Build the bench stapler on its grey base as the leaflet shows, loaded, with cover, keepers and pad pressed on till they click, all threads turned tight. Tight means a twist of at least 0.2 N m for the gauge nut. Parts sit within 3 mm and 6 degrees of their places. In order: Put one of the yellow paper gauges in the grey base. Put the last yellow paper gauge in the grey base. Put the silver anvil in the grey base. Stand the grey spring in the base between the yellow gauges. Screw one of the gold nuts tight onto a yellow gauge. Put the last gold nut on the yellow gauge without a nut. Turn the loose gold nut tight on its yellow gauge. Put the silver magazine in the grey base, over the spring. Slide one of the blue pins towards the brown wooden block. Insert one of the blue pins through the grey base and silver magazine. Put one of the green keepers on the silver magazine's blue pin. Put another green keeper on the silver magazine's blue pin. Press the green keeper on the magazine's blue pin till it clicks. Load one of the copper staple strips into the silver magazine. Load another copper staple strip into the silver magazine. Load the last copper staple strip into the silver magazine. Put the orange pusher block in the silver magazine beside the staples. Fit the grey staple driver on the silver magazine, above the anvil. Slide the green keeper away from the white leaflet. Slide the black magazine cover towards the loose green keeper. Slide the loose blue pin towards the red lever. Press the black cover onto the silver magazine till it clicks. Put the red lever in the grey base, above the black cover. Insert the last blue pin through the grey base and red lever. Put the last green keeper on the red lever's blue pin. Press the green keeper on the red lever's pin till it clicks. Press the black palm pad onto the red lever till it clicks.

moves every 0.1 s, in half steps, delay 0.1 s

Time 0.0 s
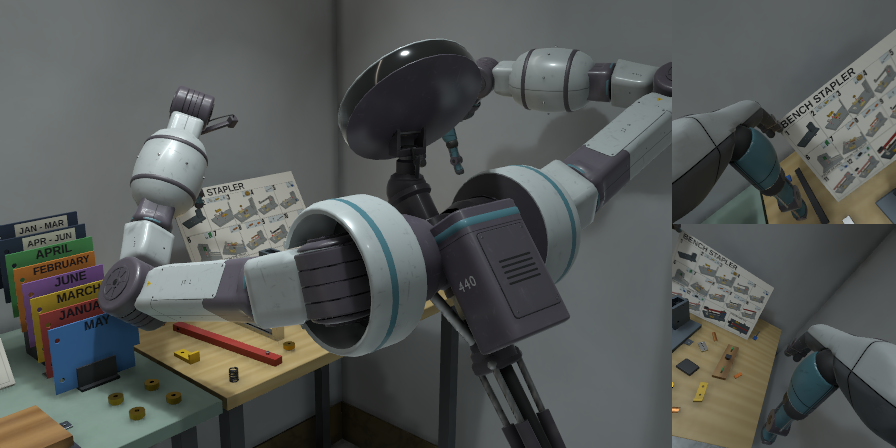C516 R565589694500600499439500579119t521486652i530630654m506630655e678541611 L408602663500600500561500421119t522514652i530370654m506370654e406626561

hold
R500484500
R500458500
R500434500
R500422500
R500426500e487472491
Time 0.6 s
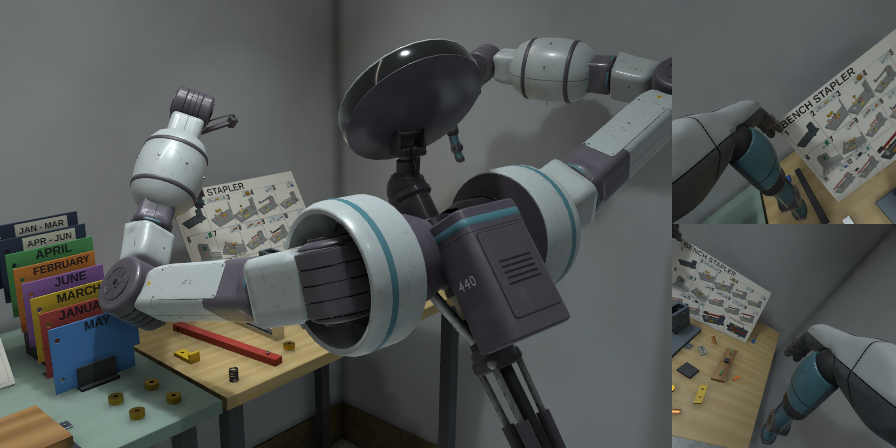C516 R565580694500600499439500579119t521486652i530630654m506630655e677539611 L408602663500600500561500421119t522514652i530370654m506370654e406626561

R500444500
R500468500
hold
R500498500
hold
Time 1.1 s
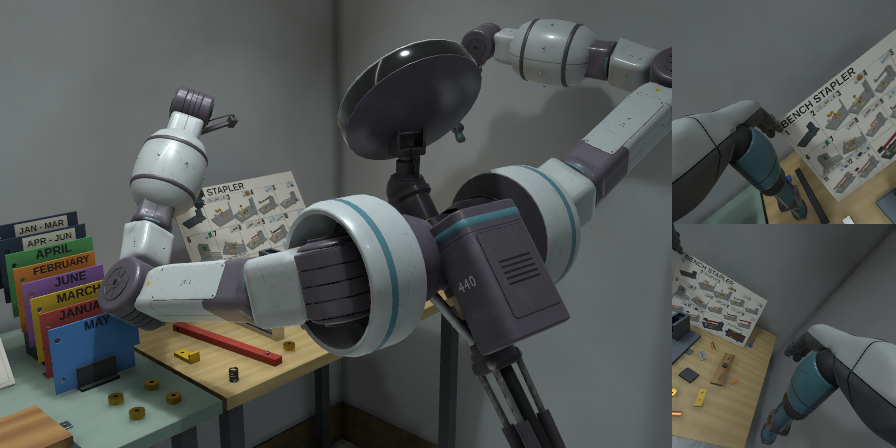C516 R565569694500600499439500579119t521486652i530630654m506630655e674535610 L408602663500600500561500421119t522514652i530370654m506370654e406626561

hold
R500496500 L500496500
R500488500e505504510 L500488500e506494503
R500478500e508504517 L502476500e513486507
R502468500e508494517 L502464500e515476505
R502460500e506484516 L502458500e515468505
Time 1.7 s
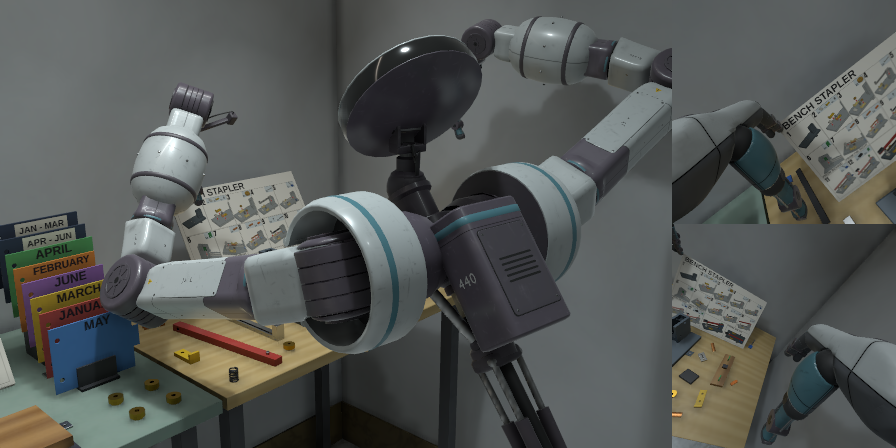C516 R565566694499600499439500579119t521486652i530630654m506630655e675535612 L408598663500600500561500421119t522514652i530370654m506370654e408622562

R500450498e503476512 L500450498e515460507
R500450498e503474510 L500450498e513460507
R500456500502500500500e503472508 L500454500e510460503
R500456500e503468506 L500456500e510460501
R500456500e500464504 L500456500500500502500e508460501
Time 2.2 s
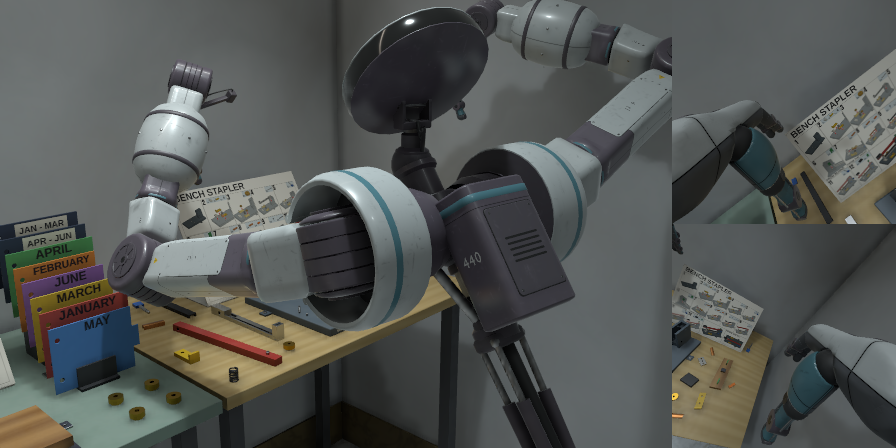C516 R565553694499600500439500579119t521486652i530630654m506630655e676527615 L409585662500600500561500421119t522514652i530370654m506370654e411611564

R500458500e500466504 L500460500e508462499
R498460500e500466504 L500460500e508462499
R498460500e500464504 L500458500e508460499
R500456500e500462502 L500456500e508460501
R502458500e502464502 L500458500e508460499
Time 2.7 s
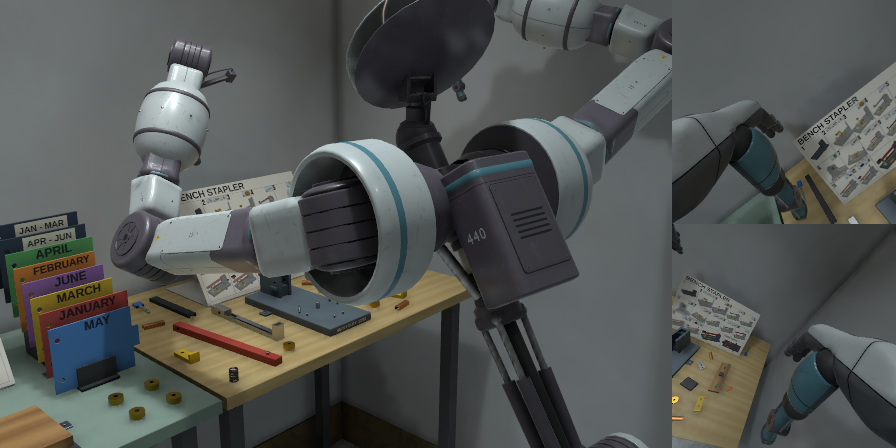C516 R565542694499600500439500579119t521486652i530630654m506630655e676517616 L409574662499600500561500421119t522514652i530370654m506370654e413601564

R502458500e502462502 L500456500e508458499
R500456500e502460500 L500454500502500500500e508458499
R500456500e500460500 L500456500e508460499
R500460498e502462500 L500462500e508462497
R500458500e502460500 L500458500e510458499
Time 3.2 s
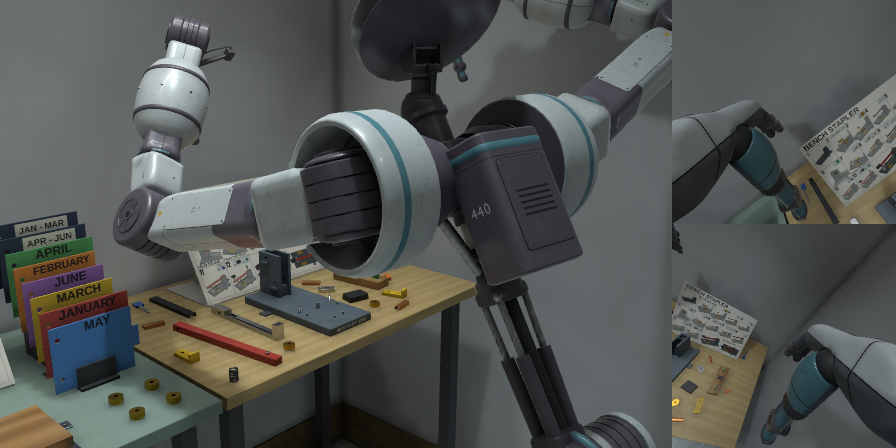C516 R565530694499600500439500579119t521486652i530630654m506630655e676507616 L409562662500600501561501421119t522514652i530370654m506370654e415590564

R500458500e502458500 L500456500e510456499
R500456500500500502500e502458500 L502456500e510454497
R500460500e502456500 L500460500e512456495
R500456500e502452498 L500454500e514452497
R500458500e500452500 L498460500e516456496
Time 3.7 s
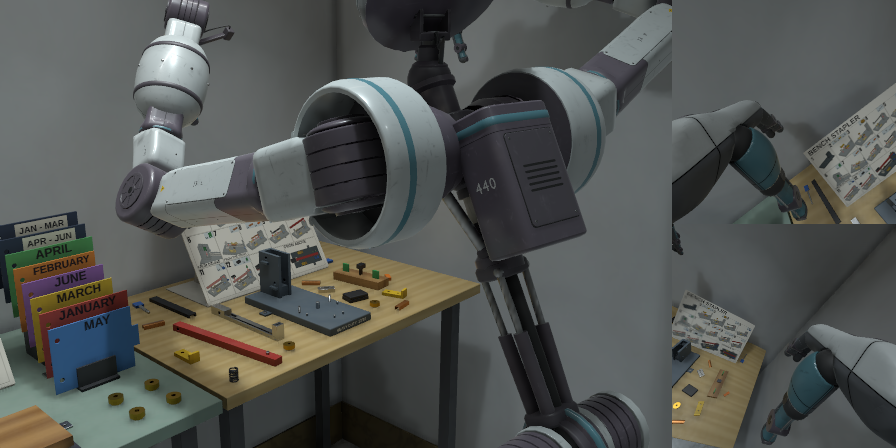C516 R565519694499600500439499579119t521486652i530630654m506630655e676495616 L409550662500600501561501421119t522514652i530370654m506370654e418578563

R498466500e500454500 L500468500e518460494
R498478502500500498500e502456502 L500482502498500500500e517468490
R496490504e500474504 L498494502e516482494
R496502504 L498506502e510500499
R498508502498500500500
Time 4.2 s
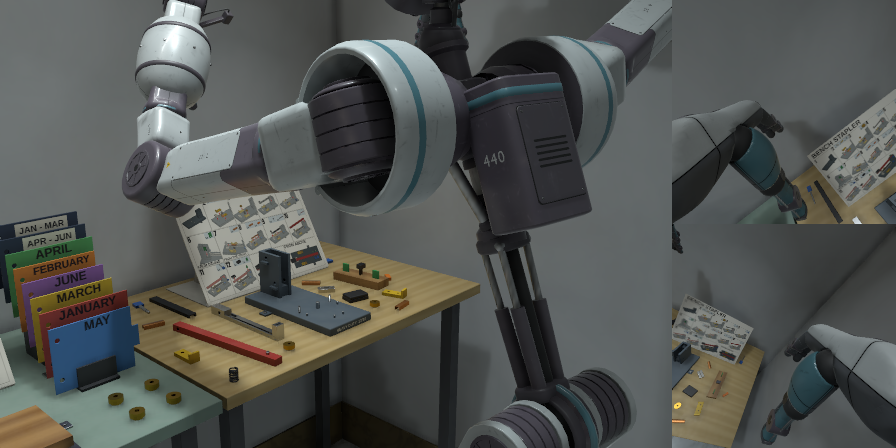C516 R565513694500600500439500579119t521486652i530630654m506630655e676486616 L408545662500600500561500421119t522514652i530370654m506370654e422572562

L500498502500500500500
hold
hold
R502470498
R500444500
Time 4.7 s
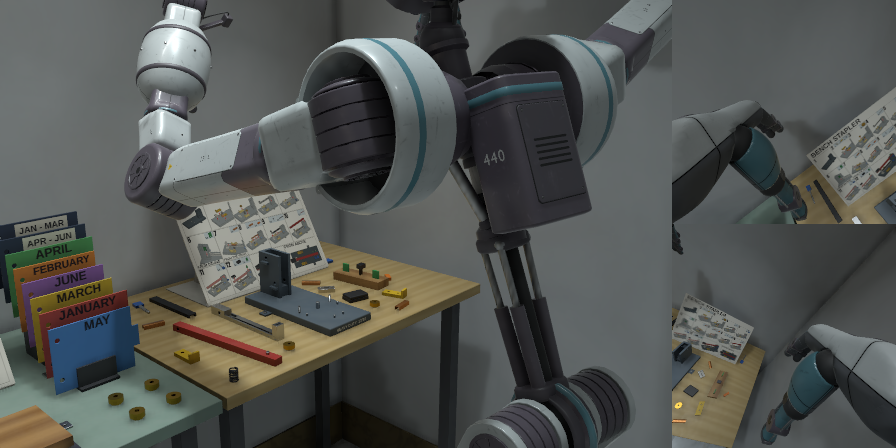C516 R565513694500600499439501579119t521486652i530630654m506630655e676486616 L408546663500600499561500421119t522514652i530370654m506370654e422572562

R498422500
R500420498 L498498498
R500430498
R502452500
R502476502
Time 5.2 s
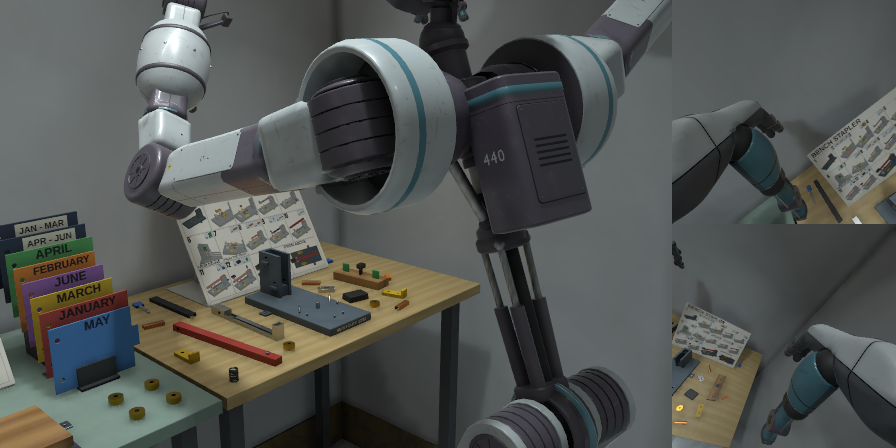C516 R564495694500600499439501579119t521486652i530630654m506630655e671476614 L408546662500600500561500421119t522514652i530370654m506370654e422572562

hold
hold
R500498500
hold
hold
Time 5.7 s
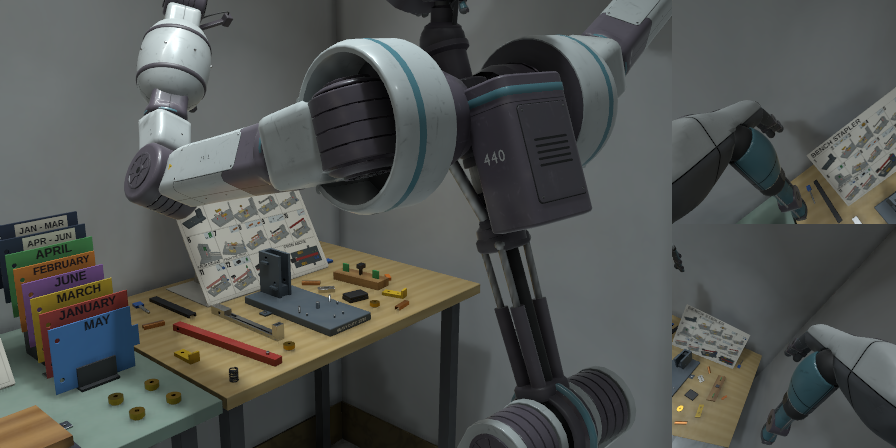C516 R565493694500600499439501579119t521486652i530630654m506630655e671476614 L408546663500600500561500421119t522514652i530370654m506370654e422572562

hold
R500498500
hold
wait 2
B500502505
B502507518
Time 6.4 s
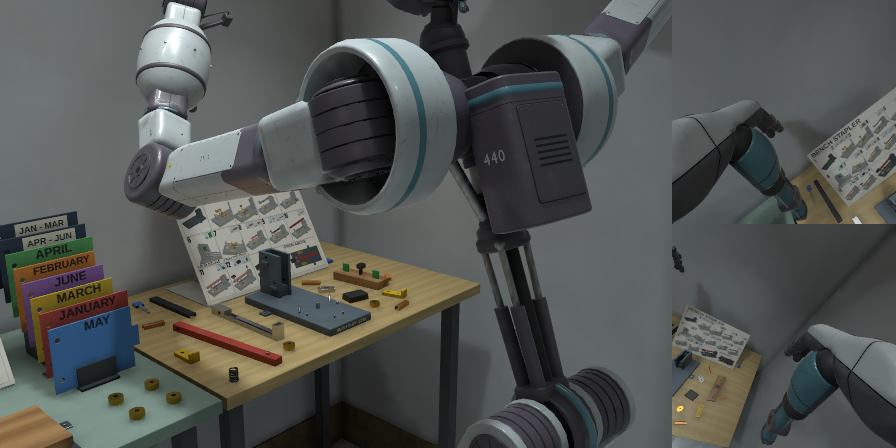C516 R564493694500600499439501579119t521486652i530630654m506630655e670476614 L408546663500600500561500421119t522514652i530370654m506370654e422572561

B503514537
B504520553
B505523561
B505523559
B504520550
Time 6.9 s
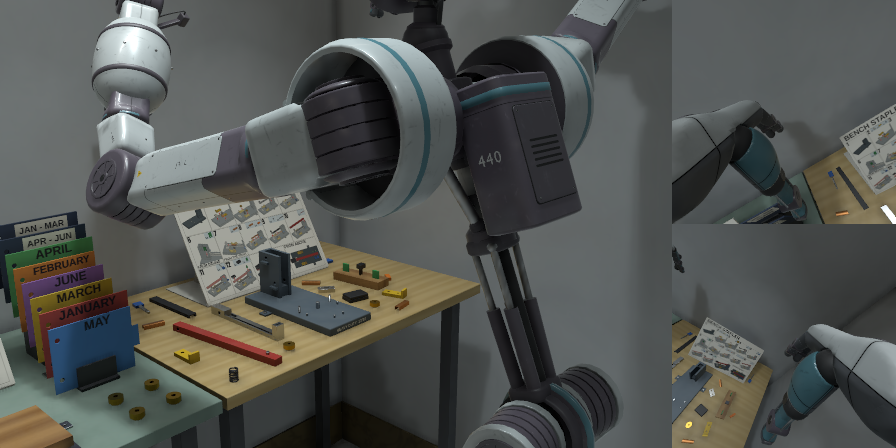C516 R525493689500600499427501568119t521486652i530630654m506630655e640476628 L376546632500600499573500432119t522514652i530370654m506370654e405572531

B502513534
R518500504 B501505515
hold
hold
hold
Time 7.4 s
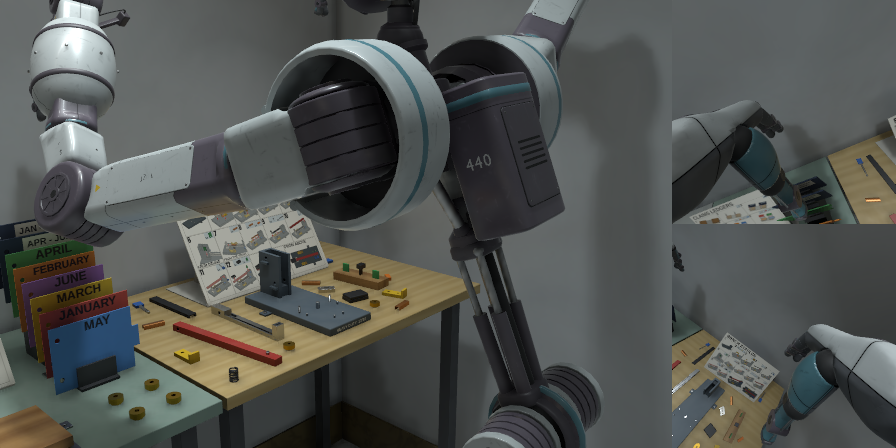C516 R506492682500600499421501562119t521486652i530630654m506630655e629475631 L363545614500600500578500438119t522514652i530370654m506370654e401572520

hold
hold
hold
hold
hold
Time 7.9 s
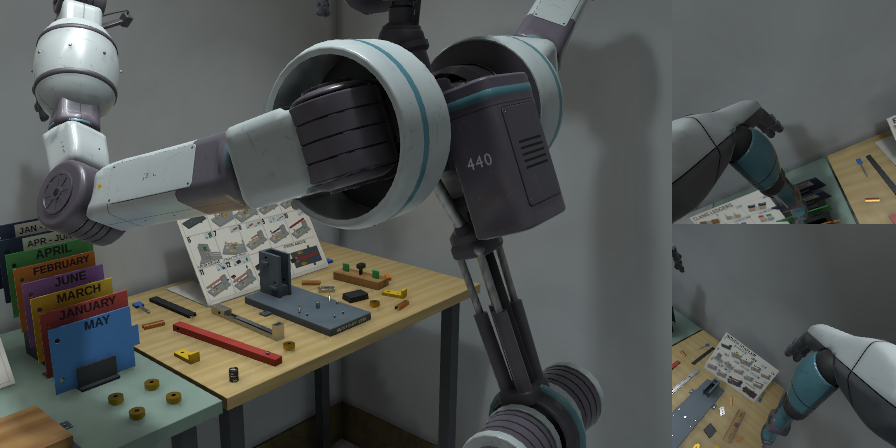C516 R506493683500600499421501562119t521486652i530630654m506630655e630476631 L362546614500600500578500438119t522514652i530370654m506370654e401572520

hold
hold
Rm500499500
Ri497500500m500482500
Ri494500500m500450485
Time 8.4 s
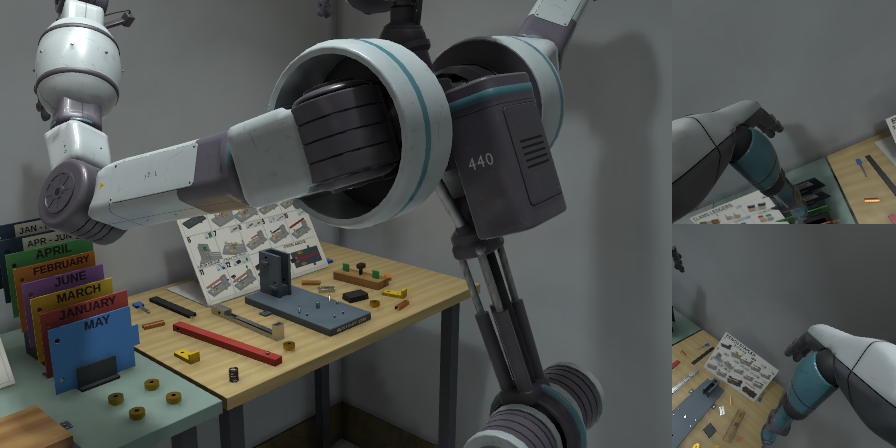C516 R507493683500600499421501562119t521486652i530630654m506629655e630476631 L363546615500600500578500438119t522514652i530370654m506370654e401572520

Ri493500499m502433457
Ri495500499m503446442
Rm503474455
Rm501493479
Rm500499494
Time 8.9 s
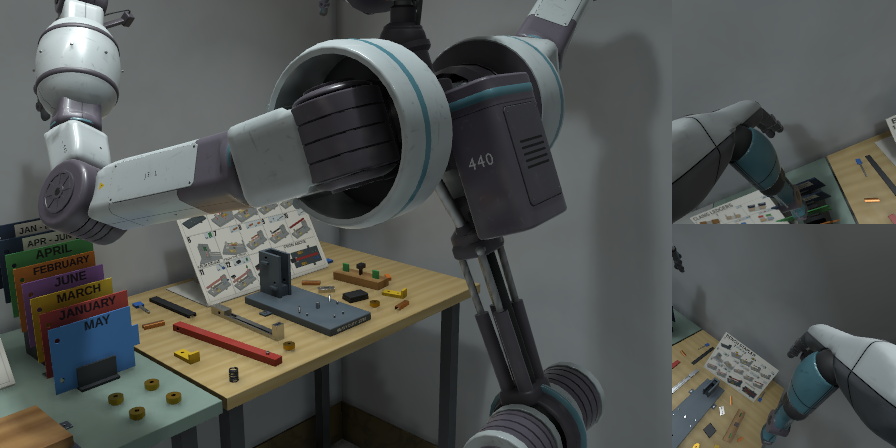C516 R507493683500600499421501562086t521486652i522629653m508556599e630476631 L363545615500600500578500438119t522514652i530370654m506370654e401572520

Rm500500498
hold
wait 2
R506496497500488500500t500503501i499490502
R511490493500474500500t500506501i499486502
R519486490500460500500t500509501i500485501
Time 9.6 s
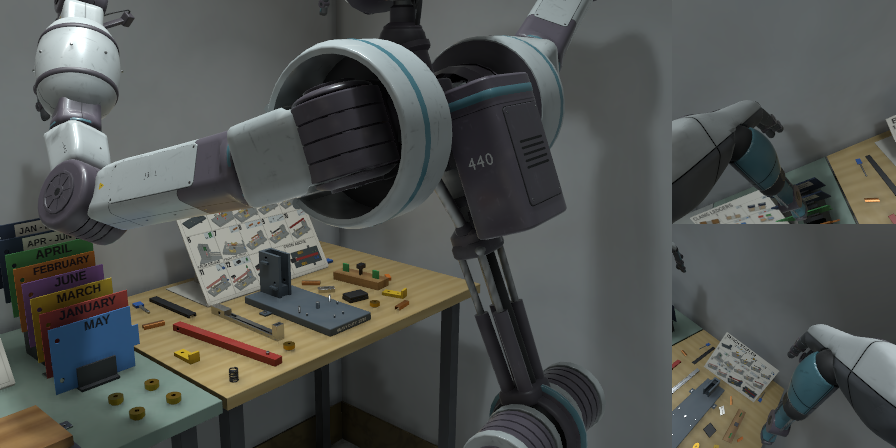C516 R507492683500600499420501559084t522487652i522627653m509554593e630477631 L363545615500600500578500438119t522514652i530370654m506370654e401572520

R523486488500452502500t500510500i500488500
R525486488500448502500t500510500i500490500
R525486486500446500500t500510500i500490496
R525488486500444500500t500511500i501489490
R527494483498444500500t500511500i502490486
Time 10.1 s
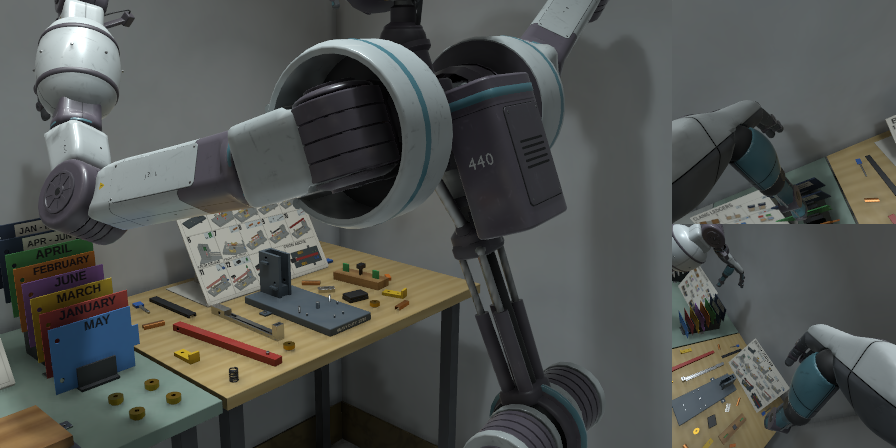C516 R514488679499600500401499516055t522503653i522603652m509554593e631488638 L363545615500600500578500438119t522514652i530370654m506370654e401572520

R529498483498444500500t500510495i503491485
R529496483498444500500t501511487i502491490
R530494483498444500500t502510483i501496495
R529500483498444498500t501509485i500497499
R525532486498450498500t501509491i501497500
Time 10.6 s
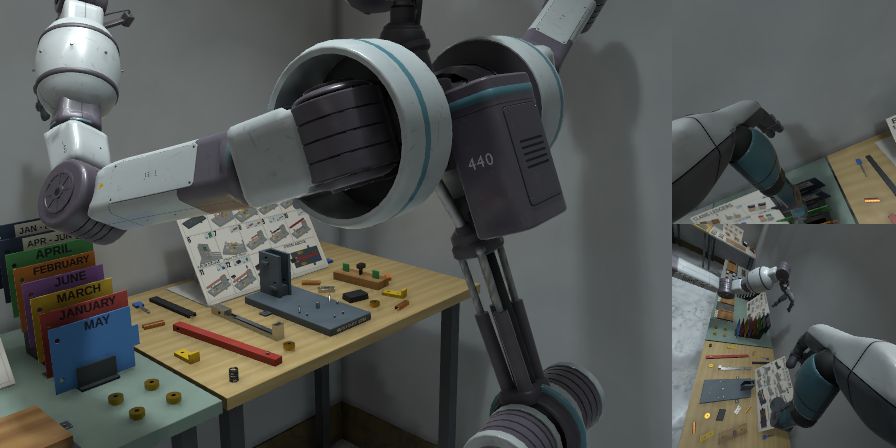C516 R521487675497600499405497470032t523520642i525590635m509554593e629492642 L363545615500600500578500438119t522514652i530370654m506370654e401572520

R519568486498458498500t500504496i500497500
R513596493498472498500
R510606499498484500500t500501500i500499500
R506612499498492500500t500503500
R504612498500492498500t500502500i500498500
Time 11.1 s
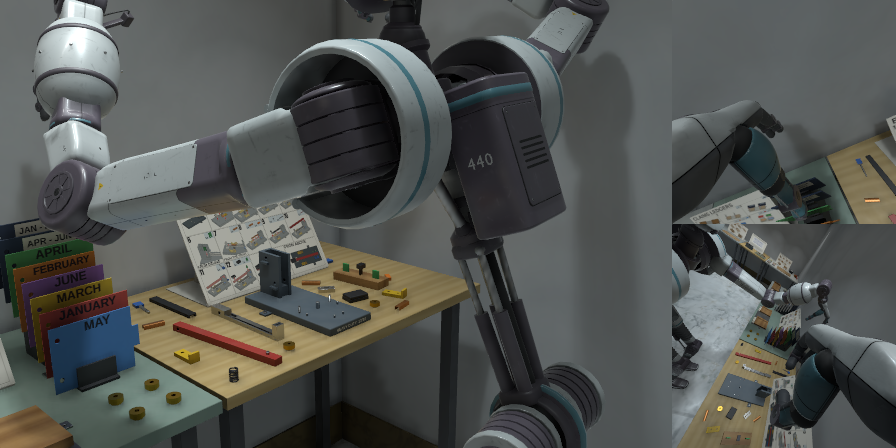C516 R526505673497600498419497441023t524527633i525587635m509554593e631505646 L363546615500600500578500438119t522514652i530370654m506370654e401572520

R502610496500492498500t501506498i501493498m500500497
R502608496500492500500t501500500i500499500m499500500
R502610498498492500500t501501501i500502501m500500501
R504610500498492500500t500499501
R504610500500492500500
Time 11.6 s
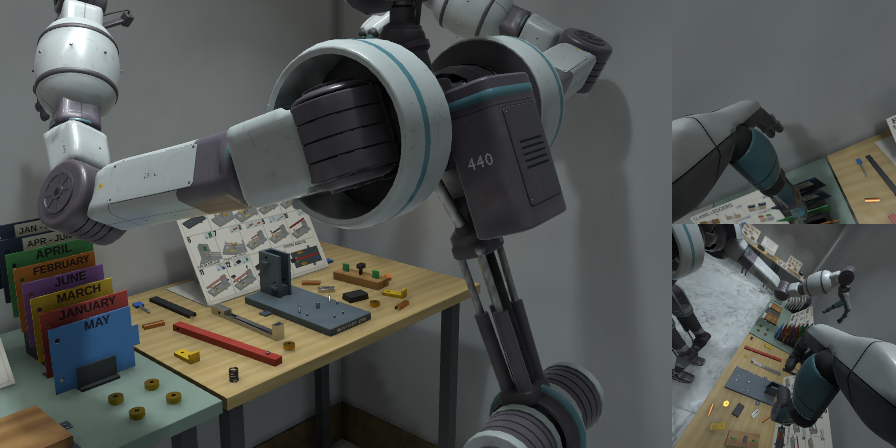C516 R527534672498600498423497436018t525530633i526584635m508554592e635526649 L363546614500600500578500438119t522514652i530370654m506370654e401572520

R504608498500492500500
R504608498500492500500
R504610498500492500500
R504610498500492500500
R504608498500492500500e507562487
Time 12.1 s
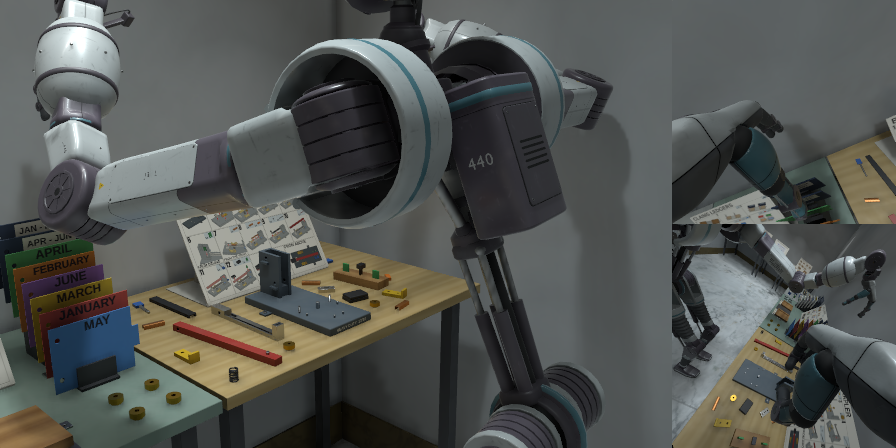C516 R528566672498600497429496430019t524530633i526586636m509554593e637551647 L363545615500600500578500438119t522514652i530370654m506370654e401572520

R502608498500492500500e507550487
R504610498500492500500e509546485
R504610498500492500500e509542485
R504608498500492502500e505536487
R504608498500492500500
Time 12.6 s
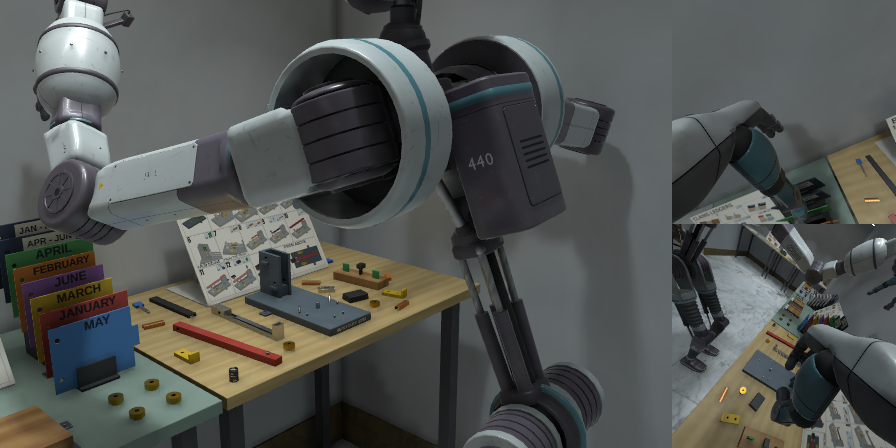C516 R529592671498600497433496426019t524530633i526586636m509554593e639561644 L363545615500600500578500438119t522514652i530370654m506370654e401572520

R504608500502494500500
R504608500502494500500
R504610498500492500500e497526494
R504608498500492502500e494526497
R504608500500492502500
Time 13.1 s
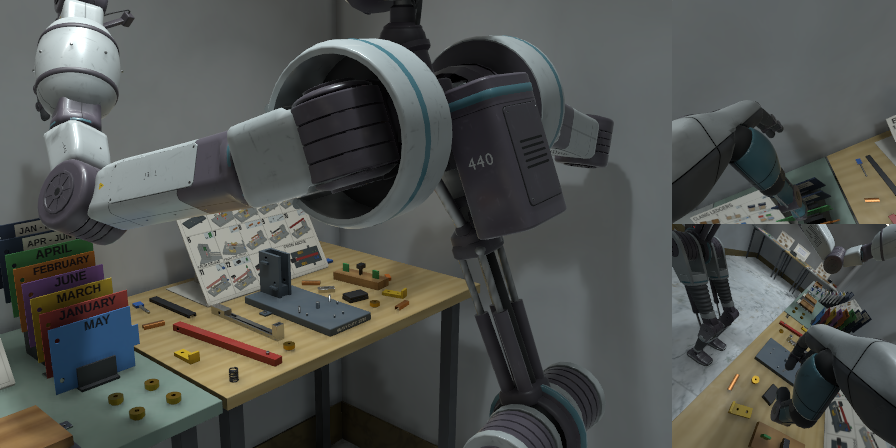C516 R530625670498600496439496421019t524530633i526586636m509554593e639570642 L363545615500600500578500438119t522514652i530370654m506370654e401572520

R504610498500492500500
R502606500502492500500
R502600498502494500500
R504588498502494500500
R502564498
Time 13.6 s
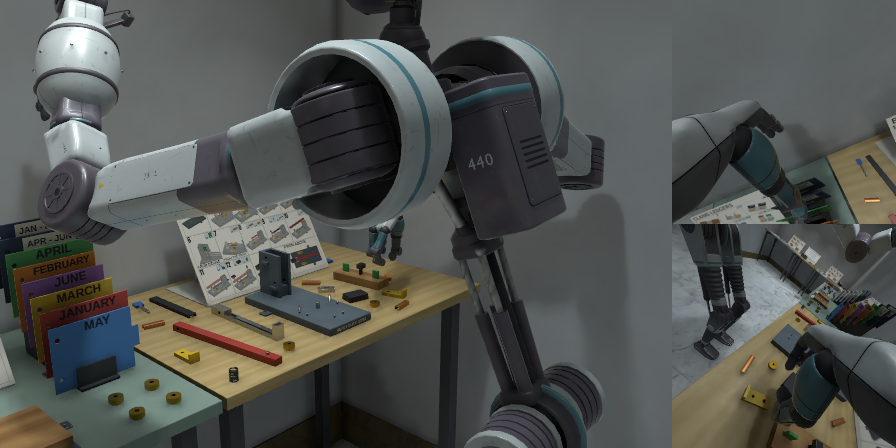C516 R530652670498600496444495417019t524530633i526586636m509554593e634584639 L363545615500600499578500438119t522514652i530370654m506370654e401572520

R500540500
R500520500
R502508500
R500502500
hold
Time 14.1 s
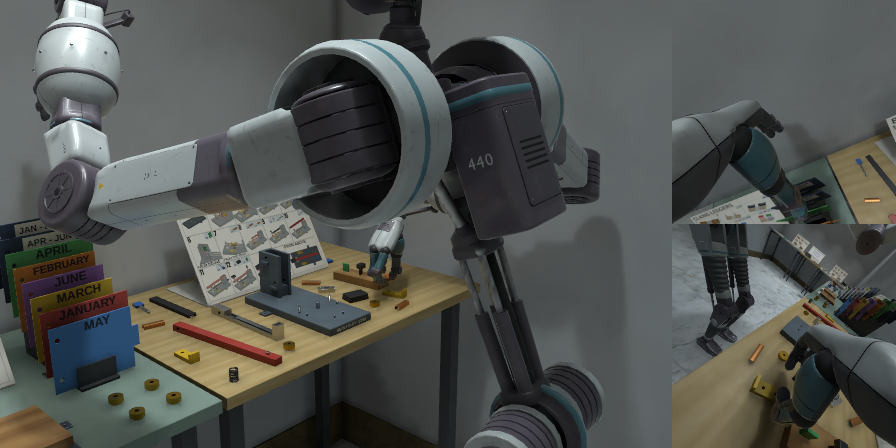C516 R531660670498600497445496416019t524530633i526586636m509554593e633588638 L363545615500600500578500438119t522514652i530370654m506370654e401572520

hold
R500500500
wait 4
R500502500
hold
hold
hold
R502502500
R504506500
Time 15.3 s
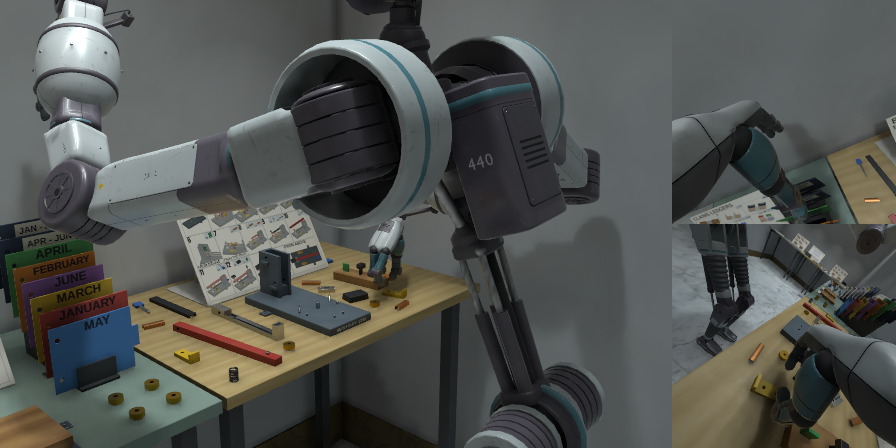C516 R531661670498600497445496416019t524530633i526586636m509554593e633588638 L363545615500600500578500438119t522514652i530370654m506370654e401572520

R506510501
R506510501
R506510499
R506510499
R506510499
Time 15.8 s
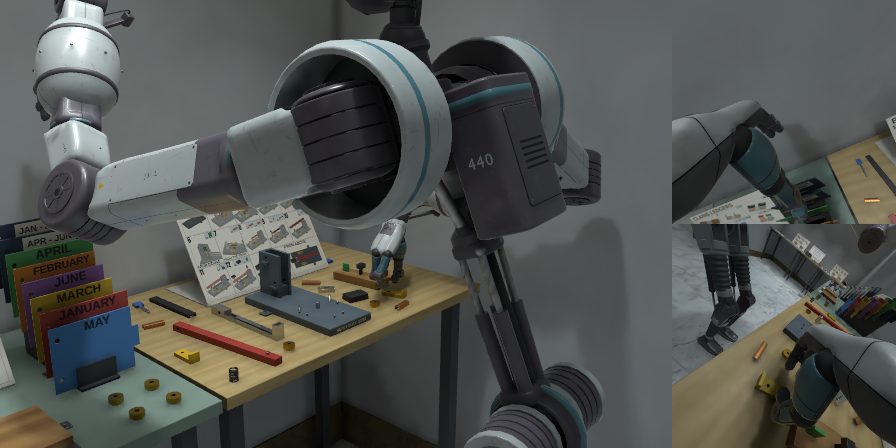C516 R532663670498600497445496416019t524530633i526586636m509554593e634588637 L363545615500600500578500438119t522514652i530370654m506370654e401572520

R506510501
R506510499
R506510499
R506510497
R506510497498498502500
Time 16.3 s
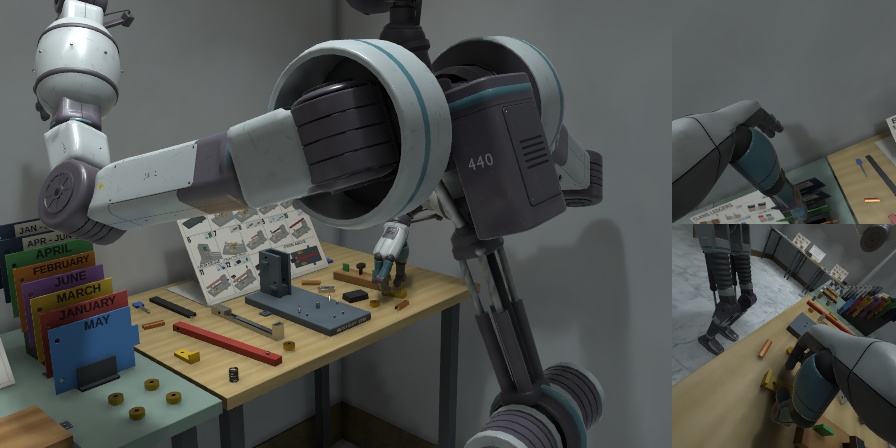C516 R534666670498600497445496416019t524530633i526586636m509554593e634589637 L363545615500600500578500438119t522514652i530370654m506370654e401572520

R506510497e502496500
R506510499500500500500e504494500
R506508499
R508510497
R506510497
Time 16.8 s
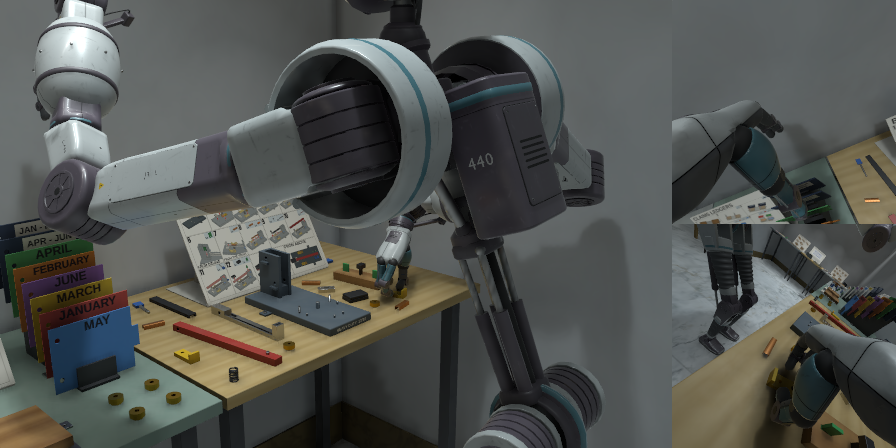C516 R535669669497600496446495416019t524530633i526586636m509554593e635589636 L363546615500600500578500438119t522514652i530370654m506370654e401572520

R506510497
R506510497
R504510500
R500500500
hold
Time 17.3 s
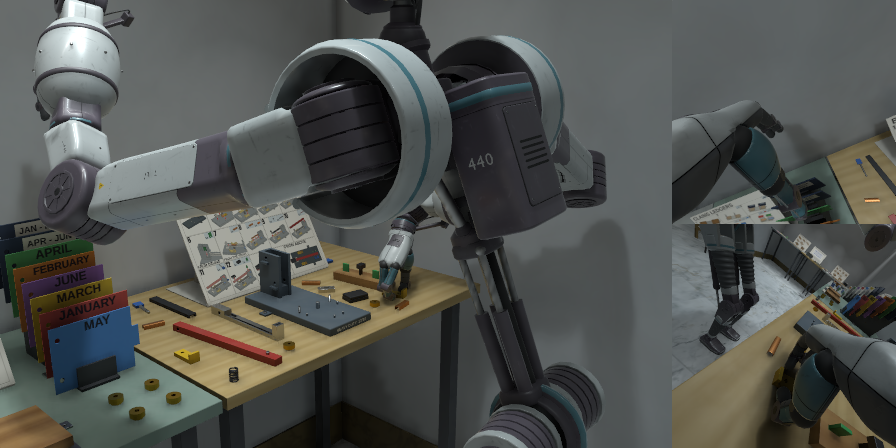C516 R537670669497600496446495416019t524530633i526586635m509554593e636589635 L363545614500600500578500438119t522514652i530370654m506370654e401572520

hold
hold
hold
hold
R504500500
R510498497500502500500i499500499
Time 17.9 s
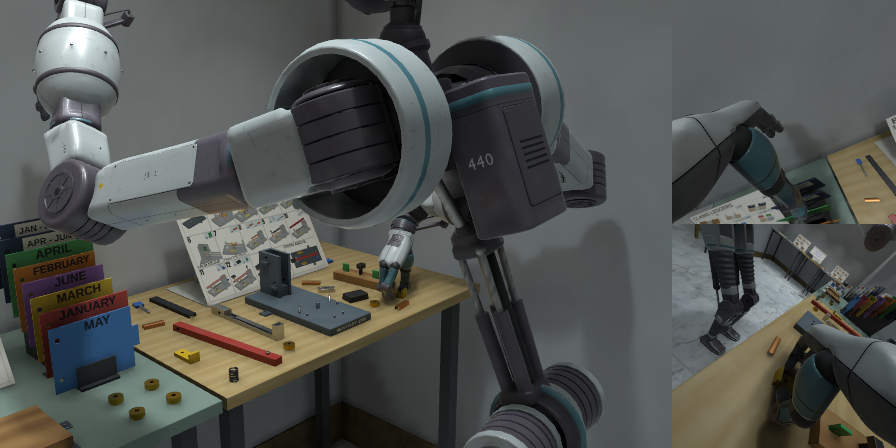C516 R537670669497600496446495416019t524530633i526586635m509554593e636589635 L363545615500600500578500438119t522514652i530370654m506370654e401572520

R508500497
R504502500
R500504500
hold
hold
Rt500501500i500499500
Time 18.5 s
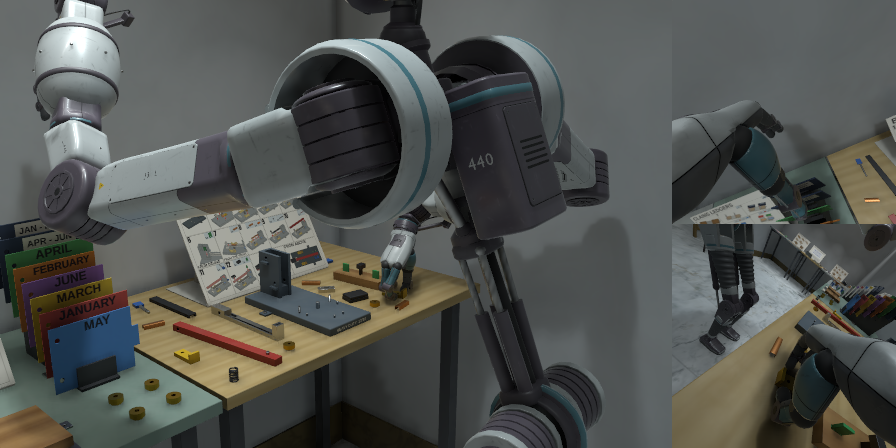C516 R538670669497600496445495417019t524530633i525586635m509554593e637588635 L363545615500600500578500438119t522514652i530370654m506370654e401572520

Rt500505500i501496500
hold
Ri501496501
Ri500496501
Ri500496500
Rt500502500i500495500
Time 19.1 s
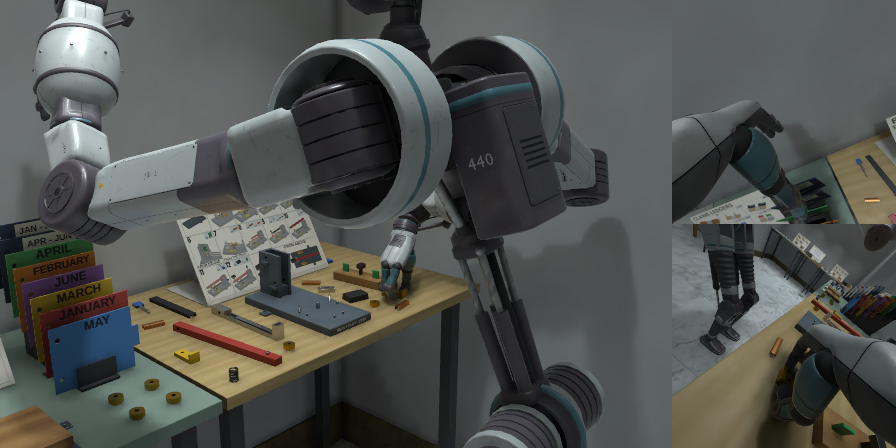C516 R538670669497600496445495417012t524535633i526581635m509554593e637588635 L363545615500600500578500438119t522514652i530370654m506370654e401572520

Rt500503500i501495500
Rt500501500i500498500
Rt500502499i500497499m500500498
Rt501506497i501494497m500499496
Rt501510496i502491495
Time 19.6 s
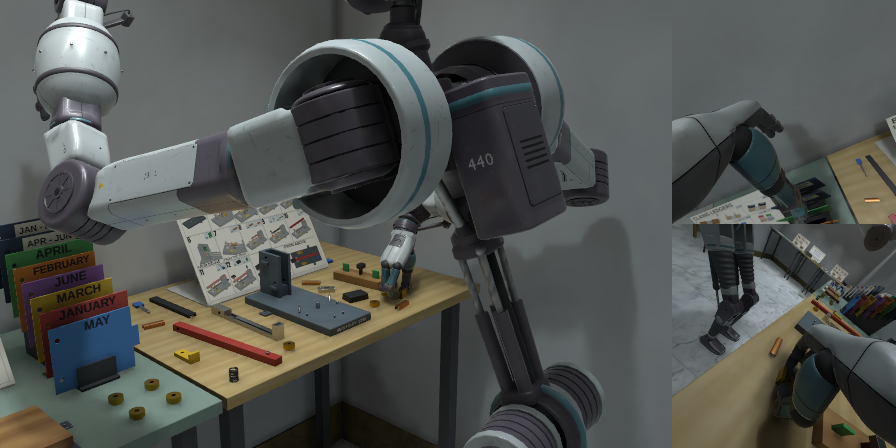C516 R538670669497600496445495417009t524536633i526577635m509554592e637588635 L363545614500600500578500438119t522514652i530370654m506370654e401572520

Rm500500496
Rt501511497i502490496m500500496
Rm500500496
Rm500500496
Rt501510496m500500496
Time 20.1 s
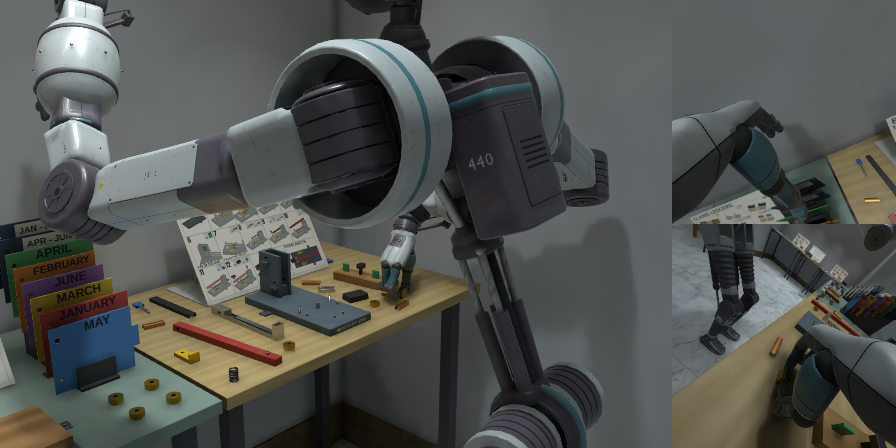C516 R538670669497600496445495417007t524538633i527577635m509554586e637588635 L363545615500600500578500438119t522514652i530370654m506370654e401572520

R500500500
R498492498m500500496
R495480494500502500500
R485474487500504500500
R470472481500506500500m500502498
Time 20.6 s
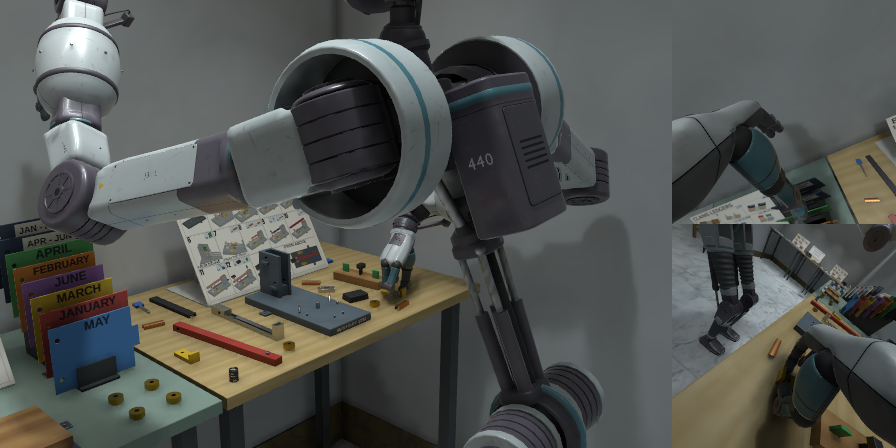C516 R537668668497600496445495417007t524538633i527577635m509554580e638587635 L363546615500600500578500438119t522514652i530370654m506370654e401572520

R451468471500508500500
R436464462500512502500
R423464453500514502500
R417466448500514502500
R414472444500514502500
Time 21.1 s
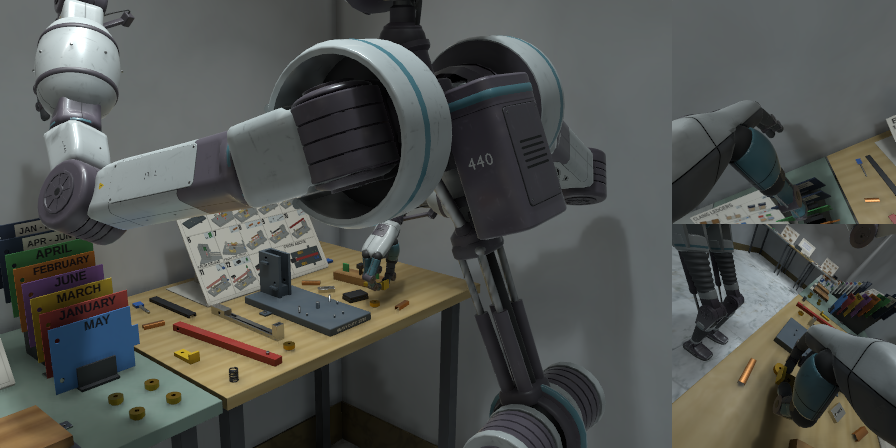C516 R522659658497600497437496423008t524538633i527577635m509556579e634589637 L363545615500600499578500438119t522514652i530370654m506370654e401572520

R414478446498514502500
R421486449498514502500
R431496456500512502500
R453508470500508502500
R476514484
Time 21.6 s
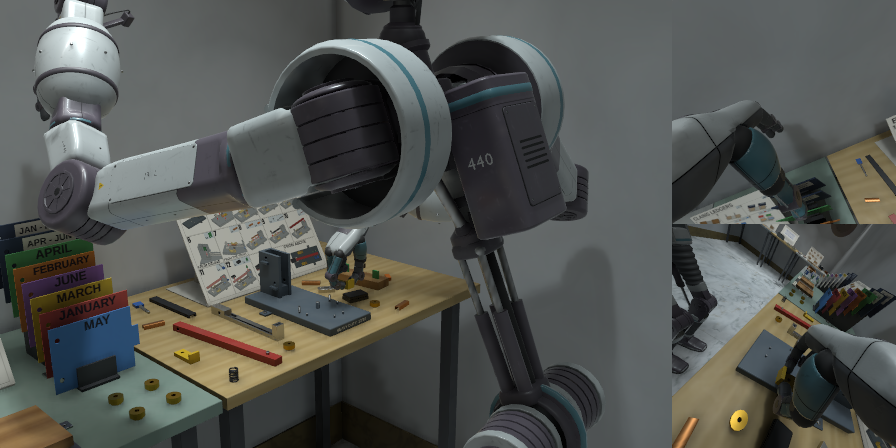C516 R503655646497600497429496430008t524538633i527577635m509556579e626597637 L363546615500600499578500438119t522514652i530370654m506370654e401572520

R491512493
R498508498500502500500
hold
hold
hold
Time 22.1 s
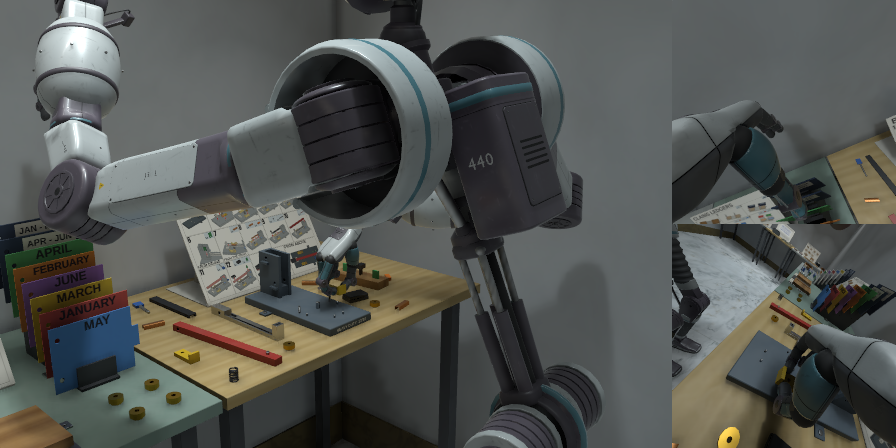C516 R499657644497600497427496432008t524538633i527577635m509556579e624601636 L363545615500600500578500438119t522514652i530370654m506370654e401572520

R502504502500500502500
R505508506502500502500
R505508506502498502500
R502504504
R500502502
hold
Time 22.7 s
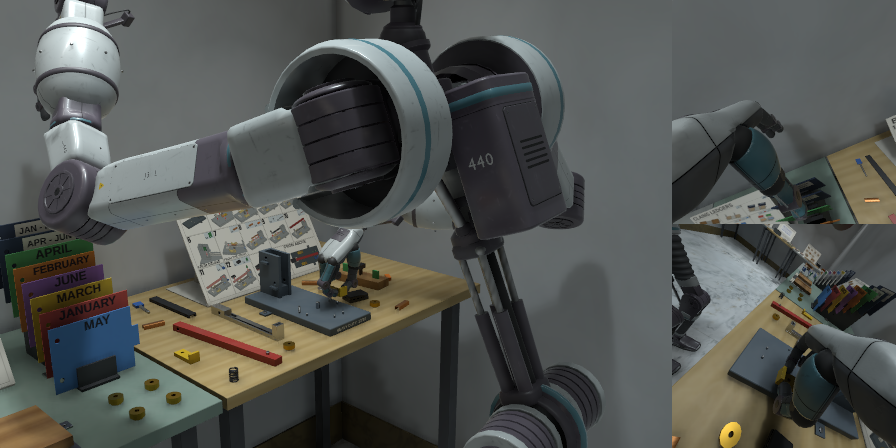C516 R500659645495600498427495431008t524538633i527577635m509556579e625601636 L363545615500600500578500438119t522514652i530370654m506370654e401572520

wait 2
R500502500
R498506500500502500500
R498506500
R498504500
R500504500
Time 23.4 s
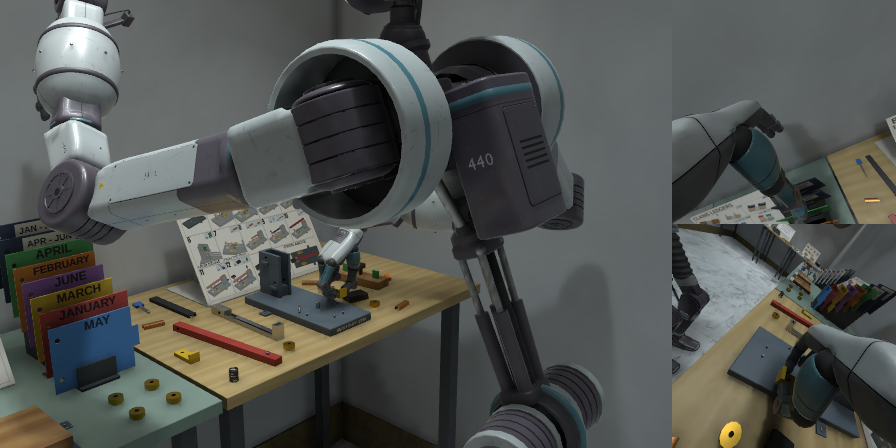C516 R500660645496600498427495432008t524538633i527577635m509556579e625601635 L363545615500600500578500438119t522514652i530370654m506370654e401572520

hold
R502502500
R502500500
R502502500
R498502502
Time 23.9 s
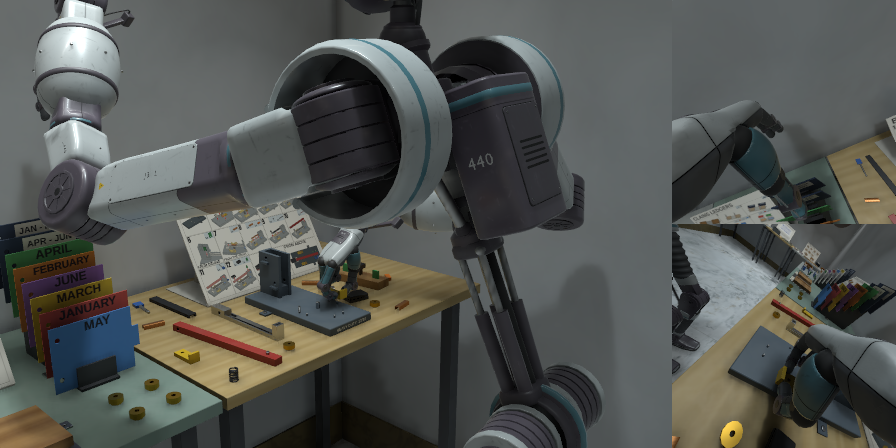C516 R500660645496600498427495432008t524538633i527577635m509556579e625601635 L363545615500600500578500438119t522514652i530370654m506370654e401572520

R496502500
hold
R500502498
hold
R502504500
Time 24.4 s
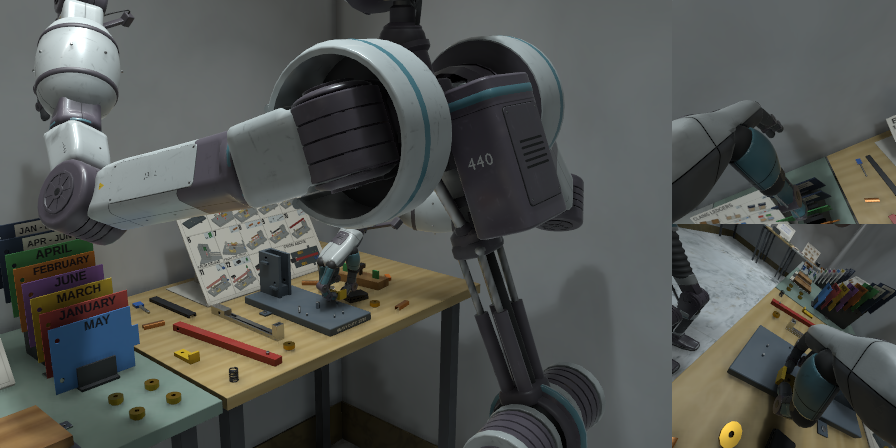C516 R500661645496600498427495432008t524538633i527577635m509556579e624602635 L363545615500600500578500438119t522514652i530370654m506370654e401572520

R500508500
R500510500
R498508500t502510496
R498506502
R498504500
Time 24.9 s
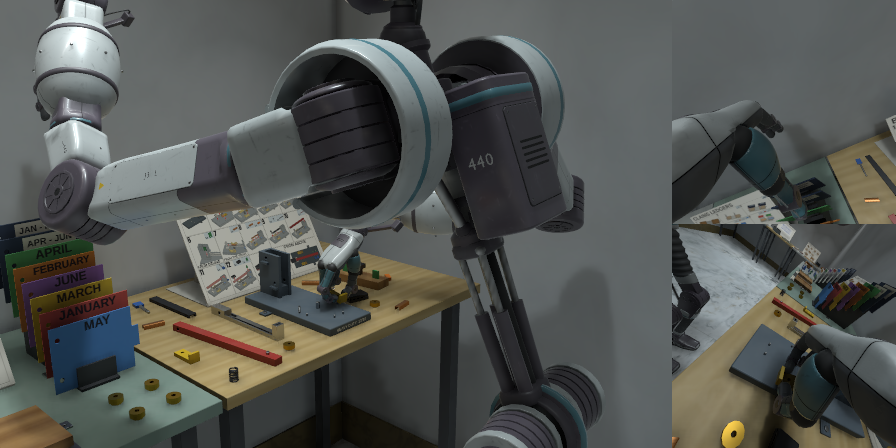C516 R500663645495600498427495432008t525538633i527577635m509556579e624603635 L363545615500600500578500438119t522514652i530370654m506370654e401572520

R500504500
R502502502
R502502504
hold
R498504500
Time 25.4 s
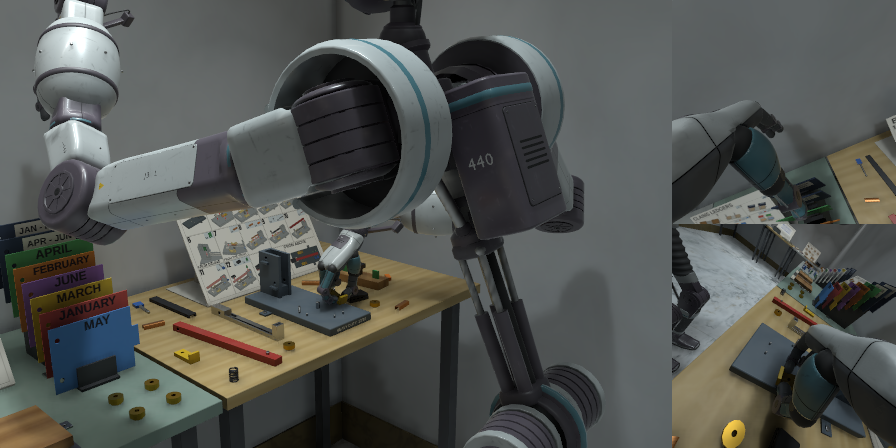C516 R500663645495600498427495432008t525538633i527577635m509556579e624603635 L363545615500600500578500438119t522514652i530370654m506370654e401572520

hold
R498504500
R498504500
R500506500
R500500500
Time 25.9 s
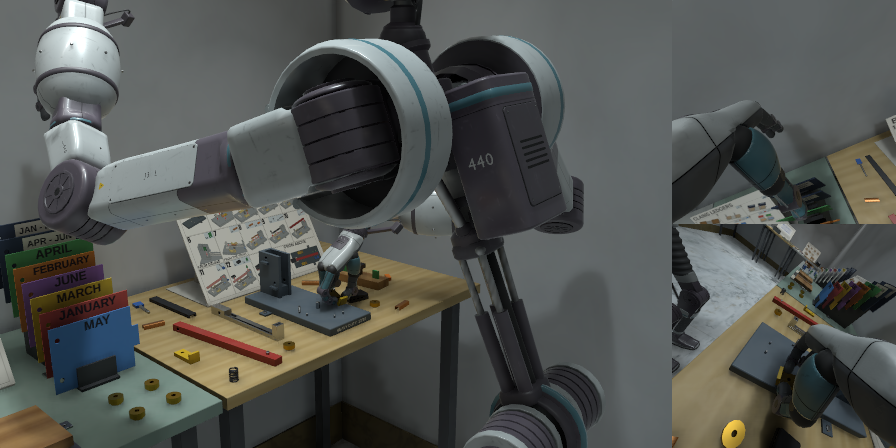C516 R500664645495600498427495432008t525538633i527576635m509556579e624603634 L363545615500600500578500438119t522514652i530370654m506370654e401572520

hold
hold
hold
hold
hold
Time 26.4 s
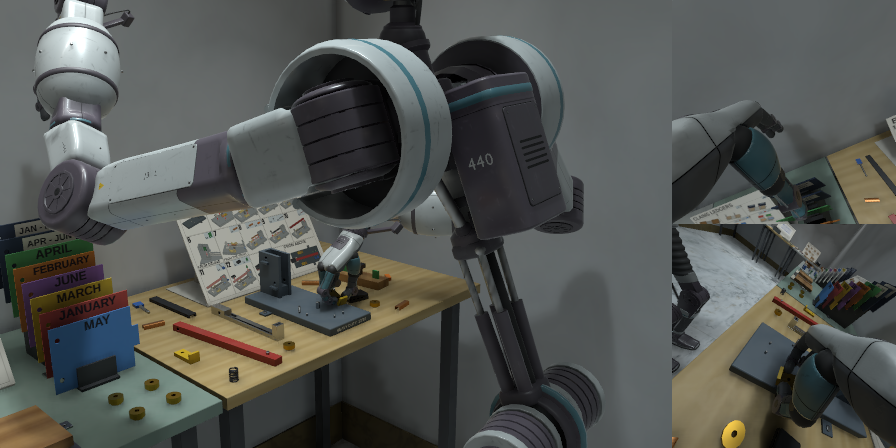C516 R500664645495600498427495432008t526538633i527576635m509556579e624603635 L363545615500600500578500438119t522514652i530370654m506370654e401572520

hold
R498498500500500498500
R498498500498500496500
R498496500493500493500
R500498500489498491500
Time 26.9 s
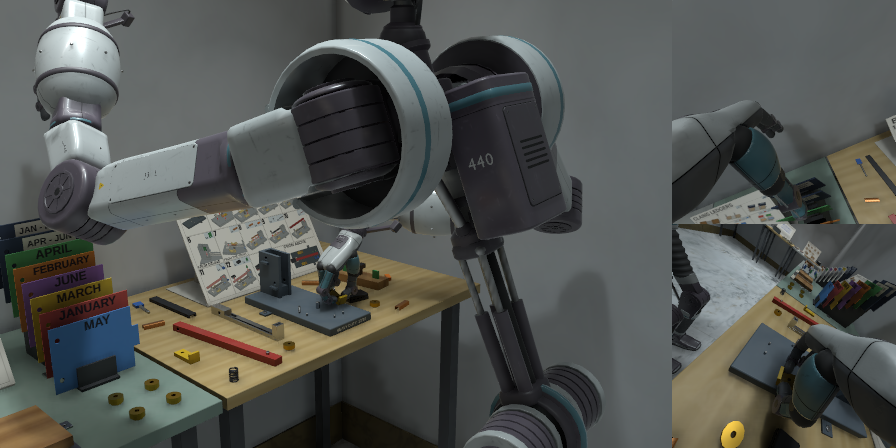C516 R499663645498600496427496432008t525538633i527576635m509556579e623603635 L363545615500600500578500438119t522514652i530370654m506370654e401572520

R500498500489498489500
R500498500489500489500
R498500500489500489500
R498500500489500489500
R498500500489500489500
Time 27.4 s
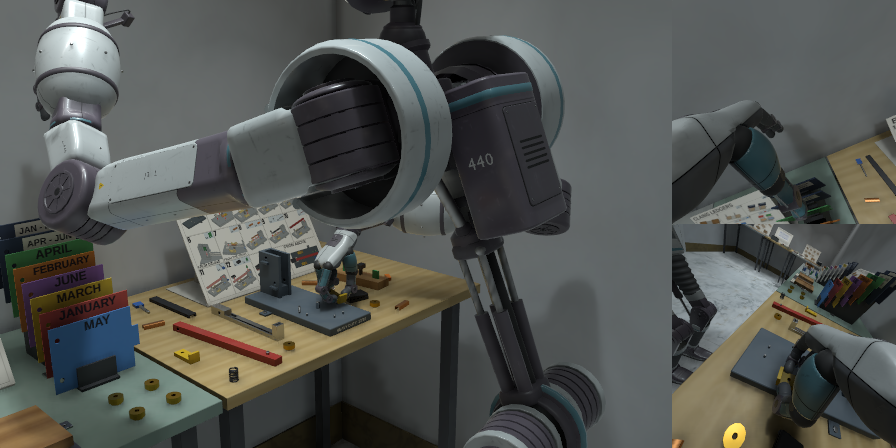C516 R500663645506599487427496432008t525538633i527576635m509556579e618604637 L363545615500600500578500438119t522514652i530370654m506370654e401572520

R498498500491498489500
R498500500491498489500
R498498502489500489500
R500498502489500489500
R500500500489500489500i501490495
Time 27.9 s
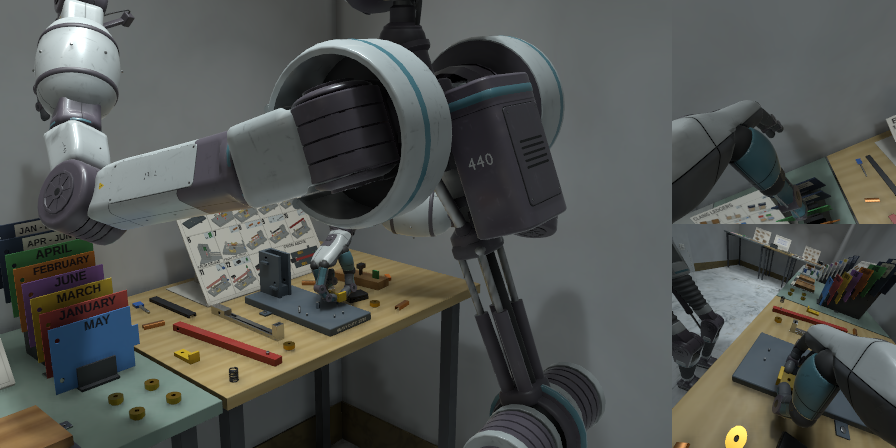C516 R500662644517596477427496432008t525538633i527576635m509556579e610607639 L363545615500600500578500438119t522514652i530370654m506370654e401572520

R498500500489500489500t501508497i501491496
R498498500489500491500
R498498500491498491500
R500500500493498491500
R500502500495500494500
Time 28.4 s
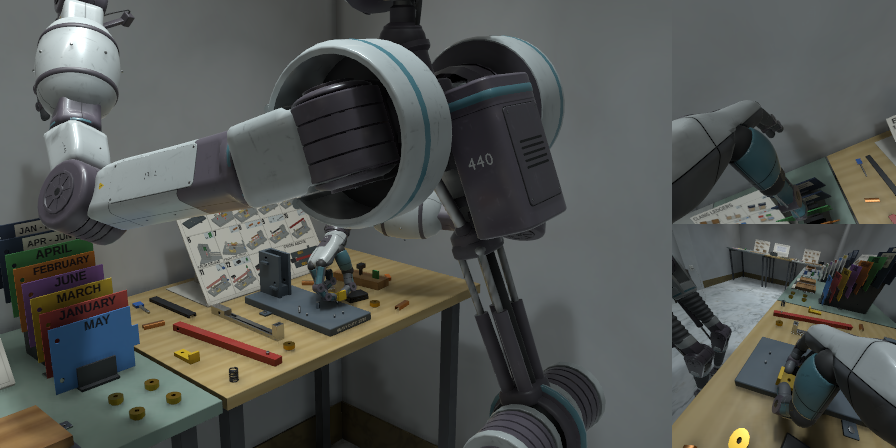C516 R500662644525591469427497431008t526538633i527576635m509556579e605608641 L363545615500600500578500438119t522514652i530370654m506370654e401572520

R500506500
R500506500
R500504500
R500504500
R500506500
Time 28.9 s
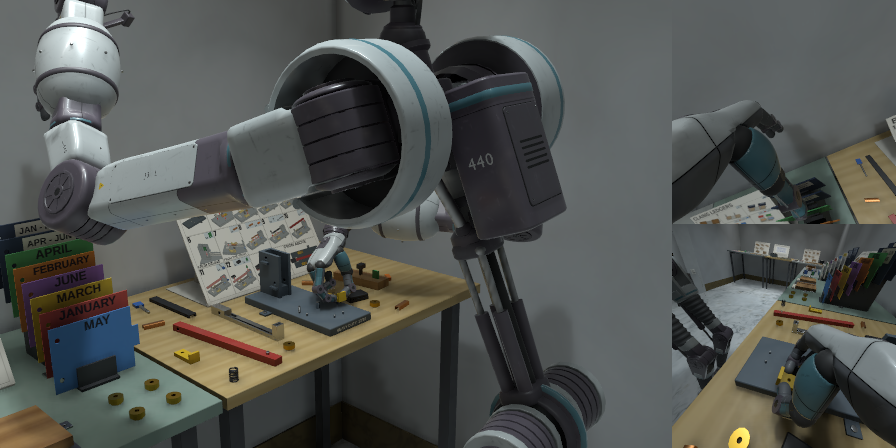C516 R500663644526591468427497432008t526538633i527576635m509556579e604609640 L363545615500600500578500438119t522514652i530370654m506370654e401572520

R500504500
R500502498
R502502500
hold
R502502502
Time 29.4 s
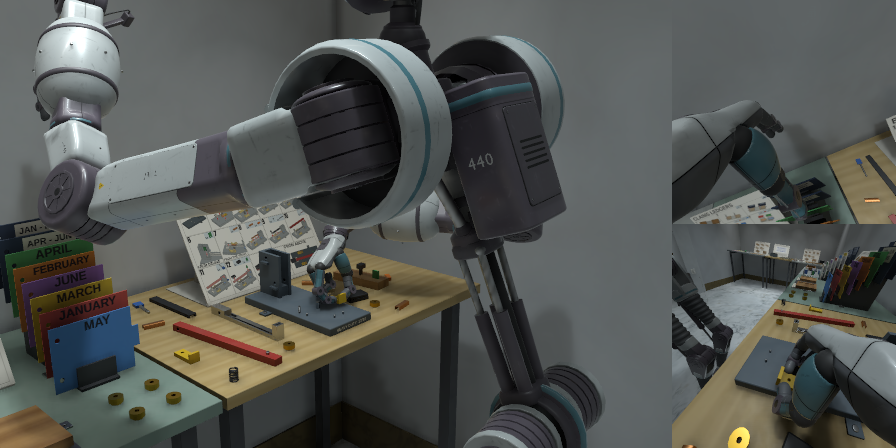C516 R500664644526591468427497432008t526538633i527576635m509556579e604609640 L363545615500600500578500438119t522514652i530370654m506370654e401572520

R500502500
R498504500
hold
R500502498
R500502498
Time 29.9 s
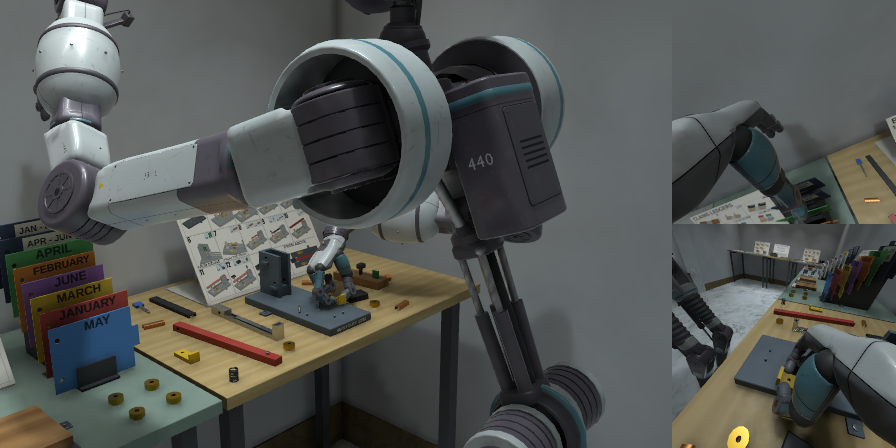C516 R500664644526591468427497432008t526537633i527576635m509556579e604609640 L363545615500600500578500438119t522514652i530370654m506370654e401572520

R500506500
R500508500
R500508500
R500506500
Rt500509496i501490495
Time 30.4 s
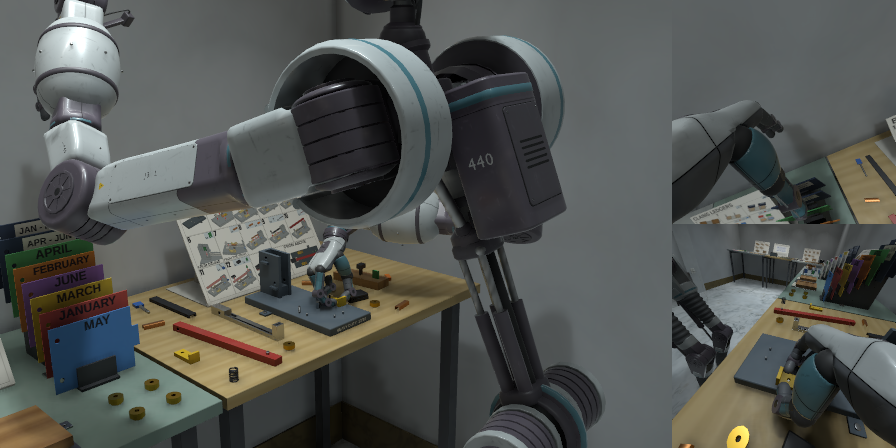C516 R500665644526591468427497432008t526537633i527576635m509556579e604610640 L363545614500600500578500438119t522514652i530370654m506370654e401572520

Rt500510496
hold
Ri502490495
Rt500507498i501493497
R500506500t500502499i500498499
Rt500499500i500501500
hold
R502504500t500498500i500501500
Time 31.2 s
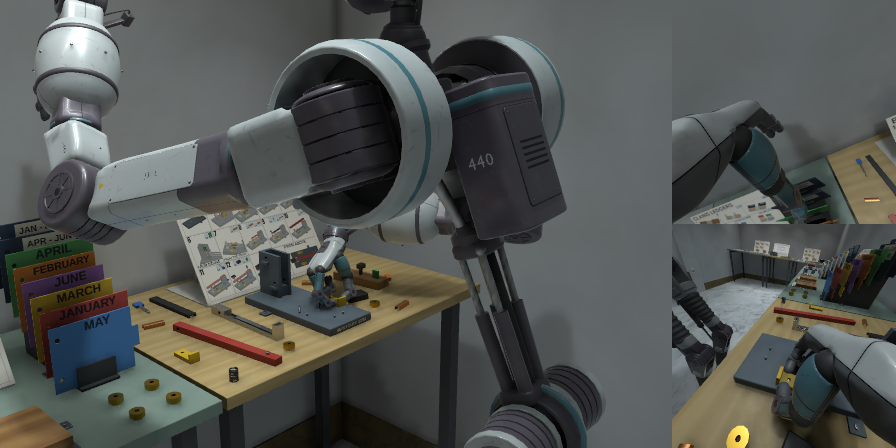C516 R500665644526591468427497432010t526536632i526578635m509556579e604610640 L363545614500600500578500438119t522514652i530370654m506370654e401572520

Ri500501500
Rt499495501i499504500
Rt499493502i499508500m500499505
R500502500t498493502i499508501m500498509
R498496502t497494502i499507501m500498509
R493480509m500500510
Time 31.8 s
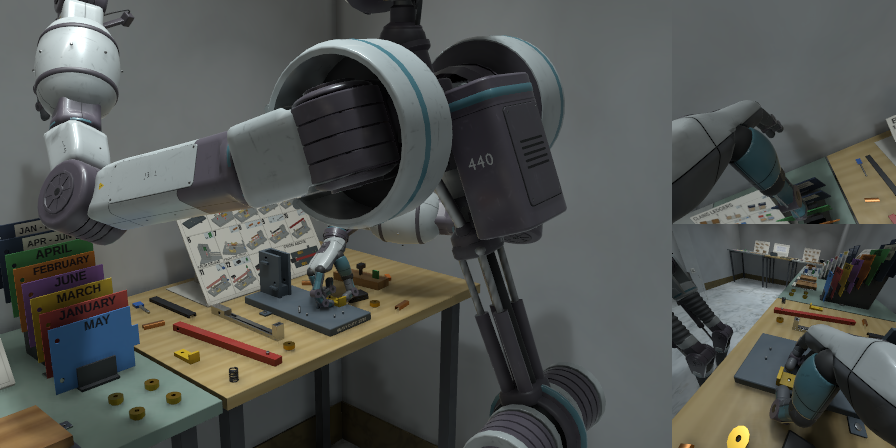C516 R500665644526591468427497432020t525530633i525586635m509554586e604610640 L363545614500600500578500438119t522514652i530370654m506370654e401572520

R483464510t498499500i499503500m500500503
R465462495502500502500t500502500m500501504
R449472473505500506500i500499500m500500502
R431484450507502507500
R418486438509502509500i500498500
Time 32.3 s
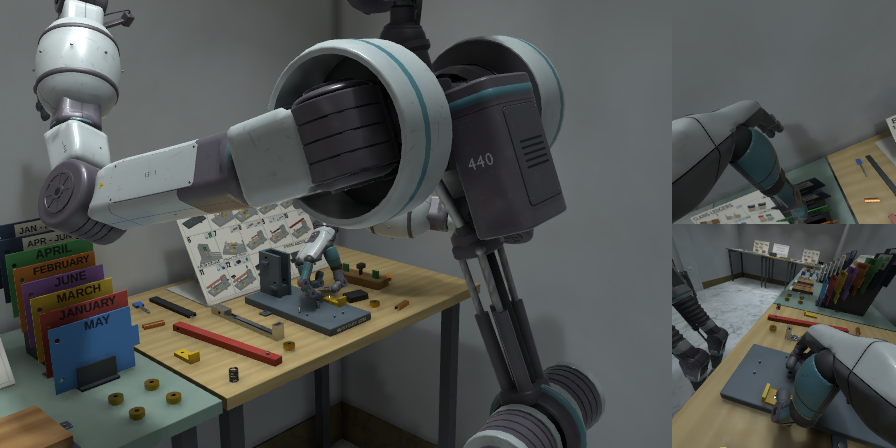C516 R489658640523593471427497432020t524530634i525587635m509554593e598611641 L363545615500600499578500438119t522514652i530370654m506370654e401572520

R413490432511500511500
R411490430511500511500
R411492430509502511500
R411494430507502511500
R411496430509502511500
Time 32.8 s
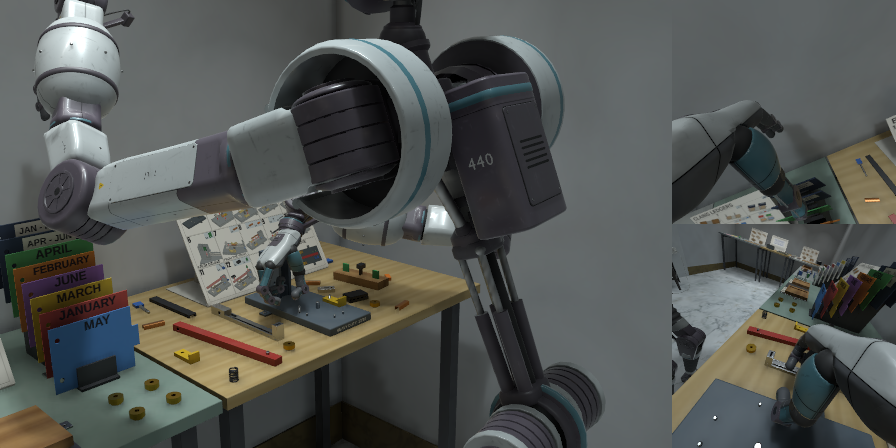C516 R466656622515597479427496432019t524530634i525586635m509554593e583620637 L363545615500600499578500438119t522514652i530370654m506370654e401572520

R411498430509500509500
R411502430509500509500
R411504430509502511500
R411504430509502511500
R411506430509502511500
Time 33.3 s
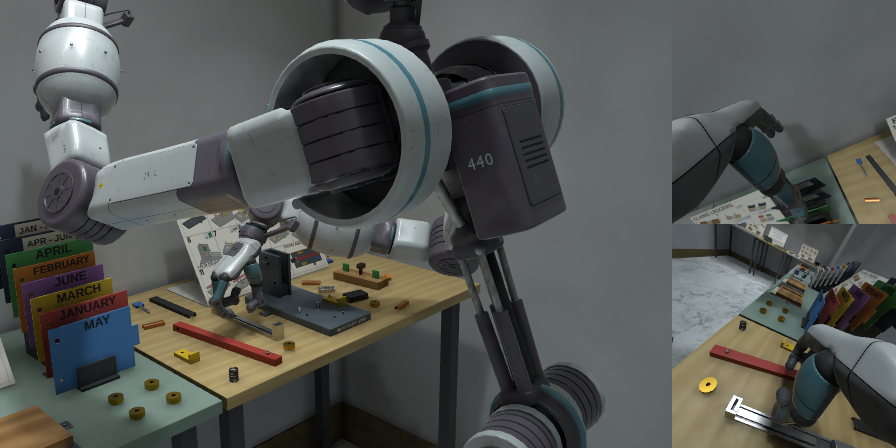C516 R444656606508599486426496432019t524530634i525586635m509554593e567626633 L363546615500600499578500438119t522514652i530370654m506370654e401572520

R413508430509500511500
R415512432511500511500
R420512439511502511500
R433514448509502511500
R458520466
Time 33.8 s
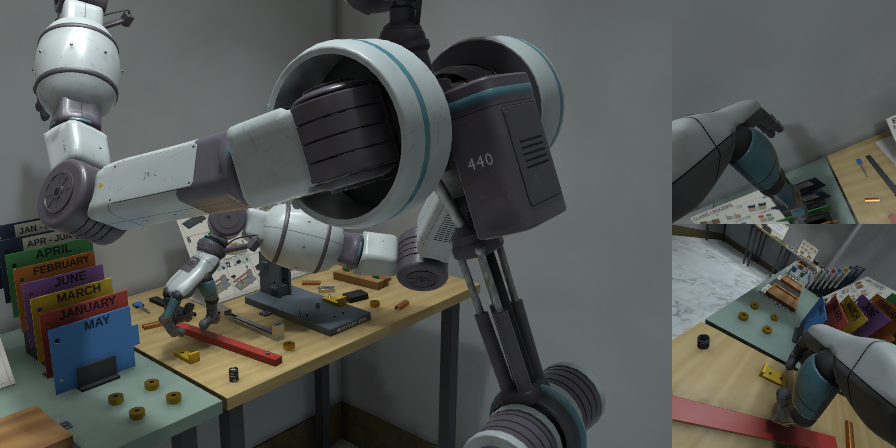C516 R420659587499600495426496433019t524530634i525586635m509554593e545631623 L363545614500600499578500438119t522514652i530370654m506370654e401572520

R480522484502500504500
R495518494
R498508500
R500504502500500502500
hold
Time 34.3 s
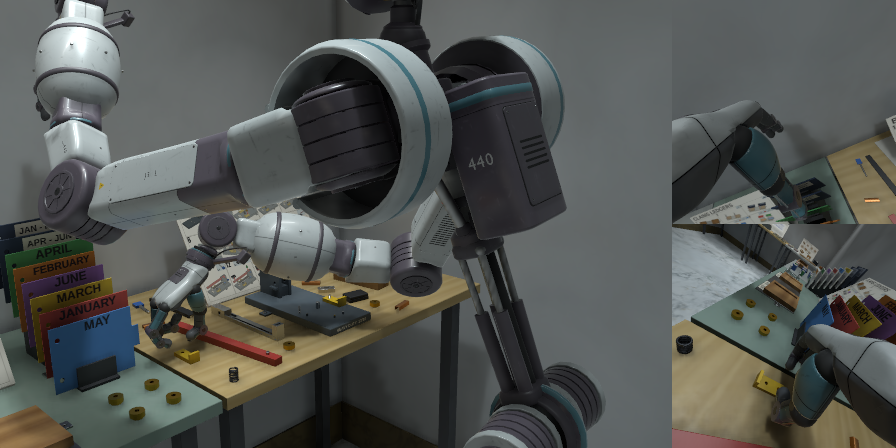C516 R417662585497600496426496433019t524530634i525586635m509554593e543633620 L363545615500600500578500438119t522514652i530370654m506370654e401572520

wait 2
R500500500
hold
R507510493
R519522486502500500500
R525530484
R521528486
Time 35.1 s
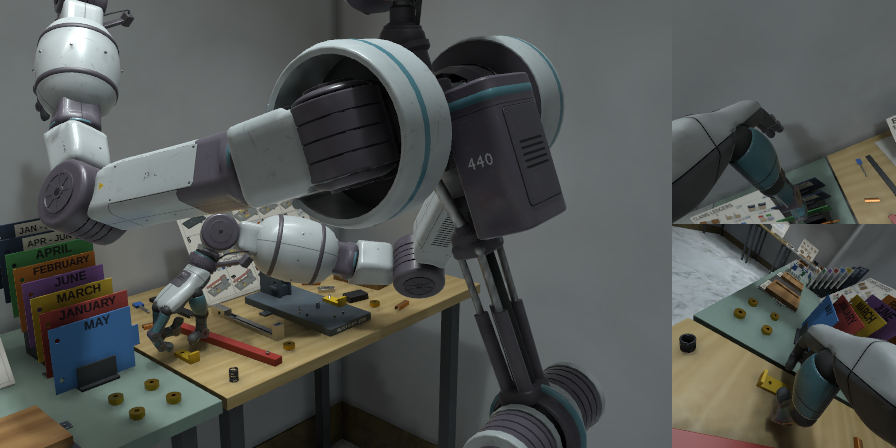C516 R418665584497600497426496433019t524530634i525586635m509554593e546634620 L363546615500600500578500438119t522514652i530370654m506370654e401572520

R515524488
R511520491
R507514493
hold
Rt501500500
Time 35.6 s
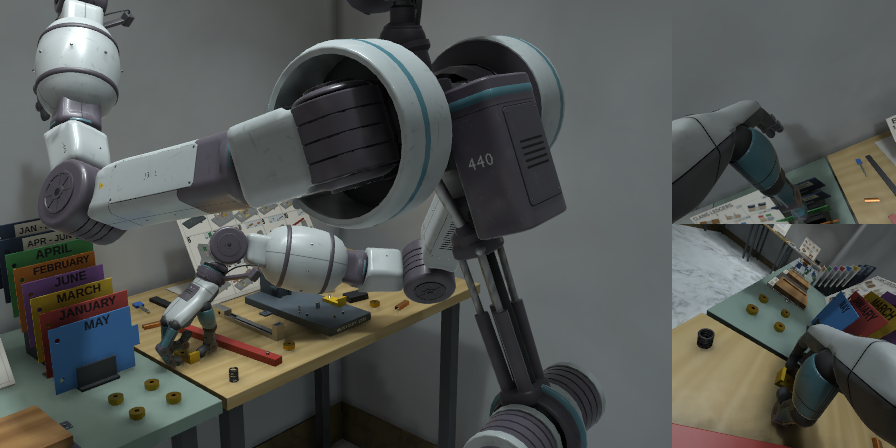C516 R422670581497600497426496433019t523530633i525586635m509554593e550636618 L363545615500600500578500438119t522514652i530370654m506370654e401572520

hold
Rt501499500i500499500
Rt501503500i501496500
Rt500504500i500495500
Ri500495500
Rt500503500i500495500
Ri500495500
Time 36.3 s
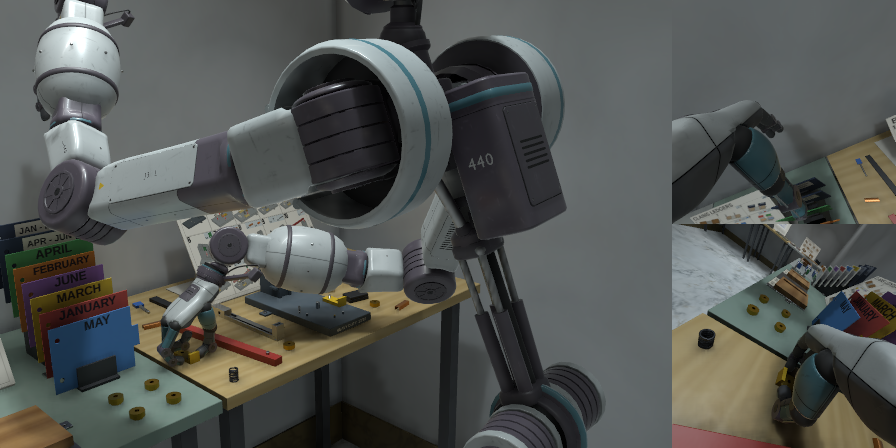C516 R422670581497600497426496433014t524533633i526582635m509554593e550636618 L363545615500600500578500438119t522514652i530370654m506370654e401572520

Rt500502500i500495500
Rt500503500i500495500
Rt500499500i500499500
Rt501503498i501497498m500500498
Rt501507497i501493496m500499496
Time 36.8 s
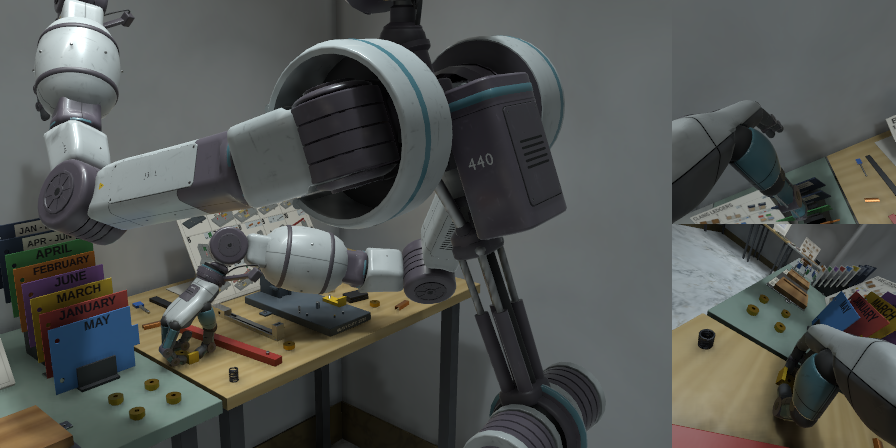C516 R422670581497600497426496433009t524536633i526577635m509554593e550636618 L363545614500600500578500438119t522514652i530370654m506370654e401572520

Rt501510497i501491496
Rt501509497m500500496
Rt501510497i502490496m500500496
Rm500500496
Ri502489496m500500496
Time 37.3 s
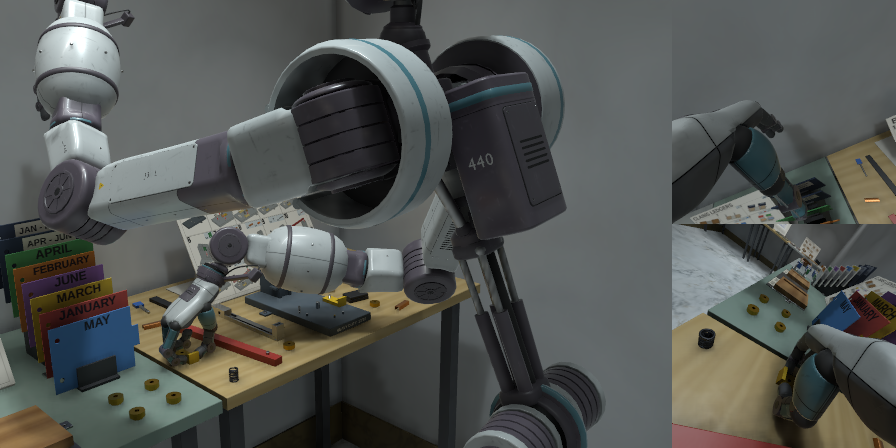C516 R422671581497600497426496433008t524537632i527576635m509554587e550636618 L363545615500600500578500438119t522514652i530370654m506370654e401572520

Rm500500496
hold
R502494502t501511496m500500496
R504484504
R515476513
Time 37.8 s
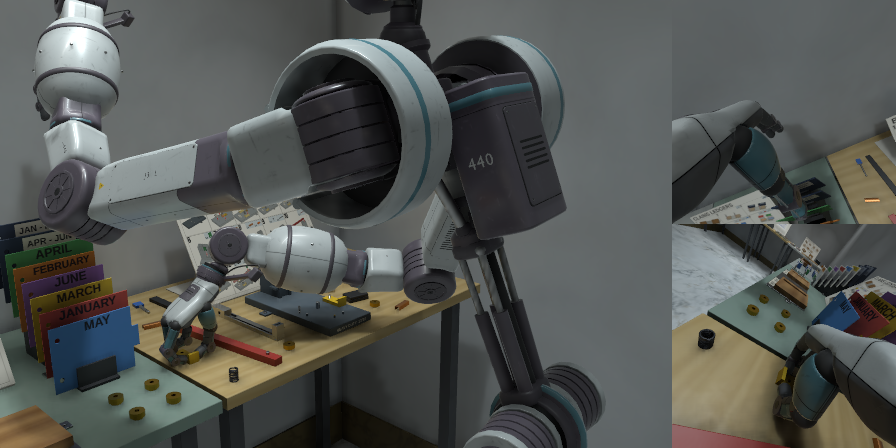C516 R423670581497600497426496433007t524537633i527575635m509554581e550635619 L363546615500600500578500438119t522514652i530370654m506370654e401572520

R530476523m500502499
R550476537
R565474550
R578474559
R585474564
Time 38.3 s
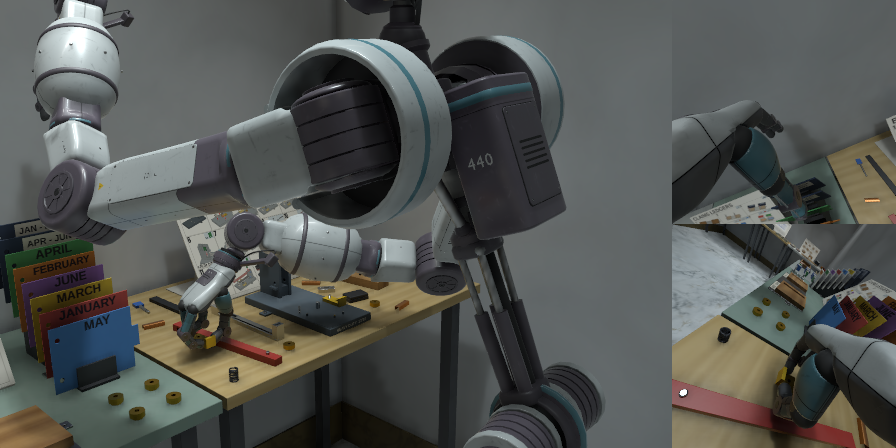C516 R434663590496600498426496433008t524537633i527575635m509556579e564631626 L363545615500600500578500438119t522514652i530370654m506370654e401572520

R585476566
R585478566
R587482566
R587486566
R587490568
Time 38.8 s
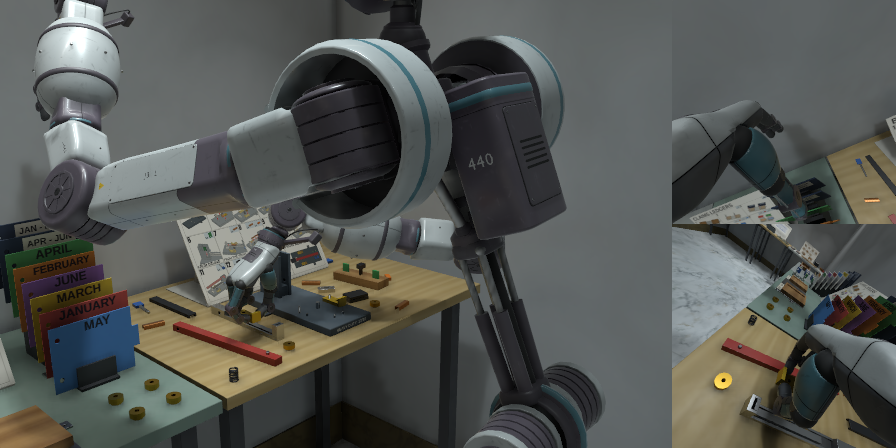C516 R455657606496600498426496433008t524537633i527575635m509556579e583623634 L363545615500600500578500438119t522514652i530370654m506370654e401572520

R587492568
R582496562e582454512
R576500557
R554508541
R531514525500500498500
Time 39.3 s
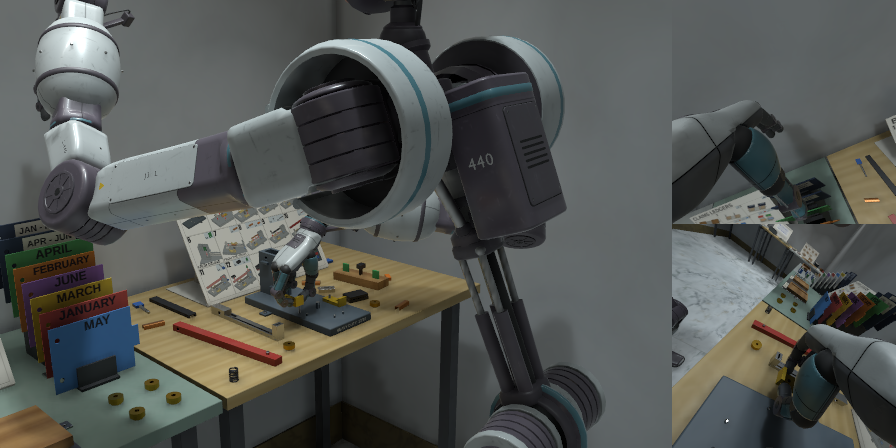C516 R477655623496600498426496433008t524537633i527575635m509556579e606611638 L363546615500600500578500438119t522514652i530370654m506370654e401572520

R513516511
R507508505
R502502502
hold
hold
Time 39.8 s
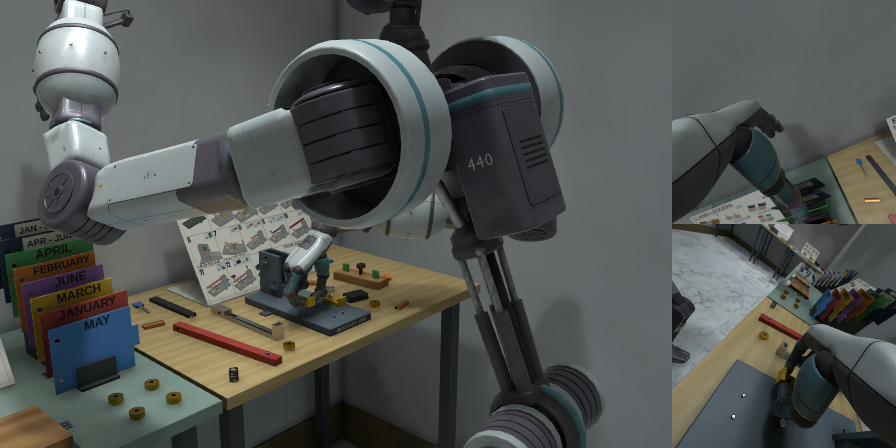C516 R481658626497600498426496433008t524537633i527575635m509556579e611608638 L363545615500600500578500438119t522514652i530370654m506370654e401572520

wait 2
R500504500
R500508500
R502512500498498498500
R502512500
R500508502
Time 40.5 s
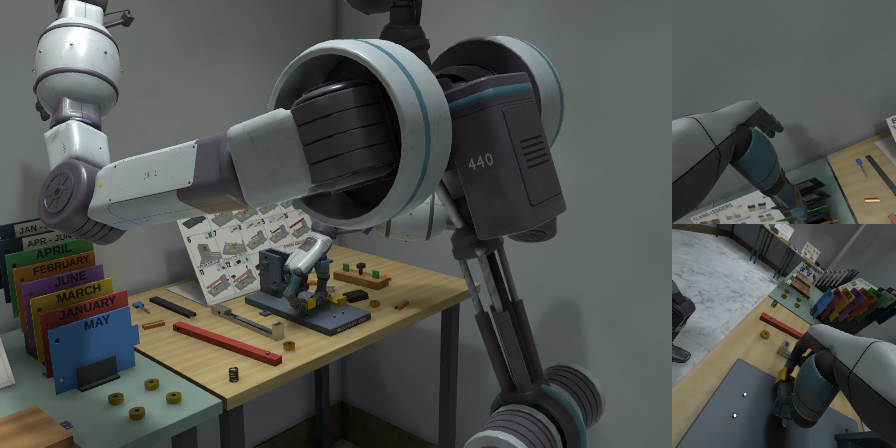C516 R482659626497600497427496432008t524537633i527575635m509556579e610609638 L363545615500600500578500438119t522514652i530370654m506370654e401572520

R498506502
R498504500
R500502498
R502502498
R504502500
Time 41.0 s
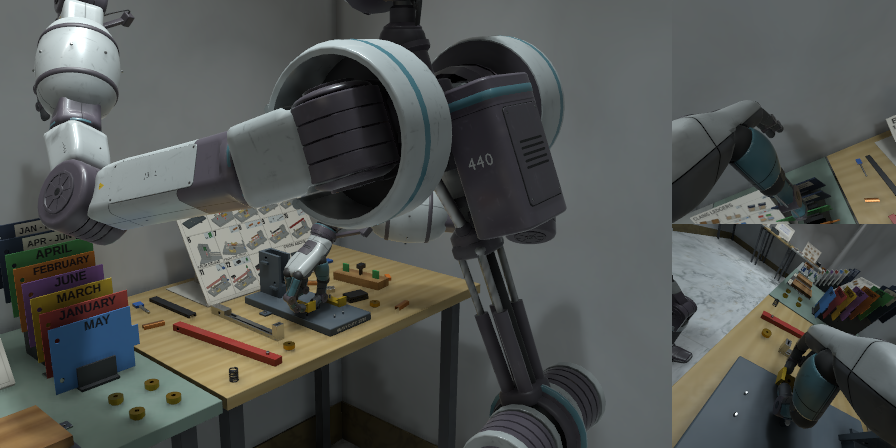C516 R481661626498600497427496432008t524537633i527575635m509556579e610609638 L363545615500600500578500438119t522514652i530370654m506370654e401572520

R502502502
R500502502
R498502500
R496502500
R498502498
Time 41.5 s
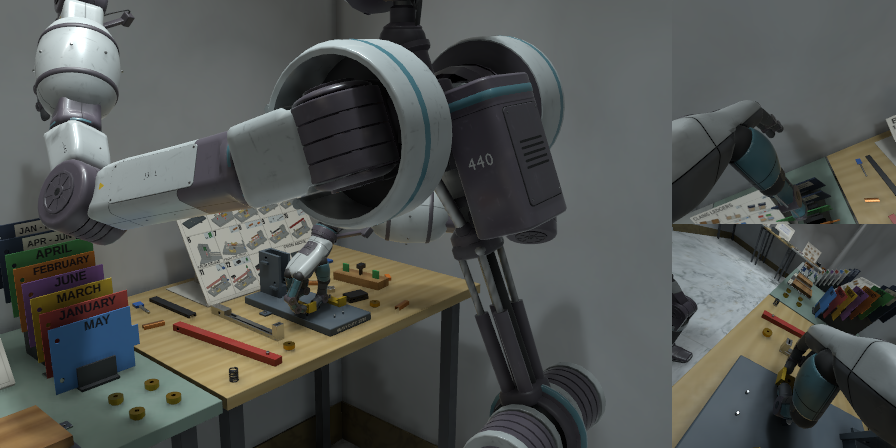C516 R482661626498600497427496432008t524537633i527575635m509556579e610609637 L363545615500600500578500438119t522514652i530370654m506370654e401572520

R500502498
R502504498
R502506500
R500508500
R498508500
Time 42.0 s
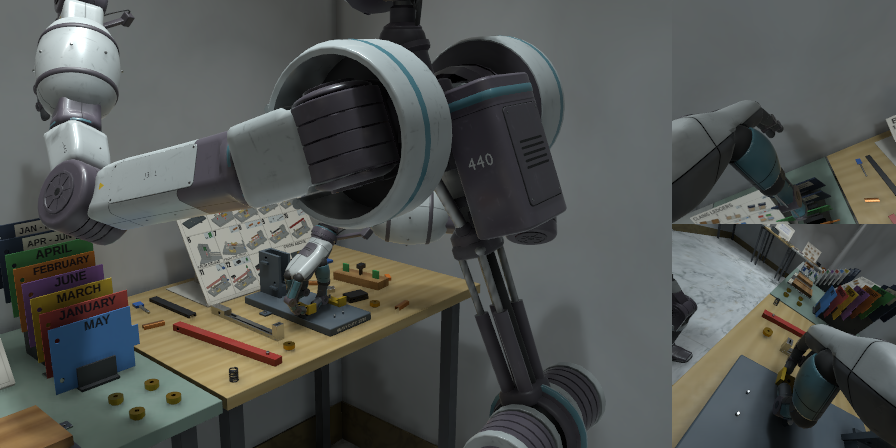C516 R482662626498600497427496432008t524537633i527575635m509556579e610610637 L363545615500600500578500438119t522514652i530370654m506370654e401572520

R498506500
R500504498
R502502498
R502502500
hold
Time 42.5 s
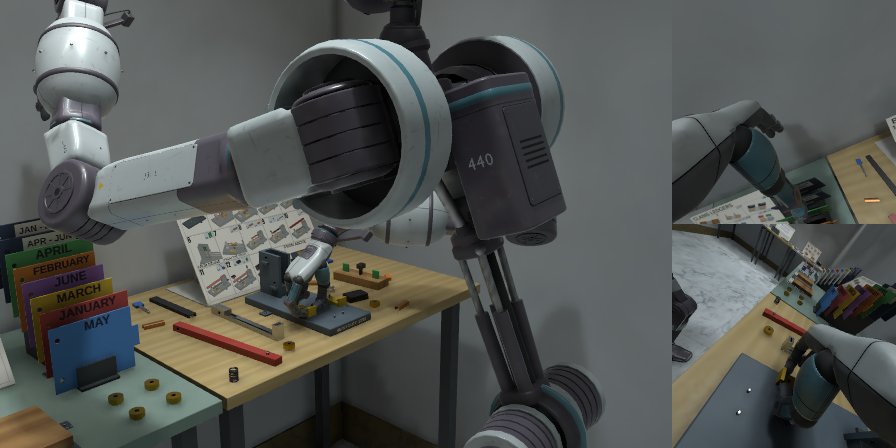C516 R482664626498600497427496432008t524537633i527575635m509556579e610610637 L363545615500600500578500438119t522514652i530370654m506370654e401572520

R500504502
R498504500
hold
R498502498
hold
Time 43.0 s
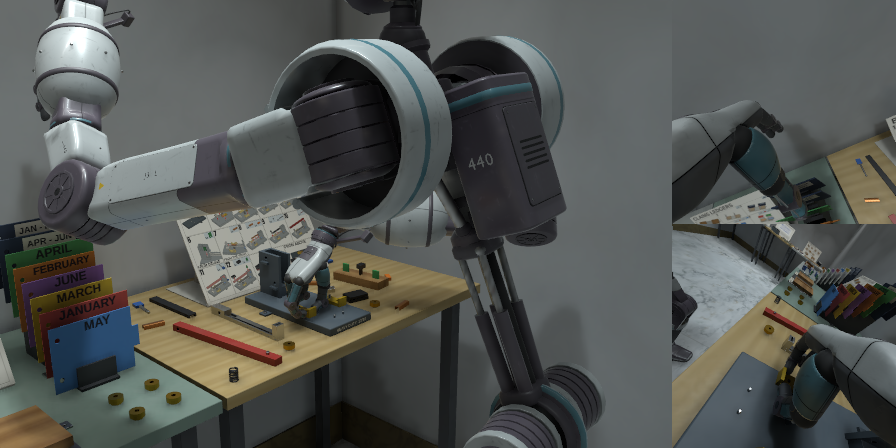C516 R482664626498600497427496432008t524536633i527575635m509556579e610610637 L363545615500600500578500438119t522514652i530370654m506370654e401572520

R500504498
R500506498
R500508500
R500508500
R500500500
hold
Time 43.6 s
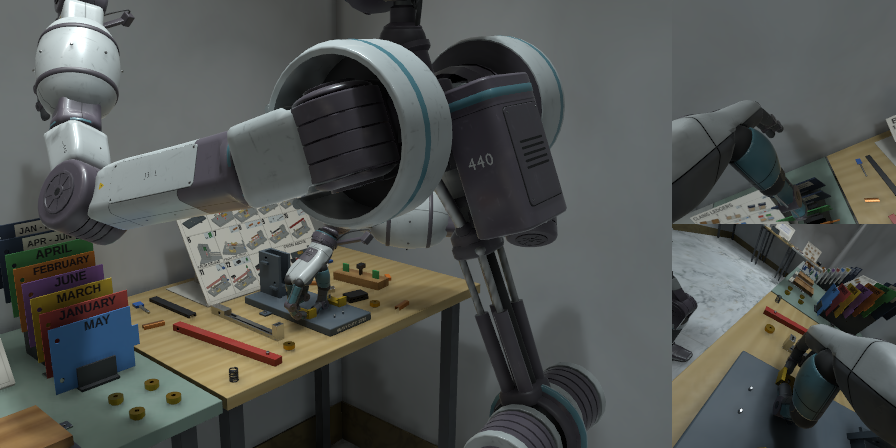C516 R482665626498600497427496432008t524536633i527575635m509556579e610611636 L363545614500600500578500438119t522514652i530370654m506370654e401572520

hold
hold
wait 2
Rt502510496m500500499
R500502498t501505499i501495498
Rt499500500i500499500m500500501
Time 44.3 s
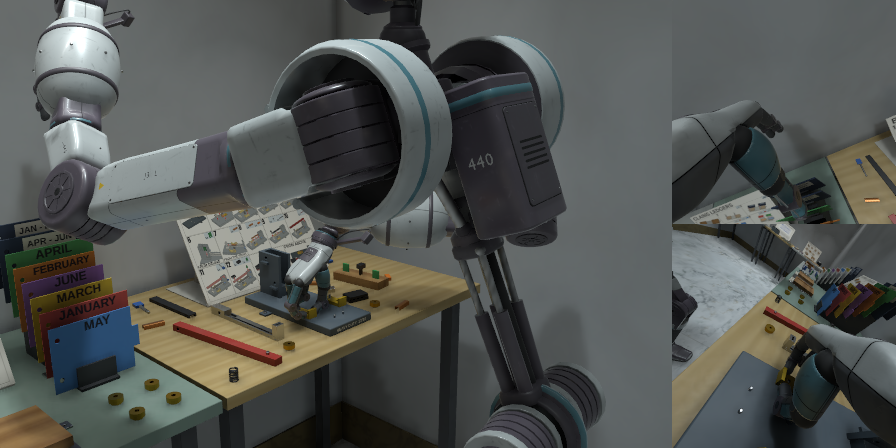C516 R482665626498600497427496432008t524537633i527575636m509556579e610611636 L363545615500600500578500438119t522514652i530370654m506370654e401572520

Rt500499500i500501500m500500501
hold
Rt500499500i500501500
R498500500t500498500i500502500
Rt500494500i499507500m500500501
Rt500493500i499509500m500499506
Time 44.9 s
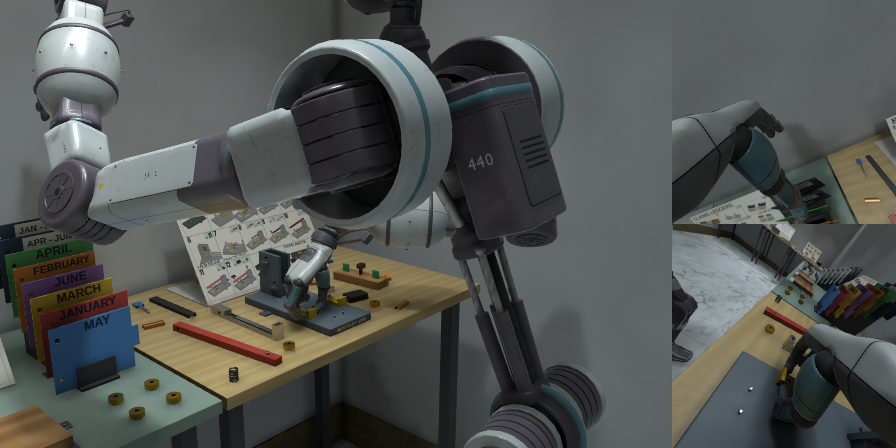C516 R482665626498600496427496432014t524533633i526579636m509556580e610611636 L363545615500600500578500438119t522514652i530370654m506370654e401572520

Rt500496500i499506500m500498509
R500496500t500499500m500499509
R502478500t500501500m500500507
R502458504500502500500i500501500
R503448510500512502500m500500503
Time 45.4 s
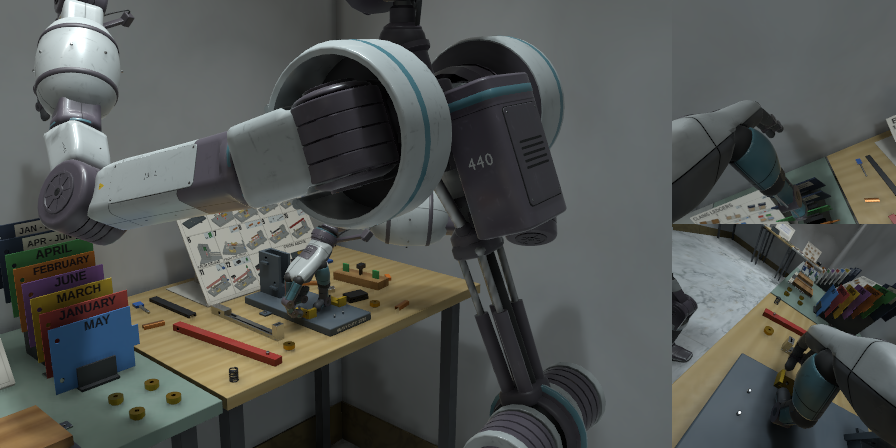C516 R482662626498600497427496432020t524529633i526585636m509554591e610610637 L363545615500600500578500438119t522514652i530370654m506370654e401572520

R506450518500524500500t500501500
R511448527500536500500
R511446535500546502500
R512448539498552502500
R514456541498554502500
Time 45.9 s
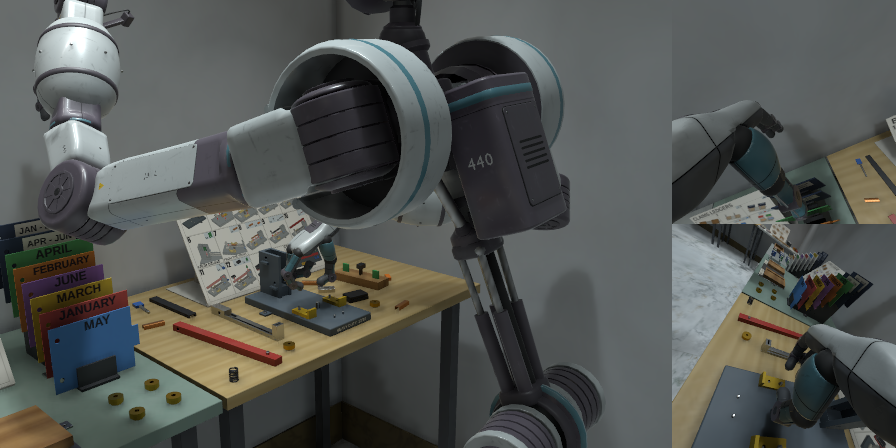C516 R484648633496600498410496457019t524530633i526586636m509554593e618602639 L363545615500600500578500438119t522514652i530370654m506370654e401572520

R514466543500554500500
R514476545500554500500e535488487
R513486547502554502500
R513494547502554502500
R515498551502554500500
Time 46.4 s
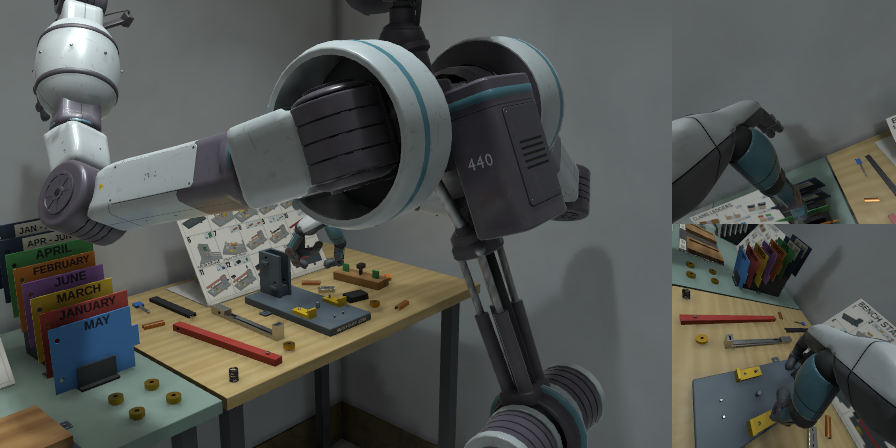C516 R487641645495600499400495505019t524530633i526586636m509554593e628597637 L363546615500600500578500438119t522514652i530370654m506370654e401572520

R515502551500554500500
R515502549502556500500
R513500549502556500500
R513500551502554500500
R515502551502554498500
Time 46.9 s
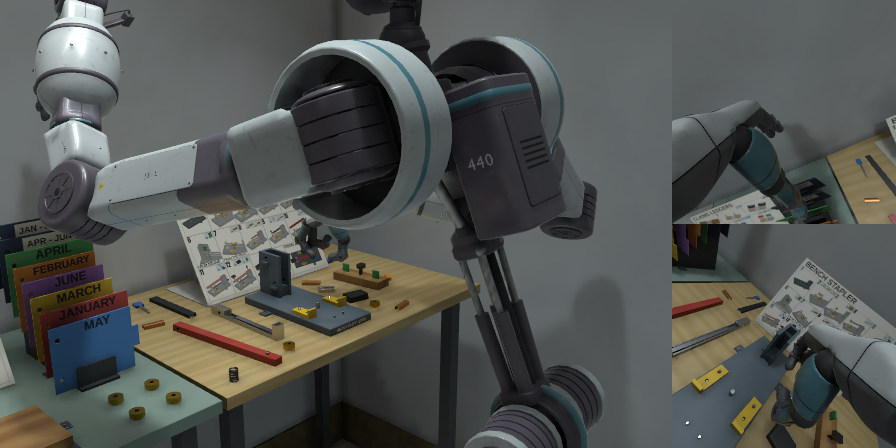C516 R492641660495600501418495557019t524530633i526586636m509554593e628607628 L363545615500600500578500438119t522514652i530370654m506370654e401572520

R515502551502556498500
R513506549502556498500
R513518547502554498500
R512532545502554498500
R510550543502554498500
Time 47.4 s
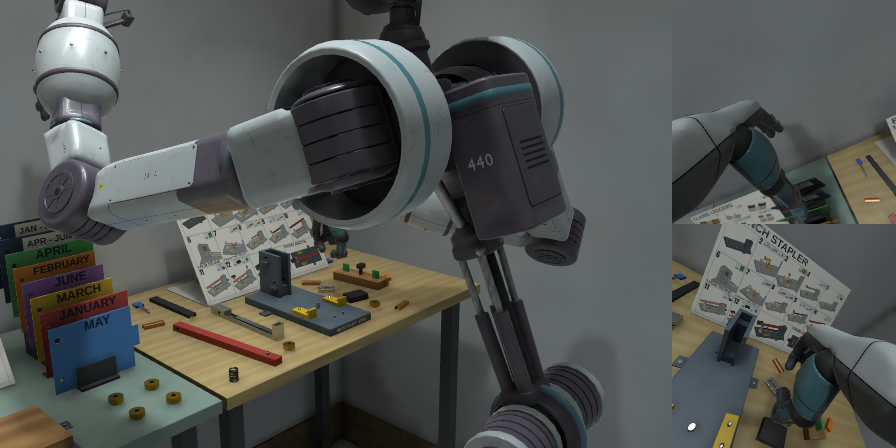C516 R496644673496600503455496589019t524530633i526586636m509554593e619620622 L363545615500600500578500438119t522514652i530370654m506370654e401572520

R508562539502554498500
R507568533502550498500
R505566528502542498500
R504554518502526498500e470524483
R501538508500512498500
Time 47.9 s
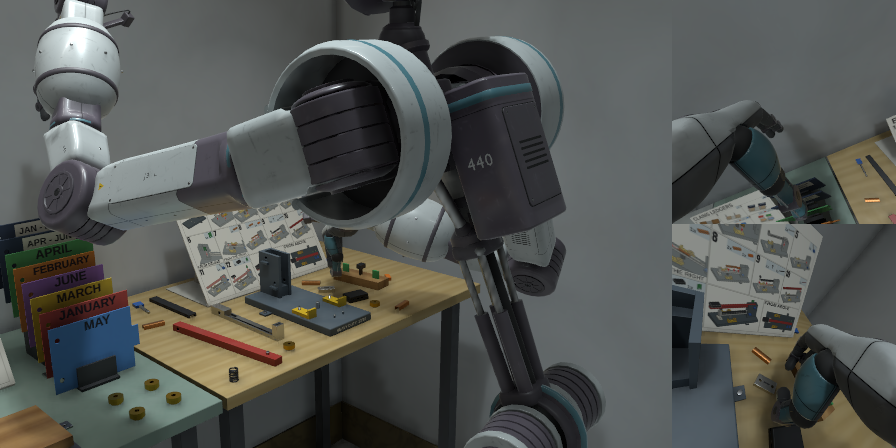C516 R498660682498600504494496600019t524530633i526586636m509554593e607632615 L363546615500600499578500438119t522514652i530370654m506370654e401572520

R500522500500504498500
hold
R498504500
R498502500
hold
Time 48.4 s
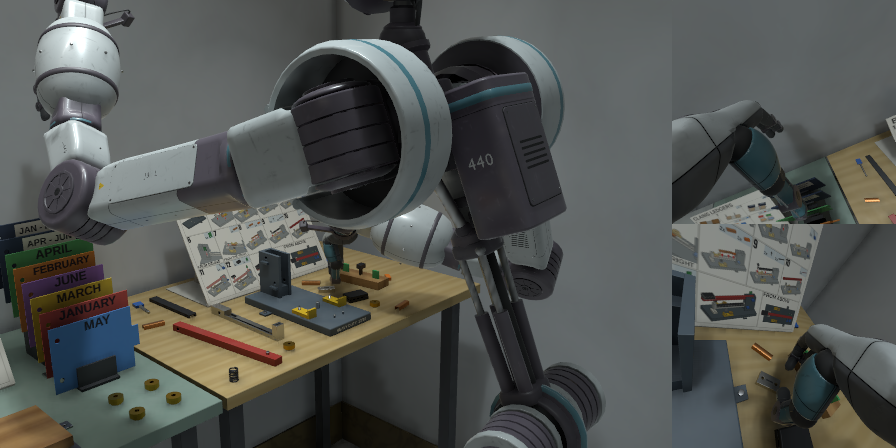C516 R498663682499600504496496600019t524530633i526586636m509554593e606633614 L363545615500600500578500438119t522514652i530370654m506370654e401572520

hold
R500502500
R492514501
R484528500502498500500
R480532498
R482528498500498500500
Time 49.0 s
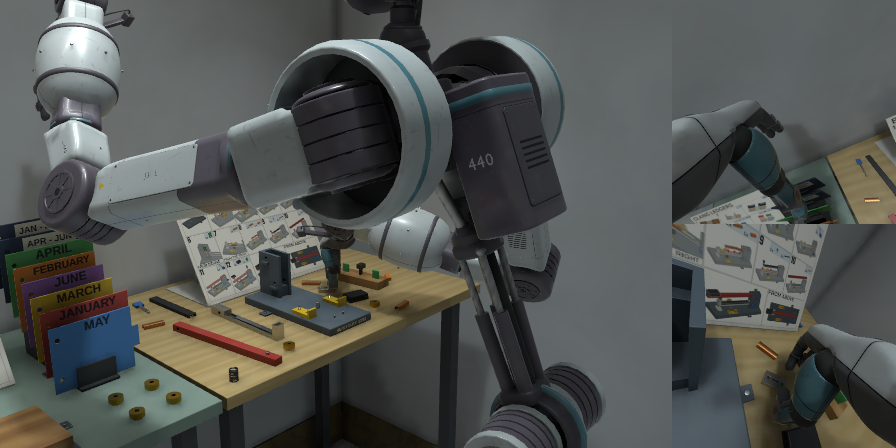C516 R496667682500600505495495600019t524530633i526586636m509554593e604635613 L363546615500600499578500438119t522514652i530370654m506370654e401572520

R484520498
R490516499
R496510498
hold
hold
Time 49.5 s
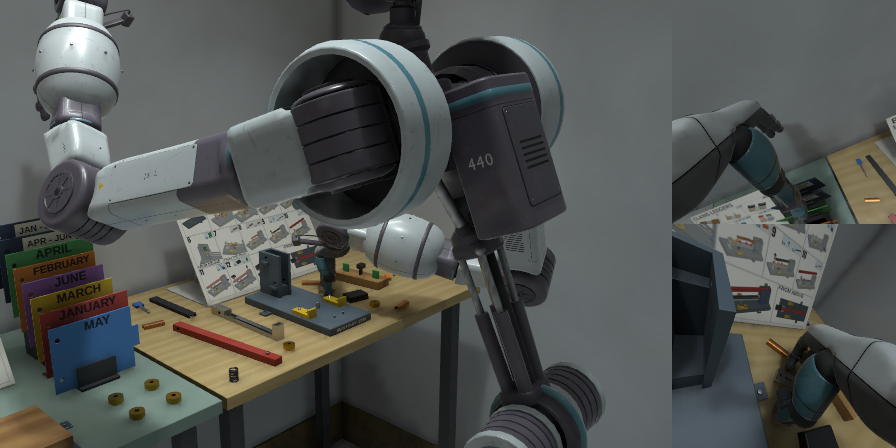C516 R493671681499600504494496600019t524530633i526586636m509554593e602636612 L363545615500600500578500438119t522514652i530370654m506370654e401572520

hold
hold
R500504502
R500506500
R500500500
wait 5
R500502500
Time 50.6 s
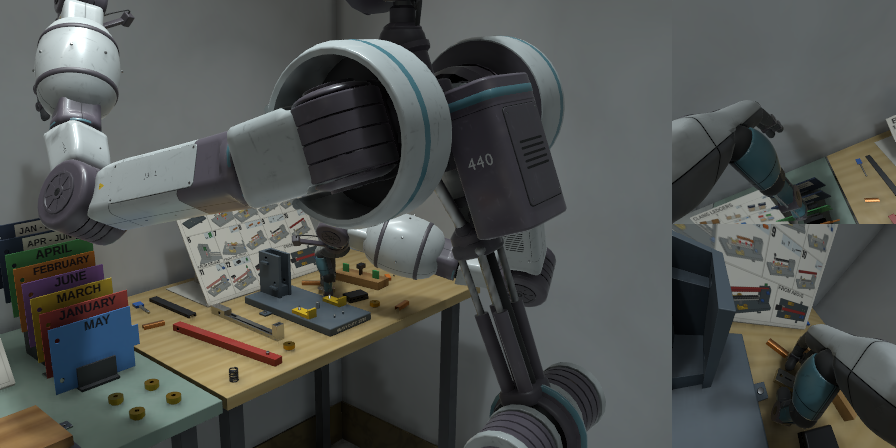C516 R493671681499600504494495600019t524530633i526586636m509554593e602636612 L363545615500600500578500438119t522514652i530370654m506370654e401572520

Rt500501500i500498499
R500504500t500505500i500494499
Ri500495500
Ri500495500
Ri500495500
Rt500502500i500495500
Ri500495500
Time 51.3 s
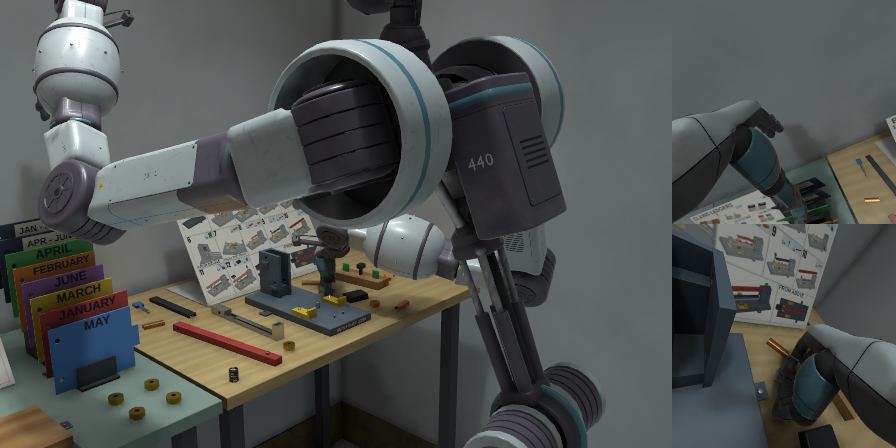C516 R493671681499600504494496600011t524535633i526579635m509554593e602636612 L363545614500600500578500438119t522514652i530370654m506370654e401572520

Rt500499500i500499499
R500502500t501502499i501497498m500500498
Rt501506498i501494497m500499496
Rt501507498i501493497
Rt501508498i501492497m500500496
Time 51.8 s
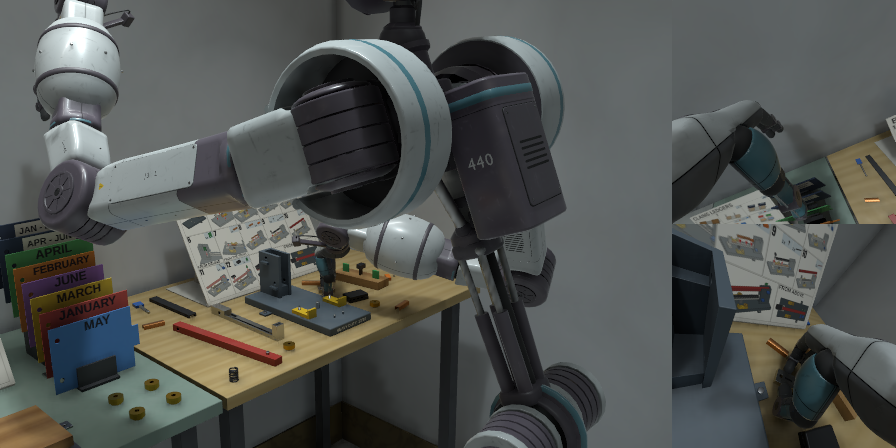C516 R493671681499600504494496600008t524536632i527576635m509554591e602636612 L363546615500600500578500438119t522514652i530370654m506370654e401572520

Rm500500496
Rm500500496
Rm500500496
R500500500
R500490498m500500496
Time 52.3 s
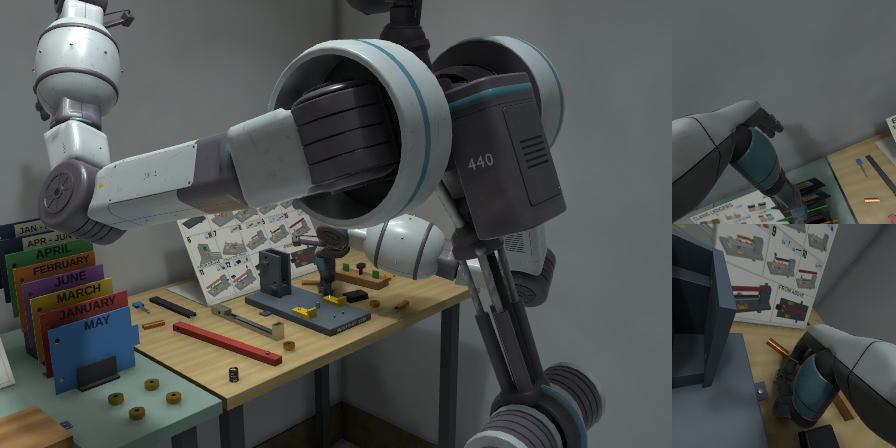C516 R493671681499600504494495600007t524537633i526576635m509553585e602636612 L363545615500600500578500438119t522514652i530370654m506370654e401572520

R501480494500498500500
R502468484500494500500
R503462472500490498500m500501498
R506450455500482498500
R508444437500476500500
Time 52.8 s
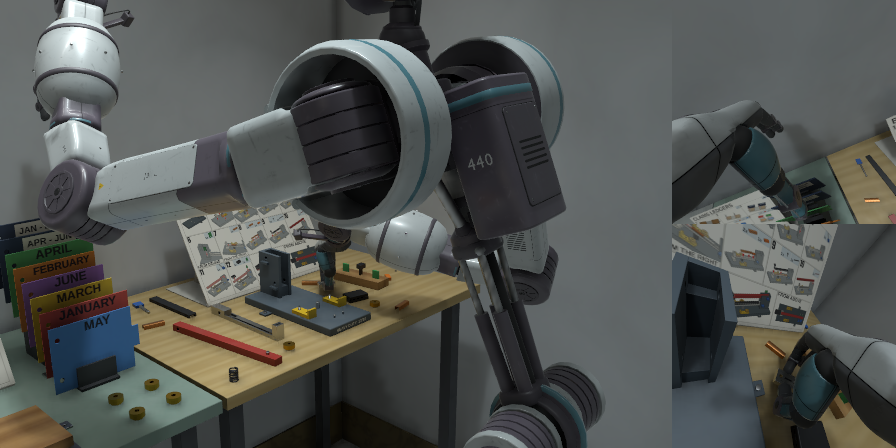C516 R493664677500600505488495599008t524537633i526576635m509554580e606634613 L363545615500600500578500438119t522514652i530370654m506370654e401572520

R512448418498470500500m500502499e555474505
R513458406498468500500e558472500
R514476398498466500500
R514494392498464500500
R513506390498462498500
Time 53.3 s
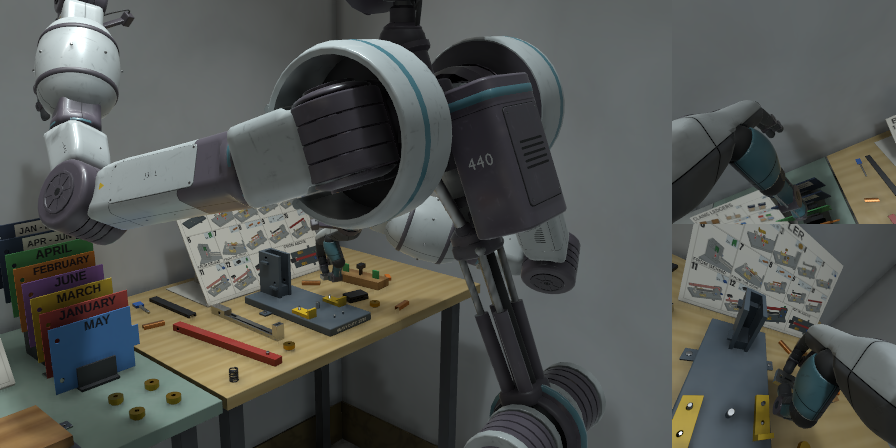C516 R496653654498600505461495592009t524537633i526576635m509556579e621628611 L363545615500600500578500438119t522514652i530370654m506370654e401572520

R514510392498464498500
R513520402496466500500
R512528418496468500500e549472489
R507530445498478500500e534478495
R503526472498488500500e520490494
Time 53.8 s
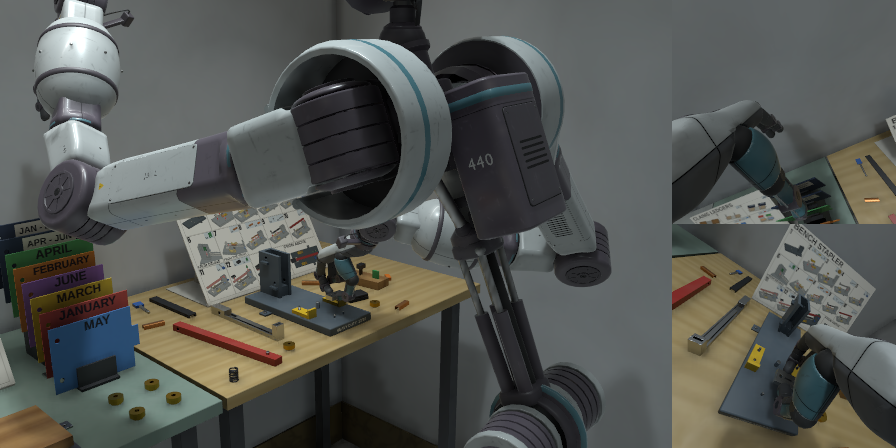C516 R500658629498600504435496576009t524537633i526576635m509556579e633622608 L363545614500600500578500438119t522514652i530370654m506370654e401572520

R501518490e510498495
R502510496498498500500
hold
hold
R500502500
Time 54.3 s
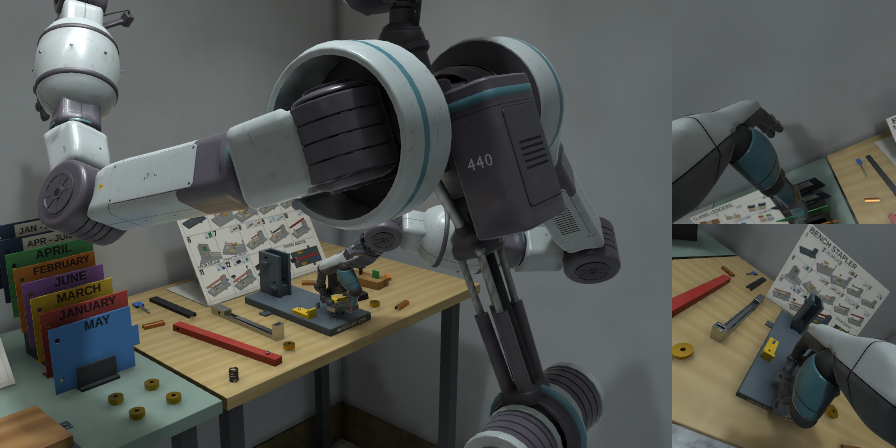C516 R500661627497600503433496574009t524537633i526576635m509556579e634621607 L363545615500600500578500438119t522514652i530370654m506370654e401572520

hold
hold
hold
R500506502
R503510506500500498500
R503510506
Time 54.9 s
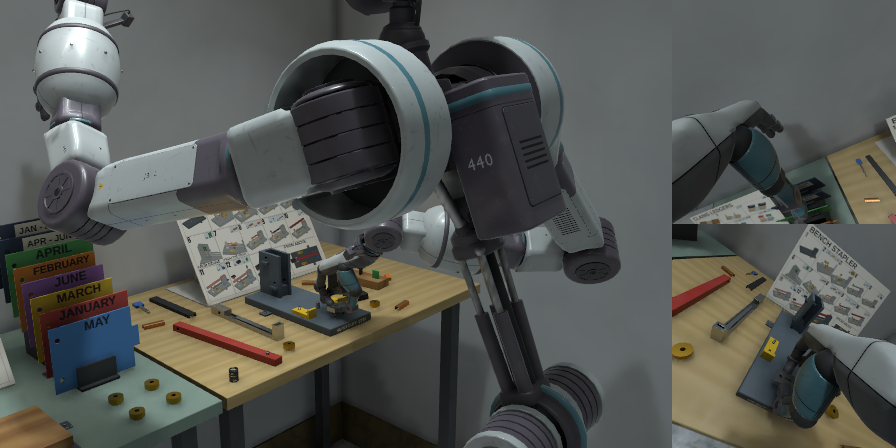C516 R500662627497600503433496574009t524537633i526576635m509556579e634622607 L363545615500600500578500438119t522514652i530370654m506370654e401572520

R502506504
R500502502498500500500
R500500500
hold
hold
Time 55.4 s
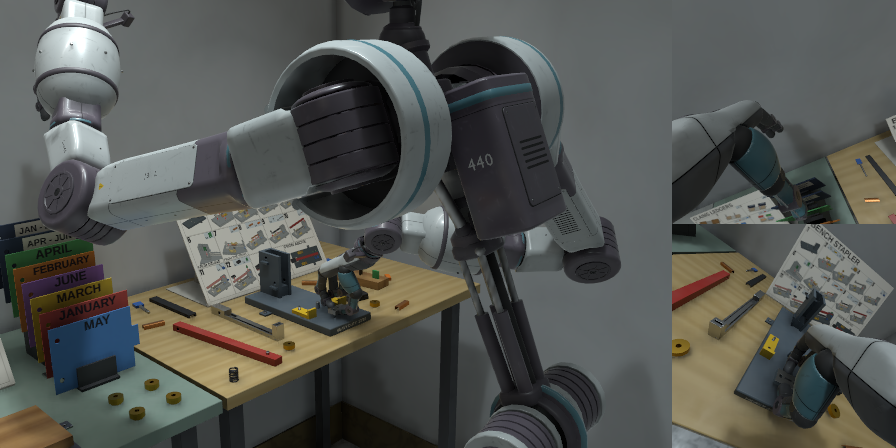C516 R500663628498600502433497574009t524537633i526576635m509556579e634621607 L363545615500600500578500438119t522514652i530370654m506370654e401572520

hold
R500500500
R500504500
R500508500
R500508500
R500506500
R500500500
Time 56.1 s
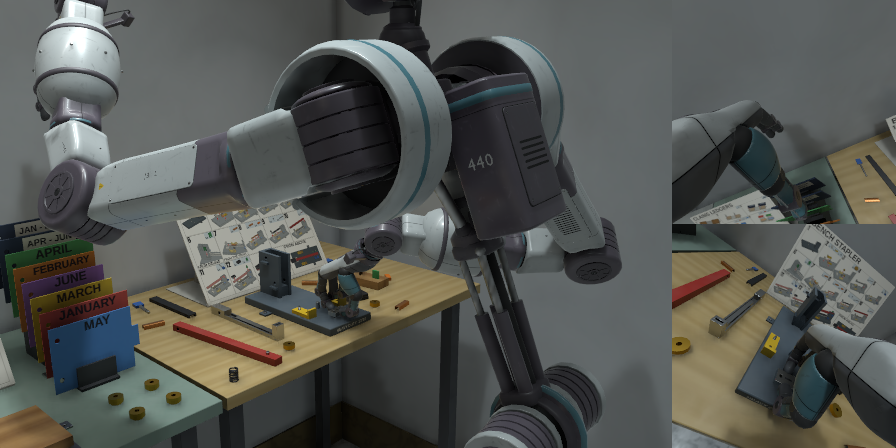C516 R500664628498600502433497574009t524537633i526576635m509556579e635622607 L363545615500600500578500438119t522514652i530370654m506370654e401572520

hold
hold
hold
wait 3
R500498500
R500496500496500502500
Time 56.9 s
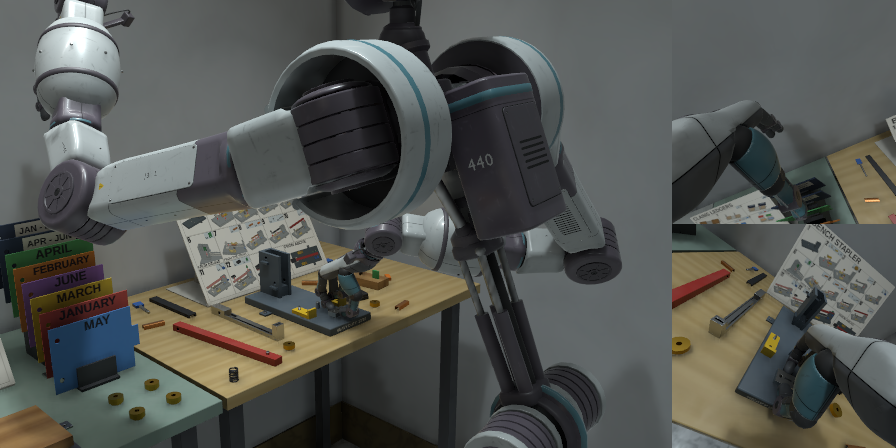C516 R500664628498600502433497574009t524537633i526576635m509556579e635622607 L363545615500600500578500438119t522514652i530370654m506370654e401572520

R500496500493500507500
R500500502491500509500
R502500502489500511500
R502500502489500511500
R502502502489500511500
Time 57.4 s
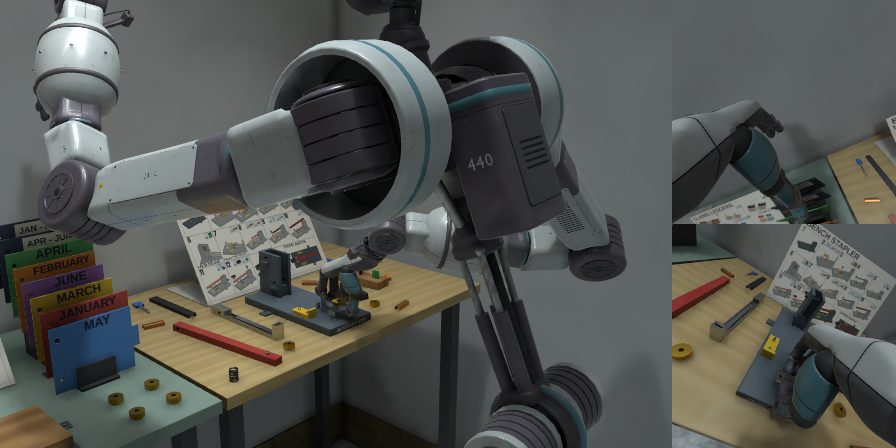C516 R500664628492600495433498574009t524537633i526576635m509556579e638619606 L363545615500600500578500438119t522514652i530370654m506370654e401572520

R500502500489500511500
R500502500489500511500
R500500500489502511500
R500500500489502511500
R500502500489500511500
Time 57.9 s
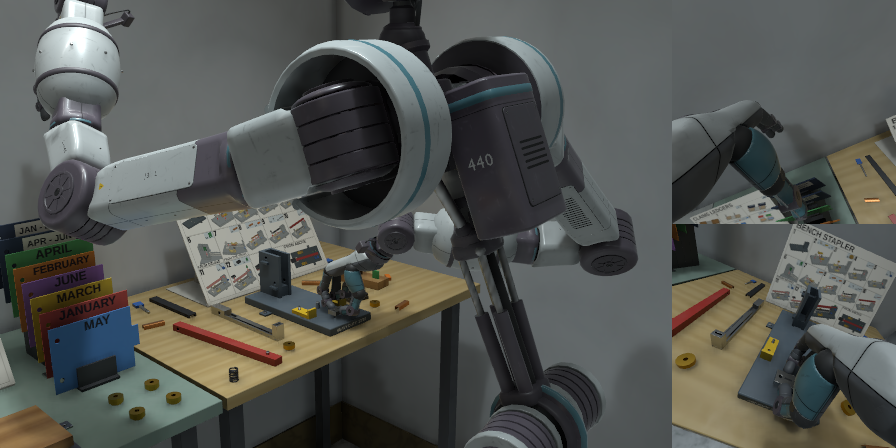C516 R500664628481597485434499575009t524537633i526576635m509556579e643616604 L363545615500600500578500438119t522514652i530370654m506370654e401572520

R502502500489500511500
R500502500491500511500
R500502500491500511500
R500502500489500511500
R500502500489500511500
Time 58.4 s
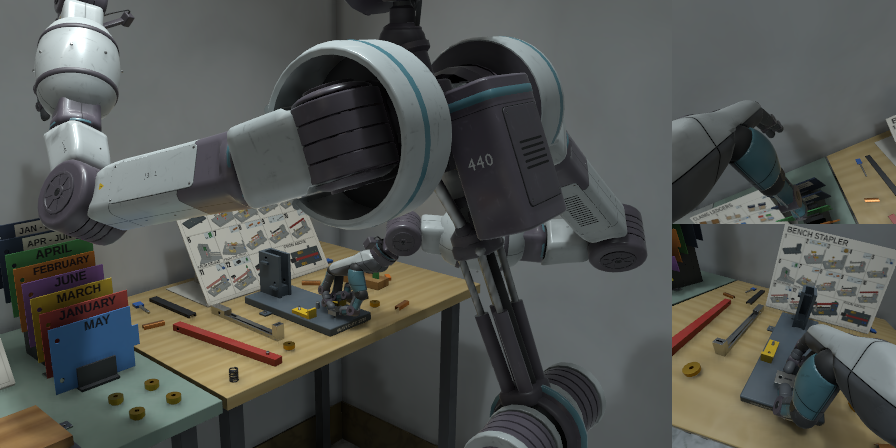C516 R500664627473594477434499575009t524537633i526576635m509556579e646614603 L363545615500600500578500438119t522514652i530370654m506370654e401572520

R500504500489500511500
R500502500489502511500
R500502502489502511500
R500502500489500511500
R500502500489500509500
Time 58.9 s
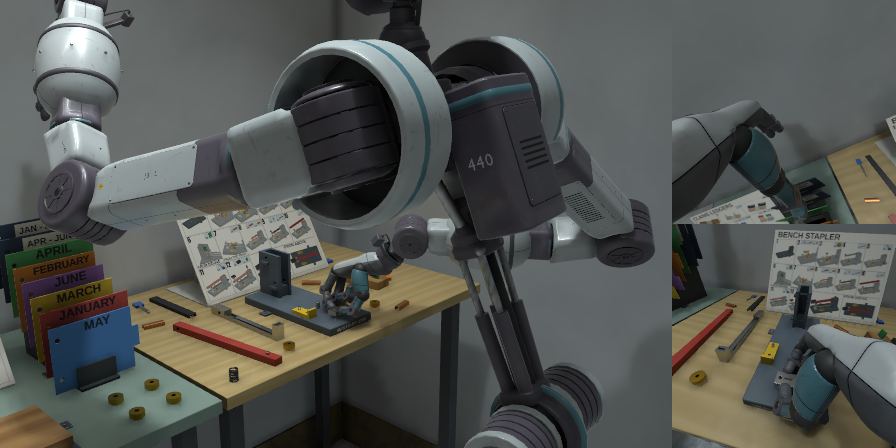C516 R499664627463587468434500575009t524537633i526576635m509556579e650610602 L363545615500600500578500438119t522514652i530370654m506370654e401572520

R500504500489500509500
R500504500491500511500
R500504502493500509500
hold
R500500500500500500500
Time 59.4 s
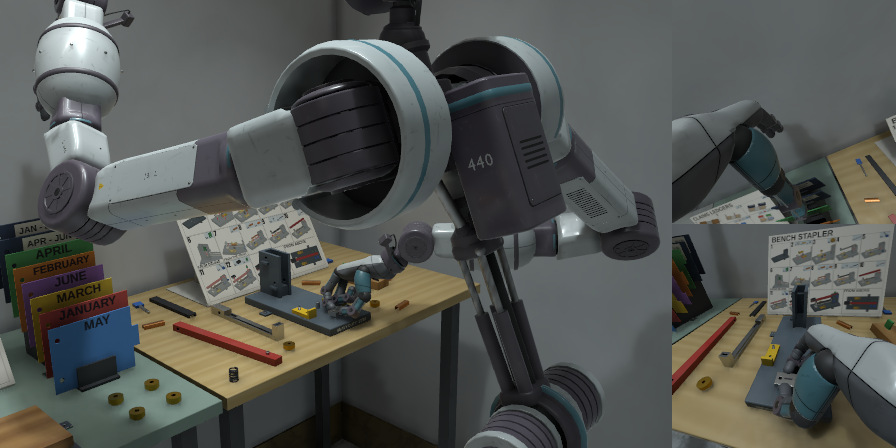C516 R499664627456581461434500575009t524537633i526576635m509556579e652607603 L363545615500600500578500438119t522514652i530370654m506370654e401572520

R500502500
hold
hold
hold
hold
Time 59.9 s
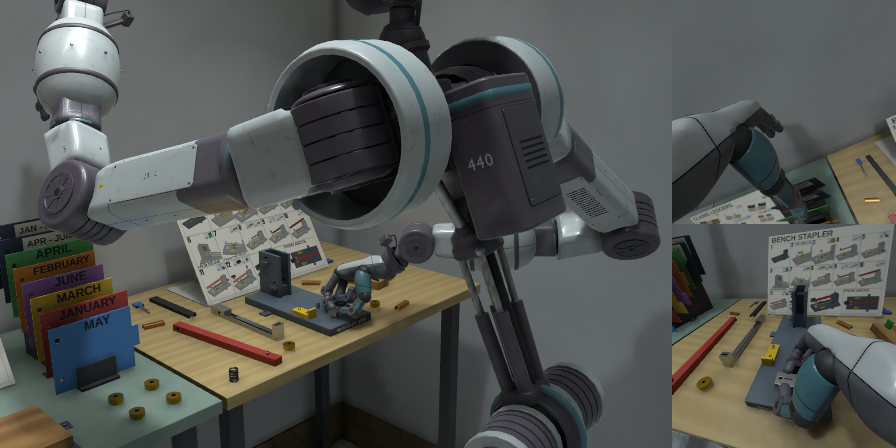C516 R499664627456581461434500575009t524537633i526576635m509556579e652607603 L363545614500600500578500438119t522514652i530370654m506370654e401572520

R498502502498500500500
R498502502496500502500
R496504502
R496506502
R500500500500500500500
hold
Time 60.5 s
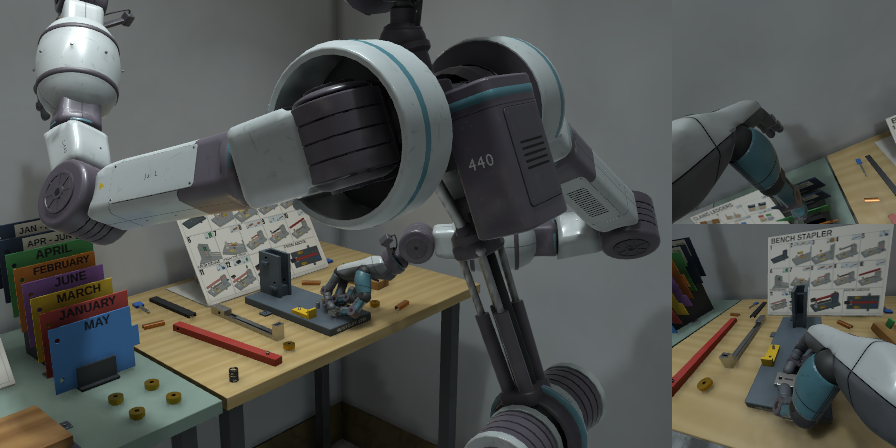C516 R499664627456581461434500575009t524536633i527575635m509556578e652607603 L363545614500600500578500438119t522514652i530370654m506370654e401572520

hold
hold
hold
hold
hold
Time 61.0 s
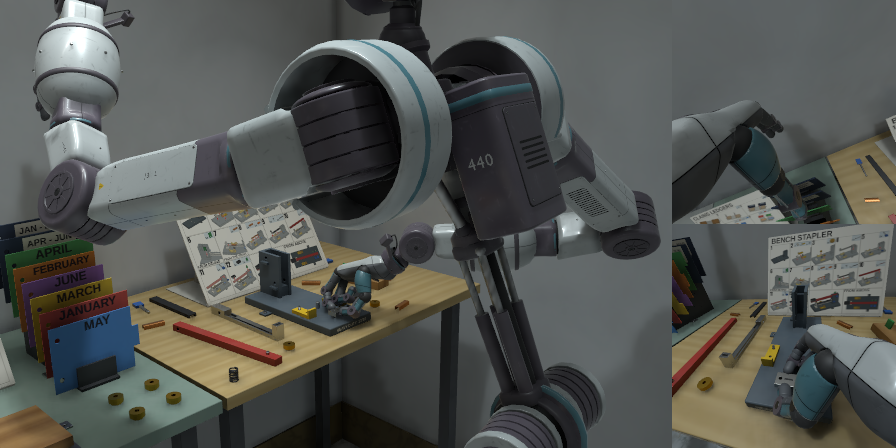C516 R499664627456581461434500575009t524536633i527575635m509556579e652607603 L363545614500600500578500438119t522514652i530370654m506370654e401572520

R498502502
R498502502498498500500
R498504502
R496506502500498502500
R500500500500500500500
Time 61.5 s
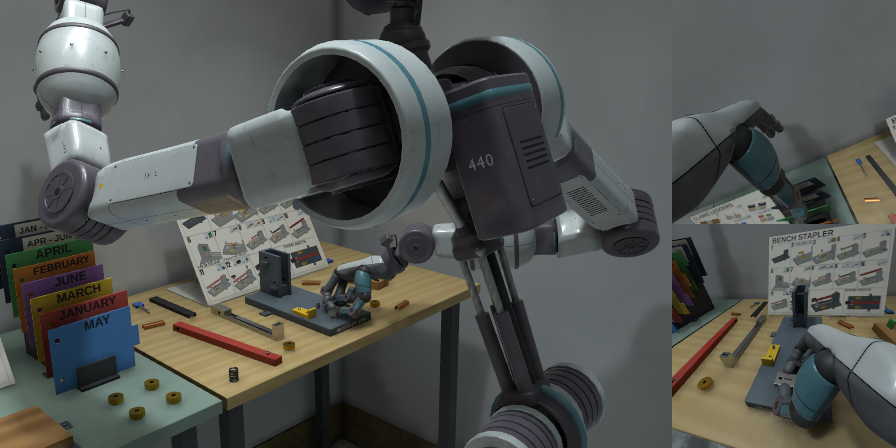C516 R499664627456581461433500574009t525536633i527575635m509556578e652606604 L363545614500600500578500438119t522514652i530370654m506370654e401572520

R498502500
hold
hold
R498502502
hold
hold
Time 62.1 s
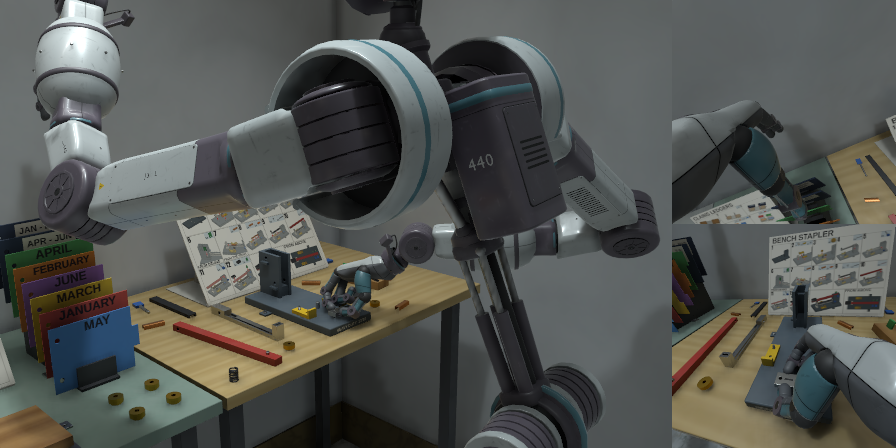C516 R499664627456581461433500574009t524536633i527575635m509556579e652607604 L363545614500600500578500438119t522514652i530370654m506370654e401572520

R498504502498498502500
R496504502498498504500
R496504502498498504500
R500500500500500500500
hold
R498502500498500500500t500509496i501493498
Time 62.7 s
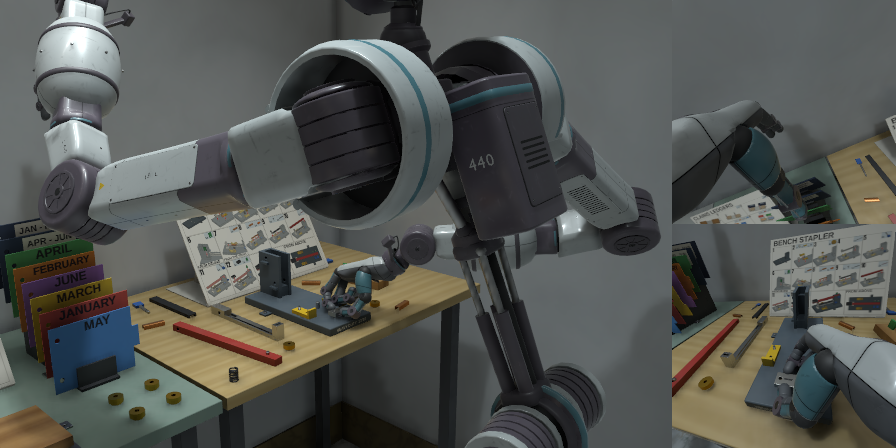C516 R499664627455580461433499574009t524536633i527575635m509556579e652606604 L363545614500600500578500438119t522514652i530370654m506370654e401572520

hold
hold
hold
hold
hold
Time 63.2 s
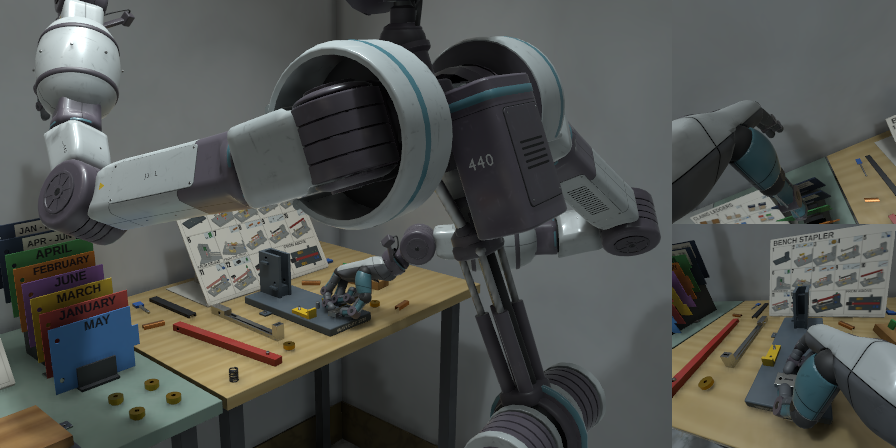C516 R499664627455580460433499574009t524536633i526575636m509556579e652606604 L363545614500600500578500438119t522514652i530370654m506370654e401572520

R498502502500498502500
R498504502
R498506502
R498508500
R498510500
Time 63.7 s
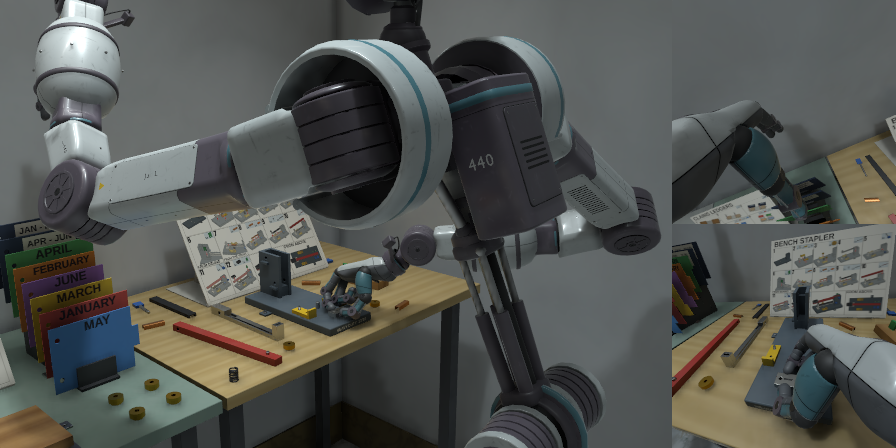C516 R499665627455580461432498573009t524536633i527575635m509556579e652605605 L363545614500600500578500438119t522514652i530370654m506370654e401572520

R498510502
R500500502500500500500
hold
R498502502
hold
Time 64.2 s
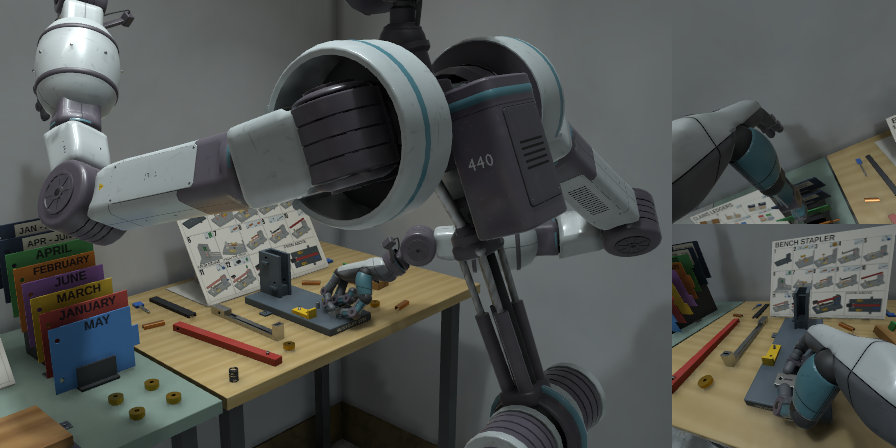C516 R499665627455580461432497573009t524536633i526575636m509556579e652606604 L363546614500600500578500438119t522514652i530370654m506370654e401572520

hold
hold
hold
R498502500500498498500
R496502500503498494500
R496504500507500491500
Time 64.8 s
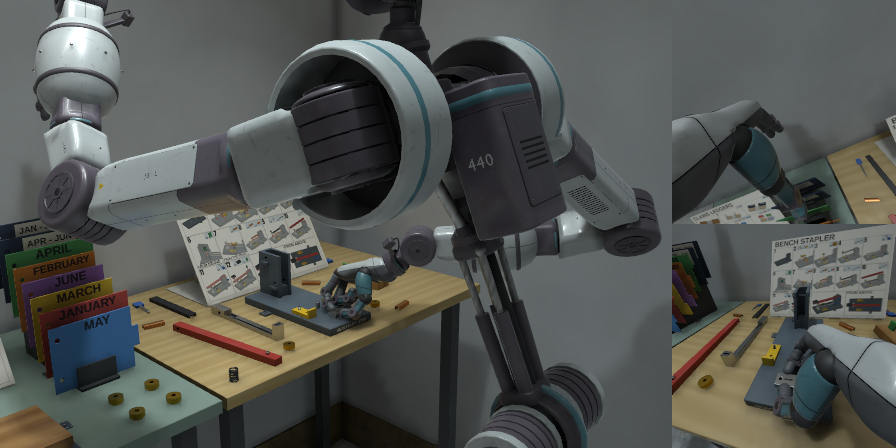C516 R499665627456581462432497573009t524536633i526575636m509556579e652606604 L363545614500600500578500438119t522514652i530370654m506370654e401572520

R496504500509500489500
R500500500500500500500
hold
hold
hold
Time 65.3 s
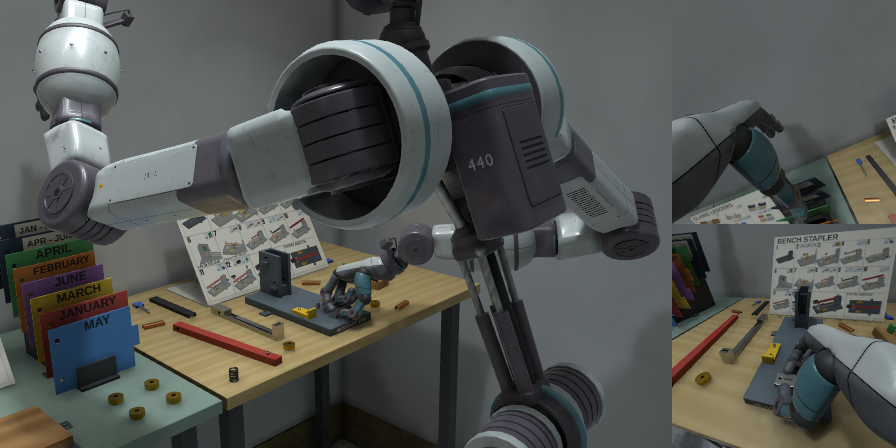C516 R499665627458583464432497573009t524536633i526575636m509556579e651607603 L363545614500600500578500438119t522514652i530370654m506370654e401572520

R498500500
hold
Rt501508496i501494497
Rt500504499i500497499
R498498500t500499500i500499500
Ri500501500
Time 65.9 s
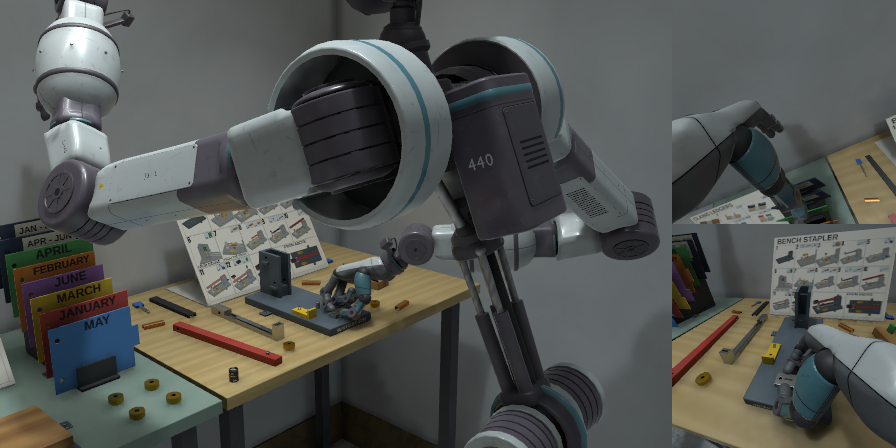C516 R499665627458583464432497573009t524536633i526575636m509556579e651607603 L363545615500600500578500438119t522514652i530370654m506370654e401572520

R498502500
Rt500499500i500501500
Rt500498500i500502500
Rt500494501i499507500m500500501
Rt500493501i499508499m500499506
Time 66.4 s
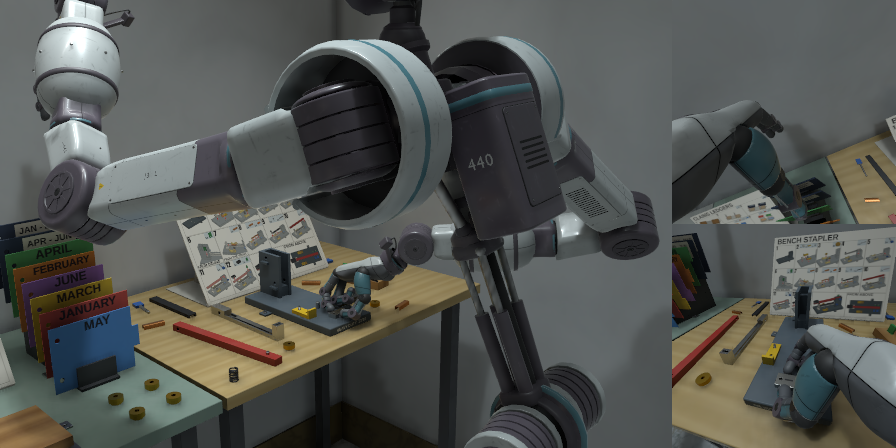C516 R499665627458583464432497573012t524534633i526577636m509556579e651607604 L363545614500600500578500438119t522514652i530370654m506370654e401572520

Rt500494500m500498509
Ri500502500m500498509
R506492503m500499508
R513474511m500499506
R507464505502494498500t500503500i500499500m500501504
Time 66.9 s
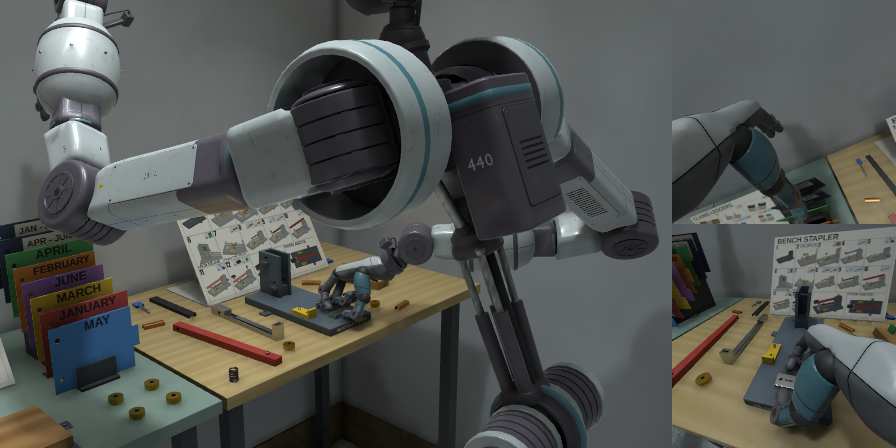C516 R499664628458583463432498573021t524527633i526584635m509554590e652605605 L363546614500600500578500438119t522514652i530370654m506370654e401572520

R487468485508482495500t500505500
R462476460511468493500t500505500
R442482441515460490500t500501500i500498500e441518558
R431486430517454488500i500499500e420570524
R424488421519452490500e399606498
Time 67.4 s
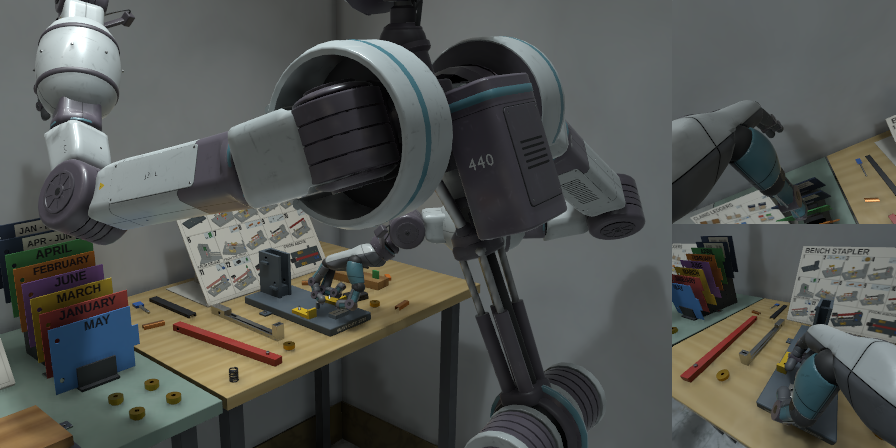C516 R492658619472589463416496554017t524531633i526583635m509555593e641607617 L363546615500600499578500438119t522514652i530370654m506370654e401572520

R419486415519450492500t500502500i500501500e387600499
R419492413520452494500e381578516
R419492415520454496500e380554528
R423498415518454496500e380546526
R423498415518454500500
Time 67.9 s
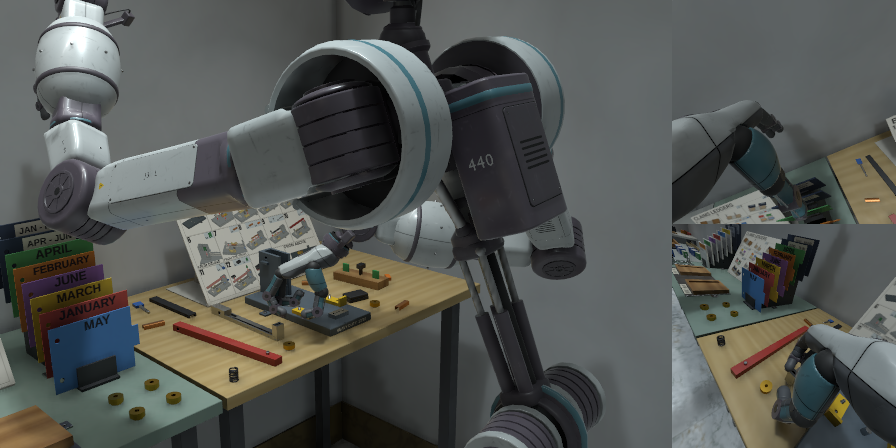C516 R472656597493596473401496513016t524533633i526583635m509555593e611627620 L363546615500600499578500438119t522514652i530370654m506370654e401572520

R423500415518454502500
R423504415520454504500
R425506415521452506500
R430510418519452506500
R437512428517456506500
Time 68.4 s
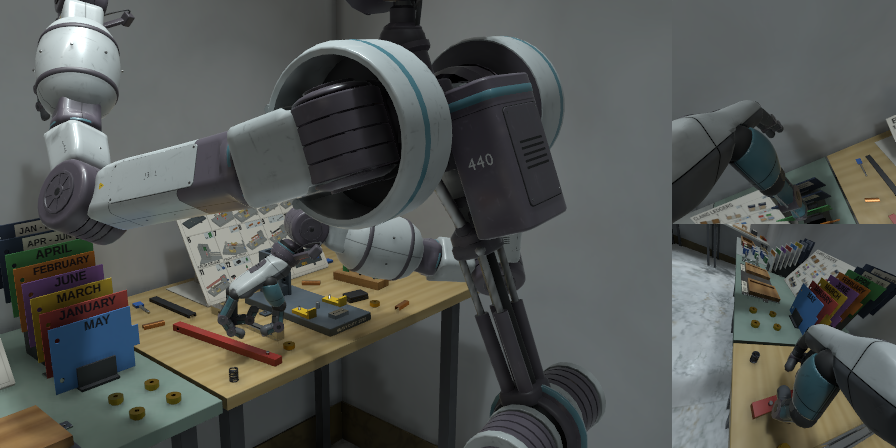C516 R453657575499599489405495469016t524533633i526583635m509555593e579635621 L363545615500600499578500438119t522514652i530370654m506370654e401572520

R452516444513464507500
R473520466509478505500
R488518485502490502500
R495512494
R498506498500498502500
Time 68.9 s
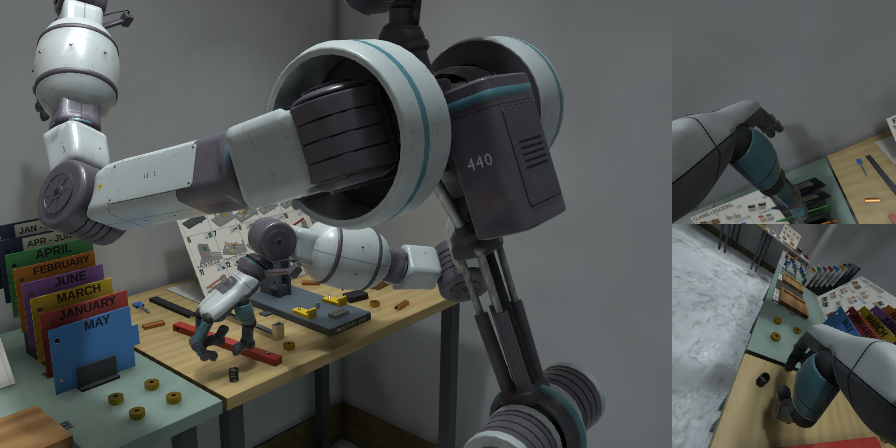C516 R443661565497600498415496447016t524533633i526583635m509555593e568636620 L363545615500600499578500438119t522514652i530370654m506370654e401572520

hold
R500502500500500500500
hold
hold
R507510487
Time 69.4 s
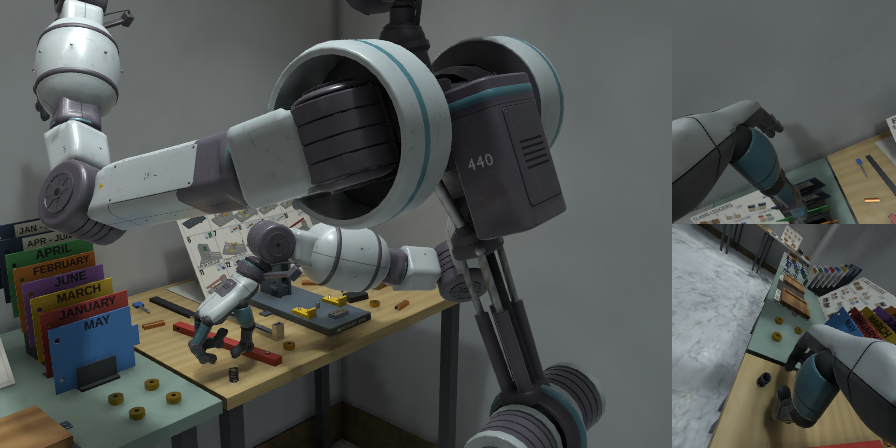C516 R443662565496600498415496447016t524533633i526583635m509555593e568636620 L363545615500600500578500438119t522514652i530370654m506370654e401572520

R514520477
R516526474
R512524483
R511522487
R509518489
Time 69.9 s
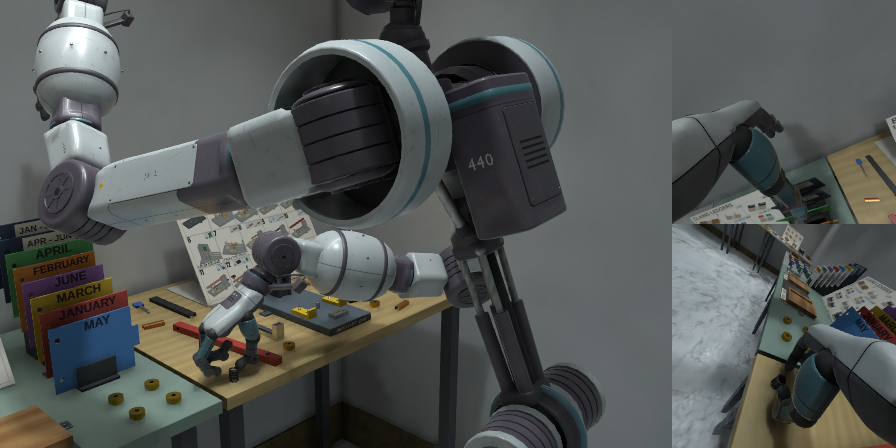C516 R446667560496600498415496447016t524533633i526583635m509555593e571638617 L363545614500600500578500438119t522514652i530370654m506370654e401572520

R505510493
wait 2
Rt500501500i500498500
Rt500505500i500495500
hold
Ri501495500
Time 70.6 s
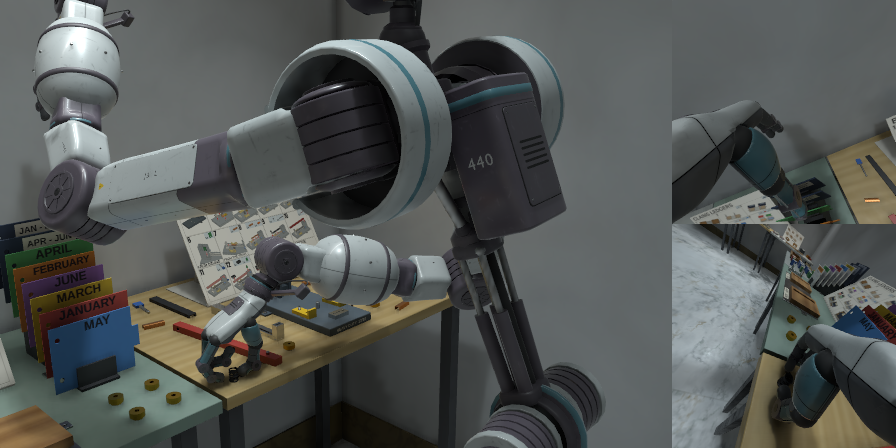C516 R447669559496600498415496447013t524534633i526581635m509555593e573639616 L363545615500600500578500438119t522514652i530370654m506370654e401572520

Ri501495500
Rt500501500i501495500
Rt500502500i500495500
Rt500498499i500499499
Rt500501498i500498498m500500498
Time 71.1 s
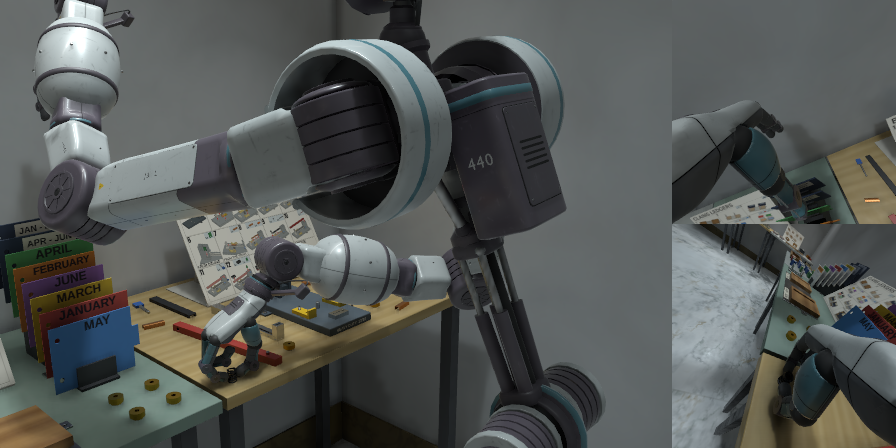C516 R447669559496600498415496447006t524538634i527574636m509555593e573639616 L363545615500600500578500438119t522514652i530370654m506370654e401572520

Rt501503498i501497498m500499496
Rt501505498i501496498
Rt501505499i501495499m500500496
Rt500505499m500500496
Rm500500496
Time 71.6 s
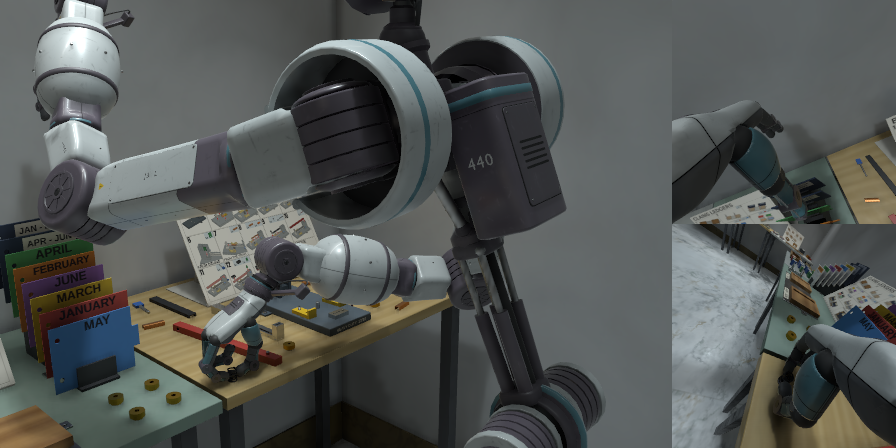C516 R447669559496600498415496447005t524538632i527573635m509554589e573639616 L363545615500600500578500438119t522514652i530370654m506370654e401572520

Rt501506499i501494498m500500496
R500498500500502500500m500500496
R502490504
R505482508500504500500m500500496
R512480523500512500500
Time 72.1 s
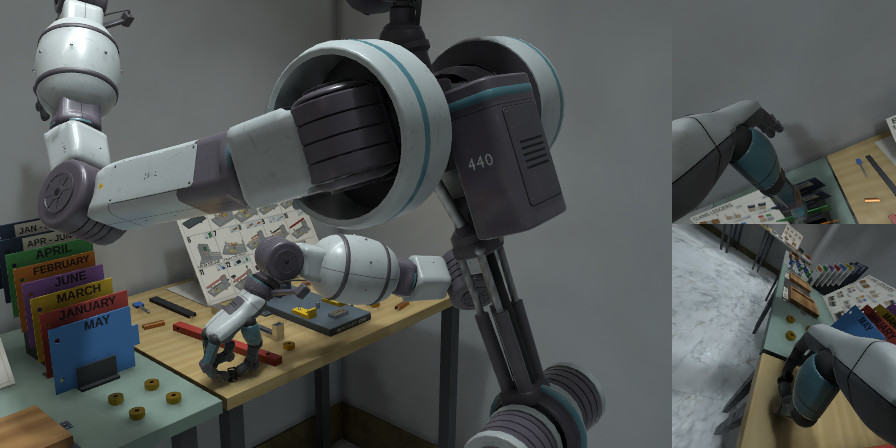C516 R447668559496600498415496448004t524539633i527573636m509554583e573639616 L363546615500600500578500438119t522514652i530370654m506370654e401572520

R520482538500520500500
R530482559500530500500m500501498
R537480573500538500500
R544480584500544500500
R547480588500546500500
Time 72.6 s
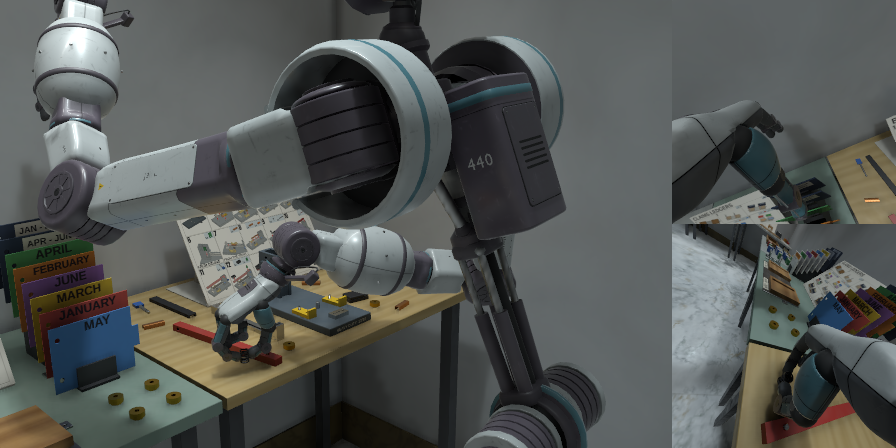C516 R454662573496600498404496471005t524539633i527573636m509555579e588636618 L363545615500600500578500438119t522514652i530370654m506370654e401572520

R547480592500544500500
R545482592500542500500
R545486592502542500500
R547488592502542500500
R547488594502542500500
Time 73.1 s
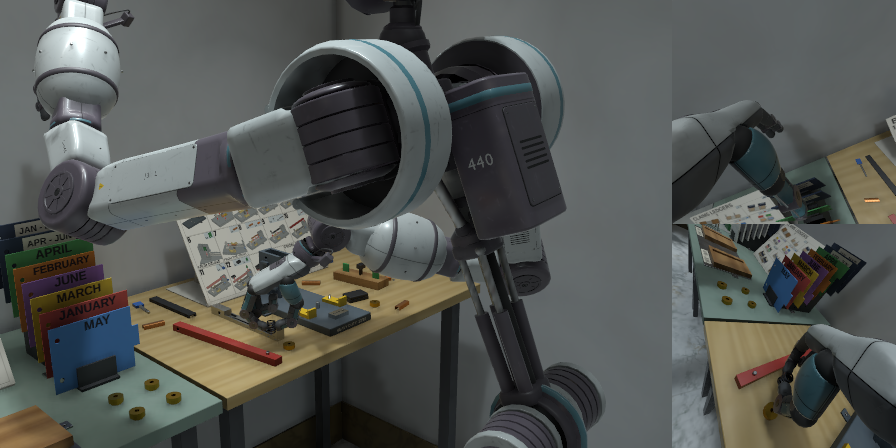C516 R465658595495600499400496507005t524539633i527573636m509555579e603632618 L363545615500600500578500438119t522514652i530370654m506370654e401572520

R547490594502542500500
R547494594502542498500e545490486
R545496594502542498500
R545498594502546500500
R545500594502548500500
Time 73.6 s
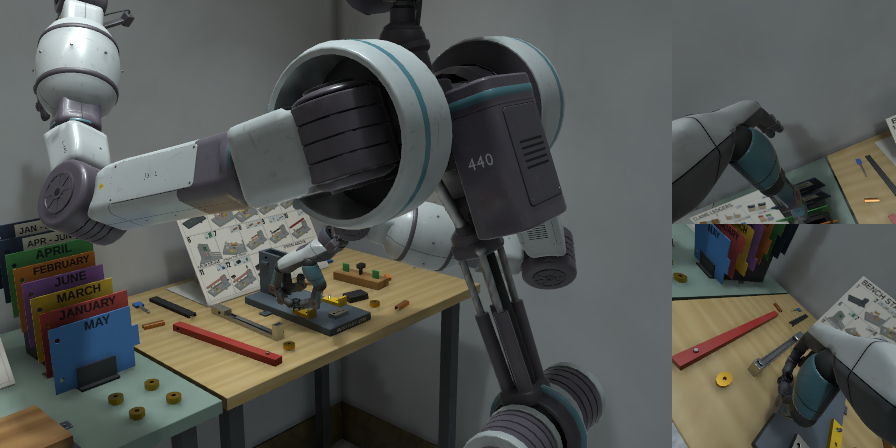C516 R478656620496600501410496543005t524539633i527573636m509555579e616627616 L363545615500600500578500438119t522514652i530370654m506370654e401572520

R542502584502544498500
R535504573502538498500
R525512550502528498500
R513518527502516500500
R505514510502506500500
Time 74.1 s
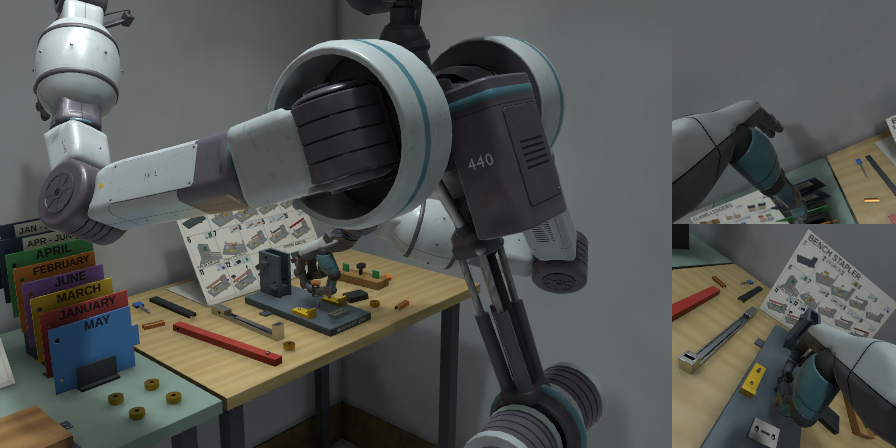C516 R489657641497600502432496573005t524539633i527573636m509555579e621629610 L363545615500600500578500438119t522514652i530370654m506370654e401572520

R502506504
R500502502
hold
hold
hold
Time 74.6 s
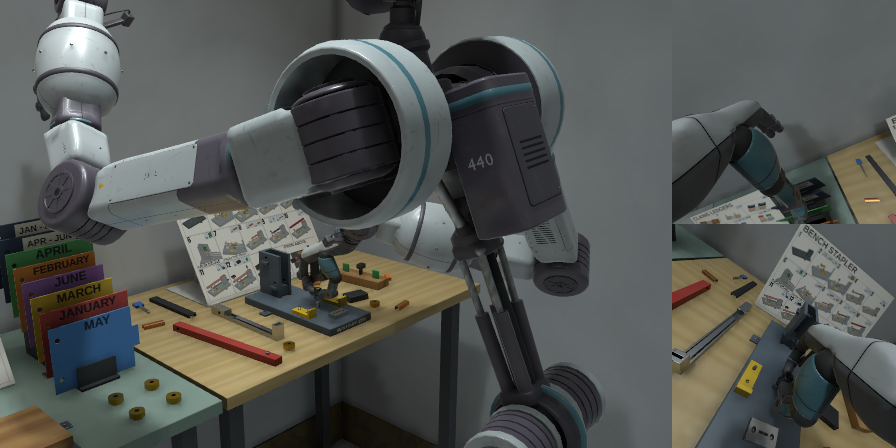C516 R489658642497600503433496574005t524539633i527573636m509555579e621629609 L363545615500600500578500438119t522514652i530370654m506370654e401572520

R500502498500502498500
R500506498
R498510496
R498510496
R500510498
R500508500
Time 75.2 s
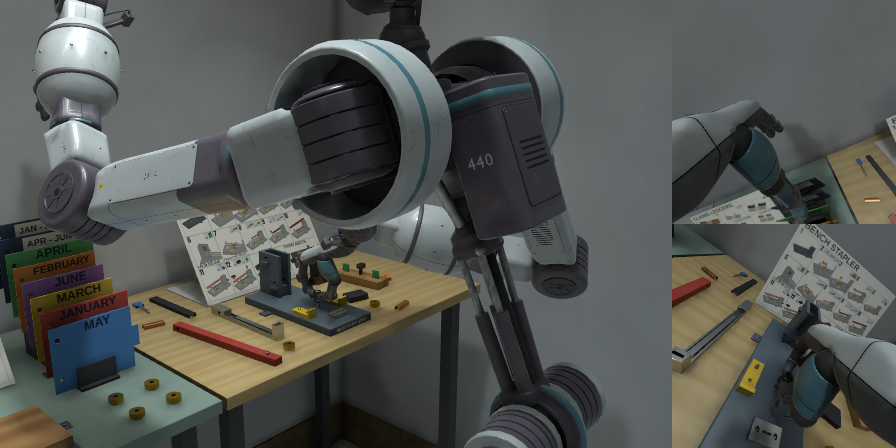C516 R489660641498600503434496575005t524539633i527573636m509555579e620630608 L363546615500600500578500438119t522514652i530370654m506370654e401572520

R500506500
R500504500
R500504500
R500506500
R500506500
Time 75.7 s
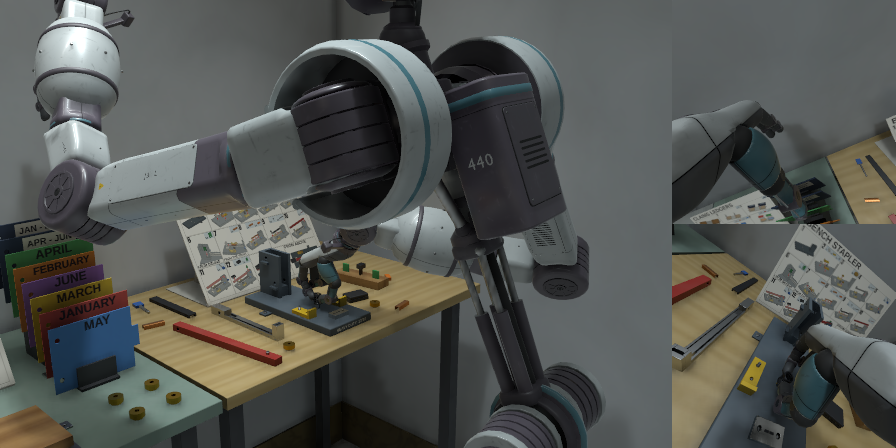C516 R489662641498600503434496575005t524539633i527573636m509555579e620631608 L363545615500600500578500438119t522514652i530370654m506370654e401572520

R500508498
R500508500
R500510500
R500510500
R500508500
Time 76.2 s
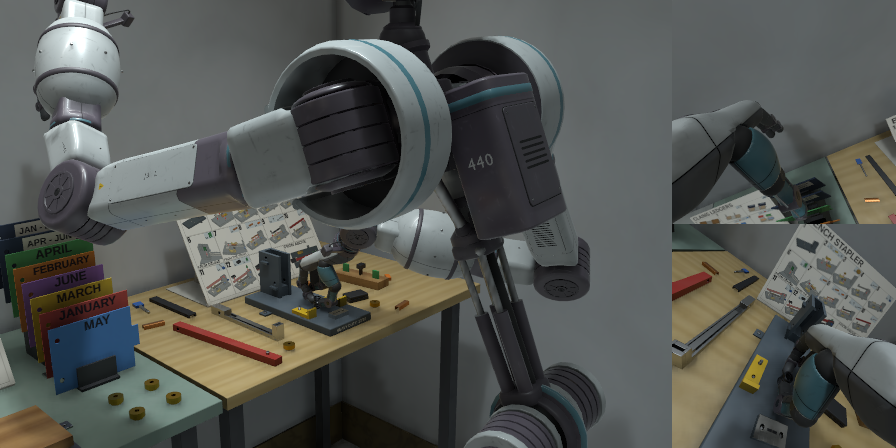C516 R489664641498600503434496575005t524539633i527573636m509555579e620631607 L363545615500600500578500438119t522514652i530370654m506370654e401572520

R500506500
R500500500
hold
hold
hold
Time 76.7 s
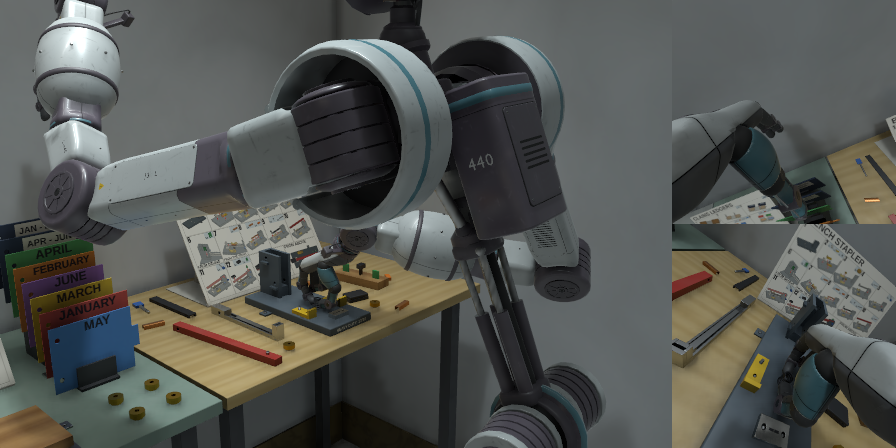C516 R489664641498600503434496575005t524539633i527573636m509555579e620631606 L363546615500600500578500438119t522514652i530370654m506370654e401572520

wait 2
Rt500503499i500497499
R500502502t500500499i500499500
Rt500499500i500501500
R500500500
Rt500499500i500501500
R500500500i500501500
Rt500495500i499506500m500500501
Rt501494500i499509499m500499507
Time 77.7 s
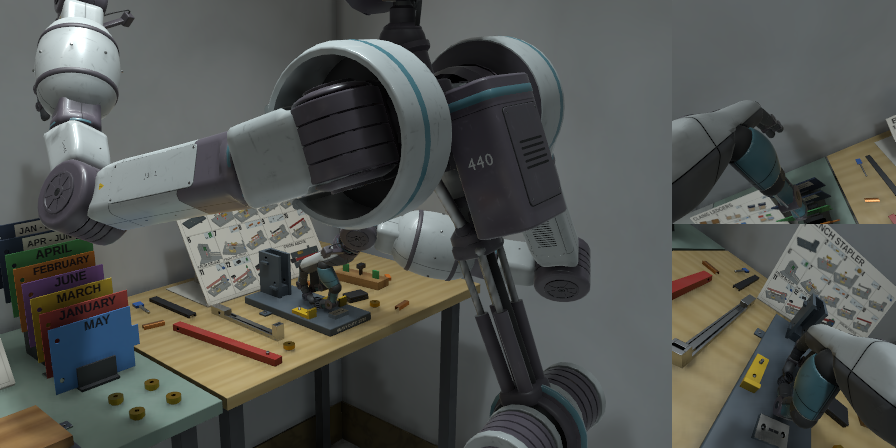C516 R489664641498600503434496575008t524536633i527575636m509555579e620631606 L363545615500600500578500438119t522514652i530370654m506370654e401572520

Rt500497500i499506499m500500507
R500490500t500501500m500500507
R500468500t500503500i500499500m500500507
R500452500t500503500m500500506
R500454500m500500505
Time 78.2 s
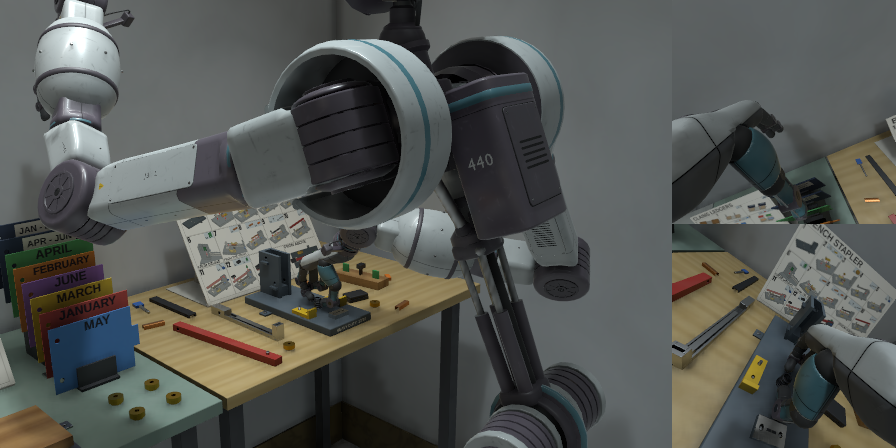C516 R489662641498600503434496575014t524533633i526582635m509555588e620631607 L363545615500600500578500438119t522514652i530370654m506370654e401572520

R500468500
R500484500
hold
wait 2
Rt500497504i498504506
Rt500486514i496518516
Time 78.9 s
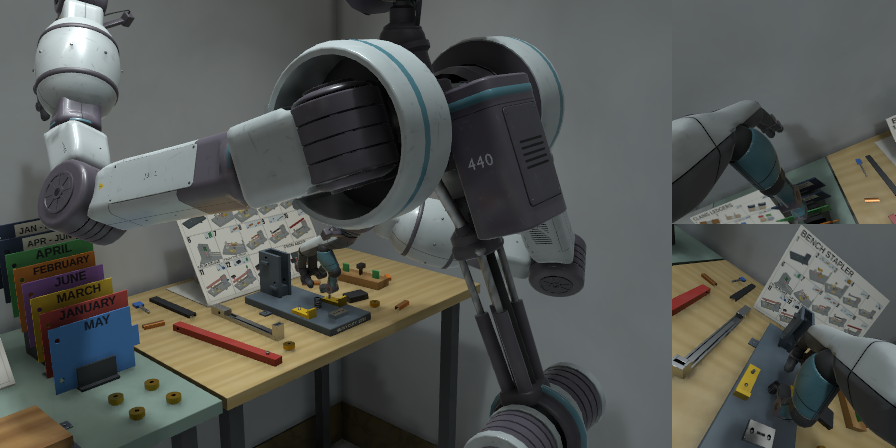C516 R489654641498600503434496575012t524535633i526581635m509555593e619630610 L363545615500600500578500438119t522514652i530370654m506370654e401572520

Rt501472520i496536519
Rt501459514i498541510
Rt500466506i500526502
Rt497479499i500512498
Ri500504499
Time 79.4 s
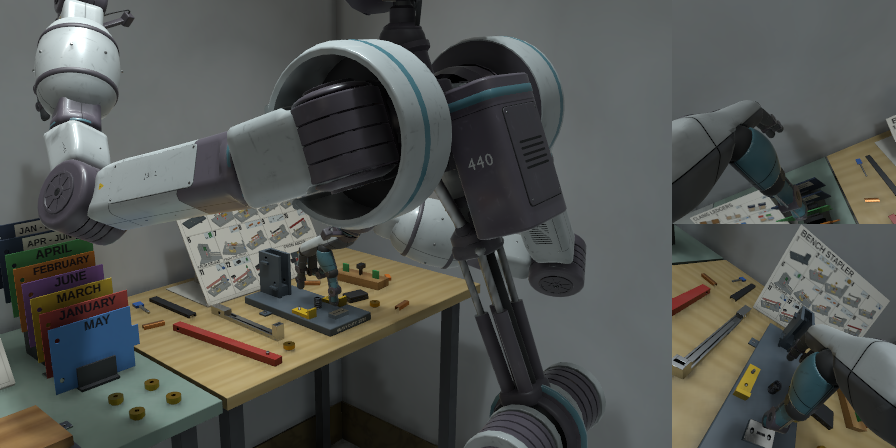C516 R489655641498600503434496575080t525490653i522627654m509555593e619630610 L363545615500600500578500438119t522514652i530370654m506370654e401572520

hold
R500498500
R500486500
R502470500t499501500i500498500
R506464501500498500500t499504501i500495501
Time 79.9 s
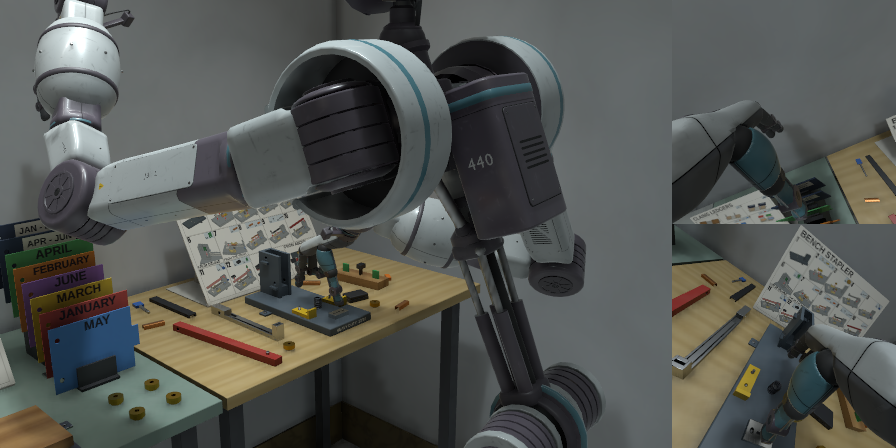C516 R489653641498600503434496575085t522487652i522629653m509555593e619630610 L363545615500600500578500438119t522514652i530370654m506370654e401572520

R513466505500494500500t500507501i500493501
R523480510500488498500t500510501i500494500
R532490515500482500500t500511500i500494499
R534498517500480500500t500511500i500494499
R536500519500480500500t500511500i500493499
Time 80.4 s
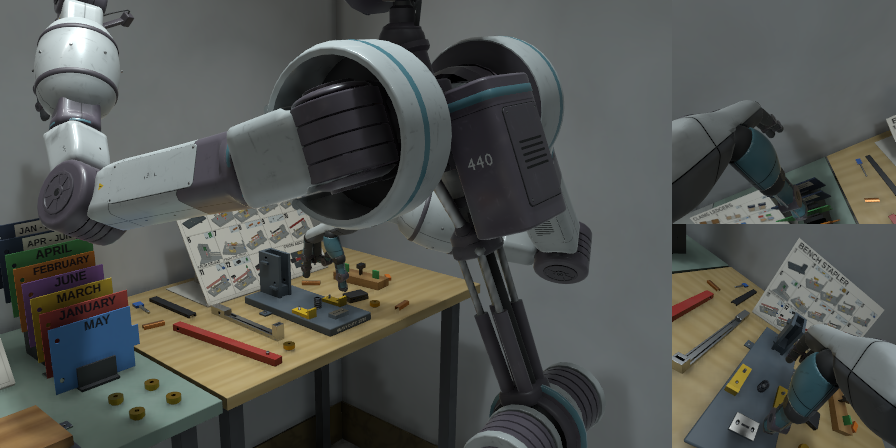C516 R494647643498600503426496568064t522499653i522614655m509555593e628620615 L363546615500600500578500438119t522514652i530370654m506370654e401572520

R536502519498482500500t500511500i500492500
R536502519498482500500t500511500i500490500
R534504517500482500500t500511500i500490500
R534506517500484500500t500510500i500489500
R536506519500484502500t500509500i500489500
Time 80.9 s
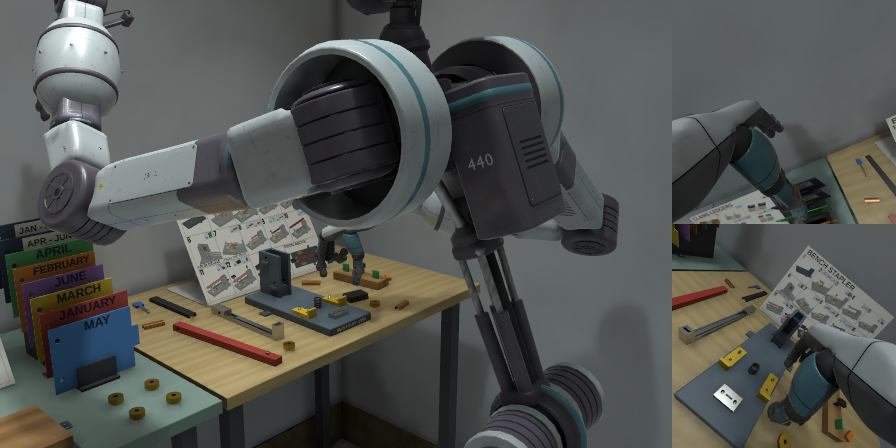C516 R502647647497600503417496555044t522514653i522602655m509555593e639609618 L363545615500600500578500438119t522514652i530370654m506370654e401572520

R536506519500484502500t499509500i500489500
R534508517500484500500t500509500i500495500
R534510517500484500500t500502500i501495500
R534512519498482500500t500503500
R534514519498482500500t500499500
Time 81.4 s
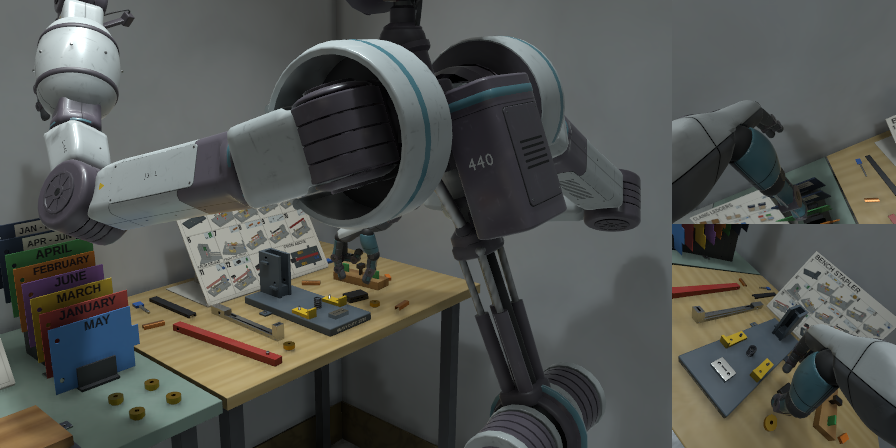C516 R512649652496600502409495541025t521526653i522589655m509555593e651593618 L363545615500600500578500438119t522514652i530370654m506370654e401572520

R532516517500484500500t500505499i500494499m500500499
R532518515500484500500t500502500i500499500m500500501
R532520515500482500500t500502500i500498500m499500500
R530520515500482498500i500502500m500500501
R521524512500488498500
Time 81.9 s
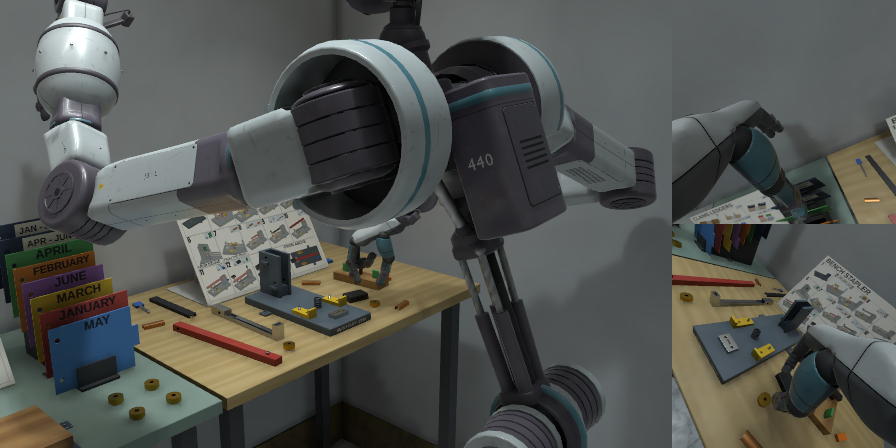C516 R520653656496600501404495527020t522529653i523586655m509554593e656584619 L363545615500600500578500438119t522514652i530370654m506370654e401572520

R513524507500494500500
R506518501
R502508502500498500500
hold
R500502500
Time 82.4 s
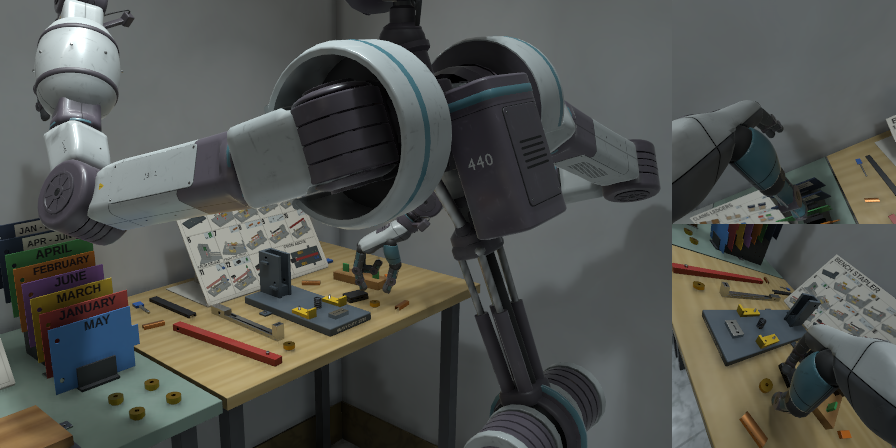C516 R523658658496600501402495520021t522529653i523587655m509555593e656581619 L363545615500600500578500438119t522514652i530370654m506370654e401572520

hold
hold
hold
R499514492
R496530484
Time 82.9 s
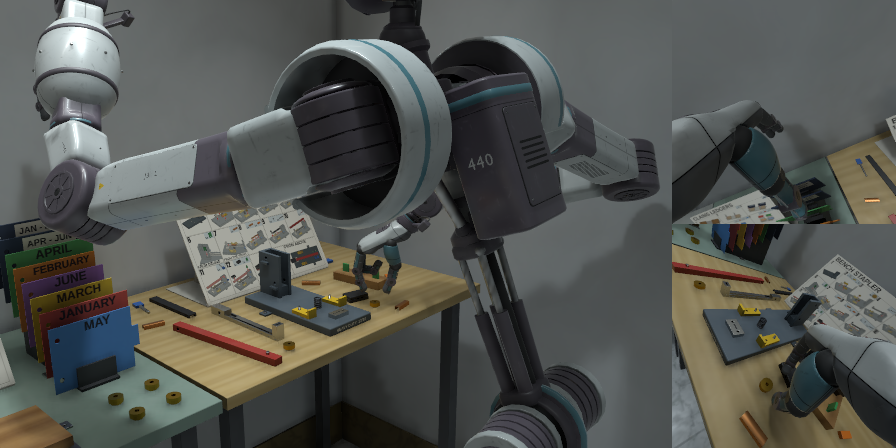C516 R523658658496600501402496520021t522529653i523587655m509555593e656581620 L363545615500600500578500438119t522514652i530370654m506370654e401572520

R496534482
R498526484
R499520486
R499516488
hold
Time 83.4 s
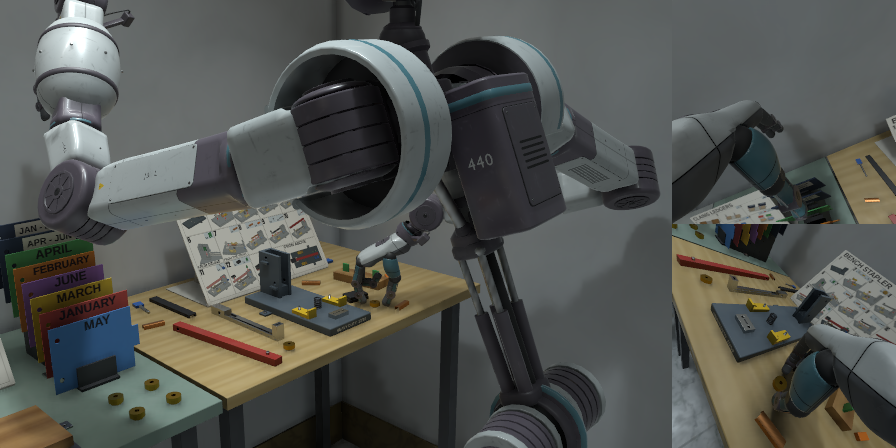C516 R523665654496600501402496520021t521529653i523587655m509555593e656585618 L363545615500600500578500438119t522514652i530370654m506370654e401572520

R502510496
hold
Rt504500500
R500508498498500502500
R502502496t505500501
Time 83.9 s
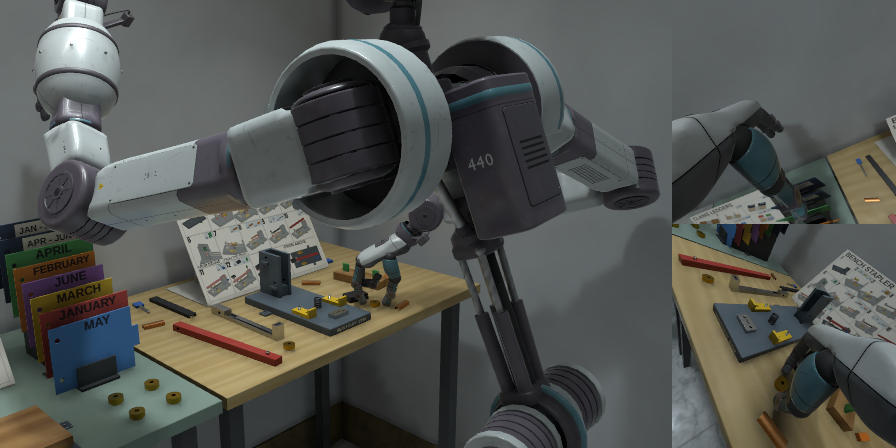C516 R523665653497600501402497520020t519530653i523587655m509555593e656585618 L363546614500600500578500438119t522514652i530370654m506370654e401572520

R504496496
hold
R502500500t501500500
Rt498500500
hold
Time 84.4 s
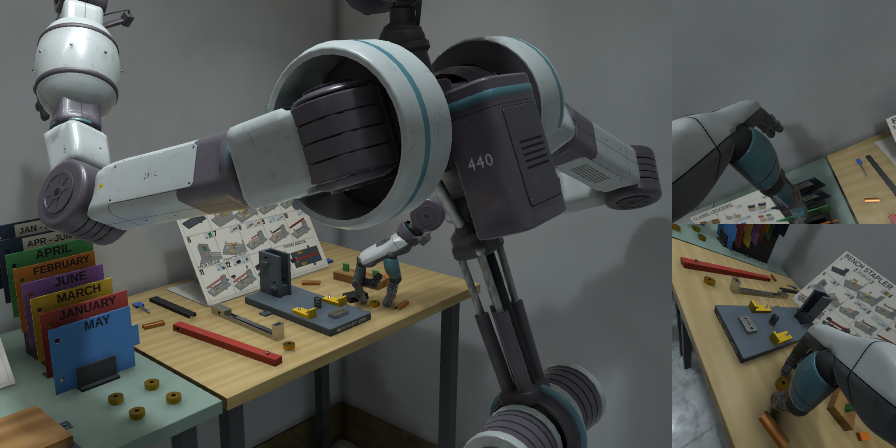C516 R523665653496600501402496520020t523530654i523587655m509555593e656585617 L363545614500600500578500438119t522514652i530370654m506370654e401572520

hold
Rt499504499i500498500
Rt500506499i500496500
Rt500506500
Ri500496500
Rt499503500i500496500
Rt499504500i500496500
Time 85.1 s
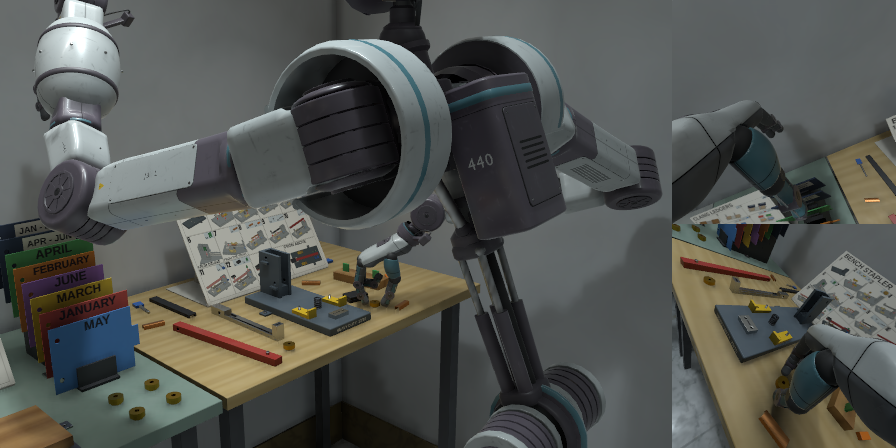C516 R523665653496600501402496520013t522535653i523583655m509555593e656585617 L363545615500600500578500438119t522514652i530370654m506370654e401572520

Rt500504500i501496500
Rt501500500i500499500
Rt501503499i501496499m500500499
Rt501508498i501492498m500499496
Rt501511497i502489497
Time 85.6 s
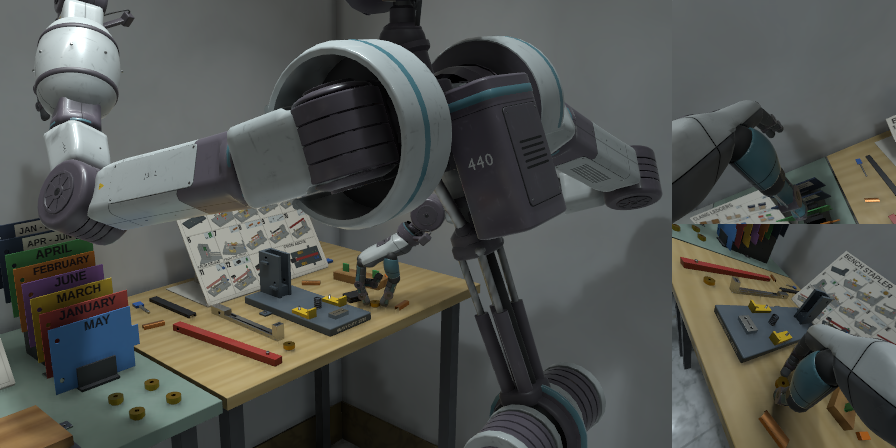C516 R523665653496600501402496520010t521537653i523580655m509555593e656585617 L363545615500600500578500438119t522514652i530370654m506370654e401572520

Ri501490497m500500496
Rt501511497i501489497m500500496
Rm500500496
Rm500500496
Rt502511497m500500496
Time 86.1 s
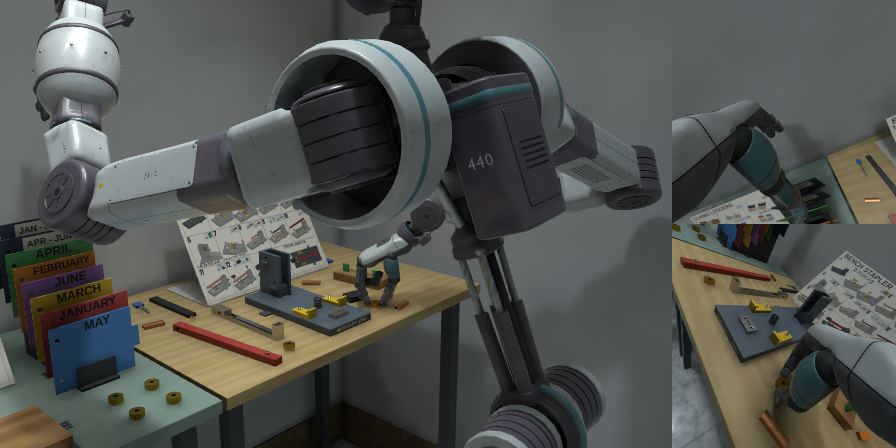C516 R523665653496600501402496520007t521539653i523578654m509554586e656585617 L363545615500600500578500438119t522514652i530370654m506370654e401572520

hold
R500496500m500500496
R498486498
R492478499500496500500
R484474500500494500500m500501498
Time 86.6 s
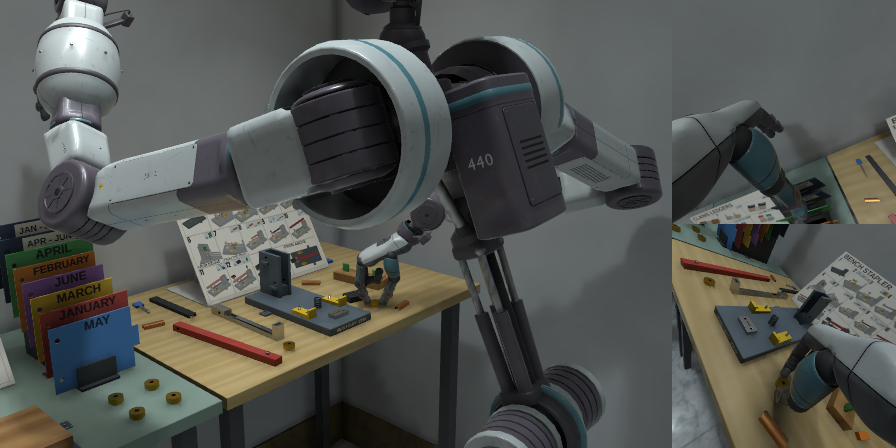C516 R523663653496600501402496520007t521539653i523578654m509554581e657585617 L363545615500600500578500438119t522514652i530370654m506370654e401572520

R470472499500488500500e479482536
R451468497500482500500
R443468497500480500500
R445474497498480500500e449448575
R450480499498482500500e452456565
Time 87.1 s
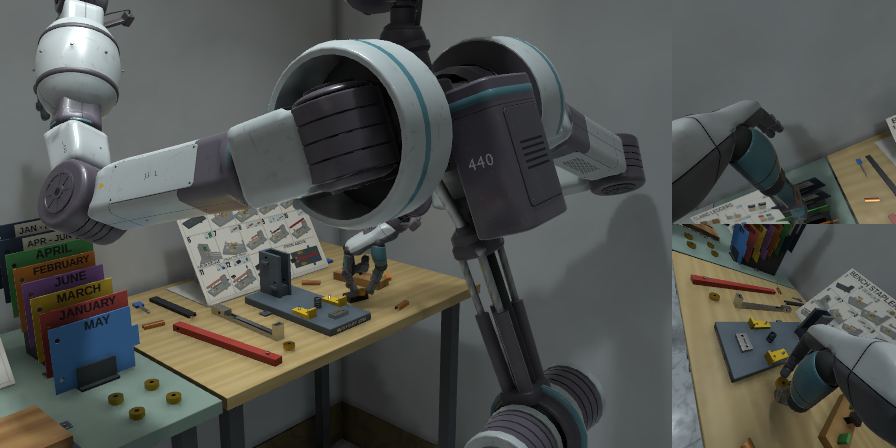C516 R512655652496600500400496506007t521539653i523578654m509555579e647575633 L363545615500600499578500438119t522514652i530370654m506370654e401572520

R452480501500484500500e457504536
R449486497500482500500e461562508
R447492495500480500500e455596492
R453498496500484502500e457584490
R470508497500490502500e469552495
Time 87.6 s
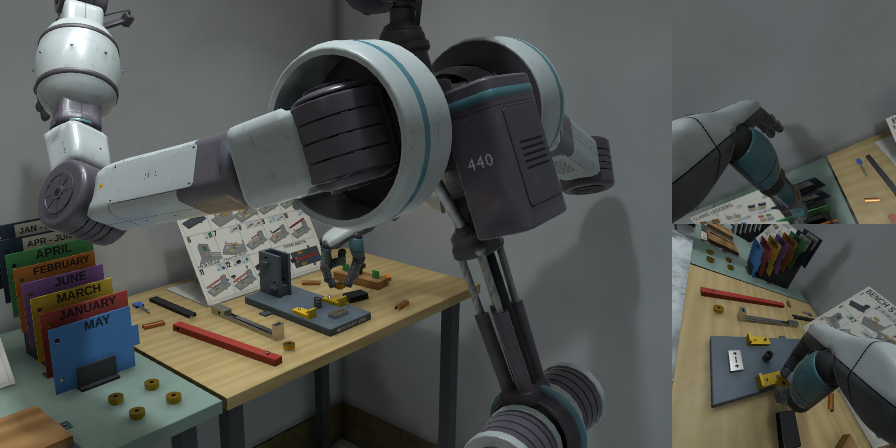C516 R500652651496600499401496491007t521539653i523578654m509555579e638584636 L363546615500600499578500438119t522514652i530370654m506370654e401572520

R486512499500494500500
R494508501
R498502502
R500502500
hold
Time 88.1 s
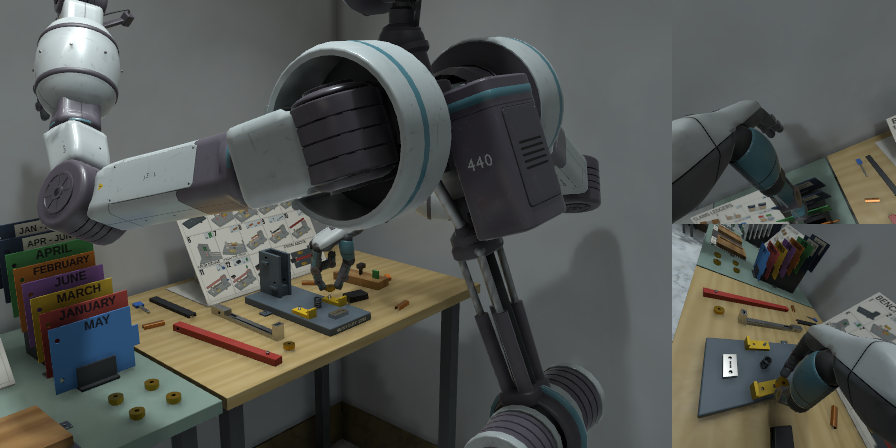C516 R496654651496600499401496485007t521539653i523578654m509555579e633592636 L363545615500600500578500438119t522514652i530370654m506370654e401572521

hold
hold
R500502500
R498506498498500500500
R494510499498498500500t503510497
R494510499
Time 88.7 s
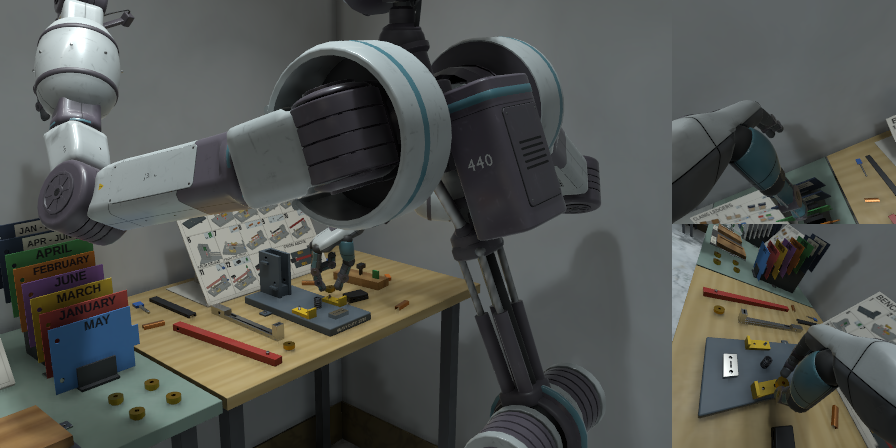C516 R495654651496600499401496485007t521539653i523578654m509555579e633592636 L363545615500600500578500438119t522514652i530370654m506370654e401572521

R496508500
R498506500
hold
R500500500
R498502500
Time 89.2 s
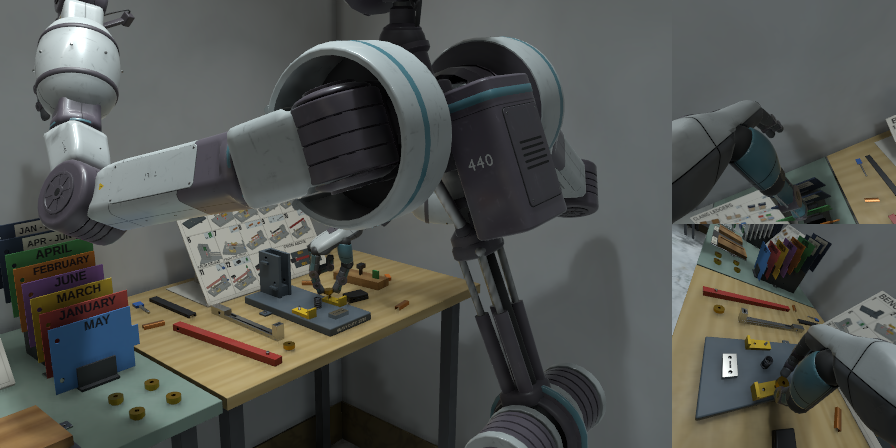C516 R494655651496600498401495484007t521539652i523578654m509555579e632594636 L363545614500600500578500438119t522514652i530370654m506370654e401572521

R498502500
R500502500
hold
hold
hold
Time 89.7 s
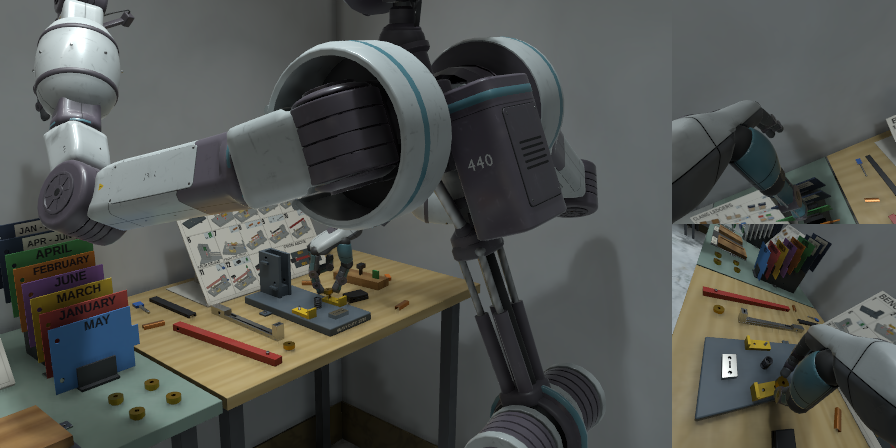C516 R494655651496600498401495484007t522539652i523578654m509555579e631594636 L363545614500600500578500438119t522514652i530370654m506370654e401572520

R500504500
R502504500
R502506498
R502508498
R502510498
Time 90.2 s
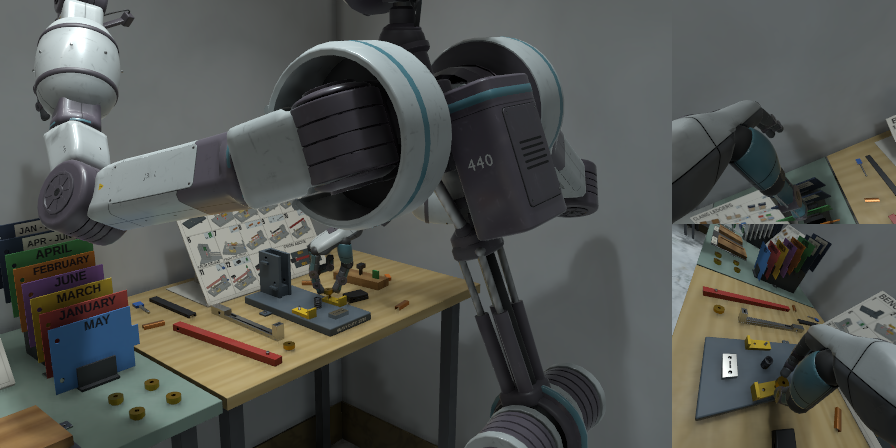C516 R494655651496600498401495484007t521539652i523578654m509555579e632594636 L363545614500600500578500438119t522514652i530370654m506370654e401572520

hold
R500500500
hold
hold
hold
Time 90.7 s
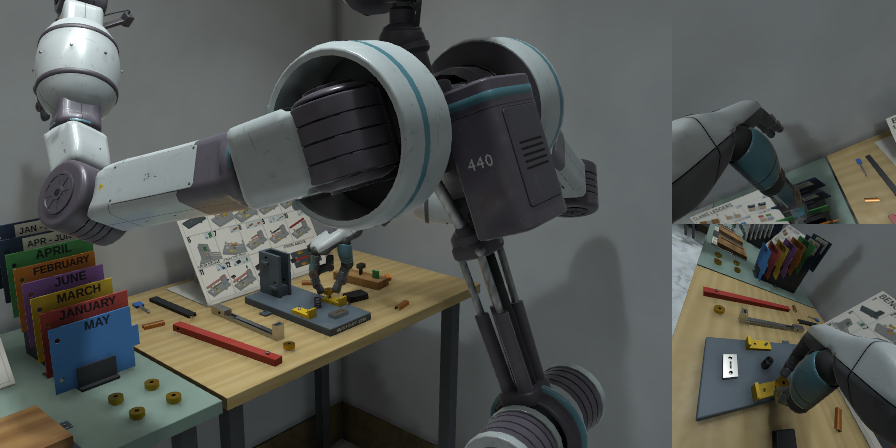C516 R494655650496600498401495484007t522539652i523578654m509555579e632594636 L363546615500600500578500438119t522514652i530370654m506370654e401572520

hold
hold
hold
R502502500
R502504498500500502500
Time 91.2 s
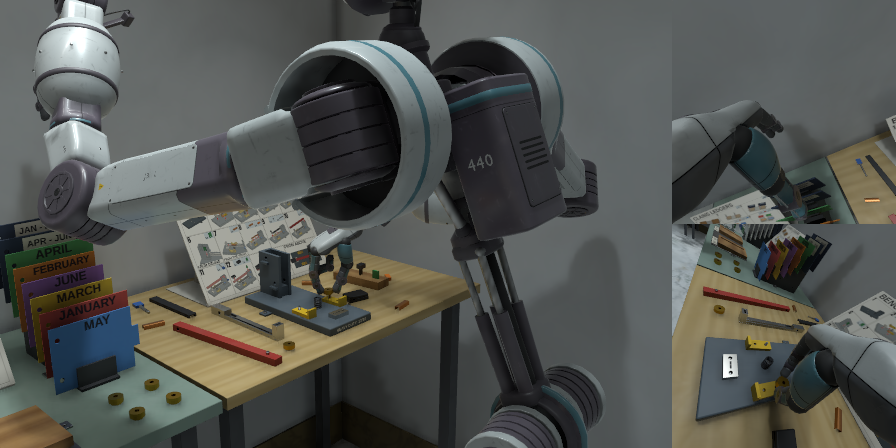C516 R494655650496600498401495484007t522539652i523578654m509555579e632594636 L363545615500600500578500438119t522514652i530370654m506370654e401572521

hold
R502506498
R500508498
hold
R500500500
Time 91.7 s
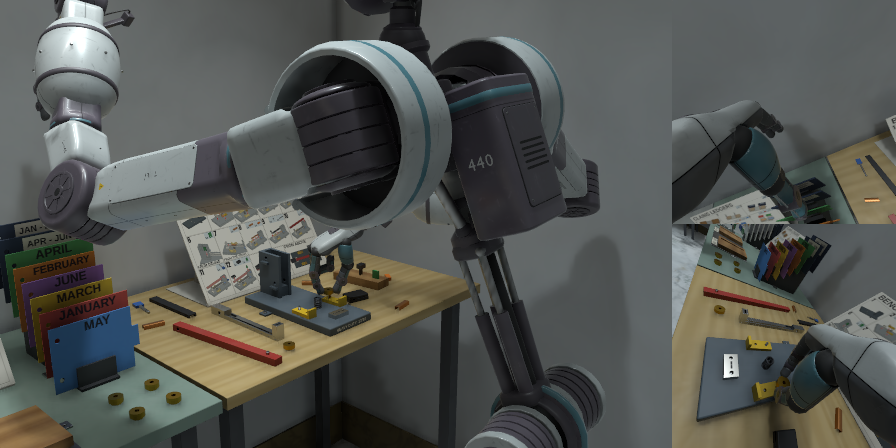C516 R494656650495600498401494484007t522539652i523578654m509555579e632594635 L363545614500600500578500438119t522514652i530370654m506370654e401572521

hold
hold
hold
hold
hold
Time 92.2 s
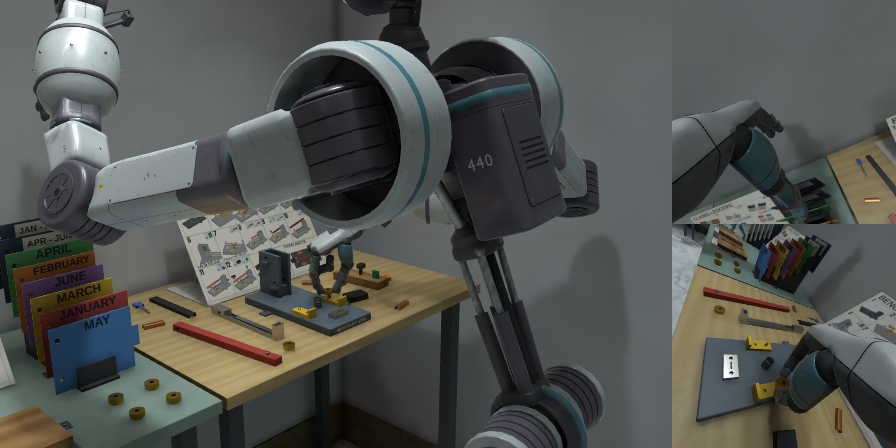C516 R494655650495600498401495484007t522539652i523578654m509555579e632594635 L363545615500600500578500438119t522514652i530370654m506370654e401572521

hold
hold
R502502500
R502504500498500500500
R502506500
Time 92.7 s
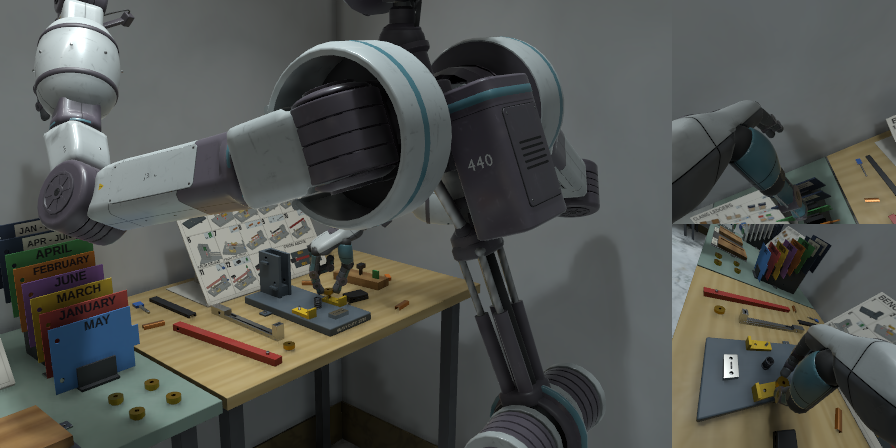C516 R494656650495600498401495484007t522539652i523578654m509555579e632594635 L363545615500600500578500438119t522514652i530370654m506370654e401572521

R502508500
hold
R500500500
hold
hold
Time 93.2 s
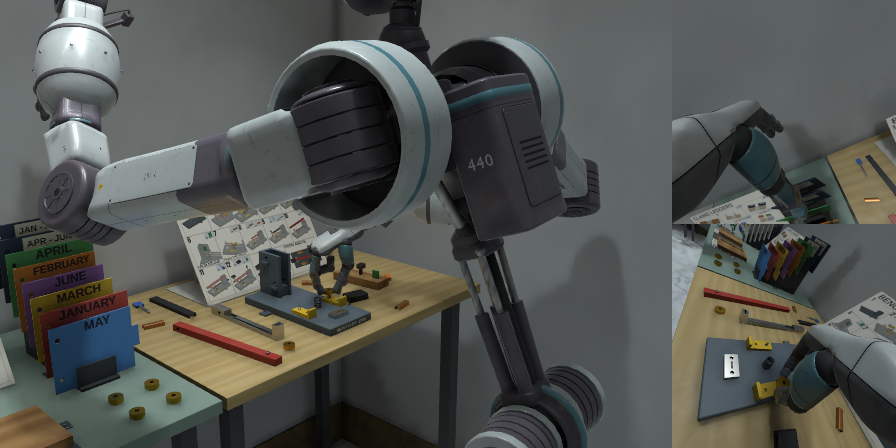C516 R495656650495600497401494485007t522539652i523578654m509555579e632594635 L363545614500600500578500438119t522514652i530370654m506370654e401572520

hold
hold
R500502500
hold
hold
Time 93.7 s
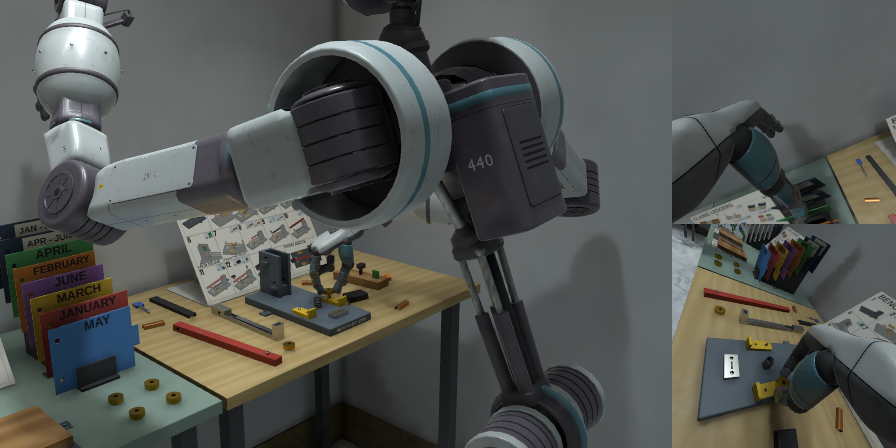C516 R495656650495600497401494485007t522539652i523578654m509555579e632594635 L363545614500600500578500438119t522514652i530370654m506370654e401572521

R502504500498500500500
R500504500
R498506500
R498508500
hold
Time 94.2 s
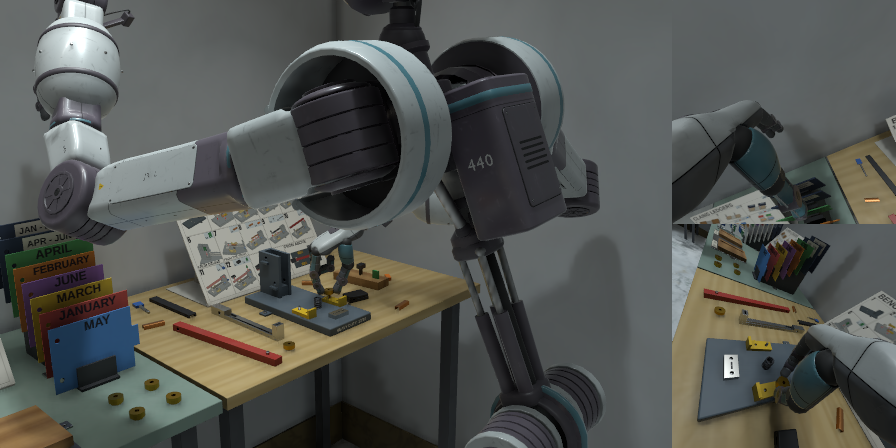C516 R494656650495600497401494485007t522539652i523578654m509555579e632594635 L363545614500600500578500438119t522514652i530370654m506370654e401572521

R500500500
hold
hold
hold
hold
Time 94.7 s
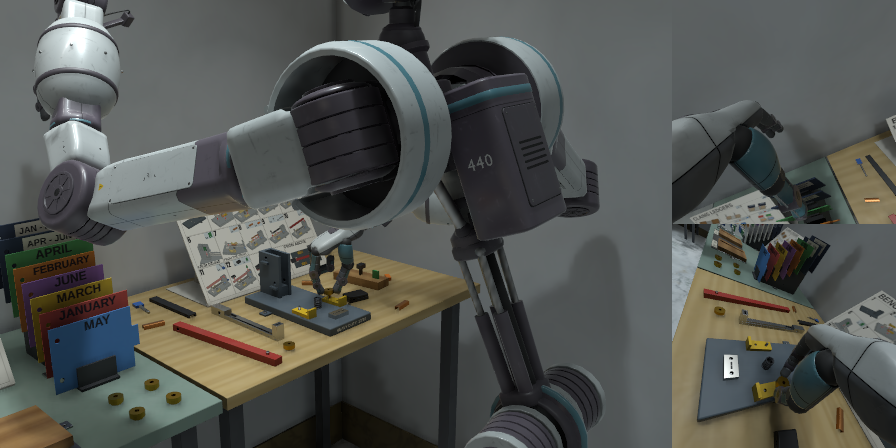C516 R494656650495600497401494485007t522539652i523578654m509555579e632594635 L363546615500600500578500438119t522514652i530370654m506370654e401572521

hold
hold
R500500500498500500500
R500502500494500499500
R502504502492500499500
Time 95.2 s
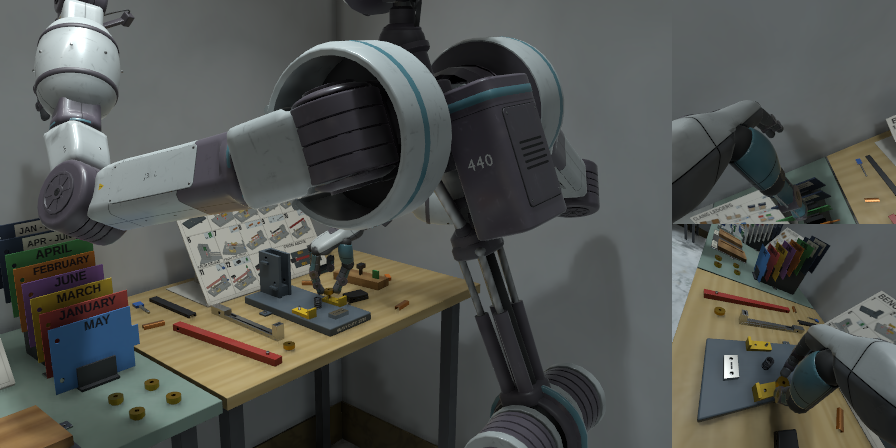C516 R494656650495600496401494485007t522539652i523578654m509555579e632594636 L363545615500600500578500438119t522514652i530370654m506370654e401572521

R502504502492500499500
R502506500494500499500
R500506500
R498506500
R498504500
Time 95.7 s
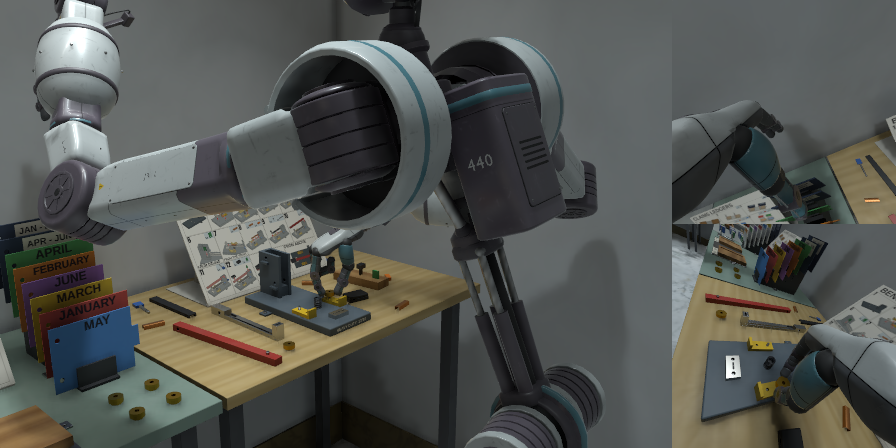C516 R495657650496599490401494485008t522538653i523578654m509555579e631595635 L363545615500600500578500438119t522514652i530370654m506370654e401572521

R500506500
R500508500
R500510500
R500500500
hold
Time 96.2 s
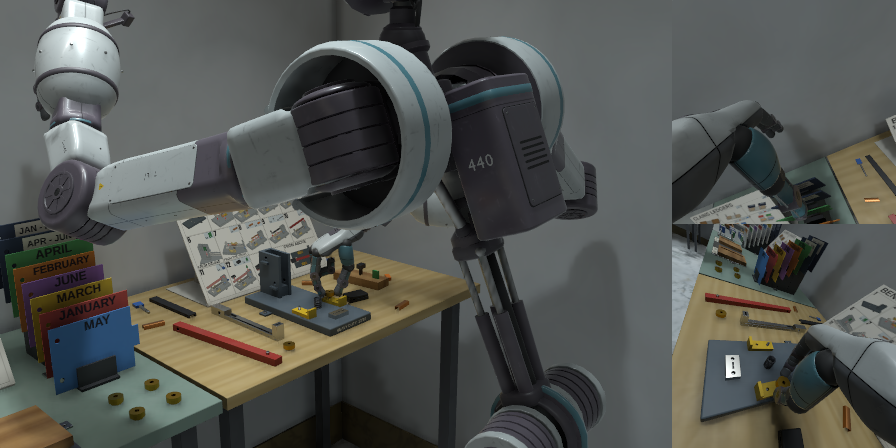C516 R495657650495599491401494485008t522538653i524577654m509555579e631595635 L363545614500600500578500438119t522514652i530370654m506370654e401572520

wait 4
Rt500508498i501493498
Rt500502500i500498500
Rt500499500i500501500
R500500500
Rt500499500i500501500
Ri500501500
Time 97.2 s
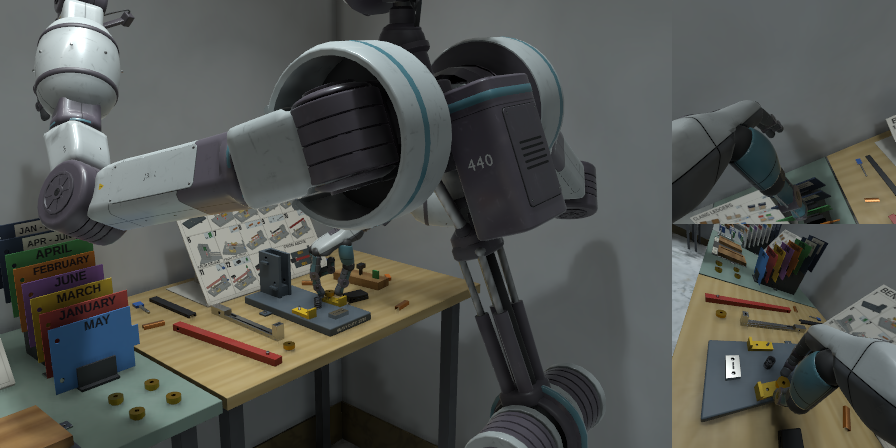C516 R495657650496599490401494485011t522536653i523579655m509555579e631595635 L363545615500600500578500438119t522514652i530370654m506370654e401572521

Rt501499500
hold
R504502496502500500500
R520510480510500499500t500499500i500501500m500499503
R532514477516498498500m500499505
R520512518
R492504559504500500500
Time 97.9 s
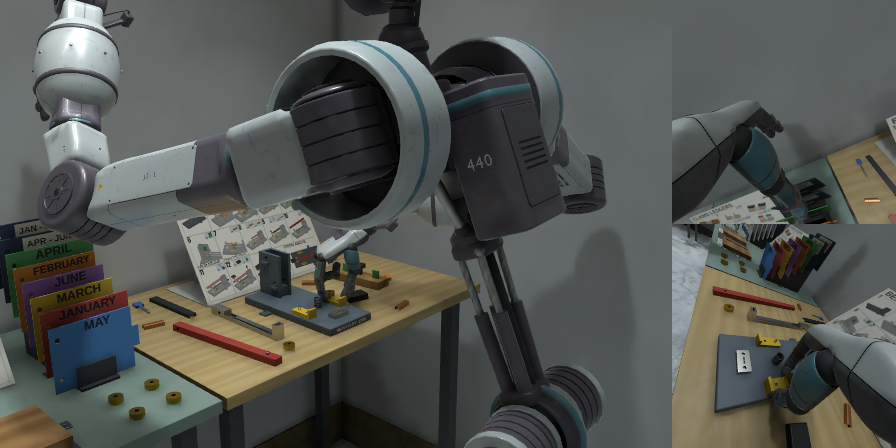C516 R499659647496600498401496484014t522535653i523584655m509554582e635592635 L363545614500600500578500438119t522514652i530370654m506370654e401572521

R455502555i499494499
R439502512i500490498
R461500454t499500500i500497499m500500503
R501494426t499499500i500501500m500500506
R545498441t506504500m500499504
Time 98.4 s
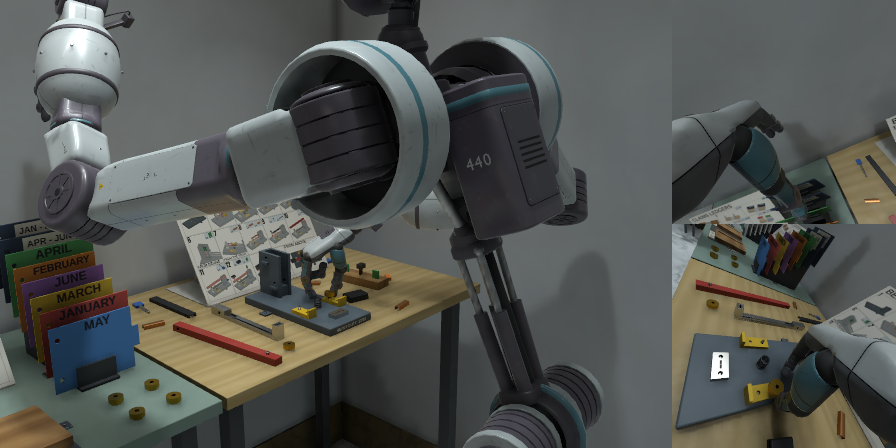C516 R491659649497600499401497484023t512524653i523581654m509554586e629598636 L363546616500600499578500438119t522514652i530370654m506370654e401572521

R563498486t512512500m500500503
R538506542t510509499
R497506575t506505499
R455502559t500501500
R439500512t497498501i499491499
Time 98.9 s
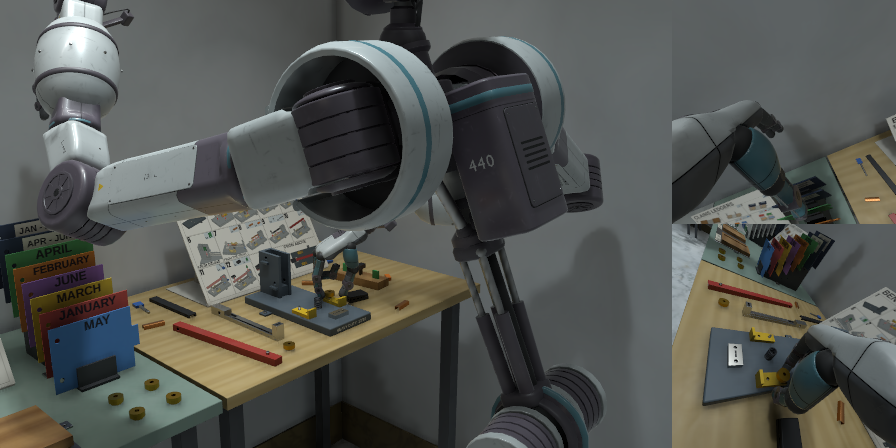C516 R496659654496600499401496484012t525537652i523586655m509554589e633591636 L363545614500600500578500438119t522514652i530370654m506370654e401572520

R461498452t497497501i500498500m500500501
R503494425t498498500m499500502
R547498441
R561500484t512511499e557446490
R538504542t510508499
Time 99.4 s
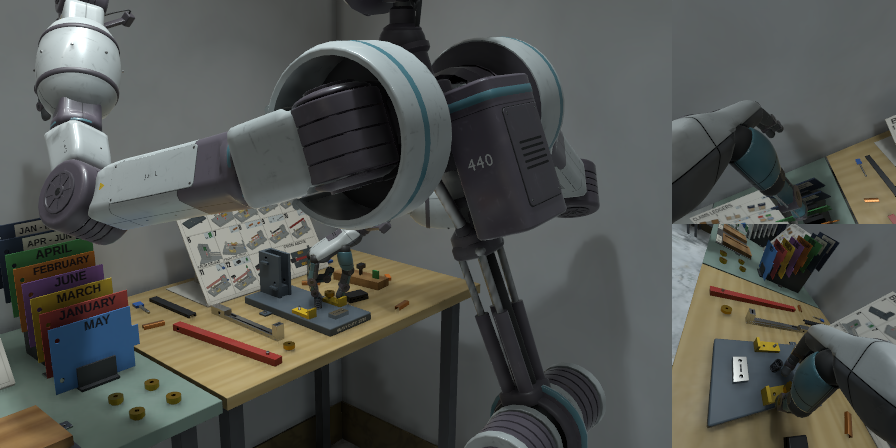C516 R498658646496600499401496484014t520533653i523582655m508554591e635591635 L363545614500600500578500438119t522514652i530370654m506370654e401572520

R497506575
R455502559t500501500
R439500512t498498501i500492499
R461496452t497498501m500500501
R503496423i499500500
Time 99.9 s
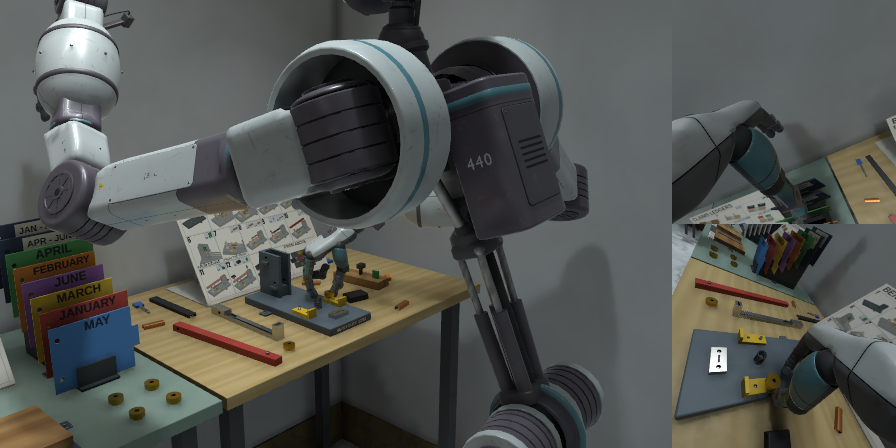C516 R490659654497600498401496484015t521532653i523582655m508554591e627596637 L363546615500600499578500438119t522514652i530370654m506370654e401572520

R547498441
R563500486t513511500i500501500
R538506544t511508499
R497506575t506504499
R455502557t500500499i499496499
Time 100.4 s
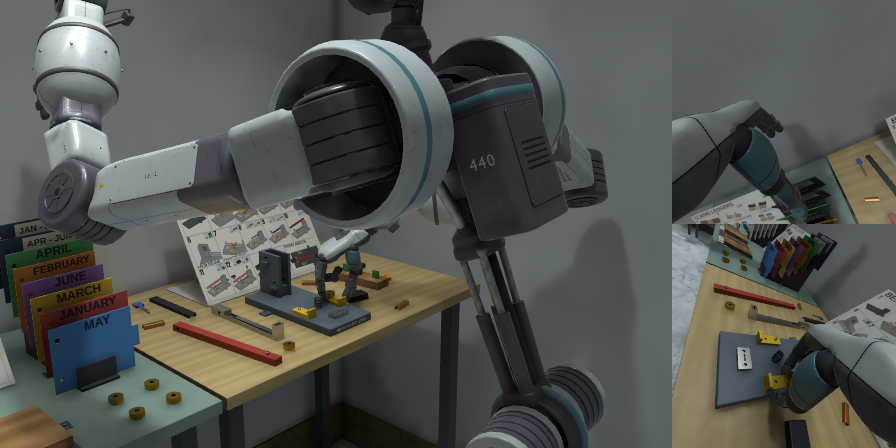C516 R498659650496600498401496483016t524535653i524590656m508554592e635589636 L363545614500600500578500438119t522514652i530370654m506370654e401572520

R439500510t497498500i499491498
R461498452i500497499
R503494425i500499500
R547498443i500501500
R561500486t511511500
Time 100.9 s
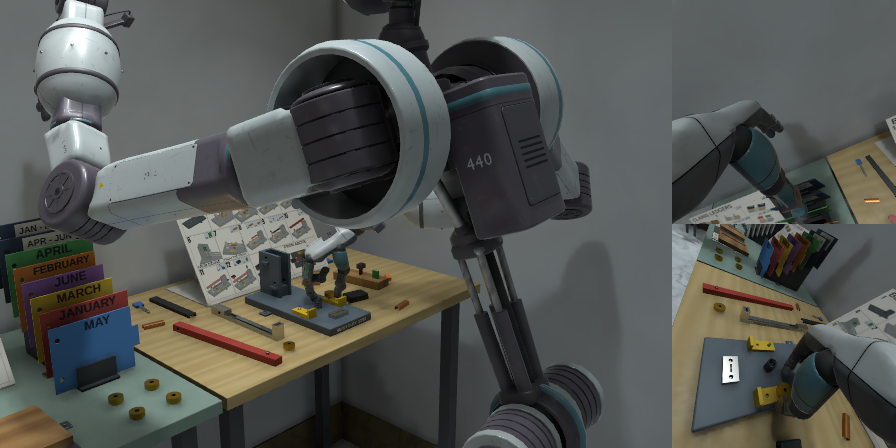C516 R492659647497600499401497484022t513525653i523582655m508554592e629596637 L363546615500600499578500438119t522514652i530370654m506370654e401572521

R538506542t509508500
R497504573t506504500
R455500557t501500500i499497500
R439500512t498498500i500491499
R461498454t497497500i500497500m500500501
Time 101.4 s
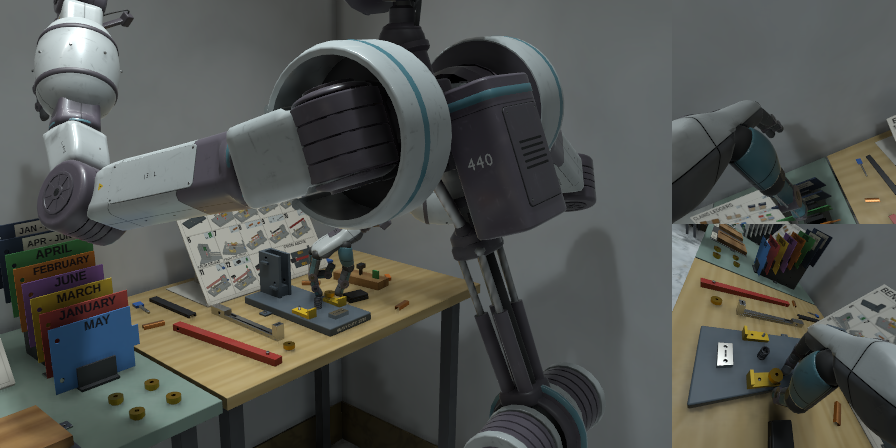C516 R493659655496600498401496484012t524536653i523584655m508554592e631591638 L363546615500600499578500438119t522514652i530370654m506370654e401572520

R503494425i500499500
R545498441
R561500486t511511500e556444493
R538506542t509508500
R499506572t505505500
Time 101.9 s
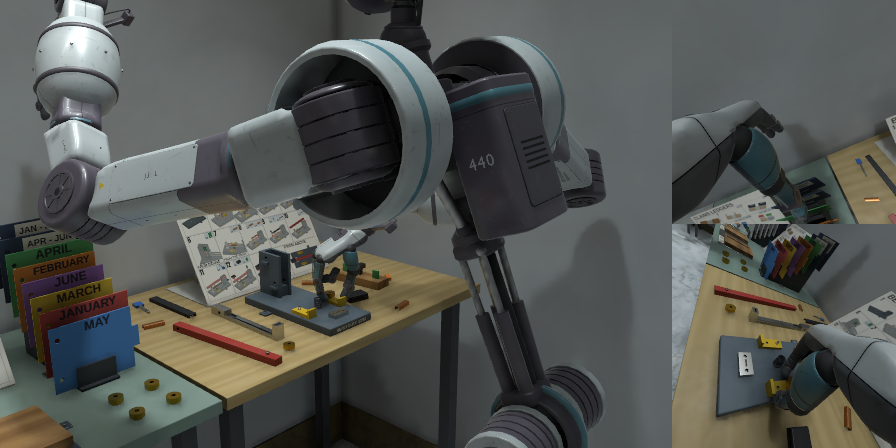C516 R499659647496600499401496484014t521533653i523583655m508554593e634589637 L363545614500600500578500438119t522514652i530370654m506370654e401572520

R457502558t500501500
R439498512t498498500i500492499
R461498452
R503494425i500499500
R545498443
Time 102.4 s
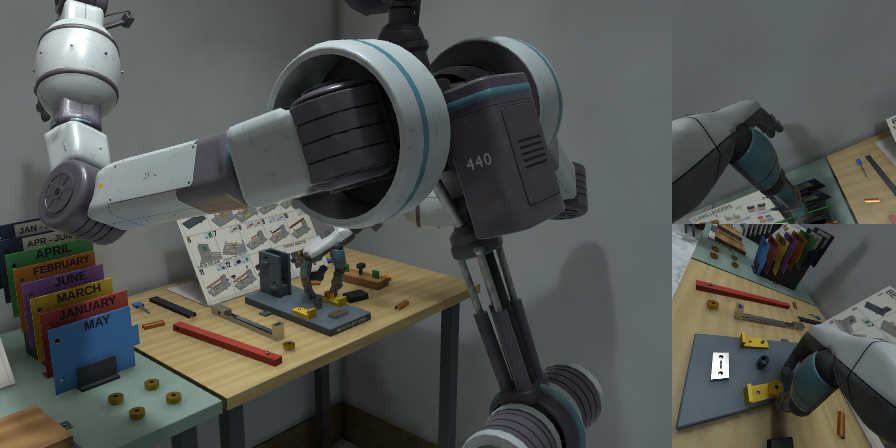C516 R491659648497600498401497484023t512524654i523582655m508554593e629595637 L363546616500600499578500438119t522514652i530370654m506370654e401572521

R561500486t512511500i500501500
R538506542t510508499
R499506574
R455502557t500500499i499497499
R439500510t497498500i499491498
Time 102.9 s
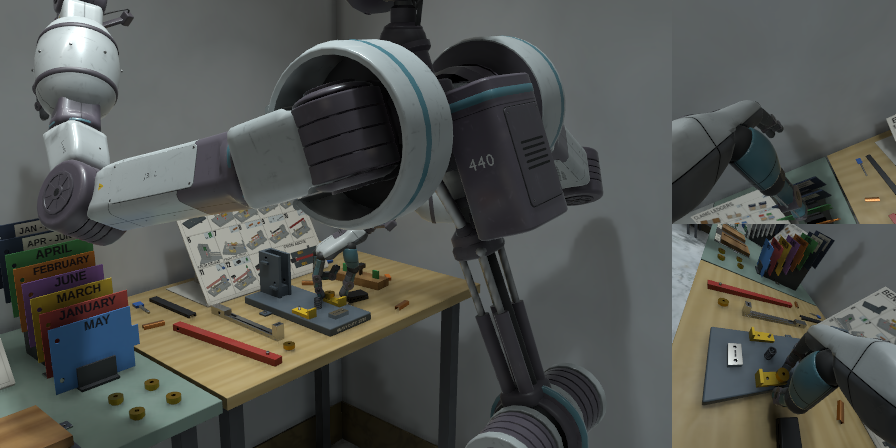C516 R495659655496600498401496484013t525536653i523585655m508554593e631591638 L363545614500600500578500438119t522514652i530370654m506370654e401572520

R461496452t497497501i500497500
R499494428t498499501i500499500
R524498457
R528500499t512512500
R517502514t510511499
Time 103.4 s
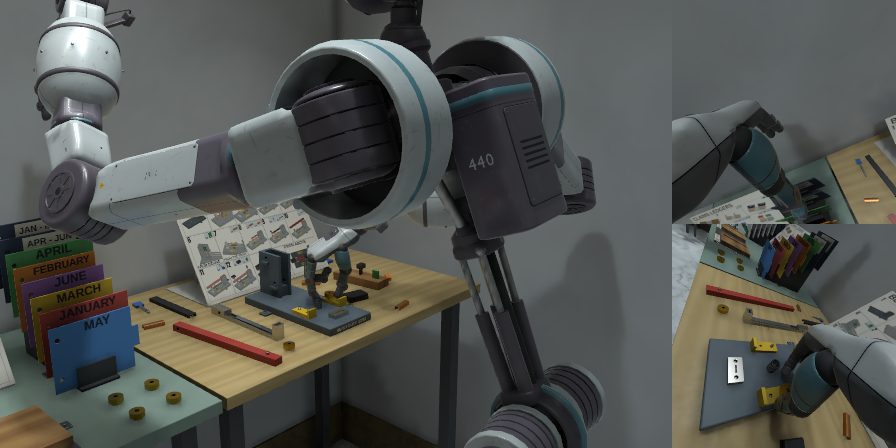C516 R494658648496600499401496484016t519531654i523582655m508554593e631591638 L363545614500600500578500438119t522514652i530370654m506370654e401572520

R505504510t507507499
hold
hold
R521502484
R536504480498500502500
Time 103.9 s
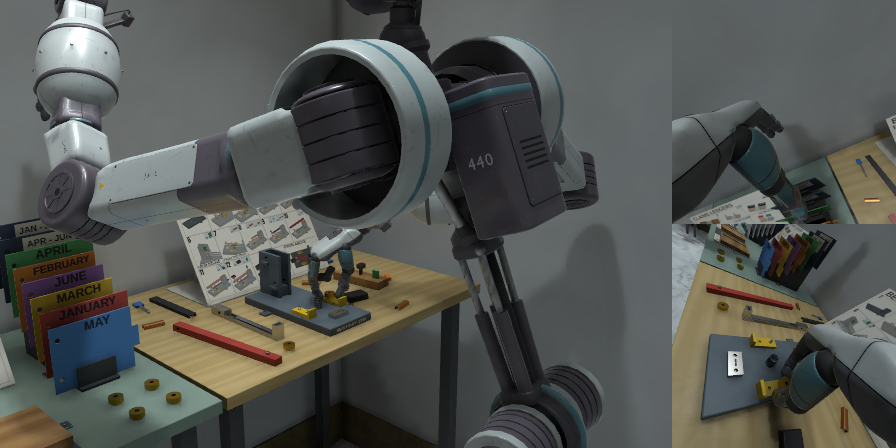C516 R496659648497600498401496484011t523537653i523582655m508554593e633589638 L363545615500600500578500438119t522514652i530370654m506370654e401572520

R526506520t501500500
R498504562
R459502558t498496500
R439500518t497496500i500490498
R458498458i500497499
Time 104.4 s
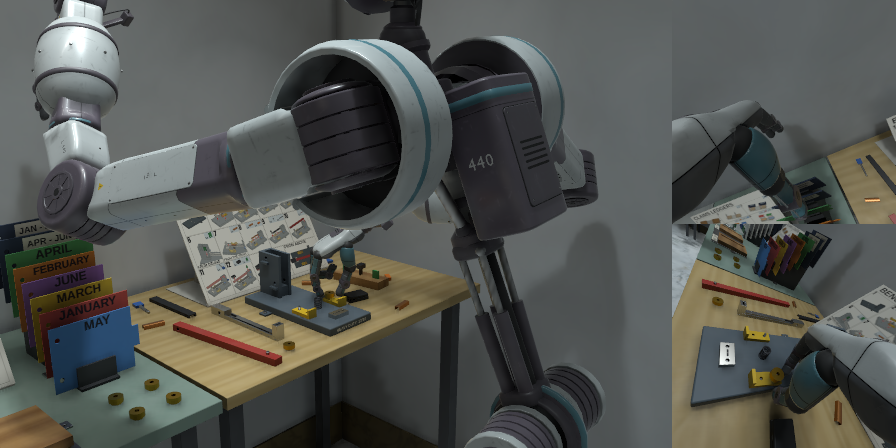C516 R492659654496600497401495484013t523535653i523583655m508554593e628593639 L363546615500600499578500438119t522514652i530370654m506370654e401572520

R497494426
R542498440
R562500480t511511500i500501501
R542506538t510508500
R503506574
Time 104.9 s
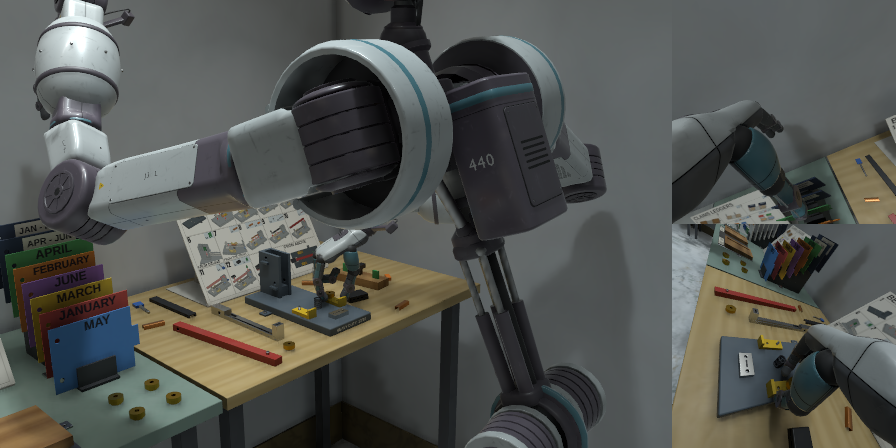C516 R499659647496600498401495484014t522535653i524584655m508554593e636585638 L363545614500600500578500438119t522514652i530370654m506370654e401572520

R460502562t501500500
R439502518t497498500i499491498
R458498456
R497494426
R542498440i500501500
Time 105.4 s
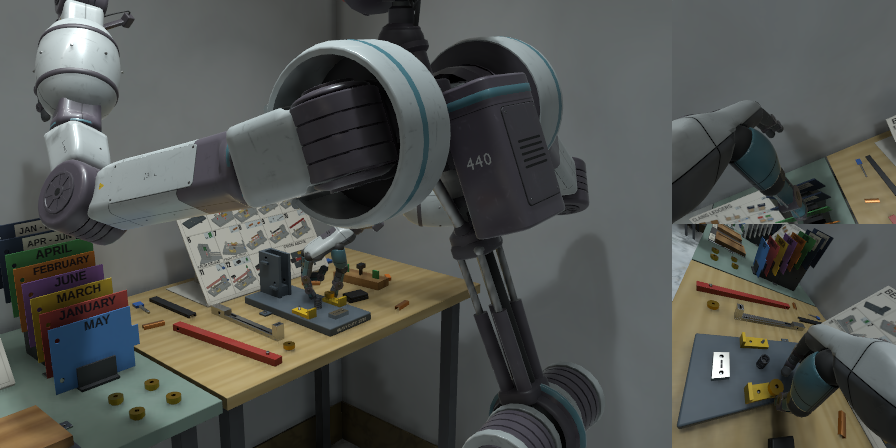C516 R490659651496600498401496484021t513527653i523582654m508554593e628593639 L363546616500600499578500438119t522514652i530370654m506370654e401572521

R563500482t511511500
R542506538t511508500e528460501
R501506574t507504500
R460502560t501500500i499498500
R439500518t497498500i499491499
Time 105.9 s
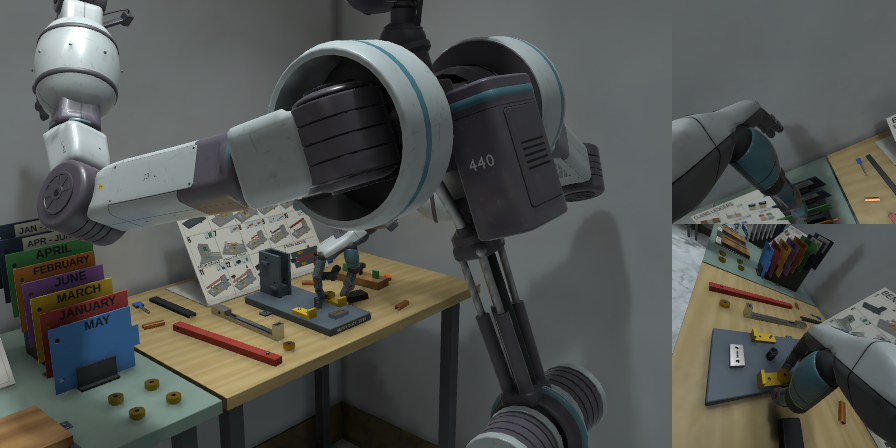C516 R497659654495600498401495483014t525536653i523588655m508554593e634586638 L363545614500600500578500438119t522514652i530370654m506370654e401572520

R458498458i500496500
R497496426i500499500
R542498440
R562500480t510511500
R542506538t511509500
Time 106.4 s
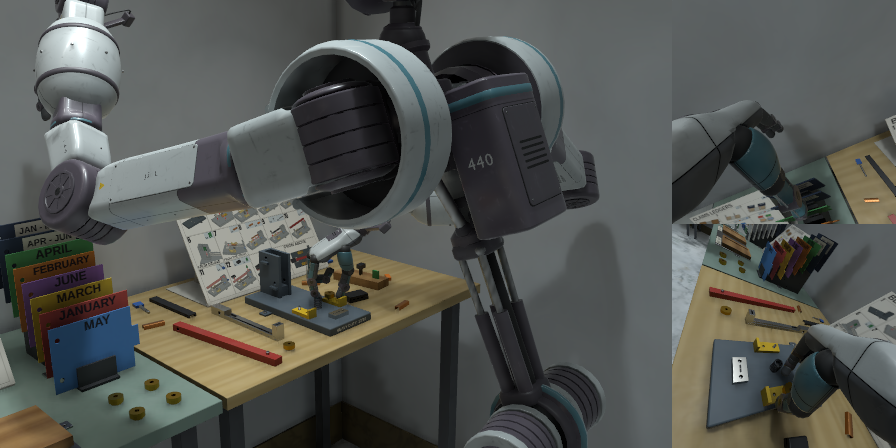C516 R496658645496600498401496484017t517531653i523582655m508554593e632590638 L363545615500600500578500438119t522514652i530370654m506370654e401572521

R503506574
R460502560t501501500
R439500518t498498500i500491499
R458498458
R499494426t498498500i500499500
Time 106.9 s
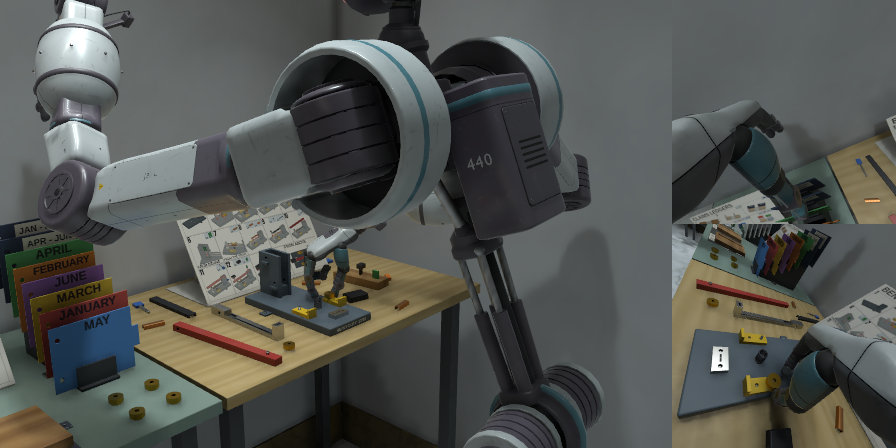C516 R490660654496600497401495484015t521532654i523583655m508554593e628592639 L363546615500600499578500438119t522514652i530370654m506370654e401572520

R542498440
R562500480t510511499
R542506538t511508499
R503506574t507504500
R460502560t501501500
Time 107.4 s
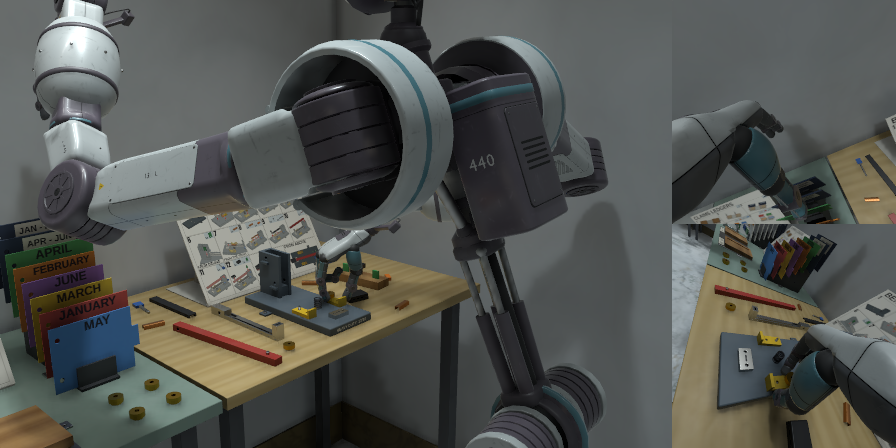C516 R498659651495600498402495483016t524535653i523591656m508554593e634584639 L363545613500600500578500438119t522514652i530370654m506370654e401572520

R437500518t497498500i499491498
R458498458
R495494428t498498500
R521498452
R528500497t511511500i500501500
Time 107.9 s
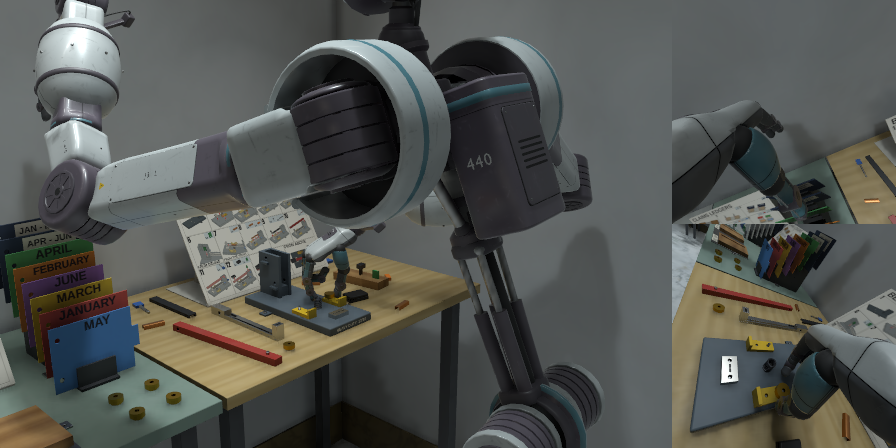C516 R492659647496600498401496484024t513523653i523582654m508554593e629592639 L363546615500600499578500438119t522514652i530370654m506370654e401572521

R518504520t511511499
R508506519t507507499
R501504510t504504500
hold
Rt499502500
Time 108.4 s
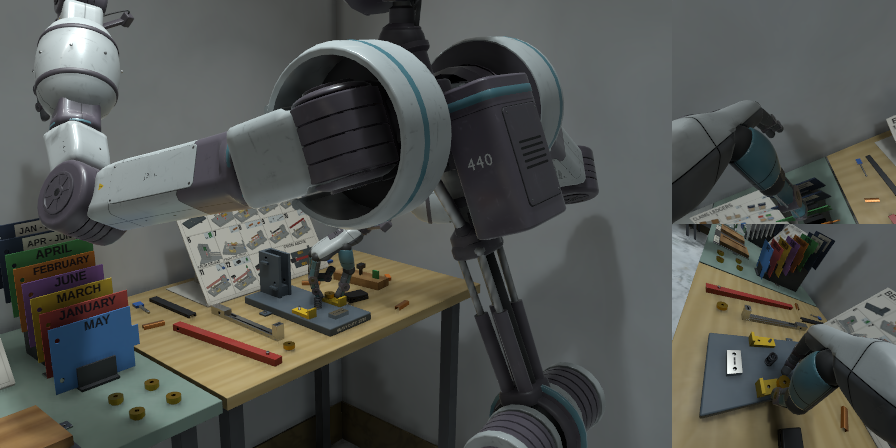C516 R495659650496600498401496484012t526536653i523583654m508554593e632587639 L363545615500600500578500438119t522514652i530370654m506370654e401572520

Rt498502500
R498504502500498500500t498500500
R498502502502484500500t497499500
R500504502502466500500
R500504502500448500500t497499500
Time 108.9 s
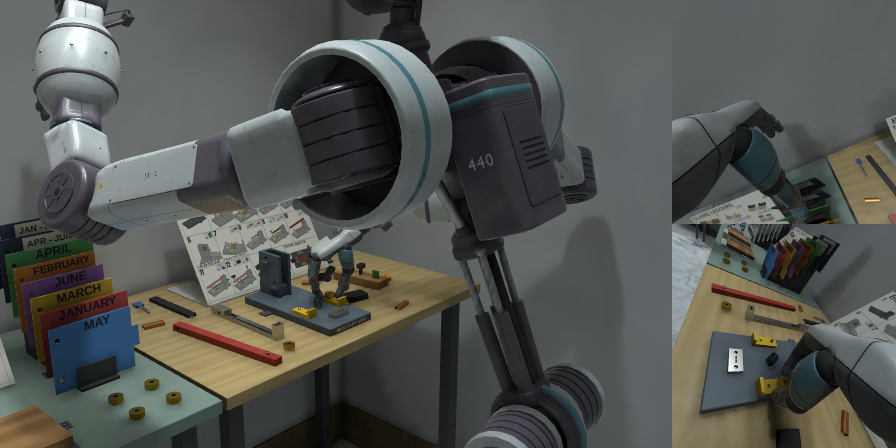C516 R495659650496600498403496476012t523535653i523583654m508554593e631588640 L363545614500600500578500438119t522514652i530370654m506370654e401572520

R498502502500434500500t498498500
R496498502500426500500
R498500500500424498500
R498500500502422498500t500499500
R498498500502422498500
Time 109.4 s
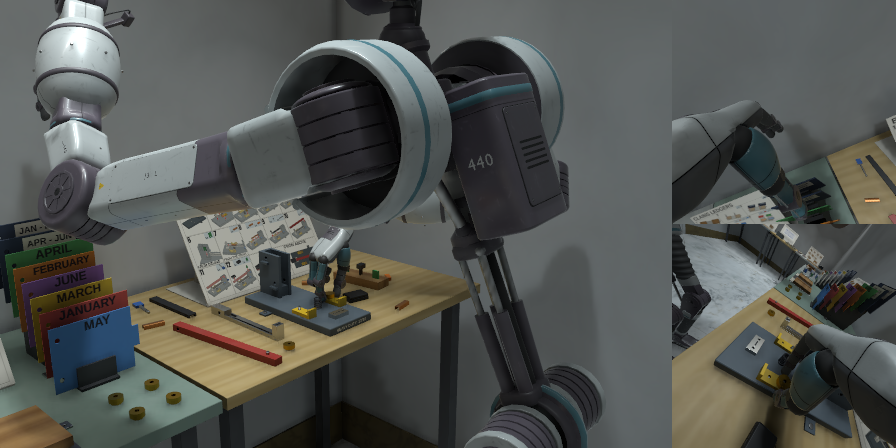C516 R494659650497600497440496420014t521533653i523582654m508554593e614597644 L363545615500600499578500438119t522514652i530370654m506370654e401572520

R498498498500430496500
R498500500500440496500
R500500500502454498500
R500498500502470498500
R500498500502484498500
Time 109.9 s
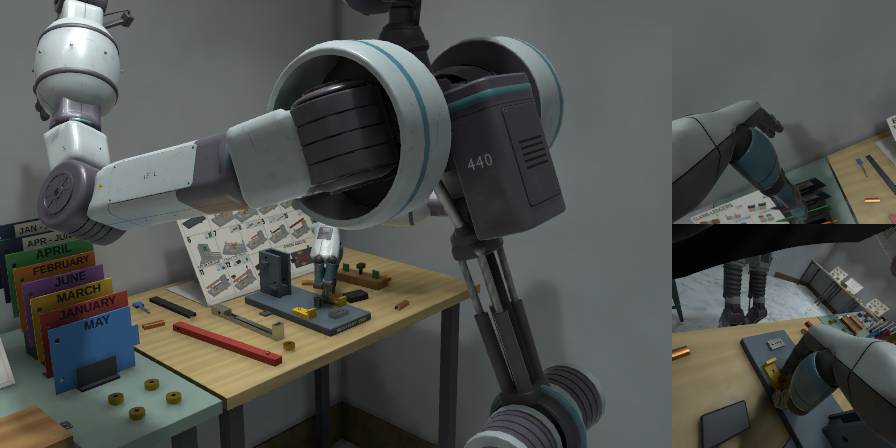C516 R494659650499600496483496402015t521533653i523583654m508554593e601601647 L363546615500600499578500438119t522514652i530370654m506370654e401572520

R500500500
R500502500500498498500
hold
R500500500
hold
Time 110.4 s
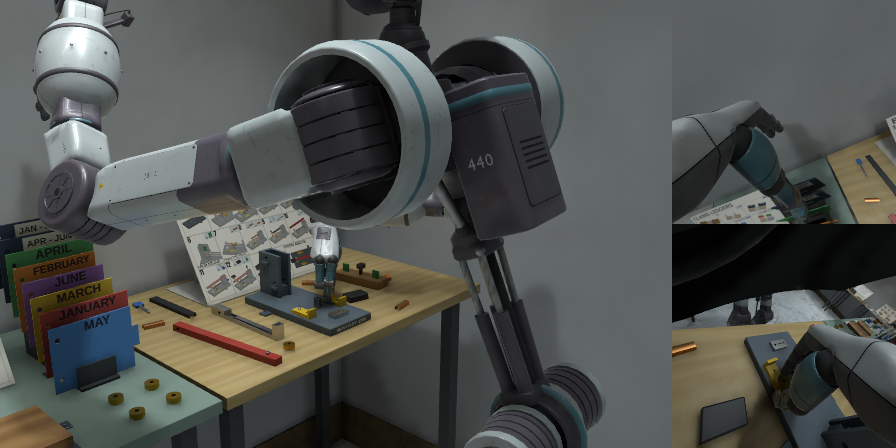C516 R494659650500600497488497401015t521533653i523583654m508554593e598602648 L363545615500600500578500438119t522514652i530370654m506370654e401572520

hold
R502496498t500504500i500498500
R502494496t500505500i500497500
Rt500505500i500497500
Rt500499500i500496500
hold
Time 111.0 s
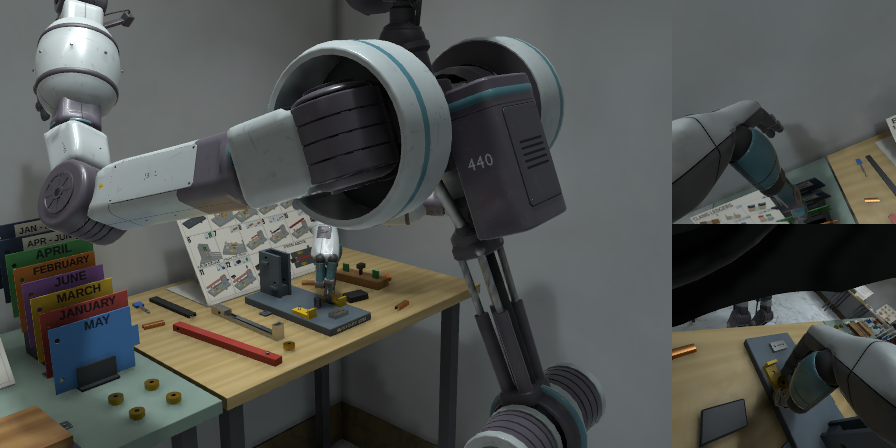C516 R494658649500600497488497401012t521534654i523579655m508554593e599601648 L363545615500600500578500438119t522514652i530370654m506370654e401572520

Ri500496500
Rt500501500i500496501
Ri500499500
Rt501512497i501492497m500500498
Rt502522494i503482493m500500496
R500500500500502500500t503529490i504475489
R500500500500516500500i504475490m500500496
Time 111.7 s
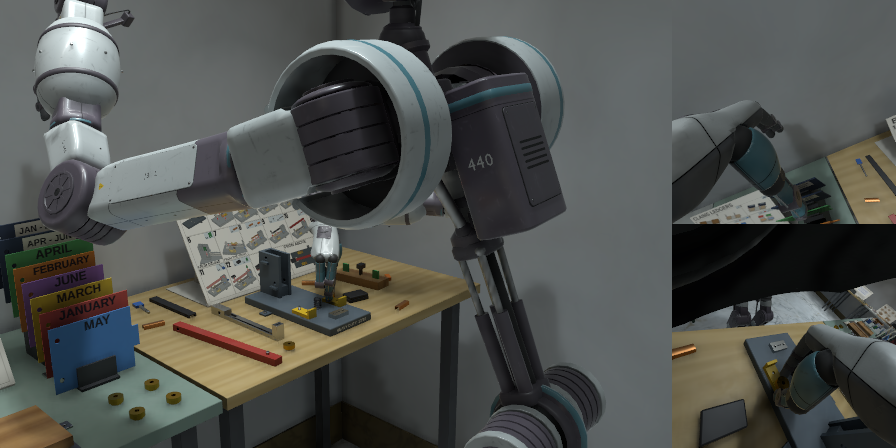C516 R494658649500600497488497401009t521536653i524576654m508554591e598601648 L363545615500600500578500438119t522514652i530370654m506370654e401572520

R500500500500530500500t504528491m500500496
R500498500500538500500m500500496
R500498500500540500500m500500496
R500500500500540500500
R500500500500540500500m500500496
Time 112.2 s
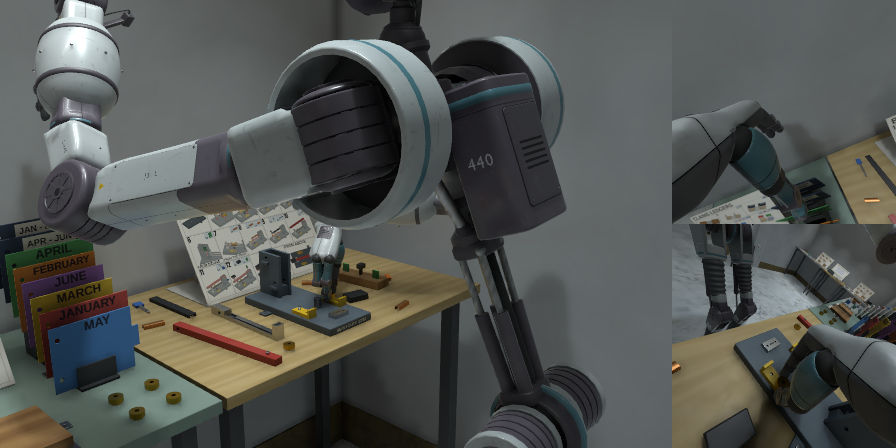C516 R494659649500600497460497409007t520537653i524575654m508554584e607600646 L363545615500600500578500438119t522514652i530370654m506370654e401572520

R502500500500540500500
R502498500500536500500m500500496
R500498500500522500500
Rm500501498
R500500500500502502500
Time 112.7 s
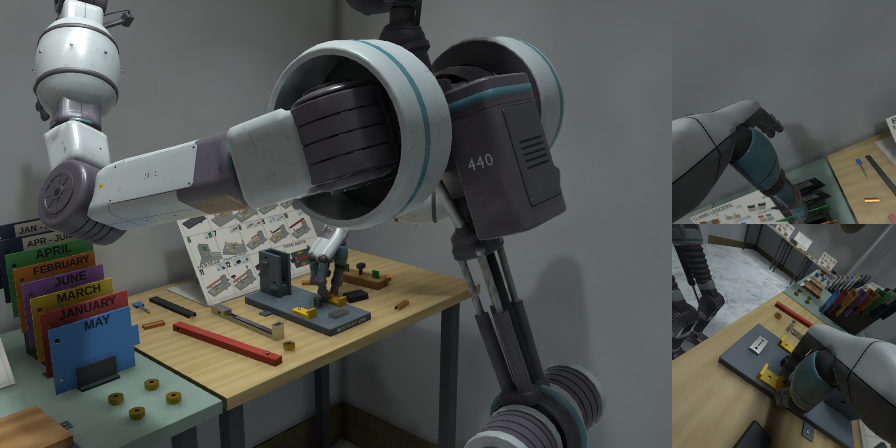C516 R494658649500600497436498423007t519537653i524575654m509554580e614597644 L363545615500600500578500438119t522514652i530370654m506370654e401572520

hold
hold
R500500500500512500500
R500500500500524498500
R500498500500530500500
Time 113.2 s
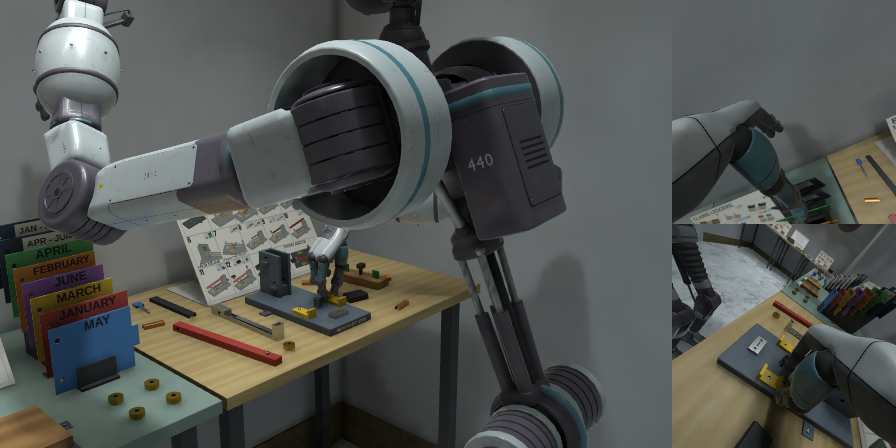C516 R494659649500600497432498427008t520537653i524575654m509555579e616596644 L363546615500600500578500438119t522514652i530370654m506370654e401572520

R500498500500530500500t507527491
R502498500500530500500
R502498500500530500500
R500498500500530500500
R502498500500528500500e524478500
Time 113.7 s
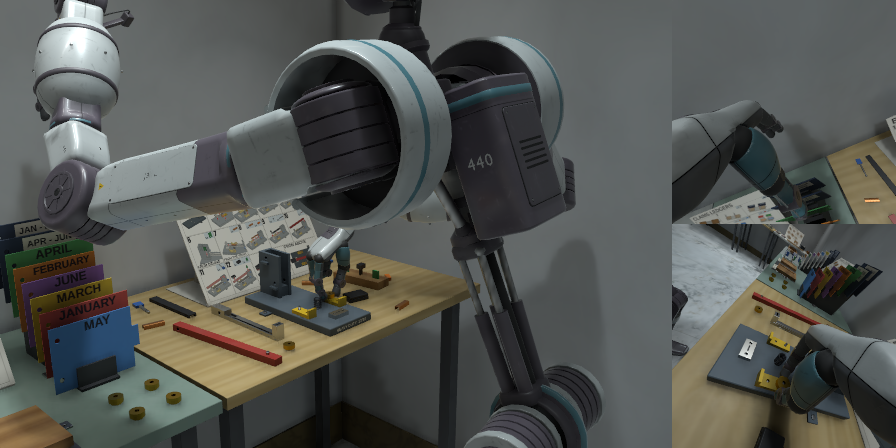C516 R494659650500600496414498448008t519537653i524575654m509555579e623593642 L363546615500600500578500438119t522514652i530370654m506370654e401572520

R502498498500518500500
hold
hold
hold
R500498500500512500500
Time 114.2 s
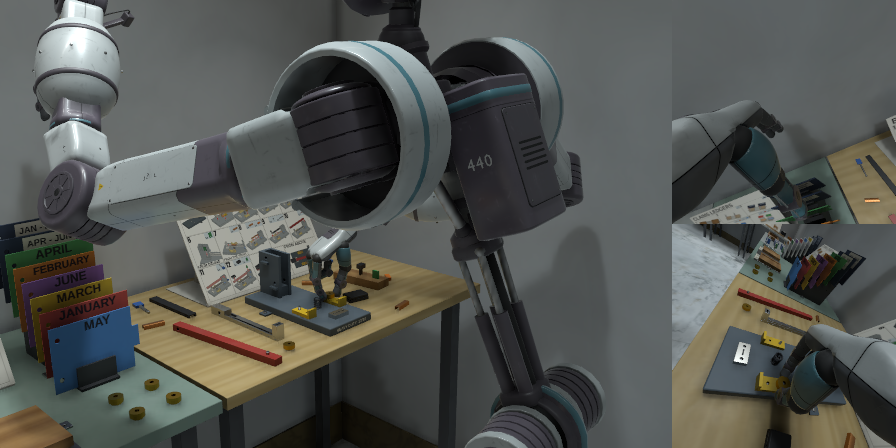C516 R494659650500600496410498457008t519537653i524575654m509555579e625591642 L363545615500600500578500438119t522514652i530370654m506370654e401572521

R502498500500524500500
R502498498500530500500t509528491
R502498498500530500500
R502498498500530500500
R500498500502528500500
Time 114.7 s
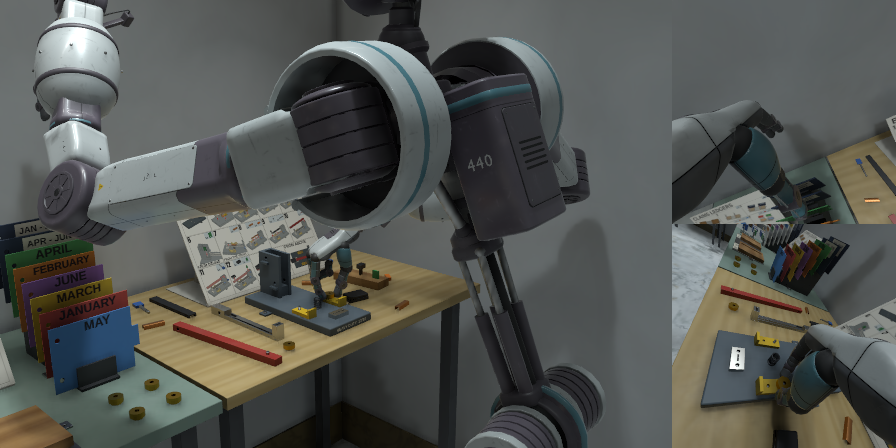C516 R494659649500600496403499477008t518537653i524575654m509555579e629588641 L363546615500600500578500438119t522514652i530370654m506370654e401572521

R500498500502518500500
R502498500500508500500t511528491i504476491
hold
hold
R500498500500512500500
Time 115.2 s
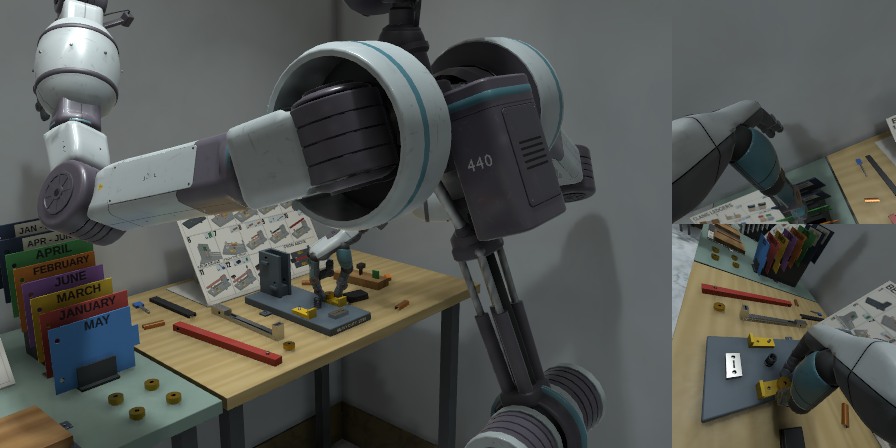C516 R494659649500600496401499488008t519537653i524576654m509555579e630587641 L363546615500600500578500438119t522514652i530370654m506370654e401572521

R500498502502522500500
R500498502502526500500
R500498502500524500500
R500498504500516500500
R500500502500492500500
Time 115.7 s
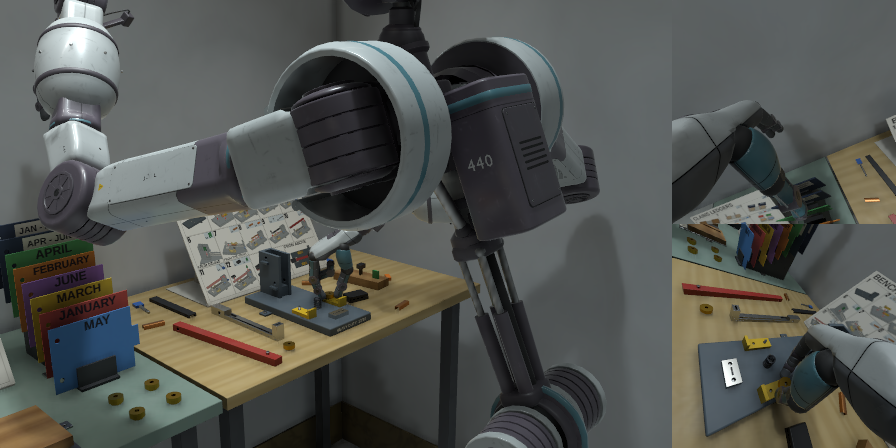C516 R495659649500600496400500504007t519538653i524576654m509555579e632588639 L363545614500600500578500438119t522514652i530370654m506370654e401572521

hold
hold
hold
hold
Rt505513496i502487496
R500498502t501500500i500499500
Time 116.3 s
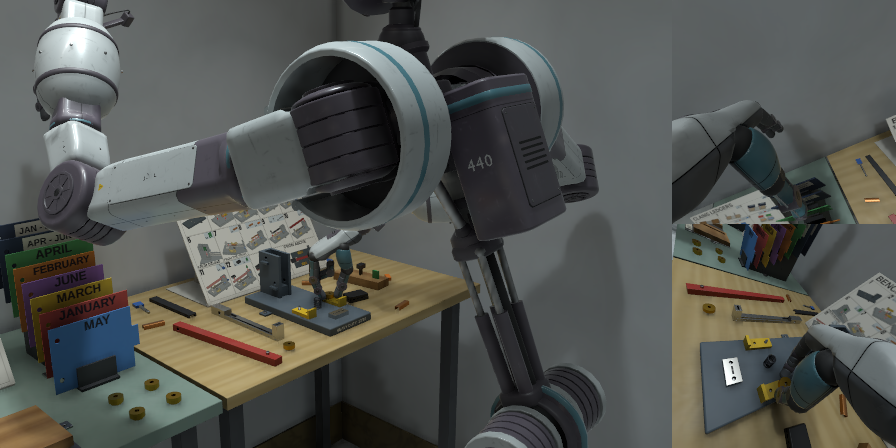C516 R494658649500600497400500499007t520538653i524576655m509555579e632587640 L363545615500600500578500438119t522514652i530370654m506370654e401572521

R500500502t500499500i500501500
hold
Rt499500500i500500499
Rt500499500i500501500
Rt500495500i499504500m500500501
Rt501494500i499507500m500498504
Ri499507500m500499509
Rt501499500i500503500m500500506
R500484500m500500504
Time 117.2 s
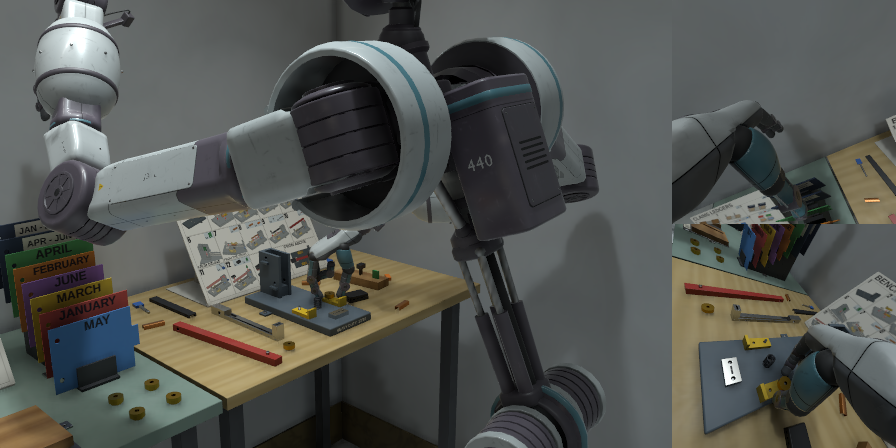C516 R495659649500600497400500499017t521531653i523584655m509554583e632587640 L363546615500600500578500438119t522514652i530370654m506370654e401572521

R500466498t500499500i499501500m500500503
R493458489500498500500i499502500m500500503
R487466471500496500500m500500503
R475478446502492502500m500500503
R465486427502488502500m500500503
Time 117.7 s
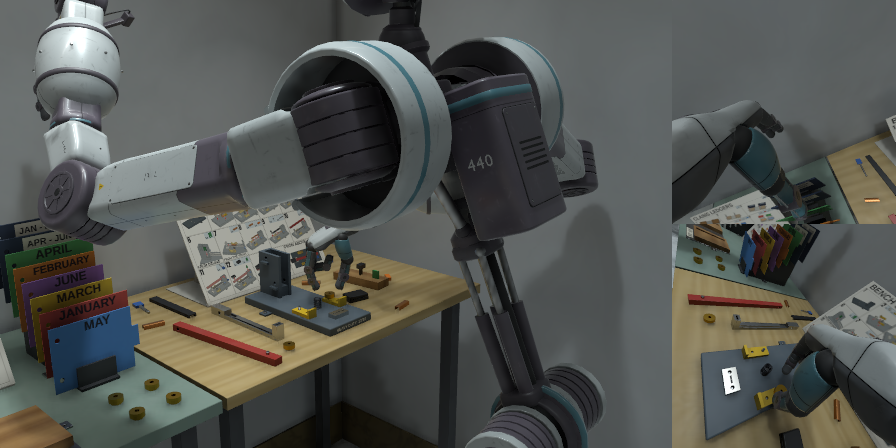C516 R493651646500600497400499498020t521530653i522587655m509554589e632584641 L363545615500600500578500438119t522514652i530370654m506370654e401572521

R457492414500488502500
R455496410500488502500m500501502
R455502408500486502500
R455504408502486502500
R455508408502488504500
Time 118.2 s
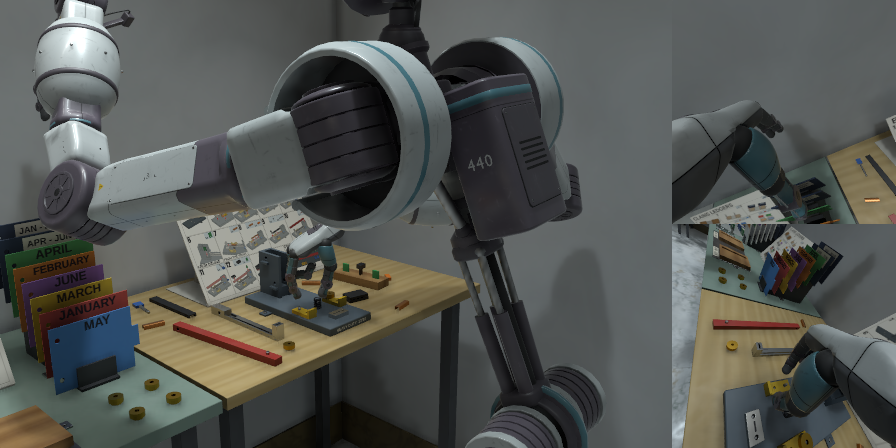C516 R483650625498600498401498487020t521530653i522587655m509554593e622599639 L363545615500600499578500438119t522514652i530370654m506370654e401572521

R457512410500488504500
R462518417500488502500
R465522429500488502500
R475524450500492502500
R488524475500496502500
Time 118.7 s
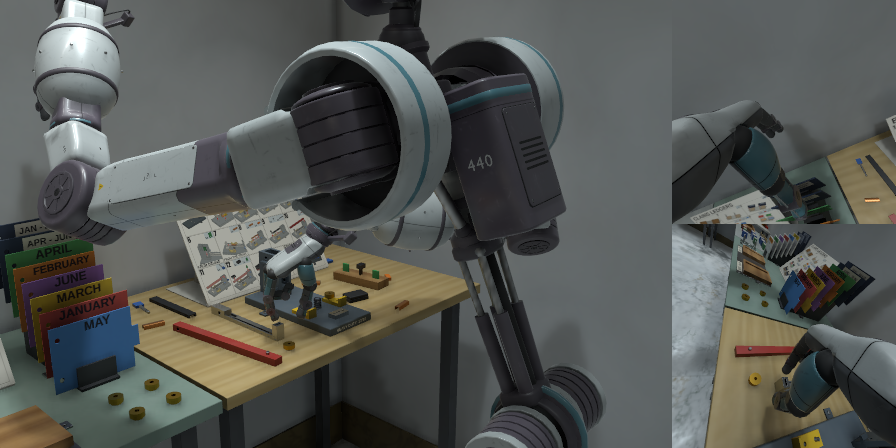C516 R471654601496600499403496475020t521530653i522587655m509554593e607618632 L363545615500600499578500438119t522514652i530370654m506370654e401572521

R497518490
R500510498
hold
hold
hold
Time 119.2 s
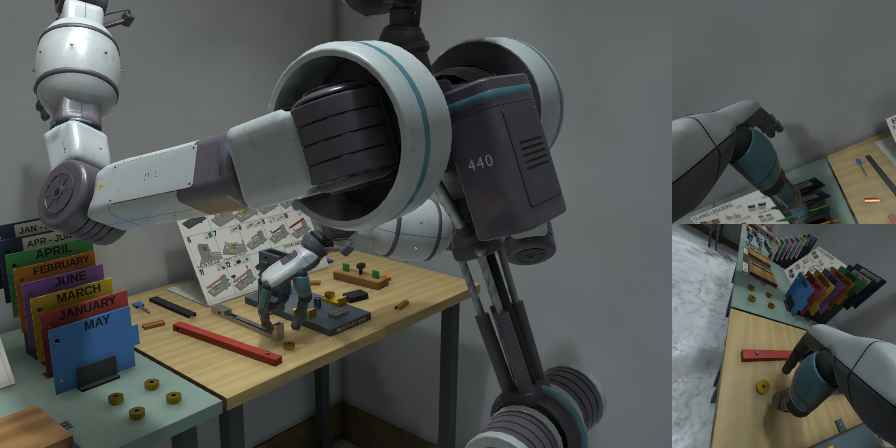C516 R470657599496600499403496474020t521530653i522587655m509554593e607619631 L363545615500600500578500438119t522514652i530370654m506370654e401572521

R507516491
R514530483498498500500
R514534479
R510528483
R507522485
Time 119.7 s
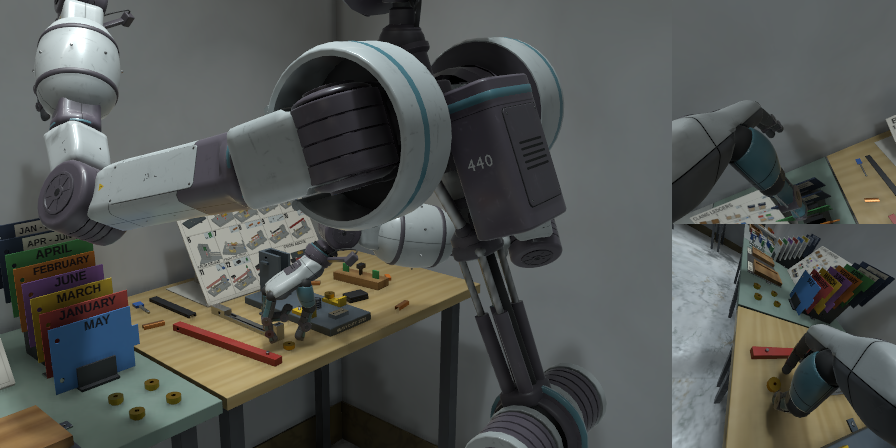C516 R472663596496600498404495474020t521530653i522587655m509554593e609620629 L363545615500600500578500438119t522514652i530370654m506370654e401572521

R507516489
R503508494
R502508498
Rt503499501
Rt504498501
hold
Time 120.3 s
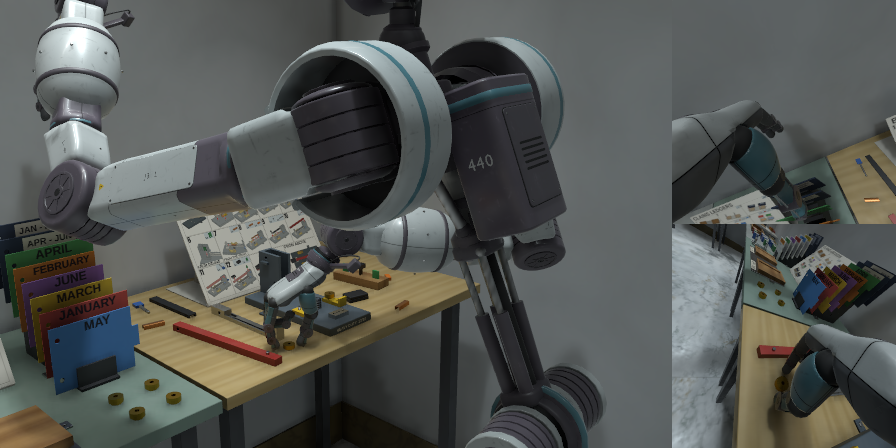C516 R473665594496600499404496473019t519531653i522587655m509554593e610621627 L363545615500600500578500438119t522514652i530370654m506370654e401572521

R500506500t504497501
R500504502t503500501i500498500
Rt502504500i500495500
Ri501495500
Rt502505500i501495500
Rt502505500i501495500
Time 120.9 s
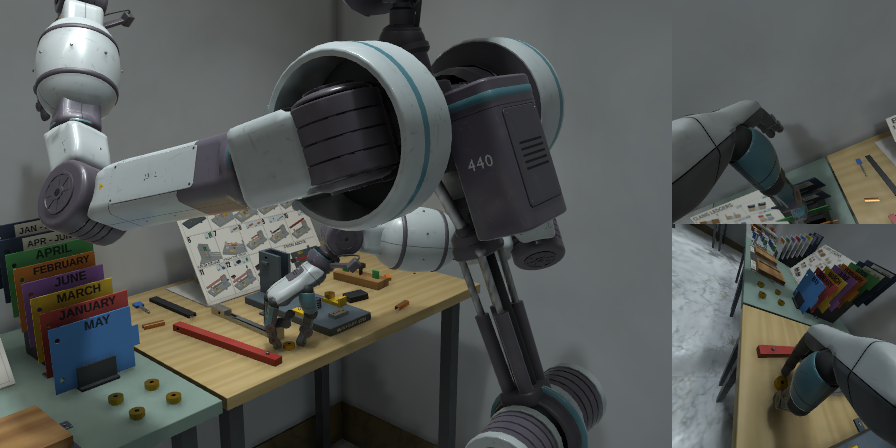C516 R474665594496600499404496473016t520532653i523583655m509554593e610621628 L363545615500600500578500438119t522514652i530370654m506370654e401572521

Ri500495500
Rt501506500i500495500
Rt501506500i500495500
Rt501506500i500495500
Rt501504499i500497499
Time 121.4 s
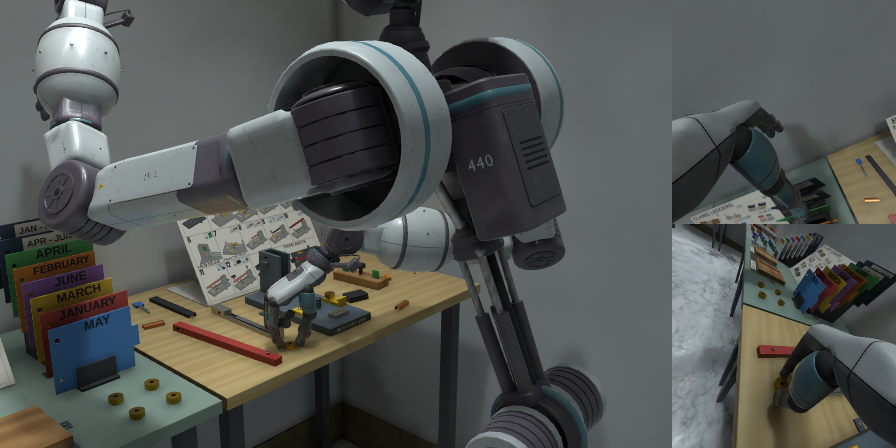C516 R474665594496600498404496473010t520535654i523577655m509554593e611621628 L363545614500600500578500438119t522514652i530370654m506370654e401572521

Rt502509498i501494498m500500497
Rt502513496i502490496m500499496
Rt502514496
Rt502514496i502489497m500500496
Rm500500496
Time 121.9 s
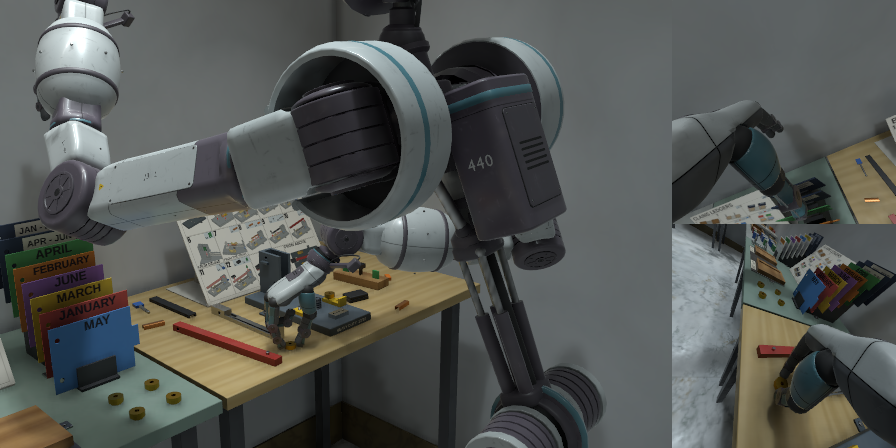C516 R474665594496600498404496473008t520536653i524576654m509554589e611621628 L363545615500600500578500438119t522514652i530370654m506370654e401572521

Rm500500496
Rt502513497m500500496
R498502500
R498494502500498500500m500500496
R500482504500496500500
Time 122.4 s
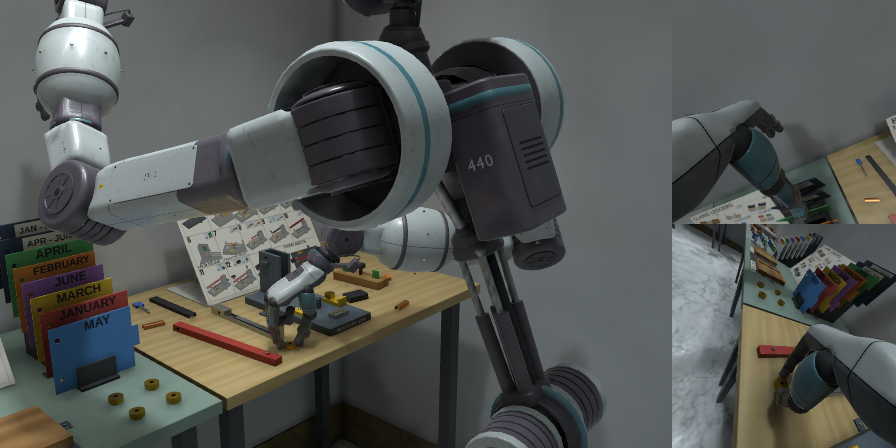C516 R474665594496600498404496473008t520537653i524576655m509554583e611621627 L363545615500600500578500438119t522514652i530370654m506370654e401572521

R501468512500492500500i501488496m500500497
R502460518500486500500
R501444532500474500500m500501498
R503434548500462498500e482442558
R502440562498452498500e475440557
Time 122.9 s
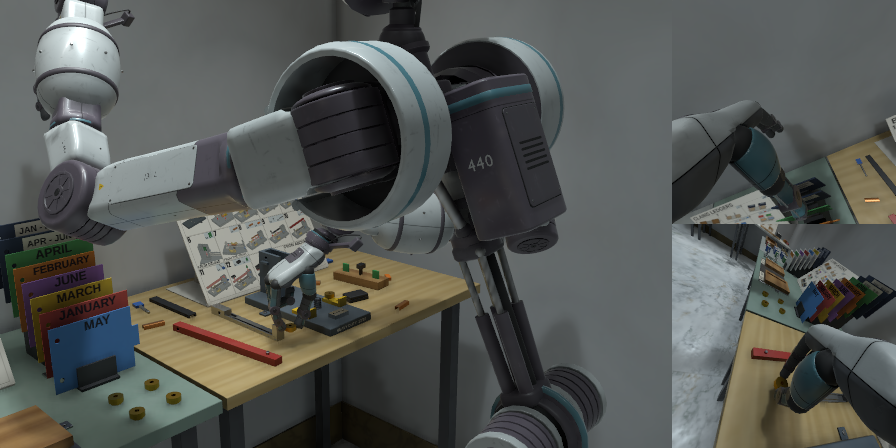C516 R474654599496600499409496459008t521537653i524576655m509555579e609614635 L363545614500600500578500438119t522514652i530370654m506370654e401572521

R503456570498446498500e471450549
R503476576500444498500e466466540
R503492576500444498500
R503504576500444498500
R503510574500444498500
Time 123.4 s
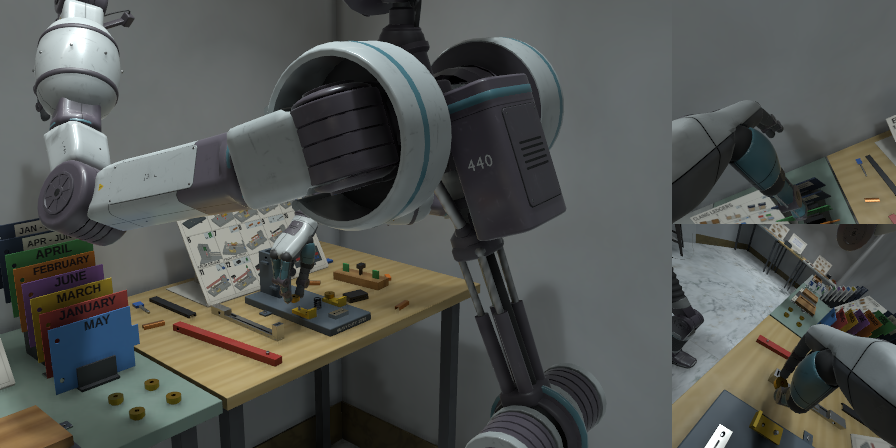C516 R475646617497600497439496421008t521537653i524576655m509555579e601603646 L363546615500600499578500438119t522514652i530370654m506370654e401572521

R502520564500448498500
R503526552500456498500
R501528534500468498500
R500526518502482498500
R501518506502492498500
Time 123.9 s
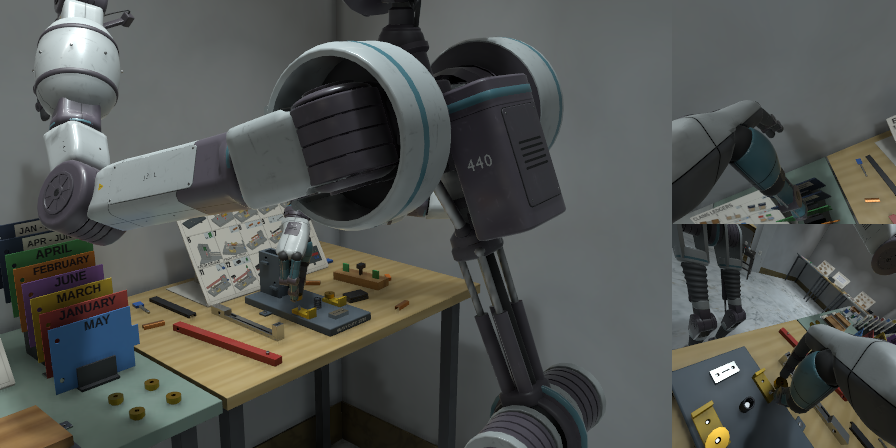C516 R476652631498600495473495404008t521537653i524576655m509555579e590603649 L363546615500600499578500438119t522514652i530370654m506370654e401572521

R500508502
hold
R500502502
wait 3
R502502500
R504506500
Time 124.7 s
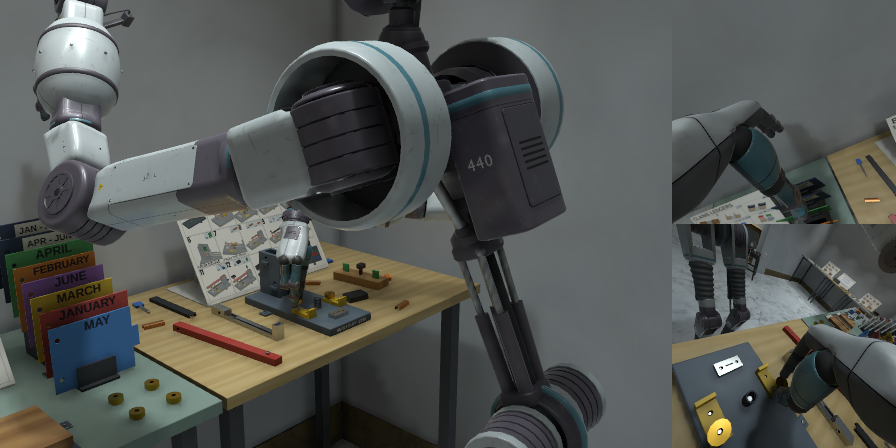C516 R476653631499600496475496403008t521537653i524576655m509555579e588604649 L363545615500600500578500438119t522514652i530370654m506370654e401572521

R504508500498500502500
R502508500
R502508500
hold
R500504498
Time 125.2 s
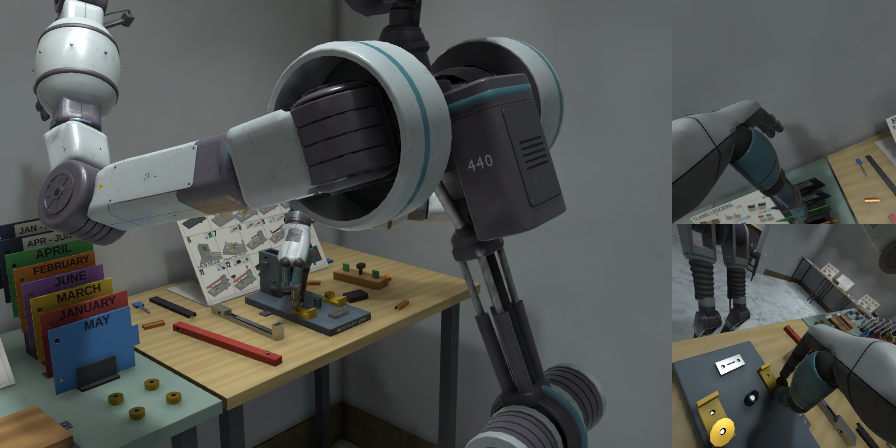C516 R476655631498600495475495403008t521537653i524576655m509555579e589605648 L363545615500600500578500438119t522514652i530370654m506370654e401572521

R502502498
R502502500
R502502502
hold
R498502500
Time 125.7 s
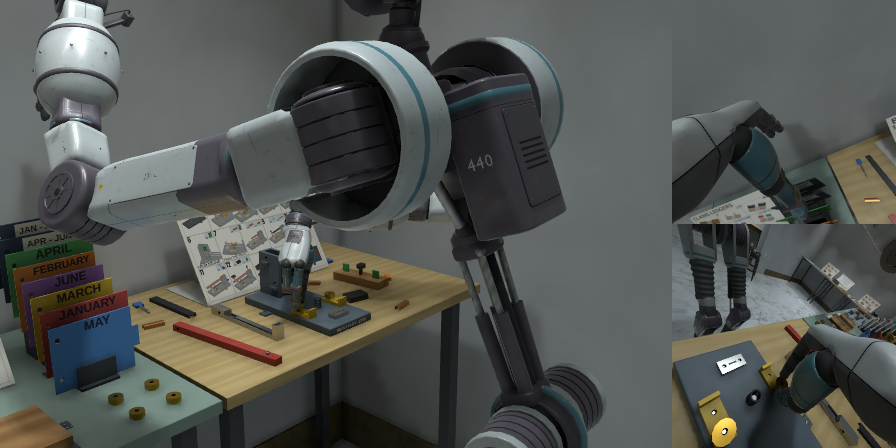C516 R477656631498600495475495403008t521537653i524576655m509555579e589605648 L363545615500600500578500438119t522514652i530370654m506370654e401572521

hold
R498502498
R500502498
R500504498
R500506500
R500508500
R500500500
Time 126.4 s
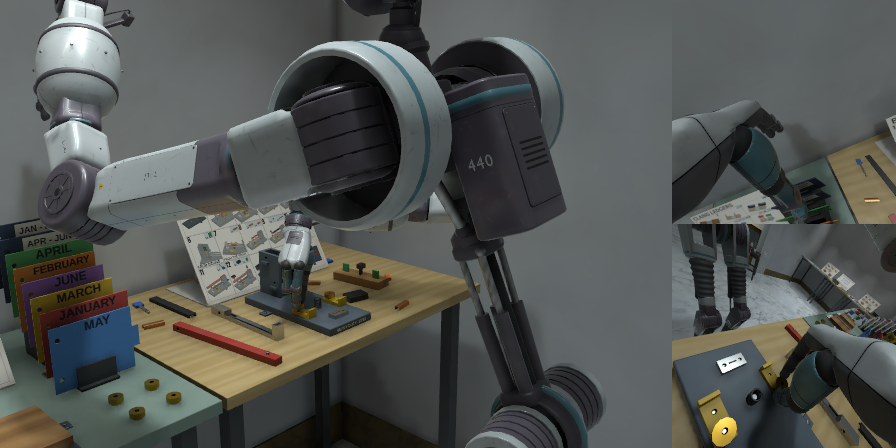C516 R477657631498600495475495403008t521537653i524575654m509555579e589605648 L363545615500600500578500438119t522514652i530370654m506370654e401572521

hold
hold
hold
hold
hold
R500500498t501509498i501492498
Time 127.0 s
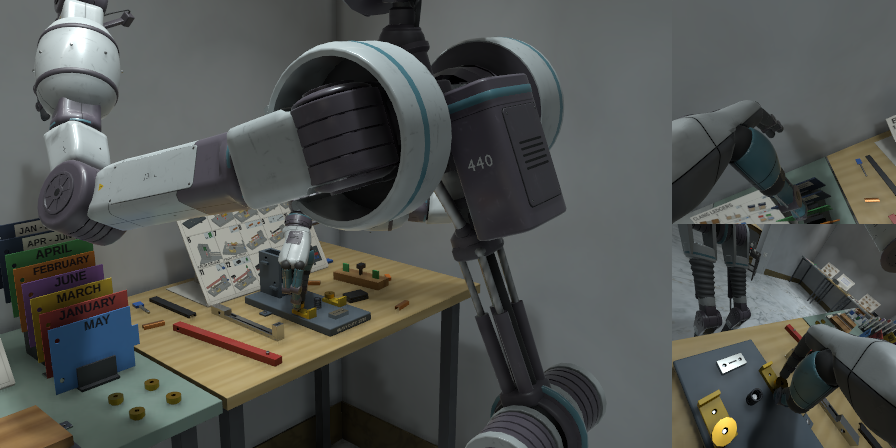C516 R477656631498600495475495403011t521534654i524576655m509555579e589605648 L363545615500600500578500438119t522514652i530370654m506370654e401572521

Rt500502500i500498500
Rt500499500i500501500
hold
Ri500501500
Rt501500500i500501500
Rt500497500i499504500
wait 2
Rt501501500i500502500m500501504
R506502503m500500507
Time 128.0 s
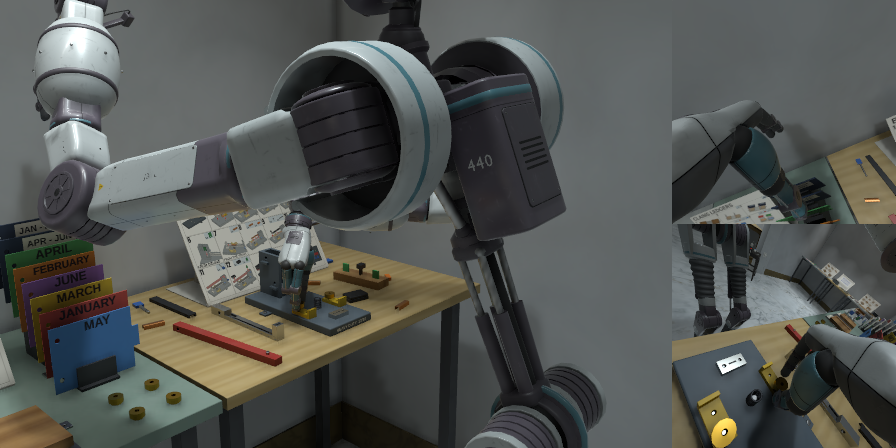C516 R477656631498600495475495403016t520531654i523580655m509555579e589605648 L363545615500600500578500438119t522514652i530370654m506370654e401572521

R530510515500500498500i500502500m500499506
R533516525m500500504
R485512528m500498505
R439506516i500498500m500498505
R434506478i499494499m500500505
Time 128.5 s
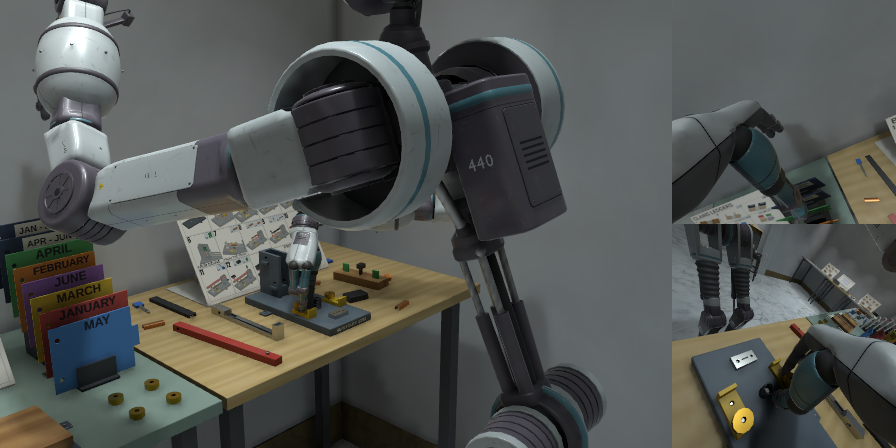C516 R478658635499600494475494403018t521533654i523589656m509554588e587606648 L364545614500600500578500438119t522514652i530370654m506370654e401572521

R471502449i500492499
R533498445i500498500
R572494475m500500501
R568500521t507505499i500501500
R529504551t512512499
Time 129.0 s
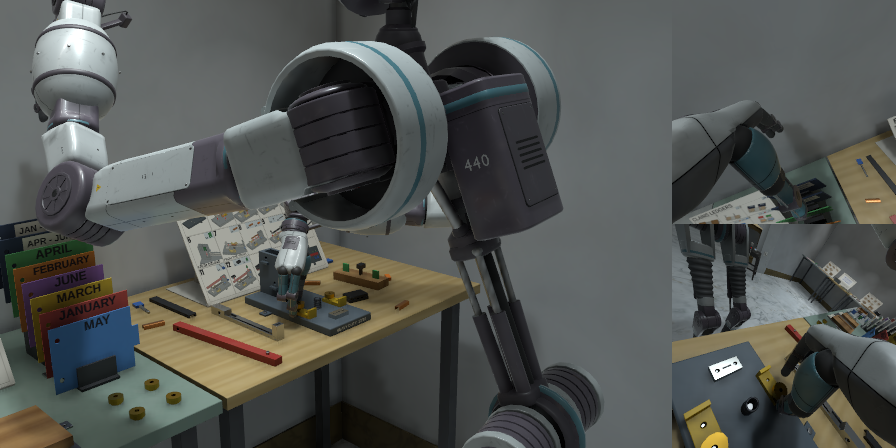C516 R477658628499600496475496403024t511524654i523582655m509554592e590606647 L362546615500600500578500438119t522514652i530370654m506370654e401572521

R465502554
R430504527
R438502478t500499501i501492499
R477496446t499498501i501492499
R537496444i500498500m500500501e540490498
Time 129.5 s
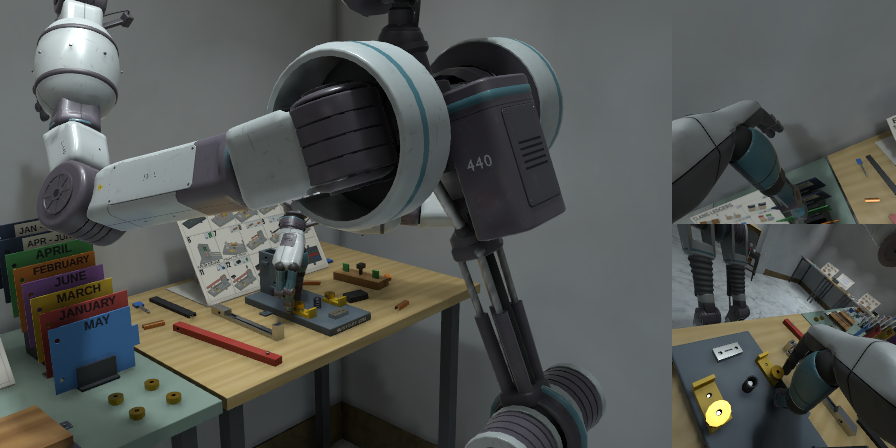C516 R472659634499600494475494403013t523535653i523583655m509554592e584608647 L362546615500600499578500438119t522514652i530370654m506370654e401572520

R572496477i500501500
R566502522t507505499
R527506550t511512499
R465502554t503505499
R430504529i500495499
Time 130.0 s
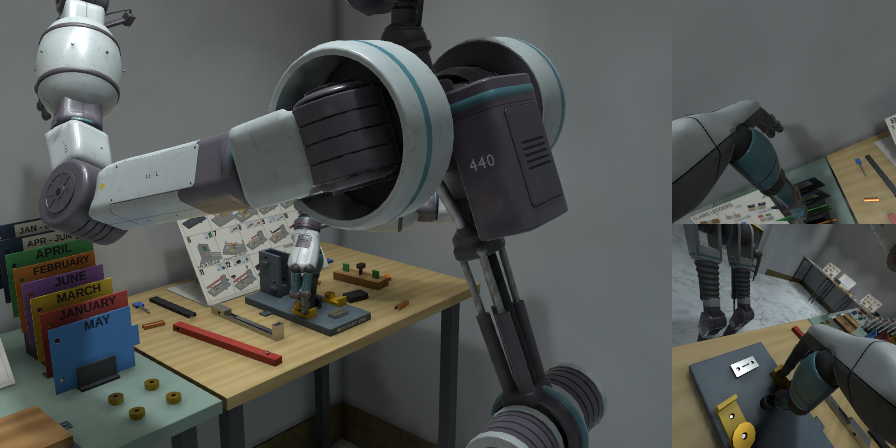C516 R482658632499600495475495403016t521534653i523587655m509554593e594604648 L364545614500600500578500438119t522514652i530370654m506370654e401572521

R438502480t499499500i500492499
R479498446i500492499
R537496444i500499500
R572496475
R566502522
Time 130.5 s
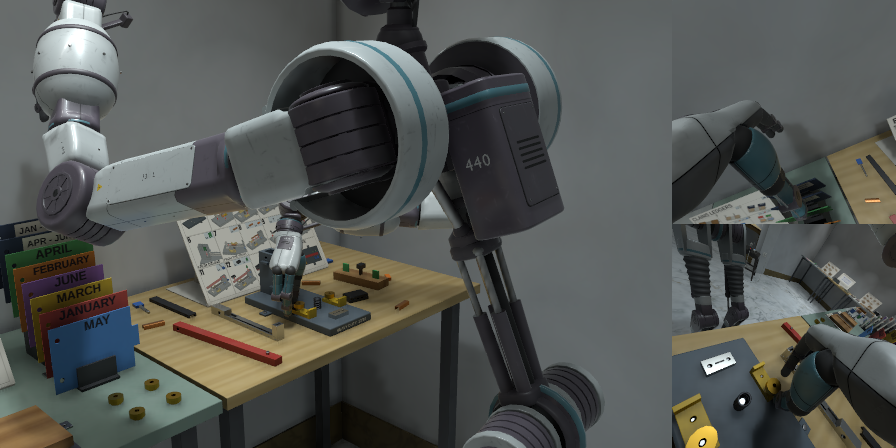C516 R473658628499600495475495403018t515529653i523581655m509554593e586607647 L362546615500600499578500438119t522514652i530370654m506370654e401572521

R529504551t511512500i500501500
R465502554
R430504527t503502500
R438502478t499500500i501492499
R477496446t498499500i500492499
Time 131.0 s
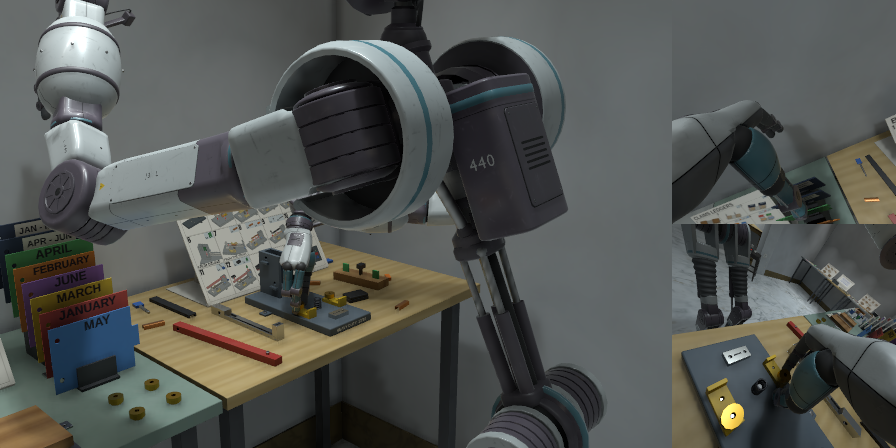C516 R475659635499600494475494403015t523535653i523587655m509554593e586607647 L363545614500600500578500438119t522514652i530370654m506370654e401572520

R537496444i500499500e542492498
R572496477
R569502523t508503500
R529504549t513511499
R467502553t505505499
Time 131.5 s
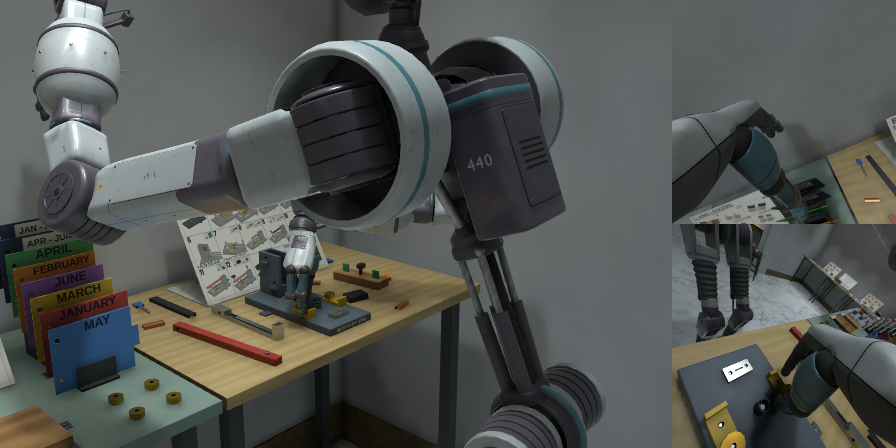C516 R481658629499600496475495403018t518530654i523582655m509554593e593604647 L363545615500600500578500438119t522514652i530370654m506370654e401572521

R430504527t502501500
R438502478t499499500i500492498
R477498446i500492498
R537496446i500499500
R572496477
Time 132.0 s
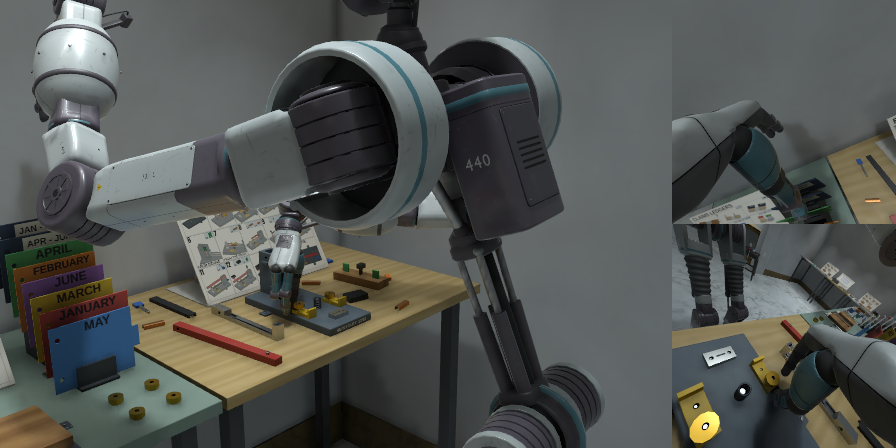C516 R472659629500600495475495403015t520531653i523581654m509554593e586608647 L362546615500600499578499438119t522514652i530370654m506370654e401572521

R566502522t507505500
R527504550t510512500
R465502554t503505500
R432504527
R438502478t499499500i500492499e444516499
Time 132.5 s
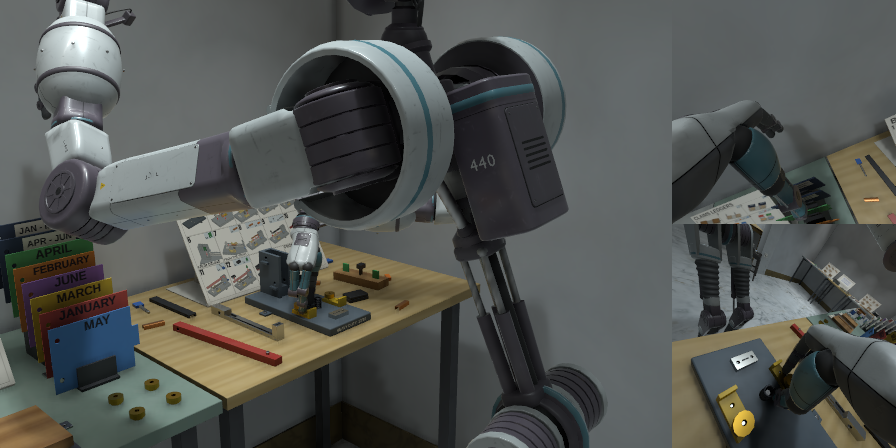C516 R477658635499600494475494403016t523535653i523589656m509554593e586607647 L364545614500600500578500438119t522514652i530370654m506370654e401572520

R477498446i501492499
R537496446i500499500
R572496475i500501500
R566500522
R529504551t512512499
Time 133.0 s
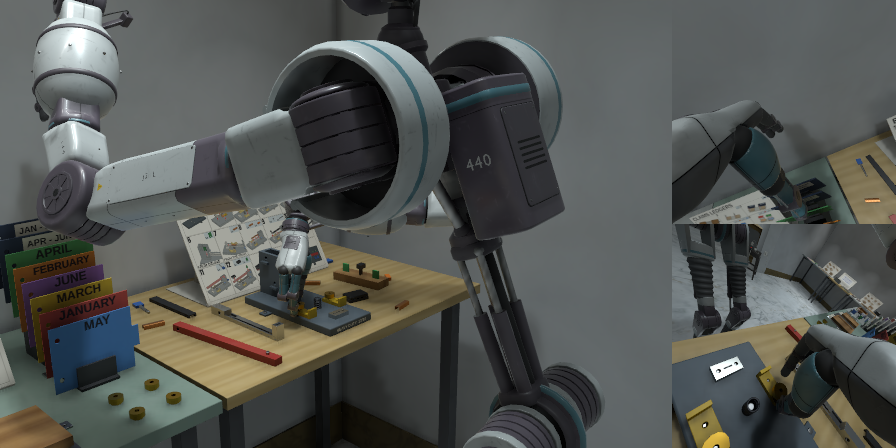C516 R478658628499600496475496403024t512524654i523581655m509554593e590606647 L363546615500600500578500438119t522514652i530370654m506370654e401572521

R467504553t504505499
R430504527
R438502478t499499500i500492498
R477496446i501492498
R537496444i500499500
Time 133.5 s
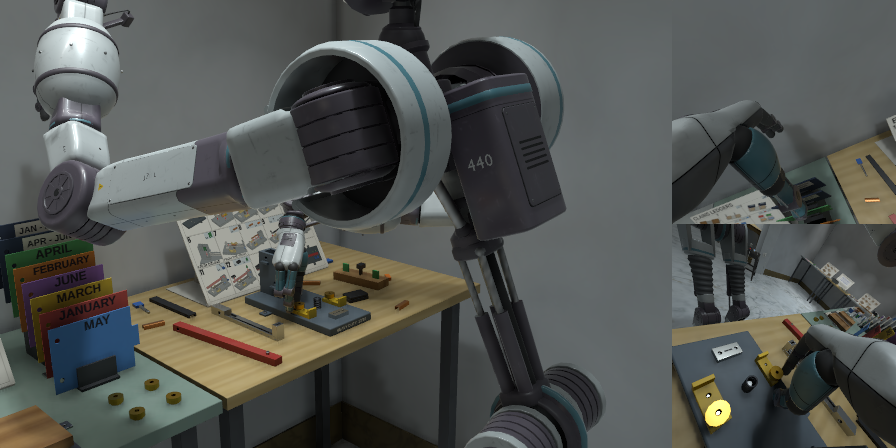C516 R472659634499600494475494403014t523534653i523583655m509554593e584607647 L363546615500600499578500438119t522514652i530370654m506370654e401572520

R566496472
R545502506
R506504523t512513500
R488500523t506511499
Rt502505500
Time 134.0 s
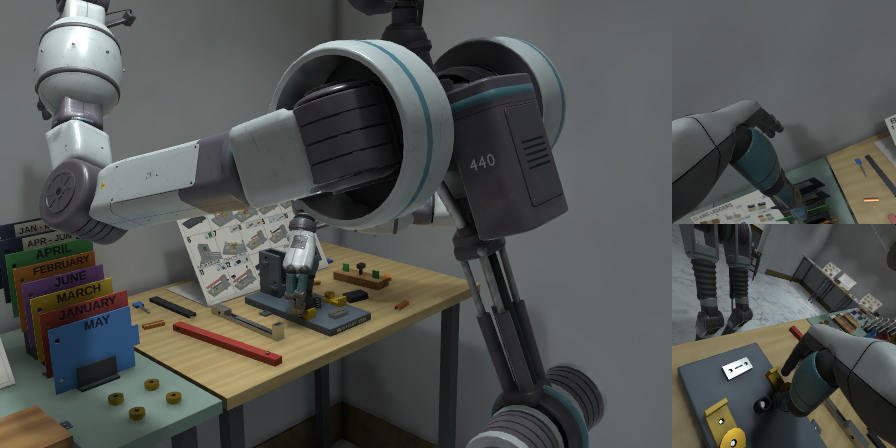C516 R478658631499600495475495403014t522533653i523582655m509554593e590606647 L364545615500600500578500438119t522514652i530370654m506370654e401572520

Rt499500500
R502500500
R508500503t497499500
R526502516
R523502528
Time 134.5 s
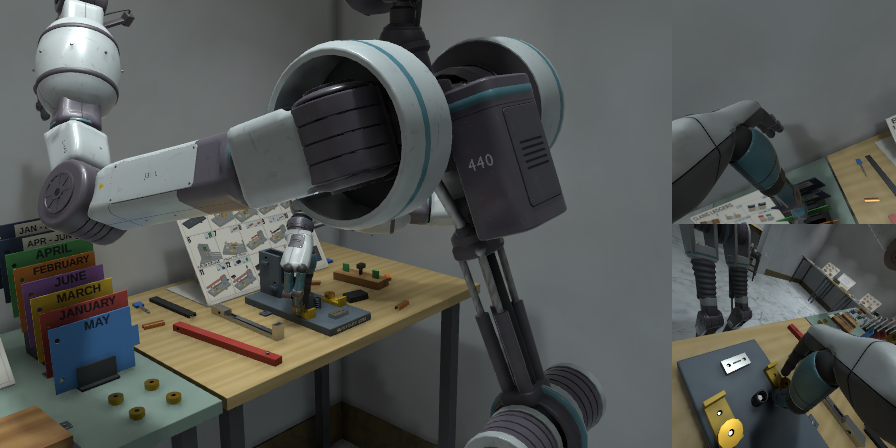C516 R479658632499600495475495403013t522534653i523582655m509554593e592605647 L363545615500600500578500438119t522514652i530370654m506370654e401572520

R479504530
R441504518
R440502478i501491499e444516501
R473498448i501490498
R533498447i500497499
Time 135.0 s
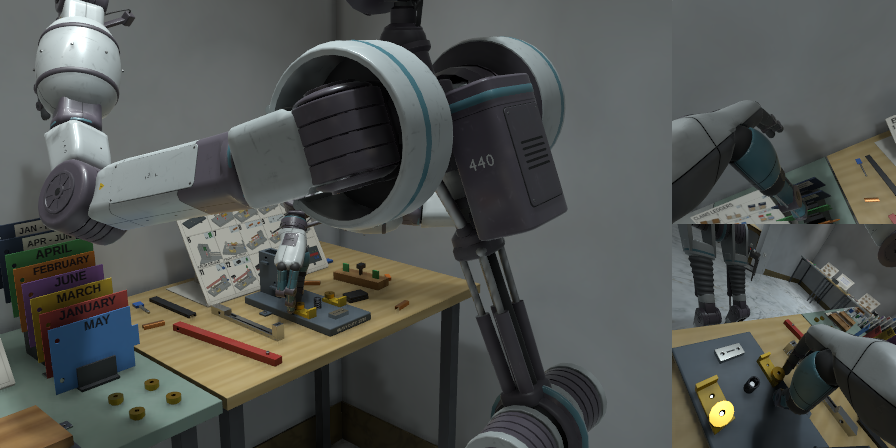C516 R472659632500600494475494403014t521534653i523582655m509554593e584607647 L363546615500600499578500438119t522514652i530370654m506370654e401572521

R570496477i499501500
R566500522t507505500
R529504549t511511499
R465504554t504504499i500501500
R430506529t503500500i501494499
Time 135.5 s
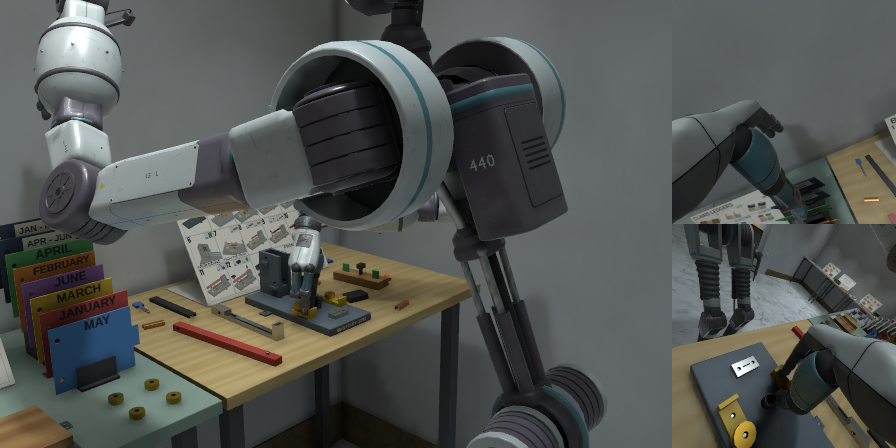C516 R482658634499600495475495403016t521535653i522590656m509554593e591605648 L364545614500600500578500438119t522514652i530370654m506370654e401572520

R438502480t500499500i501492498
R477496448t499499500i501491498
R537496444i500498500
R572496475t499499500i500501500
R566502522t507505500i499502501
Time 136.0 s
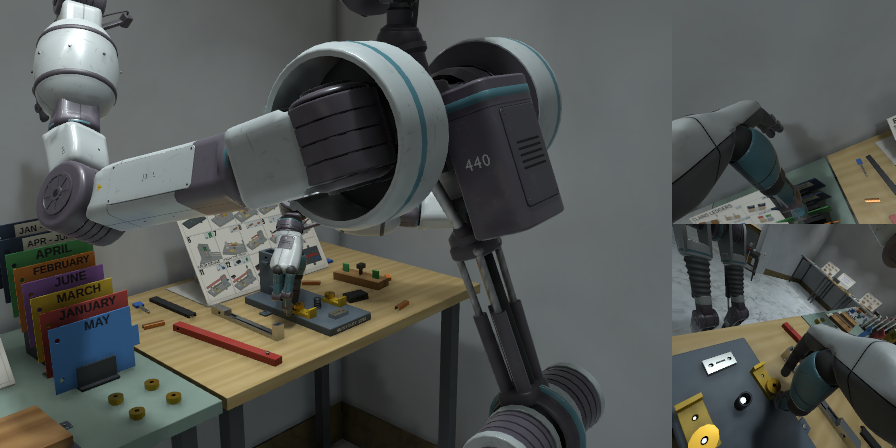C516 R476658628499600496475496403022t512525653i523581654m509554593e591606647 L362546615500600500578500438119t522514652i530370654m506370654e401572521

R527504552t510511499
R465502554
R432504527t503501500i501494499
R438502480t499499501i501491499
R477498448i501491498e486508497
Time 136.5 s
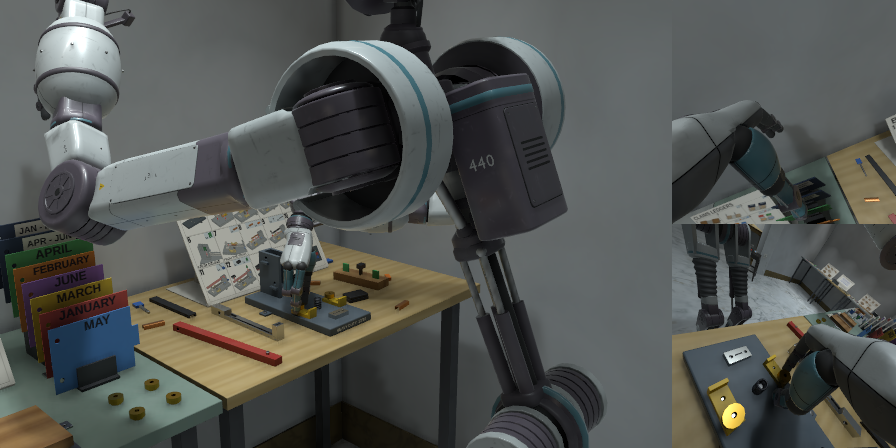C516 R475659635499600494475494403016t523535653i522588656m509554593e587607647 L363545614500600500578500438119t522514652i530370654m506370654e401572520

R537496444i500498499
R572496475i500501500
R566502522
R527504552t511512499
R467502555t504505499i500501500
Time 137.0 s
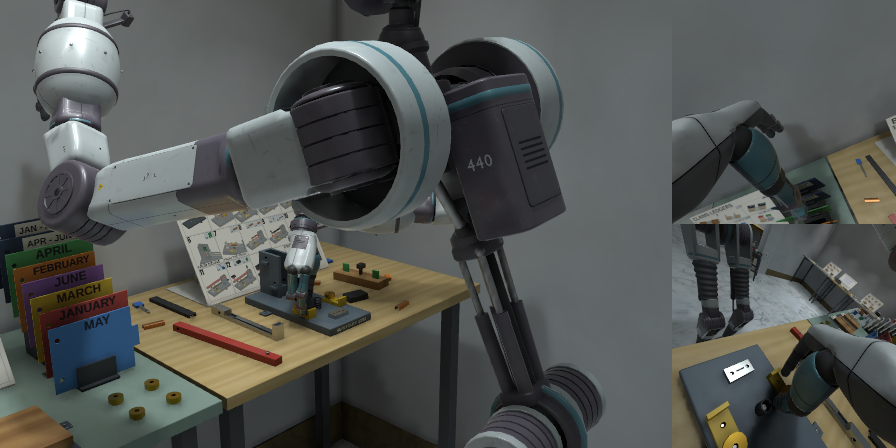C516 R482658629499600496475495403017t519530654i523582655m509554593e594604647 L363545615500600500578500438119t522514652i530370654m506370654e401572521

R432504527i501494499
R438502480t499499500i500491499
R477498448t498498500i500491498
R537496444i500498499
R572496475i500501500
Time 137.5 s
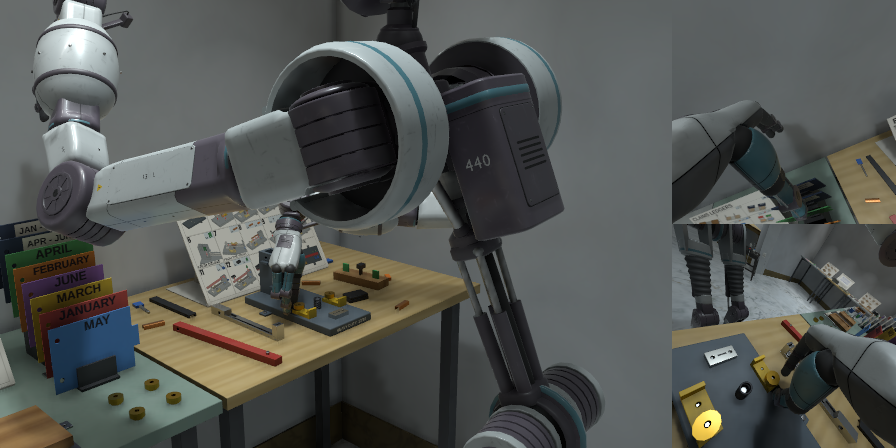C516 R472659629500600495475495403015t519532653i523580654m509554593e587608647 L362546615500600499578499438119t522514652i530370654m506370654e401572521

R566502522t508505500
R529504551t511511500
R467504555t503505500
R432504527t502501500
R438502480t500499500i501491499
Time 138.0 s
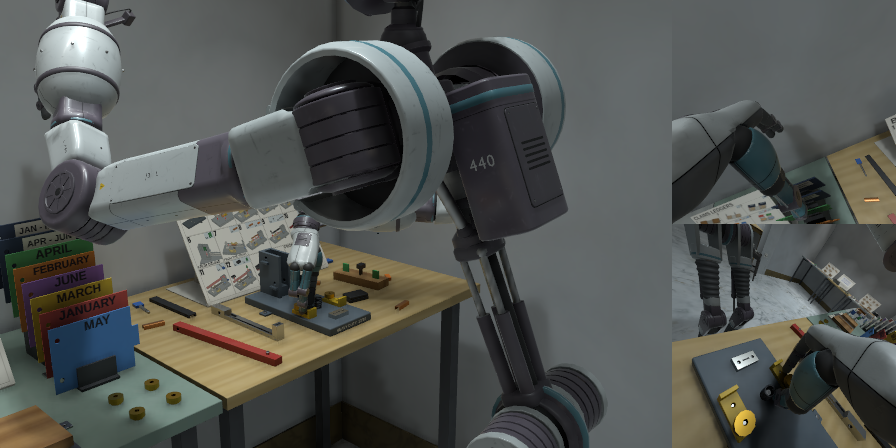C516 R478659635499600494475494403017t522535653i523591656m509554593e587607647 L363545614500600500578500438119t522514652i530370654m506370654e401572520

R477498448t499499500i500491499e486508497
R537496446i500498500
R566496472i500501500
R543500506i500502500
R508504525t516510500
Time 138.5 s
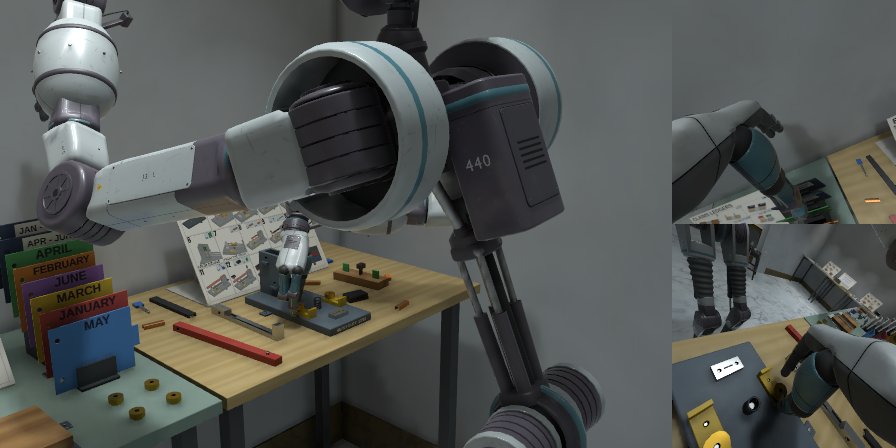C516 R477658628499600496475496403022t508525653i523581655m509554593e590606647 L363546615500600500578500438119t522514652i530370654m506370654e401572521

R486502523t509510499
R485502510500496498500t503504499
R492500501502482498500t499500500
R498498500504474500500t497499500
R500498500502482500500t497499500
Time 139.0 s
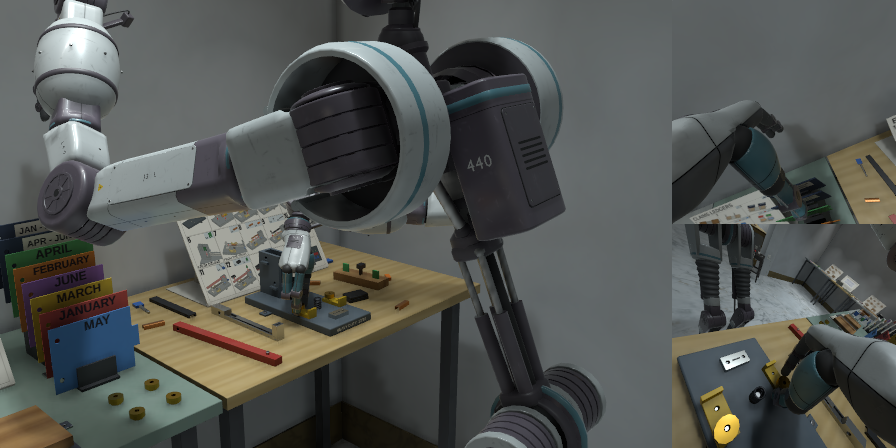C516 R477659631500600496483496402013t523535653i523582655m509554593e586606648 L363546615500600499578500438119t522514652i530370654m506370654e401572521

hold
hold
hold
Rt500501500i500499500
R498498500t500504500i500496500
Ri500495500
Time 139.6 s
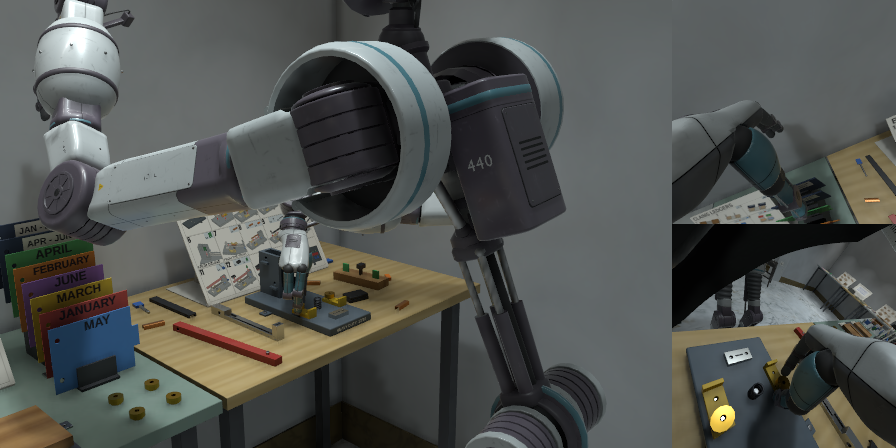C516 R477658632500600496488496401012t521535653i523581655m509554593e585606648 L363545615500600500578500438119t522514652i530370654m506370654e401572521

Rt500504500i500495500
Rt500499500i501495500
R500502498t500505499i501495499
Rt501515496i502486496m500500497
Rt502526491i504477491m500499496
Rt503529490i505475490
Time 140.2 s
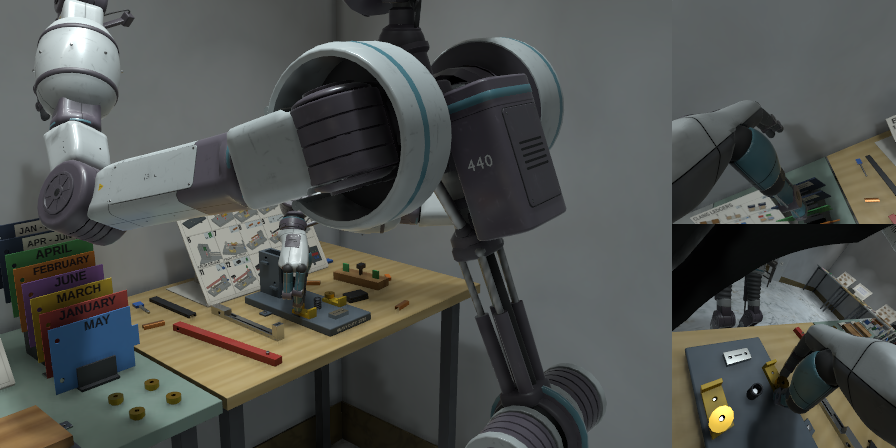C516 R477658631500600496488496401009t522536653i524576655m509554593e584606648 L363545615500600500578500438119t522514652i530370654m506370654e401572521

Rt503529490i505474490m500500496
Rm500500496
R502500500500508500500m500500496
R502500500500522500500m500500496
R502500500500534500500
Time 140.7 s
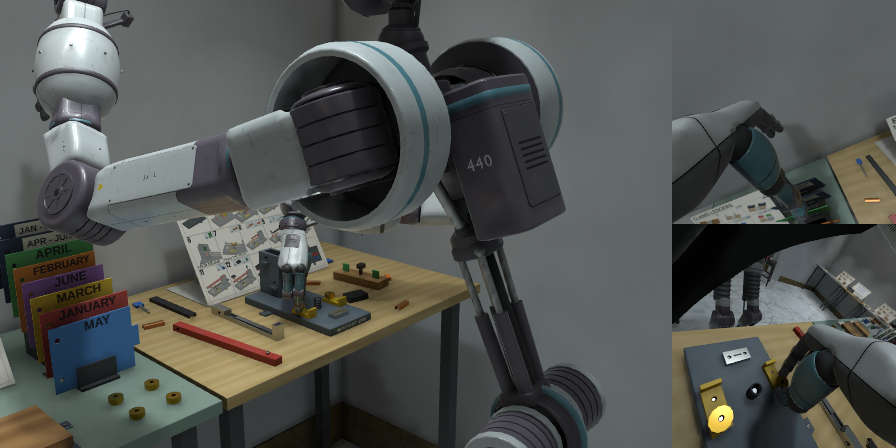C516 R476658632500600496485496401006t522538653i527576655m509553586e585606648 L363546615500600500578500438119t522514652i530370654m506370654e401572521

R502500500500538500500m500500496
R502500500500540500500
R502500500500540500500t507528491m500501497
R500500500500540500500t509528491m500501498
R500500500500540500500t512528491i501476490m500501498
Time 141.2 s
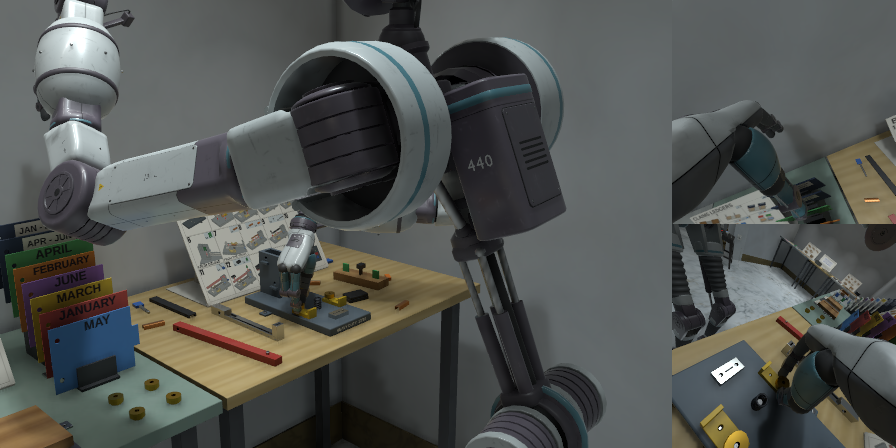C516 R477658632500600496454497411005t516538652i527574655m509554581e595605646 L363545615500600500578500438119t522514652i530370654m506370654e401572521

R500500500500530500500
R500500500500516500500
Rt515528491m500501499
hold
hold
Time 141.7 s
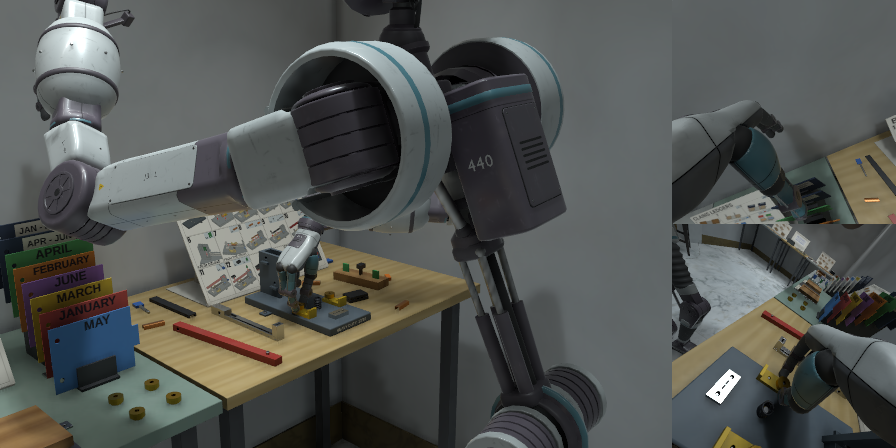C516 R477658632500600496436497423006t515538652i526574654m509555578e601604645 L363545615500600500578500438119t522514652i530370654m506370654e401572521

R500500500500514500500t515528490
R500500500500526500500
R500498500502522500500t516529490
hold
hold
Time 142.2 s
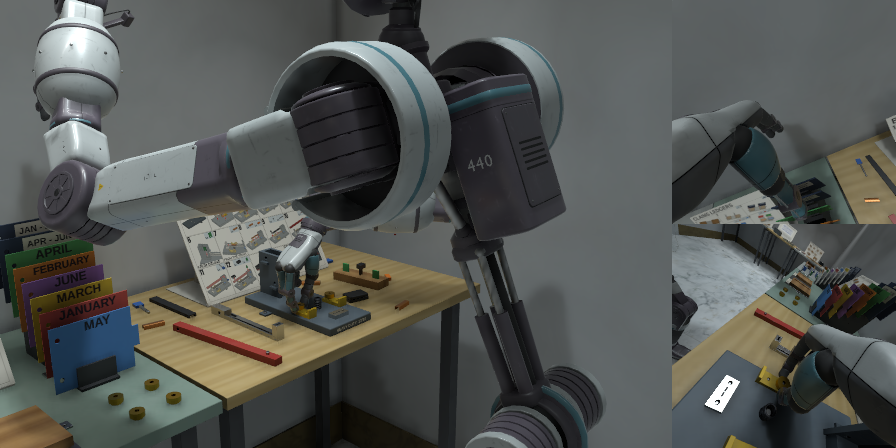C516 R477658632500600497427498431006t516538653i526574655m509556578e604604645 L363545615500600500578500438119t522514652i530370654m506370654e401572521

Rt517529490i502477491
Rt513522493i501482493
Rt504508498i500494498
Rt498500500i501500500
Rt499500500
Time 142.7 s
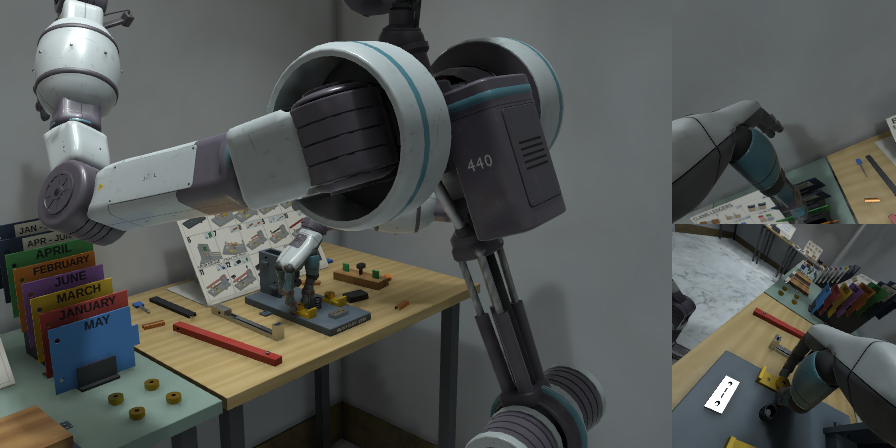C516 R477658632500600497427498431008t518537653i524575655m509556578e604603645 L363545615500600500578500438119t522514652i530370654m506370654e401572521

Rt500499500i501500500
Ri500501500
R500502502t501498500i500502500
Rt502494500i499507500m500499504
R500500500t504495500i498508499m500498508
Rt503498500i497506500m500499511
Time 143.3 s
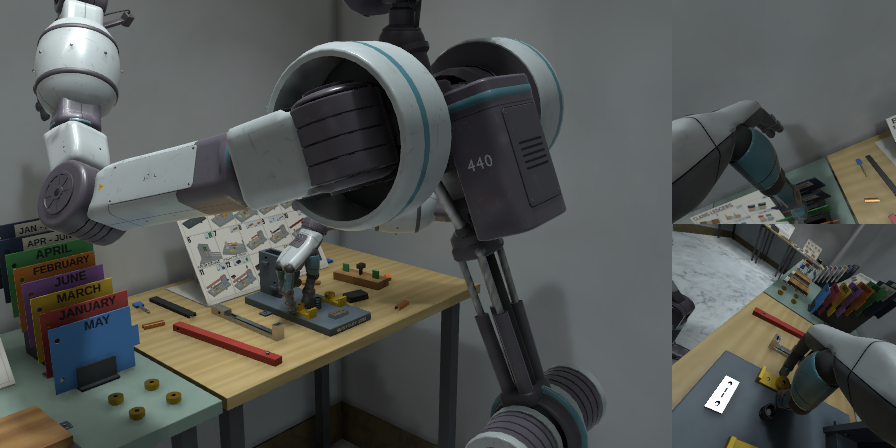C516 R477658632500600497427498432013t517533653i525579655m509555579e604603645 L363545615500600500578500438119t522514652i530370654m506370654e401572521

Rt503500500i498502500m500499509
R500486500t502501500m500501506
R500464500m500500503
R500452500m499501502
R500456500
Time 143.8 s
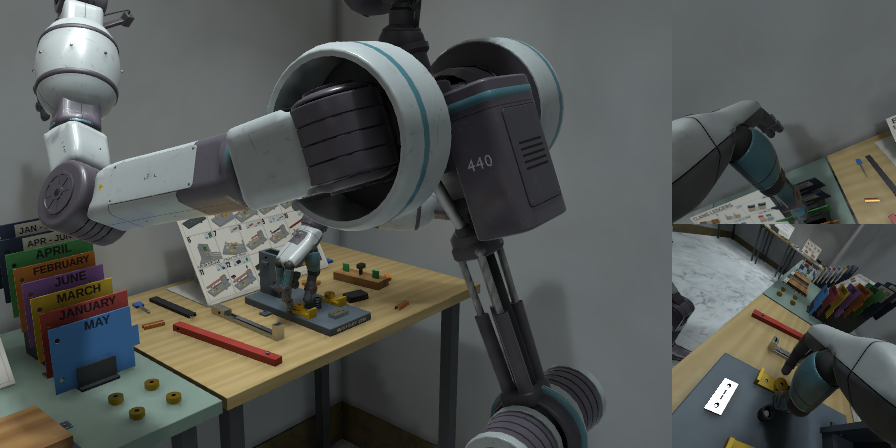C516 R477653632500600497427498432018t521531653i523585655m509554592e604601646 L363545615500600500578500438119t522514652i530370654m506370654e401572521

R500472500
Rm500500501
R500498500
hold
hold
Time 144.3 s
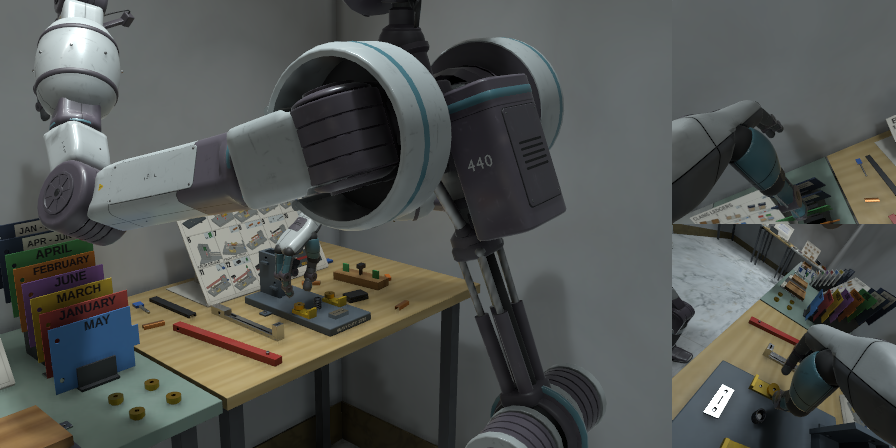C516 R477648632500600497427498432018t521531653i523585655m508554593e604600647 L363545615500600500578500438119t522514652i530370654m506370654e401572521

Rt500498501i499502501
Rt500488502i499514502
Rt500472502i499528501
Rt501466500i500533499
Rt501467497i500530496
Rt500479496i500518496
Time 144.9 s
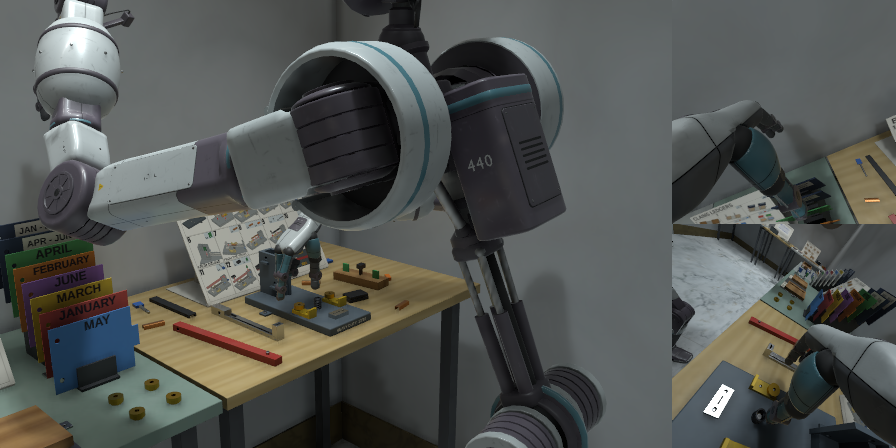C516 R477648632500600497427498432070t522497654i522621655m508554593e604600647 L363545615500600500578500438119t522514652i530370654m506370654e401572521

hold
hold
Rt500499500
hold
hold
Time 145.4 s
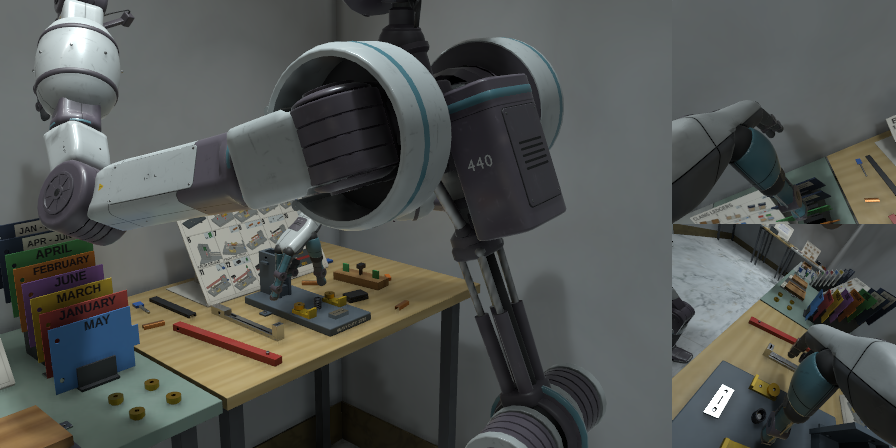C516 R477648632500600497427498432085t521486652i522629653m508554593e604600647 L363545615500600500578500438119t522514652i530370654m506370654e401572521

hold
R486500497502500504500t500503501i500490502
R473500495505500508500t500506501i500487502
R467500493507502507500t500509501i500485501e484508500
R467500493509502507500t500510500i500488500
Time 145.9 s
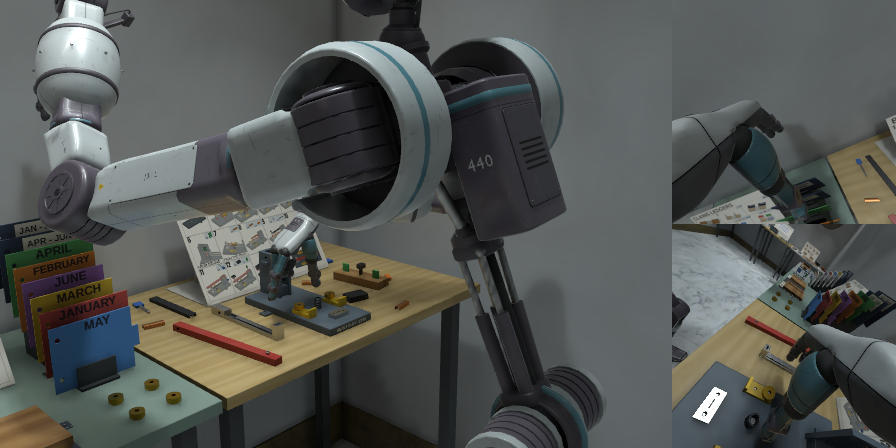C516 R472649631497600500427497432072t522492653i522616654m508554593e602602647 L363545615500600499578500438119t522514652i530370654m506370654e401572521

R467500495509500509500t500510500i500489500
R469502493509500509500t500510500i500490497
R469502495507500507500t500511500i501489491
R469504495507500507500t500511500i502490486
R467508495507500507500t500510495i502491484
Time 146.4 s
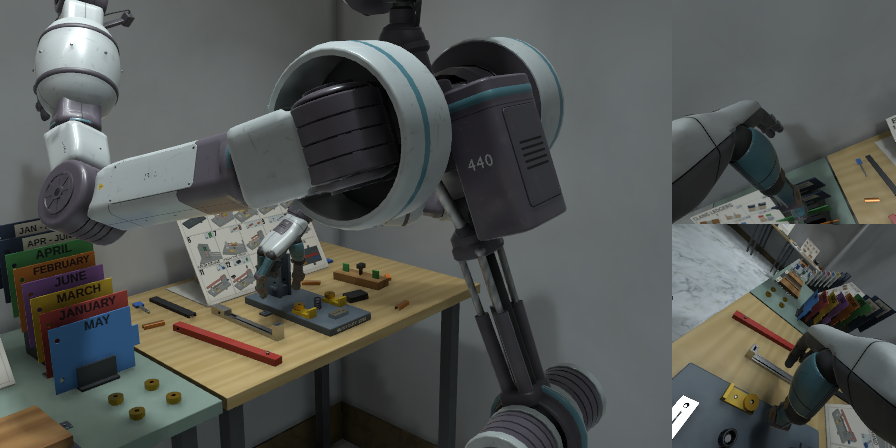C516 R465649630491599506427497432049t522507653i522599648m508554593e598604646 L363545615500600500578500438119t522514652i530370654m506370654e401572521

R467508493507500507500t501511487i502491489
R469508495507500507500t502510483i502491495
R469508495507500507500t502509485i501497499
R469510495507502507500t501509491i500496500
R469510495507502507500t500507498i499500500
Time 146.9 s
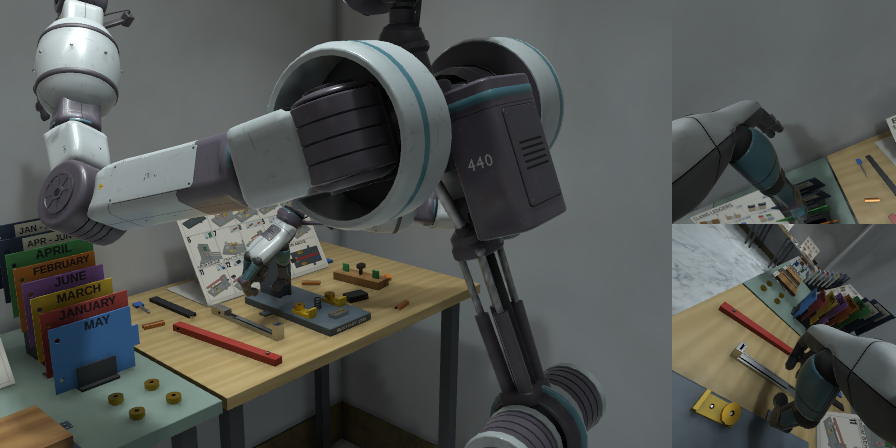C516 R455651629484598513426497432025t524525634i525587635m508554593e592610644 L363545615500600499578500438119t522514652i530370654m506370654e401572521

R471512493507500507500t500501502i501496499m500500499
R471514493507500507500t500496500i500499500m501500500
R471516495507500507500t500499498m501500500
R473516495509500507500t500504498m500500501
R476518496509500507500t500503499m499500500
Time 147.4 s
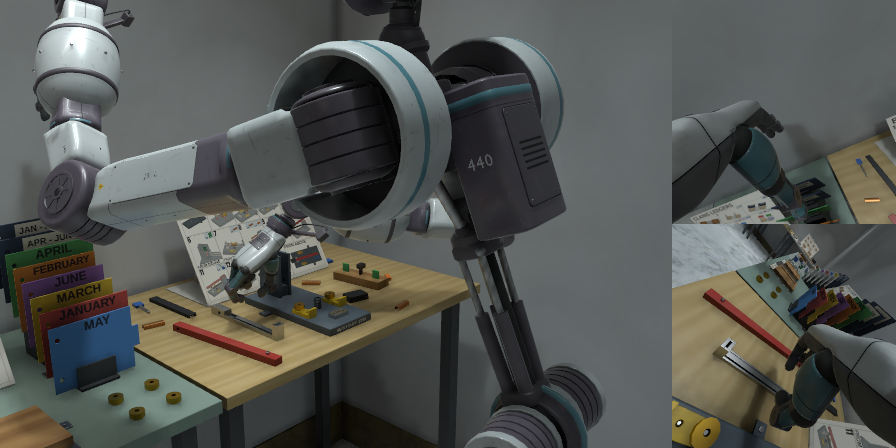C516 R447655628478596519427496432022t524527633i525585635m509554593e587614642 L363545615500600499578500438119t522514652i530370654m506370654e401572521

R477520494507500507500t500504500
R483522496505500506500t501505498i501495498m500500498
R490520499t500501500i500501500m501500500
R496514500t500501500i500499500m501500500
R500508500500500502500i500503501m500500501
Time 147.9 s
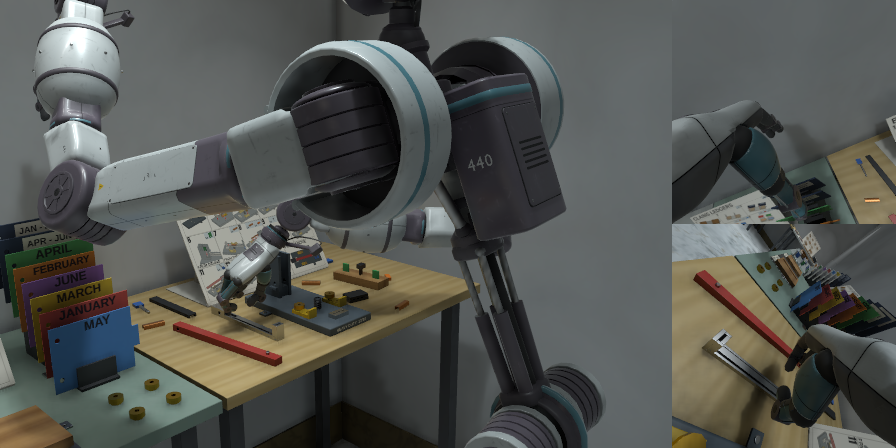C516 R443660627475594522427496432017t524532632i526583634m509554592e585617639 L363545615500600500578500438119t522514652i530370654m506370654e401572521

Ri500501501
R500500500
hold
hold
hold
R504518500
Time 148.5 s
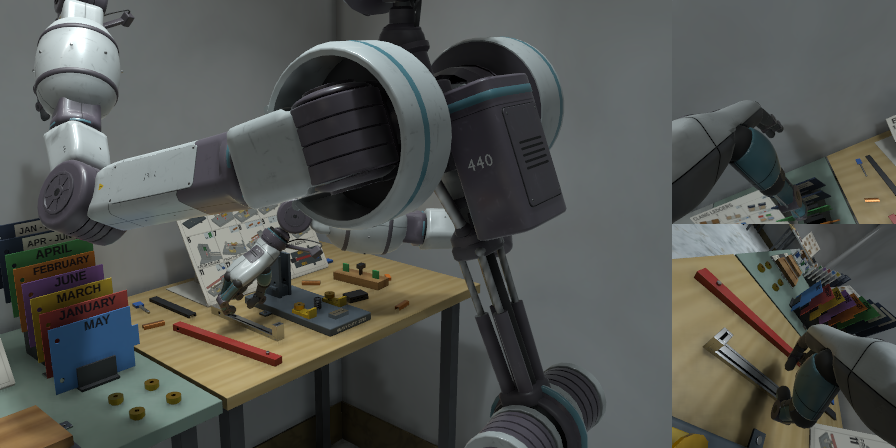C516 R443660627474594522427496432017t524532633i526585636m509554593e586618639 L363545615500600500578500438119t522514652i530370654m506370654e401572521

R508534501
R510538499
R510532497502500500500
R508526495
R506520497
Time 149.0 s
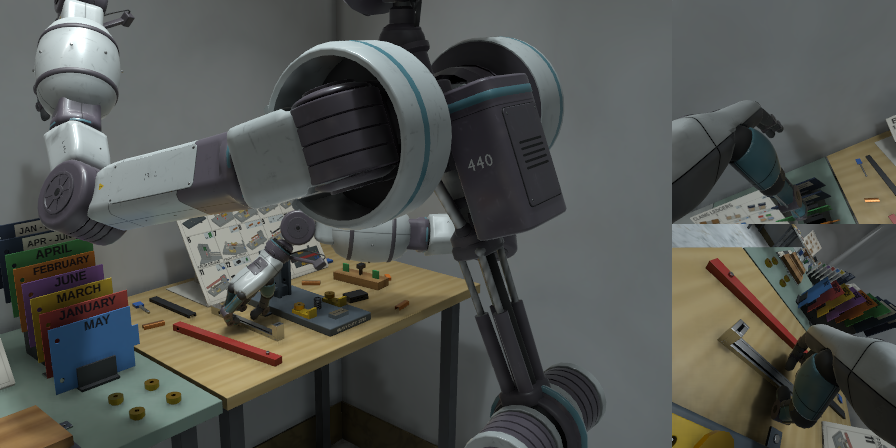C516 R445668627474594523427496432017t524532633i526585636m509554593e588619637 L363545615500600500578500438119t522514652i530370654m506370654e401572521

hold
hold
hold
Rt500503500i500496500
Rt500505500i501495500
Ri501495500
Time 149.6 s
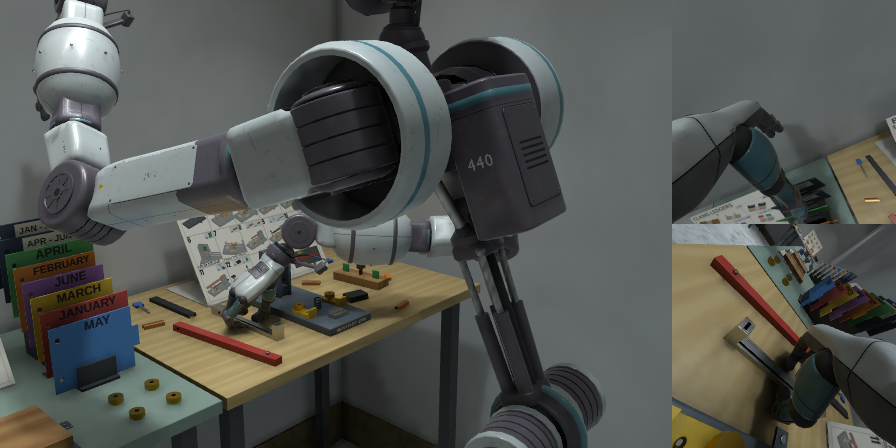C516 R446670627474594523427496432014t524534633i526582635m509554593e589620637 L363545615500600500578500438119t522514652i530370654m506370654e401572521

R500502500i501495500
Rt499497500i500495500
Rt500496500i500495500
Ri500495500
Ri500496500
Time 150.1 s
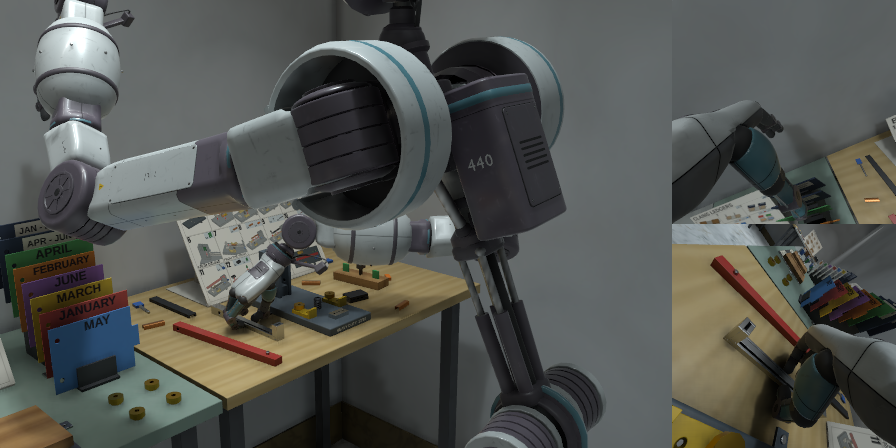C516 R446670627474594523427496432012t524533633i526576635m509554593e589620637 L363545615500600500578500438119t522514652i530370654m506370654e401572521

Ri500499500
Rt500504499i500498499m500500499
Rt500509498i501494497m500500496
Rt501513495i502489494
Rt501510496i502490495m500500496
Rt501510496i502489495m500500496
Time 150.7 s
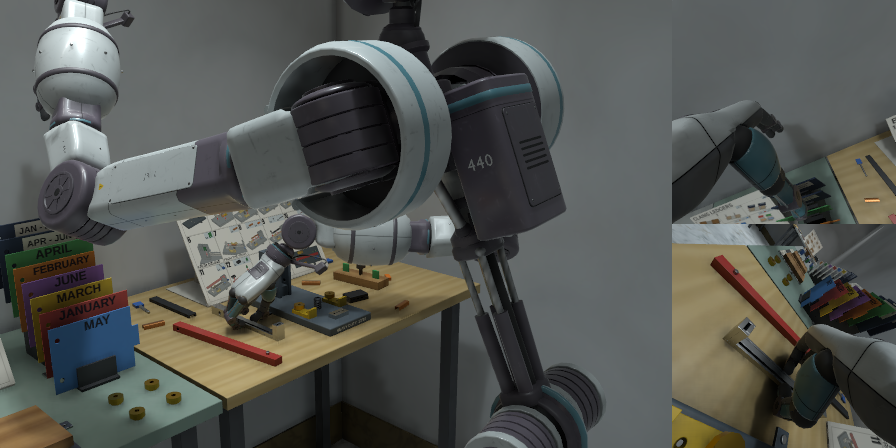C516 R446670627474594523427496432007t524536632i527574634m509554589e588620637 L363545615500600500578500438119t522514652i530370654m506370654e401572521

Rm500500496
Rt501510496i502488494m500500496
Rt501513495i503485493m500500496
hold
R500502500m500500496
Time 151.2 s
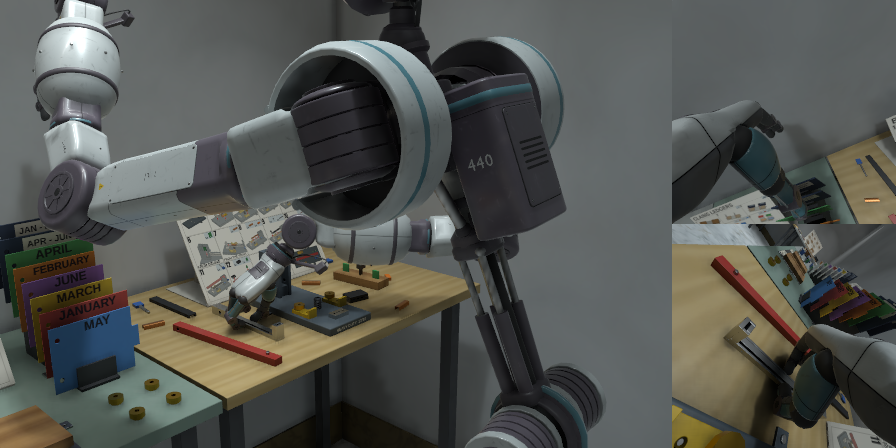C516 R446670627474594523427496432007t525537633i527573635m509555583e588620637 L363545615500600500578500438119t522514652i530370654m506370654e401572521

R500498500
R500490500
R500484500t501512495i502487494m500501498
R498480500t501510496i501489494
R500484498t501512495i501488493
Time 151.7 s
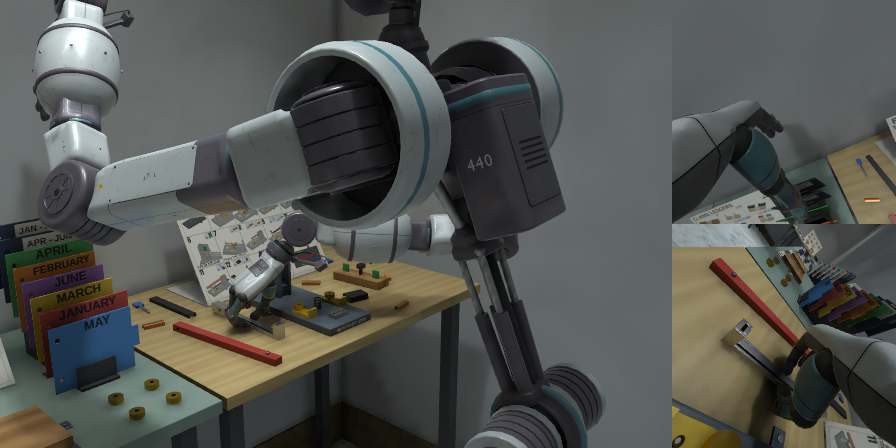C516 R446667627474594523427496432007t525537633i528573636m509555579e588619637 L363545615500600500578500438119t522514652i530370654m506370654e401572521

R500486498t501513494i502486492
R500490500t501514494
hold
hold
hold
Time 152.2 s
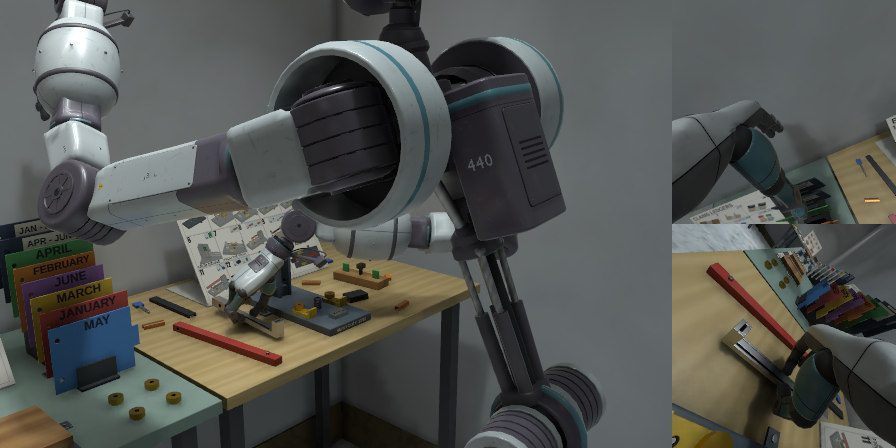C516 R445666627474594523427496432007t525536634i527573636m509556578e588618638 L363545615500600500578500438119t522514652i530370654m506370654e401572521

R507480489500502500500
R514460477
R522442462500504500500
R529434451500506498500
R537432442498508498500
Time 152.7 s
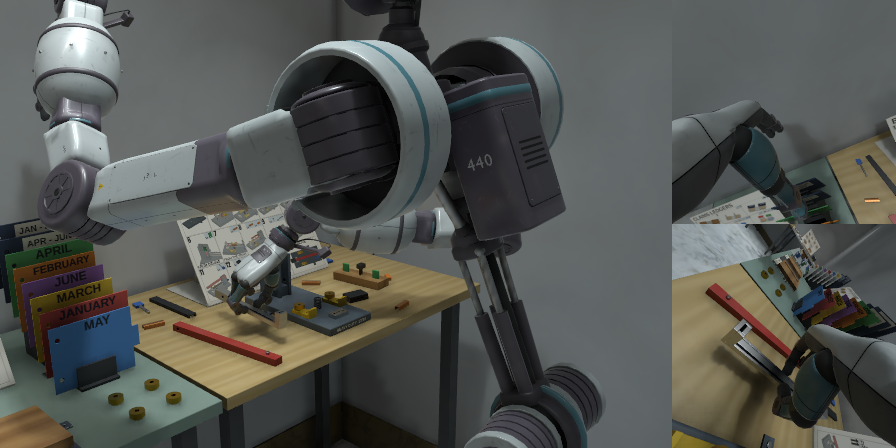C516 R449657621475594524425496434007t525536634i527573636m509556578e591617638 L363545615500600500578500438119t522514652i530370654m506370654e401572521

R547438445498508498500
R566460459500510498500
R582482480500512500500
R592500511498510500500
R588504538498510500500
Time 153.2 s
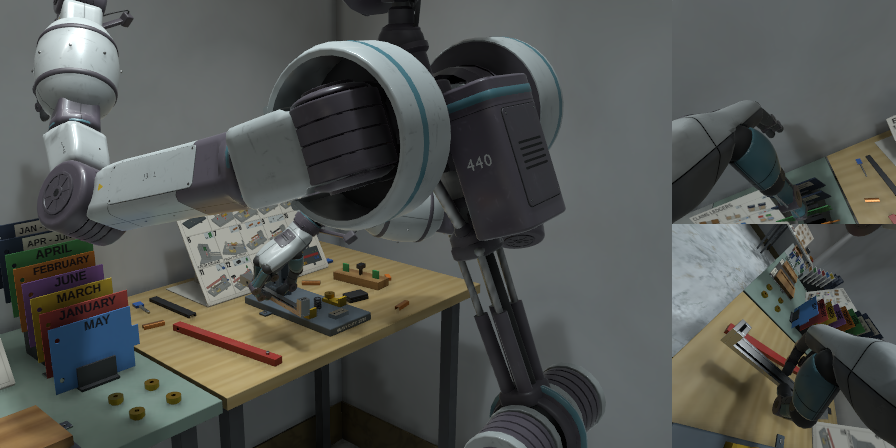C516 R468647612478594525419496442007t525536634i527573636m509556578e609609639 L363546615500600500578500438119t522514652i530370654m506370654e401572521

R580510557500508498500
R571518565500508498500
R559520565500506498500e563426508
R548518556500506498500
R532518535
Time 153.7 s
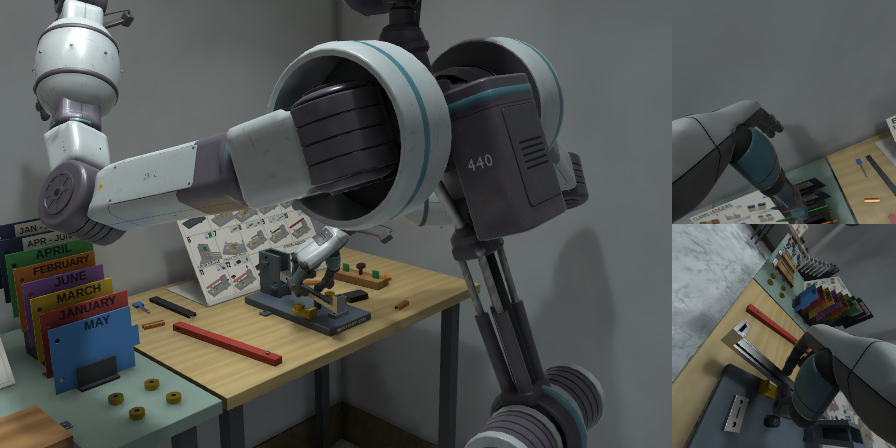C516 R485651628480594526415497447007t525536634i527573636m509556578e628589641 L363546615500600500578500438119t522514652i530370654m506370654e401572521

R516518519
R507514505
hold
R500500500
R500500500
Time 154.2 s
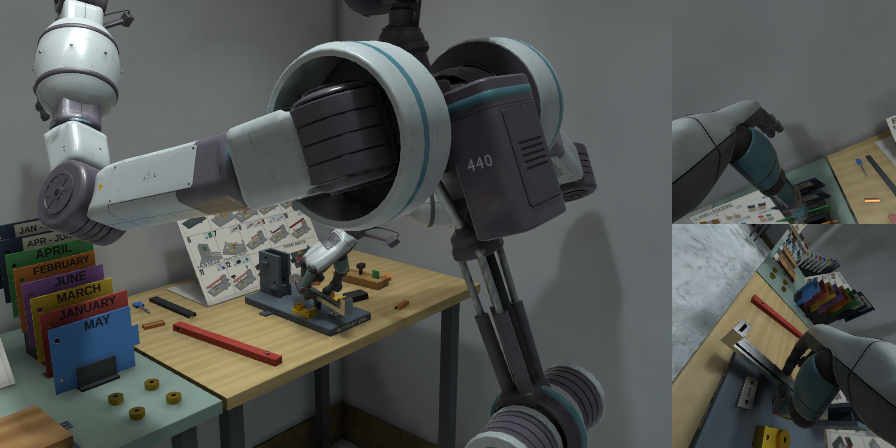C516 R488654630481594527415497448007t525536634i527573636m509556578e630586641 L363545615500600500578500438119t522514652i530370654m506370654e401572521

hold
hold
hold
R491504509502502496500
R484508518501504494500
R480508520501502494500
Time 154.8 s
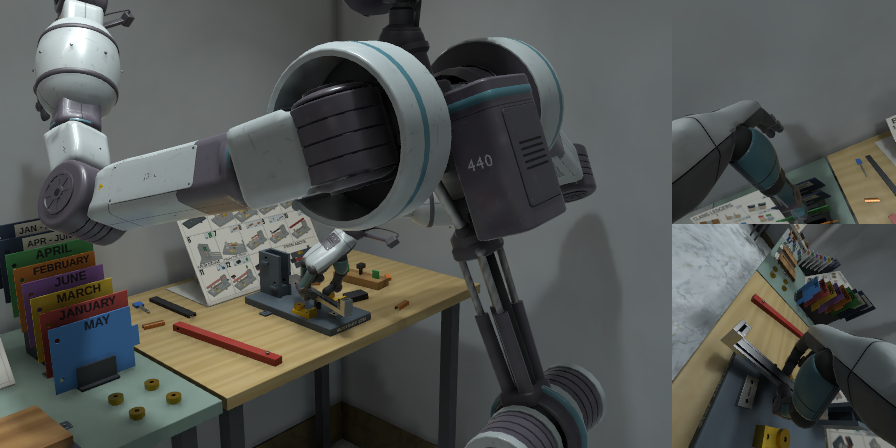C516 R487655632482595528414499449007t525536634i527573636m509556578e628590641 L363545615500600500578500438119t522514652i530370654m506370654e401572521

R483502516
R486500505
R490498499
R492496497
R496496498500496500500
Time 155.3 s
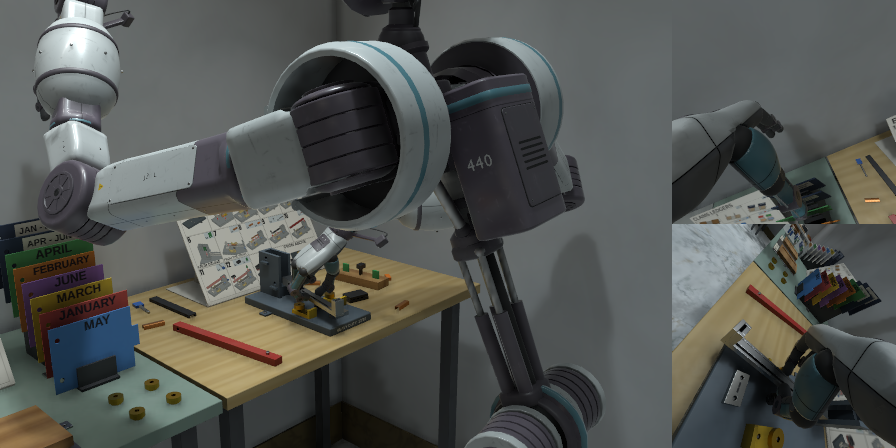C516 R483656634485595528414501449007t525536634i527573636m509556578e624593641 L363546615500600499578500438119t522514652i530370654m506370654e401572521

R502498502500492500500
R509498507500488500500
R513498511500486500500
R513498511500486500500
R513500509500486500500
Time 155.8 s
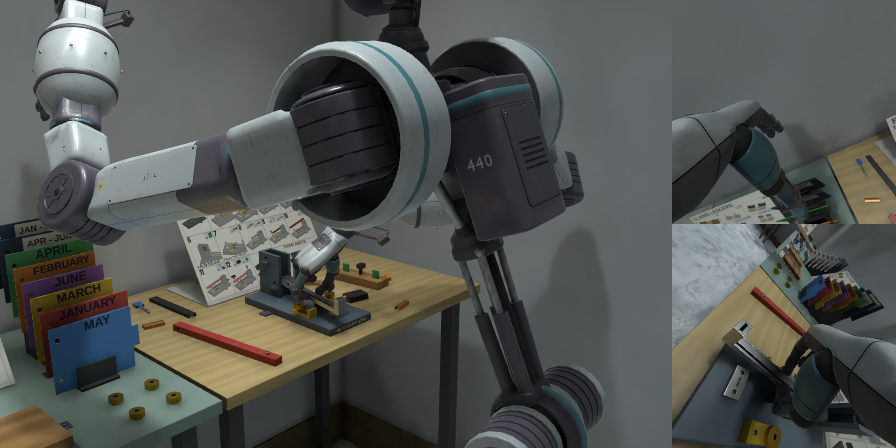C516 R484656635482595527418501442007t525536634i527573636m509556578e625590643 L363546615500600500578500438119t522514652i530370654m506370654e401572521

R511500509500486500500
R511498511500486498500
R509498511500488498500
R501496514500492500500
R495496515
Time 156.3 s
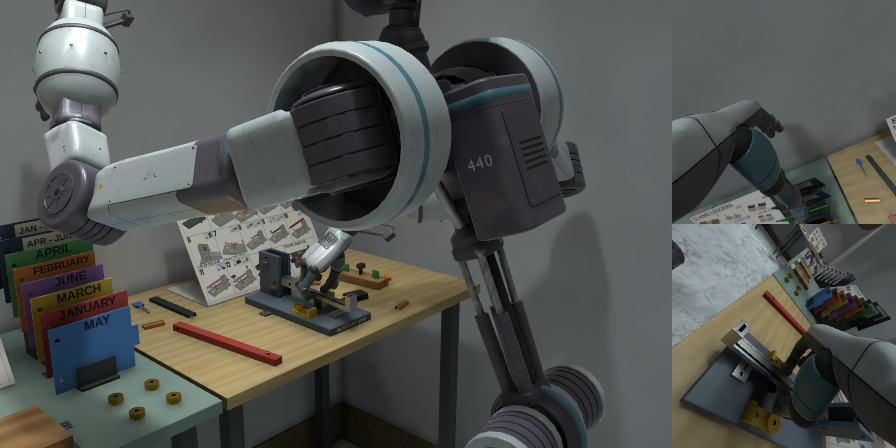C516 R487656638479595524427501432007t525536634i527573636m509556578e625585645 L363546615500600500578500438119t522514652i530370654m506370654e401572521

R493498511
R496500504
R498498502
hold
hold
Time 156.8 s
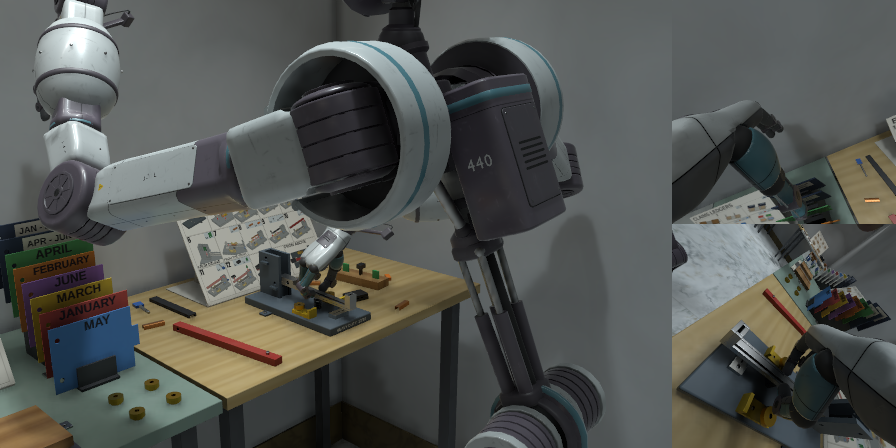C516 R485656640479595524427501432007t525536634i527573636m509556578e624586645 L363546615500600499578500438119t522514652i530370654m506370654e401572521

hold
R489498507498498496500
R477500516497498492500
R472500523
R476502522
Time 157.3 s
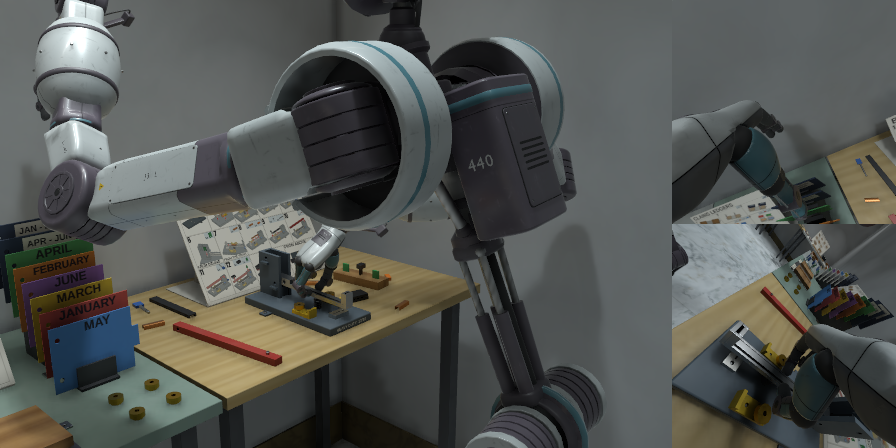C516 R482656643482596522428502431007t525536634i527573636m509556578e619591646 L363546615500600499578500438119t522514652i530370654m506370654e401572521

R482502520
R485502513
R491502509
R496502504
R500504500
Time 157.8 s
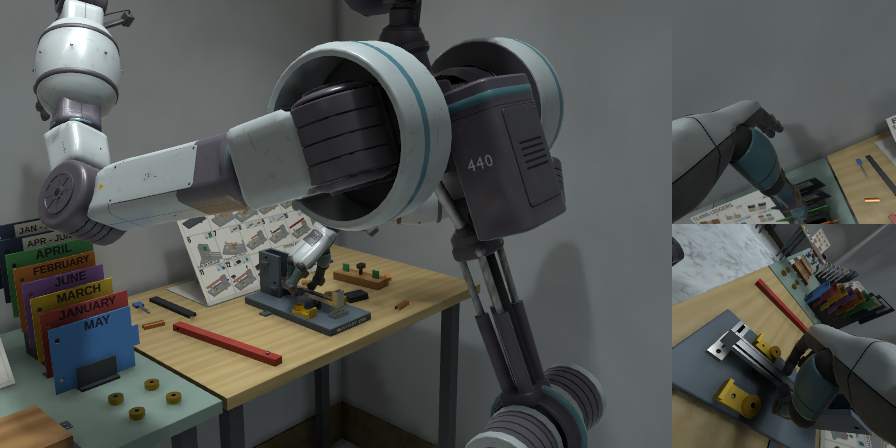C516 R479658646482596522428502431007t525536634i527573636m509556578e616594646 L363545615500600500578500438119t522514652i530370654m506370654e401572521

hold
hold
R500504500
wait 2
R500508500t500507497i501493496
Rt501500500i500499500
Rt500499500i500501500
R500506500
Rt500498500i500501500
Ri500501500
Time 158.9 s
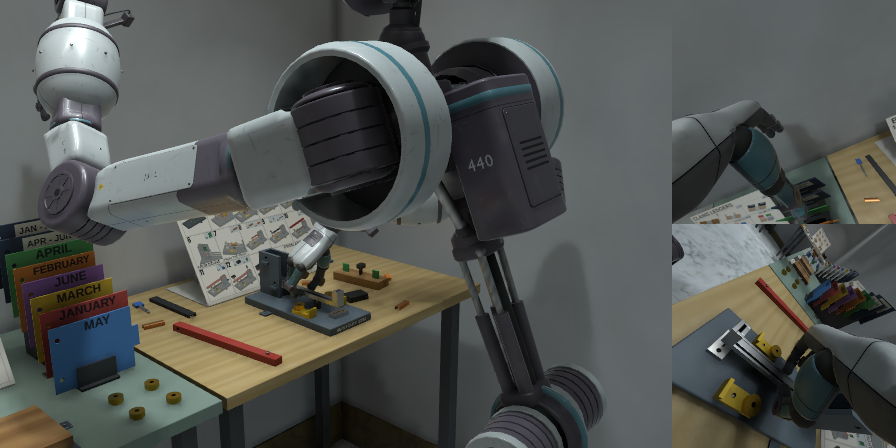C516 R479658646482596523428503431009t525536633i527574636m509556578e616594646 L363546615500600500578500438119t522514652i530370654m506370654e401572521

Rt500494501i499505500m500500501
Rt500493501i498511499m500499507
Rt500495500i499509499m500498509
Rt499500499i499504499m500498509
R500492500t500504499m500500507
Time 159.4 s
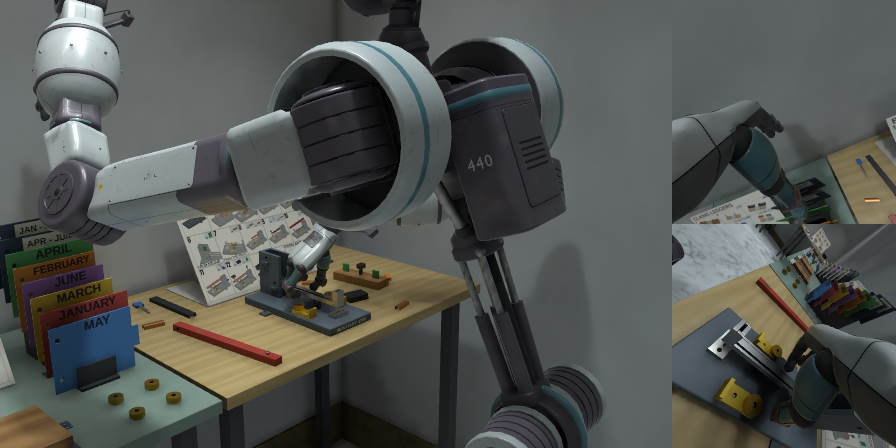C516 R479658646482596523428503431020t525528634i526584635m509554586e616594645 L363545615500600500578500438119t522514652i530370654m506370654e401572521

R500478500m500501505
R500468500t500503500
R502470500t500502500m500500502
R502482500m500500501
R500492500
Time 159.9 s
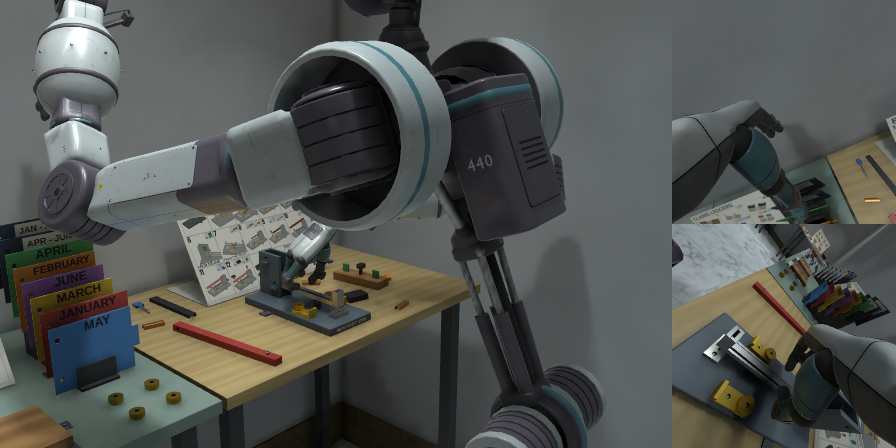C516 R479653646482596523428503431016t524532633i526583635m509554592e616592647 L363545615500600500578500438119t522514652i530370654m506370654e401572521

hold
hold
hold
Rt504502501i499504503m500500502
Rt531517503i499522511m499499518
Rt553539494i503562505m497536555
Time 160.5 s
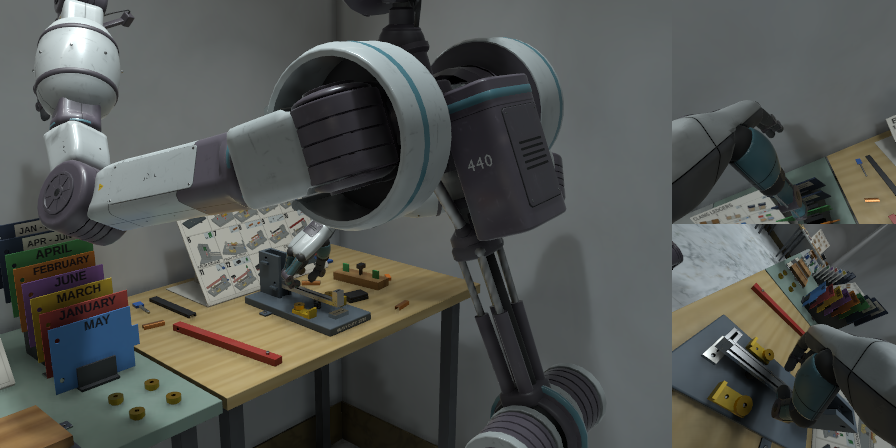C516 R479652646482596523428503431015t527534634i525586637m509554594e616591647 L363545615500600500578500438119t522514652i530370654m506370654e401572521

Rt555560477i510580487m497600553
Rt529570461i509561480m499625517
Rt496562460i509530482m501595483
Rt484538474i505511491
Rt487514491i504503497m500509493
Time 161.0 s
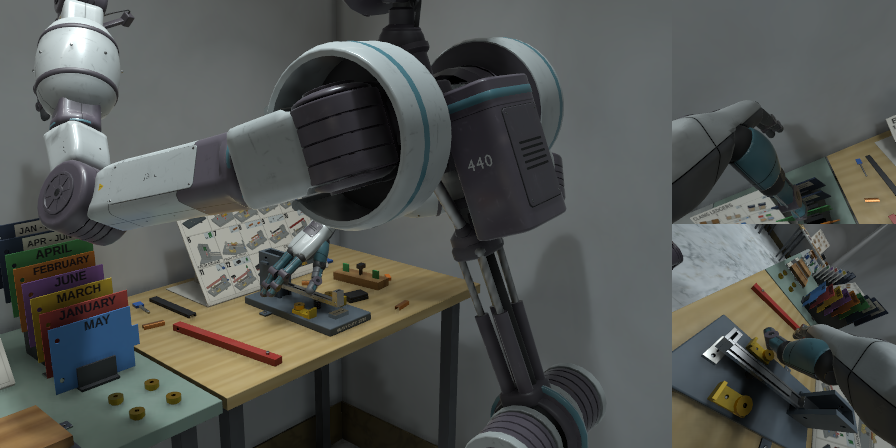C516 R479652646482596523428503431033t584620594i535671626m506678636e616592647 L363545615500600500578500438119t522514652i530370654m506370654e401572521

Rt495496508i503492507m500477514
Rt493485518i503483515m500408518
Rt484477522i502470522m501373473
Rt474478517i502477516m501400431
Rt479484509
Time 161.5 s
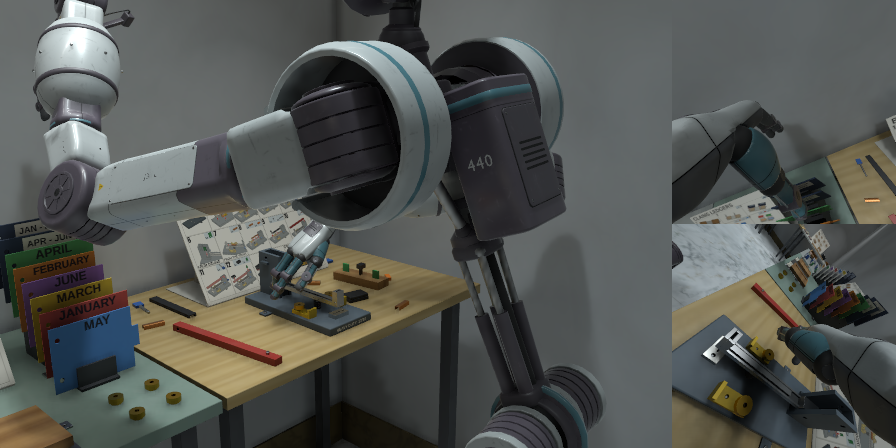C516 R479652646482596523428503431000t563610612i540650642m507568634e616591647 L363545615500600500578500438119t522514652i530370654m506370654e401572521

Rt487492503i500490505m500495467
Rm500501491
Rt499497501m500501496
R512498499498506500500t500497500
R536492499494518501500
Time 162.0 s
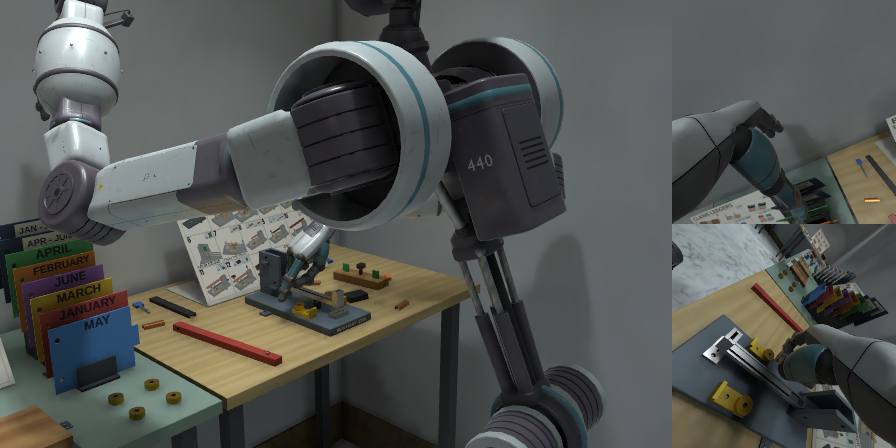C516 R479652646482596522428502431000t545598617i540636650m507550580e617591647 L363545615500600500578500438119t522514652i530370654m506370654e401572521

R560486502492530503500t499499500
R579482510490538505500
R584482518488540505500
R575486529488540505500
R564492540490538505500
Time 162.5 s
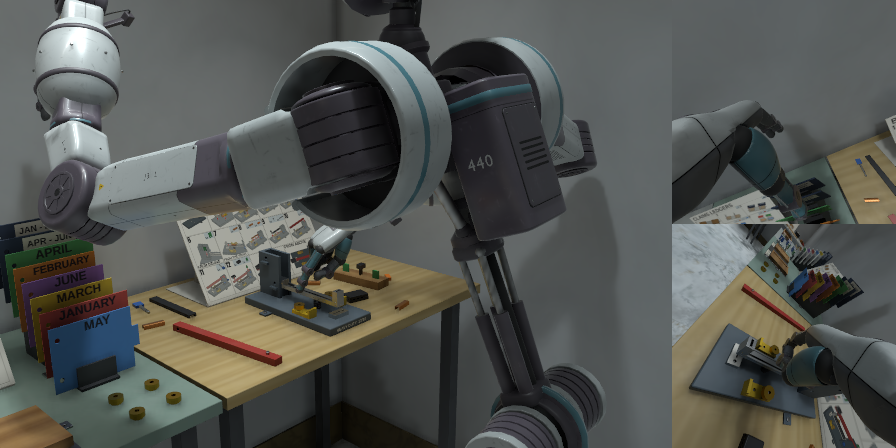C516 R495649648485597520412496453000t545596617i540636650m507550580e633569646 L363545615500600500578500438119t522514652i530370654m506370654e401572521

R562494554490536505500
R563496570491538507500
R563498586491542507500
R557500593491542507500
R550500598493540509500
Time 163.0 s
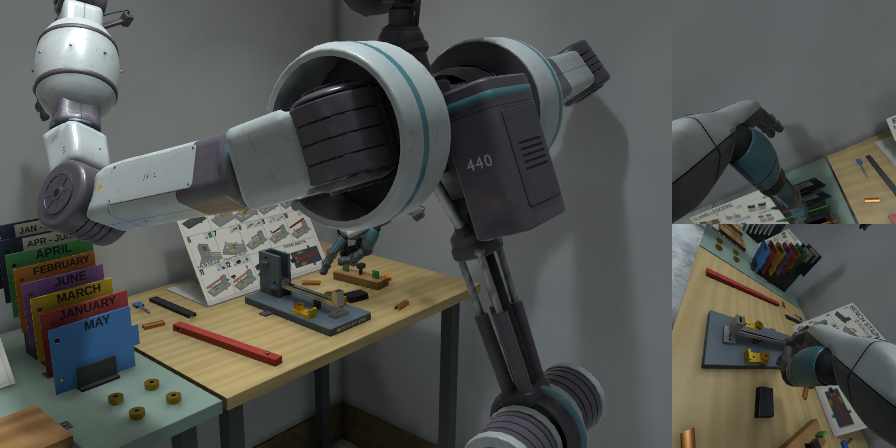C516 R511647664487598516401489488000t545596617i540636650m507550580e634529649 L363546614500600500578500438119t522514652i530370654m506370654e401572521

R544500600495538509500e519498486
R536500605495538509500e515508490
R530500606495538507500
R524502606495538509500
R520506607497538508500
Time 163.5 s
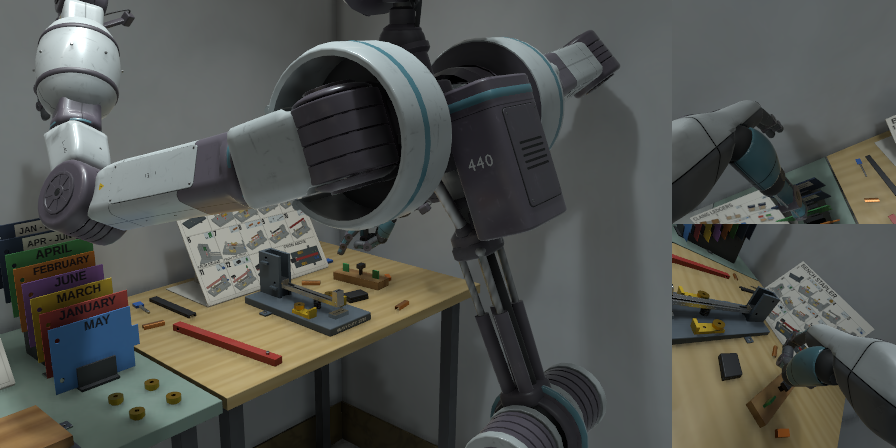C516 R522647690485598515405481524000t545596617i540636650m507550580e638527646 L363545615500600500578500438119t522514652i530370654m506370654e401572521

R511510609499536508500
R499516611499536508500
R484526608499536510500
R470532603501536510500
R463534594501532508500
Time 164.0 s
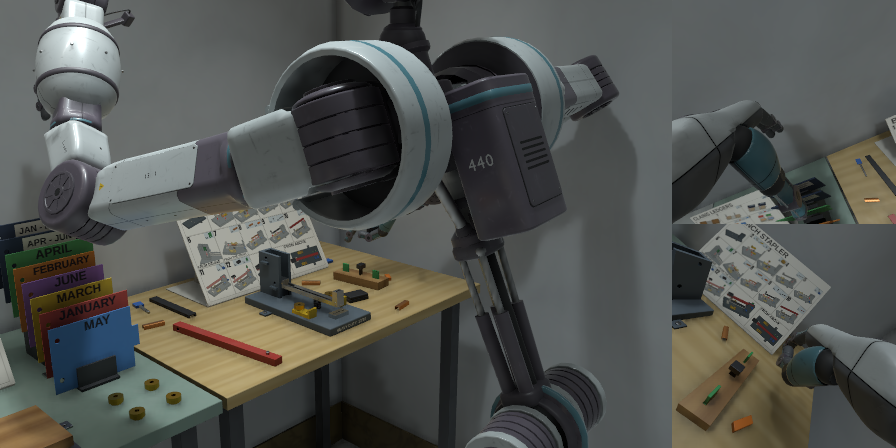C516 R524652720481597517421475556000t544596617i540636650m507550580e636545648 L363545615500600500578500438119t522514652i530370654m506370654e401572521

R462534586503530506500
R468530565503522506500
R479530536502514504500
R490522517
R494514505
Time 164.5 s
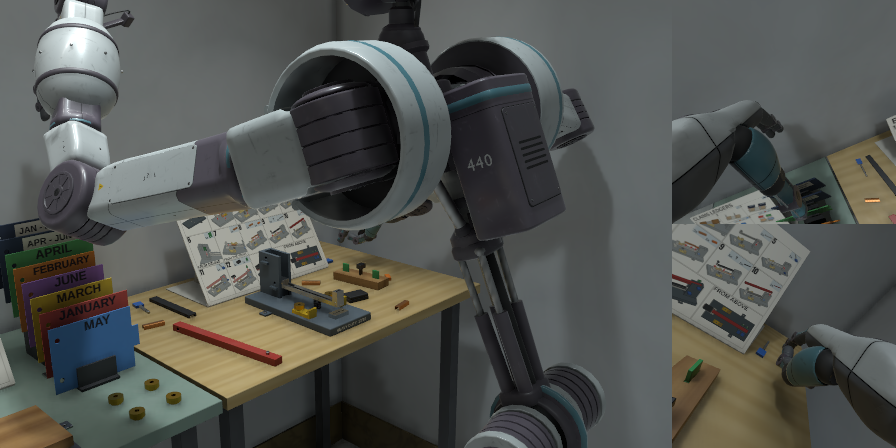C516 R518659737480596520435471570000t544596617i540636650m507550580e629558652 L363546615500600499578500438119t522514652i530370654m506370654e401572521

hold
hold
R498502500
R498502500
hold
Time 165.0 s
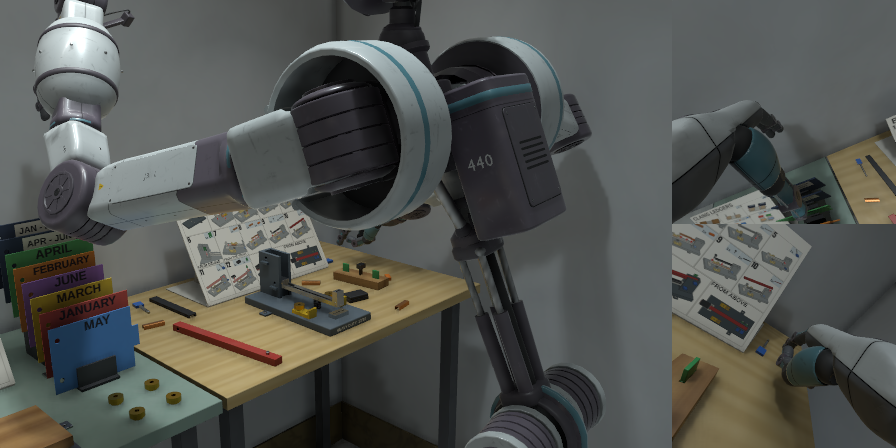C516 R517661737480596521435471571000t544596617i540636650m507550580e628560652 L363545615500600500578500438119t522514652i530370654m506370654e401572521

hold
R483508492
R468518481
R457524476
R460522480502498500500
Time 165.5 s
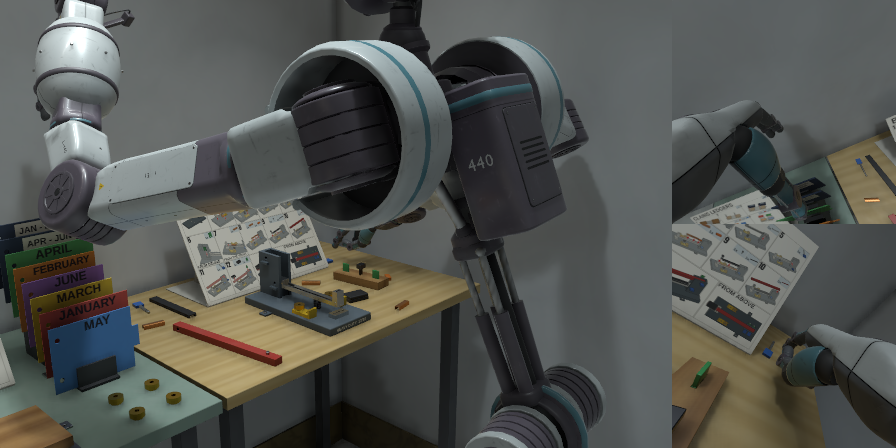C516 R512664734480596521435471571000t544596617i540636650m507550580e626565652 L363545615500600500578500438119t522514652i530370654m506370654e401572521

R468522485
R483520492
R493512495
R498506498
hold
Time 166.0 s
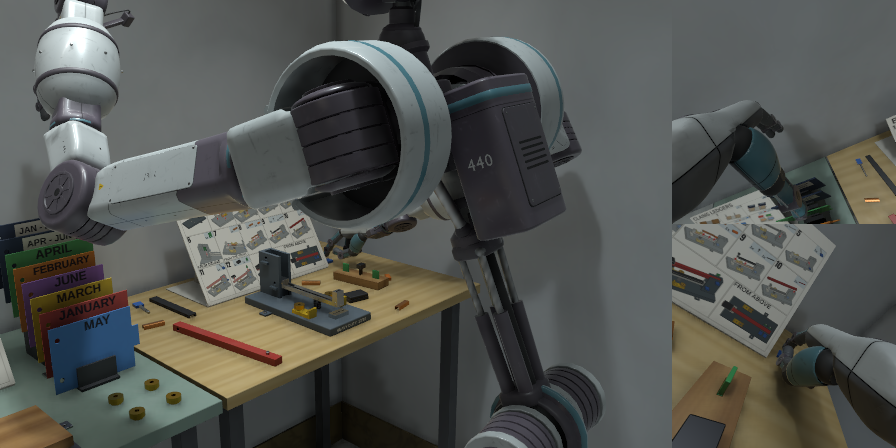C516 R507668732480595522435470570000t544596617i540636650m507550580e623569652 L363545615500600500578500438119t522514652i530370654m506370654e401572521

hold
hold
R500502500
R500506500
R500510498
R500510498
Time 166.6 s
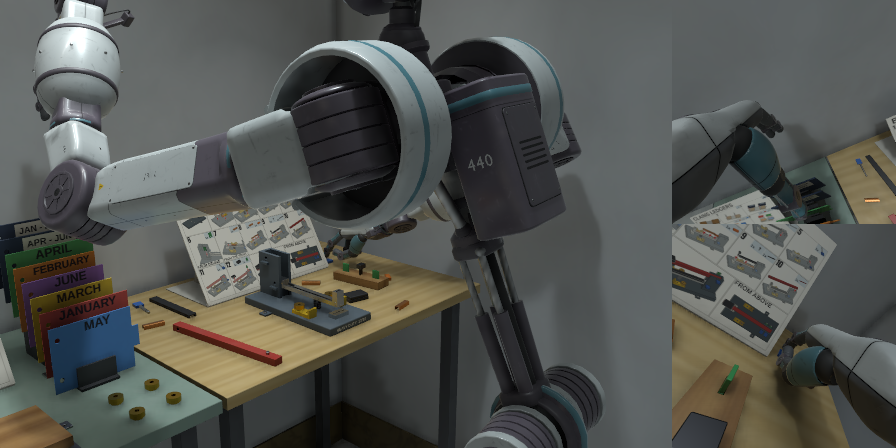C516 R507670732480595522435470570000t544596617i540636650m507550580e623570652 L363545615500600500578500438119t522514652i530370654m506370654e401572521

R500510500
R500510500500500498500
R500510500
R500510500
R500500500i500499500
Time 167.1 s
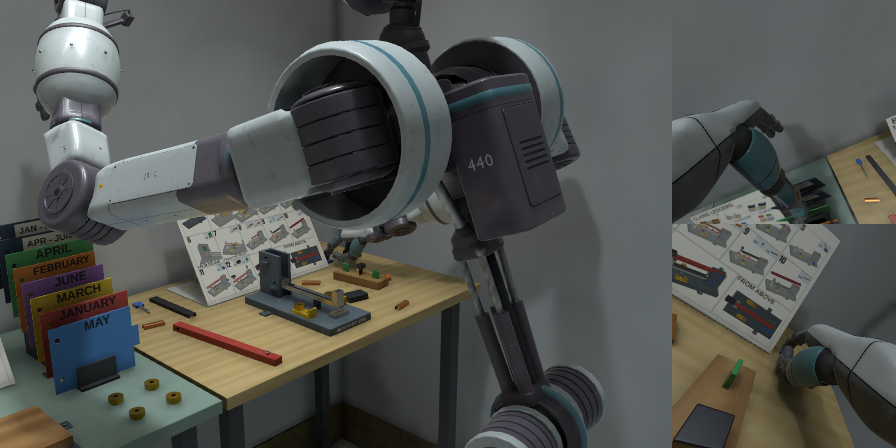C516 R507671732480595522435470570000t544596617i540637649m507550580e622572652 L363545614500600500578500438119t522514652i530370654m506370654e401572521

hold
Ri500498500
hold
hold
hold
R500504500i500498501
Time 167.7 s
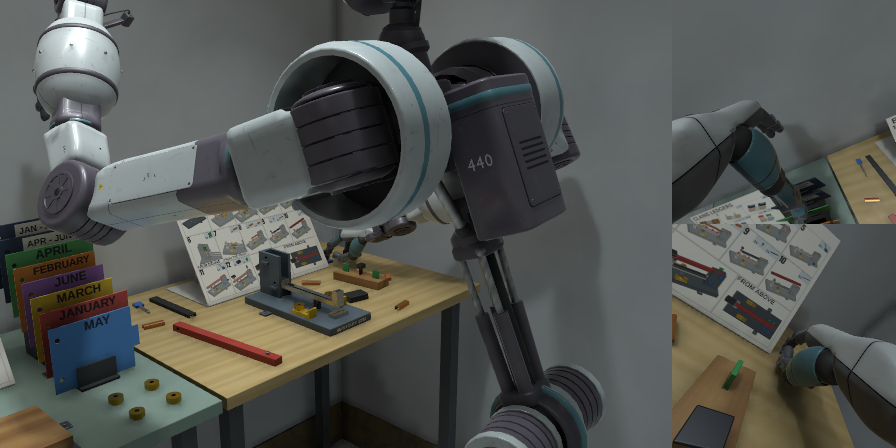C516 R507671732480596522435471570000t544596617i540637649m507550580e622571652 L363545614500600500578500438119t522514652i530370654m506370654e401572521

R502508500
R508508497498500500500
R515506492
R527506485i500496502
R536506478
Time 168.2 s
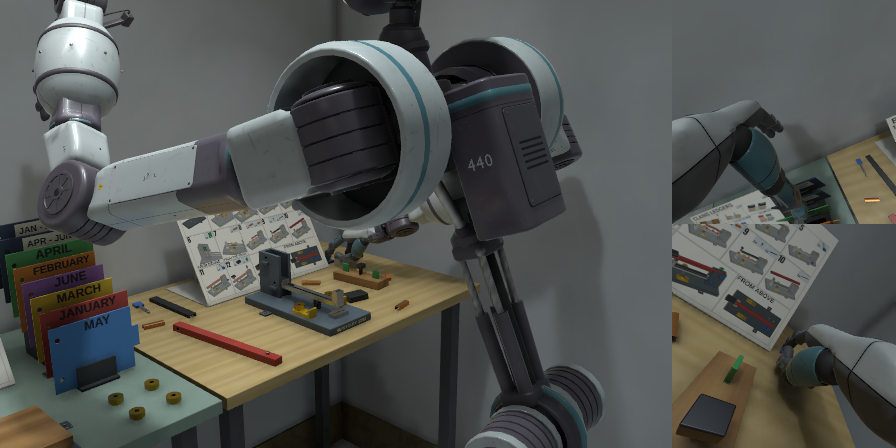C516 R509671731480596521435470570000t544596617i540638649m507550580e623571651 L363546614500600500578500438119t522514652i530370654m506370654e401572520

R542504476
R544504474i500494503
R544506474i499494502
R546506475
R546506473
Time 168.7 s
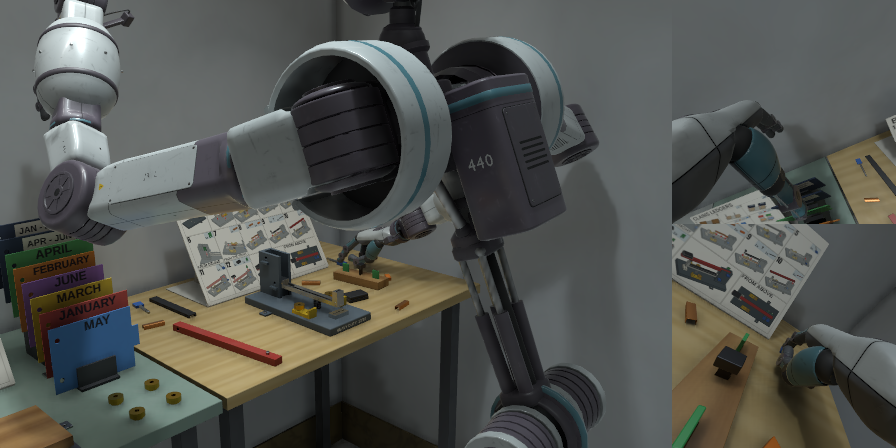C516 R519671725479595522435470570000t544596617i541638649m507550580e631566648 L363545614500600500578500438119t522514652i530370654m506370654e401572521

R544506474i499493502
R538506476
R532506483
R519506488
Ri499494503
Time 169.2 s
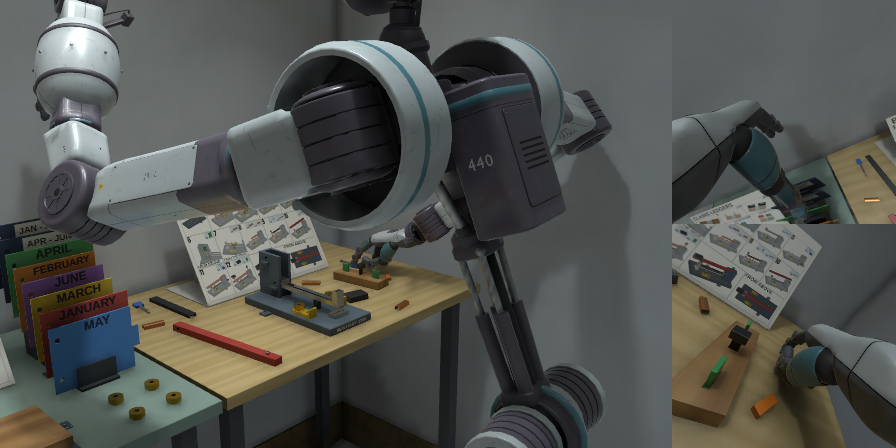C516 R528671720479595522435469570000t544596617i540636649m507550580e637558647 L363545614500600500578500438119t522514652i530370654m506370654e401572521

hold
hold
R508490501
R513472507498500496500
R526462520
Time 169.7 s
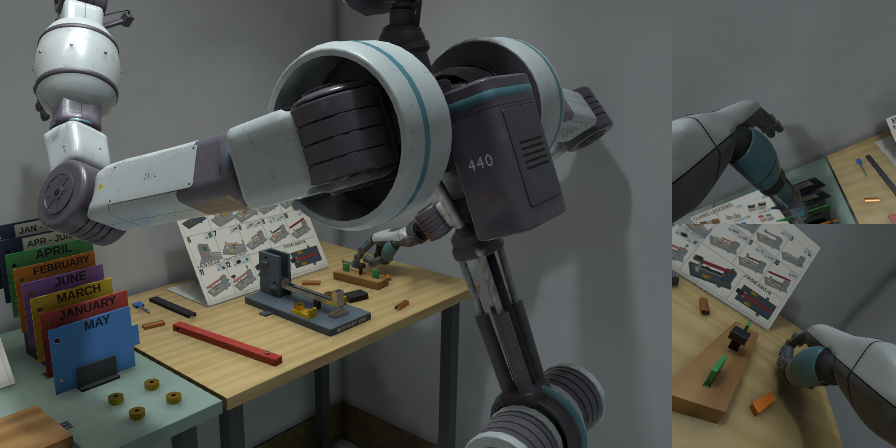C516 R529670720479595522435470570000t544596617i540632651m507550580e637557647 L363546615500600500578500438119t522514652i530370654m506370654e401572521

R535460529i500503499
R537468529i501505498
R528476523
R517490512
R507498505
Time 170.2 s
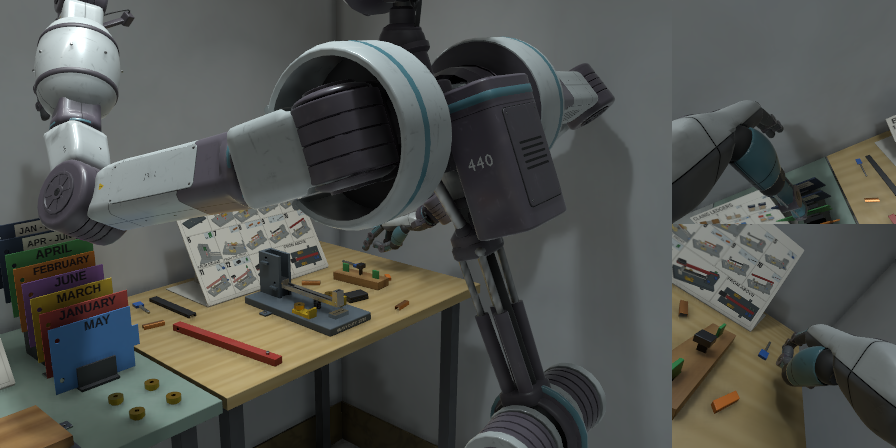C516 R536661727480596521435471570000t544596617i540636650m507550580e637543648 L363545614500600500578500438119t522514652i530370654m506370654e401572521

hold
hold
R500484500
R500470500
R500468500
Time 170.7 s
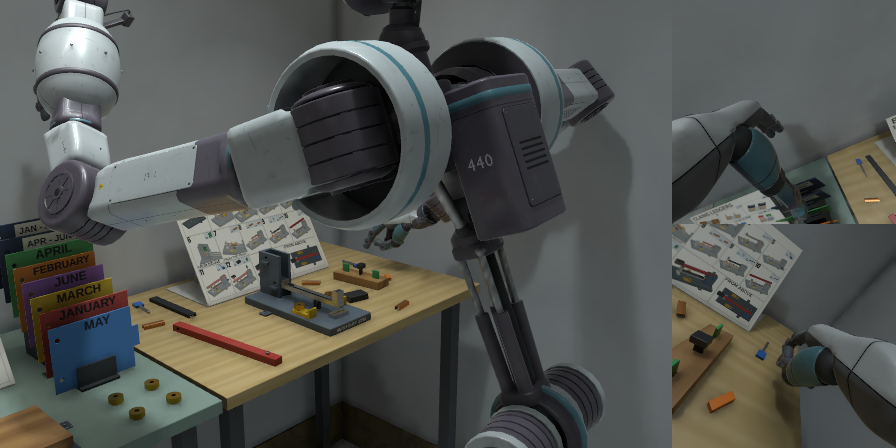C516 R537659727480596521435471570000t544596617i540636650m507550580e637542648 L363545615500600499578500438119t522514652i530370654m506370654e401572521

R502478498
R500488500
R500496500
R500500500
hold
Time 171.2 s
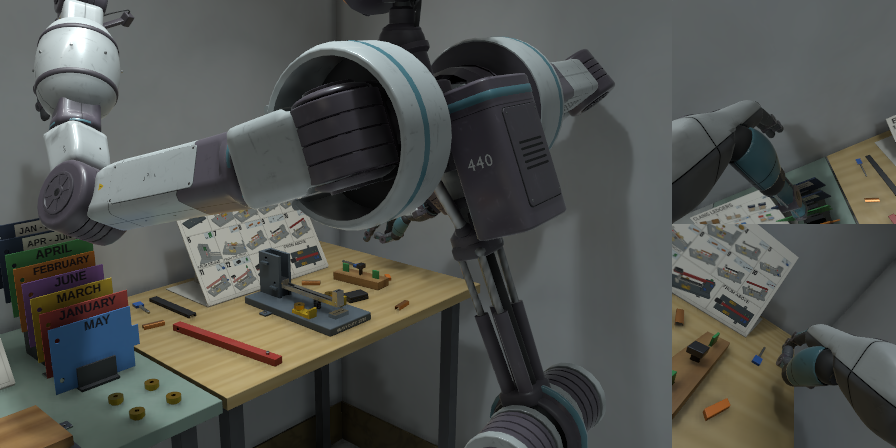C516 R537655727480596521435471570000t544596617i540636650m507550580e637537648 L363545615500600500578500438119t522514652i530370654m506370654e401572521

hold
Rt500492510i497500501m500500501
Rt496467529i491498502m501501504
Rt488422538i489494503m501501507
Rt484413527i487494502m501503510
Rt485432509m500503509
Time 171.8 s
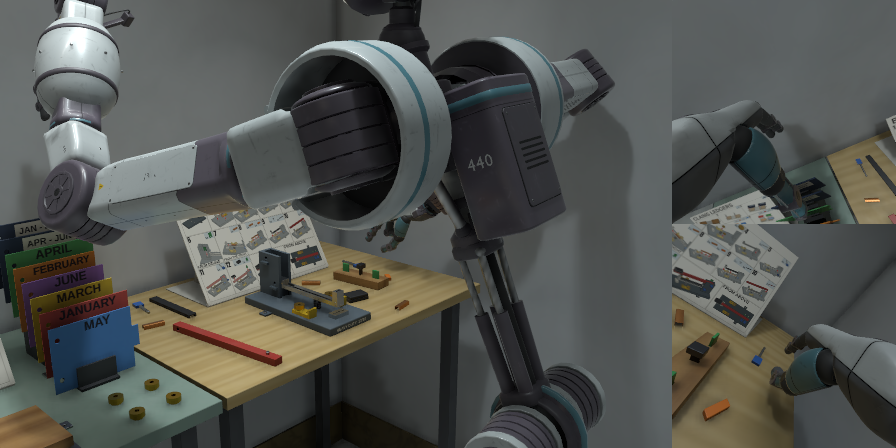C516 R537655727480596521435471570040t535531656i529632653m508551587e637536648 L363545615500600500578500438119t522514652i530370654m506370654e401572521

Rt487461497i493498500
Rt492479496
Rm500501501
Rt498493498
Rt499502500i500493502
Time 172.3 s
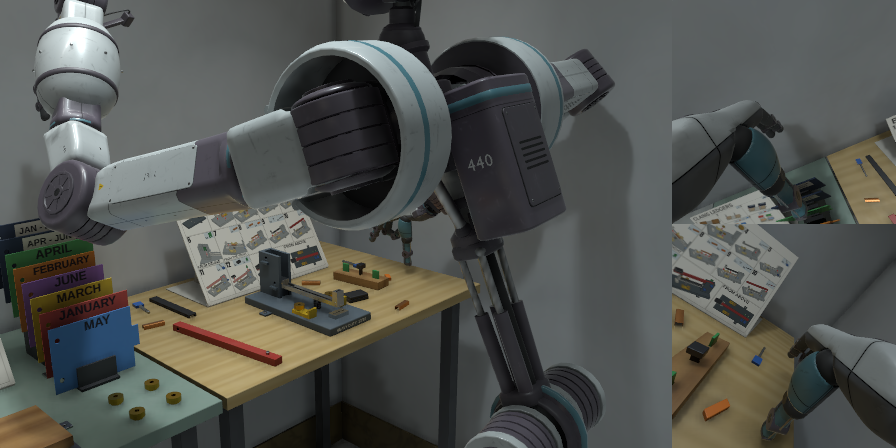C516 R537655727480596521435471570083t522488653i522629653m508554593e637536648 L363545615500600500578500438119t522514652i530370654m506370654e401572521

R494500501498510500500t499507501i499489502
R488498501498524500500t500510501i500487502
R486500499496532498500t500511500i500488500
R484500500496538496500t500511500i500490500
R484502500496540496500t500510500i500490500
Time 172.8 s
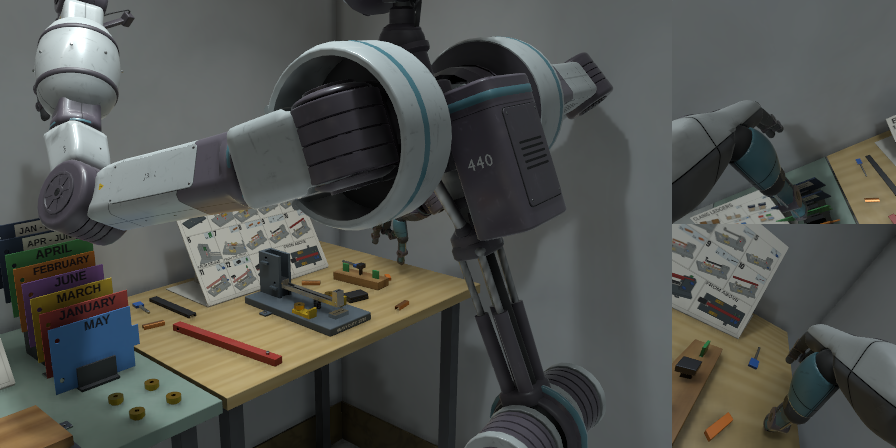C516 R535655727484596522448473581063t522500653i522613655m508554593e636538649 L363545615500600500578500438119t522514652i530370654m506370654e401572521

R484502500494540497500t500510500i500490496
R482500502494540499500t500510496i501489489e497578494
R480500502496540498500t501510490i502490485
R478500502496540498500t502510485i503492485
R480504500496540498500t502508485i502492491
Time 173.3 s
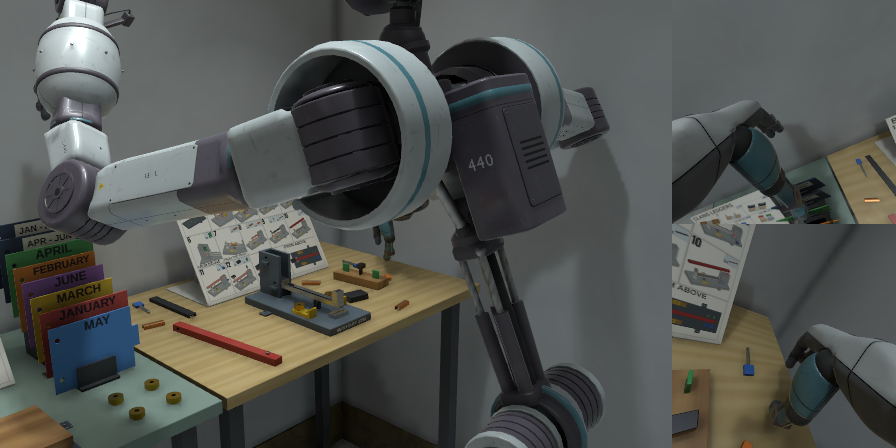C516 R531655727495598519484480597035t523518644i524594640m508554593e635561647 L363545615500600499578500438119t522514652i530370654m506370654e401572521

R480502502496540500500t501507489i501491496
R480502502496542500500t500506494i500497499
R480502504496542500500i500497499
R480502504496540500500
R480504504496540500500i500498500e442568502
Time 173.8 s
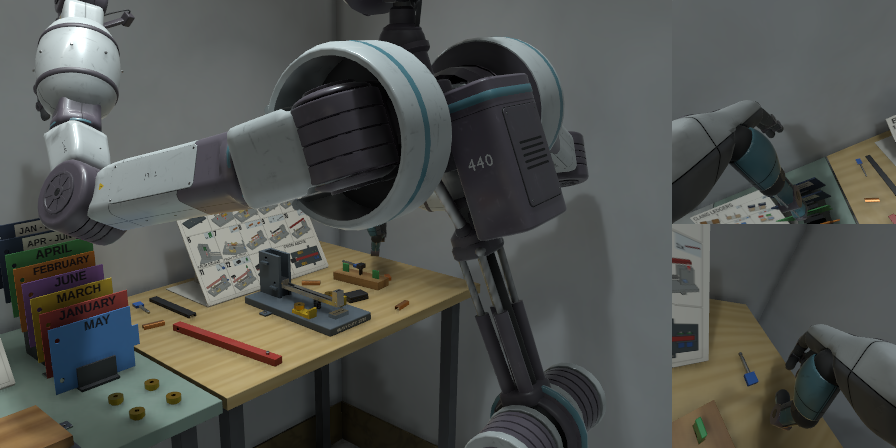C516 R526656726500599514520486597023t524527633i525586635m508554593e625584646 L363545615500600499578500438119t522514652i530370654m506370654e401572521

R480504504496540500500t500503500e438562504
R482504506498542502500t500501500i500499500e436558502
R482506504498542502500t501505499i501495498m500500498
R482504506498542502500t500502500i500499500m501500500
R486508503496540502500t500502500i500498500m501500500
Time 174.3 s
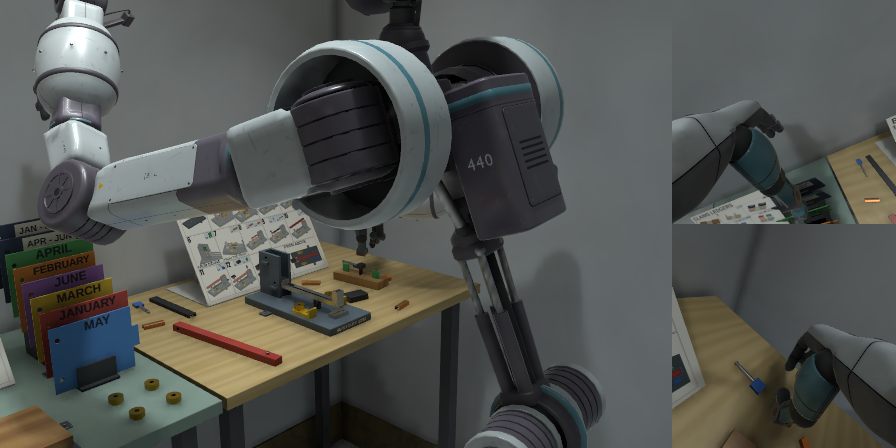C516 R522658726502600509554492584017t524531633i526583634m508555592e609598646 L363545615500600500578500438119t522514652i530370654m506370654e401572520

R486508505496540504500i500502501m500500501
R486506505498540504500i500502500
R488512503500530502500
R494520501500518500500
R498518500
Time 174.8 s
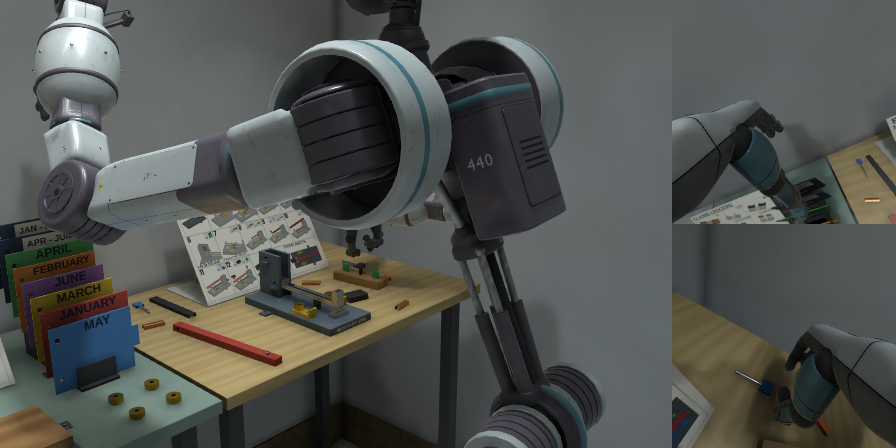C516 R519661726501600505576496565018t524531633i526585635m508554593e596607645 L363546615500600499578500438119t522514652i530370654m506370654e401572520

R500510502500504500500
hold
hold
hold
R494516501500504500500e490502501
R488530503502508500500
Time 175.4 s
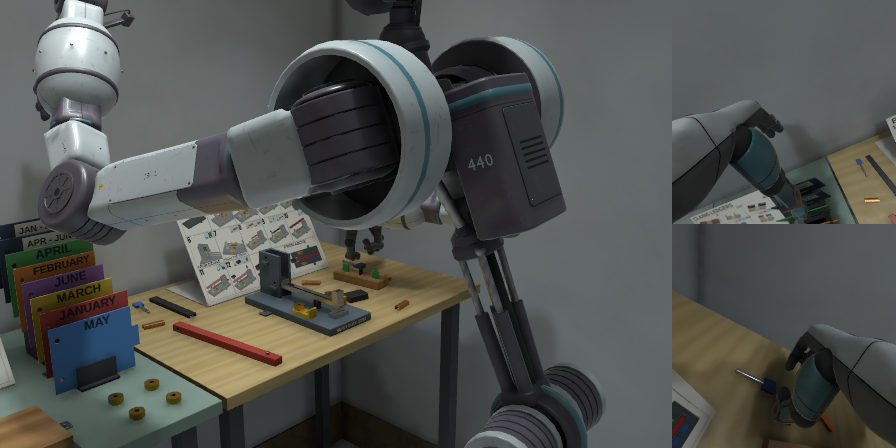C516 R519663727501600505577496563018t524531633i526585635m508554593e595607645 L363545615500600500578500438119t522514652i530370654m506370654e401572520

R487534507
R487528509500504500500
R491520507
R495514507
R496508502
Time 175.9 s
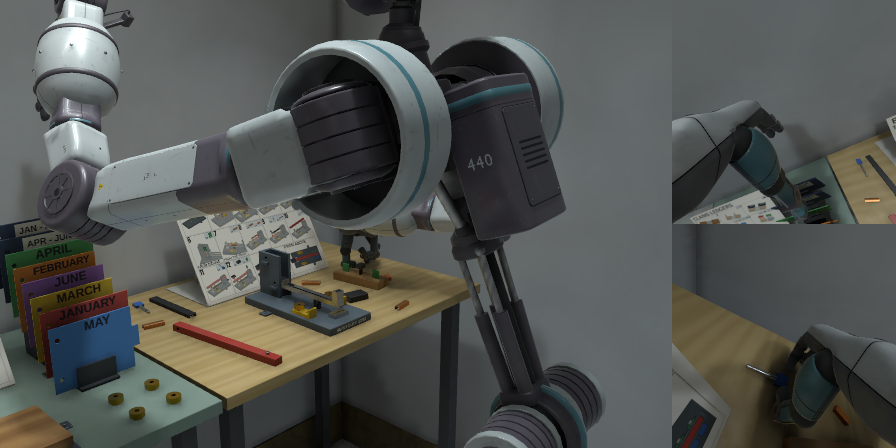C516 R516670728501600505580496559018t524531633i526585635m508554593e589610644 L363546615500600499578500438119t522514652i530370654m506370654e401572520

hold
hold
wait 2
R500504502
R500506502
R500500500
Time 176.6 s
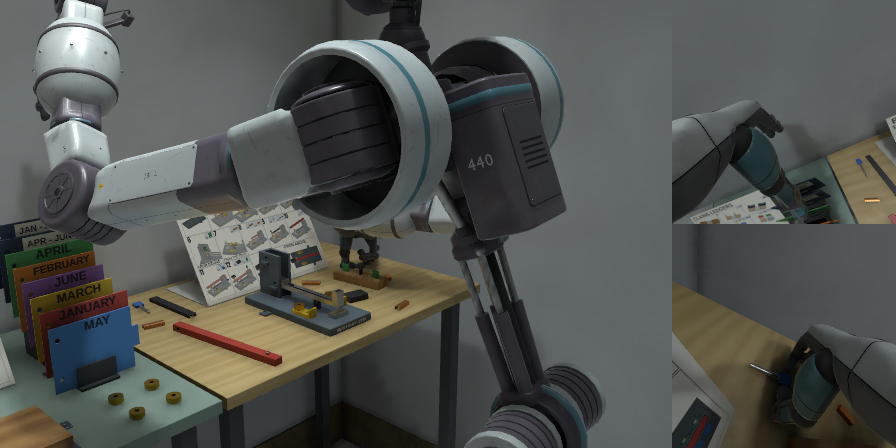C516 R516671729501600506580496560018t524531633i526585635m508554593e588611644 L363545614500600500578500438119t522514652i530370654m506370654e401572520

hold
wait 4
R500502500
R500506500t501501500i500499500
Rt500505500i500495500
hold
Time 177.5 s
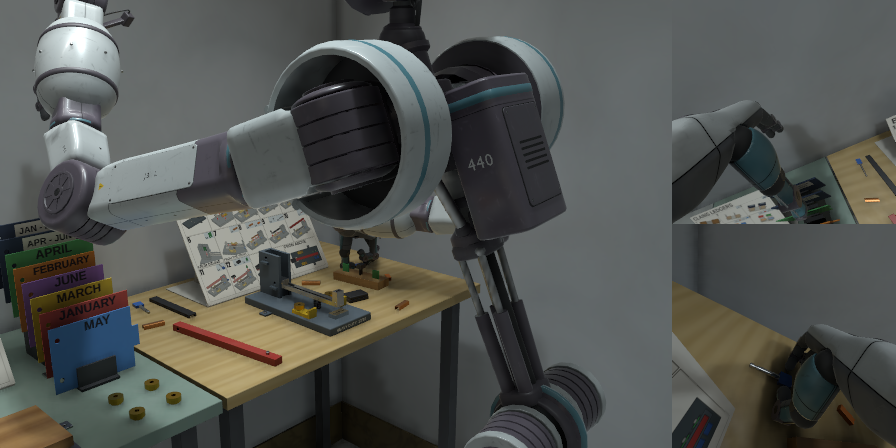C516 R516671729501600506580496560017t524532632i526585635m508554593e588611644 L363545614500600500578500438119t522514652i530370654m506370654e401572520

Ri500495501
Ri500495501
Ri501495500
Rt501502501i501495500
Rt501503501i501495500
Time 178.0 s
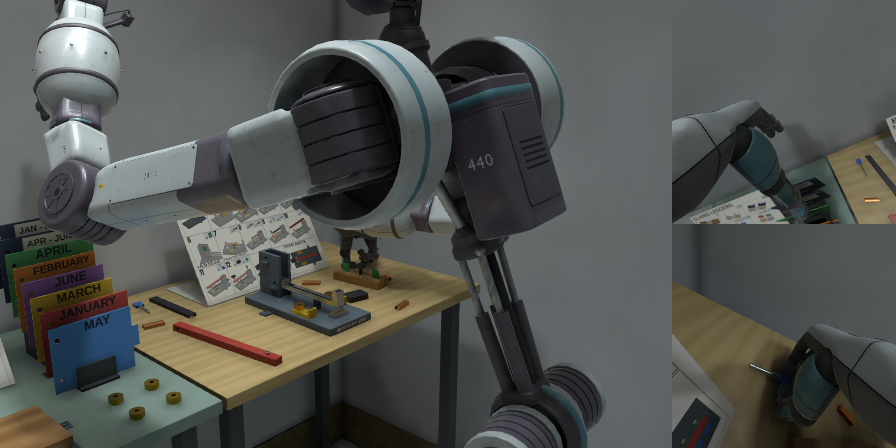C516 R516671729501600506580496559009t524536633i526577635m508554593e588611644 L363545614500600500578500438119t522514652i530370654m506370654e401572520

Rt501500500i500498499
Rt501504498i501495497m500500497
Rt501508496i501491495m500499496
Rt501510496i502490495
Rt501511496i502489495m500500496
Rm500500496
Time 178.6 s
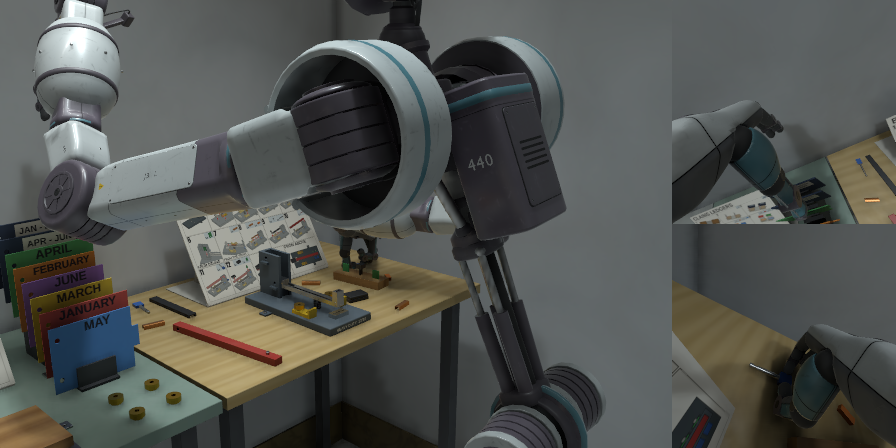C516 R516671729501600506580496560006t524538632i527575635m509554589e588611644 L363545614500600500578500438119t522514652i530370654m506370654e401572520

Rm500500496
Rm500500496
hold
R500502500m500500496
R500492498500498500500
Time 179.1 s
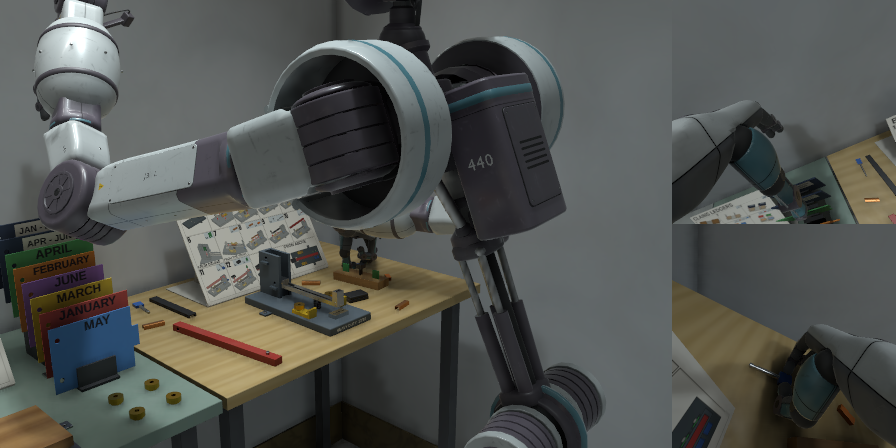C516 R516671729501600506580496560006t524538632i527575635m509554583e588611644 L363545614500600500578500438119t522514652i530370654m506370654e401572520

R500482496500496500500m500501497
R495470490500490500500
R488464481500482500500
R479456468500468500500
R472448459500458500500
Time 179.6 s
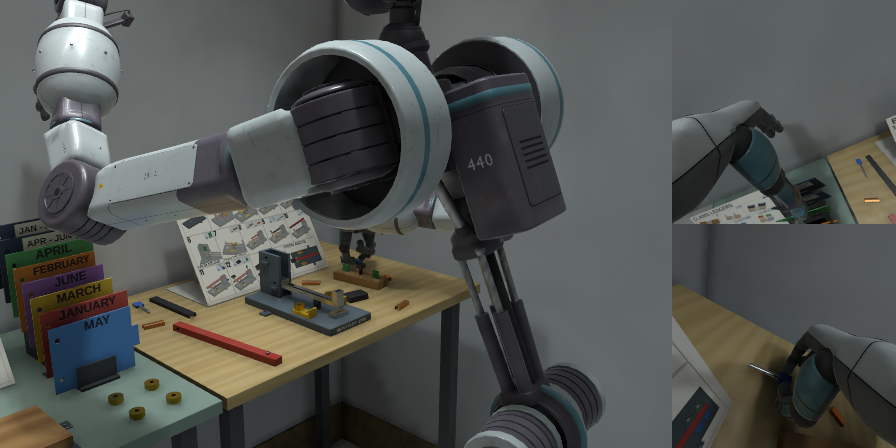C516 R514666726501600506575496565007t524538632i527575635m509555580e591609645 L363545615500600500578500438119t522514652i530370654m506370654e401572521

R467444453500450500500
R465444449498448500500e557456510
R464458443498446500500
R462472441498444502500
R460490440498444502500
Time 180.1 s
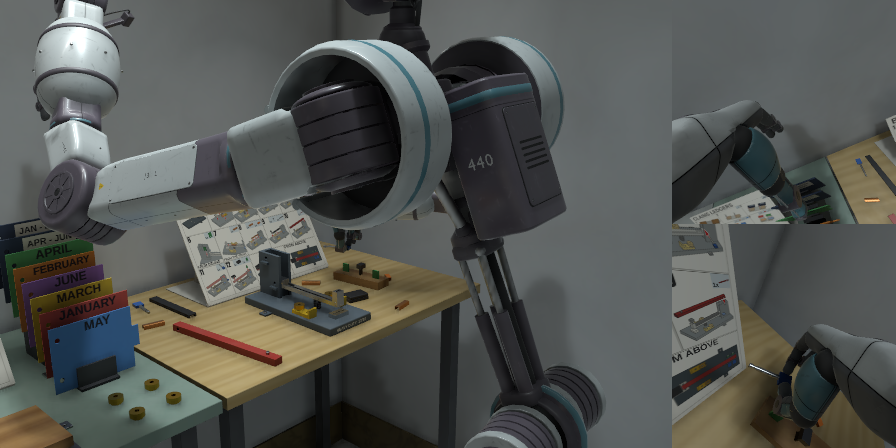C516 R506652714499600507540495591007t524538632i527575635m509555579e605600647 L363545615500600500578500438119t522514652i530370654m506370654e401572520

R458496440498446502500
R458502440498446502500
R458502440498444502500e530470503
R458506440498444502500e526470503
R458506444498444502500
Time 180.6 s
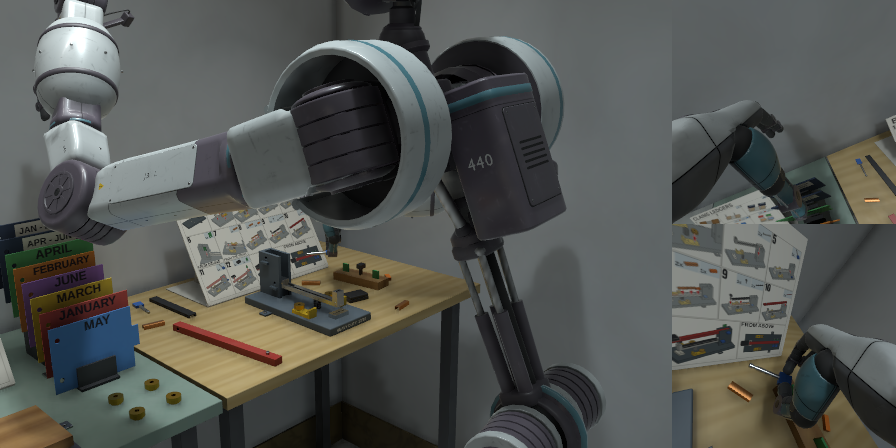C516 R494651697495600504486495599007t524538632i527575635m509555579e615592647 L363546615500600500578500438119t522514652i530370654m506370654e401572520

R461512448498444502500
R465516451498446502500
R467520455496450502500
R472518463496456502500
R482520476498470502500
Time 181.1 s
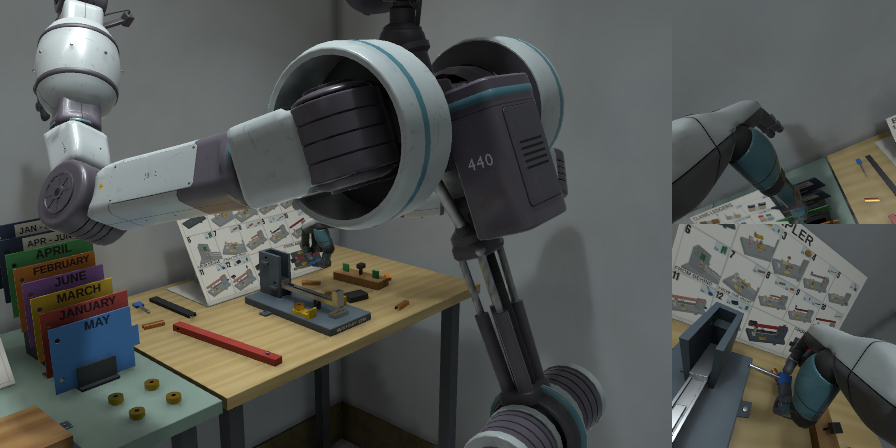C516 R485654684494600501445496584007t524538632i527575635m509555579e617589647 L363545615500600500578500438119t522514652i530370654m506370654e401572520

R491522487498484502500
R495518494498492502500
hold
R500502500
R500502500
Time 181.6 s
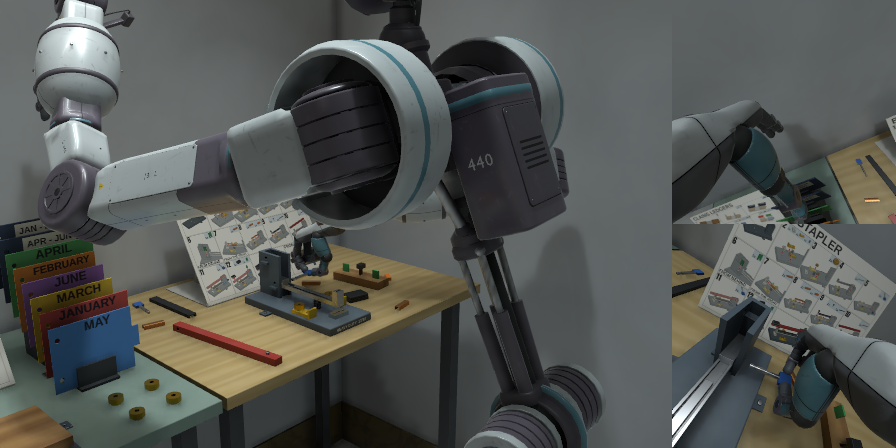C516 R482658680493600499433496574007t524538632i527575635m509555579e618589647 L363545615500600500578500438119t522514652i530370654m506370654e401572520

hold
hold
hold
R498500500
R496498498496500502500
R494498497493500507500
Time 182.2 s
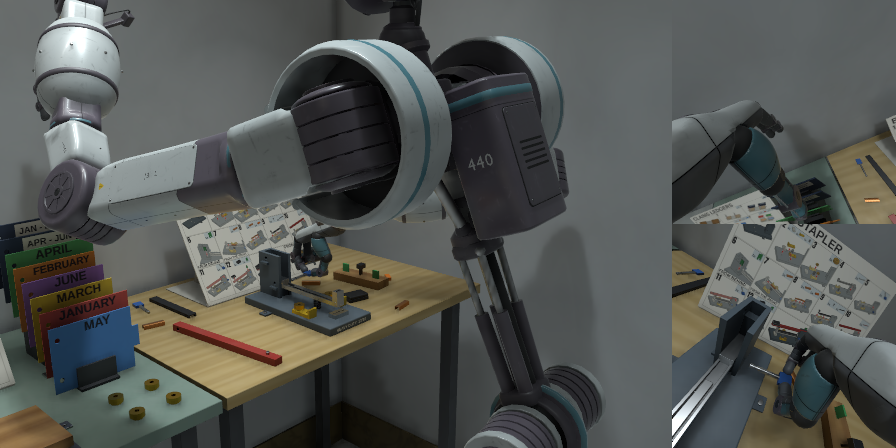C516 R481658680492600499433496574007t524538632i527575635m509555579e618589647 L363545615500600500578500438119t522514652i530370654m506370654e401572520

R494498497493500507500
R494498497492500505500
R492498497494500505500
R492500497496500504500
R494500497
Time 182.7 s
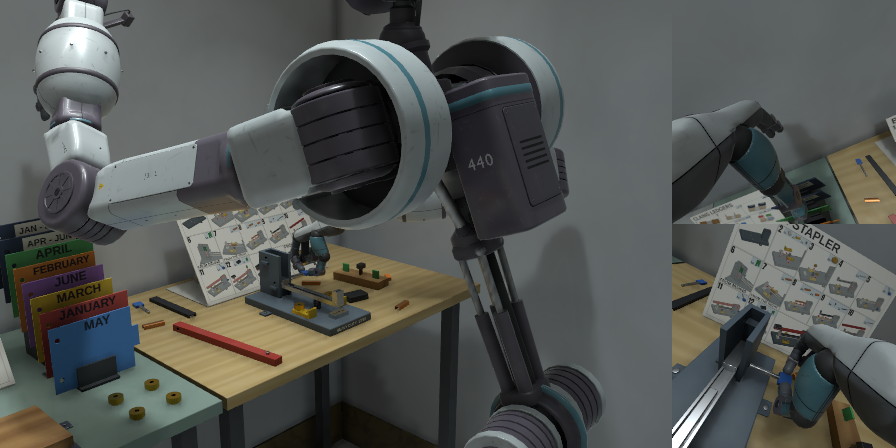C516 R479658679487599492433497574007t524538632i527575635m509555579e618589647 L363545615500600500578500438119t522514652i530370654m506370654e401572520

R496500496
R495500494
R500500500
hold
hold
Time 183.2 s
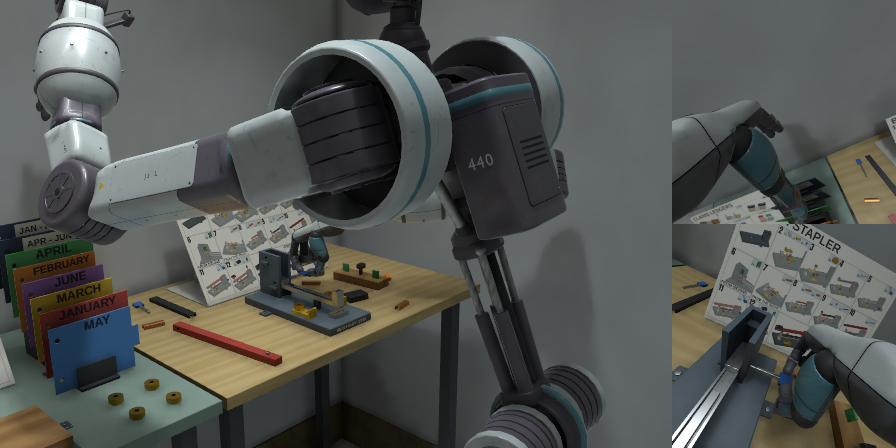C516 R479658679487599492433497574006t523538632i527575635m509555579e617590647 L363545615500600500578500438119t522514652i530370654m506370654e401572520

hold
hold
hold
hold
R502500502
R504500504
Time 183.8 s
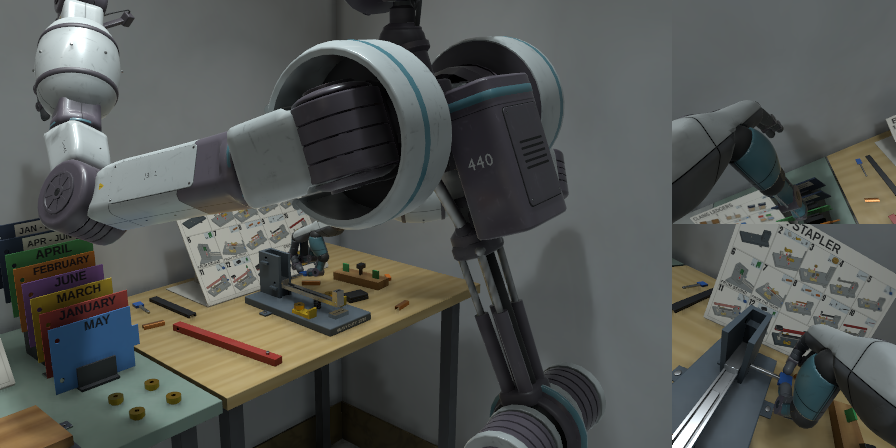C516 R479658679487599492433497574007t523538632i527575635m509555579e617590647 L363545615500600500578500438119t522514652i530370654m506370654e401572520

R506498503
R504496500498498500500
R500496496
R497496494498498500500
R497498494498500500500
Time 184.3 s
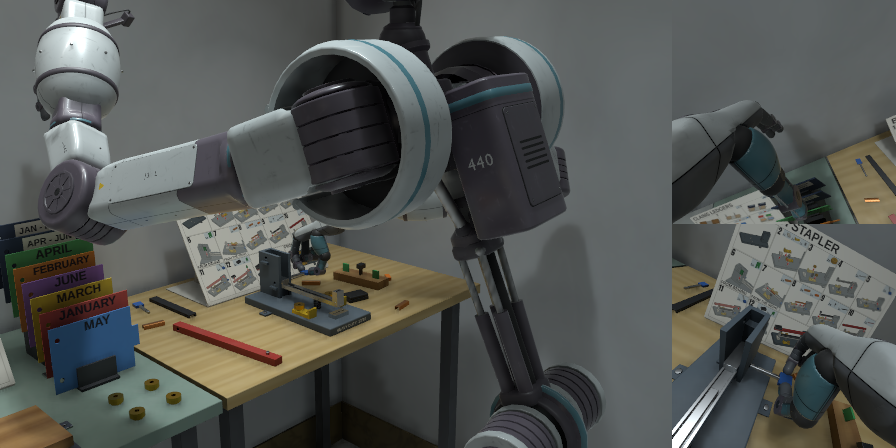C516 R479657679487599491433497574007t524538632i527575635m509555579e618588647 L363545615500600500578500438119t522514652i530370654m506370654e401572520

R496498496
R495500494
R500500500
hold
hold
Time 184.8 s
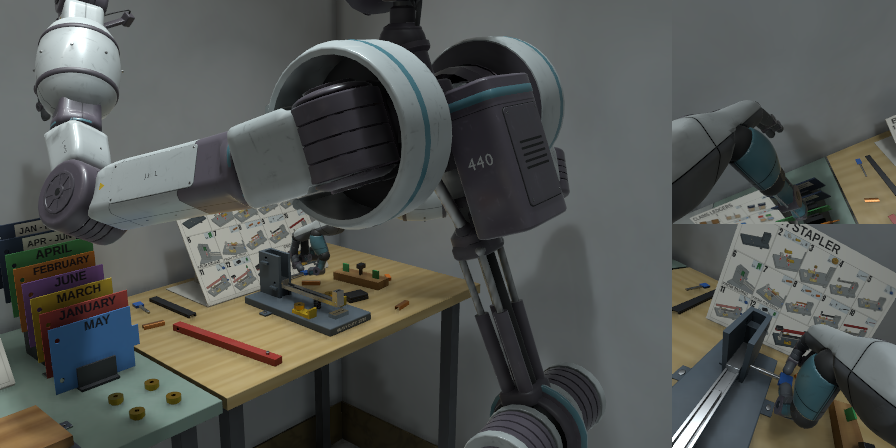C516 R479657678487599491433498574007t523538632i527575635m509555579e618589647 L363545615500600500578500438119t522514652i530370654m506370654e401572520

hold
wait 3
R502500502
R504500504
R504500504
R500502504
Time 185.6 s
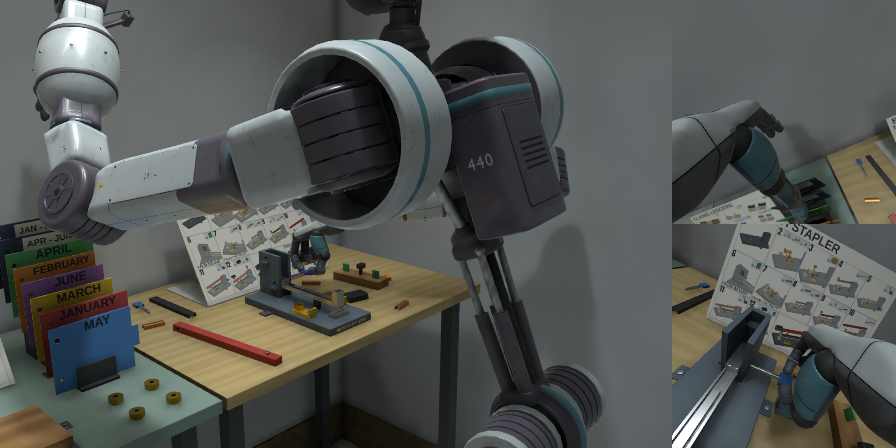C516 R480657679487599491433498574007t523538632i527575635m509555579e618588647 L363545615500600500578500438119t522514652i530370654m506370654e401572520

R496504502500498502500
R494504499
R494502497
R495500494
R496500496
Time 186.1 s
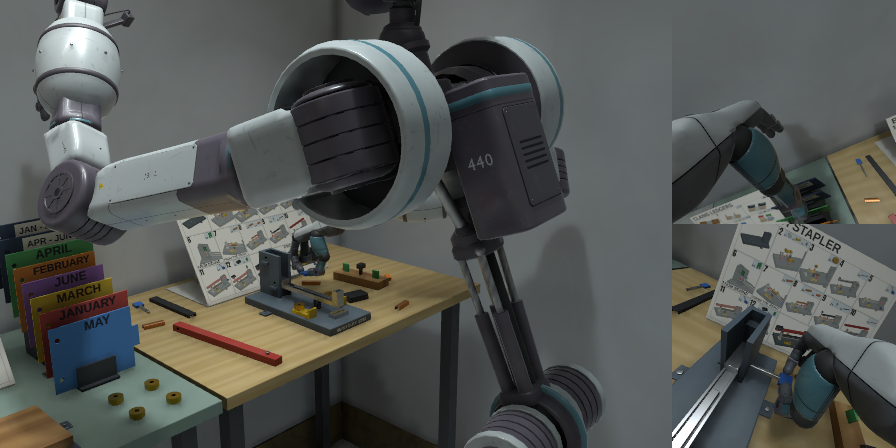C516 R479658679486599491432497573007t523538632i527575635m509555579e618589647 L363545615500600500578500438119t522514652i530370654m506370654e401572520

R496500496t503511496m500501499
hold
hold
hold
R500498498
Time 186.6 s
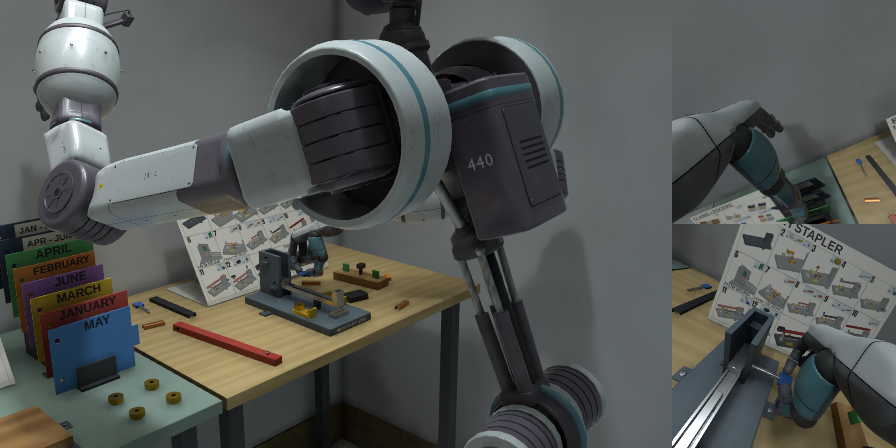C516 R478658678486599491432497573007t524538633i527574635m509556579e617590647 L363545615500600500578500438119t522514652i530370654m506370654e401572520

R497496494502502500500
R497494492
R497496492502502498500
R495498494
R493500495
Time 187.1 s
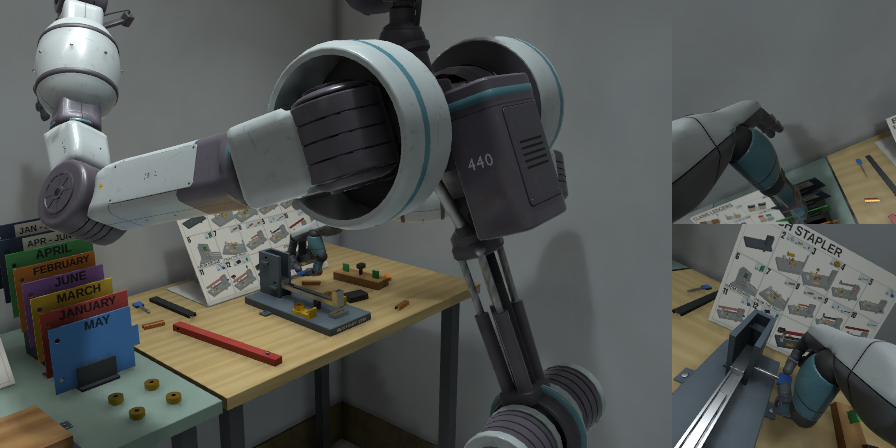C516 R478657677487599492433497574007t525538633i527574635m509556579e617590647 L363545615500600500578500438119t522514652i530370654m506370654e401572520

R493500495
R493500495
R493500495
R493502495
R493502495
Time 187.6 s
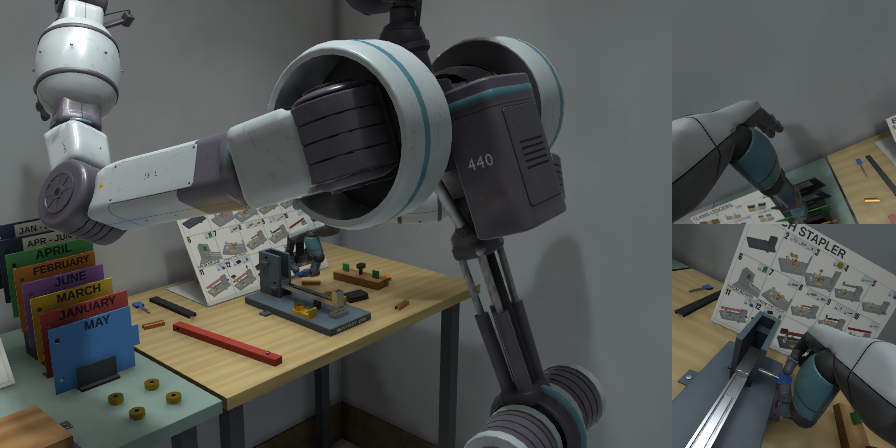C516 R476657675487599492433497574007t525538633i527574635m509556579e615592646 L363545615500600500578500438119t522514652i530370654m506370654e401572520

R493500495
R493500495
R491500495
R491500493
R491500493
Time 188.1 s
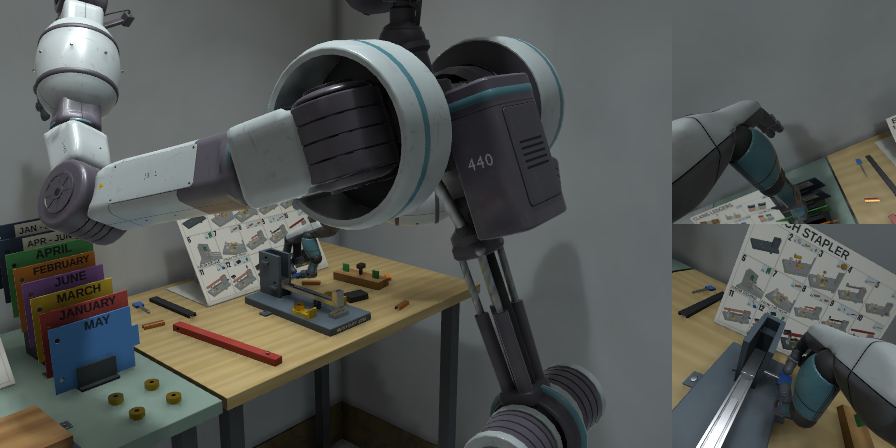C516 R474657674487599492433497574007t524538633i527574635m509556579e614594646 L363545615500600500578500438119t522514652i530370654m506370654e401572520

R491500493
R493500493
R493500493
R491502493
R491502493
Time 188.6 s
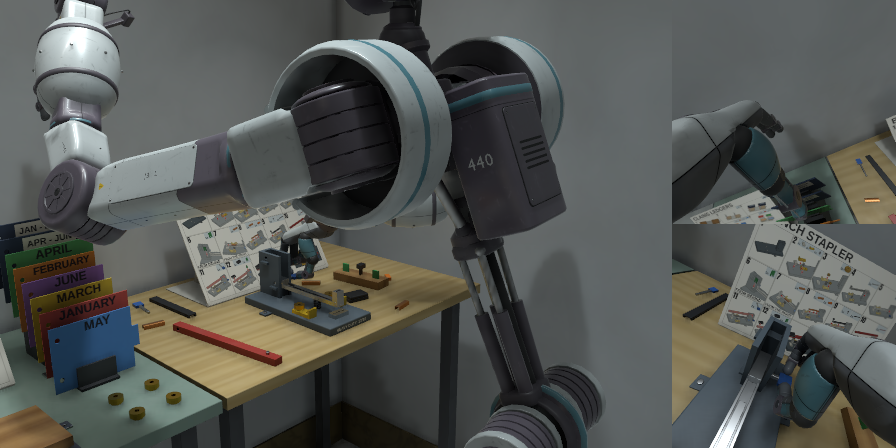C516 R472657672487599492433497574007t524538633i527574635m509556579e613596646 L363545615500600500578500438119t522514652i530370654m506370654e401572520

R491500493
R491500493
R491500493
R493500493
R493500495
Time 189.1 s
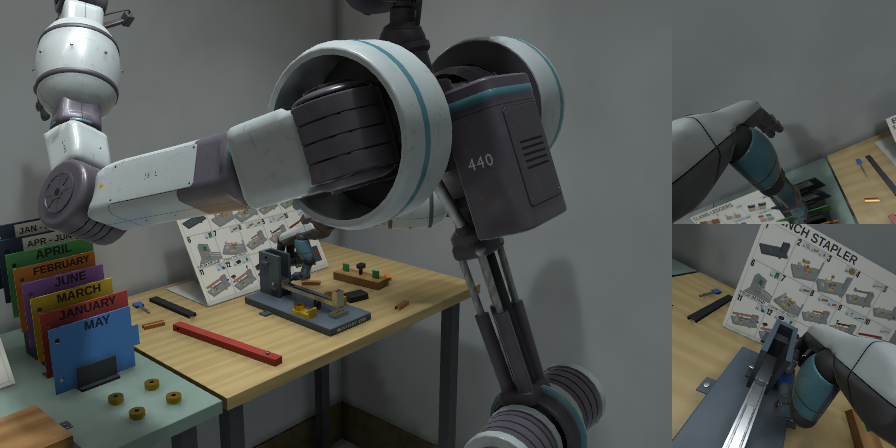C516 R470657670487599492433497574007t524537633i527574635m509556579e610598645 L363545615500600500578500438119t522514652i530370654m506370654e401572520

R491502495
R491500495
R500500500
hold
hold
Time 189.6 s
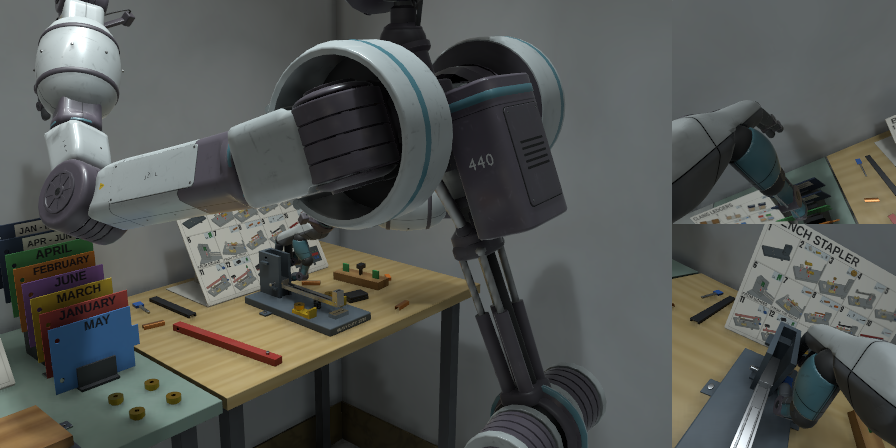C516 R469657669487599492433497574007t524537633i527574635m509556579e610599645 L363545615500600500578500438119t522514652i530370654m506370654e401572520

hold
hold
hold
hold
R498502500t502513495i502490496
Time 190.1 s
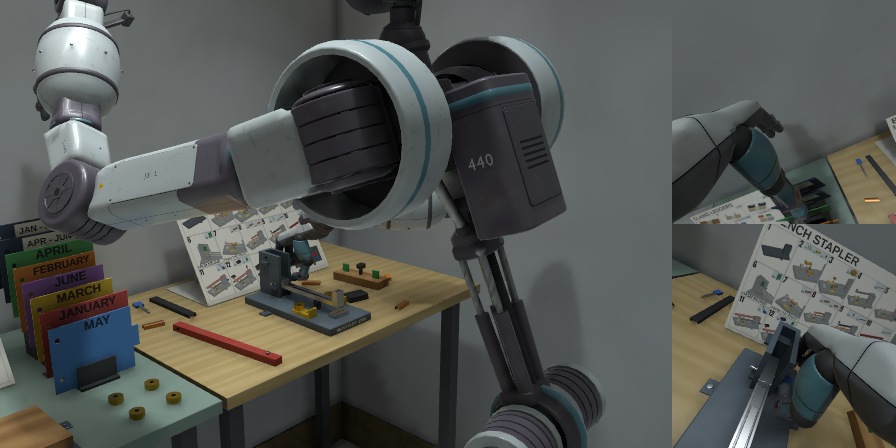C516 R469657669487599492433497574007t524537633i527574635m509556579e610598645 L363545614500600500578500438119t522514652i530370654m506370654e401572520

R496504498
R496504496
R495506492
R495504492
R493502493
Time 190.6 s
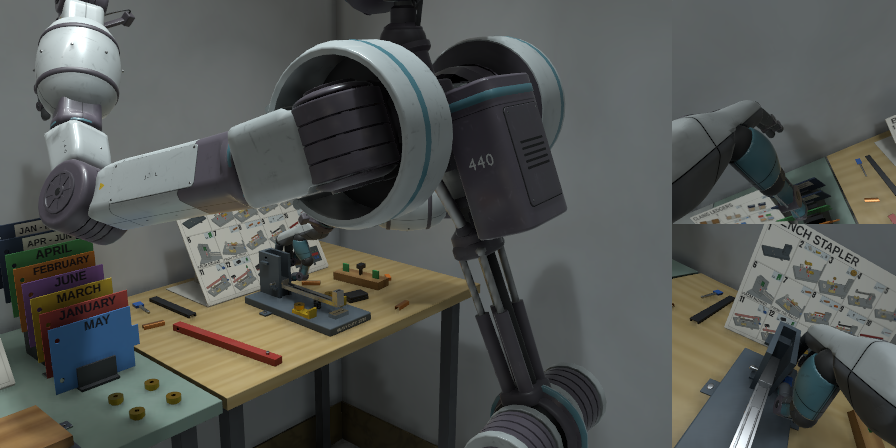C516 R469657669487599492433497574007t524538633i528574636m509556579e610599645 L363545615500600500578500438119t522514652i530370654m506370654e401572520

R491502493
R489504491
R500500500
hold
hold
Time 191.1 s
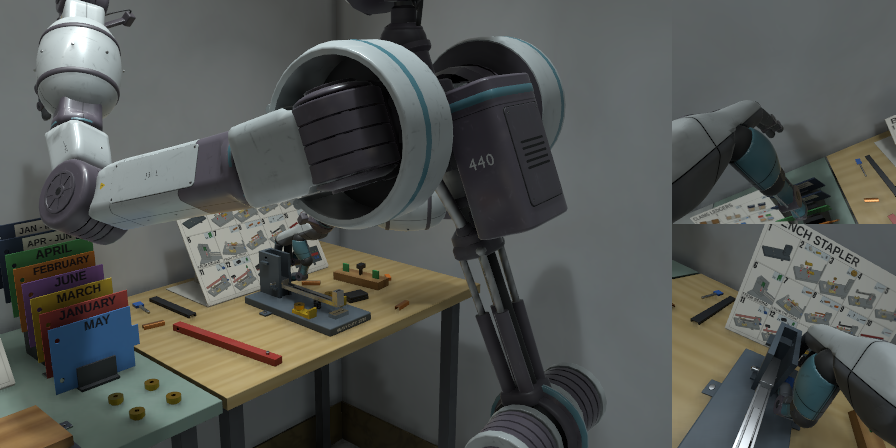C516 R469657669487599492433497574007t524538633i528574636m509556579e610599645 L363545615500600499578500438119t522514652i530370654m506370654e401572520

hold
hold
hold
R500500500
hold
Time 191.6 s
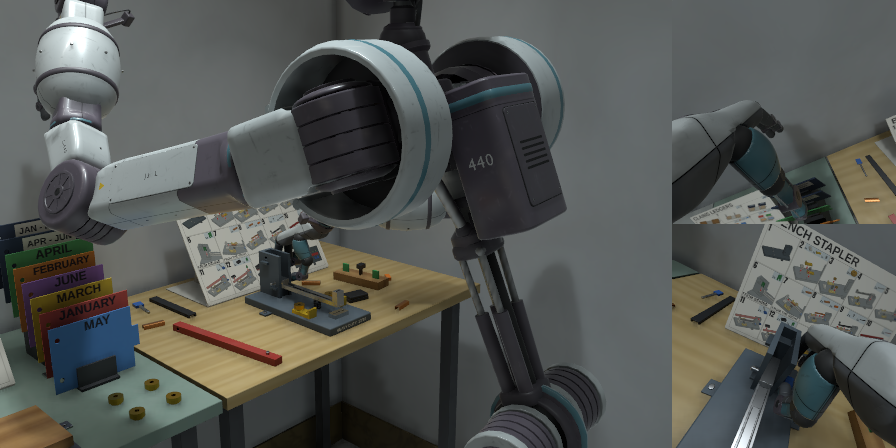C516 R469657669487599492433497574007t524538633i528574636m509556579e610599645 L363545615500600500578500438119t522514652i530370654m506370654e401572520

hold
hold
R500500500
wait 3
Rt503511495
Rt501505498i500495498
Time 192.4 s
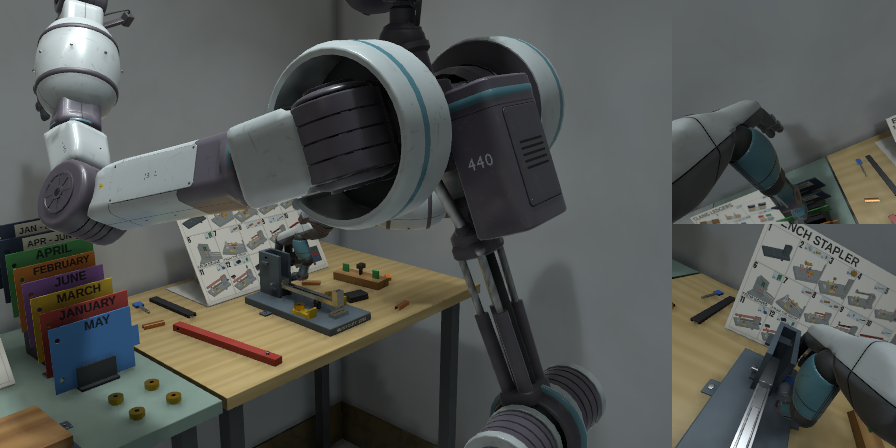C516 R469657669487599492433497574007t524538633i528574636m509556579e610599645 L363545615500600500578500438119t522514652i530370654m506370654e401572520

Rt499500500i500500501
Rt500499500i500501500
hold
Rt500498500i500502500
Rt500498500i500503500
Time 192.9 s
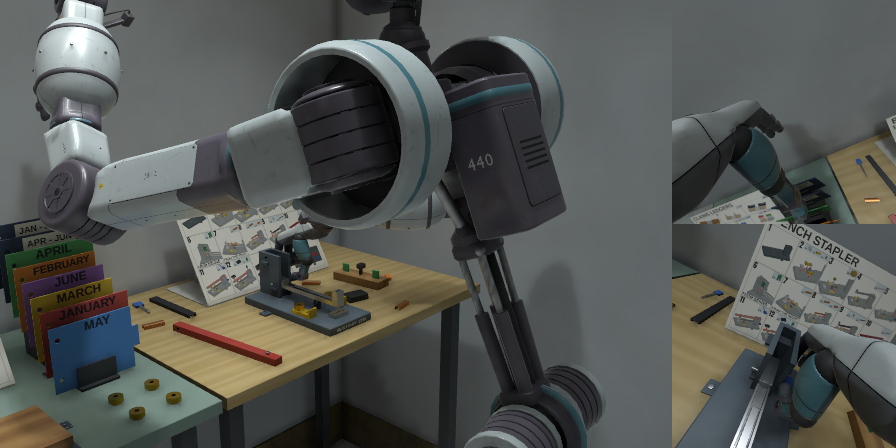C516 R469657669487599492433497574008t524537633i528575636m509556579e610599645 L363545615500600500578500438119t522514652i530370654m506370654e401572520

Rt500495500i499507500m500500501
Rt500492501i498512498m500499506
Rt500494500i498512498m500498509
Rt500498500i499505499m500498509
Ri499500500m500500507
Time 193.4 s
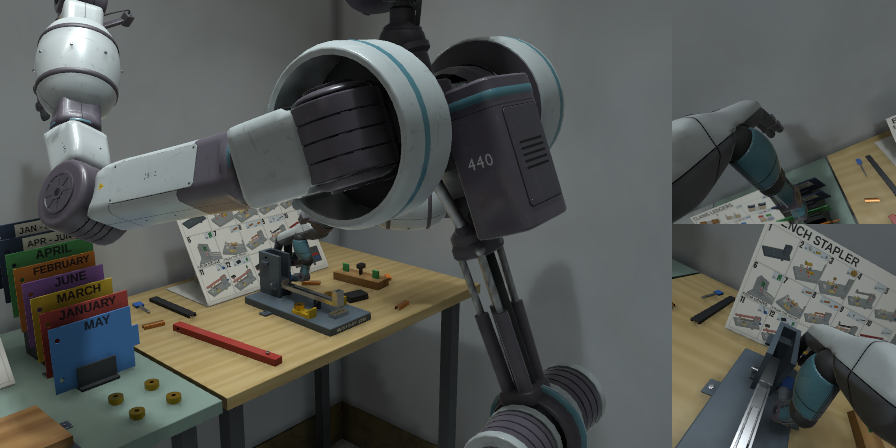C516 R469657669487599492433497574020t524530634i526586635m509555584e610599645 L363545615500600500578500438119t522514652i530370654m506370654e401572520

Rm500500505
Rm500500504
Rm500500502
hold
R500500498
hold
R500500498
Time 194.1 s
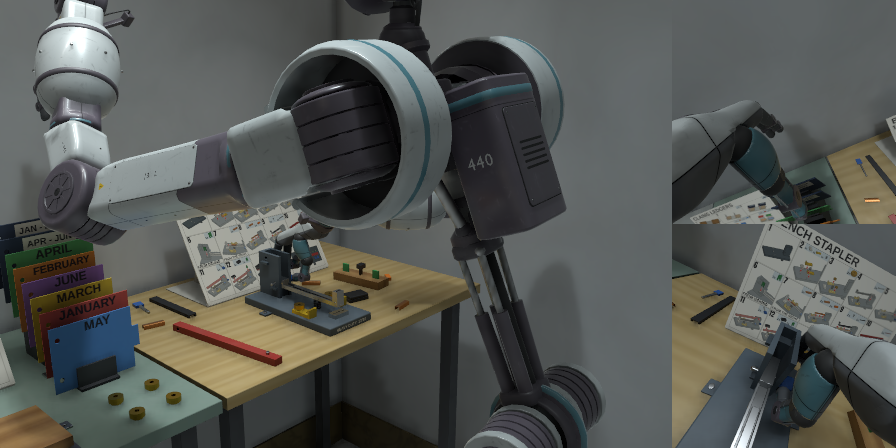C516 R469657669487599492433497574019t524531634i525586635m509554593e610599645 L363545615500600500578500438119t522514652i530370654m506370654e401572520

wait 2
R500492500498500500500
R502480502
R509478511496500502500
R520490520495500507500
R529500527491502511500
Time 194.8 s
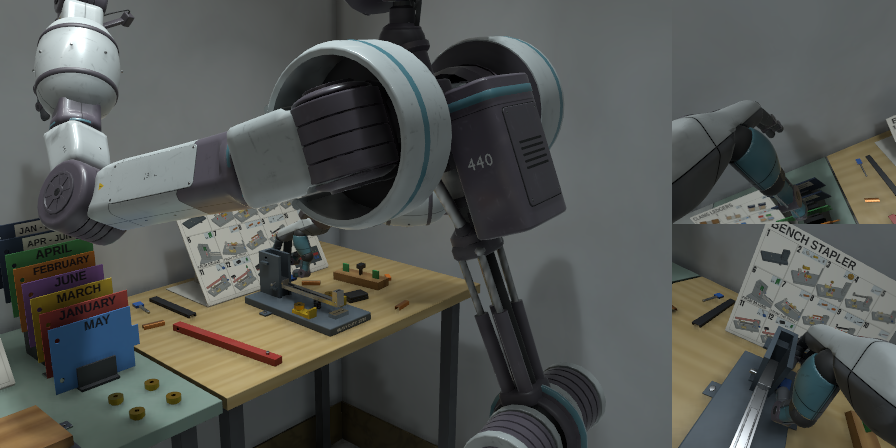C516 R470653670486598490433498574019t524531634i525586635m509554593e613595646 L363545614500600500578500438119t522514652i530370654m506370654e401572520

R531506529489502511500
R529506531489500511500
R529508529491500511500
R527506526491502511500
R522504522493502509500
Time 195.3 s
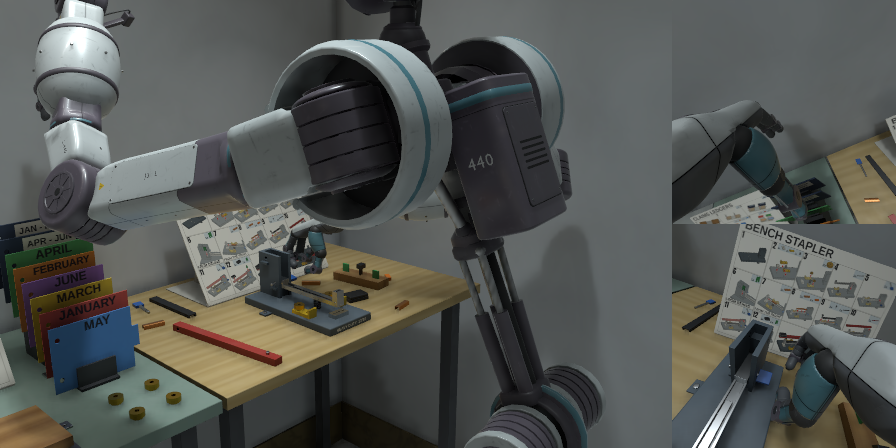C516 R478655677476595482434498575019t524531634i525586635m509554593e622587646 L363545615500600500578500438119t522514652i530370654m506370654e401572520

R515504515495500507500 L500500500
R509502507
R504502504
hold
hold
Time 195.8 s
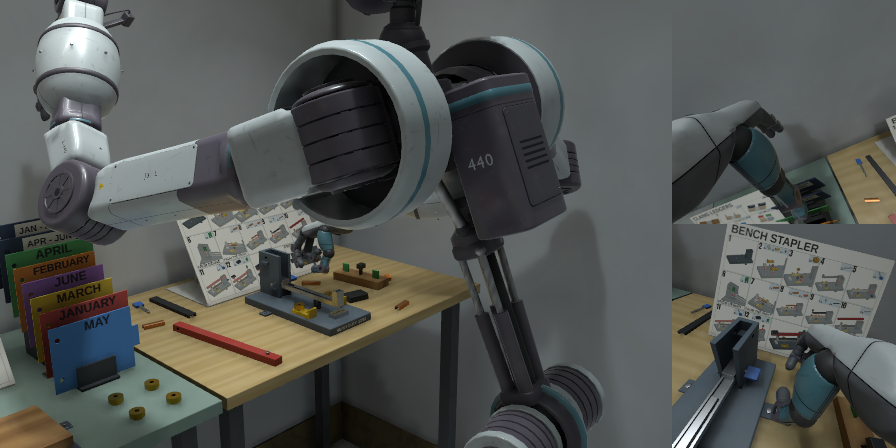C516 R480655680472594479434497575019t524531634i525586635m509554593e624585646 L363545615500600500578500438119t522514652i530370654m506370654e401572520

R500500498
R493500493504500496500
R487500487507500493500
R482500484509500491500
R482498484509500489500
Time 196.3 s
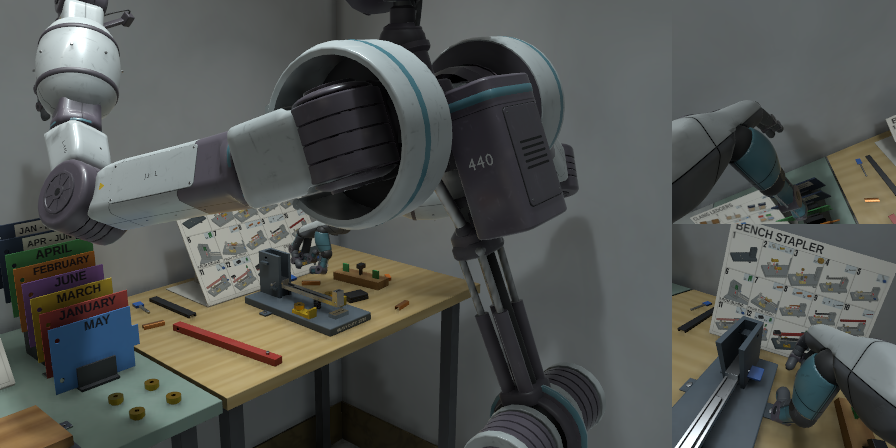C516 R478656678476596483434497575019t524531634i525586635m509554593e621588646 L363546615500600499578500438119t522514652i530370654m506370654e401572520

R481498486509500489500
R483500486509500491500
R483498486509500491500
R482498484509500489500
R482498484509498489500
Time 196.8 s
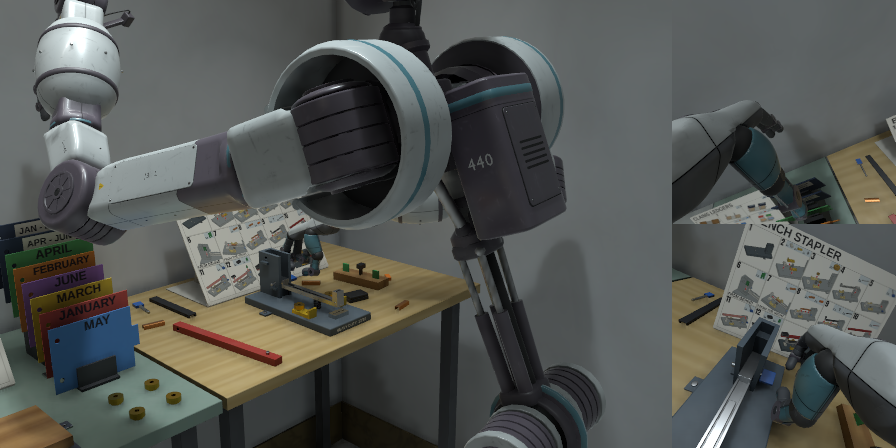C516 R474655674485598491434497575019t524531634i525586635m509554593e615594646 L363545615500600499578500438119t522514652i530370654m506370654e401572520

R482500484509498491500
R482500484511500491500
R482500484509500491500
R487506489507500493500
R491514495504500496500e484508502
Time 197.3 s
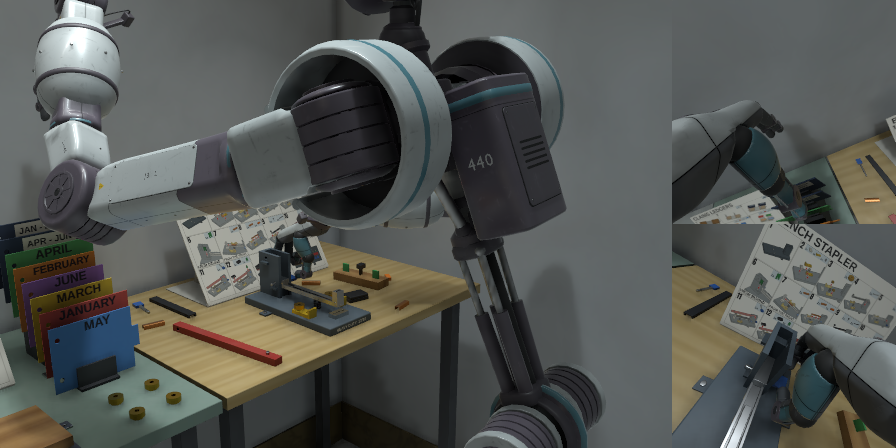C516 R470655670492600498433496574019t524531634i525586635m509554593e609599645 L363546615500600499578500438119t522514652i530370654m506370654e401572520

R498520496502500498500
R500518500
hold
R500504500i500499501
hold
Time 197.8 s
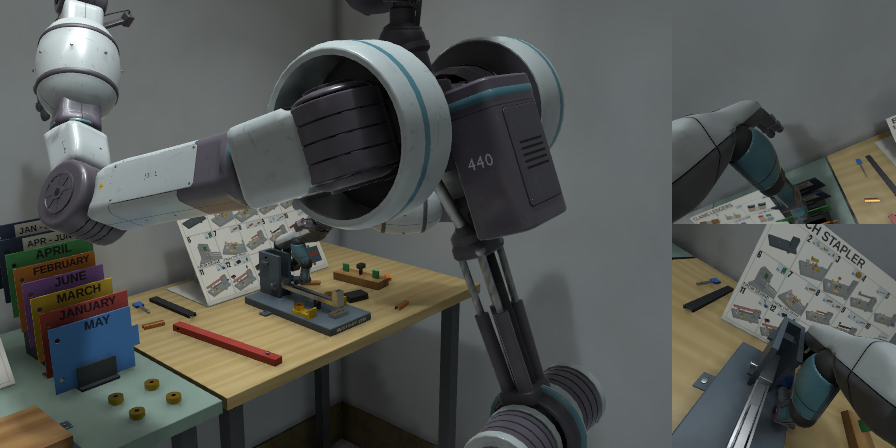C516 R470659670494600499433496574019t524531634i525586636m509554593e607601645 L363545615500600500578500438119t522514652i530370654m506370654e401572520

hold
Rt500501500i500498500
Rt500505500i501495500
Ri501494500
Ri501494500
Rt500497500i501494500
Ri501494500
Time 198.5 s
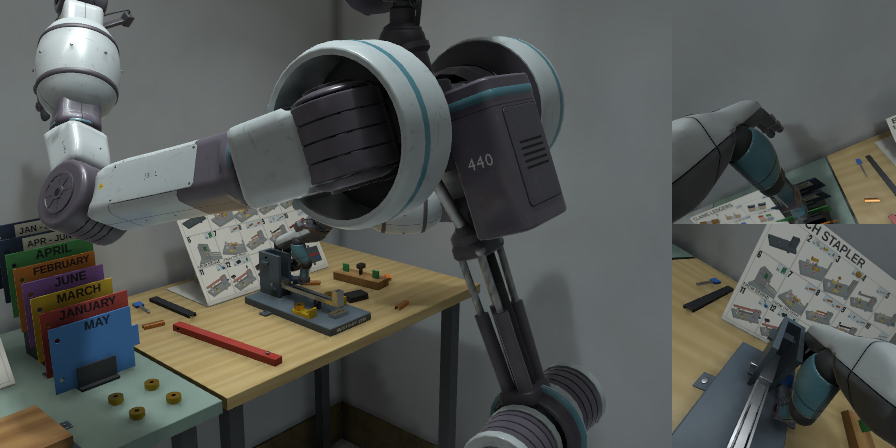C516 R470659670494600499433496574012t524534634i526580636m509554593e607601645 L363546615500600500578500438119t522514652i530370654m506370654e401572520

Ri501494500
Ri500494500
Ri500494500
Rt500501499i500499499
Rt500505498i501496497m500500499
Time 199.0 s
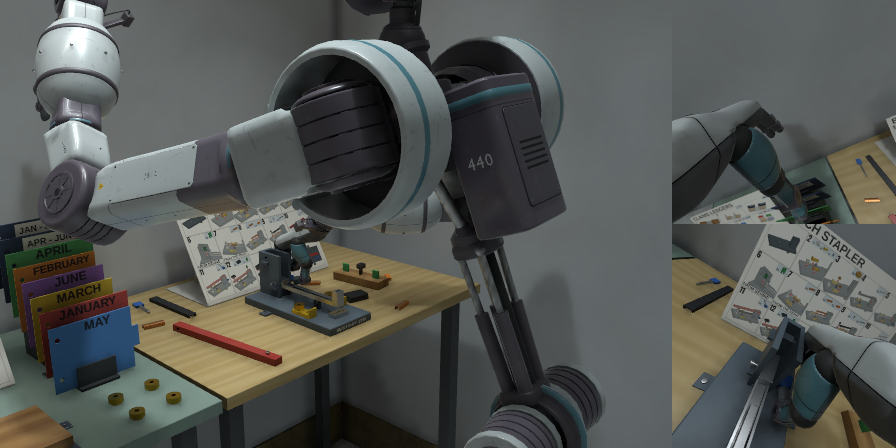C516 R470659670494600499433496574011t524531634i527571637m509554593e607601645 L363546615500600500578500438119t522514652i530370654m506370654e401572520

Rt501509497i502493495m500500496
Rt501511496i502490494
Rt501509497m500500496
Rt500509497i502487494m500500496
Rt500507498i502489496m500500496
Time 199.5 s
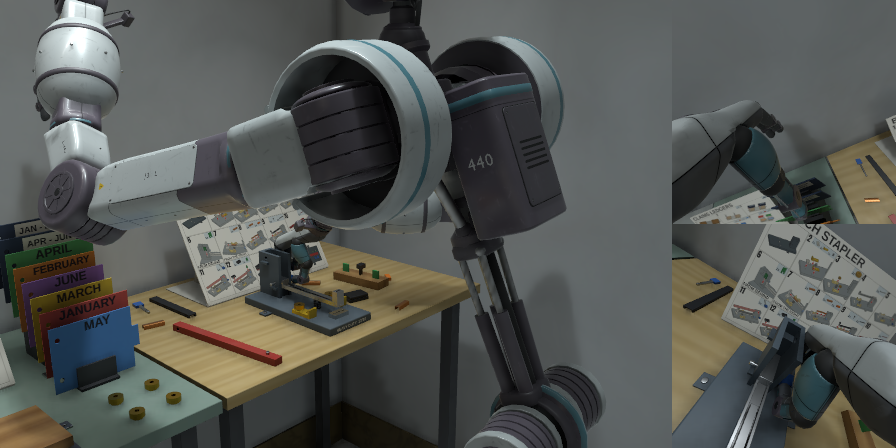C516 R470659670494600499433496574007t525536633i527572635m509554589e607601645 L363546615500600500578500438119t522514652i530370654m506370654e401572520

Rt500503498i501492497m500500496
Rt501505498i502491496m500500496
R498500498t501506497i502489494m500500496
R496498496502500498500t500503498i501492496m500500496
R493498495i501492496m500501497
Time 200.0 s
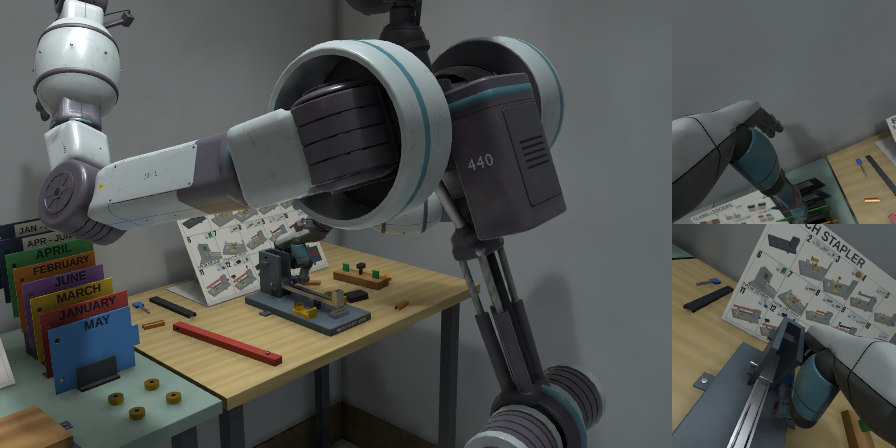C516 R470659670494600499433496574007t524536633i527572636m509554581e607601645 L363545615500600500578500438119t522514652i530370654m506370654e401572520

R491498495t500504498
R491498495t501505497i502490495m500501499
R493498495502498498500t501506497i502489494
Rt501507497i502488494
Rt501509496i502487493
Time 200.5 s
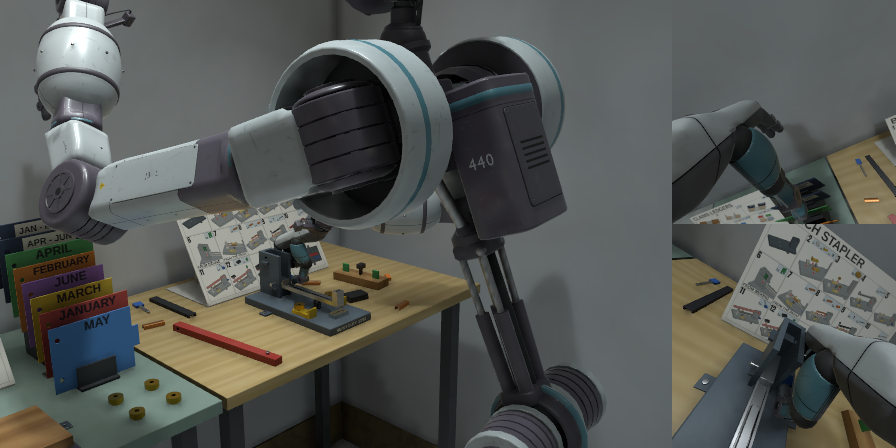C516 R470659670494600499434496575007t524536633i527572636m509556579e607601645 L363545615500600499578500438119t522514652i530370654m506370654e401572521

R498500498500500500500
hold
R498500498502498498500
hold
hold
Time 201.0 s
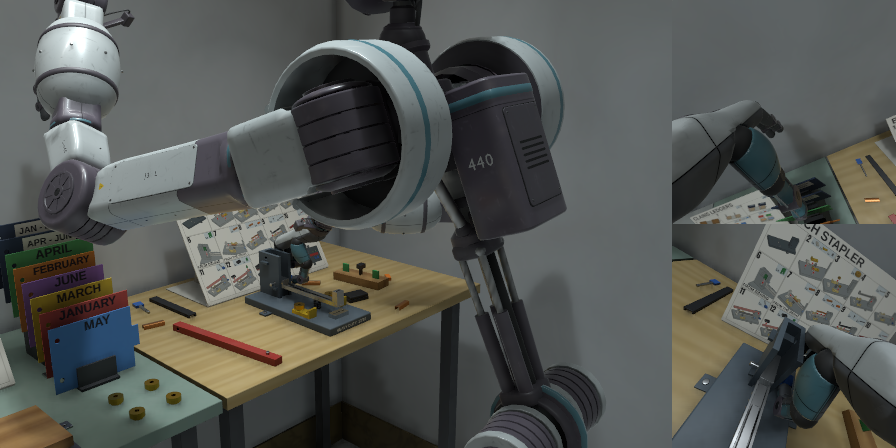C516 R470659670493600498434496575007t524536633i527572636m509556579e607601645 L363545615500600500578500438119t522514652i530370654m506370654e401572520

hold
R496498498502498498500
R496496498504498496500
R496496498506498495500
R494498497504498496500
R491500495
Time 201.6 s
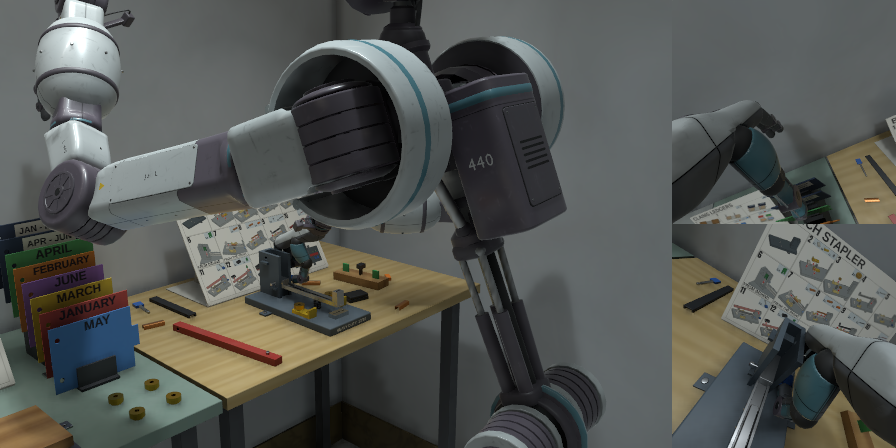C516 R470659670494600500433496574007t524536633i527572636m509556579e607601645 L363545615500600499578500438119t522514652i530370654m506370654e401572520

R491500491
R491500489
R491498489
R498500500500500500500
R498500500
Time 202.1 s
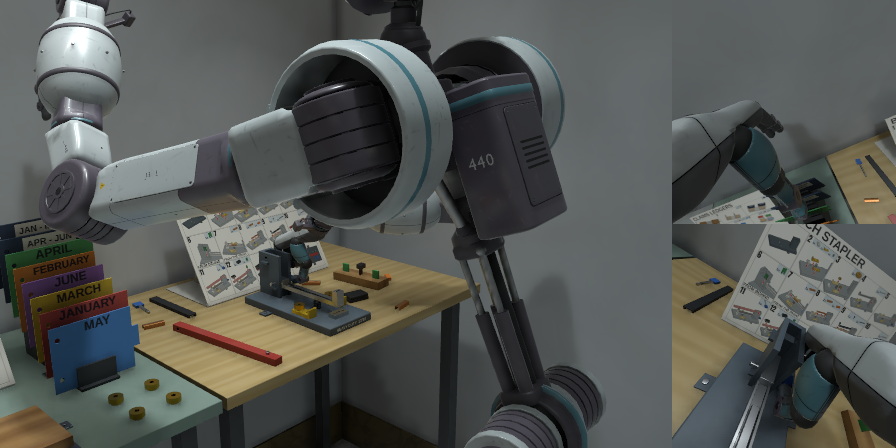C516 R470659670494600499434497575007t524536633i527572636m509556579e606602645 L363545615500600499578500438119t522514652i530370654m506370654e401572521

hold
hold
hold
hold
hold
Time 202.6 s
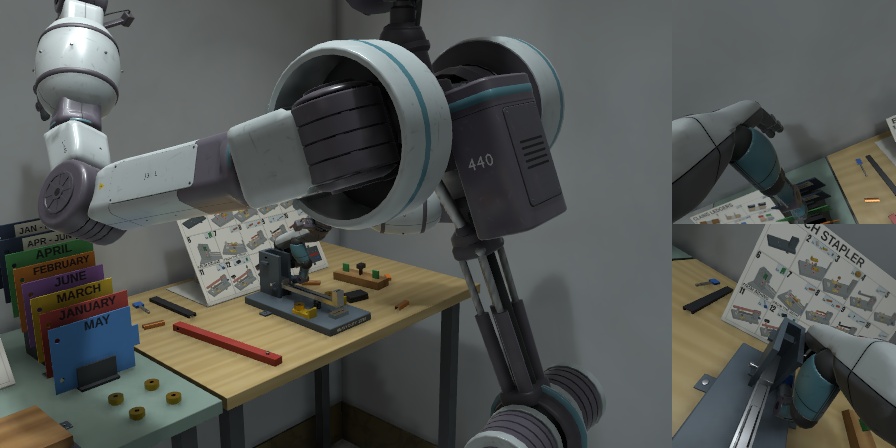C516 R470659670493600499434497575007t523536633i527572636m509556579e607601645 L363545615500600500578500438119t522514652i530370654m506370654e401572520

R495498494504498498500
R493498493
R493498489502498496500
R493496487504498496500
hold
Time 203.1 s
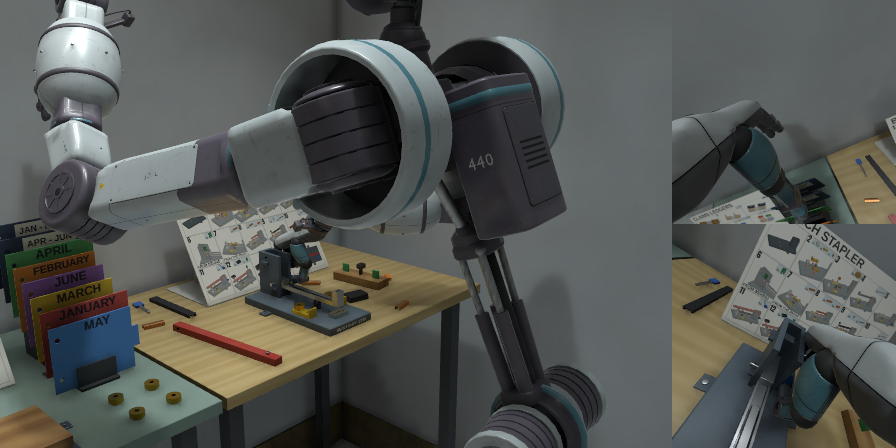C516 R470659670494600499434497575007t524536633i527572636m509556579e606602645 L363545615500600499578500438119t522514652i530370654m506370654e401572521

R498500498500500500500
R498500498502498500500
hold
hold
R496498496502498498500
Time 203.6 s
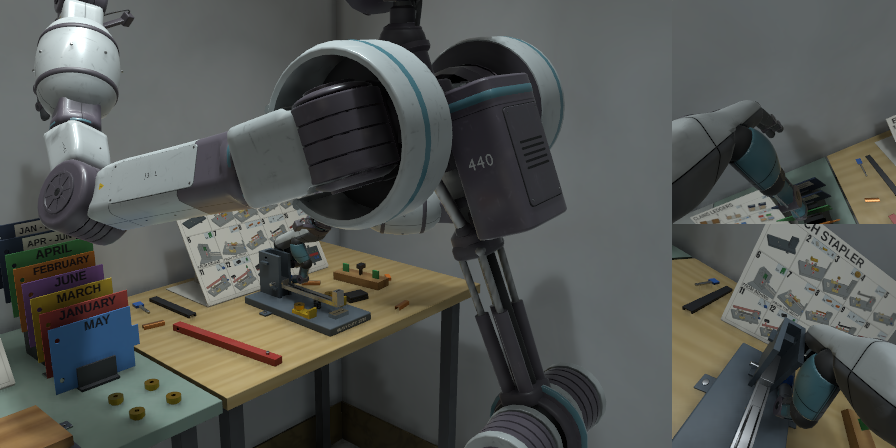C516 R470659670494600499434497575007t524536633i527572636m509556579e607602645 L363545614500600500578500438119t522514652i530370654m506370654e401572520

hold
hold
R497498494504496498500
R499496492504494496500t503508496
R497498492
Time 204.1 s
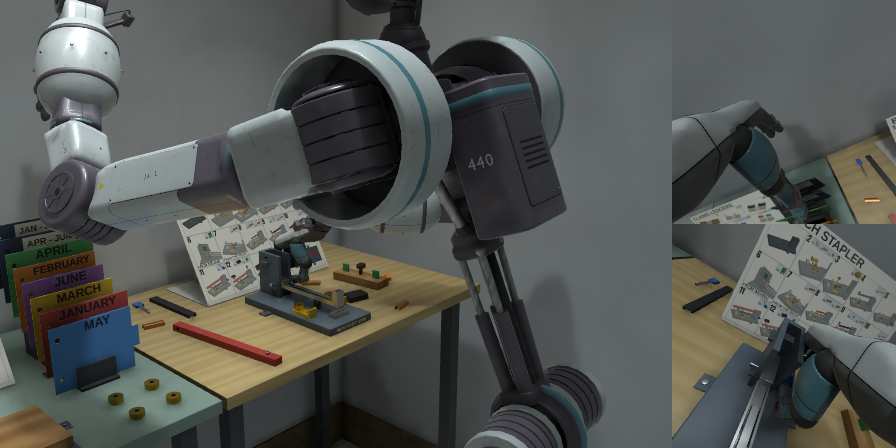C516 R470659670494600499434496575007t524536633i527572636m509556579e607602645 L363546615500600499578500438119t522514652i530370654m506370654e401572520

R495498490
R493500489
R492500485
R500498498500500500500
hold
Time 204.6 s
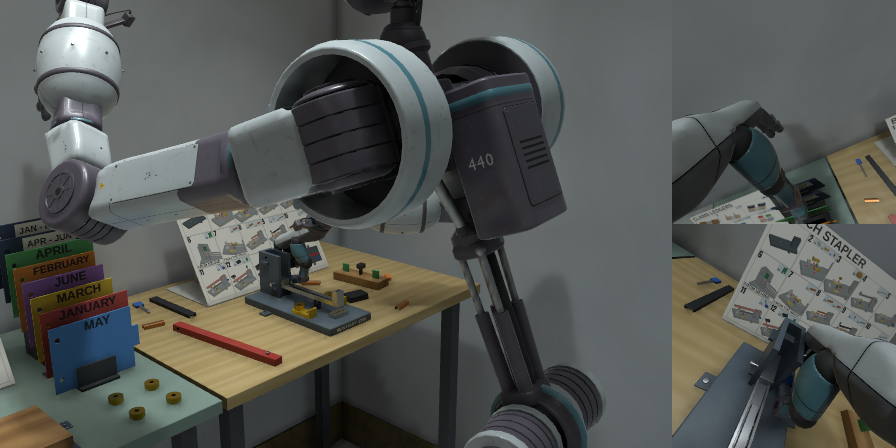C516 R470659670494600499433497574007t525536633i527572636m509556579e607601645 L363545615500600499578500438119t522514652i530370654m506370654e401572521

hold
hold
hold
hold
R497496494504498500500
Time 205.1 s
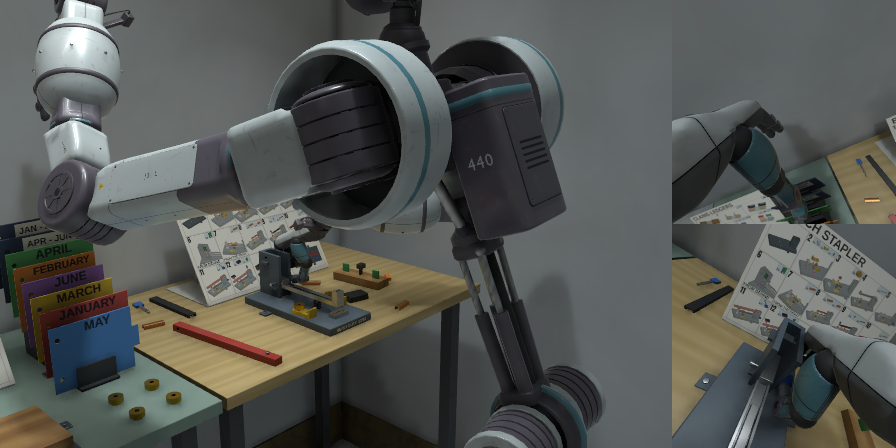C516 R470659670494600498433498575007t525536633i527572636m509556579e607601645 L363546615500600499578500438119t522514652i530370654m506370654e401572520

R497494494506498499500
R497498494
R497500492t501508497i503487493
R499500490
R499498490
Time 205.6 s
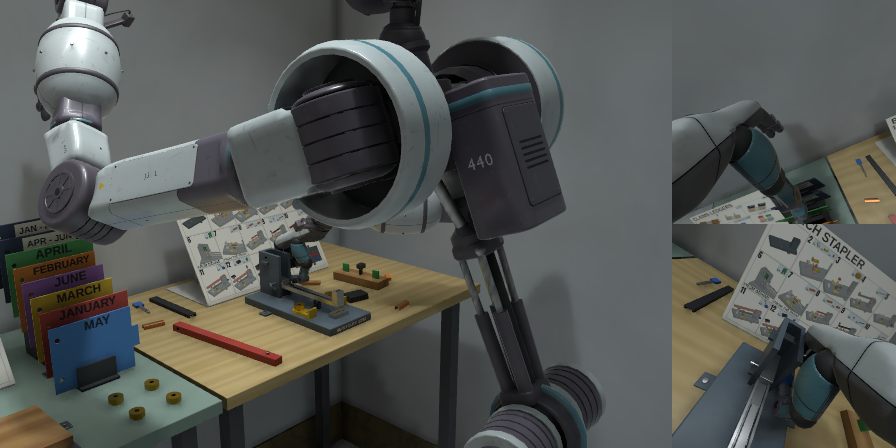C516 R470659670494600500433496574007t525536633i527572637m509556579e607601645 L363545615500600499578500438119t522514652i530370654m506370654e401572520

R497496490
R497496490504498498500
hold
hold
R495496490
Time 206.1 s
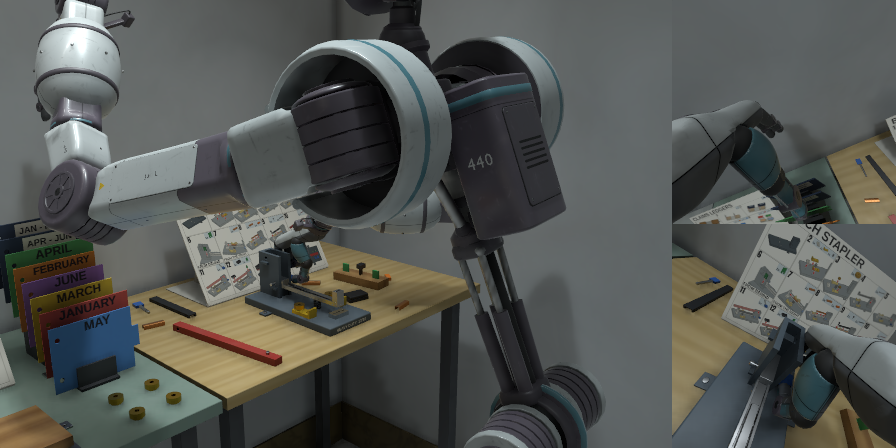C516 R470659670494600499434497575007t525536633i528573637m509556579e607602645 L363546615500600499578500438119t522514652i530370654m506370654e401572520

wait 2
R495498492
R491500493
R489502491
R487500487
R487500485
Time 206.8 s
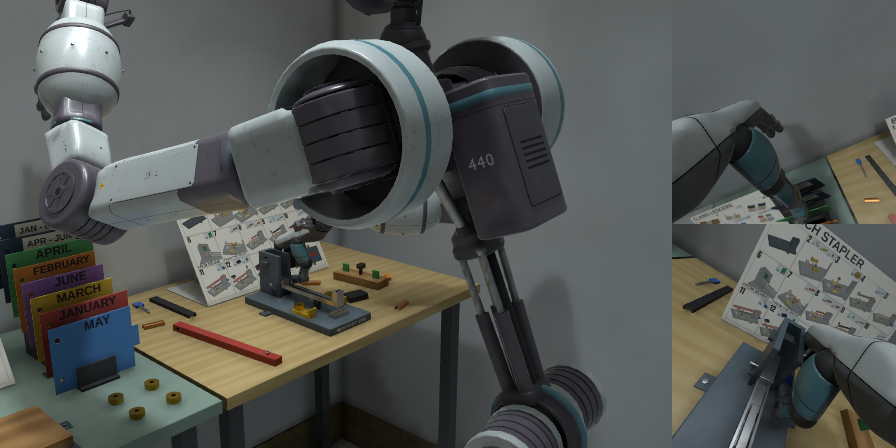C516 R470659670494600500434496575007t524536633i528572637m509556579e607602644 L363545615500600499578500438119t522514652i530370654m506370654e401572521

R498500500502498498500t501509496
hold
hold
hold
R496500496
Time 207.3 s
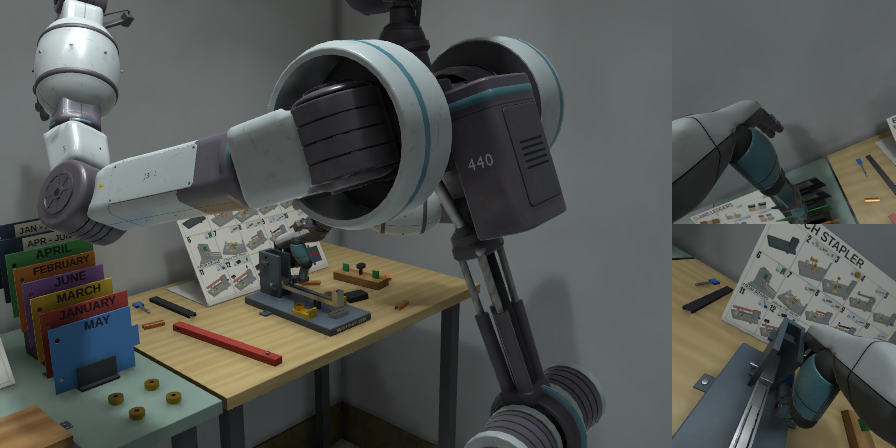C516 R470659670493600499434496575007t524536633i528572637m509556579e607602644 L363546614500600500578500438119t522514652i530370654m506370654e401572520

hold
R500500500500500500500
hold
hold
hold
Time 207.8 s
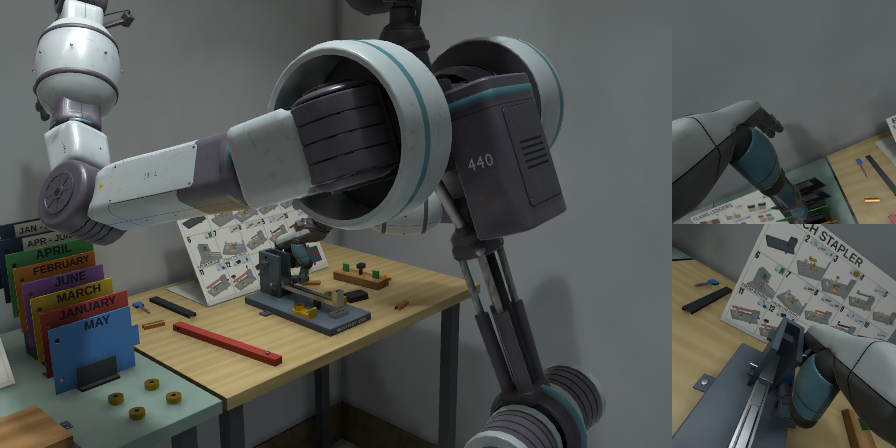C516 R470659670493600499434496575007t524536633i528572637m509556579e607602644 L363546614500600500578500438119t522514652i530370654m506370654e401572520

hold
R500500500500500500500
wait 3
Rt501506498i501491496
Rt500501499i500498499
Rt500499500i500501500
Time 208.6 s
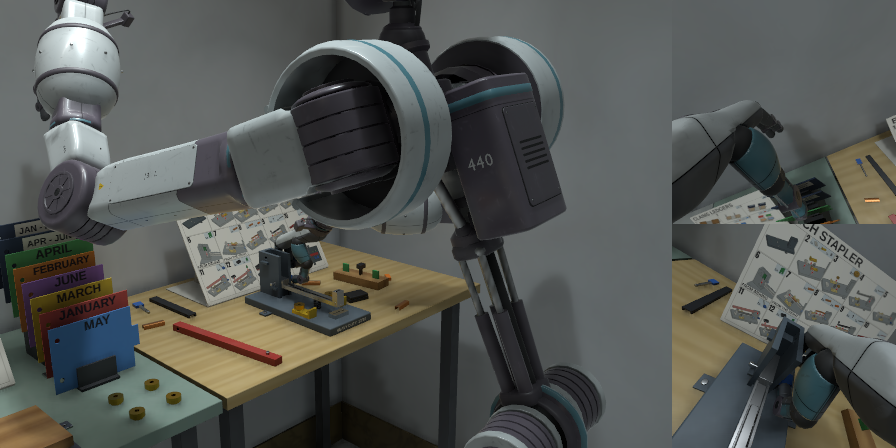C516 R470659670493600499434496575007t524536633i528573637m509556579e607602644 L363546615500600500578500438119t522514652i530370654m506370654e401572520

hold
Rt500499500i500500499
Rt500499500i500500499
Rt500496500i500503499
Rt500492500i499510499m500499505
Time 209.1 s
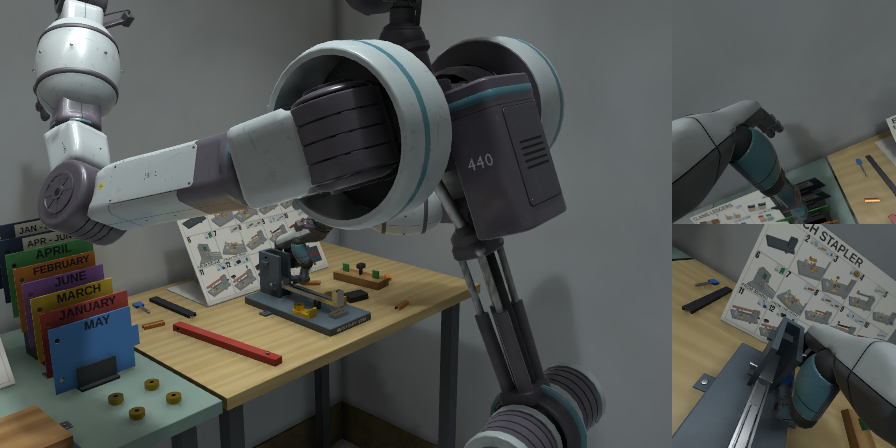C516 R470659670493600499434496575010t524534633i528575637m509556579e607602644 L363546615500600500578500438119t522514652i530370654m506370654e401572520

Rt500490501i497514498m500498509
Rt500496500i497513498m500498509
Rt500501500i498504499m500500508
Rt500504499i500498500m500501505
Rt500503500m500501504
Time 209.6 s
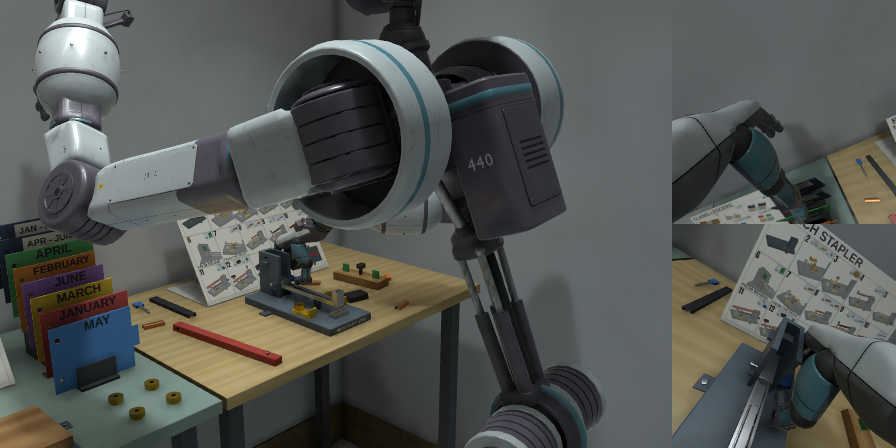C516 R470659670493600499434496575023t524527634i525589635m509554590e607602644 L363546615500600500578500438119t522514652i530370654m506370654e401572520

Rt500503500
hold
hold
hold
R500498498502498498500
R498498496504498496500
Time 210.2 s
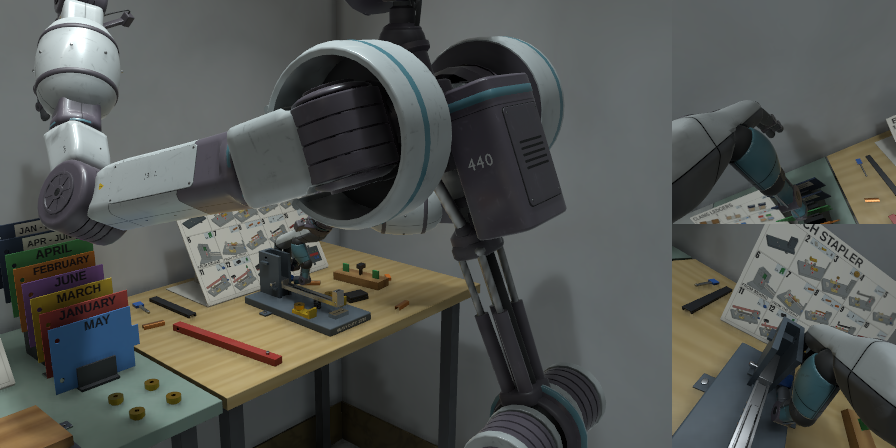C516 R470659670493600499434496575019t524531633i525586635m509554593e607602644 L363546615500600500578500438119t522514652i530370654m506370654e401572520

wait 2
Ri500500501
hold
R500498498502498498500
R500494498
R498484498i500499500
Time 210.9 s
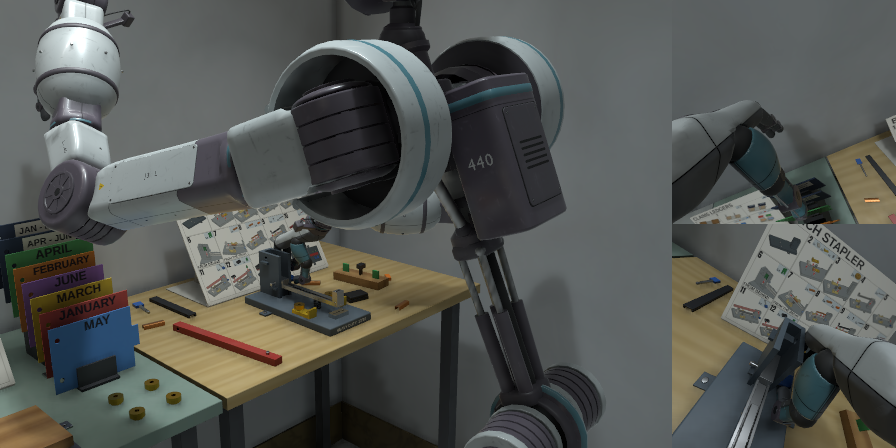C516 R470658670495600500433496574019t524531633i525586636m509554593e607602645 L363546615500600499578500438119t522514652i530370654m506370654e401572520

R502478500500500502500
R509482507497500506500
R517492514493498507500
R520498520491498509500
R520500520489500511500
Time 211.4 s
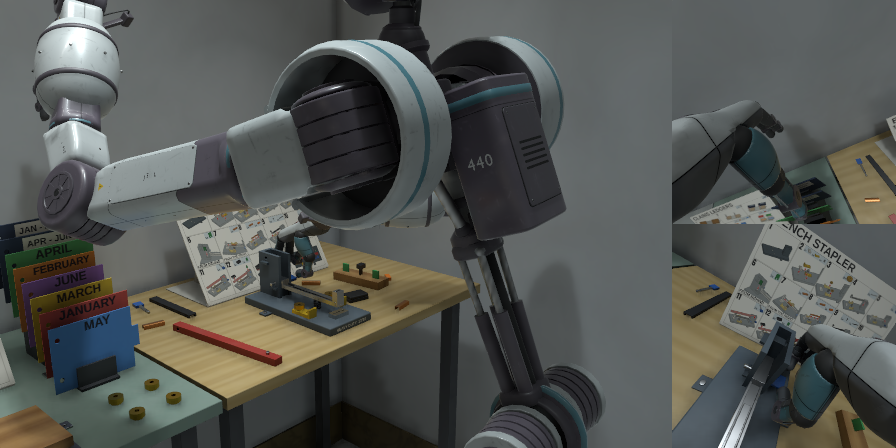C516 R472655671491600497433496574018t524531633i525585636m509554593e610598645 L363545614500600500578500438119t522514652i530370654m506370654e401572520

R520502518489500511500
R518500516489500511500
R518500518491500511500
R520502518491500511500
R520502518489500509500
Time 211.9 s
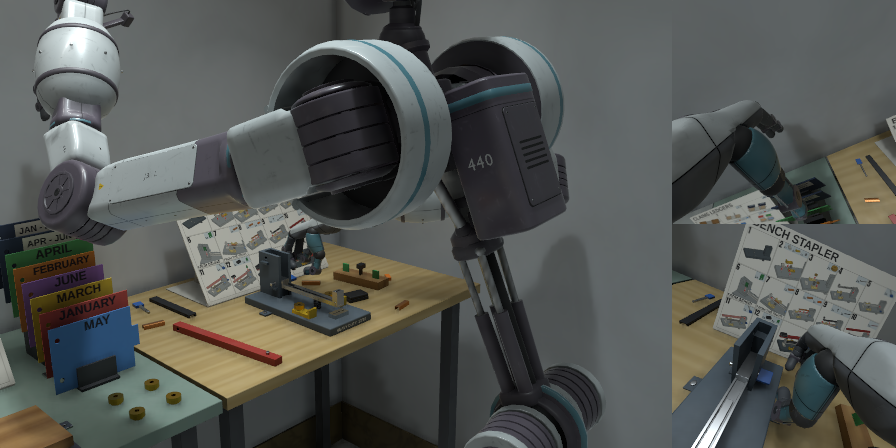C516 R476655676481597488433496574018t524531633i525585636m509554593e618592645 L363546615500600500578500438119t522514652i530370654m506370654e401572520

R518500516489500509500
R515500515493500509500i500501500
R511500511495500507500
R507500507496500504500
hold
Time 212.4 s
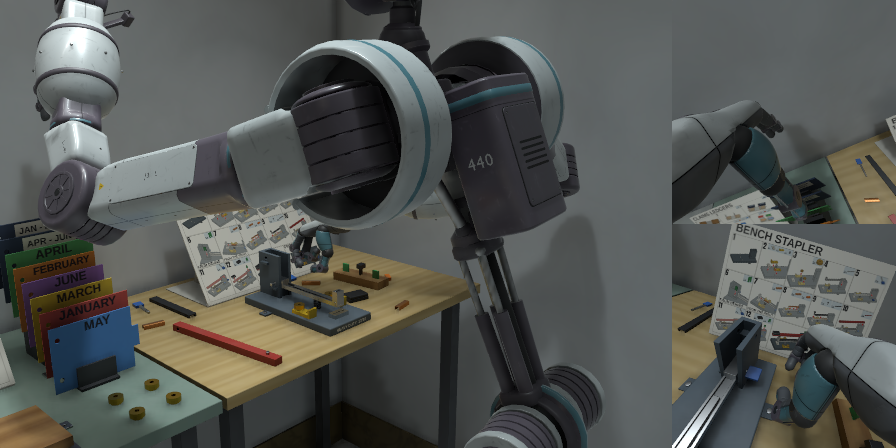C516 R480655679474595481433497575019t524531633i525586636m509554593e623586646 L363545615500600500578500438119t522514652i530370654m506370654e401572520

hold
R500500500
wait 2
R493500493504500496500
R485500485507500493500
R478500482509500491500
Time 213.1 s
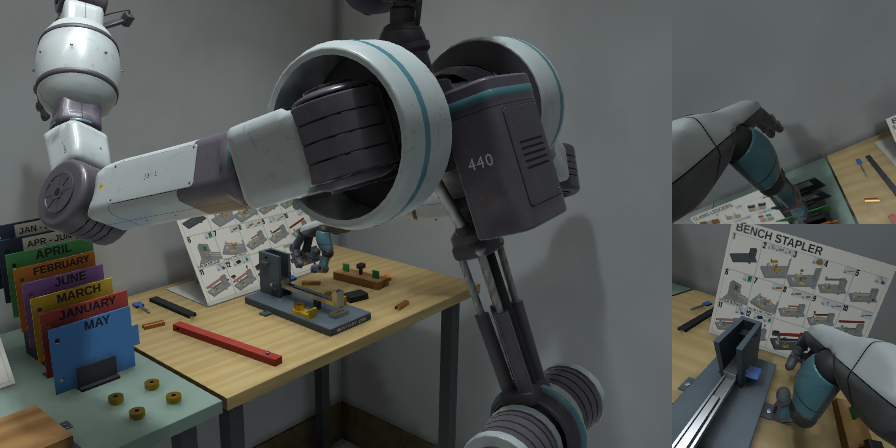C516 R479655678476596483433496574019t524531633i525586636m509554593e622588645 L363545615500600500578500438119t522514652i530370654m506370654e401572520

R478498482509500489500
R480498482511500489500
R482500482511500489500
R480500480511500489500
R480498482509500489500
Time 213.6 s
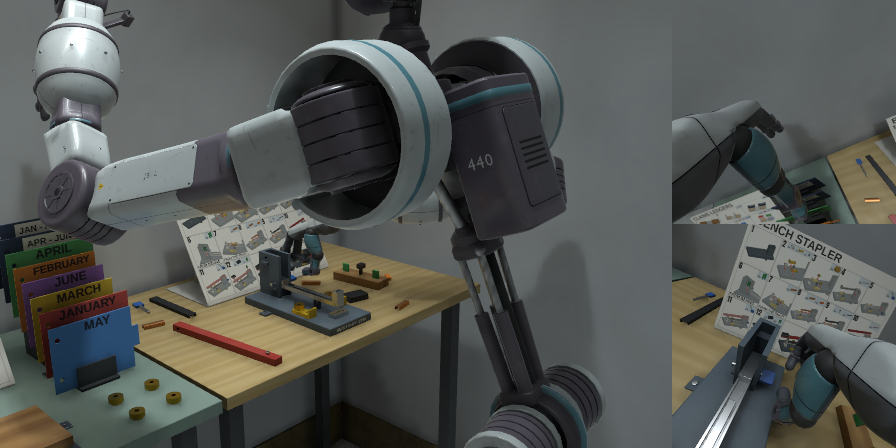C516 R475655674484598491433496574019t524531633i525586636m509554593e617593645 L363546615500600499578500438119t522514652i530370654m506370654e401572520

R480500482509500489500
R480502484509500489500
R483506486509500491500
R489512489505500493500
R495518494e490508499
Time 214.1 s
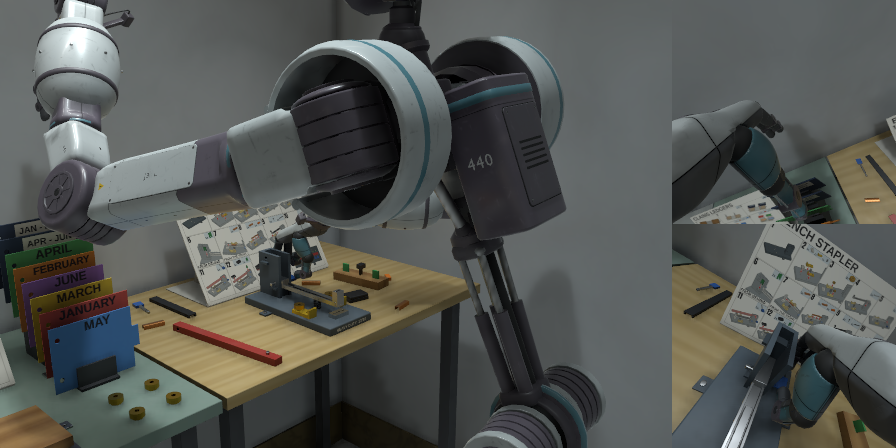C516 R470656670493600499433496574019t524531633i525586636m509554593e608600645 L363546615500600499578500438119t522514652i530370654m506370654e401572520

R500518500e498502500
R500512500
hold
R500500500i500499499
R500500500502500500500
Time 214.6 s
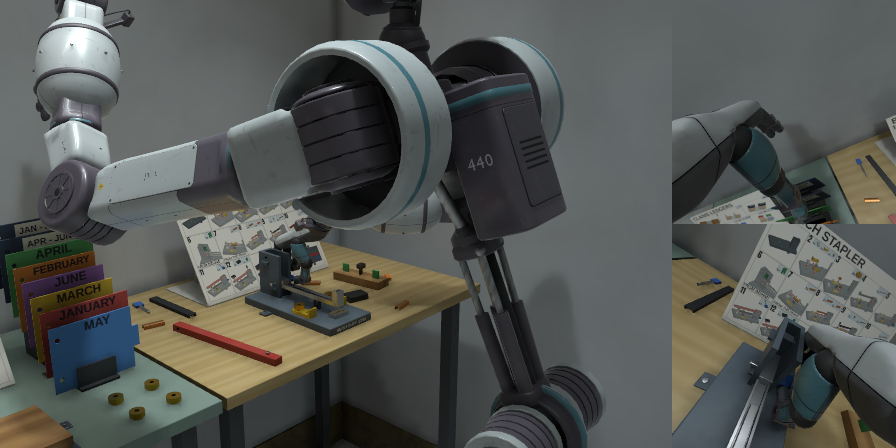C516 R470659670494600499433497574019t524531633i525586636m509554593e607602645 L363545615500600500578500438119t522514652i530370654m506370654e401572521

hold
hold
Rt500502500i500499500
Rt500505500i500496501
hold
Ri500495500
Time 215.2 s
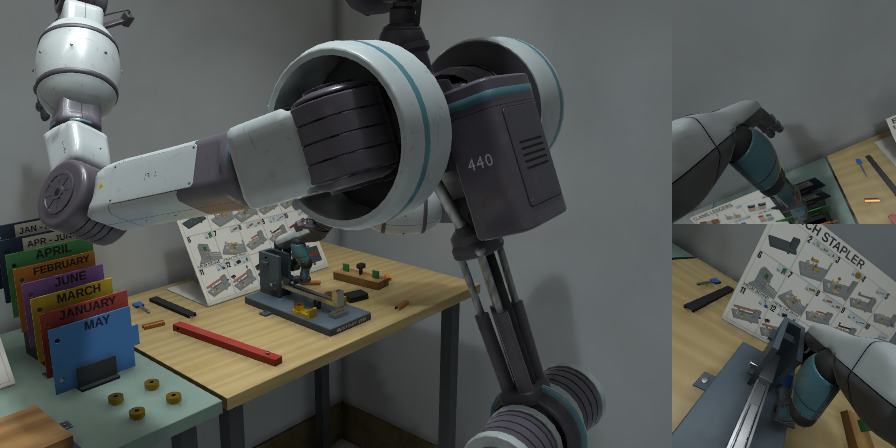C516 R470659670494600499433496574015t524533634i526583635m509554593e607602645 L363546615500600500578500438119t522514652i530370654m506370654e401572520

Rt500498500i501495500
Rt500497500i501495500
Ri500495500
Ri500495500
Ri500495500
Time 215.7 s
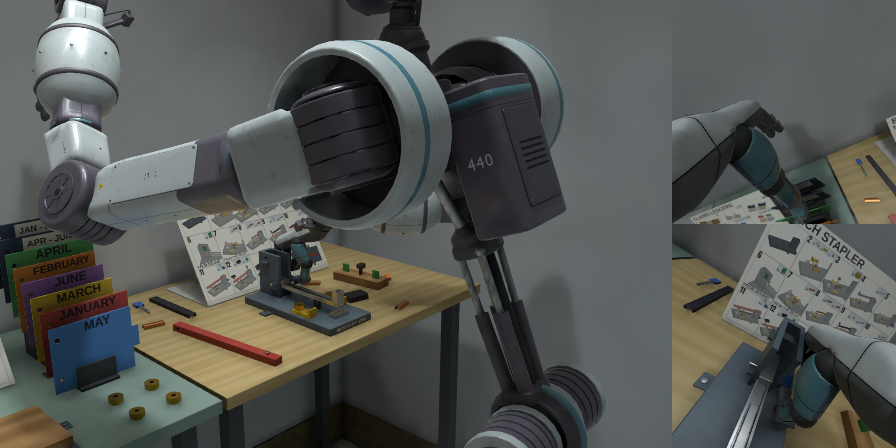C516 R470659670494600499433496574012t524532634i526575636m509554593e607602645 L363546615500600500578500438119t522514652i530370654m506370654e401572520

Ri501495500
Ri501494500
Rt501505499i501497498m500500499
Rt501509497i501494495m500500496
Rt501512495i502491493
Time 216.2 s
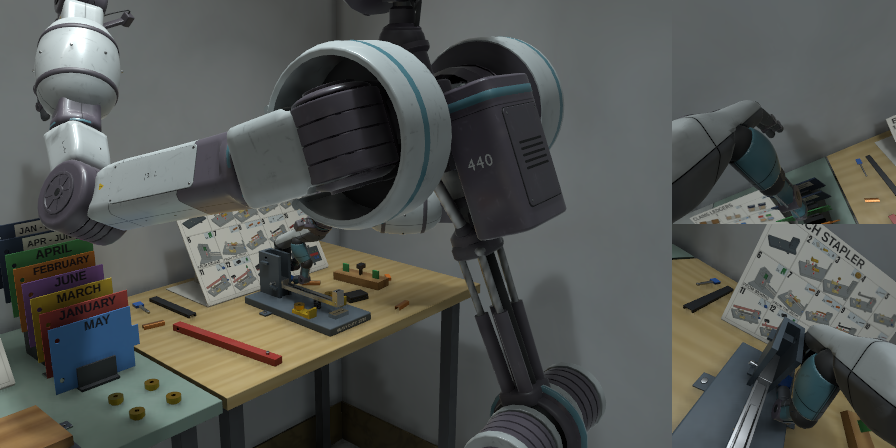C516 R470659670494600499433496574008t524534633i527572636m509554591e607602645 L363546615500600500578500438119t522514652i530370654m506370654e401572521

Rt501509496i502490494m500500496
Rt500510497i502488495m500500496
Rm500500496
Rt501509497m500500496
hold
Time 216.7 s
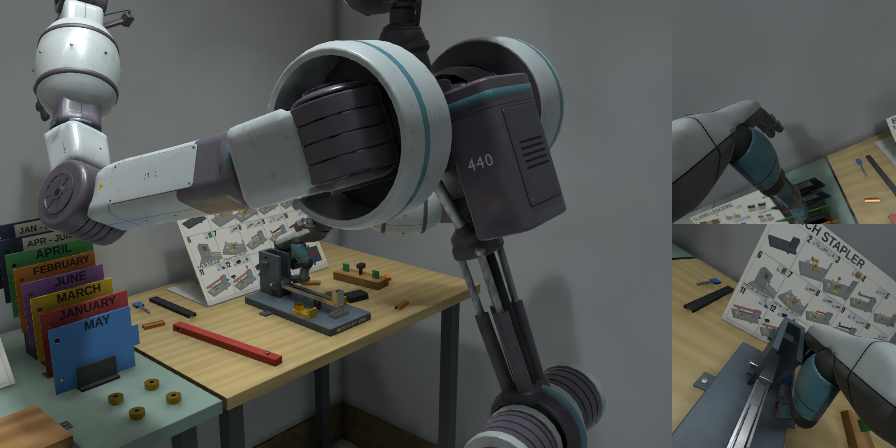C516 R470659670494600499433496574007t524536633i527573636m509555585e607602645 L363546615500600500578500438119t522514652i530370654m506370654e401572520

Rm500500496
R498500498
R494500497t501509496m500500496
R491500495
R491498495m500501498
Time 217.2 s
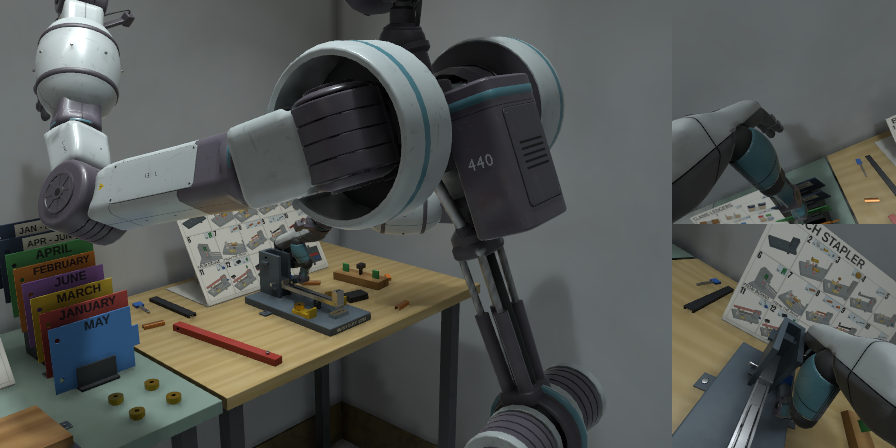C516 R470659670494600499433496574007t524536633i527572636m509555580e607602644 L363545615500600500578500438119t522514652i530370654m506370654e401572521

R491498495
hold
hold
R496500496t501505498i501494497
R498502496500500498500t501500500i500499500
R500502498t500499500i500501500
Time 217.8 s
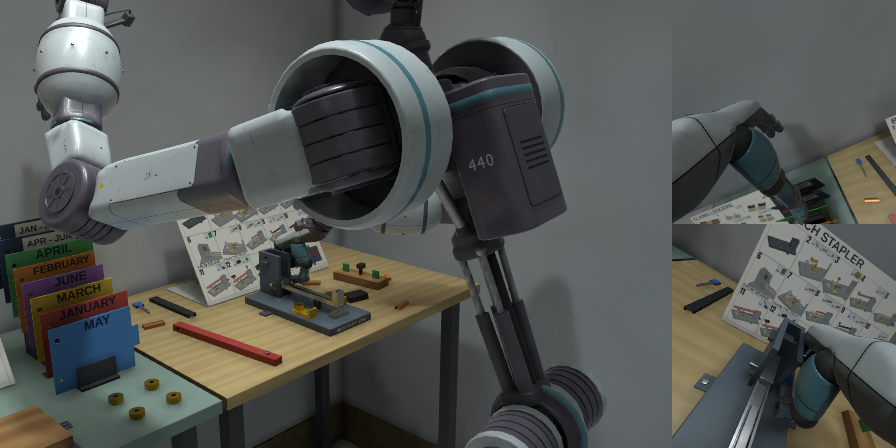C516 R470659670493600499434496575008t523536633i527573636m509556579e607602644 L363545615500600500578500438119t522514652i530370654m506370654e401572520

hold
Rt500499499i500500499
Rt500498500i500501500
Rt500495500i499505499m500500501
Rt501493500i499511498m500499506
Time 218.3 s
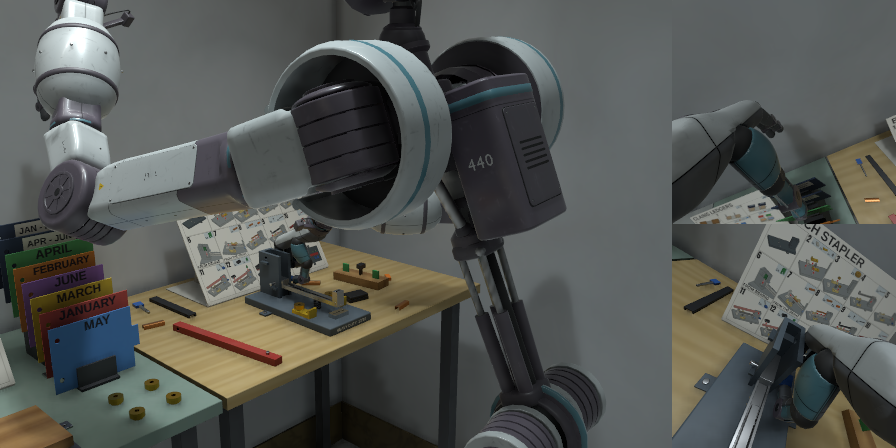C516 R470659670493600499434497575011t523534633i526575636m509556579e607602644 L363546615500600500578500438119t522514652i530370654m506370654e401572520

Rt501496500i499511498m500498509
Rt501500500i499508499m500498509
Rt501503500i500504500m500500507
Rt501504500m500501505
Rt500503500i500499500
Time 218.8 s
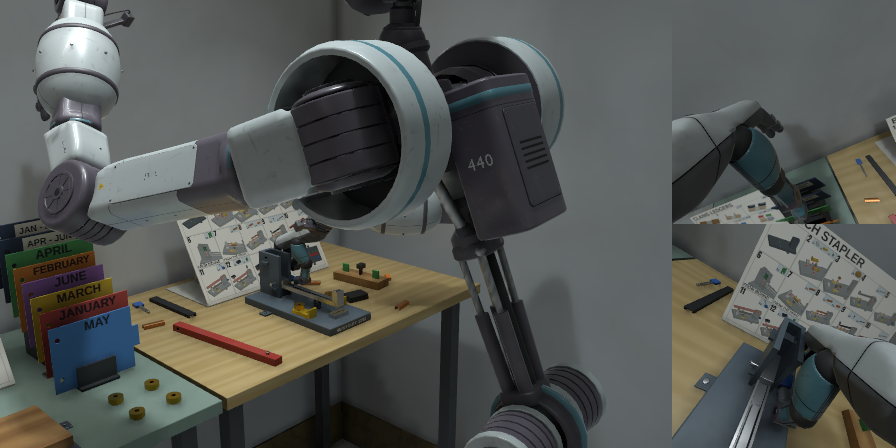C516 R470659670493600499434496575020t524530633i525587635m509554590e607602644 L363545615500600500578500438119t522514652i530370654m506370654e401572520

Rm500500502
Ri500498500m500500501
Ri500498500
Ri500498501
Ri500498501
R498490500i500498501
R500470498
R500446498
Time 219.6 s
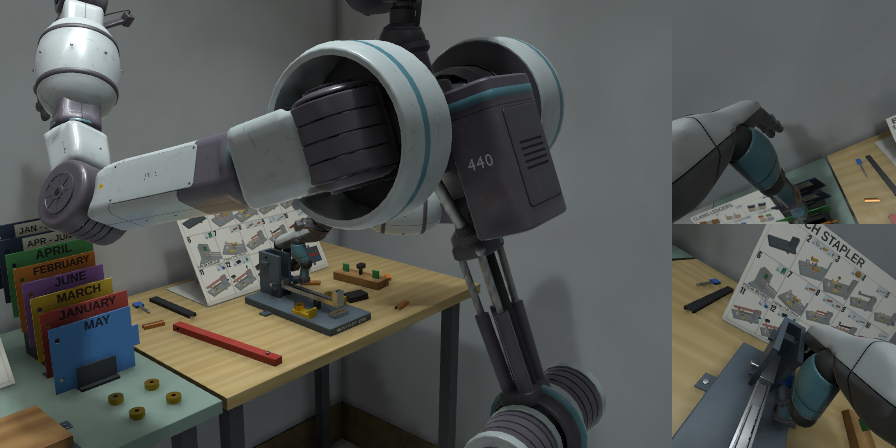C516 R470658670493600499434497575016t524533633i525584636m509554593e607602644 L363546615500600500578500438119t522514652i530370654m506370654e401572520

R500430500
R500424500500500500500
R500420502e498468520
R500424500e496468518
R500428502e494472517
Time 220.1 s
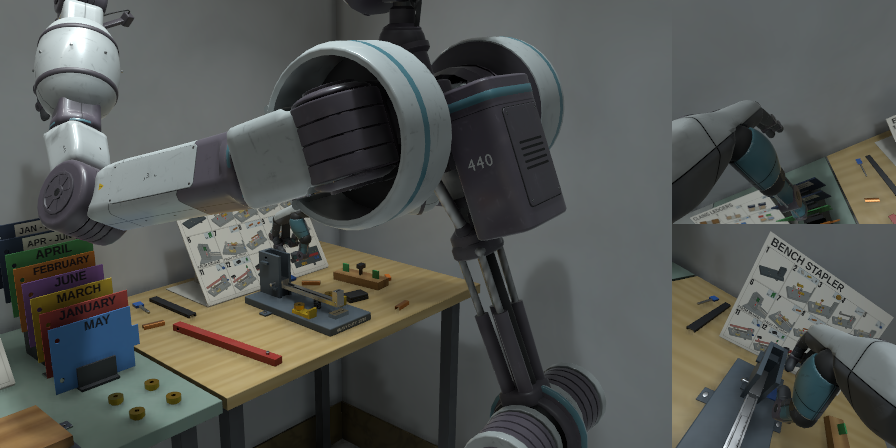C516 R470639669493600499433496575015t524533633i525583636m509554593e607594649 L363546615500600499578500438119t522514652i530370654m506370654e401572520

R500440500e493480513
R500456500e495486511
R500474500
R498488500
hold
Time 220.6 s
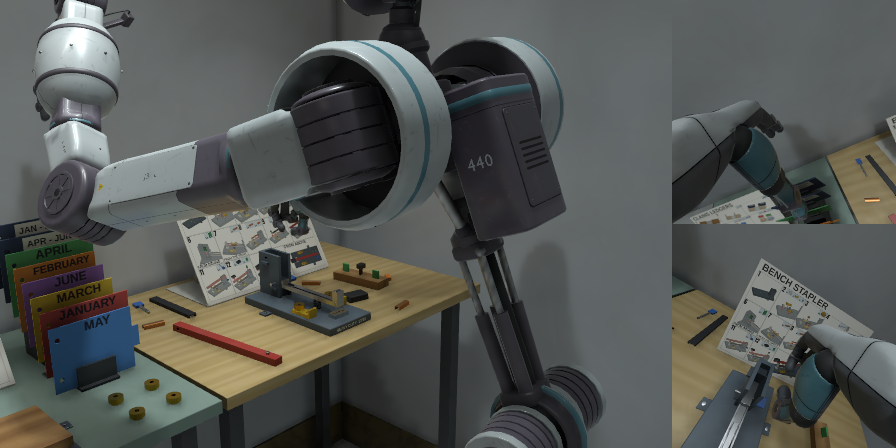C516 R470626669493600499433496574015t524533633i525583636m509554593e606591652 L363545615500600500578500438119t522514652i530370654m506370654e401572521

R500500500
hold
Rt500499501i499502502
Rt501493509i498511511
Rt501479519i496528518
Rt500462518i497538514
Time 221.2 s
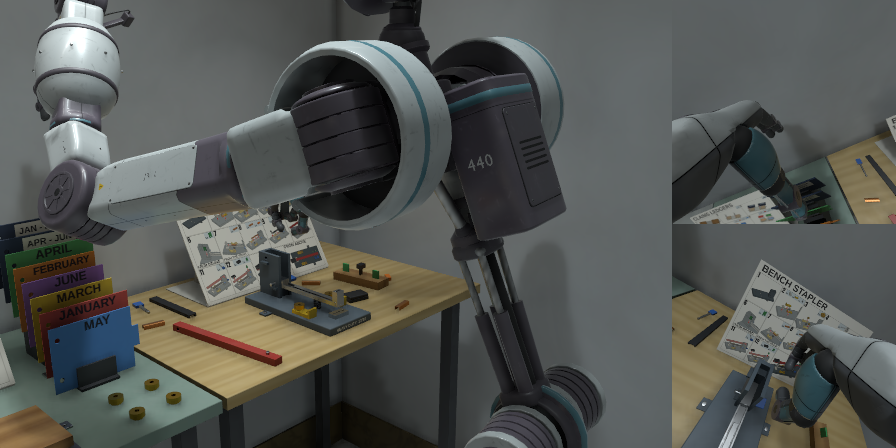C516 R470626669493600499433496574023t524529639i524590644m509554593e606591652 L363545615500600500578500438119t522514652i530370654m506370654e401572521

Rt499466510i499532505
Rt497476501i500515500
Ri500507499
Rt498494498
Rt499497499
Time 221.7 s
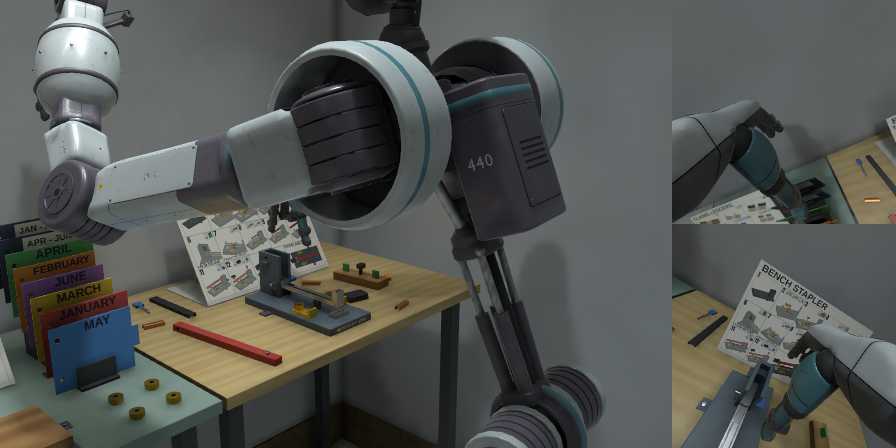C516 R470626669493600499433496574082t522489653i521629653m509554593e606591652 L363546615500600500578500438119t522514652i530370654m506370654e401572521

R508502503502500500500t499505501i500498501
R525504508504498498500t500510501i500495501
R537506512506498497500t500513501i500492501
R540506514506498497500t500512500i500490501
R542508514506498497500t500511500i500490500
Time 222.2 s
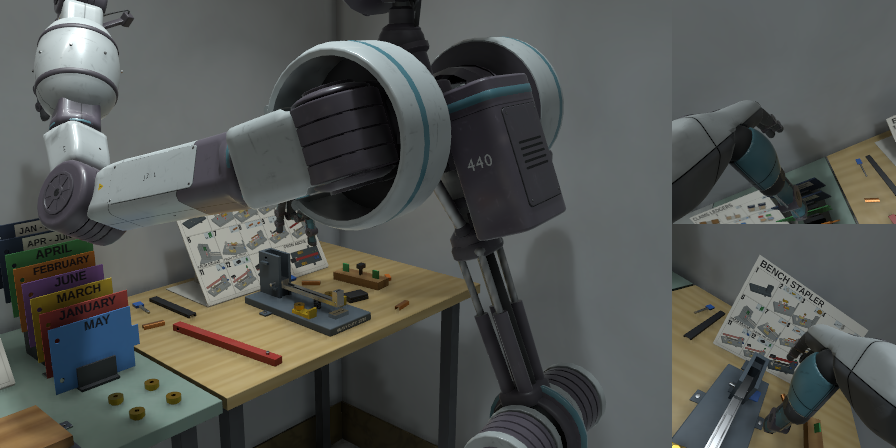C516 R476628672495600502432495574066t522500653i522619655m509554593e612586651 L363545615500600500578500438119t522514652i530370654m506370654e401572521

R540508514506498497500t500511500i500490500
R540508514506498497500t500511500i500490500
R540508514506498497500t500511500i500490500
R540508514504498500500t500511500i500489500
R540510514504498498500t500510500i500489500
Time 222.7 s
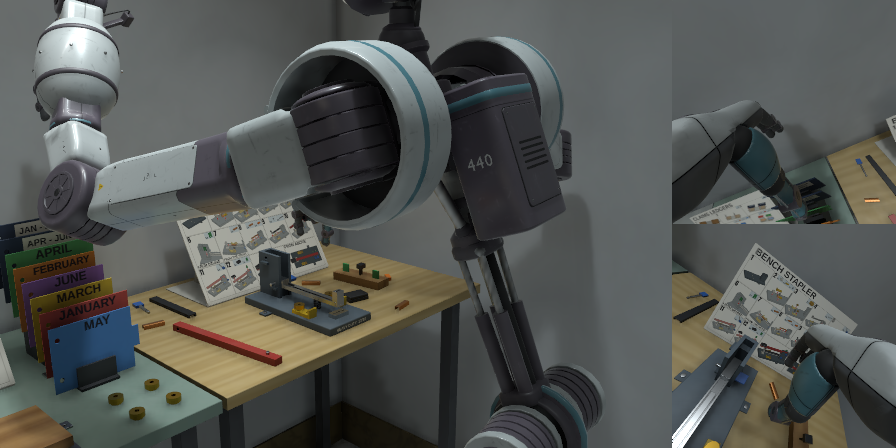C516 R486630675497600507431493572044t522515653i522605655m509554593e621578650 L363546615500600500578500438119t522514652i530370654m506370654e401572520

R540510514504498498500t500509500i500489500
R539512512504498498500t500508500i501489500
R539512512506498497500t500508500i501489500
R539514512t500509500i501489500
R540514514504498500500t500500499i500498500
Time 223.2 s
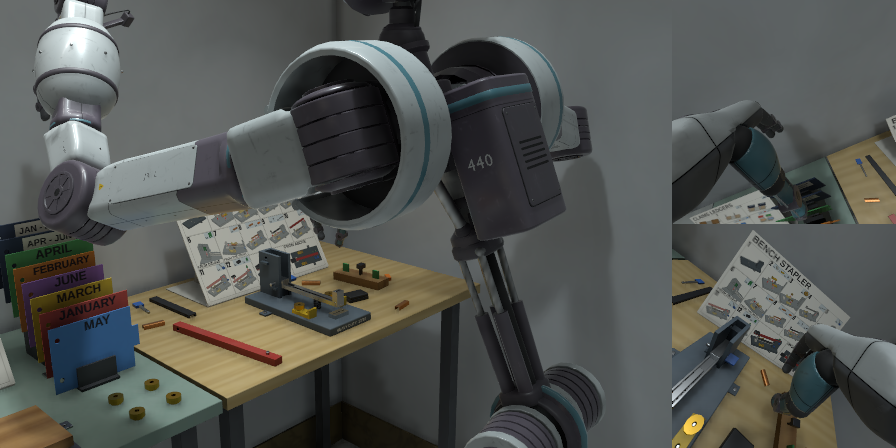C516 R497633679499599512429490570020t521530653i523586655m509554593e631562649 L363546615500600500578500438119t522514652i530370654m506370654e401572521

R540514514504498500500t501507498i501492498m500500498
R537514512506498497500t500501500i500498500m500500501
R537514512504498498500t500502501i500497501m500500501
R537516512504498498500t500501501i500500501
R540516514504498498500t500504499i501495499m500500499
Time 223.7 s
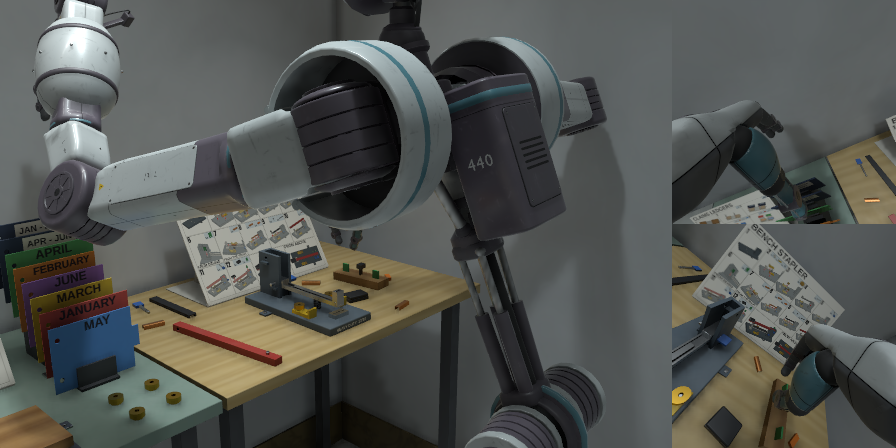C516 R506636683499599516428489569015t522533653i523582655m509554593e635550649 L363546615500600500578500438119t522514652i530370654m506370654e401572520

R539516512506498499500t500502500i500500499m499500500
R540516514506498499500i500501500
R537518512504498498500m500500501
R537520512504498498500
R535520513506498497500
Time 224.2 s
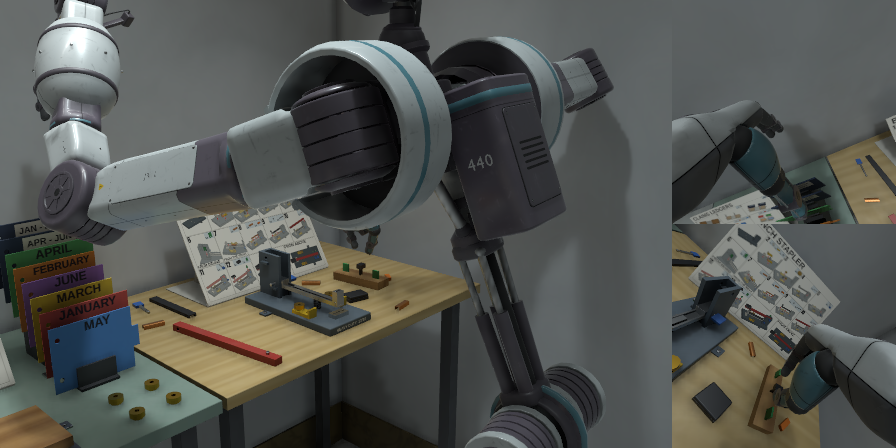C516 R517641687500598521426486566013t522535653i523581655m508554593e636534648 L363546615500600500578500438119t522514652i530370654m506370654e401572520

R535520513506498497500
R535520513506498497500
R537522512
R531524509504498500500
R519524506
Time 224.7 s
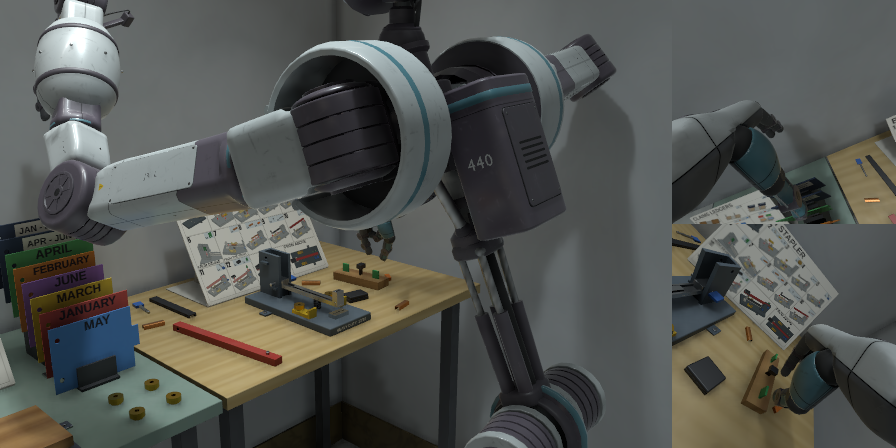C516 R526646690501597525425484565013t522535653i523581655m509554593e637528648 L363546615500600500578500438119t522514652i530370654m506370654e401572521

R508520503
R504514502
hold
R500502500
hold
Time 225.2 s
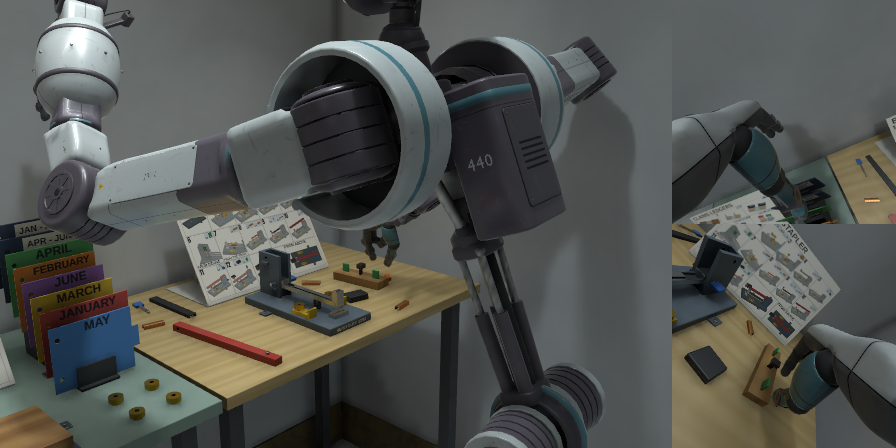C516 R527650691501597526425484564013t522535653i523581655m509554593e637530648 L363545615500600500578500438119t522514652i530370654m506370654e401572521

hold
R492514503502500498500
R484528504
R484534498
R487530495500498500500
R493524495
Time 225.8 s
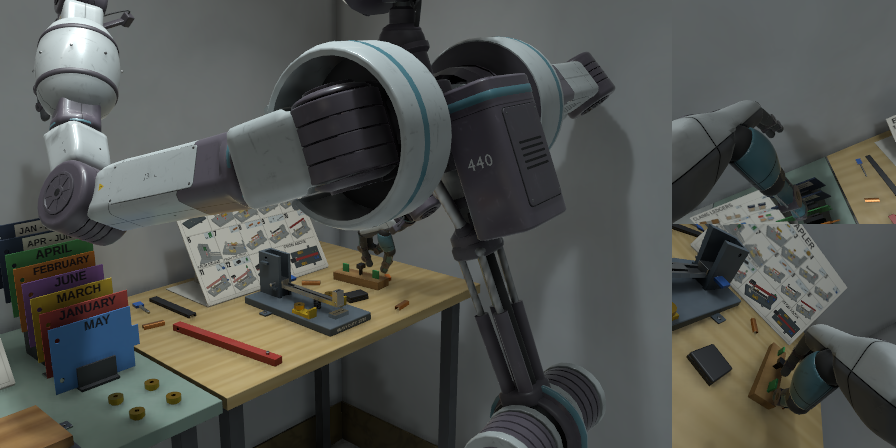C516 R525656691502596526425484564013t522535653i523581655m509554593e637540648 L363546615500600499578500438119t522514652i530370654m506370654e401572521

R495518494
hold
hold
hold
hold
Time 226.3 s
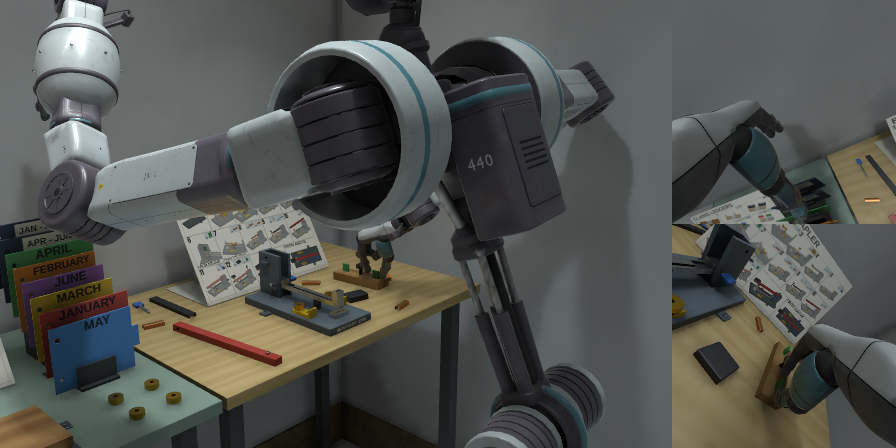C516 R524658690502596527424484563012t521535653i523581655m509554593e637543648 L363546615500600500578500438119t522514652i530370654m506370654e401572520

R500500498t500502500i500499500
Rt500505500i500496500
Rt500505500
Rt500505500i500496500
Rt500499500i501496500
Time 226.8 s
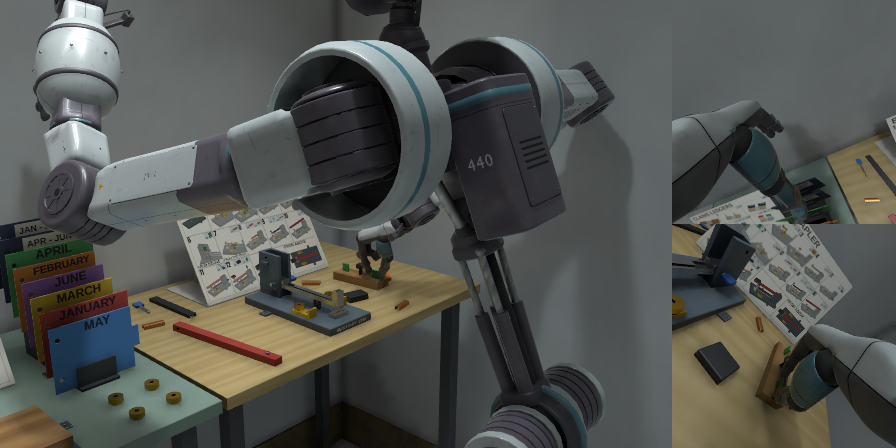C516 R524658690502596527424484563007t522539653i523578655m509554593e637543648 L363546615500600500578500438119t522514652i530370654m506370654e401572521

Rt500501500i500499500
Rt501508498i501494498m500500498
Rt501516495i501489496m500499496
Rt502519494i503484495
Rm500500496
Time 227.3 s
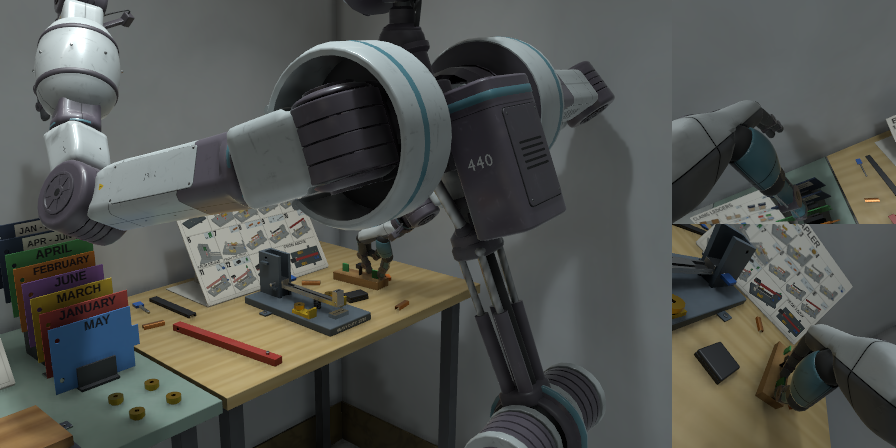C516 R524658690502596527424484563004t521541653i524576654m509554591e637543648 L363546615500600500578500438119t522514652i530370654m506370654e401572521

Rm500500496
Rt502516495m500500496
Rm500500496
R498498500
R498490500m500500496
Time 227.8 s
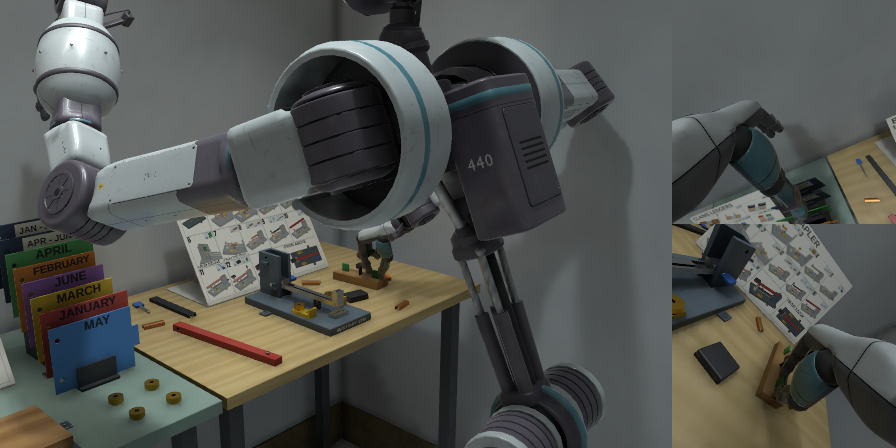C516 R524658690502596527424484563003t521541653i525576655m509554584e637543648 L363545615500600500578500438119t522514652i530370654m506370654e401572521

R498480498
R495472494m500500496
R491472487
R479474470502502500500
R467472455t503516495m500502499
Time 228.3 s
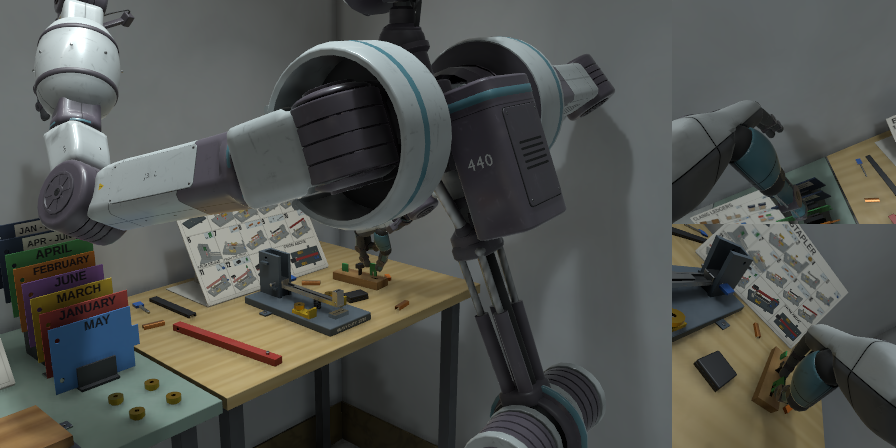C516 R521652687502596527425484564003t521541653i525576655m509554580e637539648 L363545615500600500578500438119t522514652i530370654m506370654e401572520

R456468438502502498500
R447460429504500496500
R442460421504500496500
R442460421504502498500
R438464422504502498500
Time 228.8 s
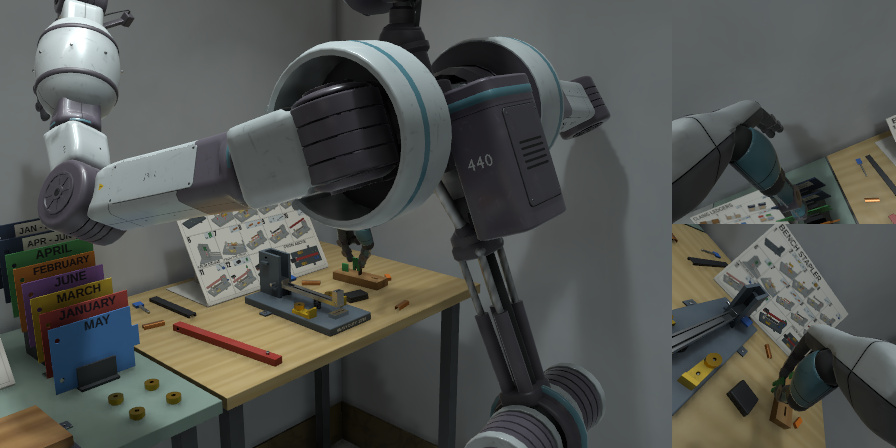C516 R508642668505595530425484564004t522541653i525576655m509556579e635556648 L363546615500600499578500438119t522514652i530370654m506370654e401572521

R434468424504502498500
R426476425504502496500e433646494
R423484427506502495500e411648493
R417492430506502495500e394644488
R415498434506504495500e382634483
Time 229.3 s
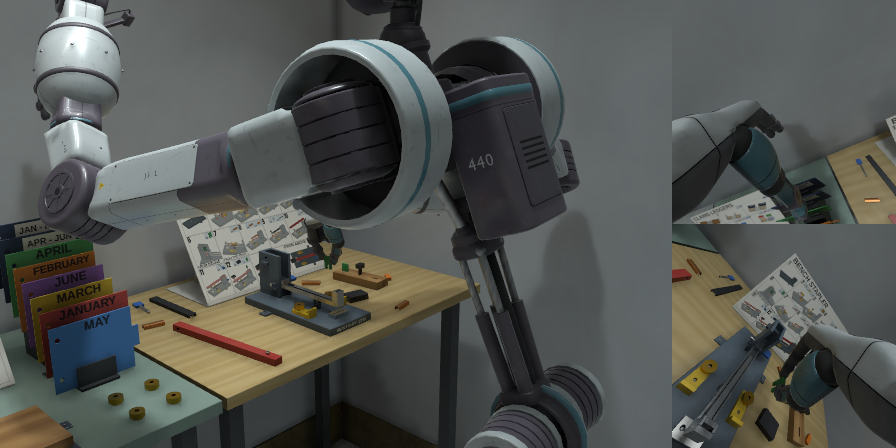C516 R490636648508594532426484565004t522541653i525576655m509556579e617592646 L363546615500600499578500438119t522514652i530370654m506370654e401572521

R410498440508504495500e368618481
R407502449507504493500e361600479
R402502463507504493500e357578480
R400502486509504493500e368554485
R414512522509504493500e401526494
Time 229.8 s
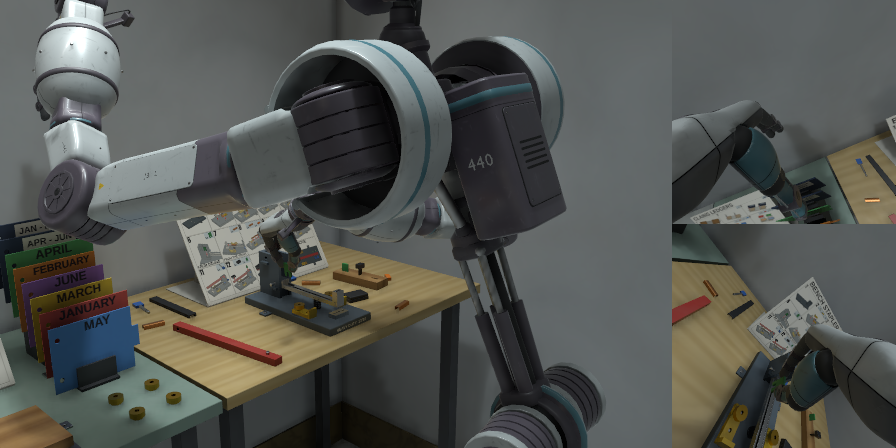C516 R468636638514592537427484567004t522541653i525576655m509556579e588614642 L363545615500600499578500438119t522514652i530370654m506370654e401572520

R437518556509504493500e440504502
R467520576508504495500e481490510
R489522573504502498500
R499522552502500500500
R501522530502500500500
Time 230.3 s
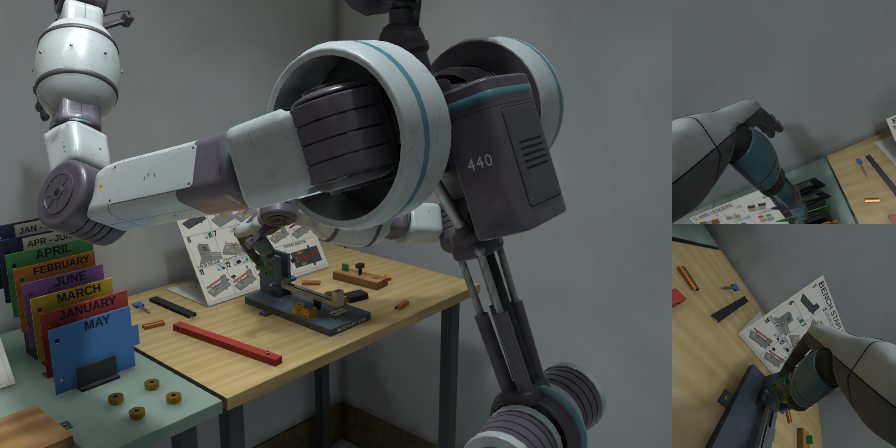C516 R456641652521589542429484569004t522541653i525576655m509556579e573616642 L363546615500600499578500438119t522514652i530370654m506370654e401572520

R501516512
R500508504t504516495
hold
R502502502
hold
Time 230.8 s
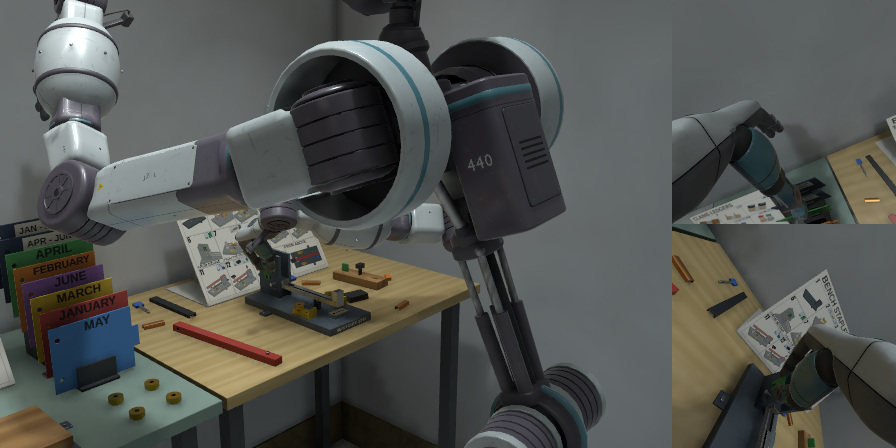C516 R456644654521588542429484568004t523541653i525576655m509556579e574616642 L363546615500600500578500438119t522514652i530370654m506370654e401572520

hold
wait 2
R502502500500500498500
R506504501
R508504503500502496500
R508504503
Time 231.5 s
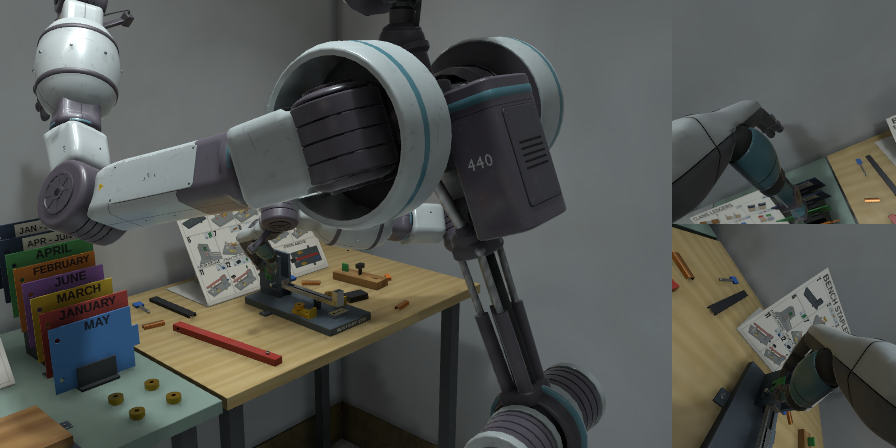C516 R458644655522588542429485569004t523541653i525576655m509556579e575616642 L363546615500600500578500438119t522514652i530370654m506370654e401572521

R506506503500500498500
R506506503500500498500
R504506504
R504506504
R502506504
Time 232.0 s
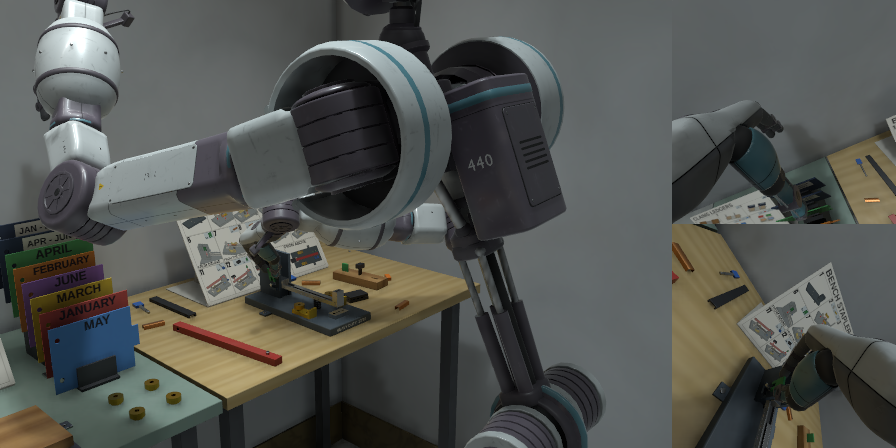C516 R459646656524588542429486569004t523541653i525576655m509556579e576615642 L363545615500600500578500438119t522514652i530370654m506370654e401572520

R500504504
R500504500
R502504498
hold
R498502502
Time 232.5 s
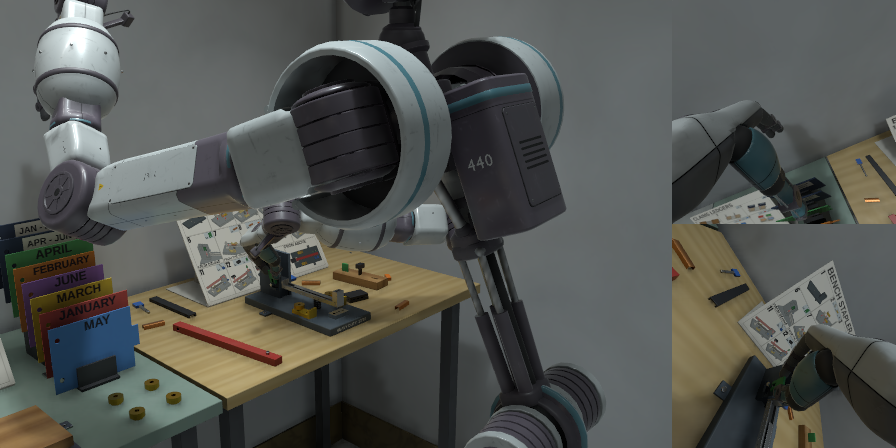C516 R459647656524588542429486569004t523541653i525576655m509556579e577616642 L363546615500600500578500438119t522514652i530370654m506370654e401572521

R500504500
R502504498
R502504498
R500506500
R498508500t501516495
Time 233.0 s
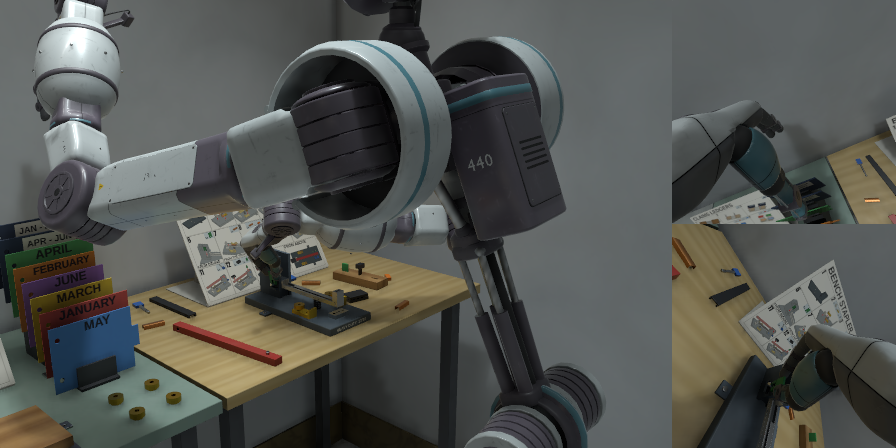C516 R459648656524588542429486569004t524541653i525576655m509556579e577616642 L363546615500600500578500438119t522514652i530370654m506370654e401572520

R498508500
R500506500
R500506500
hold
hold
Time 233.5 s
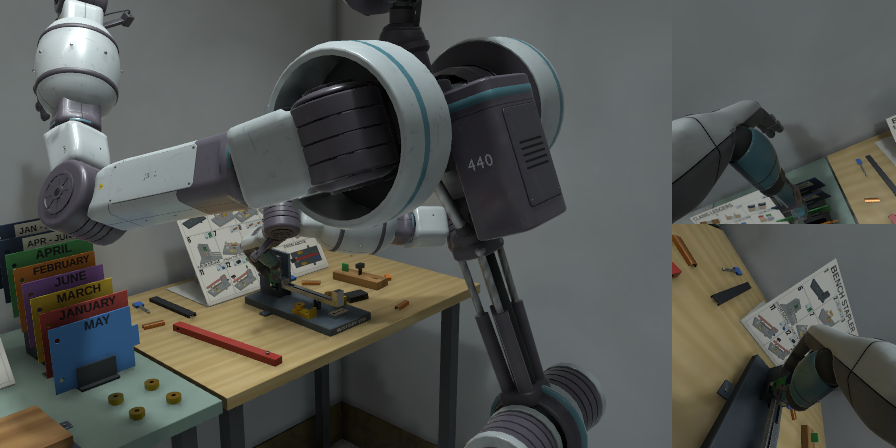C516 R459649656524588542429486569004t522541653i525576655m509556579e577616641 L363545615500600500578500438119t522514652i530370654m506370654e401572521

Rt502515496i501485495
R500504498t501507498i500493498
Rt501500500i501500500
Rt500499500i501501500
hold
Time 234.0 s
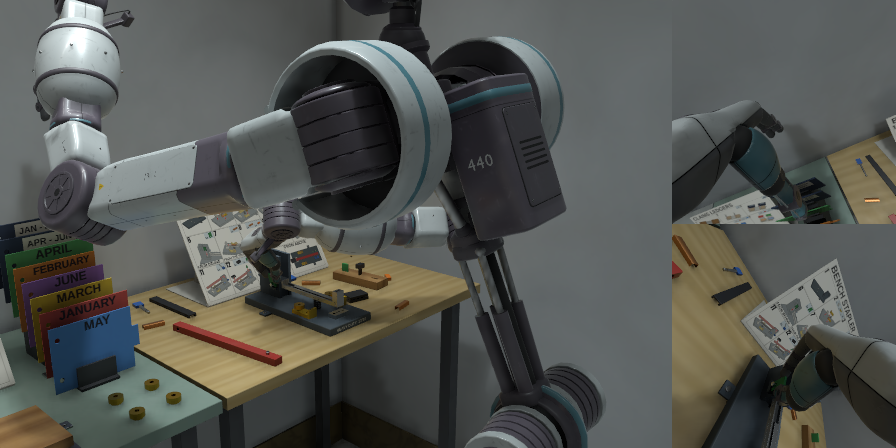C516 R459649656524588542429486569006t522540653i525578655m509556579e577617641 L363546615500600500578500438119t522514652i530370654m506370654e401572521

Rt500499500i500500499
Rt501499500i500501500
Rt501496500i500503500
R500498500t500496500i499503500m500499504
Rm500500507
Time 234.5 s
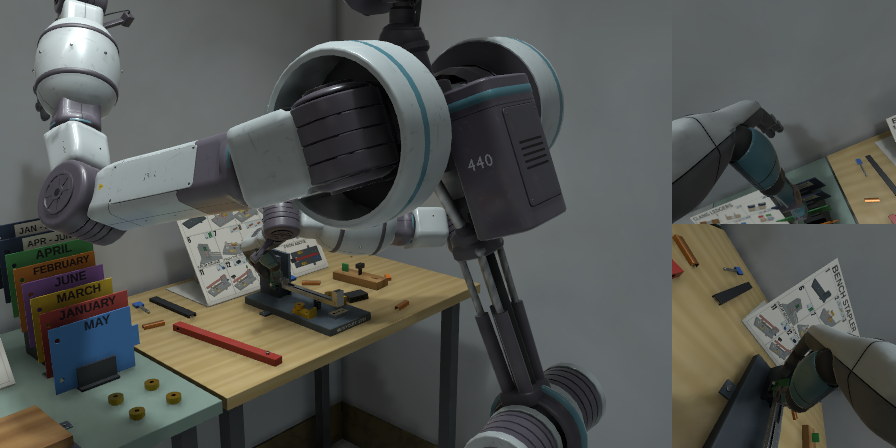C516 R459650656524588542429486569010t522537653i525580655m509556579e577617641 L363546615500600500578500438119t522514652i530370654m506370654e401572520

Rt499498500i499501500m500500507
R498498498m500500508
R491494493m500500503
R487490487m500500503
R487486485m500500503e482498502
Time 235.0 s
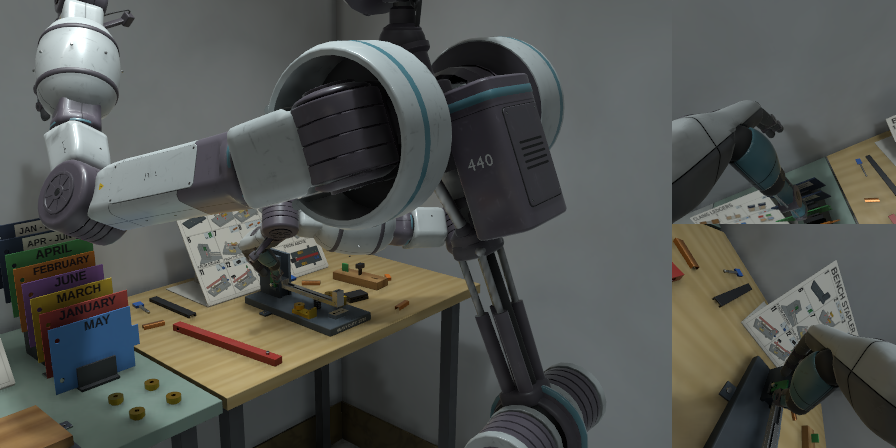C516 R458649655524588542429486569013t522535653i523581654m509555589e576617641 L363545615500600500578500438119t522514652i530370654m506370654e401572521

R489482487
R491474487
R490474485m500499502
R493476489
R495484492
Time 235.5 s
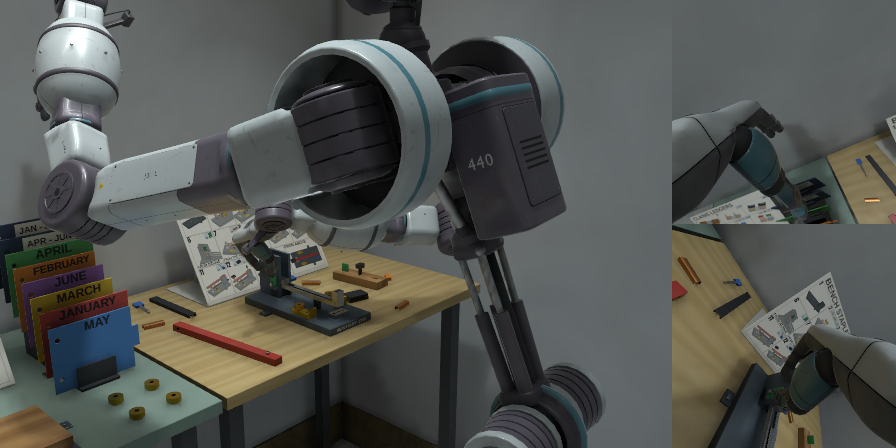C516 R455642651524588542429486569012t522535653i523581654m509554593e570617641 L363546615500600500578500438119t522514652i530370654m506370654e401572520

R498492496
R498496498
hold
R500498500
hold
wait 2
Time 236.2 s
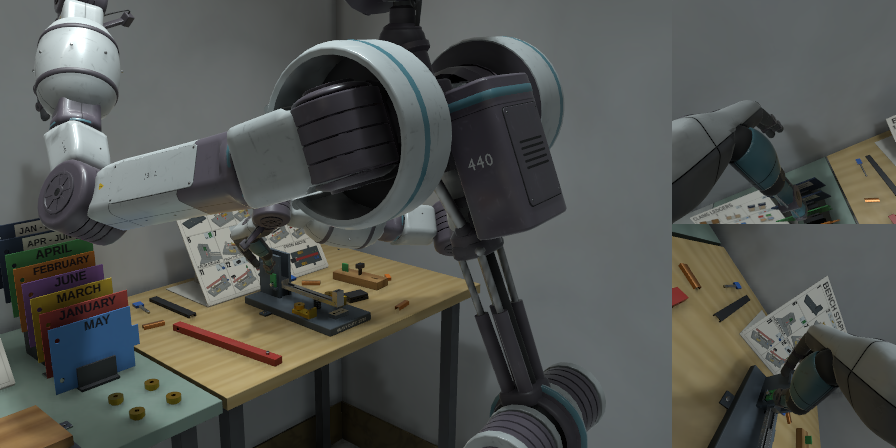C516 R454641650524588542429486569012t522535653i523581654m509554593e569617641 L363545615500600500578500438119t522514652i530370654m506370654e401572520

Rt505502501i499505501m500500501
Rt533515497i499525501m499502518
Rt557539482i503563490m496538556
Rt558560462i508580472m494603552
Rt528570448i510567465m499624516
Rt495561451i511535474m502593482
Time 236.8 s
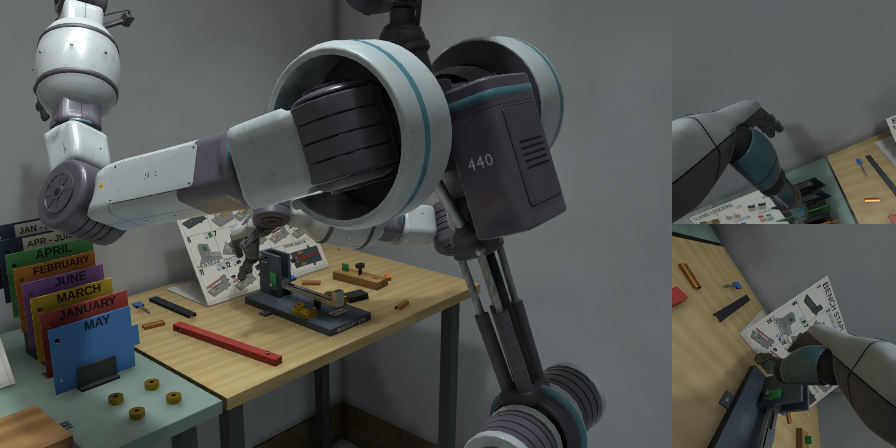C516 R454641650524588542429486569042t590592620i529663633m503645654e569617641 L363546615500600500578500438119t522514652i530370654m506370654e401572520

Rt484536471i508513488
Rt490512490i503499502m501508493
Rt496492508i494475522m499477514
Rt494473516i489435536m499418519
Rt480456516i491401528m501382481
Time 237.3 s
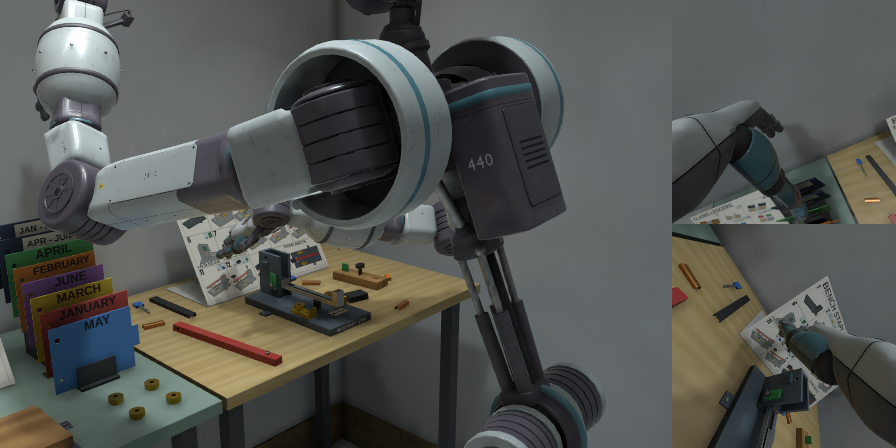C516 R454641650524588542429486569022t575622597i532662636m506668643e569617641 L363546615500600500578500438119t522514652i530370654m506370654e401572520

Rt465446504i496416511m503403449
Rt463454494m503454447
Rt475470495i500483497
Rt487486495i500494499m500497491
Rt496497497m500499494
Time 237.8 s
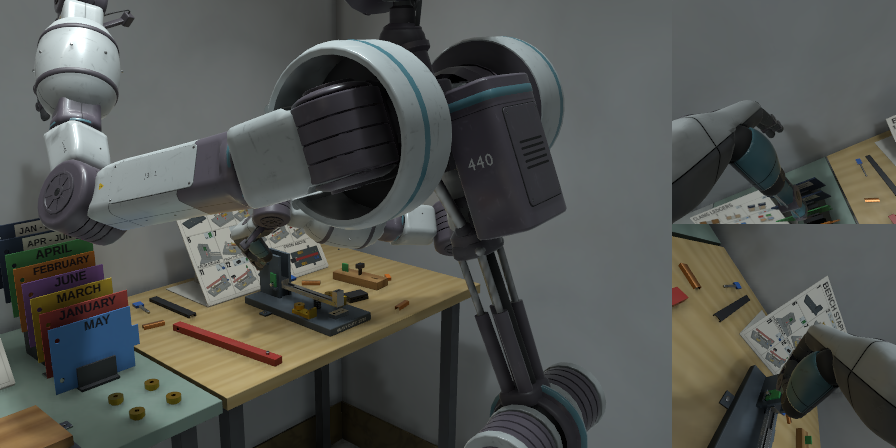C516 R455641650524588542429486569000t533558603i525567656m508555598e569617641 L363545615500600500578500438119t522514652i530370654m506370654e401572520

R502506504t498498498i500498499
R507516509t499499498i500497499
R513524513i501496499
R513524515i501496499
R509518511
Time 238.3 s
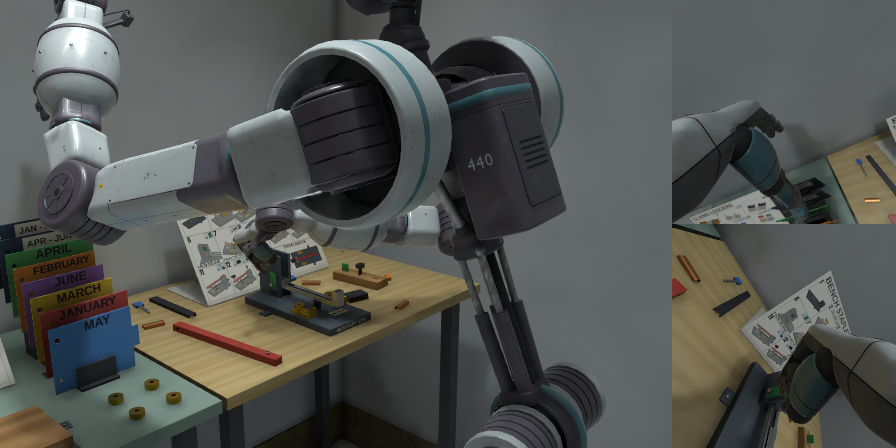C516 R457645653524588542429486569000t530555600i526561654m508554593e573617641 L363546615500600500578500438119t522514652i530370654m506370654e401572520

R505508506
hold
hold
hold
R502502502
R504502504
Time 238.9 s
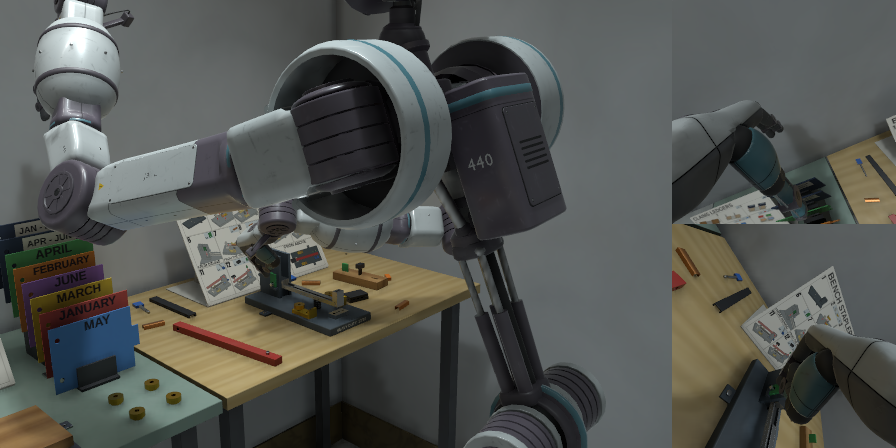C516 R457646653524588542429486569000t530555600i526560654m508554593e574617641 L363546615500600500578500438119t522514652i530370654m506370654e401572520

R507502505498500500500
R509500505
R509500507
R507498505
R505496506
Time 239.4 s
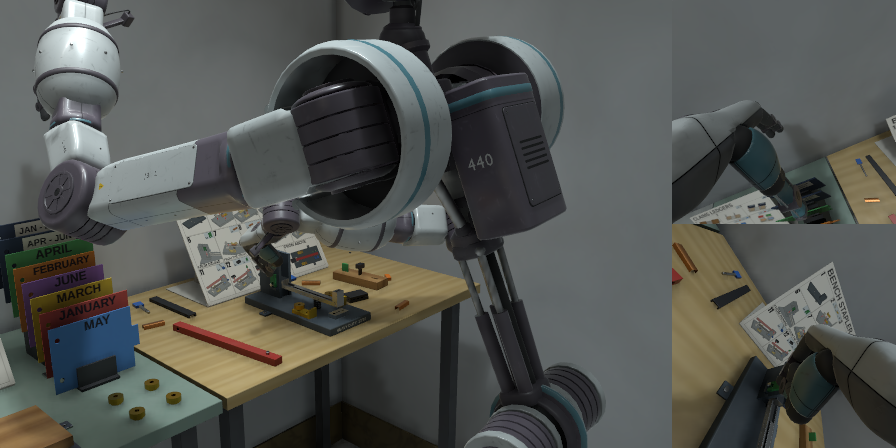C516 R459646655524588541429487569000t530555600i526560654m508554593e576616641 L363545615500600500578500438119t522514652i530370654m506370654e401572520

R505494506e505490508
R507496505
R507500507
R507506507i499501500
R509510509
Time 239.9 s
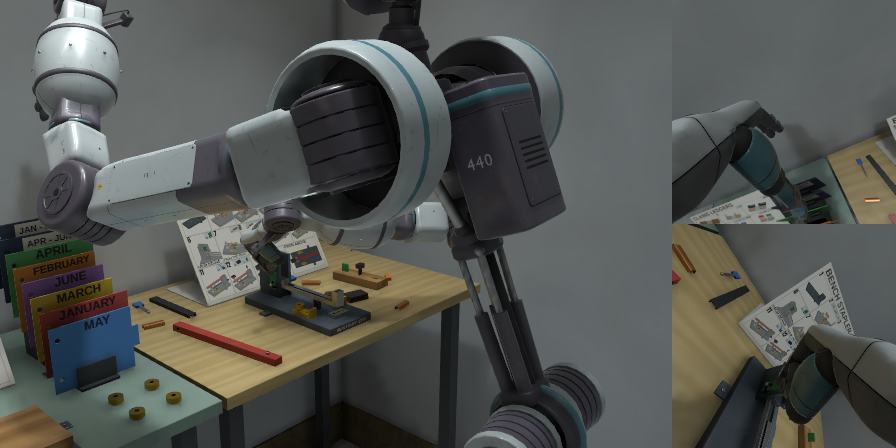C516 R459646655523588541429487569000t530555600i526559653m508554593e577615642 L363546614500600500578500438119t522514652i530370654m506370654e401572520

R509514509i499500500
R511516509i500499500
R513516511i500499500
R511516513i499503501
R511516513
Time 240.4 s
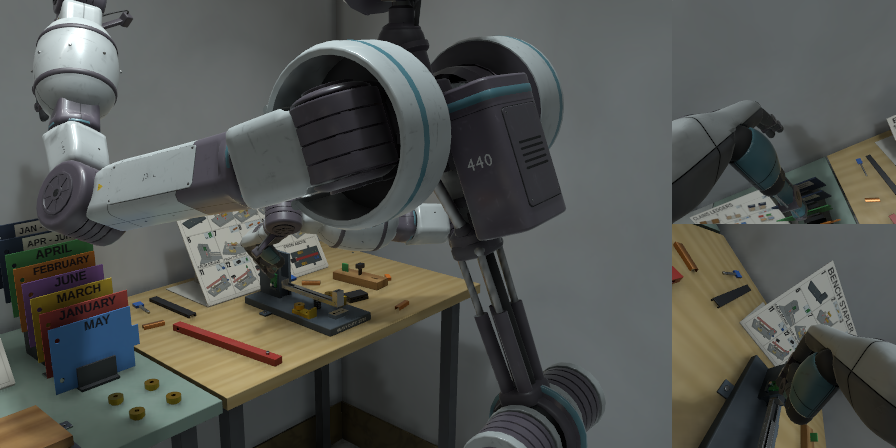C516 R459648655523588541429486569000t530554600i526556652m508554593e578615642 L363546614500600500578500438119t522514652i530370654m506370654e401572520

R513518513i498505502
R513518515
R514518517i498505501
R514516519
R516518519
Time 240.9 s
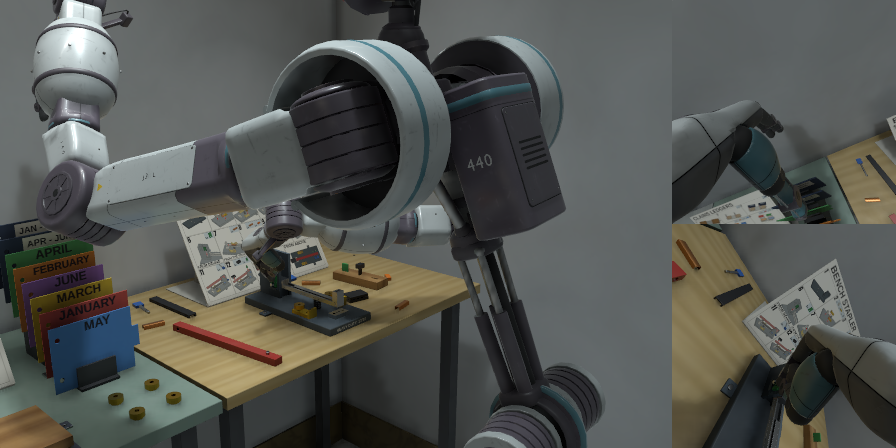C516 R459650655522588541428486569000t530553600i526558653m508554593e579616641 L363545614500600500578500438119t522514652i530370654m506370654e401572520

R516518519i498506502
hold
Ri498507502
R516510519
hold
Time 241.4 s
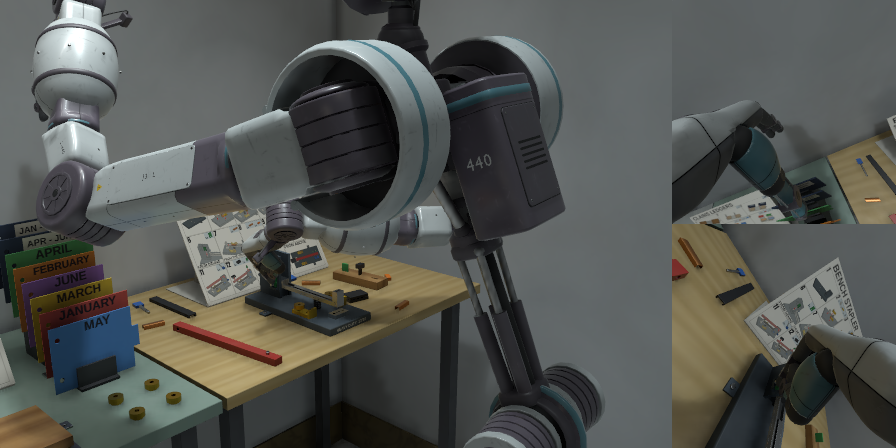C516 R460651655522589541428487568000t530554600i526557653m508554593e579616641 L362546614500600500578500438119t522514652i530370654m506370654e401572520

R514508519i498508502
R512504517
R509502513i498508502
R505498512502500498500i498509503
R503496508500500500500
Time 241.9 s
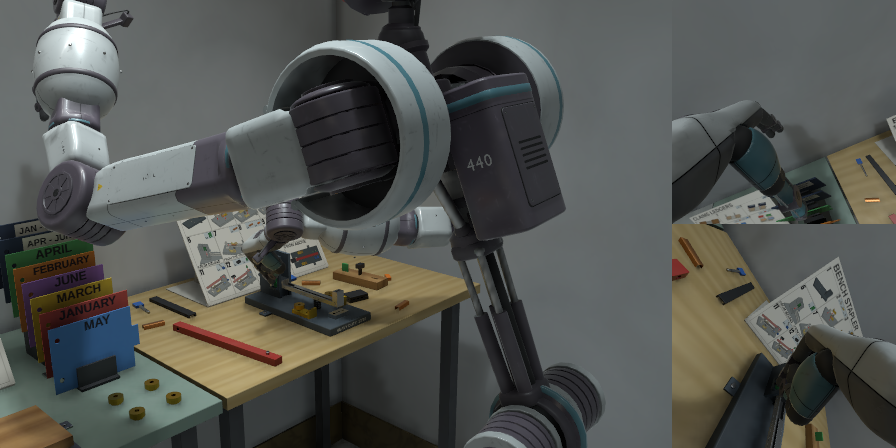C516 R460651655523589541428487569000t530554600i526558653m508554593e579616641 L363546614500600500578500438119t522514652i530370654m506370654e401572520

R503494506
R502492504i498507502
R503490506
R503490508i498506502
R503490508502502498500
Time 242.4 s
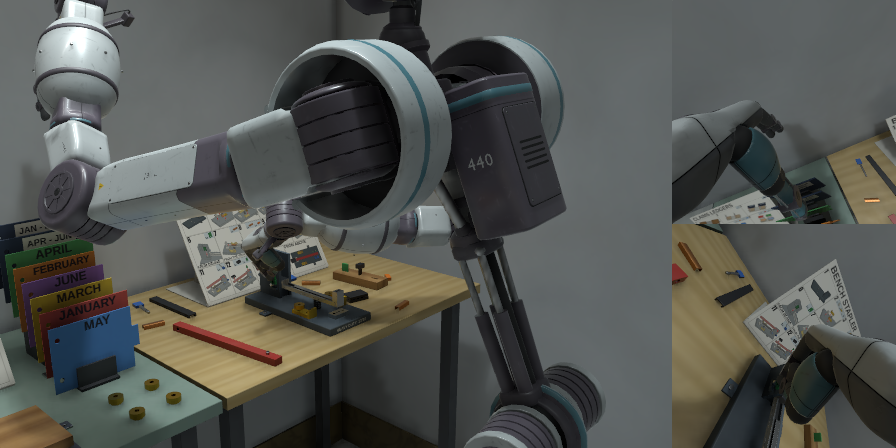C516 R459649655522589540428487568000t530555600i525563655m508554593e578616641 L363545615500600500578500438119t522514652i530370654m506370654e401572521

R505490508i498505501
R505488508i499502500
R505488508i499501500
R507488509502502498500
Ri499503501
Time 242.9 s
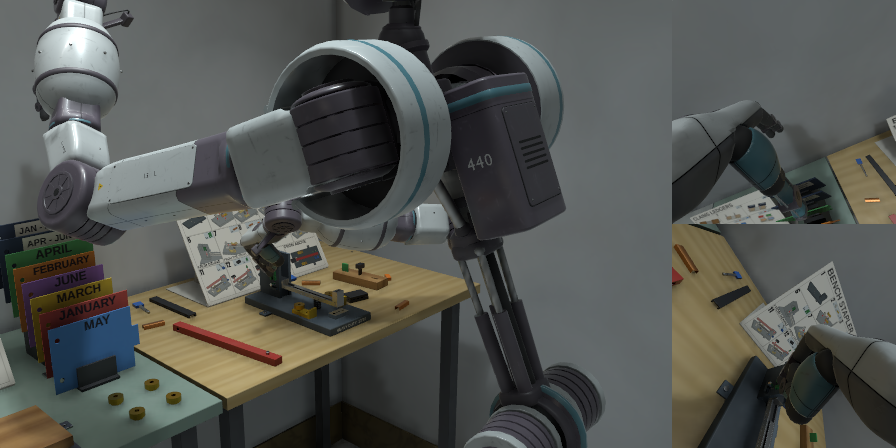C516 R459646655523589540428487569000t530555600i525561654m508554593e577616642 L363546614500600500578500438119t522514652i530370654m506370654e401572520

R507502509i499503501e505492508
R509508509i499502501
R509512511
R511516511
R511516513
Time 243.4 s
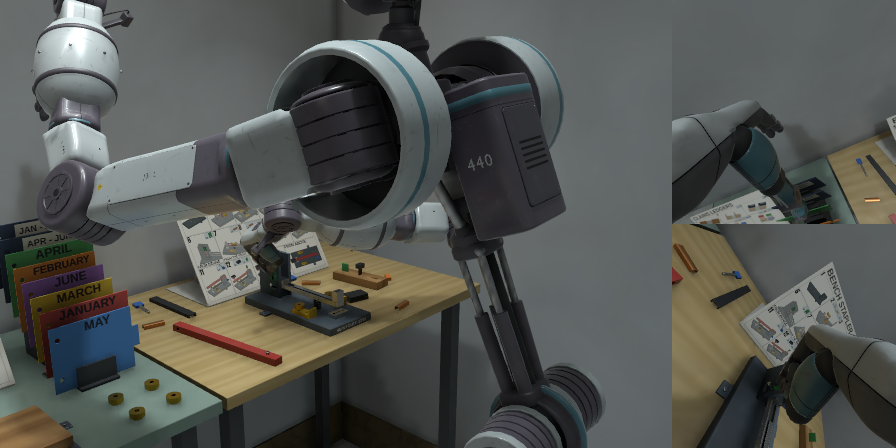C516 R459647655523588541428487569000t530555600i526559653m508554593e577615642 L363546614500600500578500438119t522514652i530370654m506370654e401572520

R511516513
R513514513
R513514515
R513514515
R514516517
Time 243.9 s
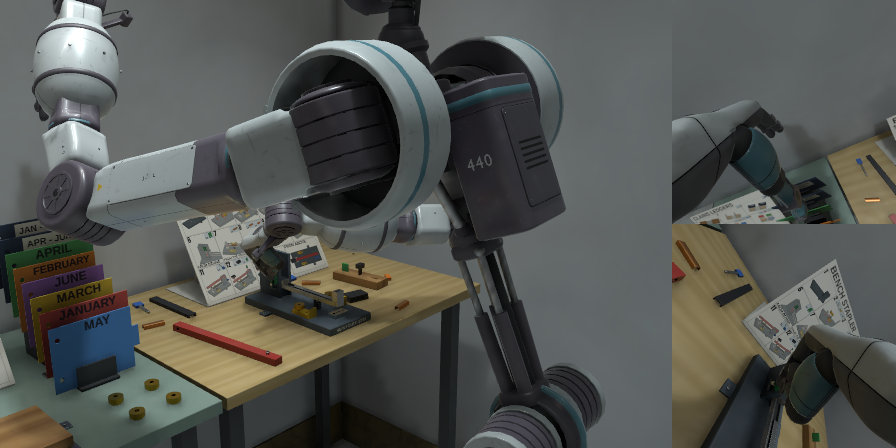C516 R459649655523588541428487569000t530555600i526557653m508554593e578615642 L363545614500600500578500438119t522514652i530370654m506370654e401572520

R516520517
R516518519
R516516519
R518516518
Ri498507502
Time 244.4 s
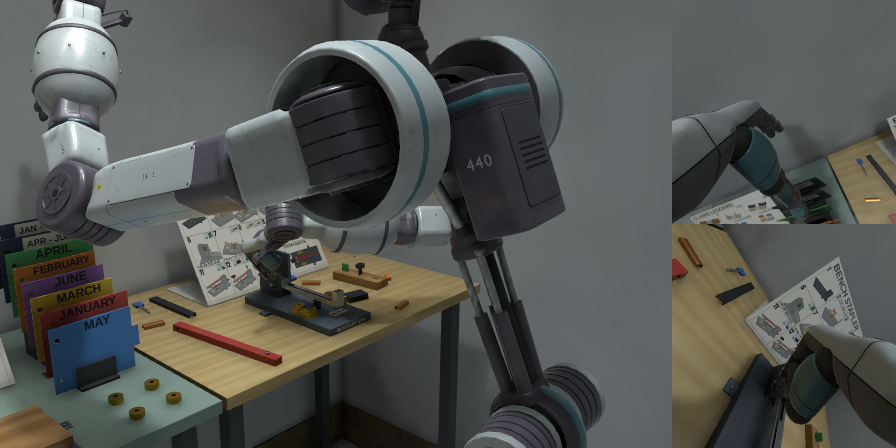C516 R460651655523589541428487569000t530555600i526556652m508554593e579616641 L362546614500600500578500438119t522514652i530370654m506370654e401572520

hold
R516514521502502498500
Ri498507502
hold
R516510517
R513508515
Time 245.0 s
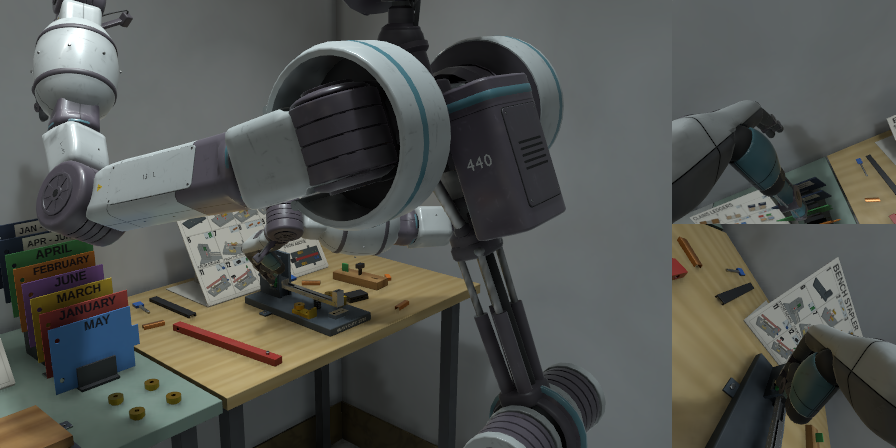C516 R460651655522589541428486569000t530555600i526557652m508554593e579616641 L363546614500600500578500438119t522514652i530370654m506370654e401572520

R511504513
R509502511500500498500i499500500
R507500507i499504502
R505496506i500498499
R502494504i499501500
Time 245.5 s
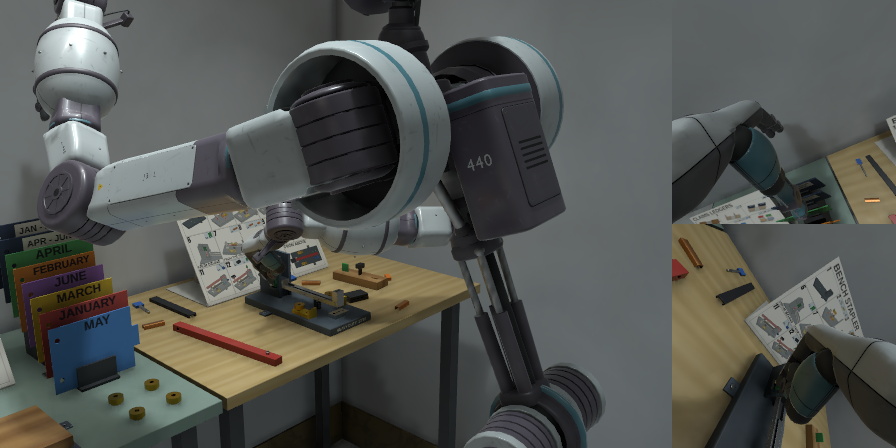C516 R460651655523589540428487568000t530555600i526557652m508554593e579616641 L363546615500600500578500438119t522514652i530370654m506370654e401572521

R502492504i500499499
R502490502
R502488504
R502488504i501495498
R502490504i500498500
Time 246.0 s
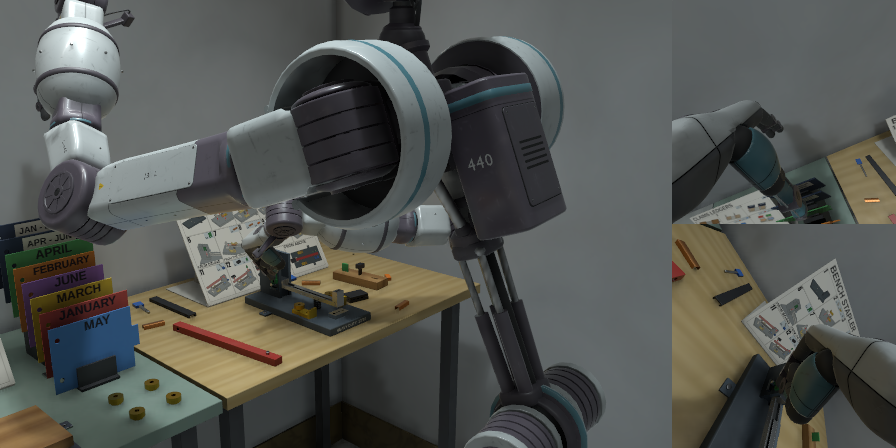C516 R460648655523588540428487569000t530555600i527555650m508554593e578616641 L363545615500600500578500438119t522514652i530370654m506370654e401572521

R502490504502502500500i500497499
R502488504i501495498
R502488504
R502494504
R502504504
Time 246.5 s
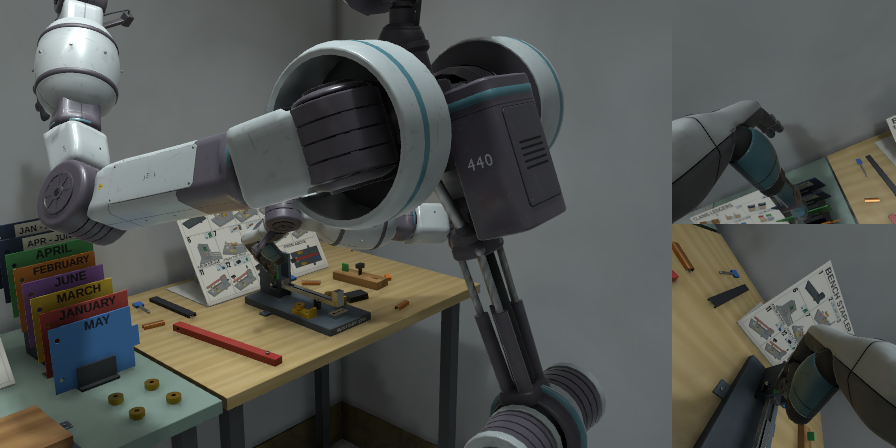C516 R460645656523588541429487569000t530554600i528548648m508554593e578615642 L363545615500600500578500438119t522514652i530370654m506370654e401572520

R504510504
R504512504e504496504
R505512506
R505512506
R507514505i499501501
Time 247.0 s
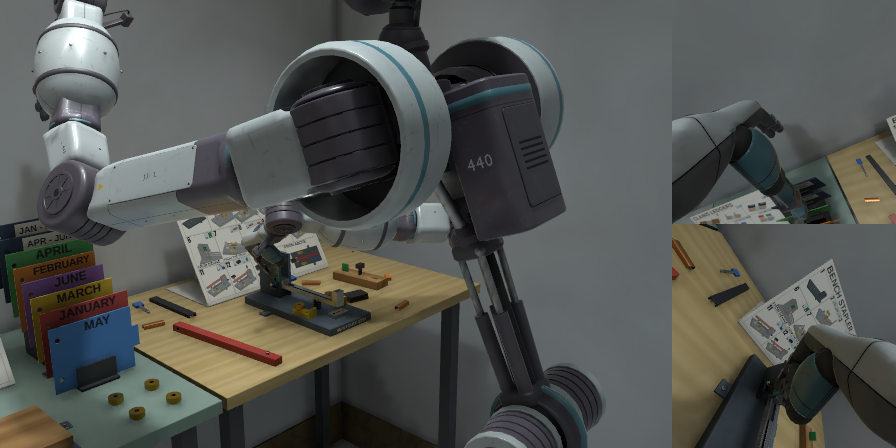C516 R460647656523588541429487569000t530554600i528547648m508554593e578615642 L363546614500600500578500438119t522514652i530370654m506370654e401572520

R507514507
R509514509i499502501
R509514509
R511514511i499502501
R511516511i499503502
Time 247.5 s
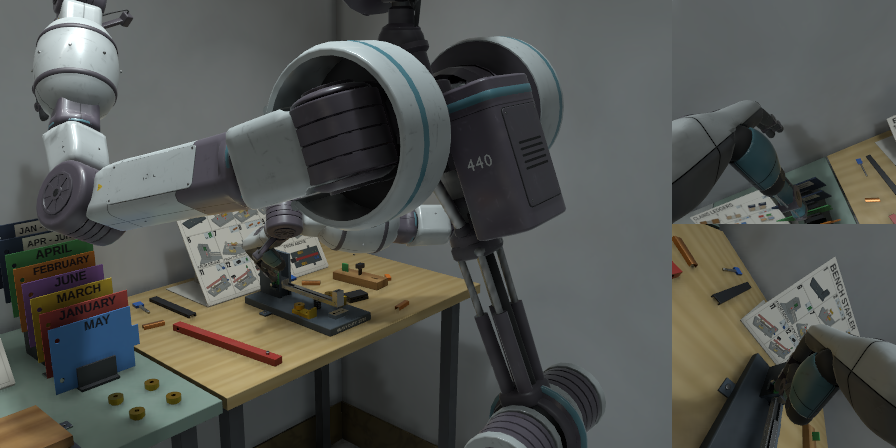C516 R460650656523588541429487569000t530554600i528547647m508554593e579616642 L363545614500600500578500438119t522514652i530370654m506370654e401572520

R511516513
R511518513i498505503
hold
hold
Ri498506503
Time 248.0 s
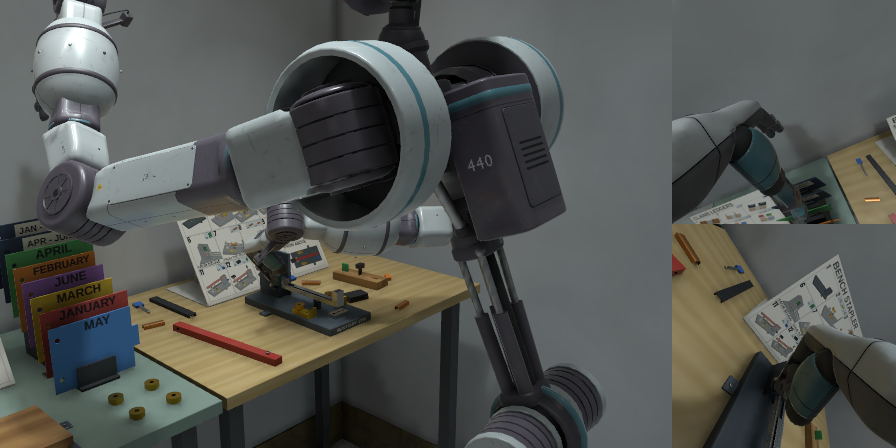C516 R460651656523588541429487569000t530553600i528546647m508554593e579616641 L363546614500600500578500438119t522514652i530370654m506370654e401572520

hold
Ri498507503
R502506504i498508504
R489498491i497510504
R482488484498500500500i497510504
R480480482i498505502
R482472484i499504502
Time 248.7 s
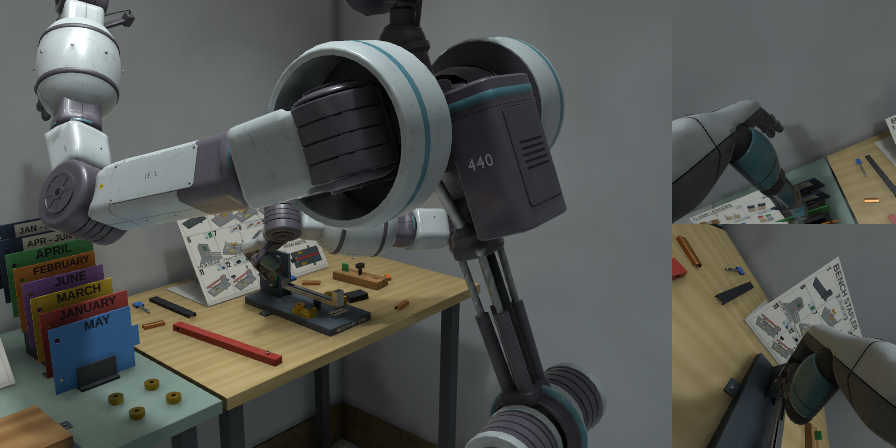C516 R459650654523588540429487570000t530554600i527555651m508554593e577617640 L363545615500600499578500438119t522514652i530370654m506370654e401572521

R485468485i499503502e477492506
R487468489
R489474491
R493484495i500499500
R496490498
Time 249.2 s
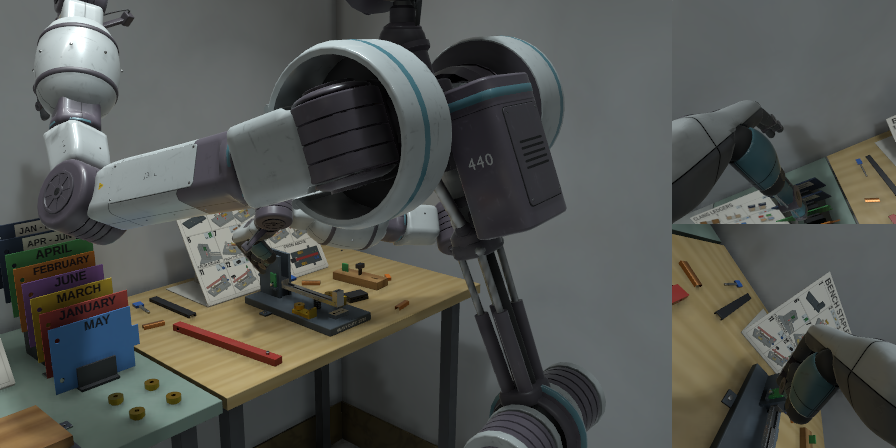C516 R455642650523589540429487569000t530555600i526560654m508554593e570617641 L363546615500600499578500438119t522514652i530370654m506370654e401572520

R498496500i500499500
hold
R500500500
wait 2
R507510505i500499500
R513520513502500500500
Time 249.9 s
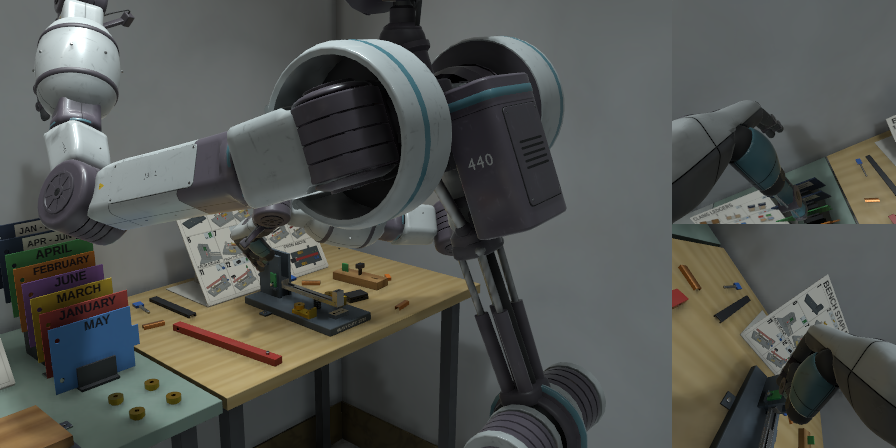C516 R454642650523589540429487569000t530555600i526560654m508554593e570617641 L363545615500600500578500438119t522514652i530370654m506370654e401572520

R515524515i500499500
R511522513
R507512507
R502504504
R500500500
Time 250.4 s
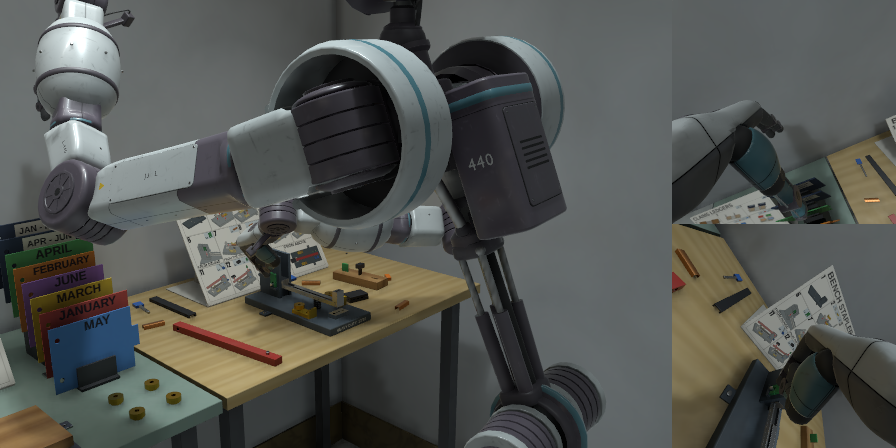C516 R457646653523588541429487569000t530555600i526559653m508554593e574617641 L363545615500600500578500438119t522514652i530370654m506370654e401572520

hold
hold
R504502502500498500500
R507504505
R509502507
R507500507
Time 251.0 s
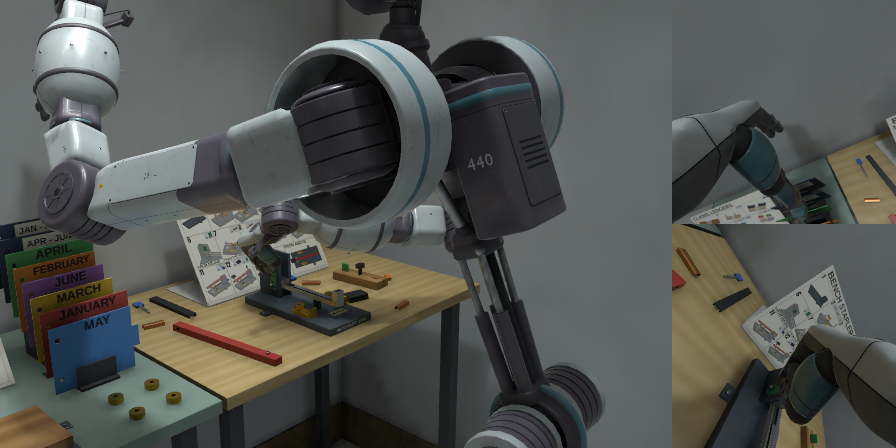C516 R458647654523588541429486569000t530555600i526559653m508554593e576616641 L363546615500600500578500438119t522514652i530370654m506370654e401572520

R507498505
R507498505
R507496505
R507494507
R507496509
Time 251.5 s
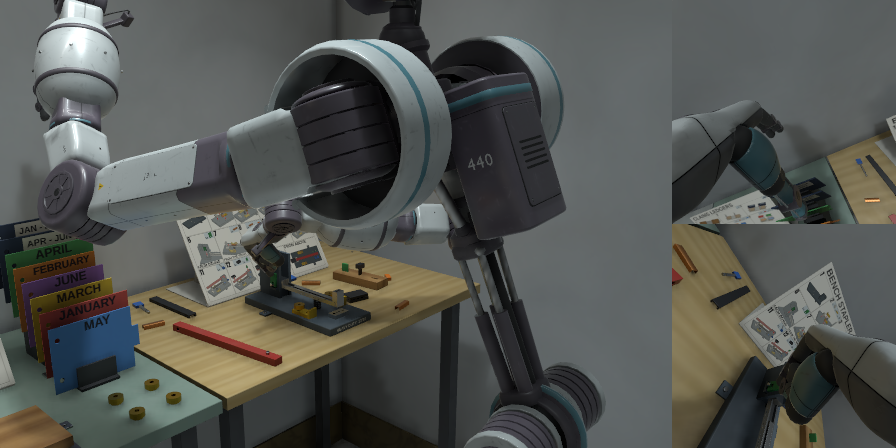C516 R459646655523588541428486568000t530555600i526559653m508554593e577615642 L363546614500600500578500438119t522514652i530370654m506370654e401572520

R509502509
R509508509
R509510511
R511514511
R511516513
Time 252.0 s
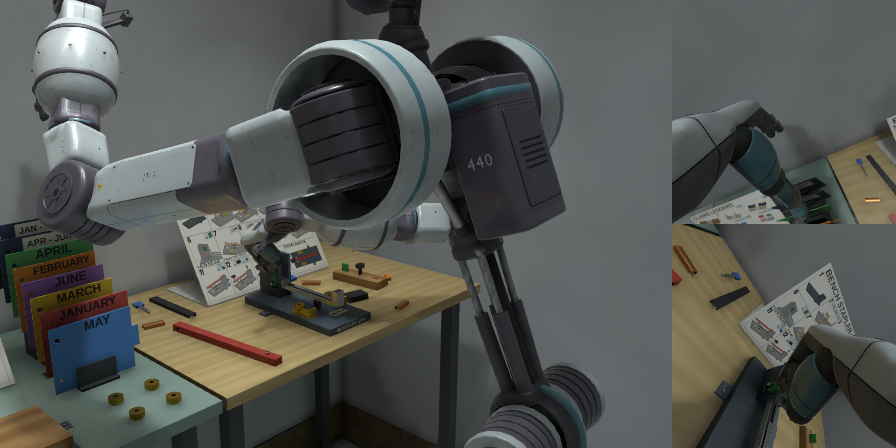C516 R459646655522588541428486568000t530555600i526558653m508554593e578615642 L363545614500600500578500438119t522514652i530370654m506370654e401572520

R513516513
R513516515
R513514515502502500500
R514516517
R514520517i499505502e513494505
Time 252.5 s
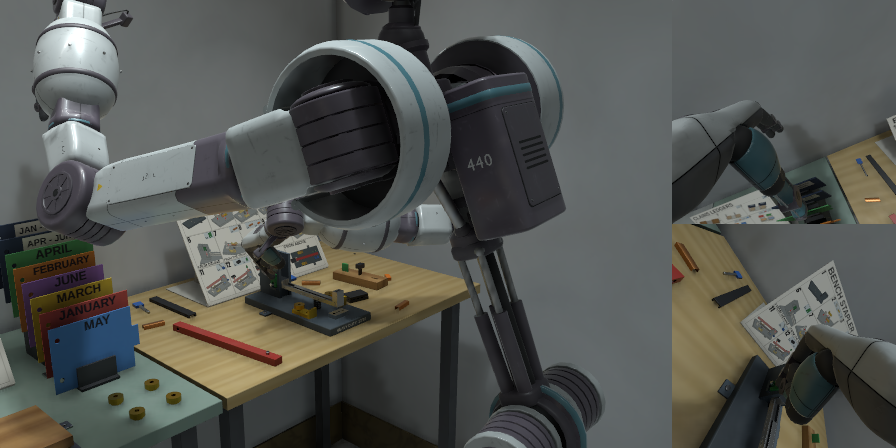C516 R459648655521589541428486568000t530554600i527555652m508554593e579616641 L363545614500600500578500438119t522514652i530370654m506370654e401572520

R514518519
R516518519i498507503
R516516519i498509503
Ri497511503
Ri497512503
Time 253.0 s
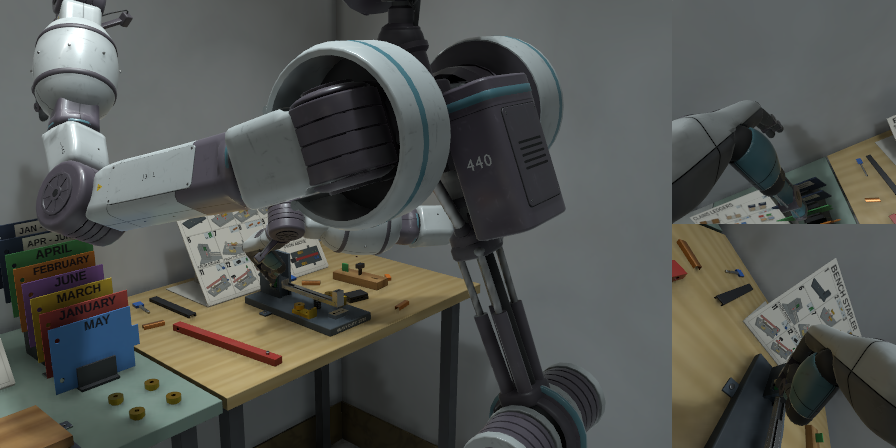C516 R460651655521589541428485568000t530553600i527554652m508554593e580616641 L362545614500600500578500438119t522514652i530370654m506370654e401572520

Ri497512503
hold
hold
R512508521
R510506517i497512503
R507502513
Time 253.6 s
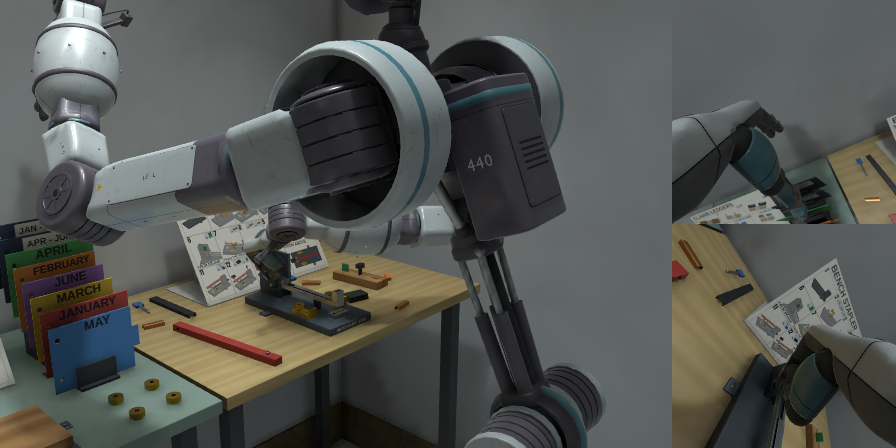C516 R460651655521589541428486568000t530553600i526556652m508554593e580616641 L363545614500600500578500438119t522514652i530370654m506370654e401572520

R505500512502500500500i497513504
R505498510i497513504
R503494506i497514504
R501492506i497515504
R503490508
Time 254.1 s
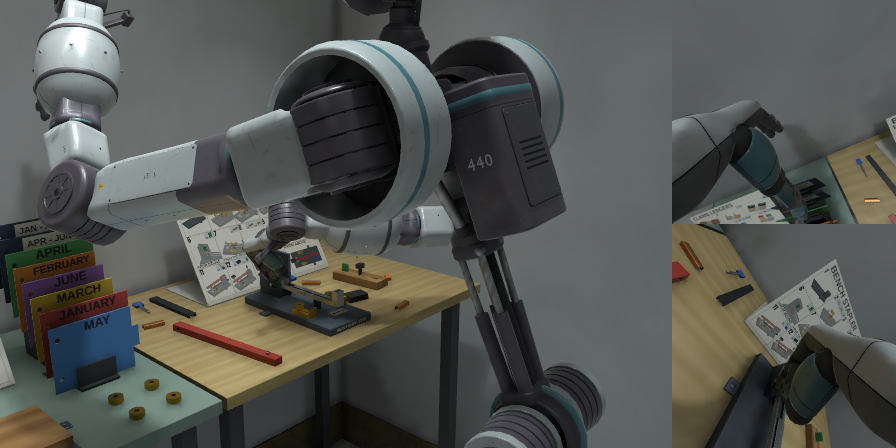C516 R460650654521589541428485568000t530554600i525562654m508554593e579616641 L363545615500600500578500438119t522514652i530370654m506370654e401572521

R505492510
R505490512i498507501
R505488512i498505501
R505488512502502498500i498503500
R507492511i499502500
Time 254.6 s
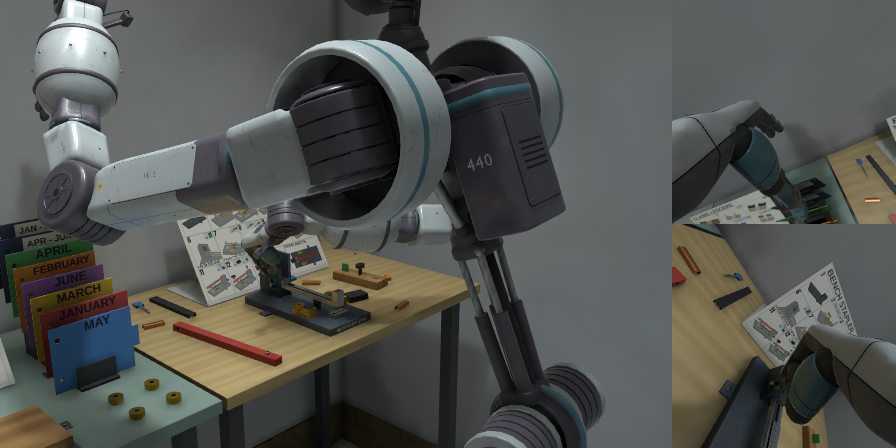C516 R459647655521589541428485568000t530555600i525567656m508554593e579615642 L363545614500600500578500438119t522514652i530370654m506370654e401572520

R507492513502504498500i499502500
Ri499499500
R509500513i499498500
R511508513
R511510513
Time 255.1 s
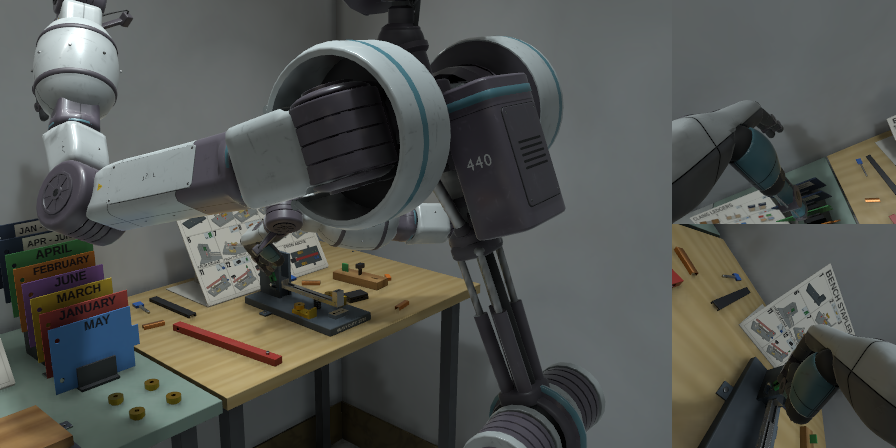C516 R459646655521589541428486568000t530555600i525565655m508554593e578615642 L363546614500600500578500438119t522514652i530370654m506370654e401572520

R513514515i500498499
R513516515i500497499
R514514517
R513516515i500499500
R515518515i500499499
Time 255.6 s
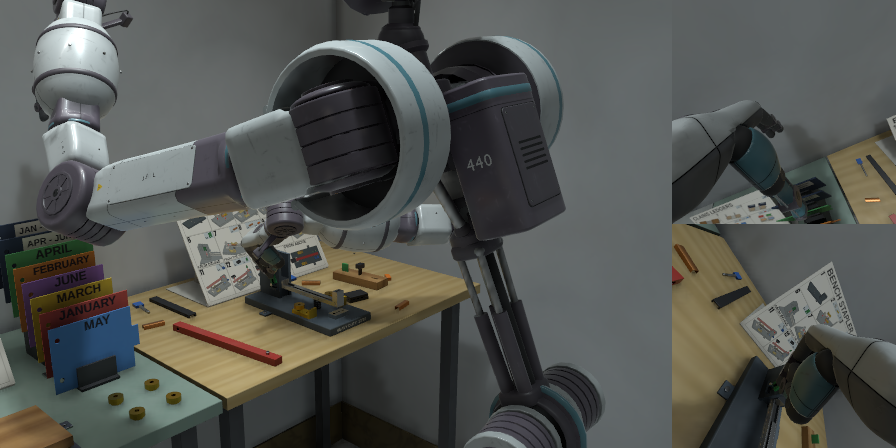C516 R459648655521589541428485568000t530555600i526558653m508554593e579616641 L363546614500600500578500438119t522514652i530370654m506370654e401572520

R516516517i499501500
R516514517
R511514511i499502501
R511518513i499503501
R511520513e511494505
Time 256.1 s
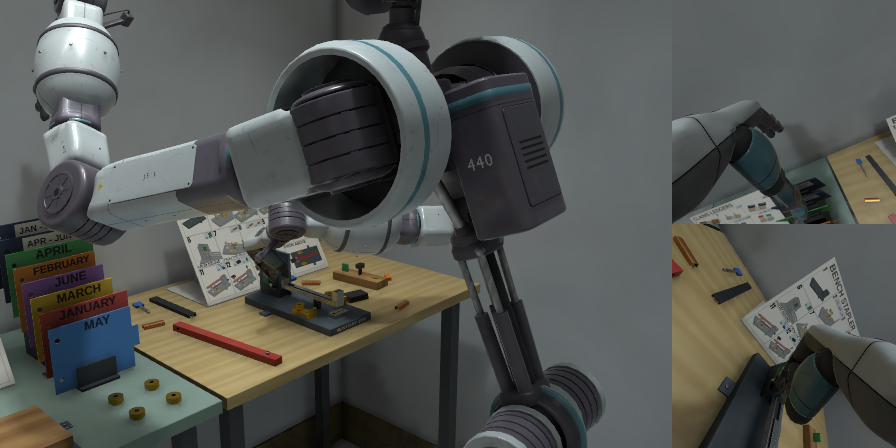C516 R460650656522588542428485568000t530555600i527554651m508554593e580616641 L363545614500600500578500438119t522514652i530370654m506370654e401572520

R511516513i499505502
R511512513i499505502
Ri499504502
hold
Ri499503501
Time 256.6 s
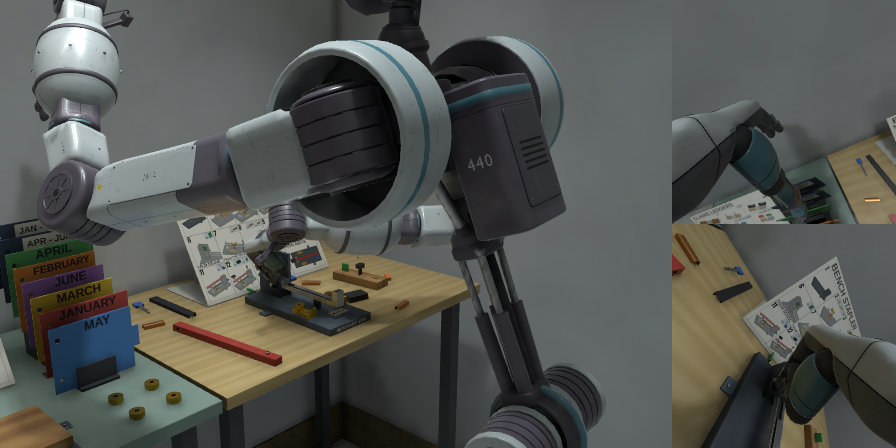C516 R460651656522588542428485568000t530555600i527554651m508554593e580615642 L363546614500600500578500438119t522514652i530370654m506370654e401572520

hold
R509508511i499504501
R507504507
R505502506500500500500i499503501
R504498504
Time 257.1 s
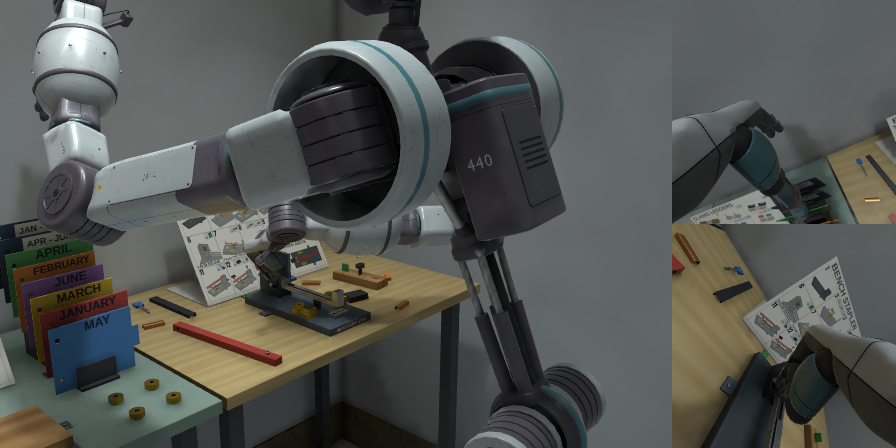C516 R460651656522588542428485568000t530555600i527554651m508554593e580616642 L363546614500600500578500438119t522514652i530370654m506370654e401572521

R502494502m501501500
R500490502i499502501
R500488502i499501501
R500488502
R500488502i500497499m500500501
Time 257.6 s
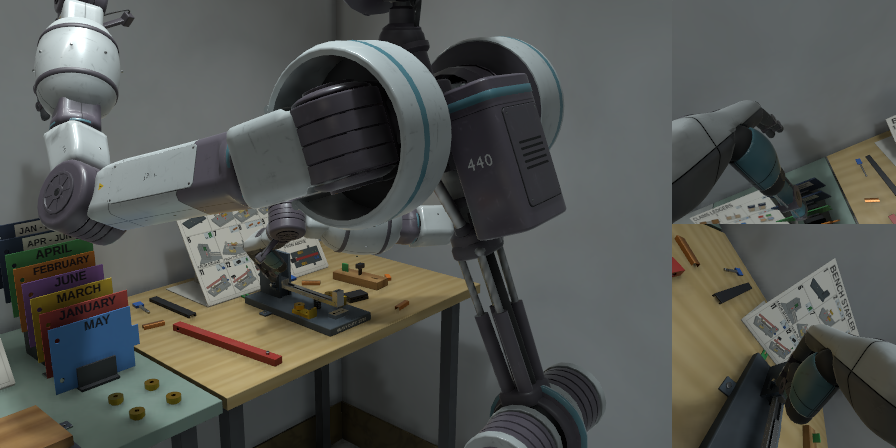C516 R460650656522588542428485568000t530555600i526556652m509555593e580615642 L363545615500600500578500438119t522514652i530370654m506370654e401572521

R500488502i501496498
R500488502498502500500
R500488500i500498499m499499500
R500488500i499503502
Ri499504502
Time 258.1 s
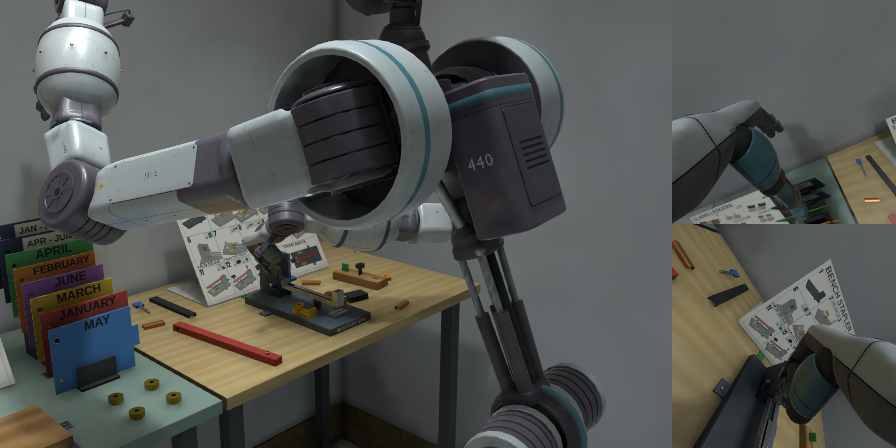C516 R460647656522588542429485568000t530555600i527552650m509555594e579615642 L363545615500600500578500438119t522514652i530370654m506370654e401572521

R500502502
R502508504i500502501
R504512504i500502501
R504512504i499503501
R505512506i499505501
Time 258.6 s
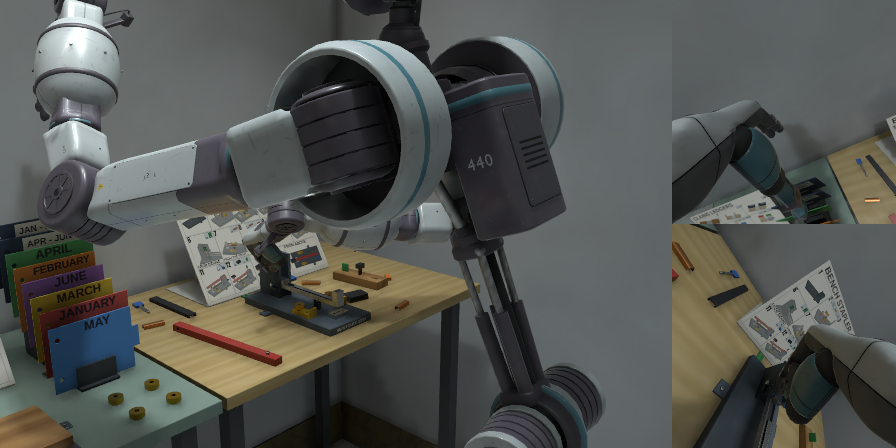C516 R460647656522588541429486568000t530554600i527557653m508554593e579615642 L363545614500600500578500438119t522514652i530370654m506370654e401572520

R505512508
R507514507
R507514509i499505502
R507516509
R509516511
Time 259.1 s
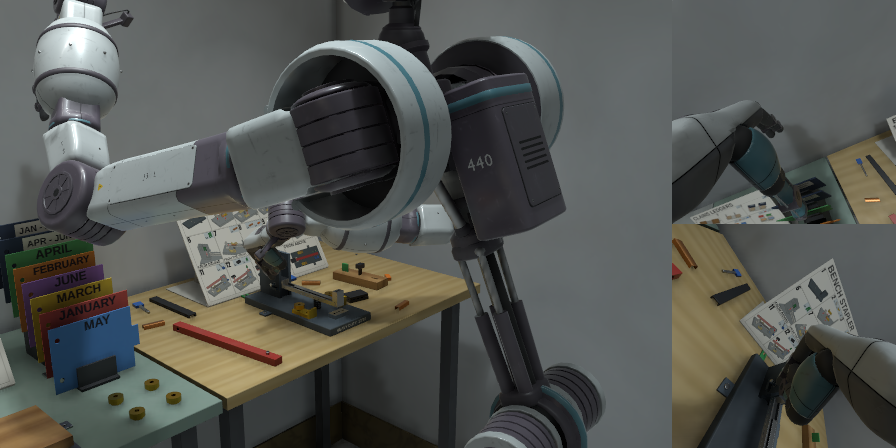C516 R460649656521588541428485568000t530554600i526559653m508554593e580616642 L363546614500600500578500438119t522514652i530370654m506370654e401572520

R511516511
R511516513m501501499
R511518513i498504501
R513518513
hold
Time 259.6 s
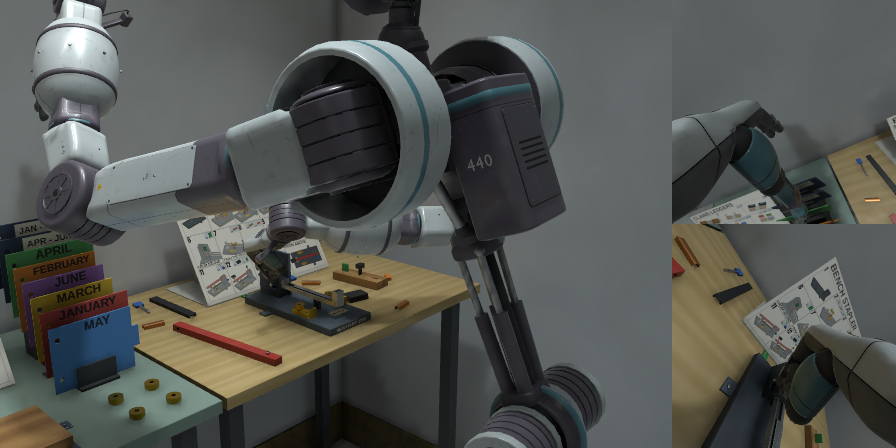C516 R460651656521589542428485568000t530554600i526560654m509555592e581616641 L363546614500600500578500438119t522514652i530370654m506370654e401572520

R513512515
hold
Rm499499501
R509510511
R502506504500502498500
R496502496500500498500e490500501
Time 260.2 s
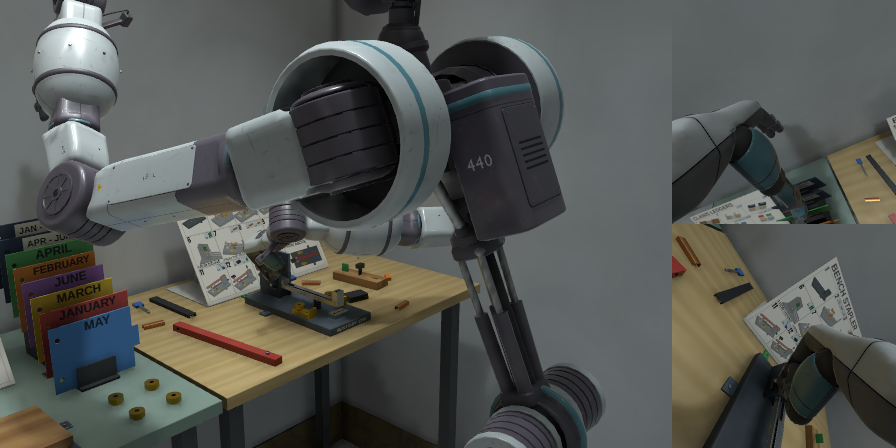C516 R460651656521588542428485568000t530554600i526560654m508554593e581616641 L363546614500600500578500438119t522514652i530370654m506370654e401572520

R489498489500498500500e486500501
R482490482e482502500
R480480478i499501500
R482472482i500499500
R487474485i500498500
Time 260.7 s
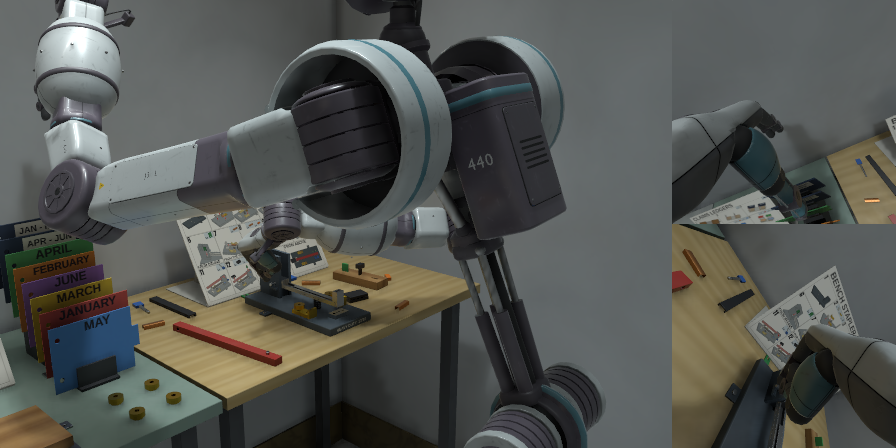C516 R457648652520588542428485567000t530554600i526561654m508554593e577617641 L363545615500600500578500438119t522514652i530370654m506370654e401572521

R491482491
R496492496
hold
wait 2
Rt500501503i499508502
R500500500t497492533i497525505
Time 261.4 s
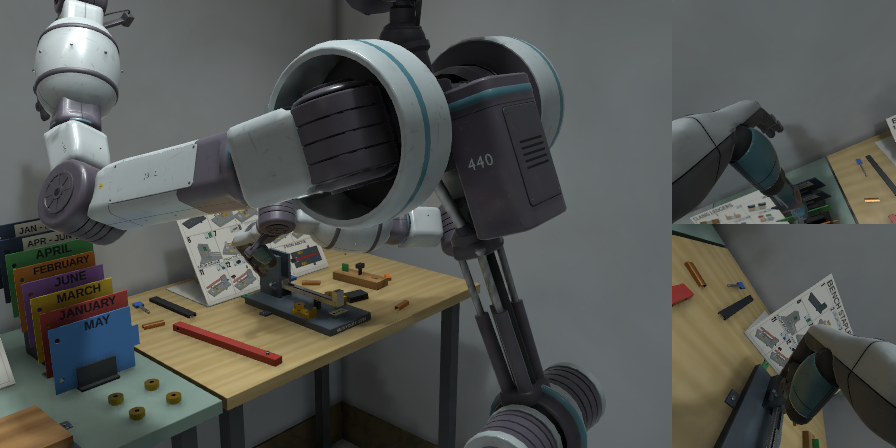C516 R455645651521588542428485567000t530554600i526560654m508554593e573617641 L363545615500600500578500438119t522514652i530370654m506370654e401572520

Rt494465552i496549503
Rt493442547i497559498
Rt495444522
Rt498465502
Rt499483497i500512497
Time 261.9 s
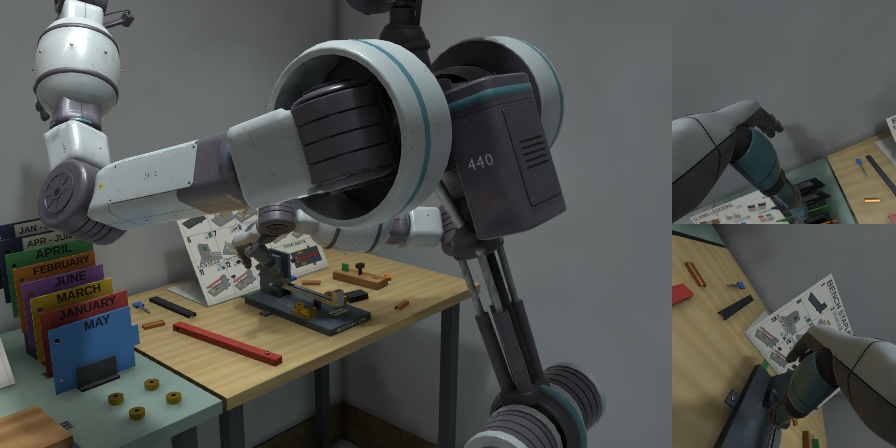C516 R455645651521588542428485567073t522495654i522623655m508554593e573617641 L363545615500600500578500438119t522514652i530370654m506370654e401572520

Rt499491498
hold
hold
R502476504t500506502i500492502
R509452509t500510501i500488502
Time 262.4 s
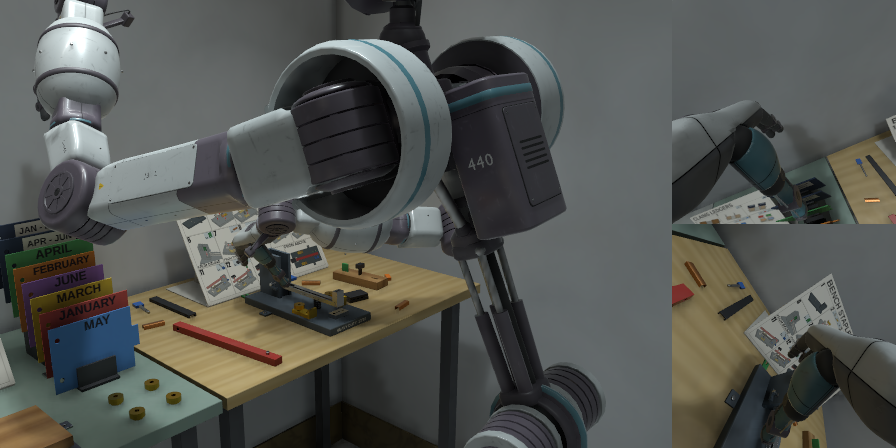C516 R455644651521588542428485567083t521487652i522628653m508554593e573617641 L363546615500600500578500438119t522514652i530370654m506370654e401572520

R516438519498500502500t500512501i500487501
R525442528494500501500t500512500i500489500e521466526
R534452541492500499500t500511500i500490500
R541464548492500499500t500511500i500490500
R545480554492500501500t500511500i500489500
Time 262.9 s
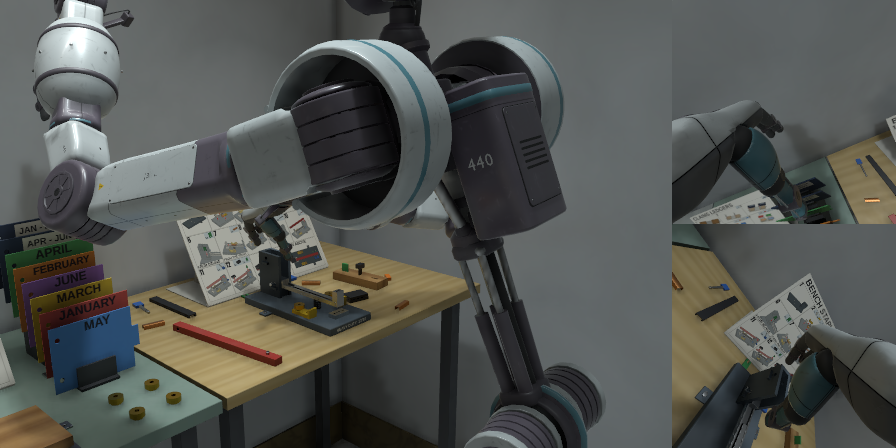C516 R462630659520590538427488568055t522506653i522608655m508554593e580609647 L363546615500600500578500438119t522514652i530370654m506370654e401572520

R548490556490500501500t500511500i500489500
R550498557490500499500t500510500i500489500
R550498557490500501500t500510500i500489500
R550500555490500501500t500509500i501489500e563454512
R550500555492500501500t500509500i501489500e561452510
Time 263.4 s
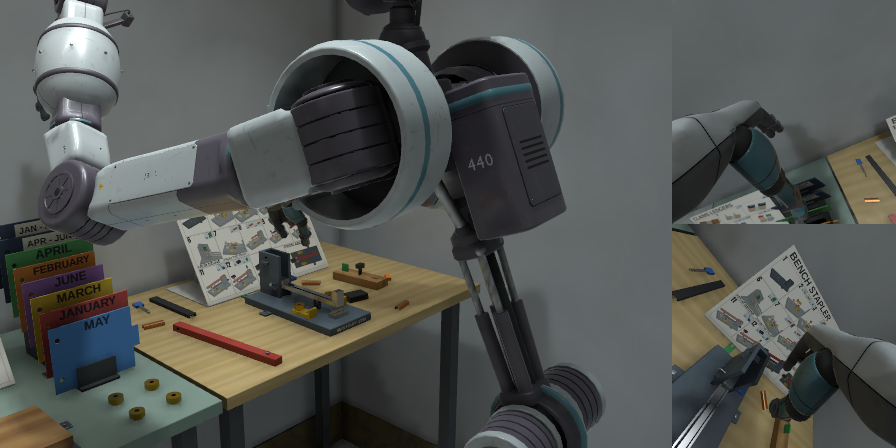C516 R475629673520593530427494568031t522521653i522591655m508554593e597599650 L363546615500600500578500438119t522514652i530370654m506370654e401572520

R548500558492500501500t500509500i501490500e557454507
R548500558490500501500t500510500i500496500e555454505
R550498557490500499500t500499500
R550500555490500499500t501508498i501491498m500500498
R548498558492500501500t500501500i500499500m500501500
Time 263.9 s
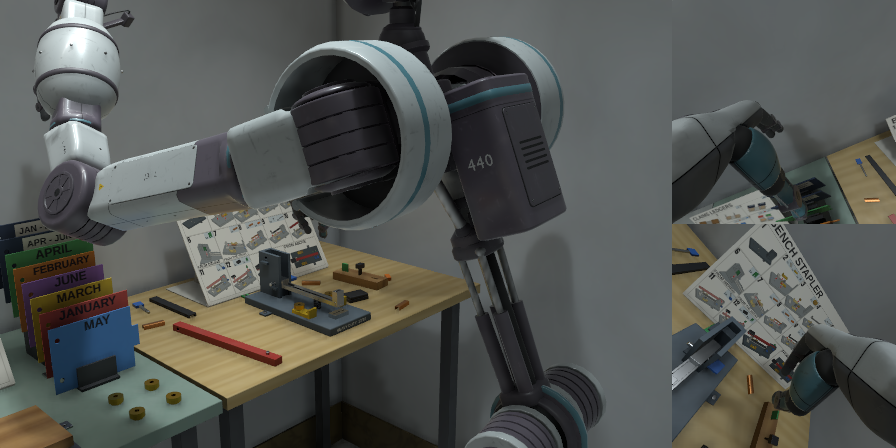C516 R486629687520595523427499568019t522530653i523583655m508554593e609589651 L363546615500600500578500438119t522514652i530370654m506370654e401572520

R550500557492500501500t500504500i500499500
R550498557490500501500t500506499i500495499m501500500
R550500557490500501500t501520494i503480494m500500496
R546508556492500501500t499500500i500502500m500499500
R543522550492500501500t499495502m500500501
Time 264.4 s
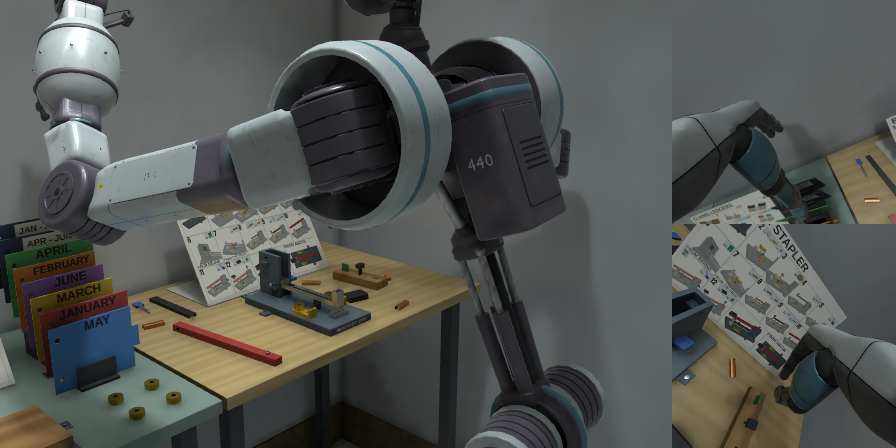C516 R499629701519597515427504568000t522544650i525568651m509555590e620577651 L363545615500600500578500438119t522514652i530370654m506370654e401572520

R532542539494500501500i498513504
R523558526496500500500
R511570513
R505568506
R500556502500500500500
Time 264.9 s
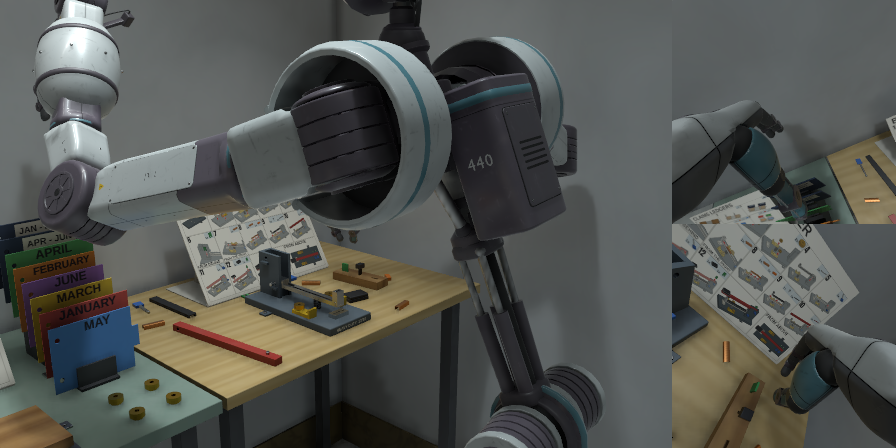C516 R506643709519598510427507568012t521535653i523581655m509554592e624575650 L363546615500600500578500438119t522514652i530370654m506370654e401572520

R500542500
R500524500
hold
R500500500
hold
hold
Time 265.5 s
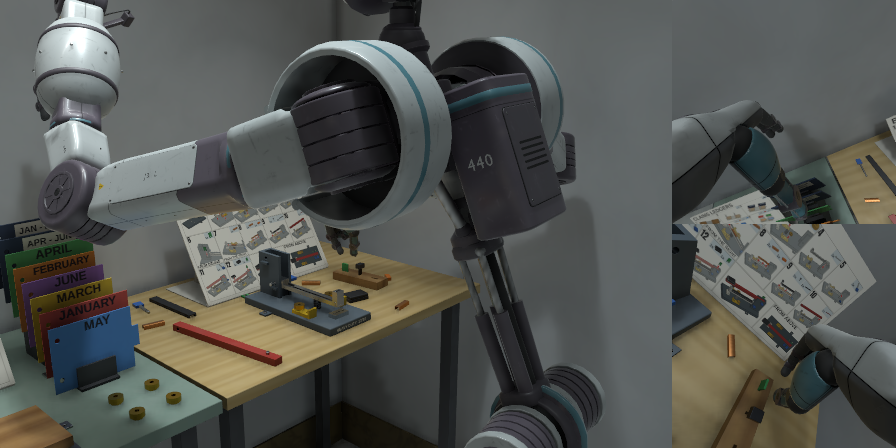C516 R506650709519598510427507568012t521535653i523581655m509554592e623580649 L363545615500600500578500438119t522514652i530370654m506370654e401572521

hold
R495514494
R493528487500502500500
R492536483
R495530486
R497524488e496506498
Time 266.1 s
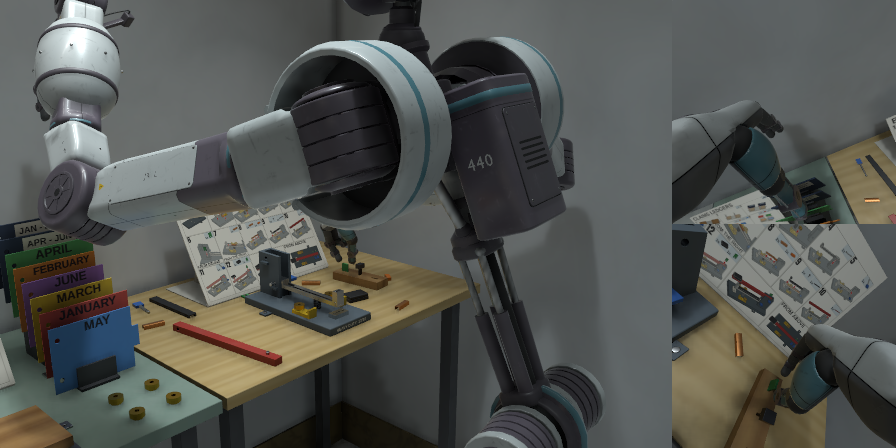C516 R504656707519598510428507569012t521535653i523581655m509554592e622583648 L363546615500600500578500438119t522514652i530370654m506370654e401572520

R497518490
hold
R500504498
hold
hold
Rt500505500i500496500
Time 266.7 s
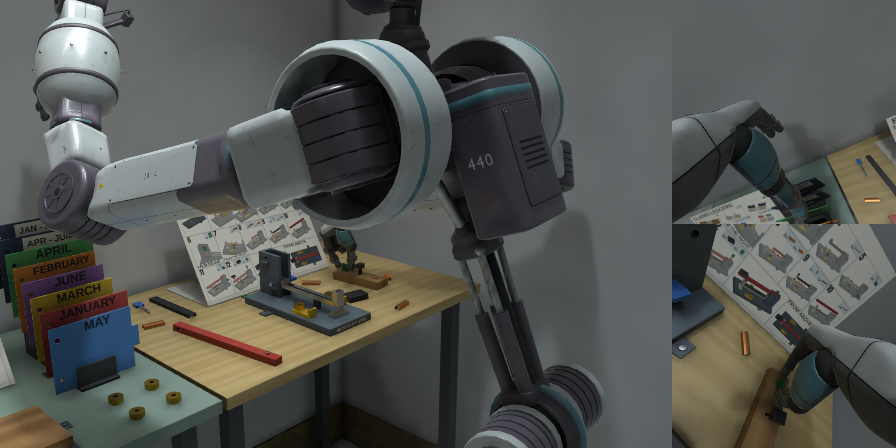C516 R504659705519598510428507569012t521535653i523581655m509554592e621584648 L363546615500600500578500438119t522514652i530370654m506370654e401572520

Rt500507500i500494500
hold
Rt500506500i501494500
Rt501504499i501495499
Rt501511496i502489496m500500497
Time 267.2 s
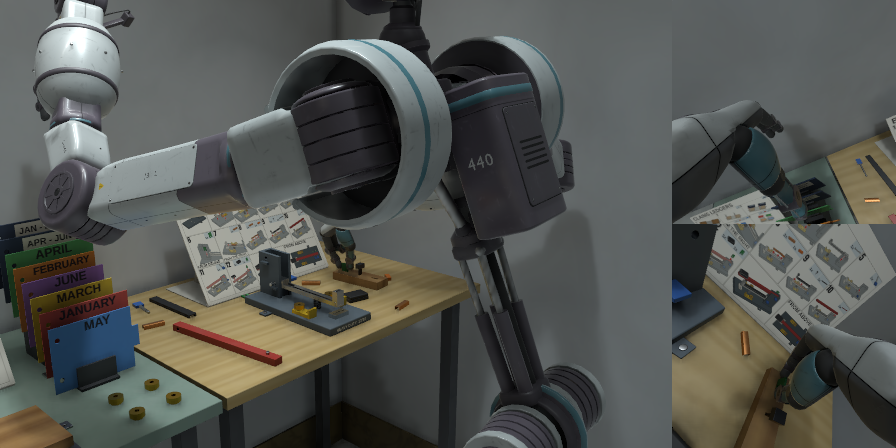C516 R504658705519598510428507569005t521540654i524577656m509554592e621584648 L363545615500600500578500438119t522514652i530370654m506370654e401572520

Rt502517494i503483494m500499496
Rt502518494i503483494
Ri503482494m500500496
Rm500500496
Rm500500496
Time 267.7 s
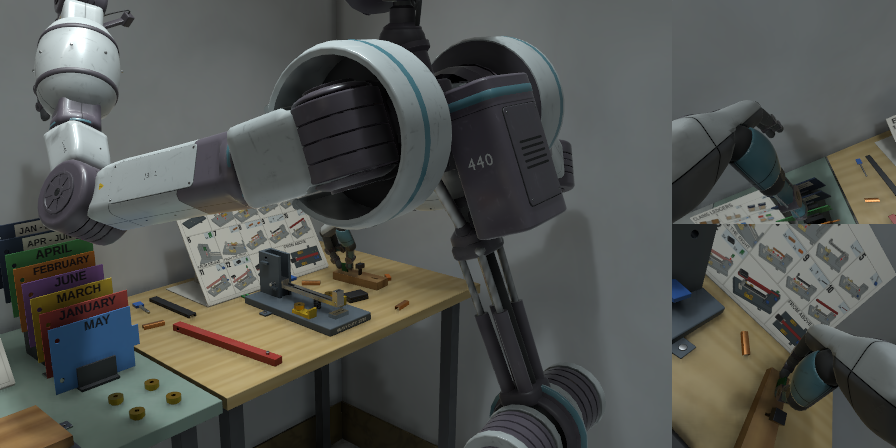C516 R504659705519598510428507569003t521541653i524576655m509554587e621584648 L363546615500600500578500438119t522514652i530370654m506370654e401572520

Rm500500496
hold
R500494500m500500496
R500484500
R500472500m500501497
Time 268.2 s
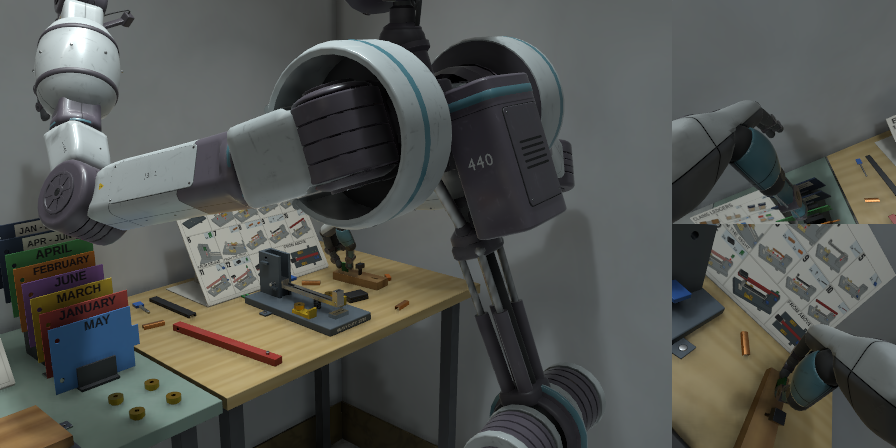C516 R504658705519598510428507569003t521541653i524576655m509554582e621584648 L363546615500600500578500438119t522514652i530370654m506370654e401572520

R500468500
R498458498500500498500
R498442498
R496422496
R493404495
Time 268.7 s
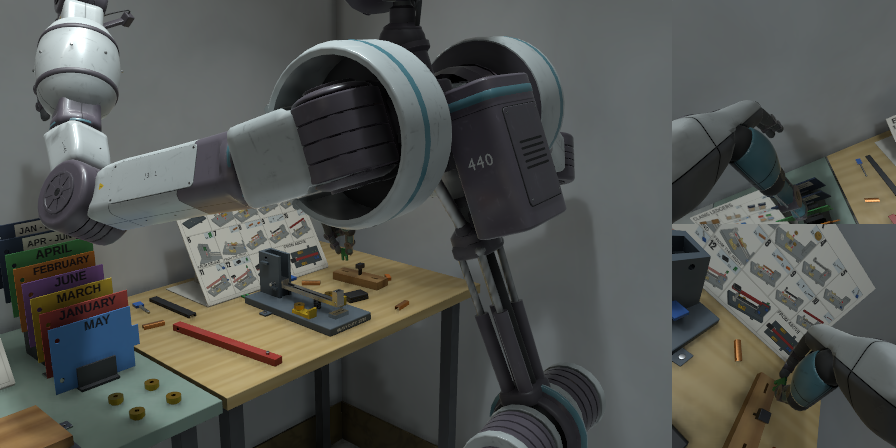C516 R503644705520597511428507568003t521541653i524576655m509555579e622578650 L363546615500600499578500438119t522514652i530370654m506370654e401572520

R493392495
R491388493
R482396482500502498500t503517495m500501499
R467406467504502496500
R448430445505502493500
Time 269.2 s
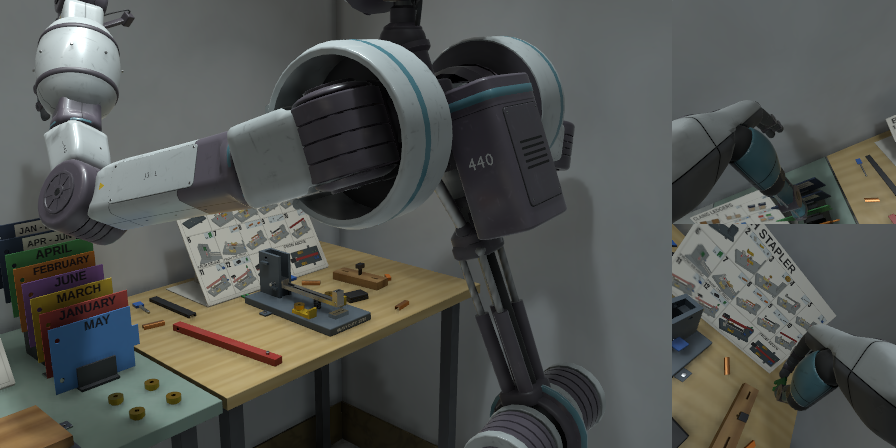C516 R499616700521597512428507569004t521541653i524576655m509556579e619573653 L363545615500600499578500438119t522514652i530370654m506370654e401572520

R433458430507504493500e419548518
R424482419507506491500e403560517
R419494415509506491500e391564513
R417502414509504491500e384562507
R417500416509504491500e380554504
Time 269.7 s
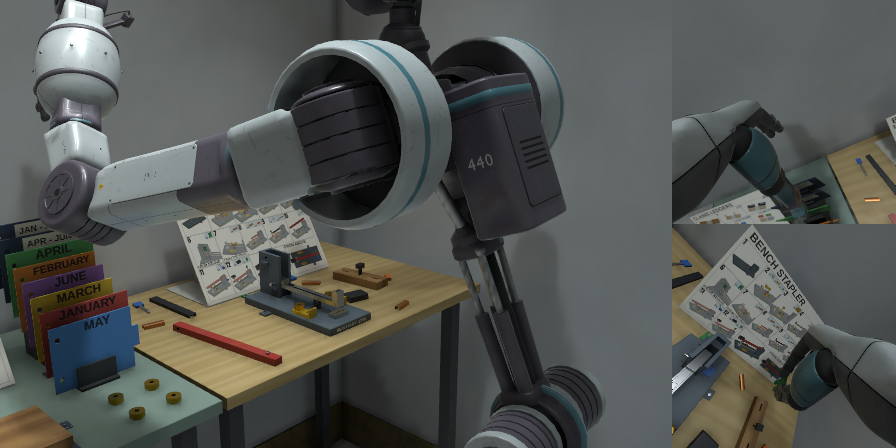C516 R483610682527595517431507572004t521541653i524576655m509556579e601584656 L363546615500600499578500438119t522514652i530370654m506370654e401572520

R421504415509504491500e377548500
R421508415509504491500e377542494
R426522421509504491500t504517494i502483494e388540487
R433546430507504493500e408540479
R451576447506502495500e443542475
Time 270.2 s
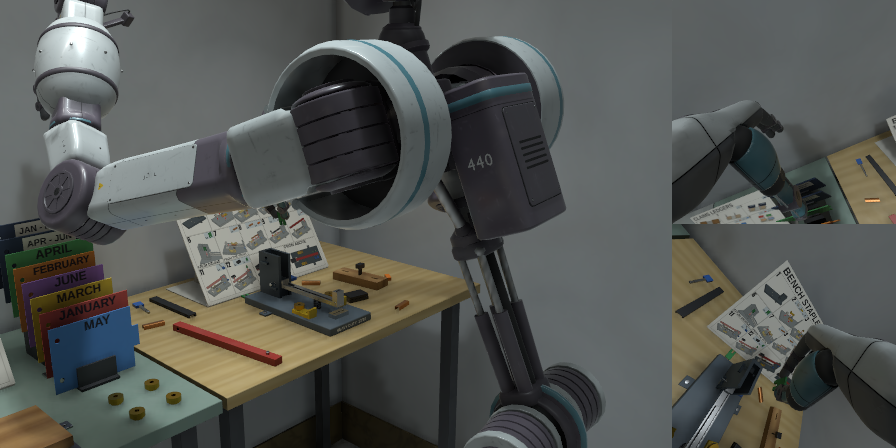C516 R461615659535591523435506576004t522541653i524576655m509556579e565598654 L363546614500600499578500438119t522514652i530370654m506370654e401572520

R471596469e479542474
R486604483e504538476
R495600490500500500500
R497580494
R498556498
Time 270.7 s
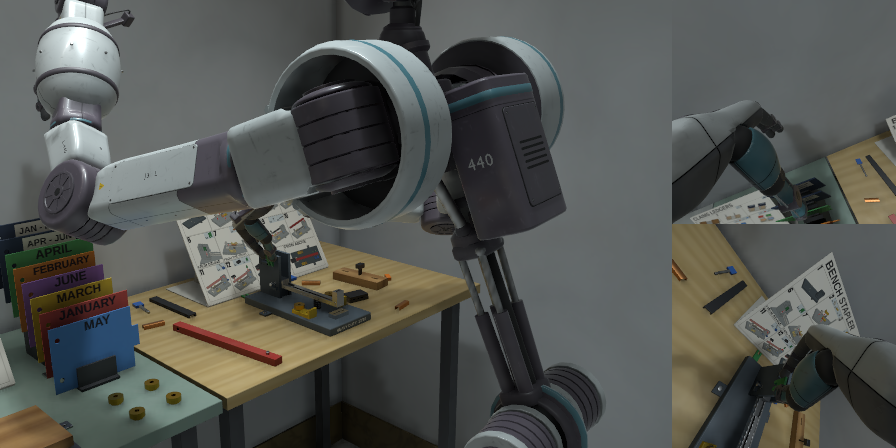C516 R457639654537590524436506576004t522541653i524576655m509556578e564608648 L363545615500600500578500438119t522514652i530370654m506370654e401572520

R500532498
R500516500
hold
R500502500
hold
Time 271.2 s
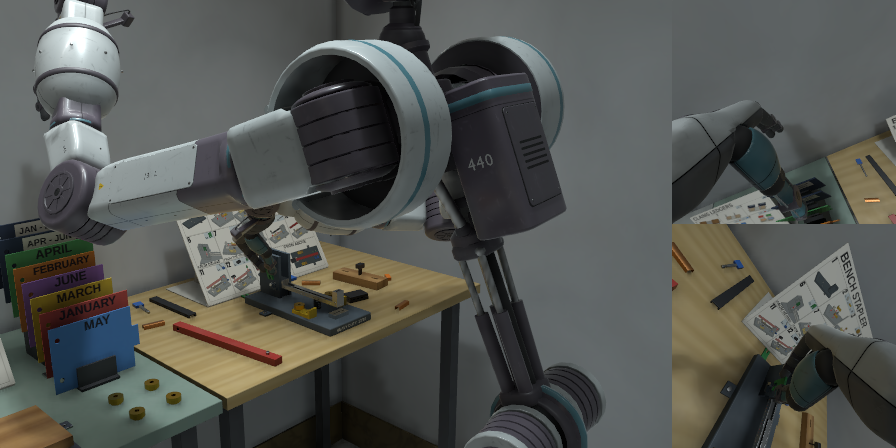C516 R457644654537590525435505576004t522541653i524576655m509556578e565610647 L363545615500600500578500438119t522514652i530370654m506370654e401572520

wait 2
R500500502
R502504504504500502500
R504508504506498501500
R506510503504498502500t502517495
R507508507504500502500
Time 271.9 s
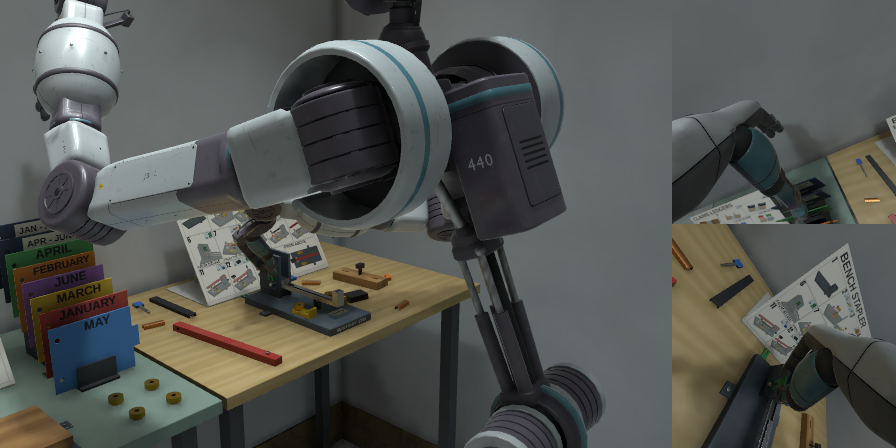C516 R457645655536589527435503576004t522541653i524576655m509556578e566610647 L363546615500600500578500438119t522514652i530370654m506370654e401572520

R507508507
R504506504
R500504504
R498504502
R502504498
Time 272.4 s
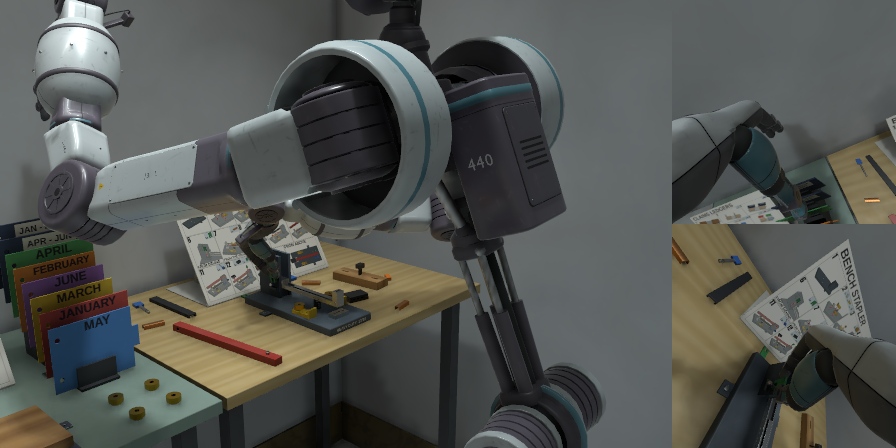C516 R458647656535589528435502576004t522541653i524575655m509556578e568610647 L363545615500600500578500438119t522514652i530370654m506370654e401572520

R504504496
R500504500
hold
R500504500
R502506498
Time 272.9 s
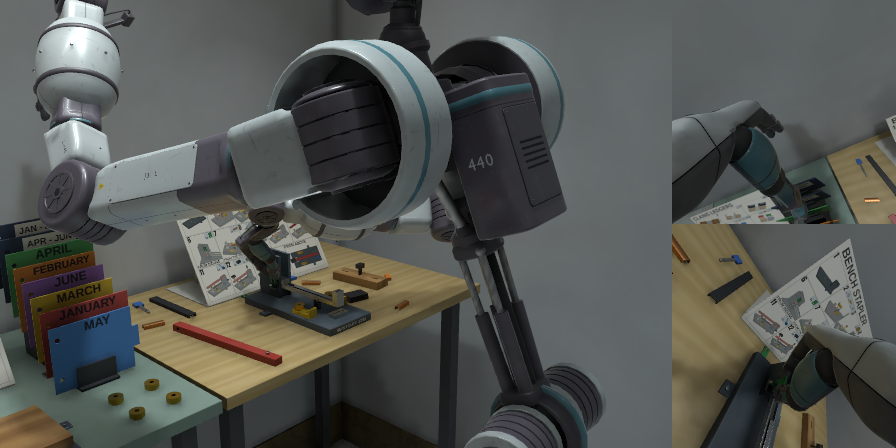C516 R458647656535589528435502576004t522541653i524575655m509556578e568610646 L363545615500600500578500438119t522514652i530370654m506370654e401572520

R502506500
R500508500
R500510502
R500500502
hold
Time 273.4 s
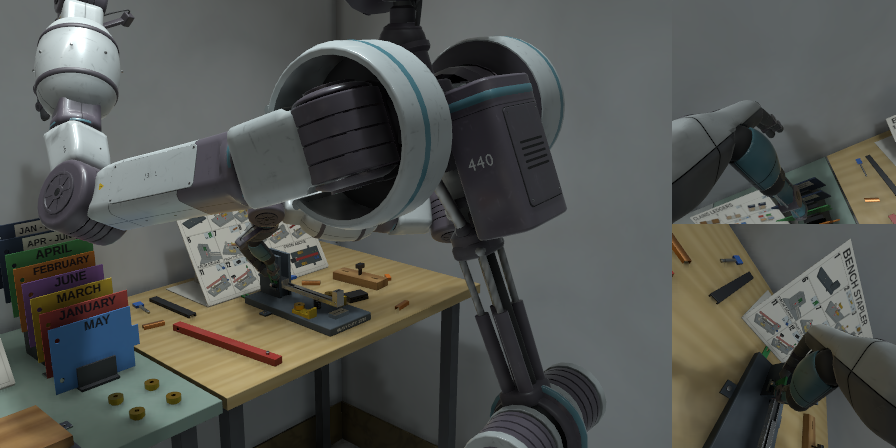C516 R458648656535589529435501576004t522541653i524575655m509556578e568611646 L363545614500600500578500438119t522514652i530370654m506370654e401572520

hold
hold
hold
hold
hold
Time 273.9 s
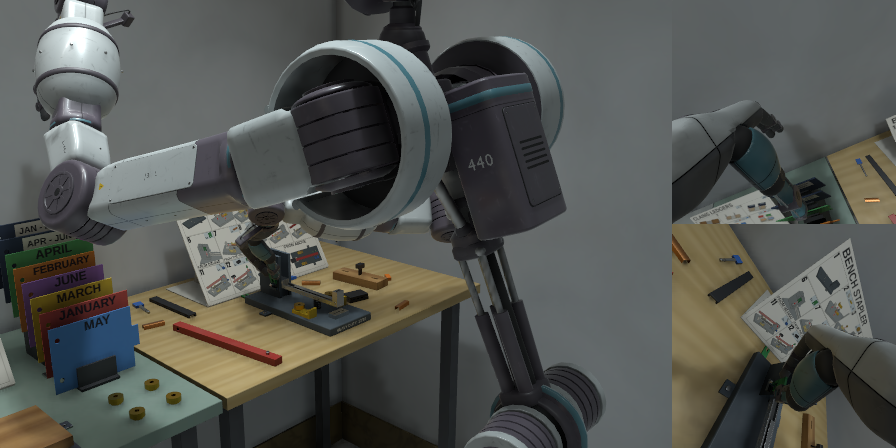C516 R458647656535589528435501576004t522541653i524575655m509556578e568611646 L363545614500600500578500438119t522514652i530370654m506370654e401572520

hold
R502500500
R502498500
R500496502498500502500
R500496504494500503500
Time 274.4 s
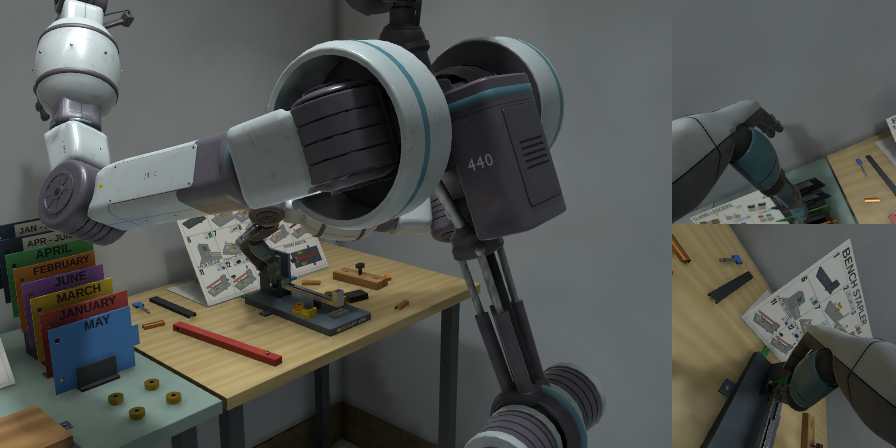C516 R458647656535589528435502576004t522541653i524575655m509556578e568610646 L363546615500600500578500438119t522514652i530370654m506370654e401572520

R503498506494500503500
R500500504496500502500
R500504502
R502504500
R504504500
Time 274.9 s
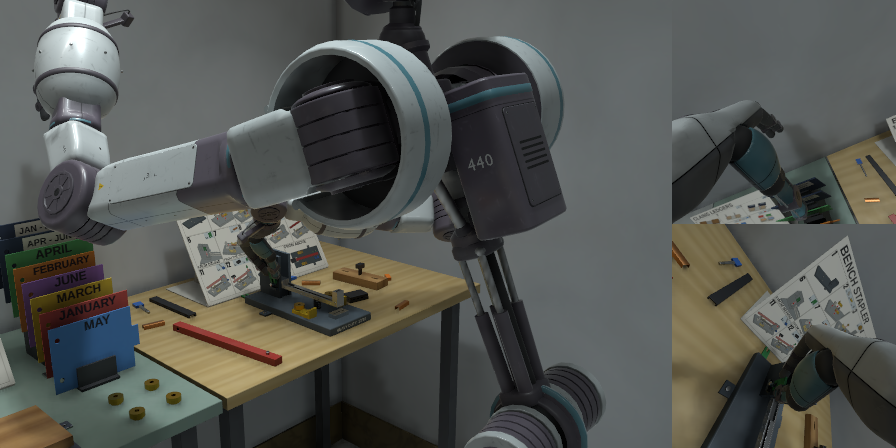C516 R458647656533591525435503576004t522541653i524575655m509556578e570610646 L363545614500600500578500438119t522514652i530370654m506370654e401572520

R500504502
hold
R502506500
R504506500
R502506500
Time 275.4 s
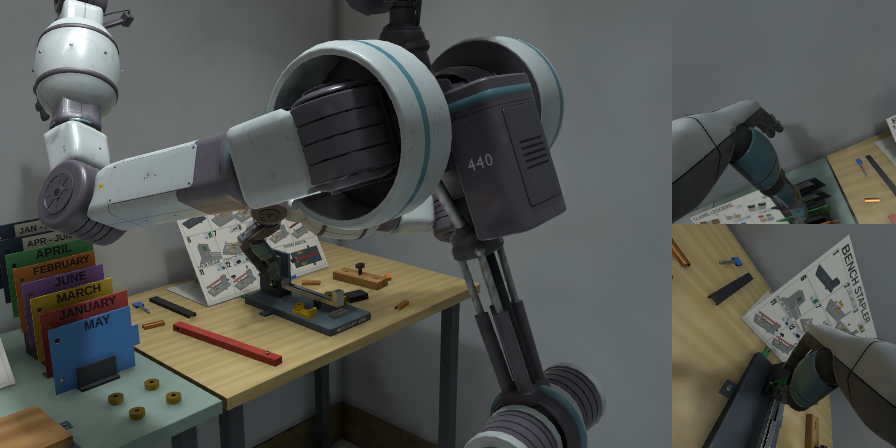C516 R458648656533591526435503576004t522541653i524575655m509556578e570611646 L363546615500600500578500438119t522514652i530370654m506370654e401572520

R500506502
R500508500
R500508500
R500508500t501517495i503483494
R500508498
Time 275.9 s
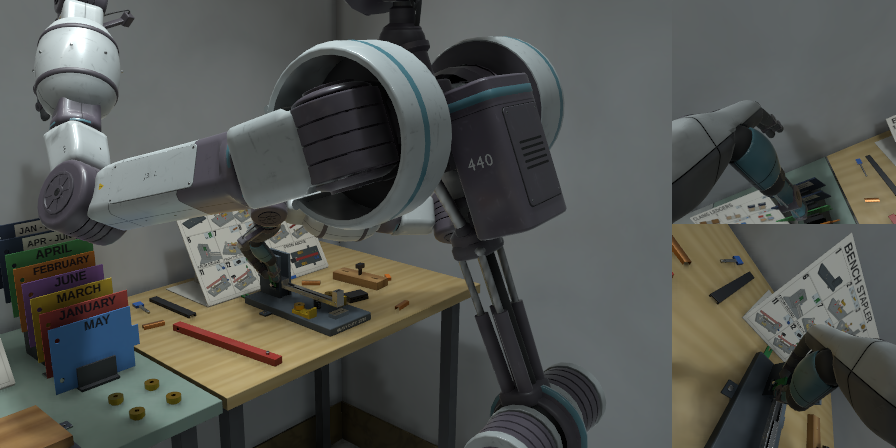C516 R458649656533591526435502576004t522541653i524575655m509556578e570611646 L363545615500600500578500438119t522514652i530370654m506370654e401572520

hold
hold
hold
R502504500t501510497i501490497
R502506500t500501500i500499500
Rt500499500i500501500
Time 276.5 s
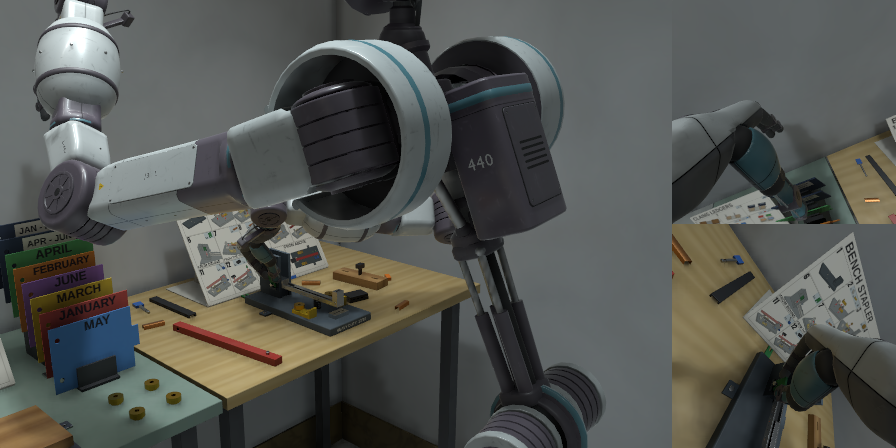C516 R458650656533591526435502576004t520541653i524575655m509556578e570611646 L363546615500600500578500438119t522514652i530370654m506370654e401572520

R500502498
R500502500t500499500
R500502500i500501500
Rt501496500i500504500
Ri500503500
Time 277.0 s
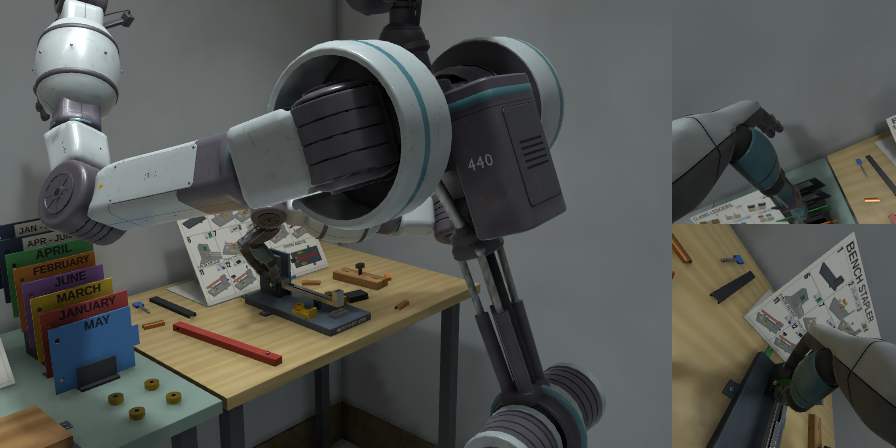C516 R458650656533591526435503576007t520539653i524577655m509556578e570611645 L363546615500600500578500438119t522514652i530370654m506370654e401572520

hold
Rt500500499i500499500
R495498494t500501500
R489494489t501502500m500498515
R489488487502498500500t501503501i500496500
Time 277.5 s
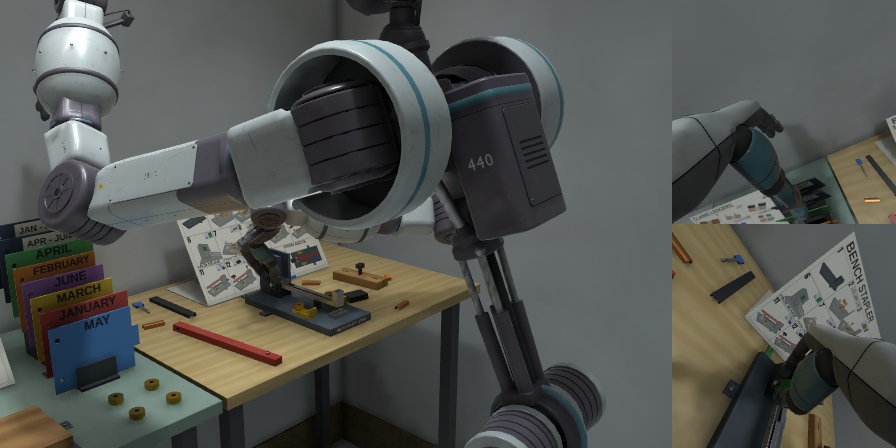C516 R458650656533591525435503576011t521536653i524579655m509556578e570612645 L363545615500600500578500438119t522514652i530370654m506370654e401572520

R493486489504494502500t500504500i500496500
R497482490506492503500t500504500i500496500
R501482494508492503500t500504500i500495500
R506482497508492501500t500504500
R508486499506492501500t500504500i501495500
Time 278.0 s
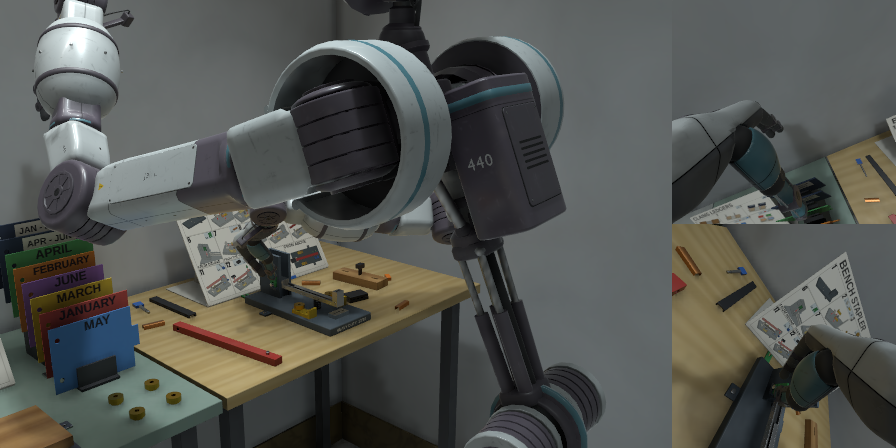C516 R456646653530590532431498572002t521541653i524574655m509554593e570611646 L363545615500600500578500438119t522514652i530370654m506370654e401572520

R510492503t500504500i501495500
R510496503t500504500i501495500
R506498503t500504500i501495500
R502500502t500504500i500496500
Rt500504500
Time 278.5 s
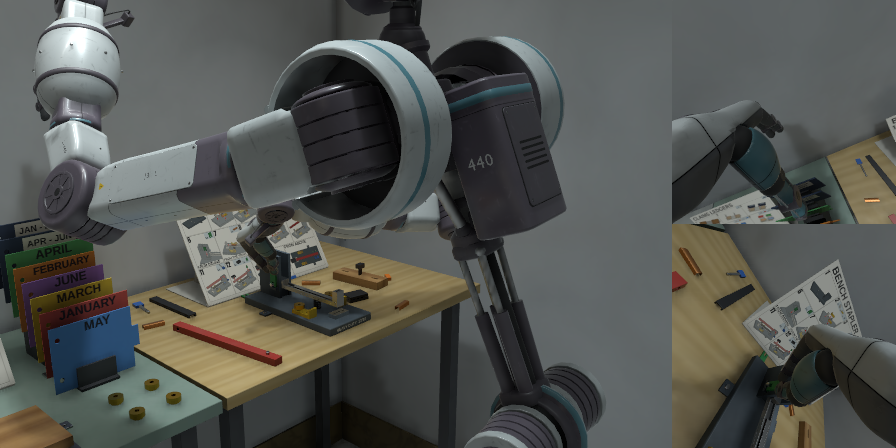C516 R458644654529589535429496570000t522547653i525567655m509554593e572610647 L363545615500600500578500438119t522514652i530370654m506370654e401572520

hold
R500500500500502500500t500507497i501491497m500500498
R500500500506508501500t501509497i502490497m500499496e490500499
R500502500510516501500t500504499i501495499
R500502498514520503500m500500496
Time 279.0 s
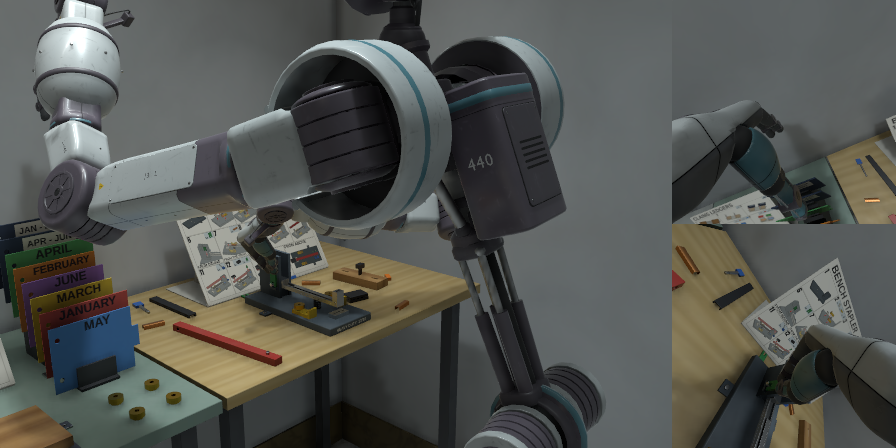C516 R459644654530589536432494573000t521549653i525564655m509554591e570610646 L363545615500600500578500438119t522514652i530370654m506370654e401572520

R500502500514518503500t500503499i500498499m500500496
R502500502508512501500t500503499i500501500m500501498
R505498506t500502499m500501501
R507500507t500503499m500501503
R507502507m500500504
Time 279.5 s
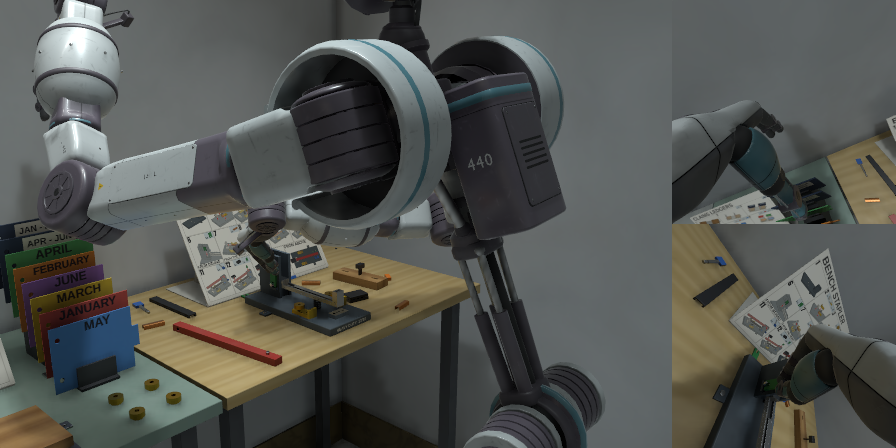C516 R459644654533586538440487579000t521547654i526563655m509554587e567612645 L363546615500600500578500438119t522514652i530370654m506370654e401572520

R505502506t500504499
R504504504t500506499i500499500
R504506504t501511497i501495498m500500499
R504510504t501513496i501493497m500500497
R505512506t503528489i504476489m500500496
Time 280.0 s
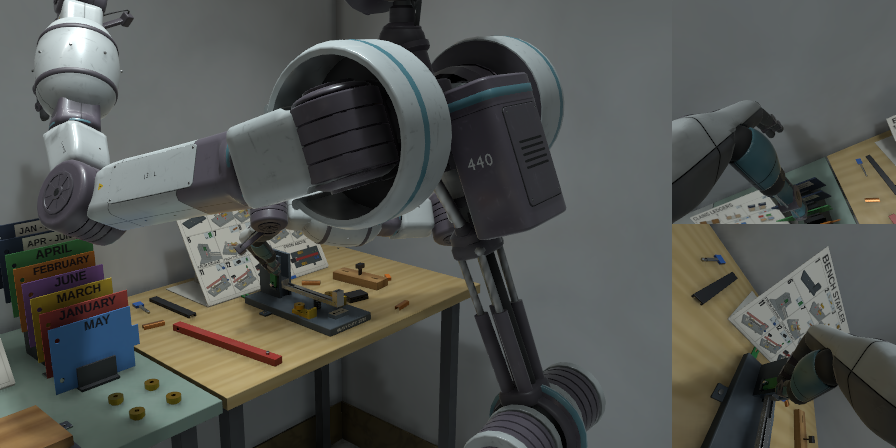C516 R460645655532586539440487579000t521549653i526564655m509554590e569612645 L363546614500600500578500438119t522514652i530370654m506370654e401572520

R507514505i504475489m500500496
R509514505m500500496
R509516507500500498500m500500496
R509518509m500500496
R511522511m500500496
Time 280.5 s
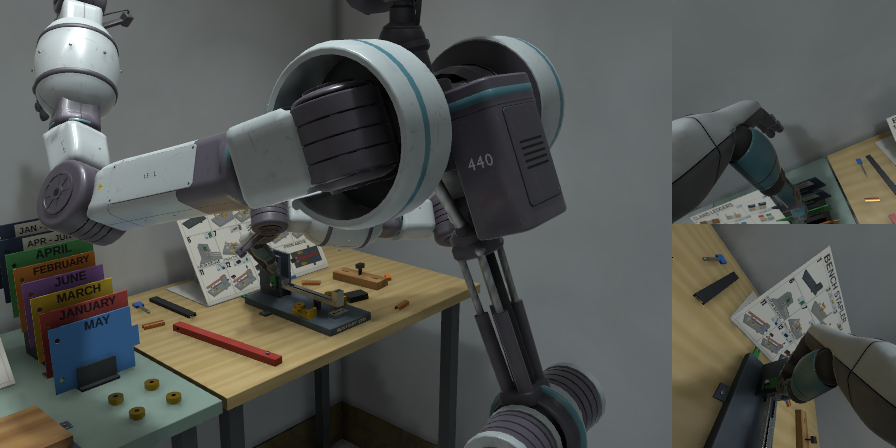C516 R460646655532586539440487579000t520550653i525563655m509554585e569612645 L363545614500600500578500438119t522514652i530370654m506370654e401572520

Rm500500496
Rm500501497
R511522511
Rm500501499
R511520511t505530487i506472486
R509512509t506535484i507467483
R507502505
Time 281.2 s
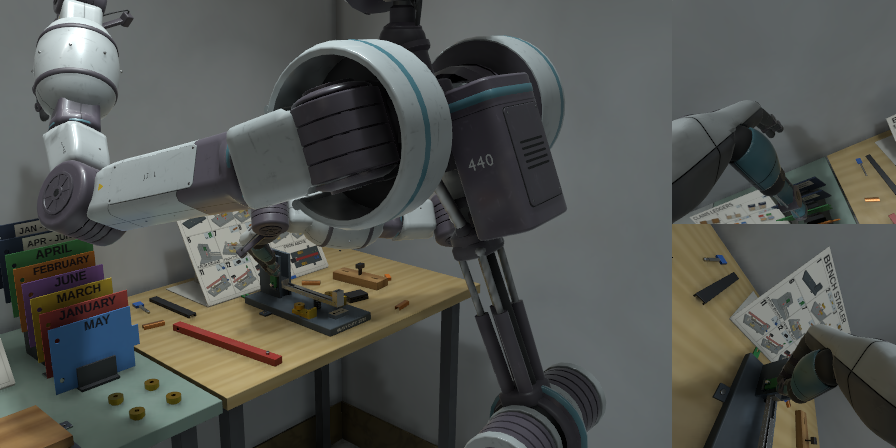C516 R460646655531586539439486578000t520550653i525563655m509555579e569612645 L363546614500600500578500438119t522514652i530370654m506370654e401572520

R502492502t506535483i507466482
R498484498t506534484i507467483e489492507
R493476493
R489476487
R486476483
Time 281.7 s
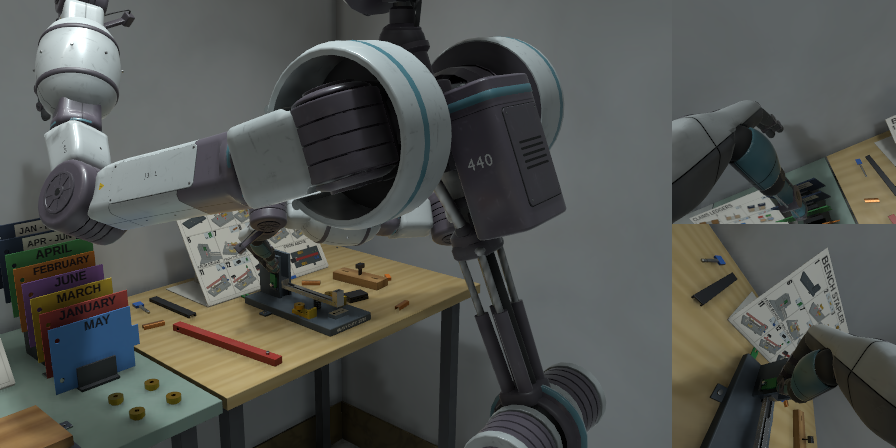C516 R459642654533586539440487579000t520551653i525563655m509556579e566612645 L363545615500600499578500438119t522514652i530370654m506370654e401572521

R488480485
R491486491
hold
hold
Rt505531486i506470485m500501499
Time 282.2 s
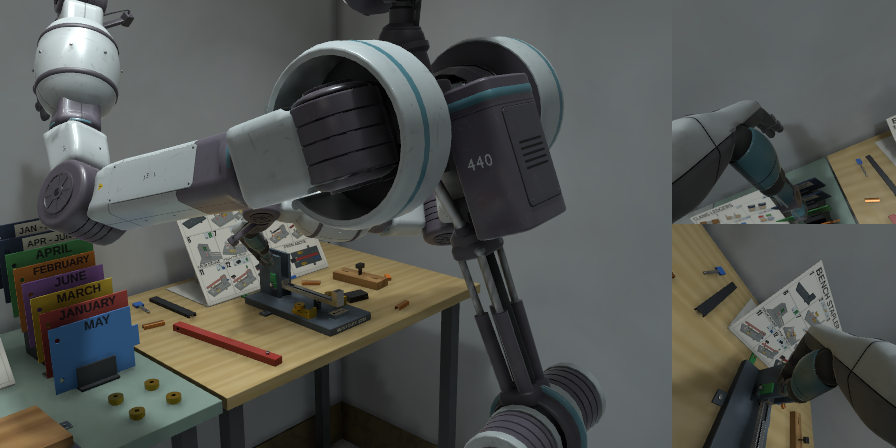C516 R457638651533586539440488579000t520551653i525563655m509556579e563612645 L363545615500600500578500438119t522514652i530370654m506370654e401572520

Rt504524489i505477489m500501497
Rt503517493i504484493
Rt503511495i503490496m500501497
Rt502507497i501496499m500500499
Rt499489501i497514503m500499502
Rt498465504i497544503m500497508
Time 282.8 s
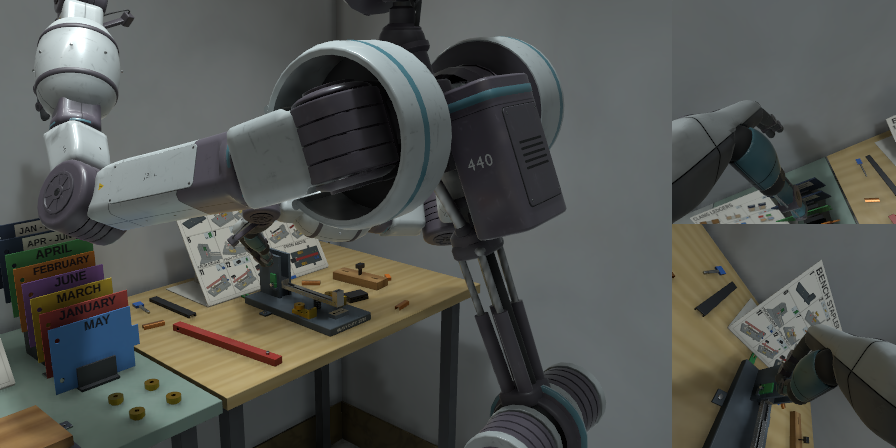C516 R457638652533586538440488579000t521551652i528564655m509557575e563612645 L363545615500600500578500438119t522514652i530370654m506370654e401572520

Rt496444501i497560498m500496511
Rt501449499i496546496m500499510
Rt503468496i497528493m500500508
Rt503484497m500501507
Rt501492498i499506498
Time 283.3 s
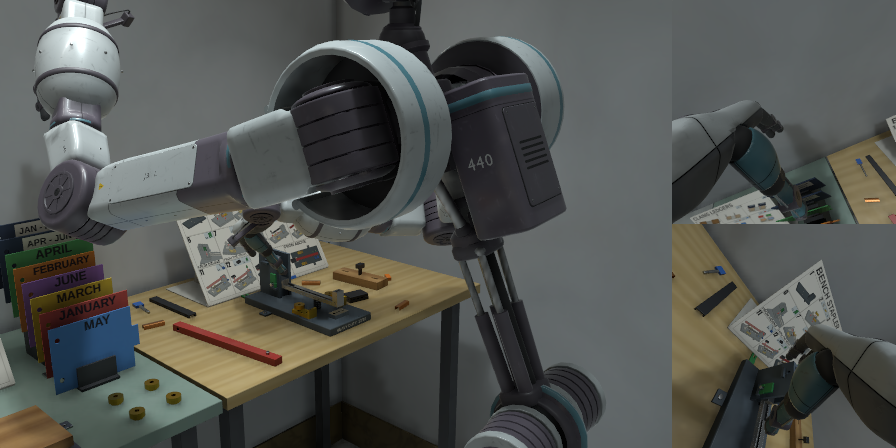C516 R457638652533586538440488579076t520493654i523625654m509554588e563612645 L363545615500600500578500438119t522514652i530370654m506370654e401572520

Ri499501500
hold
R498496498
R493480491t500501500
R494464484t500503501i500491502
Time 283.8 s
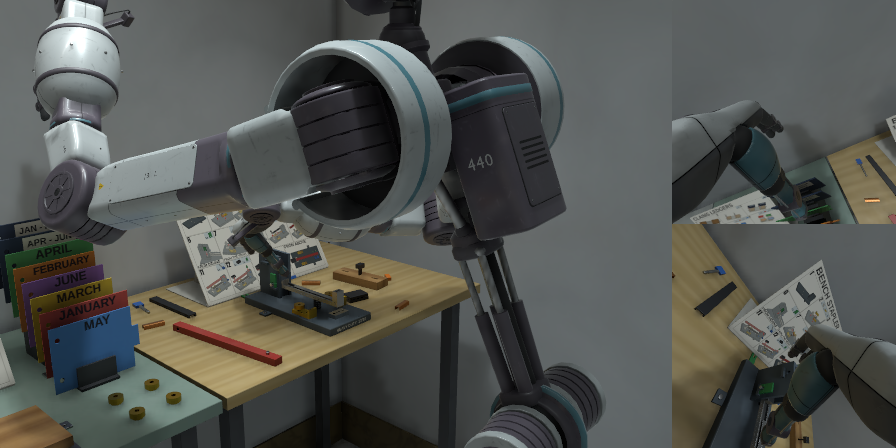C516 R457638651533586538440488579087t521485651i522630653m509554593e563612645 L363545615500600500578500438119t522514652i530370654m506370654e401572520

R515462487496498502500t500506502i499488502
R542470494495496507500t500509502i499488502
R566476502491494509500t500511501i500491500e584476518
R581482506489492509500t500512500i500490500
R587484510487492509500t500510500i500490500
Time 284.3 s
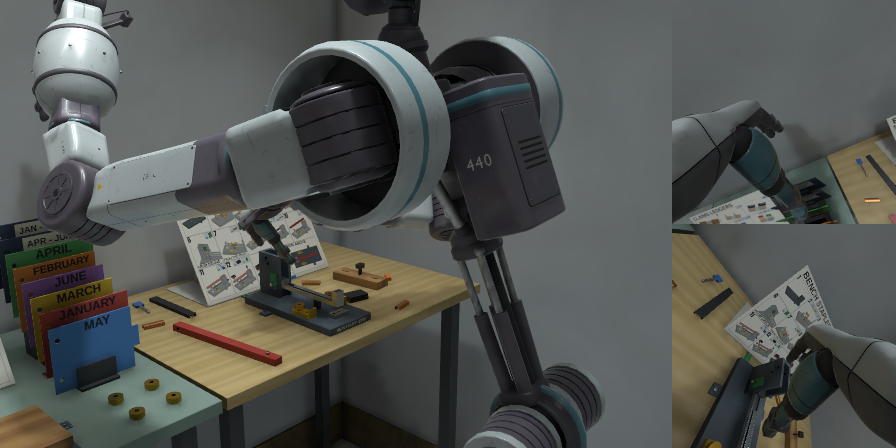C516 R463630649528589536438488577070t521495654i521616655m509554593e570609647 L363546614500600500578500438119t522514652i530370654m506370654e401572520

R587488510487494509500t500509500i500490497
R585488508489494509500t500510500i501489491
R585494508489494507500t500509497i502490485
R587498508489494507500t501509492i503491484
R587498510489494507500t502509486i503491489
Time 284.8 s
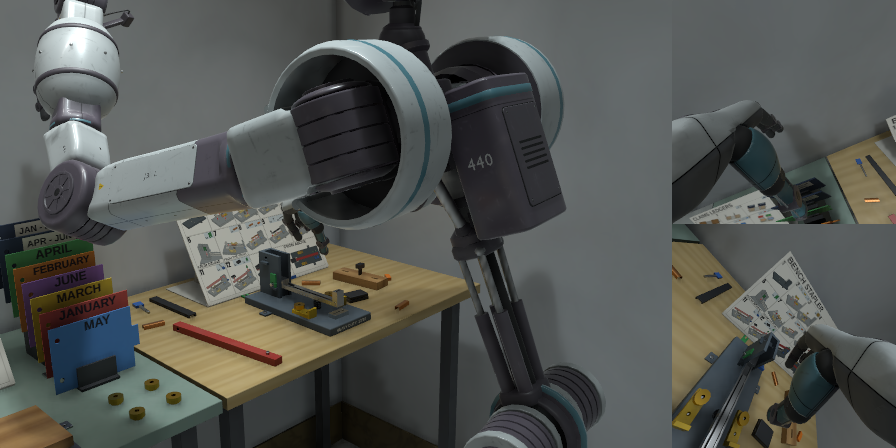C516 R485627651518594529434490574044t521511653i522597646m509554593e602596650 L363546615500600500578500438119t522514652i530370654m506370654e401572520

R583498508489494507500t502510482i502491495
R577498507489494507500t501509487i501490499
R567500506491496507500t500509493i500495500
R561500506490496505500t500509498i500495500
R557502507490496505500t500508500
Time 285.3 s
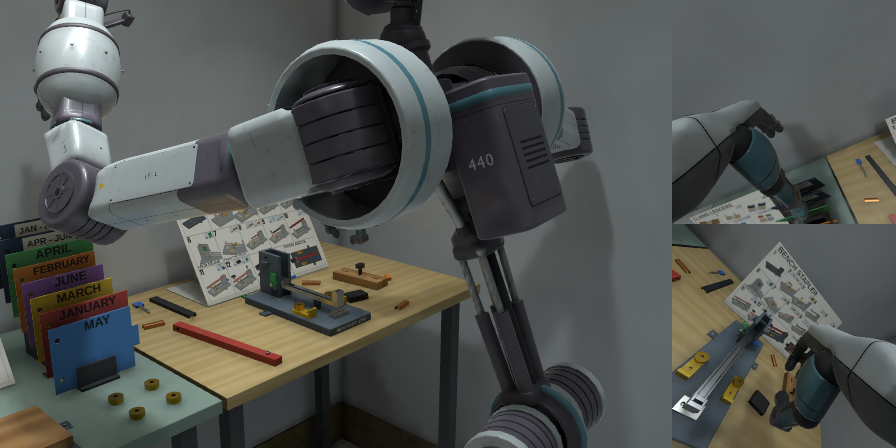C516 R507627653510597521430492571021t524527633i526583635m509554593e634554649 L363545615500600500578500438119t522514652i530370654m506370654e401572520

R563508508491494507500t500506500e529316483
R571518507491494507500t500502500i500499500e520322476
R573532509489496507500t500502500
R569548507488496505500t500499500
R561562506490496505500t501503498i501495498m500500498
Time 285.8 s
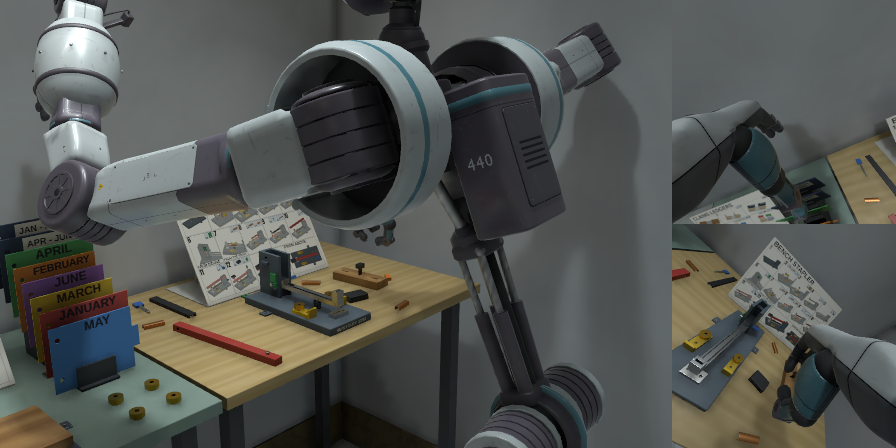C516 R524632654503599513427493568012t524534633i526581635m509554593e639516644 L363545614500600500578500438119t522514652i530370654m506370654e401572520

R551568507490496505500t500501500i500500501m499500500
R547572505490496505500i500501500
R545572506492496505500t500500501m500500501
R543570504494496505500i500501500
R541568504494496503500
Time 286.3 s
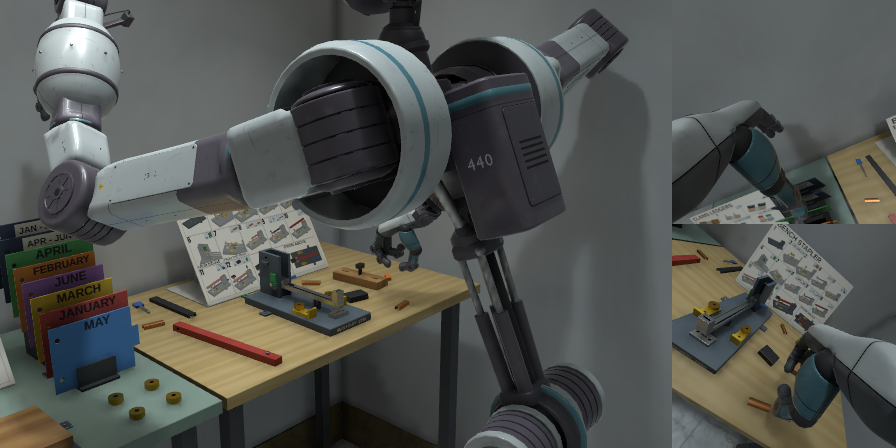C516 R537650655498600506425495566011t524536633i526581635m508554593e641517643 L363546615500600500578500438119t522514652i530370654m506370654e401572520

R530556503494496503500
R516540502
R506524501
R502512500
hold
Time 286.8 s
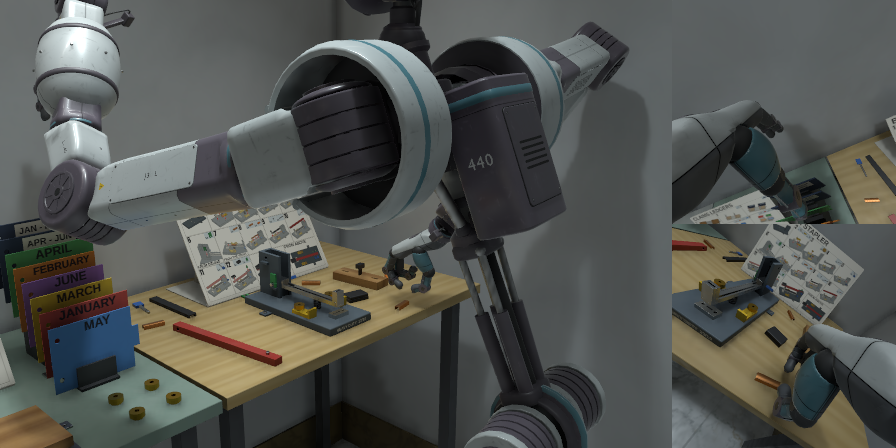C516 R542661656496600503423495564011t524536633i526581635m509554593e641522643 L363545615500600500578500438119t522514652i530370654m506370654e401572520

R500502500
hold
hold
hold
R492514497
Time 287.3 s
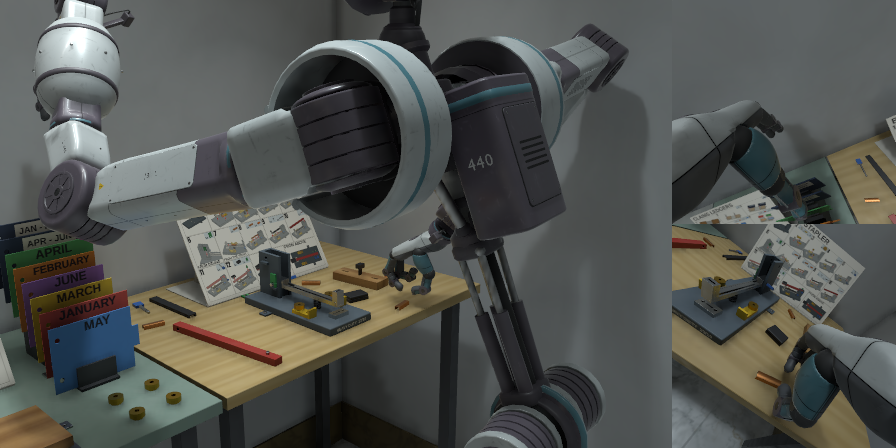C516 R542662656497600503423495564011t524536633i526581635m509554593e641523644 L363545615500600500578500438119t522514652i530370654m506370654e401572520

R483530496
R481538492
R483532492
R489526491500498500500
R493518491
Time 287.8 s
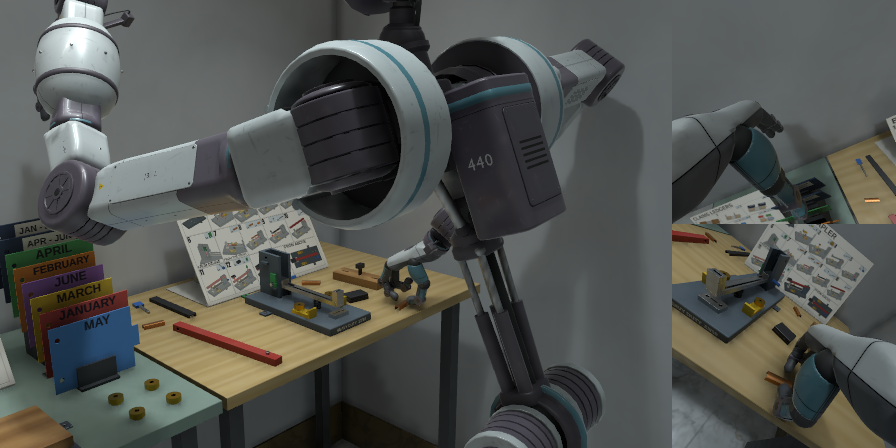C516 R539669654497600503423496564011t524536633i526581635m509554593e640532645 L363546615500600499578500438119t522514652i530370654m506370654e401572520

hold
R500504496
hold
hold
R500496498
R500490498t501501500i500499500
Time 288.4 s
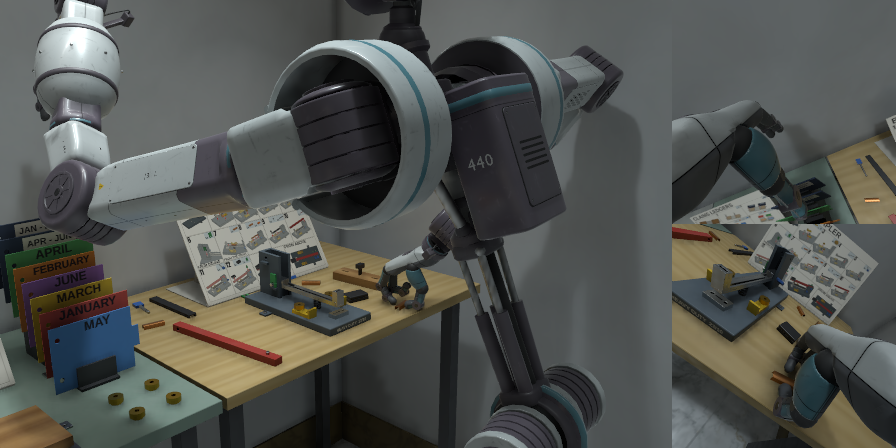C516 R538670653497600503423496564011t524536633i526581635m509554593e640534646 L363546615500600500578500438119t522514652i530370654m506370654e401572520

R500490498t500504500i500495500
hold
Ri501495500
Rt500502500i500495500
Rt500502500i500495500
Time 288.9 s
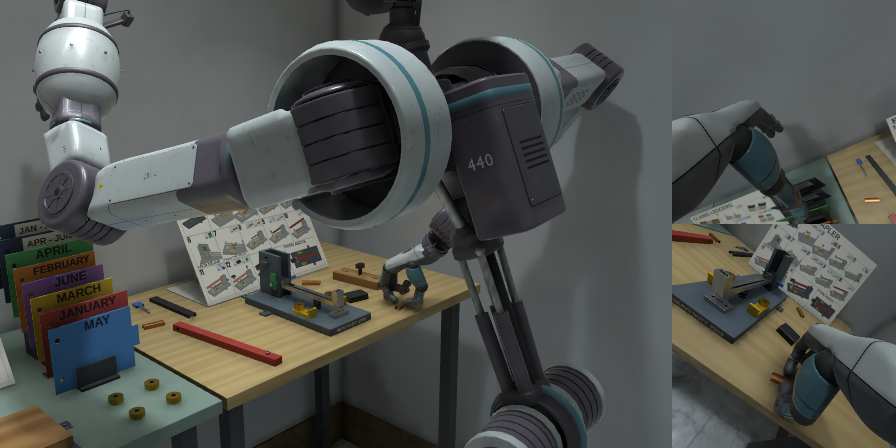C516 R538669653497600503423496564004t524540633i527575635m509554593e640533646 L363545615500600500578500438119t522514652i530370654m506370654e401572520

Rt500503500i500495500
Rt500503500i500495500
Rt500504500i500495500
Rt500500499i500499499
Rt501502499i501498498m500500498
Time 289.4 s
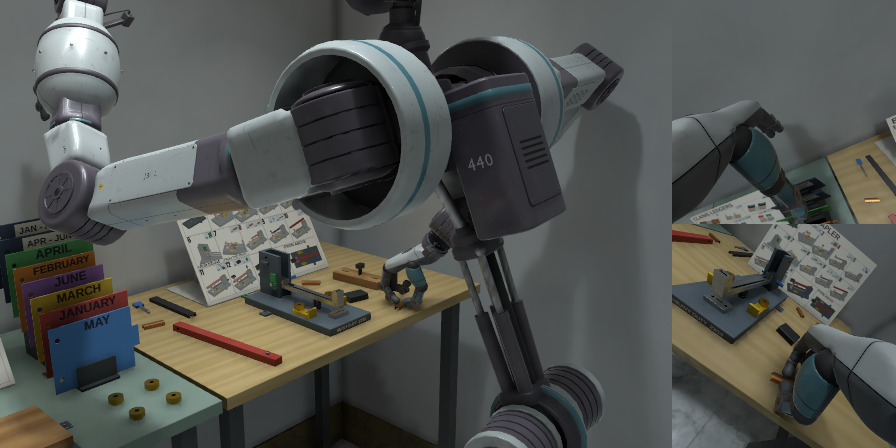C516 R538669653497600503423496564000t524542634i527570636m509554593e640533646 L363545615500600500578500438119t522514652i530370654m506370654e401572520

Rt501503498i501496497m500499496
hold
Rt501505498m500500496
Rm500500496
Rm500500496
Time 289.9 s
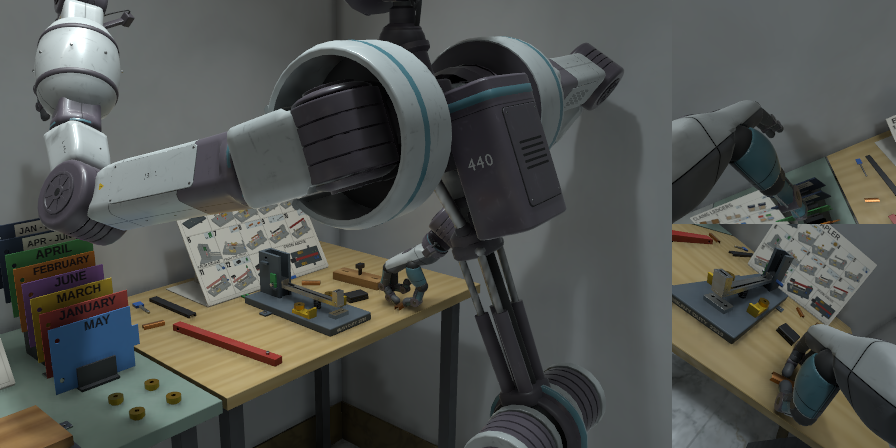C516 R538669653497600503423496564000t524542633i527570635m509554588e640533646 L363546615500600500578500438119t522514652i530370654m506370654e401572520

Rm500500496
R500498500
R498490500m500500496
R496478500500498500500
R490468497498490500500
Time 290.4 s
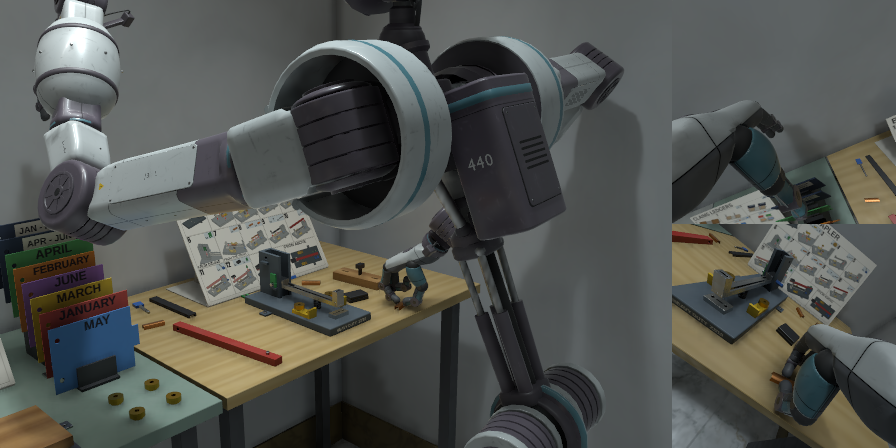C516 R538668653497600503423496564000t524542633i527570635m509554583e640532645 L363546615500600500578500438119t522514652i530370654m506370654e401572520

R481460492498482500500m500501498
R469444489496472500500
R459434488496462500500
R457436488496460498500m500502499
R460448486496464498500
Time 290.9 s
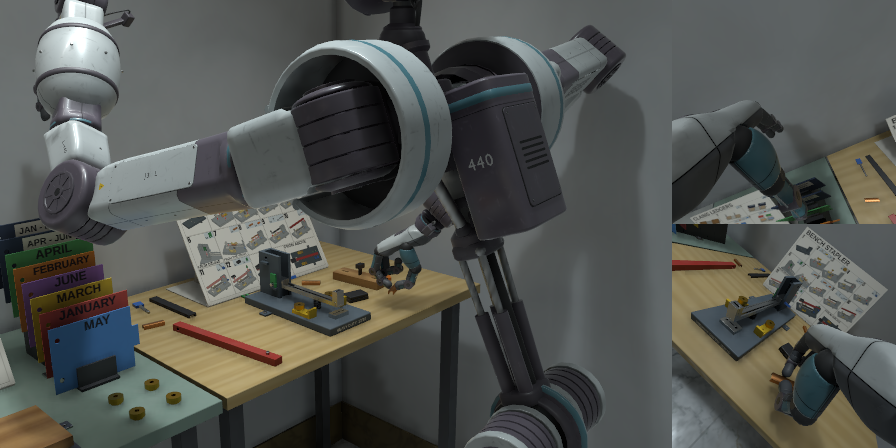C516 R530654650497600500410497544000t524542633i527570635m509555579e638520645 L363545615500600500578500438119t522514652i530370654m506370654e401572520

R463454488496468500500
R463468490496470500500
R465482489496472500500
R467492489496474500500
R467494491496474500500
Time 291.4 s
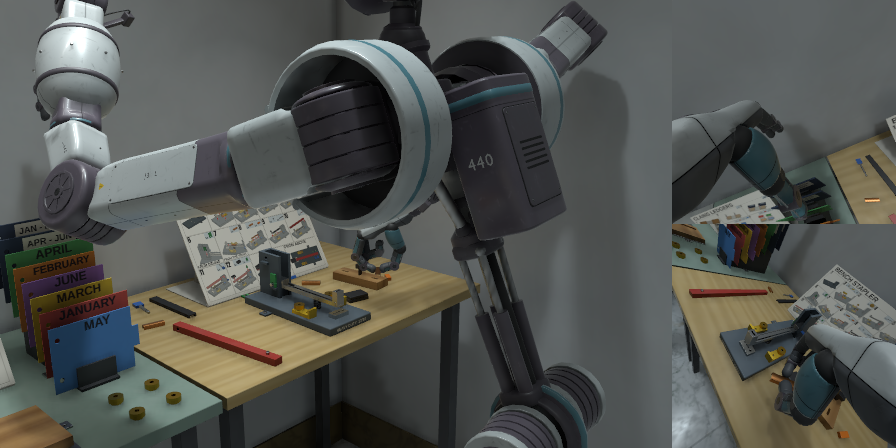C516 R522646647498600497402499519001t524542633i527570635m509556579e629510649 L363545614500600499578500438119t522514652i530370654m506370654e401572520

R463496488496472498500
R458498486496470498500
R456500486496468498500
R450500485498462498500
R442500482498454496500
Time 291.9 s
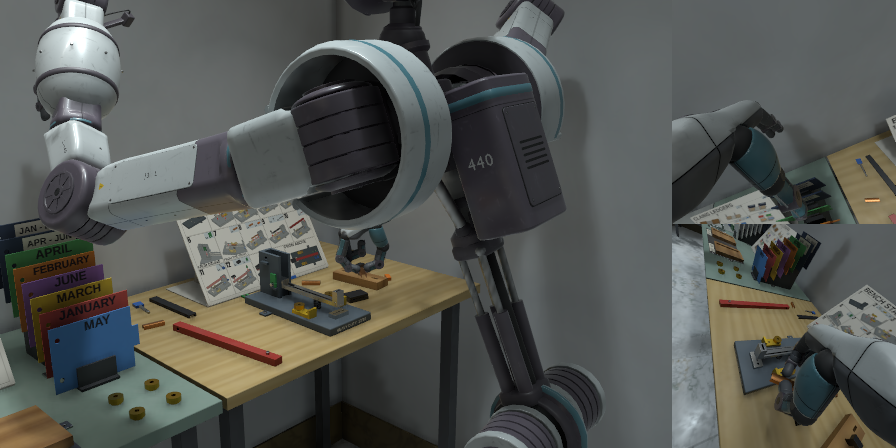C516 R510645643501600494401501489001t524542633i527570635m509556579e599498658 L363546615500600499578500438119t522514652i530370654m506370654e401572520

R436506478496450496500e331460516
R433512476496448496500e330474509
R440518480496450496500e345490501
R450520483498454496500e367500495
R465520487498466496500e413514498
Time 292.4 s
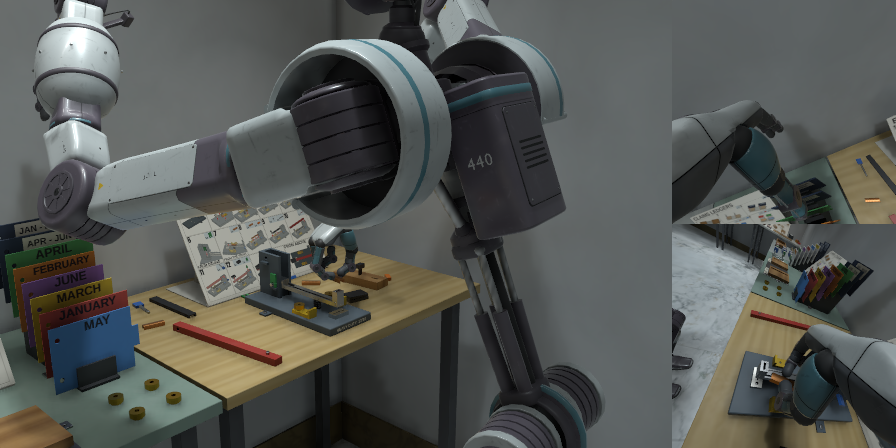C516 R494648637508599493416503446001t524542633i527570635m509556579e558493659 L363546615500600499578500438119t522514652i530370654m506370654e401572520

R479520492498480498500e458522504
R494518497500490500500e489522507
R500512500e501516506
Re506508503
R498502500
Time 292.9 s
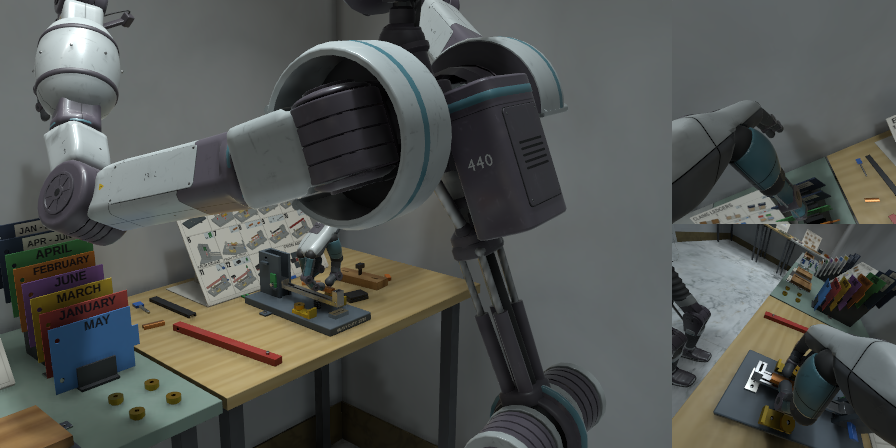C516 R490652636510599494424504435001t524542633i527570635m509556579e552496660 L363545615500600499578500438119t522514652i530370654m506370654e401572520

hold
hold
hold
hold
R502500498502500504500
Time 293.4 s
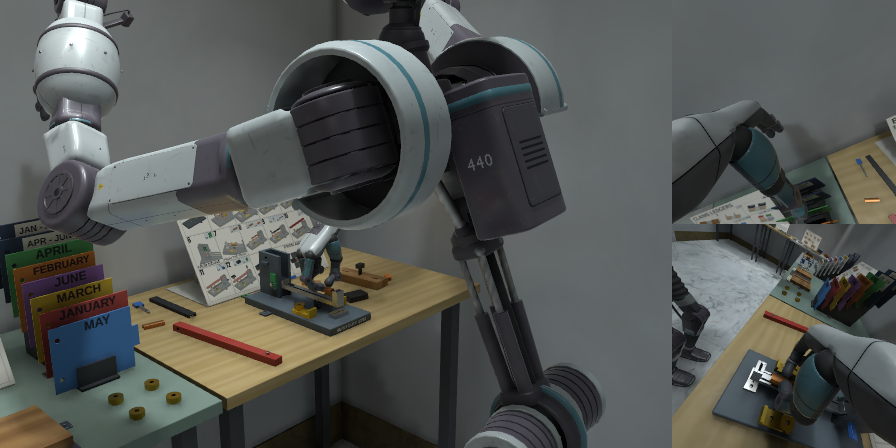C516 R490652636510599494424504435001t524542633i527570635m509556579e552497661 L363546615500600500578500438119t522514652i530370654m506370654e401572520

R501502494505500508500
R501502494507500509500
R499502494509502509500
R499502494509502509500
R501504494507500509500
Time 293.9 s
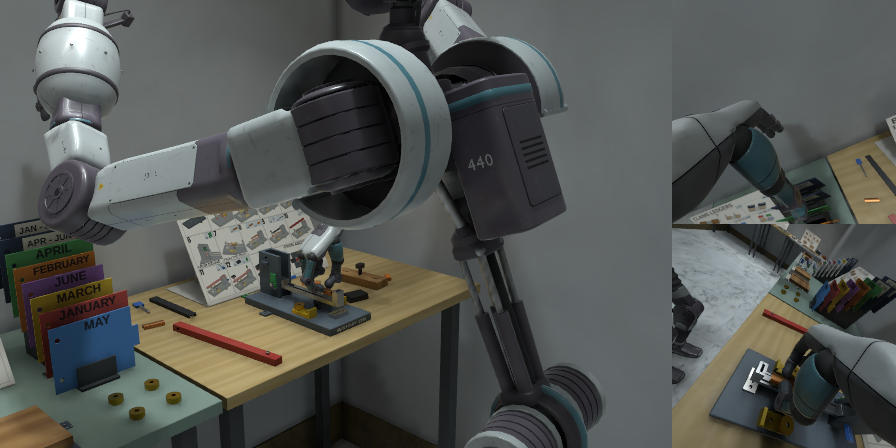C516 R490653634502600501423502436001t524542633i527570635m509556579e561500662 L363545615500600500578500438119t522514652i530370654m506370654e401572520

R500502496505500510500
R500502496505500508500
hold
R500500498502500502500
R500500498
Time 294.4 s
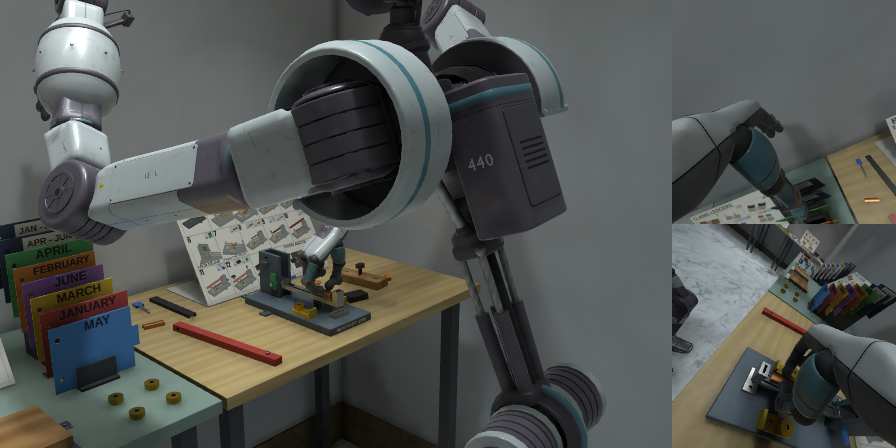C516 R490653634497600504423501436001t524542633i527570635m509556579e567502664 L363545615500600500578500438119t522514652i530370654m506370654e401572520

hold
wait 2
R500502500
R502506502498502502500
R502508502
R502508502
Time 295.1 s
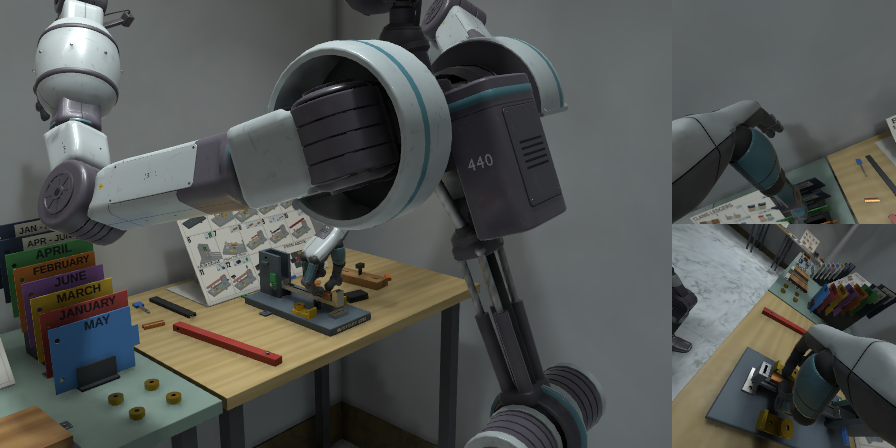C516 R490654634496600504422500437001t524542633i527570635m509556579e569504664 L363546614500600500578500438119t522514652i530370654m506370654e401572520

R498504500
R498504500
R500506500
R500500500
hold
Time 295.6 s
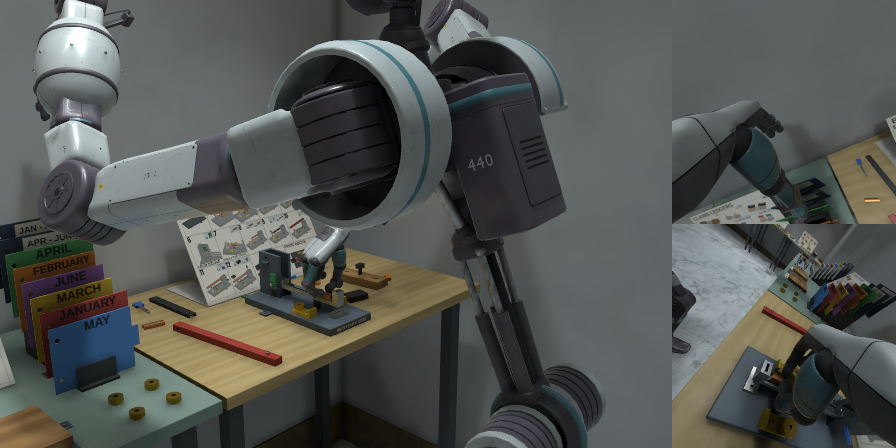C516 R490655634496600504422500437001t524542633i527570636m509556579e569505664 L363546614500600500578500438119t522514652i530370654m506370654e401572520

hold
hold
hold
hold
hold
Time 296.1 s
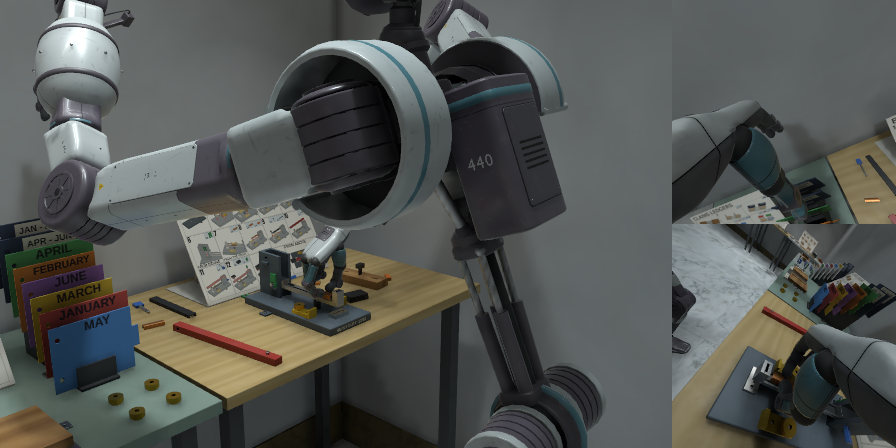C516 R490655634496600504422499437000t524542633i527570636m509556579e569505664 L363546615500600500578500438119t522514652i530370654m506370654e401572520

R500498502502500502500
R500498502504500504500
hold
R502502500502498504500
hold
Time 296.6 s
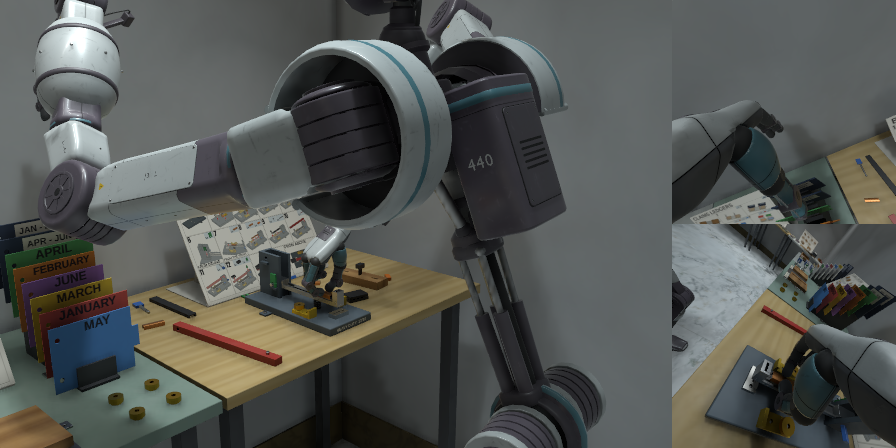C516 R490654634494600506422499437000t524542633i527570636m509556579e571505665 L363545615500600500578500438119t522514652i530370654m506370654e401572520

R502504500
Rt500504499i501495498
R500504500
hold
R500506500
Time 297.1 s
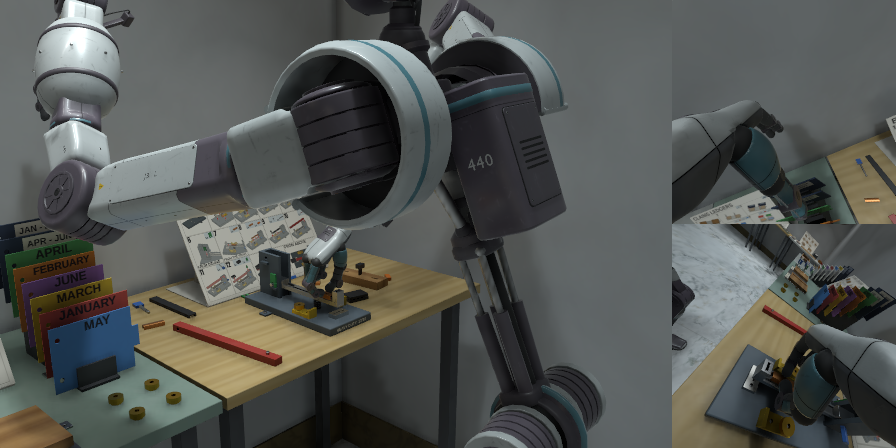C516 R490655634493600506423499436000t524543633i527570636m509556579e572507665 L363545614500600500578500438119t522514652i530370654m506370654e401572520

hold
R500506502498500498500
R500506502496500496500
R498506502493500493500
R498506502491500491500
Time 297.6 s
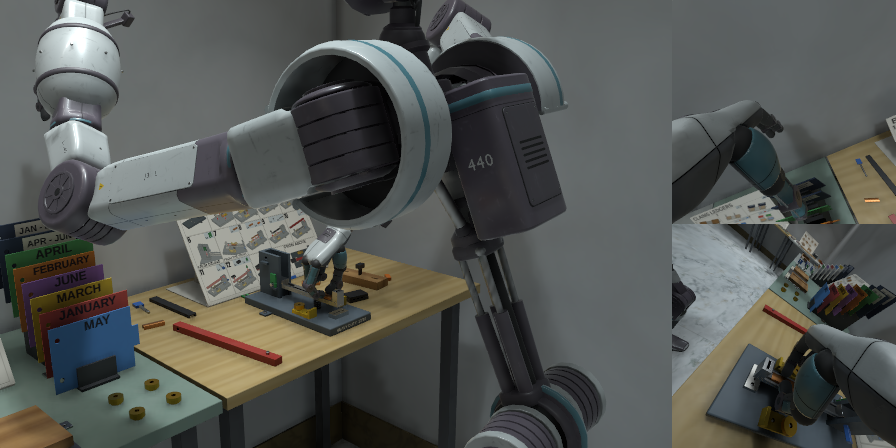C516 R490656634496600503423499436000t524542634i528570636m509556579e569506665 L363545615500600499578500438119t522514652i530370654m506370654e401572520

R498506502491500491500
R498508502493500493500
R500500500500500502500
R502498500502500504500
R502500500
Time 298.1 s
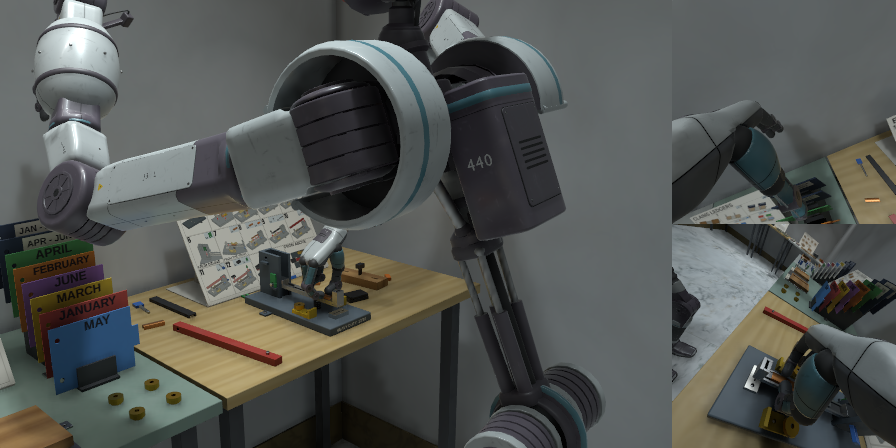C516 R490656634499600500423499436001t524542634i528570636m509556579e565505664 L363546615500600499578500438119t522514652i530370654m506370654e401572520

hold
hold
hold
R507500493
R513500487
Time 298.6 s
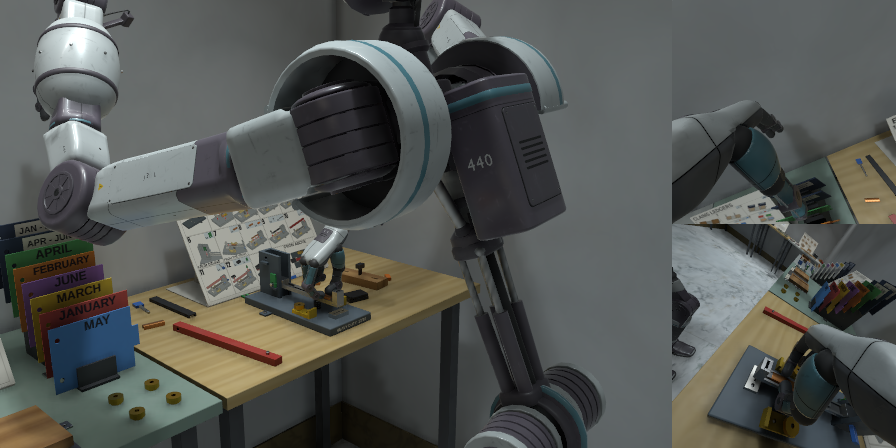C516 R490656634499600500423499436000t524542634i528570636m509556579e565505664 L363546614500600500578500438119t522514652i530370654m506370654e401572520

R517500484
R517500484
R513500487
R507500491
R504500496500500498500
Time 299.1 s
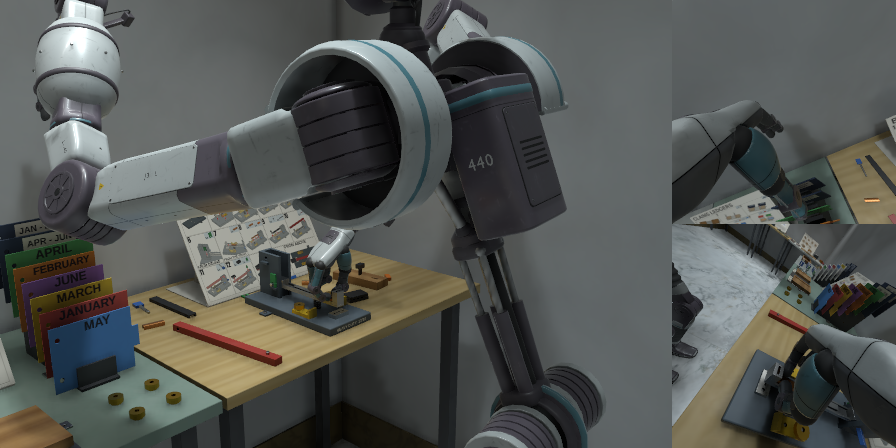C516 R494656631499600500423499436000t524542634i528570636m509556579e568505665 L363545615500600500578500438119t522514652i530370654m506370654e401572520

R504500498
R502500498
hold
R502500498
hold
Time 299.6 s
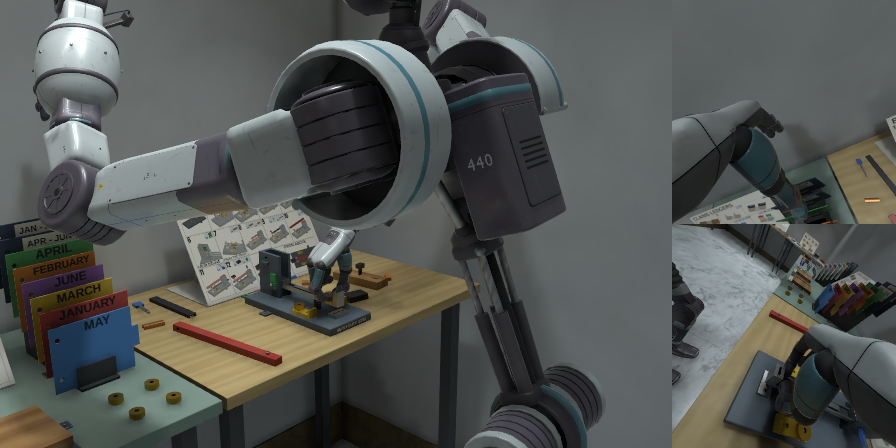C516 R494656630500600500423500436000t523542634i528570636m509556579e568505664 L363546615500600500578500438119t522514652i530370654m506370654e401572520

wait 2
R500502500t501502499i500498499
Rt500501500i500499500
Rt500499500i500501500
R500500500
Rt500498500i500502500
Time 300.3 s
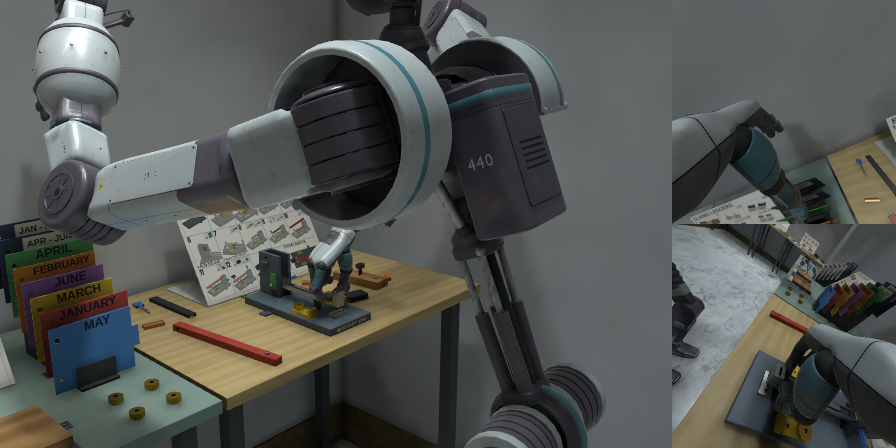C516 R494656630500600500423500436002t523541634i528570636m509556579e568505664 L363546615500600500578500438119t522514652i530370654m506370654e401572520

R500502500t500498500i500502500
Rt500495500i499506500m500500501
Ri499509500m500499506
Rt501498500i498510500m500500507
Ri499504500m500500507
R500498500m500500507
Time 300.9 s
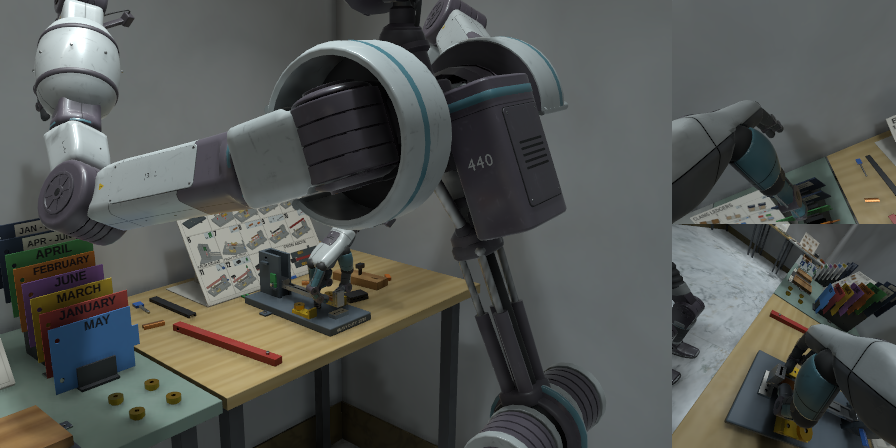C516 R494657630500600500423500436011t524537634i526581635m509556585e568505665 L363546615500600500578500438119t522514652i530370654m506370654e401572520

R500484500i500498500m500499506
R500466500m500499505
R498454500
R500448500
R500434500500502500500m500500501
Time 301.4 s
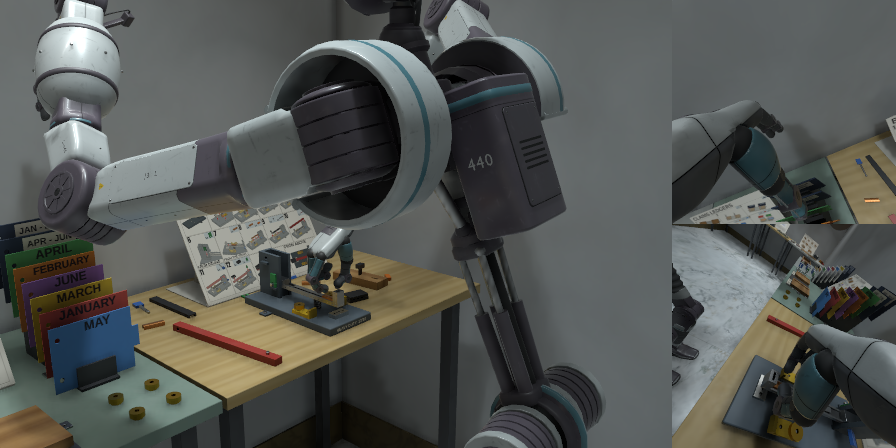C516 R494649630499600500423500436009t524537634i526579635m509555592e569499663 L363545615500600500578500438119t522514652i530370654m506370654e401572521

R500422500
R500420500
R500428500
R500446500
R500464500
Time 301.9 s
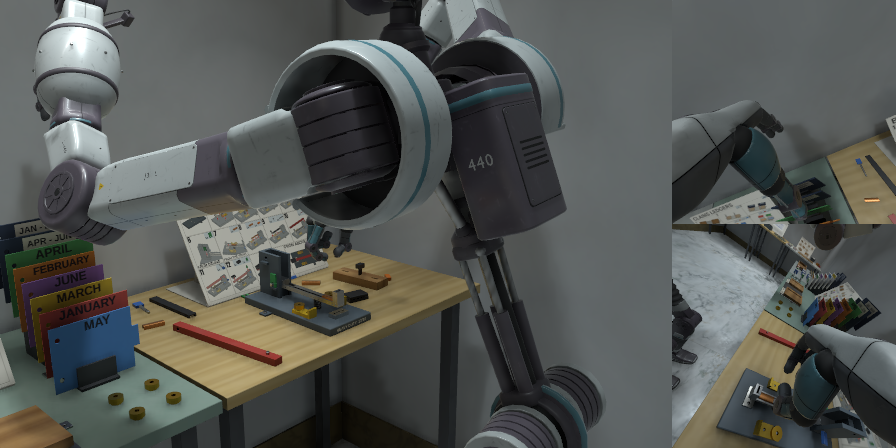C516 R494629630499600500423499437009t524537634i526579635m509554593e572479653 L363545614500600500578500438119t522514652i530370654m506370654e401572520

R500482500
hold
hold
hold
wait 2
R500498504
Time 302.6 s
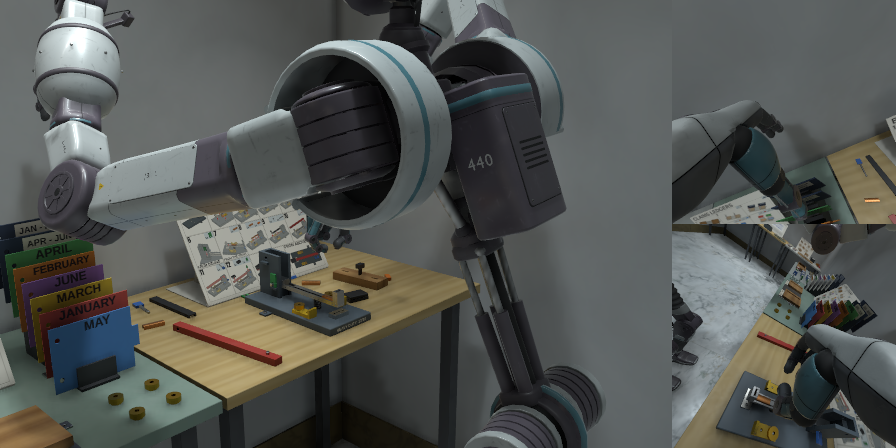C516 R494627630499600500423499437009t524537634i526579635m509554593e572477652 L363545615500600500578500438119t522514652i530370654m506370654e401572520

R499496508502500502500
R499496514504502504500
R500494518504504504500
R500492522505504506500
R501488526507504507500
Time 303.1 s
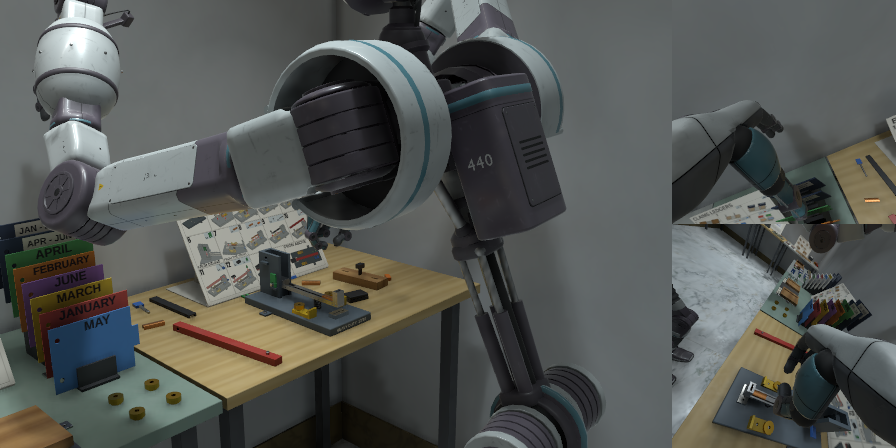C516 R494625634496600503421499438009t524537634i526579635m509554593e576477651 L363545615500600500578500438119t522514652i530370654m506370654e401572520

R501488532509504509500e532498495
R500484538509506509500e534498495
R500484542509506509500e542502496
R502482546511506511500e548504495
R507484548513508511500e552506493
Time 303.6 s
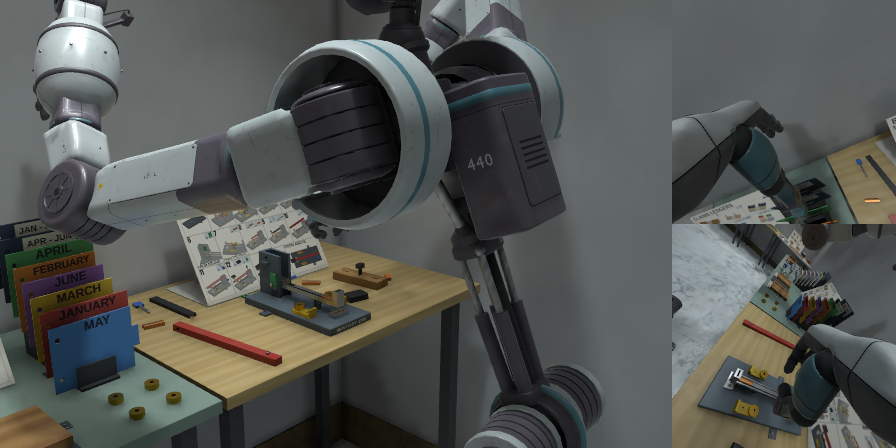C516 R494621644488599512419497442009t524537634i526579635m509554593e587477650 L363546615500600500578500438119t522514652i530370654m506370654e401572520

R505480552513510513500e558508492
R507480554513508513500
R507478556515508513500
R509480555515510513500 L500500500
R509480555515510515500e565524492
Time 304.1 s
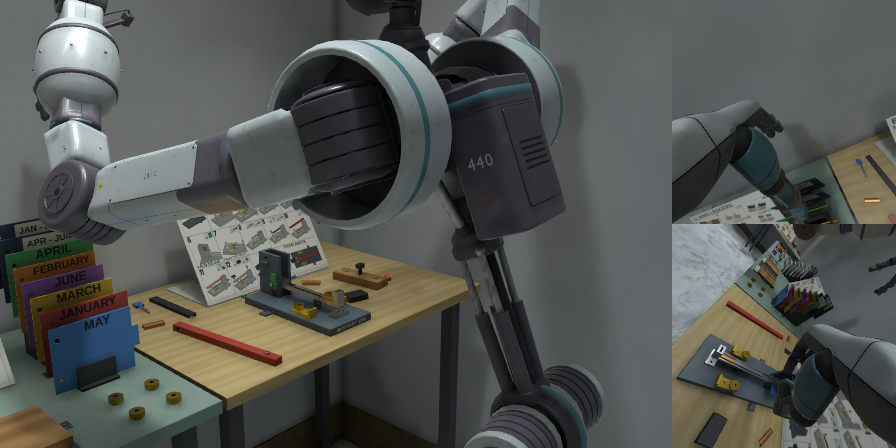C516 R495615659479594525414494449009t524537634i526579635m509554593e603481648 L363546615500600500578500438119t522514652i530370654m506370654e401572520

R512480557515510515500e563526490
R513482555515512513500e565532490
R513484553515512511500
R513484553515510511500
R513488551515510513500
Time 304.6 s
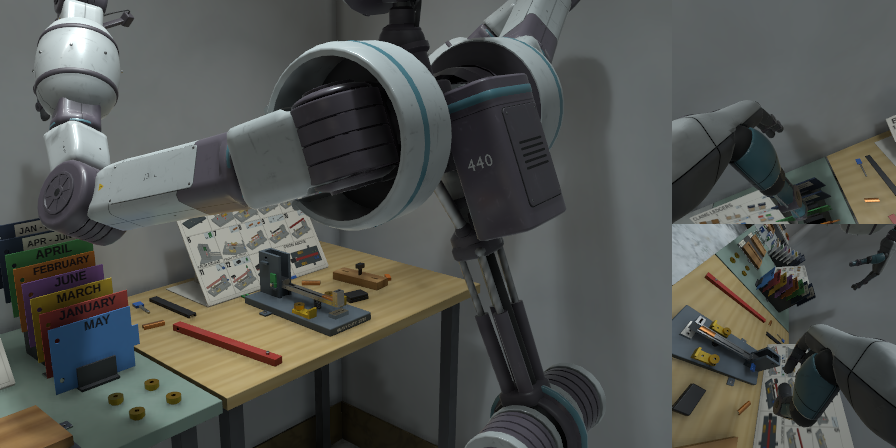C516 R498611673472588538411491455009t524537634i526579635m509554593e616487646 L363545615500600500578500438119t522514652i530370654m506370654e401572521

R511494547515510513500
R508496543513510511500
R506498540513510509500
R501500536513508507500
R497504530513506507500e534572501
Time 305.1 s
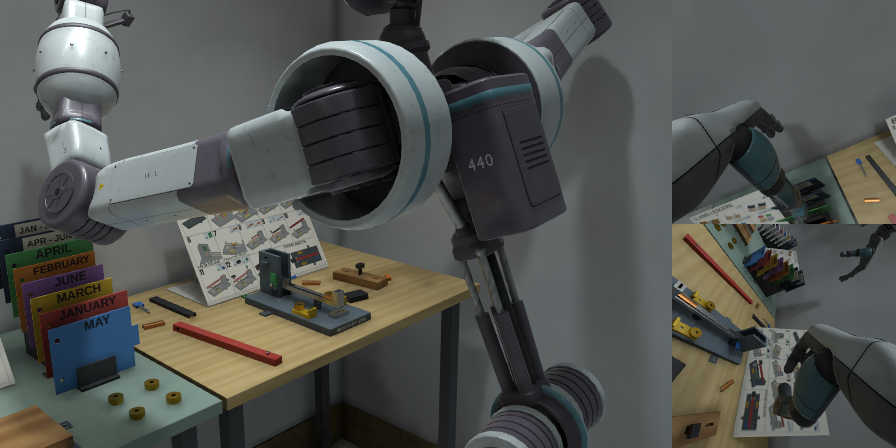C516 R501609686468580551408487462009t524537634i526579635m509554593e631502645 L363545615500600500578500438119t522514652i530370654m506370654e401572521

R493508527511506507500e534580501
R488510521509506505500e530582501
R484512520508506503500
R478512520508504503500e511576507
R476516518508504501500e507580507
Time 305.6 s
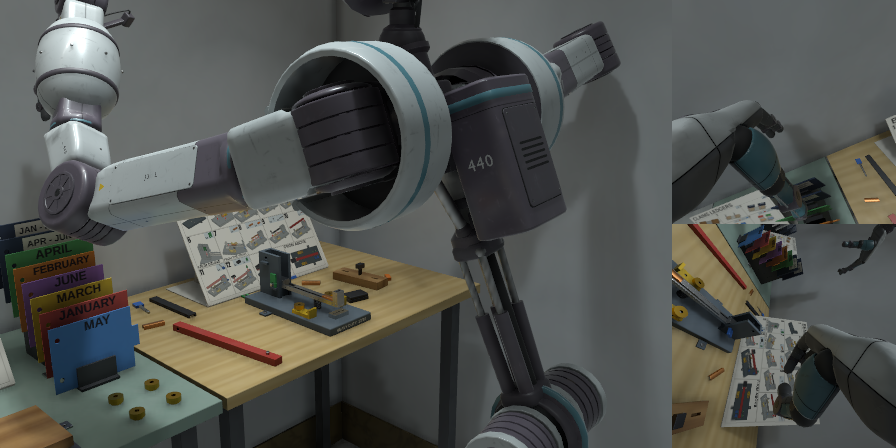C516 R498611693467574559407486466009t524537634i526579635m509554593e638521645 L363545615500600500578500438119t522514652i530370654m506370654e401572521

R477520516504506498500e495576511
R477524514499508494500e489568513
R479522516497508490500e487562511
R485534510494506484500
R484530504490504483500
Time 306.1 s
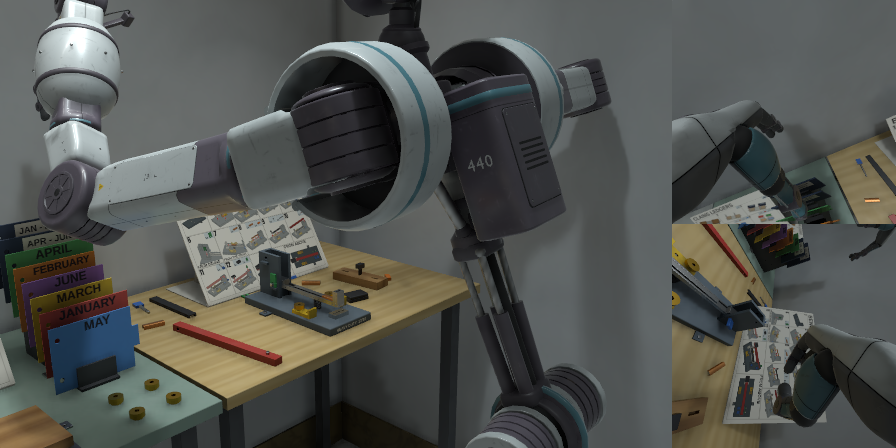C516 R493618696474575561405491470009t524537634i526579635m509554593e637540648 L363546615500600499578500438119t522514652i530370654m506370654e401572521

R485530495486502479500
R487534485484500477500e466542517
R488532475482494478500
R485524467480490478500
R486528455476486476500e462536518
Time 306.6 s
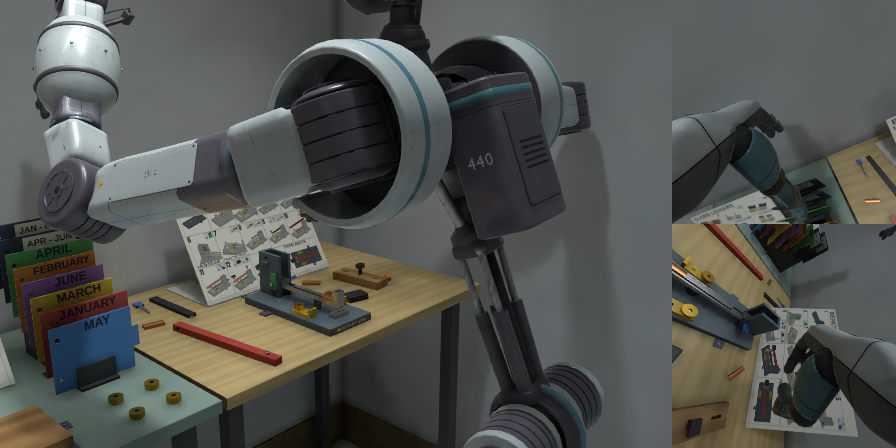C516 R490626692488586549405505469009t524537634i526579635m509554593e629552652 L363545615500600500578500438119t522514652i530370654m506370654e401571520

R479512454478482480500e456524520
R479502452478480482500e458520518
R481498448478478484500e457522516
R483492447479476486500e457516516
R483488447481474486500e459514516
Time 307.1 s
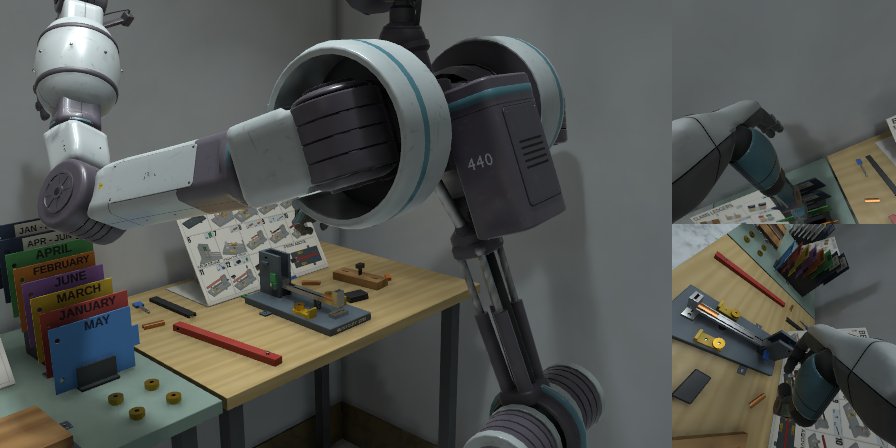C516 R485628678496595530414512450009t524537634i526579635m509555593e619559657 L363545615500600500578500438119t522514652i530370654m506370654e401572520

R483484449481474488500e457510516
R483480453481474492500e461506514
R486478457483474494500e463504514
R488476459483474494500e467506511
R490478463485478493500e467504511
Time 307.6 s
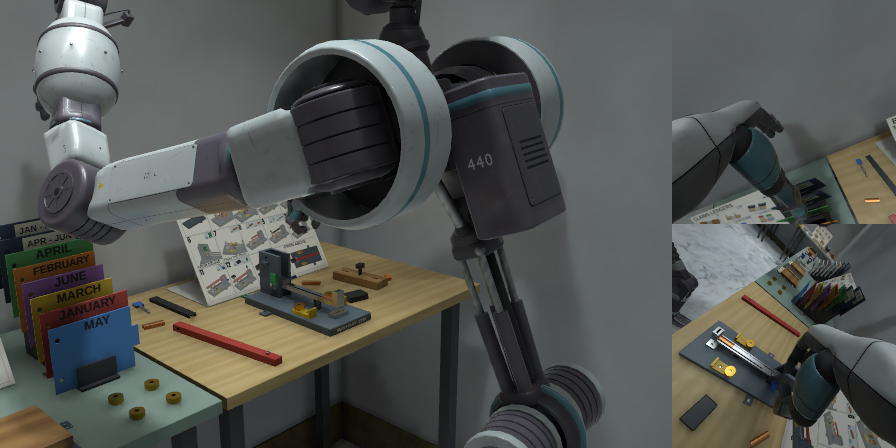C516 R481624664499599514431509429009t524537634i526579635m509555593e608561661 L363546615500600499578500438119t522514652i530370654m506370654e401572520

R491476467487480495500e473500509
R493480471488480497500e475500508
R496480476490482499500e478498506
R496482480492486499500e482500506
R496486484492490499500e482496506
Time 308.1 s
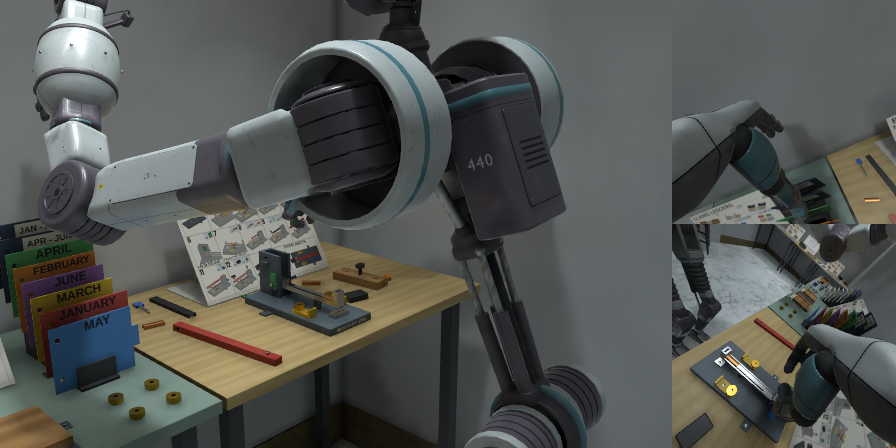C516 R480617655499600503446502416009t524537634i526579635m509555593e601561663 L363545615500600500578500438119t522514652i530370654m506370654e401572520

R497492488494492499500e488500503
R497492492
R500496496498498500500
hold
hold
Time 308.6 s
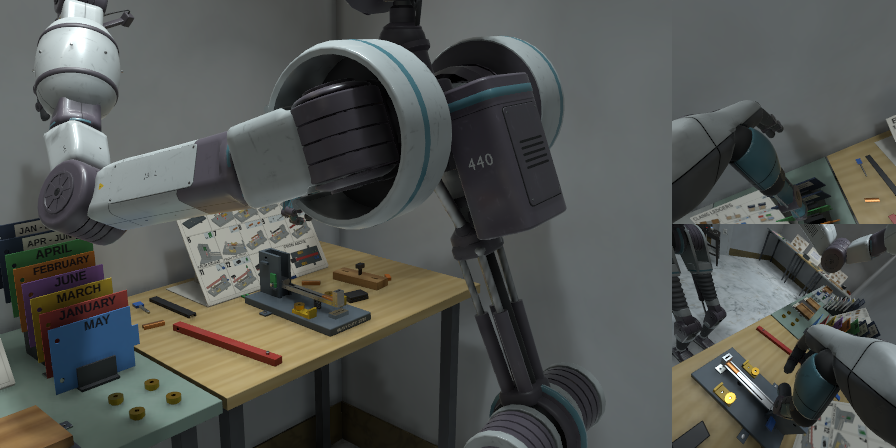C516 R479616654500600500450500414009t524537634i526579635m509555593e599561663 L363546615500600500578500438119t522514652i530370654m506370654e401572520

hold
hold
R498516516500494500500t500498500i500502500
R498532536500490500500
R493550557498486500500
R493558571498482500500
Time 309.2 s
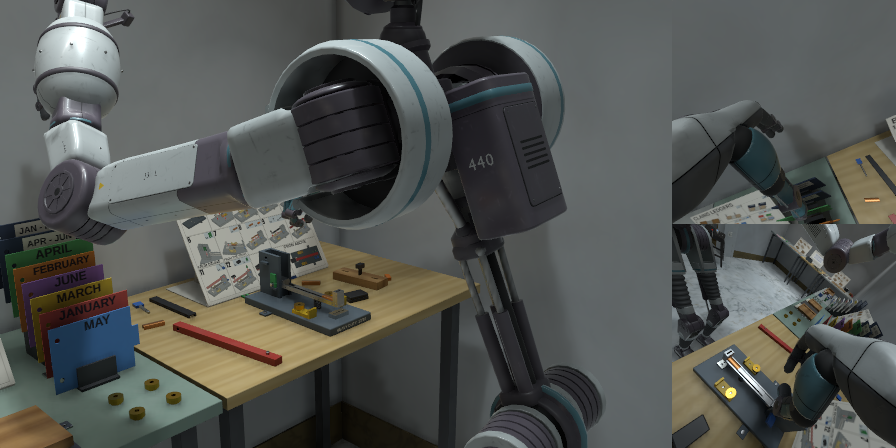C516 R479619657499600500453499412011t524536634i526580635m509555593e597563664 L363545614500600500578500438119t522514652i530370654m506370654e401572520

R491568575500480500500
R491572575500482500500
R493574573500484498500e442526504
R493576573502484498500e438524502
R493578571502484500500e434528498
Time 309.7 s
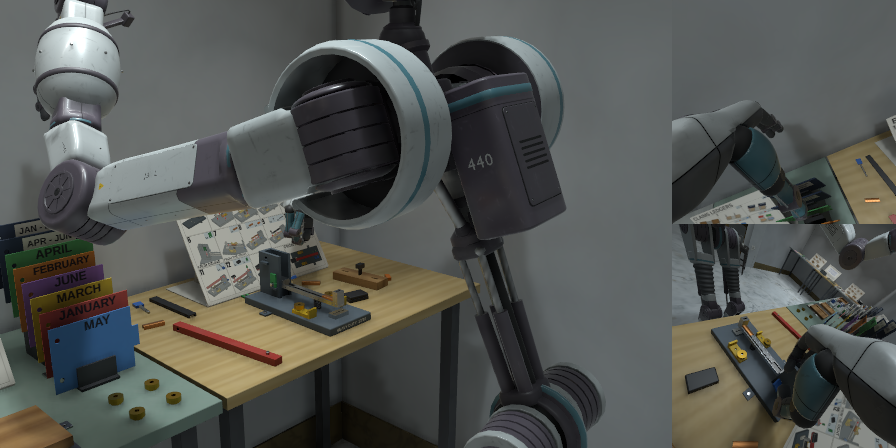C516 R477639677499600496469496405011t524536634i526581635m509555593e580572664 L363546615500600500578500438119t522514652i530370654m506370654e401572521

R492580567502484500500e429530495
R493576557502484500500e431528493
R495568547502486500500e435526492
R497550530502492500500e455518494
R497534514
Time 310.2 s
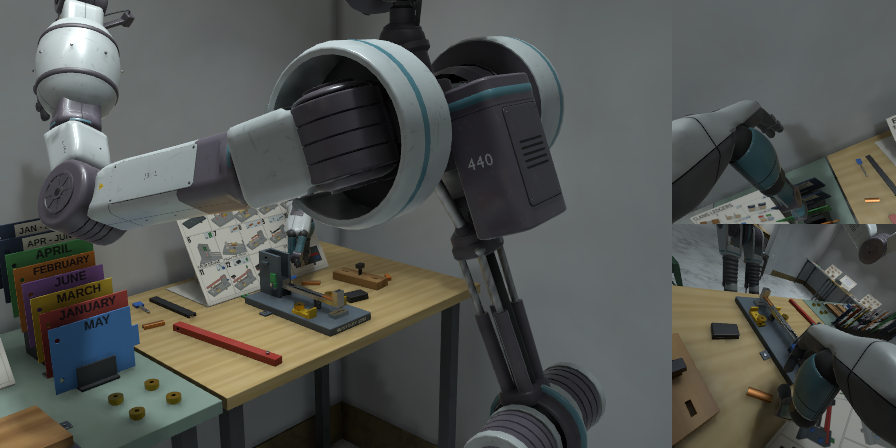C516 R475658692499600495482495402011t524536634i526581635m509555593e564579663 L363545615500600500578500438119t522514652i530370654m506370654e401572520

R501518506
hold
R500504500
hold
hold
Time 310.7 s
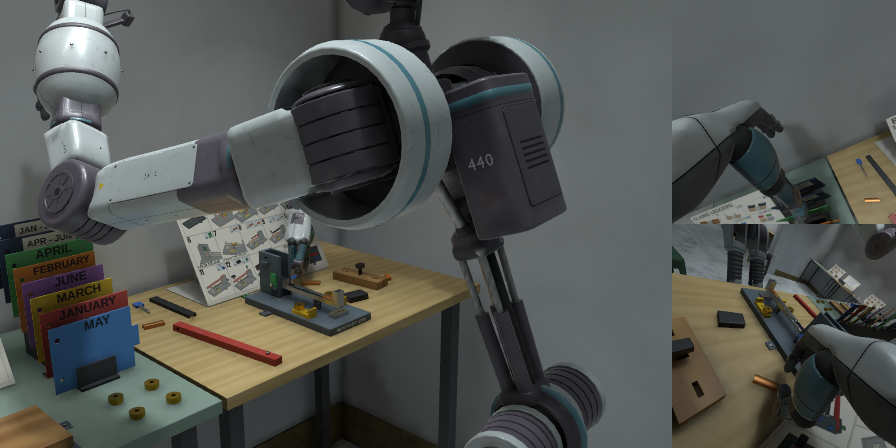C516 R475661693499600496482496402011t524536634i526581635m509555593e562580662 L363545615500600500578500438119t522514652i530370654m506370654e401572520

hold
hold
R510516499500496500500
R518532496500492500500
R520538496
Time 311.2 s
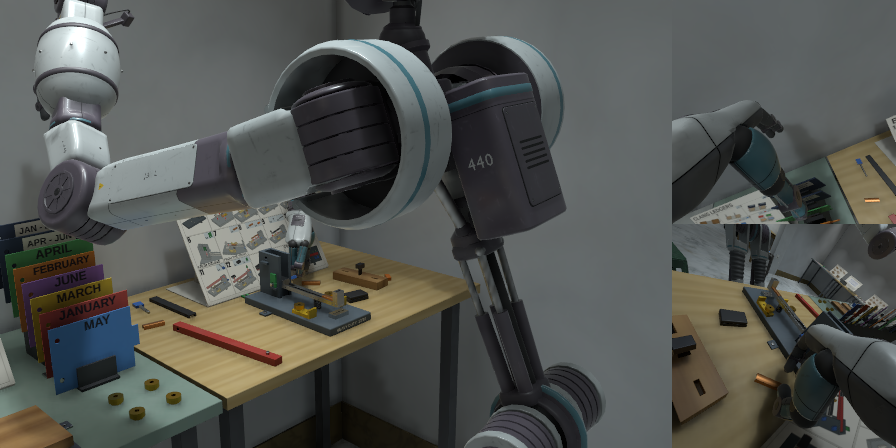C516 R476664693499600496484496401011t524536634i526581635m509555593e562581662 L363545614500600500578500438119t522514652i530370654m506370654e401572520

R518532498500496500500
R514524501
R512518499
R506508499
hold
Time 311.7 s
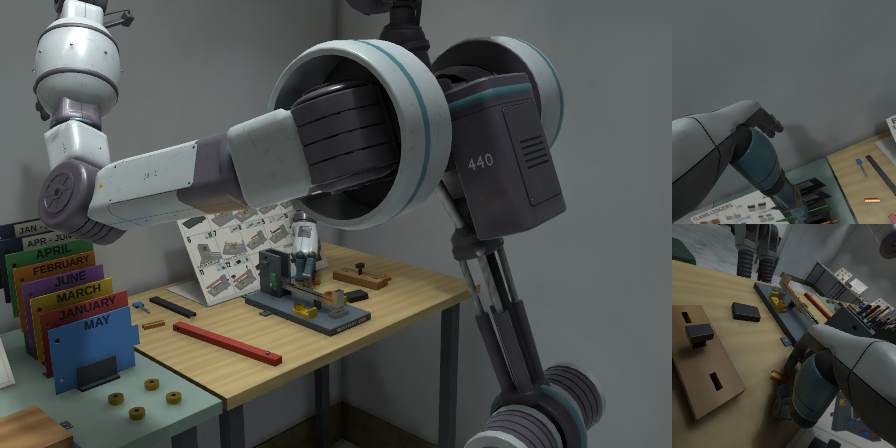C516 R480670693499600496486496401011t524536633i526580635m509555593e564584661 L363545615500600500578500438119t522514652i530370654m506370654e401572520

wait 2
R500498502
R500492502t501502500i500499500
R500492500t500506500i500495500
hold
Ri501495500
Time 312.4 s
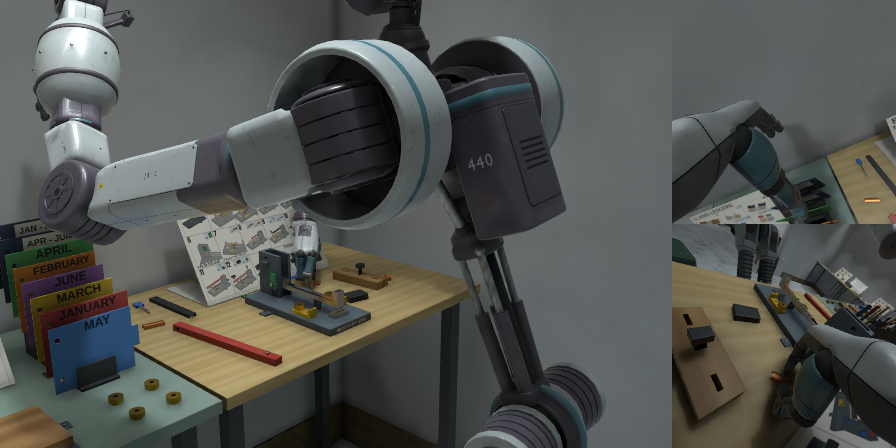C516 R480669693499600496486496401007t524539633i526578635m509555593e564583661 L363545615500600500578500438119t522514652i530370654m506370654e401572520

Ri500495500
Rt500501500i500495500
Rt500502500i500495500
Rt500503500i500495500
Rt500500499i500499499
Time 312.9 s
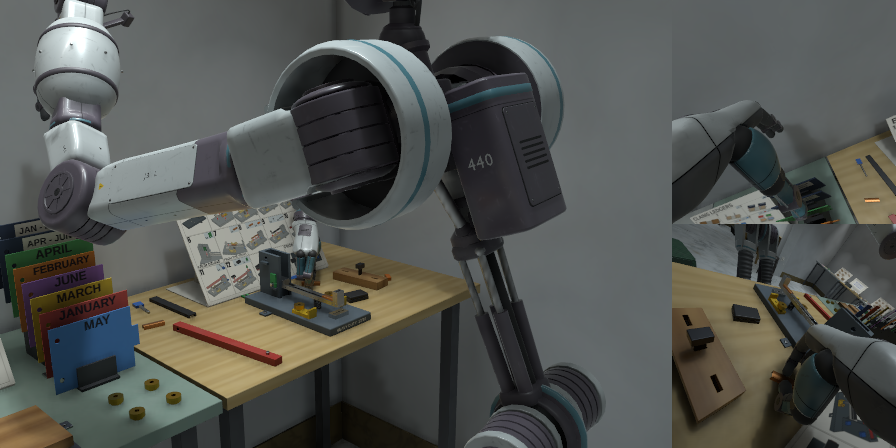C516 R480669693499600496486496401000t524542634i527571636m509555593e564583661 L363545615500600500578500438119t522514652i530370654m506370654e401572520

Rt501502498i501498498m500500498
Rt501503498i501497498m500499496
R500500500
Rt500504499i500496499m500500496
Rm500500496
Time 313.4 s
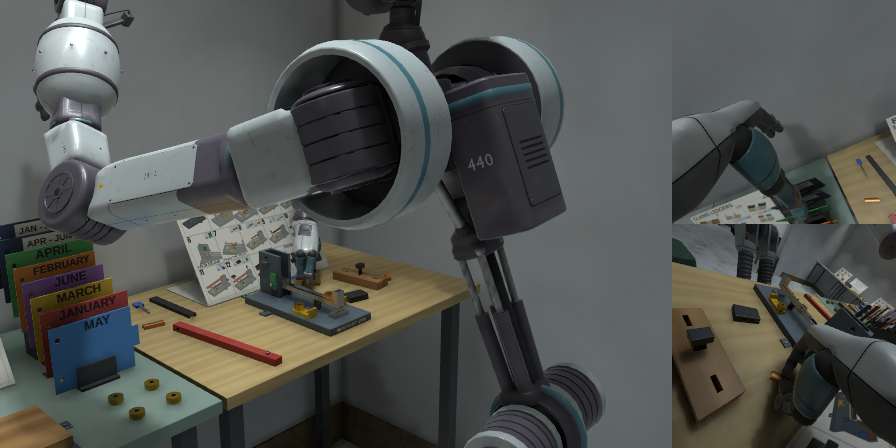C516 R480669693499600496486496401000t524542633i528570635m509554589e564583661 L363545615500600500578500438119t522514652i530370654m506370654e401572520

Rm500500496
R500500500i501496498m500500496
R500490500
R500478498m500500496
R499464494500504498500
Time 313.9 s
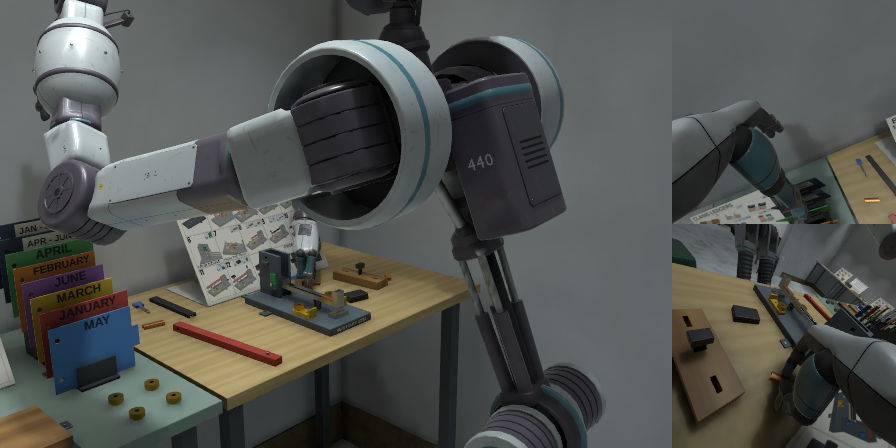C516 R480669693499600496486496401000t524543633i527570636m509554584e565583661 L363546615500600500578500438119t522514652i530370654m506370654e401572520

R501454488500506498500m500500497e525476510
R502436480500508500500m500501498e539468512
R501420474500512498500e549464509
R501406470500514498500e551462509
R502402464500516498500
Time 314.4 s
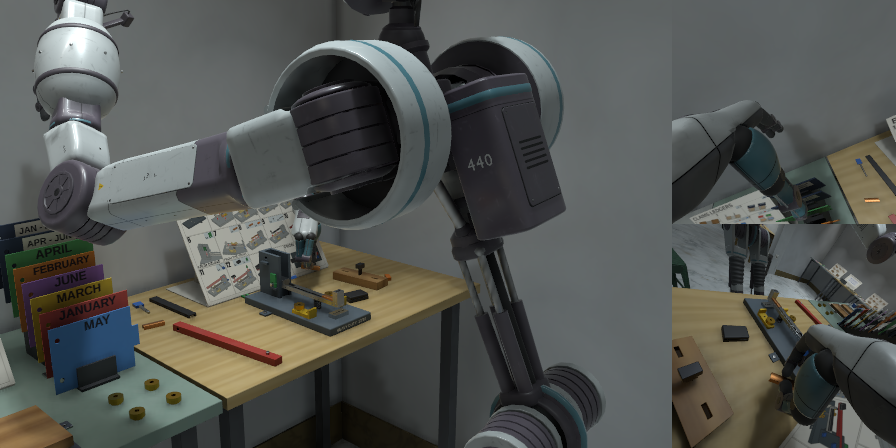C516 R480654689501600497480497402000t524543633i527570636m509555580e573576664 L363545615500600500578500438119t522514652i530370654m506370654e401572520

R503412449500520498500
R504428433500526496500
R508458413499532494500
R508484399499536494500
R507500391497538494500e565482490
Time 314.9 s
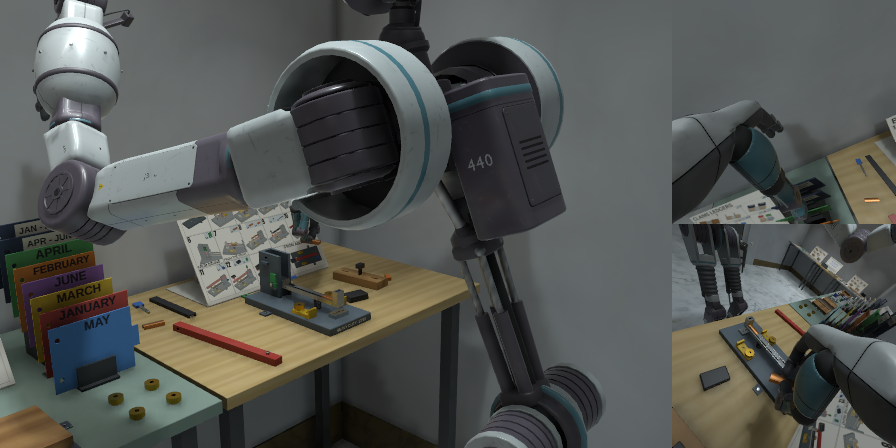C516 R481634674504600499460500408000t524543633i527570636m509555580e589568664 L363545615500600500578500438119t522514652i530370654m506370654e401572521

R508508393497538494500e557480490
R507528403498536496500
R506554415498534496500
R506570435498528496500
R504572455498522498500
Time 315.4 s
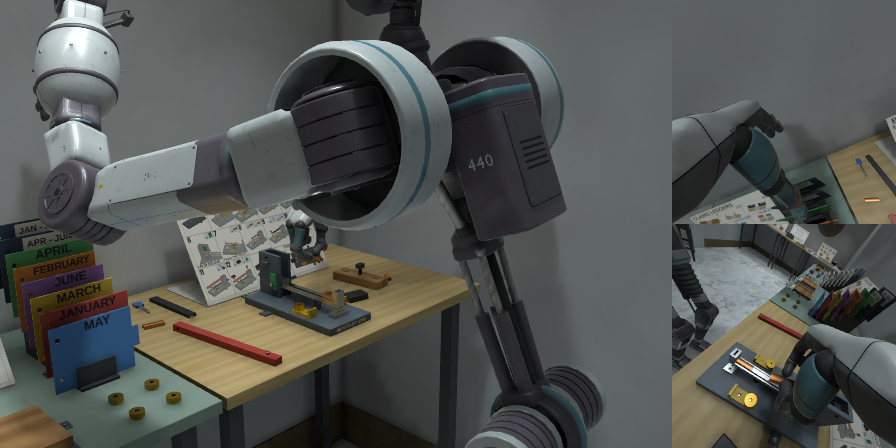C516 R484641646510599496431504428000t524543633i527570636m509555580e603566661 L363545614500600500578500438119t522514652i530370654m506370654e401572520

R501560474498512500500
R501540488498506500500
R502522496
hold
R500502498
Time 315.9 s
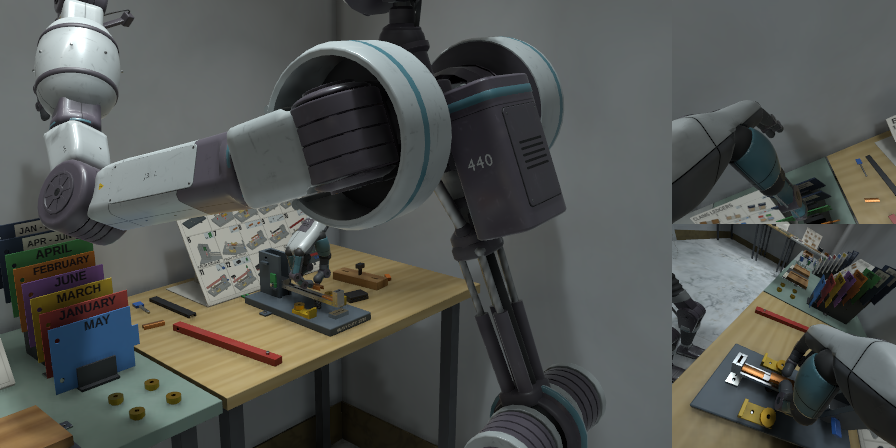C516 R484652641511599494425504434000t524543633i527570636m509555580e604569660 L363545615500600500578500438119t522514652i530370654m506370654e401572521

R500502500
R500502500
hold
hold
R502500498502500502500
R502502496507502505500
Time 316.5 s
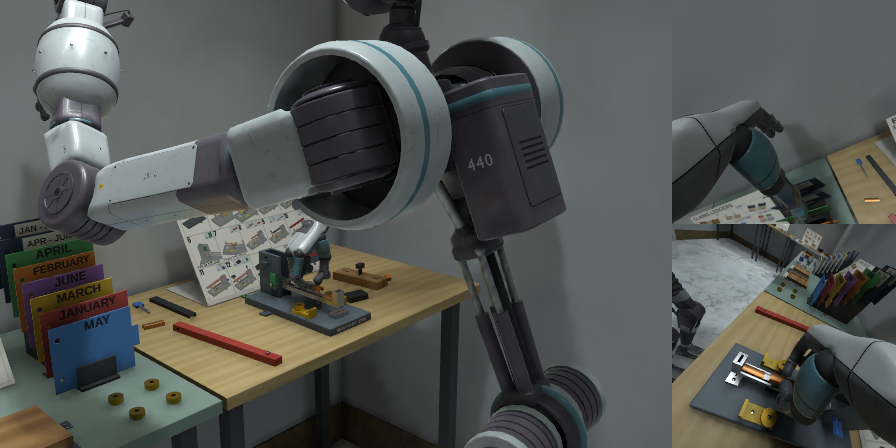C516 R484652641511599494425504434000t524543633i527570636m509555580e604570660 L363545615500600500578500438119t522514652i530370654m506370654e401572521

R504504496509504509500
R504504496511504509500
R504504496509502509500
R502504496507502507500
R502504498
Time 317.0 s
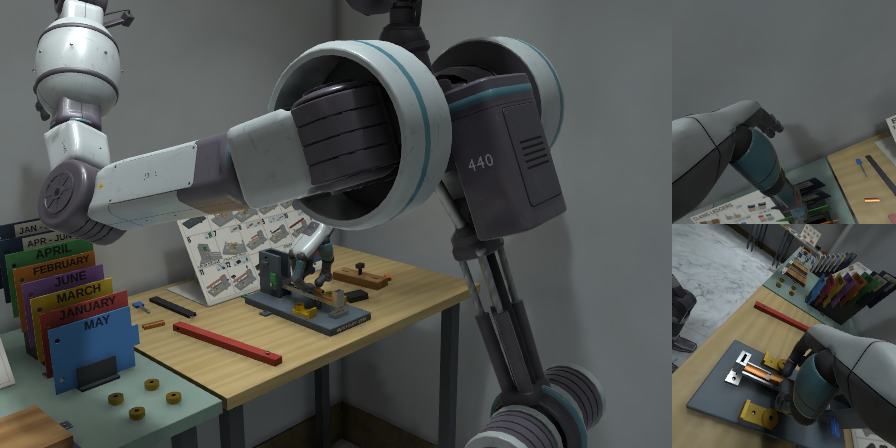C516 R485653640503600502423504436000t524543633i527570636m509555580e609568659 L363545615500600500578500438119t522514652i530370654m506370654e401572521

R500506500
R500506500
R500506500
R500504500
R500504500
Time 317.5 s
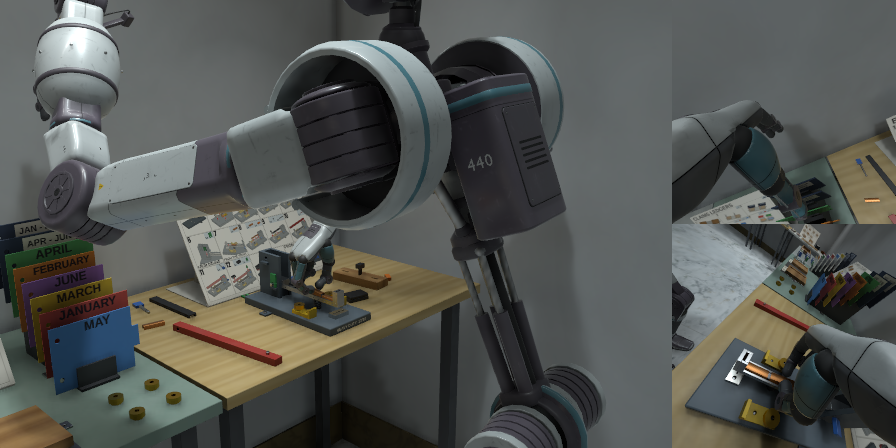C516 R485655640503600503423504436000t524543633i527570636m509555580e609568659 L363545615500600500578500438119t522514652i530370654m506370654e401572521

R500504500498500498500
R498506500495500494500
R498506502493500493500
R498508502491500493500
R498508502491500493500t502504499m500501499
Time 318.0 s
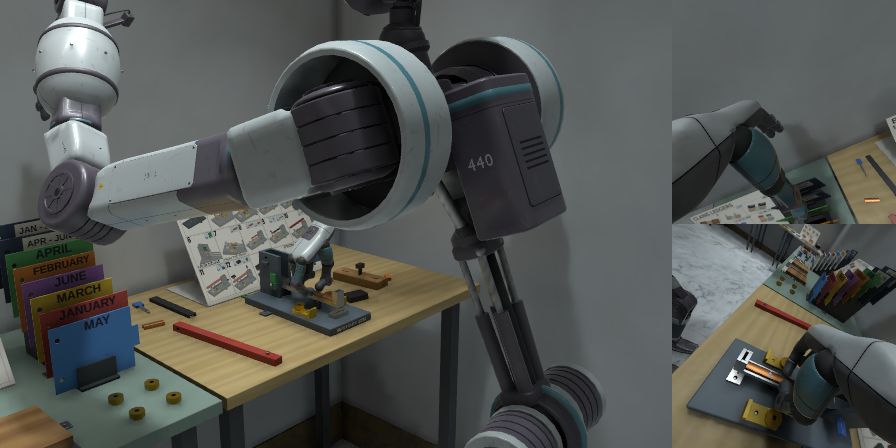C516 R485656640506600499423504436000t524542633i527570636m509555580e607569659 L363545615500600500578500438119t522514652i530370654m506370654e401572521

R500500500500500500500
R500498500502500502500
hold
hold
hold
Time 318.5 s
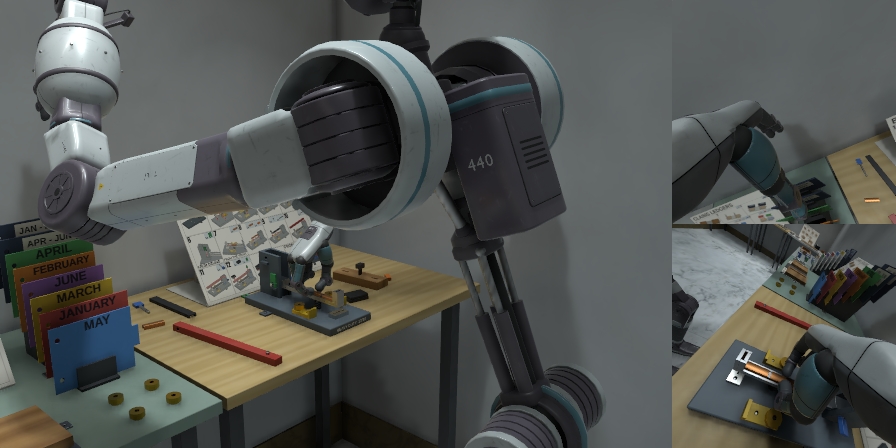C516 R485656640508600497423504436000t525542634i527570635m509556579e606570659 L363545615500600500578500438119t522514652i530370654m506370654e401572520

hold
R500500498500500498500
hold
R500498500502500502500
R502496500505500506500
R502496498509498509500
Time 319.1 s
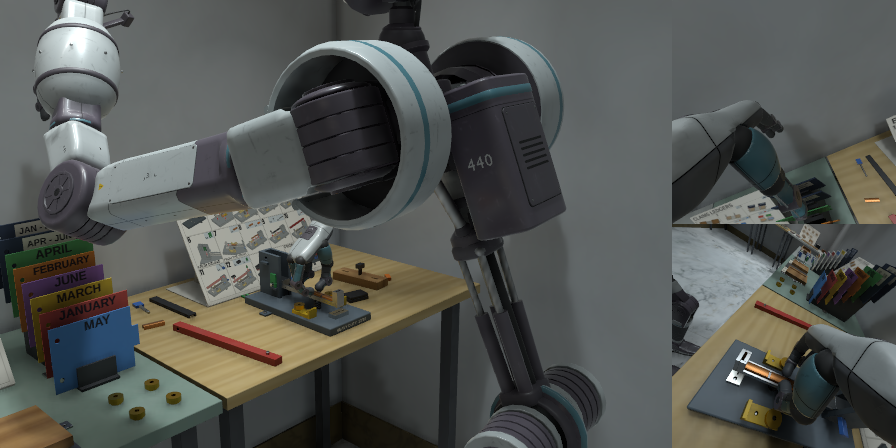C516 R485656640507600498423504436000t525542634i528570635m509556579e606570659 L363546615500600500578500438119t522514652i530370654m506370654e401572521

R502498498509498509500
R502500498507500507500
R500504498504500504500
R500506500
R500504500498500498500
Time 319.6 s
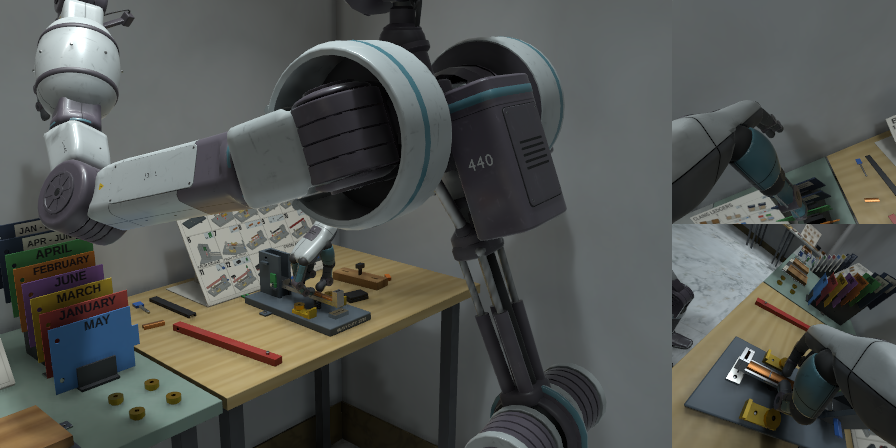C516 R485656640502600504423504436000t525542634i528570635m509556579e609568659 L363545615500600500578500438119t522514652i530370654m506370654e401572521

R500504502496500496500
R498506502493500495500
R498508502491500491500
R500500500500500500500
R500500500
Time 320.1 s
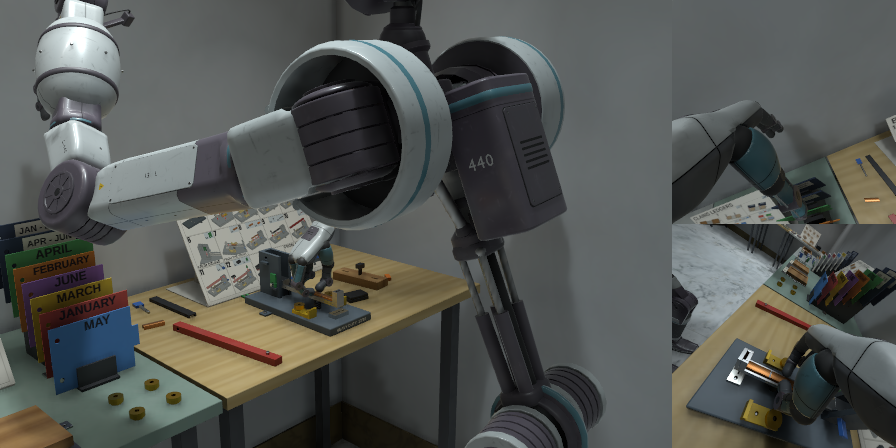C516 R485656640505600500423504436000t525542634i528570635m509556579e608570659 L363546615500600500578500438119t522514652i530370654m506370654e401572520

hold
hold
hold
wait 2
R500500500
R500498500502500502500
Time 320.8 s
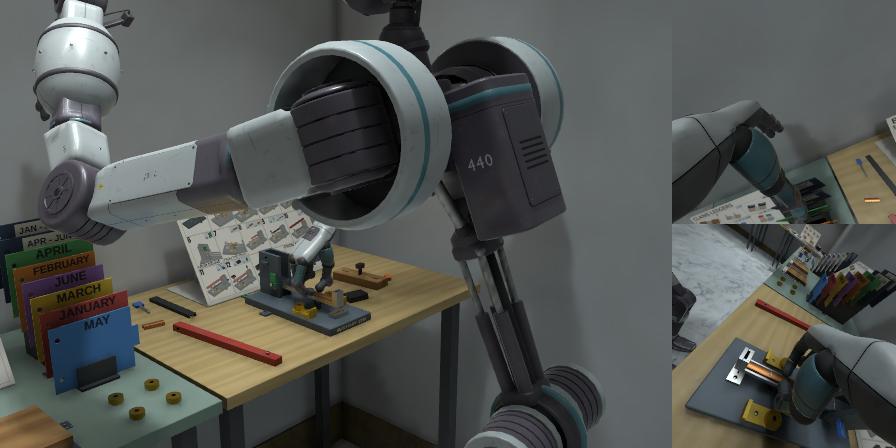C516 R485656640504600501423504436000t525542634i528570635m509556579e608569659 L363545615500600500578500438119t522514652i530370654m506370654e401572521

R500496500505500506500
R502496500505498508500t499505498
R502498500505498506500
R502502500502500504500
R500506500500500502500
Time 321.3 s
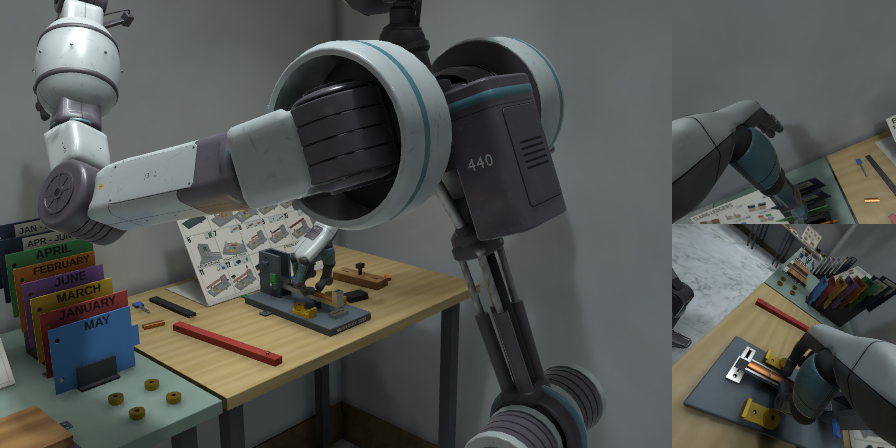C516 R485655640499600505424503435000t524543634i527570635m509556579e610568658 L363545614500600500578500438119t522514652i530370654m506370654e401572521

R500506500
R498504500498500498500
R498506502495500494500
R498508502493500493500
R498508502491500491500
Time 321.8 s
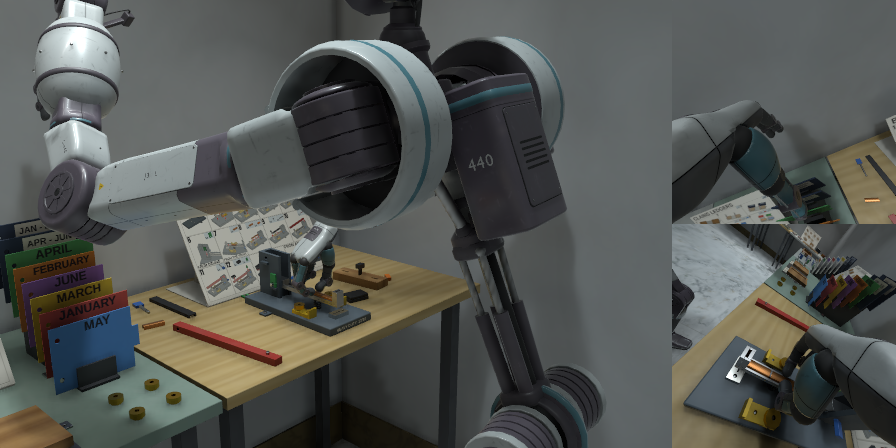C516 R485656640502600502424503435000t524543634i528570635m509556579e609569659 L363545614500600500578500438119t522514652i530370654m506370654e401572520

R500500500502500502500
hold
hold
hold
hold
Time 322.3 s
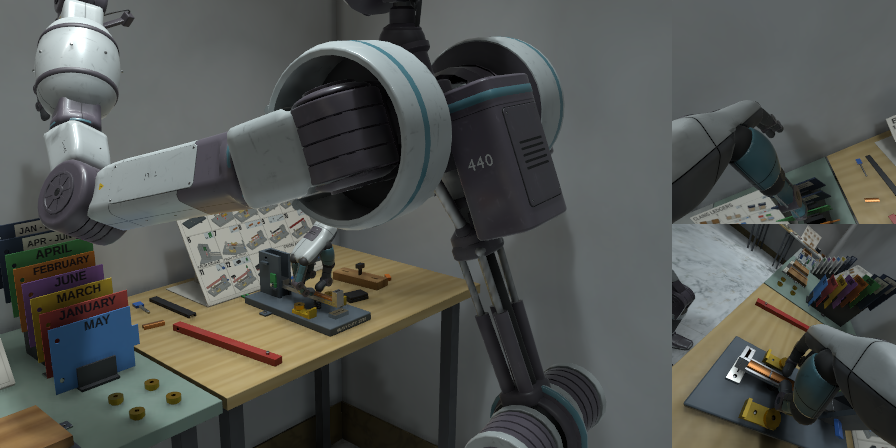C516 R485656640501600503424503435000t524543634i527570635m509556579e609569658 L363545614500600500578500438119t522514652i530370654m506370654e401572521

hold
R502500498
R506500495
R506500495
hold
R502500498
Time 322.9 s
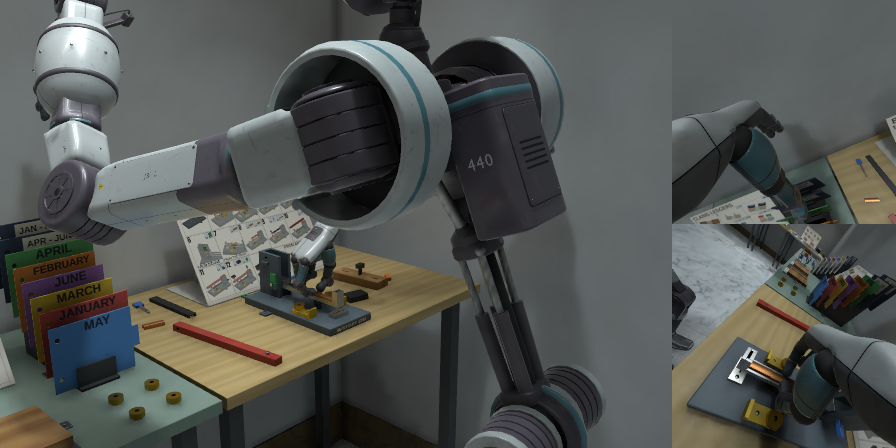C516 R485656639501600503424503435000t524543634i527570635m509556579e610569658 L363545615500600500578500438119t522514652i530370654m506370654e401572521

hold
hold
hold
Rt502504498
Rt501503498i500497498
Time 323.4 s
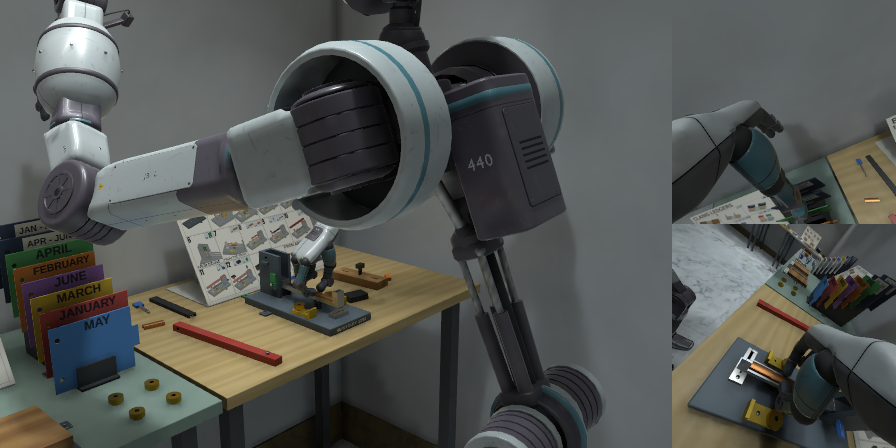C516 R486656639501600503424503435000t523543634i527570635m509556579e610569658 L363545615500600500578500438119t522514652i530370654m506370654e401572521

R500502498t500501500i500499500
Rt499500500i500501500
Rt500499500
Ri500502500
Rt500498500i500502500
R500502500t500496500i499504500
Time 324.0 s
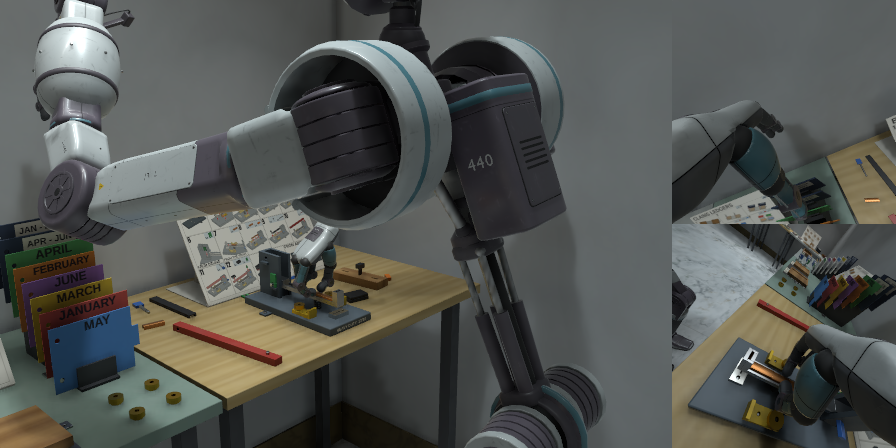C516 R486656639501600503424503435002t523541634i527571635m509556579e610569658 L363545615500600500578500438119t522514652i530370654m506370654e401572521

Rt500495500i499509501m500499504
Rt501497500i499510501m500498508
Ri499506501m500498509
Ri499500500m500499509
Ri500498500m500500506
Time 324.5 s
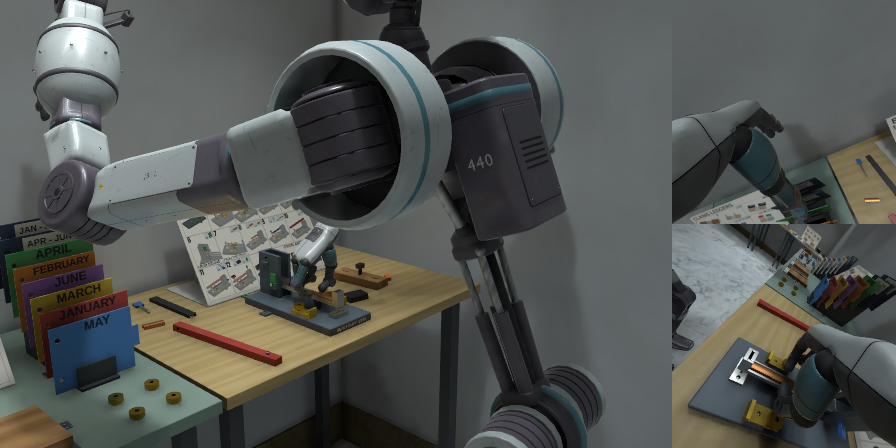C516 R486656639501600503424503435009t524537634i526581636m509554588e610569658 L363545615500600500578500438119t522514652i530370654m506370654e401572521

Rm500501504
R500488500
R500468500
R490460499500506500500t500498500i500502500m500500501
R474466497500516500500
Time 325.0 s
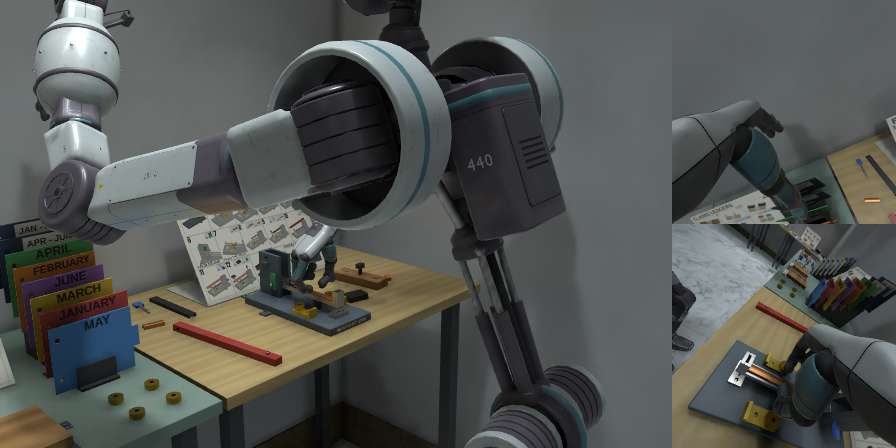C516 R485652639501600503424503436009t524537634i526579636m509555592e611568658 L363545615500600500578500438119t522514652i530370654m506370654e401572521

R453480495498530502500
R433492494498540502500
R423500493498548502500
R419500494500552502500
R415500492500552504500e446534505
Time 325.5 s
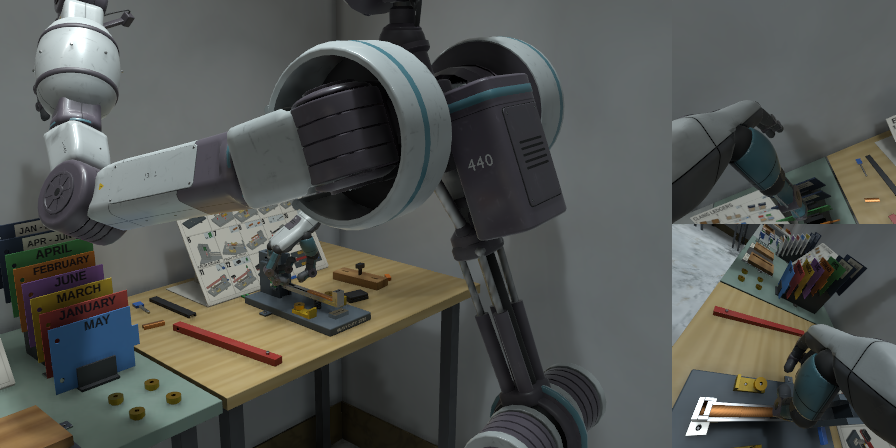C516 R468649637502600501405502469012t524535634i526581636m509554593e602573660 L363546615500600499578500438119t522514652i530370654m506370654e401572521

R411500491500552504500
R407504491500552504500
R405508491502552504500
R401510492502552504500
R401512490502554504500
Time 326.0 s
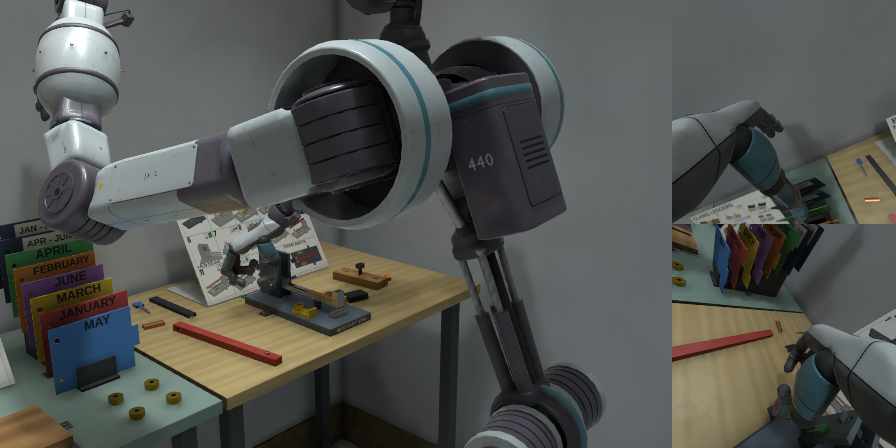C516 R447649635500600500401500511012t524535634i526581636m509554593e587584660 L363545615500600499578500438119t522514652i530370654m506370654e401572520

R401512492502554504500e393568474
R401514490504552504500e386564469
R403516491504552504500e384560461
R407518491504554504500e383558453
R411516493504554504500e383550449
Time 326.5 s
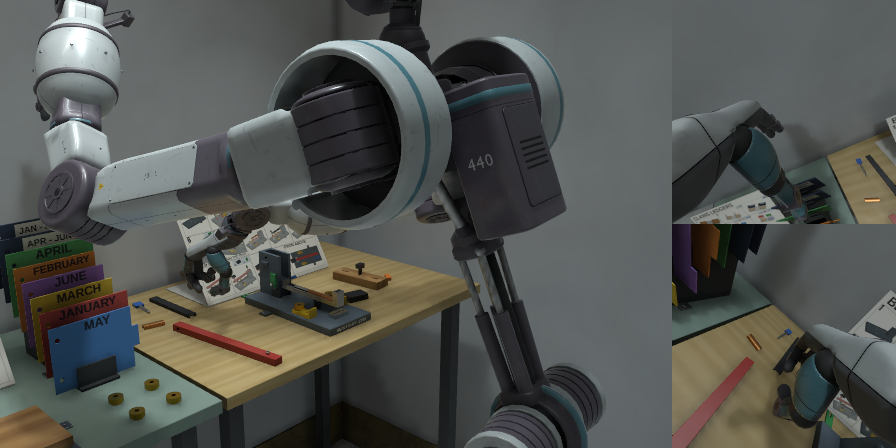C516 R421653633498600500417498556012t524535634i526581636m509554593e559601652 L363545615500600499578500438119t522514652i530370654m506370654e401572520

R415518492504552502500e384544443
R421518494504550502500e390534442
R431518493504546502500e400524443
R451522493504534502500
R472524497504518500500
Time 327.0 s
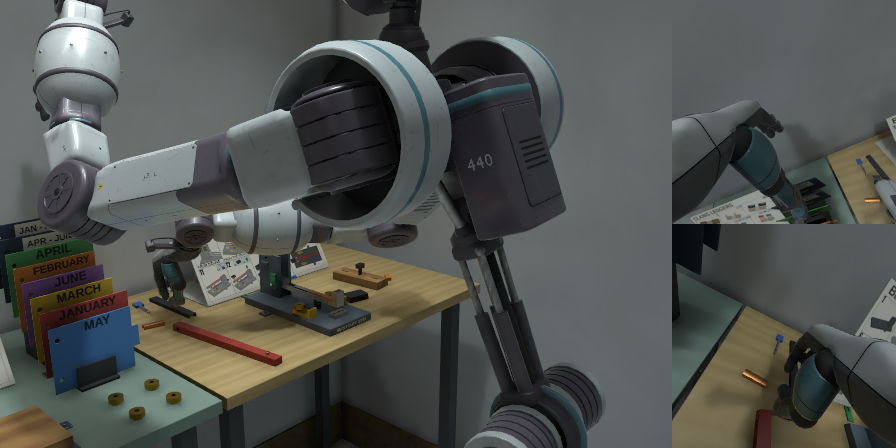C516 R401658631498600502449497586012t524535634i526581636m509554593e531611638 L363546615500600499578500438119t522514652i530370654m506370654e401572521

R490522499504508500500
R498512500
R500506500
R498502500
hold
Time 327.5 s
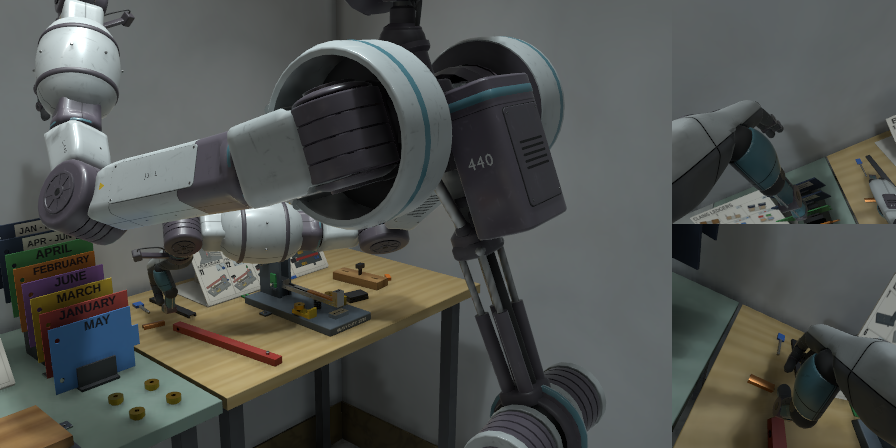C516 R399661631498600504454495589012t524535634i526581636m509554593e525613634 L363545615500600500578500438119t522514652i530370654m506370654e401572520

hold
hold
R500502500
R495516494
R489532487498500500500
R485538485
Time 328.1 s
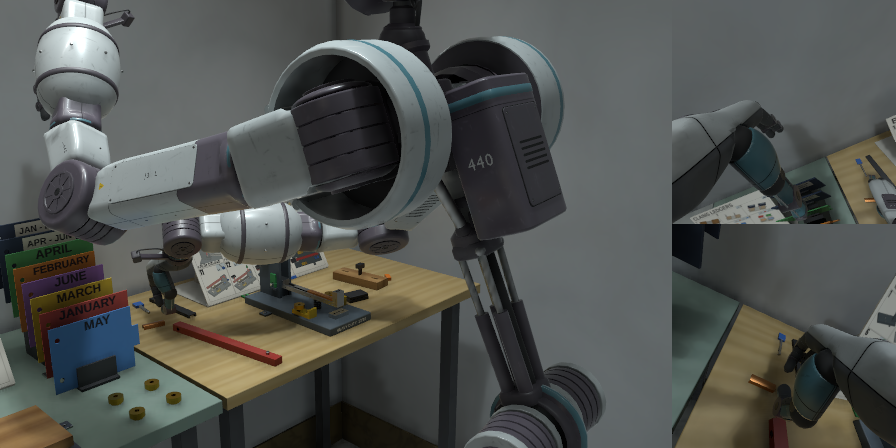C516 R398664630498600504454496589012t524535634i526581636m509554593e524614632 L363545615500600500578500438119t522514652i530370654m506370654e401572520

R485534489
R487524489
R493518493
R496508496
Re498496504
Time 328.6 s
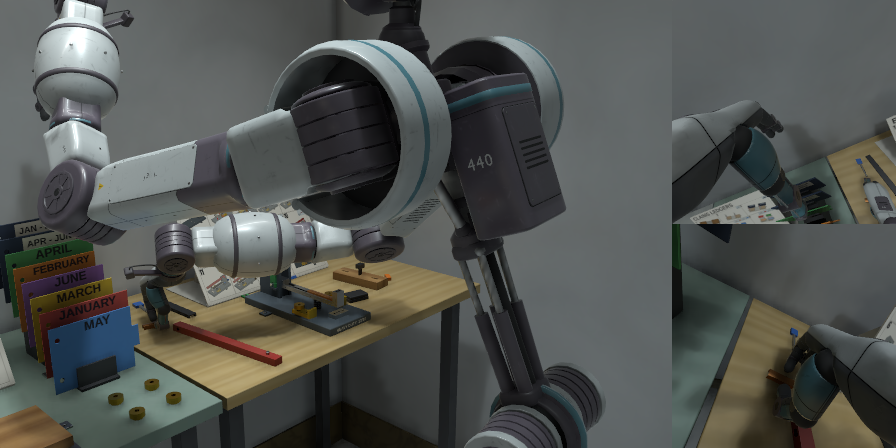C516 R395671628498600503454496589012t524535633i526581636m509554593e521616629 L363545615500600500578500438119t522514652i530370654m506370654e401572520

hold
hold
R500496502
R500492502t500502500i500498500
R500492500t500506500i500494500
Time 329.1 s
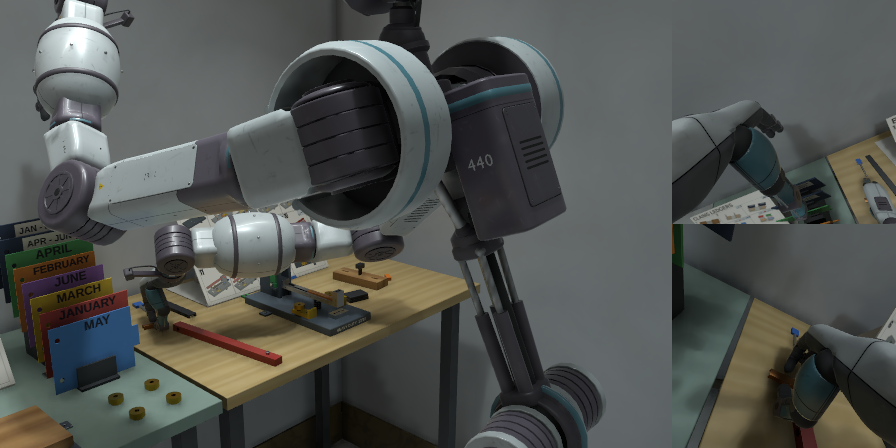C516 R395670628498600503454496589012t524535633i526581636m509554593e521616630 L363545615500600500578500438119t522514652i530370654m506370654e401572521

hold
R500498500i500494500
Ri501494500
Rt500501500i501494500
Rt500502500i501494500
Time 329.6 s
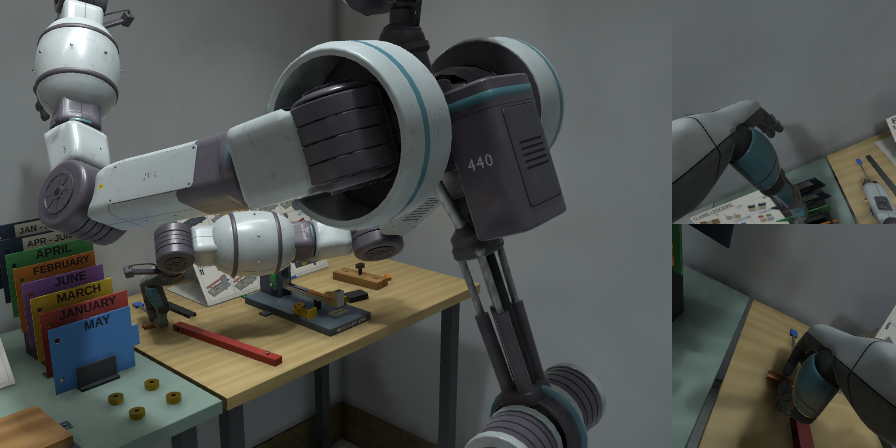C516 R395669628498600503454496589001t524541633i527572636m509554593e521615630 L363545615500600500578500438119t522514652i530370654m506370654e401572521

Rt500504500i501494500
Rt500501499i500498499
Rt501503498i501497497m500500497
Rm500499496
Rt501506498i501494497
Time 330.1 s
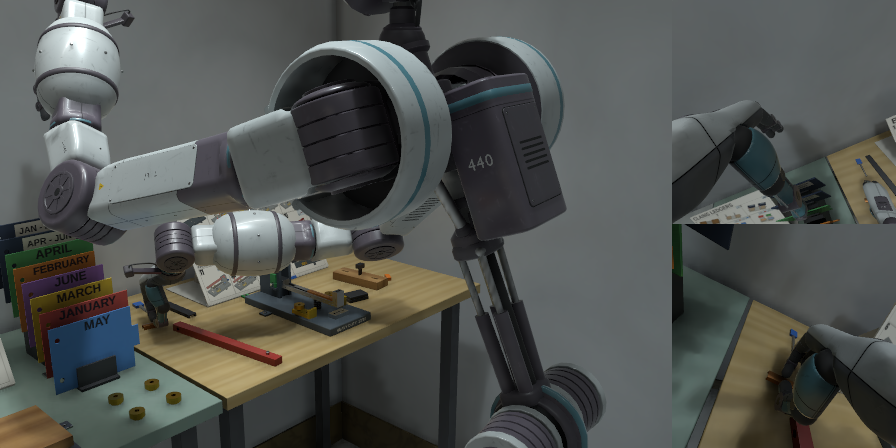C516 R395669628498600503454496589000t524542633i527569636m509554592e521615630 L363545615500600500578500438119t522514652i530370654m506370654e401572521

Rm500500496
Rm500500496
hold
R500500500m500500496
R502492500500498500500
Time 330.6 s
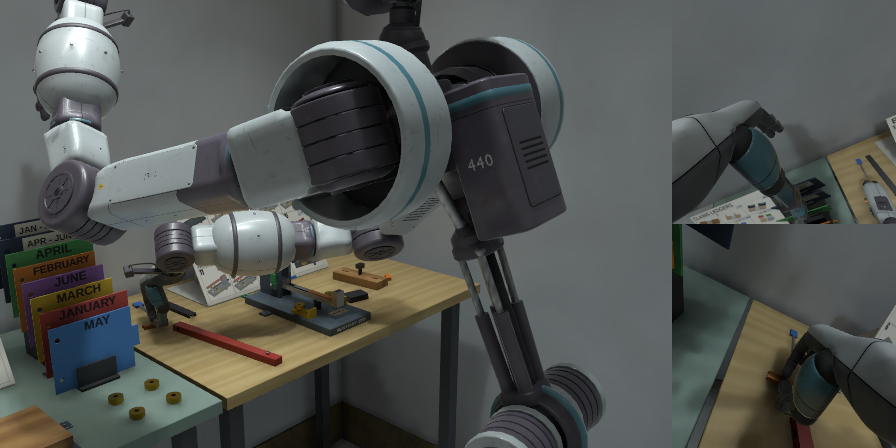C516 R395669628498600503454496589000t524542633i527569636m509554586e521615630 L363545615500600500578500438119t522514652i530370654m506370654e401572521

R504480502m500500496
R508466503500494500500
R515456505500488500500m500501497
R527442507498480500500e536474541
R535426511498474500500e549464551
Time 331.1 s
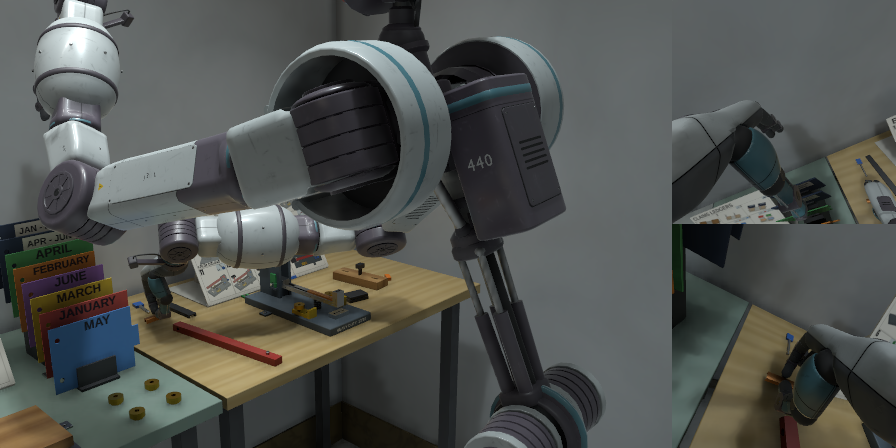C516 R396663628498600504450496586000t524542634i527569636m509554581e524613633 L363545615500600500578500438119t522514652i530370654m506370654e401572521

R544414514496470500500m500501498e558458557
R548410513496466500500e562456556
R558414516496462498500e574452559
R568424519494456499500
R579444524494452499500
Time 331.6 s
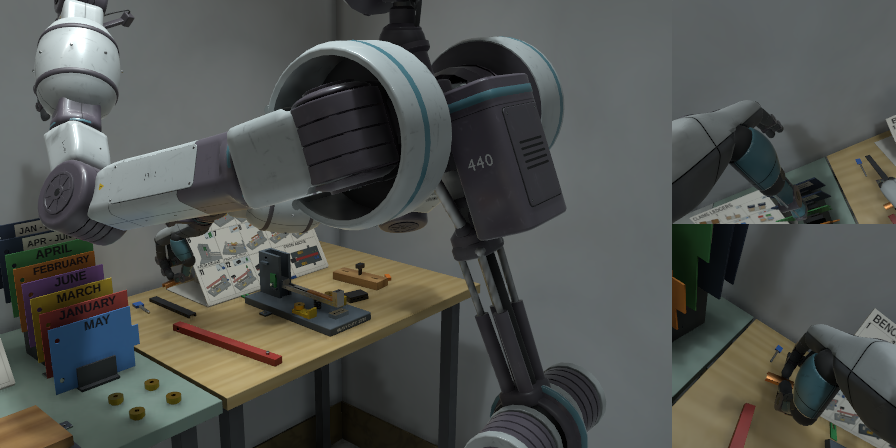C516 R408641631496600501427496569000t524542634i527569636m509556578e539603647 L363546615500600500578500438119t522514652i530370654m506370654e401572521

R587466526494448499500
R591486527494446497500
R593496529494446497500
R591500529492448497500
R591500527492448497500
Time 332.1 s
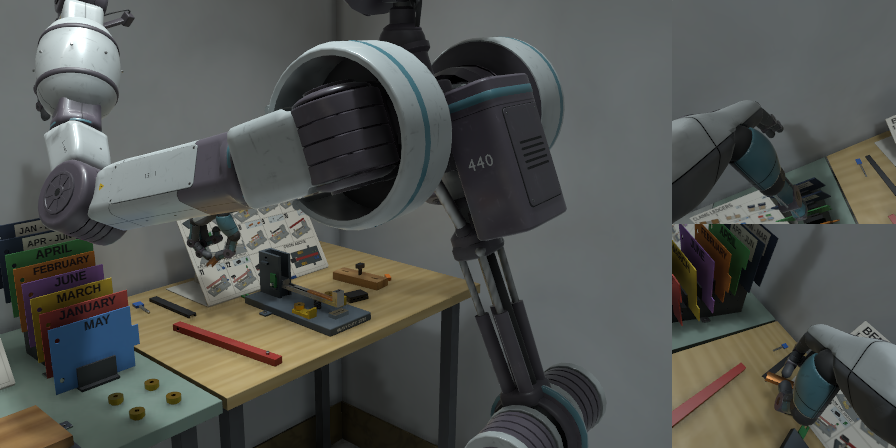C516 R433633638499600497403500524000t524542634i527569636m509556578e574588659 L363545615500600500578500438119t522514652i530370654m506370654e401572521

R593502527494446497500
R593504529494446497500
R589508529494446497500
R587518528493448495500
R581538526495448494500
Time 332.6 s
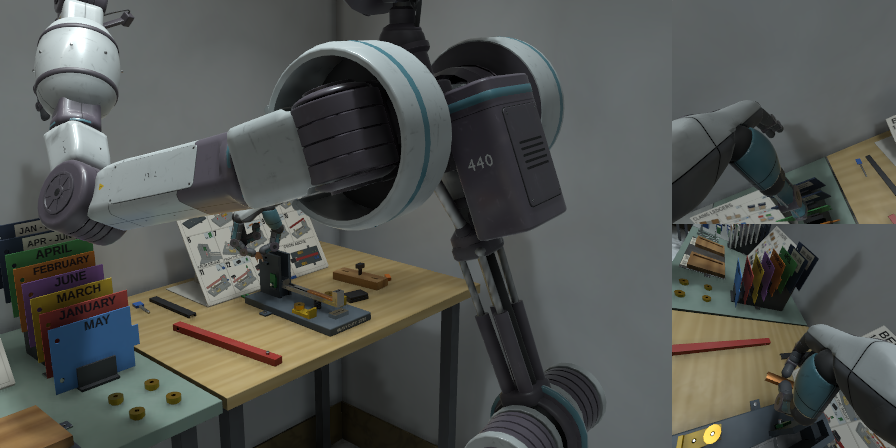C516 R456634645504600494403502476000t524542634i527569636m509556578e593577661 L363545615500600500578500438119t522514652i530370654m506370654e401572521

R575556523495448494500
R562564518495452494500e508506495
R552562517497460494500e500508496
R533552511500474496500e496510496
R517540504500486496500
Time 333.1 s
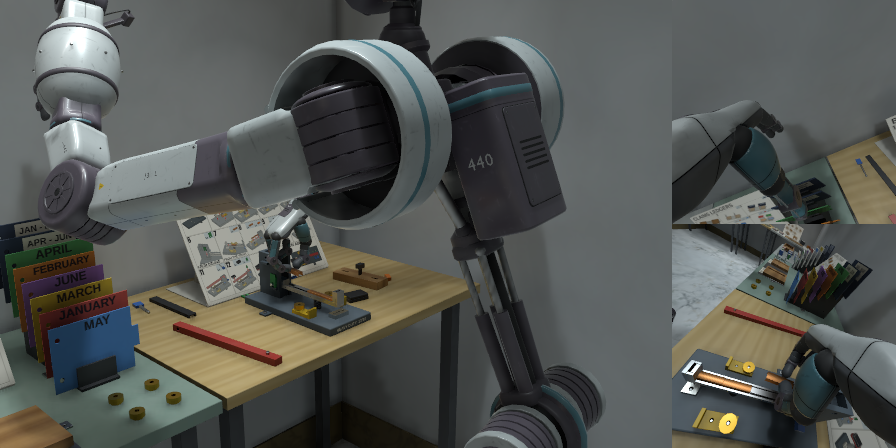C516 R473648650509599494421504439000t524542634i527569636m509556578e597579659 L363545615500600500578500438119t522514652i530370654m506370654e401572520

R504520502
R502508500
R502504500
hold
hold
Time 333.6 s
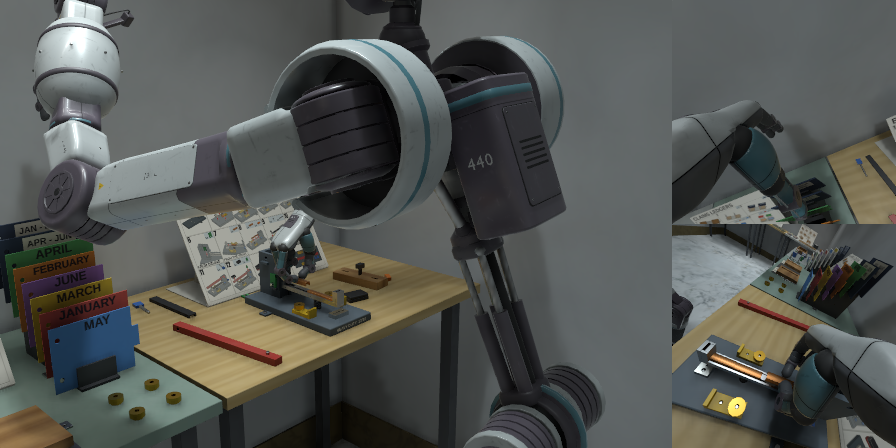C516 R475652650511599494423505436000t524542634i527569636m509556578e596580659 L363545615500600500578500438119t522514652i530370654m506370654e401572520

hold
R500500498502500502500
R500502496505500508500
R502504496507500511500
R504506496507500511500
R502504496507500509500
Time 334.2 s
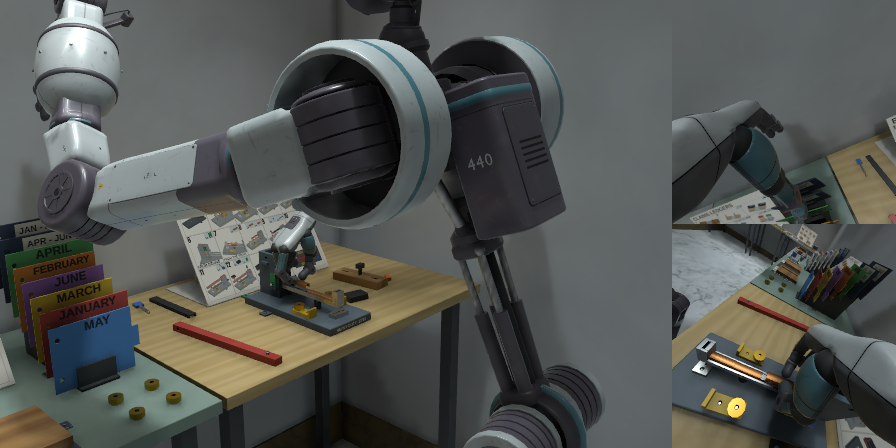C516 R475653650505600498423503436000t524542634i527569636m509556578e600579658 L363546615500600500578500438119t522514652i530370654m506370654e401572520

R500506496
R500506498500500504500
R500506500500500502500
hold
R500504500
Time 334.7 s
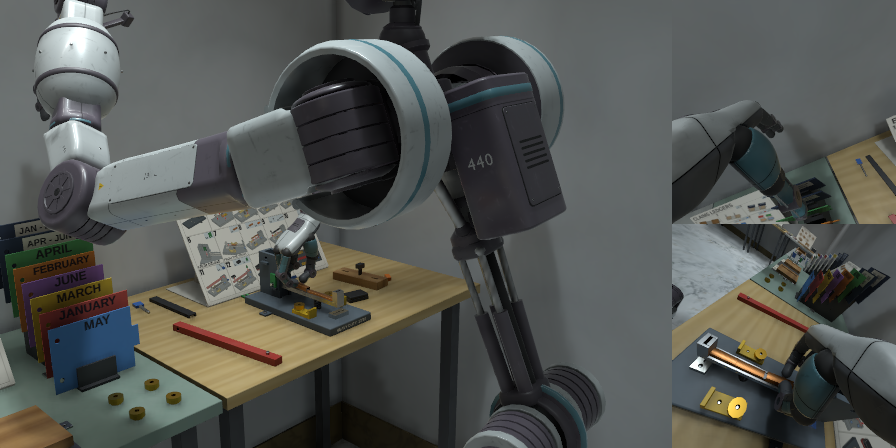C516 R475654650501600500423501436000t524542634i527569636m509556578e601579658 L363546615500600500578500438119t522514652i530370654m506370654e401572520

R500504500
R500506500498500498500
R500506500498500496500
R498506502495500494500
R496506502493500495500
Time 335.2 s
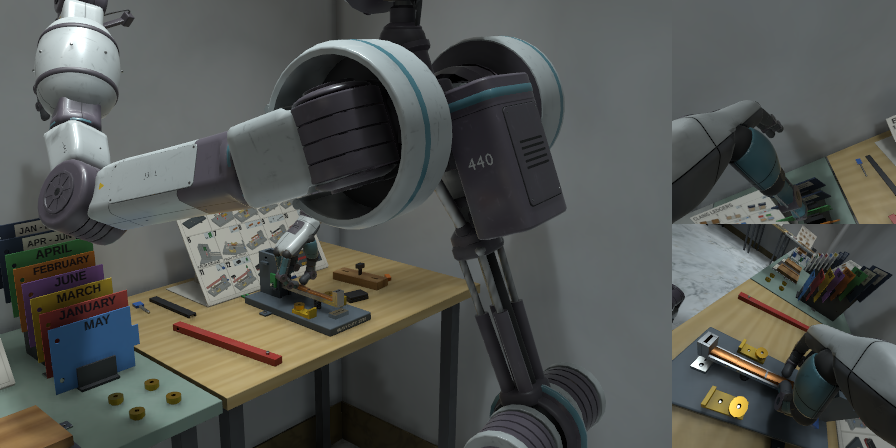C516 R475655649503600499423502436000t524542634i527569636m509556578e600580658 L363545615500600500578500438119t522514652i530370654m506370654e401572520

R498506502491500493500
R500508502493500493500
R500500500500500500500
R500500500502500502500
R500500500500500500500
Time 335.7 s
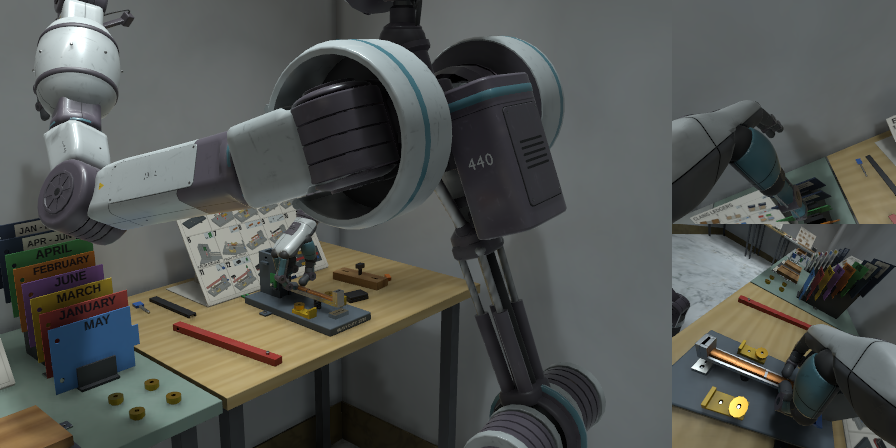C516 R475656650507600495423502436000t524542634i527569636m509556578e597581658 L363545614500600500578500438119t522514652i530370654m506370654e401572520

hold
hold
hold
R504500496500500498500
R507500493
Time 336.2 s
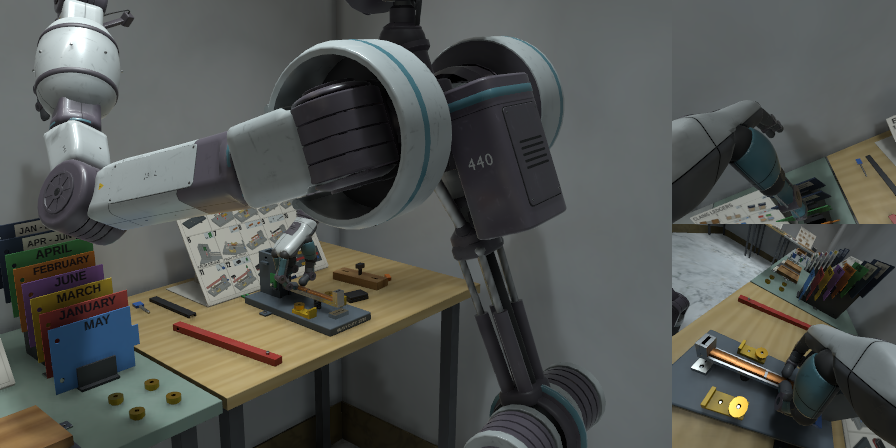C516 R475656649508600495423502436000t524542634i527569636m509556578e597581658 L363545615500600500578500438119t522514652i530370654m506370654e401572520

R505500493
R504500496
hold
hold
R502500498
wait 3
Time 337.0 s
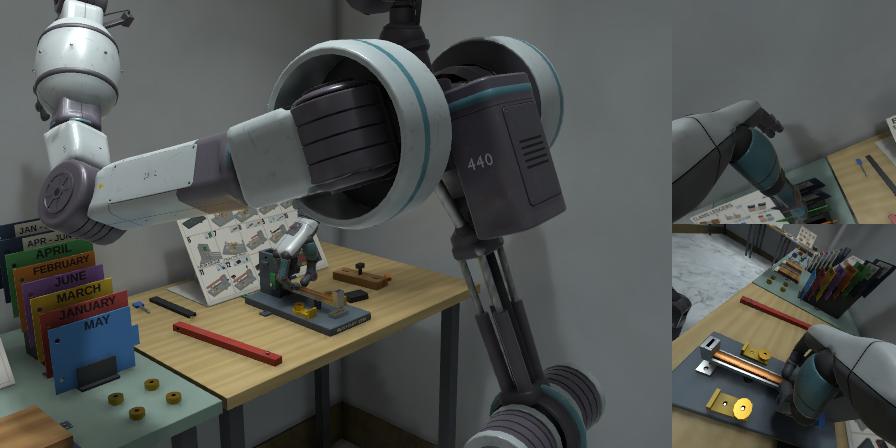C516 R476656648508600495423503436000t523542634i527569636m509556578e598581658 L363545615500600500578500438119t522514652i530370654m506370654e401572520

Rt501503499i500498499
R502502500t499500500i500499500
Rt500499500i500501500
R500500500
Rt501498500i500502500
R500500500i500502500m500500501
R500502500t500496500i499507500m500499506
Rt500495499i499508499m500499507
Rt501497499i499509499m500500507
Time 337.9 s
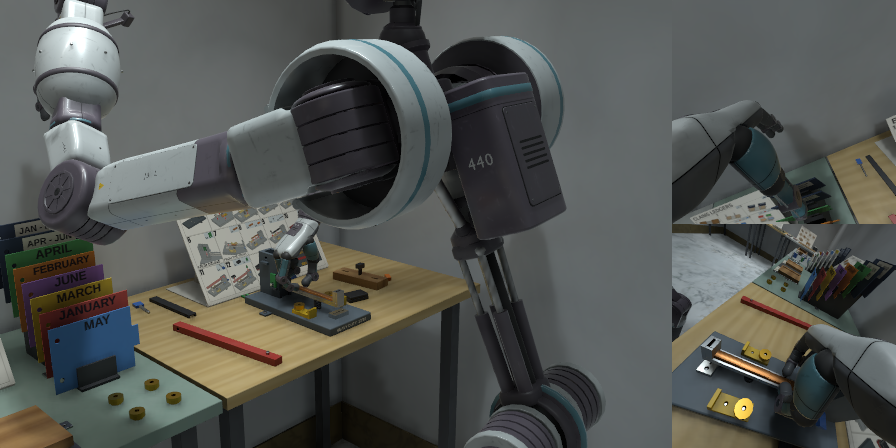C516 R476656648508600495423503436007t523538634i527576636m509555583e598581658 L363545615500600500578500438119t522514652i530370654m506370654e401572520

Ri500504500m500500508
R500496500t501501500i500501500m500500507
R498480502i500499500
R499462506500502500500t500499500i500501500m500500503
R512460517500508502500
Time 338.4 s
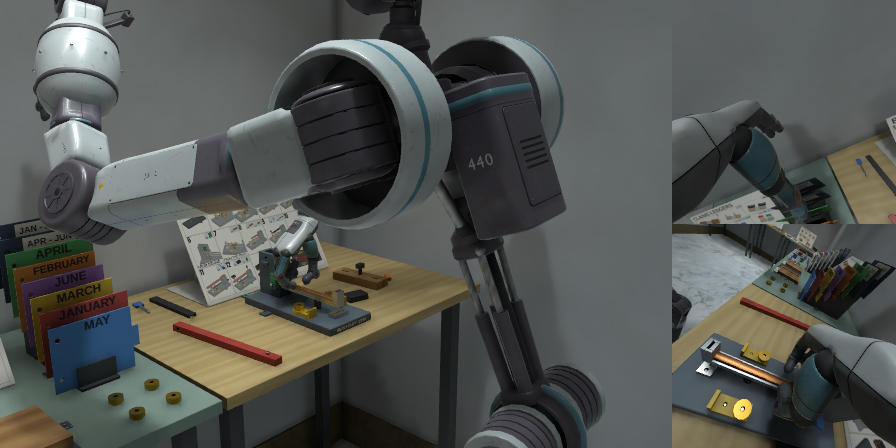C516 R476653649508600495423503436010t525537633i526579635m509555592e598581658 L363545615500600500578500438119t522514652i530370654m506370654e401572520

R531472531500514502500
R551486551502524504500
R567496566505532506500
R575502573505534508500
R577502573505534508500
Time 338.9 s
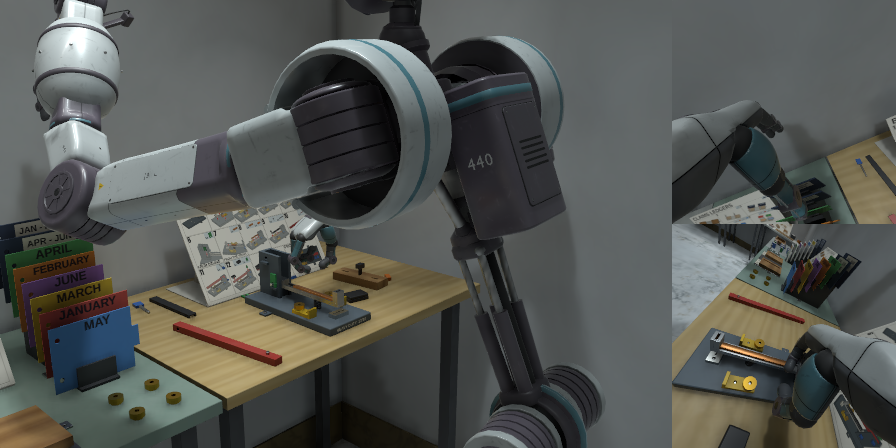C516 R487648661504600496412501453011t524536633i526581636m509555593e611571657 L363545615500600500578500438119t522514652i530370654m506370654e401572520

R578504575507534505500
R578508575506532503500
R576510575506532503500
R576514575507532505500
R575516573508530503500
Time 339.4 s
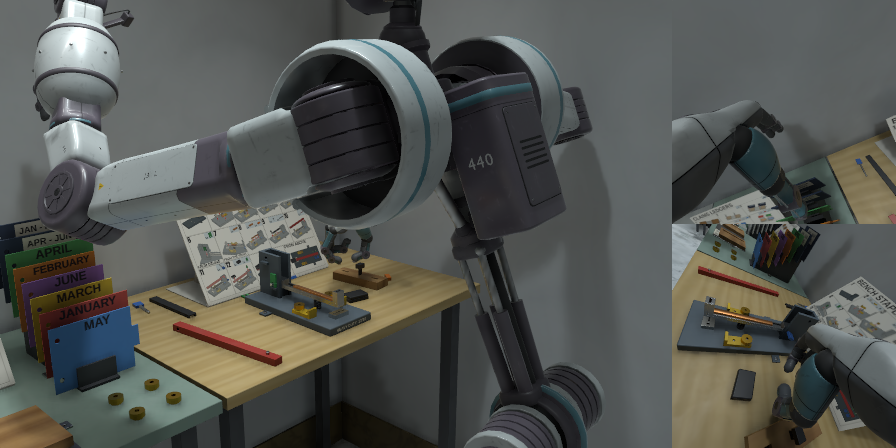C516 R507650681499600500402499481011t524536633i526581636m509555593e629556652 L363545615500600500578500438119t522514652i530370654m506370654e401572520

R577518573508530503500
R575520571508532503500
R573524571508534501500
R567524566508532501500
R556524555508528501500
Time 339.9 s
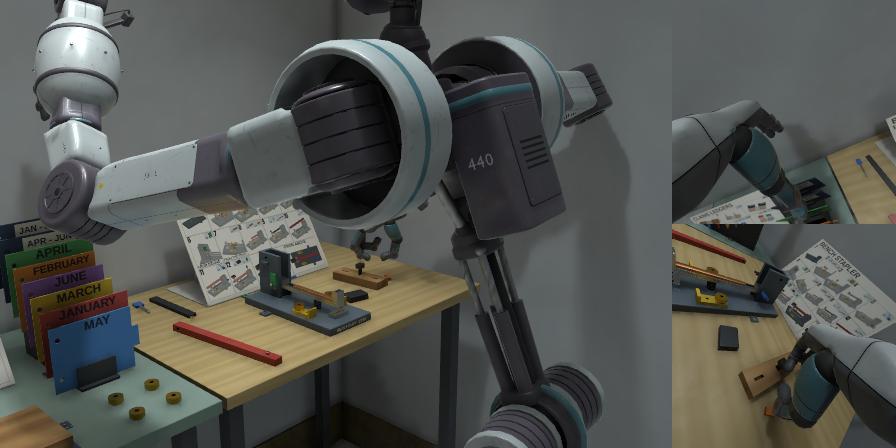C516 R526656700498600507401497510011t524536633i526581636m509555593e637544648 L363545614500600500578500438119t522514652i530370654m506370654e401572520

R538524537506520501500
R518526516502510500500
R507518505
R502508502
R500502502502500500500
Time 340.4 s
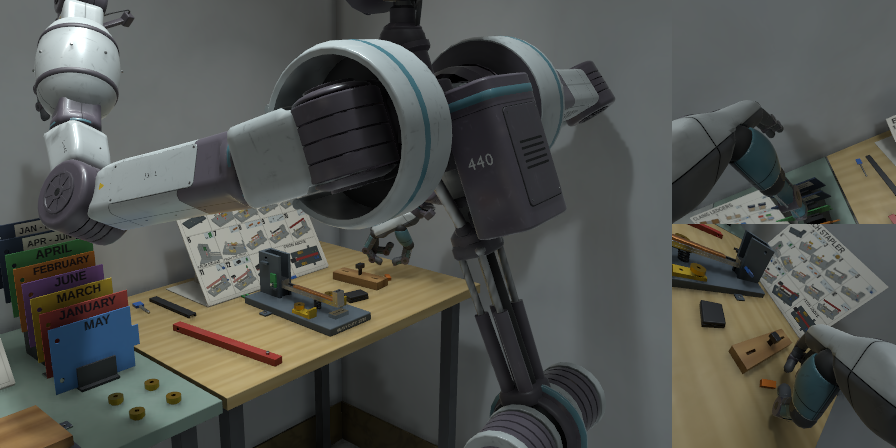C516 R533661707498599510403496522011t524536633i526581636m509555593e637542648 L363546615500600500578500438119t522514652i530370654m506370654e401572520

R500502500
hold
hold
hold
R499512492500496500500
R498524484500494500500
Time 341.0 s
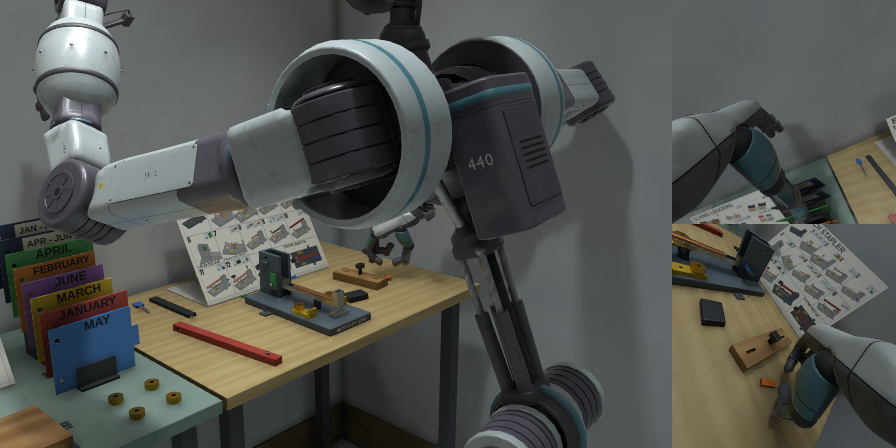C516 R533661707498599511403496522011t524536633i526581636m509555593e637543648 L363545615500600500578500438119t522514652i530370654m506370654e401572520

R498530478500492500500
R498528480500492500500
R498526484
R499522488
R499516490
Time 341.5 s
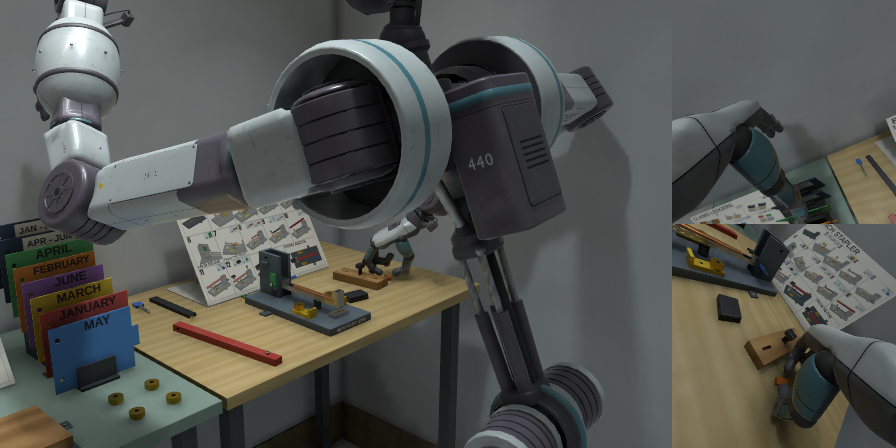C516 R533668703497599511401496517011t524536633i526581636m509555593e637546648 L363545615500600500578500438119t522514652i530370654m506370654e401572520

R501512494
R502508496
hold
hold
R500498498i499500500
R500492498
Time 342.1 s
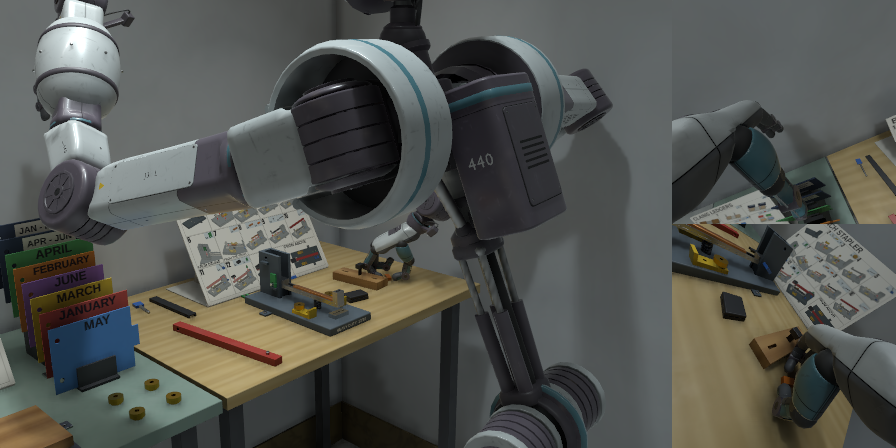C516 R533670702497599511402495517011t524536633i526580635m509555593e636547648 L363545615500600500578500438119t522514652i530370654m506370654e401572520

R500492500t499503500i500497500
Rt500505500i501495500
hold
Ri500495500
R500500500t500502500i500495500
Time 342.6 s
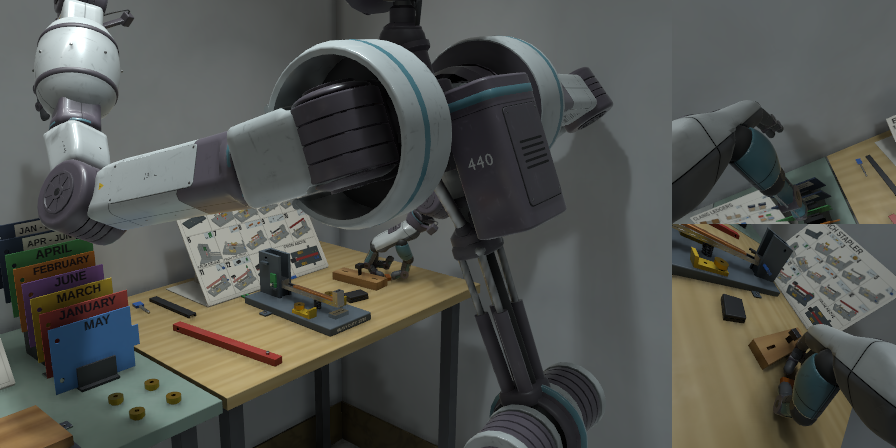C516 R533669701497599511402496517005t524540633i527576635m509555593e637546648 L363545614500600500578500438119t522514652i530370654m506370654e401572520

Ri501495500
Rt500503500i501495500
Rt500503500i501495500
Rt500500499i500499500
Rt500502499i500498498m500500497
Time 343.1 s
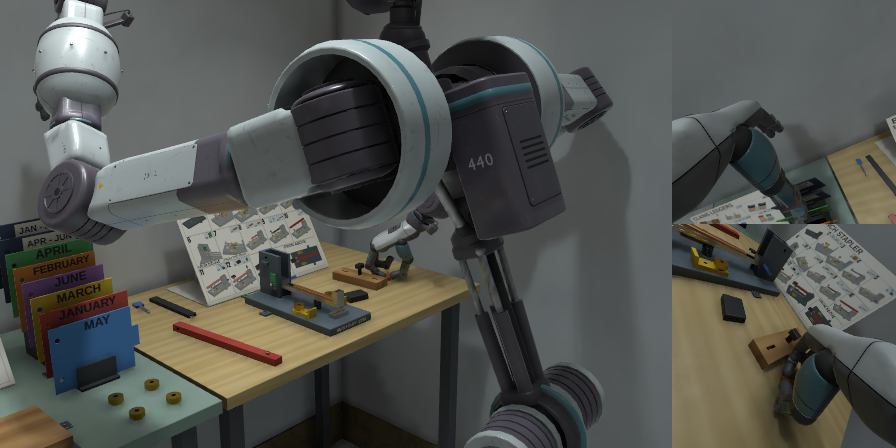C516 R533669701497599511402496517000t524542634i527570636m509555593e637546648 L363545614500600500578500438119t522514652i530370654m506370654e401572520

Rt500502498i500498497m500499496
Rt500504499i500496498
Rm500500496
Rm500500496
Rm500500496
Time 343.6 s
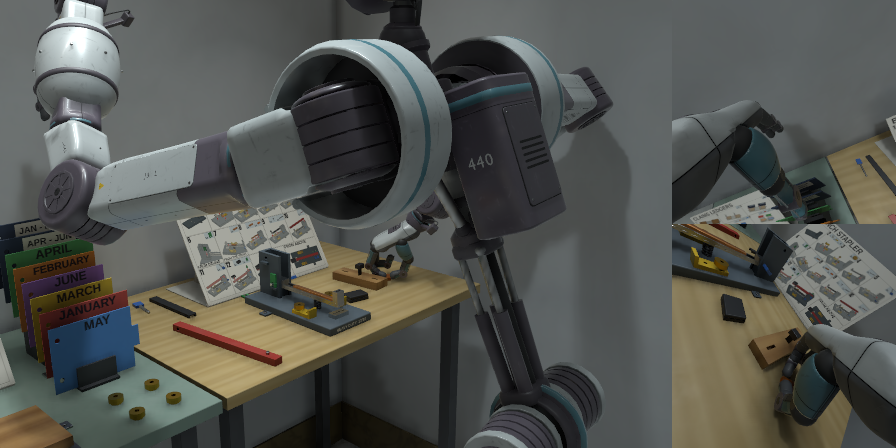C516 R533669701497599511402496517000t524542633i527570635m509554589e637546648 L363545615500600500578500438119t522514652i530370654m506370654e401572520

R500496500i501496498m500500496
R500486498500498500500
R499472494500496500500m500500497
R497460490500492500500m500501497
R494446482500484500500
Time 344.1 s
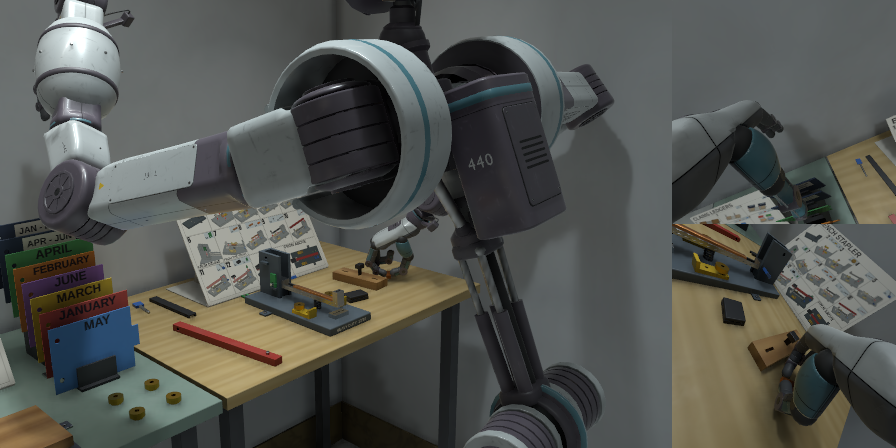C516 R533665701497599511401496515000t524542633i527570636m509554583e638542647 L363545615500600499578500438119t522514652i530370654m506370654e401572520

R491428473500476498500
R486418461500470498500e517462486 Le500500500
R477418452500464498500
R460434440498460500500
R439464432498458500500
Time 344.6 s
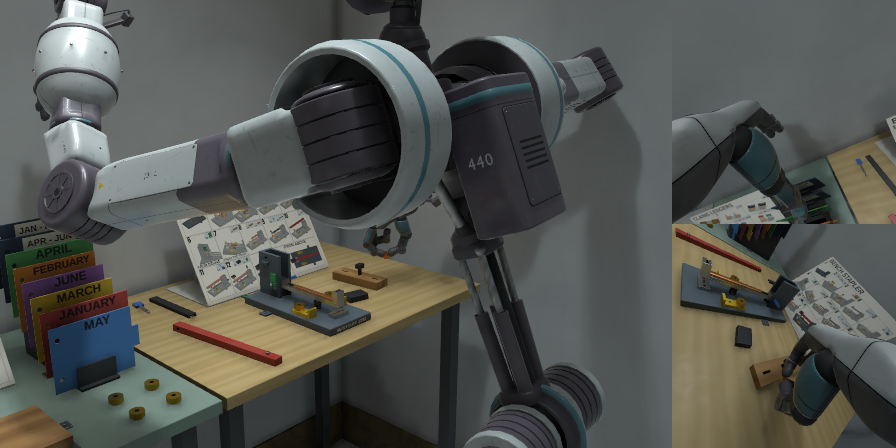C516 R529646691496599511401497489000t524542633i527570636m509555581e641534645 L363545615500600499578500438119t522514652i530370654m506370654e401572520

R423492429498462498500
R413502434498468498500
R410502438498472498500
R408502441500474500500
R408504443500474500500
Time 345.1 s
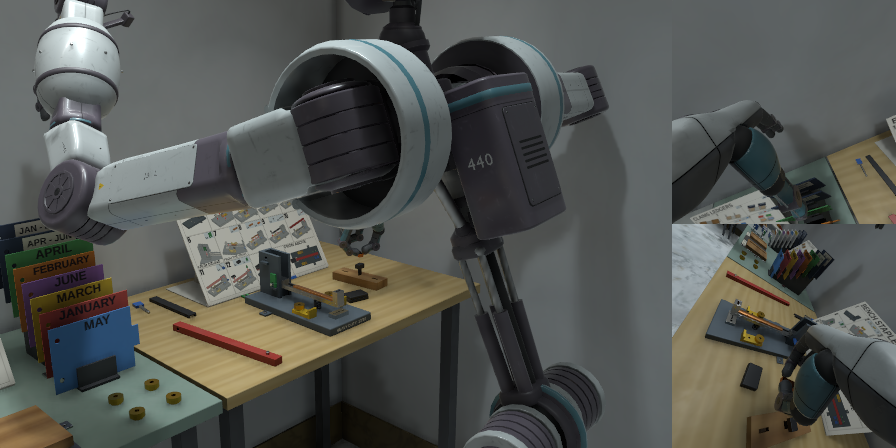C516 R510644675494599509408497462000t524542633i527570636m509555581e634546650 L363546615500600499578500438119t522514652i530370654m506370654e401572520

R408508445500476500500
R407512449500478500500
R405514451500478500500e420576522
R409514453500478500500e418568520
R417514456500482500500e421558516
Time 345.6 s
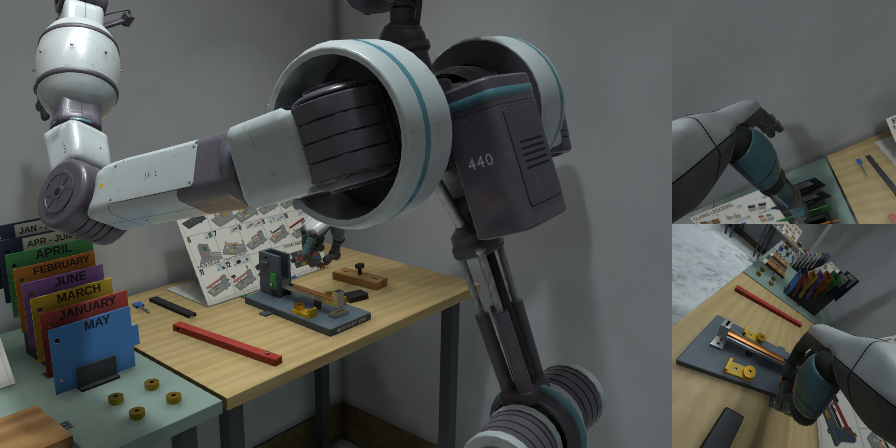C516 R486646661492599507418498443000t524542633i527570636m509555581e617567656 L363545615500600499578500438119t522514652i530370654m506370654e401572520

R439516468500486500500
R464518481500492500500
R485518489500496500500
R496512496
hold
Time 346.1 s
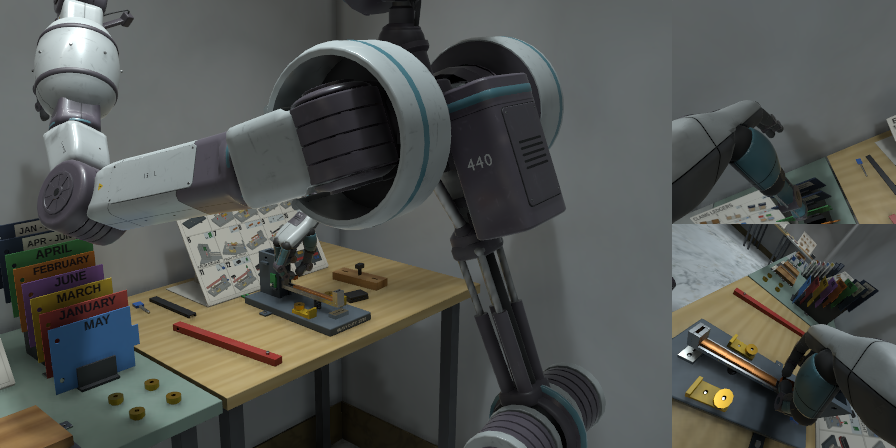C516 R472651653492599506425498434000t524542633i527570636m509555581e603578658 L363546615500600499578500438119t522514652i530370654m506370654e401572520

R500502500
hold
hold
hold
R500502500496500504500
R500504500491500507500
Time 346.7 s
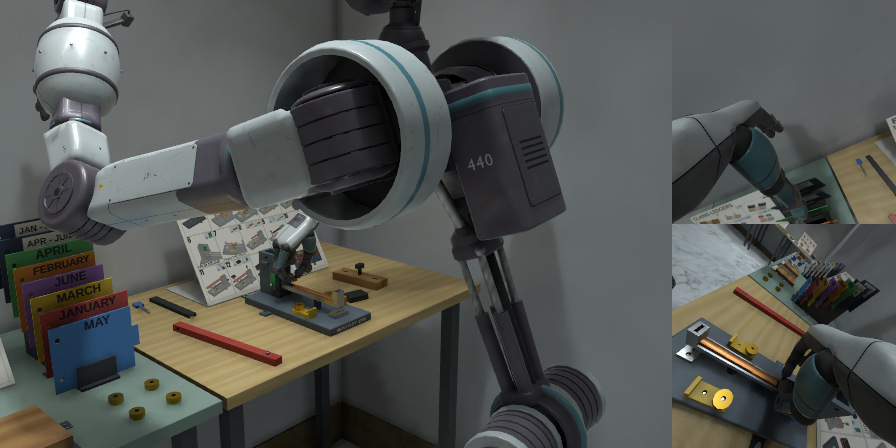C516 R472651653491599506425498434000t524542633i527570636m509555581e603578658 L363545615500600500578500438119t522514652i530370654m506370654e401572520

R500506500489500509500
R498506502489500509500
R500508502489500509500
R498506502491500509500
R496506504494500505500
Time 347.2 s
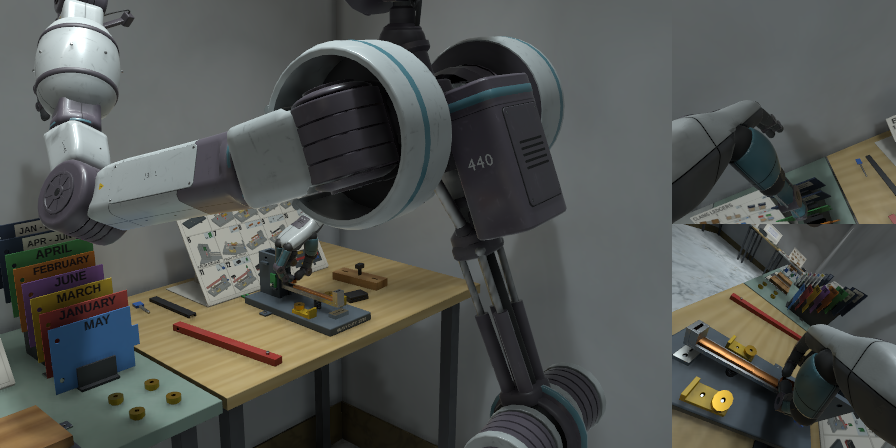C516 R471652653484599497426486435000t524542633i527570636m509555581e605580656 L363545615500600500578500438119t522514652i530370654m506370654e401572520

R493504509
R493502507
hold
hold
hold
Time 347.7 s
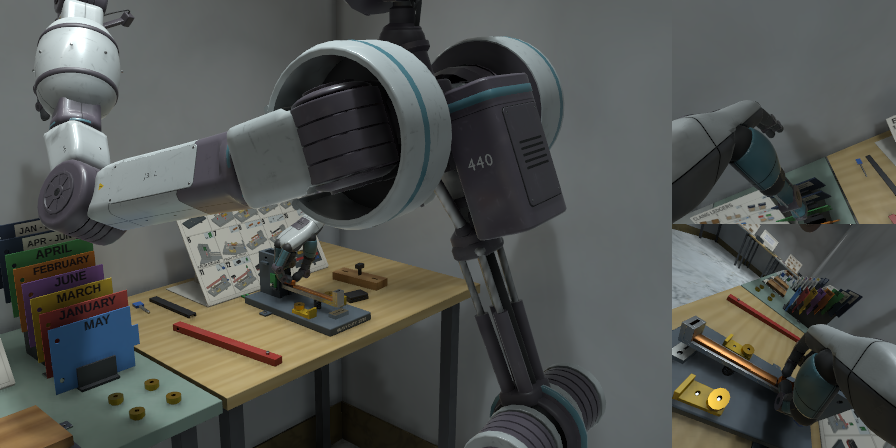C516 R470653654482598495426483435000t524542633i527570635m509555581e604582656 L363545615500600500578500438119t522514652i530370654m506370654e401572520

R500502500
R500504500
R500508500
R502508502t502504499
R504506502
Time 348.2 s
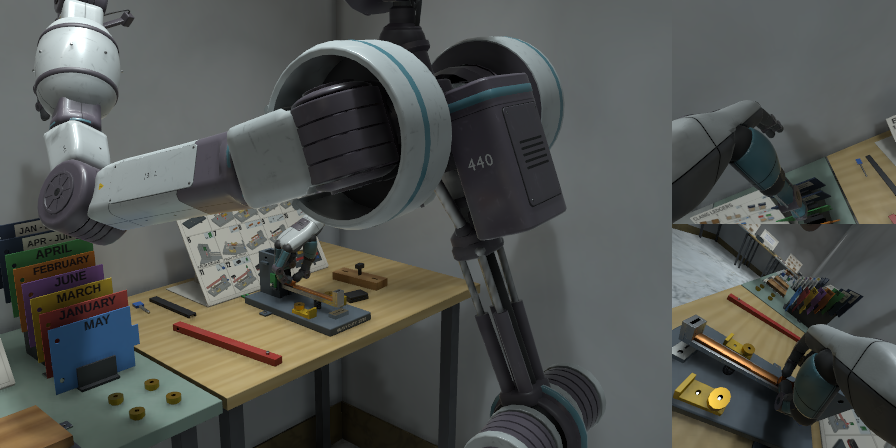C516 R470654654482598495426483435000t524542633i527570635m509555581e604582656 L363545615500600500578500438119t522514652i530370654m506370654e401572520

R504504502
R504504502
R502504500502500498500
R500504498506500495500
R500504496507500493500
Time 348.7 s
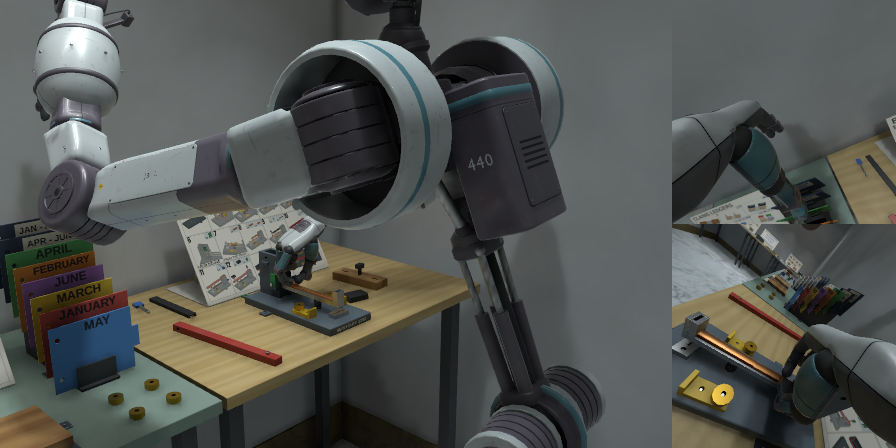C516 R471655654483598495426484435000t525542634i528570635m509555581e604582656 L363545615500600500578500438119t522514652i530370654m506370654e401572520

R500504496507500493500
R500504496507500491500
R500504496505500493500
hold
hold
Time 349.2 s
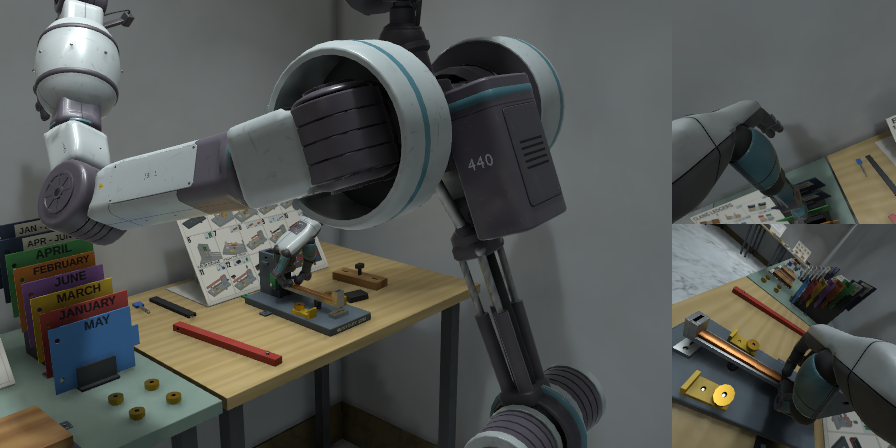C516 R471656654489599502425493434000t525542634i527570635m509555581e602581657 L363545615500600500578500438119t522514652i530370654m506370654e401572520

R500504500t500503498i500498499
Rt500501500i500499500
Rt500499500i500501500
hold
Rt500498500i500502500
hold
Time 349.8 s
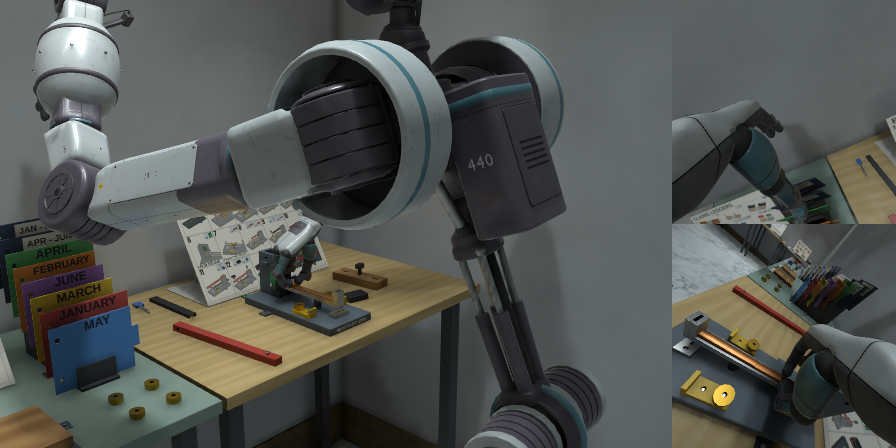C516 R471656654489599502425493434001t525542633i527570635m509555581e602582657 L363545615500600500578500438119t522514652i530370654m506370654e401572520

R500504498t500495501i499504501
Rt500492501i498510501m500499504
Rt500492501i498511501m500500507
Rt500493501i499507500m500499509
R498500502i500500499m500500507
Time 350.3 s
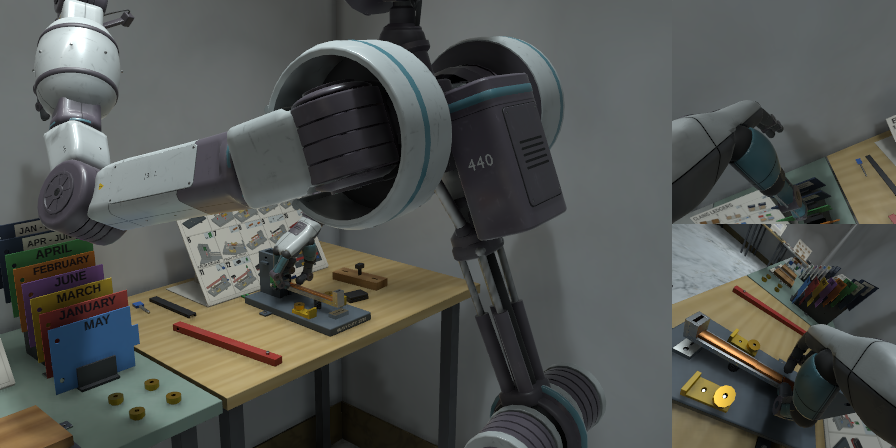C516 R471656653489599502425493434011t524536633i526580636m509555586e602582657 L363545614500600500578500438119t522514652i530370654m506370654e401572520

R500482502t500501500i500498500m499500505
R504462500t500498500i500503500
R514452497500498500500i499505500e515468507
R528454495498496498500m500500501
R547460509497494494500t500499500
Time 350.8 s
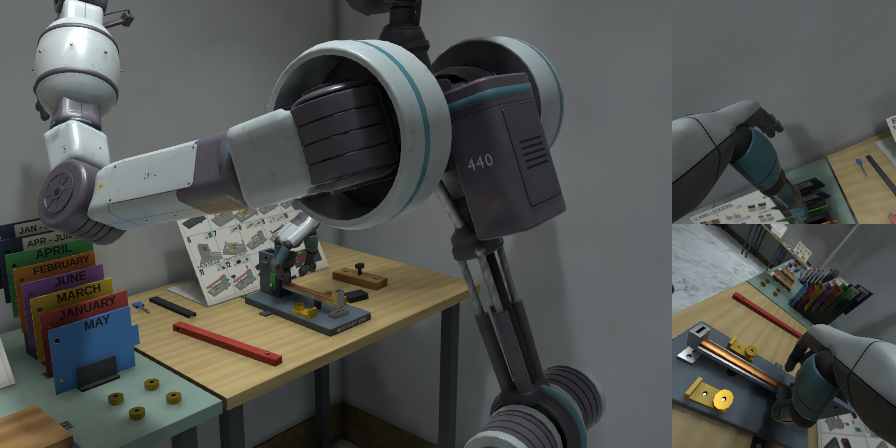C516 R474648653489599501426493433017t524531633i525584635m508554592e606576658 L363545614500600500578500438119t522514652i530370654m506370654e401572520

R565472526495492492500i500501500
R567484552495492494500
R563496572498494496500
R558504583498494496500
R553506587498496496500
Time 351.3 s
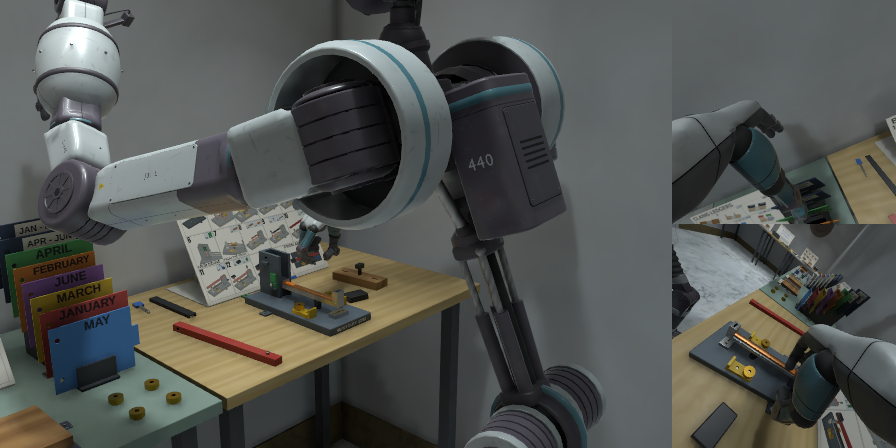C516 R490644667493600498430494429018t524531633i525585635m508554593e613569657 L363545615500600500578500438119t522514652i530370654m506370654e401572520

R549512588500496496500
R547516590500496496500e492498503
R545522588500496496500e484502506
R541522588500498496500
R538526579500498496500
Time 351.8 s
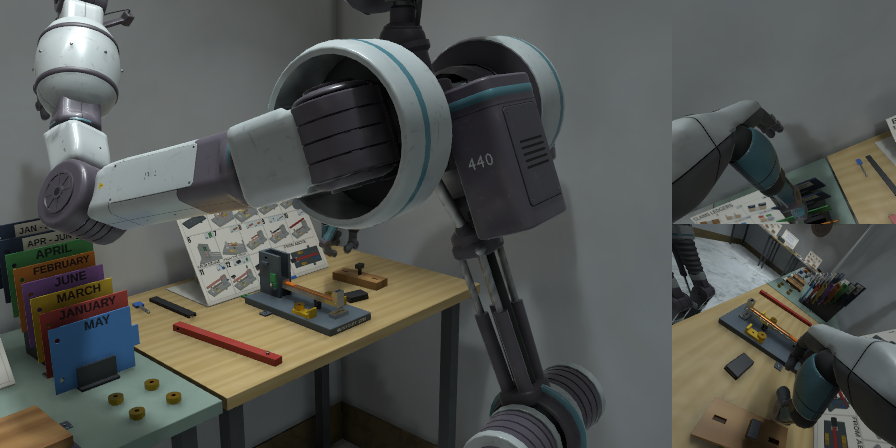C516 R503648690495600496432494427018t524531633i525585635m508554593e611570657 L363545615500600500578500438119t522514652i530370654m506370654e401572520

R531522567502498496500
R520524542
R508524519
R503516506
R500506502
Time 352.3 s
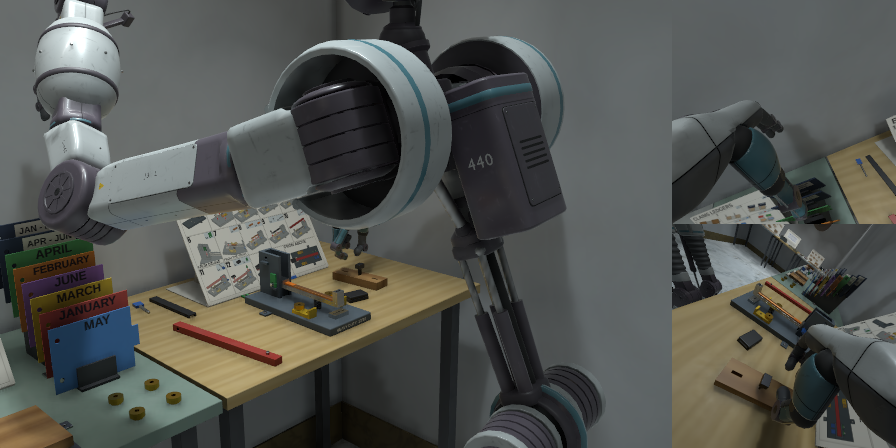C516 R507654700497600496433495426018t524531633i525585635m508554593e607574658 L363545615500600500578500438119t522514652i530370654m506370654e401572520

R500504500
hold
hold
hold
R509510493
R519522486
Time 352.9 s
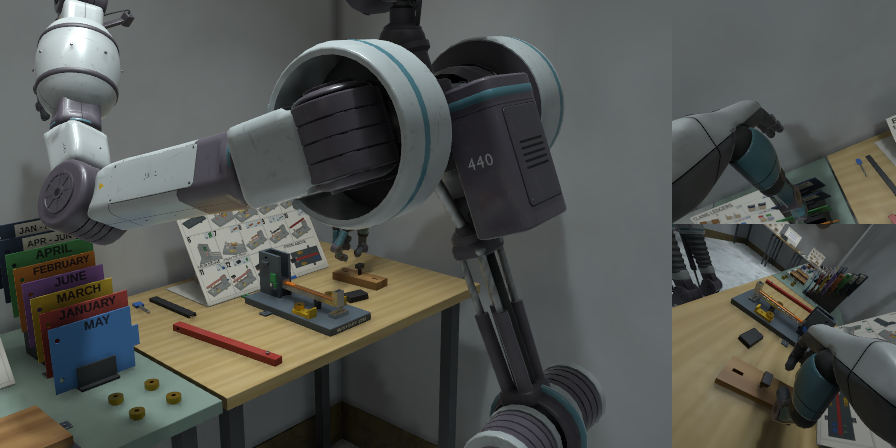C516 R507654700497600497433496426018t524531633i525585635m508554593e607574658 L363545615500600500578500438119t522514652i530370654m506370654e401572520

R523526484
R519524488500502500500
R513520491
R509518493
hold
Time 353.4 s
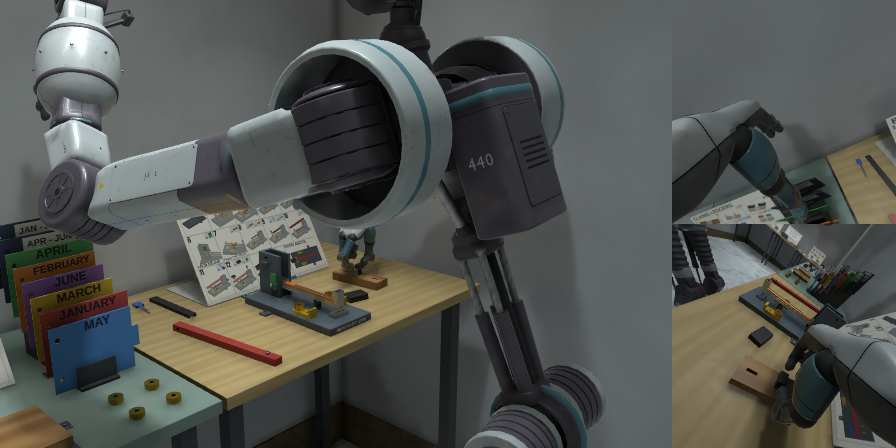C516 R512661697497600497432496427018t524531633i525585635m508554593e612574656 L363545615500600500578500438119t522514652i530370654m506370654e401572520

hold
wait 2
Rt500502500i500498500
Rt500505500i501495500
hold
Ri501495500
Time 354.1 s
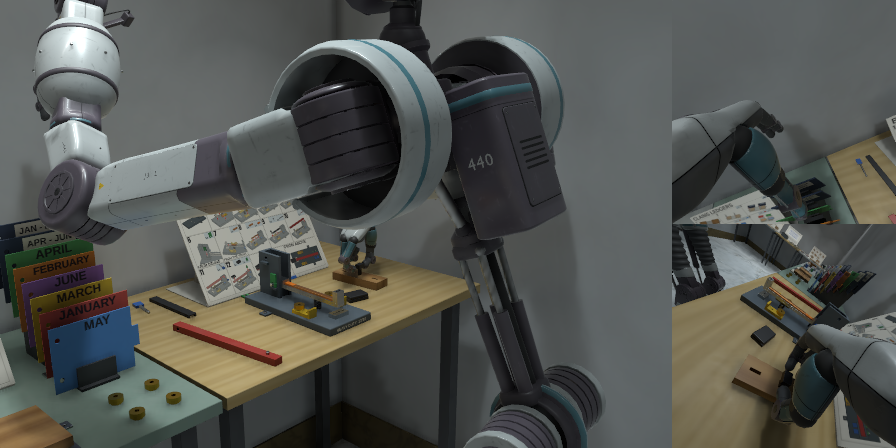C516 R513661697497600497432496427015t524533633i526583635m508554593e612574656 L363545615500600500578500438119t522514652i530370654m506370654e401572520

Ri500495500
Rt500501500i500495500
Rt500502500i500495500
Rt500498500i500499500
Rt500501499i500498499m500500499
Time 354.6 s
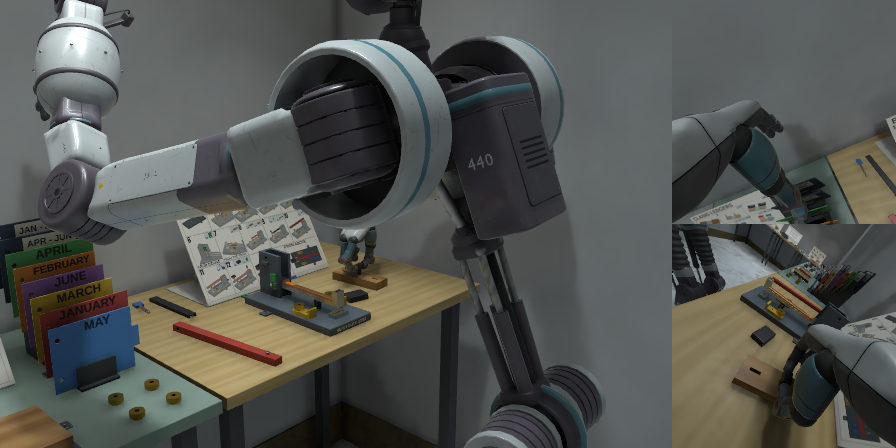C516 R513661697497600497432496427008t524536634i526576636m508554593e612574656 L363545615500600500578500438119t522514652i530370654m506370654e401572520

Rt501504498i501496498m500500496
Rt501507497i501494497
Rm500500496
R500500498t500507498i501493498m500500496
Rm500500496
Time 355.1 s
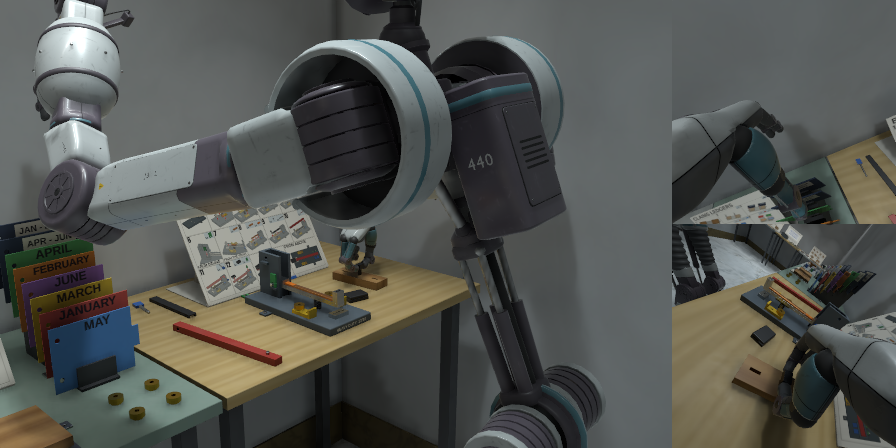C516 R513661697497600497432496427007t524537632i527575635m508554588e612574656 L363545615500600500578500438119t522514652i530370654m506370654e401572520

Rm500500496
R500498500t501507498i501494497m500500496
R500490500
R500480500m500500496
R500472498
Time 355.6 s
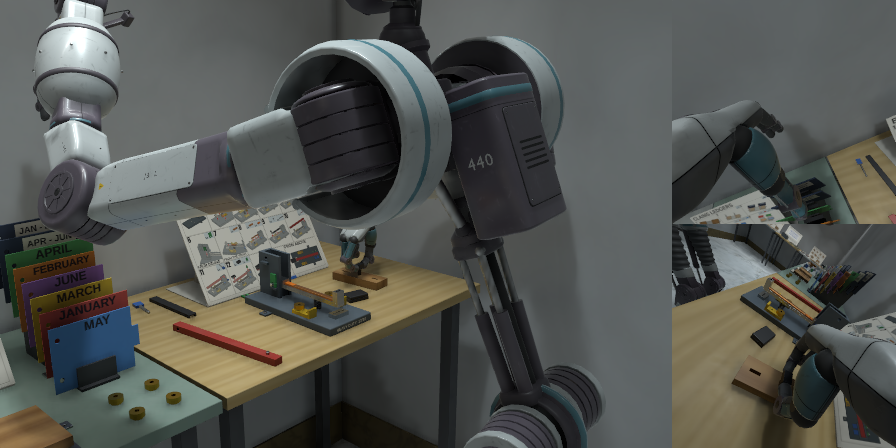C516 R512660697497600497432496426007t524537633i527574635m508555582e612573656 L363546615500600500578500438119t522514652i530370654m506370654e401572520

R499472492
R495474474m500501498
R492476457498502500500e522474498
R488470435e530466495
R484464419500502500500e535462493
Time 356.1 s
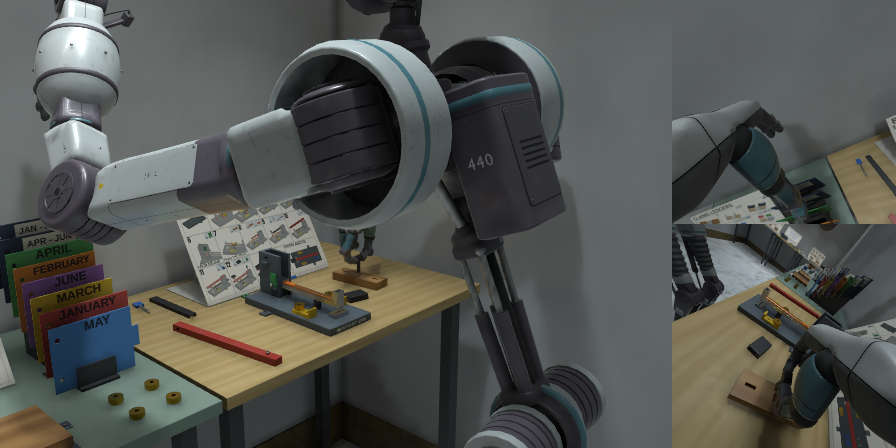C516 R511653690497600497432496427007t524537633i527574635m508556578e617567656 L363546615500600499578500438119t522514652i530370654m506370654e401572520

R481464405500504500500
R480466399
R480466397498504502500
R478470398
R478472398
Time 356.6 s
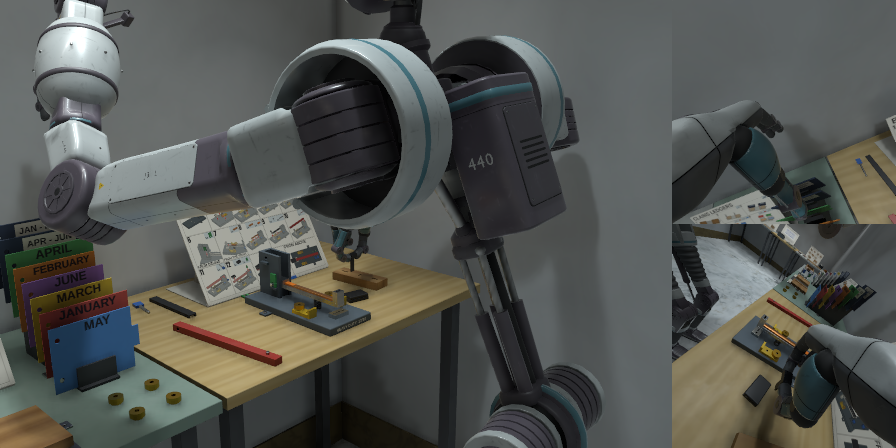C516 R507645668498600498430497429007t524537633i527574635m508556578e624560654 L363545614500600500578500438119t522514652i530370654m506370654e401572520

R478474396496502500500
R480478395498504500500
R480482397498504502500
R481486403498504502500
R482492417
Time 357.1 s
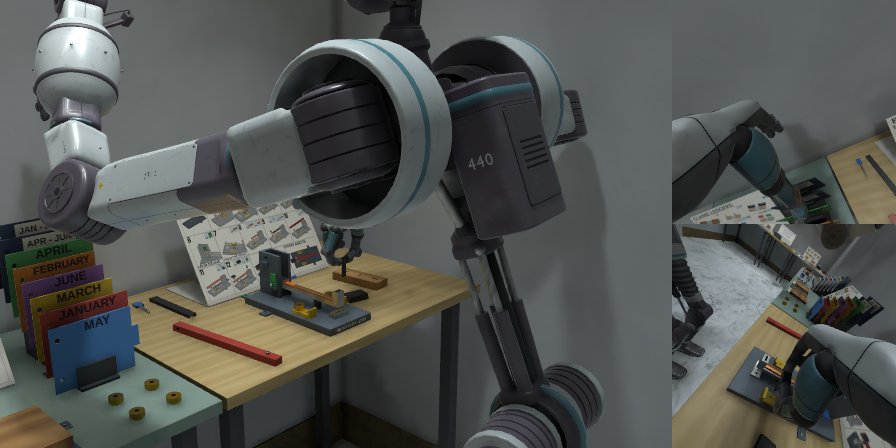C516 R501638640497600498428497431007t524537633i527574635m508556578e627557653 L363545615500600499578500438119t522514652i530370654m506370654e401572520

R488504443498502500500
R493512469
R497512488
R500506496
hold
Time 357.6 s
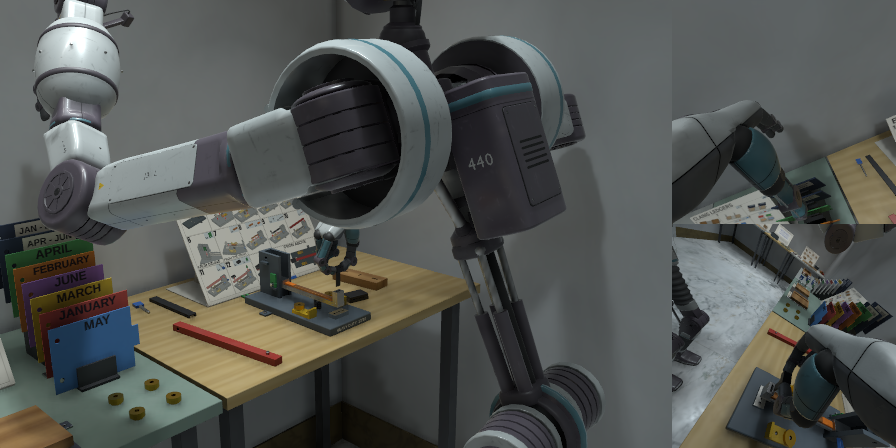C516 R498639627497600497427496432007t524537633i527574635m508556578e626559653 L363546615500600499578500438119t522514652i530370654m506370654e401572520

R500500498
hold
hold
hold
R500504500
R500508500498500500500e496496502
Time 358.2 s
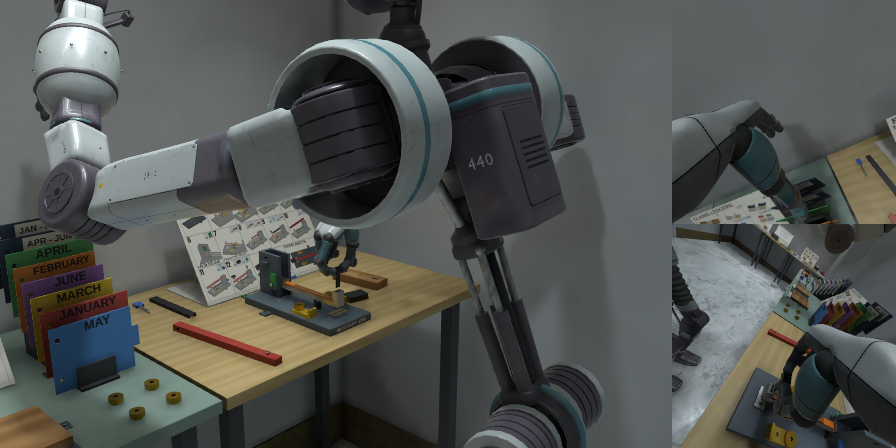C516 R498639627497600497427496432007t524537633i527574635m508556578e626560653 L363545615500600500578500438119t522514652i530370654m506370654e401572520

R500510498496500500500
R498508500
R500510498
R500510500
R500508500
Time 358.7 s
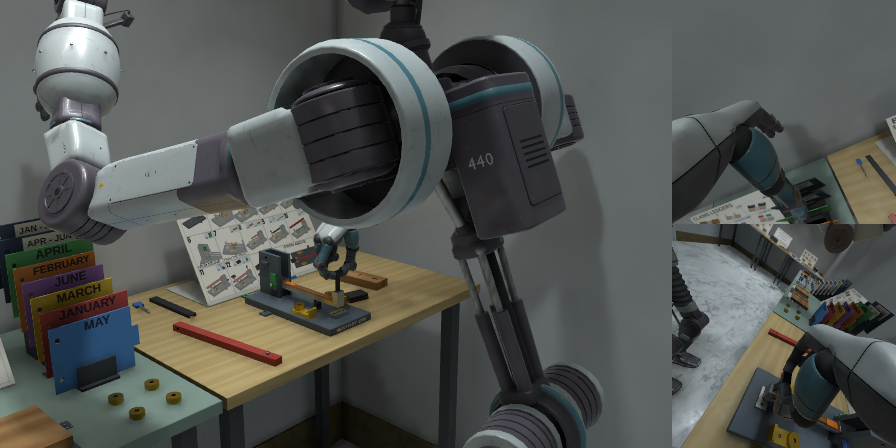C516 R498642626497600495427494432007t524537633i527574635m508556578e625560653 L363546615500600500578500438119t522514652i530370654m506370654e401572520

R500498500
hold
hold
hold
hold
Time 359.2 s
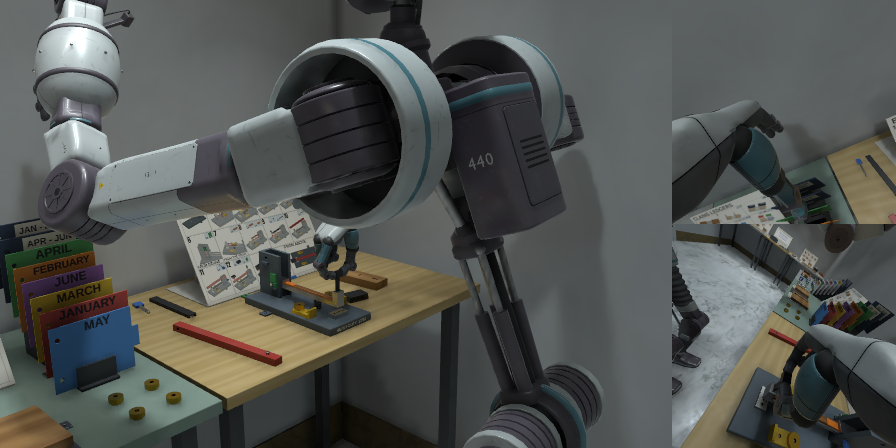C516 R498642626497600495427494432007t524537633i527574635m508556578e625560653 L363546615500600500578500438119t522514652i530370654m506370654e401572520

hold
hold
R500500500498500502500
R500500500498500504500
R500502500501500506500
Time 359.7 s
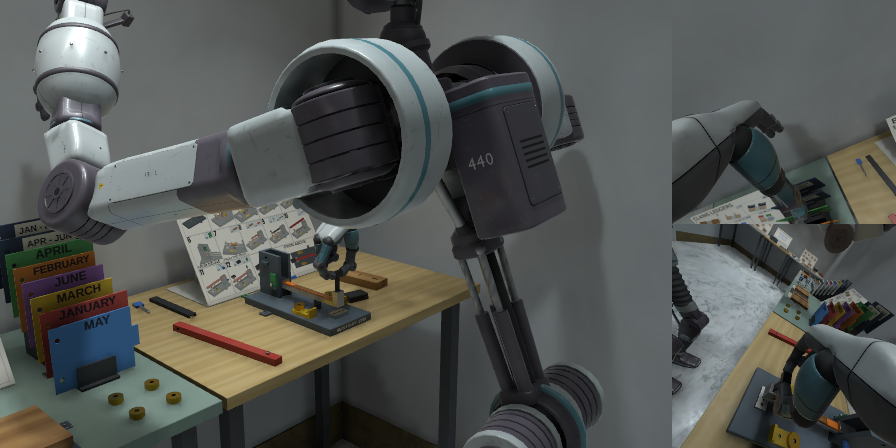C516 R498642626496600494427493432007t524537633i527574635m508556578e625560653 L363545615500600500578500438119t522514652i530370654m506370654e401572520

R500502500501498506500
R500504500
hold
R500502498
R502502498
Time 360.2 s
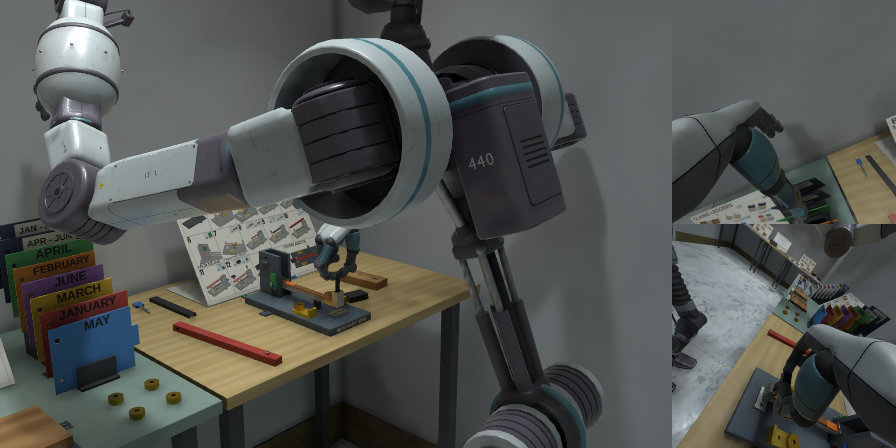C516 R498642626493600495428491432007t524537633i527575635m508556578e626559653 L363545615500600500578500438119t522514652i530370654m506370654e401572520

R502502500
hold
R498500502
R496502500
Rt502507498
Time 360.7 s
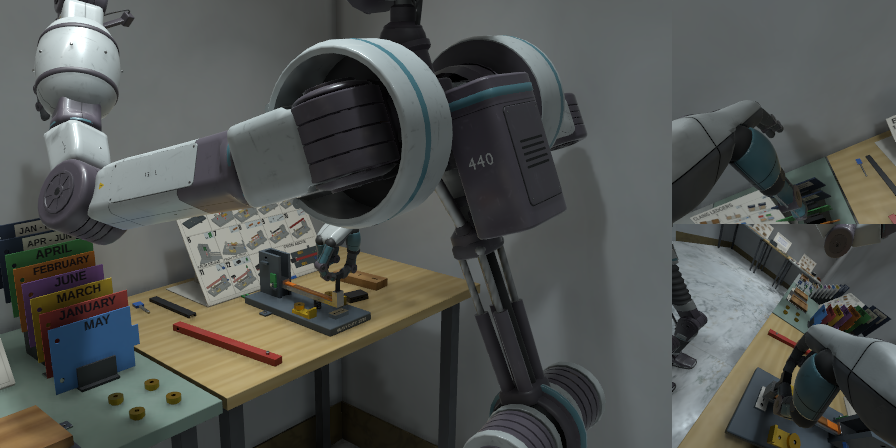C516 R498643626493600495428491432007t524537633i527575635m508556578e626560653 L363545615500600500578500438119t522514652i530370654m506370654e401572520

R500502498
hold
R502504500
R502506500
R500508500
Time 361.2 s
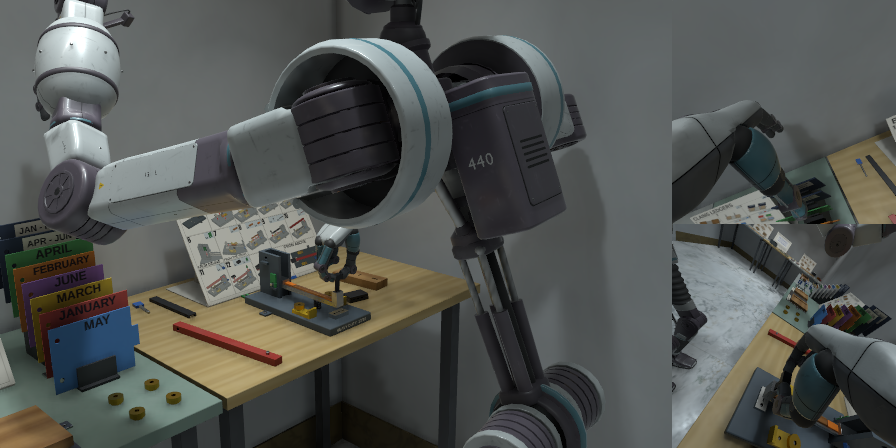C516 R498643626493600495428491432007t525537633i527575635m508556578e626560653 L363545615500600500578500438119t522514652i530370654m506370654e401572520

R500510500
R500512500
R500510500
R500510500
R500510500
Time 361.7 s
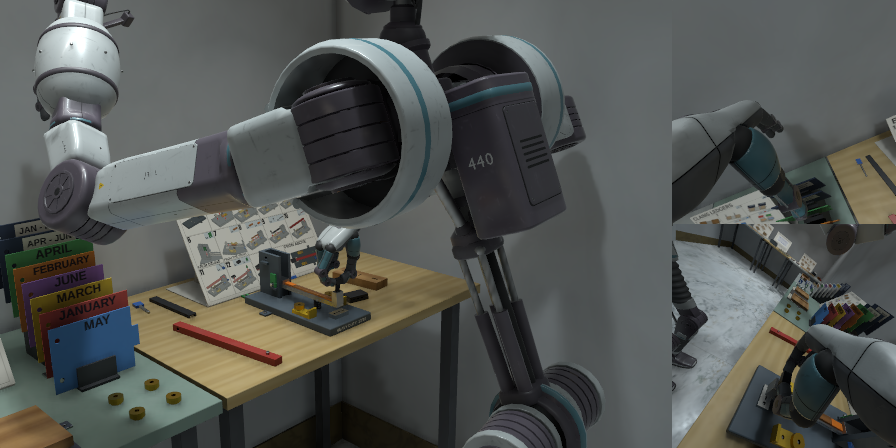C516 R498646626493600495428491432007t525537633i527575635m508556578e626561653 L363545615500600500578500438119t522514652i530370654m506370654e401572520

R500510500
R500508500
R500508500
R500500500
hold
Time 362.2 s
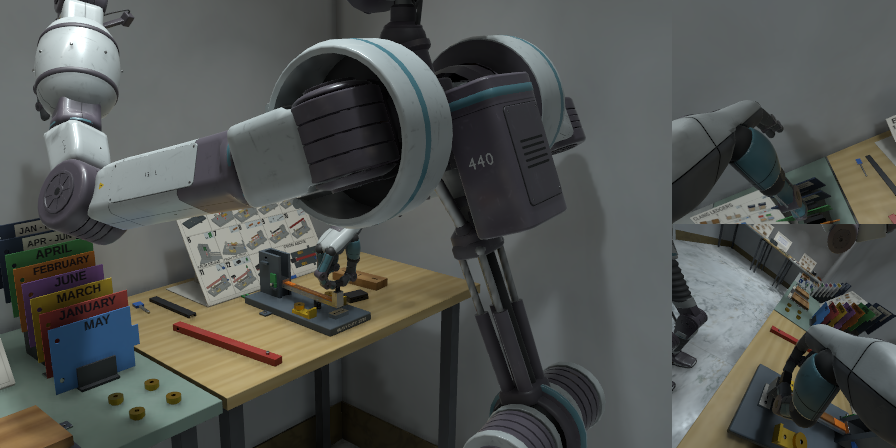C516 R498647626493600495427491432007t525538633i527575635m508556578e625562653 L363545614500600500578500438119t522514652i530370654m506370654e401572520

hold
hold
hold
hold
R502500504
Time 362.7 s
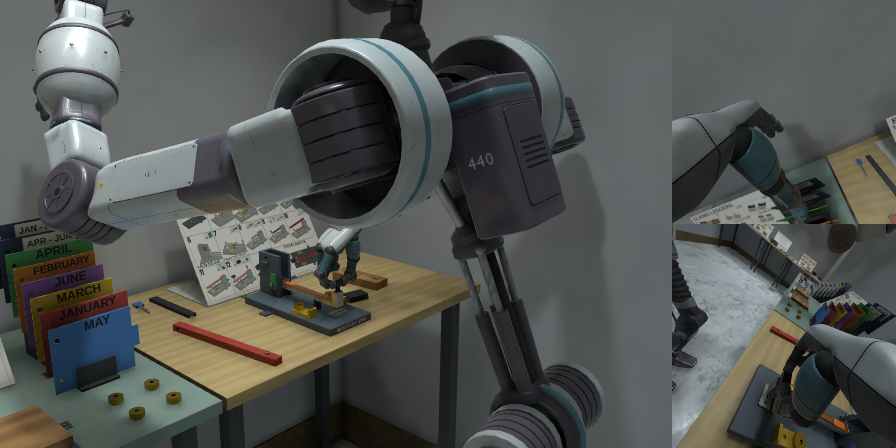C516 R498647626493600495427491432007t525538633i527575635m508556578e625562653 L363545615500600500578500438119t522514652i530370654m506370654e401572520

R505500506
R505500506
R504500504
hold
R502502502
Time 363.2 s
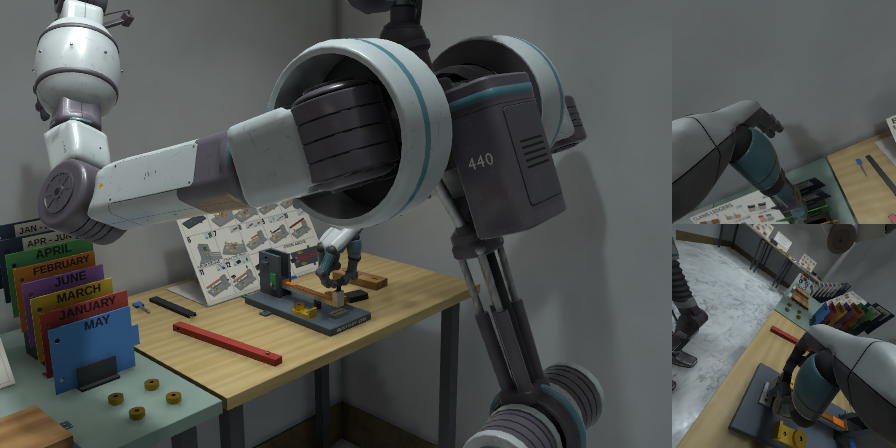C516 R499647627493600495428491432007t525538633i527575635m508556578e626561652 L363545615500600500578500438119t522514652i530370654m506370654e401572520

R500502500
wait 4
R500502500t501503499i501497499
Rt500499500i500499500
Ri500501500
Rt500499500
Rt500499500i500501500
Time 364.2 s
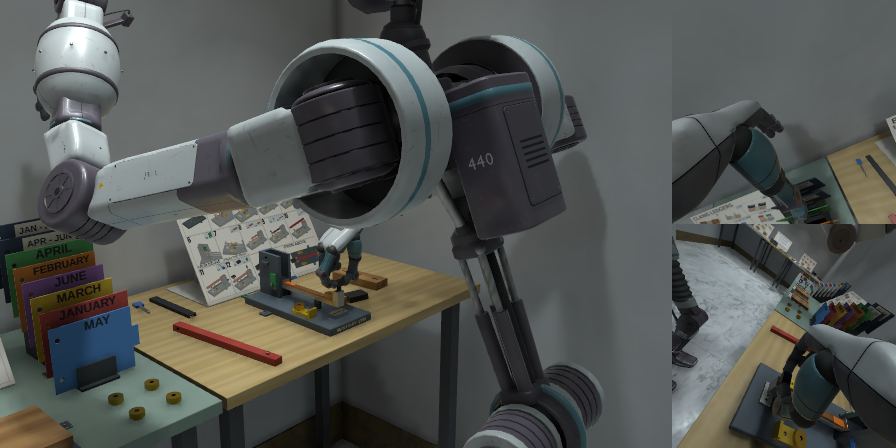C516 R499647627493600495428491432009t525536633i527576635m508556578e626561653 L363545615500600500578500438119t522514652i530370654m506370654e401572520

Rt500498500i500501500
Rt500494501i499505500m500500501
Rt500495500i499508500m500499507
Rt500498500i499508500m500498509
Rt500502500i500503500m500498509
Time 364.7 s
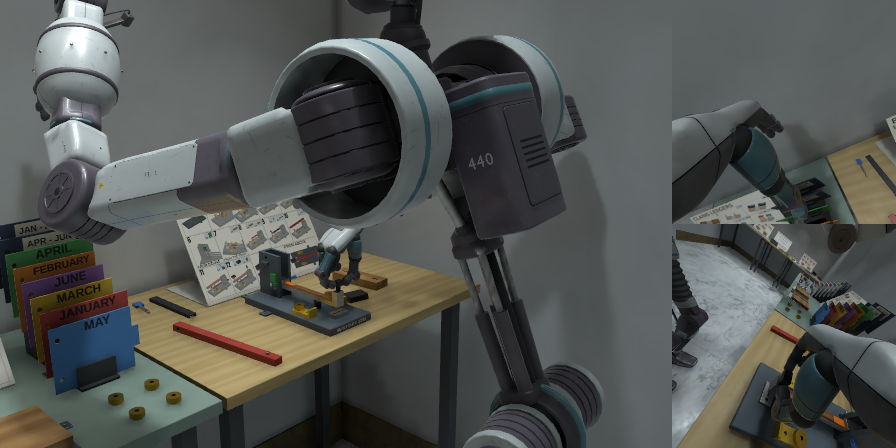C516 R499647627493600495428491432017t525531634i526583635m508555582e626561653 L363545615500600500578500438119t522514652i530370654m506370654e401572520

Rm500500507
Ri500498500m500501505 Lt508495502i500496498m500499500
Rm500501504 Lt545468501i502482492m500489498
Lt572431484i504471484m500472494
Lt564400459i506465476m500458485
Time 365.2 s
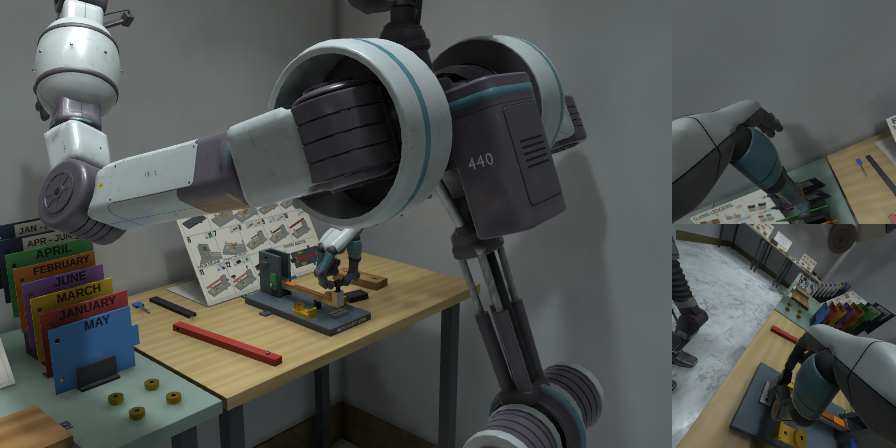C516 R499647627493600495428491432015t525533634i526583635m508554592e626561652 L363545615500600500578500438119t535506654i530365651m506367654e401572520

Lt516393442i506469473m501455475
Lt479421453i504479480m501470478
Lt476462477i502492492m500488490
Lt487489494i501497497m500502501
Lt495504508i502508507m500531521
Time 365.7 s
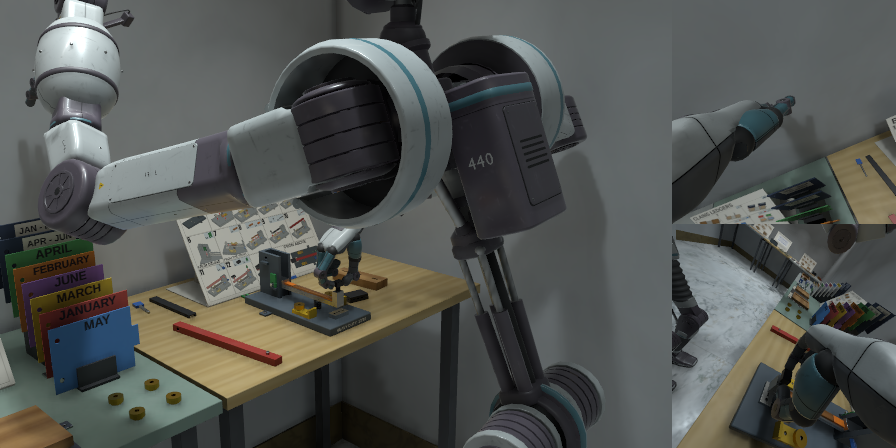C516 R499647627493600495428491432015t525533634i526583635m508554593e626561653 L363545615500600500578500438036t580377595i537328626m506313629e401572520

Lt490514517i503520515m500600518
Lt479522520i502532521m501628469
Lt471523515i502524515m501596433
Lt477512505i501515508m501539438
Lt489506501i500507503
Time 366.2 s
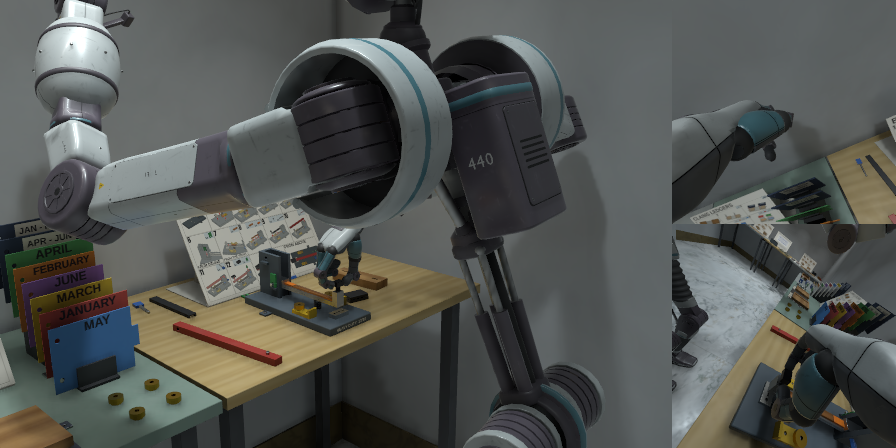C516 R499647627493600495428491432015t525533634i526583635m508554593e626561652 L363545615500600499578500438000t556396616i540357646m507446612e401572520

Lt497503501m500500492
Lt500503502m500499494
R500486502 L509512505500502500500t500503501e495502488
R502464502i500501500 L523530512500506500500e492510477
R509454513 L538552516500510500500e500532480
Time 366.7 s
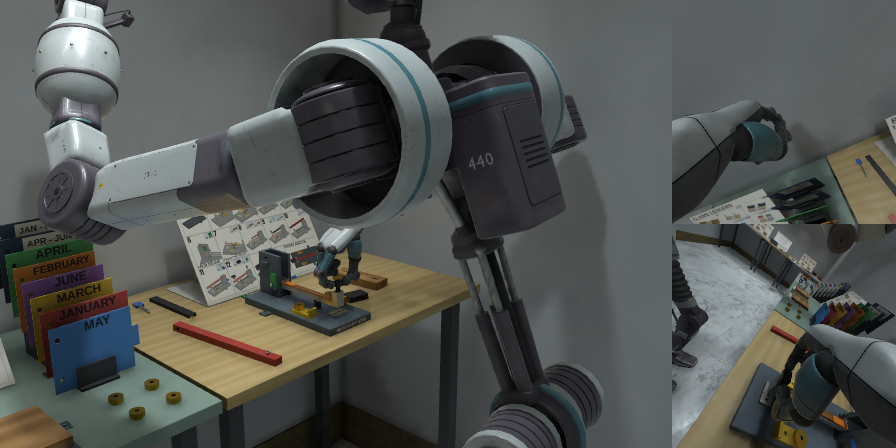C516 R499645627493600495427491432015t525533634i526583635m508554593e627559652 L364547615500600500578500437000t545404617i540364649m507450581e400572518

R521456528502500500500 L550570523502512500500e513554489
R537464551502500498500 L559582528502512502500
R549466572502500496500 L563584532502514502500
R558472585502502496500 L561586532502514500500
R563476590504500496500 L561588530500514500500
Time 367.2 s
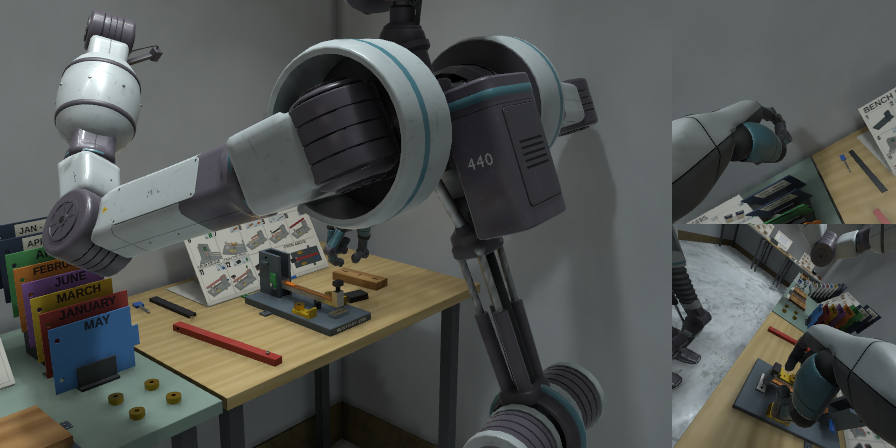C516 R506635637494600496427493432015t525533634i526584635m508554593e632549651 L377564621498600501571502430000t545404617i540364649m507450581e404585516

R563482590503500494500 L561586530500514500500e514542481
R563486592 L561586530502514500500e505532471
R561492589504500496500 L557588529502512500500e514538479
R556502581503500494500 L559592528502512500500e527552487
R544506564 L557590529502512500500e529552493
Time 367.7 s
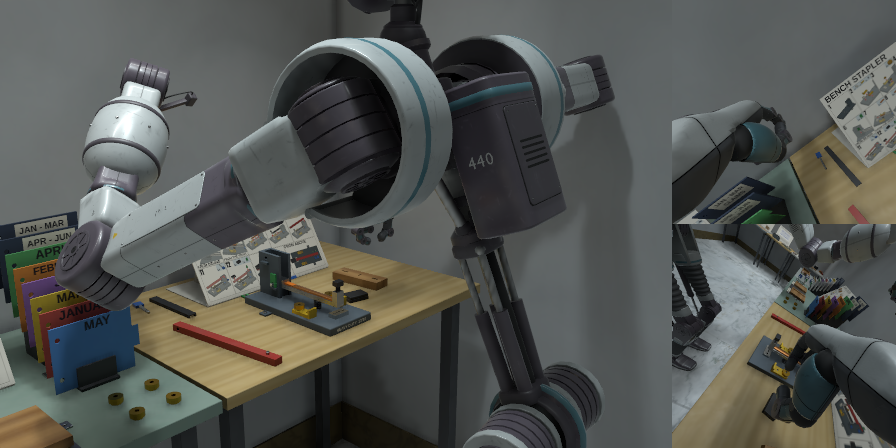C516 R524631663497600499427497432015t525533634i526584635m508554593e639537647 L394590630498600502561503421000t545404617i540364649m507450581e410600512

R533506547502500496500 L557588529502512500500
R519502526 L557590529502512500500
R507500511 L557588529502512500500
L557590527502510500500
L557590527502512502500
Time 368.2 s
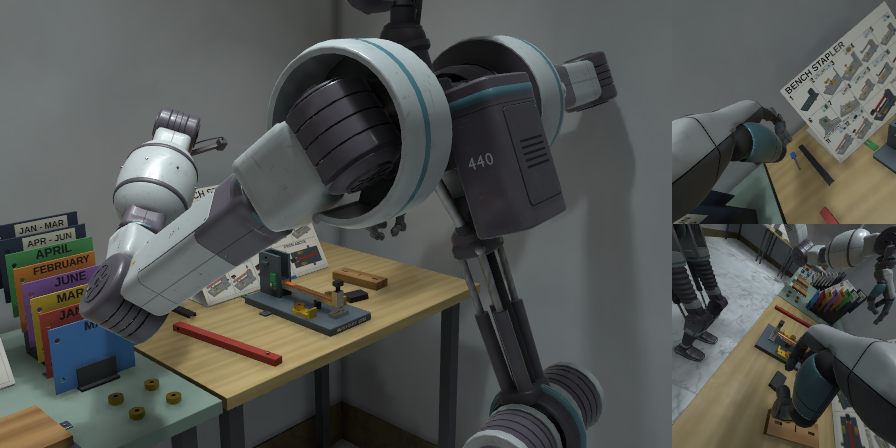C516 R530632672500600500427499431015t525533634i526584635m508554593e639536647 L410613638498600503552504415000t545404617i540364649m507450581e419612511

L557592527502512502500
L557592527502512500500e531536493
L555592527502512500500e529532493
L553590527502514500500
L551588525502514500500
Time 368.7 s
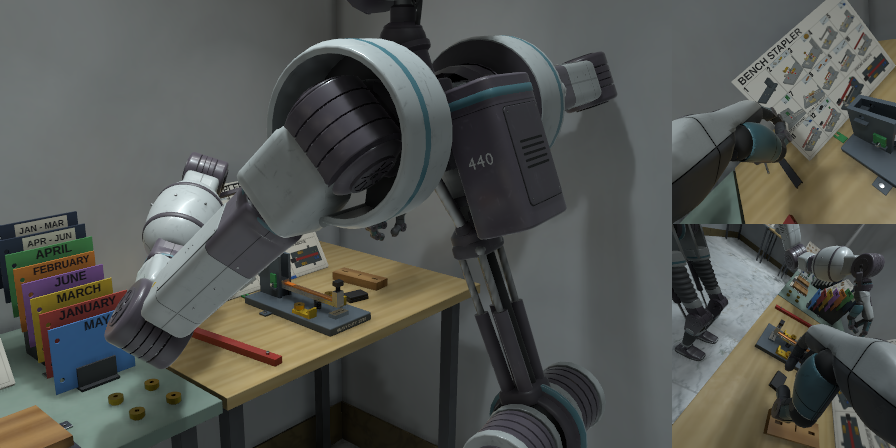C516 R530632672500600500427500431015t525533634i526584635m508554593e639536647 L423635644497600505543505410000t545404617i540364649m507450581e426620510

L546580522504512500500
L534564517504508500500
L517546508
L508528503
L504514500
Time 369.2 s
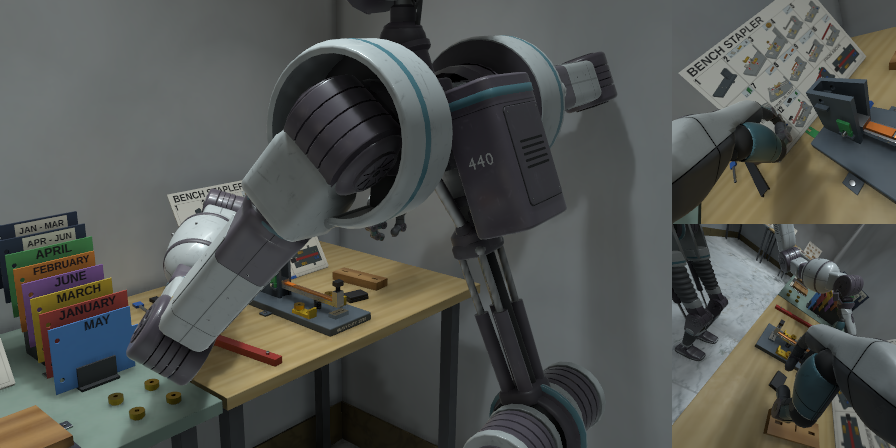C516 R530632672500600500427500432015t525533634i526584635m508554593e639536647 L433654650498600506535507407000t545404617i540364649m507450581e434627510

hold
L500500500
L500502500500502500500
hold
hold
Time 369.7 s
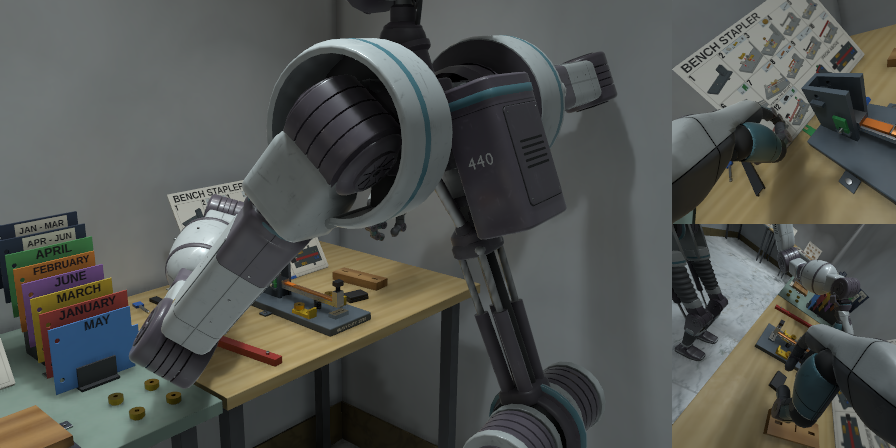C516 R530632672500600500427500432015t525533634i526584635m508554593e639536647 L434656650498600507535507406000t545404617i540364649m507450581e434627509

L502500502
L514510503
L529520505
L539526506
L539524506
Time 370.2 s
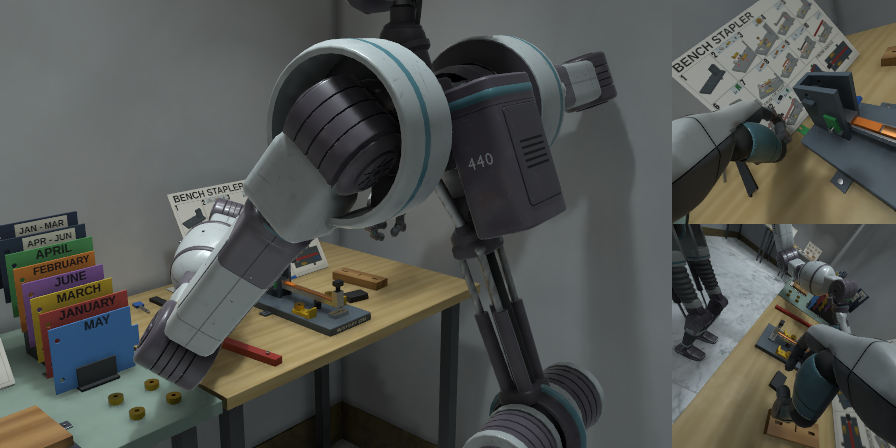C516 R530632672500600500427500432015t525533634i526584635m508554593e639536647 L439659651498600507534507406000t545404617i540364649m507450581e437629510

L535526505e517508504
L526526503e512506503
L518522504500500502500
L510520503
L504510502500500500500
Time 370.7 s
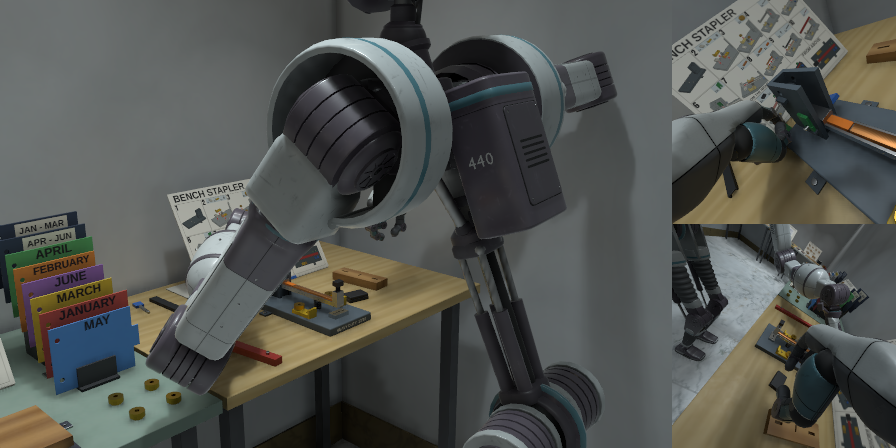C516 R530632672500600500427500431015t525533634i526584635m508554593e639536647 L445665652497600507534507406000t545404617i540364649m507450581e441631510

L502506500
hold
hold
L500500500
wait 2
L500502500
L500506500
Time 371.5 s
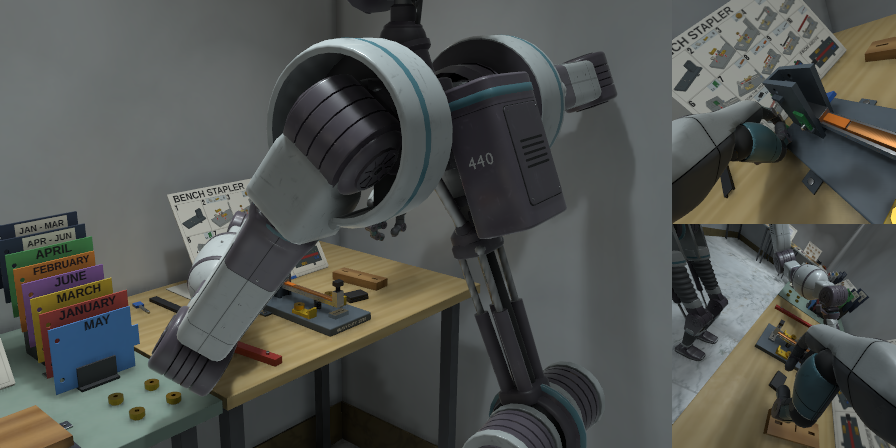C516 R530632672500600500427500432015t525533634i526584635m508554593e639536647 L445666652497600507535507406000t545404617i540364649m507450581e441632510

L500510500
L500510500
L500510500
L500510500
L500512500
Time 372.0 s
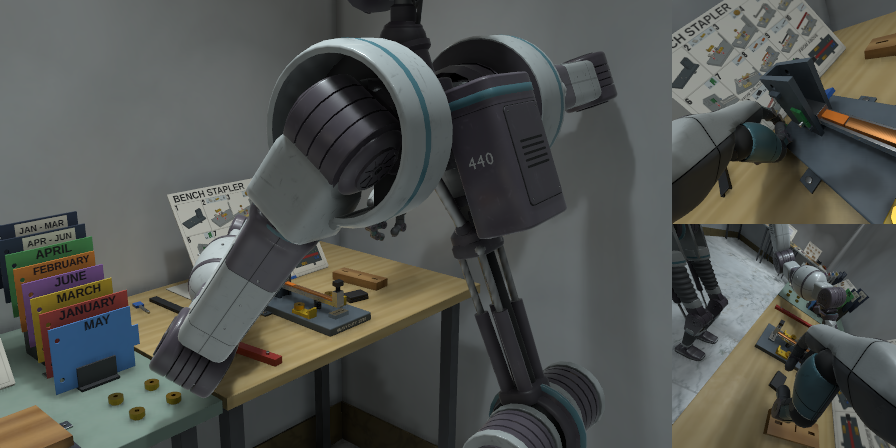C516 R530632672500600500427500432015t525533634i526584635m508554593e639536647 L445668652497600507534507406000t545404617i540363649m507450581e442632510

L500498500
hold
Li501502501
hold
hold
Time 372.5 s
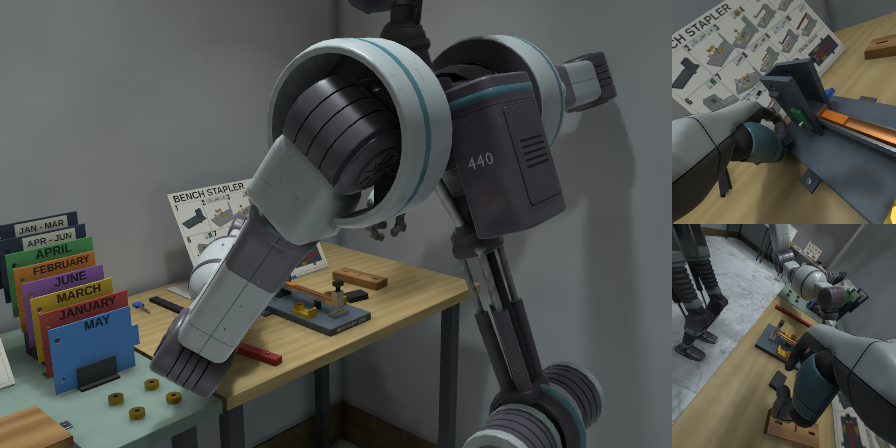C516 R530632672500600500427500432015t525533634i526584635m508554593e639536647 L445668652497600507535507406000t545404617i540364649m507450581e442632510

hold
L498506500
L498508498i499501501
L495508492498500498500
L490506485
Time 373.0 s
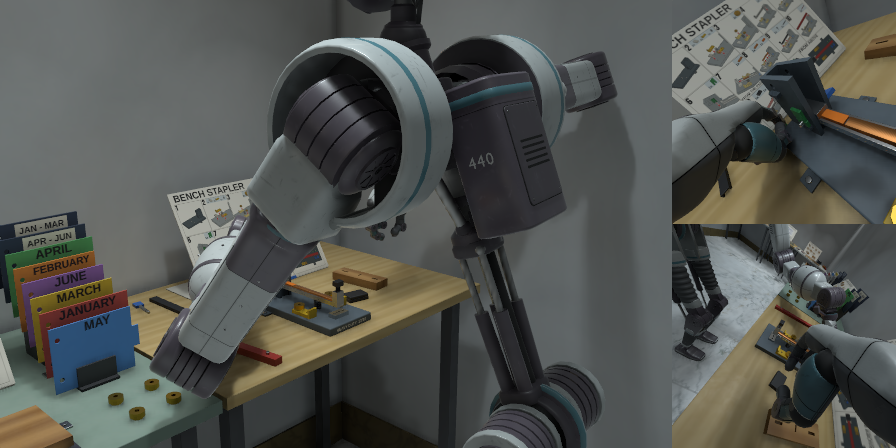C516 R530632672500600500427500432015t525533634i526584635m508554593e639536647 L445668651497600507534508406000t545404617i541363650m507450581e442632510

L484506477i499501500
L479506474
L475506468
L471504467i499505502
L470504465
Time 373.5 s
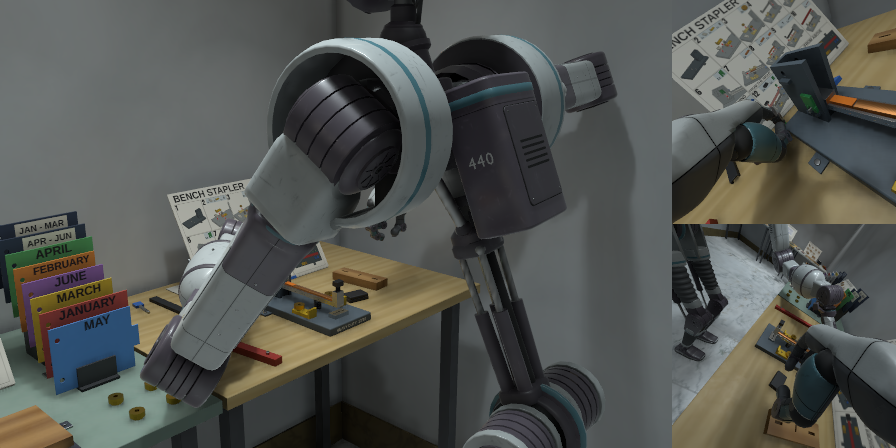C516 R530632672500600500427500432015t525533634i526584635m508554593e639536647 L441668645498600507534508406000t545404617i541361648m507450581e440633504

L470504463i498506502
L478504458i498506502
L485504453e482500460
L495506452
L501506450
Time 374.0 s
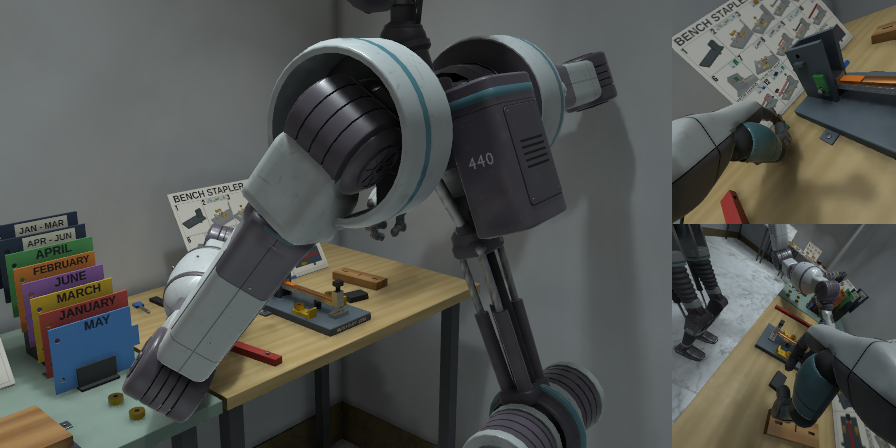C516 R530632672500600500427500432015t525533634i526584635m508554593e639536647 L435668635498600508534508406000t545404617i540364649m507450581e436634494

L509506451
L513504452
L520504454i500505502
L526504457
L530506459i501504502
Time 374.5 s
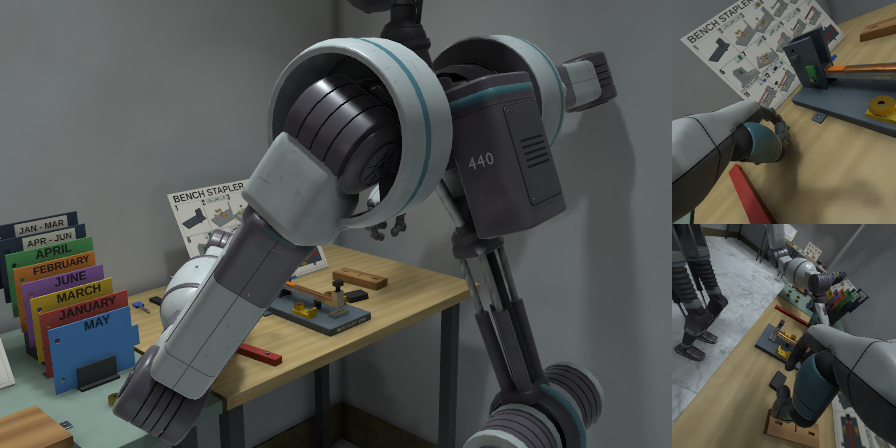C516 R530632672500600500427500432015t525533634i526584635m508554593e639536647 L439668623498600508535508407000t545404617i539364650m507450581e435636483

L532506461
L532504461e503506472
L530506461
L527506465i500504501
L523506472
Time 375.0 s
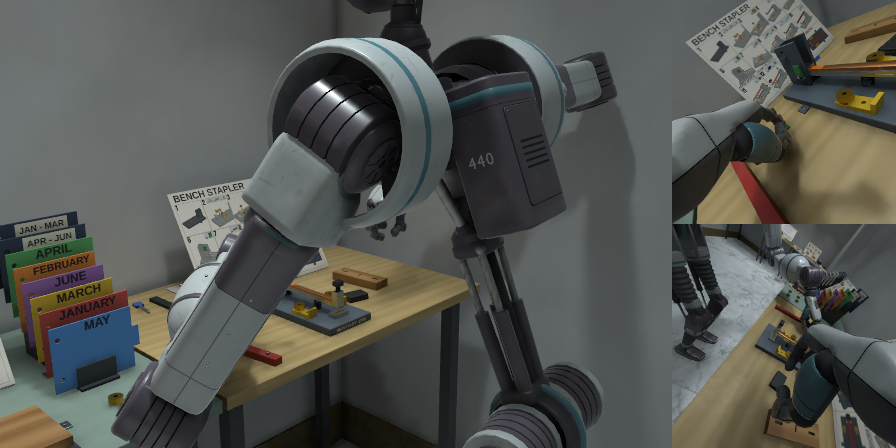C516 R530632672500600500427500432015t525533634i526584635m508554593e639536647 L447668613498600508535508407000t545404617i540364650m507450581e438639473

L516506482
hold
hold
hold
L496488496
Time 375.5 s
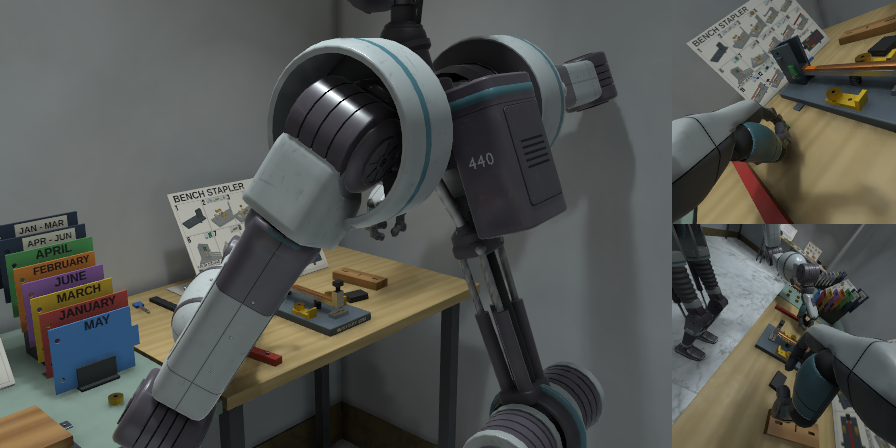C516 R530632672500600500427500432015t525533634i526584635m508554593e639536647 L449668611498600508535508407000t545404617i540365650m507450581e438640471

L490470497
L469460495i500501500
L453462493i500498499
L455470492i500497499
L467478495i500497499
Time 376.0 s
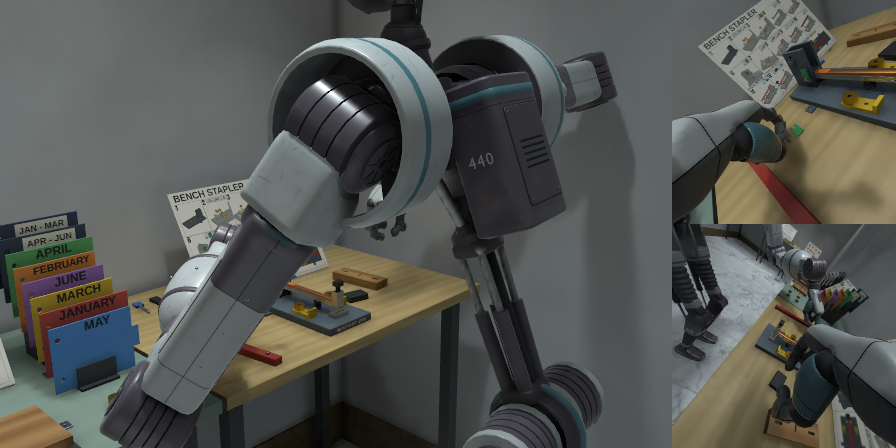C516 R530632672500600500427500432015t525533634i526584635m508554593e639536647 L442660609498600506535507406000t545404617i540366650m507450581e434637471

L482488496
L492496499
L498498500
hold
hold
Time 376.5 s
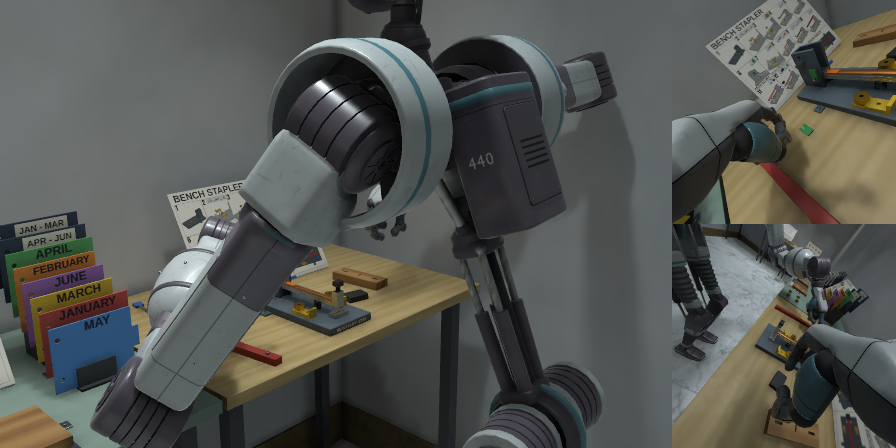C516 R530632672500600500427500432015t525533634i526584635m508554593e639536647 L439658609498600506535506406000t545404617i540364649m507450581e431635471

hold
L490498505502498502500
L481496510502496502500e492494503
L477496512504494502500
L477496512504494502500
L477496510504496502500
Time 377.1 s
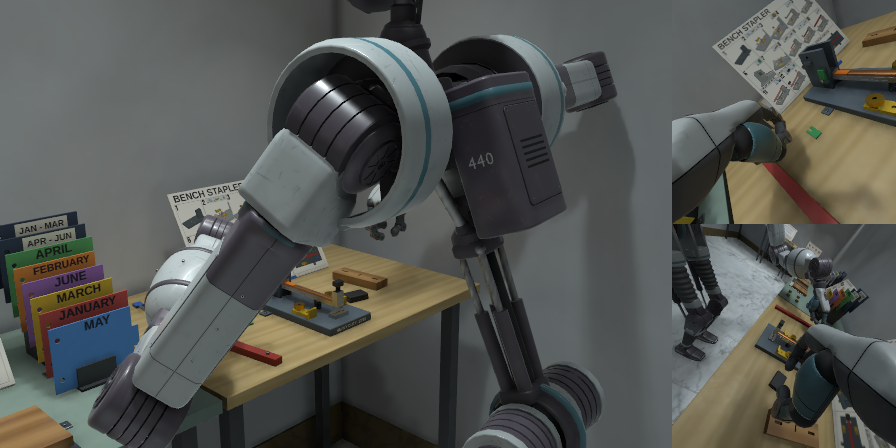C516 R530632672500600500427500432015t525533634i526584635m508554593e639536647 L435657611497600508537509408000t545404617i540364649m507450581e431634471

L477494510504496502500
L477494510504496502500
L477494512504494502500
L477496512502494502500
L477498512502496502500
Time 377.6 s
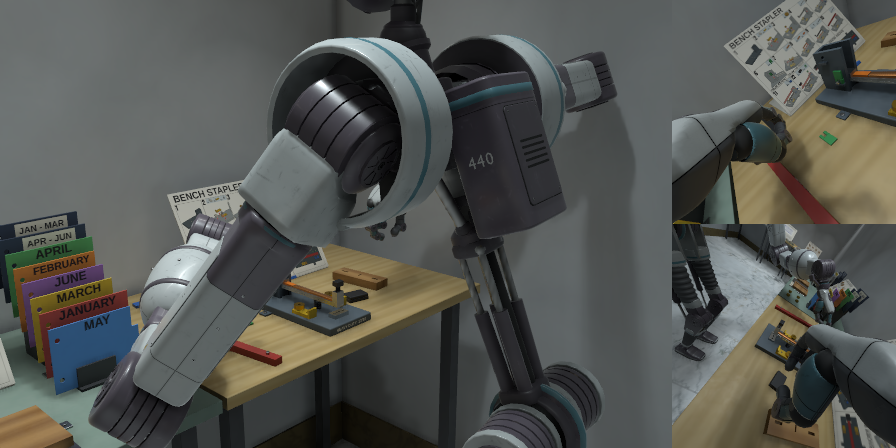C516 R530632672500600500427500432015t525533634i526584635m508554593e639536647 L428656614495599511542512410000t545404617i540364649m507450581e430634473

L477496512504496504500
L477498510504494504500
L479498510504494502500
L477498512
L477498512502496502500
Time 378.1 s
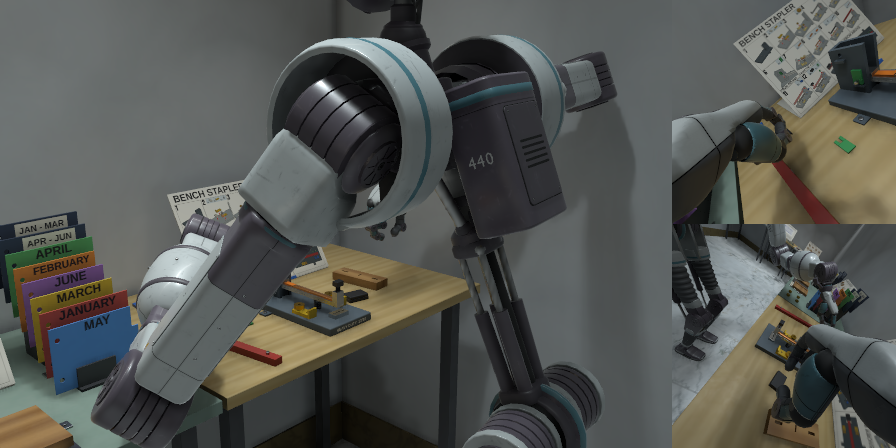C516 R530632672500600500427500432015t525533634i526584635m508554593e639536647 L423655617493599514545516412000t545404617i540364649m507450581e430634474

L477500512504496502500
L479500512504496502500
L477500512504496504500
L477500512502496504500e495496509
L477502512502496502500e495494509
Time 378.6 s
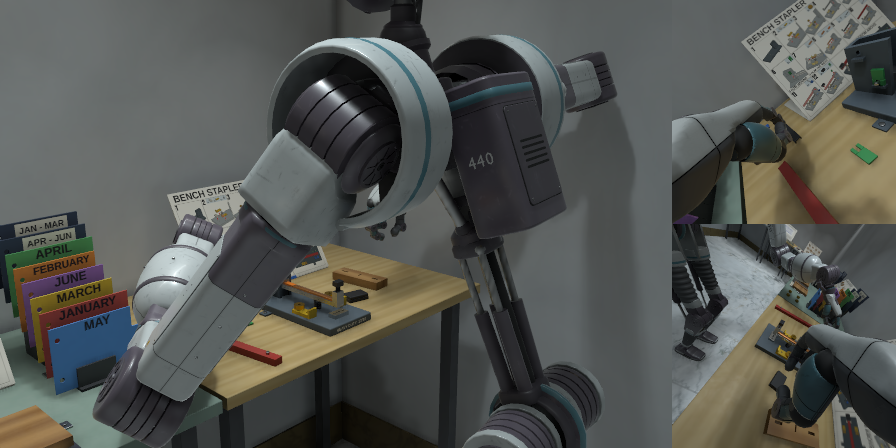C516 R530632672500600500427500432015t525533634i526584635m508554593e639536647 L416655621490598516548519414000t545404617i540364649m507450581e430633477

L477500512504494502500e497496508
L477500512e501500508
L477504510502496502500e501500508
L477502512502496504500
L477502512504496504500
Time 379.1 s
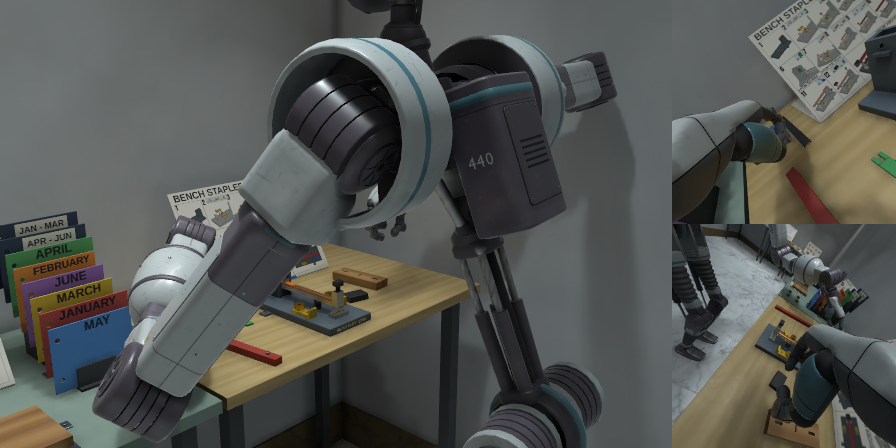C516 R530632672500600500427500432015t525533634i526584635m508554593e639536647 L410655624488598518551522417000t545404617i540364649m507450581e430633479

L479506512504494502500
L479506512504494502500
L479506512504496504500
L477506510502496504500
L477506510502494502500
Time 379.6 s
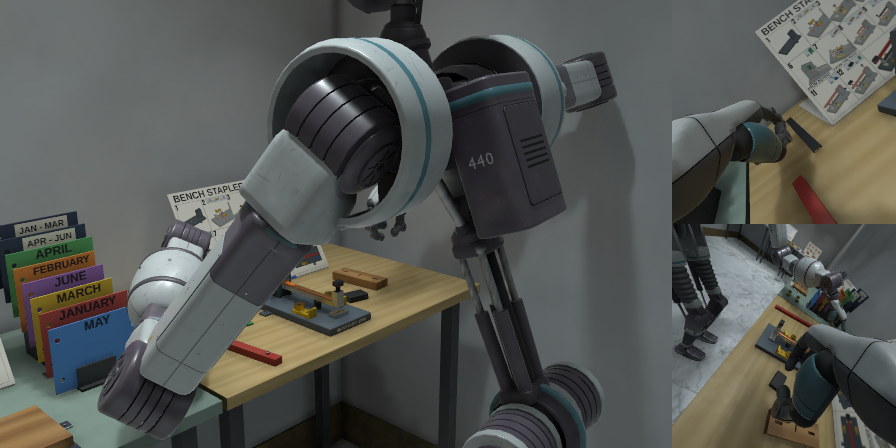C516 R530632672500600500427500432015t525533634i526584635m508554593e639536647 L404656627486597521554525420000t545404617i540364649m507450581e431633481

L477506512504494502500
L479508512504496504500
L479510512504496504500
L481512510502496502500
L489514507502496502500
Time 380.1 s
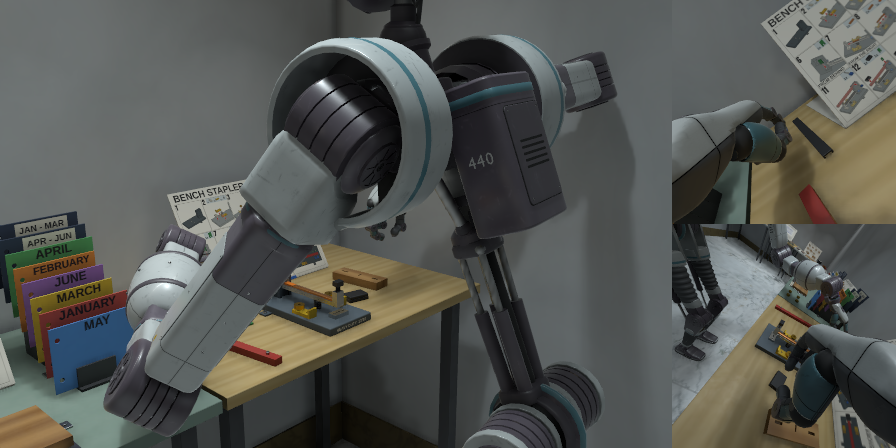C516 R530632672500600500427500432015t525533634i526584635m508554593e639536647 L398658630483596523557529423000t545404617i540364649m507450581e432634484

L492516503
L498514500
L498506500
hold
hold
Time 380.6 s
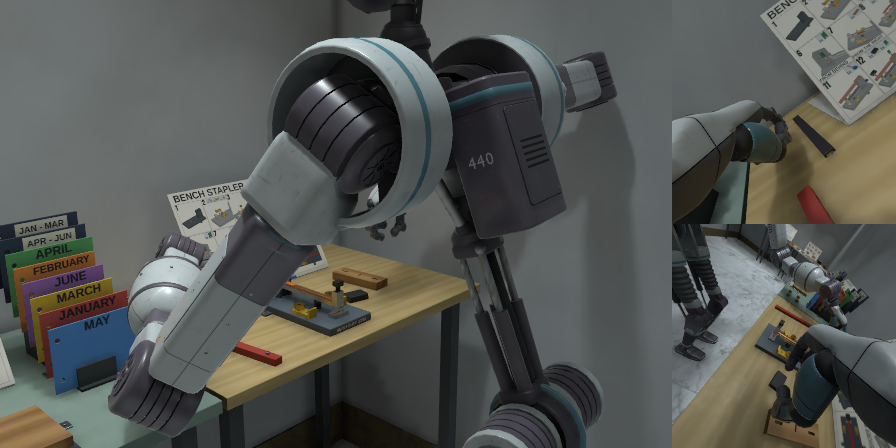C516 R530632672500600500427500432015t525533634i526584635m508554593e639536647 L397661631482596523558529424000t545404617i540364649m507450581e433634484

hold
L513510511e505502508
L526522522500498500500e516508519
L535528527
L535526527
L524522520
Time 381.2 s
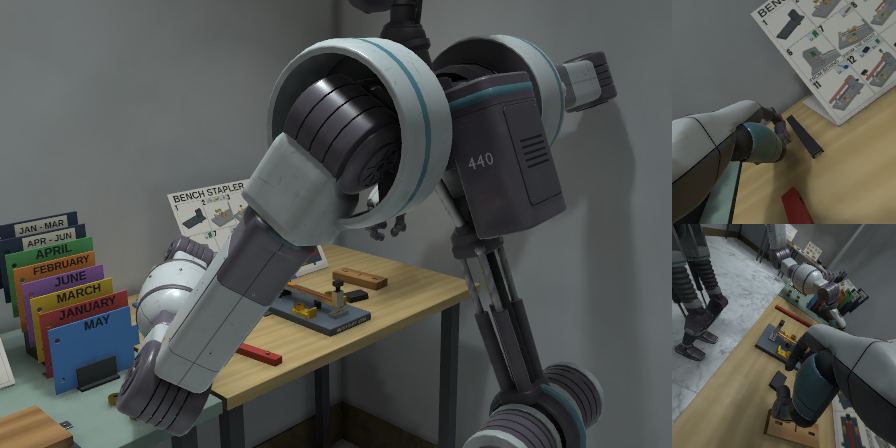C516 R530632672500600500427500432015t525533634i526584635m508554593e639536647 L402666635482596523558529424000t545404617i540364649m507450581e437637489

L513520511
L504512504500498500500
L502506502
hold
L500502500
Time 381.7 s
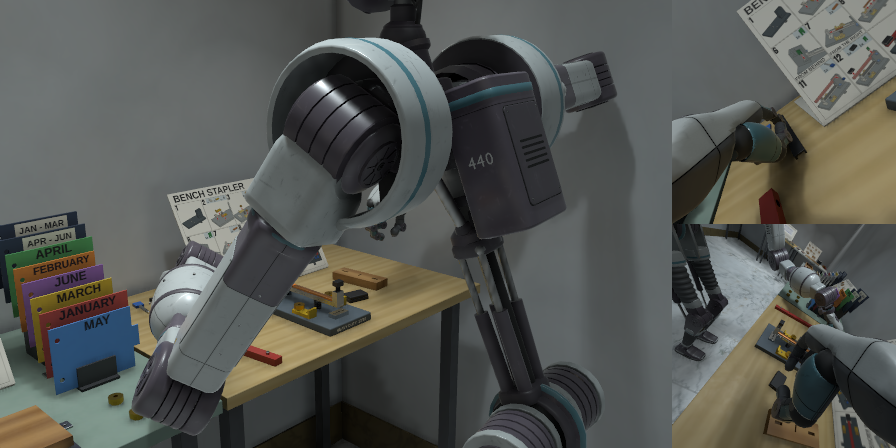C516 R530632672500600500427500431015t525533634i526584635m508554593e639536647 L405669637482596523559529425000t545404617i540364649m507450581e440638490

hold
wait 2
L500502500
L502506500
L502510500
L500510500
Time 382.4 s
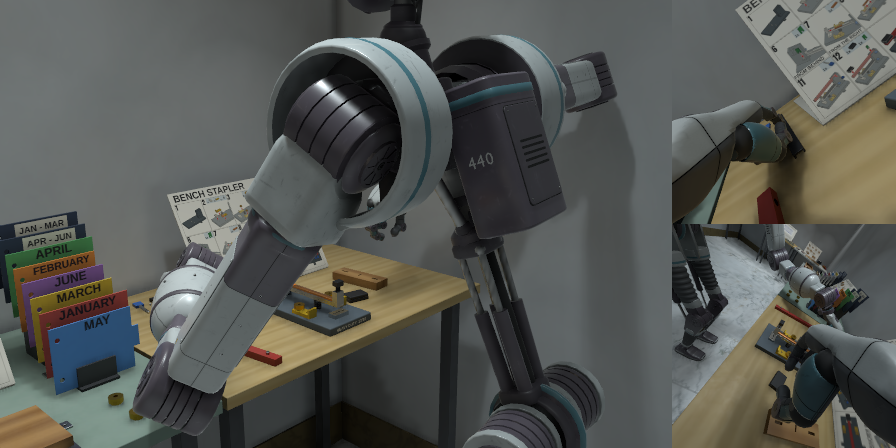C516 R530632672500600500427500432015t525533634i526584635m508554593e639536647 L405670637482596523559529425000t545404617i540364649m507450581e440638490

L500508500
L500508498
L500510498
L500512500500502498500
L500498500500500500500i500503501
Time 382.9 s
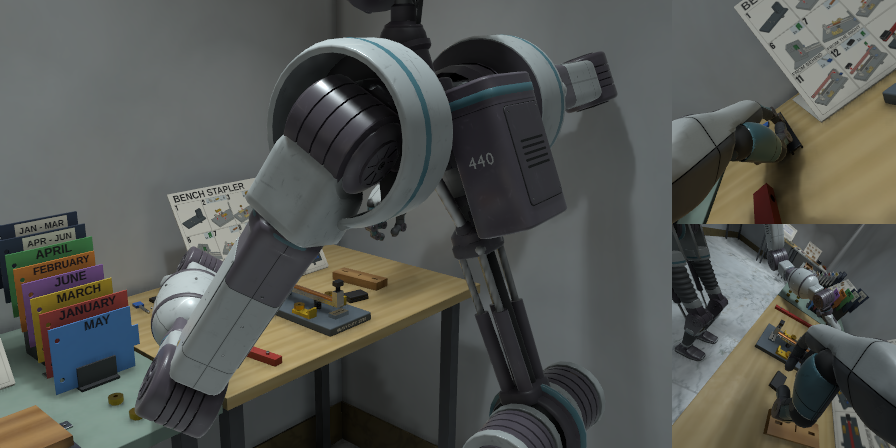C516 R530632672500600500427500432015t525533634i526584635m508554593e639536647 L405672637481595524559530425000t545404617i540362648m507450581e441638490

hold
Li500504502
L498500502498500498500
hold
hold
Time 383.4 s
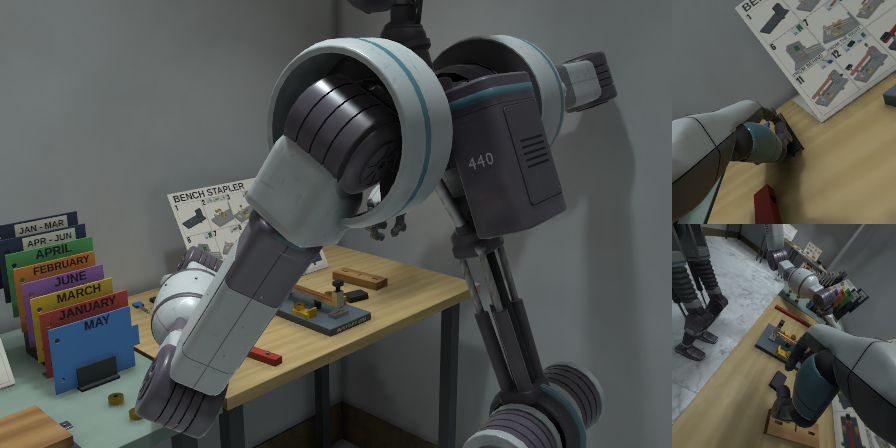C516 R530632672500600500427500432015t525533634i526584635m508554593e639536647 L405671637482595524559530425000t545404617i540364650m507450581e441638490

L500506500
L500510500
L506510495
L513508491
L527506485
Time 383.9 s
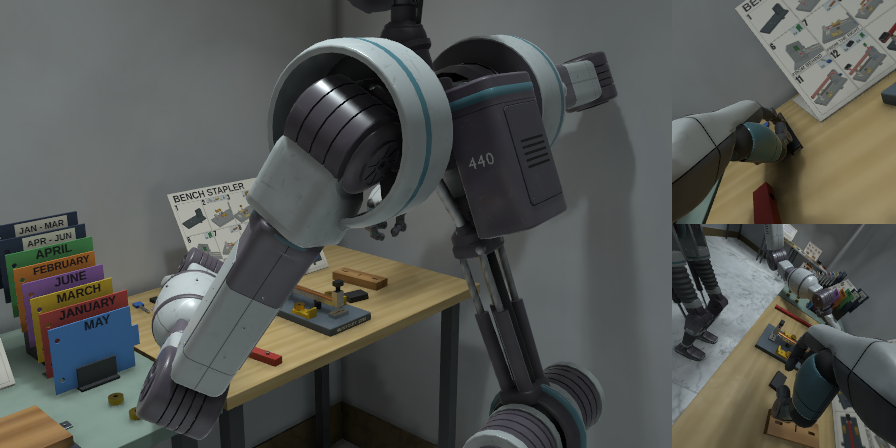C516 R530632672500600500427500432015t525533634i526584635m508554593e639536647 L406672636481595524559531425000t545404617i540362649m507450581e442639489

L536506478
L544504474i499505502
L545504471i499506502
L545504471e512510475
L544504474i500506502
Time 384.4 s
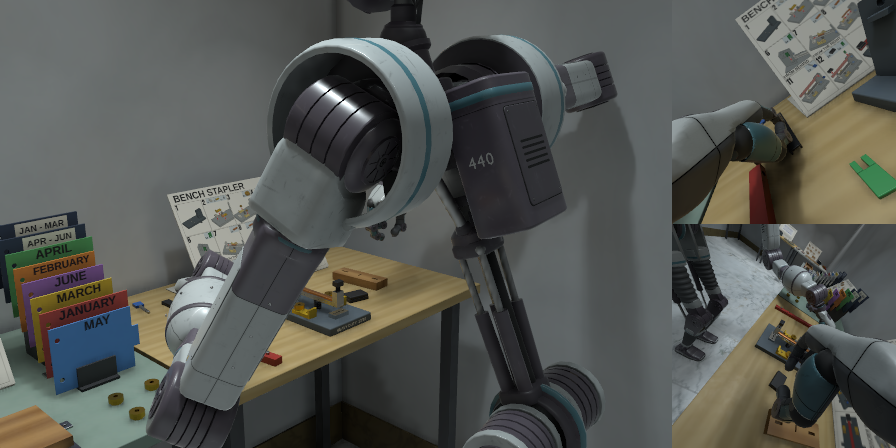C516 R530632672500600500427500432015t525533634i526584635m508554593e639536647 L416672631481595524559531425000t545404617i540362649m507450581e446643484

L543506472i500506502
L545506471
L545504471
L546504473
L540506478i501506502
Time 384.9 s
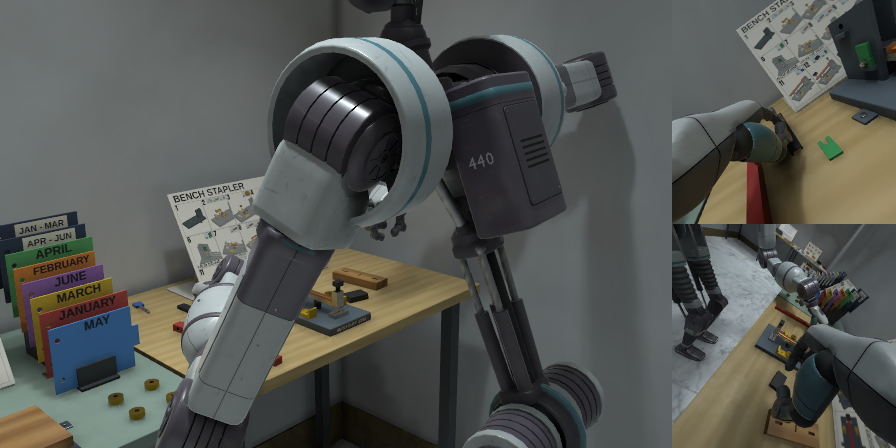C516 R530632672500600500427500432015t525533634i526584635m508554593e639536647 L428671623481595524559531425000t545404617i540364649m507450581e452647476

L532506481e507504485
L519506488e499500492
Le498500498
hold
hold
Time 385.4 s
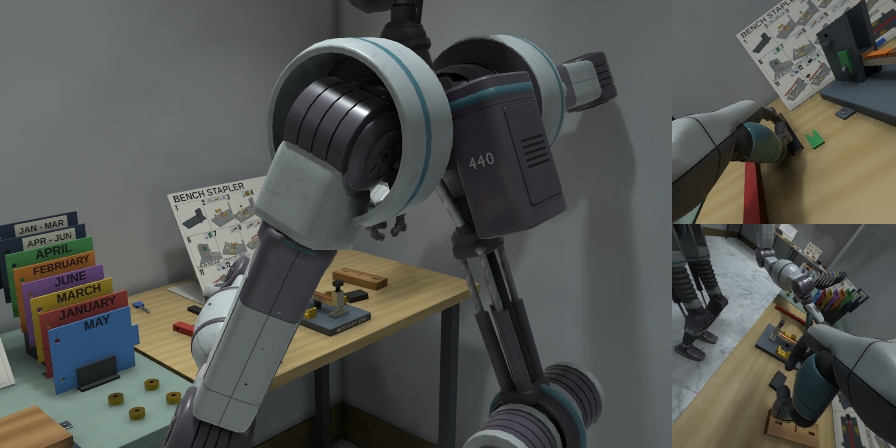C516 R530632672500600500427500432015t525533634i526584635m508554593e639536647 L432671621481595525559531425000t545404617i541364649m507450581e453648473

L498488496
L491470493i499505502
L476460482
L463462471i500497499
L463468469i500495498
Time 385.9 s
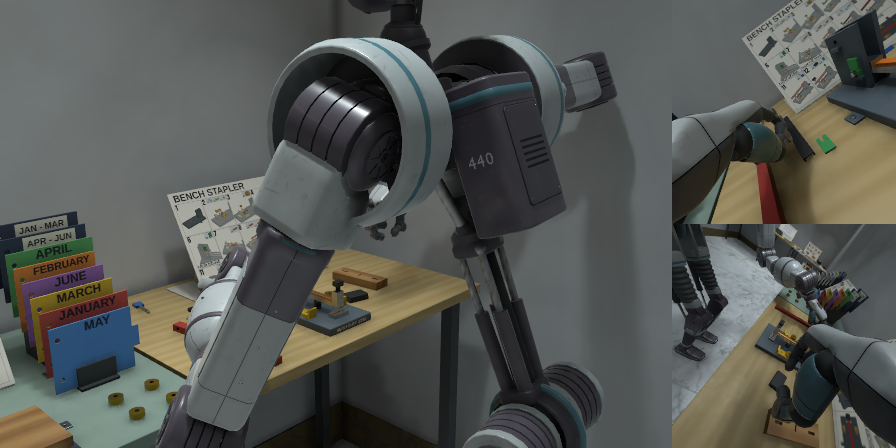C516 R530632672500600500427500432015t525533634i526584635m508554593e639536647 L428665617482595523559530425000t545404617i540368651m507450581e449646471

L472476477
L485488489
hold
hold
L500500500
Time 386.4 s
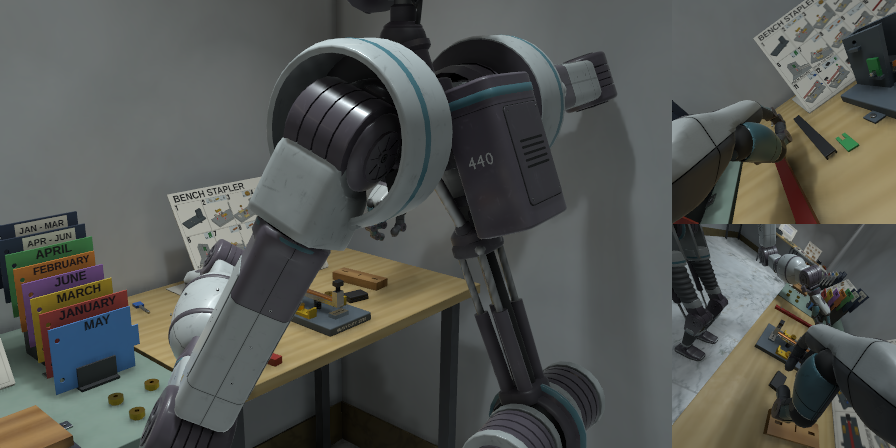C516 R530632672500600500427500432015t525533634i526584635m508554593e639536647 L424661614482596523559529425000t545404617i540364649m507450581e447645469

L498498500
L493496507500496500500e497498510
L485494513500490500500e502500522
L483494516500486500500e507502529
L483496516500486500500
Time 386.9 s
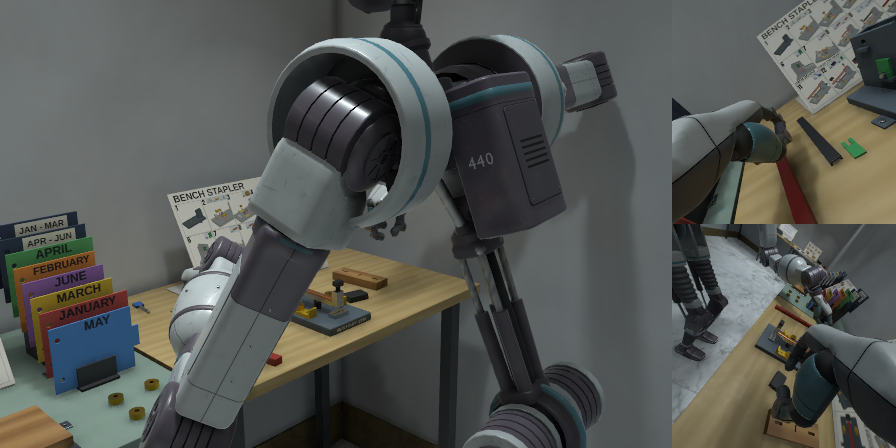C516 R530632672500600500427500432015t525533634i526584635m508554593e639536647 L422660616481596523562530428000t545404617i540364649m507450581e446644471

L484494518500486500500
L482492518500486500500
L482492518500486500500
L481494516500486500500
L482492518500486502500
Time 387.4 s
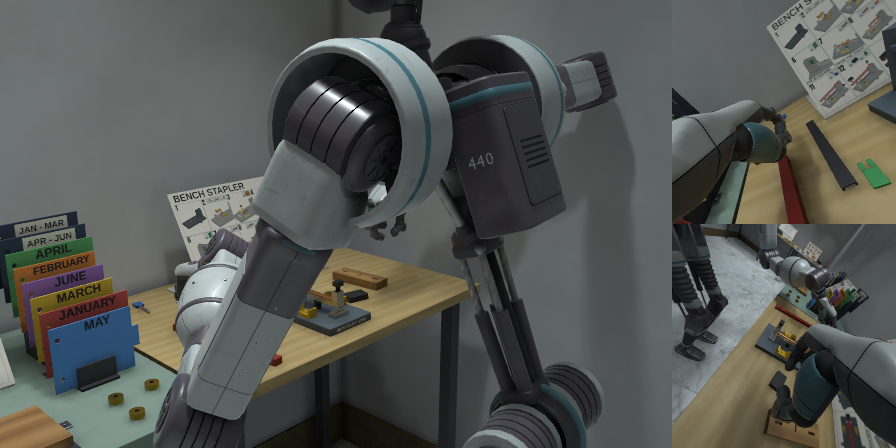C516 R530632672500600500427500431015t525533634i526584635m508554593e639536647 L417659620479596520571529436000t545404617i540364649m507450581e449645480

L482494518498486502500
L484494518500488500500
L481496516500488500500
L482496518500488502500
L482496518500488502500
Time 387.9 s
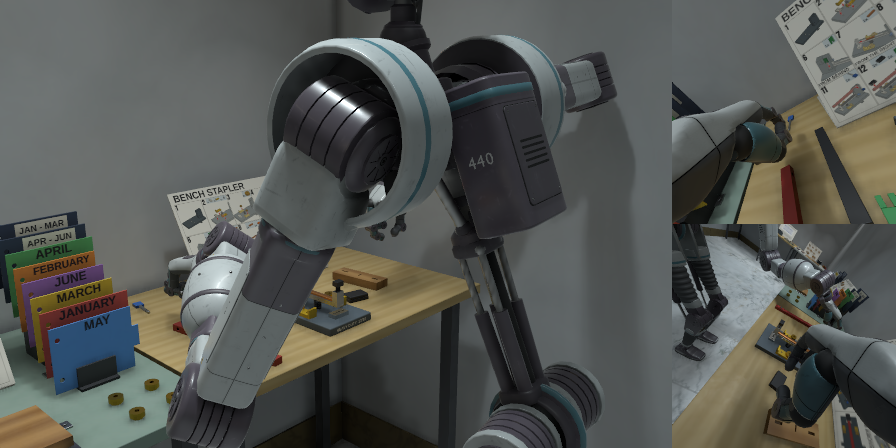C516 R530632672500600500427500432015t525533634i526584635m508554593e639536647 L412657625477596517578529445000t545404617i540364649m507450581e451645488

L482496518500488500500e501492532
L482498518500488500500e499492532
L480498518500488500500e501492532
L481500516500488500500
L481496516500488502500
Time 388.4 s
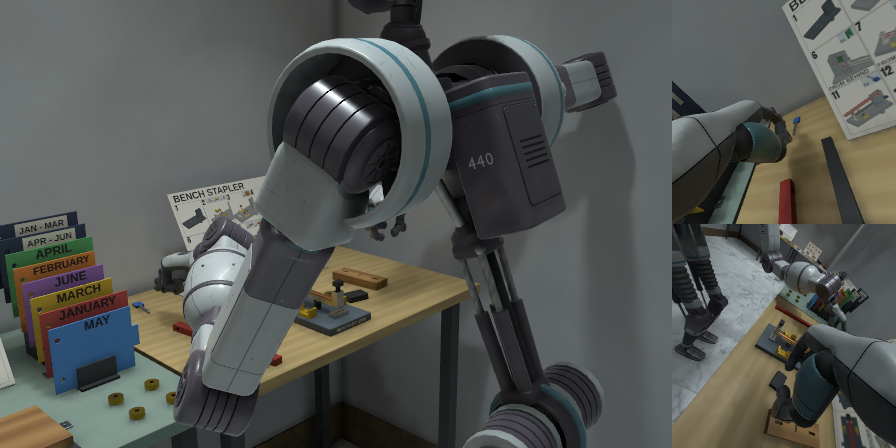C516 R530632672500600500427500431015t525533634i526584635m508554593e639536647 L407656629475596514584529454000t545404617i540364649m507450581e452643497

L481500516500488502500
L482500520500488500500
L482500518500488500500
L482500518500488500500
L479502516500486500500
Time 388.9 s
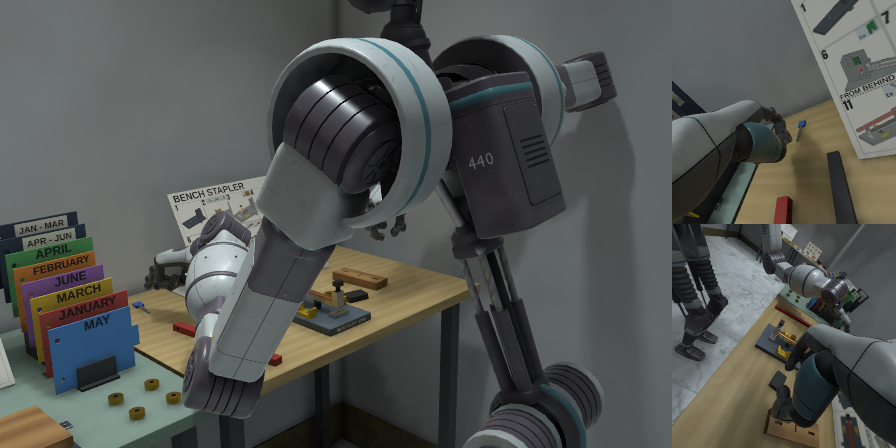C516 R530632672500600500427500432015t525533634i526584635m508554593e639536647 L402656634473596512589529464000t545404617i540364649m507450581e454641505

L480502518500486502500
L482502520500486502500e499484534
L482504518500486500500e491480533
L482504518500486500500e485476532
L480506518500486500500e483476530
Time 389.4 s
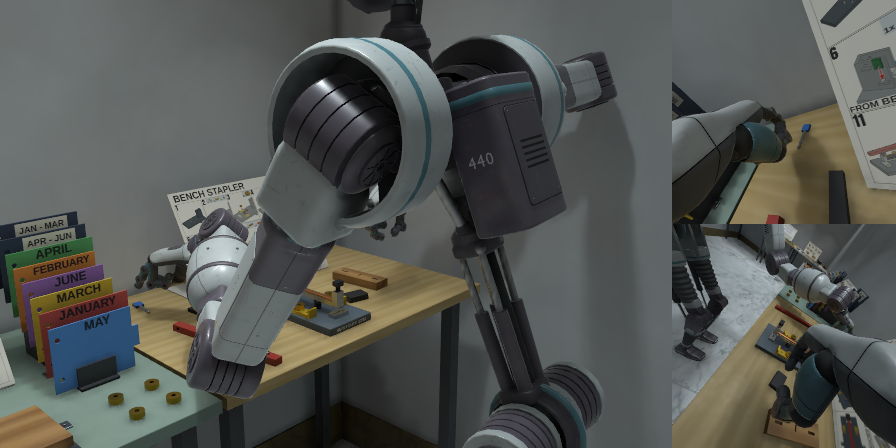C516 R530632672500600500427500431015t525533634i526584635m508554593e639536647 L396657639472596508593529477000t545404617i540364649m507450581e453636516

L481506516500486500500e485476532
L481508516500486500500e487476529
L483508516500488500500e487476527
L489514511500492500500e486480517
L495516507500496500500e485488508
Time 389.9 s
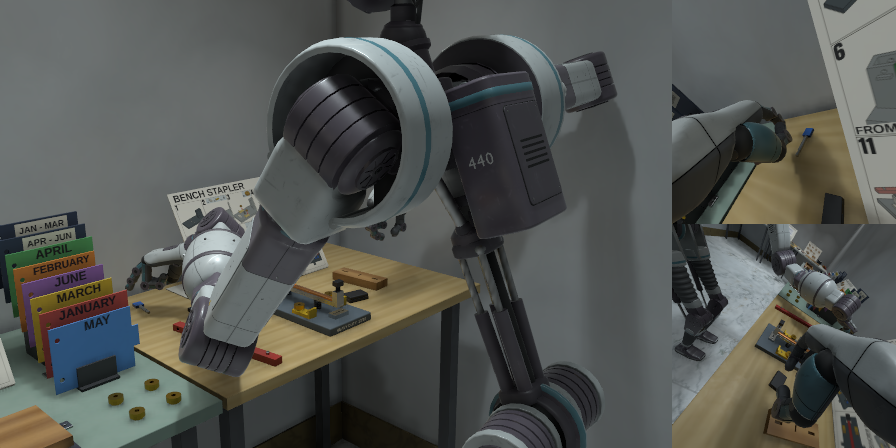C516 R530632672500600500427500432015t525533634i526584635m508554593e639536647 L392659642471596504595529487000t545404617i540364649m507450581e450631522

L498512502e484490500
Le484492498
L498500500e482490498
L500502500500500500500e484492500
Le490494499
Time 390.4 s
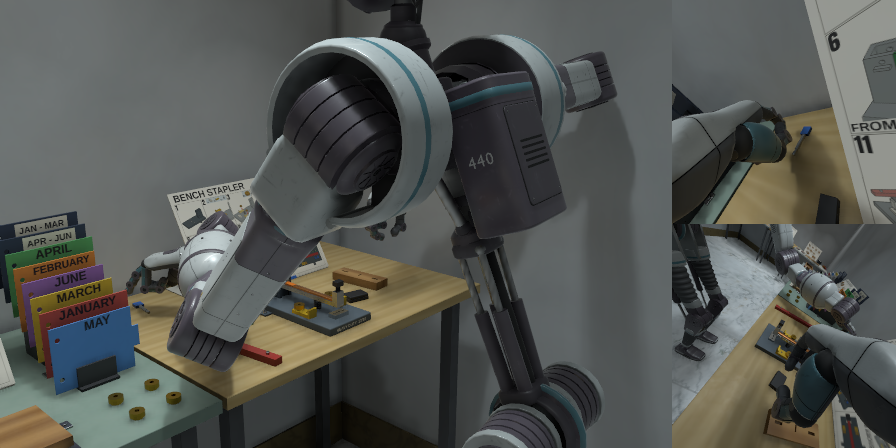C516 R530632672500600500427500432015t525533634i526584635m508554593e639536647 L391662643471596504595529488000t545404617i540364649m507450581e445627522

L500500500
hold
hold
L500510516
L499520534e497480530
L500526544500502500500e488466537
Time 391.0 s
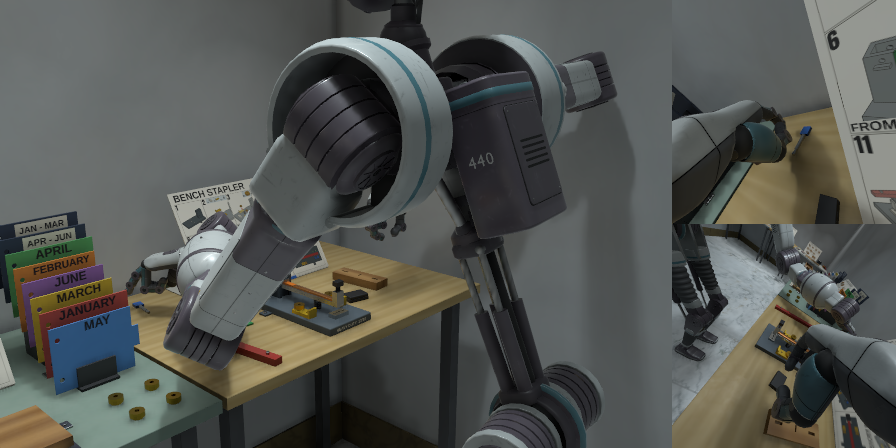C516 R530632672500600500427500432015t525533634i526584635m508554593e639536647 L391663645471596504595529488000t545404617i540364649m507450581e445625525

L498524540e483464534
L499522528e488472525
L499520514e491482513
L499512506e490488505
Le488488501
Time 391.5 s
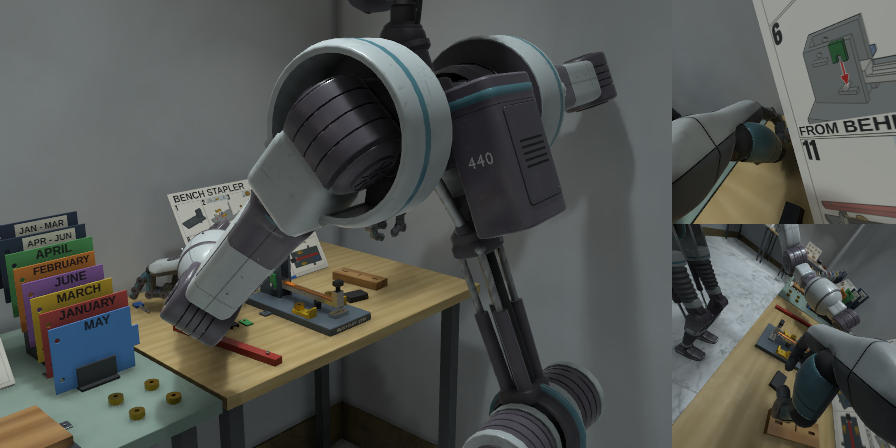C516 R530632672500600500427500431015t525533634i526584635m508554593e639536647 L391669652471596504595529487000t545404617i540364649m507450581e442619531

L500504500
Le486490499
hold
L498498500
hold
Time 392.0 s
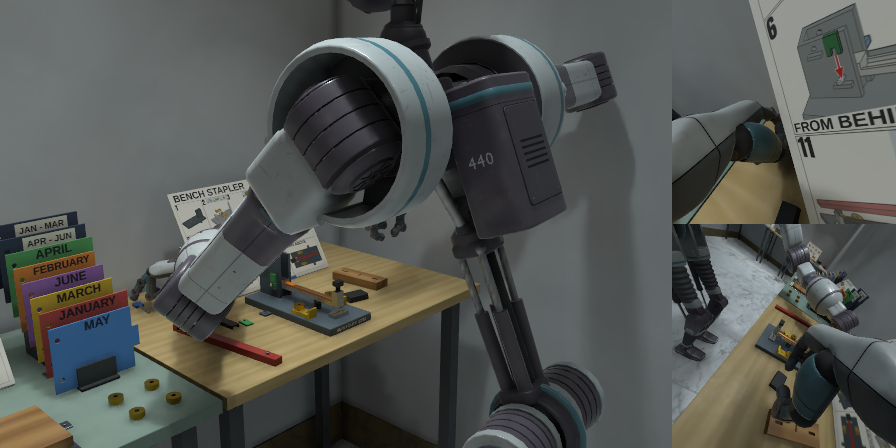C516 R530632672500600500427500432015t525533634i526584635m508554593e639536647 L391670653471596504595530487000t545404617i540364649m507450581e439617531

hold
hold
L500504500
L500508500e492492501
L500510500e486488501
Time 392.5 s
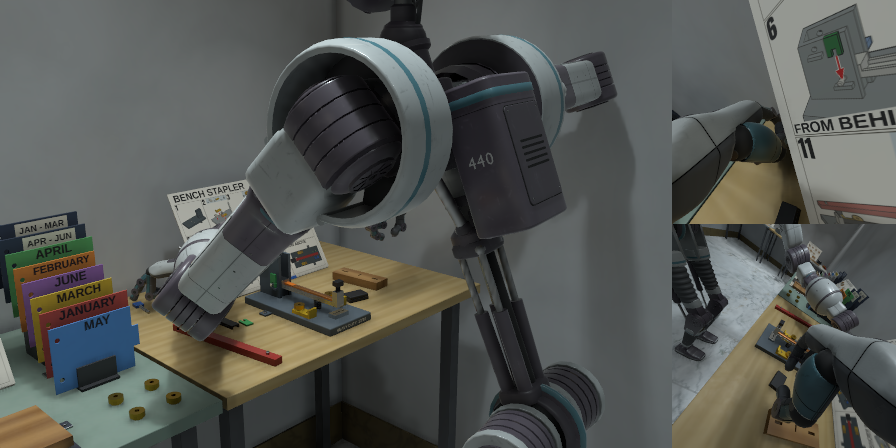C516 R530632672500600500427500432015t525533634i526584635m508554593e639536647 L391670653471596504595529487000t545404617i540364649m507450581e439617531

L498506500e486488501
L500510500e494494501
L500508500
L500510500
L500512500i500501501
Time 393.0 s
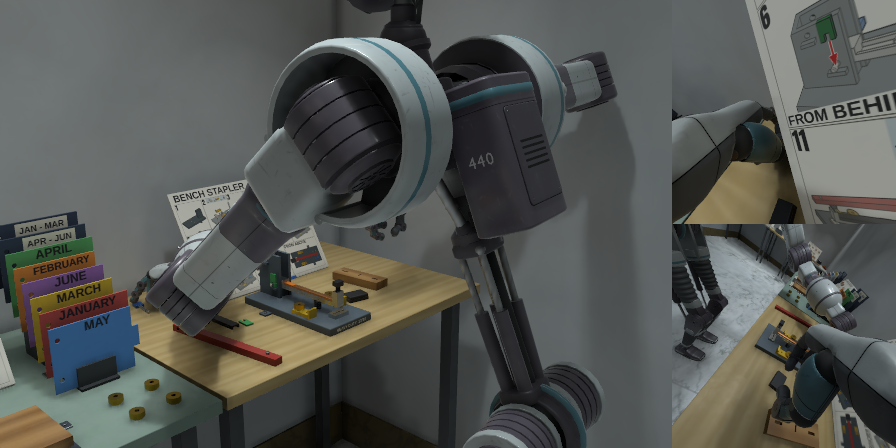C516 R530632672500600500427500432015t525533634i526584635m508554593e639536647 L391672653471595504595530487000t545404617i540363649m507450581e437614532

L498498500
Li500504502
hold
L500502500i500503501
Li500503501
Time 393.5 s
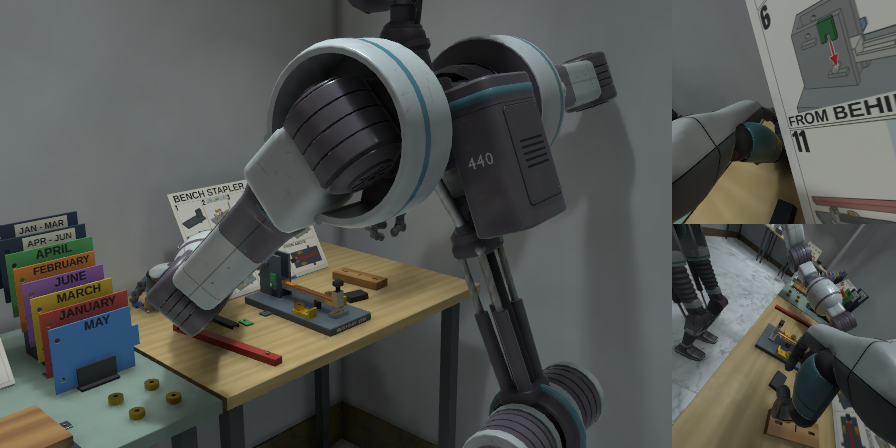C516 R530632672500600500427500432015t525533634i526584635m508554593e639536647 L391672653470595504595530487000t545404617i540363649m507450581e437615532

hold
L500504500
L500508500i499503501
L502508496i499504501
L507508489
L512506481
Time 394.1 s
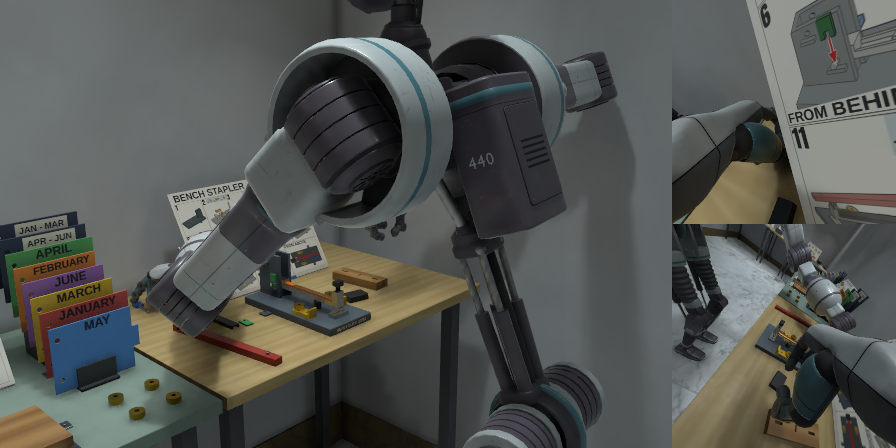C516 R530632672500600500427500432015t525533634i526584635m508554593e639536647 L391672652470595505594530487000t545404617i540362649m507450581e437615531

L519506470
L524506461i499506503
L526504457
L526504457e488518459
L528506457i499507502
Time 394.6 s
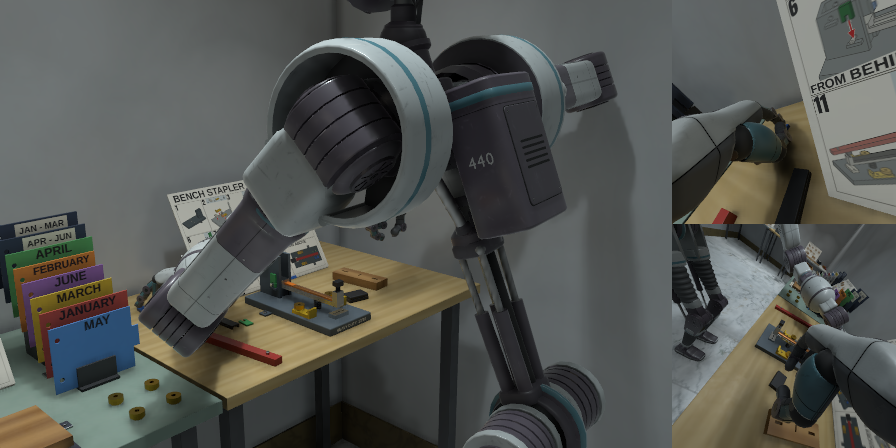C516 R530632672500600500427500432015t525533634i526584635m508554593e639536647 L397672644470595505594530487000t545404617i541362649m507450581e436620523

L528506457i499506502
L528506457
L526506457i498506502
L528506457e495514464
L526506459
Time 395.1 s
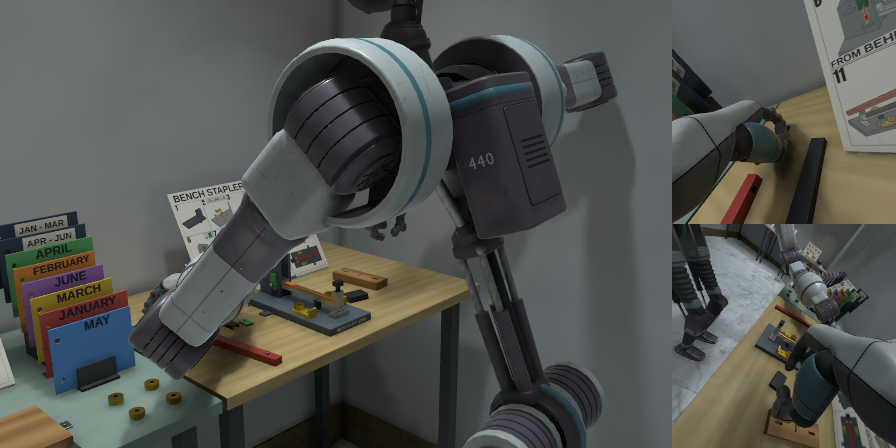C516 R530632672500600500427500432015t525533634i526584635m508554593e639536647 L405672632470595505594531487000t545404617i541364649m507450581e433626511

L521506466
L514506477
hold
L504506496
hold
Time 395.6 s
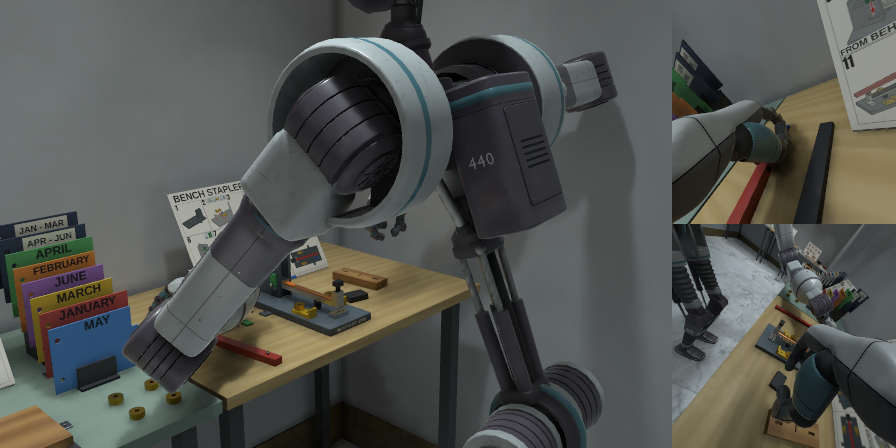C516 R530632672500600500427500432015t525533634i526584635m508554593e639536647 L408672628470595505594530487000t545404617i540364649m507450581e433627507

hold
L500488496
L499470488
L495460470
L492462455i501497499e472494461
L494470454i501495499e474494460
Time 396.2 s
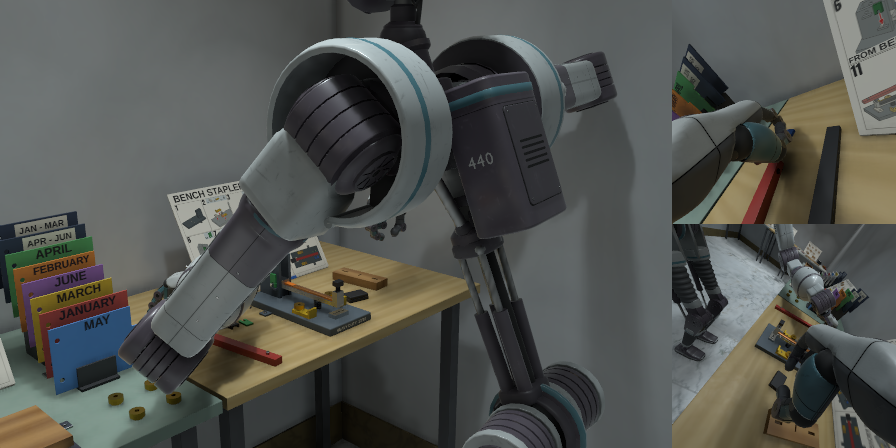C516 R530632672500600500427500432015t525533634i526584635m508554593e639536647 L407666623471596504595529487000t545404617i539369651m507450581e430627502

L495476464
L498488480i500498499
hold
hold
hold
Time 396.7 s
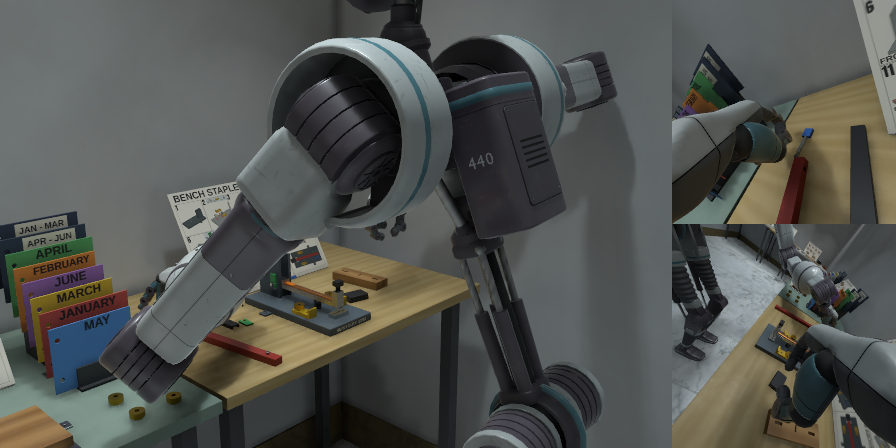C516 R530632672500600500427500432015t525533634i526584635m508554593e639536647 L407662617471596504595529487000t545404617i540364650m507450581e427626497

R477496492t500498500i500501500 L506480499
R450492485 L512462497500502500500
R424488479 L512450495500506498500
R409486477 L511448487498514496500e474482482
R399486472498498502500 L508432477497526492500e458474462
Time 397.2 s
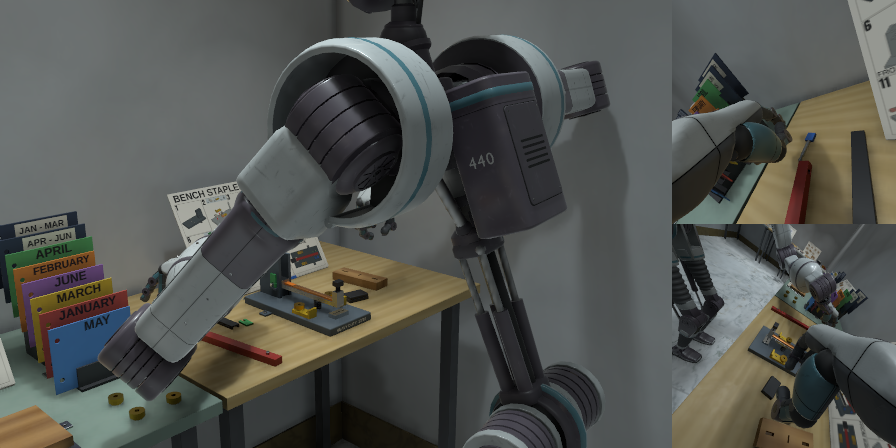C516 R519630669500600500427500432017t525532634i526585635m508554593e633546650 L409654616472596505595528484000t545404617i540364650m507450581e425624496

R395484470 L509420467497536486500e448466445
R396488468 L508412461494542484500e444462437
R397490470 L510406459495544486500e444456439
R395498470 L512408457493544487500e448452441
R395498472500500502500 L512406457492546485500e451448447
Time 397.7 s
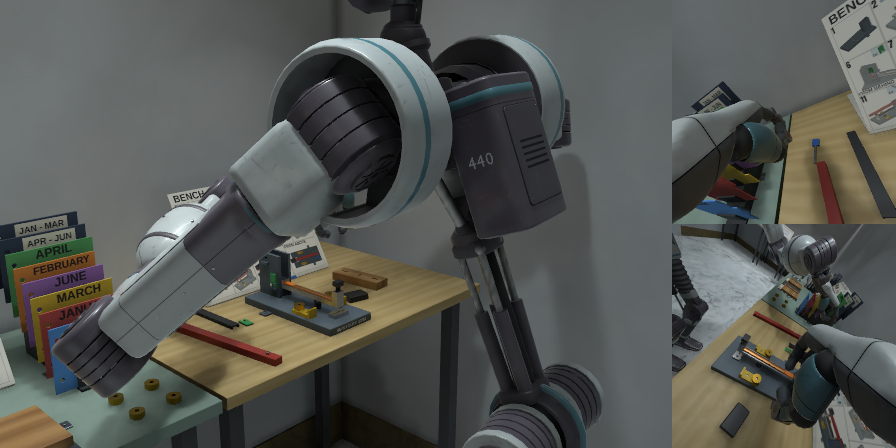C516 R494627661499600499428499431018t525532634i526585635m508554593e618562656 L412635608483598508587519455000t545404617i540364650m507450581e414617484

R395500472 L512408457490546485500e453446452
R397502470 L512412457489546487500e456446458
R397500470500498502500 L510422463489544489500e463448467
R397502470e404536509 L509438469489540489500e471454473
R397508470e404532505 L508458477493530491500e480468482
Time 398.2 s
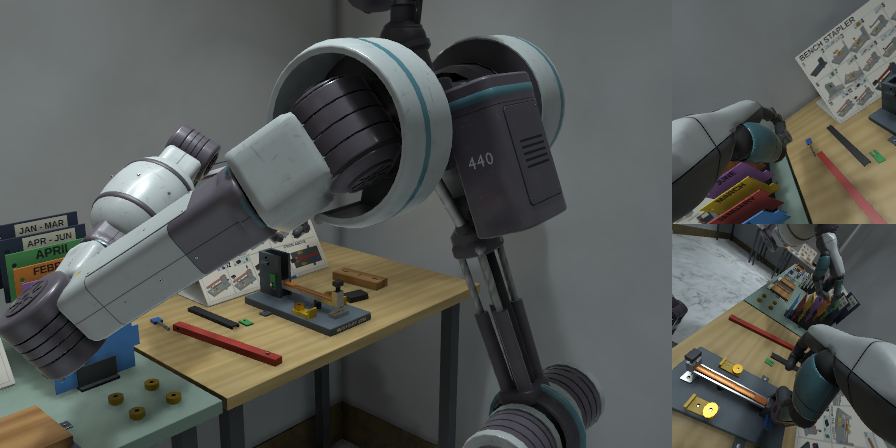C516 R464627653499600498428498430018t525532634i526585635m508554593e589579661 L416610596496600503561505421000t545405617i540364649m507450581e401601471

R397514472500500502500e406532501 L505470485495520492500
R403534473e411538493 L501488492498510496500
R409548475e416538488
R419564478e428538483
R430578479500500502500e436542478
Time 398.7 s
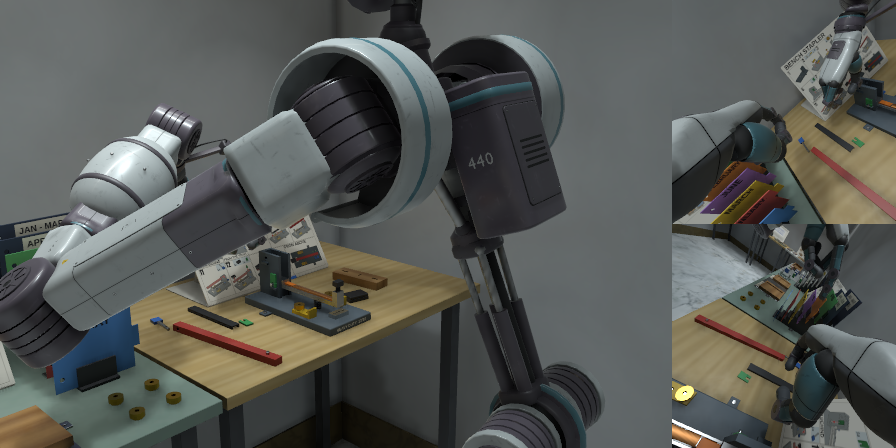C516 R440633646498600497428497430018t525532634i526585635m508554593e568586660 L417605593499600501550501414000t545404617i540364649m507450581e399598470

R436584482e441542476
R440586482e443540473
R444580485e447536473 L500500500
R450568487500500504500e453530474 L500498500
R471556491
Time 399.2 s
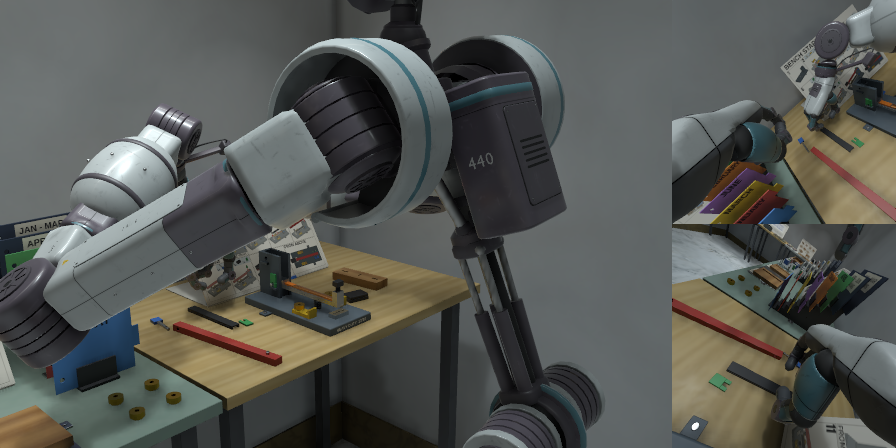C516 R421655641498600496428496430018t525532634i526585635m508554593e548598652 L417605593500600500550501414000t545404617i540364649m507450581e399598470

R488542497502500502500
R498522502
R502510500
hold
R500502500
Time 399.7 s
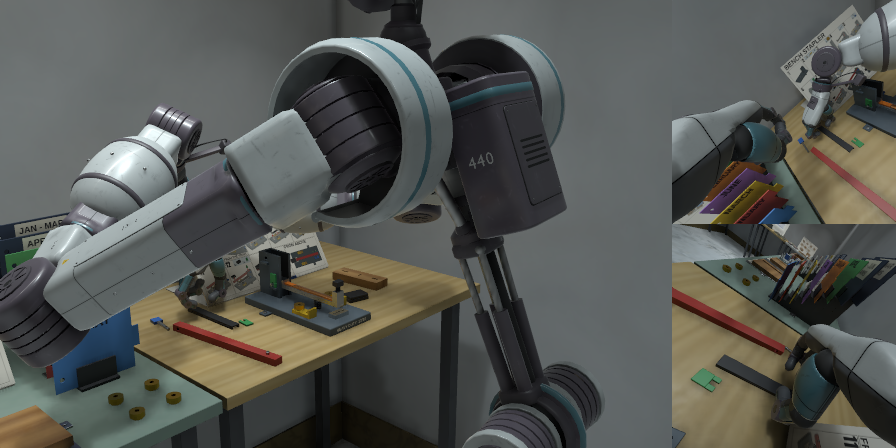C516 R419663640497600497429496430018t525532634i526585635m508554593e546600650 L417605593500600501550501414000t545404617i540364649m507450581e399598470

hold
hold
hold
R511514493
R523526486500502500500
R527532483
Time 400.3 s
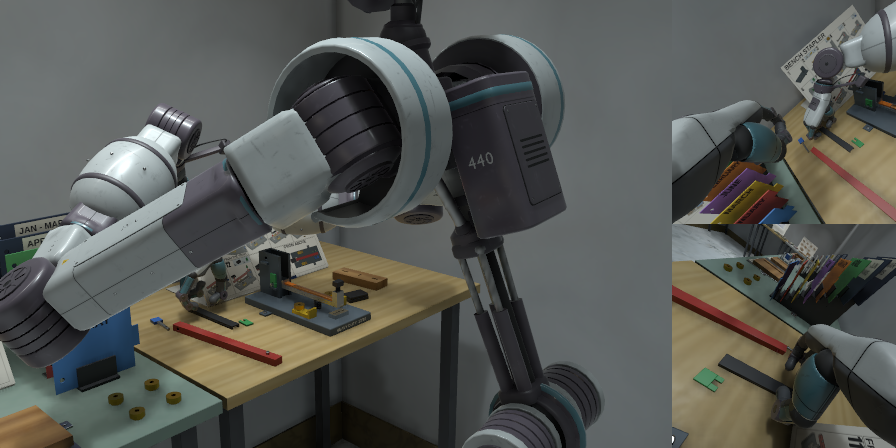C516 R421666638497600497428496431018t525532634i526585635m508554593e549602650 L417605593500600501550500414000t545404617i540364649m507450581e399598470

R521528488
R513524489
R509518491
R506510495
hold
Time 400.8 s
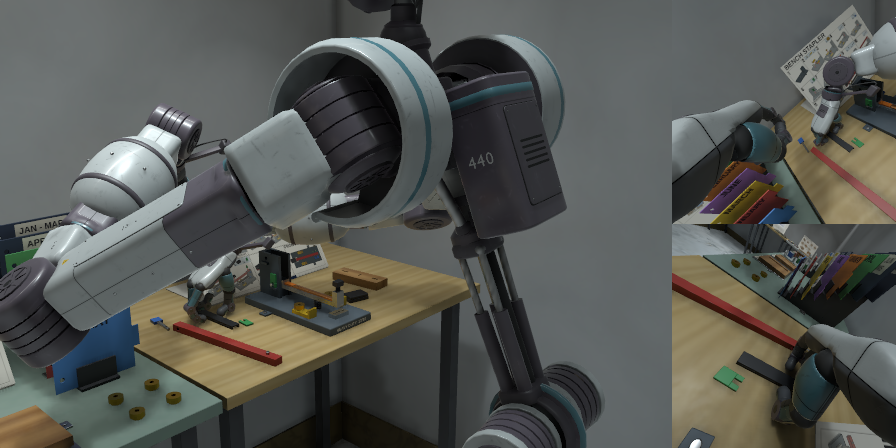C516 R424670636497600497428496431017t524532633i526585635m508554593e552604649 L417605593500600501550501414000t545404617i540364649m507450581e399598470

Rt500499500
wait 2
R500502502
Rt501501500i500499500
Rt500504500i500495500
hold
Rt500504500i501496500
R500500500i500496500
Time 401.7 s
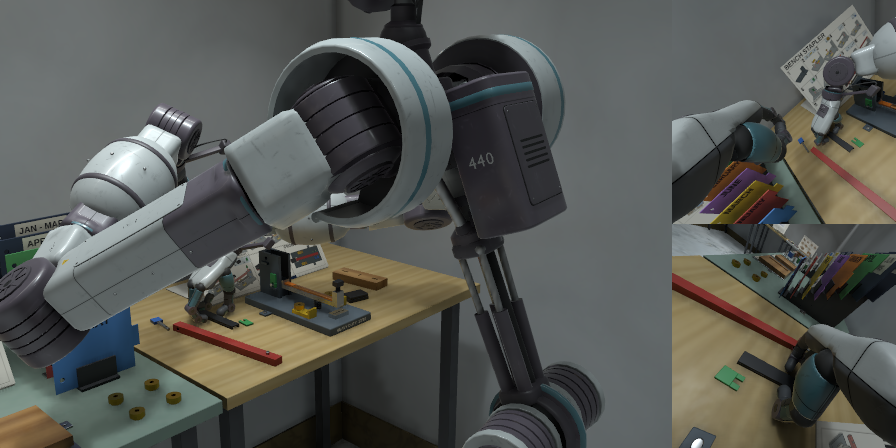C516 R424670636497600497428496431013t524534633i526581635m508554593e552604649 L417605593500600501550501414000t545405617i540364649m507450581e399598470

Ri500496501
Rt500502500i500496500
Rt500503500i501495500
Rt500499500i500499500
Rt500502499i500497499m500500499
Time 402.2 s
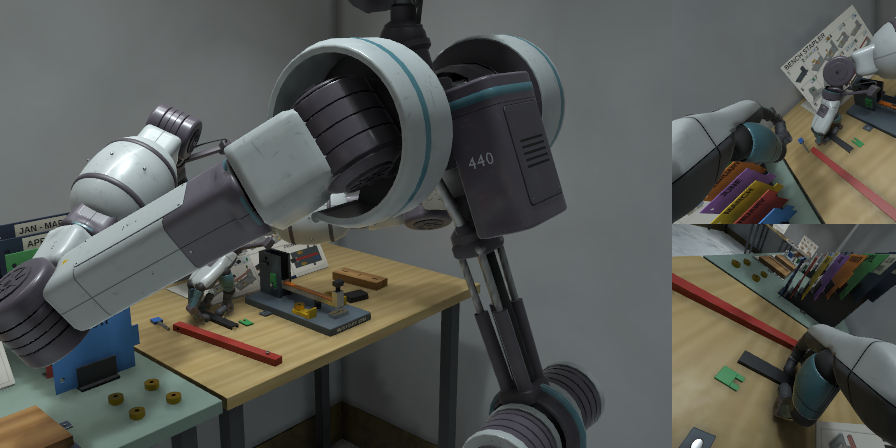C516 R424670636497600497428496431008t524537633i526576635m508554593e552604649 L417605593500600501550501414000t545404617i540364649m507450581e399598470

Rt501506497i501494497m500499496
Rt501509497i501492496
Rt501508497m500500496
Rt501509497i502491496m500500496
Rm500500496
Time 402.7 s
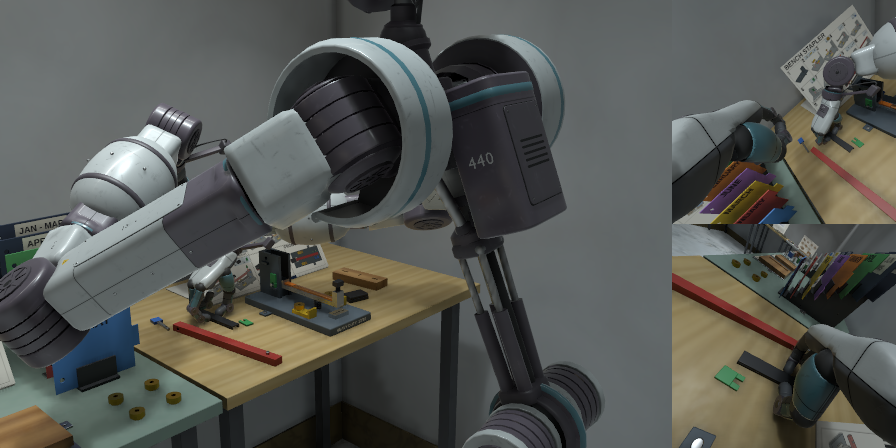C516 R424670636497600497428496431006t524538632i527575635m508554588e552604649 L417605593500600501550501414000t545404617i540364649m507450581e399598470

Rt501509497m500500496
Rm500500496
hold
R500492500m500500496
R500484500
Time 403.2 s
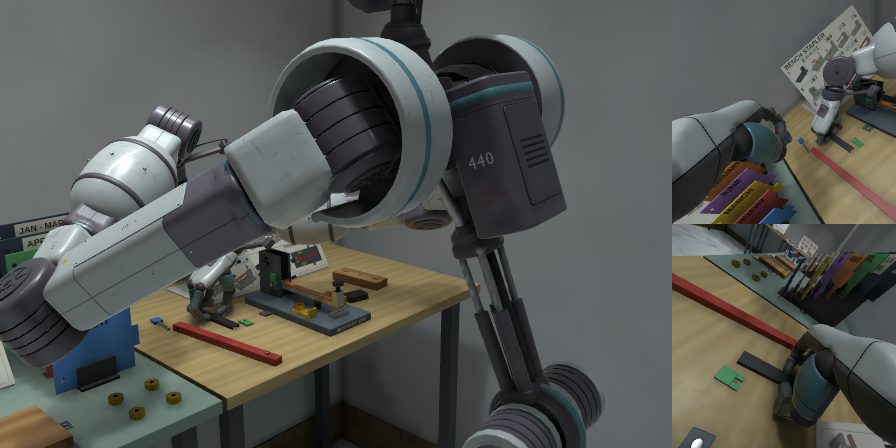C516 R424670636497600497428496431006t524538633i527575635m509554583e552604649 L417605593500600501550501414000t545404617i540364649m507450581e399598470

R500482500
R500486500m500502498
R500490500
R500492500
hold
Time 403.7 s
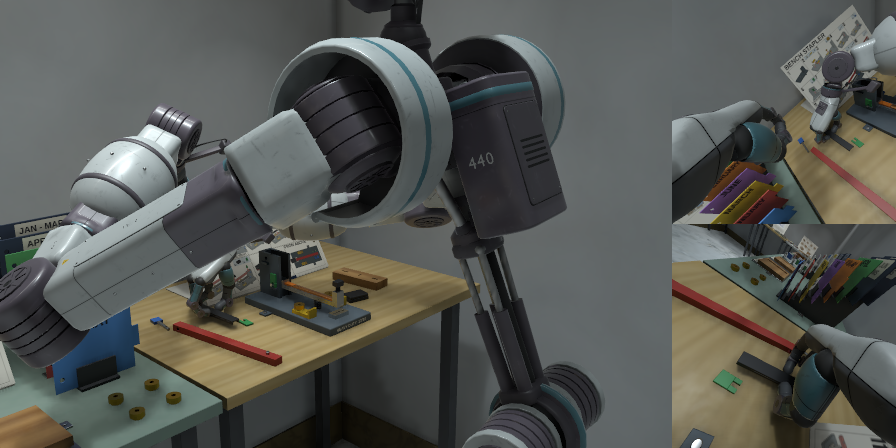C516 R424666636497600497428496431007t524538633i527575635m509556579e553602650 L417605593500600501550501414000t545404617i540364649m507450581e399598470

hold
hold
R500474500
R500444500e506476518
R502414502500500502500e508464523
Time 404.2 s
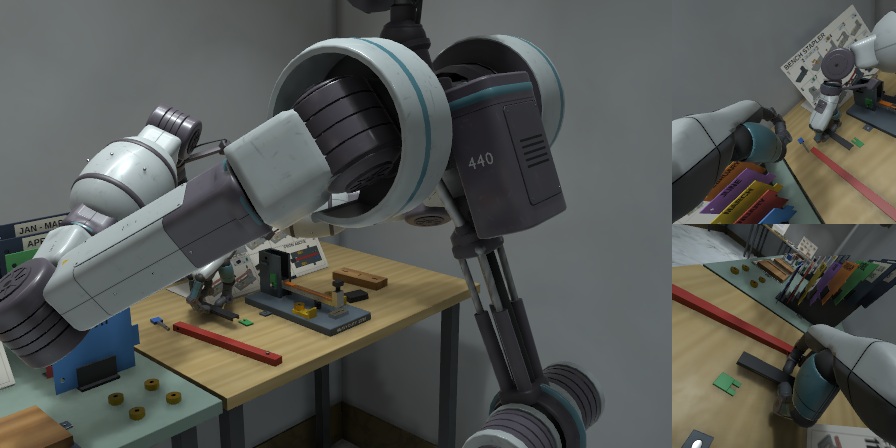C516 R424663636497600497428496431007t524538633i527575635m509556579e553602650 L417605593500600500550500414000t545405617i540364649m507450581e399598470

R508404499e510462523
R518394504498500502500e522458524
R535400505
R563424512496500504500
R590450517495500509500
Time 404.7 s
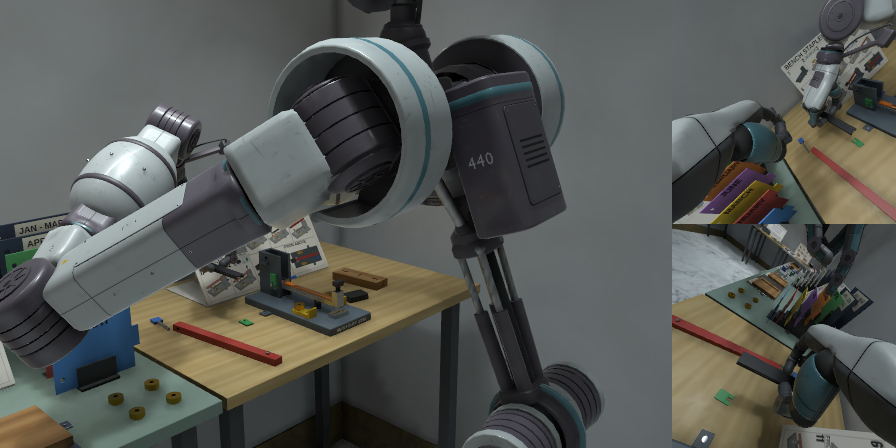C516 R429637637495600497428494431007t524538633i527575635m509556579e559592657 L417605593500600501550501414000t545404617i540364649m507450581e399598470

R611480521493500511500
R615492525493500511500
R615502527495500509500
R611504529495500509500e622458492
R612504531495498509500
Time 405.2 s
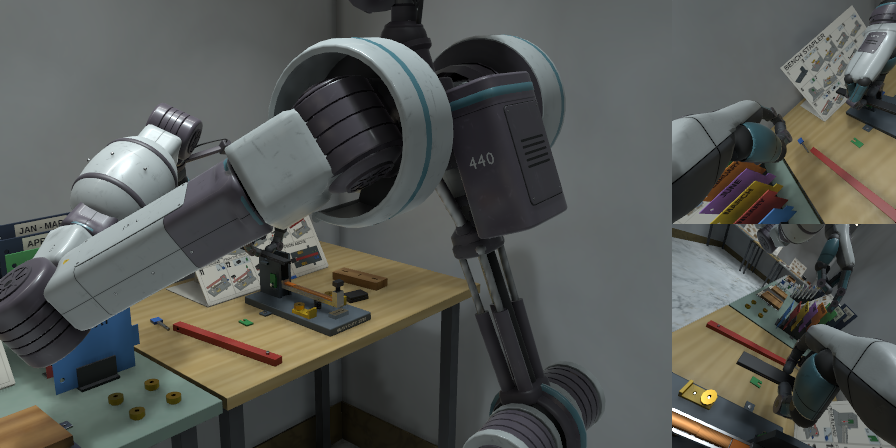C516 R460633644485599493429484431007t524538633i527575635m509556579e596583657 L417605593500600501550501414000t545405617i540364649m507450581e399598470

R612502535495500509500
R612504535495500507500
R606510536495500507500
R587536528495500507500
R564566514496500504500
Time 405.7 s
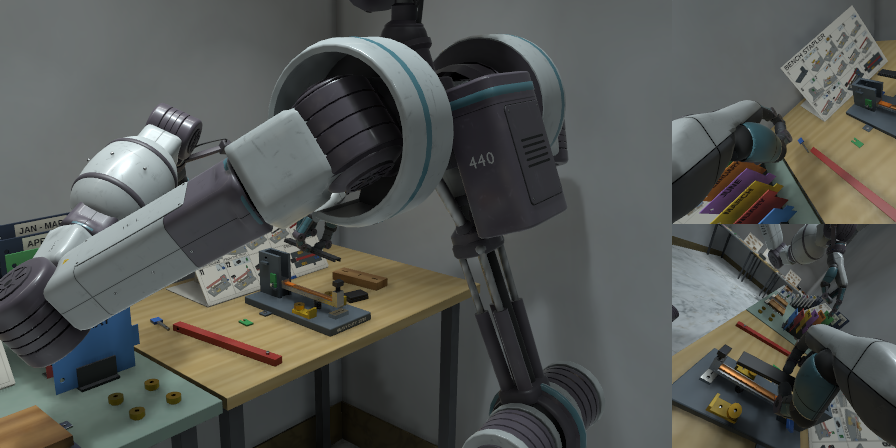C516 R487635652477597489431476432007t524538633i527575635m509556579e622568653 L417605593500600501550501414000t545404617i540364649m507450581e399598469

R526580497e509512493
R494574484e488532497
R478552478e480536500
R478528480
R488512485
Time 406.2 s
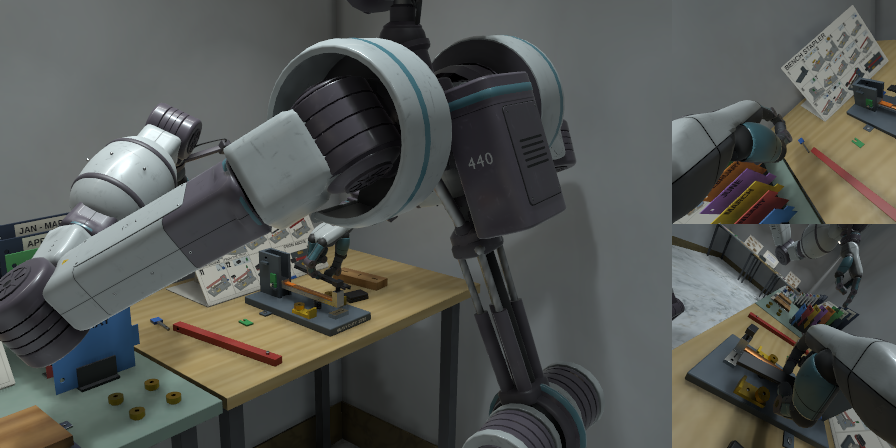C516 R488651650476596488431475432007t524538633i527575635m509556579e621573651 L417605594500600501550501414000t545404617i540364649m507450581e399598470

R495502492
hold
hold
hold
hold
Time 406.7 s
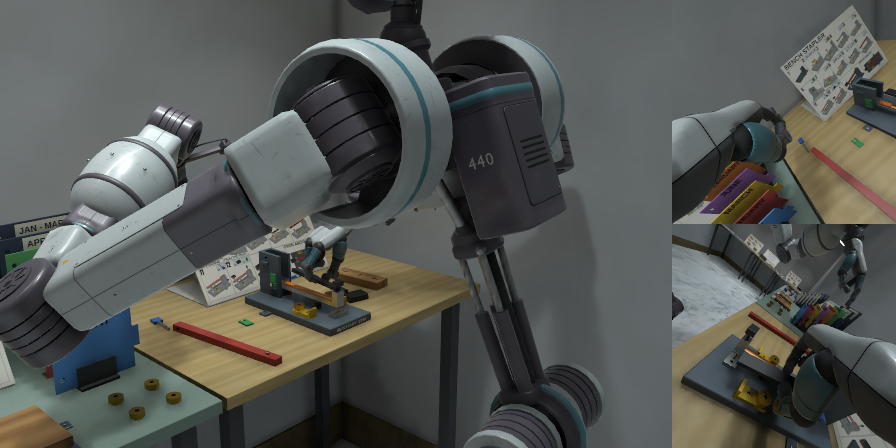C516 R487652648476596489431475432007t524538633i527575635m509556579e620575651 L417605593500600501550501414000t545404617i540364649m507450581e399598470

hold
R489500493498500502500
R479500486496500502500
R474502480496500500500
R476502478
R485504485
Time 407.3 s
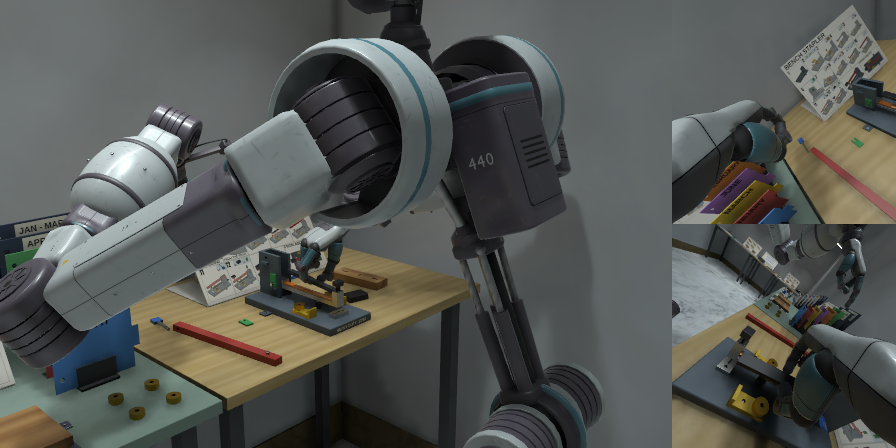C516 R483652645476596486431473433007t524538633i527575635m509556579e617579652 L417605593500600500550501414000t545404617i540364649m507450581e399598470

R495508492
R500506498
R500504498
R498502498
R496500496
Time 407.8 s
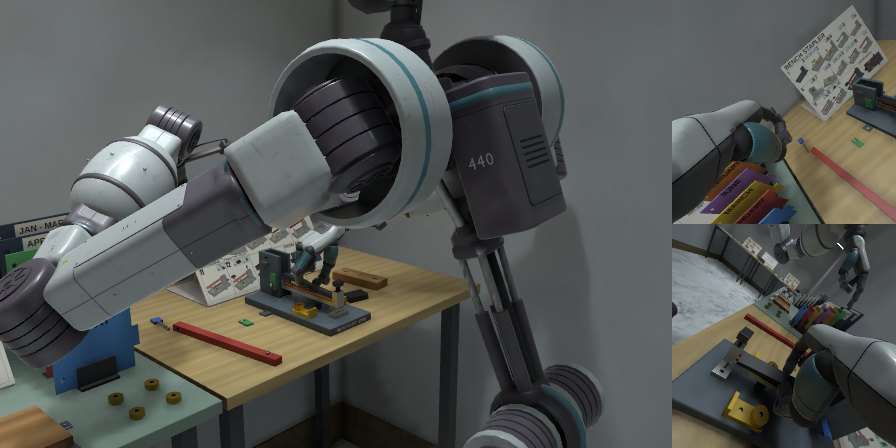C516 R482653643476596486431473433007t524538633i527575635m509556579e617580651 L417605593500600501550501414000t545404617i540364649m507450581e399598470

R496500496502500498500
R496500496504500498500
R498500496506502495500
R500500496507502491500
R500498498509502489500
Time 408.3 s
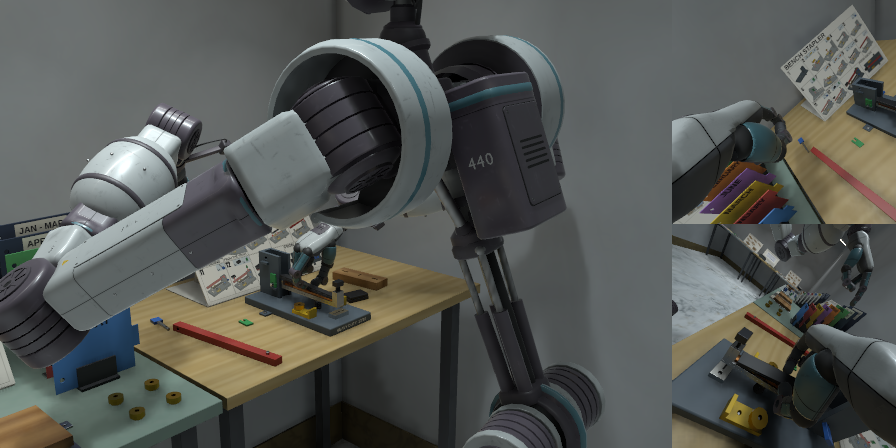C516 R481653642478597489430477433007t524538633i527575635m509556579e615580652 L417605593500600500550501414000t545404617i540364649m507450581e399598470

R498500498511502491500 L500500500
R500500498511502491500
R500500498509502491500
R502500500507502491500
R502500500505500493500
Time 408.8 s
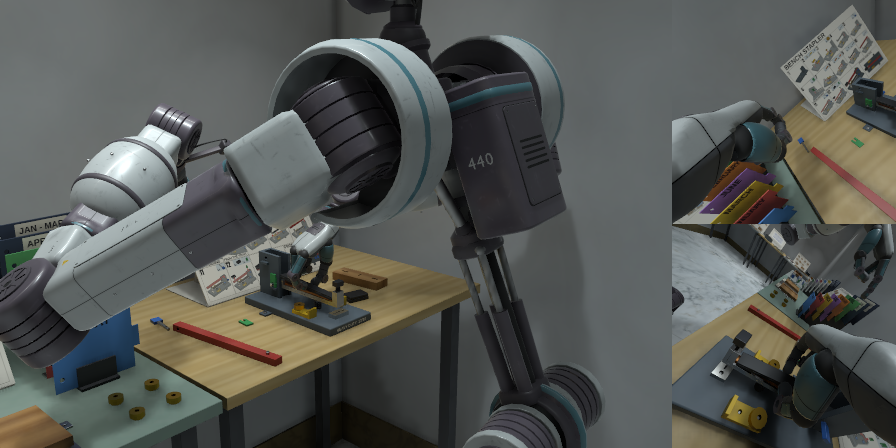C516 R481654642487599498427489433007t524538633i527575635m509556579e613579653 L417605593500600500550501414000t545405617i540364649m507450581e399598470

R502498500504500496500e496490504
hold
R500500500502500500500
R500502500t502509497
hold
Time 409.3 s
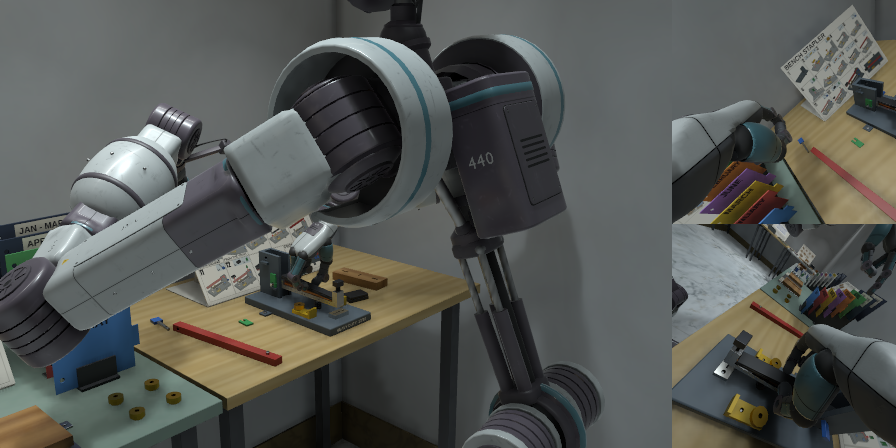C516 R482654642490599501427493432007t524538633i527575635m509556579e613577654 L417605593500600500550500414000t545404617i540364649m507450581e399598470

hold
hold
R500504502497502492500
R500506504495502486500
R498508502495500486500
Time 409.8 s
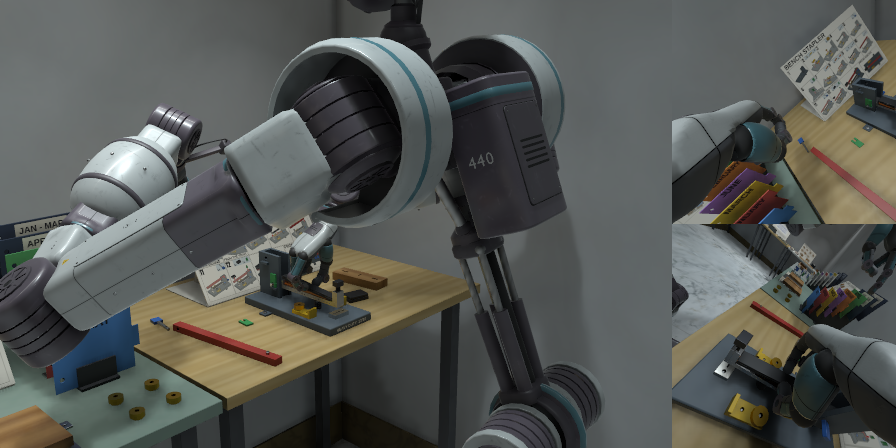C516 R482654643492600501426494433007t525538633i527575635m509556579e612578654 L417605593500600501550501414000t545404617i540364649m507450581e399598470

R496506500495496490500
R496506498495496492500
R496504498495496494500
R498506498496498496500
R500506500496502496500
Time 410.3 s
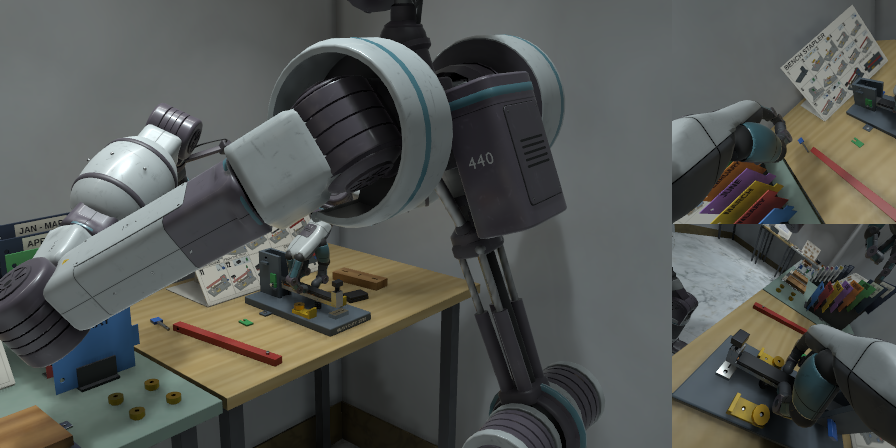C516 R482655643500600496427497431007t525538633i527575635m509556579e607581655 L417605593500600501550501414000t545404617i540364649m507450581e399598470

R502506504498506496500
R505506506500508498500
R507506505500508500500
R504506504500506500500
R500504500500500500500
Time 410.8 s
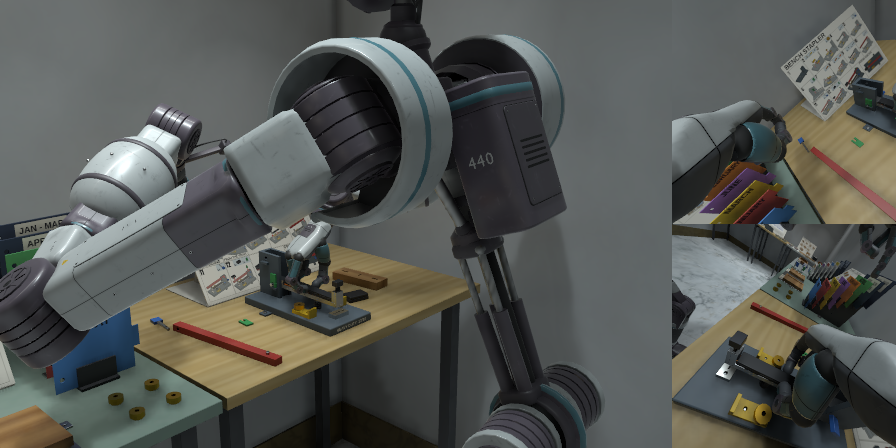C516 R482656643502600494424498435007t525538633i527575635m509556579e607581655 L417605593500600501550501414000t545404617i540364649m507450581e399598470

R500504500500496500500
R498504498500494500500
R496504496500492500500
R498504496
hold
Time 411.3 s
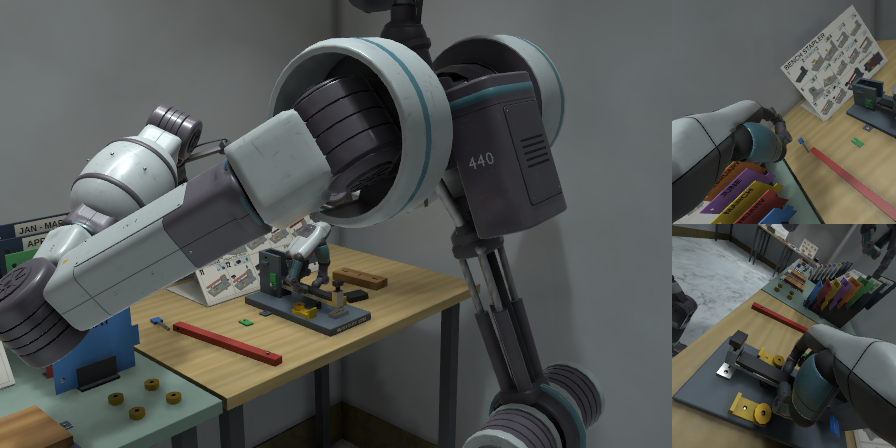C516 R482656643502600494426497432007t526538633i527575635m509556579e606581655 L417605593500600501550501414000t545404617i540364649m507450581e399598470

R502504500
R504504502500504500500
hold
R502504502
hold
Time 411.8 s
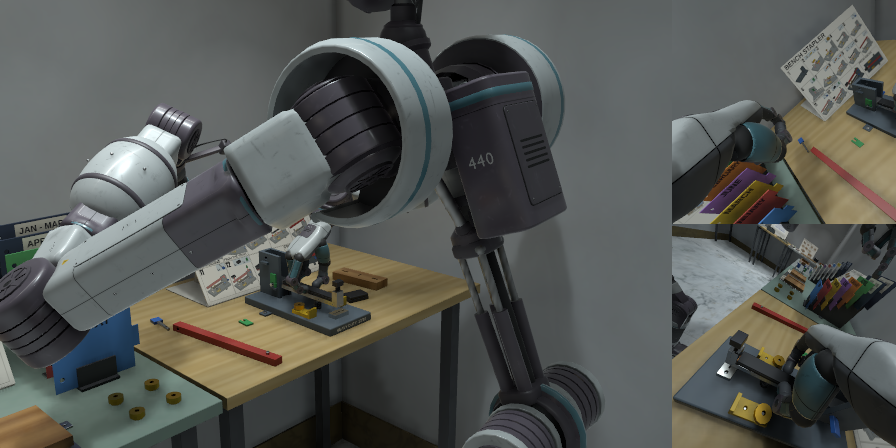C516 R482656643502600494426497433007t525538633i527575635m509556579e607581655 L417605593500600501550501414000t545404617i540364649m507450581e399598470

hold
R502504502
R504504504
R505504506
R505504506
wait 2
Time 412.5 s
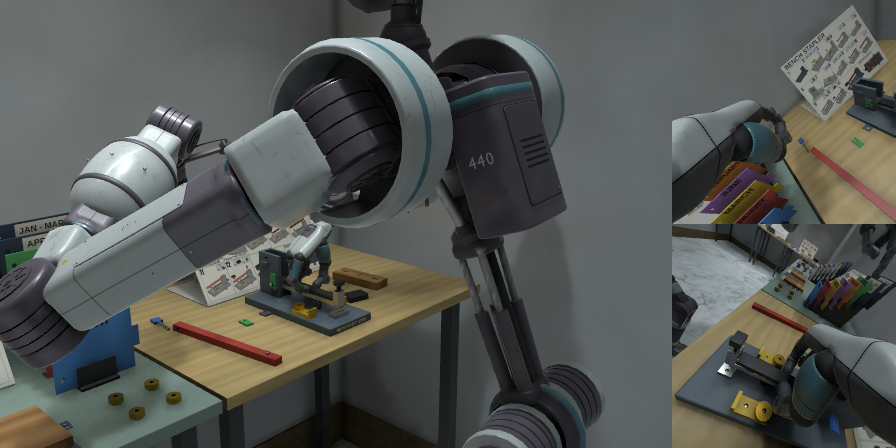C516 R482656644502600494426497433007t525538633i527575635m509556579e607581655 L417605593500600501550501414000t545404617i540364649m507450581e399598470

R502504500
R500504498
hold
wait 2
R500502498
R498502496
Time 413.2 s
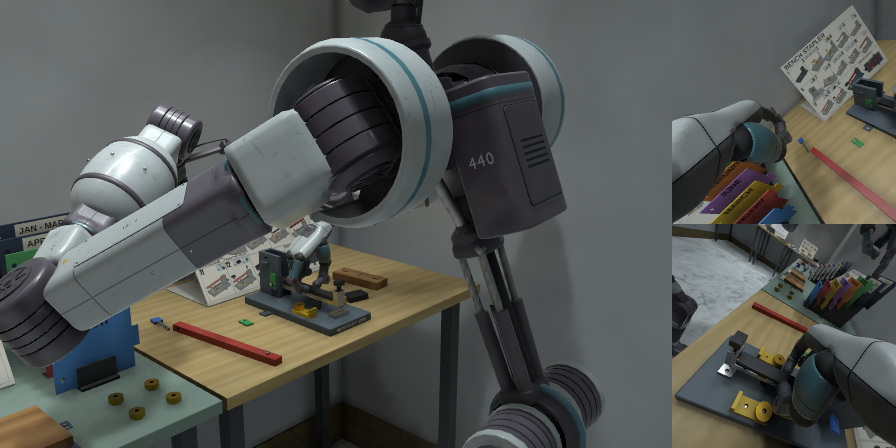C516 R482656644502600494426497433007t525538633i527575635m509556579e607581655 L417605593500600501550501414000t545404617i540364649m507450581e399598470

hold
R498502496
hold
hold
R500502500
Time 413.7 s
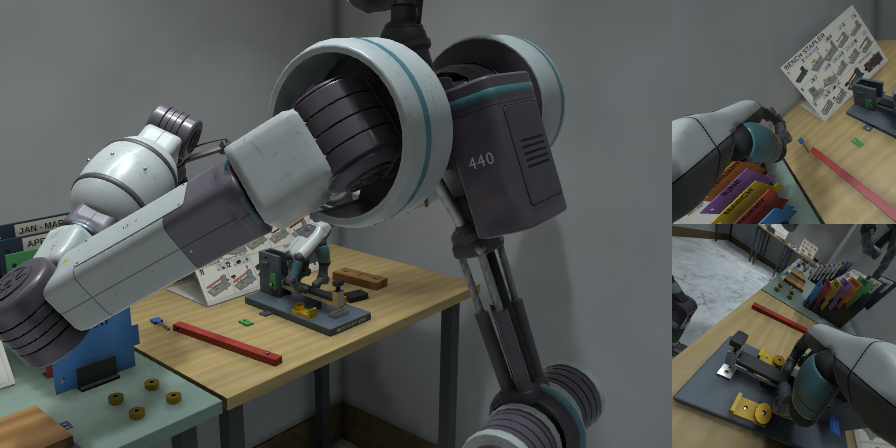C516 R482656643502600494426497433007t525538633i527575635m509556579e607581655 L417605593500600501550501414000t545404617i540364649m507450581e399598470

R502502502
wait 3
R500504502t500505498i500495498
Rt500499500i500499500
Ri500501500
R500502500t500499500
Rt500499500i500501500
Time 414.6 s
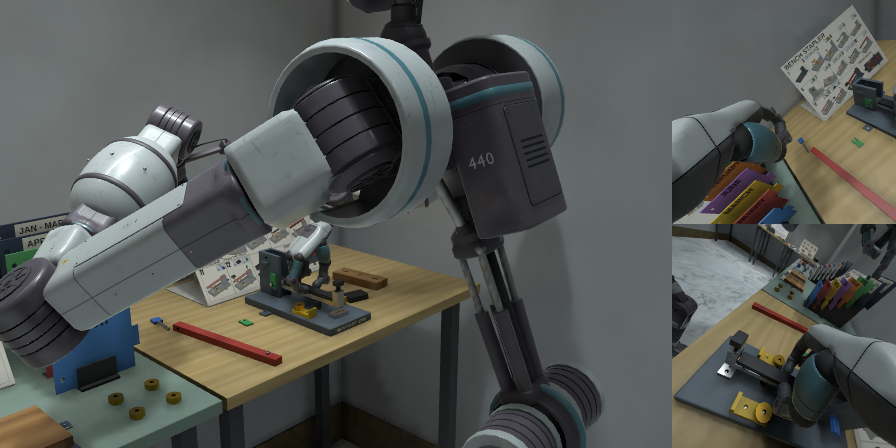C516 R482656643502600494426497433009t525537633i527576635m509556579e607581655 L417605593500600501550501414000t545404617i540364649m507450581e399598470

Ri500501500
Rt500495500i499506500m500500501
Rt500494501i499508500m500499506
Rt500496501i499506500m500500507
R500494500t499500500i499502500m500500507
R500484500t499501500m500499510
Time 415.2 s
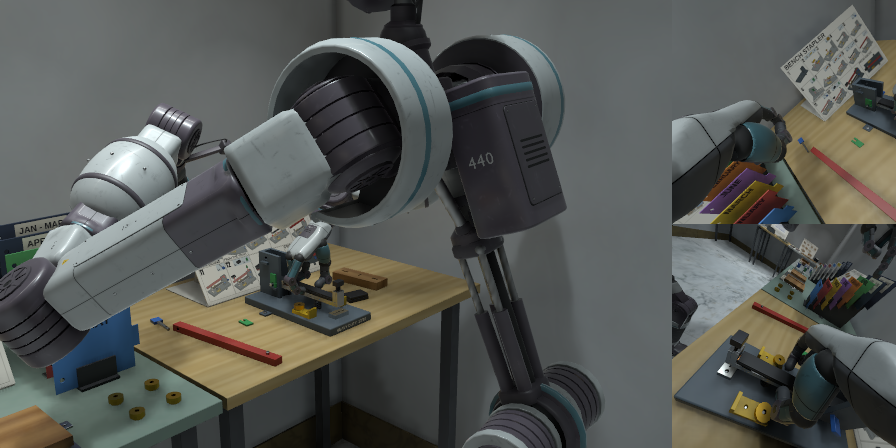C516 R482656643502600494426497433018t525531633i526584635m508556585e607581655 L417605593500600500550501414000t545404617i540364649m507450581e399598470

R500480500t499504500i500496500
R500482498t500505500i501495500
R498488498i501495500m500500501
Ri501495500
Ri500495500
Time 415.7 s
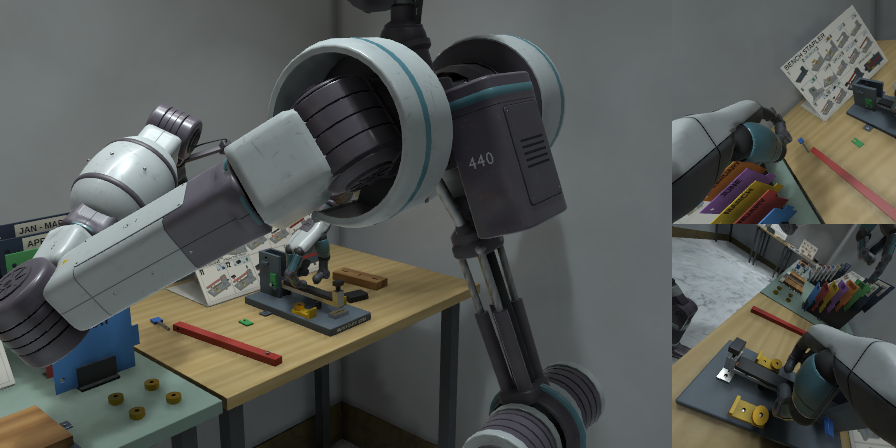C516 R482652643502600494426498433009t524537633i526578635m508554593e607580655 L417605593500600501550501414000t545404617i540364649m507450581e399598470

Rt500501500i500495500
Rt500502500i501495500
Rt500503500i501495500
Rt500504500i501495500
Rt500504500i500495500
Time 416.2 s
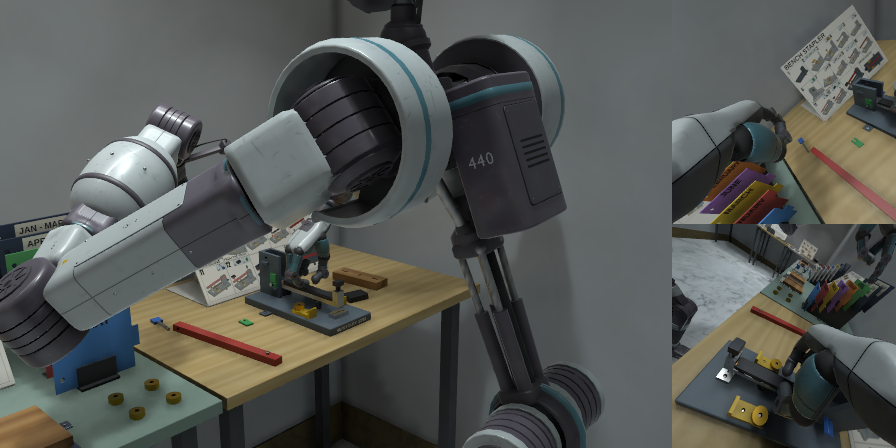C516 R482652643502600494426497433002t524540633i527571635m509554593e607580655 L417605593500600501550501414000t545404617i540364649m507450581e399598470

R500504500t500504500i500495500
R500508500t500504500i500496500
R500510500t500505500
R500510500t500505500
R500510498t500505500
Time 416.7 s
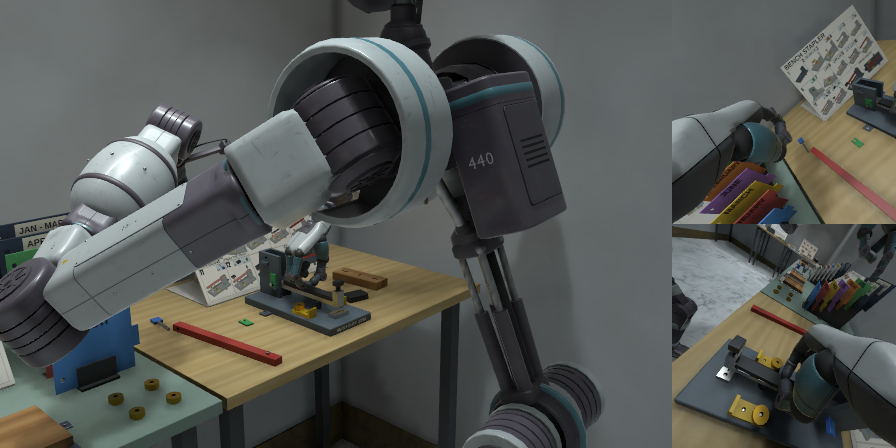C516 R482654643502600494426497433000t524545634i528565636m509554593e607580655 L417605593500600501550501414000t545404617i540364649m507450581e399598470

R502512498t500505500
R502516500
R502518500t500502499i500497499m500500499
R502522498t501507496i502492496m500500496
R502526498t502511493i503488493
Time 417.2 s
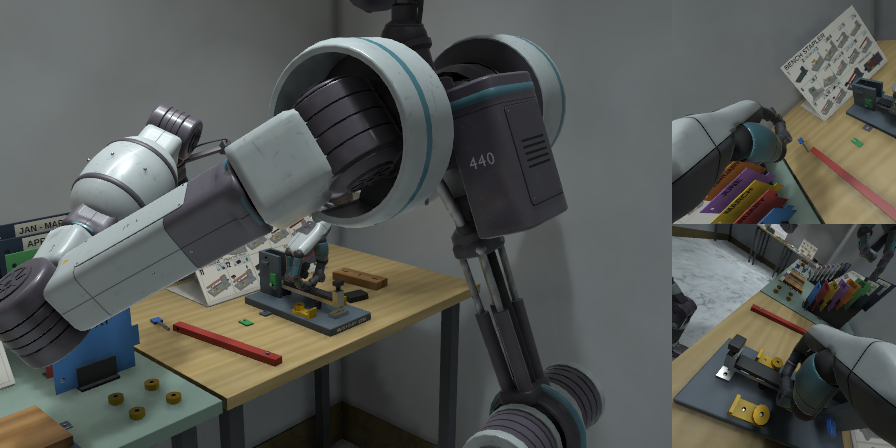C516 R482654643501600494426497433000t524549633i528565634m509554592e607581655 L417605593500600501550501414000t545404617i540364649m507450581e399598470

R502528500t502512494i502488494m500500496
R500502502500500500500m500500496
Rm500500496 L498502502
Rm500500496
Rt502512494m500500496
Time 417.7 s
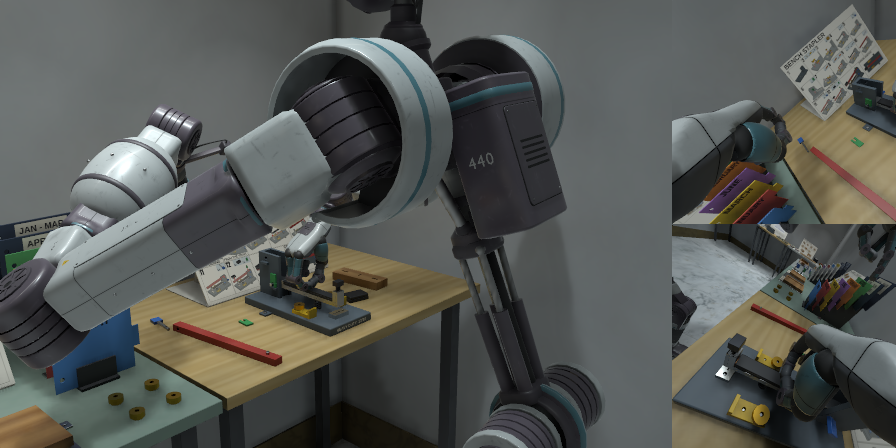C516 R482654643502600494425497433000t524549632i530563633m509554585e607581655 L417605593500600500550501414000t545404617i540364649m507450581e399598470

Rm500500496
Rm500500496
Rm500501497
R502492500m500501498
R502472500m500501498
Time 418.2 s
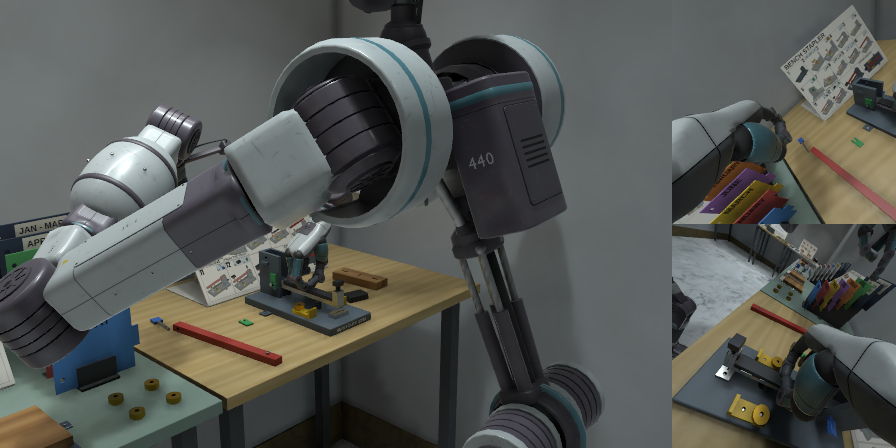C516 R482654643501600494425497433000t524550632i530563634m509555580e607581655 L417605593500600501550501414000t545404617i540364649m507450581e399598470

R491462493t501509495i500492495m500500501
R476468482t500497501i498504499m500499506
R457482466500496500500t500485501i497517501m500498510
R439494452500494502500t500483502i497521502m500500507
R428506441500494502500t500485502m500501508
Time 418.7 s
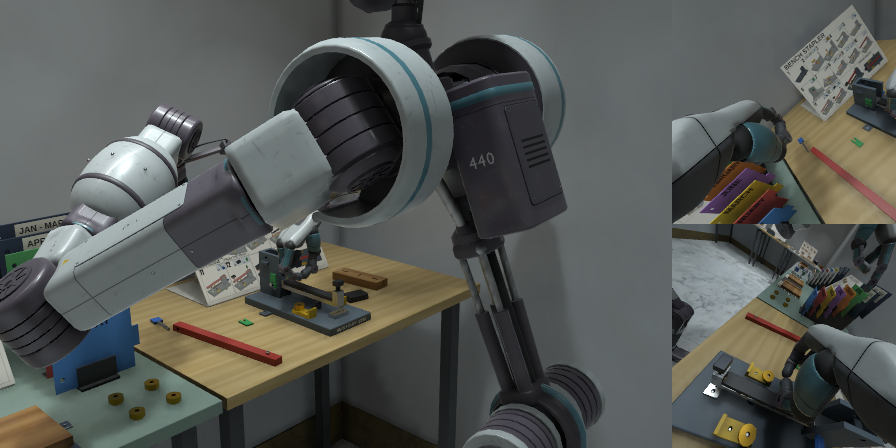C516 R476647638501600494427497432001t524542633i527573634m509554586e604581656 L417605593500600500550501414000t545404617i540364649m507450581e399598470

R423510435500494502500t500493500e428540501
R423512435502494502500m500500504
R423514435502494502500
R423520435500496502500
R423522435500496504500
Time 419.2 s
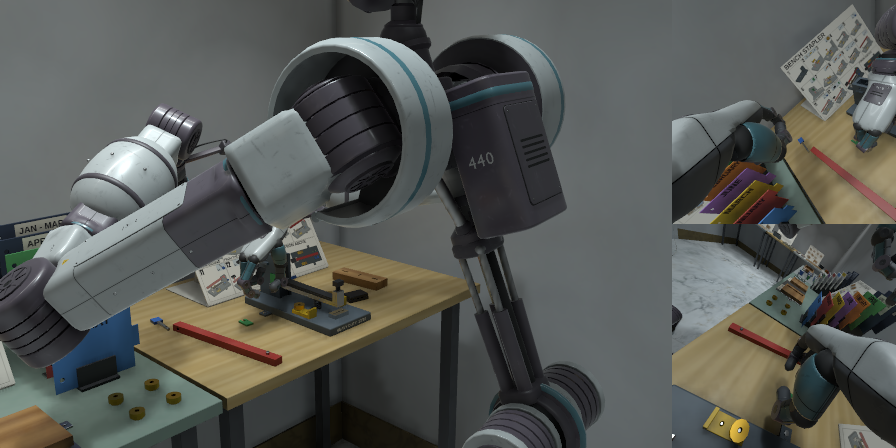C516 R456650621501600495430497428018t524531633i526585636m509554593e584593655 L417605593500600500550500414000t545404617i540364649m507450581e399598470

R426526437502494504500
R428530437502494504500e422536481
R432530442502494504500e428530481
R441530449
R458528464500498502500
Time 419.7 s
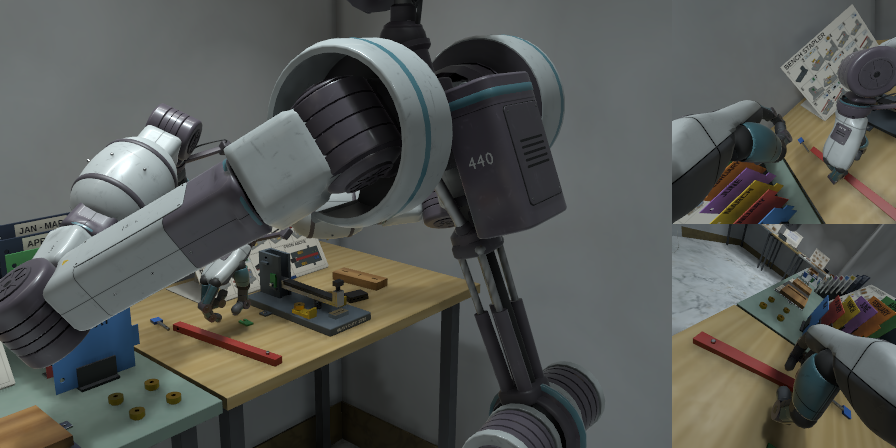C516 R435659604499600496434496425018t524531633i526585636m509554593e560605649 L417605593500600500550501414000t545404617i540364649m507450581e399598470

R478528480500498502500
R493520495
R498510498
R500504500
hold
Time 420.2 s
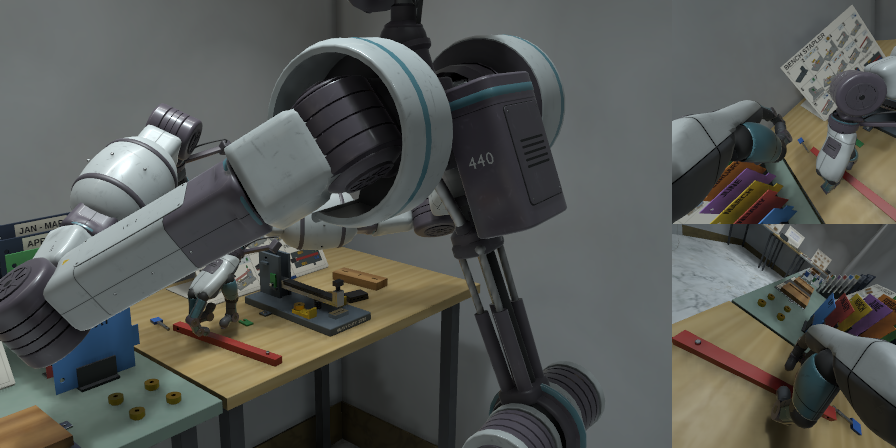C516 R432663601498600496435496424018t524531633i526585636m509554593e557607647 L417605593500600500550501414000t545404617i540364649m507450581e399598470

R500502500
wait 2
R502502498
R509512493
R517522486500500502500
R521528486
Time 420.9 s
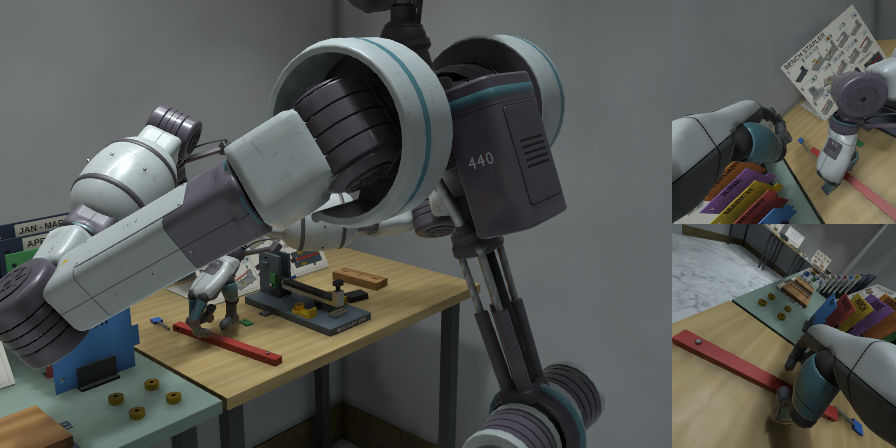C516 R433665601498600496435496424018t524531633i526585636m509554593e559608646 L417605593500600501550501414000t545404617i540364649m507450581e399598469

R517526488
R513524493
R512518495
R506510497
hold
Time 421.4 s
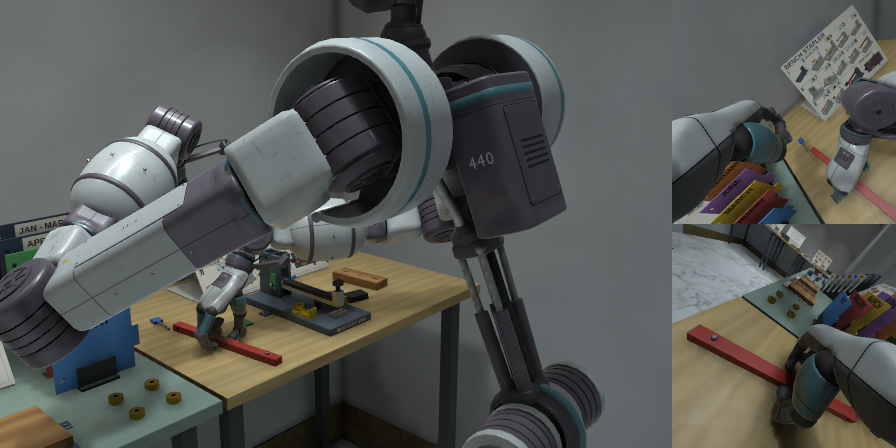C516 R437670598497600497435495424017t524532633i526585635m509554593e562610645 L417605593500600501550501414000t545404617i540364649m507450581e399598469

Ri499501500
hold
R502504500
R502500500
R502498500t501499501
hold
R500502500
R500502500t500502500i500498500
Rt500505500i501495500
hold
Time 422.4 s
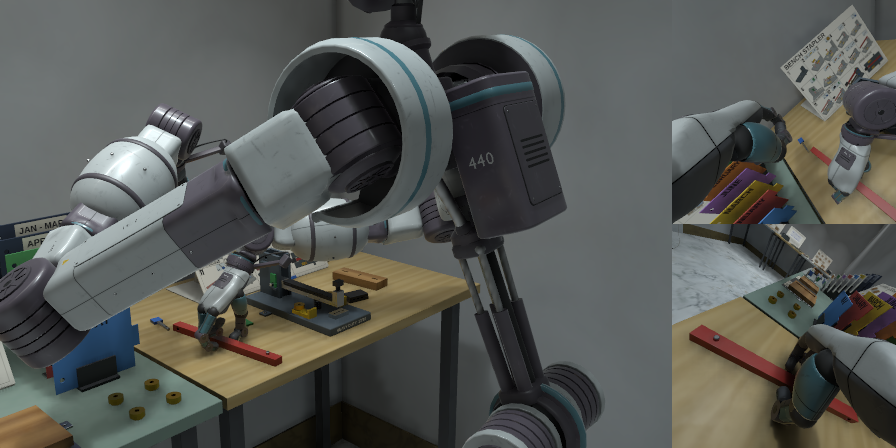C516 R437670598497600497435495424017t524532633i525585635m509554593e562610645 L417605593500600501550501414000t545404617i540364649m507450581e399598469

Ri501495500
Rt500498500i501495500
Rt499497500i500495500
Rt500497500i500495500
Ri500495500
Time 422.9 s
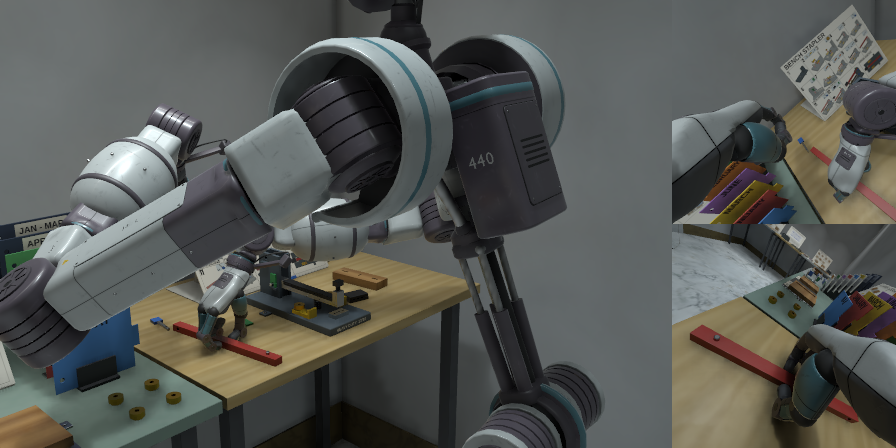C516 R437670598497600497435495424011t524533633i527576635m509554593e562610645 L417605593500600501550501414000t545404617i540364649m507450581e399598469

Ri501495500
Rt500501500i500499500
Rt501506498i501496497m500500498
Rt501512496i502491495m500499496
Rt501514495i502487493
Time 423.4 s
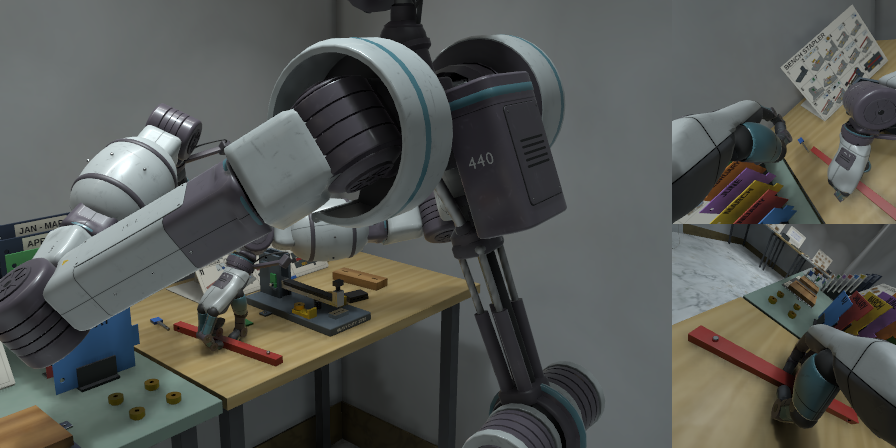C516 R437670598497600497435495424009t524534633i527573635m509554592e562610645 L417605593500600501550501414000t545404617i540364649m507450581e399598469

Ri502487493m500500496
Rt501514494i503485492m500500496
Rm500500496
Rm500500496
R500500500
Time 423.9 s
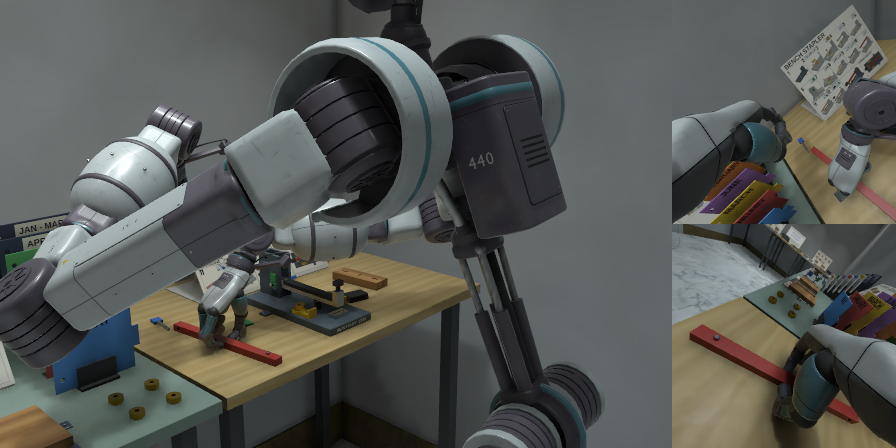C516 R437670598497600496435495424006t525536633i528573635m509554585e563610645 L417605593500600501550501414000t545404617i540364649m507450581e399598469

R500492500i502484492m500500496
R500484500
R500480500m500500497
R500482500m500501498
R500486500
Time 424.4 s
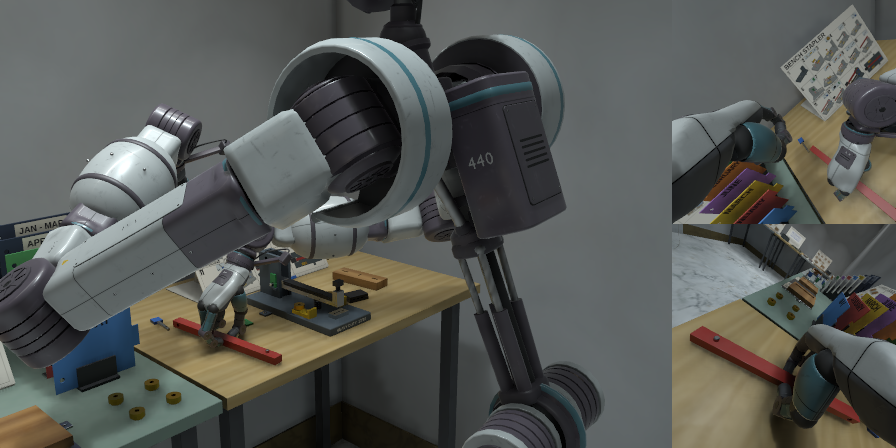C516 R437668598497600497435495424007t524537633i527573636m509554580e563609646 L417605593500600501550501414000t545404617i540364649m507450581e399598470

R500490500
hold
hold
hold
R506476503500502500500
R517452506500504500500
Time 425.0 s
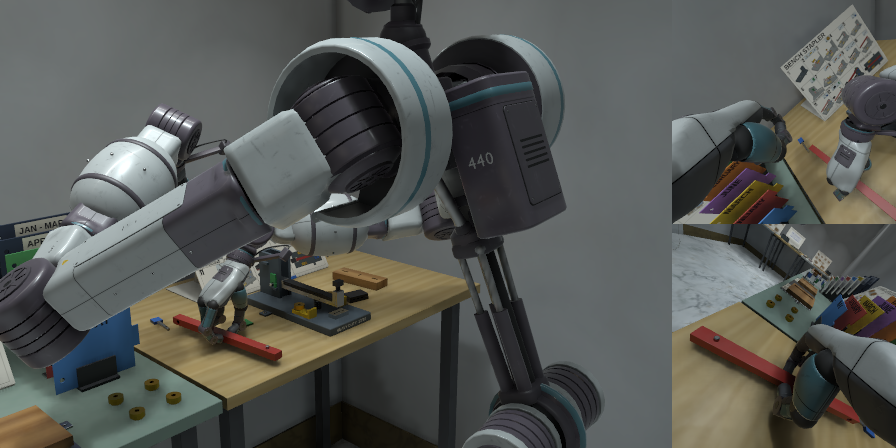C516 R437666598497600497435495424007t524537633i527573636m509555579e563609646 L417605593500600500550501414000t545404617i540364649m507450581e399598469

R527430513500506500500
R536420515500506500500e537458529
R540412516498508500500e541452530
R544408518498508500500
R548410521498510498500
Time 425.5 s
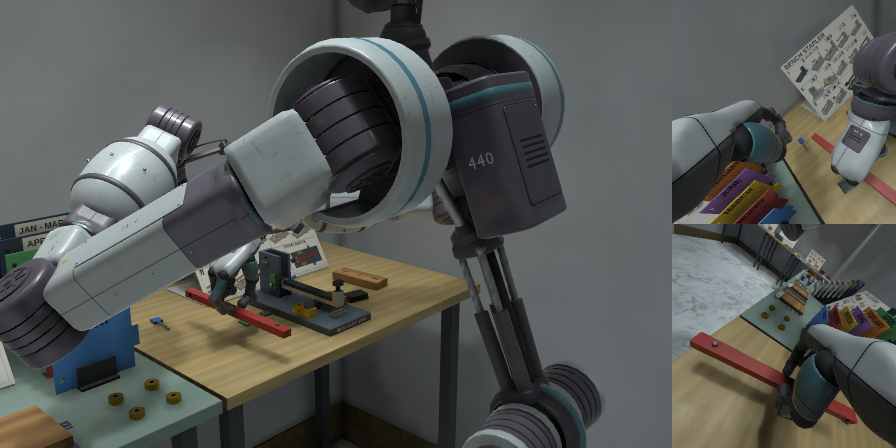C516 R446646602496600497430495429007t524536633i527573636m509555579e573598654 L417605593500600501550501414000t545404617i540364649m507450581e399598469

R555418525500510498500
R569446531498512498500
R584474536498514500500
R594492541498516500500
R597496543498516500500
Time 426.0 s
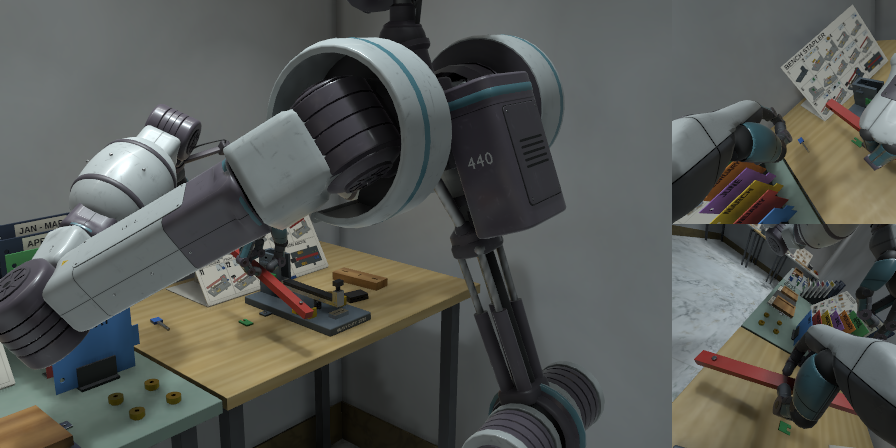C516 R463632610496600497423495437007t524536634i527572636m509555579e596585657 L417605593500600501550500414000t545404617i540364649m507450581e399598469

R597504543498516500500
R592512539500518500500 L500500500
R582518534500516498500
R569524529500514498500
R544526520
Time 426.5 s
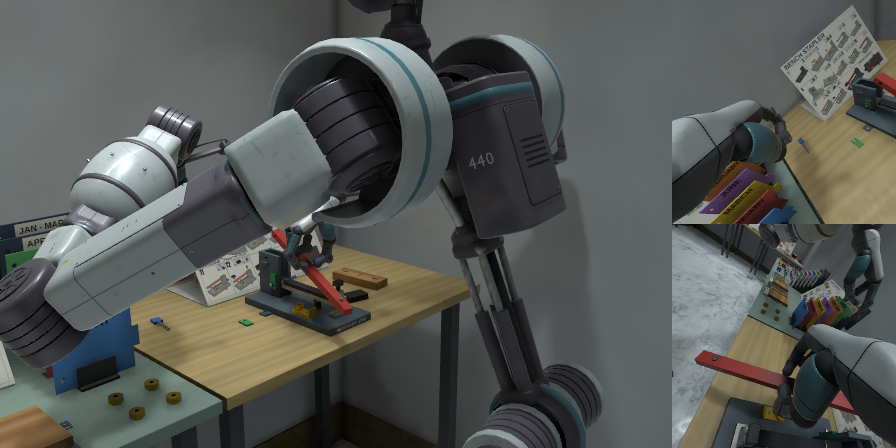C516 R485634619495600497415494448007t524536634i527572636m509555579e619569654 L417605593500600501550501414000t545404617i540364649m507450581e399598470

R523522512500504500500
R509514505
R502506502500502498500
R500502500
R500500500500500500500
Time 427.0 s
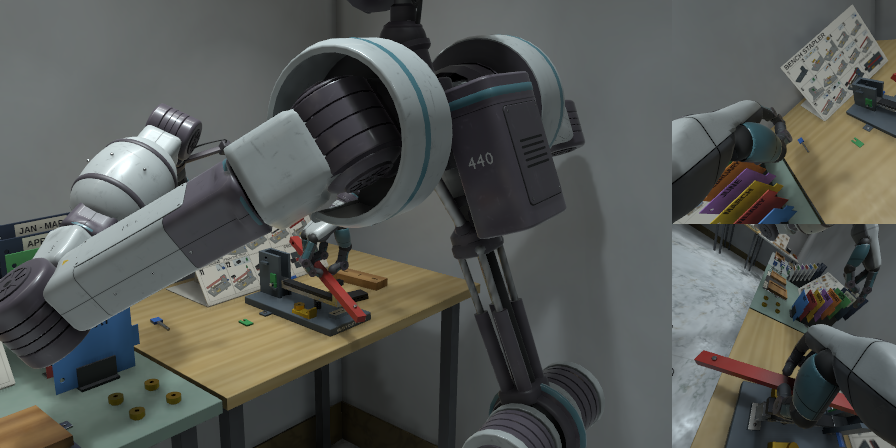C516 R491639622495600497412494452007t524536634i527572636m509555579e625563652 L417605593500600500550501414000t545404617i540364649m507450581e399598470

hold
hold
hold
R500498500496500496500
R498498500493500493500
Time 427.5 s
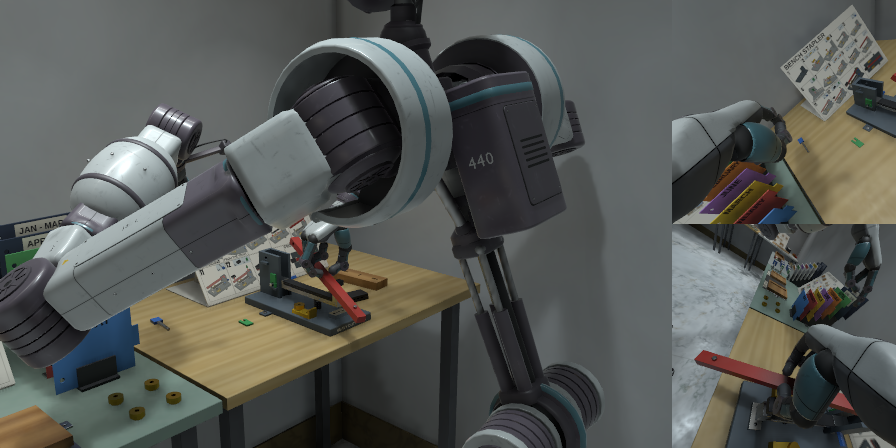C516 R492639622495600497412494452007t524536634i527572636m509555579e625563652 L417605593500600500550501414000t545404617i540364649m507450581e399598470

R496498502491500491500
R498498502491500491500
R498498502491500489500
R498498500491500489500
R498498500491498489500
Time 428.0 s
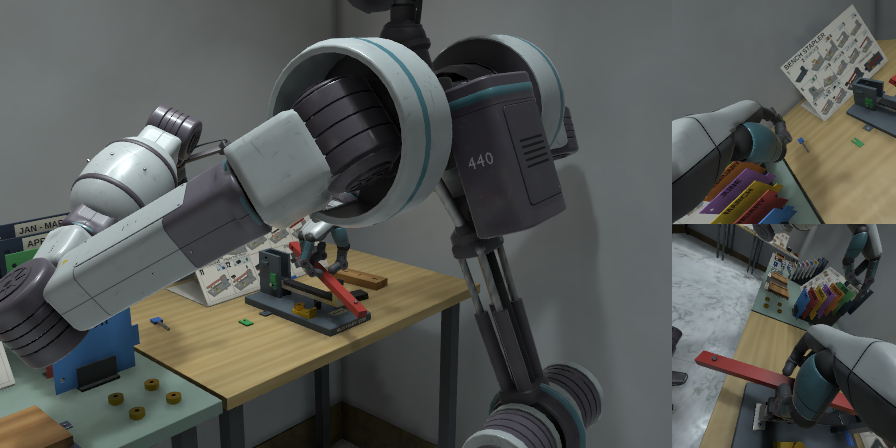C516 R491639623503599489412497452007t524536634i527572636m509555579e622567653 L417605594500600500550501414000t545404617i540364649m507450581e399598470

R498498500491498491500e482508506
R498498500491500491500
R498498502491500489500
R498498500491500489500
R498496500491500489500
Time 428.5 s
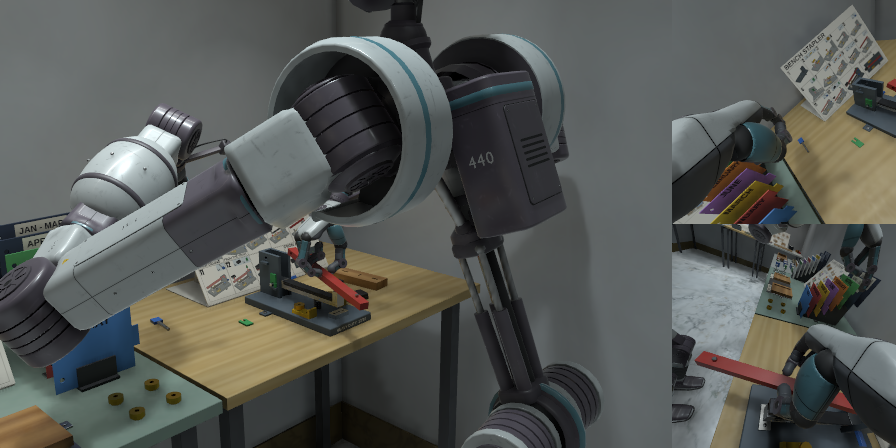C516 R491639622512597481412501452007t524536634i527572636m509555579e617570654 L417605593500600500550500414000t545404617i540364649m507450581e399598470

R498498502491500491500
R498498502491498491500
R498498502493500493500
R498498500495500494500
R500500500498500496500
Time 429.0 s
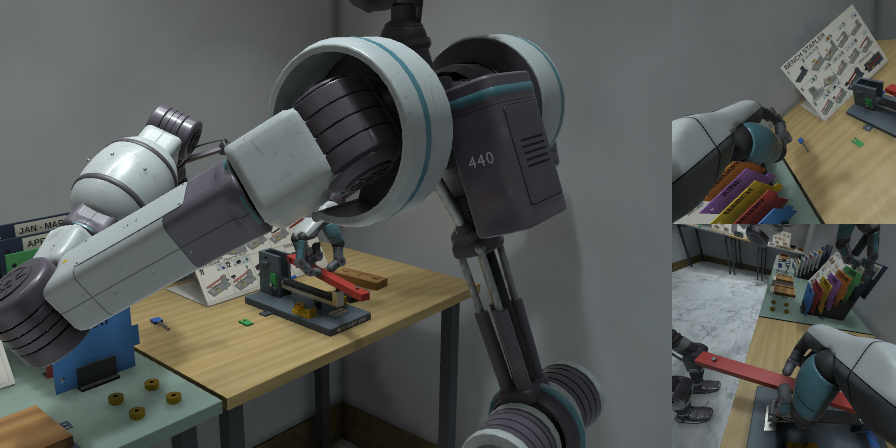C516 R491638622520594473413505451007t524536634i527572636m509555579e613573655 L417605593500600500550501414000t545404617i540364649m507450581e399598469

hold
hold
hold
hold
R489500511500502498500
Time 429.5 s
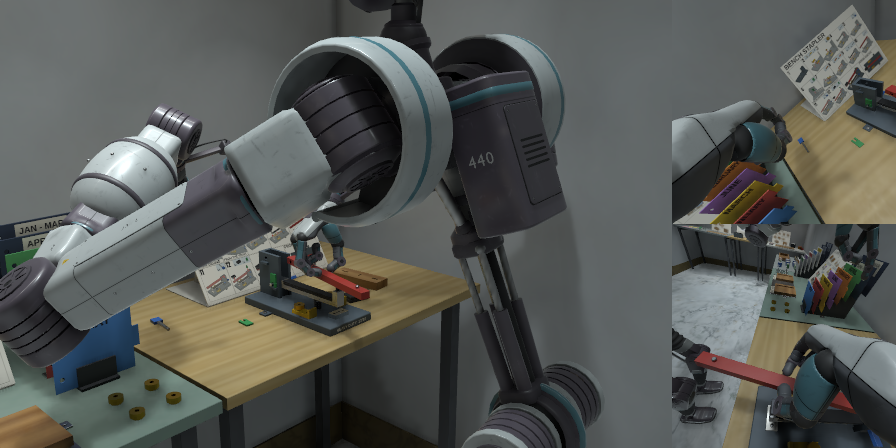C516 R491638622522594472413506451007t524536634i527572636m509555579e612574655 L417605593500600500550501414000t545404617i540364649m507450581e399598470

R482500520502504498500
R480500520502504498500
R485500515
R486498503
R487498495
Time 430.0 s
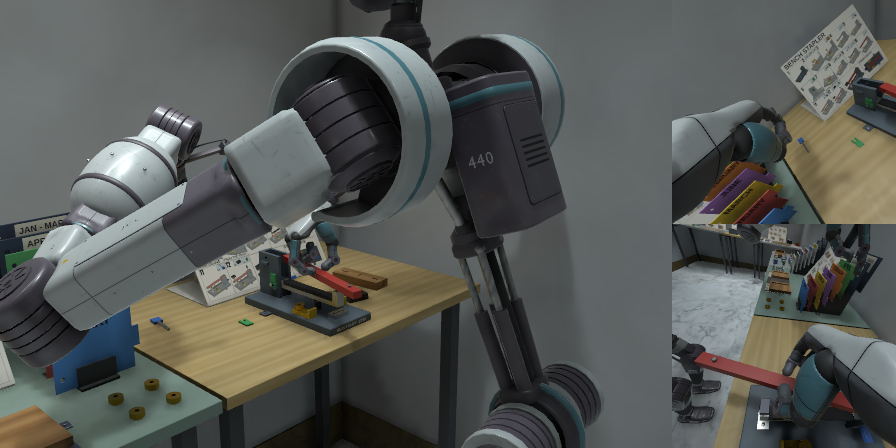C516 R488639626522593472412507453007t524536634i527572636m509555579e609576656 L417605594500600500550500414000t545404617i540364649m507450581e399598470

R493498495500496500500
R502498502500492500500
R509498509500490500500
R513498511500488500500
R513498513500486500500
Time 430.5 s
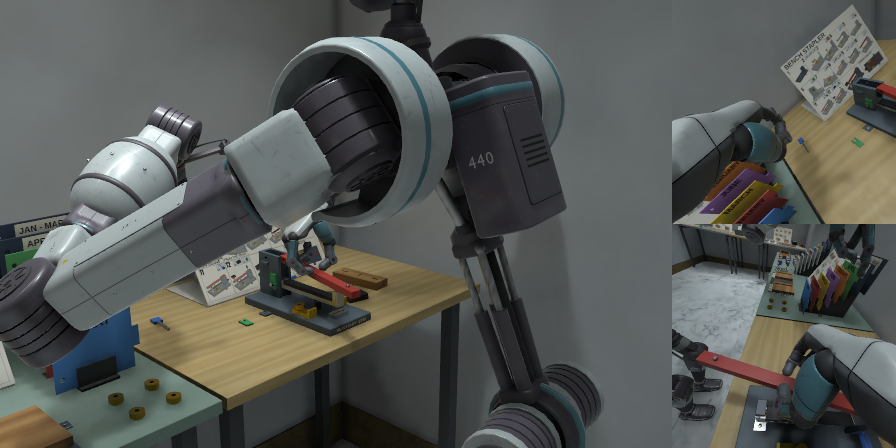C516 R488639627524593474415507448007t525536634i527572636m509555579e607578656 L417605593500600500550501414000t545404617i540364649m507450581e399598470

R513498513500484500500
R513498513500486500500
R513498513500486500500
R513498513500486500500
R511498511500486500500
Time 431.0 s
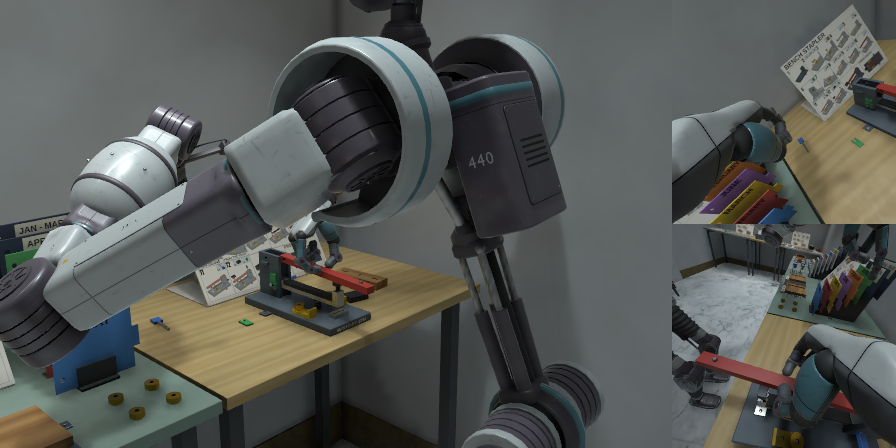C516 R491639630526594477422506437007t524536634i527572636m509555579e606578656 L417605593500600500550501414000t545404617i540364649m507450581e399598469

R503500514
R493500515502496498500
R493498511
R494498505
hold
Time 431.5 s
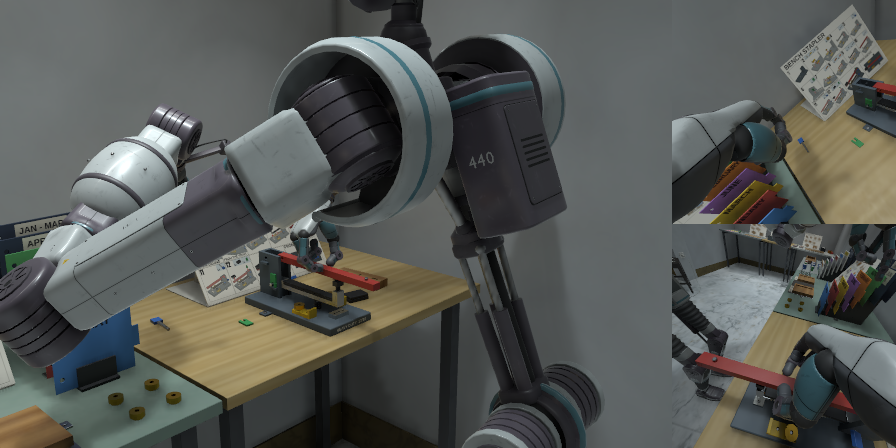C516 R491639633528594479426507433007t524536634i527572636m509555579e604579657 L417605594500600500550500414000t545404617i540364649m507450581e399598470

hold
hold
R491498513
R480498524e478504506
R474498527e473506507
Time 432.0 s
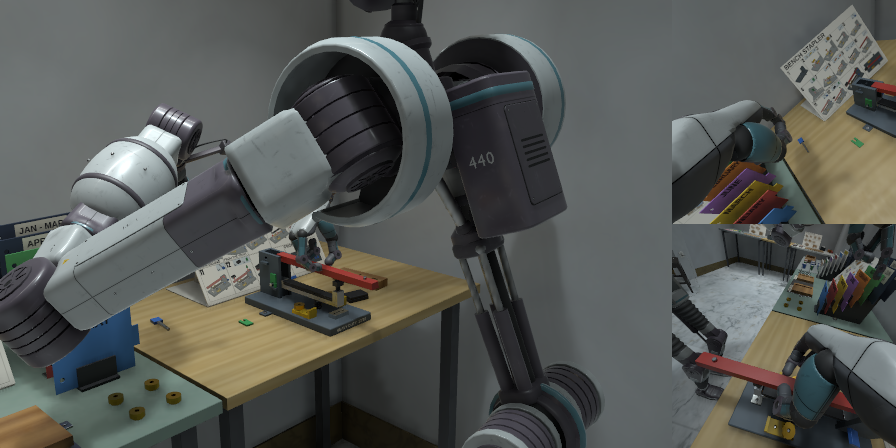C516 R490639635528594479426507433007t524536634i527572636m509555579e603579657 L417605593500600501550501414000t545404617i540364649m507450581e399598470

R474498527e472508505
R476498524e472510505
R478500522e474508505
R482504518
R483502516
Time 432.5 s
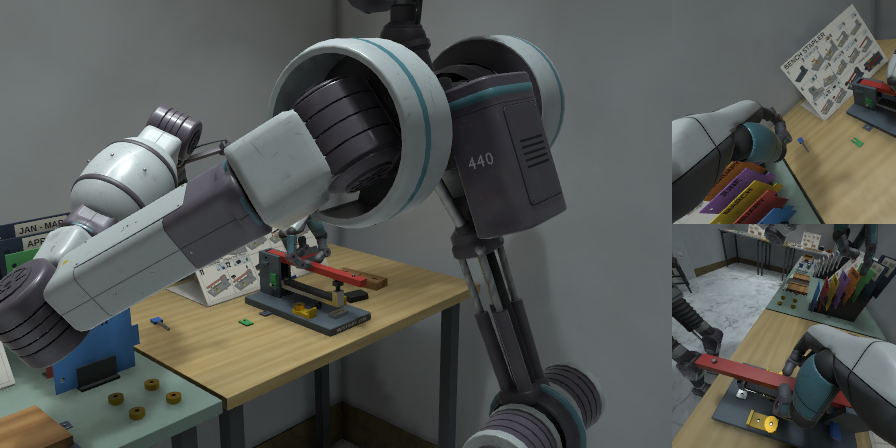C516 R484639641528593479426507433007t524536634i527572636m509555579e596581658 L417605593500600500550500414000t545405617i540364649m507450581e399598470

R491506509
hold
R498502502
R498504502
hold
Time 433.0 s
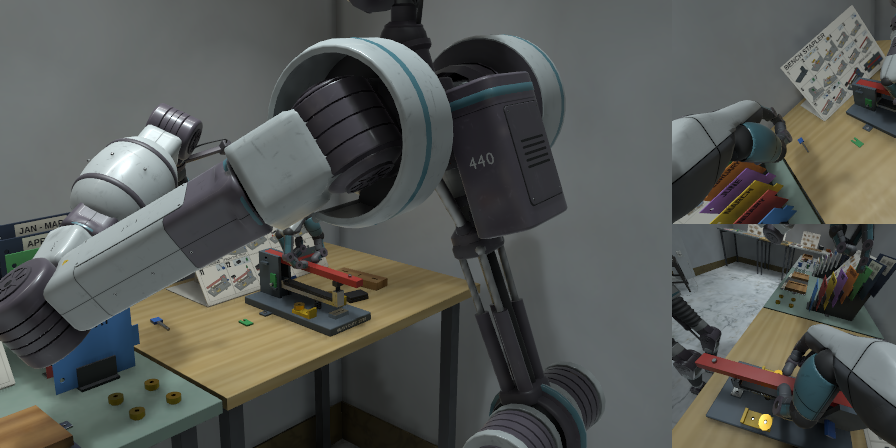C516 R482640643528594479426507433007t525536634i527572636m509555579e594583658 L417605593500600501550501414000t545405617i540364649m507450581e399598470

R498504502
hold
hold
hold
R500504502t500507497i501492496
R500506502t499500500i500499500
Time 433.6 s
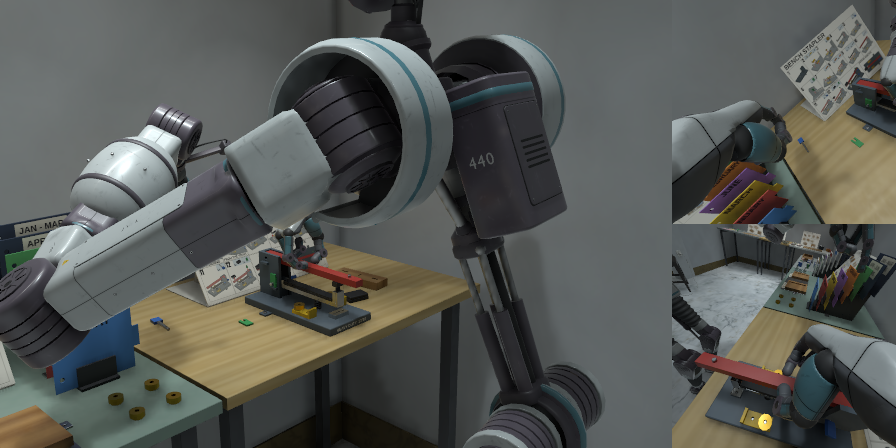C516 R482641643528594479426507433007t525536634i527572636m509555579e594583658 L417605593500600501550501414000t545404617i540364649m507450581e399598470

Rt500499500i500501500
R498502502t500499500
Rt500498500i500502500
Rt500498500i500502500
Rt500494500i499505500m500500501
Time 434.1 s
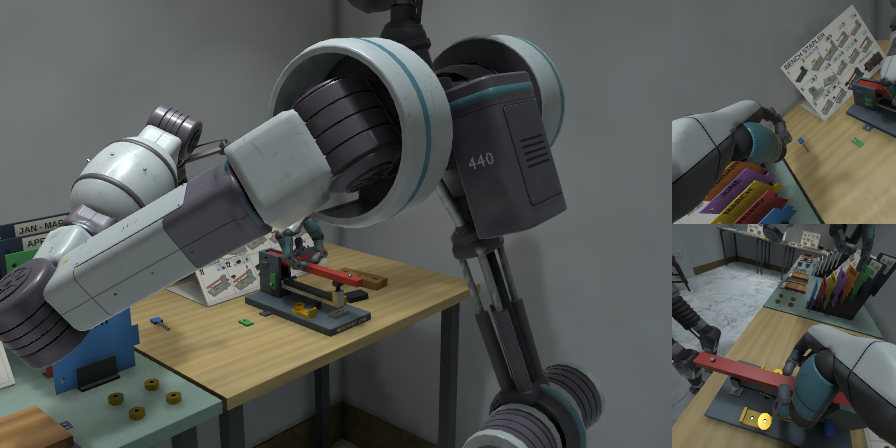C516 R482641643528594479426507433009t525535634i527574636m509555579e594583658 L417605593500600500550500414000t545404617i540364649m507450581e399598470

Rt500494500i499510500m500499506
Rt500497499i499508499m500500507
R500498500t499501499m500500508
R496484502t500503500m500500507
R490466505t500502500i500502500m500500506
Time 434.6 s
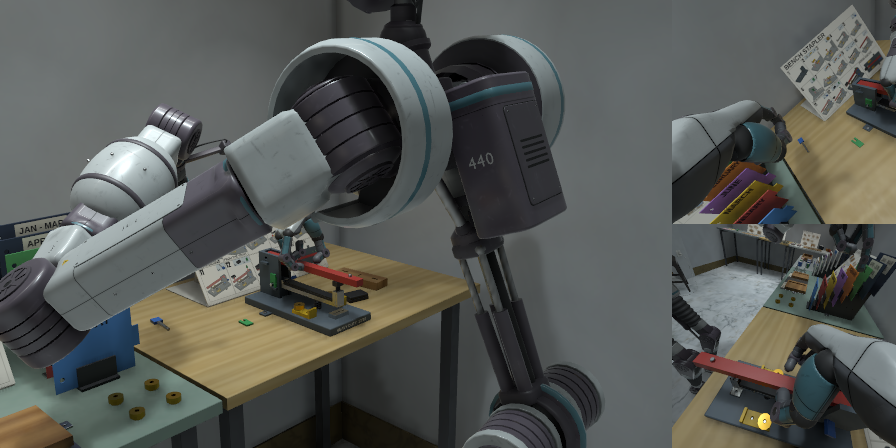C516 R482641643528594479426507433019t524529633i526583635m509554586e594583658 L417605593500600501550501414000t545404617i540364649m507450581e399598470

R480458506
R468464505502500502500
R446480501503502506500
R425498495505504508500
R409508491505504510500
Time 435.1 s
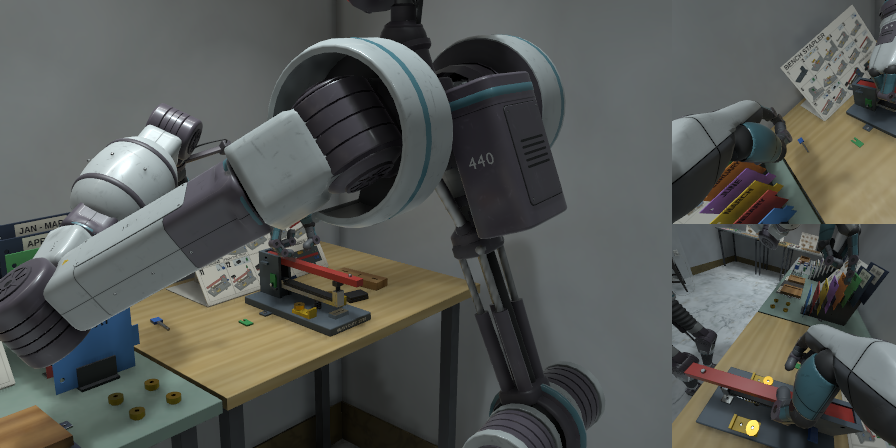C516 R475633644526594480425506434018t524531633i526585635m509554592e588583659 L417605593500600500550501414000t545404617i540364649m507450581e399598470

R401508490507504511500e428520499
R399512490507504511500
R399516490507506511500
R402526487507504509500
R403528489509504509500
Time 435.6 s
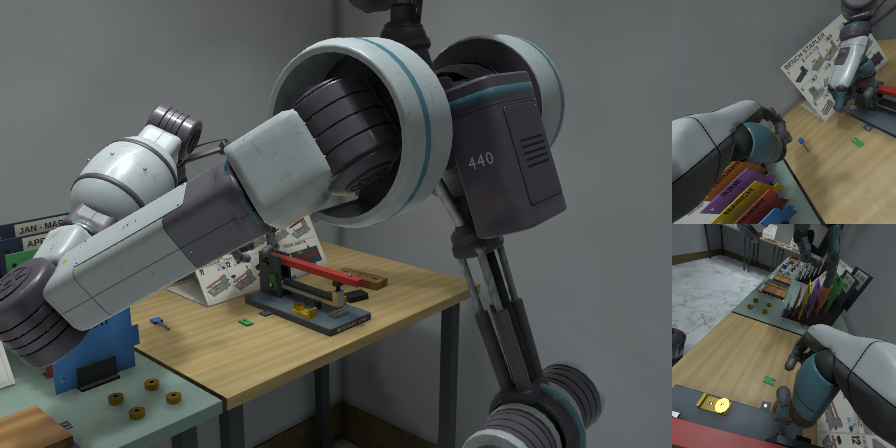C516 R449636642518597483422503437018t524531633i526585635m509554592e568589658 L417605593500600500550501414000t545405617i540364649m507450581e399598470

R403532491507504511500
R403536491507504511500
R405538491507504509500e428516479
R405538489509504509500
R405538491509504511500
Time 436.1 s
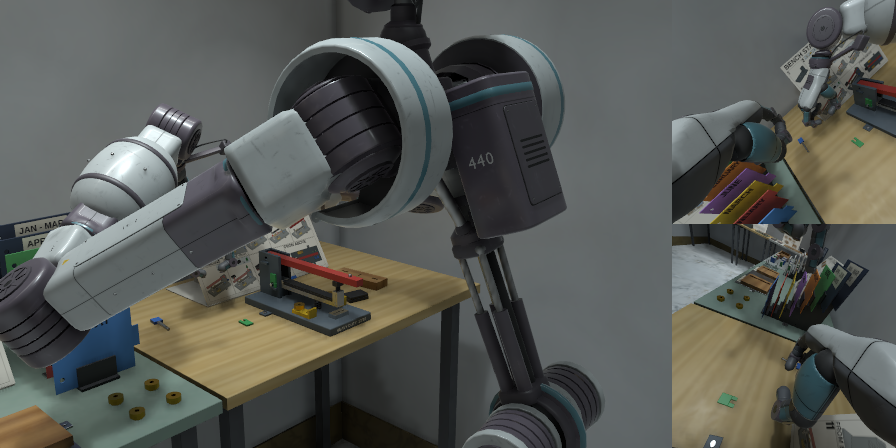C516 R421645639509599488420500440018t524532633i526585635m509554592e544596652 L417605593500600500550501414000t545404617i540364649m507450581e399598470

R407540491509504511500
R407538491509504511500
R407538491509506511500
R415538492509506511500
R427534493507504509500
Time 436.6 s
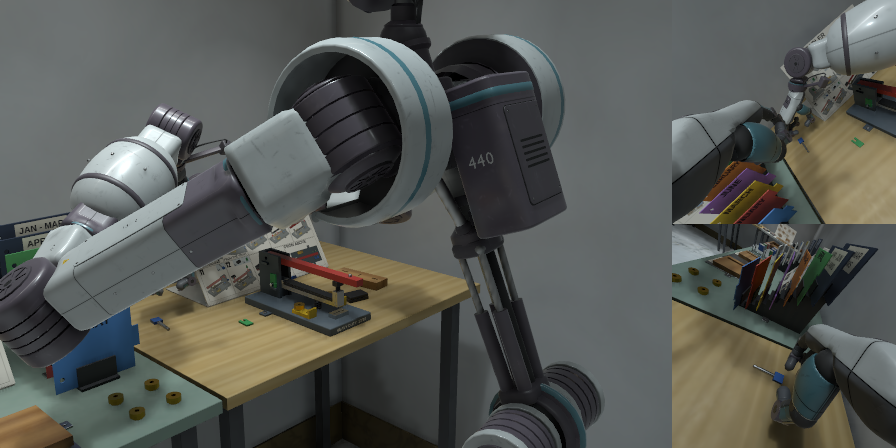C516 R398654637502600494418498443018t524532633i526585635m509554592e528599645 L417605593500600500550501414000t545404617i540364649m507450581e399598470

R451530495505502508500
R476526498e483504490
R492520503e498502498
R498508502502500502500
hold
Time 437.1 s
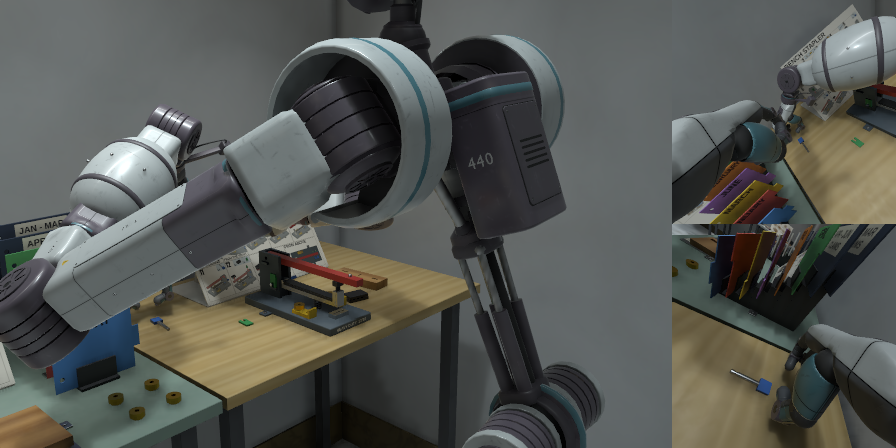C516 R387662635497600497417496444018t524532633i526585635m509554592e518600639 L417605593500600500550501414000t545404617i540364649m507450581e399598470

R500502500
hold
hold
hold
R510514497500504502500
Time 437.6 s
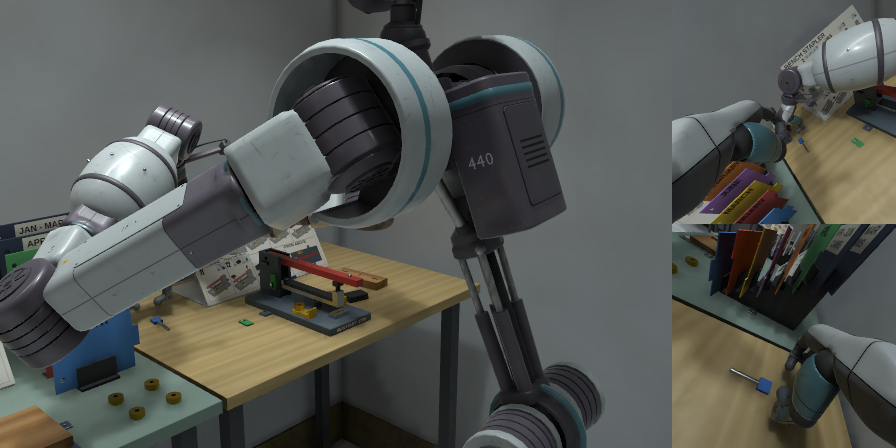C516 R386663635497600497417496444018t524532633i526585635m509554592e518601639 L417605593500600501550501414000t545404617i540364649m507450581e399598470

R519528492
R523534488500504500500
R517528488
R513524491500502500500
R509518491
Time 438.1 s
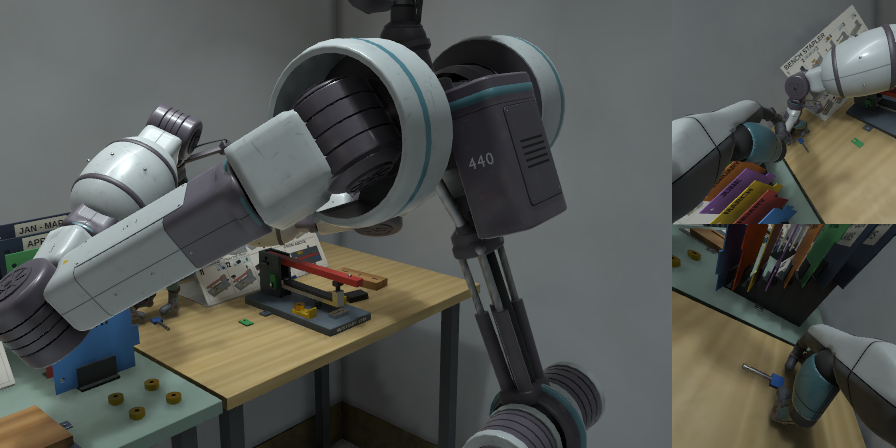C516 R391669633496600498416495447018t524532633i526585635m509554592e524605639 L417605593500600501550501414000t545404617i540364649m507450581e399598470

R506510495
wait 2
Ri499500500
Rt500499501
R498504502
R498506502t500501500i500499500
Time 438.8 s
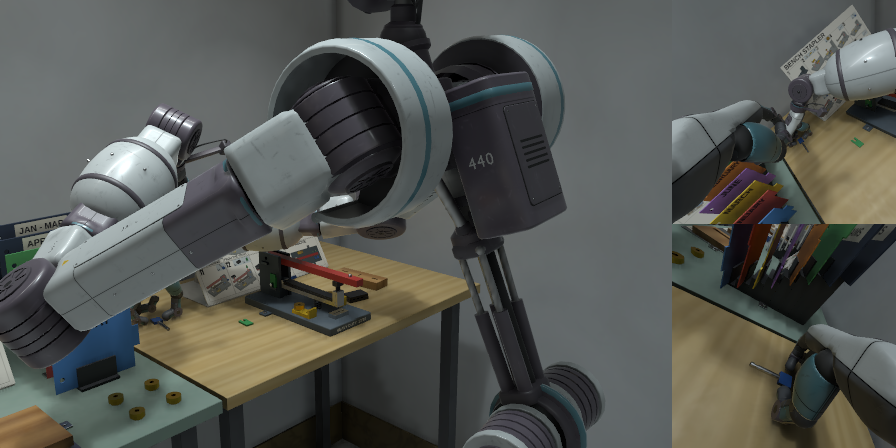C516 R392671633496600498415495447017t524532633i525585635m509554592e525606639 L417605593500600501550501414000t545404617i540364649m507450581e399598470

Rt500504500i501495500
hold
Rt500504501
Ri500496501
Ri500496501
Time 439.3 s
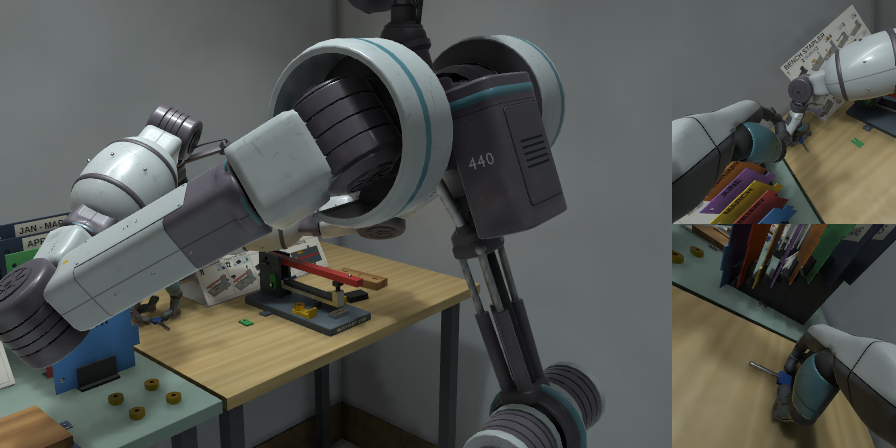C516 R391671633496600498415495447012t525535633i526580635m509554592e525606639 L417605593500600501550501414000t545404617i540364649m507450581e399598470

Rt499502500i500495500
Rt500503500i501495500
R500506502t500501500i500498500
R500506502t500502499i500497499m500500499
Rt501507497i501493497m500500496
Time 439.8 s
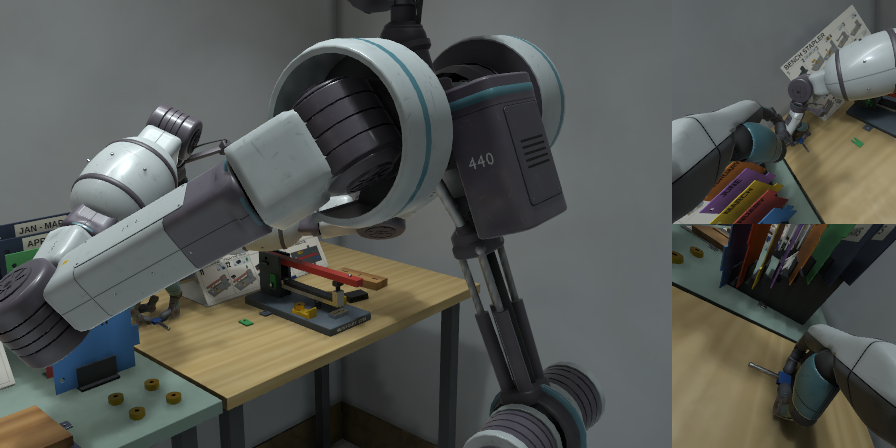C516 R391670633496600498415495447007t524537633i527576635m509554592e524606639 L417605593500600501550501414000t545404617i540364649m507450581e399598470

Rt501510496i502490495
Rm500500496
Rt501511496i502489495m500500496
Rm500500496
Rm500500496
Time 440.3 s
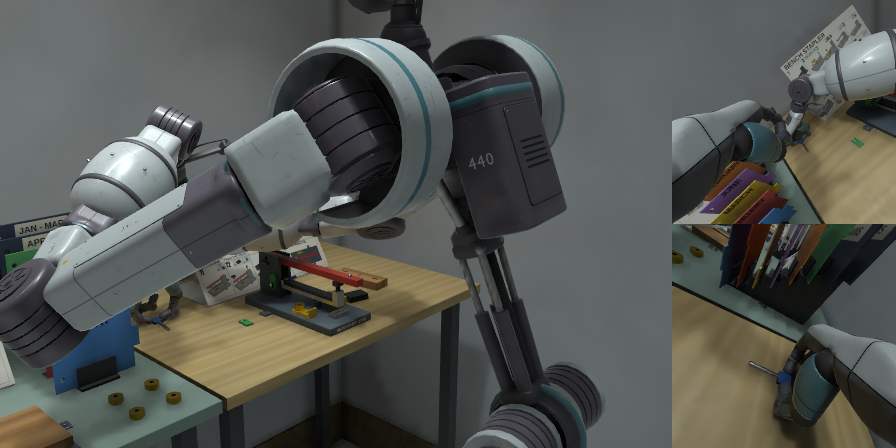C516 R391671633496600498415495447006t525538632i527575635m509555586e524606639 L417605593500600501550501414000t545404617i540364649m507450581e399598470

Rm500500496
R500504502
R500494502m500500496
R500482502
R500466502500502502500
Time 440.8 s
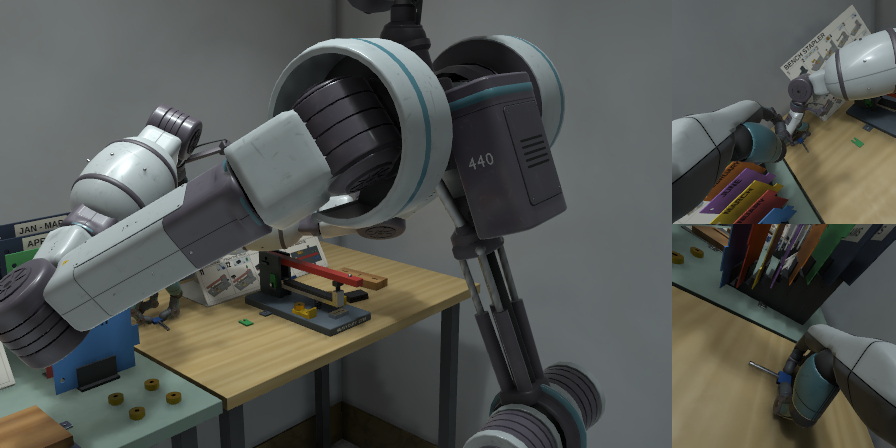C516 R391669633496600498415495447006t525538633i527575635m509555580e525605639 L417605593500600500550501414000t545404617i540364649m507450581e399598470

R504454500m500501499
R508436501
R511418505500502498500e513464527
R515402511500504498500e519458534
R523396514498508500500e528460535
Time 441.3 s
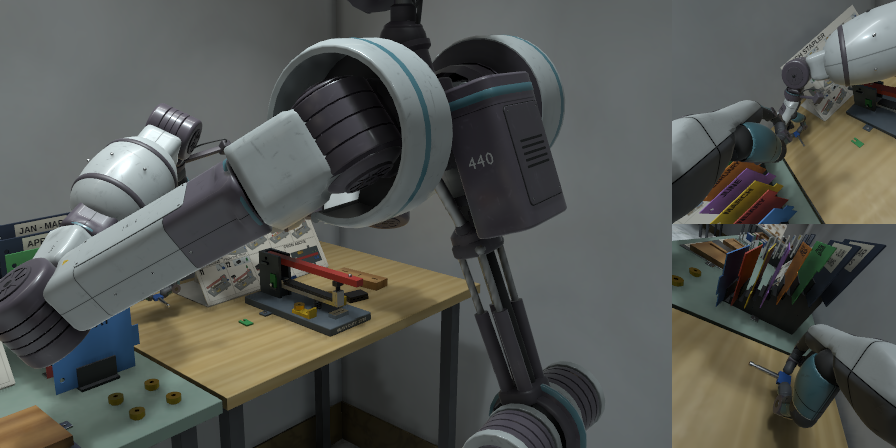C516 R393650634495600498414495449007t525538633i527575635m509556579e529598645 L417605593500600501550501414000t545404617i540364649m507450581e399598470

R543410524498516500500
R560420538498526500500
R581448548498536500500
R592472553498542500500
R594488555498546500500
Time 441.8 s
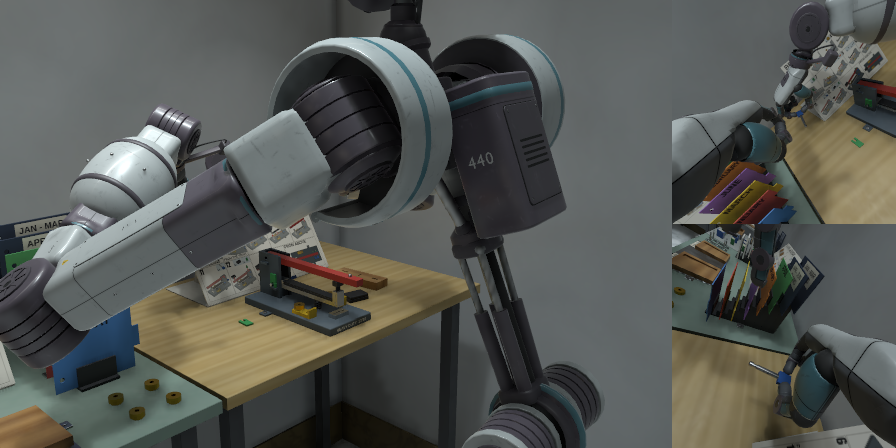C516 R408633643495600499405495469007t525538633i527575635m509556579e544593653 L417605593500600501550501414000t545404617i540364649m507450581e399598469

R594494557498548500500
R596498557498546500500e610482513
R596498559498546500500e605478510
R596498559498544500500e599478506
R596502557498544498500e595480501
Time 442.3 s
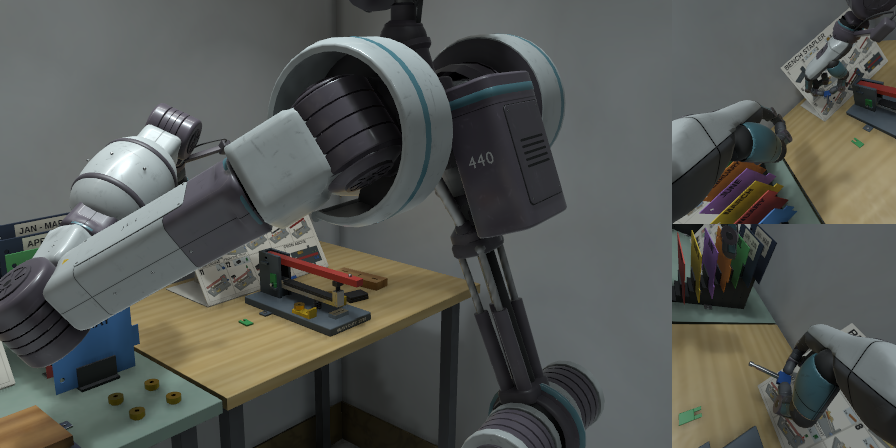C516 R433632659494600500401494512007t525538633i527575635m509556579e573590658 L417605593500600501550501414000t545404617i540364649m507450581e399598469

R594500559498544500500e590476497
R592498559500544500500e586472496
R594502559500544498500e582468494
R594500559500544500500
R594500559500542500500
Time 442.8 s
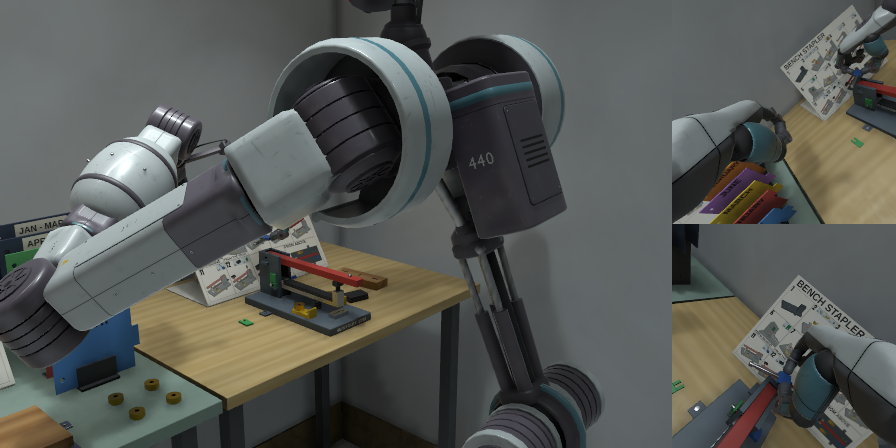C516 R461631676494600501416494554007t525538633i527575635m509556579e602581657 L417605593500600501550501414000t545404617i540364649m507450581e399597469

R592508555498540498500
R573528545500532498500
R551550529500524500500
R523554510500512500500
R504540500
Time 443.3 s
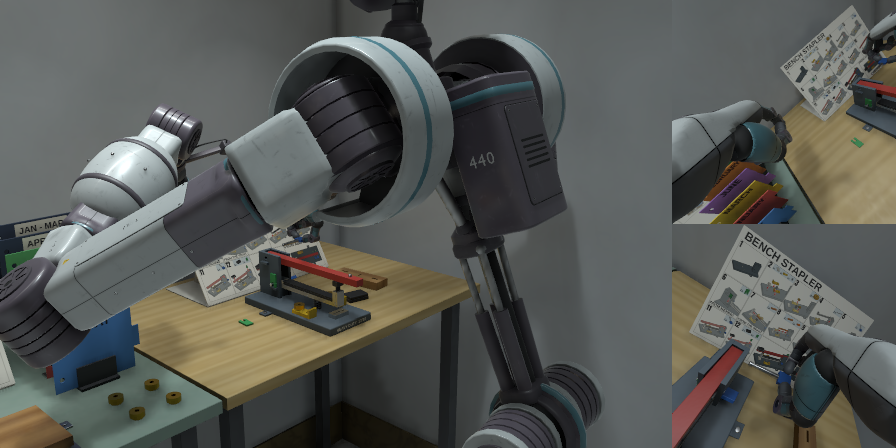C516 R477640686494600502432495574007t525538633i527575635m509556579e614577654 L417605593500600501550501414000t545405617i540364649m507450581e399598469

R496522496
R498510496502502498500
R498502498
R500502498500500500500
hold
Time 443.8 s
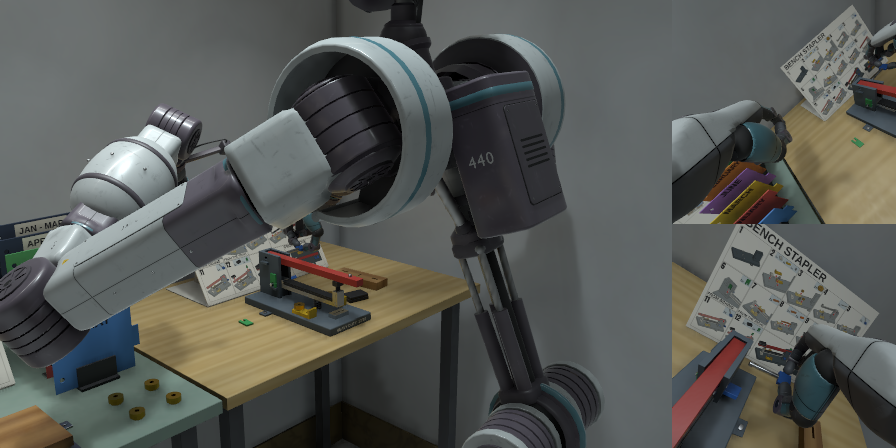C516 R477643686495600503433495574007t525538633i527575635m509556579e612579653 L417605593500600501550501414000t545404617i540364649m507450581e399598470

R500500500
hold
hold
R498500498498500502500
R494500499496500504500
R492500499494500505500
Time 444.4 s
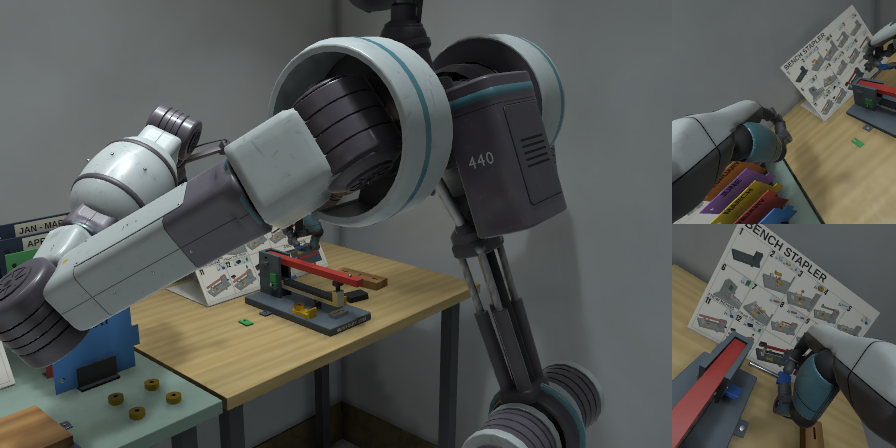C516 R476643685493600501433495574007t525538633i527575635m509556579e613579653 L417605593500600501550501414000t545404617i540364649m507450581e399598470

R490498497492500505500
R491498495494498505500
R493500495
R495500494
R493500495
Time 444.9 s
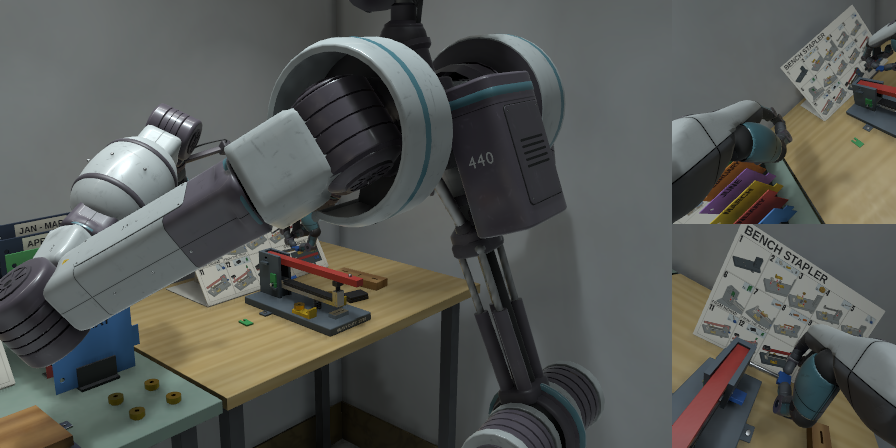C516 R474643684491600498432495574007t524538633i527575635m509556579e612580653 L417605593500600500550501414000t545405617i540364649m507450581e399598470

hold
R500500500
hold
hold
hold
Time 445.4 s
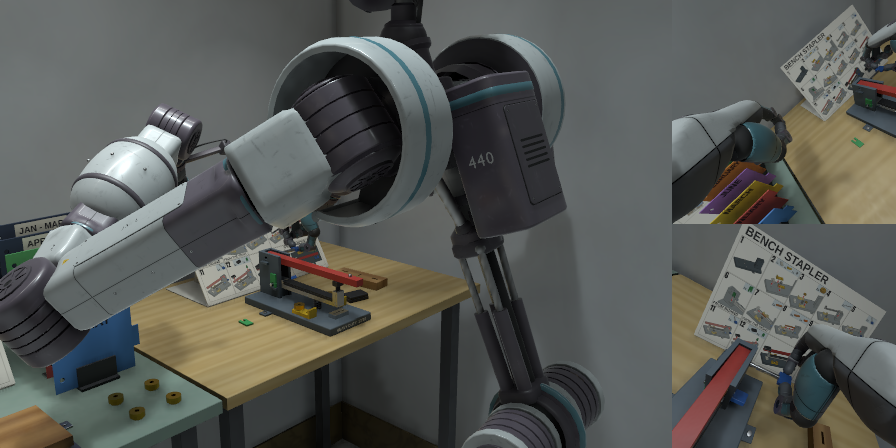C516 R474643684491600498432495574007t524538633i527575635m509556579e612580653 L417605593500600501550501414000t545404617i540364649m507450581e399598470

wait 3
R502500502
R504500504
R504498504
R502496502498500500500
R500496498
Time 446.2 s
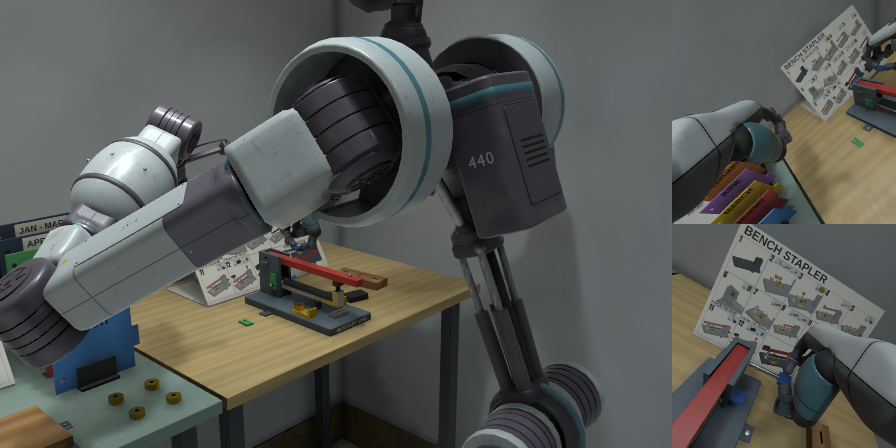C516 R474642684491600497432496574007t524538633i527575635m509556579e613579653 L417605593500600501550501414000t545404617i540364649m507450581e399598469

R498496496
R495498494
R495498494
R495500494
R500500500
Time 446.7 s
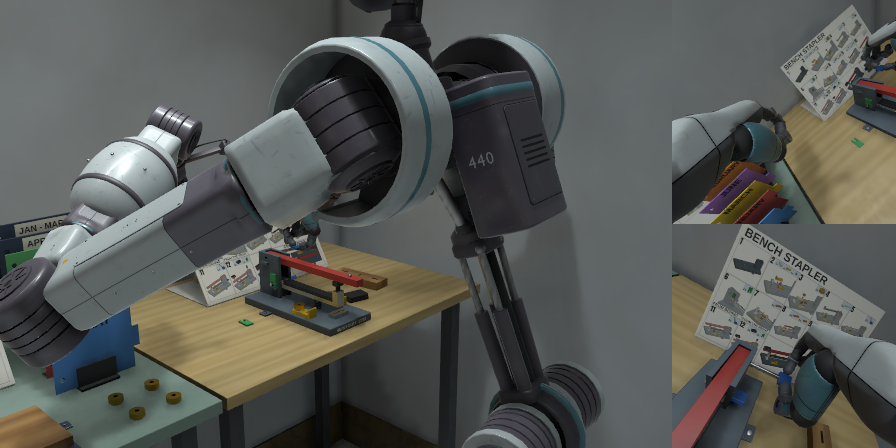C516 R474642684491600497433496574007t524538633i527575635m509556579e612579653 L417605594500600500550501414000t545404617i540364649m507450581e399598470

hold
hold
hold
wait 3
R502500502
R504500504t503511496i502488494
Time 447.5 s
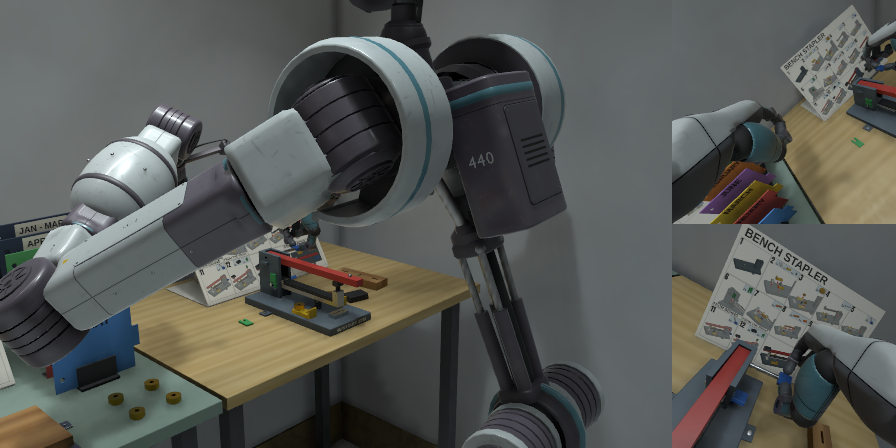C516 R474642684491600497432496574007t524538633i527575635m509556579e612579653 L417605593500600500550501414000t545404617i540364649m507450581e399598469

R504500504498500500500
R502502502496500500500
R498504502496500502500
R496506498496500502500
R496504496496500502500
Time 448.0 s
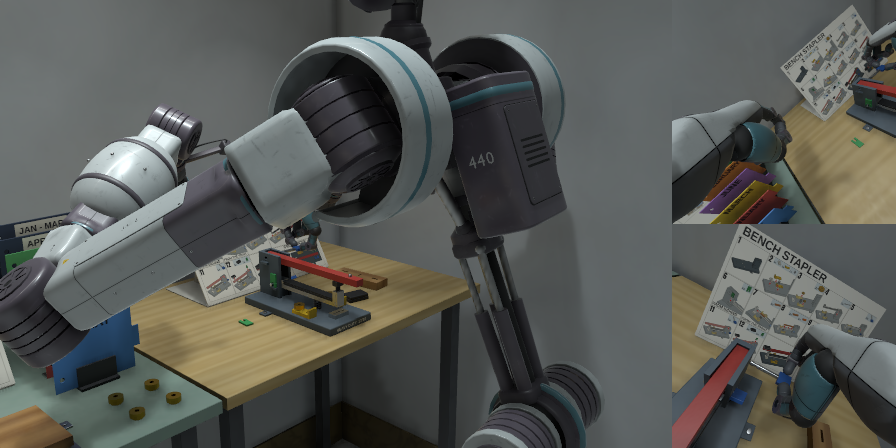C516 R474642684490599495432497574007t525537633i527574635m509556579e613579653 L417605593500600501550501414000t545404617i540364649m507450581e399598469

R496500496
R496500496
R500500500
hold
hold
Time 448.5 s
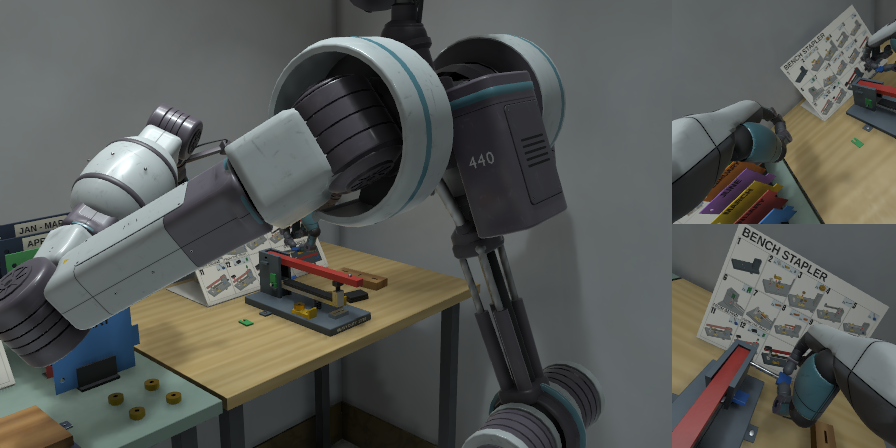C516 R474643684489599493432497574007t525537633i527574635m509556579e613579653 L417605594500600500550501414000t545404617i540364649m507450581e399598470

hold
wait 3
R502500500
R504500504
R504498504502500498500
R502496502504500496500
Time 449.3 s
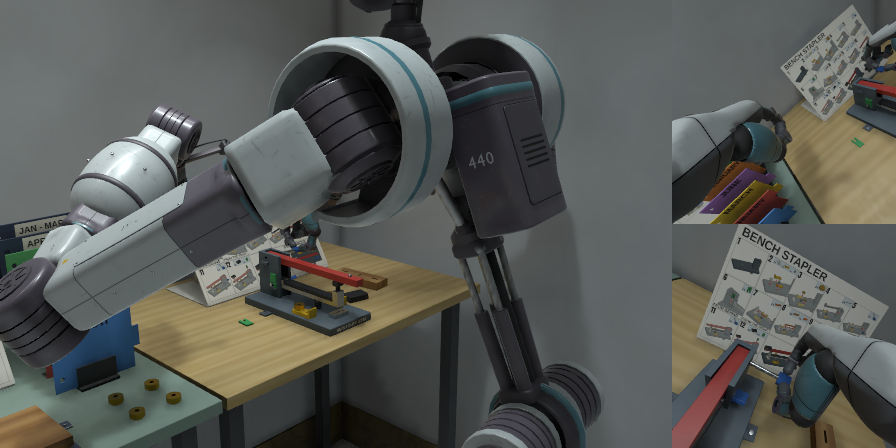C516 R474643684489599493432497574007t525537634i527574635m509556579e613579653 L417605593500600501550501414000t545404617i540364649m507450581e399598469

R500494498507498493500
R500492496509498493500
R497492494507498493500
R495496494
R495500494
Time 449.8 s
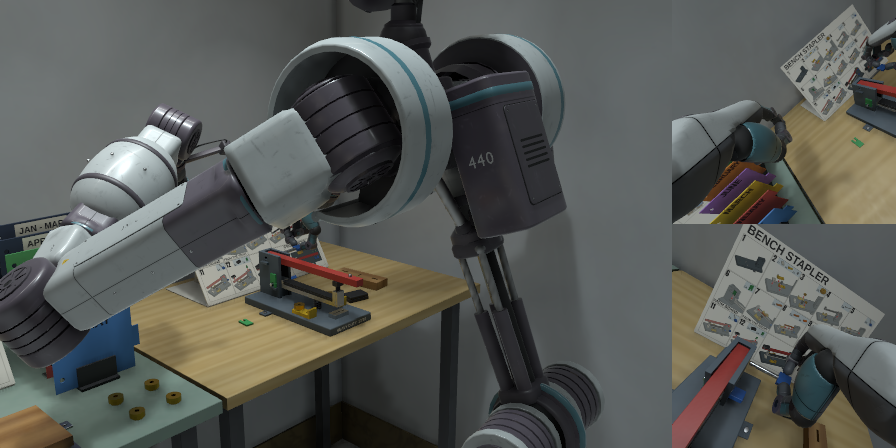C516 R475641684494600499431497573007t525537634i527574635m509556579e611579654 L417605593500600500550501414000t545404617i540364649m507450581e399598470

R495500494
hold
hold
R500500500
R498500498498498502500
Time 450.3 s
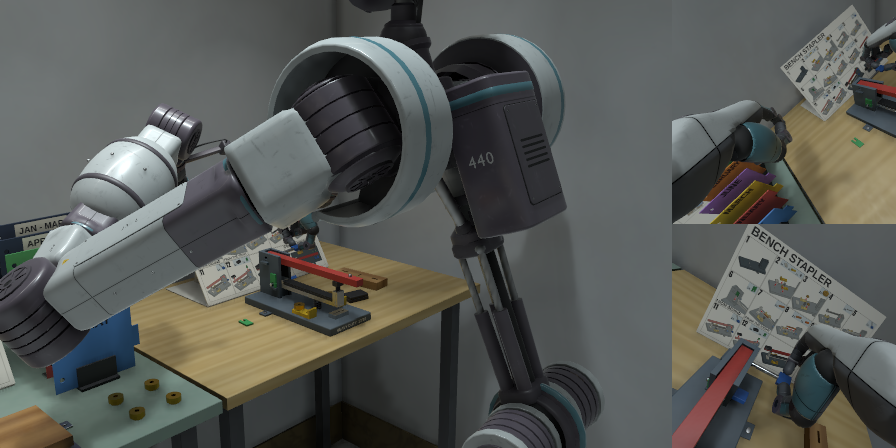C516 R474641683495600499431497573007t526537634i527574635m509556579e610580654 L417605593500600501550501414000t545404617i540364649m507450581e399598470

R496498496496496504500
R496498496496496504500
R496498496
R493500495498500502500
R493502495
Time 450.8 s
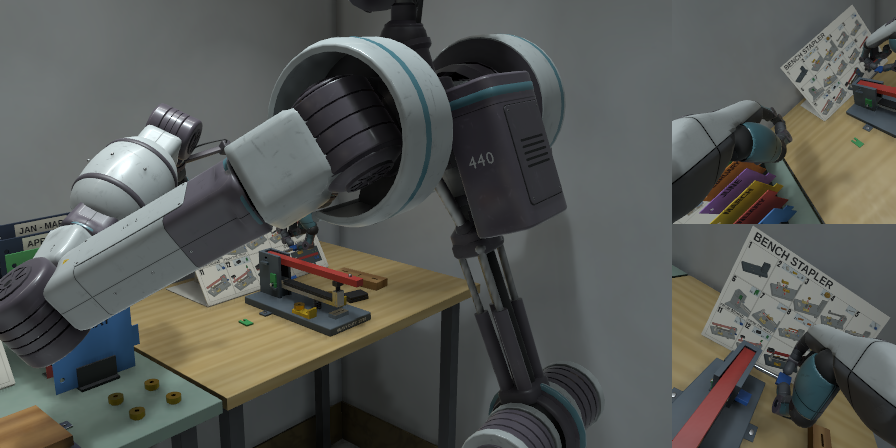C516 R472641682492600497430497571007t526537634i527574635m509556579e611580654 L417605593500600501550501414000t545404617i540364649m507450581e399598469

R493502495
R493502495
R493500495t500512495i502490495
R493502495
R491500493
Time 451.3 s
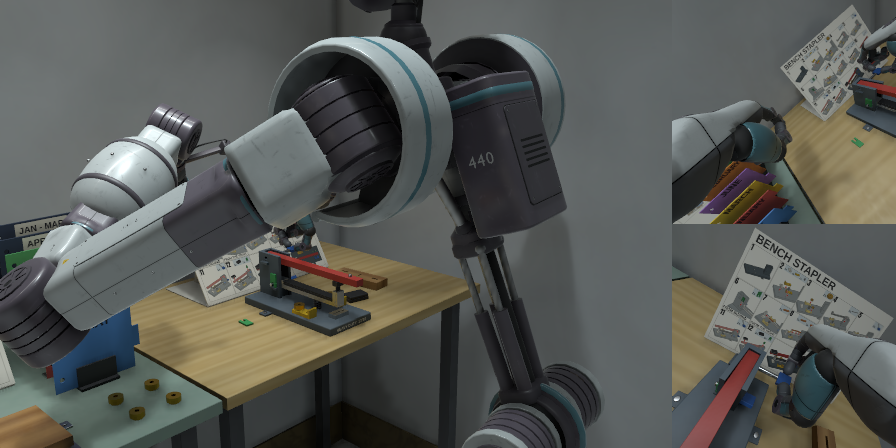C516 R471641680492600497430497571007t525538634i527574635m509556579e610582654 L417605593500600500550501414000t545405617i540364649m507450581e399598470

R491500493
R491500493
R502500500
hold
hold
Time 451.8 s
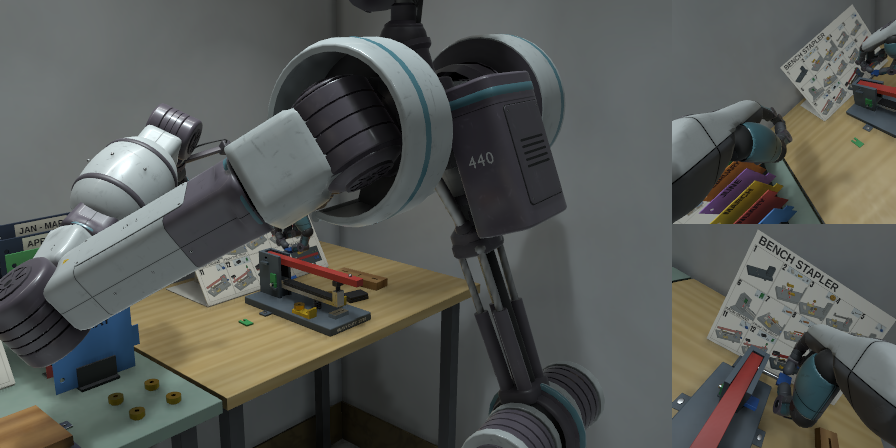C516 R470641680492600497430497571007t525538634i527574635m509556579e609582654 L417605593500600501550501414000t545404617i540364649m507450581e399598470

hold
hold
hold
hold
R496500496
R493500495
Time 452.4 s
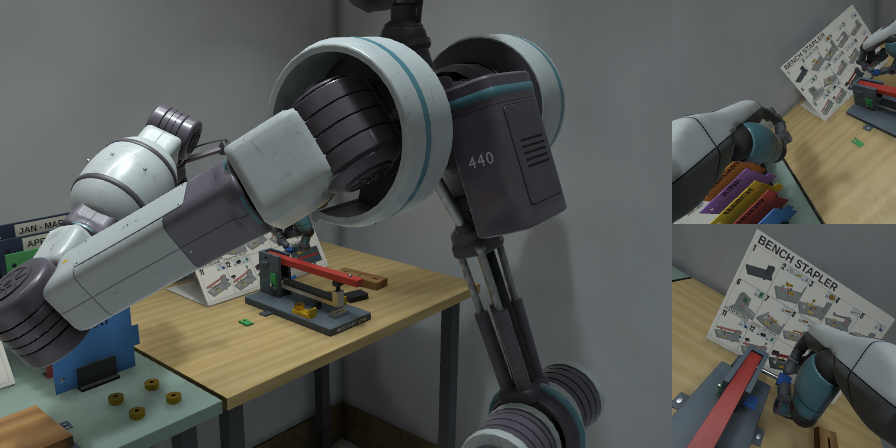C516 R470641680492600497430497571007t525538634i527574635m509556579e609582654 L417605593500600500550501414000t545404617i540364649m507450581e399598469

R491500493
R502500500
hold
hold
R500500500
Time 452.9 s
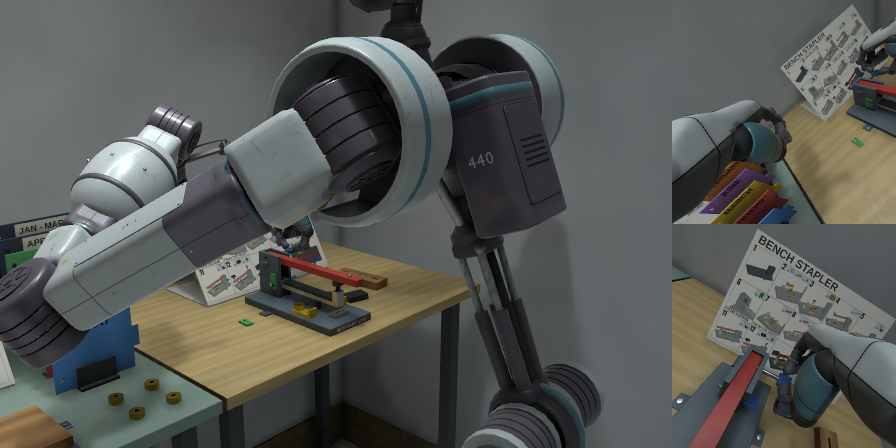C516 R470641680492600497430497571007t524538634i527574635m509556579e609582653 L417605593500600501550501414000t545404617i540364649m507450581e399598469

hold
hold
R496502500500500498500
hold
R498502498
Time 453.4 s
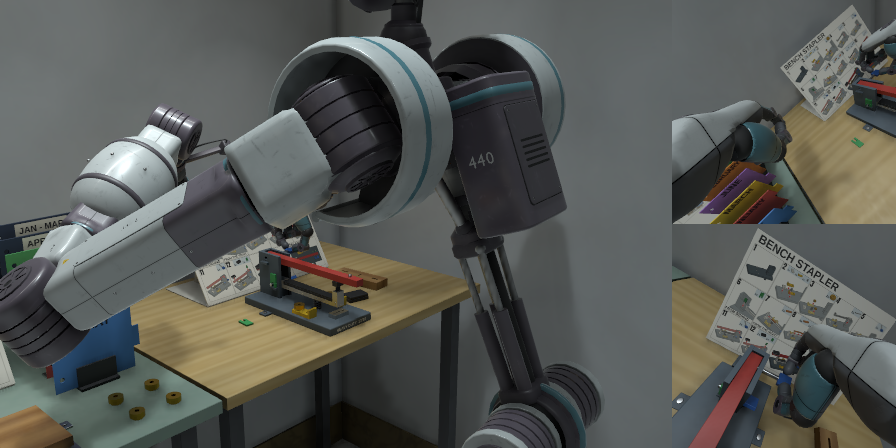C516 R469642680492600496430497571007t524538634i527574635m509556579e608583654 L417605593500600501550501414000t545404617i540364649m507450581e399598470

R502502496
R500500496
R498496498
hold
hold
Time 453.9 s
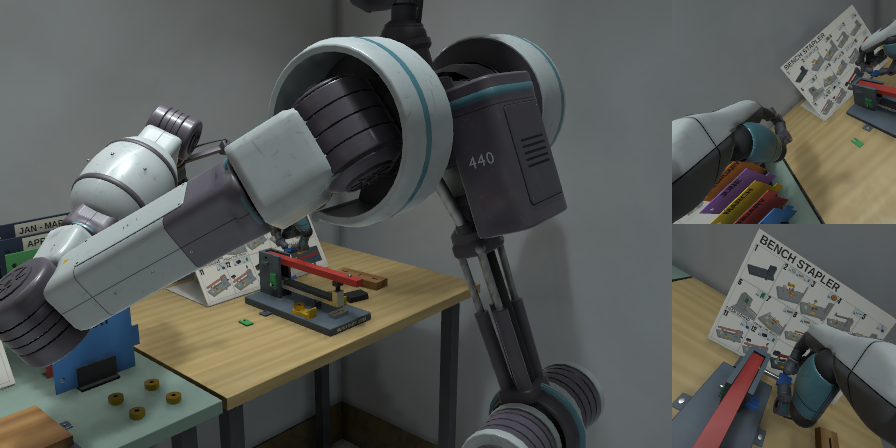C516 R469641679492600496430497571007t524538634i527574635m509556579e608583654 L417605593500600500550501414000t545404617i540364649m507450581e399598470

hold
R498500500
R496500496
R493500493
R493500493
R493500493
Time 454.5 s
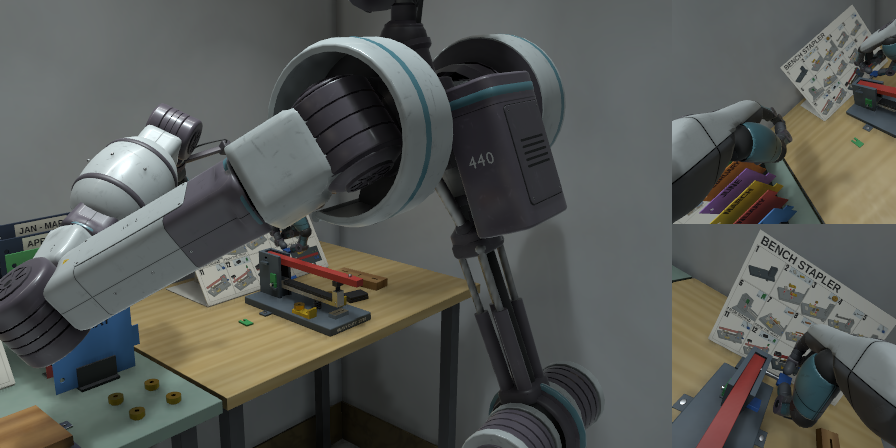C516 R468641678493600496430497571007t524538634i527574635m509556579e607584654 L417605593500600500550501414000t545404617i540364649m507450581e399598470

R493502493
R493502493
R493500495
R491500495
R491500493
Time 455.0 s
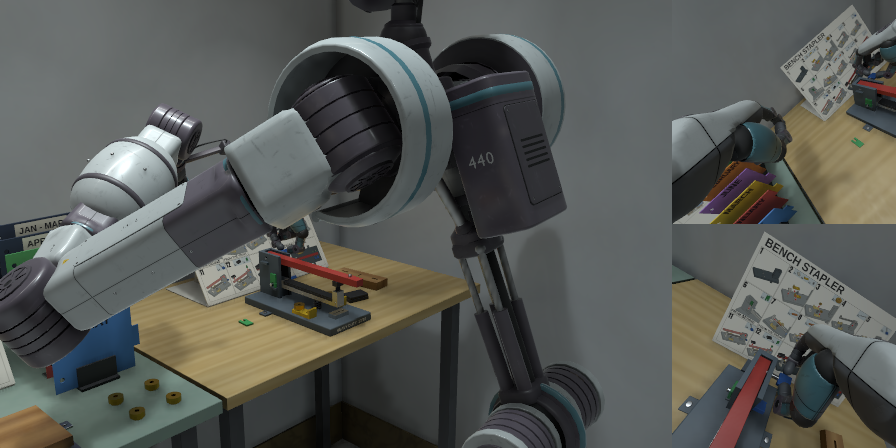C516 R467642677493600496430497571007t524538634i527574635m509556579e605585653 L417605593500600500550501414000t545404617i540364649m507450581e399598470

R493502493500498500500
R493500493
R493500493
R493500493
R493500495
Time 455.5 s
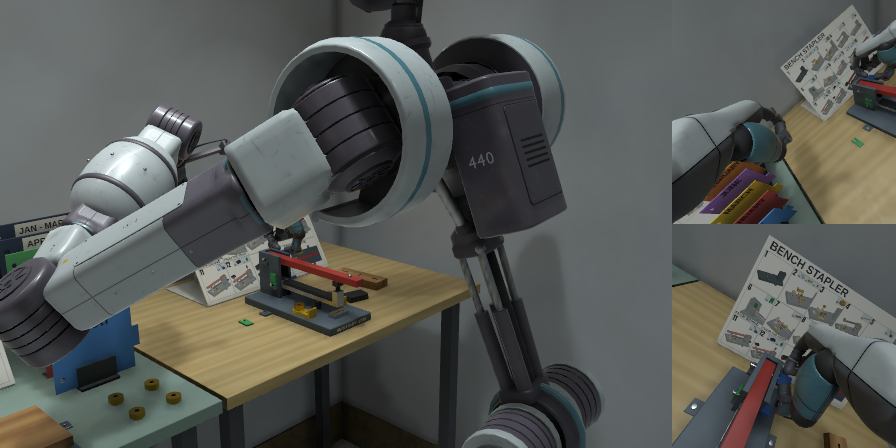C516 R465642675492600496429497571007t524538634i527574635m509556579e604587653 L417605593500600500550501414000t545404617i540364649m507450581e399598470

R493500495
R500500500
Rt503512494i502490495
hold
hold
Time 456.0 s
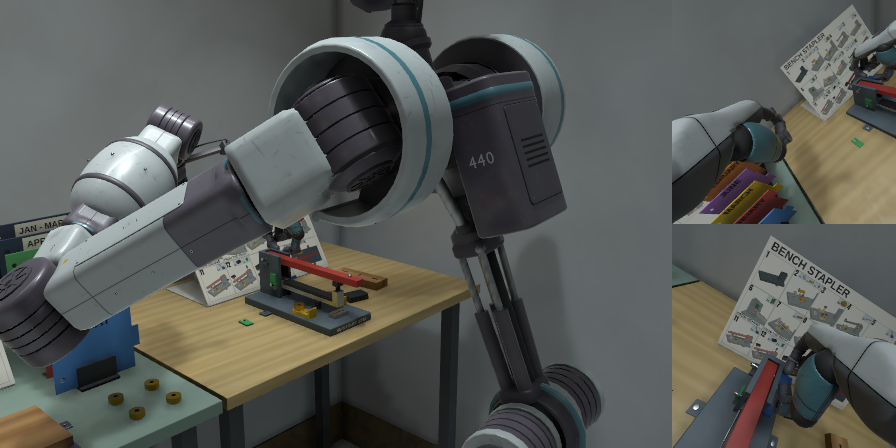C516 R464642674493600496429497571007t524538634i527574635m509556579e603587653 L417605593500600501550501414000t545404617i540364649m507450581e399598469

hold
hold
Rt502510495i501492496
R498500498t501504499i500497499
R500500500t500499500i500501500
hold
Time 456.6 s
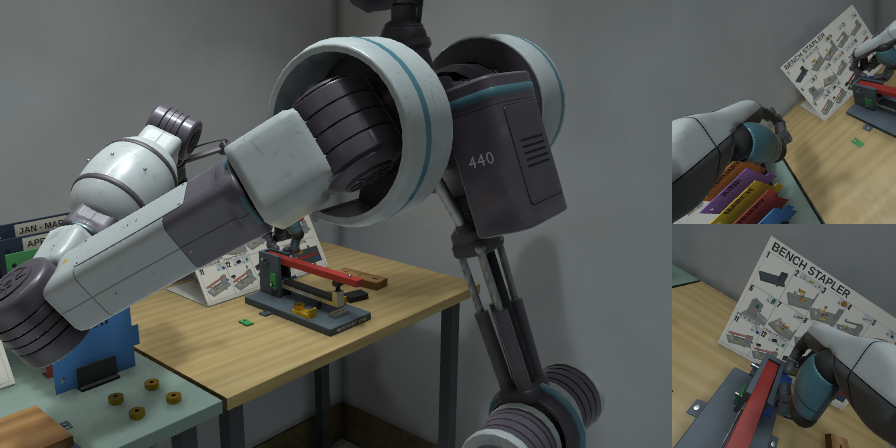C516 R464642674493600496429497571007t525538634i527574635m509556579e603587653 L417605593500600501550501414000t545405617i540364649m507450581e399598470

hold
Rt500498500i500502500
Rt500496500i500503500
Rt500494500i499508500m500499503
Rt500497500m500499508
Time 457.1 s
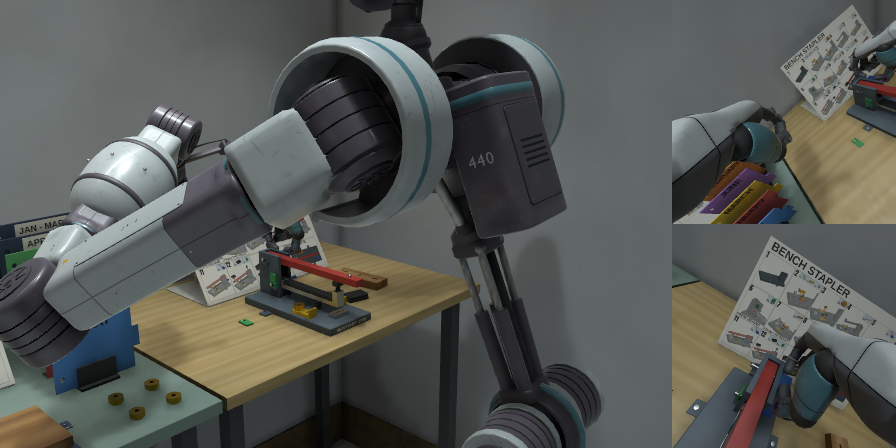C516 R464642674493600496429497571013t524534633i527578635m509555579e603587653 L417605593500600501550501414000t545405617i540364649m507450581e399598469

Ri499505500m500498509
Rm500499509 Lt499501502
Rm500500506 Lt498516517i495501501m500500501
Rm500501504 Lt492549535i489503503m501499505
Lt487582535i486505503m501498509
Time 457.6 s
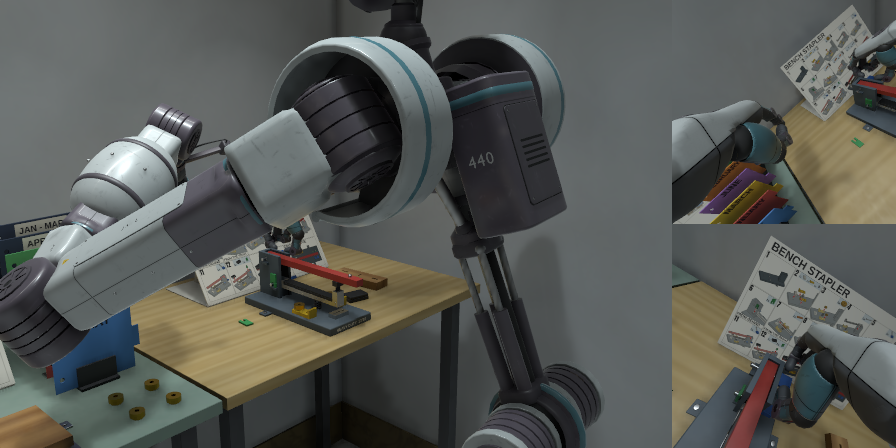C516 R464642674493600496429497571015t524533633i526583635m509554591e603587653 L417605593500600501550501414000t543420635i535364651m508450582e399598470

Lt483589519i490506503m501498508
Rm500500501 Lt484561503i492505501m500498506
Lt489534495m500497505
Lt494514496m500498503
hold
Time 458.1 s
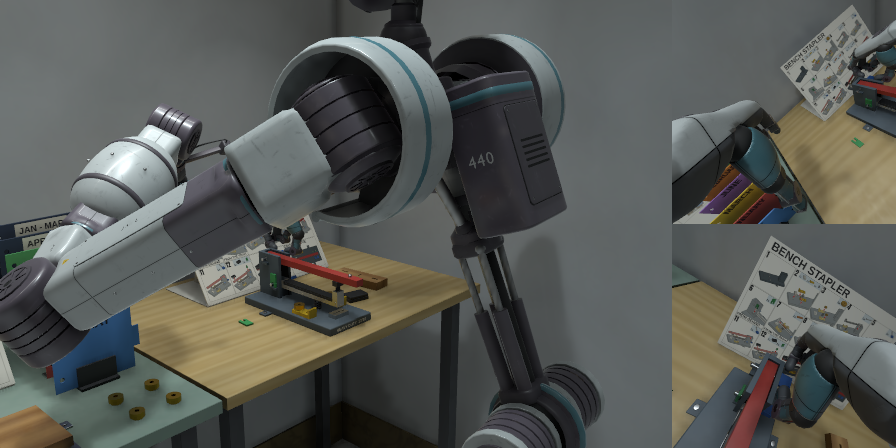C516 R464642674493600496429497571016t524533633i526583635m509554593e603587653 L417605593500600501550501414081t523509653i522370653m508446592e399598469

L500498500t499497501i499508502
L504488504500504502500t500492501i500511502
L509480509498510504500t500488501i500513501
L520500520497524510500t500488500i500511500
L531534531495536515500t500489500i500511500
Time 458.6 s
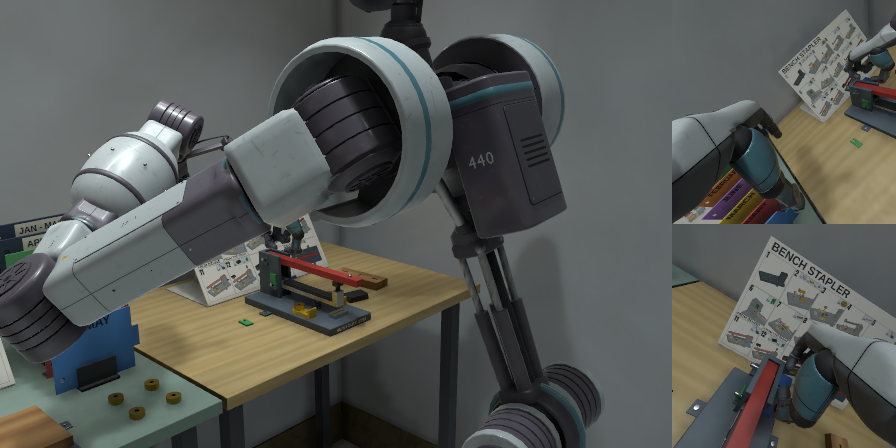C516 R464642674493600496429497571016t524533633i526583635m509554593e603587653 L418603595497600500546501411068t522503653i522384655m508446593e398596471

L540560538494546519500t500490500i500511500
L542566542496550520500t500490499i500511494
L547572546498552522500t500490495i501510489
L549580546500552522500t501489487i502509484
L549586546502550522500t502489483i503509486e513518513
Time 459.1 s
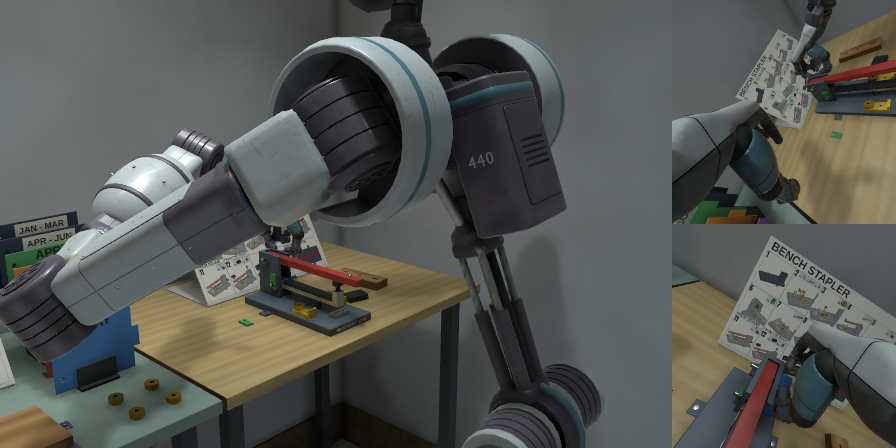C516 R464642674493600496429497571016t524533633i526583635m509554593e603587653 L430621607477597502499502400039t522484648i523404644m508446593e401600478

L549590546506550522500t502493486i502509492e513520511
L549592546508550519500t501493492i501509497
L548596544508552519500t500495496i500503499
L544594542512552519500t500494498i500504499
L542594538514552517500t500497501i500501500
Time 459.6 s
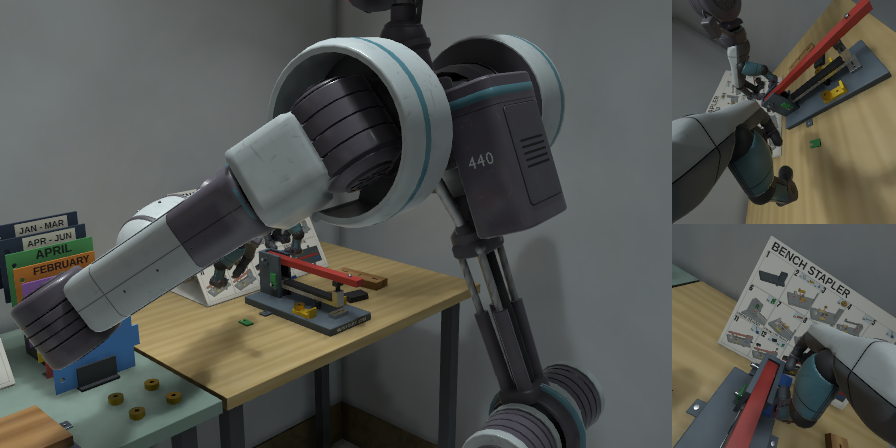C516 R464642674493600496429497571016t524533633i526583635m509554593e603587653 L442645620464591521454503411023t524473633i525414635m508446593e405605481

L537590533513548515500t501499500i501507498m500500499
L531578529513544513500i500501500m500500501
L520562520509530509500t500497499
L511542511507518505500t500495498i500503499m500500499e499496506
L507524505t501488496i502510496m500501496
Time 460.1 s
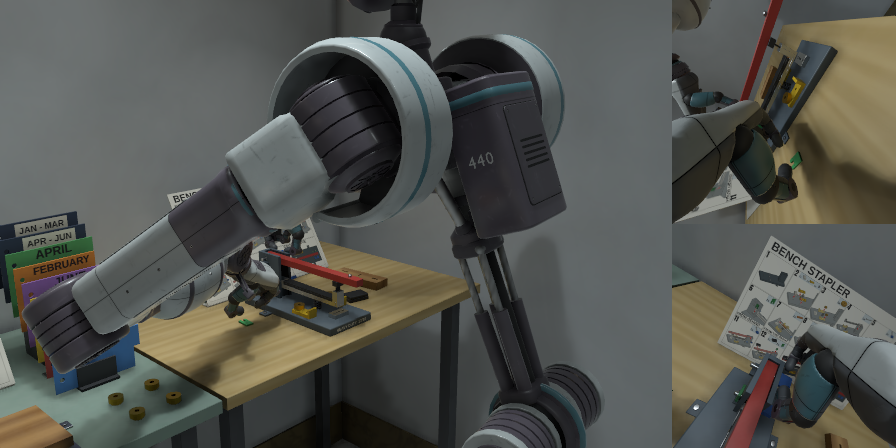C516 R464642674493600496429497571016t524533633i526583635m509554593e603587653 L448662627464584540429503430019t524470633i526416635m508446593e406607483

Lt500499500i500499501m500500499
L500504500i499495502m500500501
hold
hold
L500500500500502500500m500500501
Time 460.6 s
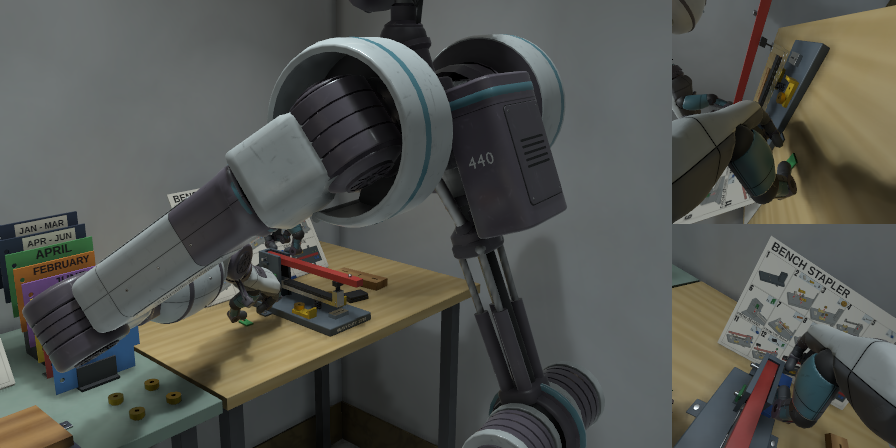C516 R464642674493600496429497571016t524533633i526583635m509554593e603587653 L449664627465584542427504432016t524468633i525416635m508446592e406607484

hold
L500500500500500500500
L500500500
hold
L497508506
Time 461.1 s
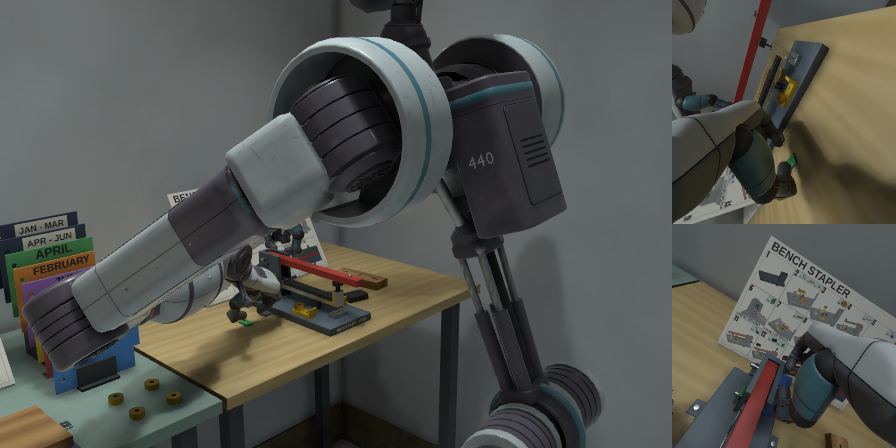C516 R464642674493600496429497571016t524533633i526583635m509554593e603587653 L449664627465584542427504432017t524468633i525416635m508446593e406607484

L493520513
L491524513
L491520511
L493514509
L495510509
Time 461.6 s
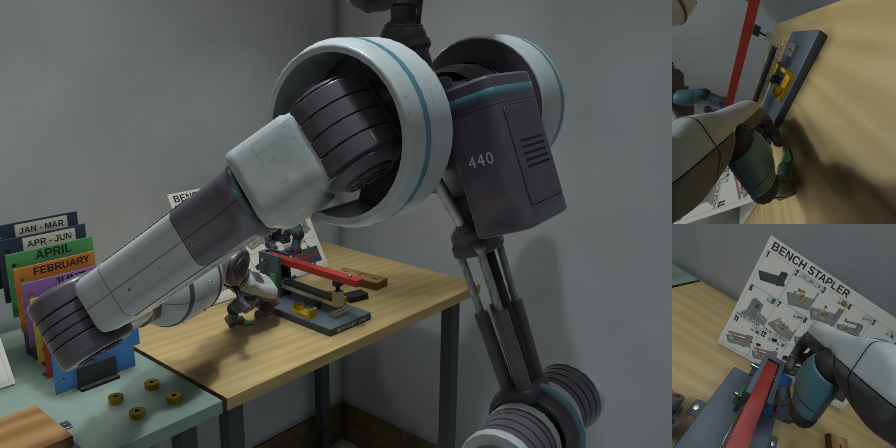C516 R464642674493600496429497571016t524533633i526583635m509554593e603587653 L447669630465584542427503432017t524468633i525416635m508446593e407607486

hold
hold
hold
L500502500
L500504500
L500506500
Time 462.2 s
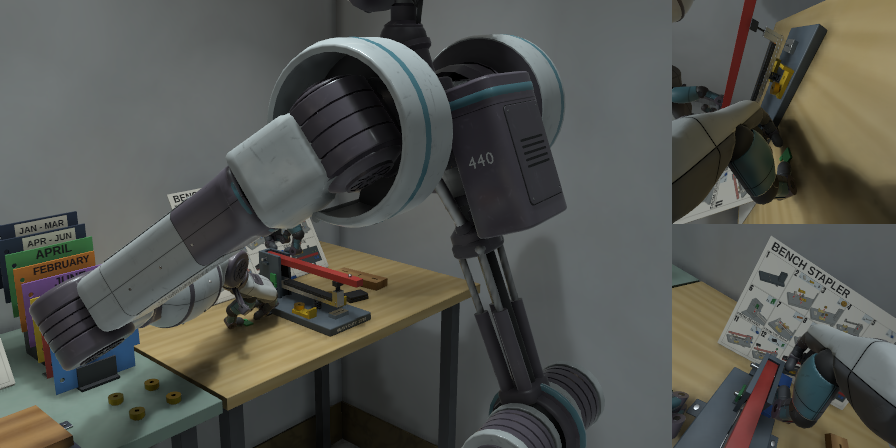C516 R464642674493600496429497571016t524533633i526583635m509554593e603587653 L446670631465584542427504432017t524468633i525416635m508446593e407608486

L500508500
L500500500
Lt500500501
hold
hold
hold
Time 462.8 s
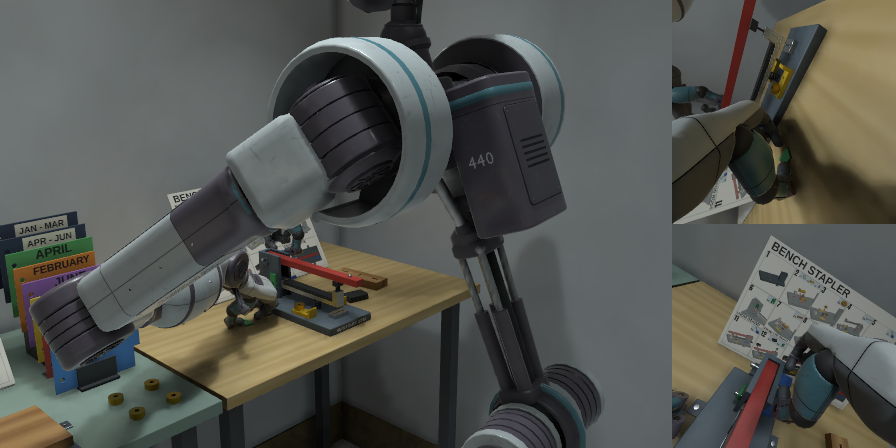C516 R464642674493600496429497571016t524533633i526583635m509554593e603587653 L447670631465584542427503432016t524467633i525416635m508446593e407608486

hold
Lt500499500i500502500
Lt500495500i500505500
hold
Li500505500
Li500505500
L500502500
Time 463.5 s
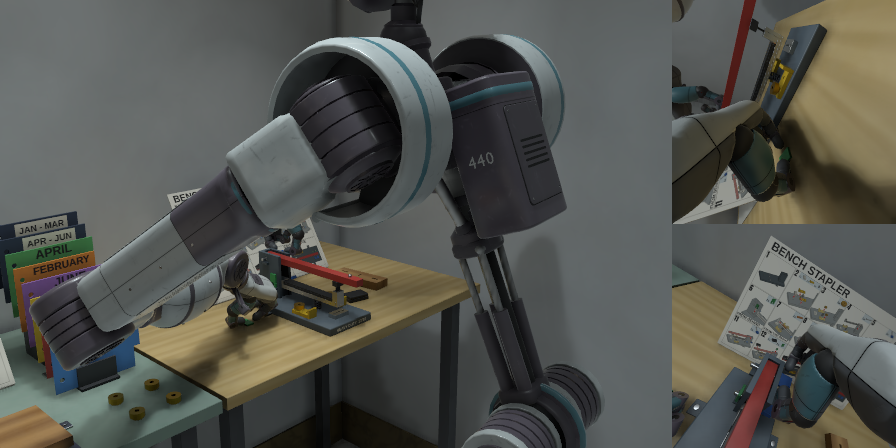C516 R464642674493600496429497571016t524533633i526583635m509554593e603587653 L447670631465584542427504432009t524463633i526421635m508446593e407608486

Lt500499500i500505500
Lt500498500i500505500
Lt500497500
Lt500496500i500505500
Lt500501500i500501500
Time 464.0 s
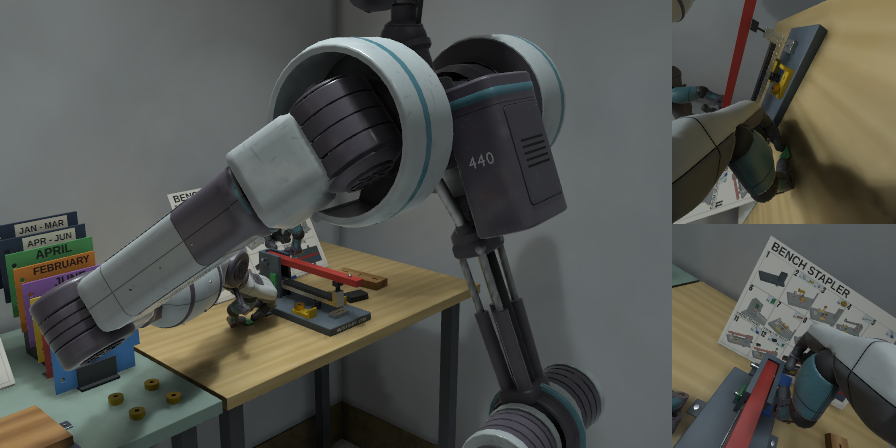C516 R464642674493600496429497571016t524533633i526583635m509554593e603587653 L447669631465584542427504432004t524461633i527426635m508446593e407608487

Lt500499499i500502499m500500499
Lt501496498i501504498m500500496
Lt501494497i501505497
Li501505498m500500496
Li501506498m500500496
Lt501494498m500500496
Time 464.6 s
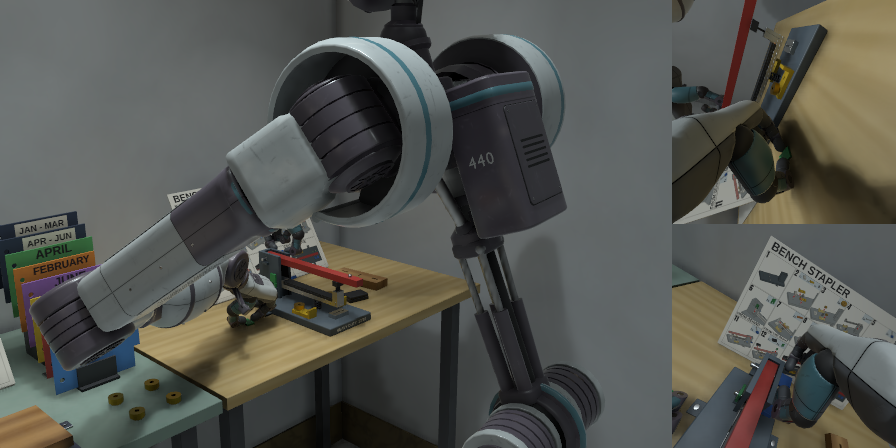C516 R464642674493600496429497571016t524533633i526583635m509554593e603587653 L447669631465584542427504432004t524461633i527427635m509446589e407608486

Lm500500496
Lm500500496
L500502500
L500496500m500500496
L500488500500498498500
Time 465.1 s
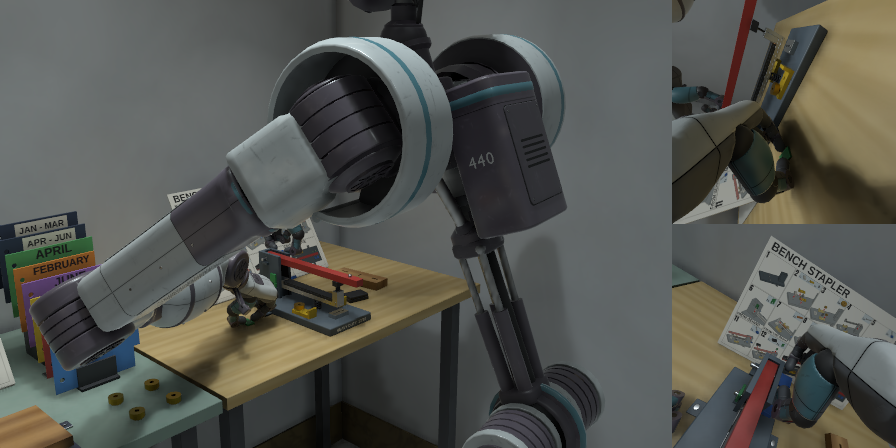C516 R464642674493600496429497571016t524533633i526583635m509554593e603587653 L447669631465584542427504432004t524461634i527427636m509446582e407608486

L500486500498496496500i501505498m500499497
L500488500497494494500t501496498i501503498
L500492500495490492500t500497499m500499501
L498494498493488491500i500503498m500500503
L500494498491486489500
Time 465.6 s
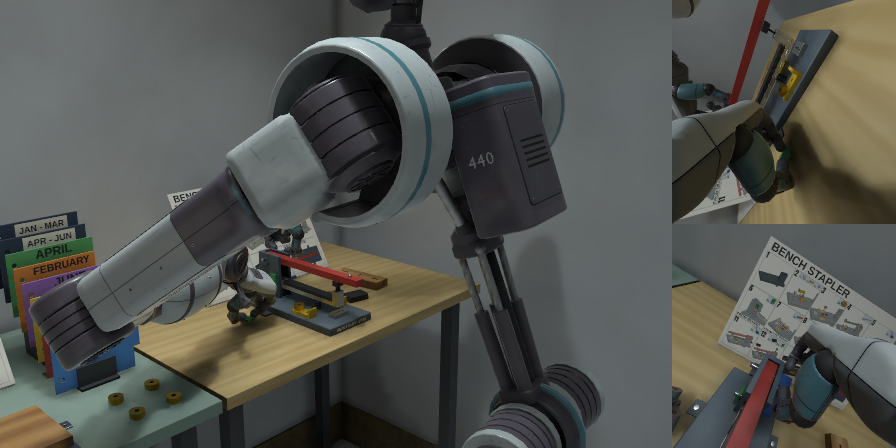C516 R464642674493600496429497571016t524533633i526583635m509554593e603587653 L447667630467587538431505428005t524461634i527427636m509445580e408608487

L500496498491486487500m500500503
L500496498491486487500
L498494496491486489500
L498496496493484489500
L498496498493484489500
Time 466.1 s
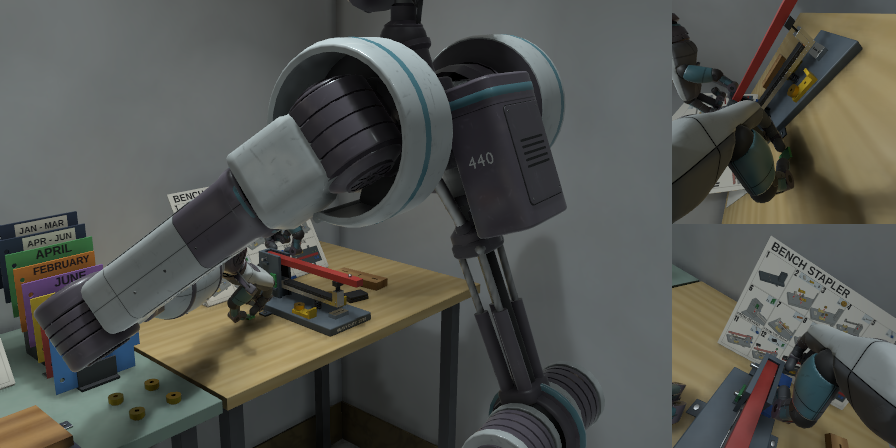C516 R464642674493600496429497571016t524533633i526583635m509554593e603587653 L447665629473593526441506419005t524461634i527427635m509445583e409609488

L500496498491486489500
L500494498491486489500
L498496498491486487500
L498496498493486487500
L500496498493486487500
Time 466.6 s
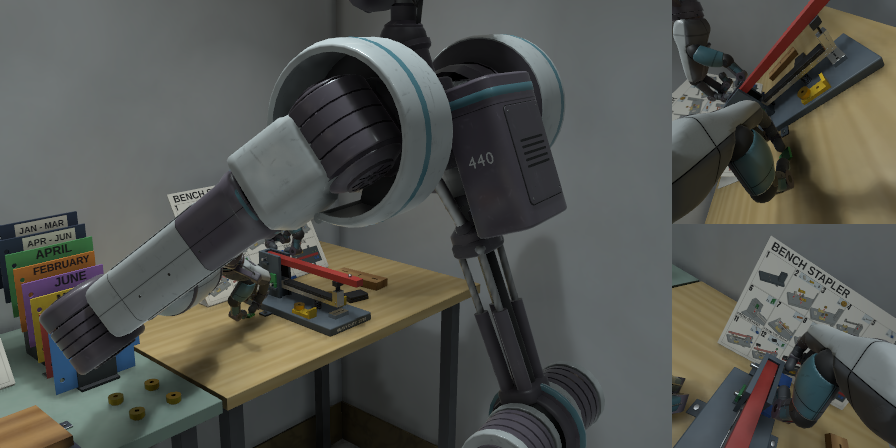C516 R464642674493600496429497571016t524533633i526583635m509554593e603587653 L447665628481597516454505412005t524461634i527427635m509445583e410610489

L500496496493486489500
L498496496495486486500
L500498496497486486500
L498500496497484486500
L498498496497484486500
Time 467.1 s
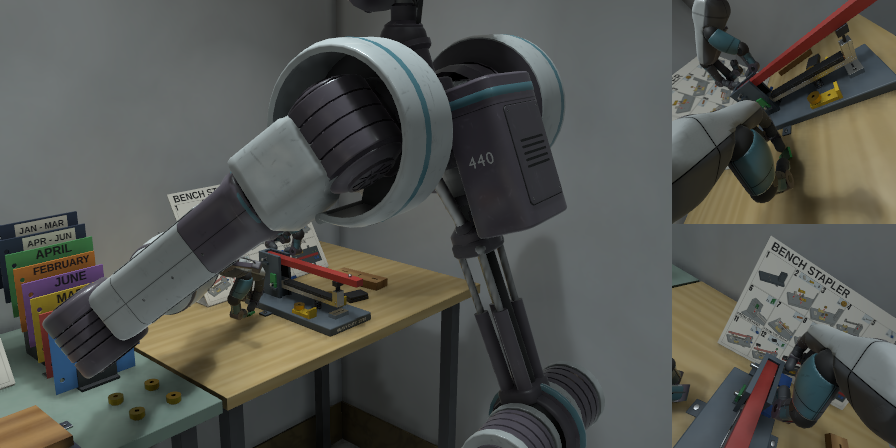C516 R464642674493600496429497571016t524533633i526583635m509554593e603587653 L447664627491599509466506406005t524461634i527427635m509445583e411613488

L498498496497486486500
L498498498497486486500
L500498498497486486500
L500500496496486484500
L498500496496486484500
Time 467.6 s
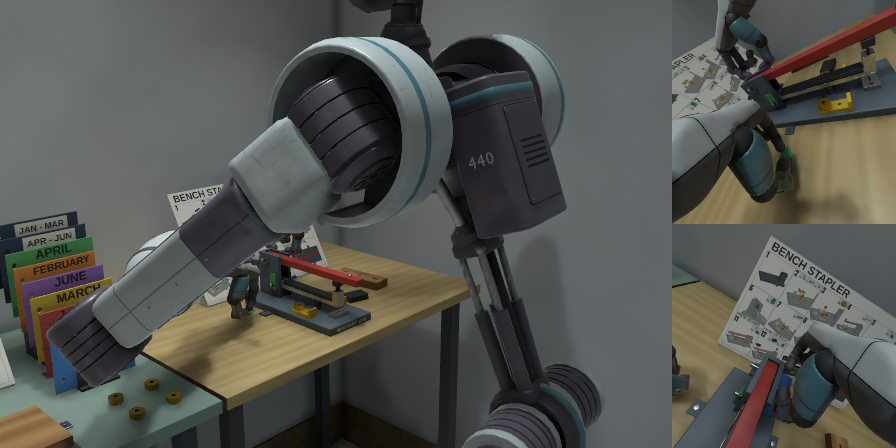C516 R464642674493600496429497571016t524533633i526583635m509554593e603587653 L447663626502600506479506402005t524461634i527427635m509445583e413614487

L498498496499486486500e501504492
L500498496499486486500
L498500496497484486500
L498500496497484486500
L500500496497486486500
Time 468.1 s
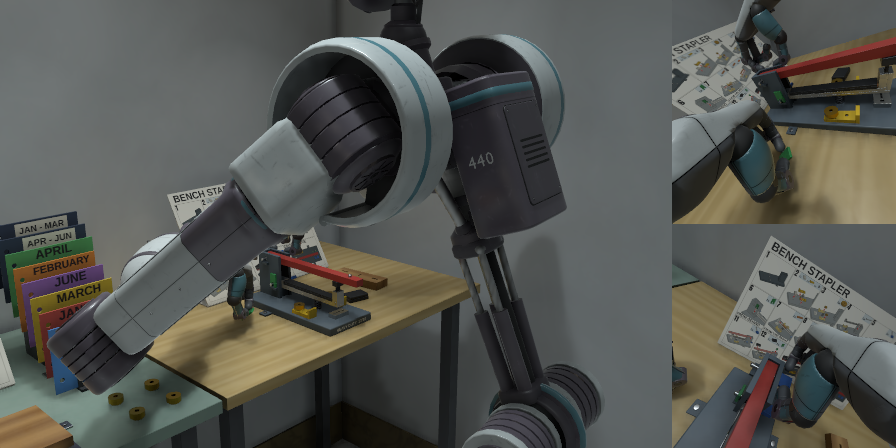C516 R464642674493600496429497571016t524533633i526583635m509554593e603587653 L447663625516599504495505400005t524461634i527427635m509445583e414617485

L499500494499486486500
L498500496501486486500
L498500496
L500500498502498496500
hold
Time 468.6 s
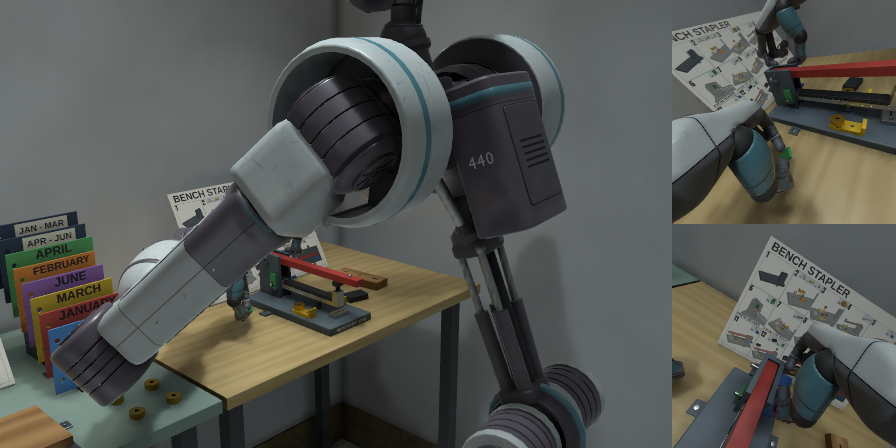C516 R464642674493600496429497571016t524533633i526583635m509554593e603587653 L447663624526596506505505400005t524461634i527427635m509445583e416619482

hold
L498500498502494496500
L498500496503488490500
L497500494503484486500
L499500494503484486500
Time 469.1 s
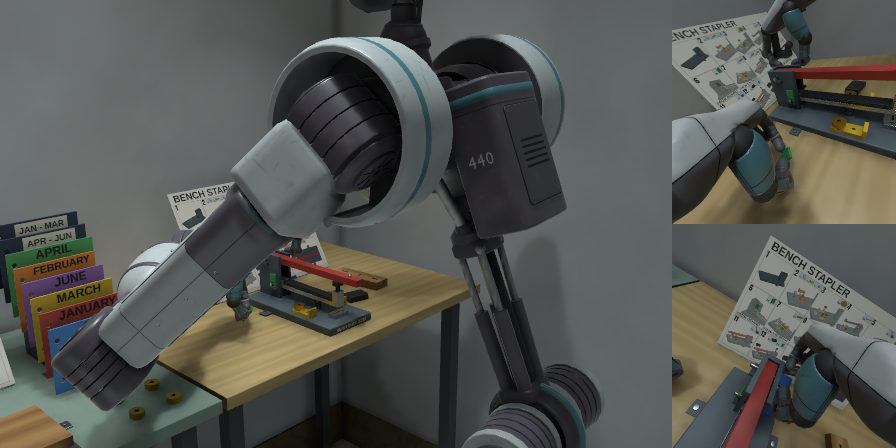C516 R464642674493600496429497571016t524533633i526583635m509554593e603587653 L447663624530595508510506401005t524461634i527427635m509445583e417621480

L499500494503486486500
L499502494503486486500
L500500496503486486500
L500500496503486486500
L499502494503486486500
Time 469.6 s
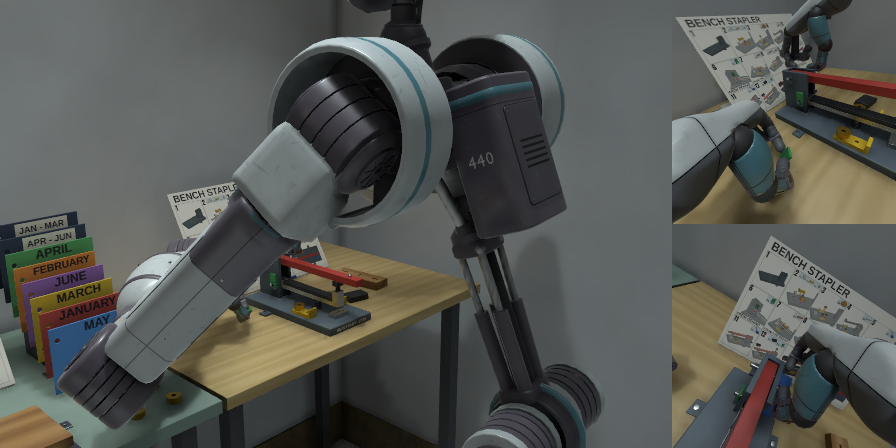C516 R464642674493600496429497571016t524533633i526583635m509554593e603587653 L447662623542590516525506403005t524461634i527427635m509445583e421626474

L499502494503486486500
L499500494503484486500
L499500494505484485500
L499502494505486485500
L499502494507486485500
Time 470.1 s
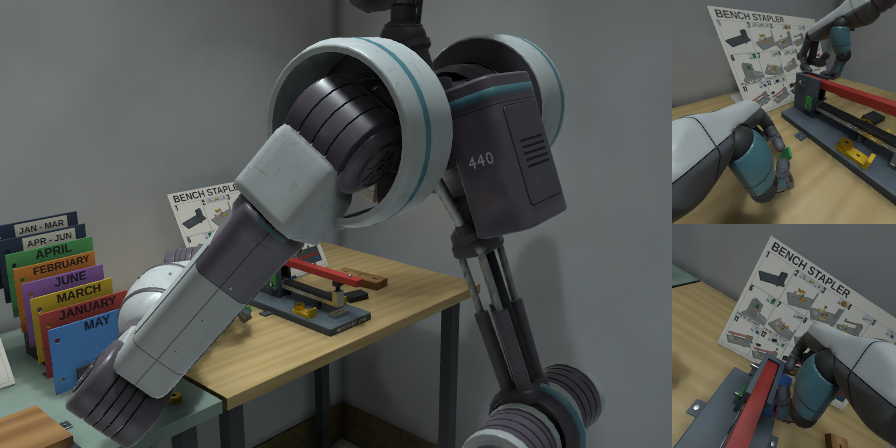C516 R464642674493600496429497571016t524533633i526583635m509554593e603587653 L448662621550583525539504408005t524461634i527427635m509445583e426630469

L499502494507486487500
L499502492509486487500t501496499
L499502494509484487500
L499504494509484487500t501497498
L501502494509486489500t501496498
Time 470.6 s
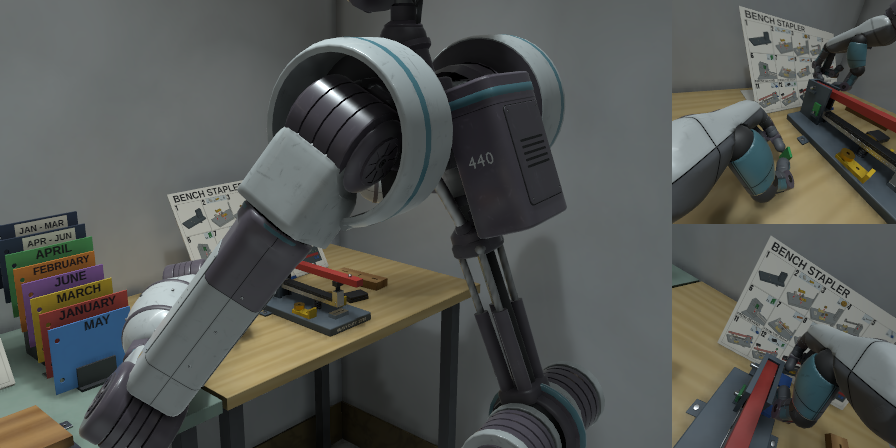C516 R464642674493600496429497571016t524533633i526583635m509554593e603587653 L447662620556575536550504413005t524461634i527427636m509445583e431634463

L501500494509486489500t501497498
L501502494507486487500
L499502494507484487500
L501504494509484487500
L501504494509486489500
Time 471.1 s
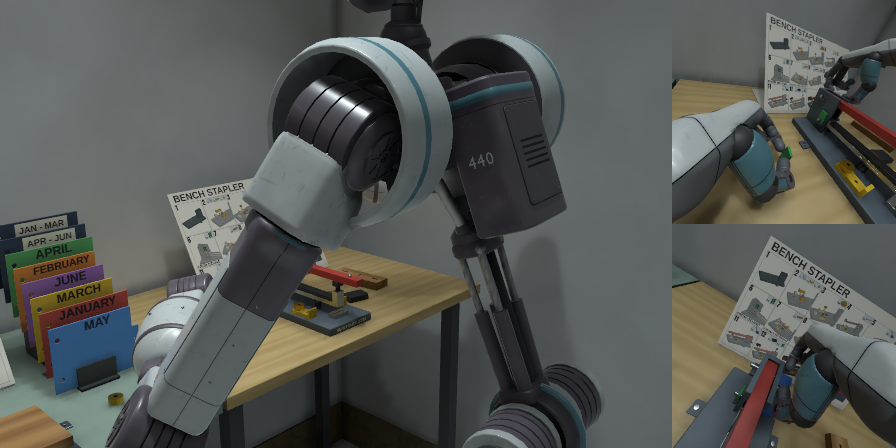C516 R464642674493600496429497571016t524533633i526583635m509554593e603587653 L448662619558566548561504421005t525461633i527427635m509445583e440640458

L501502494509486489500t500497499
L501502494509486489500e537518484
L504510496505488489500
L500512498503492494500
L500510498
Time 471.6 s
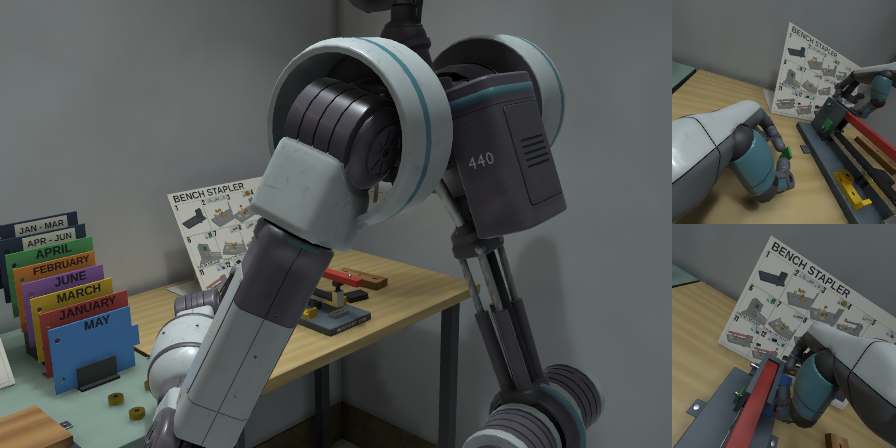C516 R464642674493600496429497571016t524533633i526583635m509554593e603587653 L448663618557555560571502430005t524461634i527427635m509445583e451646453

L500506500502498498500
L500502500
hold
hold
hold
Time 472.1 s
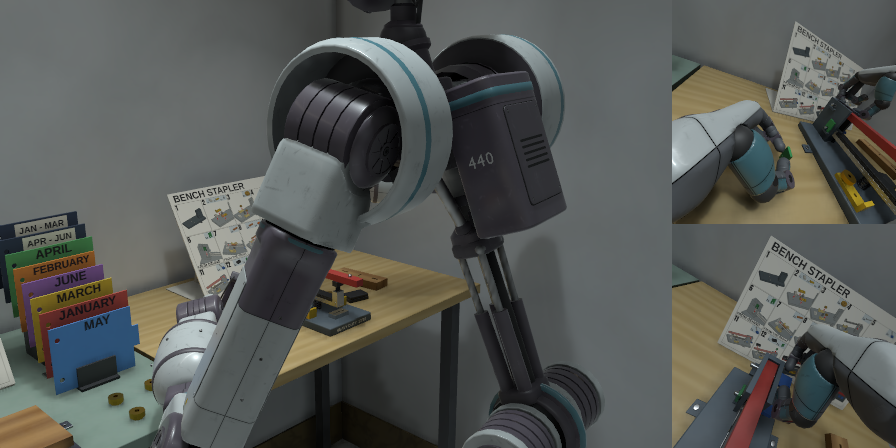C516 R464642674493600496429497571016t524533633i526583635m509554593e603587653 L448664618557554562572502431005t524461634i527427635m509445583e452646453

L500504500500500498500
L500508500499500494500
L500510500499500492500
L500510500
L500510500
L500510500
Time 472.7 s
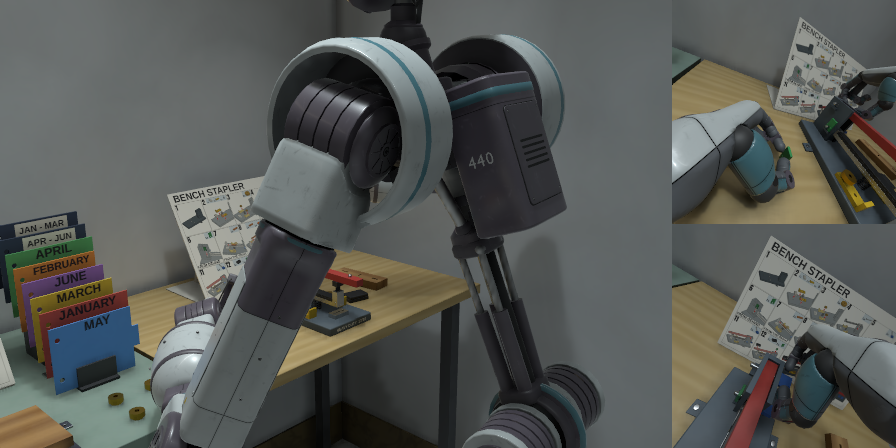C516 R464642674493600496429497571016t524533633i526583635m509554593e603587653 L448666618559552561572499431005t524461634i527427635m509445583e451646453

L500508500
L500508500
L500508500
hold
L500502500
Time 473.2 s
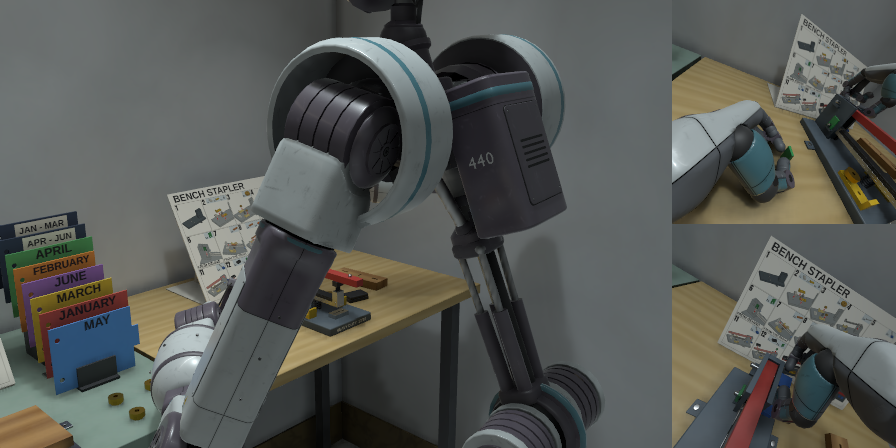C516 R464642674493600496429497571016t524533633i526583635m509554593e603587653 L448668618559552562572499431004t525460633i527428635m509445583e451646453

Lt500498499i500502500
Lt500499500i500500501m500501509
Lt499496501i500503501
Lt499496501i500504501m500500508
Lt500495501
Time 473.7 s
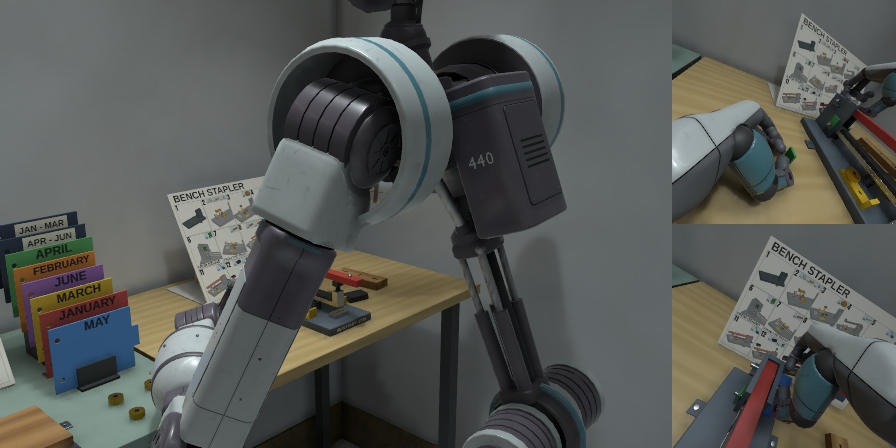C516 R464642674493600496429497571016t524533633i526583635m509554593e603587653 L448668618559552562572499431000t524456633i527431635m509446591e451646453

Lt500495500i500503500
Lt500496500
Lt500500499
R500492500 L496496496i500500499
R502474502 L484486483t500507501i499494500
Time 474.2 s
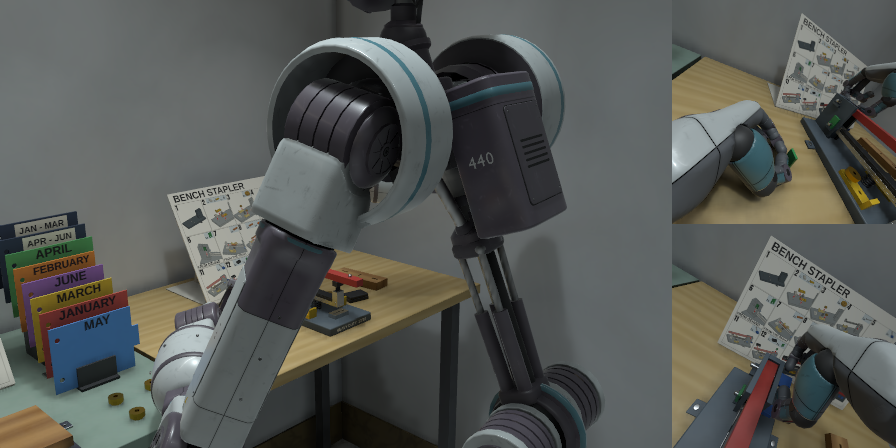C516 R464642674493600496429497571016t524533633i526583635m509554593e603587653 L448668618559552561572499431000t524452633i528434636m509446593e451646453

R510464501t500497500i499503500 L478478476498500502500t500512502i498486500
R528472497502504500500t500494500i499506500 L480476478491498509500t500514501i498483500
R550492493502508498500t500493500i499507500 L491476487482498518500
R574512493502512498500 L500476498474496527500t500505499
R588526493502514498500 L507478505467494533500t500502499
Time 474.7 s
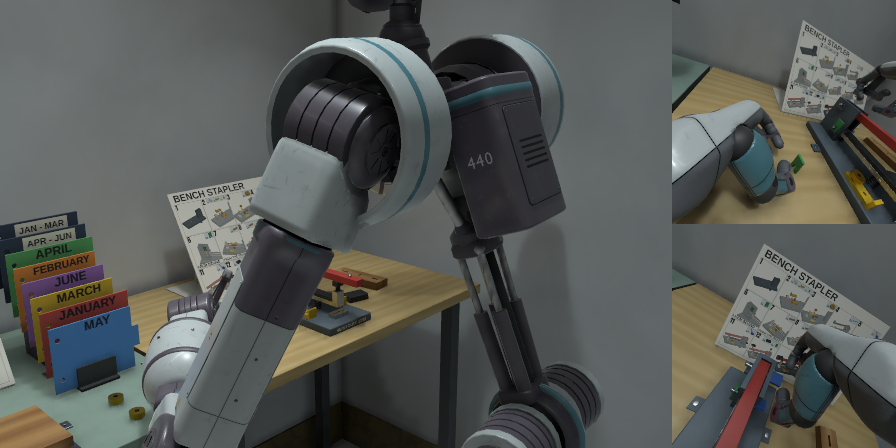C516 R472636674493600498432497573025t524527633i525590635m509554593e612580653 L444663613553562557573499432015t524466634i526417635m509445593e450645452

R594536491502514498500 L509478507463492536500
R593542489502514498500 L507476507461492538500
R591546489502514496500 L507478507460492538500e481494578
R590550491502514496500 L507478507459492536500
R588554491502512496500 L509480509459494536500
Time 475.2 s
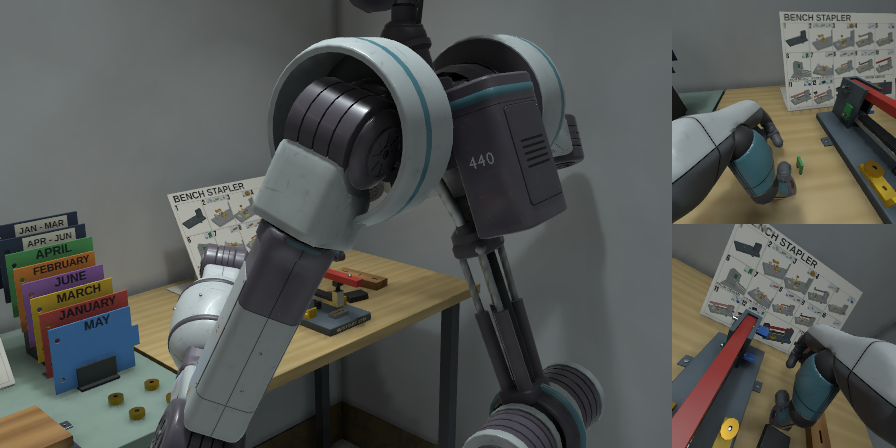C516 R494645672495600501441496581027t524525633i525591635m509554593e627569650 L444659614529588537577502437017t524467633i525416635m509445593e450646465

R581556490502512496500 L509482509461494534500
R572552493502512498500 L509484507463494532500
R556546495502510498500 L507492505470496525500
R534538497502506498500 L505506506479498516500
R514530497 L502516504489498509500
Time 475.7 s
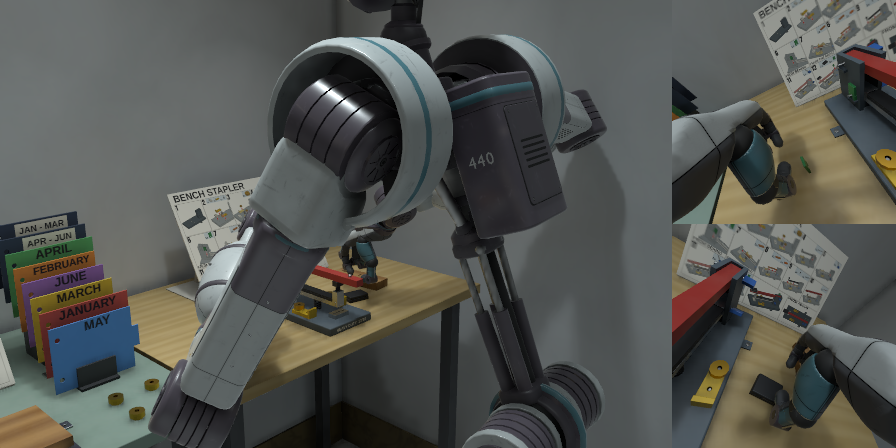C516 R514660670497600504451495587027t524525633i525591635m509554593e635558648 L445656614499600507580505440017t524467633i525416635m509445593e446642488

R502516500 L502512502e495496509
R500504500 L500506500498500500500e494496503
L498502498498500500500
hold
hold
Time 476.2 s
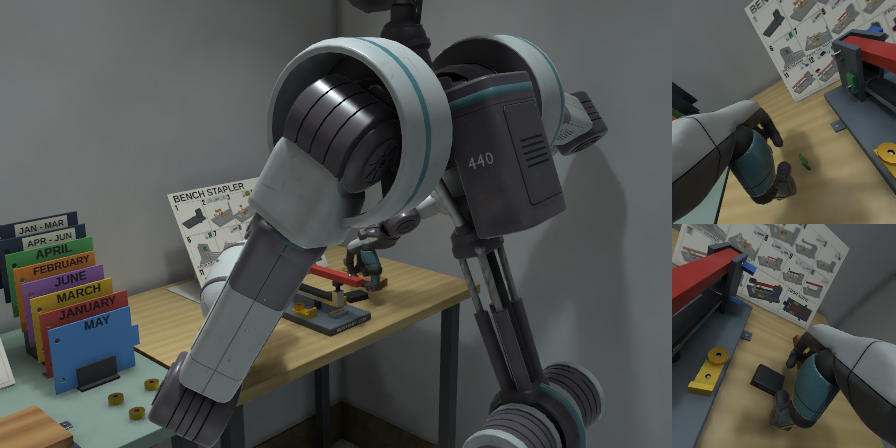C516 R515663670498600504451495587027t524525633i525591635m509554593e635559647 L445658614497600503580504441017t524467633i525416635m509445593e446642489

hold
L509514505500496500500
L517526508500490500500
L521532510
L515526511500496500500
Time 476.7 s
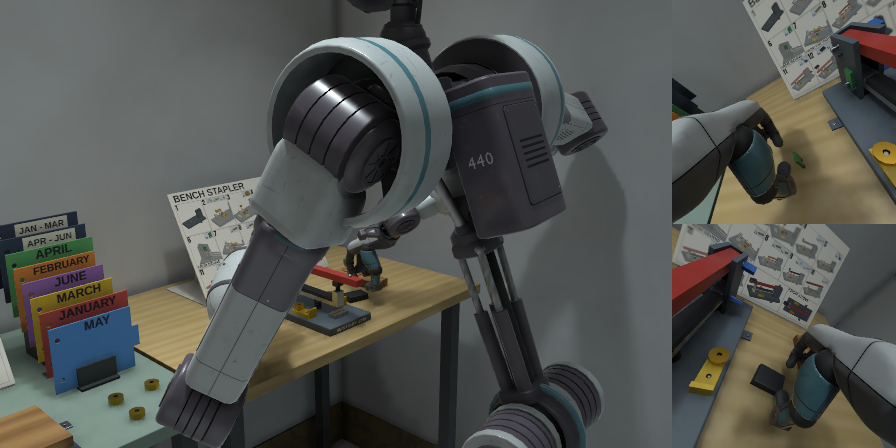C516 R515663670498600504451495587027t524525633i525591635m509554593e635559647 L447662615497600503583504444017t524467633i525416635m509445593e448643490

L511522511
L507516507
L504508504
L502502502
hold
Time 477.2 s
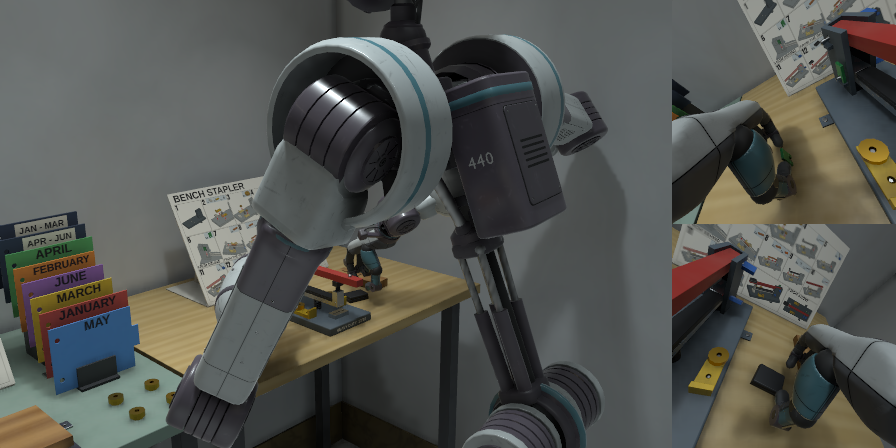C516 R515663670498600504451495587027t524525633i525591635m509554593e635559647 L449666617497600502583504445017t524467633i525416635m509445593e452644491

hold
Lt500498500i500502500
Lt500495500i500505500
hold
Li501505500
Li501505500
Lt500499500i501505500
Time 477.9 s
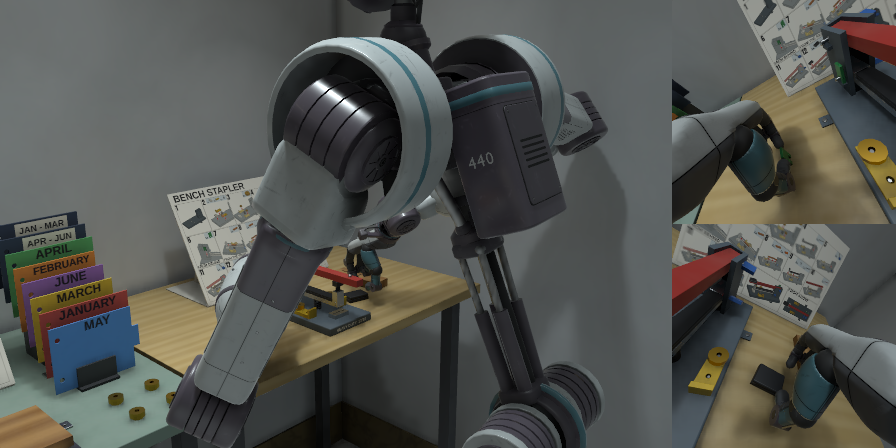C516 R515663670498600504451495587027t524525633i525591635m509554593e635559647 L449666617497600503583504445010t524463633i526421635m509445593e452644491

Lt500498500i500505500
Lt500502500i500501500
Lt500498498i500503498m500500498
Lt501493497i501507496m500501496
Lt501490496i501509495
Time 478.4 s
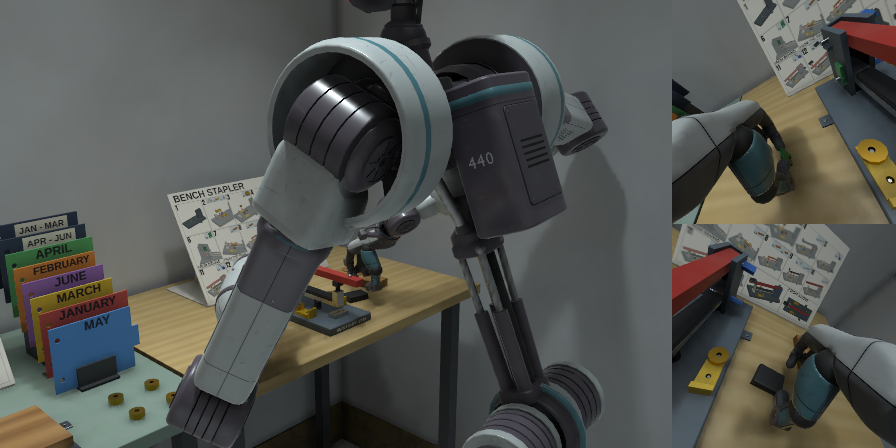C516 R515663670498600504451495587027t524525633i525591635m509554593e635559647 L449666617497600503583504445007t524463633i527426635m509445592e452644491

Lm500500496
Lt501490497i501509497m500500496
Lt501494498i501506498m500500496
Lt501496499i500503499m500500496
L500498500m500500496
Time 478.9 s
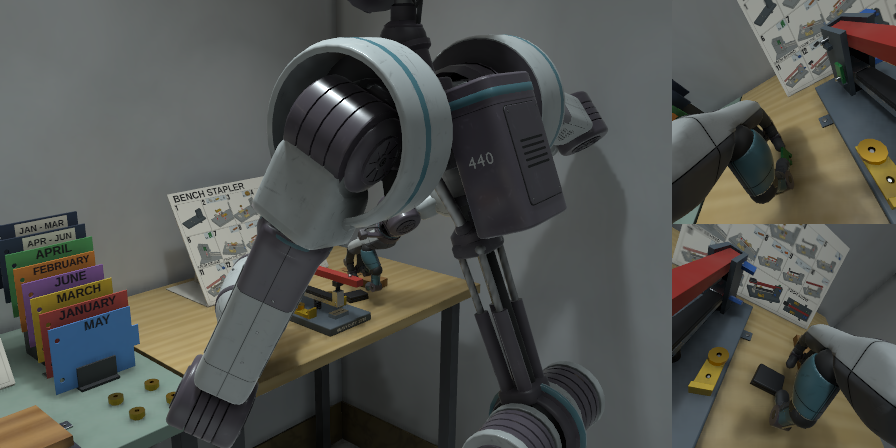C516 R515663670498600504451495587027t524525633i525591635m509554593e635559647 L449666617497600503583504445004t523461633i527427635m509446586e452644491

L500488500m500500496
L500478502m500500496
L501472506e491492513
L501472512m500499498e490490521
L503464528500502500500
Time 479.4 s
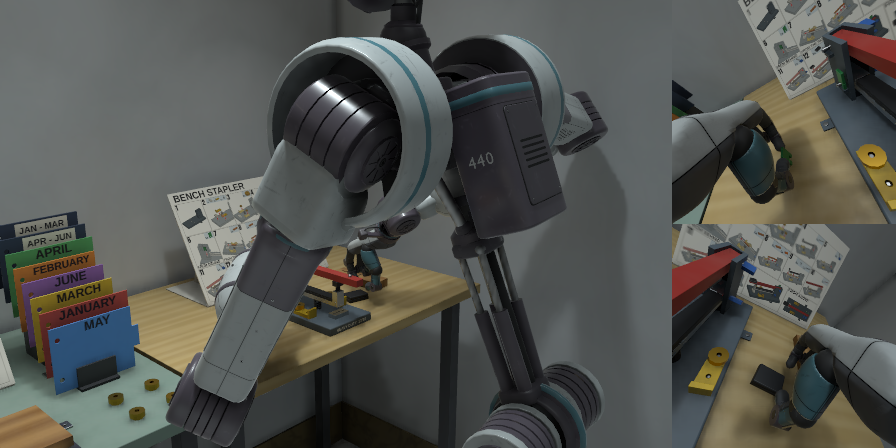C516 R515663670498600504451495587027t524525633i525591635m509554593e635559647 L449662618497600503583504445005t524461633i527426635m509446580e451643493

L504456544500504500500
L504442560500506500500
L505434572500508500500
L504430580500508500500e492458587
L506432584500508500500e495452589
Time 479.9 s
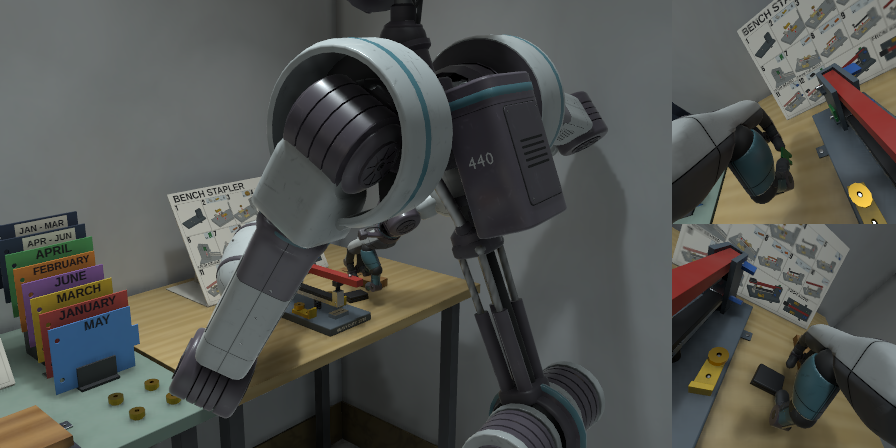C516 R515663670498600504451495587027t524525633i525591635m509554593e635559647 L450647632497600503580504441005t524461633i527426635m509445579e449635512

L507436588500508500500e480440586
L509440590502508500500t502495498i501505498m500499499e454418583
L506450584502508500500t502494498i501506498e441408574
L503460574502508500500t502493497i501507497e450412561
L503482552t501492497i501508497e468440539
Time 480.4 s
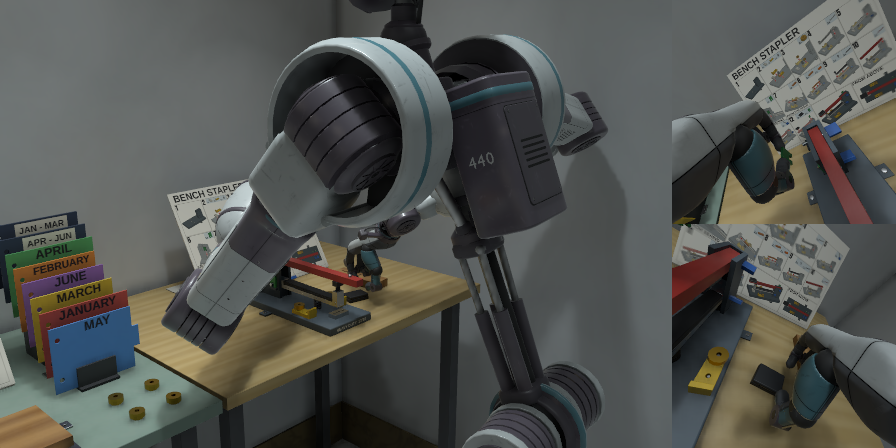C516 R515663670498600504451495587027t524525633i525591635m509554593e635559647 L452633653496600503576504436006t524461633i527427635m509444579e442619530

L501498530502504500500t501491496e480466518
L501510512t502490496i502508496e484482504
Lt501494498i501506498e482484500
L498500500t500497500i501504499e482482500
Lt499505504i499496504m500502514e484486500
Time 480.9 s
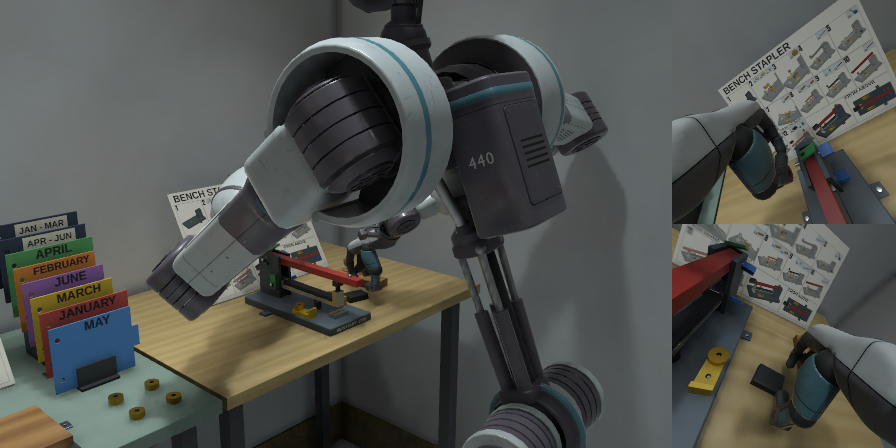C516 R515663670498600504451495587027t524525633i525591635m509554593e635559647 L452631661496600503574505433000t525453629i528434632m509444578e436609536

L500498502t499501503i499499503
Lt499498503i499500503m500501512
L500500500t499499501i499497501m500500503
L502500504496502500500t500504500i499492500m500500501e497490506
L507500507492504501500t500508500i499489500e494474519
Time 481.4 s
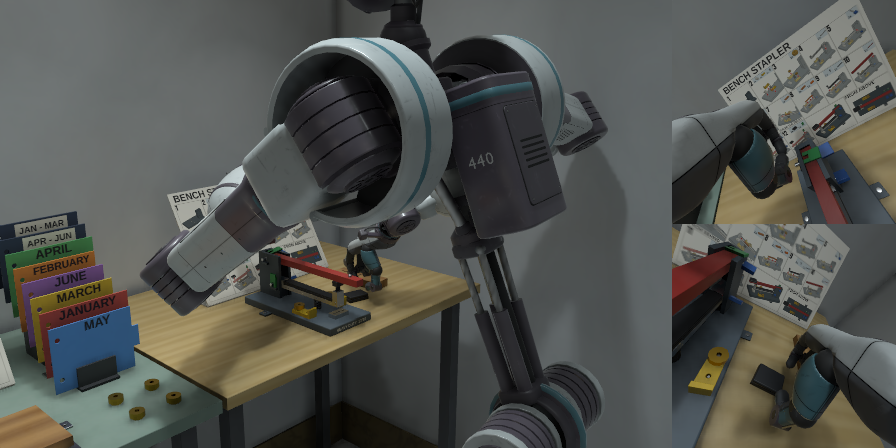C516 R515663670498600504451495587027t524525633i525591635m509554593e635559647 L452632661496600503574505433000t524453633i527433636m509446592e434607536

L511498513488506501500t500510500i499490500e494466525
L509498513488508499500e495464527
L511500513488508499500e496464524
L509498511488506499500t500501500e499464526
L511500513488506499500e501464528
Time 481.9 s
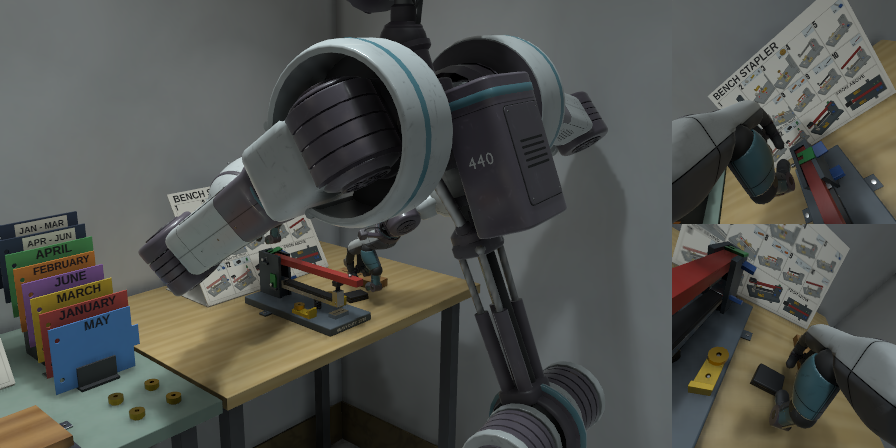C516 R515663670498600504451495587027t524525633i525591635m509554593e635559647 L454632663496600494570498429010t524464633i526421636m509446593e432599542

L511502513488506499500e501466526
L511502513488506499500e503466526
L511502513488508499500e504466524
L511504513488508499500e506466523
L509506511488506499500e508468523
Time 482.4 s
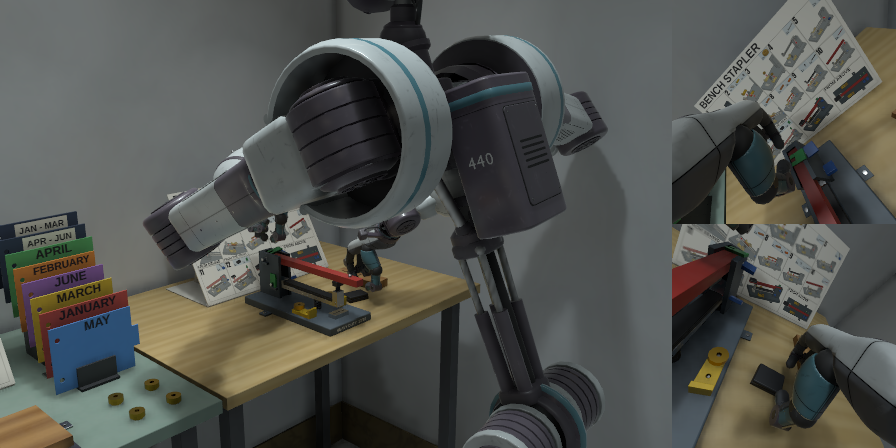C516 R515663670498600504451495587027t524525633i525591635m509554593e635559647 L457632666496598483566490426010t524464633i526420636m509446593e433590549

L511506511490506501500e510470525
L511506513490506501500e510470525
L509508511492506499500e508474519
L505512506494504499500e503480512
L500508502e499482506
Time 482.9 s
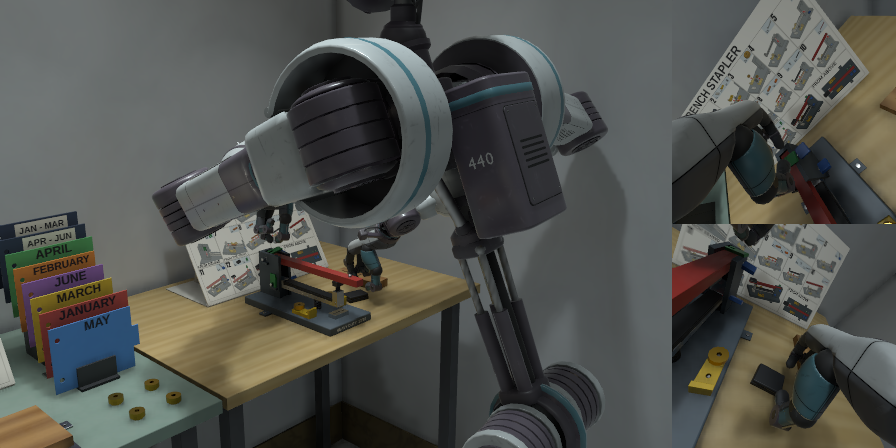C516 R515663670498600504451496587027t524525633i525591635m509554593e635559647 L460634669494596473562482423010t524464633i526420636m509446593e436582556

Le496484504
L500502500500500500500e494482503
L500502500e492482503
Le494488503
hold
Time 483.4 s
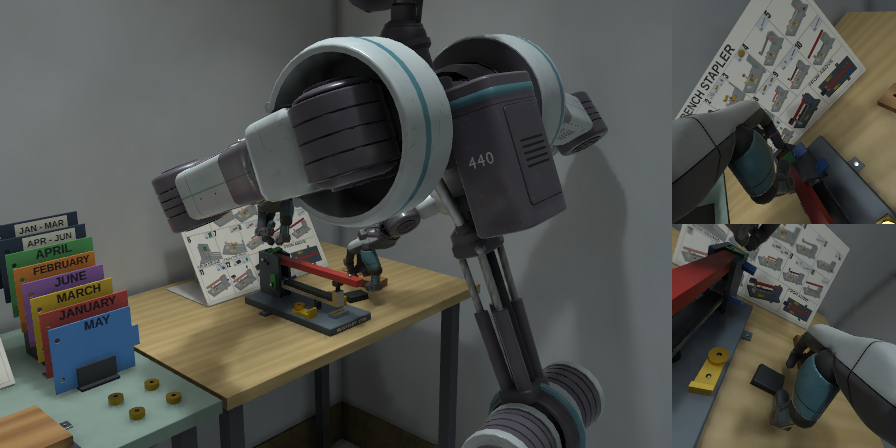C516 R515663670498600504451495587027t524525633i525591635m509554593e635559647 L460635669494596472561481423010t524464633i526420636m509446593e435577557

hold
hold
L500500500506500499500e489496493
L502500500512500499500e479494486
L502500498516500500500e474492482
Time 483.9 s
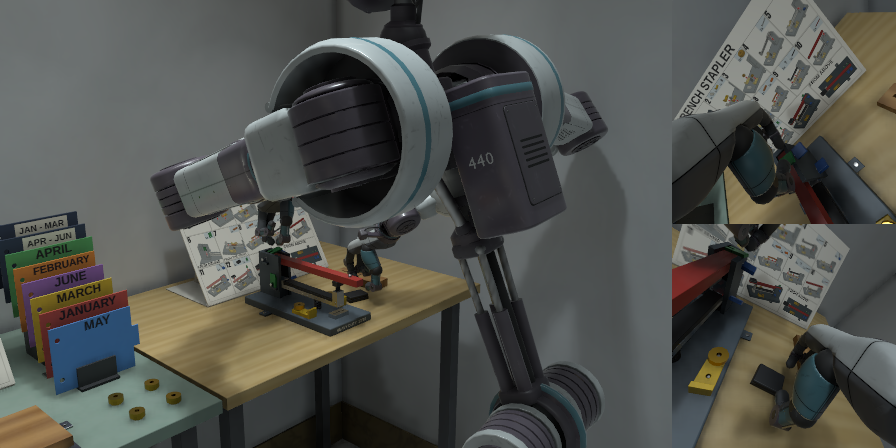C516 R515663670498600504451495587027t524525633i525591635m509554593e635559647 L460636669494596473561482423010t524464633i526420636m509446593e434576557

L502502496516498500500e474494482
L502500496514498499500
L504504496514500499500
L502502498514500499500
L502502498514498499500
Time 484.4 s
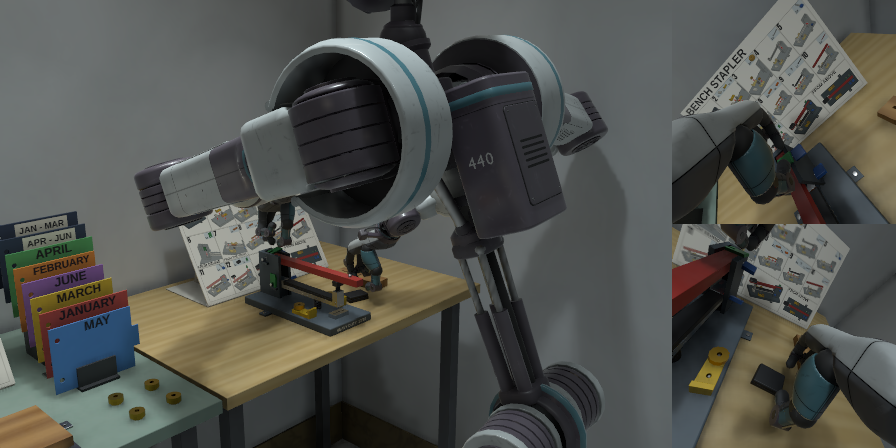C516 R515663670498600504451495587027t524525633i525591635m509554593e635559647 L461636669494599487562493422010t524464633i526420636m509446593e428576552

L502500498514498499500
L502502498514500499500
L500508498
L502512498504500502500
L500508500
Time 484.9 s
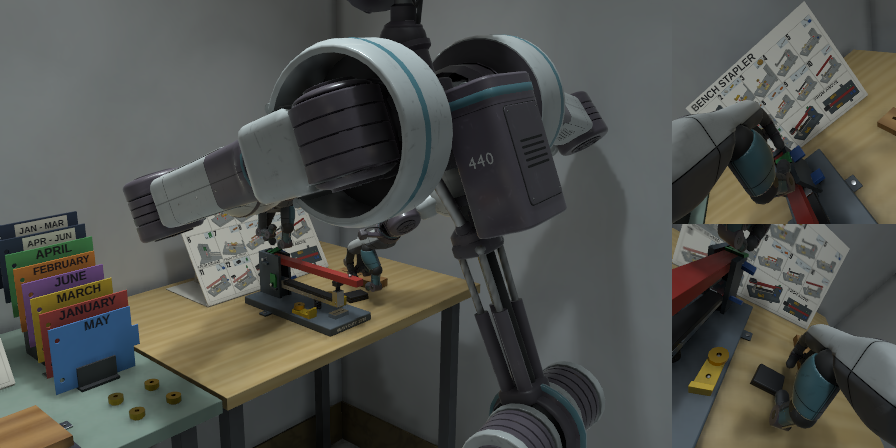C516 R515663670498600504451495587027t524525633i525591635m509554593e635559647 L461637669495600498562501422010t524464633i526420636m509446593e425580547

hold
hold
hold
hold
L500504500
L500506500
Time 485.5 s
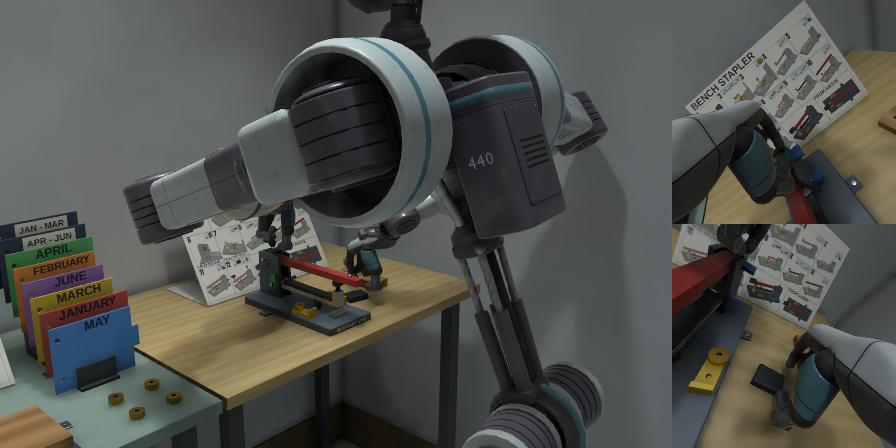C516 R515663670498600504451495587027t524525633i525591635m509554593e635559647 L461638669495600499562502422010t524464633i526420636m509446593e425580547

L500506500
L500504500500498498500
L500506500
L500506500
L500500500
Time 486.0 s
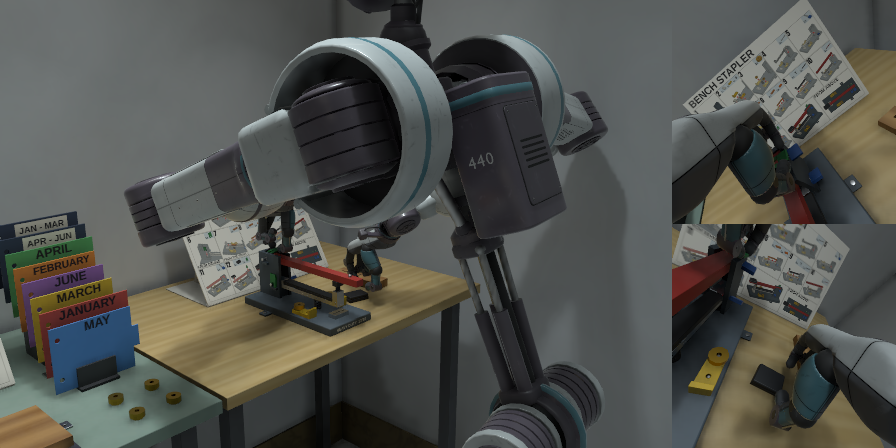C516 R515663670498600504451495587027t524525633i525591635m509554593e635559647 L461639669496600499563502422010t524464633i526421635m509446593e425581547

Li499499500
hold
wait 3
Lt500499500i500501500
L500502500t500495500i500505500
hold
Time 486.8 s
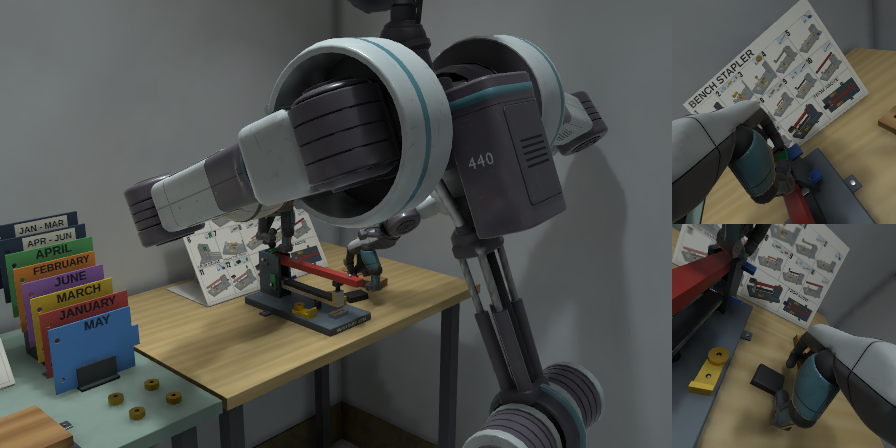C516 R515663670498600504451495587027t524525633i525591635m509554593e635559647 L461639669496600499563502422009t524463633i526421635m509446593e425581547

Li500505500
Lt500503500i500502500
Lt500500499i500502499
Lt501499499m500500497
Lt501496499i501503499
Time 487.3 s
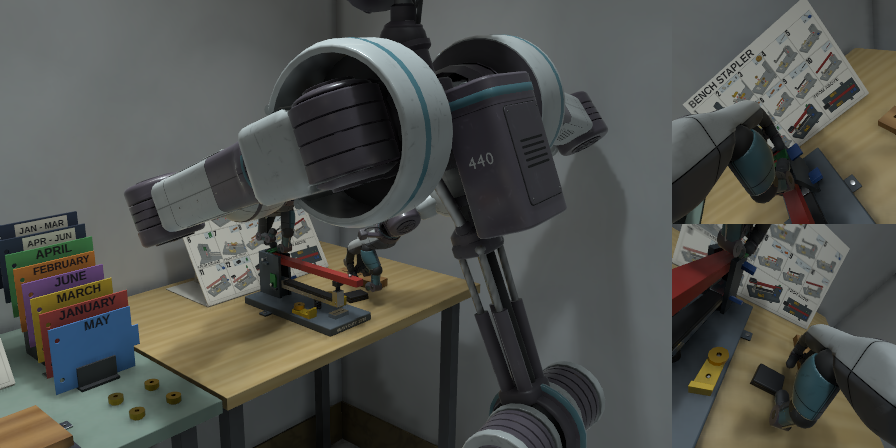C516 R515663670498600504451495587027t524525633i525591635m509554593e635559647 L461639669496600498563502422005t524461633i527425635m509446592e425581547

Lm500500496
hold
Lt500497499i500503499m500500498
hold
hold
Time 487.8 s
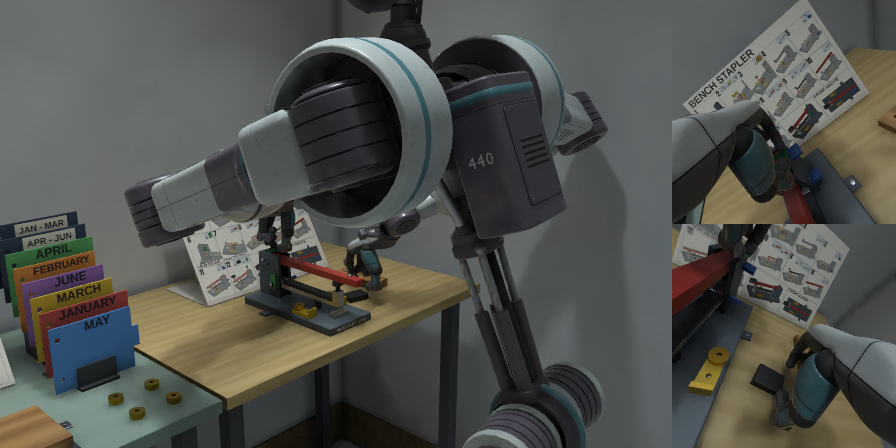C516 R515663670498600504451495587027t524525633i525591635m509554593e635559647 L461639669496600499563502422005t524460633i527425635m509446588e425581547

L500498500
hold
L498494500t501496498i501505498m500500498
L498490500
L500486500t501495498i501506498m500499498
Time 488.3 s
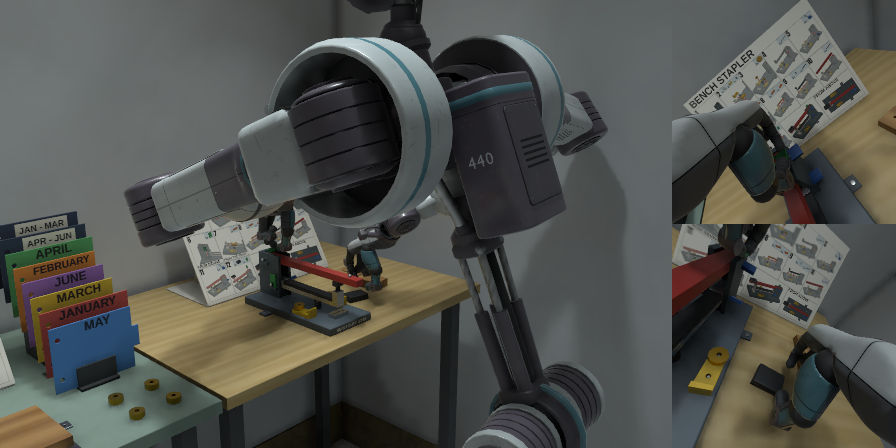C516 R515663670498600504451495587027t524525633i525591635m509554593e635559647 L461638669496600499563502422005t524461633i527425635m509446586e425581547

L500486500t500494498m500499498
L500488500t500493497i501507497
L500490500t500492497m500500498
L500492500
L500492500t501491496i501509496m500500498
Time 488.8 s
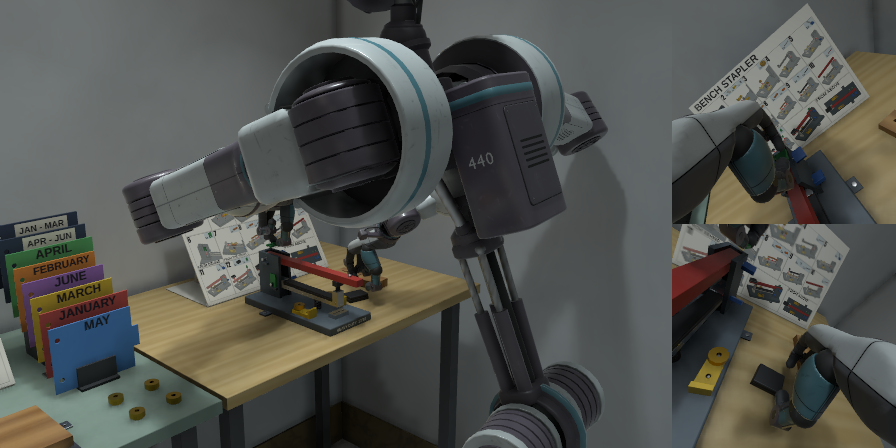C516 R515663670498600504451495587027t524525633i525591635m509554593e635559647 L461635669496600499563502422005t523460633i527426635m509445584e424579547

hold
Lt502490496i502510496m500500498
hold
Lt502488495i502511494m500499498
hold
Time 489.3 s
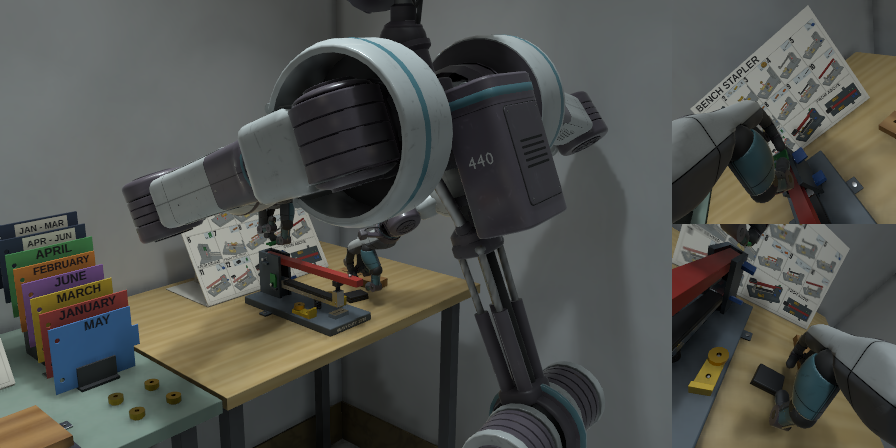C516 R515663670498600504451495587027t524525633i525591635m509554593e635559647 L461634669496600498563502422005t524461633i527426636m509445581e424579547

hold
L500496498504500496500
L498494496507500491500t502487495i502512494m500500498
L493494495509500489500
L494494497509500489500
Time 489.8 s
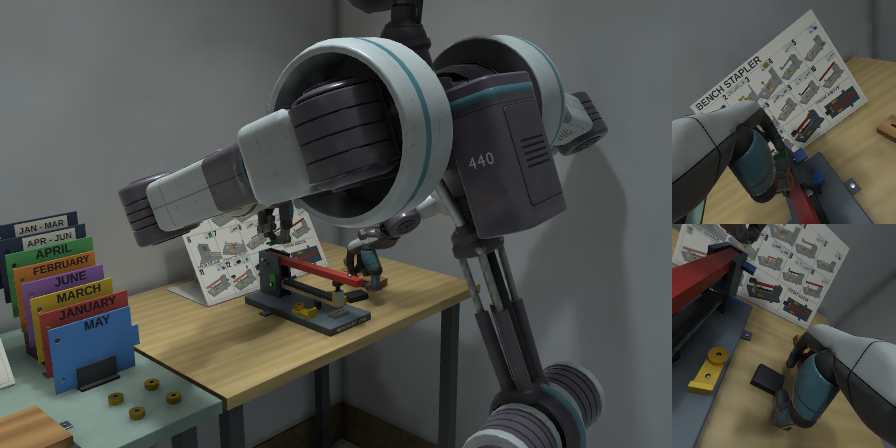C516 R515663670498600504451495587027t524525633i525591635m509554593e635559647 L461633669501600503563502422005t524460634i527426636m509444579e422581544

L494494497511500489500
L496496496511498487500e484510475
L496496496509498487500
L496494496509500489500
L495500494509500489500
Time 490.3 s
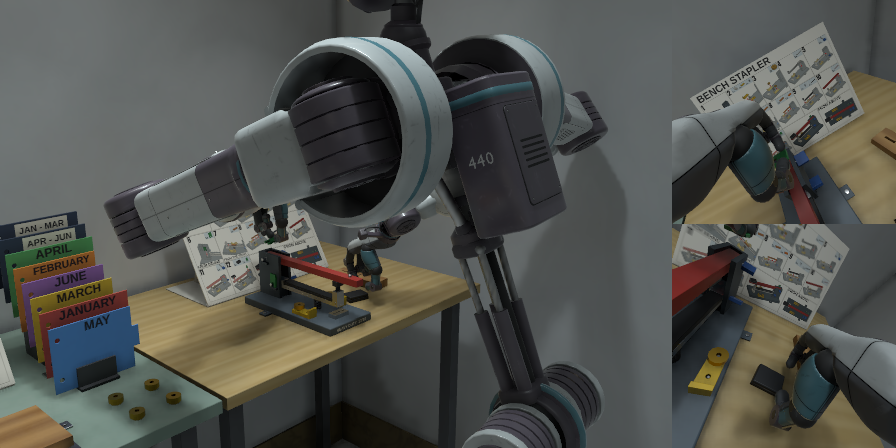C516 R515663670498600504451495587027t524525633i525591635m509554593e635559647 L460632668510599510564502423005t524460634i527426636m509444578e419583539

L494500497511498487500
L494500497511498487500
L496500496511500489500
L495500494509500489500
L495500494509498487500
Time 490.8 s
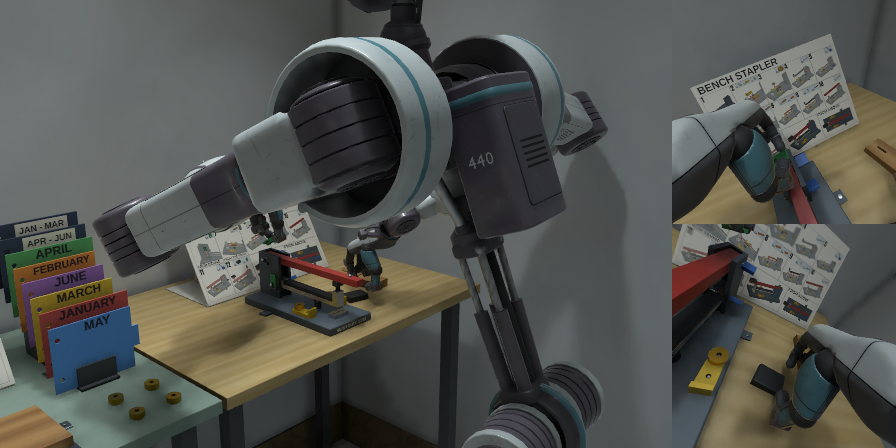C516 R515663670498600504451495587027t524525633i525591635m509554593e635559647 L459632667521596520565502424005t524460634i527426636m509444578e416590531

L496498496511498487500
L494500497511500489500
L496500496509500489500
L496500496509498489500
L496500496509498487500e494514477
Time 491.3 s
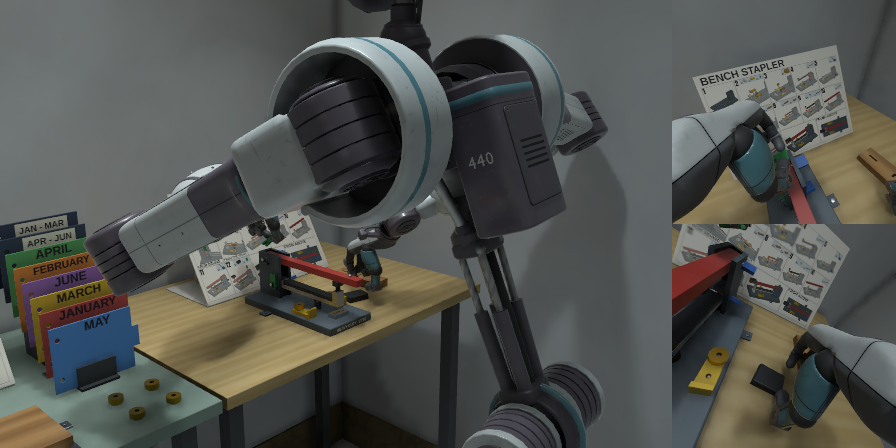C516 R515663670498600504451495587027t524525633i525591635m509554593e635559647 L459631667530591528566501424005t524460634i527426636m509444578e415594525

L496502496511500487500
L496498496511500489500
L495500494511498489500
L496500496509498489500
L496502496509500487500
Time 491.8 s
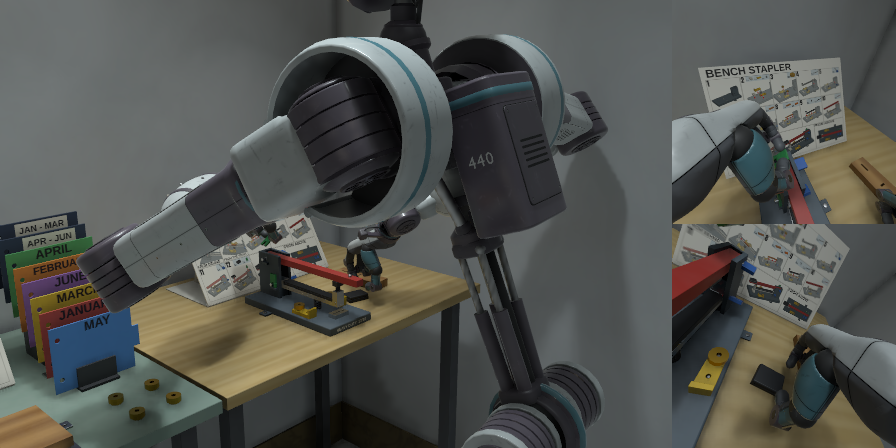C516 R515663670498600504451495587027t524525633i525591635m509554593e635559647 L458631666539585536567501426005t524460634i527426636m509444578e414599519

L496498496511500487500
L495502494511498489500
L496502496509498489500
L496500496509500489500
L496502496511500487500
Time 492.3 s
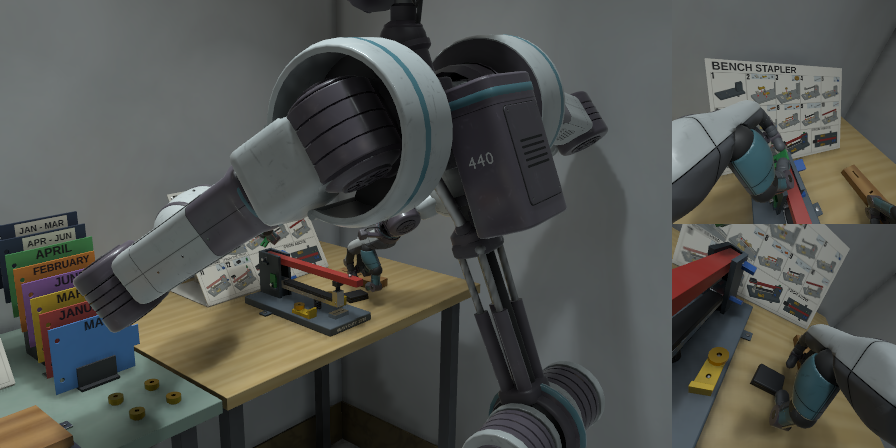C516 R515663670498600504451495587027t524525633i525591635m509554593e635559647 L457630665547577543567500426005t524460634i527426636m509444578e414604513

L496504496511498487500e500516478
L496504496511498489500
L496502496509500489500
L498502496
hold
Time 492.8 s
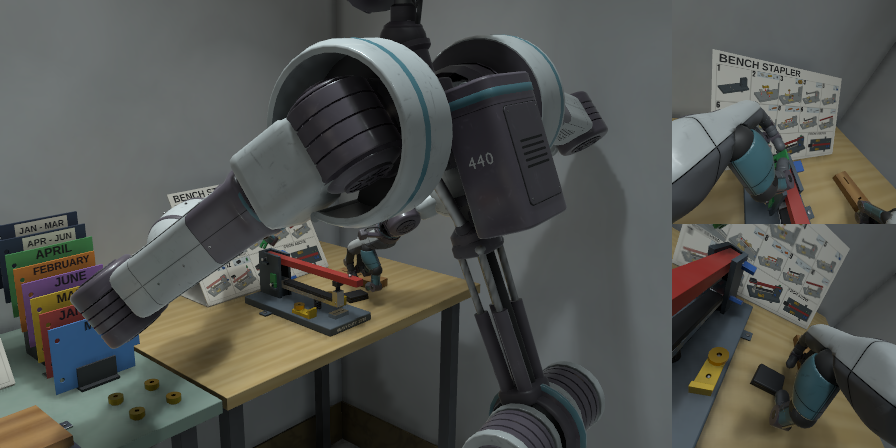C516 R515663670498600504451495587027t524525633i525591635m509554593e635559647 L456631665554568550568500426005t524460634i527426636m509444578e415608507

L500500500502500500500
hold
hold
L498500498504498496500
L496502496507498491500
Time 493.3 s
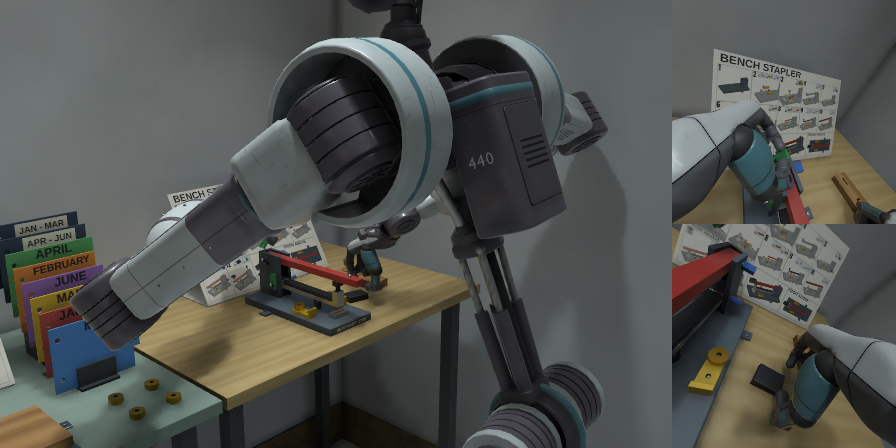C516 R515663670498600504451495587027t524525633i525591635m509554593e635559647 L456630665555566551568500427005t524460634i527426636m509444578e415610506

L496504496509500489500
L496502496509500487500
L496504496511498487500
L496504496511498489500
L496504496511500489500
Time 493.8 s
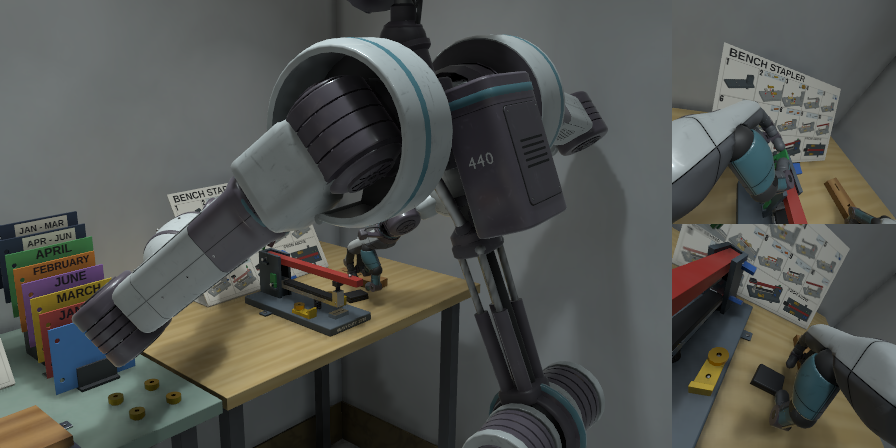C516 R515663670498600504451495587027t524525633i525591635m509554593e635559647 L455631664561556556569499427005t524460634i527426636m509444578e417614502

L498502496509500487500
L496504496509498487500
L496502496511498489500
L495506494511498489500
L496504496511500489500
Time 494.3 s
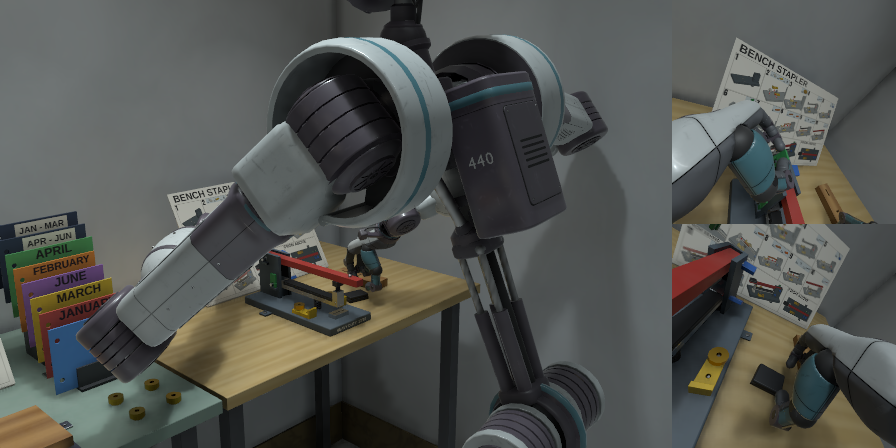C516 R515663670498600504451495587027t524525633i525591635m509554593e635559647 L455631663566543562569498428005t524460634i527426636m509444578e420619497

L498504496509500487500
L496502496509498487500
L498504496509498489500
L498504496511500489500
L496504498511500489500
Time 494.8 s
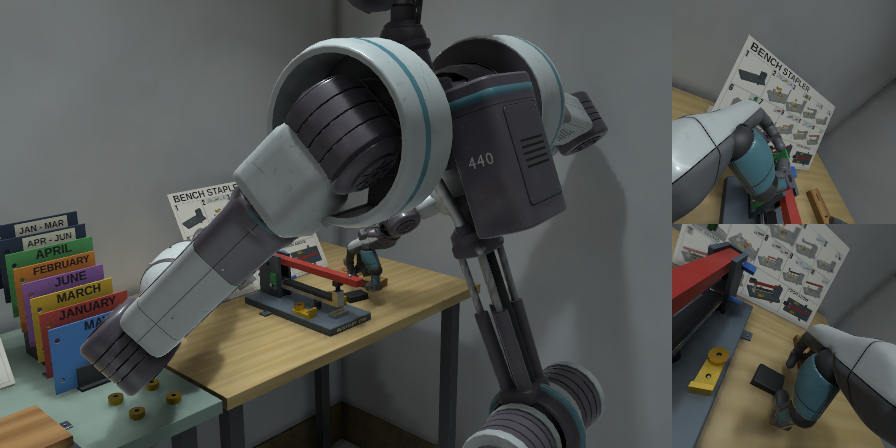C516 R515663670498600504451495587027t524525633i525591635m509554593e635559647 L454631662569532565569497428005t524460634i527426636m509444578e421622495

L496504496509498487500
L498504496509498487500
L498502496511500489500
L496504498511500489500
L496504498509498487500
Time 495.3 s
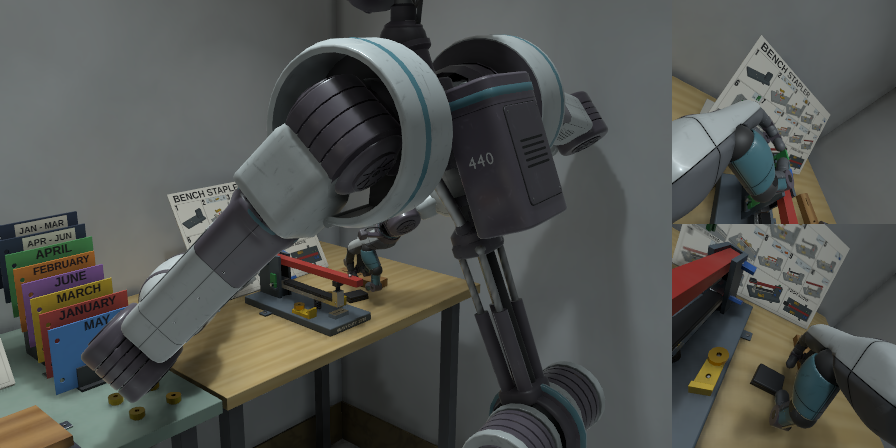C516 R515663670498600504451495587027t524525633i525591635m509554593e635559647 L453631662571518568569497428005t524460634i527426636m509444578e422623492

L498506498509498487500
L500506498509500489500
L502510500505500493500
L502512502
L504510504502500500500
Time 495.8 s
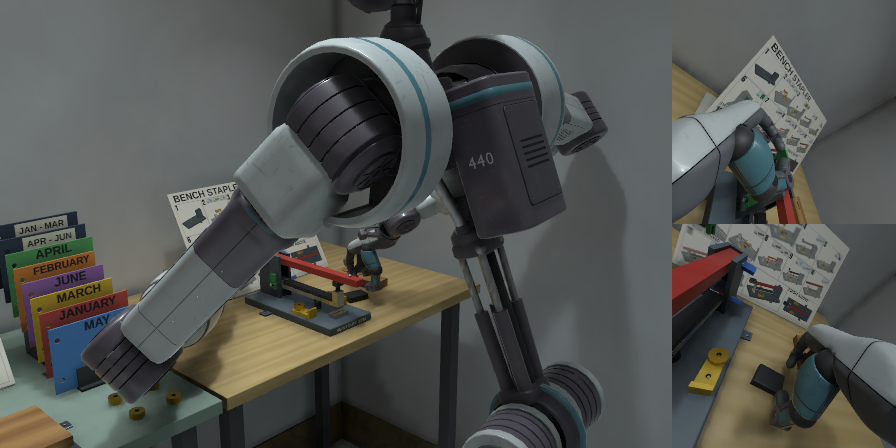C516 R515663670498600504451495587027t524525633i525591635m509554593e635559647 L453633662572508569570495428005t524460634i527426636m509444578e423624492

L502504502
L500502502
L500502500
hold
hold
hold
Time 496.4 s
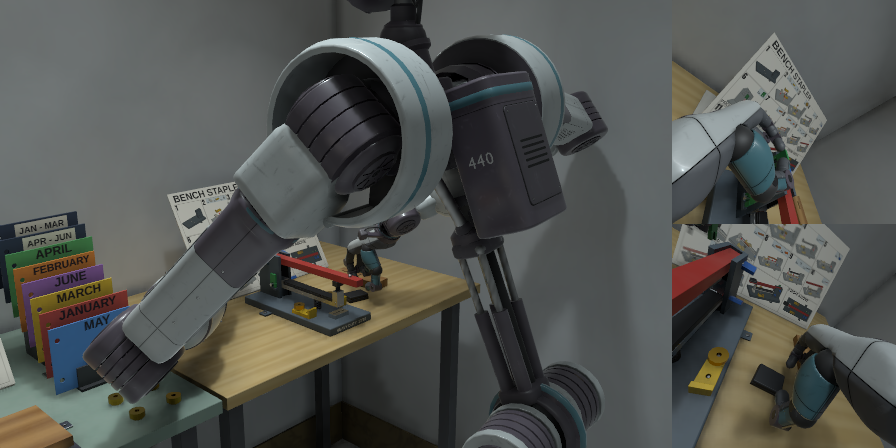C516 R515663670498600504451495587027t524525633i525591635m509554593e635559647 L453634662572507569570496428005t524460634i527426636m509444578e423624493

L500502502500500498500
L502502504
L507502505500500498500
L507502505500500496500
L507502505
L504502504
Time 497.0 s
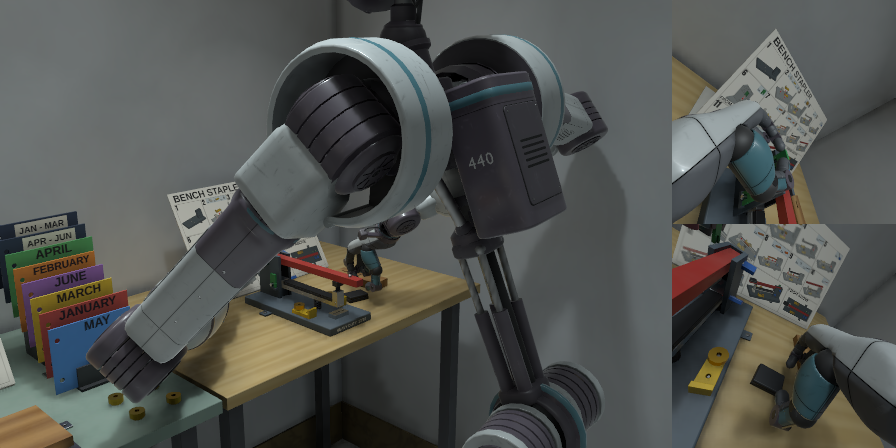C516 R515663670498600504451495587027t524525633i525591635m509554593e635559647 L454634663572505569569494428005t524460634i527426636m509444578e424624494

L504502504
hold
L502500502
hold
hold
hold
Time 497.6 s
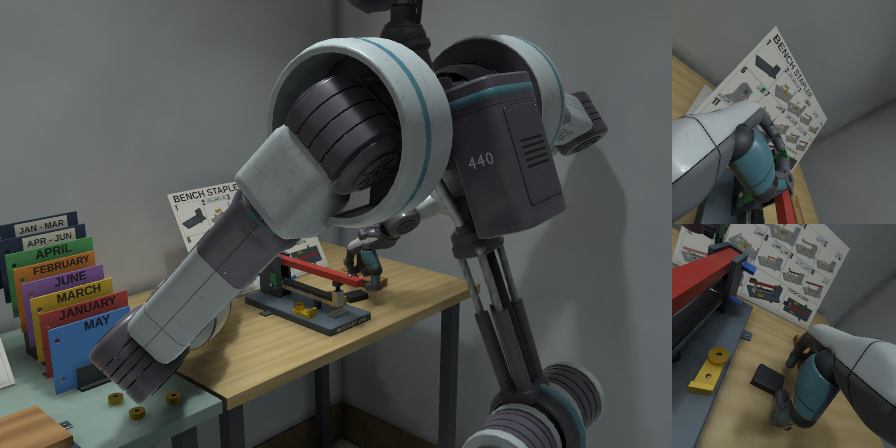C516 R515663670498600504451495587027t524525633i525591635m509554593e635559647 L455635664572505569570494428005t524460634i527426636m509444578e425625494

L500502502500502500500
L500504502
L498504502502502500500
L500506500
hold
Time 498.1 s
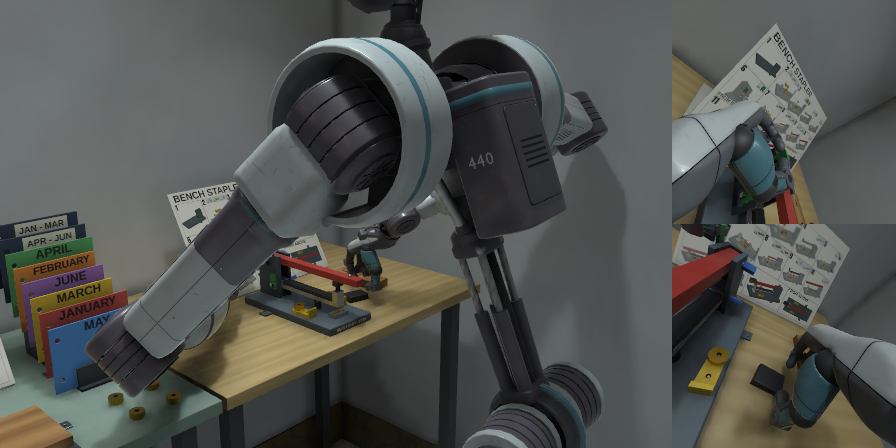C516 R515663670498600504451495587027t524525633i525591635m509554593e635559647 L455635664573505568569494427005t524460634i527426636m509444578e423623495

L502504498
L502504498
L500504500
L498504502
L500504500
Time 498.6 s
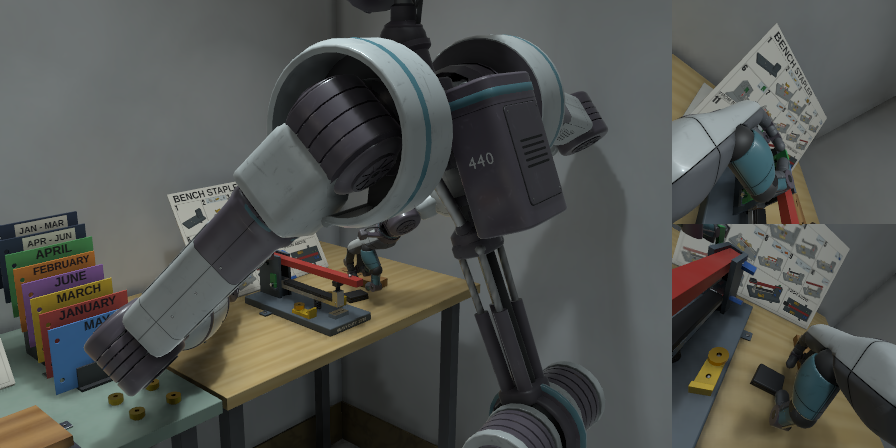C516 R515663670498600504451495587027t524525633i525591635m509554593e635559647 L455637664573505568569494427005t524460634i527426636m509444578e422622496

L502504500
hold
L500504500
L500504500
L500506500
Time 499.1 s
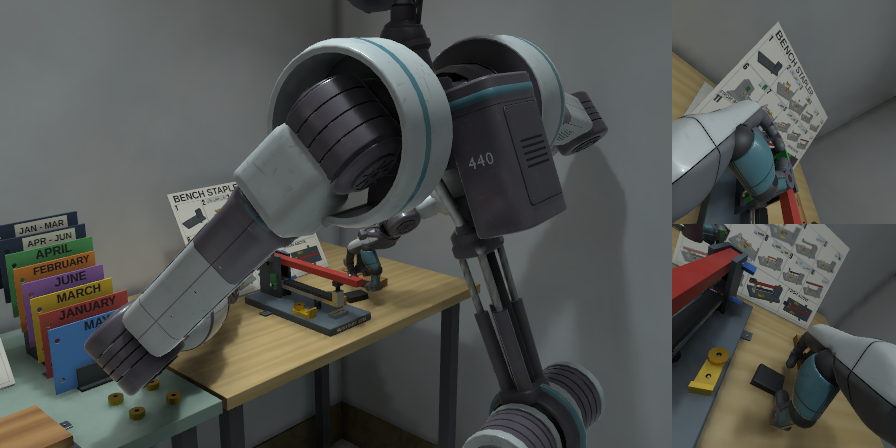C516 R515663670498600504451495587027t524525633i525591635m509554593e635559647 L455637664573505568569494427005t524460634i527426636m509444578e422622496

L500504500
hold
hold
Lt500493497i501506497
Lt499500500i500501500
Lt500501500i500499500
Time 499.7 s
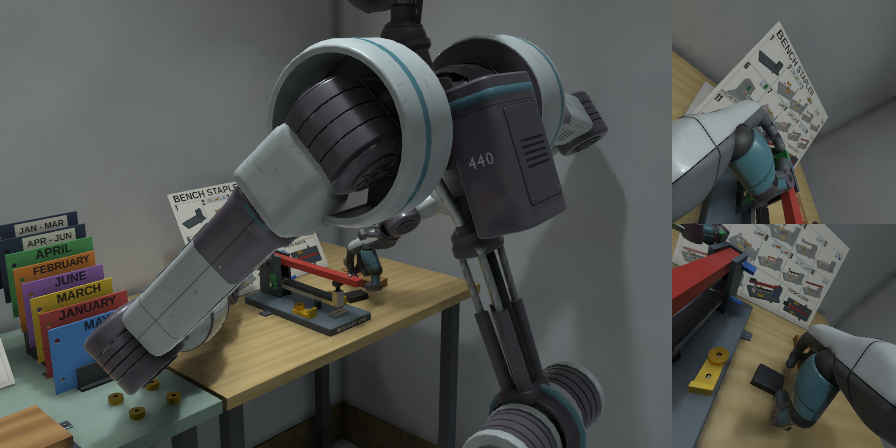C516 R515663670498600504451495587027t524525633i525591635m509554593e635559647 L455638664573504568569494427005t524460634i527426636m509444578e422622496

hold
L500502500t500502500i500498500
Lt500503500i499496500m500501503
Li499495500m500501507
Lt500501499m500500507
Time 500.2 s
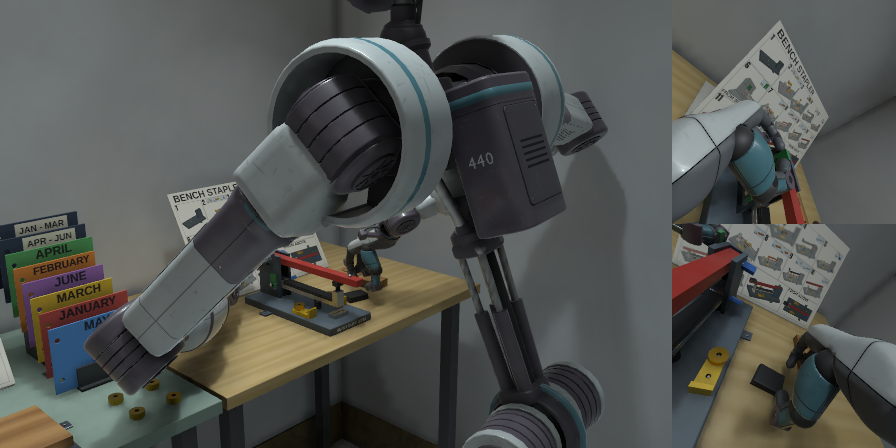C516 R515663670498600504451495587027t524525633i525591635m509554593e635559647 L455638664573505568569494427008t524462634i526424636m509444579e422622496

Lm500500508
Lm500500507
Lm500501506
Li500500499
Lm500500502
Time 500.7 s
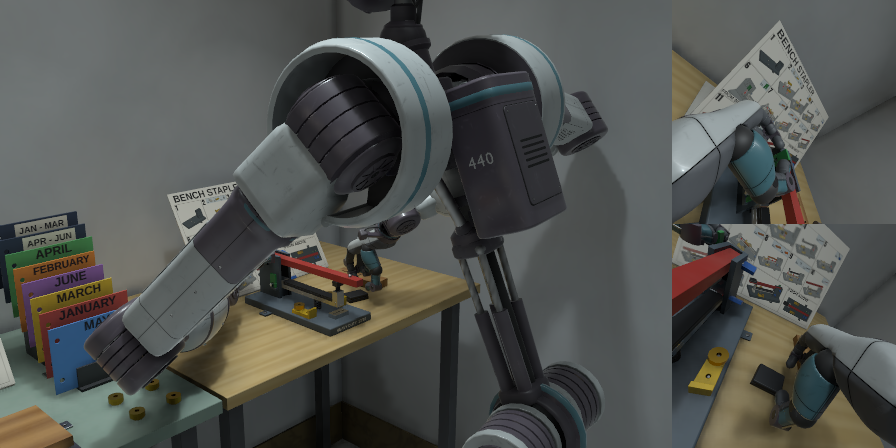C516 R515663670498600504451495587027t524525633i525591635m509554593e635559647 L455638664573505568569494427010t524463633i526420636m509445591e422622496

hold
hold
L495498494
L491496489
L489494489496500504500
L491492491491500509500
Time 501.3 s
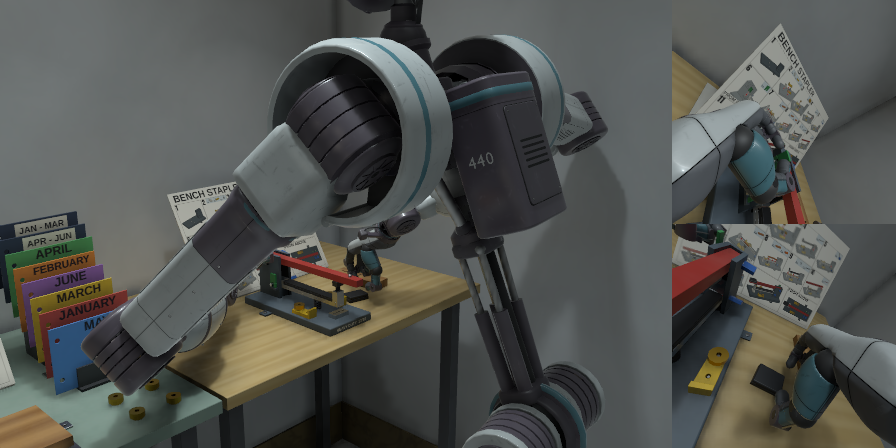C516 R515663670498600504451495587027t524525633i525591635m509554593e635559647 L454638662573506568569494428010t524463633i526420635m509446593e421622494

L493488495487500513500
L495486494487500513500
L493484495485498515500
L493486495485498515500e498500496
L493486495485500515500e490490499
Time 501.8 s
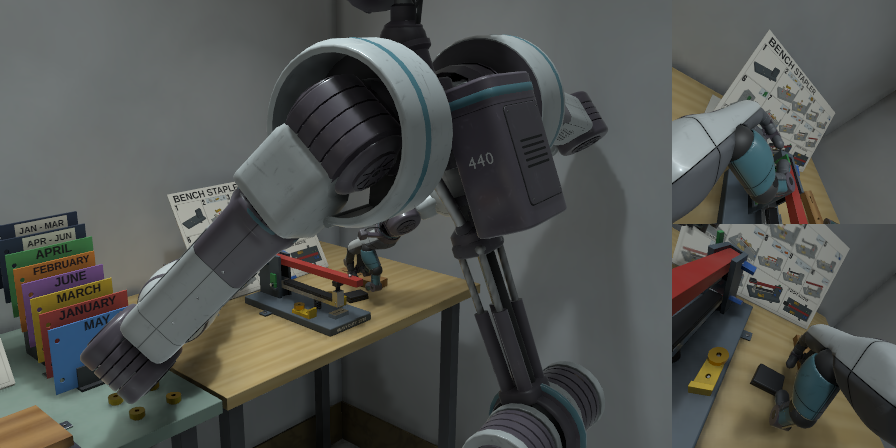C516 R515663670498600504451495587027t524525633i525591635m509554593e635559647 L452635661571522567570494429010t524463633i526420635m509446593e422624492

L494486497485500515500t500499500i500501500e488488503
L498488496485500515500t500495500i500505500e490490505
L498492498486498517500e491488509
L500492500486500517500i500505500e491486513
L500494502485500515500t500498500i500505500e489484515
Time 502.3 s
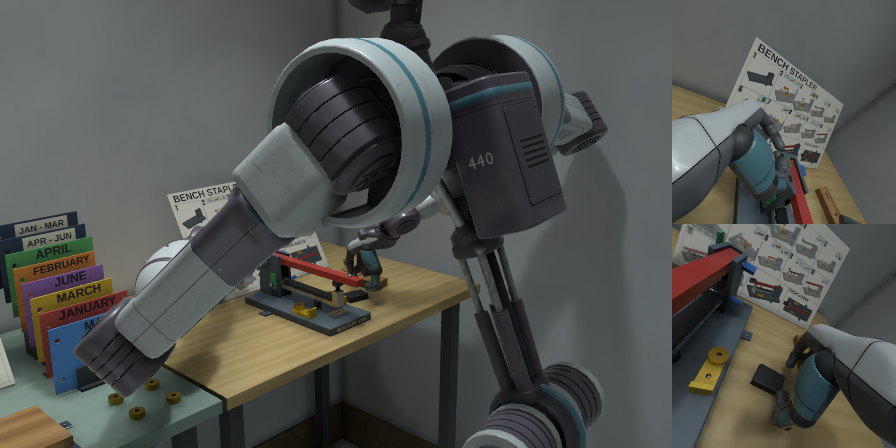C516 R515663670498600504451495587027t524525633i525591635m509554593e635559647 L451633660565542563571495430004t524459633i527425635m509446593e420620493

L502494502485500513500t500498500i500505500
L502492502485498515500t500497500i500505500
L500494502485498515500t500496500i500505500
L502496500485500515500t500496500i500505500
L502494502485500515500t500496500i500504500
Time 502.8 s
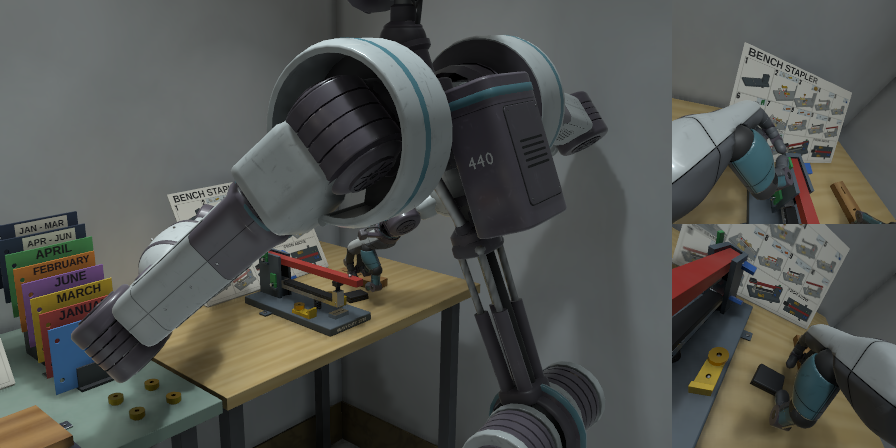C516 R515663670498600504451495587027t524525633i525591635m509554593e635559647 L451633660558557558573496431000t524455633i527432635m509446593e418617497

L502494502484500518500t500496500
L500496502484500518500t500496500i500501500e484468526
L500494502485500515500t500499500
L502494502485500515500t501497498i501504498m500500499
L504496500485500515500t501499499i501503499m500500496
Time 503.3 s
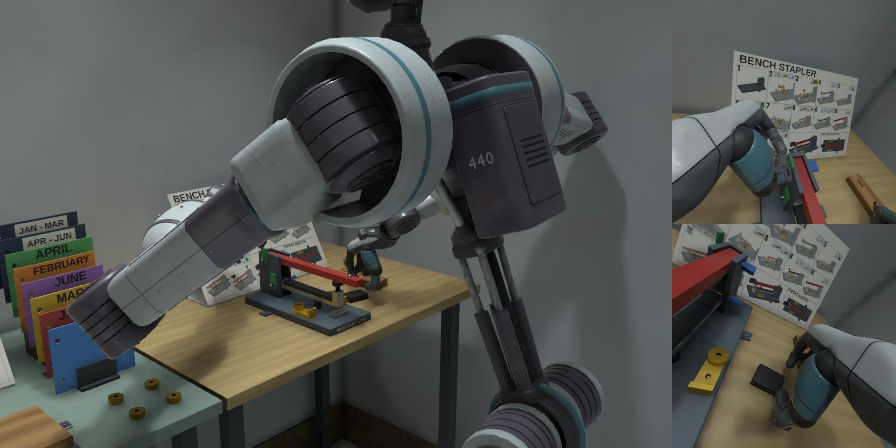C516 R515663670498600504451495587027t524525633i525591635m509554593e635559647 L451632660549572550573497432000t524452634i528434636m509446593e415611503

L502494502485498515500
L500496502485498515500i500502499m500500496
L502496502485500515500t500498499m500500497
L502498502485500513500m500500497e493470531
L502498504487500513500
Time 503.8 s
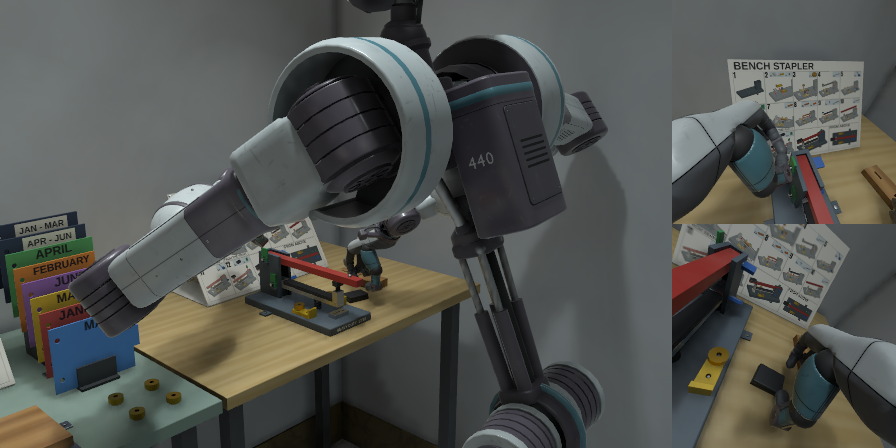C516 R515663670498600504451495587027t524525633i525591635m509554593e635559647 L451631659538583540574499433000t524452633i528435635m509445587e413605510

L500498502487500513500
L502500502487500513500
L502498502489498511500t500499499
L504500502489498511500i500501499
L502500502487500513500
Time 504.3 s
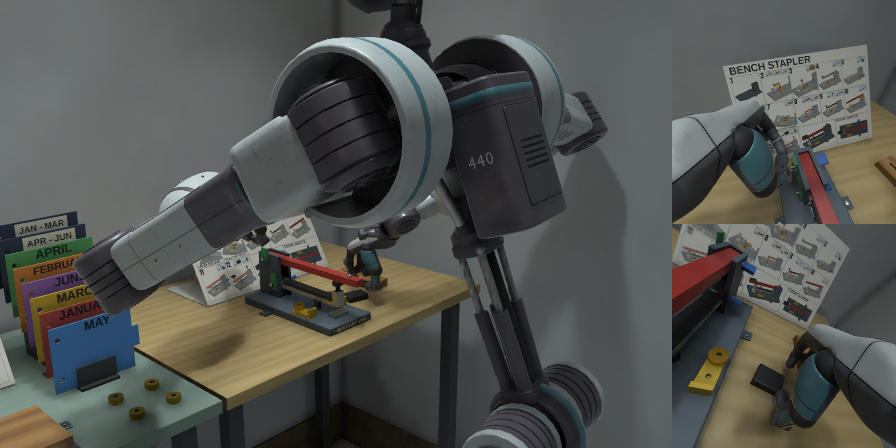C516 R515663670498600504451495587027t524525633i525591635m509554593e635559647 L451632660527591530575500434000t524452633i528435635m509445586e413598518

L502498504487500513500
L502500504487500513500
L502500502489500513500e501474528
L502500502489500513500
L502498502487498513500
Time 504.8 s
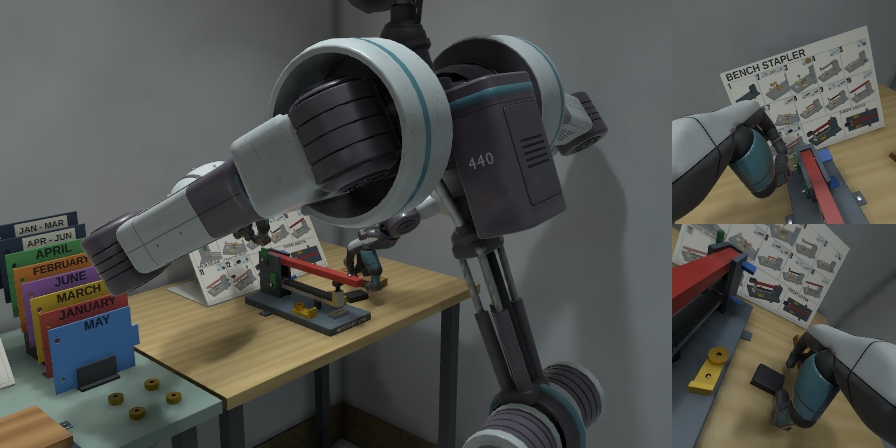C516 R515663670498600504451495587027t524525633i525591635m509554593e635559647 L451632660516597520575502433000t524452633i528435635m509445586e414592526

L502500502487498513500
L502500504487500513500
L502500502489500511500
L502500502489500511500
L502502502489500513500
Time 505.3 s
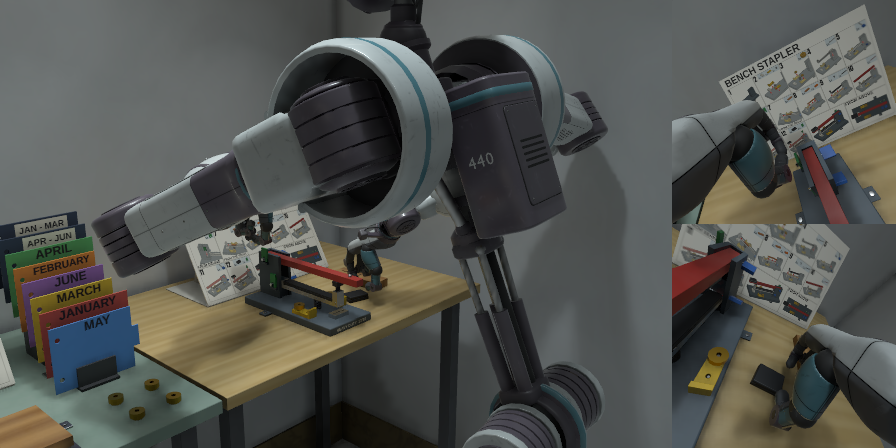C516 R515663670498600504451495587027t524525633i525591635m509554593e635559647 L451632660506599511575503434000t524452633i528435635m509445586e416589532

L502500502489498513500
L502498502491498509500
L502500502494500505500
L500500500496500502500
hold
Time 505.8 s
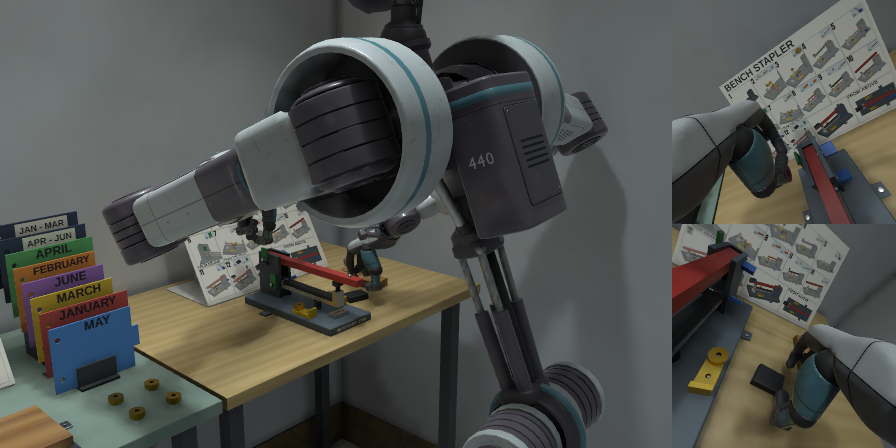C516 R515663670498600504451495587027t524525633i525591635m509554593e635559647 L451632660498600503575504434000t524452633i528435635m509445586e418585537

hold
hold
hold
L505502506500496502500
L507504511500492502500e514494519
L511506513498492502500
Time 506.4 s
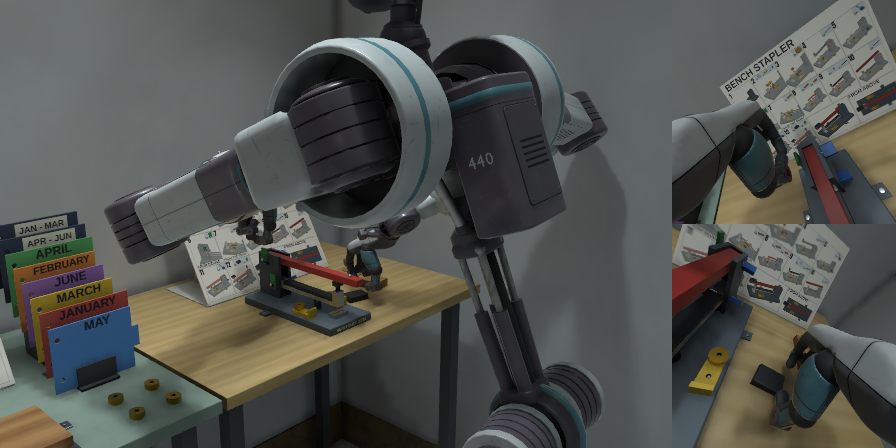C516 R515663670498600504451495587027t524525633i525591635m509554593e635559647 L451632661497600503576504435000t524452633i528435635m509445586e419585538

L509506513498492500500t500498499i500502499
L507508507500494500500
L504508504
Li500501499
hold
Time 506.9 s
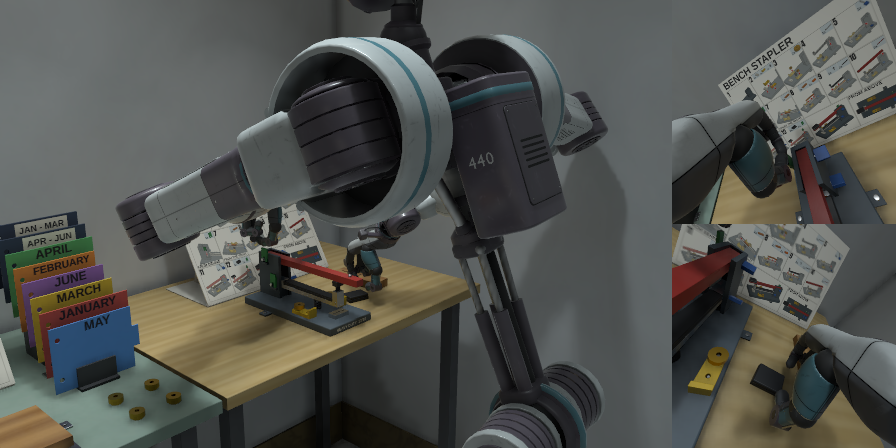C516 R515663670498600504451495587027t524525633i525591635m509554593e635559647 L453634663496600502579504439000t524452633i528435635m509445586e423585542

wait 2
L500502500
L500504500
L500506500
L500508500
L500508500
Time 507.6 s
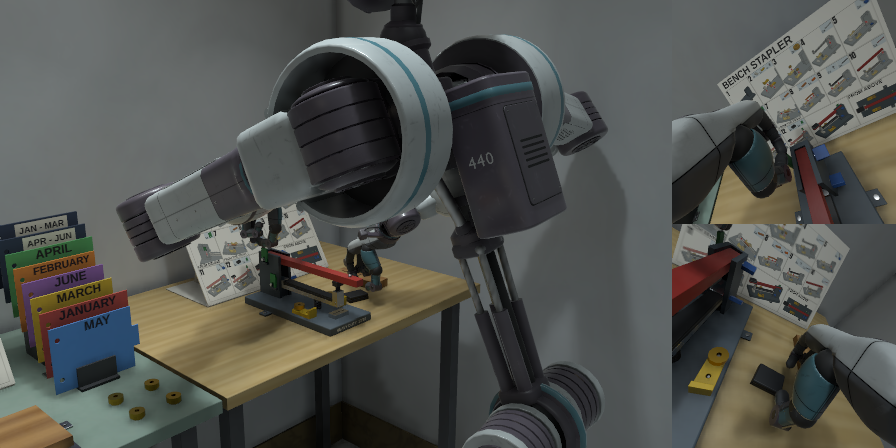C516 R515663670498600504451495587027t524525633i525591635m509554593e635559647 L453635663496600502579504439000t524452633i528435635m509445586e423586542

L500508500
L500506500t501496499i501504499
L500500500t502491496i502509496m500500499
Lt502487493i502513493m500500497
Li502512493m500500496
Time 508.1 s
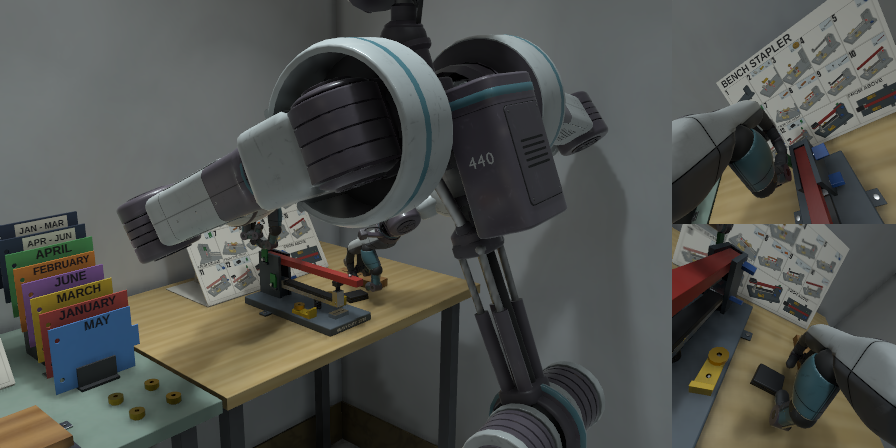C516 R515663670498600504451495587027t524525633i525591635m509554593e635559647 L453636663496600502579504439000t524451633i528436635m509445585e423586542

Lm500500496
Lm500500497
Lt503488494m500499497
hold
Lt503490495i502509494m500499497
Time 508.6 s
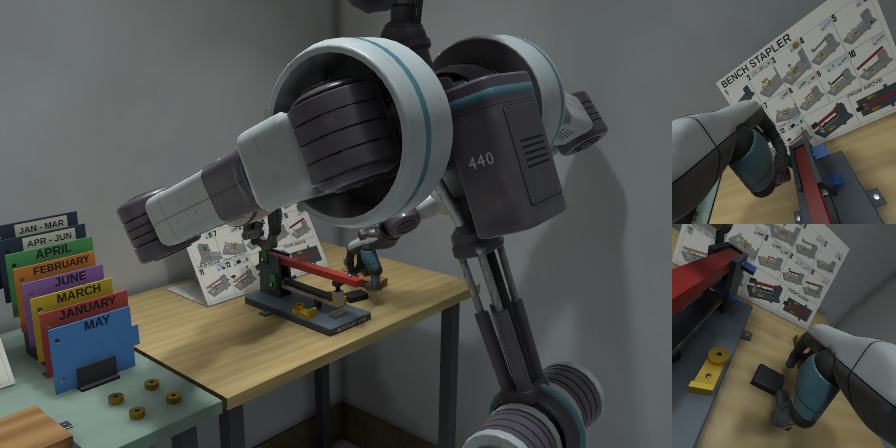C516 R515663670498600504451495587027t524525633i525591635m509554593e635559647 L453636663496600502579504439000t523450632i528437635m509445580e423586542

L500502500t502495497i502504497m500499497
L500504498500498500500t501499499i501500499m500499497
L498506498t500502500i500498500m500499500
L500510500t501497499i500502499m500501504
L500514500t502492496i501508496m500502505
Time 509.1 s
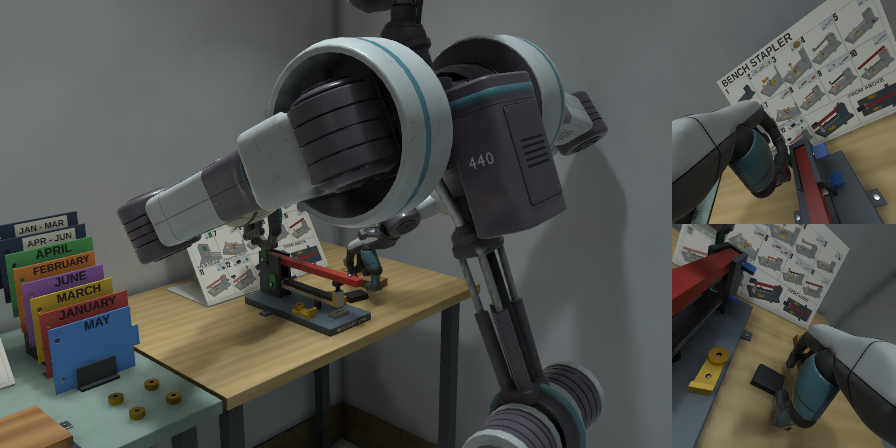C516 R515663670498600504451495587027t524525633i525591635m509554593e635559647 L453636663496600502580504440000t523451631i529435634m509443577e423587542

L500516500t503488495i502511494m500501503
L500518500
L500522500m500499499
L500526498t503489496i502511495m500499498
L500528500
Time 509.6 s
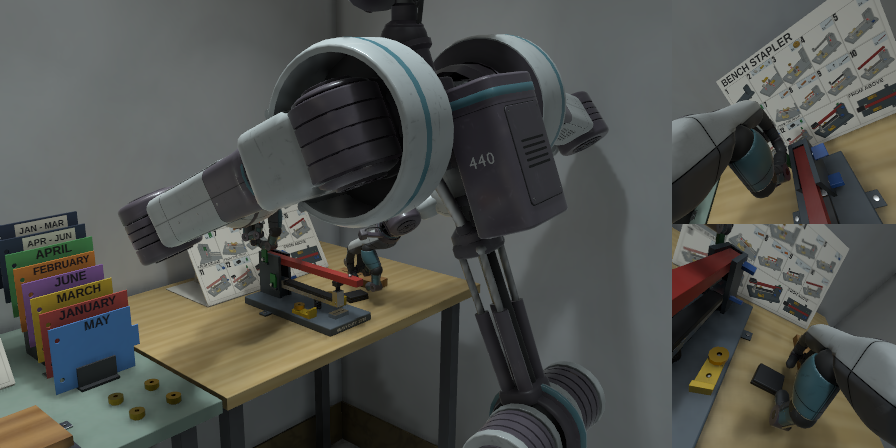C516 R516663669498600504451495587027t524525633i525591635m509554593e635559647 L453636663496600503580505440000t523450630i528436633m509445580e424587542

L498502502498500500500t503488496
L500502500
R498500504
Li501511494
hold
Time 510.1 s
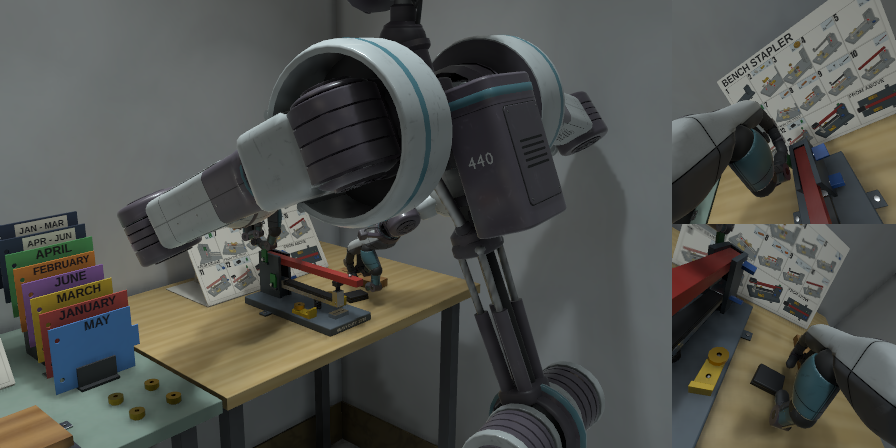C516 R515663670498600504451495587027t524525633i525591635m509554593e635559647 L453636663496600503580505440000t523449632i529436634m509444579e424587542

L500506502
L500502500498500498500
L500484498t502493497i501507496m500499497
L501464494498502500500t501498498i500503498
L502458476500504500500t501502500i499499500m500499497
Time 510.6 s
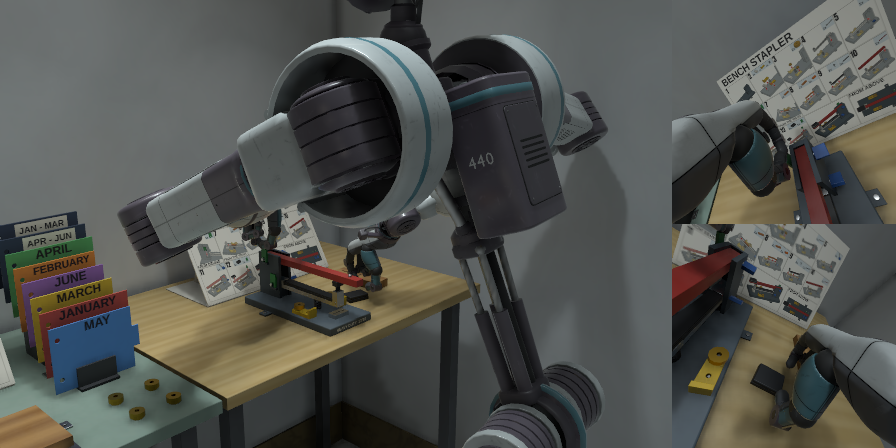C516 R515663670498600504451496587027t524525633i525591635m509554593e635559647 L453634662497600502580504440000t523449632i530436635m509443577e423586542

L503468451500508498500t501502500m500501503e464488465
L502482421498514498500m500502506e450496441
L500486401498518498500m500502507e442502421
L499496390498518496500m500501505e441510411
L501498385496518496500m500501503e445510407
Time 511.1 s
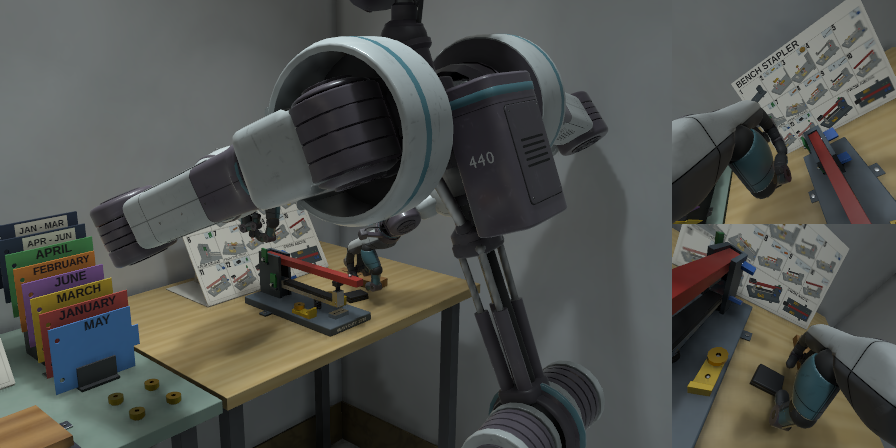C516 R515663670498600504451495587027t524525633i525591635m509554593e635559647 L454627647497600502574504433000t523452632i529435635m509445581e413585530

L503502385496518496500m500500502e451508406
L503506387496518498500e456506404
L503512387496518498500e460504401
L503514389496518496500m500500501e464504399
L502518397496518496500e470502402
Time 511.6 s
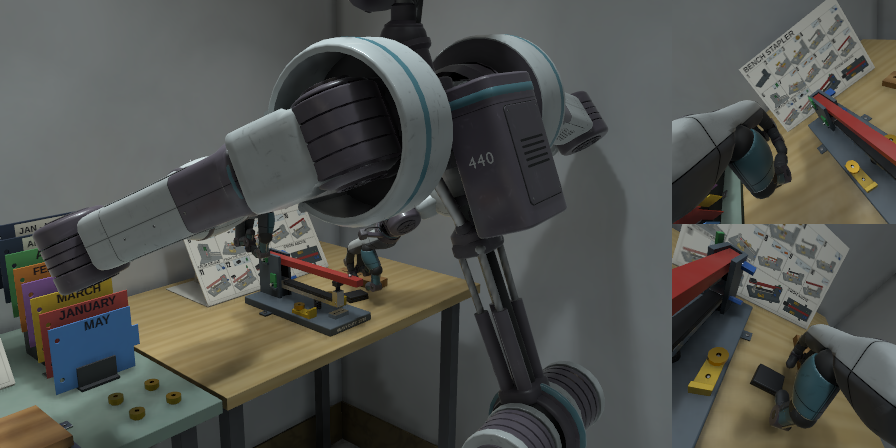C516 R515663670498600504451495587027t524525633i525591635m509554593e635559647 L455628615499600501561501421000t524452632i529435635m509445585e399587500

L501520409496516498500t501499500i500501500e477502410
L501516432498512498500e483498431
L502514456498508498500
L502508478
Lt500498500
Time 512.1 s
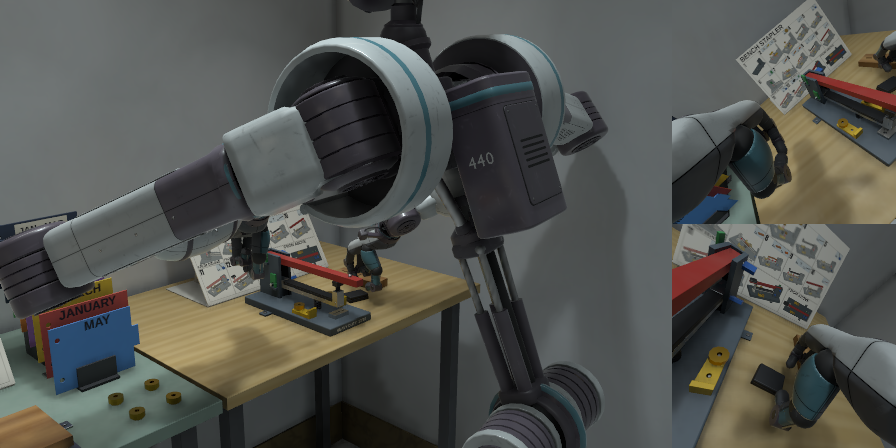C516 R515663670498600504451495587027t524525633i525591635m509554593e635559647 L455632597500600500552500414000t524452632i529435635m509445585e395588484

L500502498i500501499
hold
hold
hold
R492516499
R484530500500502500500
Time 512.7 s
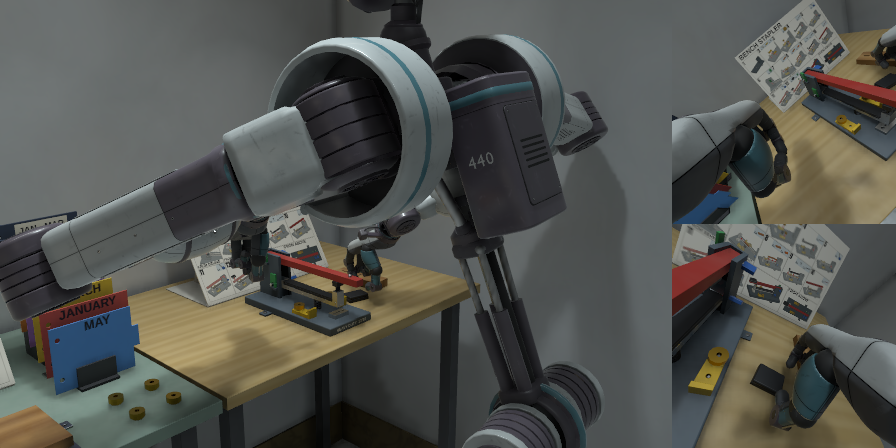C516 R515663670498600504451495587027t524525633i525591635m509554593e635559647 L455632596500600499551499414000t523451633i528435635m509445585e395588483

R482534496
R483528494
R487522491
R491516491
R495510494
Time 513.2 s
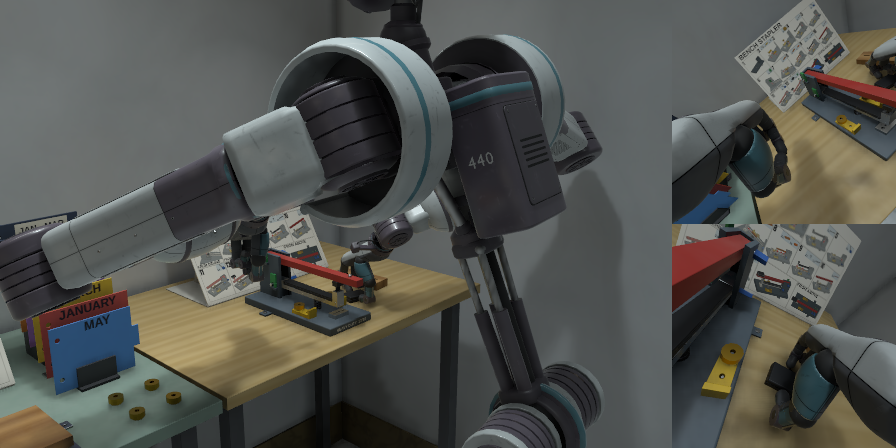C516 R511670668498600504452496588027t524526633i525591635m509554593e632570646 L455632596500600499551499414000t523451633i528435635m509445585e395588483

R498508498
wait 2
R500504500
R500502500t502501501i500498500
Rt501504501i500495500
hold
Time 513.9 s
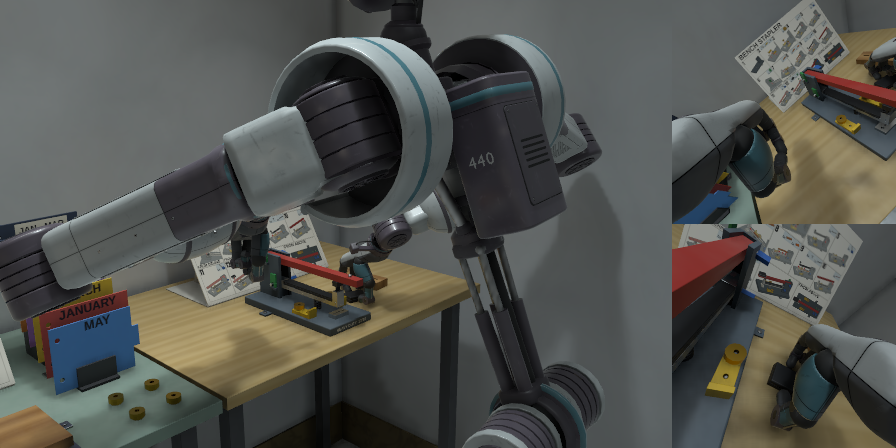C516 R511670668498600504452496587026t523526633i525591635m509554593e632571646 L455632596500600499551499414000t523451633i528435635m509445585e395588483

Rt501504500i501495500
Ri501495500
Rt500501500i500499500
Rt500501500i500497499m500500499
Rt501506499i501494498m500499496
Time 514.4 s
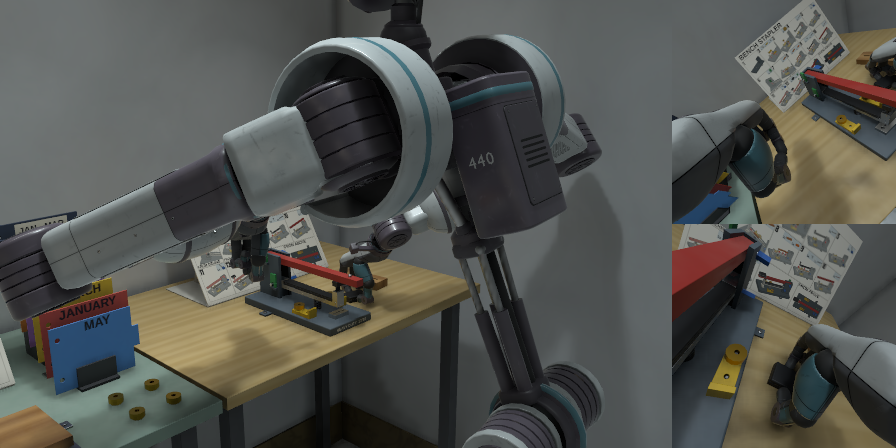C516 R511670668498600504452496587020t524529633i525585635m509554593e632571646 L455632596500600499551499414000t523451633i528435635m509445585e395588483

Rt501509497i501491496 L500500500
Rt501508498m500500496
Rt501510497i502489496m500500496
Rt501510498m500500496
Rm500500496
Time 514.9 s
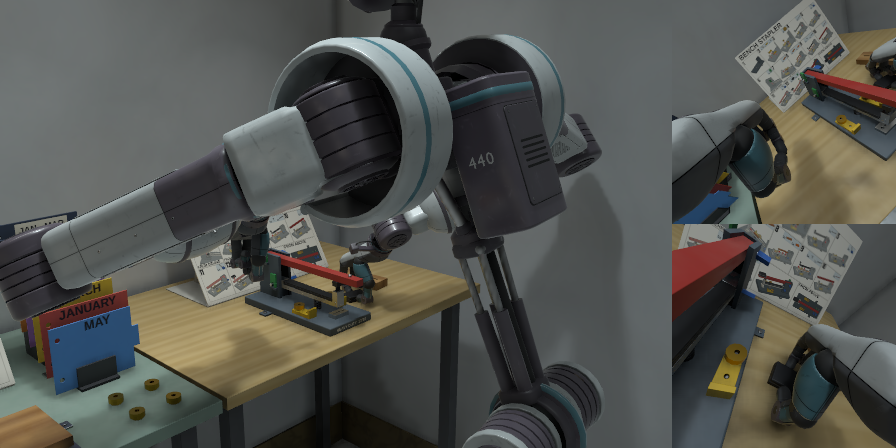C516 R511670668498600504452496588017t524531633i526584635m509554586e632571646 L455632596500600499551499414000t523451633i528435635m509445585e395588483

R500500502m500500496
R500492500500498500500
R500478498m500500496
R499462492500492500500
R499452486500486500500
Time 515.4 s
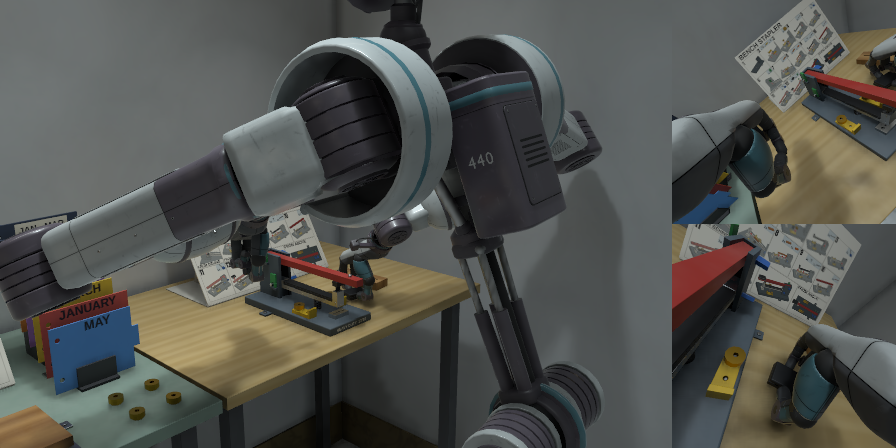C516 R511667667498600504451496587017t524531633i526584635m509554581e632570646 L455632596500600499551499414000t523451633i528435635m509445585e395588483

R500432480500476500500m500502498
R497414470500466500500
R497400466500460500500
R497396464498458500500
R496396462498454500500
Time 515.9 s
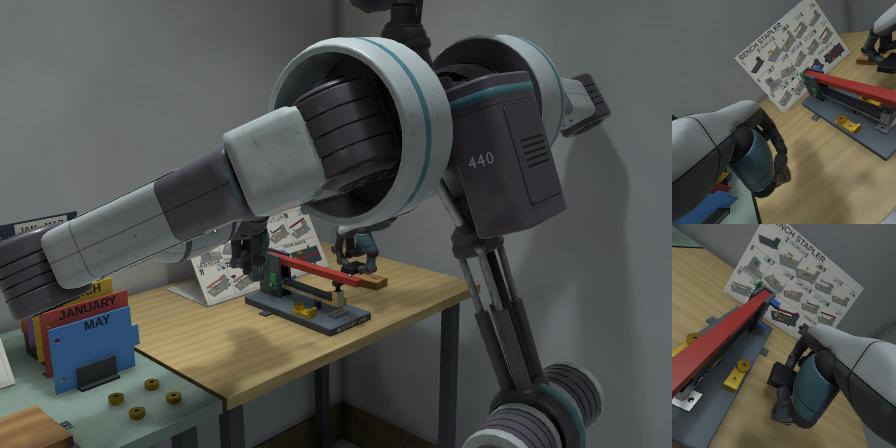C516 R510644659497600504426495567018t524531633i526584635m509556579e637543648 L455632596500600499551499414000t523451633i528435635m509445585e395588483

R496404458498450500500
R495428452498448500500
R495458448498444500500e497434492
R493484444496442500500e494462499
R493496446496444500500e482470506
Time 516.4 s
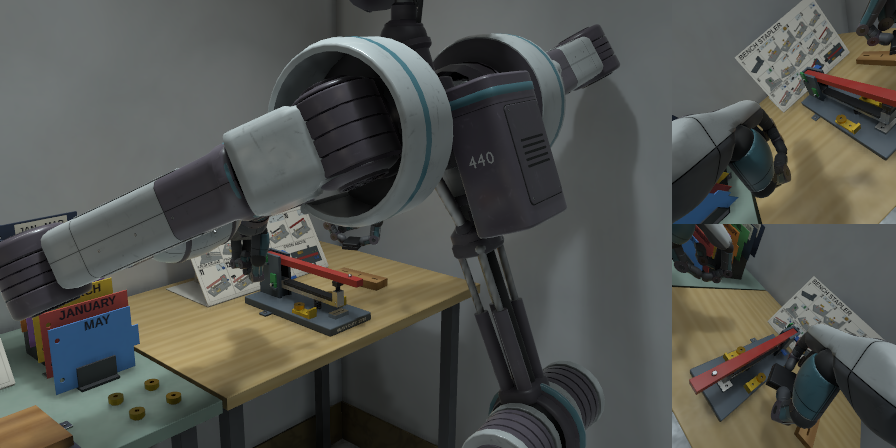C516 R508628646496600502403496525018t524531634i526584635m509556579e638521646 L455632596500600499551499414000t523451633i528435635m509445585e395587483

R493502448498446500500
R491498451498448500500
R493502452498452500500e454456521
R492506457498454500500e460478520
R492508461498456500500e487526515 Lt501499500
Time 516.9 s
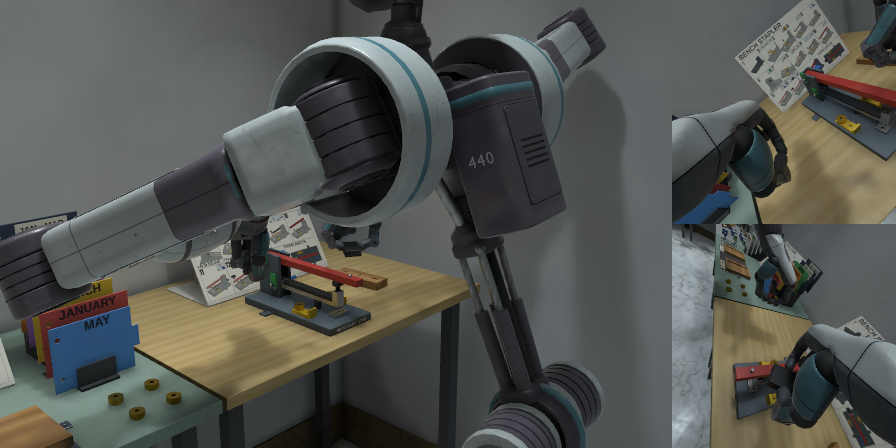C516 R507628633496600500402496479018t524531634i526584635m509556579e629513650 L455632596500600499551499414000t523451633i528435635m509445585e395587483

R495510468498464500500e507564507
R496506476498472500500e518574502
R498510478498476500500e514572503
R496506480500476500500e503546506 Lt501499499
R498508480500476500500e483512512
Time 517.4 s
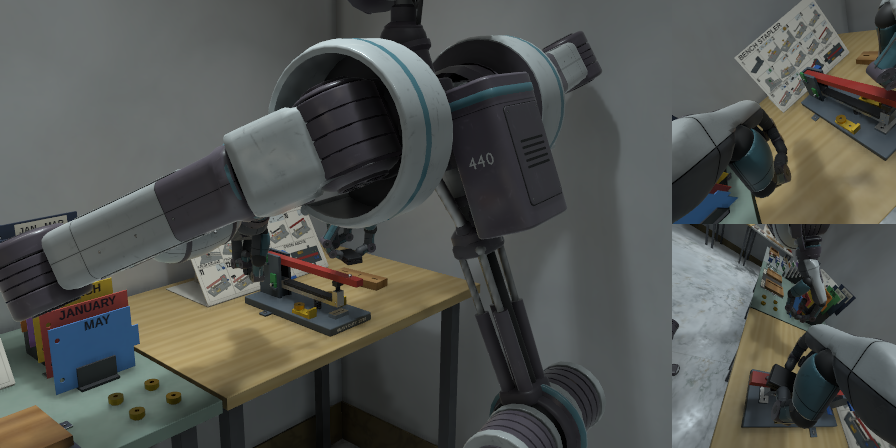C516 R506630627496600499412496453018t524531634i526584635m509556579e630528652 L455632596500600499551499414000t523451633i528435635m509445585e395587483

R498514476498472498500e458480522
R494510477500468500500e442456528
R496518478500472500500e444464526
R497518486500482500500e462480518
R501520492498490498500
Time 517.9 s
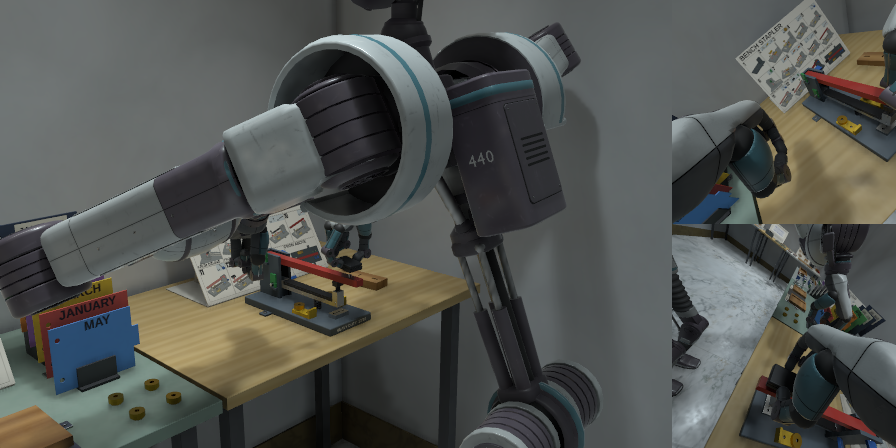C516 R505634621497600498425496434018t524531634i526584635m509556579e618521657 L455632596500600499552499414000t524451632i528435635m509445585e395587483

R502512496498496500500
hold
hold
hold
hold
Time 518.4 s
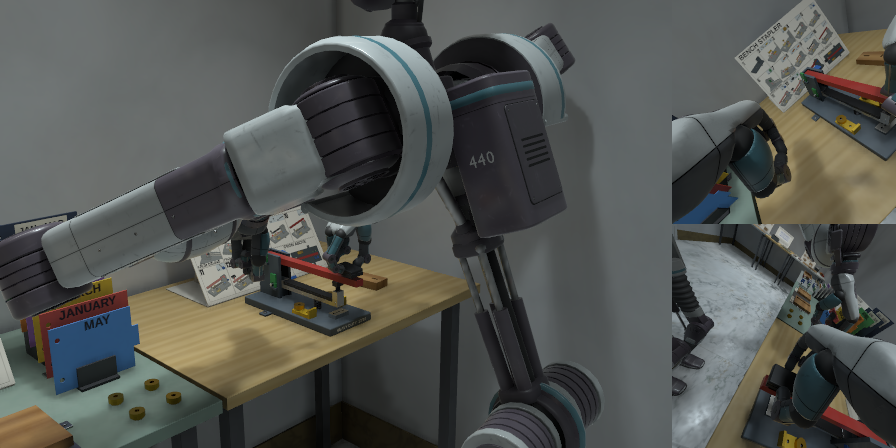C516 R505635620497600497426496433018t524531634i526584635m509556579e617522658 L455632596500600499551499414000t524451632i528435635m509445585e395587483

R500502500
R502504502494498501500t501510496i501490497
R504504502490496501500
R506506503490498503500
R504506504492500503500
R502506500
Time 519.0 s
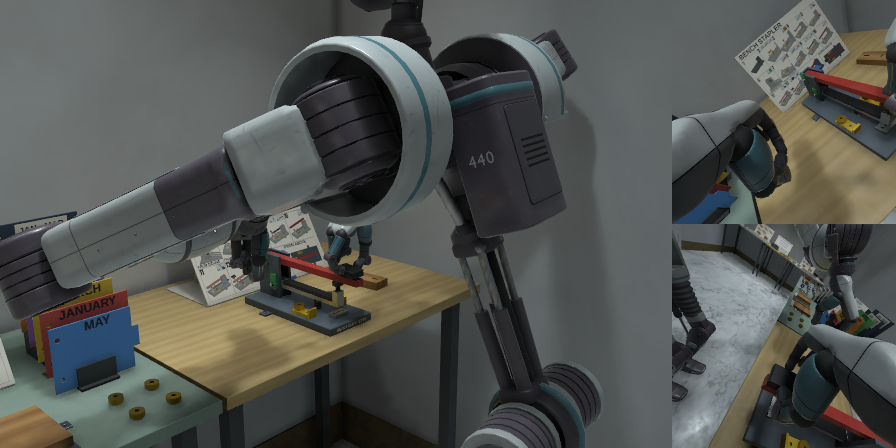C516 R506636621495600491427491432018t524531633i525584635m509556579e620527657 L455632596500600499551499414000t524451632i528435635m509445585e395587483

R500508500
R500500500
R500498500
hold
hold
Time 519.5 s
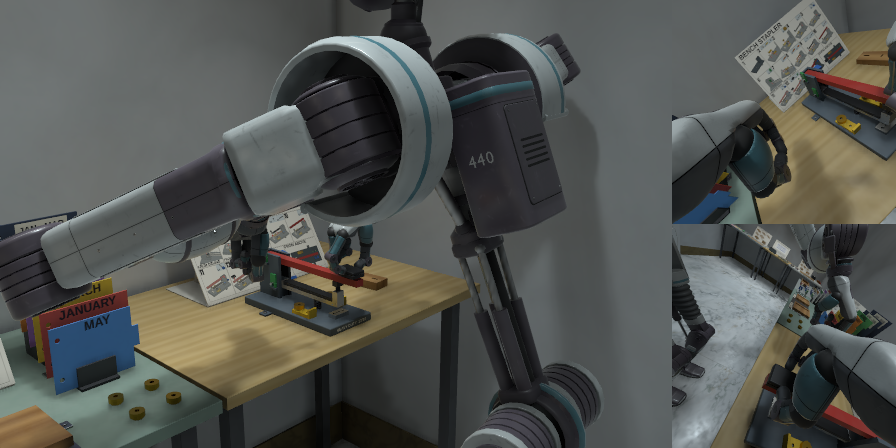C516 R506636621495599490427490432018t524531633i525584635m509556579e620527657 L455632596501600499551499414000t524451632i528435635m509445585e395587483

hold
hold
hold
R500500502500498500500
R500500504
R500500504
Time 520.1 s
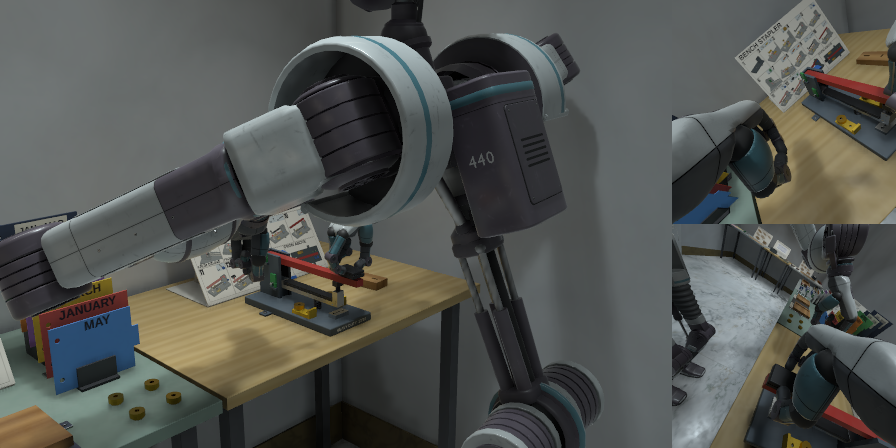C516 R506636621496599490428490432018t524531633i525584635m509556579e620527657 L455632596500600499551499414000t524451632i528435635m509445585e395587483

R498502504498500500500
R498504502
R500504500
R502502500
R504504500
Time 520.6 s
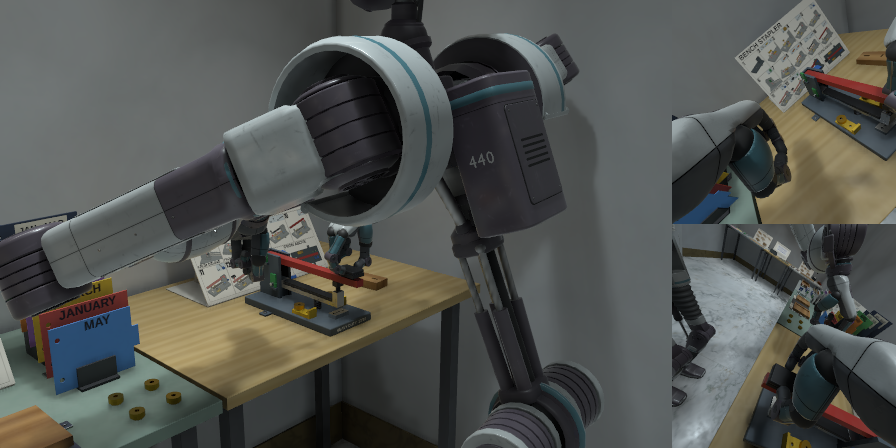C516 R506637621495599489428489432018t524531633i525584635m509556579e620528657 L455632596500600499551499414000t524451632i528435635m509445585e395587483

hold
R502504500
R500504500
R498504500
R498506498
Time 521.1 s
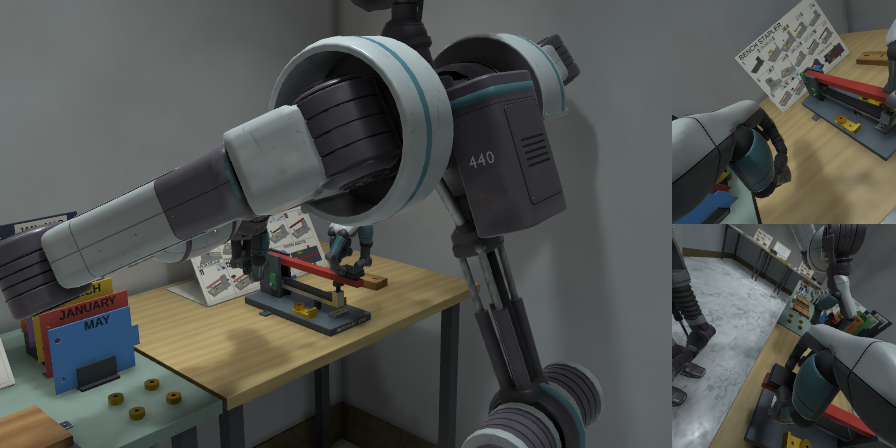C516 R506637621495599489428489432018t524531633i525584635m509556579e620528657 L455632596500600499551499414000t524451632i528435635m509445585e395587483

R500502500
hold
hold
hold
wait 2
R500504500502498500500
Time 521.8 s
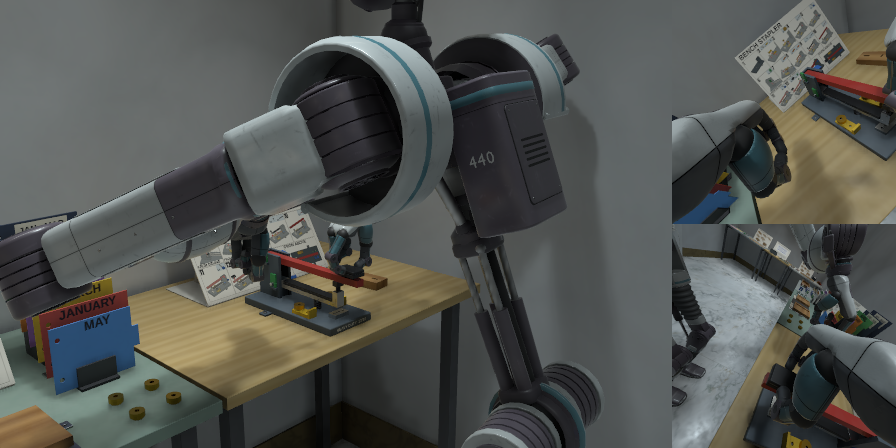C516 R506637621495599489428489432018t524531633i525584635m509556579e620528657 L455632596500600499551499414000t524451632i528435635m509445585e395587483

R500502500
R500502500504498502500
hold
R500504500502498502500
Lt501500500
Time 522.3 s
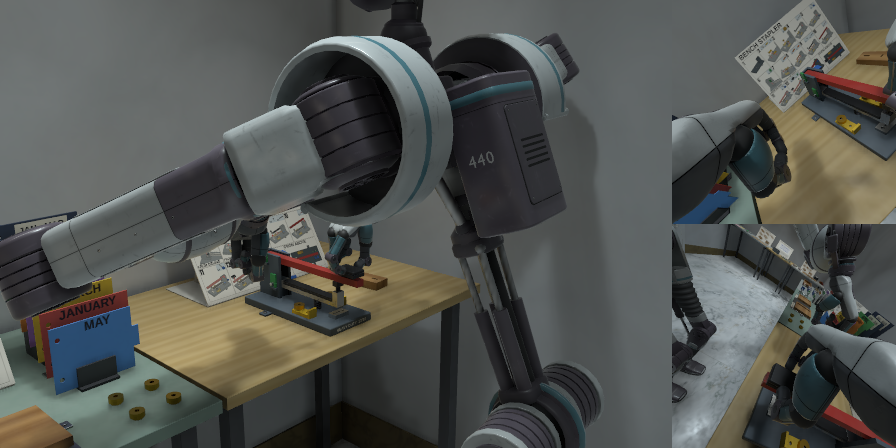C516 R506637622495599491429490431018t525531633i525584635m509556579e620527657 L455632596500600499551499414000t524451632i528435635m509445585e395587483

hold
R502504500
Lt500499500
R504506500
R504506500
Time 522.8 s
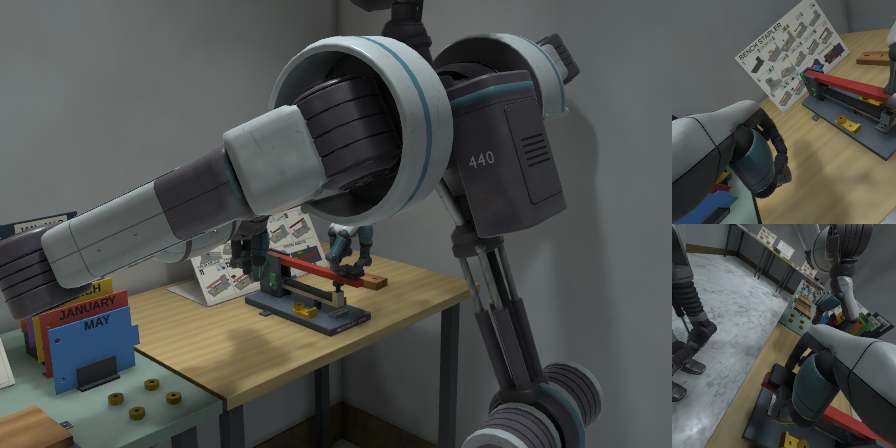C516 R506637622495599492429490430018t525531633i525584635m509556579e620527657 L455632596500600499551499414000t524452632i528435635m509445585e395587483

R504506502
hold
R500506502
R500500500
hold
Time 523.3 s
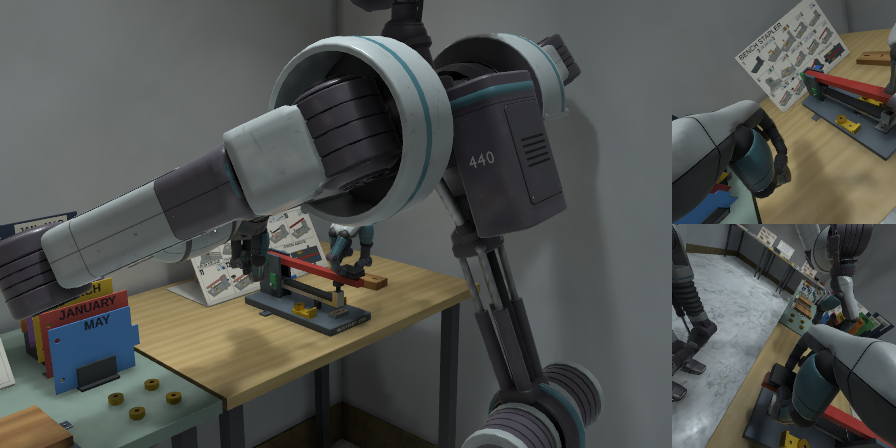C516 R506637622495600492429490430018t524531633i525584635m509556579e621528657 L455632595500600499551499414000t523452633i528435635m509445585e395587483

hold
hold
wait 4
R500500502
R500502502 Lt501498500
Li500502500
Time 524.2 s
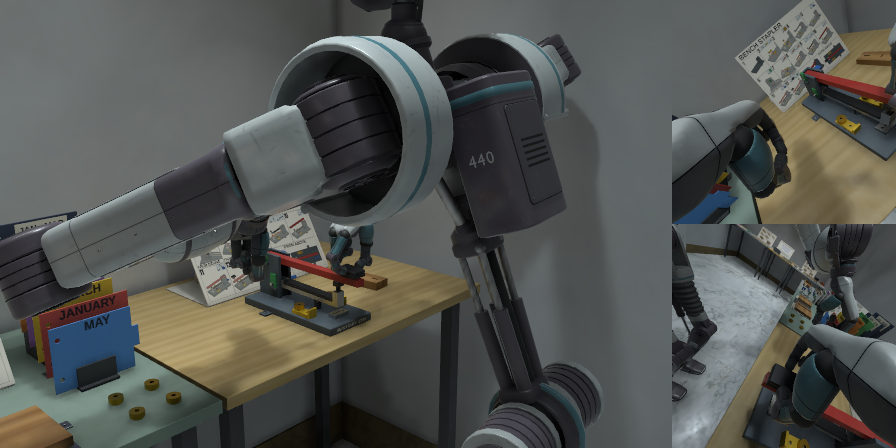C516 R506637622495600492429490430018t524531633i525584635m509556579e621528657 L455632596500600499551499414000t523452633i528435635m509445585e395587483

R502502500
hold
R502502500
hold
Lt501499499
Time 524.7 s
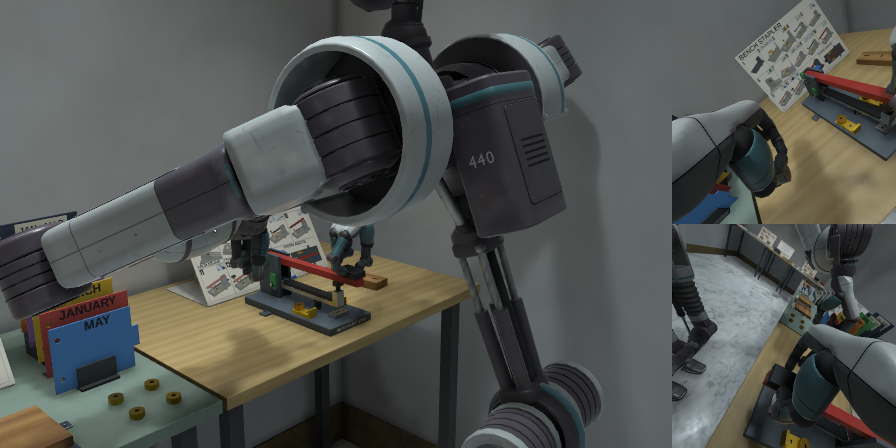C516 R507637622495599492429490430018t524531633i525584635m509556579e621528657 L455632596500600499551499414000t523451633i528435636m509445585e395587483

R498502500
Li500501499
R500502498
R500502500
R502504500
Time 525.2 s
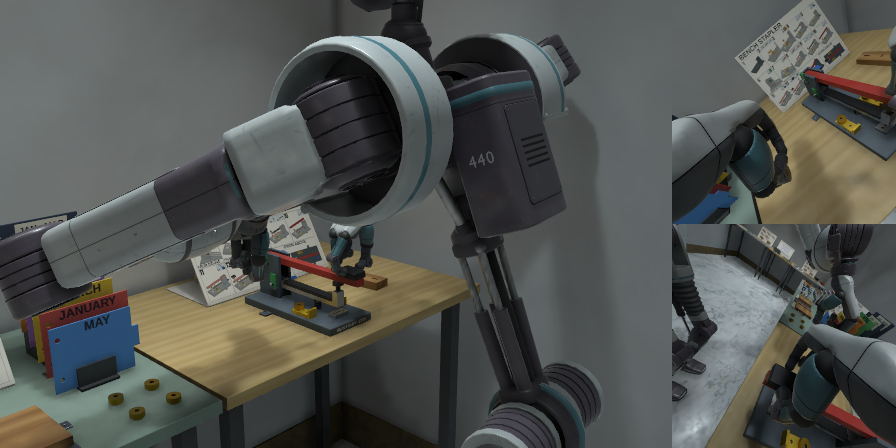C516 R506638622495599492429490430018t524531633i525584635m509556579e620528657 L455632596500600499551499414000t524452633i528435635m509445585e395587483

R500506500
R500508500
R500500500
hold
hold
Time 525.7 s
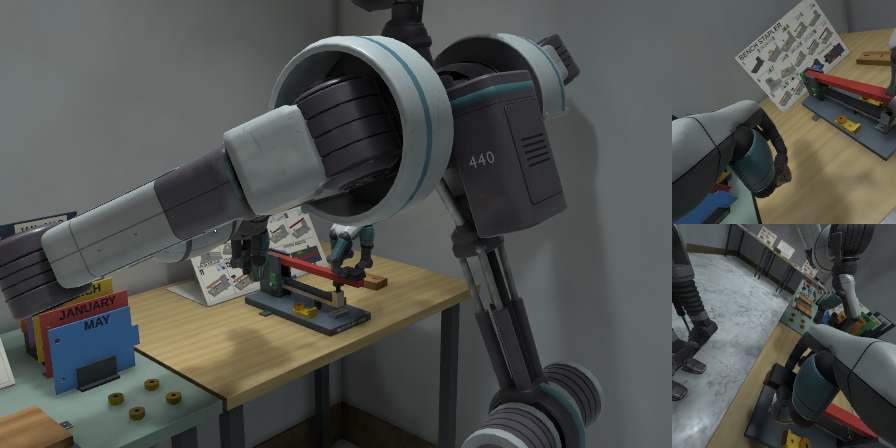C516 R507638622495600492429490430018t524531633i525584635m509556579e620528657 L455632596500600499551499414000t524452633i528435635m509445585e395587483

hold
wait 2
Rt500510496i502489496
R500504500t500516494i503483494
R500508500t500518493i503481492
R500512500t501519493i503480492
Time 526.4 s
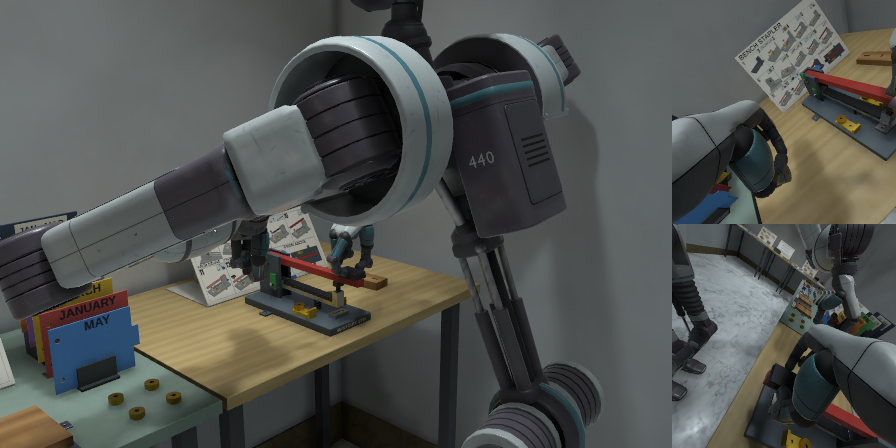C516 R507638622495600492429490430018t524531633i526584635m509556579e620528657 L455632596500600499551499414000t524452633i528435635m509445585e395587483

R500514502
R500518502
R500522502
R500524502
R500526502498500500500
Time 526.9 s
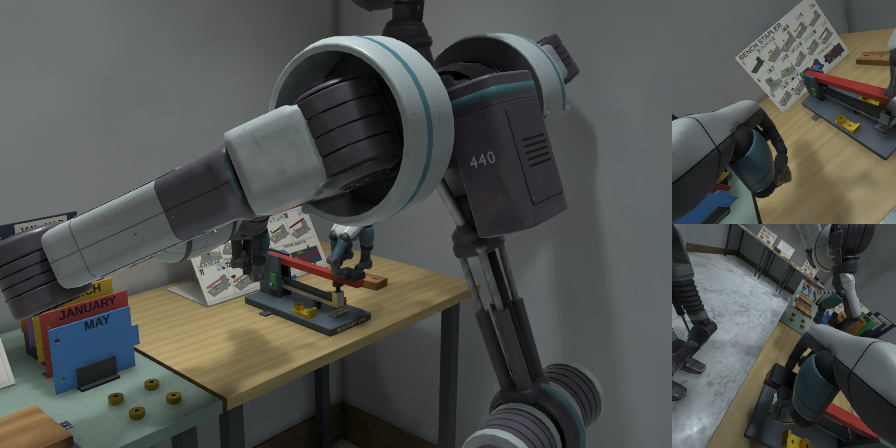C516 R506639622494600492429490430018t523532632i525584635m509556579e619528657 L455632595500600499551499414000t524452633i528435635m509445585e395587483

R502530502
R498502502500500500500
R500498502 L498502504
hold
hold
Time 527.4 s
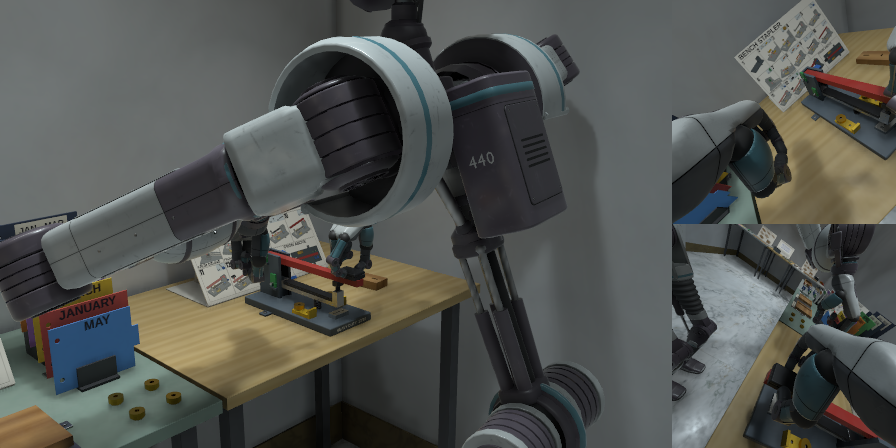C516 R506639622494600492429490430018t523531633i525584635m509556579e620528657 L455633596501600499551499414000t524452633i528435635m509445585e395588483

hold
hold
R498500498498500500500
R495498494 Li501500499
R495498494
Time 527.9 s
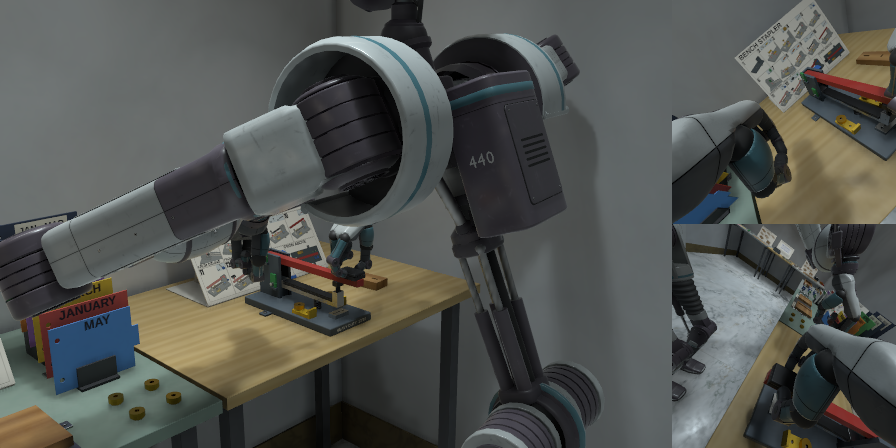C516 R506639622494599491429490430018t523531634i525584635m509556579e620528657 L455632596500600499551499414000t524452633i528435635m509445585e395587483

R495500494 Lt500499499
Li500501500
hold
R502500500
R502500502
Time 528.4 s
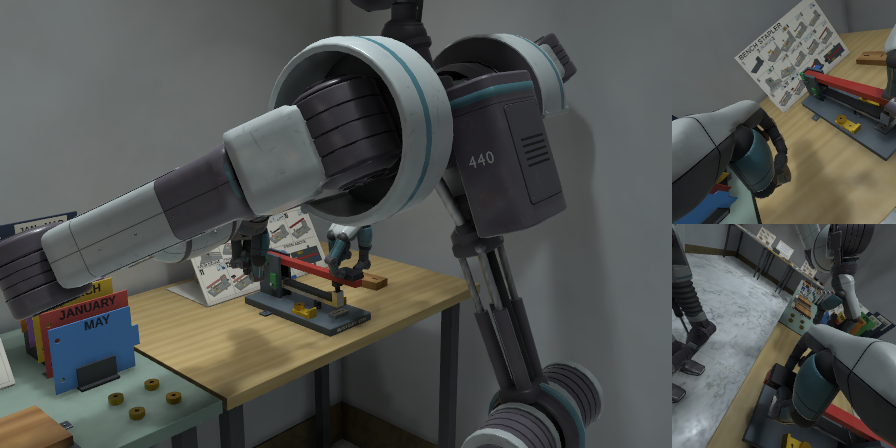C516 R505638621494599491429490430018t524531634i525583635m509556579e619528658 L455632596500600499551499414000t523451632i529434635m509445585e395587483

Lt501499500
hold
Li500502499
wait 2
R500502500t501510496i502490496
Rt501500500i500499500
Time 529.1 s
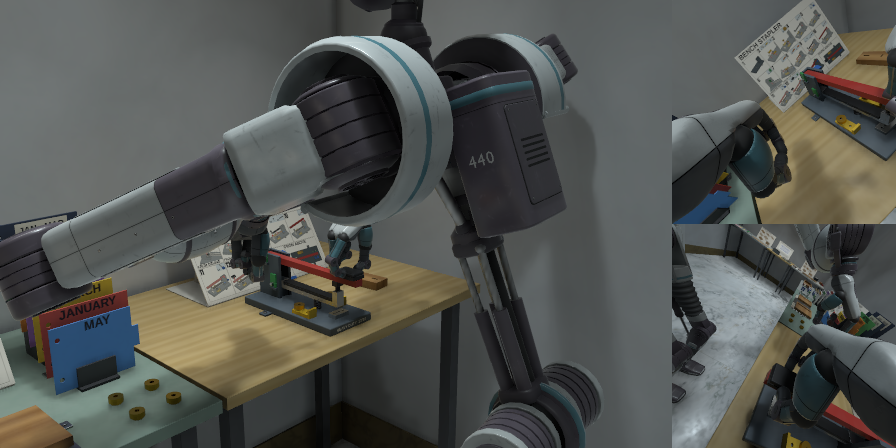C516 R505638621494599491429490430018t524531634i525583635m509556579e619528658 L455633596500600499551499414000t524452633i528435635m509445585e395587483

Rt500499500i500501500
hold
Rt500498500
R500500500t500498500i500501500
Rt500494501i499505500m500500501
Rt500493501i499507499m500499506
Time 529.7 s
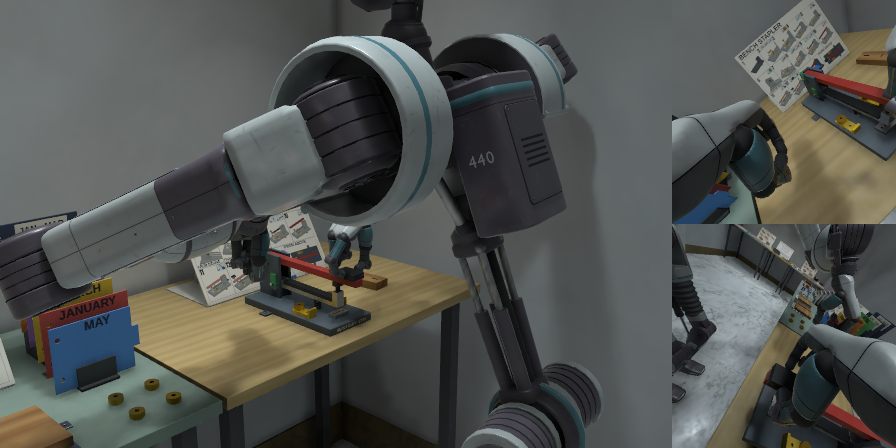C516 R505638621494599491429490430022t524528634i525586636m509556579e619528658 L455633596500600499551499414000t524452633i528435635m509445585e395587483

Rt500496499m500500507
R500498500t501500499i500502500m500500507
R502482502m500500507
R505464506i500499500m500499506
R508460517502500500500t500501500m500499505
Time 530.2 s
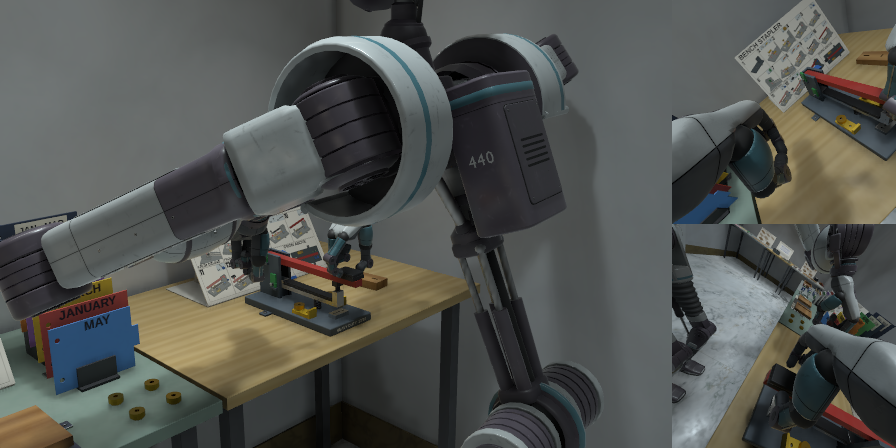C516 R506637621494599491429490430029t524524634i525592635m509555587e620528657 L455633596501600499551499414000t524452633i528435635m509445585e395587483

R515466531
R525476554502500498500m500500502
R533484571504500498500
R540490582506500495500
R543494588506500495500 L500500500
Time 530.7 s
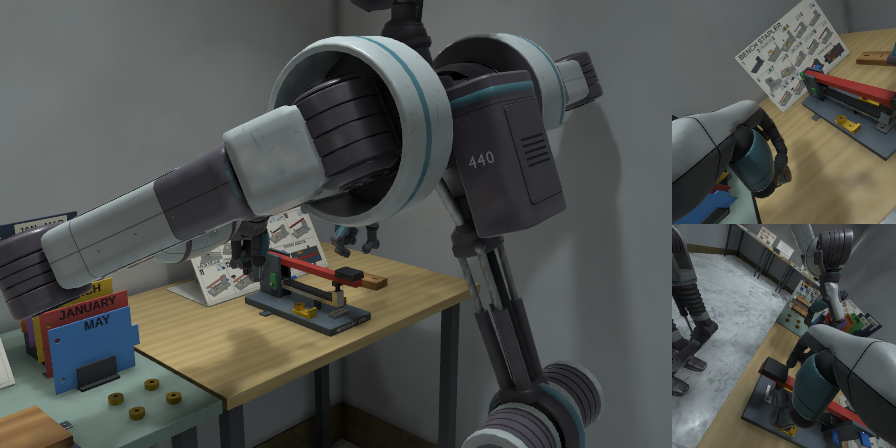C516 R511629632495600493429491430027t524525634i525591635m509554593e634539650 L455633596501600499551499414000t524452633i528435635m509445585e395587483

R543498590506500495500
R541500590e519526484
R541506590506500495500
R543512588506500495500
R538514581506500495500
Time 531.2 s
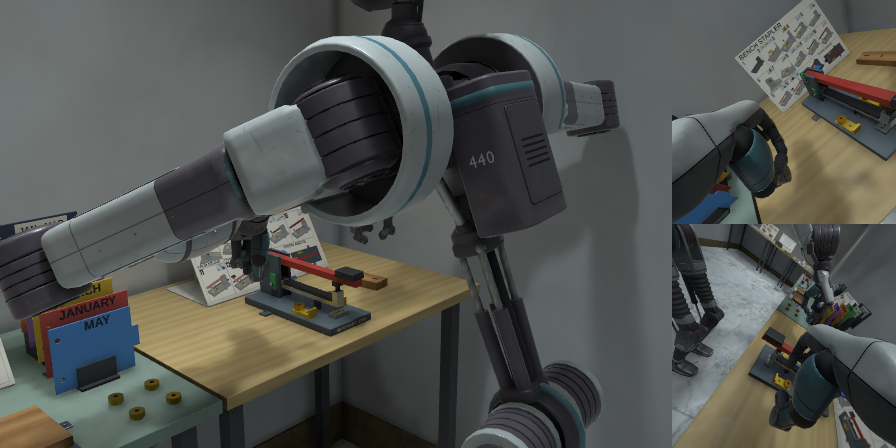C516 R523629657497600497429496430027t524525634i525591635m509554593e642552643 L455632596500600499551499414000t524452633i528435635m509445585e395587483

R533514569506500495500
R523512552
R515510533504500496500
R508504517
R503502508
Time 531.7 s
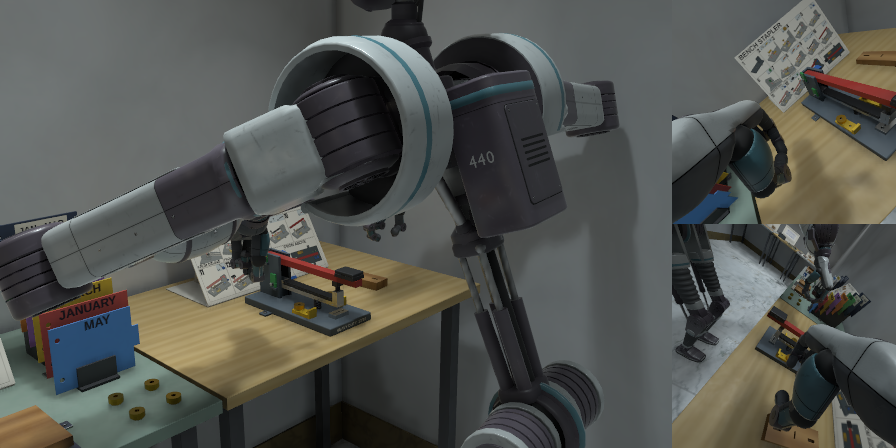C516 R530632671500600500429500430027t524525634i525591635m509554593e641550644 L455633596500600499551499414000t524452633i528435635m509445585e395587483

hold
hold
hold
L504482504502498498500
L513470511504496496500
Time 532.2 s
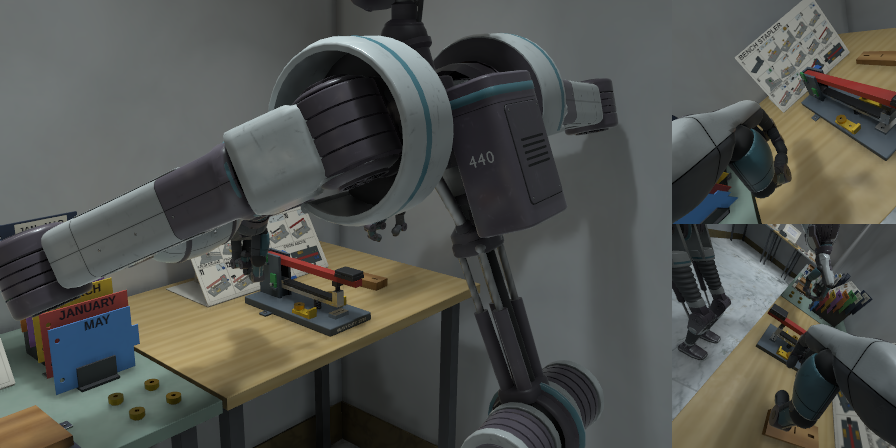C516 R530632672500600500429500430027t524525634i525591635m509554593e641550644 L456631596501600500552499415000t524452633i528435635m509445585e395587483

L531486527509492487500
L548516544516488480500e526546522
L561540552520484476500e538566522
L568548558522484476500e548576521
L570556557522484478500e556584519
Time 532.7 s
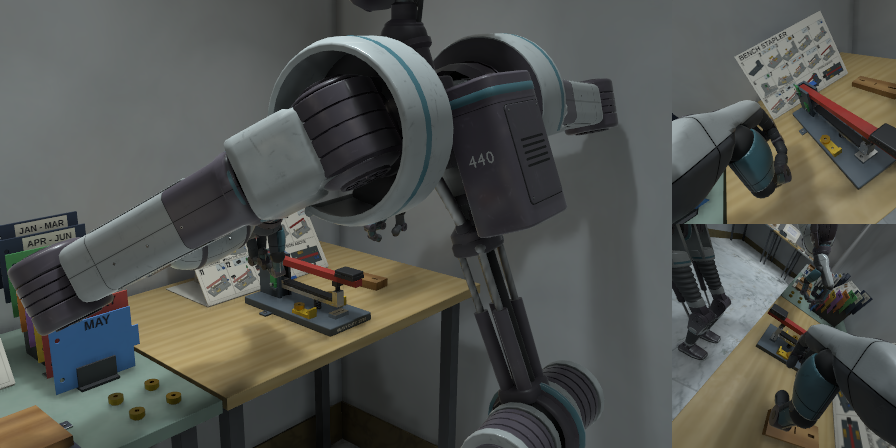C516 R530632672500600500429500430027t524525634i525591635m509554593e641550644 L469635608517598514561500421000t524452633i528435635m509445585e403599490

L568560556524484480500e562584514
L566566554524484480500e567586506
L561570550524484480500e568582497
L552568541521488484500e564572496
L541562532515490490500e554556497
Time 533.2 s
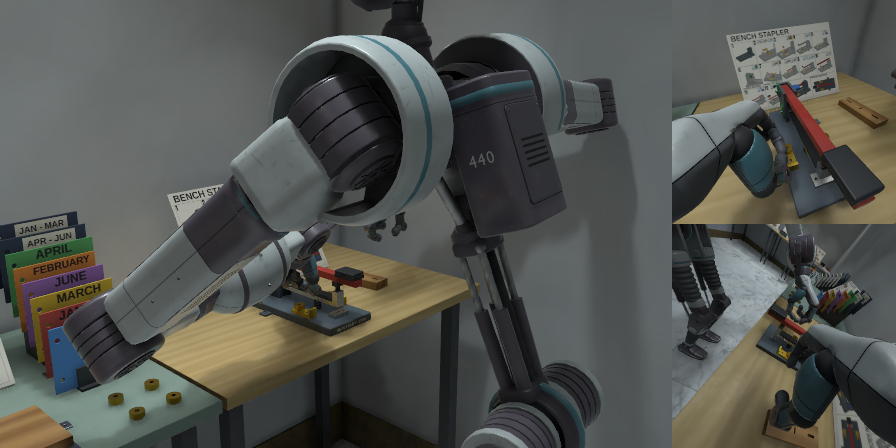C516 R530632672500600500429500430027t524525634i525591635m509554593e641550644 L484650621530590533571502429000t524452633i528435635m509445585e416616492

L528548523510494495500e538536500
L516534517
L509520507
L504510502
hold
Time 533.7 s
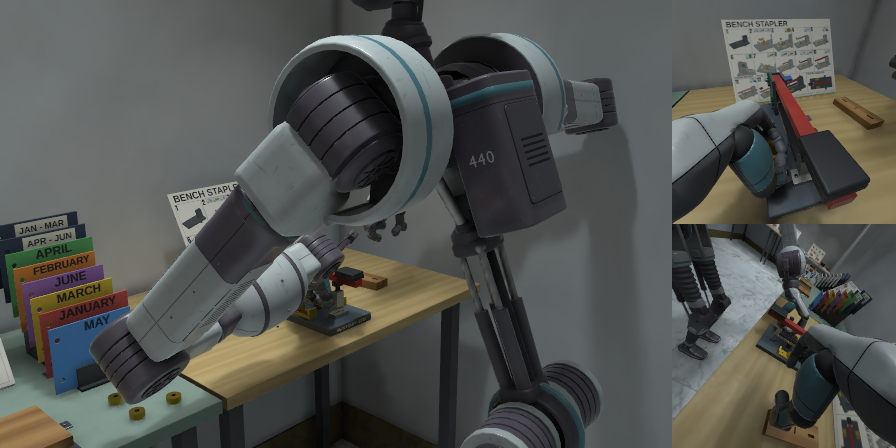C516 R530632672500600500429500430027t524525634i525591635m509554593e641549644 L490659626531587539573504432000t524452633i528435635m509445585e425625493

L500502500
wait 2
L505500506
L509500509
L507500507
L504500504
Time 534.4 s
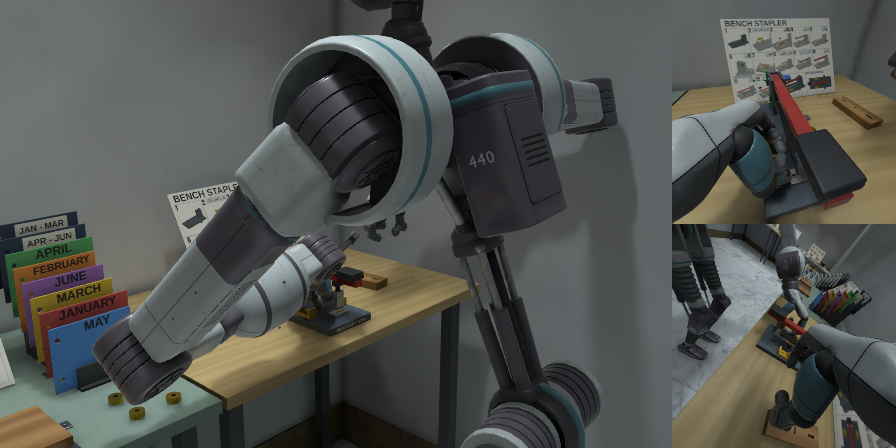C516 R530632672500600500429500430027t524525634i525591635m509554593e641549644 L491659627531587539573504432000t524452633i528435635m509445585e426626494

L502500502
R500500500
hold
hold
L495498494
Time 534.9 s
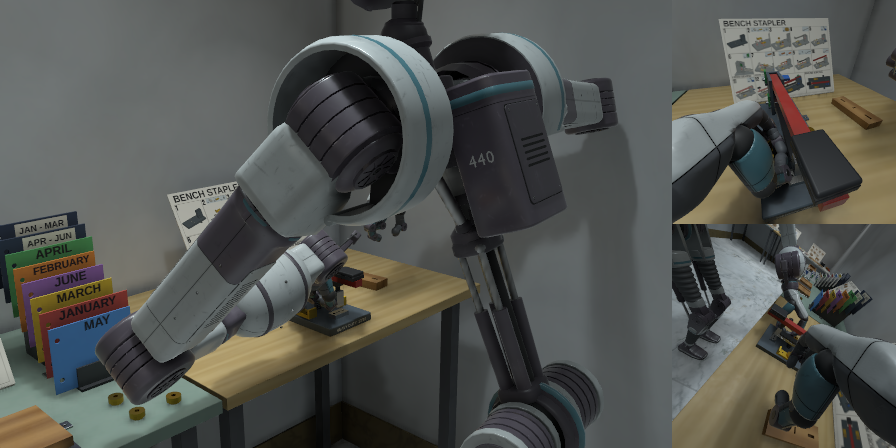C516 R530632672500600500429500430027t524525634i525591635m509554593e641549644 L492659628531587539573504432000t524452633i528435635m509445585e427626494

L491498491
L493498491
L498500496i500501500
hold
hold
L493484493i500501499e486490497
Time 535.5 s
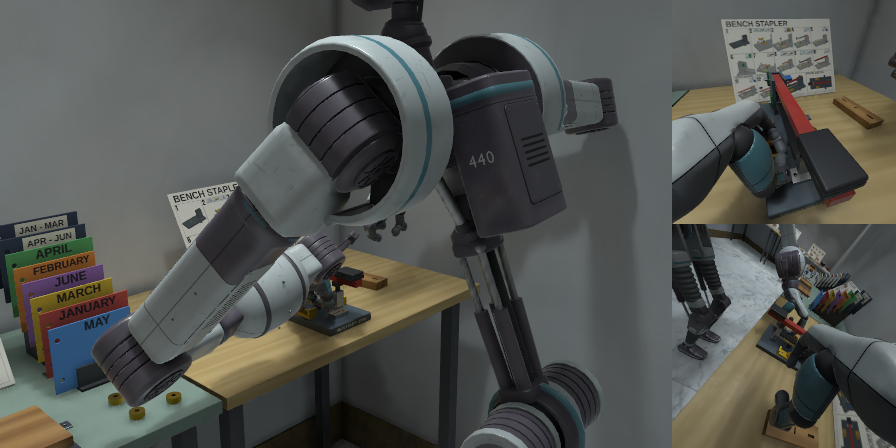C516 R530632672500600500429500430027t524525634i525591635m509554593e641549644 L490659626531587539573504432000t524452633i528435636m509445585e426626493

L484466483e475482492
L476456476496502502500e469472491
L471456475492506505500e463464496
L459450468485510512500e450448499
L448448459479514516500e440434500
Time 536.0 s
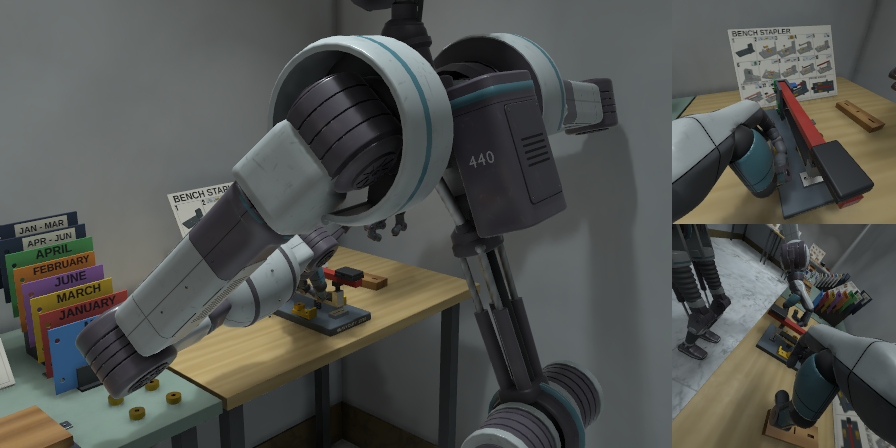C516 R530632672500600500429500430027t524525634i525591635m509554593e641550644 L486651622530588537572504431000t524452633i528435635m509445585e420620491

L439444452478516520500e435422494
L434448446478516520500e437420488
L430452444478516522500e442420482
L430458444478516522500e448424477
L435468448478516522500e456428478
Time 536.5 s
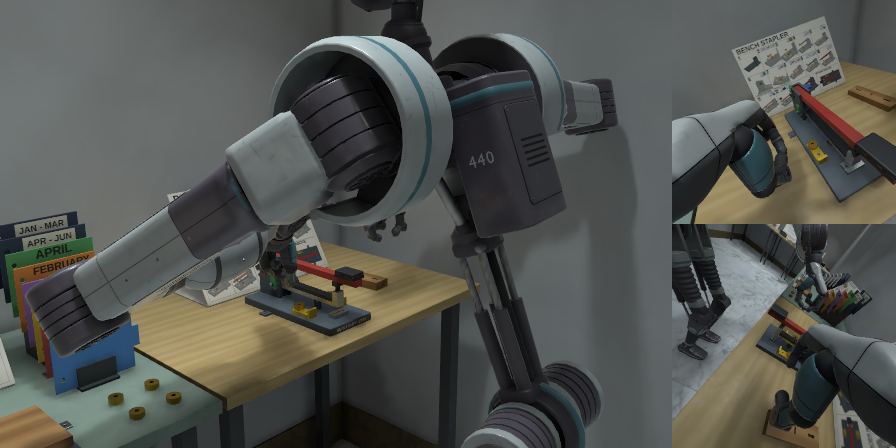C516 R530632672500600500429500430027t524525634i525591635m509554593e641549644 L468637606516598515561502420000t524452633i528435635m509445585e401598487

L443480451480516522500e464440481
Re500500500 L454486464484512520500
L469492475487508513500
L485494487493504507500
hold
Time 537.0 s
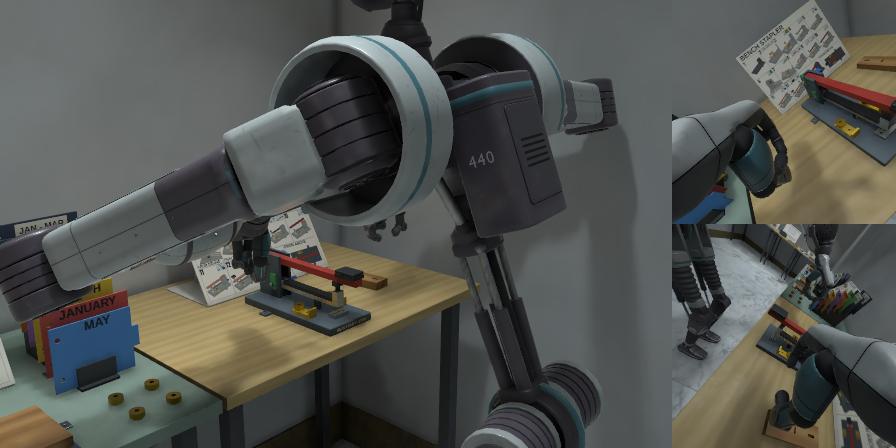C516 R530632672500600500429500430027t524525634i525591635m509554593e641549644 L455633596501600501552500415000t524452633i528435635m509445585e395588483

hold
hold
hold
Lt500504500i499496500m500500502
Lt500512501i498486501m500501505
Lt501516500i498481500m499500507
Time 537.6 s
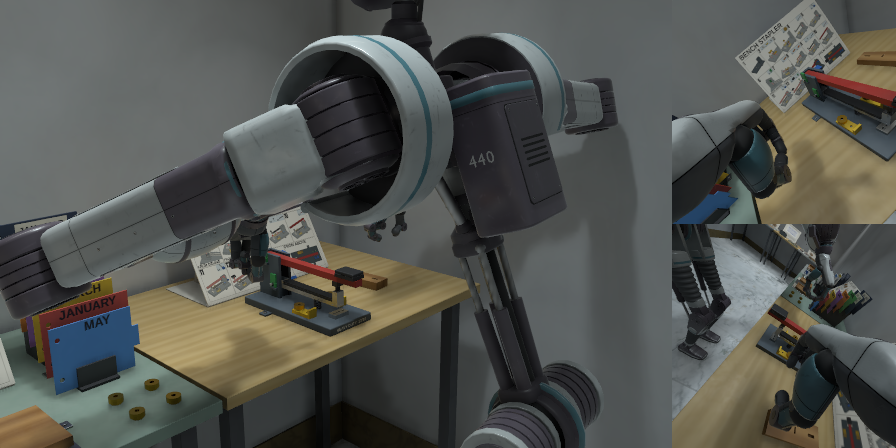C516 R530632672500600500429500430027t524525634i525591635m509554593e641549644 L455633596500600500551500414000t524455633i527430635m509446587e395587483

Lt500515502i498483500m500500503
Li499491499m500500503
Lt500503500i499497500
Lt500501499
hold
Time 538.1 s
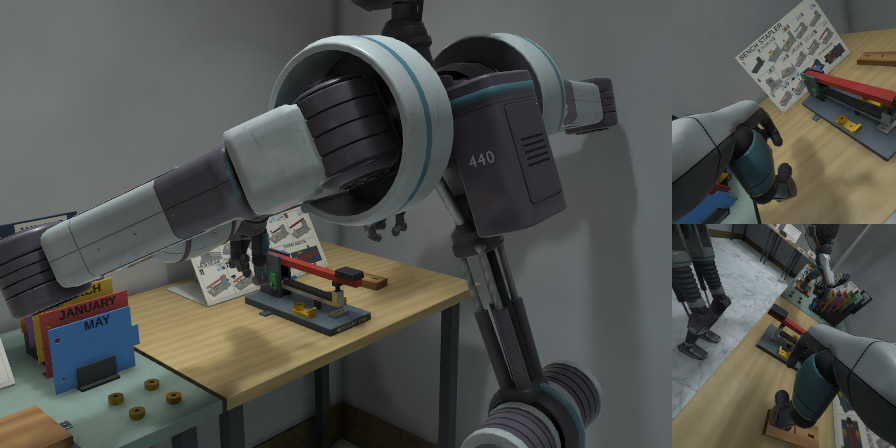C516 R530632672500600500429500430027t524525634i525591635m509554593e641549644 L455633596500600500551500414019t524470634i525414635m509446593e395587483

hold
hold
hold
hold
hold
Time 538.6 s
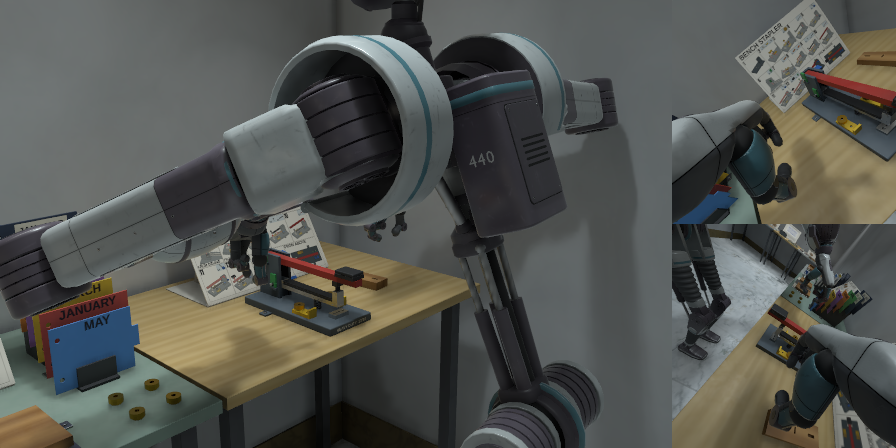C516 R530632672500600500429500430027t524525634i525591635m509554593e641549644 L455633596500600500551500414020t524470633i525414635m509446593e395587483

done
